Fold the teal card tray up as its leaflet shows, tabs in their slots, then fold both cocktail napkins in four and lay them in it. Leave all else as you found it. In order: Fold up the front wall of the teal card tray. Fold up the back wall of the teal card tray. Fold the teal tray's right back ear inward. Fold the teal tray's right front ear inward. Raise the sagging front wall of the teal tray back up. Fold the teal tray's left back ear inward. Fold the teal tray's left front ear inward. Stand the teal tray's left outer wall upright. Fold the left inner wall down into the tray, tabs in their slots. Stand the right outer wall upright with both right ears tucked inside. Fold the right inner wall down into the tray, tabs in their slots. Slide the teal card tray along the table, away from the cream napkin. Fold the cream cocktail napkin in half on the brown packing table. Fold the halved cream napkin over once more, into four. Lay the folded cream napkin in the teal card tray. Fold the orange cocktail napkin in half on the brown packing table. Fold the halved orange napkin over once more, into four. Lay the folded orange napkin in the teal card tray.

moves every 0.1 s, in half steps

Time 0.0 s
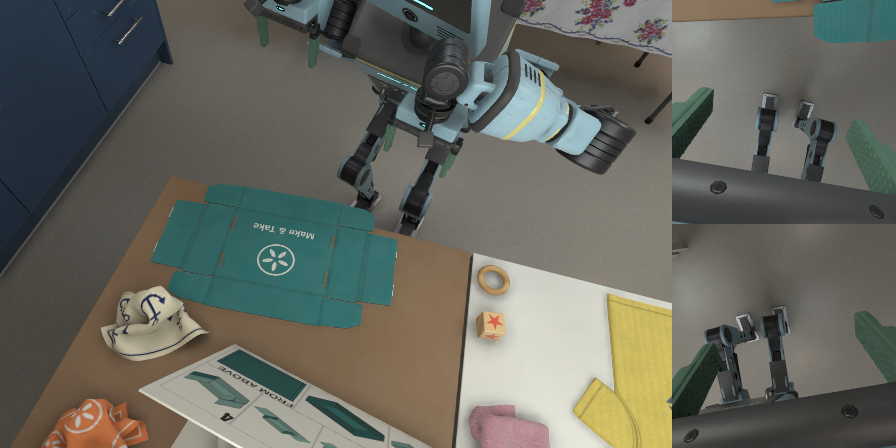C556 R486653457500600500413500549110e441634508 L552664397500600500412500548110e625633390

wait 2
R500502500 L500502500
Re499494504 Le502494500
Re497488507 Le504488499
Re497486507 Le504484501
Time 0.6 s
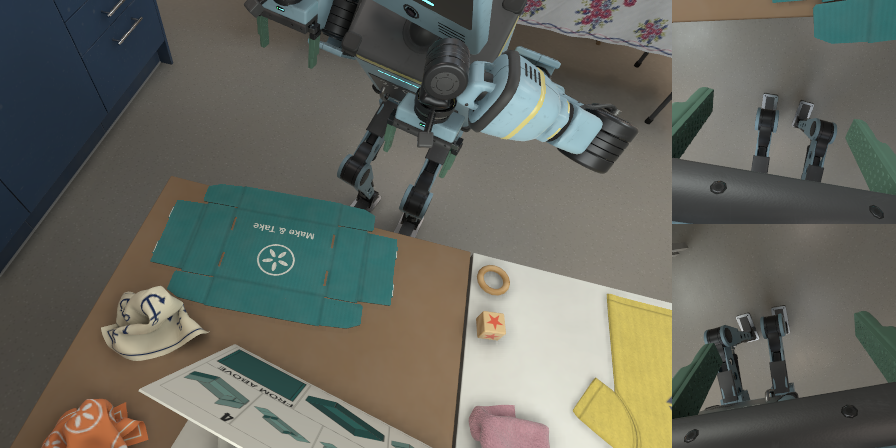C556 R486653457500600500413500549110e441633509 L552664397500600500412500548110e625632390

Re497486507 L500504498e504484501
R500502498e498482509 Le504482499
R500502498e496478511 Le506480501
Re496478511 Le506478501
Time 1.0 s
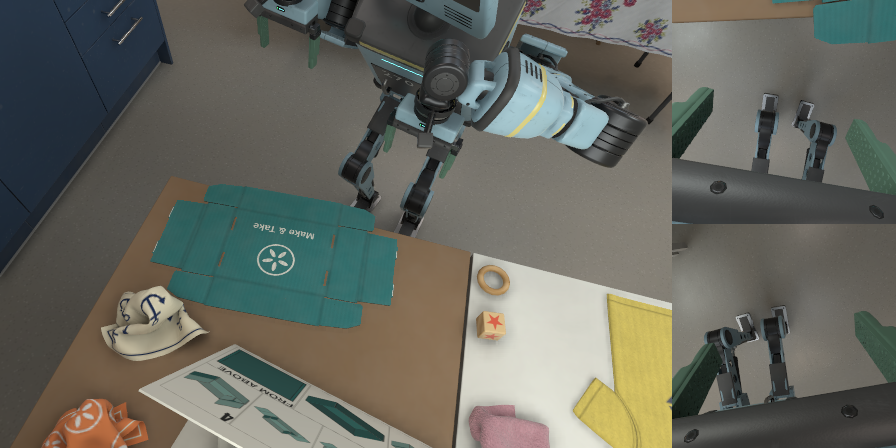C556 R486653456500600500413500549110e441629511 L552664397500600500412500548110e626628390

Re496478511 Le506476501
Re496476511 Le504476501
Re498474511 Le504476501
Re498478509 Le504478501
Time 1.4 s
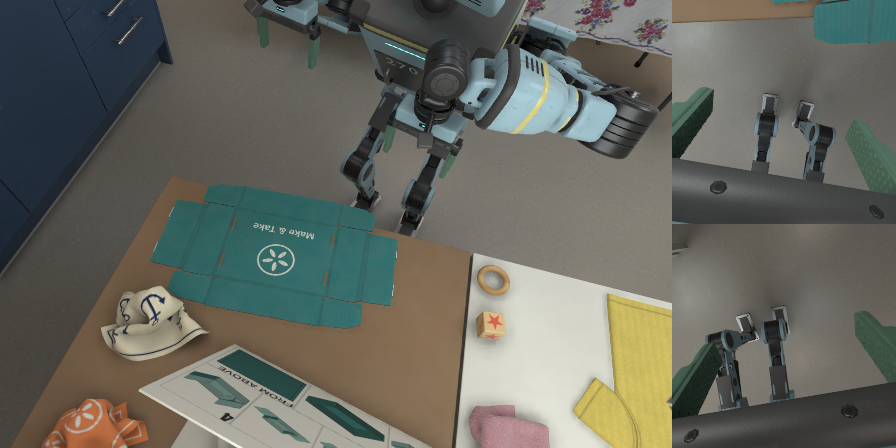C556 R486653456500600500413500549110e440623513 L552664397500600500412500548110e627622390

Re497480507 L498500500e502480500
Re497476507 Le502478500
R500500500e498474509 Le502474502
R500500500e499474506 Le504476501
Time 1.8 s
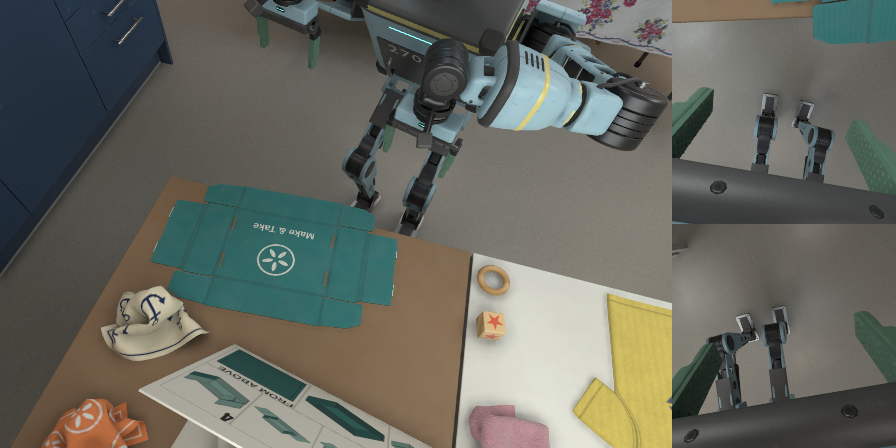C556 R486653457500600500413500549110e439618515 L552664397500600500412500548110e628617390

Re499476506 Le502478502
R500500500e499480504 Le502482500
Re498484502 Le502484500
L500498500
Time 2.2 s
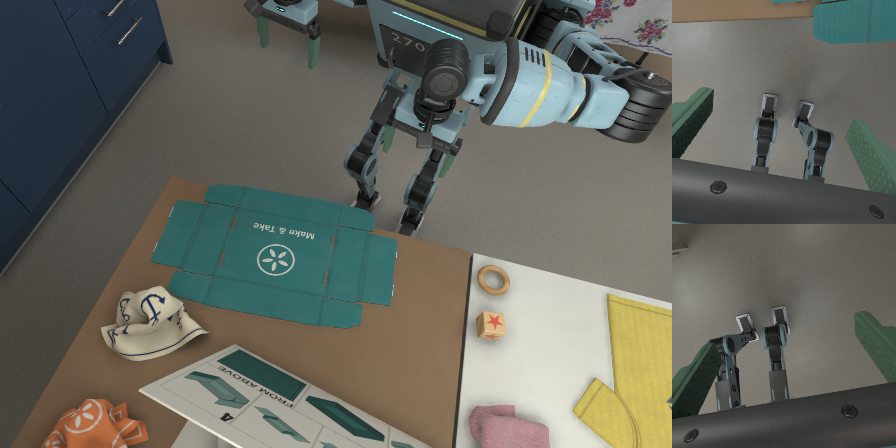C556 R486653457500600500413500549110e439613516 L552664397500600500412500548110e628613391

R500500500e500490502 Le500490502
R500496500e500488502 Le500490502
Re500490502
R500500500 L500500500
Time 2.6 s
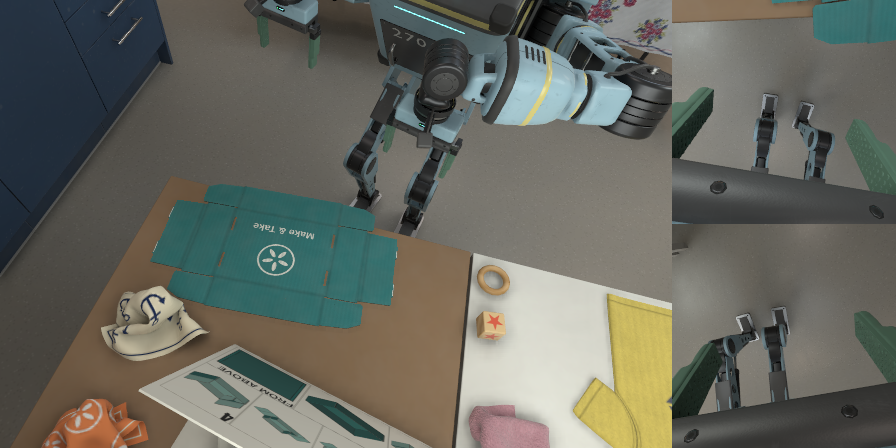C556 R486653457500600500413500549110e439612516 L552664397500600500412500548110e629611391

hold
hold
hold
hold
B503497501
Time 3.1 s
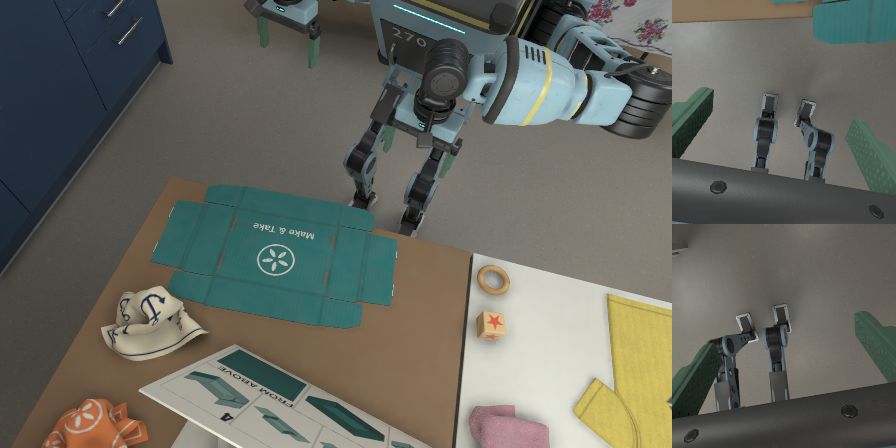C556 R486653457500600500413500549110e439612516 L552664397500600500412500548110e629611391

B506492503
B510487505
B514483507
B518479508
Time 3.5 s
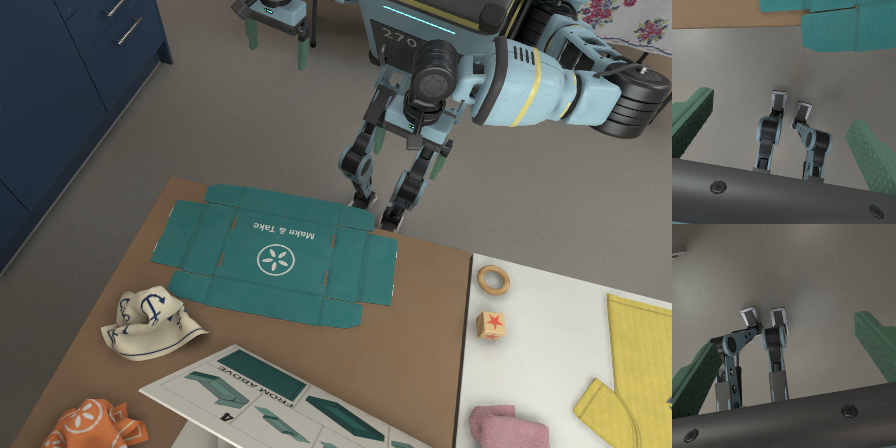C556 R479653453500600500412500547110e433612513 L546664395500600500412500547110e624611390

B521476510
B524473511
B526470513
B528467514
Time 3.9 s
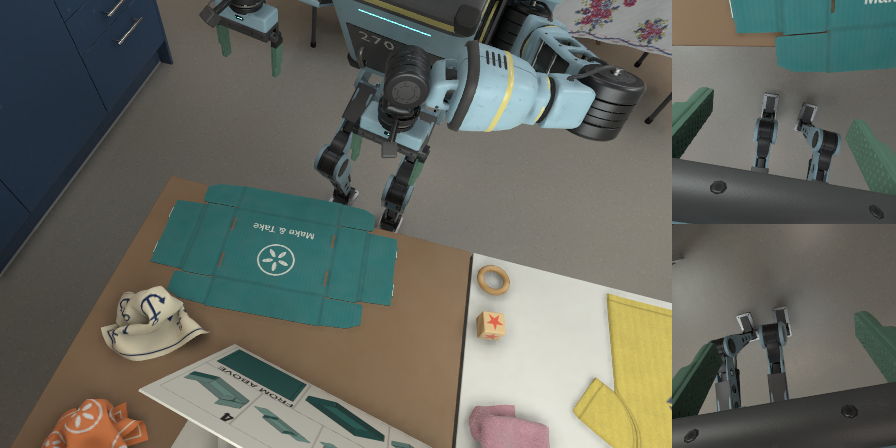C556 R465653446500600500410500544110e417612504 L535664390500600500410500543110e613611388

B529465514
B531464514
B531463515
B531464515
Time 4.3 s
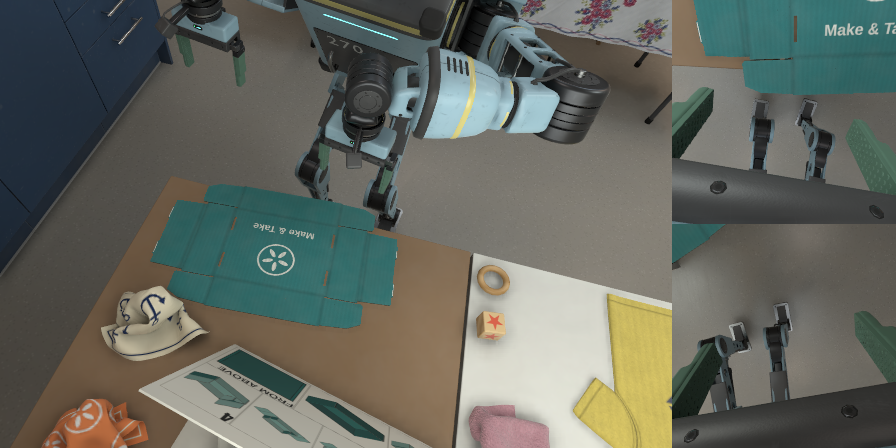C556 R448653436500600500408500540110e398612493 L520664384500600500408500539110e598611385

B530465514
B529466514
B527468513
B526470512
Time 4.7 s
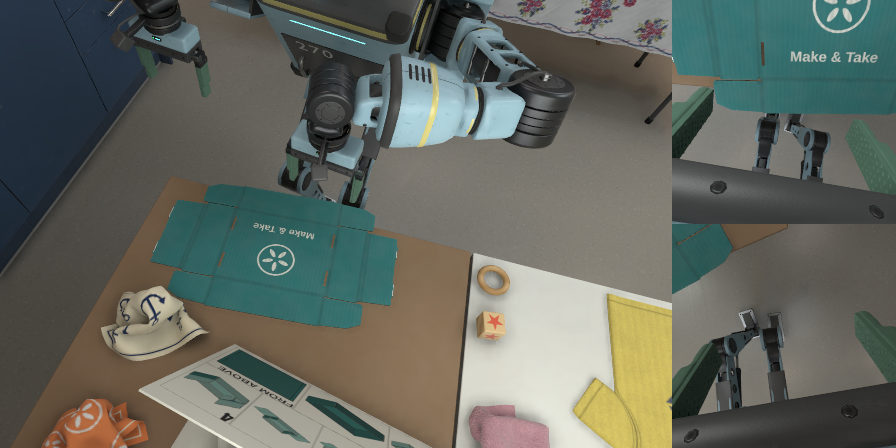C556 R432653427500600500407500536110e380612481 L506664377500600500407500536110e585611382

B524473511
B520476510
B516480508
B513484506
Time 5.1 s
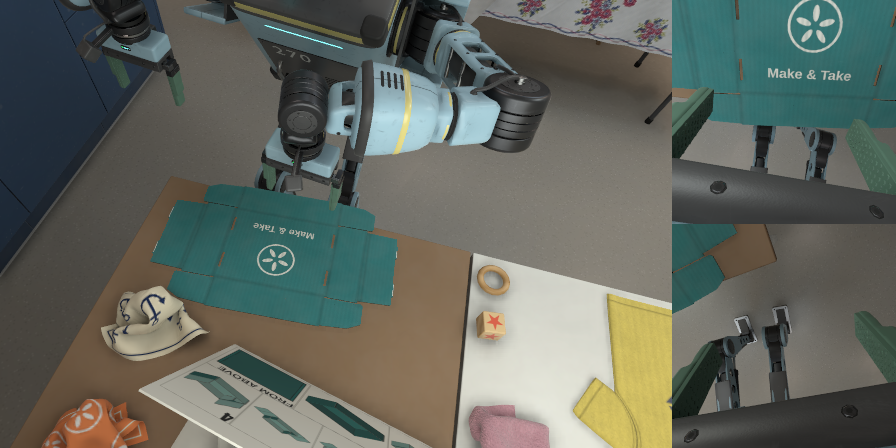C556 R422653420500600500406500533110e367612471 L497664372500600500406500533110e575611379

B510489504
B506493503
hold
hold
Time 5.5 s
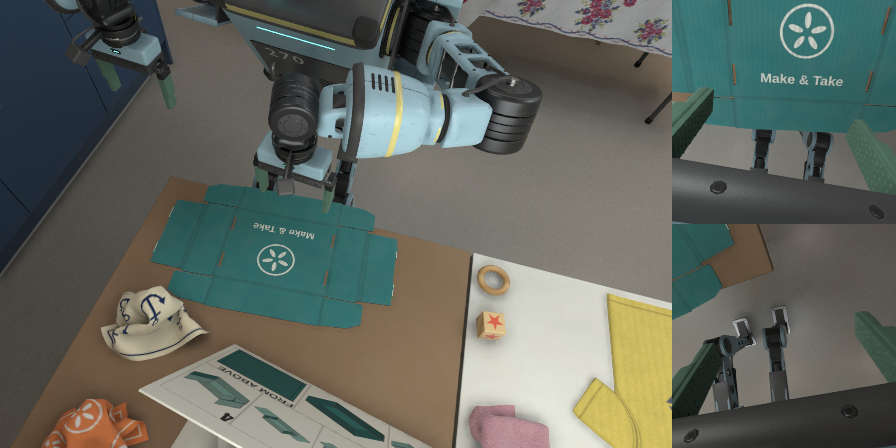C556 R419653418500600500405500533110e363612468 L495664371500600500405500532110e572611378

hold
hold
hold
R512510498498494498497 L504500499
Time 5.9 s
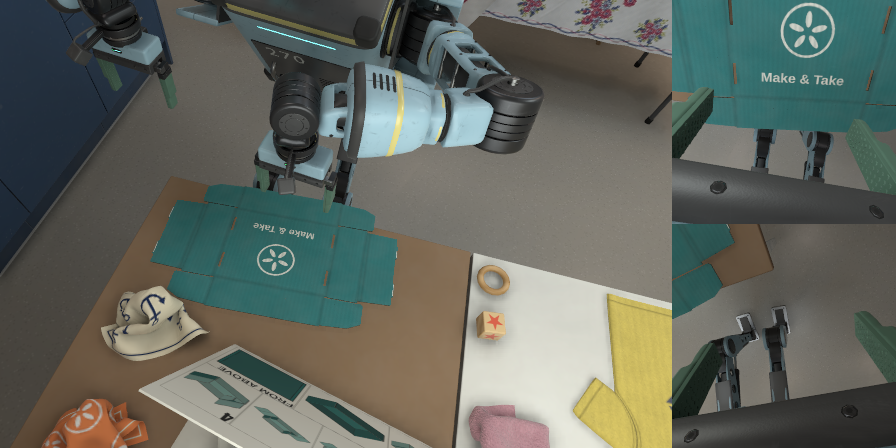C556 R420653418500600500405500532110e363612469 L495664371500600500405500532110e572611378

R526520497495486497492 L512502498500502502500
R540530494493478495500 L519502494500504502500
R549538490489472496494 L523502491500504502500
R553544492489470496500 L523504491499504504500
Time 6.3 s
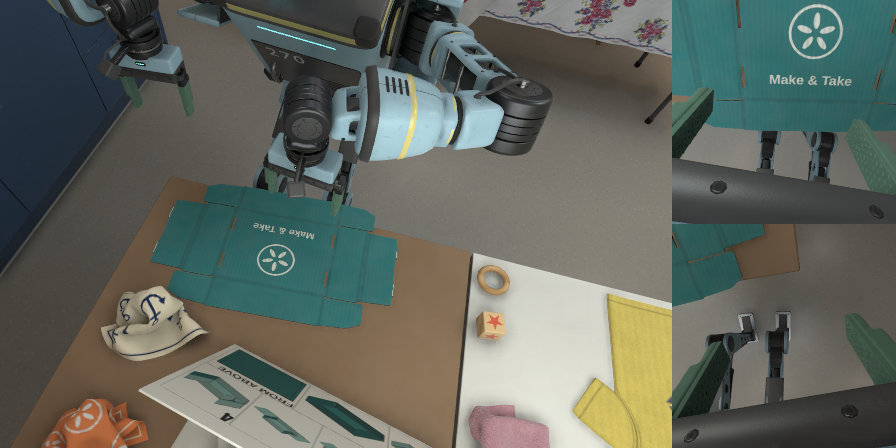C556 R429660417504600494401505514096e364614465 L499665370499600500406499535110e576612379

R555544491489468494494 L523504493499504504500
R555542491489470494500 L523502493500504502500
R554542494489470494495e511516471 L523502491500506502500
R556542493489468494500e512518469 L523504491501506504500
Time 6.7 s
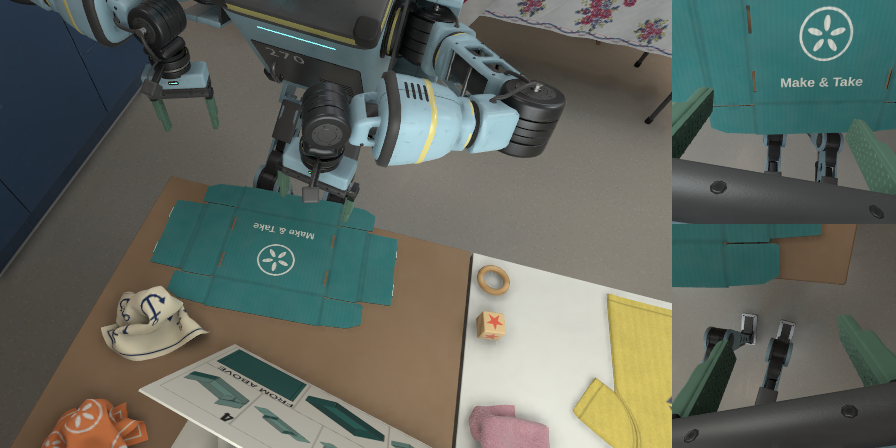C556 R441670415510599487401509490085e366618458 L505665368496600500408496538110e582614380

R555542491489470494494e514522467 L523504493499504504500
R553542492489470494500e518522466 L523502493498504502500
R554542494489470494495e518524466 L523502493500504502500
R556542493489470494500 L523504493501504504500
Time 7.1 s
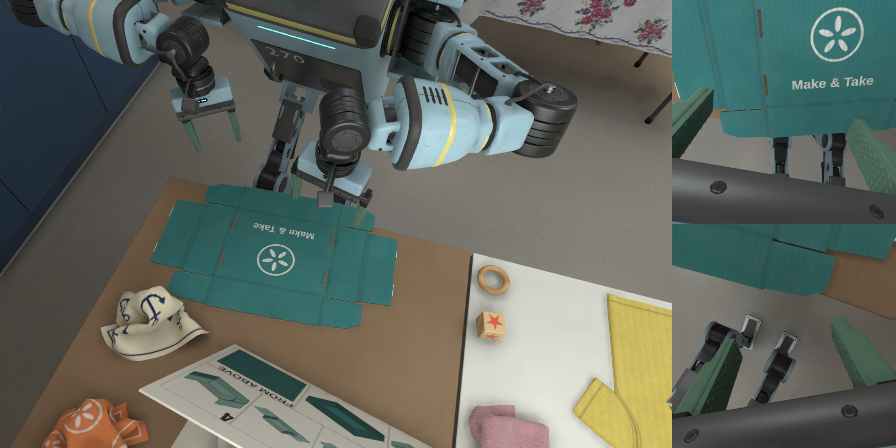C556 R454679414518597482407511466074e370623450 L510666367493600500409494541110e588616381

R556542493491470494494 L523504491501504504500
R554542494489470494500 L523502491500506502500
R552542494489470494496 L523504493500504502500
R548536495485470497500 L523504493499504504500
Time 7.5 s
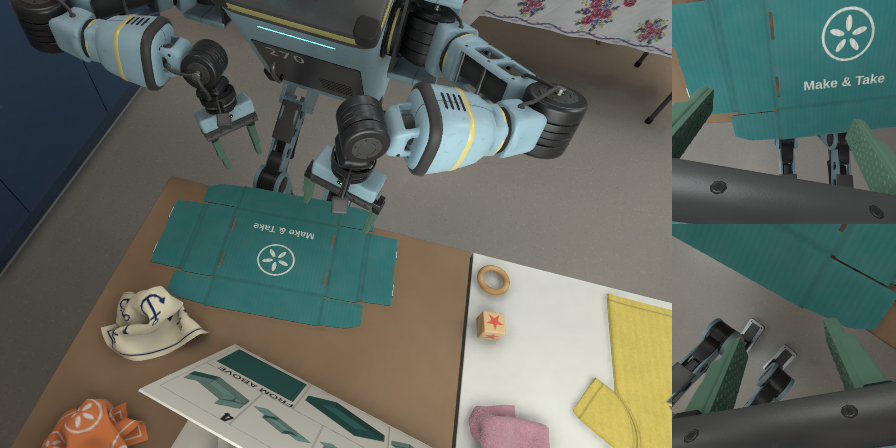C556 R466689412527594480418511444064e375631442 L515667365491600501411491544110e593618383

R540530496484474501500 L521502494499504504500
R530524498481476506500e520508478 L519502494500504502500
R524522499479476508495e522504477 L519502494500504502500
R524520499479476508500e521508480 L519502494500504502500e519502513
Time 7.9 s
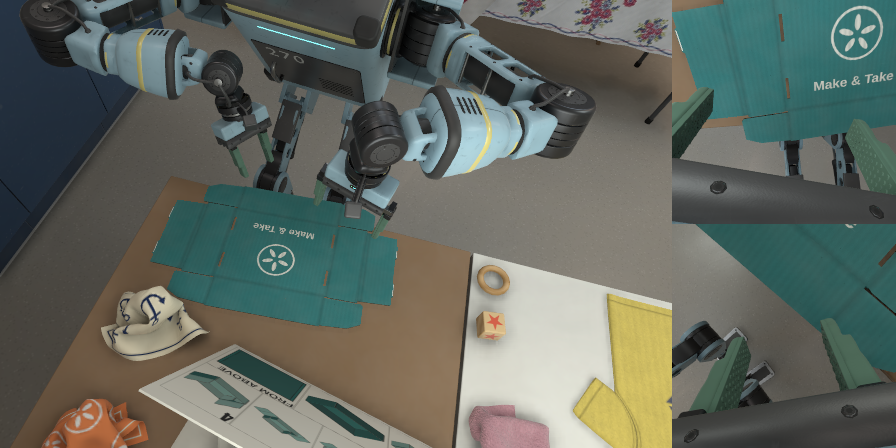C556 R472694412527592471430498428059e380634437 L519668364489599501412489547110e598620385

R524520499479478508500e521512480 L519502494500504502500
R524518499477478507500 L517500495498504502500
R524520499477476509495 L519506494
R524520499477476509500 L519502494500502502500
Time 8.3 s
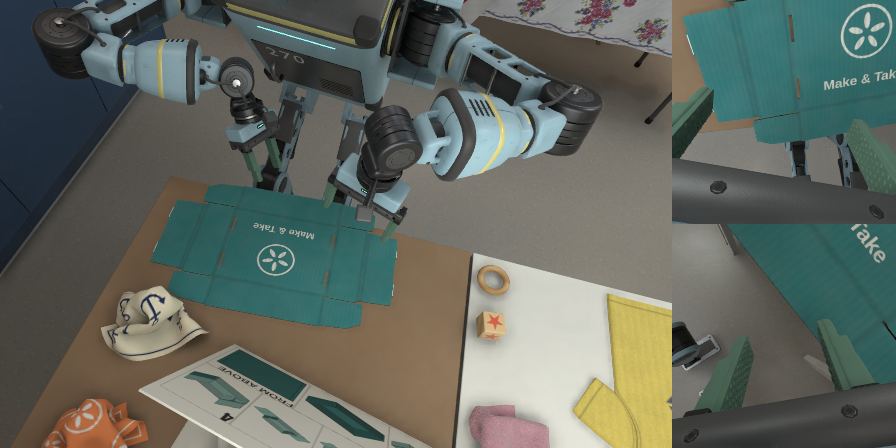C556 R478698412528588461445481419054e386637432 L523668362487599501414488549110e602620388

R524520499479478508500 L519502494501504504500
R525520501479478508500 L517502495
R525520501479478508495 L519502494500504502500
R524520499477476509500 L519502494500504502500
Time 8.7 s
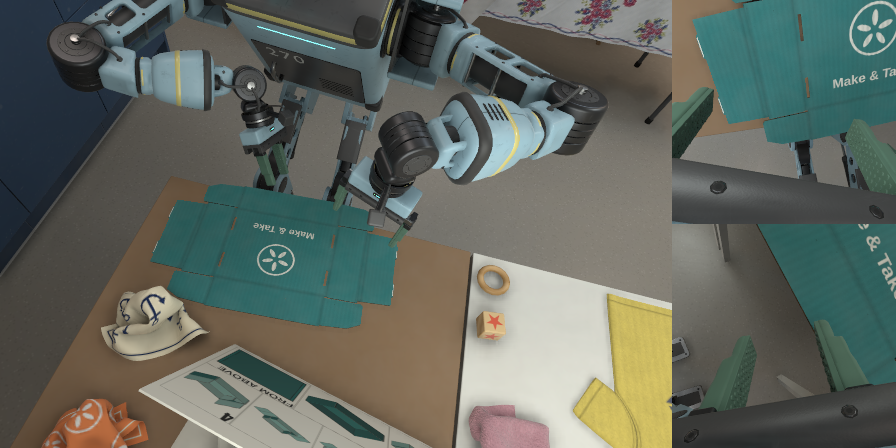C556 R483703412531582452461465415049e391641428 L527668361485599502416486552110e606622390

R526520499477476509497 L519504494498504502500
R525520501479478508500 L517504495498504502500
R525518501479478508500e526512485 L517502495500504502500
R524516499477478507500e526512487 L519502494501502504500
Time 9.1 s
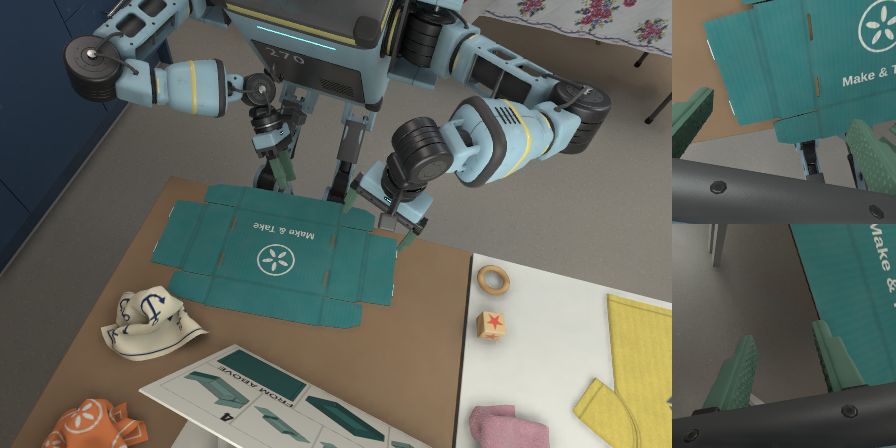C556 R489707412535575445479449417046e397644425 L531669360483599502418485554110e609623392

R522516500475480507497 L519502494501502504500
R516510497473488507500 L517502495500504502500
R511502492471494508500 L513502495
R508498490469498506500 L513502495500502502500
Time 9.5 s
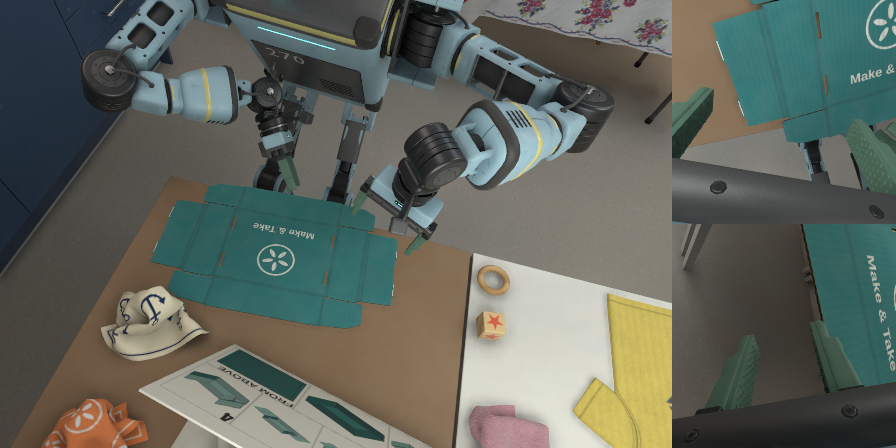C556 R492709411537566435489433426043e402649423 L535669359481598502419483556110e612625394

R506496491468500504500 L515502495498504502500
R506496491468500504500e529522492 L516502497
R504496489468500504497e529520494 L514502497500502502500
R504494491468500504500e527520495 L513502495500502502500
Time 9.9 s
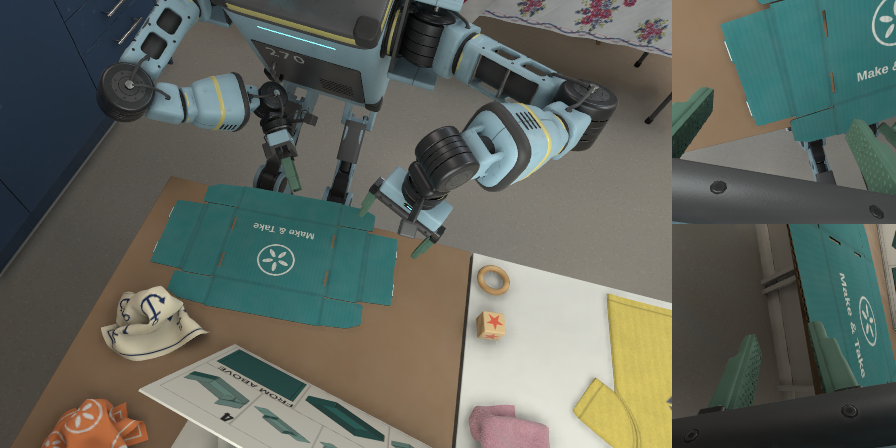C556 R493708409536547419492415448040e408654422 L538670358480598503420482558110e614626396

R507496493466500505500 L513502495500504502500
R506494491466500505500e523536504 L513502495
R504494491469500506500e511544512 L515502495500502502500
R503496493469502506500e505550517 L515502495500502502500
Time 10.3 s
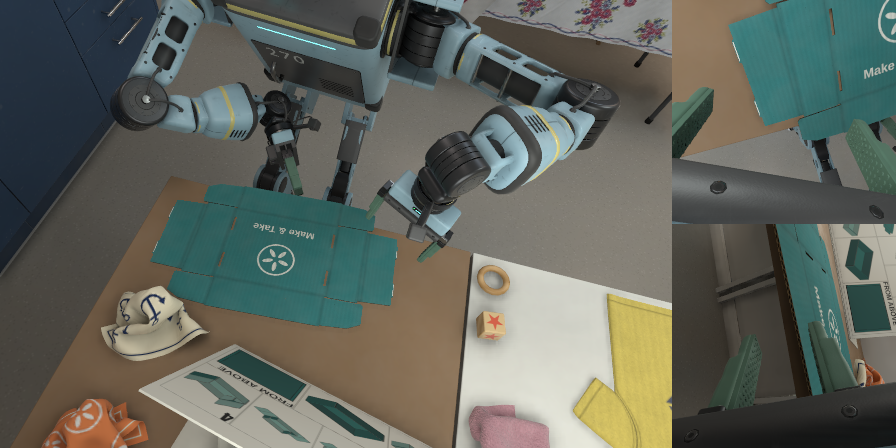C556 R495707407534526410496405471040e413662422 L541670357478598503422481560110e616627398

R501498496469504506500e506552519 L515502495500504502500
R499498496469506506500e506552521 L517502495498504502500
R498498498469508506500e507550523 L517502495498504502500
R496500499474508505500e506540519 L516502497
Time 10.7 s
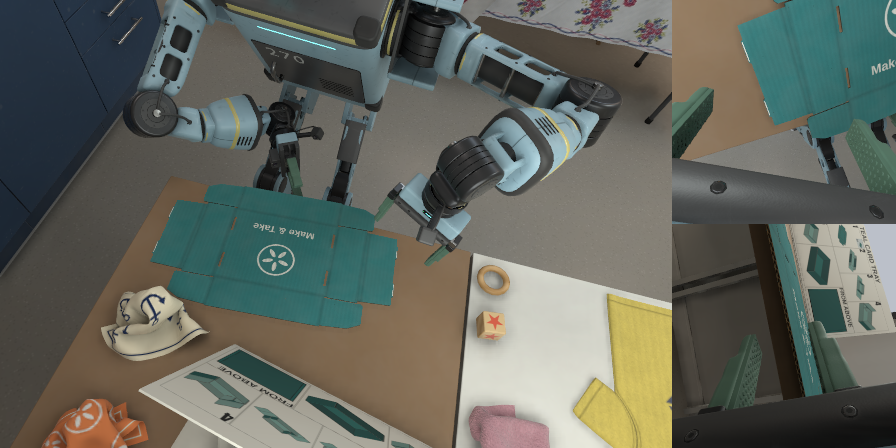C556 R495706406530506405499400494040e414673427 L545671356477597503424480562110e618627400

R498502500482506503500 L510502498500502502500
Re502514508 L506500499
R500498500498500500500
hold
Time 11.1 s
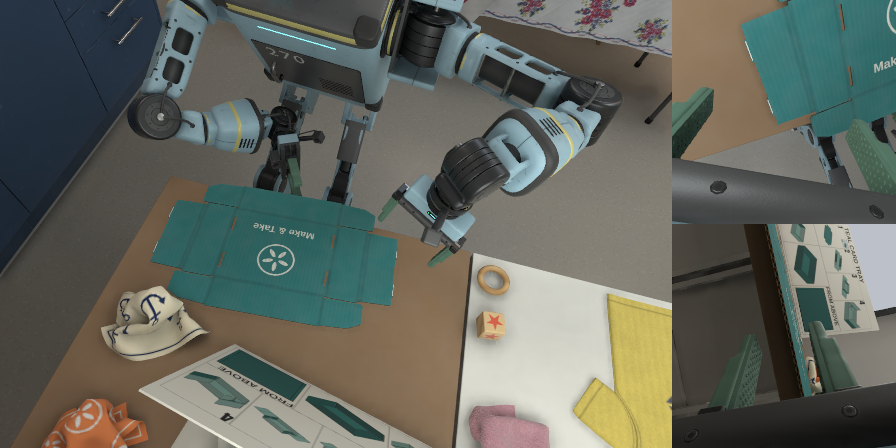C556 R495706406528500404500400500040e415677429 L546671356476597504425479562110e619628401

hold
R503500493e496504503
R506500487500500500496e491508508
R506498478e488512512
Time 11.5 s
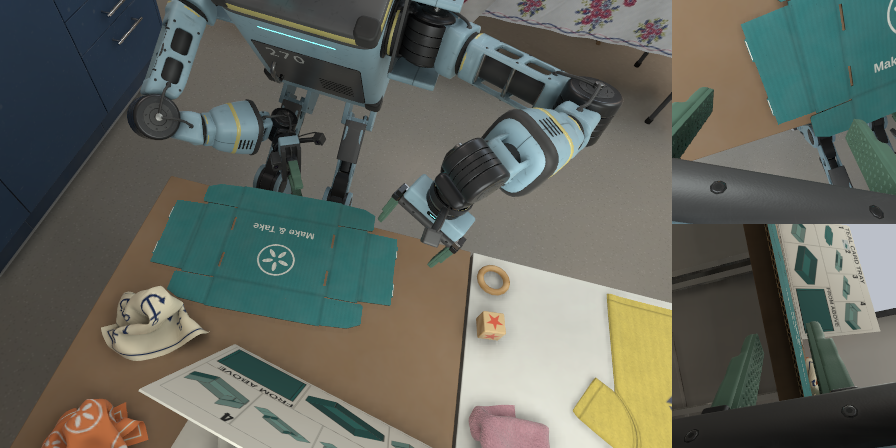C556 R496706404528500404500400500036e414678430 L546671356476597504425479562110e619628401

R507496474500500500497e487514515
R509498472e487516515
R509498472e489514514
R508496478e495506507
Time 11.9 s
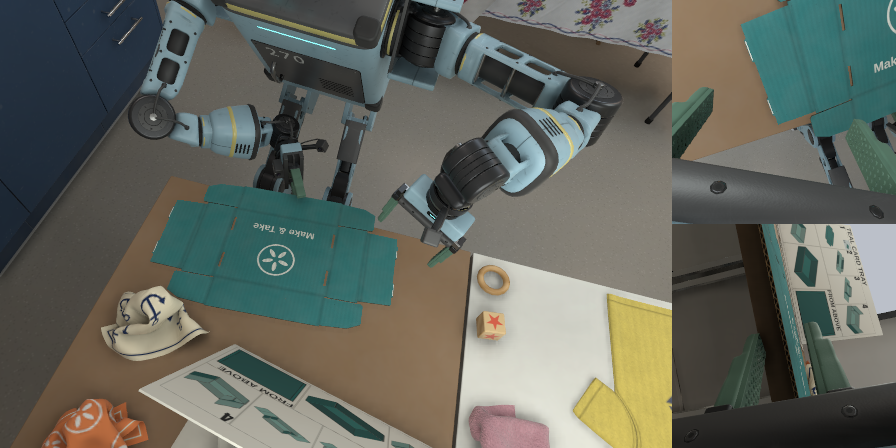C556 R498705398528500404500400500034e411681433 L546671356476597504425479562110e619628401

R505498485
R502500491
hold
hold
R500500500500500500493
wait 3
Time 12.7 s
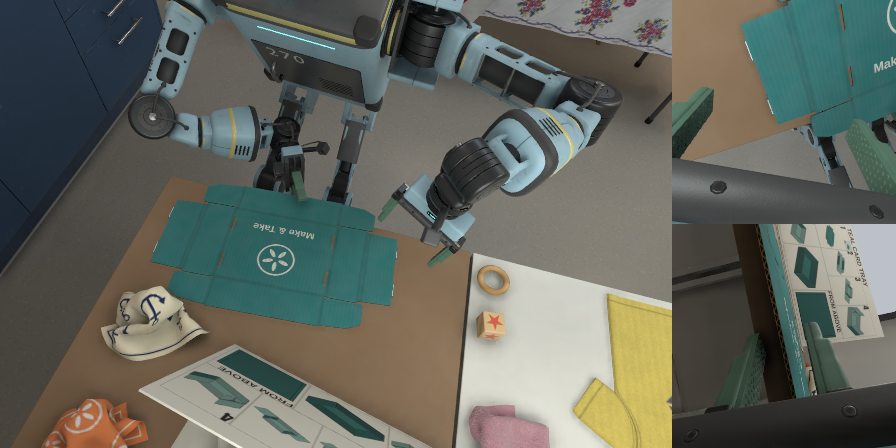C556 R498705397528500404500400500034e411681433 L546671356476597504425479562110e619628401

hold
hold
R500500500500500500493
hold
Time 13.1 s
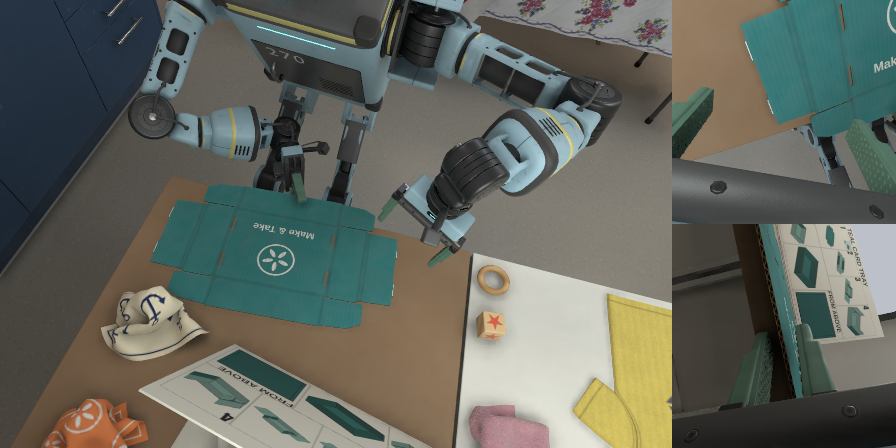C556 R498705397528500404500400500020e411681433 L546671356476597504425479562110e619628401

R500500500500500500493
hold
R500500500500500500495
hold
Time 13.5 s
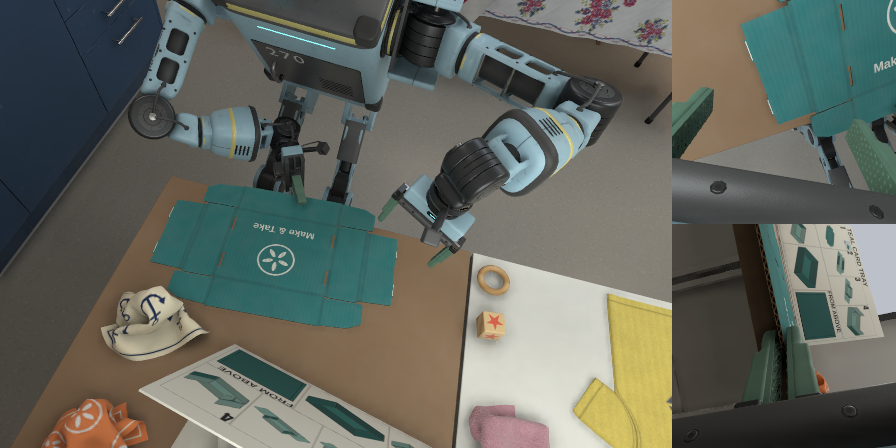C556 R498705397528500404500400500006e411681433 L546671356476597504425479562110e619628401

R500500500500500500497
hold
hold
hold
hold
R500500500500500500504
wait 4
R500500500508500498500
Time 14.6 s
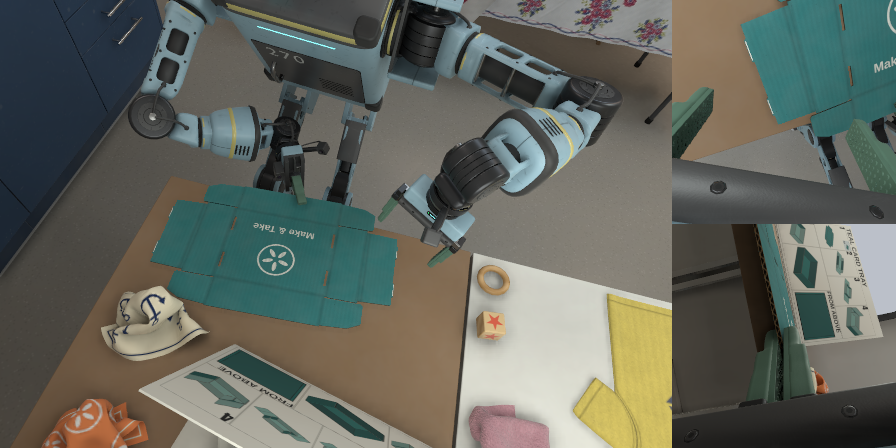C556 R498705397528500404500400500002e411681433 L546671356476597504425479562110e619628401

R500496500514500497500
R500494498522500496500
R500492498527500495500
R499490496531498494500e486480492
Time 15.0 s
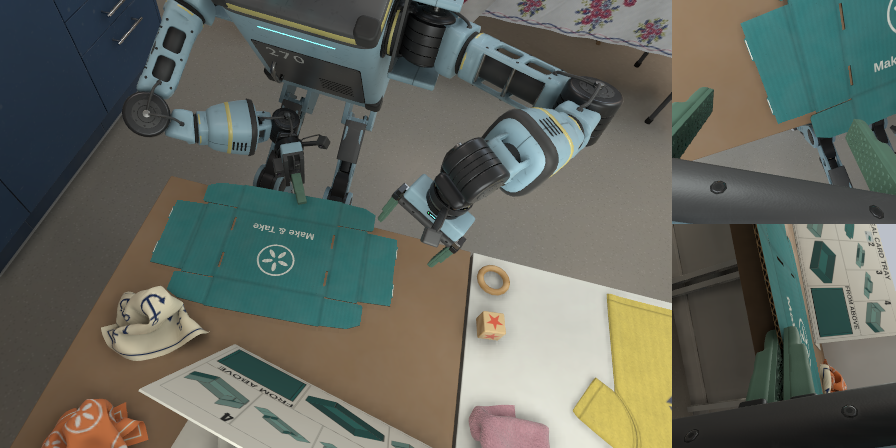C556 R498704396528514405498401485003e409679433 L546671356476597504425479562110e619628401

R499490496531498494500e486476491
R499492496531500494500e486478492
R499492496534500495500
R499492496534498495500
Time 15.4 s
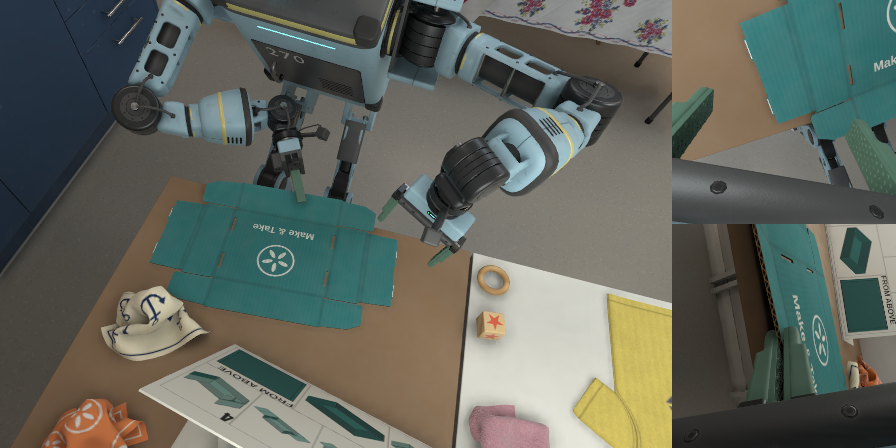C556 R498701395529534411494407463003e406674431 L546671356476597504425479562110e619628401

R499494496533498494500
R501494494533500494500
R501492494533500494500
R499494494533498494500e488472492
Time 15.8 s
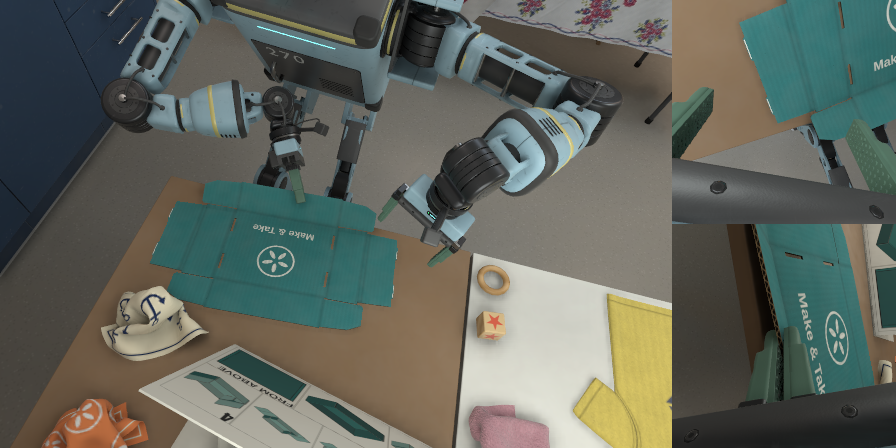C556 R498699394530553421491419442003e404670430 L546671356476597504425479562110e619628401

R499494494533498494500
R500494492533500494500
R500496492533500494500
R498496492533498494500
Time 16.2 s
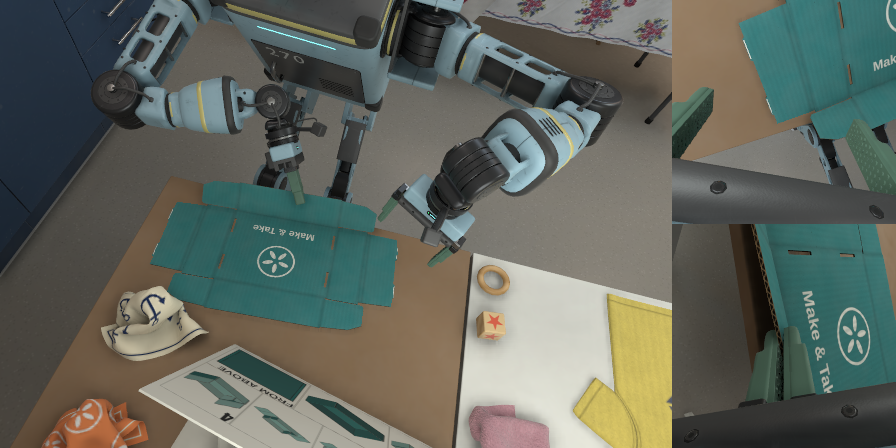C556 R497698393533569436489435425003e402665428 L546671356476597504425479562110e619628401

R498498492533498494500
R498498492531500494500
R498500492533500494500e497478494
R498500490533500494500
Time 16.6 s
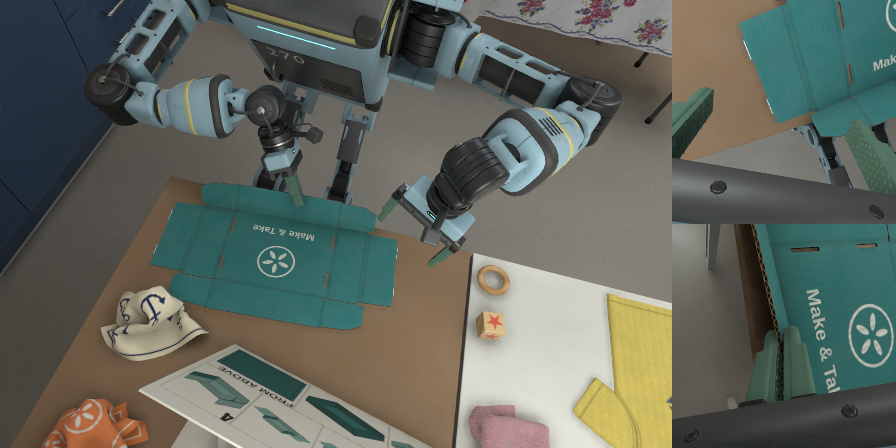C556 R497696391536581454487455412003e401660427 L546671356476597504425479562110e619628401

R498502490533500494500
R498502490534500495500
R498504492534500495500
R498504492532500496500 L500500498
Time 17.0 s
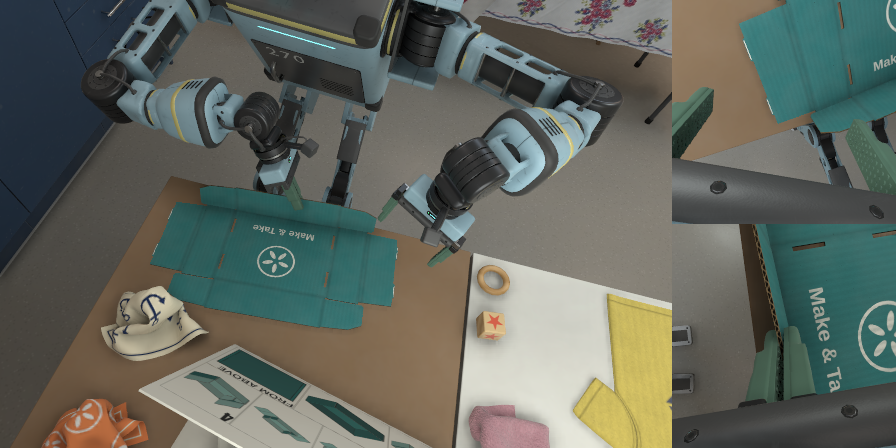C556 R497695388539588474486478404003e402657425 L546671356476597504425479562110e619628401

R498506490531500494500
R498506490531500494500
R498508490534500495500
R498508492534500495500
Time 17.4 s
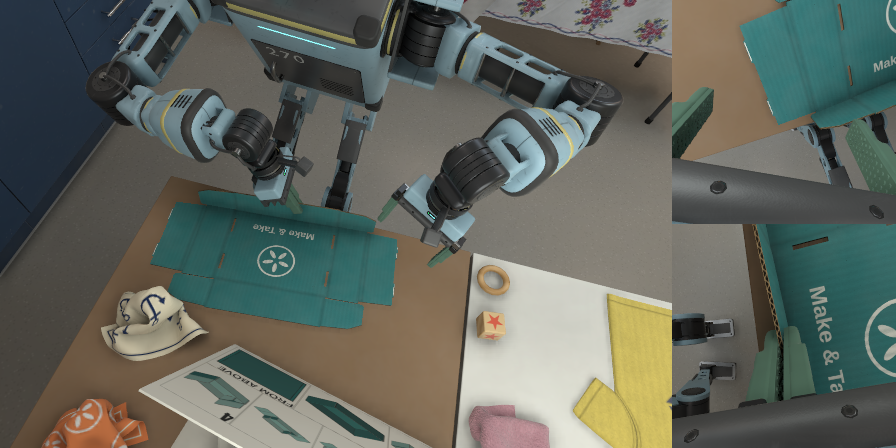C556 R496695386542591496485502401003e406657424 L546671356476597504425479562110e619628401

R498510492532500496500
R498510492531500494500
R498510492531500494500
R498512492532500496500
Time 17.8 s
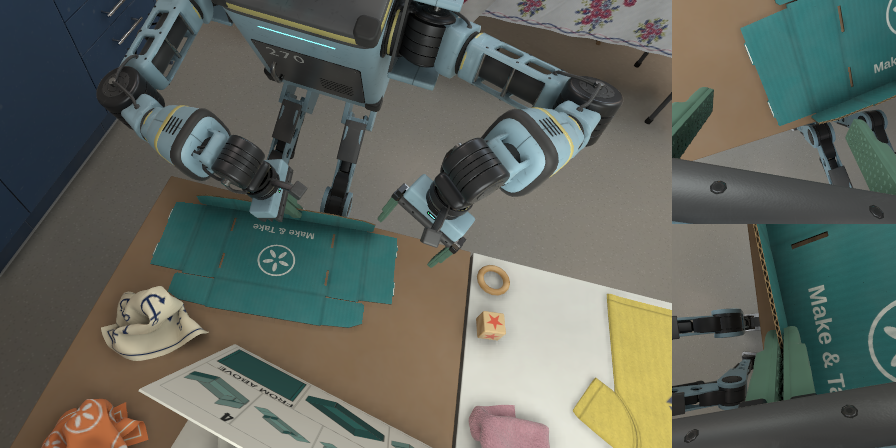C556 R496695384546587517486525404003e411659422 L546671356476597504425479562110e619628401

R498512492532500496500
R498512492532500496500
R498514492532502496500
R499514494532502496500
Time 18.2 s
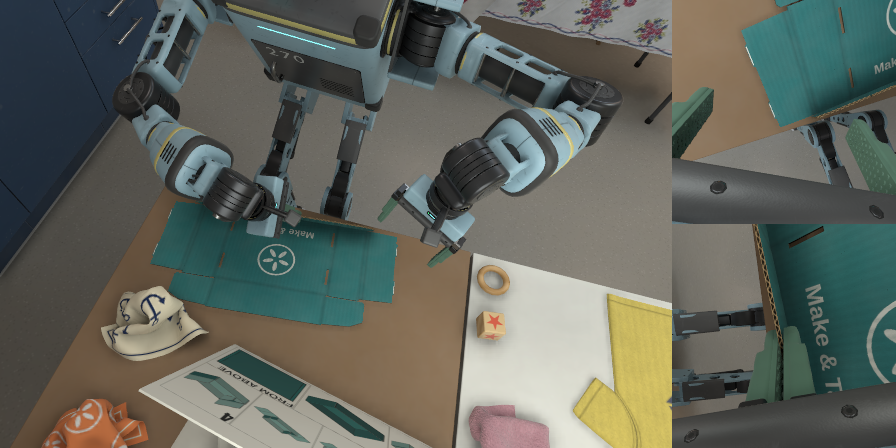C556 R496696381549579537488548413003e419660420 L546671356476597504425479562110e619628401

R499514494530500496500
R501514496524500497500
R502512498516500499500
R500510500508500500500
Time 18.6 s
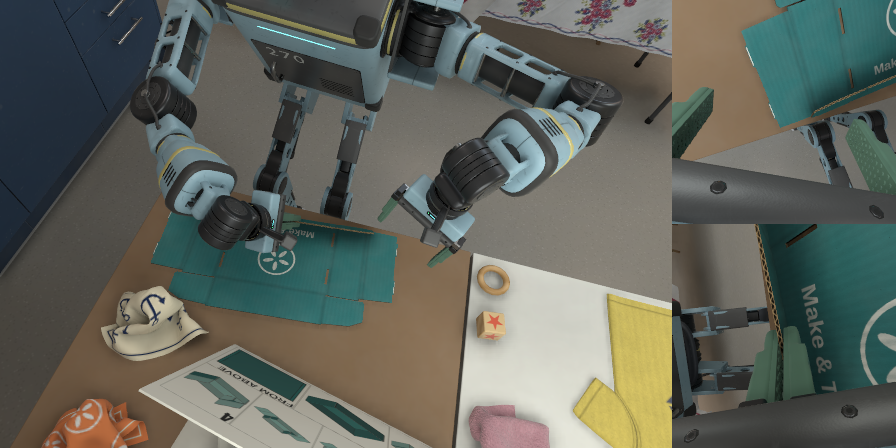C556 R495697380551570550489563423002e427660418 L546671356476597504425479562110e619628401

hold
hold
R501506506494500503500
R502502510489500504500e472500503
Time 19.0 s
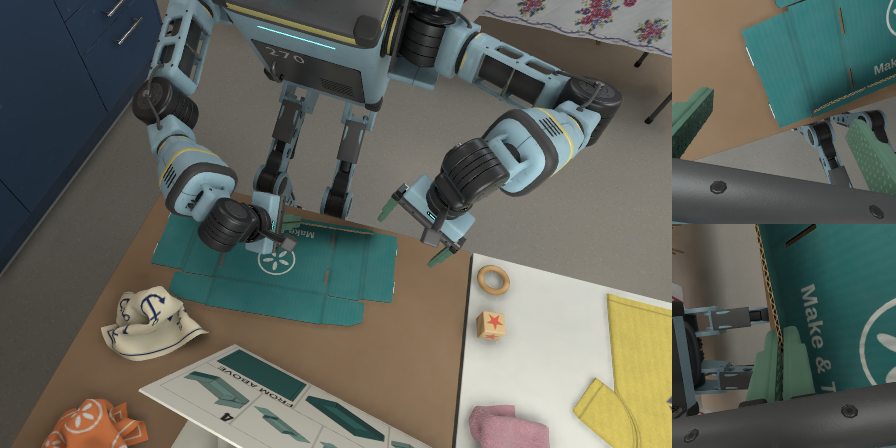C556 R496697380551570550489563423002e427660418 L546671356476597504425479562110e619628401

R501500514483500505500e462498505
R499498516479500506500
R500496518476500505500
R502496520476500505500
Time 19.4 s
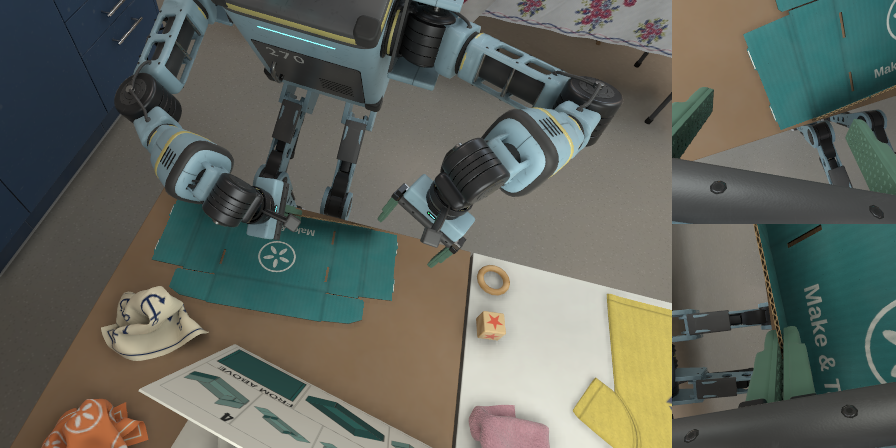C556 R496696383549579538487549414003e418660420 L546671356476597504425479562110e619628401

R503496518476500505500
R501498518476500505500
R501498518476498505500
R501498518476498505500
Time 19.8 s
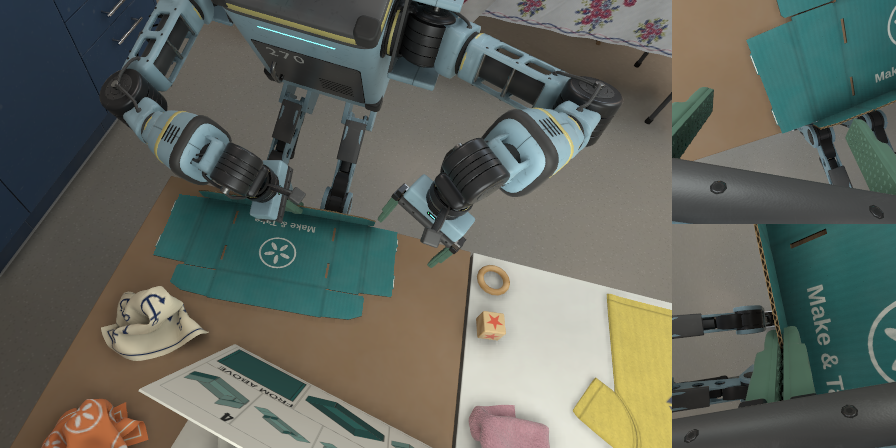C556 R496695387547586522486532406003e410660422 L546671356476597504425479562110e619628401

R503498518476500505500
R503498518476500505500e476486505
R503498518476500505500e478486504
R503498518476500505500
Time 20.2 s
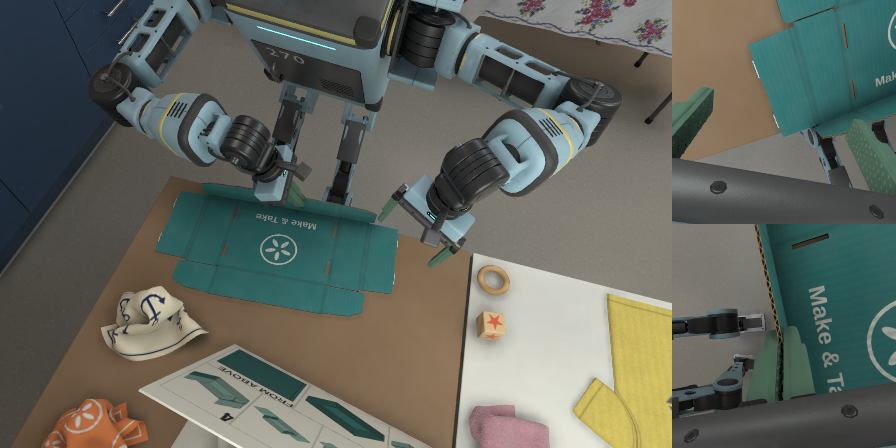C556 R497695391544590505485513402002e405658424 L546671356476597504425479562110e619628401

R501500518474500505500
R501500516476500505500
R503500516476500505500
R503500518476500505500
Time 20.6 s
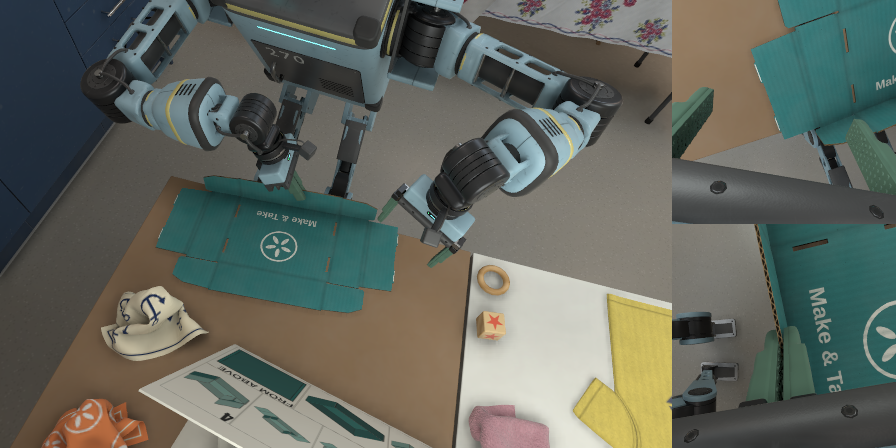C556 R498695395541590488485494401002e402657425 L546671356476597504425479562110e619628401

R503500516480500504500
R502502510486500503500
hold
R498500502
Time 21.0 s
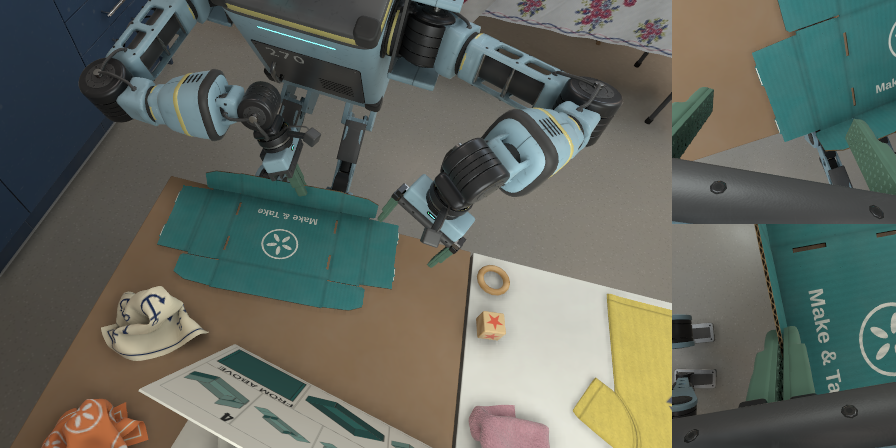C556 R498695398540589478485482403002e401657425 L546671356476597504425479562110e619628401

hold
R500500500
L500500500500498500500
L496502499502492498500
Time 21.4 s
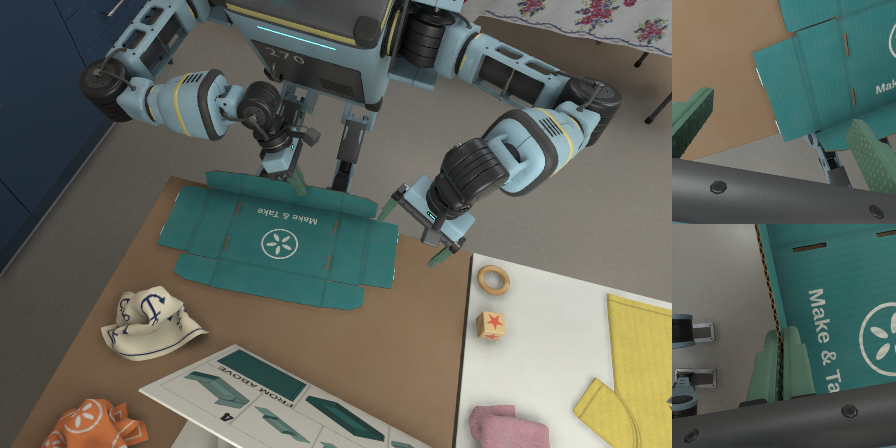C556 R498695398540589478485483403002e401657426 L546671356476597503424479561110e619628401

L491502498504484497500
L487502494504476497500
L484502493503468495500
R500500500502500500500 L482504493505464493500e483488485
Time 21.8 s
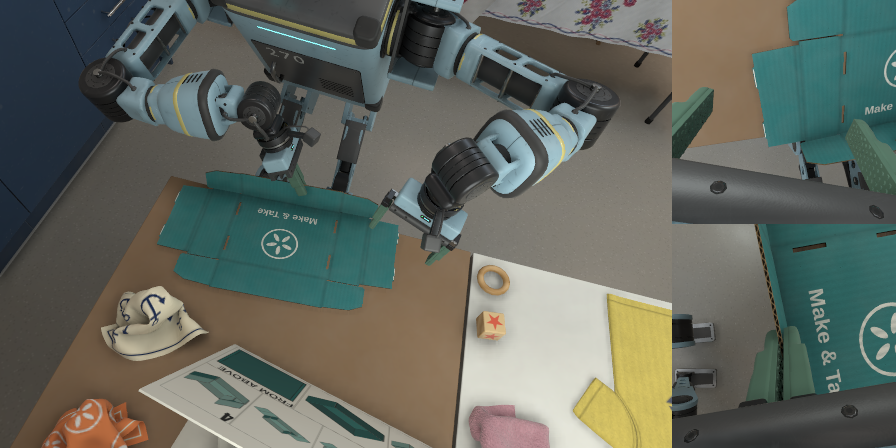C556 R498695398540589478485483403002e401657426 L543671354479598502412480544110e617627399

R498498500 L482504493505466495500e483488485
R498498500502500500500 L482502493505466495500e483492485
L482504493505464495497e483494485
L482502493505464495500
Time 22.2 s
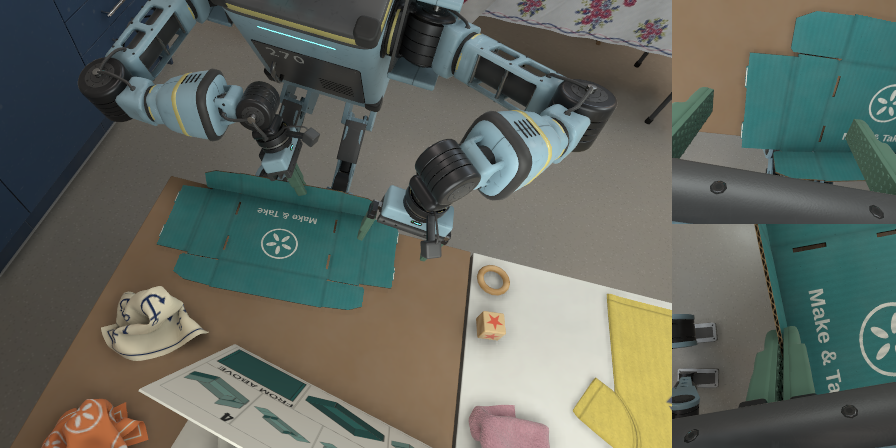C556 R498694398540589479485484402002e401657426 L539672353483598500403483518107e613625395

R500498500502500500500 L483502495505466493496
L483504495505466493500
R500498498 L482504493505466495500
R500498498502500498500 L482504493505466495500
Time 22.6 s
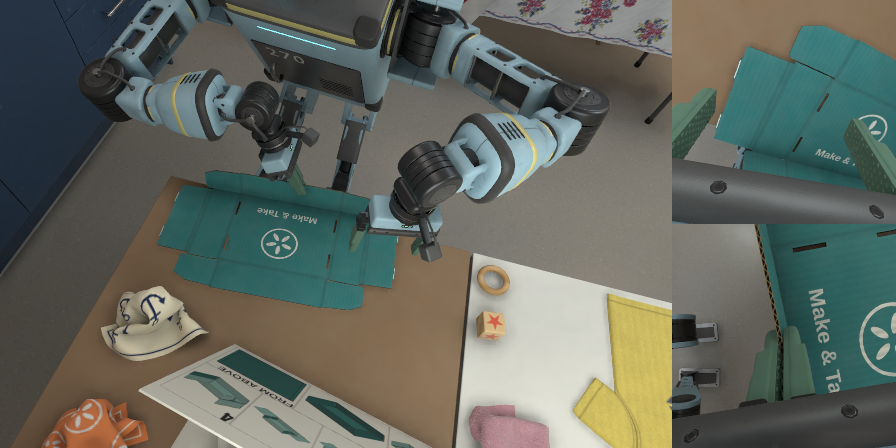C556 R498694398541589480485485402002e401657426 L535673352487599501401488491106e609624392

L483504495505464495500
L483502495505464495500
R500498500 L483502495505466495497e479488488
R500498500502500500500 L482504493505466493497
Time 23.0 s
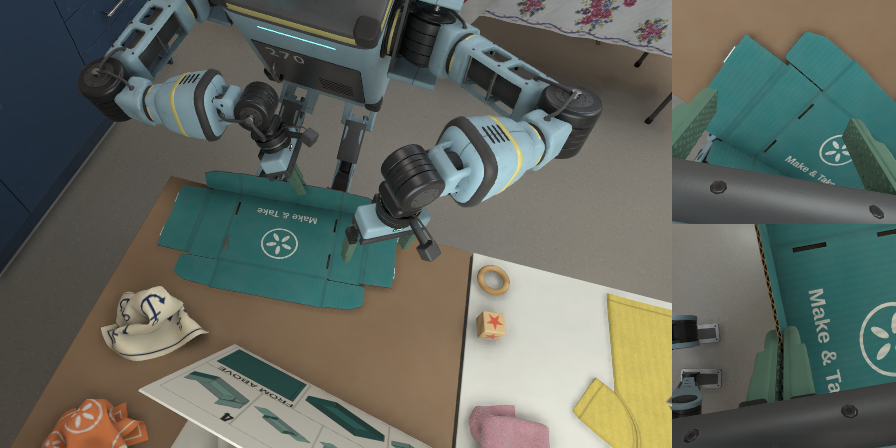C556 R498694398541589480485485402002e401657426 L532673350492600502407493464103e604622388

L482502493503466493500
R500500500502500498500 L481504496503466495500
R500498500 L483504495505464495500
L483502495505466495500
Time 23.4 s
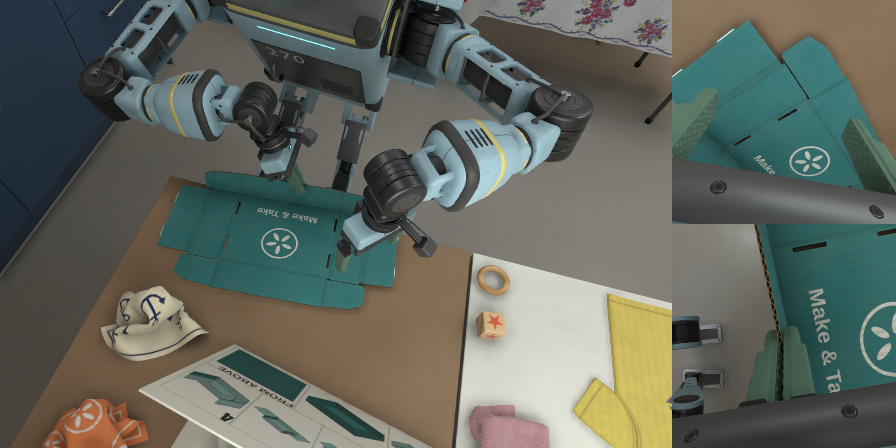C556 R498693397542589481485486402002e400657426 L528674349496600503420499440103e598621385

R500498500502500498500 L481502496505466495500
L483504495505466495500
L483504495505466495497
R500498500502500498500 L481504496505464495497e471488489
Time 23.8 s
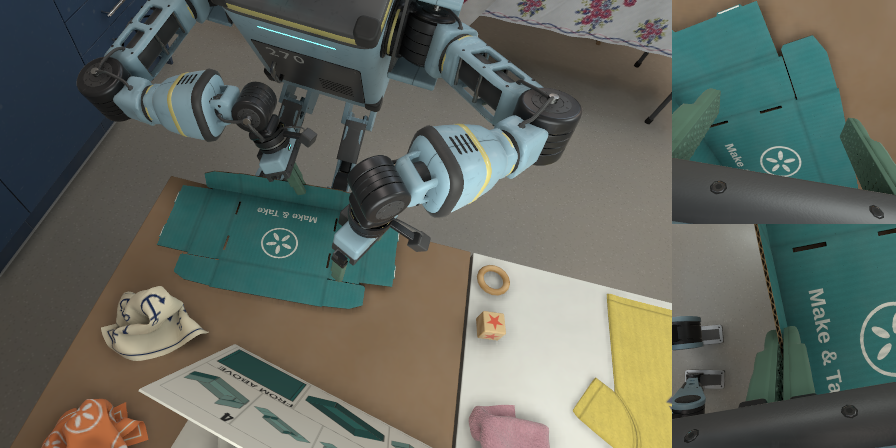C556 R498693397543589482485487402002e400657426 L524675348499600506438504421100e592621382

L481502496505464495500
L481500496505466495500
R500498498502500498500 L483502495505466493500
L483504495505466493500
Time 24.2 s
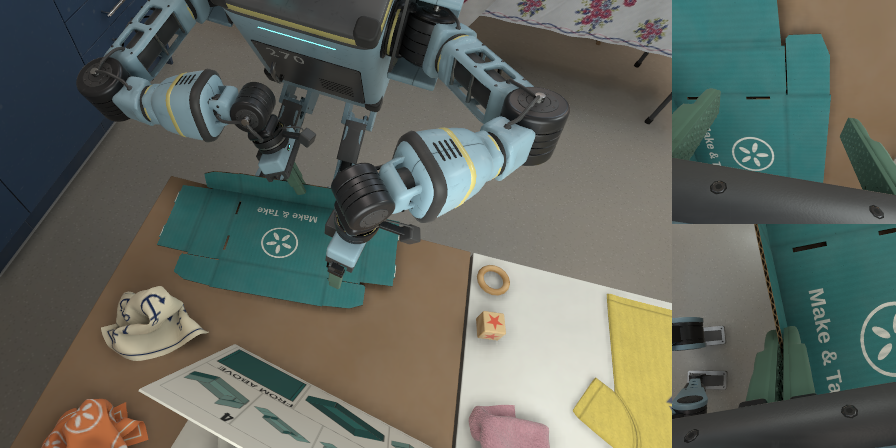C556 R498693397544588483485488402002e400657426 L520675347501599510462510408100e586619380

L481504496505466495500
R498498500502500498500 L479508496505468495500
R498496500 L475514497507474495500
R500496500504500497500 L467526498507484497500
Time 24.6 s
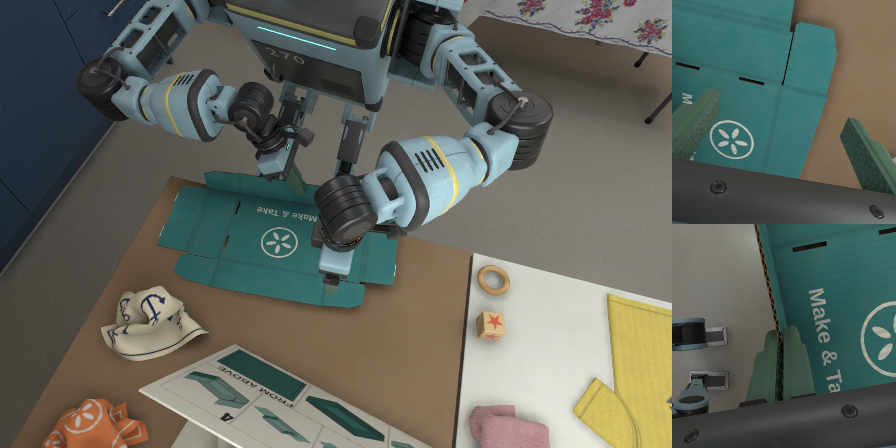C556 R497692397545588483485489402002e399657427 L515678346503599515484516403100e580619378

R500496498504500497500 L459538498510492498500
R500496498504500497500 L457546498512498498500
R498496498503500495500 L457548498510500498500
R498496500503500495500 L461546499508500500500
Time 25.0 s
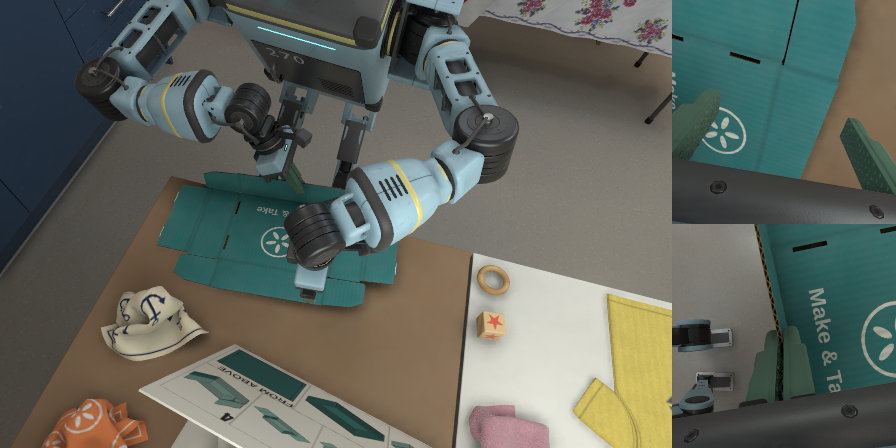C556 R497691397547587486485492402002e399657427 L505688346504597523486523404100e569625375

R498496500 L469542500508500500500
R500498500502500498500 L482536501
L491532504
L495532505
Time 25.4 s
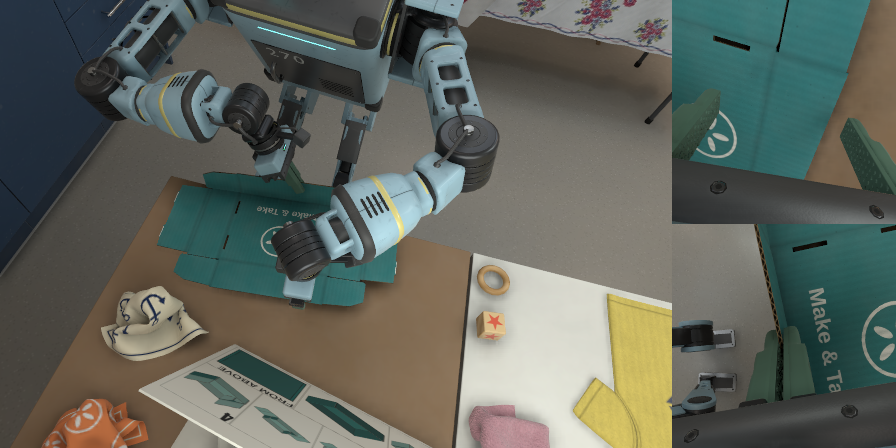C556 R497691397547587486485493401002e399658427 L501696346504597526486526405100e563630374

L497530505e496508499
L499524504
L499516504
L498510502
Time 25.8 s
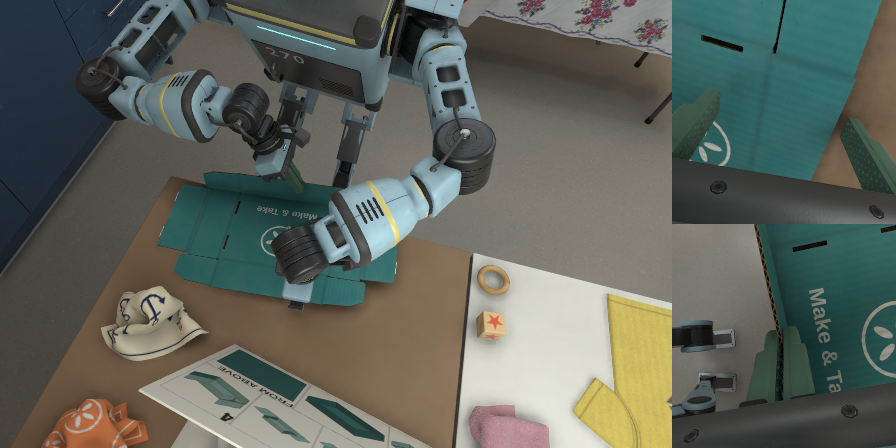C556 R497691397547587486485493401002e399658427 L501700347504597526486526405100e563632374

hold
hold
hold
L506500501
L512500500
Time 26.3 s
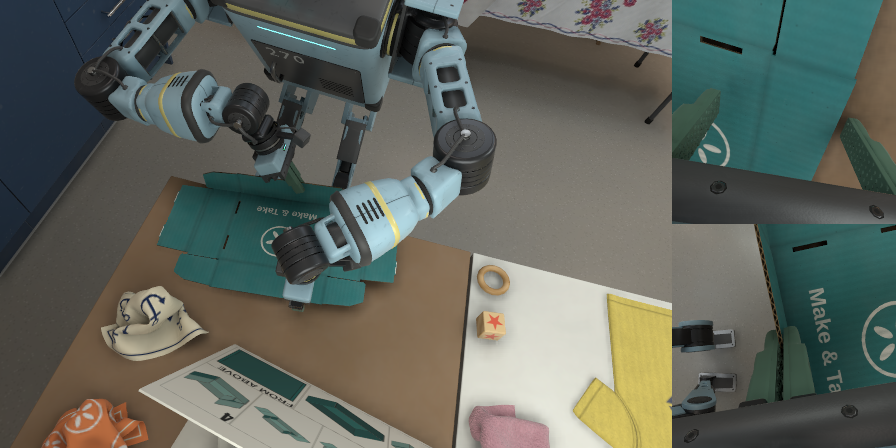C556 R497691397547587486485493401002e398658427 L502701347504597526486526404100e563632374

L520500500
L522502500
L521502502
L515502505
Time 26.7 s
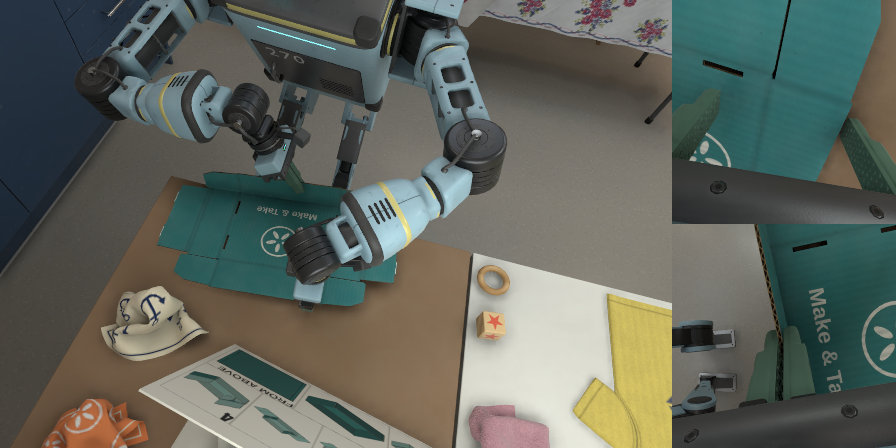C556 R497691397547587486485493401002e398658427 L506701348504597526486526404100e567632374

L509500506
R502502500500500502500 L502500508
R502506500
R502510500501500504500 L500498502
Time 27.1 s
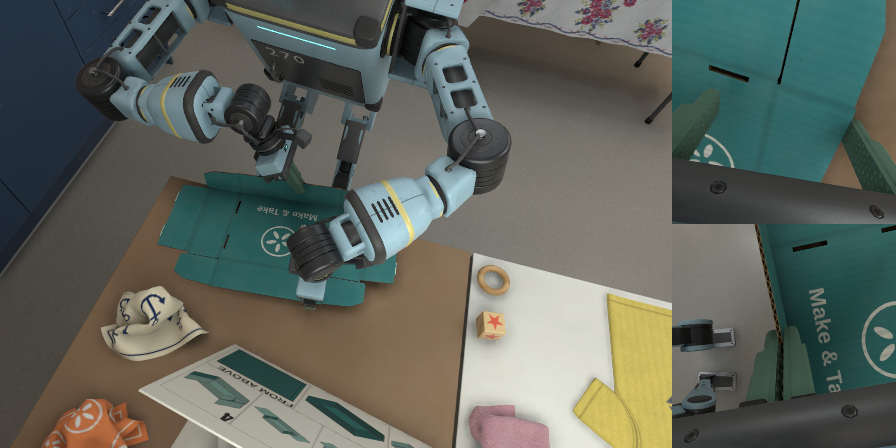C556 R497692397546588487485493401002e399658427 L507701349504597526486526404100e569632374

R502510498501500506500
R502510498501500506500 L501496504
R502510500501500506500 L501494504
R502510500 L501492504
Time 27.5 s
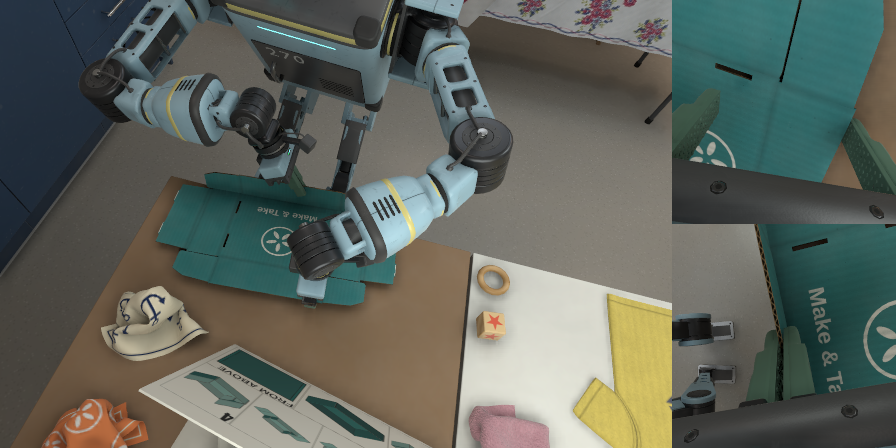C556 R498694397542590488485494401002e401657426 L507700349504597526486526404100e569631374

R502506498 L501490504
R502504498500500502500 L499488506500500500496
L500484508
L500482510502502500495
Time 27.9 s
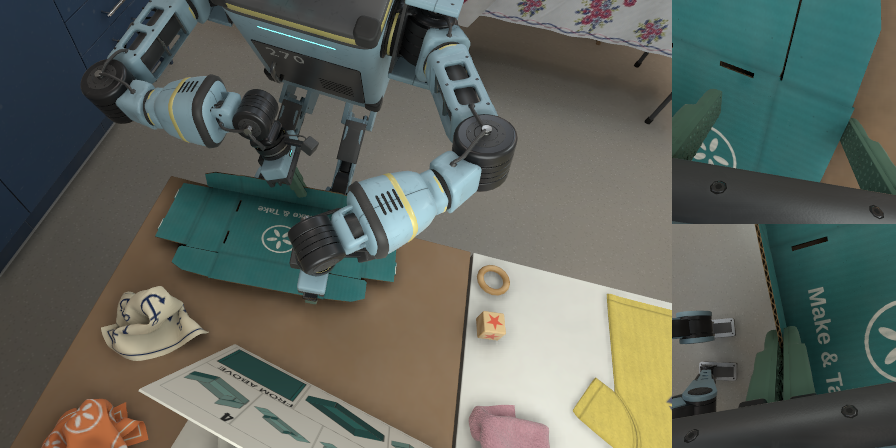C556 R498695398541590489486495401003e402657425 L507697350504597525486525404093e570630375

L501482514502502500500
L500482518502502500492
L502482522
L501486528504502499493
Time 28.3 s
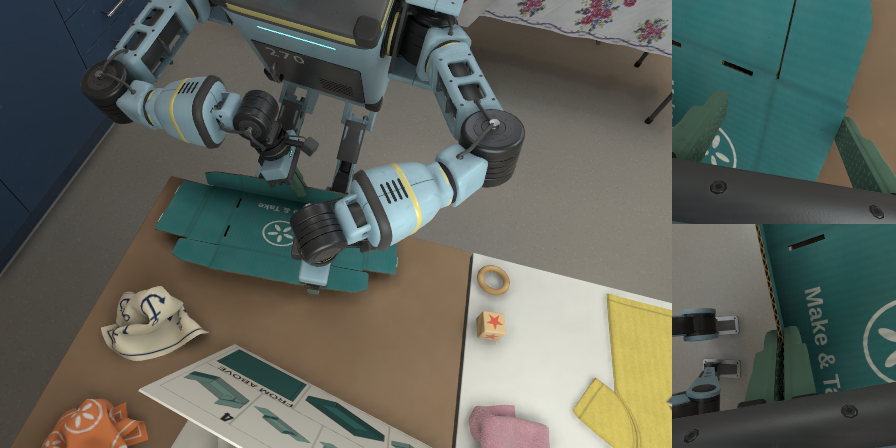C556 R498696399541591491486497401004e402658425 L508692352504597524486524404083e572627375

R500494488492502500504 L500490533502500500500
R499494486492502500504 L501496535502502502492
L501504535496502503500
L502508530488502502493e522486506
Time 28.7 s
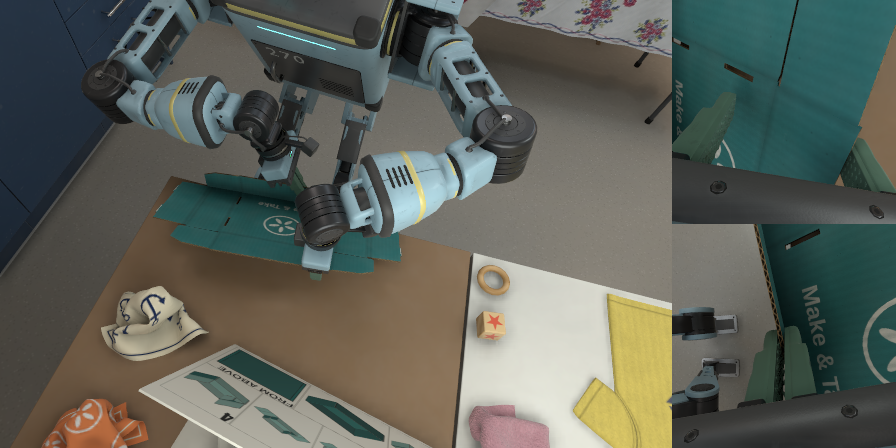C556 R498696398540591491486496401003e402657425 L508691357502598519486519403071e576626376

L501510528484502501500e522486508
R501494494493502497504 L503512524480500502495
L503518524480502504500
L503520524482502503500
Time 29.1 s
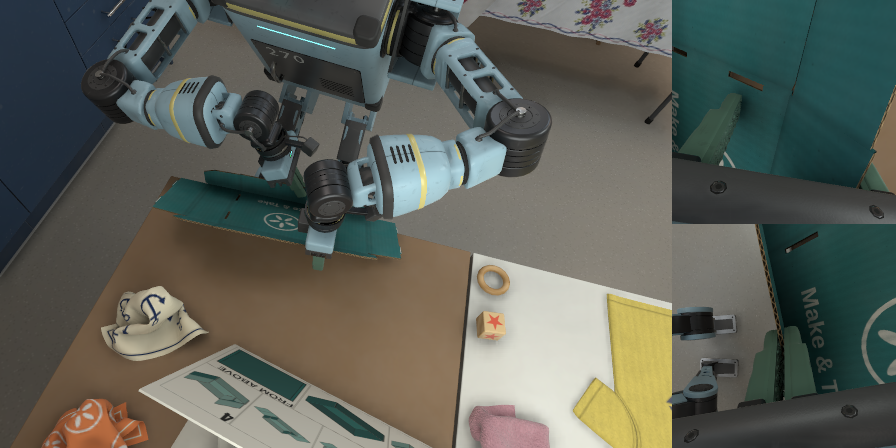C556 R498696398540591490487495401003e402658425 L509693361500600505486505401068e582623378

L503520526488502500500
R500492490496504499500 L503520526492500500500
L502520522
L501516518
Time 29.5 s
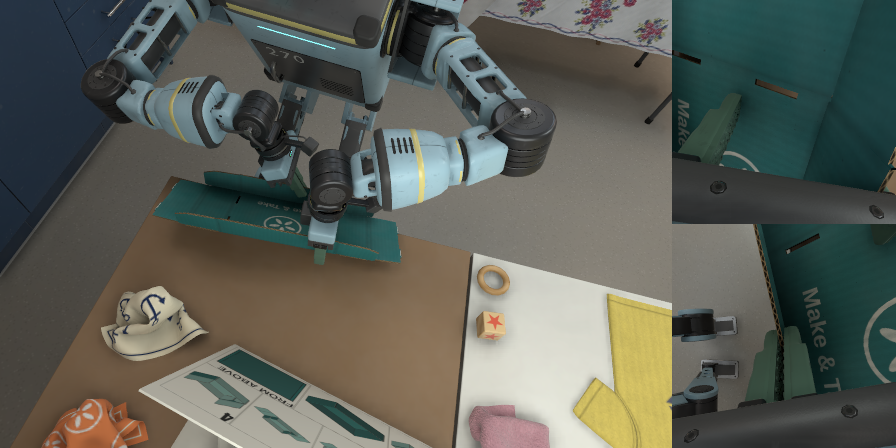C556 R498695398541591490486496401003e402657425 L509695365499600500486500401068e584624378

hold
L501508506
hold
L501506506500502498500
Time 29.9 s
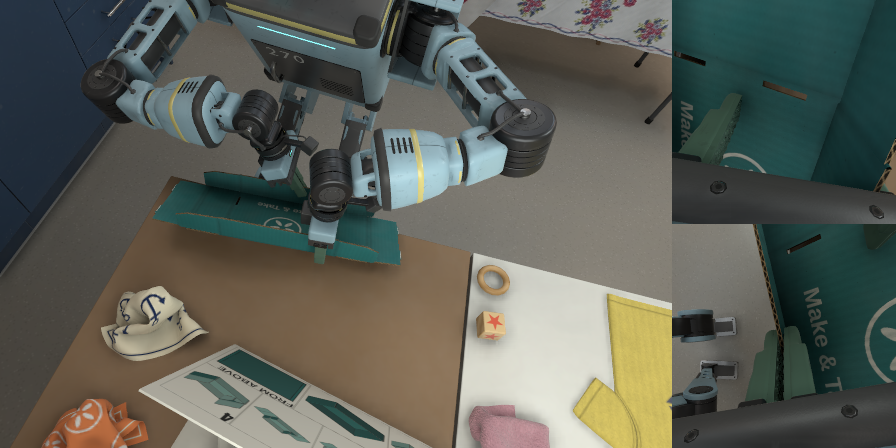C556 R498695398541590490487495401003e402657425 L509696366499600500486500401068e584624378

L501504504
L500504502
L500504498
L498504492
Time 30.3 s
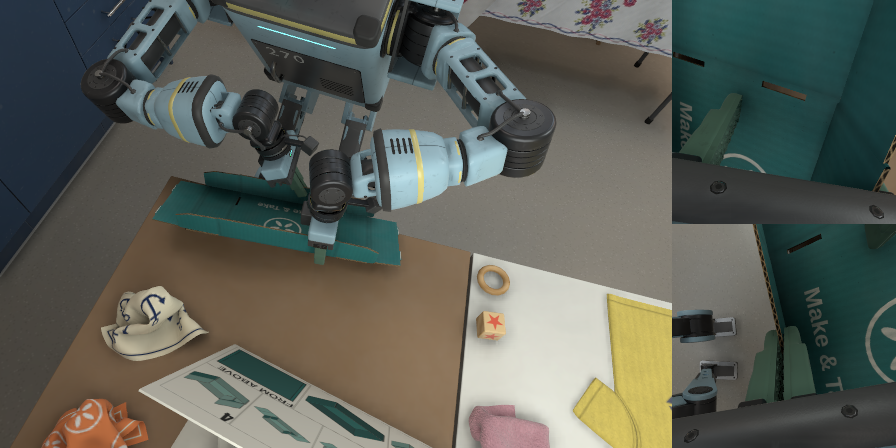C556 R498695398541590490486495401003e402657425 L509696365499600500485500401067e584624378

L498502488
L498502488
L498502492
hold
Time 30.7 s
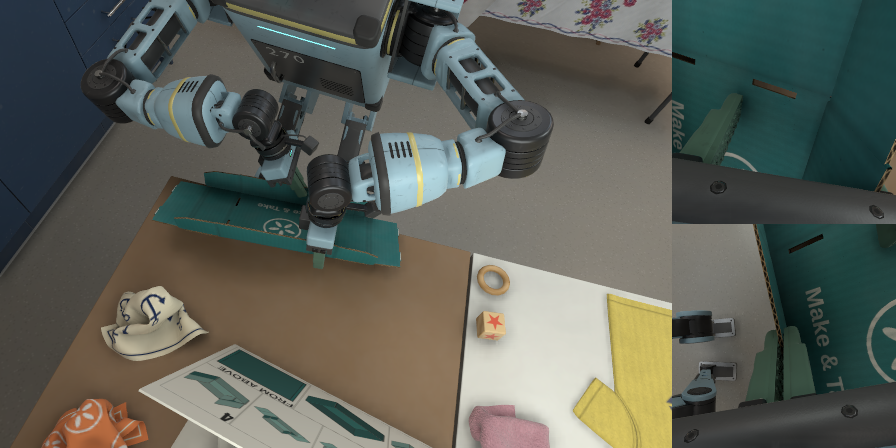C556 R498695397542590489486494401003e402657425 L509696363500600500485500401066e583624378

hold
R500500500500500500500 L500500500500500500500
hold
hold
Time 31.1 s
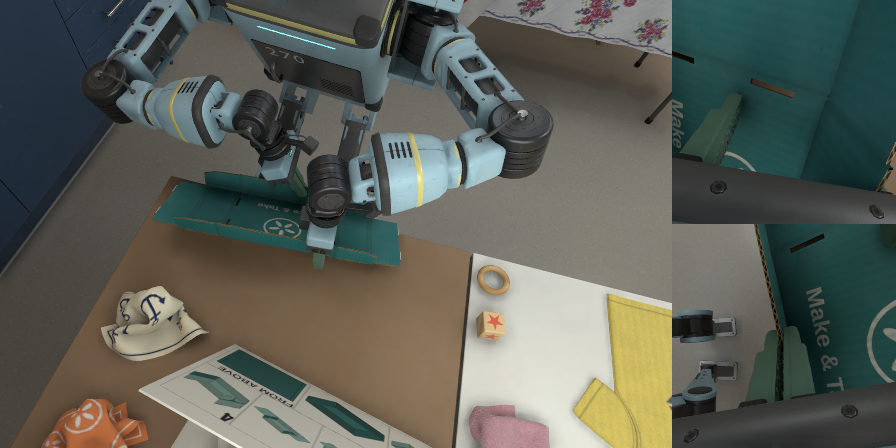C556 R498695398542590490487495401003e402658425 L509696363500600501485501401067e583624378

hold
hold
L500504498
R499498496 L501504494
R499498494498504500500 L500506490
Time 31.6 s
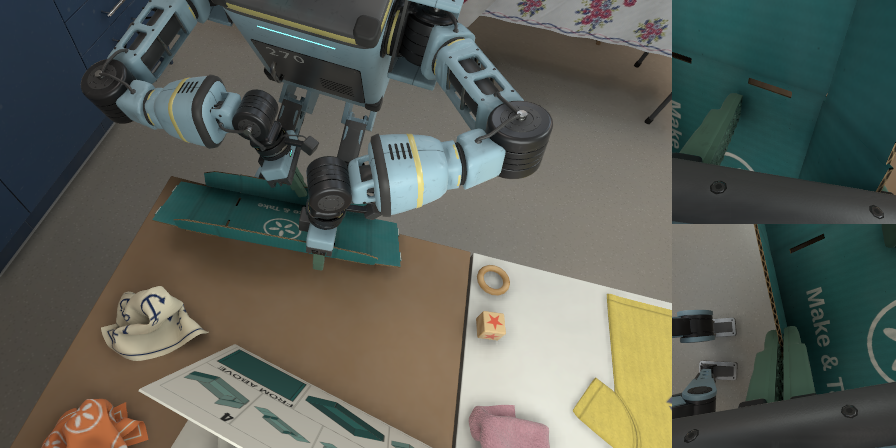C556 R498695397542590490487495401003e402658425 L509696362500600501485501401067e583625378

R499498494496506501510 L500508488
R499498494496506503506 L499510486498500498500
R499498496498504502510 L497512484
L497514486
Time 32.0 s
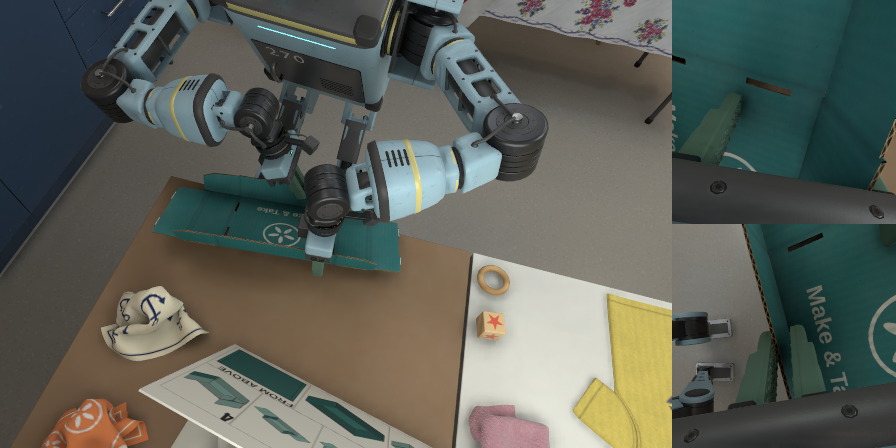C556 R498695397540591487484493402019e402657425 L509698360501600502485502401068e581626377

R500500500500500500522 L497514486
L497514486
R502502500500500500509 L498514488
L498516492
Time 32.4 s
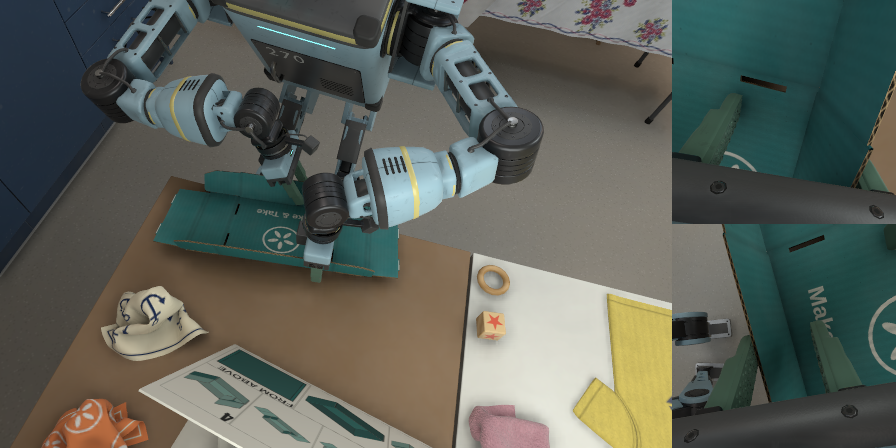C556 R498695397540591487484493402044e402657425 L508701357501600502485502401068e580627377

R500500500 L500518492
L501516494
L500514498
L500512500
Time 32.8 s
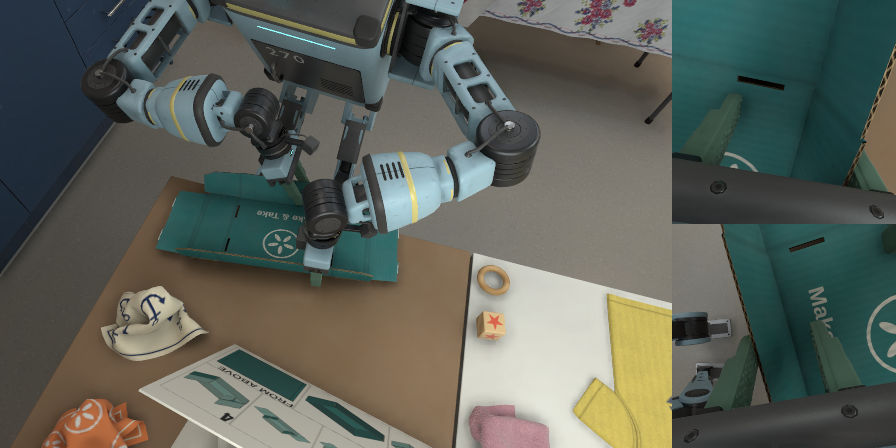C556 R498695397540591487484493402043e402657425 L508703357501600501485501401067e580629377

L500510500
L500508500
hold
hold
hold
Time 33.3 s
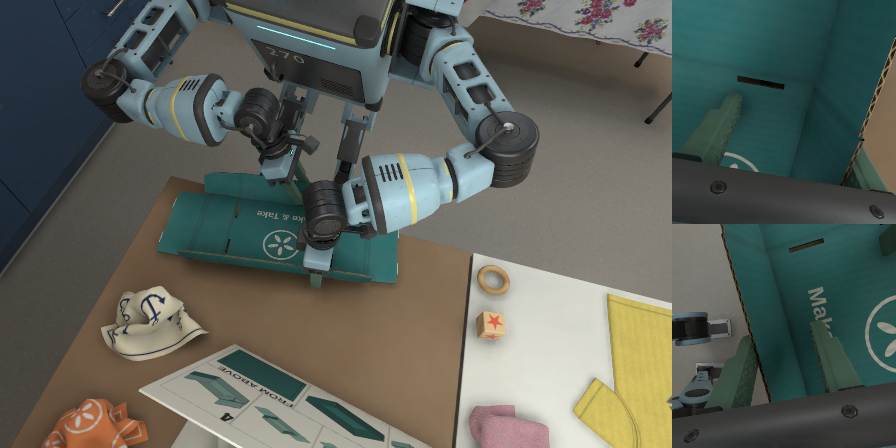C556 R498695397540591487484493402043e402657425 L508704357501600501485501401067e580629377

R497504494502498500512
R494508489502498500534
R493512483504498499500
R490514480506496499534
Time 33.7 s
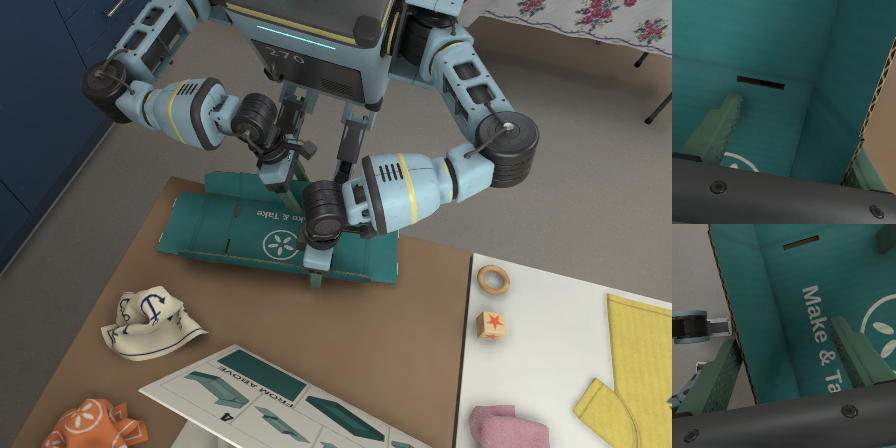C556 R497696394541591489486495401078e402658425 L508704357501600501485501401067e580629377

R490514478506494499500
R490514478506494499519
R491514483
R493514487504498499500
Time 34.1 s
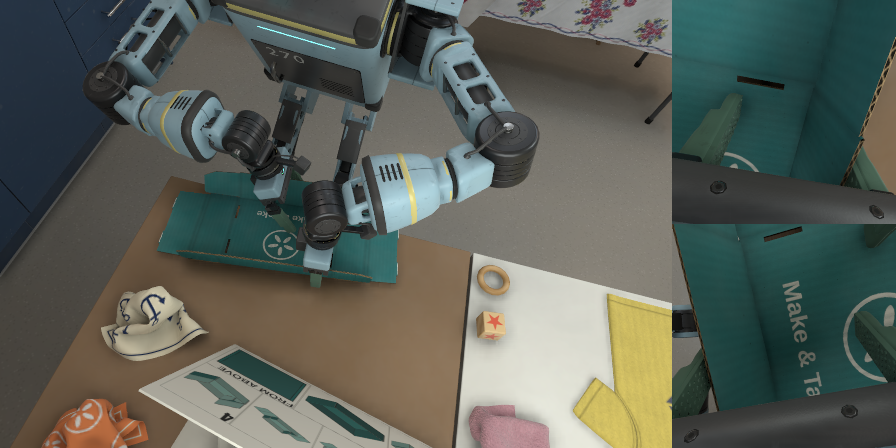C556 R495699390542591494489499401110e402659426 L508704357501600501485501401067e580629377

R497516493
R500514498
R500516500
R500514500
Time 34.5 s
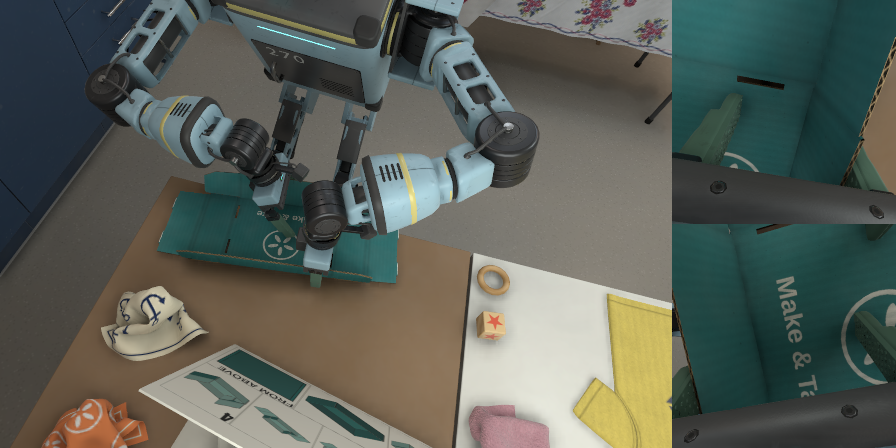C556 R494702389542591496490500401110e403661426 L508704357501600501485501401067e580629377

R500512500
R500510500
hold
hold
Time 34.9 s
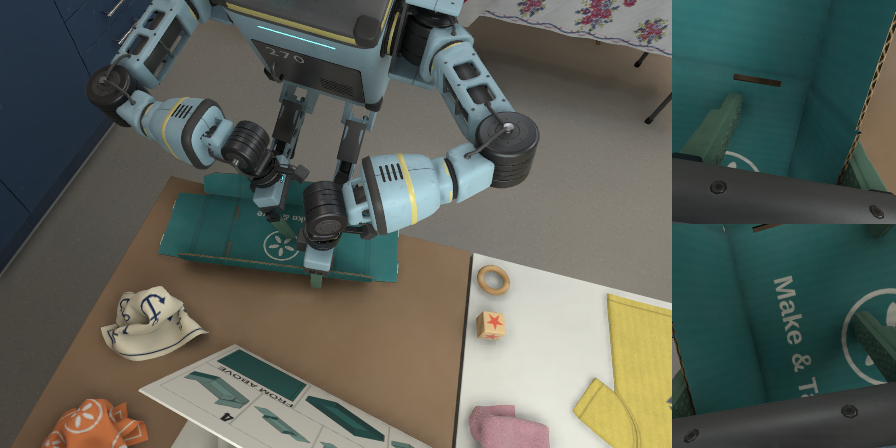C556 R495704389542590495490499401110e403661426 L508705357500600500485500401067e580630377

L498492500499500504500
L496486501500498508500
L494478501501496514500
L492472502501494518500
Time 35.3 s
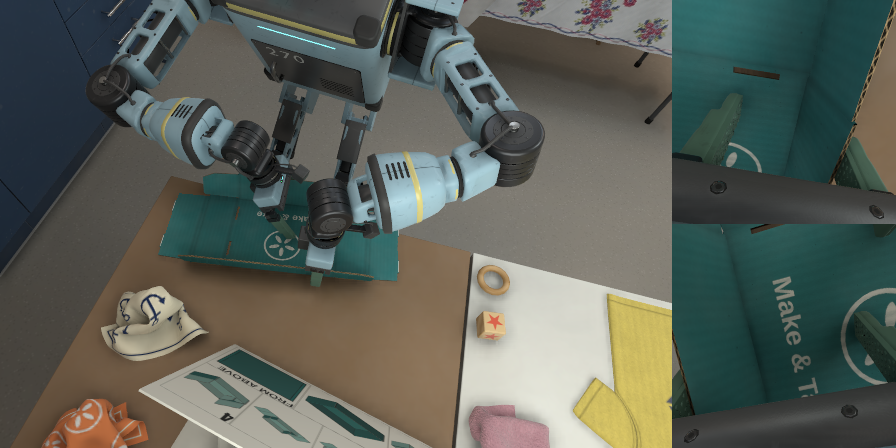C556 R495704389542590495490499401110e403661427 L508702357494600501487500401067e583629377

L490470502502494520500
L489472504502496522500
L487474505502500522500
L485474507500500522500
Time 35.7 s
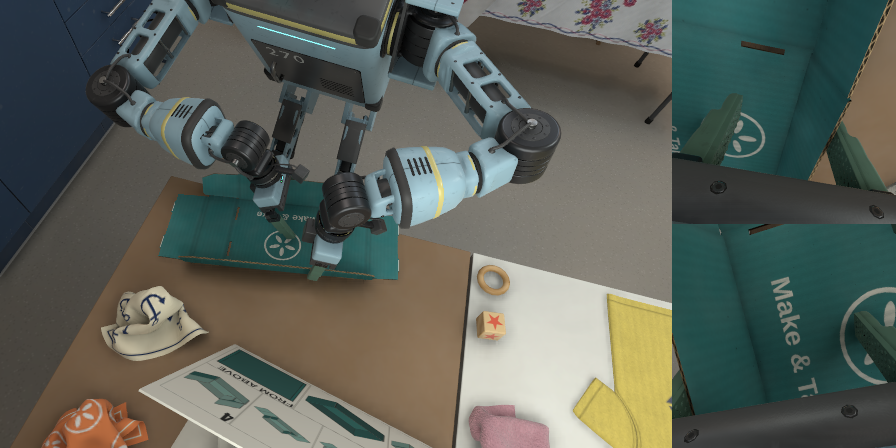C556 R495704389542590495490499401110e403661427 L505696357479598502490500400067e589630380

L486480511502500520500
L487484515501500516500
L490492520500502510500e516496507
L495498525501502506500
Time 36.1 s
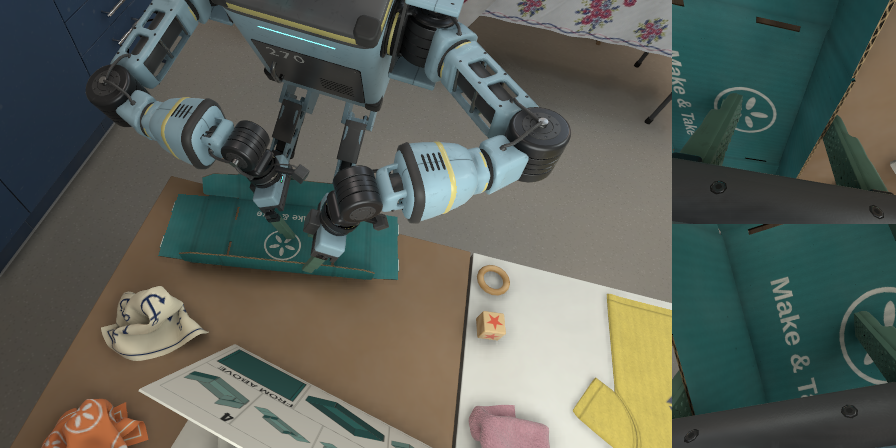C556 R495704389542591495490499401110e402661427 L503693360467594502491499400067e593630382

L499504527
L501510526
L501516528
L503520528
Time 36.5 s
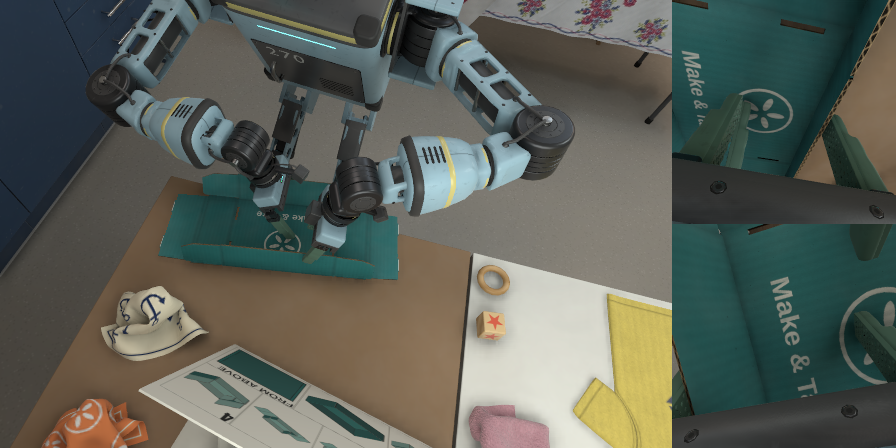C556 R494704389542591495490499401110e403661427 L503694365466594502491499400067e595630382

L503522524
L504522522
L503524518
L503524514
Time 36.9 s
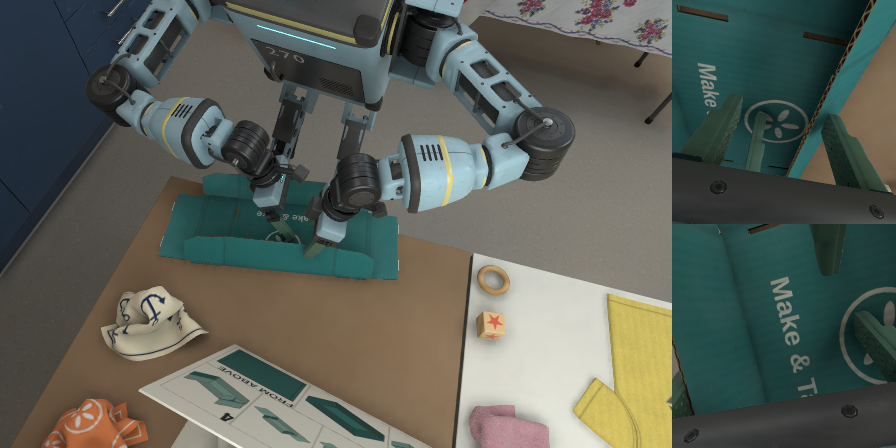C556 R494704389542590495490499401110e403661427 L503697369466594502490499401067e596632383

L504522509
L504520509
L504520509
L503518507
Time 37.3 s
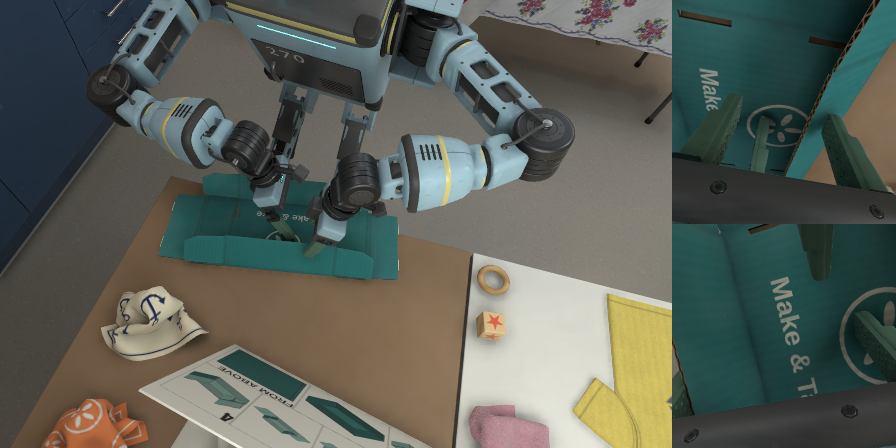C556 R494704389542590495490499401110e403661427 L503698370465594501490497401067e597632383

hold
hold
hold
hold
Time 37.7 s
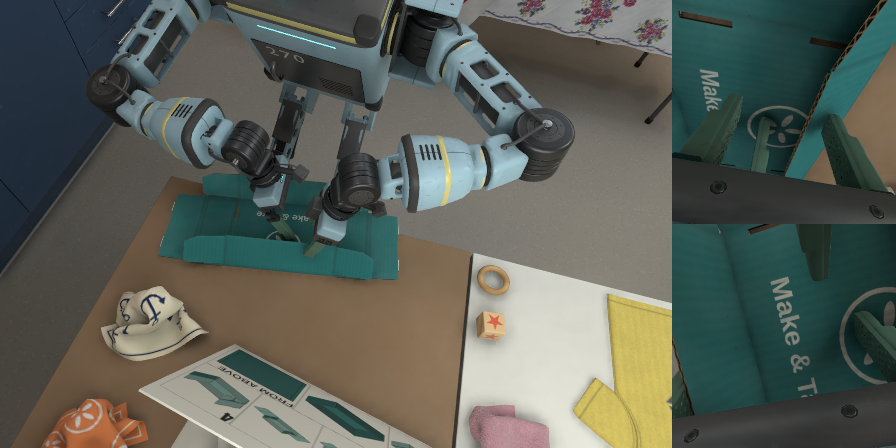C556 R494704389542590495490499401110e403661427 L503698370465594501490497401067e597632383

hold
hold
hold
hold
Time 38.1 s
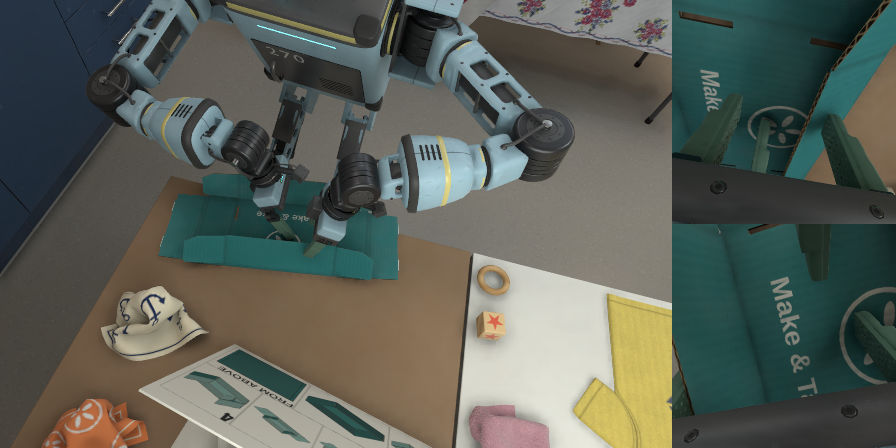C556 R494704389542590495490499401110e403661427 L503698370465594501490498401067e597633383

hold
hold
L502508500
L501500496
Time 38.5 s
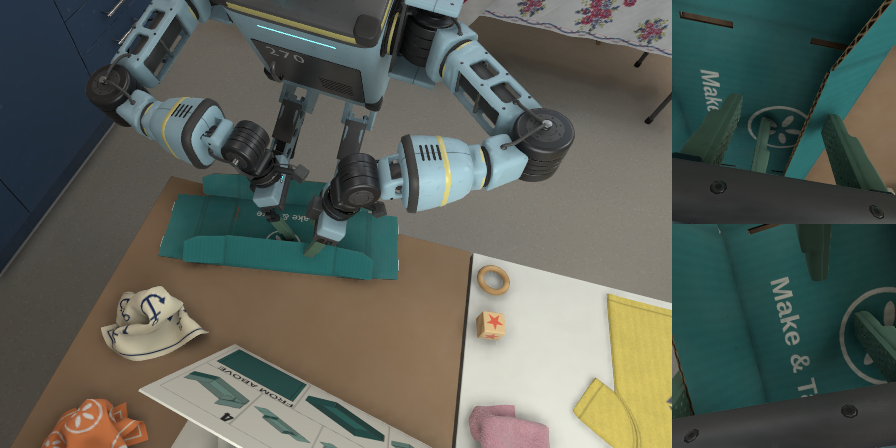C556 R494704389542590495490499401110e403661427 L503698370465594502490498401066e596632383

L502492487
L500484482
L499480476
L497482474502500500503e491488496
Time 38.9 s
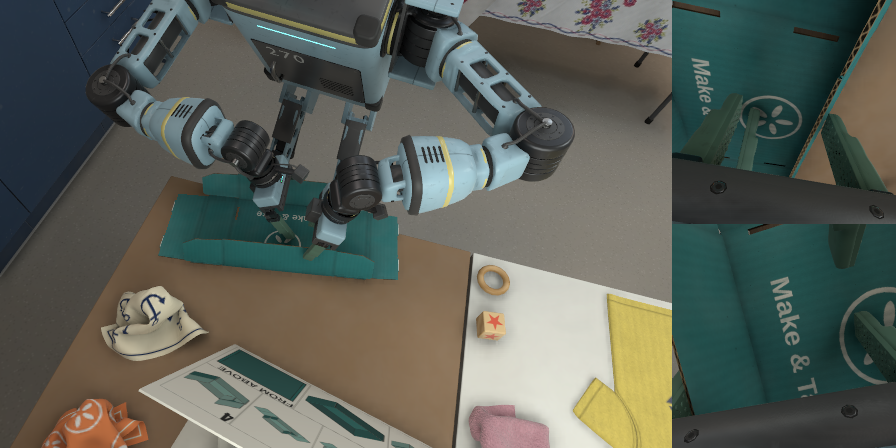C556 R494704389542591495490499401110e403661427 L503694366466594503490499400066e596631383

L498484470e491488496
L498488468500500500513e487492494
L497494466
L497500464500500500518
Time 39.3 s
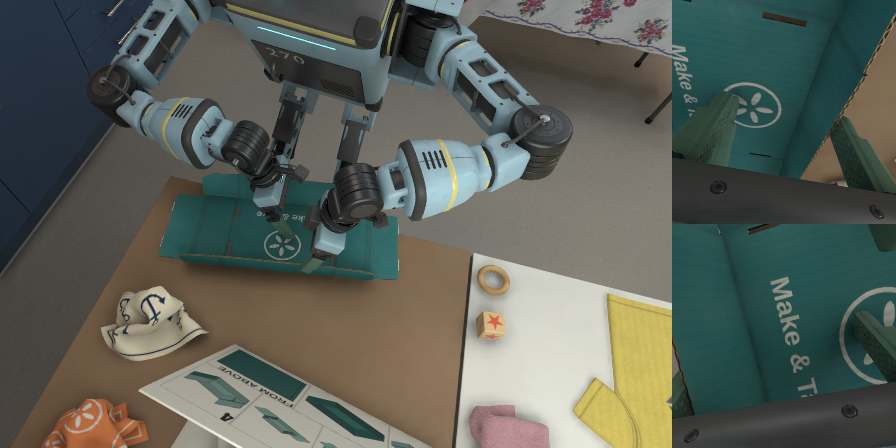C556 R494704389542591495490499401110e402662426 L502692359466594503490500400081e593630382

R500506500 L496502470
L497504476500500500515
L499504482
L500504490
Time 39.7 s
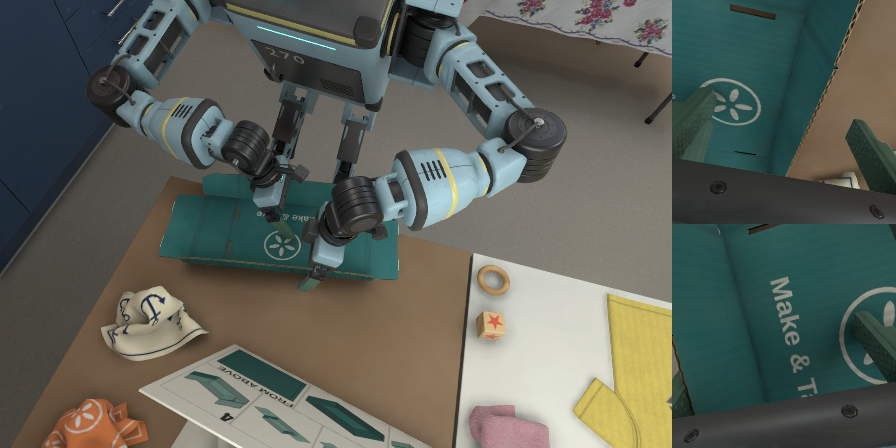C556 R494704389542591495490499401110e403662426 L502692354466594503490500400110e591630381

L499502496
hold
hold
L498508502500498500500
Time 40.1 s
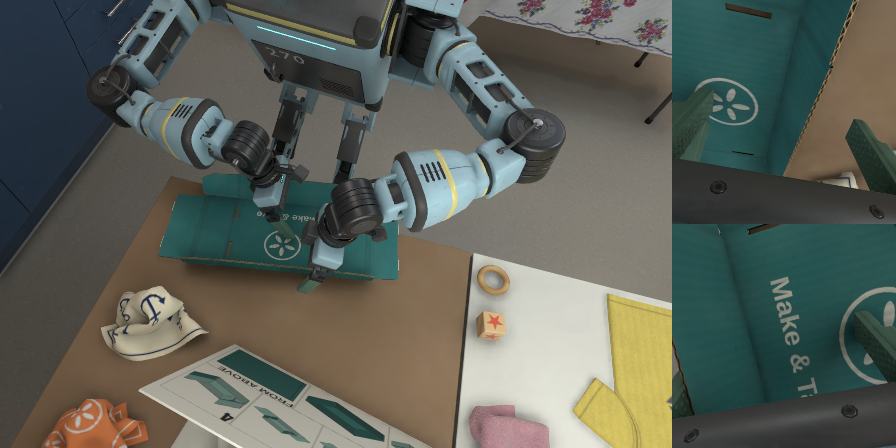C556 R494704389542591495490499401110e403662426 L502693354466594503490500400110e591630380

L496516509
L495524515500496500500
L493530518500496500500
L494530513500496500500
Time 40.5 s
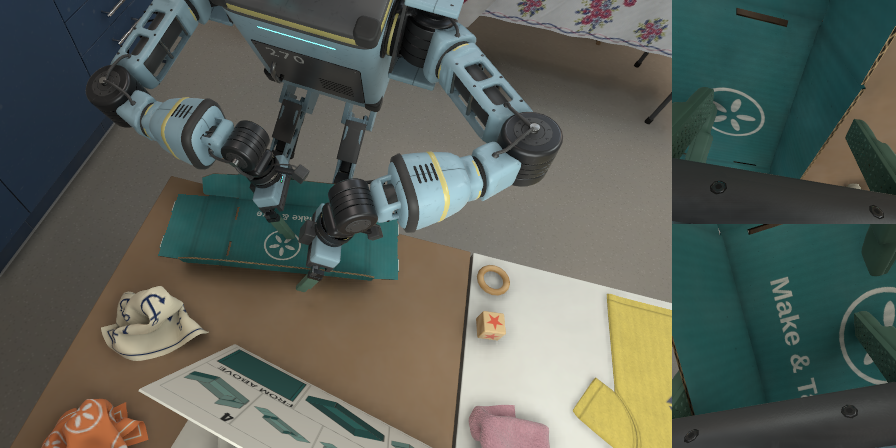C556 R494704389542591495490499401110e403662426 L500698357466594502493500400110e591632380

L496526509
L499520504500498500500
L500518500
L500516500
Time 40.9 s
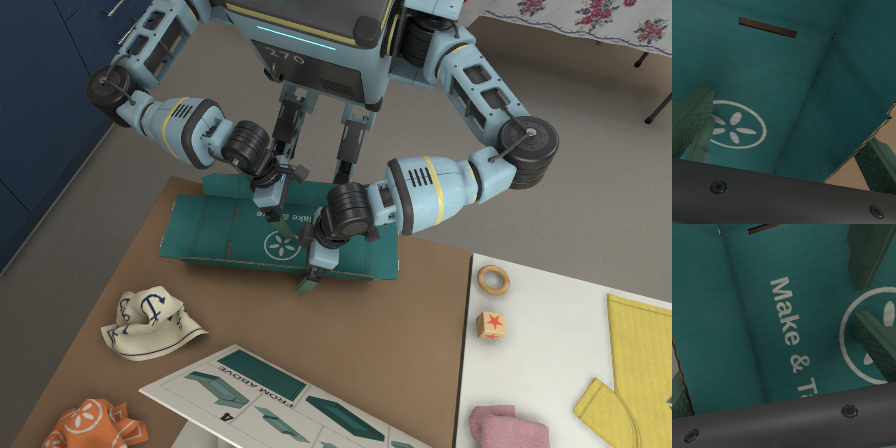C556 R494704389542591495490499401110e403662426 L500703358466594502494500400110e590634380

L500516500
L500512500
L500508498
L500506498
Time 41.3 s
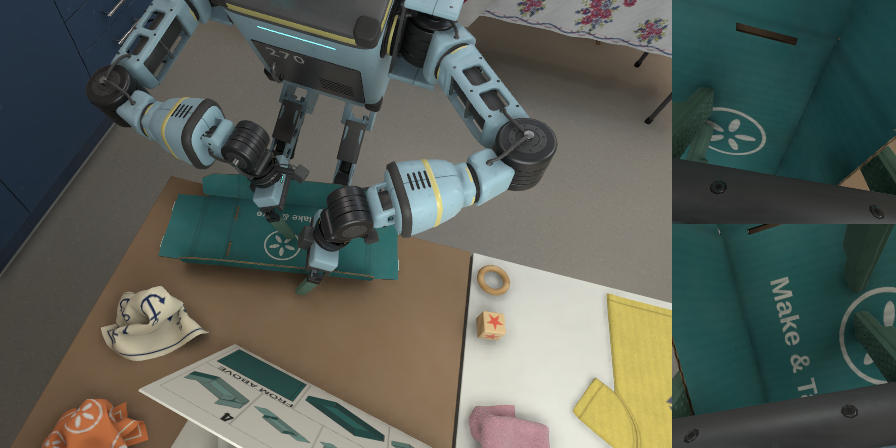C556 R494704389542591495490499401110e403662426 L500704358466594502494500400110e590636380

hold
hold
R496490501
R492472502
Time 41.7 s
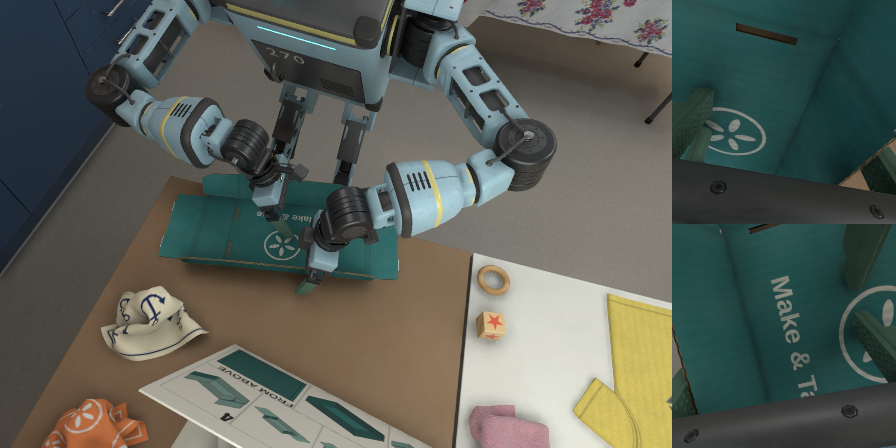C556 R494702389542591495490499401110e402661426 L500704358466594503494501400110e590636380

R490450500e489468496
R486436501500500500494
R477436496500500502500
R465448488501498504500
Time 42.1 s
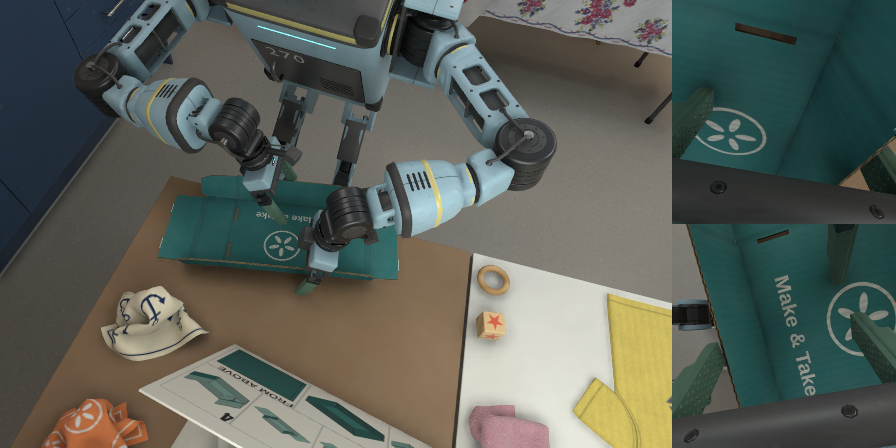C556 R490689389541591495490499401104e400654426 L500704358466594502494500400110e590635380

R444464474502498508493
R423480462502498510500
R414490456502496512493
R410492454503496514500
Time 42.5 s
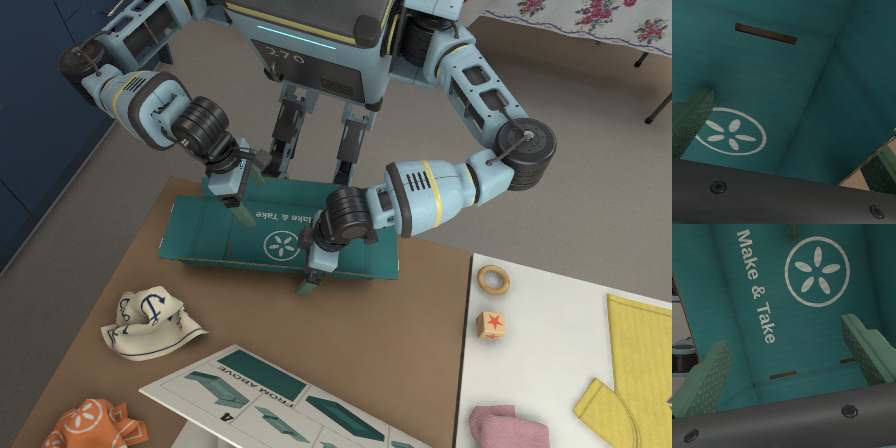C556 R473685380534594497492500400090e395649427 L500704358466594502494500400110e590635380

R411492452501498514493
R416494447500498512500e490474502
R429498436500498508493e501476496
R441500426
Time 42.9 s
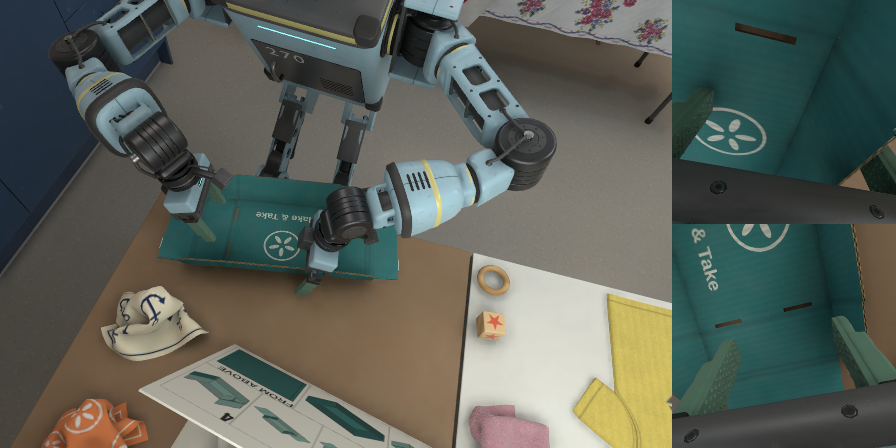C556 R455684367527596498493500400076e392643428 L500704358466594502494500400110e590635380

R454502419500500502493
R457504417
R465514425500500502493
R474524440
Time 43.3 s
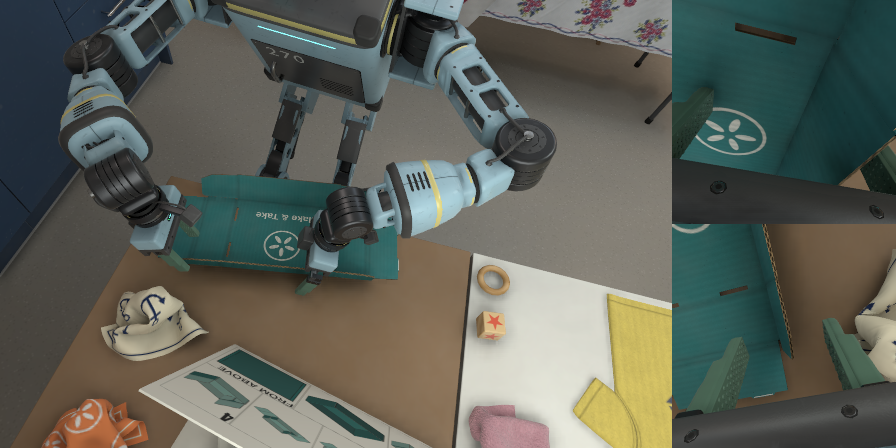C556 R447685350526597499494500400062e402641422 L500704358466594502494500400110e590635380

R487540466498500500493
R495552487
R498552500500500500493
R499544506
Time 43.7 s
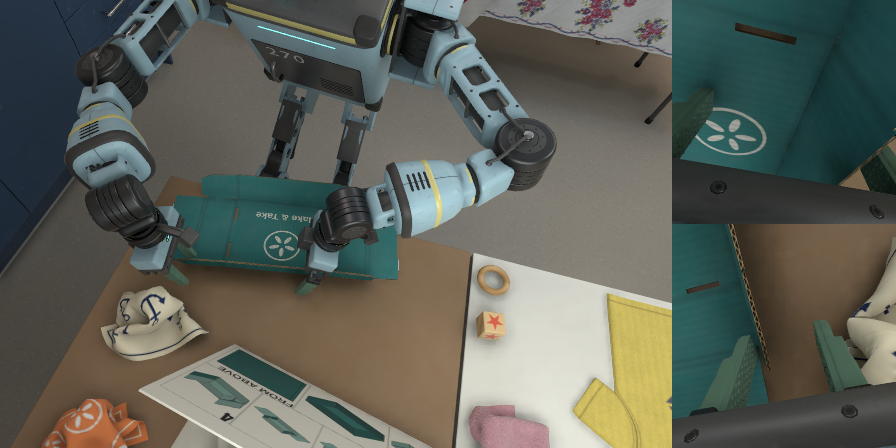C556 R445695348526597499494500400048e406646421 L500704358466594502494500400110e590635380

R499528516498502500493e476510511
R499508529e463506517
R501498535500500500493e465506519
R503496534
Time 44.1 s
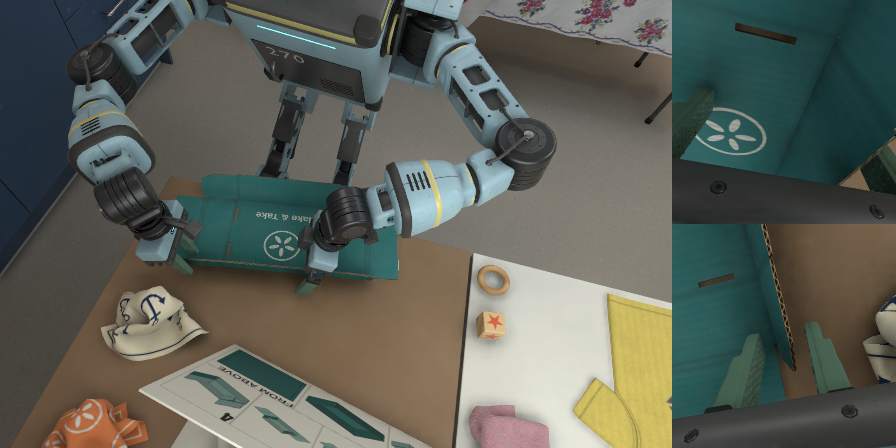C556 R445697354526597498493499400034e399648424 L500704358466594502494500400110e590635380

R506494533500500500493
R512494532
R518494529500500500493
R521494526
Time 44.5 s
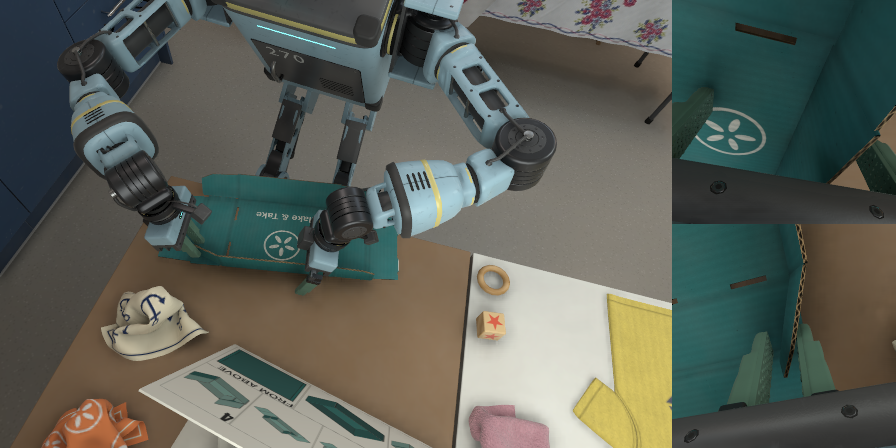C556 R448696361526597497493499400021e394649428 L500704358466594502494500400110e590635380

R525496524502500500493
R529496521
R534496518500498500495
R537498513
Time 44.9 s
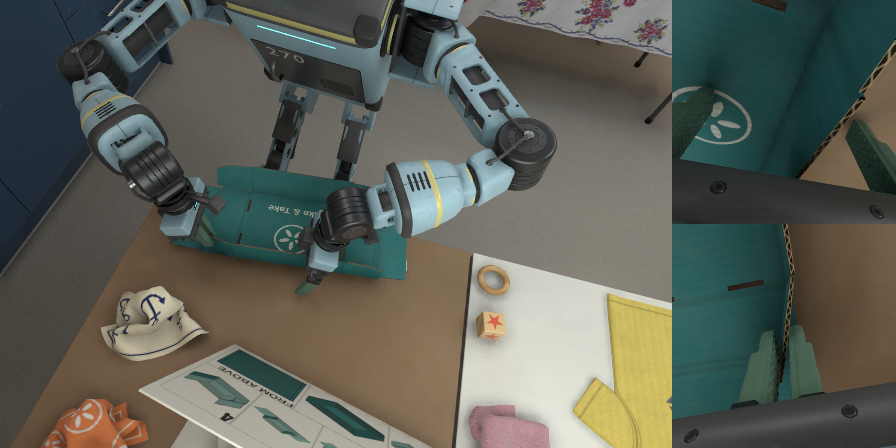C556 R454695365525597497493499400010e394649428 L500704358466594503494501400110e590635380

R540500508500498498497
R539500503
R540502498502498498497e522494486
R538504495e524494485
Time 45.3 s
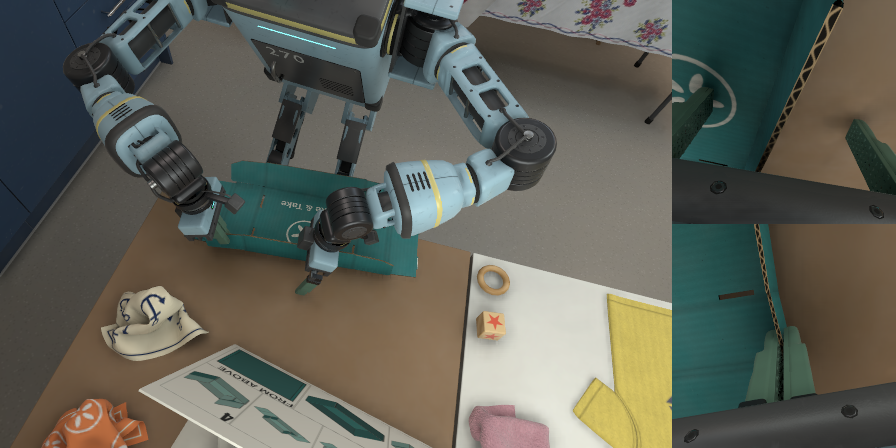C556 R461696365525597498493500400003e397649426 L500704358466594503494501400110e590635380

R533504494
R525504493
R517504495
hold
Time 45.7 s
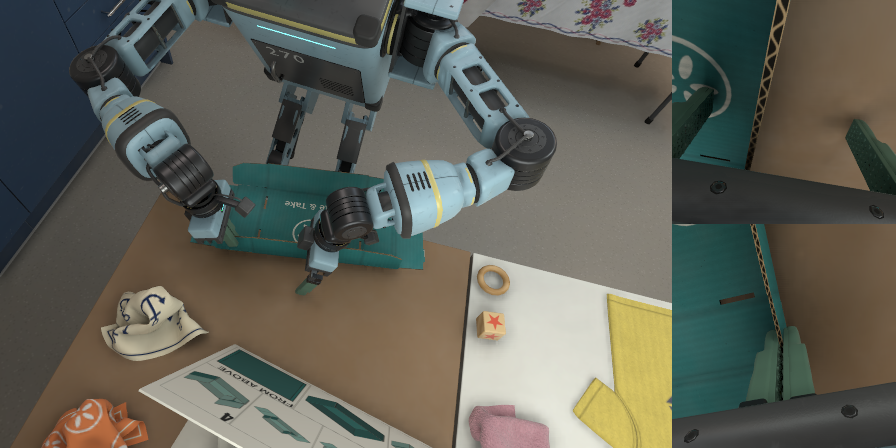C556 R465696364525597498493500400002e401649424 L500704358466594503494501400110e590635380

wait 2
L500502498
R504504499 L500496498
R500506498 L500492500
R491506494500500500500 L500490502
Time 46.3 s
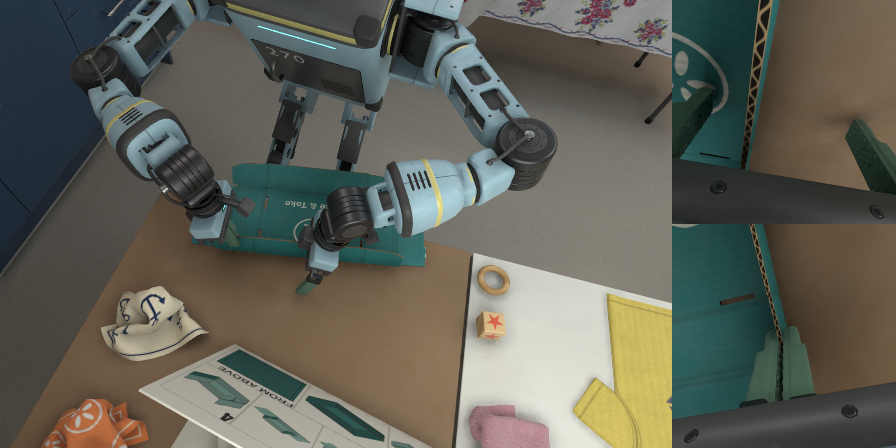C556 R466696364526596498494500400002e401649424 L500704358466594502494500400110e590635380

R480504490 L500492502
R473504485 L502496502
R468504484
R468506484 L502500502
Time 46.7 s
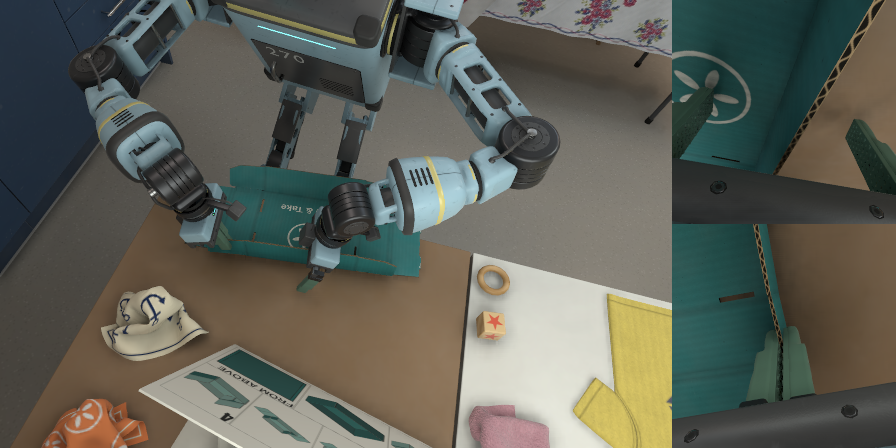C556 R461696362526596498494500400002e400649424 L501703359466594502494500400110e591635380

R470506483 L503500504
R471506485
R473506485 L500502502
R475506487 L500504502
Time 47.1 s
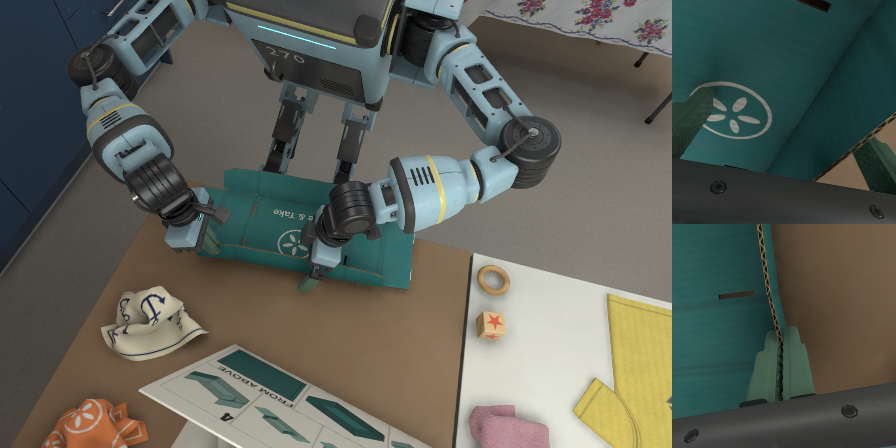C556 R456696359527596498494500400002e399649425 L501703359466594502494500400110e591635381

R482506491 L502508502
R489506494 L502512502
L500512500
L500512500
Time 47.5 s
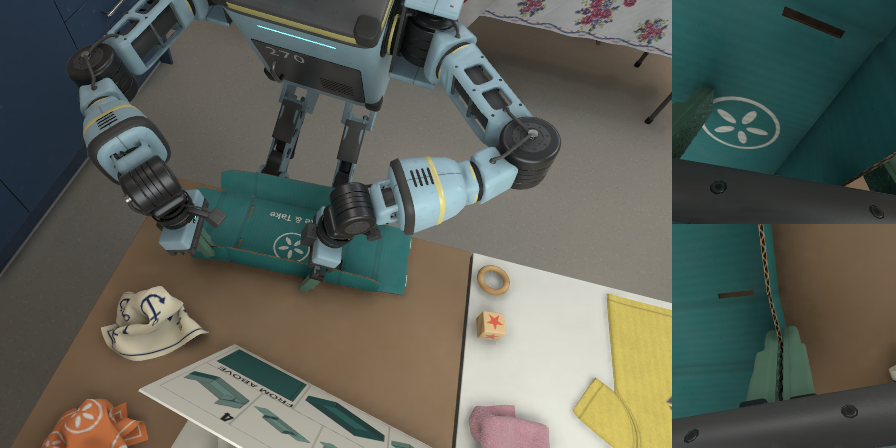C556 R454696358526597499494500400002e399648424 L501704359466594502494500400110e592635381

R493506497
hold
hold
R493506497500500500540
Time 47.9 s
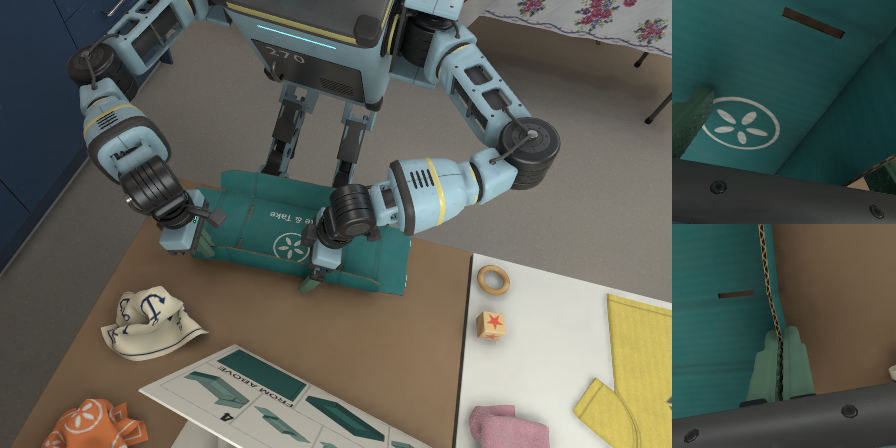C556 R454696358526597499494500400002e399648424 L501704359466594502494500400110e592636381

R493506497500500500540
R493506497498502500540
R498500498498500500540
R500500500500500500534
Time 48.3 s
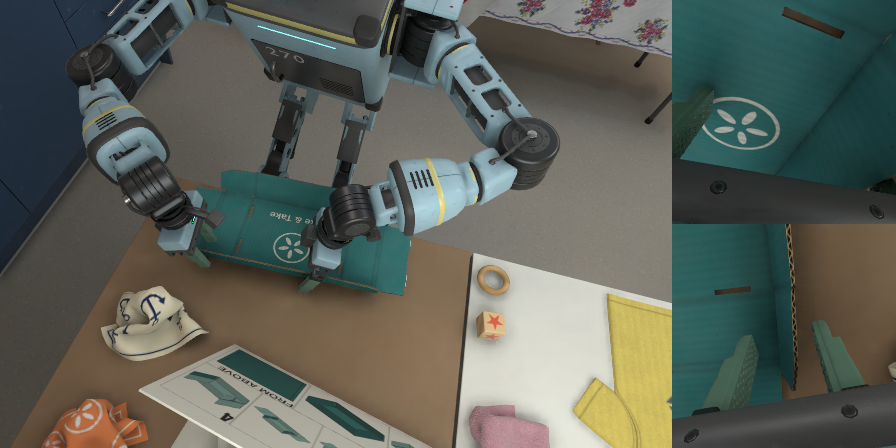C556 R453696358525597498494500400053e399648425 L501704359466594503494501400110e592636381

hold
hold
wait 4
R500498500
R499500504500502500500
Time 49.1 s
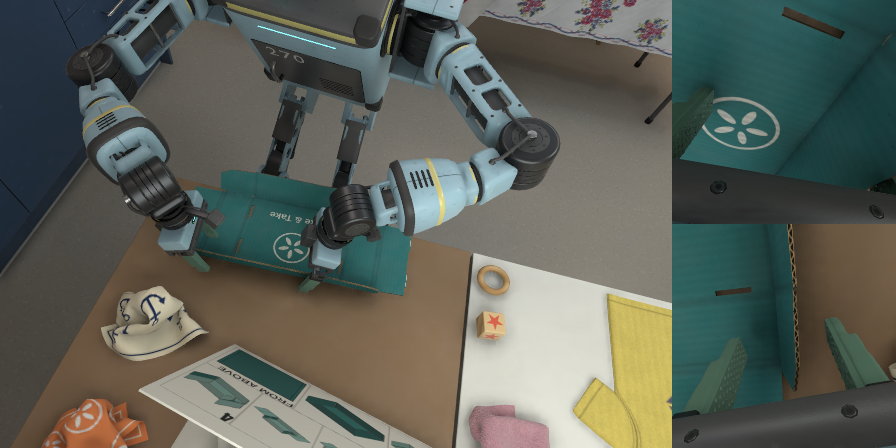C556 R453696358526597498493500400066e399648425 L501704359466594503494501400110e592636381

R496502511500504500500
R493504518500508500500
R490504524500510500500
R492504530500512500500
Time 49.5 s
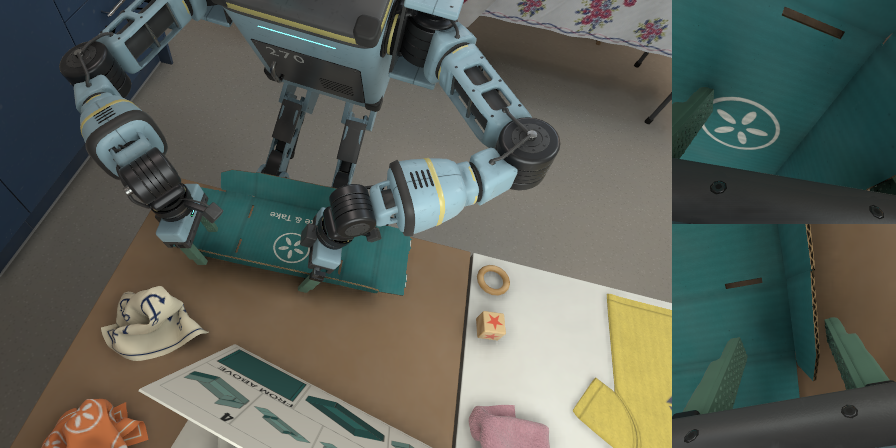C556 R452697363525597496487500401066e395650427 L501704359466594503494501400110e592636381

R492506530500512500500
R497504529500508500500
R504500530500504500500e478496514
R512496528
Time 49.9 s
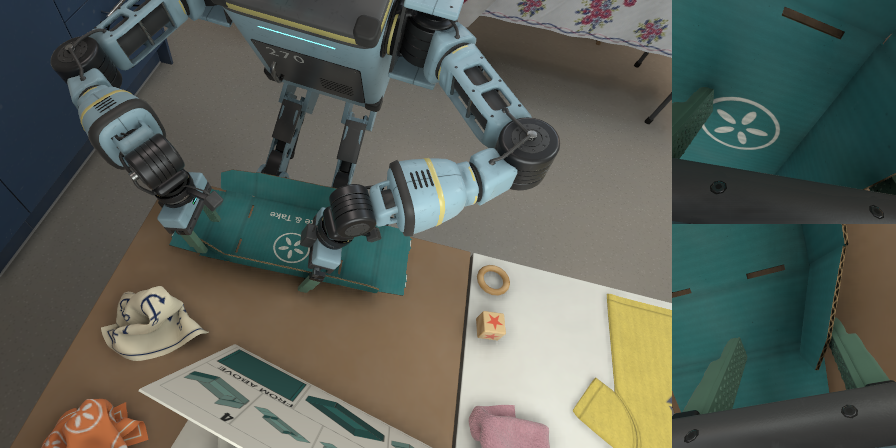C556 R452697370525597495482499402066e389650431 L501704359466594503494501400110e592636381

R516494528
R521494524
R525494522
R528496519
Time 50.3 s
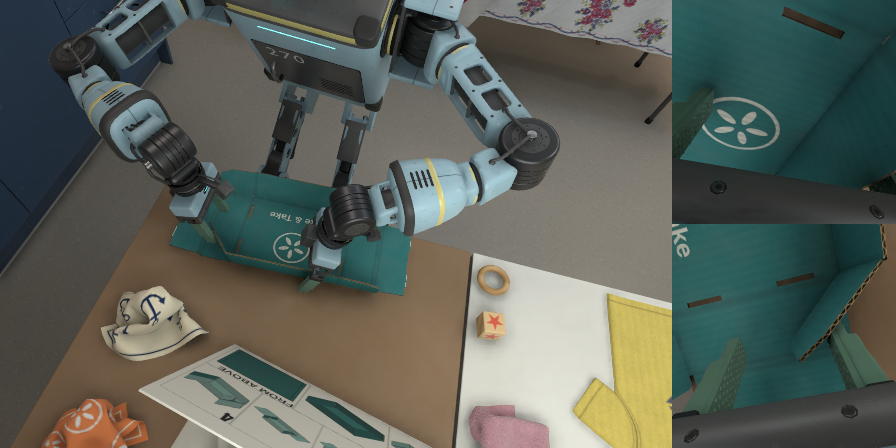C556 R457696375525597495481499402066e388650432 L501704360466594503494501400110e592636381

R529496515
R531498510
R534498506
R533500502
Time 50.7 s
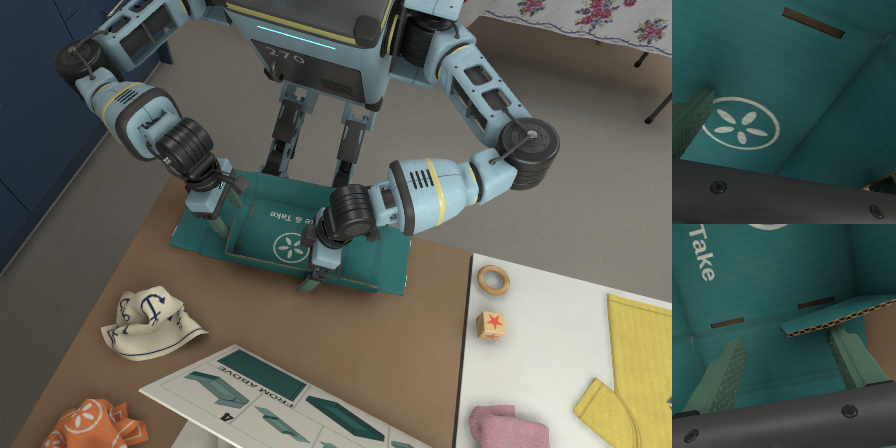C556 R464696377525597495482500402066e391651430 L501704360466594503494501400110e592636381

R534502497
R533502494
R531504490
R526504487
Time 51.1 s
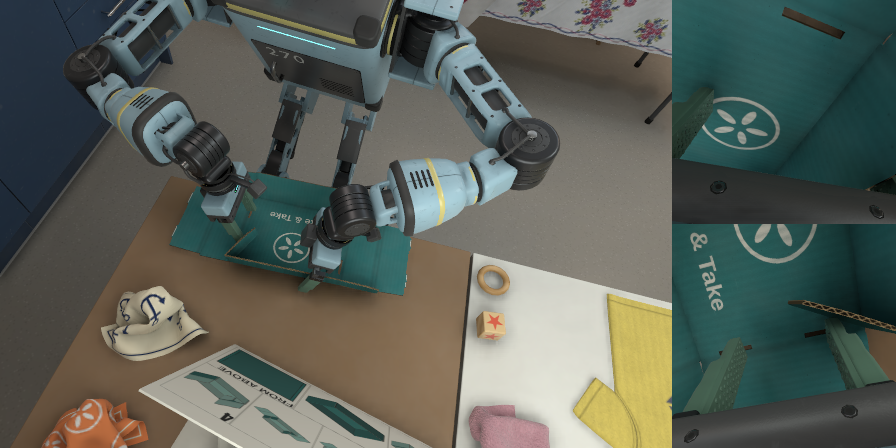C556 R470696375525597495482500402066e396651427 L501704360466594503494501400110e592636381

R520504488
R513502491
hold
hold
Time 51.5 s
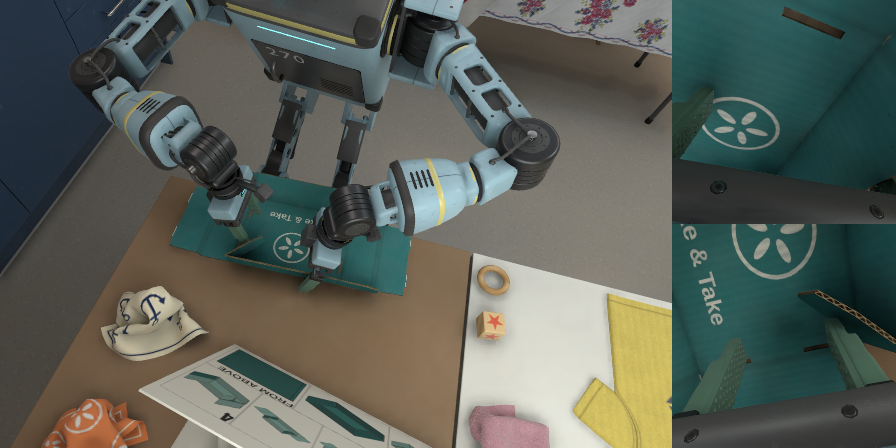C556 R473696374525597495482500402066e399651425 L501704360466594503494501400110e592636381

hold
R498492500500500500460
R496482503500500500460
R497472505500500500460
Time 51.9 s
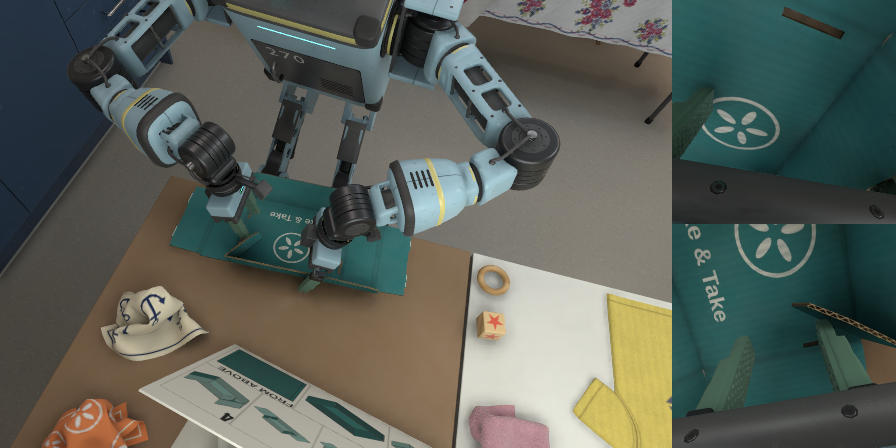C556 R472694374525597495482500402045e399650425 L501704359466594503494501400110e592636381

R495464507500500500460e492476500
R495460507500500500463
R494462511
R490472524
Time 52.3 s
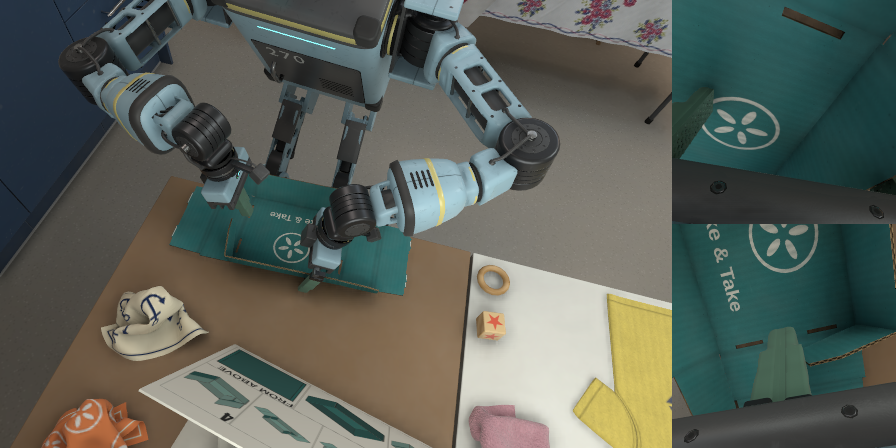C556 R471685377525597495481499402000e397646425 L501704359466594503494501400110e592636381

R485484540
R482492554
R480498565
R479502569
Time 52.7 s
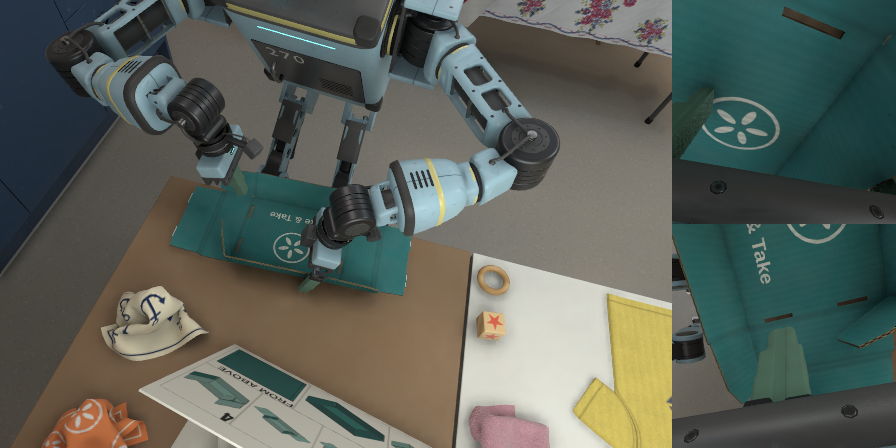C556 R467684390525597495481499402000e389646430 L501704359466594503494501400110e592636381

R479502569500500500500
R481502569e460498534
R480502567
R480504565
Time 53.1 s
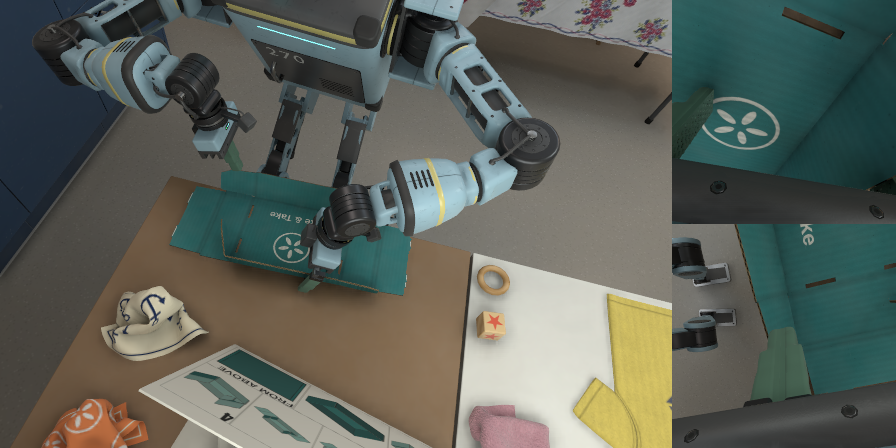C556 R462684405525597494481499402000e380646438 L501704359466594503494501400110e592636381

R481508561
R486520543
R492536524
R498548509
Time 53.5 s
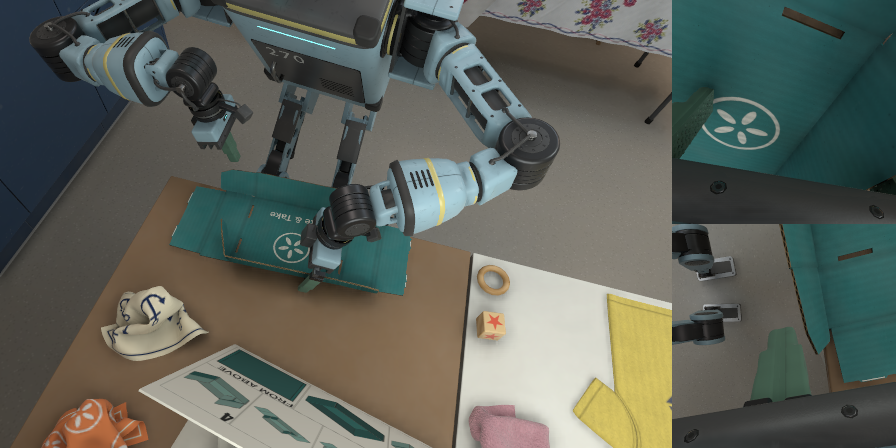C556 R460690413526597495481500402000e375649444 L501704360466594503494501400110e592636381

R498552502
R500544500
R500532498
R500516498
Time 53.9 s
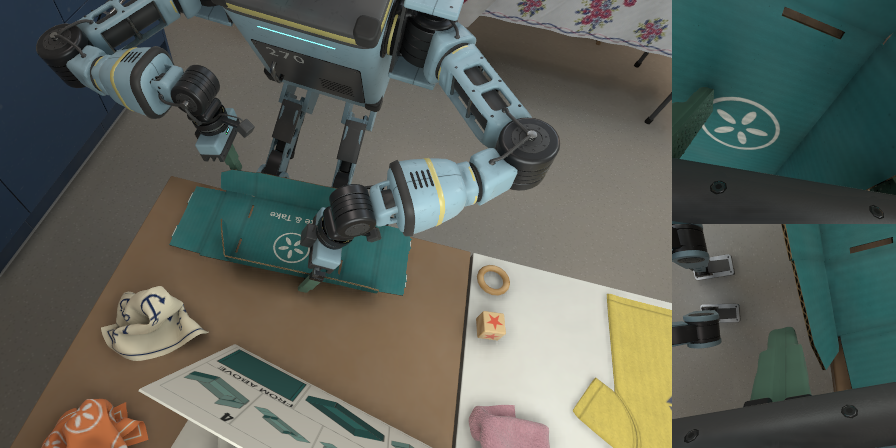C556 R460698414526597495482500402000e375655446 L501704360466594503494501400110e592636381

hold
hold
R497500493
R495498483
R491494475
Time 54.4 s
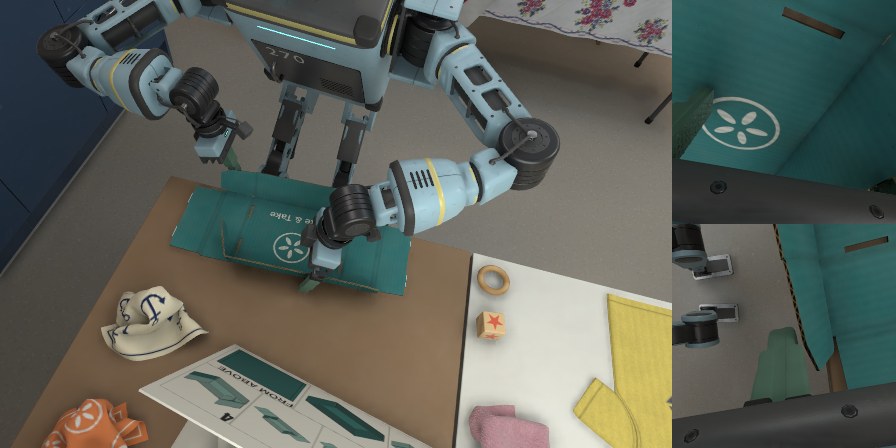C556 R459698412526597495481500402000e375655446 L501704360466594503494501400110e592636381

R490492469
R492492467
R495490464e506486489
R499490465
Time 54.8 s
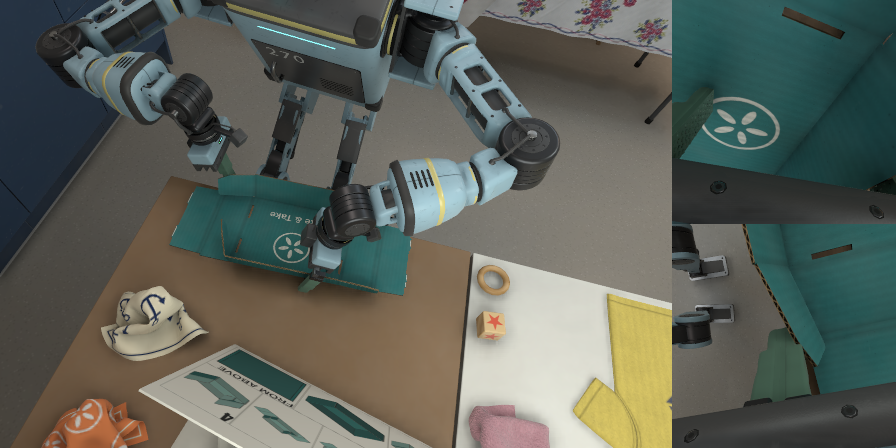C556 R458696405526597495482500402000e376653444 L501704359466594503494501400110e592636381

R506492466
R512492467
R516492466
R519494470
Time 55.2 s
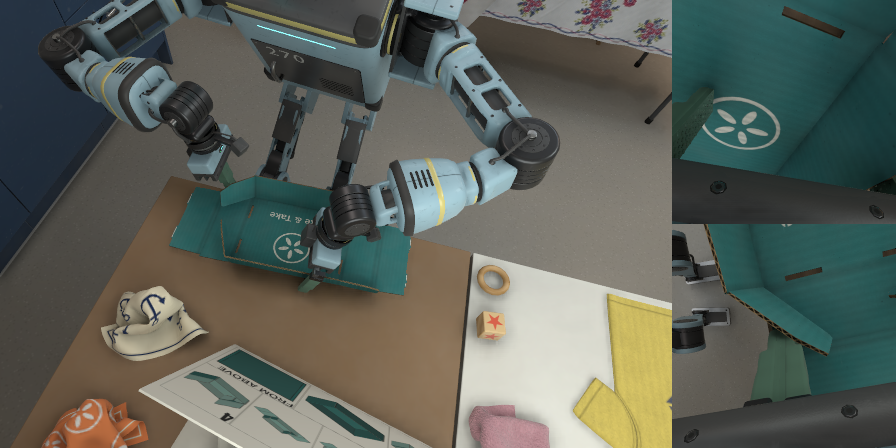C556 R460695398525597495482500402000e380652440 L501704359466594503494501400110e591636381

R521494473
R526496477
R531498480
R533500483
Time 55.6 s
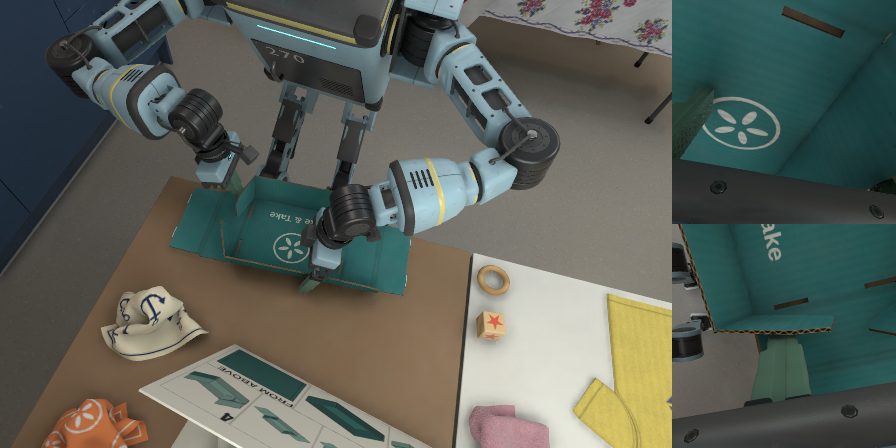C556 R465694392525597495482500402000e386651434 L501704359466594503494501400110e591636381

R534502487
R535504493
R534506497
R528508499
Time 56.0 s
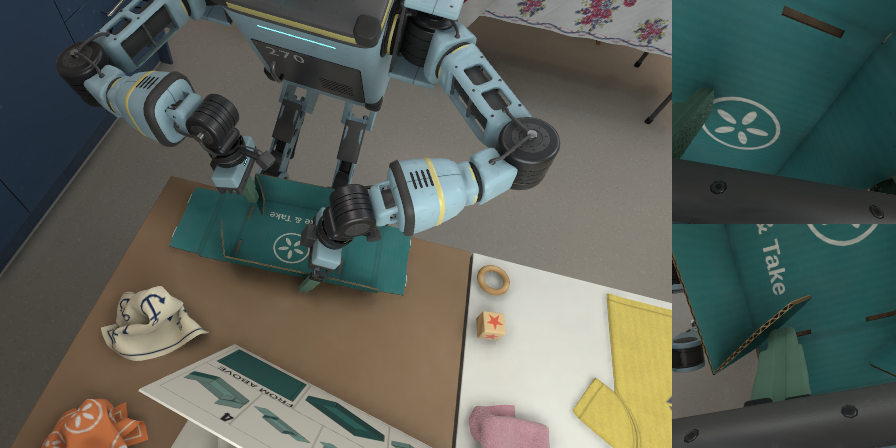C556 R473694391525597495482499402000e392652430 L501704359466594503494501400110e591636381

R520506500
hold
R502502502
hold
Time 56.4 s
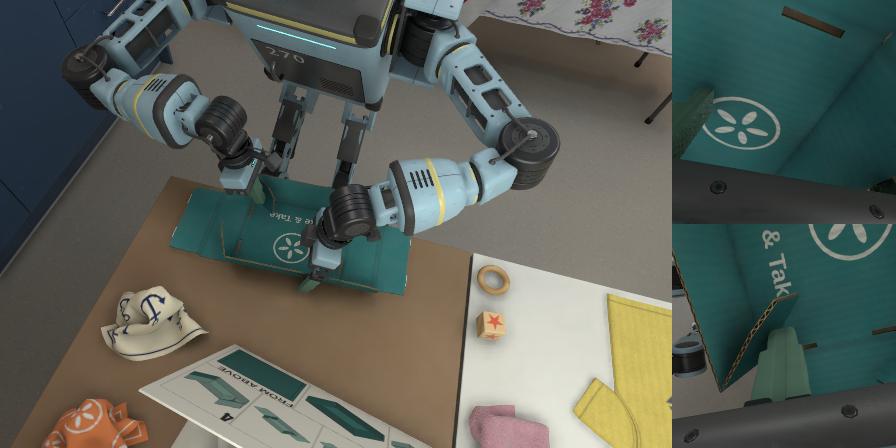C556 R476695391525597495482499402000e394652429 L501704359466594503494501400110e592636381

hold
hold
hold
R500490500 L500508502
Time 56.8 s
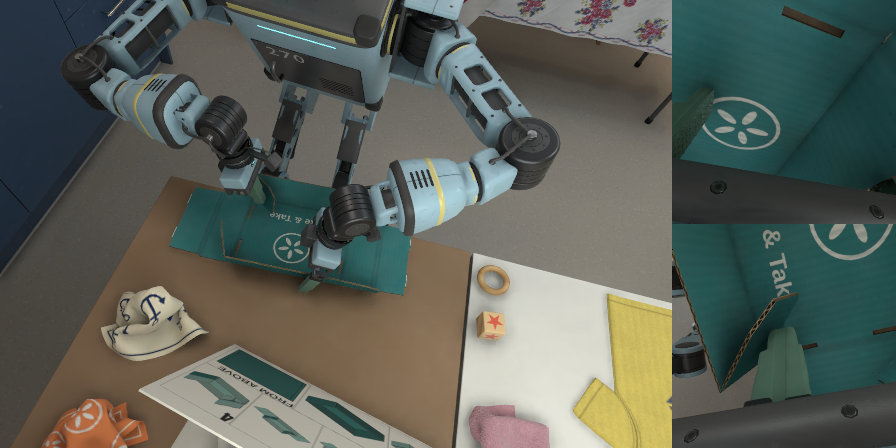C556 R475695391525597495481500402000e393653429 L501704359466594503494501400110e592636381

R500478500 L501508504
R502466500e499476494 L502508508
R502458500500500500540 L502508512
R502458500500500500540 L502508512e500494500
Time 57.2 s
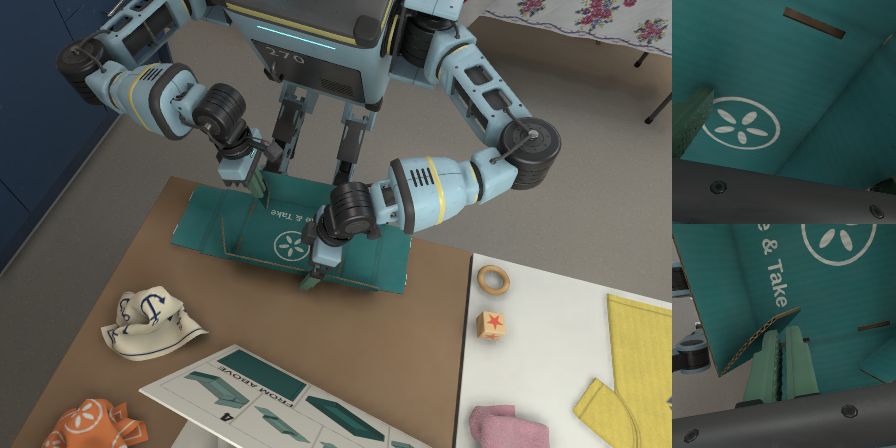C556 R476687391525597495481499402013e393648428 L501704361466594502494500400110e592636381

R507464503500500498540 L502508512
R513480506500500498540 L502508512
R518492507500500498540 L502508510
R522498506502500498540 L502508510
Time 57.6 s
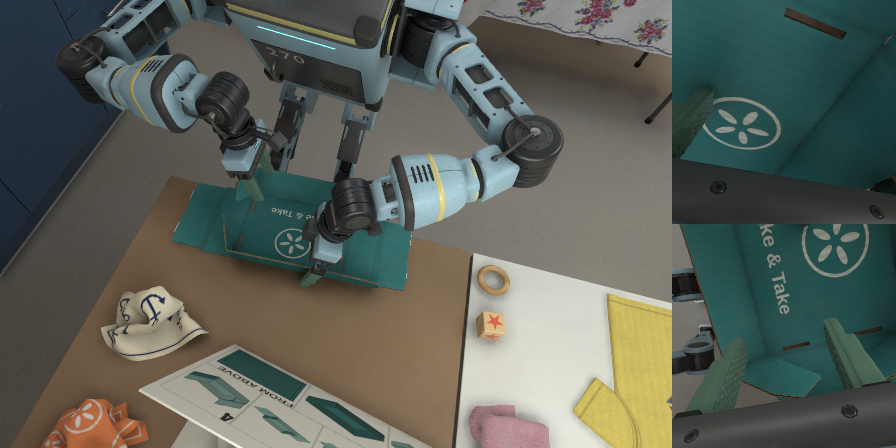C556 R479683392526596494481499402071e395646427 L502704363466594502494500400110e593634381

R524500508501500496540 L502508512
R524500508499500496532 L502508512
R522500508 L502508512
R522500508500500498500 L502508512
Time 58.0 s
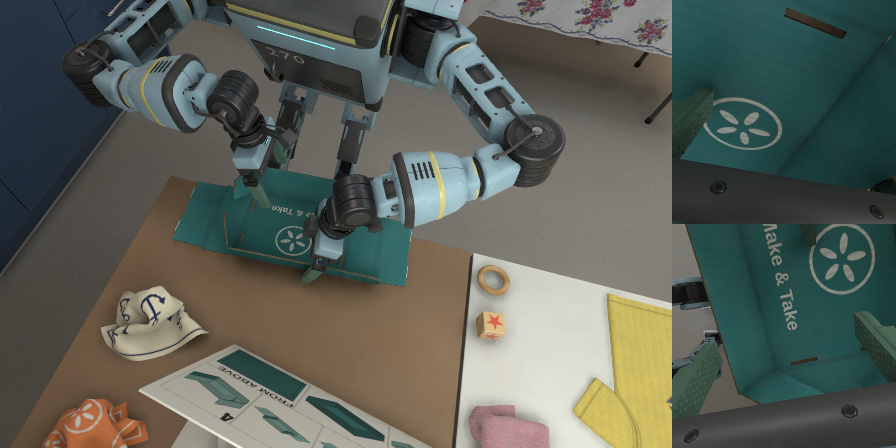C556 R484683394529596494481500402110e397647425 L502704365466594502494500400110e593634381

R522502508499500496500 L502508510
R520512506 L502508510
R517524503
R515538501
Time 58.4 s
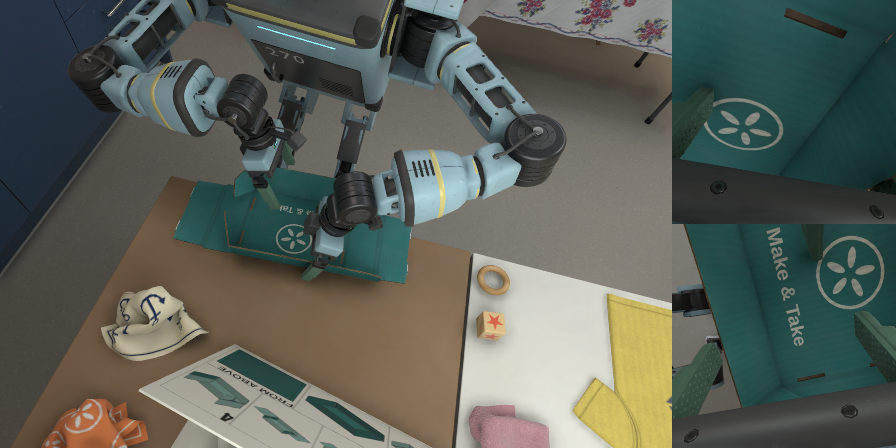C556 R488687395530595494481500402110e400649424 L502704366466594502494500400110e594634382

R510548500 L501508504
R508554498
R506552497e501524506
R504550487e501518504
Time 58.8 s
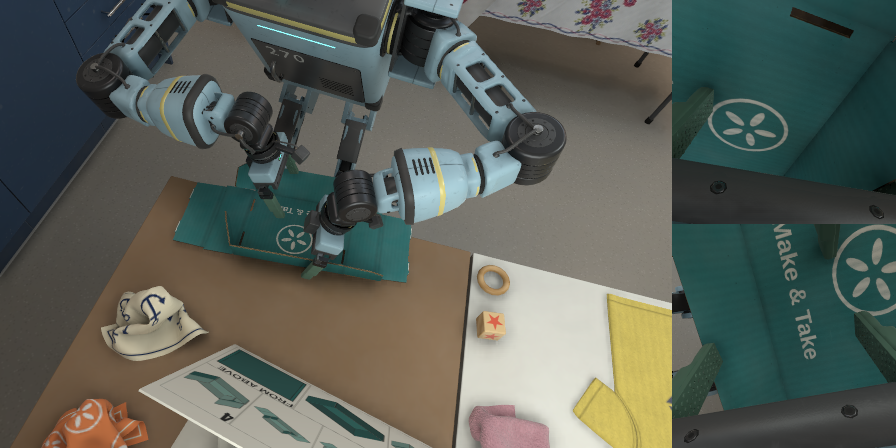C556 R490697396530595496482502402110e401654425 L502704367466594502494500400110e594634382

R504542487
R501524496 L500508498
R500518498
R499518496
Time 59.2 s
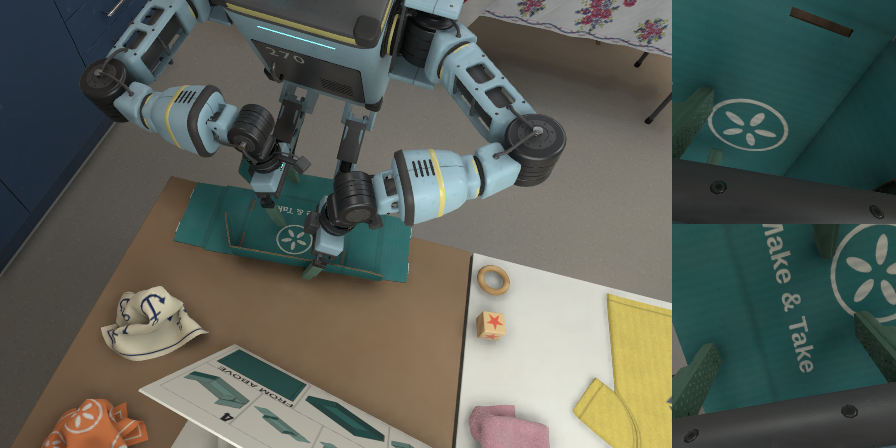C556 R490702395530595495482501402110e402657425 L502704367466594503494501400110e594635382

R499518496
R497514496
R497510496
hold
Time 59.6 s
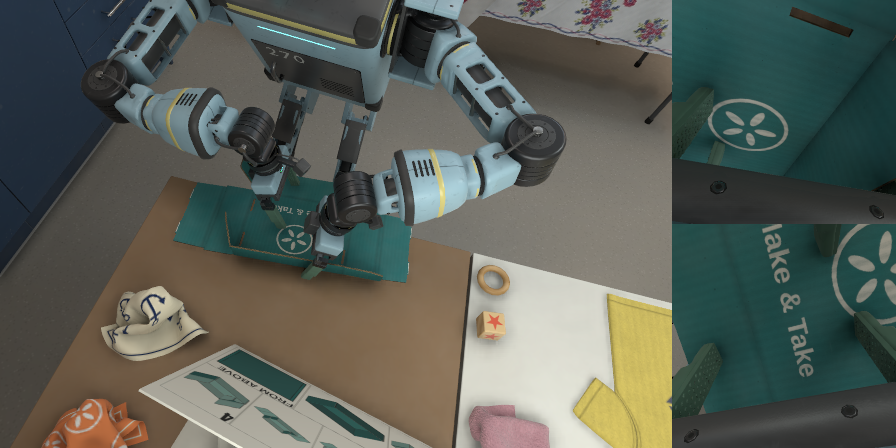C556 R490704395530595494482500402110e401658426 L502704367466594503494501400110e594635382

hold
hold
R498500498
R498490498
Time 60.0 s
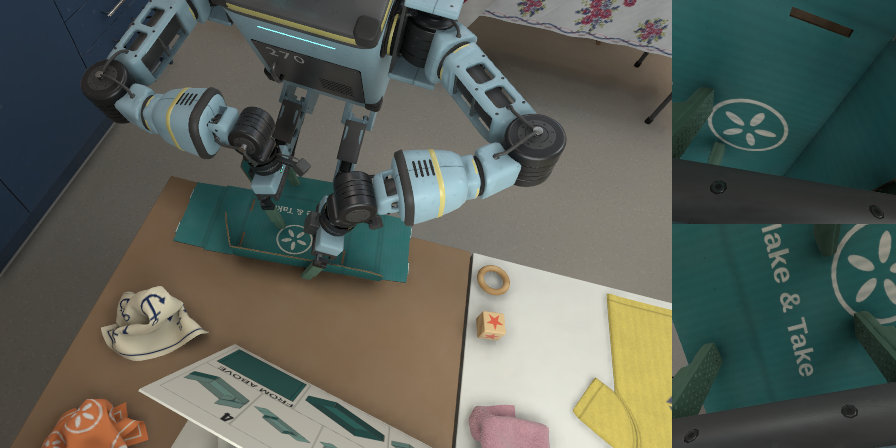C556 R490704395530595494482500402110e401658426 L502704367466594503494501400110e594635382

R500476500
R500466502
R501462504
R501462504
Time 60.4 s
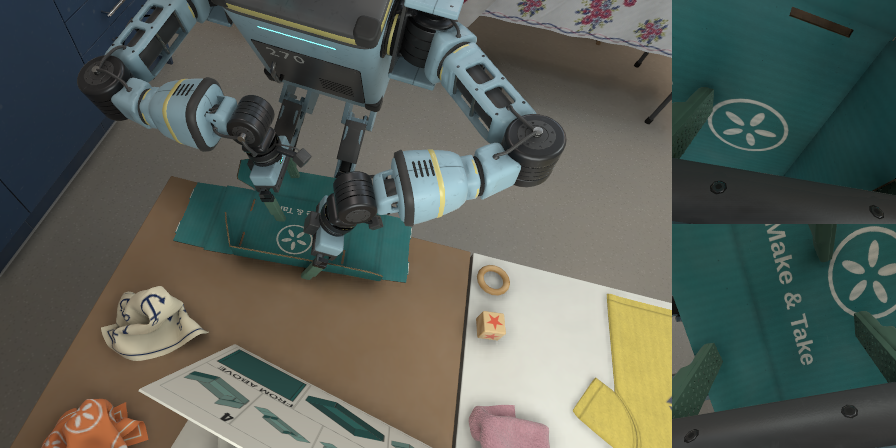C556 R490696396530595494482500402110e401655425 L502704367466594503494501400110e594635382

R501462506
R502466512
R502466512
R502468512
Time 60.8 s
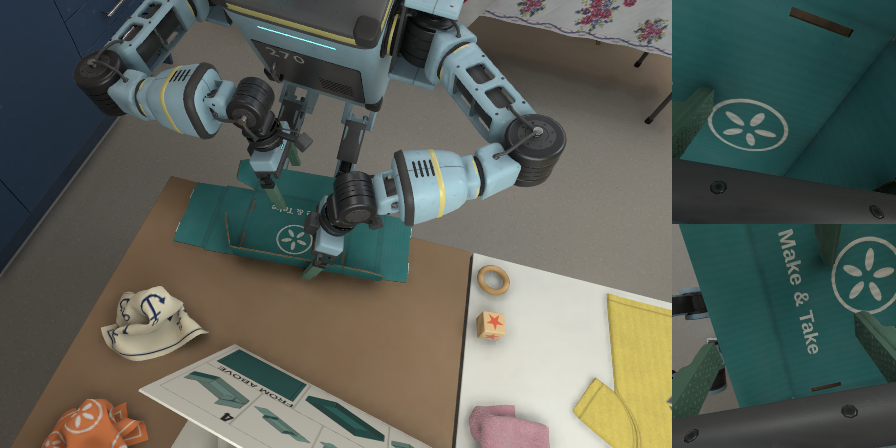C556 R491688398530595494481500402110e401651424 L502704367466594503494501400110e594635382

R502474510
R502480508
hold
R500498500
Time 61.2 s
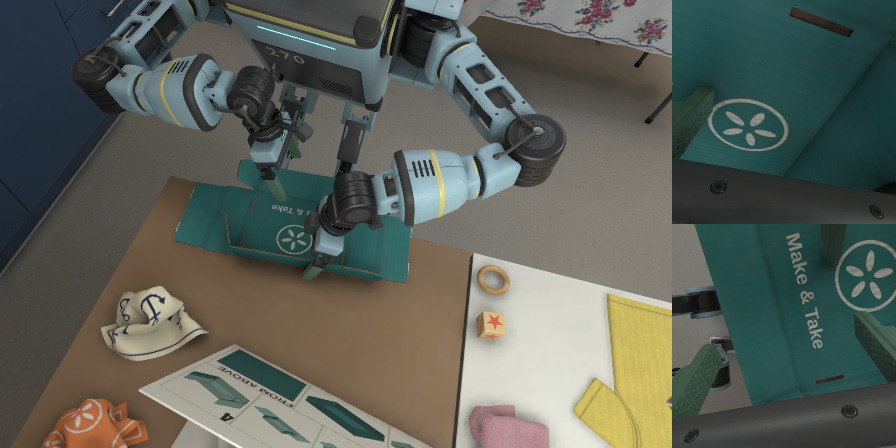C556 R491685400530595494481500402110e401649423 L502704367466594503494501400110e594635382

hold
R500500498
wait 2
R501510506
R500522512500498500500e495506505
R500534518500496500500
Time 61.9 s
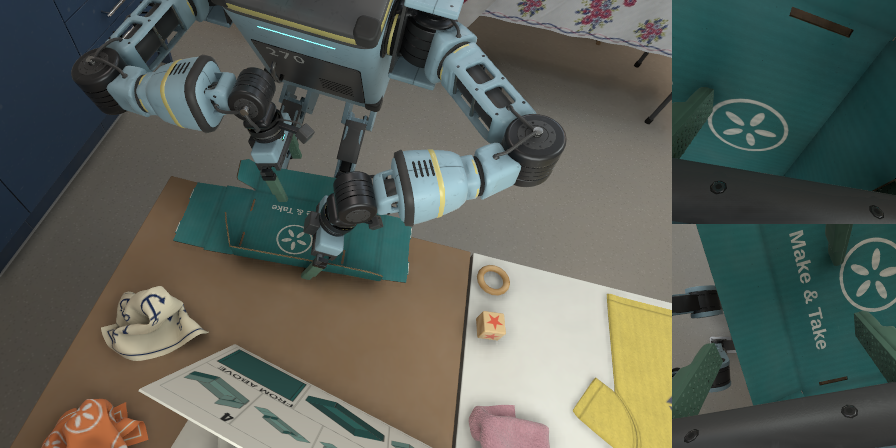C556 R491687401530595494482500402110e401650424 L502704367466594503494501400110e594634382

R500540520500496500500
R499544516
R500544508500498500500
R500542500
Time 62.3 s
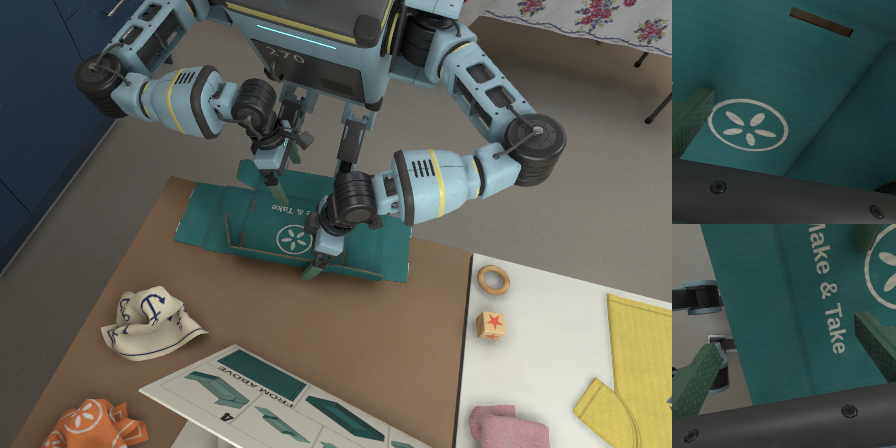C556 R491696404530595495484500401110e400655426 L502704367466594503494501400110e594634382

R499536494
R498524490
R497512484
R497498482
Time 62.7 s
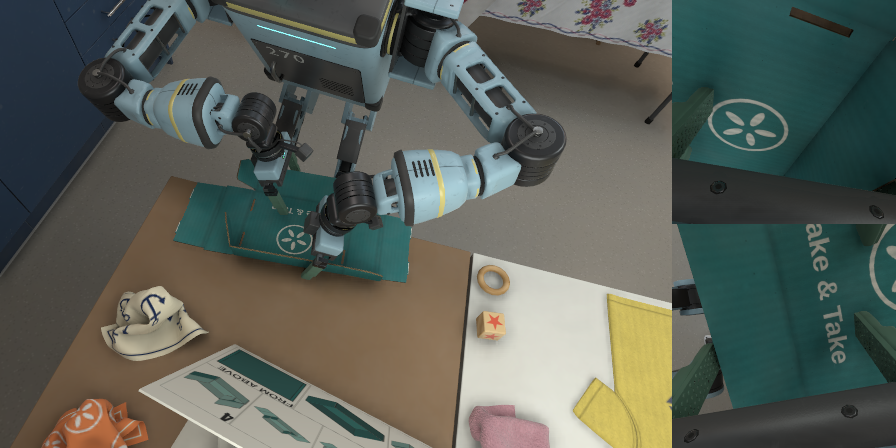C556 R490702402530595495485500401110e400658427 L502704367466594503494501400110e594634382

R499488486
R499484482
R498482480
R496480478
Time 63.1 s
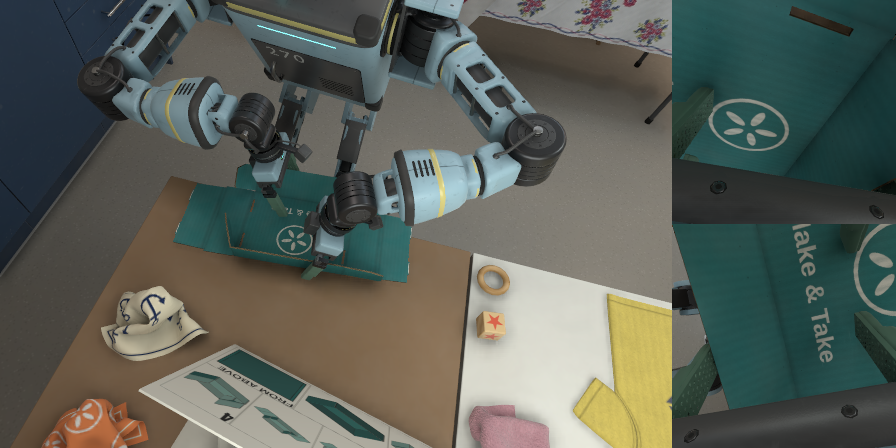C556 R490699400530595496485500401110e401656426 L502704366466594503494501400110e594634382

R496482478
R495488476
R495494476
R495504476
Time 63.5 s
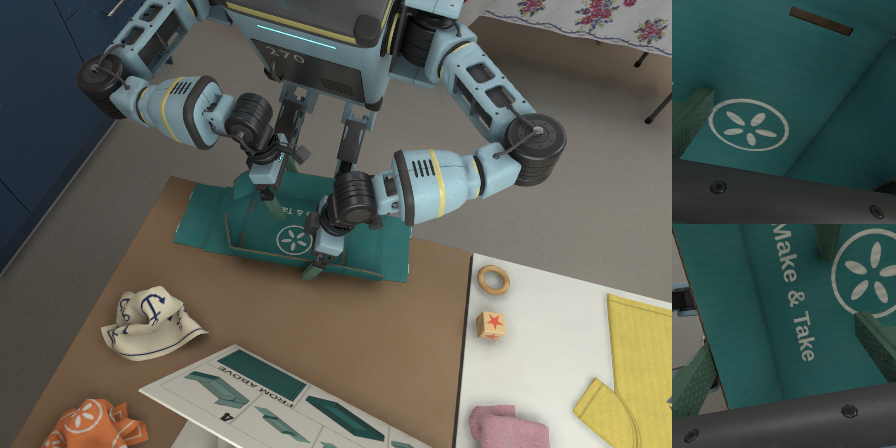C556 R490696395530595496485500401110e401654425 L502704366466594503494501400110e594634382

R496514480
R498522488
R499524494
R499526496
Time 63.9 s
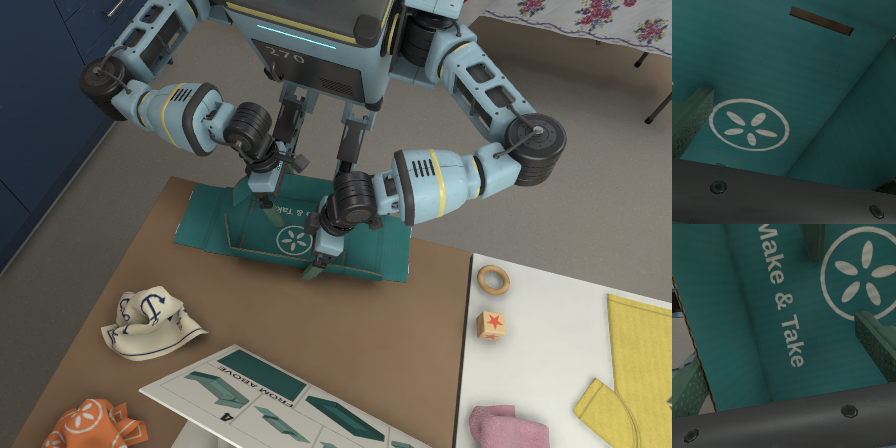C556 R489699393530595495485500401110e402656425 L502704366466594503494501400110e594634382

R499524496
R499520496e496504503
R497518496e498500500
R500514498
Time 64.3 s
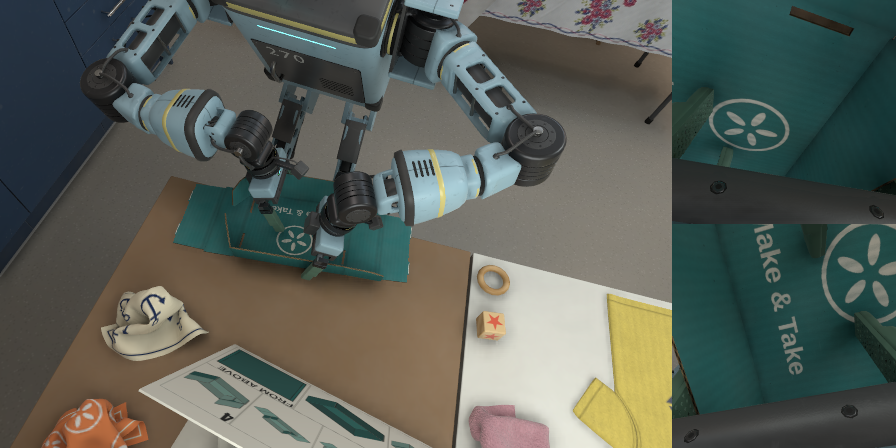C556 R489704393530595495485500401110e402657426 L502704366466594503494501400110e594634382

R500510498
hold
hold
L501500496
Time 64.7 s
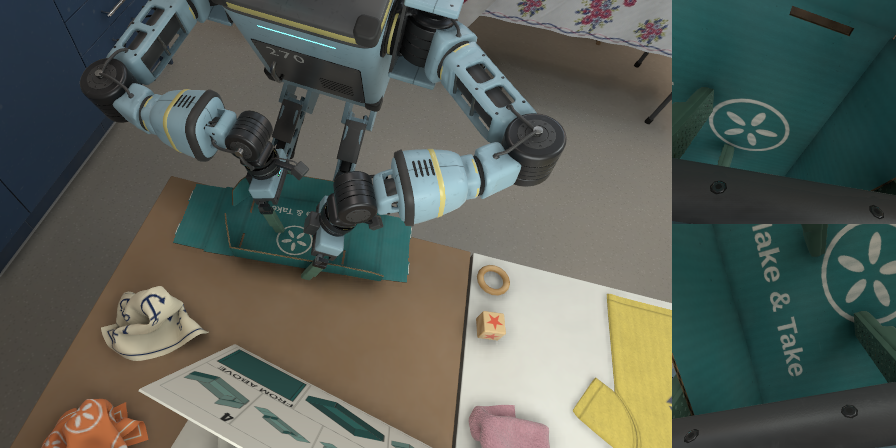C556 R489704393530595494485498401110e401658426 L502704366466594503494501400110e594634382

L505492493
L509480486
L515474485498500500490
L531480482500502498500
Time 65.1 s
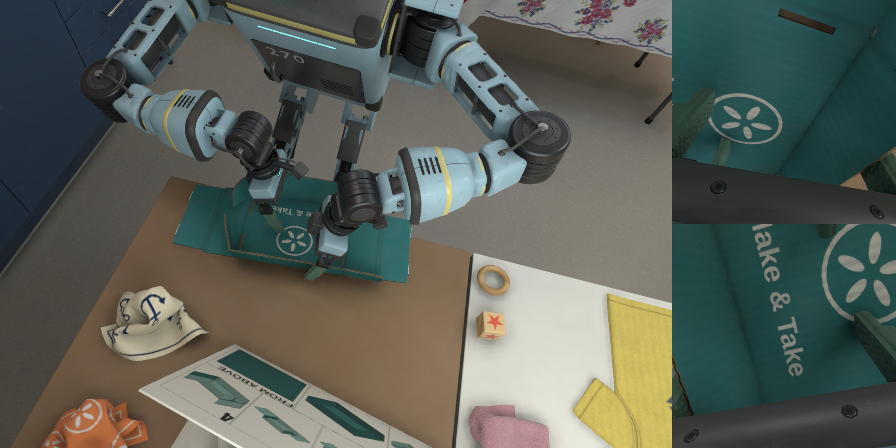C556 R489704392530595493485498401110e401658426 L504701364466594502494500400101e596633383

L547488481499504496489
R500506500504500499500 L559494478499504494500
L565498479499504494489
L567500477499506494500
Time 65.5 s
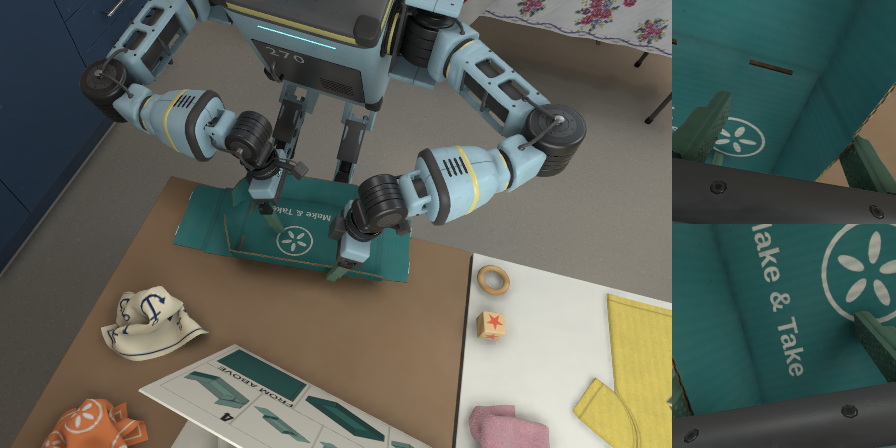C556 R489704392530595493485498401110e401658426 L516699360469595502491499400078e604633387

L567502479501506494490e531494523
L564500482501504494500
L558500485499504494500
L545500499
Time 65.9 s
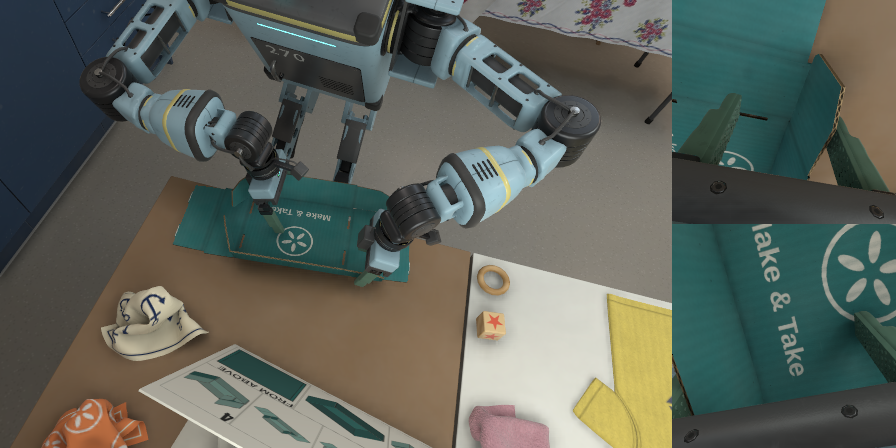C556 R489704392530595494485498401110e401657426 L531699356474596503487499401068e611632392

L527496513500502498500
L513496526
L504496532500500498497
L499496535
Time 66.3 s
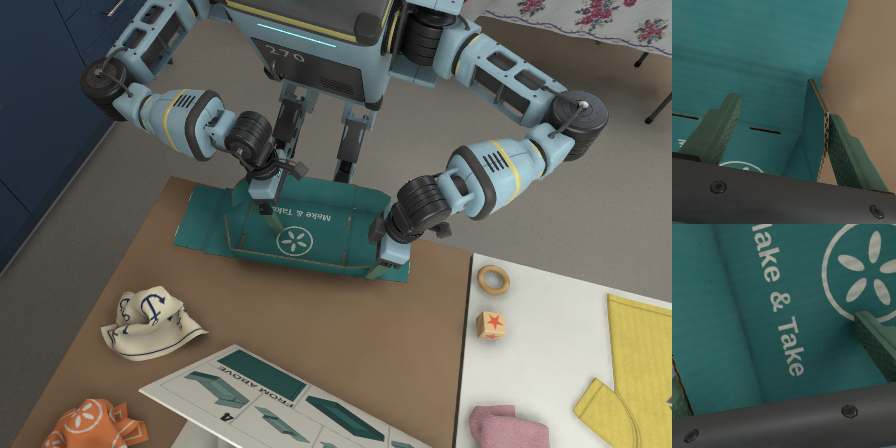C556 R489704392530595494485498401110e401657426 L534698361475597503487499401065e615632396

L492494534
L486494533
L481496530
L477496527
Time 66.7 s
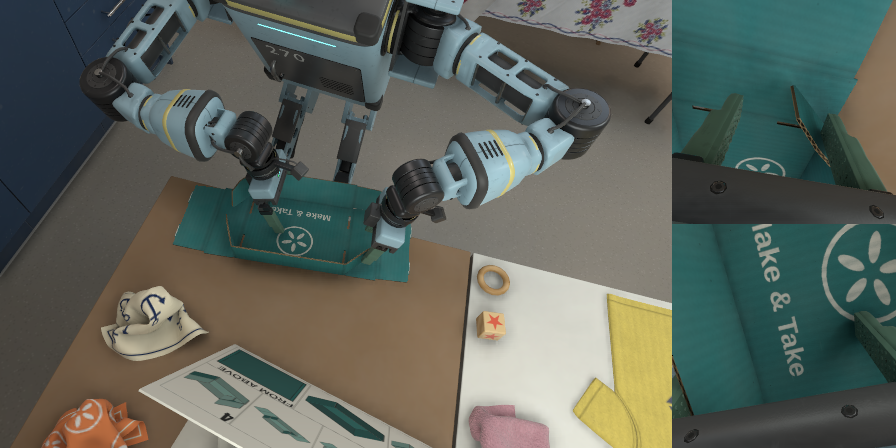C556 R489704392530595494485498401110e401657426 L532697368475597503487499401066e616632397

L474496523
L471498520e487490486
L469500516
L465500511
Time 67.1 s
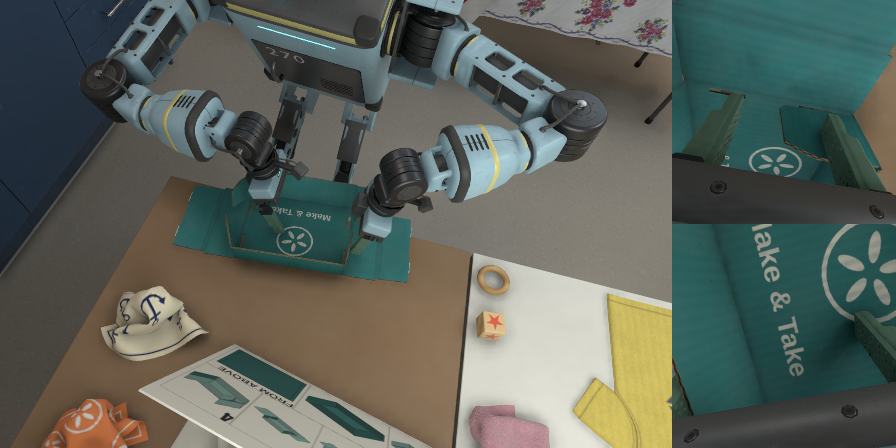C556 R489704392530595493485498401110e401658426 L526696373475597503487499401065e612631394

L464502505
L464504501
L465504497
L473504495
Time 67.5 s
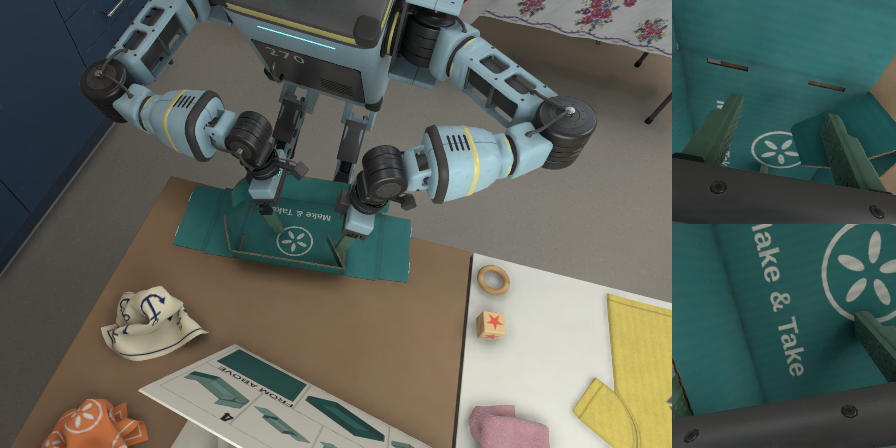C556 R489704392530595493485498401110e401658426 L518696373475597503487499401066e606630389

L481504496
L489502496
hold
hold
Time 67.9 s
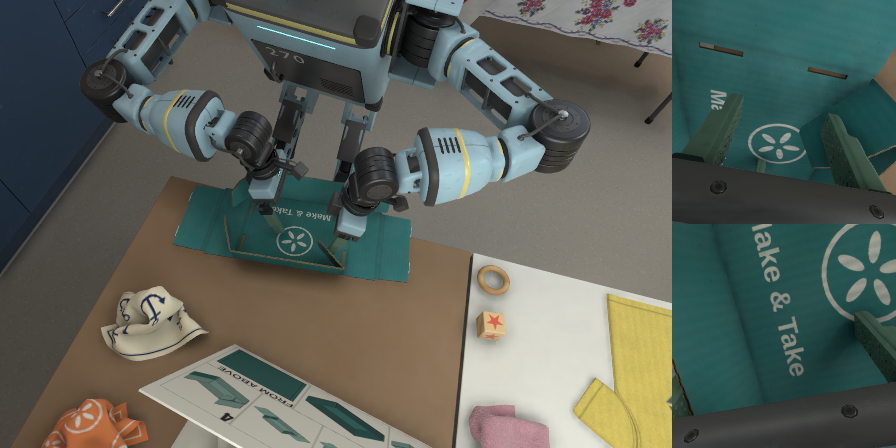C556 R489704392530595493485498401110e401658426 L515697373475597503487499401065e603631387

hold
L502492502500504502460
L505480503500508502460
L505468503500512500460
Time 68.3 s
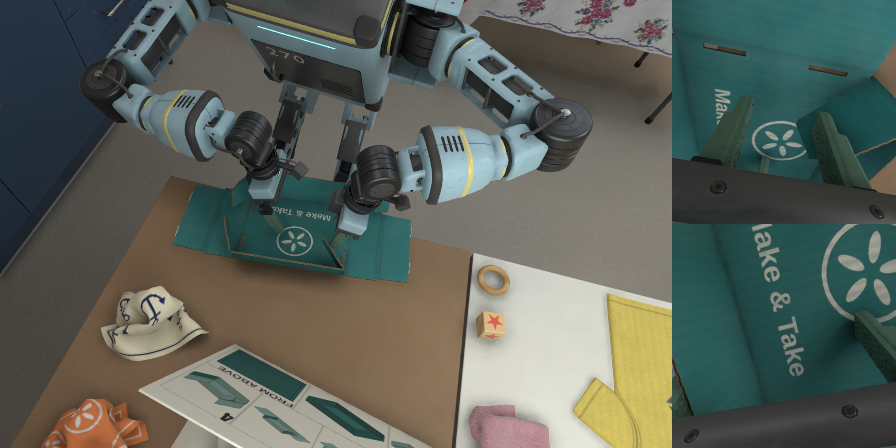C556 R489704392530595493485498401110e401658426 L516695373474597504484499401043e604630388

L505462505498516500460
L507462507498518502471
L508462509500520502500
L511472512500524500500e509488506
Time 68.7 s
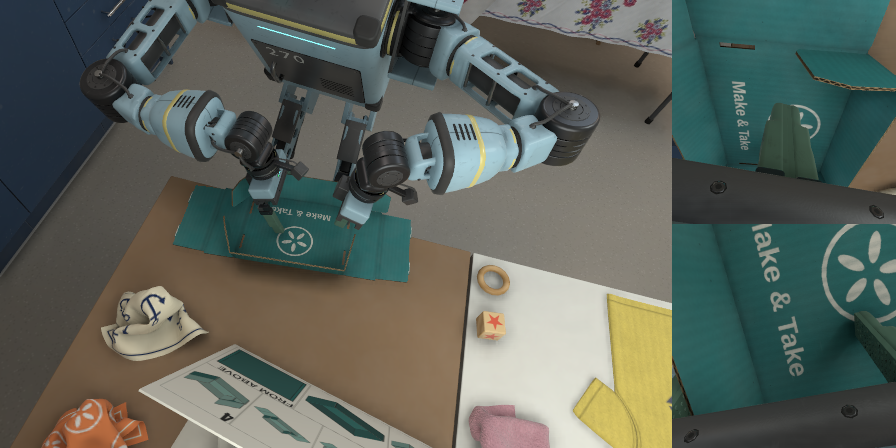C556 R489704392530595493485498401110e401658426 L517686375474596506471498404000e606628389

L514482518498528502500e514492509
L519494523498532502500e516500511
L519500527498534502500e519504513
L520502529498536502500e517506513
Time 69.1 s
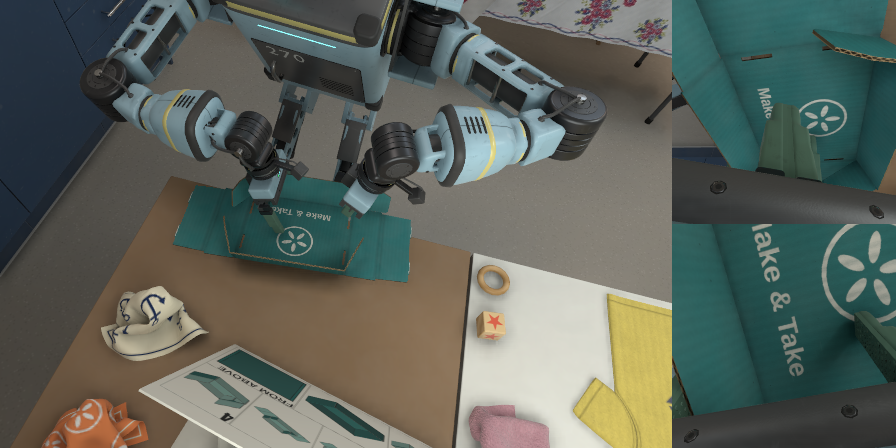C556 R489704392530595493485498401110e401657426 L521684380474596511449496414000e610627392

L520502529498536502500e517506513
L522502528498534502500e516504511
L522502528496536503500e517502513
L519502527496536503500
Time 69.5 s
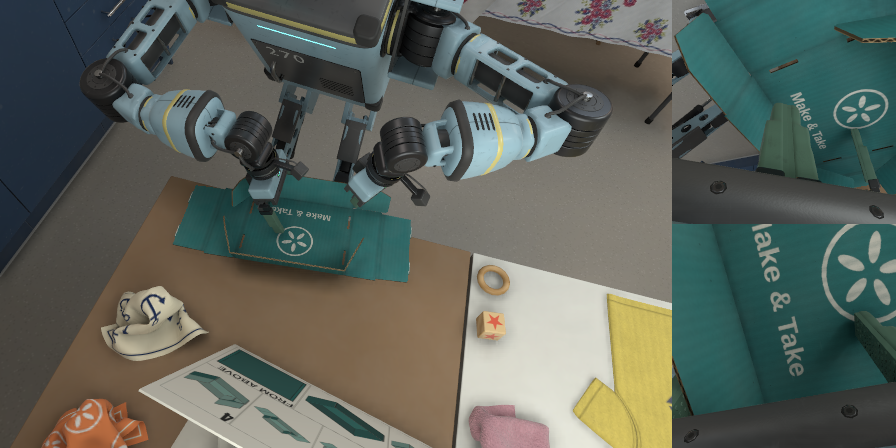C556 R489704392530595493485498401110e401658426 L526684386476596516428493431000e614628395

L519500527498536502500
L522500528498536500500
L519502527498534502500
L519502527498534502500
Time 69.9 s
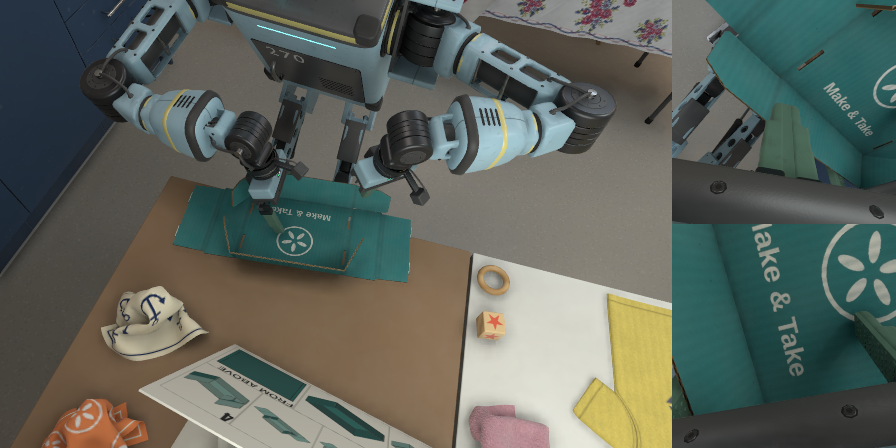C556 R489704392530595493485498401110e401657426 L530684393479596520412490454000e617629398

L522502528498536502500
L522502528498536502500
L521502526498536502500
L519500527498536500500
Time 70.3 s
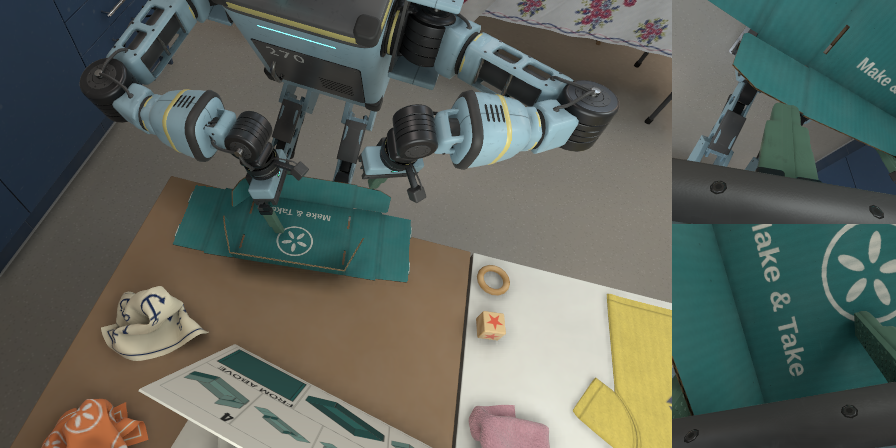C556 R489704392530595493485498401110e401657426 L535684399483596524403487480000e620630401

L521502526498536500500
L521504526498534502500
L519506525498532502500e512498512
L514520518498522502500e503500507
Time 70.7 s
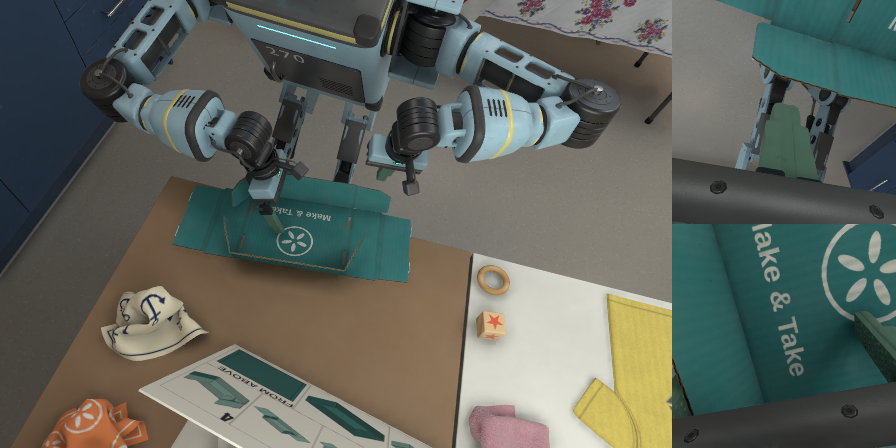C556 R489704392530595493485498401110e401657426 L539685405488596526401486506000e622631404

L508536509498514500500
L505548503
L502552500
L500544498
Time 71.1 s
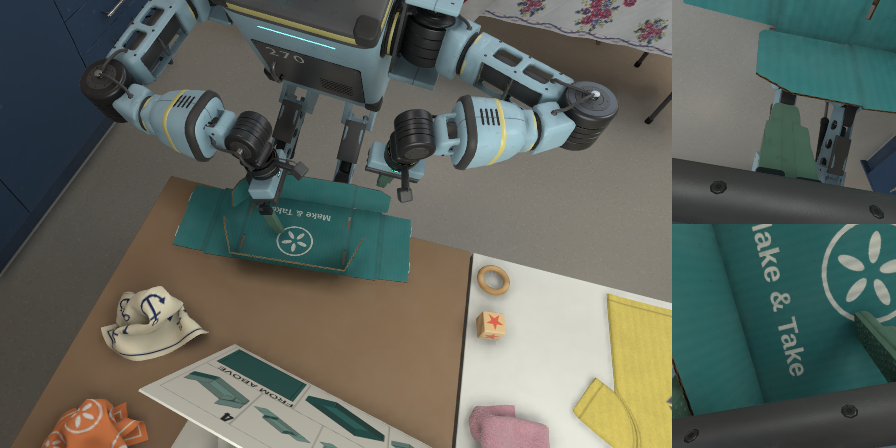C556 R489704392530595493485498401110e401658426 L540694406489596526402486513000e622634404

L500532498
L500518498
hold
hold
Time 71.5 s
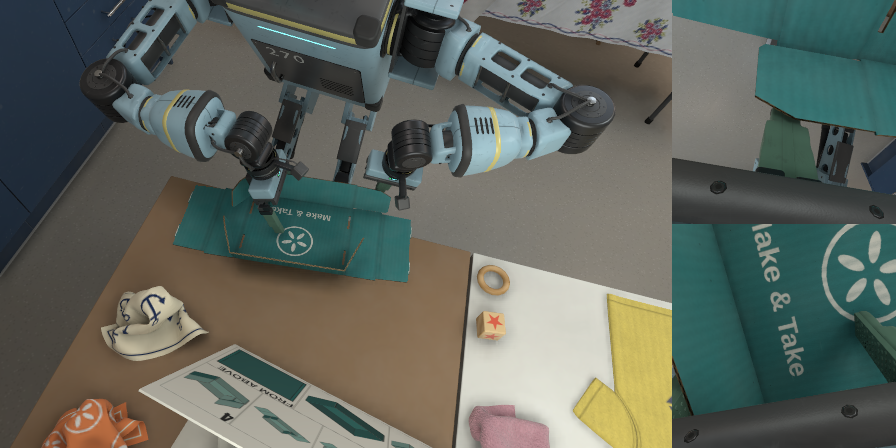C556 R489704392530595493485498401110e401658426 L540699406489596526402486512000e622635403

hold
L500498492
L501496484
L501494473
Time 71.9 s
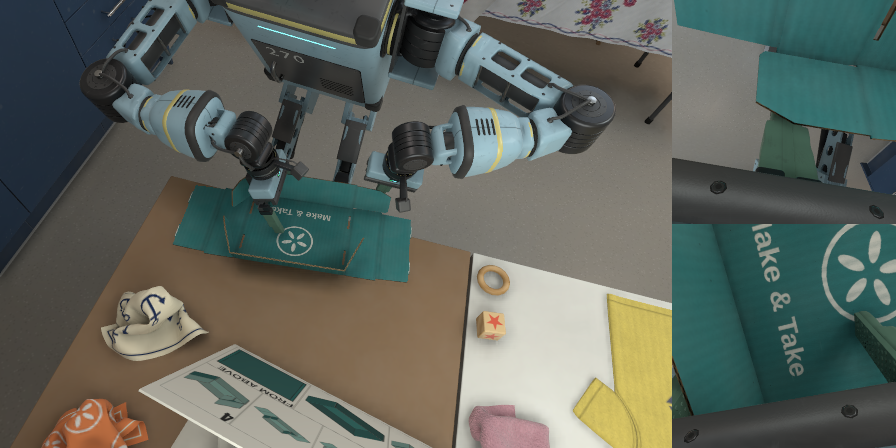C556 R489704392530595493485498401110e401658426 L540698404489596526402485512000e622635403

L501492465
L499492464
L495492464
L491492463
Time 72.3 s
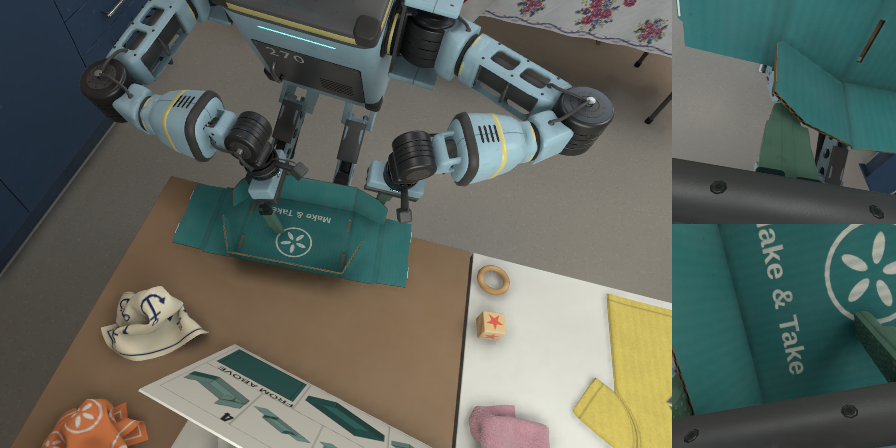C556 R489704392530595493484498401110e401658426 L540696396489596526402486512000e620634402

L485492466e480492479
L478494470e477490476
L475494474e477492476
L471496479e473494475
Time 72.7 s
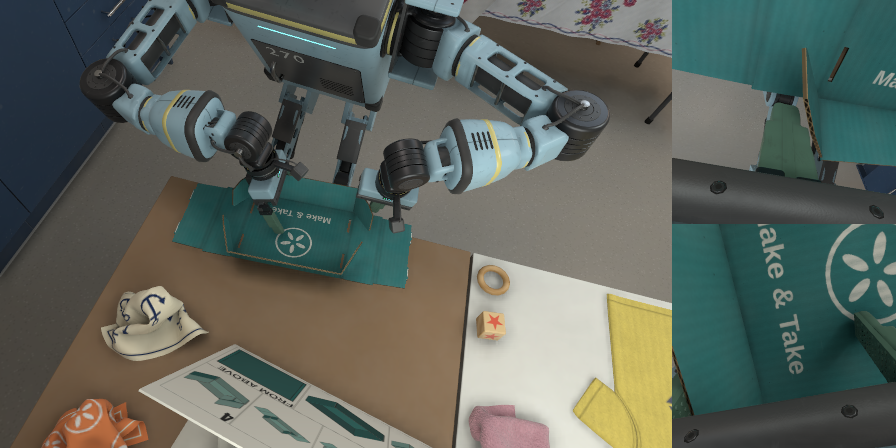C556 R489704392530595493484498401110e401658426 L535695390489596526402486512000e616633397

L468496482
L465498486
L464500491502500502500
L462500495
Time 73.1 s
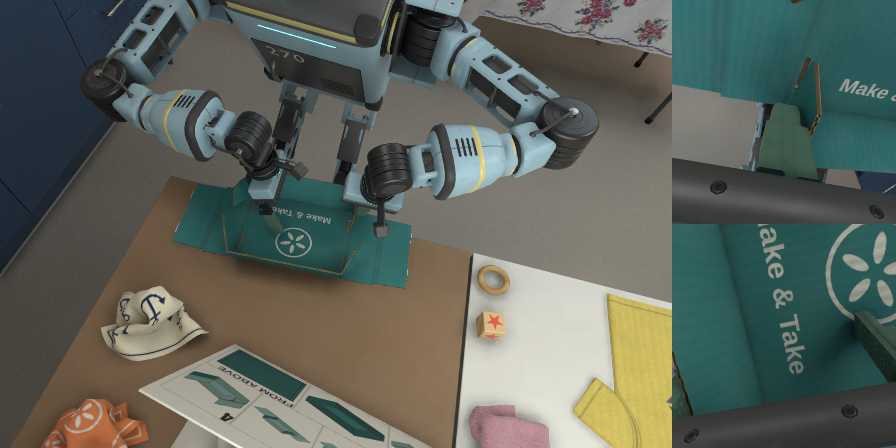C556 R489704392530595493484498401110e401657426 L528695387489596527402485512000e609632391

L463502499
L464504503
L465506507
L471506510
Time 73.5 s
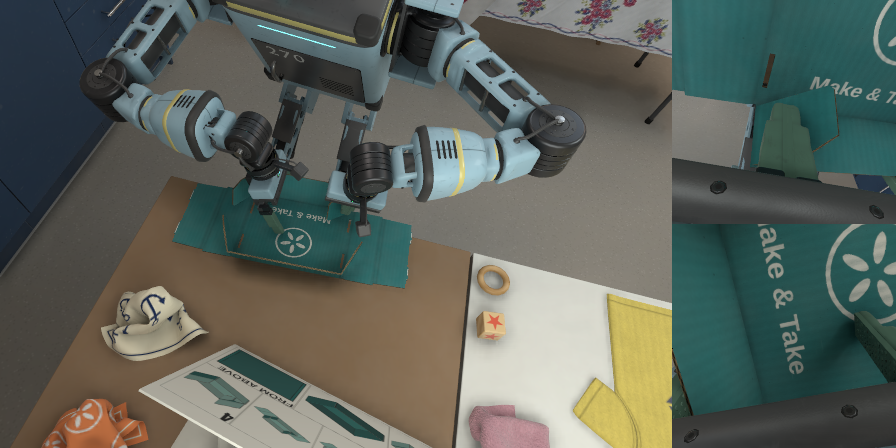C556 R489704392530595493484498401110e401657426 L520696388489596527402485512000e602633386

L481504508
L491502504
hold
hold
hold
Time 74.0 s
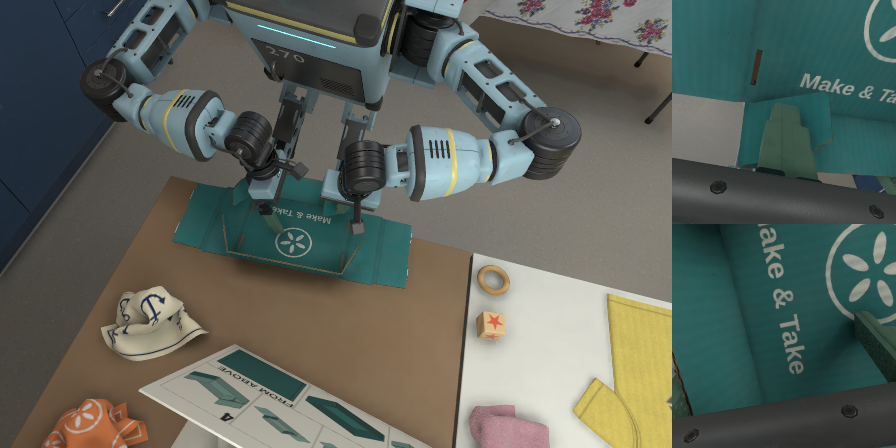C556 R489704392530595493484498401110e401657426 L518696389489596526402485512000e600633385

L502490500
L504476501e505482503
L508460500
L512450498498500500500
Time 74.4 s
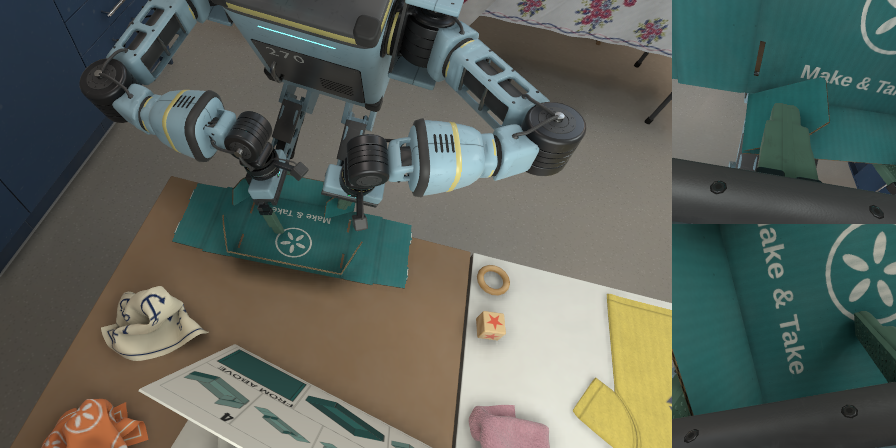C556 R489704392530595493484498401110e401658426 L519691389489596526402485512000e601630386

L524456497497498505500
L538472499494494511500
L559490501489492518500
L571504500486490523500
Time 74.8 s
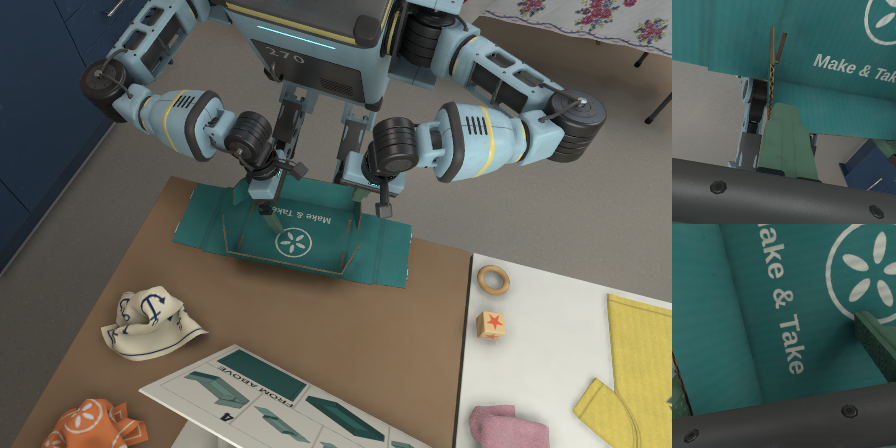C556 R489704392530595493484498401110e401658426 L527684389480596521403478509000e613630395

L580510501485488525500
L577510499485486525500
L575510500485486525500
L571514500487488525500
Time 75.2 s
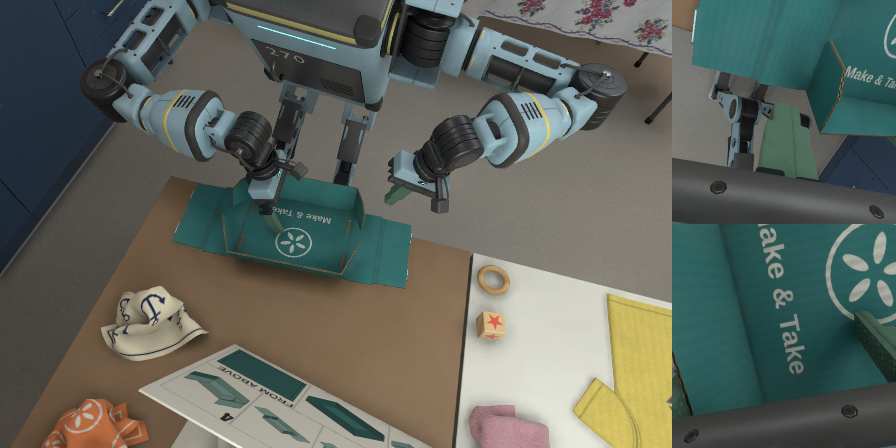C556 R489704392530595493484498401110e401658426 L544686389459591506409459504000e634635423

Re504504499 L560524503490486524500e542516620
L544536504495484525500
L534542506497484527500
L534546506497484529500
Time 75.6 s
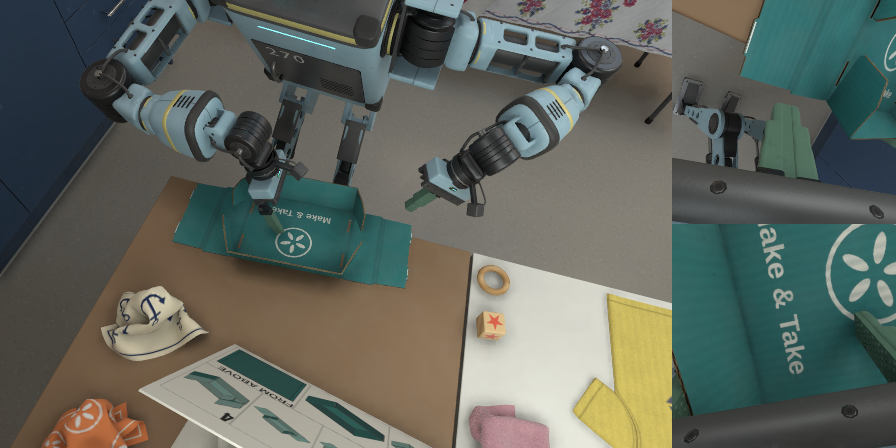C556 R489704392530595493484498401110e401658426 L555693390442581496419442496000e640637446

L529546504497484529500
L527548505497484527500
Re502502500 L515550503497486525500e499520537
L505552503498488521500e498526521
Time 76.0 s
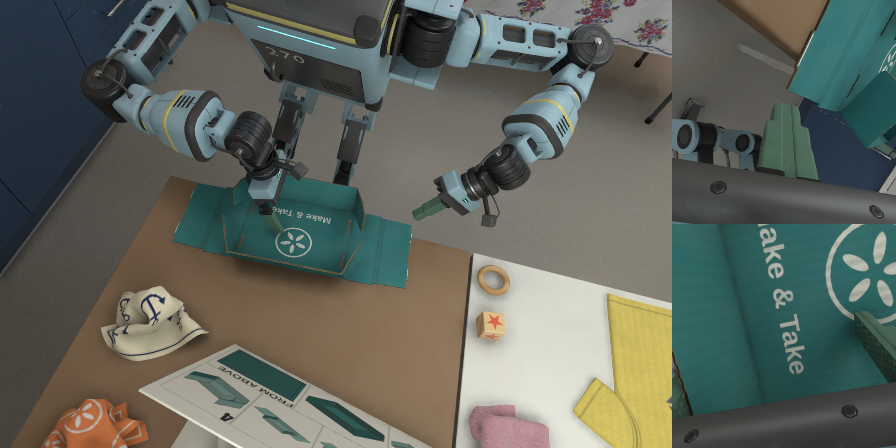C556 R489704392530595493484498401110e401658426 L560704391427567486434426489000e641640458

L494554503498490519500
L488552502495490517500e497532505
L490544500496492513500e492550514
L494532501498494511500e489558527
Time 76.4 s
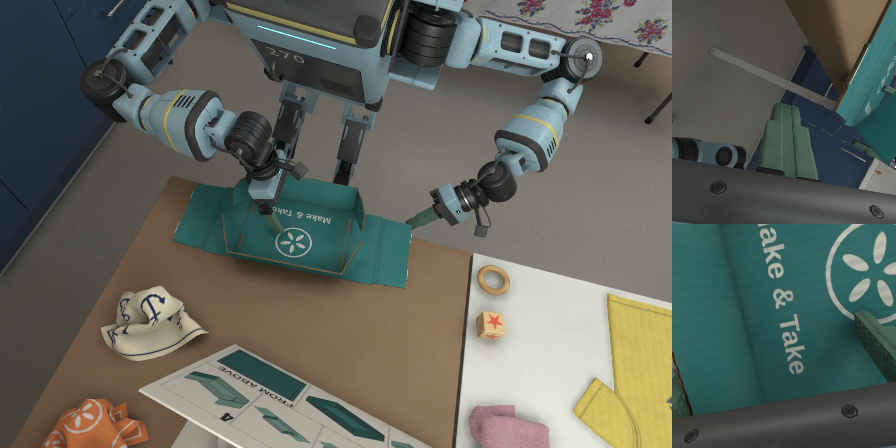C556 R489704392530595493484498401110e401657426 L558714392420557479445418486000e640648460

L496518501e492540522
hold
hold
hold
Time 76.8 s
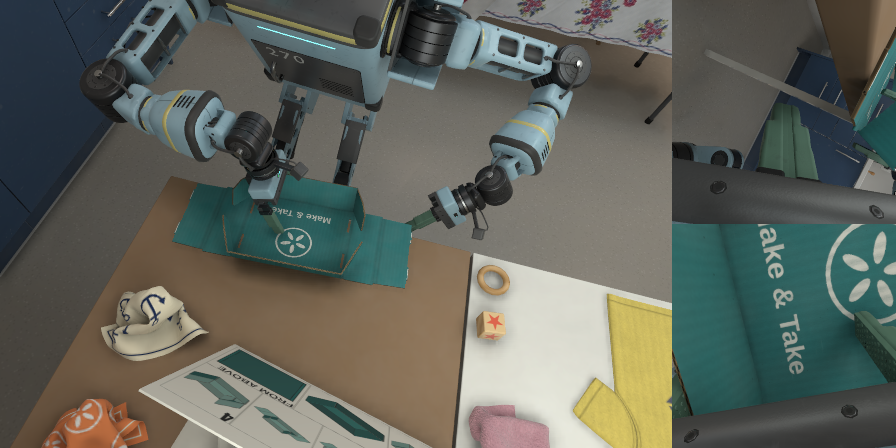C556 R489704392530595493484498401110e401658426 L557717392419555477447416486000e639653463

L492498500
L481496498
L473494495e506480466
L464494495e505476454
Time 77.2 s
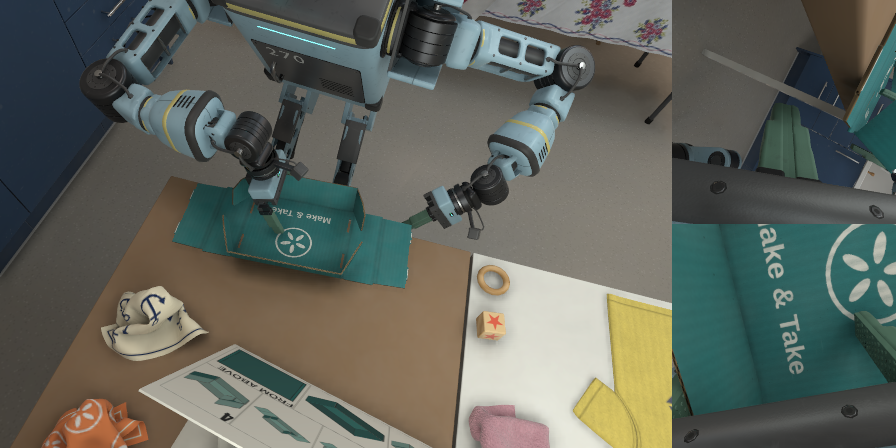C556 R489704392530595493484498401110e401658426 L554716391419555478447416486000e640651459

L460494494e504474446
L460492494e501474445
L462490493e498478447
L462492495e497482452
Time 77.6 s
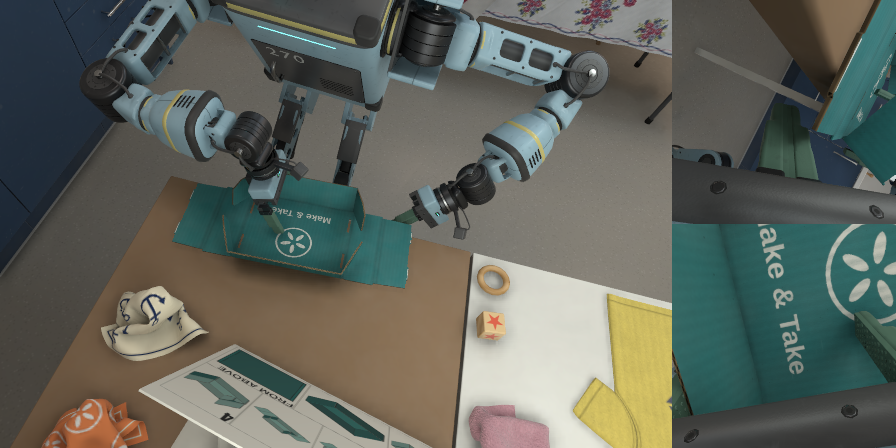C556 R489704392530595493484498401110e401657426 L546714390419555478447416486000e640646447

L464490495e495482452
L471488496e494482458
L481484496e498486478
L491478496e499490494
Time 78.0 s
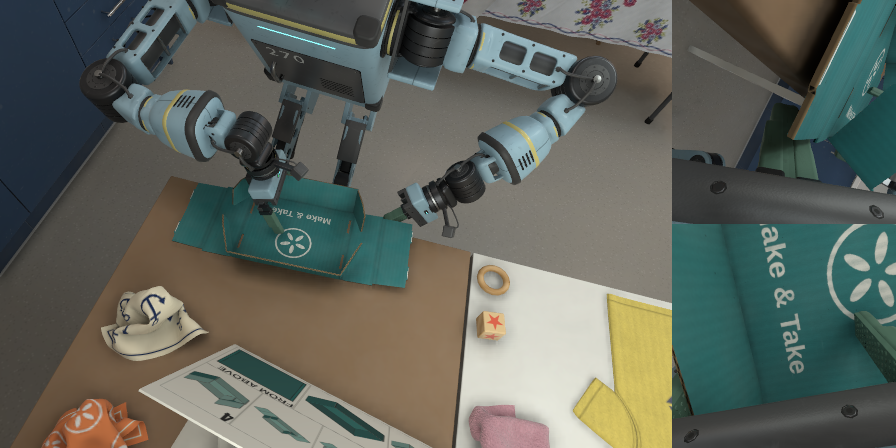C556 R489704392530595493484498401110e401657426 L539711389419555478447416485000e639642439

L497474496e500490502
L498474498500502500500
L498474498500504500500
L497474496498506500500
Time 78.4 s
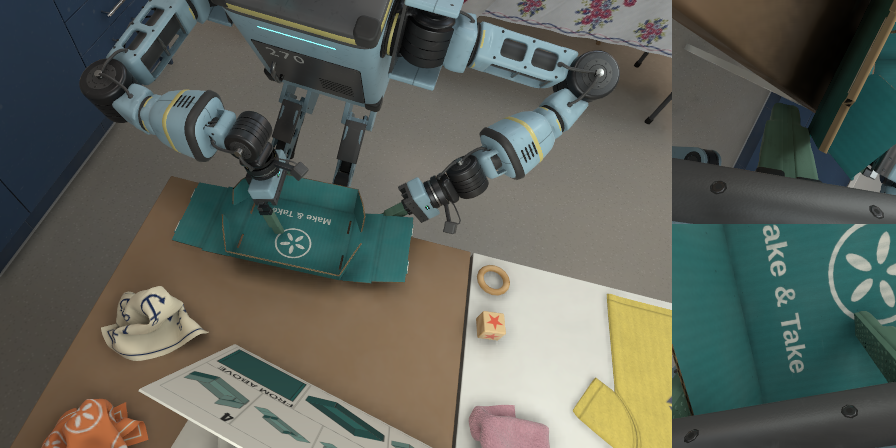C556 R489704392530595493484498401110e401657426 L539706389419555479447416486000e639640440

L495476495500506500500
L493476493500508500500
L490478490500512500500
L488480488500514500500
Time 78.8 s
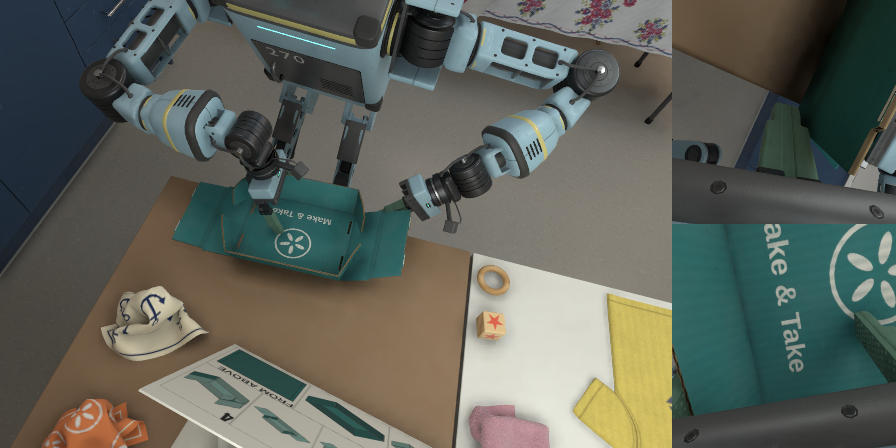C556 R489704392530595492484497401110e401657426 L537701388418555484446416490000e639640439

L487480486500516500500
L487482484500516500500
L483484485500518502500
L481486485501518504500
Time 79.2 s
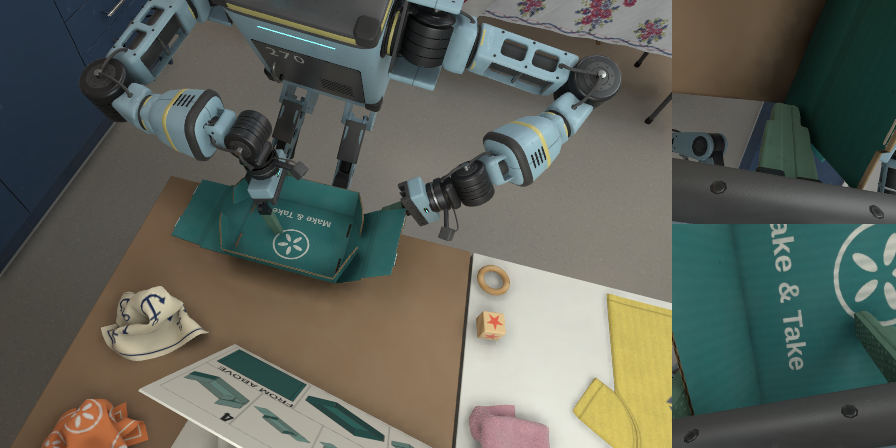C556 R489704392530595492483497401110e401657426 L535697385417555494445416497000e637639432

L481488485501518504500
L482490483500516502500
L482492481500516502500
L482494483500514502500
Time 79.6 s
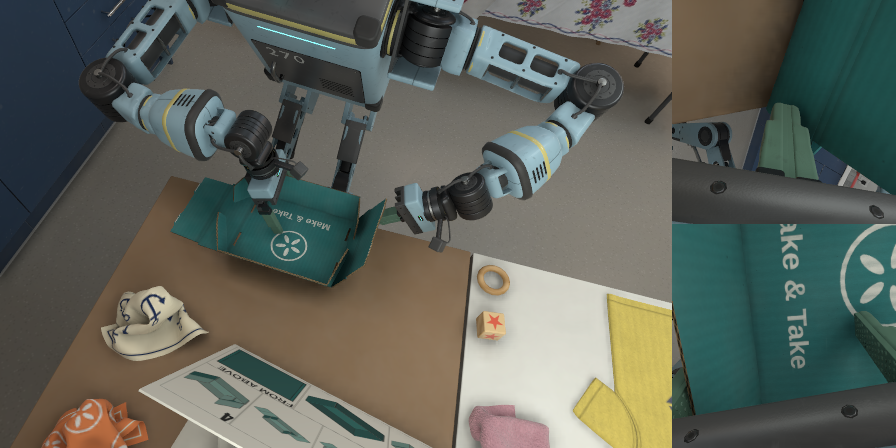C556 R489704391530595492483497401110e401657426 L532695382416554505446416504000e634638423

L482494483500512502500
L483496485500512502500e481498467
Re502508502 L486498489500510500500e487506474
L488498492500506500500e489508484
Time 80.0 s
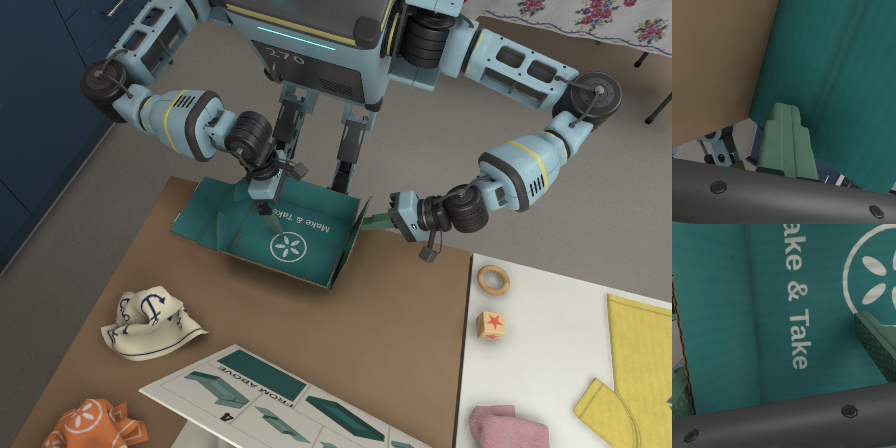C556 R489704392530595493484498401110e401658426 L529694379417554513447416509000e631637416

L493500495e494504491
Le497502496
hold
hold
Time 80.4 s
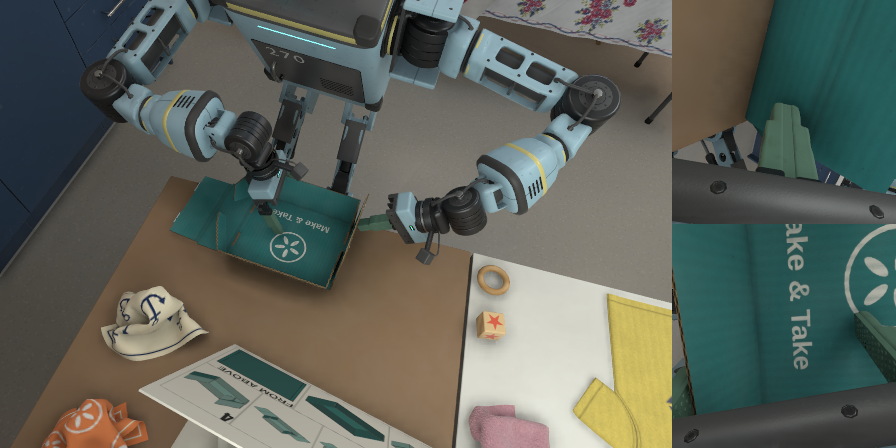C556 R489704392530595493484498401110e401658426 L528694378417553514447415509000e630638415

R503506504504500499497
R502506502504502499492
R504506499504504499500
R504506497504506499494
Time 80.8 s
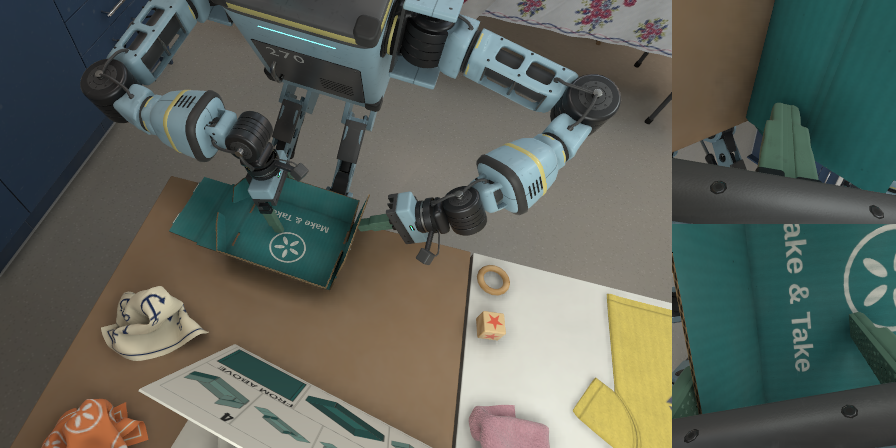C556 R489704391530595492481498402098e402658426 L528694378417553514447415509000e630638415

R503506495504508499500
R503506493504508499495
R502506491504510499500
R503506493504510499495
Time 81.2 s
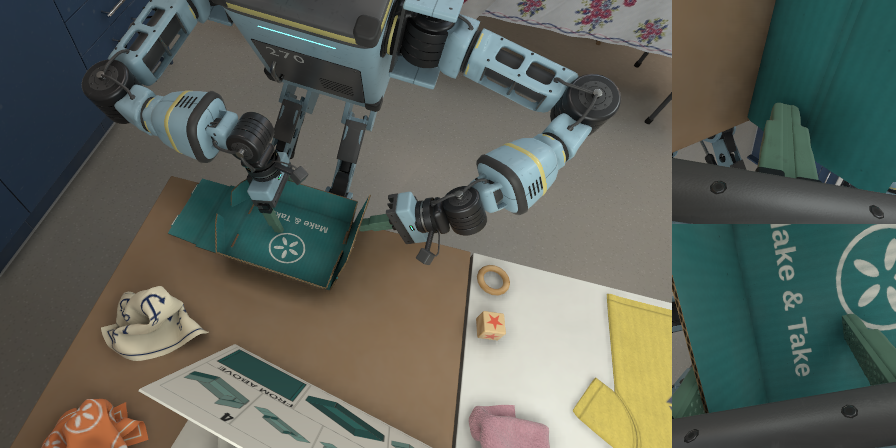C556 R489704390529595490474498403088e402658425 L528694378417553514447415509000e630638415

R503508493504508499500
R503508495504508499497
R503508495
R504508497502504500500
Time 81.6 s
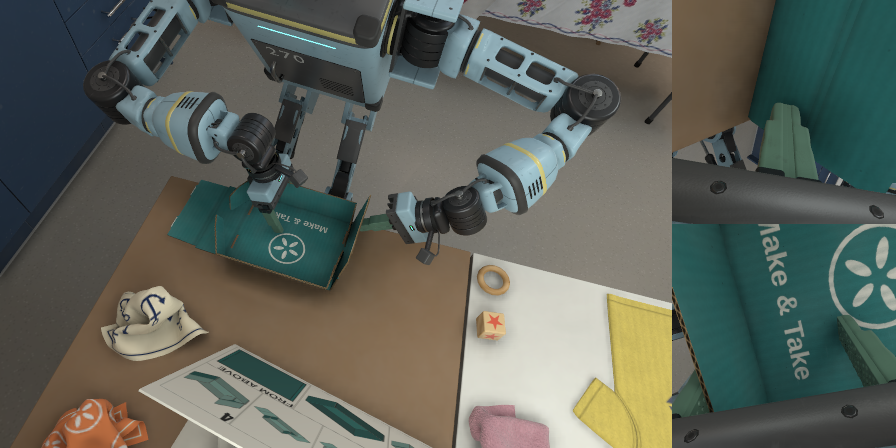C556 R490704389529595489470498405084e403658425 L528694378417553514447415509000e630638415

hold
R502506500
hold
hold
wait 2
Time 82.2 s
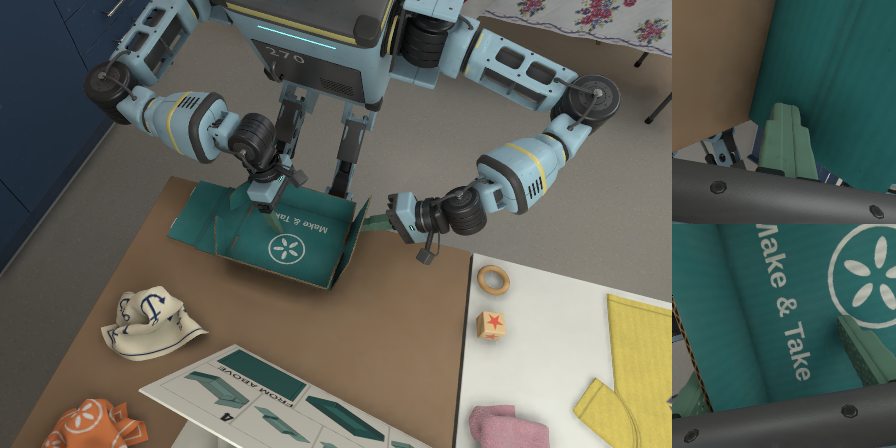C556 R490704389529595488469498405084e403658425 L528694378417553514447415509000e630638415

L500498500500504500515
L498496500500508500500e495510495
L496494501500514500500e492518491
L498492500500516500508
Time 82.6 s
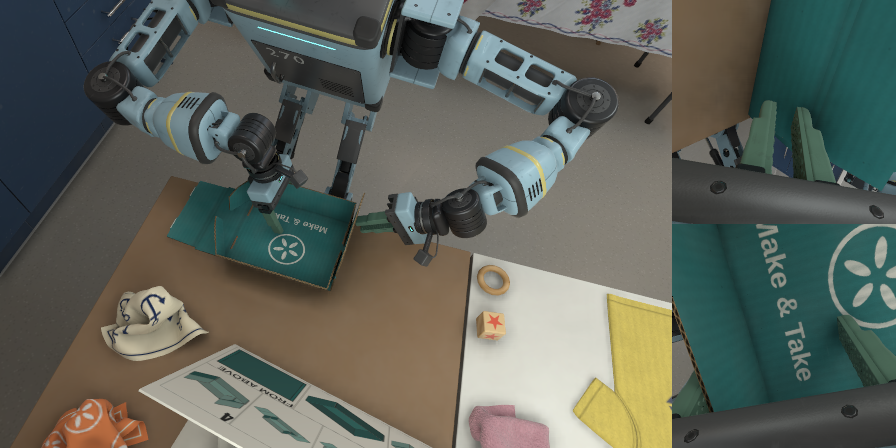C556 R490704388529595488469498405085e403658425 L528694378418554519448416512015e629640414

L498492498500510502500e492512491
L496490499500506502509
L496490499
L493490497500500500509
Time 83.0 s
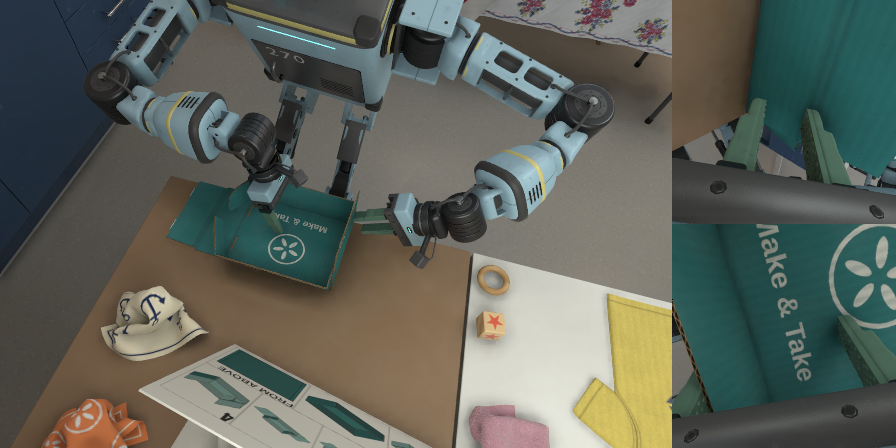C556 R490704388529595488469498405085e403658425 L527692378419553523449415515030e628641413

L491492498
L489494498500500498509
L487494498
L487494498500500498508
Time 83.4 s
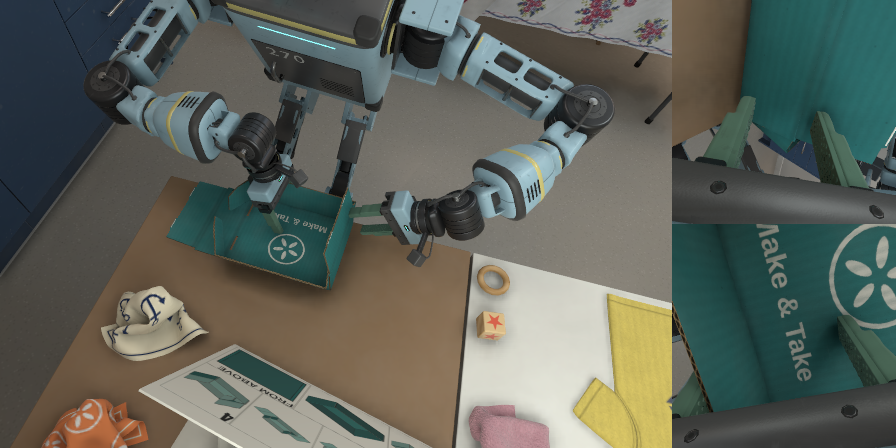C556 R490704388529595488469497405085e403658425 L526690378419554523448416516047e628641412

L489494498
L489496498500500498507
L488496500499500496500
L486498501499498494503
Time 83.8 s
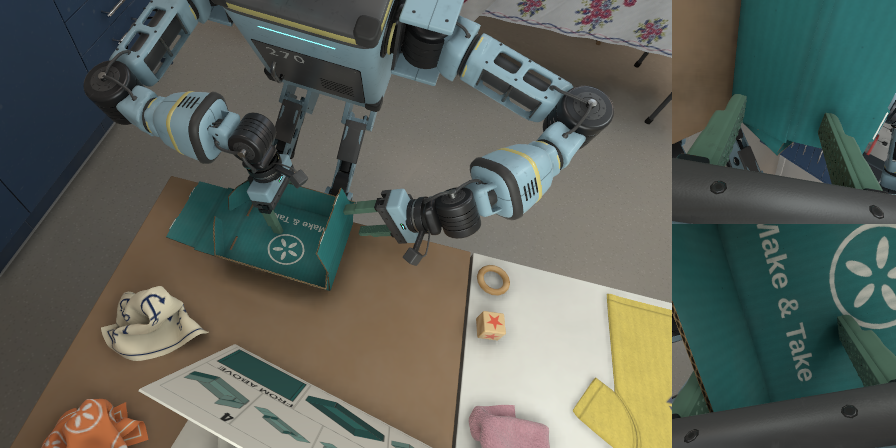C556 R490704388528595488468497405085e403658425 L524689378421556523446417516061e627641411

L486500501498500488500
L485502499495500485500
L485502497495498483500
L485504499494498481500
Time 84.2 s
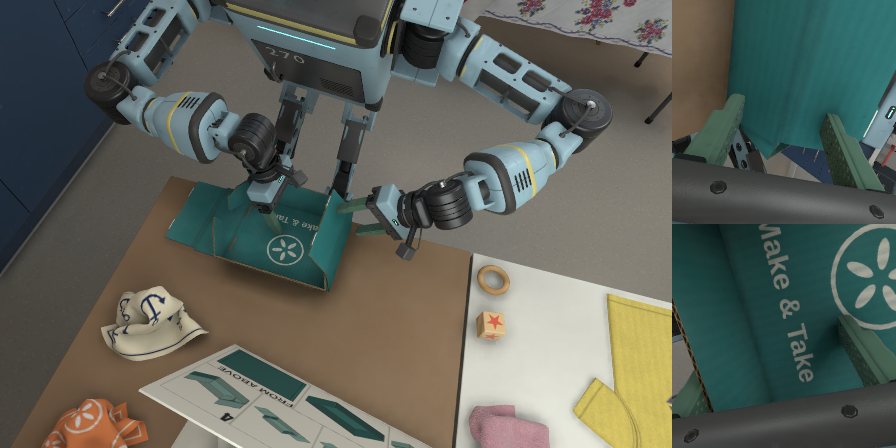C556 R490704388528595488468497405085e403658425 L521689377427565521438424518063e625640408

L486506501494500481500
L488506500494500481500
L492506500494498481500
L494508499496498480500
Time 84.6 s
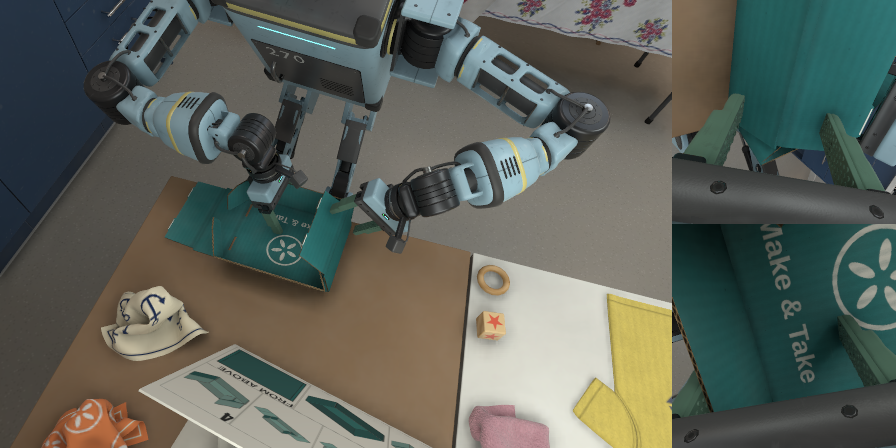C556 R490704388528595488468498405085e403658425 L519690378436575518428434521064e622639404

L494510499496500480500
L494510499494500481500
L496510499494498481500
L496510499494498481500
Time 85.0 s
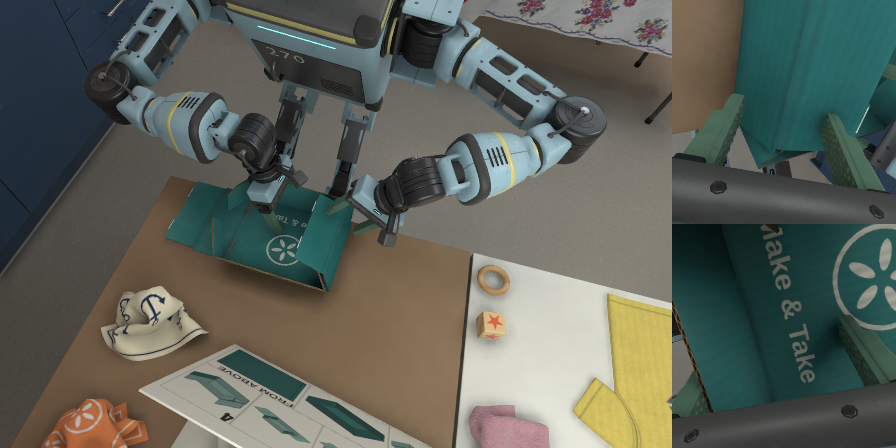C556 R490704388528595488469498405085e403658425 L518690378447584515420445524064e618638399

L496510499497500482500
L496510499497500486500
R502506502
hold
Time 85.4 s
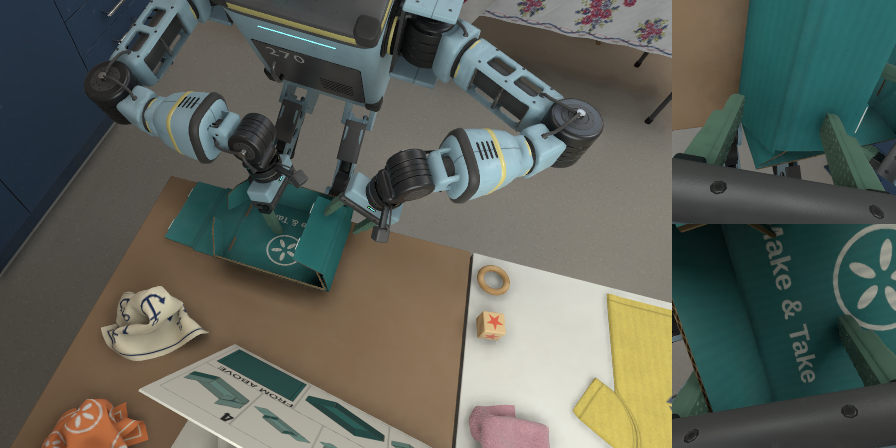C556 R490704388528595488469497405086e403658425 L518691378454588513416453525064e615638397

hold
L498508498
L498508498500498500500
L500506498501498504500
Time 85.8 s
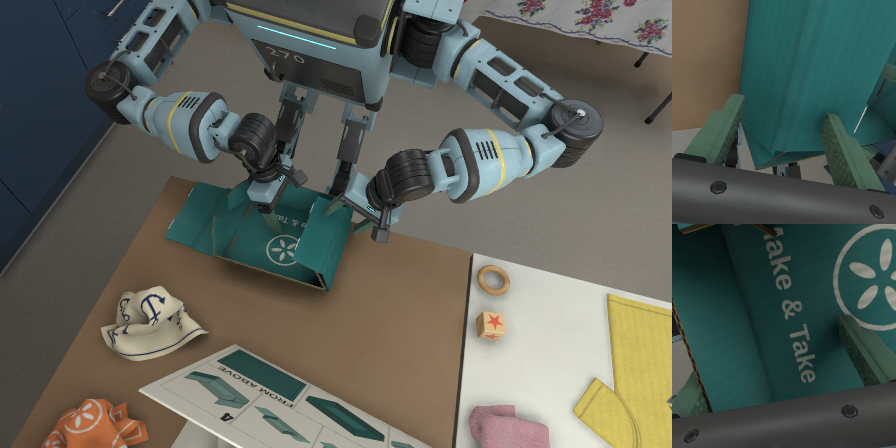C556 R490704388528595488469497405086e403658425 L518691378454588513416452525064e615638397

L502506498504500509500
L502504498505500515500
L504502497506498519500
L506500497506498521500
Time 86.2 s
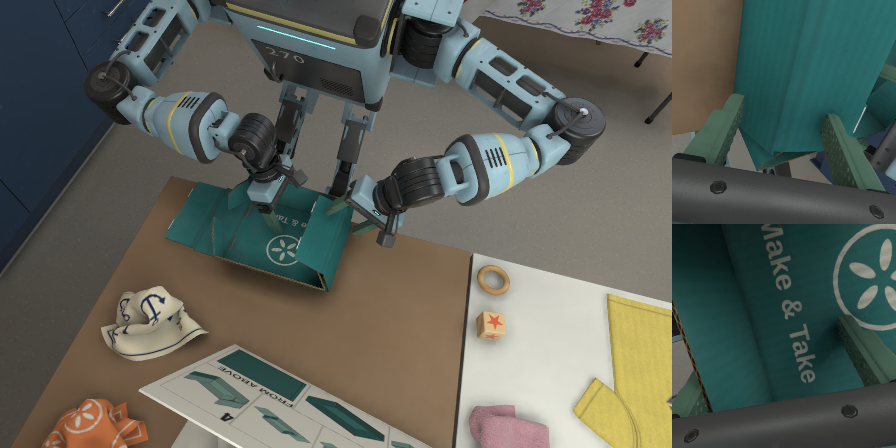C556 R490704388528595488469497405085e403658425 L518691378444582516422442523064e619639400

L504498497506500521500
L504500497506500521500
L506498497506498521500
L506498497506498521500
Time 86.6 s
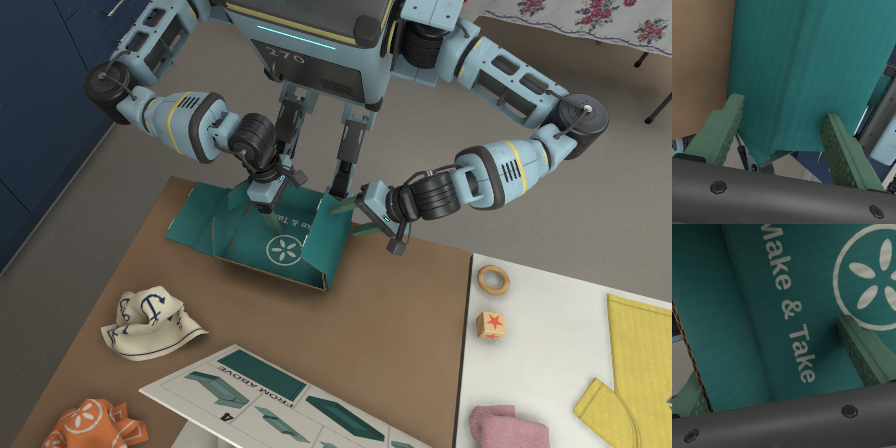C556 R490704388529595488469498405085e403658425 L519689377431570519432429520064e623641405

L506498497506500521503
L504496497506500521500
L504494499506500519500
L504496499505500515500
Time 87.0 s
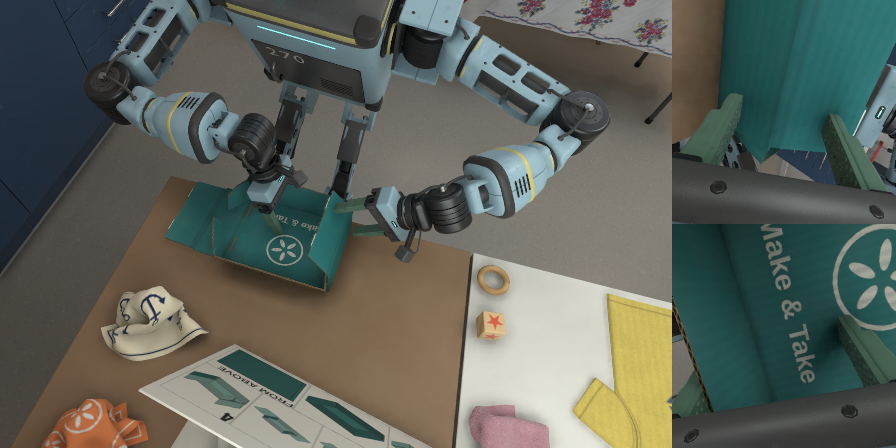C556 R490704388529595488469498405085e403658425 L520688377421558522445418516067e625642408

L502498498502500512500
L500500498
hold
hold
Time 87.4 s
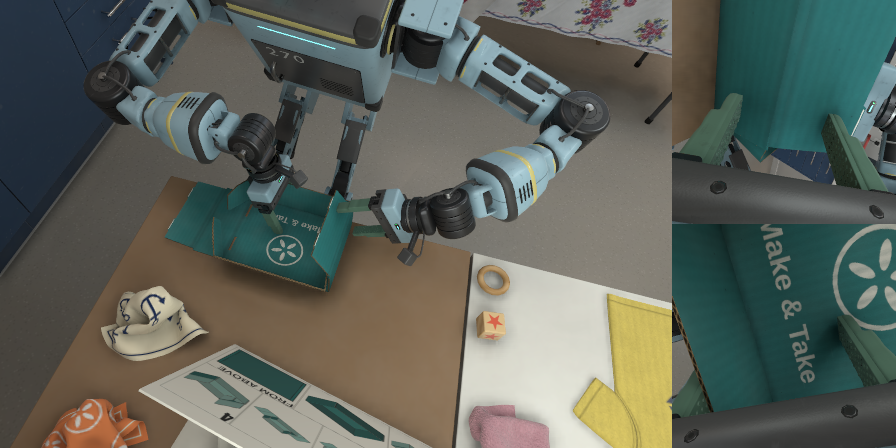C556 R490704388529595488469498405085e403658425 L520688377418553523449415515067e626643409

R502506502504498499497 L504502499
R500506502 L508502498
R501506504504496497495 L507502497
R501506504504496497493 L507500497
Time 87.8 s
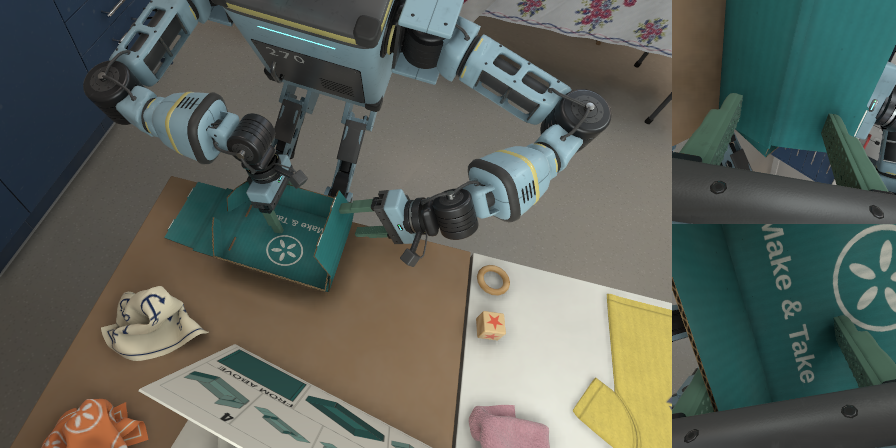C556 R490704388529595489470498405076e403658425 L522688376418553523449415515067e626642410

R499508504504496499500 L506500497
R499508504504496499500 L504502497
hold
hold
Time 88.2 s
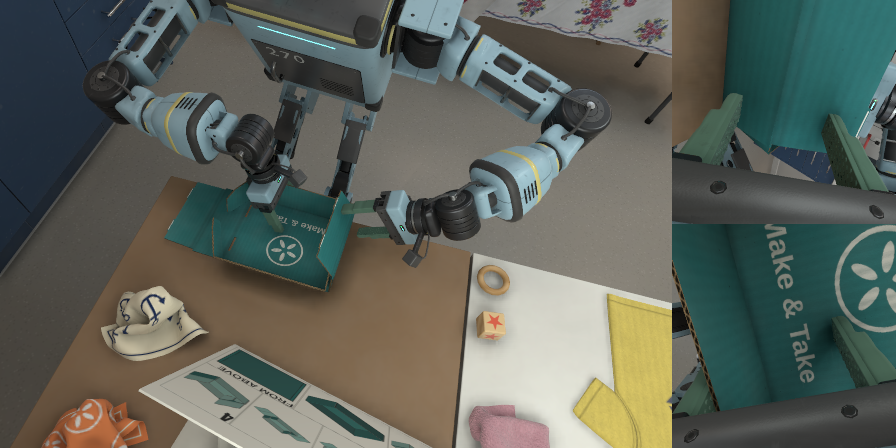C556 R489704388530595489472498404076e403658425 L523688376418553523449415515067e627642410

R501506504504498499493
hold
hold
R501506504504500499493 L500500500
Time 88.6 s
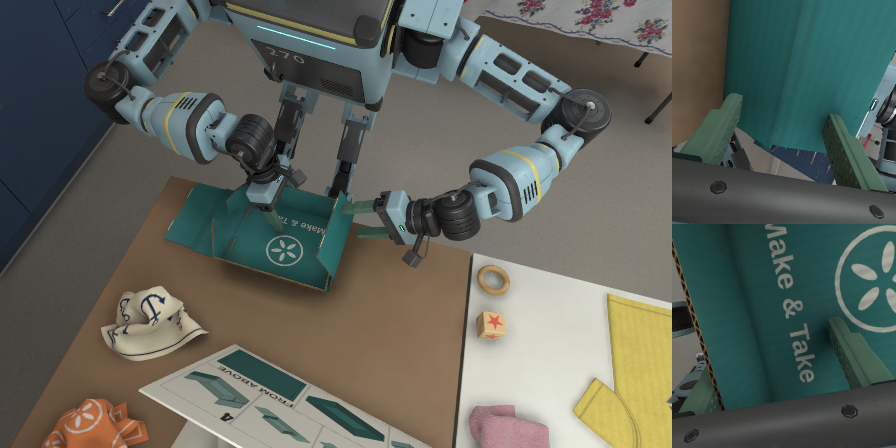C556 R489704388530595489472498404065e403658425 L523688376418553523449415515067e627642410

hold
R501508506504500499493
hold
R501506506504500501492
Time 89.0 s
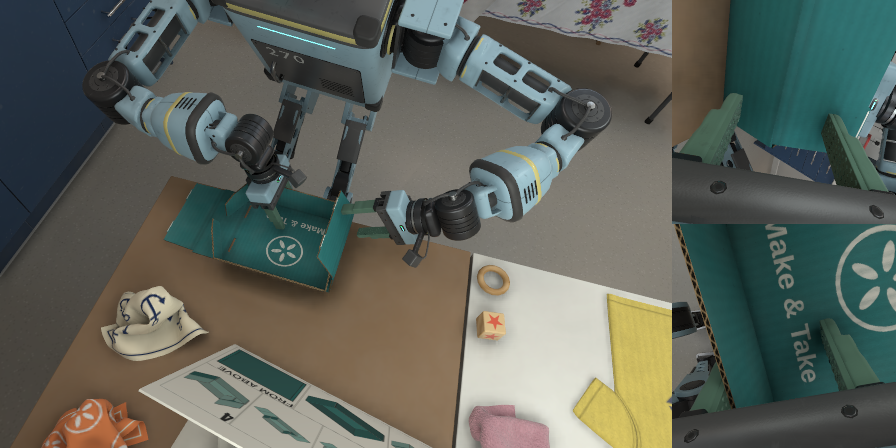C556 R489704388530595489472498404052e402658425 L523688376418553523449415515067e627642410

hold
R503506506504500499490
R503506507
R504506509504500499491
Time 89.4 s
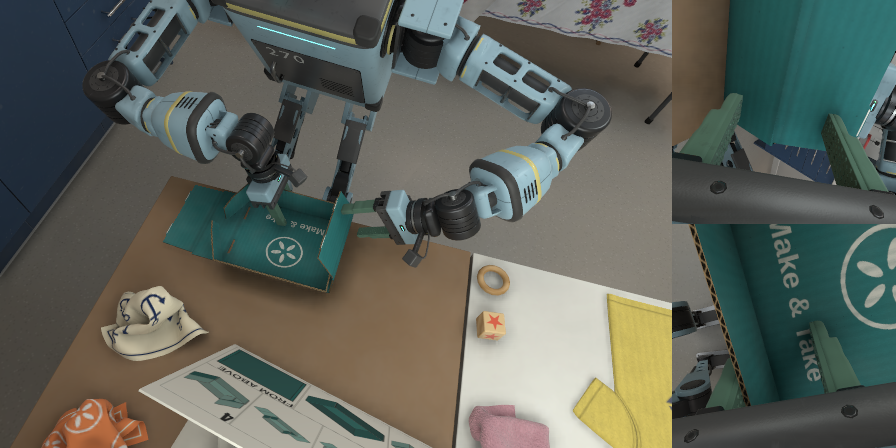C556 R489704389529595489472498404037e403658425 L523688376418553522449415515067e627642410

R505506513
R505506513504498499491
R505504513
R505504513504500499490
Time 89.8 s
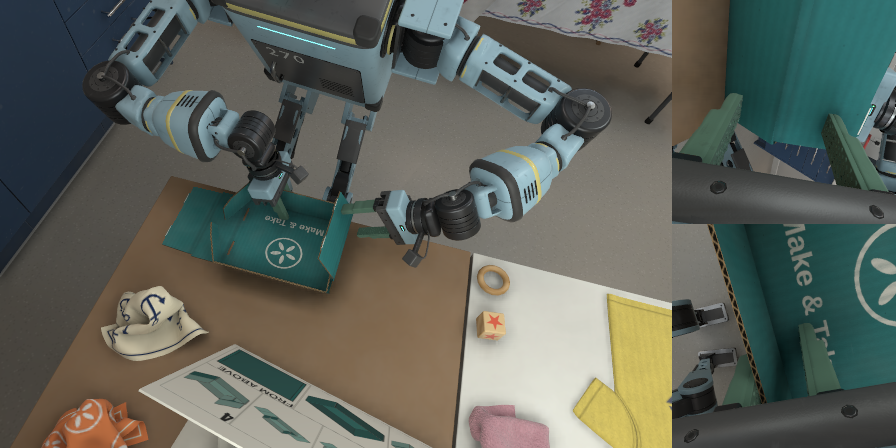C556 R490704391529595490472498404019e402658425 L523688376418553523449415515067e627642410

R505504513
R505504513504500499484
R505504513
R507504513
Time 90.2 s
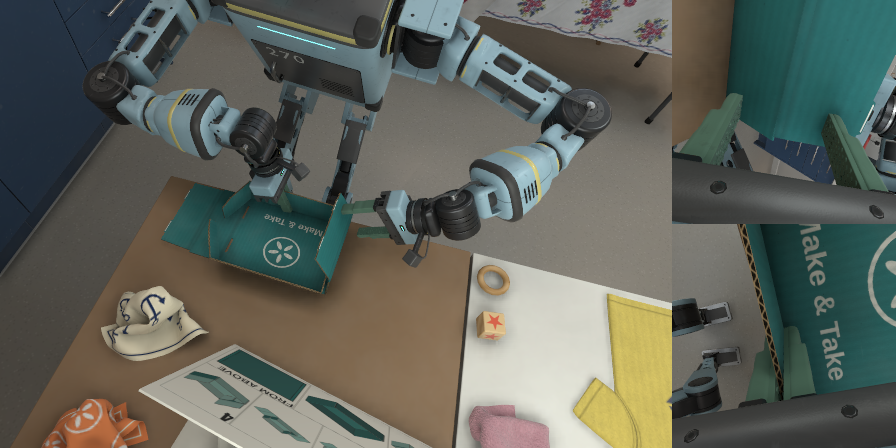C556 R490704393529595490472499404003e402659426 L523688376418553523449415515067e627642410

R504504509
R503504507
hold
hold
hold
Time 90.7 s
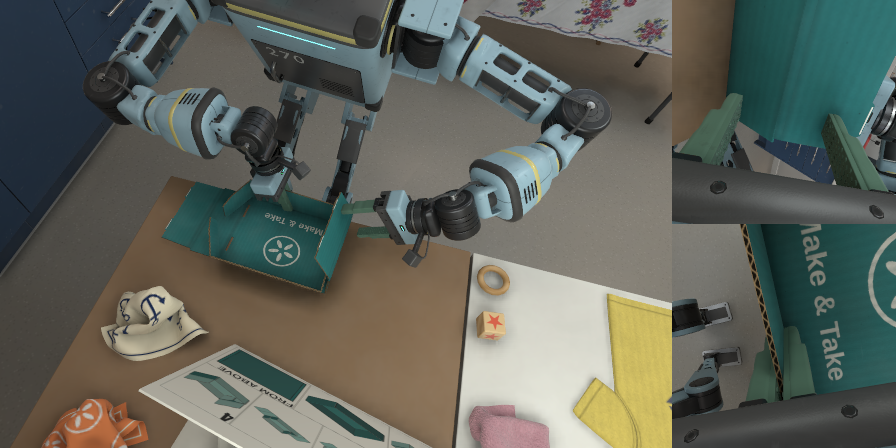C556 R491704394529595490472499404002e402659426 L523688376418553523449415515067e627642410

R503504504498498500500 L496502499502500500497
R503504504496498501500 L494502499502502500495
R503504504494500501500 L492504500
R503504504494500501500 L490506500497500496497
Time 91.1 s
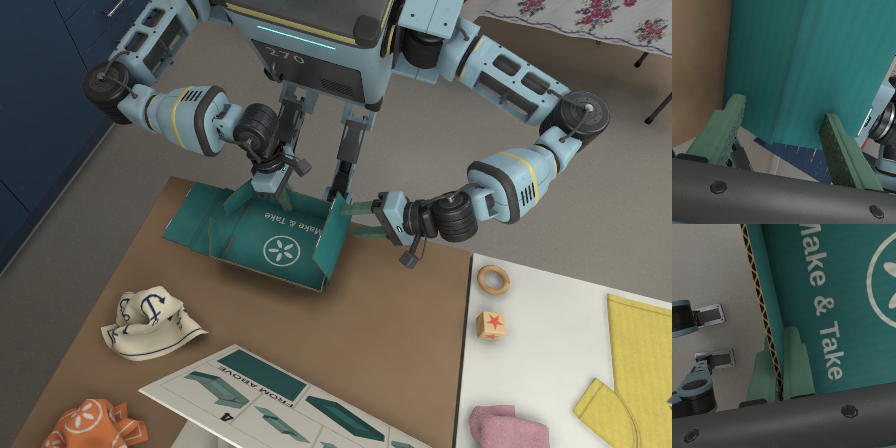C556 R491704394528595486472494404002e402659426 L521689376419553524449415515059e626643409

R503504504494500501500 L490506500497500493500
R503504504496498501500 L490506502498500488500e491492487
R503504504498498500500 L492506502497500486500
L494504501495500487497
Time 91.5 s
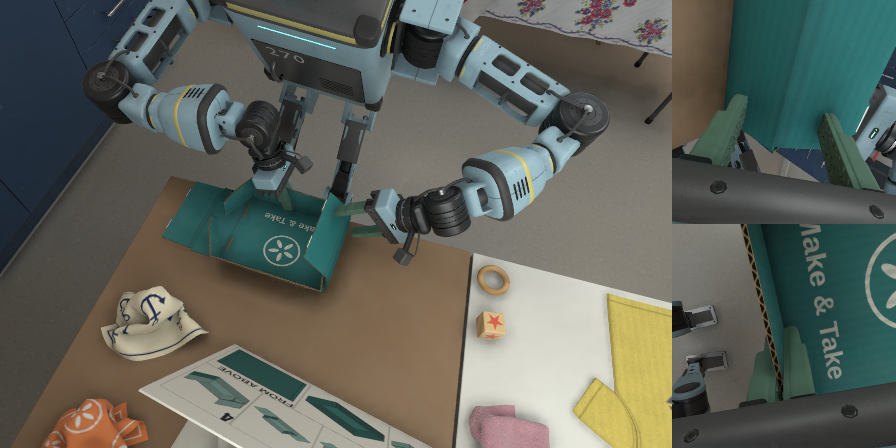C556 R491704394527595482472490404002e402658426 L520689376423560523442420517056e624642407

L494506501495500487500
L494506501495500487500
L494506501497500486500
L496506501497500484497
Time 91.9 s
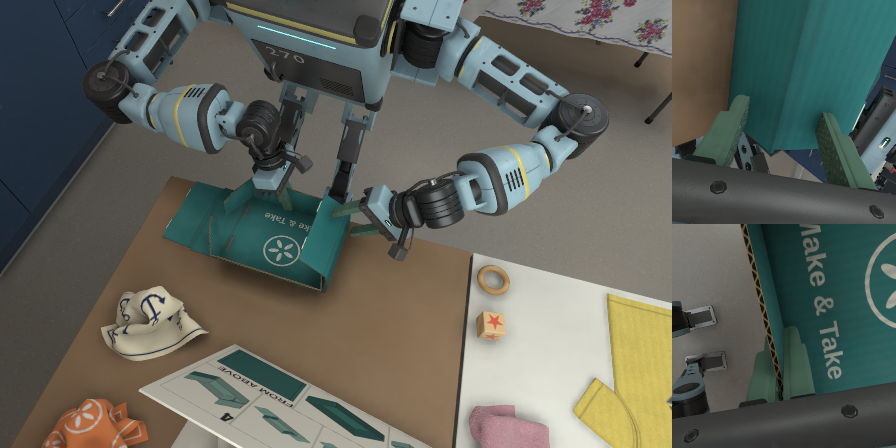C556 R491704394527595482472490405002e402658426 L519690377430568521435427519053e623641405

L496508501495500485500
L496508501495498485500
L496510501497498484500
L496510501497500486500
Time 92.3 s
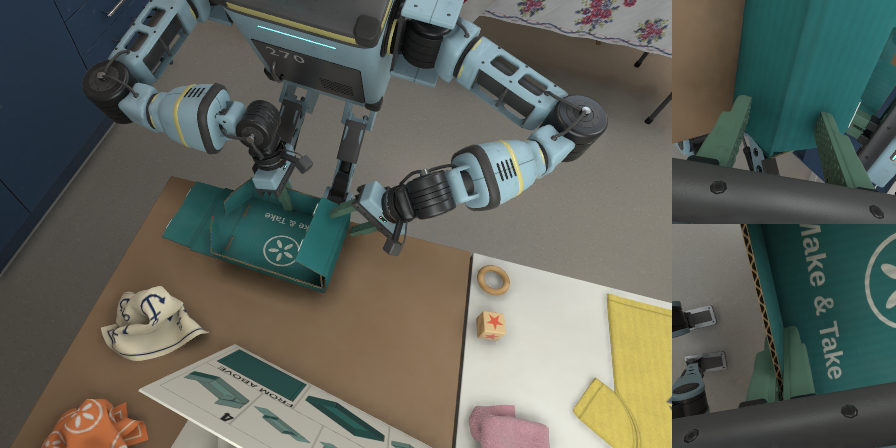C556 R491704394527595482472490405002e402658426 L518691377437576518427435521053e621640403

L496510501495500487500
L496510501495500485500
L496508499497500486500
L496508499498500490500
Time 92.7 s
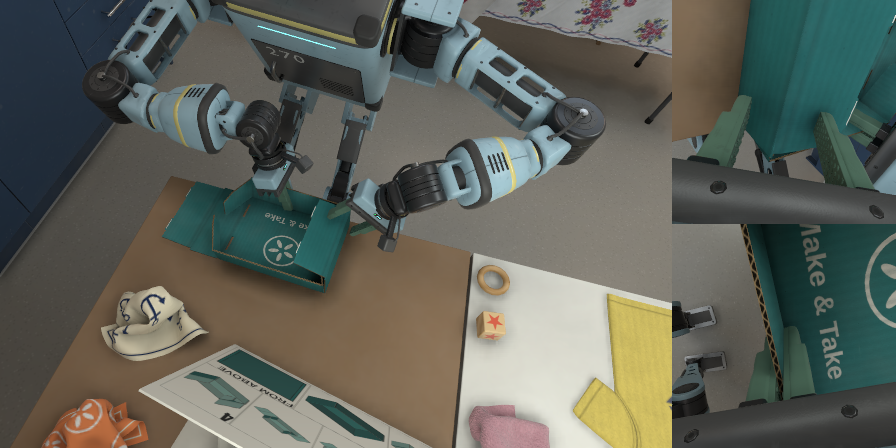C556 R491704394527595482472490405002e402658426 L518691377444581516422442523053e619639400

hold
hold
hold
L500506500
L502506500
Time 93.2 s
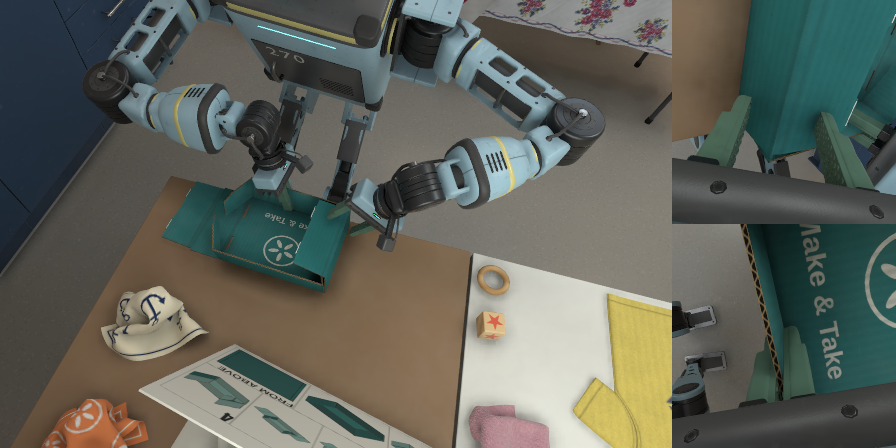C556 R491704394527595482472490405002e402658426 L518691377445582516422442523053e618639400

L506506499
L508506498
L509506496500500498497
L509508496
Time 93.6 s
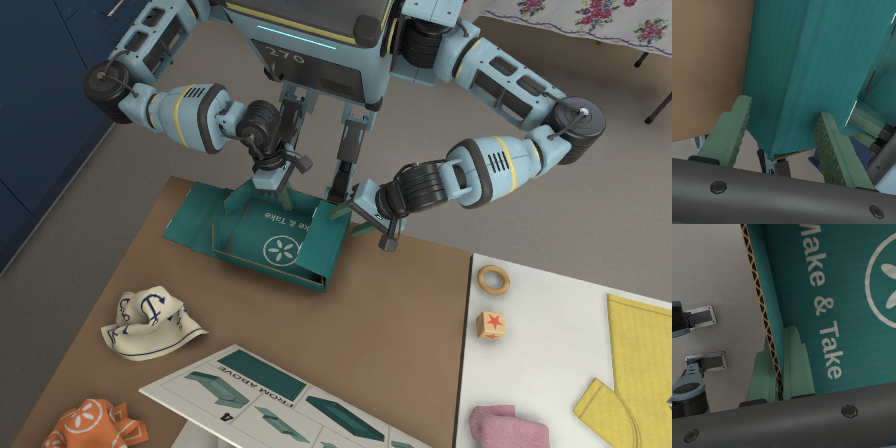C556 R491704394527595482472490405002e402658426 L519691377444582516422442524052e619639400

L510508498
L508508498
hold
L504508499
hold
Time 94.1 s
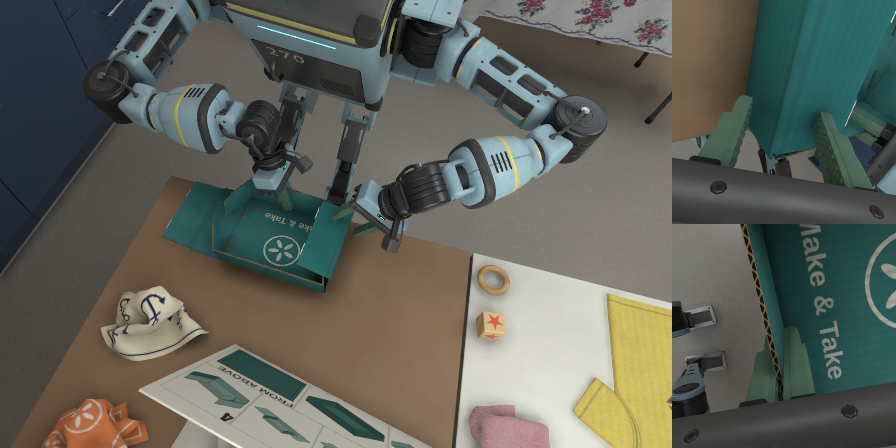C556 R491704394527595482472490405002e402658426 L520691376444581516422442524052e619639401

hold
L502510500500500498497
L500512500
L498514500502500500492
L496516501502498502489
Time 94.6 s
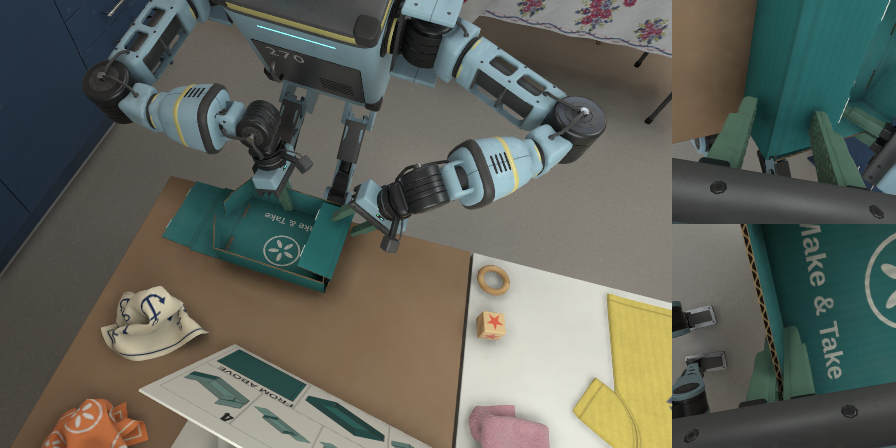C556 R491704394527595482472490405002e402658426 L519692376443581516423441523043e619640401

L498516500500498498500
L500516498498500492497
L502518498497500486500
L504520497497500482496e487492484
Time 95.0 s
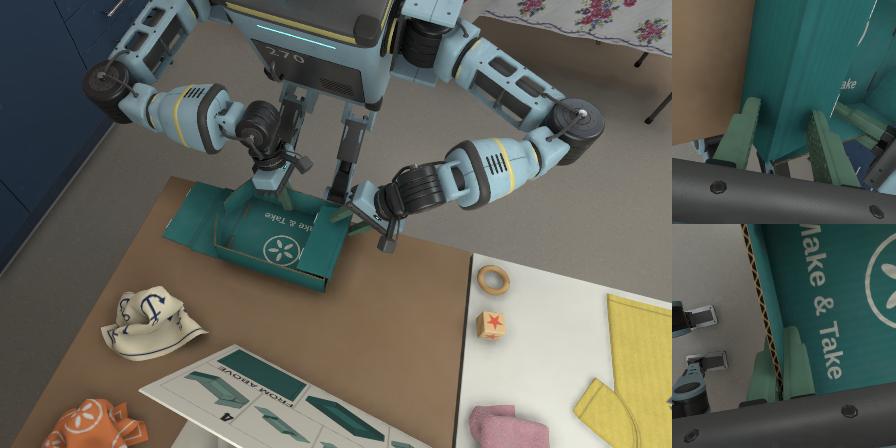C556 R491704394527595483472491404002e402658426 L518693377445582516421443524039e618640400

L504518497497500482500e484490483
L502516498495498483497
L502514498495498483500
L502510498495500485500
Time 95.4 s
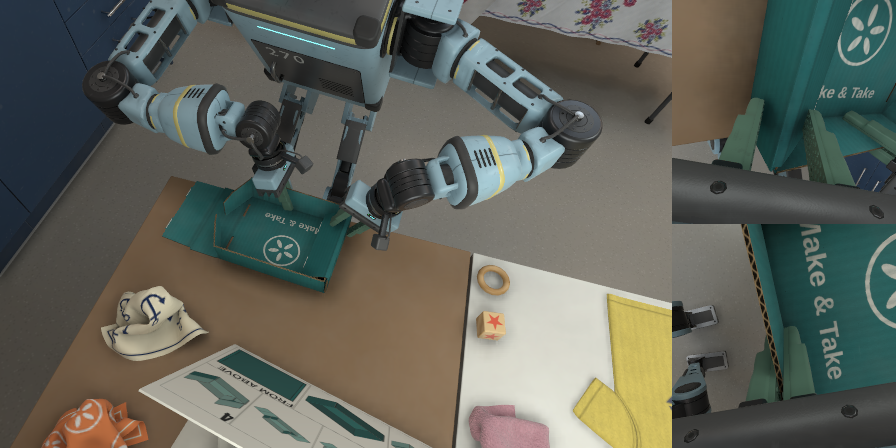C556 R491704394527595483472491404002e402659426 L518695377455588513415453525034e615638396

L502510500495500485500
L502510500495500485497
L504510499497500484500
L504512499497498484497
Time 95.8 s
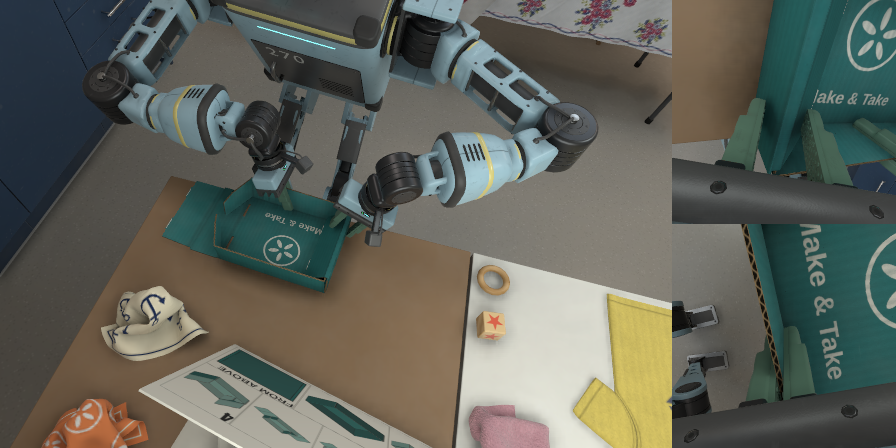C556 R491704394527595483472491404002e402659426 L518696376464593510411462527031e612637393

L504512499497498484500
L504510499497500484500
L504510499495500485500
L502510500495500485497
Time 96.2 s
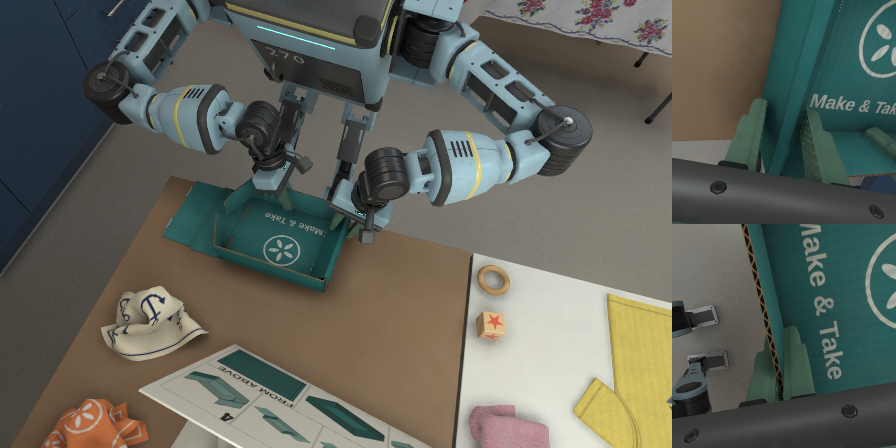C556 R491704394527595483472491404002e402659426 L518697376473596507408473527029e608636390

L502510500497500484500
L504510499497500486497
L504510499497498486500
L502510500497498484497
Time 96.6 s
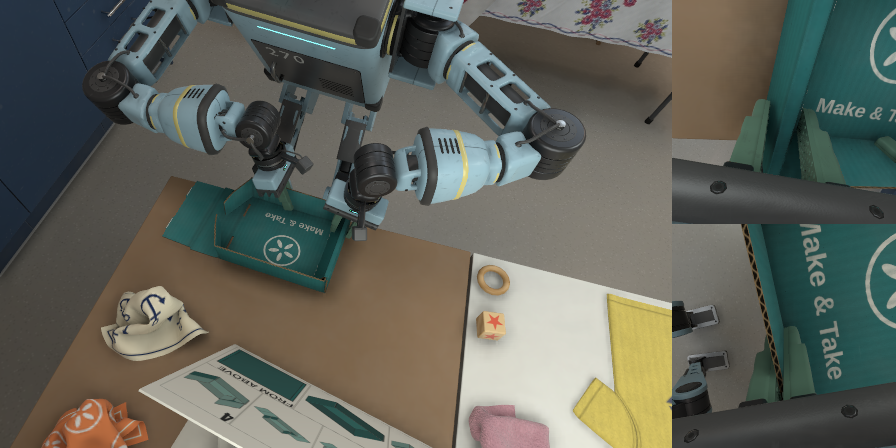C556 R491704394527595483472491404002e402659426 L519698376483599504405483528025e603636387

L502510500497500484500
L502510500497500486497
L502510500495500487500
L502510500495500487500
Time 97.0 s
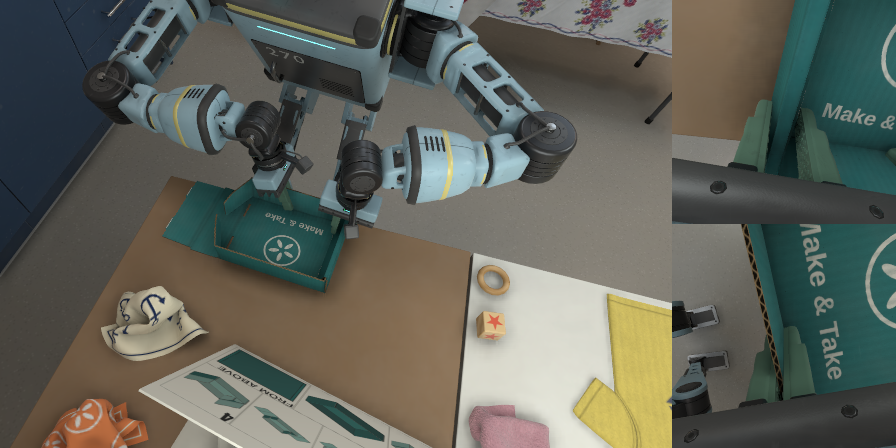C556 R491704394527595483472491404002e402659426 L519699376494600501404494528021e598635384

L502510500498500490500
L502510500500498492500
L502510502
L502510502500500498500
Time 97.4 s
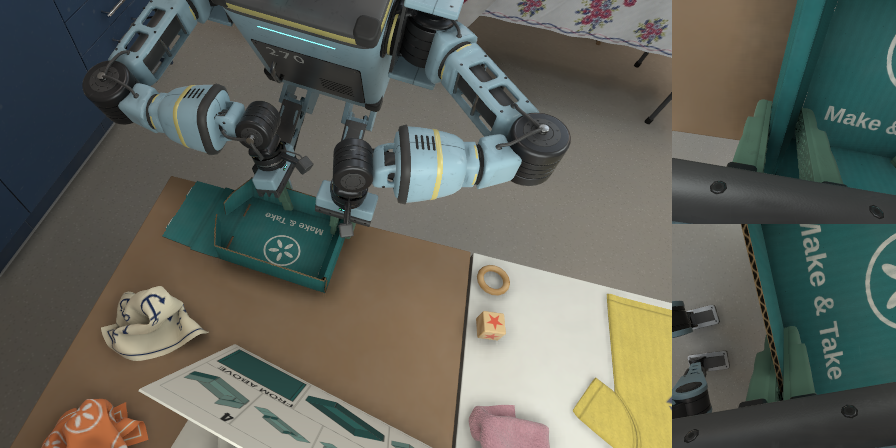C556 R491704394527595483472491404002e402659426 L519700376499600500404500528022e595634382

hold
hold
L504508499502500498490
L506508499502500498490
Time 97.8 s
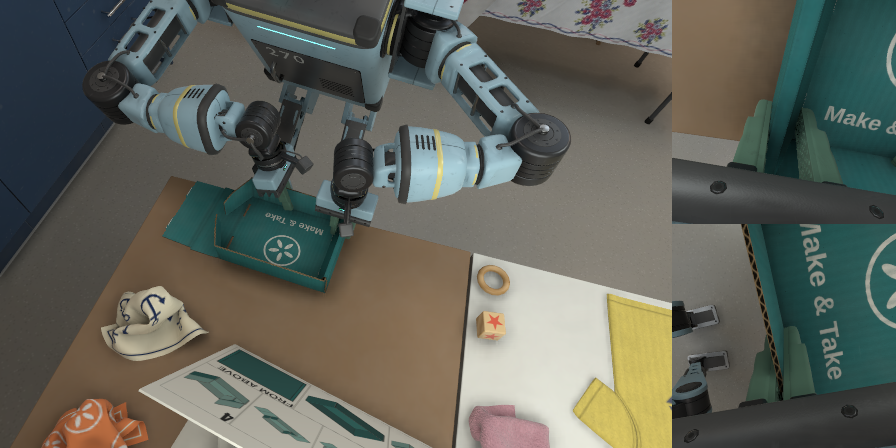C556 R491704394527595483472491404002e402659426 L519700376499600500404499529021e596635383

L506508499500498498490
L508508498499498496490e496492499
L508506498501500496491e496494499
L508506498501500496491
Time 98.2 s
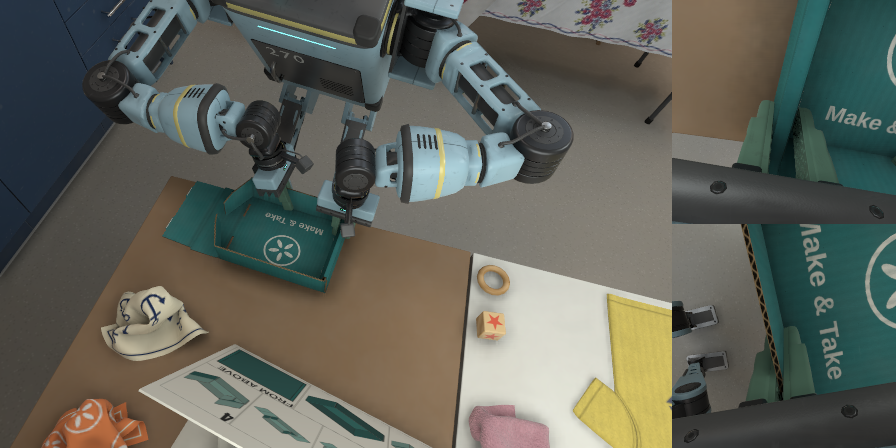C556 R491704394527595483472491404002e402658426 L519700376498600500404498529017e596634383

L506508499499498496492
L504508499499498494492
L504508499501498494492
hold
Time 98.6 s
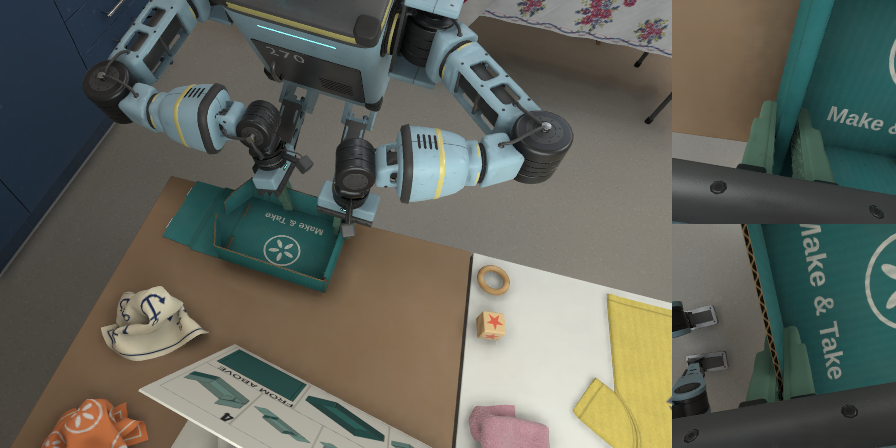C556 R491704394527595482472490404002e402658426 L520700376499600499404499529012e596634383

L502510502502498498494
L500514502500500498495
L500516502500500498495
L500520502
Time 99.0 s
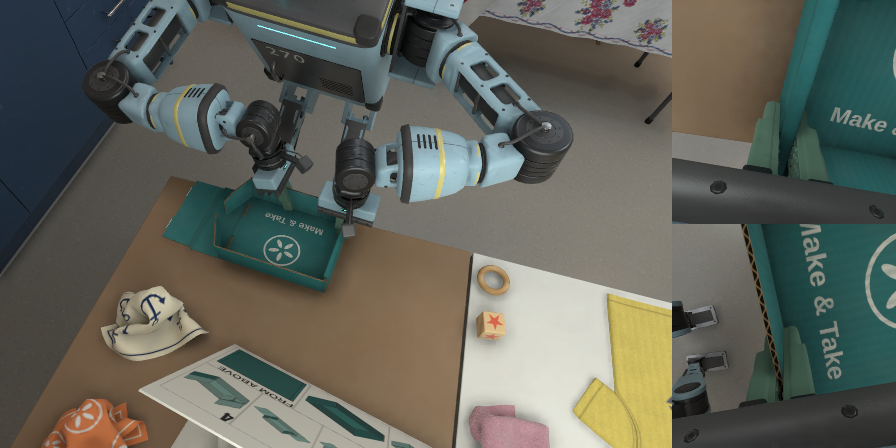C556 R491704394527595483472490404002e402658426 L520700376500600499404500529009e596634383

L500522502502498500500
L500524502
L498528502
hold
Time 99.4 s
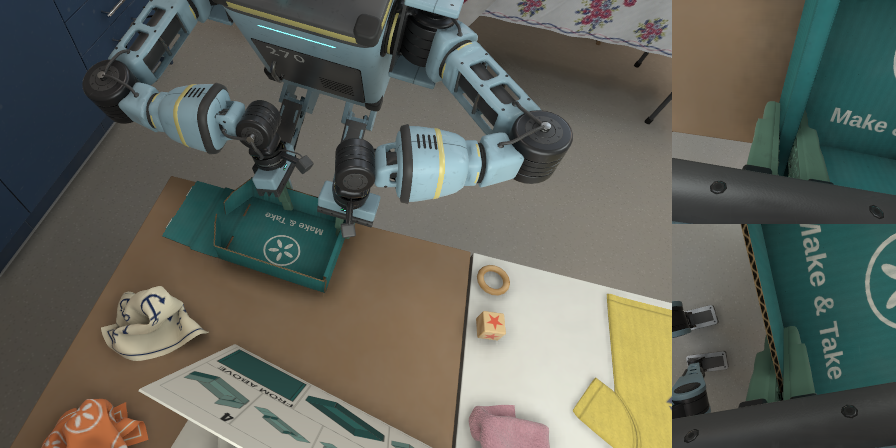C556 R491704394527595483472490404002e402658426 L520700376500600499404500529009e596634383

hold
L500528502
hold
hold
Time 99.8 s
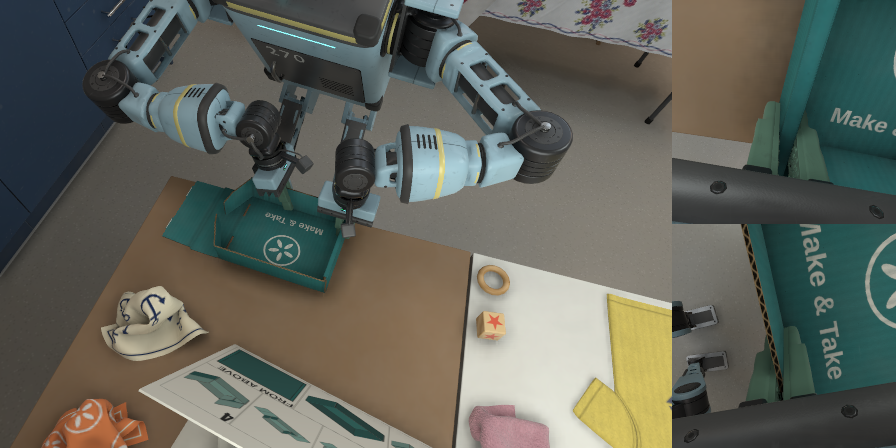C556 R491704394527595483472491404002e402658426 L520700376500600499404500529009e596634383

hold
hold
hold
hold
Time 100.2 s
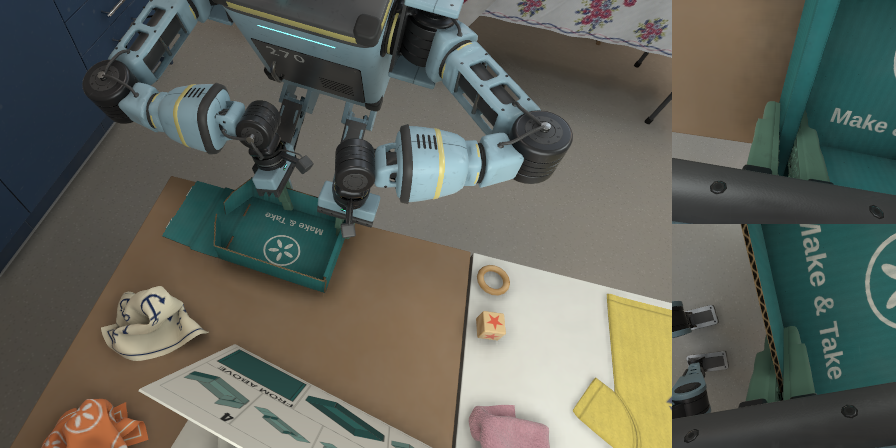C556 R491704394527595483472491404002e402658426 L520700376500600499404500529009e596634383

hold
hold
hold
L498528502502498500504
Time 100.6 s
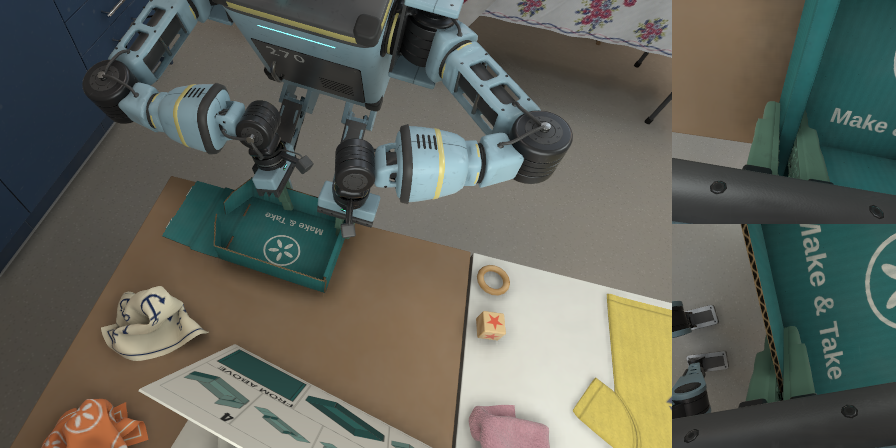C556 R491704394527595483472491404002e402658426 L520700376500600499404501529009e596634383

hold
L498526502502498500504
L498520502502498500504
hold
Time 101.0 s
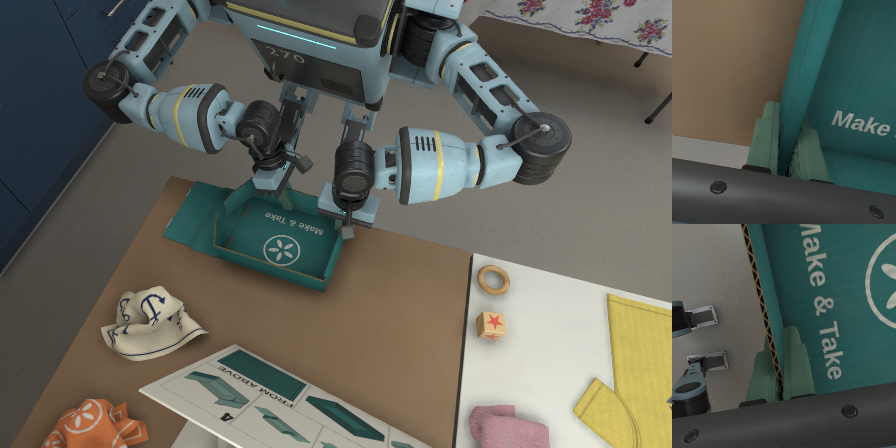C556 R491704394527595483472491404002e402658426 L520701376500600499404501529009e596634383

hold
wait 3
L498510502502500500490
L498506502502500500511
L498502502
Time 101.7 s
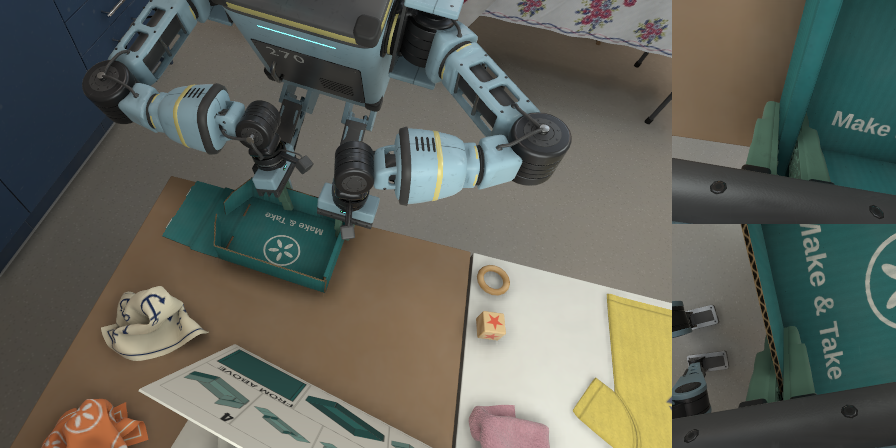C556 R491704394527595483472491404002e402658426 L520702376500600499404501529017e596634383

L498500502
hold
hold
hold
L502490498
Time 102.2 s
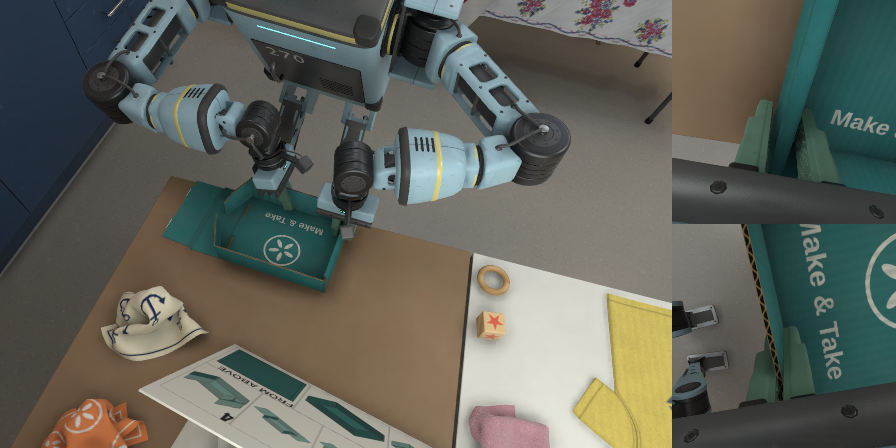C556 R491704394527595483472491404002e402658426 L520701376500600500404501528020e596634383

L499476496
L498462492
L497452493500500500480
L496450491
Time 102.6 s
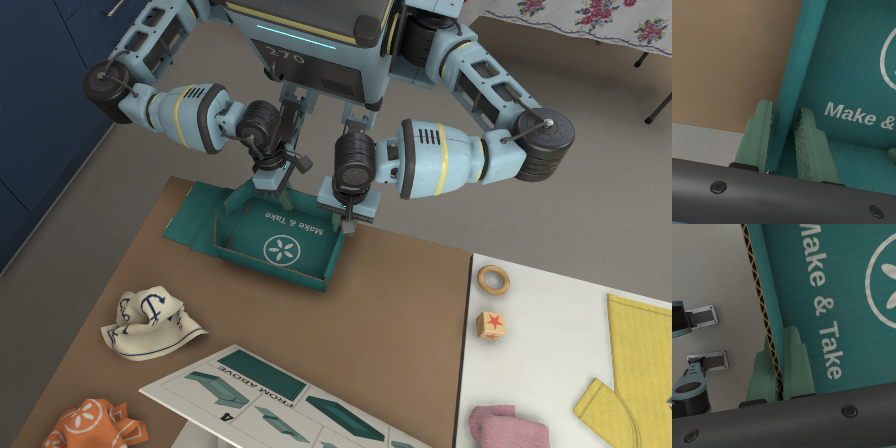C556 R491704394527595483472491404002e402658426 L520693375500600499404501528017e596631383

L496456489
L493466483e491480498
L491476475500498502500e493486497
Re509496492 L492484469e491490498
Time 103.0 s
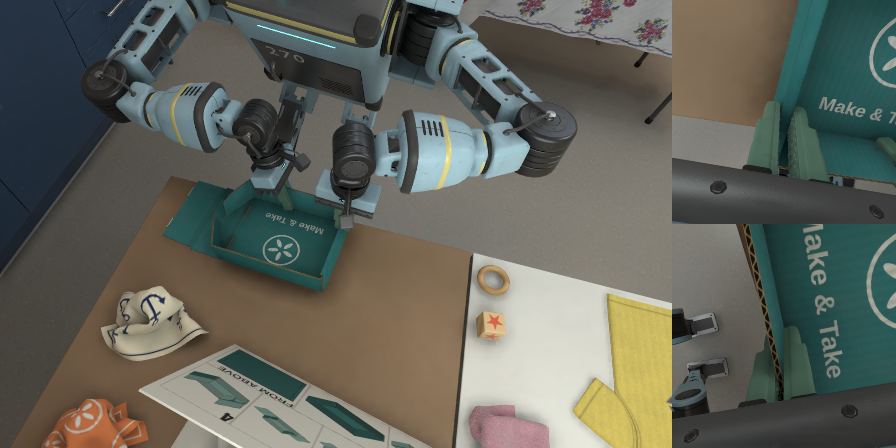C556 R491702393530593481470490405003e401659426 L519688372501600500405501530009e594628382

L493486465
L493486465
L495490466
L498494468
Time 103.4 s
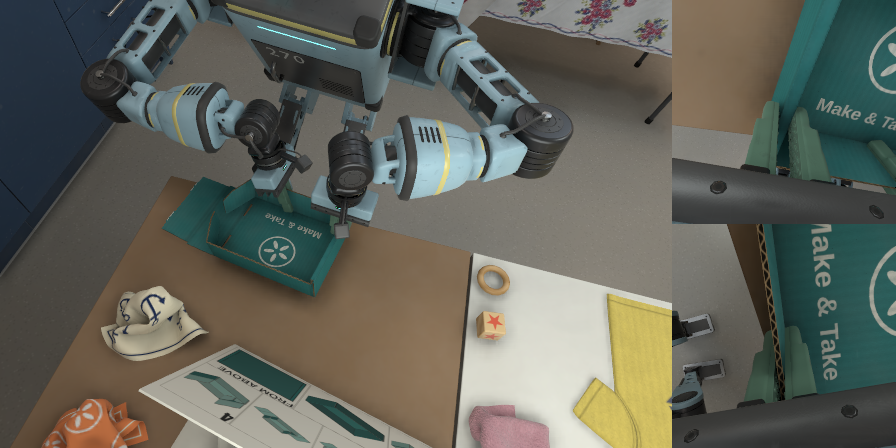C556 R491702391528594479469488406004e402657425 L517687368501600502405500531011e592628381

L498496470
L501496471
L503496473
L503494475
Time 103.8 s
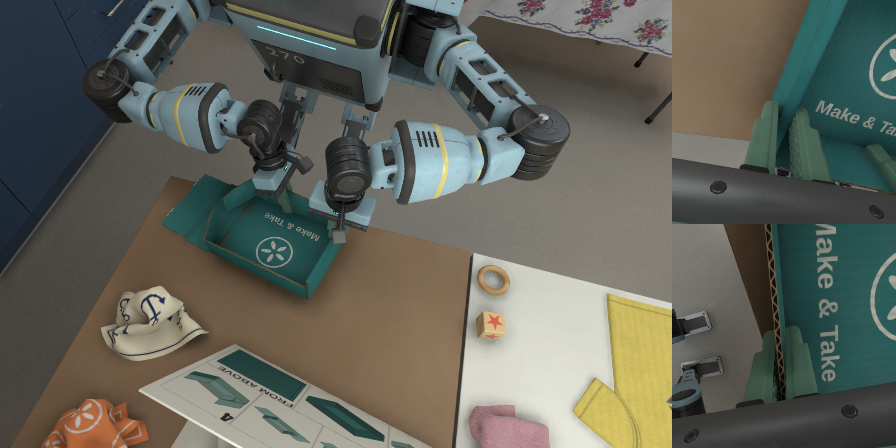C556 R491702391526594479469487406005e403657425 L516688367500600502405499531011e591629381

hold
hold
L508494486
L509496496
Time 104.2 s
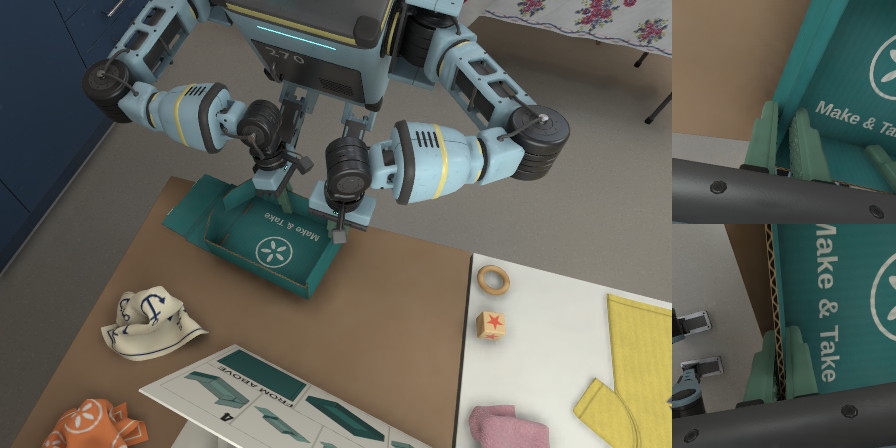C556 R491703392526594479469487406005e403657425 L516688367500600502405499531011e591629381

L513500504
L514502509
L512504510
L508504511
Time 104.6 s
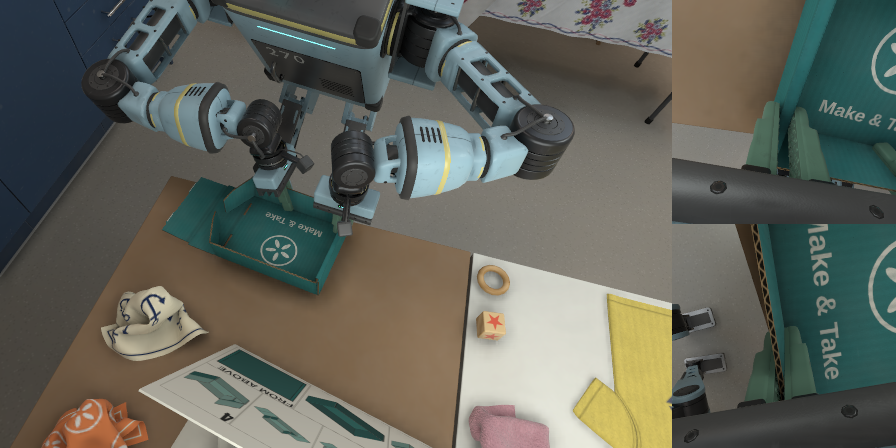C556 R491703393526595481470489405003e402657425 L519690371501600501405500530009e594629382

L505504507
L502504502498496500524
L500502498
hold
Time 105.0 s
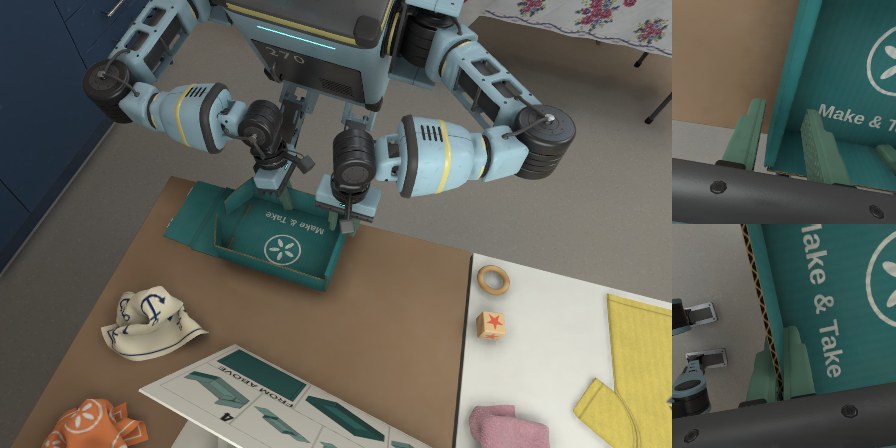C556 R491704394525595483472490404003e403657425 L519690372501600500404501529033e595630382

hold
L500500500
L500498500
L500494500
hold
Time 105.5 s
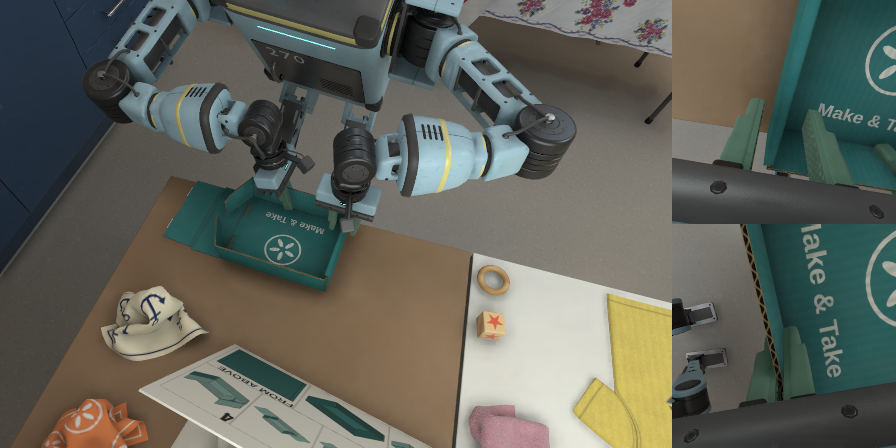C556 R491704394525595483472490404003e403657425 L519689372501600500404501528033e595629382

hold
hold
L499490496
L500482492
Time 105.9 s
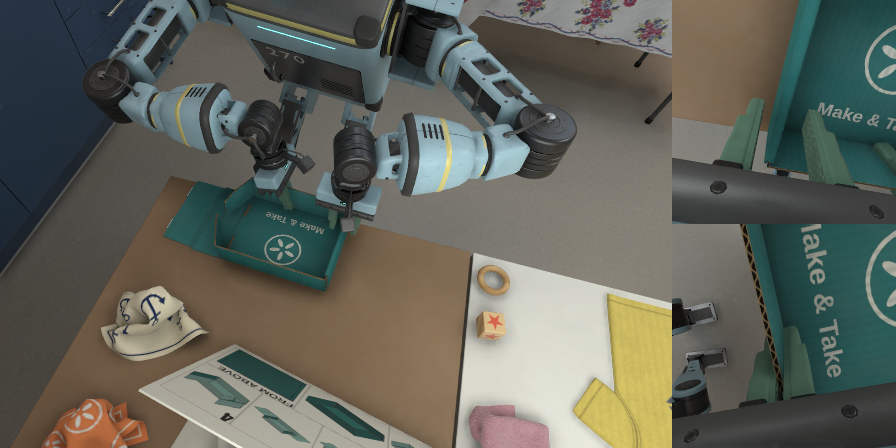C556 R491704394525595483472490404002e403657425 L519688372501600500404501528033e595629382

L498482488
L497486484
L494492481
L494498479500500500467
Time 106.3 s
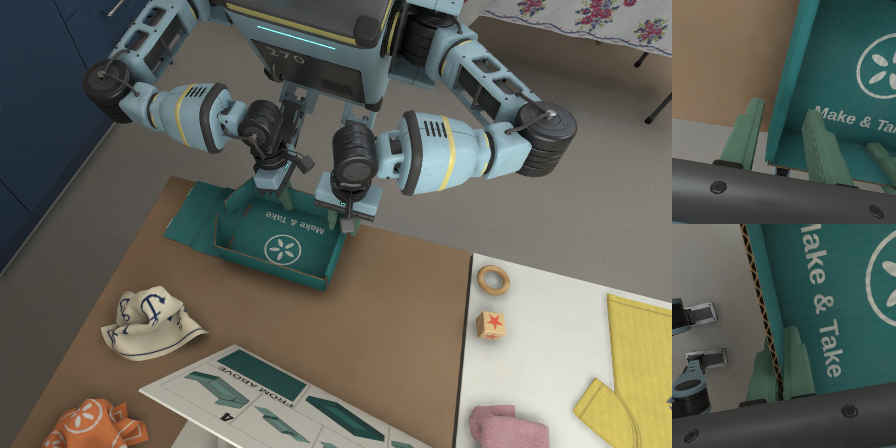C556 R491704394525595483472490404002e403657425 L519685369501600500404501528033e594628382

L494500481
L495500483
L495502485e493496497
L496504489e498496498
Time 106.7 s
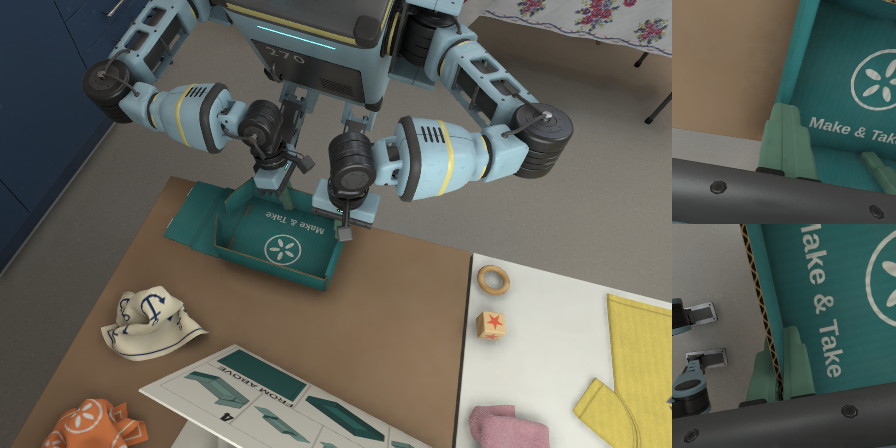C556 R491704394526595483472490404002e403657425 L517685365501600500404501528000e592628381

L496504491e498500498
L499506494e500498500
Le500500500
hold
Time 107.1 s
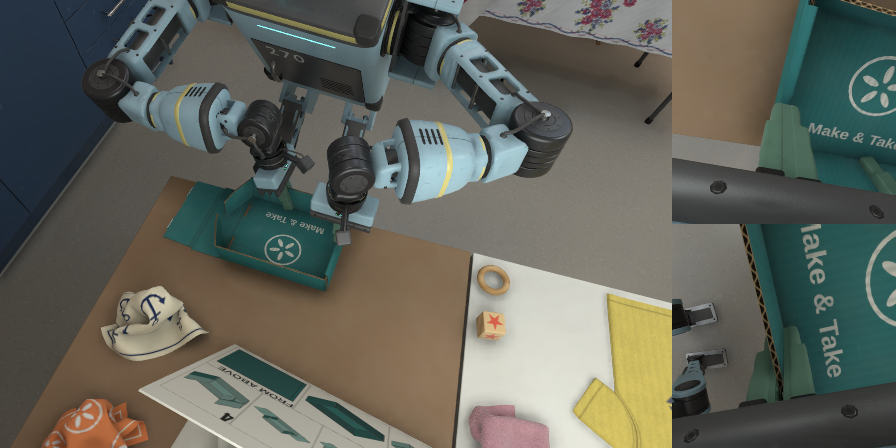C556 R491704394526595483472490404002e403657425 L517686364500600500404501528000e592627381

hold
L500498498
hold
L500506500
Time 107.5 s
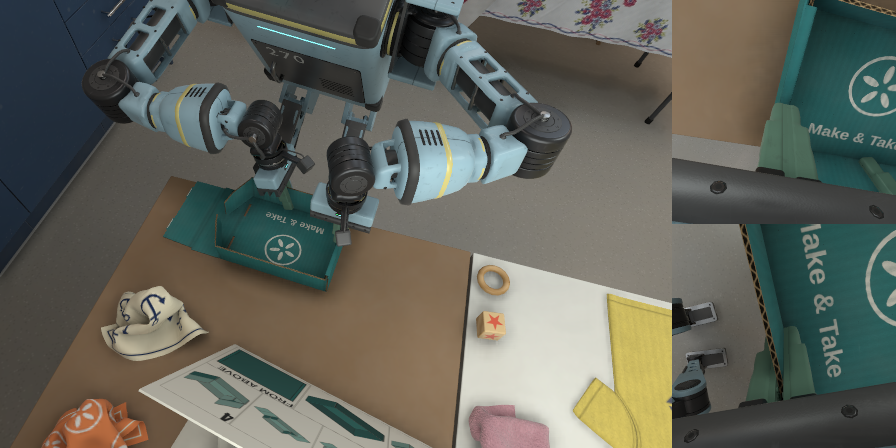C556 R491704394526595483472491404002e403657425 L517686364501600500404501528000e592628381

L500512500
L500514498
L498512498
L498512500
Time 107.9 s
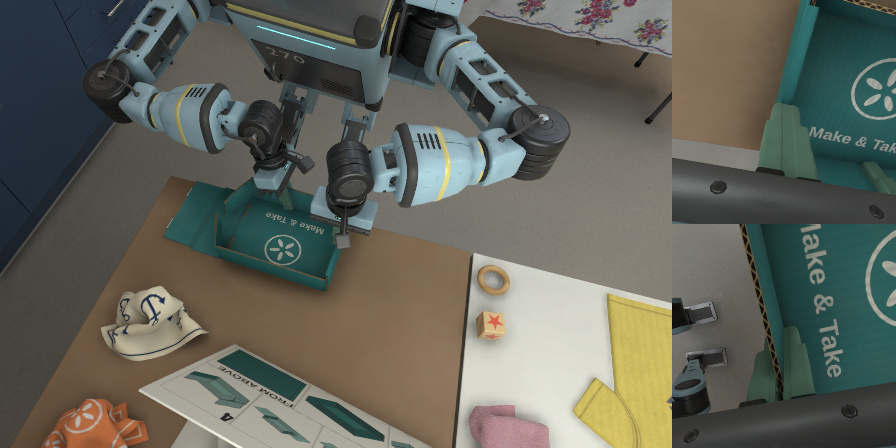C556 R491704394525595483472491404003e403657425 L517689364501600500404501528000e592629381

L500512500
L500512500
L500516500
L500518500
L500520500
L500522500
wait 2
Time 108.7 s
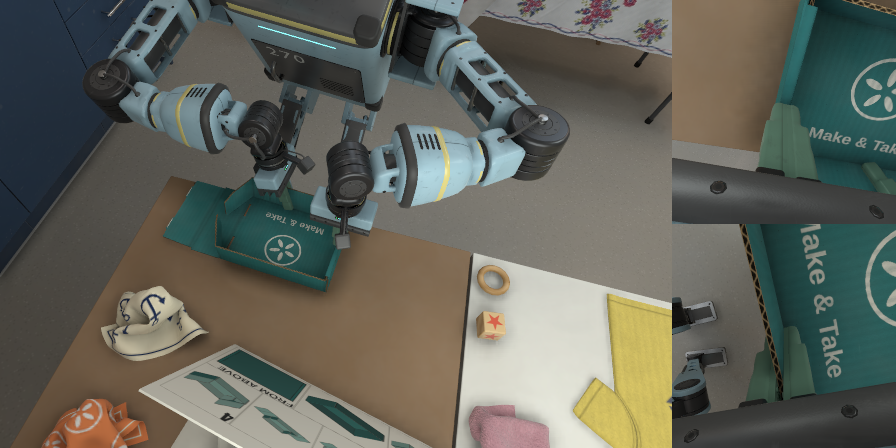C556 R491704394525595483472490404002e403657425 L517689364500600500404501528000e592629381

R502500500499500494525
R502496500
hold
R502496498
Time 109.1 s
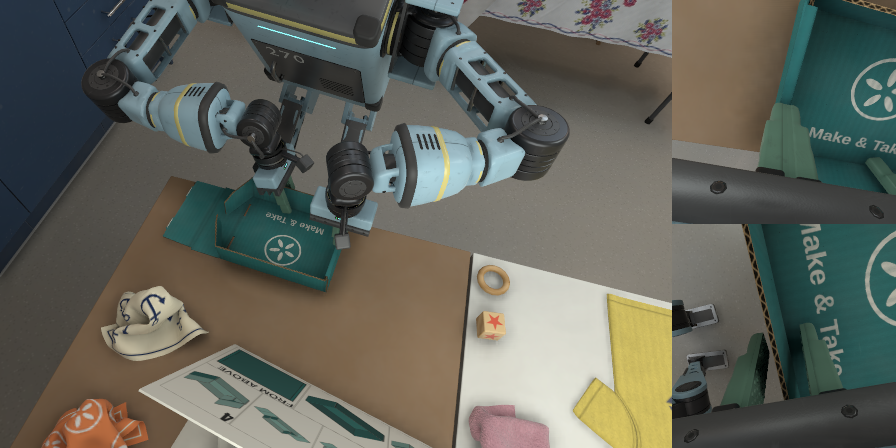C556 R491703394527595483472491404027e402657425 L517689364501600500404501528000e592629381

R500486498
R500470498
R500454498
R502442498
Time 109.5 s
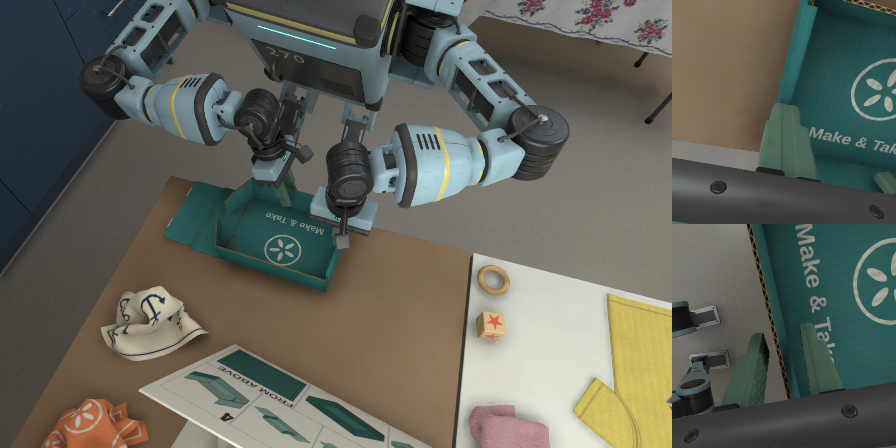C556 R491695394527595483472491404027e402655425 L517689364501600500404501528000e592629381

R502436498
R501440494502500498500
R504458477503500493500
R506476458502500487500
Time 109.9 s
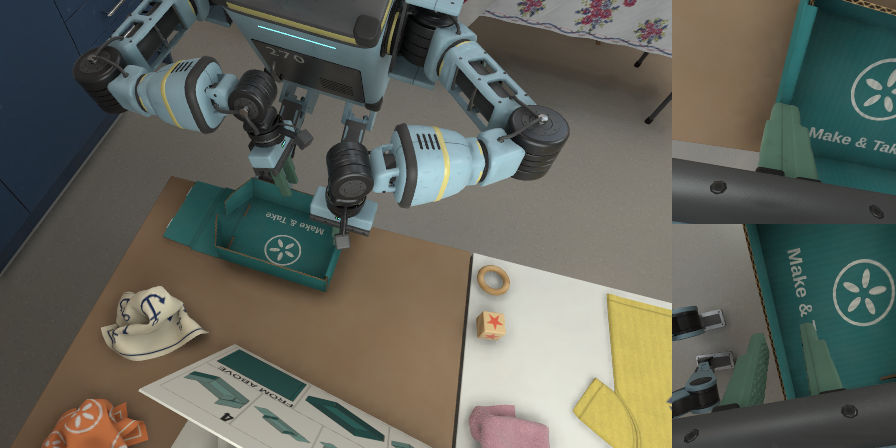C556 R492684391531594483472492404027e403649423 L517689364500600500404501528000e592629381

R510490445502500481500
R510498437502500479473
R512504437502500479500
R515508442500500478500
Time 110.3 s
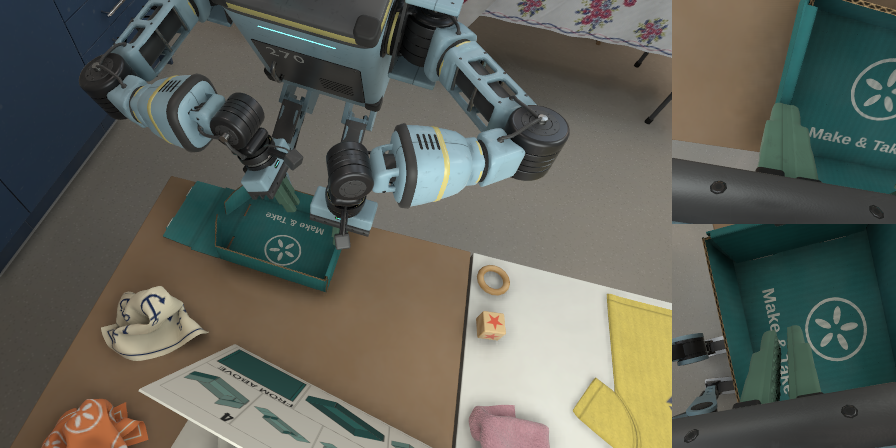C556 R494684378545588485471498404001e404652423 L517689364501600500404501528000e592629381

R521518451498500478500e511526502
R525528461496500478500
R528534468494500479500
R527534470492500481500
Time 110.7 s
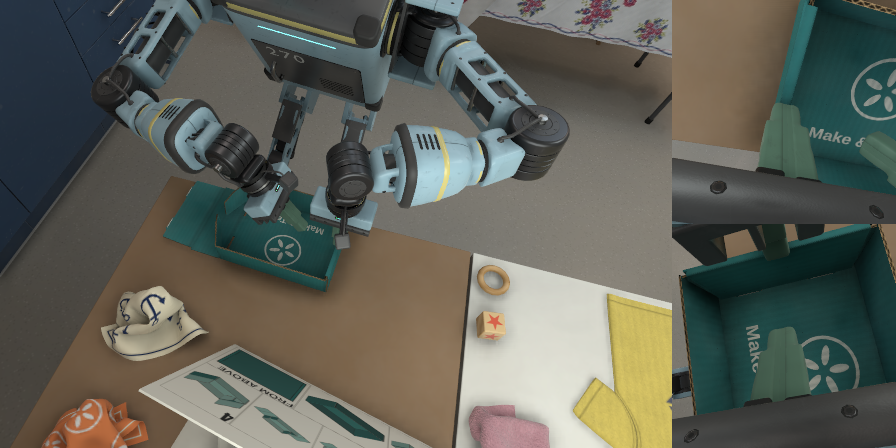C556 R500689370559579482471500404000e406660424 L517689364501600500404501528000e592629381

R528534474495500483500
R527532481495500487500
R524530487496500491500
R522528490
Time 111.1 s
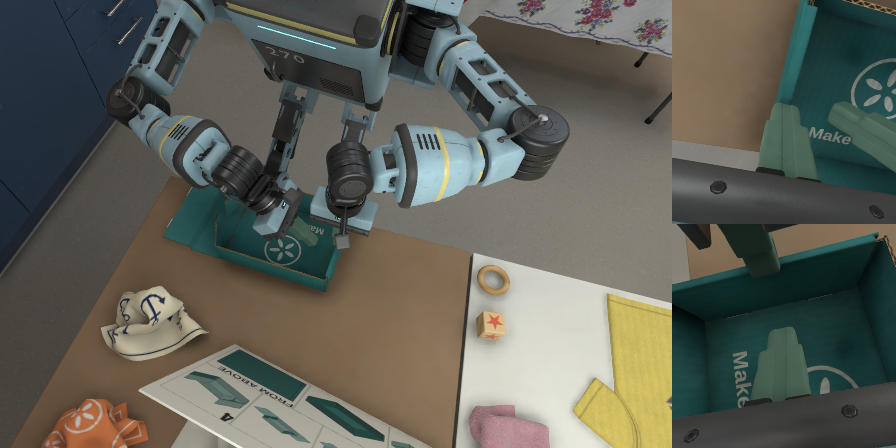C556 R506696367566573480472499404000e410667426 L517689364501600500404501528000e592629381

R522526490499502496500
R521526492499502496500
R515522493499500496500
R511516494
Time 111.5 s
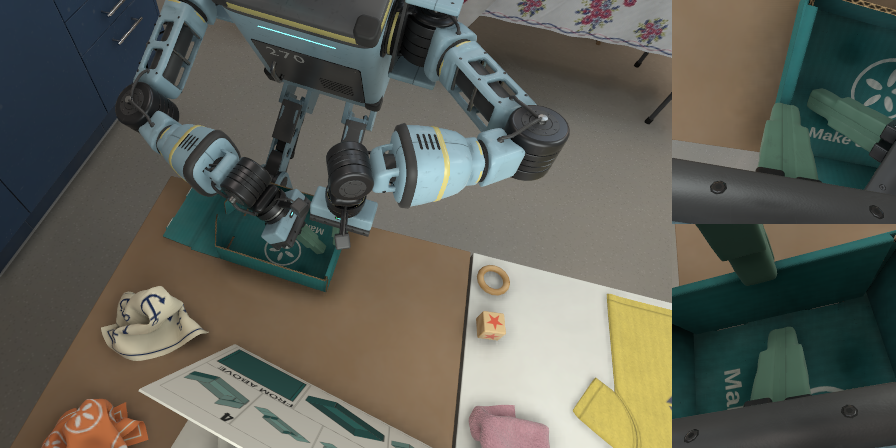C556 R510701365567571479471499404000e414670426 L517689364501600500404501528000e592629381

R507510497
hold
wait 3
R499502496
hold
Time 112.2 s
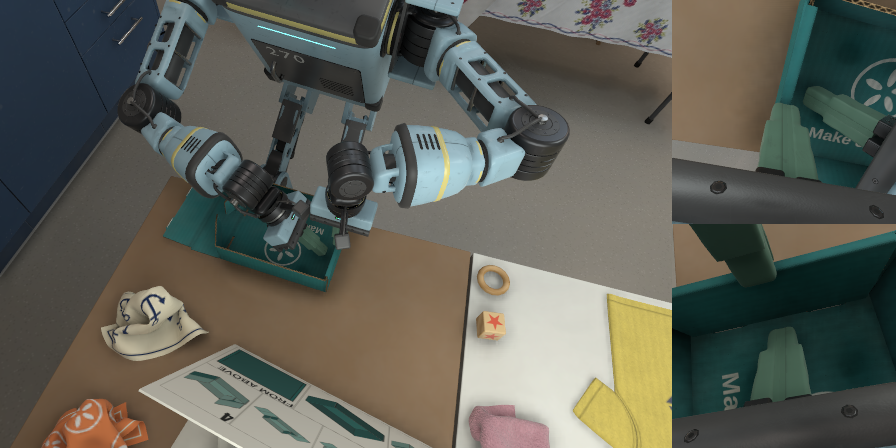C556 R511702365567571479471499404000e415671426 L517689364501600500404501528000e592629381

R499502496
hold
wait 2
R506500497
R513500495
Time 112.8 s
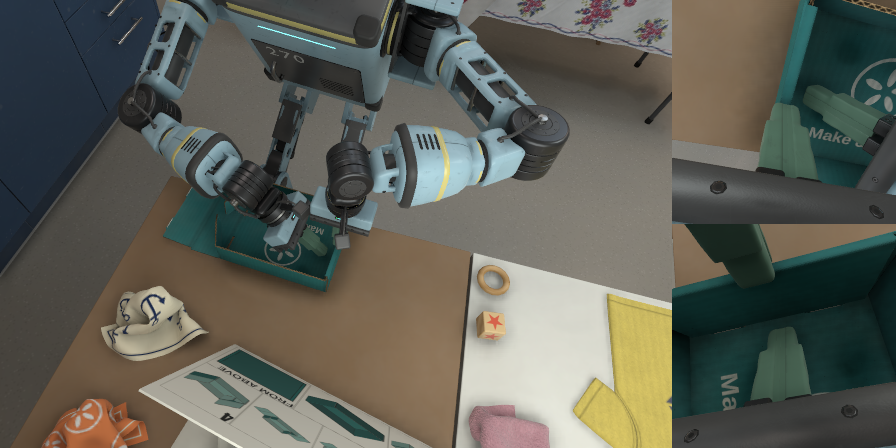C556 R511701365567571479471500404000e415671425 L517689364501600500404501528000e592629381

R515500493
R513500493
R509502494
R509502496
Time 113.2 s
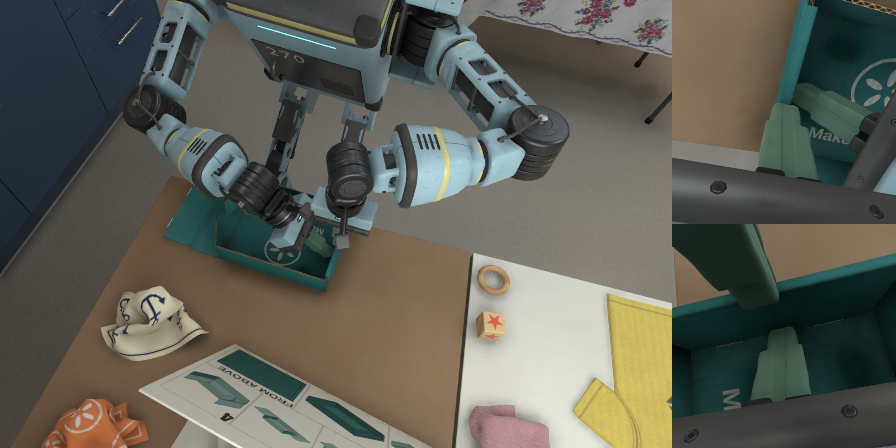C556 R514701364567571479471499404000e418671424 L517689364500600500404501528000e592629381

R507502497
R507502497
R509502496
R512500498
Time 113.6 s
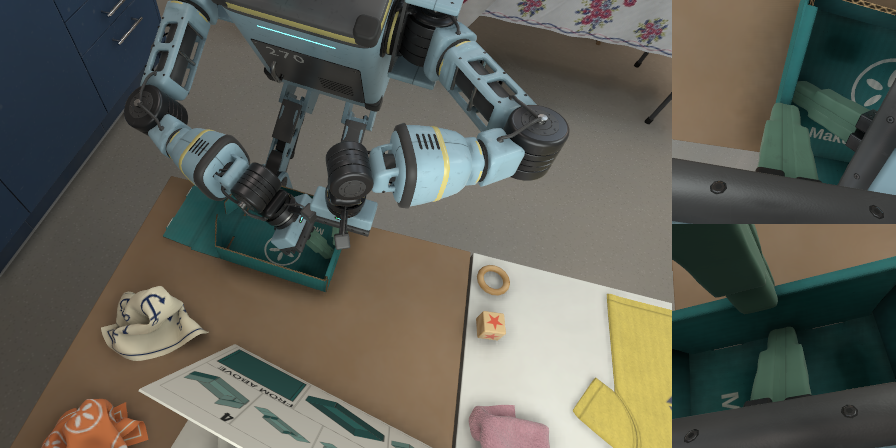C556 R514701363567571479471499404000e419670424 L517689364501600500404501528000e592629381

R512500498
hold
hold
R512498498
R514496497
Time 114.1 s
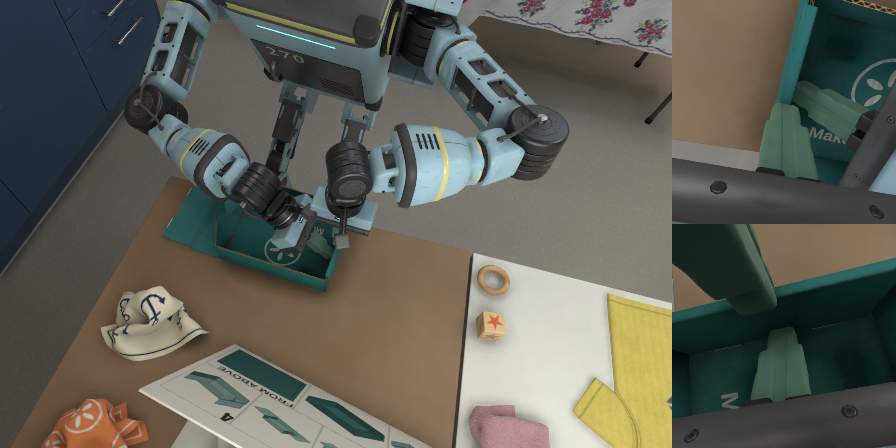C556 R514701363567572479471499404000e419670424 L517689364501600500404501528000e592629381

R514494497
R516494497
L500522500500500502500
hold
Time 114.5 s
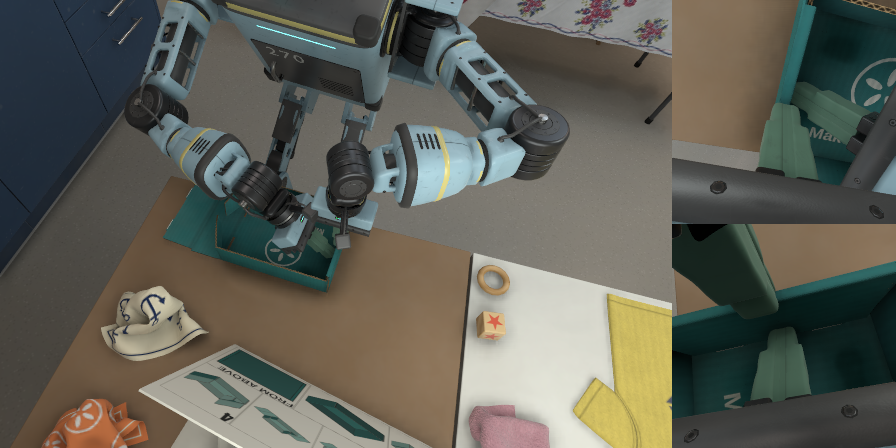C556 R515700363566572479471499404000e419670424 L517689364501600499404501528000e592629381

R512502498 L498522500
R512506498
R512508498
R512508500
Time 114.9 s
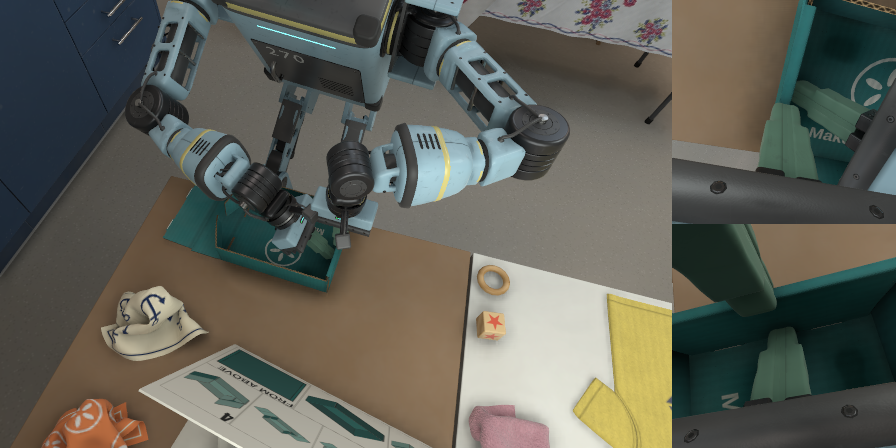C556 R515701363567572479471499404000e420670424 L517689364501600499404501528000e592629381

hold
hold
R512502498
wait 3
R508500500 L498514500
R504500501 L500508500500500502522
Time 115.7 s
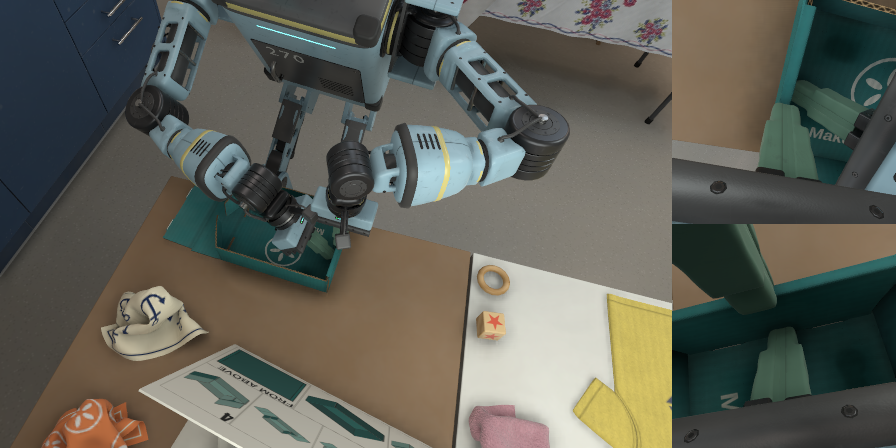C556 R515702363567572479471499404000e419671424 L517689364501600499404501528000e592629381

R502500500e496496501 L500506500
Re496496501
L500504500500500500500
R498502500 L500506500
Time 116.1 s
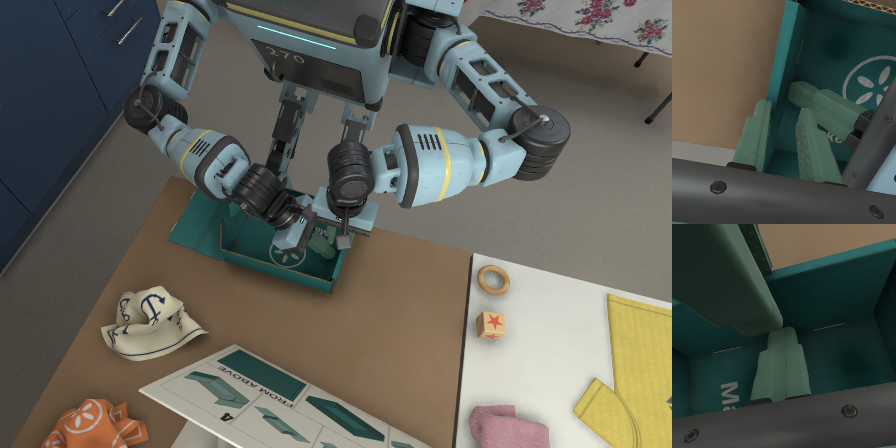C556 R515702363567571479471499404000e419670424 L517689364500600499404500528022e592629381

R494500501 L498510500
R489498504 L498516502
R475496507 L499520506498500500500
R461492510 L502524512494500503500
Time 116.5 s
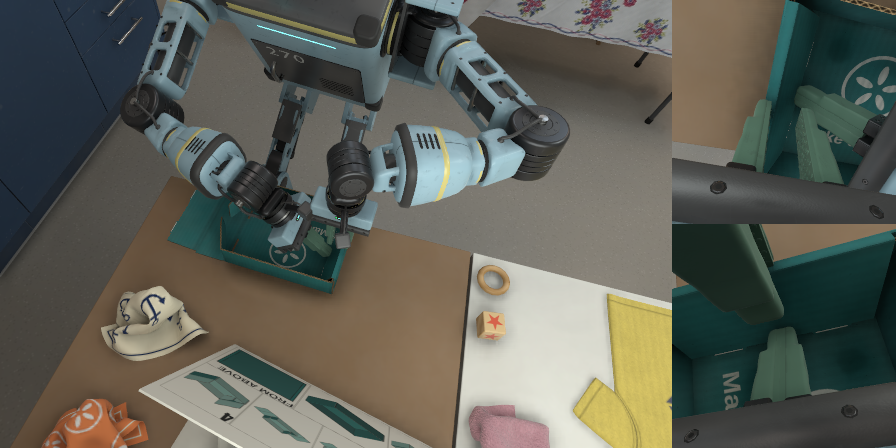C556 R512701364567571479471499404000e416670425 L517689364500600498404501528022e592629381

R453482509502500502500 L506528521489500504500
R452472505503498507500 L510534529487500505500
R460460495504498511500 L512538532487500505500
R471454487505498515500 L515546534489500504500
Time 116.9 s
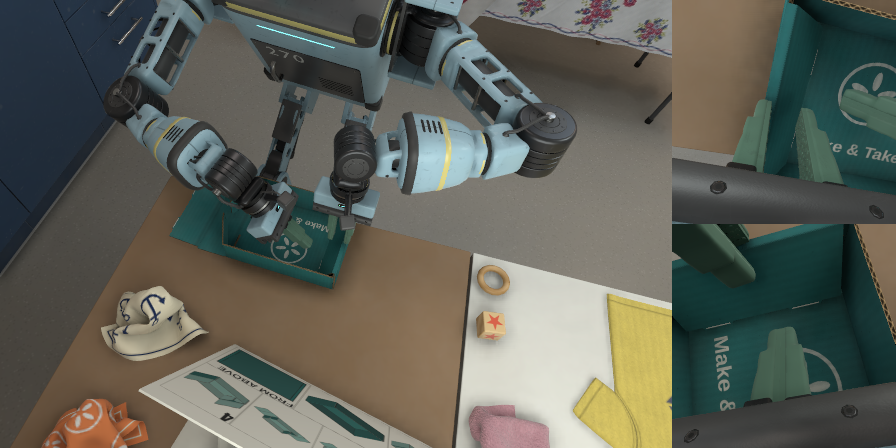C556 R502695366564574481472500404000e409666426 L517689367496599485404501528022e596629383

R481450477505500517500 L515556534489500504500
R494450469505500517500 L515564536491500504500
R502502498500500500500 L502502498500500500500
L501502494506500499500
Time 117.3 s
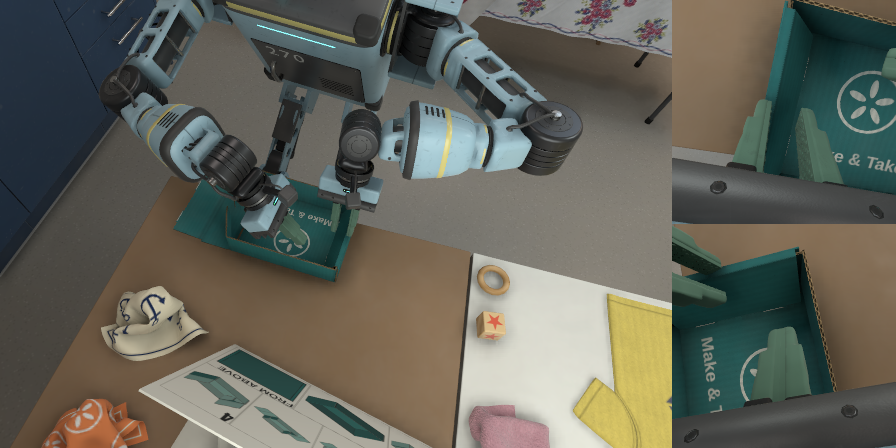C556 R500688363558580483472500404000e411659422 L519688370495597474404503529022e598630384

hold
L501510504
hold
hold
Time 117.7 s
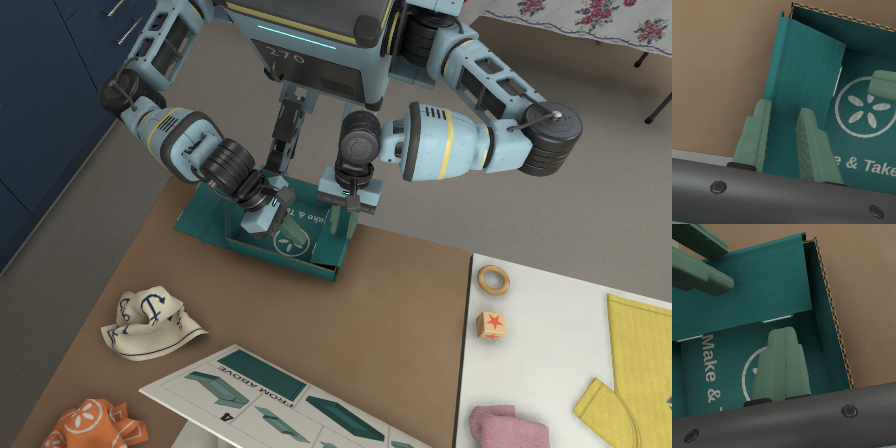C556 R500689363559579482472500404000e410661423 L518688369494596474404502528022e598630384

hold
R506504497499500494500
R513506495497500484500 L500512500
R519506494493500477500
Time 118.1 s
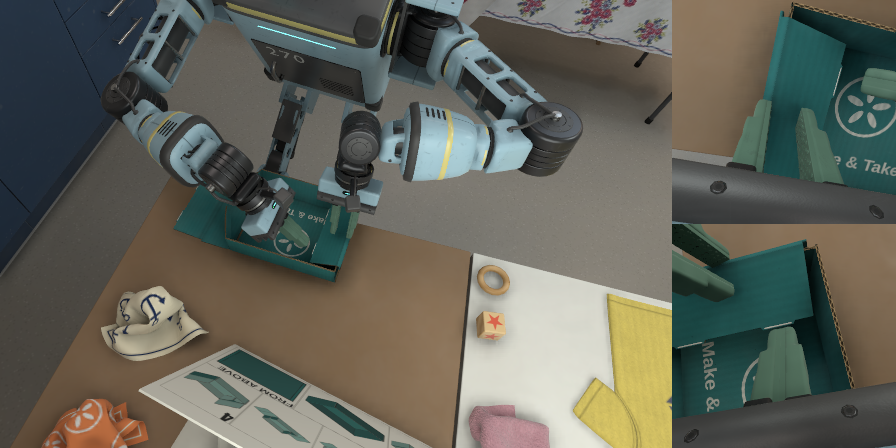C556 R502690363565574481472500404000e410663424 L518688369494596474404502528022e598630384

R523508493492500471500 L500514500
R525510491493500473500
R525514491494500481500
R527514491496500489500
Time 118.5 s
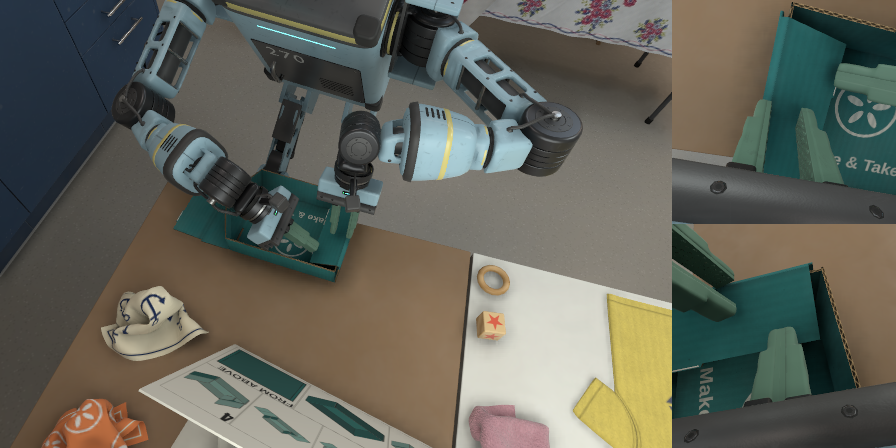C556 R507692361577560478472500404000e411672428 L518688369494596474404502528022e598630384

R525516491499500494500
R521516492
R519516492
R515514495
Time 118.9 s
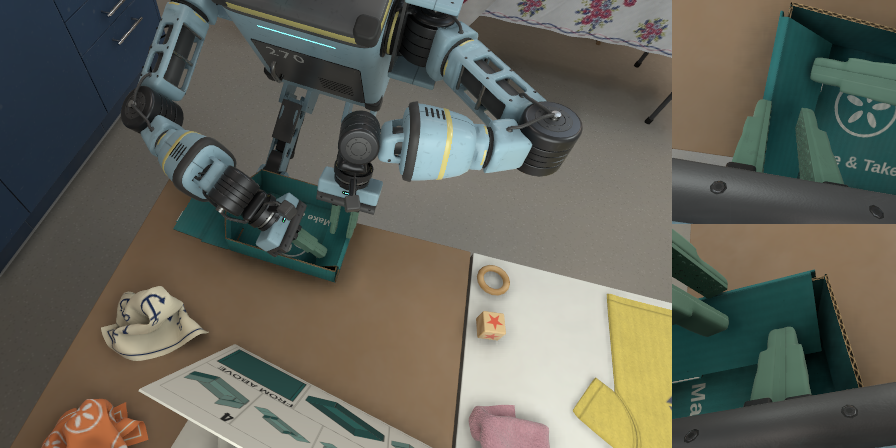C556 R511695360578559478472500404000e415674427 L518688369494596474404502528022e598630384

R511510496
L500508500502500502500
L500502500
L500500500
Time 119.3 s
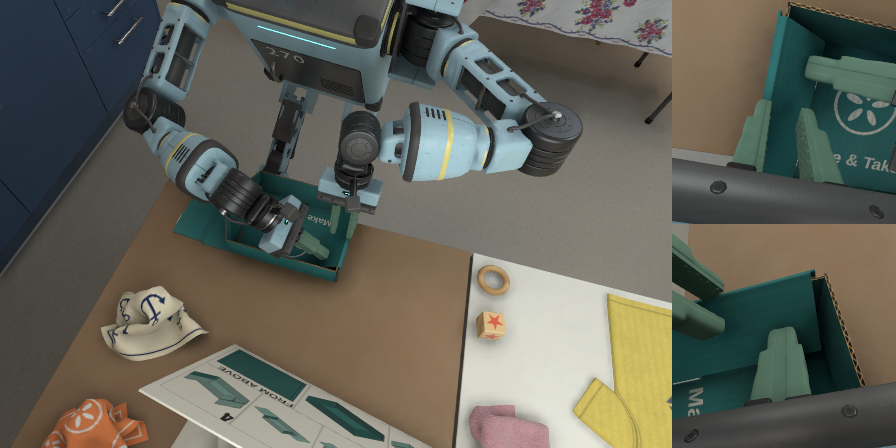C556 R512695360578559478472500404000e416674427 L518688369494597475404502528022e598630384

L502500500500500502516
L506502501501500504500
R502504500 L513504502501498504500
L513504502
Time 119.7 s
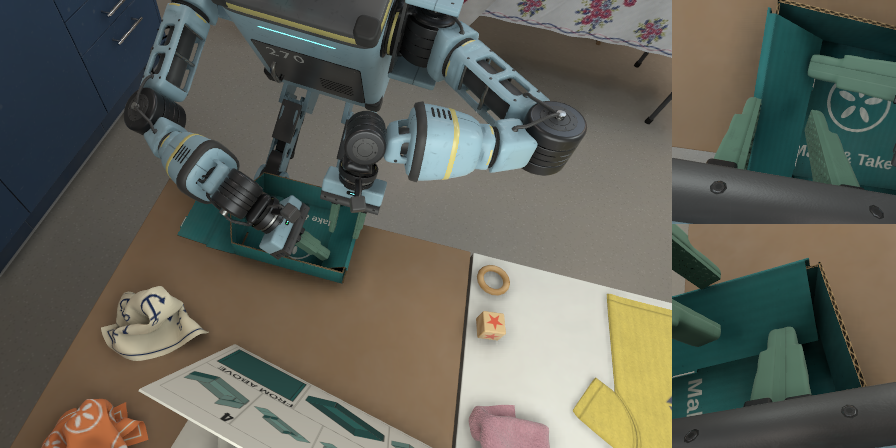C556 R512696360578559478472500404000e417674427 L520688369492596475404500527038e600630385

L511506502
L508506500
hold
hold
hold
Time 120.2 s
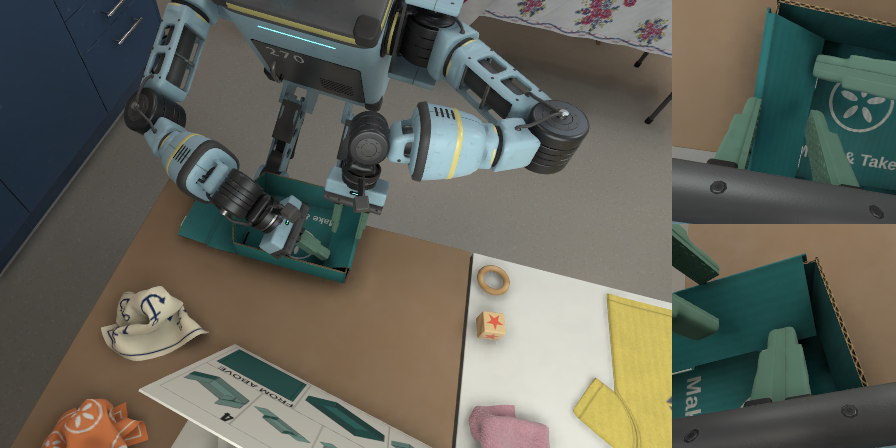C556 R512696360578559478472500404000e417674427 L521688369492596474404499528038e602630386

hold
hold
R502500500
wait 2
L507504505500498500500
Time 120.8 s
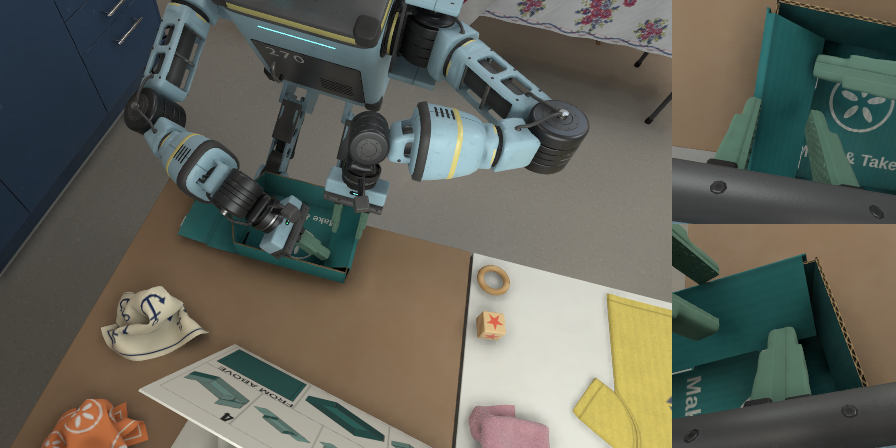C556 R512696360578559478472500404000e417674427 L521688369492596474404500527038e602630386

L514502509500496500500
L519500513502494500500
L521500516502494500500
L519506523498494500500
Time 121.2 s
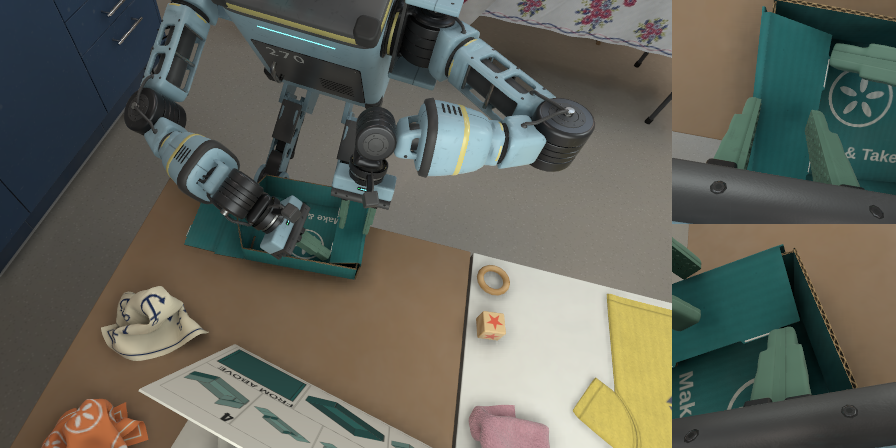C556 R513696360578559478472500404000e417674427 L525688372493596474403500523038e605630388

L514514528
L510528529498498500500
R498500500 L507542527498500502497
R496496501501498504500 L507558523e507520505
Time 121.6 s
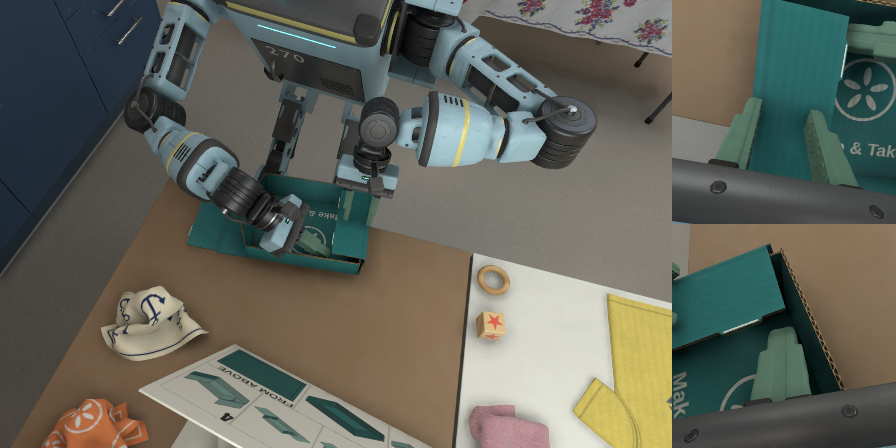C556 R512695360577559478472500404000e417674427 L526688378493595469403500522036e607631390

R494488499502494510500 L504574520504500501493
R487474496505492517500 L503582514
R503512493501502496500 L500504492502500502503
hold
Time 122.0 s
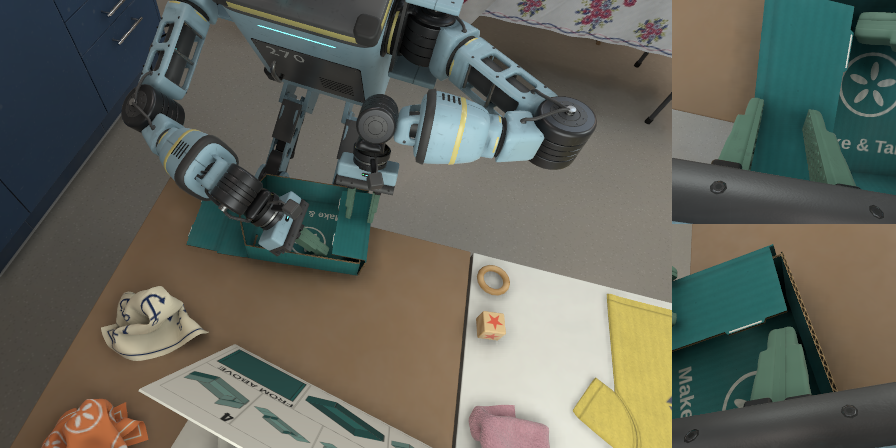C556 R512696360576561480474501404000e417672426 L527688378495594467403503522034e606631389

R504514499499504494500
hold
R500504500
L500506500
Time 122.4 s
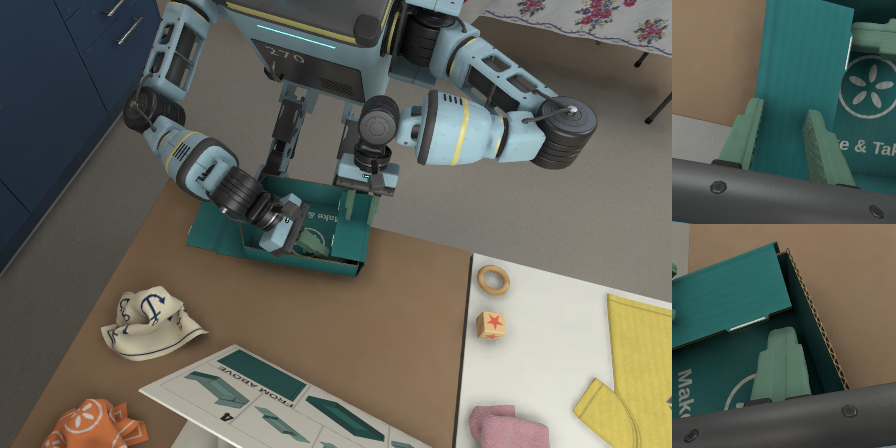C556 R512695360577560478473500404000e416674427 L527688378494594467402502522034e607631389

hold
R500500500500498500500 L498504500
R496492501500492502500 L498506500
R490480502500486502500
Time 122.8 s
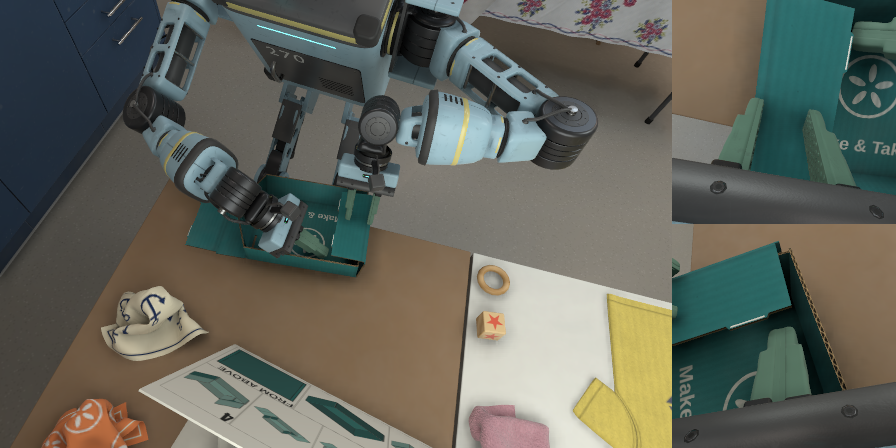C556 R511694360577561482477500403000e417673426 L527688378494594467402502522034e607631390

R493464503501482504500
R498456502501482506500 L500508500
R518458497502486508500
R537468493502490510500
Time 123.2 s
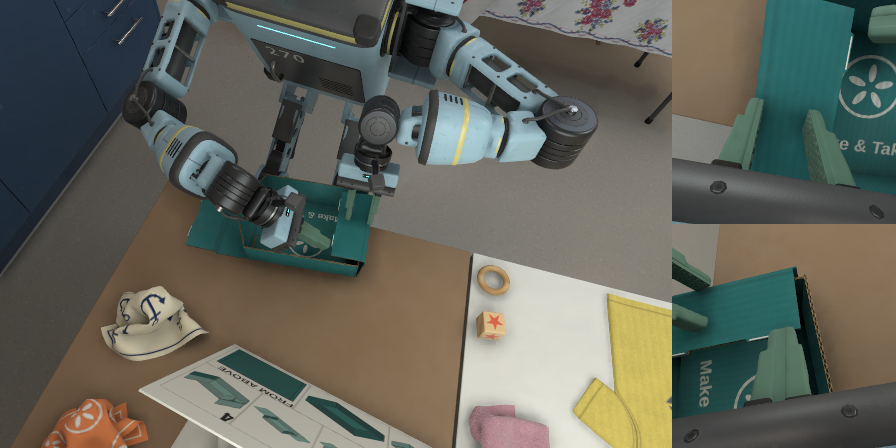C556 R513685360576565491488500401000e420666422 L527688378494594467402502522034e607631390

R557484491502488508500
R567500489501488506500
R565508489501490504500
R557510491500494502500
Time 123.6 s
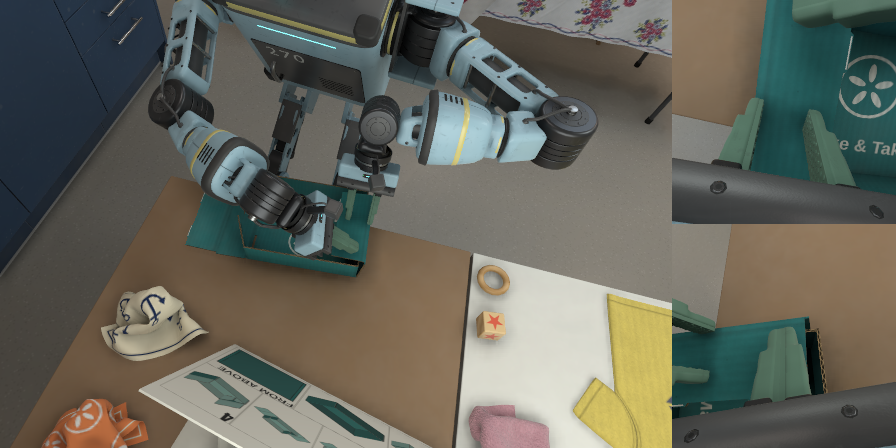C556 R527685358573568498496500400000e435660418 L527688378494594467402501522034e607631390

R544512494
R529514494 L498508500
R516514497500500500500e516494499
R506514497
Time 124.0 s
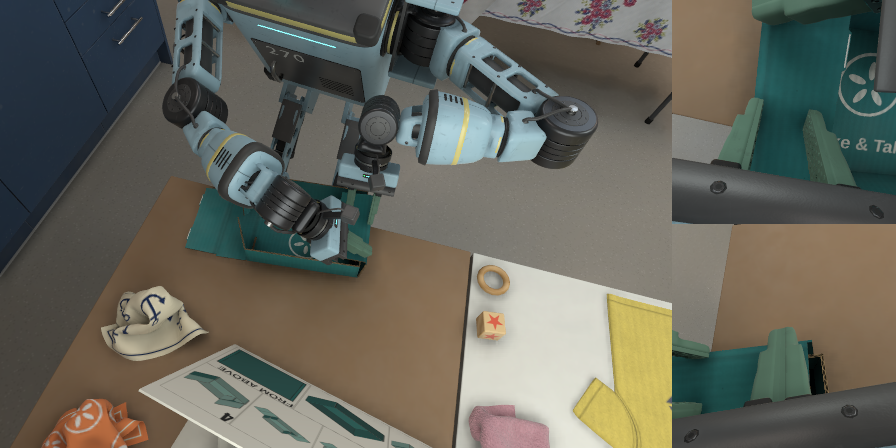C556 R532686357573568498497500400000e443658417 L527688378494594467402502522035e607631390

L498504500
R502514498500500502500 L498500500
L498494498
R498514498 L498488498502500500505
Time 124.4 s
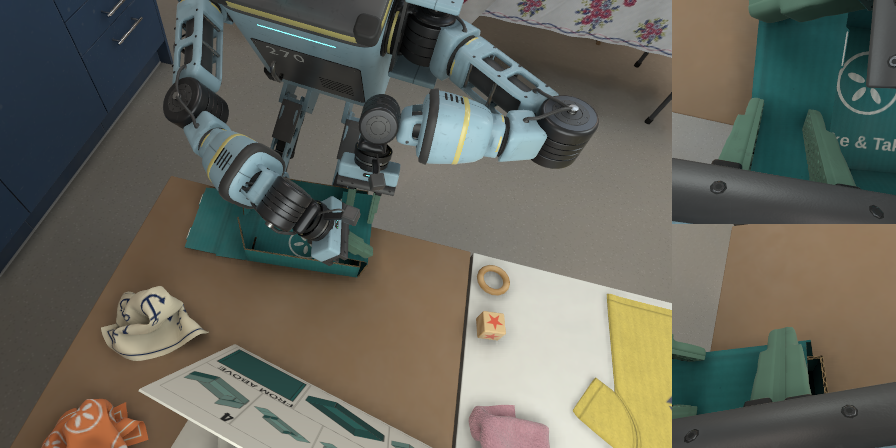C556 R532686357574568498497500400000e443658417 L527687378494594468402501522034e607630390

R494514501 L502486502502494502500
R490514502 L507490503502490502508
R488514500 L509496504504490501500
R490514500 L507500503504490501500
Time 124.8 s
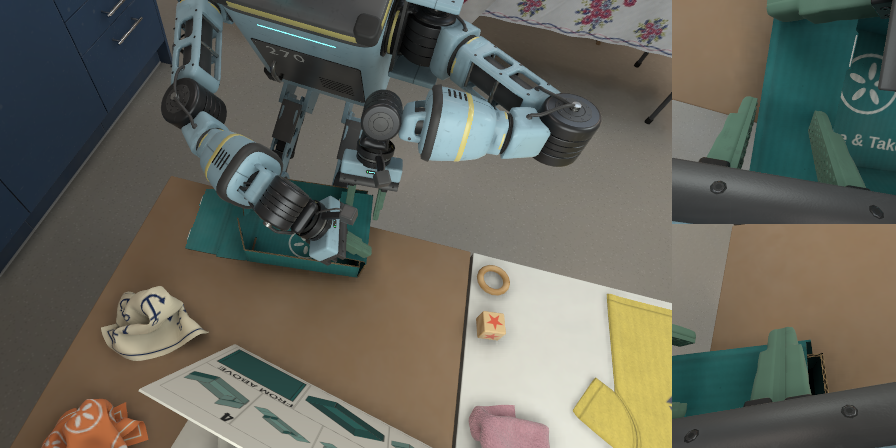C556 R531686357574567498497500400000e442658417 L528685379495595470401500515044e608629390

R492514502
hold
hold
hold
L500506500501500506500
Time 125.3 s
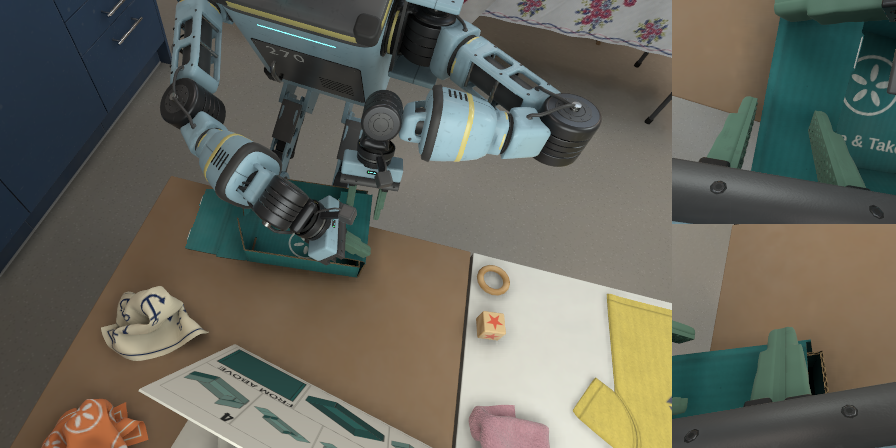C556 R531686357574567498497500400000e441658417 L529685379496595470401500514044e608630390

L500512500501502514500
L502518502502504522500
L502520500503506526500
R496512501 L502520500503506524500
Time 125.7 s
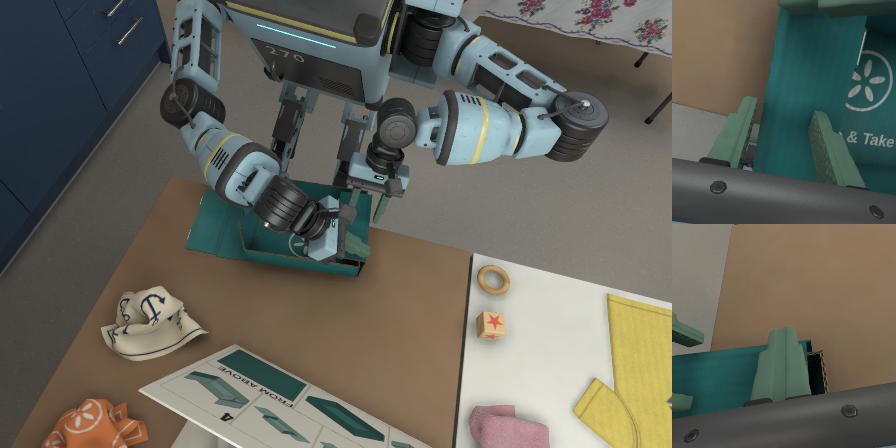C556 R531686357574567498497500400000e441658417 L529689379481594472402485516044e616633397

L500518500502506522500
R496508499 L500518500503506516497
R493502497 L500516502502506510495
R491494496 L500516502502504508500
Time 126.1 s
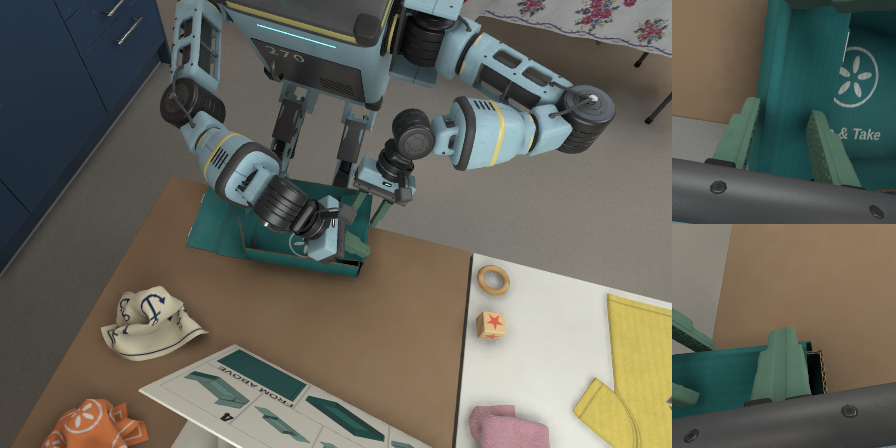C556 R531686357573568498497500400000e441658417 L528691379467591474406472520040e622635404

R486488492 L498516500502502508496
R484484493 L498518500
R481486496 L500520500502500498495
R481488496 L500520500500498492500
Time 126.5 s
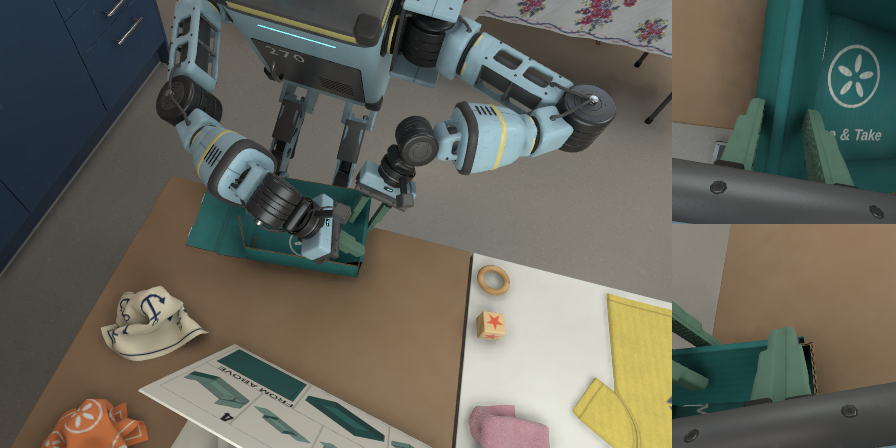C556 R527683356573568498497500400000e440656417 L528694379464590475407468520031e624637406

R481490496 L500520500499496486495
R483494497 L502520500498494480500
R485498497 L502522498499492474494e456500452
R489500498 L502522498499492472500e451494448
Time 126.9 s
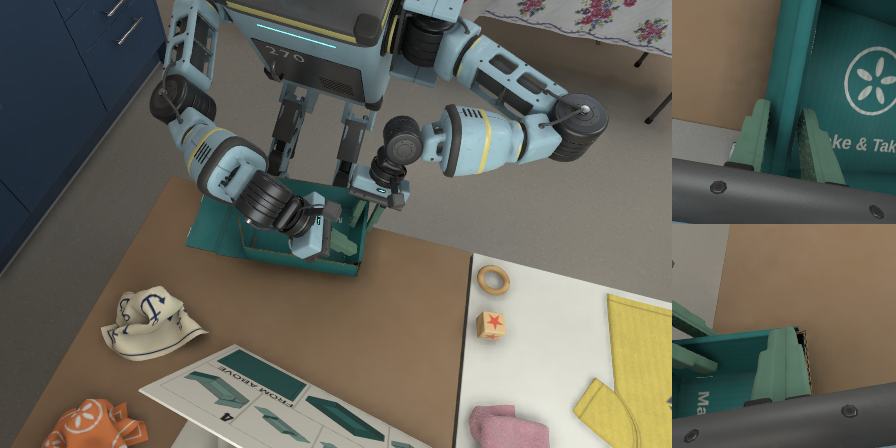C556 R524682355573568498497500400000e437656417 L528697379477594473403482517024e617637399

R492500500 L504518497497492472496e448500453
R494500499 L504514497497492476500e458500461
L502512498499494484492
R500500500 L504510499498496492500
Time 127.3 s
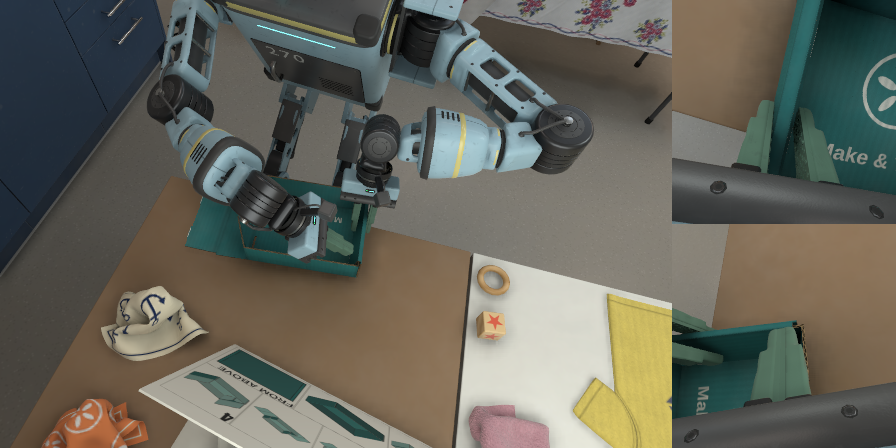C556 R522682355573568498497500400000e436656417 L529699379494595470401498512017e608636391

L506508499499498496493
L506506499
L504506499502500498495
hold
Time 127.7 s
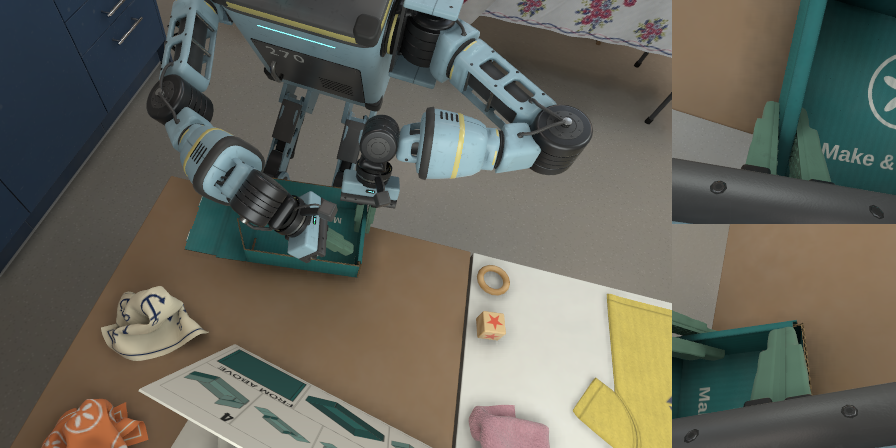C556 R522681355573568498497500400000e436656417 L530700379495595470401499512010e609636391

L502504500500500498496
hold
L500504500500500500497
L500504500500500500497
L500504500500500500497
L500504500500500500497
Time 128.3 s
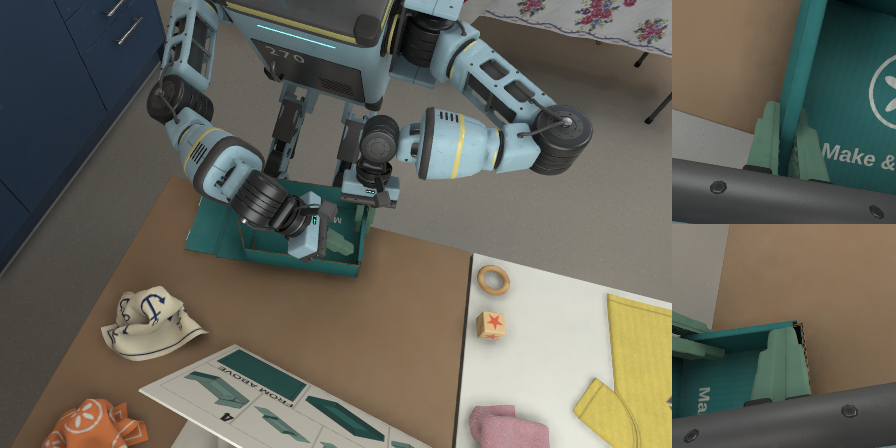C556 R522681355573568498497500400000e436656417 L530700379496595470401499512009e608636391

R496500499500502500500 L498504498500500500497
R491500498500504500500 L493502497500504500497
R485502497499506504500 L489502494500506500497
R483504497500508508500 L486500492500508500497
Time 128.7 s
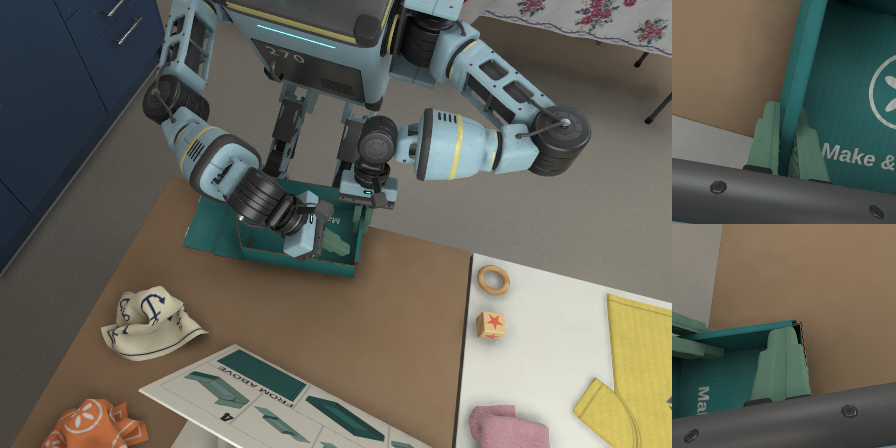C556 R520681355571570495493500400000e434657417 L528700378495595470401500515009e607636390

R484502499502508512500 L484500493500510500497
R486502501503508514500 L484500493500510500497
R488504500501508516500 L484500493500510500497
R488504500501508516500 L484500493500510500497
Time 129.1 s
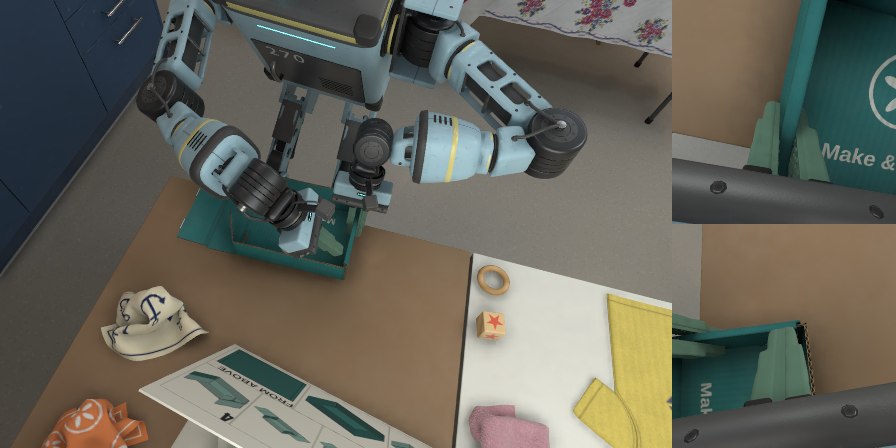C556 R517682355563577492487500401000e432654416 L525700377493595470403500523009e605636388

R490504500503510516500 L484500493500508500497
R491506498503510514500 L485500495500508500497
R493506497503510514500 L485500495500510500497
R496506499503512514500e505480495 L484500493500510500497
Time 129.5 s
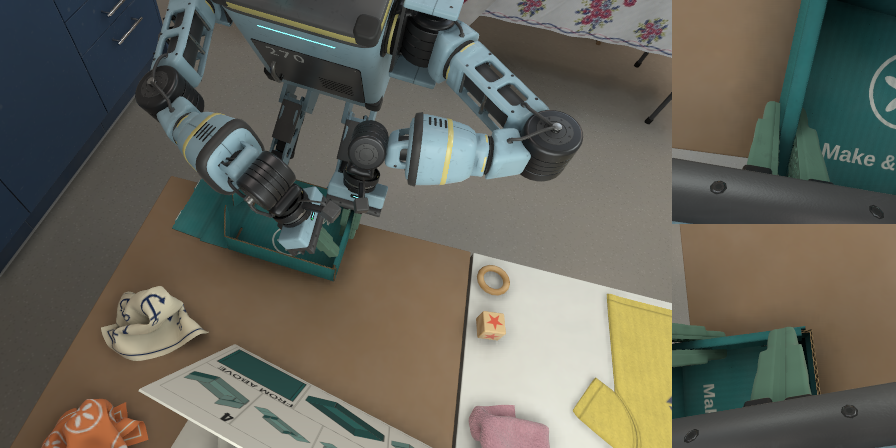C556 R515683354553584489479500402000e432651416 L522700375491595471404500529009e603636387

R496510499502510512500 L487502494500508500497
R498510498502506508500 L489504496500506500497
R500510498501504504500 L493504497500504500500
R500504500500502502500 L498504498
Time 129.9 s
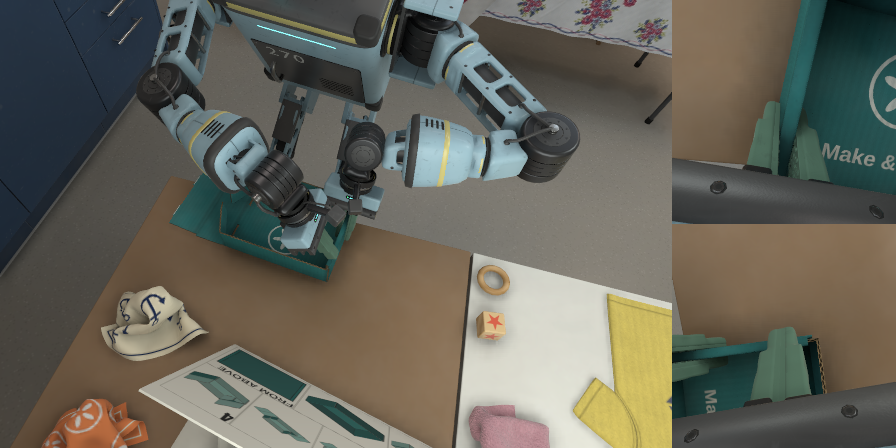C556 R515685354548586487474500403000e434649415 L520700374490595471406500533009e602636386

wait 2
L500504498500500500497
R500502498 L500504498500500500497
R500506498 L500504500500500500497
R502508500 L500506500500500500497
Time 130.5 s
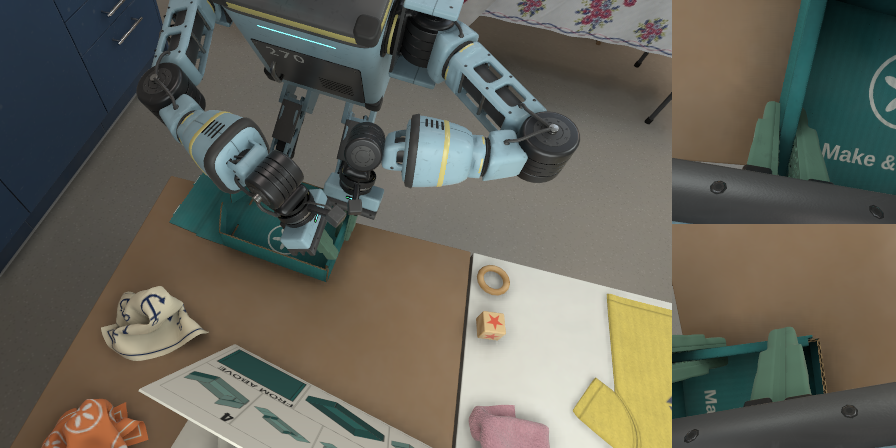C556 R515686354548587487474500403000e434649415 L520700374490595471406500533009e601636386

R504510499 L500508500500500500497
R504512499 L500510500500500500497
R502512498 L500512500500500500497
R502514498 L500516500
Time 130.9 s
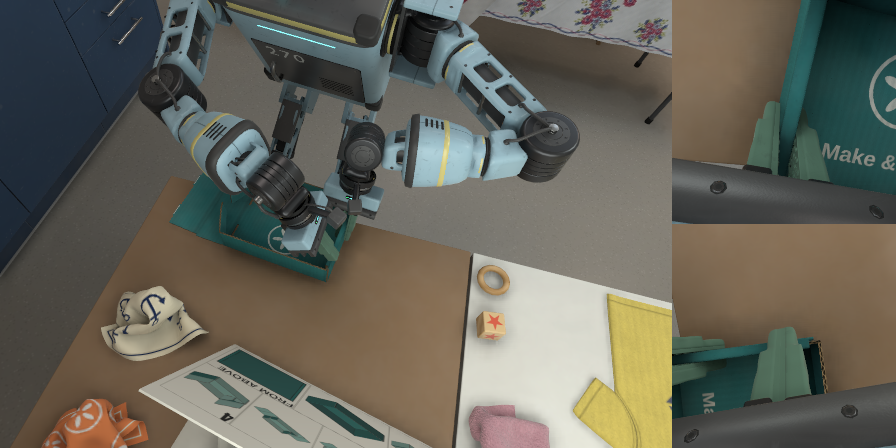C556 R515687354548586487474499403000e434650415 L520700374490595471406500533009e601636386

R502518498 L500518500
R504520497 L500520500
R504522497
L500520500
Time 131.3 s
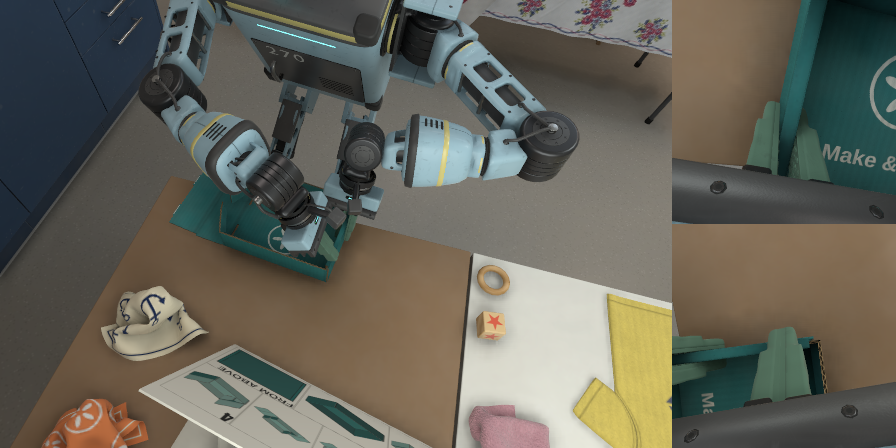C556 R515687354549586486474499403000e434650415 L520700374490595471406500533009e601637386

hold
hold
hold
hold
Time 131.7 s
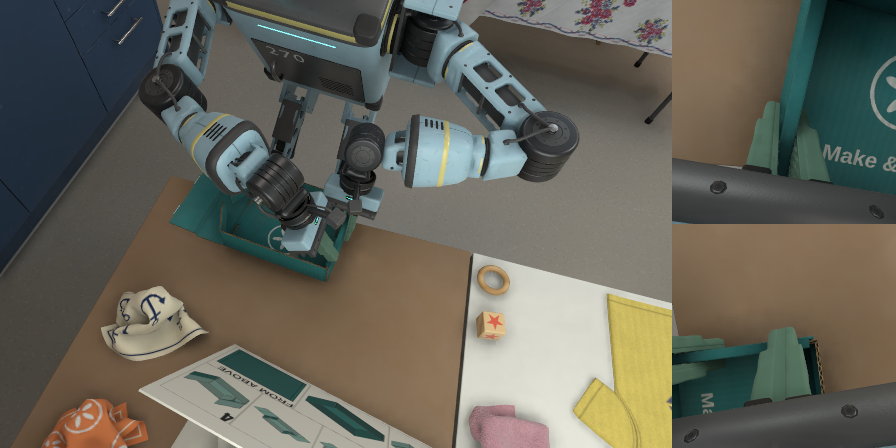C556 R515687354549586486474499403000e434650415 L520700374489595471406500533009e602637386

hold
hold
R504510497 L500514500
R502498500 L500510500
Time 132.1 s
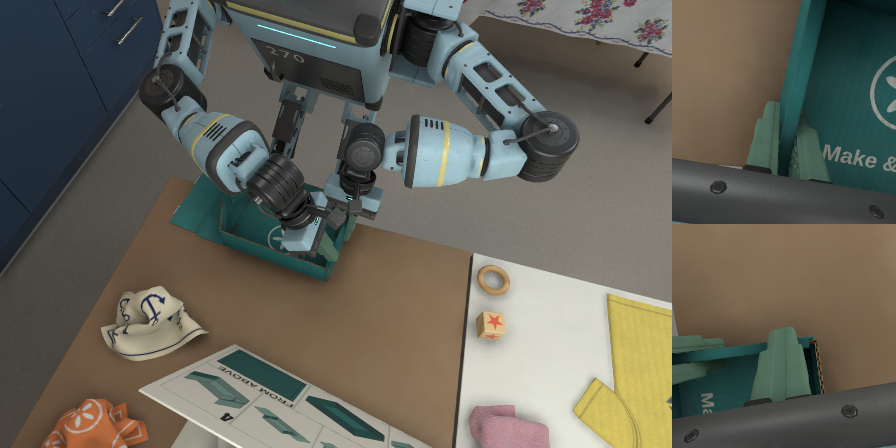C556 R515687354548587487474499403000e434650415 L520700374489595471406500533009e602637386

R496482503502504500500 L500508500
R487466507504508499500 L500504500
R472468516507518497500
R462482524511526496500e444498507 L500504500502500500521
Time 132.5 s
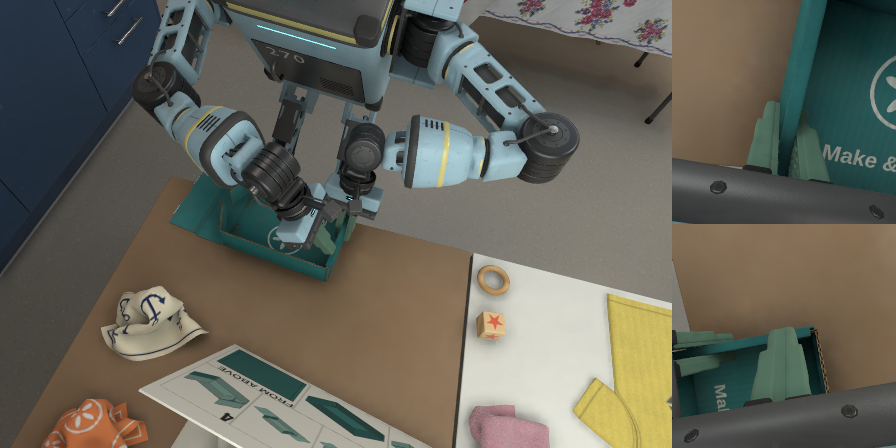C556 R512682356548586486467503406000e430649415 L520700374489595471406500533009e602637386

R455490529515532495500
R455490531515534495500
R455490531515534493500
R455492531515532493500
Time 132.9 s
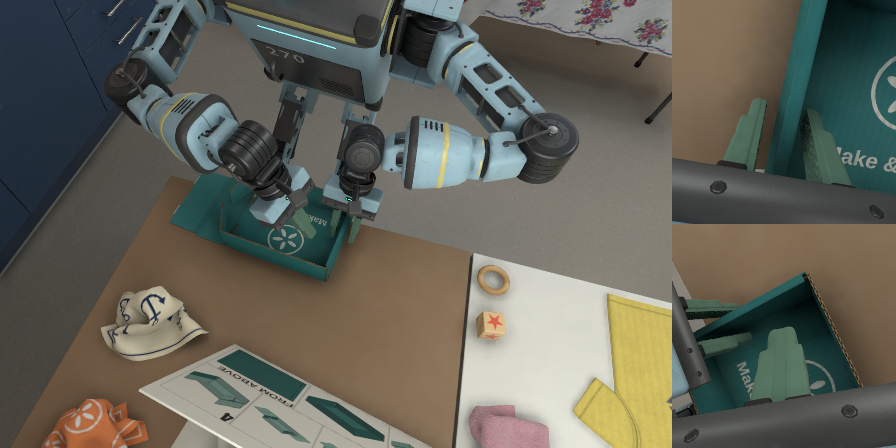C556 R502680363548586483445515418000e416650418 L520701374489595471406500533030e601637386

R455494531515534495500
R453492532515534495500
R455490531515534495500e449502522
R455492531517534495500e451498522
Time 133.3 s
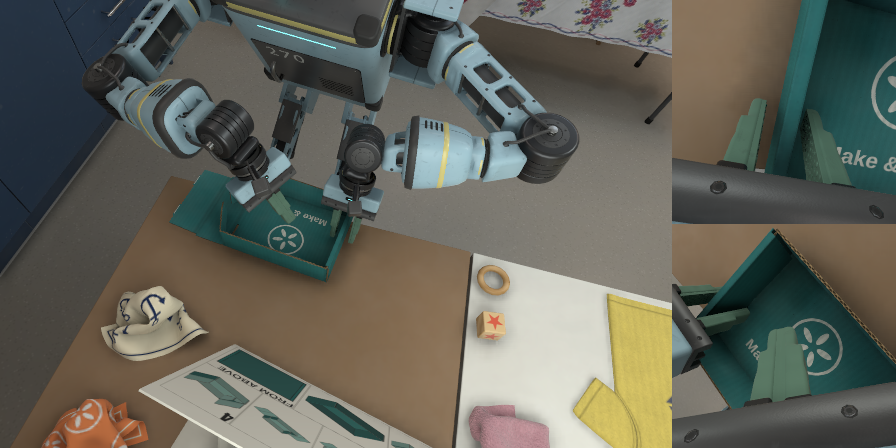C556 R492678370547586480427526437000e405652423 L520701374489595471406500533030e602637386

R455494531517534495500
R453492532515534495500
R455492531515532495500
R454494533515534493500
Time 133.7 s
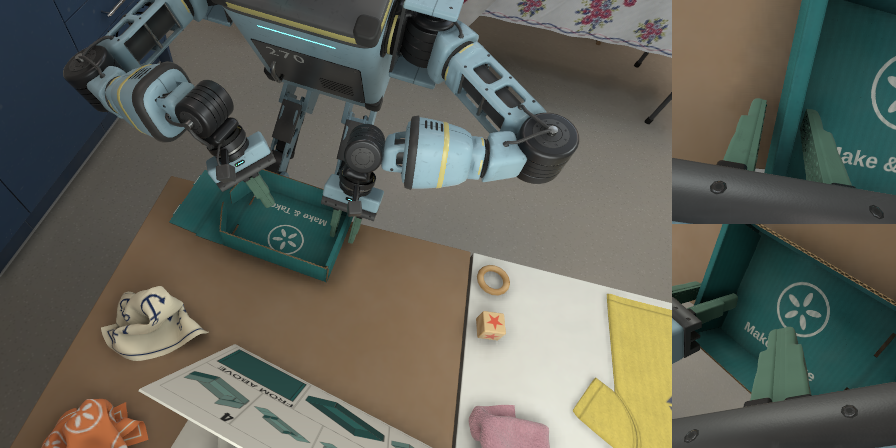C556 R482676377546586479415535462000e395652428 L520701374489595471406500533030e602637386

R451500540515534493500
R446506547515532491500
R444514556516532489500
R442520560516532487500e436518569
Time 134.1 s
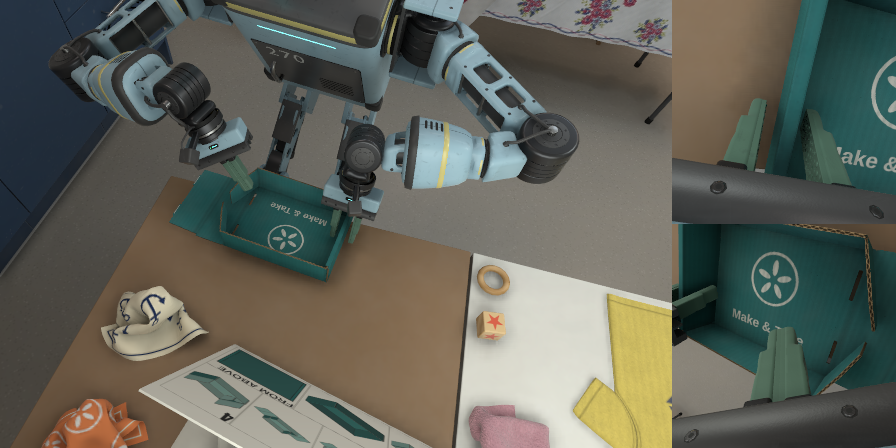C556 R470677387546586477411545489000e383656438 L520701374489595471406500533030e602637386

R441524562515532485500
R441524562514530487500
R441524562514530487500
R441522562516530487500
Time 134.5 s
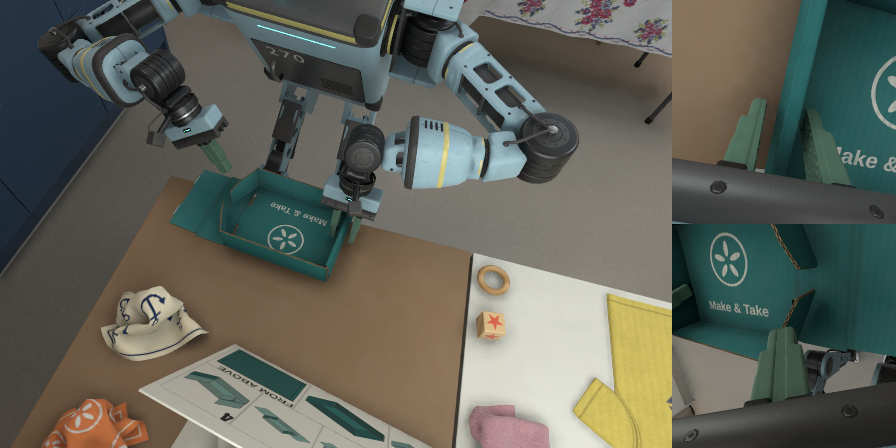C556 R457682401549583474417554515000e369659457 L520701374489595471406500533030e602637386

R441524562515532485500
R444528560511530486500
R453540552503526485500
R462554544497524482500e473482621
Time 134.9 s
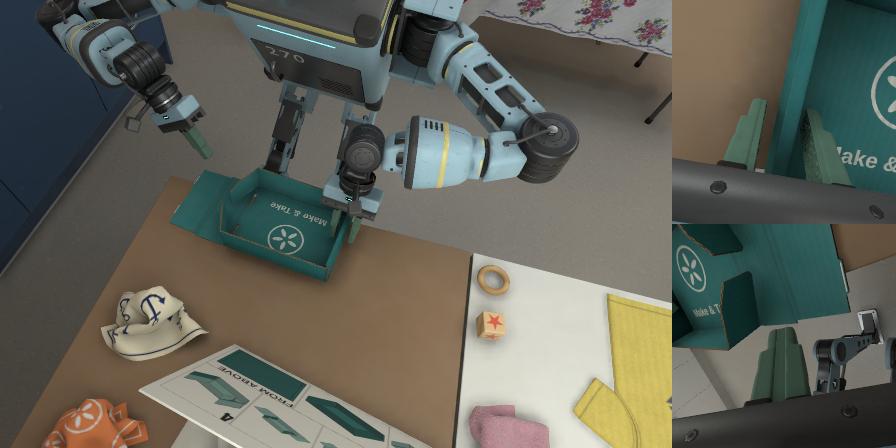C556 R445689414553579469430561537000e360659482 L520701374489595471406500533030e602637386

R469564539490522480500
R474566534486520480500
R486566523486518482500
R500562510487514484500
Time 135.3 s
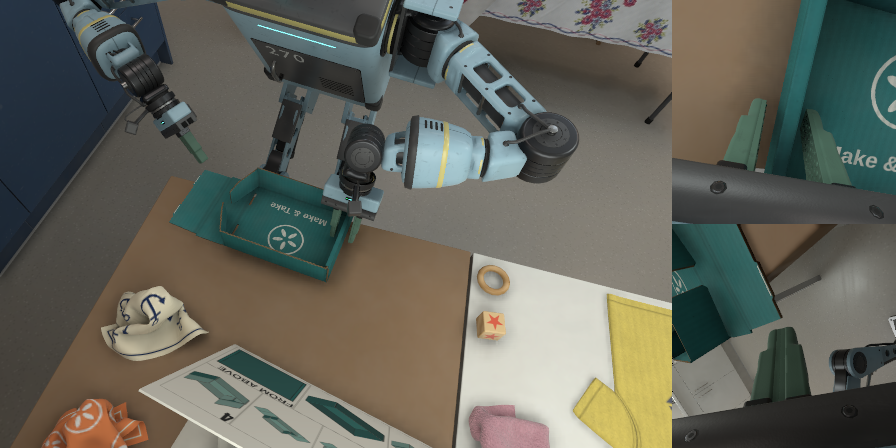C556 R440703421558567454447574541000e358655504 L520701374489595471406500533030e602637386

R510560500487512484500
R515554495489510486500
R514544497492508489500
R510530498493506493500
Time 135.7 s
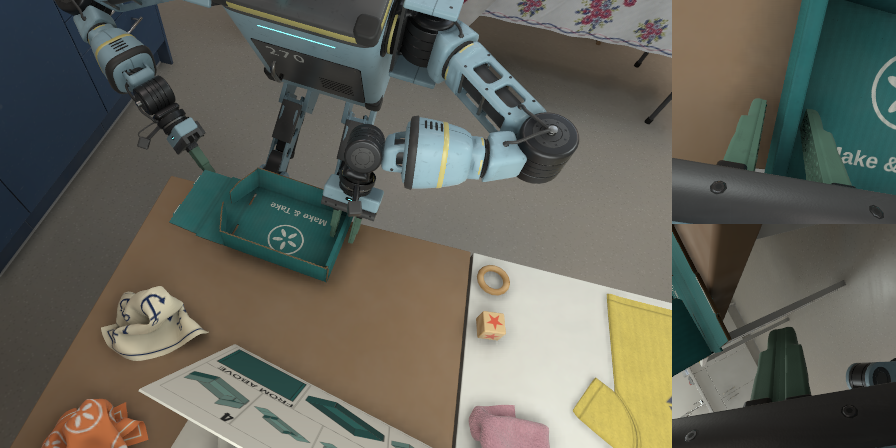C556 R443714421561557444458582539000e360661507 L520701374489595471406500533030e601637386

R506516497
R502506498500502498500
hold
hold
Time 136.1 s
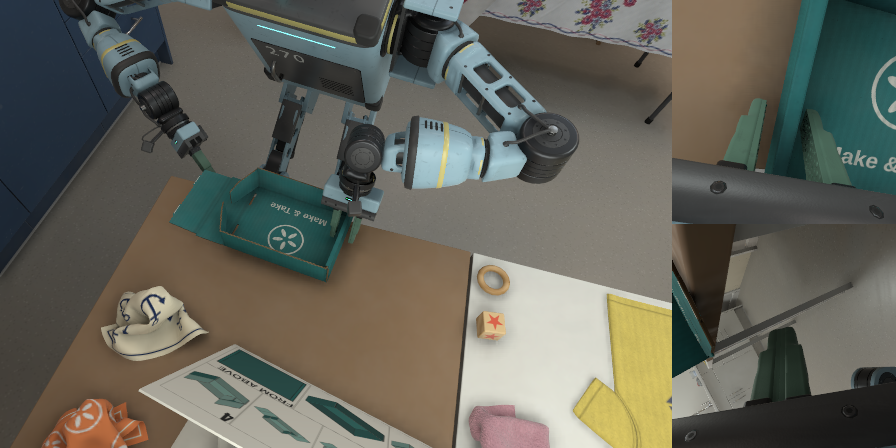C556 R443716421561555442461584538000e361664508 L520701374489595471406500533030e601637386

hold
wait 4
L500486500
L500470500
L500454500
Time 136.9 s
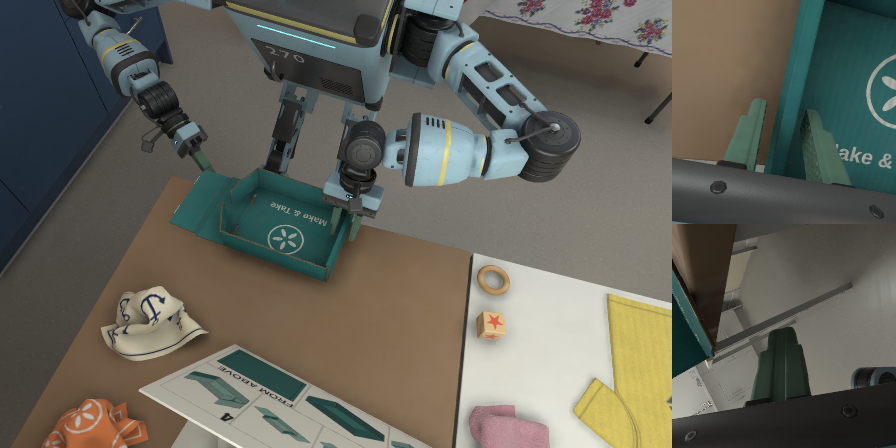C556 R443716421561555442461584538000e361663508 L520698374489595471406500533030e602635386

L500444500502500500505
L490446502504500499500e493470495
L478456502506500499516e473472487
R500498500 L458478504511500496500e448482473
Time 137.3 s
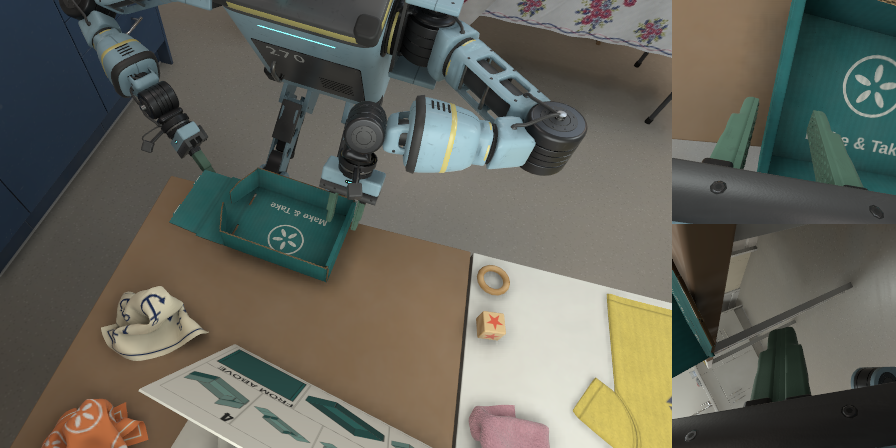C556 R443716421561555442461584538000e361664508 L517687375490596474406499533049e600630385

L442496505517500495507e432490466
R500500500 L442514503519498494500
L451530501517498495500
R507500495 L465546501515500495500
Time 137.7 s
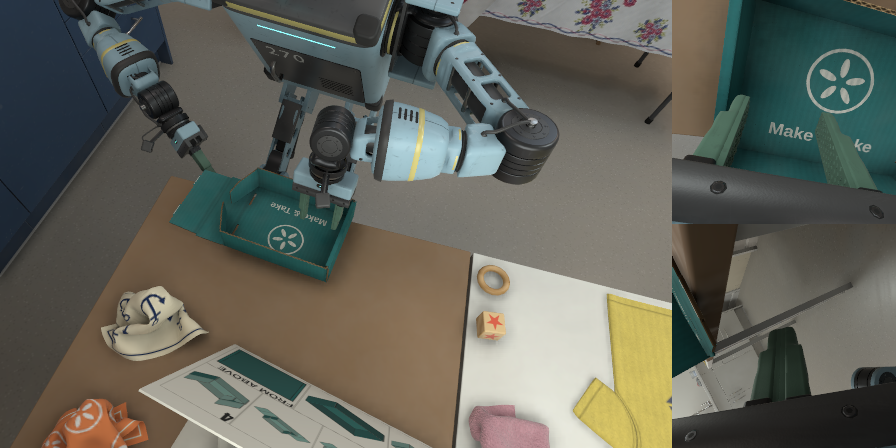C556 R443716421561555442461584538000e361664508 L506689375495599486405499532056e585630378

R514496489 L475552499513500495500
R521492484 L485554499513500495500
R528490478 L494554499513500495500
R532490475 L498546500512500498500
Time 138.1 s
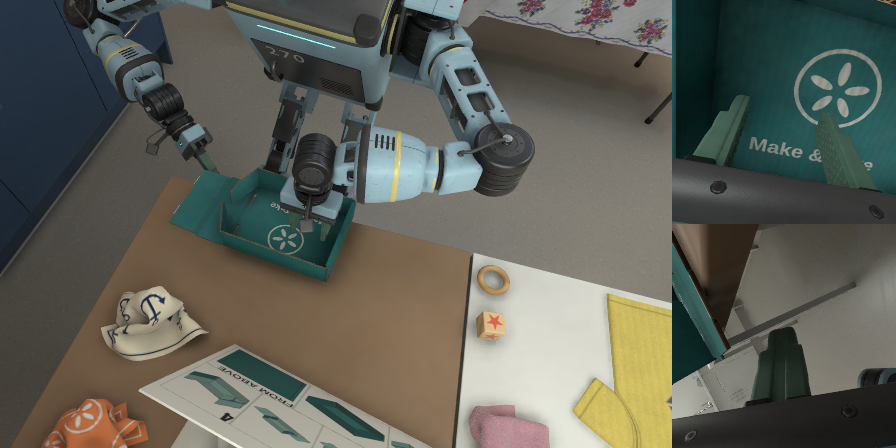C556 R448715418561555442460584538000e363669504 L502701375499600497405500532056e579636376

R532490475 L500538500508500498500
R530490478 L500526500
R530490478 L500514500
R526490479e515524471 L500516500
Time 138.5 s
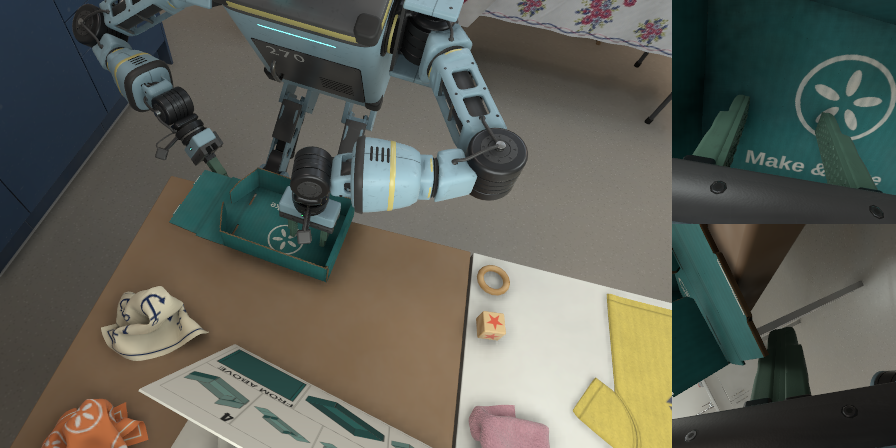C556 R455713413561555442460584538000e367677498 L502705375500600500405500532056e578639376

R521486482e509516474
R512482488e505508483
R505478493e500500490
R501476496e496494491
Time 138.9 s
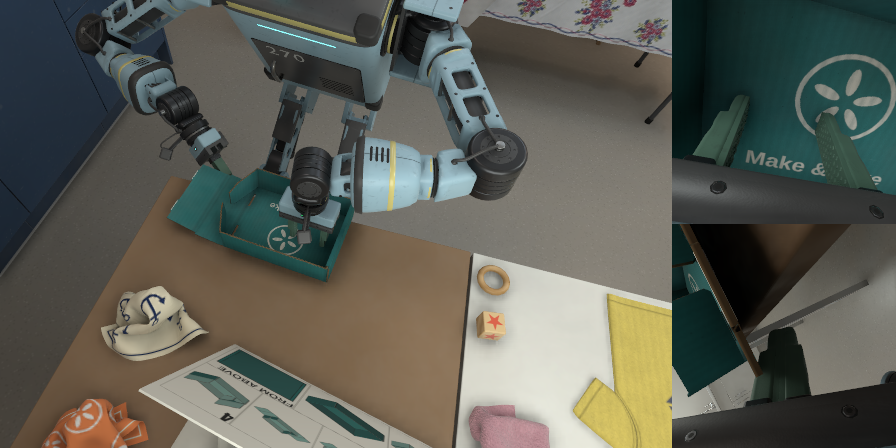C556 R458709410561555442460584538000e368679494 L502705375500600500405500531056e578639376

R501474496e494492491 L502516502502502500500
R501476496500498500500
R501476494500496500500
R503476493500494498500 L502516502
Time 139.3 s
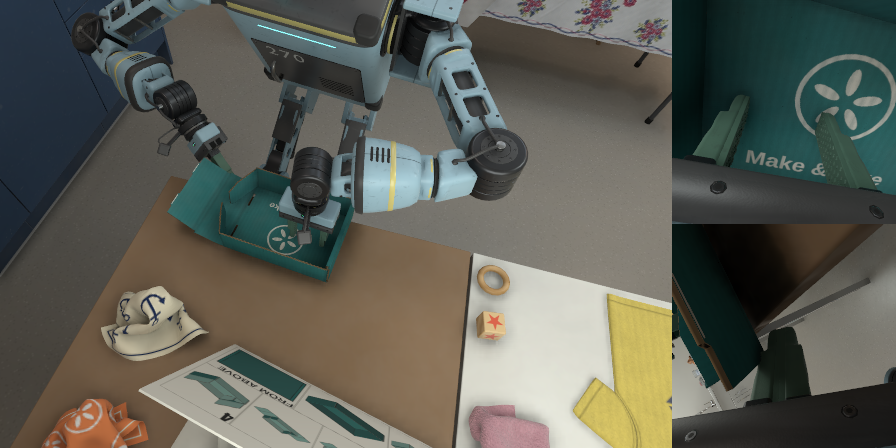C556 R458704410561555444460583538000e367677492 L502705375499600501405499531055e578639376

R503476493498494498500
R503480493498496500500
R503484493
R505488493500498498500
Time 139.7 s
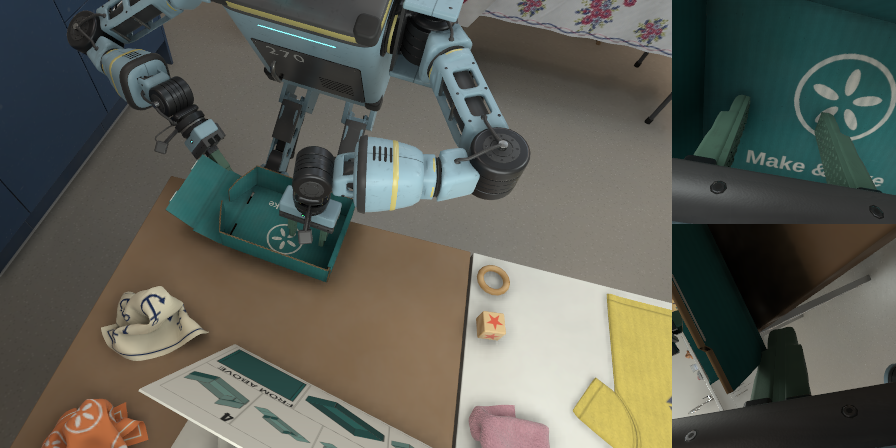C556 R458701409563555445458583536000e366676490 L501704374497600501405497532055e579639376

hold
hold
R503494495498498500500
hold
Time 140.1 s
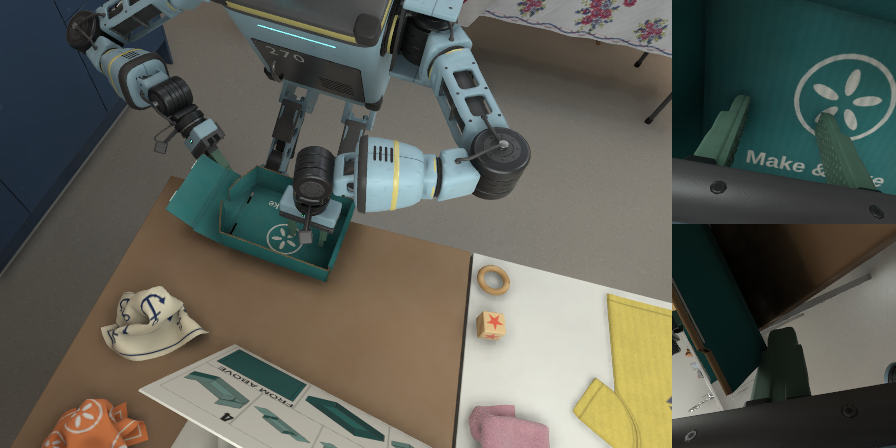C556 R458701409563555445458583536000e366675490 L501704374497600501405497532055e579639376

hold
R502500498
R500508500
R496514503500498498500
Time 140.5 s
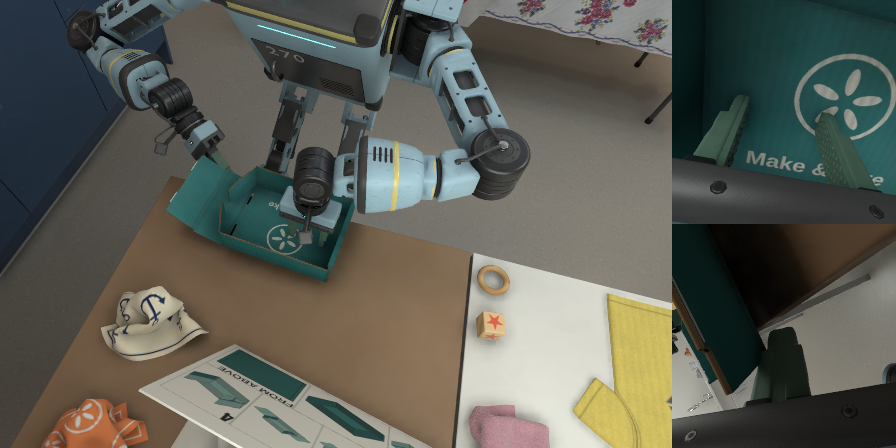C556 R458702409564555446458584536000e366675491 L501704374497600501405497532055e579639376

R494518509500496500500 L505516503
R490514522500492502500 L505500503
R490508533500490502500 L503484504499500496500e498484498
R490502533502488502500 L496468503500494500500e498474498
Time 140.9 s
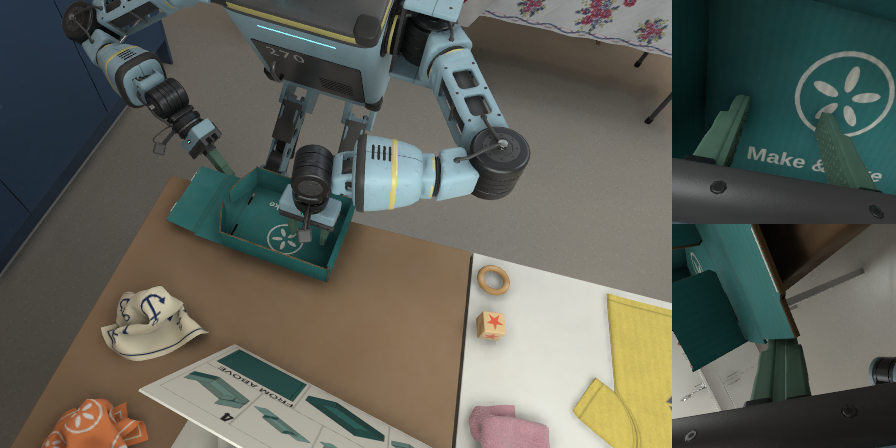C556 R456705414566555450456583533000e364672495 L502702375499600501405499531056e579638376

R489498529502486502500 L491462504500486500500e491480498
R489490516503488504500 L483466505500476502500e491486498
R489486506503490504500 L475470507499468504503
R491484504502490502500 L473474507499464506500
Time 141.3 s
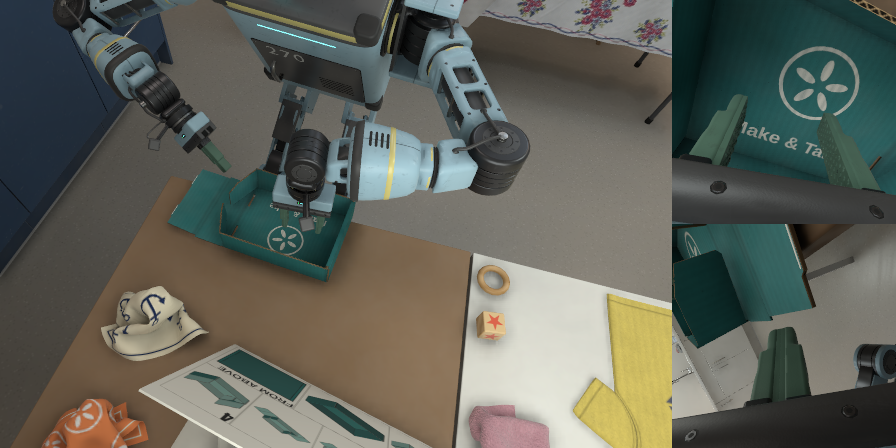C556 R454702417569557456451582530000e361665496 L497695376497600500401497512059e576634376

R488484502502492502500 L473474509501464506500
R488484502500492502500 L473474509501464506500
R488484502500490502500 L473474507499464504500
R488484502502490502500 L473474507499464504500
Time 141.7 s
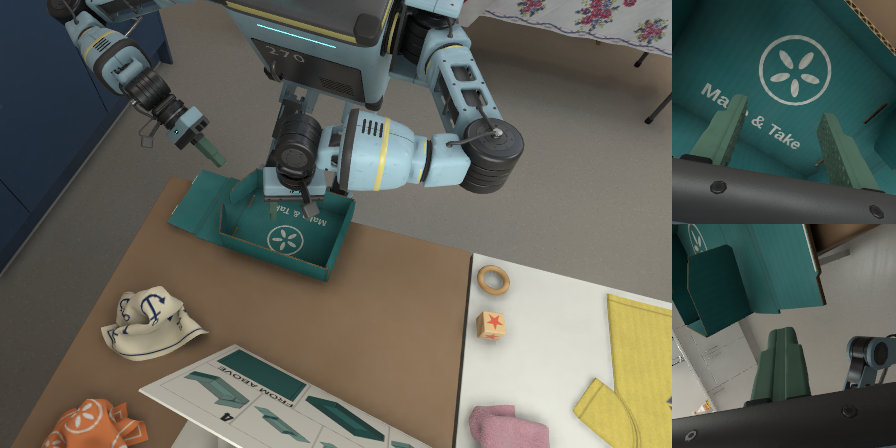C556 R451699418571559462448581528000e359662496 L491689378493600499402493484059e573632375

R488484502502492502500 L471474508501464506500
R487486498500492502500 L471478508503464506500
R489488494501494504500 L467482510503466506500
R487492486503496504500 L462490514507466505500
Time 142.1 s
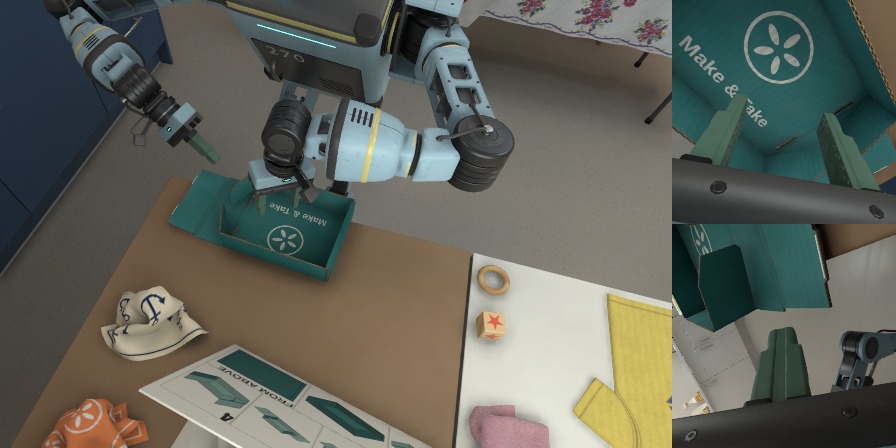C556 R448696417572561466445579526000e359659495 L484685380490599498410490458059e568630374

R488496480503498504500e498496480 L458496514511466504503e465496499
R490498478503498504500 L456500515513466506500
R487498476503498504500 L454500515513466506500
R487498476501500504500 L452500515511466506500
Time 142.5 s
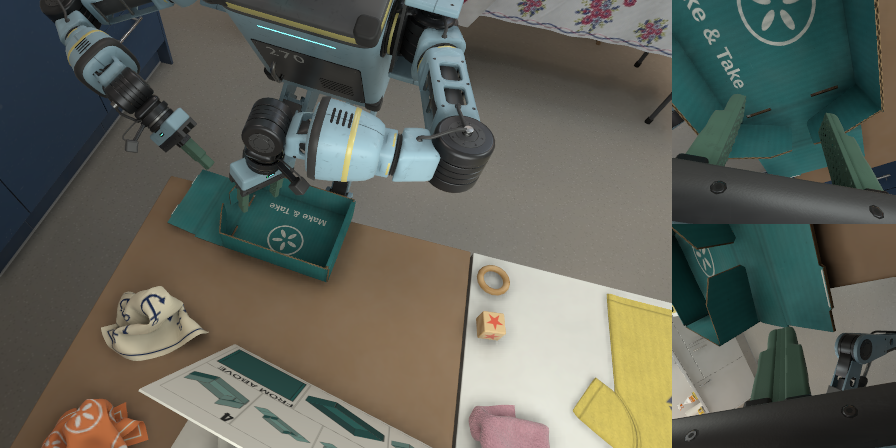C556 R445695412570563468442577527000e359659491 L475684383486599505425492435062e560630374

R489500476501500506500 L452500515511468506500
R489500476503500506500 L454500515513468506500
R487498474503500504500 L454500515513466506500
R487500474501500504500 L454500515513466506500
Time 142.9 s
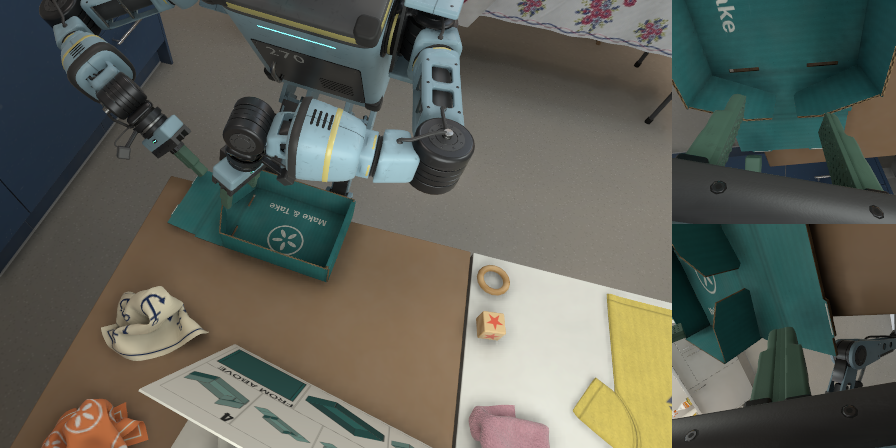C556 R443695406568566469440575528000e359660486 L464684387480598510444497417062e553632374

R489500474501498506500 L452502515511468506500
R488506468503500506500 L454510515509470506500
R487514464503500506500 L456518513507472507500
R487520464 L461526510505476507500
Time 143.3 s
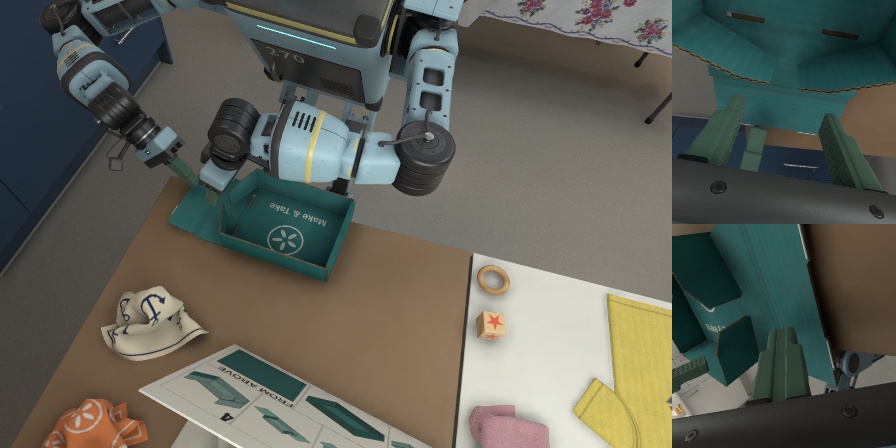C556 R440697399566570471436572528000e361662480 L454687390473596511464501407062e546635374

R490522467501500504500 L467532508503482507500
R495522483 L483536505501490504500
R498518492 L494538501
R500518500 L498538500e500516502
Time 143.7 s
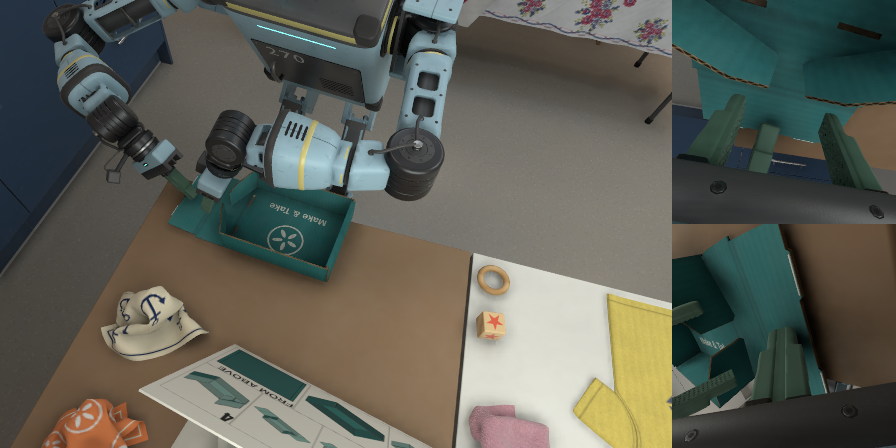C556 R439702395564571471435571529000e363664477 L451695390470595510470501405062e543640375

R500516500 L500538500e502514502
R500514500 L500530500e498510500
R500514500 L500522500
L500510498
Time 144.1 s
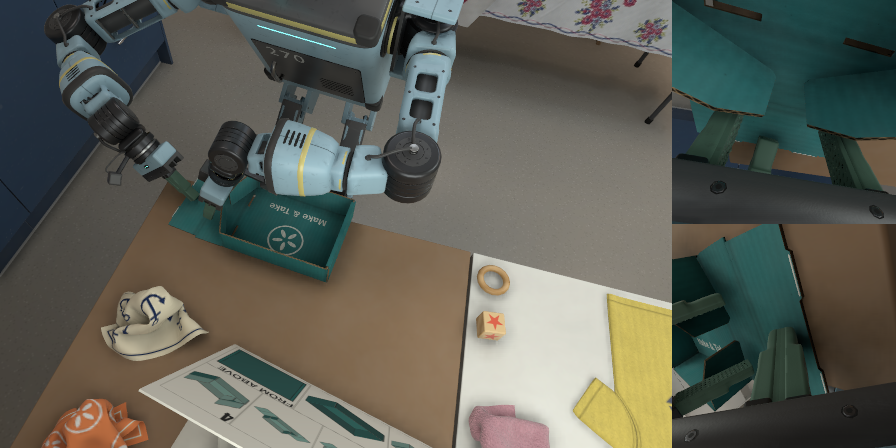C556 R439703396565570471436571528000e363665478 L451701391470595510470501405062e543643375

L500504498
hold
hold
L506502499
L512502498
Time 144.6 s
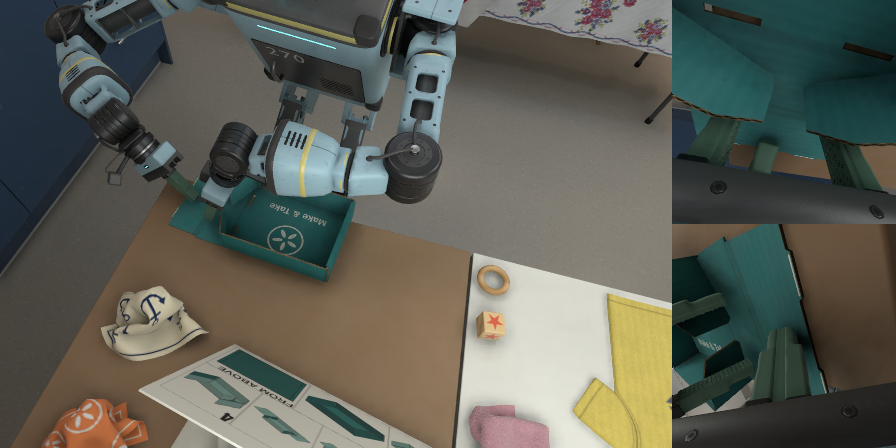C556 R439703396565570471436571528000e363665478 L452701391470595510470501405062e544643375

L516504497
L520506496
L523506493
L523506493500502500500
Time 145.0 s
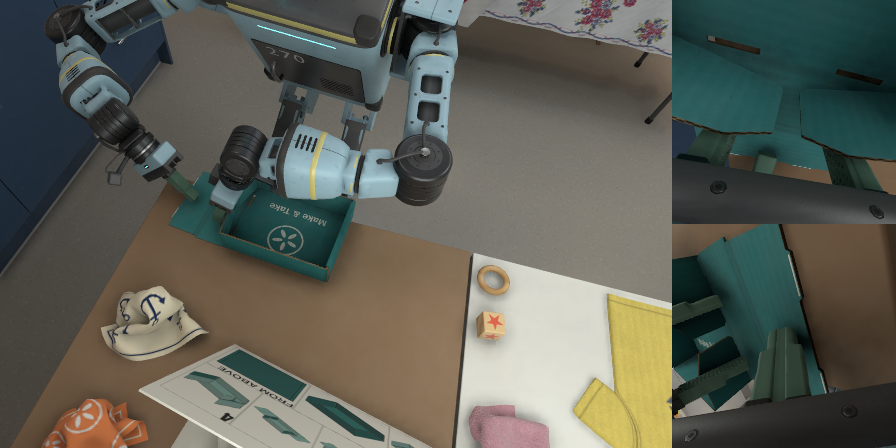C556 R439703396565570471436571528000e363665478 L456702390470595510470501405062e548643374

L523506493
L525506493
L525504493
L527504491
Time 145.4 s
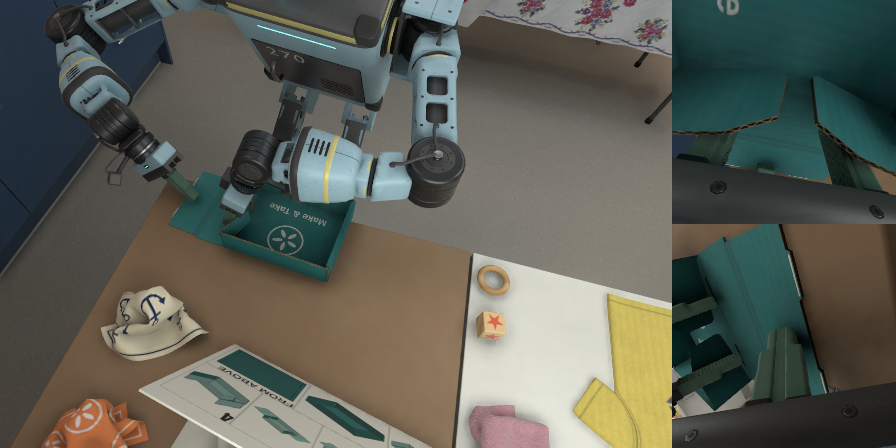C556 R439703396565570470436571528000e363665478 L462703389470595510469501405062e553644374

L527504491
L526506489
L521508492
L515510493
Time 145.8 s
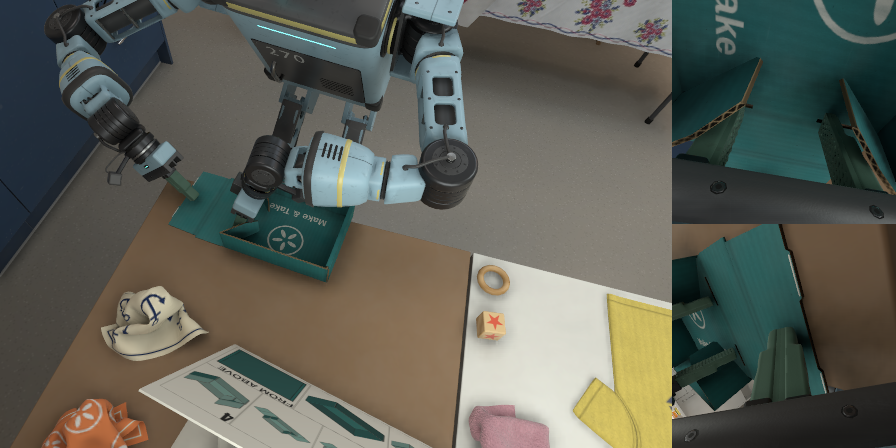C556 R439703396565570470436571528000e363665478 L467704387470595510469501405061e559644374

L509512494500500500497
L506518497
L506522497
L506524497
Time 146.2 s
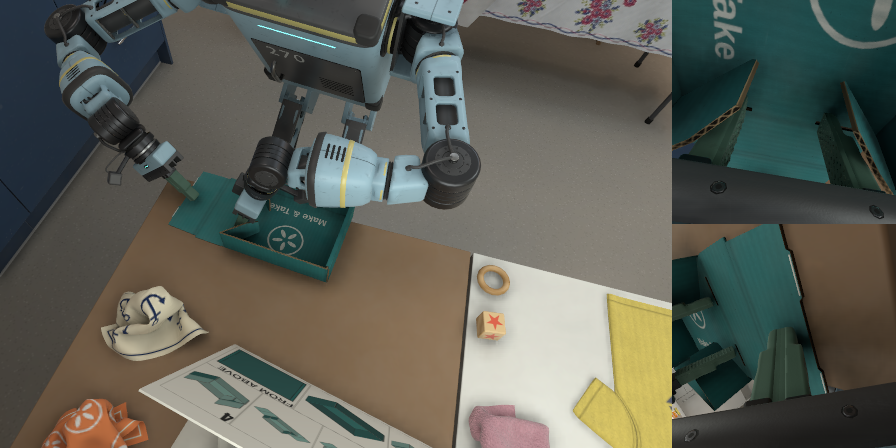C556 R439703396565570470436571528000e363665478 L467704387469594510469500405059e560645374

L506526497
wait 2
R501502504
R502492508
R507482517502502500500
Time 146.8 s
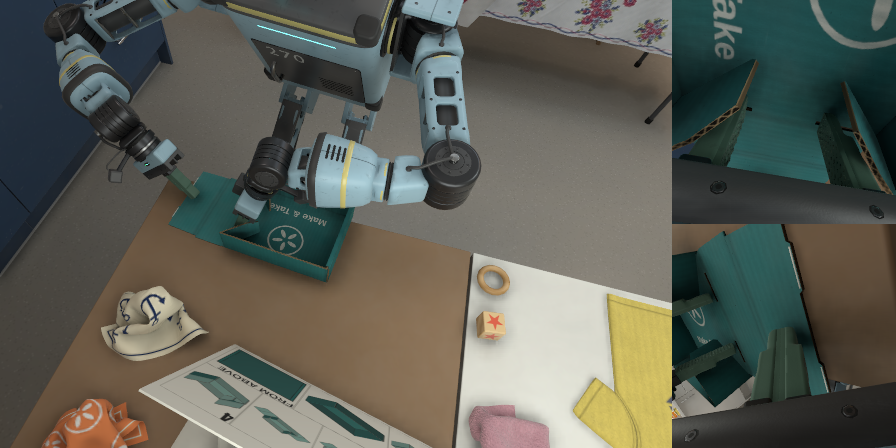C556 R439702397565570471436571529000e363664478 L467704387469594510469500405059e561645374

R511472524500502498500
R516482542499500494500e488482533
R523494555497500493500e486484545
R526500562496500491500
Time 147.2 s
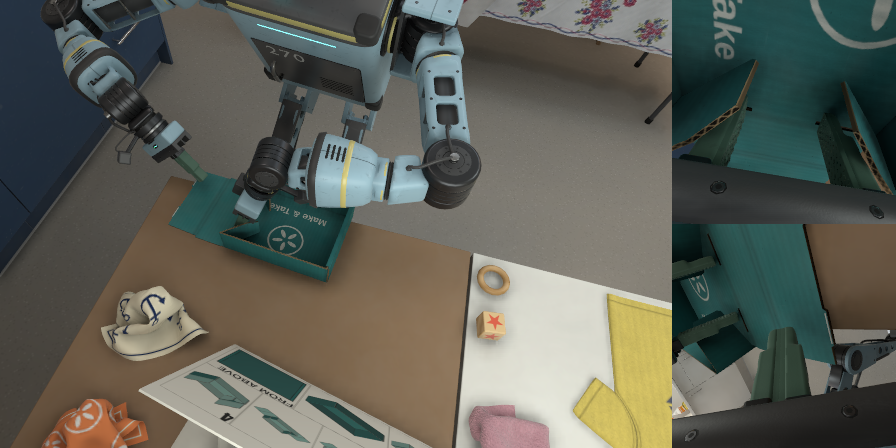C556 R444698408567567469439574528000e360661485 L467704387469594510469500405059e561645374

R527504564496500491500
R525512554494504491500
R522522541496508491500
R518534521496514491500
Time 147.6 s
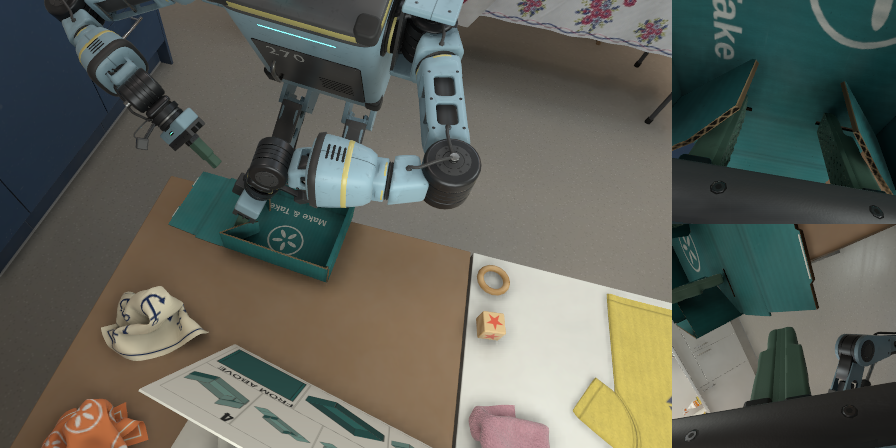C556 R449701419570561463446580528000e359660495 L467704387469594510469500405059e561645374

R517548503494522491500
R517552491495524493500
R515546485497524494500
R518530476497520496500
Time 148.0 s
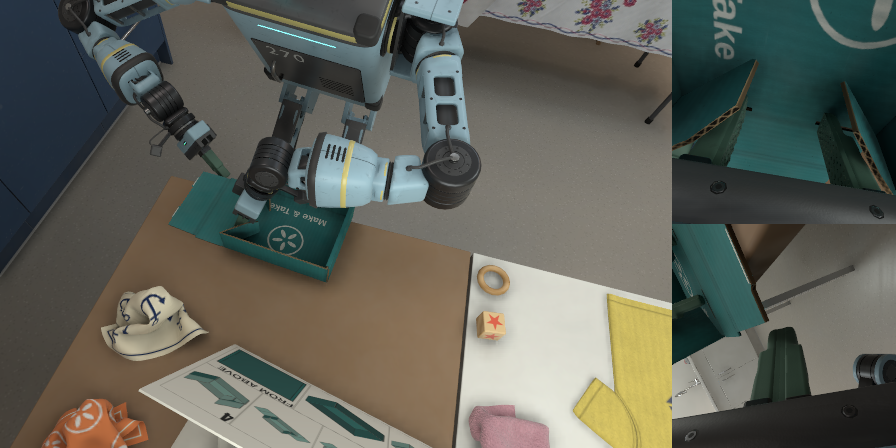C556 R453711417566555449456583534000e362668499 L467704387469594510469500405059e561645374

R520512466498516498500
R519500462500514498500
R516492466500510500500
R510484476500506500500
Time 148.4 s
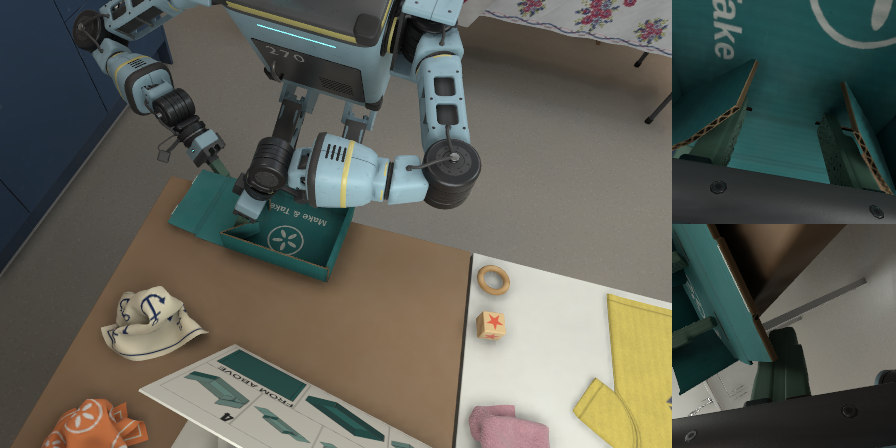C556 R457711411562554443460584537000e367678495 L467704387469594510469500405059e561645374

R505476483
R504470487
R502468489500496502500
R502468491500492502500e489478476
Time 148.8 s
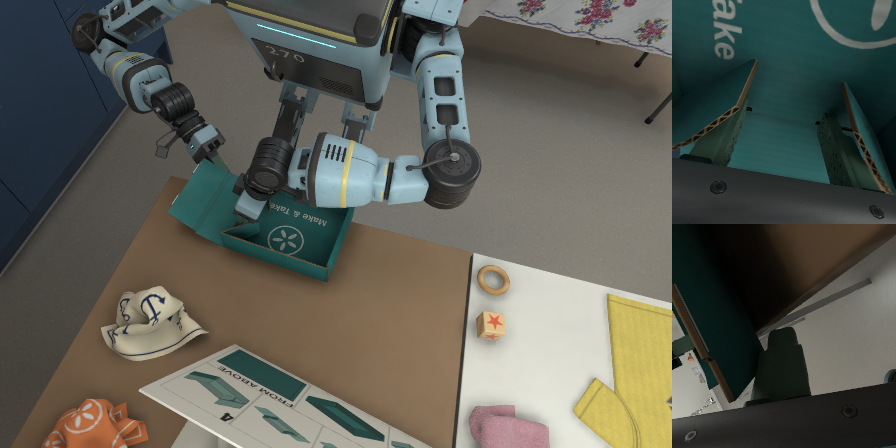C556 R458704408562555444459584536000e367677492 L467704387469594510469500405059e561645374

R504470491500490500500
R506472487502490498500
R507474484502488500500
R509476482500484500500
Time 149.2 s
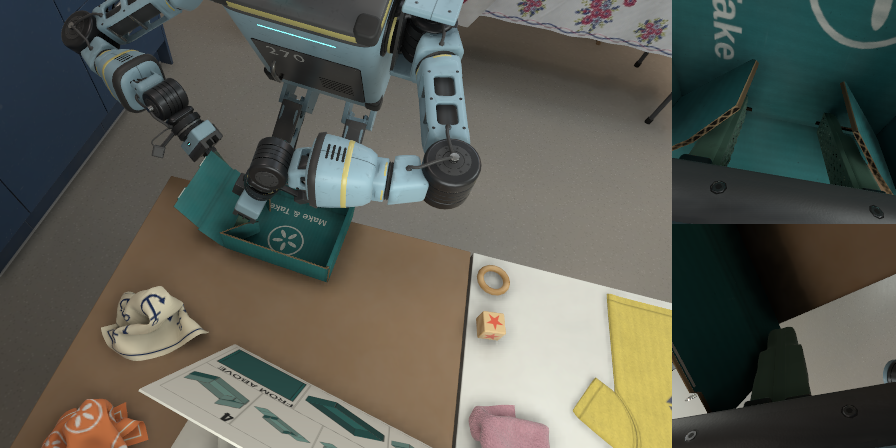C556 R459698406567555450456584533000e365673486 L467704387469594510469500405059e561645374

R508478480500484498500
R510482480500484498500
R512484479498484498500
R514488479498486498500
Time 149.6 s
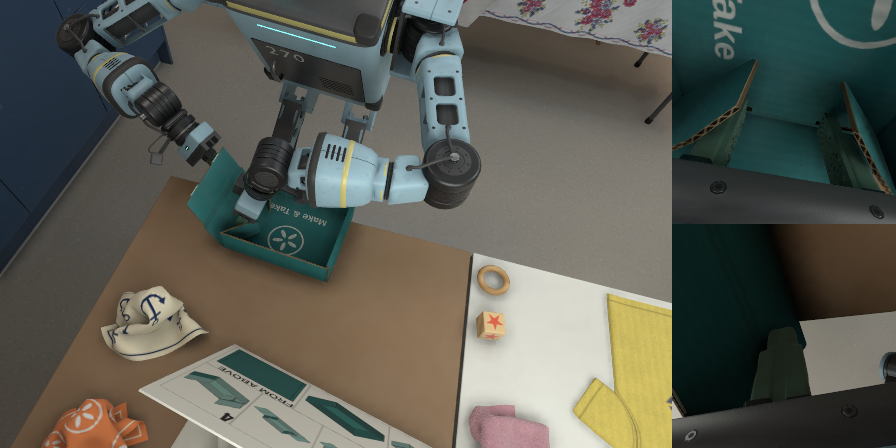C556 R461695403573554458453584526000e365671480 L467704387469594510469500405059e561645374

R515490481500486498500
R511494484500490498500
R510496488500494498500
hold
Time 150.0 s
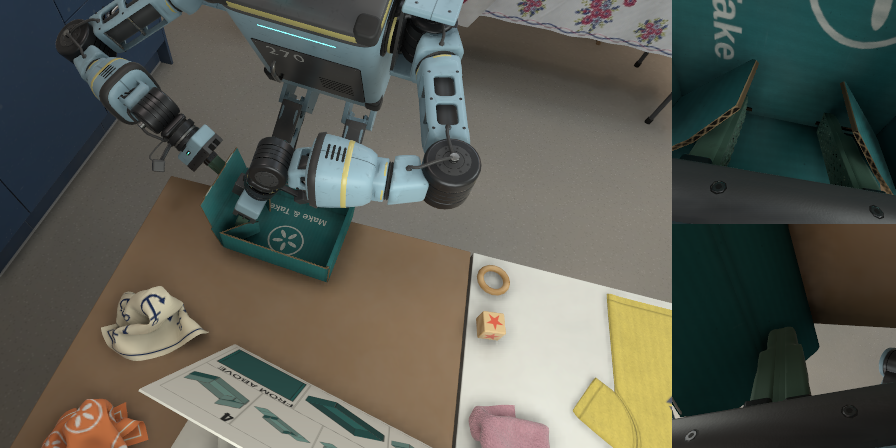C556 R464693400576553463452585523000e367672475 L467704387469594510469500405059e561645374

R501502496500498500500
hold
R501502496
L504524497
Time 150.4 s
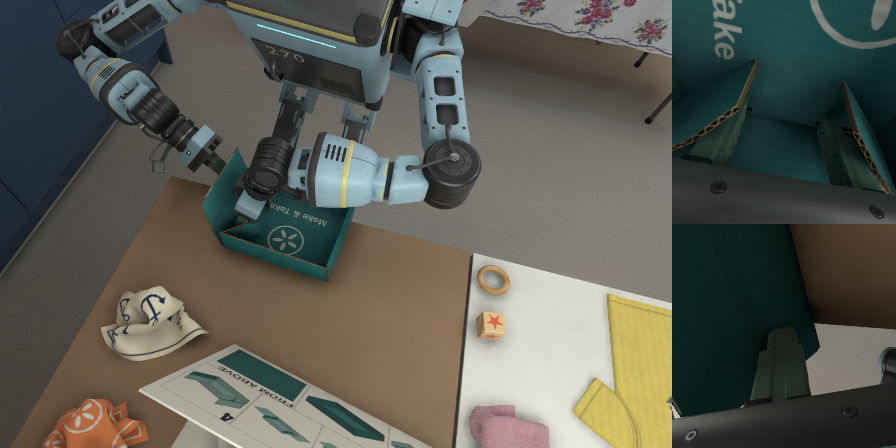C556 R464693400576553464452585522000e367672474 L467704387469594510469500405059e561645374

L504522499
L502518500
L504516497505506495500
L503514495509512494496
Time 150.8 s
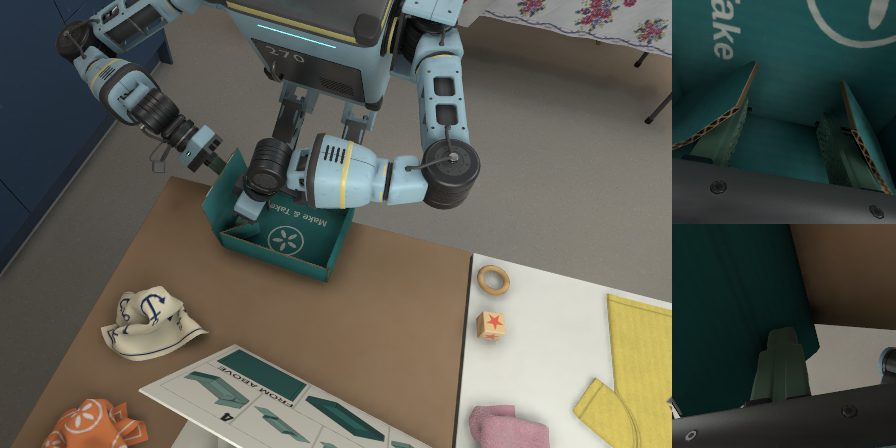C556 R464693400576553463452585523000e367672474 L467704386471595513466502406058e560645374

L505514495509522494500
L507514495509530494493
L507516493507534497500
L508516498504536497497
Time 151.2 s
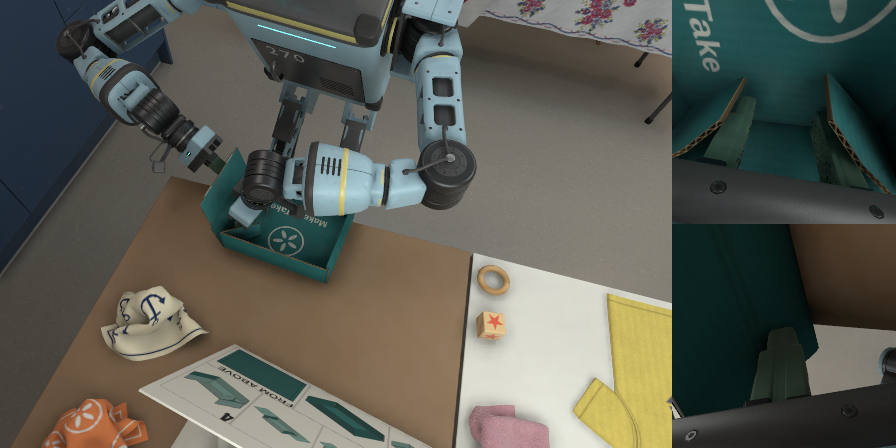C556 R464693400576553463452585523000e367672474 L468704385476595522447506415044e558645374

L510516498502538498500
L512516500504538497503
L513516502504538497500
L513516502502538498506e488500500
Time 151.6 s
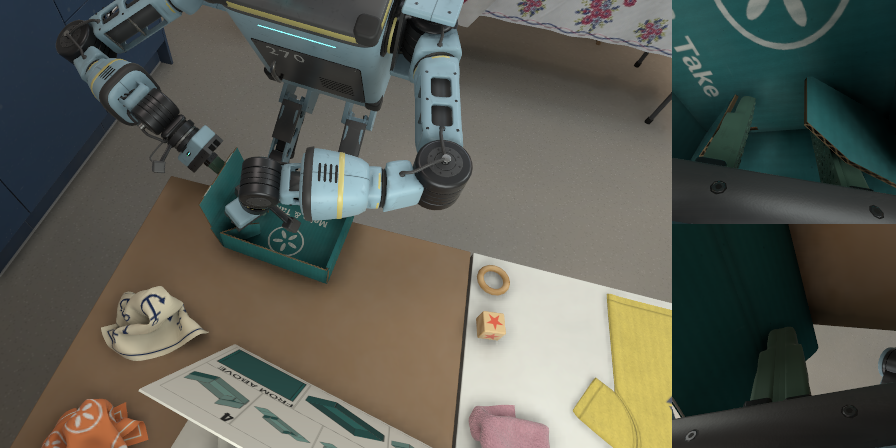C556 R464693400576553463452585523000e367672474 L471704384483595527425506434051e557646374

L515516501502536498500
L514516499502534498507
L516516501502532498500
L516516499502528498508
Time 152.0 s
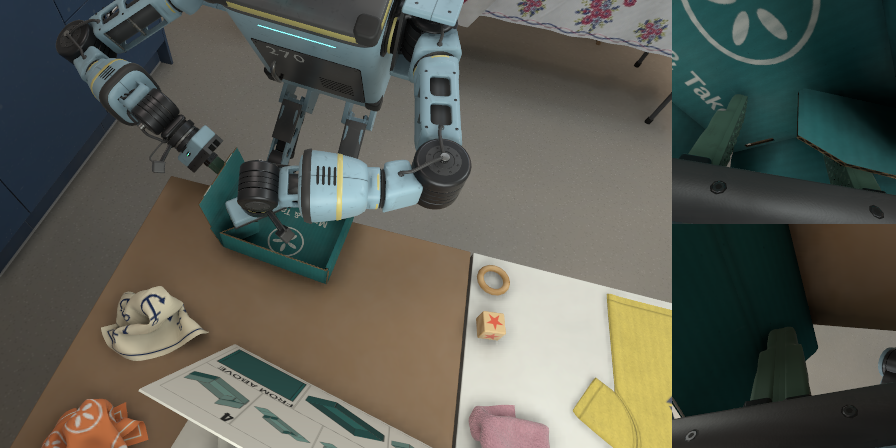C556 R464693400576553463452585523000e367672474 L474704384489595530412504453064e556645374

L518516500501526496500
L518516499499526496511
L523516502497524494500
L518516499495520497512
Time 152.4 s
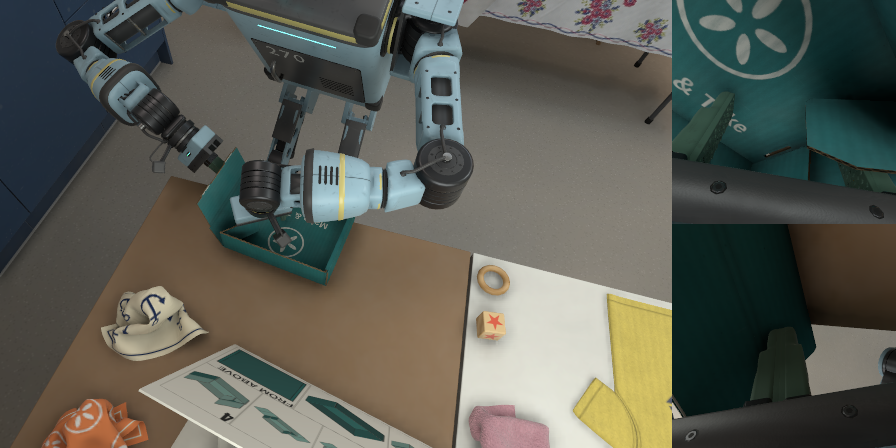C556 R464693400576553463452585523000e367672474 L477704383493596528405502469084e557645374

R500500498 L520516500497516496500
L516516499497514496512
L516516501495512497500
L510518500496508501507
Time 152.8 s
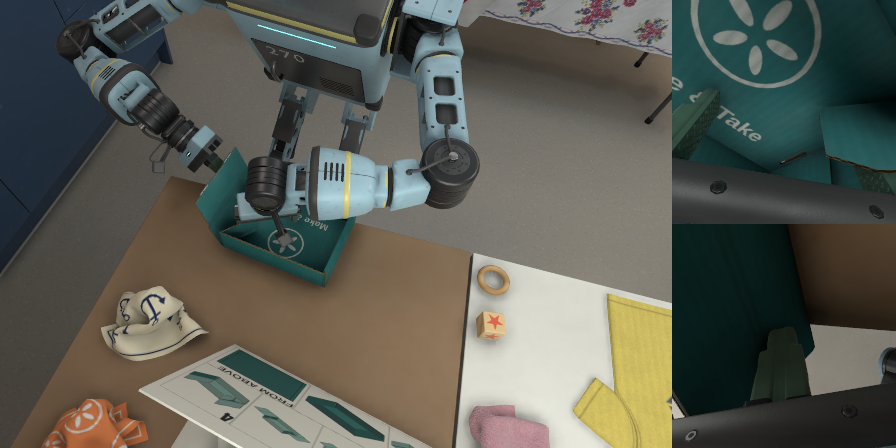C556 R463693400576553463452585523000e367672474 L480704383494597525402500478106e559644374

L508516500494504503500
L509514502493502507500
L511512502494504509500
L513512504494506511491
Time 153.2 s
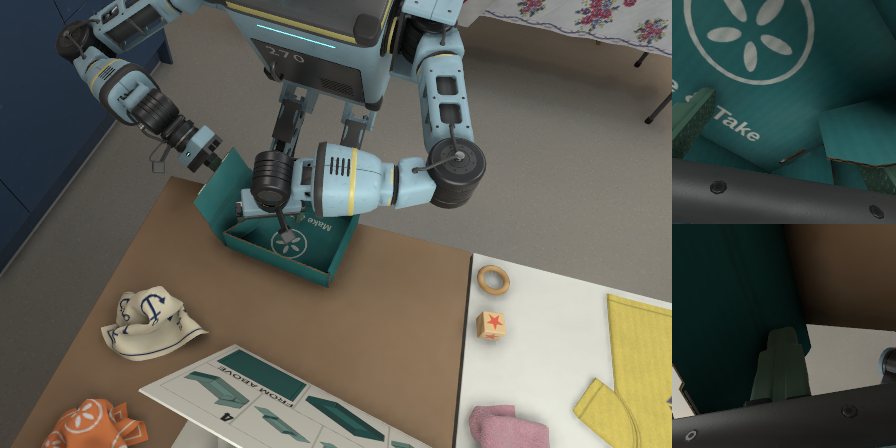C556 R463693400576553463452585523000e367672474 L481704383491597521402495481107e562644374

L515514505492506512500
L520514506490506512478
L517514505490508512500
L515514505489512514483
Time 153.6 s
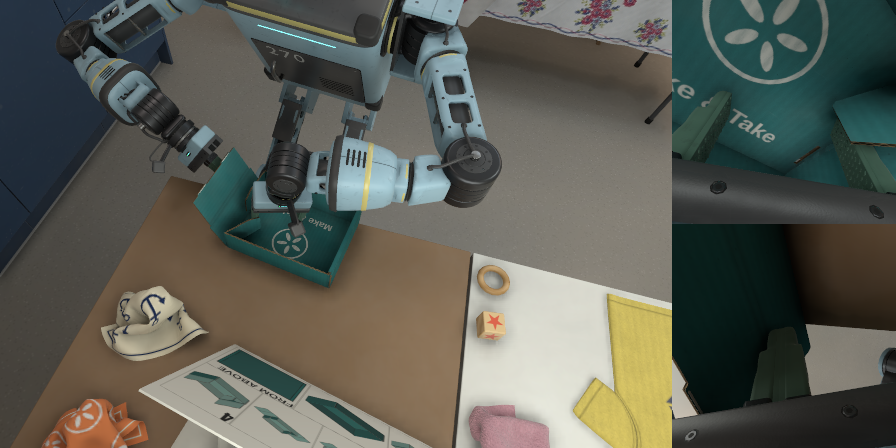C556 R464693400576553463452585523000e367672474 L485703385486598514402488487077e568643375

L520516506489516514500
L517516505489520518482
L521518504491524518500
L517518503494526520483e547508513
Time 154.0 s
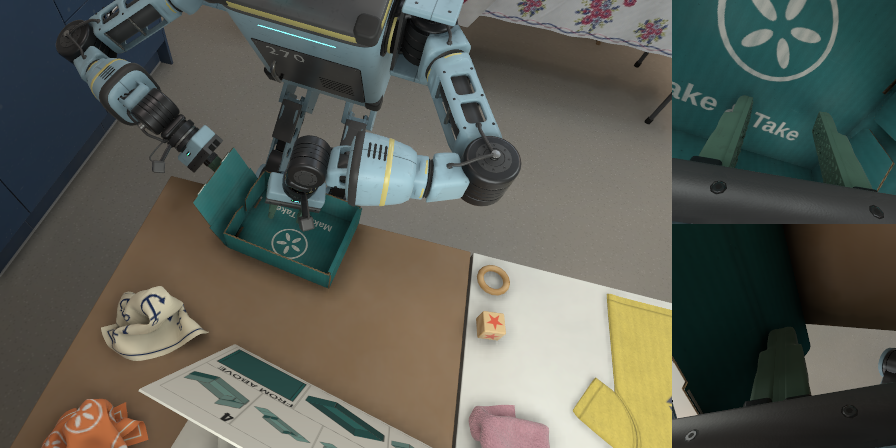C556 R464693400576553463452585523000e367672474 L489703387477597510403477503044e577644376

L518520500495524517500
L512518500495524517488
L514520497496518513500
L507520497498512511494
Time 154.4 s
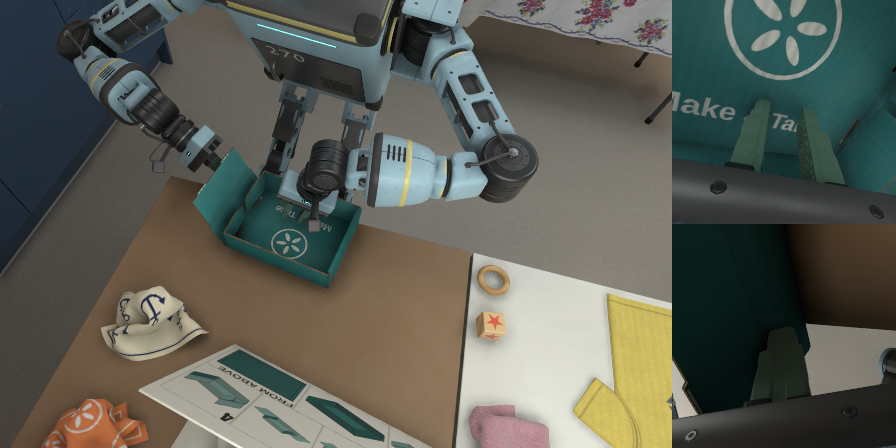C556 R464693400576553463452585523000e367672475 L493704387469594511407467517018e586644379

hold
hold
hold
R506502497500498500500
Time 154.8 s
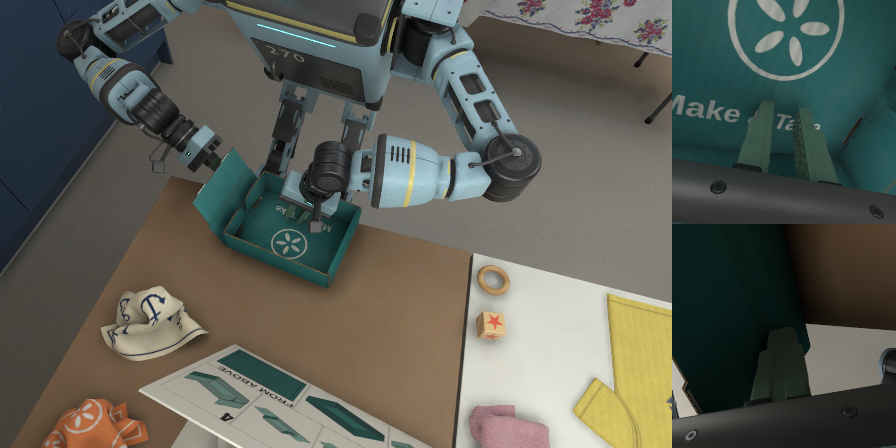C556 R464693400576553463452585522000e367672474 L493704387467594511408466518017e587645380

R509502494500494500500
R515502491502492500500
R517500491502490500500
R515496491
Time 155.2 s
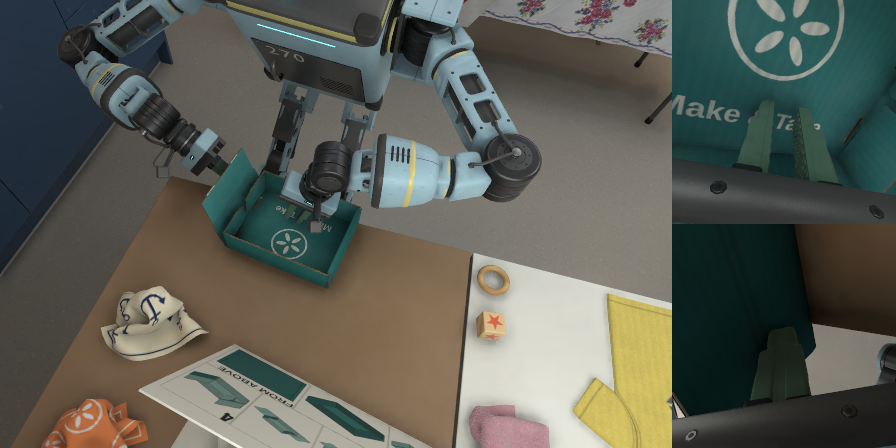C556 R467693399579553469451585520000e369672471 L493704387467594511408466518017e587645380

R513494493500498500514
R511490494e501494485
R509486494500500498524
R509486494
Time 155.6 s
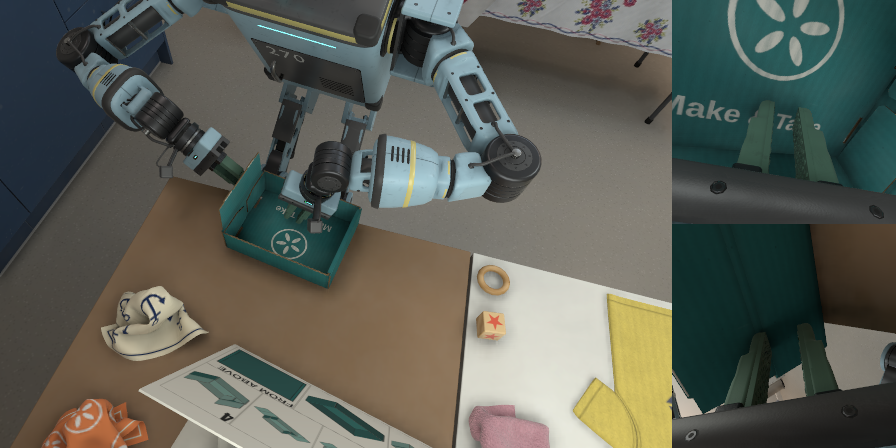C556 R469691398579553469451585520024e370672468 L493704387467594511408466518017e587645380

R509488494500500500512
R507490495
R511488494500500498513 L500518498
R511490494
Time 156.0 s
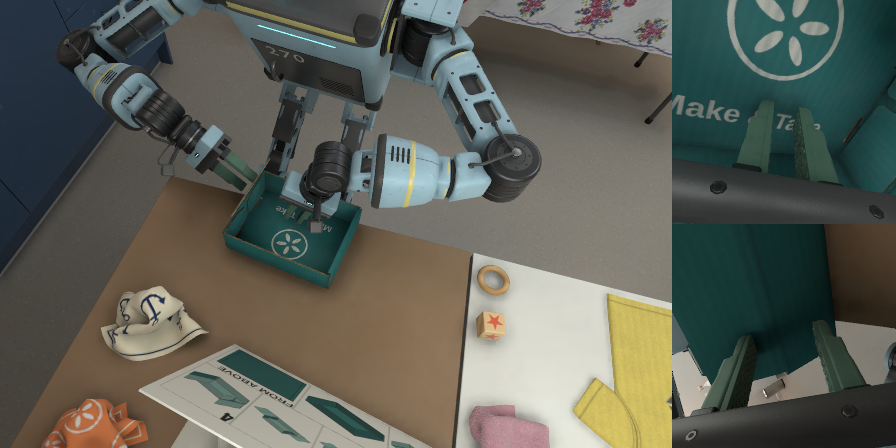C556 R470689397579553469451585520047e370671466 L493704387468594511408466519018e587645380

R511492494500500500512
R511496494
R511500494498500502500
R509506494499500506500
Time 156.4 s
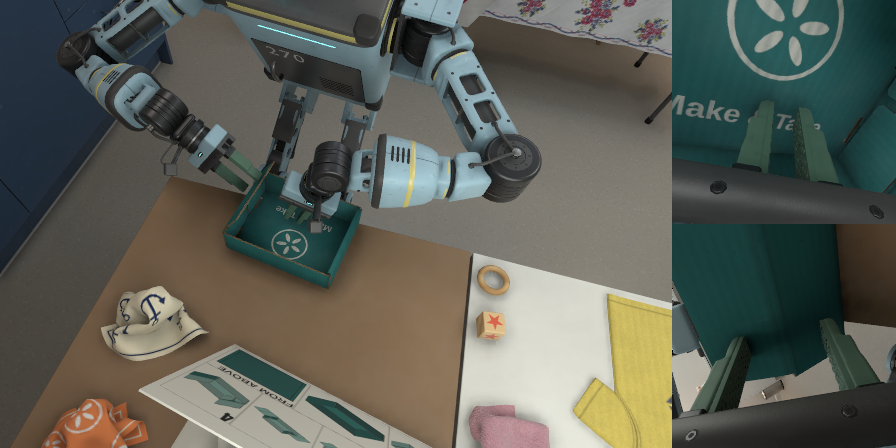C556 R472688397578554468449584519059e371671464 L493704387468594511408466519018e587645380

R509508496500500510495
R509508496499500515500
R506512499501500518497
R506512499501500518500
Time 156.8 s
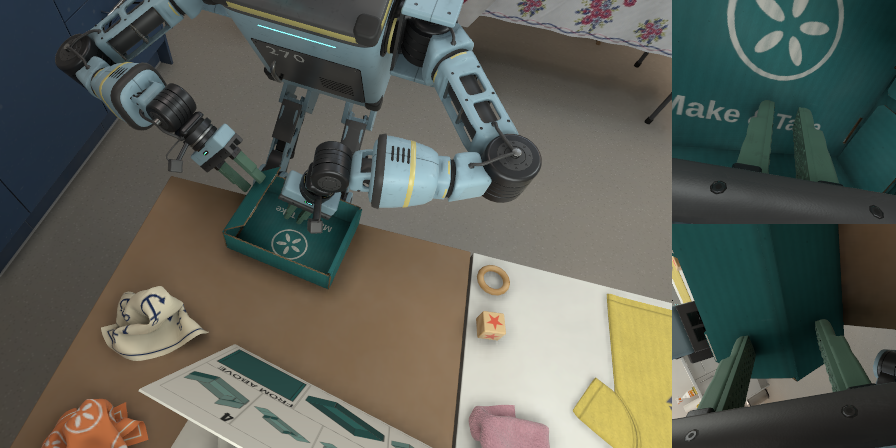C556 R473688396572562468441579518051e373670460 L493704387467594511408466519018e587645380

R504512499501502516497
R504510499503502514500
R502512500502500512500
hold
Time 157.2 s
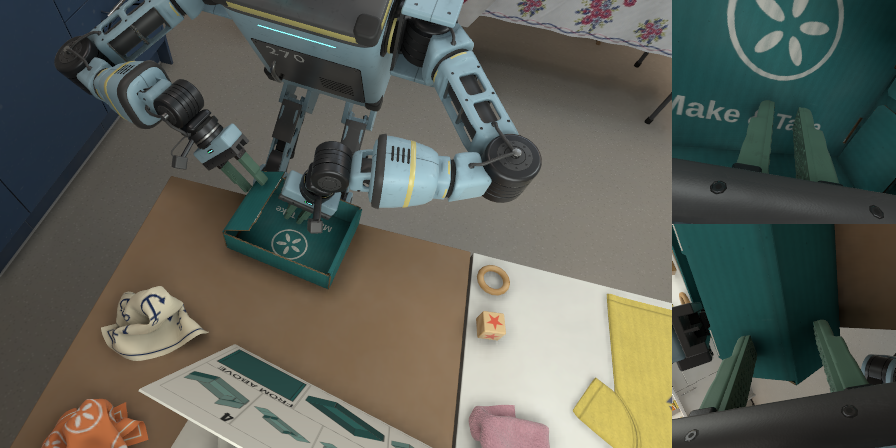C556 R474689396566567467435573519049e374669456 L493704387467594511408466519018e587645380

R500508500
hold
hold
hold
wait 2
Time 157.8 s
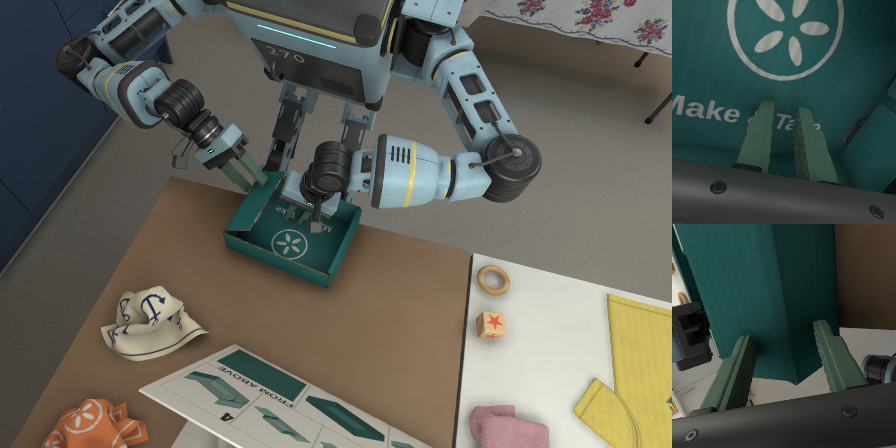C556 R474689396566567467435573519049e374668456 L493704387467594511408466519018e587645380

R500510500501500506500
R500512498502500510497
R502512498503500514500
R500514498503502518497
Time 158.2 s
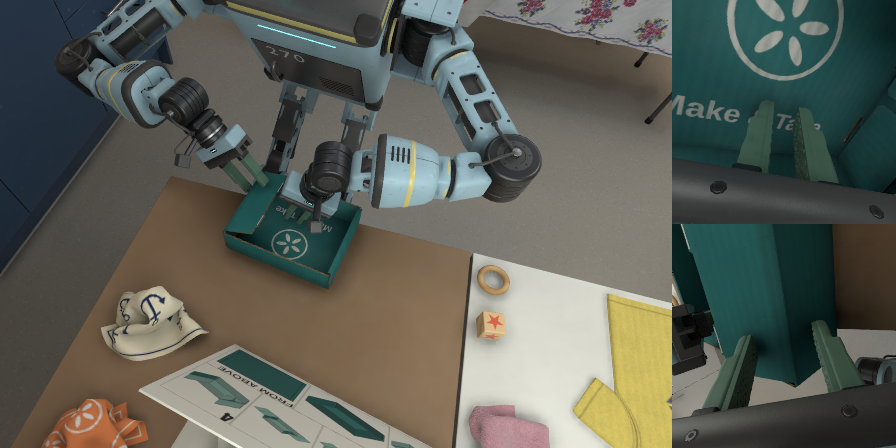C556 R474689396561572467430569519044e375668453 L493704387467594511408466519018e587645380

R500516498504502520500
R498516498504502520497
R498516498502502520500
R497516496502504520497
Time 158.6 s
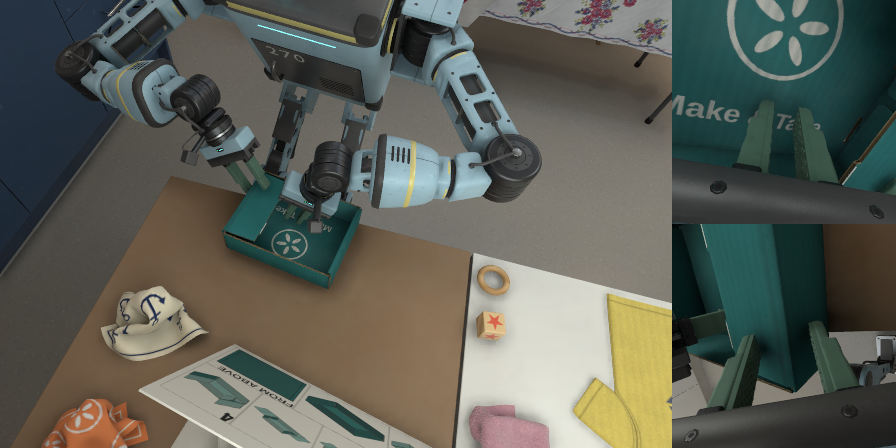C556 R474691396550580466422559521039e378666448 L493704387467594511408466519018e587645380

R497516496502504520500
R497516496502504520497
R498516498504504520500 L500516498
R498516498504504520500e517484474 L502512498
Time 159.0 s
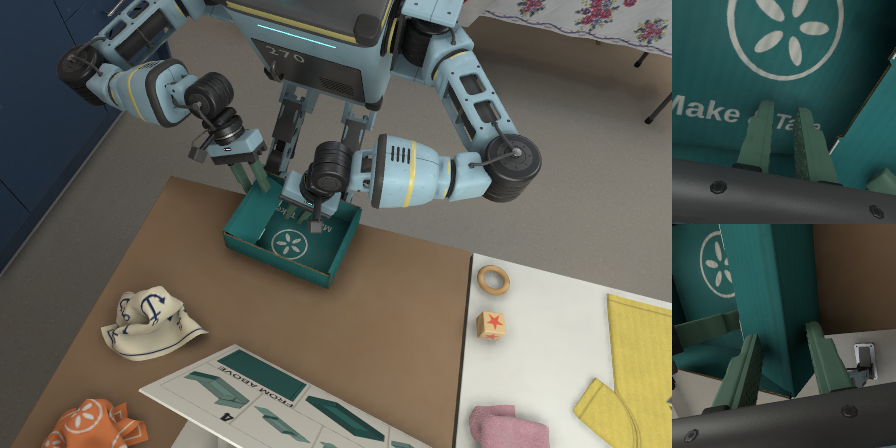C556 R474693396539586466415548523036e382663442 L493704387467594511408466519017e587645380

R498518498503502518500 L503502495
R498516498503504518496 L506492491
R498516498504504520500 L509484486498500500500
R496514499504504520497 L509474486498502500500
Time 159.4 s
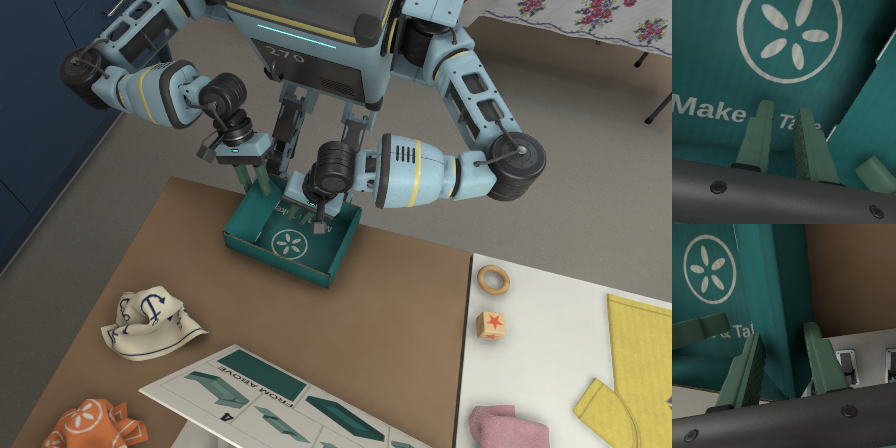C556 R475695395527590466410536526031e387660437 L495701385467594511408466519018e589644380

R496514501504504520500 L511472482495504495500
R496514499503504518500 L513476473492506491497
R496514499503506518500 L514476467490508490500
R496514501504506520496 L514476465488508490500
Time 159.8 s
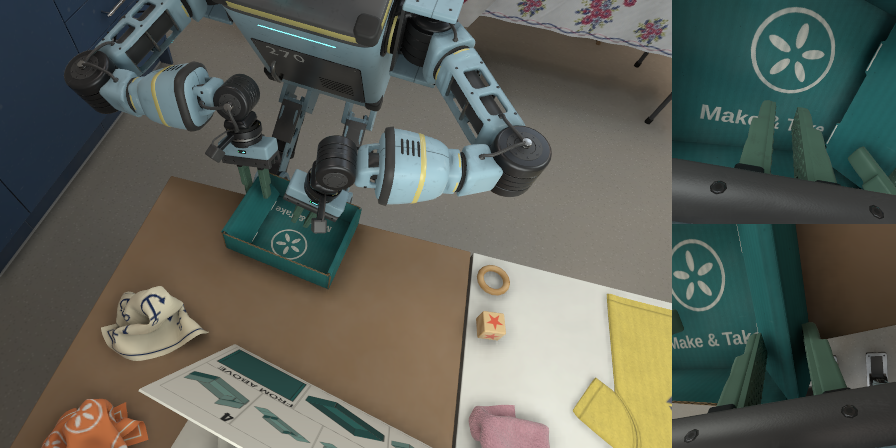C556 R474696395514593467408524530028e392658432 L497695379474596506407473526015e589640380

R496512501506504519500 L510476466488506490500
R498512500505504517497 L501478465488506488500
R496512501503506518500 L487476464486506491500
R496510501503506518497 L477476464486504491500
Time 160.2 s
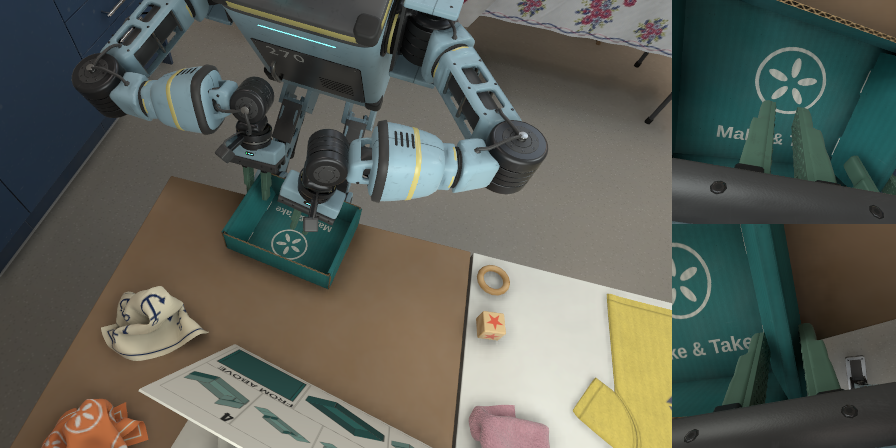C556 R474697395501595469406511533024e398656428 L496690371481598497407483532015e585635378

R496508501503504516500 L473476465486504491500
R498508500503504516497 L471476467486506492500e455472488
R498508500503504514500e519482484 L476480472489504494500
R498508500504504509500e512476488 L484484481491502496500
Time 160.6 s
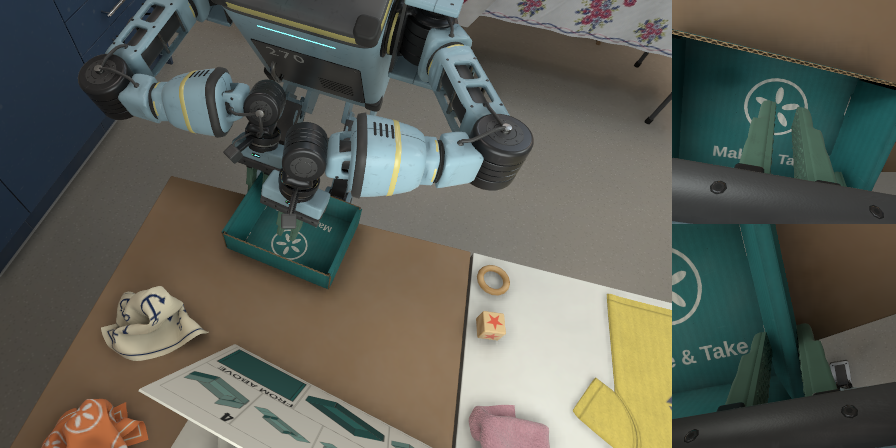C556 R473698395490595470407501536023e403654424 L491685364487598489407492536015e576630376

L492492489
hold
hold
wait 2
R498506500500500502492 L496500501500500500493
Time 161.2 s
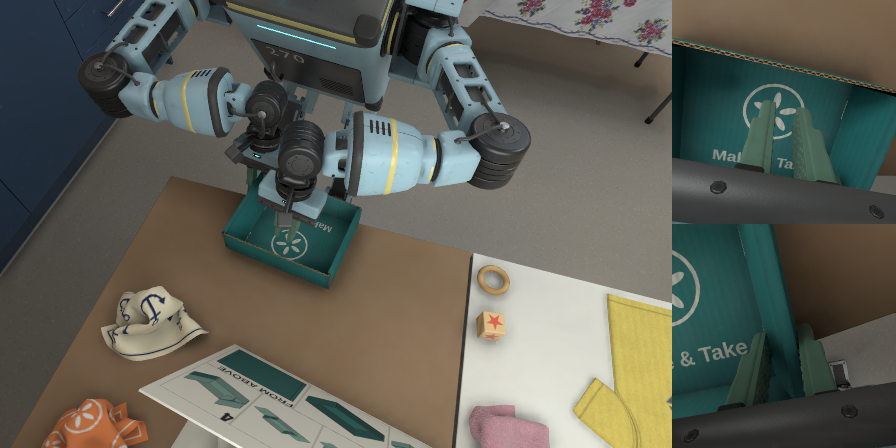C556 R473698395489595471407501537023e403652423 L490685363487598488407492537015e574629375

R496506501 L475500509509500494500
R494506503 L450500518518502488500
R493506503 L430500528526502485497
L421500532529502482500
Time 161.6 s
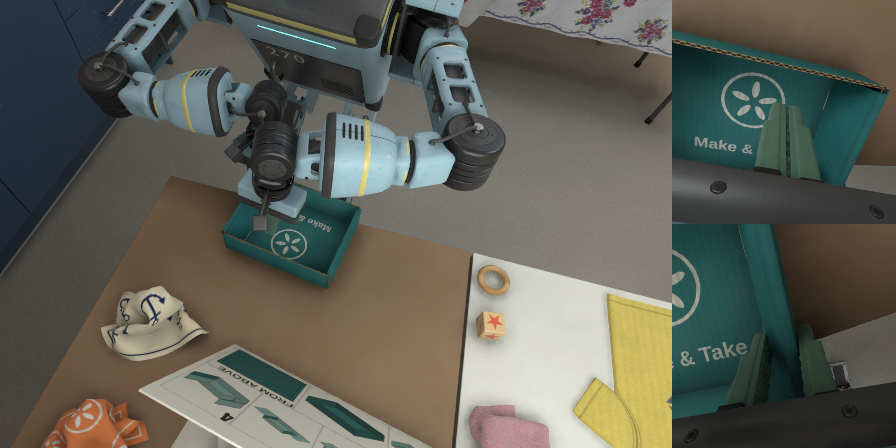C556 R473698396489595470407501537022e403652424 L481685367494600499407495537000e561629374

L421498532529502482500
L426500531528502484500
L450506524518502488500
R496506501503500504492 L475512517509500494500
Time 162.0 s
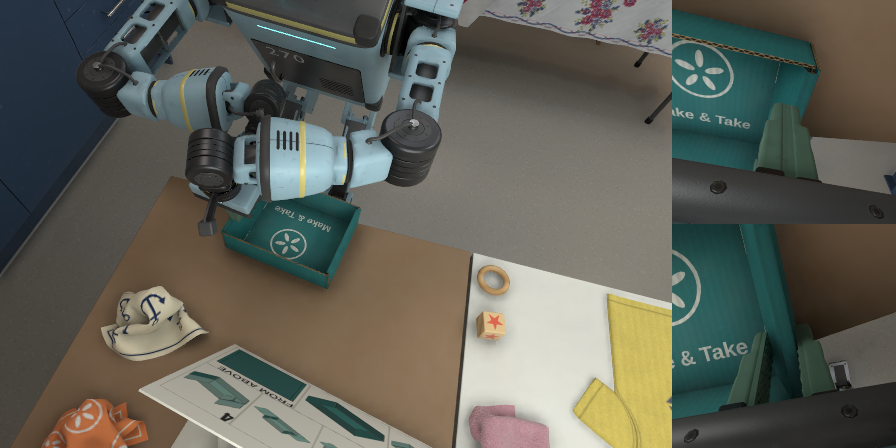C556 R473698396490595470407502537021e402652424 L466685373507598518407499537000e538631376

L493510507504500497500
L500504502502500500500
hold
hold
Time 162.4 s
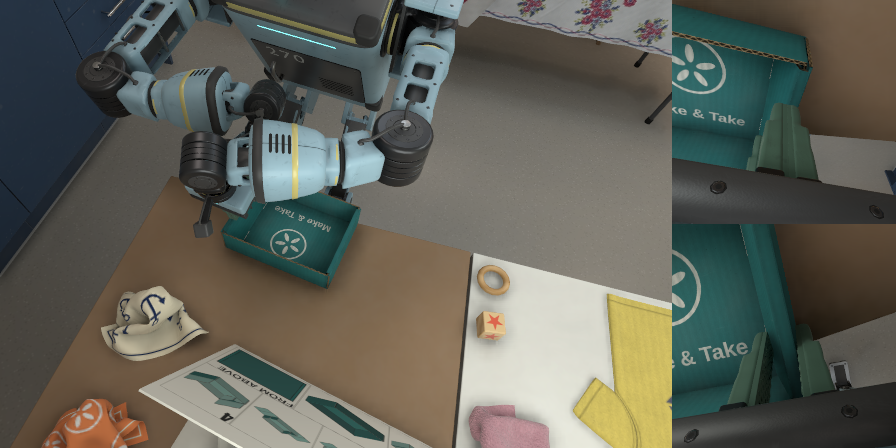C556 R473698396490595470407502537020e402652424 L465686374507598520407499537000e537632376

R496504501502500500490
R496502501500500498500
R496500501499500494500
R498500500498500492500
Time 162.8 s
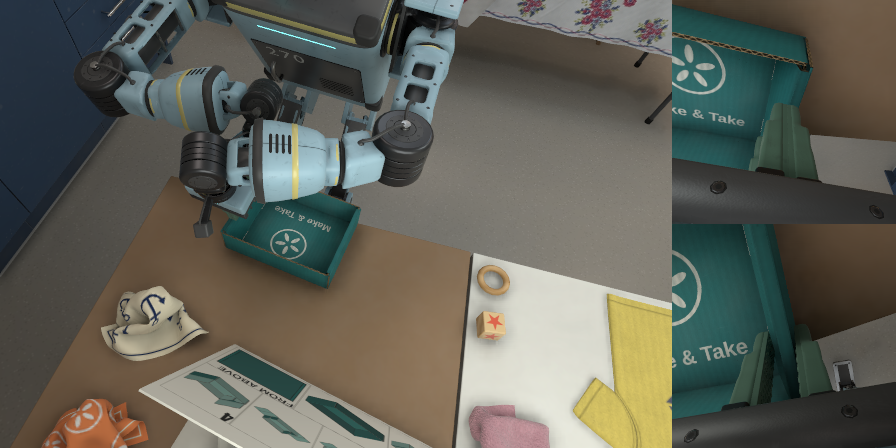C556 R472698396493595469407505536018e400653425 L465686374507598520407499537000e537632376

R500500500499500494500
R500500498499500496500
R500500498500500502490
R500500500501500506500
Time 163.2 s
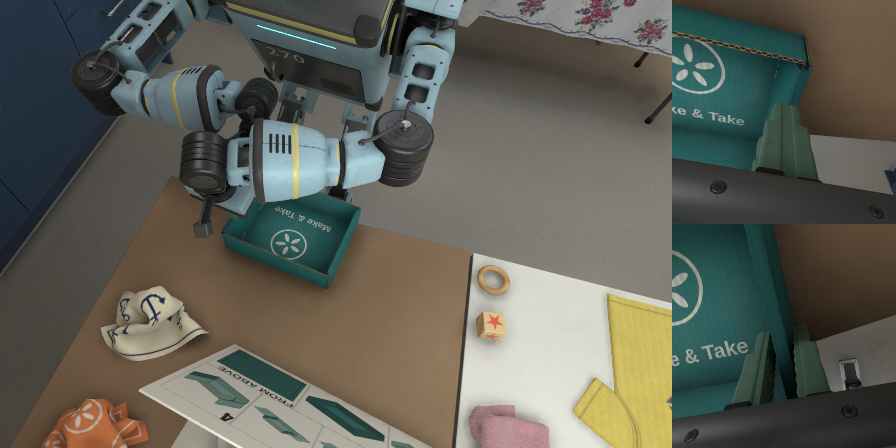C556 R472698396496595469407508536016e399653426 L465686374507598520407499537000e537632376

R500502502504500509500
R500502500504500511500
R500502500504500509500e516482489
R498502500504500509500
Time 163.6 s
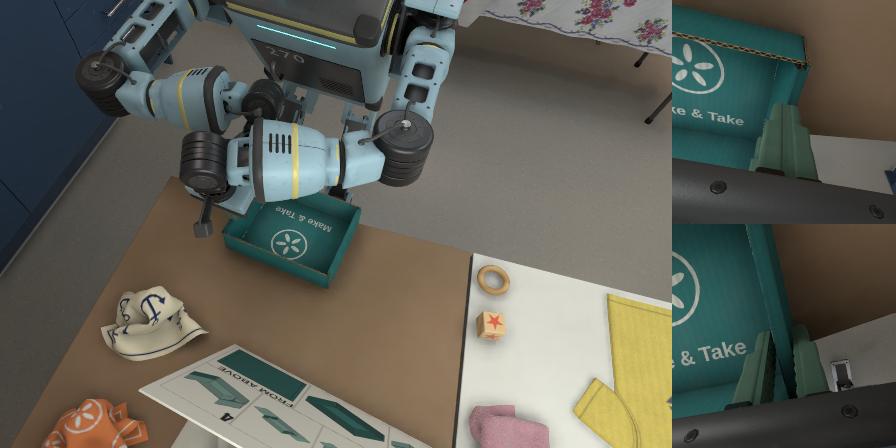C556 R473698396491595471407502537016e402651424 L465686374507598520407499537000e537632376

Re509486492
hold
hold
hold
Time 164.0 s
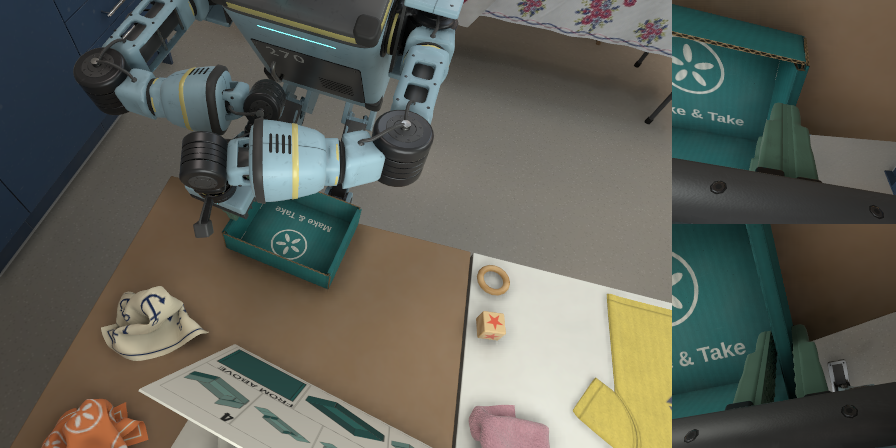C556 R473698396489595471407501537015e402650423 L465686374507598520407499537000e537632376

hold
R500502500501500504510
R500502500501500504507
hold
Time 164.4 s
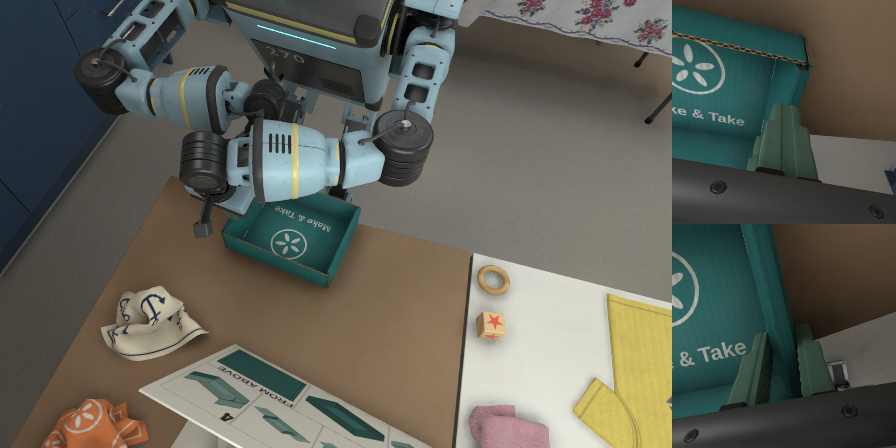C556 R472698396489595471407500537022e402650423 L465686374507598520407499537000e537632376

hold
R500502500
R500506500503500504500
R500510500503500506500
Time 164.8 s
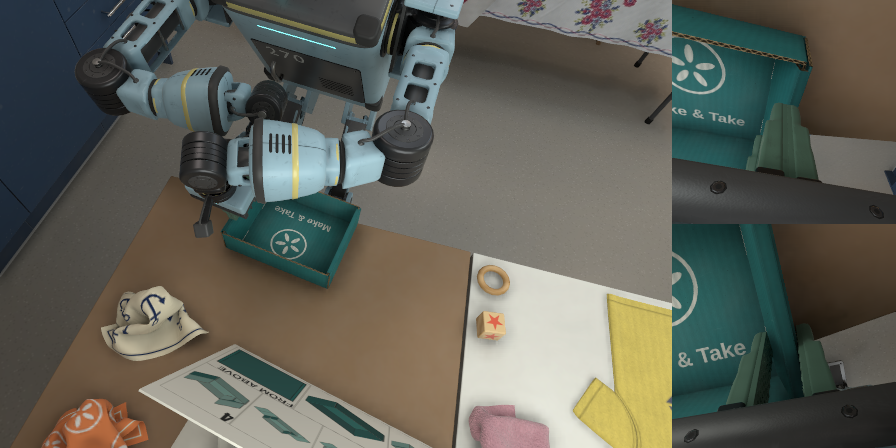C556 R472698396487595472407498537022e403650423 L465686374507598520407499537000e537632376

R500514500503500506500
R500514500501500506500
hold
R498508500502500502490
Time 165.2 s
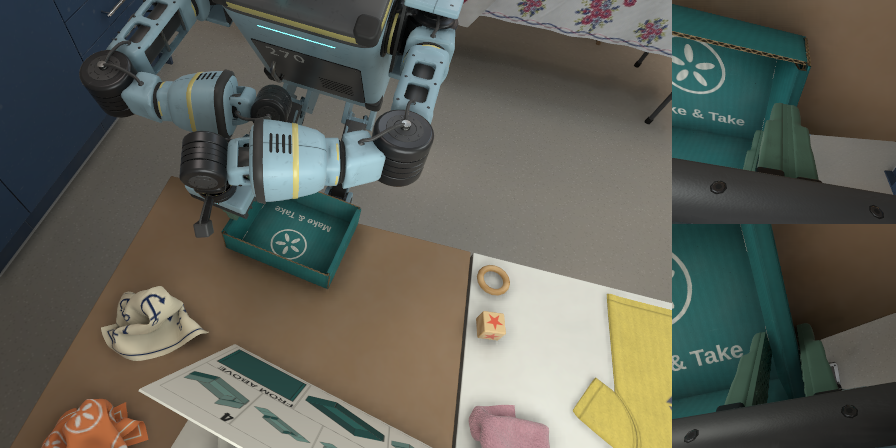C556 R473700396484595472407495536023e405650422 L465686374507598520407499537000e537632376

R498508500502500498490
R498506500499500496490
R498506500500500498491
R498504500499500496492
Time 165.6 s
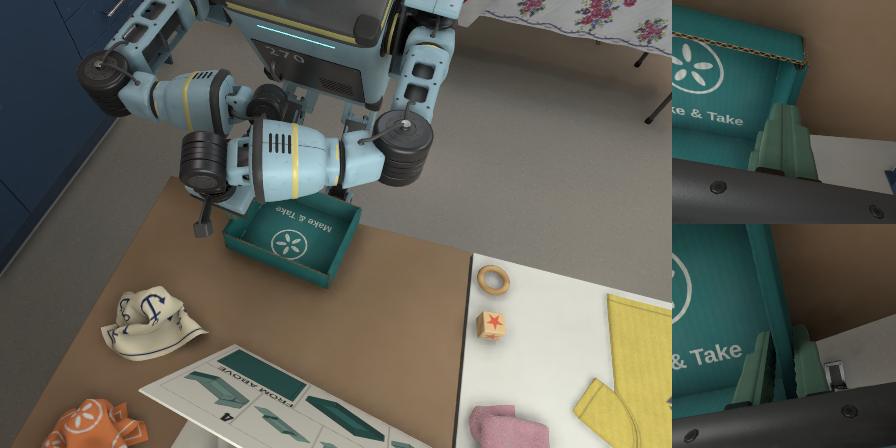C556 R473700396488595472407499536015e403651423 L465686374507598520407499537000e537632376

R498504500499500496493
R498502500500500498494
R500502500500502500495
R500502500500502502495
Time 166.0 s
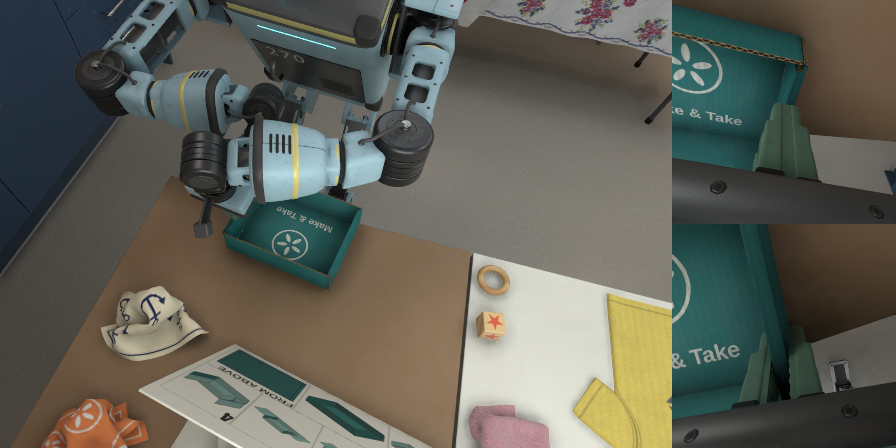C556 R472700396490595471407502537009e402651424 L465686374507598520407499537000e537632376

R500502500500500502495
hold
hold
L500504500
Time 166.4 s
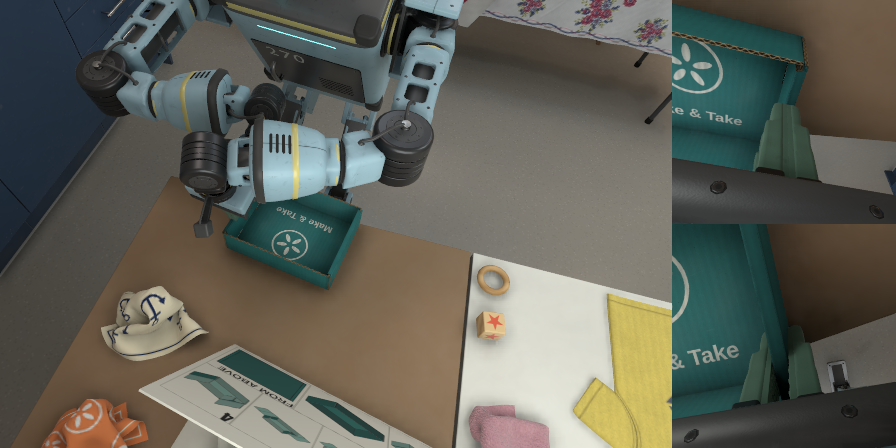C556 R472700396489595471407500537009e402651424 L465686374507598520407499537000e537632376

L500506500
R500504498 L500510502
R500506498 L500510502
L500510502
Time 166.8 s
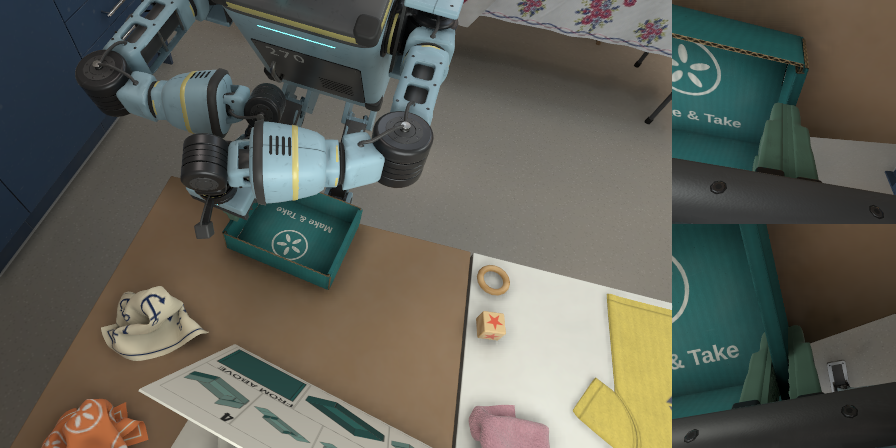C556 R472700396489595471407500537009e402651424 L465688374507598520407499537000e537633376

R500508500 L500510500
R500510500 L500510500
R500512500 L500514500
R500514498 L500518500
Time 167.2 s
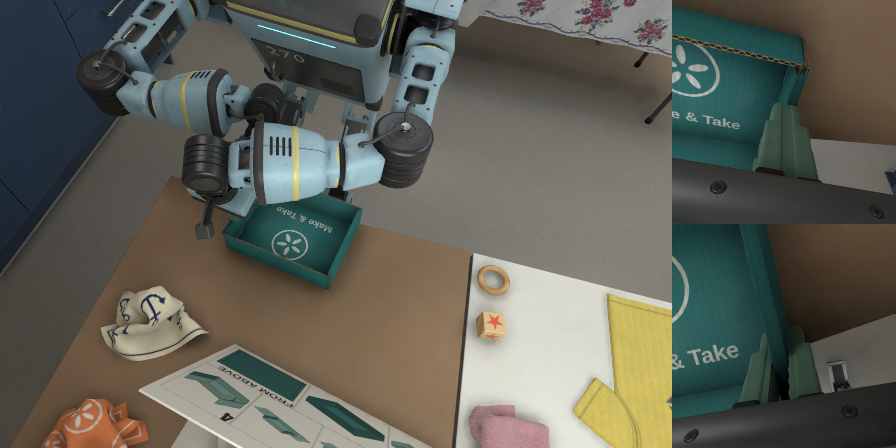C556 R472700396489595471407500537009e402651424 L465688375507598520407499537000e537633376

R500516498 L500520502
R500516498 L500522502
L500522502
hold
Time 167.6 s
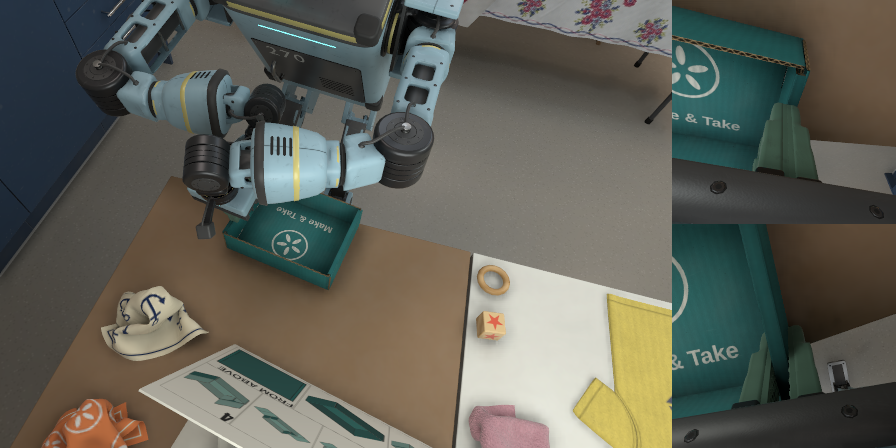C556 R472700396489595471407501537009e402652424 L465689375507598519407499537000e537634376

hold
hold
R500516500500500500506 L500524502
hold
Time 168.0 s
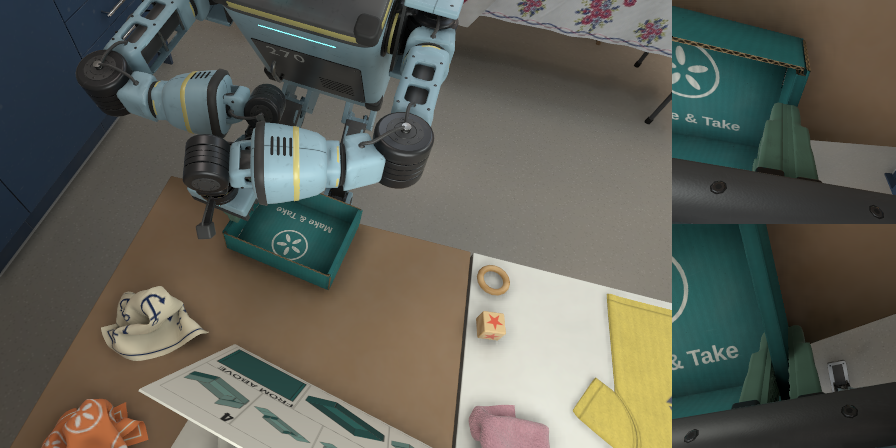C556 R472700396489595471407500537009e402652424 L465689375507598519407499537000e537634376

L500526502
L500526502
L500526502
L500528502
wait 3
R500510500500500500490 L500522502
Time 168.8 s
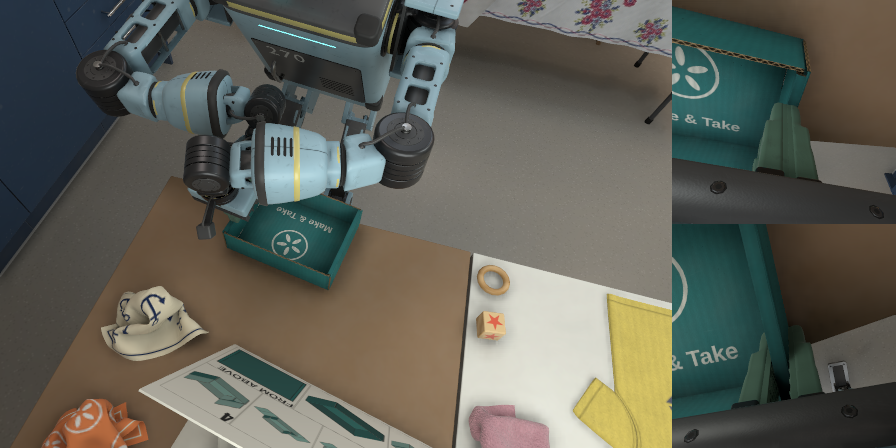C556 R472701396489595471407501537009e402652424 L465689375507598519407499537000e537634376

R500508500 L500516502
R500506500 L500506500
R500504500500500500521 L502496498
R500502500 L505484493
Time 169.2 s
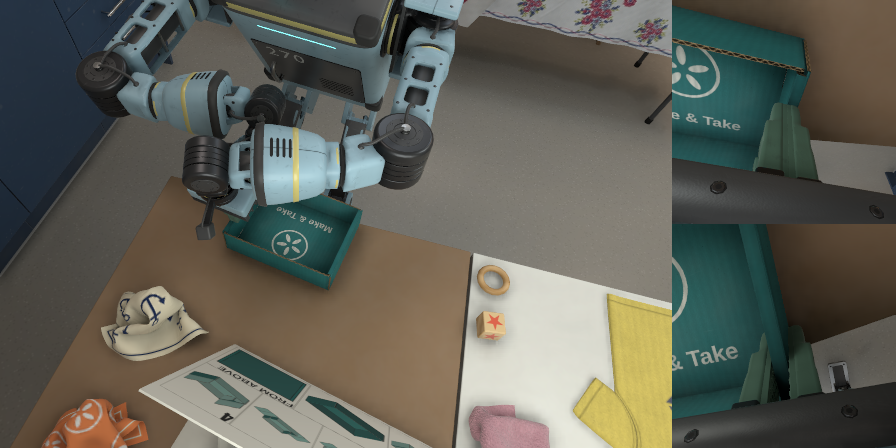C556 R472701396489595471407501537010e402652424 L465689374507598520407499537000e537634376

R500500500 L511474486
R502486502 L529478480498500500500
R503474506 L544486477496500501518
R503464507e501472494 L560494474496500501500
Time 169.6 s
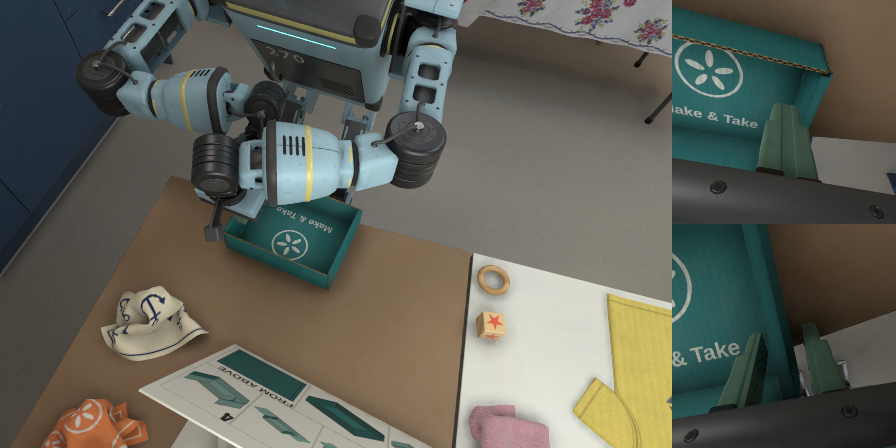C556 R473698396489595471407501537030e402651424 L471684371507598519407500537003e543631375

R503456507e500454492 L570498472494500503527e572490492
R506454509e500444492 L574502471494500503500
R504454509e501444494 L576502473494500501504
R498460509e496456499 L577504479492500502500
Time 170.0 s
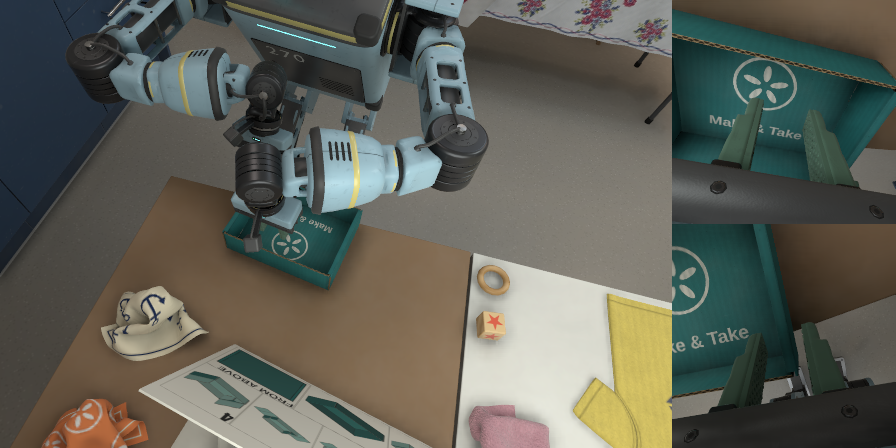C556 R473688398489595471407501537030e403639422 L487684364505599515407499537034e560630374

R493466507e490472502 L577502487493500503500
R487472507e487482505 L578502493491500504500
R485476505e483484507 L579502499490500502500
R482476503e482470510 L579502499488498502500
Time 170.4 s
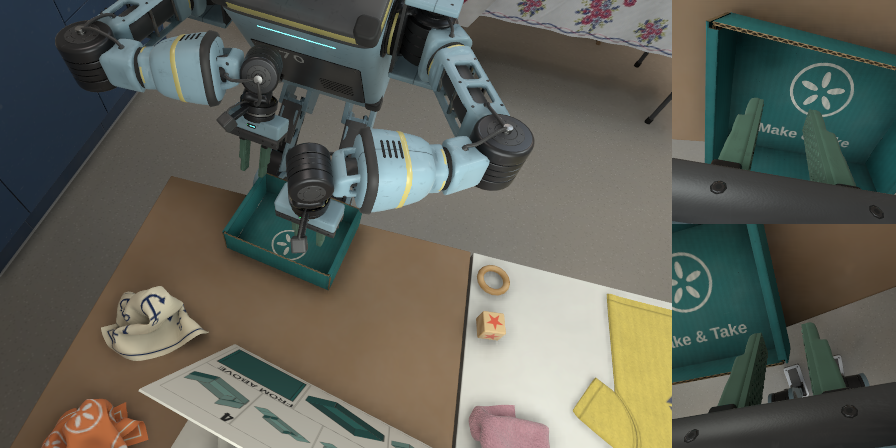C556 R471682400489595471407501537030e400634423 L505685363503600508407500537034e578630376

R482478503e482456512 L575504500491500504500
R486482503e485470509 L563504500493500503500
R490488502e487484507 L543502500494500501500
R494496501e493496503 L523502502498500500500
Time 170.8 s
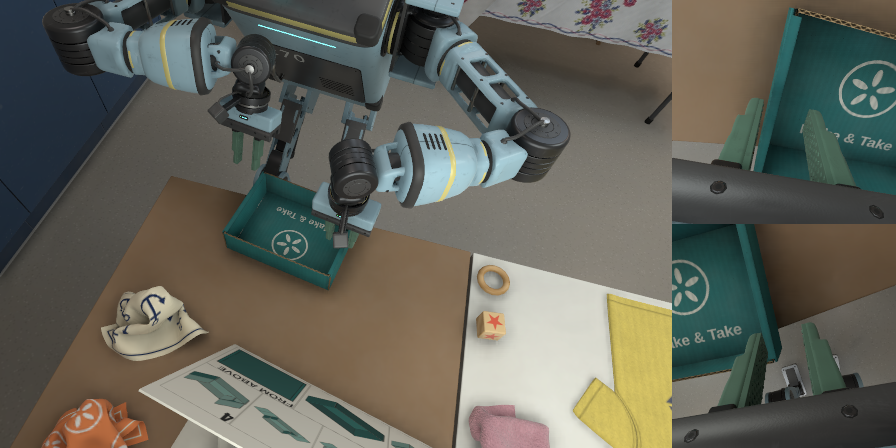C556 R468678400489595471407501537030e397628425 L518686363500600501407499537034e593630381

hold
hold
hold
R500500500500498500500 L500508498
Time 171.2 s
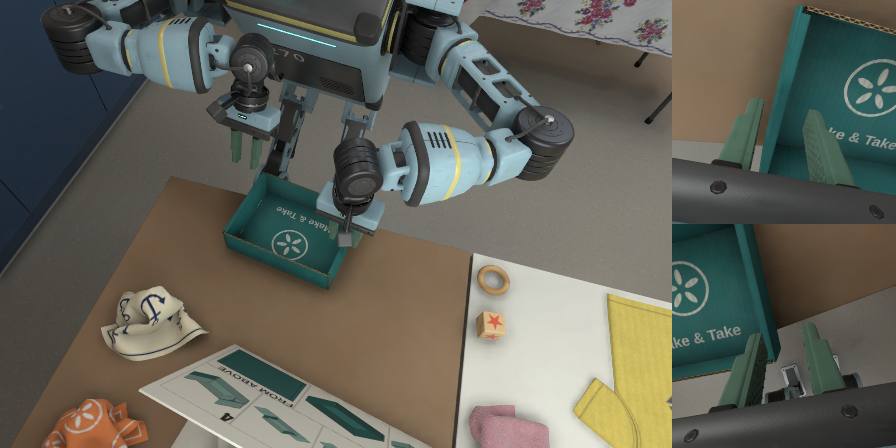C556 R467677400489595471407501537030e397628425 L519685363500600501407499537034e594630382

L500516498
L500524500
L502530500
L502534500
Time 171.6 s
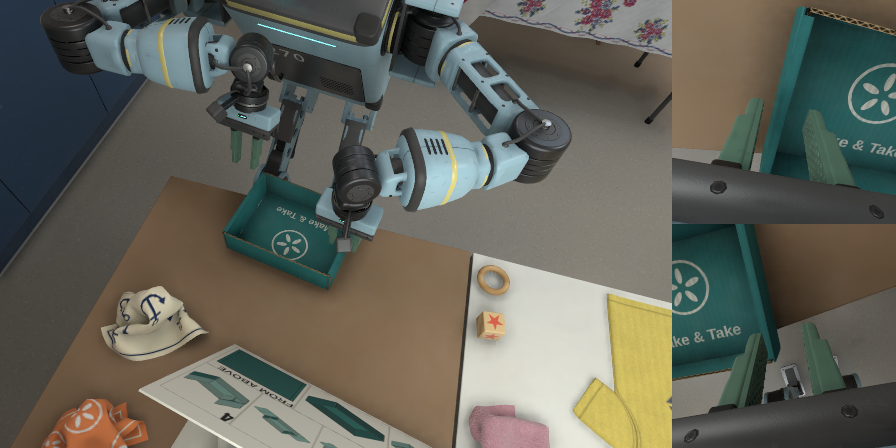C556 R467677400489595471407501536030e397628425 L519690363500600501407499537034e594632382

L500532498
L500526498
R498500498 L500518498498502500494
R488500490 L500510500
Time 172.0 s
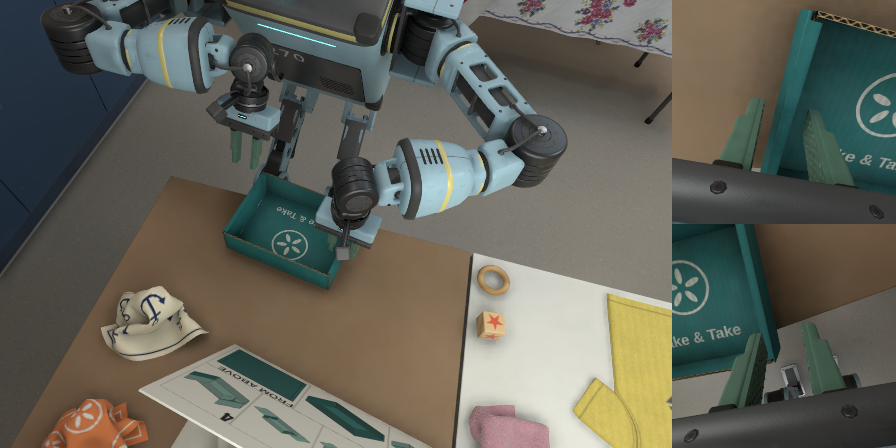C556 R467677400489595471407501536030e396628425 L519696363500600501407499538028e594635382

R475500478500500500503 L500504502500500500494
R461498467498498500500
R451498459498496500503 L500500500500500500494
R446498453498496502500
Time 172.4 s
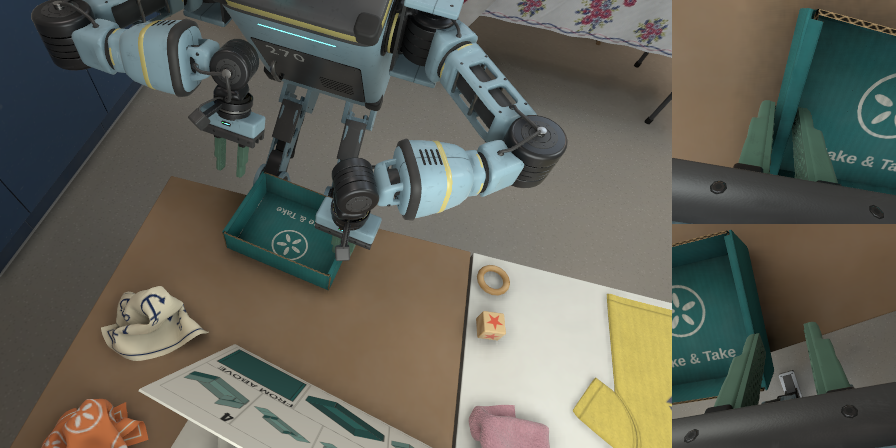C556 R460677393490595470406501535034e390628429 L519696363500600501407499538016e594635382

R444496454496496503500 L502500500500500500494
R444496454496496501500 L504498499
R446498453498496500503 L509496496500500500497
R446498453498496502500e479496518 L523496491500498500500
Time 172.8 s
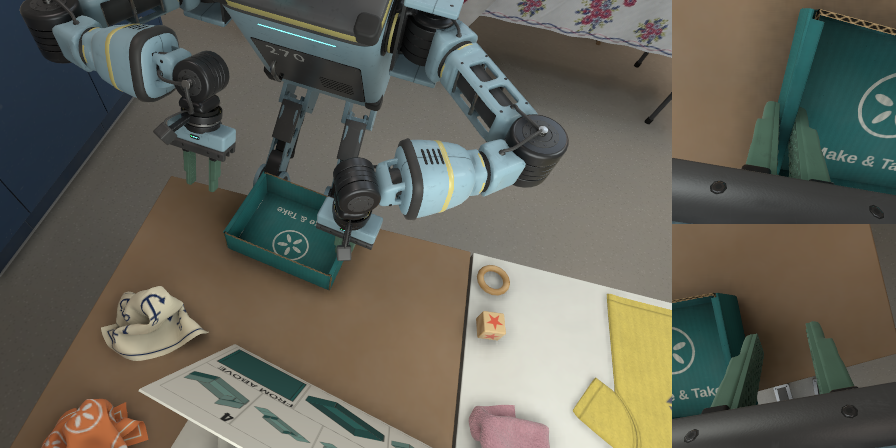C556 R447676383490594468405501532037e384629434 L520696363500600501407499538009e595635382

R446498453496496503500e479496518 L536498487500496500497
R446496453496496501500e481498518 L551498482500496500500
R446496453496496501503 L564498475500496500500
R446498453 L572500472500494500500
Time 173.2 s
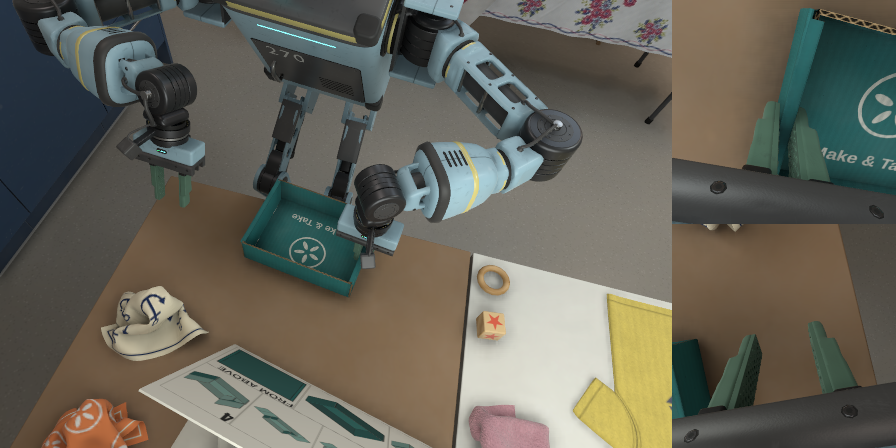C556 R435675372490593465404500529040e380629438 L531695358500600500406500535009e603635387

R450504453498496500500 L574502471502494500500
R457506447496496501500 L572500472500494500500
R464512442494498503504 L571500476500494500500
R472516438494498503500 L575500477500494500500e539494533
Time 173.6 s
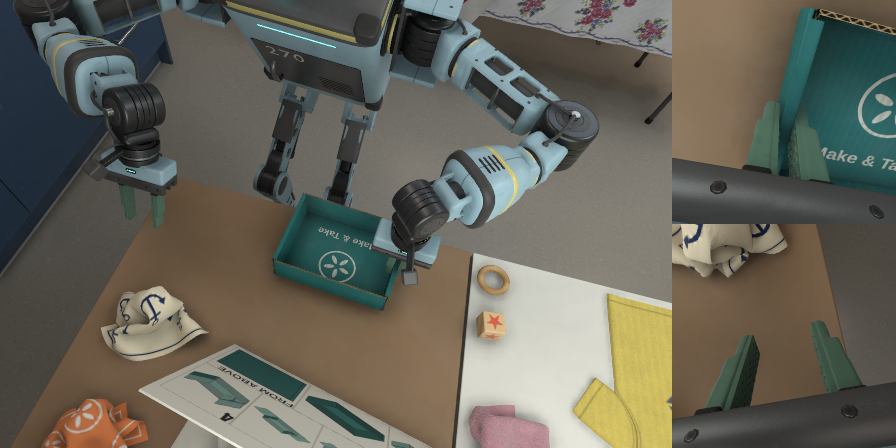C556 R426677360490592463404500527044e379631438 L547696353500600501405500531009e612635394

R474520438496498501500e517506482 L575500479500494500500e535492532
R473520436494498501500 L576498481500494500500
R473516434494498501504 L576500483500494500500
R473518436494496501500 L574500484500494500500
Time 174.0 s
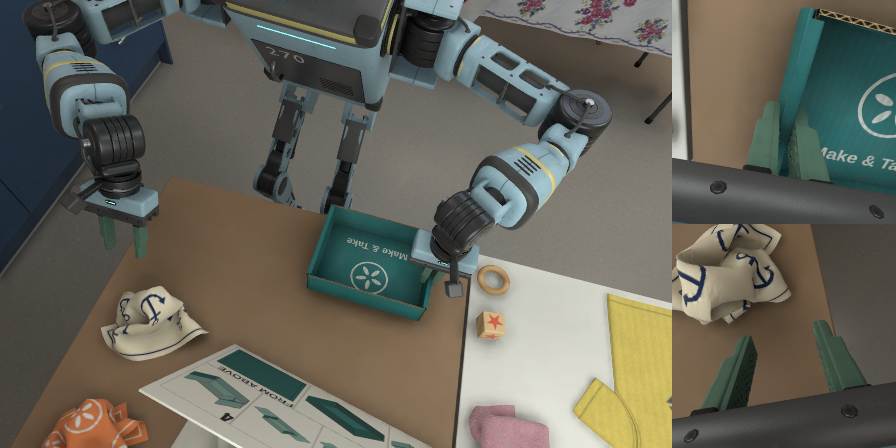C556 R420681346489591460403500525048e384633434 L564696348500600501404499526009e620635401

R474520438494496501500 L570500484500494500500
R474522438494498501500 L559502487
R476518438494498501500 L545504489500498500500
R480516449 L527502493500498500500
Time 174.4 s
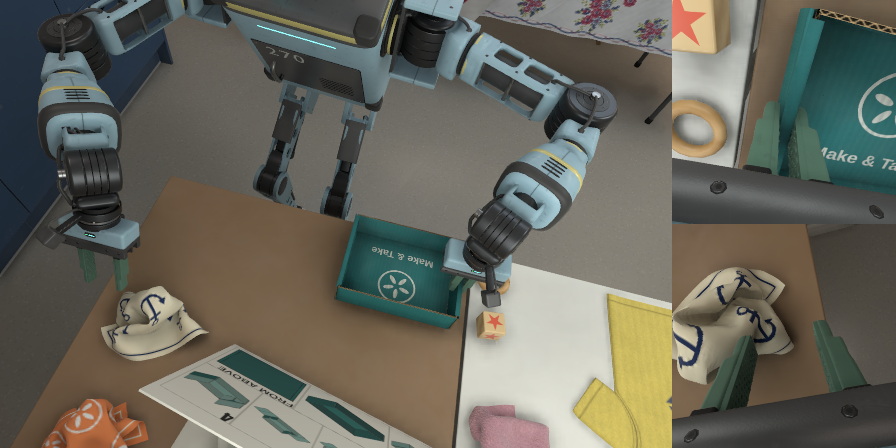C556 R414685332490589456403500523048e391637428 L577696345499600501403499523009e624635406

R487510466496500501503 L513502495
R495506483
R497502494 L502502500
Re500492500
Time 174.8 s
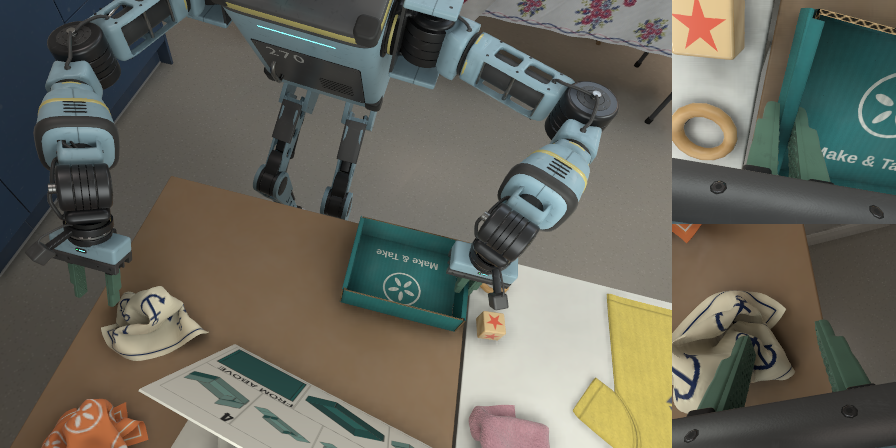C556 R412687327489588454403500523051e395638426 L579696345500600501403499523009e624635406

hold
hold
hold
L500502500500500500523
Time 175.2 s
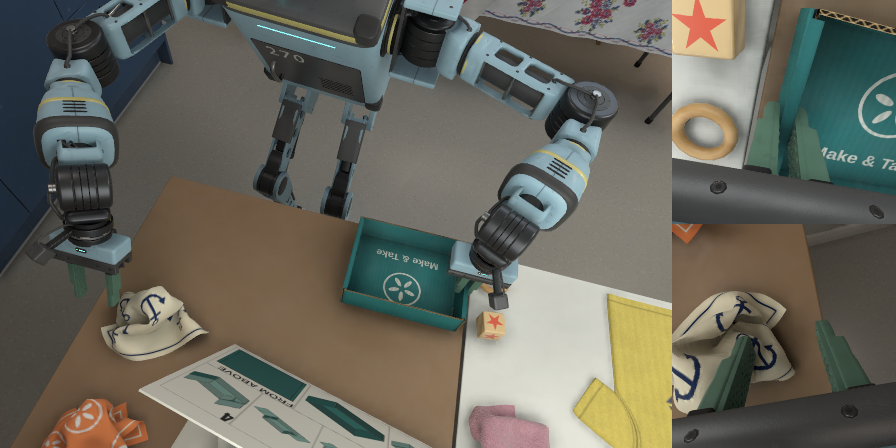C556 R412687327489588454403500523051e395637426 L579696345500600501403499523009e624635406

hold
hold
hold
hold
L500492500
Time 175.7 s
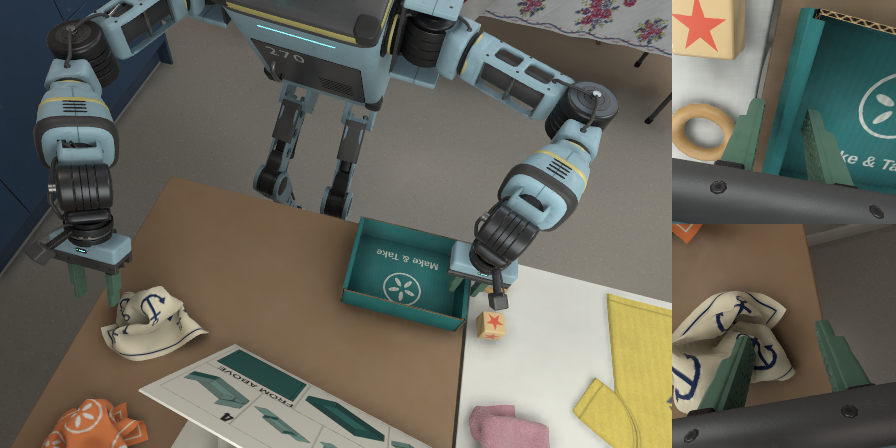C556 R412687327489588454403500523051e395637426 L579697345500600501403499523032e624635406

L500482500
L500462500
L498446500500498500500
L490444500500494502500
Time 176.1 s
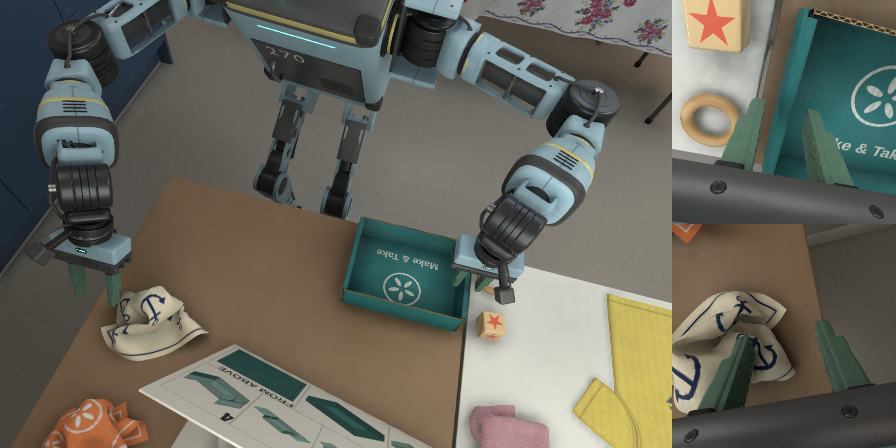C556 R412687327489588454403500523051e394637426 L579689344500600500403499522032e624634407

L479456498501488504500
L464472493499478506500
L447484492498470511500
L441490491496466511500e486490482
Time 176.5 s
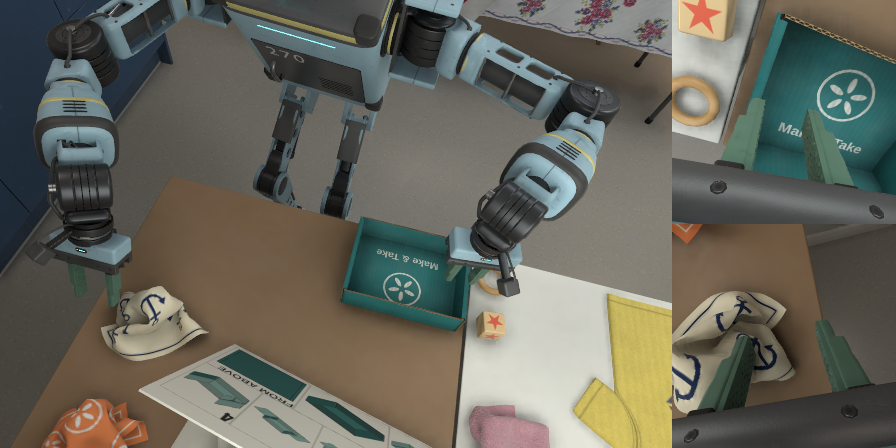C556 R412687327489588454403500523051e394637426 L571682343494600499400494507032e622632404

L443492491496466511500
L441492489498464513500
L441494489498464513500
L443492491496466511500
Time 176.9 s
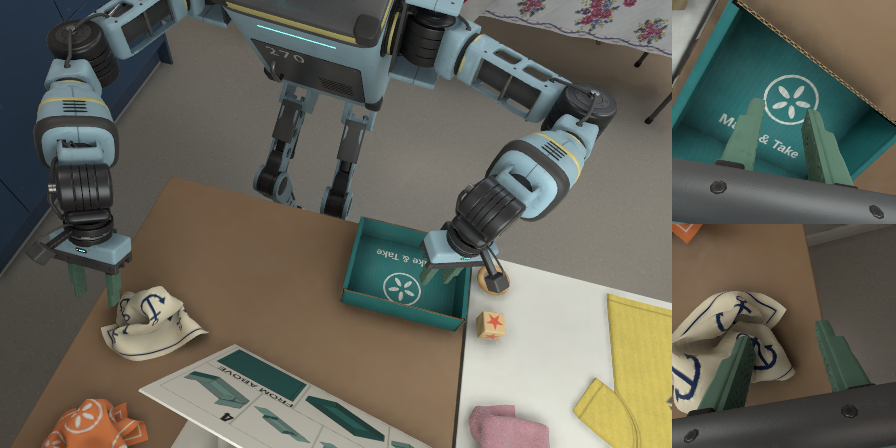C556 R412687327489588454403500523051e394637426 L558680341487599495403486480032e618631400

L443492491496466511500
L443492489496464513500
L443492489496466513500
L443492489498466511500
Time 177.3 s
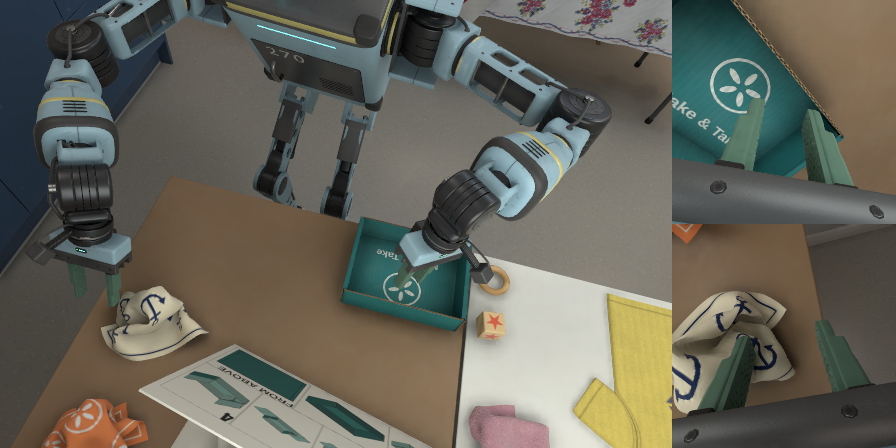C556 R412687327489588454403500523051e395637426 L546678339480597487413477456032e614631396

L441492489498466511500
R498502500501502494500 L437496490494470513500
R496502503499506486496 L429502491493478516500e473498479
R495504505500510480500 L415510492491492516500e467498476
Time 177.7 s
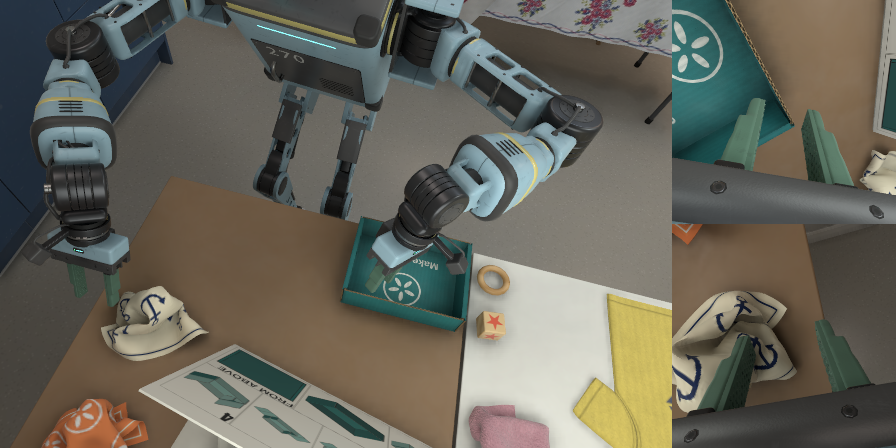C556 R412687327493589454403505525047e394638427 L531678337475595480428468439032e609631391

R493506505499512474500 L400516491489504516500
R493506503498514470500 L395522492487508519500
R493512505500514469496 L395528494485510519500
R494502503499514472500 L395522492485510519500
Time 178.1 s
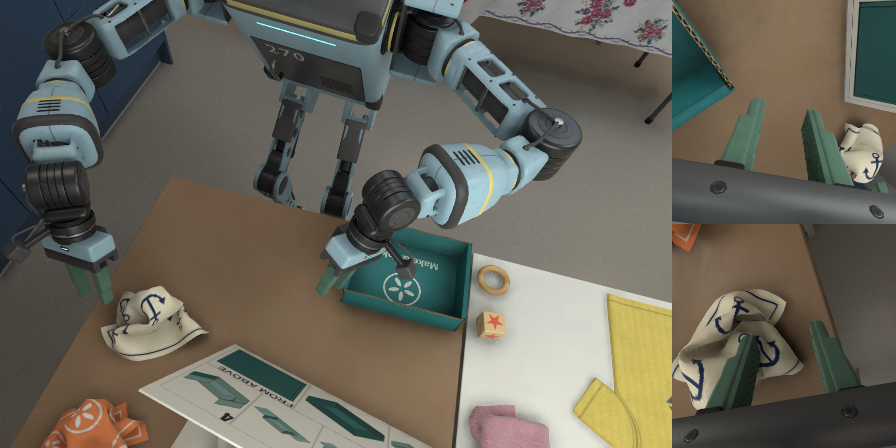C556 R410688328507589454409525534043e390641429 L509682335461588473430453446032e599634385

R495504505499514472500 L395522492485510519500e446520472
R493506505500512469500 L395522494485510519500
R493506503500512469496 L401520493487508517500
R495508497499514472500 L414522488491506514500
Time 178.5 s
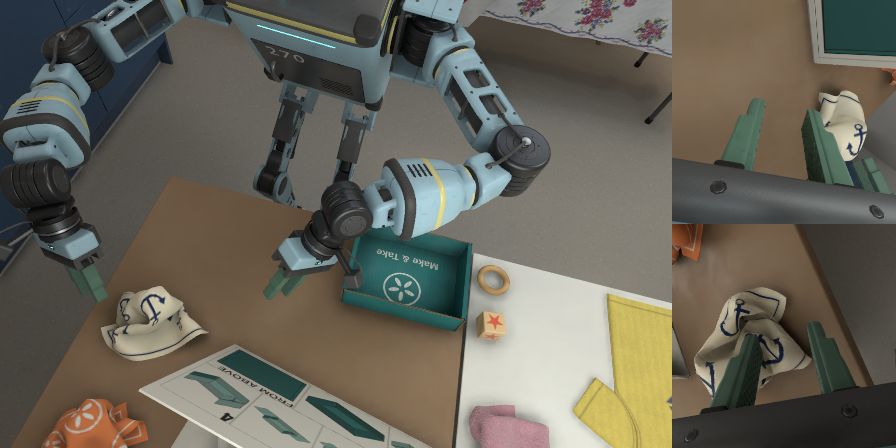C556 R409689329522585452421545543039e387645432 L486687333448579468434439456032e586640379

R497516494499514472497 L431526483492504510500
R500520492500514469500 L443526480493502507500
R502522489500514469500 L449526479495500507500
R504524489499514472500 L449526479497498507500
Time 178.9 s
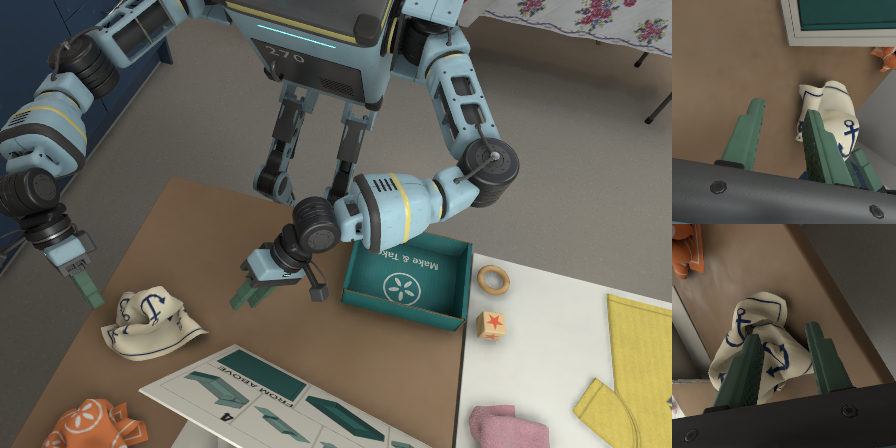C556 R409693328536578449439561551036e388651433 L472693329442574465438433461032e575645376

R502524489499514474496 L451528479497500505500
R502518491500510478500 L460522483497500505500
R503512493499508484500 L471516489
R501506496498504490500 L487506494498500502500
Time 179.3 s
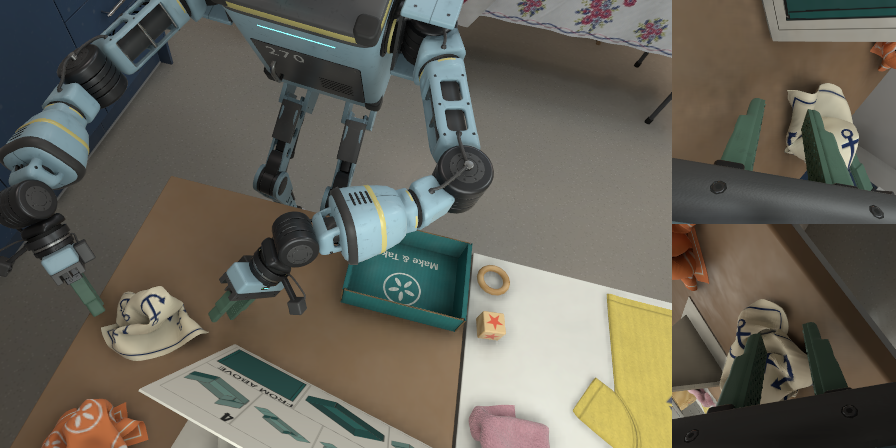C556 R409697326544571445454570555032e390656433 L463697326440571464440430461032e566649375

hold
R500500500500500500500
L500500500
L498500500500500498503
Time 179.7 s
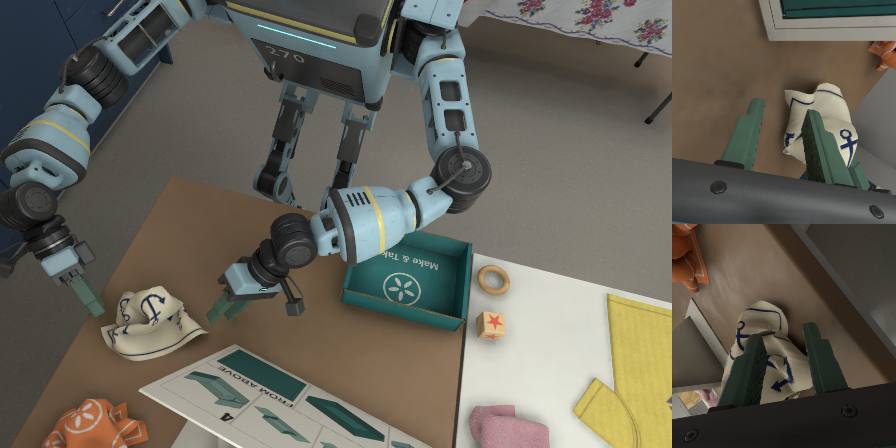C556 R409698325545571445455571555032e390656433 L463698326440571463440429462032e566649375

R502500500502502502500 L493502497501498494500
R502502498505506503497 L488500492503496485504
R503506495505510503500 L481500487508496476500
R504510497505514505500 L475500487511494471505
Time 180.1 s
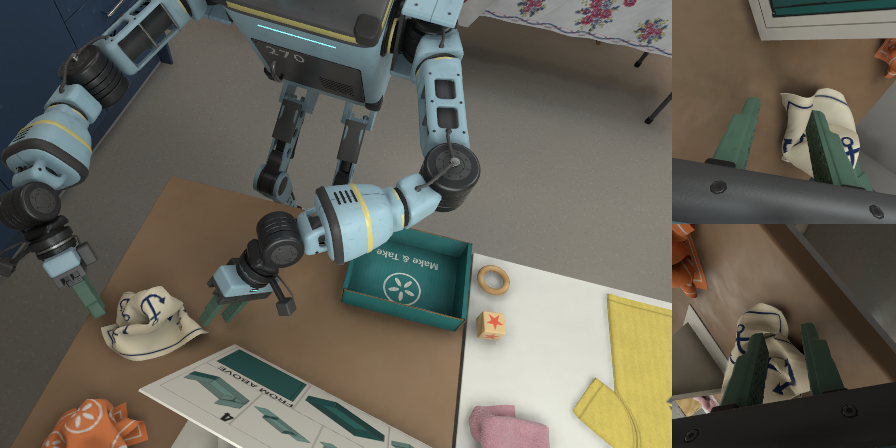C556 R410698325541573445457569558029e390656432 L460698324448578464434437459039e558646374

R506510497507516505500e496490499 L473500487510494467500
R505508495507514505496 L477502486508494468500
R505508495507510505500 L482508489508494470500
R505510495509506504500 L487514494508496470500
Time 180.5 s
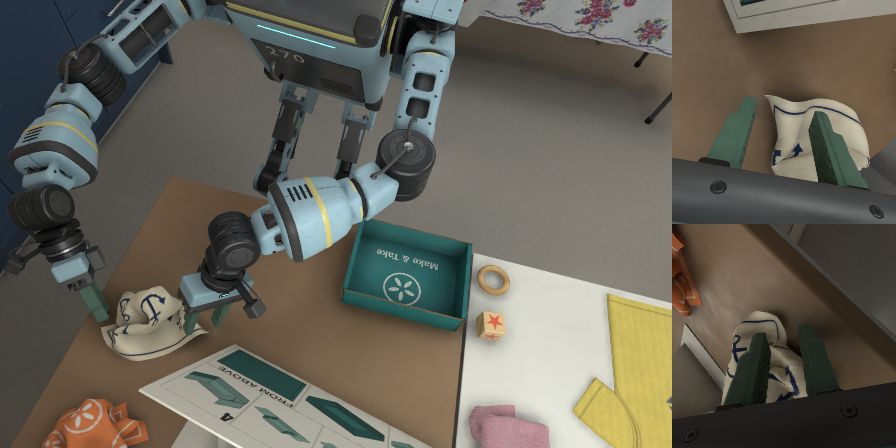C556 R411700324533577445461564566025e391654431 L455698320470590468423457452044e538642376

R505512493509502504500 L491518498507498472500
R506510491507500505496 L496522499504496477500
R508510488505500503500 L498520498503496485500
R509510486 L498516498502498491500
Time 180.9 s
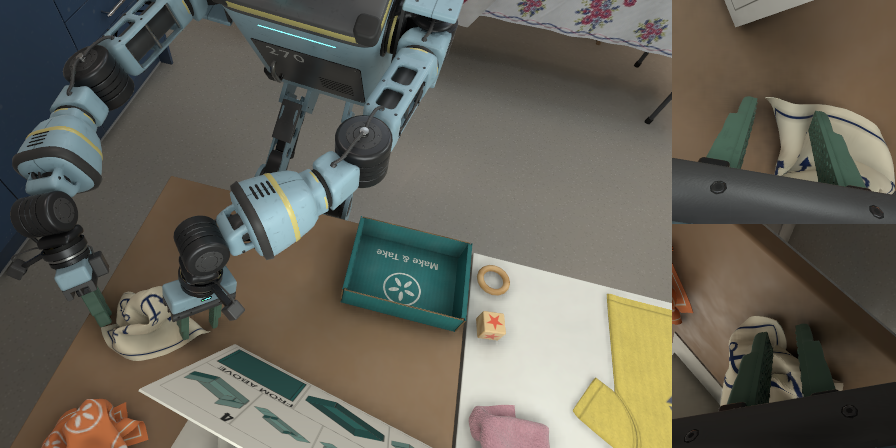C556 R411701323529581449459559570021e396652428 L454702320487595471419473449044e522642382

R511510486 L499512496
R511510486 L499510496
R511510484 L499512496
R513510481 L499512496500500500494
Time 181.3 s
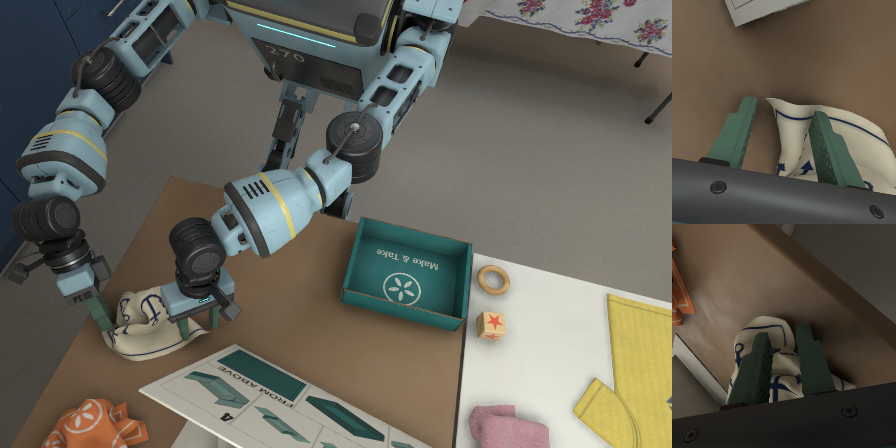C556 R413701320529581449459558570021e400651425 L453703320489595471418475448044e519642383

R513510481 L499514496
R511512482500500498497 L497514496498500502487
R509512484
R508512486 L497512494500500502492
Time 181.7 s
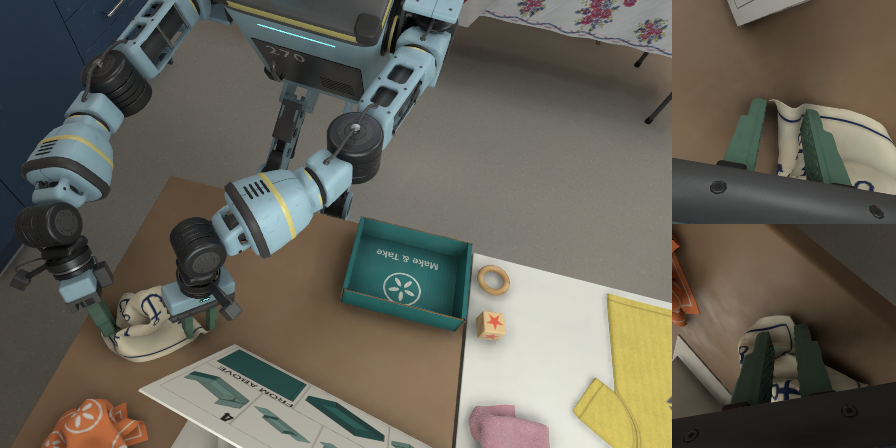C556 R414701318529581449459558570018e406650422 L454703320489595471418475448030e520642383

R504512491 L497514494
R503514495500498498495 L497514494498500502492
R500516500
R495516505500500500493 L499514494500500500493
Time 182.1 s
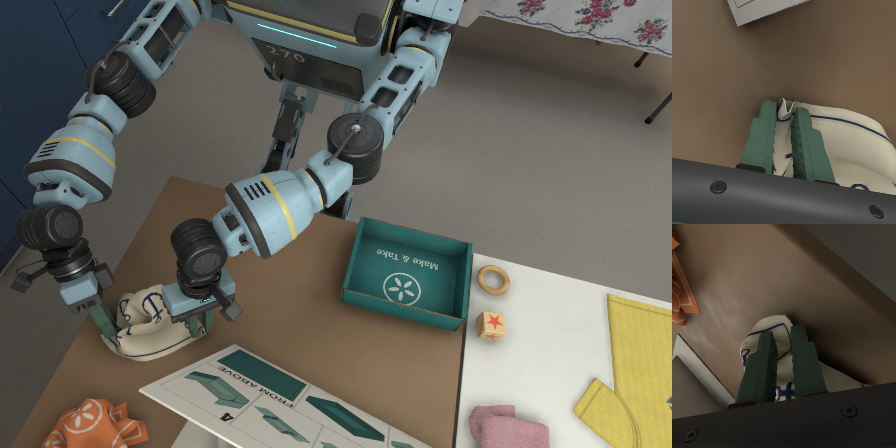C556 R415702317529581449459559570013e408650421 L454704320488595471418474448015e520643383

R495518505500500500494 L499514494500500500493
R498512498500500498495 L497514494498500500495
L497514494498500502495
hold
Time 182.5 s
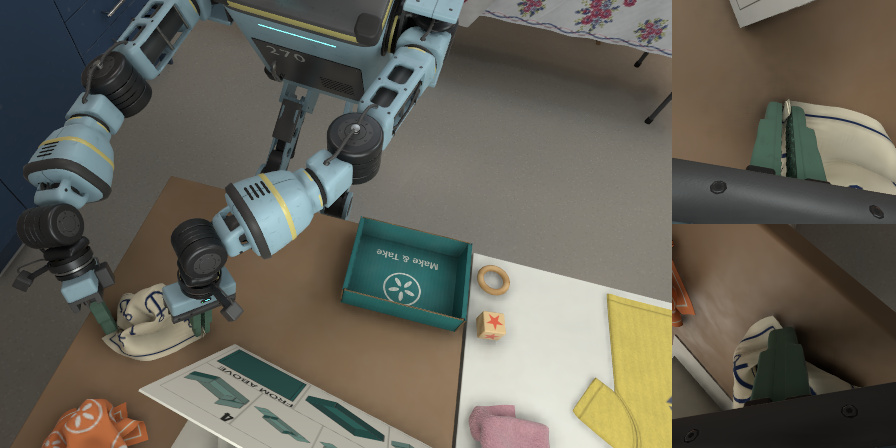C556 R414703318529581449459559570000e405651422 L454704320489595472418475448006e520643383

hold
hold
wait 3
R496502501
R494496503500500500500
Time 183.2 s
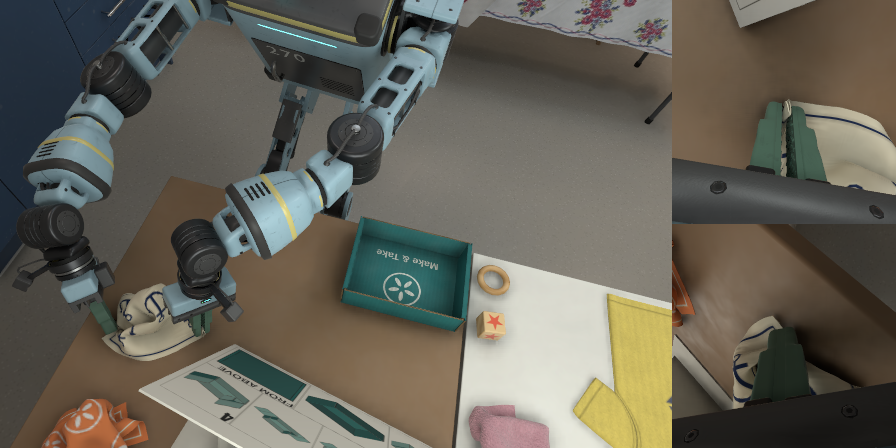C556 R414703319530581449459559570000e404651423 L454704320489595472418475448006e520643383

R491488504501498504500
R489480504500496508500
R491484504501490514500
R494494501500486520500
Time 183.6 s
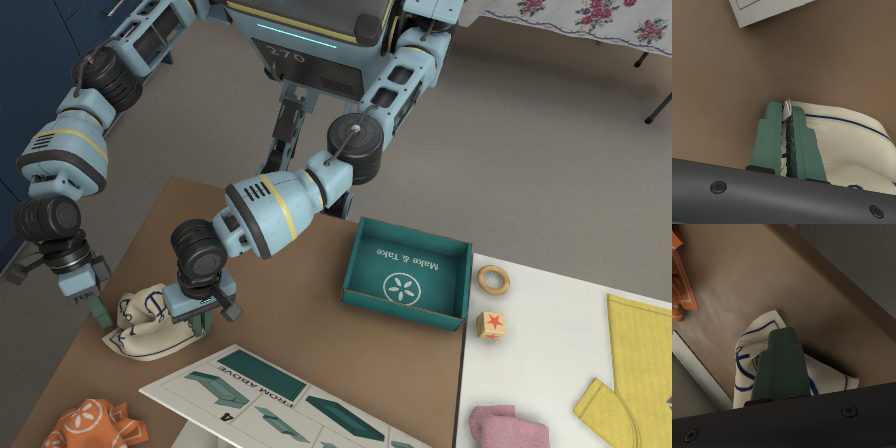C556 R413700320526583450453556568000e401650424 L454704320489595472418475448006e520643383

R498496498499484525500
R496498499501484526518
R496498499501482526500
R498498498501482526524
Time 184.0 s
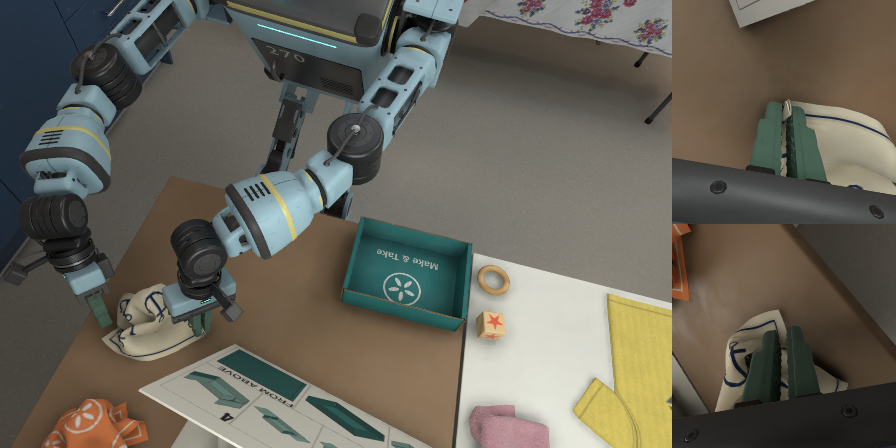C556 R412698321516587453435545561015e402647423 L454704320489595472418475448006e520643383

R498498498499482527500
R498498498499484527505
R496498499501484526500e503482495
R497498496501482526506
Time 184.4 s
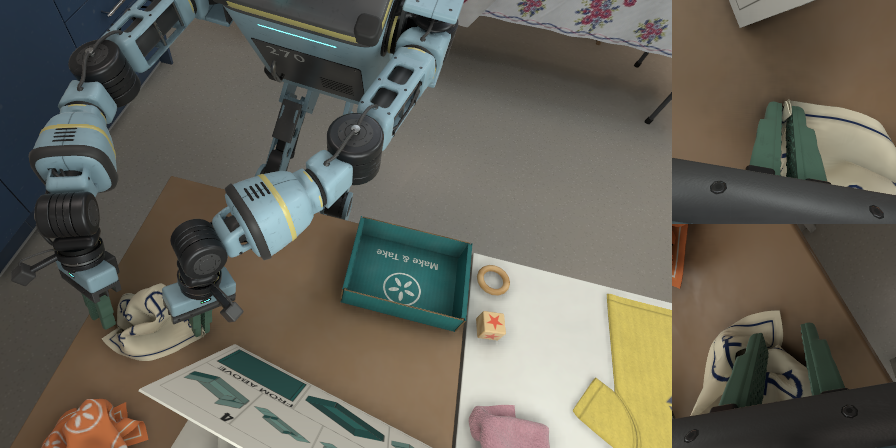C556 R412697321504589454419530551029e402644423 L454704320489595472418475448006e520643383

R497498496501482526500
R498498498501484526503
R498498498500488522500
R497500496499490515500
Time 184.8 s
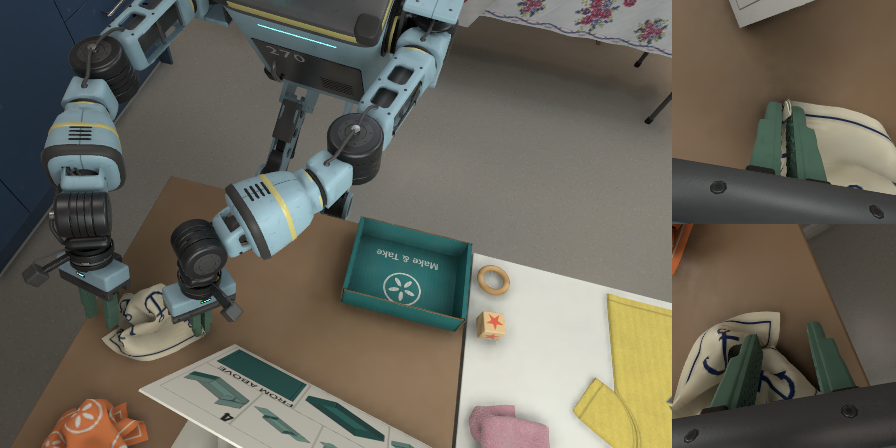C556 R412696321492588454410513541038e403642422 L454704320489595472418475448006e520643383

R497500496500494508500
hold
hold
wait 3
R497508496
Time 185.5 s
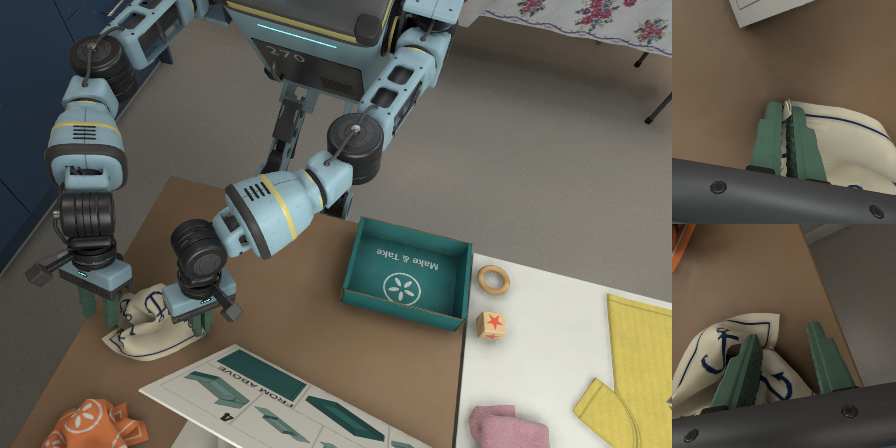C556 R412696321490588453408510538038e403642422 L454704320489595472418475448006e520643383

hold
R499506496
hold
hold
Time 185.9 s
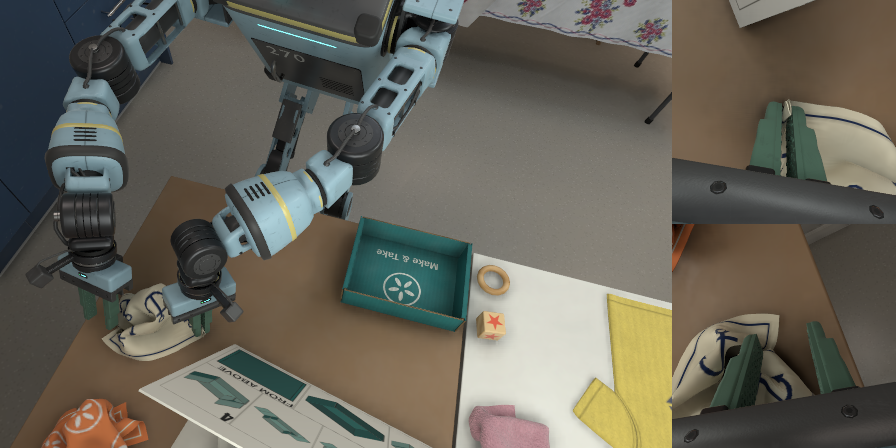C556 R412696320490588453408510538038e403642422 L454704320489595472418475448006e520643383

R496496501 L495504495
R495488505 L496494499
R492478510 L498478502
R493472516 L502464508
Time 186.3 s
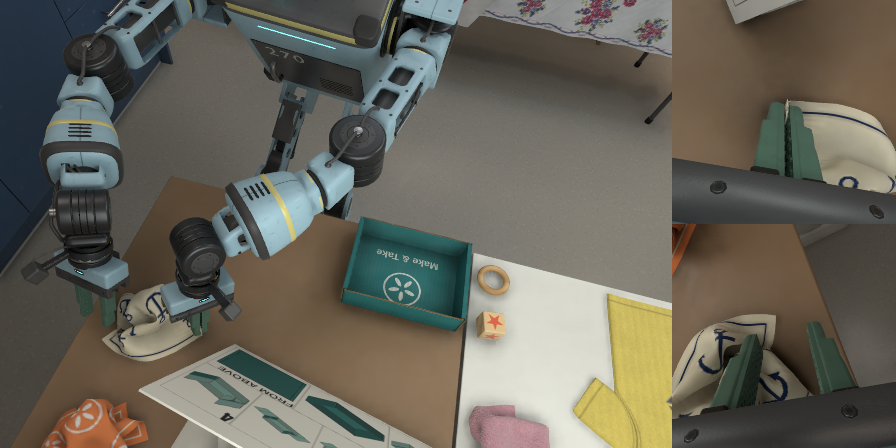C556 R410694322490588453408510538038e400641423 L453702321488595471418475449002e521641382

R493470518 L504460511
R493472516500496498500 L502460512498504502500
R495476517501488494500 L502458510499508504500
R500480522502478489503 L502454512498512509500
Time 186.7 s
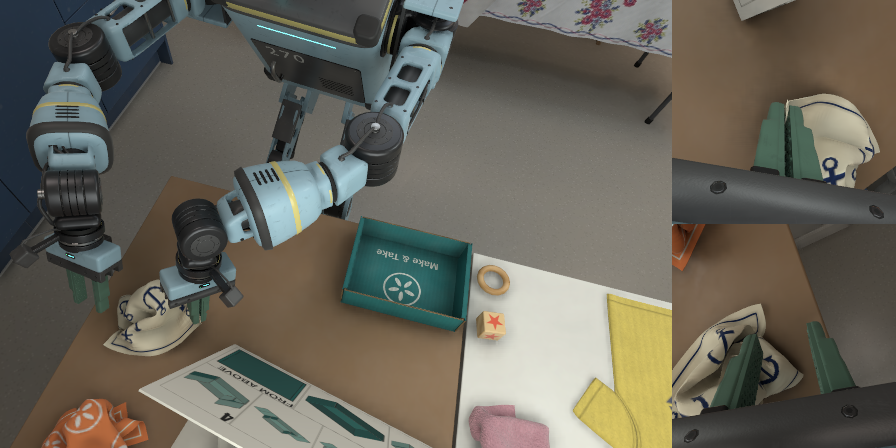C556 R409688325494588453407512535038e394638426 L454693323486595471417473451002e528637379

R503484524504472487500e468494523 L503452514498518511500
R503488526503470485504 L505454513498520511500
R505486526501468485500 L503452514496522513500
R503486528503466485500 L503454514496522513500
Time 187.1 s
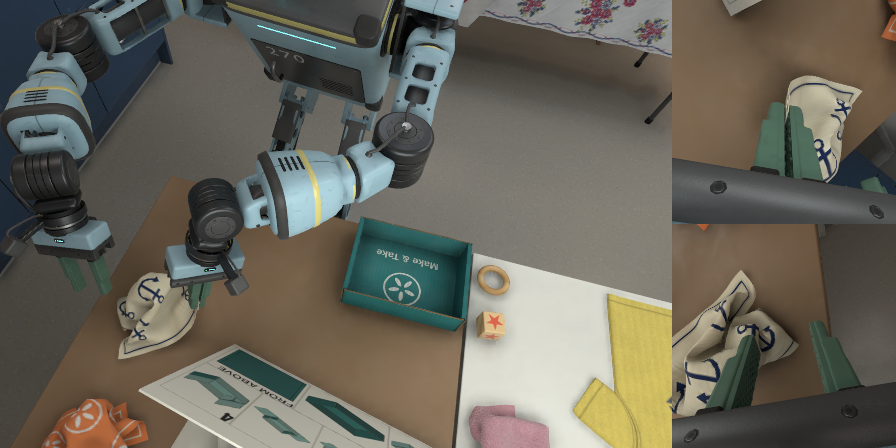C556 R410685331513589455403521513043e387638431 L455683326474592472414464464002e539633376

R505486527503466483500 L502454512496520513500
R505486527503468483504 L502454512498520513500e538482495
R503486528503468485500 L503454514498520513500
R503486528503468485500 L503454516496520513500
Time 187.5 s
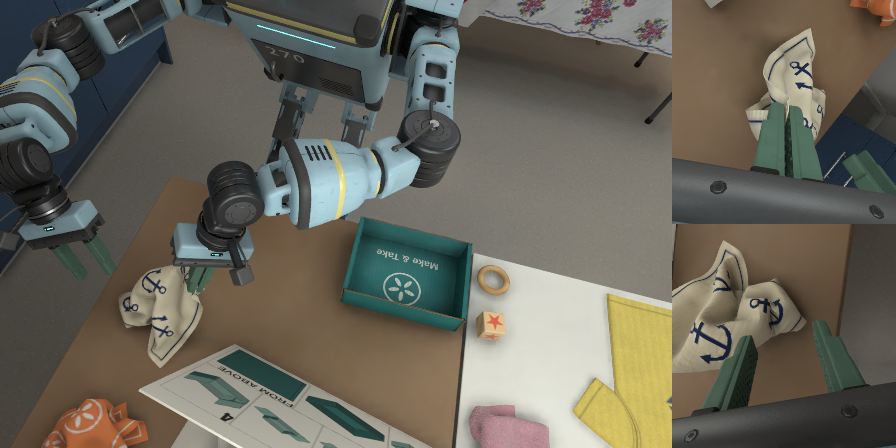C556 R411681337534587464406532490047e384640434 L455672329461588475413455479002e547629374

R504486530503468485500 L503454516496522513500
R504486530501468485503 L503452514498522511500
R504488530499468486500 L503452516496520511500
R505490527498468488500 L505454515494520511500
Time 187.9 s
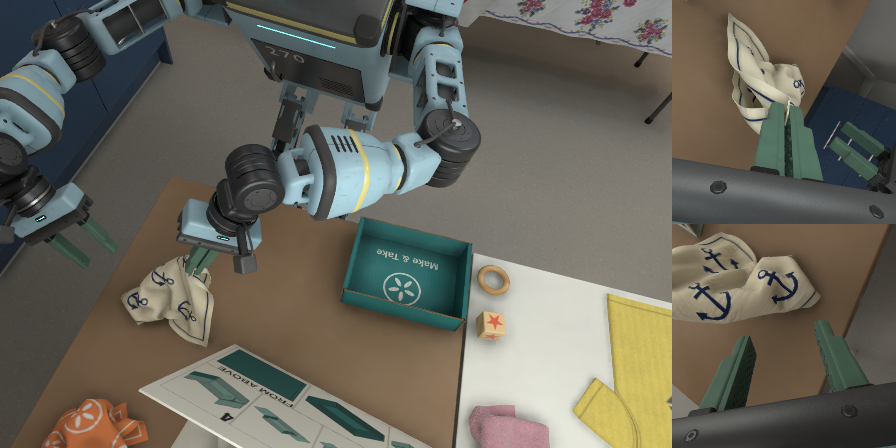C556 R412678344551582475415543468050e384642434 L456662333449584479415447494002e554628374

R509492523492470491500 L507458515492520512500
R512496518484472493500 L509458515488522511500
R511500516477476496500e478514521 L509462517485522509500
R513502516475476497503e476514525 L509460517485522509500
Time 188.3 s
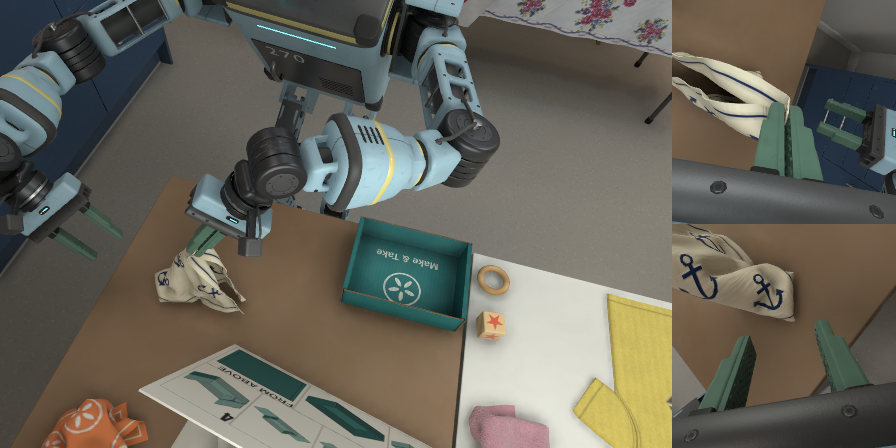C556 R414677348560577478427542446050e381644437 L458653336440578482420441513002e561627374

R513502516476474494500 L509460517485520509500
R513504516476474494500 L511460516485520509500
R515500515475476497500 L511460516485522509500
R516502517475476497500 L511460516485522509500
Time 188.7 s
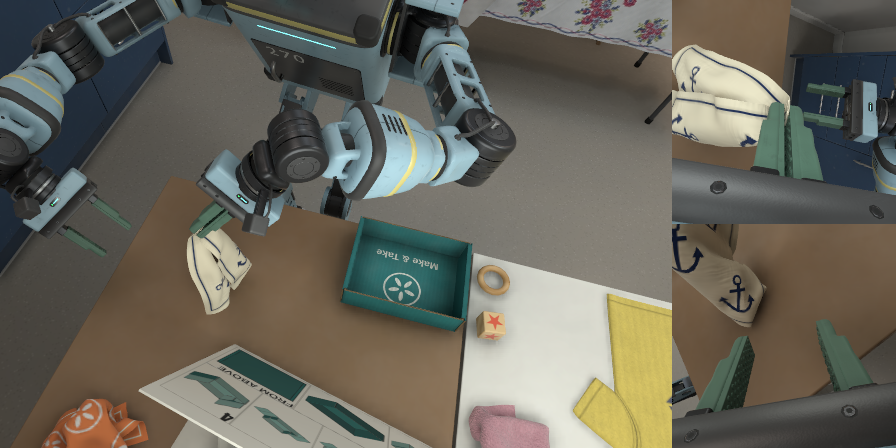C556 R417678352567571477441532426053e378649441 L460644340432571483428438532002e567627374

R514500518475474495500 L510460518485520509500
R513502516475474495500 L510460518485520509500
R513502516477476496500 L509460517485522509500
R516502517477476496503 L511460516485522509500
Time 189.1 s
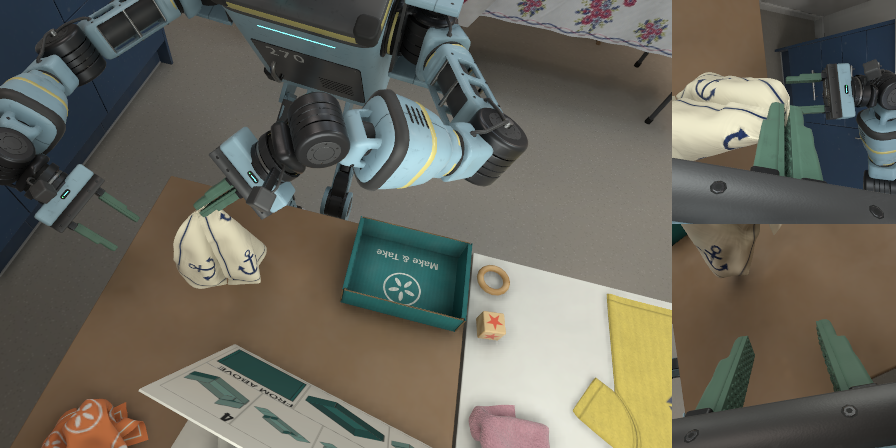C556 R420678356573564478457518411053e376653444 L462635344425565487439438549002e571627375

R514502520475474497500 L512460518486520511500
R514500518477476496500 L510462518485520509500
R511502514481480496500 L509468515487518507500
R508502509485486497500 L506476509491512506500
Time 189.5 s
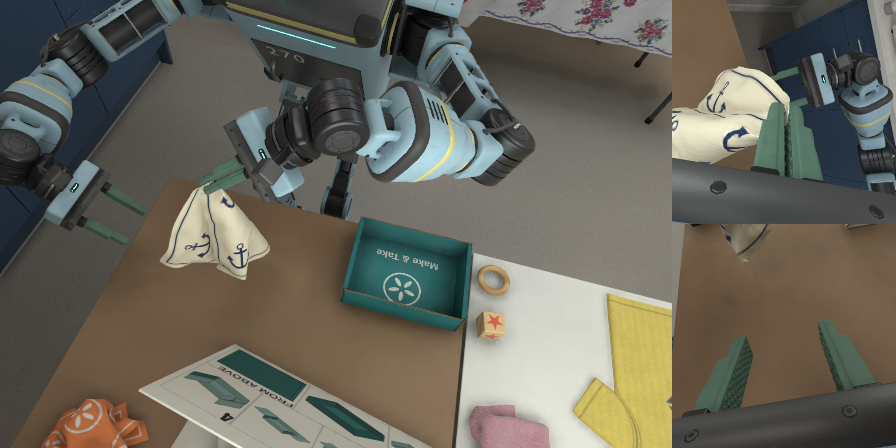C556 R423678359579558481474503403056e376657446 L465626348419558492451441564002e574627376

R505502503494492499500 L503490506
hold
R500498500500500500500 L500500500
hold
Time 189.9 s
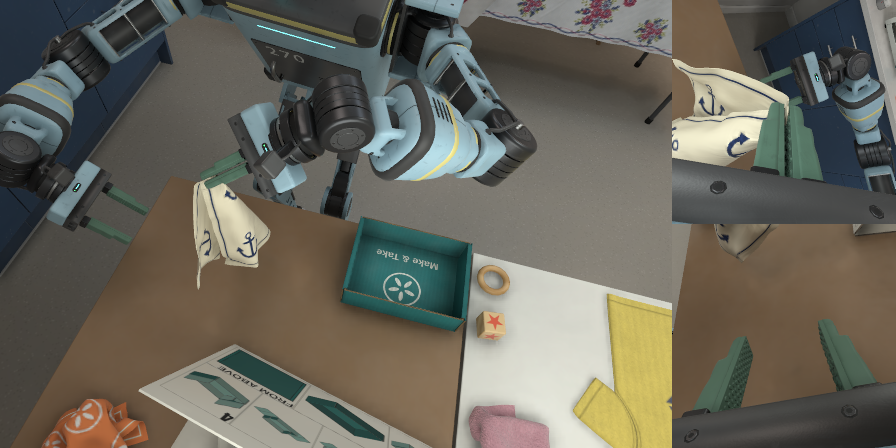C556 R424678360580558482478500402056e376658446 L465625348418557493453441566002e575627376

hold
hold
hold
hold
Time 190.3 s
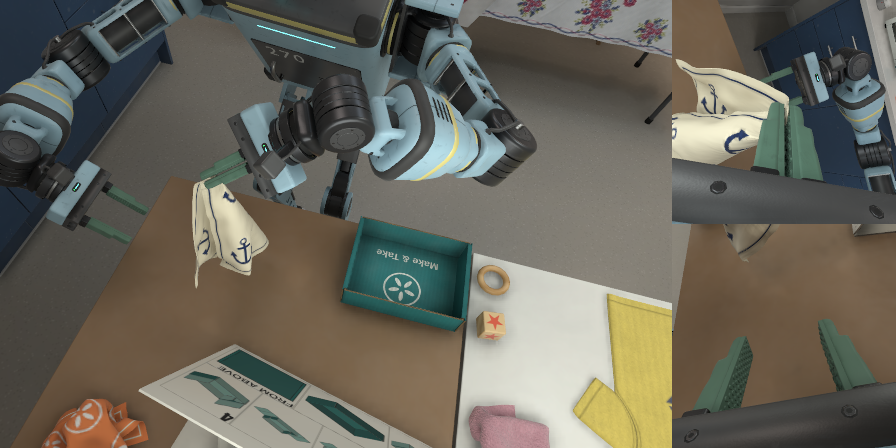C556 R424678360580558482478500403056e376658446 L465625348418557493453441566002e575627376

hold
hold
hold
hold
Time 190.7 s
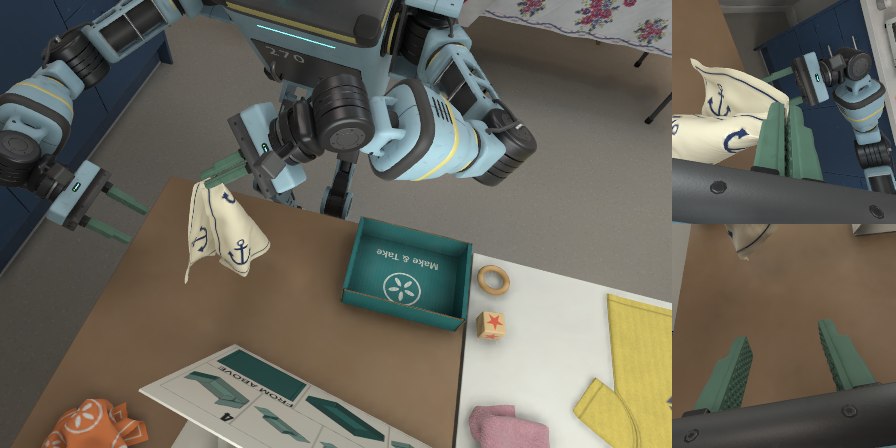C556 R424678360580558482478500403056e376658446 L465625348418557493453441566002e575627376

hold
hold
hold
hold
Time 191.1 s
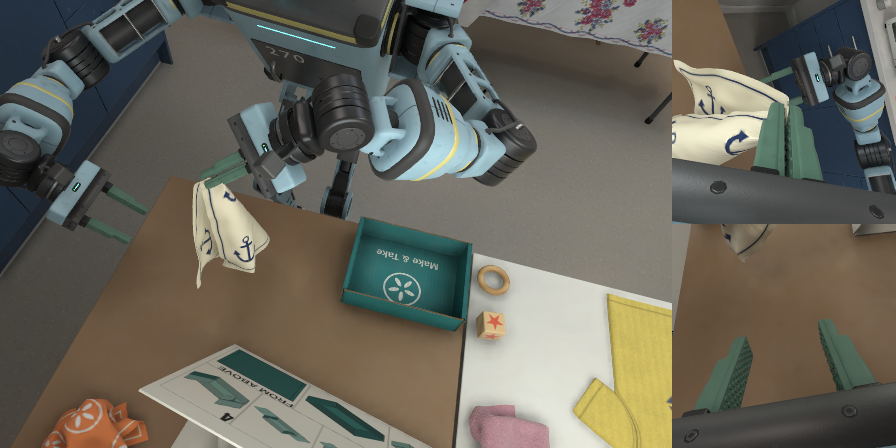C556 R424678360580558482478500403056e376658446 L465625348418557493453441566002e575627376

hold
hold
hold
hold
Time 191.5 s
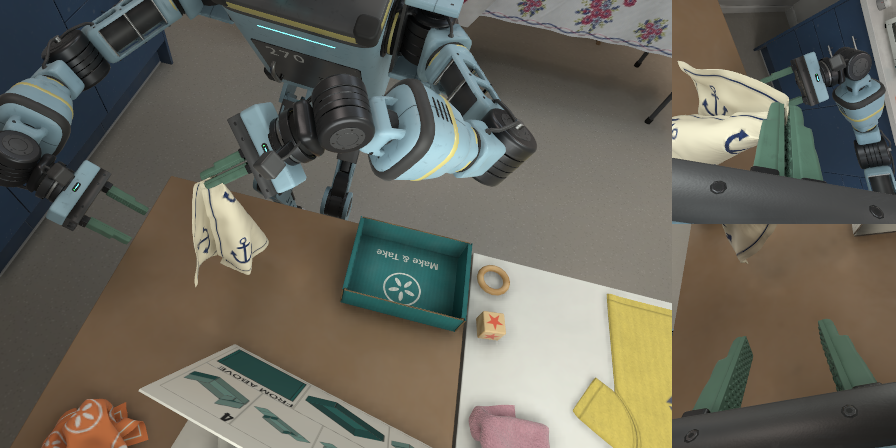C556 R424678360580558482478500403056e376658446 L465625348418557493453441566002e575627376

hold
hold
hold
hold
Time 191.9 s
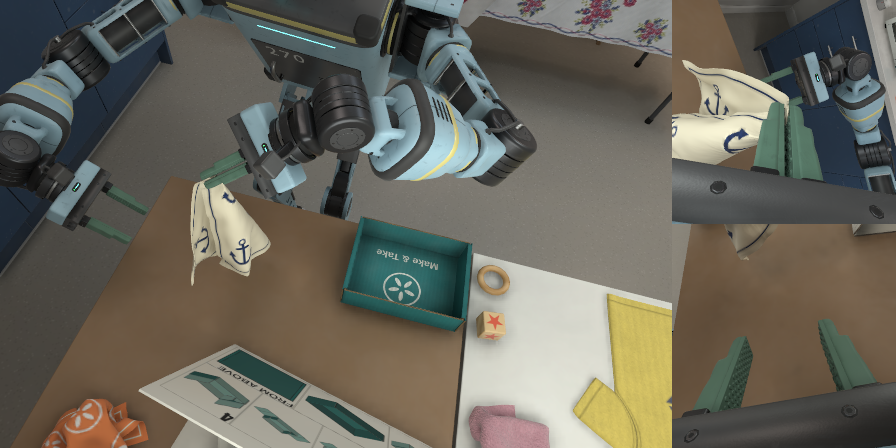C556 R424678360580558482478500403056e376658446 L465625348418557493453441566002e575627376

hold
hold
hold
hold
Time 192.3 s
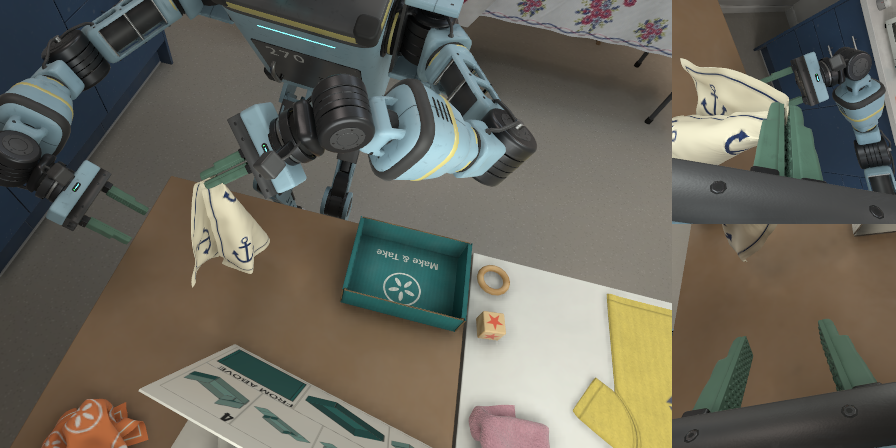C556 R424678360580558482478500403056e376658446 L465625348418557493453441566002e575627376

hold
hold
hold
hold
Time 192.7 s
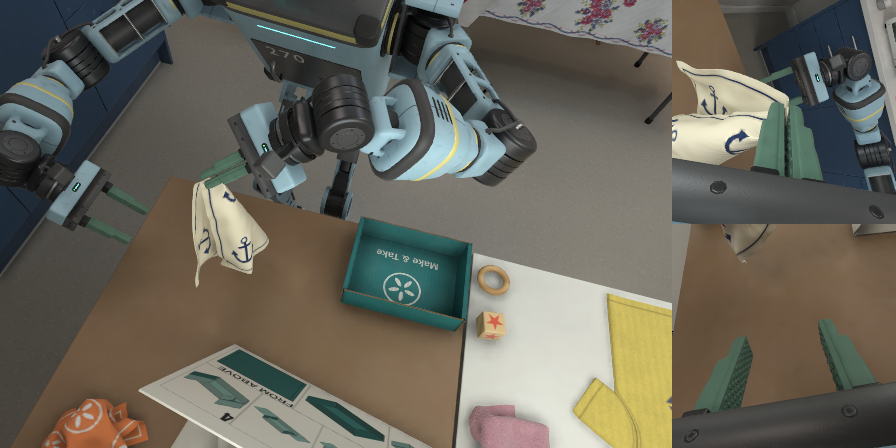C556 R424678360580558482478500403056e376658446 L465625348418557493453441566002e575627376

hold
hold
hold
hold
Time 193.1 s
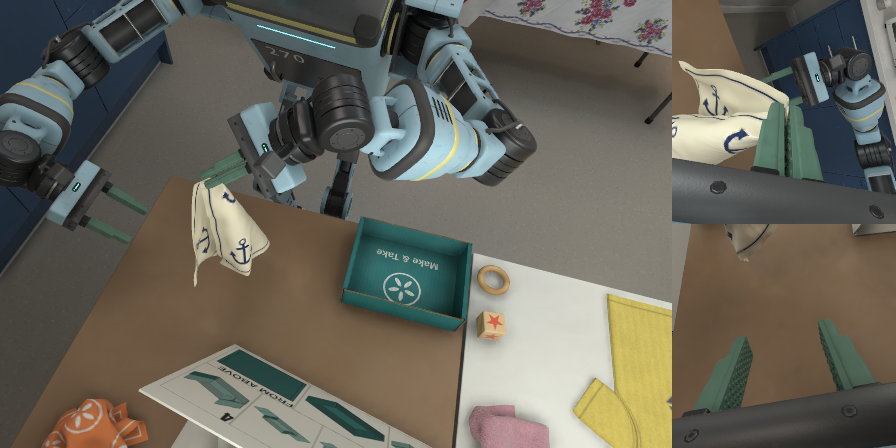C556 R424678360580558482478500403056e376658446 L465625348418557493453441566002e575627376

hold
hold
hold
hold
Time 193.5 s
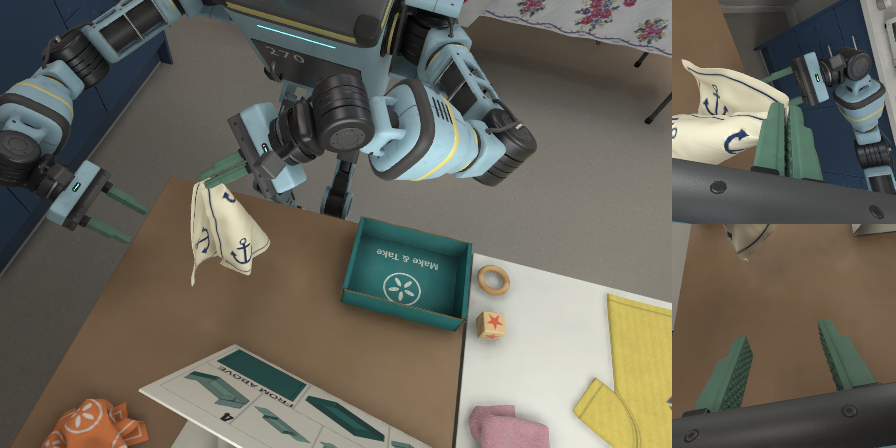C556 R424678360580558482478500403056e376658446 L465625348418557493453441566002e575627376

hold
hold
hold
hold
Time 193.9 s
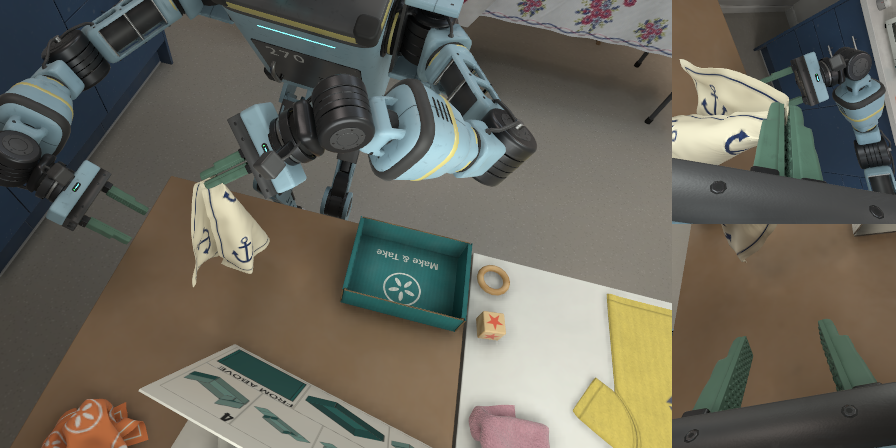C556 R424678360580558482478500403056e376658446 L465625348418557493453441566002e575627376

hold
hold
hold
R504496499498496500500 L503500504500504500500
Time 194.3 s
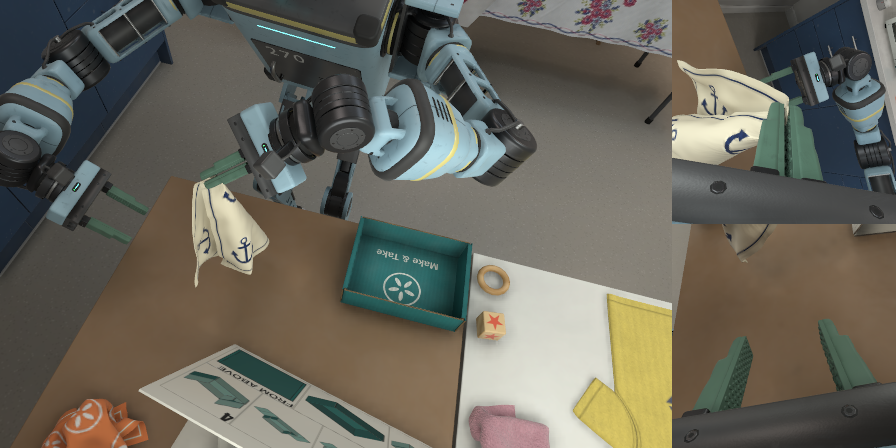C556 R424678360580558482478500402056e376658446 L465625349418557493454441566002e575627376

R510492498498492502500 L505500507500506500500
R516486497497490505500e507480482 L508502511500508500500e509498502
R518482497495488507500e508478480 L509502517500510500500
R520480496495484507500 L510502518500510500500
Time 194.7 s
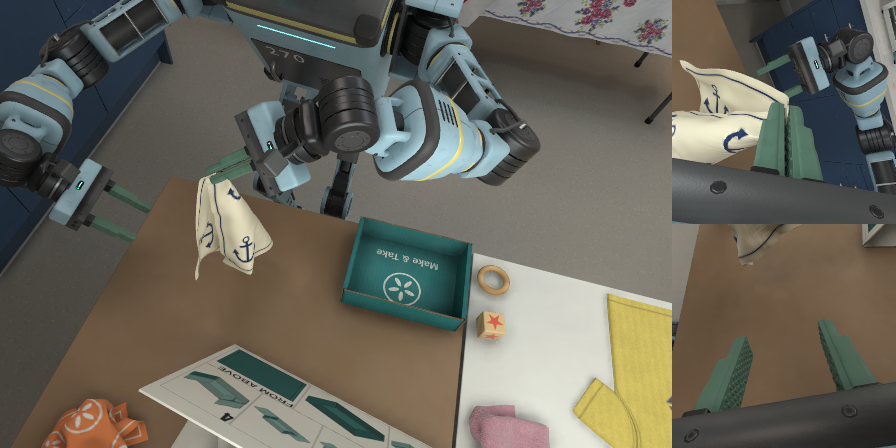C556 R427675359579560487487496401056e378654443 L467625351418557499458441569002e577627376

R520482496497484507500 L510504518500510500500
R519480494495486507500 L511502516500512500500
R519480494495486507497 L511502516500512500500
R520480496495484507500 L511502516500510500500
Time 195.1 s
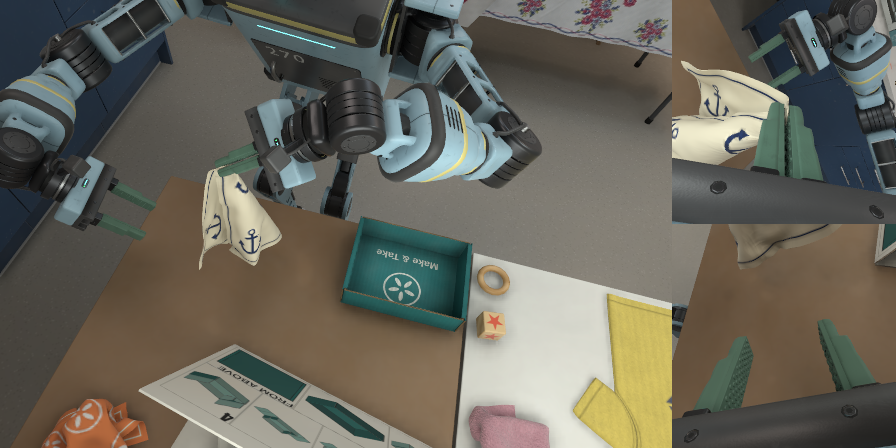C556 R432670358577564494499493400053e382651438 L469626355418557505464441572002e578629376

R520482496495484507500 L511502516500510500500
R517480495495486507500 L512502518500512500500
R519480494495486507500 L510502518500512500500
R520480496495484507500 L510502518500510500500
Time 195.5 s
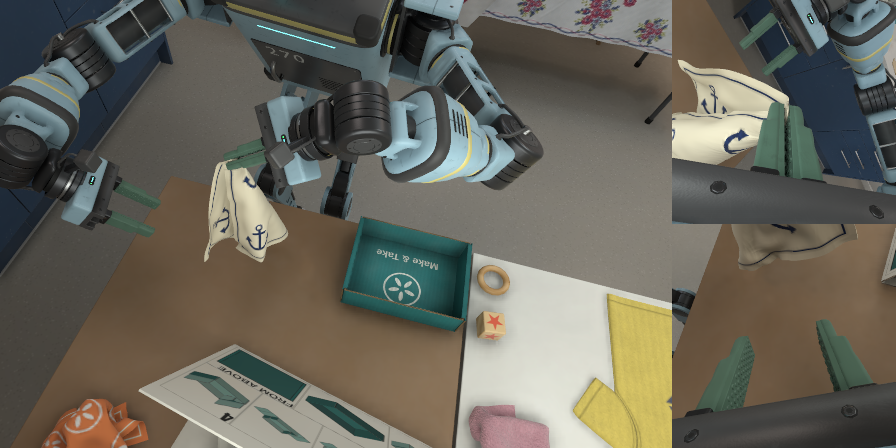C556 R436666357573568501511489401053e387646432 L471626359419557512470441575002e580631376

R522482496495484507500 L511502516500510500500
R522488498495486507500 L511502516500510500500
R524492497495486507500 L511502516500510500500
R526494499497484507500 L511502516500512500500
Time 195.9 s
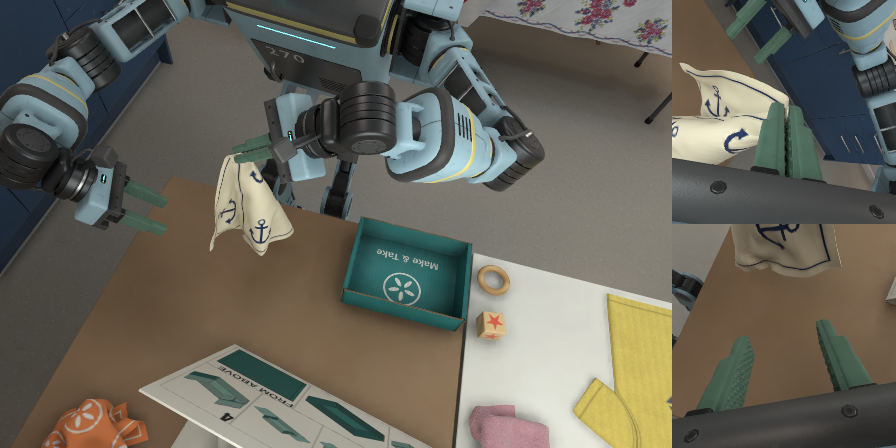C556 R441663356569572506523487404053e392642428 L474627363420557518476441577002e581632377

R526496499497484507500 L512502518500512502500
R526496497495486507500 L511504516500510500500
R526494497495486507500 L512502518500510500500
R526496499495484505500 L512502518500510500500
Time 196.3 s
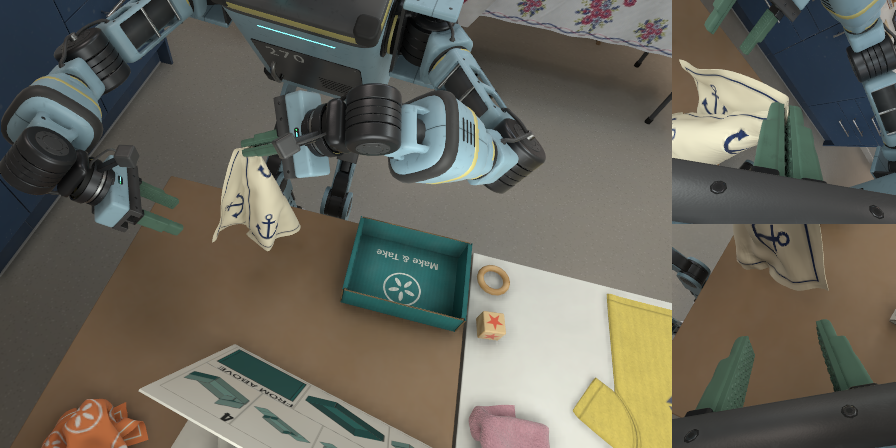C556 R446662356564576512535485407053e398639424 L477627367421557525482441579002e582634377

R526496499495484505500 L511502516500510500500
R526496499495486507500 L511502516500512500500
R526496499495486507497 L511502516500512500500
R524496499495484507500 L511502516500510500500e509496502
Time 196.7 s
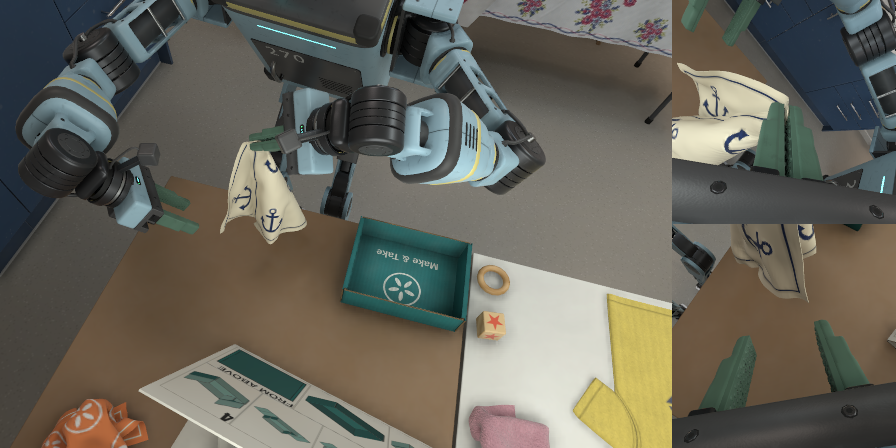C556 R452662356559579516546484413050e404637421 L479628370424557531489441580002e583635377

R524494497495486507500 L511502516500510500500e511498504
R520496498497490505500 L509502515500508500500e504502501
R514498499497492505500 L506502509500506500500
R508500500498494502500 L503500506
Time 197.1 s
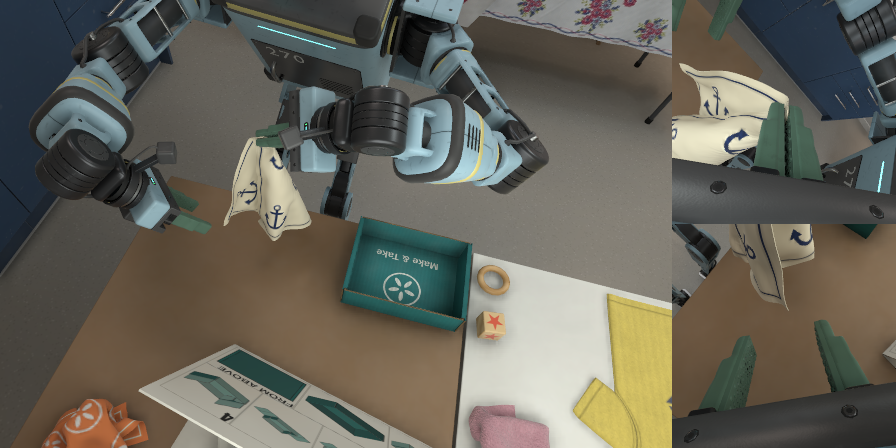C556 R456661356554582519553484417050e410634419 L481628373426557535493441581002e584635378

L500498502
R500500500
hold
hold
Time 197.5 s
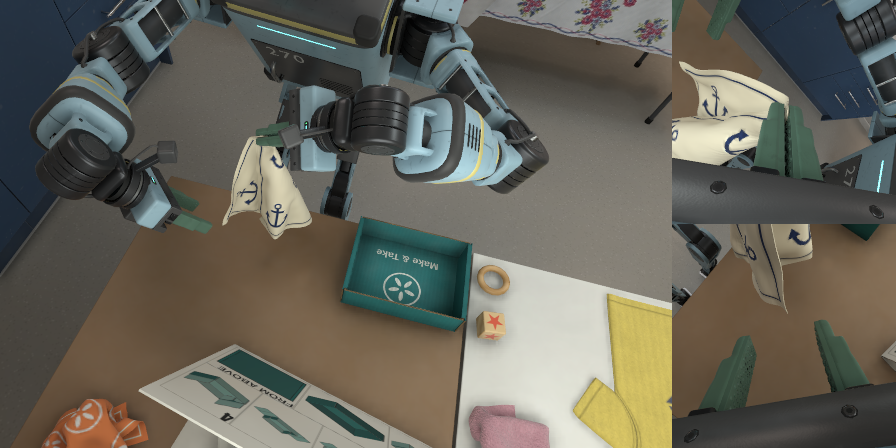C556 R456661356554582519554484417050e410634418 L481628373426557535493441581002e584635378

hold
hold
hold
hold
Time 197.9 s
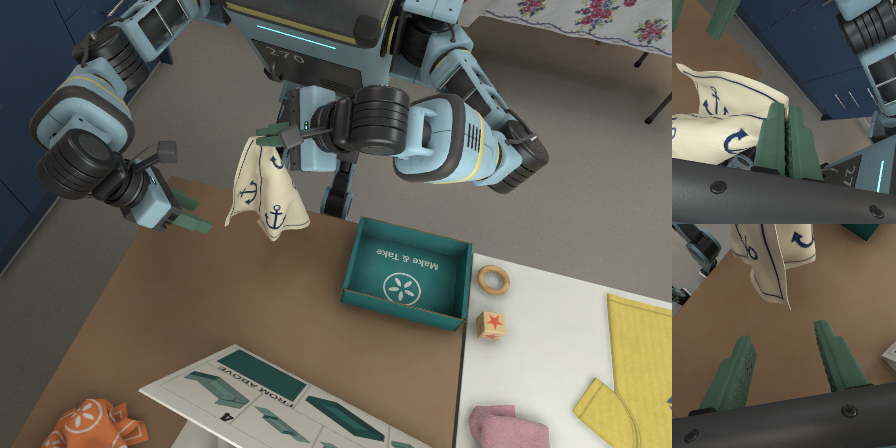C556 R456661356554582519554484417050e410634418 L481628373426557535493441581002e584635378

hold
hold
hold
hold
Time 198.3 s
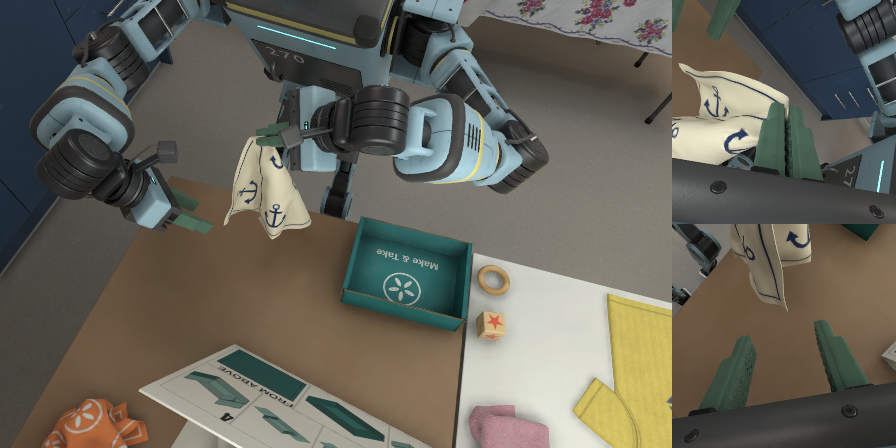C556 R456661356554582519554484417050e410634418 L481628373426557535493441581002e584635378

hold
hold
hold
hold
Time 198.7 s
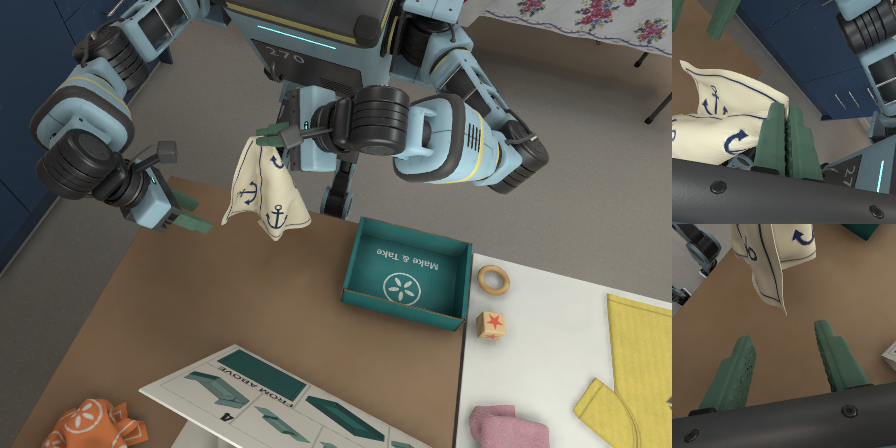C556 R456661356554582519554484417050e410634418 L481628373426557535493441581002e584635378

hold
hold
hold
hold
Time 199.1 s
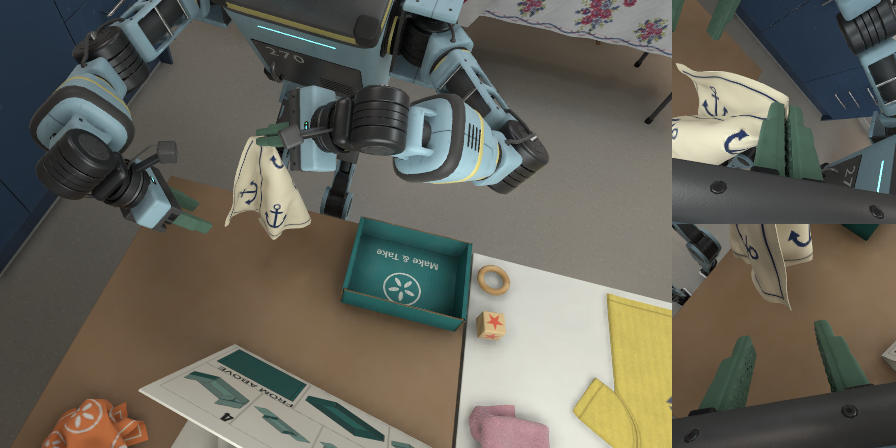C556 R456661356554582519554484417050e410634418 L481628373426557535493441581002e584635378

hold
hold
R504502501500496502500
R509506502498492502500
R513508504497488505500
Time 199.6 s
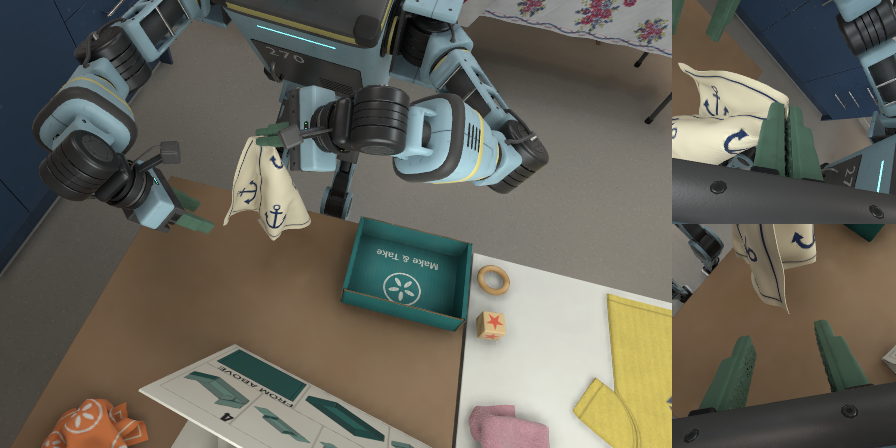C556 R457661356553583520557484419050e411634418 L481628373426557535493441581002e584635378

R513512506497484507500
R515512505497482507500
R517512505497480507500e527486493
R515510505497482507500
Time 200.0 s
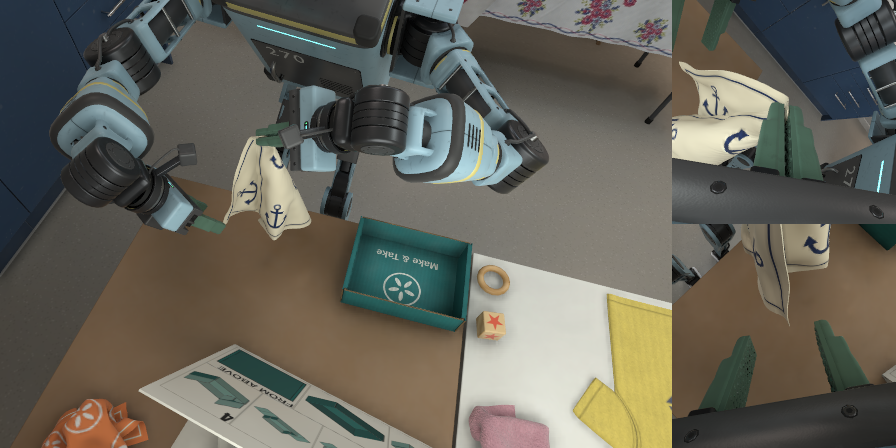C556 R460664357545586525568485428050e417632417 L481628373426557535493441581002e584635378

R515510505497484507497
R511516506497488505500
R511518506498490502500
R509518506
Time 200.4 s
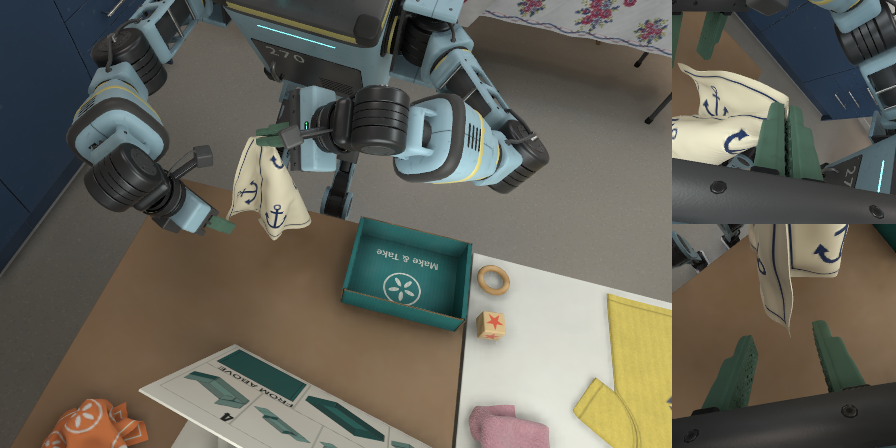C556 R463667358540588528575487435047e420633416 L481628373426557535493441581002e584635378

R511520506
R509520506
R509520506500500500497
R507516505
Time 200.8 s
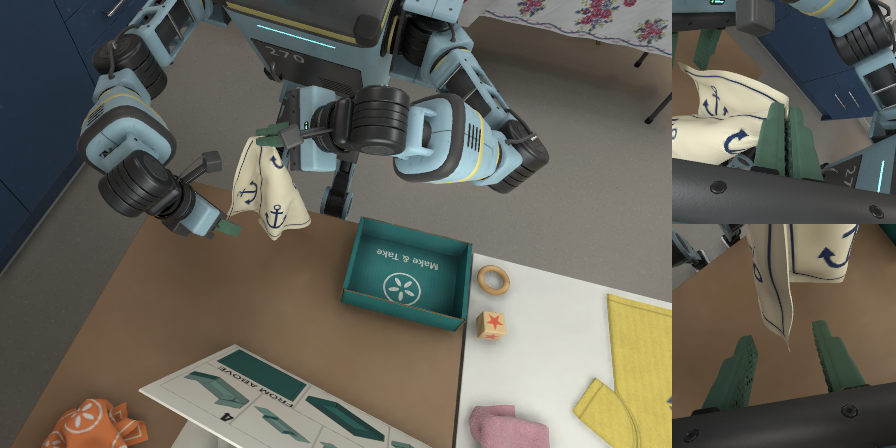C556 R465671360539588528576487436045e418636416 L481628373426557535493441581002e584635378

R505512503
hold
hold
R500500500500500500486
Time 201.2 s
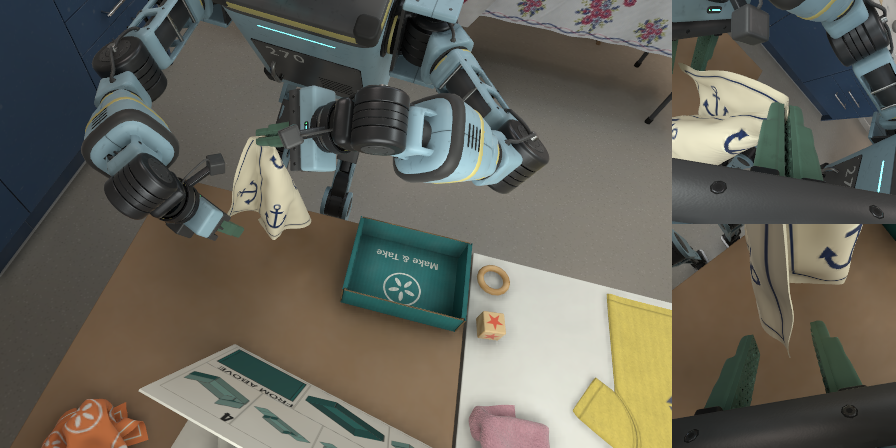C556 R466673360539588528576487436044e418637416 L481628373426557535493441581002e584635378

hold
hold
hold
R500500500500500500486
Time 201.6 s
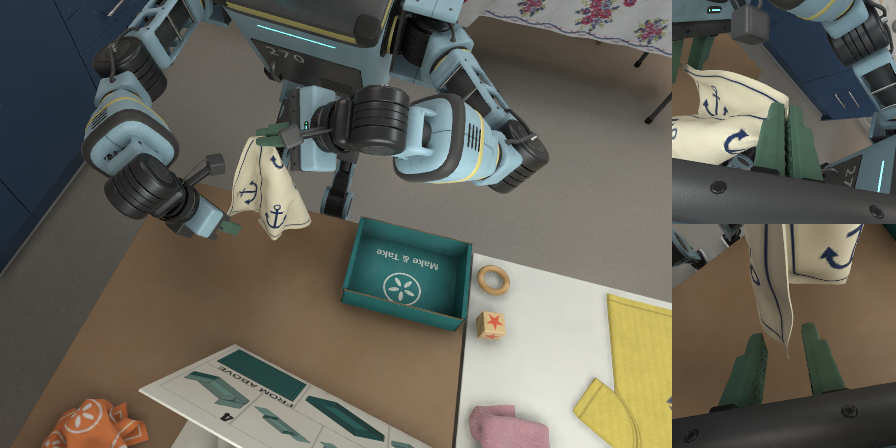C556 R466673360539588528576487436023e418637416 L481628373426557535493441581002e584635378

hold
hold
hold
R500500500500500500492
R500500500500500500492
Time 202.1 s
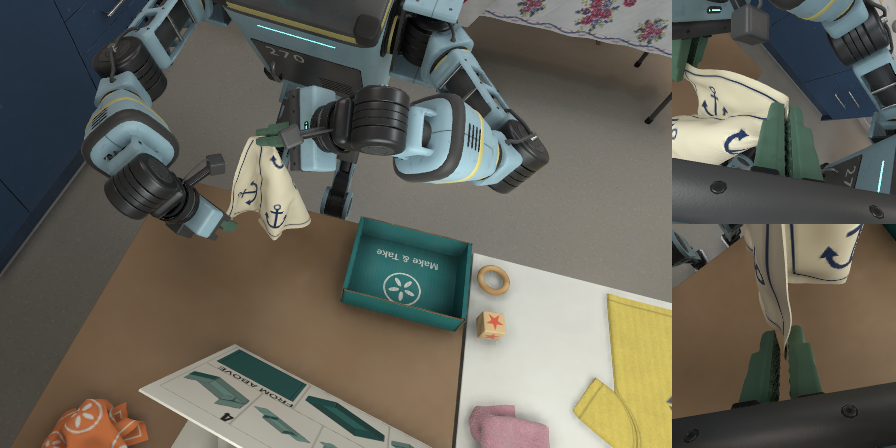C556 R466673360539588528576487436005e418637416 L481628373426557535493441581002e584635378

R500500500500500500495
hold
hold
hold
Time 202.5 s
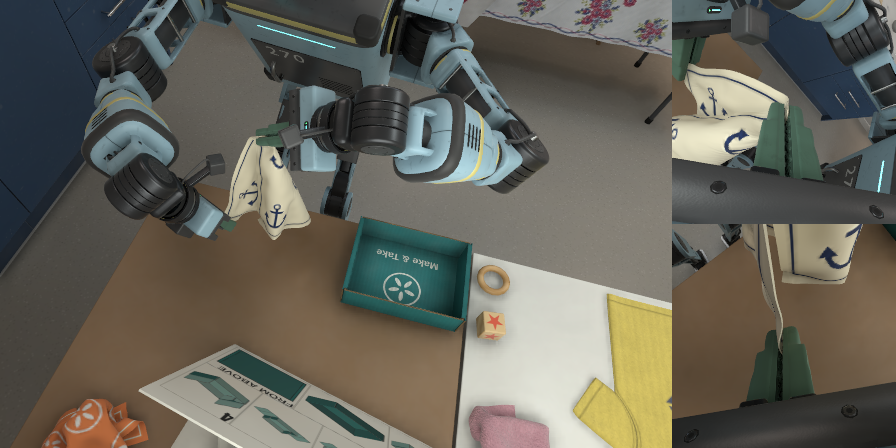C556 R466673360539588528576487436002e418637416 L481628373426557535493441581002e584635378

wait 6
R500498502
R501496504
hold
hold
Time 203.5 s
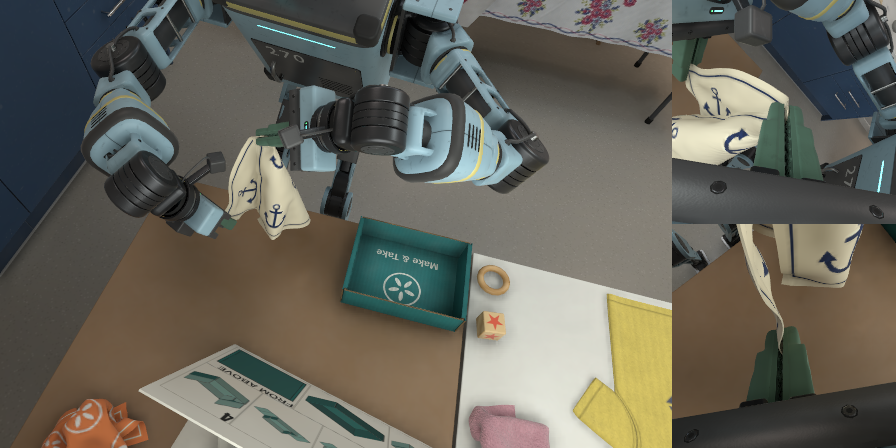C556 R466672361539588528576487436002e417637416 L481628373426557535493441581002e584635378

hold
hold
hold
hold
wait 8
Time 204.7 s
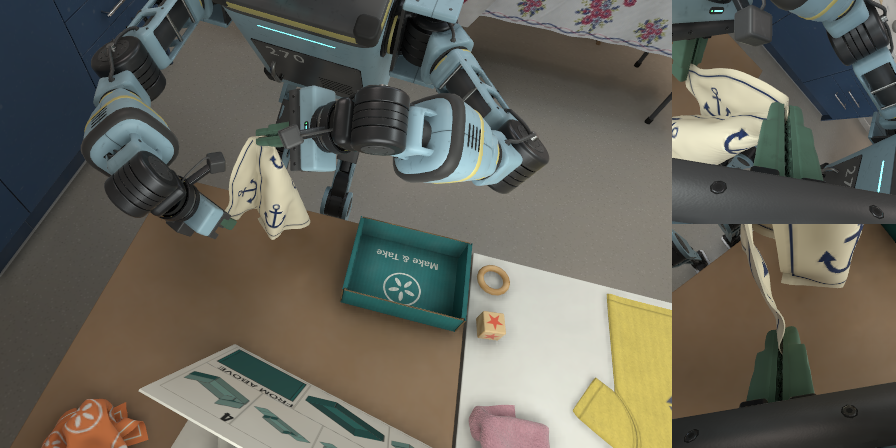C556 R466672361539588528576487436002e417637416 L481628373426557535493441581002e584635378

R496498501500506502500 L502502498
R488494502499512504500 L504504497500498500500
R480490504499518506500 L503504495
R477488507502522508500 L505504493500496498500
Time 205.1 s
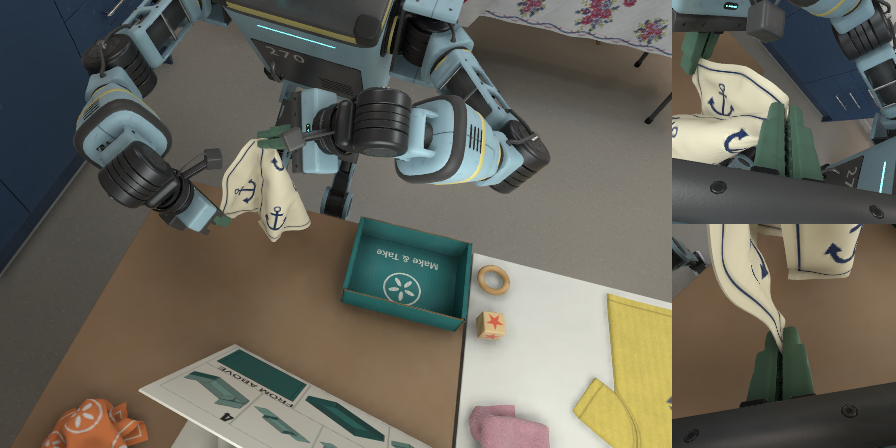C556 R463671361539589524569489428002e413637418 L481629372425557534492441581002e585635378

R473488505502524508500 L506506491502494498500
R473488505502524508500 L507506493
R473486507502522510500 L505508493500496498500
R473484509500522510500 L505508493500496498500
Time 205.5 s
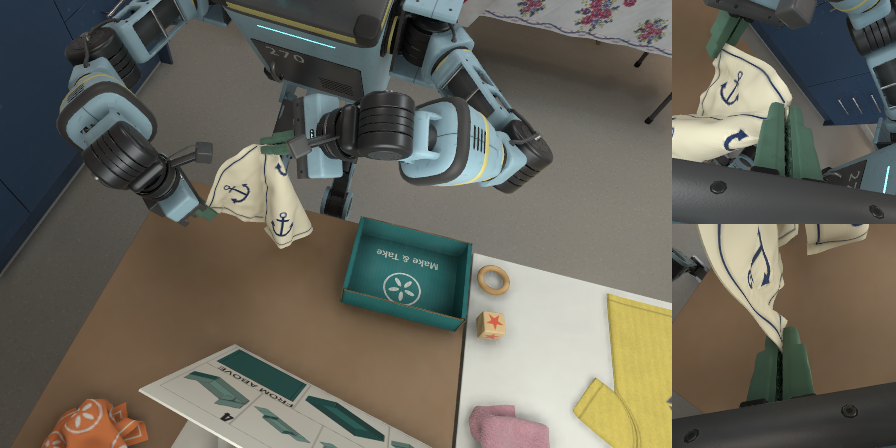C556 R457668363536591518556494417002e405636420 L483630370425558531488441580002e586635379

R473482509500524508500e464482515 L507510493500496498500
R471480510502524508500e467482517 L506510491500496498500
R469478510502524508500 L506510491502496500500
R469480510502524510500 L506510491502494500500
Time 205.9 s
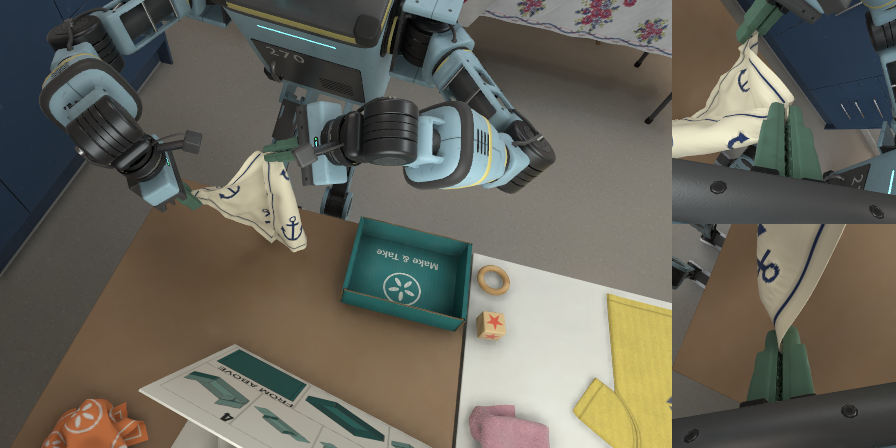C556 R451664365533594512540497408002e398633424 L484633368424558530485441579002e588636379

R473478509500524510500 L506510491
R476476511500524508500 L506512491500496498500
R478474510502522508500 L504512491500496498500
R480470510502522508500 L502514491500496498500
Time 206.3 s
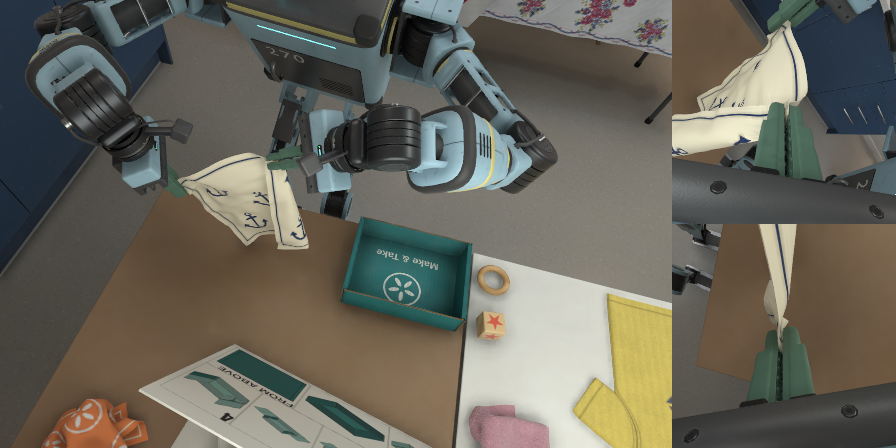C556 R446658367529596506523500403002e393630427 L485635366424559527482441579002e590637380

R480470510500524508500 L502514491500494498500
R482472512500524508500 L500514492
R484470511502524510500 L500512492502496500500
R485470509502524510500 L500512490502496498500
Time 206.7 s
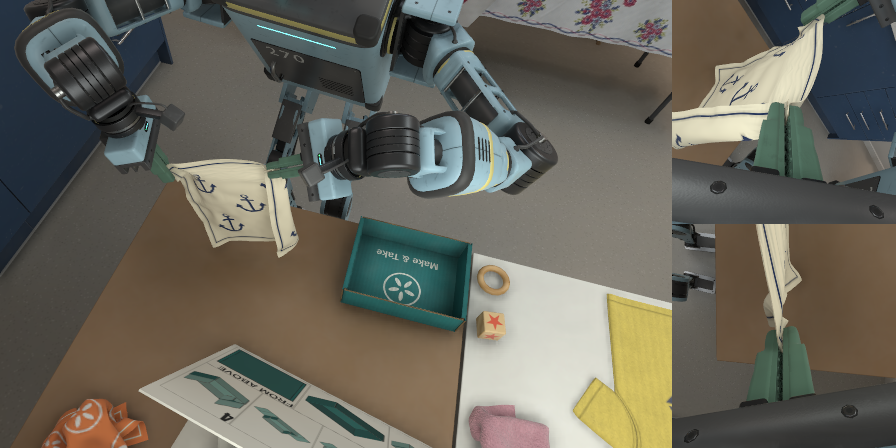C556 R442652370523597502504501400002e390625430 L485638364424560525478441577002e590638380

R489474508502524508500 L500512490500496498500
R491474508500524508500e494474509 L498512492500496498500
R491474508500522508500e494470511 L498514492502494498500
R491472508502522508500e498464511 L498512492
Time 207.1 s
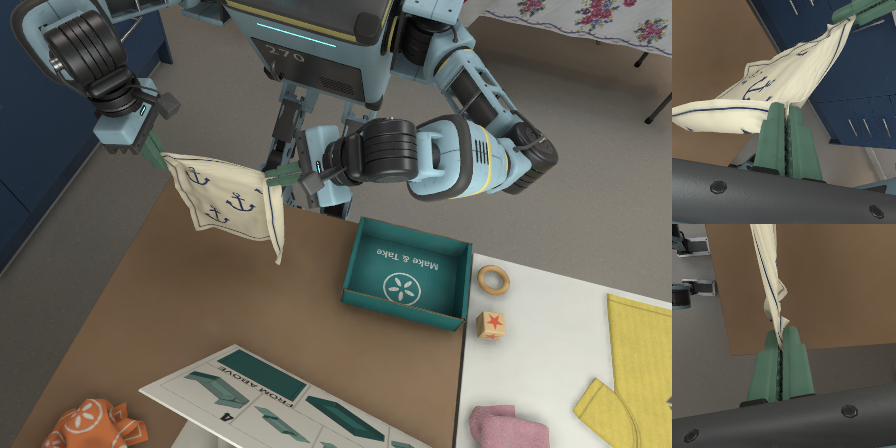C556 R440646372517599498486500401002e389619431 L485641363424561522475441576002e591638380

R493480507501518506500e498472509 L499512494500496498500
R495482505501514506500e500474508 L499506496
L502502498
R498500500500502500500
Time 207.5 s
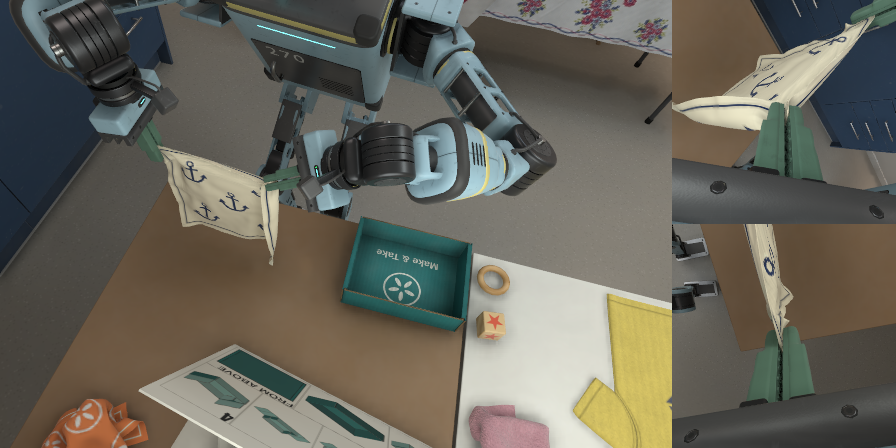C556 R439643372513599497478500402002e389614433 L484642362424561521474441576002e590639380

hold
hold
hold
hold
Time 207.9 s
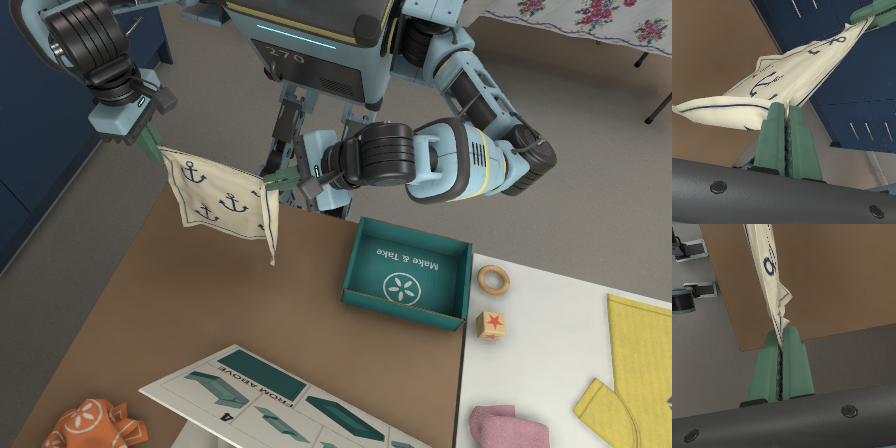C556 R439643372513599497478500403002e389614433 L484642362424561521474441576002e590639380

hold
hold
hold
hold
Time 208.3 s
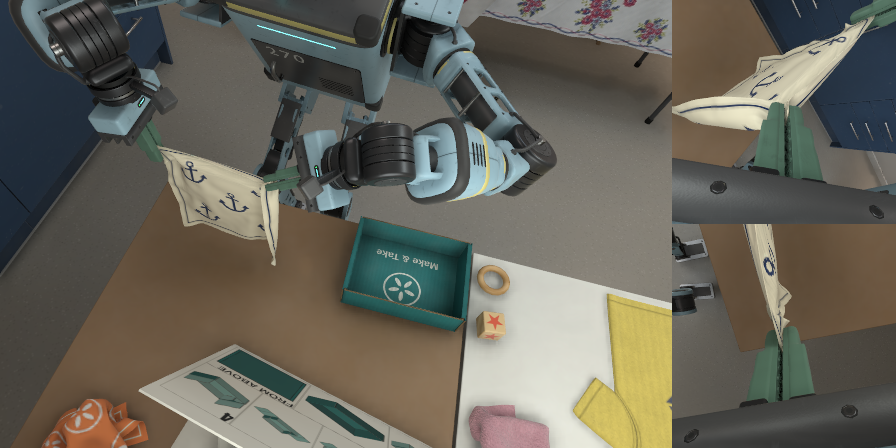C556 R439643372513599497478500403002e389614433 L484642362424561521474441576002e590639380

hold
hold
hold
B493497500
B480492500
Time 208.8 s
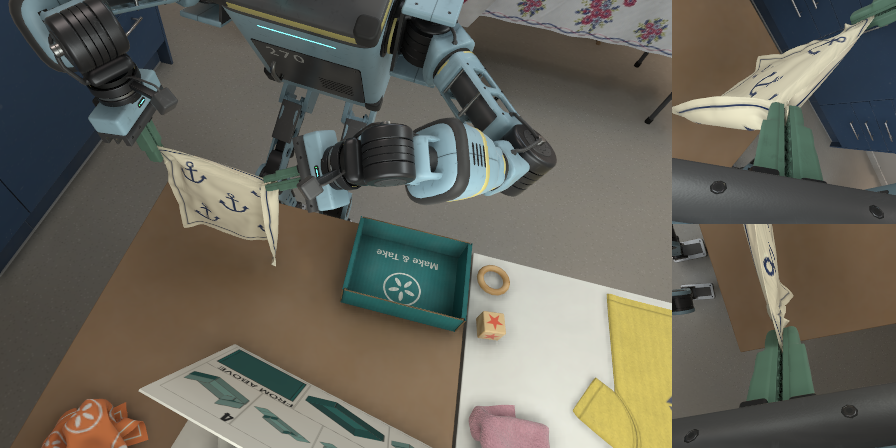C556 R439643373513599497478500403002e389614434 L484643362424561521474441576002e590639381

B468487500
B463485500
R499496504 B470487500
B484493500
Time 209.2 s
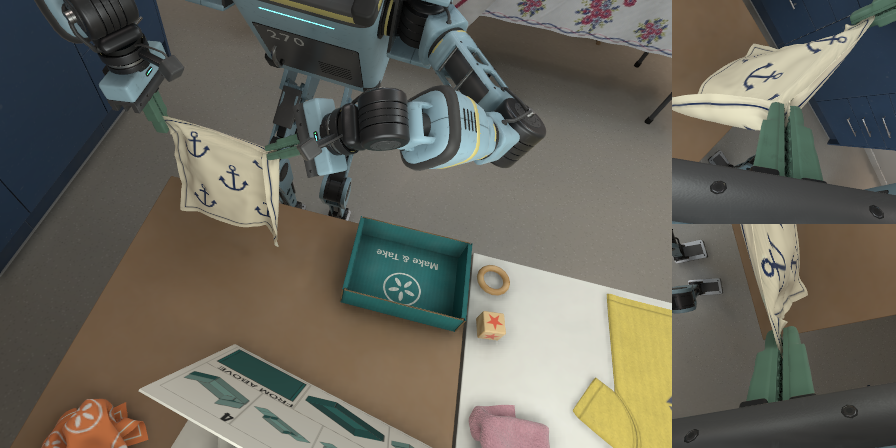C556 R438642390513599496477500403002e388614449 L483642379424561521474441577002e589639397

hold
L504506487502500500500
hold
hold
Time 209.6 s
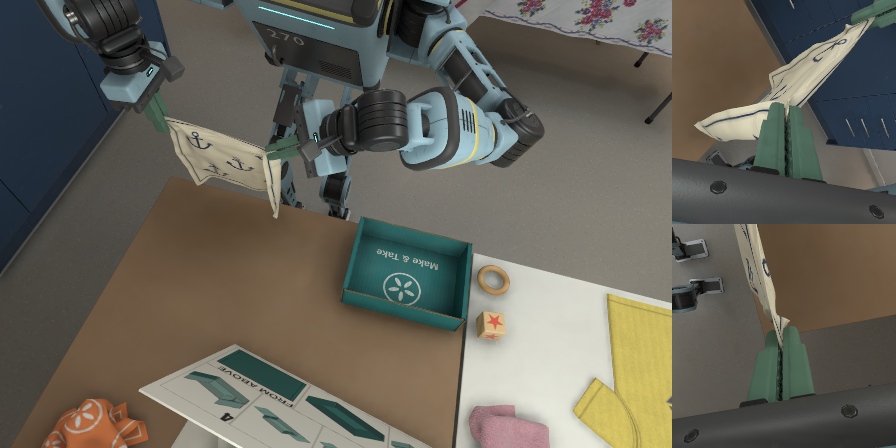C556 R438643389513599497478500403002e388614450 L483643378423561521474440576002e589639397

hold
hold
hold
hold
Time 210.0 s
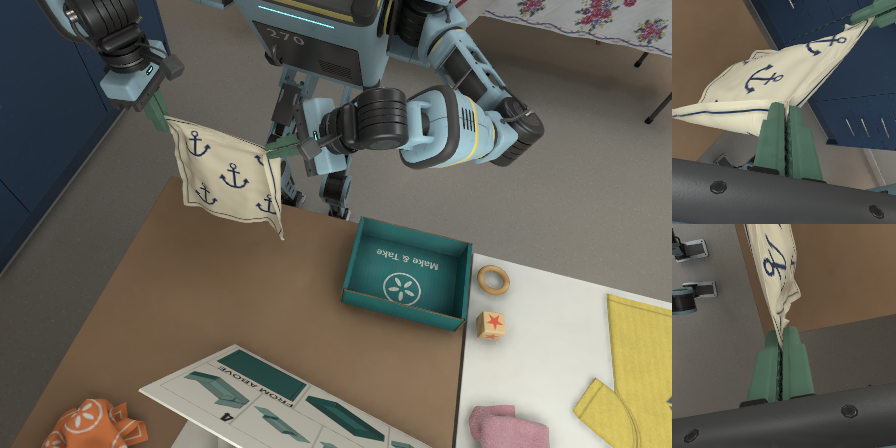C556 R438643389513599497478500403002e388614450 L483642379423561521474441576002e589639397

hold
R500500500 L500500500500500500500
hold
hold
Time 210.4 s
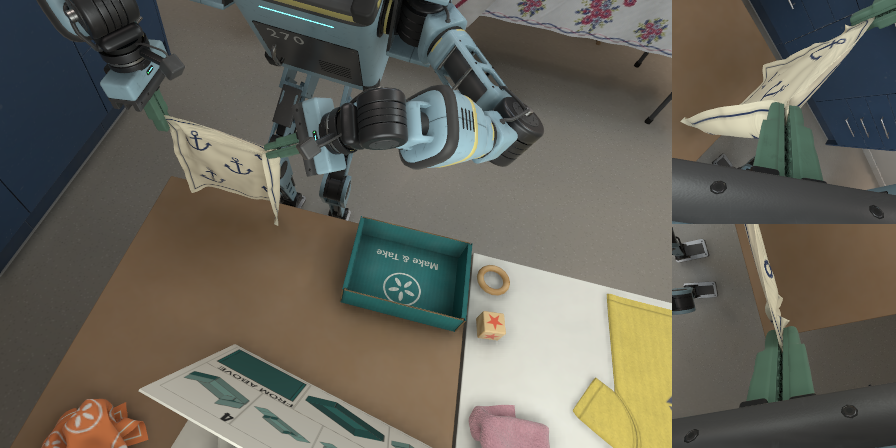C556 R438643389513599497477500403002e388614450 L483642379423561521474440576002e589639397

hold
hold
hold
hold
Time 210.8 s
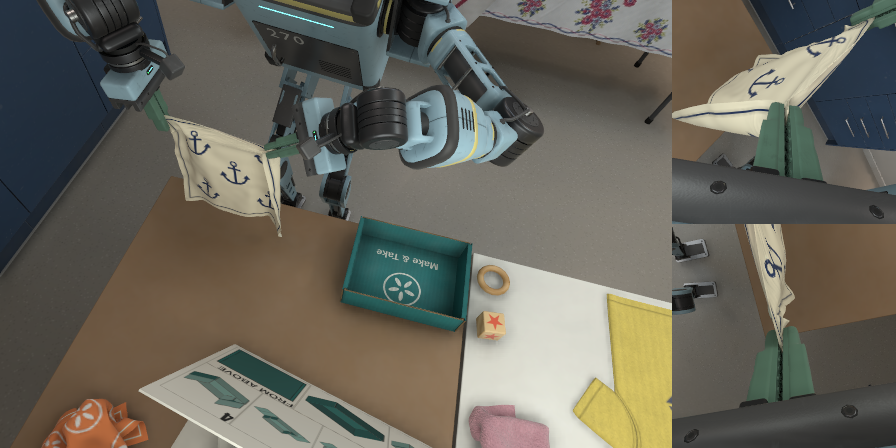C556 R438643389513599497477500403002e388614450 L483642379423561521474440576002e589639397

hold
hold
hold
hold
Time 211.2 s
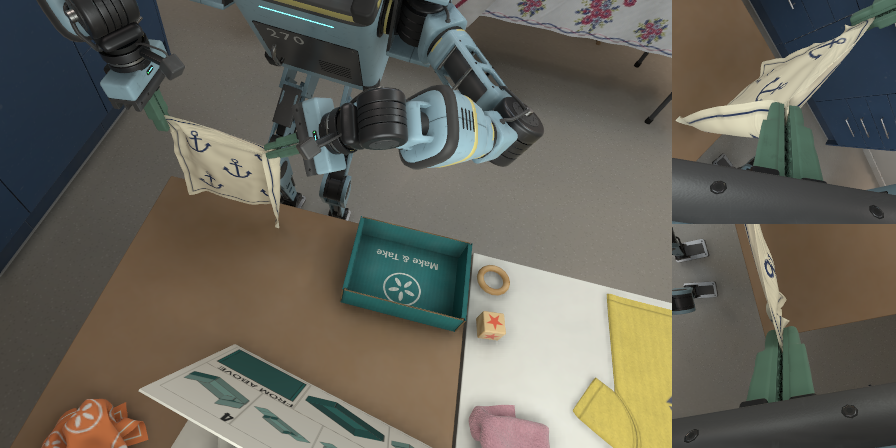C556 R438643389513599497477500403002e388614450 L483642379423561521474440576002e589639397

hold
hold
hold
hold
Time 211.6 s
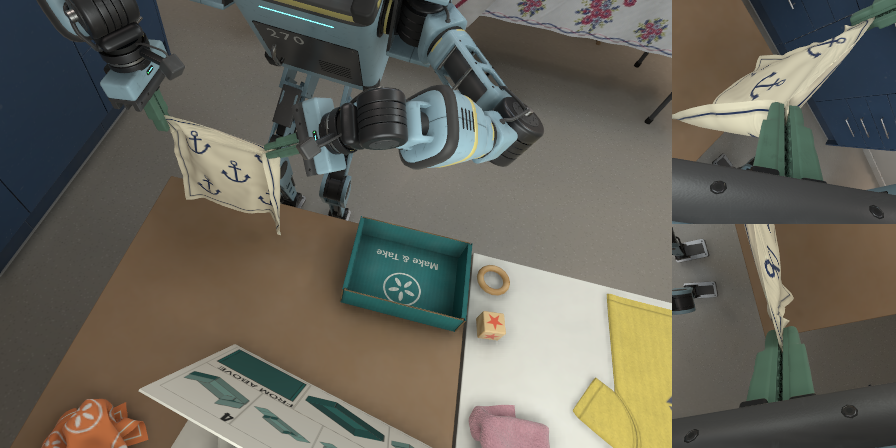C556 R438643389513599497477500403002e388614450 L483642379423561521474440576002e589639397

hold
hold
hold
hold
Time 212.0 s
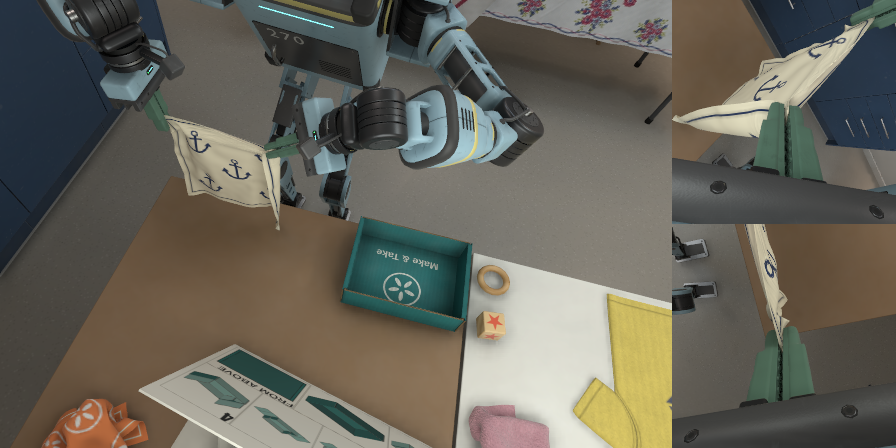C556 R438643389513599497477500403002e388614450 L483642379423561521474440576002e589639397

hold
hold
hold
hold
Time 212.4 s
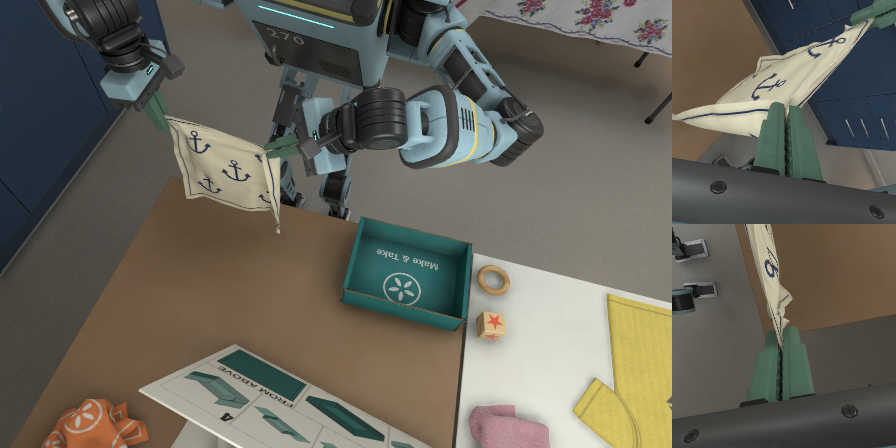C556 R438643389513599497477500403002e388614450 L483642379423561521474440576002e589639397

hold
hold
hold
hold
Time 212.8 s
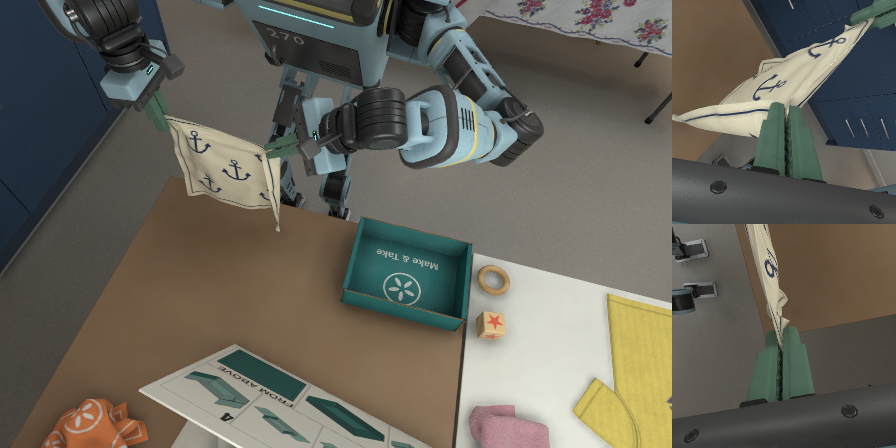C556 R438643389513599497477500403002e388614450 L483642379423561521474440576002e589639397

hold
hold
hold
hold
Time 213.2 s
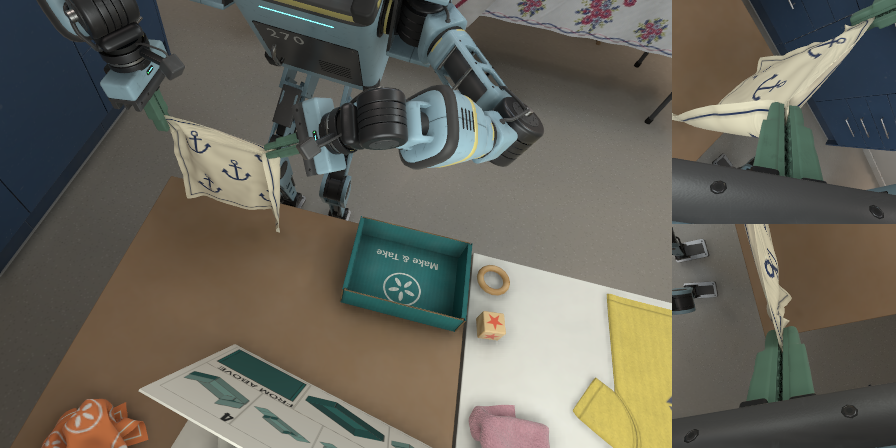C556 R438643389513599497477500403002e388614450 L483642379423561521474440576002e589639397

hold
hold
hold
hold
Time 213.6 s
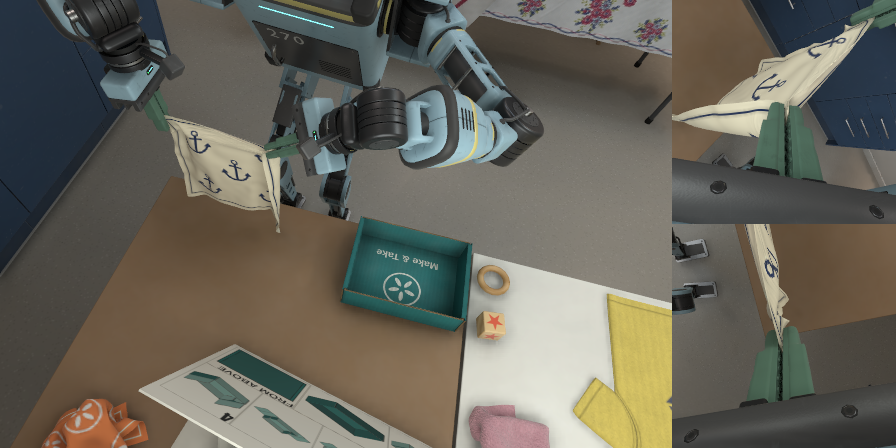C556 R438643389513599497477500403002e388614450 L483642379423561521474440576002e589639397

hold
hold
R491500508 L494500509
R481500516500498500500 L483500520500498500500
R470498524500494500500 L473500530500496498500
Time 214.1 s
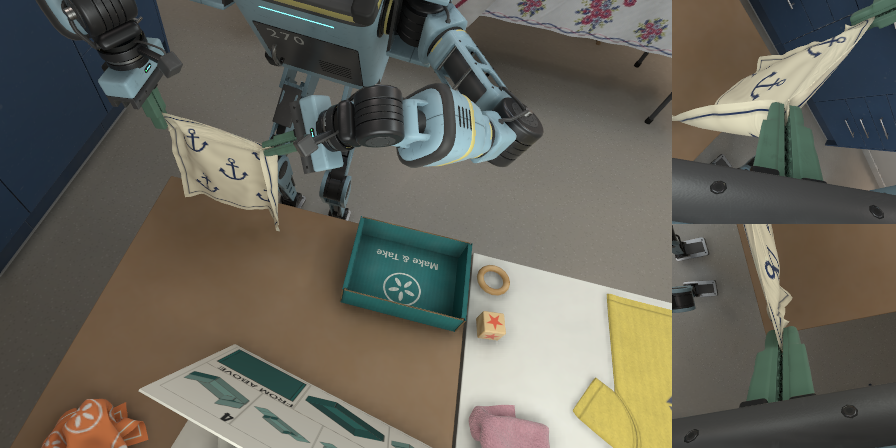C556 R436643391513599497478500402002e386615451 L481642381423560520473440576002e589639397

R463498530500494500500 L467500539500494498500
R457498533500494500500 L464500544500494500500
R458498535500494500500e463492540 L464500544500494500500
R460500534500494500500e464486544 L464500544500494498500
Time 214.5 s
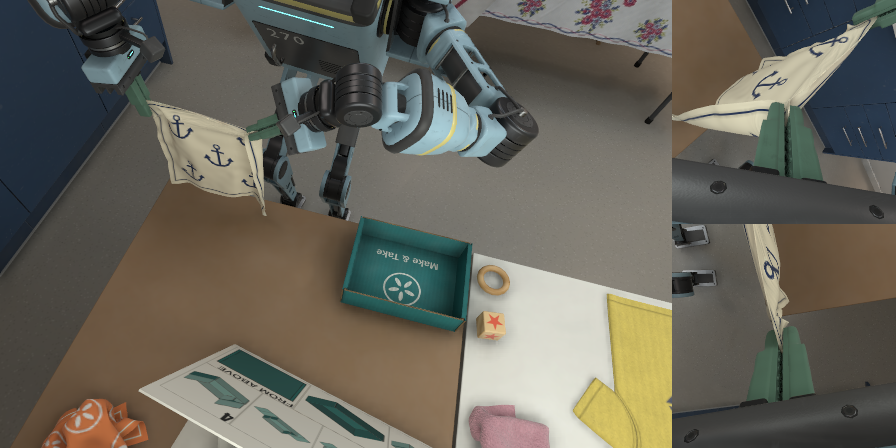C556 R428643398513599497482500402002e378615458 L473643390422561517470440574002e586638396

R460498534500494500500e467490541 L464500544500496498500
R460498534502494500500 L464502544500496500500
R460500534502494500500 L466504543500494500500
R470508534500494500500 L475510541
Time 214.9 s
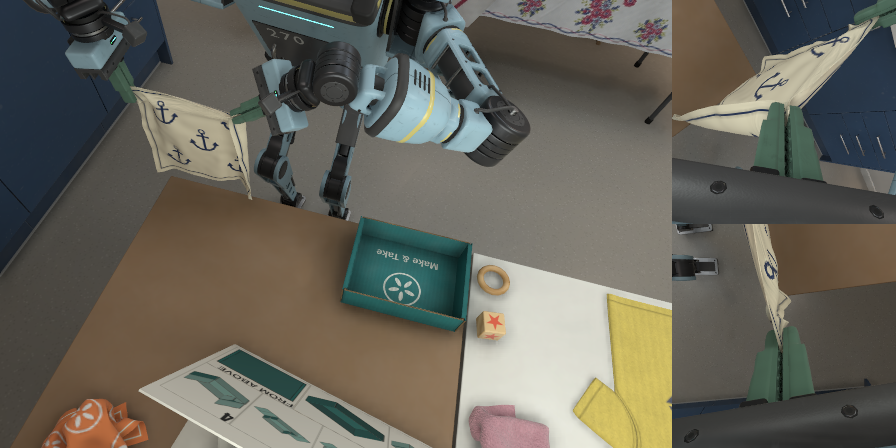C556 R419642405513599498486500401002e371615466 L465643399422561514466441573002e580636394

R483516536 L485518540500498500500
R495524536 L497526539e504500501
R501530535 L503532538
R504534530 L506534531
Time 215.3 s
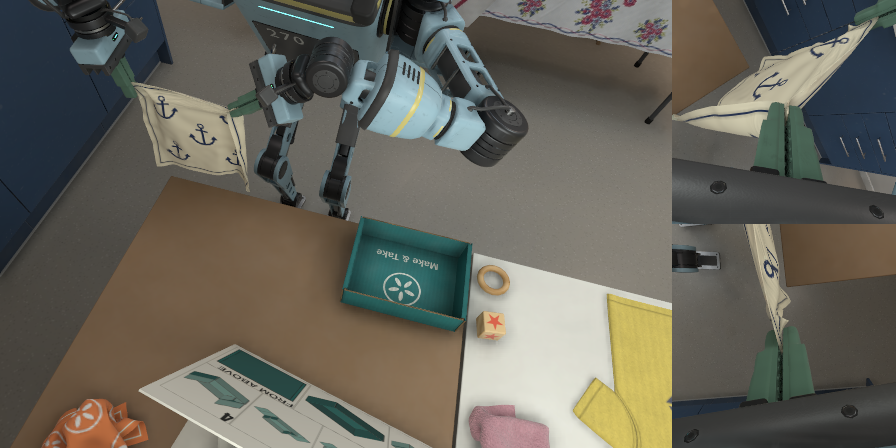C556 R418647413513599498487500401002e366618473 L464648408422561513466441573002e580637394

R503536526 L505538526500500498500
R501542514 L503544514
R498546502e492516510 L501548504
R497548496 L502550498
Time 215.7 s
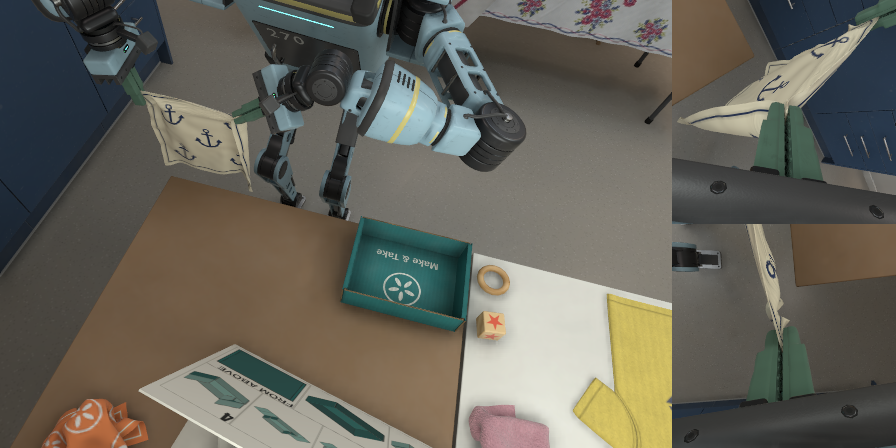C556 R418657417514599499487500401002e364622476 L464657411422561513466441573002e581642395

R498546492 L503546493
R499542484 L501542484
R497534476498500500500 L499534474
R495526466 L498526468
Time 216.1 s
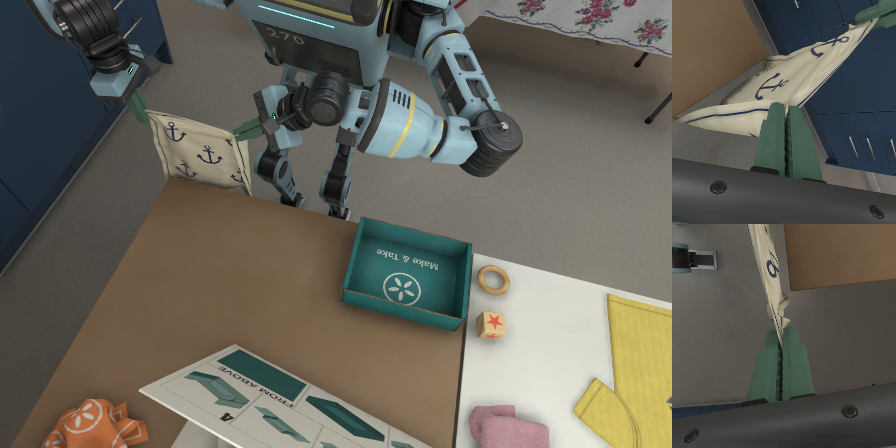C556 R418665413514599498487500401002e364626474 L464666408422561513466441573002e582647396

R492520461496498501500 L497522462
R494518458 L496520460
R494518458496500501500 L496520460
R494518458e512502479 L496520460
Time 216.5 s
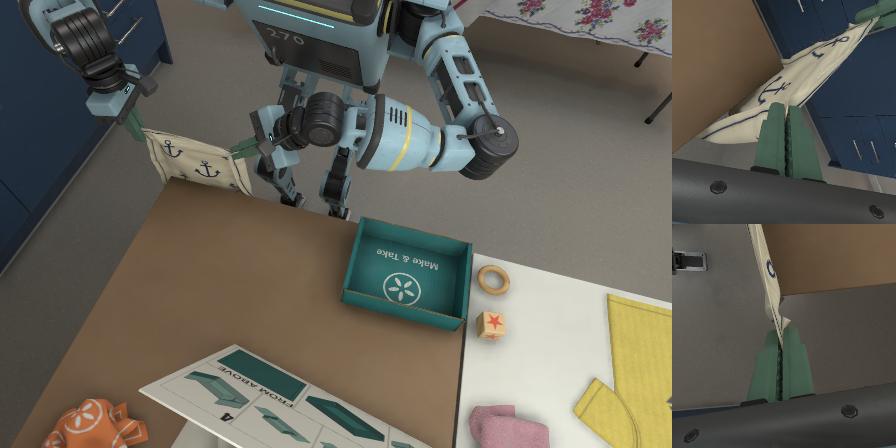C556 R417669405513599496488498401002e366628470 L462670400422561513466441573002e581649396

R494518458496500499500 L498518458e496502499
R494518458496500499500e514516477 L498518460
R494520460496500501500 L497518462
R495524464496500501500 L497526464
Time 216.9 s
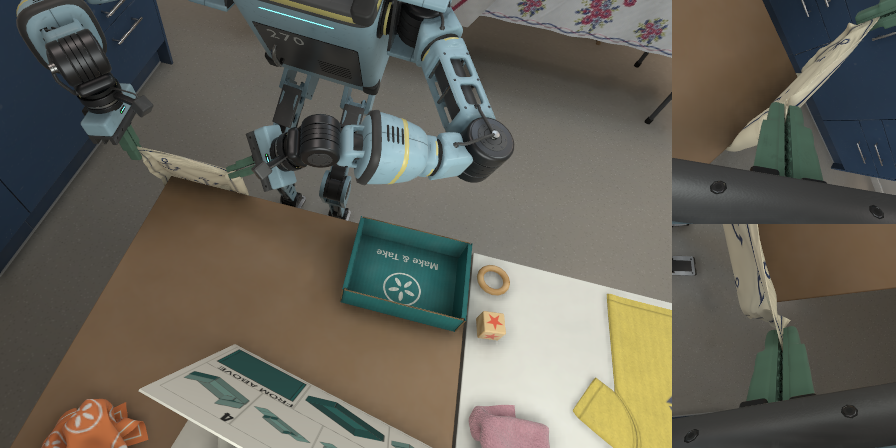C556 R416674396513599494487496401002e369631465 L461674391422561513466441573002e580651395

R495522464 L497524466
R495526466496500501500 L498526468
R496526468 L498526468
R494526469 L498526470
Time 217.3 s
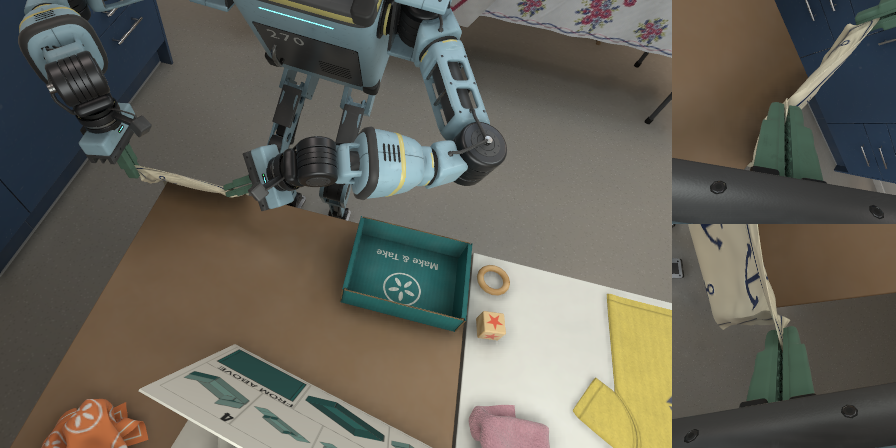C556 R415679389513599492487494401002e372633462 L460680384422561513466441573002e578654396

R494526469496498501500 L498526470
R496526468 L498526470
R496526470 L499526472
R497526472 L497526474
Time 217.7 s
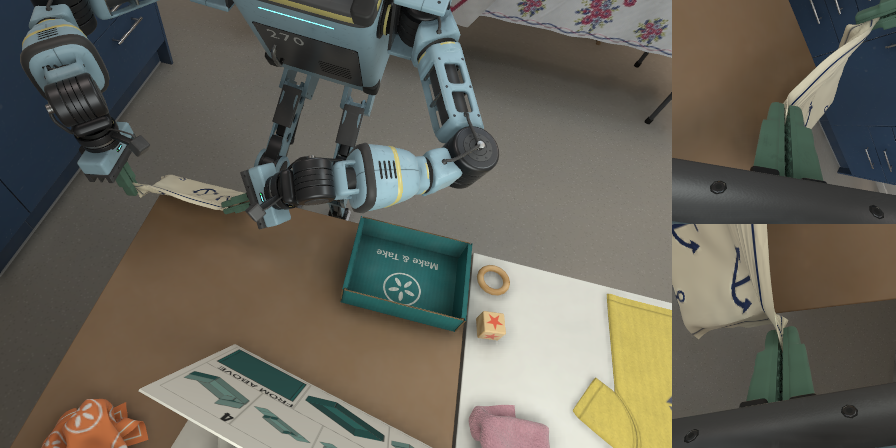C556 R414685383512599491488492401002e375636458 L460685377422561513466441573002e575657396

R497526476 L497526476
R495526476 L499526476
R495524476 L499526476
R498520480 L498522480
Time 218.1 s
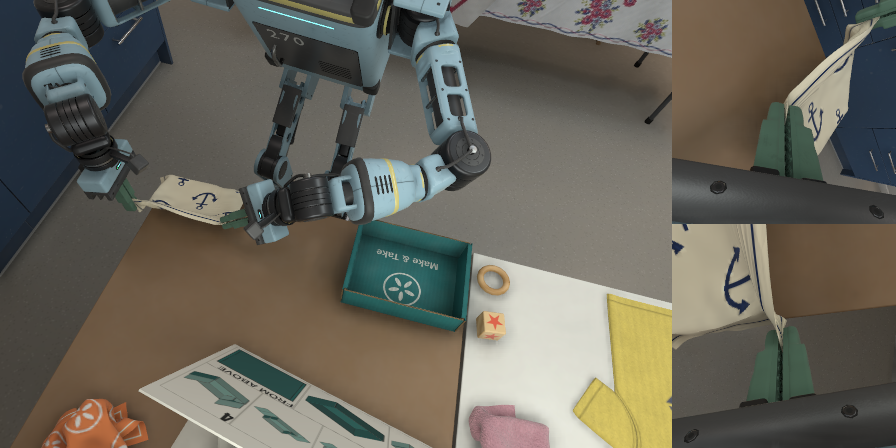C556 R413690377512599491488492401002e379639454 L459691372422561512466441573002e573660396

R497516486 L499516486
hold
L502502498
hold
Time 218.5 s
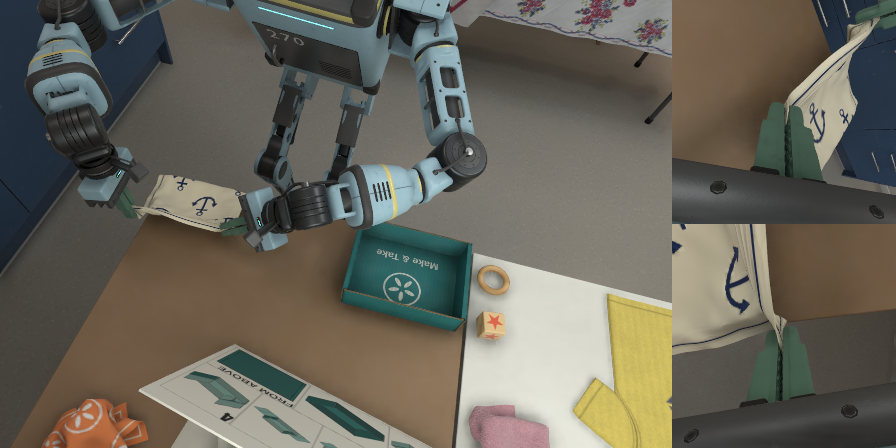C556 R413692375512599490488492401002e380640453 L459693370422561512466441573002e572661396

hold
hold
hold
hold
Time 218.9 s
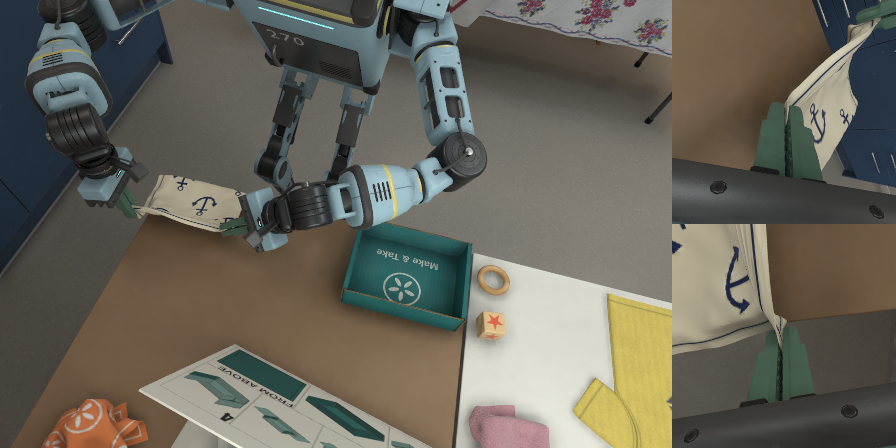C556 R413692375512599490488492401002e380640453 L459693370422561512465441573002e571661396

hold
hold
L500500500500500500509
hold
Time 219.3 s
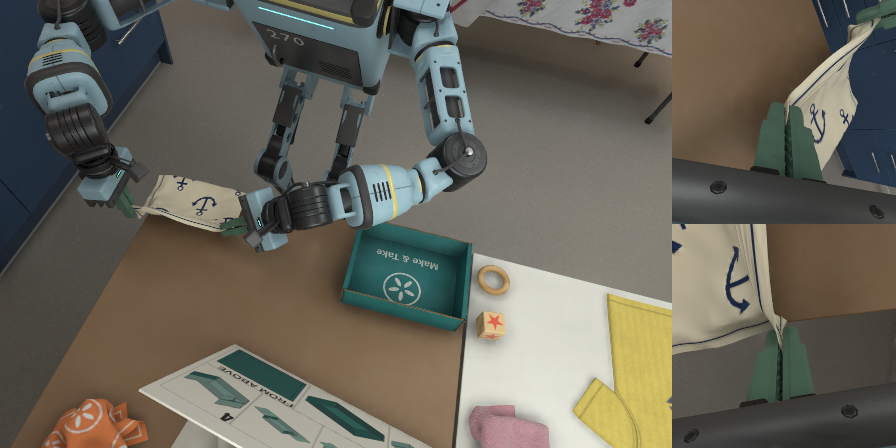C556 R413692375512599490488492401002e380640453 L459693370422561512465441573007e572661396

R500500500
hold
L500500500500500500518
R502496500 L504496499
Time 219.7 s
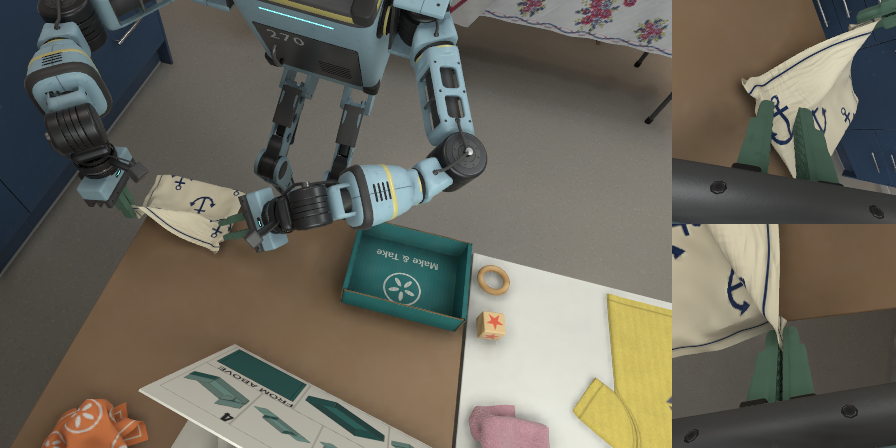C556 R413692375512599490488492401002e380640453 L459693370422561512465441573025e572661396

R502492500 L508490498500500500507
R504480501 L516480497
R505466503e498478502 L526470495
R505460503e498474502 L530462496502500500500
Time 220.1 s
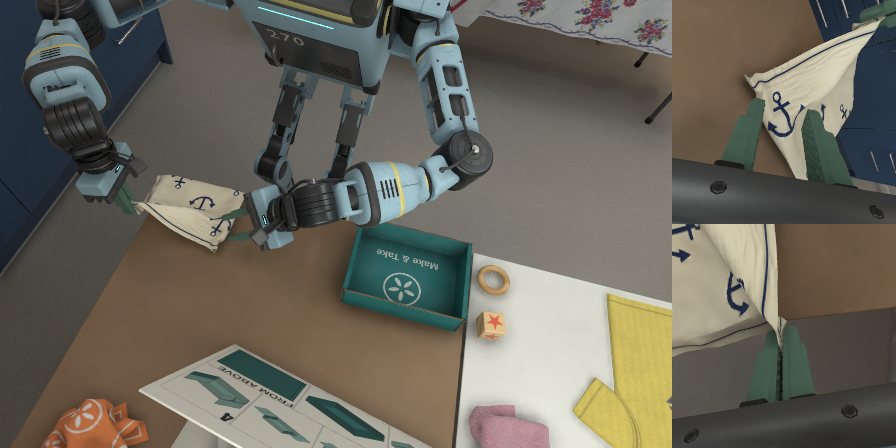C556 R414688376512599490488492401002e380637453 L462689369422561512465441573032e575659396

R507458503 L530460496502500500504
R509462504500502498500 L526470497510496500500
R511462504499502496500 L518478500518490500500
R513464506499502496500 L511486504527486501500
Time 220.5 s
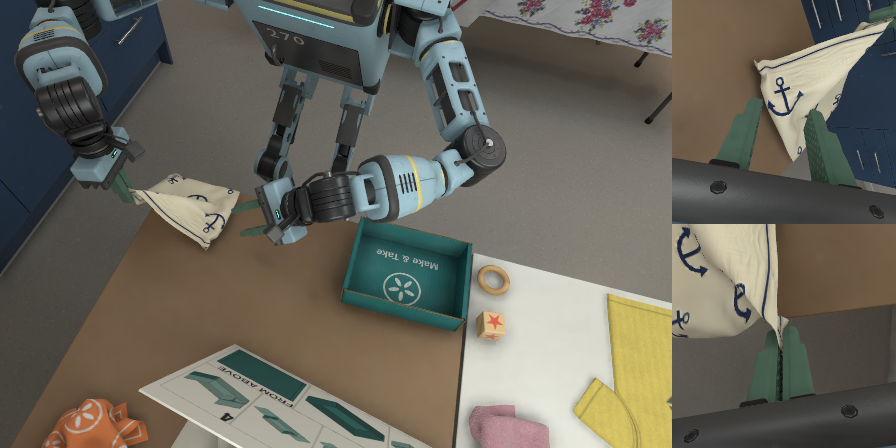C556 R415679377514599490487491401002e379633454 L468682369421560514463436567036e579656397

R515466505497502496500 L507488505531484500500
R515466505497502494500 L509490504531482500500
R515466505499502494500 L507490505533482502504
R517468505499502496500 L507492505533482502500
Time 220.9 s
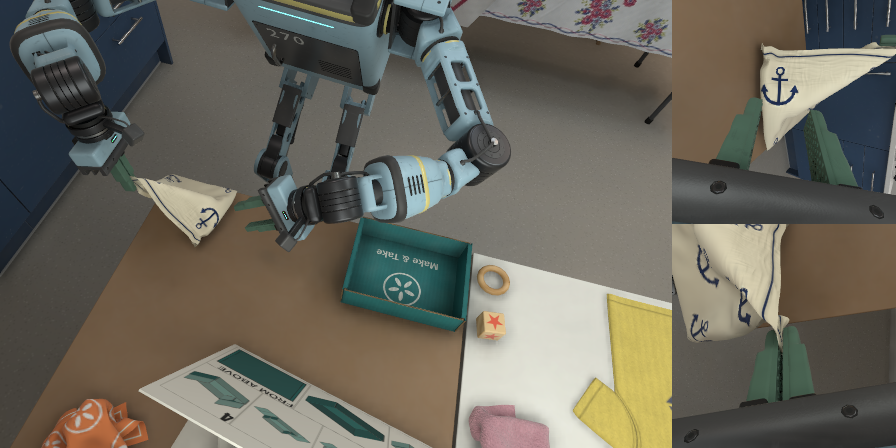C556 R419671378517598488485490402002e379631454 L470679370419556517456422544040e581656397

R517468505499502496500 L507492503531482500500
R517466505497502494500 L505490505531482500500
R515466505497502494500e499482504 L505490505533482502500e513496504
R515466505499502496500 L507490505533482502500e513494504
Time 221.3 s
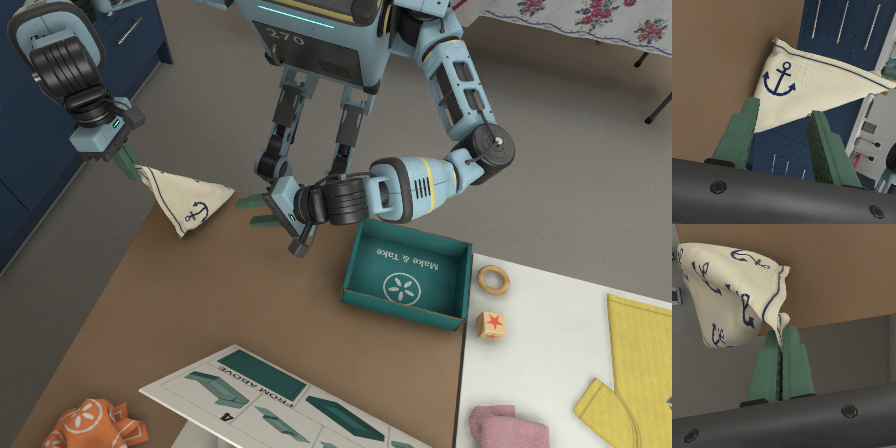C556 R422664379520597486483489402002e379628455 L471678371416551519452414517040e584656398

R515466505499502496500 L507490503531482500503
R517468505497502494500 L507492503531482500500
R515468505497502494500 L507492503533484502500
R515466505499502494500 L507490503533484502500
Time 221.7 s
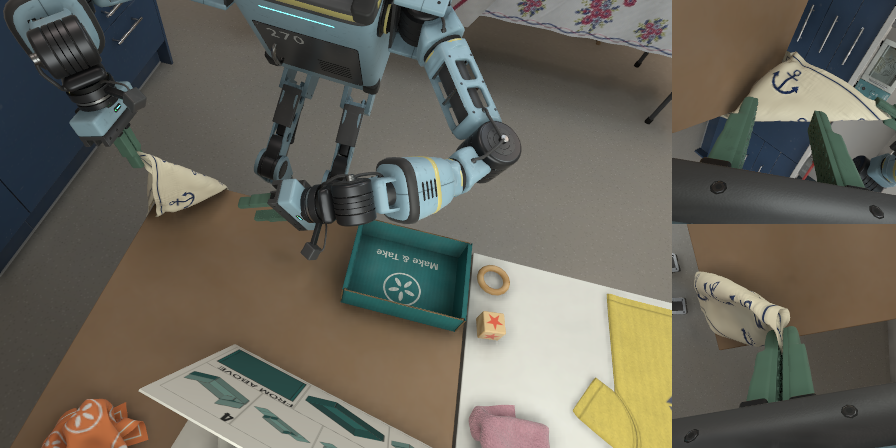C556 R426657380523596484481489402002e379625455 L472676372413546519452413489043e587656399

R515466505499502496500 L507490503533482500500
R515466505497504496500 L505492505533484500500
R515464503495504495500 L503494504533486500503
R511464502493502493500 L500494502533488500500
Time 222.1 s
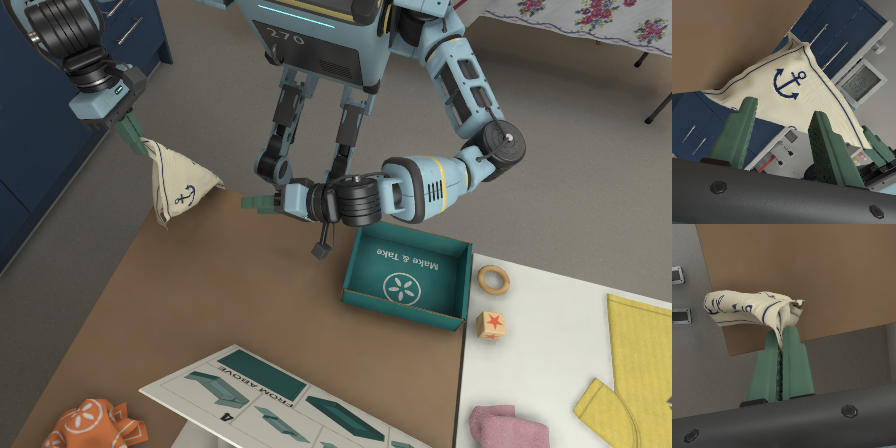C556 R429649381526595482479487403002e379622455 L474674372411541519455420462046e589656400

R510462500493502493500 L498496502535490499500
R510462500493504493500 L499496504535490501500
R510462500491504494500e496482509 L501496504535490501500e502500500
R508460500491504494500 L500496502535490499500
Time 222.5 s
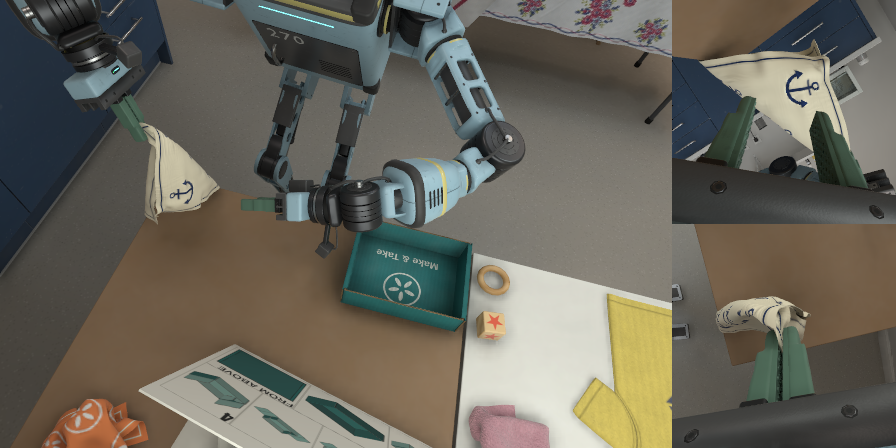C556 R432641381530592475476482405002e379619456 L473673373409536522459433438046e589657401

R511460502493504495500 L498494500535490499500
R510460500491504494500 L498496502537490501500
R510462500491502494500 L498496502537492501503
R508462500493502493500 L498496500535492499500
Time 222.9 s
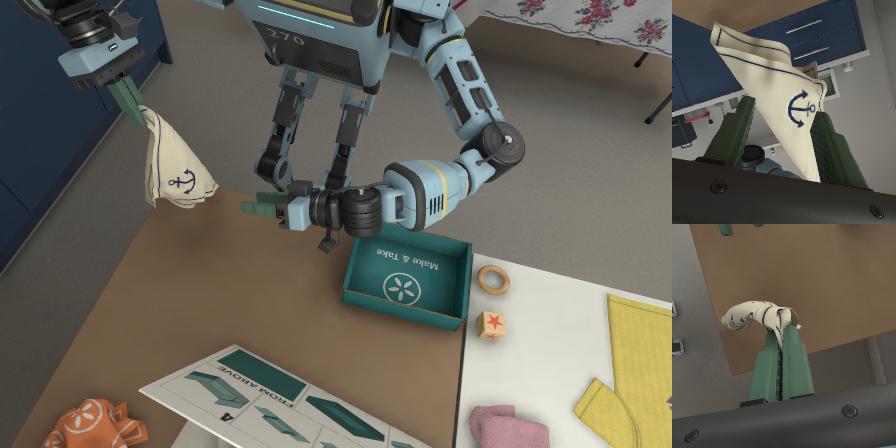C556 R434632381534589469473478407002e378617458 L473672373407529524464453419049e589658401

R510460500491504494500 L498494500535490499500
R510462500491504496500 L500496502535490501500
R510462500491504496500 L500496502535490501500
R510462500493504493500 L500496500535490499500
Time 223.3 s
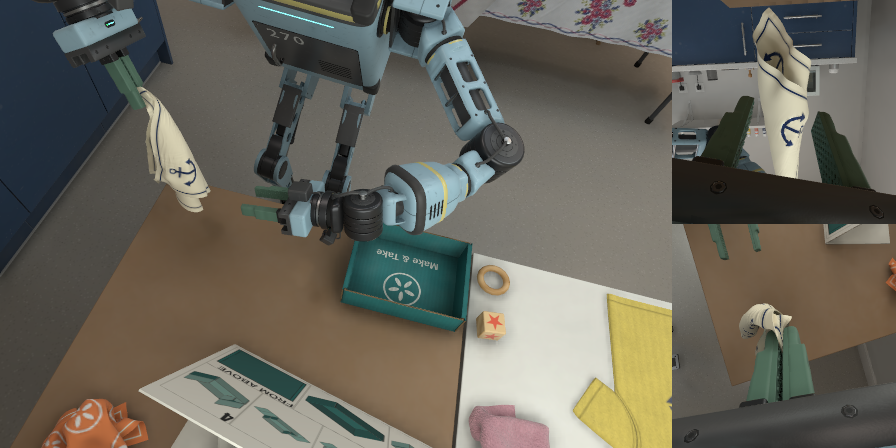C556 R436623381536585462469473409002e378614458 L473671374406522524471477407049e590659402

R510462500493504493500e499486506 L498496500535490499500
R508466500493502495500e500482508 L498496500531492500500
R506474501493502495500e499492504 L500496500522494500500
R502488500e498498502 L500500500512496500500
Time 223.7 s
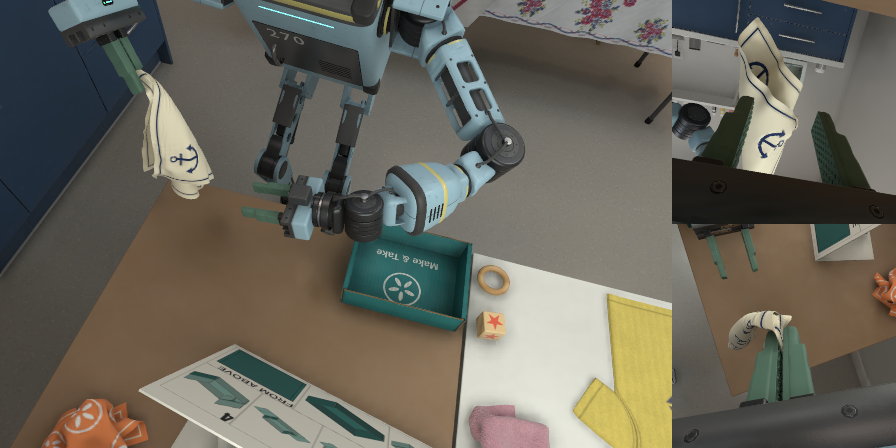C556 R438616382539581457466469411002e378612459 L473670374404518522477498403049e591659402

R500494500 L500498500
hold
hold
hold
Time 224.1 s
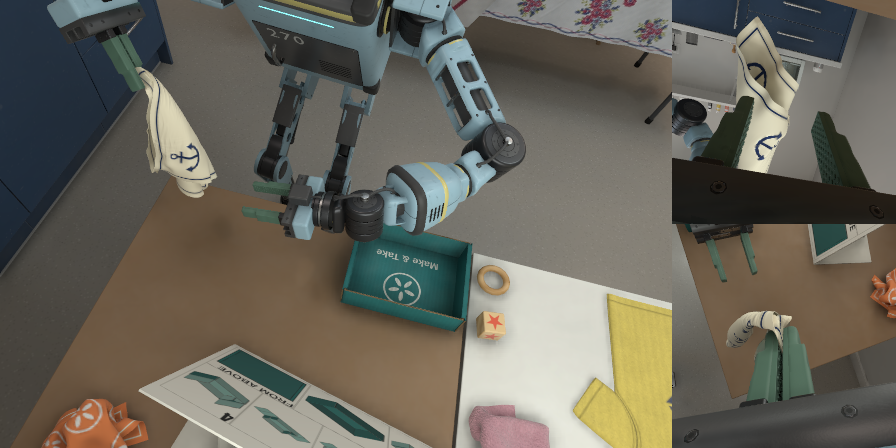C556 R438615382539581456466469411002e378611459 L473670374404517522478500403049e591659402

hold
hold
hold
hold
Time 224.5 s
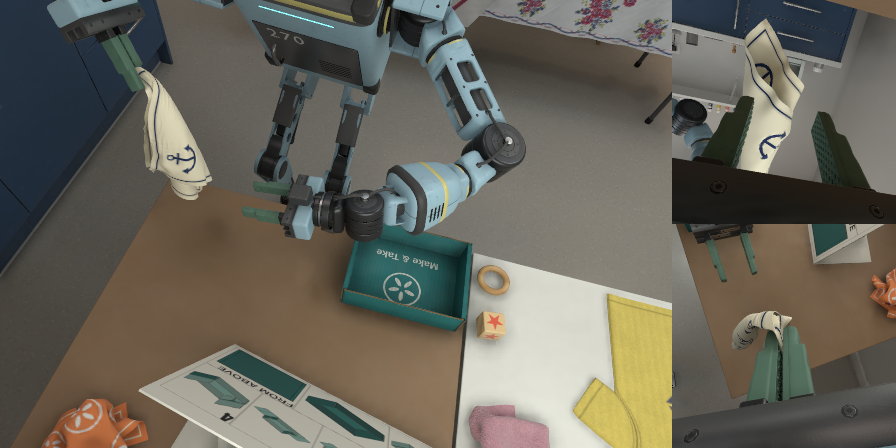C556 R438615382539581456466469411002e378611459 L473670374404517522478500403049e591659402

hold
hold
hold
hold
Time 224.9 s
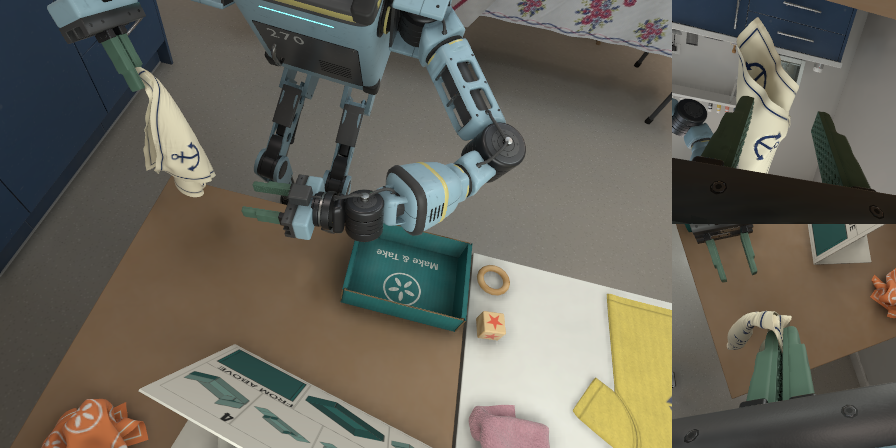C556 R438615382539581456466469411002e378611459 L473670374404517522478500403049e591659402

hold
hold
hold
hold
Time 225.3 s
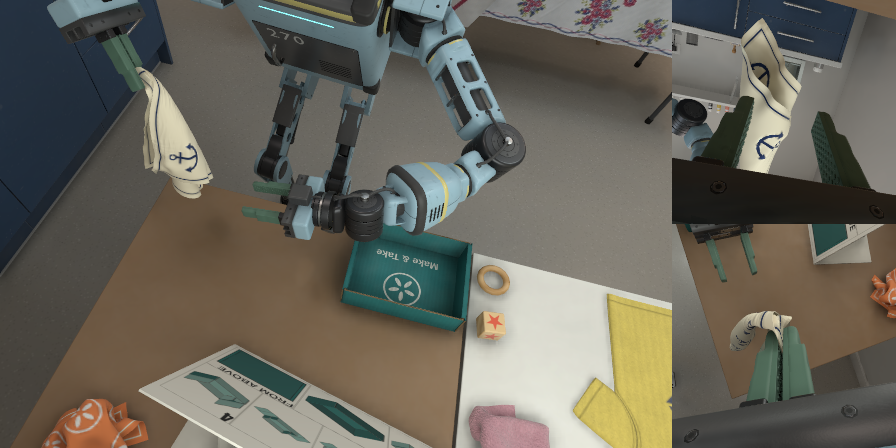C556 R438615382539581457466469411002e378611459 L473670374404517522478500403049e591659402

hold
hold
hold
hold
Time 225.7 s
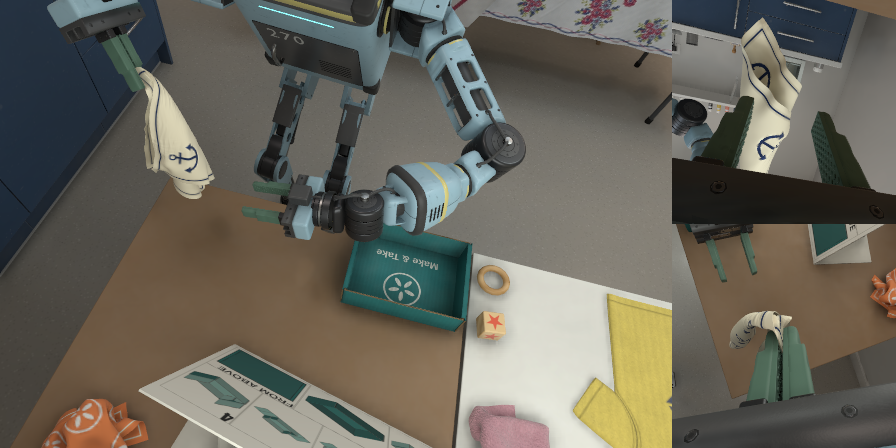C556 R438615382539581457466469411002e378611459 L473670374404517522478500403049e591659402

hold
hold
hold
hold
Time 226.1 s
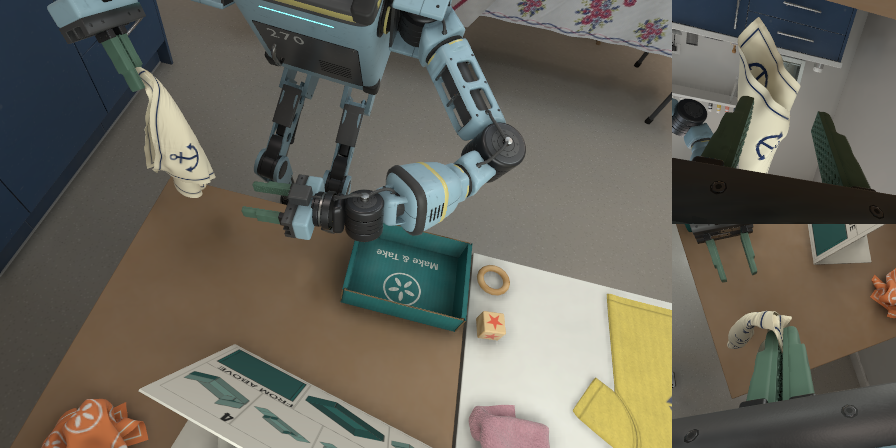C556 R438615382539581457466469411002e378611459 L473670374404517522478500403049e591659402

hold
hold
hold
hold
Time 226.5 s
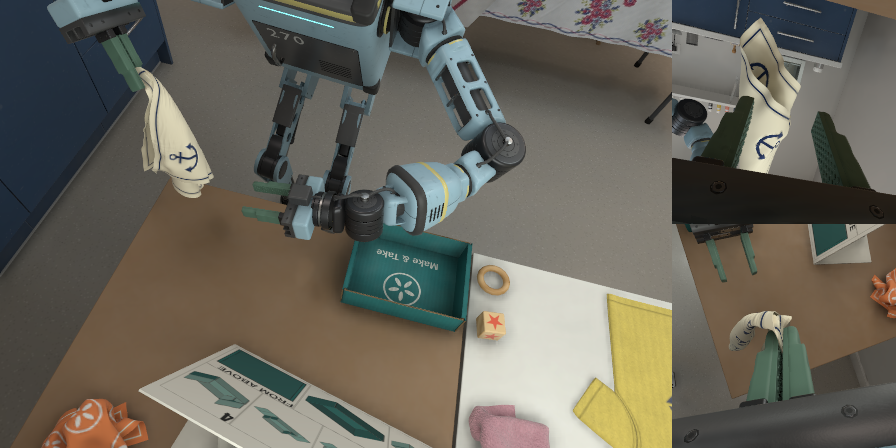C556 R438615382539581457466469411002e378611459 L473670374404517522478500403049e591659402

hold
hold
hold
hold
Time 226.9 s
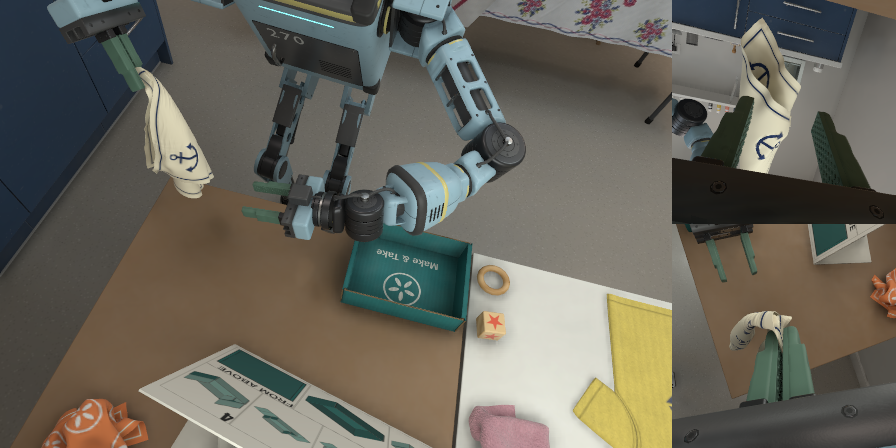C556 R438615382539581456466469411002e378611459 L473670374404517522478500403049e591659402

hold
R500500500497494507500
R500502500496490513500 L502498502
R500502502495484517500 L504494501
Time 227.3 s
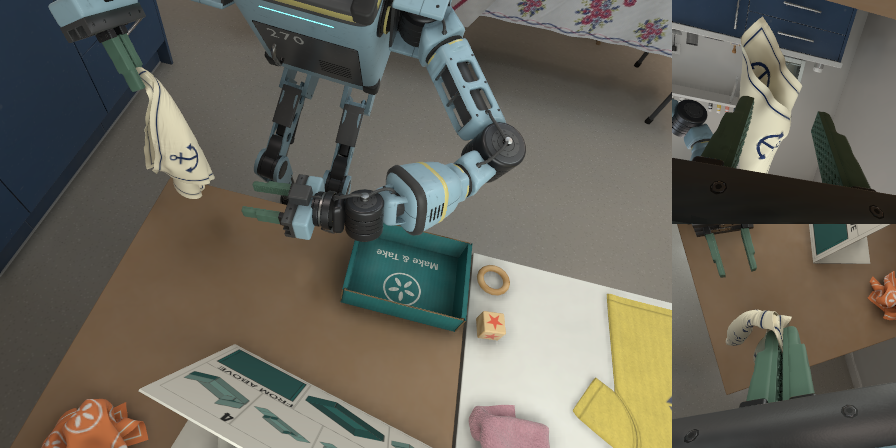C556 R438616382537582457471466411002e379611459 L473670374404517522478500403049e591659402

R500502502494480522500 L504492499
R500502502493478526500 L504494501
R500504502493476526500 L504494501
R500502500493476526500 L504494499
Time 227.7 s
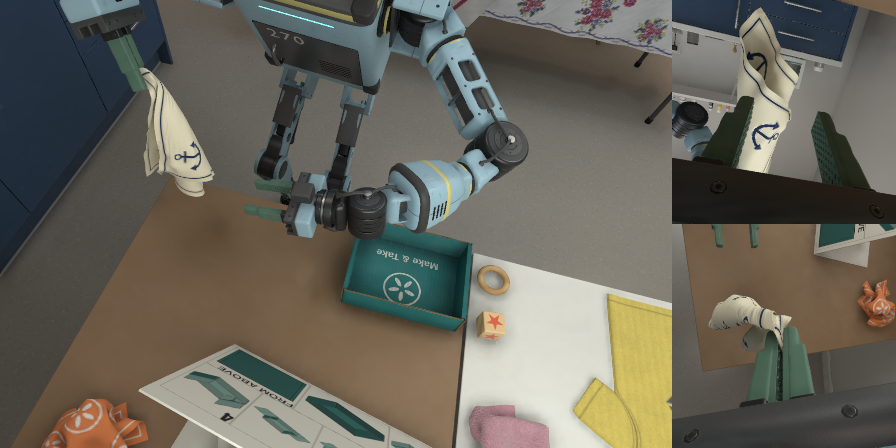C556 R438616382529586458493458409002e381608458 L474668374404517522478500403049e592658402

R500502500493476526500 L504492499
R500502502492478524500 L504492501
R500502502492478524500 L504494501
R498502500493476526500 L504494501
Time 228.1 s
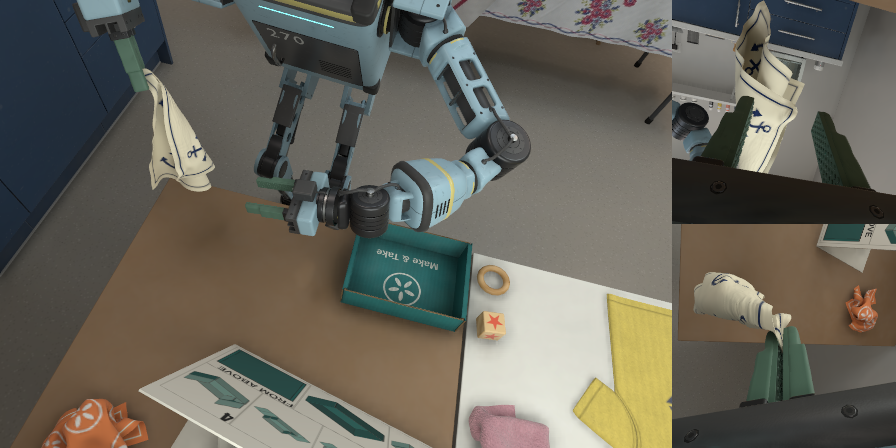C556 R438616382520588457517454413002e383607456 L475667374404517522478500403049e593658403

R500502500493476526500 L504494501e504490499
R500502500493478526500 L504494501
R500500500492478524500 L504494501
R500500500492476524500 L504494501
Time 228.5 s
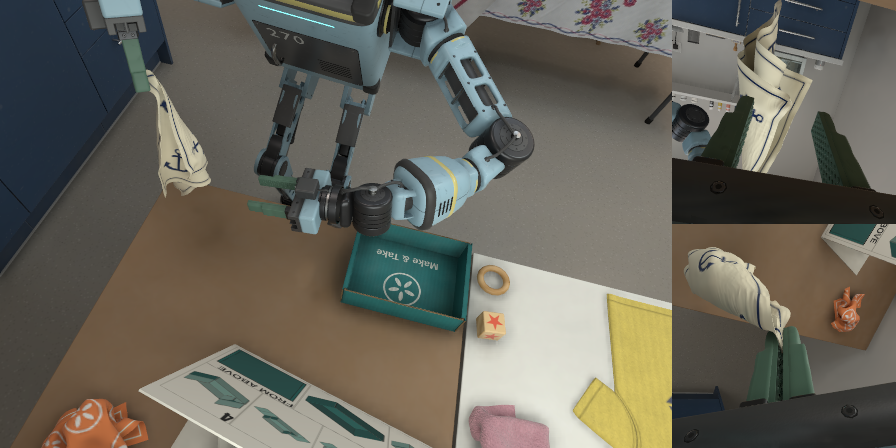C556 R438617382510589455541455420002e385605456 L476666374404517522478500403049e594656403

R500500500493476526500 L504492499
R500500500493478526500e505486503 L504492499
R500500500495478525500 L504494501
R498500500493476526500 L504494501
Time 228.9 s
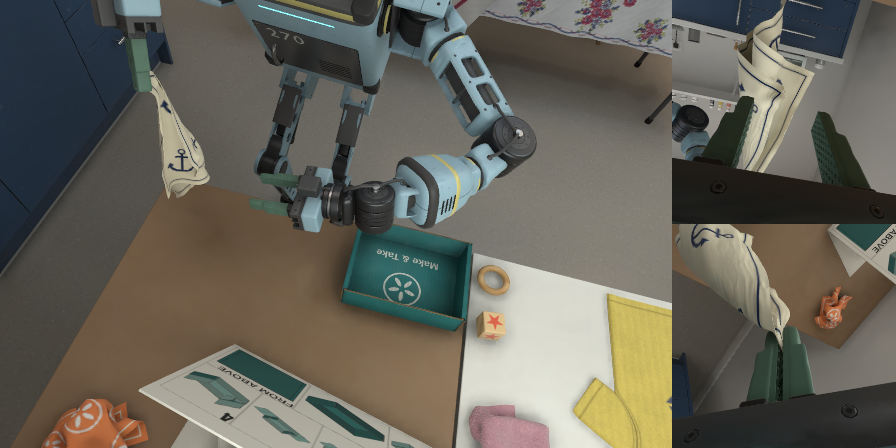C556 R438617382501588452562462432002e386602456 L477664374404517522478500403049e595655403

R500502500492476524500 L504494499
R500500498492478524500 L504494501
R500498498493478526500 L504494501
R500498500493476526500 L504492501
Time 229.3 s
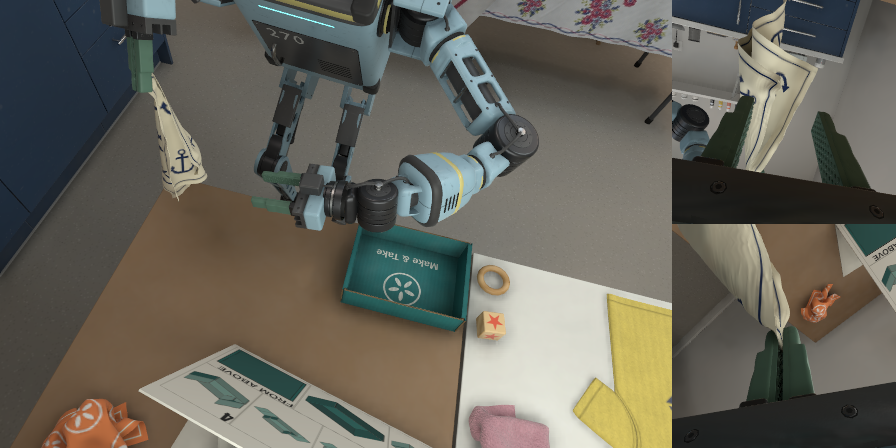C556 R438617382494584446580472446002e386601456 L478663374404517522478500403049e596655403

R500500500492476524500 L504492501
R500500498492478524500 L504494501
R502500498493478526500 L504494501
R504500499493476526500 L506494499
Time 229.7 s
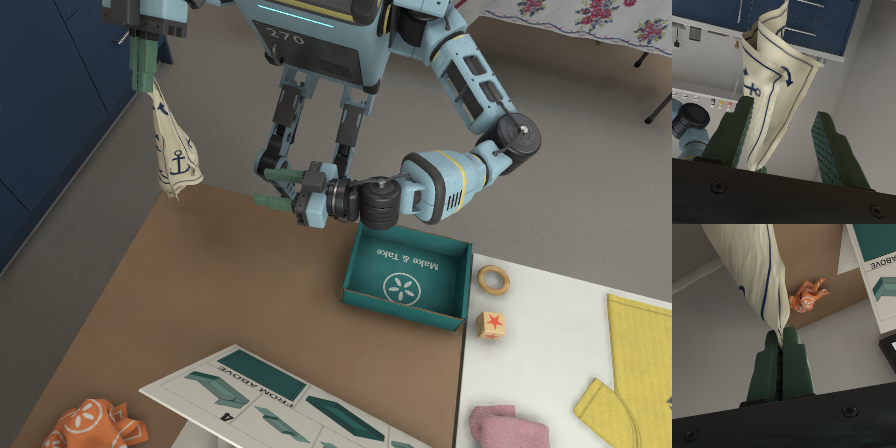C556 R438617382488579440592486463002e386601457 L479661375404517522478500403049e597654404

R502498500494478524500 L504494499
R500498498496482519500 L502496500
R500500500497486515500 L502496502
R500500500e497494507
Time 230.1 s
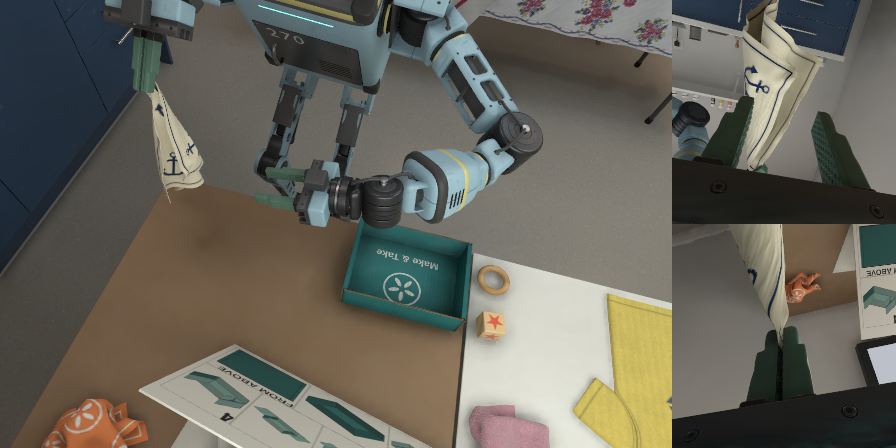C556 R438617382485575435597500477002e385600458 L479660375404517522478500403049e597653404

hold
R500500500500500500500
hold
hold
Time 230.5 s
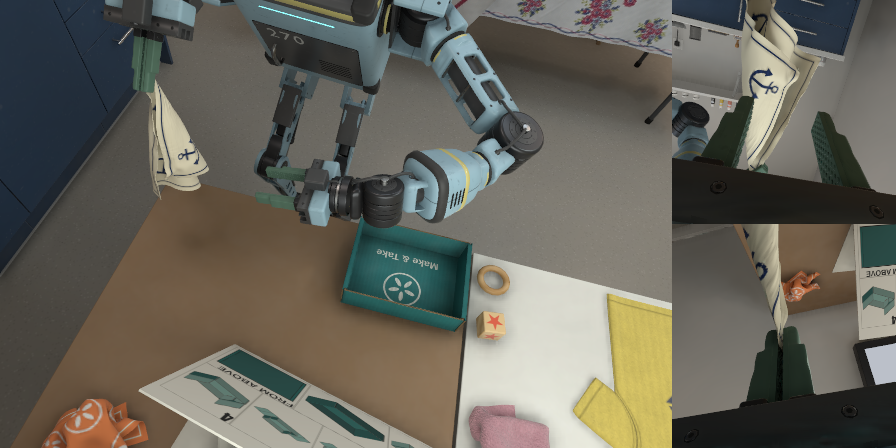C556 R438617382485575435597500478002e385599459 L479660375404517522478500403049e597653404

hold
hold
hold
hold
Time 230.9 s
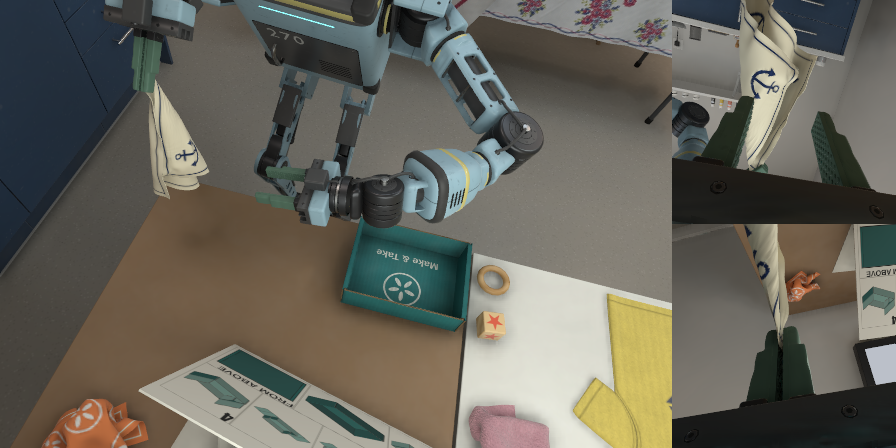C556 R438617382485575435597500477002e385599459 L479660375404517522478500403049e597653404

hold
hold
hold
hold
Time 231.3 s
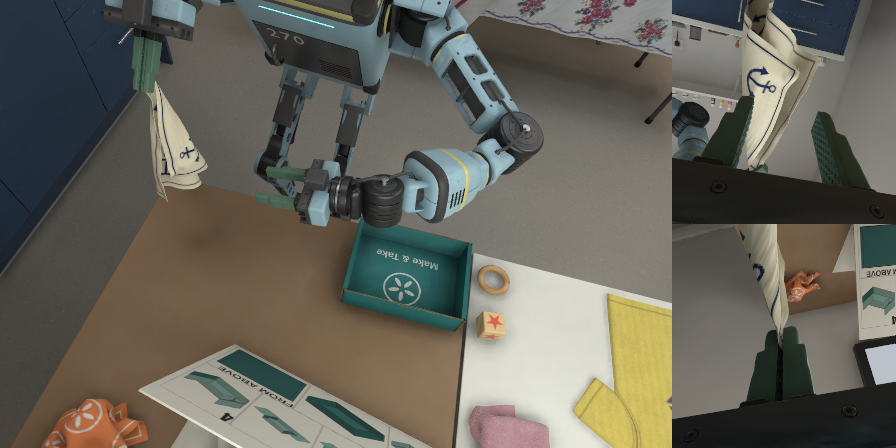C556 R438617382485575435597500477002e385599459 L479660375404517522478500403049e597653404

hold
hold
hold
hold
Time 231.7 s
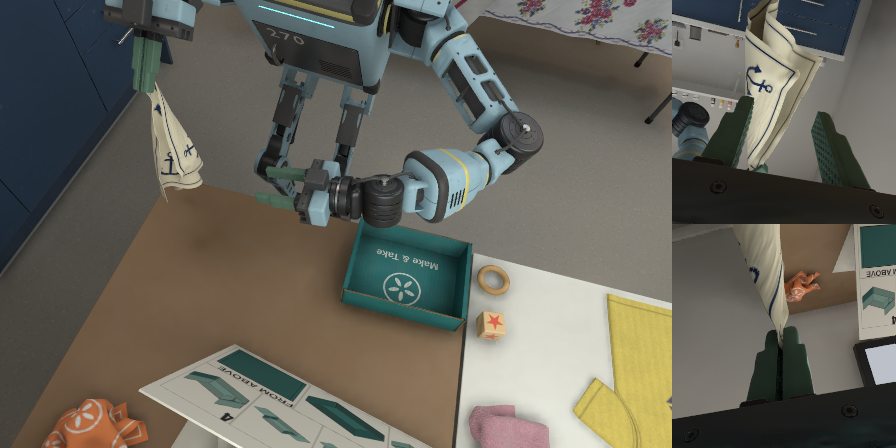C556 R438617382485575435597500477002e385599459 L479660375404517522478500403049e597653404

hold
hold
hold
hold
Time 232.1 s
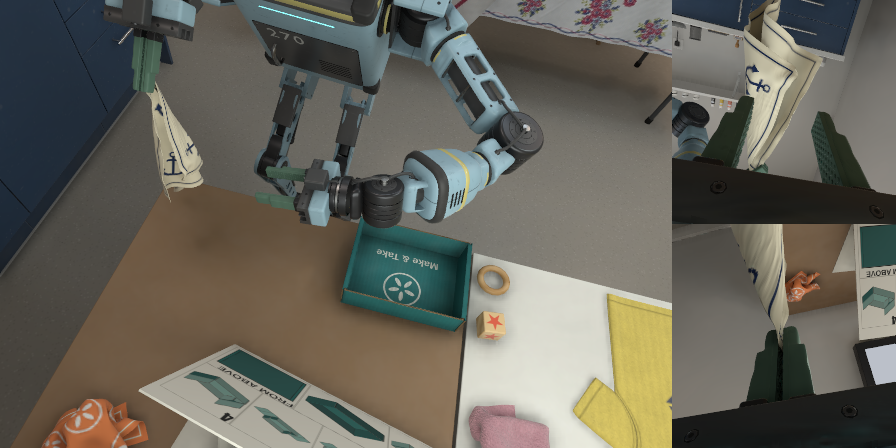C556 R438617382485575435597500477002e385599459 L479660375404517522478500403049e597653404

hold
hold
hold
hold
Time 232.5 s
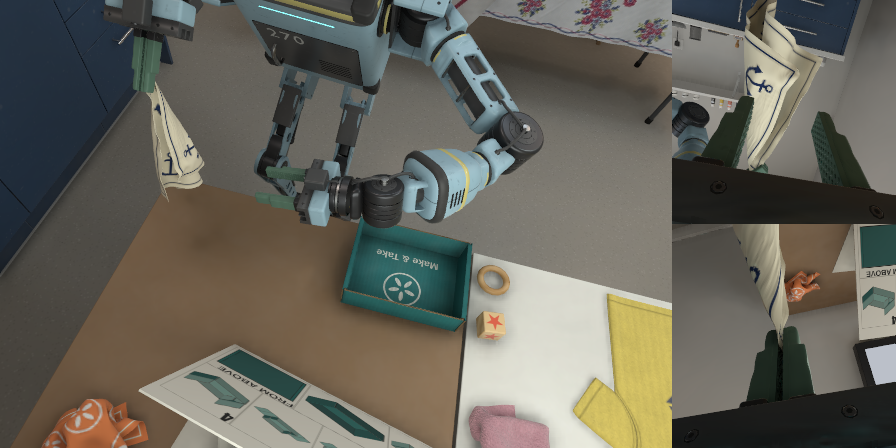C556 R438617382485575435597500477002e385599459 L479660375404517522478500403049e597653404

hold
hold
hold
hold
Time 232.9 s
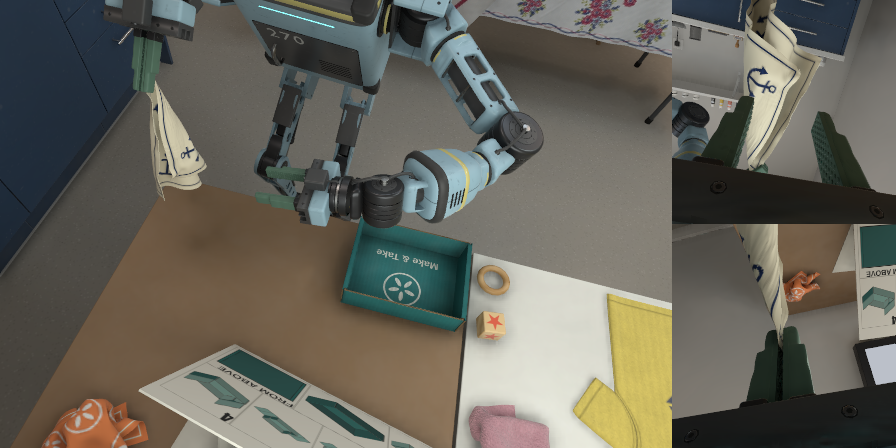C556 R438617382485575435597500477002e385599459 L479660375404517522478500403049e597653404

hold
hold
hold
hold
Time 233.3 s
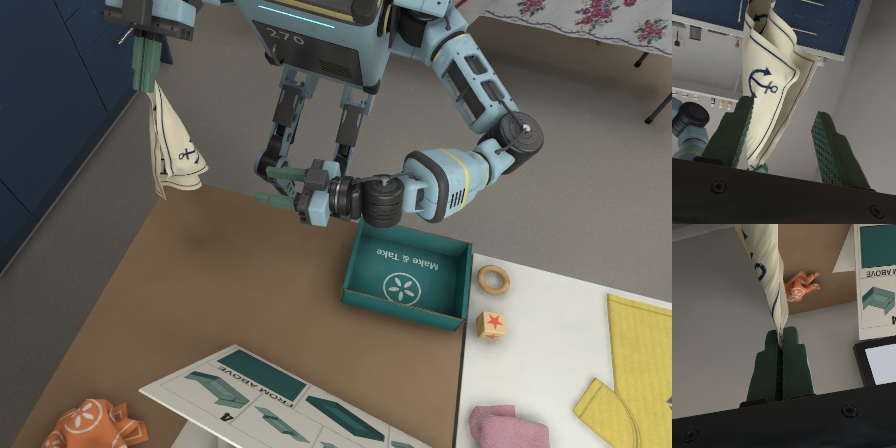C556 R438617382485575435597500477002e385599459 L479660375404517522478500403049e597653404

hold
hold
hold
R500500500499506494500
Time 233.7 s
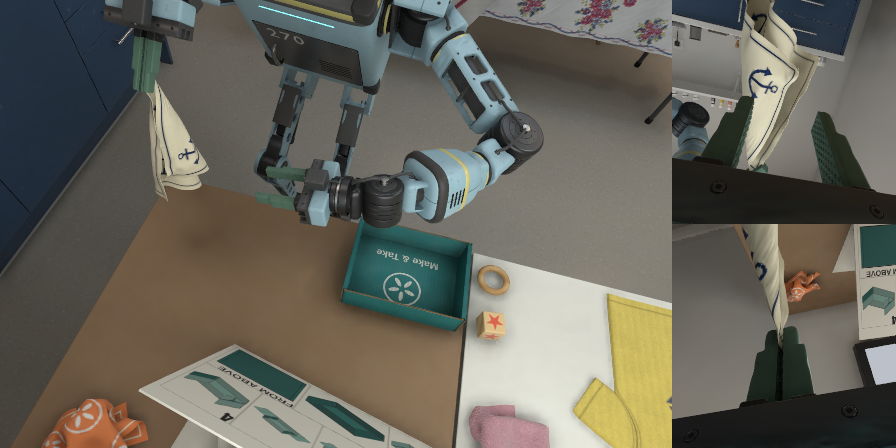C556 R438617382485575435597500477002e385599459 L479660375404517522478500403049e597653404

R500500500500512488500
R498500498502518481500 L498500502
R498500498501522475500 L498500502500498500500
R500500498501526473500 L498502502
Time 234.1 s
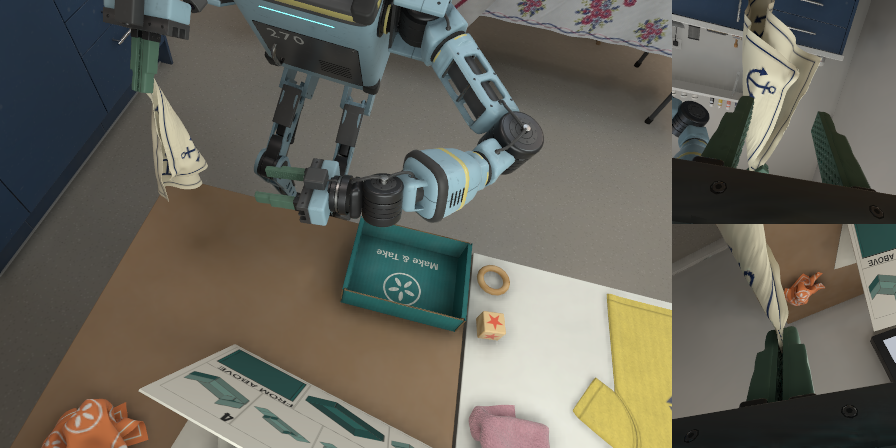C556 R438617381487577438591485463002e385600458 L479660375404517521479500402049e598653404

R498500500503526473500 L499500504500498500500
R498500500503526473500 L499500504500498500500
R498500498501526473500 L498500502500498500500
R500500498501526473500 L498500502500498500500
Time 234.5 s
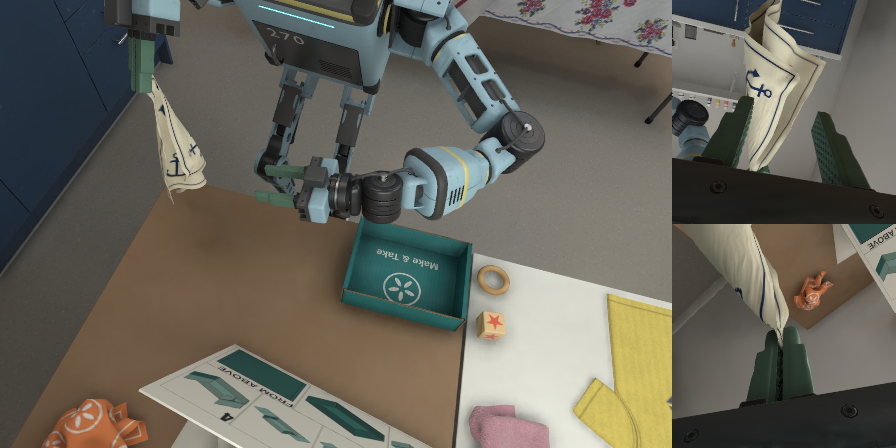C556 R437617381492580441577468445002e385602457 L479660376403517520480500402049e598653404

R500500498501526471500 L498500502500496500500
R498500498503526473500 L498500502
R498500498503526473500e496502503 L499500504500498500500
R500500498501526473500 L498500502
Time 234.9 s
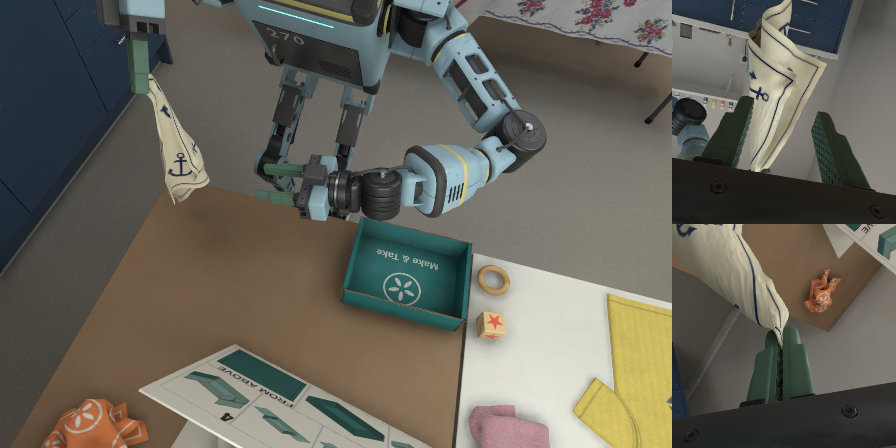C556 R437617381497582443556454431002e385603457 L478660377403517518482500402049e599653405

R500500500501526473500 L498500502500498500500
R500500500503526473500 L498500502500496500500
R498500498505528475500 L499500504
R498500498505528475500 L497500505500496500500
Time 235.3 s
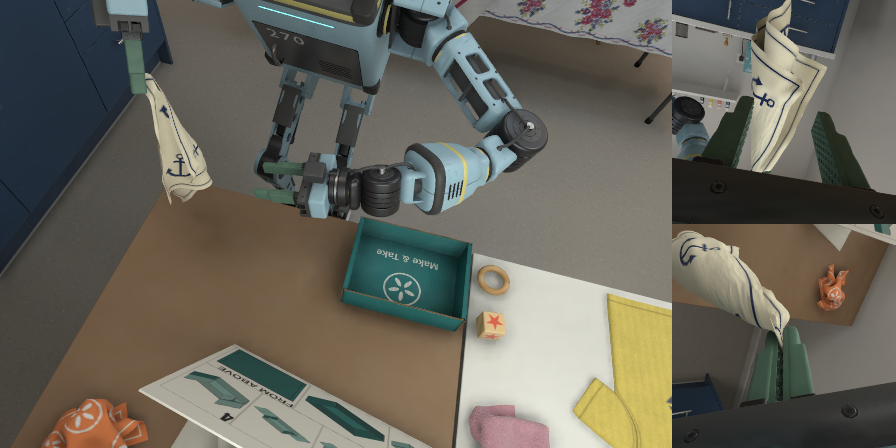C556 R437617380502584446530447420002e384605457 L478660377403517516484500401049e599653405

R500500498507528474500 L497500505500496500500
R498500498510526476500 L497500507500496500500
R498500498510526476500 L497500507500496500500
R500502500508528476500 L497502507500496500500
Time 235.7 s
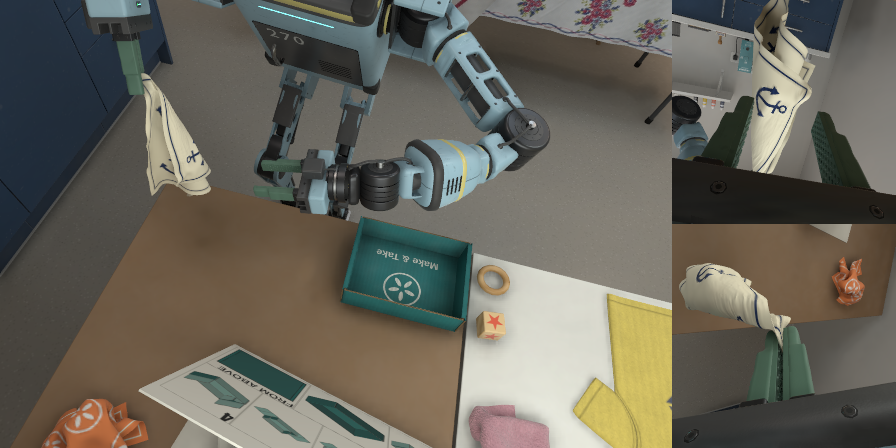C556 R437617380508586450503450414002e384606456 L477660379402517512487500401049e600652405

R500500500508528476500 L495500507500496500500
R500500498508528476500e498498502 L497500505500496500500
R500500498510528476500 L497500505500496500500
R498500498510528476500 L497502507500496500500
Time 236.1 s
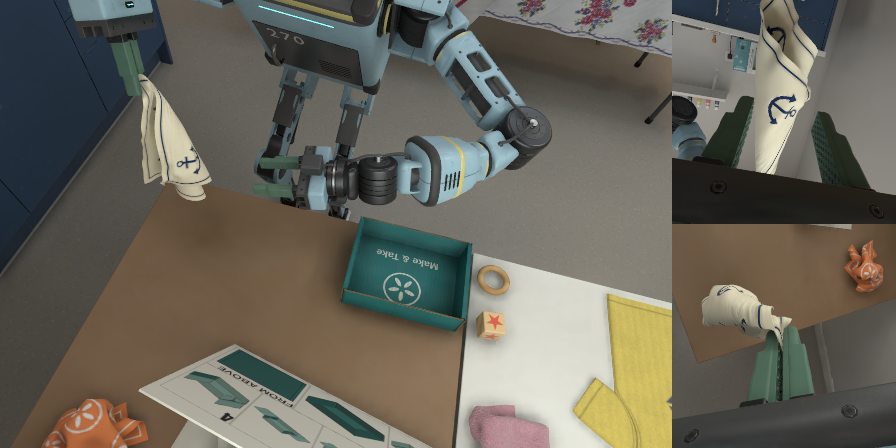C556 R437617380514587453475458413002e384606456 L477660380402517509490500400049e601651406

R500500498508526476500 L497502505500494500500
R500500498508526476500 L497500505
R500500498510528476500 L497500507500496500500
R498500498510528476500 L497500507500496500500
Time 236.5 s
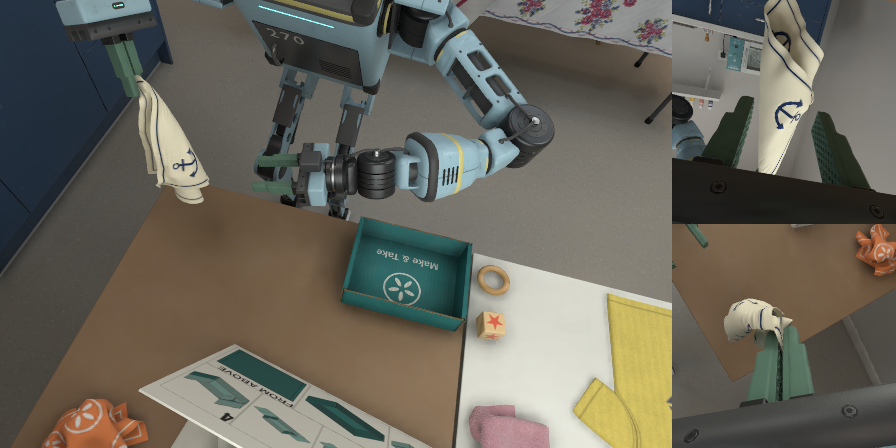C556 R436617379520587456450470419002e383608456 L476660381402517506494500400049e602650406

R500498500510528478500 L497500507500496500500
R500500500510528480500 L495500507500494500500
R500500500512530479500 L495500507500494500500
R498500500512530479500 L497500507500496500500
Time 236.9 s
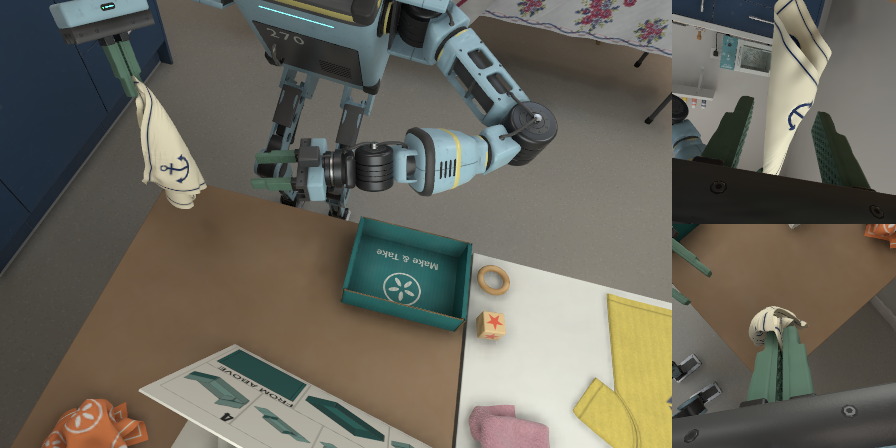C556 R436617379525587458429486430002e383609456 L475660383401517502498500400049e602648406

R500500500513528481500e500496502 L497502507500496500500
R500500500515528481500 L497500507500494500500
R500500500515530481500 L497500507500494500500
R500500500513530481500 L497500507500494500500
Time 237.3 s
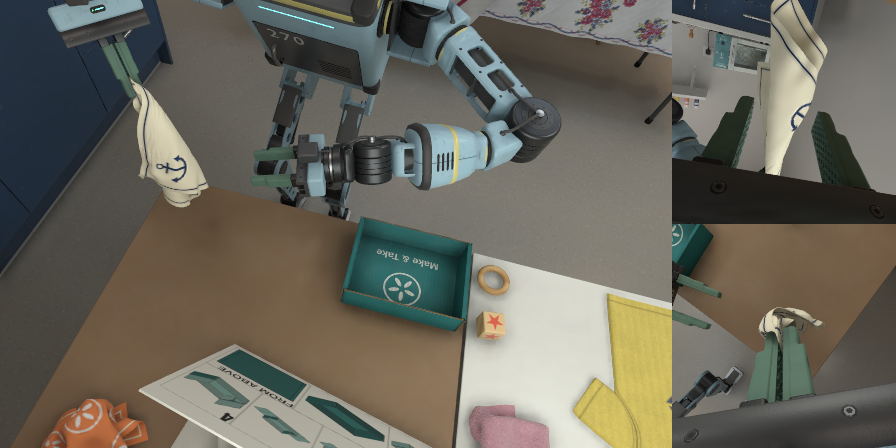C556 R436617379528588461415504448002e383609456 L475660384401517498502500400049e603646406

R500500500513528481500 L495502507
R500500500514528479500 L495500507500496500500
R500500500514530479500 L495500507500494500500
R500500500513530481500 L495500507500494500500
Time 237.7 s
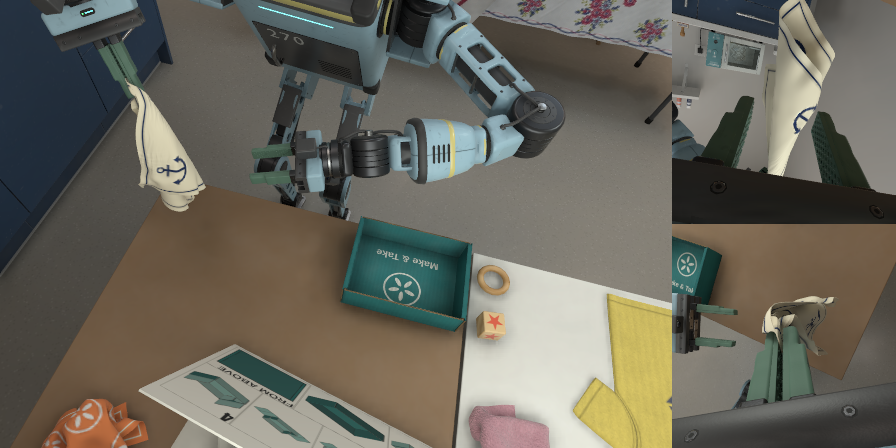C556 R436617379533587463408522469002e383610455 L474660386402516494506500400049e603641405

R500500500513530481500 L496500509502496500497
R500500500515530481500 L495500507500496498497
R500500500515528481500e495500505 L497502507500494498500
R500500500515528481500 L497500507500494500500
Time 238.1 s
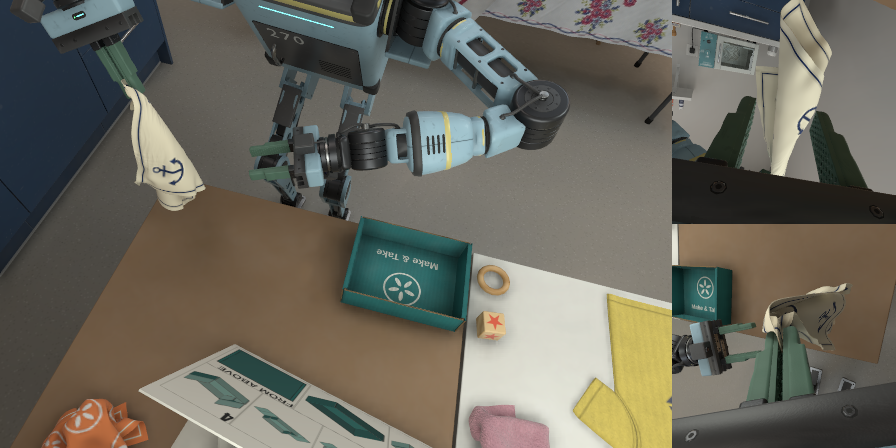C556 R436617379538585464408538493002e382610456 L473661387402517490510500401046e601634404

R500498500515528481500 L495500507500496500500
R500500500517528482500 L496502509500496500500
R500500500519528482500 L496500509500494500500
R500500500519528482500 L495500507500494500500
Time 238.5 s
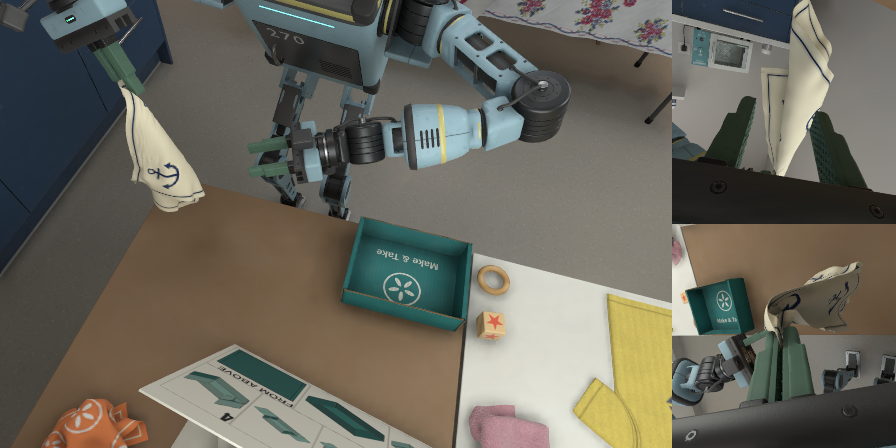C556 R436617379542584467415550519002e382611456 L472660389402517486514500401046e599628403

R500498500519528482500 L495500507500494500500
R500498500519526484500 L497500507500494500500
R500498500519526484500e500496502 L497500507500494500500
R500498500519528482500 L496500509500494500500
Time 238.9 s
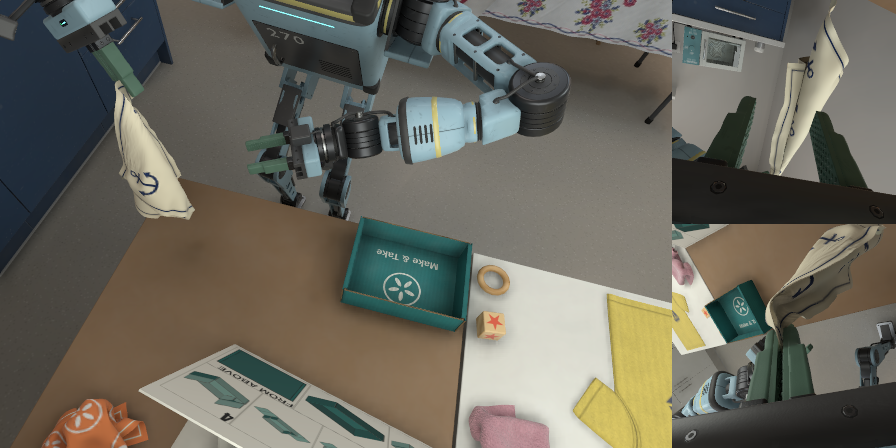C556 R436616379547583470429555543002e382610456 L472661390403517482519501402046e597624402

R500498500519528482500 L496500509500496500500
R500500500519528482500 L495502507500496500500
R500500500519528482500 L495500507500494500500
R500498500517528482500 L496500509500494500500
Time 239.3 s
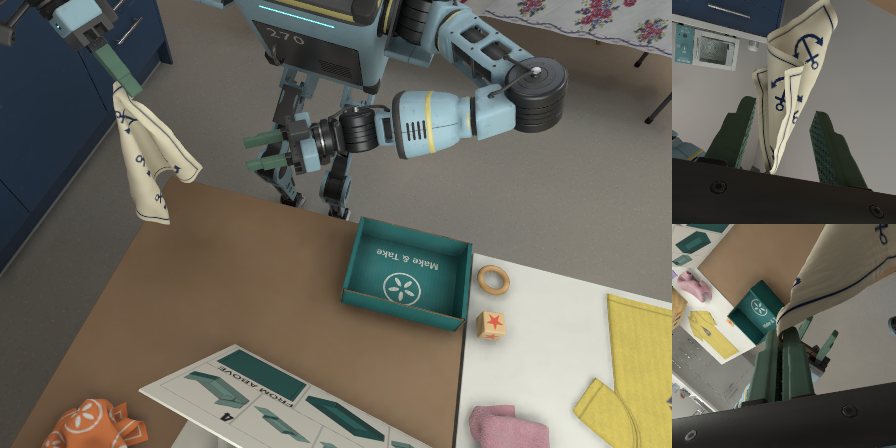C556 R436616379552581471448556565002e381611456 L471661392404517478523500403046e594621401

R500498500519528484500 L498500509500494500500
R500500500521526484500 L498500509500494500500
R500500500522526486500 L497500507500494500500
R500500500522526488500e502494500 L495502507
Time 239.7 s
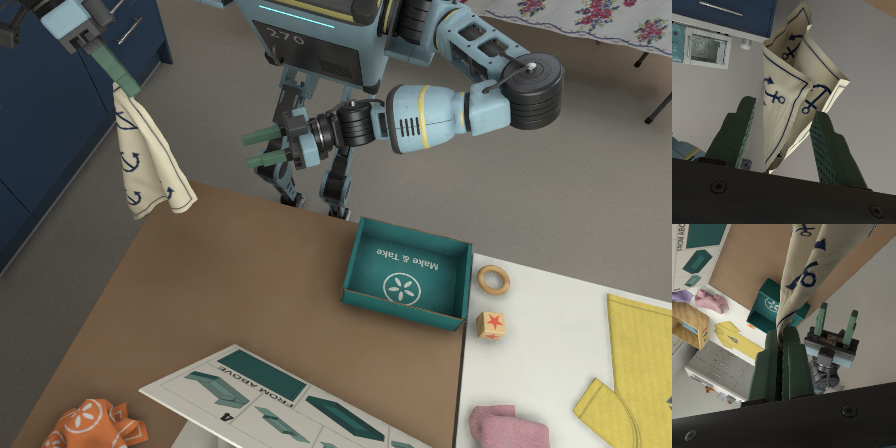C556 R436616379555579473470549582002e381612456 L470661394405517473527500404046e591618400

R500500500524524487500 L495502507500496500500
R500498500526524487500 L497500507500494500500
R500498500526526487500 L497500507500494500500
R502500500524524487500 L497500507500494500500
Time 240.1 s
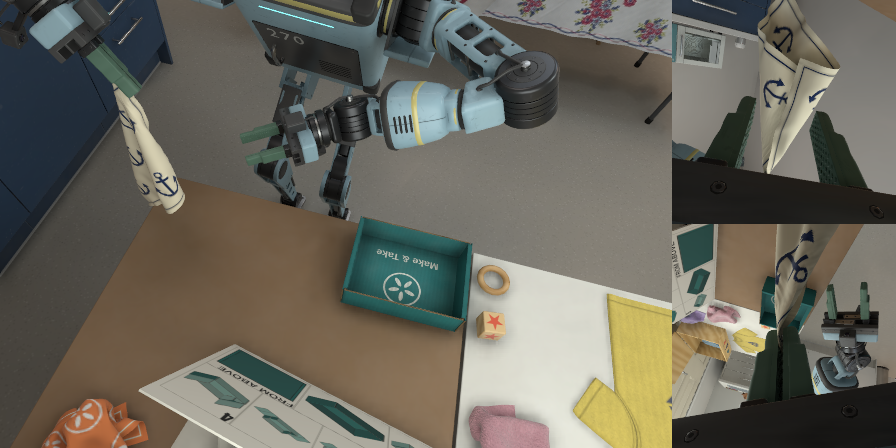C556 R436616379558578477491534594002e382611456 L469661395406517470531500405046e589617399

R500500500526524487500 L498500509500496500500
R500500500526524487500e502492502 L497500507500496500500
R500498500524524489500 L495500507500494500500
R500498500526526489500 L496500509500494500500
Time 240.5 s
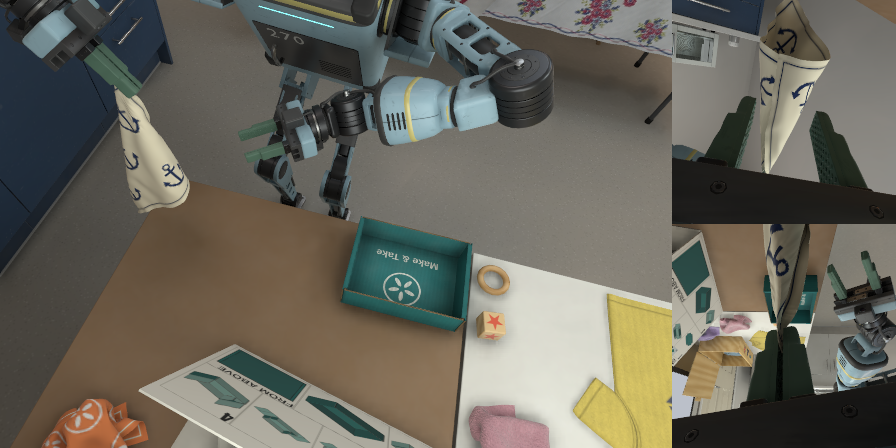C556 R436615379562577481512515598002e383610456 L469661397408517466535500406046e586616398

R500500500524524487500 L497500507500496500500
R500500500518518490500 L499502504500496500500
R500500500515514493500 L497500505
R500500500509508496500 L498500502
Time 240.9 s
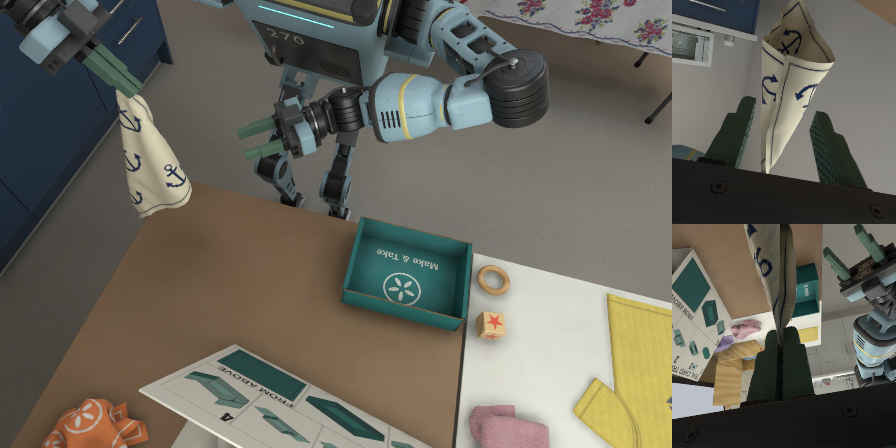C556 R436615379564575483525500597002e383610455 L468661398408517464537500407046e583615397

hold
hold
hold
hold
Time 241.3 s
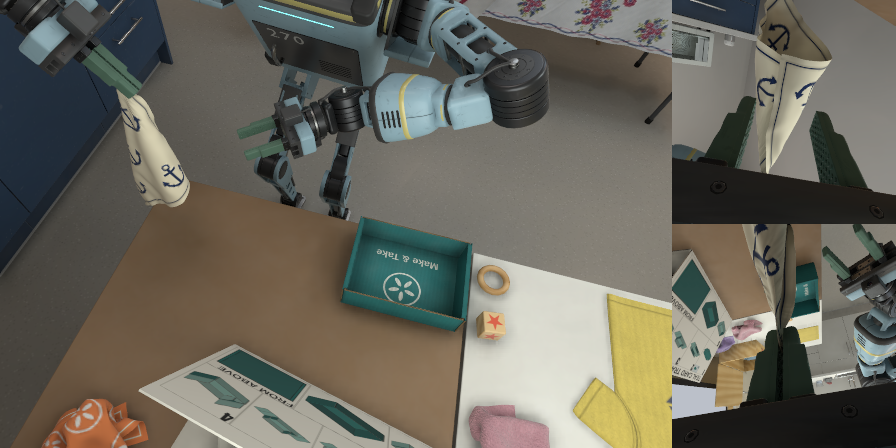C556 R436616379564575483526500597002e383610455 L468661398408517464537500407046e583615397

hold
hold
hold
hold
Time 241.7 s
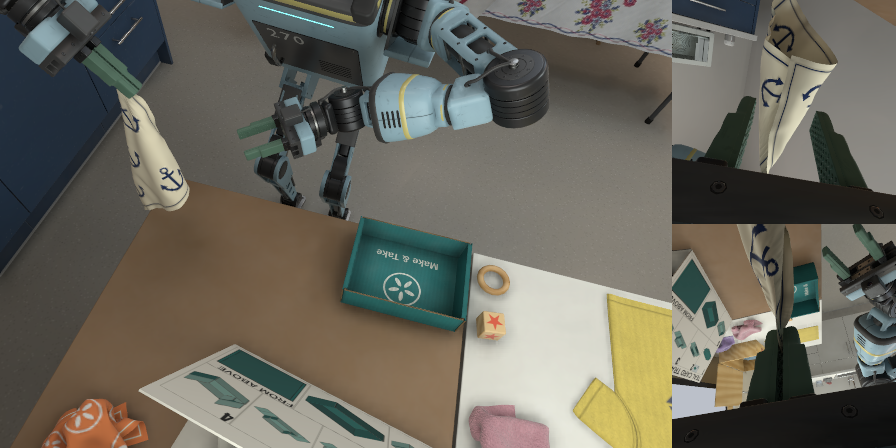C556 R436616379564575483526500597002e383610455 L468661398408517464537500407046e583615397

hold
hold
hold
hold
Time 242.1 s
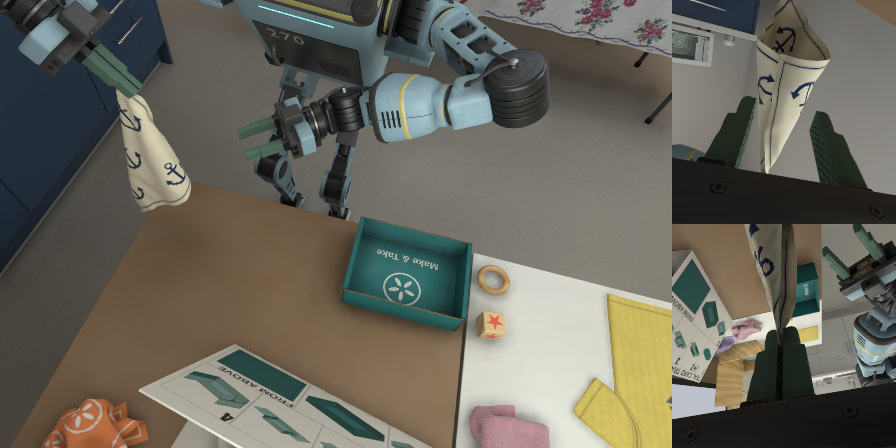C556 R436616379564575483526500597002e383610455 L468661398408517464537500407046e583615397

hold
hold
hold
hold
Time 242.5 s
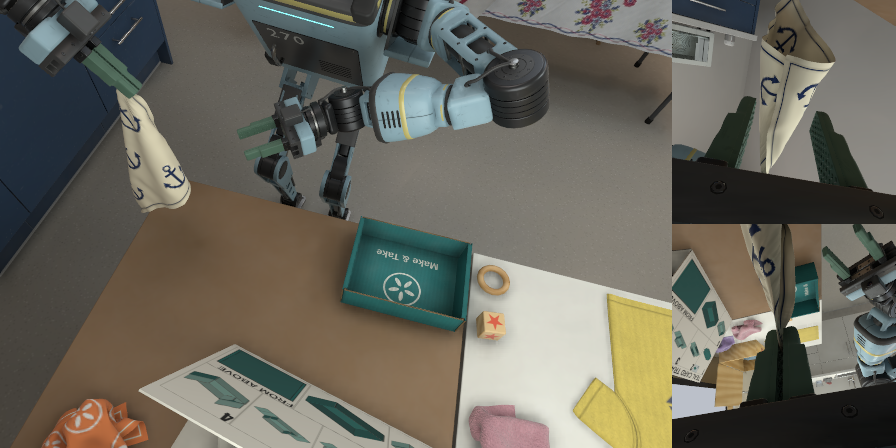C556 R436615379564575483526500597002e383610455 L468661398408517464537500407046e583615397

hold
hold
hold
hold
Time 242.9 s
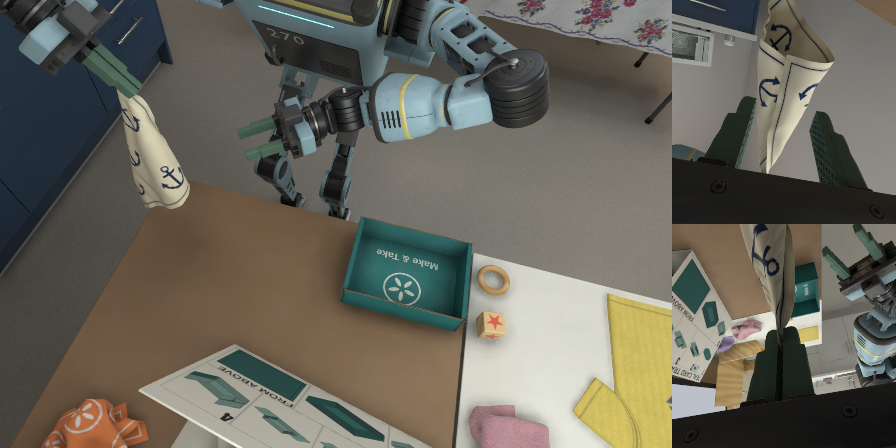C556 R436615379564575483526500597002e383610455 L468661398408517464537500407046e583615397

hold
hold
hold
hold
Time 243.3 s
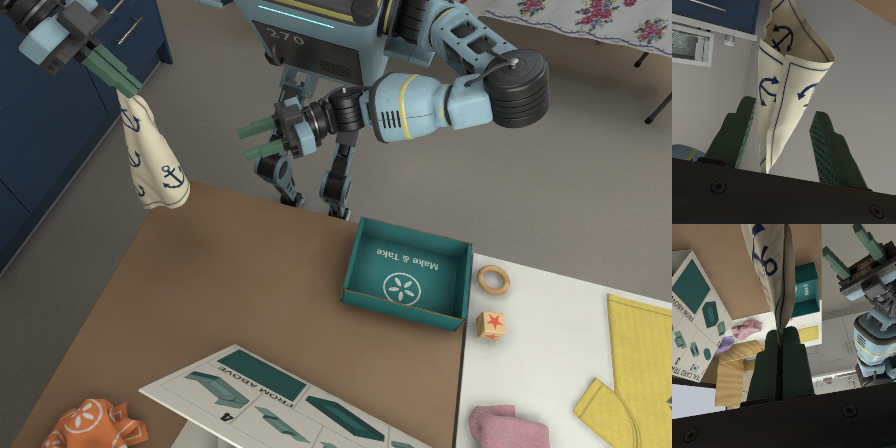C556 R436616379564575483526500597002e383610455 L468661398408517464537500407046e583615397

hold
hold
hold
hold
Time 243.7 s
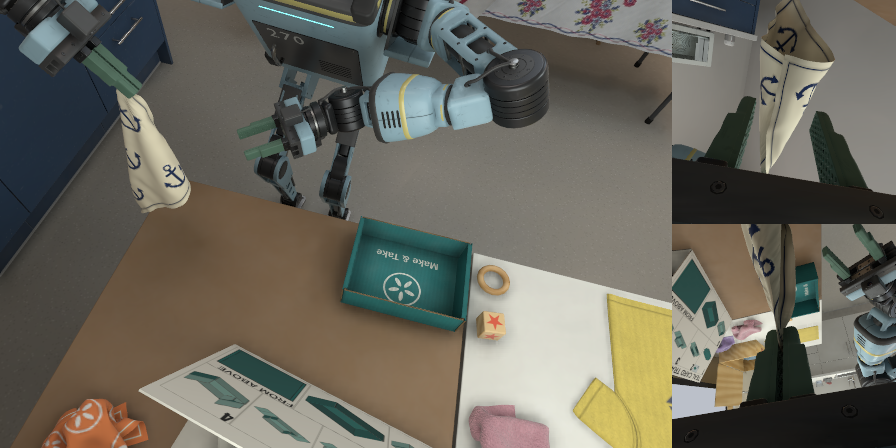C556 R436615379564575483526500597002e383610455 L468661398408517464537500407046e583615397

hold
R500500500494494501500 L502500498
R500500502491488504500 L503500495500502500500
R500500502485480507500 L505500493500504500500
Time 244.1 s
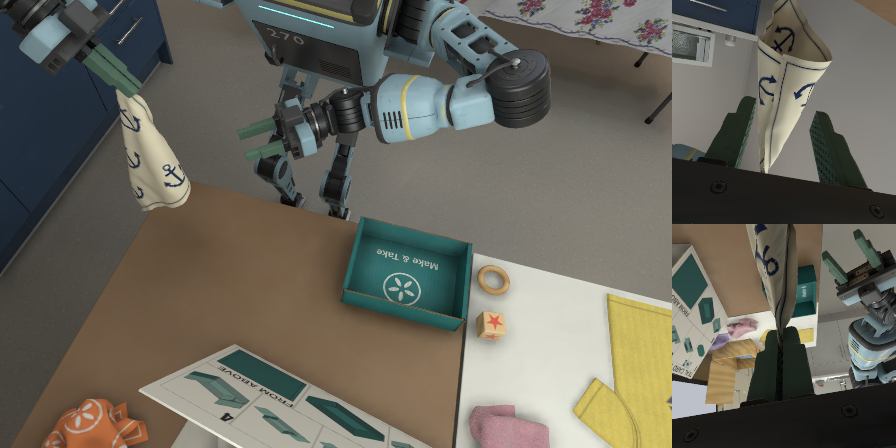C556 R436615380564575483519505598002e383610455 L469661397408517465536500407046e584615398

R502500500482474510500 L507500493500506500500
R502502502480472510500 L508500490500506500500
R504502501478472510500 L508498490500506500500
R502500502478472510500 L508500490500508500500
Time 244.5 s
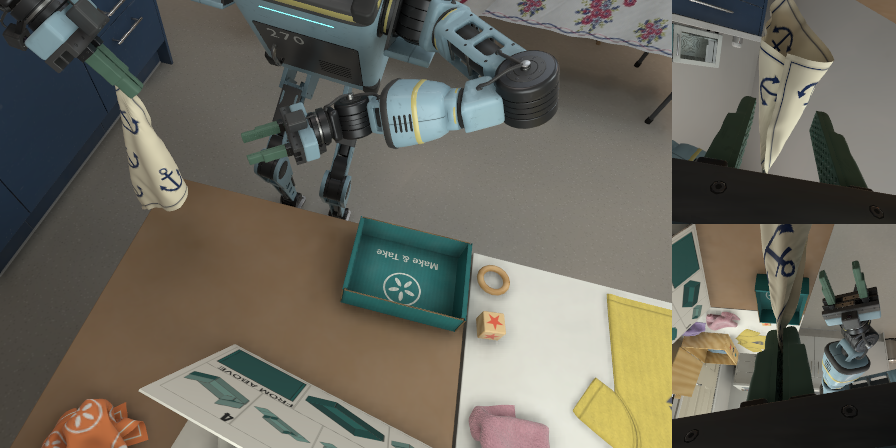C556 R437616380561577484497522598002e385610454 L470661395406517469531500405046e589617399

R502500502480470510500 L508500490500508500500
R500500502480472510500 L508500490500506500500
R500500500478472510500 L508498490500506500500
R500500502478472510500 L508498490500506500500
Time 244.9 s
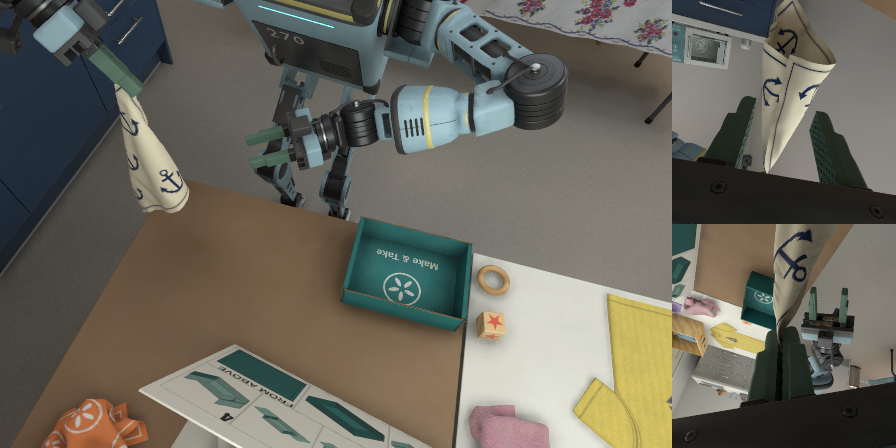C556 R437616380559580485474536589002e386610453 L472661393405517474526500404046e593619401

R502502502480472510500e502492502 L508500490500506500500
R504500501480472510500 L508500490500508500500
R502500500478472510500 L508500490500508500500
R502500500478472510500 L508500490500506500500
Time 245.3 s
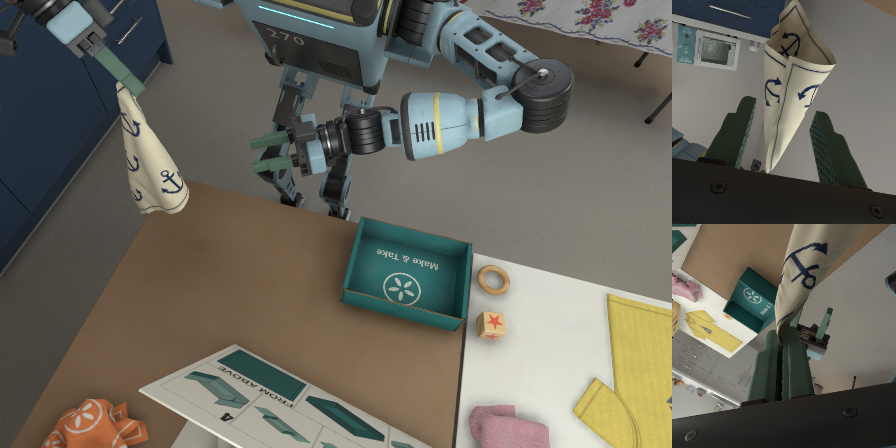C556 R438616380555582484453547575002e386609453 L474661391404517479521500402046e598622402

R500502500480470510500 L508500490500506500500
R500502502480470510500 L508498490500506500500
R502500502480472510500 L508500490500506500500
R502500500479472508500 L508500490500506500500
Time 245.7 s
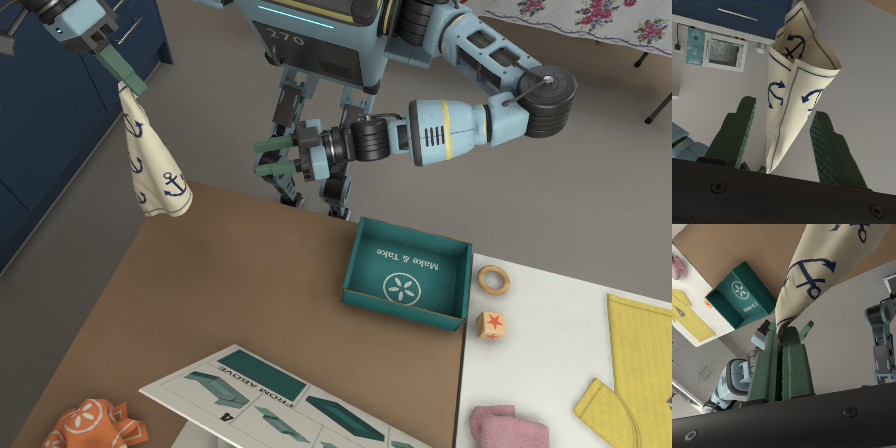C556 R438616380553583483434553554002e387610452 L475661389403517484516500401046e601627404

R504500499481470508500 L508500490500506500500
R502502502482470510500 L509500492500508500500
R502500502482470510500 L510500490500508500500
R502500502482470510500 L508500490500506500500
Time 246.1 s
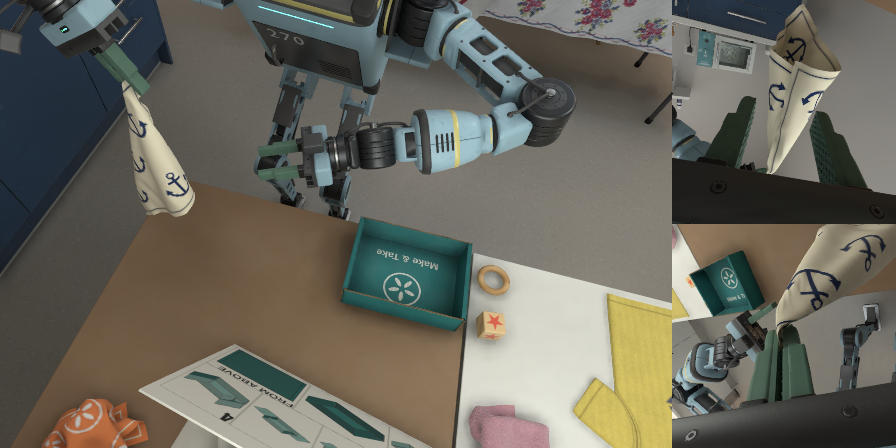C556 R438616381551584483421554529002e387611451 L477661387402517490511500401046e605634406

R504500501481470508500 L508500490500506500500
R504502501481470508500 L508500490500506500500
R502502500482470510500 L510500490500506500500
R502500500482470510500e502496500 L510498490500508500500e506544511
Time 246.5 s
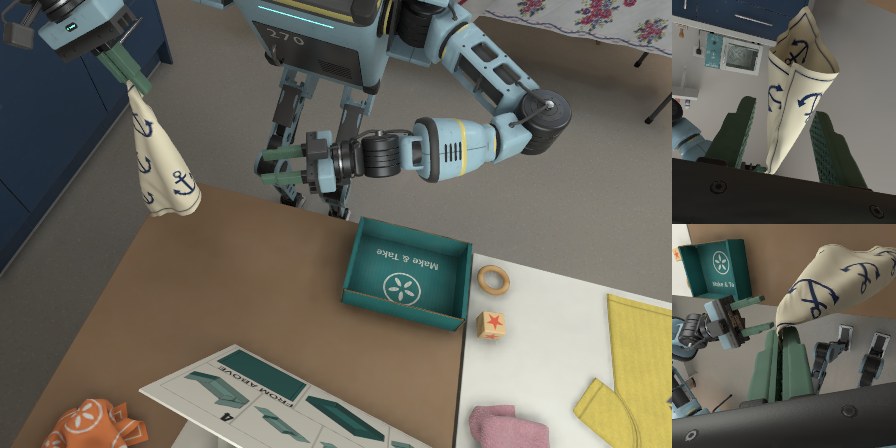C556 R439616381549585483413550502002e388611451 L479661385402517495506500400046e607642408

R502500502482470510500 L510500490500508500500
R502502502482470510500 L508500490500506500500
R504502499481470508500 L506498491500506502500
R504500499481468508500 L508498490500506502500
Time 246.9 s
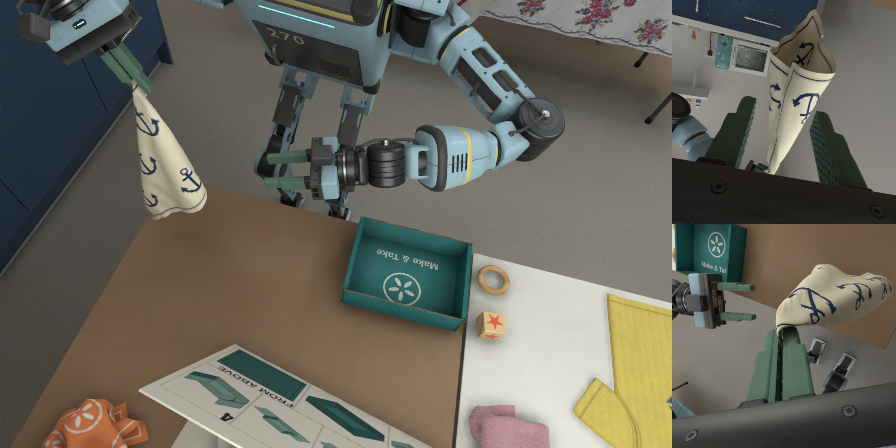C556 R440616381548586482413543475002e388611450 L481660383401517500500500400046e607649410

R502500502482470510500 L508500490500506500500
R502500502482470510500 L509500492500506500500
R502500502481470508500 L509500492500506500500
R504502499483470507500 L507498493500506500500
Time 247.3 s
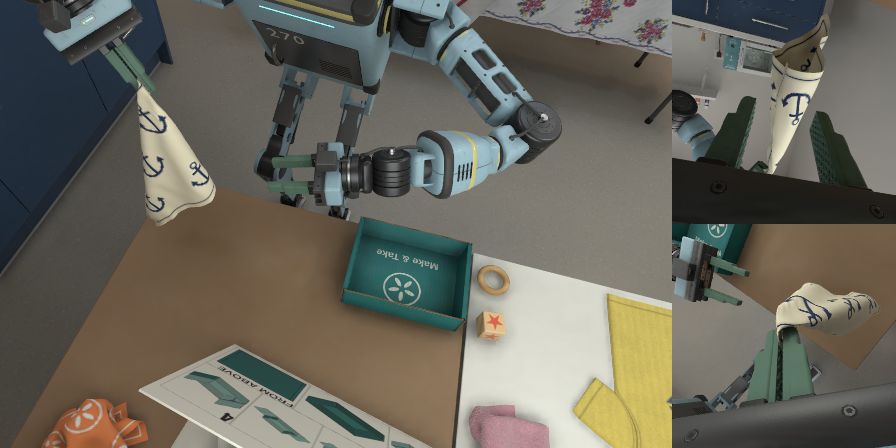C556 R441617381546587480420531449002e388612450 L483660381402517504496500400046e607652410

R504500499483470507500e500496502 L505500493500506500500
R504500499481468506500 L505500495
R504500501481468506500 L505498495500504500500
R504500501483468505500 L505498493500504500500
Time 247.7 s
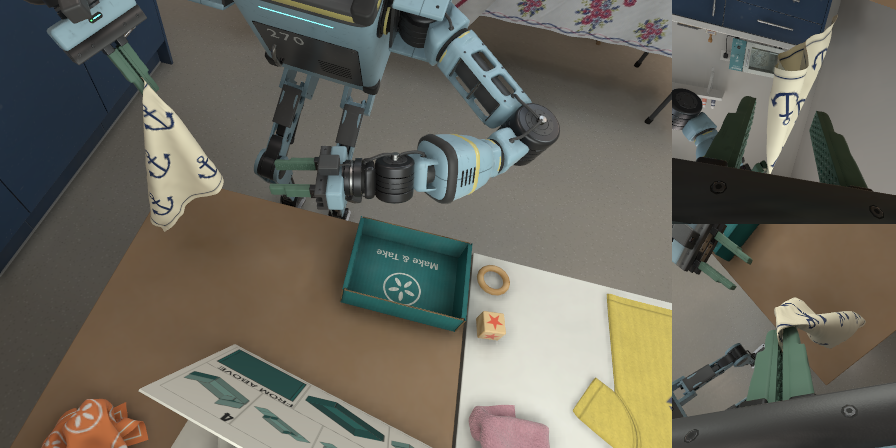C556 R442617381547586480434519428002e388613450 L484660380402517508492500400046e607653410

R504500499483468507500 L505500495500504500500
R504500499483470507500 L505500495500504500500
R504500501481468506500 L505500495500504500500
R504500501481468506500 L505500495500504500500
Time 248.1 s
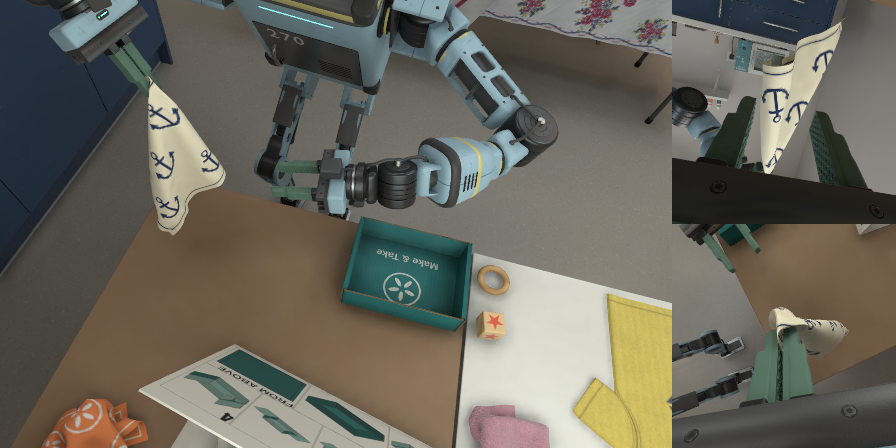C556 R442617381547586479453505412002e389614449 L485660378402517511489500401046e606654410

R504500499483470505500 L505500495500504500500
R506500501483468507500 L505500495500504500500
R504500501481468508500 L505500495500504500500
R504500501481468506500 L505500493500504500500
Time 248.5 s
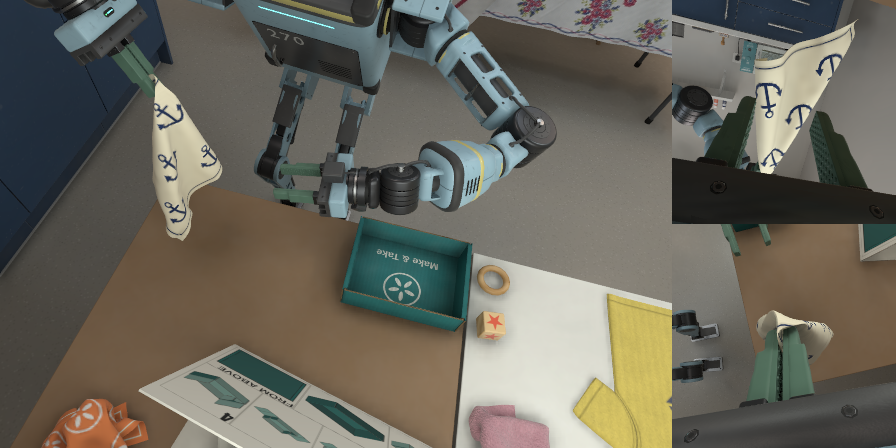C556 R443617381548585479475490404002e389615449 L486660377402517514486500401046e606654410

R504500501483470505500 L505500493500504500500
R506500499483468505500e502498500 L503500495500504500500
R504500499481468506500 L503500495
R502500502481470506500 L504500497500502500500
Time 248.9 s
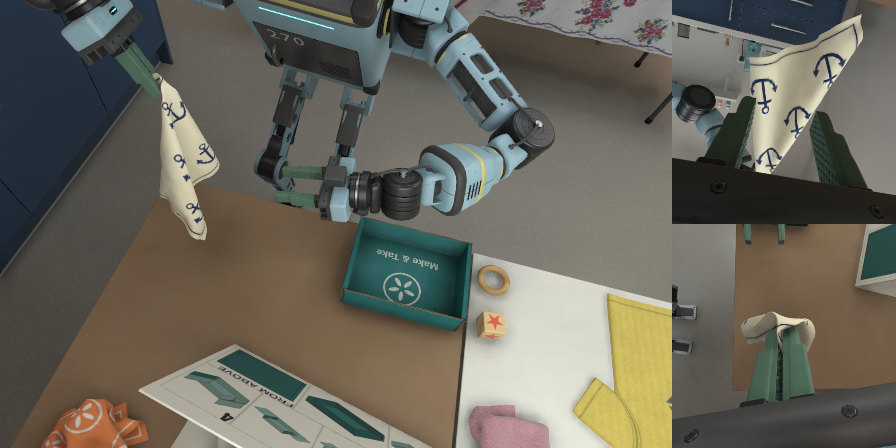C556 R444617381549585479500476403002e389616448 L487660376403517516484501401046e605655409

R502500502481470506500 L504498497500504500500
R504500499481470508500
R504500499481470508500 L502500498
R504500501479470506500 L504500497500502500500
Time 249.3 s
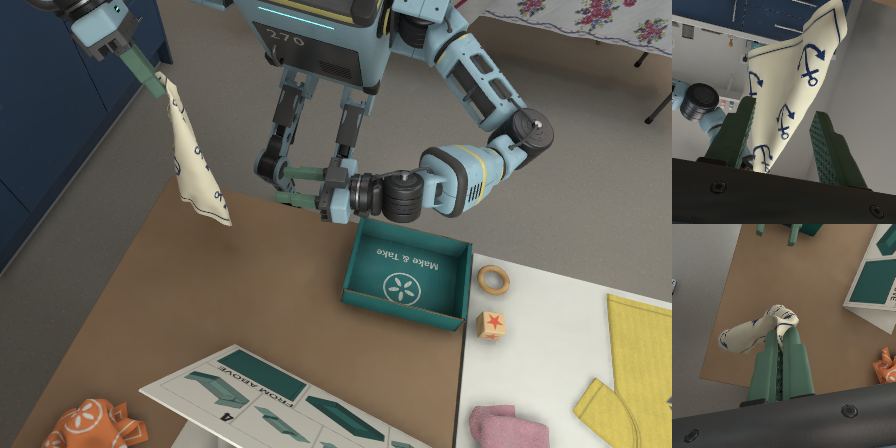C556 R445617381549584478523463410002e389617448 L488660376403517518482501402046e605655409

R502500502479470506500 L504500497
R502500500481468506500 L502500498
R504500499481470506500 L502500498500502500500
R504500501481470506500 L504500497
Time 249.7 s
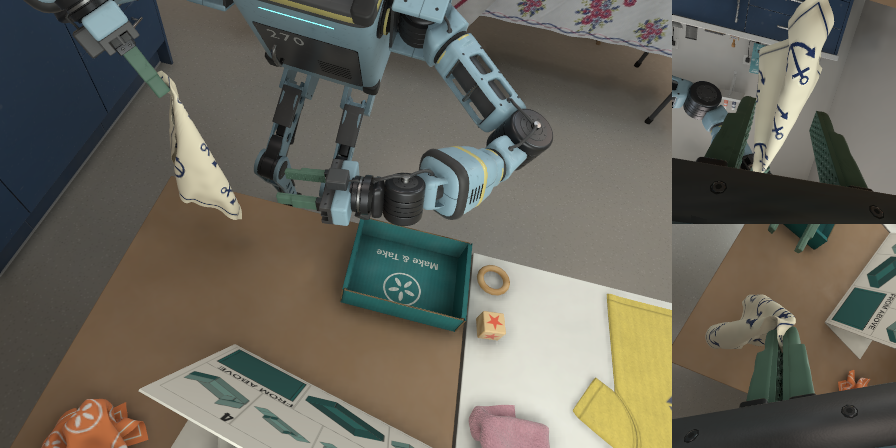C556 R446617381551583477545452425002e389619448 L488660375403517520480501402046e604655409

R502500502481470506500 L504500497500502500500
R502500502481470506500e496500503 L504500497
R504500499479470506500 L502500498500502500500
R504500499479470506500 L502500498
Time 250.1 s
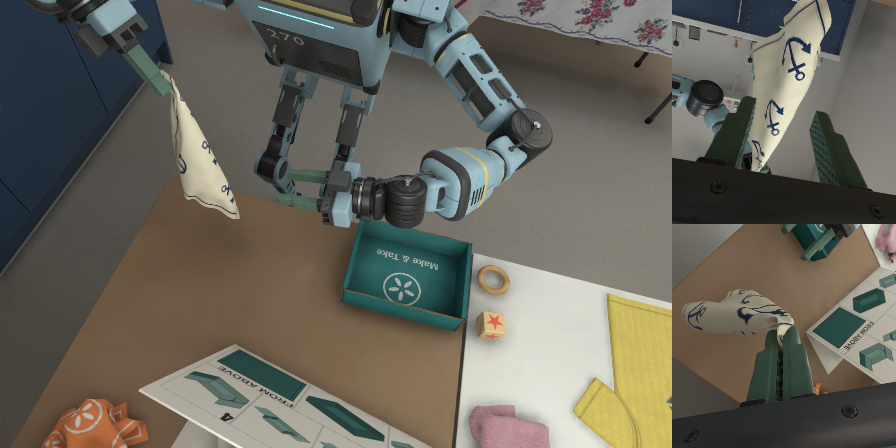C556 R447617382552582476563444446002e389619448 L489660374404517521479501402046e604655408

R504502501481468506500 L502500498500502500500
R504500501481468506500 L504500497
R502500502481472506500 L504500497500502500500
R502500502485478505500 L502500498
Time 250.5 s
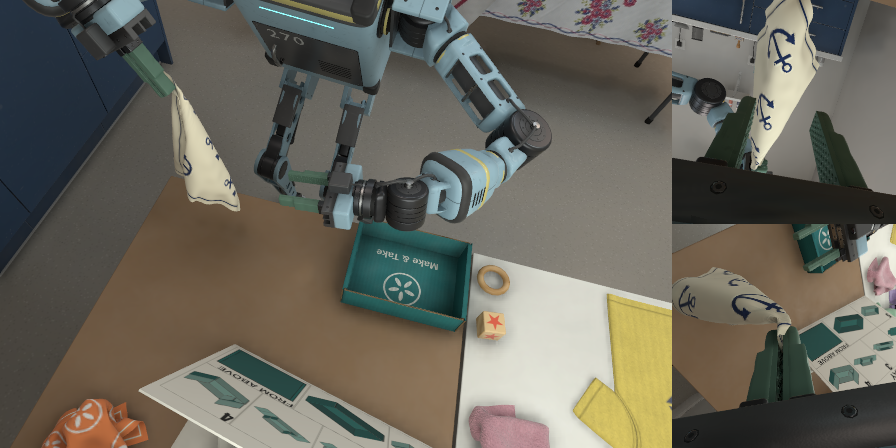C556 R447617382554581477575441470002e389621447 L490660374404517522478501403046e604655408

R502498500489484504500 L500500498
R500500500494490503500
R500500500
hold
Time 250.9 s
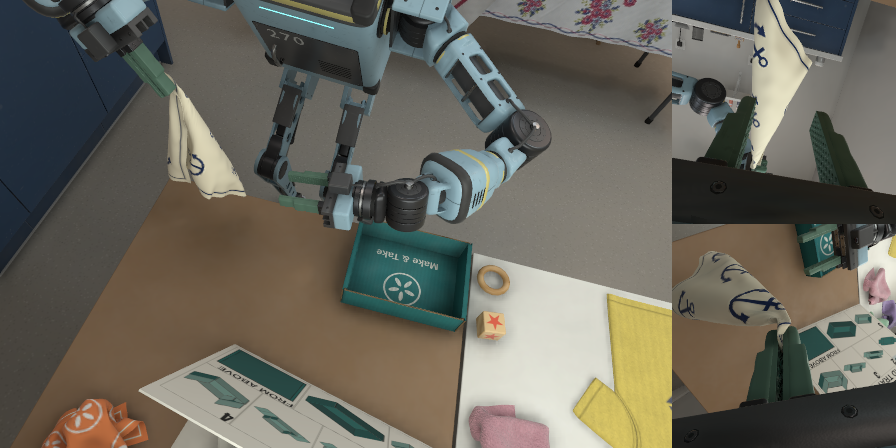C556 R448617382554581477578442477002e389621447 L489660374404517522478501403046e603656408

hold
hold
hold
hold
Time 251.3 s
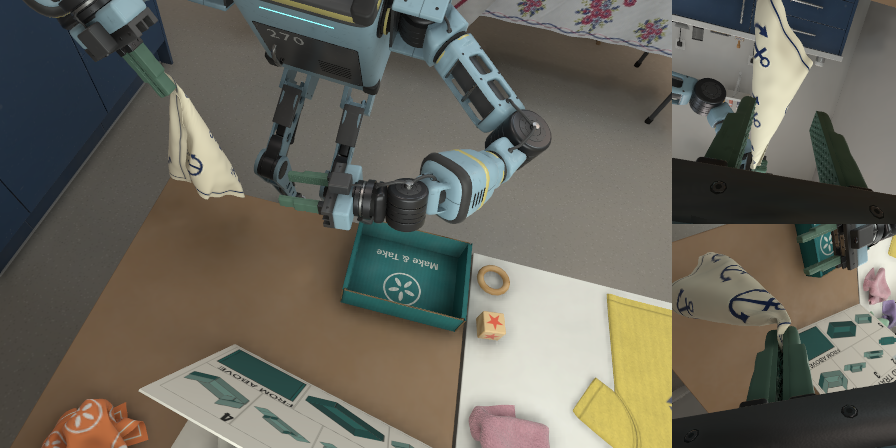C556 R448617382554581477578442476002e389621447 L489660374404517522478501403046e603656408

hold
hold
hold
hold
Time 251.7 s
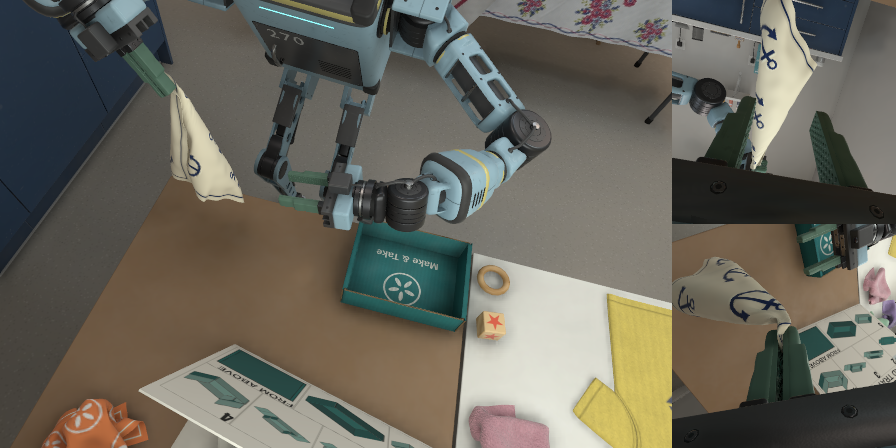C556 R448617382554581477578442476002e389621447 L489660374404517522478501403046e603656408

hold
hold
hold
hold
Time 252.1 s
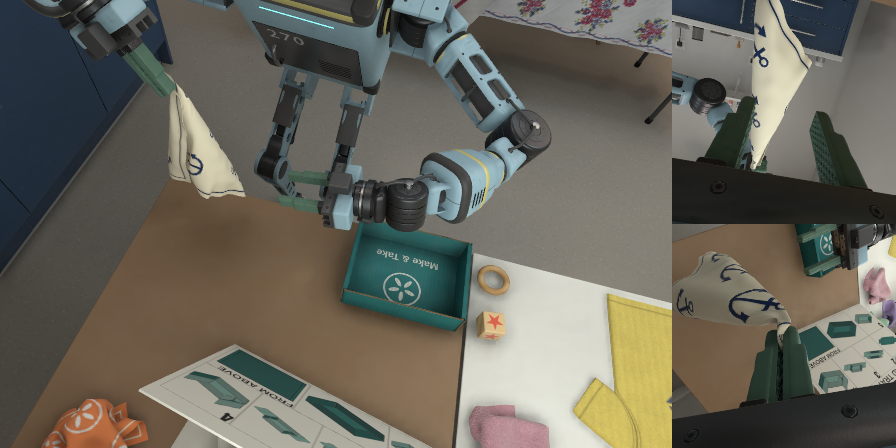C556 R448617382554581477578442476002e389621447 L489660374404517522478501403046e603656408

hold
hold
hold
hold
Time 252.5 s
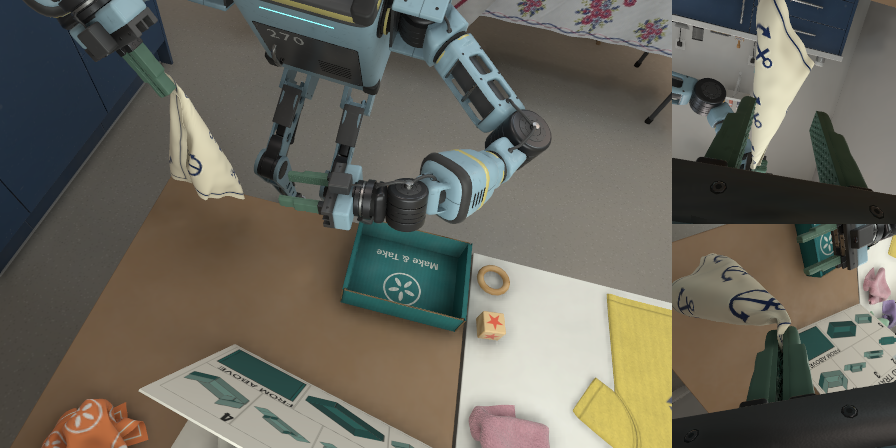C556 R448617382554581477578442476002e389621447 L489660374404517522478501403046e603656408

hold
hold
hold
R500500498494502503500 L498500502500498500500
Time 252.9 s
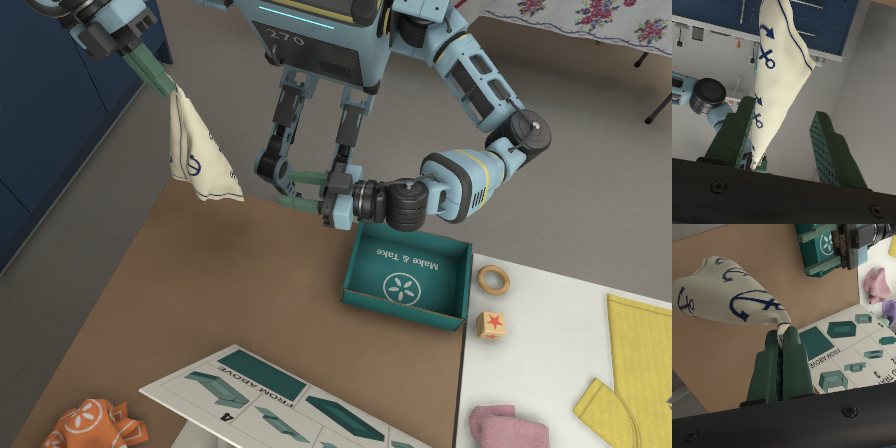C556 R448617382554581477578442476002e389621447 L489660374404517522478501402046e603656408

R497500496489504508500 L494502503500496502500
R497500494484506513500 L493502505500492502500
R497498493481508518500 L489502506500488500500
R497498493479508520500 L489504508500488500500
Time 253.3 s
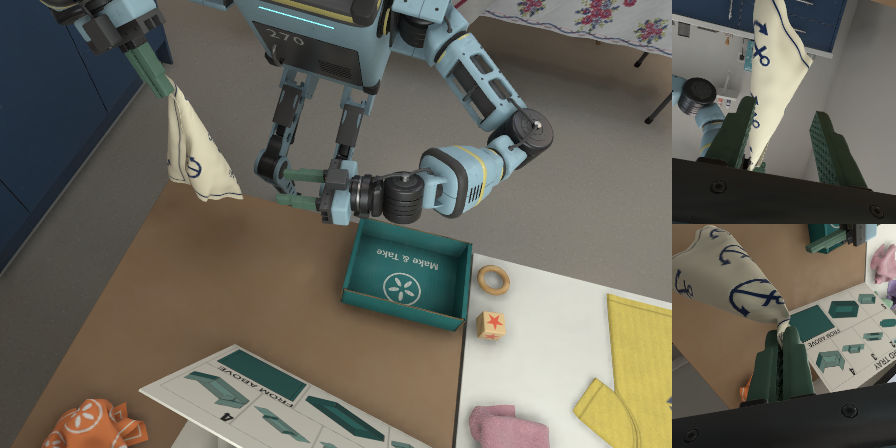C556 R447617381543583464583448479002e388620448 L487660375403517515485500401046e605656409

R497498493477510519500 L489504508500488500500
R497498493477510519500 L489504508500488500500
R495498493479508520500e492486510 L489502508500488502500
R497496493481510520500e494484509 L489504508500488502500
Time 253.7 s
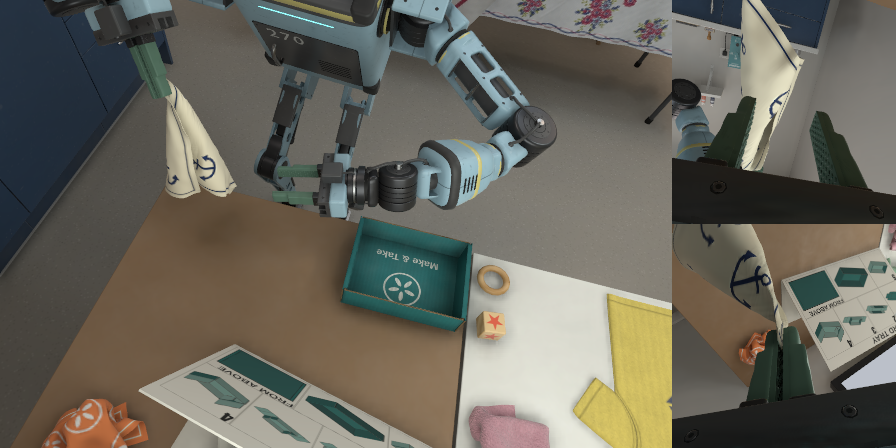C556 R446616379528581448589458481002e386618450 L485661377401516506494501400046e607655410

R497498493486512521500e499482506 L489502508500486500500
R497500493490514522500 L487504509500486500500
R497498494494516524500 L485504509500484500500
R499500494499518525500 L485504509498484500500
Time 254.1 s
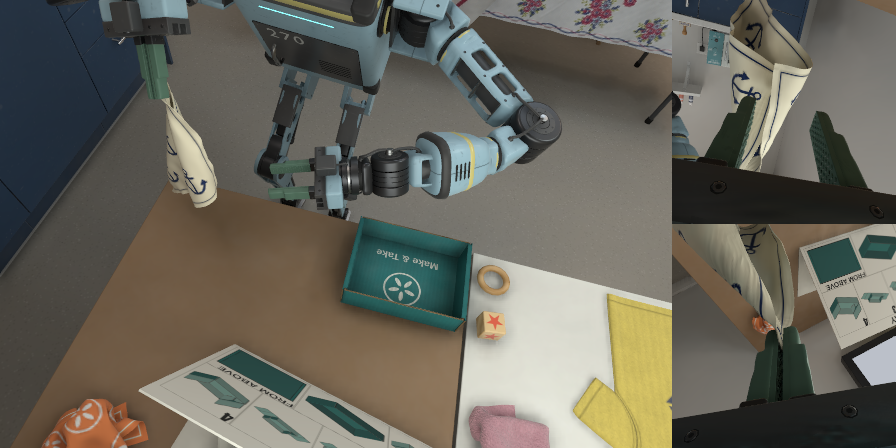C556 R445616377508580440592472474002e388613450 L482662379401515495505500400046e608652411

R499500494499518525500 L486502511498484502500
R497500493499518525500 L484504511500484502500
R497498494499516525500 L484502513500486502500
R499498494497516525500 L483500516500486502500
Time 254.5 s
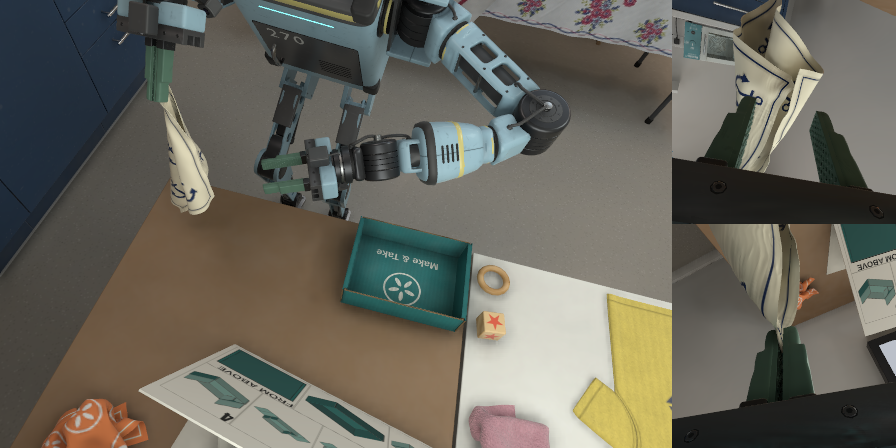C556 R445616376485578440592489462002e394607448 L479662382402513484517500401046e607643408

R499498494497518525500e532466496 L488504511500484500500
R497498496500514518500 L495506505500486498500e475438485
R500498498498510513500e519472502 L496506503500490500500
R500500498500506508500
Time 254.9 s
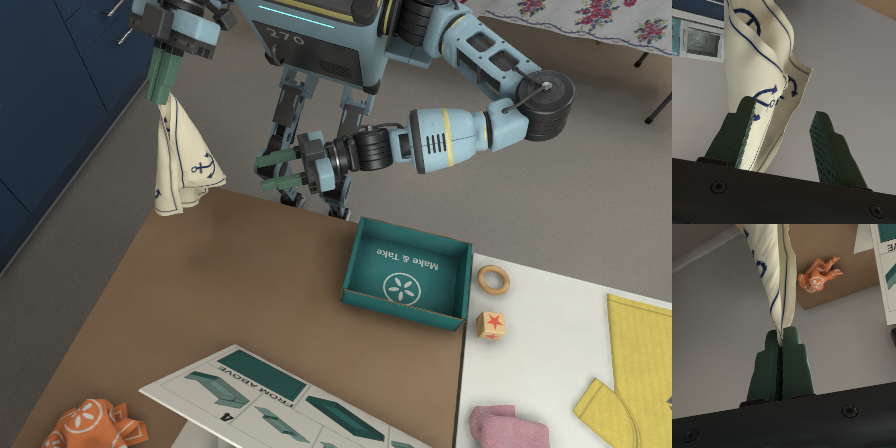C556 R444615375469574441588500453002e400601447 L478663383404513475526500403046e602629404

hold
hold
hold
hold
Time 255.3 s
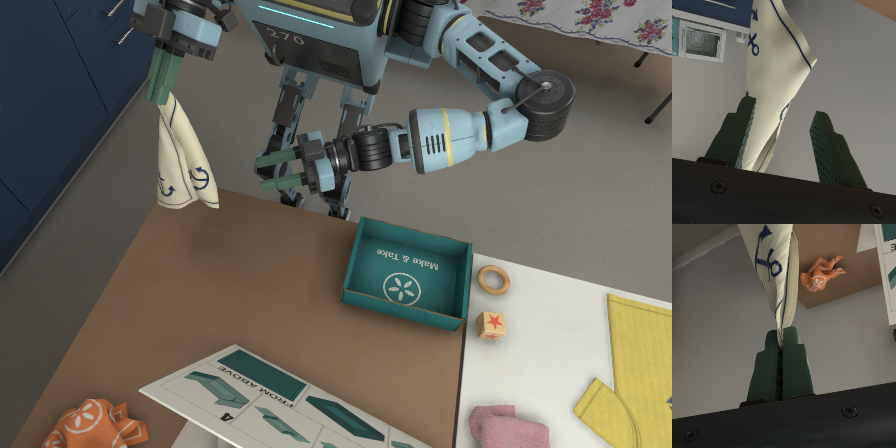C556 R444615375468574441588501453002e401600447 L478663383404513475526500403046e602629404

hold
hold
hold
hold
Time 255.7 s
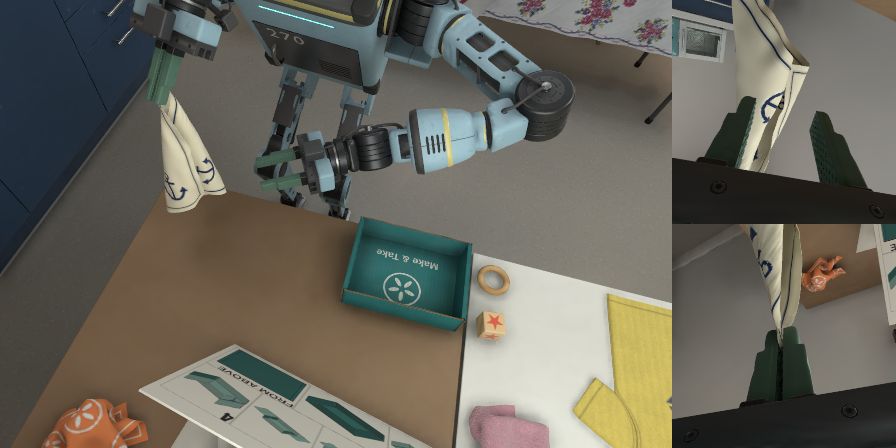C556 R444615375468574441588501453002e401600447 L478663383404513475526500403046e602629404

hold
hold
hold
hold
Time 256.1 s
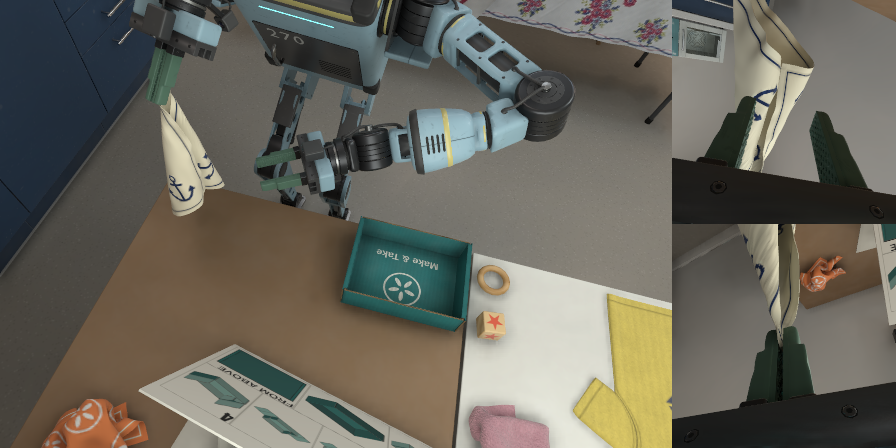C556 R444615375468574441588501453002e401600447 L478663383404513475526500403046e602629404

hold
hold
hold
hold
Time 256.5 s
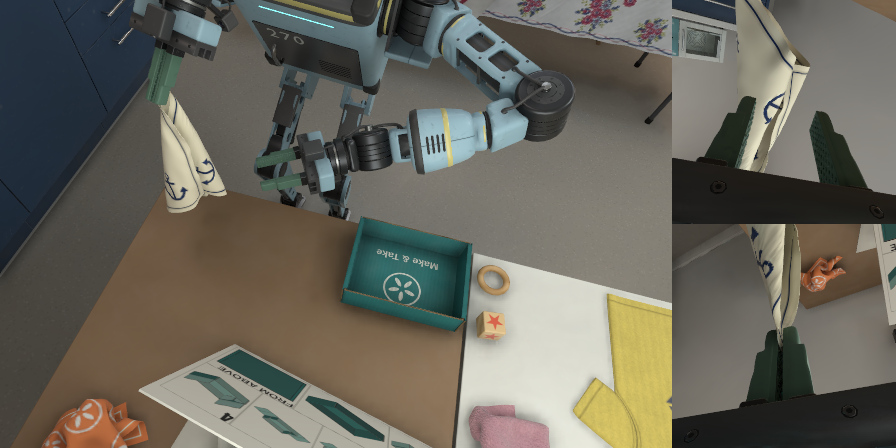C556 R444615375468574441588501453002e401600447 L478663383404513475526500403046e602629404

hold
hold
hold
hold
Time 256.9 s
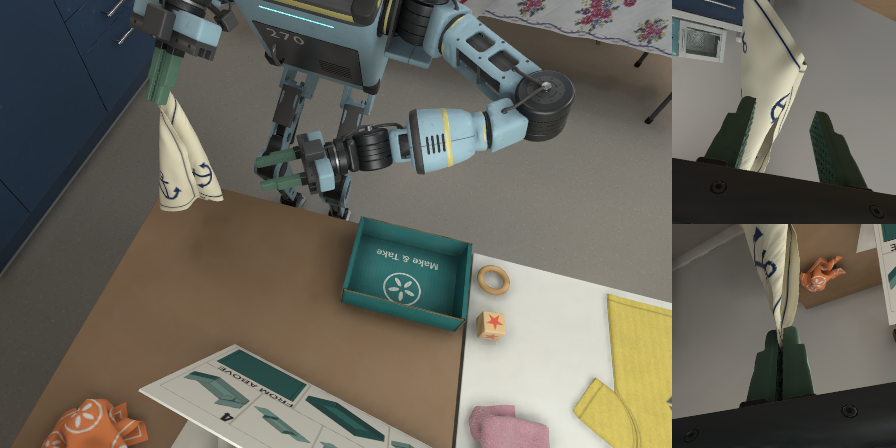C556 R444615375468574441588501453002e401600447 L478663383404513475526500403046e602629404

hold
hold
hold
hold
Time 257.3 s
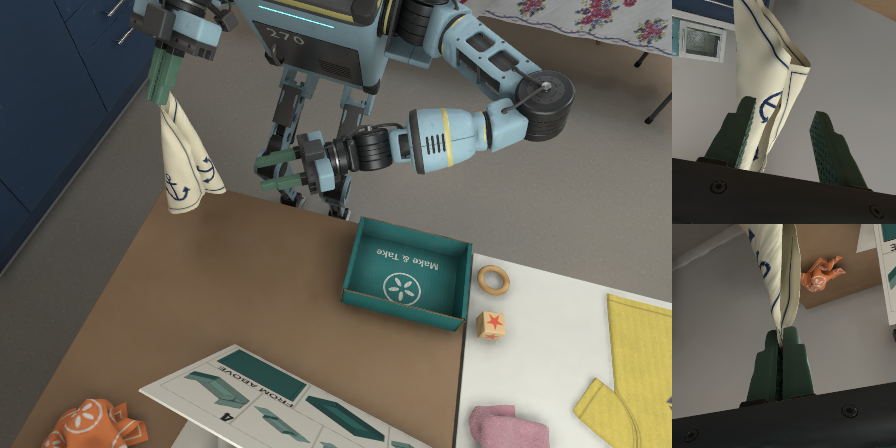C556 R444615375468574441588501453002e401600447 L478663383404513475526500403046e602629404

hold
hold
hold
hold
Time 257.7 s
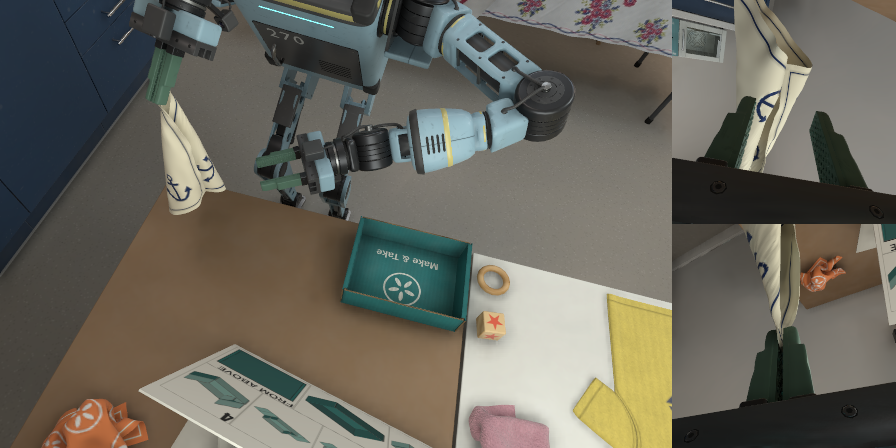C556 R444615375468574441588501453002e401600447 L478663383404513475526500403046e602629404

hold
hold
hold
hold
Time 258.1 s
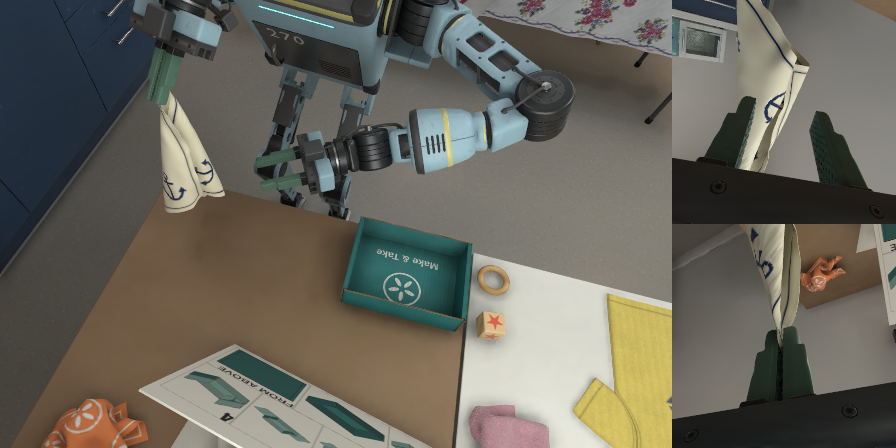C556 R444615375468574441588501453002e401600447 L478663383404513475526500403046e602629404

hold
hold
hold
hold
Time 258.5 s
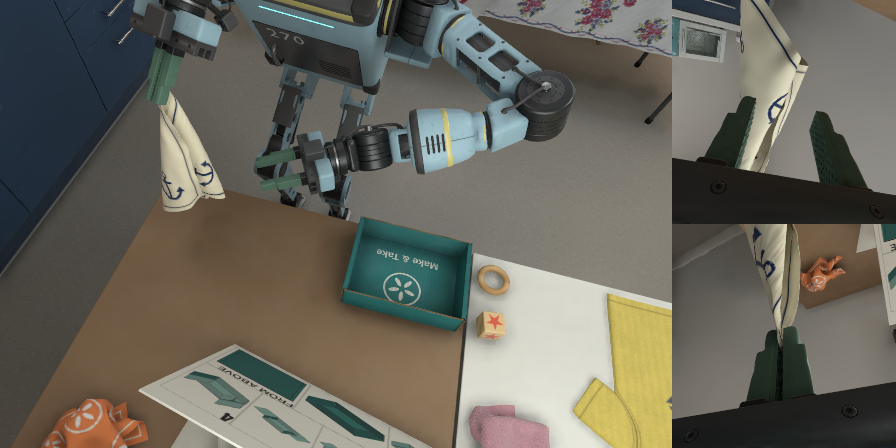C556 R444615375468574441588501453002e401600447 L478663383404513475526500403046e602629404

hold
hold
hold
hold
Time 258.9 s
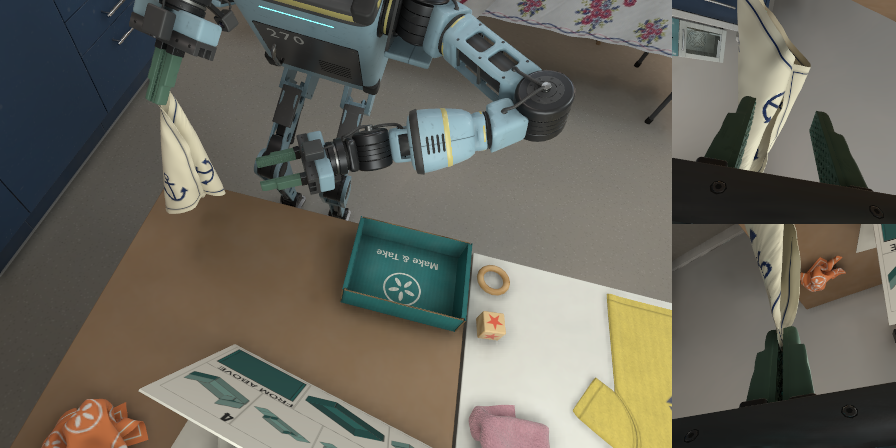C556 R444615375468574441588501453002e401600447 L478663383404513475526500403046e602629404

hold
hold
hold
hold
L498498500
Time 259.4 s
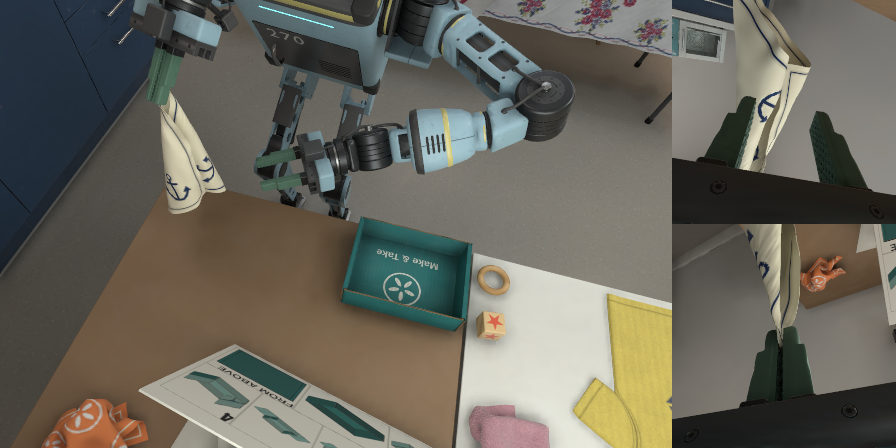C556 R444615375468574441588501453002e401600447 L478663383404513475526500403046e602629404

L495494497
L491490494500502500503
L486484489500502502500
L483480485
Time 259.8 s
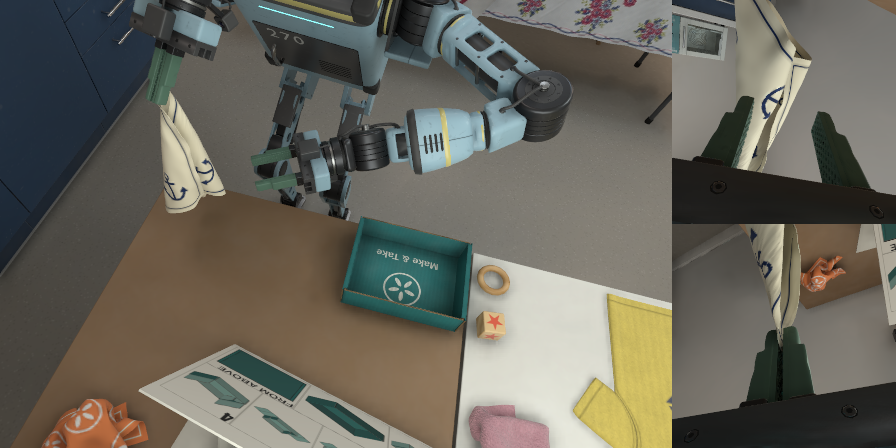C556 R444615375468574441588501453002e401600447 L475661381404512476525501403049e601629403

L480478481498502502500
L478476482499502504505
L480478481499502504500
L480476483
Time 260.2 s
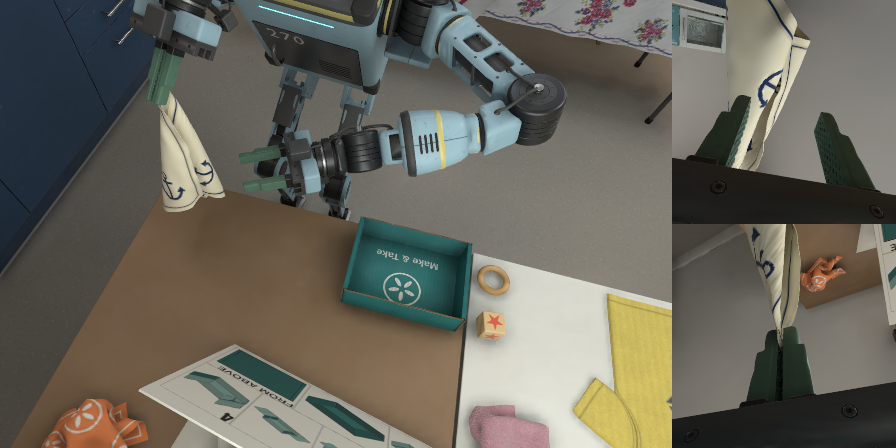C556 R444615375468574441588501453002e401600447 L471656377403510477523500403054e597629401

L480476483500502502500
L480476483499502504505
L480480483499502504500
L480480483
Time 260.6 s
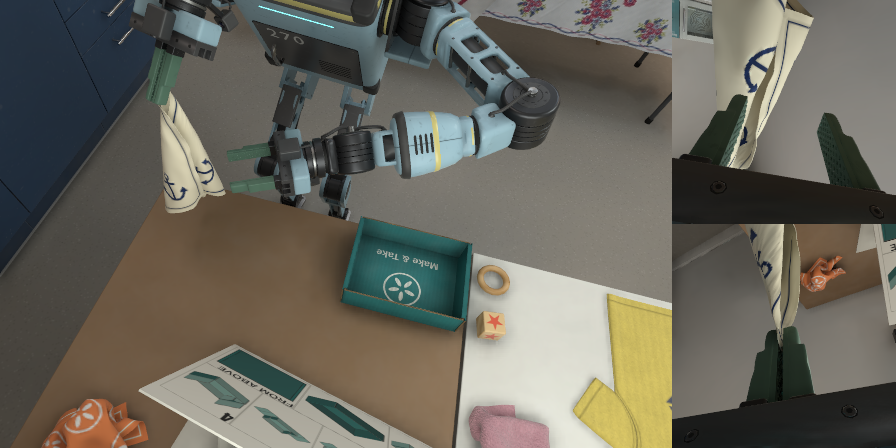C556 R444615375468574441588501453002e401600447 L466651373403508479521500402059e594630399

L485482485500502502500
L490486490
L495494495
hold
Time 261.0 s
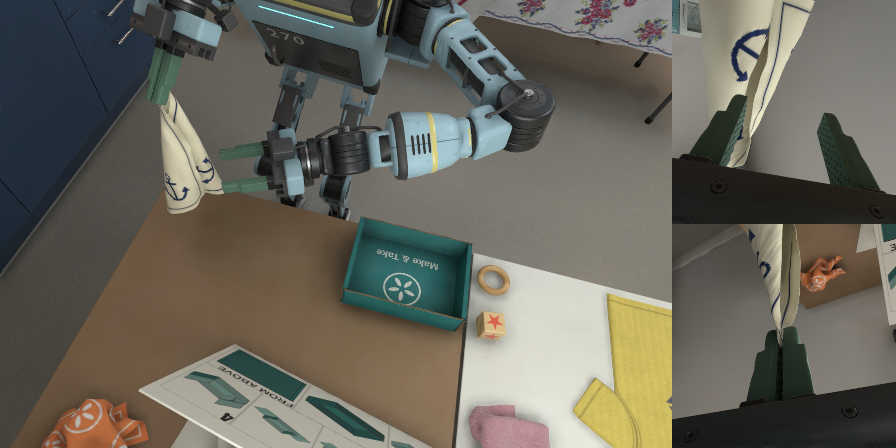C556 R444615375468574441588501453002e401600447 L464648371402507479521501402059e592630398

hold
hold
L494500499500498502500
L487500498500496502500e487480494
L481500496498494502500e474470491
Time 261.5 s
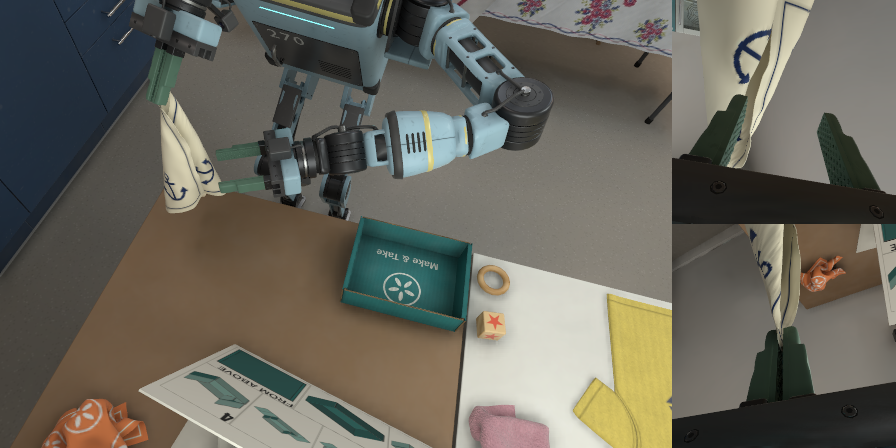C556 R444616375468574441588501453002e401600447 L462648371403506477523501403059e590629398

L476500494498492502500e469464490
L478500494500492502500e472478491
L480502494500494500500e474490491
L480506494500496500500e478496492
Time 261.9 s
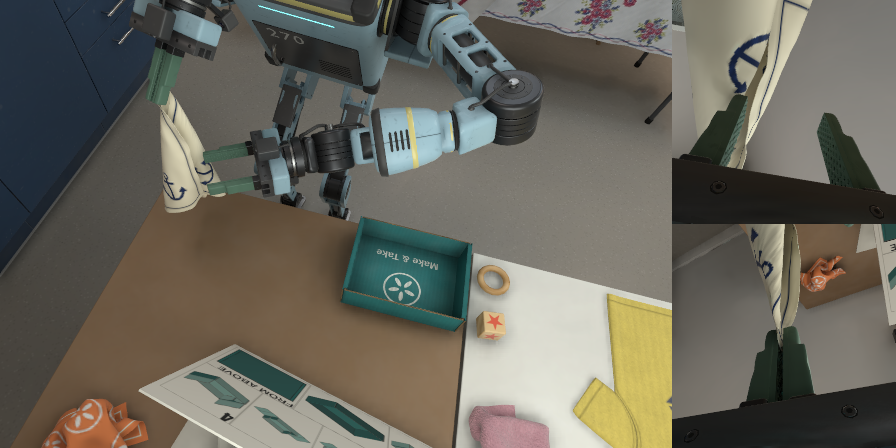C556 R444615375468574441588501453002e401600447 L457648369404505472528500404059e584624396

L480500494e478496494
L481500496e478498494
L481500496e480500494
L481500496500500502500e480500494
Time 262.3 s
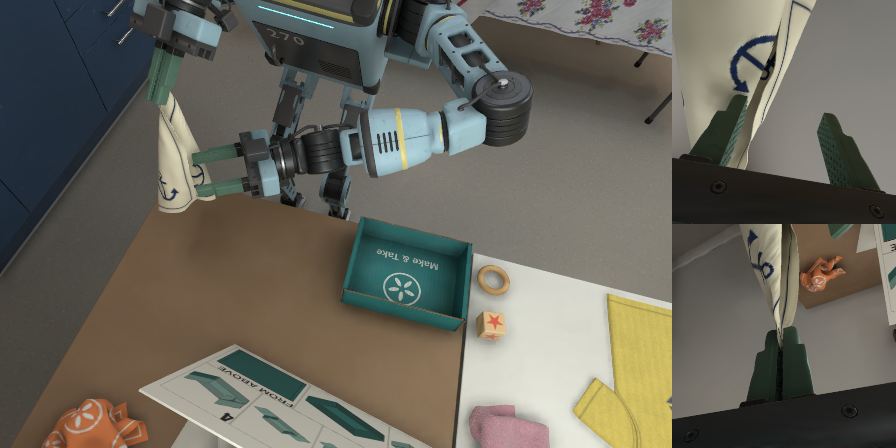C556 R444615375468574441588501453002e401600447 L453649368404504472528501404059e579624394

L480502494e481502496
L482502493498498500500e483500495
L483500495e481500496
L485500495e485500497
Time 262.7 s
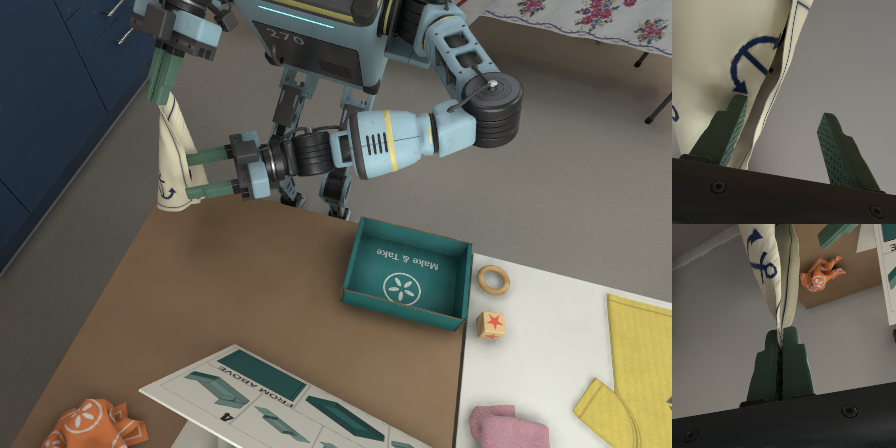C556 R444615375468574441588501453002e401600447 L449649367404504471529500404059e575624393

L489500498500500502500e491502498
L496500499
hold
hold
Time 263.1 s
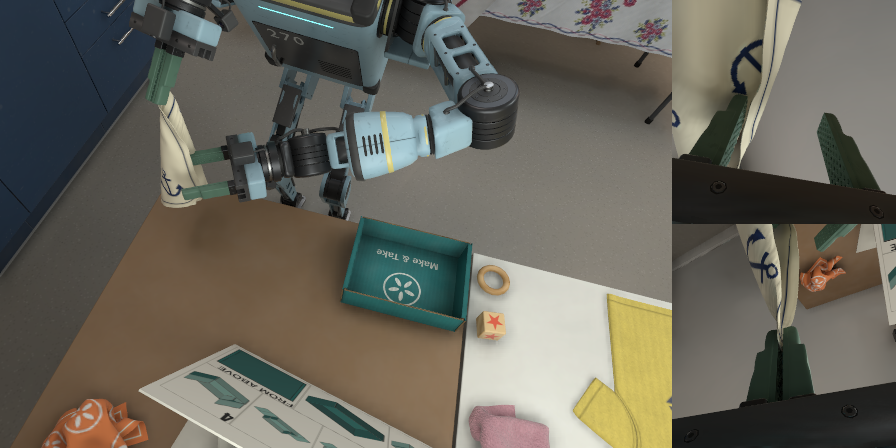C556 R444615375468574441588501453002e401600447 L448649367404503471529500404059e574624393

hold
hold
L500500500
hold
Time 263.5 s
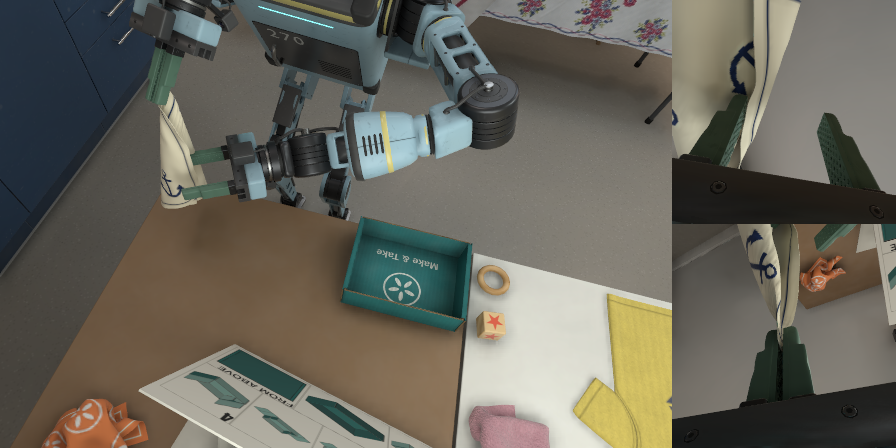C556 R444615375468574441588501453002e401600447 L448649367404503471529500404059e574624393

hold
hold
hold
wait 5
L500504500500498500500
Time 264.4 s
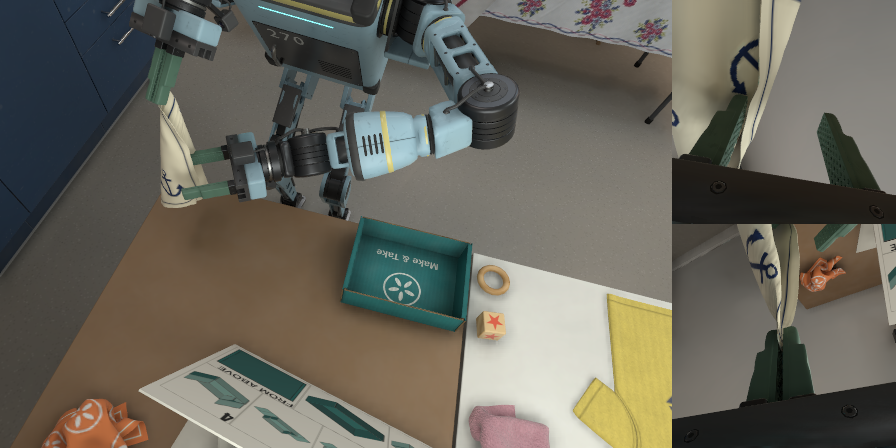C556 R444615375468574441588501453002e401600447 L448649367404503471529500404059e574624393

L500510500500494500500
L498516502500492500500
L498520502500490500497
L500524502500488500500
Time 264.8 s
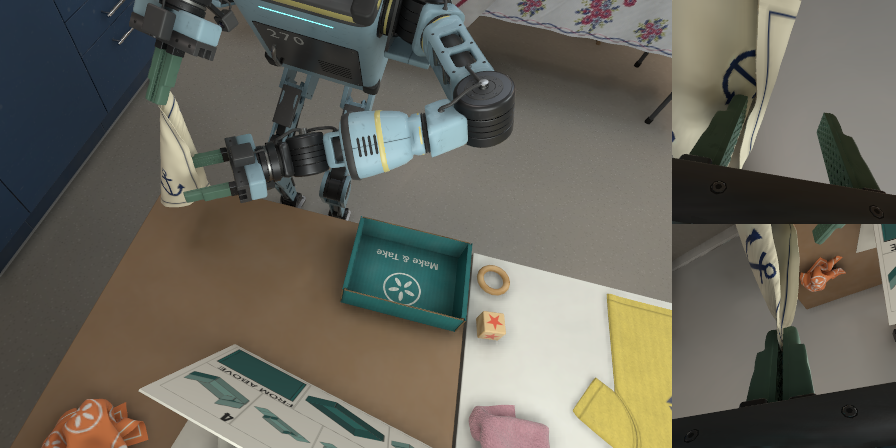C556 R444615375468574441588501453002e401600447 L448652367406503466534500406056e571623393

L500524502500488500500
L500524502502488500500
L500522502502488500500
L500522500500488500500
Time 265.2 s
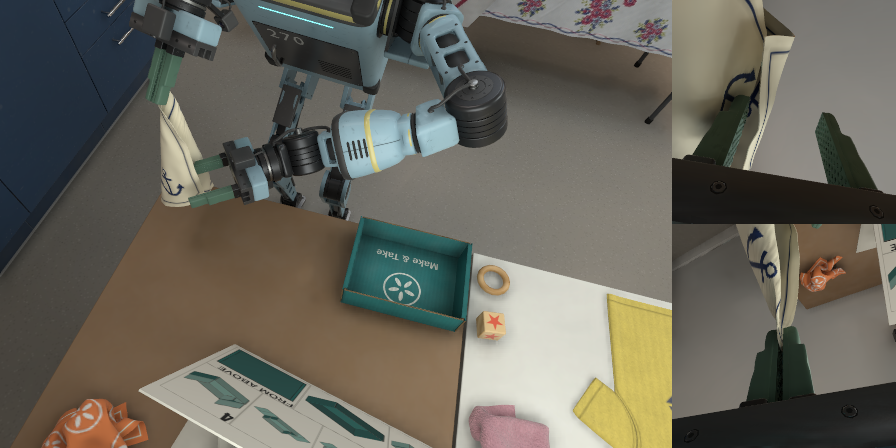C556 R444615375468574441588501453002e401600447 L448657367410503457543501410056e568623392

L500522500500486500496
L500520500500484500500
L500518500500484500500
L502520500500484500500
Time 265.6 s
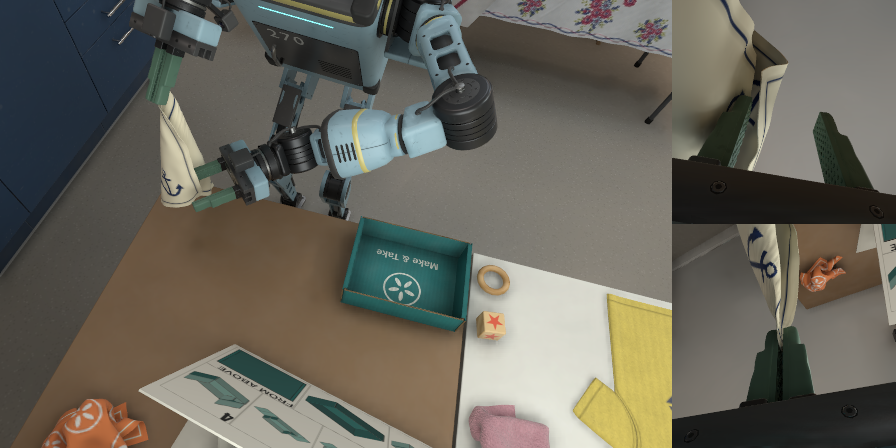C556 R444615375468574441588501453002e401600447 L448662367415503447553501415052e563624391

L502520500500484500497e475506499
L502520502500482500500e471504497
L502518500500482500500
L502520502502488500500
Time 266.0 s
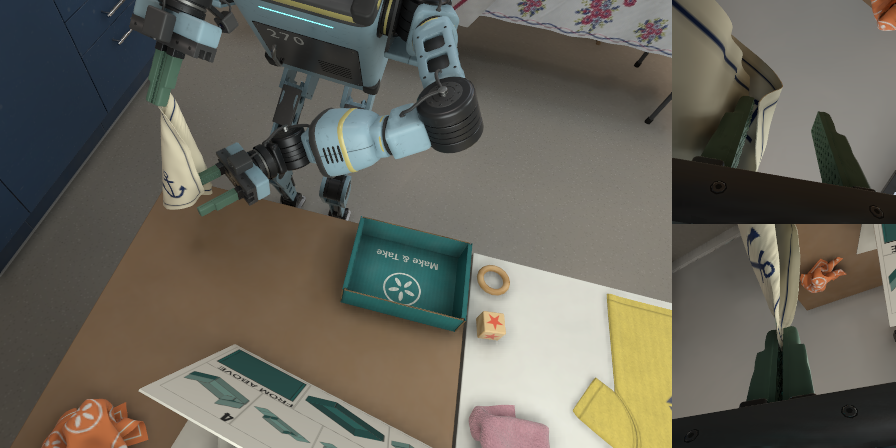C556 R444616375468575441588501453002e401601447 L449667367423504436564500423049e558626391

L500504500500492500500
L500508500500494500500
hold
L500500500500500500500
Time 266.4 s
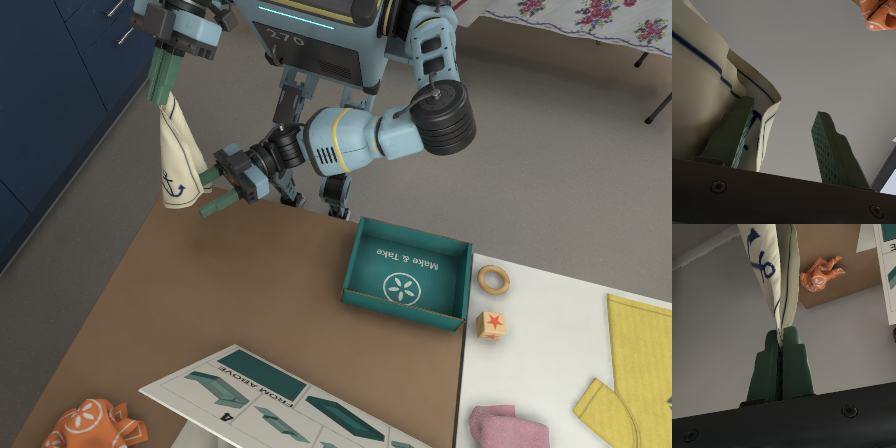C556 R444615375468574441588501453002e401600447 L449667367426503433567501426049e556627391

hold
hold
hold
hold
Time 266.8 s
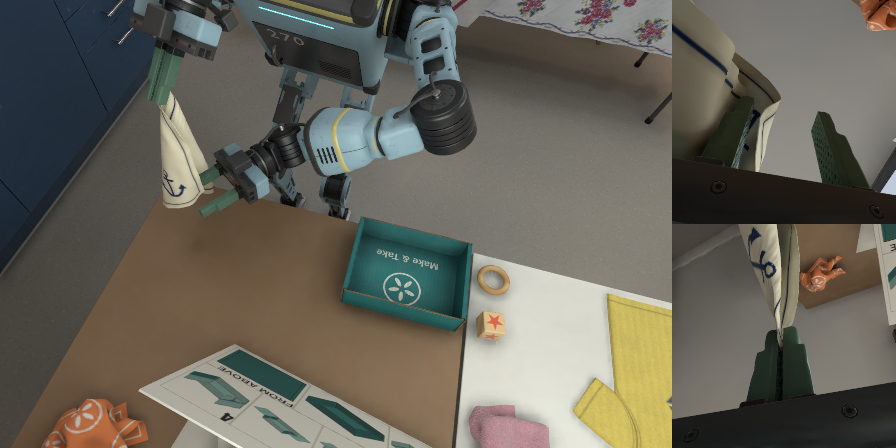C556 R444615375468574441588501453002e401600447 L449667367426503433567501426049e556627391

hold
L499498504
L498496509500500500485
L494496513
L494498513500500500477
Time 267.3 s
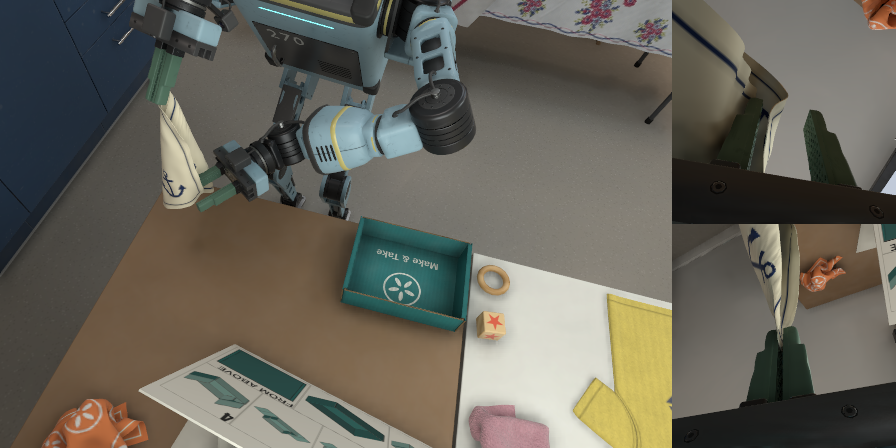C556 R444615375468574441588501453002e401600447 L449667369426503433567501426034e555627391

L494498513
L496498513500500500480
L498500511
L499500506
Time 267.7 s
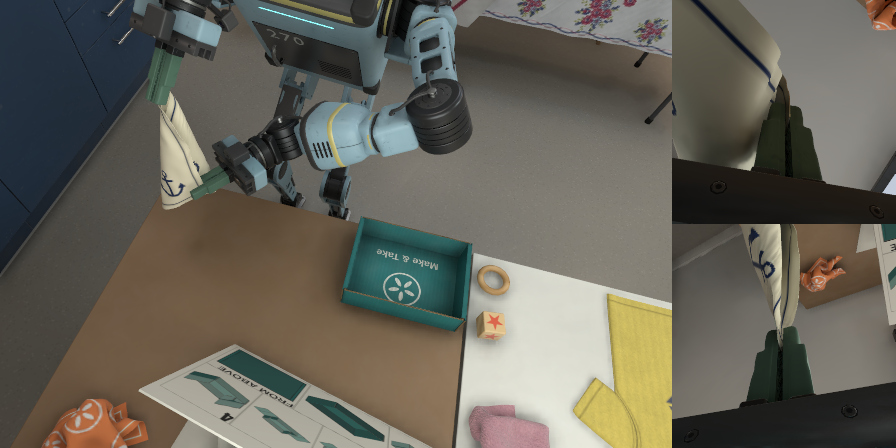C556 R444615375468574441588501453002e401600447 L448667372426503433567501426002e554627391

L498500502
hold
hold
hold
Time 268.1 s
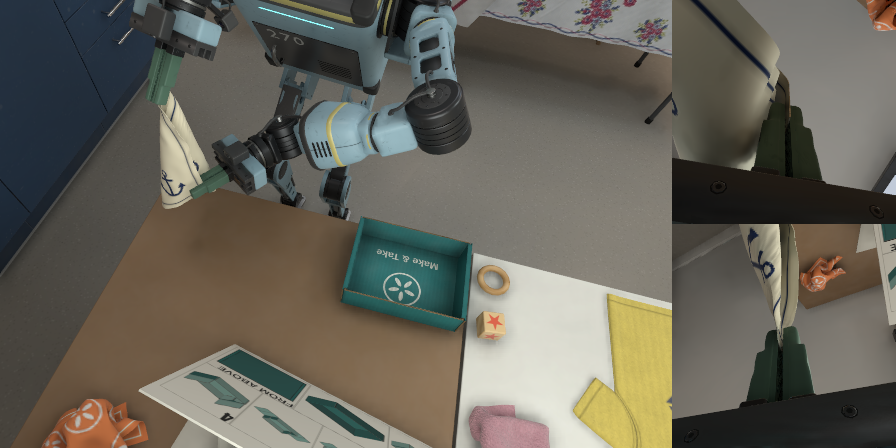C556 R444615375468574441588501453002e401600447 L448667372426503433567501426002e554627391

hold
hold
hold
R496502501496498501500 L502498500502506498500
R494502503492494502500 L504498501501512496500
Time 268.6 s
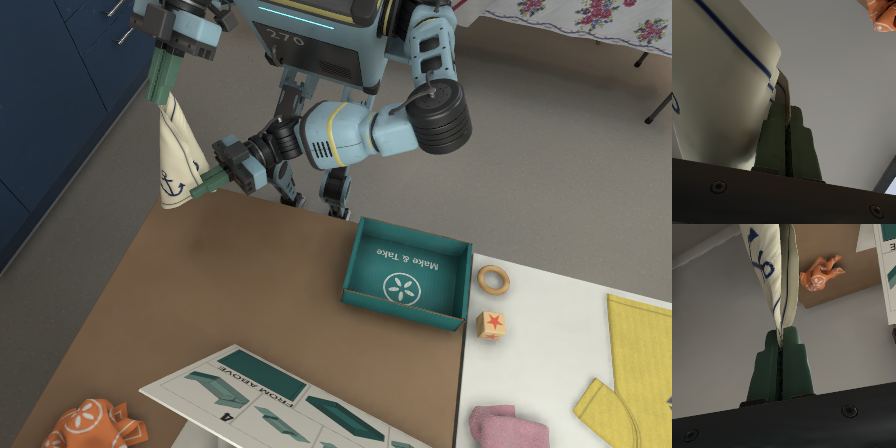C556 R444616375468573440589500454002e400600448 L448666372425504434566500425002e554627391

R491504504489492504500 L505496503501520496500
R487504505485490507500 L507496503503526493500
R487506507483490507500 L507496503504528491500e542474504
R487504507483490507500 L507494505504528491500
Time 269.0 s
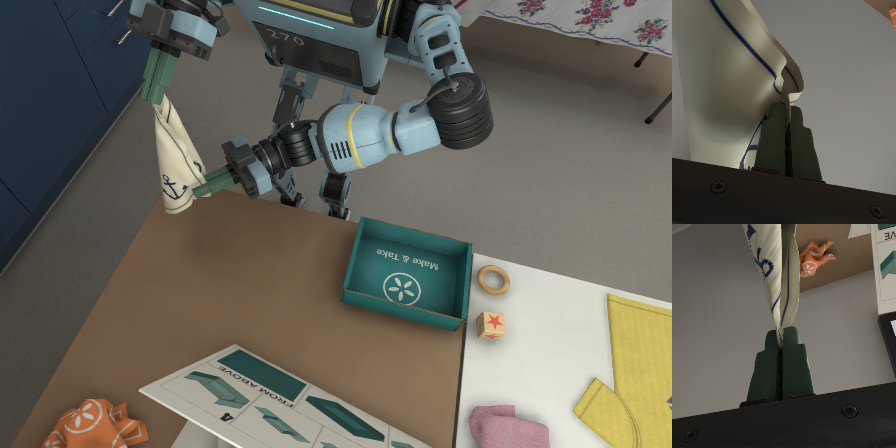C556 R442617376470565430592499460002e393603451 L449666372415509449551499414002e563623392

R487504507483488507500 L509496504504528491500
R487506507483488507500 L511498504504528491500
R487504507483488505500 L511494504503526493500
R487504507483488505500 L509494504502526491500
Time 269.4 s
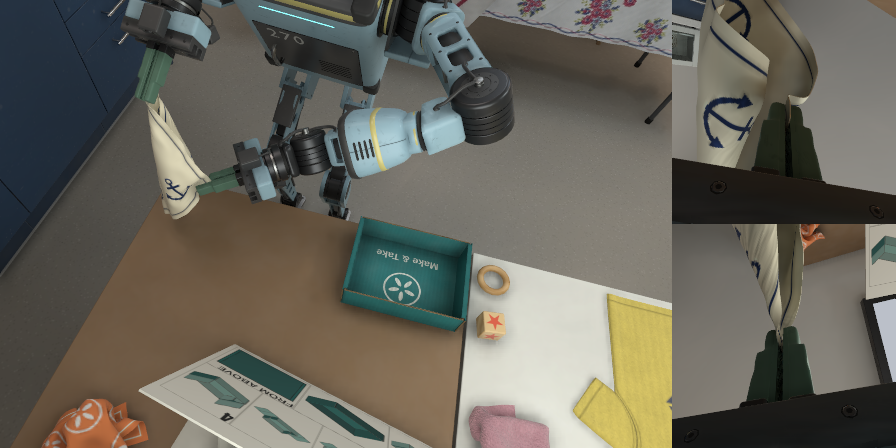C556 R439618378474554420595499469002e385606455 L451665373407516468533500405002e572622393

R487506507483488505500 L509498506504526489500
R487508507483486505500 L511496506504526487500
R485510507480484504500 L512498508501524485500
R485510509478482502500 L512498510499522484500
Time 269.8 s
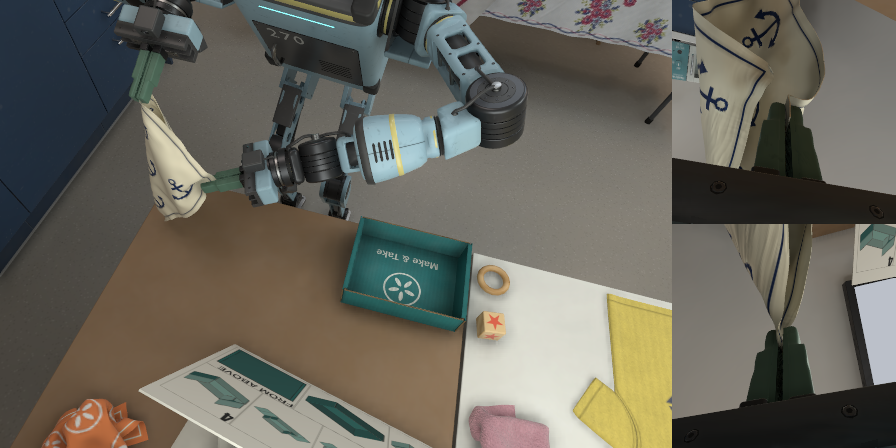C556 R436619379482541411598499480002e377611461 L453664375404526486514500401002e578624394

R486510511478480502500 L512496512500522482500
R486512511478480502500 L512496510500522482500
R486510511478482502500 L512496510501524484500
R484510511478482502500 L514498509501524484500
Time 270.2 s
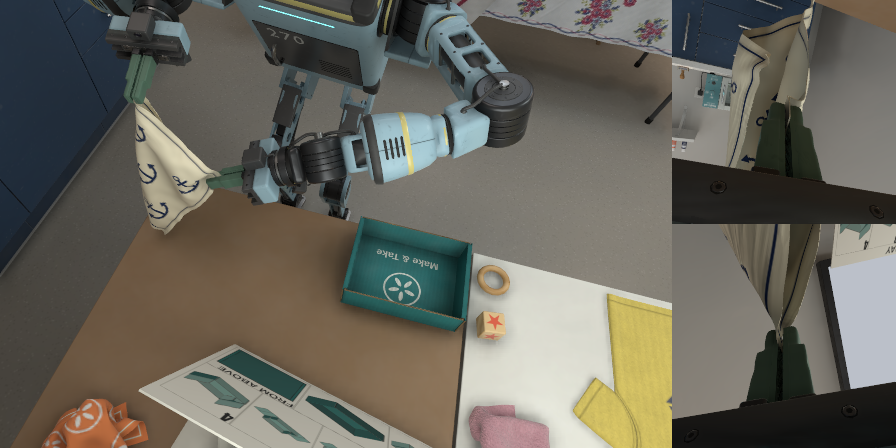C556 R433622382495525403600498495002e368620470 L456663377408538503497499400002e580625394

R486510511480480502500 L514498511499522482500
R486512511480480502500 L512496512499520482500
R486512513484478501500 L509492513497514482500
R486512513488476500500 L508492511495508483500
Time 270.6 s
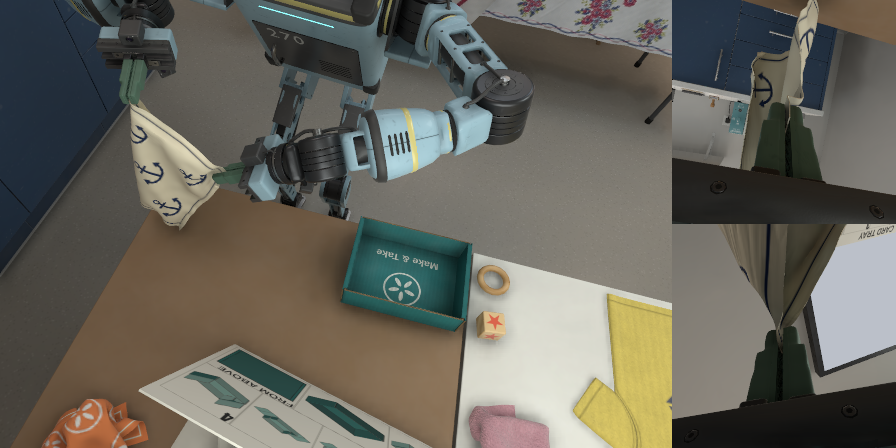C556 R430624385511512401599499511002e360628481 L459662379415550515483499402002e578621394

R486510513490474500500 L507492513494506481500
R486512513494472499500 L507490513492504479500
R486512513493472497500 L506490511490500480500
R487512515493470497500 L505490513490500482500
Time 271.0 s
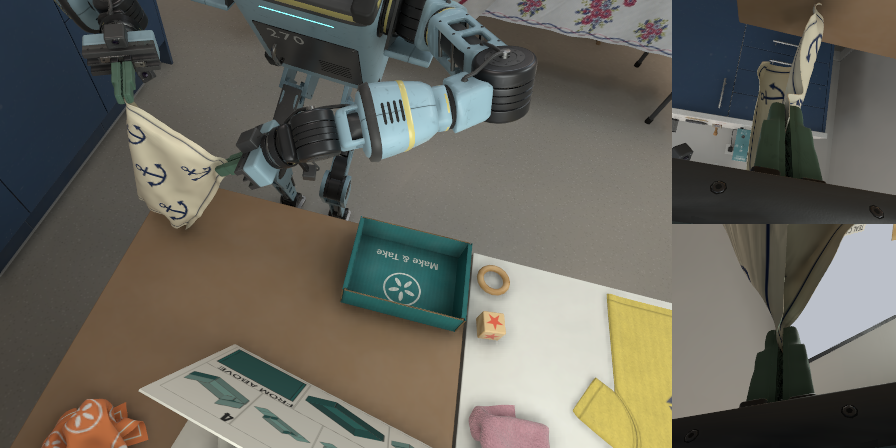C556 R427627388530505405595499530002e356633494 L460660382424563513480496402002e575611396

R489510514494470499500 L504490511492502481500
R489510514494472499500 L506488511492502479500
R489512516495472497500 L506488511490500480500
R489512516495472497500 L507488515490500482500
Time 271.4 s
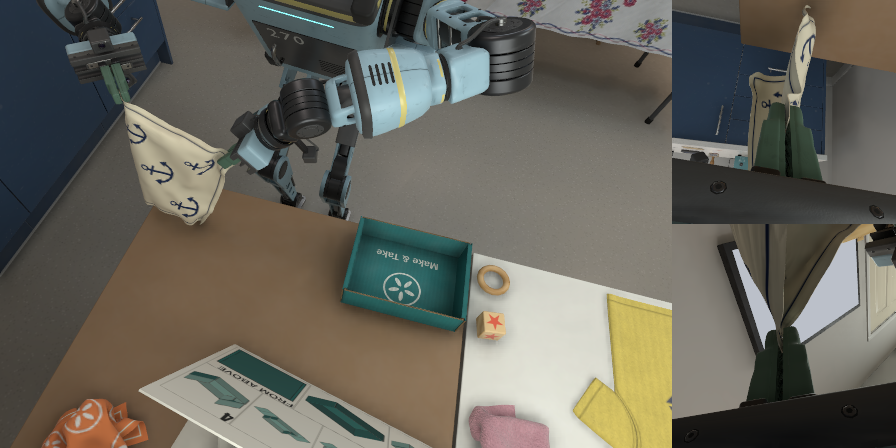C556 R424630391550501413587499550002e354634503 L462658384434575509478493403002e571600399

R489510518496470499500 L505486517490498482500e484468513
R491510518498470500500 L505486517490498482500e484474511
R492510520500470502500 L505484517490496482500e482474512
R492512522500472502500 L504482520490496480500e480474512
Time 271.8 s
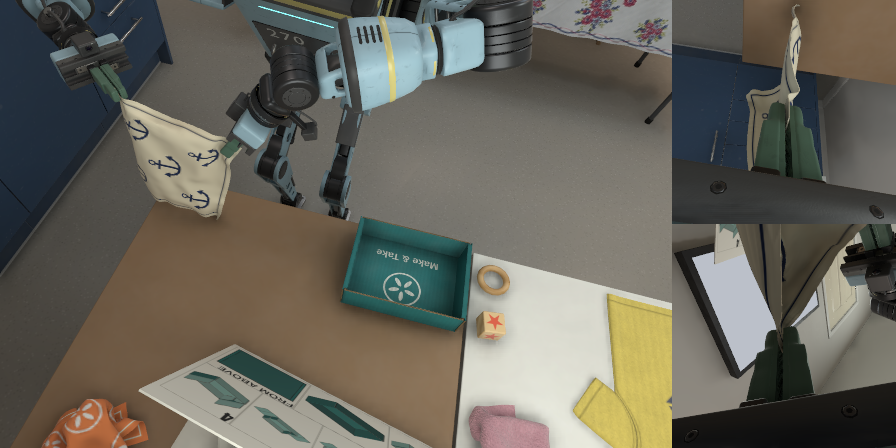C556 R422632395568499427573500568002e354627507 L463654388445583502479489403002e567593402

R492512522500472500500 L504482522490494480500e478476510
R490512522502470500500 L502482522490494482500e478478510
R492514522502470502500 L504482522490494482500e478482510
R492514524501472504500 L505484524490494482500e475484509
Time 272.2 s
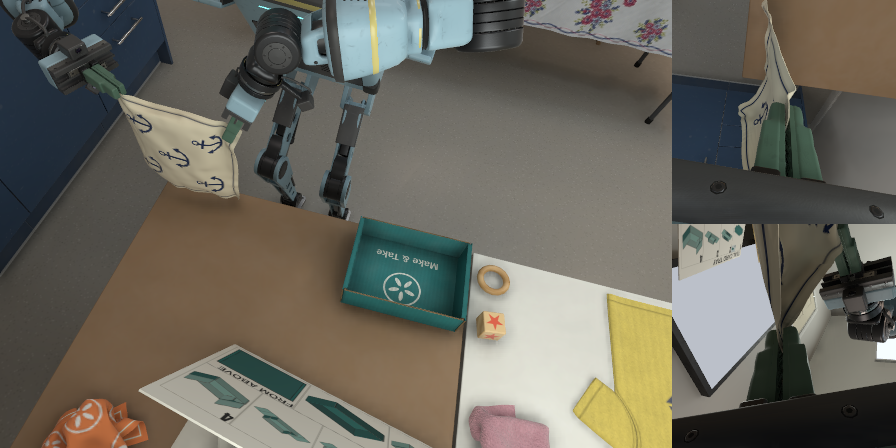C556 R419635401582500443557500582002e354625506 L464650393458591494481485403002e562589404

R495512527501474504500e501504494 L505484527492492481500e475484509
R496512531503474504500 L506484533492492481500e471484510
R494514534503474504500 L507486537492490481500e473488507
R496512533501476504500 L507486537495490483500e471490508
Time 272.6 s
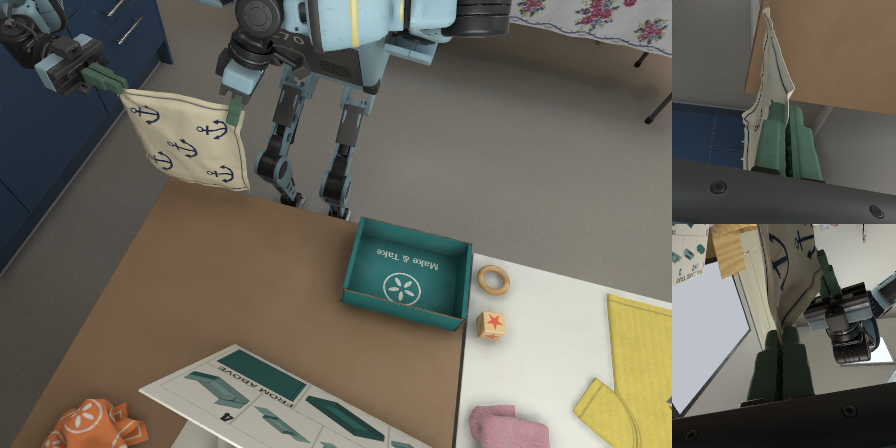C556 R418637407592503460540500592002e355625505 L465647400472595485485481403002e557585406

R499510529501480504500 L506490529497492484500e474494505
R498508521503486504500 L504492522498494488500e480496504
R500504510500492502500 L502496510
R500500502
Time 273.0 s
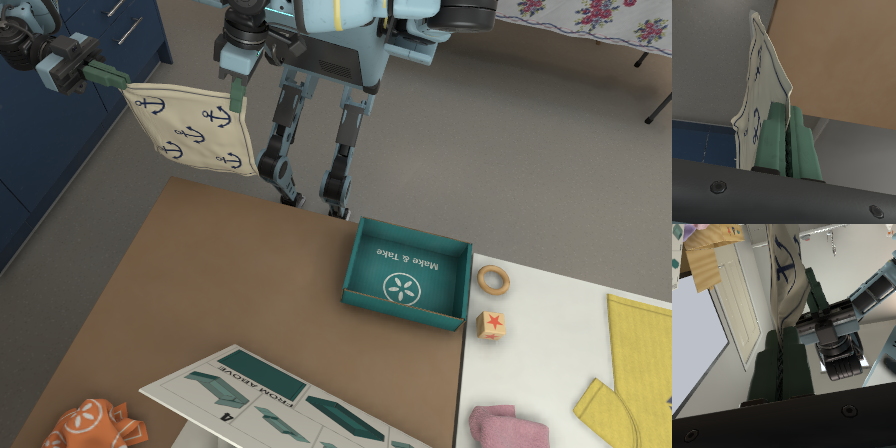C556 R417639412595505471529500596002e355625504 L466645405481597482488480403002e553584407

L500500500
hold
hold
L500500500498500500500
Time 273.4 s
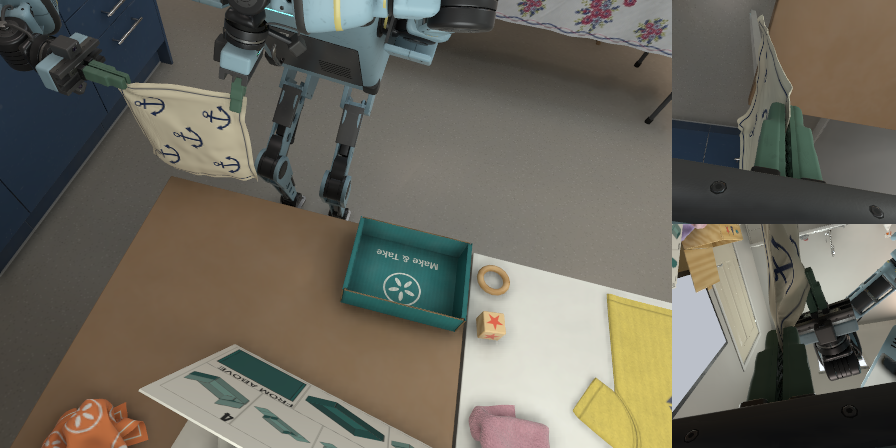C556 R417639412596505471529500596002e355625504 L466645405481597483488480403002e553584407

hold
hold
hold
hold
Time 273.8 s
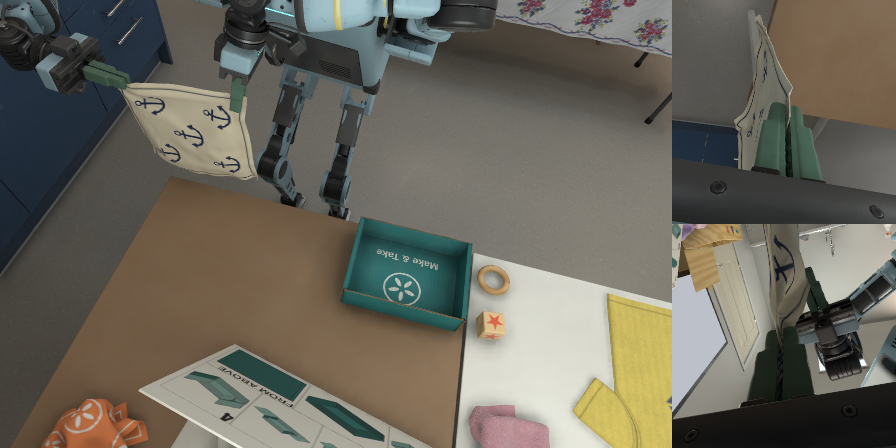C556 R418639412596505471529500596002e355625504 L466645405481596482488479403002e553584407

hold
hold
hold
hold
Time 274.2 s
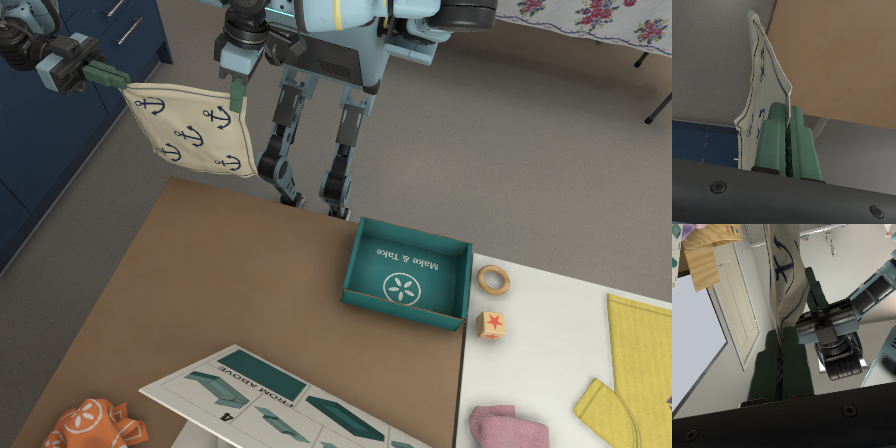C556 R418639412595505471529500596002e355625504 L466645405481596482488479403002e553584407

hold
hold
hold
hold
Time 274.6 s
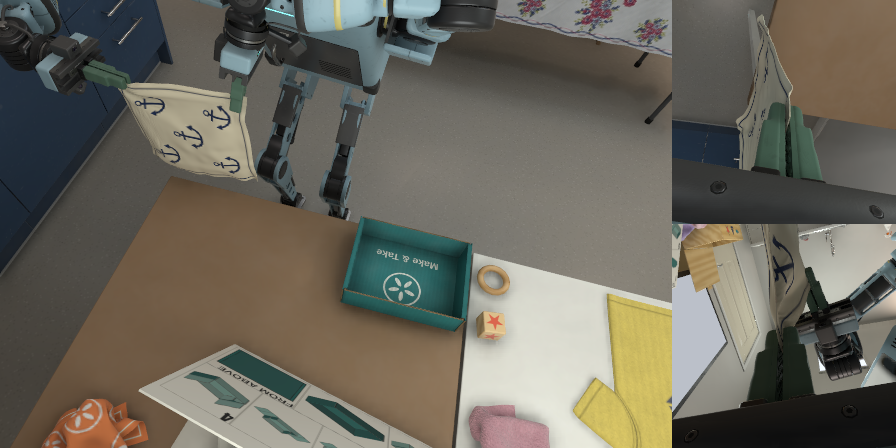C556 R418639412595505471529500596002e355625504 L466645405481596482488479403002e553584407

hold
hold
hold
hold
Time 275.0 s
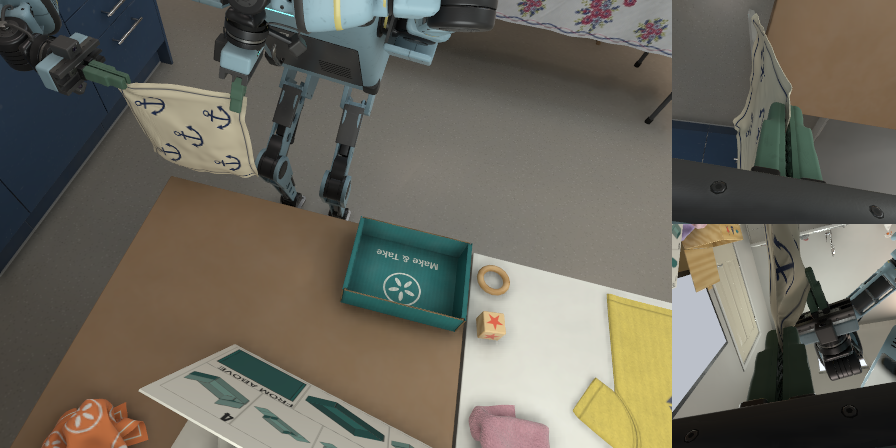C556 R417639412595505471529500596002e355625504 L466645405481596482488479403002e553584407

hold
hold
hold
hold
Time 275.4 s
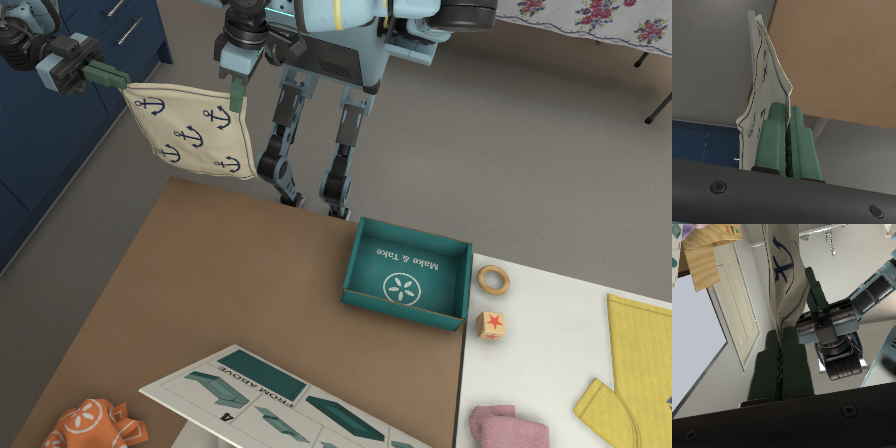C556 R418639412595505471529500596002e355625504 L466645405481596482488479403002e553584407

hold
R499508504 L499508504502500500500e497508494
R499516506500498502500 L498516509e495518487
R498526511502496502500 L498524513502500500500e494528481
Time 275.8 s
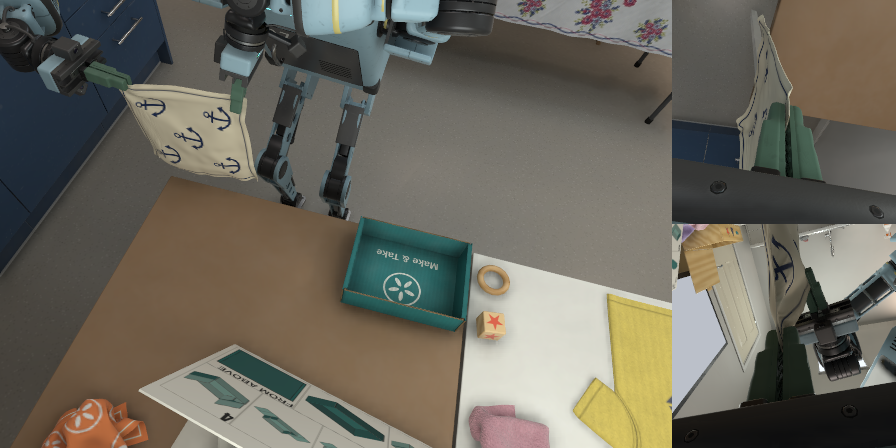C556 R417641413596506471529500596002e355626504 L466647406481597483488480403002e552586406

R496530513502496502500 L499530515504500499500e493536477
R494534513500496502500 L498536513504500499500e491538477
R495534507500496502500 L497536507504500499500e492532481
R498536498504498499500 L498536500504500499500
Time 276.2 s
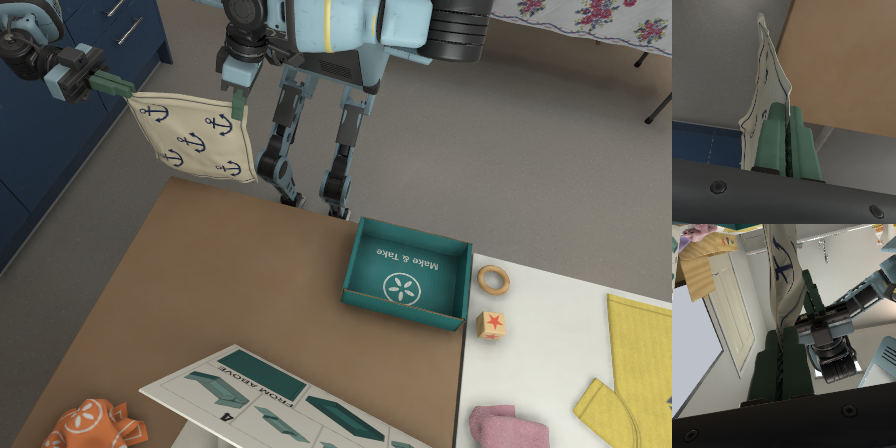C556 R416648415596507474526500597002e354627504 L465654408482597486488483402002e551593401

R498536492504500499500 L498536492504500499500
R499534486504502499500 L499534486506500499500
R498530478506502499500 L498530480
R496526470506502499500 L497524472504500499500
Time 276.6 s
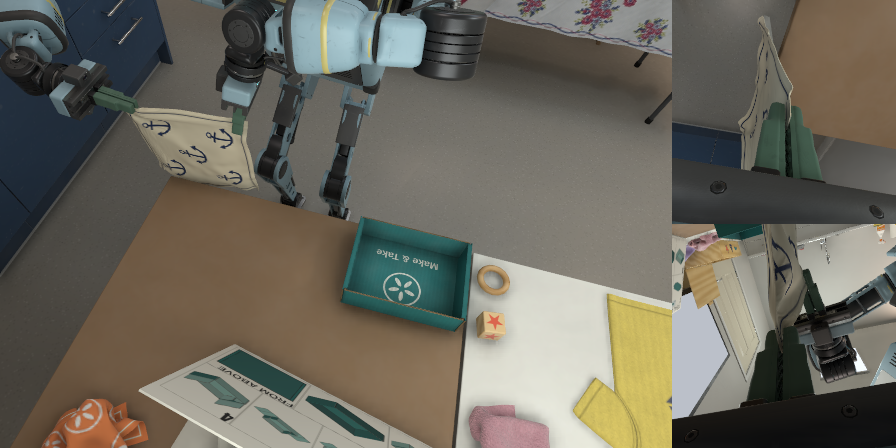C556 R416655412596507474527496596002e355630500 L465661406482598489488487402002e550599399

R495520466506502499500 L495520466504500499500
R495518464506504499500 L497518464504500499500
R495518462506504499500 L497516464504500499500
R495518462506504497500 L495518464504500499500
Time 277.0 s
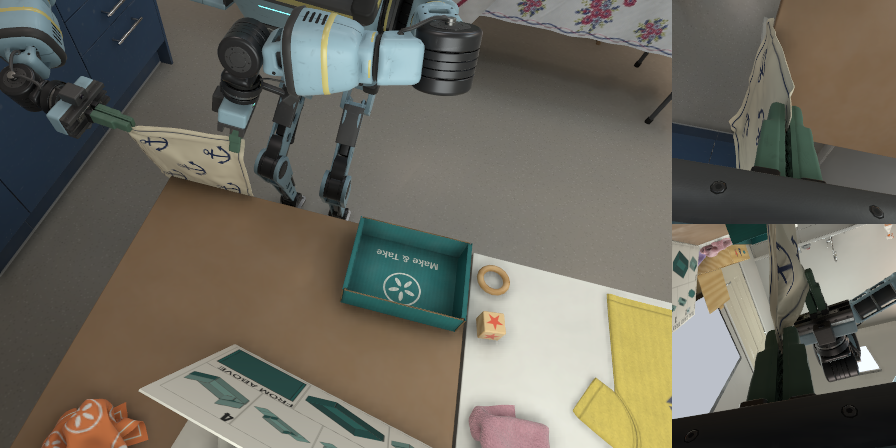C556 R415659404596507472529491595002e356631493 L464666398483598493488490401002e550603397

R495518464507504497500e510502466 L495518462504500497500
R495518464508504498500 L495520464504500497500
R497518464506504499500 L495520466504500499500
R497520466506506499500 L496520468504500501500
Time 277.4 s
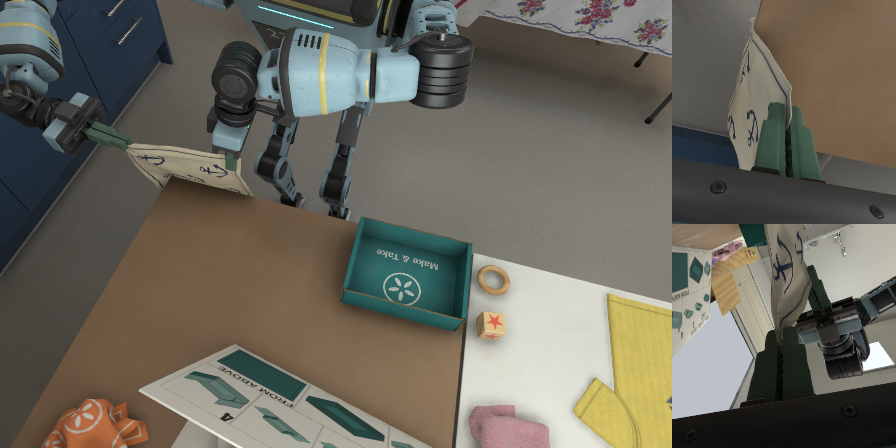C556 R414664396595507470531486594002e359632485 L463670390485599496487494401002e548608395

R496524470508506500500 L496522470504500499500e493516495
R494524471510506500500 L496524470504500499500e487514496
R497524472508504498500 L497524472506500499500
R497526472508504498500 L497524474506500499500
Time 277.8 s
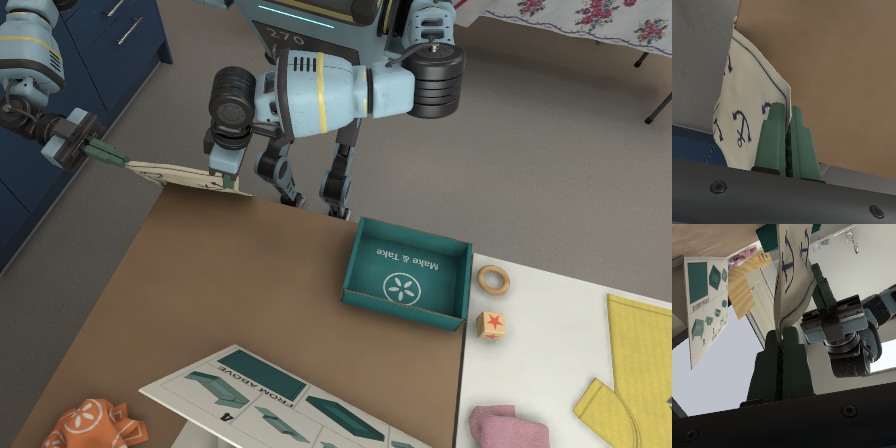C556 R413669390594509466535480592002e361635479 L462675384485599499487498401002e546612394

R496522470508506500500 L497524474504500499500
R497524474508506500500 L497524474502500500500
R497524476510506500500 L497524476502500500500
R497524476510506500500 L496524478
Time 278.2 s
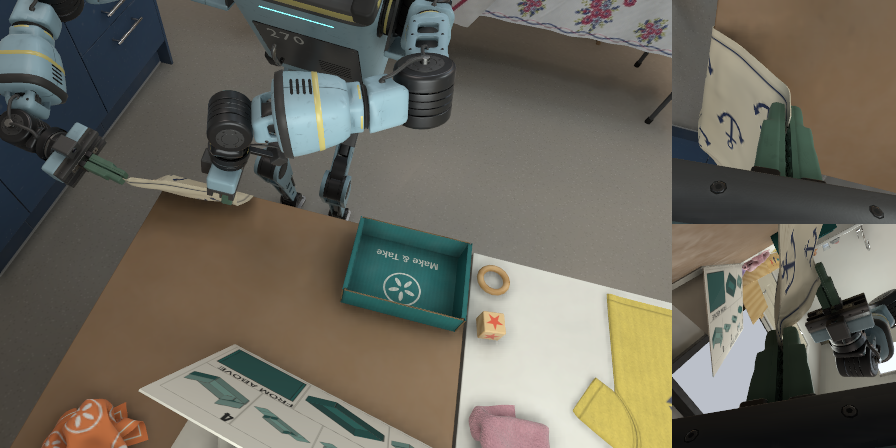C556 R413674384592511463538474589002e364637475 L462680378486599502487500401002e544617393

R496524478508506498500 L496522478
R496524480508504498500 L496524478
R498520480508504498500 L498522480
R499518484508504500500e509502486 L499518484
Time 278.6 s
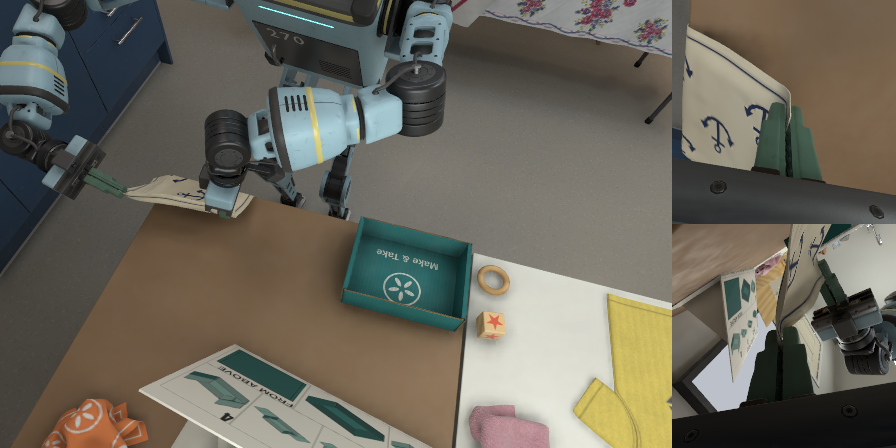C556 R412679379591513461541468586002e366640470 L461686373486599502487500401002e542620393

R498514488506504501500e508498486 L500512488
R499506494 L499506494
hold
hold
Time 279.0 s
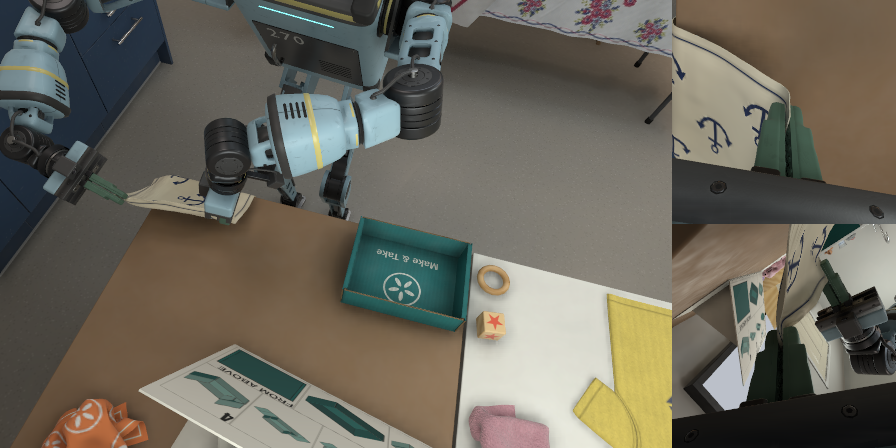C556 R412681377590514460543466584002e367639469 L461687372486599502487500401002e541622393

hold
hold
hold
hold
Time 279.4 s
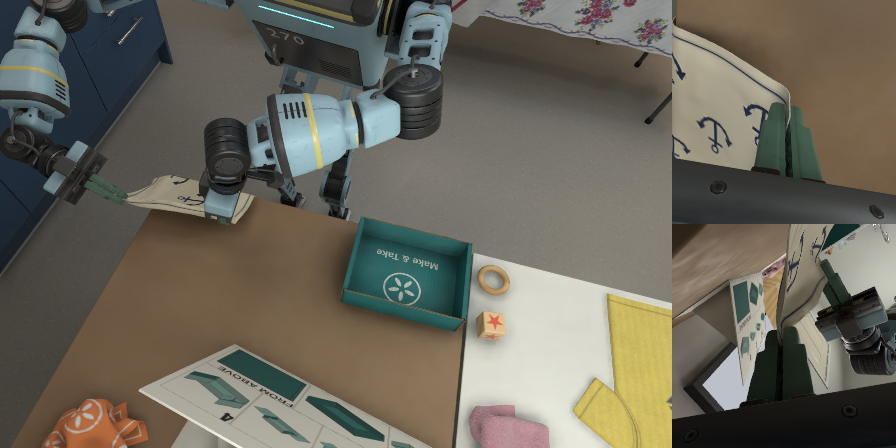C556 R412681377590514460543466584002e367639469 L461687372486599502487500401002e541622393

hold
hold
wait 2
R499498496 L502498498
R500496492500504498500 L501496494
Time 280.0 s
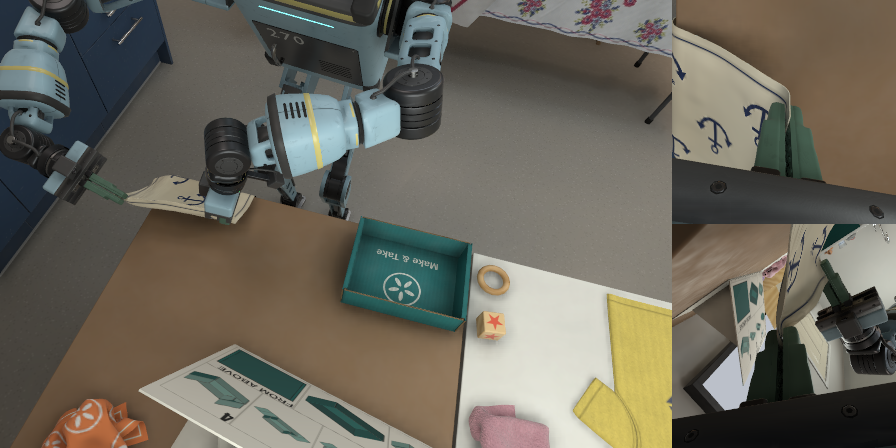C556 R412681377590514460543466584002e367639469 L461687371486599502487500401002e541622393

R502494487500506498500 L502494487
R501492485502506500500 L501492485
R501490484502506502500 L501492484
R501492484500506500500 L501490484
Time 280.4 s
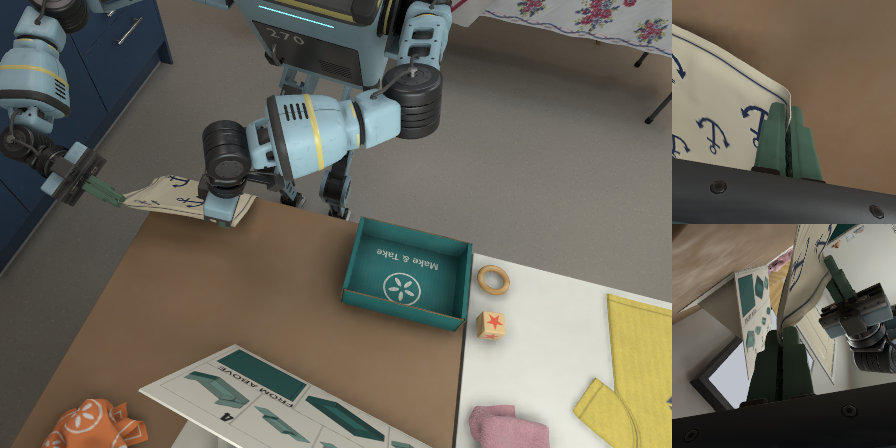C556 R412679374589514456546466582002e367639468 L461685368486599502487500401002e541622393

R501492484500506500500 L501490485
R501490484500508500500 L501492484
R501490484500508500500 L503492483
R501490485500506500500 L503492485
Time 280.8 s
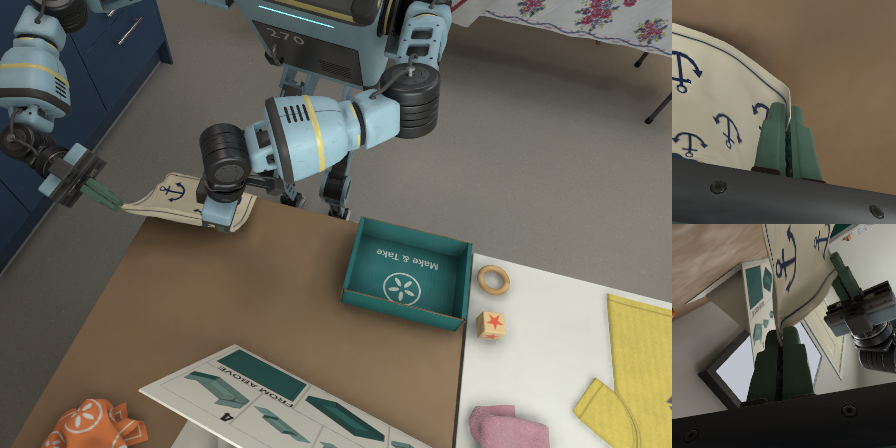C556 R412677370586514451550466579002e368638468 L461683365486599502487500401002e540621393

R502492487500504500500 L502492487
R500494490500504500500 L500496490
hold
L500500498
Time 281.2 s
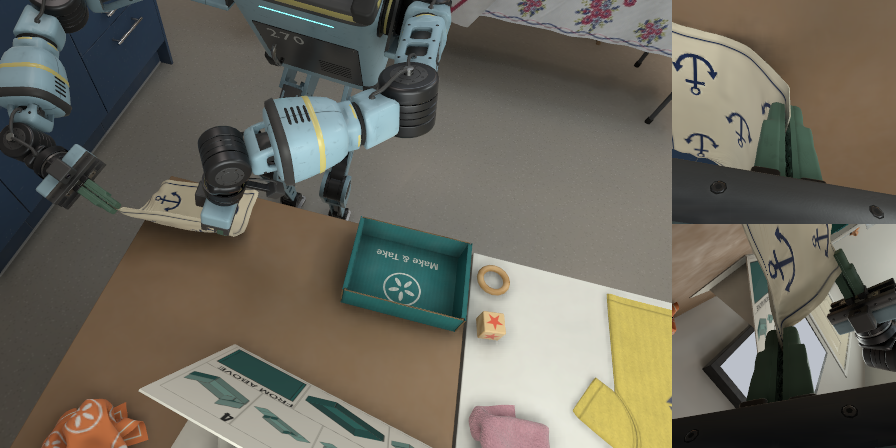C556 R413676368585514449553466578002e368638467 L462682363486599502487500401002e539621393

hold
hold
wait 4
R503500506494498501500 L503500506
R504502511491494504500 L505500513496498501500
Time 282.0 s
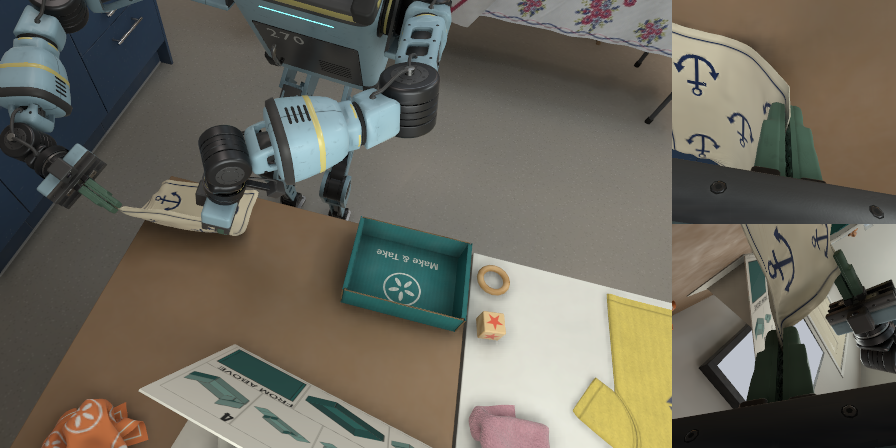C556 R413676369585514450552469580002e368638468 L462682363486599501488499401002e540621393

R503502518485490507500 L506500519492498502500
R505500524479488508500 L505500524491498504500
R507502525477486509500 L505502526491498504500
R507504525479486508500 L507502527490498502500
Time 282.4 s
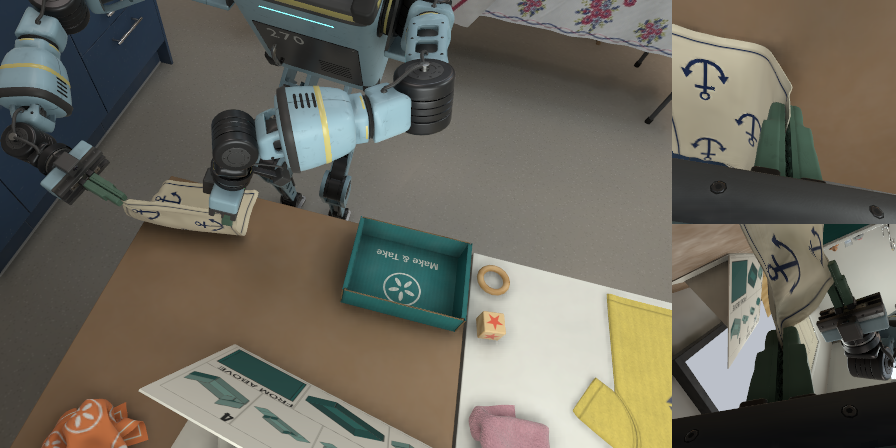C556 R414676374589512456545484588002e367640469 L463683369484598494489492401002e545619393

R507502525479488508500e495502507 L507502527490498502500
R505504527477488509500e495500507 L505502526488498502500e517478503
R505506527475488509500 L505506526486498503500
R503510528475488507500 L503508524486500503500
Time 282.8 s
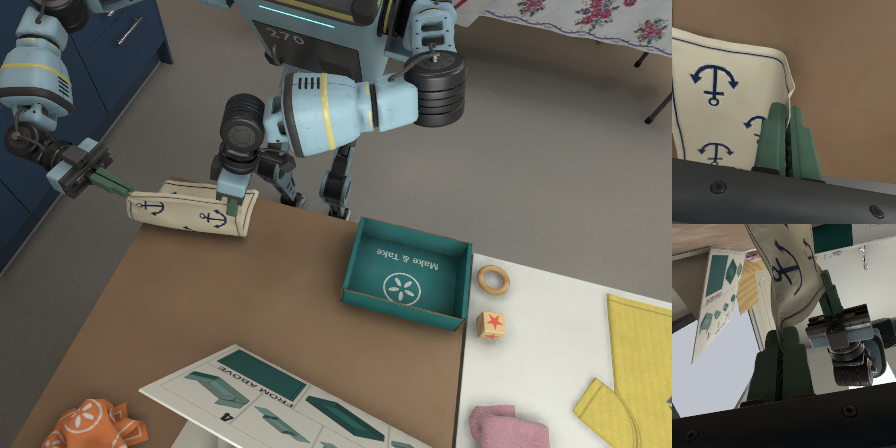C556 R415677380592510463537503593002e366641471 L464684375482597484491483402002e549615393

R503512526477490507500 L503510524486500503500
R503510526477490507500 L503510524484500503500
R503510528475490507500 L503510524485500505500
R503512528475490507500 L503510524487500505500
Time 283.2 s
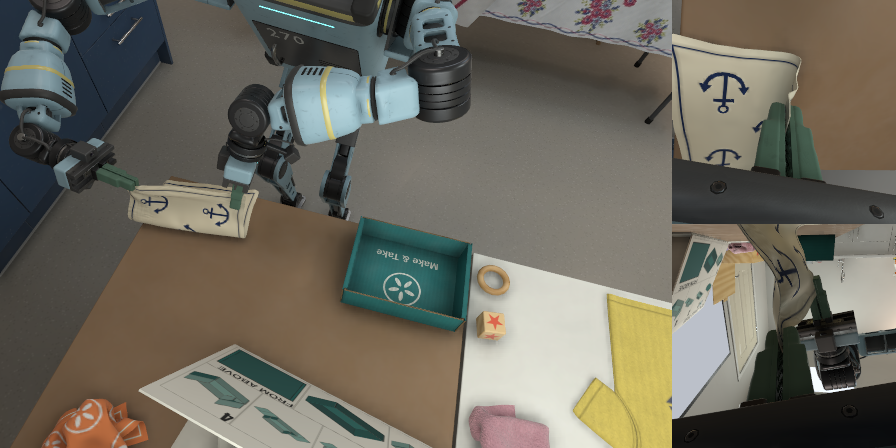C556 R416680386595508468529522593002e365644474 L465686380479594474491472405002e550612394

R503514526477492507500 L503512524486500503500
R503518526477492507500 L501514524484500503500
R503520526477492507500 L501518524484500503500
R503522526477492507500e497508507 L502522522484500503500
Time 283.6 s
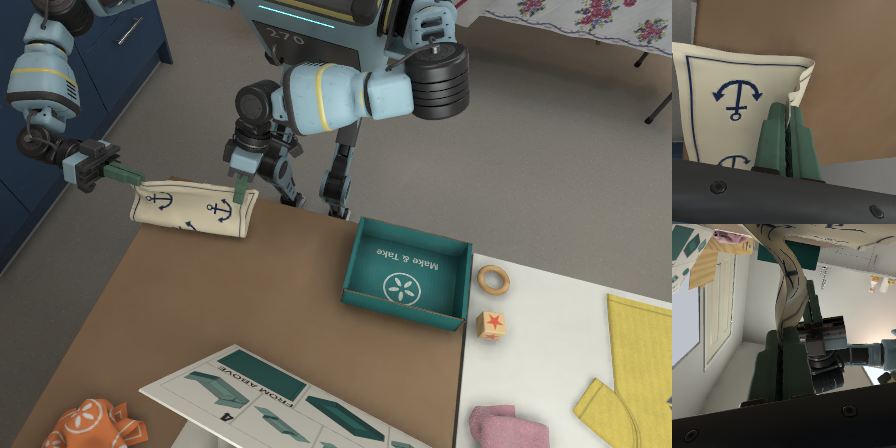C556 R417684392596507473522540589002e364647476 L465690386477590463492461408002e549611394

R503524526476492505500 L502522522484498503500
R503524526478494504500 L502522522485498505500
R503524524479494506500 L502520522485500505500e482504501
R503522524479494506500 L502520522486500503500
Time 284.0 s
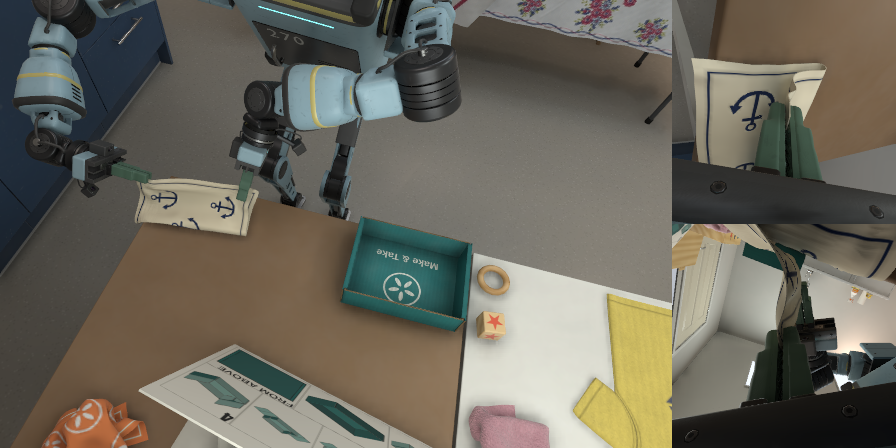C556 R418689398597506477516555582002e363649478 L466694391474584453494450414002e546613394

R502522522480494504500 L501518518488500502500
R501520518484496503500 L501516514490500502500
R503520516486498503500 L502514512490500502500
R503518516486498503500 L502514512492500502500
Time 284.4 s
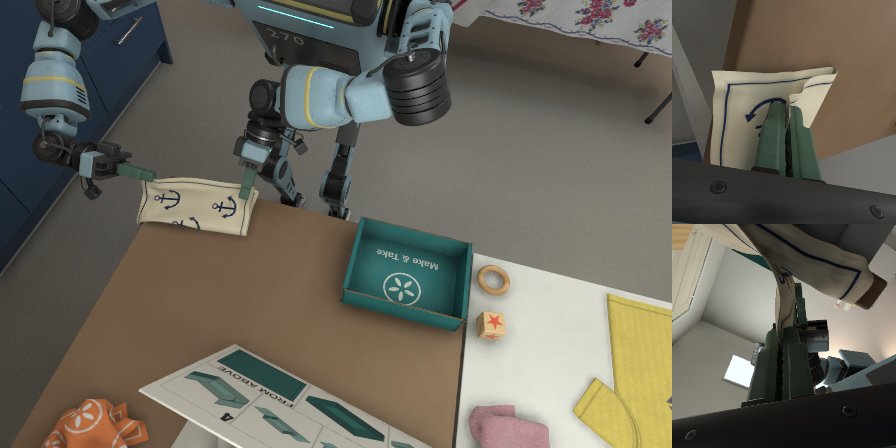C556 R418694402598505479513565575002e363652481 L466698394473580447494444418002e542615394

R501520516486496503500 L500514512492500502500
R501518514486496503500e502522512 L500512510492500502500
R501520516486498501500 L500514510492500502500
R501520516486498501500 L500512512492500502500
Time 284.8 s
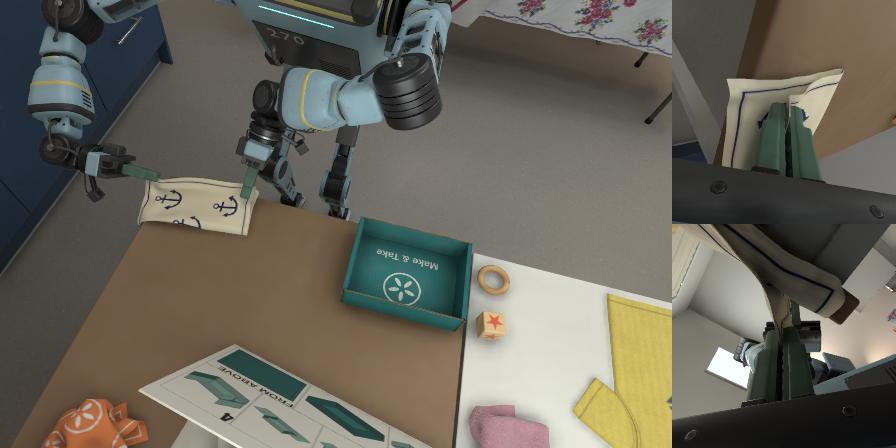C556 R418698405598504480511573567002e363657483 L466701396472577442495439421002e539618394

R501516514488498502500 L500510510494500501500
R502510508492498502500e502514508 L501508506496500501500
R501506504496500501500e500510510
Re499502506 L500500502498500500500
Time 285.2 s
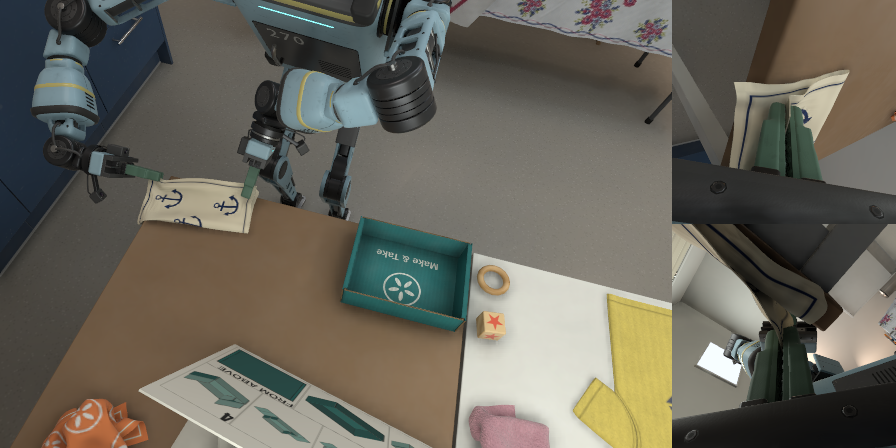C556 R419700407598504481510577564002e363659484 L467702397471575441495437423002e537620394

hold
L500500500
R500500500
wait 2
R500498498
R499498496500500500510e502506502 L500498498500500500510
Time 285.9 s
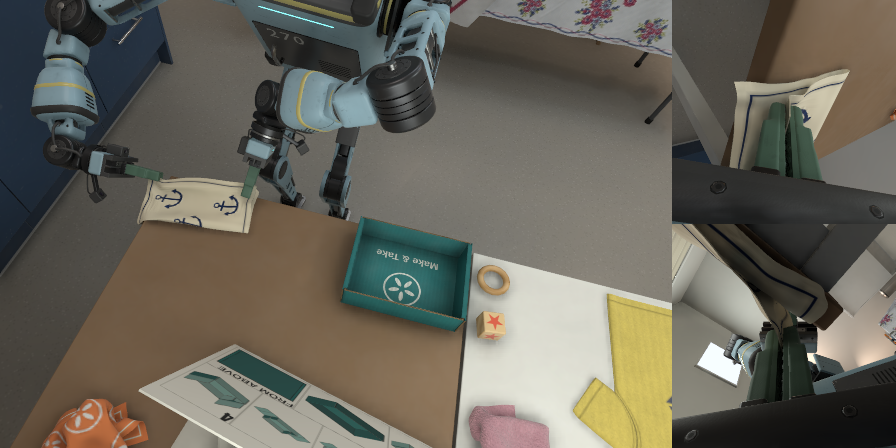C556 R418700407598504481510577564002e363659484 L467702398471575440495437423002e536620394

R499496494500500500505e502510502 L499496496500500500505
R497496493500500500509e504508499 L499496496500500500509
R497496493e504508499 L502496498
R495496493500500500514e502506500 L502494498502500500516
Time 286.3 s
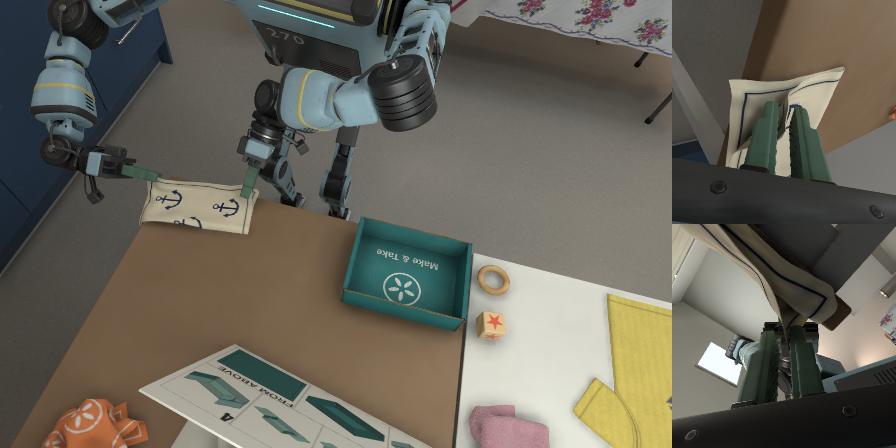C556 R418699405598504481510577564012e364661484 L466701397471575440495437423013e537619394

R491498498e500506502 L502492502506500499500
R486496501e501506504 L503490506510500498500
R480498504 L503488507514500497500
R478500504500500500504 L504488509514500497500
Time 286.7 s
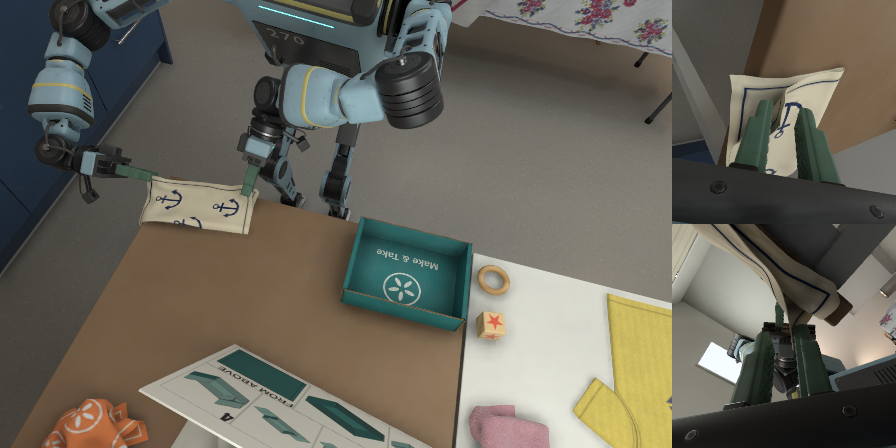C556 R415698405598504481509577564018e364662485 L467699398472579446495442419020e540617394

R478500504502500500500 L506490509514500497500
R480500502504500499500 L506488509514500497503e515484501
R482500501512502500500 L504488509511502502500e516486501
R484500501522502498500 L502486508508502509500
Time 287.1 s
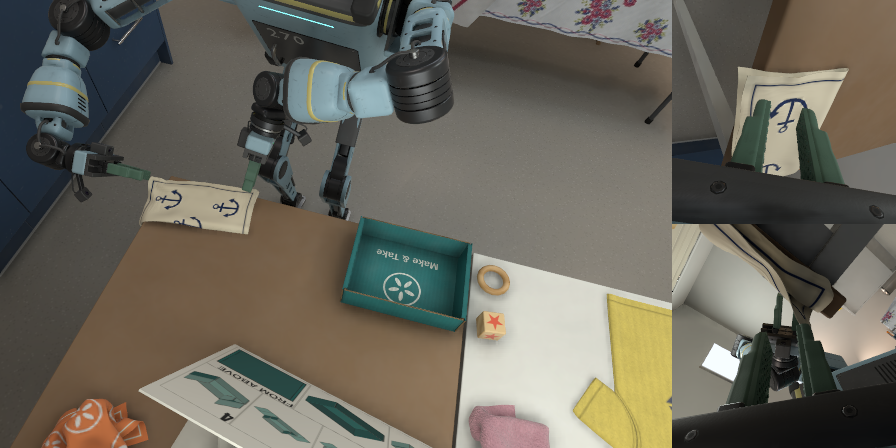C556 R411698406598504481510573567022e364662485 L468696400473584453494450414023e543614394

R485500499530502496500 L503486507507502513500
R487502496536502495500 L503486507507504513500
R487504498538502495500 L503488507507504513500
R487502498536502495500 L503488506505504515500
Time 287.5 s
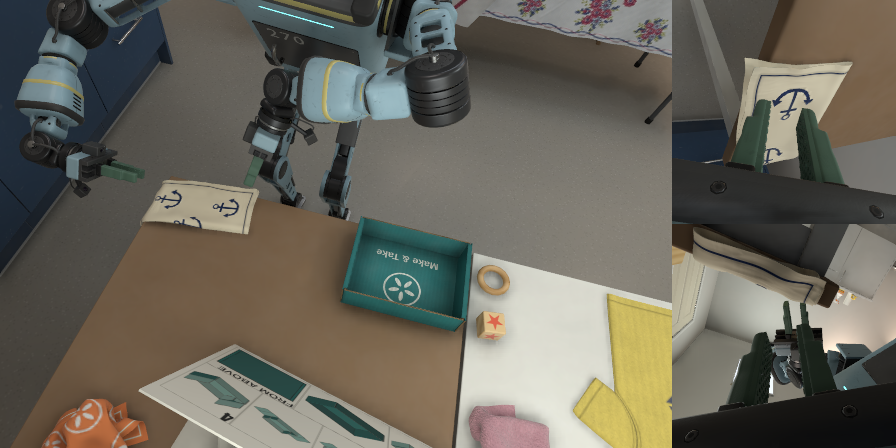C556 R407699405598506481513554583022e363660485 L469693402464583459497454411023e551614393

R487502498536502497500 L503486507505504515500
R489502498536502497500 L503486507505504515500
R489502498536504495500e498486492 L503486506505504513500
R489502498536504495500 L503488506503504514500
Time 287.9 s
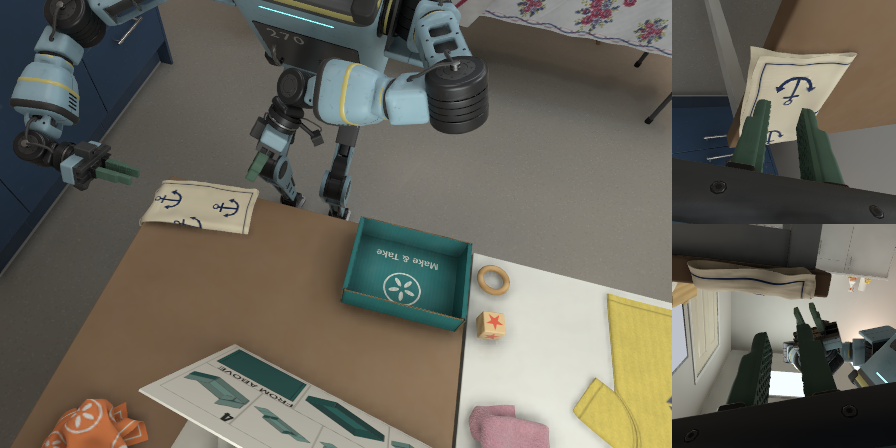C556 R405699405598509481516528595022e363658483 L469690403453580463499458409023e559616392

R491502498536504495500 L505490503500508510500
R495502497536504495512 L506494501499512506511e529498503
R499502494534504495500 L506496499497514505500
R501502494536506495500 L507496497495516505500
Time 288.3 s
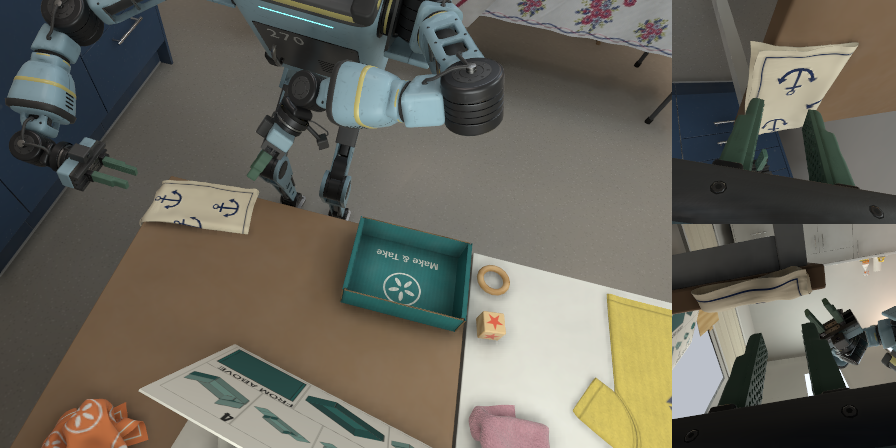C556 R404699404597512481519501598034e363657482 L471689404445577467494457410034e566617393

R501502494536506495500 L507496497495518505500
R499500494536506495500 L508496498494516503500
R501502494536506495500 L507496497494516503500
R501502494534506495500e500486492 L507496497496516503500
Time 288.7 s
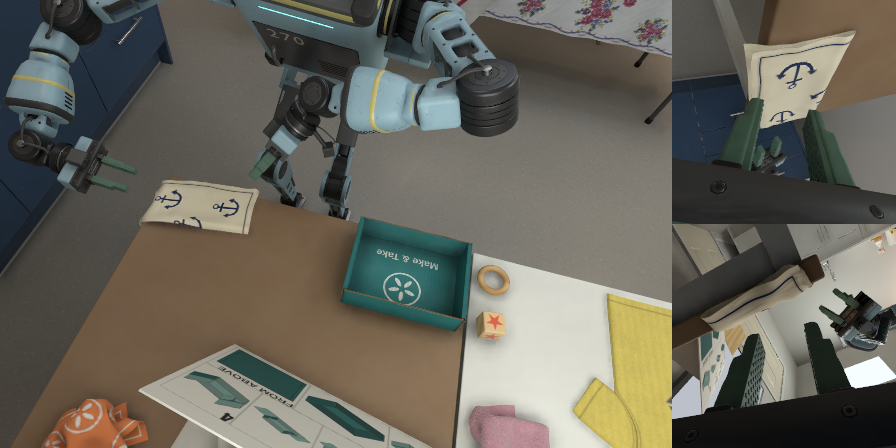C556 R404700403597514480524473593034e363655481 L472688403439574471484453413034e572618394

R501502494536506495500 L507496497496516503500
R501502494536506495500 L508496498495518505500e528496507
R501504496536506495500 L508496498495518505500e526492509
R499502494536506497500 L508496498494516503500e522494508
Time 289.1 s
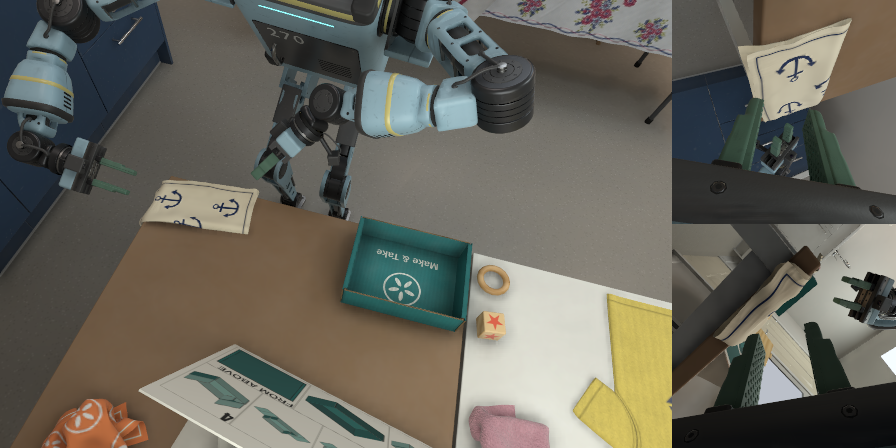C556 R404700402596517479526448581034e364653479 L474687403433571477475449418034e578616395

R499504496536506497500 L507496497494516503500e526500507
R499498494534506495500 L507494497494516503500e530502506
R501504496536506495500 L510498498496516503500e526508507
R501502494536506495500 L508496498497516505500e524506508
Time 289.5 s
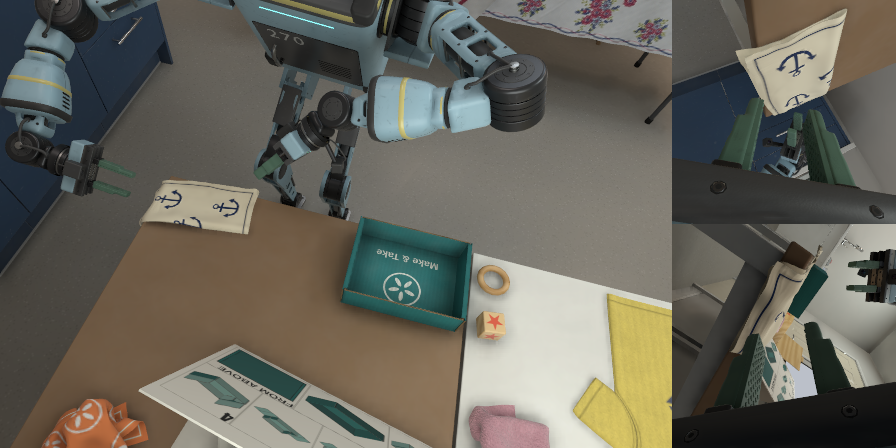C556 R404701401596520480528427563034e364651477 L476686402429568483466445423034e584617397

R501502494536506495500 L508498498494518503500e524502508
R501502496536506495500 L508498498494518503500e520496508
R501504496536504495500 L508496498496516503500e514494508
R501500494534504495500 L508494498494516503500e514492508
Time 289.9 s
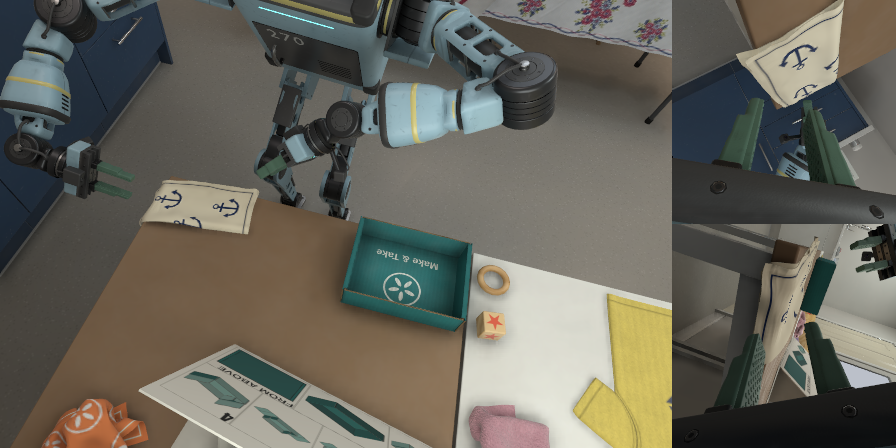C556 R404701400596522482528412539034e365650474 L477685402425565490458442430034e588617399

R501502494536506495500 L510498498494516503500e512490508
R501504496536506495500 L508500500496516503500e505484507
R501500496534506495500 L506496501495518505500e503476507
R501502496534506495500 L508496498495518505500e500472508
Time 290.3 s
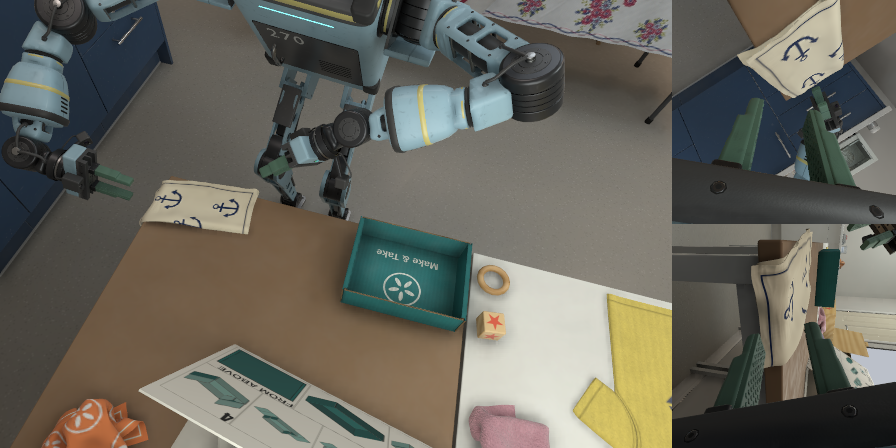C556 R404702398596524484526404513034e367649471 L479684402422563497452438438034e590613400

R499502496528506497500 L508496498496514503500
R500500498520504498500 L504498499496508501500
R500500500510500498500 L502498500498504500500
hold
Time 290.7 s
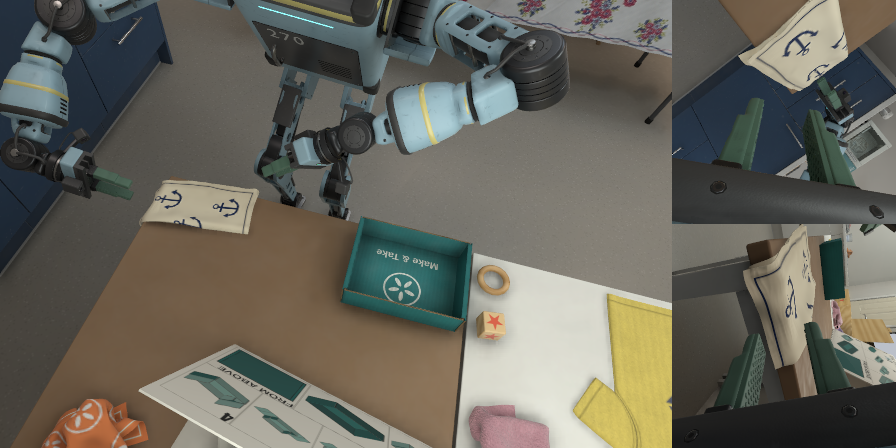C556 R404702398596524485524403496034e367648470 L480684402421561502449435444034e589609402

R502502500500500500500
hold
hold
R502502500499500496500
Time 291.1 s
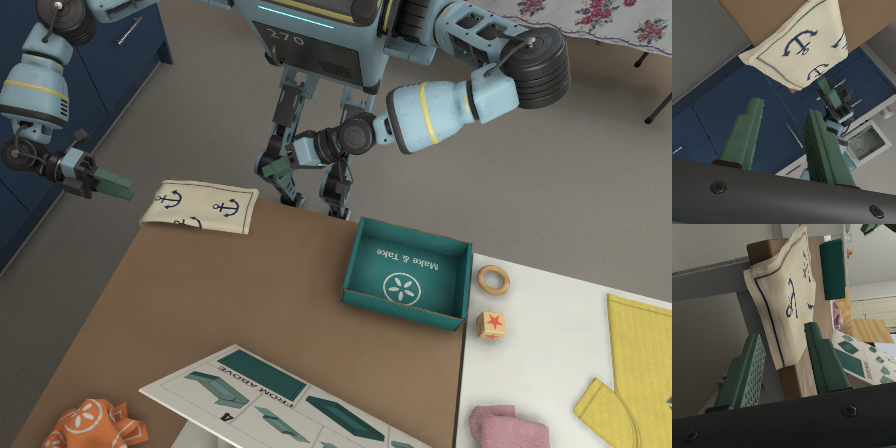C556 R404702398596524485524403496034e368648470 L481683401421561502449435444034e589608402

R504504497498502492504
R507508495497504486500
R509510494497504484503
R509514496497504482500
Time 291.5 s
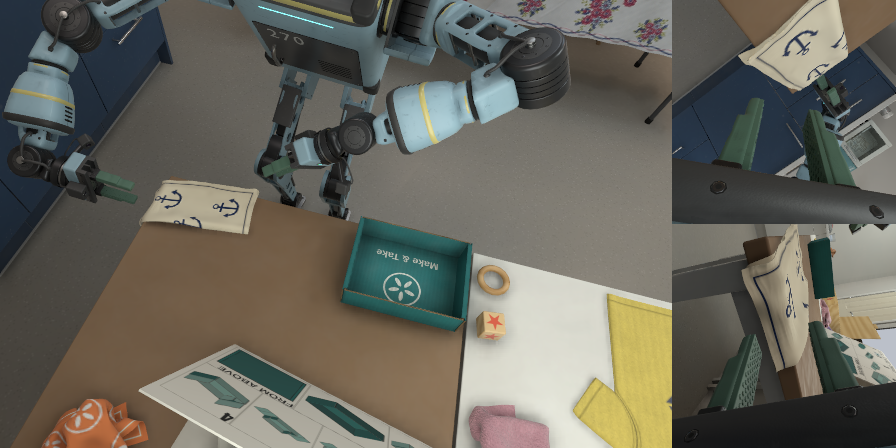C556 R405703397597516483515401497041e369653469 L481684402421561502449435443034e589608402

R509512494497506482500
R509512494497506482500
R509510494497504482504
R507510497497502484500
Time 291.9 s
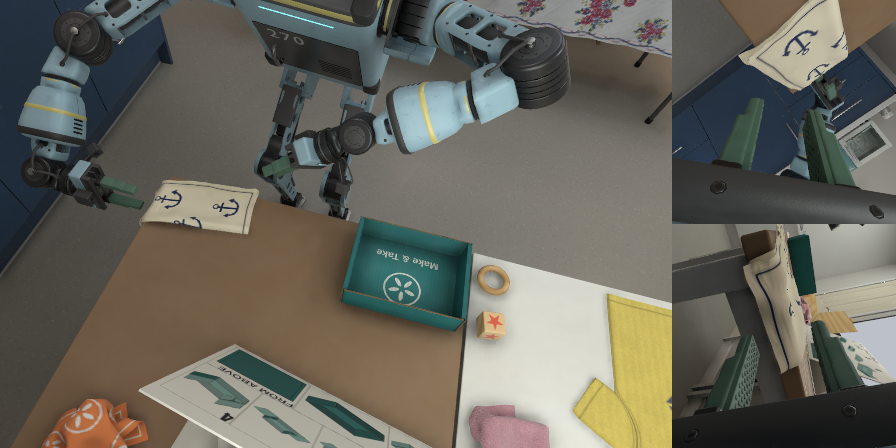C556 R408706396598502479502400500045e373661468 L481683402421561502449435443034e589608402

R506506497498502490500
R504504499499502496500
hold
hold
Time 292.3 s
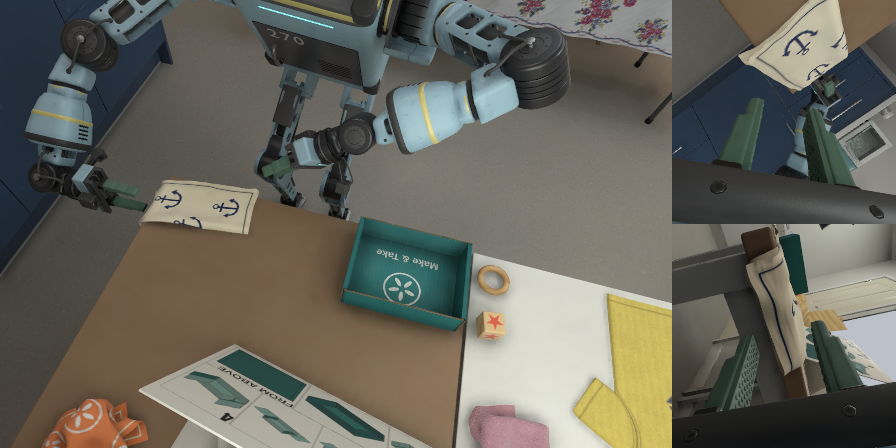C556 R408707395597497478497400501045e375664467 L481683402421561502449435443034e589608402

hold
R504500497500500498500
R509500496
R517500493500500498500
R521500492500500498500
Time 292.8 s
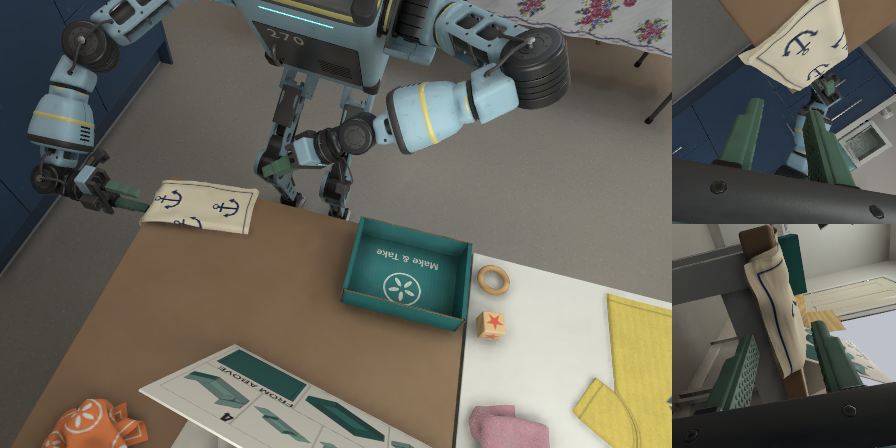C556 R410707394597496478496400501045e375664467 L481684402421561502449435443034e589608402

R523500491499500496500
R521498492
R515496495500500498500
R507492497500500498497
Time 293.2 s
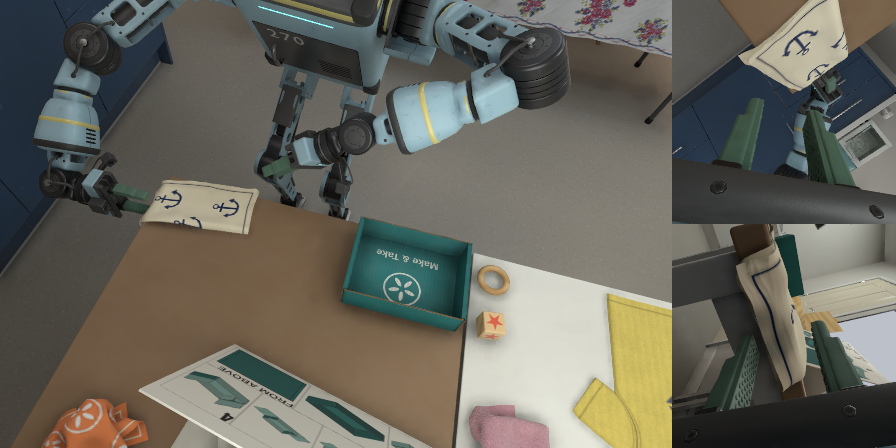C556 R415706393597494478494400501045e376665466 L481684401421561502449435443034e589608402

R500490498500500500500
R496488501500500502497
R493490503
R490492502500500502497
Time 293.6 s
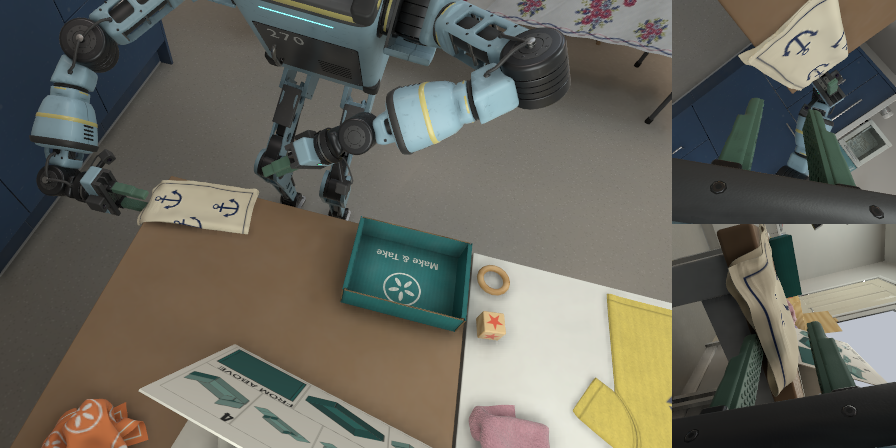C556 R414704393597494478494400501038e375663467 L481683402421561502449435443034e589608402

R492492502501500504500
R492490502501500504497
R494490501501500506500e490478502
R498492500502500508497
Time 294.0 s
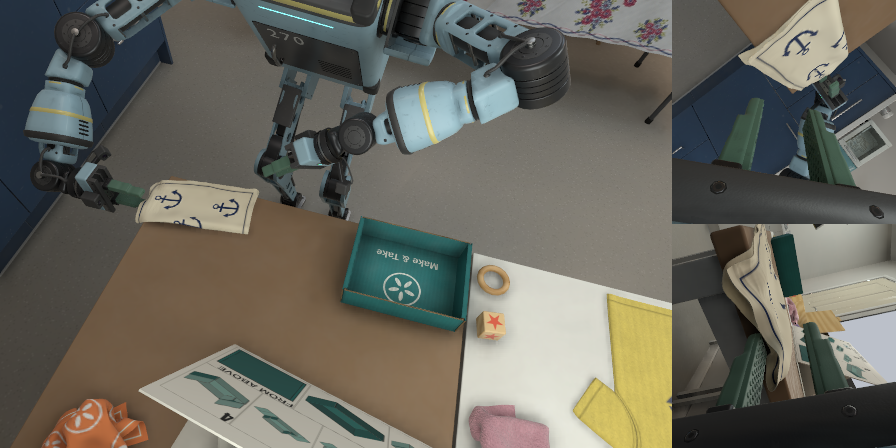C556 R412702393597498477498400501032e373660468 L481683402421561502449435443034e589608402

R504494499501500506500
R508496498501500506500
R510498498
R511498496501500504500
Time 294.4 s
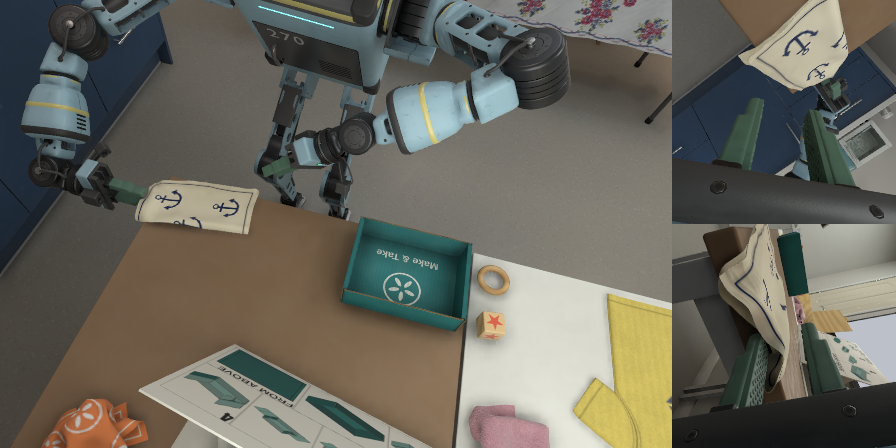C556 R414701393597502478502400500029e371657468 L481684402421561502449435443034e589608402

R509498496
R508498498500500502500
hold
hold
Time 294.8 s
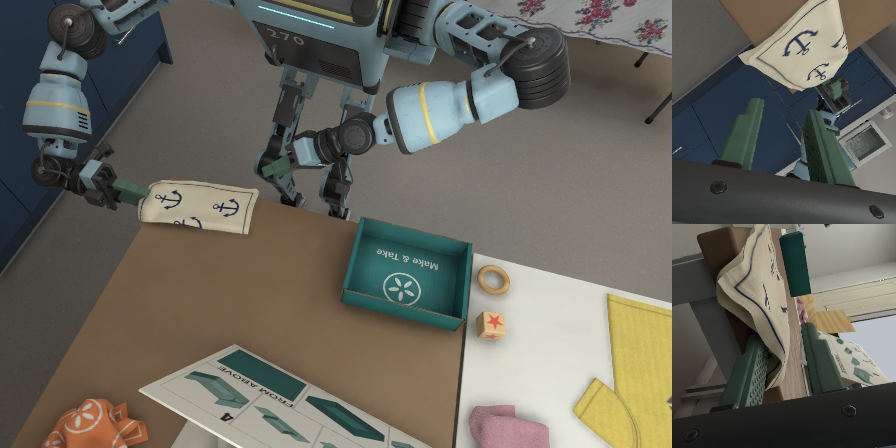C556 R416701393597503478503400499029e371656468 L481684402421561502449435443034e589608402

hold
R496500501
R494500501
R492500502500500498500
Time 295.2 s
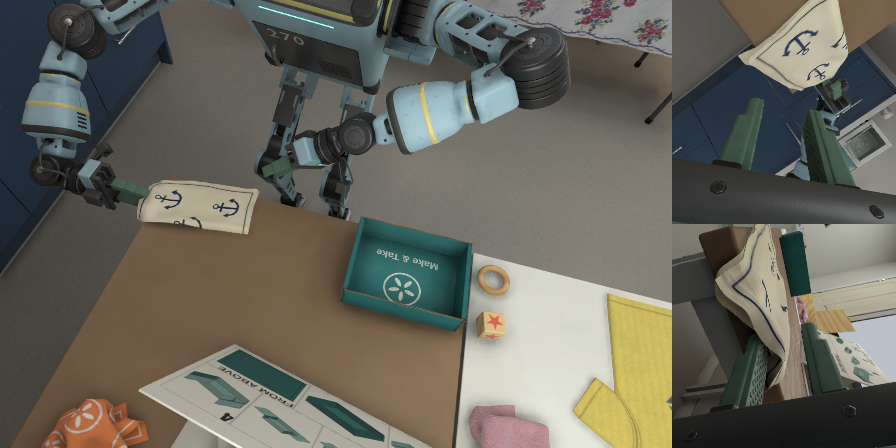C556 R415701393597503478503400500029e371656468 L481683402421561502449435443034e589608402

R491500504499500496500
R489500504
R488500502500500498500
R490500502500500498500
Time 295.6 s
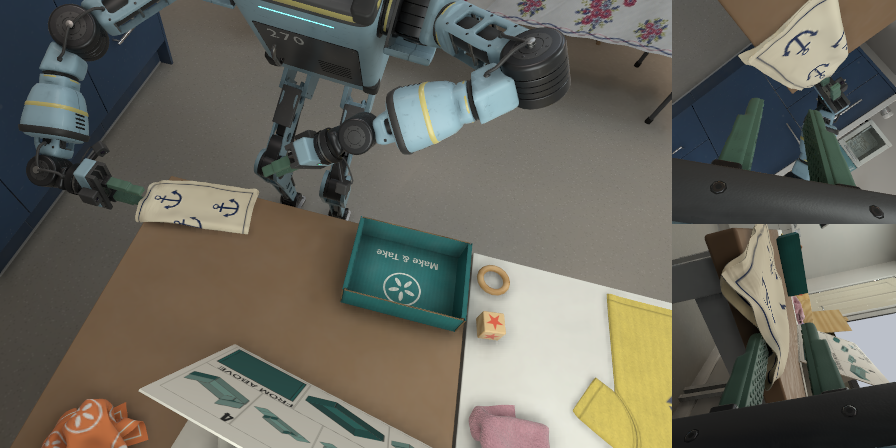C556 R412701393597501478501400500029e371657469 L481683402421561502449435443034e589608402

R494500501500500498500
R498500500500500498500
hold
hold
hold
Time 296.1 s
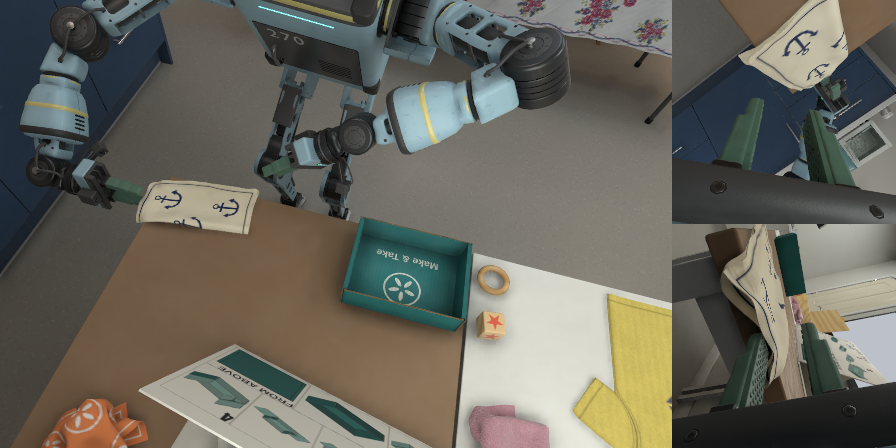C556 R412701393597500478500400500029e371658468 L481684402421561502449435443034e589608402

R502504500
R502508500500500500491
R502510500
R502510500500500500476
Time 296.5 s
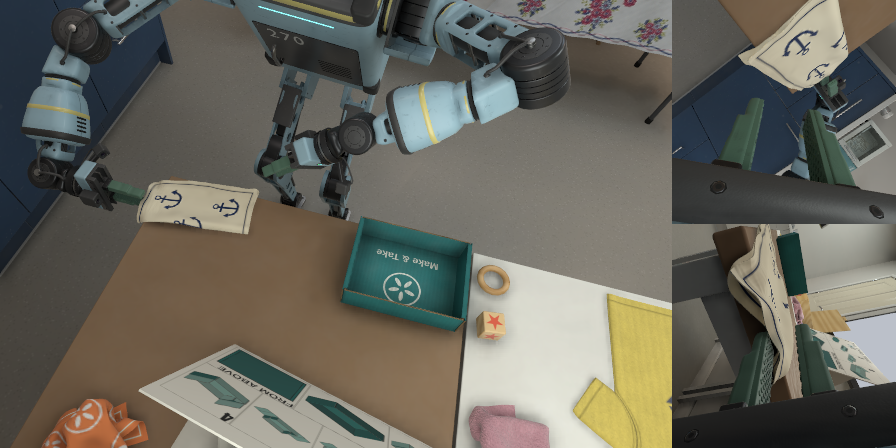C556 R412703393597500478500400500014e372659468 L481684402421561502449435443034e589608402

R502508500
R502506500
hold
hold
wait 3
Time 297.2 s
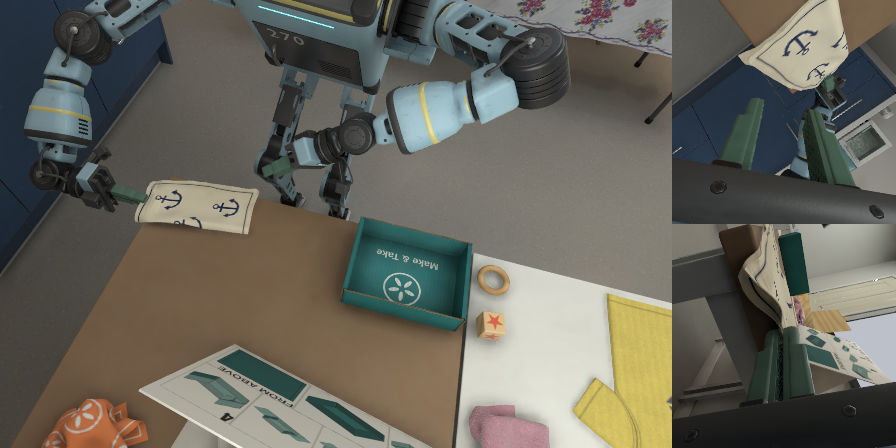C556 R412704393597500478500400500002e372660468 L481684402421561502449435443034e589608402

R502496500501500506500 L500504502498500500500
R504490499503500514500 L500506502496498501500
R508482498502500522500 L501508504494498503500
R510480500501500526500 L503508506491498504500
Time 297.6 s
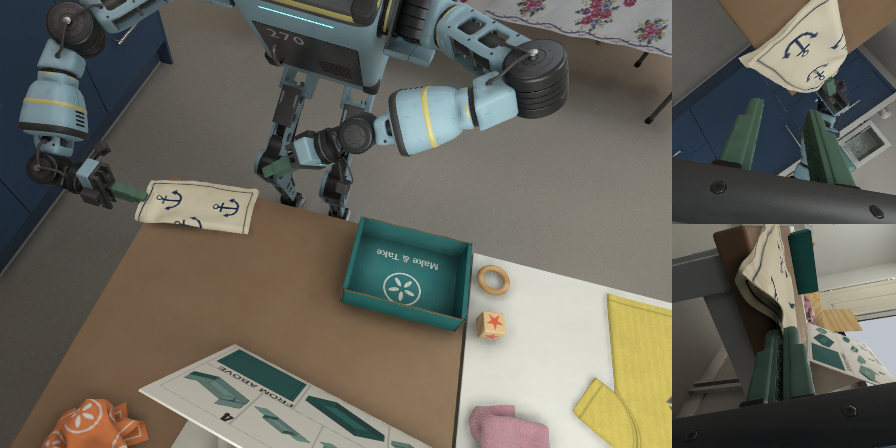C556 R413702393597510477510400499002e369654470 L480685402420561500450433445034e592614401

R510478500501500528500e480438510 L505510505491498504500
R512478500504500530500 L503510506491496504500
R516478497504500530500 L503510506490496502500
R516480499504500530500 L503508504490498502500
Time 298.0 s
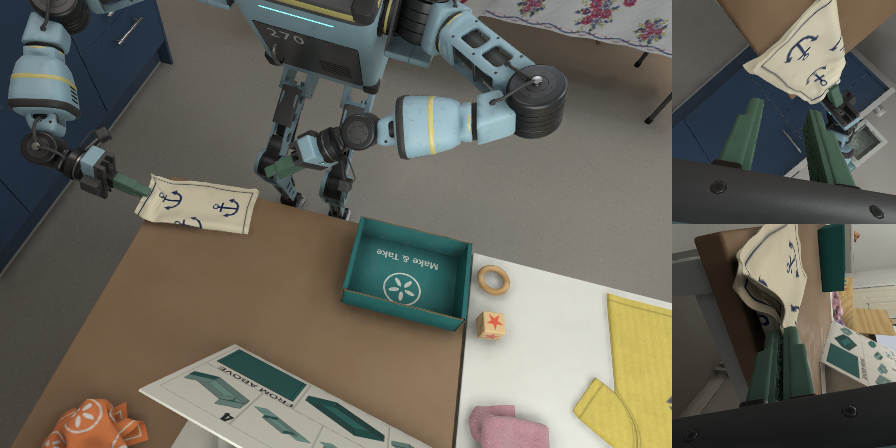C556 R416697393592531478531405497002e365641472 L481687404419559493452428449034e597625401

R518478499504500530500 L501508506491498504500
R518480499504500530500 L503510506491498504503e518550507
R518482499504498530500 L505510505491498504500
R518480499504498530500e506450499 L503508506493498503500
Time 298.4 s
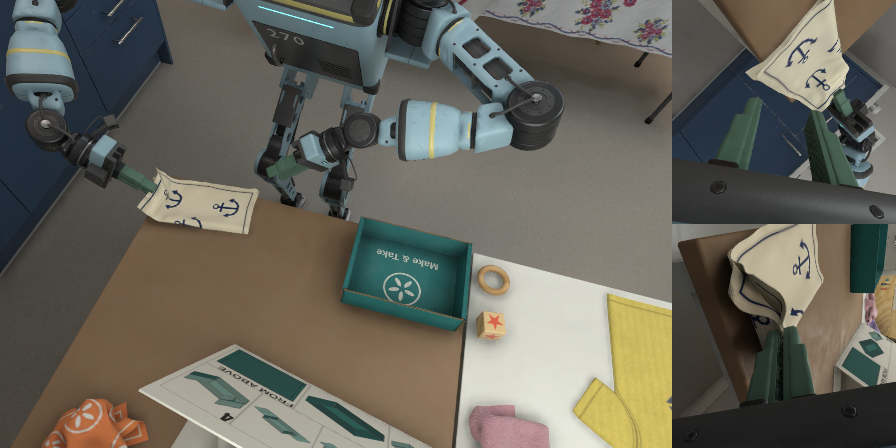C556 R420693393583552479552415495002e365629472 L482689405418556488455424454037e600635403

R518478497504500530500e506458499 L501508506492498502500e507536507
R518478497501500528500e509460494 L503510506490496502500
R520480498501500528500e513454493 L503510506491496504500
R520482500503500528500e516454489 L503508506491498504500e508532509
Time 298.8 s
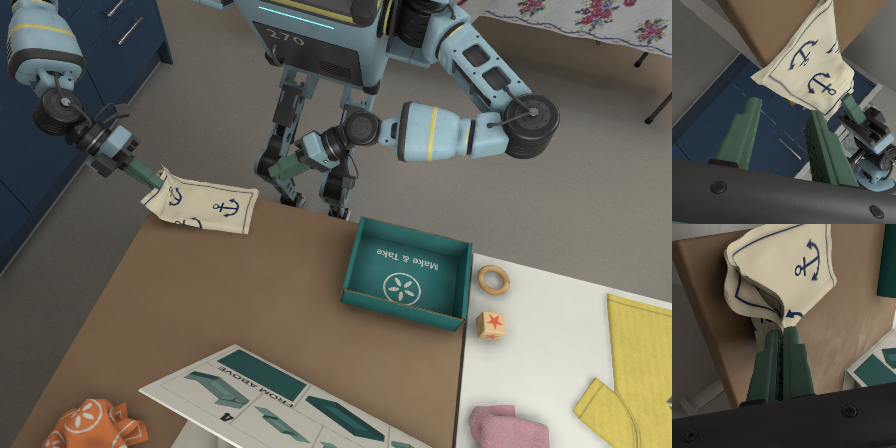C556 R424689393569570480570429493002e367619471 L482691406417553483457420458037e602643404

R520484500504500530500e521454484 L503508506491498504500e506532511
R524488499504500530500e527456481 L503510506492498502500e509536513
R526488497503500528500e530456478 L501508506492498502500e509548517
R524490499503500528500e534458477 L503508506493498503500e513556524
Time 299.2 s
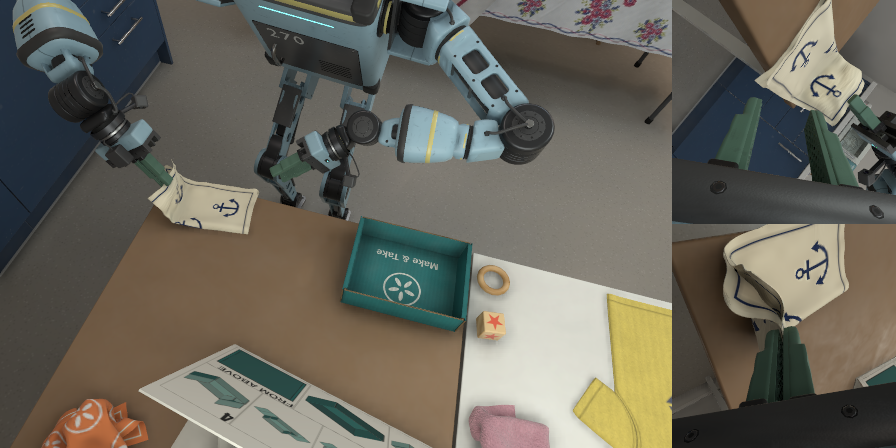C556 R428686392552584482584446492002e373609467 L482692407416550478459416463037e603651407

R524490499504500530500e538460476 L503510506491498504500e514566532
R524488499504500530500e540462474 L503510506490498502500e511572537
R526488499504500530500e542464474 L503508506492498502500e510572541
R524488499504500530500e544468473 L503510506493498503500e509572547
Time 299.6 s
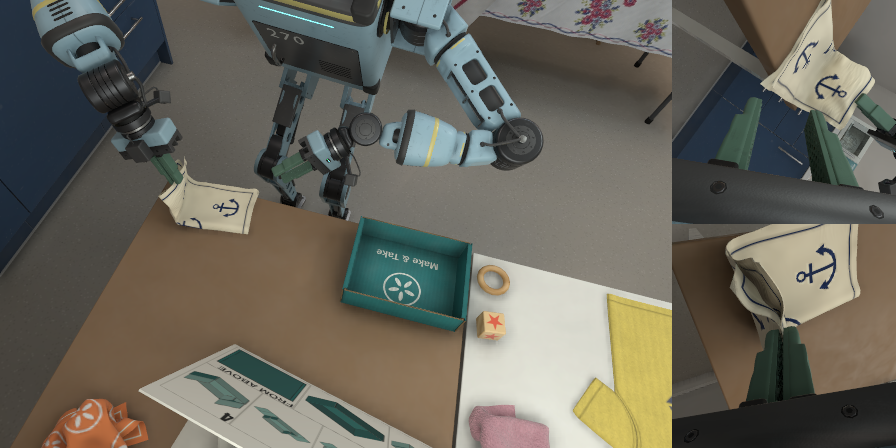C556 R433683392531594484594467491002e381601462 L483694409416547474462413468037e606666415

R524488499503500528500e544472475 L503510507491498504500e506572552
R524488499503500528500e546476473 L503510507490496502500e503572556
R524490499504500530500e546482473 L503510506492496502500e500570561
R524492499503500528500e544490473 L503510506493498503500e498564564
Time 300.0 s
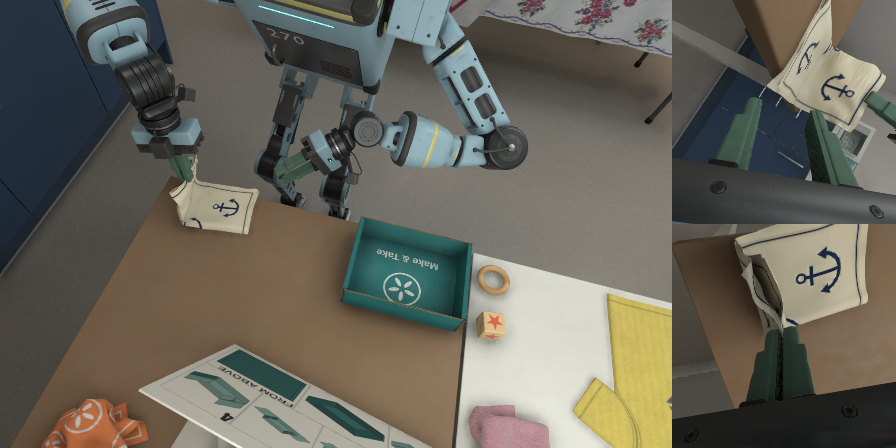C556 R438680392510599486599489490002e391596456 L483696410415543469464410474037e607681427

R526502499503500524500e539500472 L503510506493498503500e498556562
R526508499502500520500e535508471 L503508506494498501503e495548558
R528514499501500518500e533514471 L503508506494498501500e492544554
R528518499501500516500e535518471 L503508506492498502500e492540554
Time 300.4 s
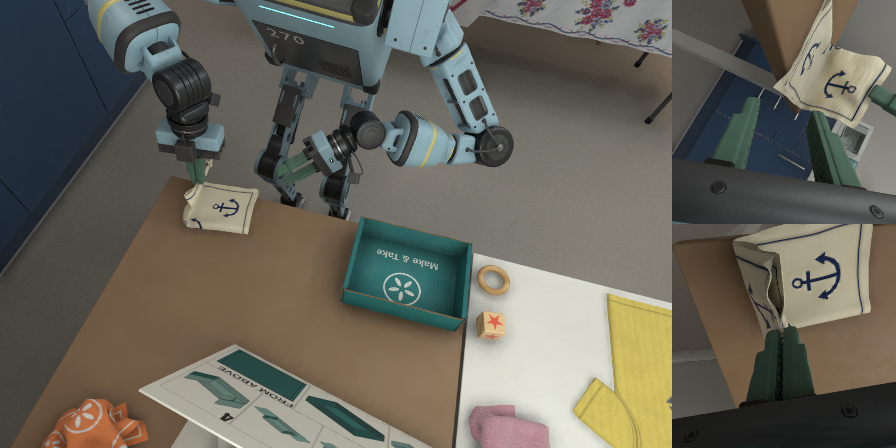C556 R444682391493599487599506490002e399597450 L484698411415540466466408478040e606692439

R531516500501500516500e541512472 L503508504492498502500e490536553
R531514500503500516500 L501508504494498503500e490532553
R530516498503500518500 L501508506494498503500e490528553
R528516499501500516500 L503506506494498501500e489524549
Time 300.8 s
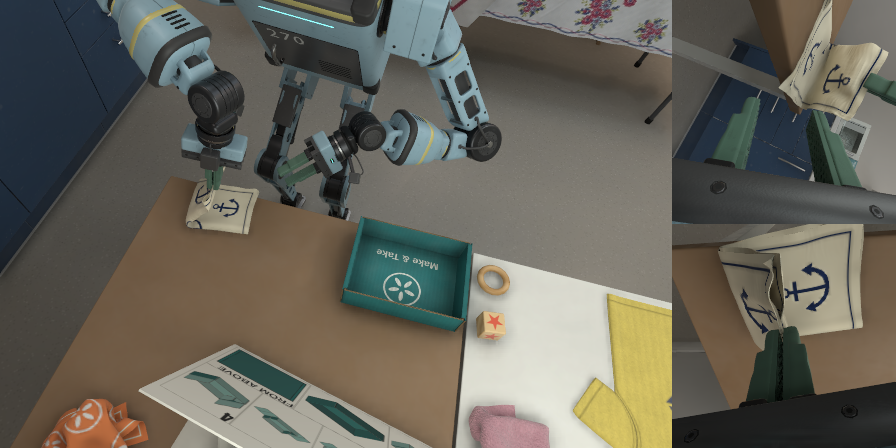C556 R451685391480597489598519491002e410599444 L484699412414536463468407483040e604699451

R522512500501500514500 L503506504494498501500e491518538
R516508501502500510500 Le495512527
R508504500 L500502502
R502502500
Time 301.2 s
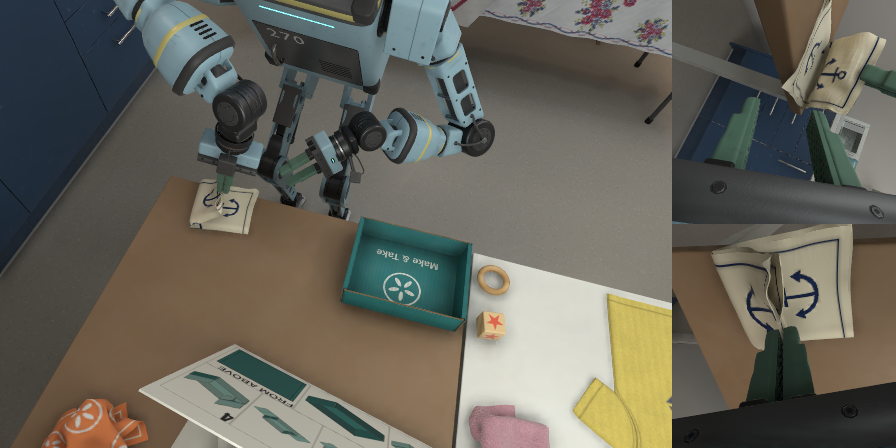C556 R454687391473596490596526491002e417599441 L485700413415534461469406485040e602702457

hold
hold
hold
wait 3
Re493510497
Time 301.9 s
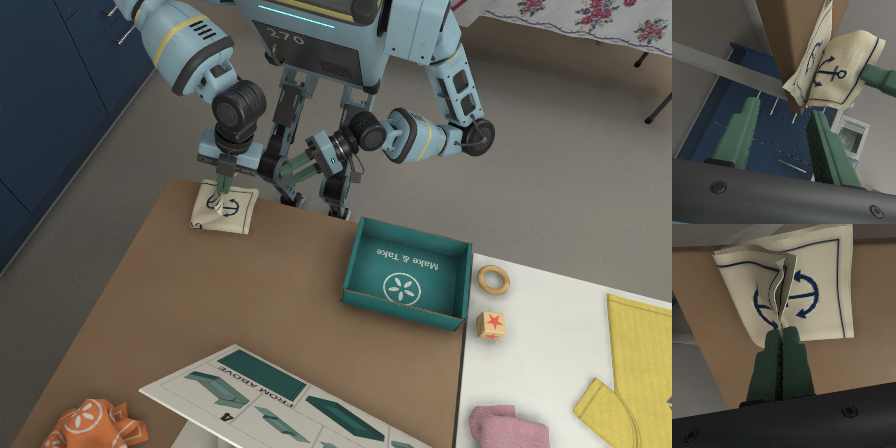C556 R454687391473596490596526491002e417599441 L485700413415534461469406485040e602702457

Re478528494
Re470542492
Re468548492
R498500500e472552491
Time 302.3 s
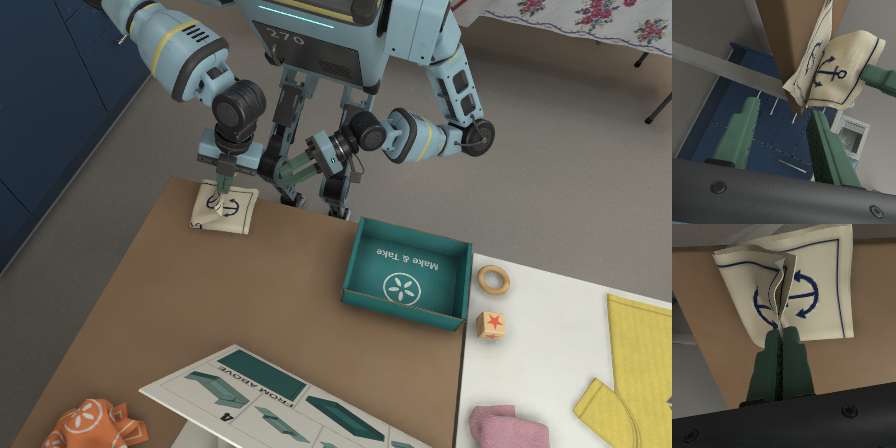C556 R455687391474596490596526491002e411607439 L485700413415534461469406485040e602702457

Re474554493
R500502500500500502500e488542492
R504506499499500506500e505520493
R510512498500500508500
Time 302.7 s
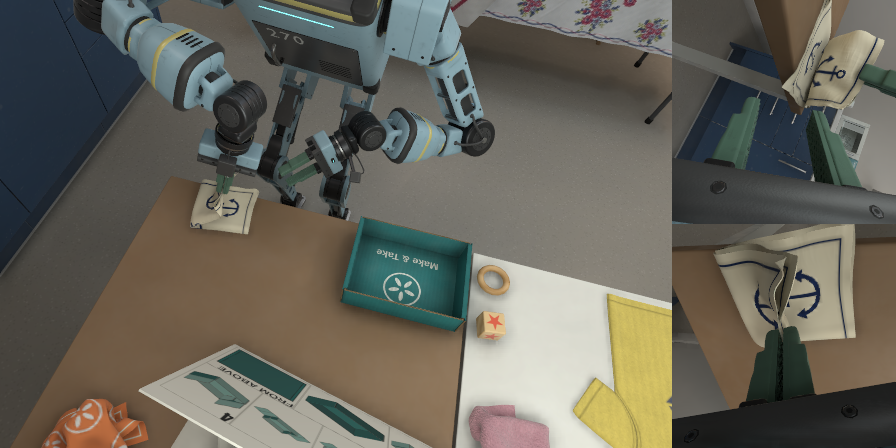C556 R455687391472595489596528491002e408616438 L485700413415534461469406485040e602702457

R514520499502500512500
R514520499503500514500
R516520499501500514500
R516520499500500512500
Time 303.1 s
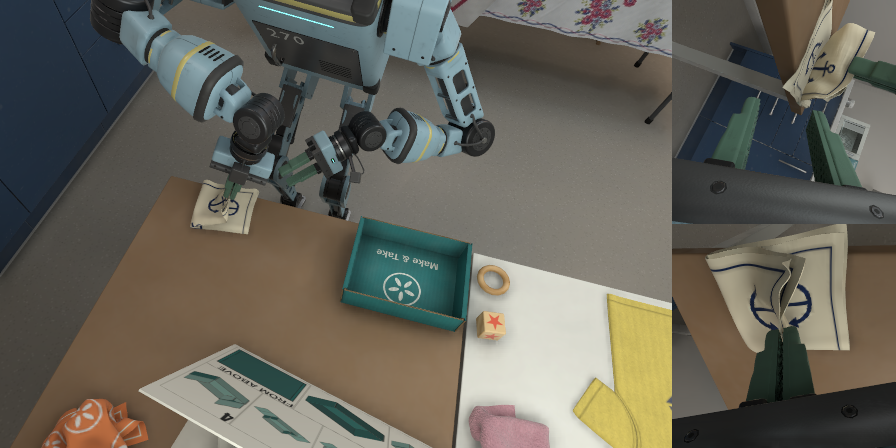C556 R458692390463592491593537491002e416618435 L485700413415534461469406485040e602702457

R516520501500500512500
R515518501502500512500
R512516500502500510500
R508516500502500508500
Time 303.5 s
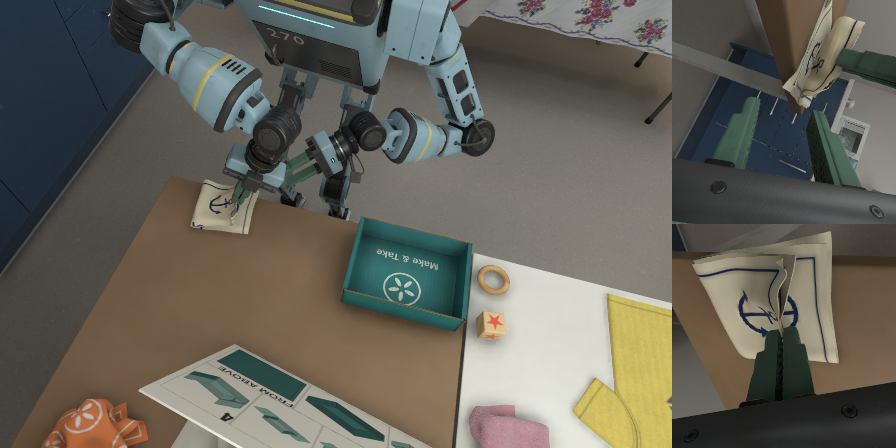C556 R461695390455589492589544492002e424620433 L485700413415534461469406485040e602702457

R508516498500500508500
R508514498500500510500
R510514500502500510500
R508512500502500508500e520518496
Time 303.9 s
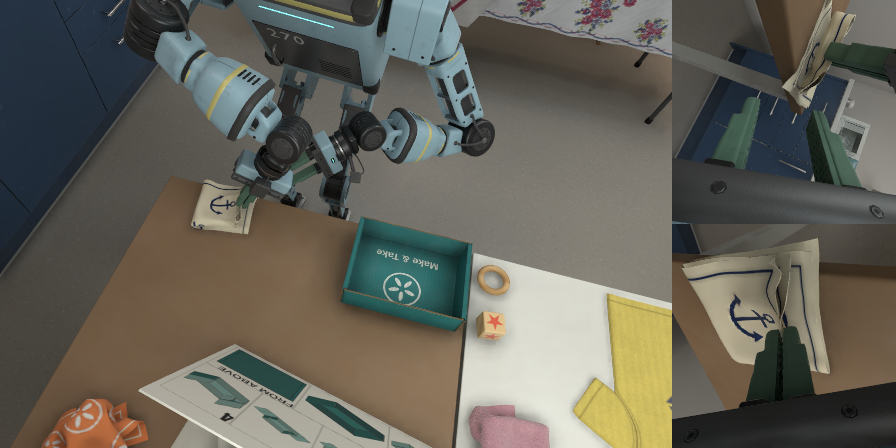C556 R463699390449586492586551492002e430623432 L485700413415534461469406485040e602702457

R504508499499500506500e510516498
R504506499
hold
hold
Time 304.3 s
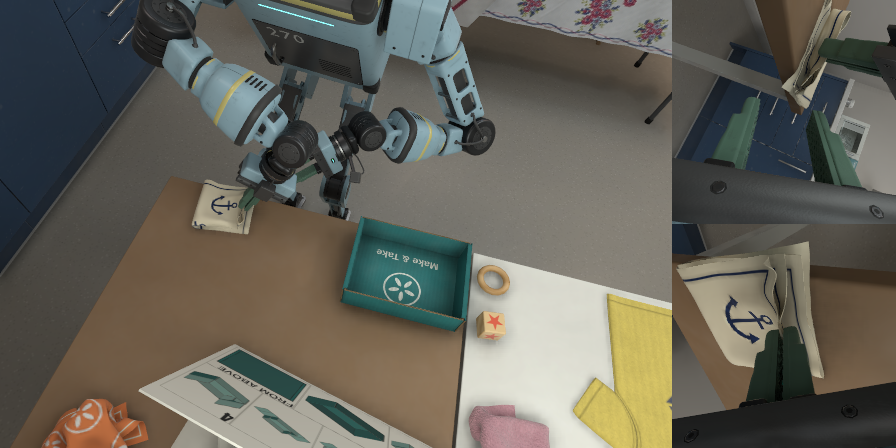C556 R464700390446584492584553492002e432625431 L485700413415534461469406485040e602701458

hold
R498498500
R496498503500500500510
R497496505500500500506
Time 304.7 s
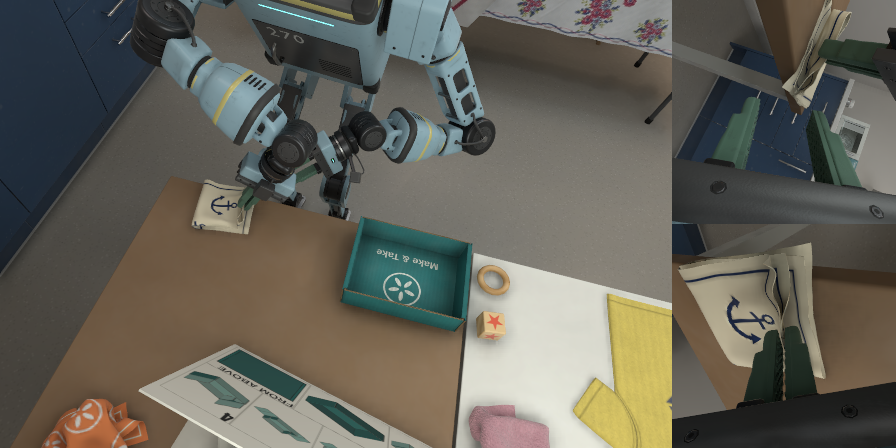C556 R464700390447584492584553492011e431625431 L485700413415534461469406485040e602701458

R496494503500500500511
R502490502
R509488502502500500512
R513488502
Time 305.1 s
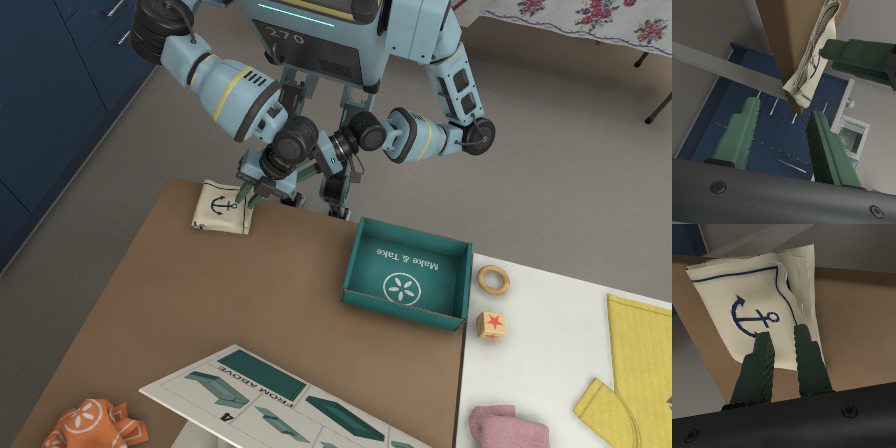C556 R464698391447584492585553492018e431624432 L485700413415534461469406485040e602701458

R512486500
R510482500500500498500
R508478500499500494500
R500470502497500486500
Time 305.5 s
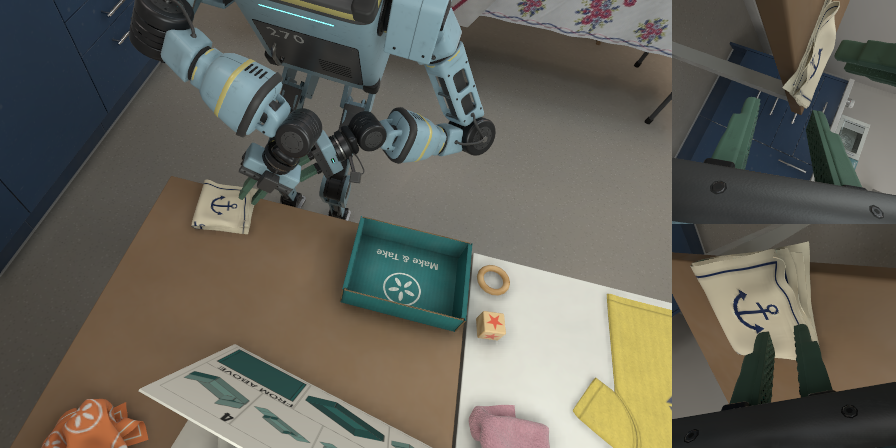C556 R467693391450586492586550492018e432622432 L485700413415534461469406485040e602701458

R492460502498500478500
R486456501497500476500
R486458501497502474500
R482464500497508474500
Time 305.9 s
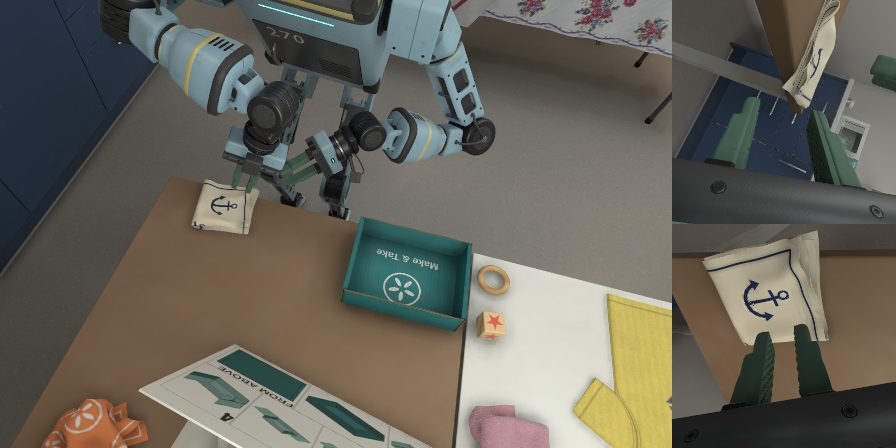C556 R464684391467594490594532490018e419617435 L485700413415534461469406485040e602701458

R476474494495514476500
R474484491494522479500
R471490489496526478500
R469492488496526478500
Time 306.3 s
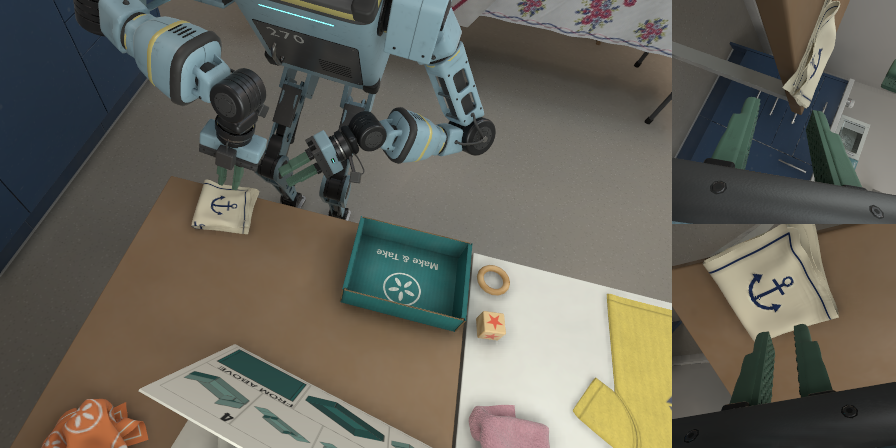C556 R458681389482598491595515473018e407617438 L485700413415534461469406485040e602701458

R467494486494528479500
R469492486494528481500
R471492485494528481500
R471492485494528479500
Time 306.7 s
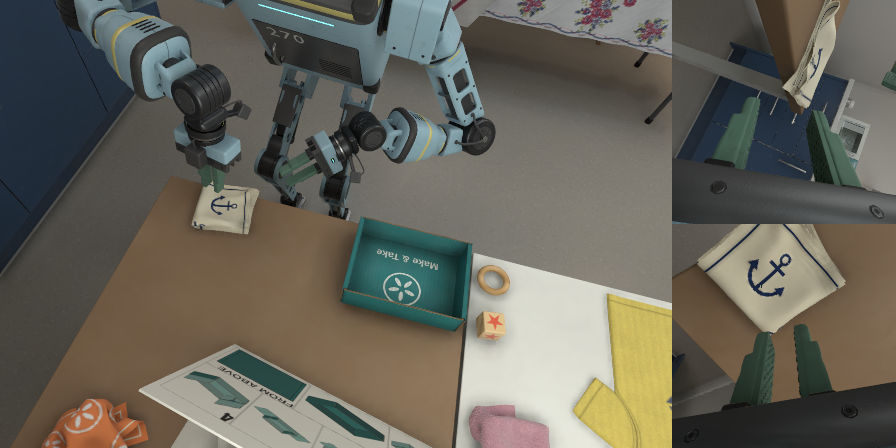C556 R451679386495599488588499453018e397619443 L485700413415534461469406485040e602701458

R469492488494526479500
R467490488494526481500
R469490486494528479500e464502525
R468490484494528479500e464506525
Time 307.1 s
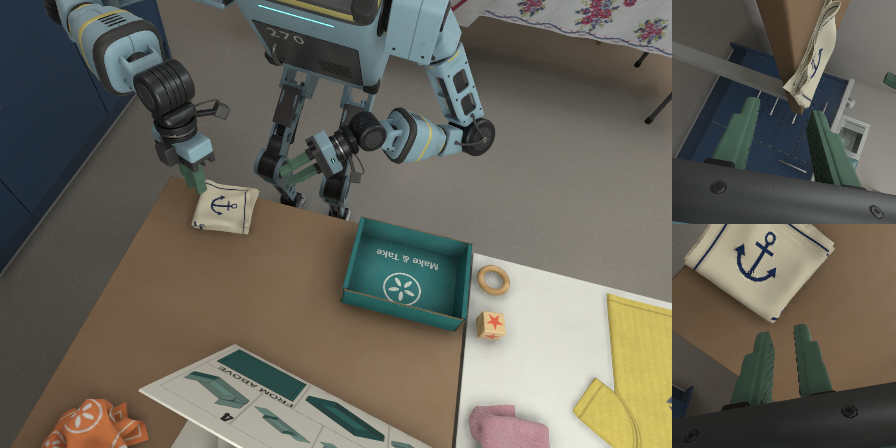C556 R444678383508598483575483436018e388620448 L485700413415534461469406485040e602702457

R469490486494526481500e466510525
R469490486494526479500
R469492486494526479500
R468490484494528479500
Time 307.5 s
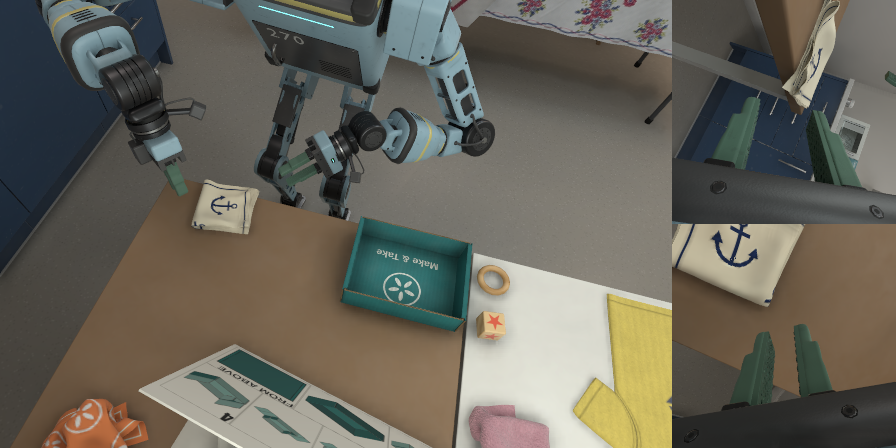C556 R438675380519595476556469423018e380623454 L485700413415534461469406485040e602702457

R468490484496528478500
R467490486494526481500
R467490486494526481500
R466490484494526479500
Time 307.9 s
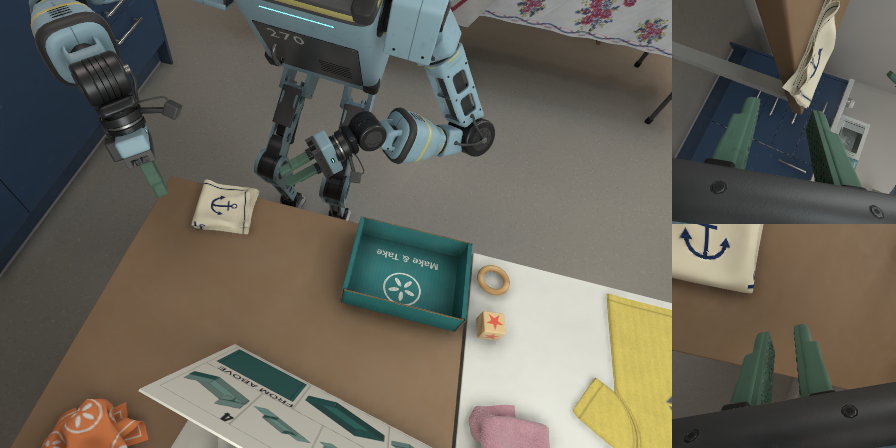C556 R431673377528590467534459415018e375626459 L485700413415534461469406485040e602702457

R466490484494528479500
R466488484494528479500
R468490484494526481500
R473492487495520485500
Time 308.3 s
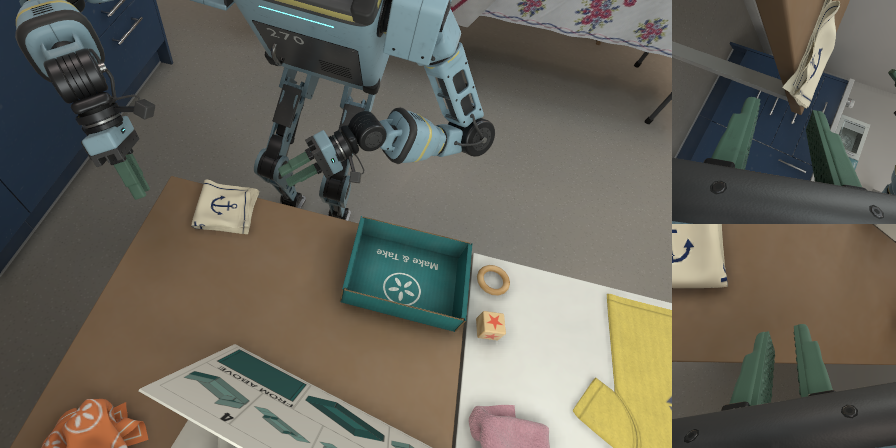C556 R424671373533584457509452413018e370629465 L485700413415534461469406485040e602702457

R482494491496514489500
R491496496499508494500
hold
R500500500500500500500
hold
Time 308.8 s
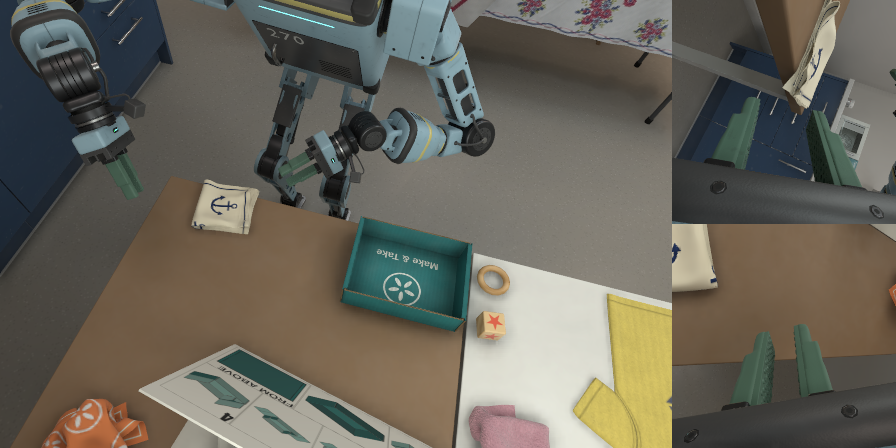C556 R422670372534582454503450413018e369630467 L485700413415534461469406485040e602702457

hold
hold
L496502499498500502500e492510514
L489506498497498507503e483518530
L483508497496498509500e474524542
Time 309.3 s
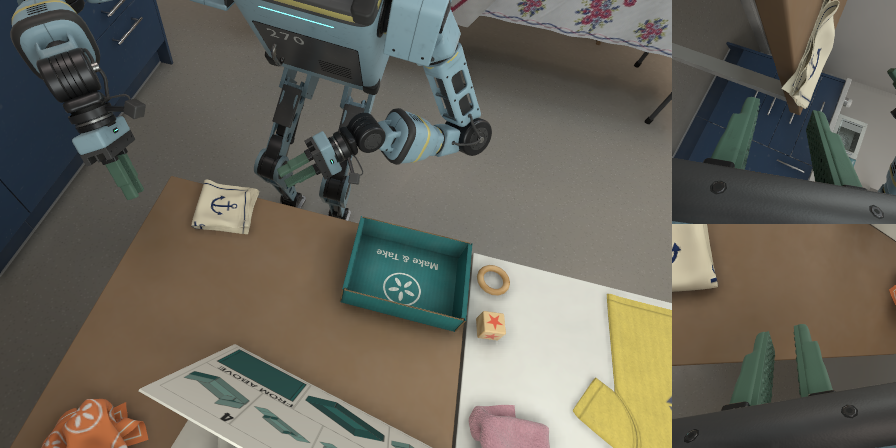C556 R422670373534582454503450413018e368630467 L484700412414532460472405486043e600704460

L479510496494498511500e467528549
L479512496492496514500e467526549
L479512496492496514500e470520543
L479510496492496512500e470516534
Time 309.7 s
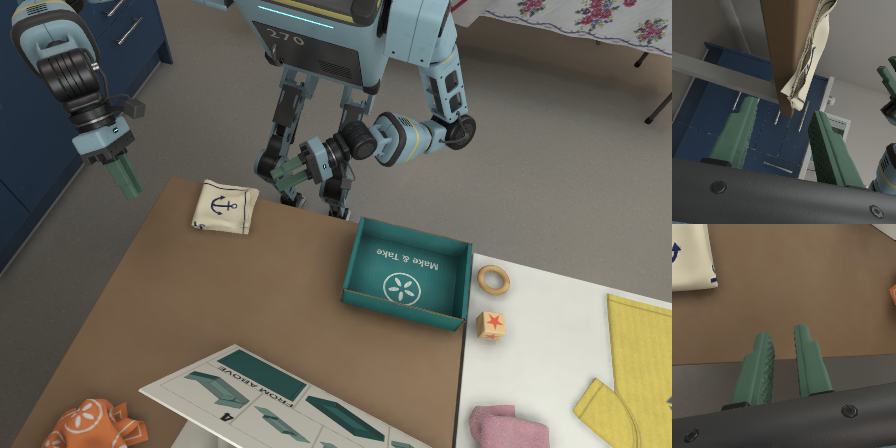C556 R422670373534582454503450413018e368630467 L479702411412521457481402490043e593709470

L479512496494496511504e471512528
L477512496494496513500
L479510496494496513500
L483510497496498509500
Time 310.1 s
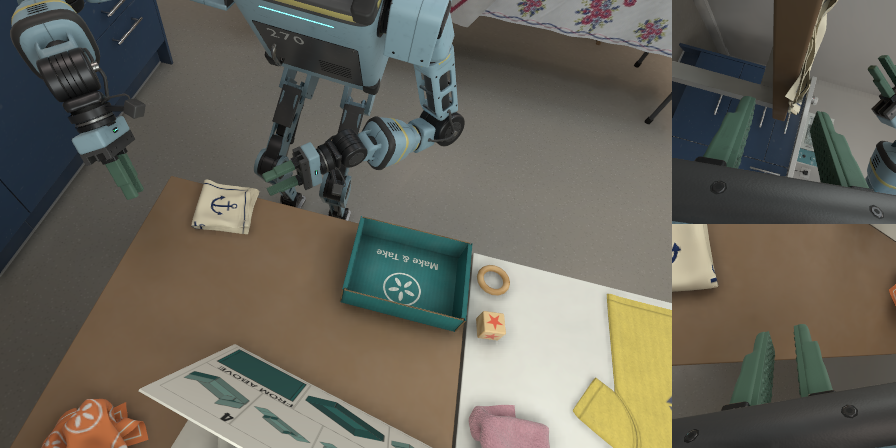C556 R422670373534582454503450413018e368630467 L474705410412510453491401494047e588712475

L487506498495498507500e483506516
hold
hold
hold
hold
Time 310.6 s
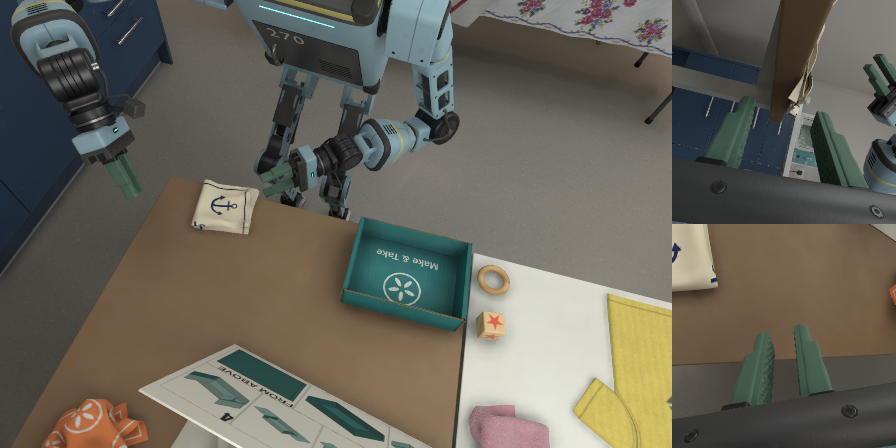C556 R422670373534582454503450413018e368630467 L473705410413507452494400496047e585712477

L494500499500504500500
L485498499500506500500e496502478
L477496496500510502500e492504469
L471496496500514502500e492502457
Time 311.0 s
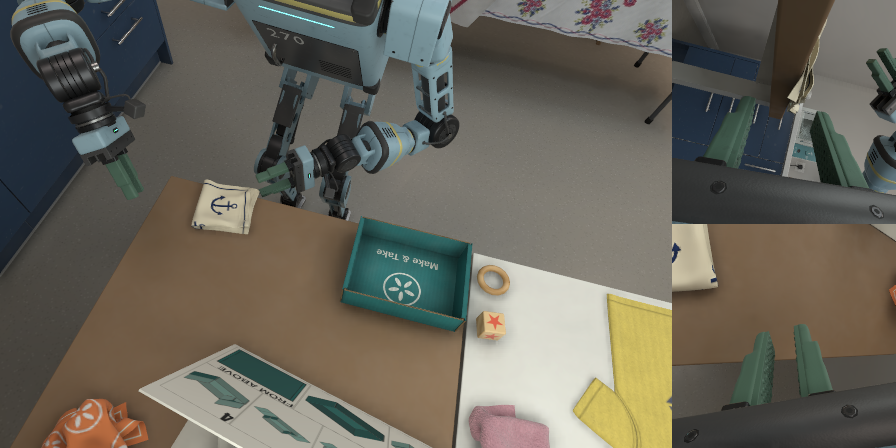C556 R422670373534582454503450413018e368630467 L470705410410506456495400497047e585713473

L469496496500516502500e490500451
L469496498498514502500e491500453
L471496497498512500500e493498454
L475498495500510500500e494496456
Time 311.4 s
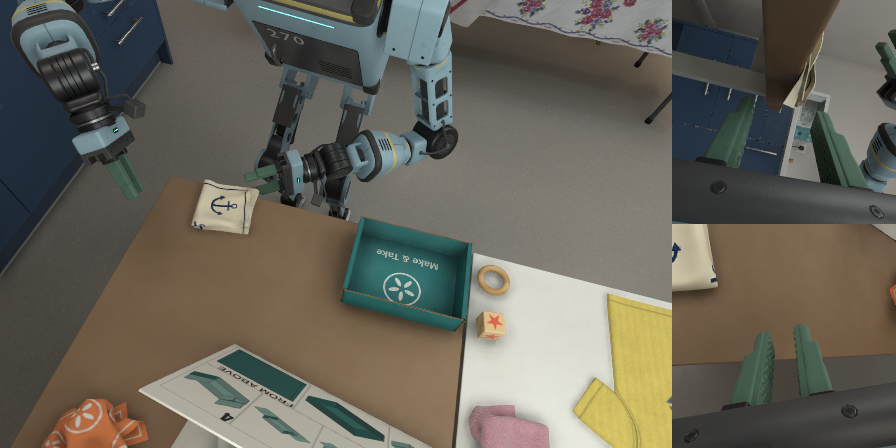C556 R422670373534582454503450413018e368630467 L463704409406505465495400498047e582713463

L478500494500508500500e494494460
L482504493500506500500e494496469
L485504497500506500500e495496476
L491508498e499496482
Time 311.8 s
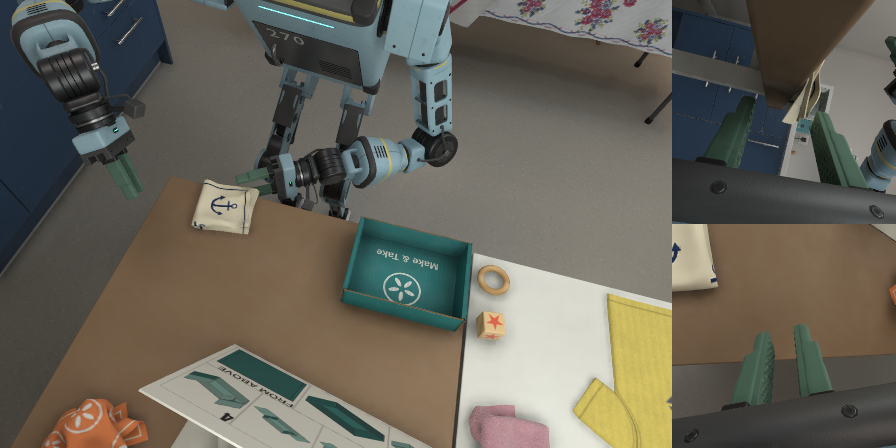C556 R422670373534582454503450413018e368630467 L459705408405505470495400498047e581712455

L498508498
L504508499
L506506499
L508504498
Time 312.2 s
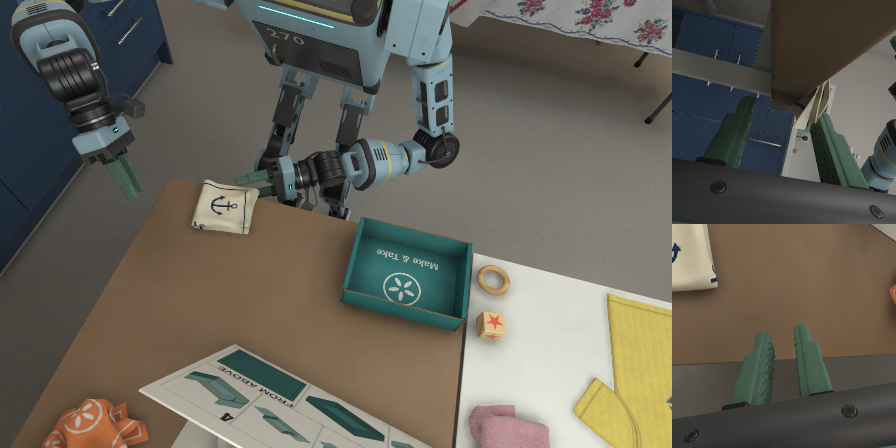C556 R422670373534582454503450413018e368630467 L459707408404505471495400498047e582711454

L506502499
L504502501
hold
hold
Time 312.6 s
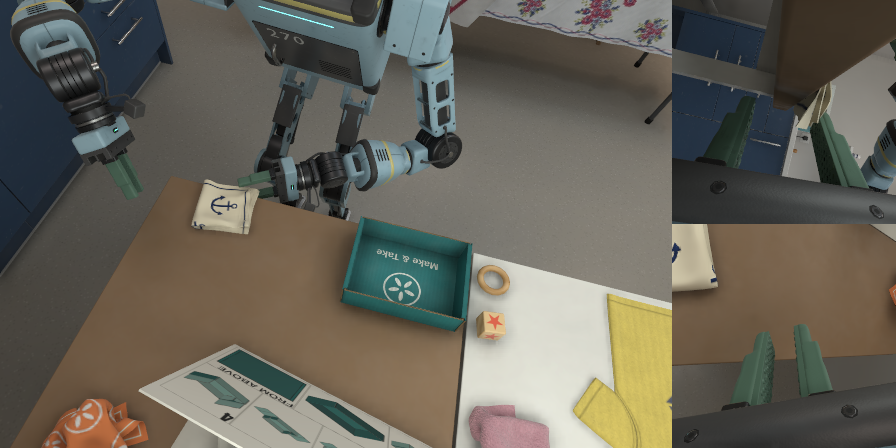C556 R422670373534582454503450413018e368630467 L460707408404505471495400498047e583711454

hold
L502496498500502500500
L502492498500504500489
L502490498500504500500
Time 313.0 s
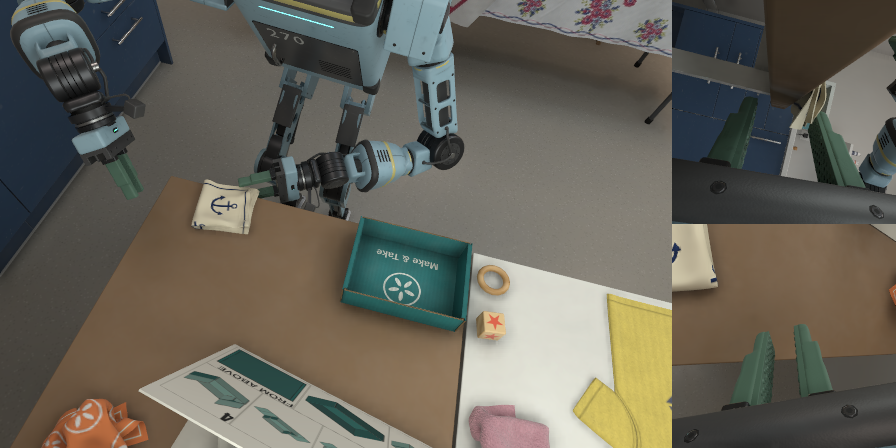C556 R422670373534582454503450413018e368630467 L460706407404505473495400498037e584710452

L500490498500504500482
L500490500
L500490500500502500490
L500492500
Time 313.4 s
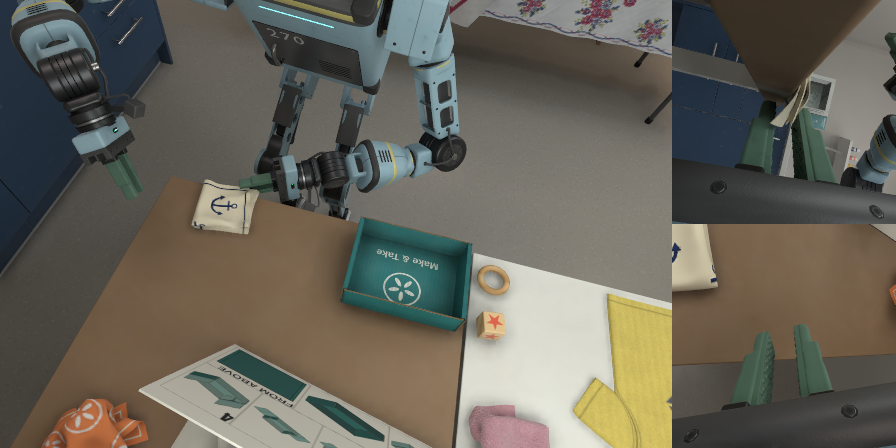C556 R422670373534582454503450413018e368630467 L460704407403505474495400498015e585709449

L500494500
L500496500
hold
hold
L500500500500500500484
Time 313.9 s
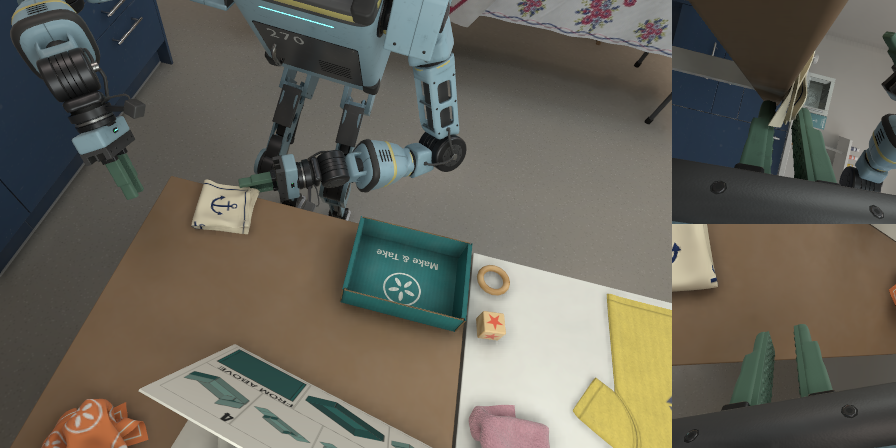C556 R422670373534582454503450413018e368630467 L460703407403505475495400498015e585709449

hold
hold
hold
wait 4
L500496498502500500500
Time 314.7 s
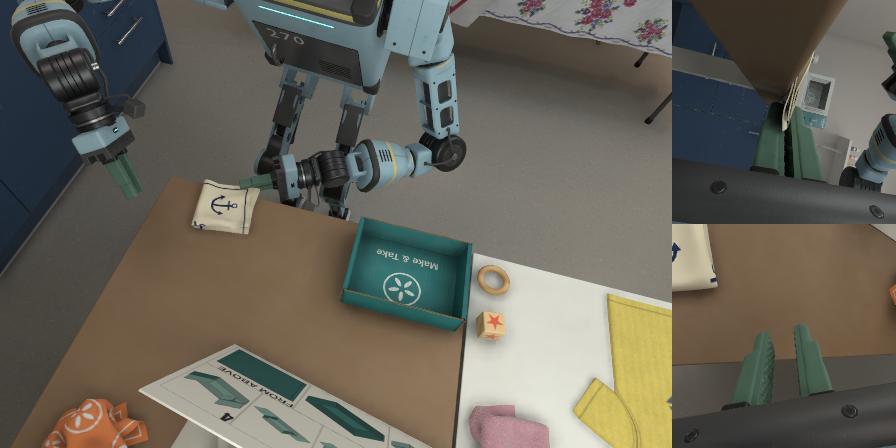C556 R422670373534582454503450413018e368630467 L460703407403505475495400498003e585709449

L500492498506498499500
L500488500510498498500
L500484502511500496500
L502482500513500495500
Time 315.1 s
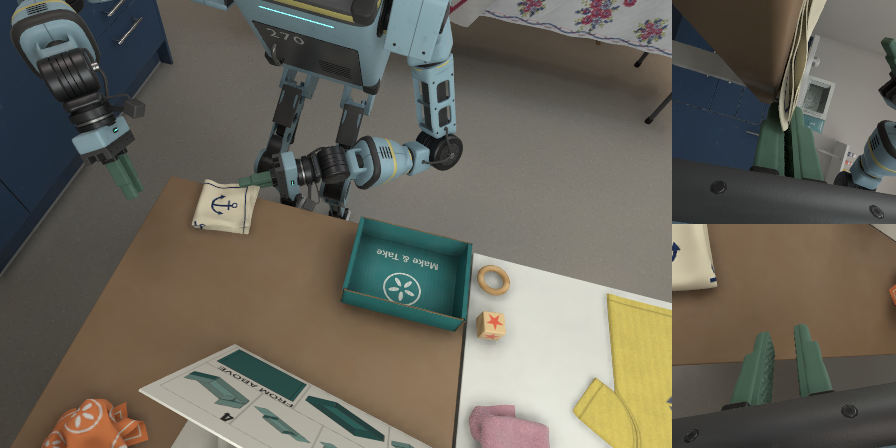C556 R422670373534582454503450413018e368630467 L460701407404509474493401492003e583710451

L501482496515498495500
L498480492519498494500
L497478486523496493500
L497476484527496493500
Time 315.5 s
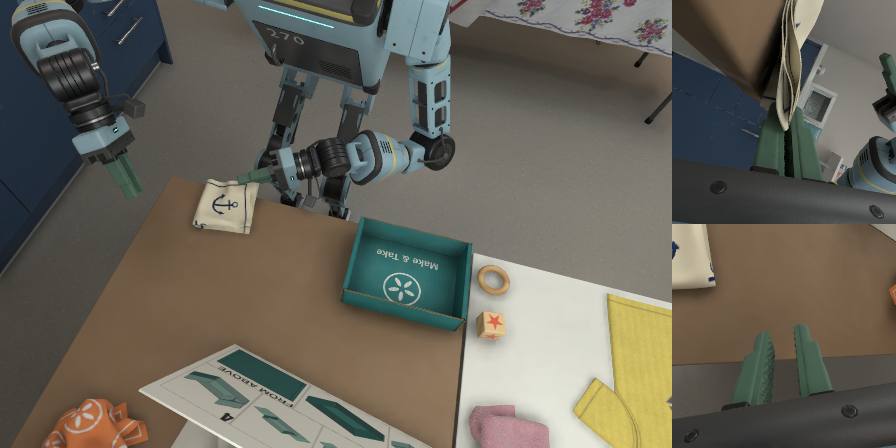C556 R422670373534582454503450413018e368630467 L460696405405517475489403477003e578712452

L497478484529498490500
L497478484529498490500
L497476482529496490500
L497476482529496490500
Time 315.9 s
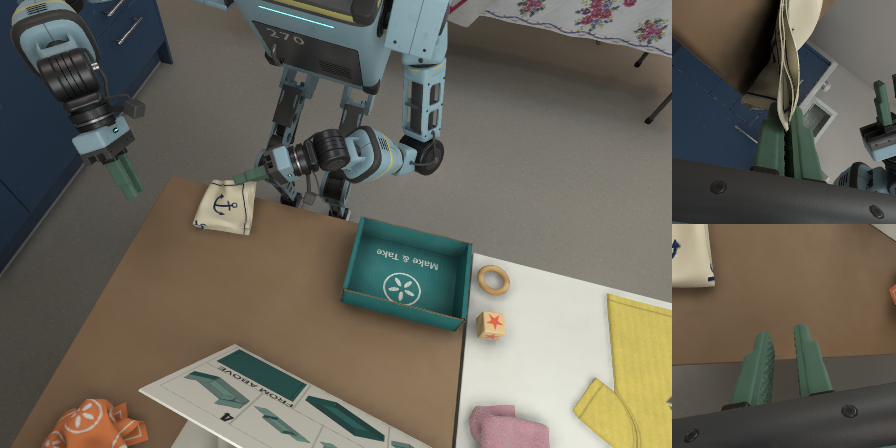C556 R422670373534582454503450413018e368630467 L459691401407529478483412457003e570712447

L497476482529498492500
L499478484529498492500
L503478483527498491500
L505476485527498491500e468486463
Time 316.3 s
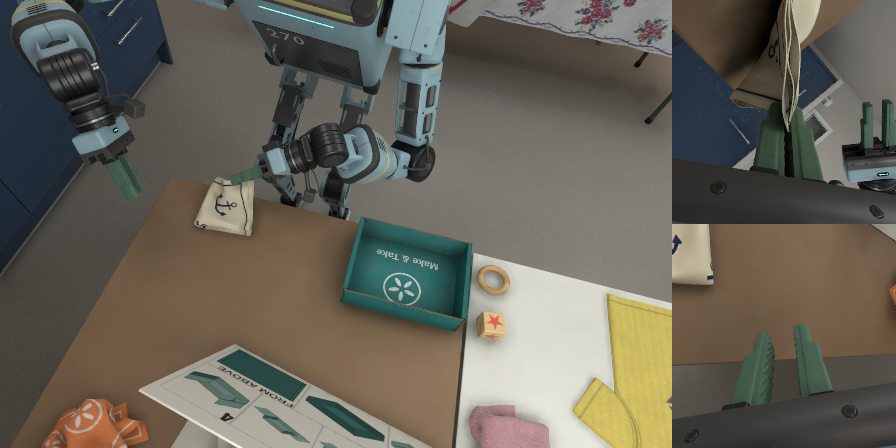C556 R422670373534582454503450413018e368630467 L459686398410539483478424439003e563709438

L503476485529498490500e467484466
L503476483529496490500
L505476483529496490500
L505478485529498492500
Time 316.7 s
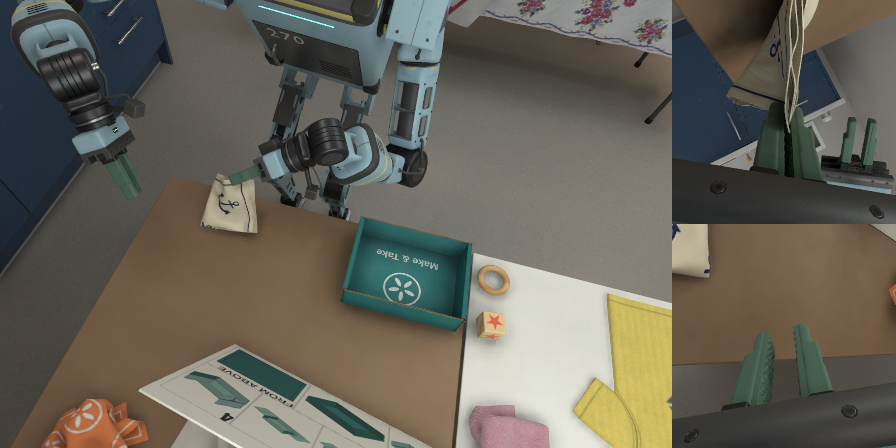C556 R422670373534582454503450413018e368630467 L460681394413549491475441423003e557705430

L505476485529498492500
L505476485529498490500
L505476485527498491500
L509476484525498493500
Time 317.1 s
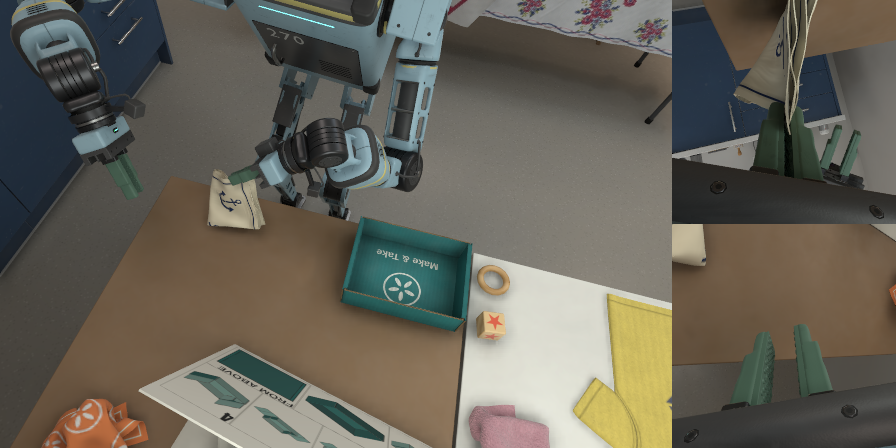C556 R422670373534582454503450413018e368630467 L462676390417556501473461412003e552699422

L515474483523498493500
L522472479521498494500
L526474477517498495500e493478475
L530474476515498495500e497476476
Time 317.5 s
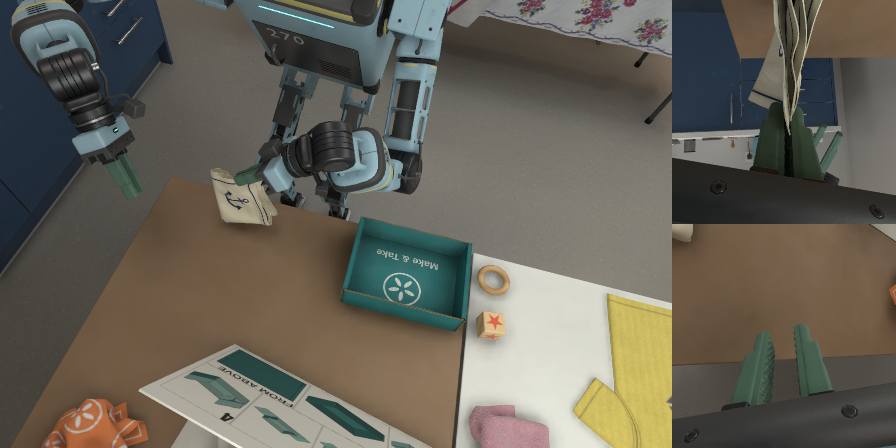C556 R422670373534582454503450413018e368630467 L466670386419559509473477406003e550694416

L530472478515498495500e514470469
L530470476515500495500e530462464
L530474478515500495500e534460465
L530470478515498495500e534458467
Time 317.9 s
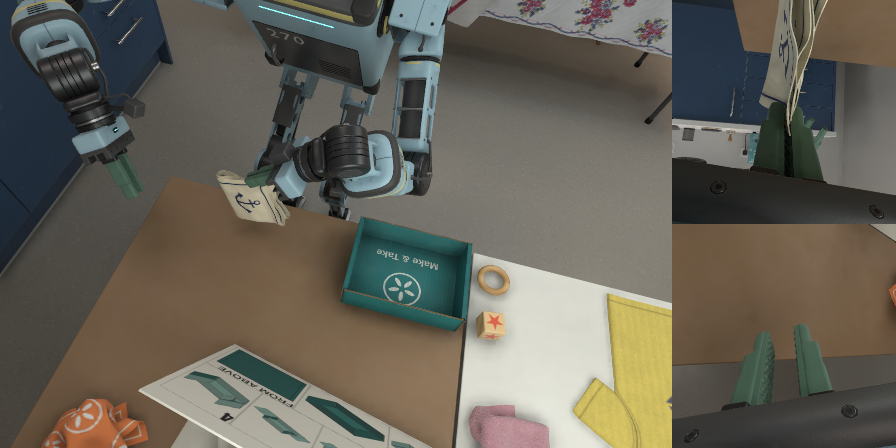C556 R422670373534582454503450413018e368630467 L473664381422560516473490404003e556686409

L528472478515498495500e521464473
L523478481511500496500e515472481
L516486487508500498500e514478487
L509492494506500499500e509488492
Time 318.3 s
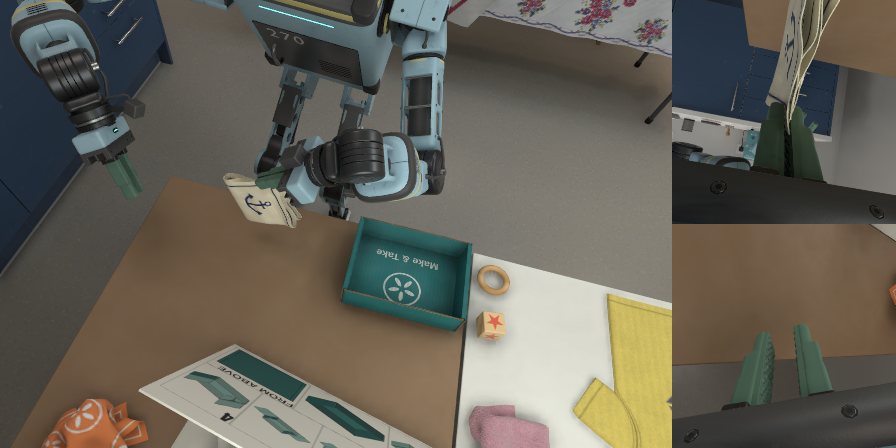C556 R422670373534582454503450413018e368630467 L478660377424561520474499404003e560680404

hold
hold
hold
hold
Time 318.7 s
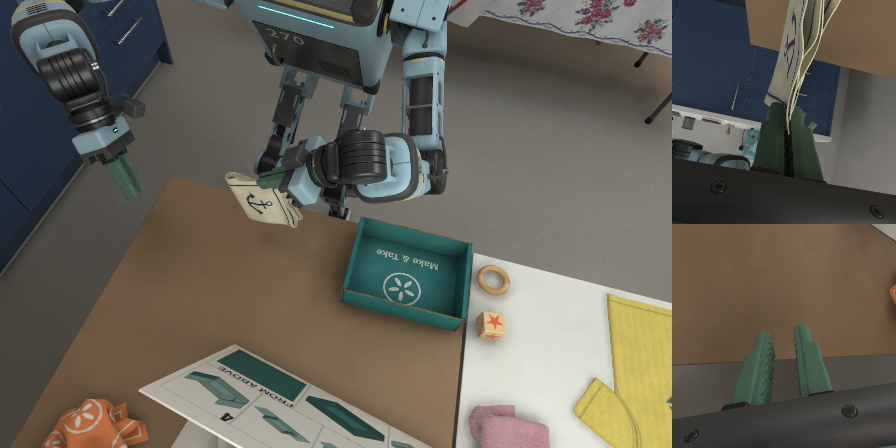C556 R422670373534582454503450413018e368630467 L478659376424561521474501404003e560679404

L511498494498500500500e520490496
L526496485498502500500e537482493
L542492477498504500500e539482492
L550492474496504503500
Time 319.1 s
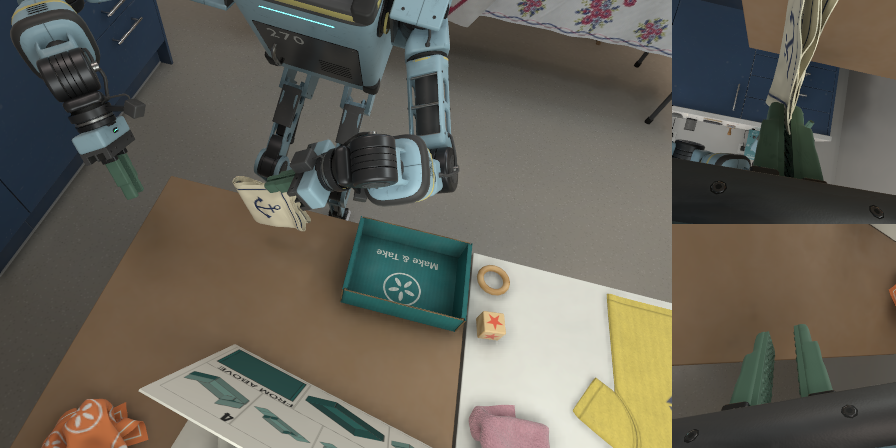C556 R422670373534582454503450413018e368630467 L484658374424561521472499404003e566676402

L553490471496504503500
L555488471496506501500e548472495
L556488473496506501500e548468495
L558490472496504501500e538476497
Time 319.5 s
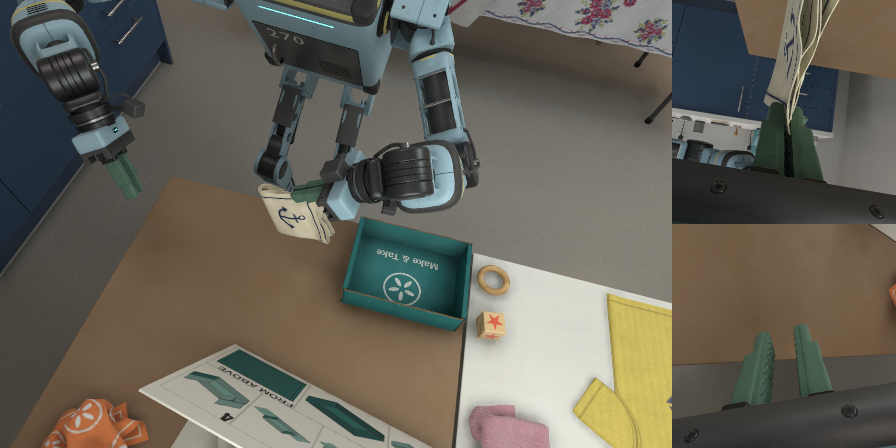C556 R422670373534582454503450413018e368630467 L496656367424561522469496405003e575671402

L555490471496504501500e538472497
L553490471496506501500e538470499
L553490471496506501500e535470499
L553494471496504501500e537470501
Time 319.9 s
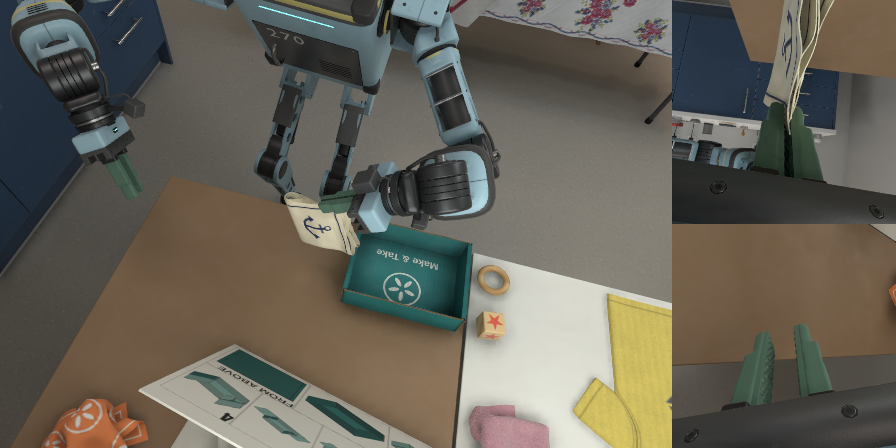C556 R422670373534582454503450413018e368630467 L508654361424561524465493407003e583665401

L552496472496504503500e531474500
L548500474496506503500e518482500
L542504476496506501500e516480501
L542504474494506501500e520474500
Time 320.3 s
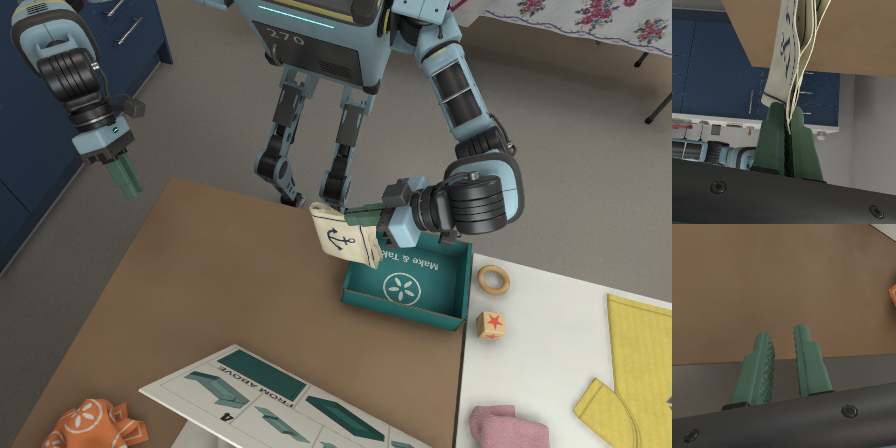C556 R422670373534582454503450413018e368630467 L519654355424561525462490408003e588660401

L542506476494506501500e516478499
L542504476496506503500e512478500
L542504476496506503500e512474498
L542506476494506501500e507476497
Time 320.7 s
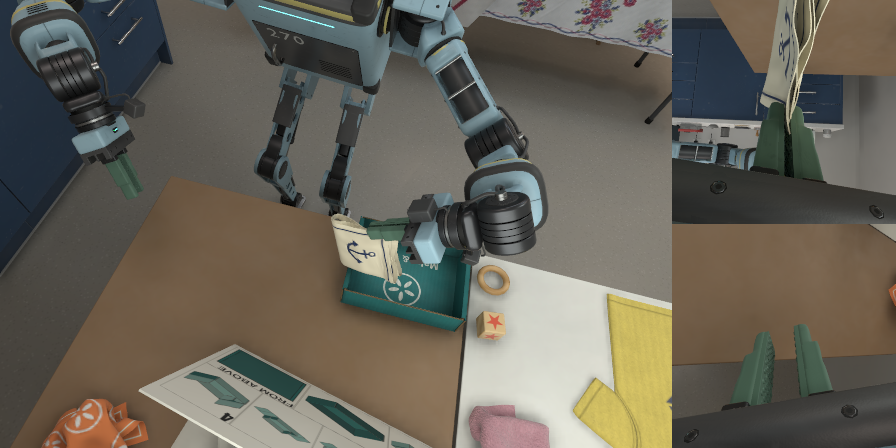C556 R422670373534582454503450413018e368630467 L528655349424560526458486410003e592655401

L539508478496506501500e506478497
L531510480496504501500e506480499
L522520486496502501500e506494501
L511526494e505506503
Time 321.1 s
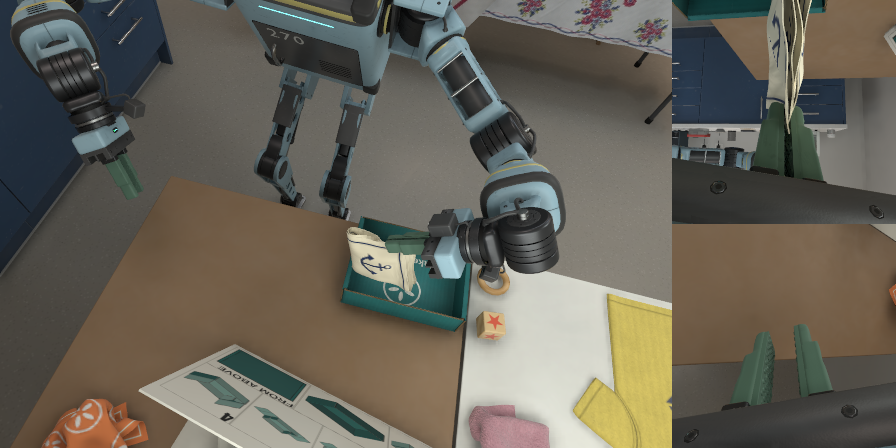C556 R422670373534582454503450413018e368630467 L535658345425560526455482412003e593651401

L504532497498502500500
L502532498
L502532500
L504530499498500502500
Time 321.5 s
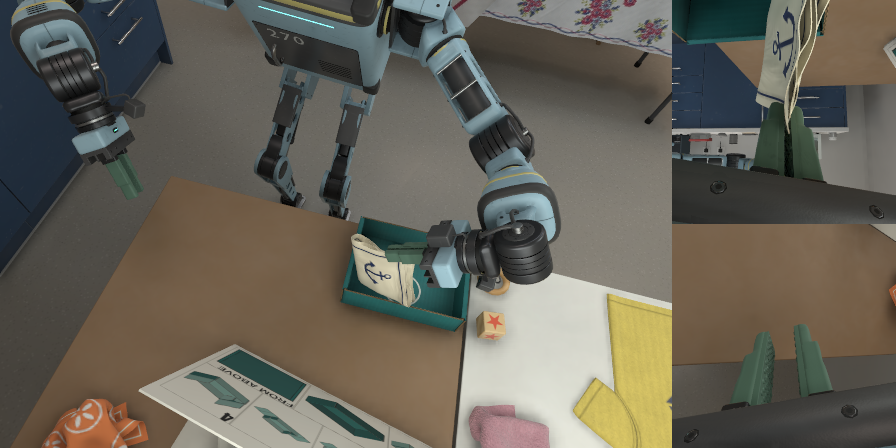C556 R422670373534582454503450413018e368630467 L536665344425560527454482413003e593654402

L504530497
L502530498498502500500
L502526500
L502518500498500500500
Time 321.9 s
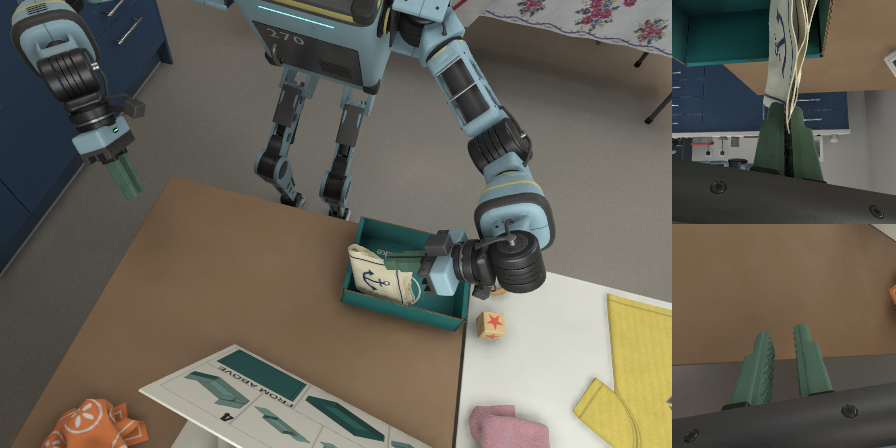C556 R422670373534582454503450413018e368630467 L537671344424560526454480414003e594657403

hold
L500502500
hold
hold
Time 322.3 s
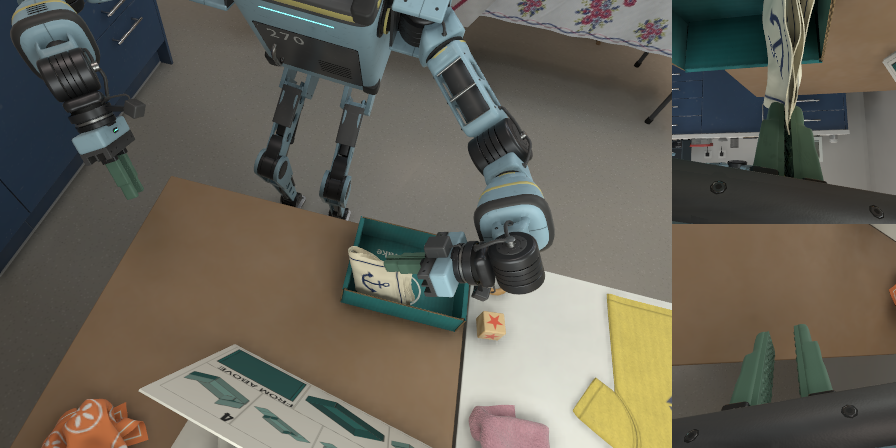C556 R422670373534582454503450413018e368630467 L537672344424560526454479414003e594657403

hold
hold
hold
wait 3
L503506504
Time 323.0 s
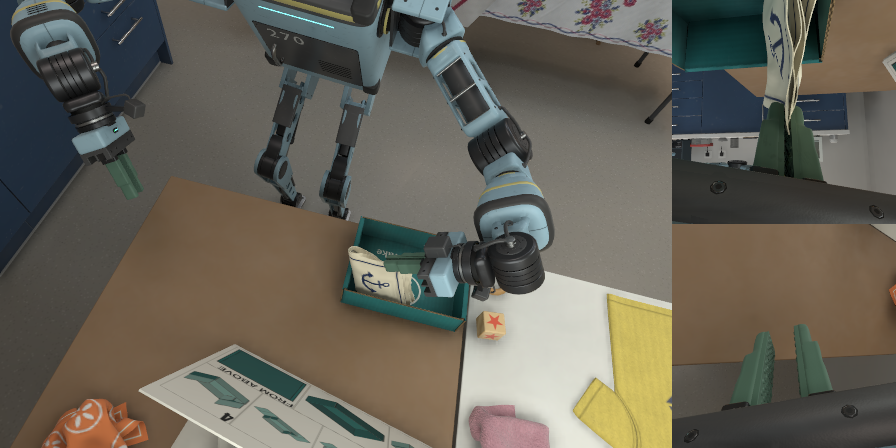C556 R422670373534582454503450413018e368630467 L537672344424560526454479414003e594657403

L503510506
L505514507500500498500
L508518511
L511522512500500498500
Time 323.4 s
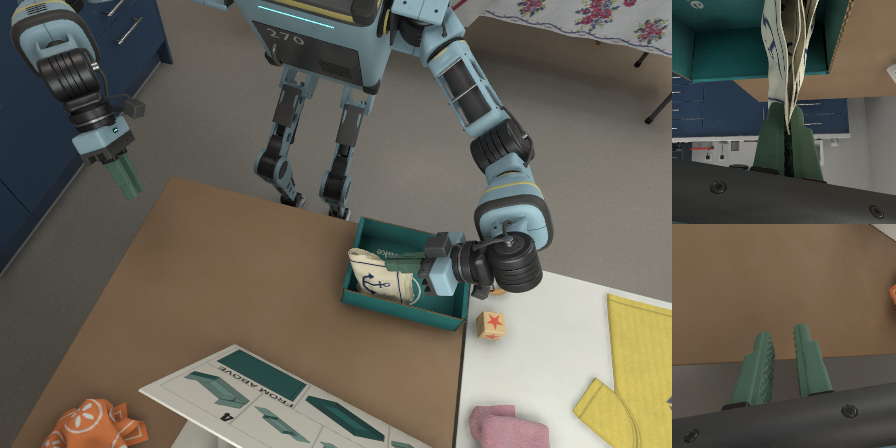C556 R422670373534582454503450413018e368630467 L538676346425561526454480414003e596659405

L509522515497500496500
L509522517497498496500
L511520516497498494500
L511520516497498494500
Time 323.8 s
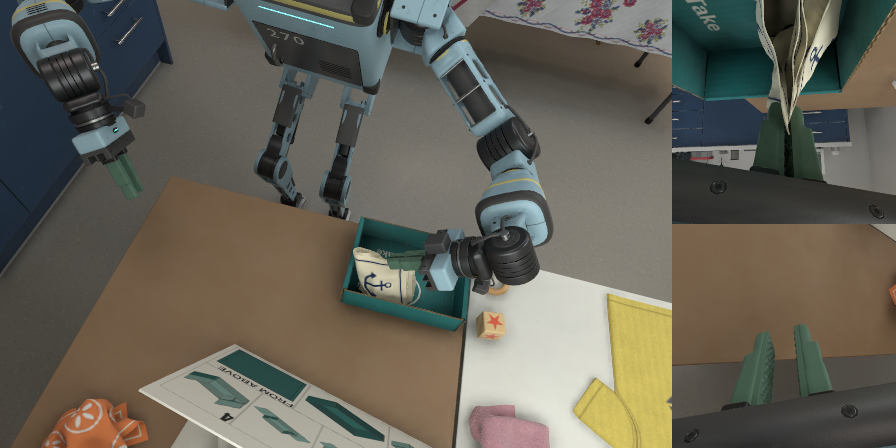C556 R422670373534582454503450413018e368630467 L540681350427564523454479414003e601661409

L512520518497498494500
L512522518497498494500
L512522518497498494500
L512520518499498494500
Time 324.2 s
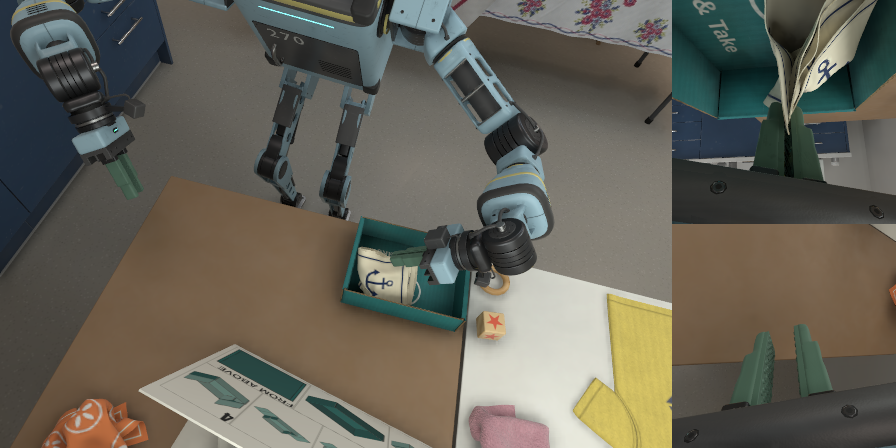C556 R422670373534582454503450413018e368630467 L543685354429567521455479413003e607662413

L509518517499498494500
L509518515497496493500
L509518513498496492500
L509516513499498494500
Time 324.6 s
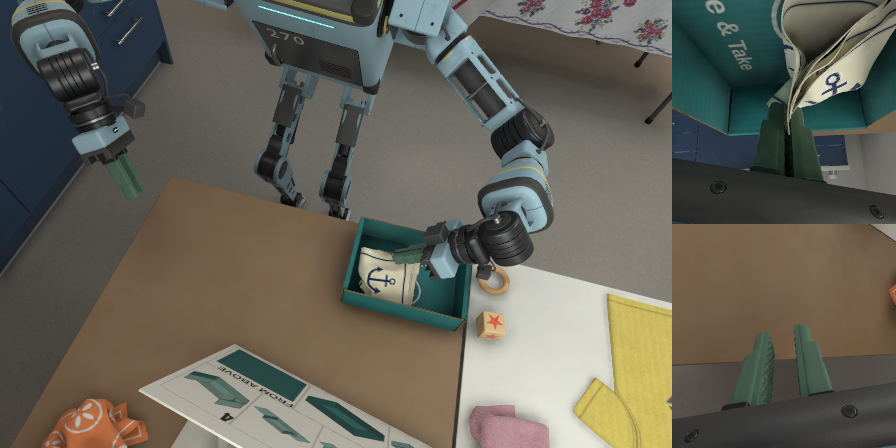C556 R422670373534582454503450413018e368630467 L545689357432571518456480412003e611662417

L507516513499498494500
L509516513499498494500
L508516511499498494500
L506516511499496494500
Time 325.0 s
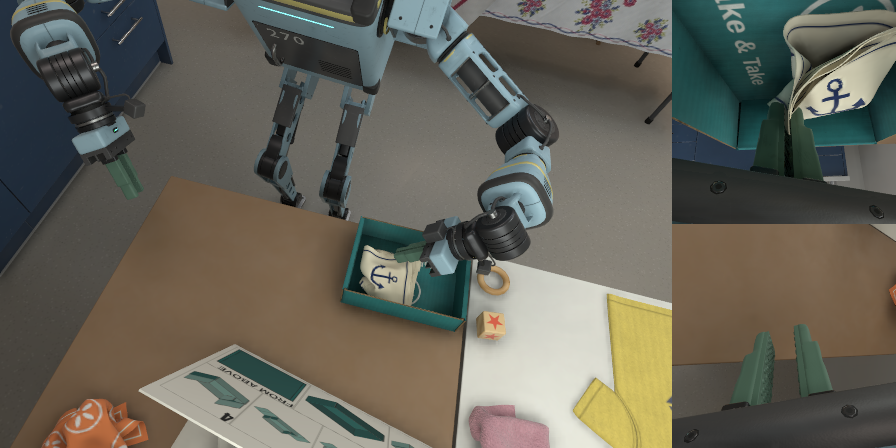C556 R422670373534582454503450413018e368630467 L546693360435574516457481412003e614662420

L507516513499496494500
L509516513498498492500
L508516511499498494500
L506512509499498496500
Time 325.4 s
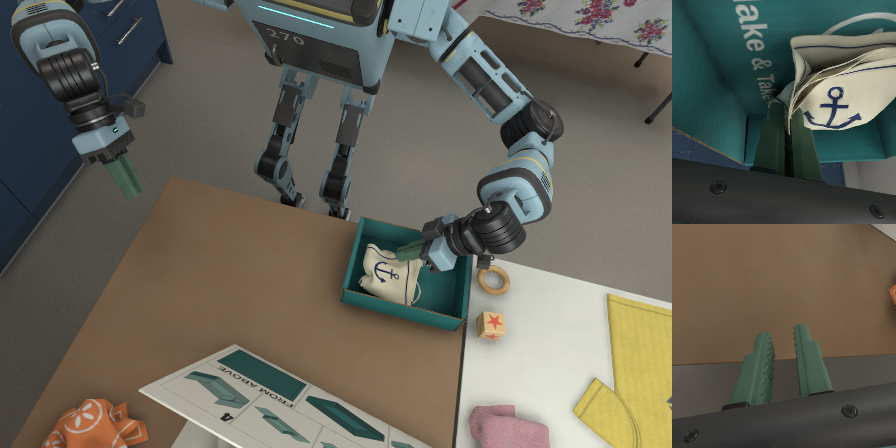C556 R422670373534582454503450413018e368630467 L548696362438577514458482411003e617661423

L505510507499498496500
hold
hold
L500500500
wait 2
L500494500
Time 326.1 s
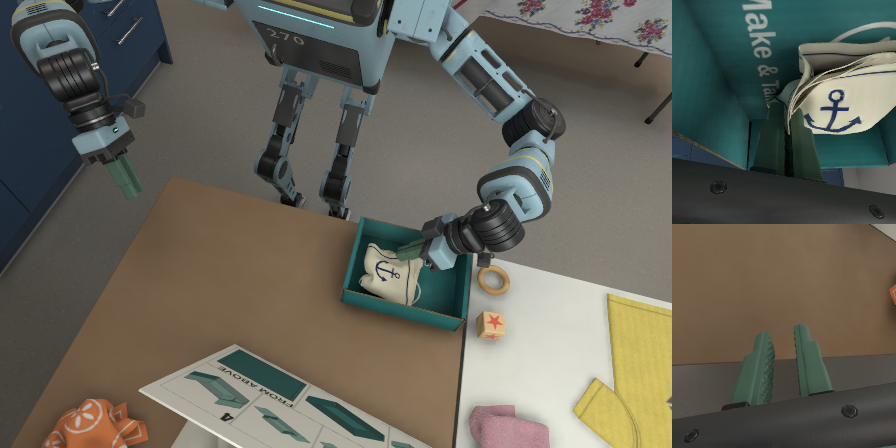C556 R422670373534582454503450413018e368630467 L548697363439578513459483411003e618661424

L498486498500502502500
L497478494501502506500
L497474493503502507500
L497470493503504507500
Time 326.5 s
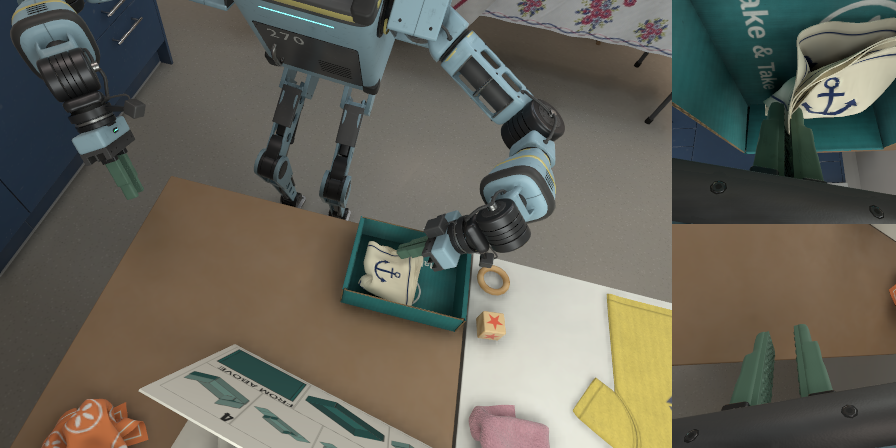C556 R422670373534582454503450413018e368630467 L548692362436575515458483411003e617661423

L497470493501504506500
L497470493501502506500
L497470493502502508500
L494472489502504508500
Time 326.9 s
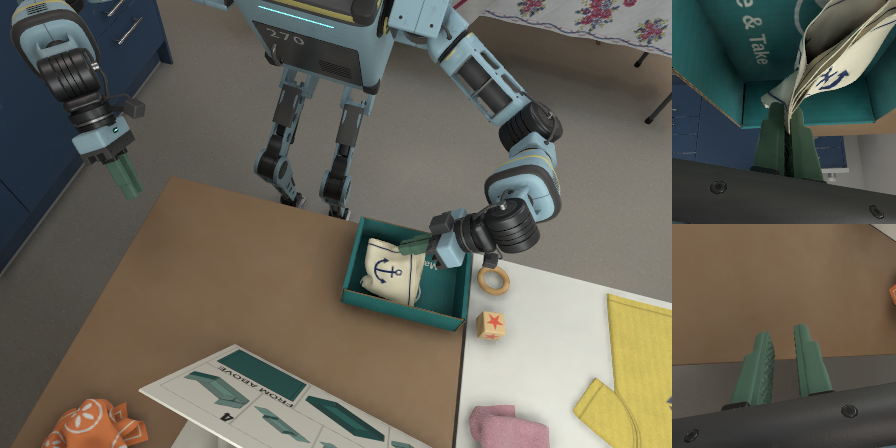C556 R422670373534582454503450413018e368630467 L547685360433572517457481412003e615660420

L491474485503504507500
L489474484503502507500
L486476482501502506500
L486476480501502506500
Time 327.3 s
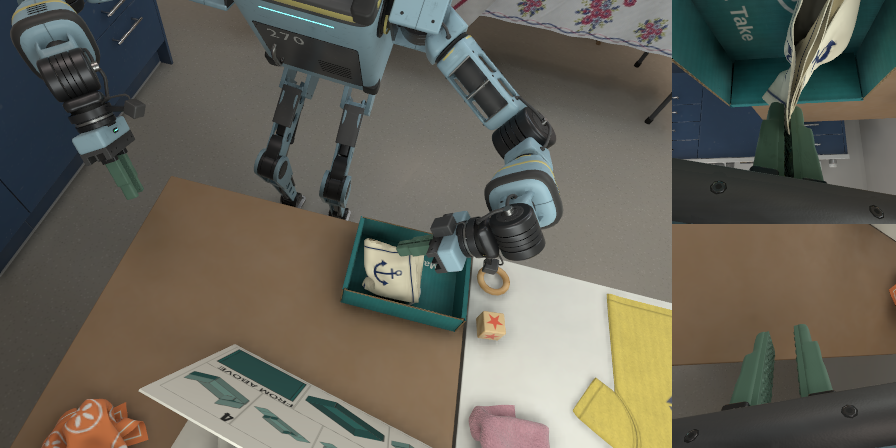C556 R422670373534582454503450413018e368630467 L544680356429568520456480412003e610660416

L486476480503502507500
L488476478503504507500
L488476478502504508500
L486480478501502506500
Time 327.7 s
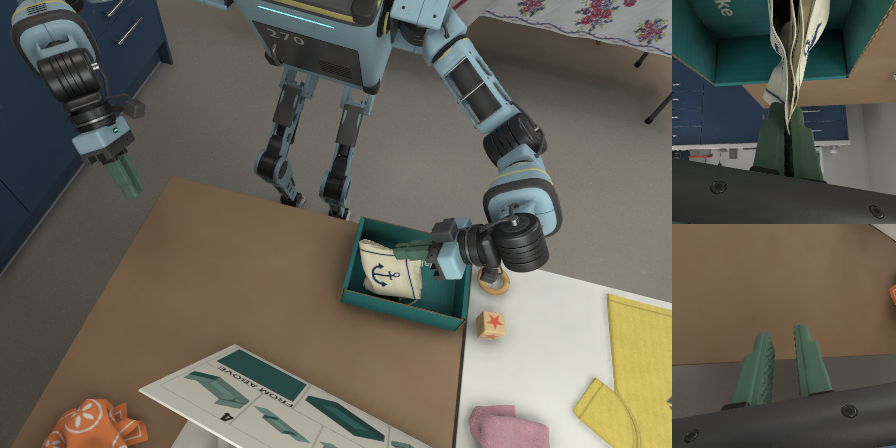C556 R422670372534582454503450413018e368630467 L542675351426563523455480413003e604660410

L486486478501500504500
L487490476501500504500
L487492476
L485494474500502502500
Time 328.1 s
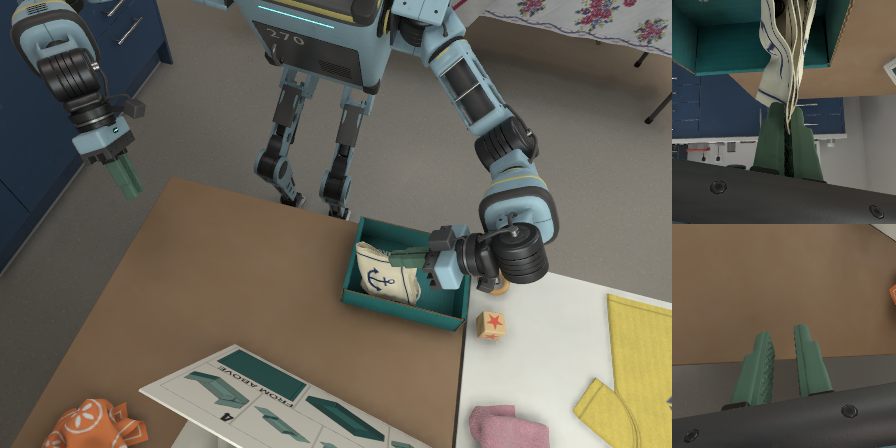C556 R422670373534582454503450413018e368630467 L539672346425561524456479413003e599658406

L485494474
L487494474502500502500
L487494476
L490496482500500502500
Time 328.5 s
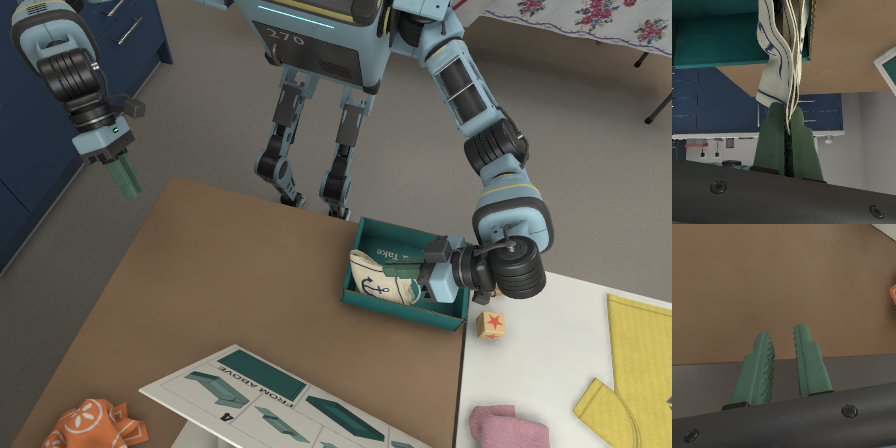C556 R422670373534582454503450413018e368630467 L536671340424560525455480413003e591656401

L493498487
L495498493
hold
hold
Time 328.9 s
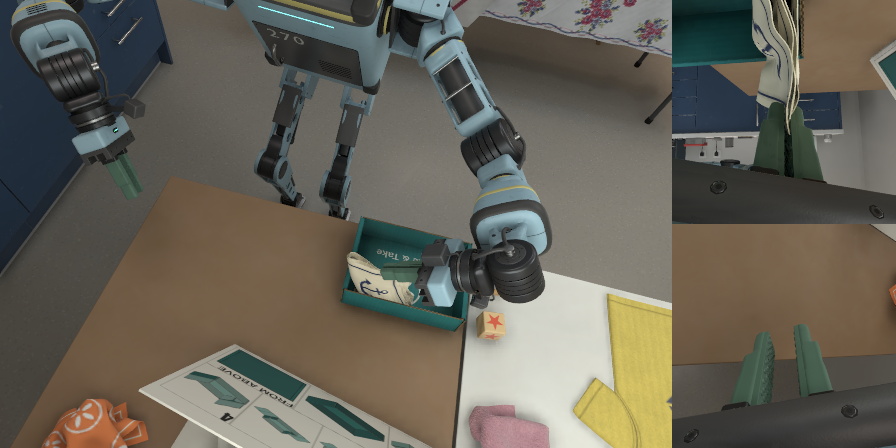C556 R422670373534582454503450413018e368630467 L535671339424560524456479413003e589655400

hold
L502496500
L502492498
L500488498
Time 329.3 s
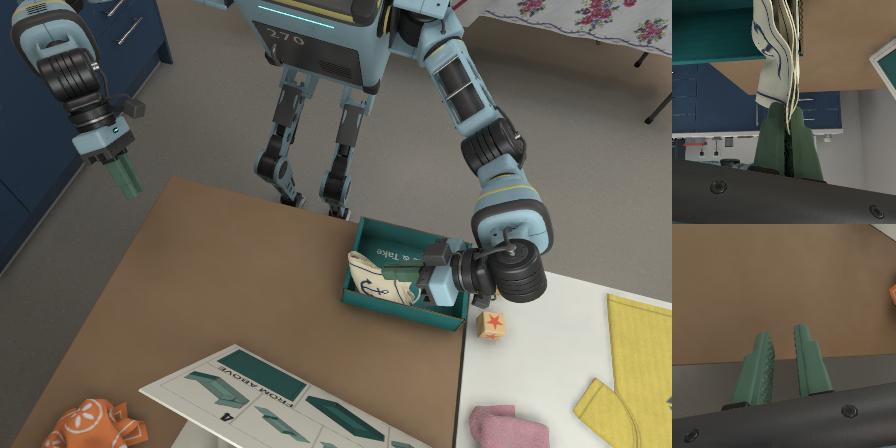C556 R422670373534582454503450413018e368630467 L535670339424560524456479413003e589654400

L498486498
L500486498
L500486498
L500490498
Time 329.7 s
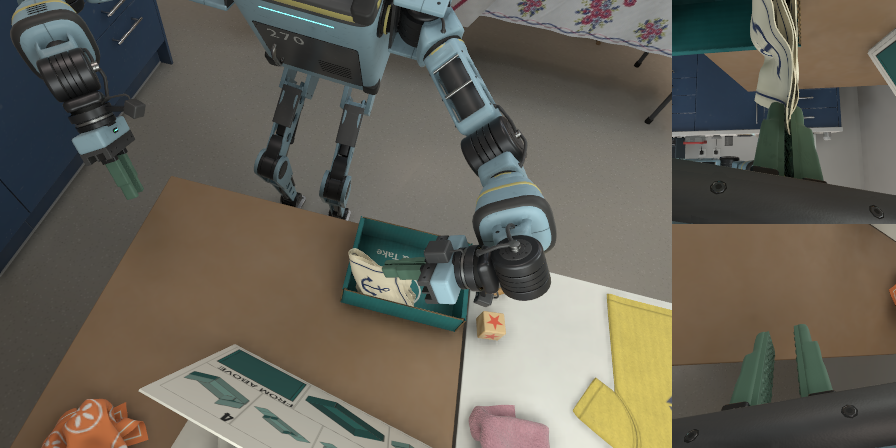C556 R422670373534582454503450413018e368630467 L535666338424560524456479413003e588652399

L500492498
hold
hold
hold
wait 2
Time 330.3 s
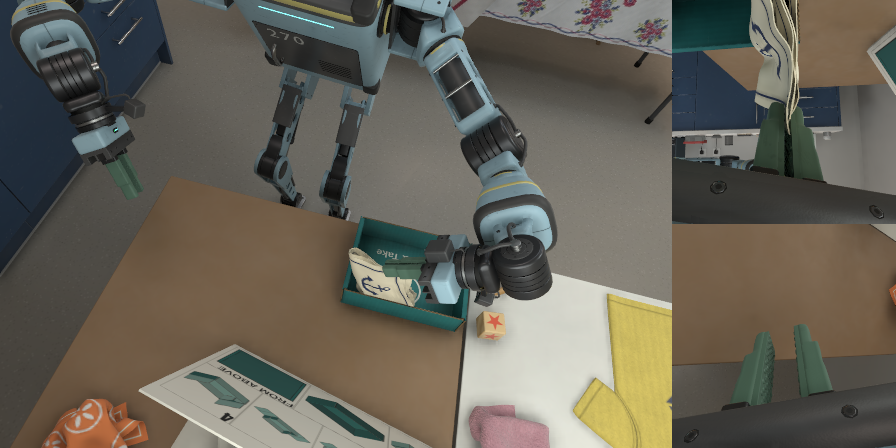C556 R422670373534582454503450413018e368630467 L535666338424560524456479413003e588652399

L500504502
L500510502
L500516502
L500520502
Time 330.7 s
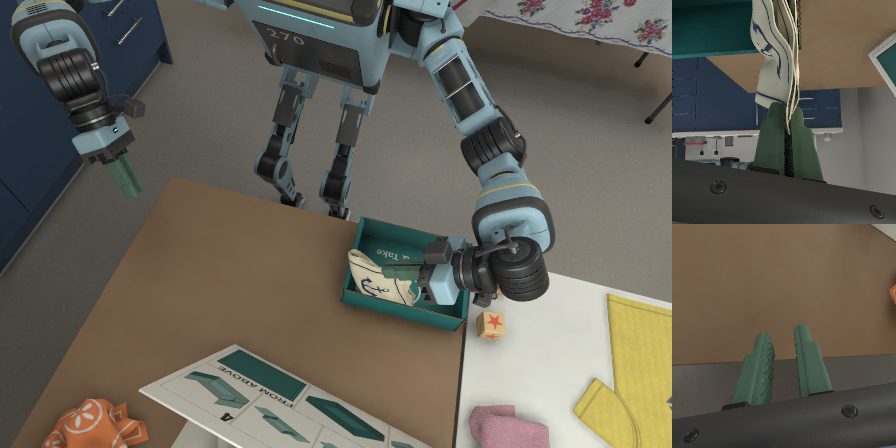C556 R422670373534582454503450413018e368630467 L535668339424560524456479413003e588653399

L503520504
L503518507
L509512513
L514508518
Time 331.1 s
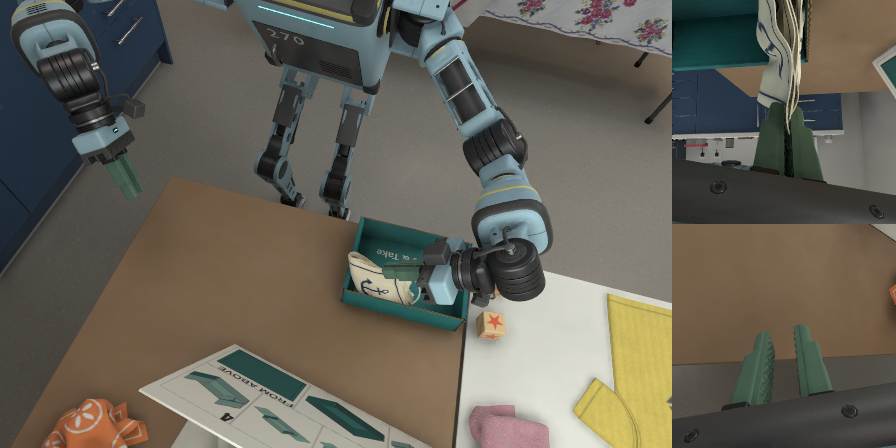C556 R422670373534582454503450413018e368630467 L536672341424560524456479413003e591656401

L515506524498500502500
L515506526
L515506524
L514508522498500500500
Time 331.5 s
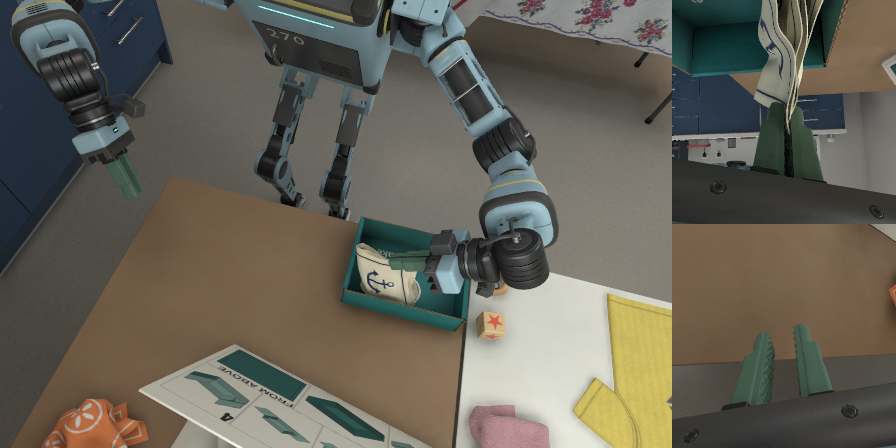C556 R422670373534582454503450413018e368630467 L539673346423559524456478413003e597659405

L514510522498500498500
L514510522498500498500
L515510524498500498500
L513512524498500498500
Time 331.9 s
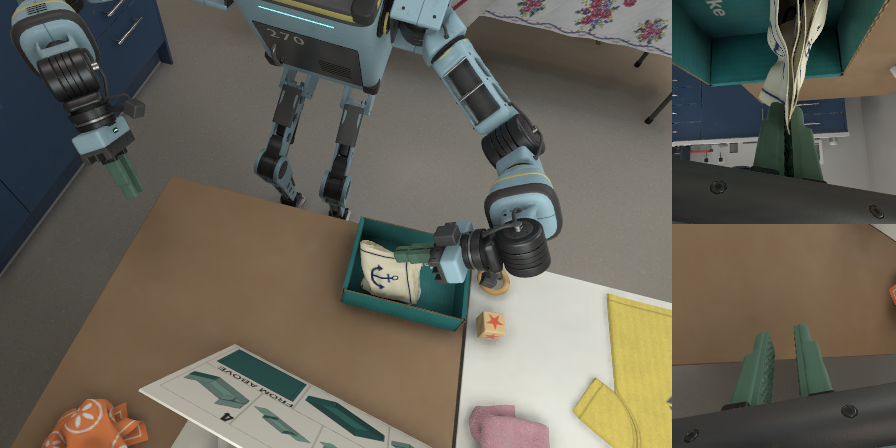C556 R422670373534582454503450413018e368630467 L543676351424561522456477413003e604661410

L512512520498500498500
L512514520497500496500
L512516518497500496500
L512518518497500496500
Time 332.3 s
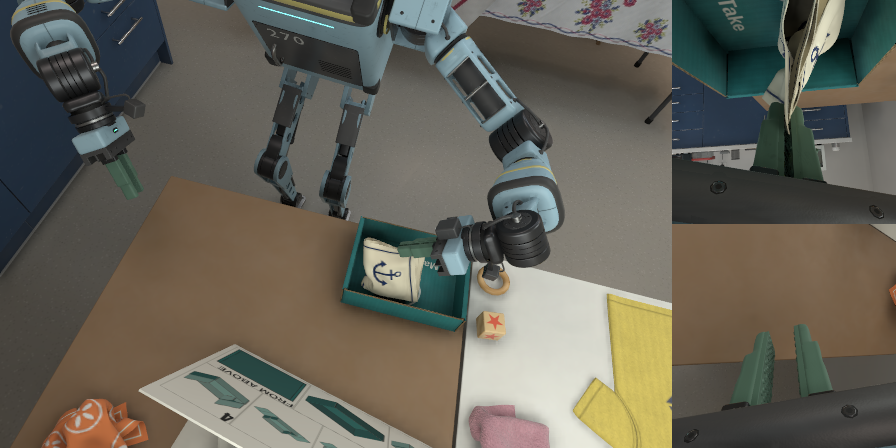C556 R422670373534582454503450413018e368630467 L545679356425563521456476414003e609661415

L509520517497498494500
L509518517497498494500
L509520517499498494500
L511520514499498494500
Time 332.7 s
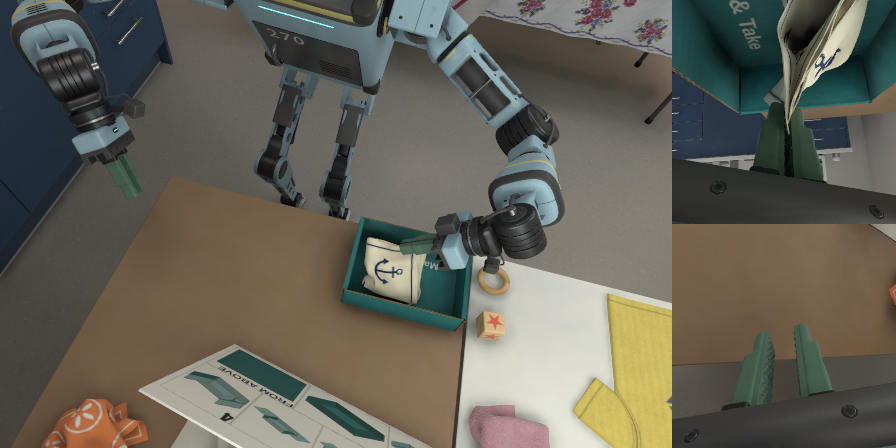C556 R422670373534582454503450413018e368630467 L547683359428566519456476413003e614661419

L509520513499498494500
L509522513498498492500
L506522511498498492500
L506522511498498492500
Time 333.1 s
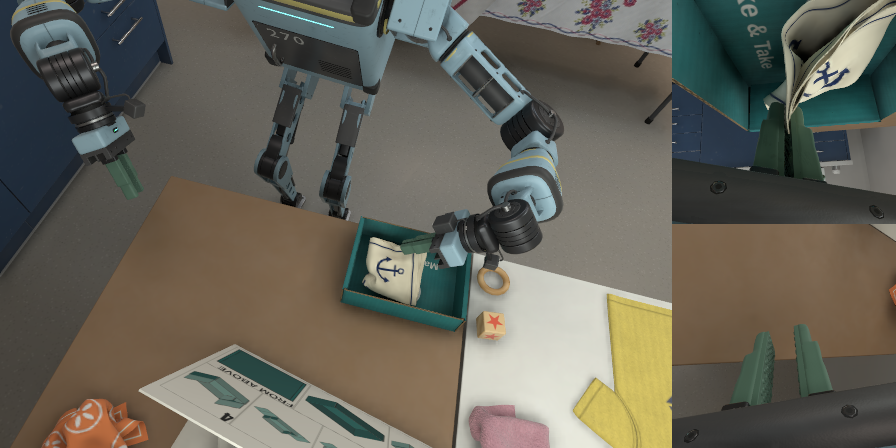C556 R422670373534582454503450413018e368630467 L549688362431570517456478413003e617661422

L506522511500498492500
L506520509500496492500
L506520509498496492500
L506520509498496492500
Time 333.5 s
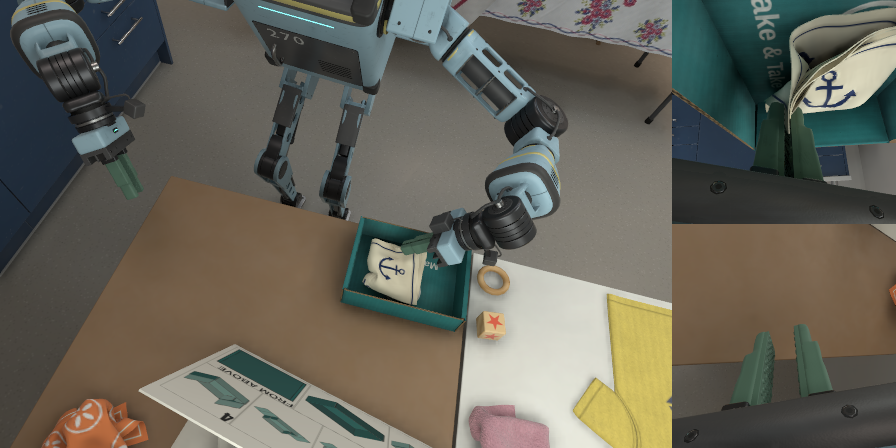C556 R422670373534582454503450413018e368630467 L550693364435575514457480412003e619660425

L503520507500498492500
L503520507500498492500
L503516506501498494500
L503510504501498496500
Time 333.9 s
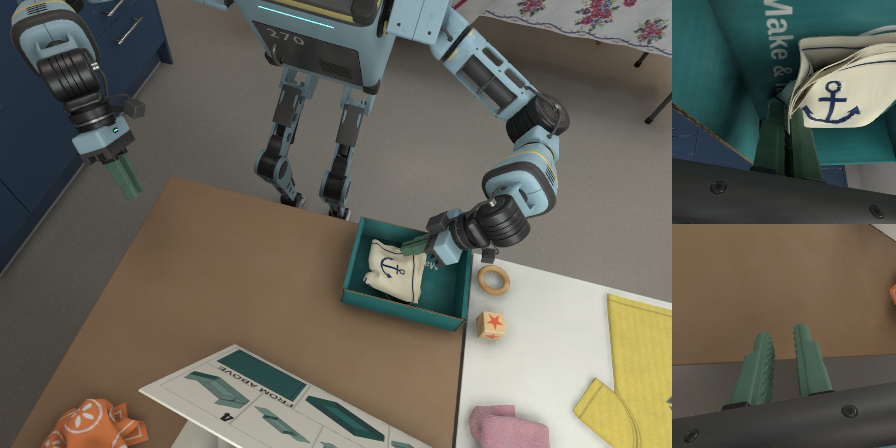C556 R422670373534582454503450413018e368630467 L551697366439578514458483411003e620660426

hold
L500502500
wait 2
R502500500496496501500 L500494498
R506502499491494504500 L497488496501502504500
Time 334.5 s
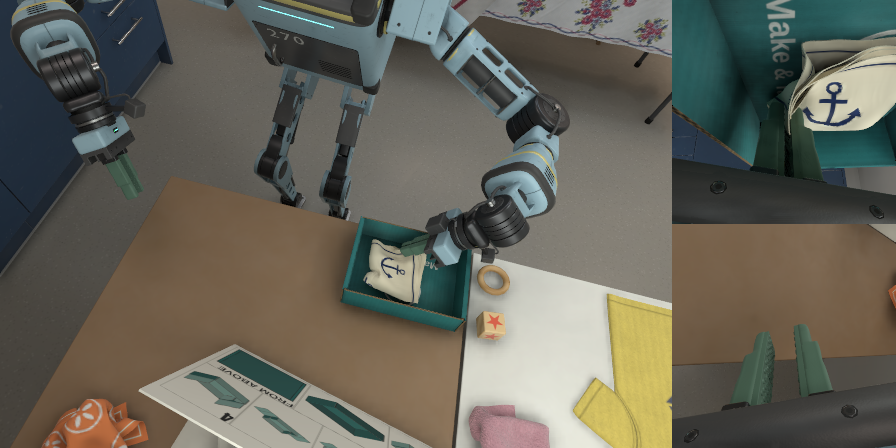C556 R422670372535582454504449414018e368630467 L551697366439578514458483411003e620660426

R510504498485490505500 L497480494503502506500
R512504498481486506503e494502509 L495476493503502507500
R512504498479486506500 L494474491503504507500
R514502497479486506500 L494474491503504507500
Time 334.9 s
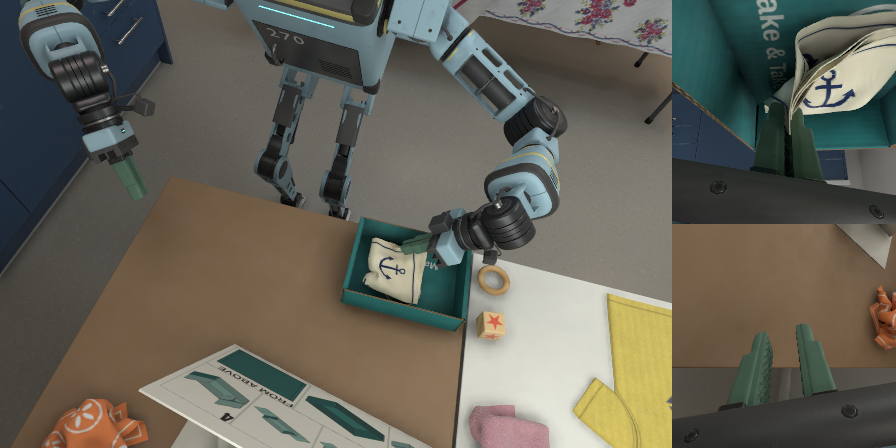C556 R424671372536576446514439422021e367631469 L550692364435575517457483411003e618660424

R514506497479484508500 L497474493503502507500
R514504497479484508500 L495474493503502507500
R514504497477484509500 L494472489505502507500
R516504497475484507503 L491468485505502505500
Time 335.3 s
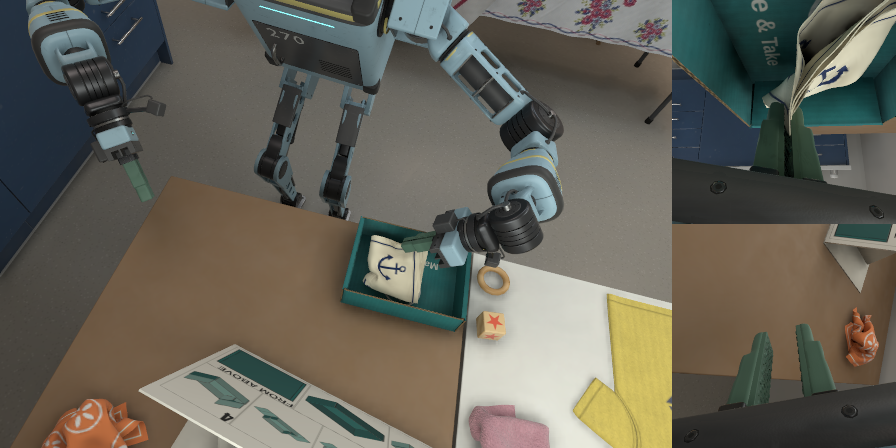C556 R428672371539569439527428436021e366634471 L549686362432570520457483411003e615660421

R516506499477484507500 L489466486505500505500
R516504499475482509500 L489464486505500505500
R516504499475482509500 L489464486503500506500
R518504499475482509500 L489466484503500506500
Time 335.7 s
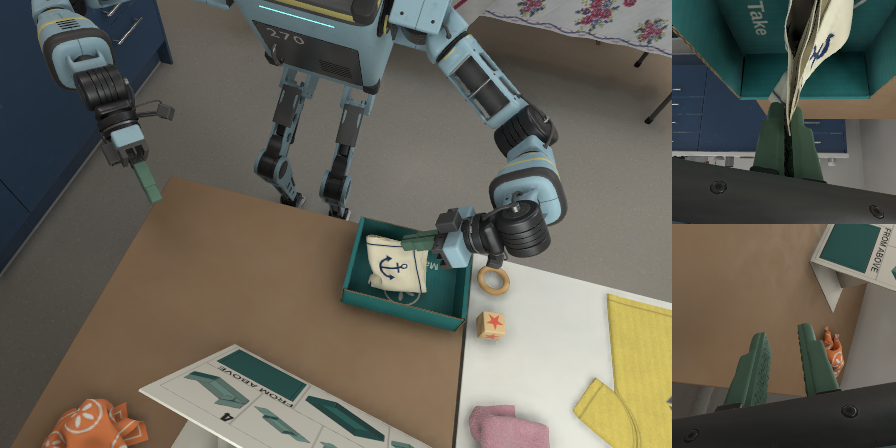C556 R431673371544560433539420455024e365638473 L546678358429567522457484411003e611660416

R516504499475482509500 L489466484505500505500
R516504499475482507504 L487464484505500505500
R518504499475482507500e499512504 L485464487505498503500
R518504499473482509500e500506500 L484464491504498501500
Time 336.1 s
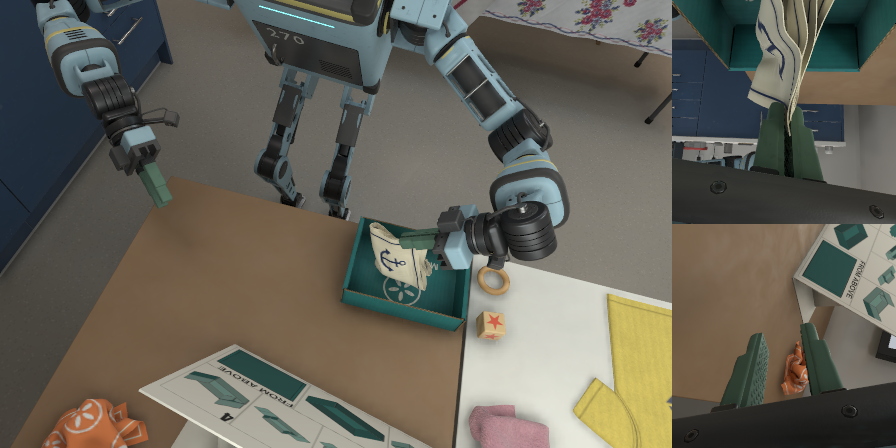C556 R435674371551549429549416477028e364641474 L543670355427564524458486410003e606658412

R518506500473480509500 L482462493504498501500
R518506500473480509500 L479460496504496501500
R518504500471480510500 L477460496504494501500
R520506500471480510504 L477462498504496501500
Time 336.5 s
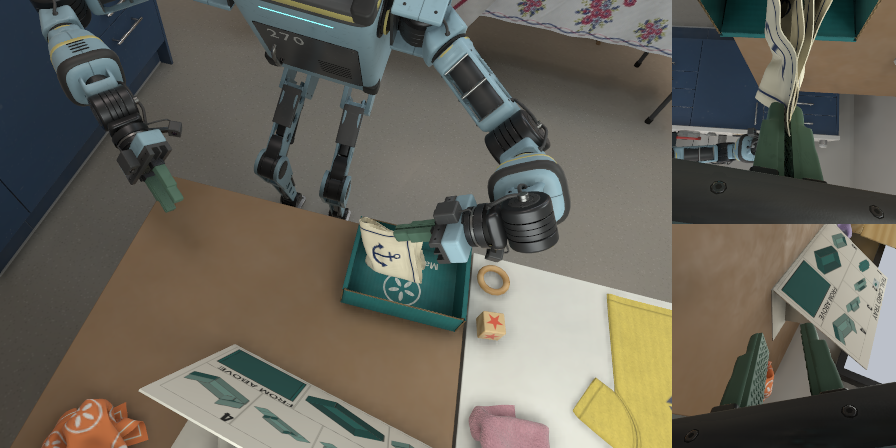C556 R440676371559538429557418503028e365643473 L539661354425562524461489408003e603656408

R518506499473482509500 L477464498504496501500
R516506499473482509503 L475466499504496501500
R516508501473482509500 L468474502504496501500
R516508501472482512500 L459482508502494500500
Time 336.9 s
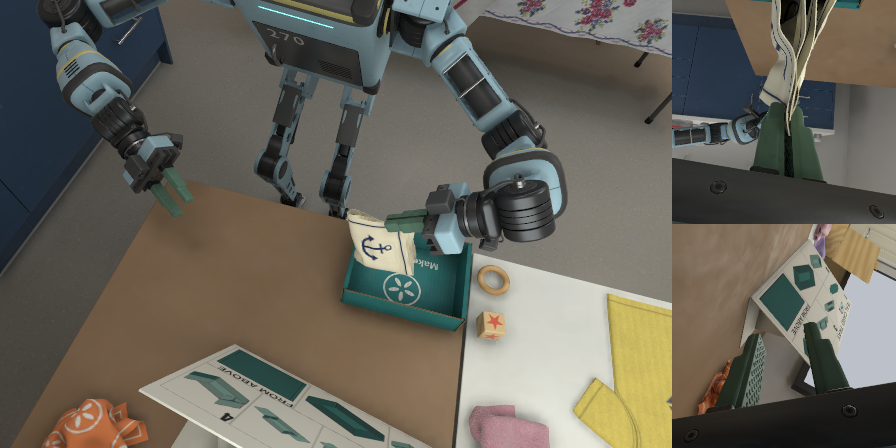C556 R444677371567528431559424528033e367655474 L533654354424561524464492407003e600654405

R519506502472480512500 L453488511502494500500
R519506502471480510503 L452492513502494500500
R519508502471480510500 L450496514502494500500
R519510502472480512500 L448496514502494500500
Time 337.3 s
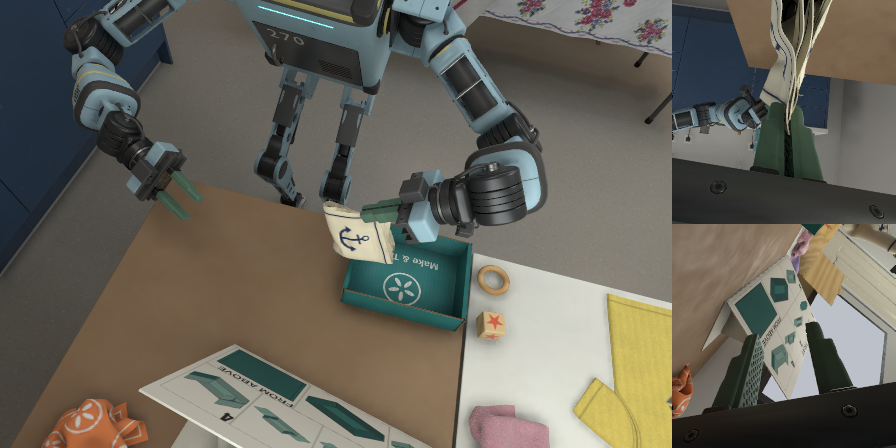C556 R449678371576518438558437552036e373671475 L522652357424561521469493405003e598655404

R519508502471480510500 L447494512502494500500
R519508502471480510503 L447494512502494500500
R519508502471480510500 L450496514502494500500
R519508504471480510500 L452496515502494500500
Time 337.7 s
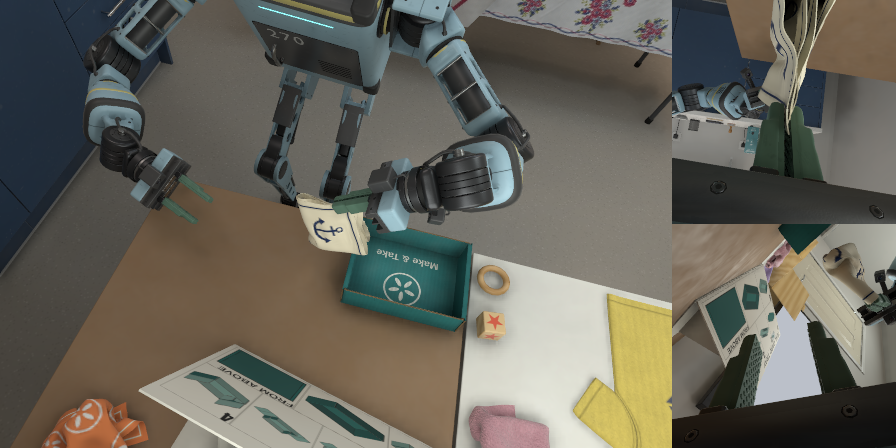C556 R453680372584511448551455573039e380680473 L511651360423561518473495404003e594656402

R521508504473480509500 L452498515502496500500
R521508504474480511503 L452500515504496499500e484498493
R519508504472480512500 L454502515504494499500
R519510504471480510500 L456502517504494501500
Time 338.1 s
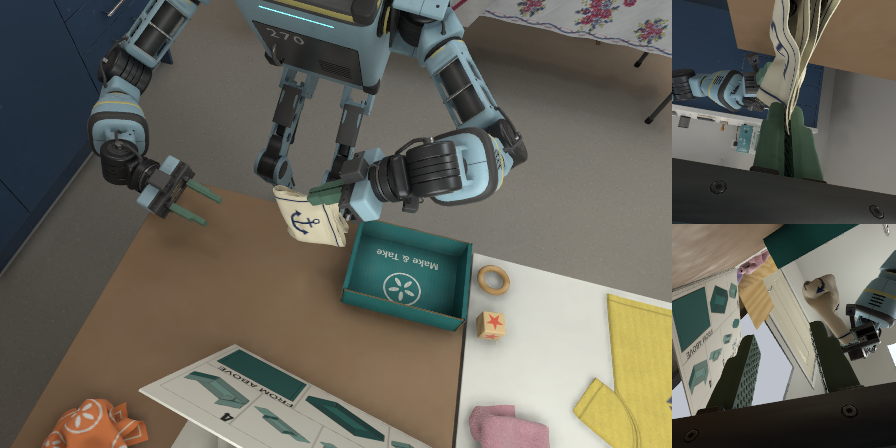C556 R457681373591508460541476588042e387684470 L500651363423561517477497403003e590656401

R521512504473480509500 L454502517504494501500
R519510504473480509500 L456502515504496499500
R515506503479484508500 L464500513504496499500
R511504502485488507503 L473500509
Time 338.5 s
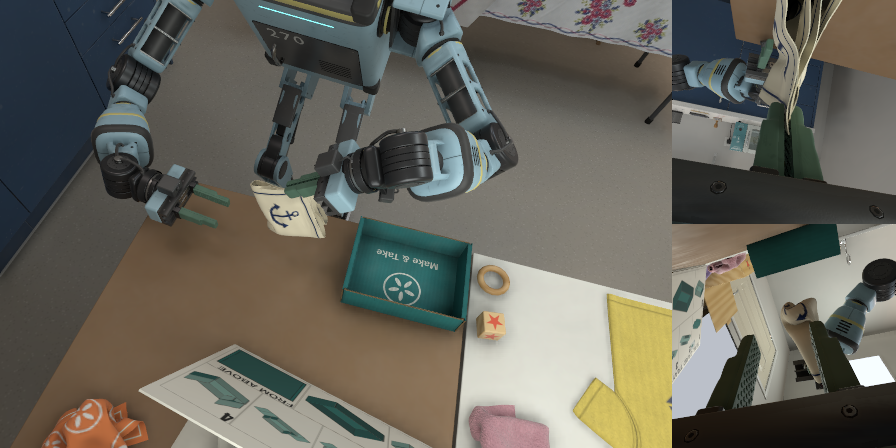C556 R461683374596507472528496596042e392685465 L491651367422561516480500402003e586657399

R506502501491494504500 L485500505
hold
hold
hold
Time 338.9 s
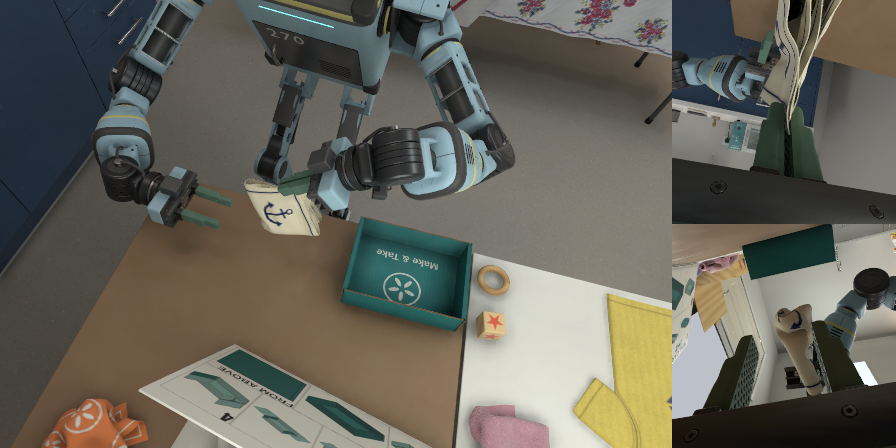C556 R462683374596507474526500597045e393685464 L489651367422561516480500402003e585657399

L502500500
hold
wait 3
R504498499
R508494498500500500505
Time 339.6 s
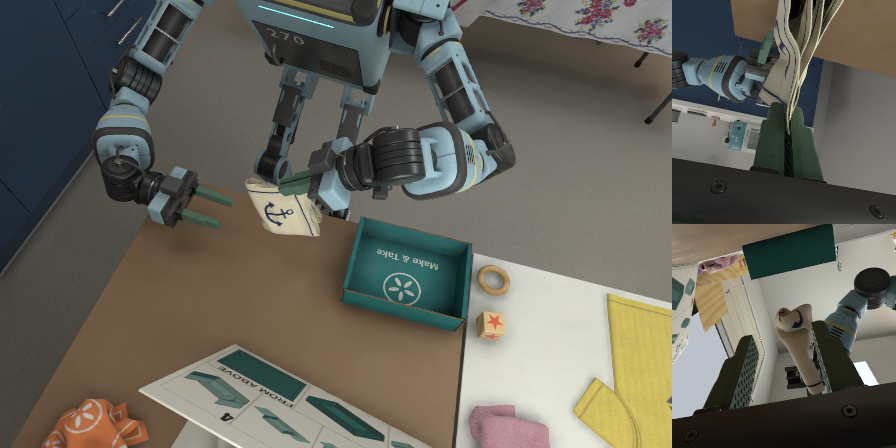C556 R462683374596507474526500597045e393685464 L489651367422561516480500402003e585657399

R512490498
R514486497500500500504
R514486497
R513488495500500500504
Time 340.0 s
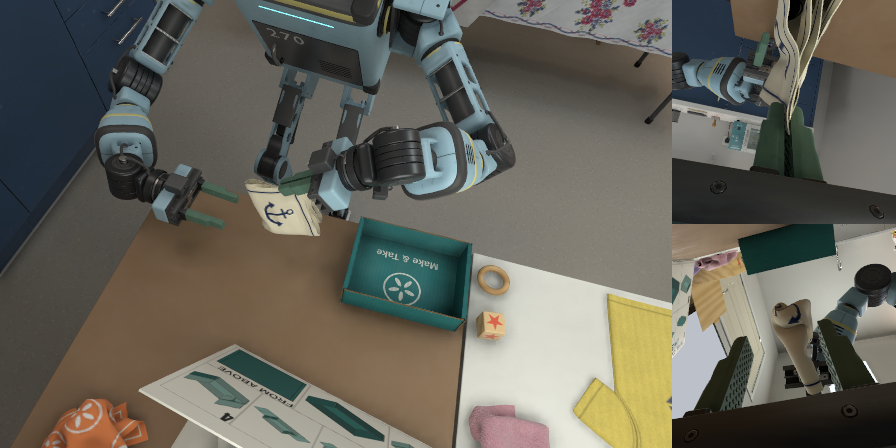C556 R465680373596507474526500597059e394684463 L489651367422561516480500402003e585657399

R515488495
R515486495
R512488498
R508492498
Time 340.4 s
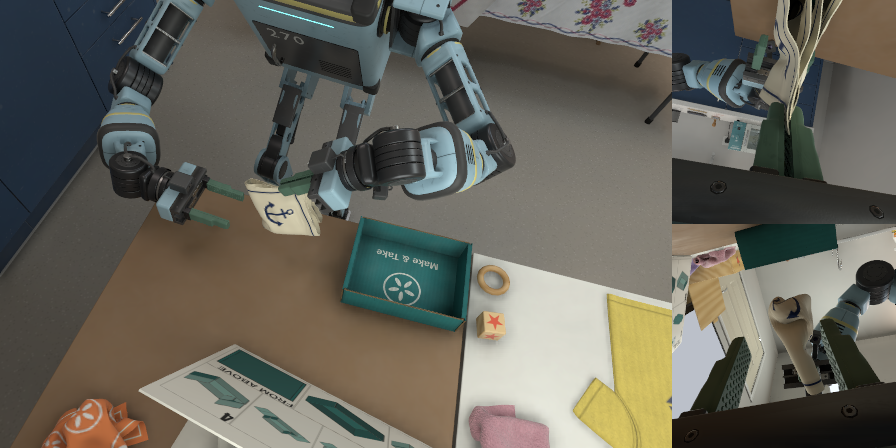C556 R468678373596507474526500597058e395683461 L489651367422561516480500402003e585657399

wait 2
R500500500
hold
R502500500
R506502499
R512504498
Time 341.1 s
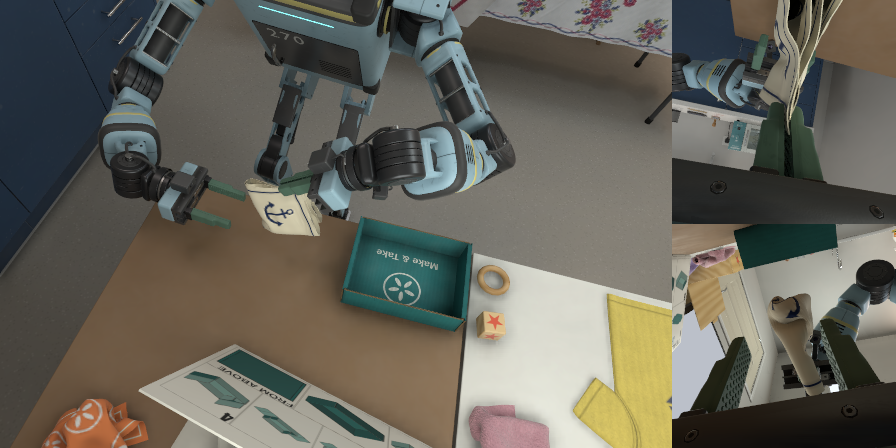C556 R469678372596507474526500597058e395683461 L489651367422561516480500402003e585657399

R520506496
R525508493500500498500
R527508493
R527508495500500498500
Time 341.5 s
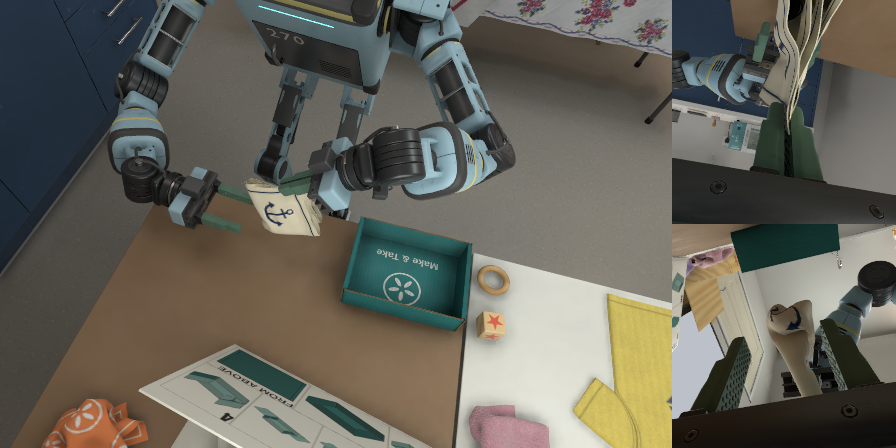C556 R474679371596506474526500597058e399684459 L489651367422561516480500402003e585657399

R526508495
R523506493
R521504494
R521502494
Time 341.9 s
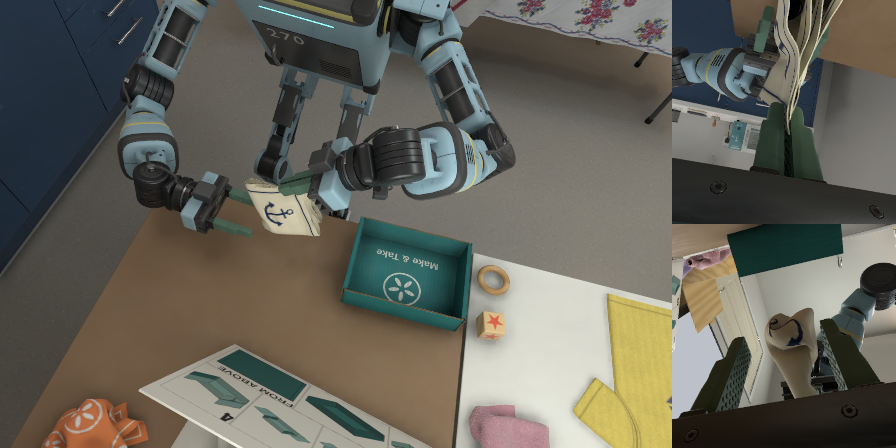C556 R479680370596506474526500597058e402685457 L489651367422561516480500402003e585657399

R522502496
R520502496
R519502494
R519500494
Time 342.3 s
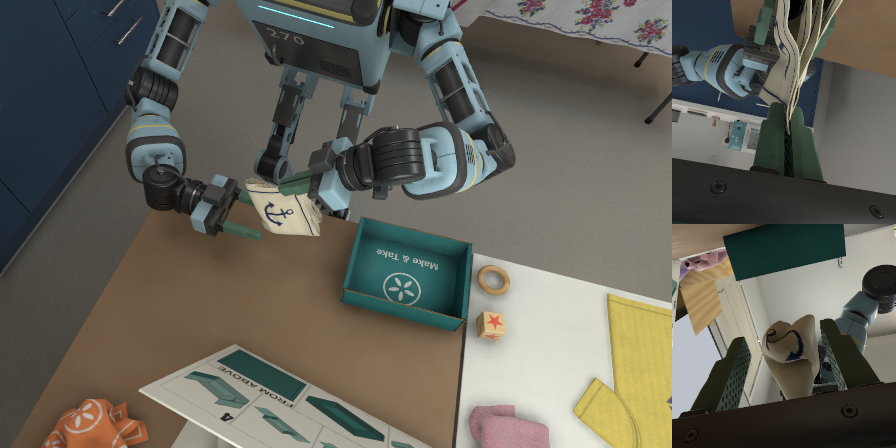C556 R484681369596506474526500597058e405685456 L489651367422561516480500402003e585657399

R516502497
R510502498
hold
R502500500
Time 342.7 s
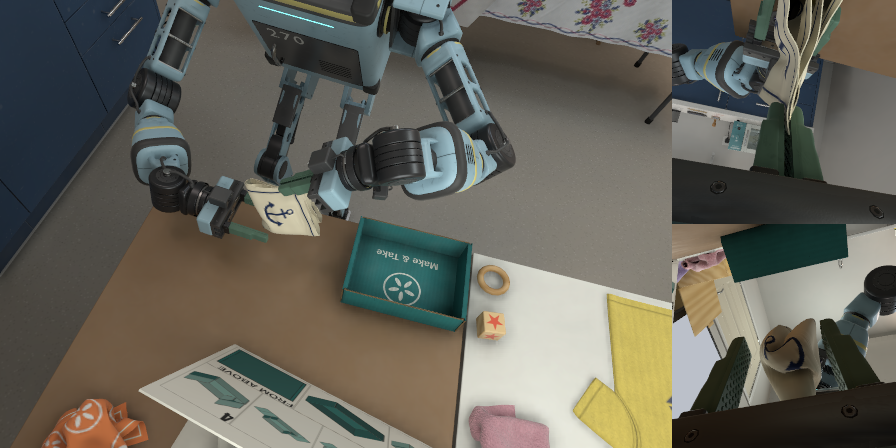C556 R486681368596506474526500597058e407685455 L489651367422561516480500402003e585657399

R502500500500500500487
hold
hold
hold
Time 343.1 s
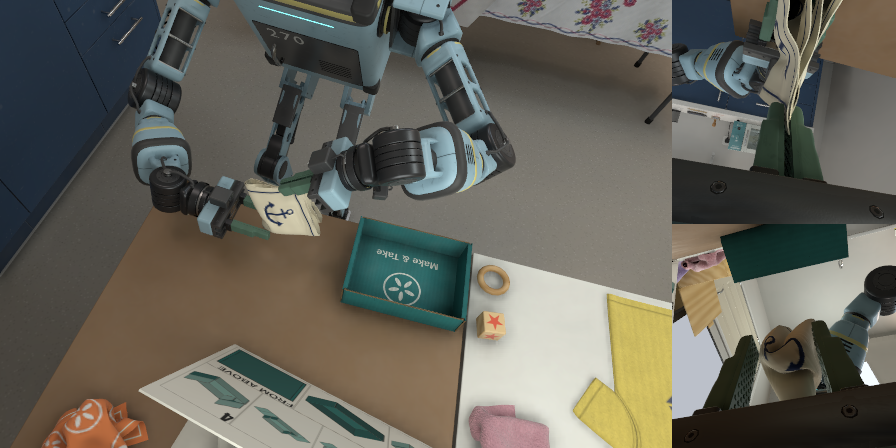C556 R487681368596506474526500597045e407685455 L489651367422561516480500402003e585657399

R500500500500500500487
hold
hold
hold
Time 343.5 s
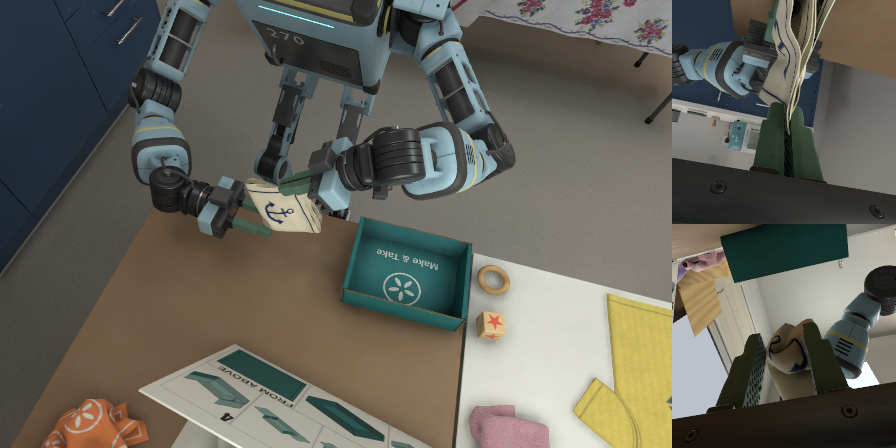C556 R487681368596506474526500597032e407685455 L489651367422561516480500402003e585657399

hold
hold
hold
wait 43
R500500500500500500490
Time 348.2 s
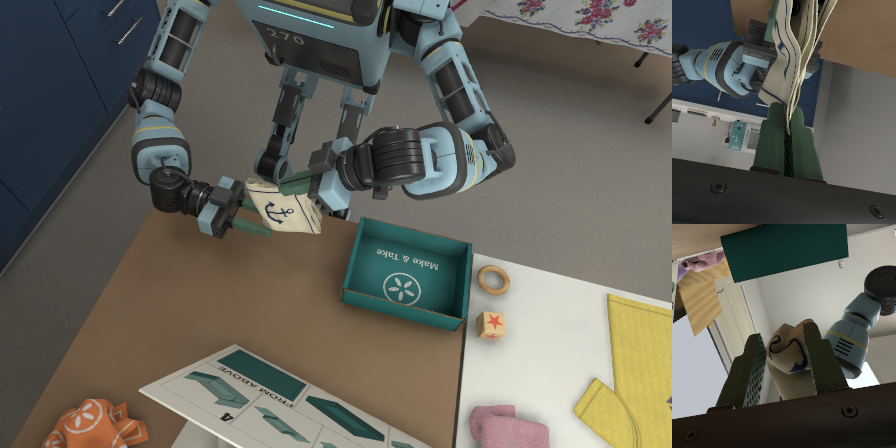C556 R487681368596506474526500597032e407685455 L489651367422561516480500402003e585657399

R500500500500500500490
R500500500500500500490
hold
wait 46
R500500500500500500490
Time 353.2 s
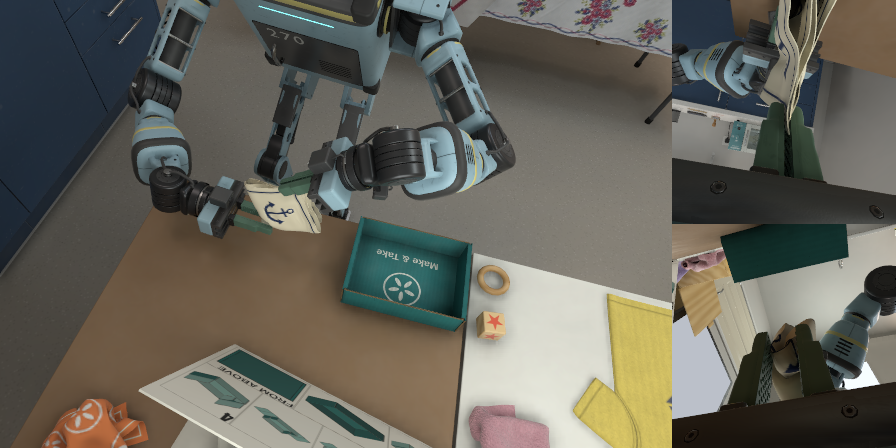C556 R487681368596506474526500597021e407685455 L489651367422561516480500402003e585657399

R500500500500500500490
R500500500500500500490
R500500500500500500494
R500500500500500500494
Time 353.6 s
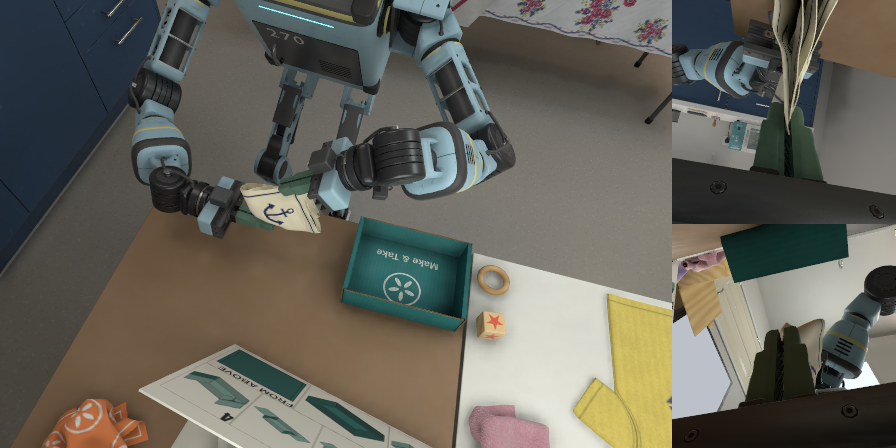C556 R487681368596506474526500597003e407685455 L489651367422561516480500402003e585657399

hold
hold
hold
hold
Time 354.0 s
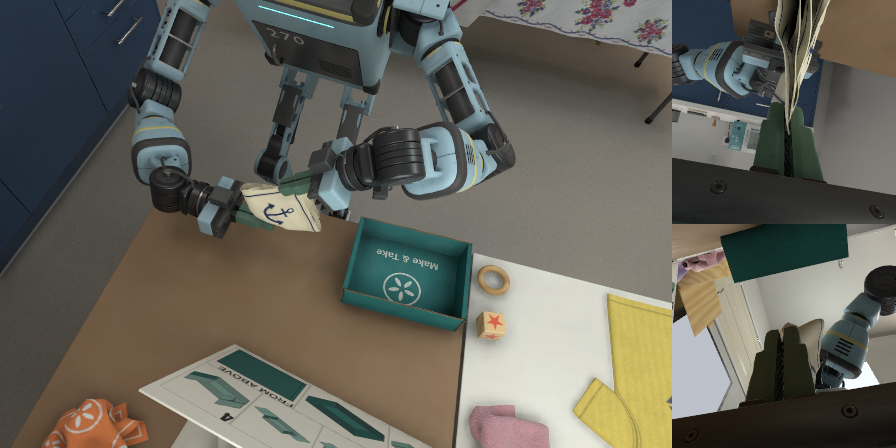C556 R487681368596506474526500597003e407685455 L489651367422561516480500402003e585657399

hold
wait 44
L502500500
R498502500 L504500499500500502500
L506500499501500506500
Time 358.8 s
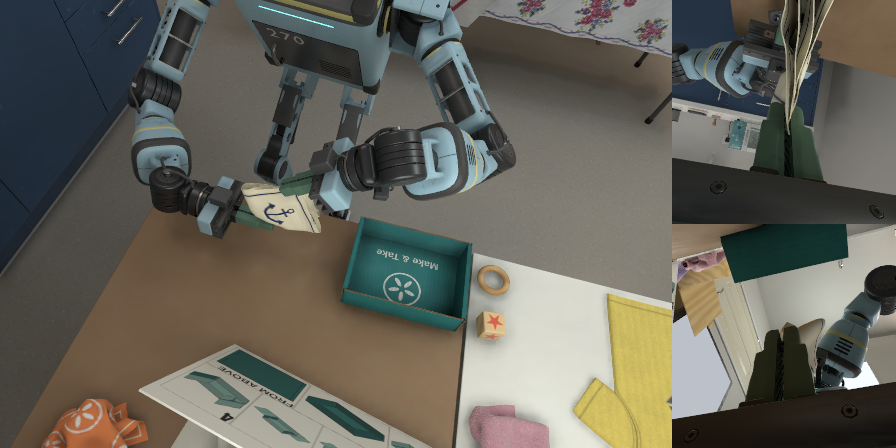C556 R486681368596506474526500597003e407685455 L490651367421560516480500402003e585657399

R498504500 L508500498504500509500
L510500498504500509500
R500504500 L509500496502498508500
R500504500 L510500498502500508500
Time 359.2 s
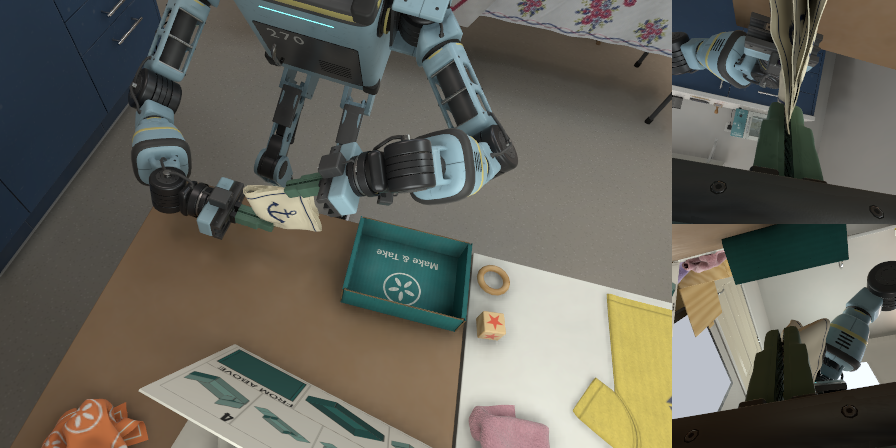C556 R486682368596506474526500597003e407685455 L492651367418554516481501402003e587660401

L510500498502500510500
R498502500 L509500496502500510500
R498504500 L510500498502500508500
L508500498503500507500
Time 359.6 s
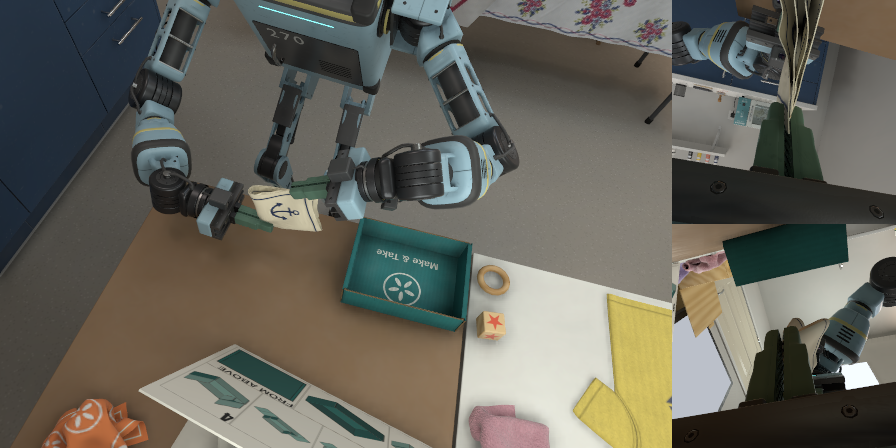C556 R486683368596506474526500597003e407685455 L494651366414548517481501402003e590662403

R500502500 L504500499
L502500500500500502500
hold
hold
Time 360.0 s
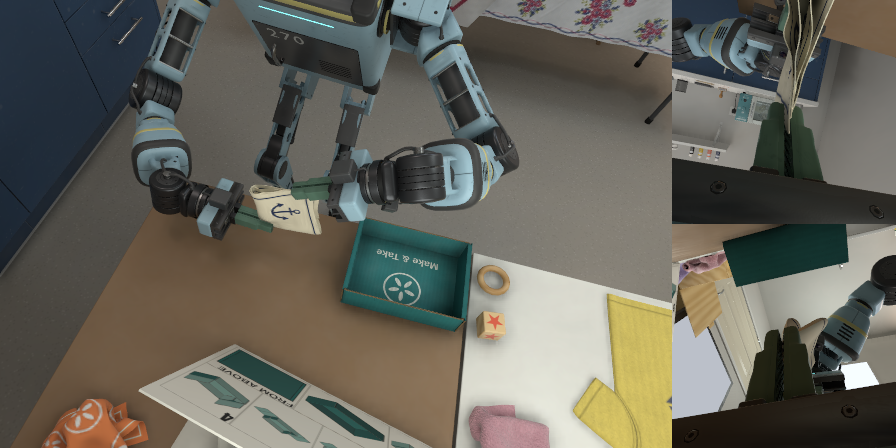C556 R486683368596506474526500597003e407685455 L494652366413547518481501402003e590663403

hold
hold
hold
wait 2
R500500500500500500508
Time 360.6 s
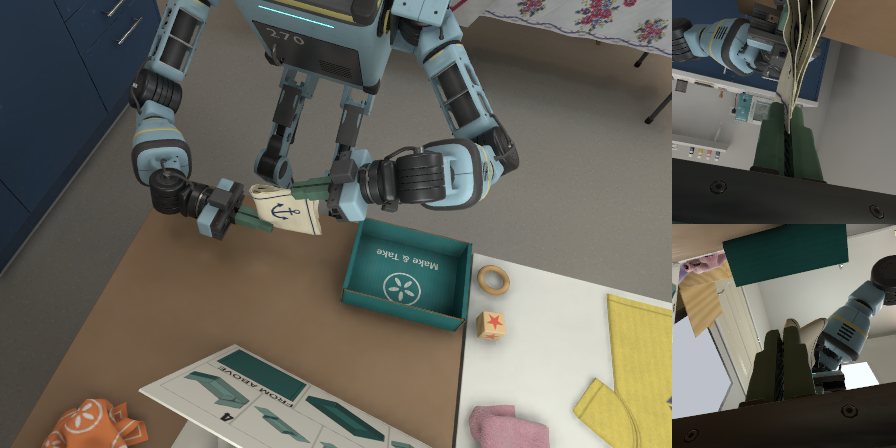C556 R486683368596506474526500597003e407685455 L494652366413547518481501402003e590663403

R498500500
hold
hold
hold
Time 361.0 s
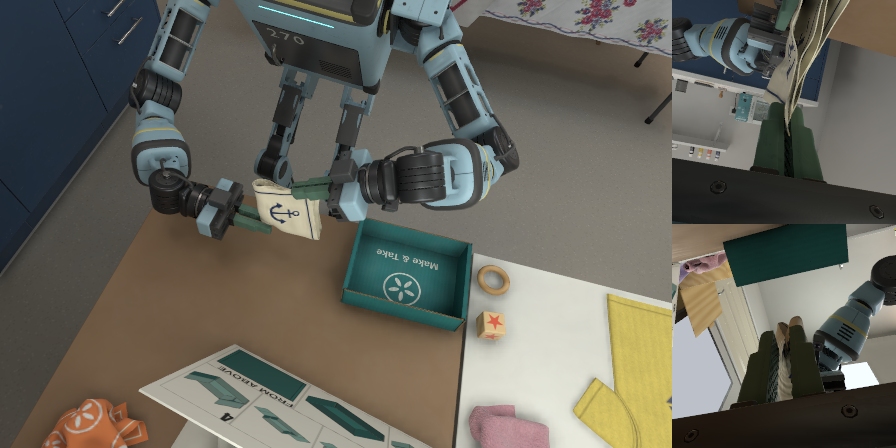C556 R486683368596506474526500597011e407685455 L494651366413547518481501402003e590663403

hold
hold
hold
hold
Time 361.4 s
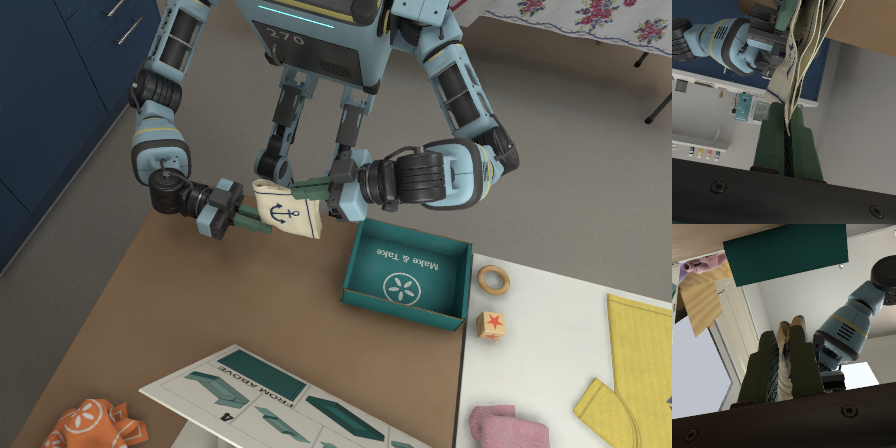C556 R486683368596506474526500597011e407685455 L494652366413547518481501402003e590663403

hold
hold
hold
hold
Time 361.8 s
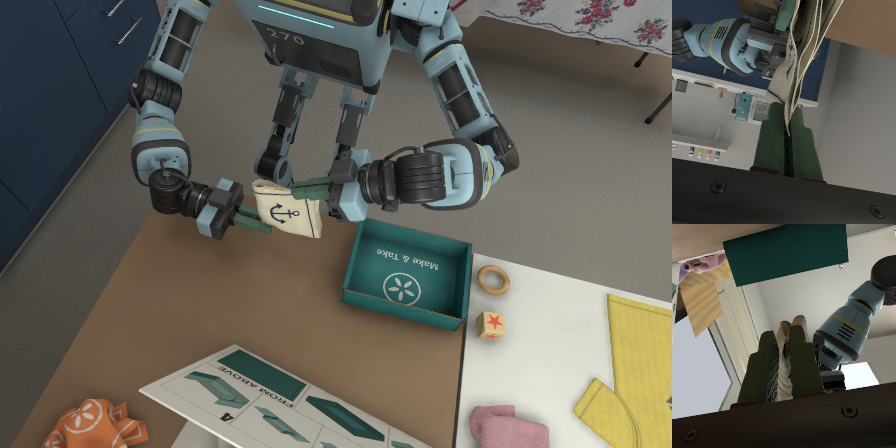C556 R486683368596506474526500597011e407685455 L494652366413547518481501402003e590663403

hold
hold
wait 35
R500500500500500500520
R498500500
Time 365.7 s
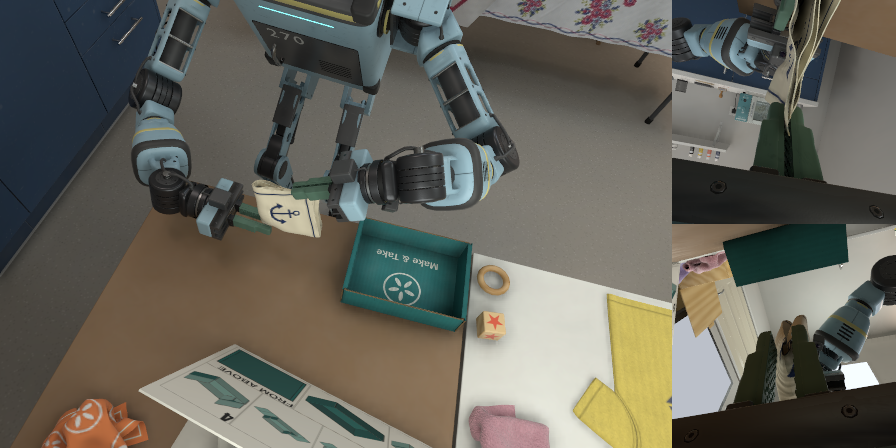C556 R486683368596506474526500597022e407685455 L494652366413547518481501402003e590663403

R494498501500500500521
R487494505 L502498500498502498500
R481492506 L504498499497502496500
R474490505 L502500498497502494500
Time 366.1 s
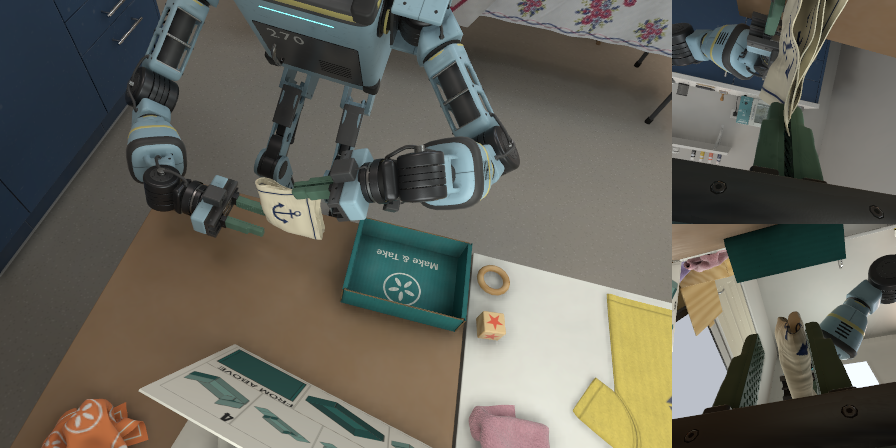C556 R483681369596506474526500597036e405685456 L495651366414549518480500402003e590662403

R473486505 L504502497497502494500
R473484507 L504500499497504494500
R471486508 L504500499495504493500
R471486508 L502500500495504493500
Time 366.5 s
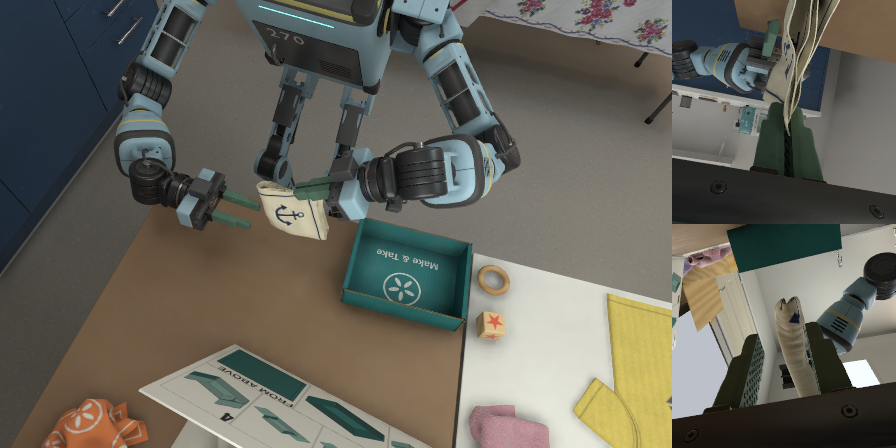C556 R476678371596506474526500597036e401684458 L495651366417553518477497403003e589660402

R471486506 L504500499497502494500
R473486505 L504500499497502494500
R475488507 L504498499495504495500
R479490506 L502498500497504494500
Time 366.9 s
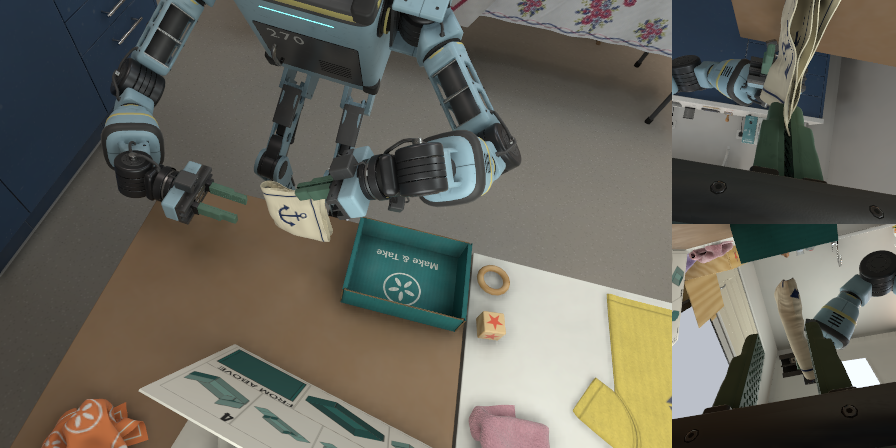C556 R470675372596506474526500597036e396683460 L496651365420557518474495403003e589659401

R486494503
R492496502 L502502500500500498500
hold
L500500500
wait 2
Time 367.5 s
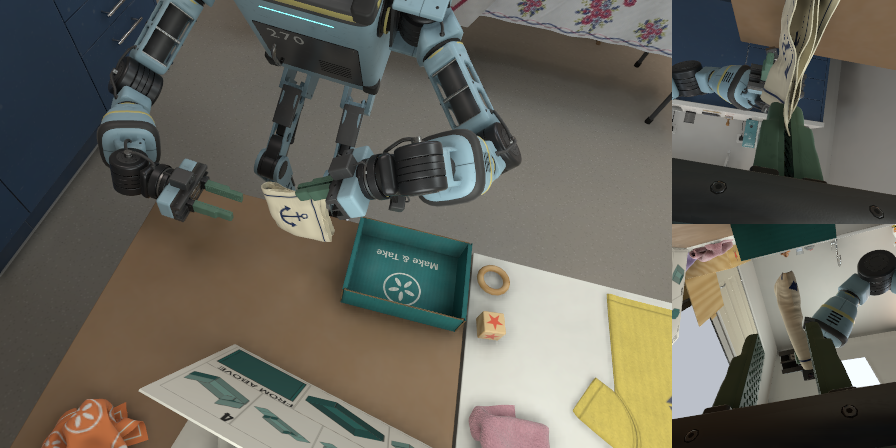C556 R469675373596506474526500597036e395683461 L496651365421558519474496404003e588658401

L511498494498502500500
L524498487498504500500
L537498481498504500500
L546498475496506501500
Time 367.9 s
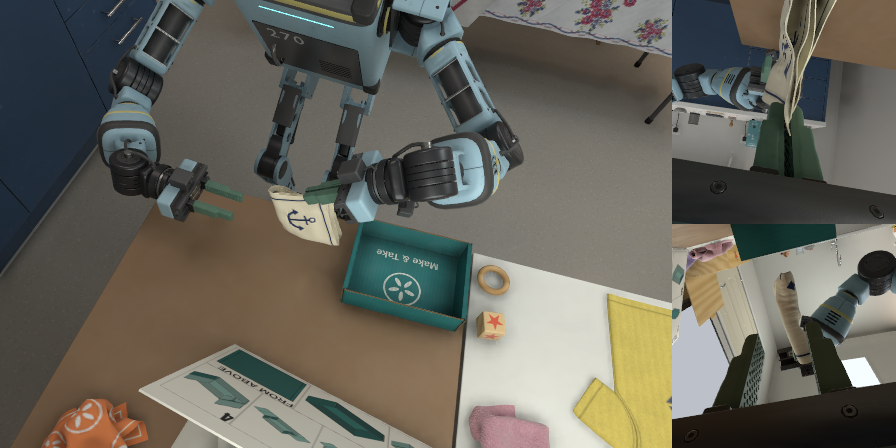C556 R469675373596506474526500597036e395683461 L501651363421558519472494404003e590657401

L552498474496506501500
L552498474498506498500
L550498474496508499500
L548500474496508501500
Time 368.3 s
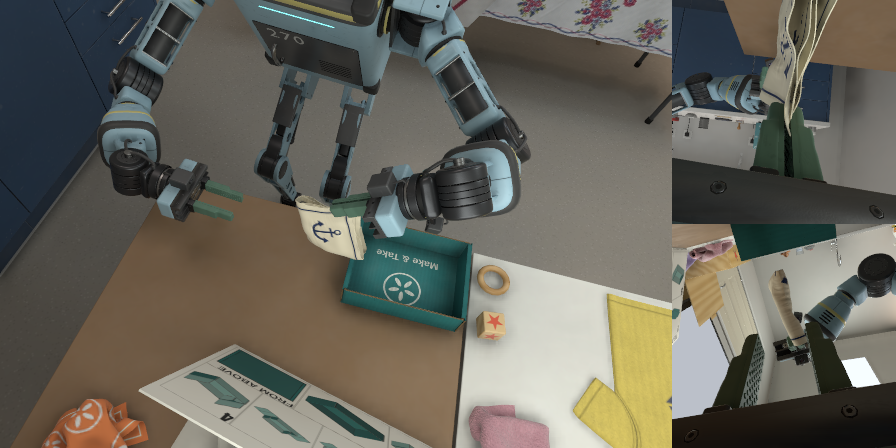C556 R469675373596506474526500597036e395683461 L512651357422559522467491406003e592655401

L548502472496506501500
L548504472496506501500
L545510471494506501500
L541514470494506499500
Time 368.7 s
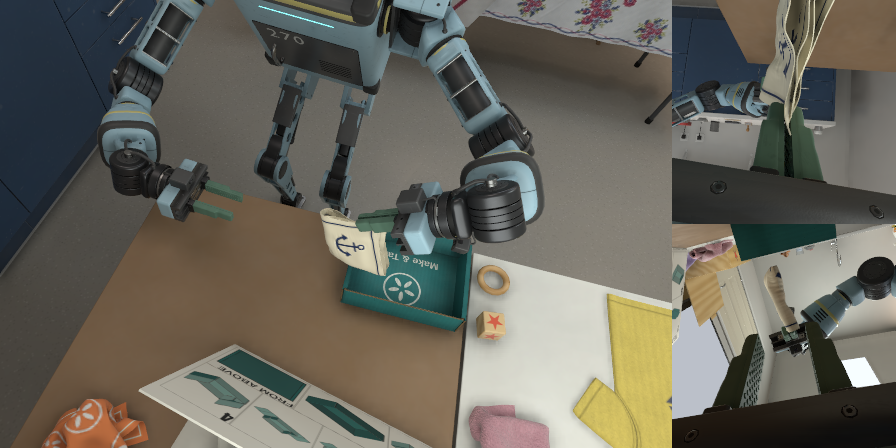C556 R469675373596506474526500597036e395683461 L523652350423559523463488408003e593653401

L541514470494506499500
L539514472494506501500
L537516472494506501500
L534518475494506501500
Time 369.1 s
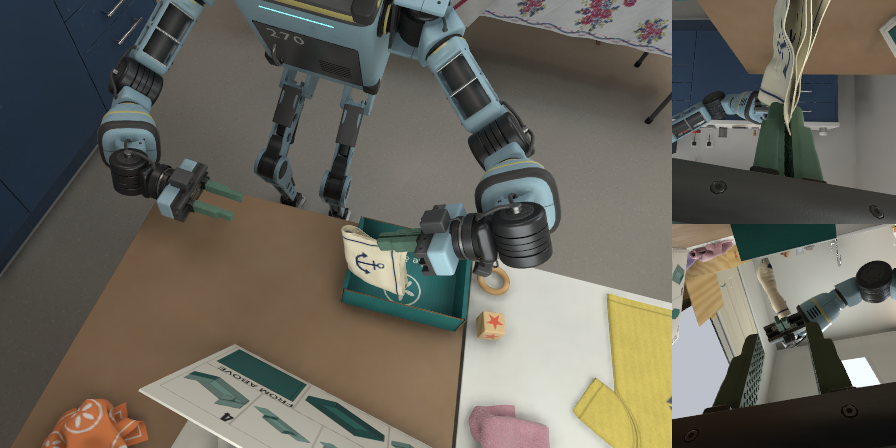C556 R469675373596506474526500597036e395683461 L532655344424560524458483411003e591650400

L525524481494504501500
L514528489
L505532495498500500500
L503536495
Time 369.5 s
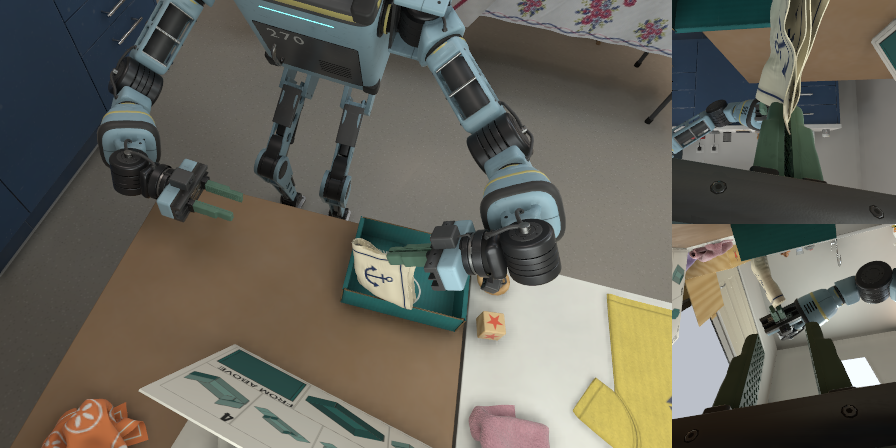C556 R469675373596506474526500597036e395683461 L536661341424560524457480412003e591651400

L502534498498500500500
L502532498
L502528500
L502524502
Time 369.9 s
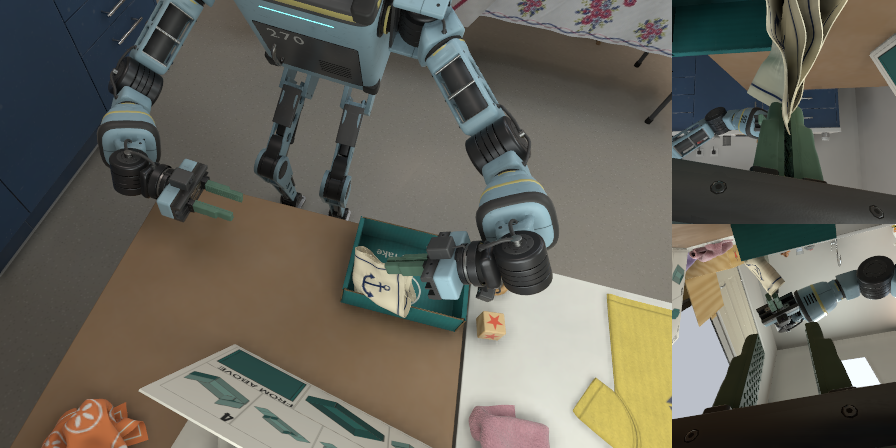C556 R469675372596506474526500597036e395683461 L536668340423560523457480412003e591654401

L503518506
L505514507
L511510512498500500500
L514508518
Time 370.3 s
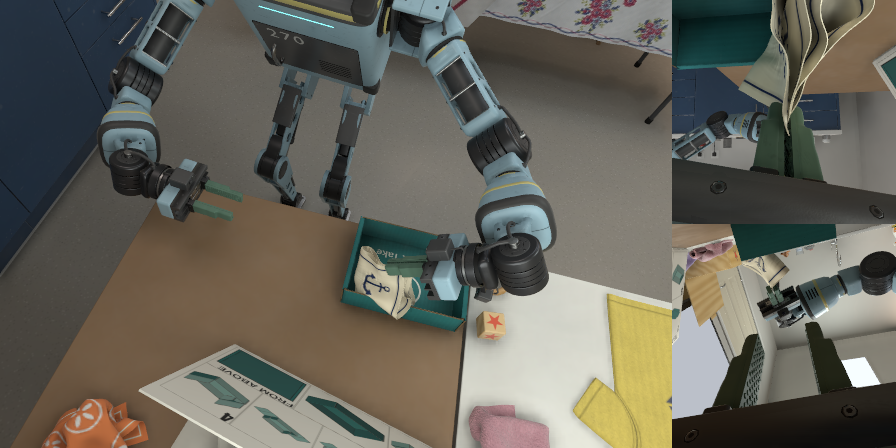C556 R469675372596506474526500597036e395683461 L538671342424560523457479412003e594657403

L512504522
L512502522498500502500
L512504522
L514506522498500500500
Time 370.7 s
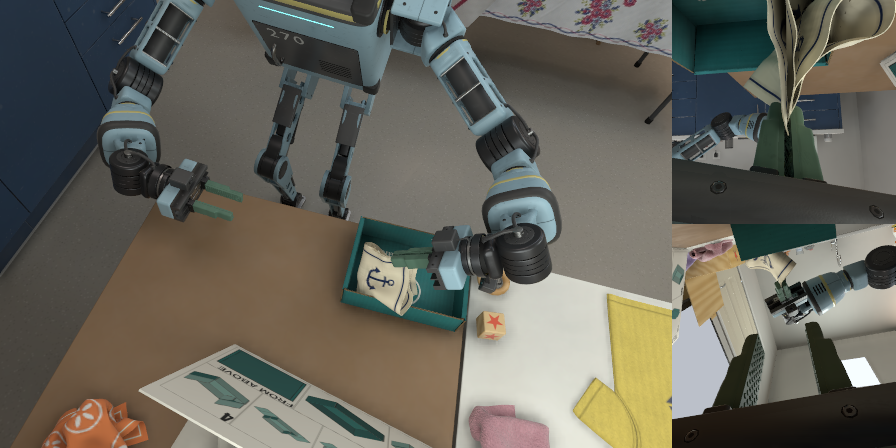C556 R469675373596506474526500597036e395683461 L540672347423560522458478412003e600659407

L514508522498500498500
L514510520498500498500
L514512520498500498500
L512512520498500498500
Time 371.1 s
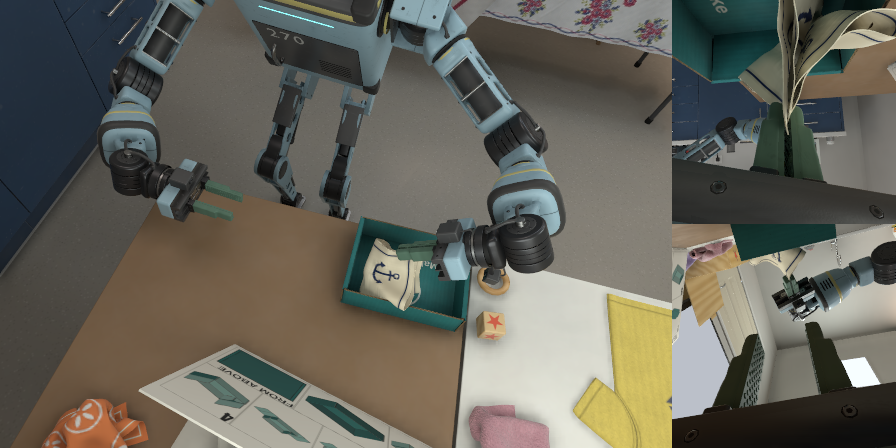C556 R469675373596506474526500597036e395683461 L543675352423561521457477413003e606660412

L512512520497500496500
L512512518497500496500
L512516518497500496500
L511518516497498496500
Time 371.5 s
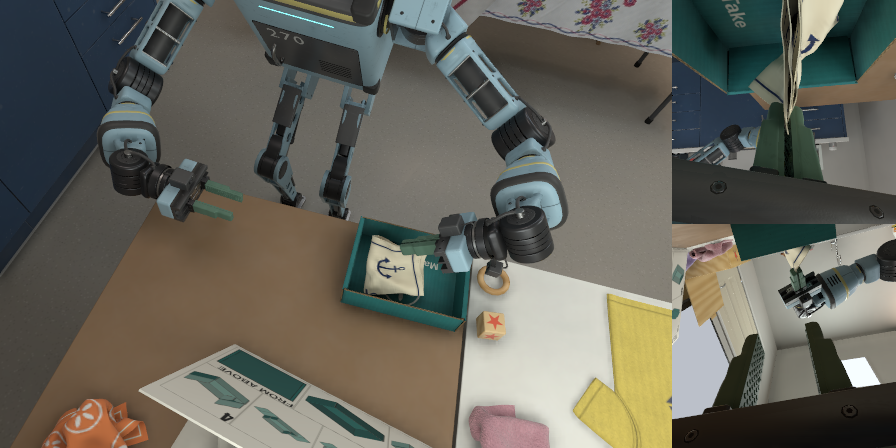C556 R469675373596506474526500597036e395683461 L546678356425563519457476413003e611661416

L511518516499498494500
L511520516499498494500
L509520515497500494500
L509520513497500494500
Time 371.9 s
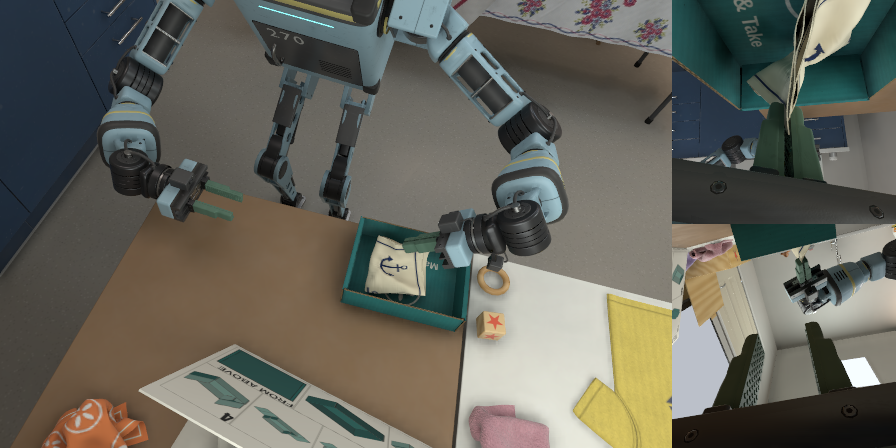C556 R469675373596506474526500597036e395683461 L548682359427566517457476413003e615660421

L508522511499498494500
L508522511500496492500
L508522511500496492500
L506522509498498492500
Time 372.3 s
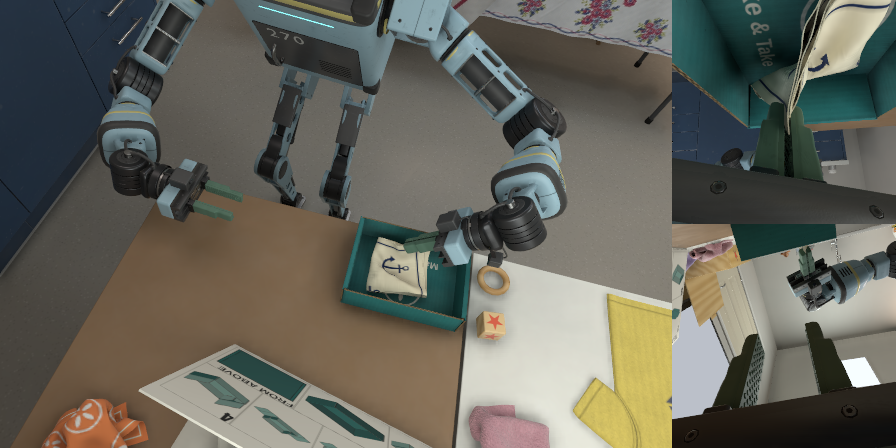C556 R469675373596506474526500597036e395683461 L550687362431570516458478412003e618660424

L506524509498498492500
L508522509500498492500
L505522507500498492500
L505520505500498490500
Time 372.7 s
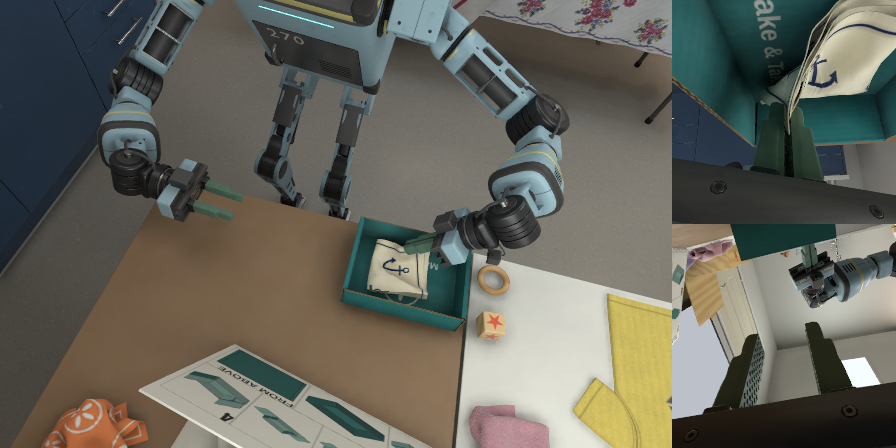C556 R469675373596506474526500597036e395683461 L551692364435574514458480411003e619659425

L505520505500498490500
L503520506502498489500
L503518504502498491500
L502512502
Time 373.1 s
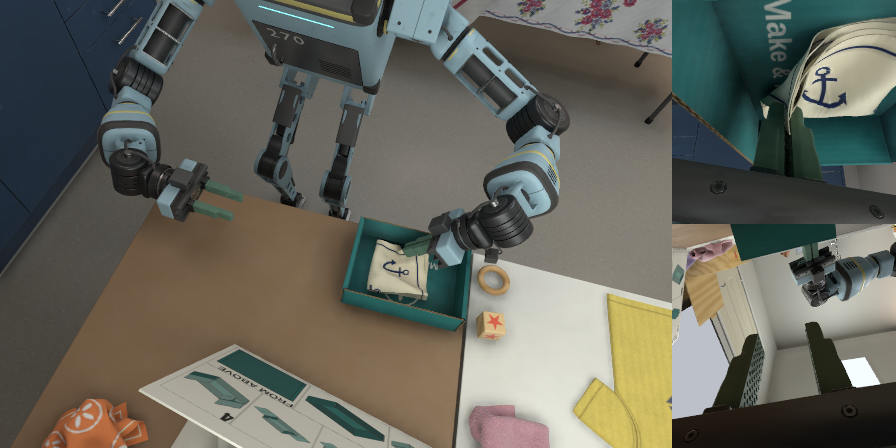C556 R469675373596506474526500597036e395683461 L552696365440579514458484411003e620659426

L502506502500500498500
hold
hold
hold
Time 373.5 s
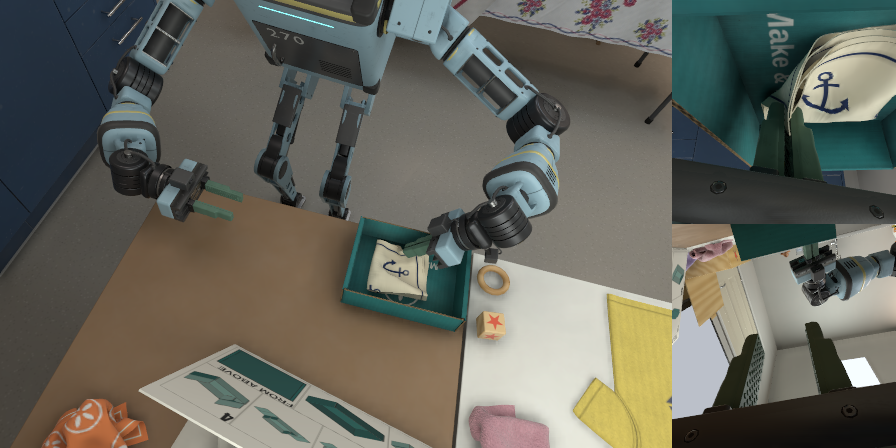C556 R469675373596506474526500597036e395683461 L552697365441580514458484410003e620659426

L500500500500500500510
L500500502500500500505
L500498502500500500505
L502496502
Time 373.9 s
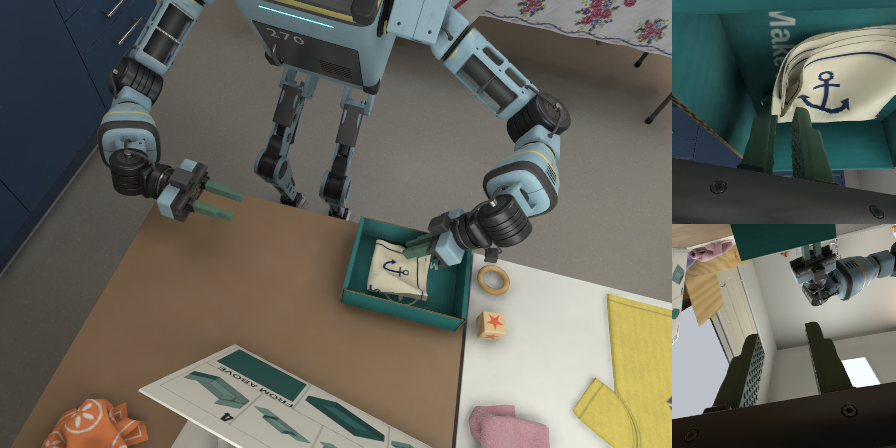C556 R469675373596506474526500597036e395683461 L552697365441579514458484410015e620659426

L505492503500500500503
L505490503
L507486503
L507484503
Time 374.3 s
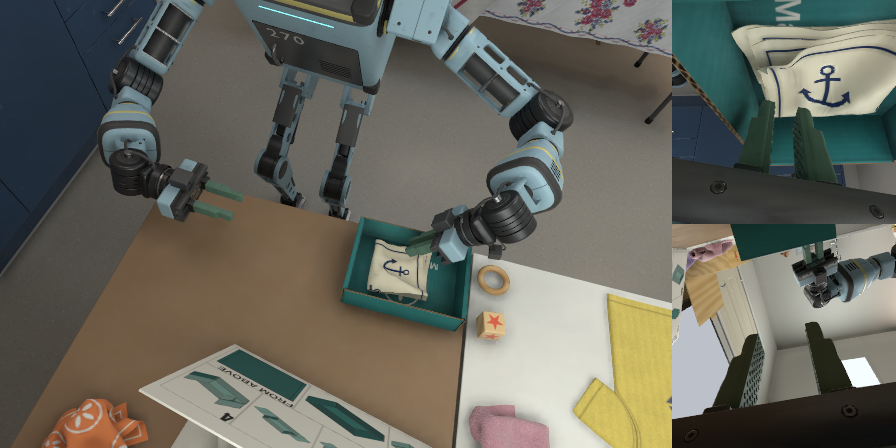C556 R469675372596506474526500597036e395683461 L554694366441580514458484410017e621658427

L507482505
L509482504
L511478504
L511472506
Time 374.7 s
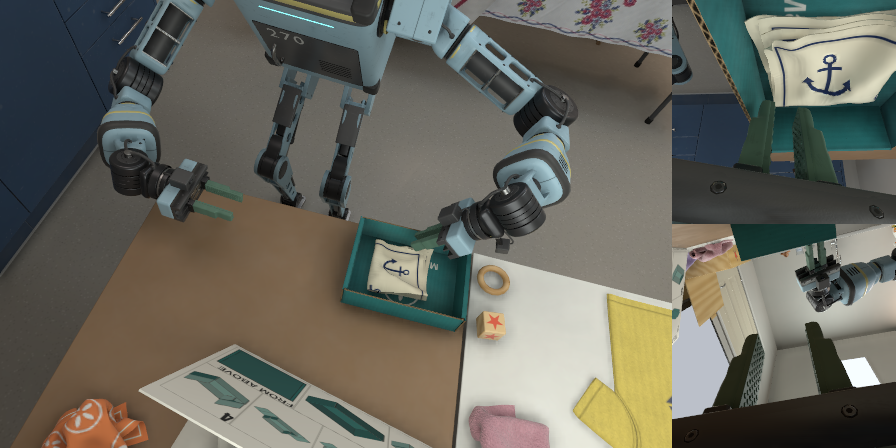C556 R469675372596506474526500597036e395683461 L556689367441580514458485410017e623655428

L512468510
L512466510
L506464511
L498462513498498502500
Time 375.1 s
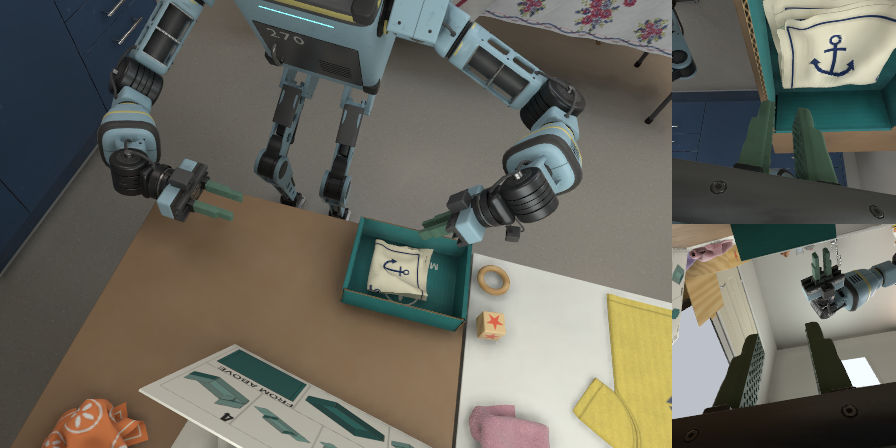C556 R469675372596506474526500597036e395683461 L558682369441579513459484410017e625652429

L487458515499496506500
L473452518498494509500
L465450519498494509500
L465450519498494509500
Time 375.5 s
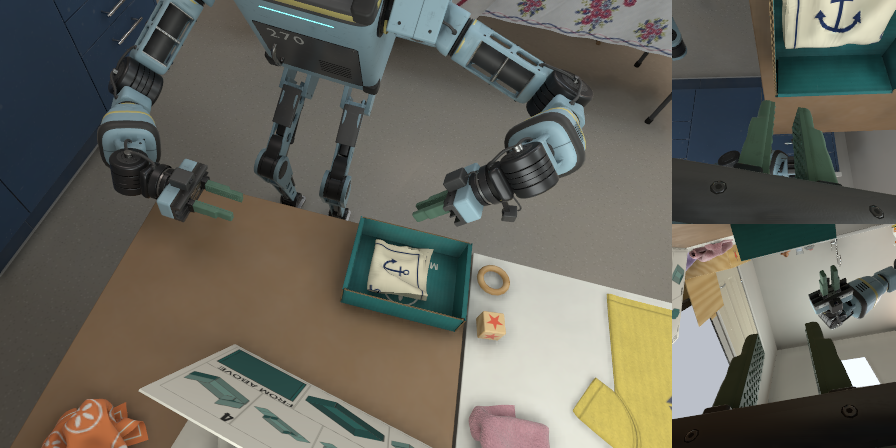C556 R469675373596506474526500597036e395683461 L552671373436576509464480409017e627648431

L465448519498494511500
L465448519498494511500
L469454516498494509500
L474466513499494506500
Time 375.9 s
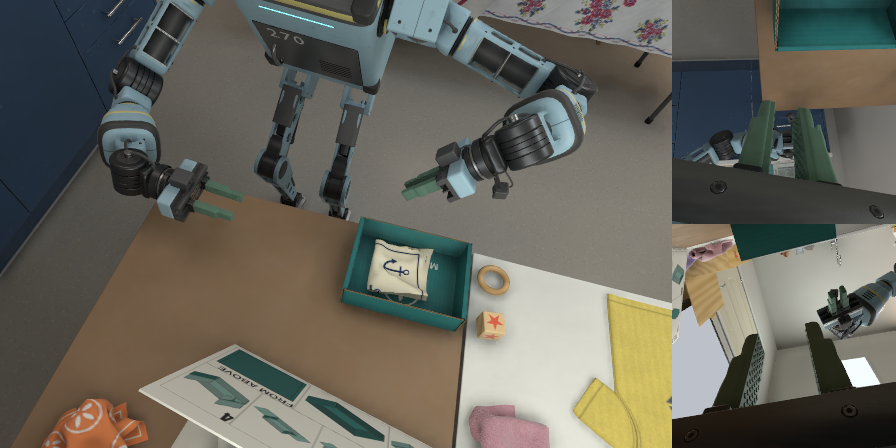C556 R469675373596506474526500597036e395683461 L544661377430572505469477408017e628645432

L485480507499496506500
L494492503
hold
hold
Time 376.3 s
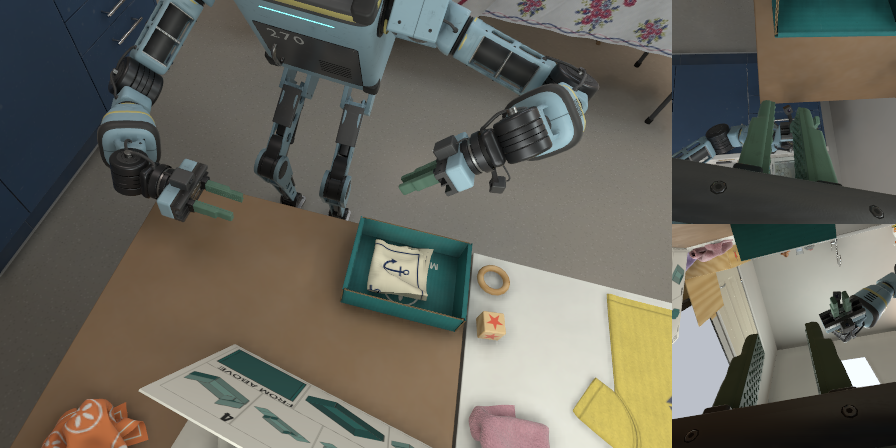C556 R469675373596506474526500597036e395683461 L543659378429570504471476407017e628644433

L507502497503496504500
L518504490503492507500
L530508486504486511500
L535510483505482515500
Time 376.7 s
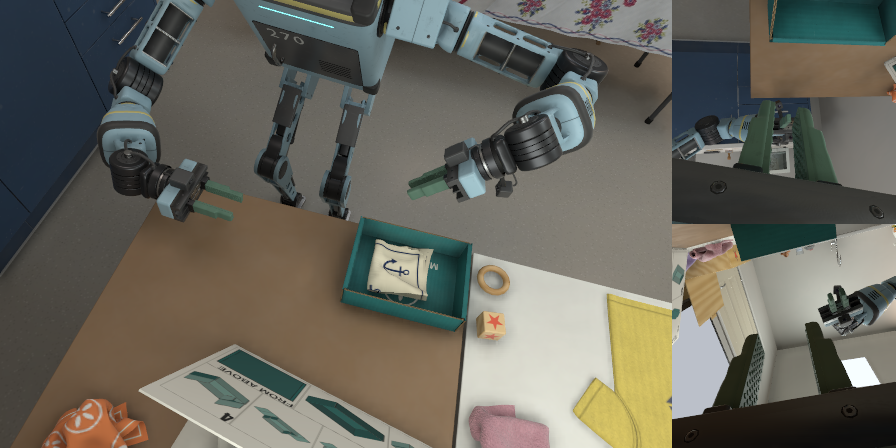C556 R469675372596506474526500597036e395683461 L548660376424565500480477405017e631639437

L537508481505482515500
L537508479505482515500e510436533
L539510478505480517500e508454531
L541510478505480517500e505466524
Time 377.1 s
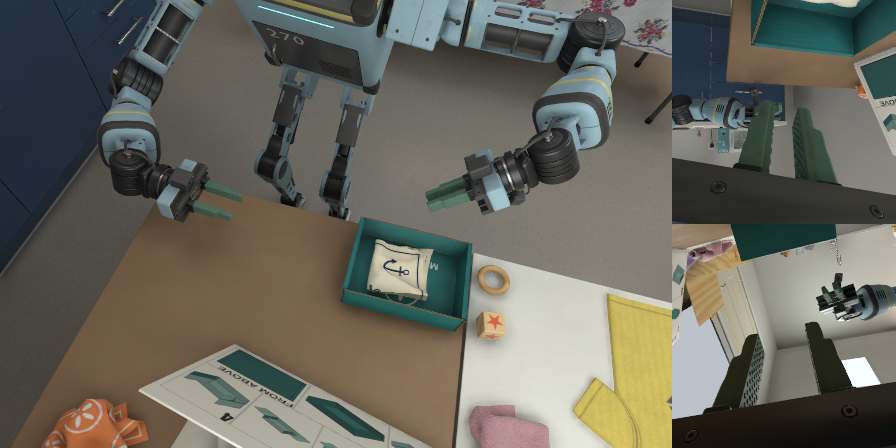C556 R469675372596506474526500597036e395683461 L557663371417555490498480402017e634625445

L541508480505480515500e504474522
L541510480505480515500
L541510480505480517500
L543510479507480517500
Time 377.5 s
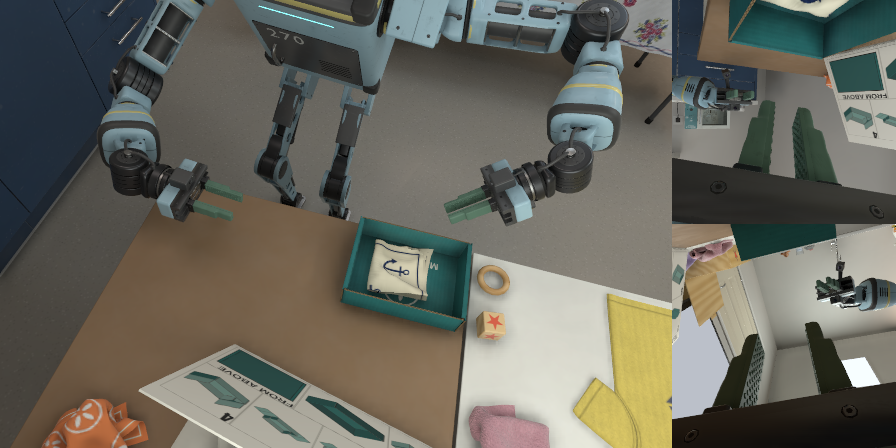C556 R469675373596506474526500597036e395683461 L566665366413545479515485402017e635621449

L541510480507482515500
L541510478505480515500
L541510478505480517500
L543510479505480517500
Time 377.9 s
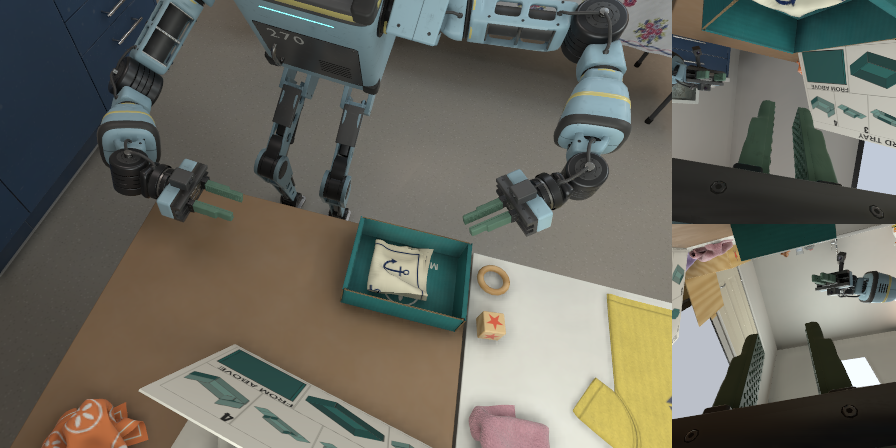C556 R469675373596506474526500597036e395683461 L575667362412536468531492405017e636621451

L543510479505480515500
L541510480505482515500
L533508483505486513500
L524506487504488509500
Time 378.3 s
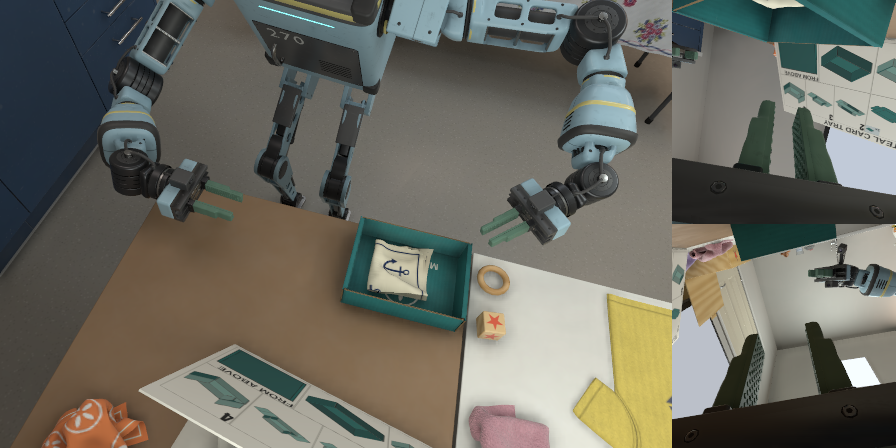C556 R469675372596506474526500597036e395683461 L584669358414528458544500410017e636622451

L511502494
hold
hold
hold
L493494503500500500522
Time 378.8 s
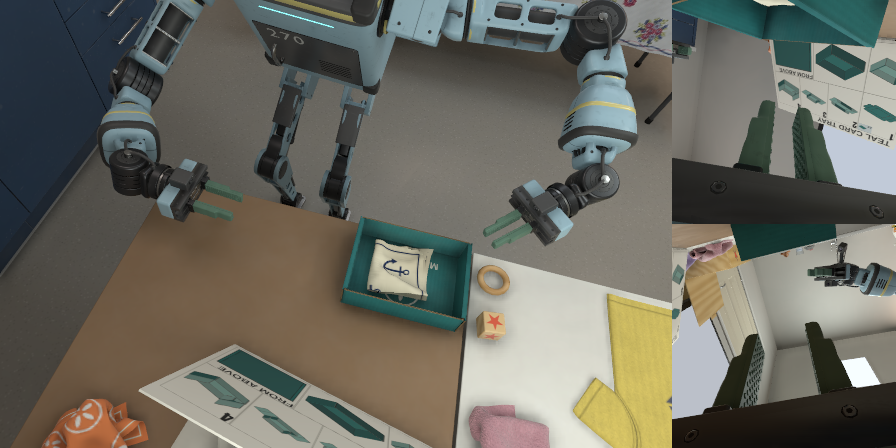C556 R469675372596506474526500597036e395683461 L585669357414528457545500411017e636622451

L483488507500500500540
L480486510500500500535
L482488510
L491492504
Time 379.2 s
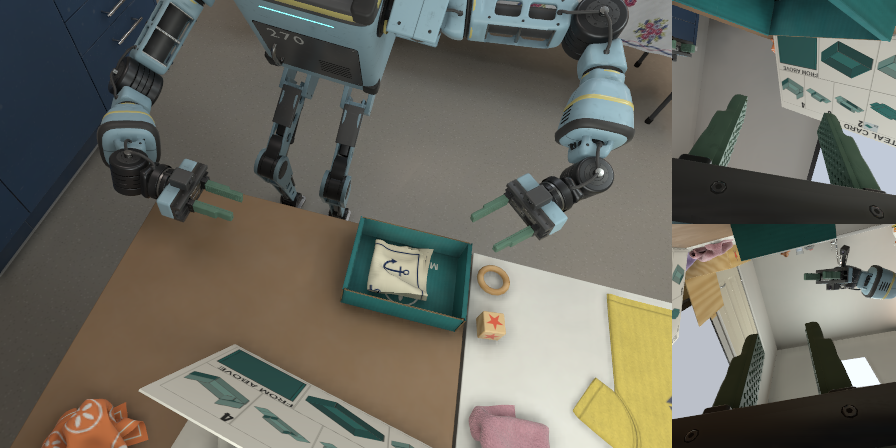C556 R469675373596506474526500597036e395683461 L581667359414528457545501411060e636620453

hold
L500500500
hold
R500500498 L498500502
R497500494503506495500 L493496503
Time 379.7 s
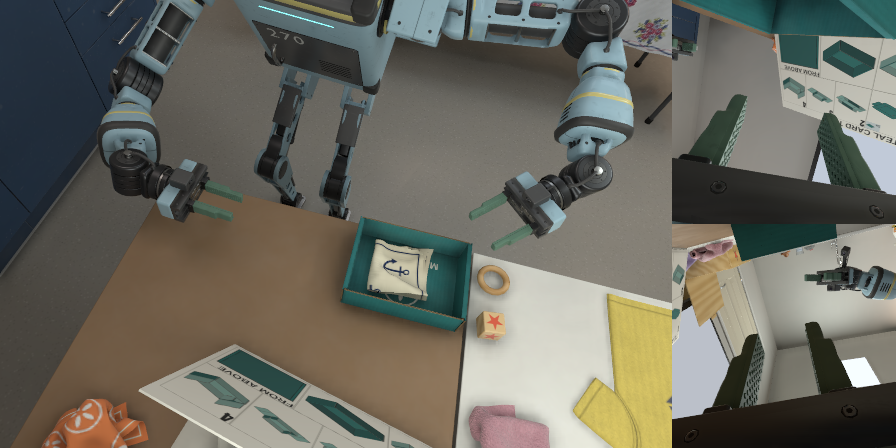C556 R469675372596505474526500596036e395683460 L580666360414528457545501411060e636620453

R492498489509510492500 L485492505
R484498483516516489500 L477488507498502502500
R479498476519522484500 L471486508
R479500474519524484500 L467486508
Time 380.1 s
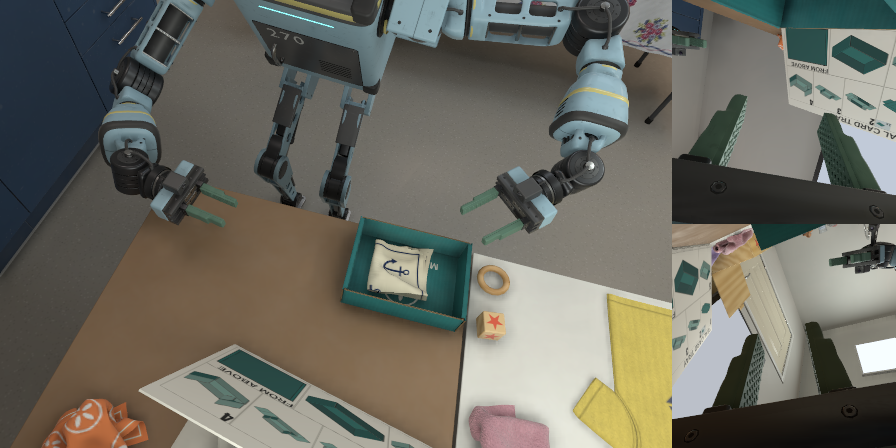C556 R466674368592500461539485591036e395685463 L575664361414526457544500410060e636619454

R479498474521526484500 L465484511500500502500
R479498476521524484500 L467484510498502502500
R479498476519524482500 L467484510498502502500
R481500475519524482500 L467486510
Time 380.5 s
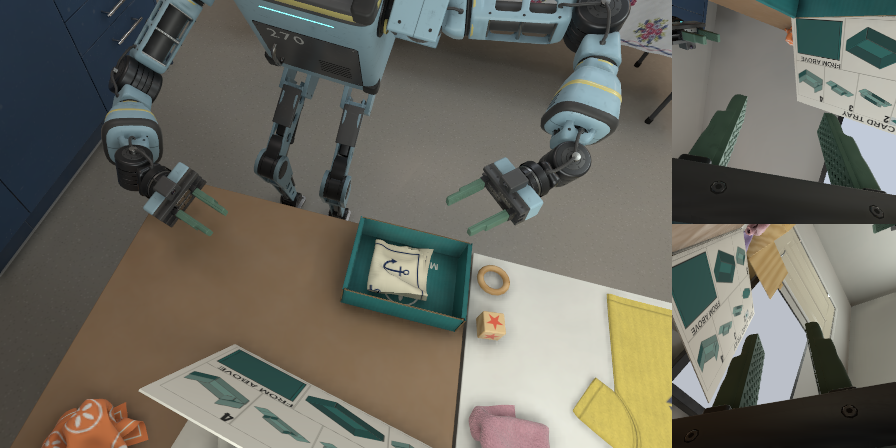C556 R461674362583496444552465578036e393686466 L567660363413525458544501410060e636618455

R479502476519524484500 L467484510500502502500
R477500476519524484500 L467484510498502502500
R479498476521524484500 L467486510
R481500475521524484500 L465486511
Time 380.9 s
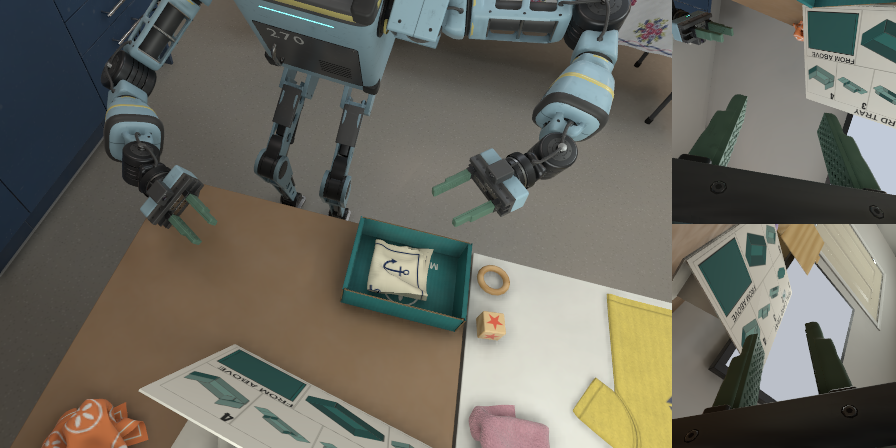C556 R457674356570498429559447561036e389684467 L560657366412524458543501410060e636617455

R481498475519524484500 L465486511498502502500
R481500473519524484500 L465488511
R482498473519522482500 L465490509500502502500
R481498473521524482500 L463492511500502502500
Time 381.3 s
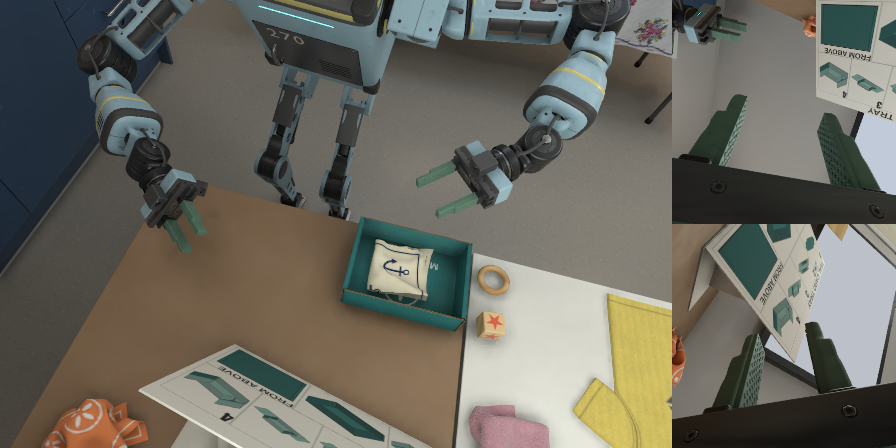C556 R453674351556501417561432541036e382671463 L552654368411522459542501409060e636618454

R477500474521524484500 L463492511
R474502472522524486500 L463492511498500502500
R479506474521524484500 L463492511498502502500
R481504473521524484500 L463492511498502502500
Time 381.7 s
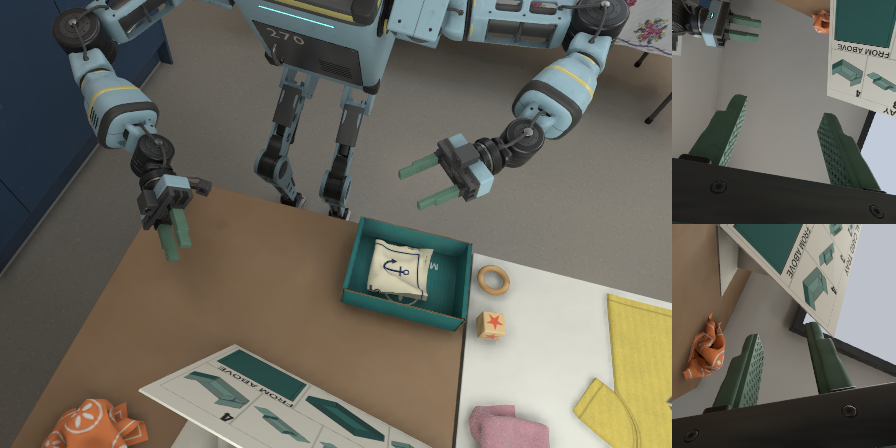C556 R447675345540509409557420517036e380652456 L544652370411520460541501409060e636620453

R481506475522524486500 L463494511
R479504474522524486500 L463492511498500502500
R479504476521524484500 L463492511500502502500
R479504478521524484500 L463492511500502502500
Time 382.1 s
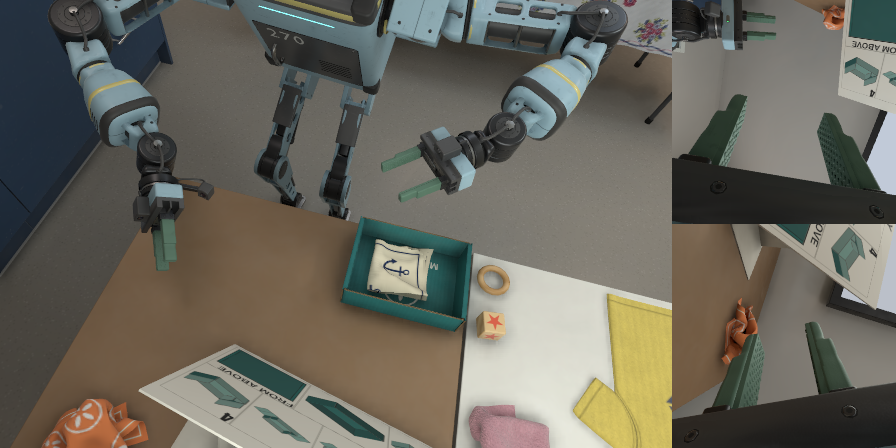C556 R442675339525520405548412494036e384642450 L535651373410519461540501408060e636622450

R481504477521524484500 L462494512
R483506475521524484500 L462494512498502502500
R482508473521524484500 L462494512498502502500
R482508469521524484500 L460496512
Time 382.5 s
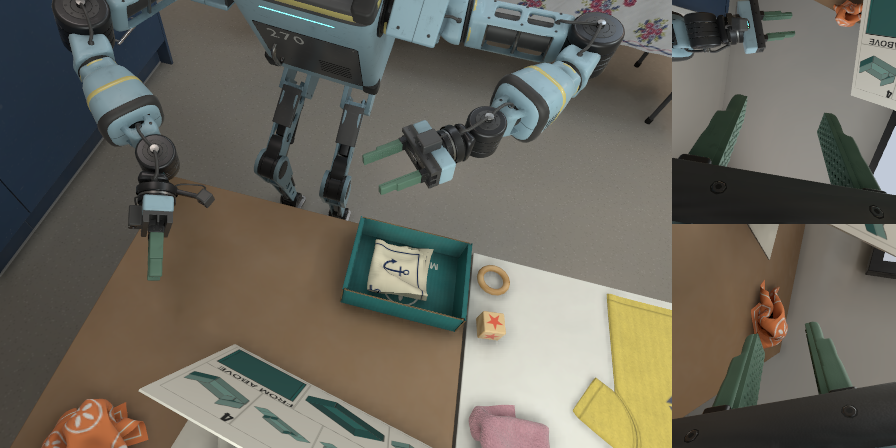C556 R438677333510533406534410472036e390635445 L527649375409517461539500408060e635625446

R484508470521522484500 L460500512500500502500
R490508478516518487500 L469500508
R493504483511514492500e528478486 L479500506
R494506489509510494500 L483500505
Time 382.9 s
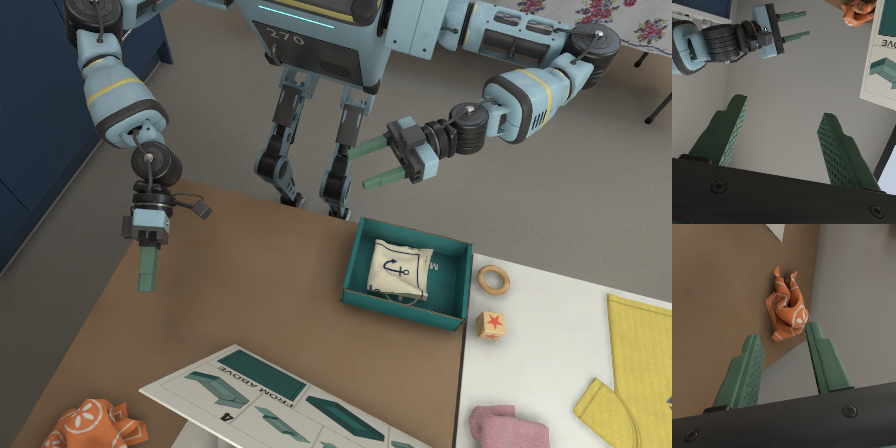C556 R435678328501542409522411459036e397630441 L520649377409516462539501408060e633629442

R494502489509508494500 L483498505498502500500
R496506489509508492500 L482498503
R493504487509510492500 L482500503
R493506487511512492500 L483500505500500502500
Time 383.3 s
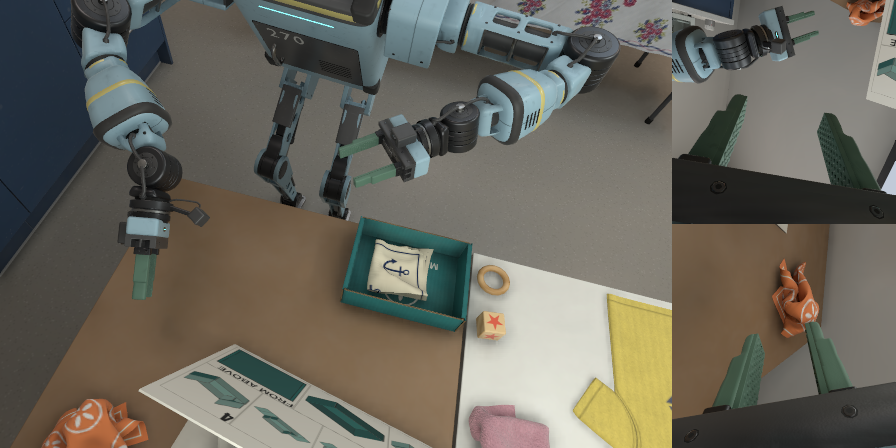C556 R433679325498549413513414452036e401628439 L516649378409516462538500408060e632629439

R491504485511512494500 L481498506
R493504485509510494500 L481498506
R491506483513514491500 L475500507
R488508478518520486500 L467498510498502502500
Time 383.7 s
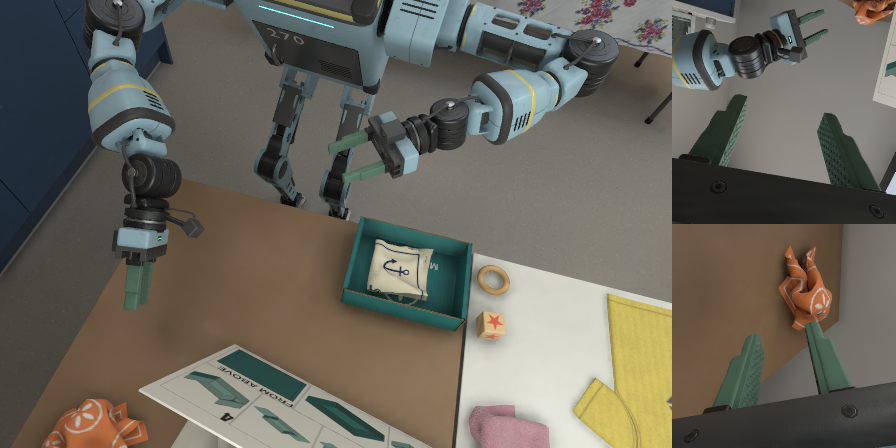C556 R431679321492557418502418443036e408628436 L511649380409515462538501408060e630628435

R489508476516520487500 L465498511
R492508481514516489500 L471500508
R494506491511510492500 L481498506e489492484
R497502496 L493498503e497494494
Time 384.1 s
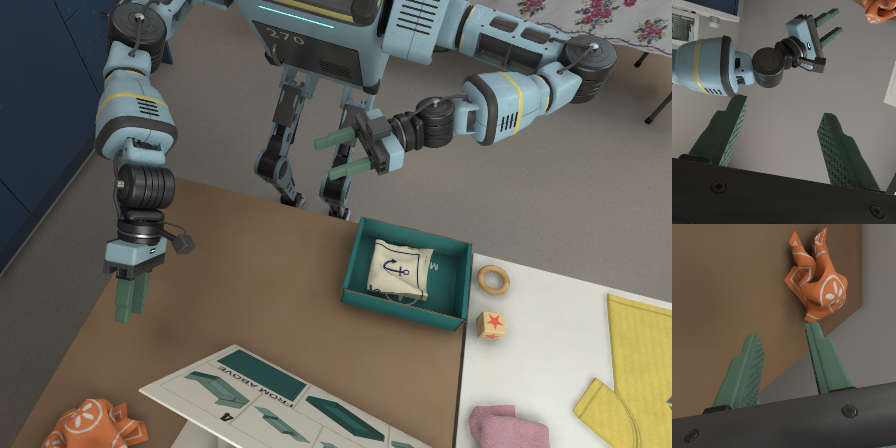C556 R430680317488564424490424436036e418632433 L506648381408514463537500407060e627627430

Le498500498
hold
hold
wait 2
R500500502 B501500500
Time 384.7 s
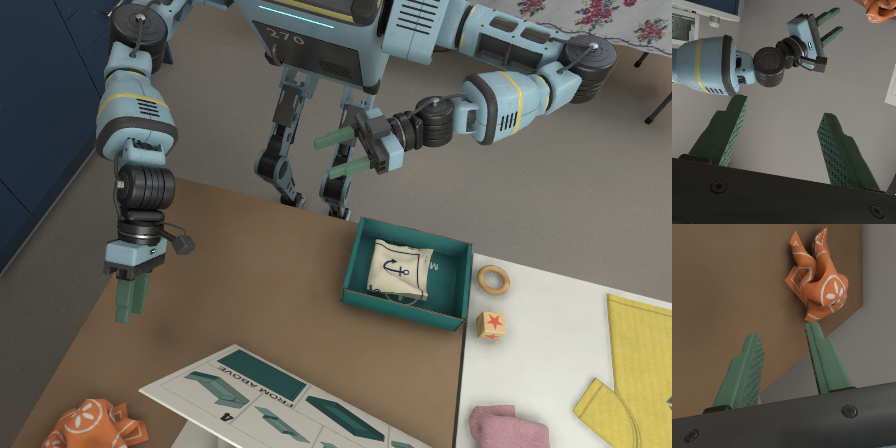C556 R430681317488564424490423436036e418632433 L506648381408514463537500407060e627627430

R501500504 B503500500
R502500508 B504501500
R502500512e485482505 B506501500
R505498515e485478505 B508501500
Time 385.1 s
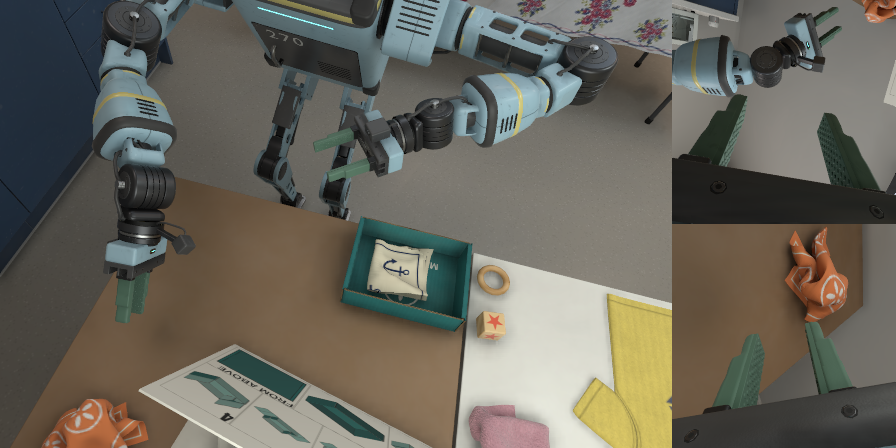C556 R430680318488564424490423436036e415630432 L505648380408514463537500407060e627627428

R503498518 B510501500
R504502520 B511501500
R506500521 B512501500
R507500525 B513501500
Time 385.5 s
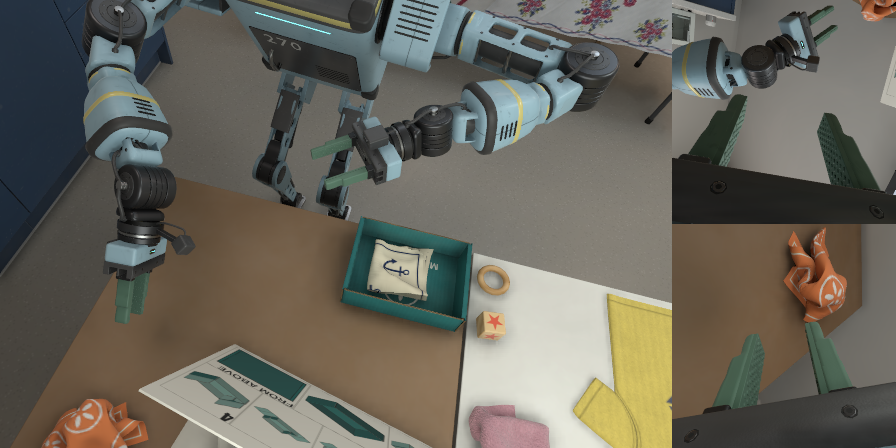C556 R430680317488564424490423436036e410626429 L504648375408514463537500407060e625627423

R507500527 B514501500
R506500529 B515501500
R508500529500500500500 B515502499
R508498529 B515502499
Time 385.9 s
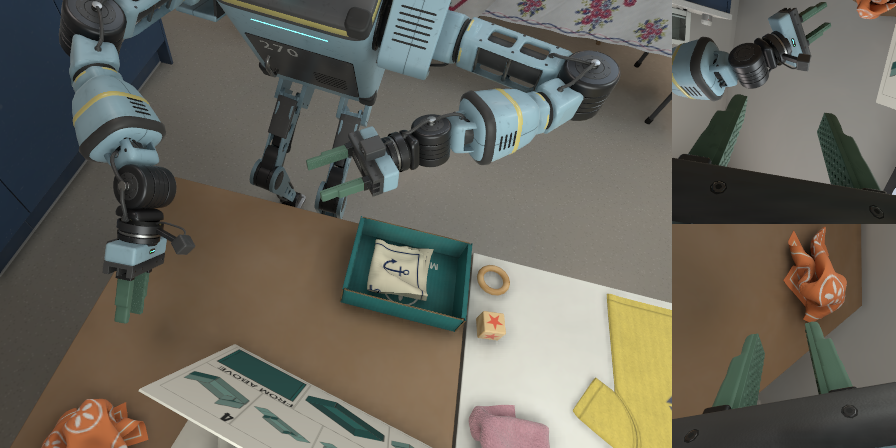C556 R429681318488564425490424436036e403622425 L502648369408514463537500407060e624627417

R508498529 B516502500
R508500529500500500500e486480511 B516501500
R506500529 B516501500
R506498529 B515501500
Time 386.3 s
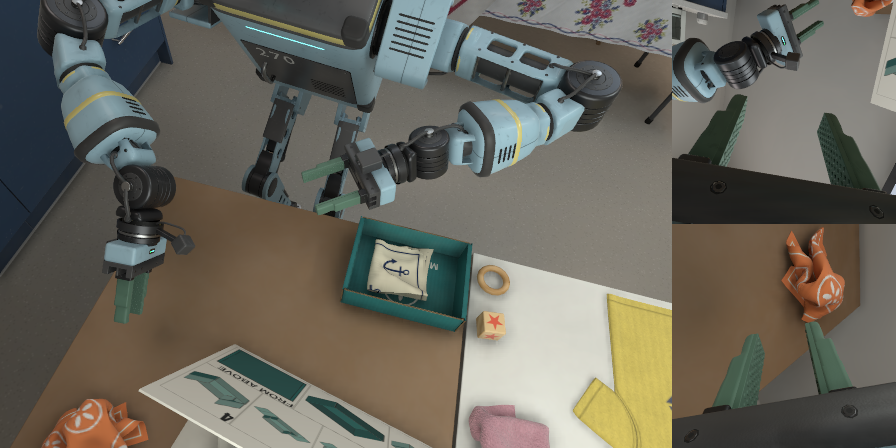C556 R429680317488564424490423436036e397618420 L501648362408514463537500407060e622627410

R507500527 B514502500
R507500525 B513502500
R507500523 B512501500
R506500519 B510501500
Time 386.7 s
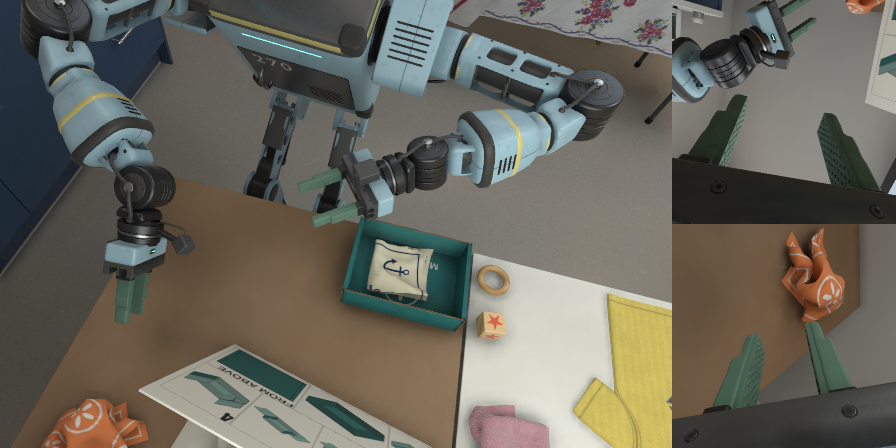C556 R430681317488565425490424436036e393617417 L500648356408514463537500407060e621627404

R503500518 B509501500
R505500515 B507500500
R504500511 B506500500
R500500508 B504501500
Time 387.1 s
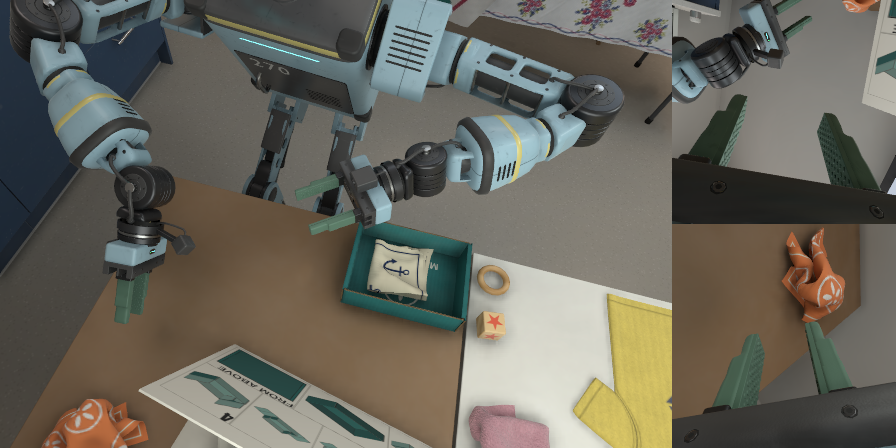C556 R429681317488565425490424436036e391616414 L499648353408514463537500407060e620627401

hold
R502500502
hold
hold
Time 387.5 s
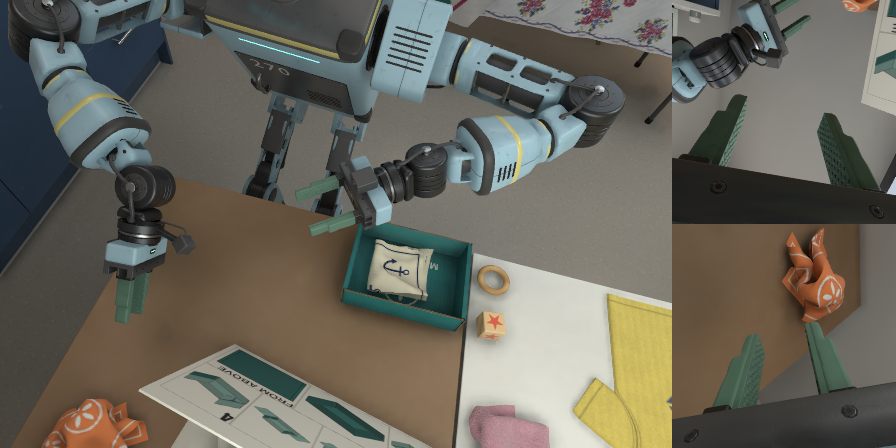C556 R430680318488565425490424436036e391616414 L499648352408514463537500407060e620627400

hold
hold
hold
R499500496499496506500
R498502492501490514500
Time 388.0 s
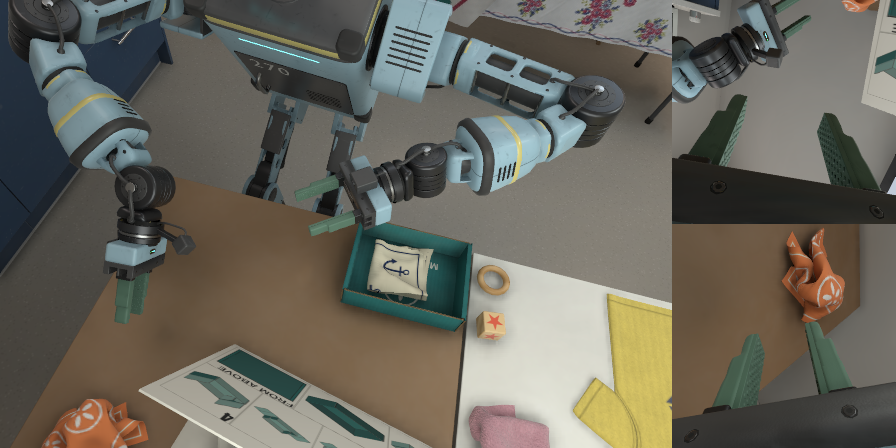C556 R429681317488564424492423436036e391616414 L499648352408514463537500407060e620627400

R498504488502486522500
R497504486501482528500
R495504485500480531500
R495504485500478531503
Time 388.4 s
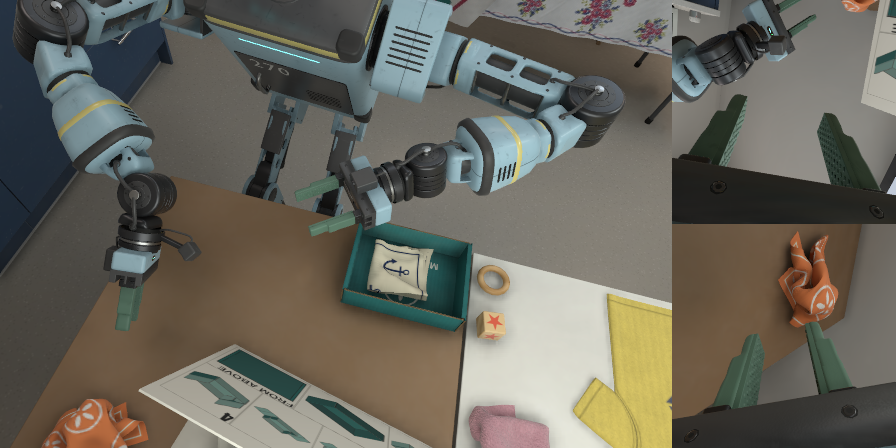C556 R429681314485562423516425436036e394615412 L499648352408514463537500407060e620627400

R495506485502480532500
R495504485502480532500e509508494
R497504484502480530500e507510495
R495506485502480530500e505514495
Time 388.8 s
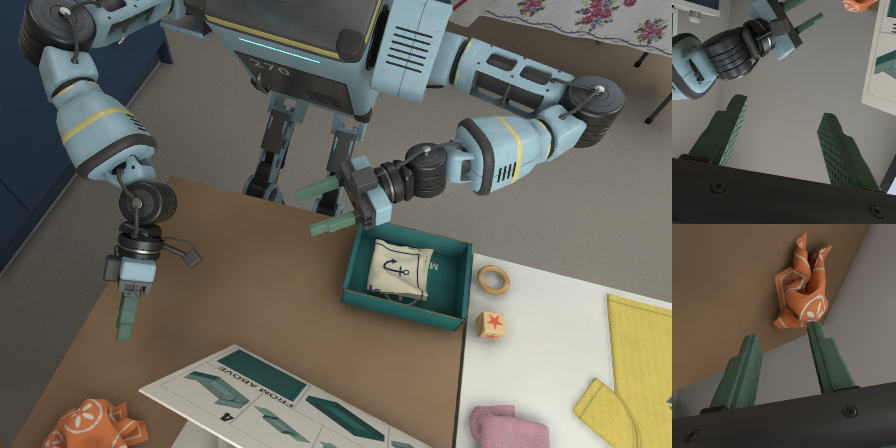C556 R428683311483559421543433440039e397616411 L499648352408514463537500407060e620627400

R497504484502480530500e505514495
R497504484502480530504e501518496
R497504484500480531500e505514495
R495510483500480531500e507514495
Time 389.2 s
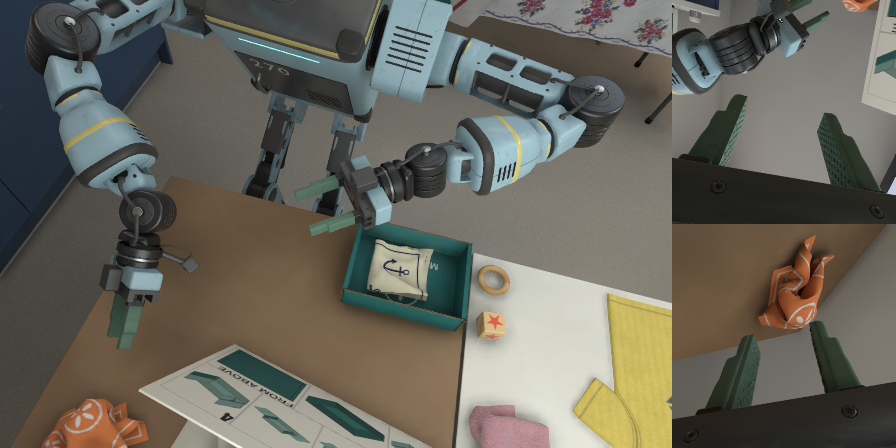C556 R427683307482556419566446448043e398620410 L499648352408514463537500407060e620627400

R496512480502480530500e507520495
R494512481502480530500e505526493
R494510479500480531500e507520495
R494512479502478530504e507518495
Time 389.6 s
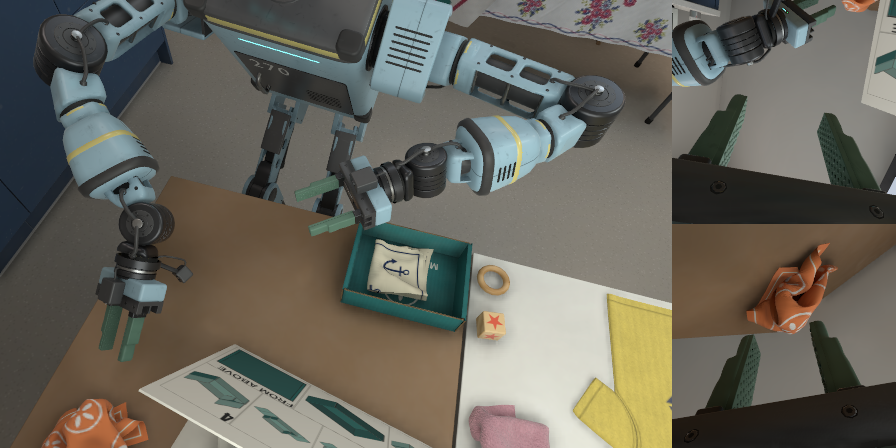C556 R426686303482552417584465460043e400624408 L499648352408514463537500407060e620627400

R496512478502478530500e507522495
R496514480502480532504e505530495
R496512478500480533500e511522494
R494514481499480529500e513518491
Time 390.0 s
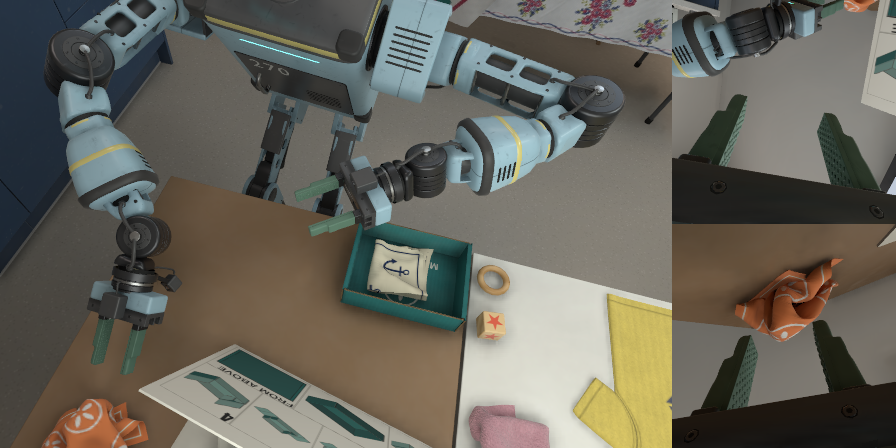C556 R425689298483549414596487474047e402629407 L499648352408514463537500407060e620627400

R497508484500484522500e507514497
R498508488501490518500e504518499
R499504494500494510500
hold
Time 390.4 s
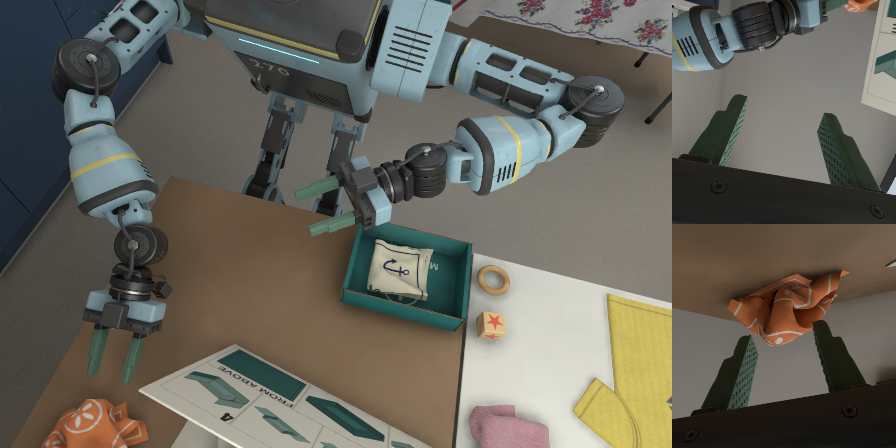C556 R425691295485547413599501483047e403632406 L499648352408514463537500407060e620627400

hold
hold
R499502496
R498506492
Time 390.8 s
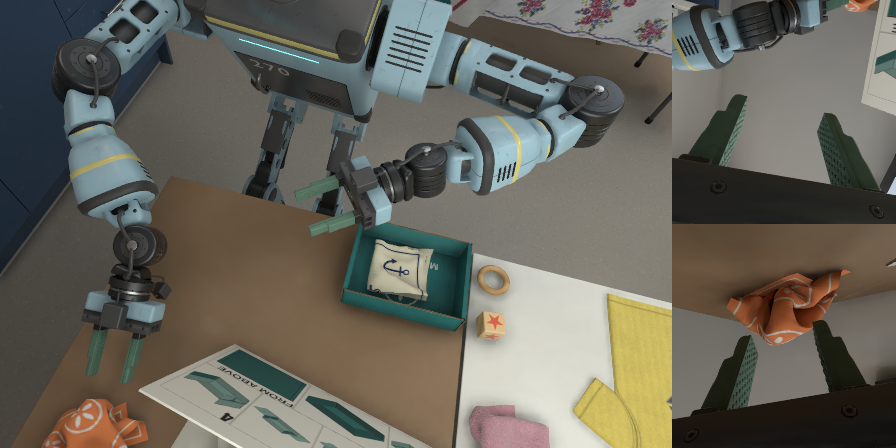C556 R424691295485547413599501483047e403632406 L499648352408514463537500407060e620627400

R500510488
R497512484
R497512482
R499512482500500500497
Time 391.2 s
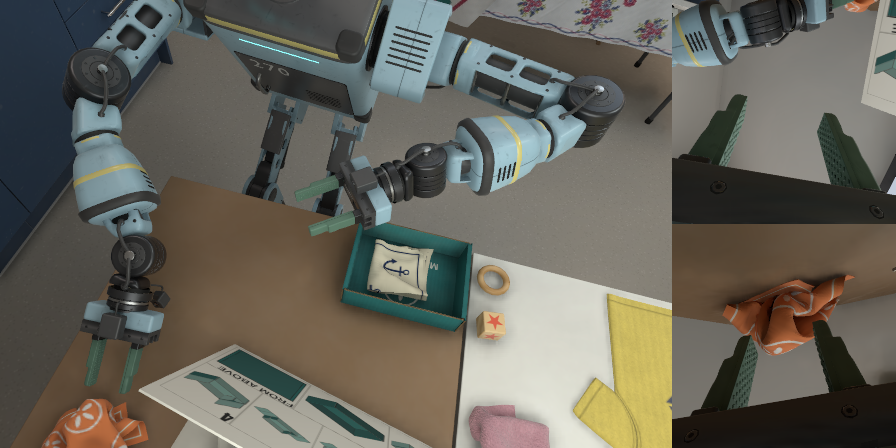C556 R424693291485547413599501483045e406636405 L499648352408514463537500407060e620627400

R497512482
R497512484
R497514484502502500500
R499514484
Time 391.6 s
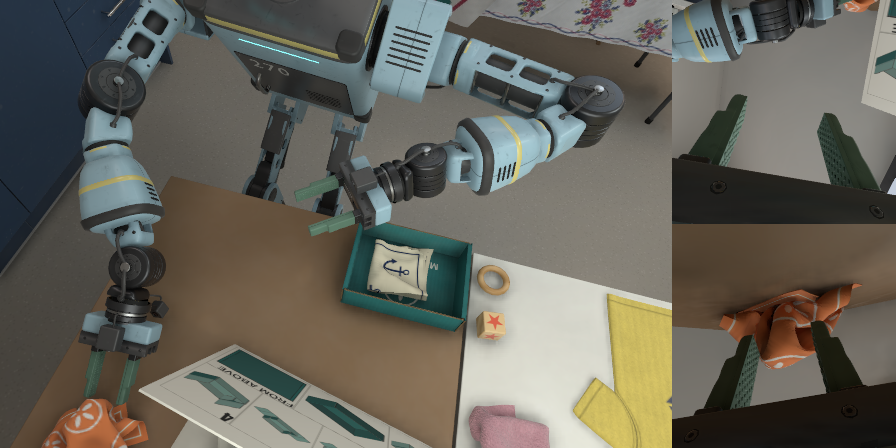C556 R423696287484547413598501483044e412640404 L499648352408514463537500407060e620627400

R497508486
R498506490500500500484
R499502494
R500504498
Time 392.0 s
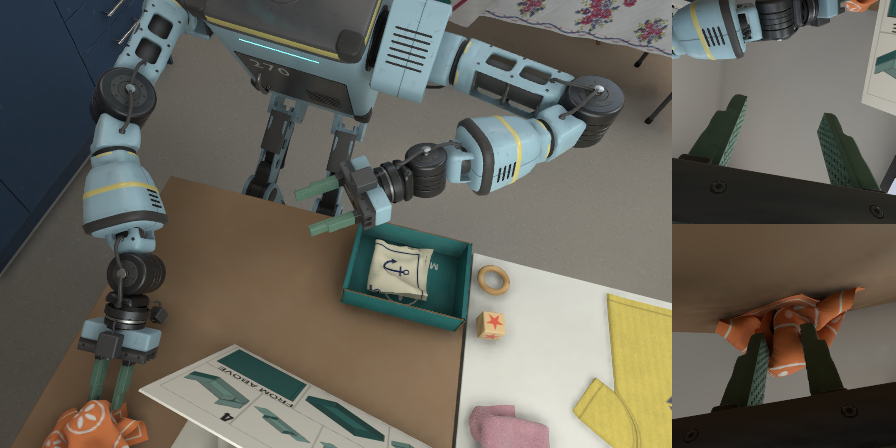C556 R423697285485547413599501483028e416644404 L499648352408514463537500407060e620627400

hold
R500500500
R500498500500500500486
R500500498
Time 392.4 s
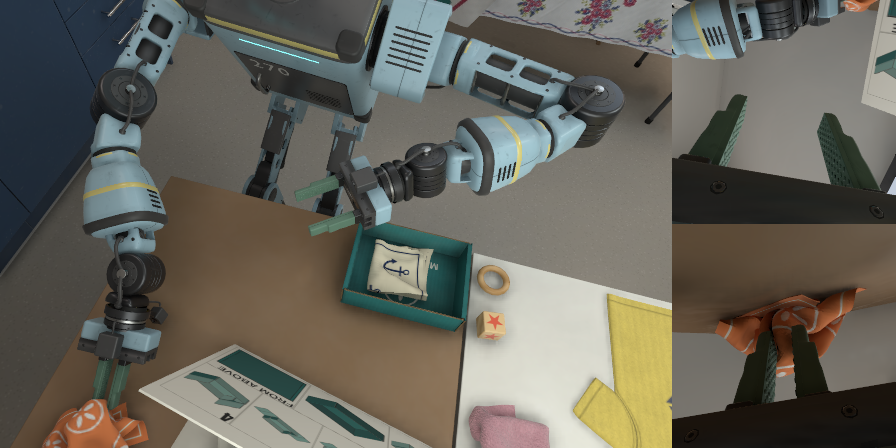C556 R423697285485547413599501483014e416644404 L499648352408514463537500407060e620627400

hold
hold
hold
R500500500500500500493
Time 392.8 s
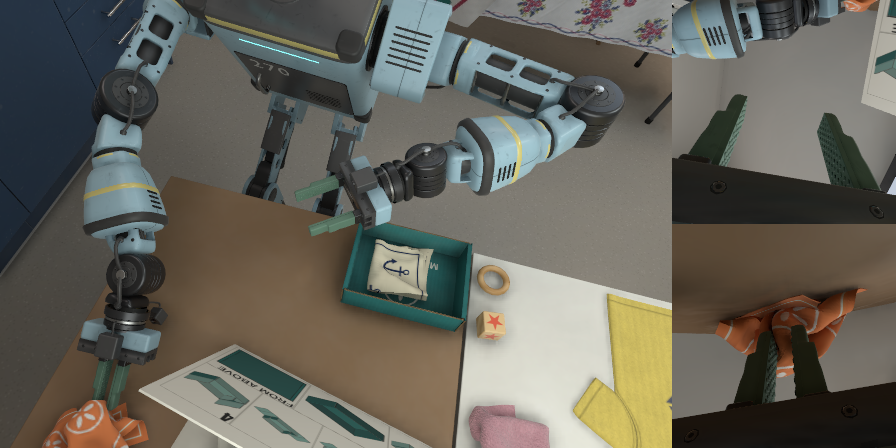C556 R423697285485547413599501483008e416644403 L499648352408514463537500407060e620627400

R500500500500500500493
R500500500500500500495
hold
hold
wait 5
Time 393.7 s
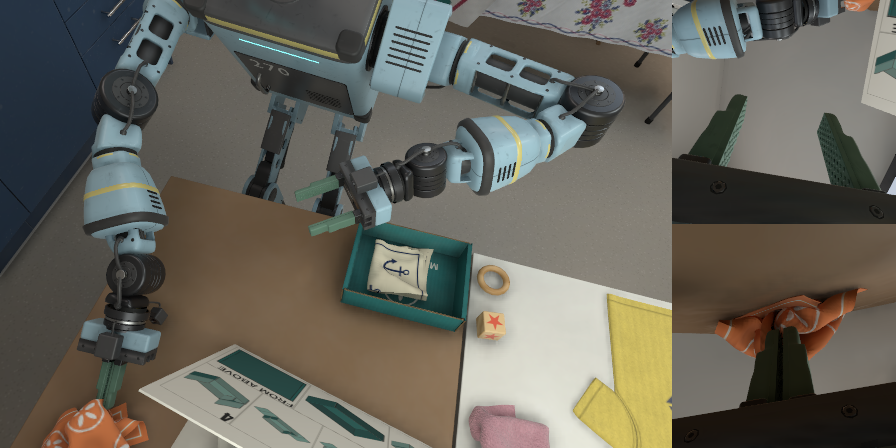C556 R423697285485547413598501483002e416644403 L499648352408514463537500407060e620627400

R500490502498500500500
R501478504496500501500
R501464504496500501500
R501456506496498501500
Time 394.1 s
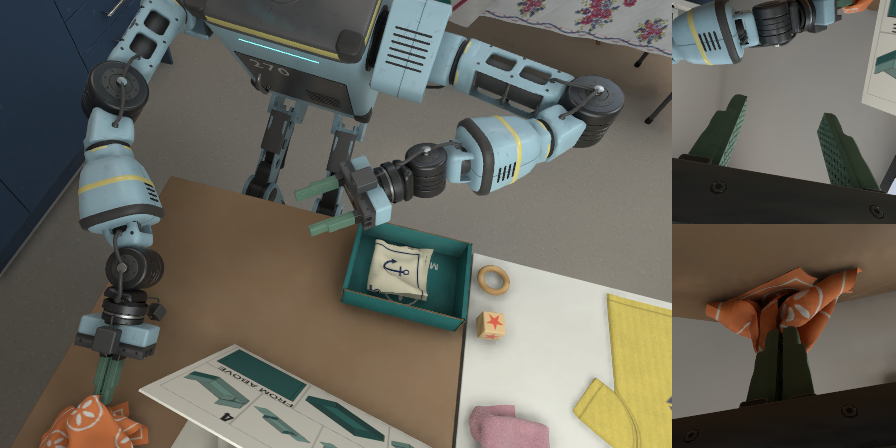C556 R423691286484545412599501483002e413640404 L499648352408514463537500407060e620627400

R500452508496500501500
R502450508494500499500
R502450508494500501500
R500450508496500501500
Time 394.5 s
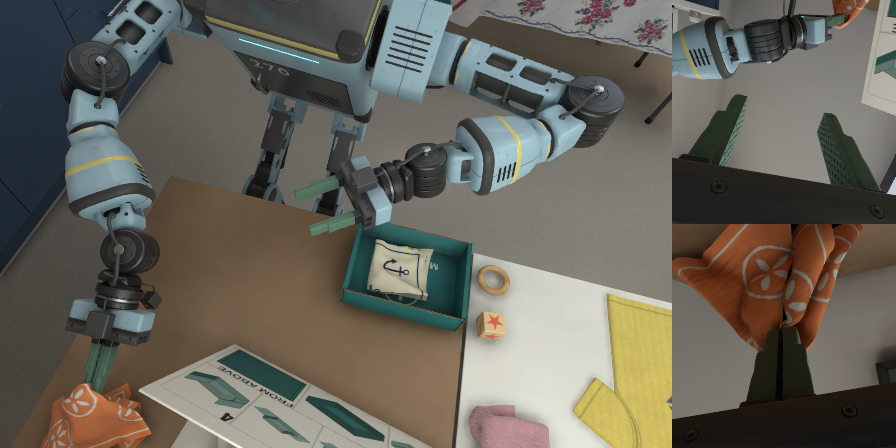C556 R423681288484542410599501483002e407632405 L499648352408514463537500407060e620627400

R502446512496498501500
R503440514494498501500
R505436515494498501500
R505434517494498501500
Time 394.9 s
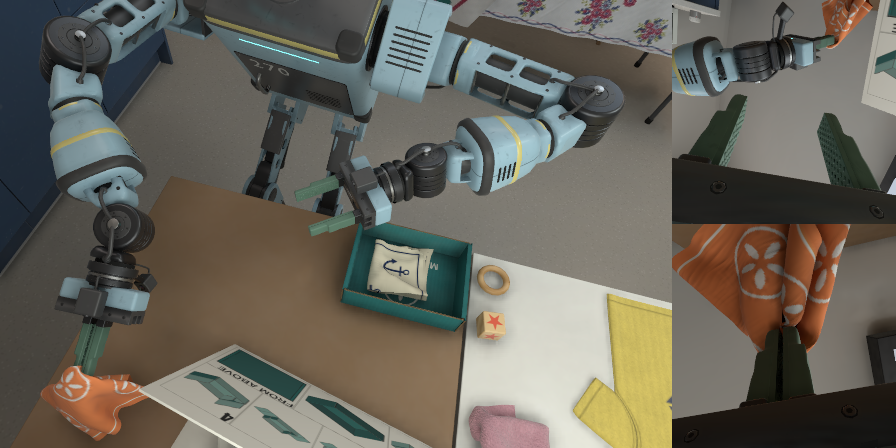C556 R424667291485538409599500484002e402624408 L499648352408514463537500407060e620627400

R506432519494498501500
R506432519494498501500
R505432517492498502500
R506434519494496501500
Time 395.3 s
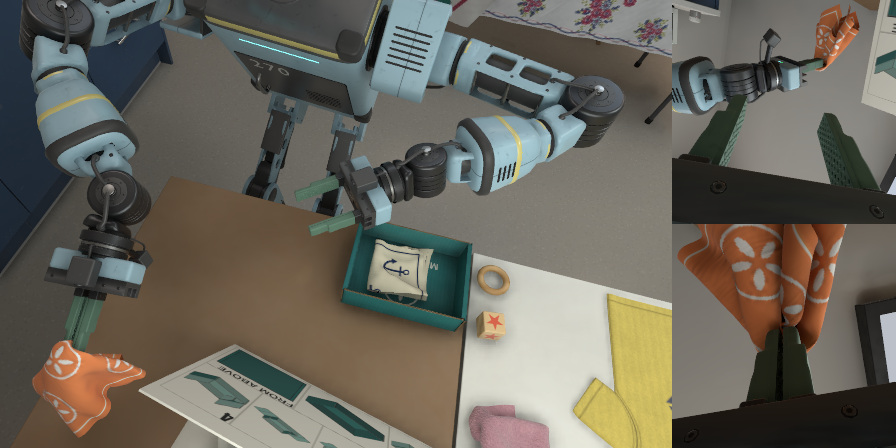C556 R425653296486533407599501486002e397615411 L499648352408514463537500407060e620627400

R507438523494496499500
R510440531494496499500e481462520
R514446538492496502500e480460524
R517450544492496502500
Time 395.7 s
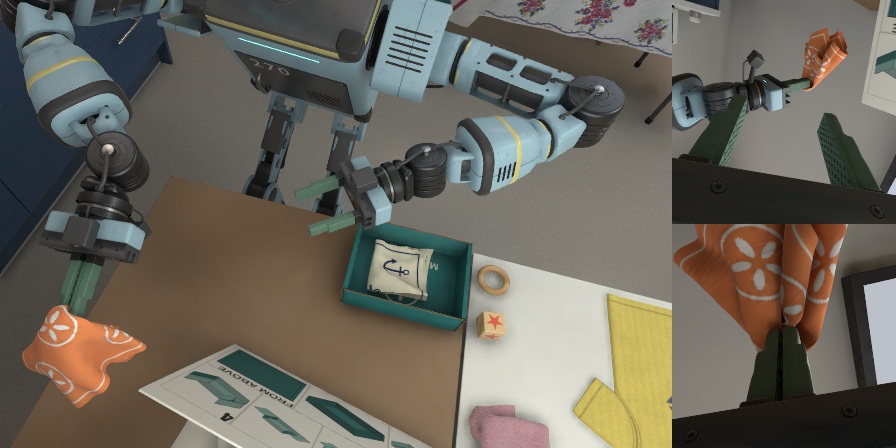C556 R428640303489528405599500489002e392606416 L499648352408514463537500407060e620627400

R519454545492496502500
R517452546492496502500
R517452546494496499500
R519452547494496499500
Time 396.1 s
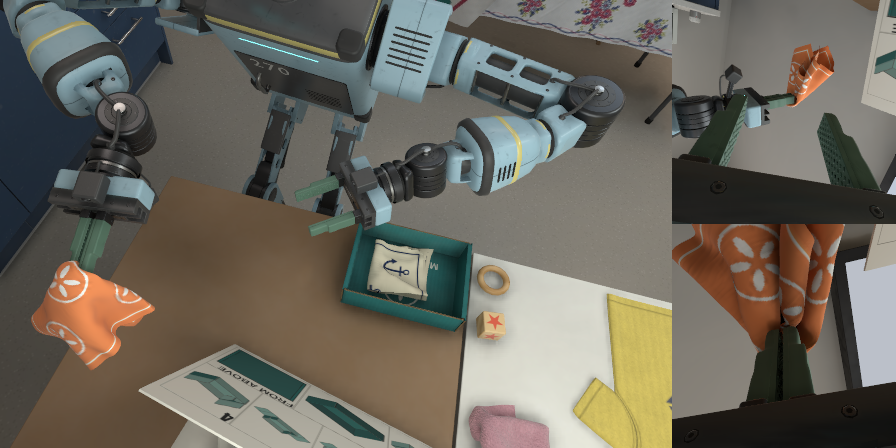C556 R432629314492523403600500491002e387600423 L499648352408514463537500407060e620627400

R519452547492494502500
R517454544492494502500
R513462536494496501500e479498518
R509472525496498501500e484506511
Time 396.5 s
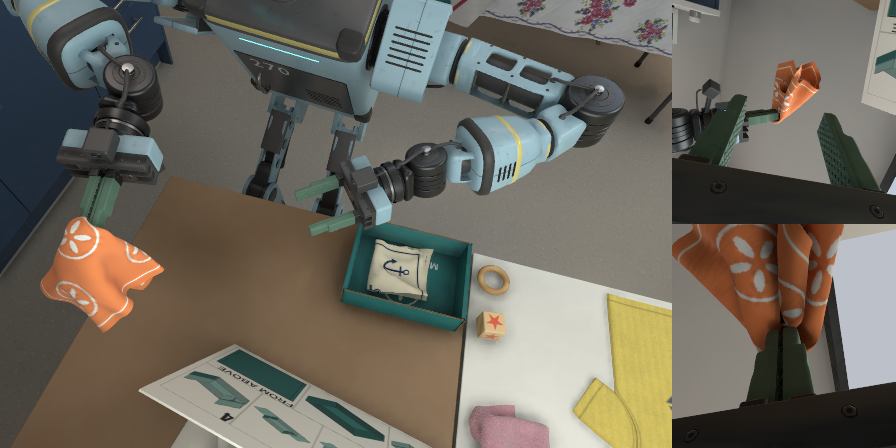C556 R435620323495518402600500495002e383596428 L499648352408514463537500407060e620627400

R504488511
hold
R500500500
hold
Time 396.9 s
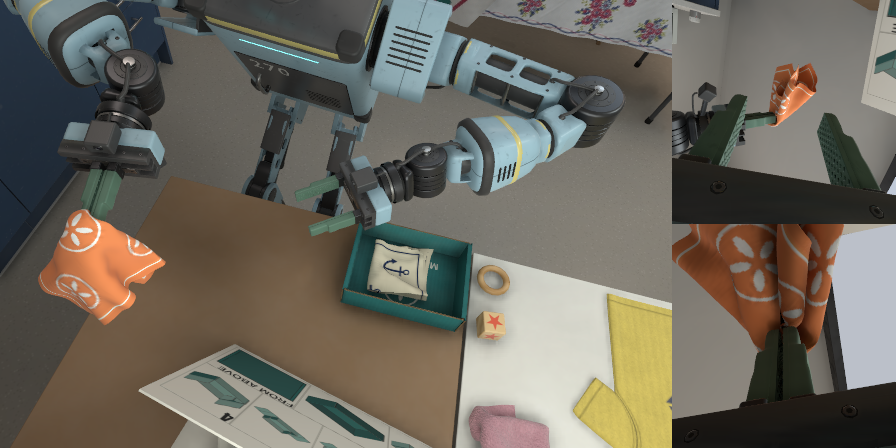C556 R435619323495518402600500495002e382596429 L499648352408514463537500407060e620627400

hold
hold
R500500500 B497500500
B487499500
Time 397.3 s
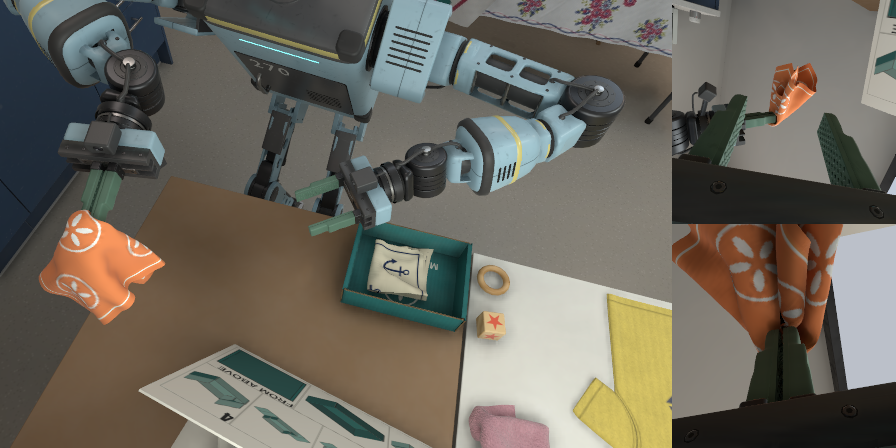C556 R435620324495518402600500495002e382596429 L499649353408514463537501407060e620627401

B471497500
B457496500
B450495501
B450495501
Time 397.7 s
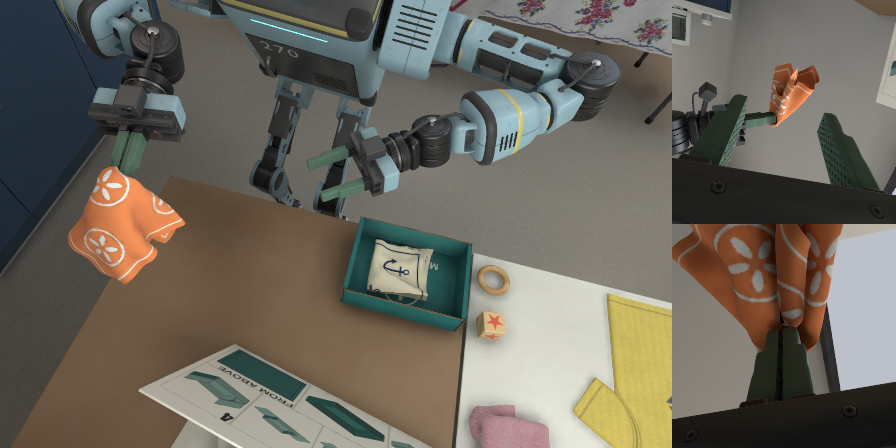C556 R440619343495517402600500495002e386596445 L504648372408514463537500407060e624627417

B457496500
B470497500
B487499500
hold
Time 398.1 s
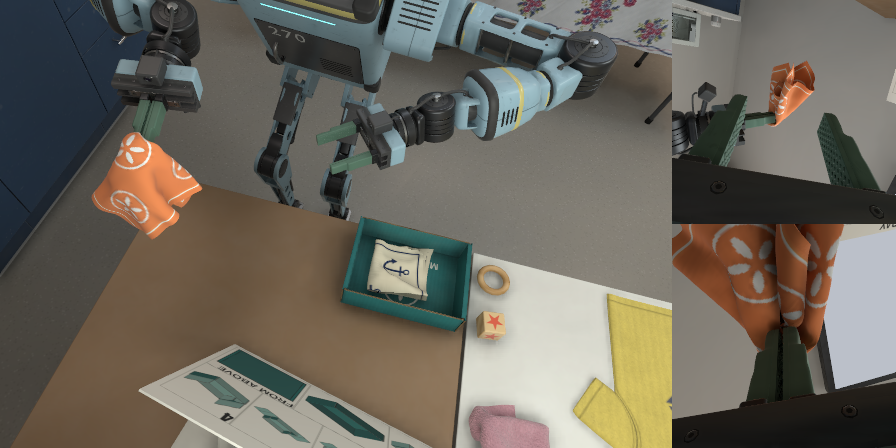C556 R443619355495517402600500495002e389596459 L506648383408514463538500407060e627627431

hold
hold
hold
hold
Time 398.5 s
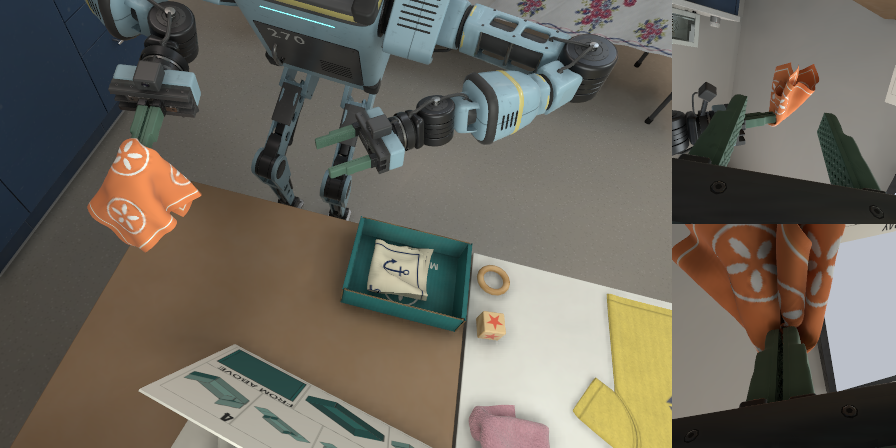C556 R443619353495517402600500495002e389596458 L506648382408514463537500407060e627627430

hold
hold
hold
hold
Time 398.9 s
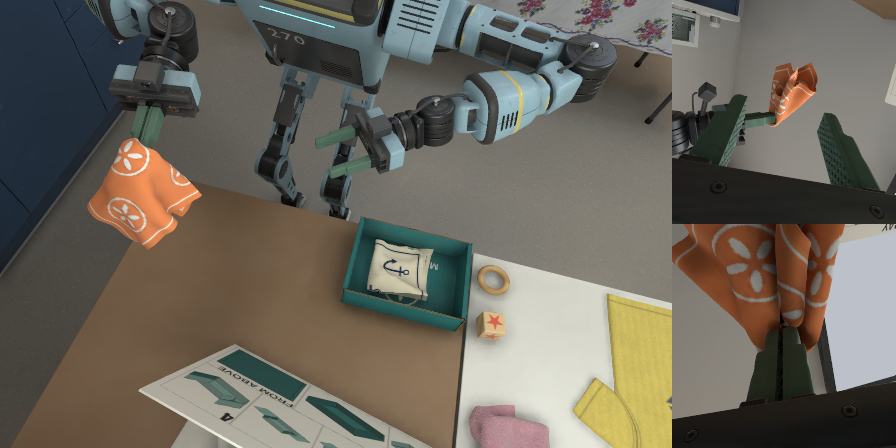C556 R443619353495518402600500495002e389596458 L506648382408514463537500407060e627627430

hold
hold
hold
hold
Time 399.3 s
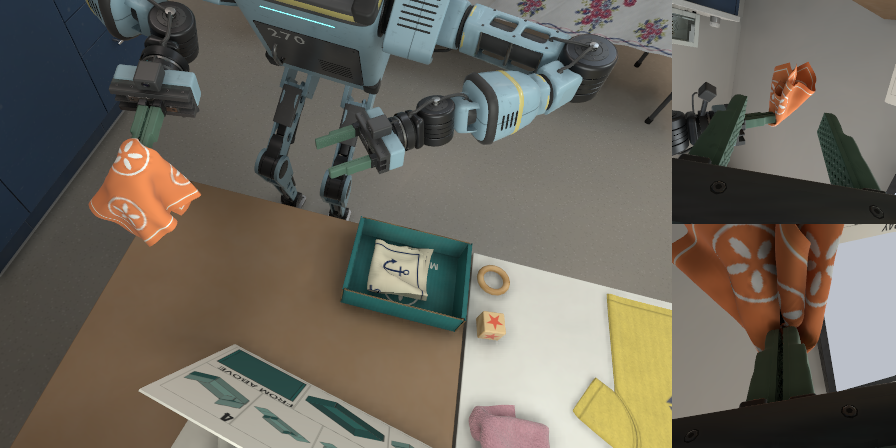C556 R443619353495518402600500495002e389596458 L506648382408514463537500407060e627627430

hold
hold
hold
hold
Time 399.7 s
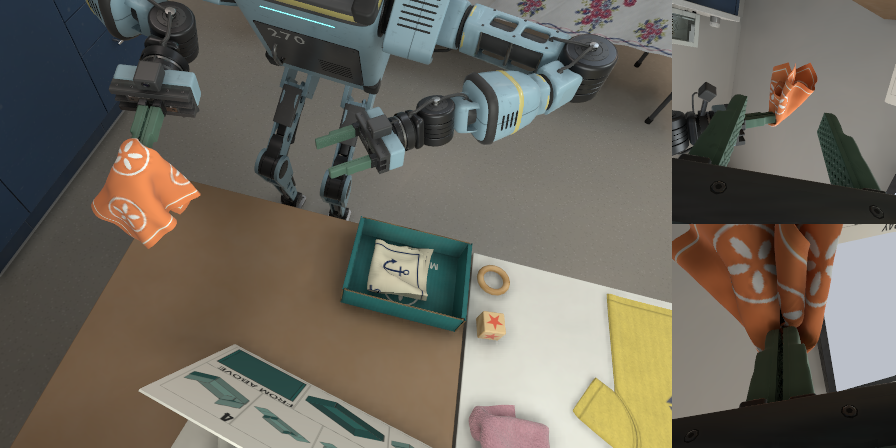C556 R443619353495518402600500495002e389596458 L506648382408514463537500407060e627627430

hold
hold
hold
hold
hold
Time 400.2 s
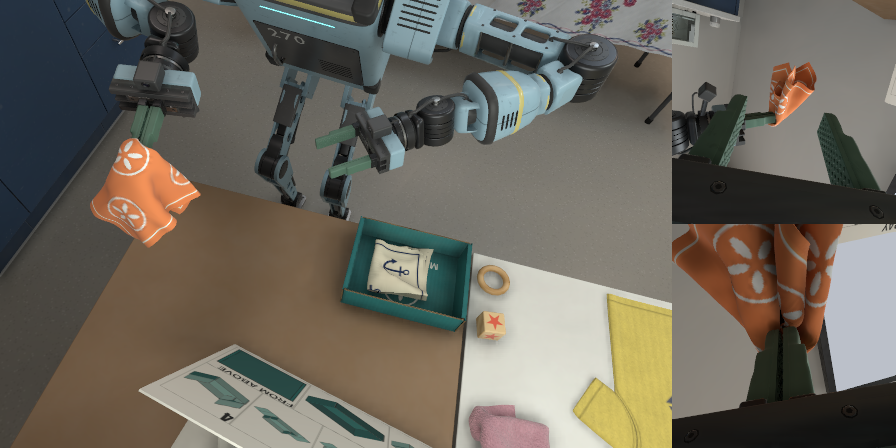C556 R443619353495518402600500495002e389596458 L506648382408514463537500407060e627627430

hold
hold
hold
R505498507500498500500
R513498514500496500500
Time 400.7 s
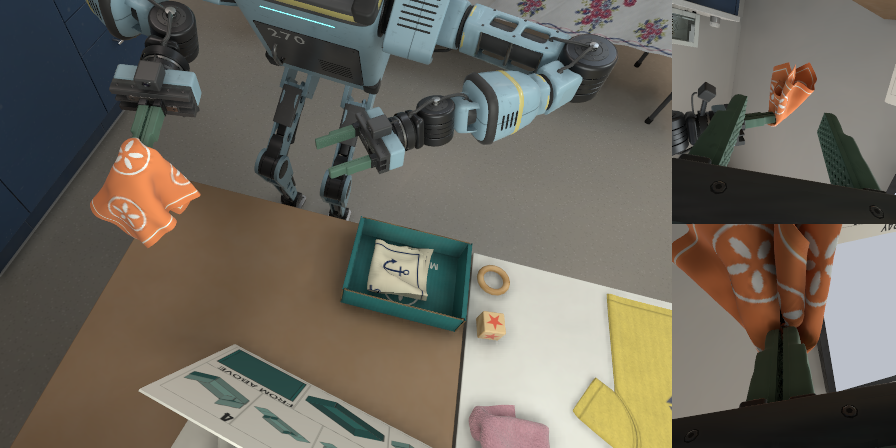C556 R443619354496518402600500496002e389596459 L506648382408514463537500407060e627627430

R519496523500494500500e491506504
R524494528502494500500e486514503
R526494530502492500500
R527494532502492500500
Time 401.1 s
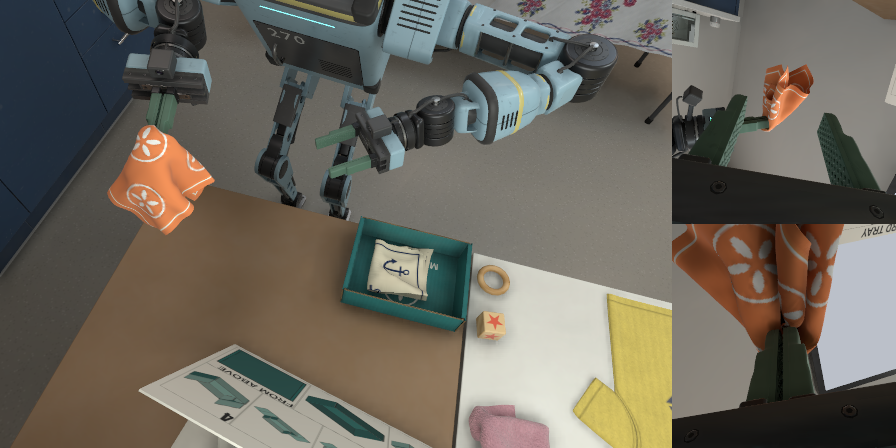C556 R448618359500519402600500501002e387598459 L506648382408514463537500407060e627627430

R527494532500492500500
R527494532500492500500e493502505
R527494532502492500500e492514500
R526494530502492500500
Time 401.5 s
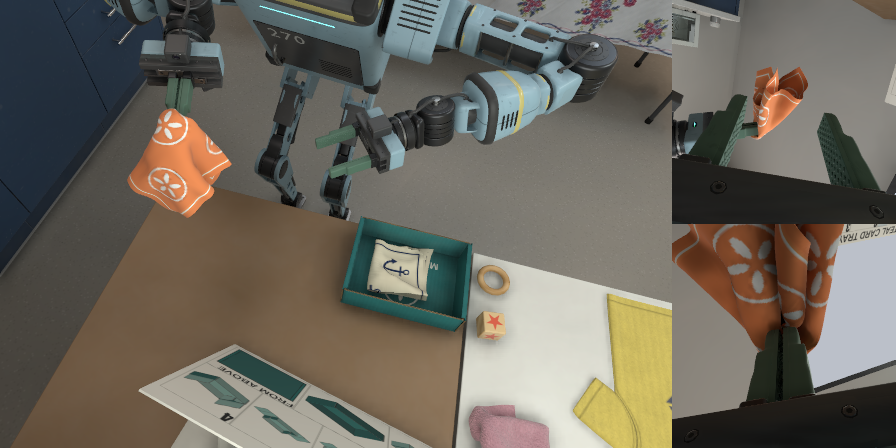C556 R454617367506519402600500506002e385598461 L506648382408514463537500407060e627627430

R524496530502492500500
R527494532500492502500
R527494532500492502500
R526494530502492500500
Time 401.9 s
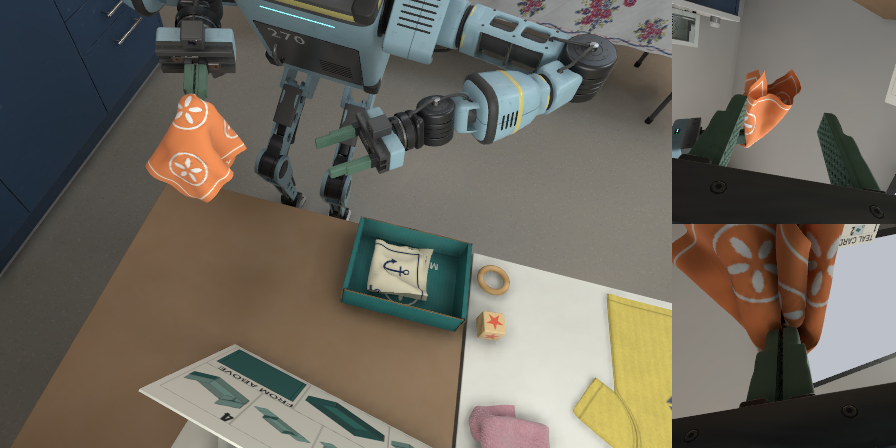C556 R460616373512520403599501512002e385597462 L506648382408514463537500407060e627627430

R521496524502494500500
R516498517500496500500e496506499
R508498509e495510497
R502500502500498500500
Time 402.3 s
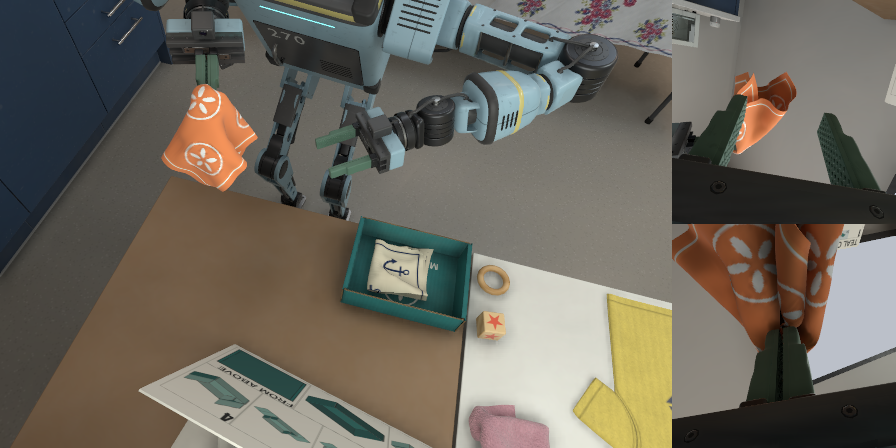C556 R463615377515521403599500515002e384597462 L506648382408514463537500407060e627627430

R500500500
hold
hold
hold
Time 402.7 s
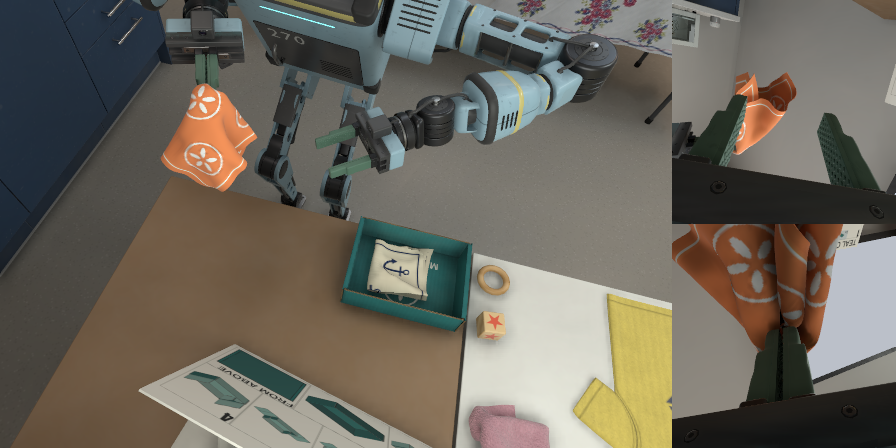C556 R463615377516521403599500516002e384598462 L506648382408514463537500407060e627627430

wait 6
L502500498
L505500495500498500500
L507502495500496500500
L509502494500496500500
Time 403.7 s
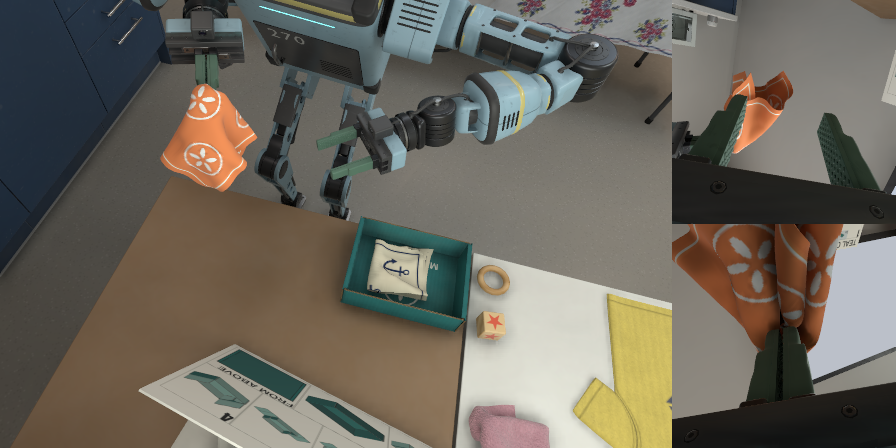C556 R463615377516521403599500516002e384598462 L507648381409514462539500408060e628627431

L511502492500494500500
L514500489498494500500
L516502489498494500500
L518502486500492500500
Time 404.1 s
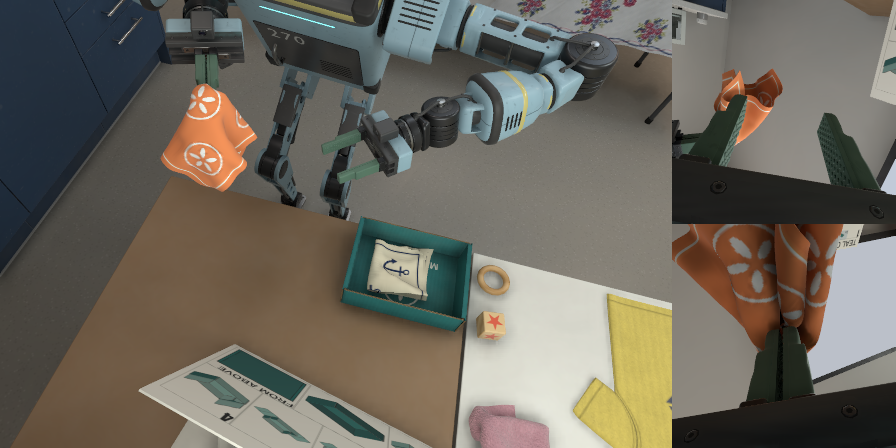C556 R463615377516521403599500516002e384598462 L510649379410514458543500410060e629628433

L518502486500492500500e506498511
L520502486500490502500e507500513
L521502484500490502500e507502513
L521502484498490502500e507504513
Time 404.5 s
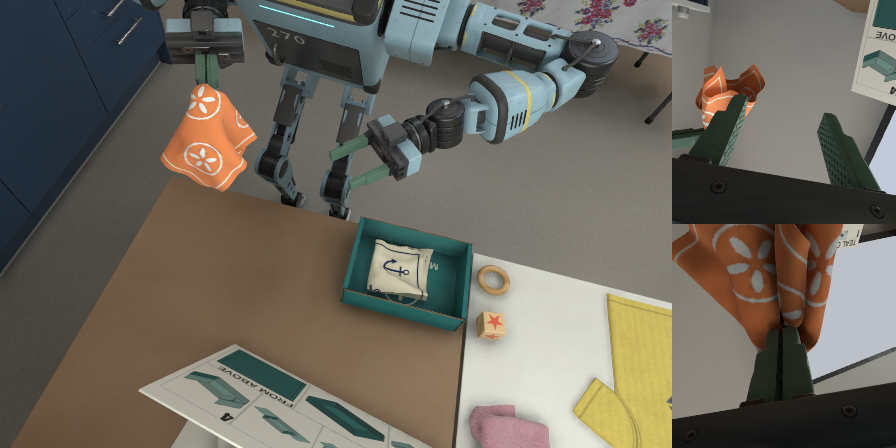C556 R463615377516521403599500516002e384597462 L514649376414513451549500413060e630629435

L523502483498490502500e507508515
L524502485501488504500e505510515
L524502485501488504500e505510515
L522504486501490504500e506514511
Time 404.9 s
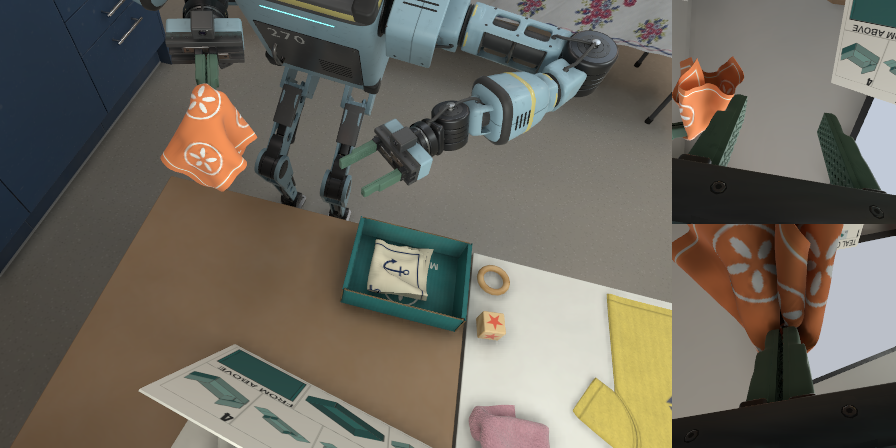C556 R463615377516521403599500516002e384597462 L519650373418511444556501417060e632631438

L521504484501488504500e506516511
L520504486501488506500e504518509
L518504488499490506500
L516506489500490508500
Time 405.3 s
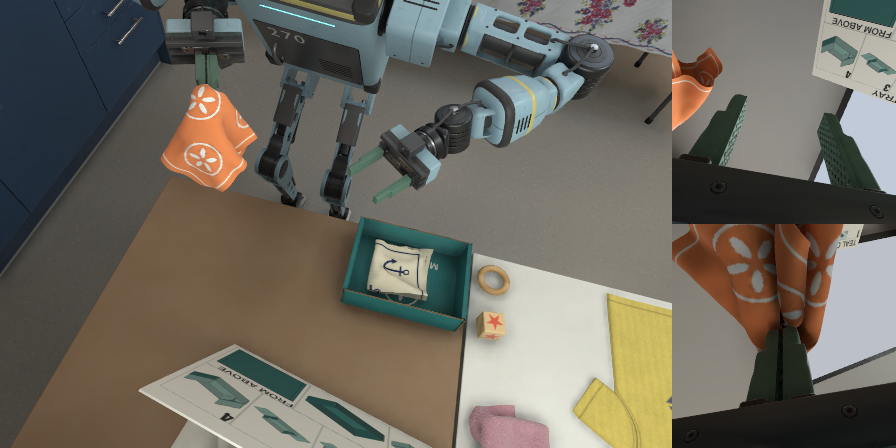C556 R463615377516521403599500516002e384597462 L524651369422507438563504422060e633635441

L514504487502490508500e501518504
L508506490502492508500e499498496
Re502498500 L505504493502492508500e498528500
L501504494502494508500e498542502
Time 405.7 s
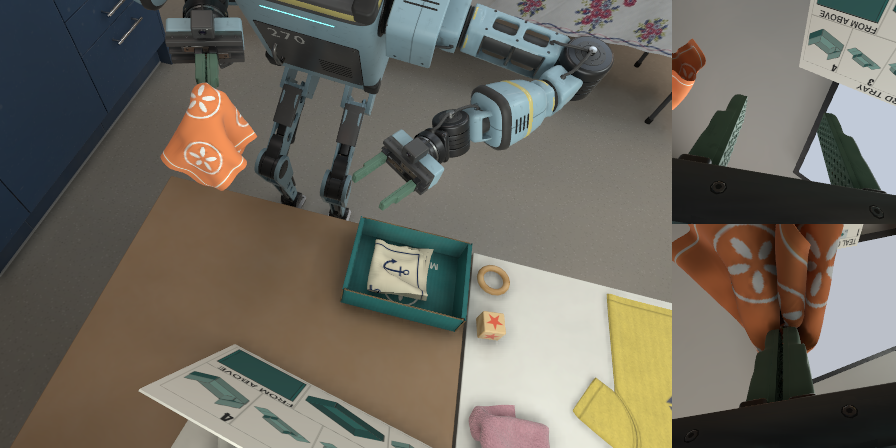C556 R463615377516521403599500516002e384597462 L526651367426504433567508426060e633636441

L495506493502494510500e495556497
L487504494502494512500e492548489
L477504498501496514500e486546482
L473508499500498512500e486538478
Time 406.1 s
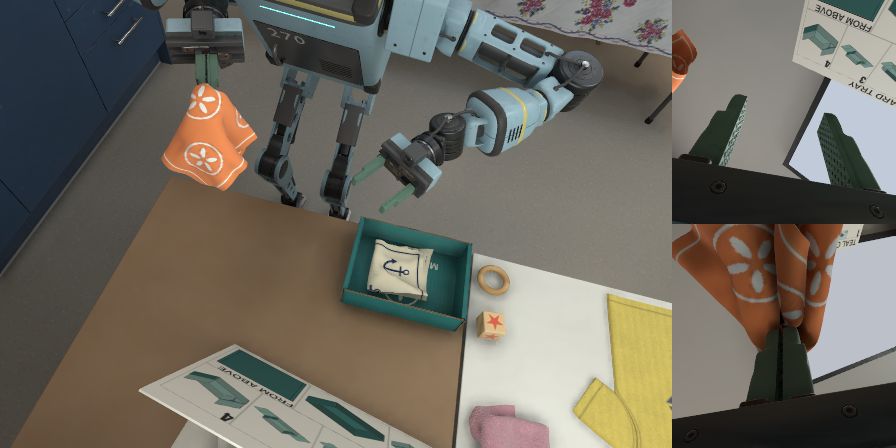C556 R463615377516521403599500516002e384597462 L525653366429499430569513429060e632645440

L476504501502500508500e486524480
L478504502502500508500e488518482
L476502503499500506500e486514478
L471500506499502506500e485512476
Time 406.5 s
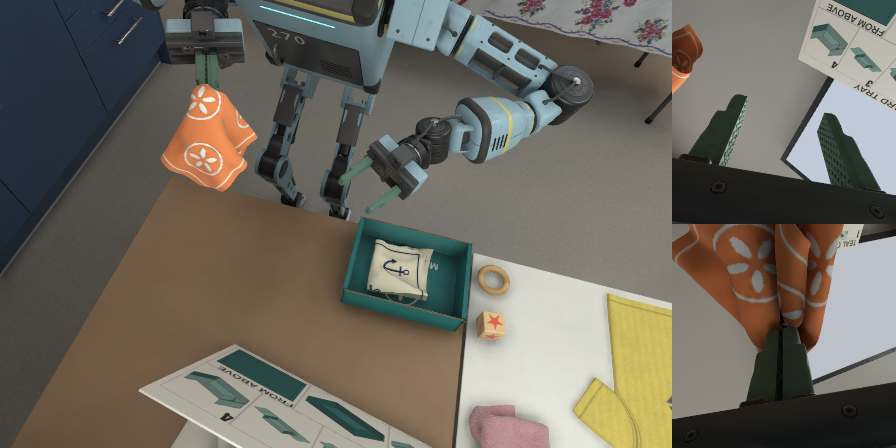C556 R463615377516521403599500516002e384598462 L520653367429495430569518429060e629649435

L469500506499504504500e483508475
L467500508499504504500e481508473
L467500508499504504500e482504473
L465498511498504502500e482502473
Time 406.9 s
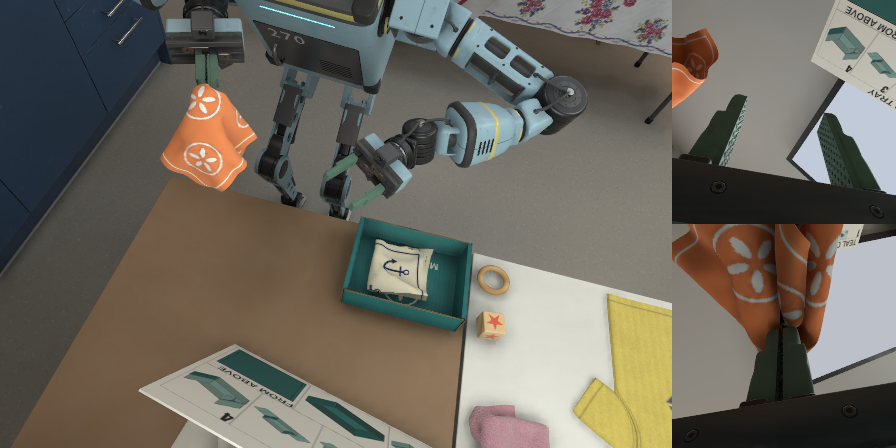C556 R463615377516521403599500516002e384597462 L513653368427491432566519427060e625651430

L465498511498504500500e484496472
L467498510498506500500e482492473
L468498512496506501500e482490473
L470498512496506499500e483488475
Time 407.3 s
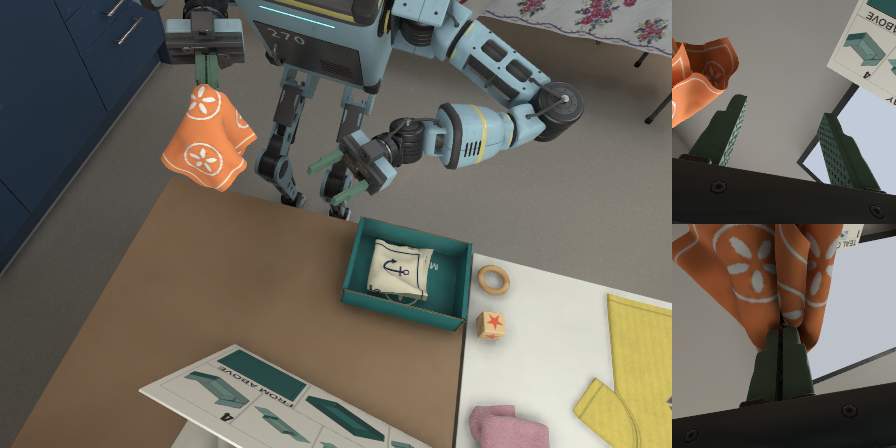C556 R463615377516521403599500516002e384598462 L505653371425489435563518424060e621650423

L472498512495506497500e483486477
L474498511495504497500e483486477
L478498510495504497500e484482479
L480498510495504497500e486480480
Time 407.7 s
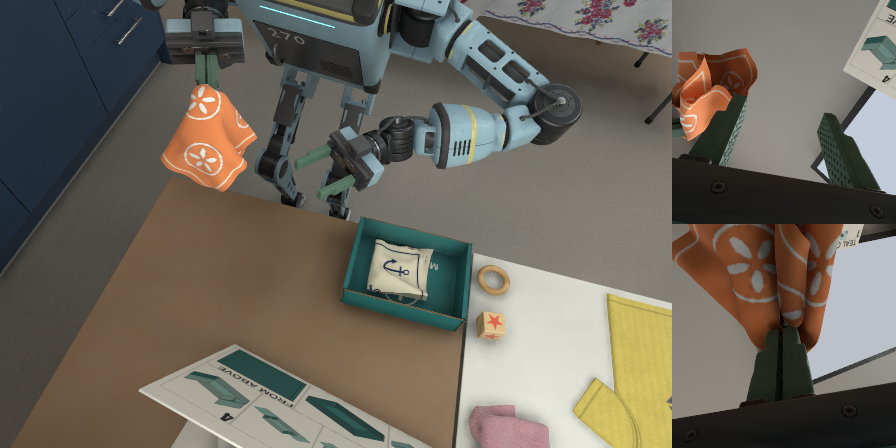C556 R463615377516521403599500516002e384597462 L499652373422489438560514422060e618646418

L482498510495504497500e486480482
L483500509495504497500e484478483
L485500507495502495500e487480484
L487500507495502495500e487480486
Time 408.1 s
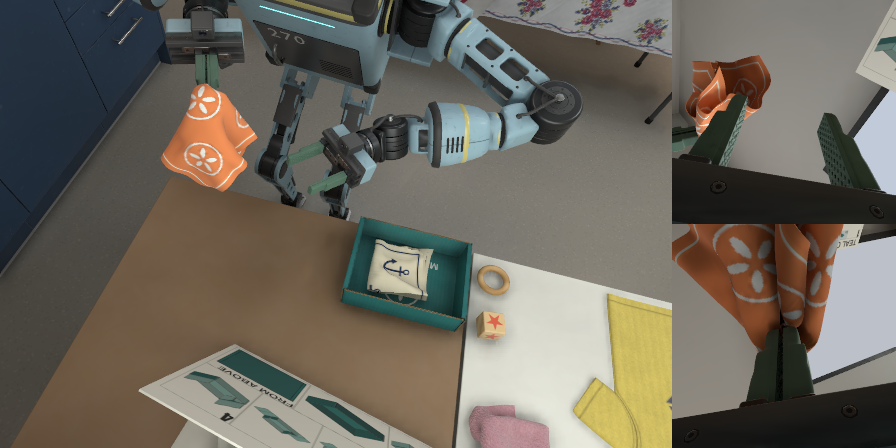C556 R463615377516521403599500516002e384597462 L496652375421489440559509420060e615642415

L489498506495502497500e489480488
L493498505495502497500e492482491
L494500503495502495500e495478493
L494500503
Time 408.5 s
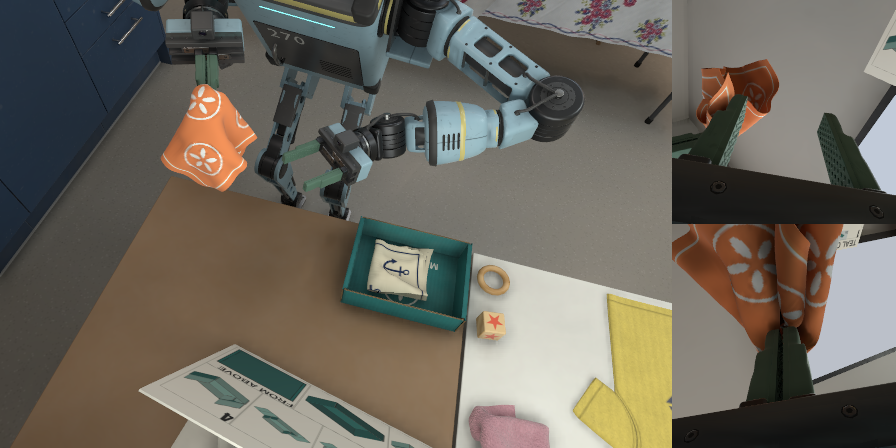C556 R463615377516521403599500516002e384598462 L494652376419489442558504419060e613637412

L496500503497500496500e495486495
L496502503497500496500e497484494
L496498501498502498500e497488496
L498500500498502498500e500488498
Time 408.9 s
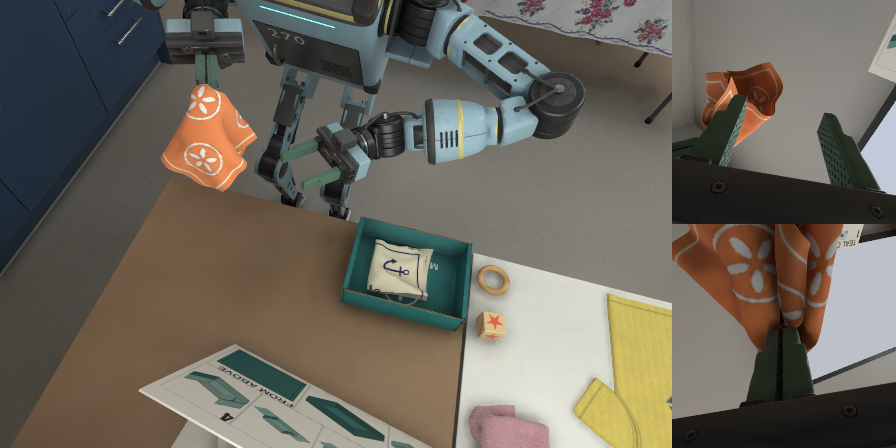C556 R463615377516521403599500516002e384598462 L493652377419489443557501418060e611634411

L500500500498500498500
hold
hold
hold
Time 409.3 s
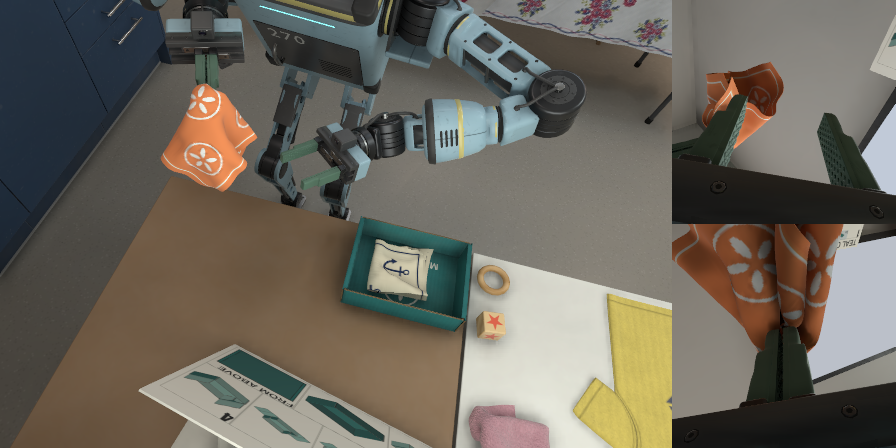C556 R463615377516521403599500516002e384597462 L493652377419489443557500418060e611633411

L494502503496500503500
L487504507493498507496
L482506512491498514500
L478508514487498519497
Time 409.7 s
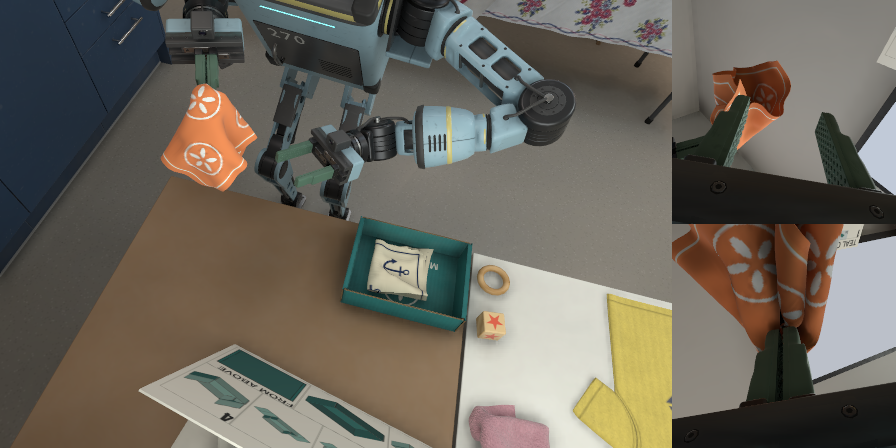C556 R463615377516521403599500516002e384597462 L490653378420480443558500419053e608637408

L476510515485496519500
L474508515485496519500
L474506515485498519500
L474506513485498519495e449536477
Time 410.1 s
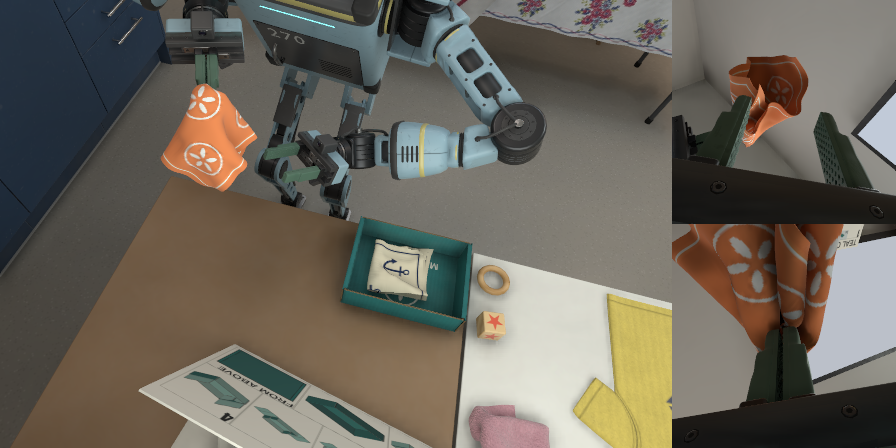C556 R463615377516521403599500516002e384597462 L485654382426462444560499420048e598646403

L473502509485496519500e445532478
L473498505486496521497
L472498503486498521500
L474498503485498519500
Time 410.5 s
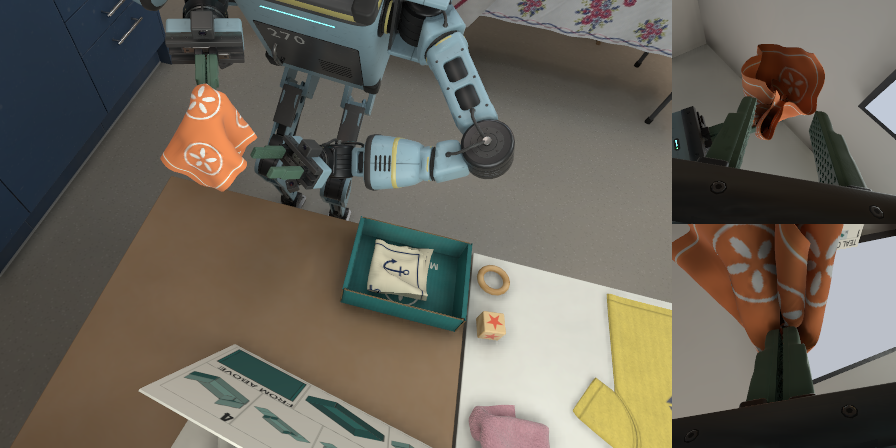C556 R463615377516521403599500516002e384597462 L479654383434445448562500421045e586653399

L480496502489498514500
L484498503492498510500
hold
hold
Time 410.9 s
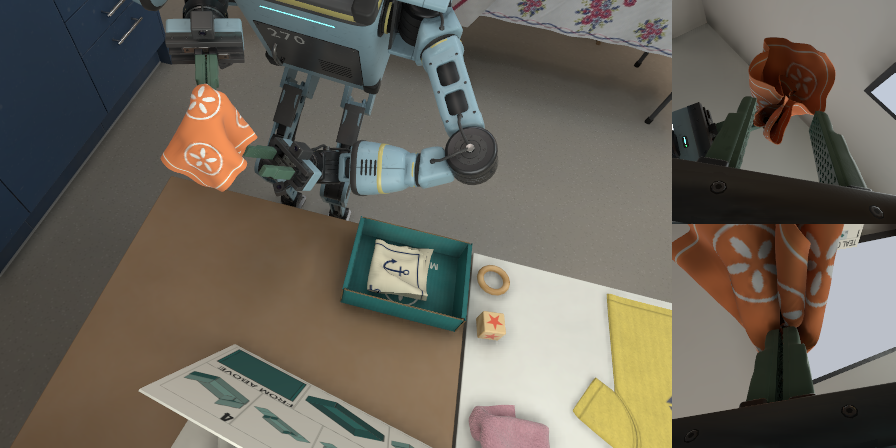C556 R463615377516521403599500516002e384597462 L476654383439438451563500422045e579657398

hold
hold
L497496496500500500492
L497494494500500500480
L496490491
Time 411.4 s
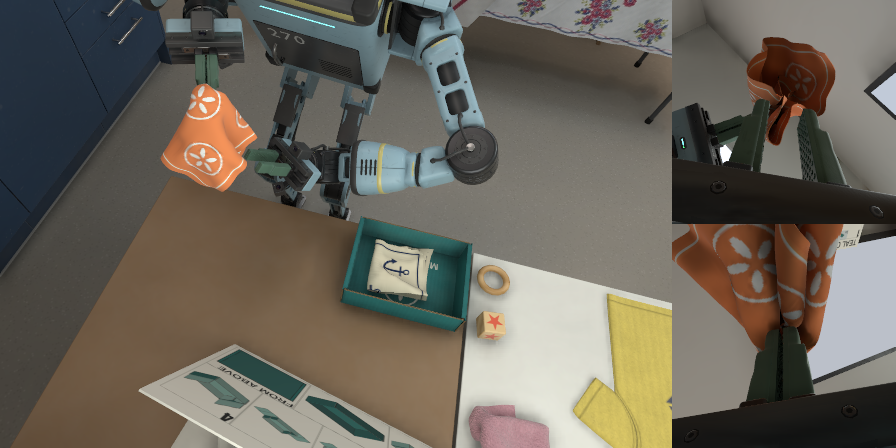C556 R463615377516521403599500516002e384597462 L475653383438439451563500422025e579657397

L496488489500500500495
L494486489
L492486489
L490488490
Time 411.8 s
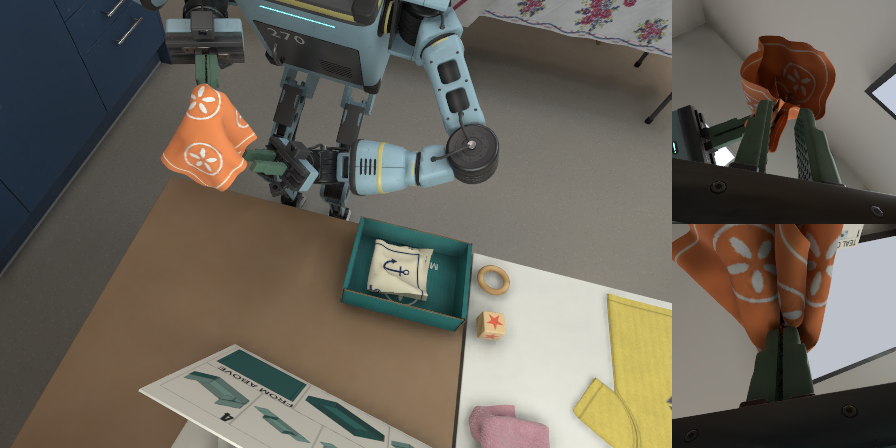C556 R463615377516521403599500516002e384597462 L474650380438439451563500422020e579655397

L490488490e489488494
L490486490
L490486490
L490488490
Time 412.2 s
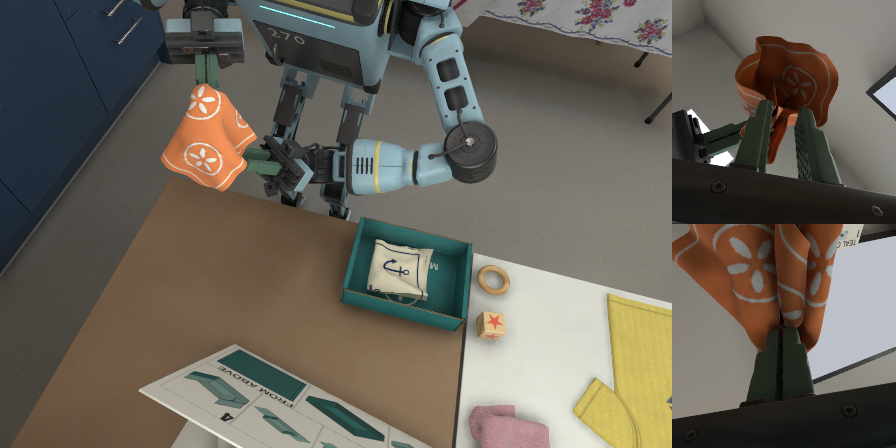C556 R463615377516521403599500516002e384597462 L472647378439438451563500422020e577653396

L490490492
L488490492
L488490492
L491490494
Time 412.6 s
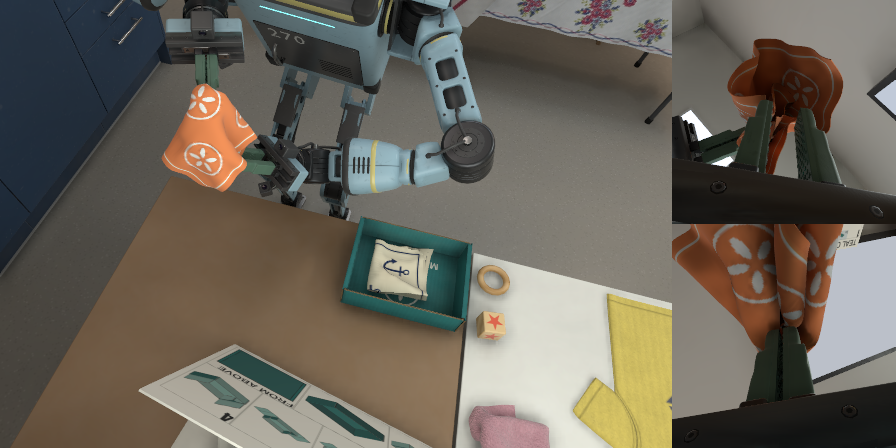C556 R463615377516521403599500516002e384597462 L469645376438439451563500422020e575652395

L495492495
hold
hold
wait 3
L498500500500500500492
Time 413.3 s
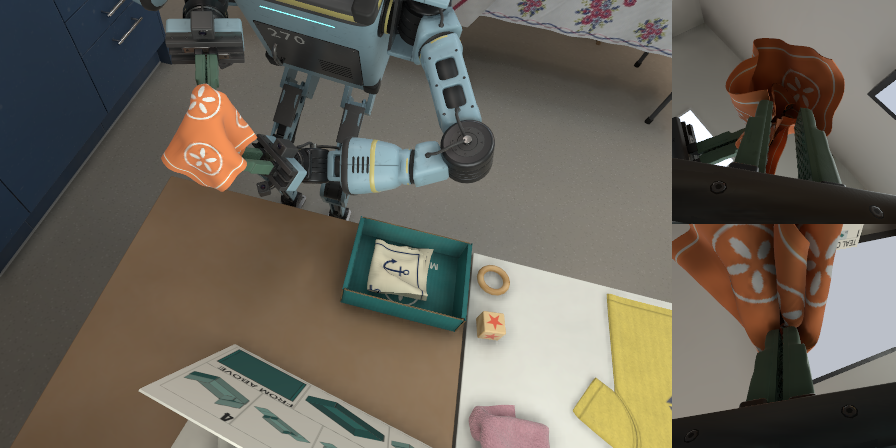C556 R463615377516521403599500516002e384597462 L469644375438439451563500422020e575652395

L496500503500500500480
L497500505
hold
hold
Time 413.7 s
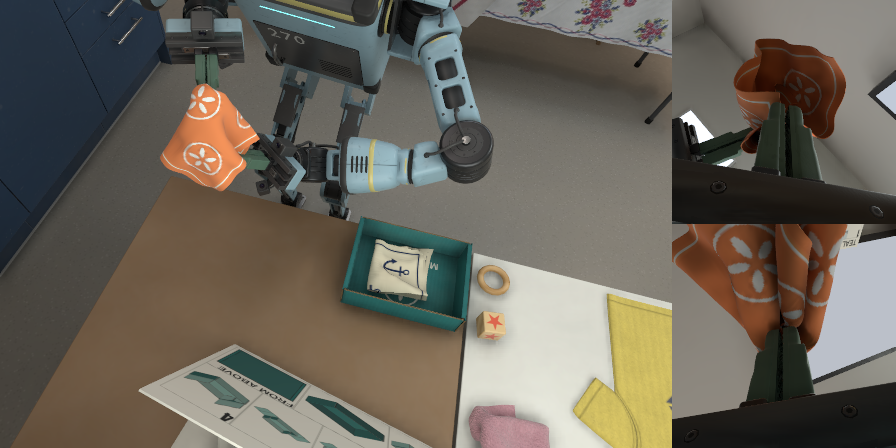C556 R463615377516521403599500516002e384597462 L468644376438439451563500422002e574652395

hold
hold
hold
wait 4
R496500501500498500500 L500498502504504497500
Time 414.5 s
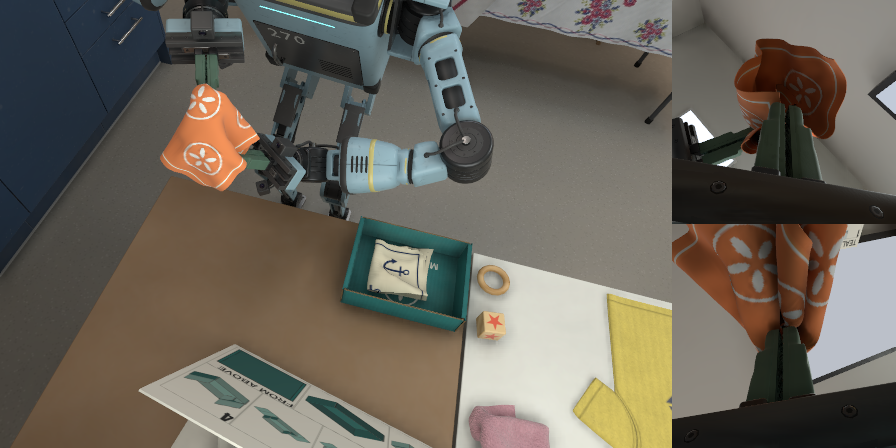C556 R463615377516521403599500516002e384597462 L468644376438439451562500422002e574652395

R492500500500496500500 L501498504505510493500
R488502500500494500500 L503496504506516489500
R484502501498494500500 L503494504509520484500
R484502501498492498500 L503494506511522482500e540454505
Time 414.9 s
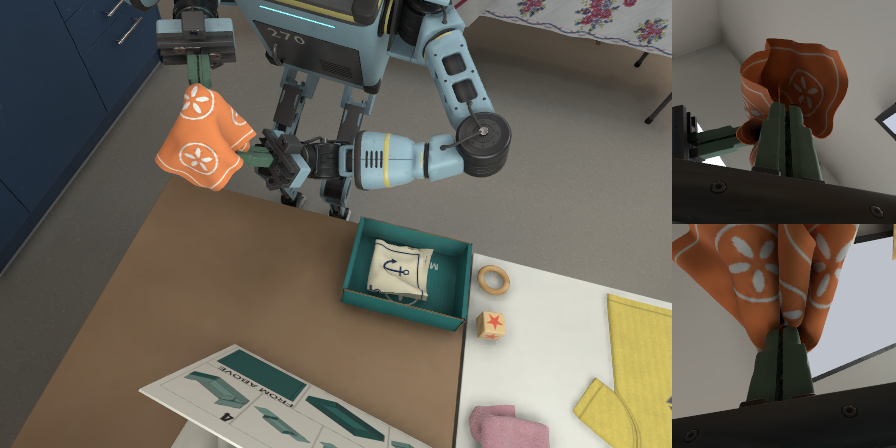C556 R460615378520520404598500521002e381599465 L469643377427448456552499415002e580647395

R484504499498492498500 L503496506509522482500
R482504501498492500500 L501496506509522482500
R482504503500492500500 L503496507510520480500
R481508506500490500500 L504494509510518478500
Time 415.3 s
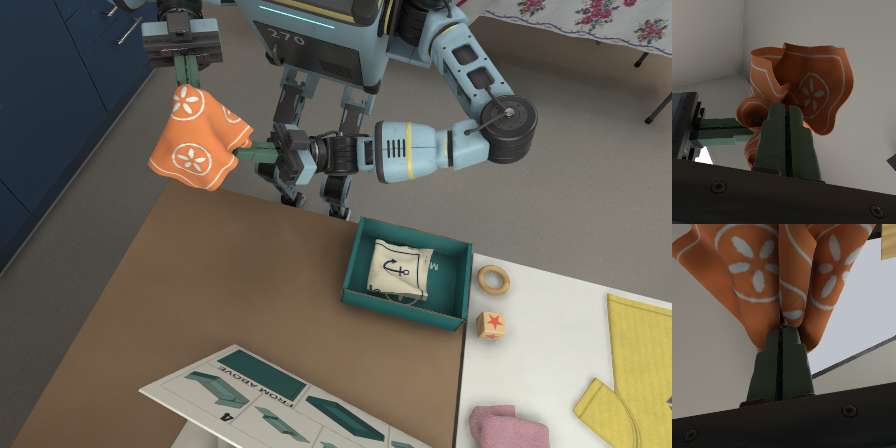C556 R456616378526519405596500527002e376602469 L469642378414463465538500407002e588638397

R482512510498490500500 L502494512508516476500
R480514512498490498500 L502494512507514474500
R480516512498488498500 L504494511507514474500
R480514512498488500500 L504494511507514474500e521454514
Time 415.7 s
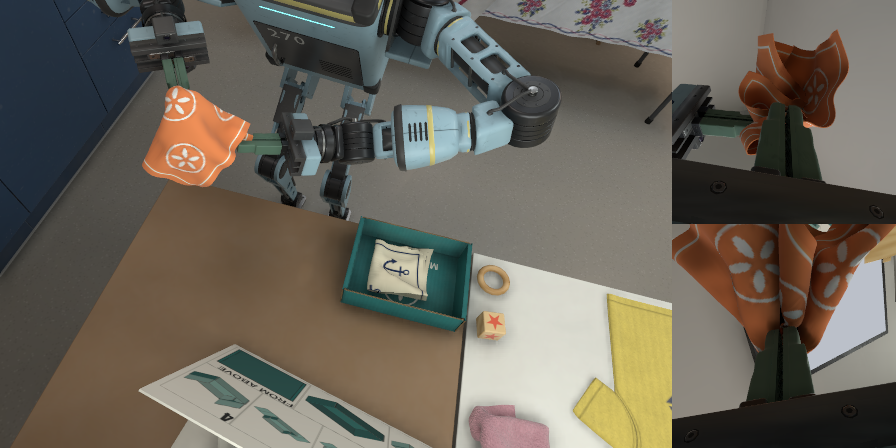C556 R452620381534518408594500535002e370607474 L470641381405482473527499404002e595630400

R480514512498490500500 L504496511507512474500
R480514512498490500500 L505494513507512474500
R480518512498488498500 L505496513507512474500
R483518516498488498500 L503494516505510473500
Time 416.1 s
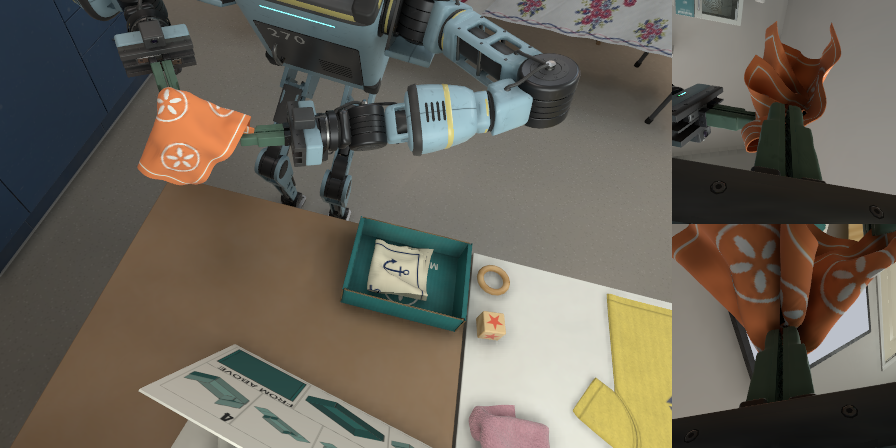C556 R448623384542516411591500543002e365612480 L471640384402502481519500402002e599620404

R487520519498488498500 L501494518504508471500
R490520520498486500500 L502496522504508471500
R490522520498486500500 L502496520504506471500
R492522520498486498500 L502496520503506471500
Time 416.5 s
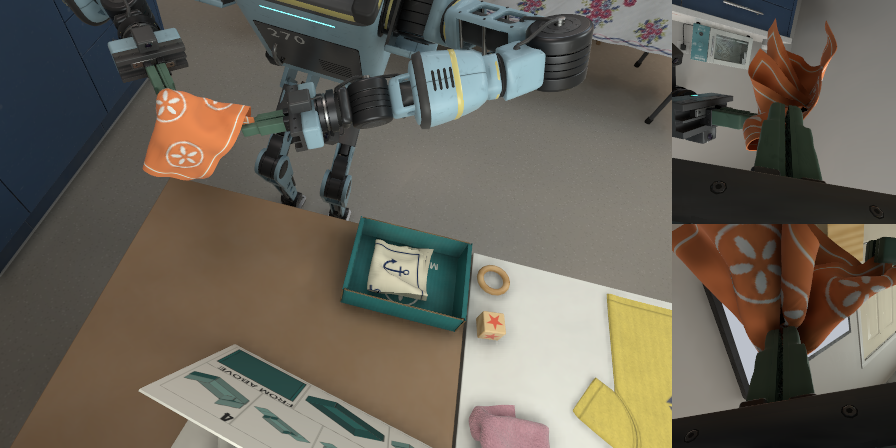C556 R445628388551514415586500552002e361617487 L472639388404525487513499401002e597605408

R492522520500488498500 L504496520503506471500
R492518520500488500500 L503498518503506475500
R493516518498488500500 L503496516504506479500e489466514
R495516515498490500500 L505498515504504477500e493484507
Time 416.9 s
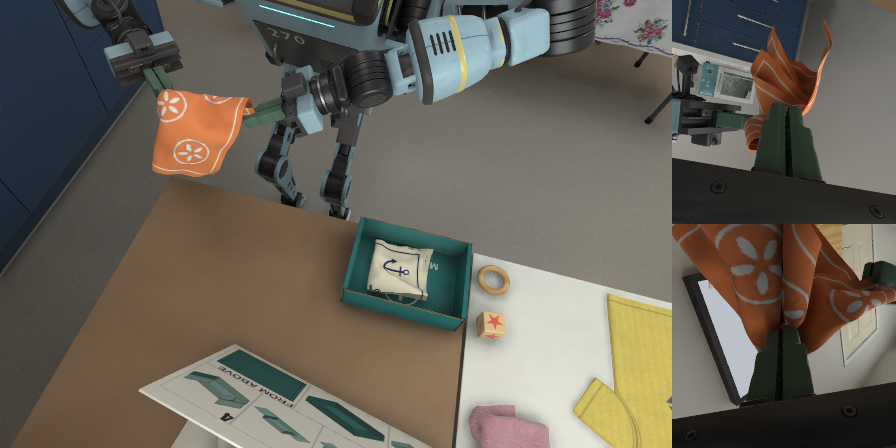C556 R444632392558513420581500559002e358620492 L473638392410542492509500400002e594593412

R493520518500490498500 L505498515501504473500e495488505
R494522524500486498500 L506496519501504471500e491488504
R497522527498486500500 L505496526501504471500e486486503
R500522531498486500500 L505498527501504471500e484486499
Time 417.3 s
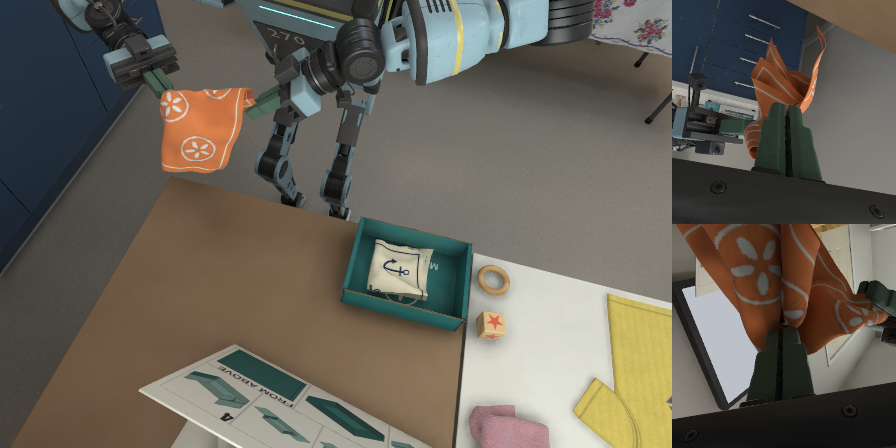C556 R443636398566512426575500566002e357623497 L474637397421561495506499400002e592590414

R502522530500486498500 L506498529501506471500e479486498
R502522530500486498500 L504498530503506471500e475488497
R502524532498486498500 L504498532503506471500e473490495
R500522533498486498500 L506498531501506471500e470490494
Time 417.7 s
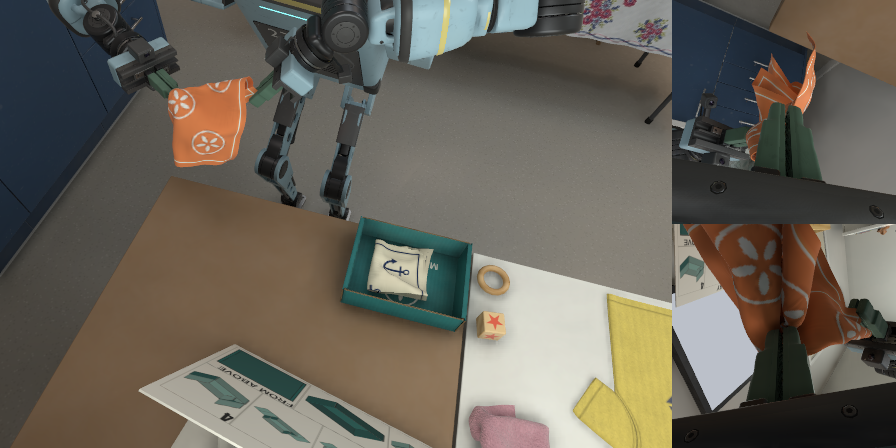C556 R443641405574510433567500574002e355626502 L475637403436577499501499400002e587587413

R502522532500486500500 L508498529501506471500e468490492
R501520528500488500500 L507498527501506473500e468492492
R502516522498490500500 L504498522500506478500e470496492
R501512516500492500500 L503498514501504485500e478498494
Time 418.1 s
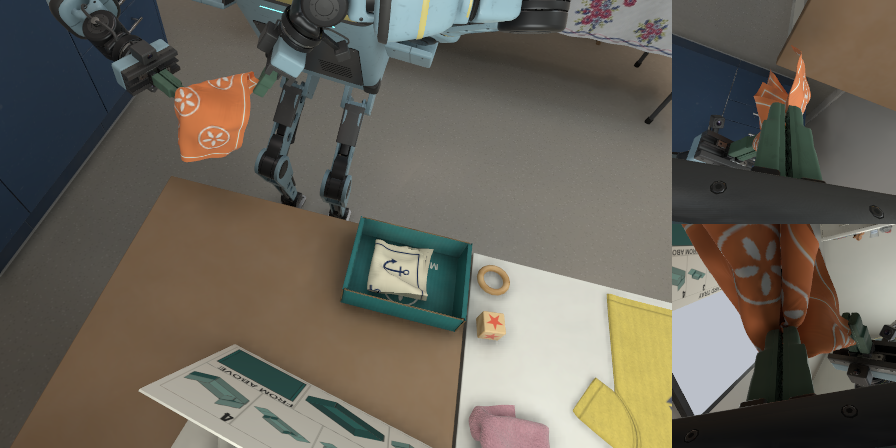C556 R443645411579509439561500579002e355627505 L476637409452587501497500400002e580585411

L502498508501502494500e489498498
L500500502500500498500
hold
L500500500
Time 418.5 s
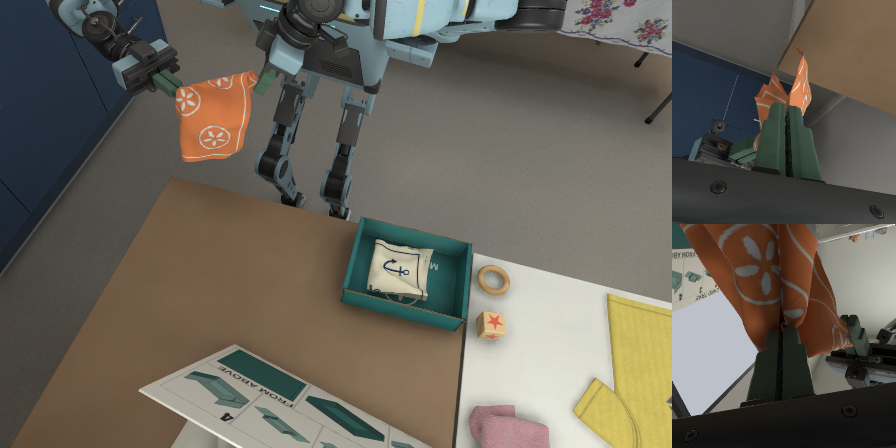C556 R443645411580510440560500580002e355627506 L476636409453588501497500400002e579585411

hold
hold
hold
hold
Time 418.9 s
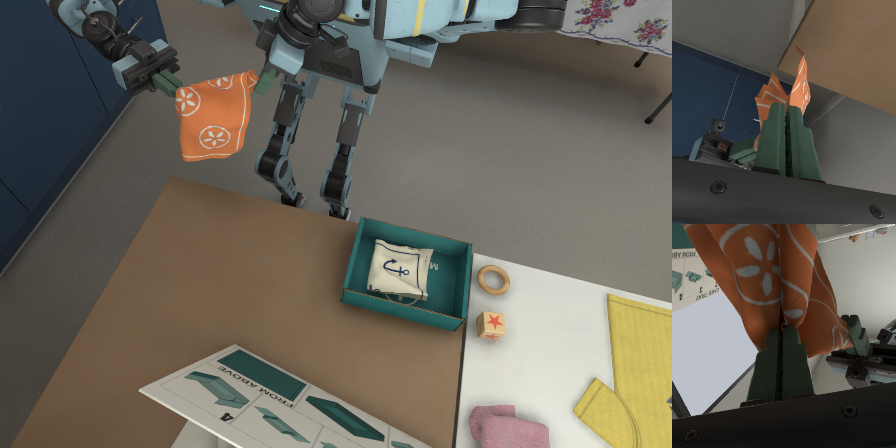C556 R443645411580510440560500580002e355627506 L476636409453588501497500400002e579585411

hold
hold
hold
hold
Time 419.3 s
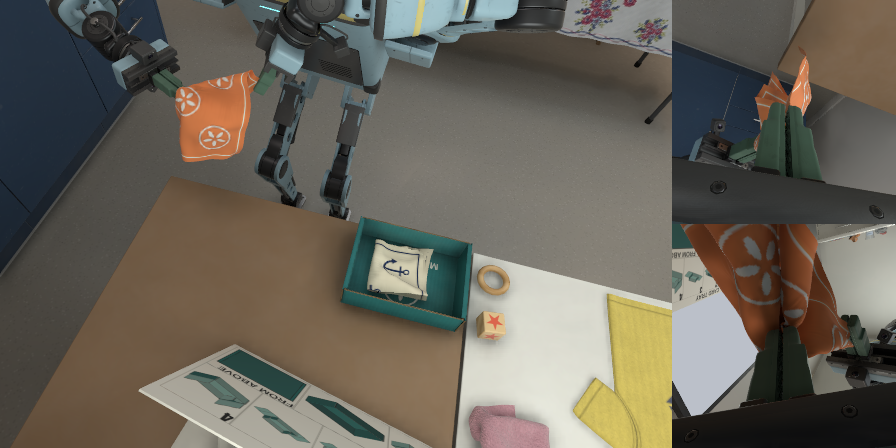C556 R443645411580510440560500580002e355627506 L476636409453588501497500400002e579585411

hold
hold
hold
hold
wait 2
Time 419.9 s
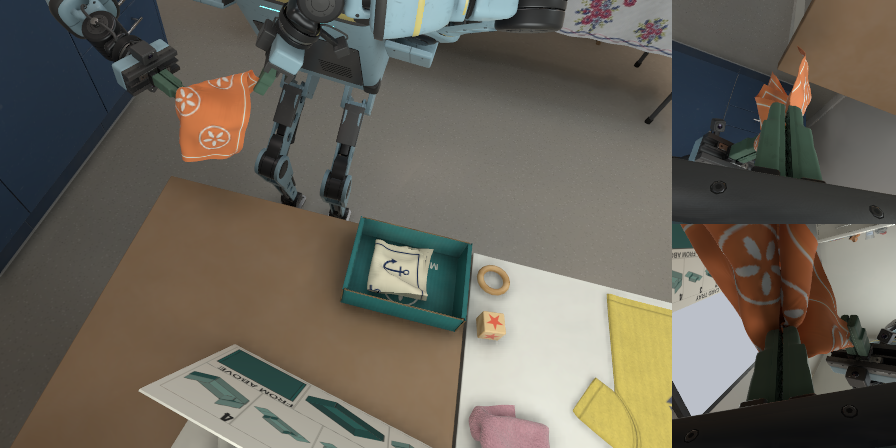C556 R443645411580510440560500580002e355627506 L476636409453588501497500400002e579585411

R500500500500500498510
R498500500500500500506
R496500503500500500505
R494500503 L500500500500502500500e501510494
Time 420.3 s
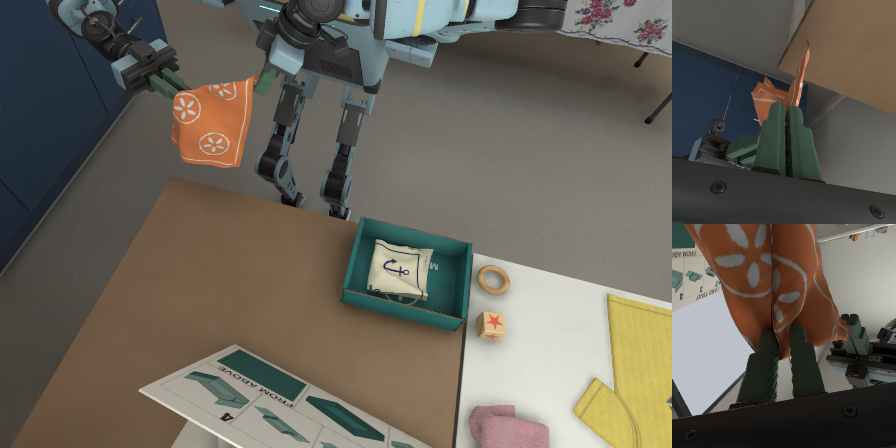C556 R443645412580509440560500580012e355627506 L476636409453588501497500400002e579585411

R493502505500500500507 L500500500498504498500e500514490
R488502511 L500500500494506499500e498512490
R483502516500500500503 L500500500492508500500
R481504516 L502500502491510498500e497510493
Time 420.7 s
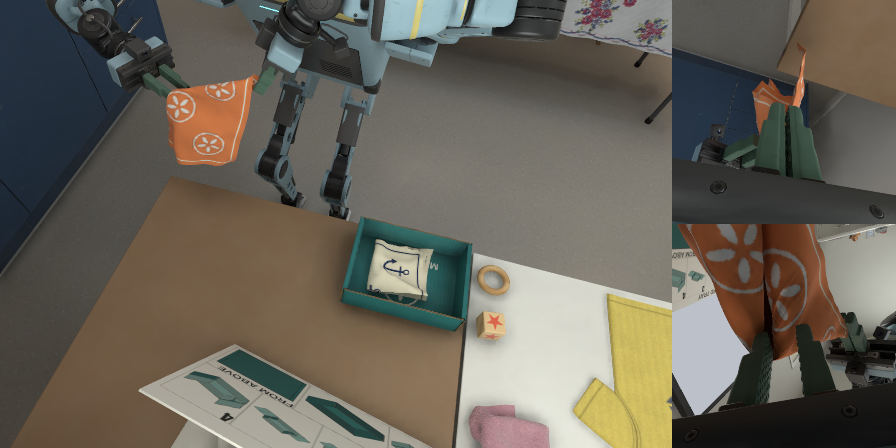C556 R440646414580509440560500580021e354627510 L476636409454589500491495400002e579587409

R480506514500500500503 L502502502489510496500
R482504512500498500500 L500502500489512496500e494510491
R486506511500496500504 L500500502487516496500e493514487
R489508508498494500500 L500500502483520497500e493516487
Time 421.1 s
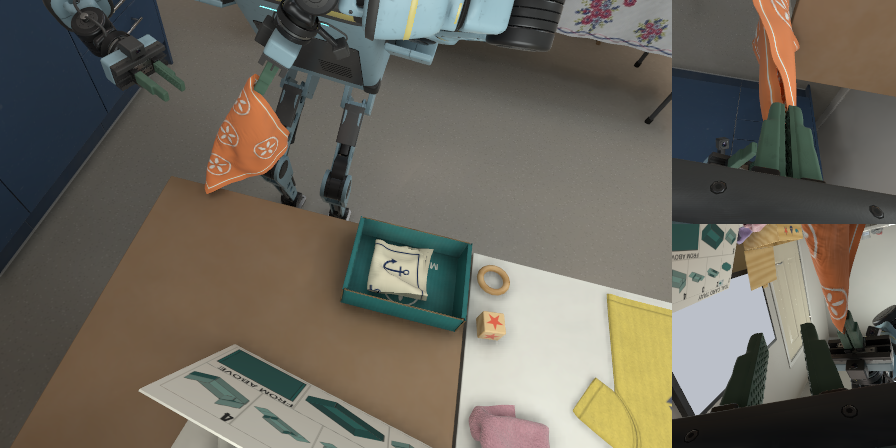C556 R436647417581509442559500581028e354628515 L477637410456590496481486403002e578590407

R493510507500494498504 L502500502479522496500e491516487
R495510507500494498500 L502500502478522494500e489520486
R495510505500492500503 L500498502478524494500e487518486
R495510505500492500500 L500500502478524494500e487518486
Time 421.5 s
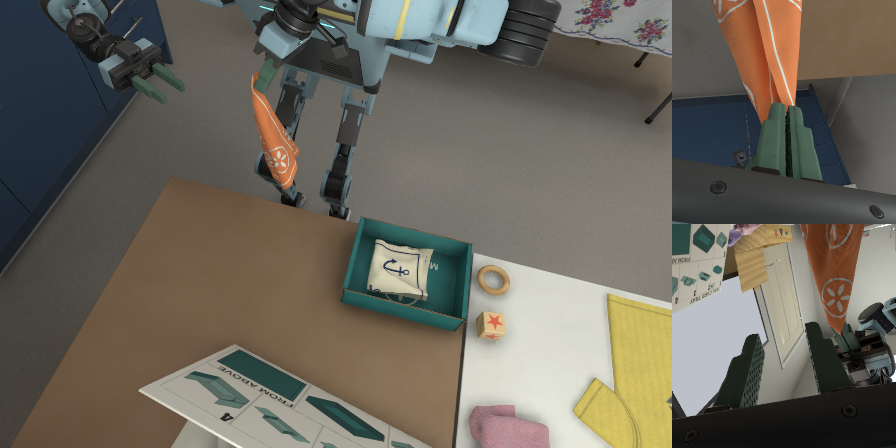C556 R435649418584508446554500584035e354629515 L477636410459590489463472412002e576594404

R497508505498492498504 L500500502478524494500e485518487
R497510505500492498500 L502500502478524494500e487522486
R495510505500492500504 L502498502476524494500
R495510507500492500500 L500500502476524494500
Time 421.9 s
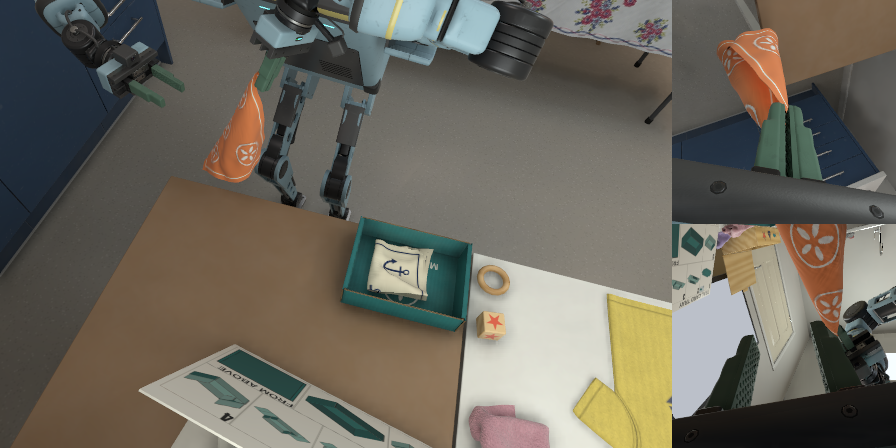C556 R434651419587507451549500587043e354629514 L477636410460590481446460426002e573597402

R497510507500492498503 L500498502478524494500
R497510505500492498500 L500498502478524494500
R497510505500492498504 L500500502478522494500
R495510505498492500500 L501500504478522492500
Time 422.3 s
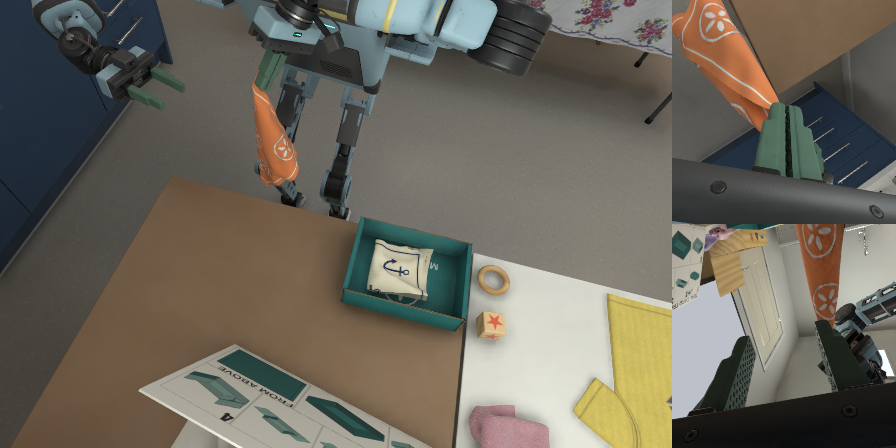C556 R433654421590506457544500590050e354630513 L477636411460588473432452444002e573596402

R496508503498492500500 L501500504479522488500e483498497
R500508500500492500500 L500500502480518483500e472506491
R502508500500494500500 L498502502482516479500
R502506502500494498500 L499502504483516477500
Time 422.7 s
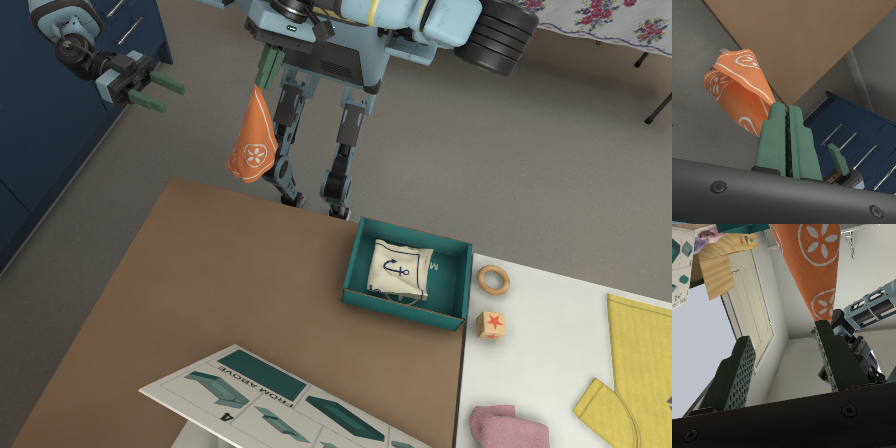C556 R433655421592505462538500592050e354630511 L477636412468588466419455462002e567595402

R502504502500492498504 L501500504481516477500
R502506500500492500500 L501500504481516477500
R504506499500494500505 L500500502483516477500
R502506500500494500500 L500500502483516477500
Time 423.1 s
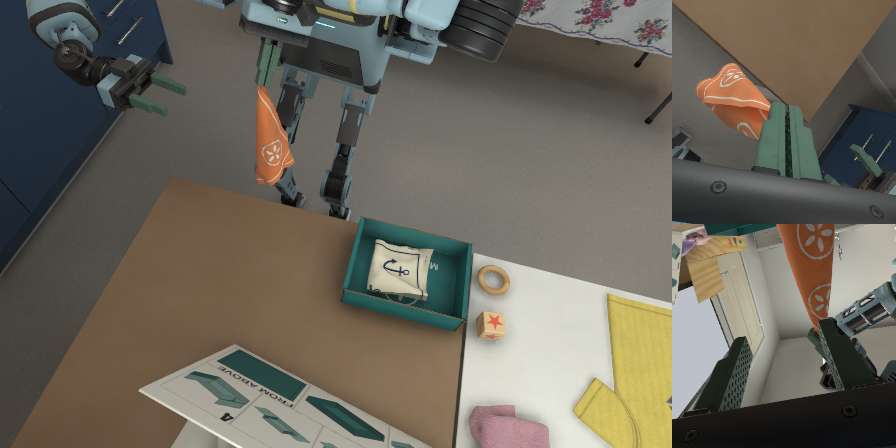C556 R433656421594505467533500594056e354630508 L477636412478588457408467478002e560591403

R502506500500492500500 L500500502482516479500
R502506500500492500500 L498500502482516479500
R504506499500494500500 L499500504481516477500
R502504502500494498500 L499500504481516477500
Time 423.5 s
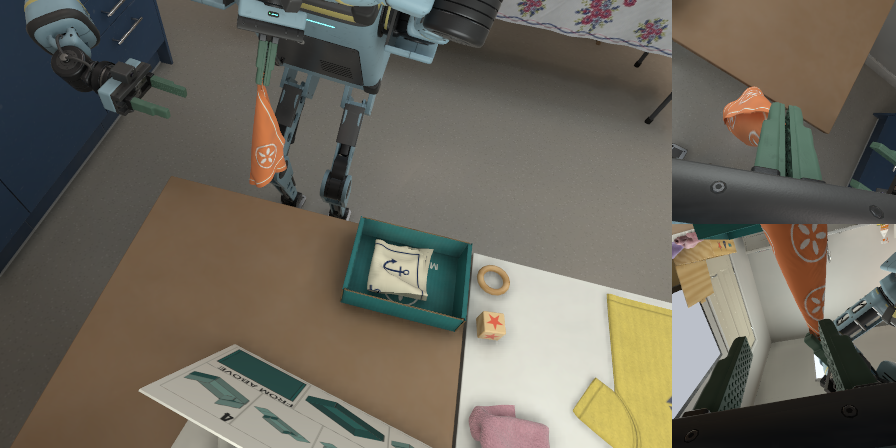C556 R434658421596504472528500596056e355630505 L477636413487584447402481494002e554587406

R502506500500492498504 L500498502481516477500
R502506500500492500500 L500498502481516477500e468502502
R502504500500494500500 L500500502484514481500
R502504500500496500500 L498500500489510484500e476504501
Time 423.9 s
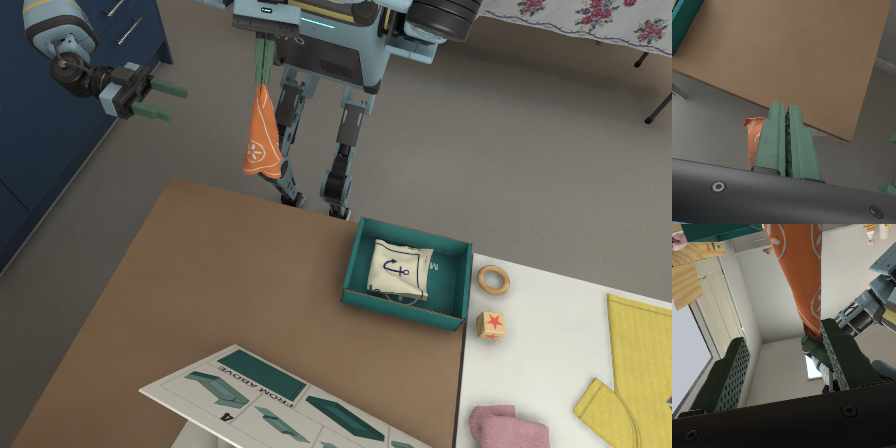C556 R434659421597504477523500597060e355630502 L477636413493578437400497507002e547586407

L498498502492506489500
hold
hold
hold
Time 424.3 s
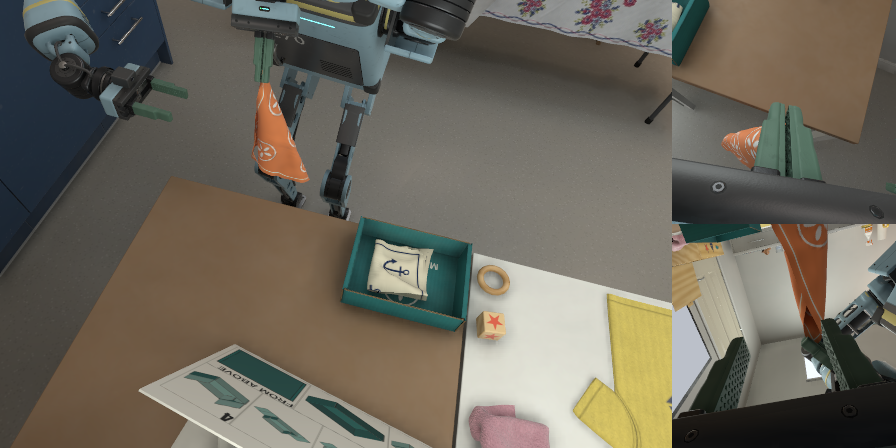C556 R434659421597504477523500597060e355630501 L477636413495576436400500509002e545586408

hold
hold
hold
hold
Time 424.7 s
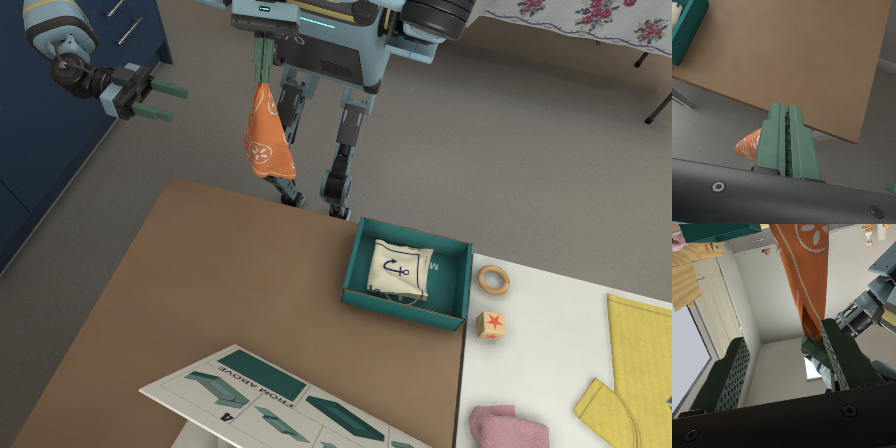C556 R434659421597504477523500597060e355630501 L477636413494576436400500509002e545586408

hold
hold
hold
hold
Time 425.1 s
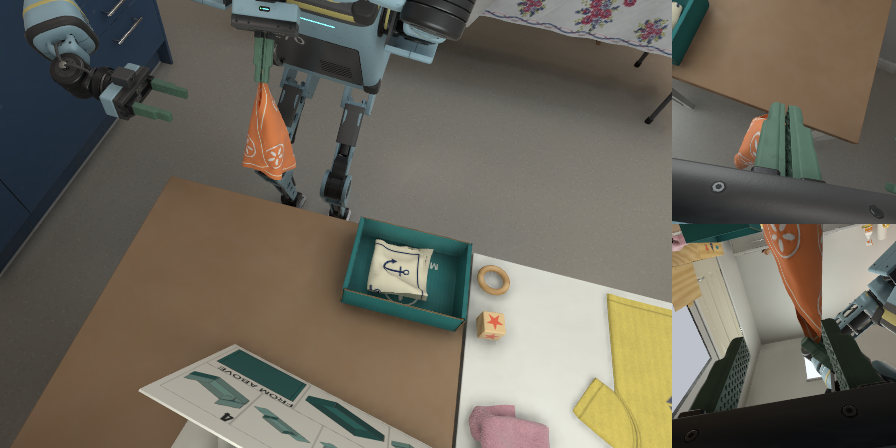C556 R434659421597504477523500597060e355630501 L477636413494576436400500509002e545586408

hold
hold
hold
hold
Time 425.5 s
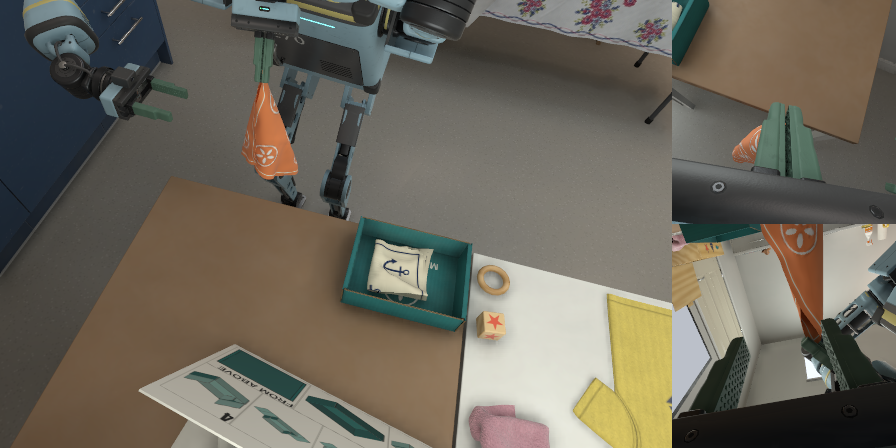C556 R434659421597504477523500597060e355630501 L477636413494576436400500509002e545586408

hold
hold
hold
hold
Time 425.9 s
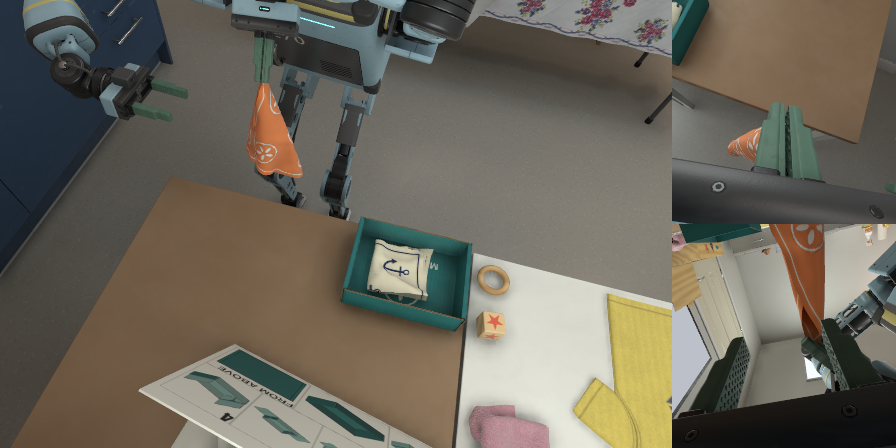C556 R434659421597504477523500597060e355630501 L477636413494576436400500509002e545586408

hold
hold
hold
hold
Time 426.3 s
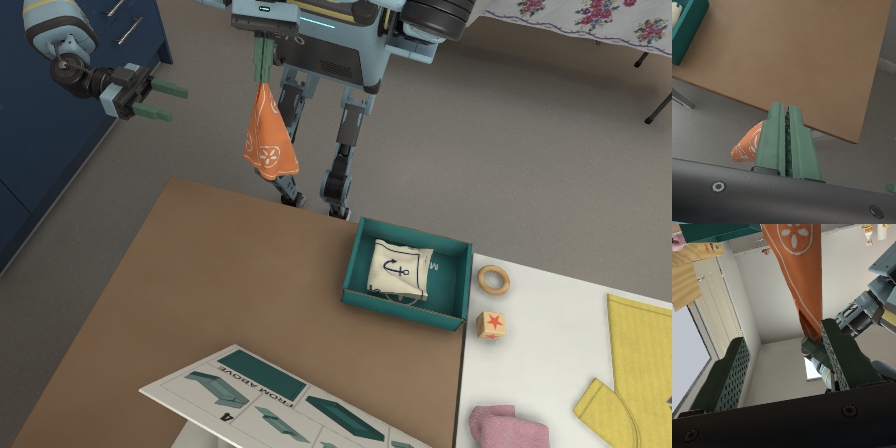C556 R434659421597504477523500597060e355630501 L477636413494576436400500509002e545586408

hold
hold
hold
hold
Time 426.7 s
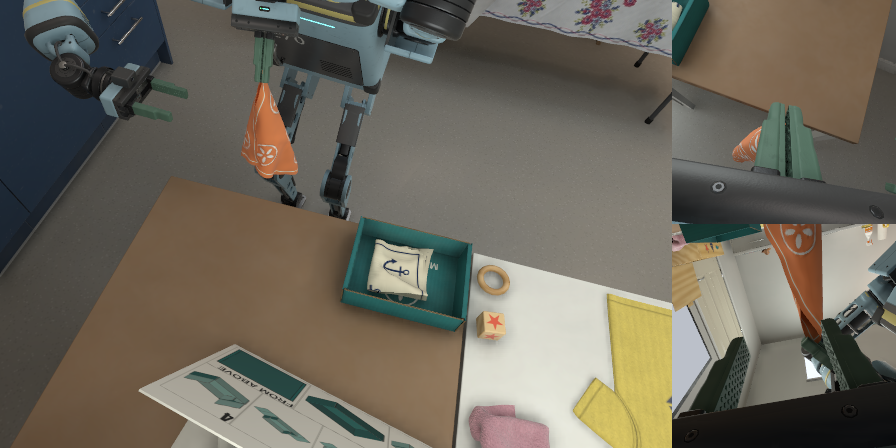C556 R434659421597504477523500597060e355630501 L477636413494576436400500509002e545586408

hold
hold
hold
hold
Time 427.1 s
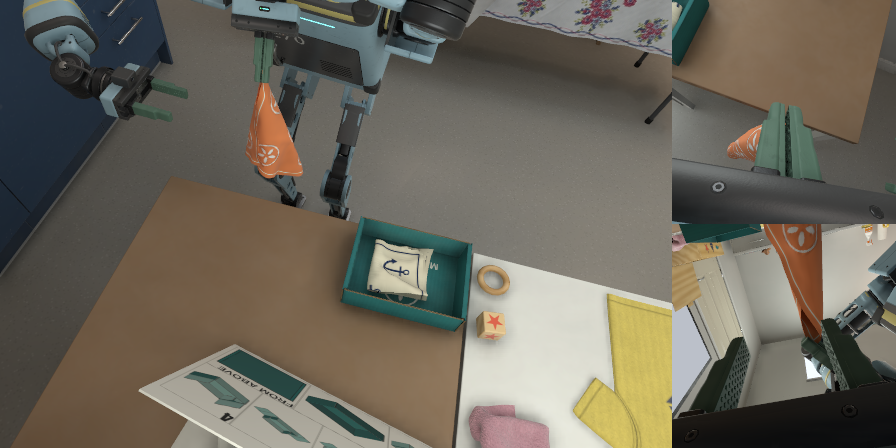C556 R434659421597504477523500597060e355630501 L477636413494576436400500509002e545586408

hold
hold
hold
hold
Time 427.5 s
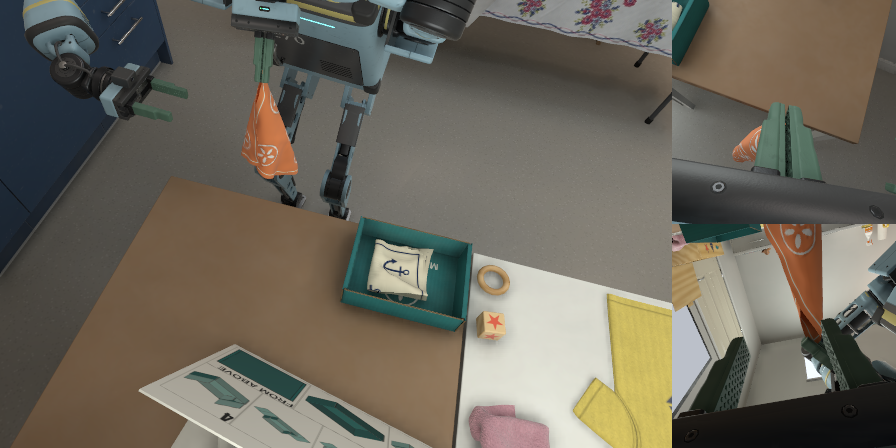C556 R434659421597504477523500597060e355630501 L477636413494576436400500509002e545586408

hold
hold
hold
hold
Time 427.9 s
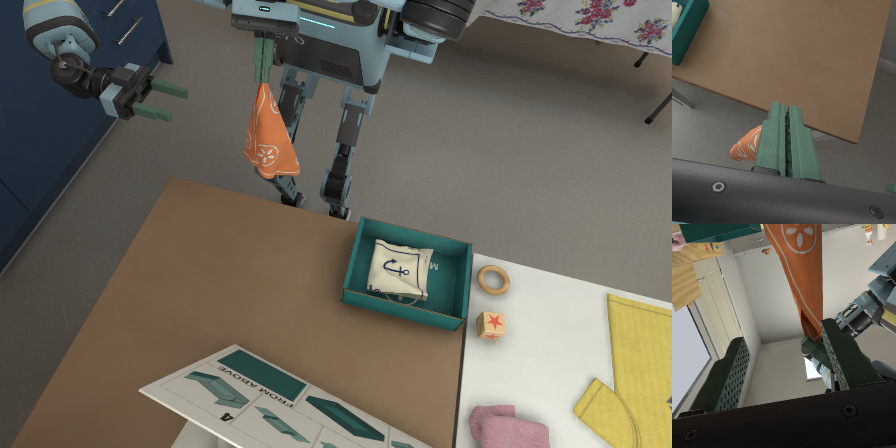C556 R434659421597504477523500597060e355630501 L477636413494576436400500509002e545586408

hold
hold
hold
L500500498498506500500
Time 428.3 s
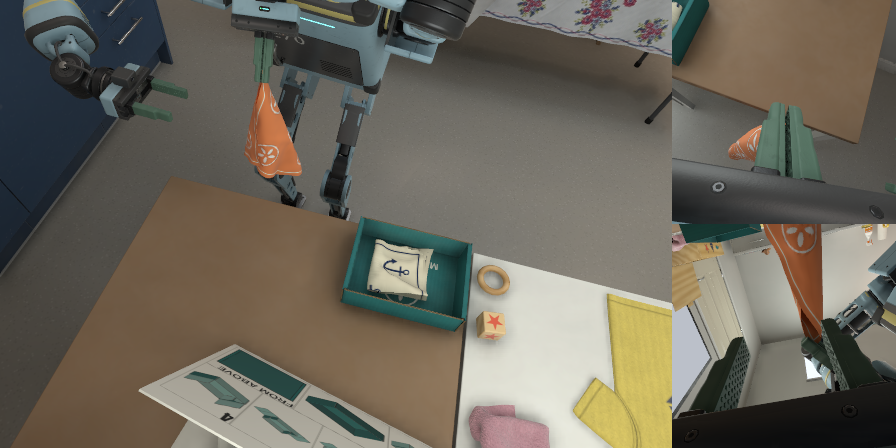C556 R434659421597504477523500597060e355630501 L477636413494576436400500509002e545586408

L495498497496512503500e508518486
L493498497495518505500e508534476
L493500495493524505500e512536475
L491498496491524506500
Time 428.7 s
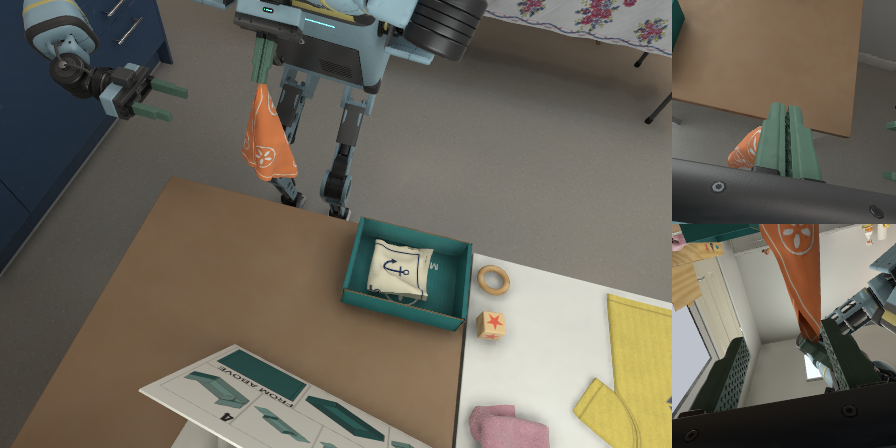C556 R434659421597504477523500597060e355630501 L476636412481573434403497524002e547592403

L491496498491524506500e517528482
L489496498491526506500e521530482
L491498496491526506500
R500500500 L491498498491526506500
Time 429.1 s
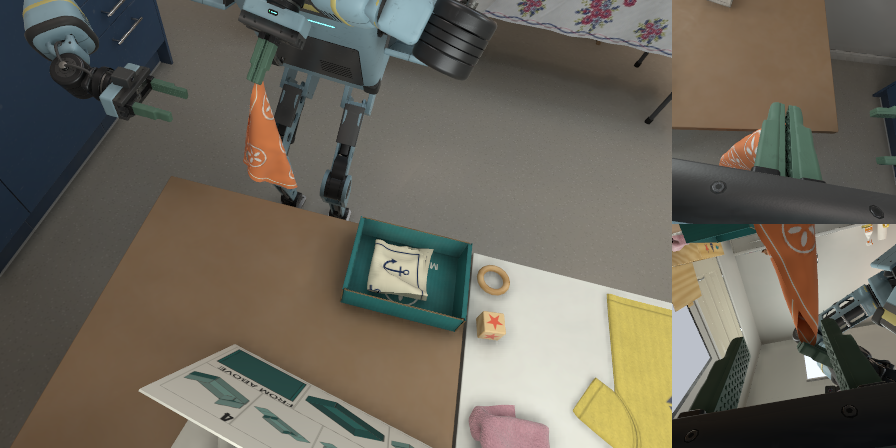C556 R434659421597504477523500597060e355630501 L473635412465567435410495543002e552597400

L489496498491526508500
L489496498491526508500
L491498498491526506500
L492496500493524505500
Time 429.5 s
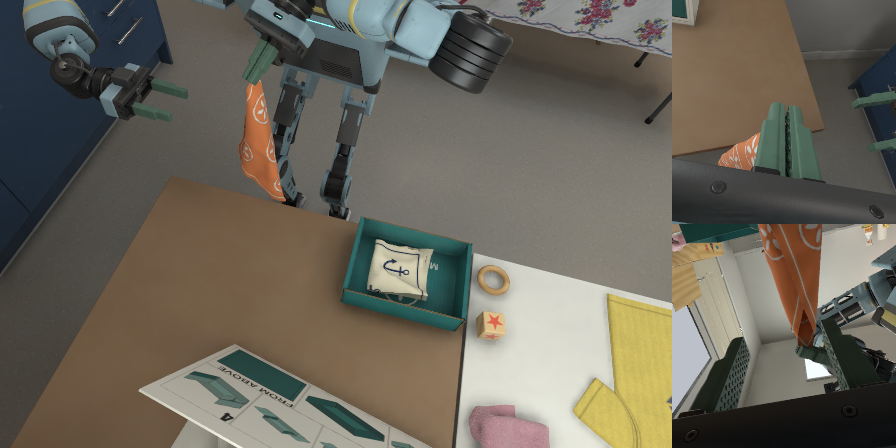C556 R434659421597504477523500597060e355630501 L471634412450561439420494560002e559601398

L492496500493524505500
L492496500491526506500
L492498500491526508500
L492498500491526508500
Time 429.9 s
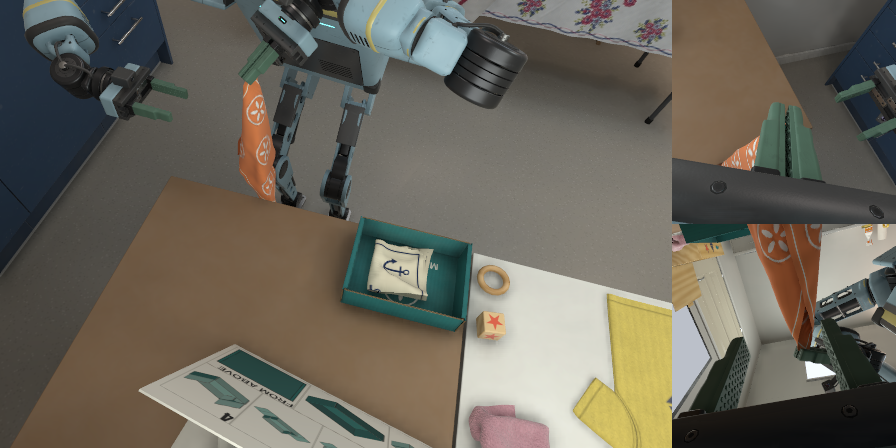C556 R434659421597504477523500597060e355630501 L469634412435555447434495575002e566606397

L492498500491526506500
L492496500491526506500
L492496500491526506500
L492498500491524506500
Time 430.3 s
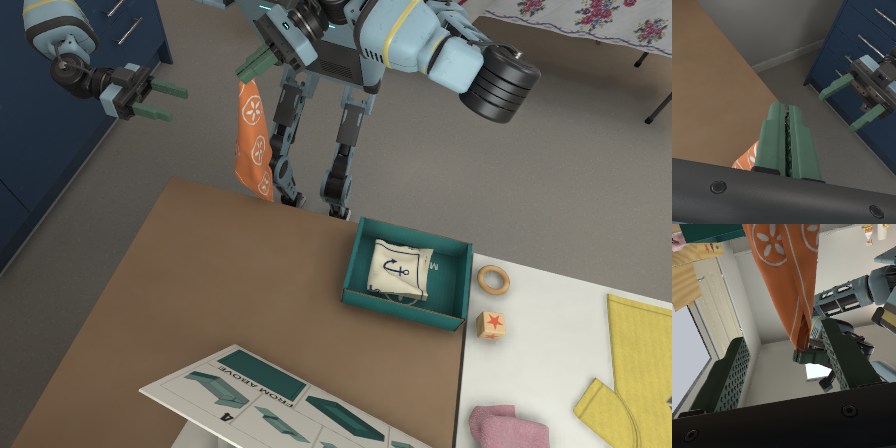C556 R434659421597504477523500597060e355630501 L467633412424548457450498587002e574613396

L492498502493524505500
L494498501495520505500
L496498501495514505500
L498498500496508503500
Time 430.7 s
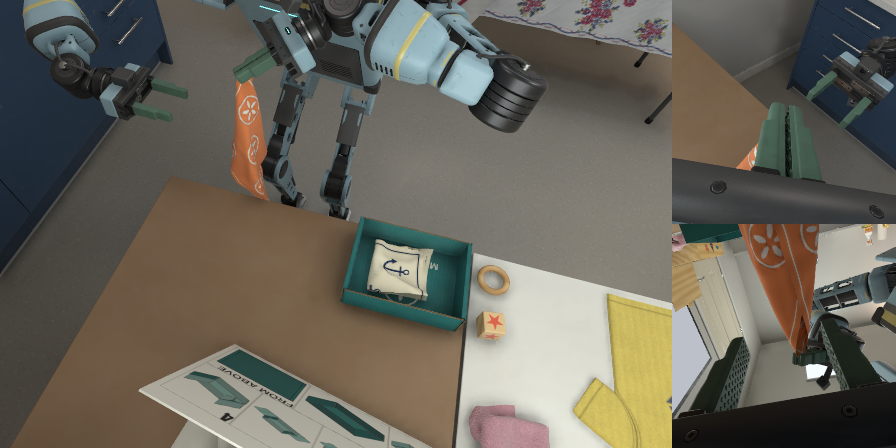C556 R434659421597504477523500597060e355630501 L466633412417543466462500592002e580618396

hold
hold
hold
hold
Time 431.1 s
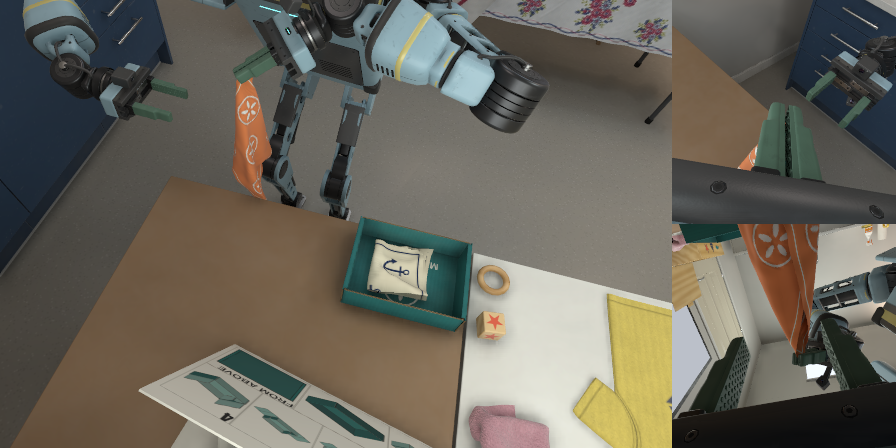C556 R434659421597504477523500597060e355630501 L466632412416543466462500593002e580618396

hold
hold
hold
hold
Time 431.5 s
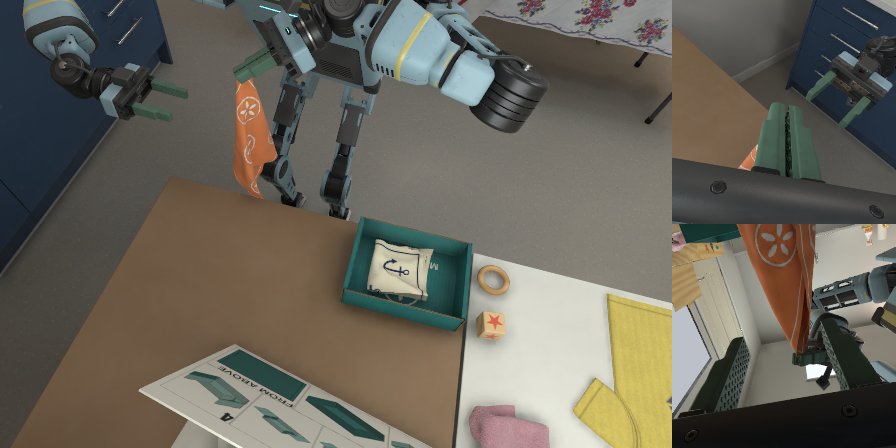C556 R434659421597504477523500597060e355630501 L466632412417543466462500593002e580618396

hold
hold
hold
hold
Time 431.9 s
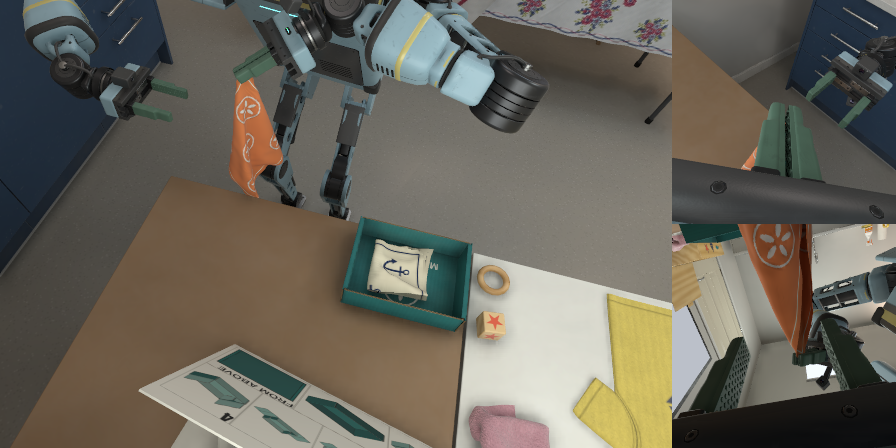C556 R434659421597504477523500597060e355630501 L466632412417543466462500593002e580618396

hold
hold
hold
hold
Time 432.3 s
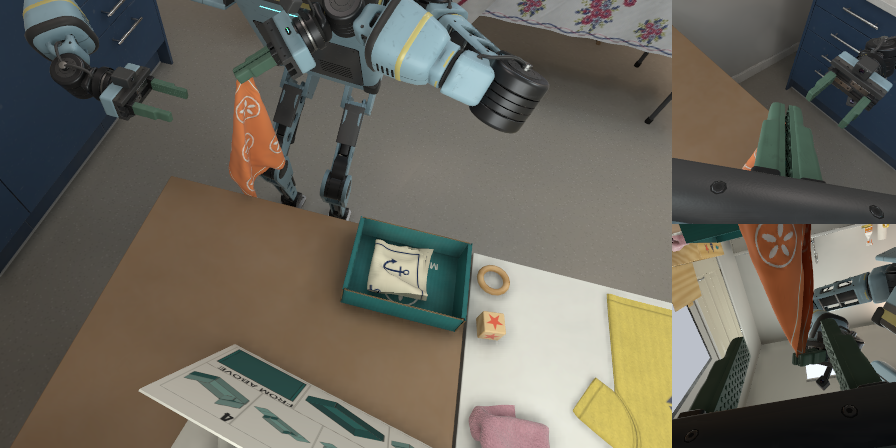C556 R434659421597504477523500597060e355630501 L466632412417543466462500593002e580618396

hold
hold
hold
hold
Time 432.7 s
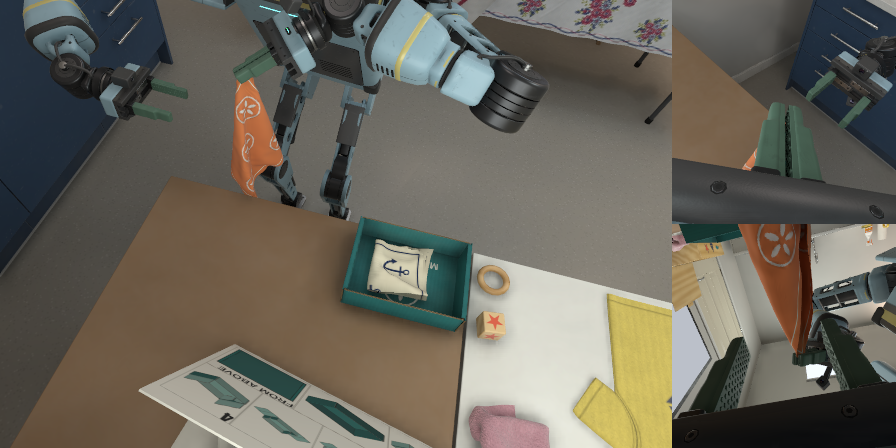C556 R434659421597504477523500597060e355630501 L466632412417543466462500593002e580618396

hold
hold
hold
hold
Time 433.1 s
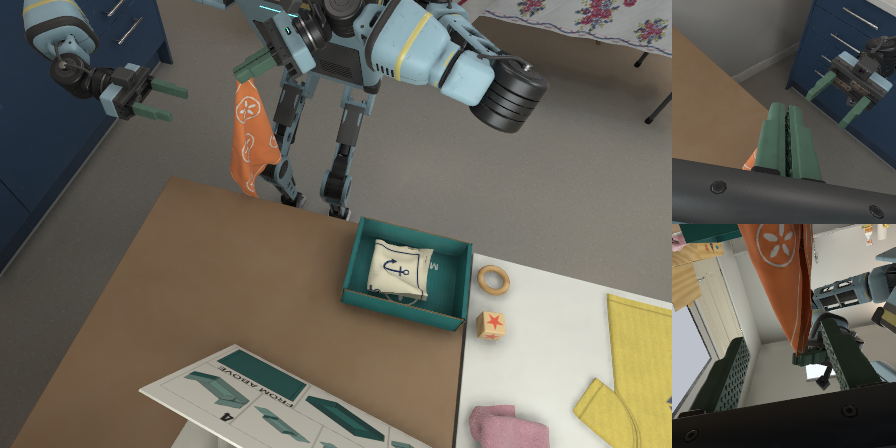C556 R434659421597504477523500597060e355630501 L466632412417543466462500593002e580618396

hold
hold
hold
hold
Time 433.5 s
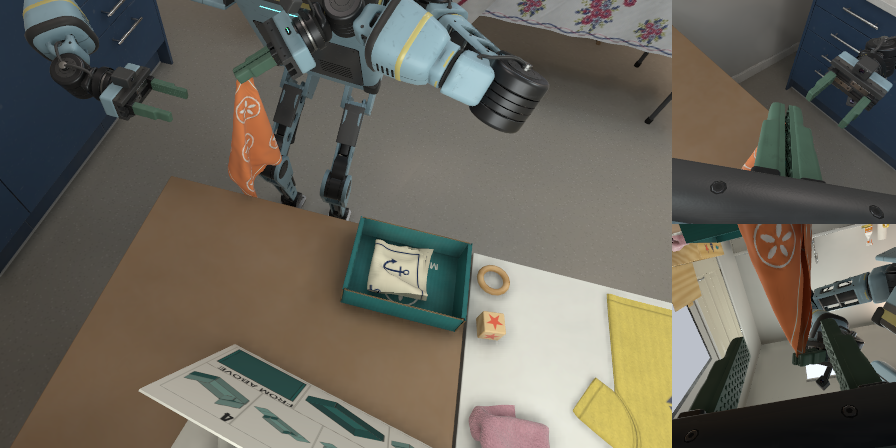C556 R434659421597504477523500597060e355630501 L466632412417543466462500593002e580618396

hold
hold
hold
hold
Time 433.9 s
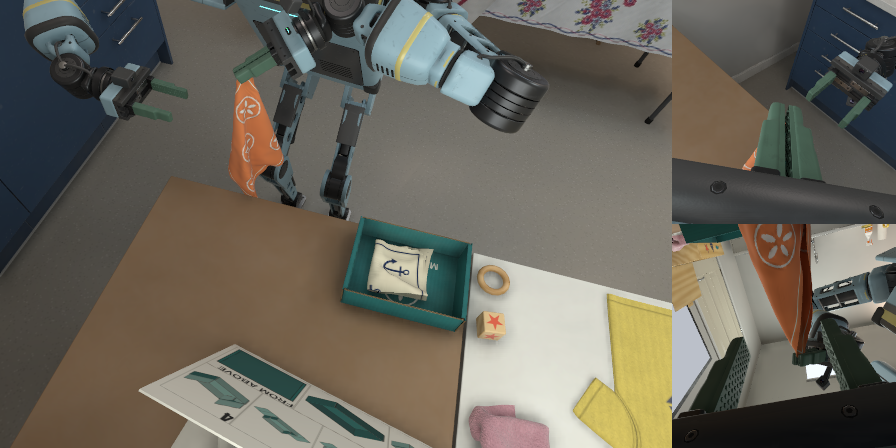C556 R434659421597504477523500597060e355630501 L466632412417543466462500593002e580618396

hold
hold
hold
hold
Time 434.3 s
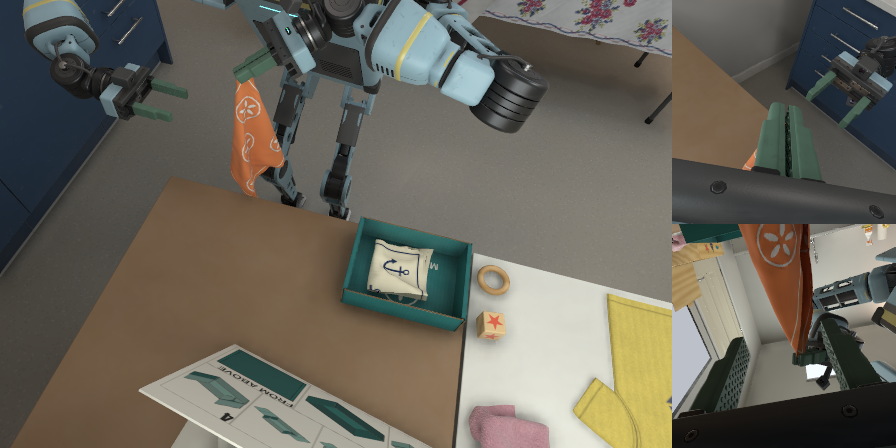C556 R434659421597504477523500597060e355630501 L466632412417543466462500593002e580618396

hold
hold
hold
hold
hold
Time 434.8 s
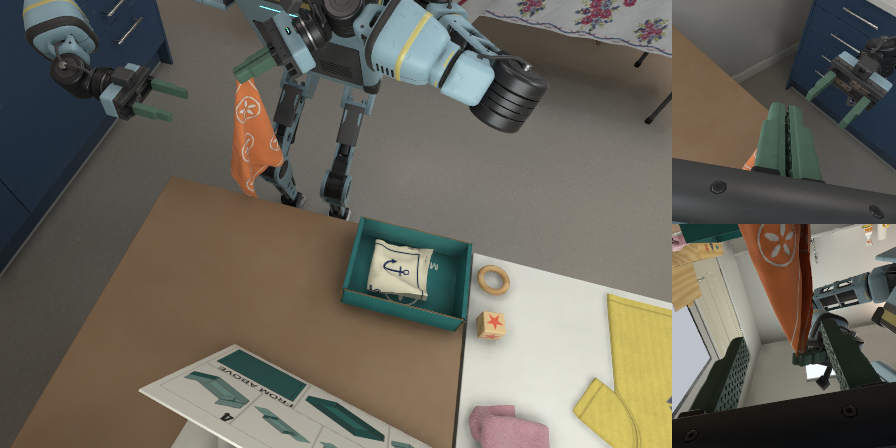C556 R434659421597504477523500597060e355630501 L466632412417543466462500593002e580618396

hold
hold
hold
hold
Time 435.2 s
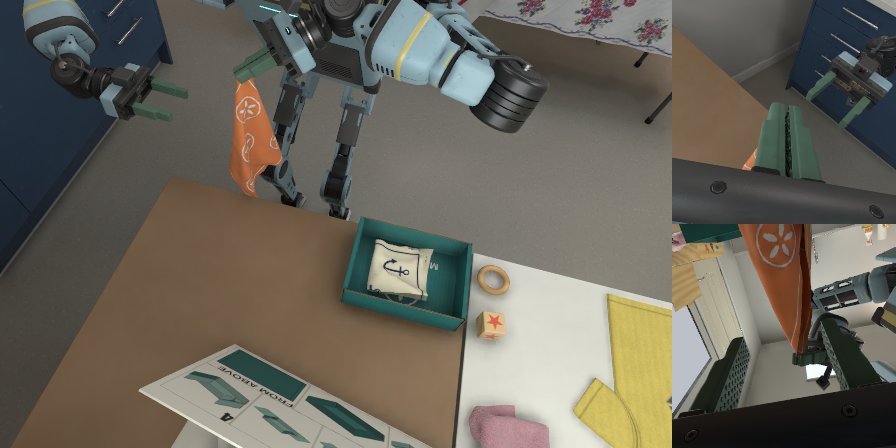C556 R434659421597504477523500597060e355630501 L466632412417543466462500593002e580618396

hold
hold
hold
R509500502500496500500
R517500505500492500495
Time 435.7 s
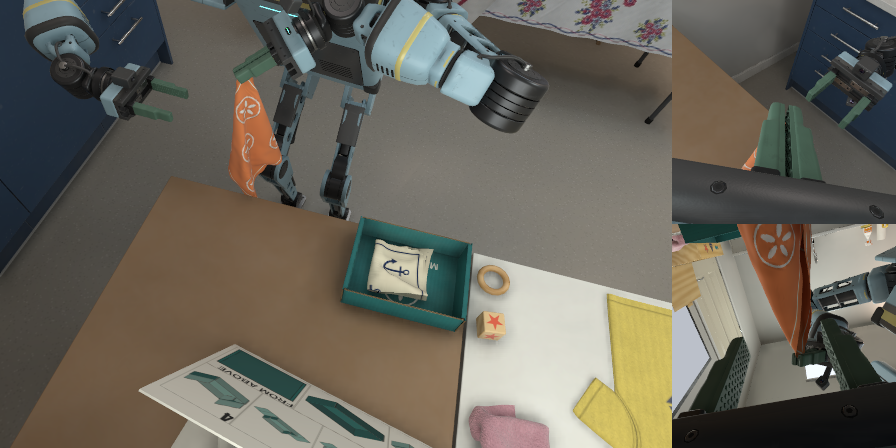C556 R435659421598504478522500598060e355630501 L466632412417543466462500593002e580618396

R526500507500488500500
R533498510500484500497
R537498511500484500500
R534500510500484500497e508492468
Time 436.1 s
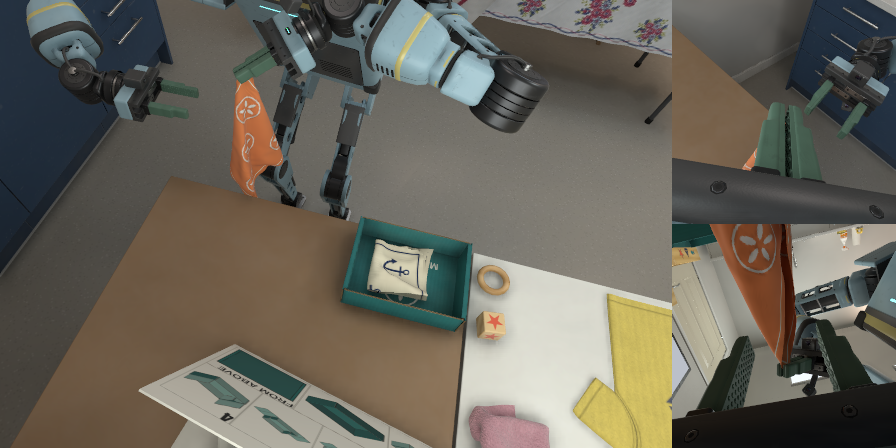C556 R442659423599504489511500599052e356630495 L466632412417543466462500593002e580618396

R535498512500484500500e511492463
R535498512500484500497e510492467
R535500512500484500500
R534498510500484500500
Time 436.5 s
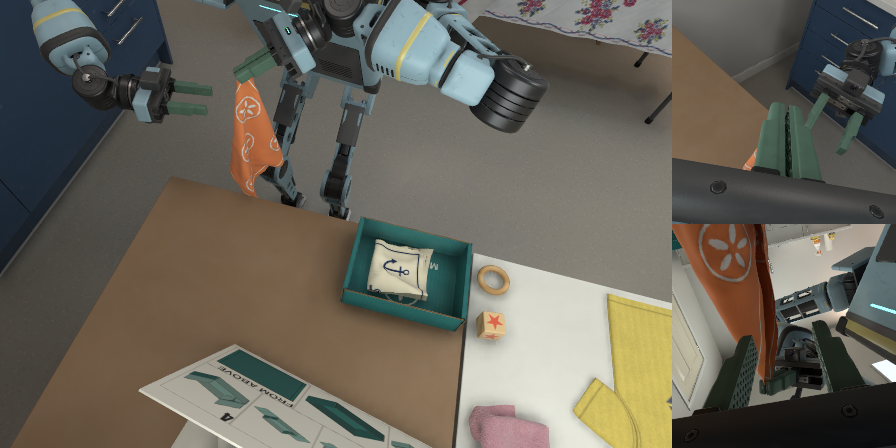C556 R449659426600504501499500600046e359628488 L466632412417543466462500593002e580618396

R528500507500486500500
R520500506500490500500
R509498504
R502498502500498500497
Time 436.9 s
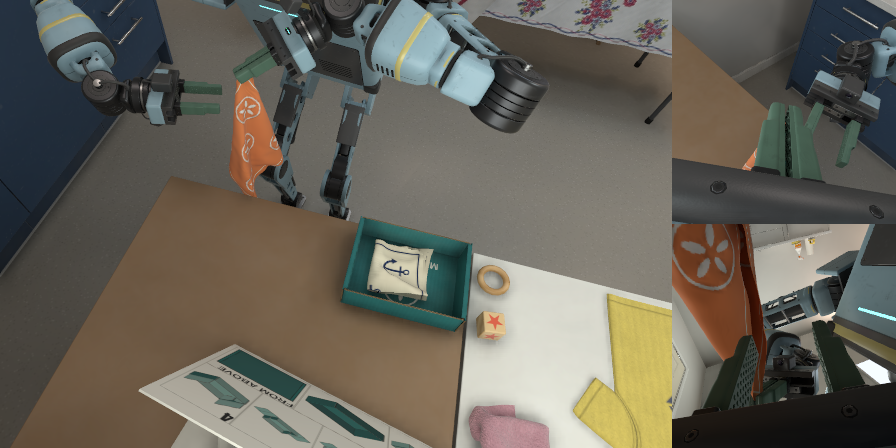C556 R454658427600504509491500600046e360628483 L466632412417543466462500593002e580618396

R500500500500500500500
hold
hold
hold
R506498499
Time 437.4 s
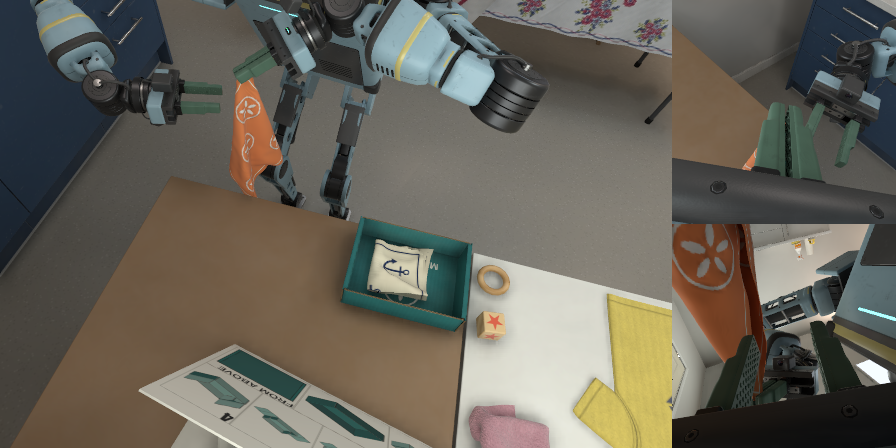C556 R454658427600504509491500600043e360628483 L466632412417543466462500593002e580618396

R512498500500502500500
R521496502500504500500
R527496501500504500500
R529496501500504500500
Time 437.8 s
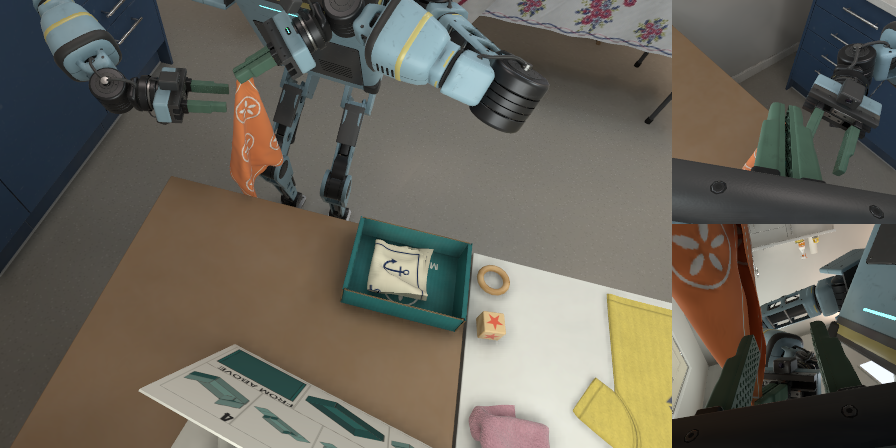C556 R458658427600504507493500600043e361628482 L466632412417543466462500593002e580618396

R531494500500504500500e506496489
R529494501500504500500e508494486
R527496501
R522500500500502500500 L500502500
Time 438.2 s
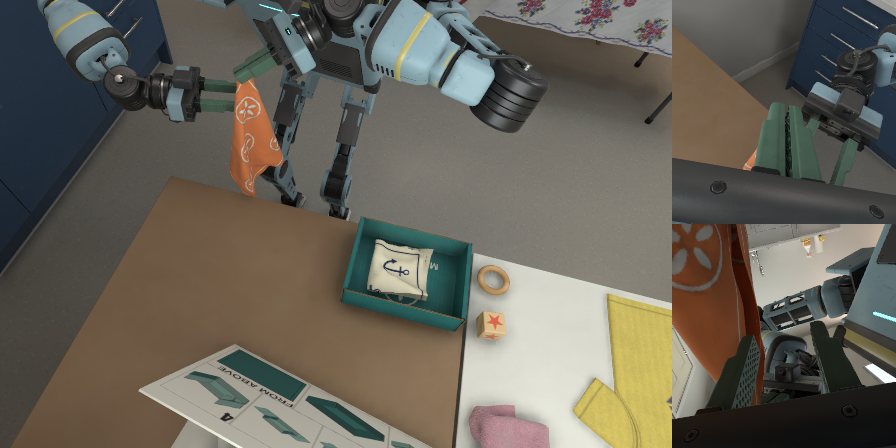C556 R464657428600504505495500600043e362628480 L466633412417543466462500593002e580618396

R518498499500502500500
R518500499500502500500
R518500499
R516502499500502500500
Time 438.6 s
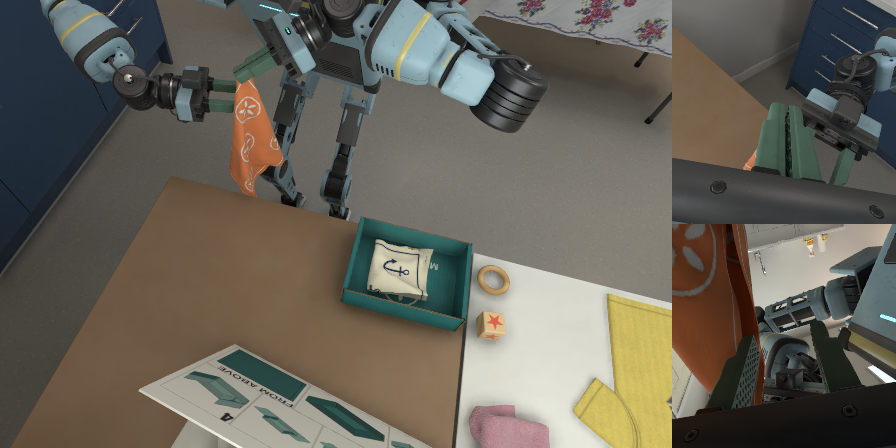C556 R468657427600504503497500600043e363629478 L466632412417543466462500593002e580618396

R516502499
R514504499
R512508498
R506512499
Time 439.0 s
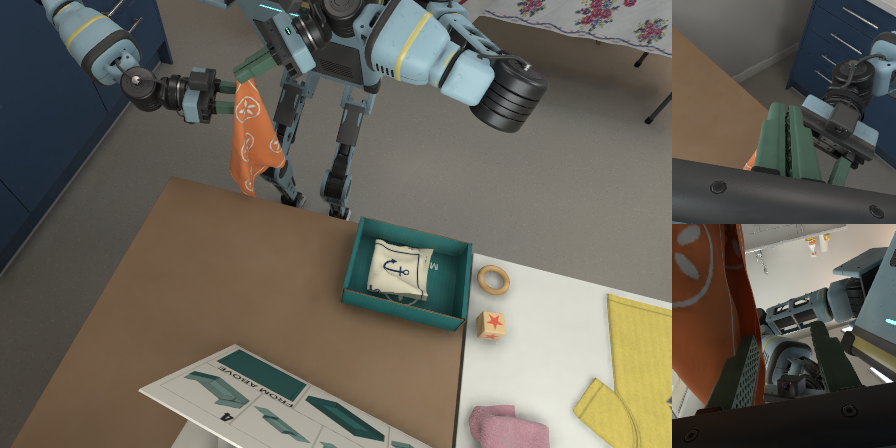C556 R472658427600504502498500600043e364630476 L466633412417543466462500593002e580618396

R500516502500498500500
R496520503
R496522503500498500500e505508493
R496522501500498500500e501504496
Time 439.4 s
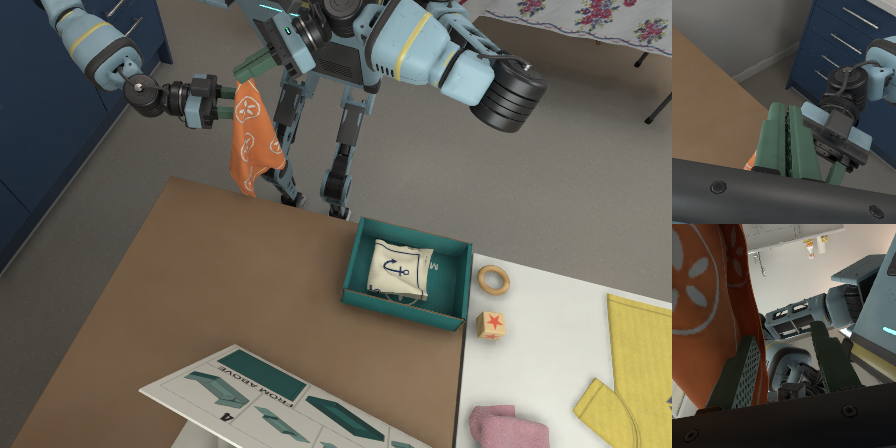C556 R471662427600504504496500600043e364632475 L466633412417543466462500593002e580618396

R498520500500498500500e501508496
R498520502500496500500e501510496
R498522502e501508496
R498522502500498500500 Le504494501
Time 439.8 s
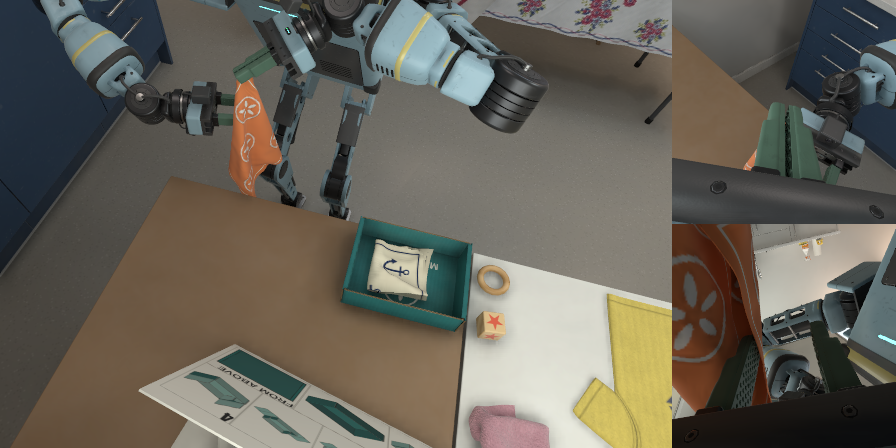C556 R471666428600504506494500600043e365634474 L466633412417543466462500593002e580618396

R498522502
R498522502500498500500
R496522503
R496520501500498500500
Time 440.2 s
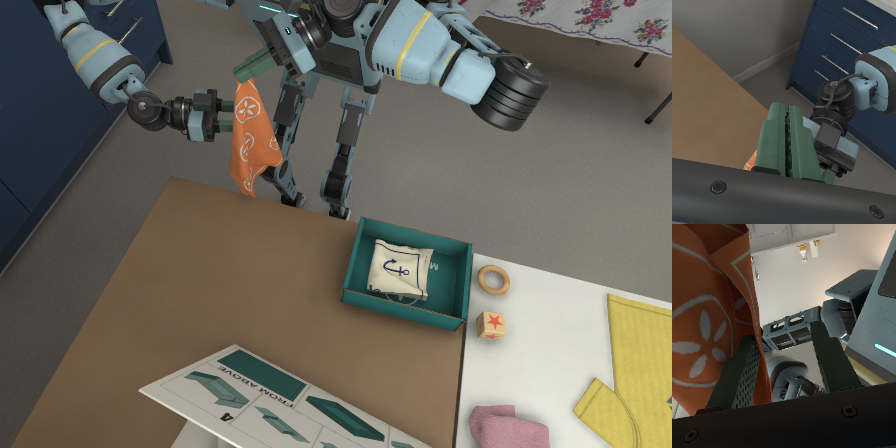C556 R470671428600504507493500600043e365636473 L466632412417543466462500593002e581617396

R498520500500498500500
R498516502500498500500
R498512502500498500500
hold
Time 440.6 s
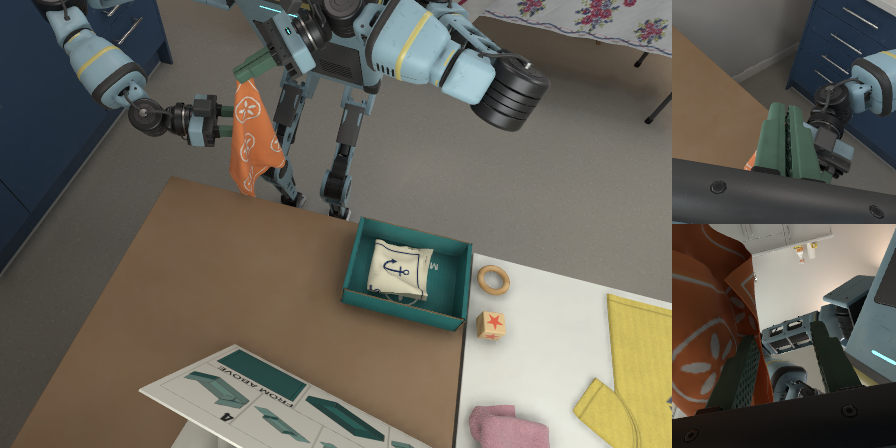C556 R470675429600503509491500600043e366638472 L466633412417543466462500593002e581617396

hold
hold
hold
hold
hold
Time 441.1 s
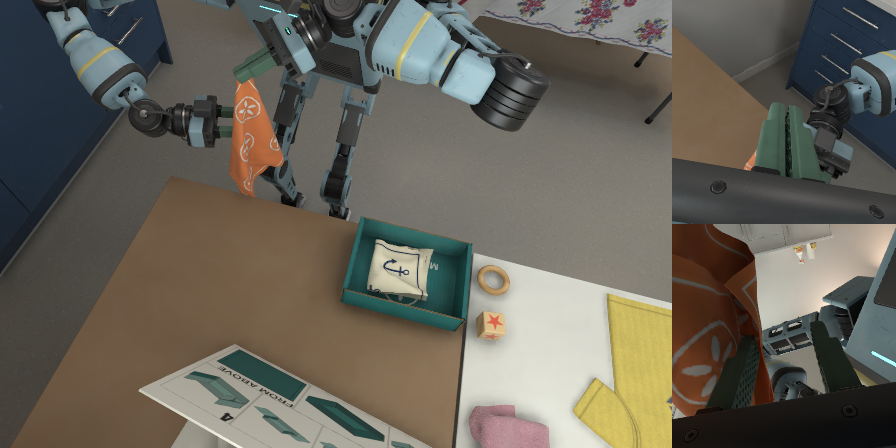C556 R470675429600504509491500600043e366639472 L466633412417543466462500593002e581617396

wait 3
R500504500
R500510500
R500516500500498500500
R502518500
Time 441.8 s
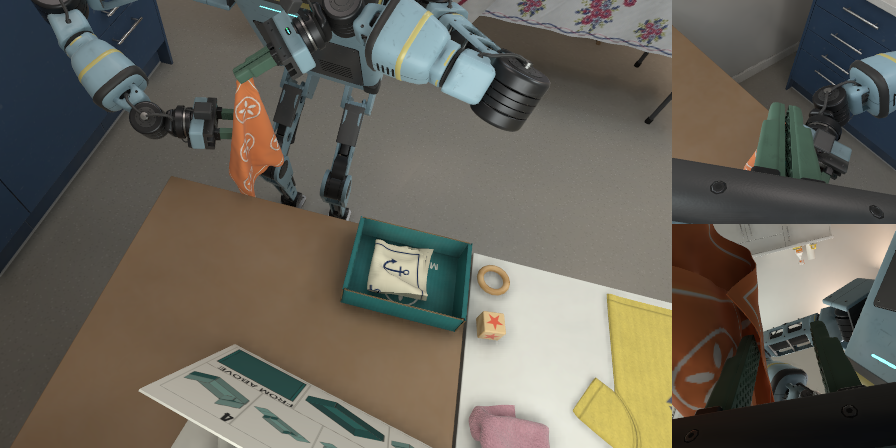C556 R470677429599504509491500600043e366640472 L466633412417543466462500593002e581617396

R502518500500498500500
R500518500500498498497
R500520502
R500520502502498500500e506506491
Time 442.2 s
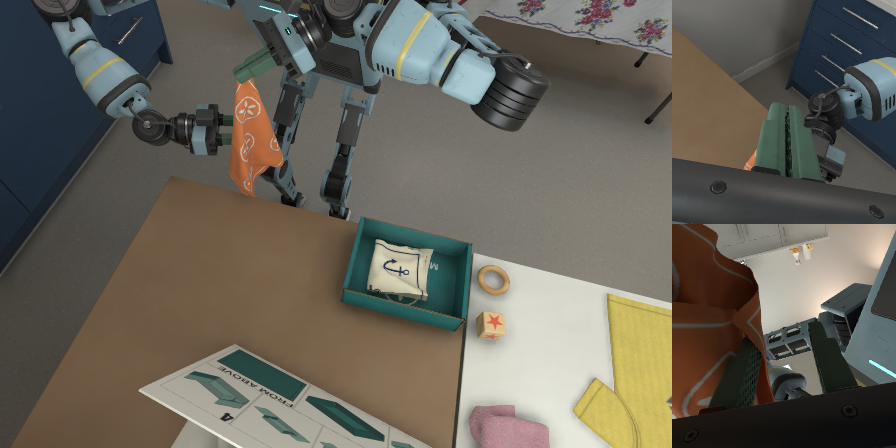C556 R470681429599503511489500599040e367643471 L466633412417543466462500593002e581617396

R500518500
R500518500500498500500
R500514500
R500512500
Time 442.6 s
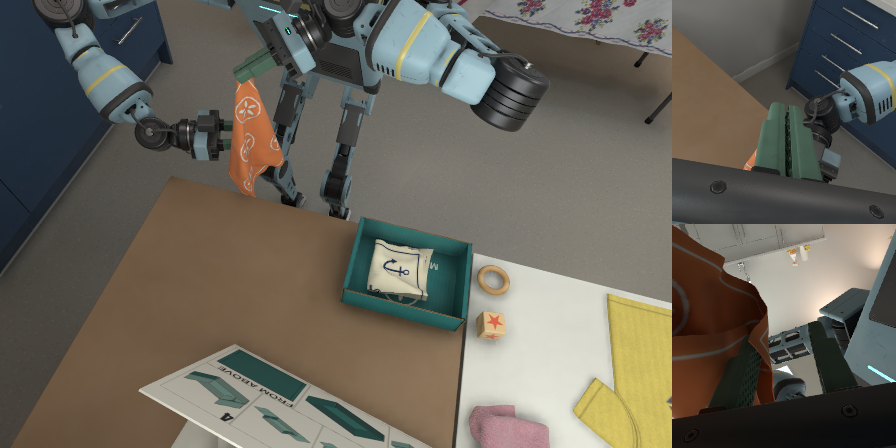C556 R470685429599502512488500599040e368644469 L466633412417543466462500593002e581617396

hold
hold
hold
R501500496
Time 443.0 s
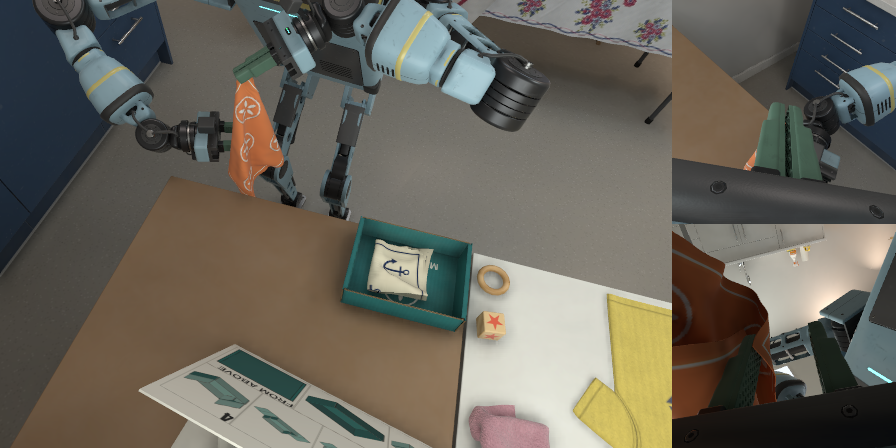C556 R470686429599502512488500599040e368645469 L466633412417543466462500593002e581617396

R501500494500500500488
R500500492
R502502489500500500476
R502502487
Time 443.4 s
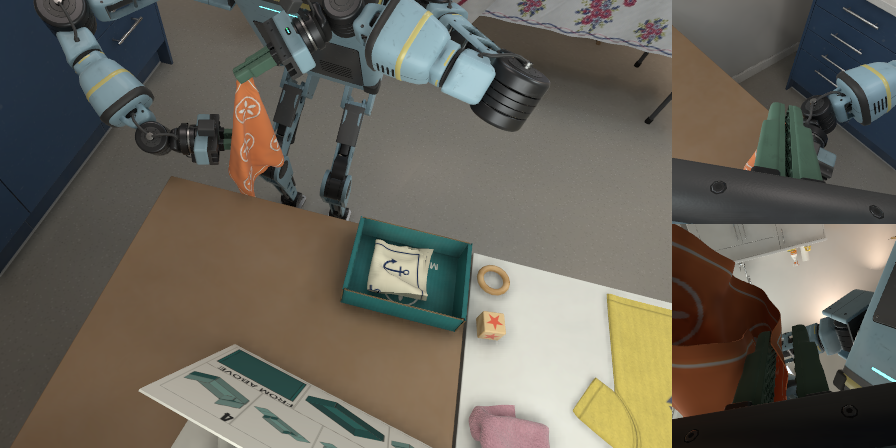C556 R470686427599502512488500599016e369645468 L466633412417543466462500593002e581617396

R502502489500500500485
R500500492
R501500494
hold
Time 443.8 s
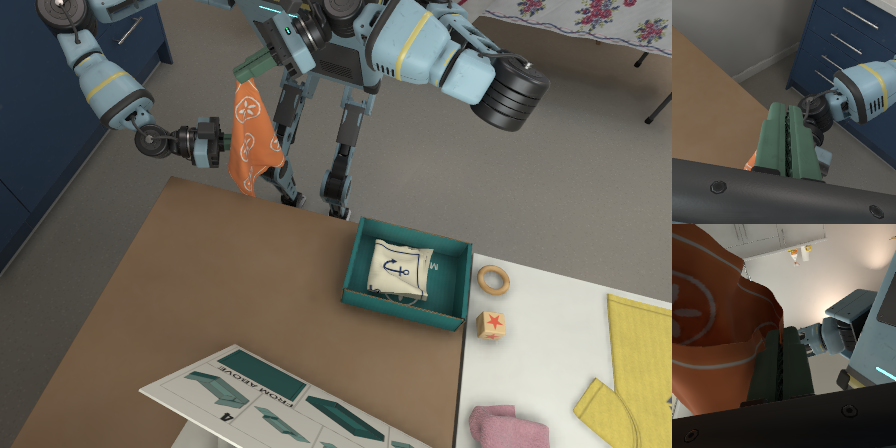C556 R471686425599502512488500599002e370646467 L466633412417543466462500593002e581617396

R500500498
hold
R500500500
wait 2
R496498501 L500500500506496499500
R492498502501500504500 L500502500512492500500
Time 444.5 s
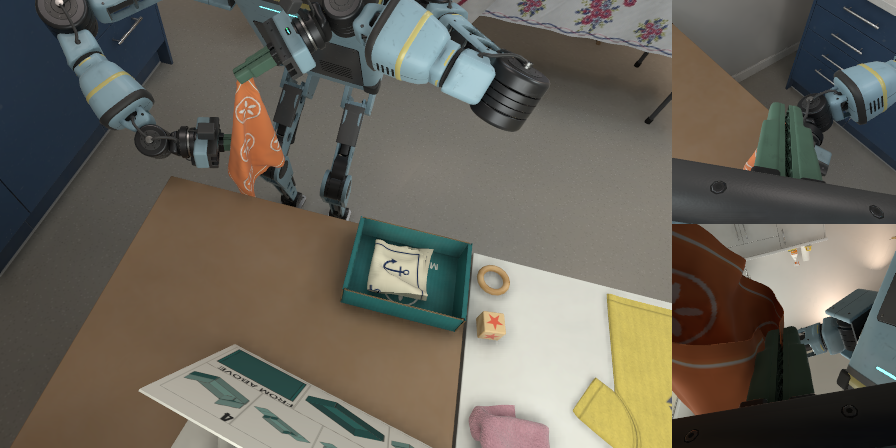C556 R470686425599502512488500599002e370645467 L466633412417544466461498592002e580617396

R486496503499502506500 L500502500519486502500
R482494501498504509500 L500502500523482504500
R482494503500502510500 L500502500523482504500
R482494503500502510500e492470510 L500504500525482501500
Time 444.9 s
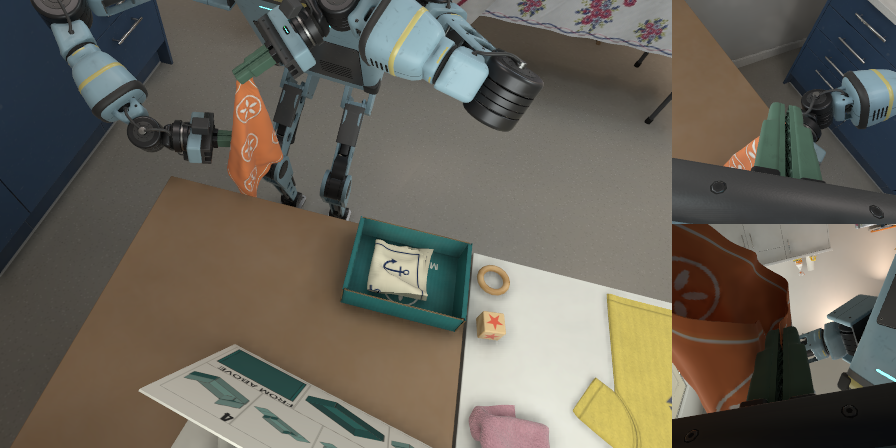C556 R467685425599509510490500599002e368641469 L466633412420548463451484585002e577616396

R482494501500502508500e490470512 L502504500525480501500
R482494501498502509500 L500504502525480503500
R482494503498504511500 L500504502525480503500
R480494504500504510500 L500502500527480503500
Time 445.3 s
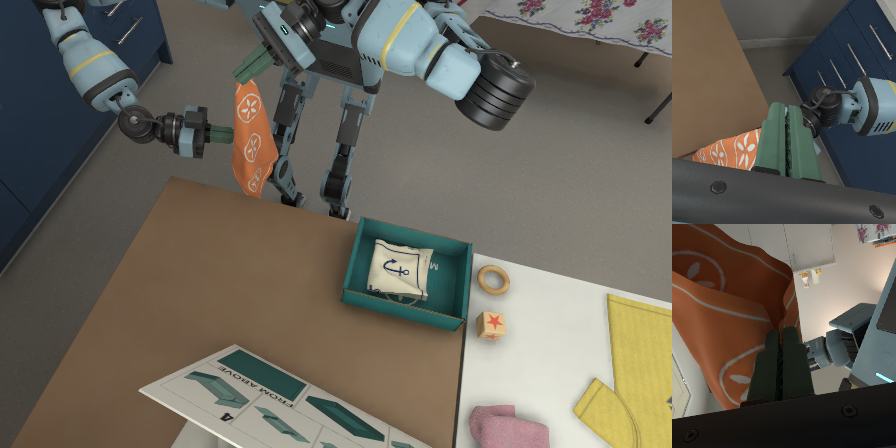C556 R463683426598516508492500600002e366636472 L467634412425554461439468572002e573616395

R482494503500502510500 L500502500525480503500
R482494501500502508500 L500504500525482503500
R482494501498502509500 L500504500525480503500
R480494502498504511500 L502504502525480503500
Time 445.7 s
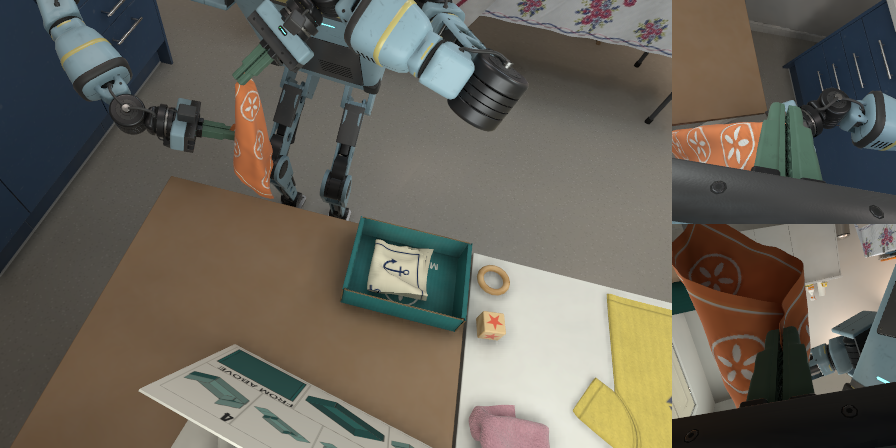C556 R459682427597523506494500600002e364631476 L467635412430560461430453554002e570615394

R480492500498504513500 L502504502523480502500
R481490498498504513500 L502504500523478502500
R481490498496504513500e492480520 L502504500523478504500e490494500
R479492498496506513500e490486524 L502504500521478504500
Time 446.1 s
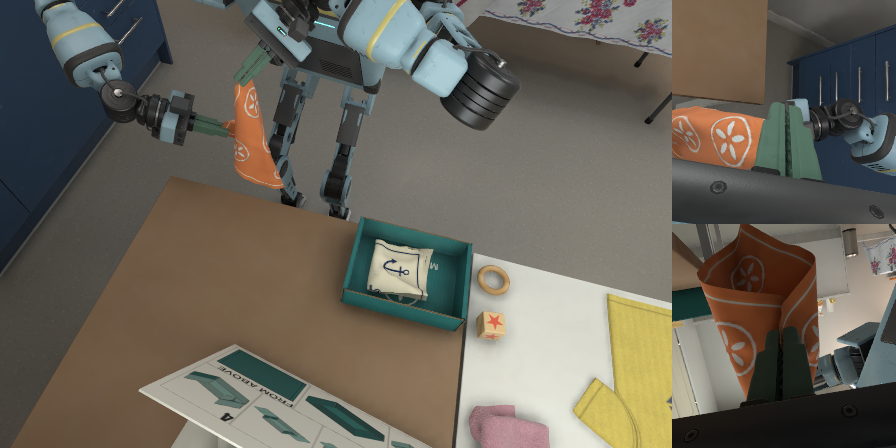C556 R454680426595532502497502600002e362626480 L467636412435566462424444533002e567615394

R479492498496504513500e492484522 L502504500521478504500
R479490498496504513500e494484520 L502504500523478504500
R479492498496504513500e494480522 L502504500523478504500
R479492498494504513500e496482519 L500504502523478504500
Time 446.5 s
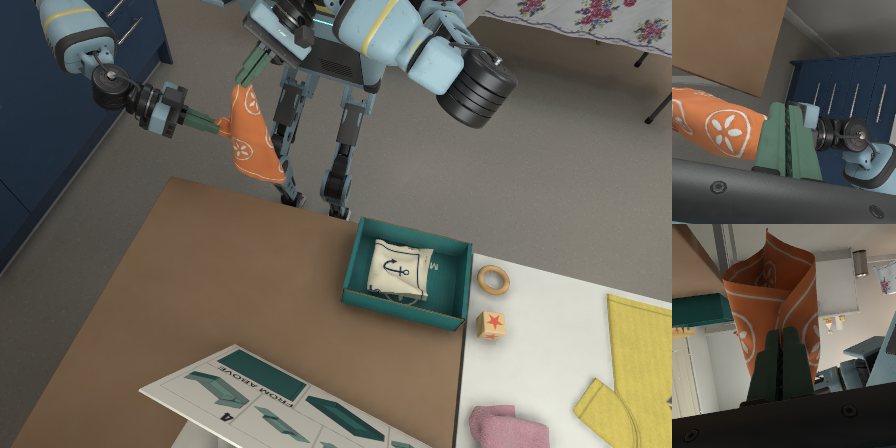C556 R450678426591542498500505600002e361622484 L467636412440570462422438510002e565614394

R479492498496504513500e494486522 L502504502523478504500
R481488496497506515500e496486519 L502500500523478504500
R481492498497506515500 L502506500523478502500
R479488498496504513500 L500504502521478502500
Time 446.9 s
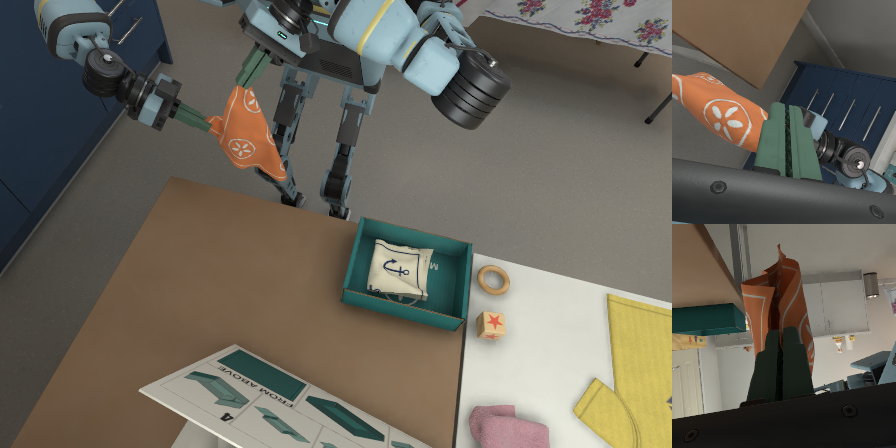C556 R445676425586551493503508600002e360619489 L468637412444576465424437485002e563614394

R479490498496504513500e498484519 L500504502521478504500
R479490498494504513500e498488519 L502504500523478504500
R479486496495504515500e498486519 L504506499523476502500
R479482496497504515500e498486519 L502506500521476502500
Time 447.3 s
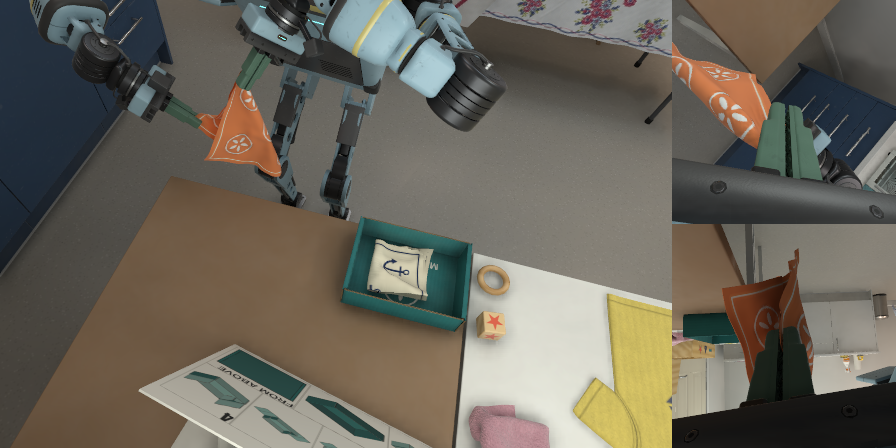C556 R441674425580560489505512599002e359616493 L468638412449580469430440462002e561615393

R479482496497506515500e500484518 L502508500521478502500
R478480494495506515500e498490519 L502508500522478500500
R480480494495504515500e497498515 L504506501522476500500
R479482496495504515500e499494515 L502506502522476500500
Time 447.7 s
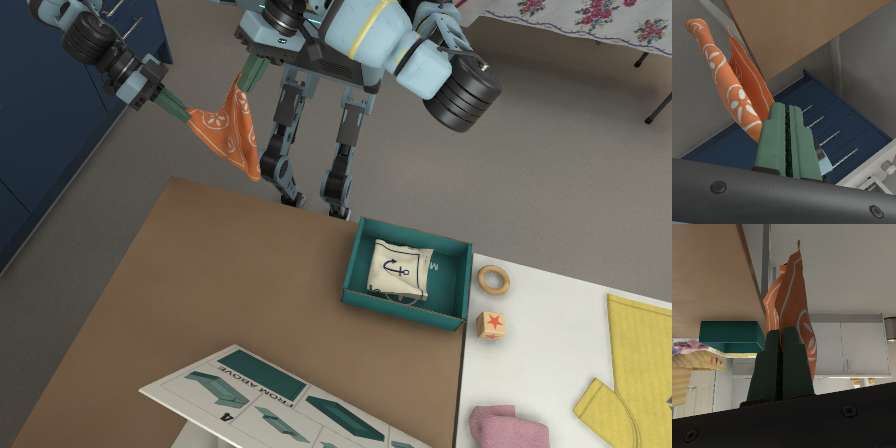C556 R436670423571568484507516599002e359614497 L469640413453584474439448440002e560616393

R479482496495506515500e499496515 L502508500521478502500
R478480494495506517500e498502511 L502508500521478502500
R478482494495504517500e498504509 L502506500523476502500
R478480494495504515500e498500511 L502506500522476500500
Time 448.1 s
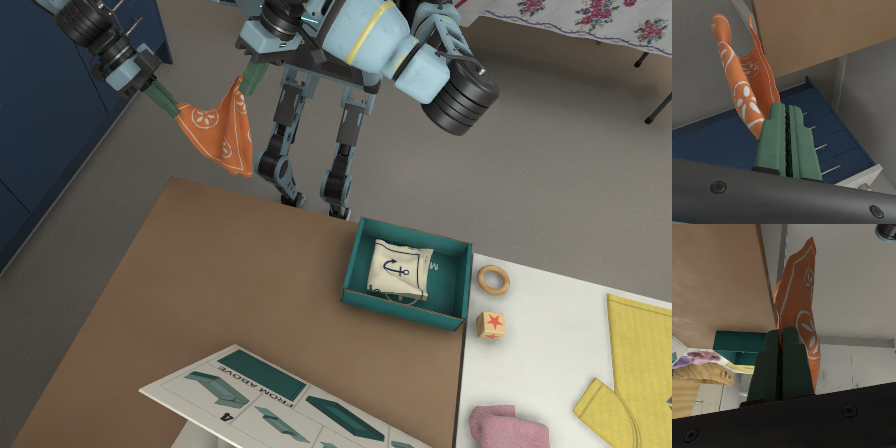C556 R432666422563575479509520598002e358614500 L469641412456587479450457425002e560618393

R478478494495506515500e500498508 L502506500518478499500
R478476494495506517500e499498506 L502508500516478499500
R478470492495506517500e500498502 L502512500511476496500
R480466490496506519500e502494498 L504514499506476491500
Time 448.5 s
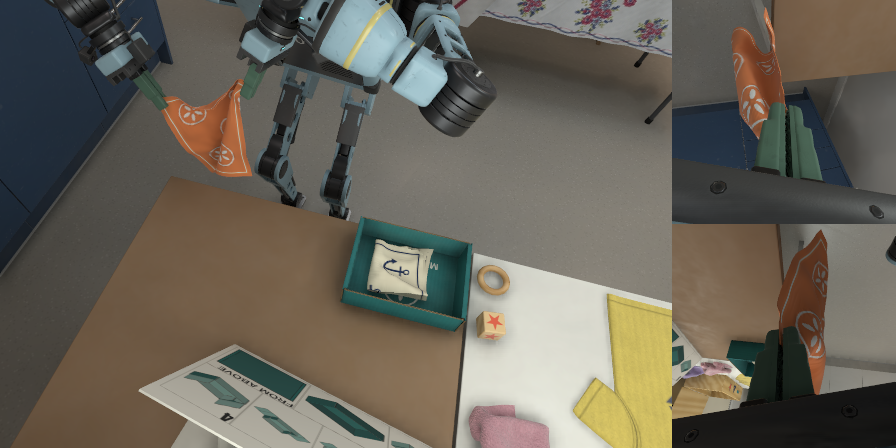C556 R426660421550582473510525596002e358613501 L470643412461591484466469411002e558618393

R480464490494506520500e503492495 L502512498504476489500
R480464490494506520500e503492495 L502512498504476489500
R478464490496506519500e504492491 L504514497502474487500
R480462490496506519500e504490491 L504514499502476487500
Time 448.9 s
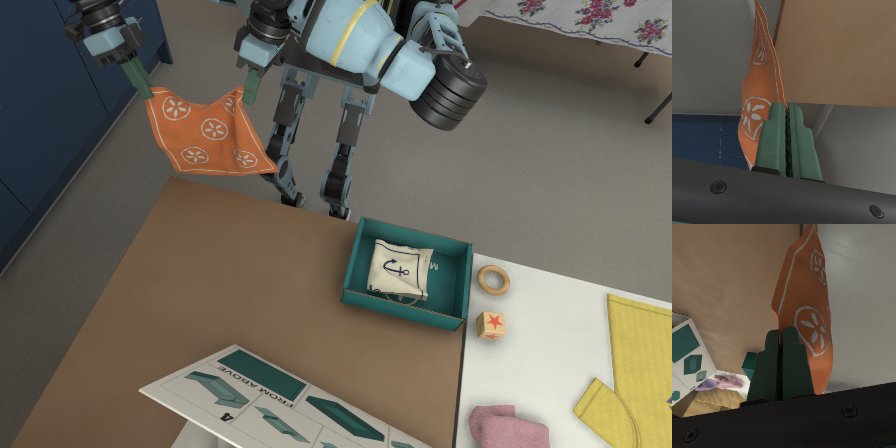C556 R421652418536587468510531595002e359611500 L470646412473594480481474405002e553615393

R484470493495504515500e504494491 L502510500502482491500
R489480494496504511500e503496493 L502508500501488494500
R493490497e501500496 L502502498499492496500
R498496498500500502500
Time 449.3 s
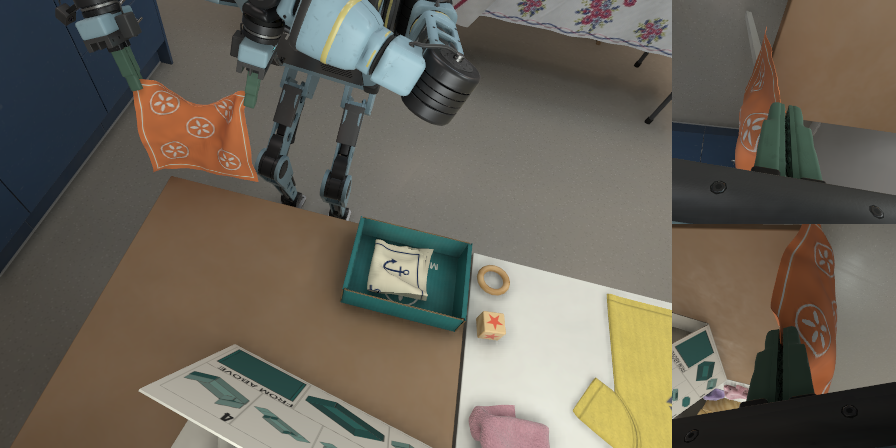C556 R419647417527589464510534593002e359610498 L471648411480595478490475404002e550613394

hold
hold
hold
hold
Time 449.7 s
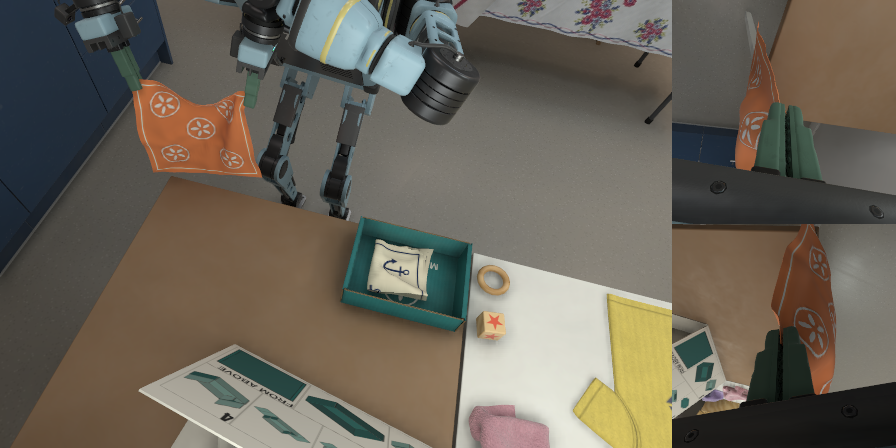C556 R418647417527590465509534594002e359610498 L471648411480595478490475404002e550613394

hold
hold
hold
hold
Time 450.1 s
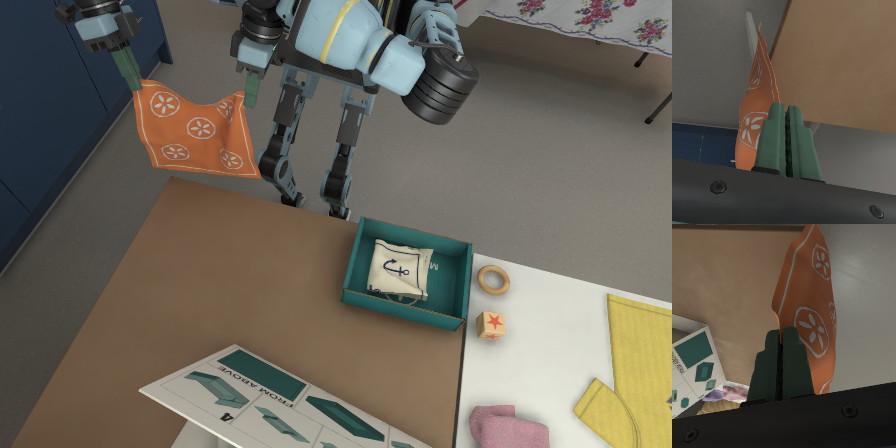C556 R418647417527590465509534594002e359610498 L471648411480595478490475404002e550613394

hold
hold
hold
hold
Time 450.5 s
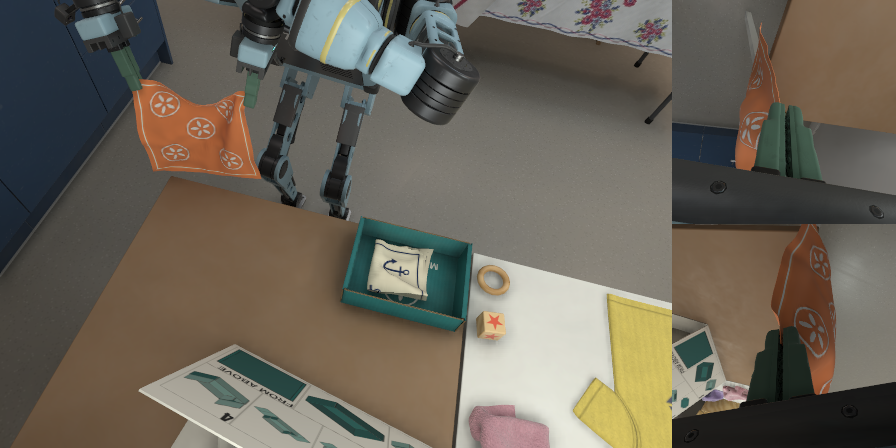C556 R418647417527590465509534594002e359610498 L471648411480595478490475404002e550613394

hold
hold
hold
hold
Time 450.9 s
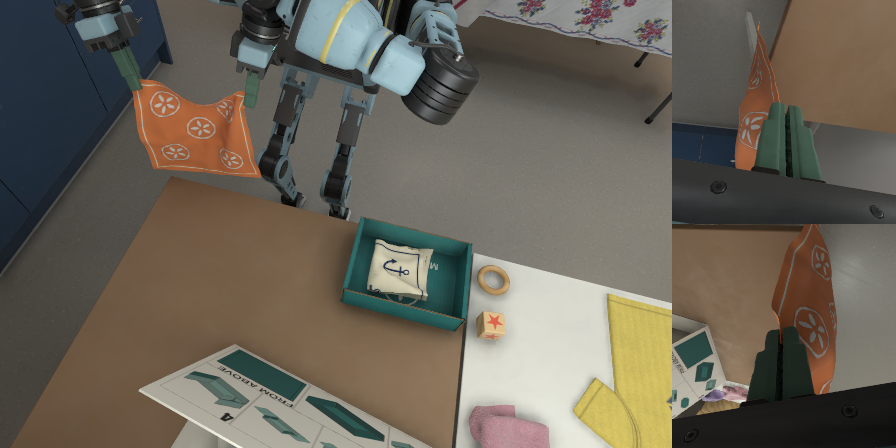C556 R418647417527590465509534594002e359610498 L471648411480595478490475404002e550613394

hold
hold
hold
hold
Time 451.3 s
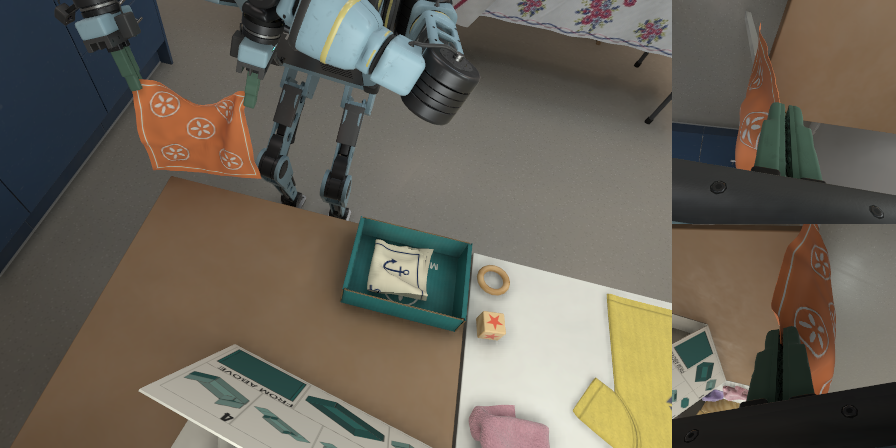C556 R418647417527590465509534594002e359610498 L471648411480595478490475404002e550613394

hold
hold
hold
R500508500504502501500 L500508500504500497500
R498518500511502504500e504504479 L498518500509498494500
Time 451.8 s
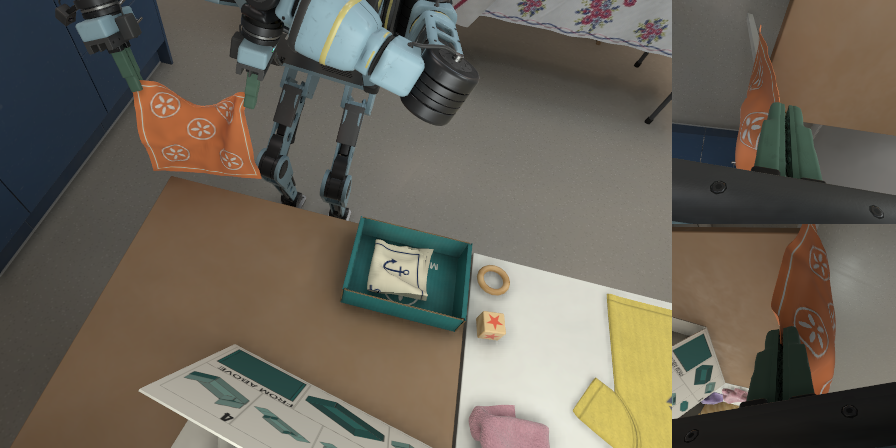C556 R418648417526591467510532594002e359610498 L471649412482596480490477403002e550614394

R496528501520502506500e506508466 L498528500513498491500
R496536499524502506500 L500534498514498489500
R497536494521502504500 L499534494513500491500
R498534492517500503500 L498534490511500496500
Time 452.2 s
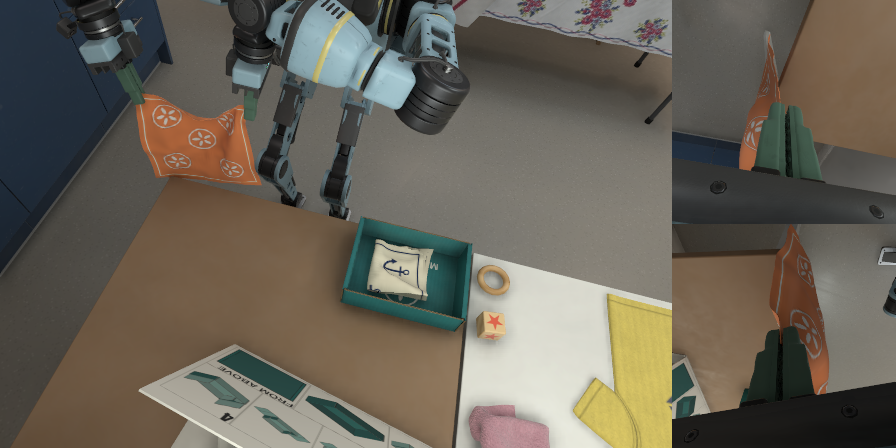C556 R417655416522596481510517598002e361611490 L470656411488599489489488401002e548618393

R500532488512500500500 L500532488510500498500
R499532484510500498500 L499530484508498500500
R497526474508500498500 L497524474506500501500
R497520466 L497520466504500499500
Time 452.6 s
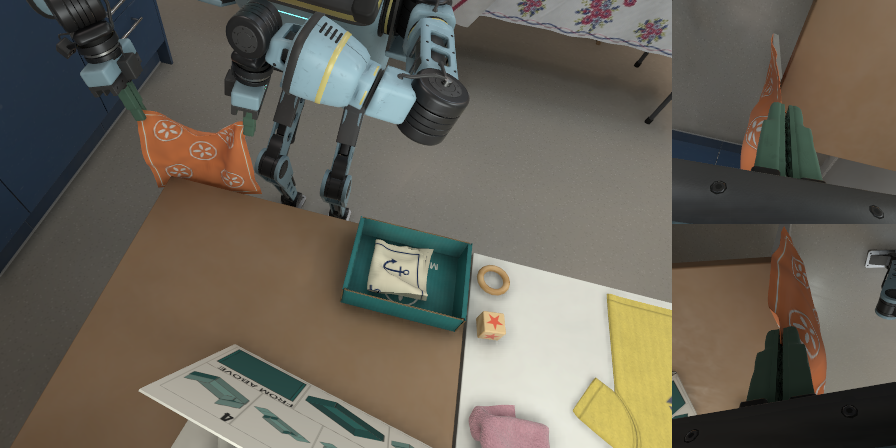C556 R417662412523597488510510599002e363613484 L470662406489599495489493401002e549623392

R497518462502500502500 L497518462502500500500
R494516460504500501500 L496516460502500500500
R496516460 L496516460502500500500
R496516460502500500500e517498470 L496516460502500500500
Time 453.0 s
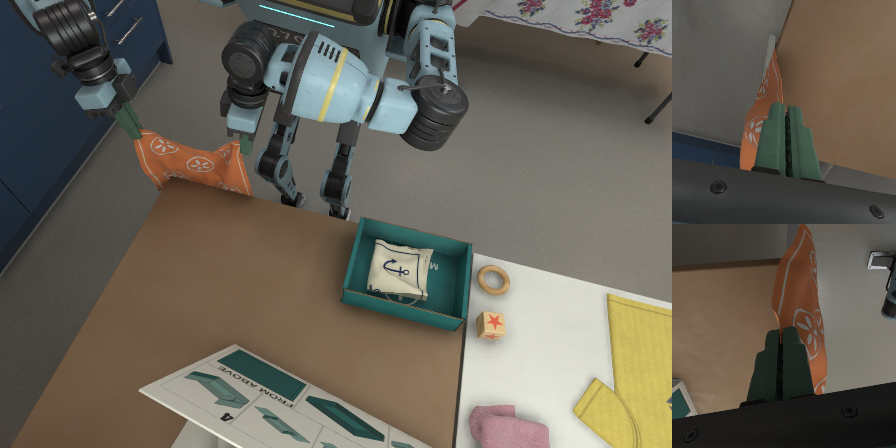C556 R416665403523597491510507599002e366614476 L469666397489599496489495401002e550626392

R496516460502502500500 L496514460502500500500
R496514460502502500500 L496514460
R497518462504500499500 L495518462502500500500
R495520464504500499500 L495520464
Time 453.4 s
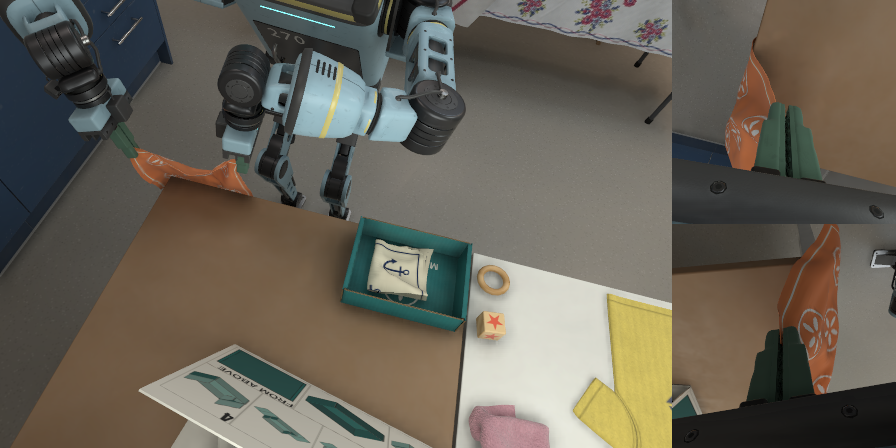C556 R415669394523597493510504599002e370615469 L468669389490599498489497401002e550629392

R495522466504500499500 L495520466502500502500
R496520468 L496522468502500502500
R498522468504500499500 L498522468504500499500
R498522468 L496520468
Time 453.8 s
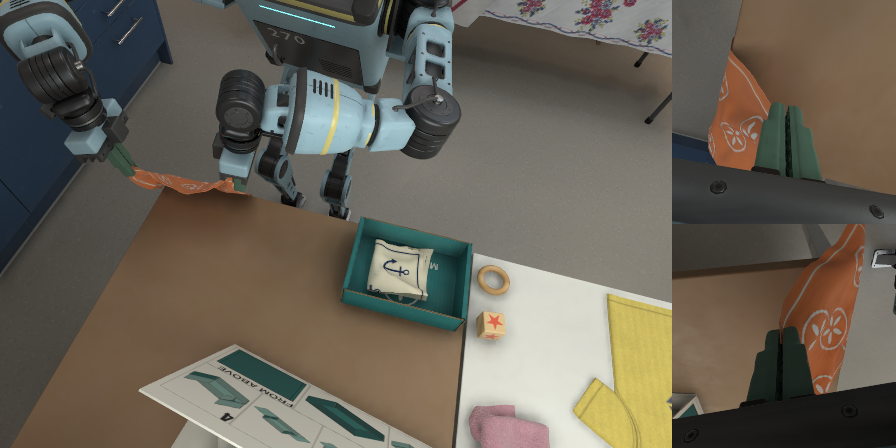C556 R415674387524597496510502599002e374618463 L468674381490599500489499401002e549632392

R496522468504500501500 L496522468502500500500
R496520470 L496522470
R497520472 L499520472
R497518474 L497516474
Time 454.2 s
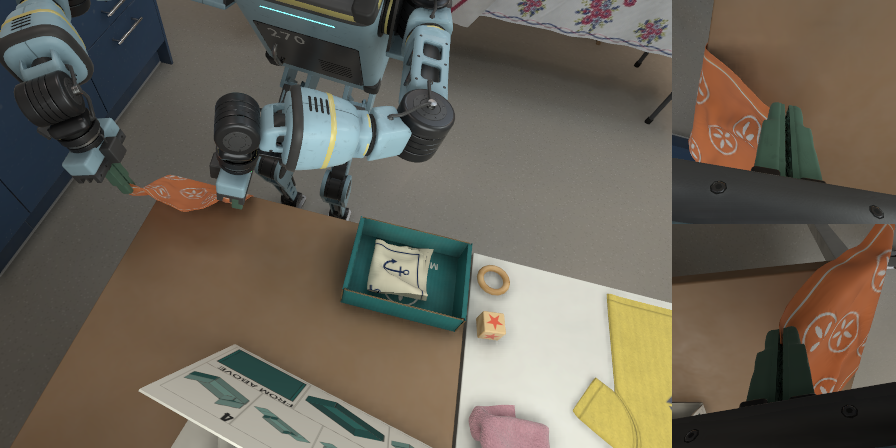C556 R414678380523597497510500599002e379621457 L467679375490599501489500401002e547634392

R497518474 L497516474
R497518474 L497518474
R497516474 L497518476
R497516476 L498516478
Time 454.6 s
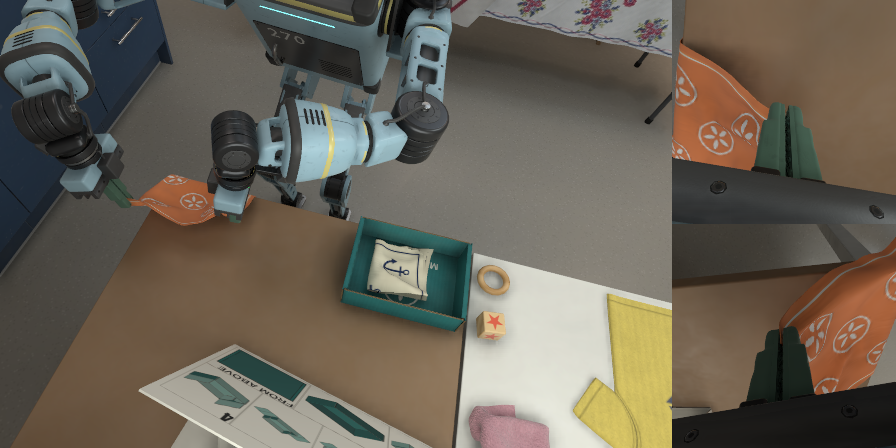C556 R413682375523597497510500599002e383624452 L466682369490599501489499401002e545635392

R498514480 L498514480
R499510486 L499510484
R499506494 L498504492
hold
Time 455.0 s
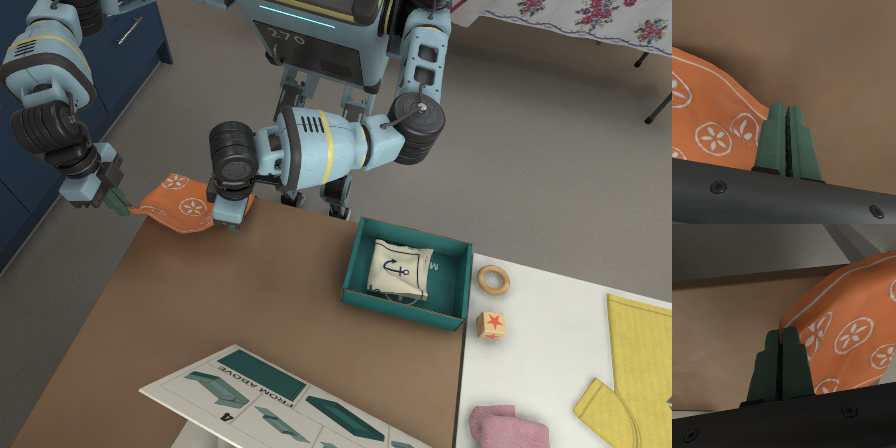C556 R413684372523597497510500599002e386626450 L466684366490599501489499401002e544636392

R500500500
L500500500502498500500
R500500500502500500500
hold
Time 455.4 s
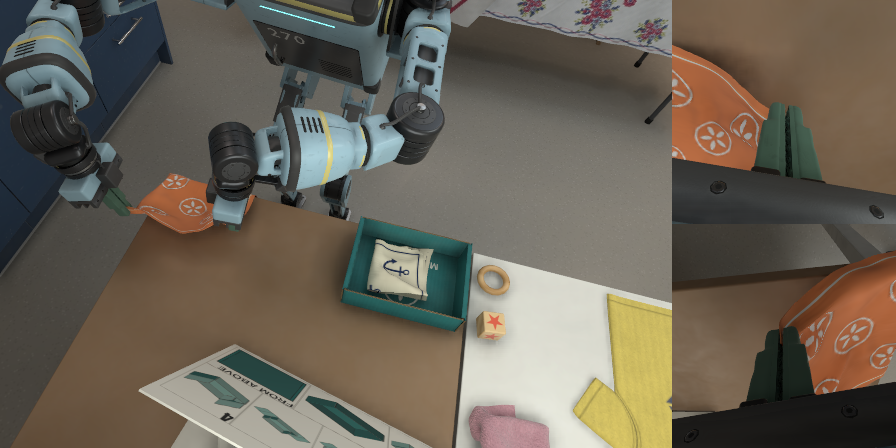C556 R413684372523597498510500599002e386626449 L466684366490599501490500401002e544636392

hold
hold
R499496494 L499496496
R500494488 L498492490
R499492486 L499492486
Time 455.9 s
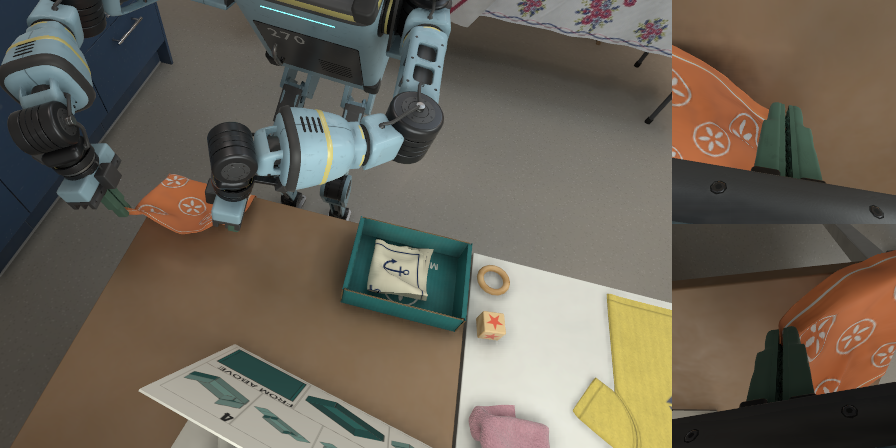C556 R413683371524597498510500599002e388626448 L466683365490599501490500400002e543636392

R500494488 L500494488
R499496494 L500496492
R500498498 L500498498
hold
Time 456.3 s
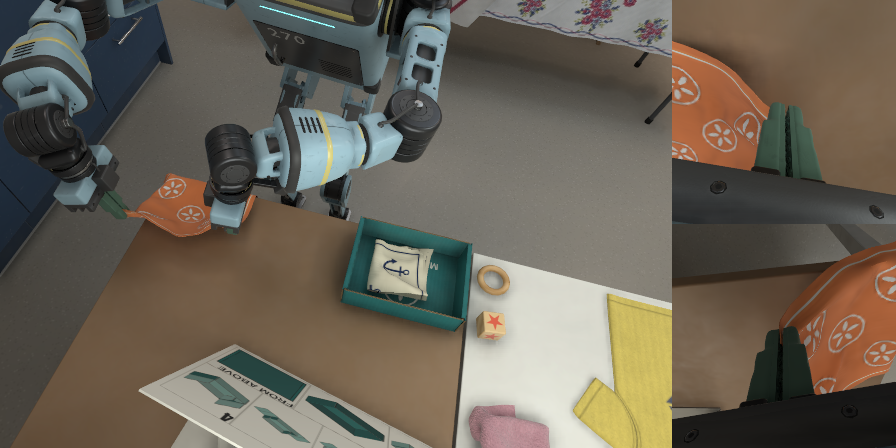C556 R413682369524597498510500599002e389626447 L466682364490599501490500400002e542635392

hold
hold
hold
hold
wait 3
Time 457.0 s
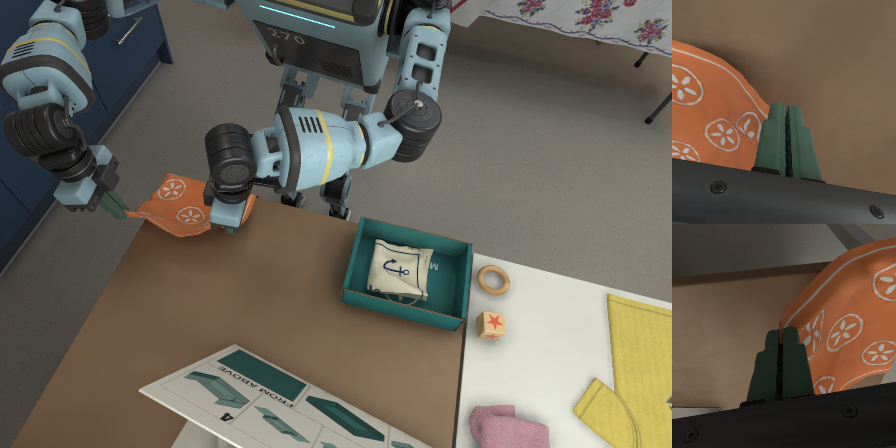C556 R413682369523597498510500599002e390626447 L466682364490599501490500401002e542635392

R499498496 L499498496
R499496494 L498496492
R498496492 L498494492
R498496492 L499496494
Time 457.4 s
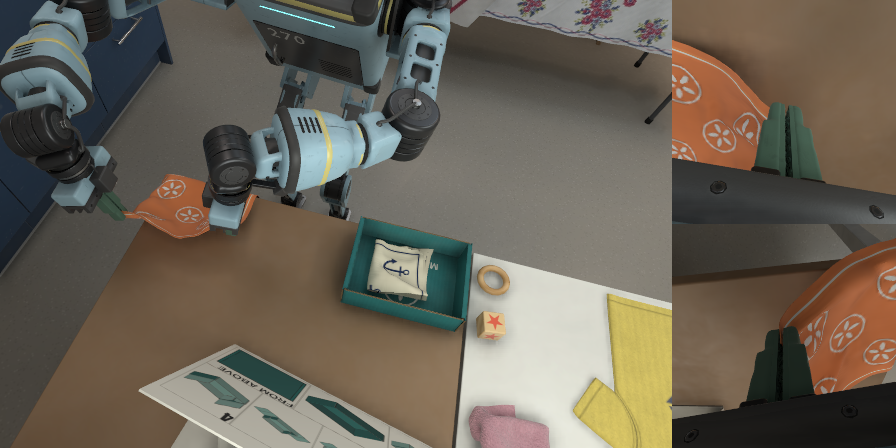C556 R413681368524597498510500600002e391626446 L465682362490599501490500400002e541635393

L499498496
R500500500
R501500506498500500500 L501500506498502500500
R500500510496500501500 L500500512496502501500
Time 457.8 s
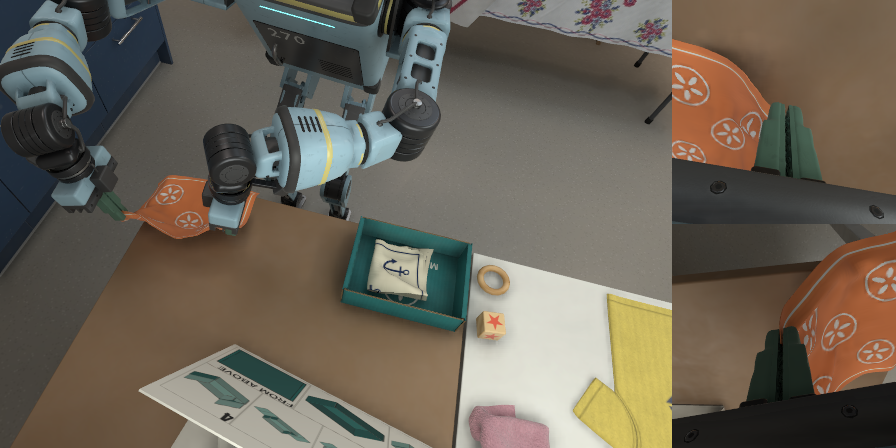C556 R413681368523597497510501599002e391626446 L465681363490599500489499401002e541635393

R500500518494502499500 L501500516494500501500
R501500524492502500500 L500502520492500502500
R501500526490500500500e460484534 L501502524490500502500
R501500526490500500500e464486534 L501502526490500500500
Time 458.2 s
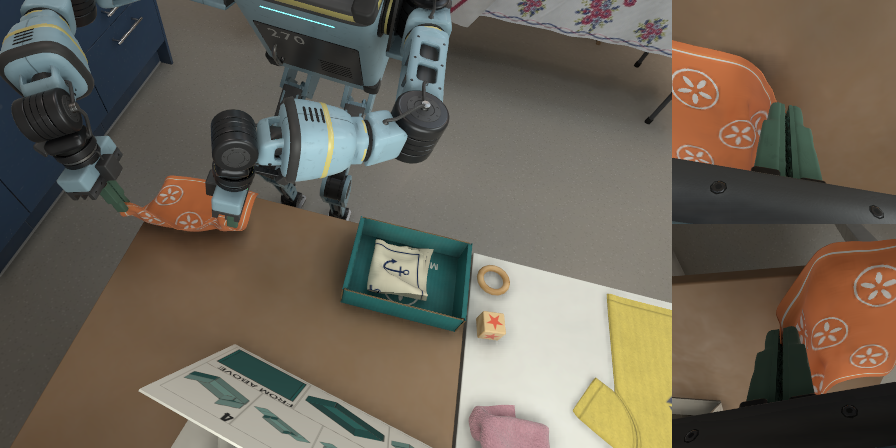C556 R413681373523597490511508599002e383623453 L465682368489599494489492401002e545635392

R501500524490500502500 L502500522490500500500e512490498
R501500524490500502500 L500502522492500502500
R501502524490502500500 L500504522490500502500
R501506524490502500500 L503506524488500500500
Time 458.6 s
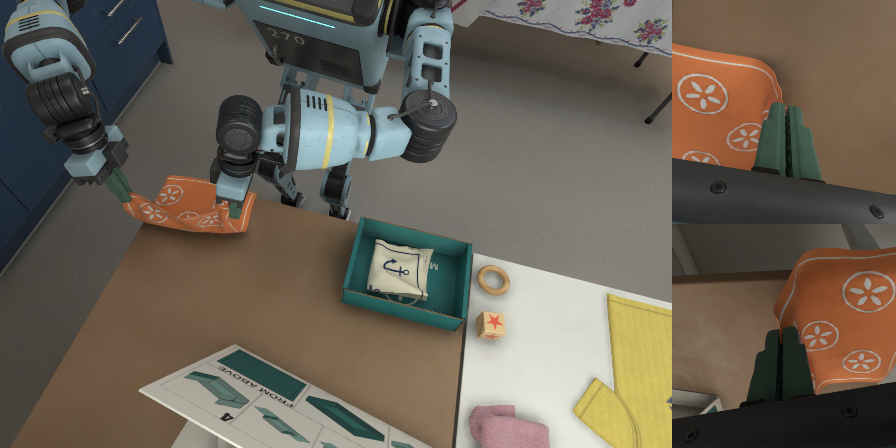C556 R413682379522596482511516598002e375622460 L466683373488598486489484402002e548634392

R503508524490500500500 L500506522488500500500
R503508524488500500500 L500508522488500502500
R500508522486500503500 L502510522488500502500
R500508522486500503500 L502510520488502500500
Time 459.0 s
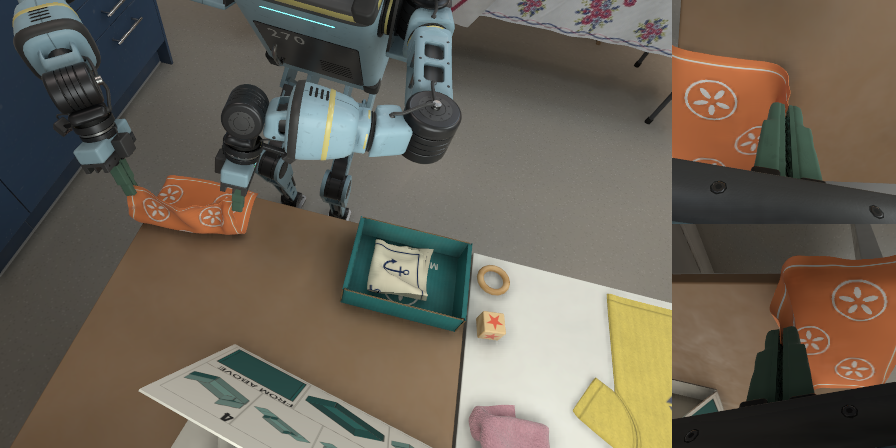C556 R413684384521594473511525596002e370623467 L466684378487596477489475404002e550634391

R503508524488500500500 L502510520486502501500
R502508522488500500500 L502508522486500501500
R501506518490500502500 L501506518490500502500
R501504514492502502500 L500504512494500501500
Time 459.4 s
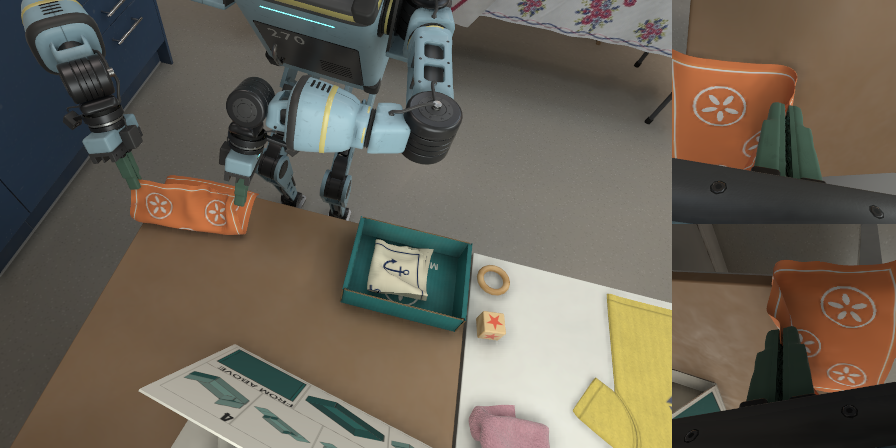C556 R414686389520592465511533594002e366623474 L466686382485594469489467406002e551634391

L501502506496500501500
R500502502
hold
hold
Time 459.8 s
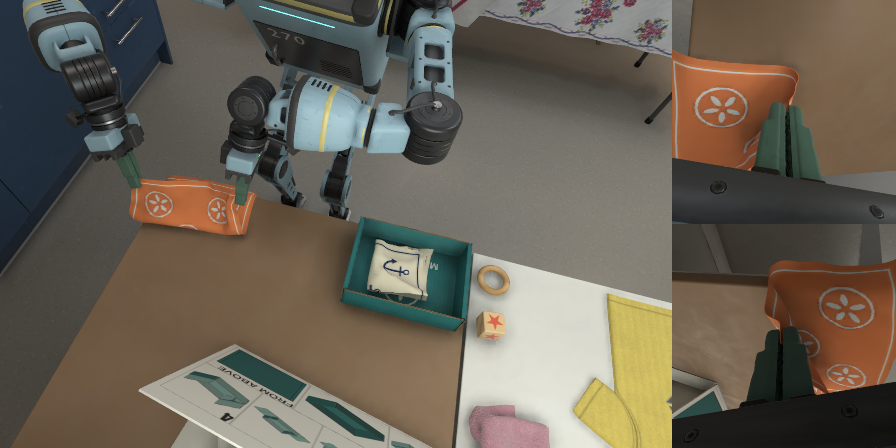C556 R414686389520591464511534593002e365623475 L467686383485593468489466407002e551635391

hold
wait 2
R499504504496500501500 L499504504496500501500
R498508509494500501500 L500510508494500501500
R499514515490500502500 L501514514490500500500
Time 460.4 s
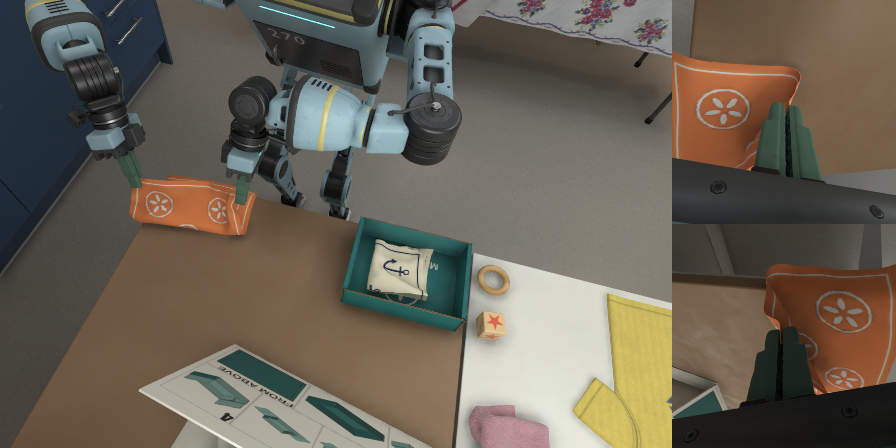C556 R413687391519590461511537592002e364624476 L467688384485592465489463408002e551635391

R500516518486500503500 L501516516486500501500
R500518520486502503500 L501516518486500501500
R500518522486502503500 L501518518486500503500
R500518522486500503500 L501518518486500503500
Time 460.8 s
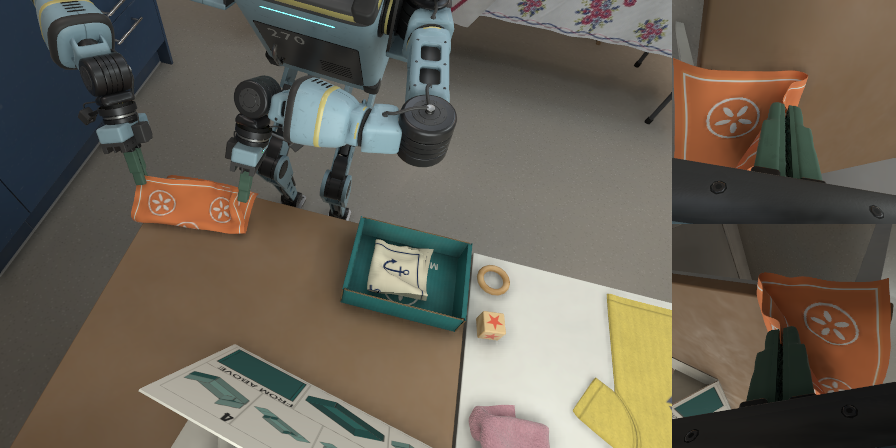C556 R413691395517586452511547588002e361626482 L467691388483588455489453412002e550637391

R500518520486500503500e489508527 L501518518486500501500
R498518521486502503500 L501518518486500501500
R500516518486502503500 L501516516486500501500
R501516516488500502500 L501514516488500502500
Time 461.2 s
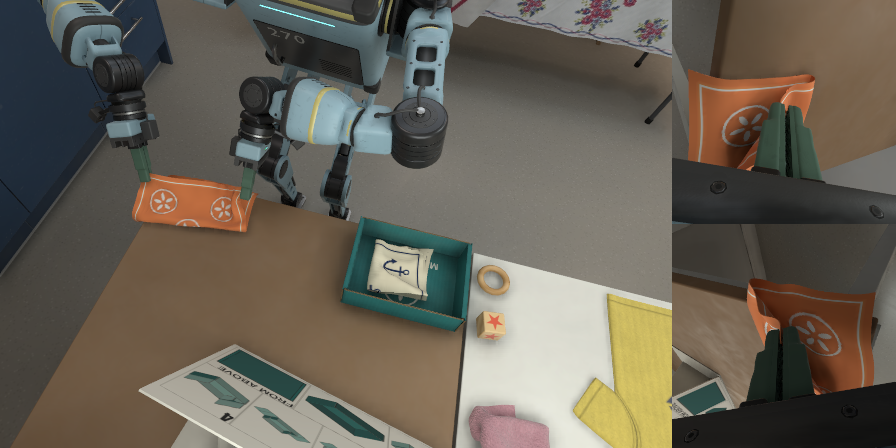C556 R414695399515581443511556582002e359629488 L467695392483582446489444418002e547638392

R501514514488500502500 L501514514488500502500
R501516514490500502500 L500514512488500500500
R501514514490500502500 L502514512488500500500
R501514514488500500500 L503514514488500502500
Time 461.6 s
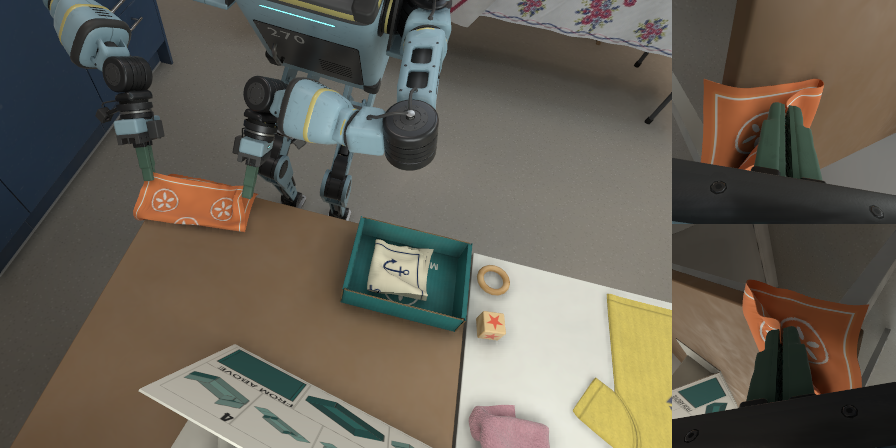C556 R414698403514576437510563577002e357633492 L468698395482577439490437423002e545641392

R501514514488500500500 L501514514488500502500
R501514514488500502500 L500512512488500500500
R501514514490500502500 L500512512490500500500
R500512512492500502500 L502510510492500502500
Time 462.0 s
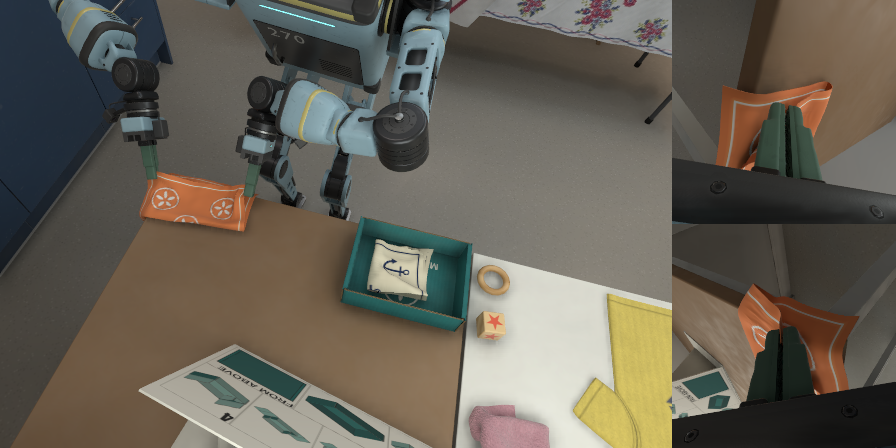C556 R414701406514571431509569572002e356638497 L468701397481572433490431428002e541643393

R500508508494500501500 L502508508494500501500
R501504504496500501500 L501504504
hold
hold
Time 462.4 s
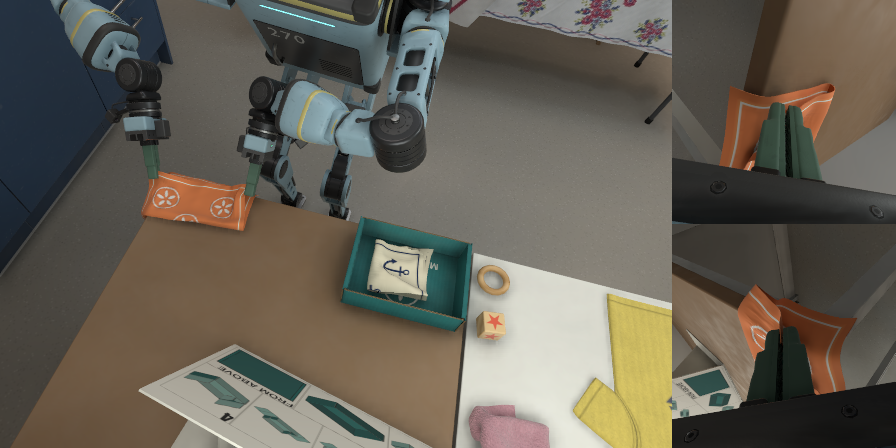C556 R414702406513569429509571570002e356640498 L468702398481571432491429430002e540644393

hold
R499494496502500500500 L499496496502500500500
R499490494504502499500 L499492494504502499500
R498486490508502498500 L498486490506502499500
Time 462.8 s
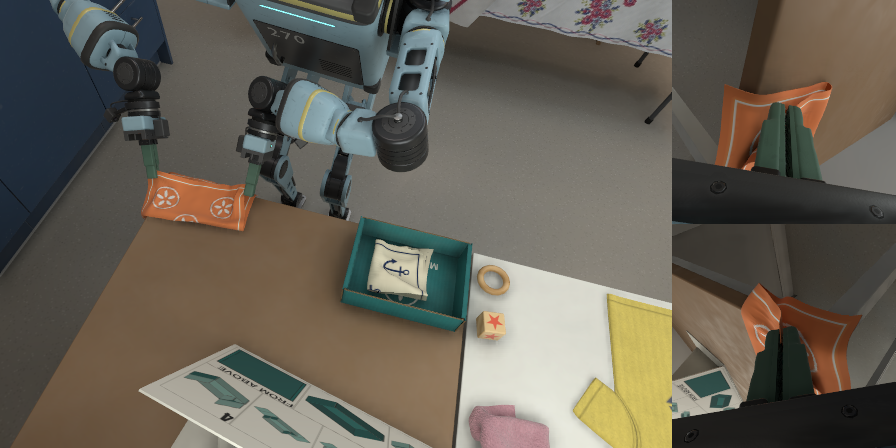C556 R414700406513571430510569572002e356639497 L468700397481572433490431428002e541643393

R497482486510502498500e502472481 L498482488510502498500
R497478484510502498500 L497480486512502500500
R499478486510502498500 L500480488510502500500
R500478488510502498500 L500478488510504498500e516476497
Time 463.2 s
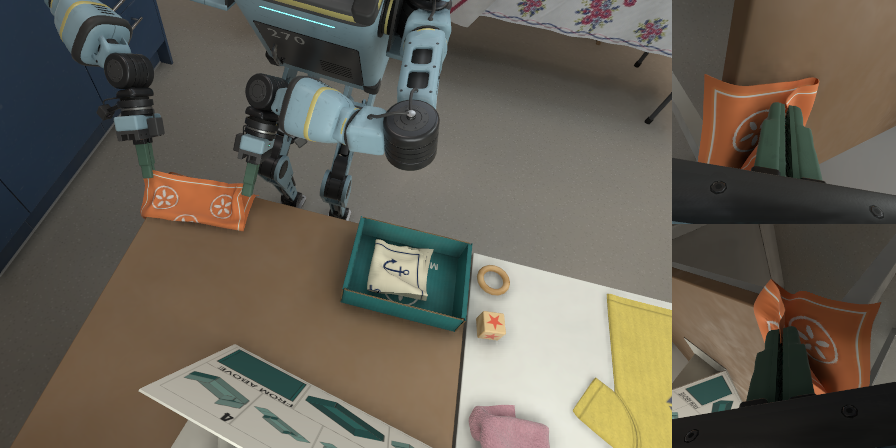C556 R413696402513576436512563577002e357633493 L467696395480577440488437423002e545640392

R497478486510502498500 L498480488510502498500
R498480488512502500500 L498480488510502498500
R498480488512502500500 L498480488512502498500
R500478490510500498500 L500480490512500500500
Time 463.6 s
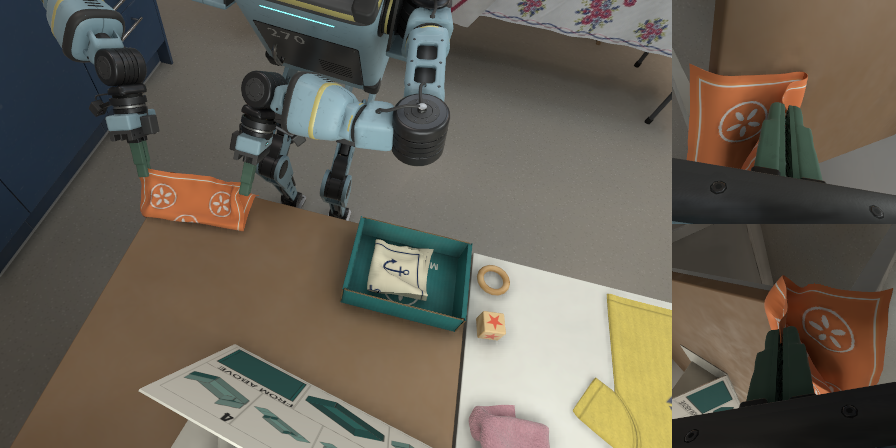C556 R413691400513581443513556582002e358628489 L467691392481582447486444418002e548636392

R498480490510500498500 L500480490510500500500
R498478490510500498500 L498480490510500498500
R500478492510500498500 L498478490510500498500
R499480494510500498500 L500480492510500498500
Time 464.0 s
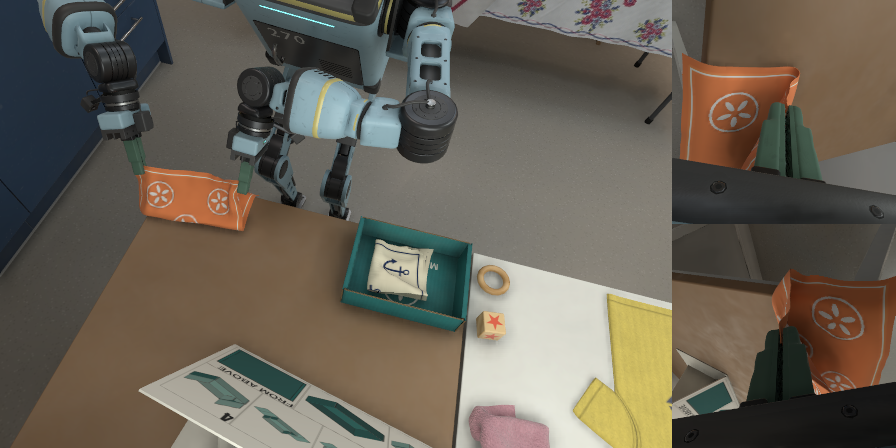C556 R413686398514585449514549586002e359625487 L467687390482586453486450414002e550634391

R502484498508500498500 L501482496508500498500
R500486502 L500486502
R502488508 L501490504502500500500
R502492510 L501492506
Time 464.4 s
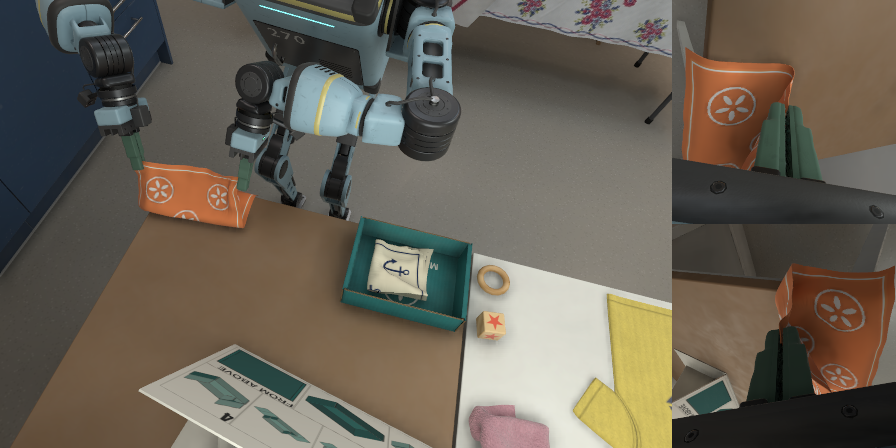C556 R413684399514586451514547587002e360623487 L467684390482588456486453413002e550632391

R501496506 L501494504
R500498502502500500500
L500500500
R500500500
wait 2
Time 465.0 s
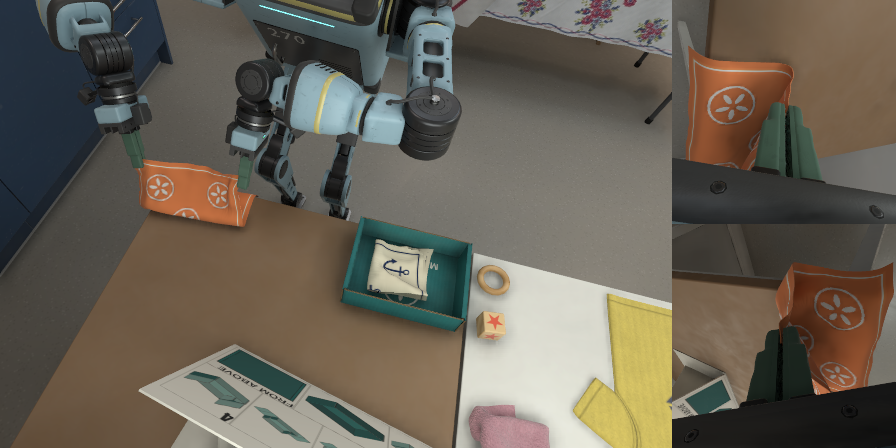C556 R413683399514586452514547587002e360623487 L467683390482588456486453413002e550632391

R500500502 L500502502500502500500
R499502506498502500500 L500502502498502500500
R500502512496504501500 L499504504496502501500
R501502516496504501500 L497504507496504501500
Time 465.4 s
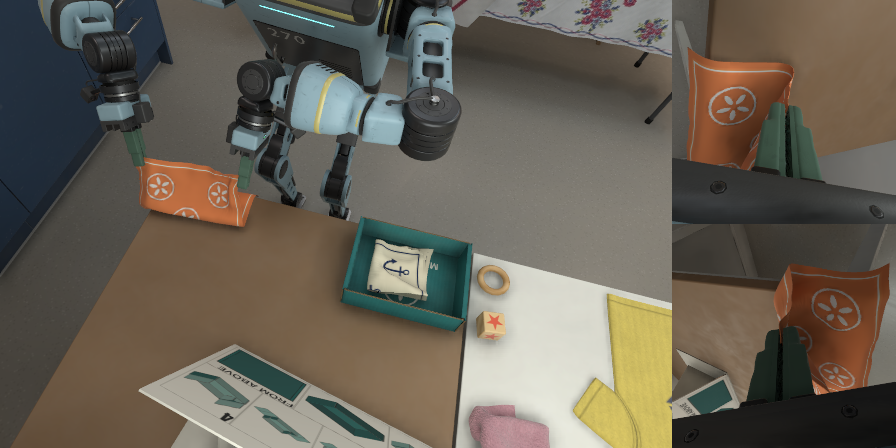C556 R413683401513585449515549586002e359623488 L467684391481587454484451414002e550632391

R499504515496504501500 L500508508496504501500
R501510514494504501500 L500510508494502501500
R500516512494502501500e494506513 L500514508492502502500
R500518510494500501500e496504511 L500518508492502502500
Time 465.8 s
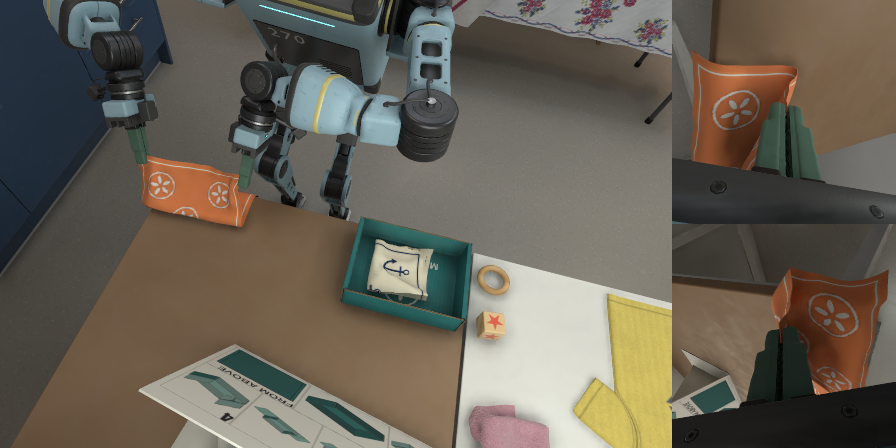C556 R413686404512583446517552584002e358625491 L467687393479584450483447417002e550633391

R502520510492500502500 L502520508494500501500
R502520510492500502500 L502520508492500502500
R500520510492500502500 L500518508492500502500
R500520510492500502500 L500518508492500502500
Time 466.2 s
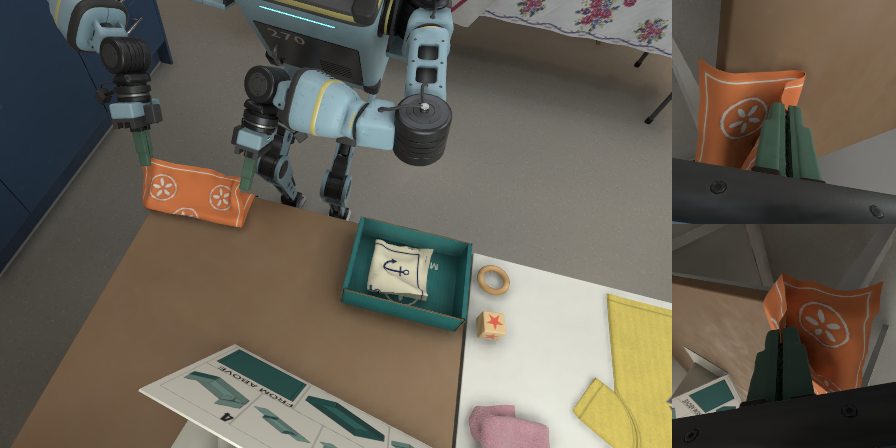C556 R413690406511580441516558580002e357628494 L467691395478581446484442420002e548636392

R502518510494500501500 L502514508494500501500e490502502
R501512506496500501500 L501512506496500501500
R501506504 L500506502
L500504500498500500500
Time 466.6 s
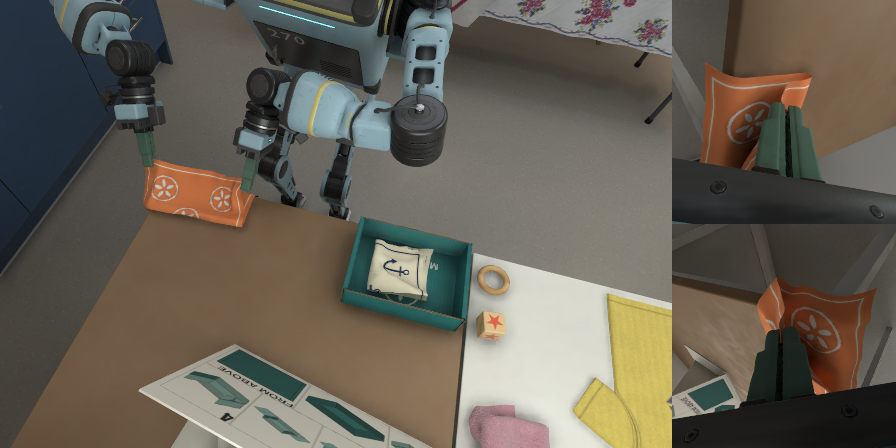C556 R414693408510578439515560579002e356630495 L467693396478580444484440421002e547637392

hold
L500500500
hold
R499494496 L500494498502500500500
R501486494504500499500 L499486496506500499500
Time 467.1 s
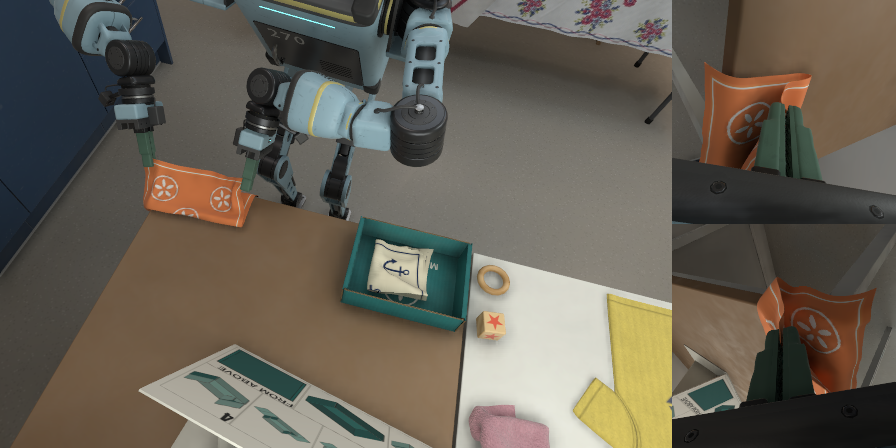C556 R414692407510578439515560579002e356630495 L467693396478580444484440421002e547637392

R500478492508500498500 L501476494510500498500
R500470488512500498500 L500470492512500498500
R500468488514500497500 L500468490512500498500
R502468487514498497500 L500466492512500498500
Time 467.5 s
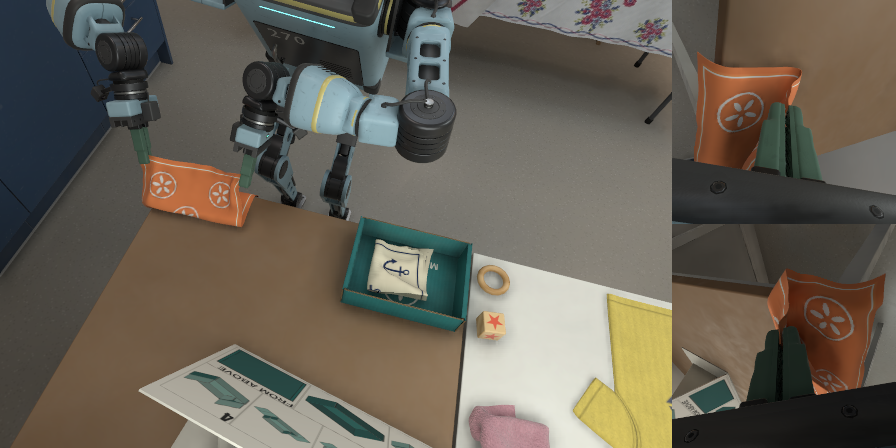C556 R414686405511583445516553583002e358625492 L467687394479584450484447417002e549633391

R502466487512498498500e509468484 L500466492514500497500
R502466487512500498500 L500466492514500497500
R503464493514500497500 L501466496514498497500
R506464499513498495500 L505464503514498497500
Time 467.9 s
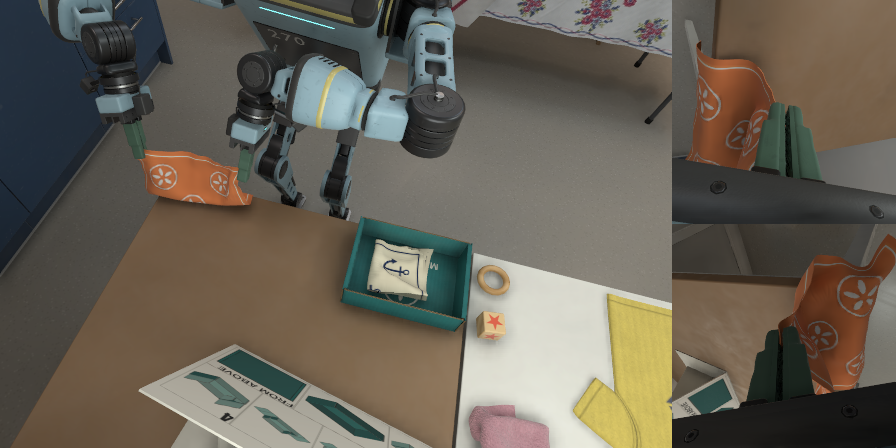C556 R414679403513588454516544588002e360619489 L467679392481589459483456412002e551630391

R507464503512498498500 L508464509516498497500
R507462507512498498500 L509462513516498497500e505474503
R510462508514498497500e508478490 L509462515516498497500
R508462509514498497500 L509462515516498497500
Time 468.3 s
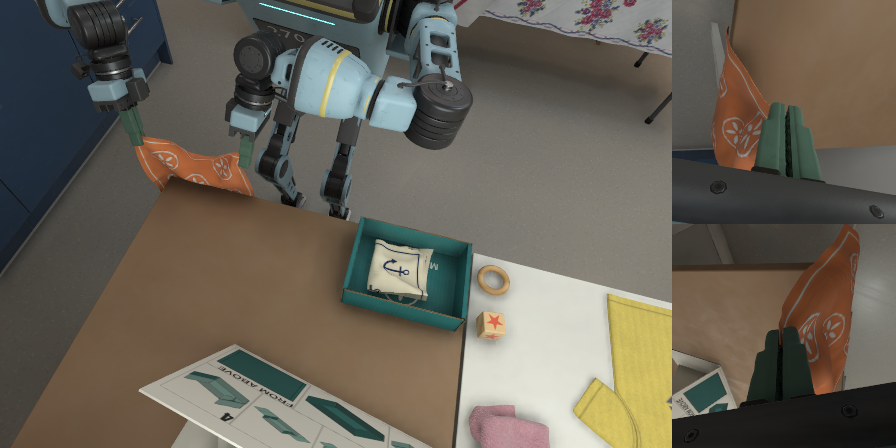C556 R416670404516591462516535592002e361614487 L469670395483594469484467407002e552625392

R508466509514496497500 L511466514515498495500
R507460507512496498500 L507460513516498497500
R506468509514498497500 L507468515514498497500
R505470507514498499500 L507470513514496497500
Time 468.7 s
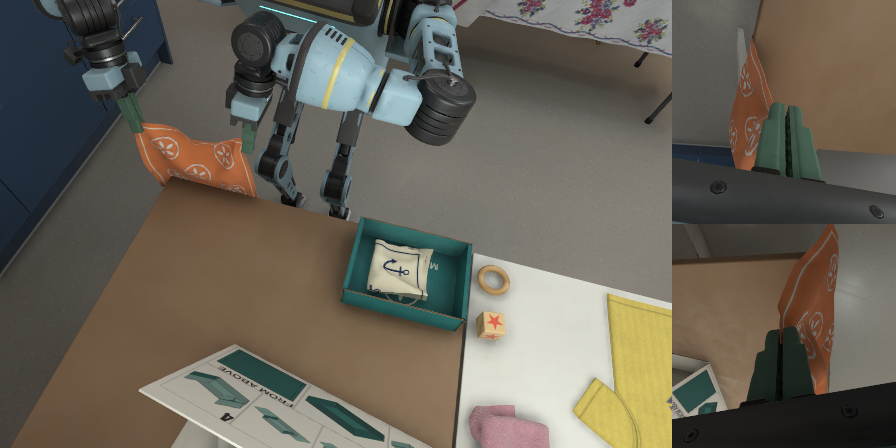C556 R417662406519594472515525596002e363612485 L471663398486597480485478404002e552623392

R505474503512496500500 L506474511512496498500
R504478499512496498500 L503478506512498500500
R500492490510498498500 L501490496510498500500
R498506480510500498500 L499506482510498498500e502504498
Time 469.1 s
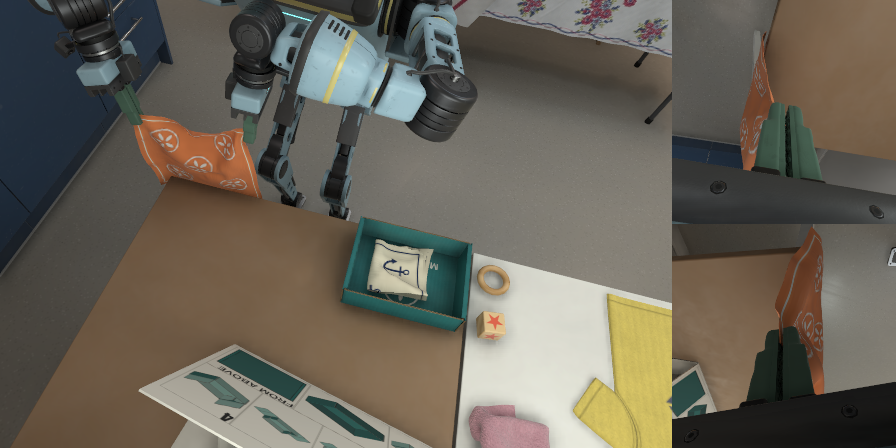C556 R418658405520596481513517598002e365610481 L471658399487598488487486402002e552621392

R497518472510500498500 L497518472508500498500e502504498
R496522468508498500500 L496520468508500498500e500514498
R496522468508498500500e518502468 L498520468508498498500e500518500
R496520468508500498500 L496520470506498499500
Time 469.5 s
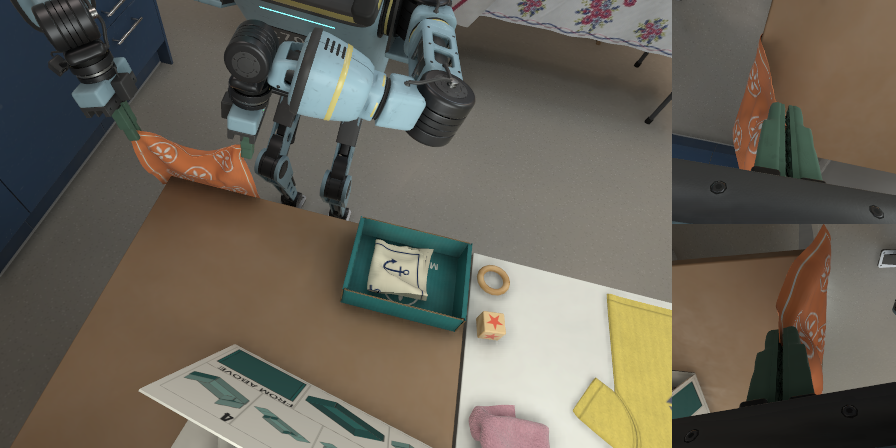C556 R417662399521597488512510599002e369610474 L471662392489599494488493401002e552624392

R498520468506500499500 L496520470506500501500
R496522468506500499500 L496522470506500501500
R496524468506500499500 L496524468504500499500
R496524468504500499500 L496524468502500500500
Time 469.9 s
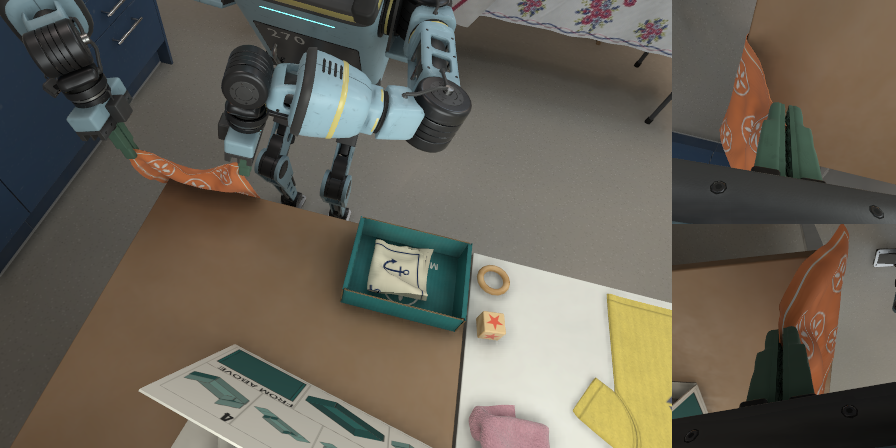C556 R416667392522597493512505599002e373613466 L470667385489599498488497401002e551627392

R496524468504500501500 L496524470502500500500
R496522470504500501500 L496524470502500500500
R496524470504500499500 L496524468502500500500
R496524468 L496522468502500500500
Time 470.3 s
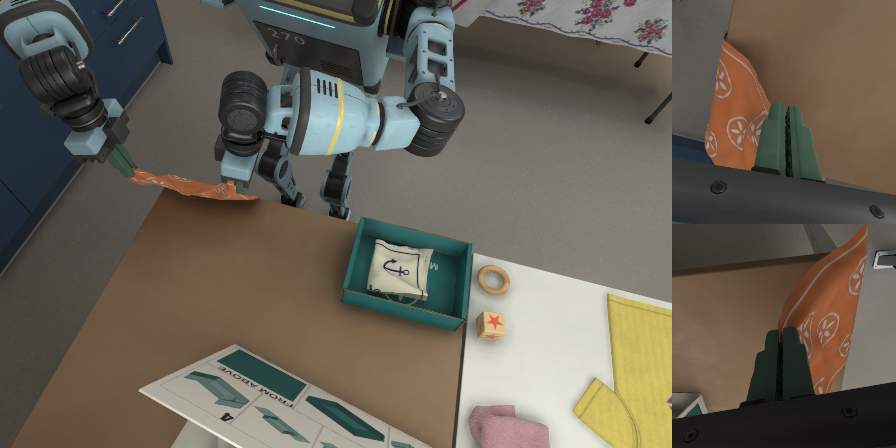C556 R415672385522597496512501599002e377616460 L469672378490599500488499401002e550630391

R496522470502500500500 L496520470502500500500
R497518472 L497520472
R497518472 L497516472
R497514472 L497514472
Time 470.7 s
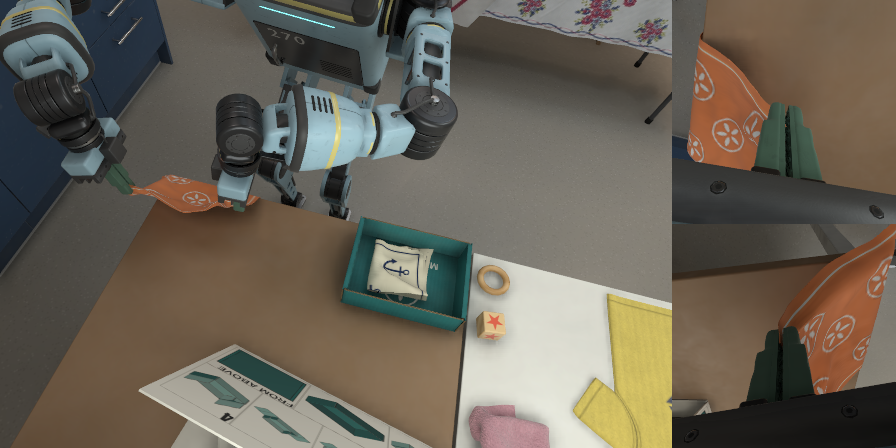C556 R415676379522597497512500599002e382619454 L468676372490599501488500401002e547632392

R497514472 L497514472
R497514472 L497514472
R497514472 L497514472
R497514472 L497514474
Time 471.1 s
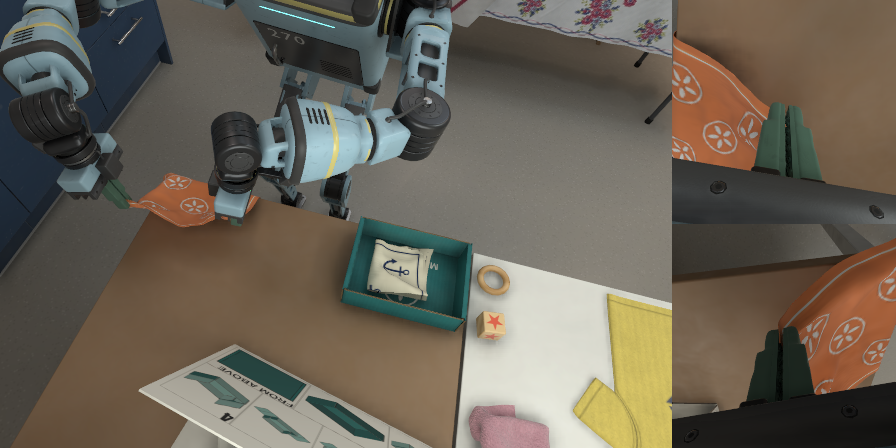C556 R414679372522597497512500599002e387622450 L468680366490599501488499401002e545634392

R497512476 L498510478
R499508484 L497508482
R498504492 L498504490
L500502498502500500500
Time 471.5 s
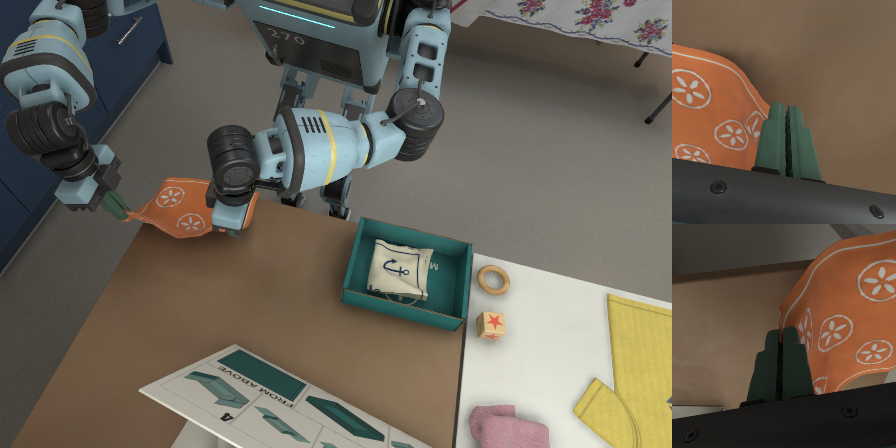C556 R413681368522597497512501599002e390624447 L467681362490599501488499401002e543634392

hold
R500500500502500500500
hold
hold
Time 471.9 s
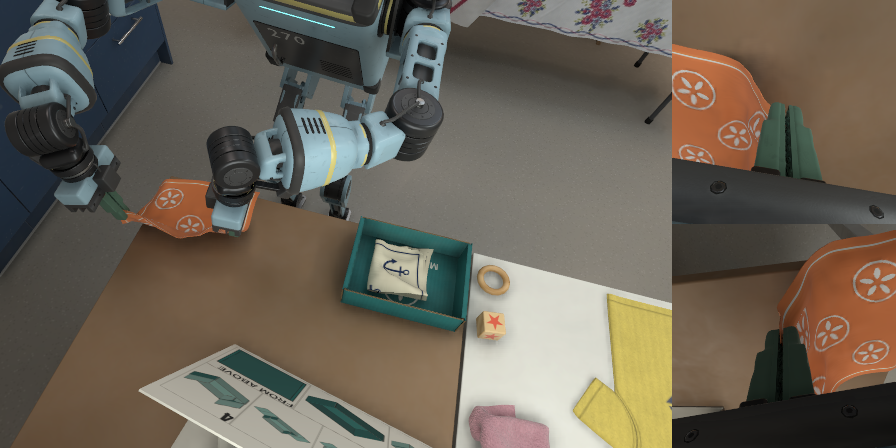C556 R414681368522597498512500599002e391624446 L467682362490599501488500401002e543634392

hold
hold
R499498504498500500500 L501496504498500500500
R500494510496500501500 L502494510496498501500
R500490518494500501500 L501492518494498501500
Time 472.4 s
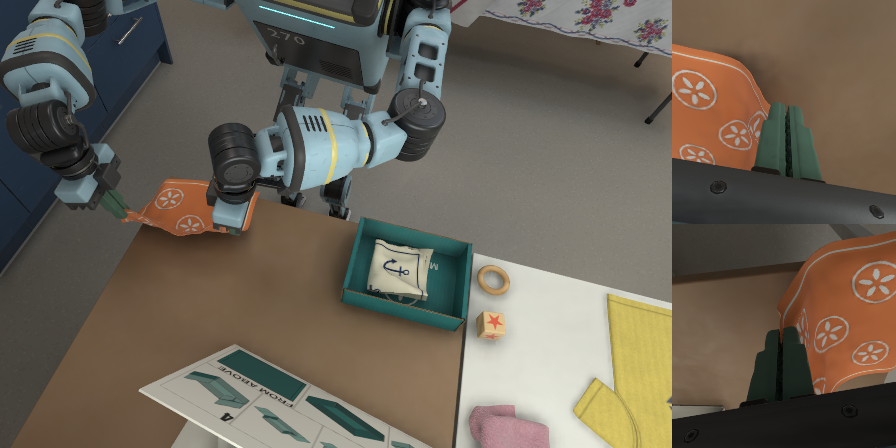C556 R413680369522597496512501599002e389624448 L467681363490599500488499401002e544634392

R502490522492498502500e467480529 L501490524492498502500e509498496
R500490522490498500500 L503488526490498502500e518490497
R500488522490498500500 L503490526490500502500
R500490522492498502500 L503490526492500500500
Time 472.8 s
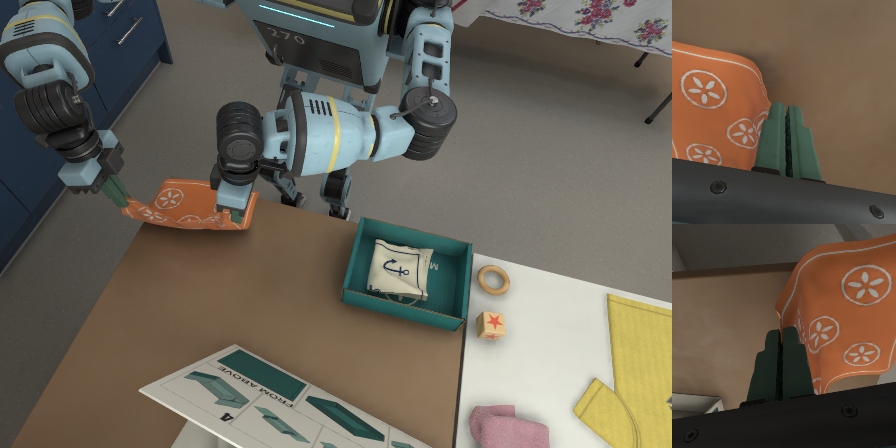C556 R413679374521597489510509599002e381620455 L468679368488599493489491401002e548632392

R502488522492498502500 L503490524492498500500
R501492524490500500500 L503494524490498502500
R501496524488500500500 L501496526488500502500
R501498524486500501500 L501498526486500501500
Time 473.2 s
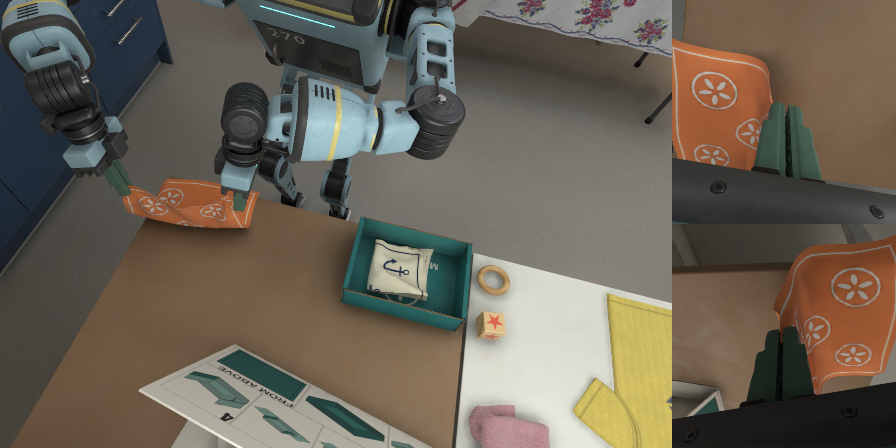C556 R414677380521596482510517598002e375618462 L468677374488598485490483402002e551631391

R501502526486500501500 L499502525486500501500
R501502526486500501500 L499504525486500501500
R501502526486500501500 L501504524484498501500
R501502526484500503500e477492539 L501502526484498501500
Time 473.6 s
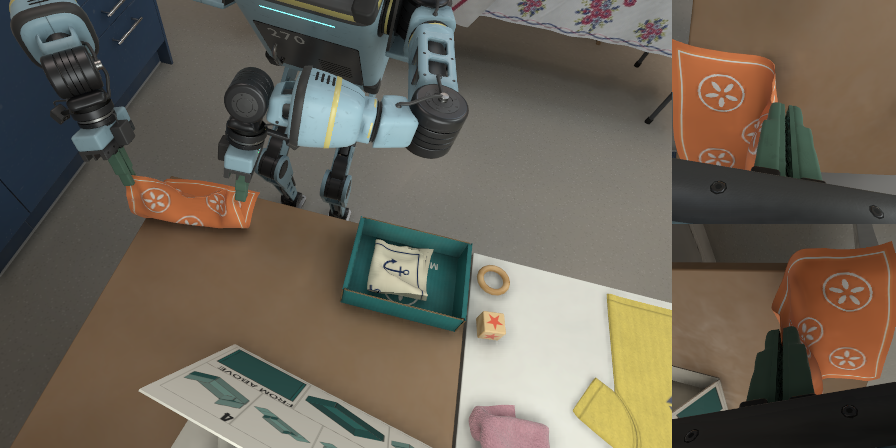C556 R414677385520594471510528596002e369618470 L468678380487596473491472404002e552630391

R501502524484500503500 L501502526486500501500
R499504525486500501500 L501506524486500501500
R498508523488500500500 L500508520486500503500
R500510518488500502500 L500510518486500503500
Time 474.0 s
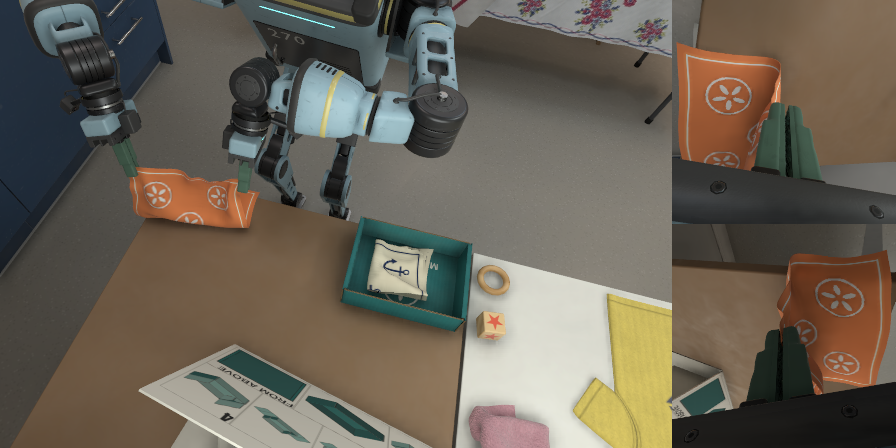C556 R414678391519590461509538592002e364618478 L468679385486592463491462408002e552630391

R501512516488500502500 L501512516488500500500
R501514514488500500500 L501512516488500500500
R501516514488500500500 L499514515488500502500
R499516515490500502500 L498516513490500502500
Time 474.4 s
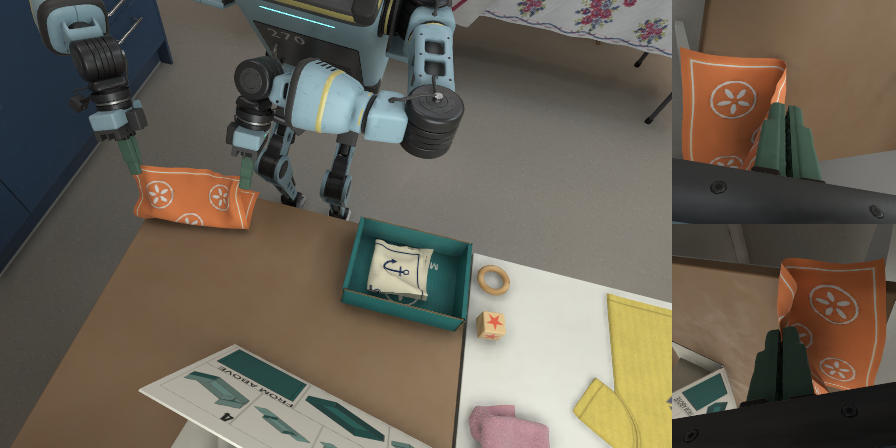C556 R414681394518586452509547588002e361621483 L468682389485588455491453412002e551631391

R500516512490500502500 L500518512492500500500
R500518510490500500500 L502518510492500500500
R502520510492500500500 L502518510490500502500
R502518512492500502500 L502518510490500502500
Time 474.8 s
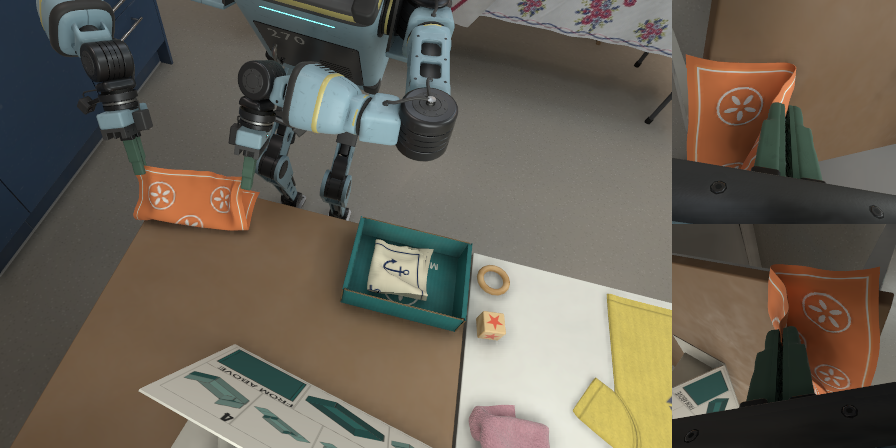C556 R414685397517583447509553585002e360624487 L469685391484584449492447415002e549633391

R500518512492500502500 L500520512492500500500
R500520512492500502500 L500518512492500500500
R500518510492500502500 L500518510490500502500
R502514508492500500500e496506509 L502514508492500502500
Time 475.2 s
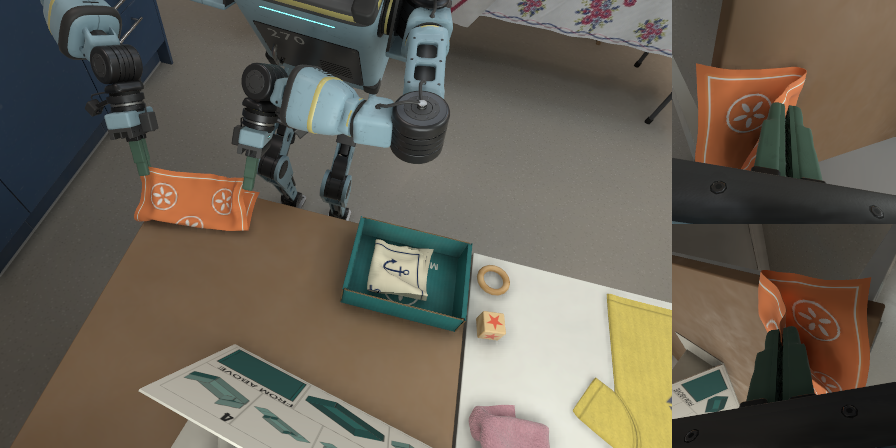C556 R414689399516580442508558581002e358627489 L469690394483581443492442419002e547635392

R501510506494500499500 L501510506496500499500
L500506502
hold
L500500500
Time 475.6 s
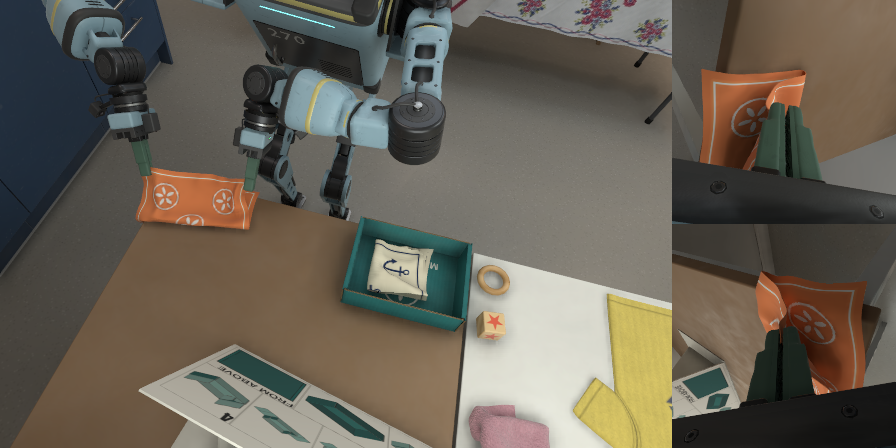C556 R415691400517578440508560580002e358627490 L469691394484580442492440420002e546636392

hold
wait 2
R500500502 L500500500498500500500
R501498506 L500502498498500498500
R502498508502502500500 L502506498497500496500
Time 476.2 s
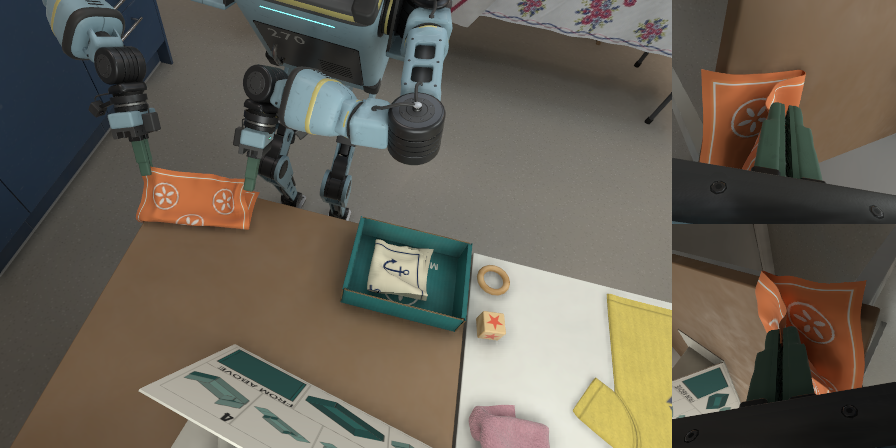C556 R415691401517578440508560580002e358627491 L469691394484579441491440421002e545636392

R502496510502504500500 L502508498497500494500
R504500511500504500500 L502508500497498496500
R504504509 L500508502495498497500
R502510508496502501500 L501510504495498497500e484498503
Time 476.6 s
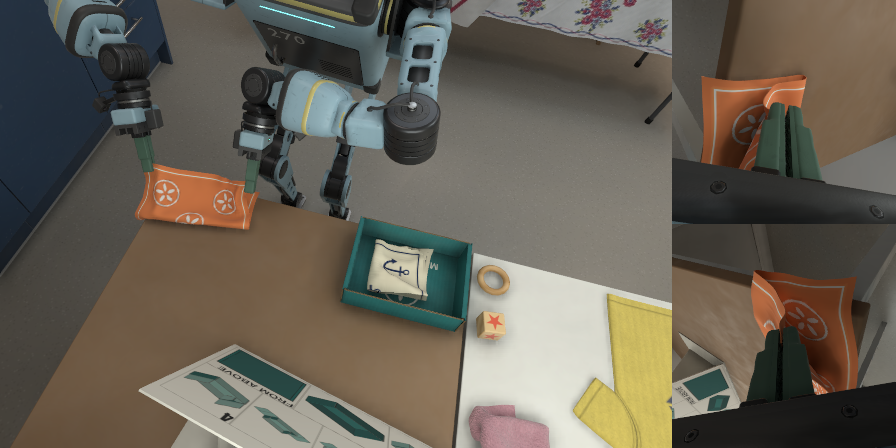C556 R415691403515578440510560580002e357628492 L469693394487578439490438422002e543637392

R500514508494502501500 L501512504496498499500
R500518508494500501500 L501514504494498499500
R499516506494500501500 L501514506494500499500
R502516508494500501500 L501514506496500499500
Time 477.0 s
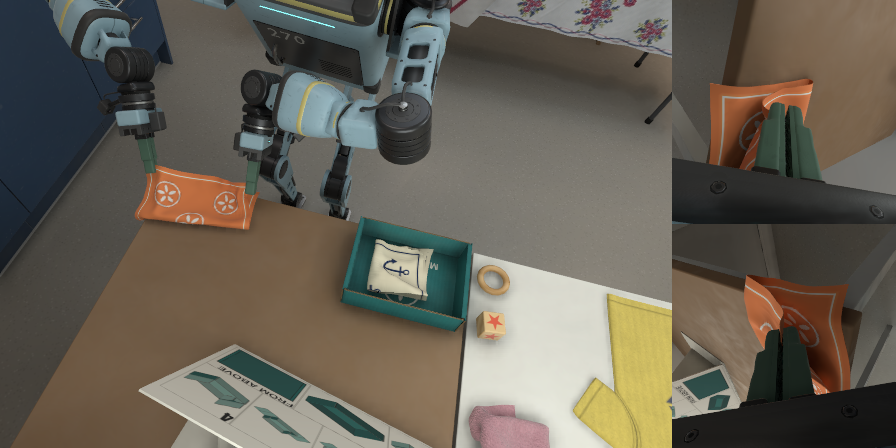C556 R415694404514576436510563577002e357631493 L469696395488576436490435425002e541637393

R502514508494500501500 L501512506496498499500
R501516506494500501500 L501512506494498499500
R501516504494500501500 L501512506494498499500
R501516504494500501500 L502512508e488498502
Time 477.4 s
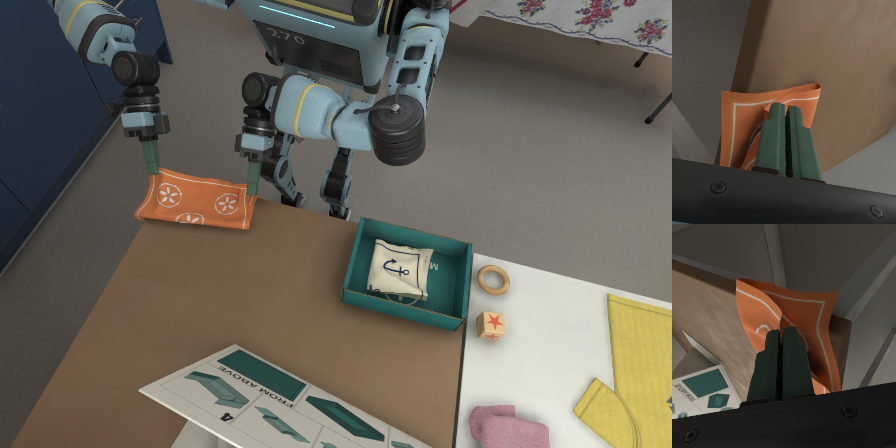C556 R416697406513573433509567574002e356634495 L470699397490573433491432427002e538639393

R499514506494500499500 L502510508496500499500e484490503
R499514506494500499500 L501510506496500499500e481490506
R501516504494500501500 L499510506496498499500e484490503
R500512502 L499510506e486490503
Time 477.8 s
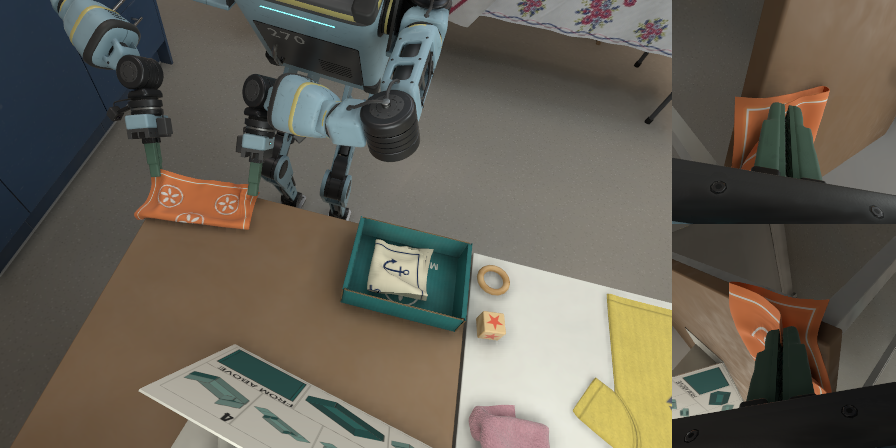C556 R416701407513570429509570571002e356637496 L470701398491571430491430429002e535637394

R500510502498500500500 L501508504498500500500e490488502
Le494490501
hold
hold
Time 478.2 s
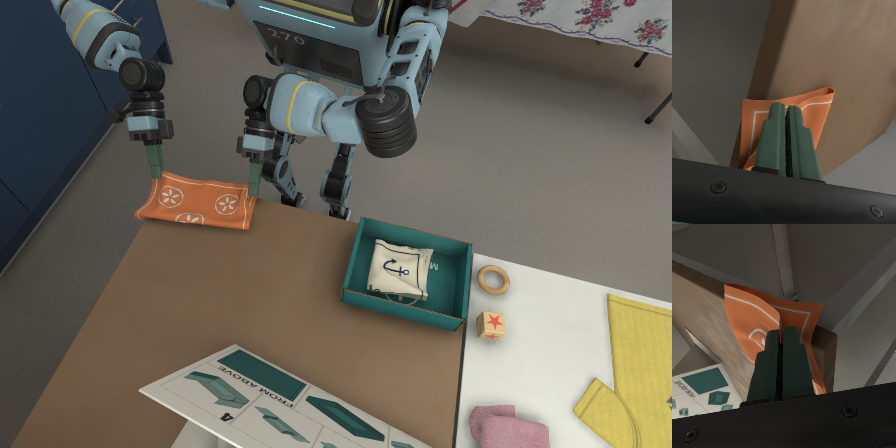C556 R416702407513569429509571570002e356639497 L470702399491571430491429430002e533636394

hold
L500500502
L503500504
L503500504
R498498498500500500510 L503500504500500500510
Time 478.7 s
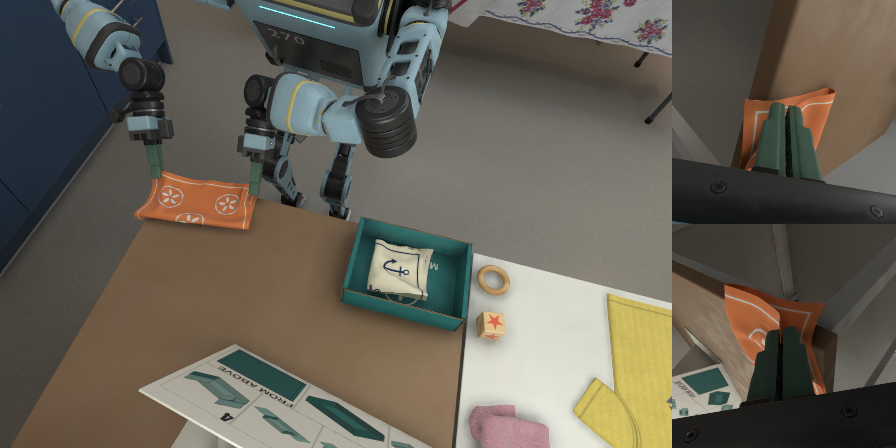C556 R416702407513569429509571570002e356639497 L470702399491571430491429430002e533636394

R499496496500500500504 L502498500500500500504
R499494496 L502494498500500500507
R500492498 L500492498
R498490502500500500514 L500490502500500500514
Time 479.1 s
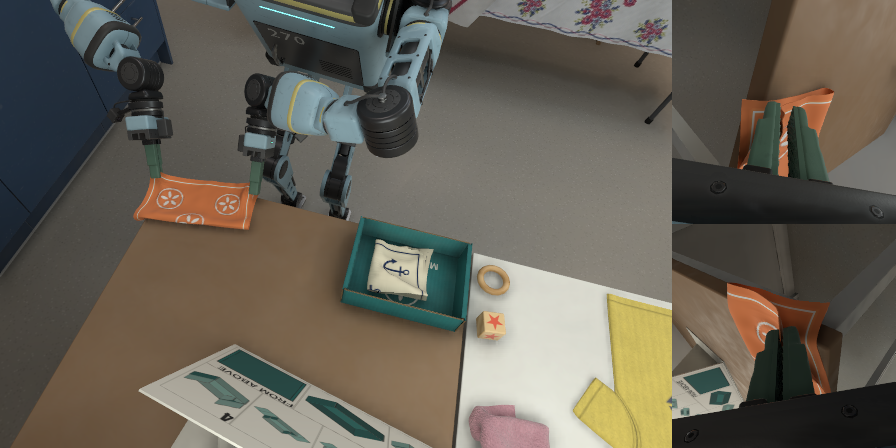C556 R416701406513569429509571570002e356638497 L471701399490571430491429430011e534635394

R498488509 L500488508e491486504
R496486513500500500506 L501486514e489478504
R497484517 L501484516
R497486517 L503484514
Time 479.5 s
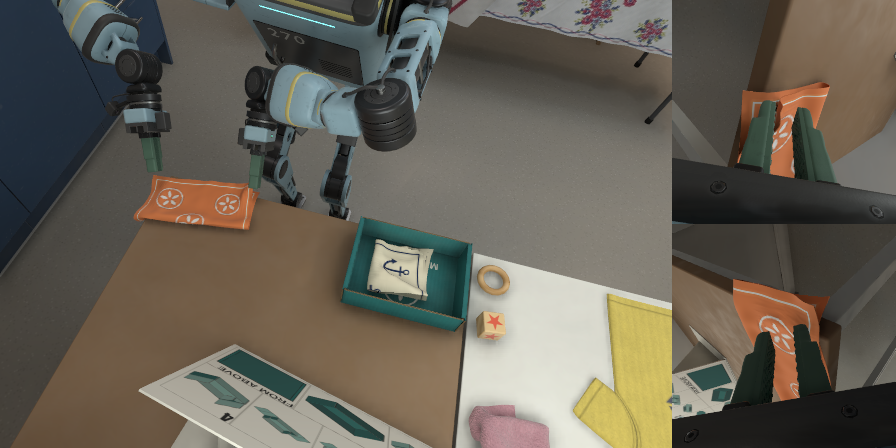C556 R415697409514569429509570570018e355636500 L471698401491571430491429430016e532631395

R494490513505496493500 L502486512505502503500
R492492510509492486500 L500488508508504509503
R489494506515488481500 L501490504511506512500
R489498504516488477504 L500492502513508514500
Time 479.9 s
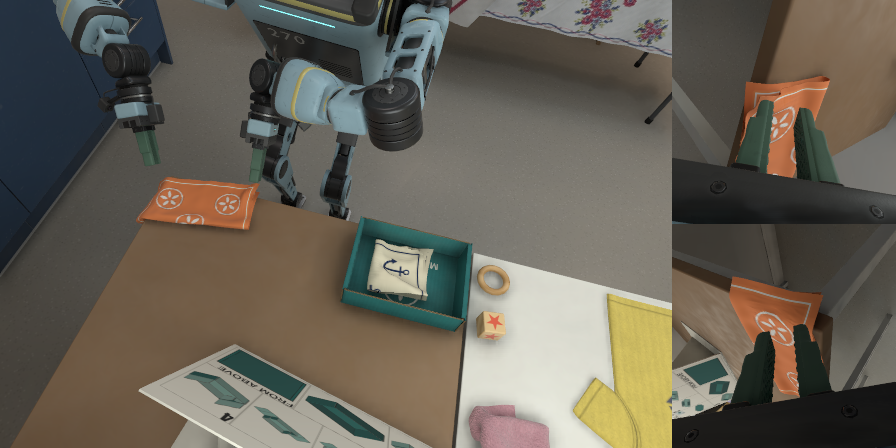C556 R413696412524572435511564576018e355633505 L471695404485574434493433426019e536630394

R488496502516488477500 L500494500513508514500
R488498502516488477500 L498494500511506514500
R489498504516488477500 L498492502511506514503
R487498507516488477500e500520508 L500492500513508514500
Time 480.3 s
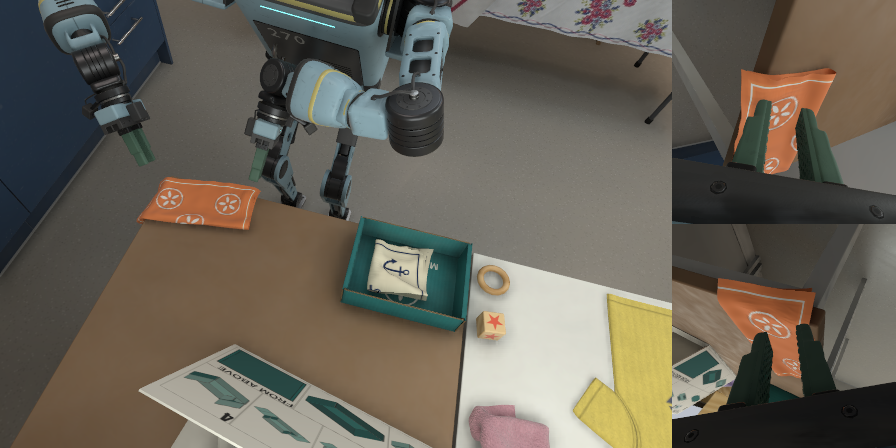C556 R411695412542574447515552584022e354631507 L471694404473577442496439421022e546631392

R487496507517486474504 L500492500515508515500
R487498507519484472500 L498490500516508517500
R487496507519484472503 L498490502516510517503e555498498
R489496506521488471500 L500492502513510516500e549500501
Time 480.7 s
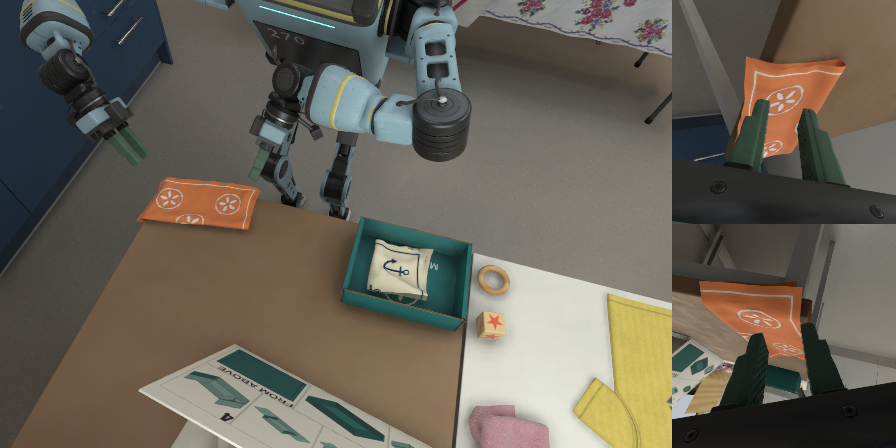C556 R408695414562569463514536592029e354636506 L471692404460579454497449414025e557632391

R491496504521490471500 L502492500511510514500
R494502499523498473500 L504492499506512511500
R495508495526506475503 L506496499501514506500
R497508493528508474500 L504496497499514504500
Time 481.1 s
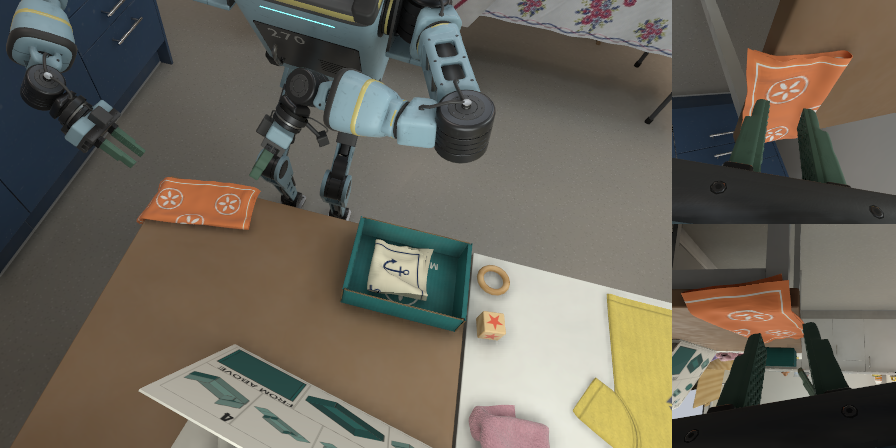C556 R406695414576560476518516597032e355638500 L471690405450578462493453412025e567632392

R498508492528510476500 L506496497497514505503
R498508490528510476500 L506496497496514503500
R496508491528510476503 L508496498496514503500
R496510491526510477500 L506496497497514505500
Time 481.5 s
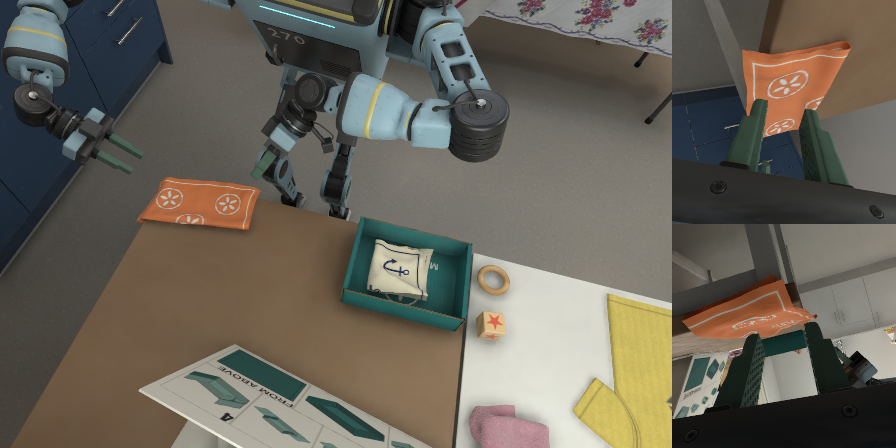C556 R405696412585550482526491596035e357642494 L473689404444575466485450414028e573632393

R497510493526512477500 L506496497497514505500
R498508490528512476500 L506496497496514503500
R496508491528510476500e510512476 L506496499496516503500
R496508491528510476500 L507496497497516505500
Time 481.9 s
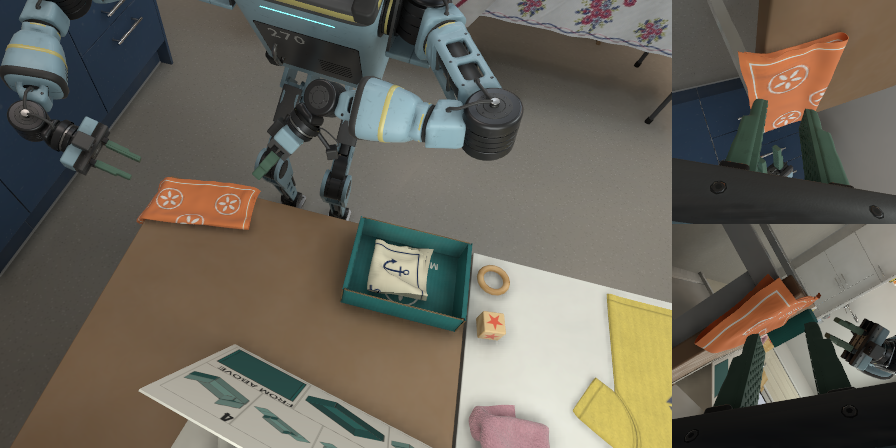C556 R405698410591537483530466589035e359646489 L474688404438573471477448418028e579632394

R496508489526510477504 L507496497497514505500e528494509
R498508488528510476500 L506496499497514505500e522490508
R496508489528510476500 L506496497497514505503
R498510490529510480500 L508498498496514503500
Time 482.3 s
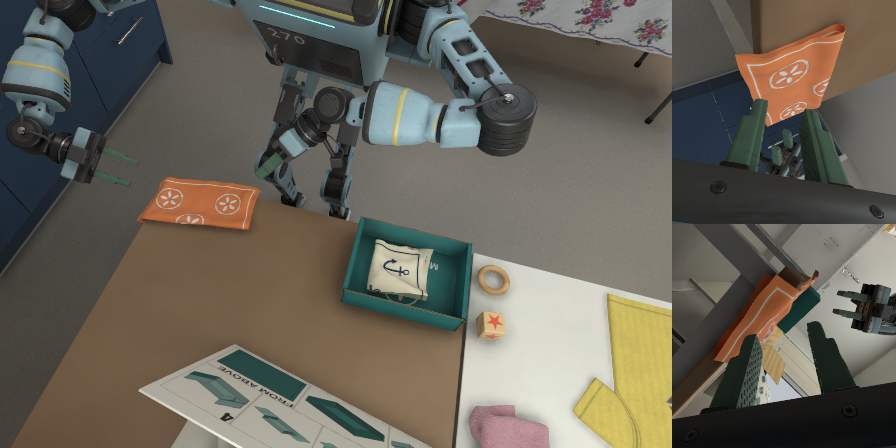C556 R404700407595524483529442577039e361650484 L475687403432570476470445422031e585631396

R502508489531508482500 L506494499496514503500
R504510491533506483500 L506496499498516502500
R504512491533504483503 L507498497498516502500
R504510491533504483500 L506498499497514505500
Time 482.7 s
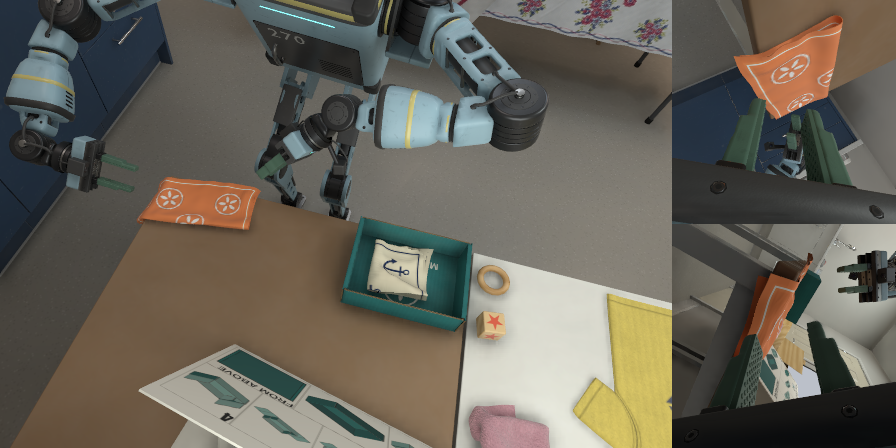C556 R404702405597516483523422558039e364654480 L477686403428568483463442427031e589629398

R506510491534504485500 L506496499497514505500
R506510491534504485500 L508496500496514503500
R506508491533504483500e516510477 L508496498496514503500
R506510489533504483500 L506498499496516503500
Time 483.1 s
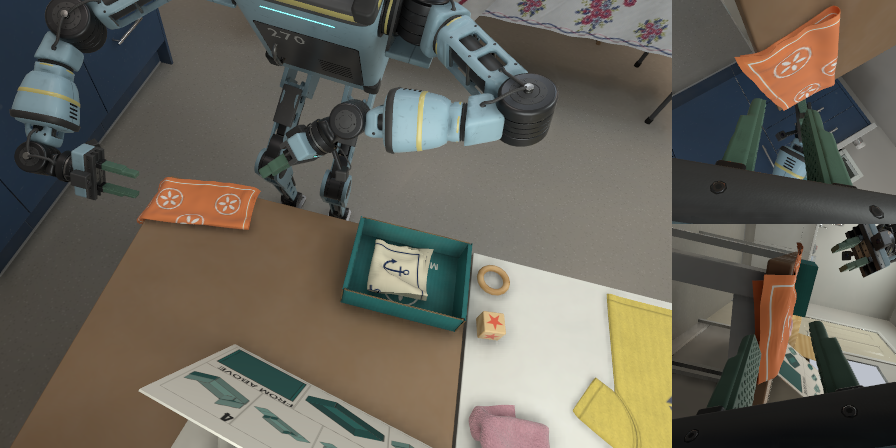C556 R406704403598509484514407535042e368657475 L478685403425565489457439433031e593627400

R504510489534504485500 L506496499497516505503
R504510491534504485500 L508496498499514504500e505474507
R506508491534504485503 L508496500498514502500e501468506
R504508491526504487500 L504498499496512503500e503476504
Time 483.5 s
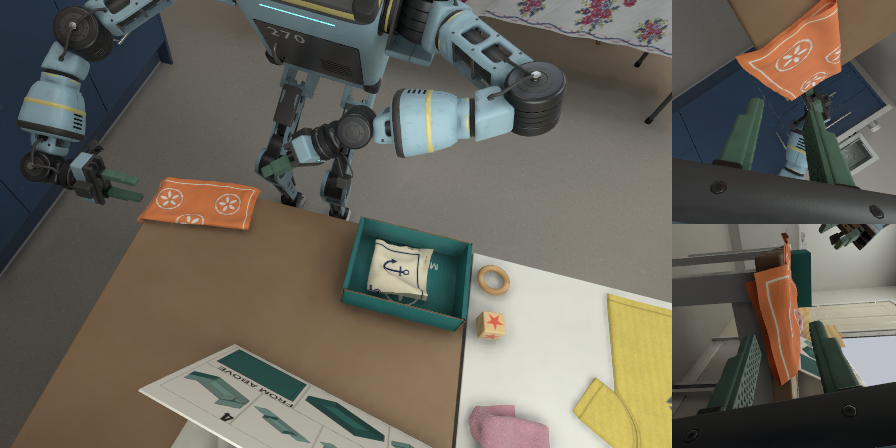C556 R407705400598503482504401509043e372660471 L480684402422562496452437439034e594622401

R503508493518502490500 L504500499498508502500
R502502498509500496500
R502498500504500499500
R500500500
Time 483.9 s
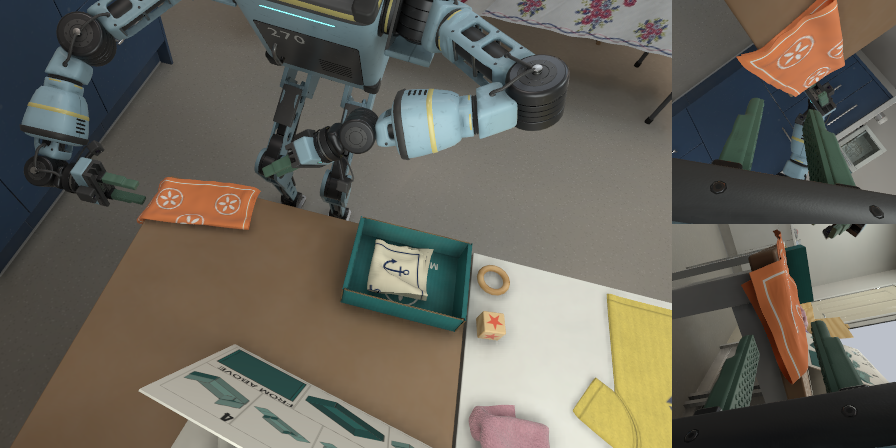C556 R407706400598500481500400500045e373662470 L480684402421562499451436442034e594620401

hold
hold
R504502497500500498500
R507502493499500494500
R512502488498498490500
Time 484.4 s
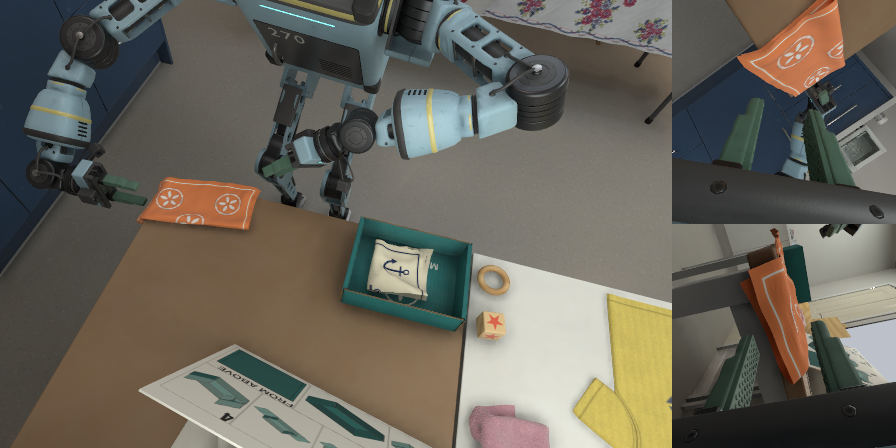C556 R408706399598497481497400500045e374663469 L480684402421562499451436442034e594620401

R515502483498498488500
R515504483498498488500
R516504487498500488500
R516502489498500490500
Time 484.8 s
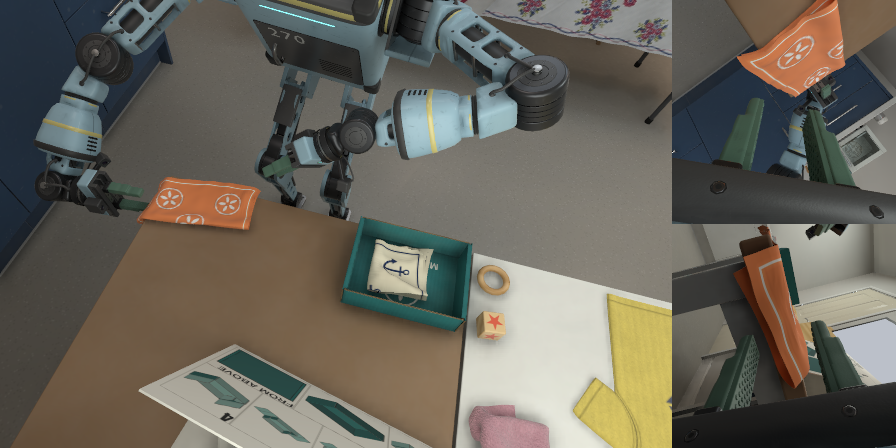C556 R412707395598488483488401502045e382669464 L480684402421562499451436442034e594620401

R515498491499500494500
R513496493499500496500
R509496496499500496496
R506494499
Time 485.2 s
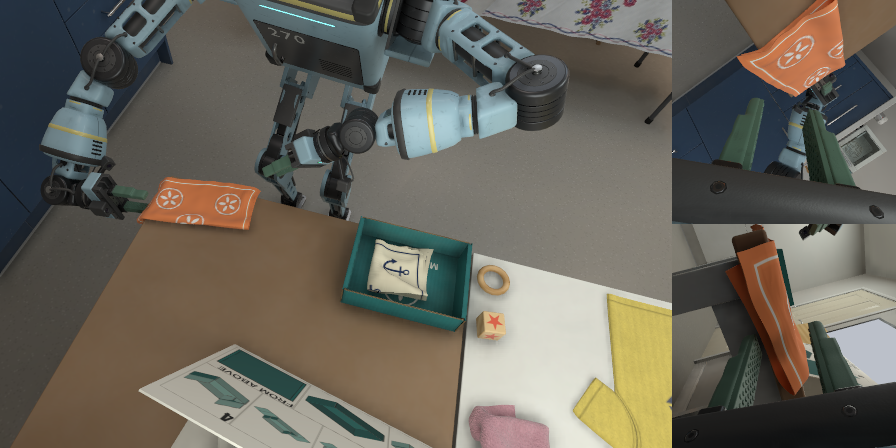C556 R414706394597485483485401502041e384671462 L480684402421562499451436442034e594620401

R502490500500500500497
R498488500500500502500
R498490500501500504497
R496492501501500506500
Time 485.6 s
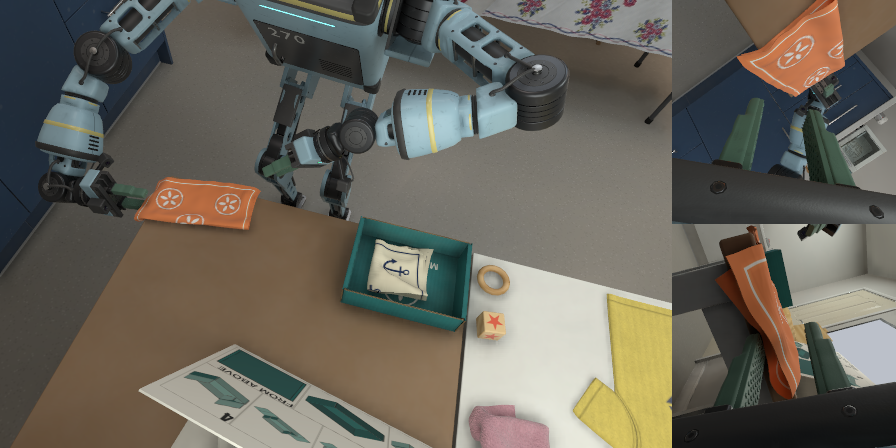C556 R414704394598487483487401502034e381669464 L480684402421562499451436442034e594620401

R494492501502500508500
R496490501500500510500
R496492501502500510495
R496492501502500510500
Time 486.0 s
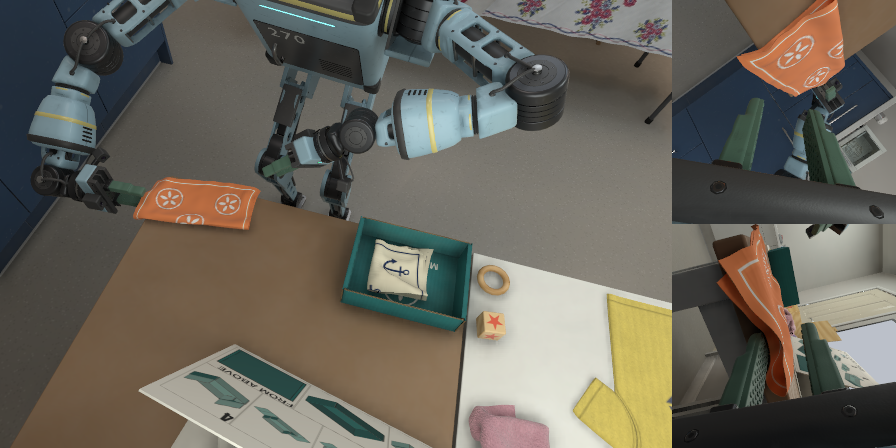C556 R413702394598494483494400501029e377664466 L480684402421562499451436442034e594620401

R498492500502500510500
R498492500502500510500
R500496500502500508500
hold
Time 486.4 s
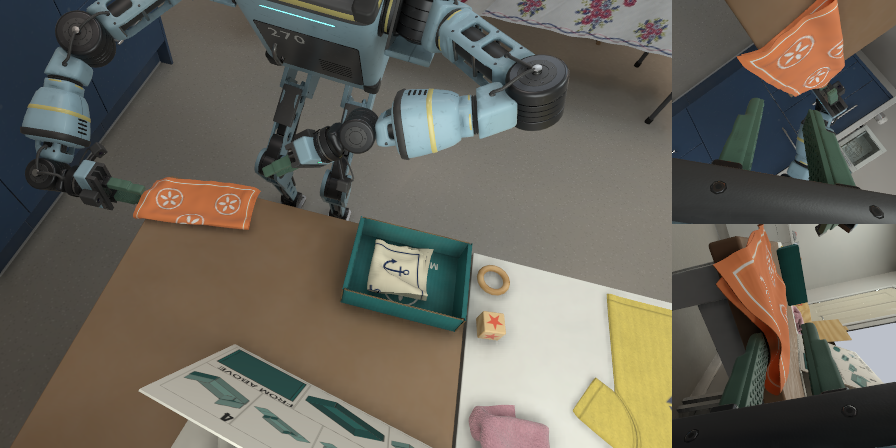C556 R413701394598500483500400500029e374660467 L480684402421562499451436442034e594620401

hold
R500500500
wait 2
R500498500499500496500
R500498500498500490500
R498498500497500486500
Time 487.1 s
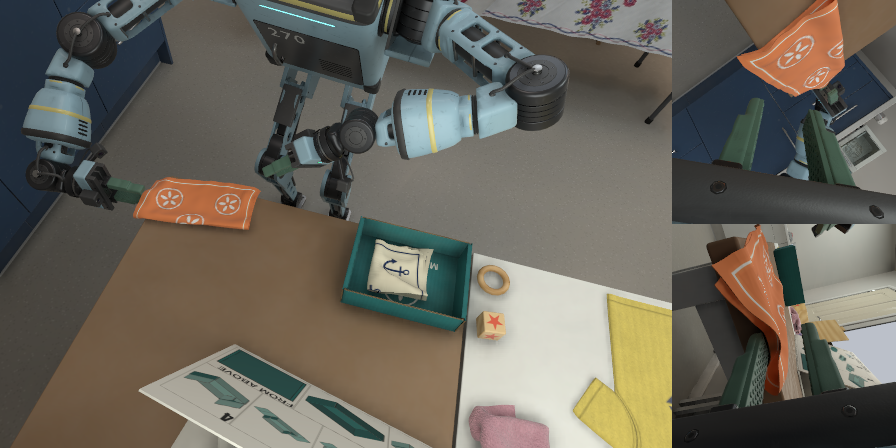C556 R413701394598497483497400500029e375661467 L480684402421562499451436442034e594620401

R498498500497500482500
R498498500497500482500
R498496500496500480500
R498496500496500480500
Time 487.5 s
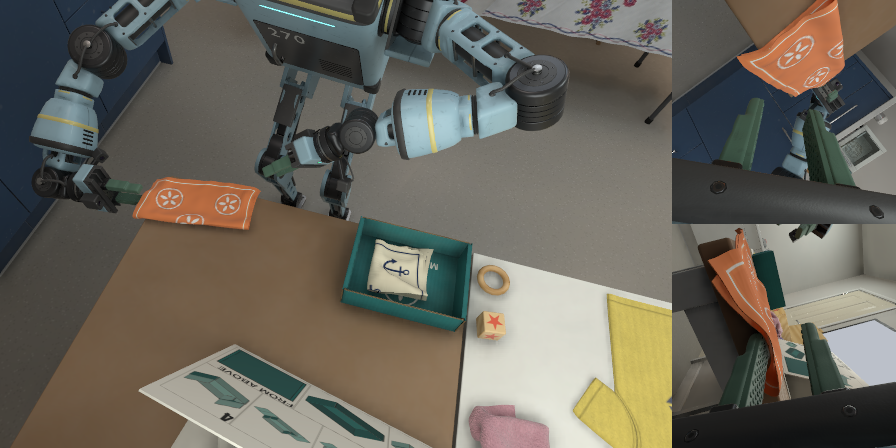C556 R412700394597483483483401503029e379667465 L480684402421562499451436442034e594620401

R498498502497500482500
R498496500497500482500
R498498500496500480500
R500498500499500484500
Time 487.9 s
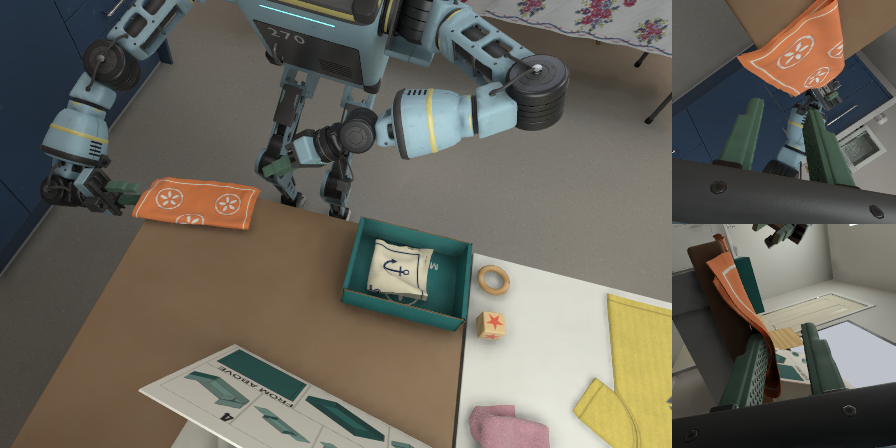C556 R412699394594469484470405506029e386674462 L480684402421562499451436442034e594620401

R498498500500500490500
R498500500499500494500
R500500500e502500498
hold
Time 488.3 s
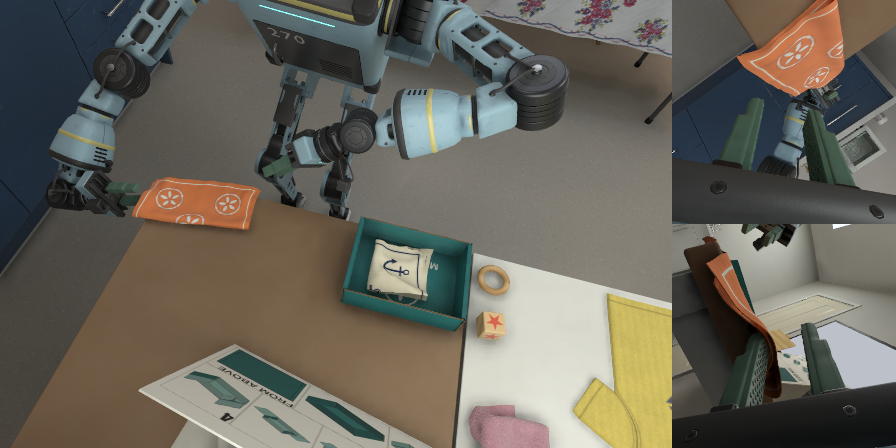C556 R412699394592464484465407506029e389676461 L480684402421562499451436442034e594620401

hold
hold
R504504499501498504500
R506508499502496508491
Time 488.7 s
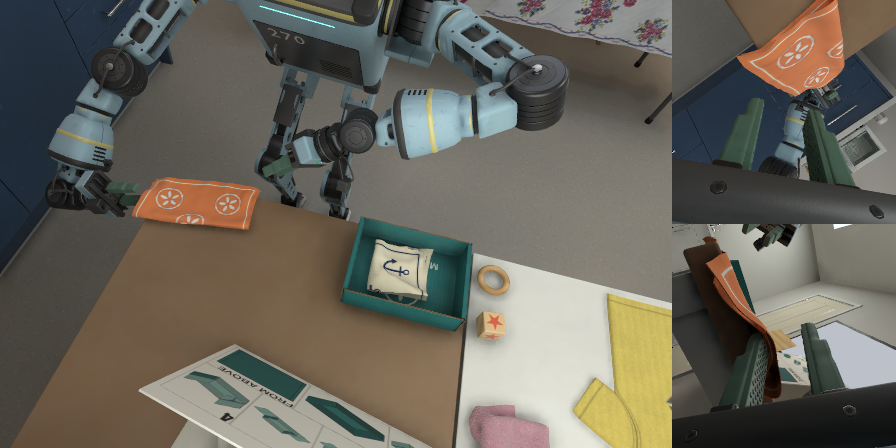C556 R412699394592465484466406506029e389675460 L480684402421562499451436442034e594620401

R508510498502496510500
R506510499502496510471
R504508499502494508500
R502506500500496508500
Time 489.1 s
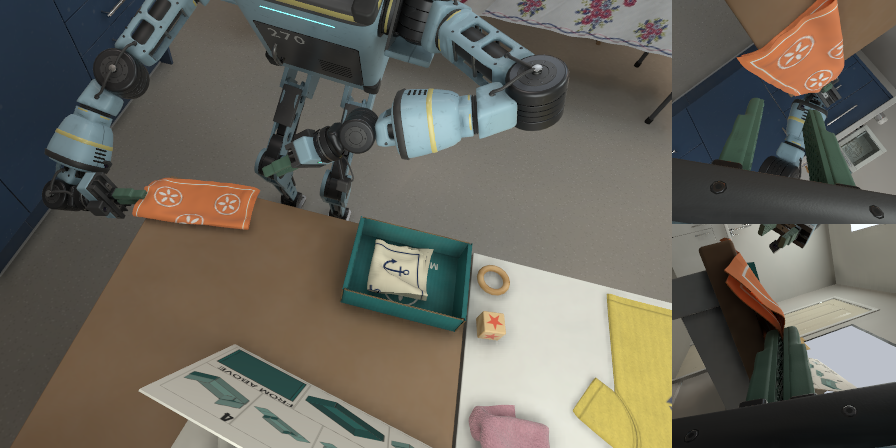C556 R413701394595472487472404503002e392675458 L480684402421562499451436442034e594620401

R502506500
R500502500500500502500
R502502502
hold
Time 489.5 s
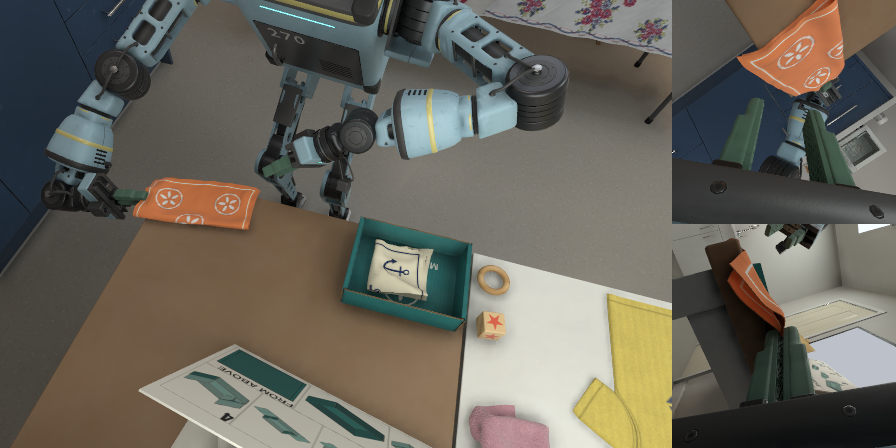C556 R413702394596474488474403503002e391675458 L480684402421562499451436442034e594620401

hold
hold
R504496497501498506500 L500500500498500500500
R506492497501498514500 L500502500496500501500
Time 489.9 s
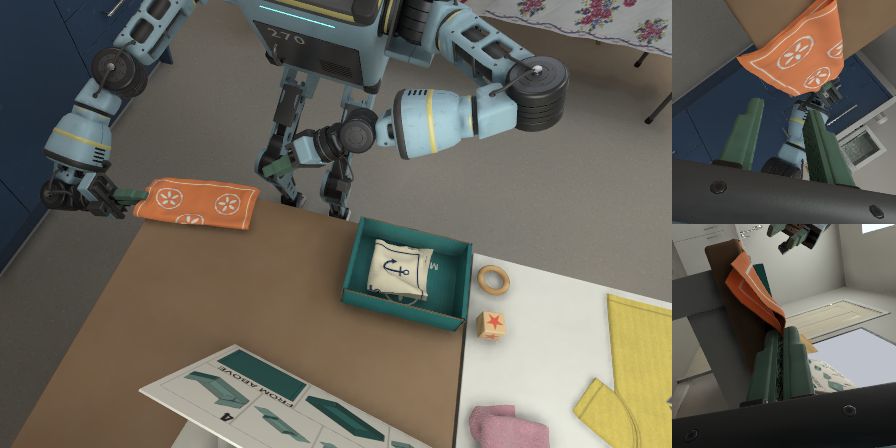C556 R414701394597477489477403503002e390674459 L480684402421561498451435442034e595620401

R507488497502500522500 L502504502496500501500
R510488498503500528500 L503506504494498501500
R512486500504498532500 L501506504494498503500
R512486500504498532500 L503506504494498503500
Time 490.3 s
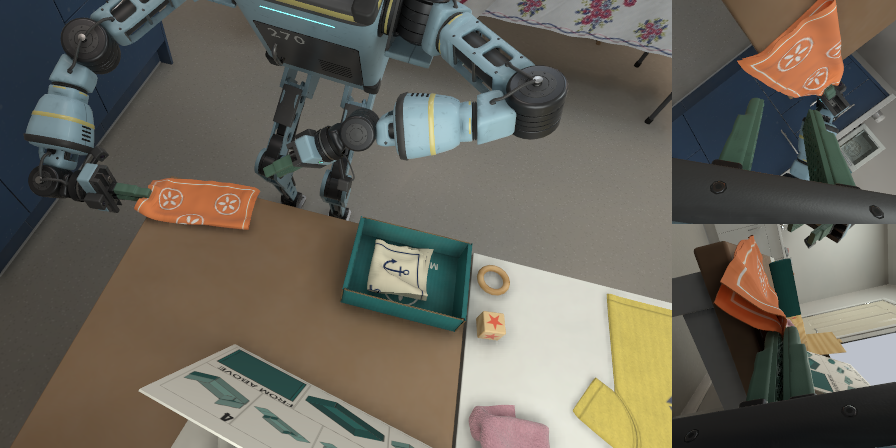C556 R416699394599498489498400500002e377661463 L481686403420560495452432444034e596625402

R510486498502498530500 L503506504494498501500
R508484498502500530500 L502506502492498502500
R512484500504500530500 L502506502492500502500
R514484499504500530500e481438508 L503506504494500501500
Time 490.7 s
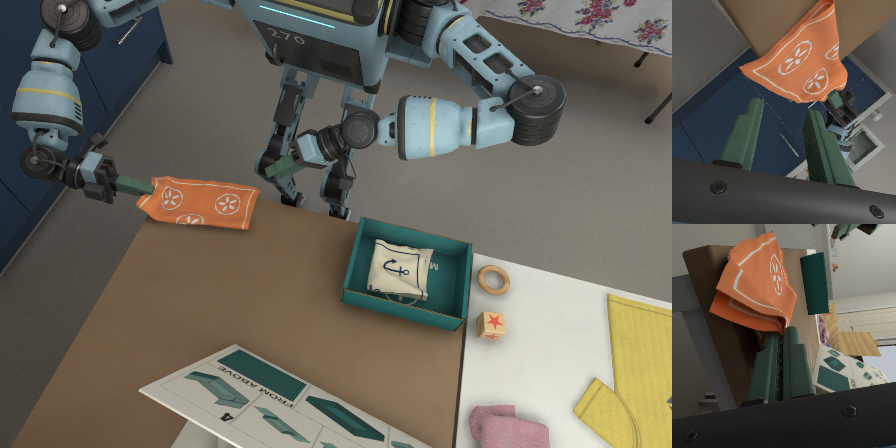C556 R419696394597521490521402498002e371649467 L481687404420559491453429448034e598630402

R518482499502500530500 L501506504494498503500
R518482499502500530500 L503506504493498503500
R518480499504500530500 L503508504492498502500
R518480499504500530500 L503508504492498502503
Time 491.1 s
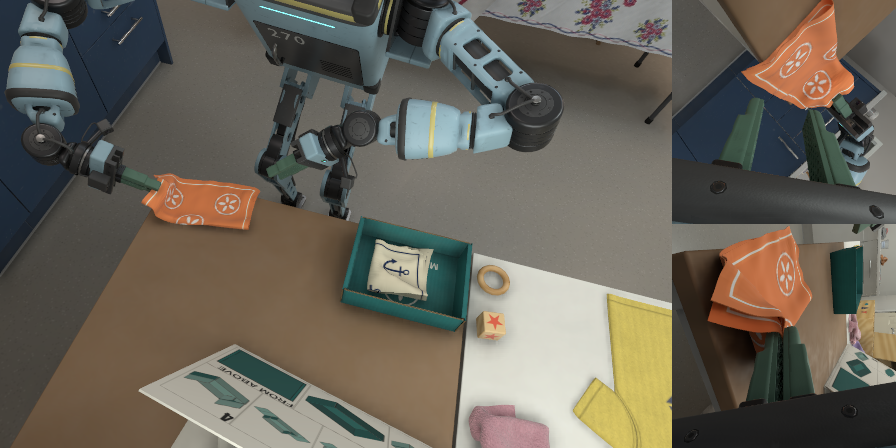C556 R422692394590543490543410496002e368636468 L482688405419557487455425451036e600635403

R518482499502498530500 L501506506493498503500
R518482499502498530500 L503506504493498503500
R518480499504500530500 L503506504492500502500
R518480499504500530500e511450496 L503506504492498502500
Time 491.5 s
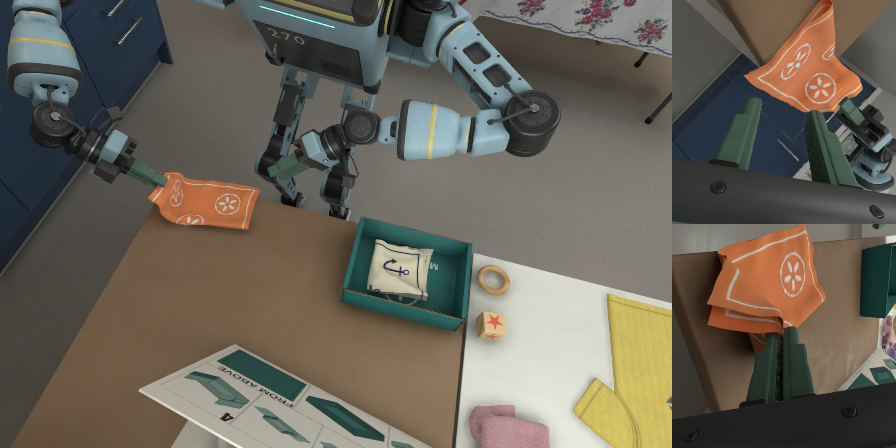C556 R426688393578562492562422495002e370624467 L482690406418555483457422455037e601640404

R518480499502500530500e511458496 L503508504494498501500e505528507
R520482500502500530500e515462493 L503508504494498503500e510532510
R524484499502500530500e520460488 L503506504493498503500e508532511
R524486499504500530500e525460483 L503506504492500502500
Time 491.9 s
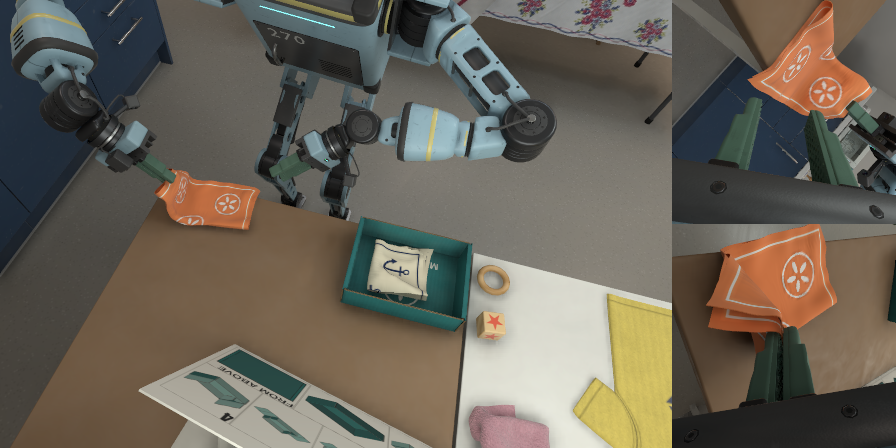C556 R431684393561579493579439494002e373615466 L483691406417552479459419459037e602646406

R524484497503500528500e527462482 L503506504492500502500e508524509
R524484497501500528500e529464482 L501508506492498502500e504532509
R524484499502500530500e533466481 L501508506494498501500e507538513
R524482499504500530500e537466479 L503506504493498503500e510542518
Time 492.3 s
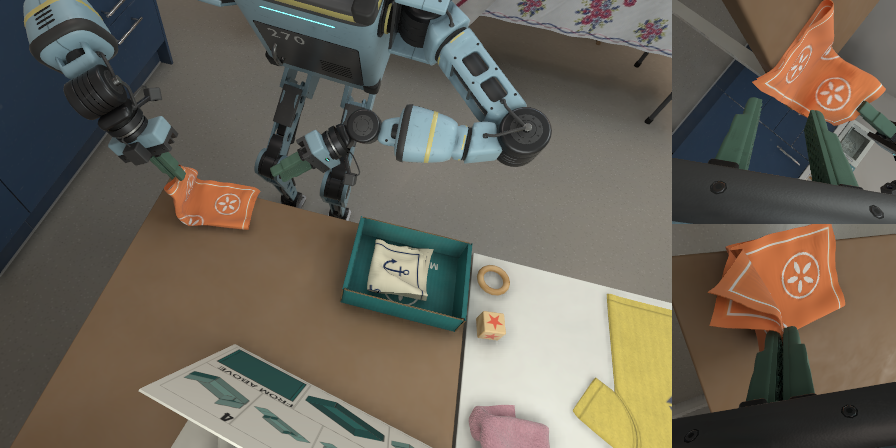C556 R435681393541591494591458493002e379606462 L483693408417550476460416463037e603653408

R522484500504500530500e539468478 L503508504493498503500e511550524
R522484500502500530500e539472478 L503508506492498502500e510558531
R524486499502500530500e540478476 L503508506492500502500e511562535
R524488499503500528500e542484474 L503508506492500502500e510564539
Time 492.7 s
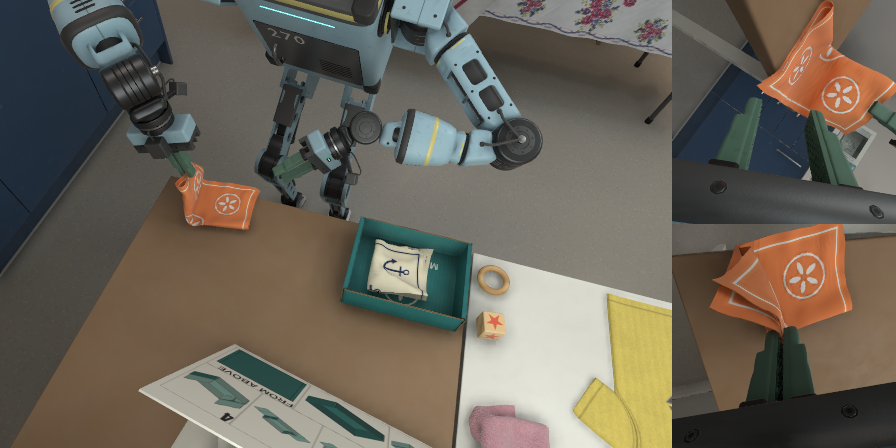C556 R440677392519598496598480492002e388600457 L483694409416547472462413468037e606665414

R529494501503500526500e542490474 L503508506493498503500e507570547
R529500501503500524500e541494472 L503508506493498503500e505574558
R531504500503500524500e547494470 L503510507490498502500e500576565
R530506498502500522500e550496472 L505512505490498502503e499574569
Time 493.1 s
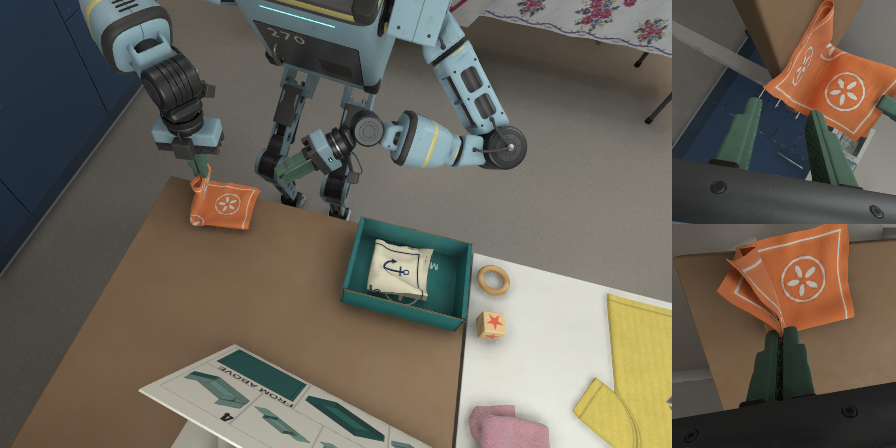C556 R446677392501600497600499492002e398599451 L484696410415543468464410474037e607680426

R531506500502500522500e552496474 L505510505491498504500e495568570
R529508501502500522500e556492475 L505510505490496502500e494562573
R528510499502500520500 L503510506490498502500e491552569
R526516499501500518500 L503510507492498502500e490544565
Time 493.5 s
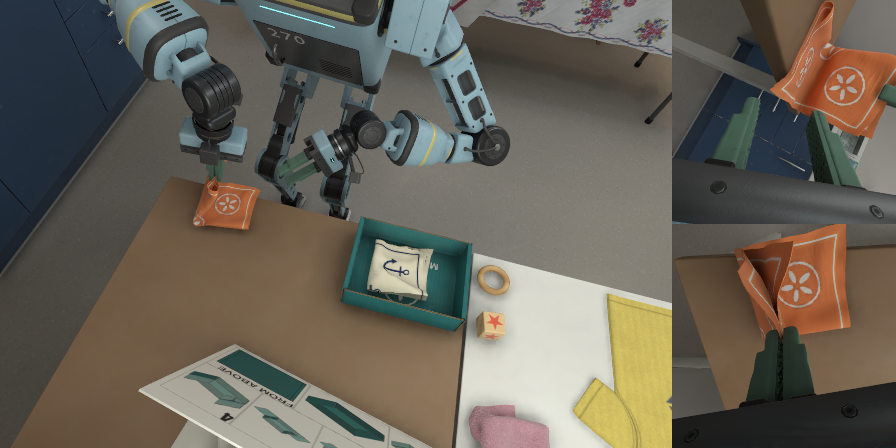C556 R453679392485599498599515492002e410597445 L485698411415539464467408480040e605694441

R524520499501500516500 L503508506494498503500e491536557
R522522500501500516500 L503506504494498503500e491528549
R520524500501500516500 L503506504494498501500e493520538
R518526500503500516500 L501504504e495512527
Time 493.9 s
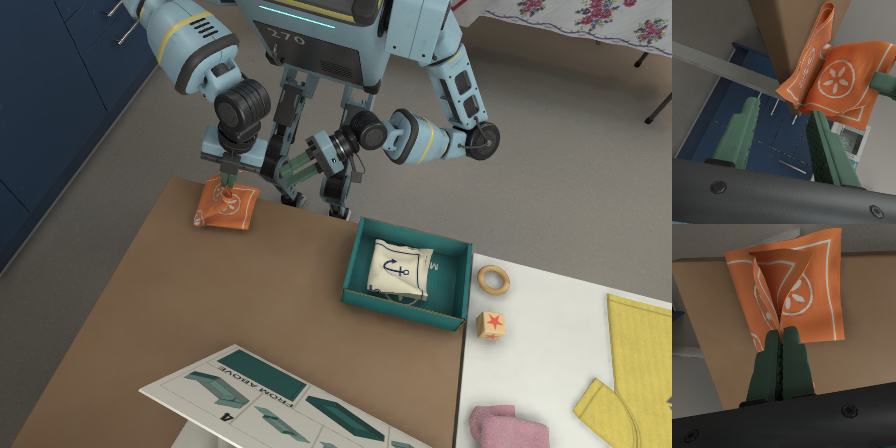C556 R457684392472596499596527492002e421599441 L485699412415536461468407484040e604700452

R516528499503500514500e537526481 L500502502498500500500e496510521
R516528499501500514500e527534481 L500504500496500501500e498508519
R514522499500500512500e524528485 L500504502e497506515
R510514500500500508500
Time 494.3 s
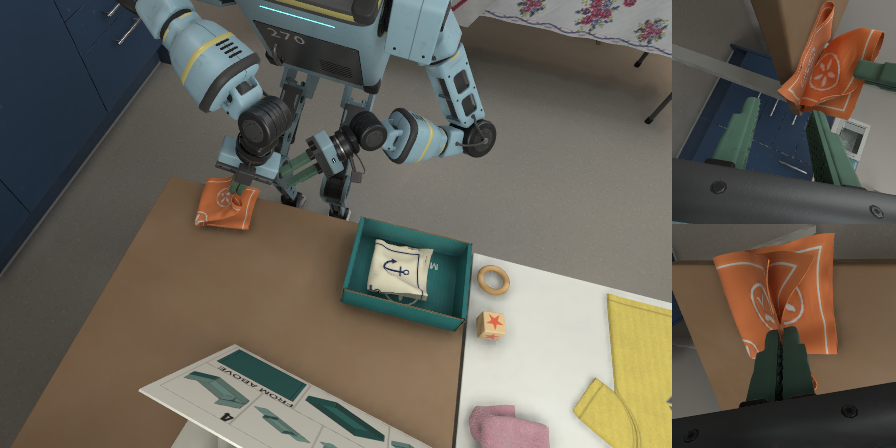C556 R461689391463593500593537493002e428605437 L485699412415534460469406485040e603702456

R504508499
R500504500500500502500
hold
hold
hold
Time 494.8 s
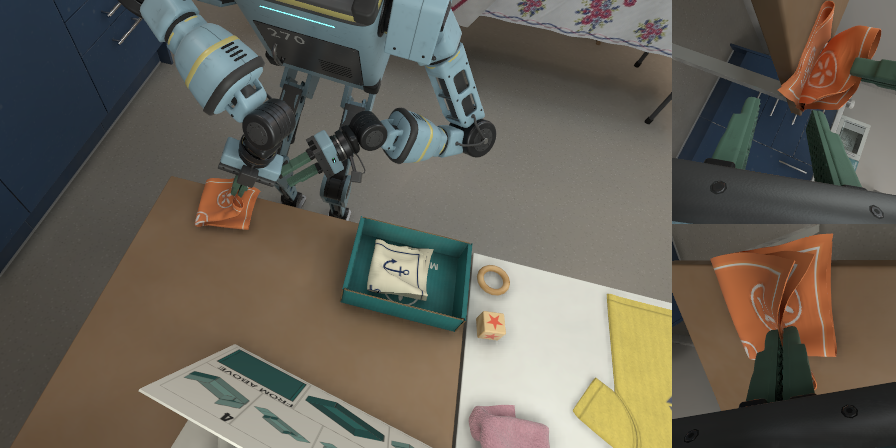C556 R461690391462592500592538493002e429606437 L485699412415535460469406485040e603702456

hold
Re491510498
Re478526494
Re474534493
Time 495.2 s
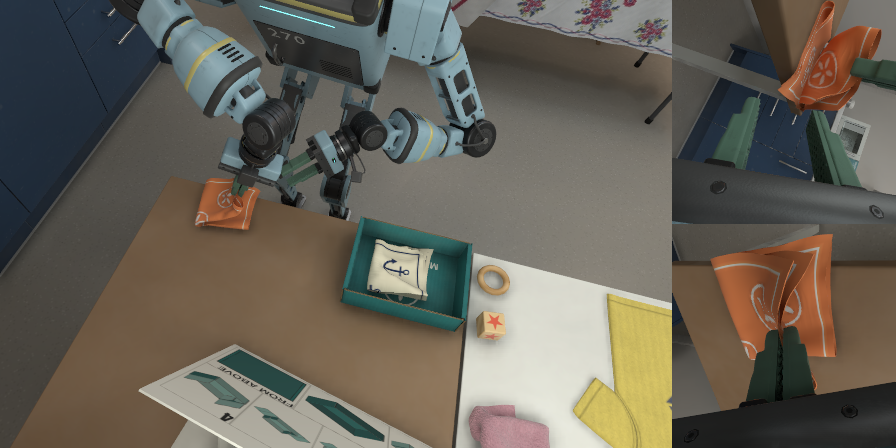C556 R461690391462593500592538493002e427608436 L485699412415535460469406485040e603702456

R498500500e476536492
Re480534494
R500504500500500502500
R502508500501500504500
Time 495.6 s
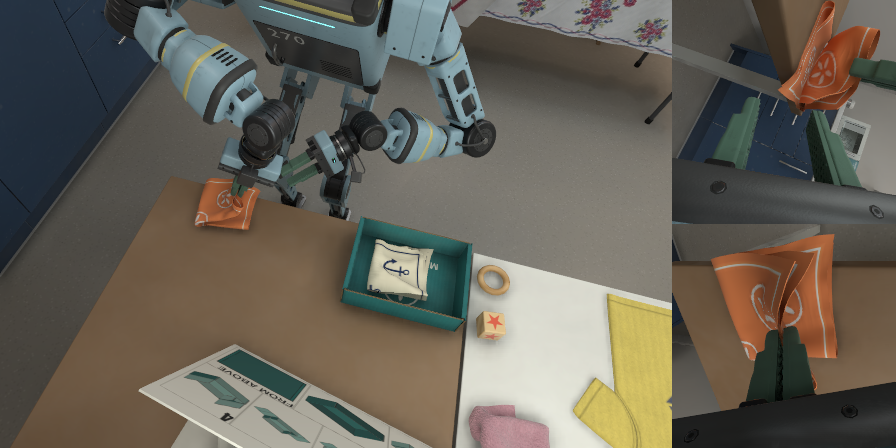C556 R461690392461592500592539493002e423615435 L485699412415535460469406485040e603702456

R504512499502500508500
R504518501500500510500
R504520501500500510500e519522492
R504518501502500510500e515528493
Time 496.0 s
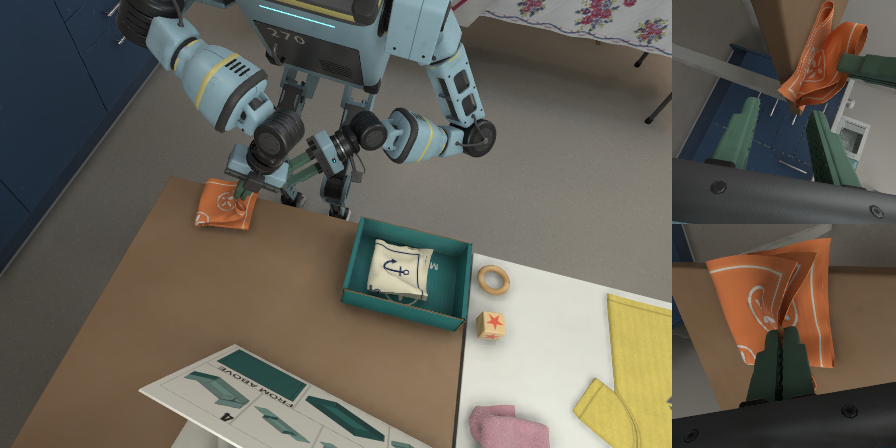C556 R462694392455589501589545493002e427618434 L485699412415534460469406485040e603702456

R504518499502500508500
R504518501500500508500
R504514499500500510500
R502514500502500510500
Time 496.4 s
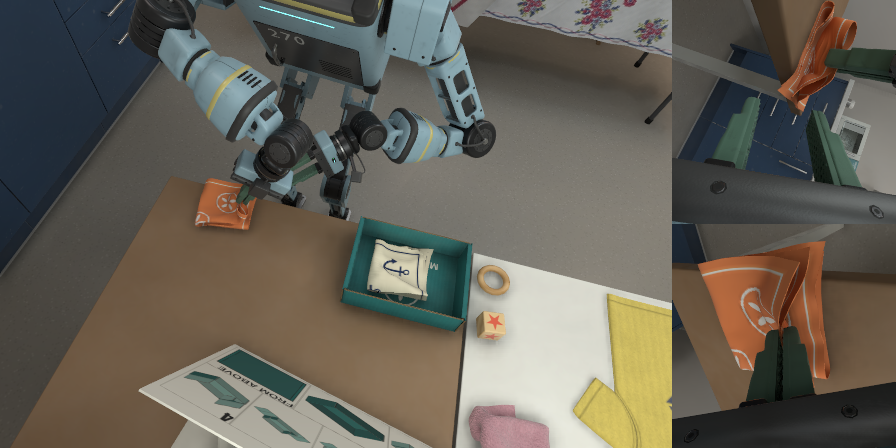C556 R463697391449586501586551494002e432622432 L485699412415535460469406485040e603702456

R502514500502500508500
R502514500500500508500
R502510502499500506500
R502506500501500504500e504514499
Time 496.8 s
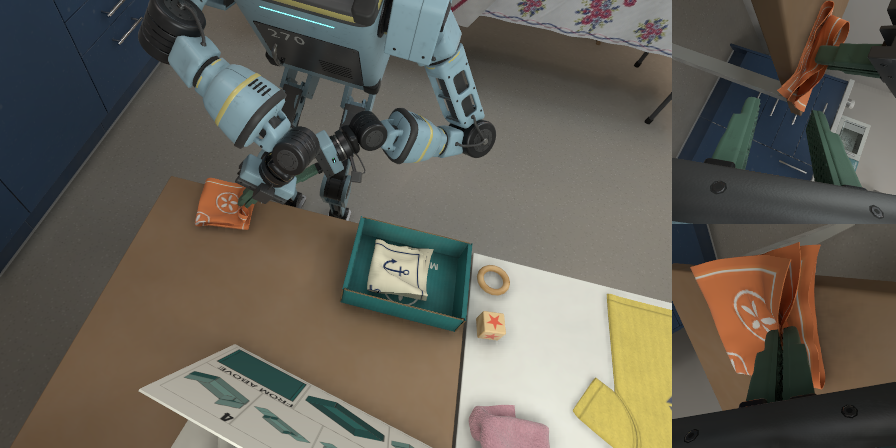C556 R463700392444583502583556493002e436624432 L485699412415534460469406485040e603702456

R500504500e504512497
Re498504500
hold
hold
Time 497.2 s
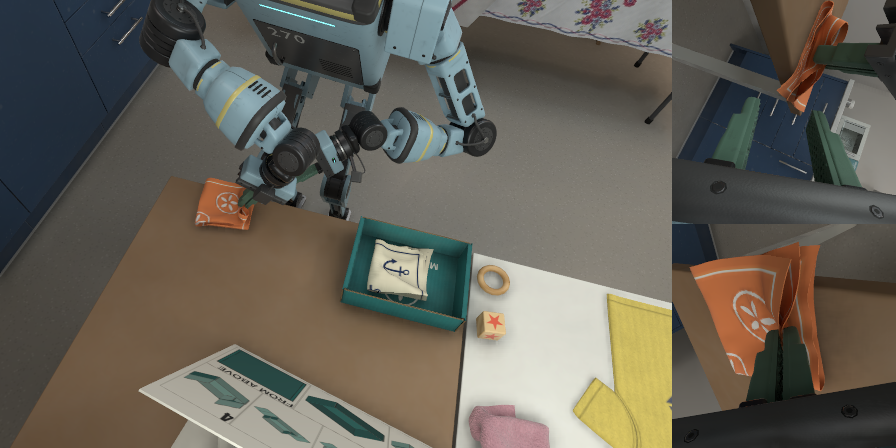C556 R463700392444583502583556494002e436625432 L485699412415535460469406485040e603701456

hold
hold
Re498508498
Re491520498
Re489524498
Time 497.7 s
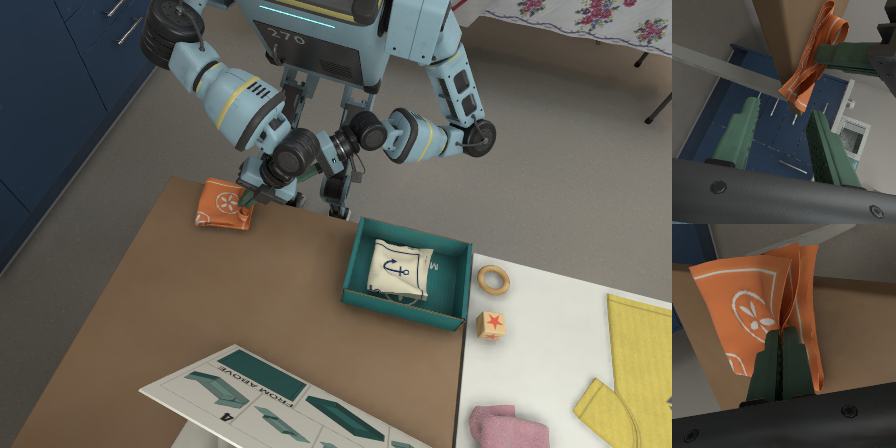C556 R463700392444583502583556494002e435628432 L485699412415535460469406485040e603702456

R500500500500500502500e492524500
R500500500501500504500
R502504500501500506500
R504502497500500508500
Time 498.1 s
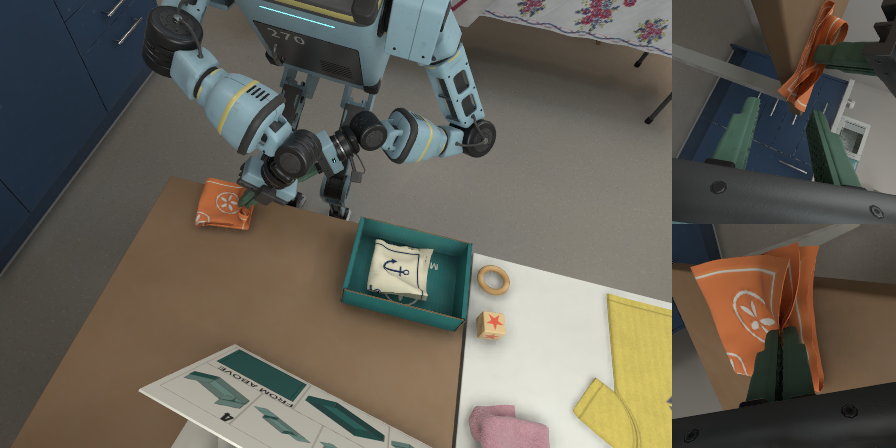C556 R464700391442582502581558494002e435631431 L485699412415535460469406485040e603702456

R504502497500500508500
R500500500499500506500e512510498
R498498500501500504510e502510500
R498496500500500502507e498504500
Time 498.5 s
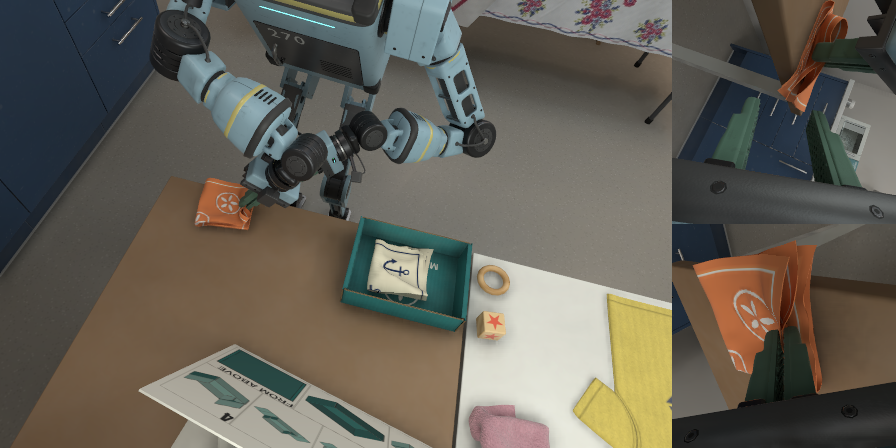C556 R464700391438579502579562494010e437633431 L485699412415535460469406485040e603702456

R500492500500500500507e496498501
R506490499e502502500
R508490498e504510499
R506496499e498518500
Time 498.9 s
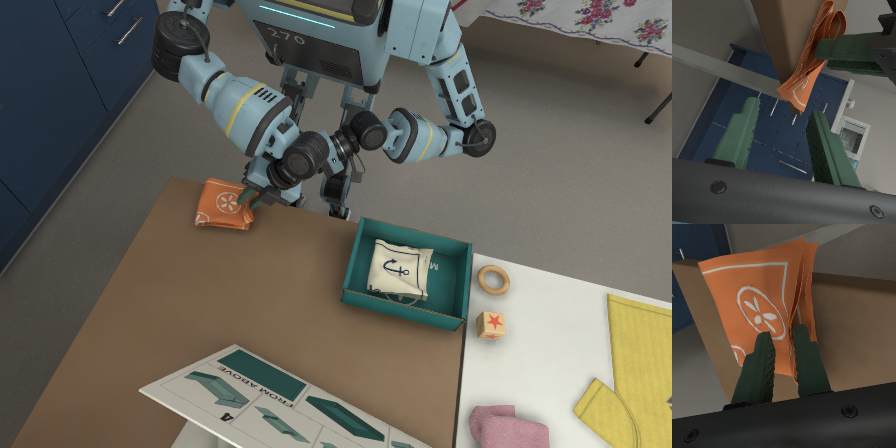C556 R465698391438579502579562494017e438634431 L485699412415534460469406485040e603702456

Re496526499
R500500500e492522502
R506494499
R512488500
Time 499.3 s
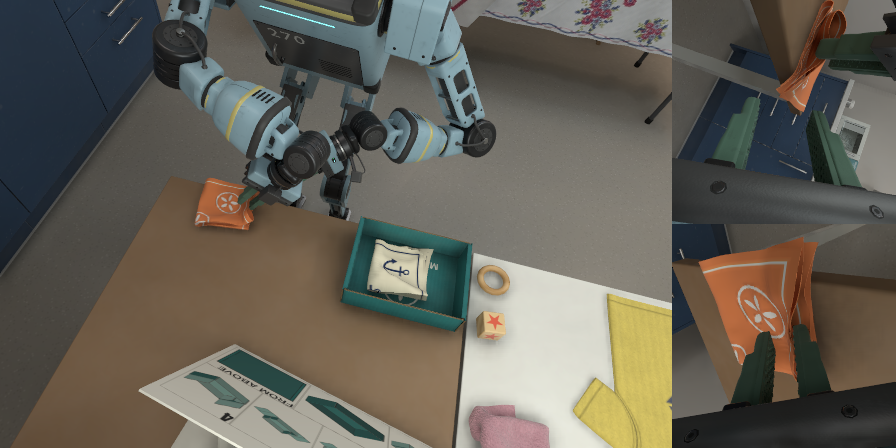C556 R466698391438579502579562494017e437637431 L485699412415534460469406485040e603702456

R512482500499500496500e504480499
R506476499498500488500e487468498
R498470500498500478500e460458502
R492462502498500470500e440454506
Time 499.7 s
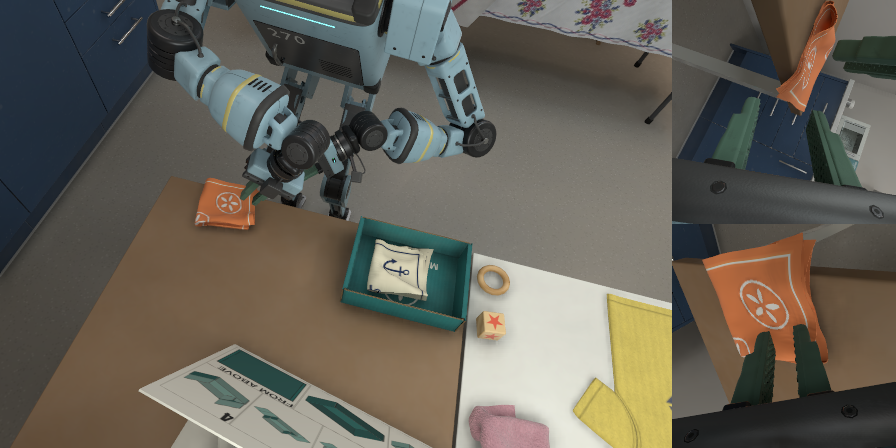C556 R467693391446584501584554494017e434631431 L485699412415534460469406485040e603702456

R488456502498500468500e431462509
R486456501497502466500e423472515
R481466498496508470500e432486515
R476474494493516475500
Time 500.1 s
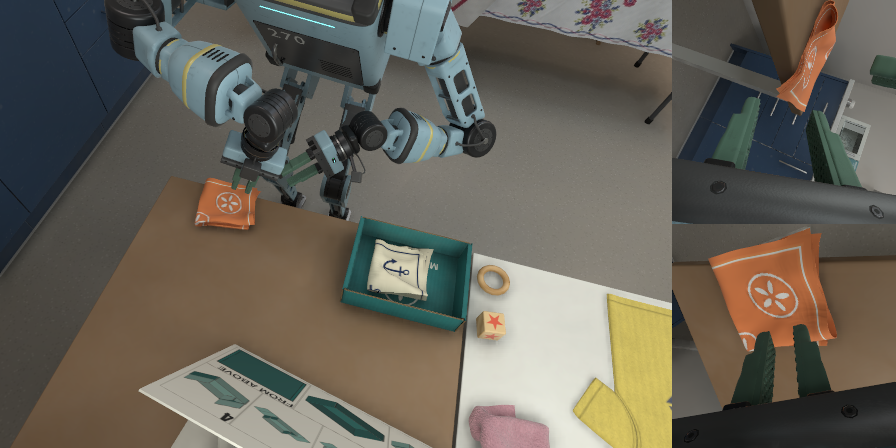C556 R464684391467595500594532490017e418625434 L485699412415534460469406485040e603702456

R474486491493524477500
R469492490494528479500
R469492488492528481500
R469490488492528481500
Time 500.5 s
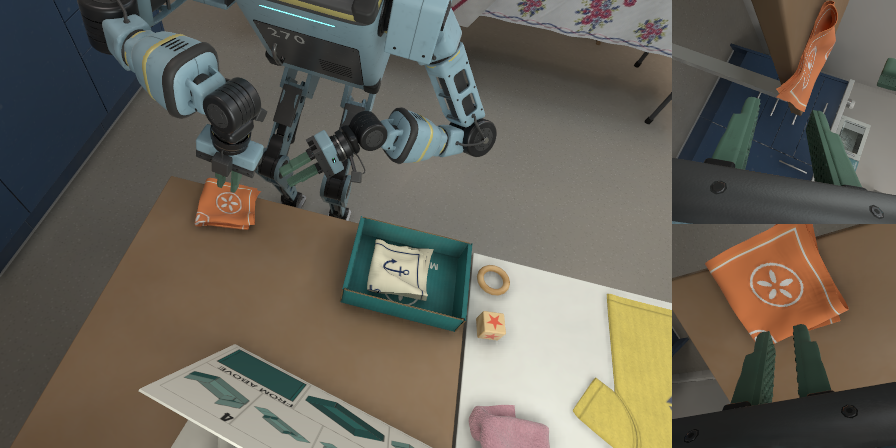C556 R458682389484599499594515470017e406625438 L485699412415535460469406485040e603701456

R469490488492528481500
R469492486492528481500
R469492486492528481500
R467490486492528481500e458516523
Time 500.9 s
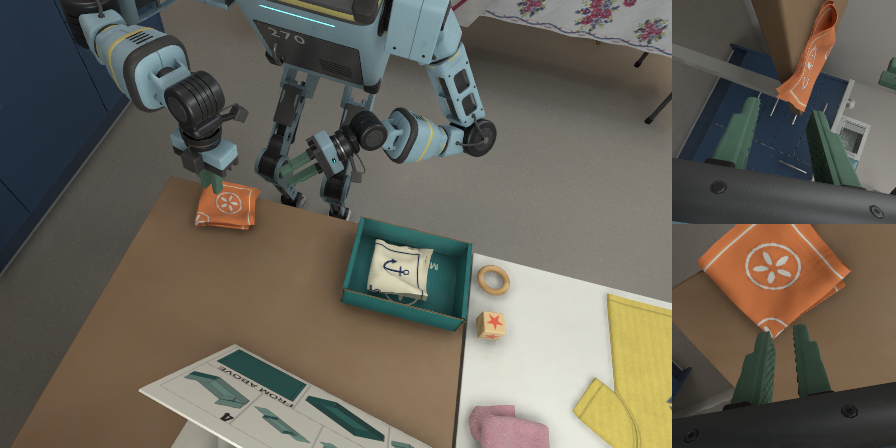C556 R451680386498600495587500450017e397627442 L485699412415535460469406485040e603701456

R467490486492528481500e458518524
R467490486492528481500e462514524
R469490486492528481500
R469490486492528479500
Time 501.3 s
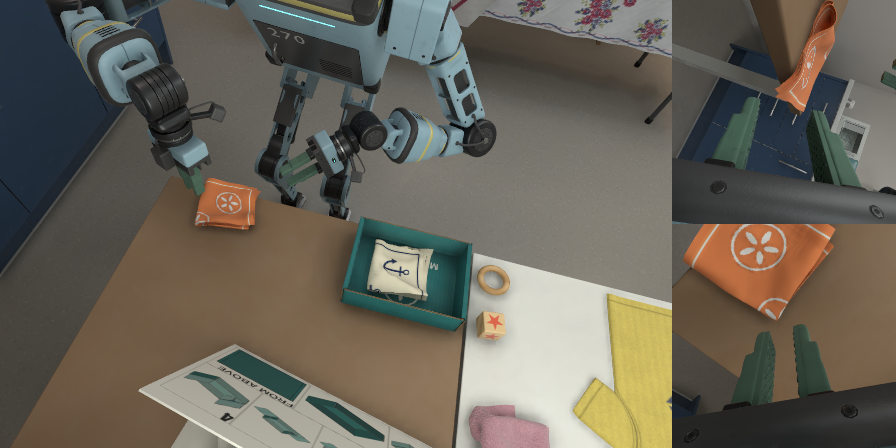C556 R444678383510599488573484433017e388630448 L485699412415534460469406485040e603701456

R469490486492526479500
R466490484492526481500
R467490486492528481500
R467490486494528481500
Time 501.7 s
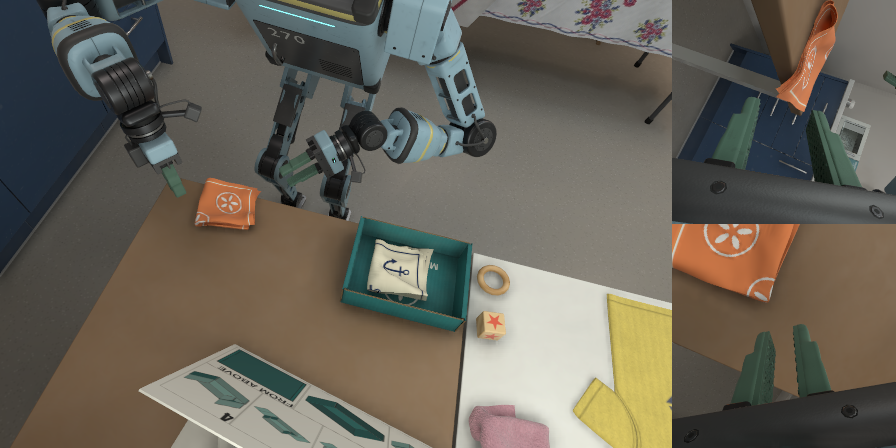C556 R437676380522595478554470421017e380633454 L485699412415535460469406485040e603701456

R466488484492528481500
R466488484492528481500
R466488484492528481500
R466488484492528481500
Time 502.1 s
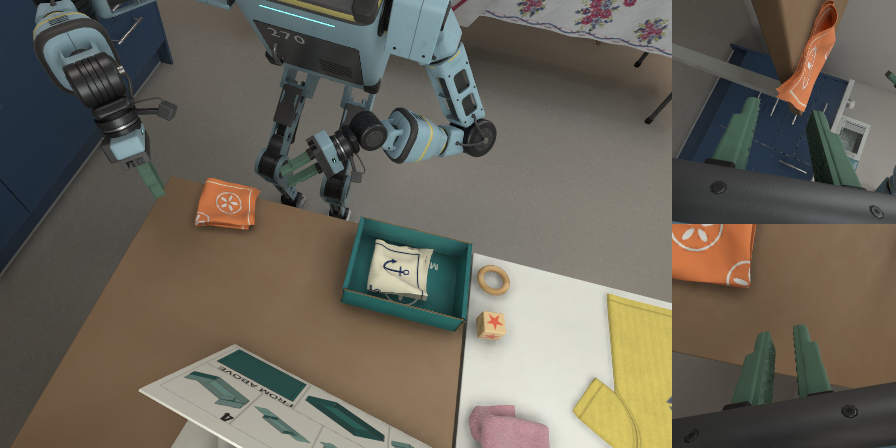C556 R430673376529590468531459414017e375636460 L485699412415535460469406485040e603701456

R466488484492528479500
R469490486492526481500
R471492489493522485500
R480492492496516489500
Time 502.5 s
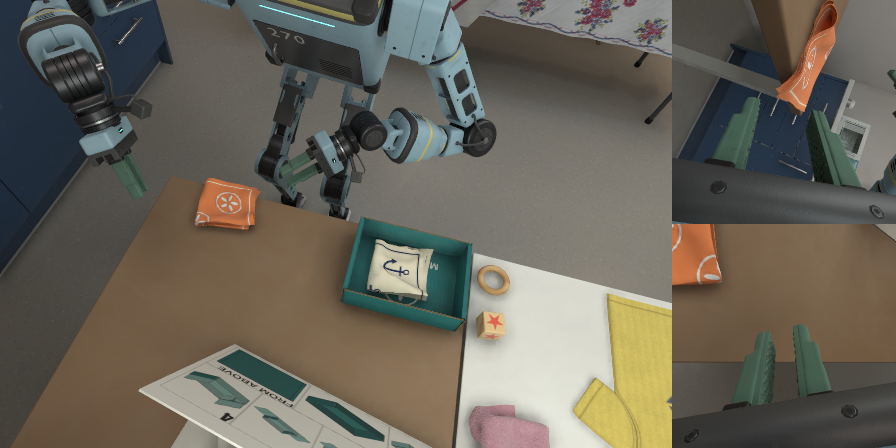C556 R423671373534583456507451413017e370638465 L485699412415535460469406485040e603701456

R491496496
hold
hold
hold
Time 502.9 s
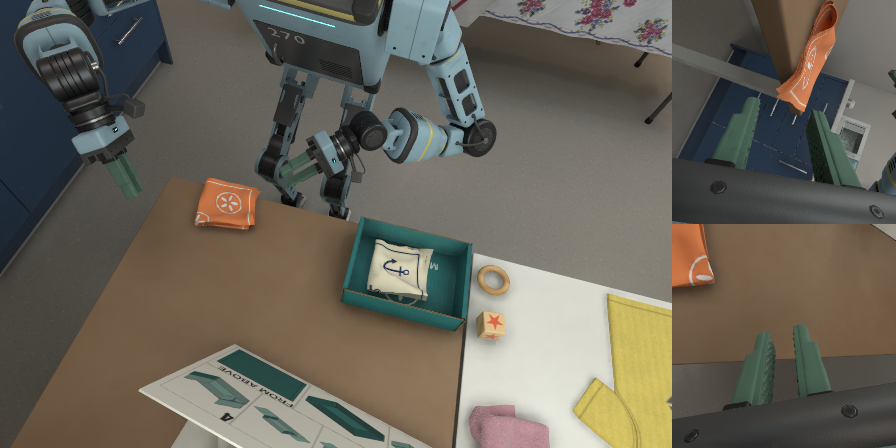C556 R422670373534582455503451413017e370639466 L485699412415535460469406485040e603701456

L496502499499500504500e496508511
L492506500495502507500e493512518
L485508499494504511500e492512520
R500500500 L481508498495504515503e489510518
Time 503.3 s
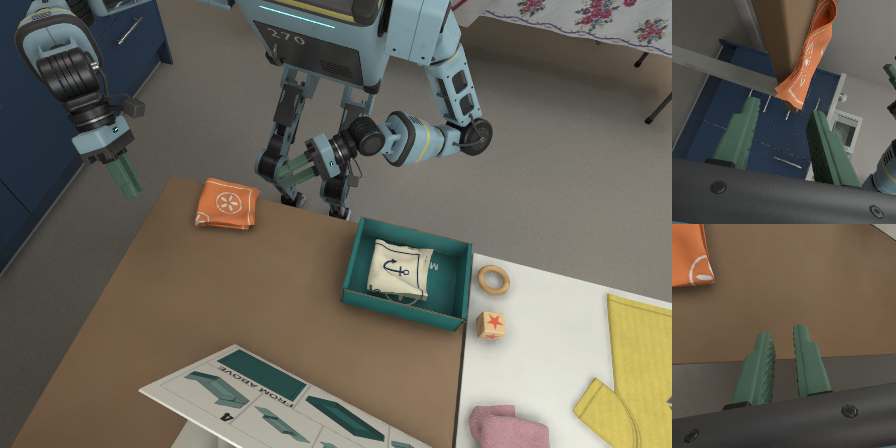C556 R422670373534582455503451413017e370639466 L483701412412527461475404489041e602703459

L481510498495504515500e491508516
L481510498493506516500e492508512
L481510498493506516500
L481510498493504516500
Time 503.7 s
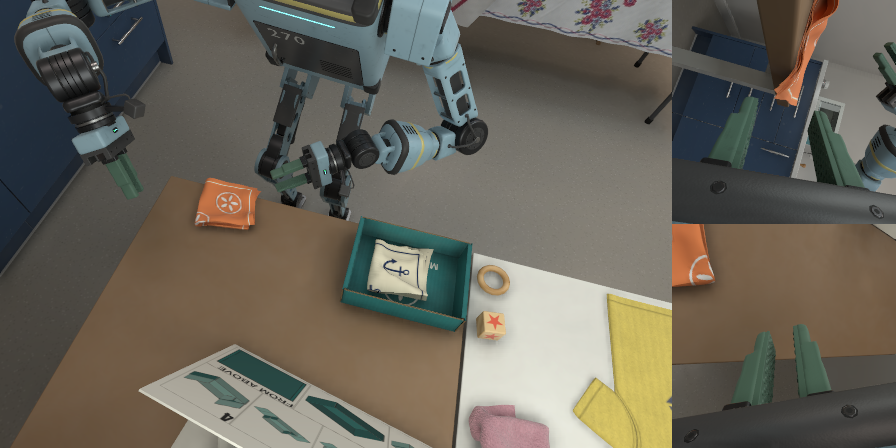C556 R422670373534582455503451413017e370639466 L479703411408515463486401494043e600705462

L485506497494502511500
L489504498496502509500e493504503
hold
L500502500
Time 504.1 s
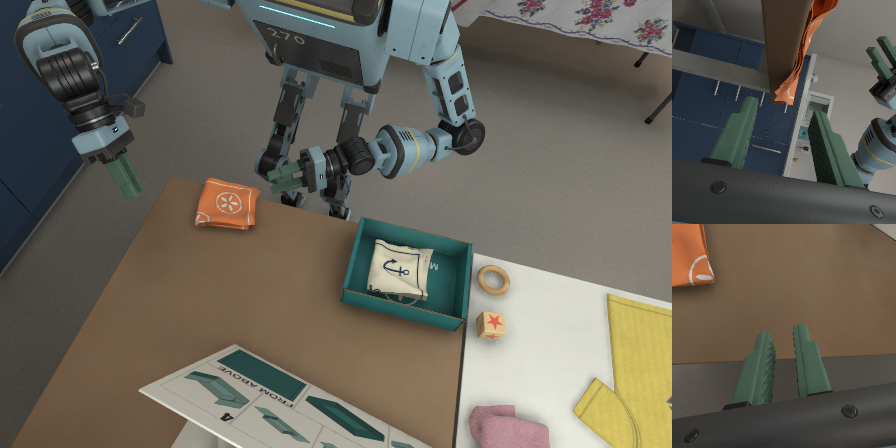C556 R422670373534582455503451413017e370639466 L477704411407509464492400497043e598706462

hold
hold
L494500499500502500500
L489500498
L485500497500504502500e489504488
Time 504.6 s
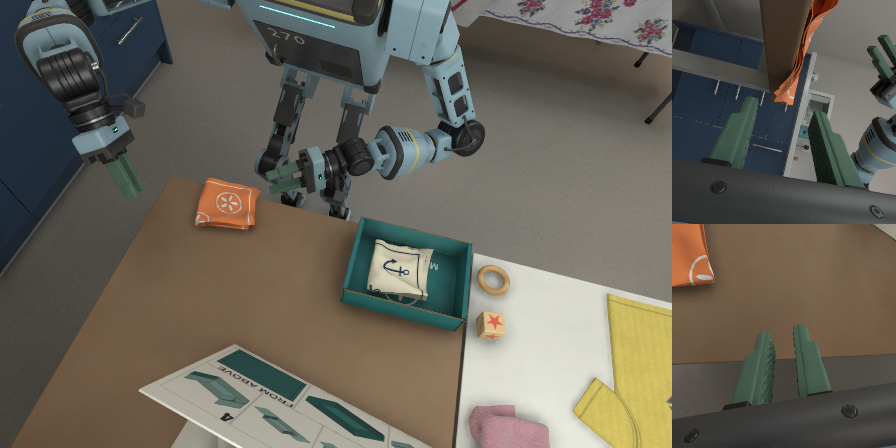C556 R422670373534582455503451413017e370639466 L476704411407508465492400497043e598706461

L483500495500506502500e488504482
L480500494498506502500e488502478
L481500496498506502500e488500478
L481498496498506502500e488500480
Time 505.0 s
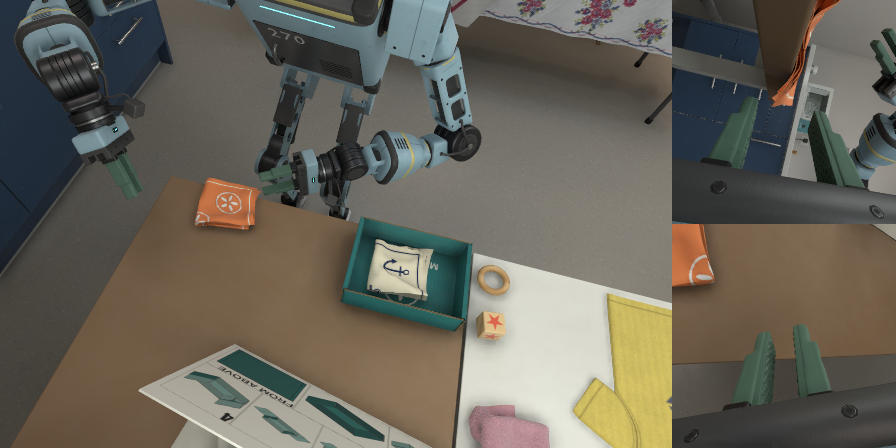C556 R422670373534582455503451413017e370639466 L472704410405507469494400498043e595707456

L481498496498504502500e488502480
L483500495500504502500e488502482
L483500495e487502486
L485498495500502502500
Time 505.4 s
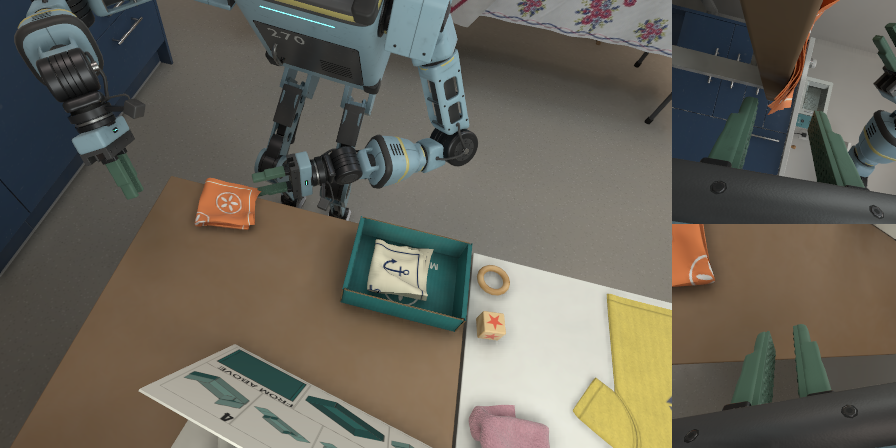C556 R422670373534582455503451413017e370639466 L468703409404505472495400498043e592707453

L485498495
L485500497
L485500497500502500500
L485500495
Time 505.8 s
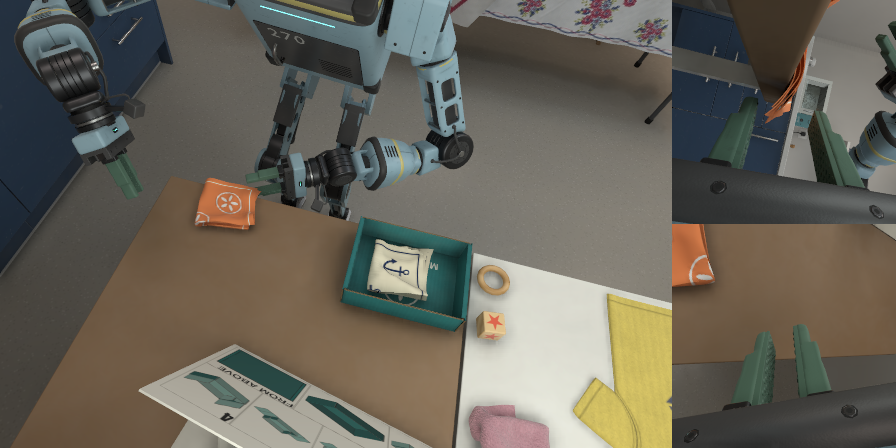C556 R422670373534582455503451413017e370639466 L464703408404504473496400499043e589707450

L485500495498502502500
L487500496
L491500498500502500500
hold
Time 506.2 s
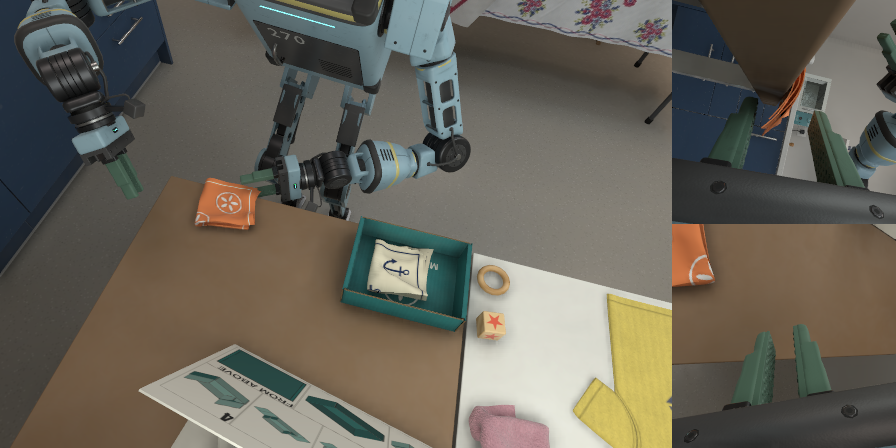C556 R422670373534582455503451413017e370639466 L462703407403503474497400499043e587707448

hold
L500500500
hold
L500500500500500500489
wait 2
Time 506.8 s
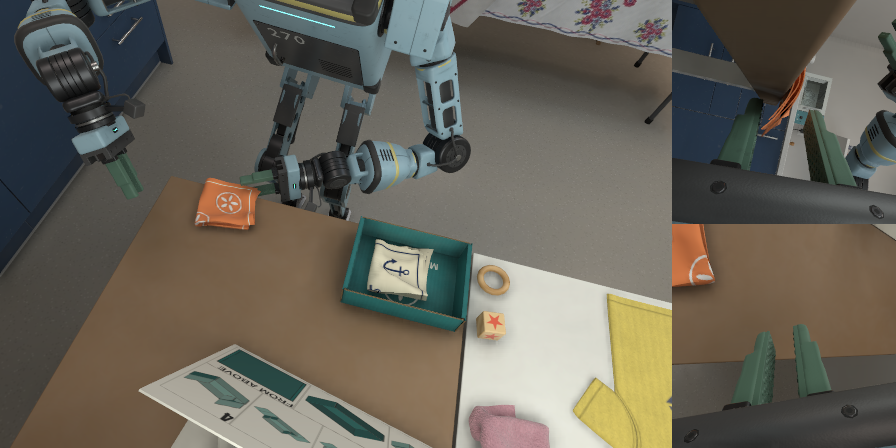C556 R422670373534582455503451413017e370639466 L461703407403504474497400499032e587707447

hold
L500500500500500500488
L500498500
L500498498500500500490
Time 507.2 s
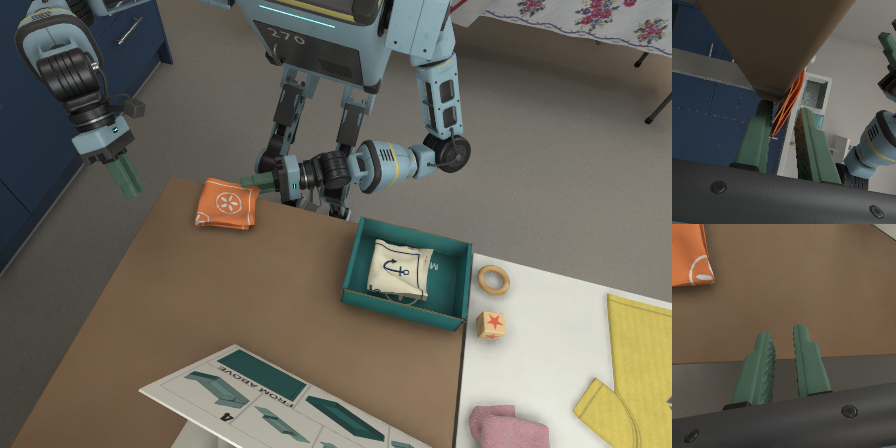C556 R422670373534582455503451413017e370639466 L461703407403504474497400499020e587707447

hold
hold
L500500500500500500495
L500500500500500500495
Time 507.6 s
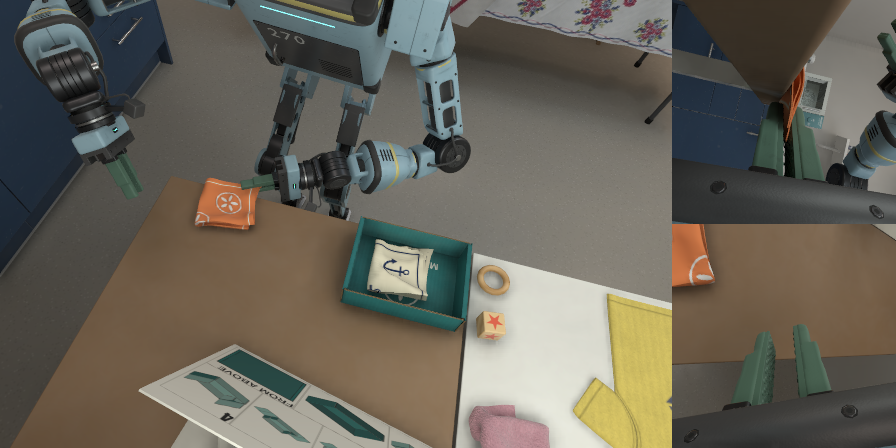C556 R422670373534582455503451413017e370639466 L461703407403504474497400499003e587707447

hold
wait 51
L500496500502500500500
L500490500506498499500
L500486502509498496500
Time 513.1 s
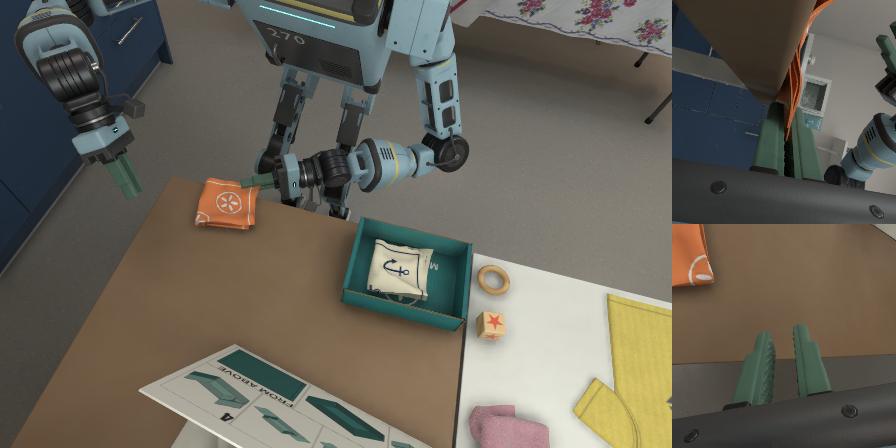C556 R422670373534582455503451413017e370639466 L461702407404505474496400496003e586708448

L502484500511500496500
L502482498513500495500
L499482496515498495500
L498480492519496494500
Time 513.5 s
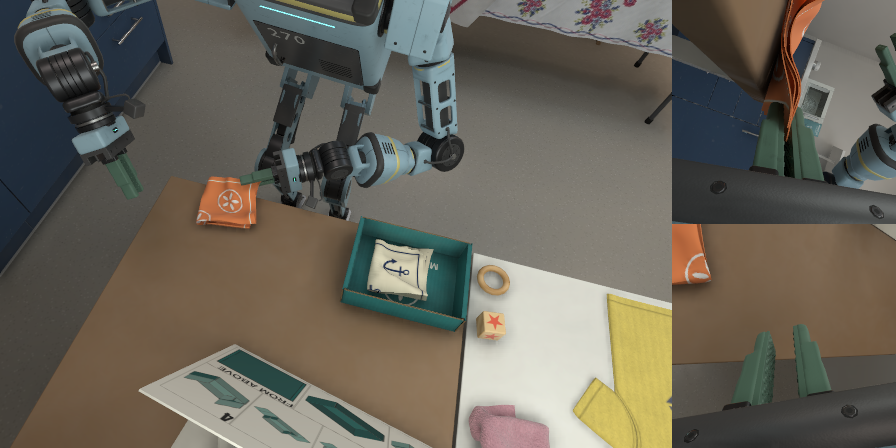C556 R422670373534582455503451413017e370639466 L461698406404512474492401485003e584709450

L498478488525496493500
L497478484527498493500
L495478483527498491500
L495476483529498490500
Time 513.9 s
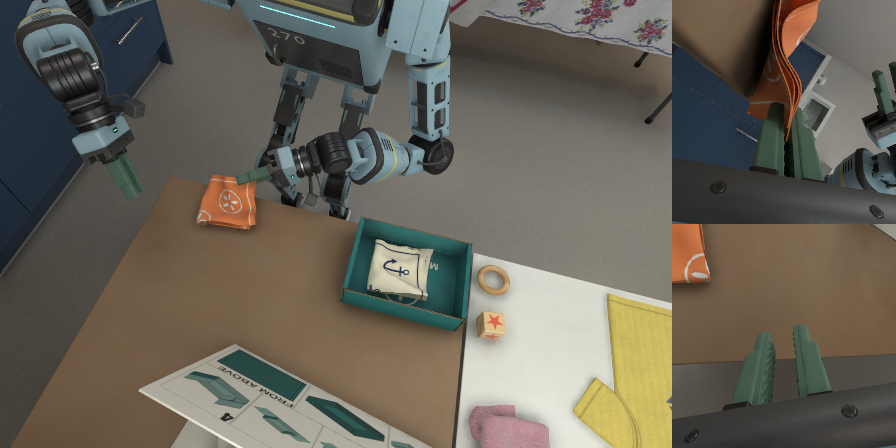C556 R422670373534582455503451413017e370639466 L460693403406523476486407465003e577711448

L495476483529498490500
L497476482529496490500
L497476482529496490500
L497476484529498492500
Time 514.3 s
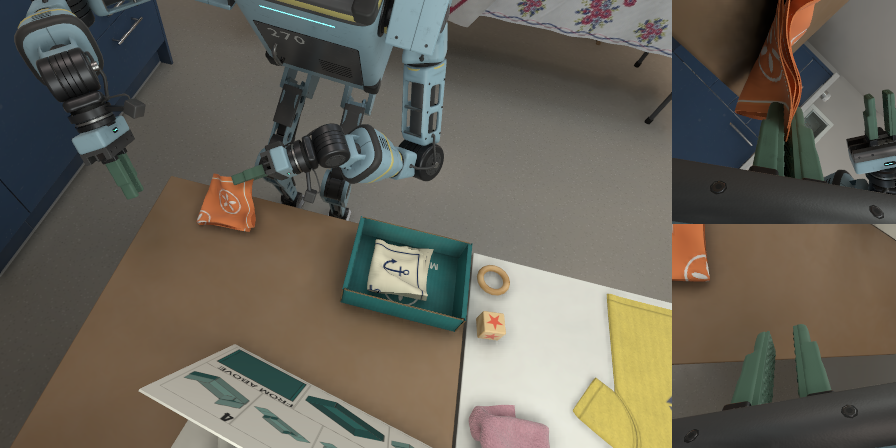C556 R422670373534582455503451413017e370639466 L460688399408535480480418445003e569709440

L501478484529498492500
L503476485529498490500
L505478485527498491500
L505476483529496490500
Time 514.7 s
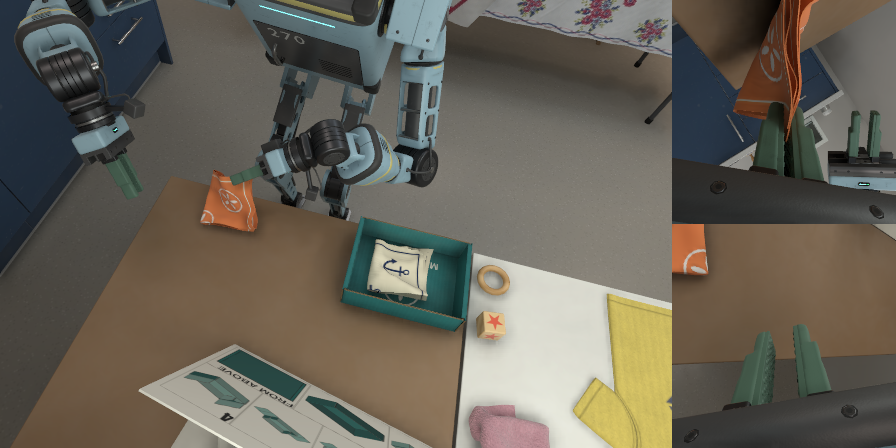C556 R422670373534582455503451413017e370639466 L461683395412545487476434429003e564706432

L505476485529498490500
L505476485529498492500
L505478485529498492500e473480468
L505476485529498490500e472478469
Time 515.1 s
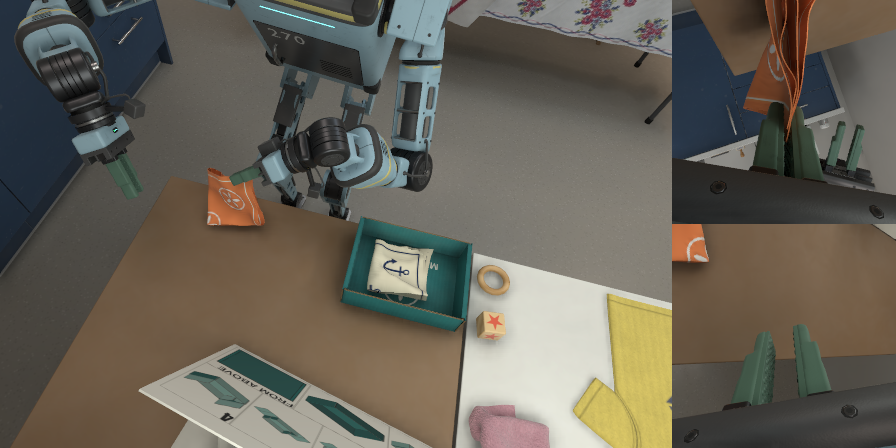C556 R422670373534582455503451413017e370639466 L462678392415553497474453416003e558701424

L505474485527498491500
L509474484525498491500
L513476481525498491500
L521474480521498494500
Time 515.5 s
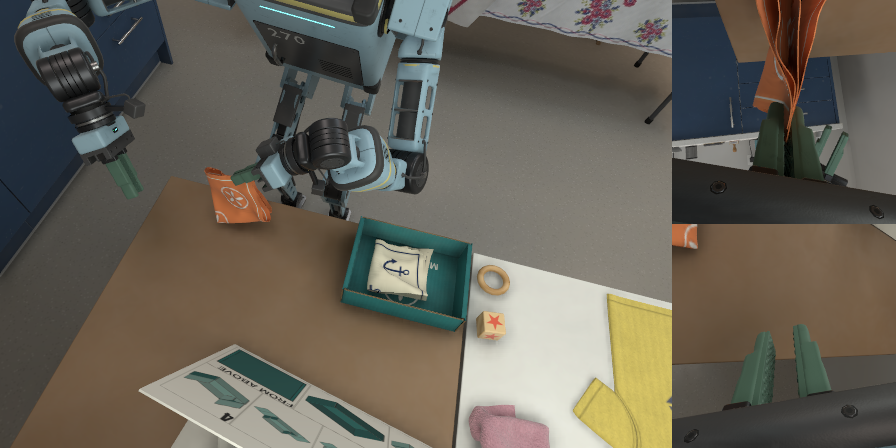C556 R422670373534582455503451413017e370639466 L464672388419558506473472408003e554694417

L526472479517498495500
L530472478515498495500
L530472476515498495500
L530472476515498495500
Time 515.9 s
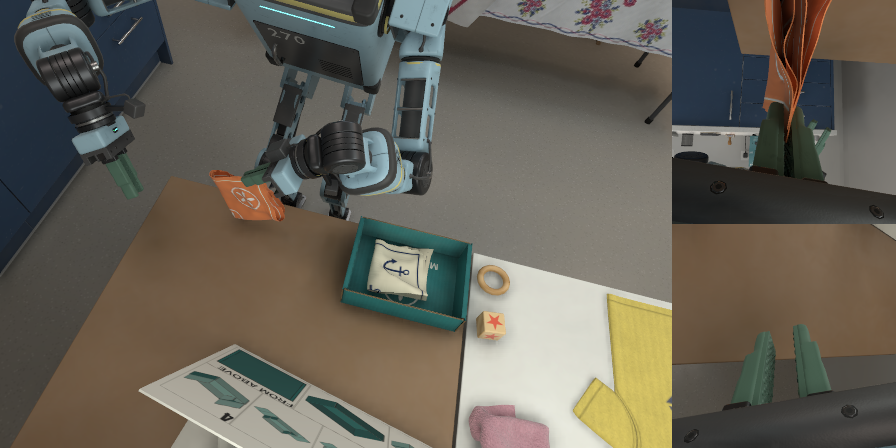C556 R422670373534582455503451413017e370639466 L471666382421560512473485405003e555689411

L530472478515498495500
L530472478515500495500e523464473
L528472478515500495500e525462473
L525476481512498498500e519470480
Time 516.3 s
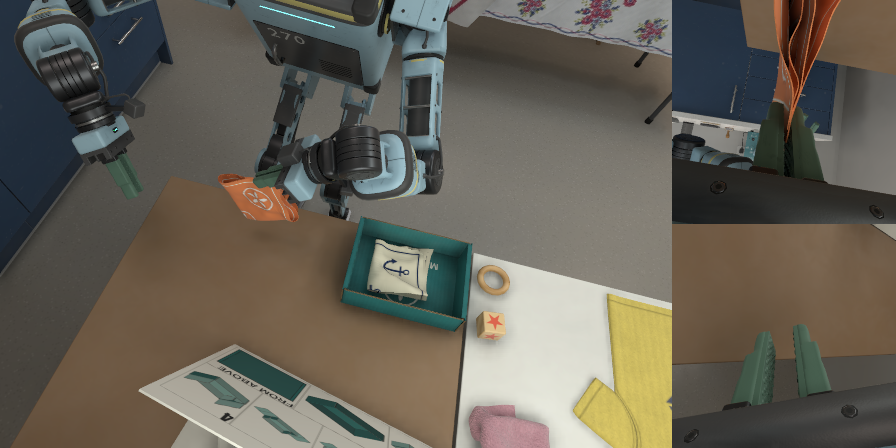C556 R422670373534582455503451413017e370639466 L477660378423561519474497404003e559681405

L518484486508498498500e514480487
L509492494504500499500e509488492
hold
hold
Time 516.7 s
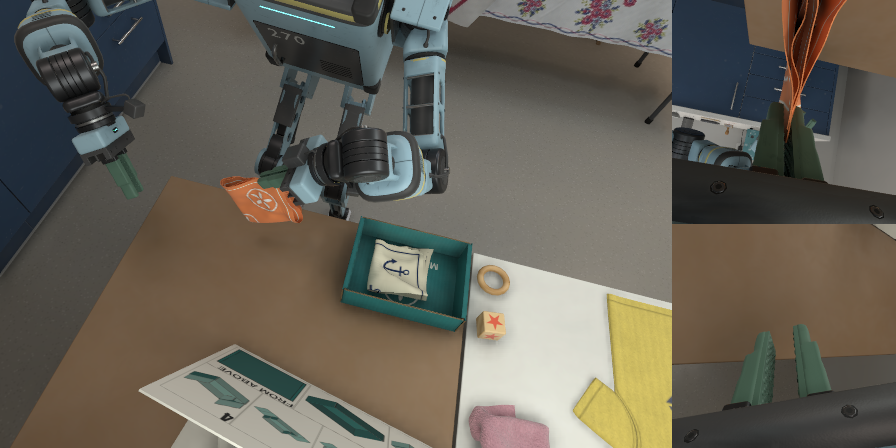C556 R422670373534582455503451413017e370639466 L479658376424561520474500403003e561678404

hold
hold
hold
hold
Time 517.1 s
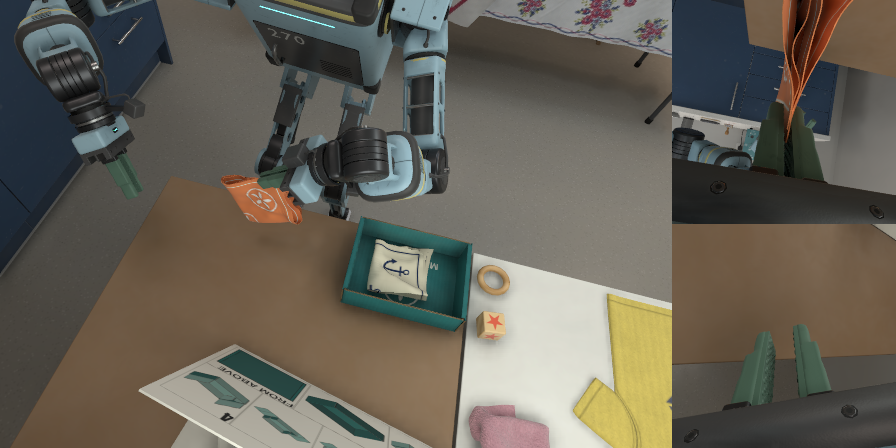C556 R422670373534582455503451413017e370639466 L479659376424561520474500403003e561678404

hold
hold
hold
hold
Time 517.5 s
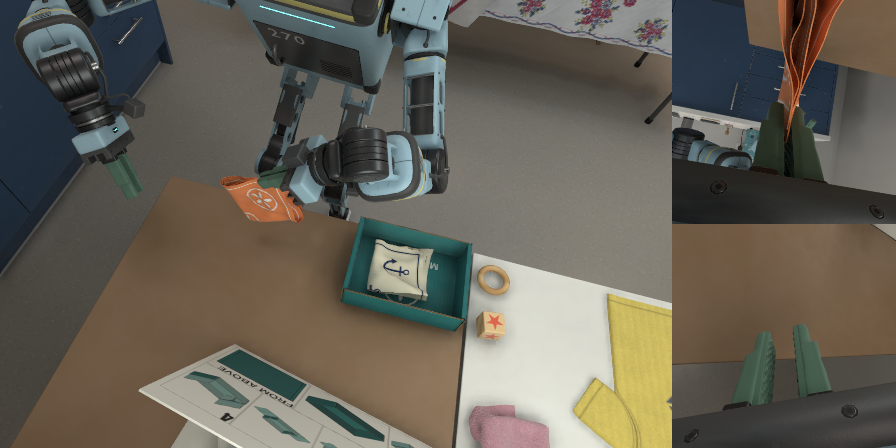C556 R422670373534582455503451413017e370639466 L479659376424561520474499403003e561679404

hold
hold
hold
hold
hold
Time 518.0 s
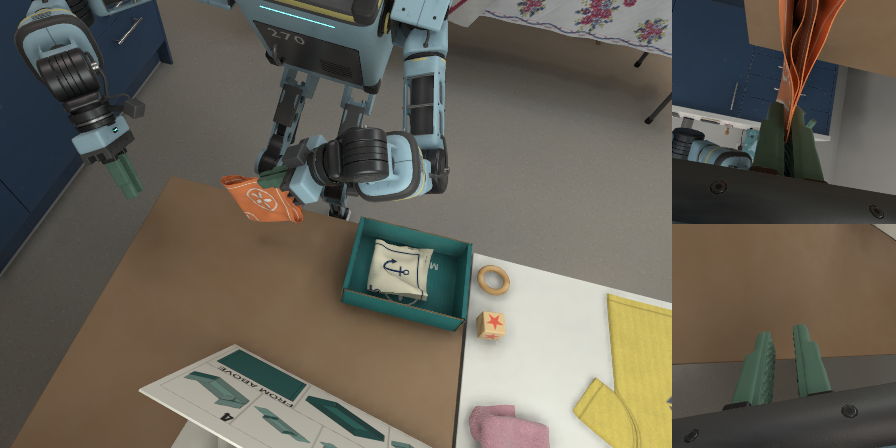C556 R422670373534582455503451413017e370639466 L479659376424561520474499403003e561679404

L509498494
L522494486e525486493
L535490479498502500500e541476490
L546486475
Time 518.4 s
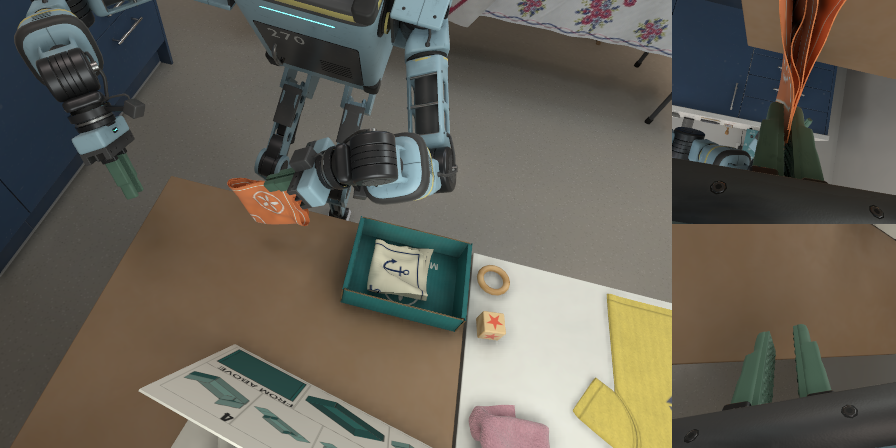C556 R422670373534582455503451413017e370639466 L483657374424561520474499404003e565676403

L550484472498502502500
L548486472496502503500
L548486472496502503500e542476496
L548486474498502502500e544472496
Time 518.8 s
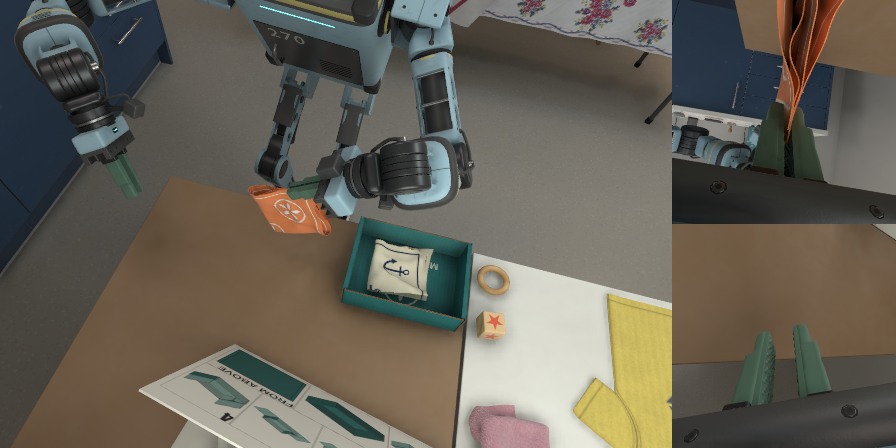C556 R422670373534582455503451413017e370639466 L494654367423560520472497404003e573672402

L550486474498502502500
L548486472496502503500
L546486473e534472497
L546486473498502500500e536468497
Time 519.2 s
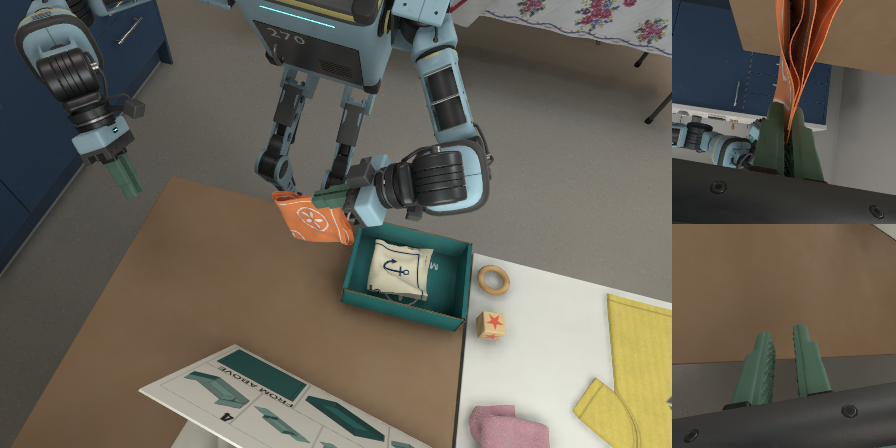C556 R422670373534582455503451413017e370639466 L504651361422560520471494404003e580666401

L548486472498502502500
L548488474496502503500e526474499
L548488474e531468500
L548488472498502502500e520472498
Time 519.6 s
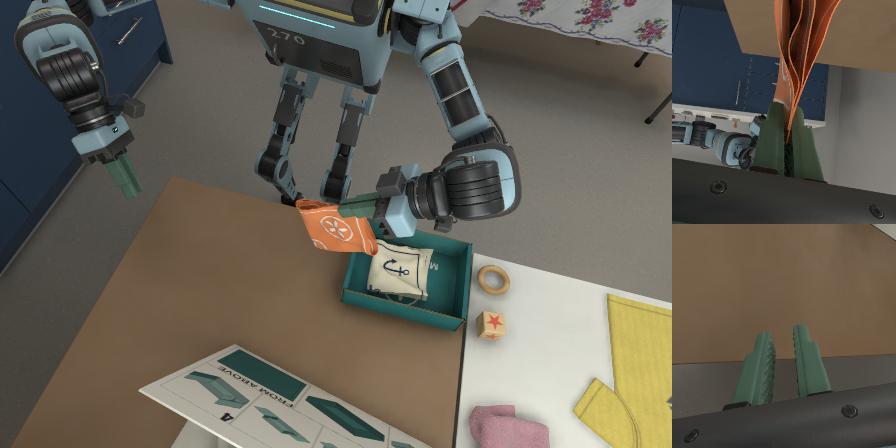C556 R422670373534582455503451413017e370639466 L515648355422559520470492405003e587660401

L543496471496502503500e512480498
L541504470496502501500e514480499
L539508468494502501500e516476499
L540508466494502501500e507478497
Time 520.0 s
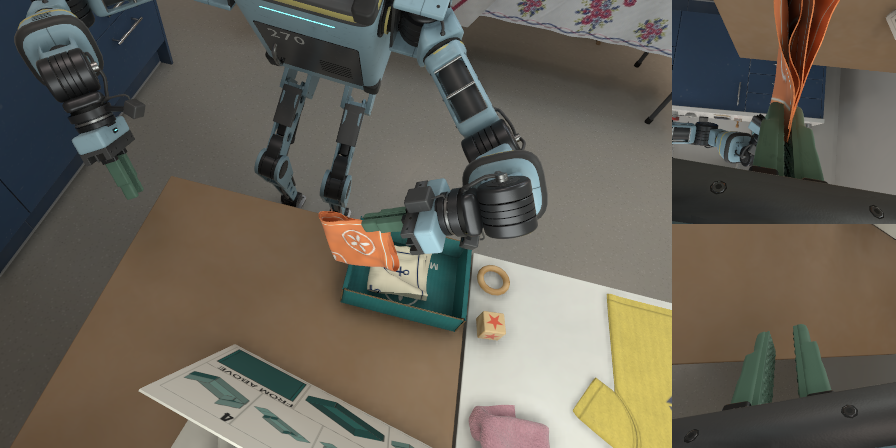C556 R422670373534582455503451413017e370639466 L525649348421558520468489406003e590655401

L538508466494504501500e499480496
L537512468496504501500
L532516473496502501500
L522522479496500501500
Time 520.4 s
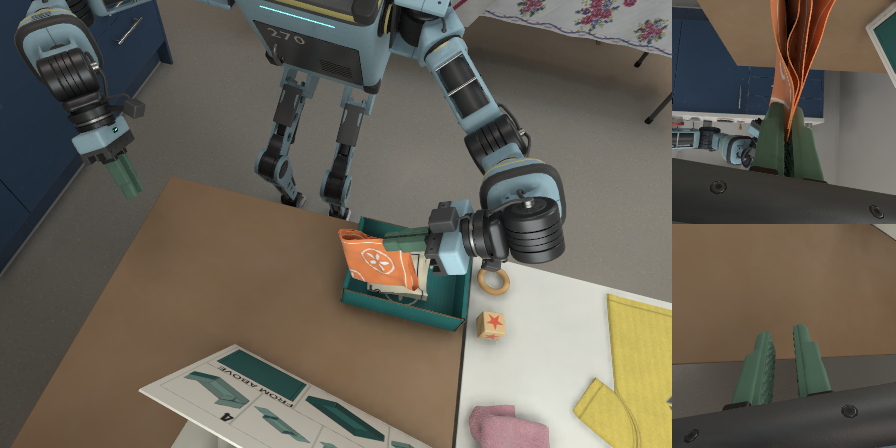C556 R422670373534582455503451413017e370639466 L533651341421558519466485407003e589651400

L514528487
L507532493498500498500
L504536497
L502536498498500500500
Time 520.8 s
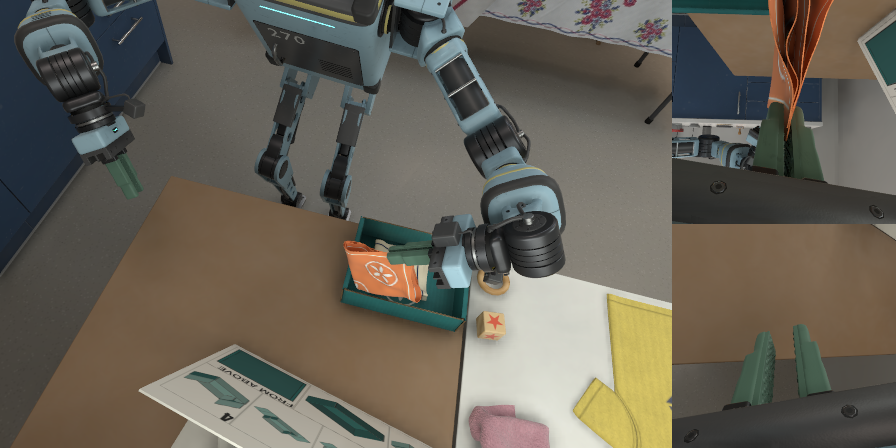C556 R422670373534582455503451413017e370639466 L535658340421559518466484407003e590654400

L502532498498500500500
L502528500498500498500
L502524500
L502522500498500500500
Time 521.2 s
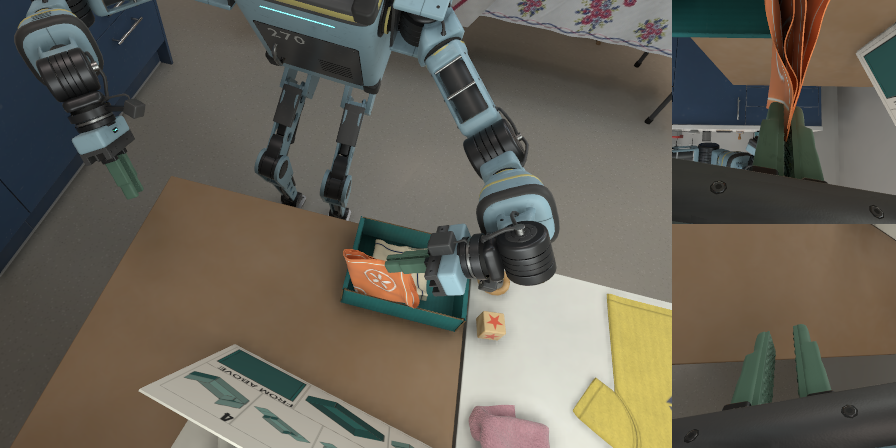C556 R422670373534582455503451413017e370639466 L535664339422559517466482408003e591656402

L502520502
L503516504498500500500
L508512511496502501500
L512508518496504501500
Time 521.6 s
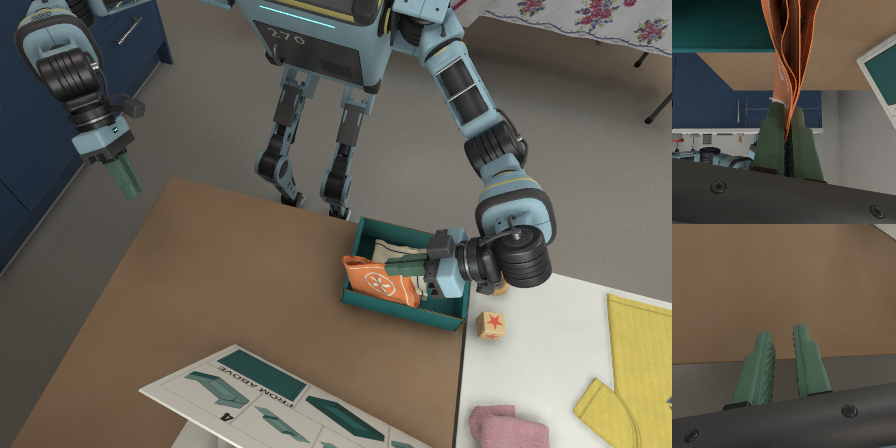C556 R422670373534582455503451413017e370639466 L536668340421559517465480408003e593659403

L512504520498504500500
L514504522498504498500
L514504522496504499500
L514504522496504501500
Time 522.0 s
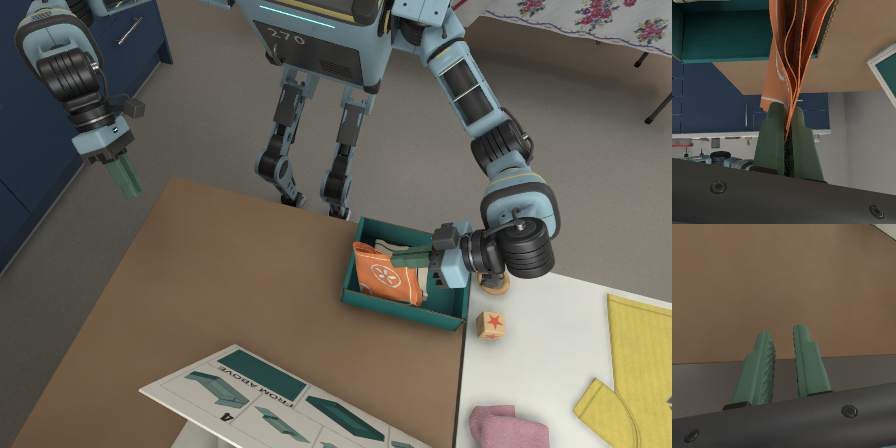C556 R422670373534582455503451413017e370639466 L539669345422560518463478410003e598661407

L514508522498504500500
L514510522498502498500
L512510520498502498500
L512512520498502498500
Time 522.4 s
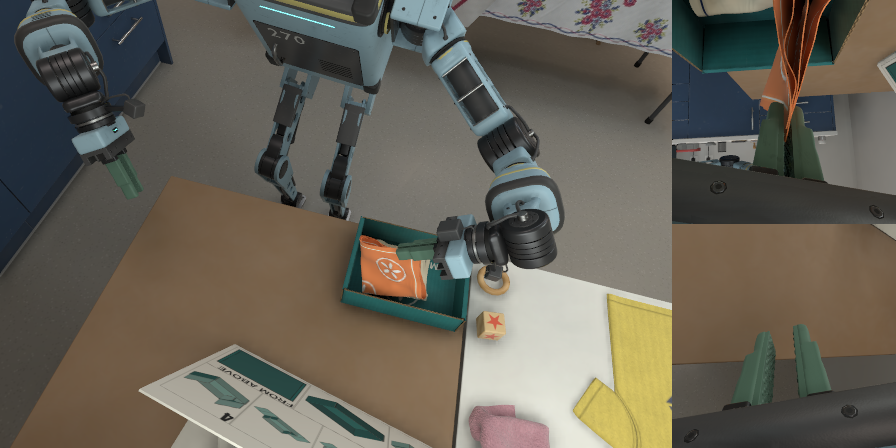C556 R422670373534582455503451413017e370639466 L542671350423561518461477411003e603663411

L514512520497502496500
L514512520
L514514518497502496500
L512516518497502496500
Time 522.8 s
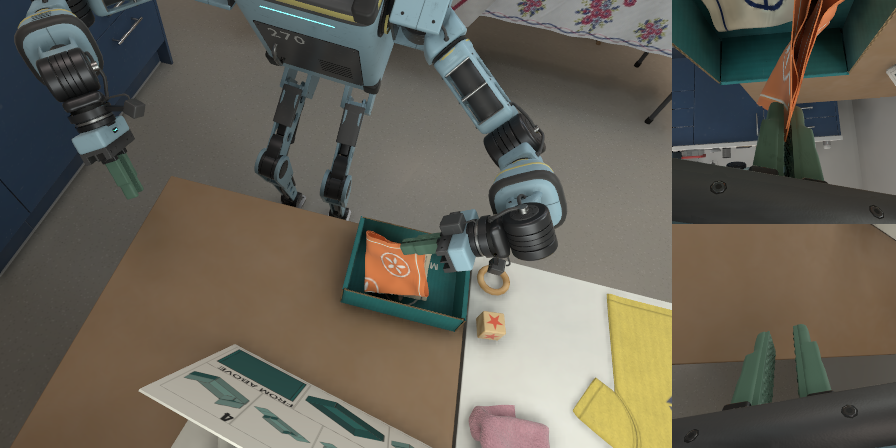C556 R422670373534582455503451413017e370639466 L545674354424563518459476412003e607664415

L511516516497500496500
L511518514497500496500
L511518514495500495500
L511520514495500495500
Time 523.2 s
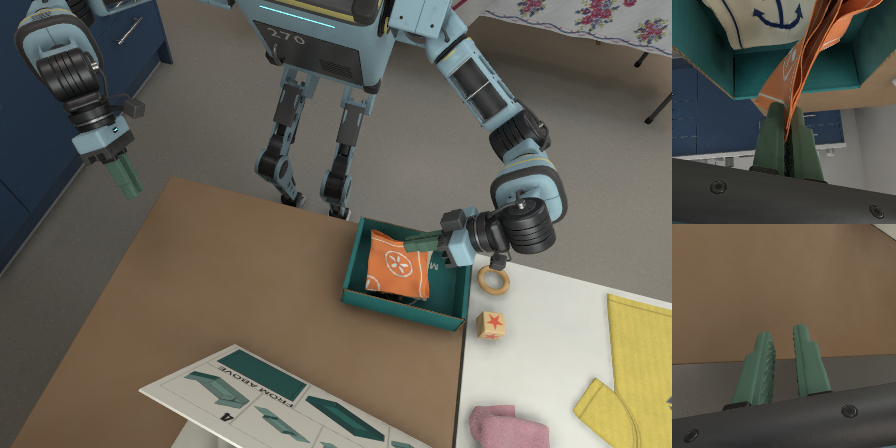C556 R422670373534582455503451413017e370639466 L548678358426566516458475413003e611664419

L509522515497500494500
L509520513497498494500
L508520511497498494500
L508522509497498494500
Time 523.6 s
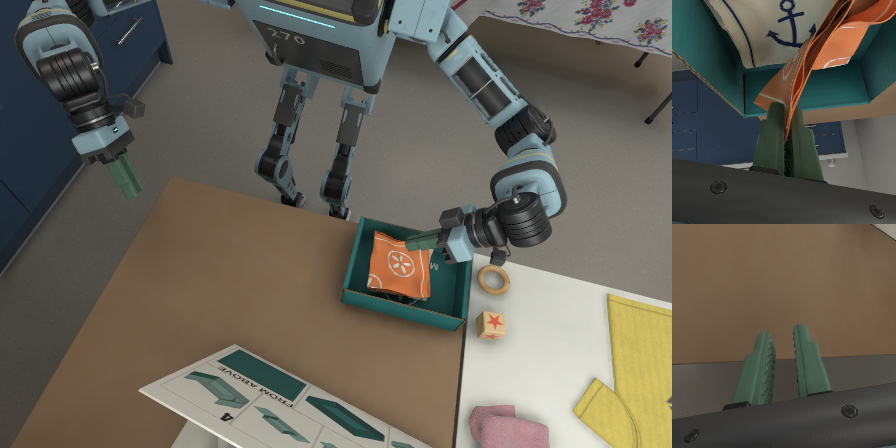C556 R422670373534582455503451413017e370639466 L550683361429569514458474413003e615665423

L508524509497496494500
L506522509499496494500
L505516507499498494500
L503512506
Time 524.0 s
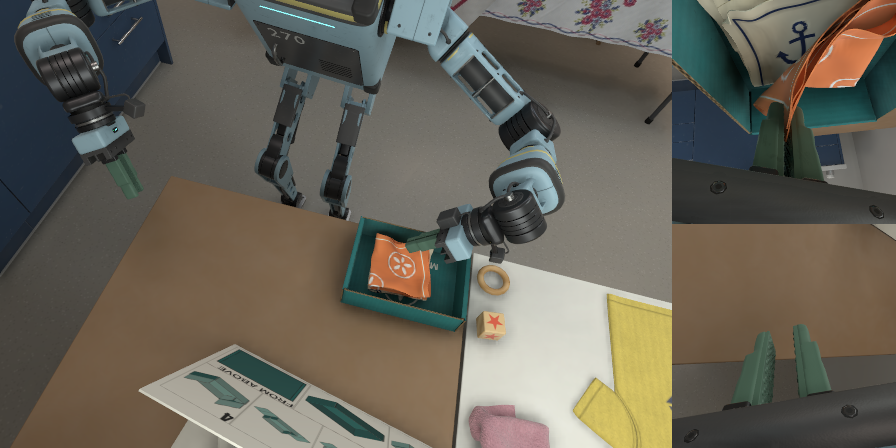C556 R422670373534582455503451413017e370639466 L551687362432572511459474412003e618664426

L502506502498500498500
hold
L500500500
hold
hold
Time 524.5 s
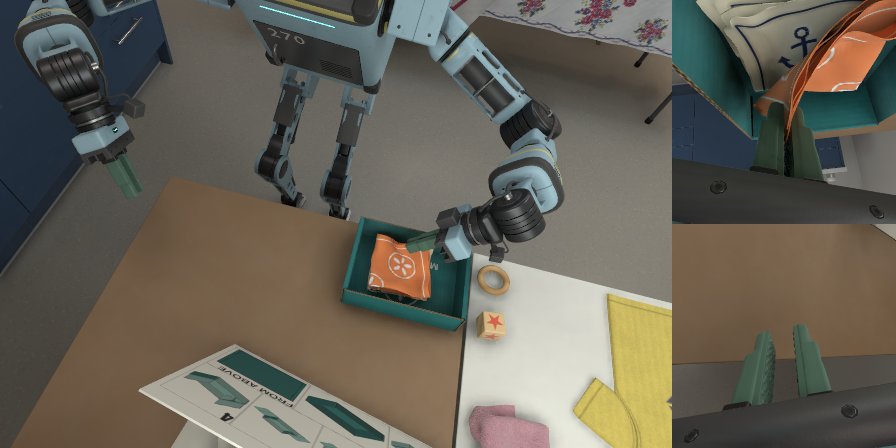C556 R422670373534582455503451413017e370639466 L551688363432573510459474413003e618664426

L500504502
L502508502500498498500
L502512502499498494500
L503514504497498493500
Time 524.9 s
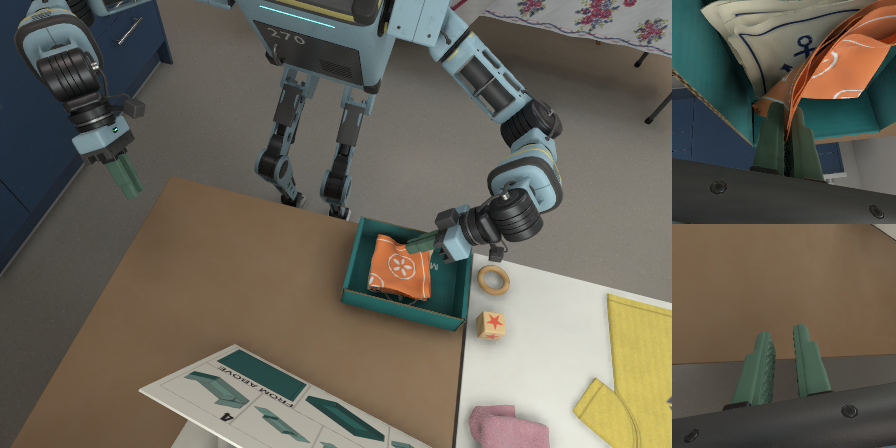C556 R422670373534582455503451413017e370639466 L552690363434575509459474412003e619664427

L503516506497498494500
L505516505497498494500
L503514504497498494500
L502510502
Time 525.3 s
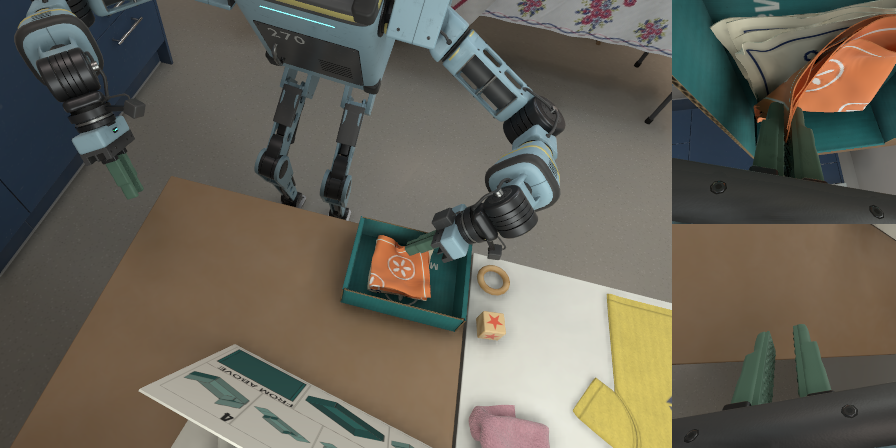C556 R422670373534582455503451413017e370639466 L552693364437578506459474413003e620664429

L502506500500500498500
L502502500500500498500
hold
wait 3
L500500498500500500506
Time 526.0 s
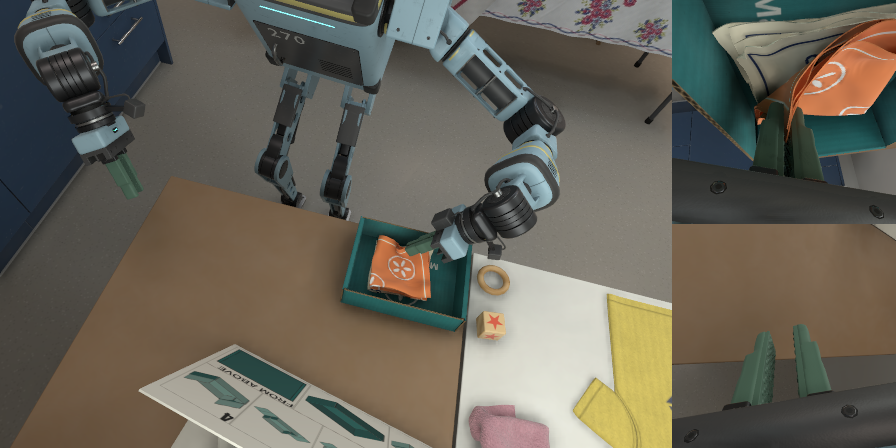C556 R422670373534582455503451413017e370639466 L553694364438578506459474413003e621664429

hold
L497500496500500500509
hold
L499500496
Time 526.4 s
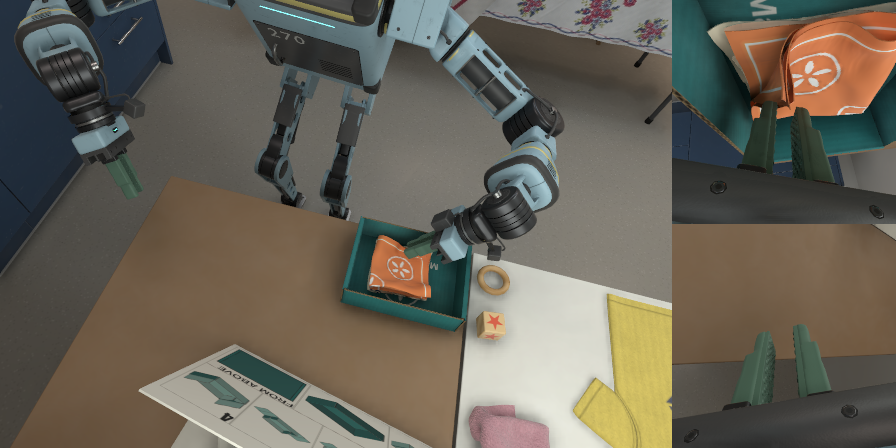C556 R422670373534582455503451413017e370639466 L552694364438578506459474413014e620664428

hold
L500500498
hold
L500500500500500500503
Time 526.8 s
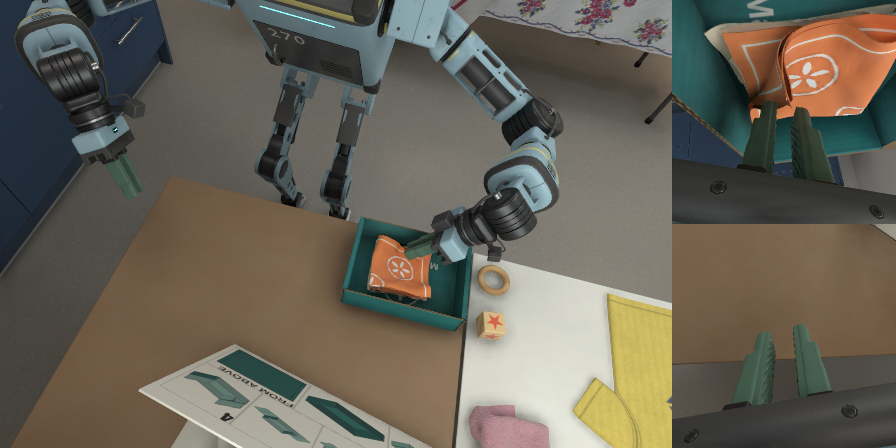C556 R422670373534582455503451413017e370639466 L552694363438578506459474413014e620664428

hold
hold
hold
hold
L500498500
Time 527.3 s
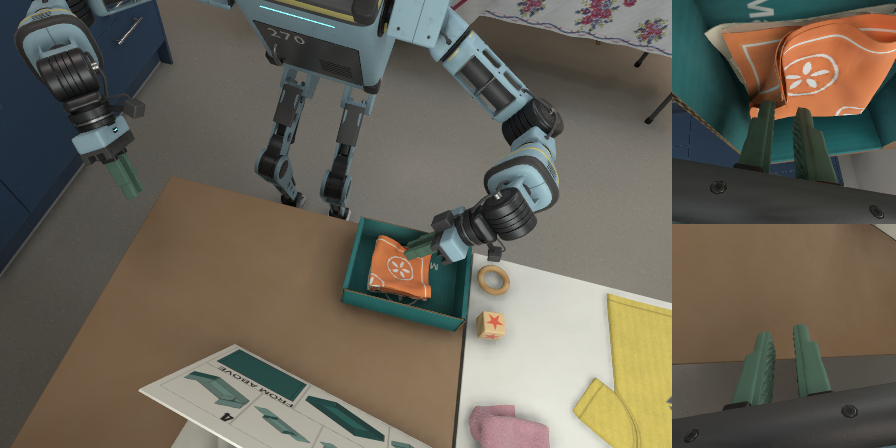C556 R422670373534582455503451413017e370639466 L552694363438578506459474412017e620664428

L502496500
L504494499
L506492501
L508488500
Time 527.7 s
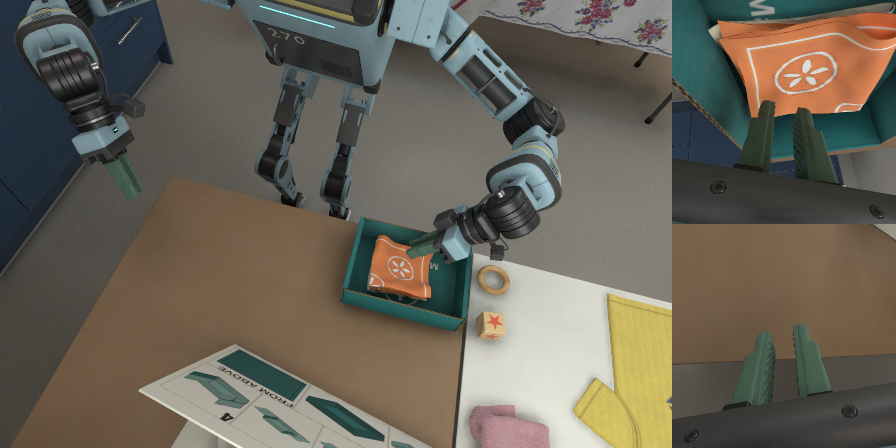C556 R422670373534582455503451413017e370639466 L553692363438578506459474412017e620663428

L509486502
L509484502
L509484502
L511480502
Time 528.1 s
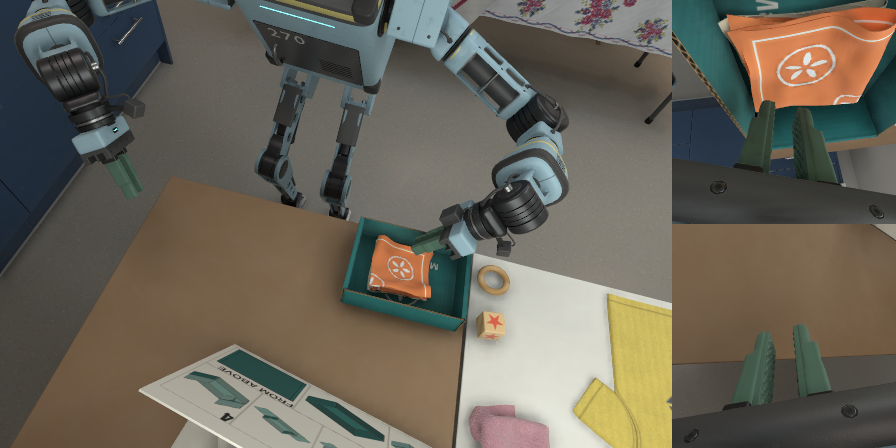C556 R422670373534582455503451413017e370639466 L555689364438578506459474412017e621661429

L513478504
L515472505
L518468507
L516468507
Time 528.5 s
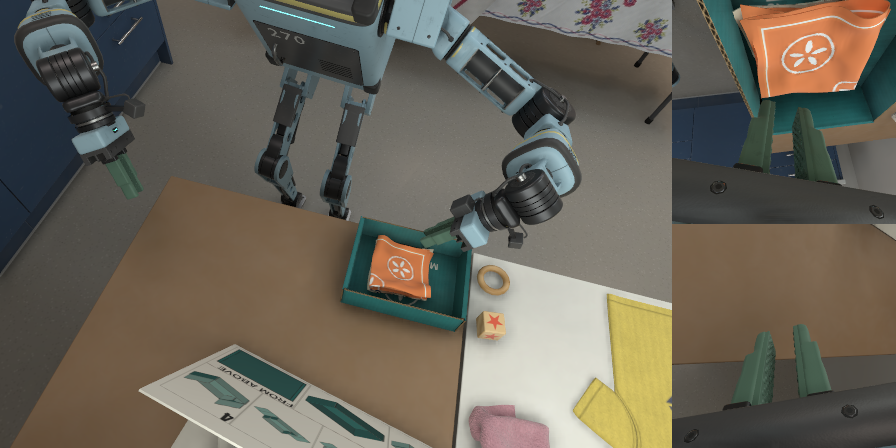C556 R422670373534582455503451413017e370639466 L559682365438578506459474412017e623658430

L514466509
L505458515501498504500
L494452520503494506500
L484448523505492507500
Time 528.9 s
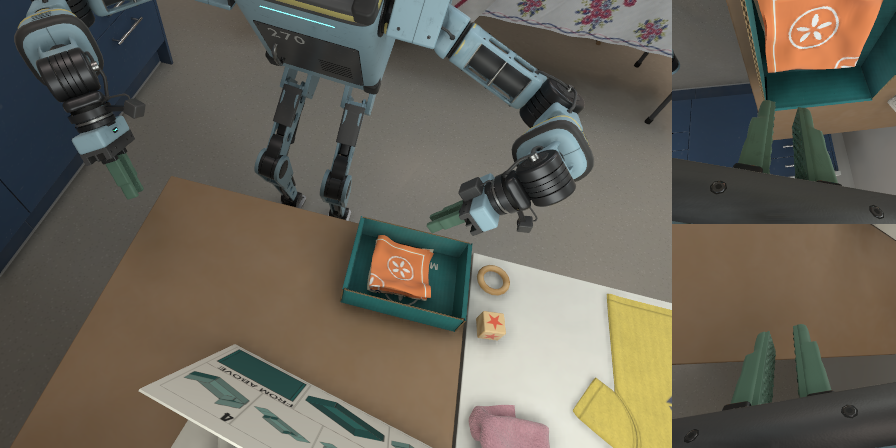C556 R422670373534582455503451413017e370639466 L559673368436576505463474411017e626654432

L481446526506492509500
L479446529504494509500
L479448527503494507500
L484458521503494507500
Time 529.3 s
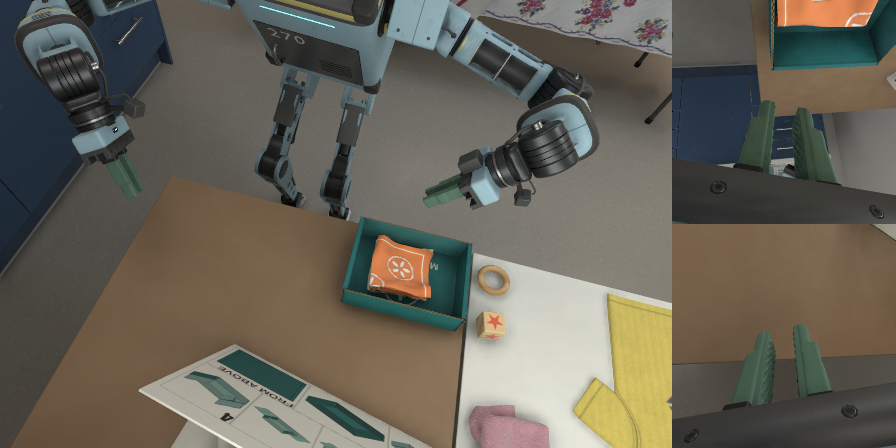C556 R422670373534582455503451413017e370639466 L554661374431572504469475408017e629648434

L489468514503496506500
L493484507
hold
L500500500
hold
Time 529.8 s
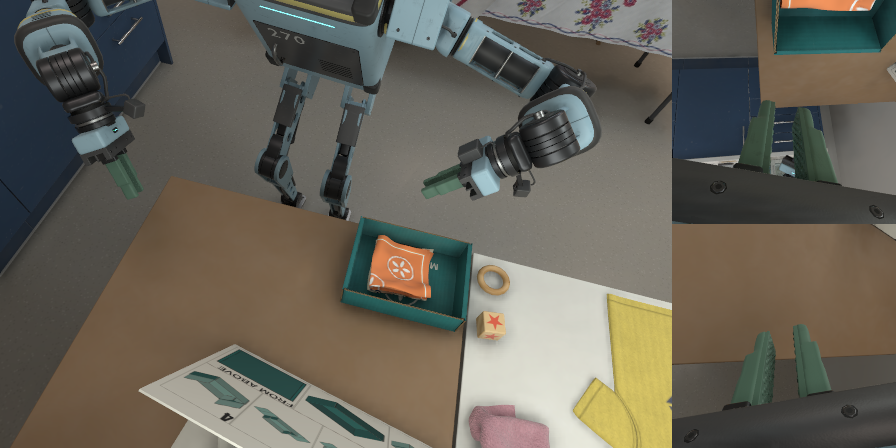C556 R422670373534582455503451413017e370639466 L553658376430571504470476408017e629647435

R500500500500500500512 L502500502500498500511
R499498506 L505500507
R498494513500500500535 L509498515500500500527e512484518
R500492518 L512498520e513496524
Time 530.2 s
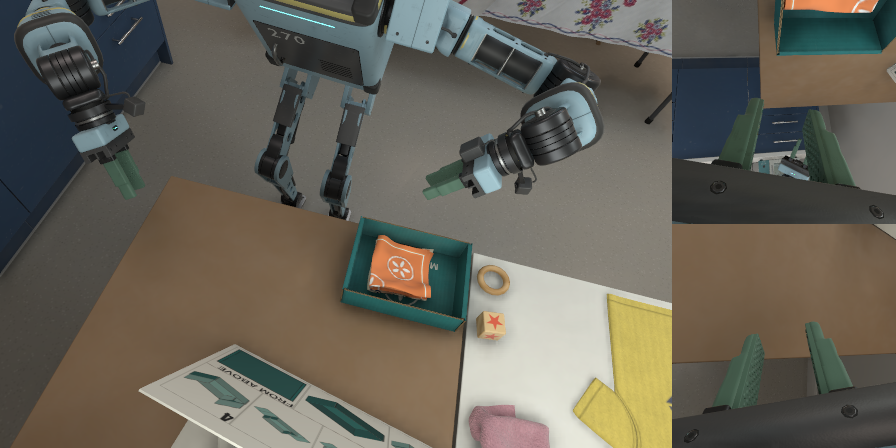C556 R422670374534582455503451413043e369639467 L554658377430571503471476407041e631644437

R500492522 L515498524e508512521
R499492525500500500523 L519500527500500500523e504534520
R499490527 L522500530
R499488529500500500532 L523498532500500500533
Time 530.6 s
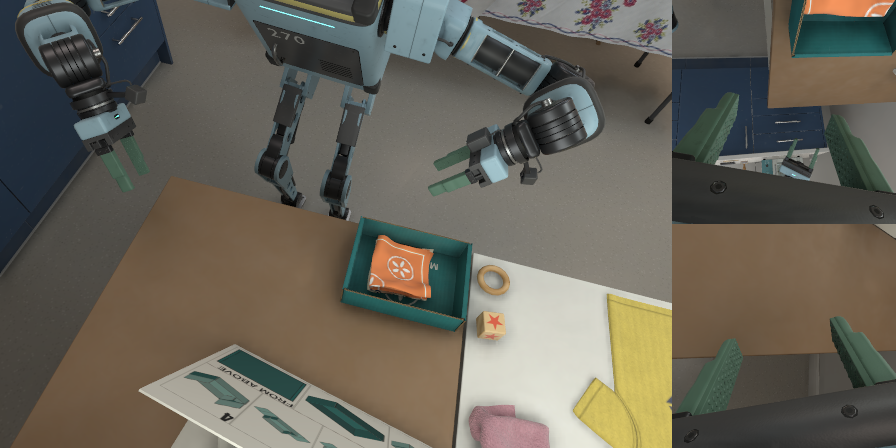C556 R422668379534582455503451413074e366638471 L558658382429571503471476407072e632652442

R497486529 L523496532
R497490527500500500521 L520498529500500500522
R498494521 L514500522
R500496512 L511500514
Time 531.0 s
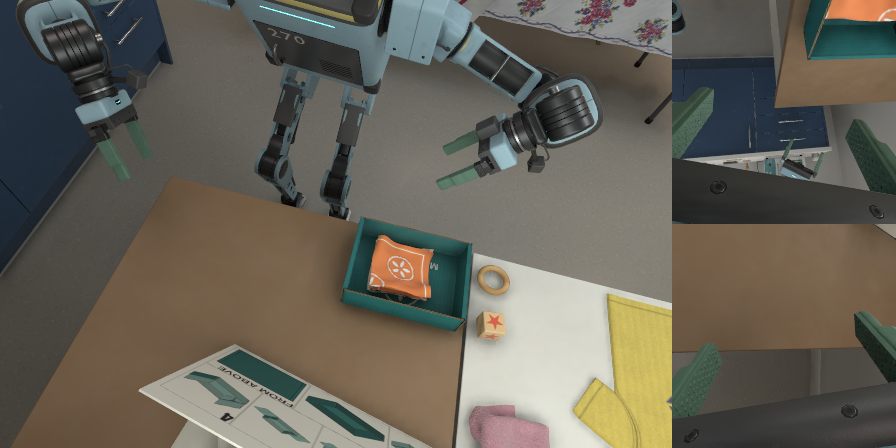C556 R421666385534582454503450413110e364637475 L562657389429571503472475407110e631661445

L505500507
hold
R500500500
hold
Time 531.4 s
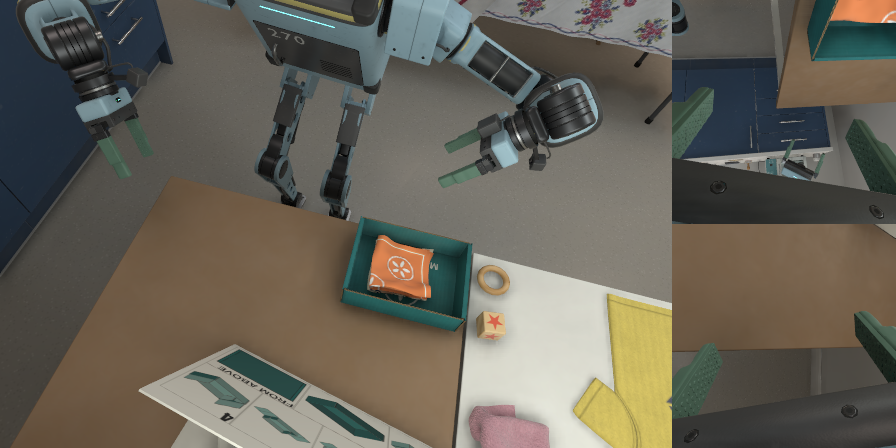C556 R421665386534582454503450413110e364637476 L563657390429571503471475407110e630662446

hold
hold
hold
hold
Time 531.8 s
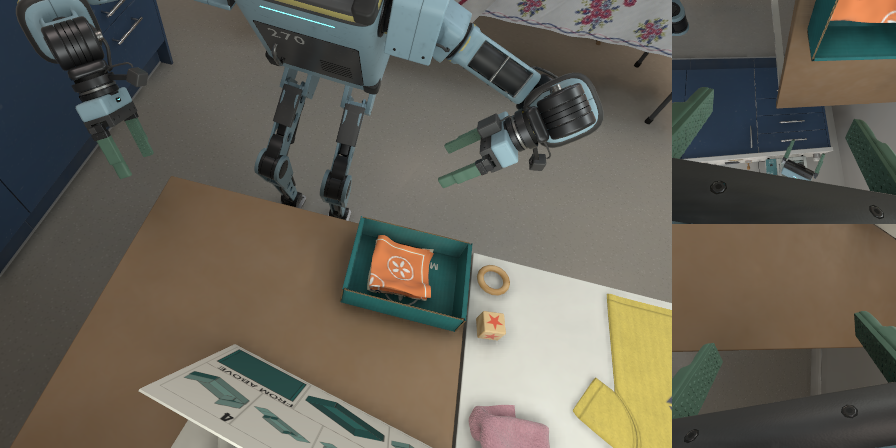C556 R421665386534582454503450413110e364637476 L563657390429571503471475407110e630662446

hold
hold
hold
hold
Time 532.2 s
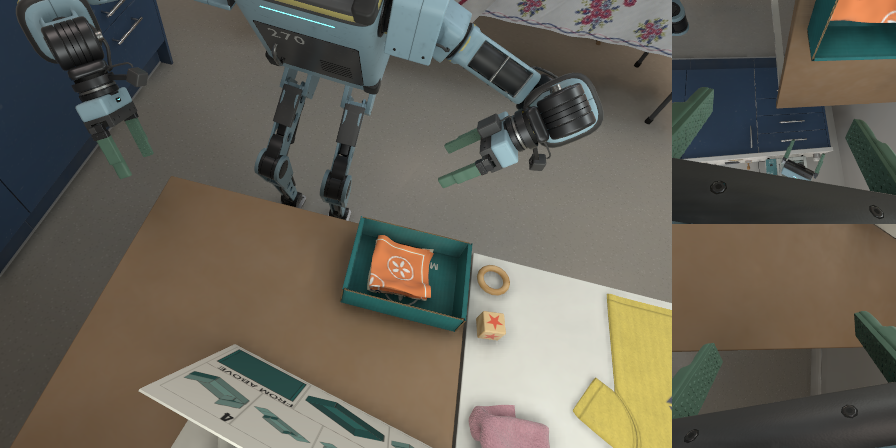C556 R421665386534582454503450413110e364637476 L563657390429571503471475407110e630661446

done
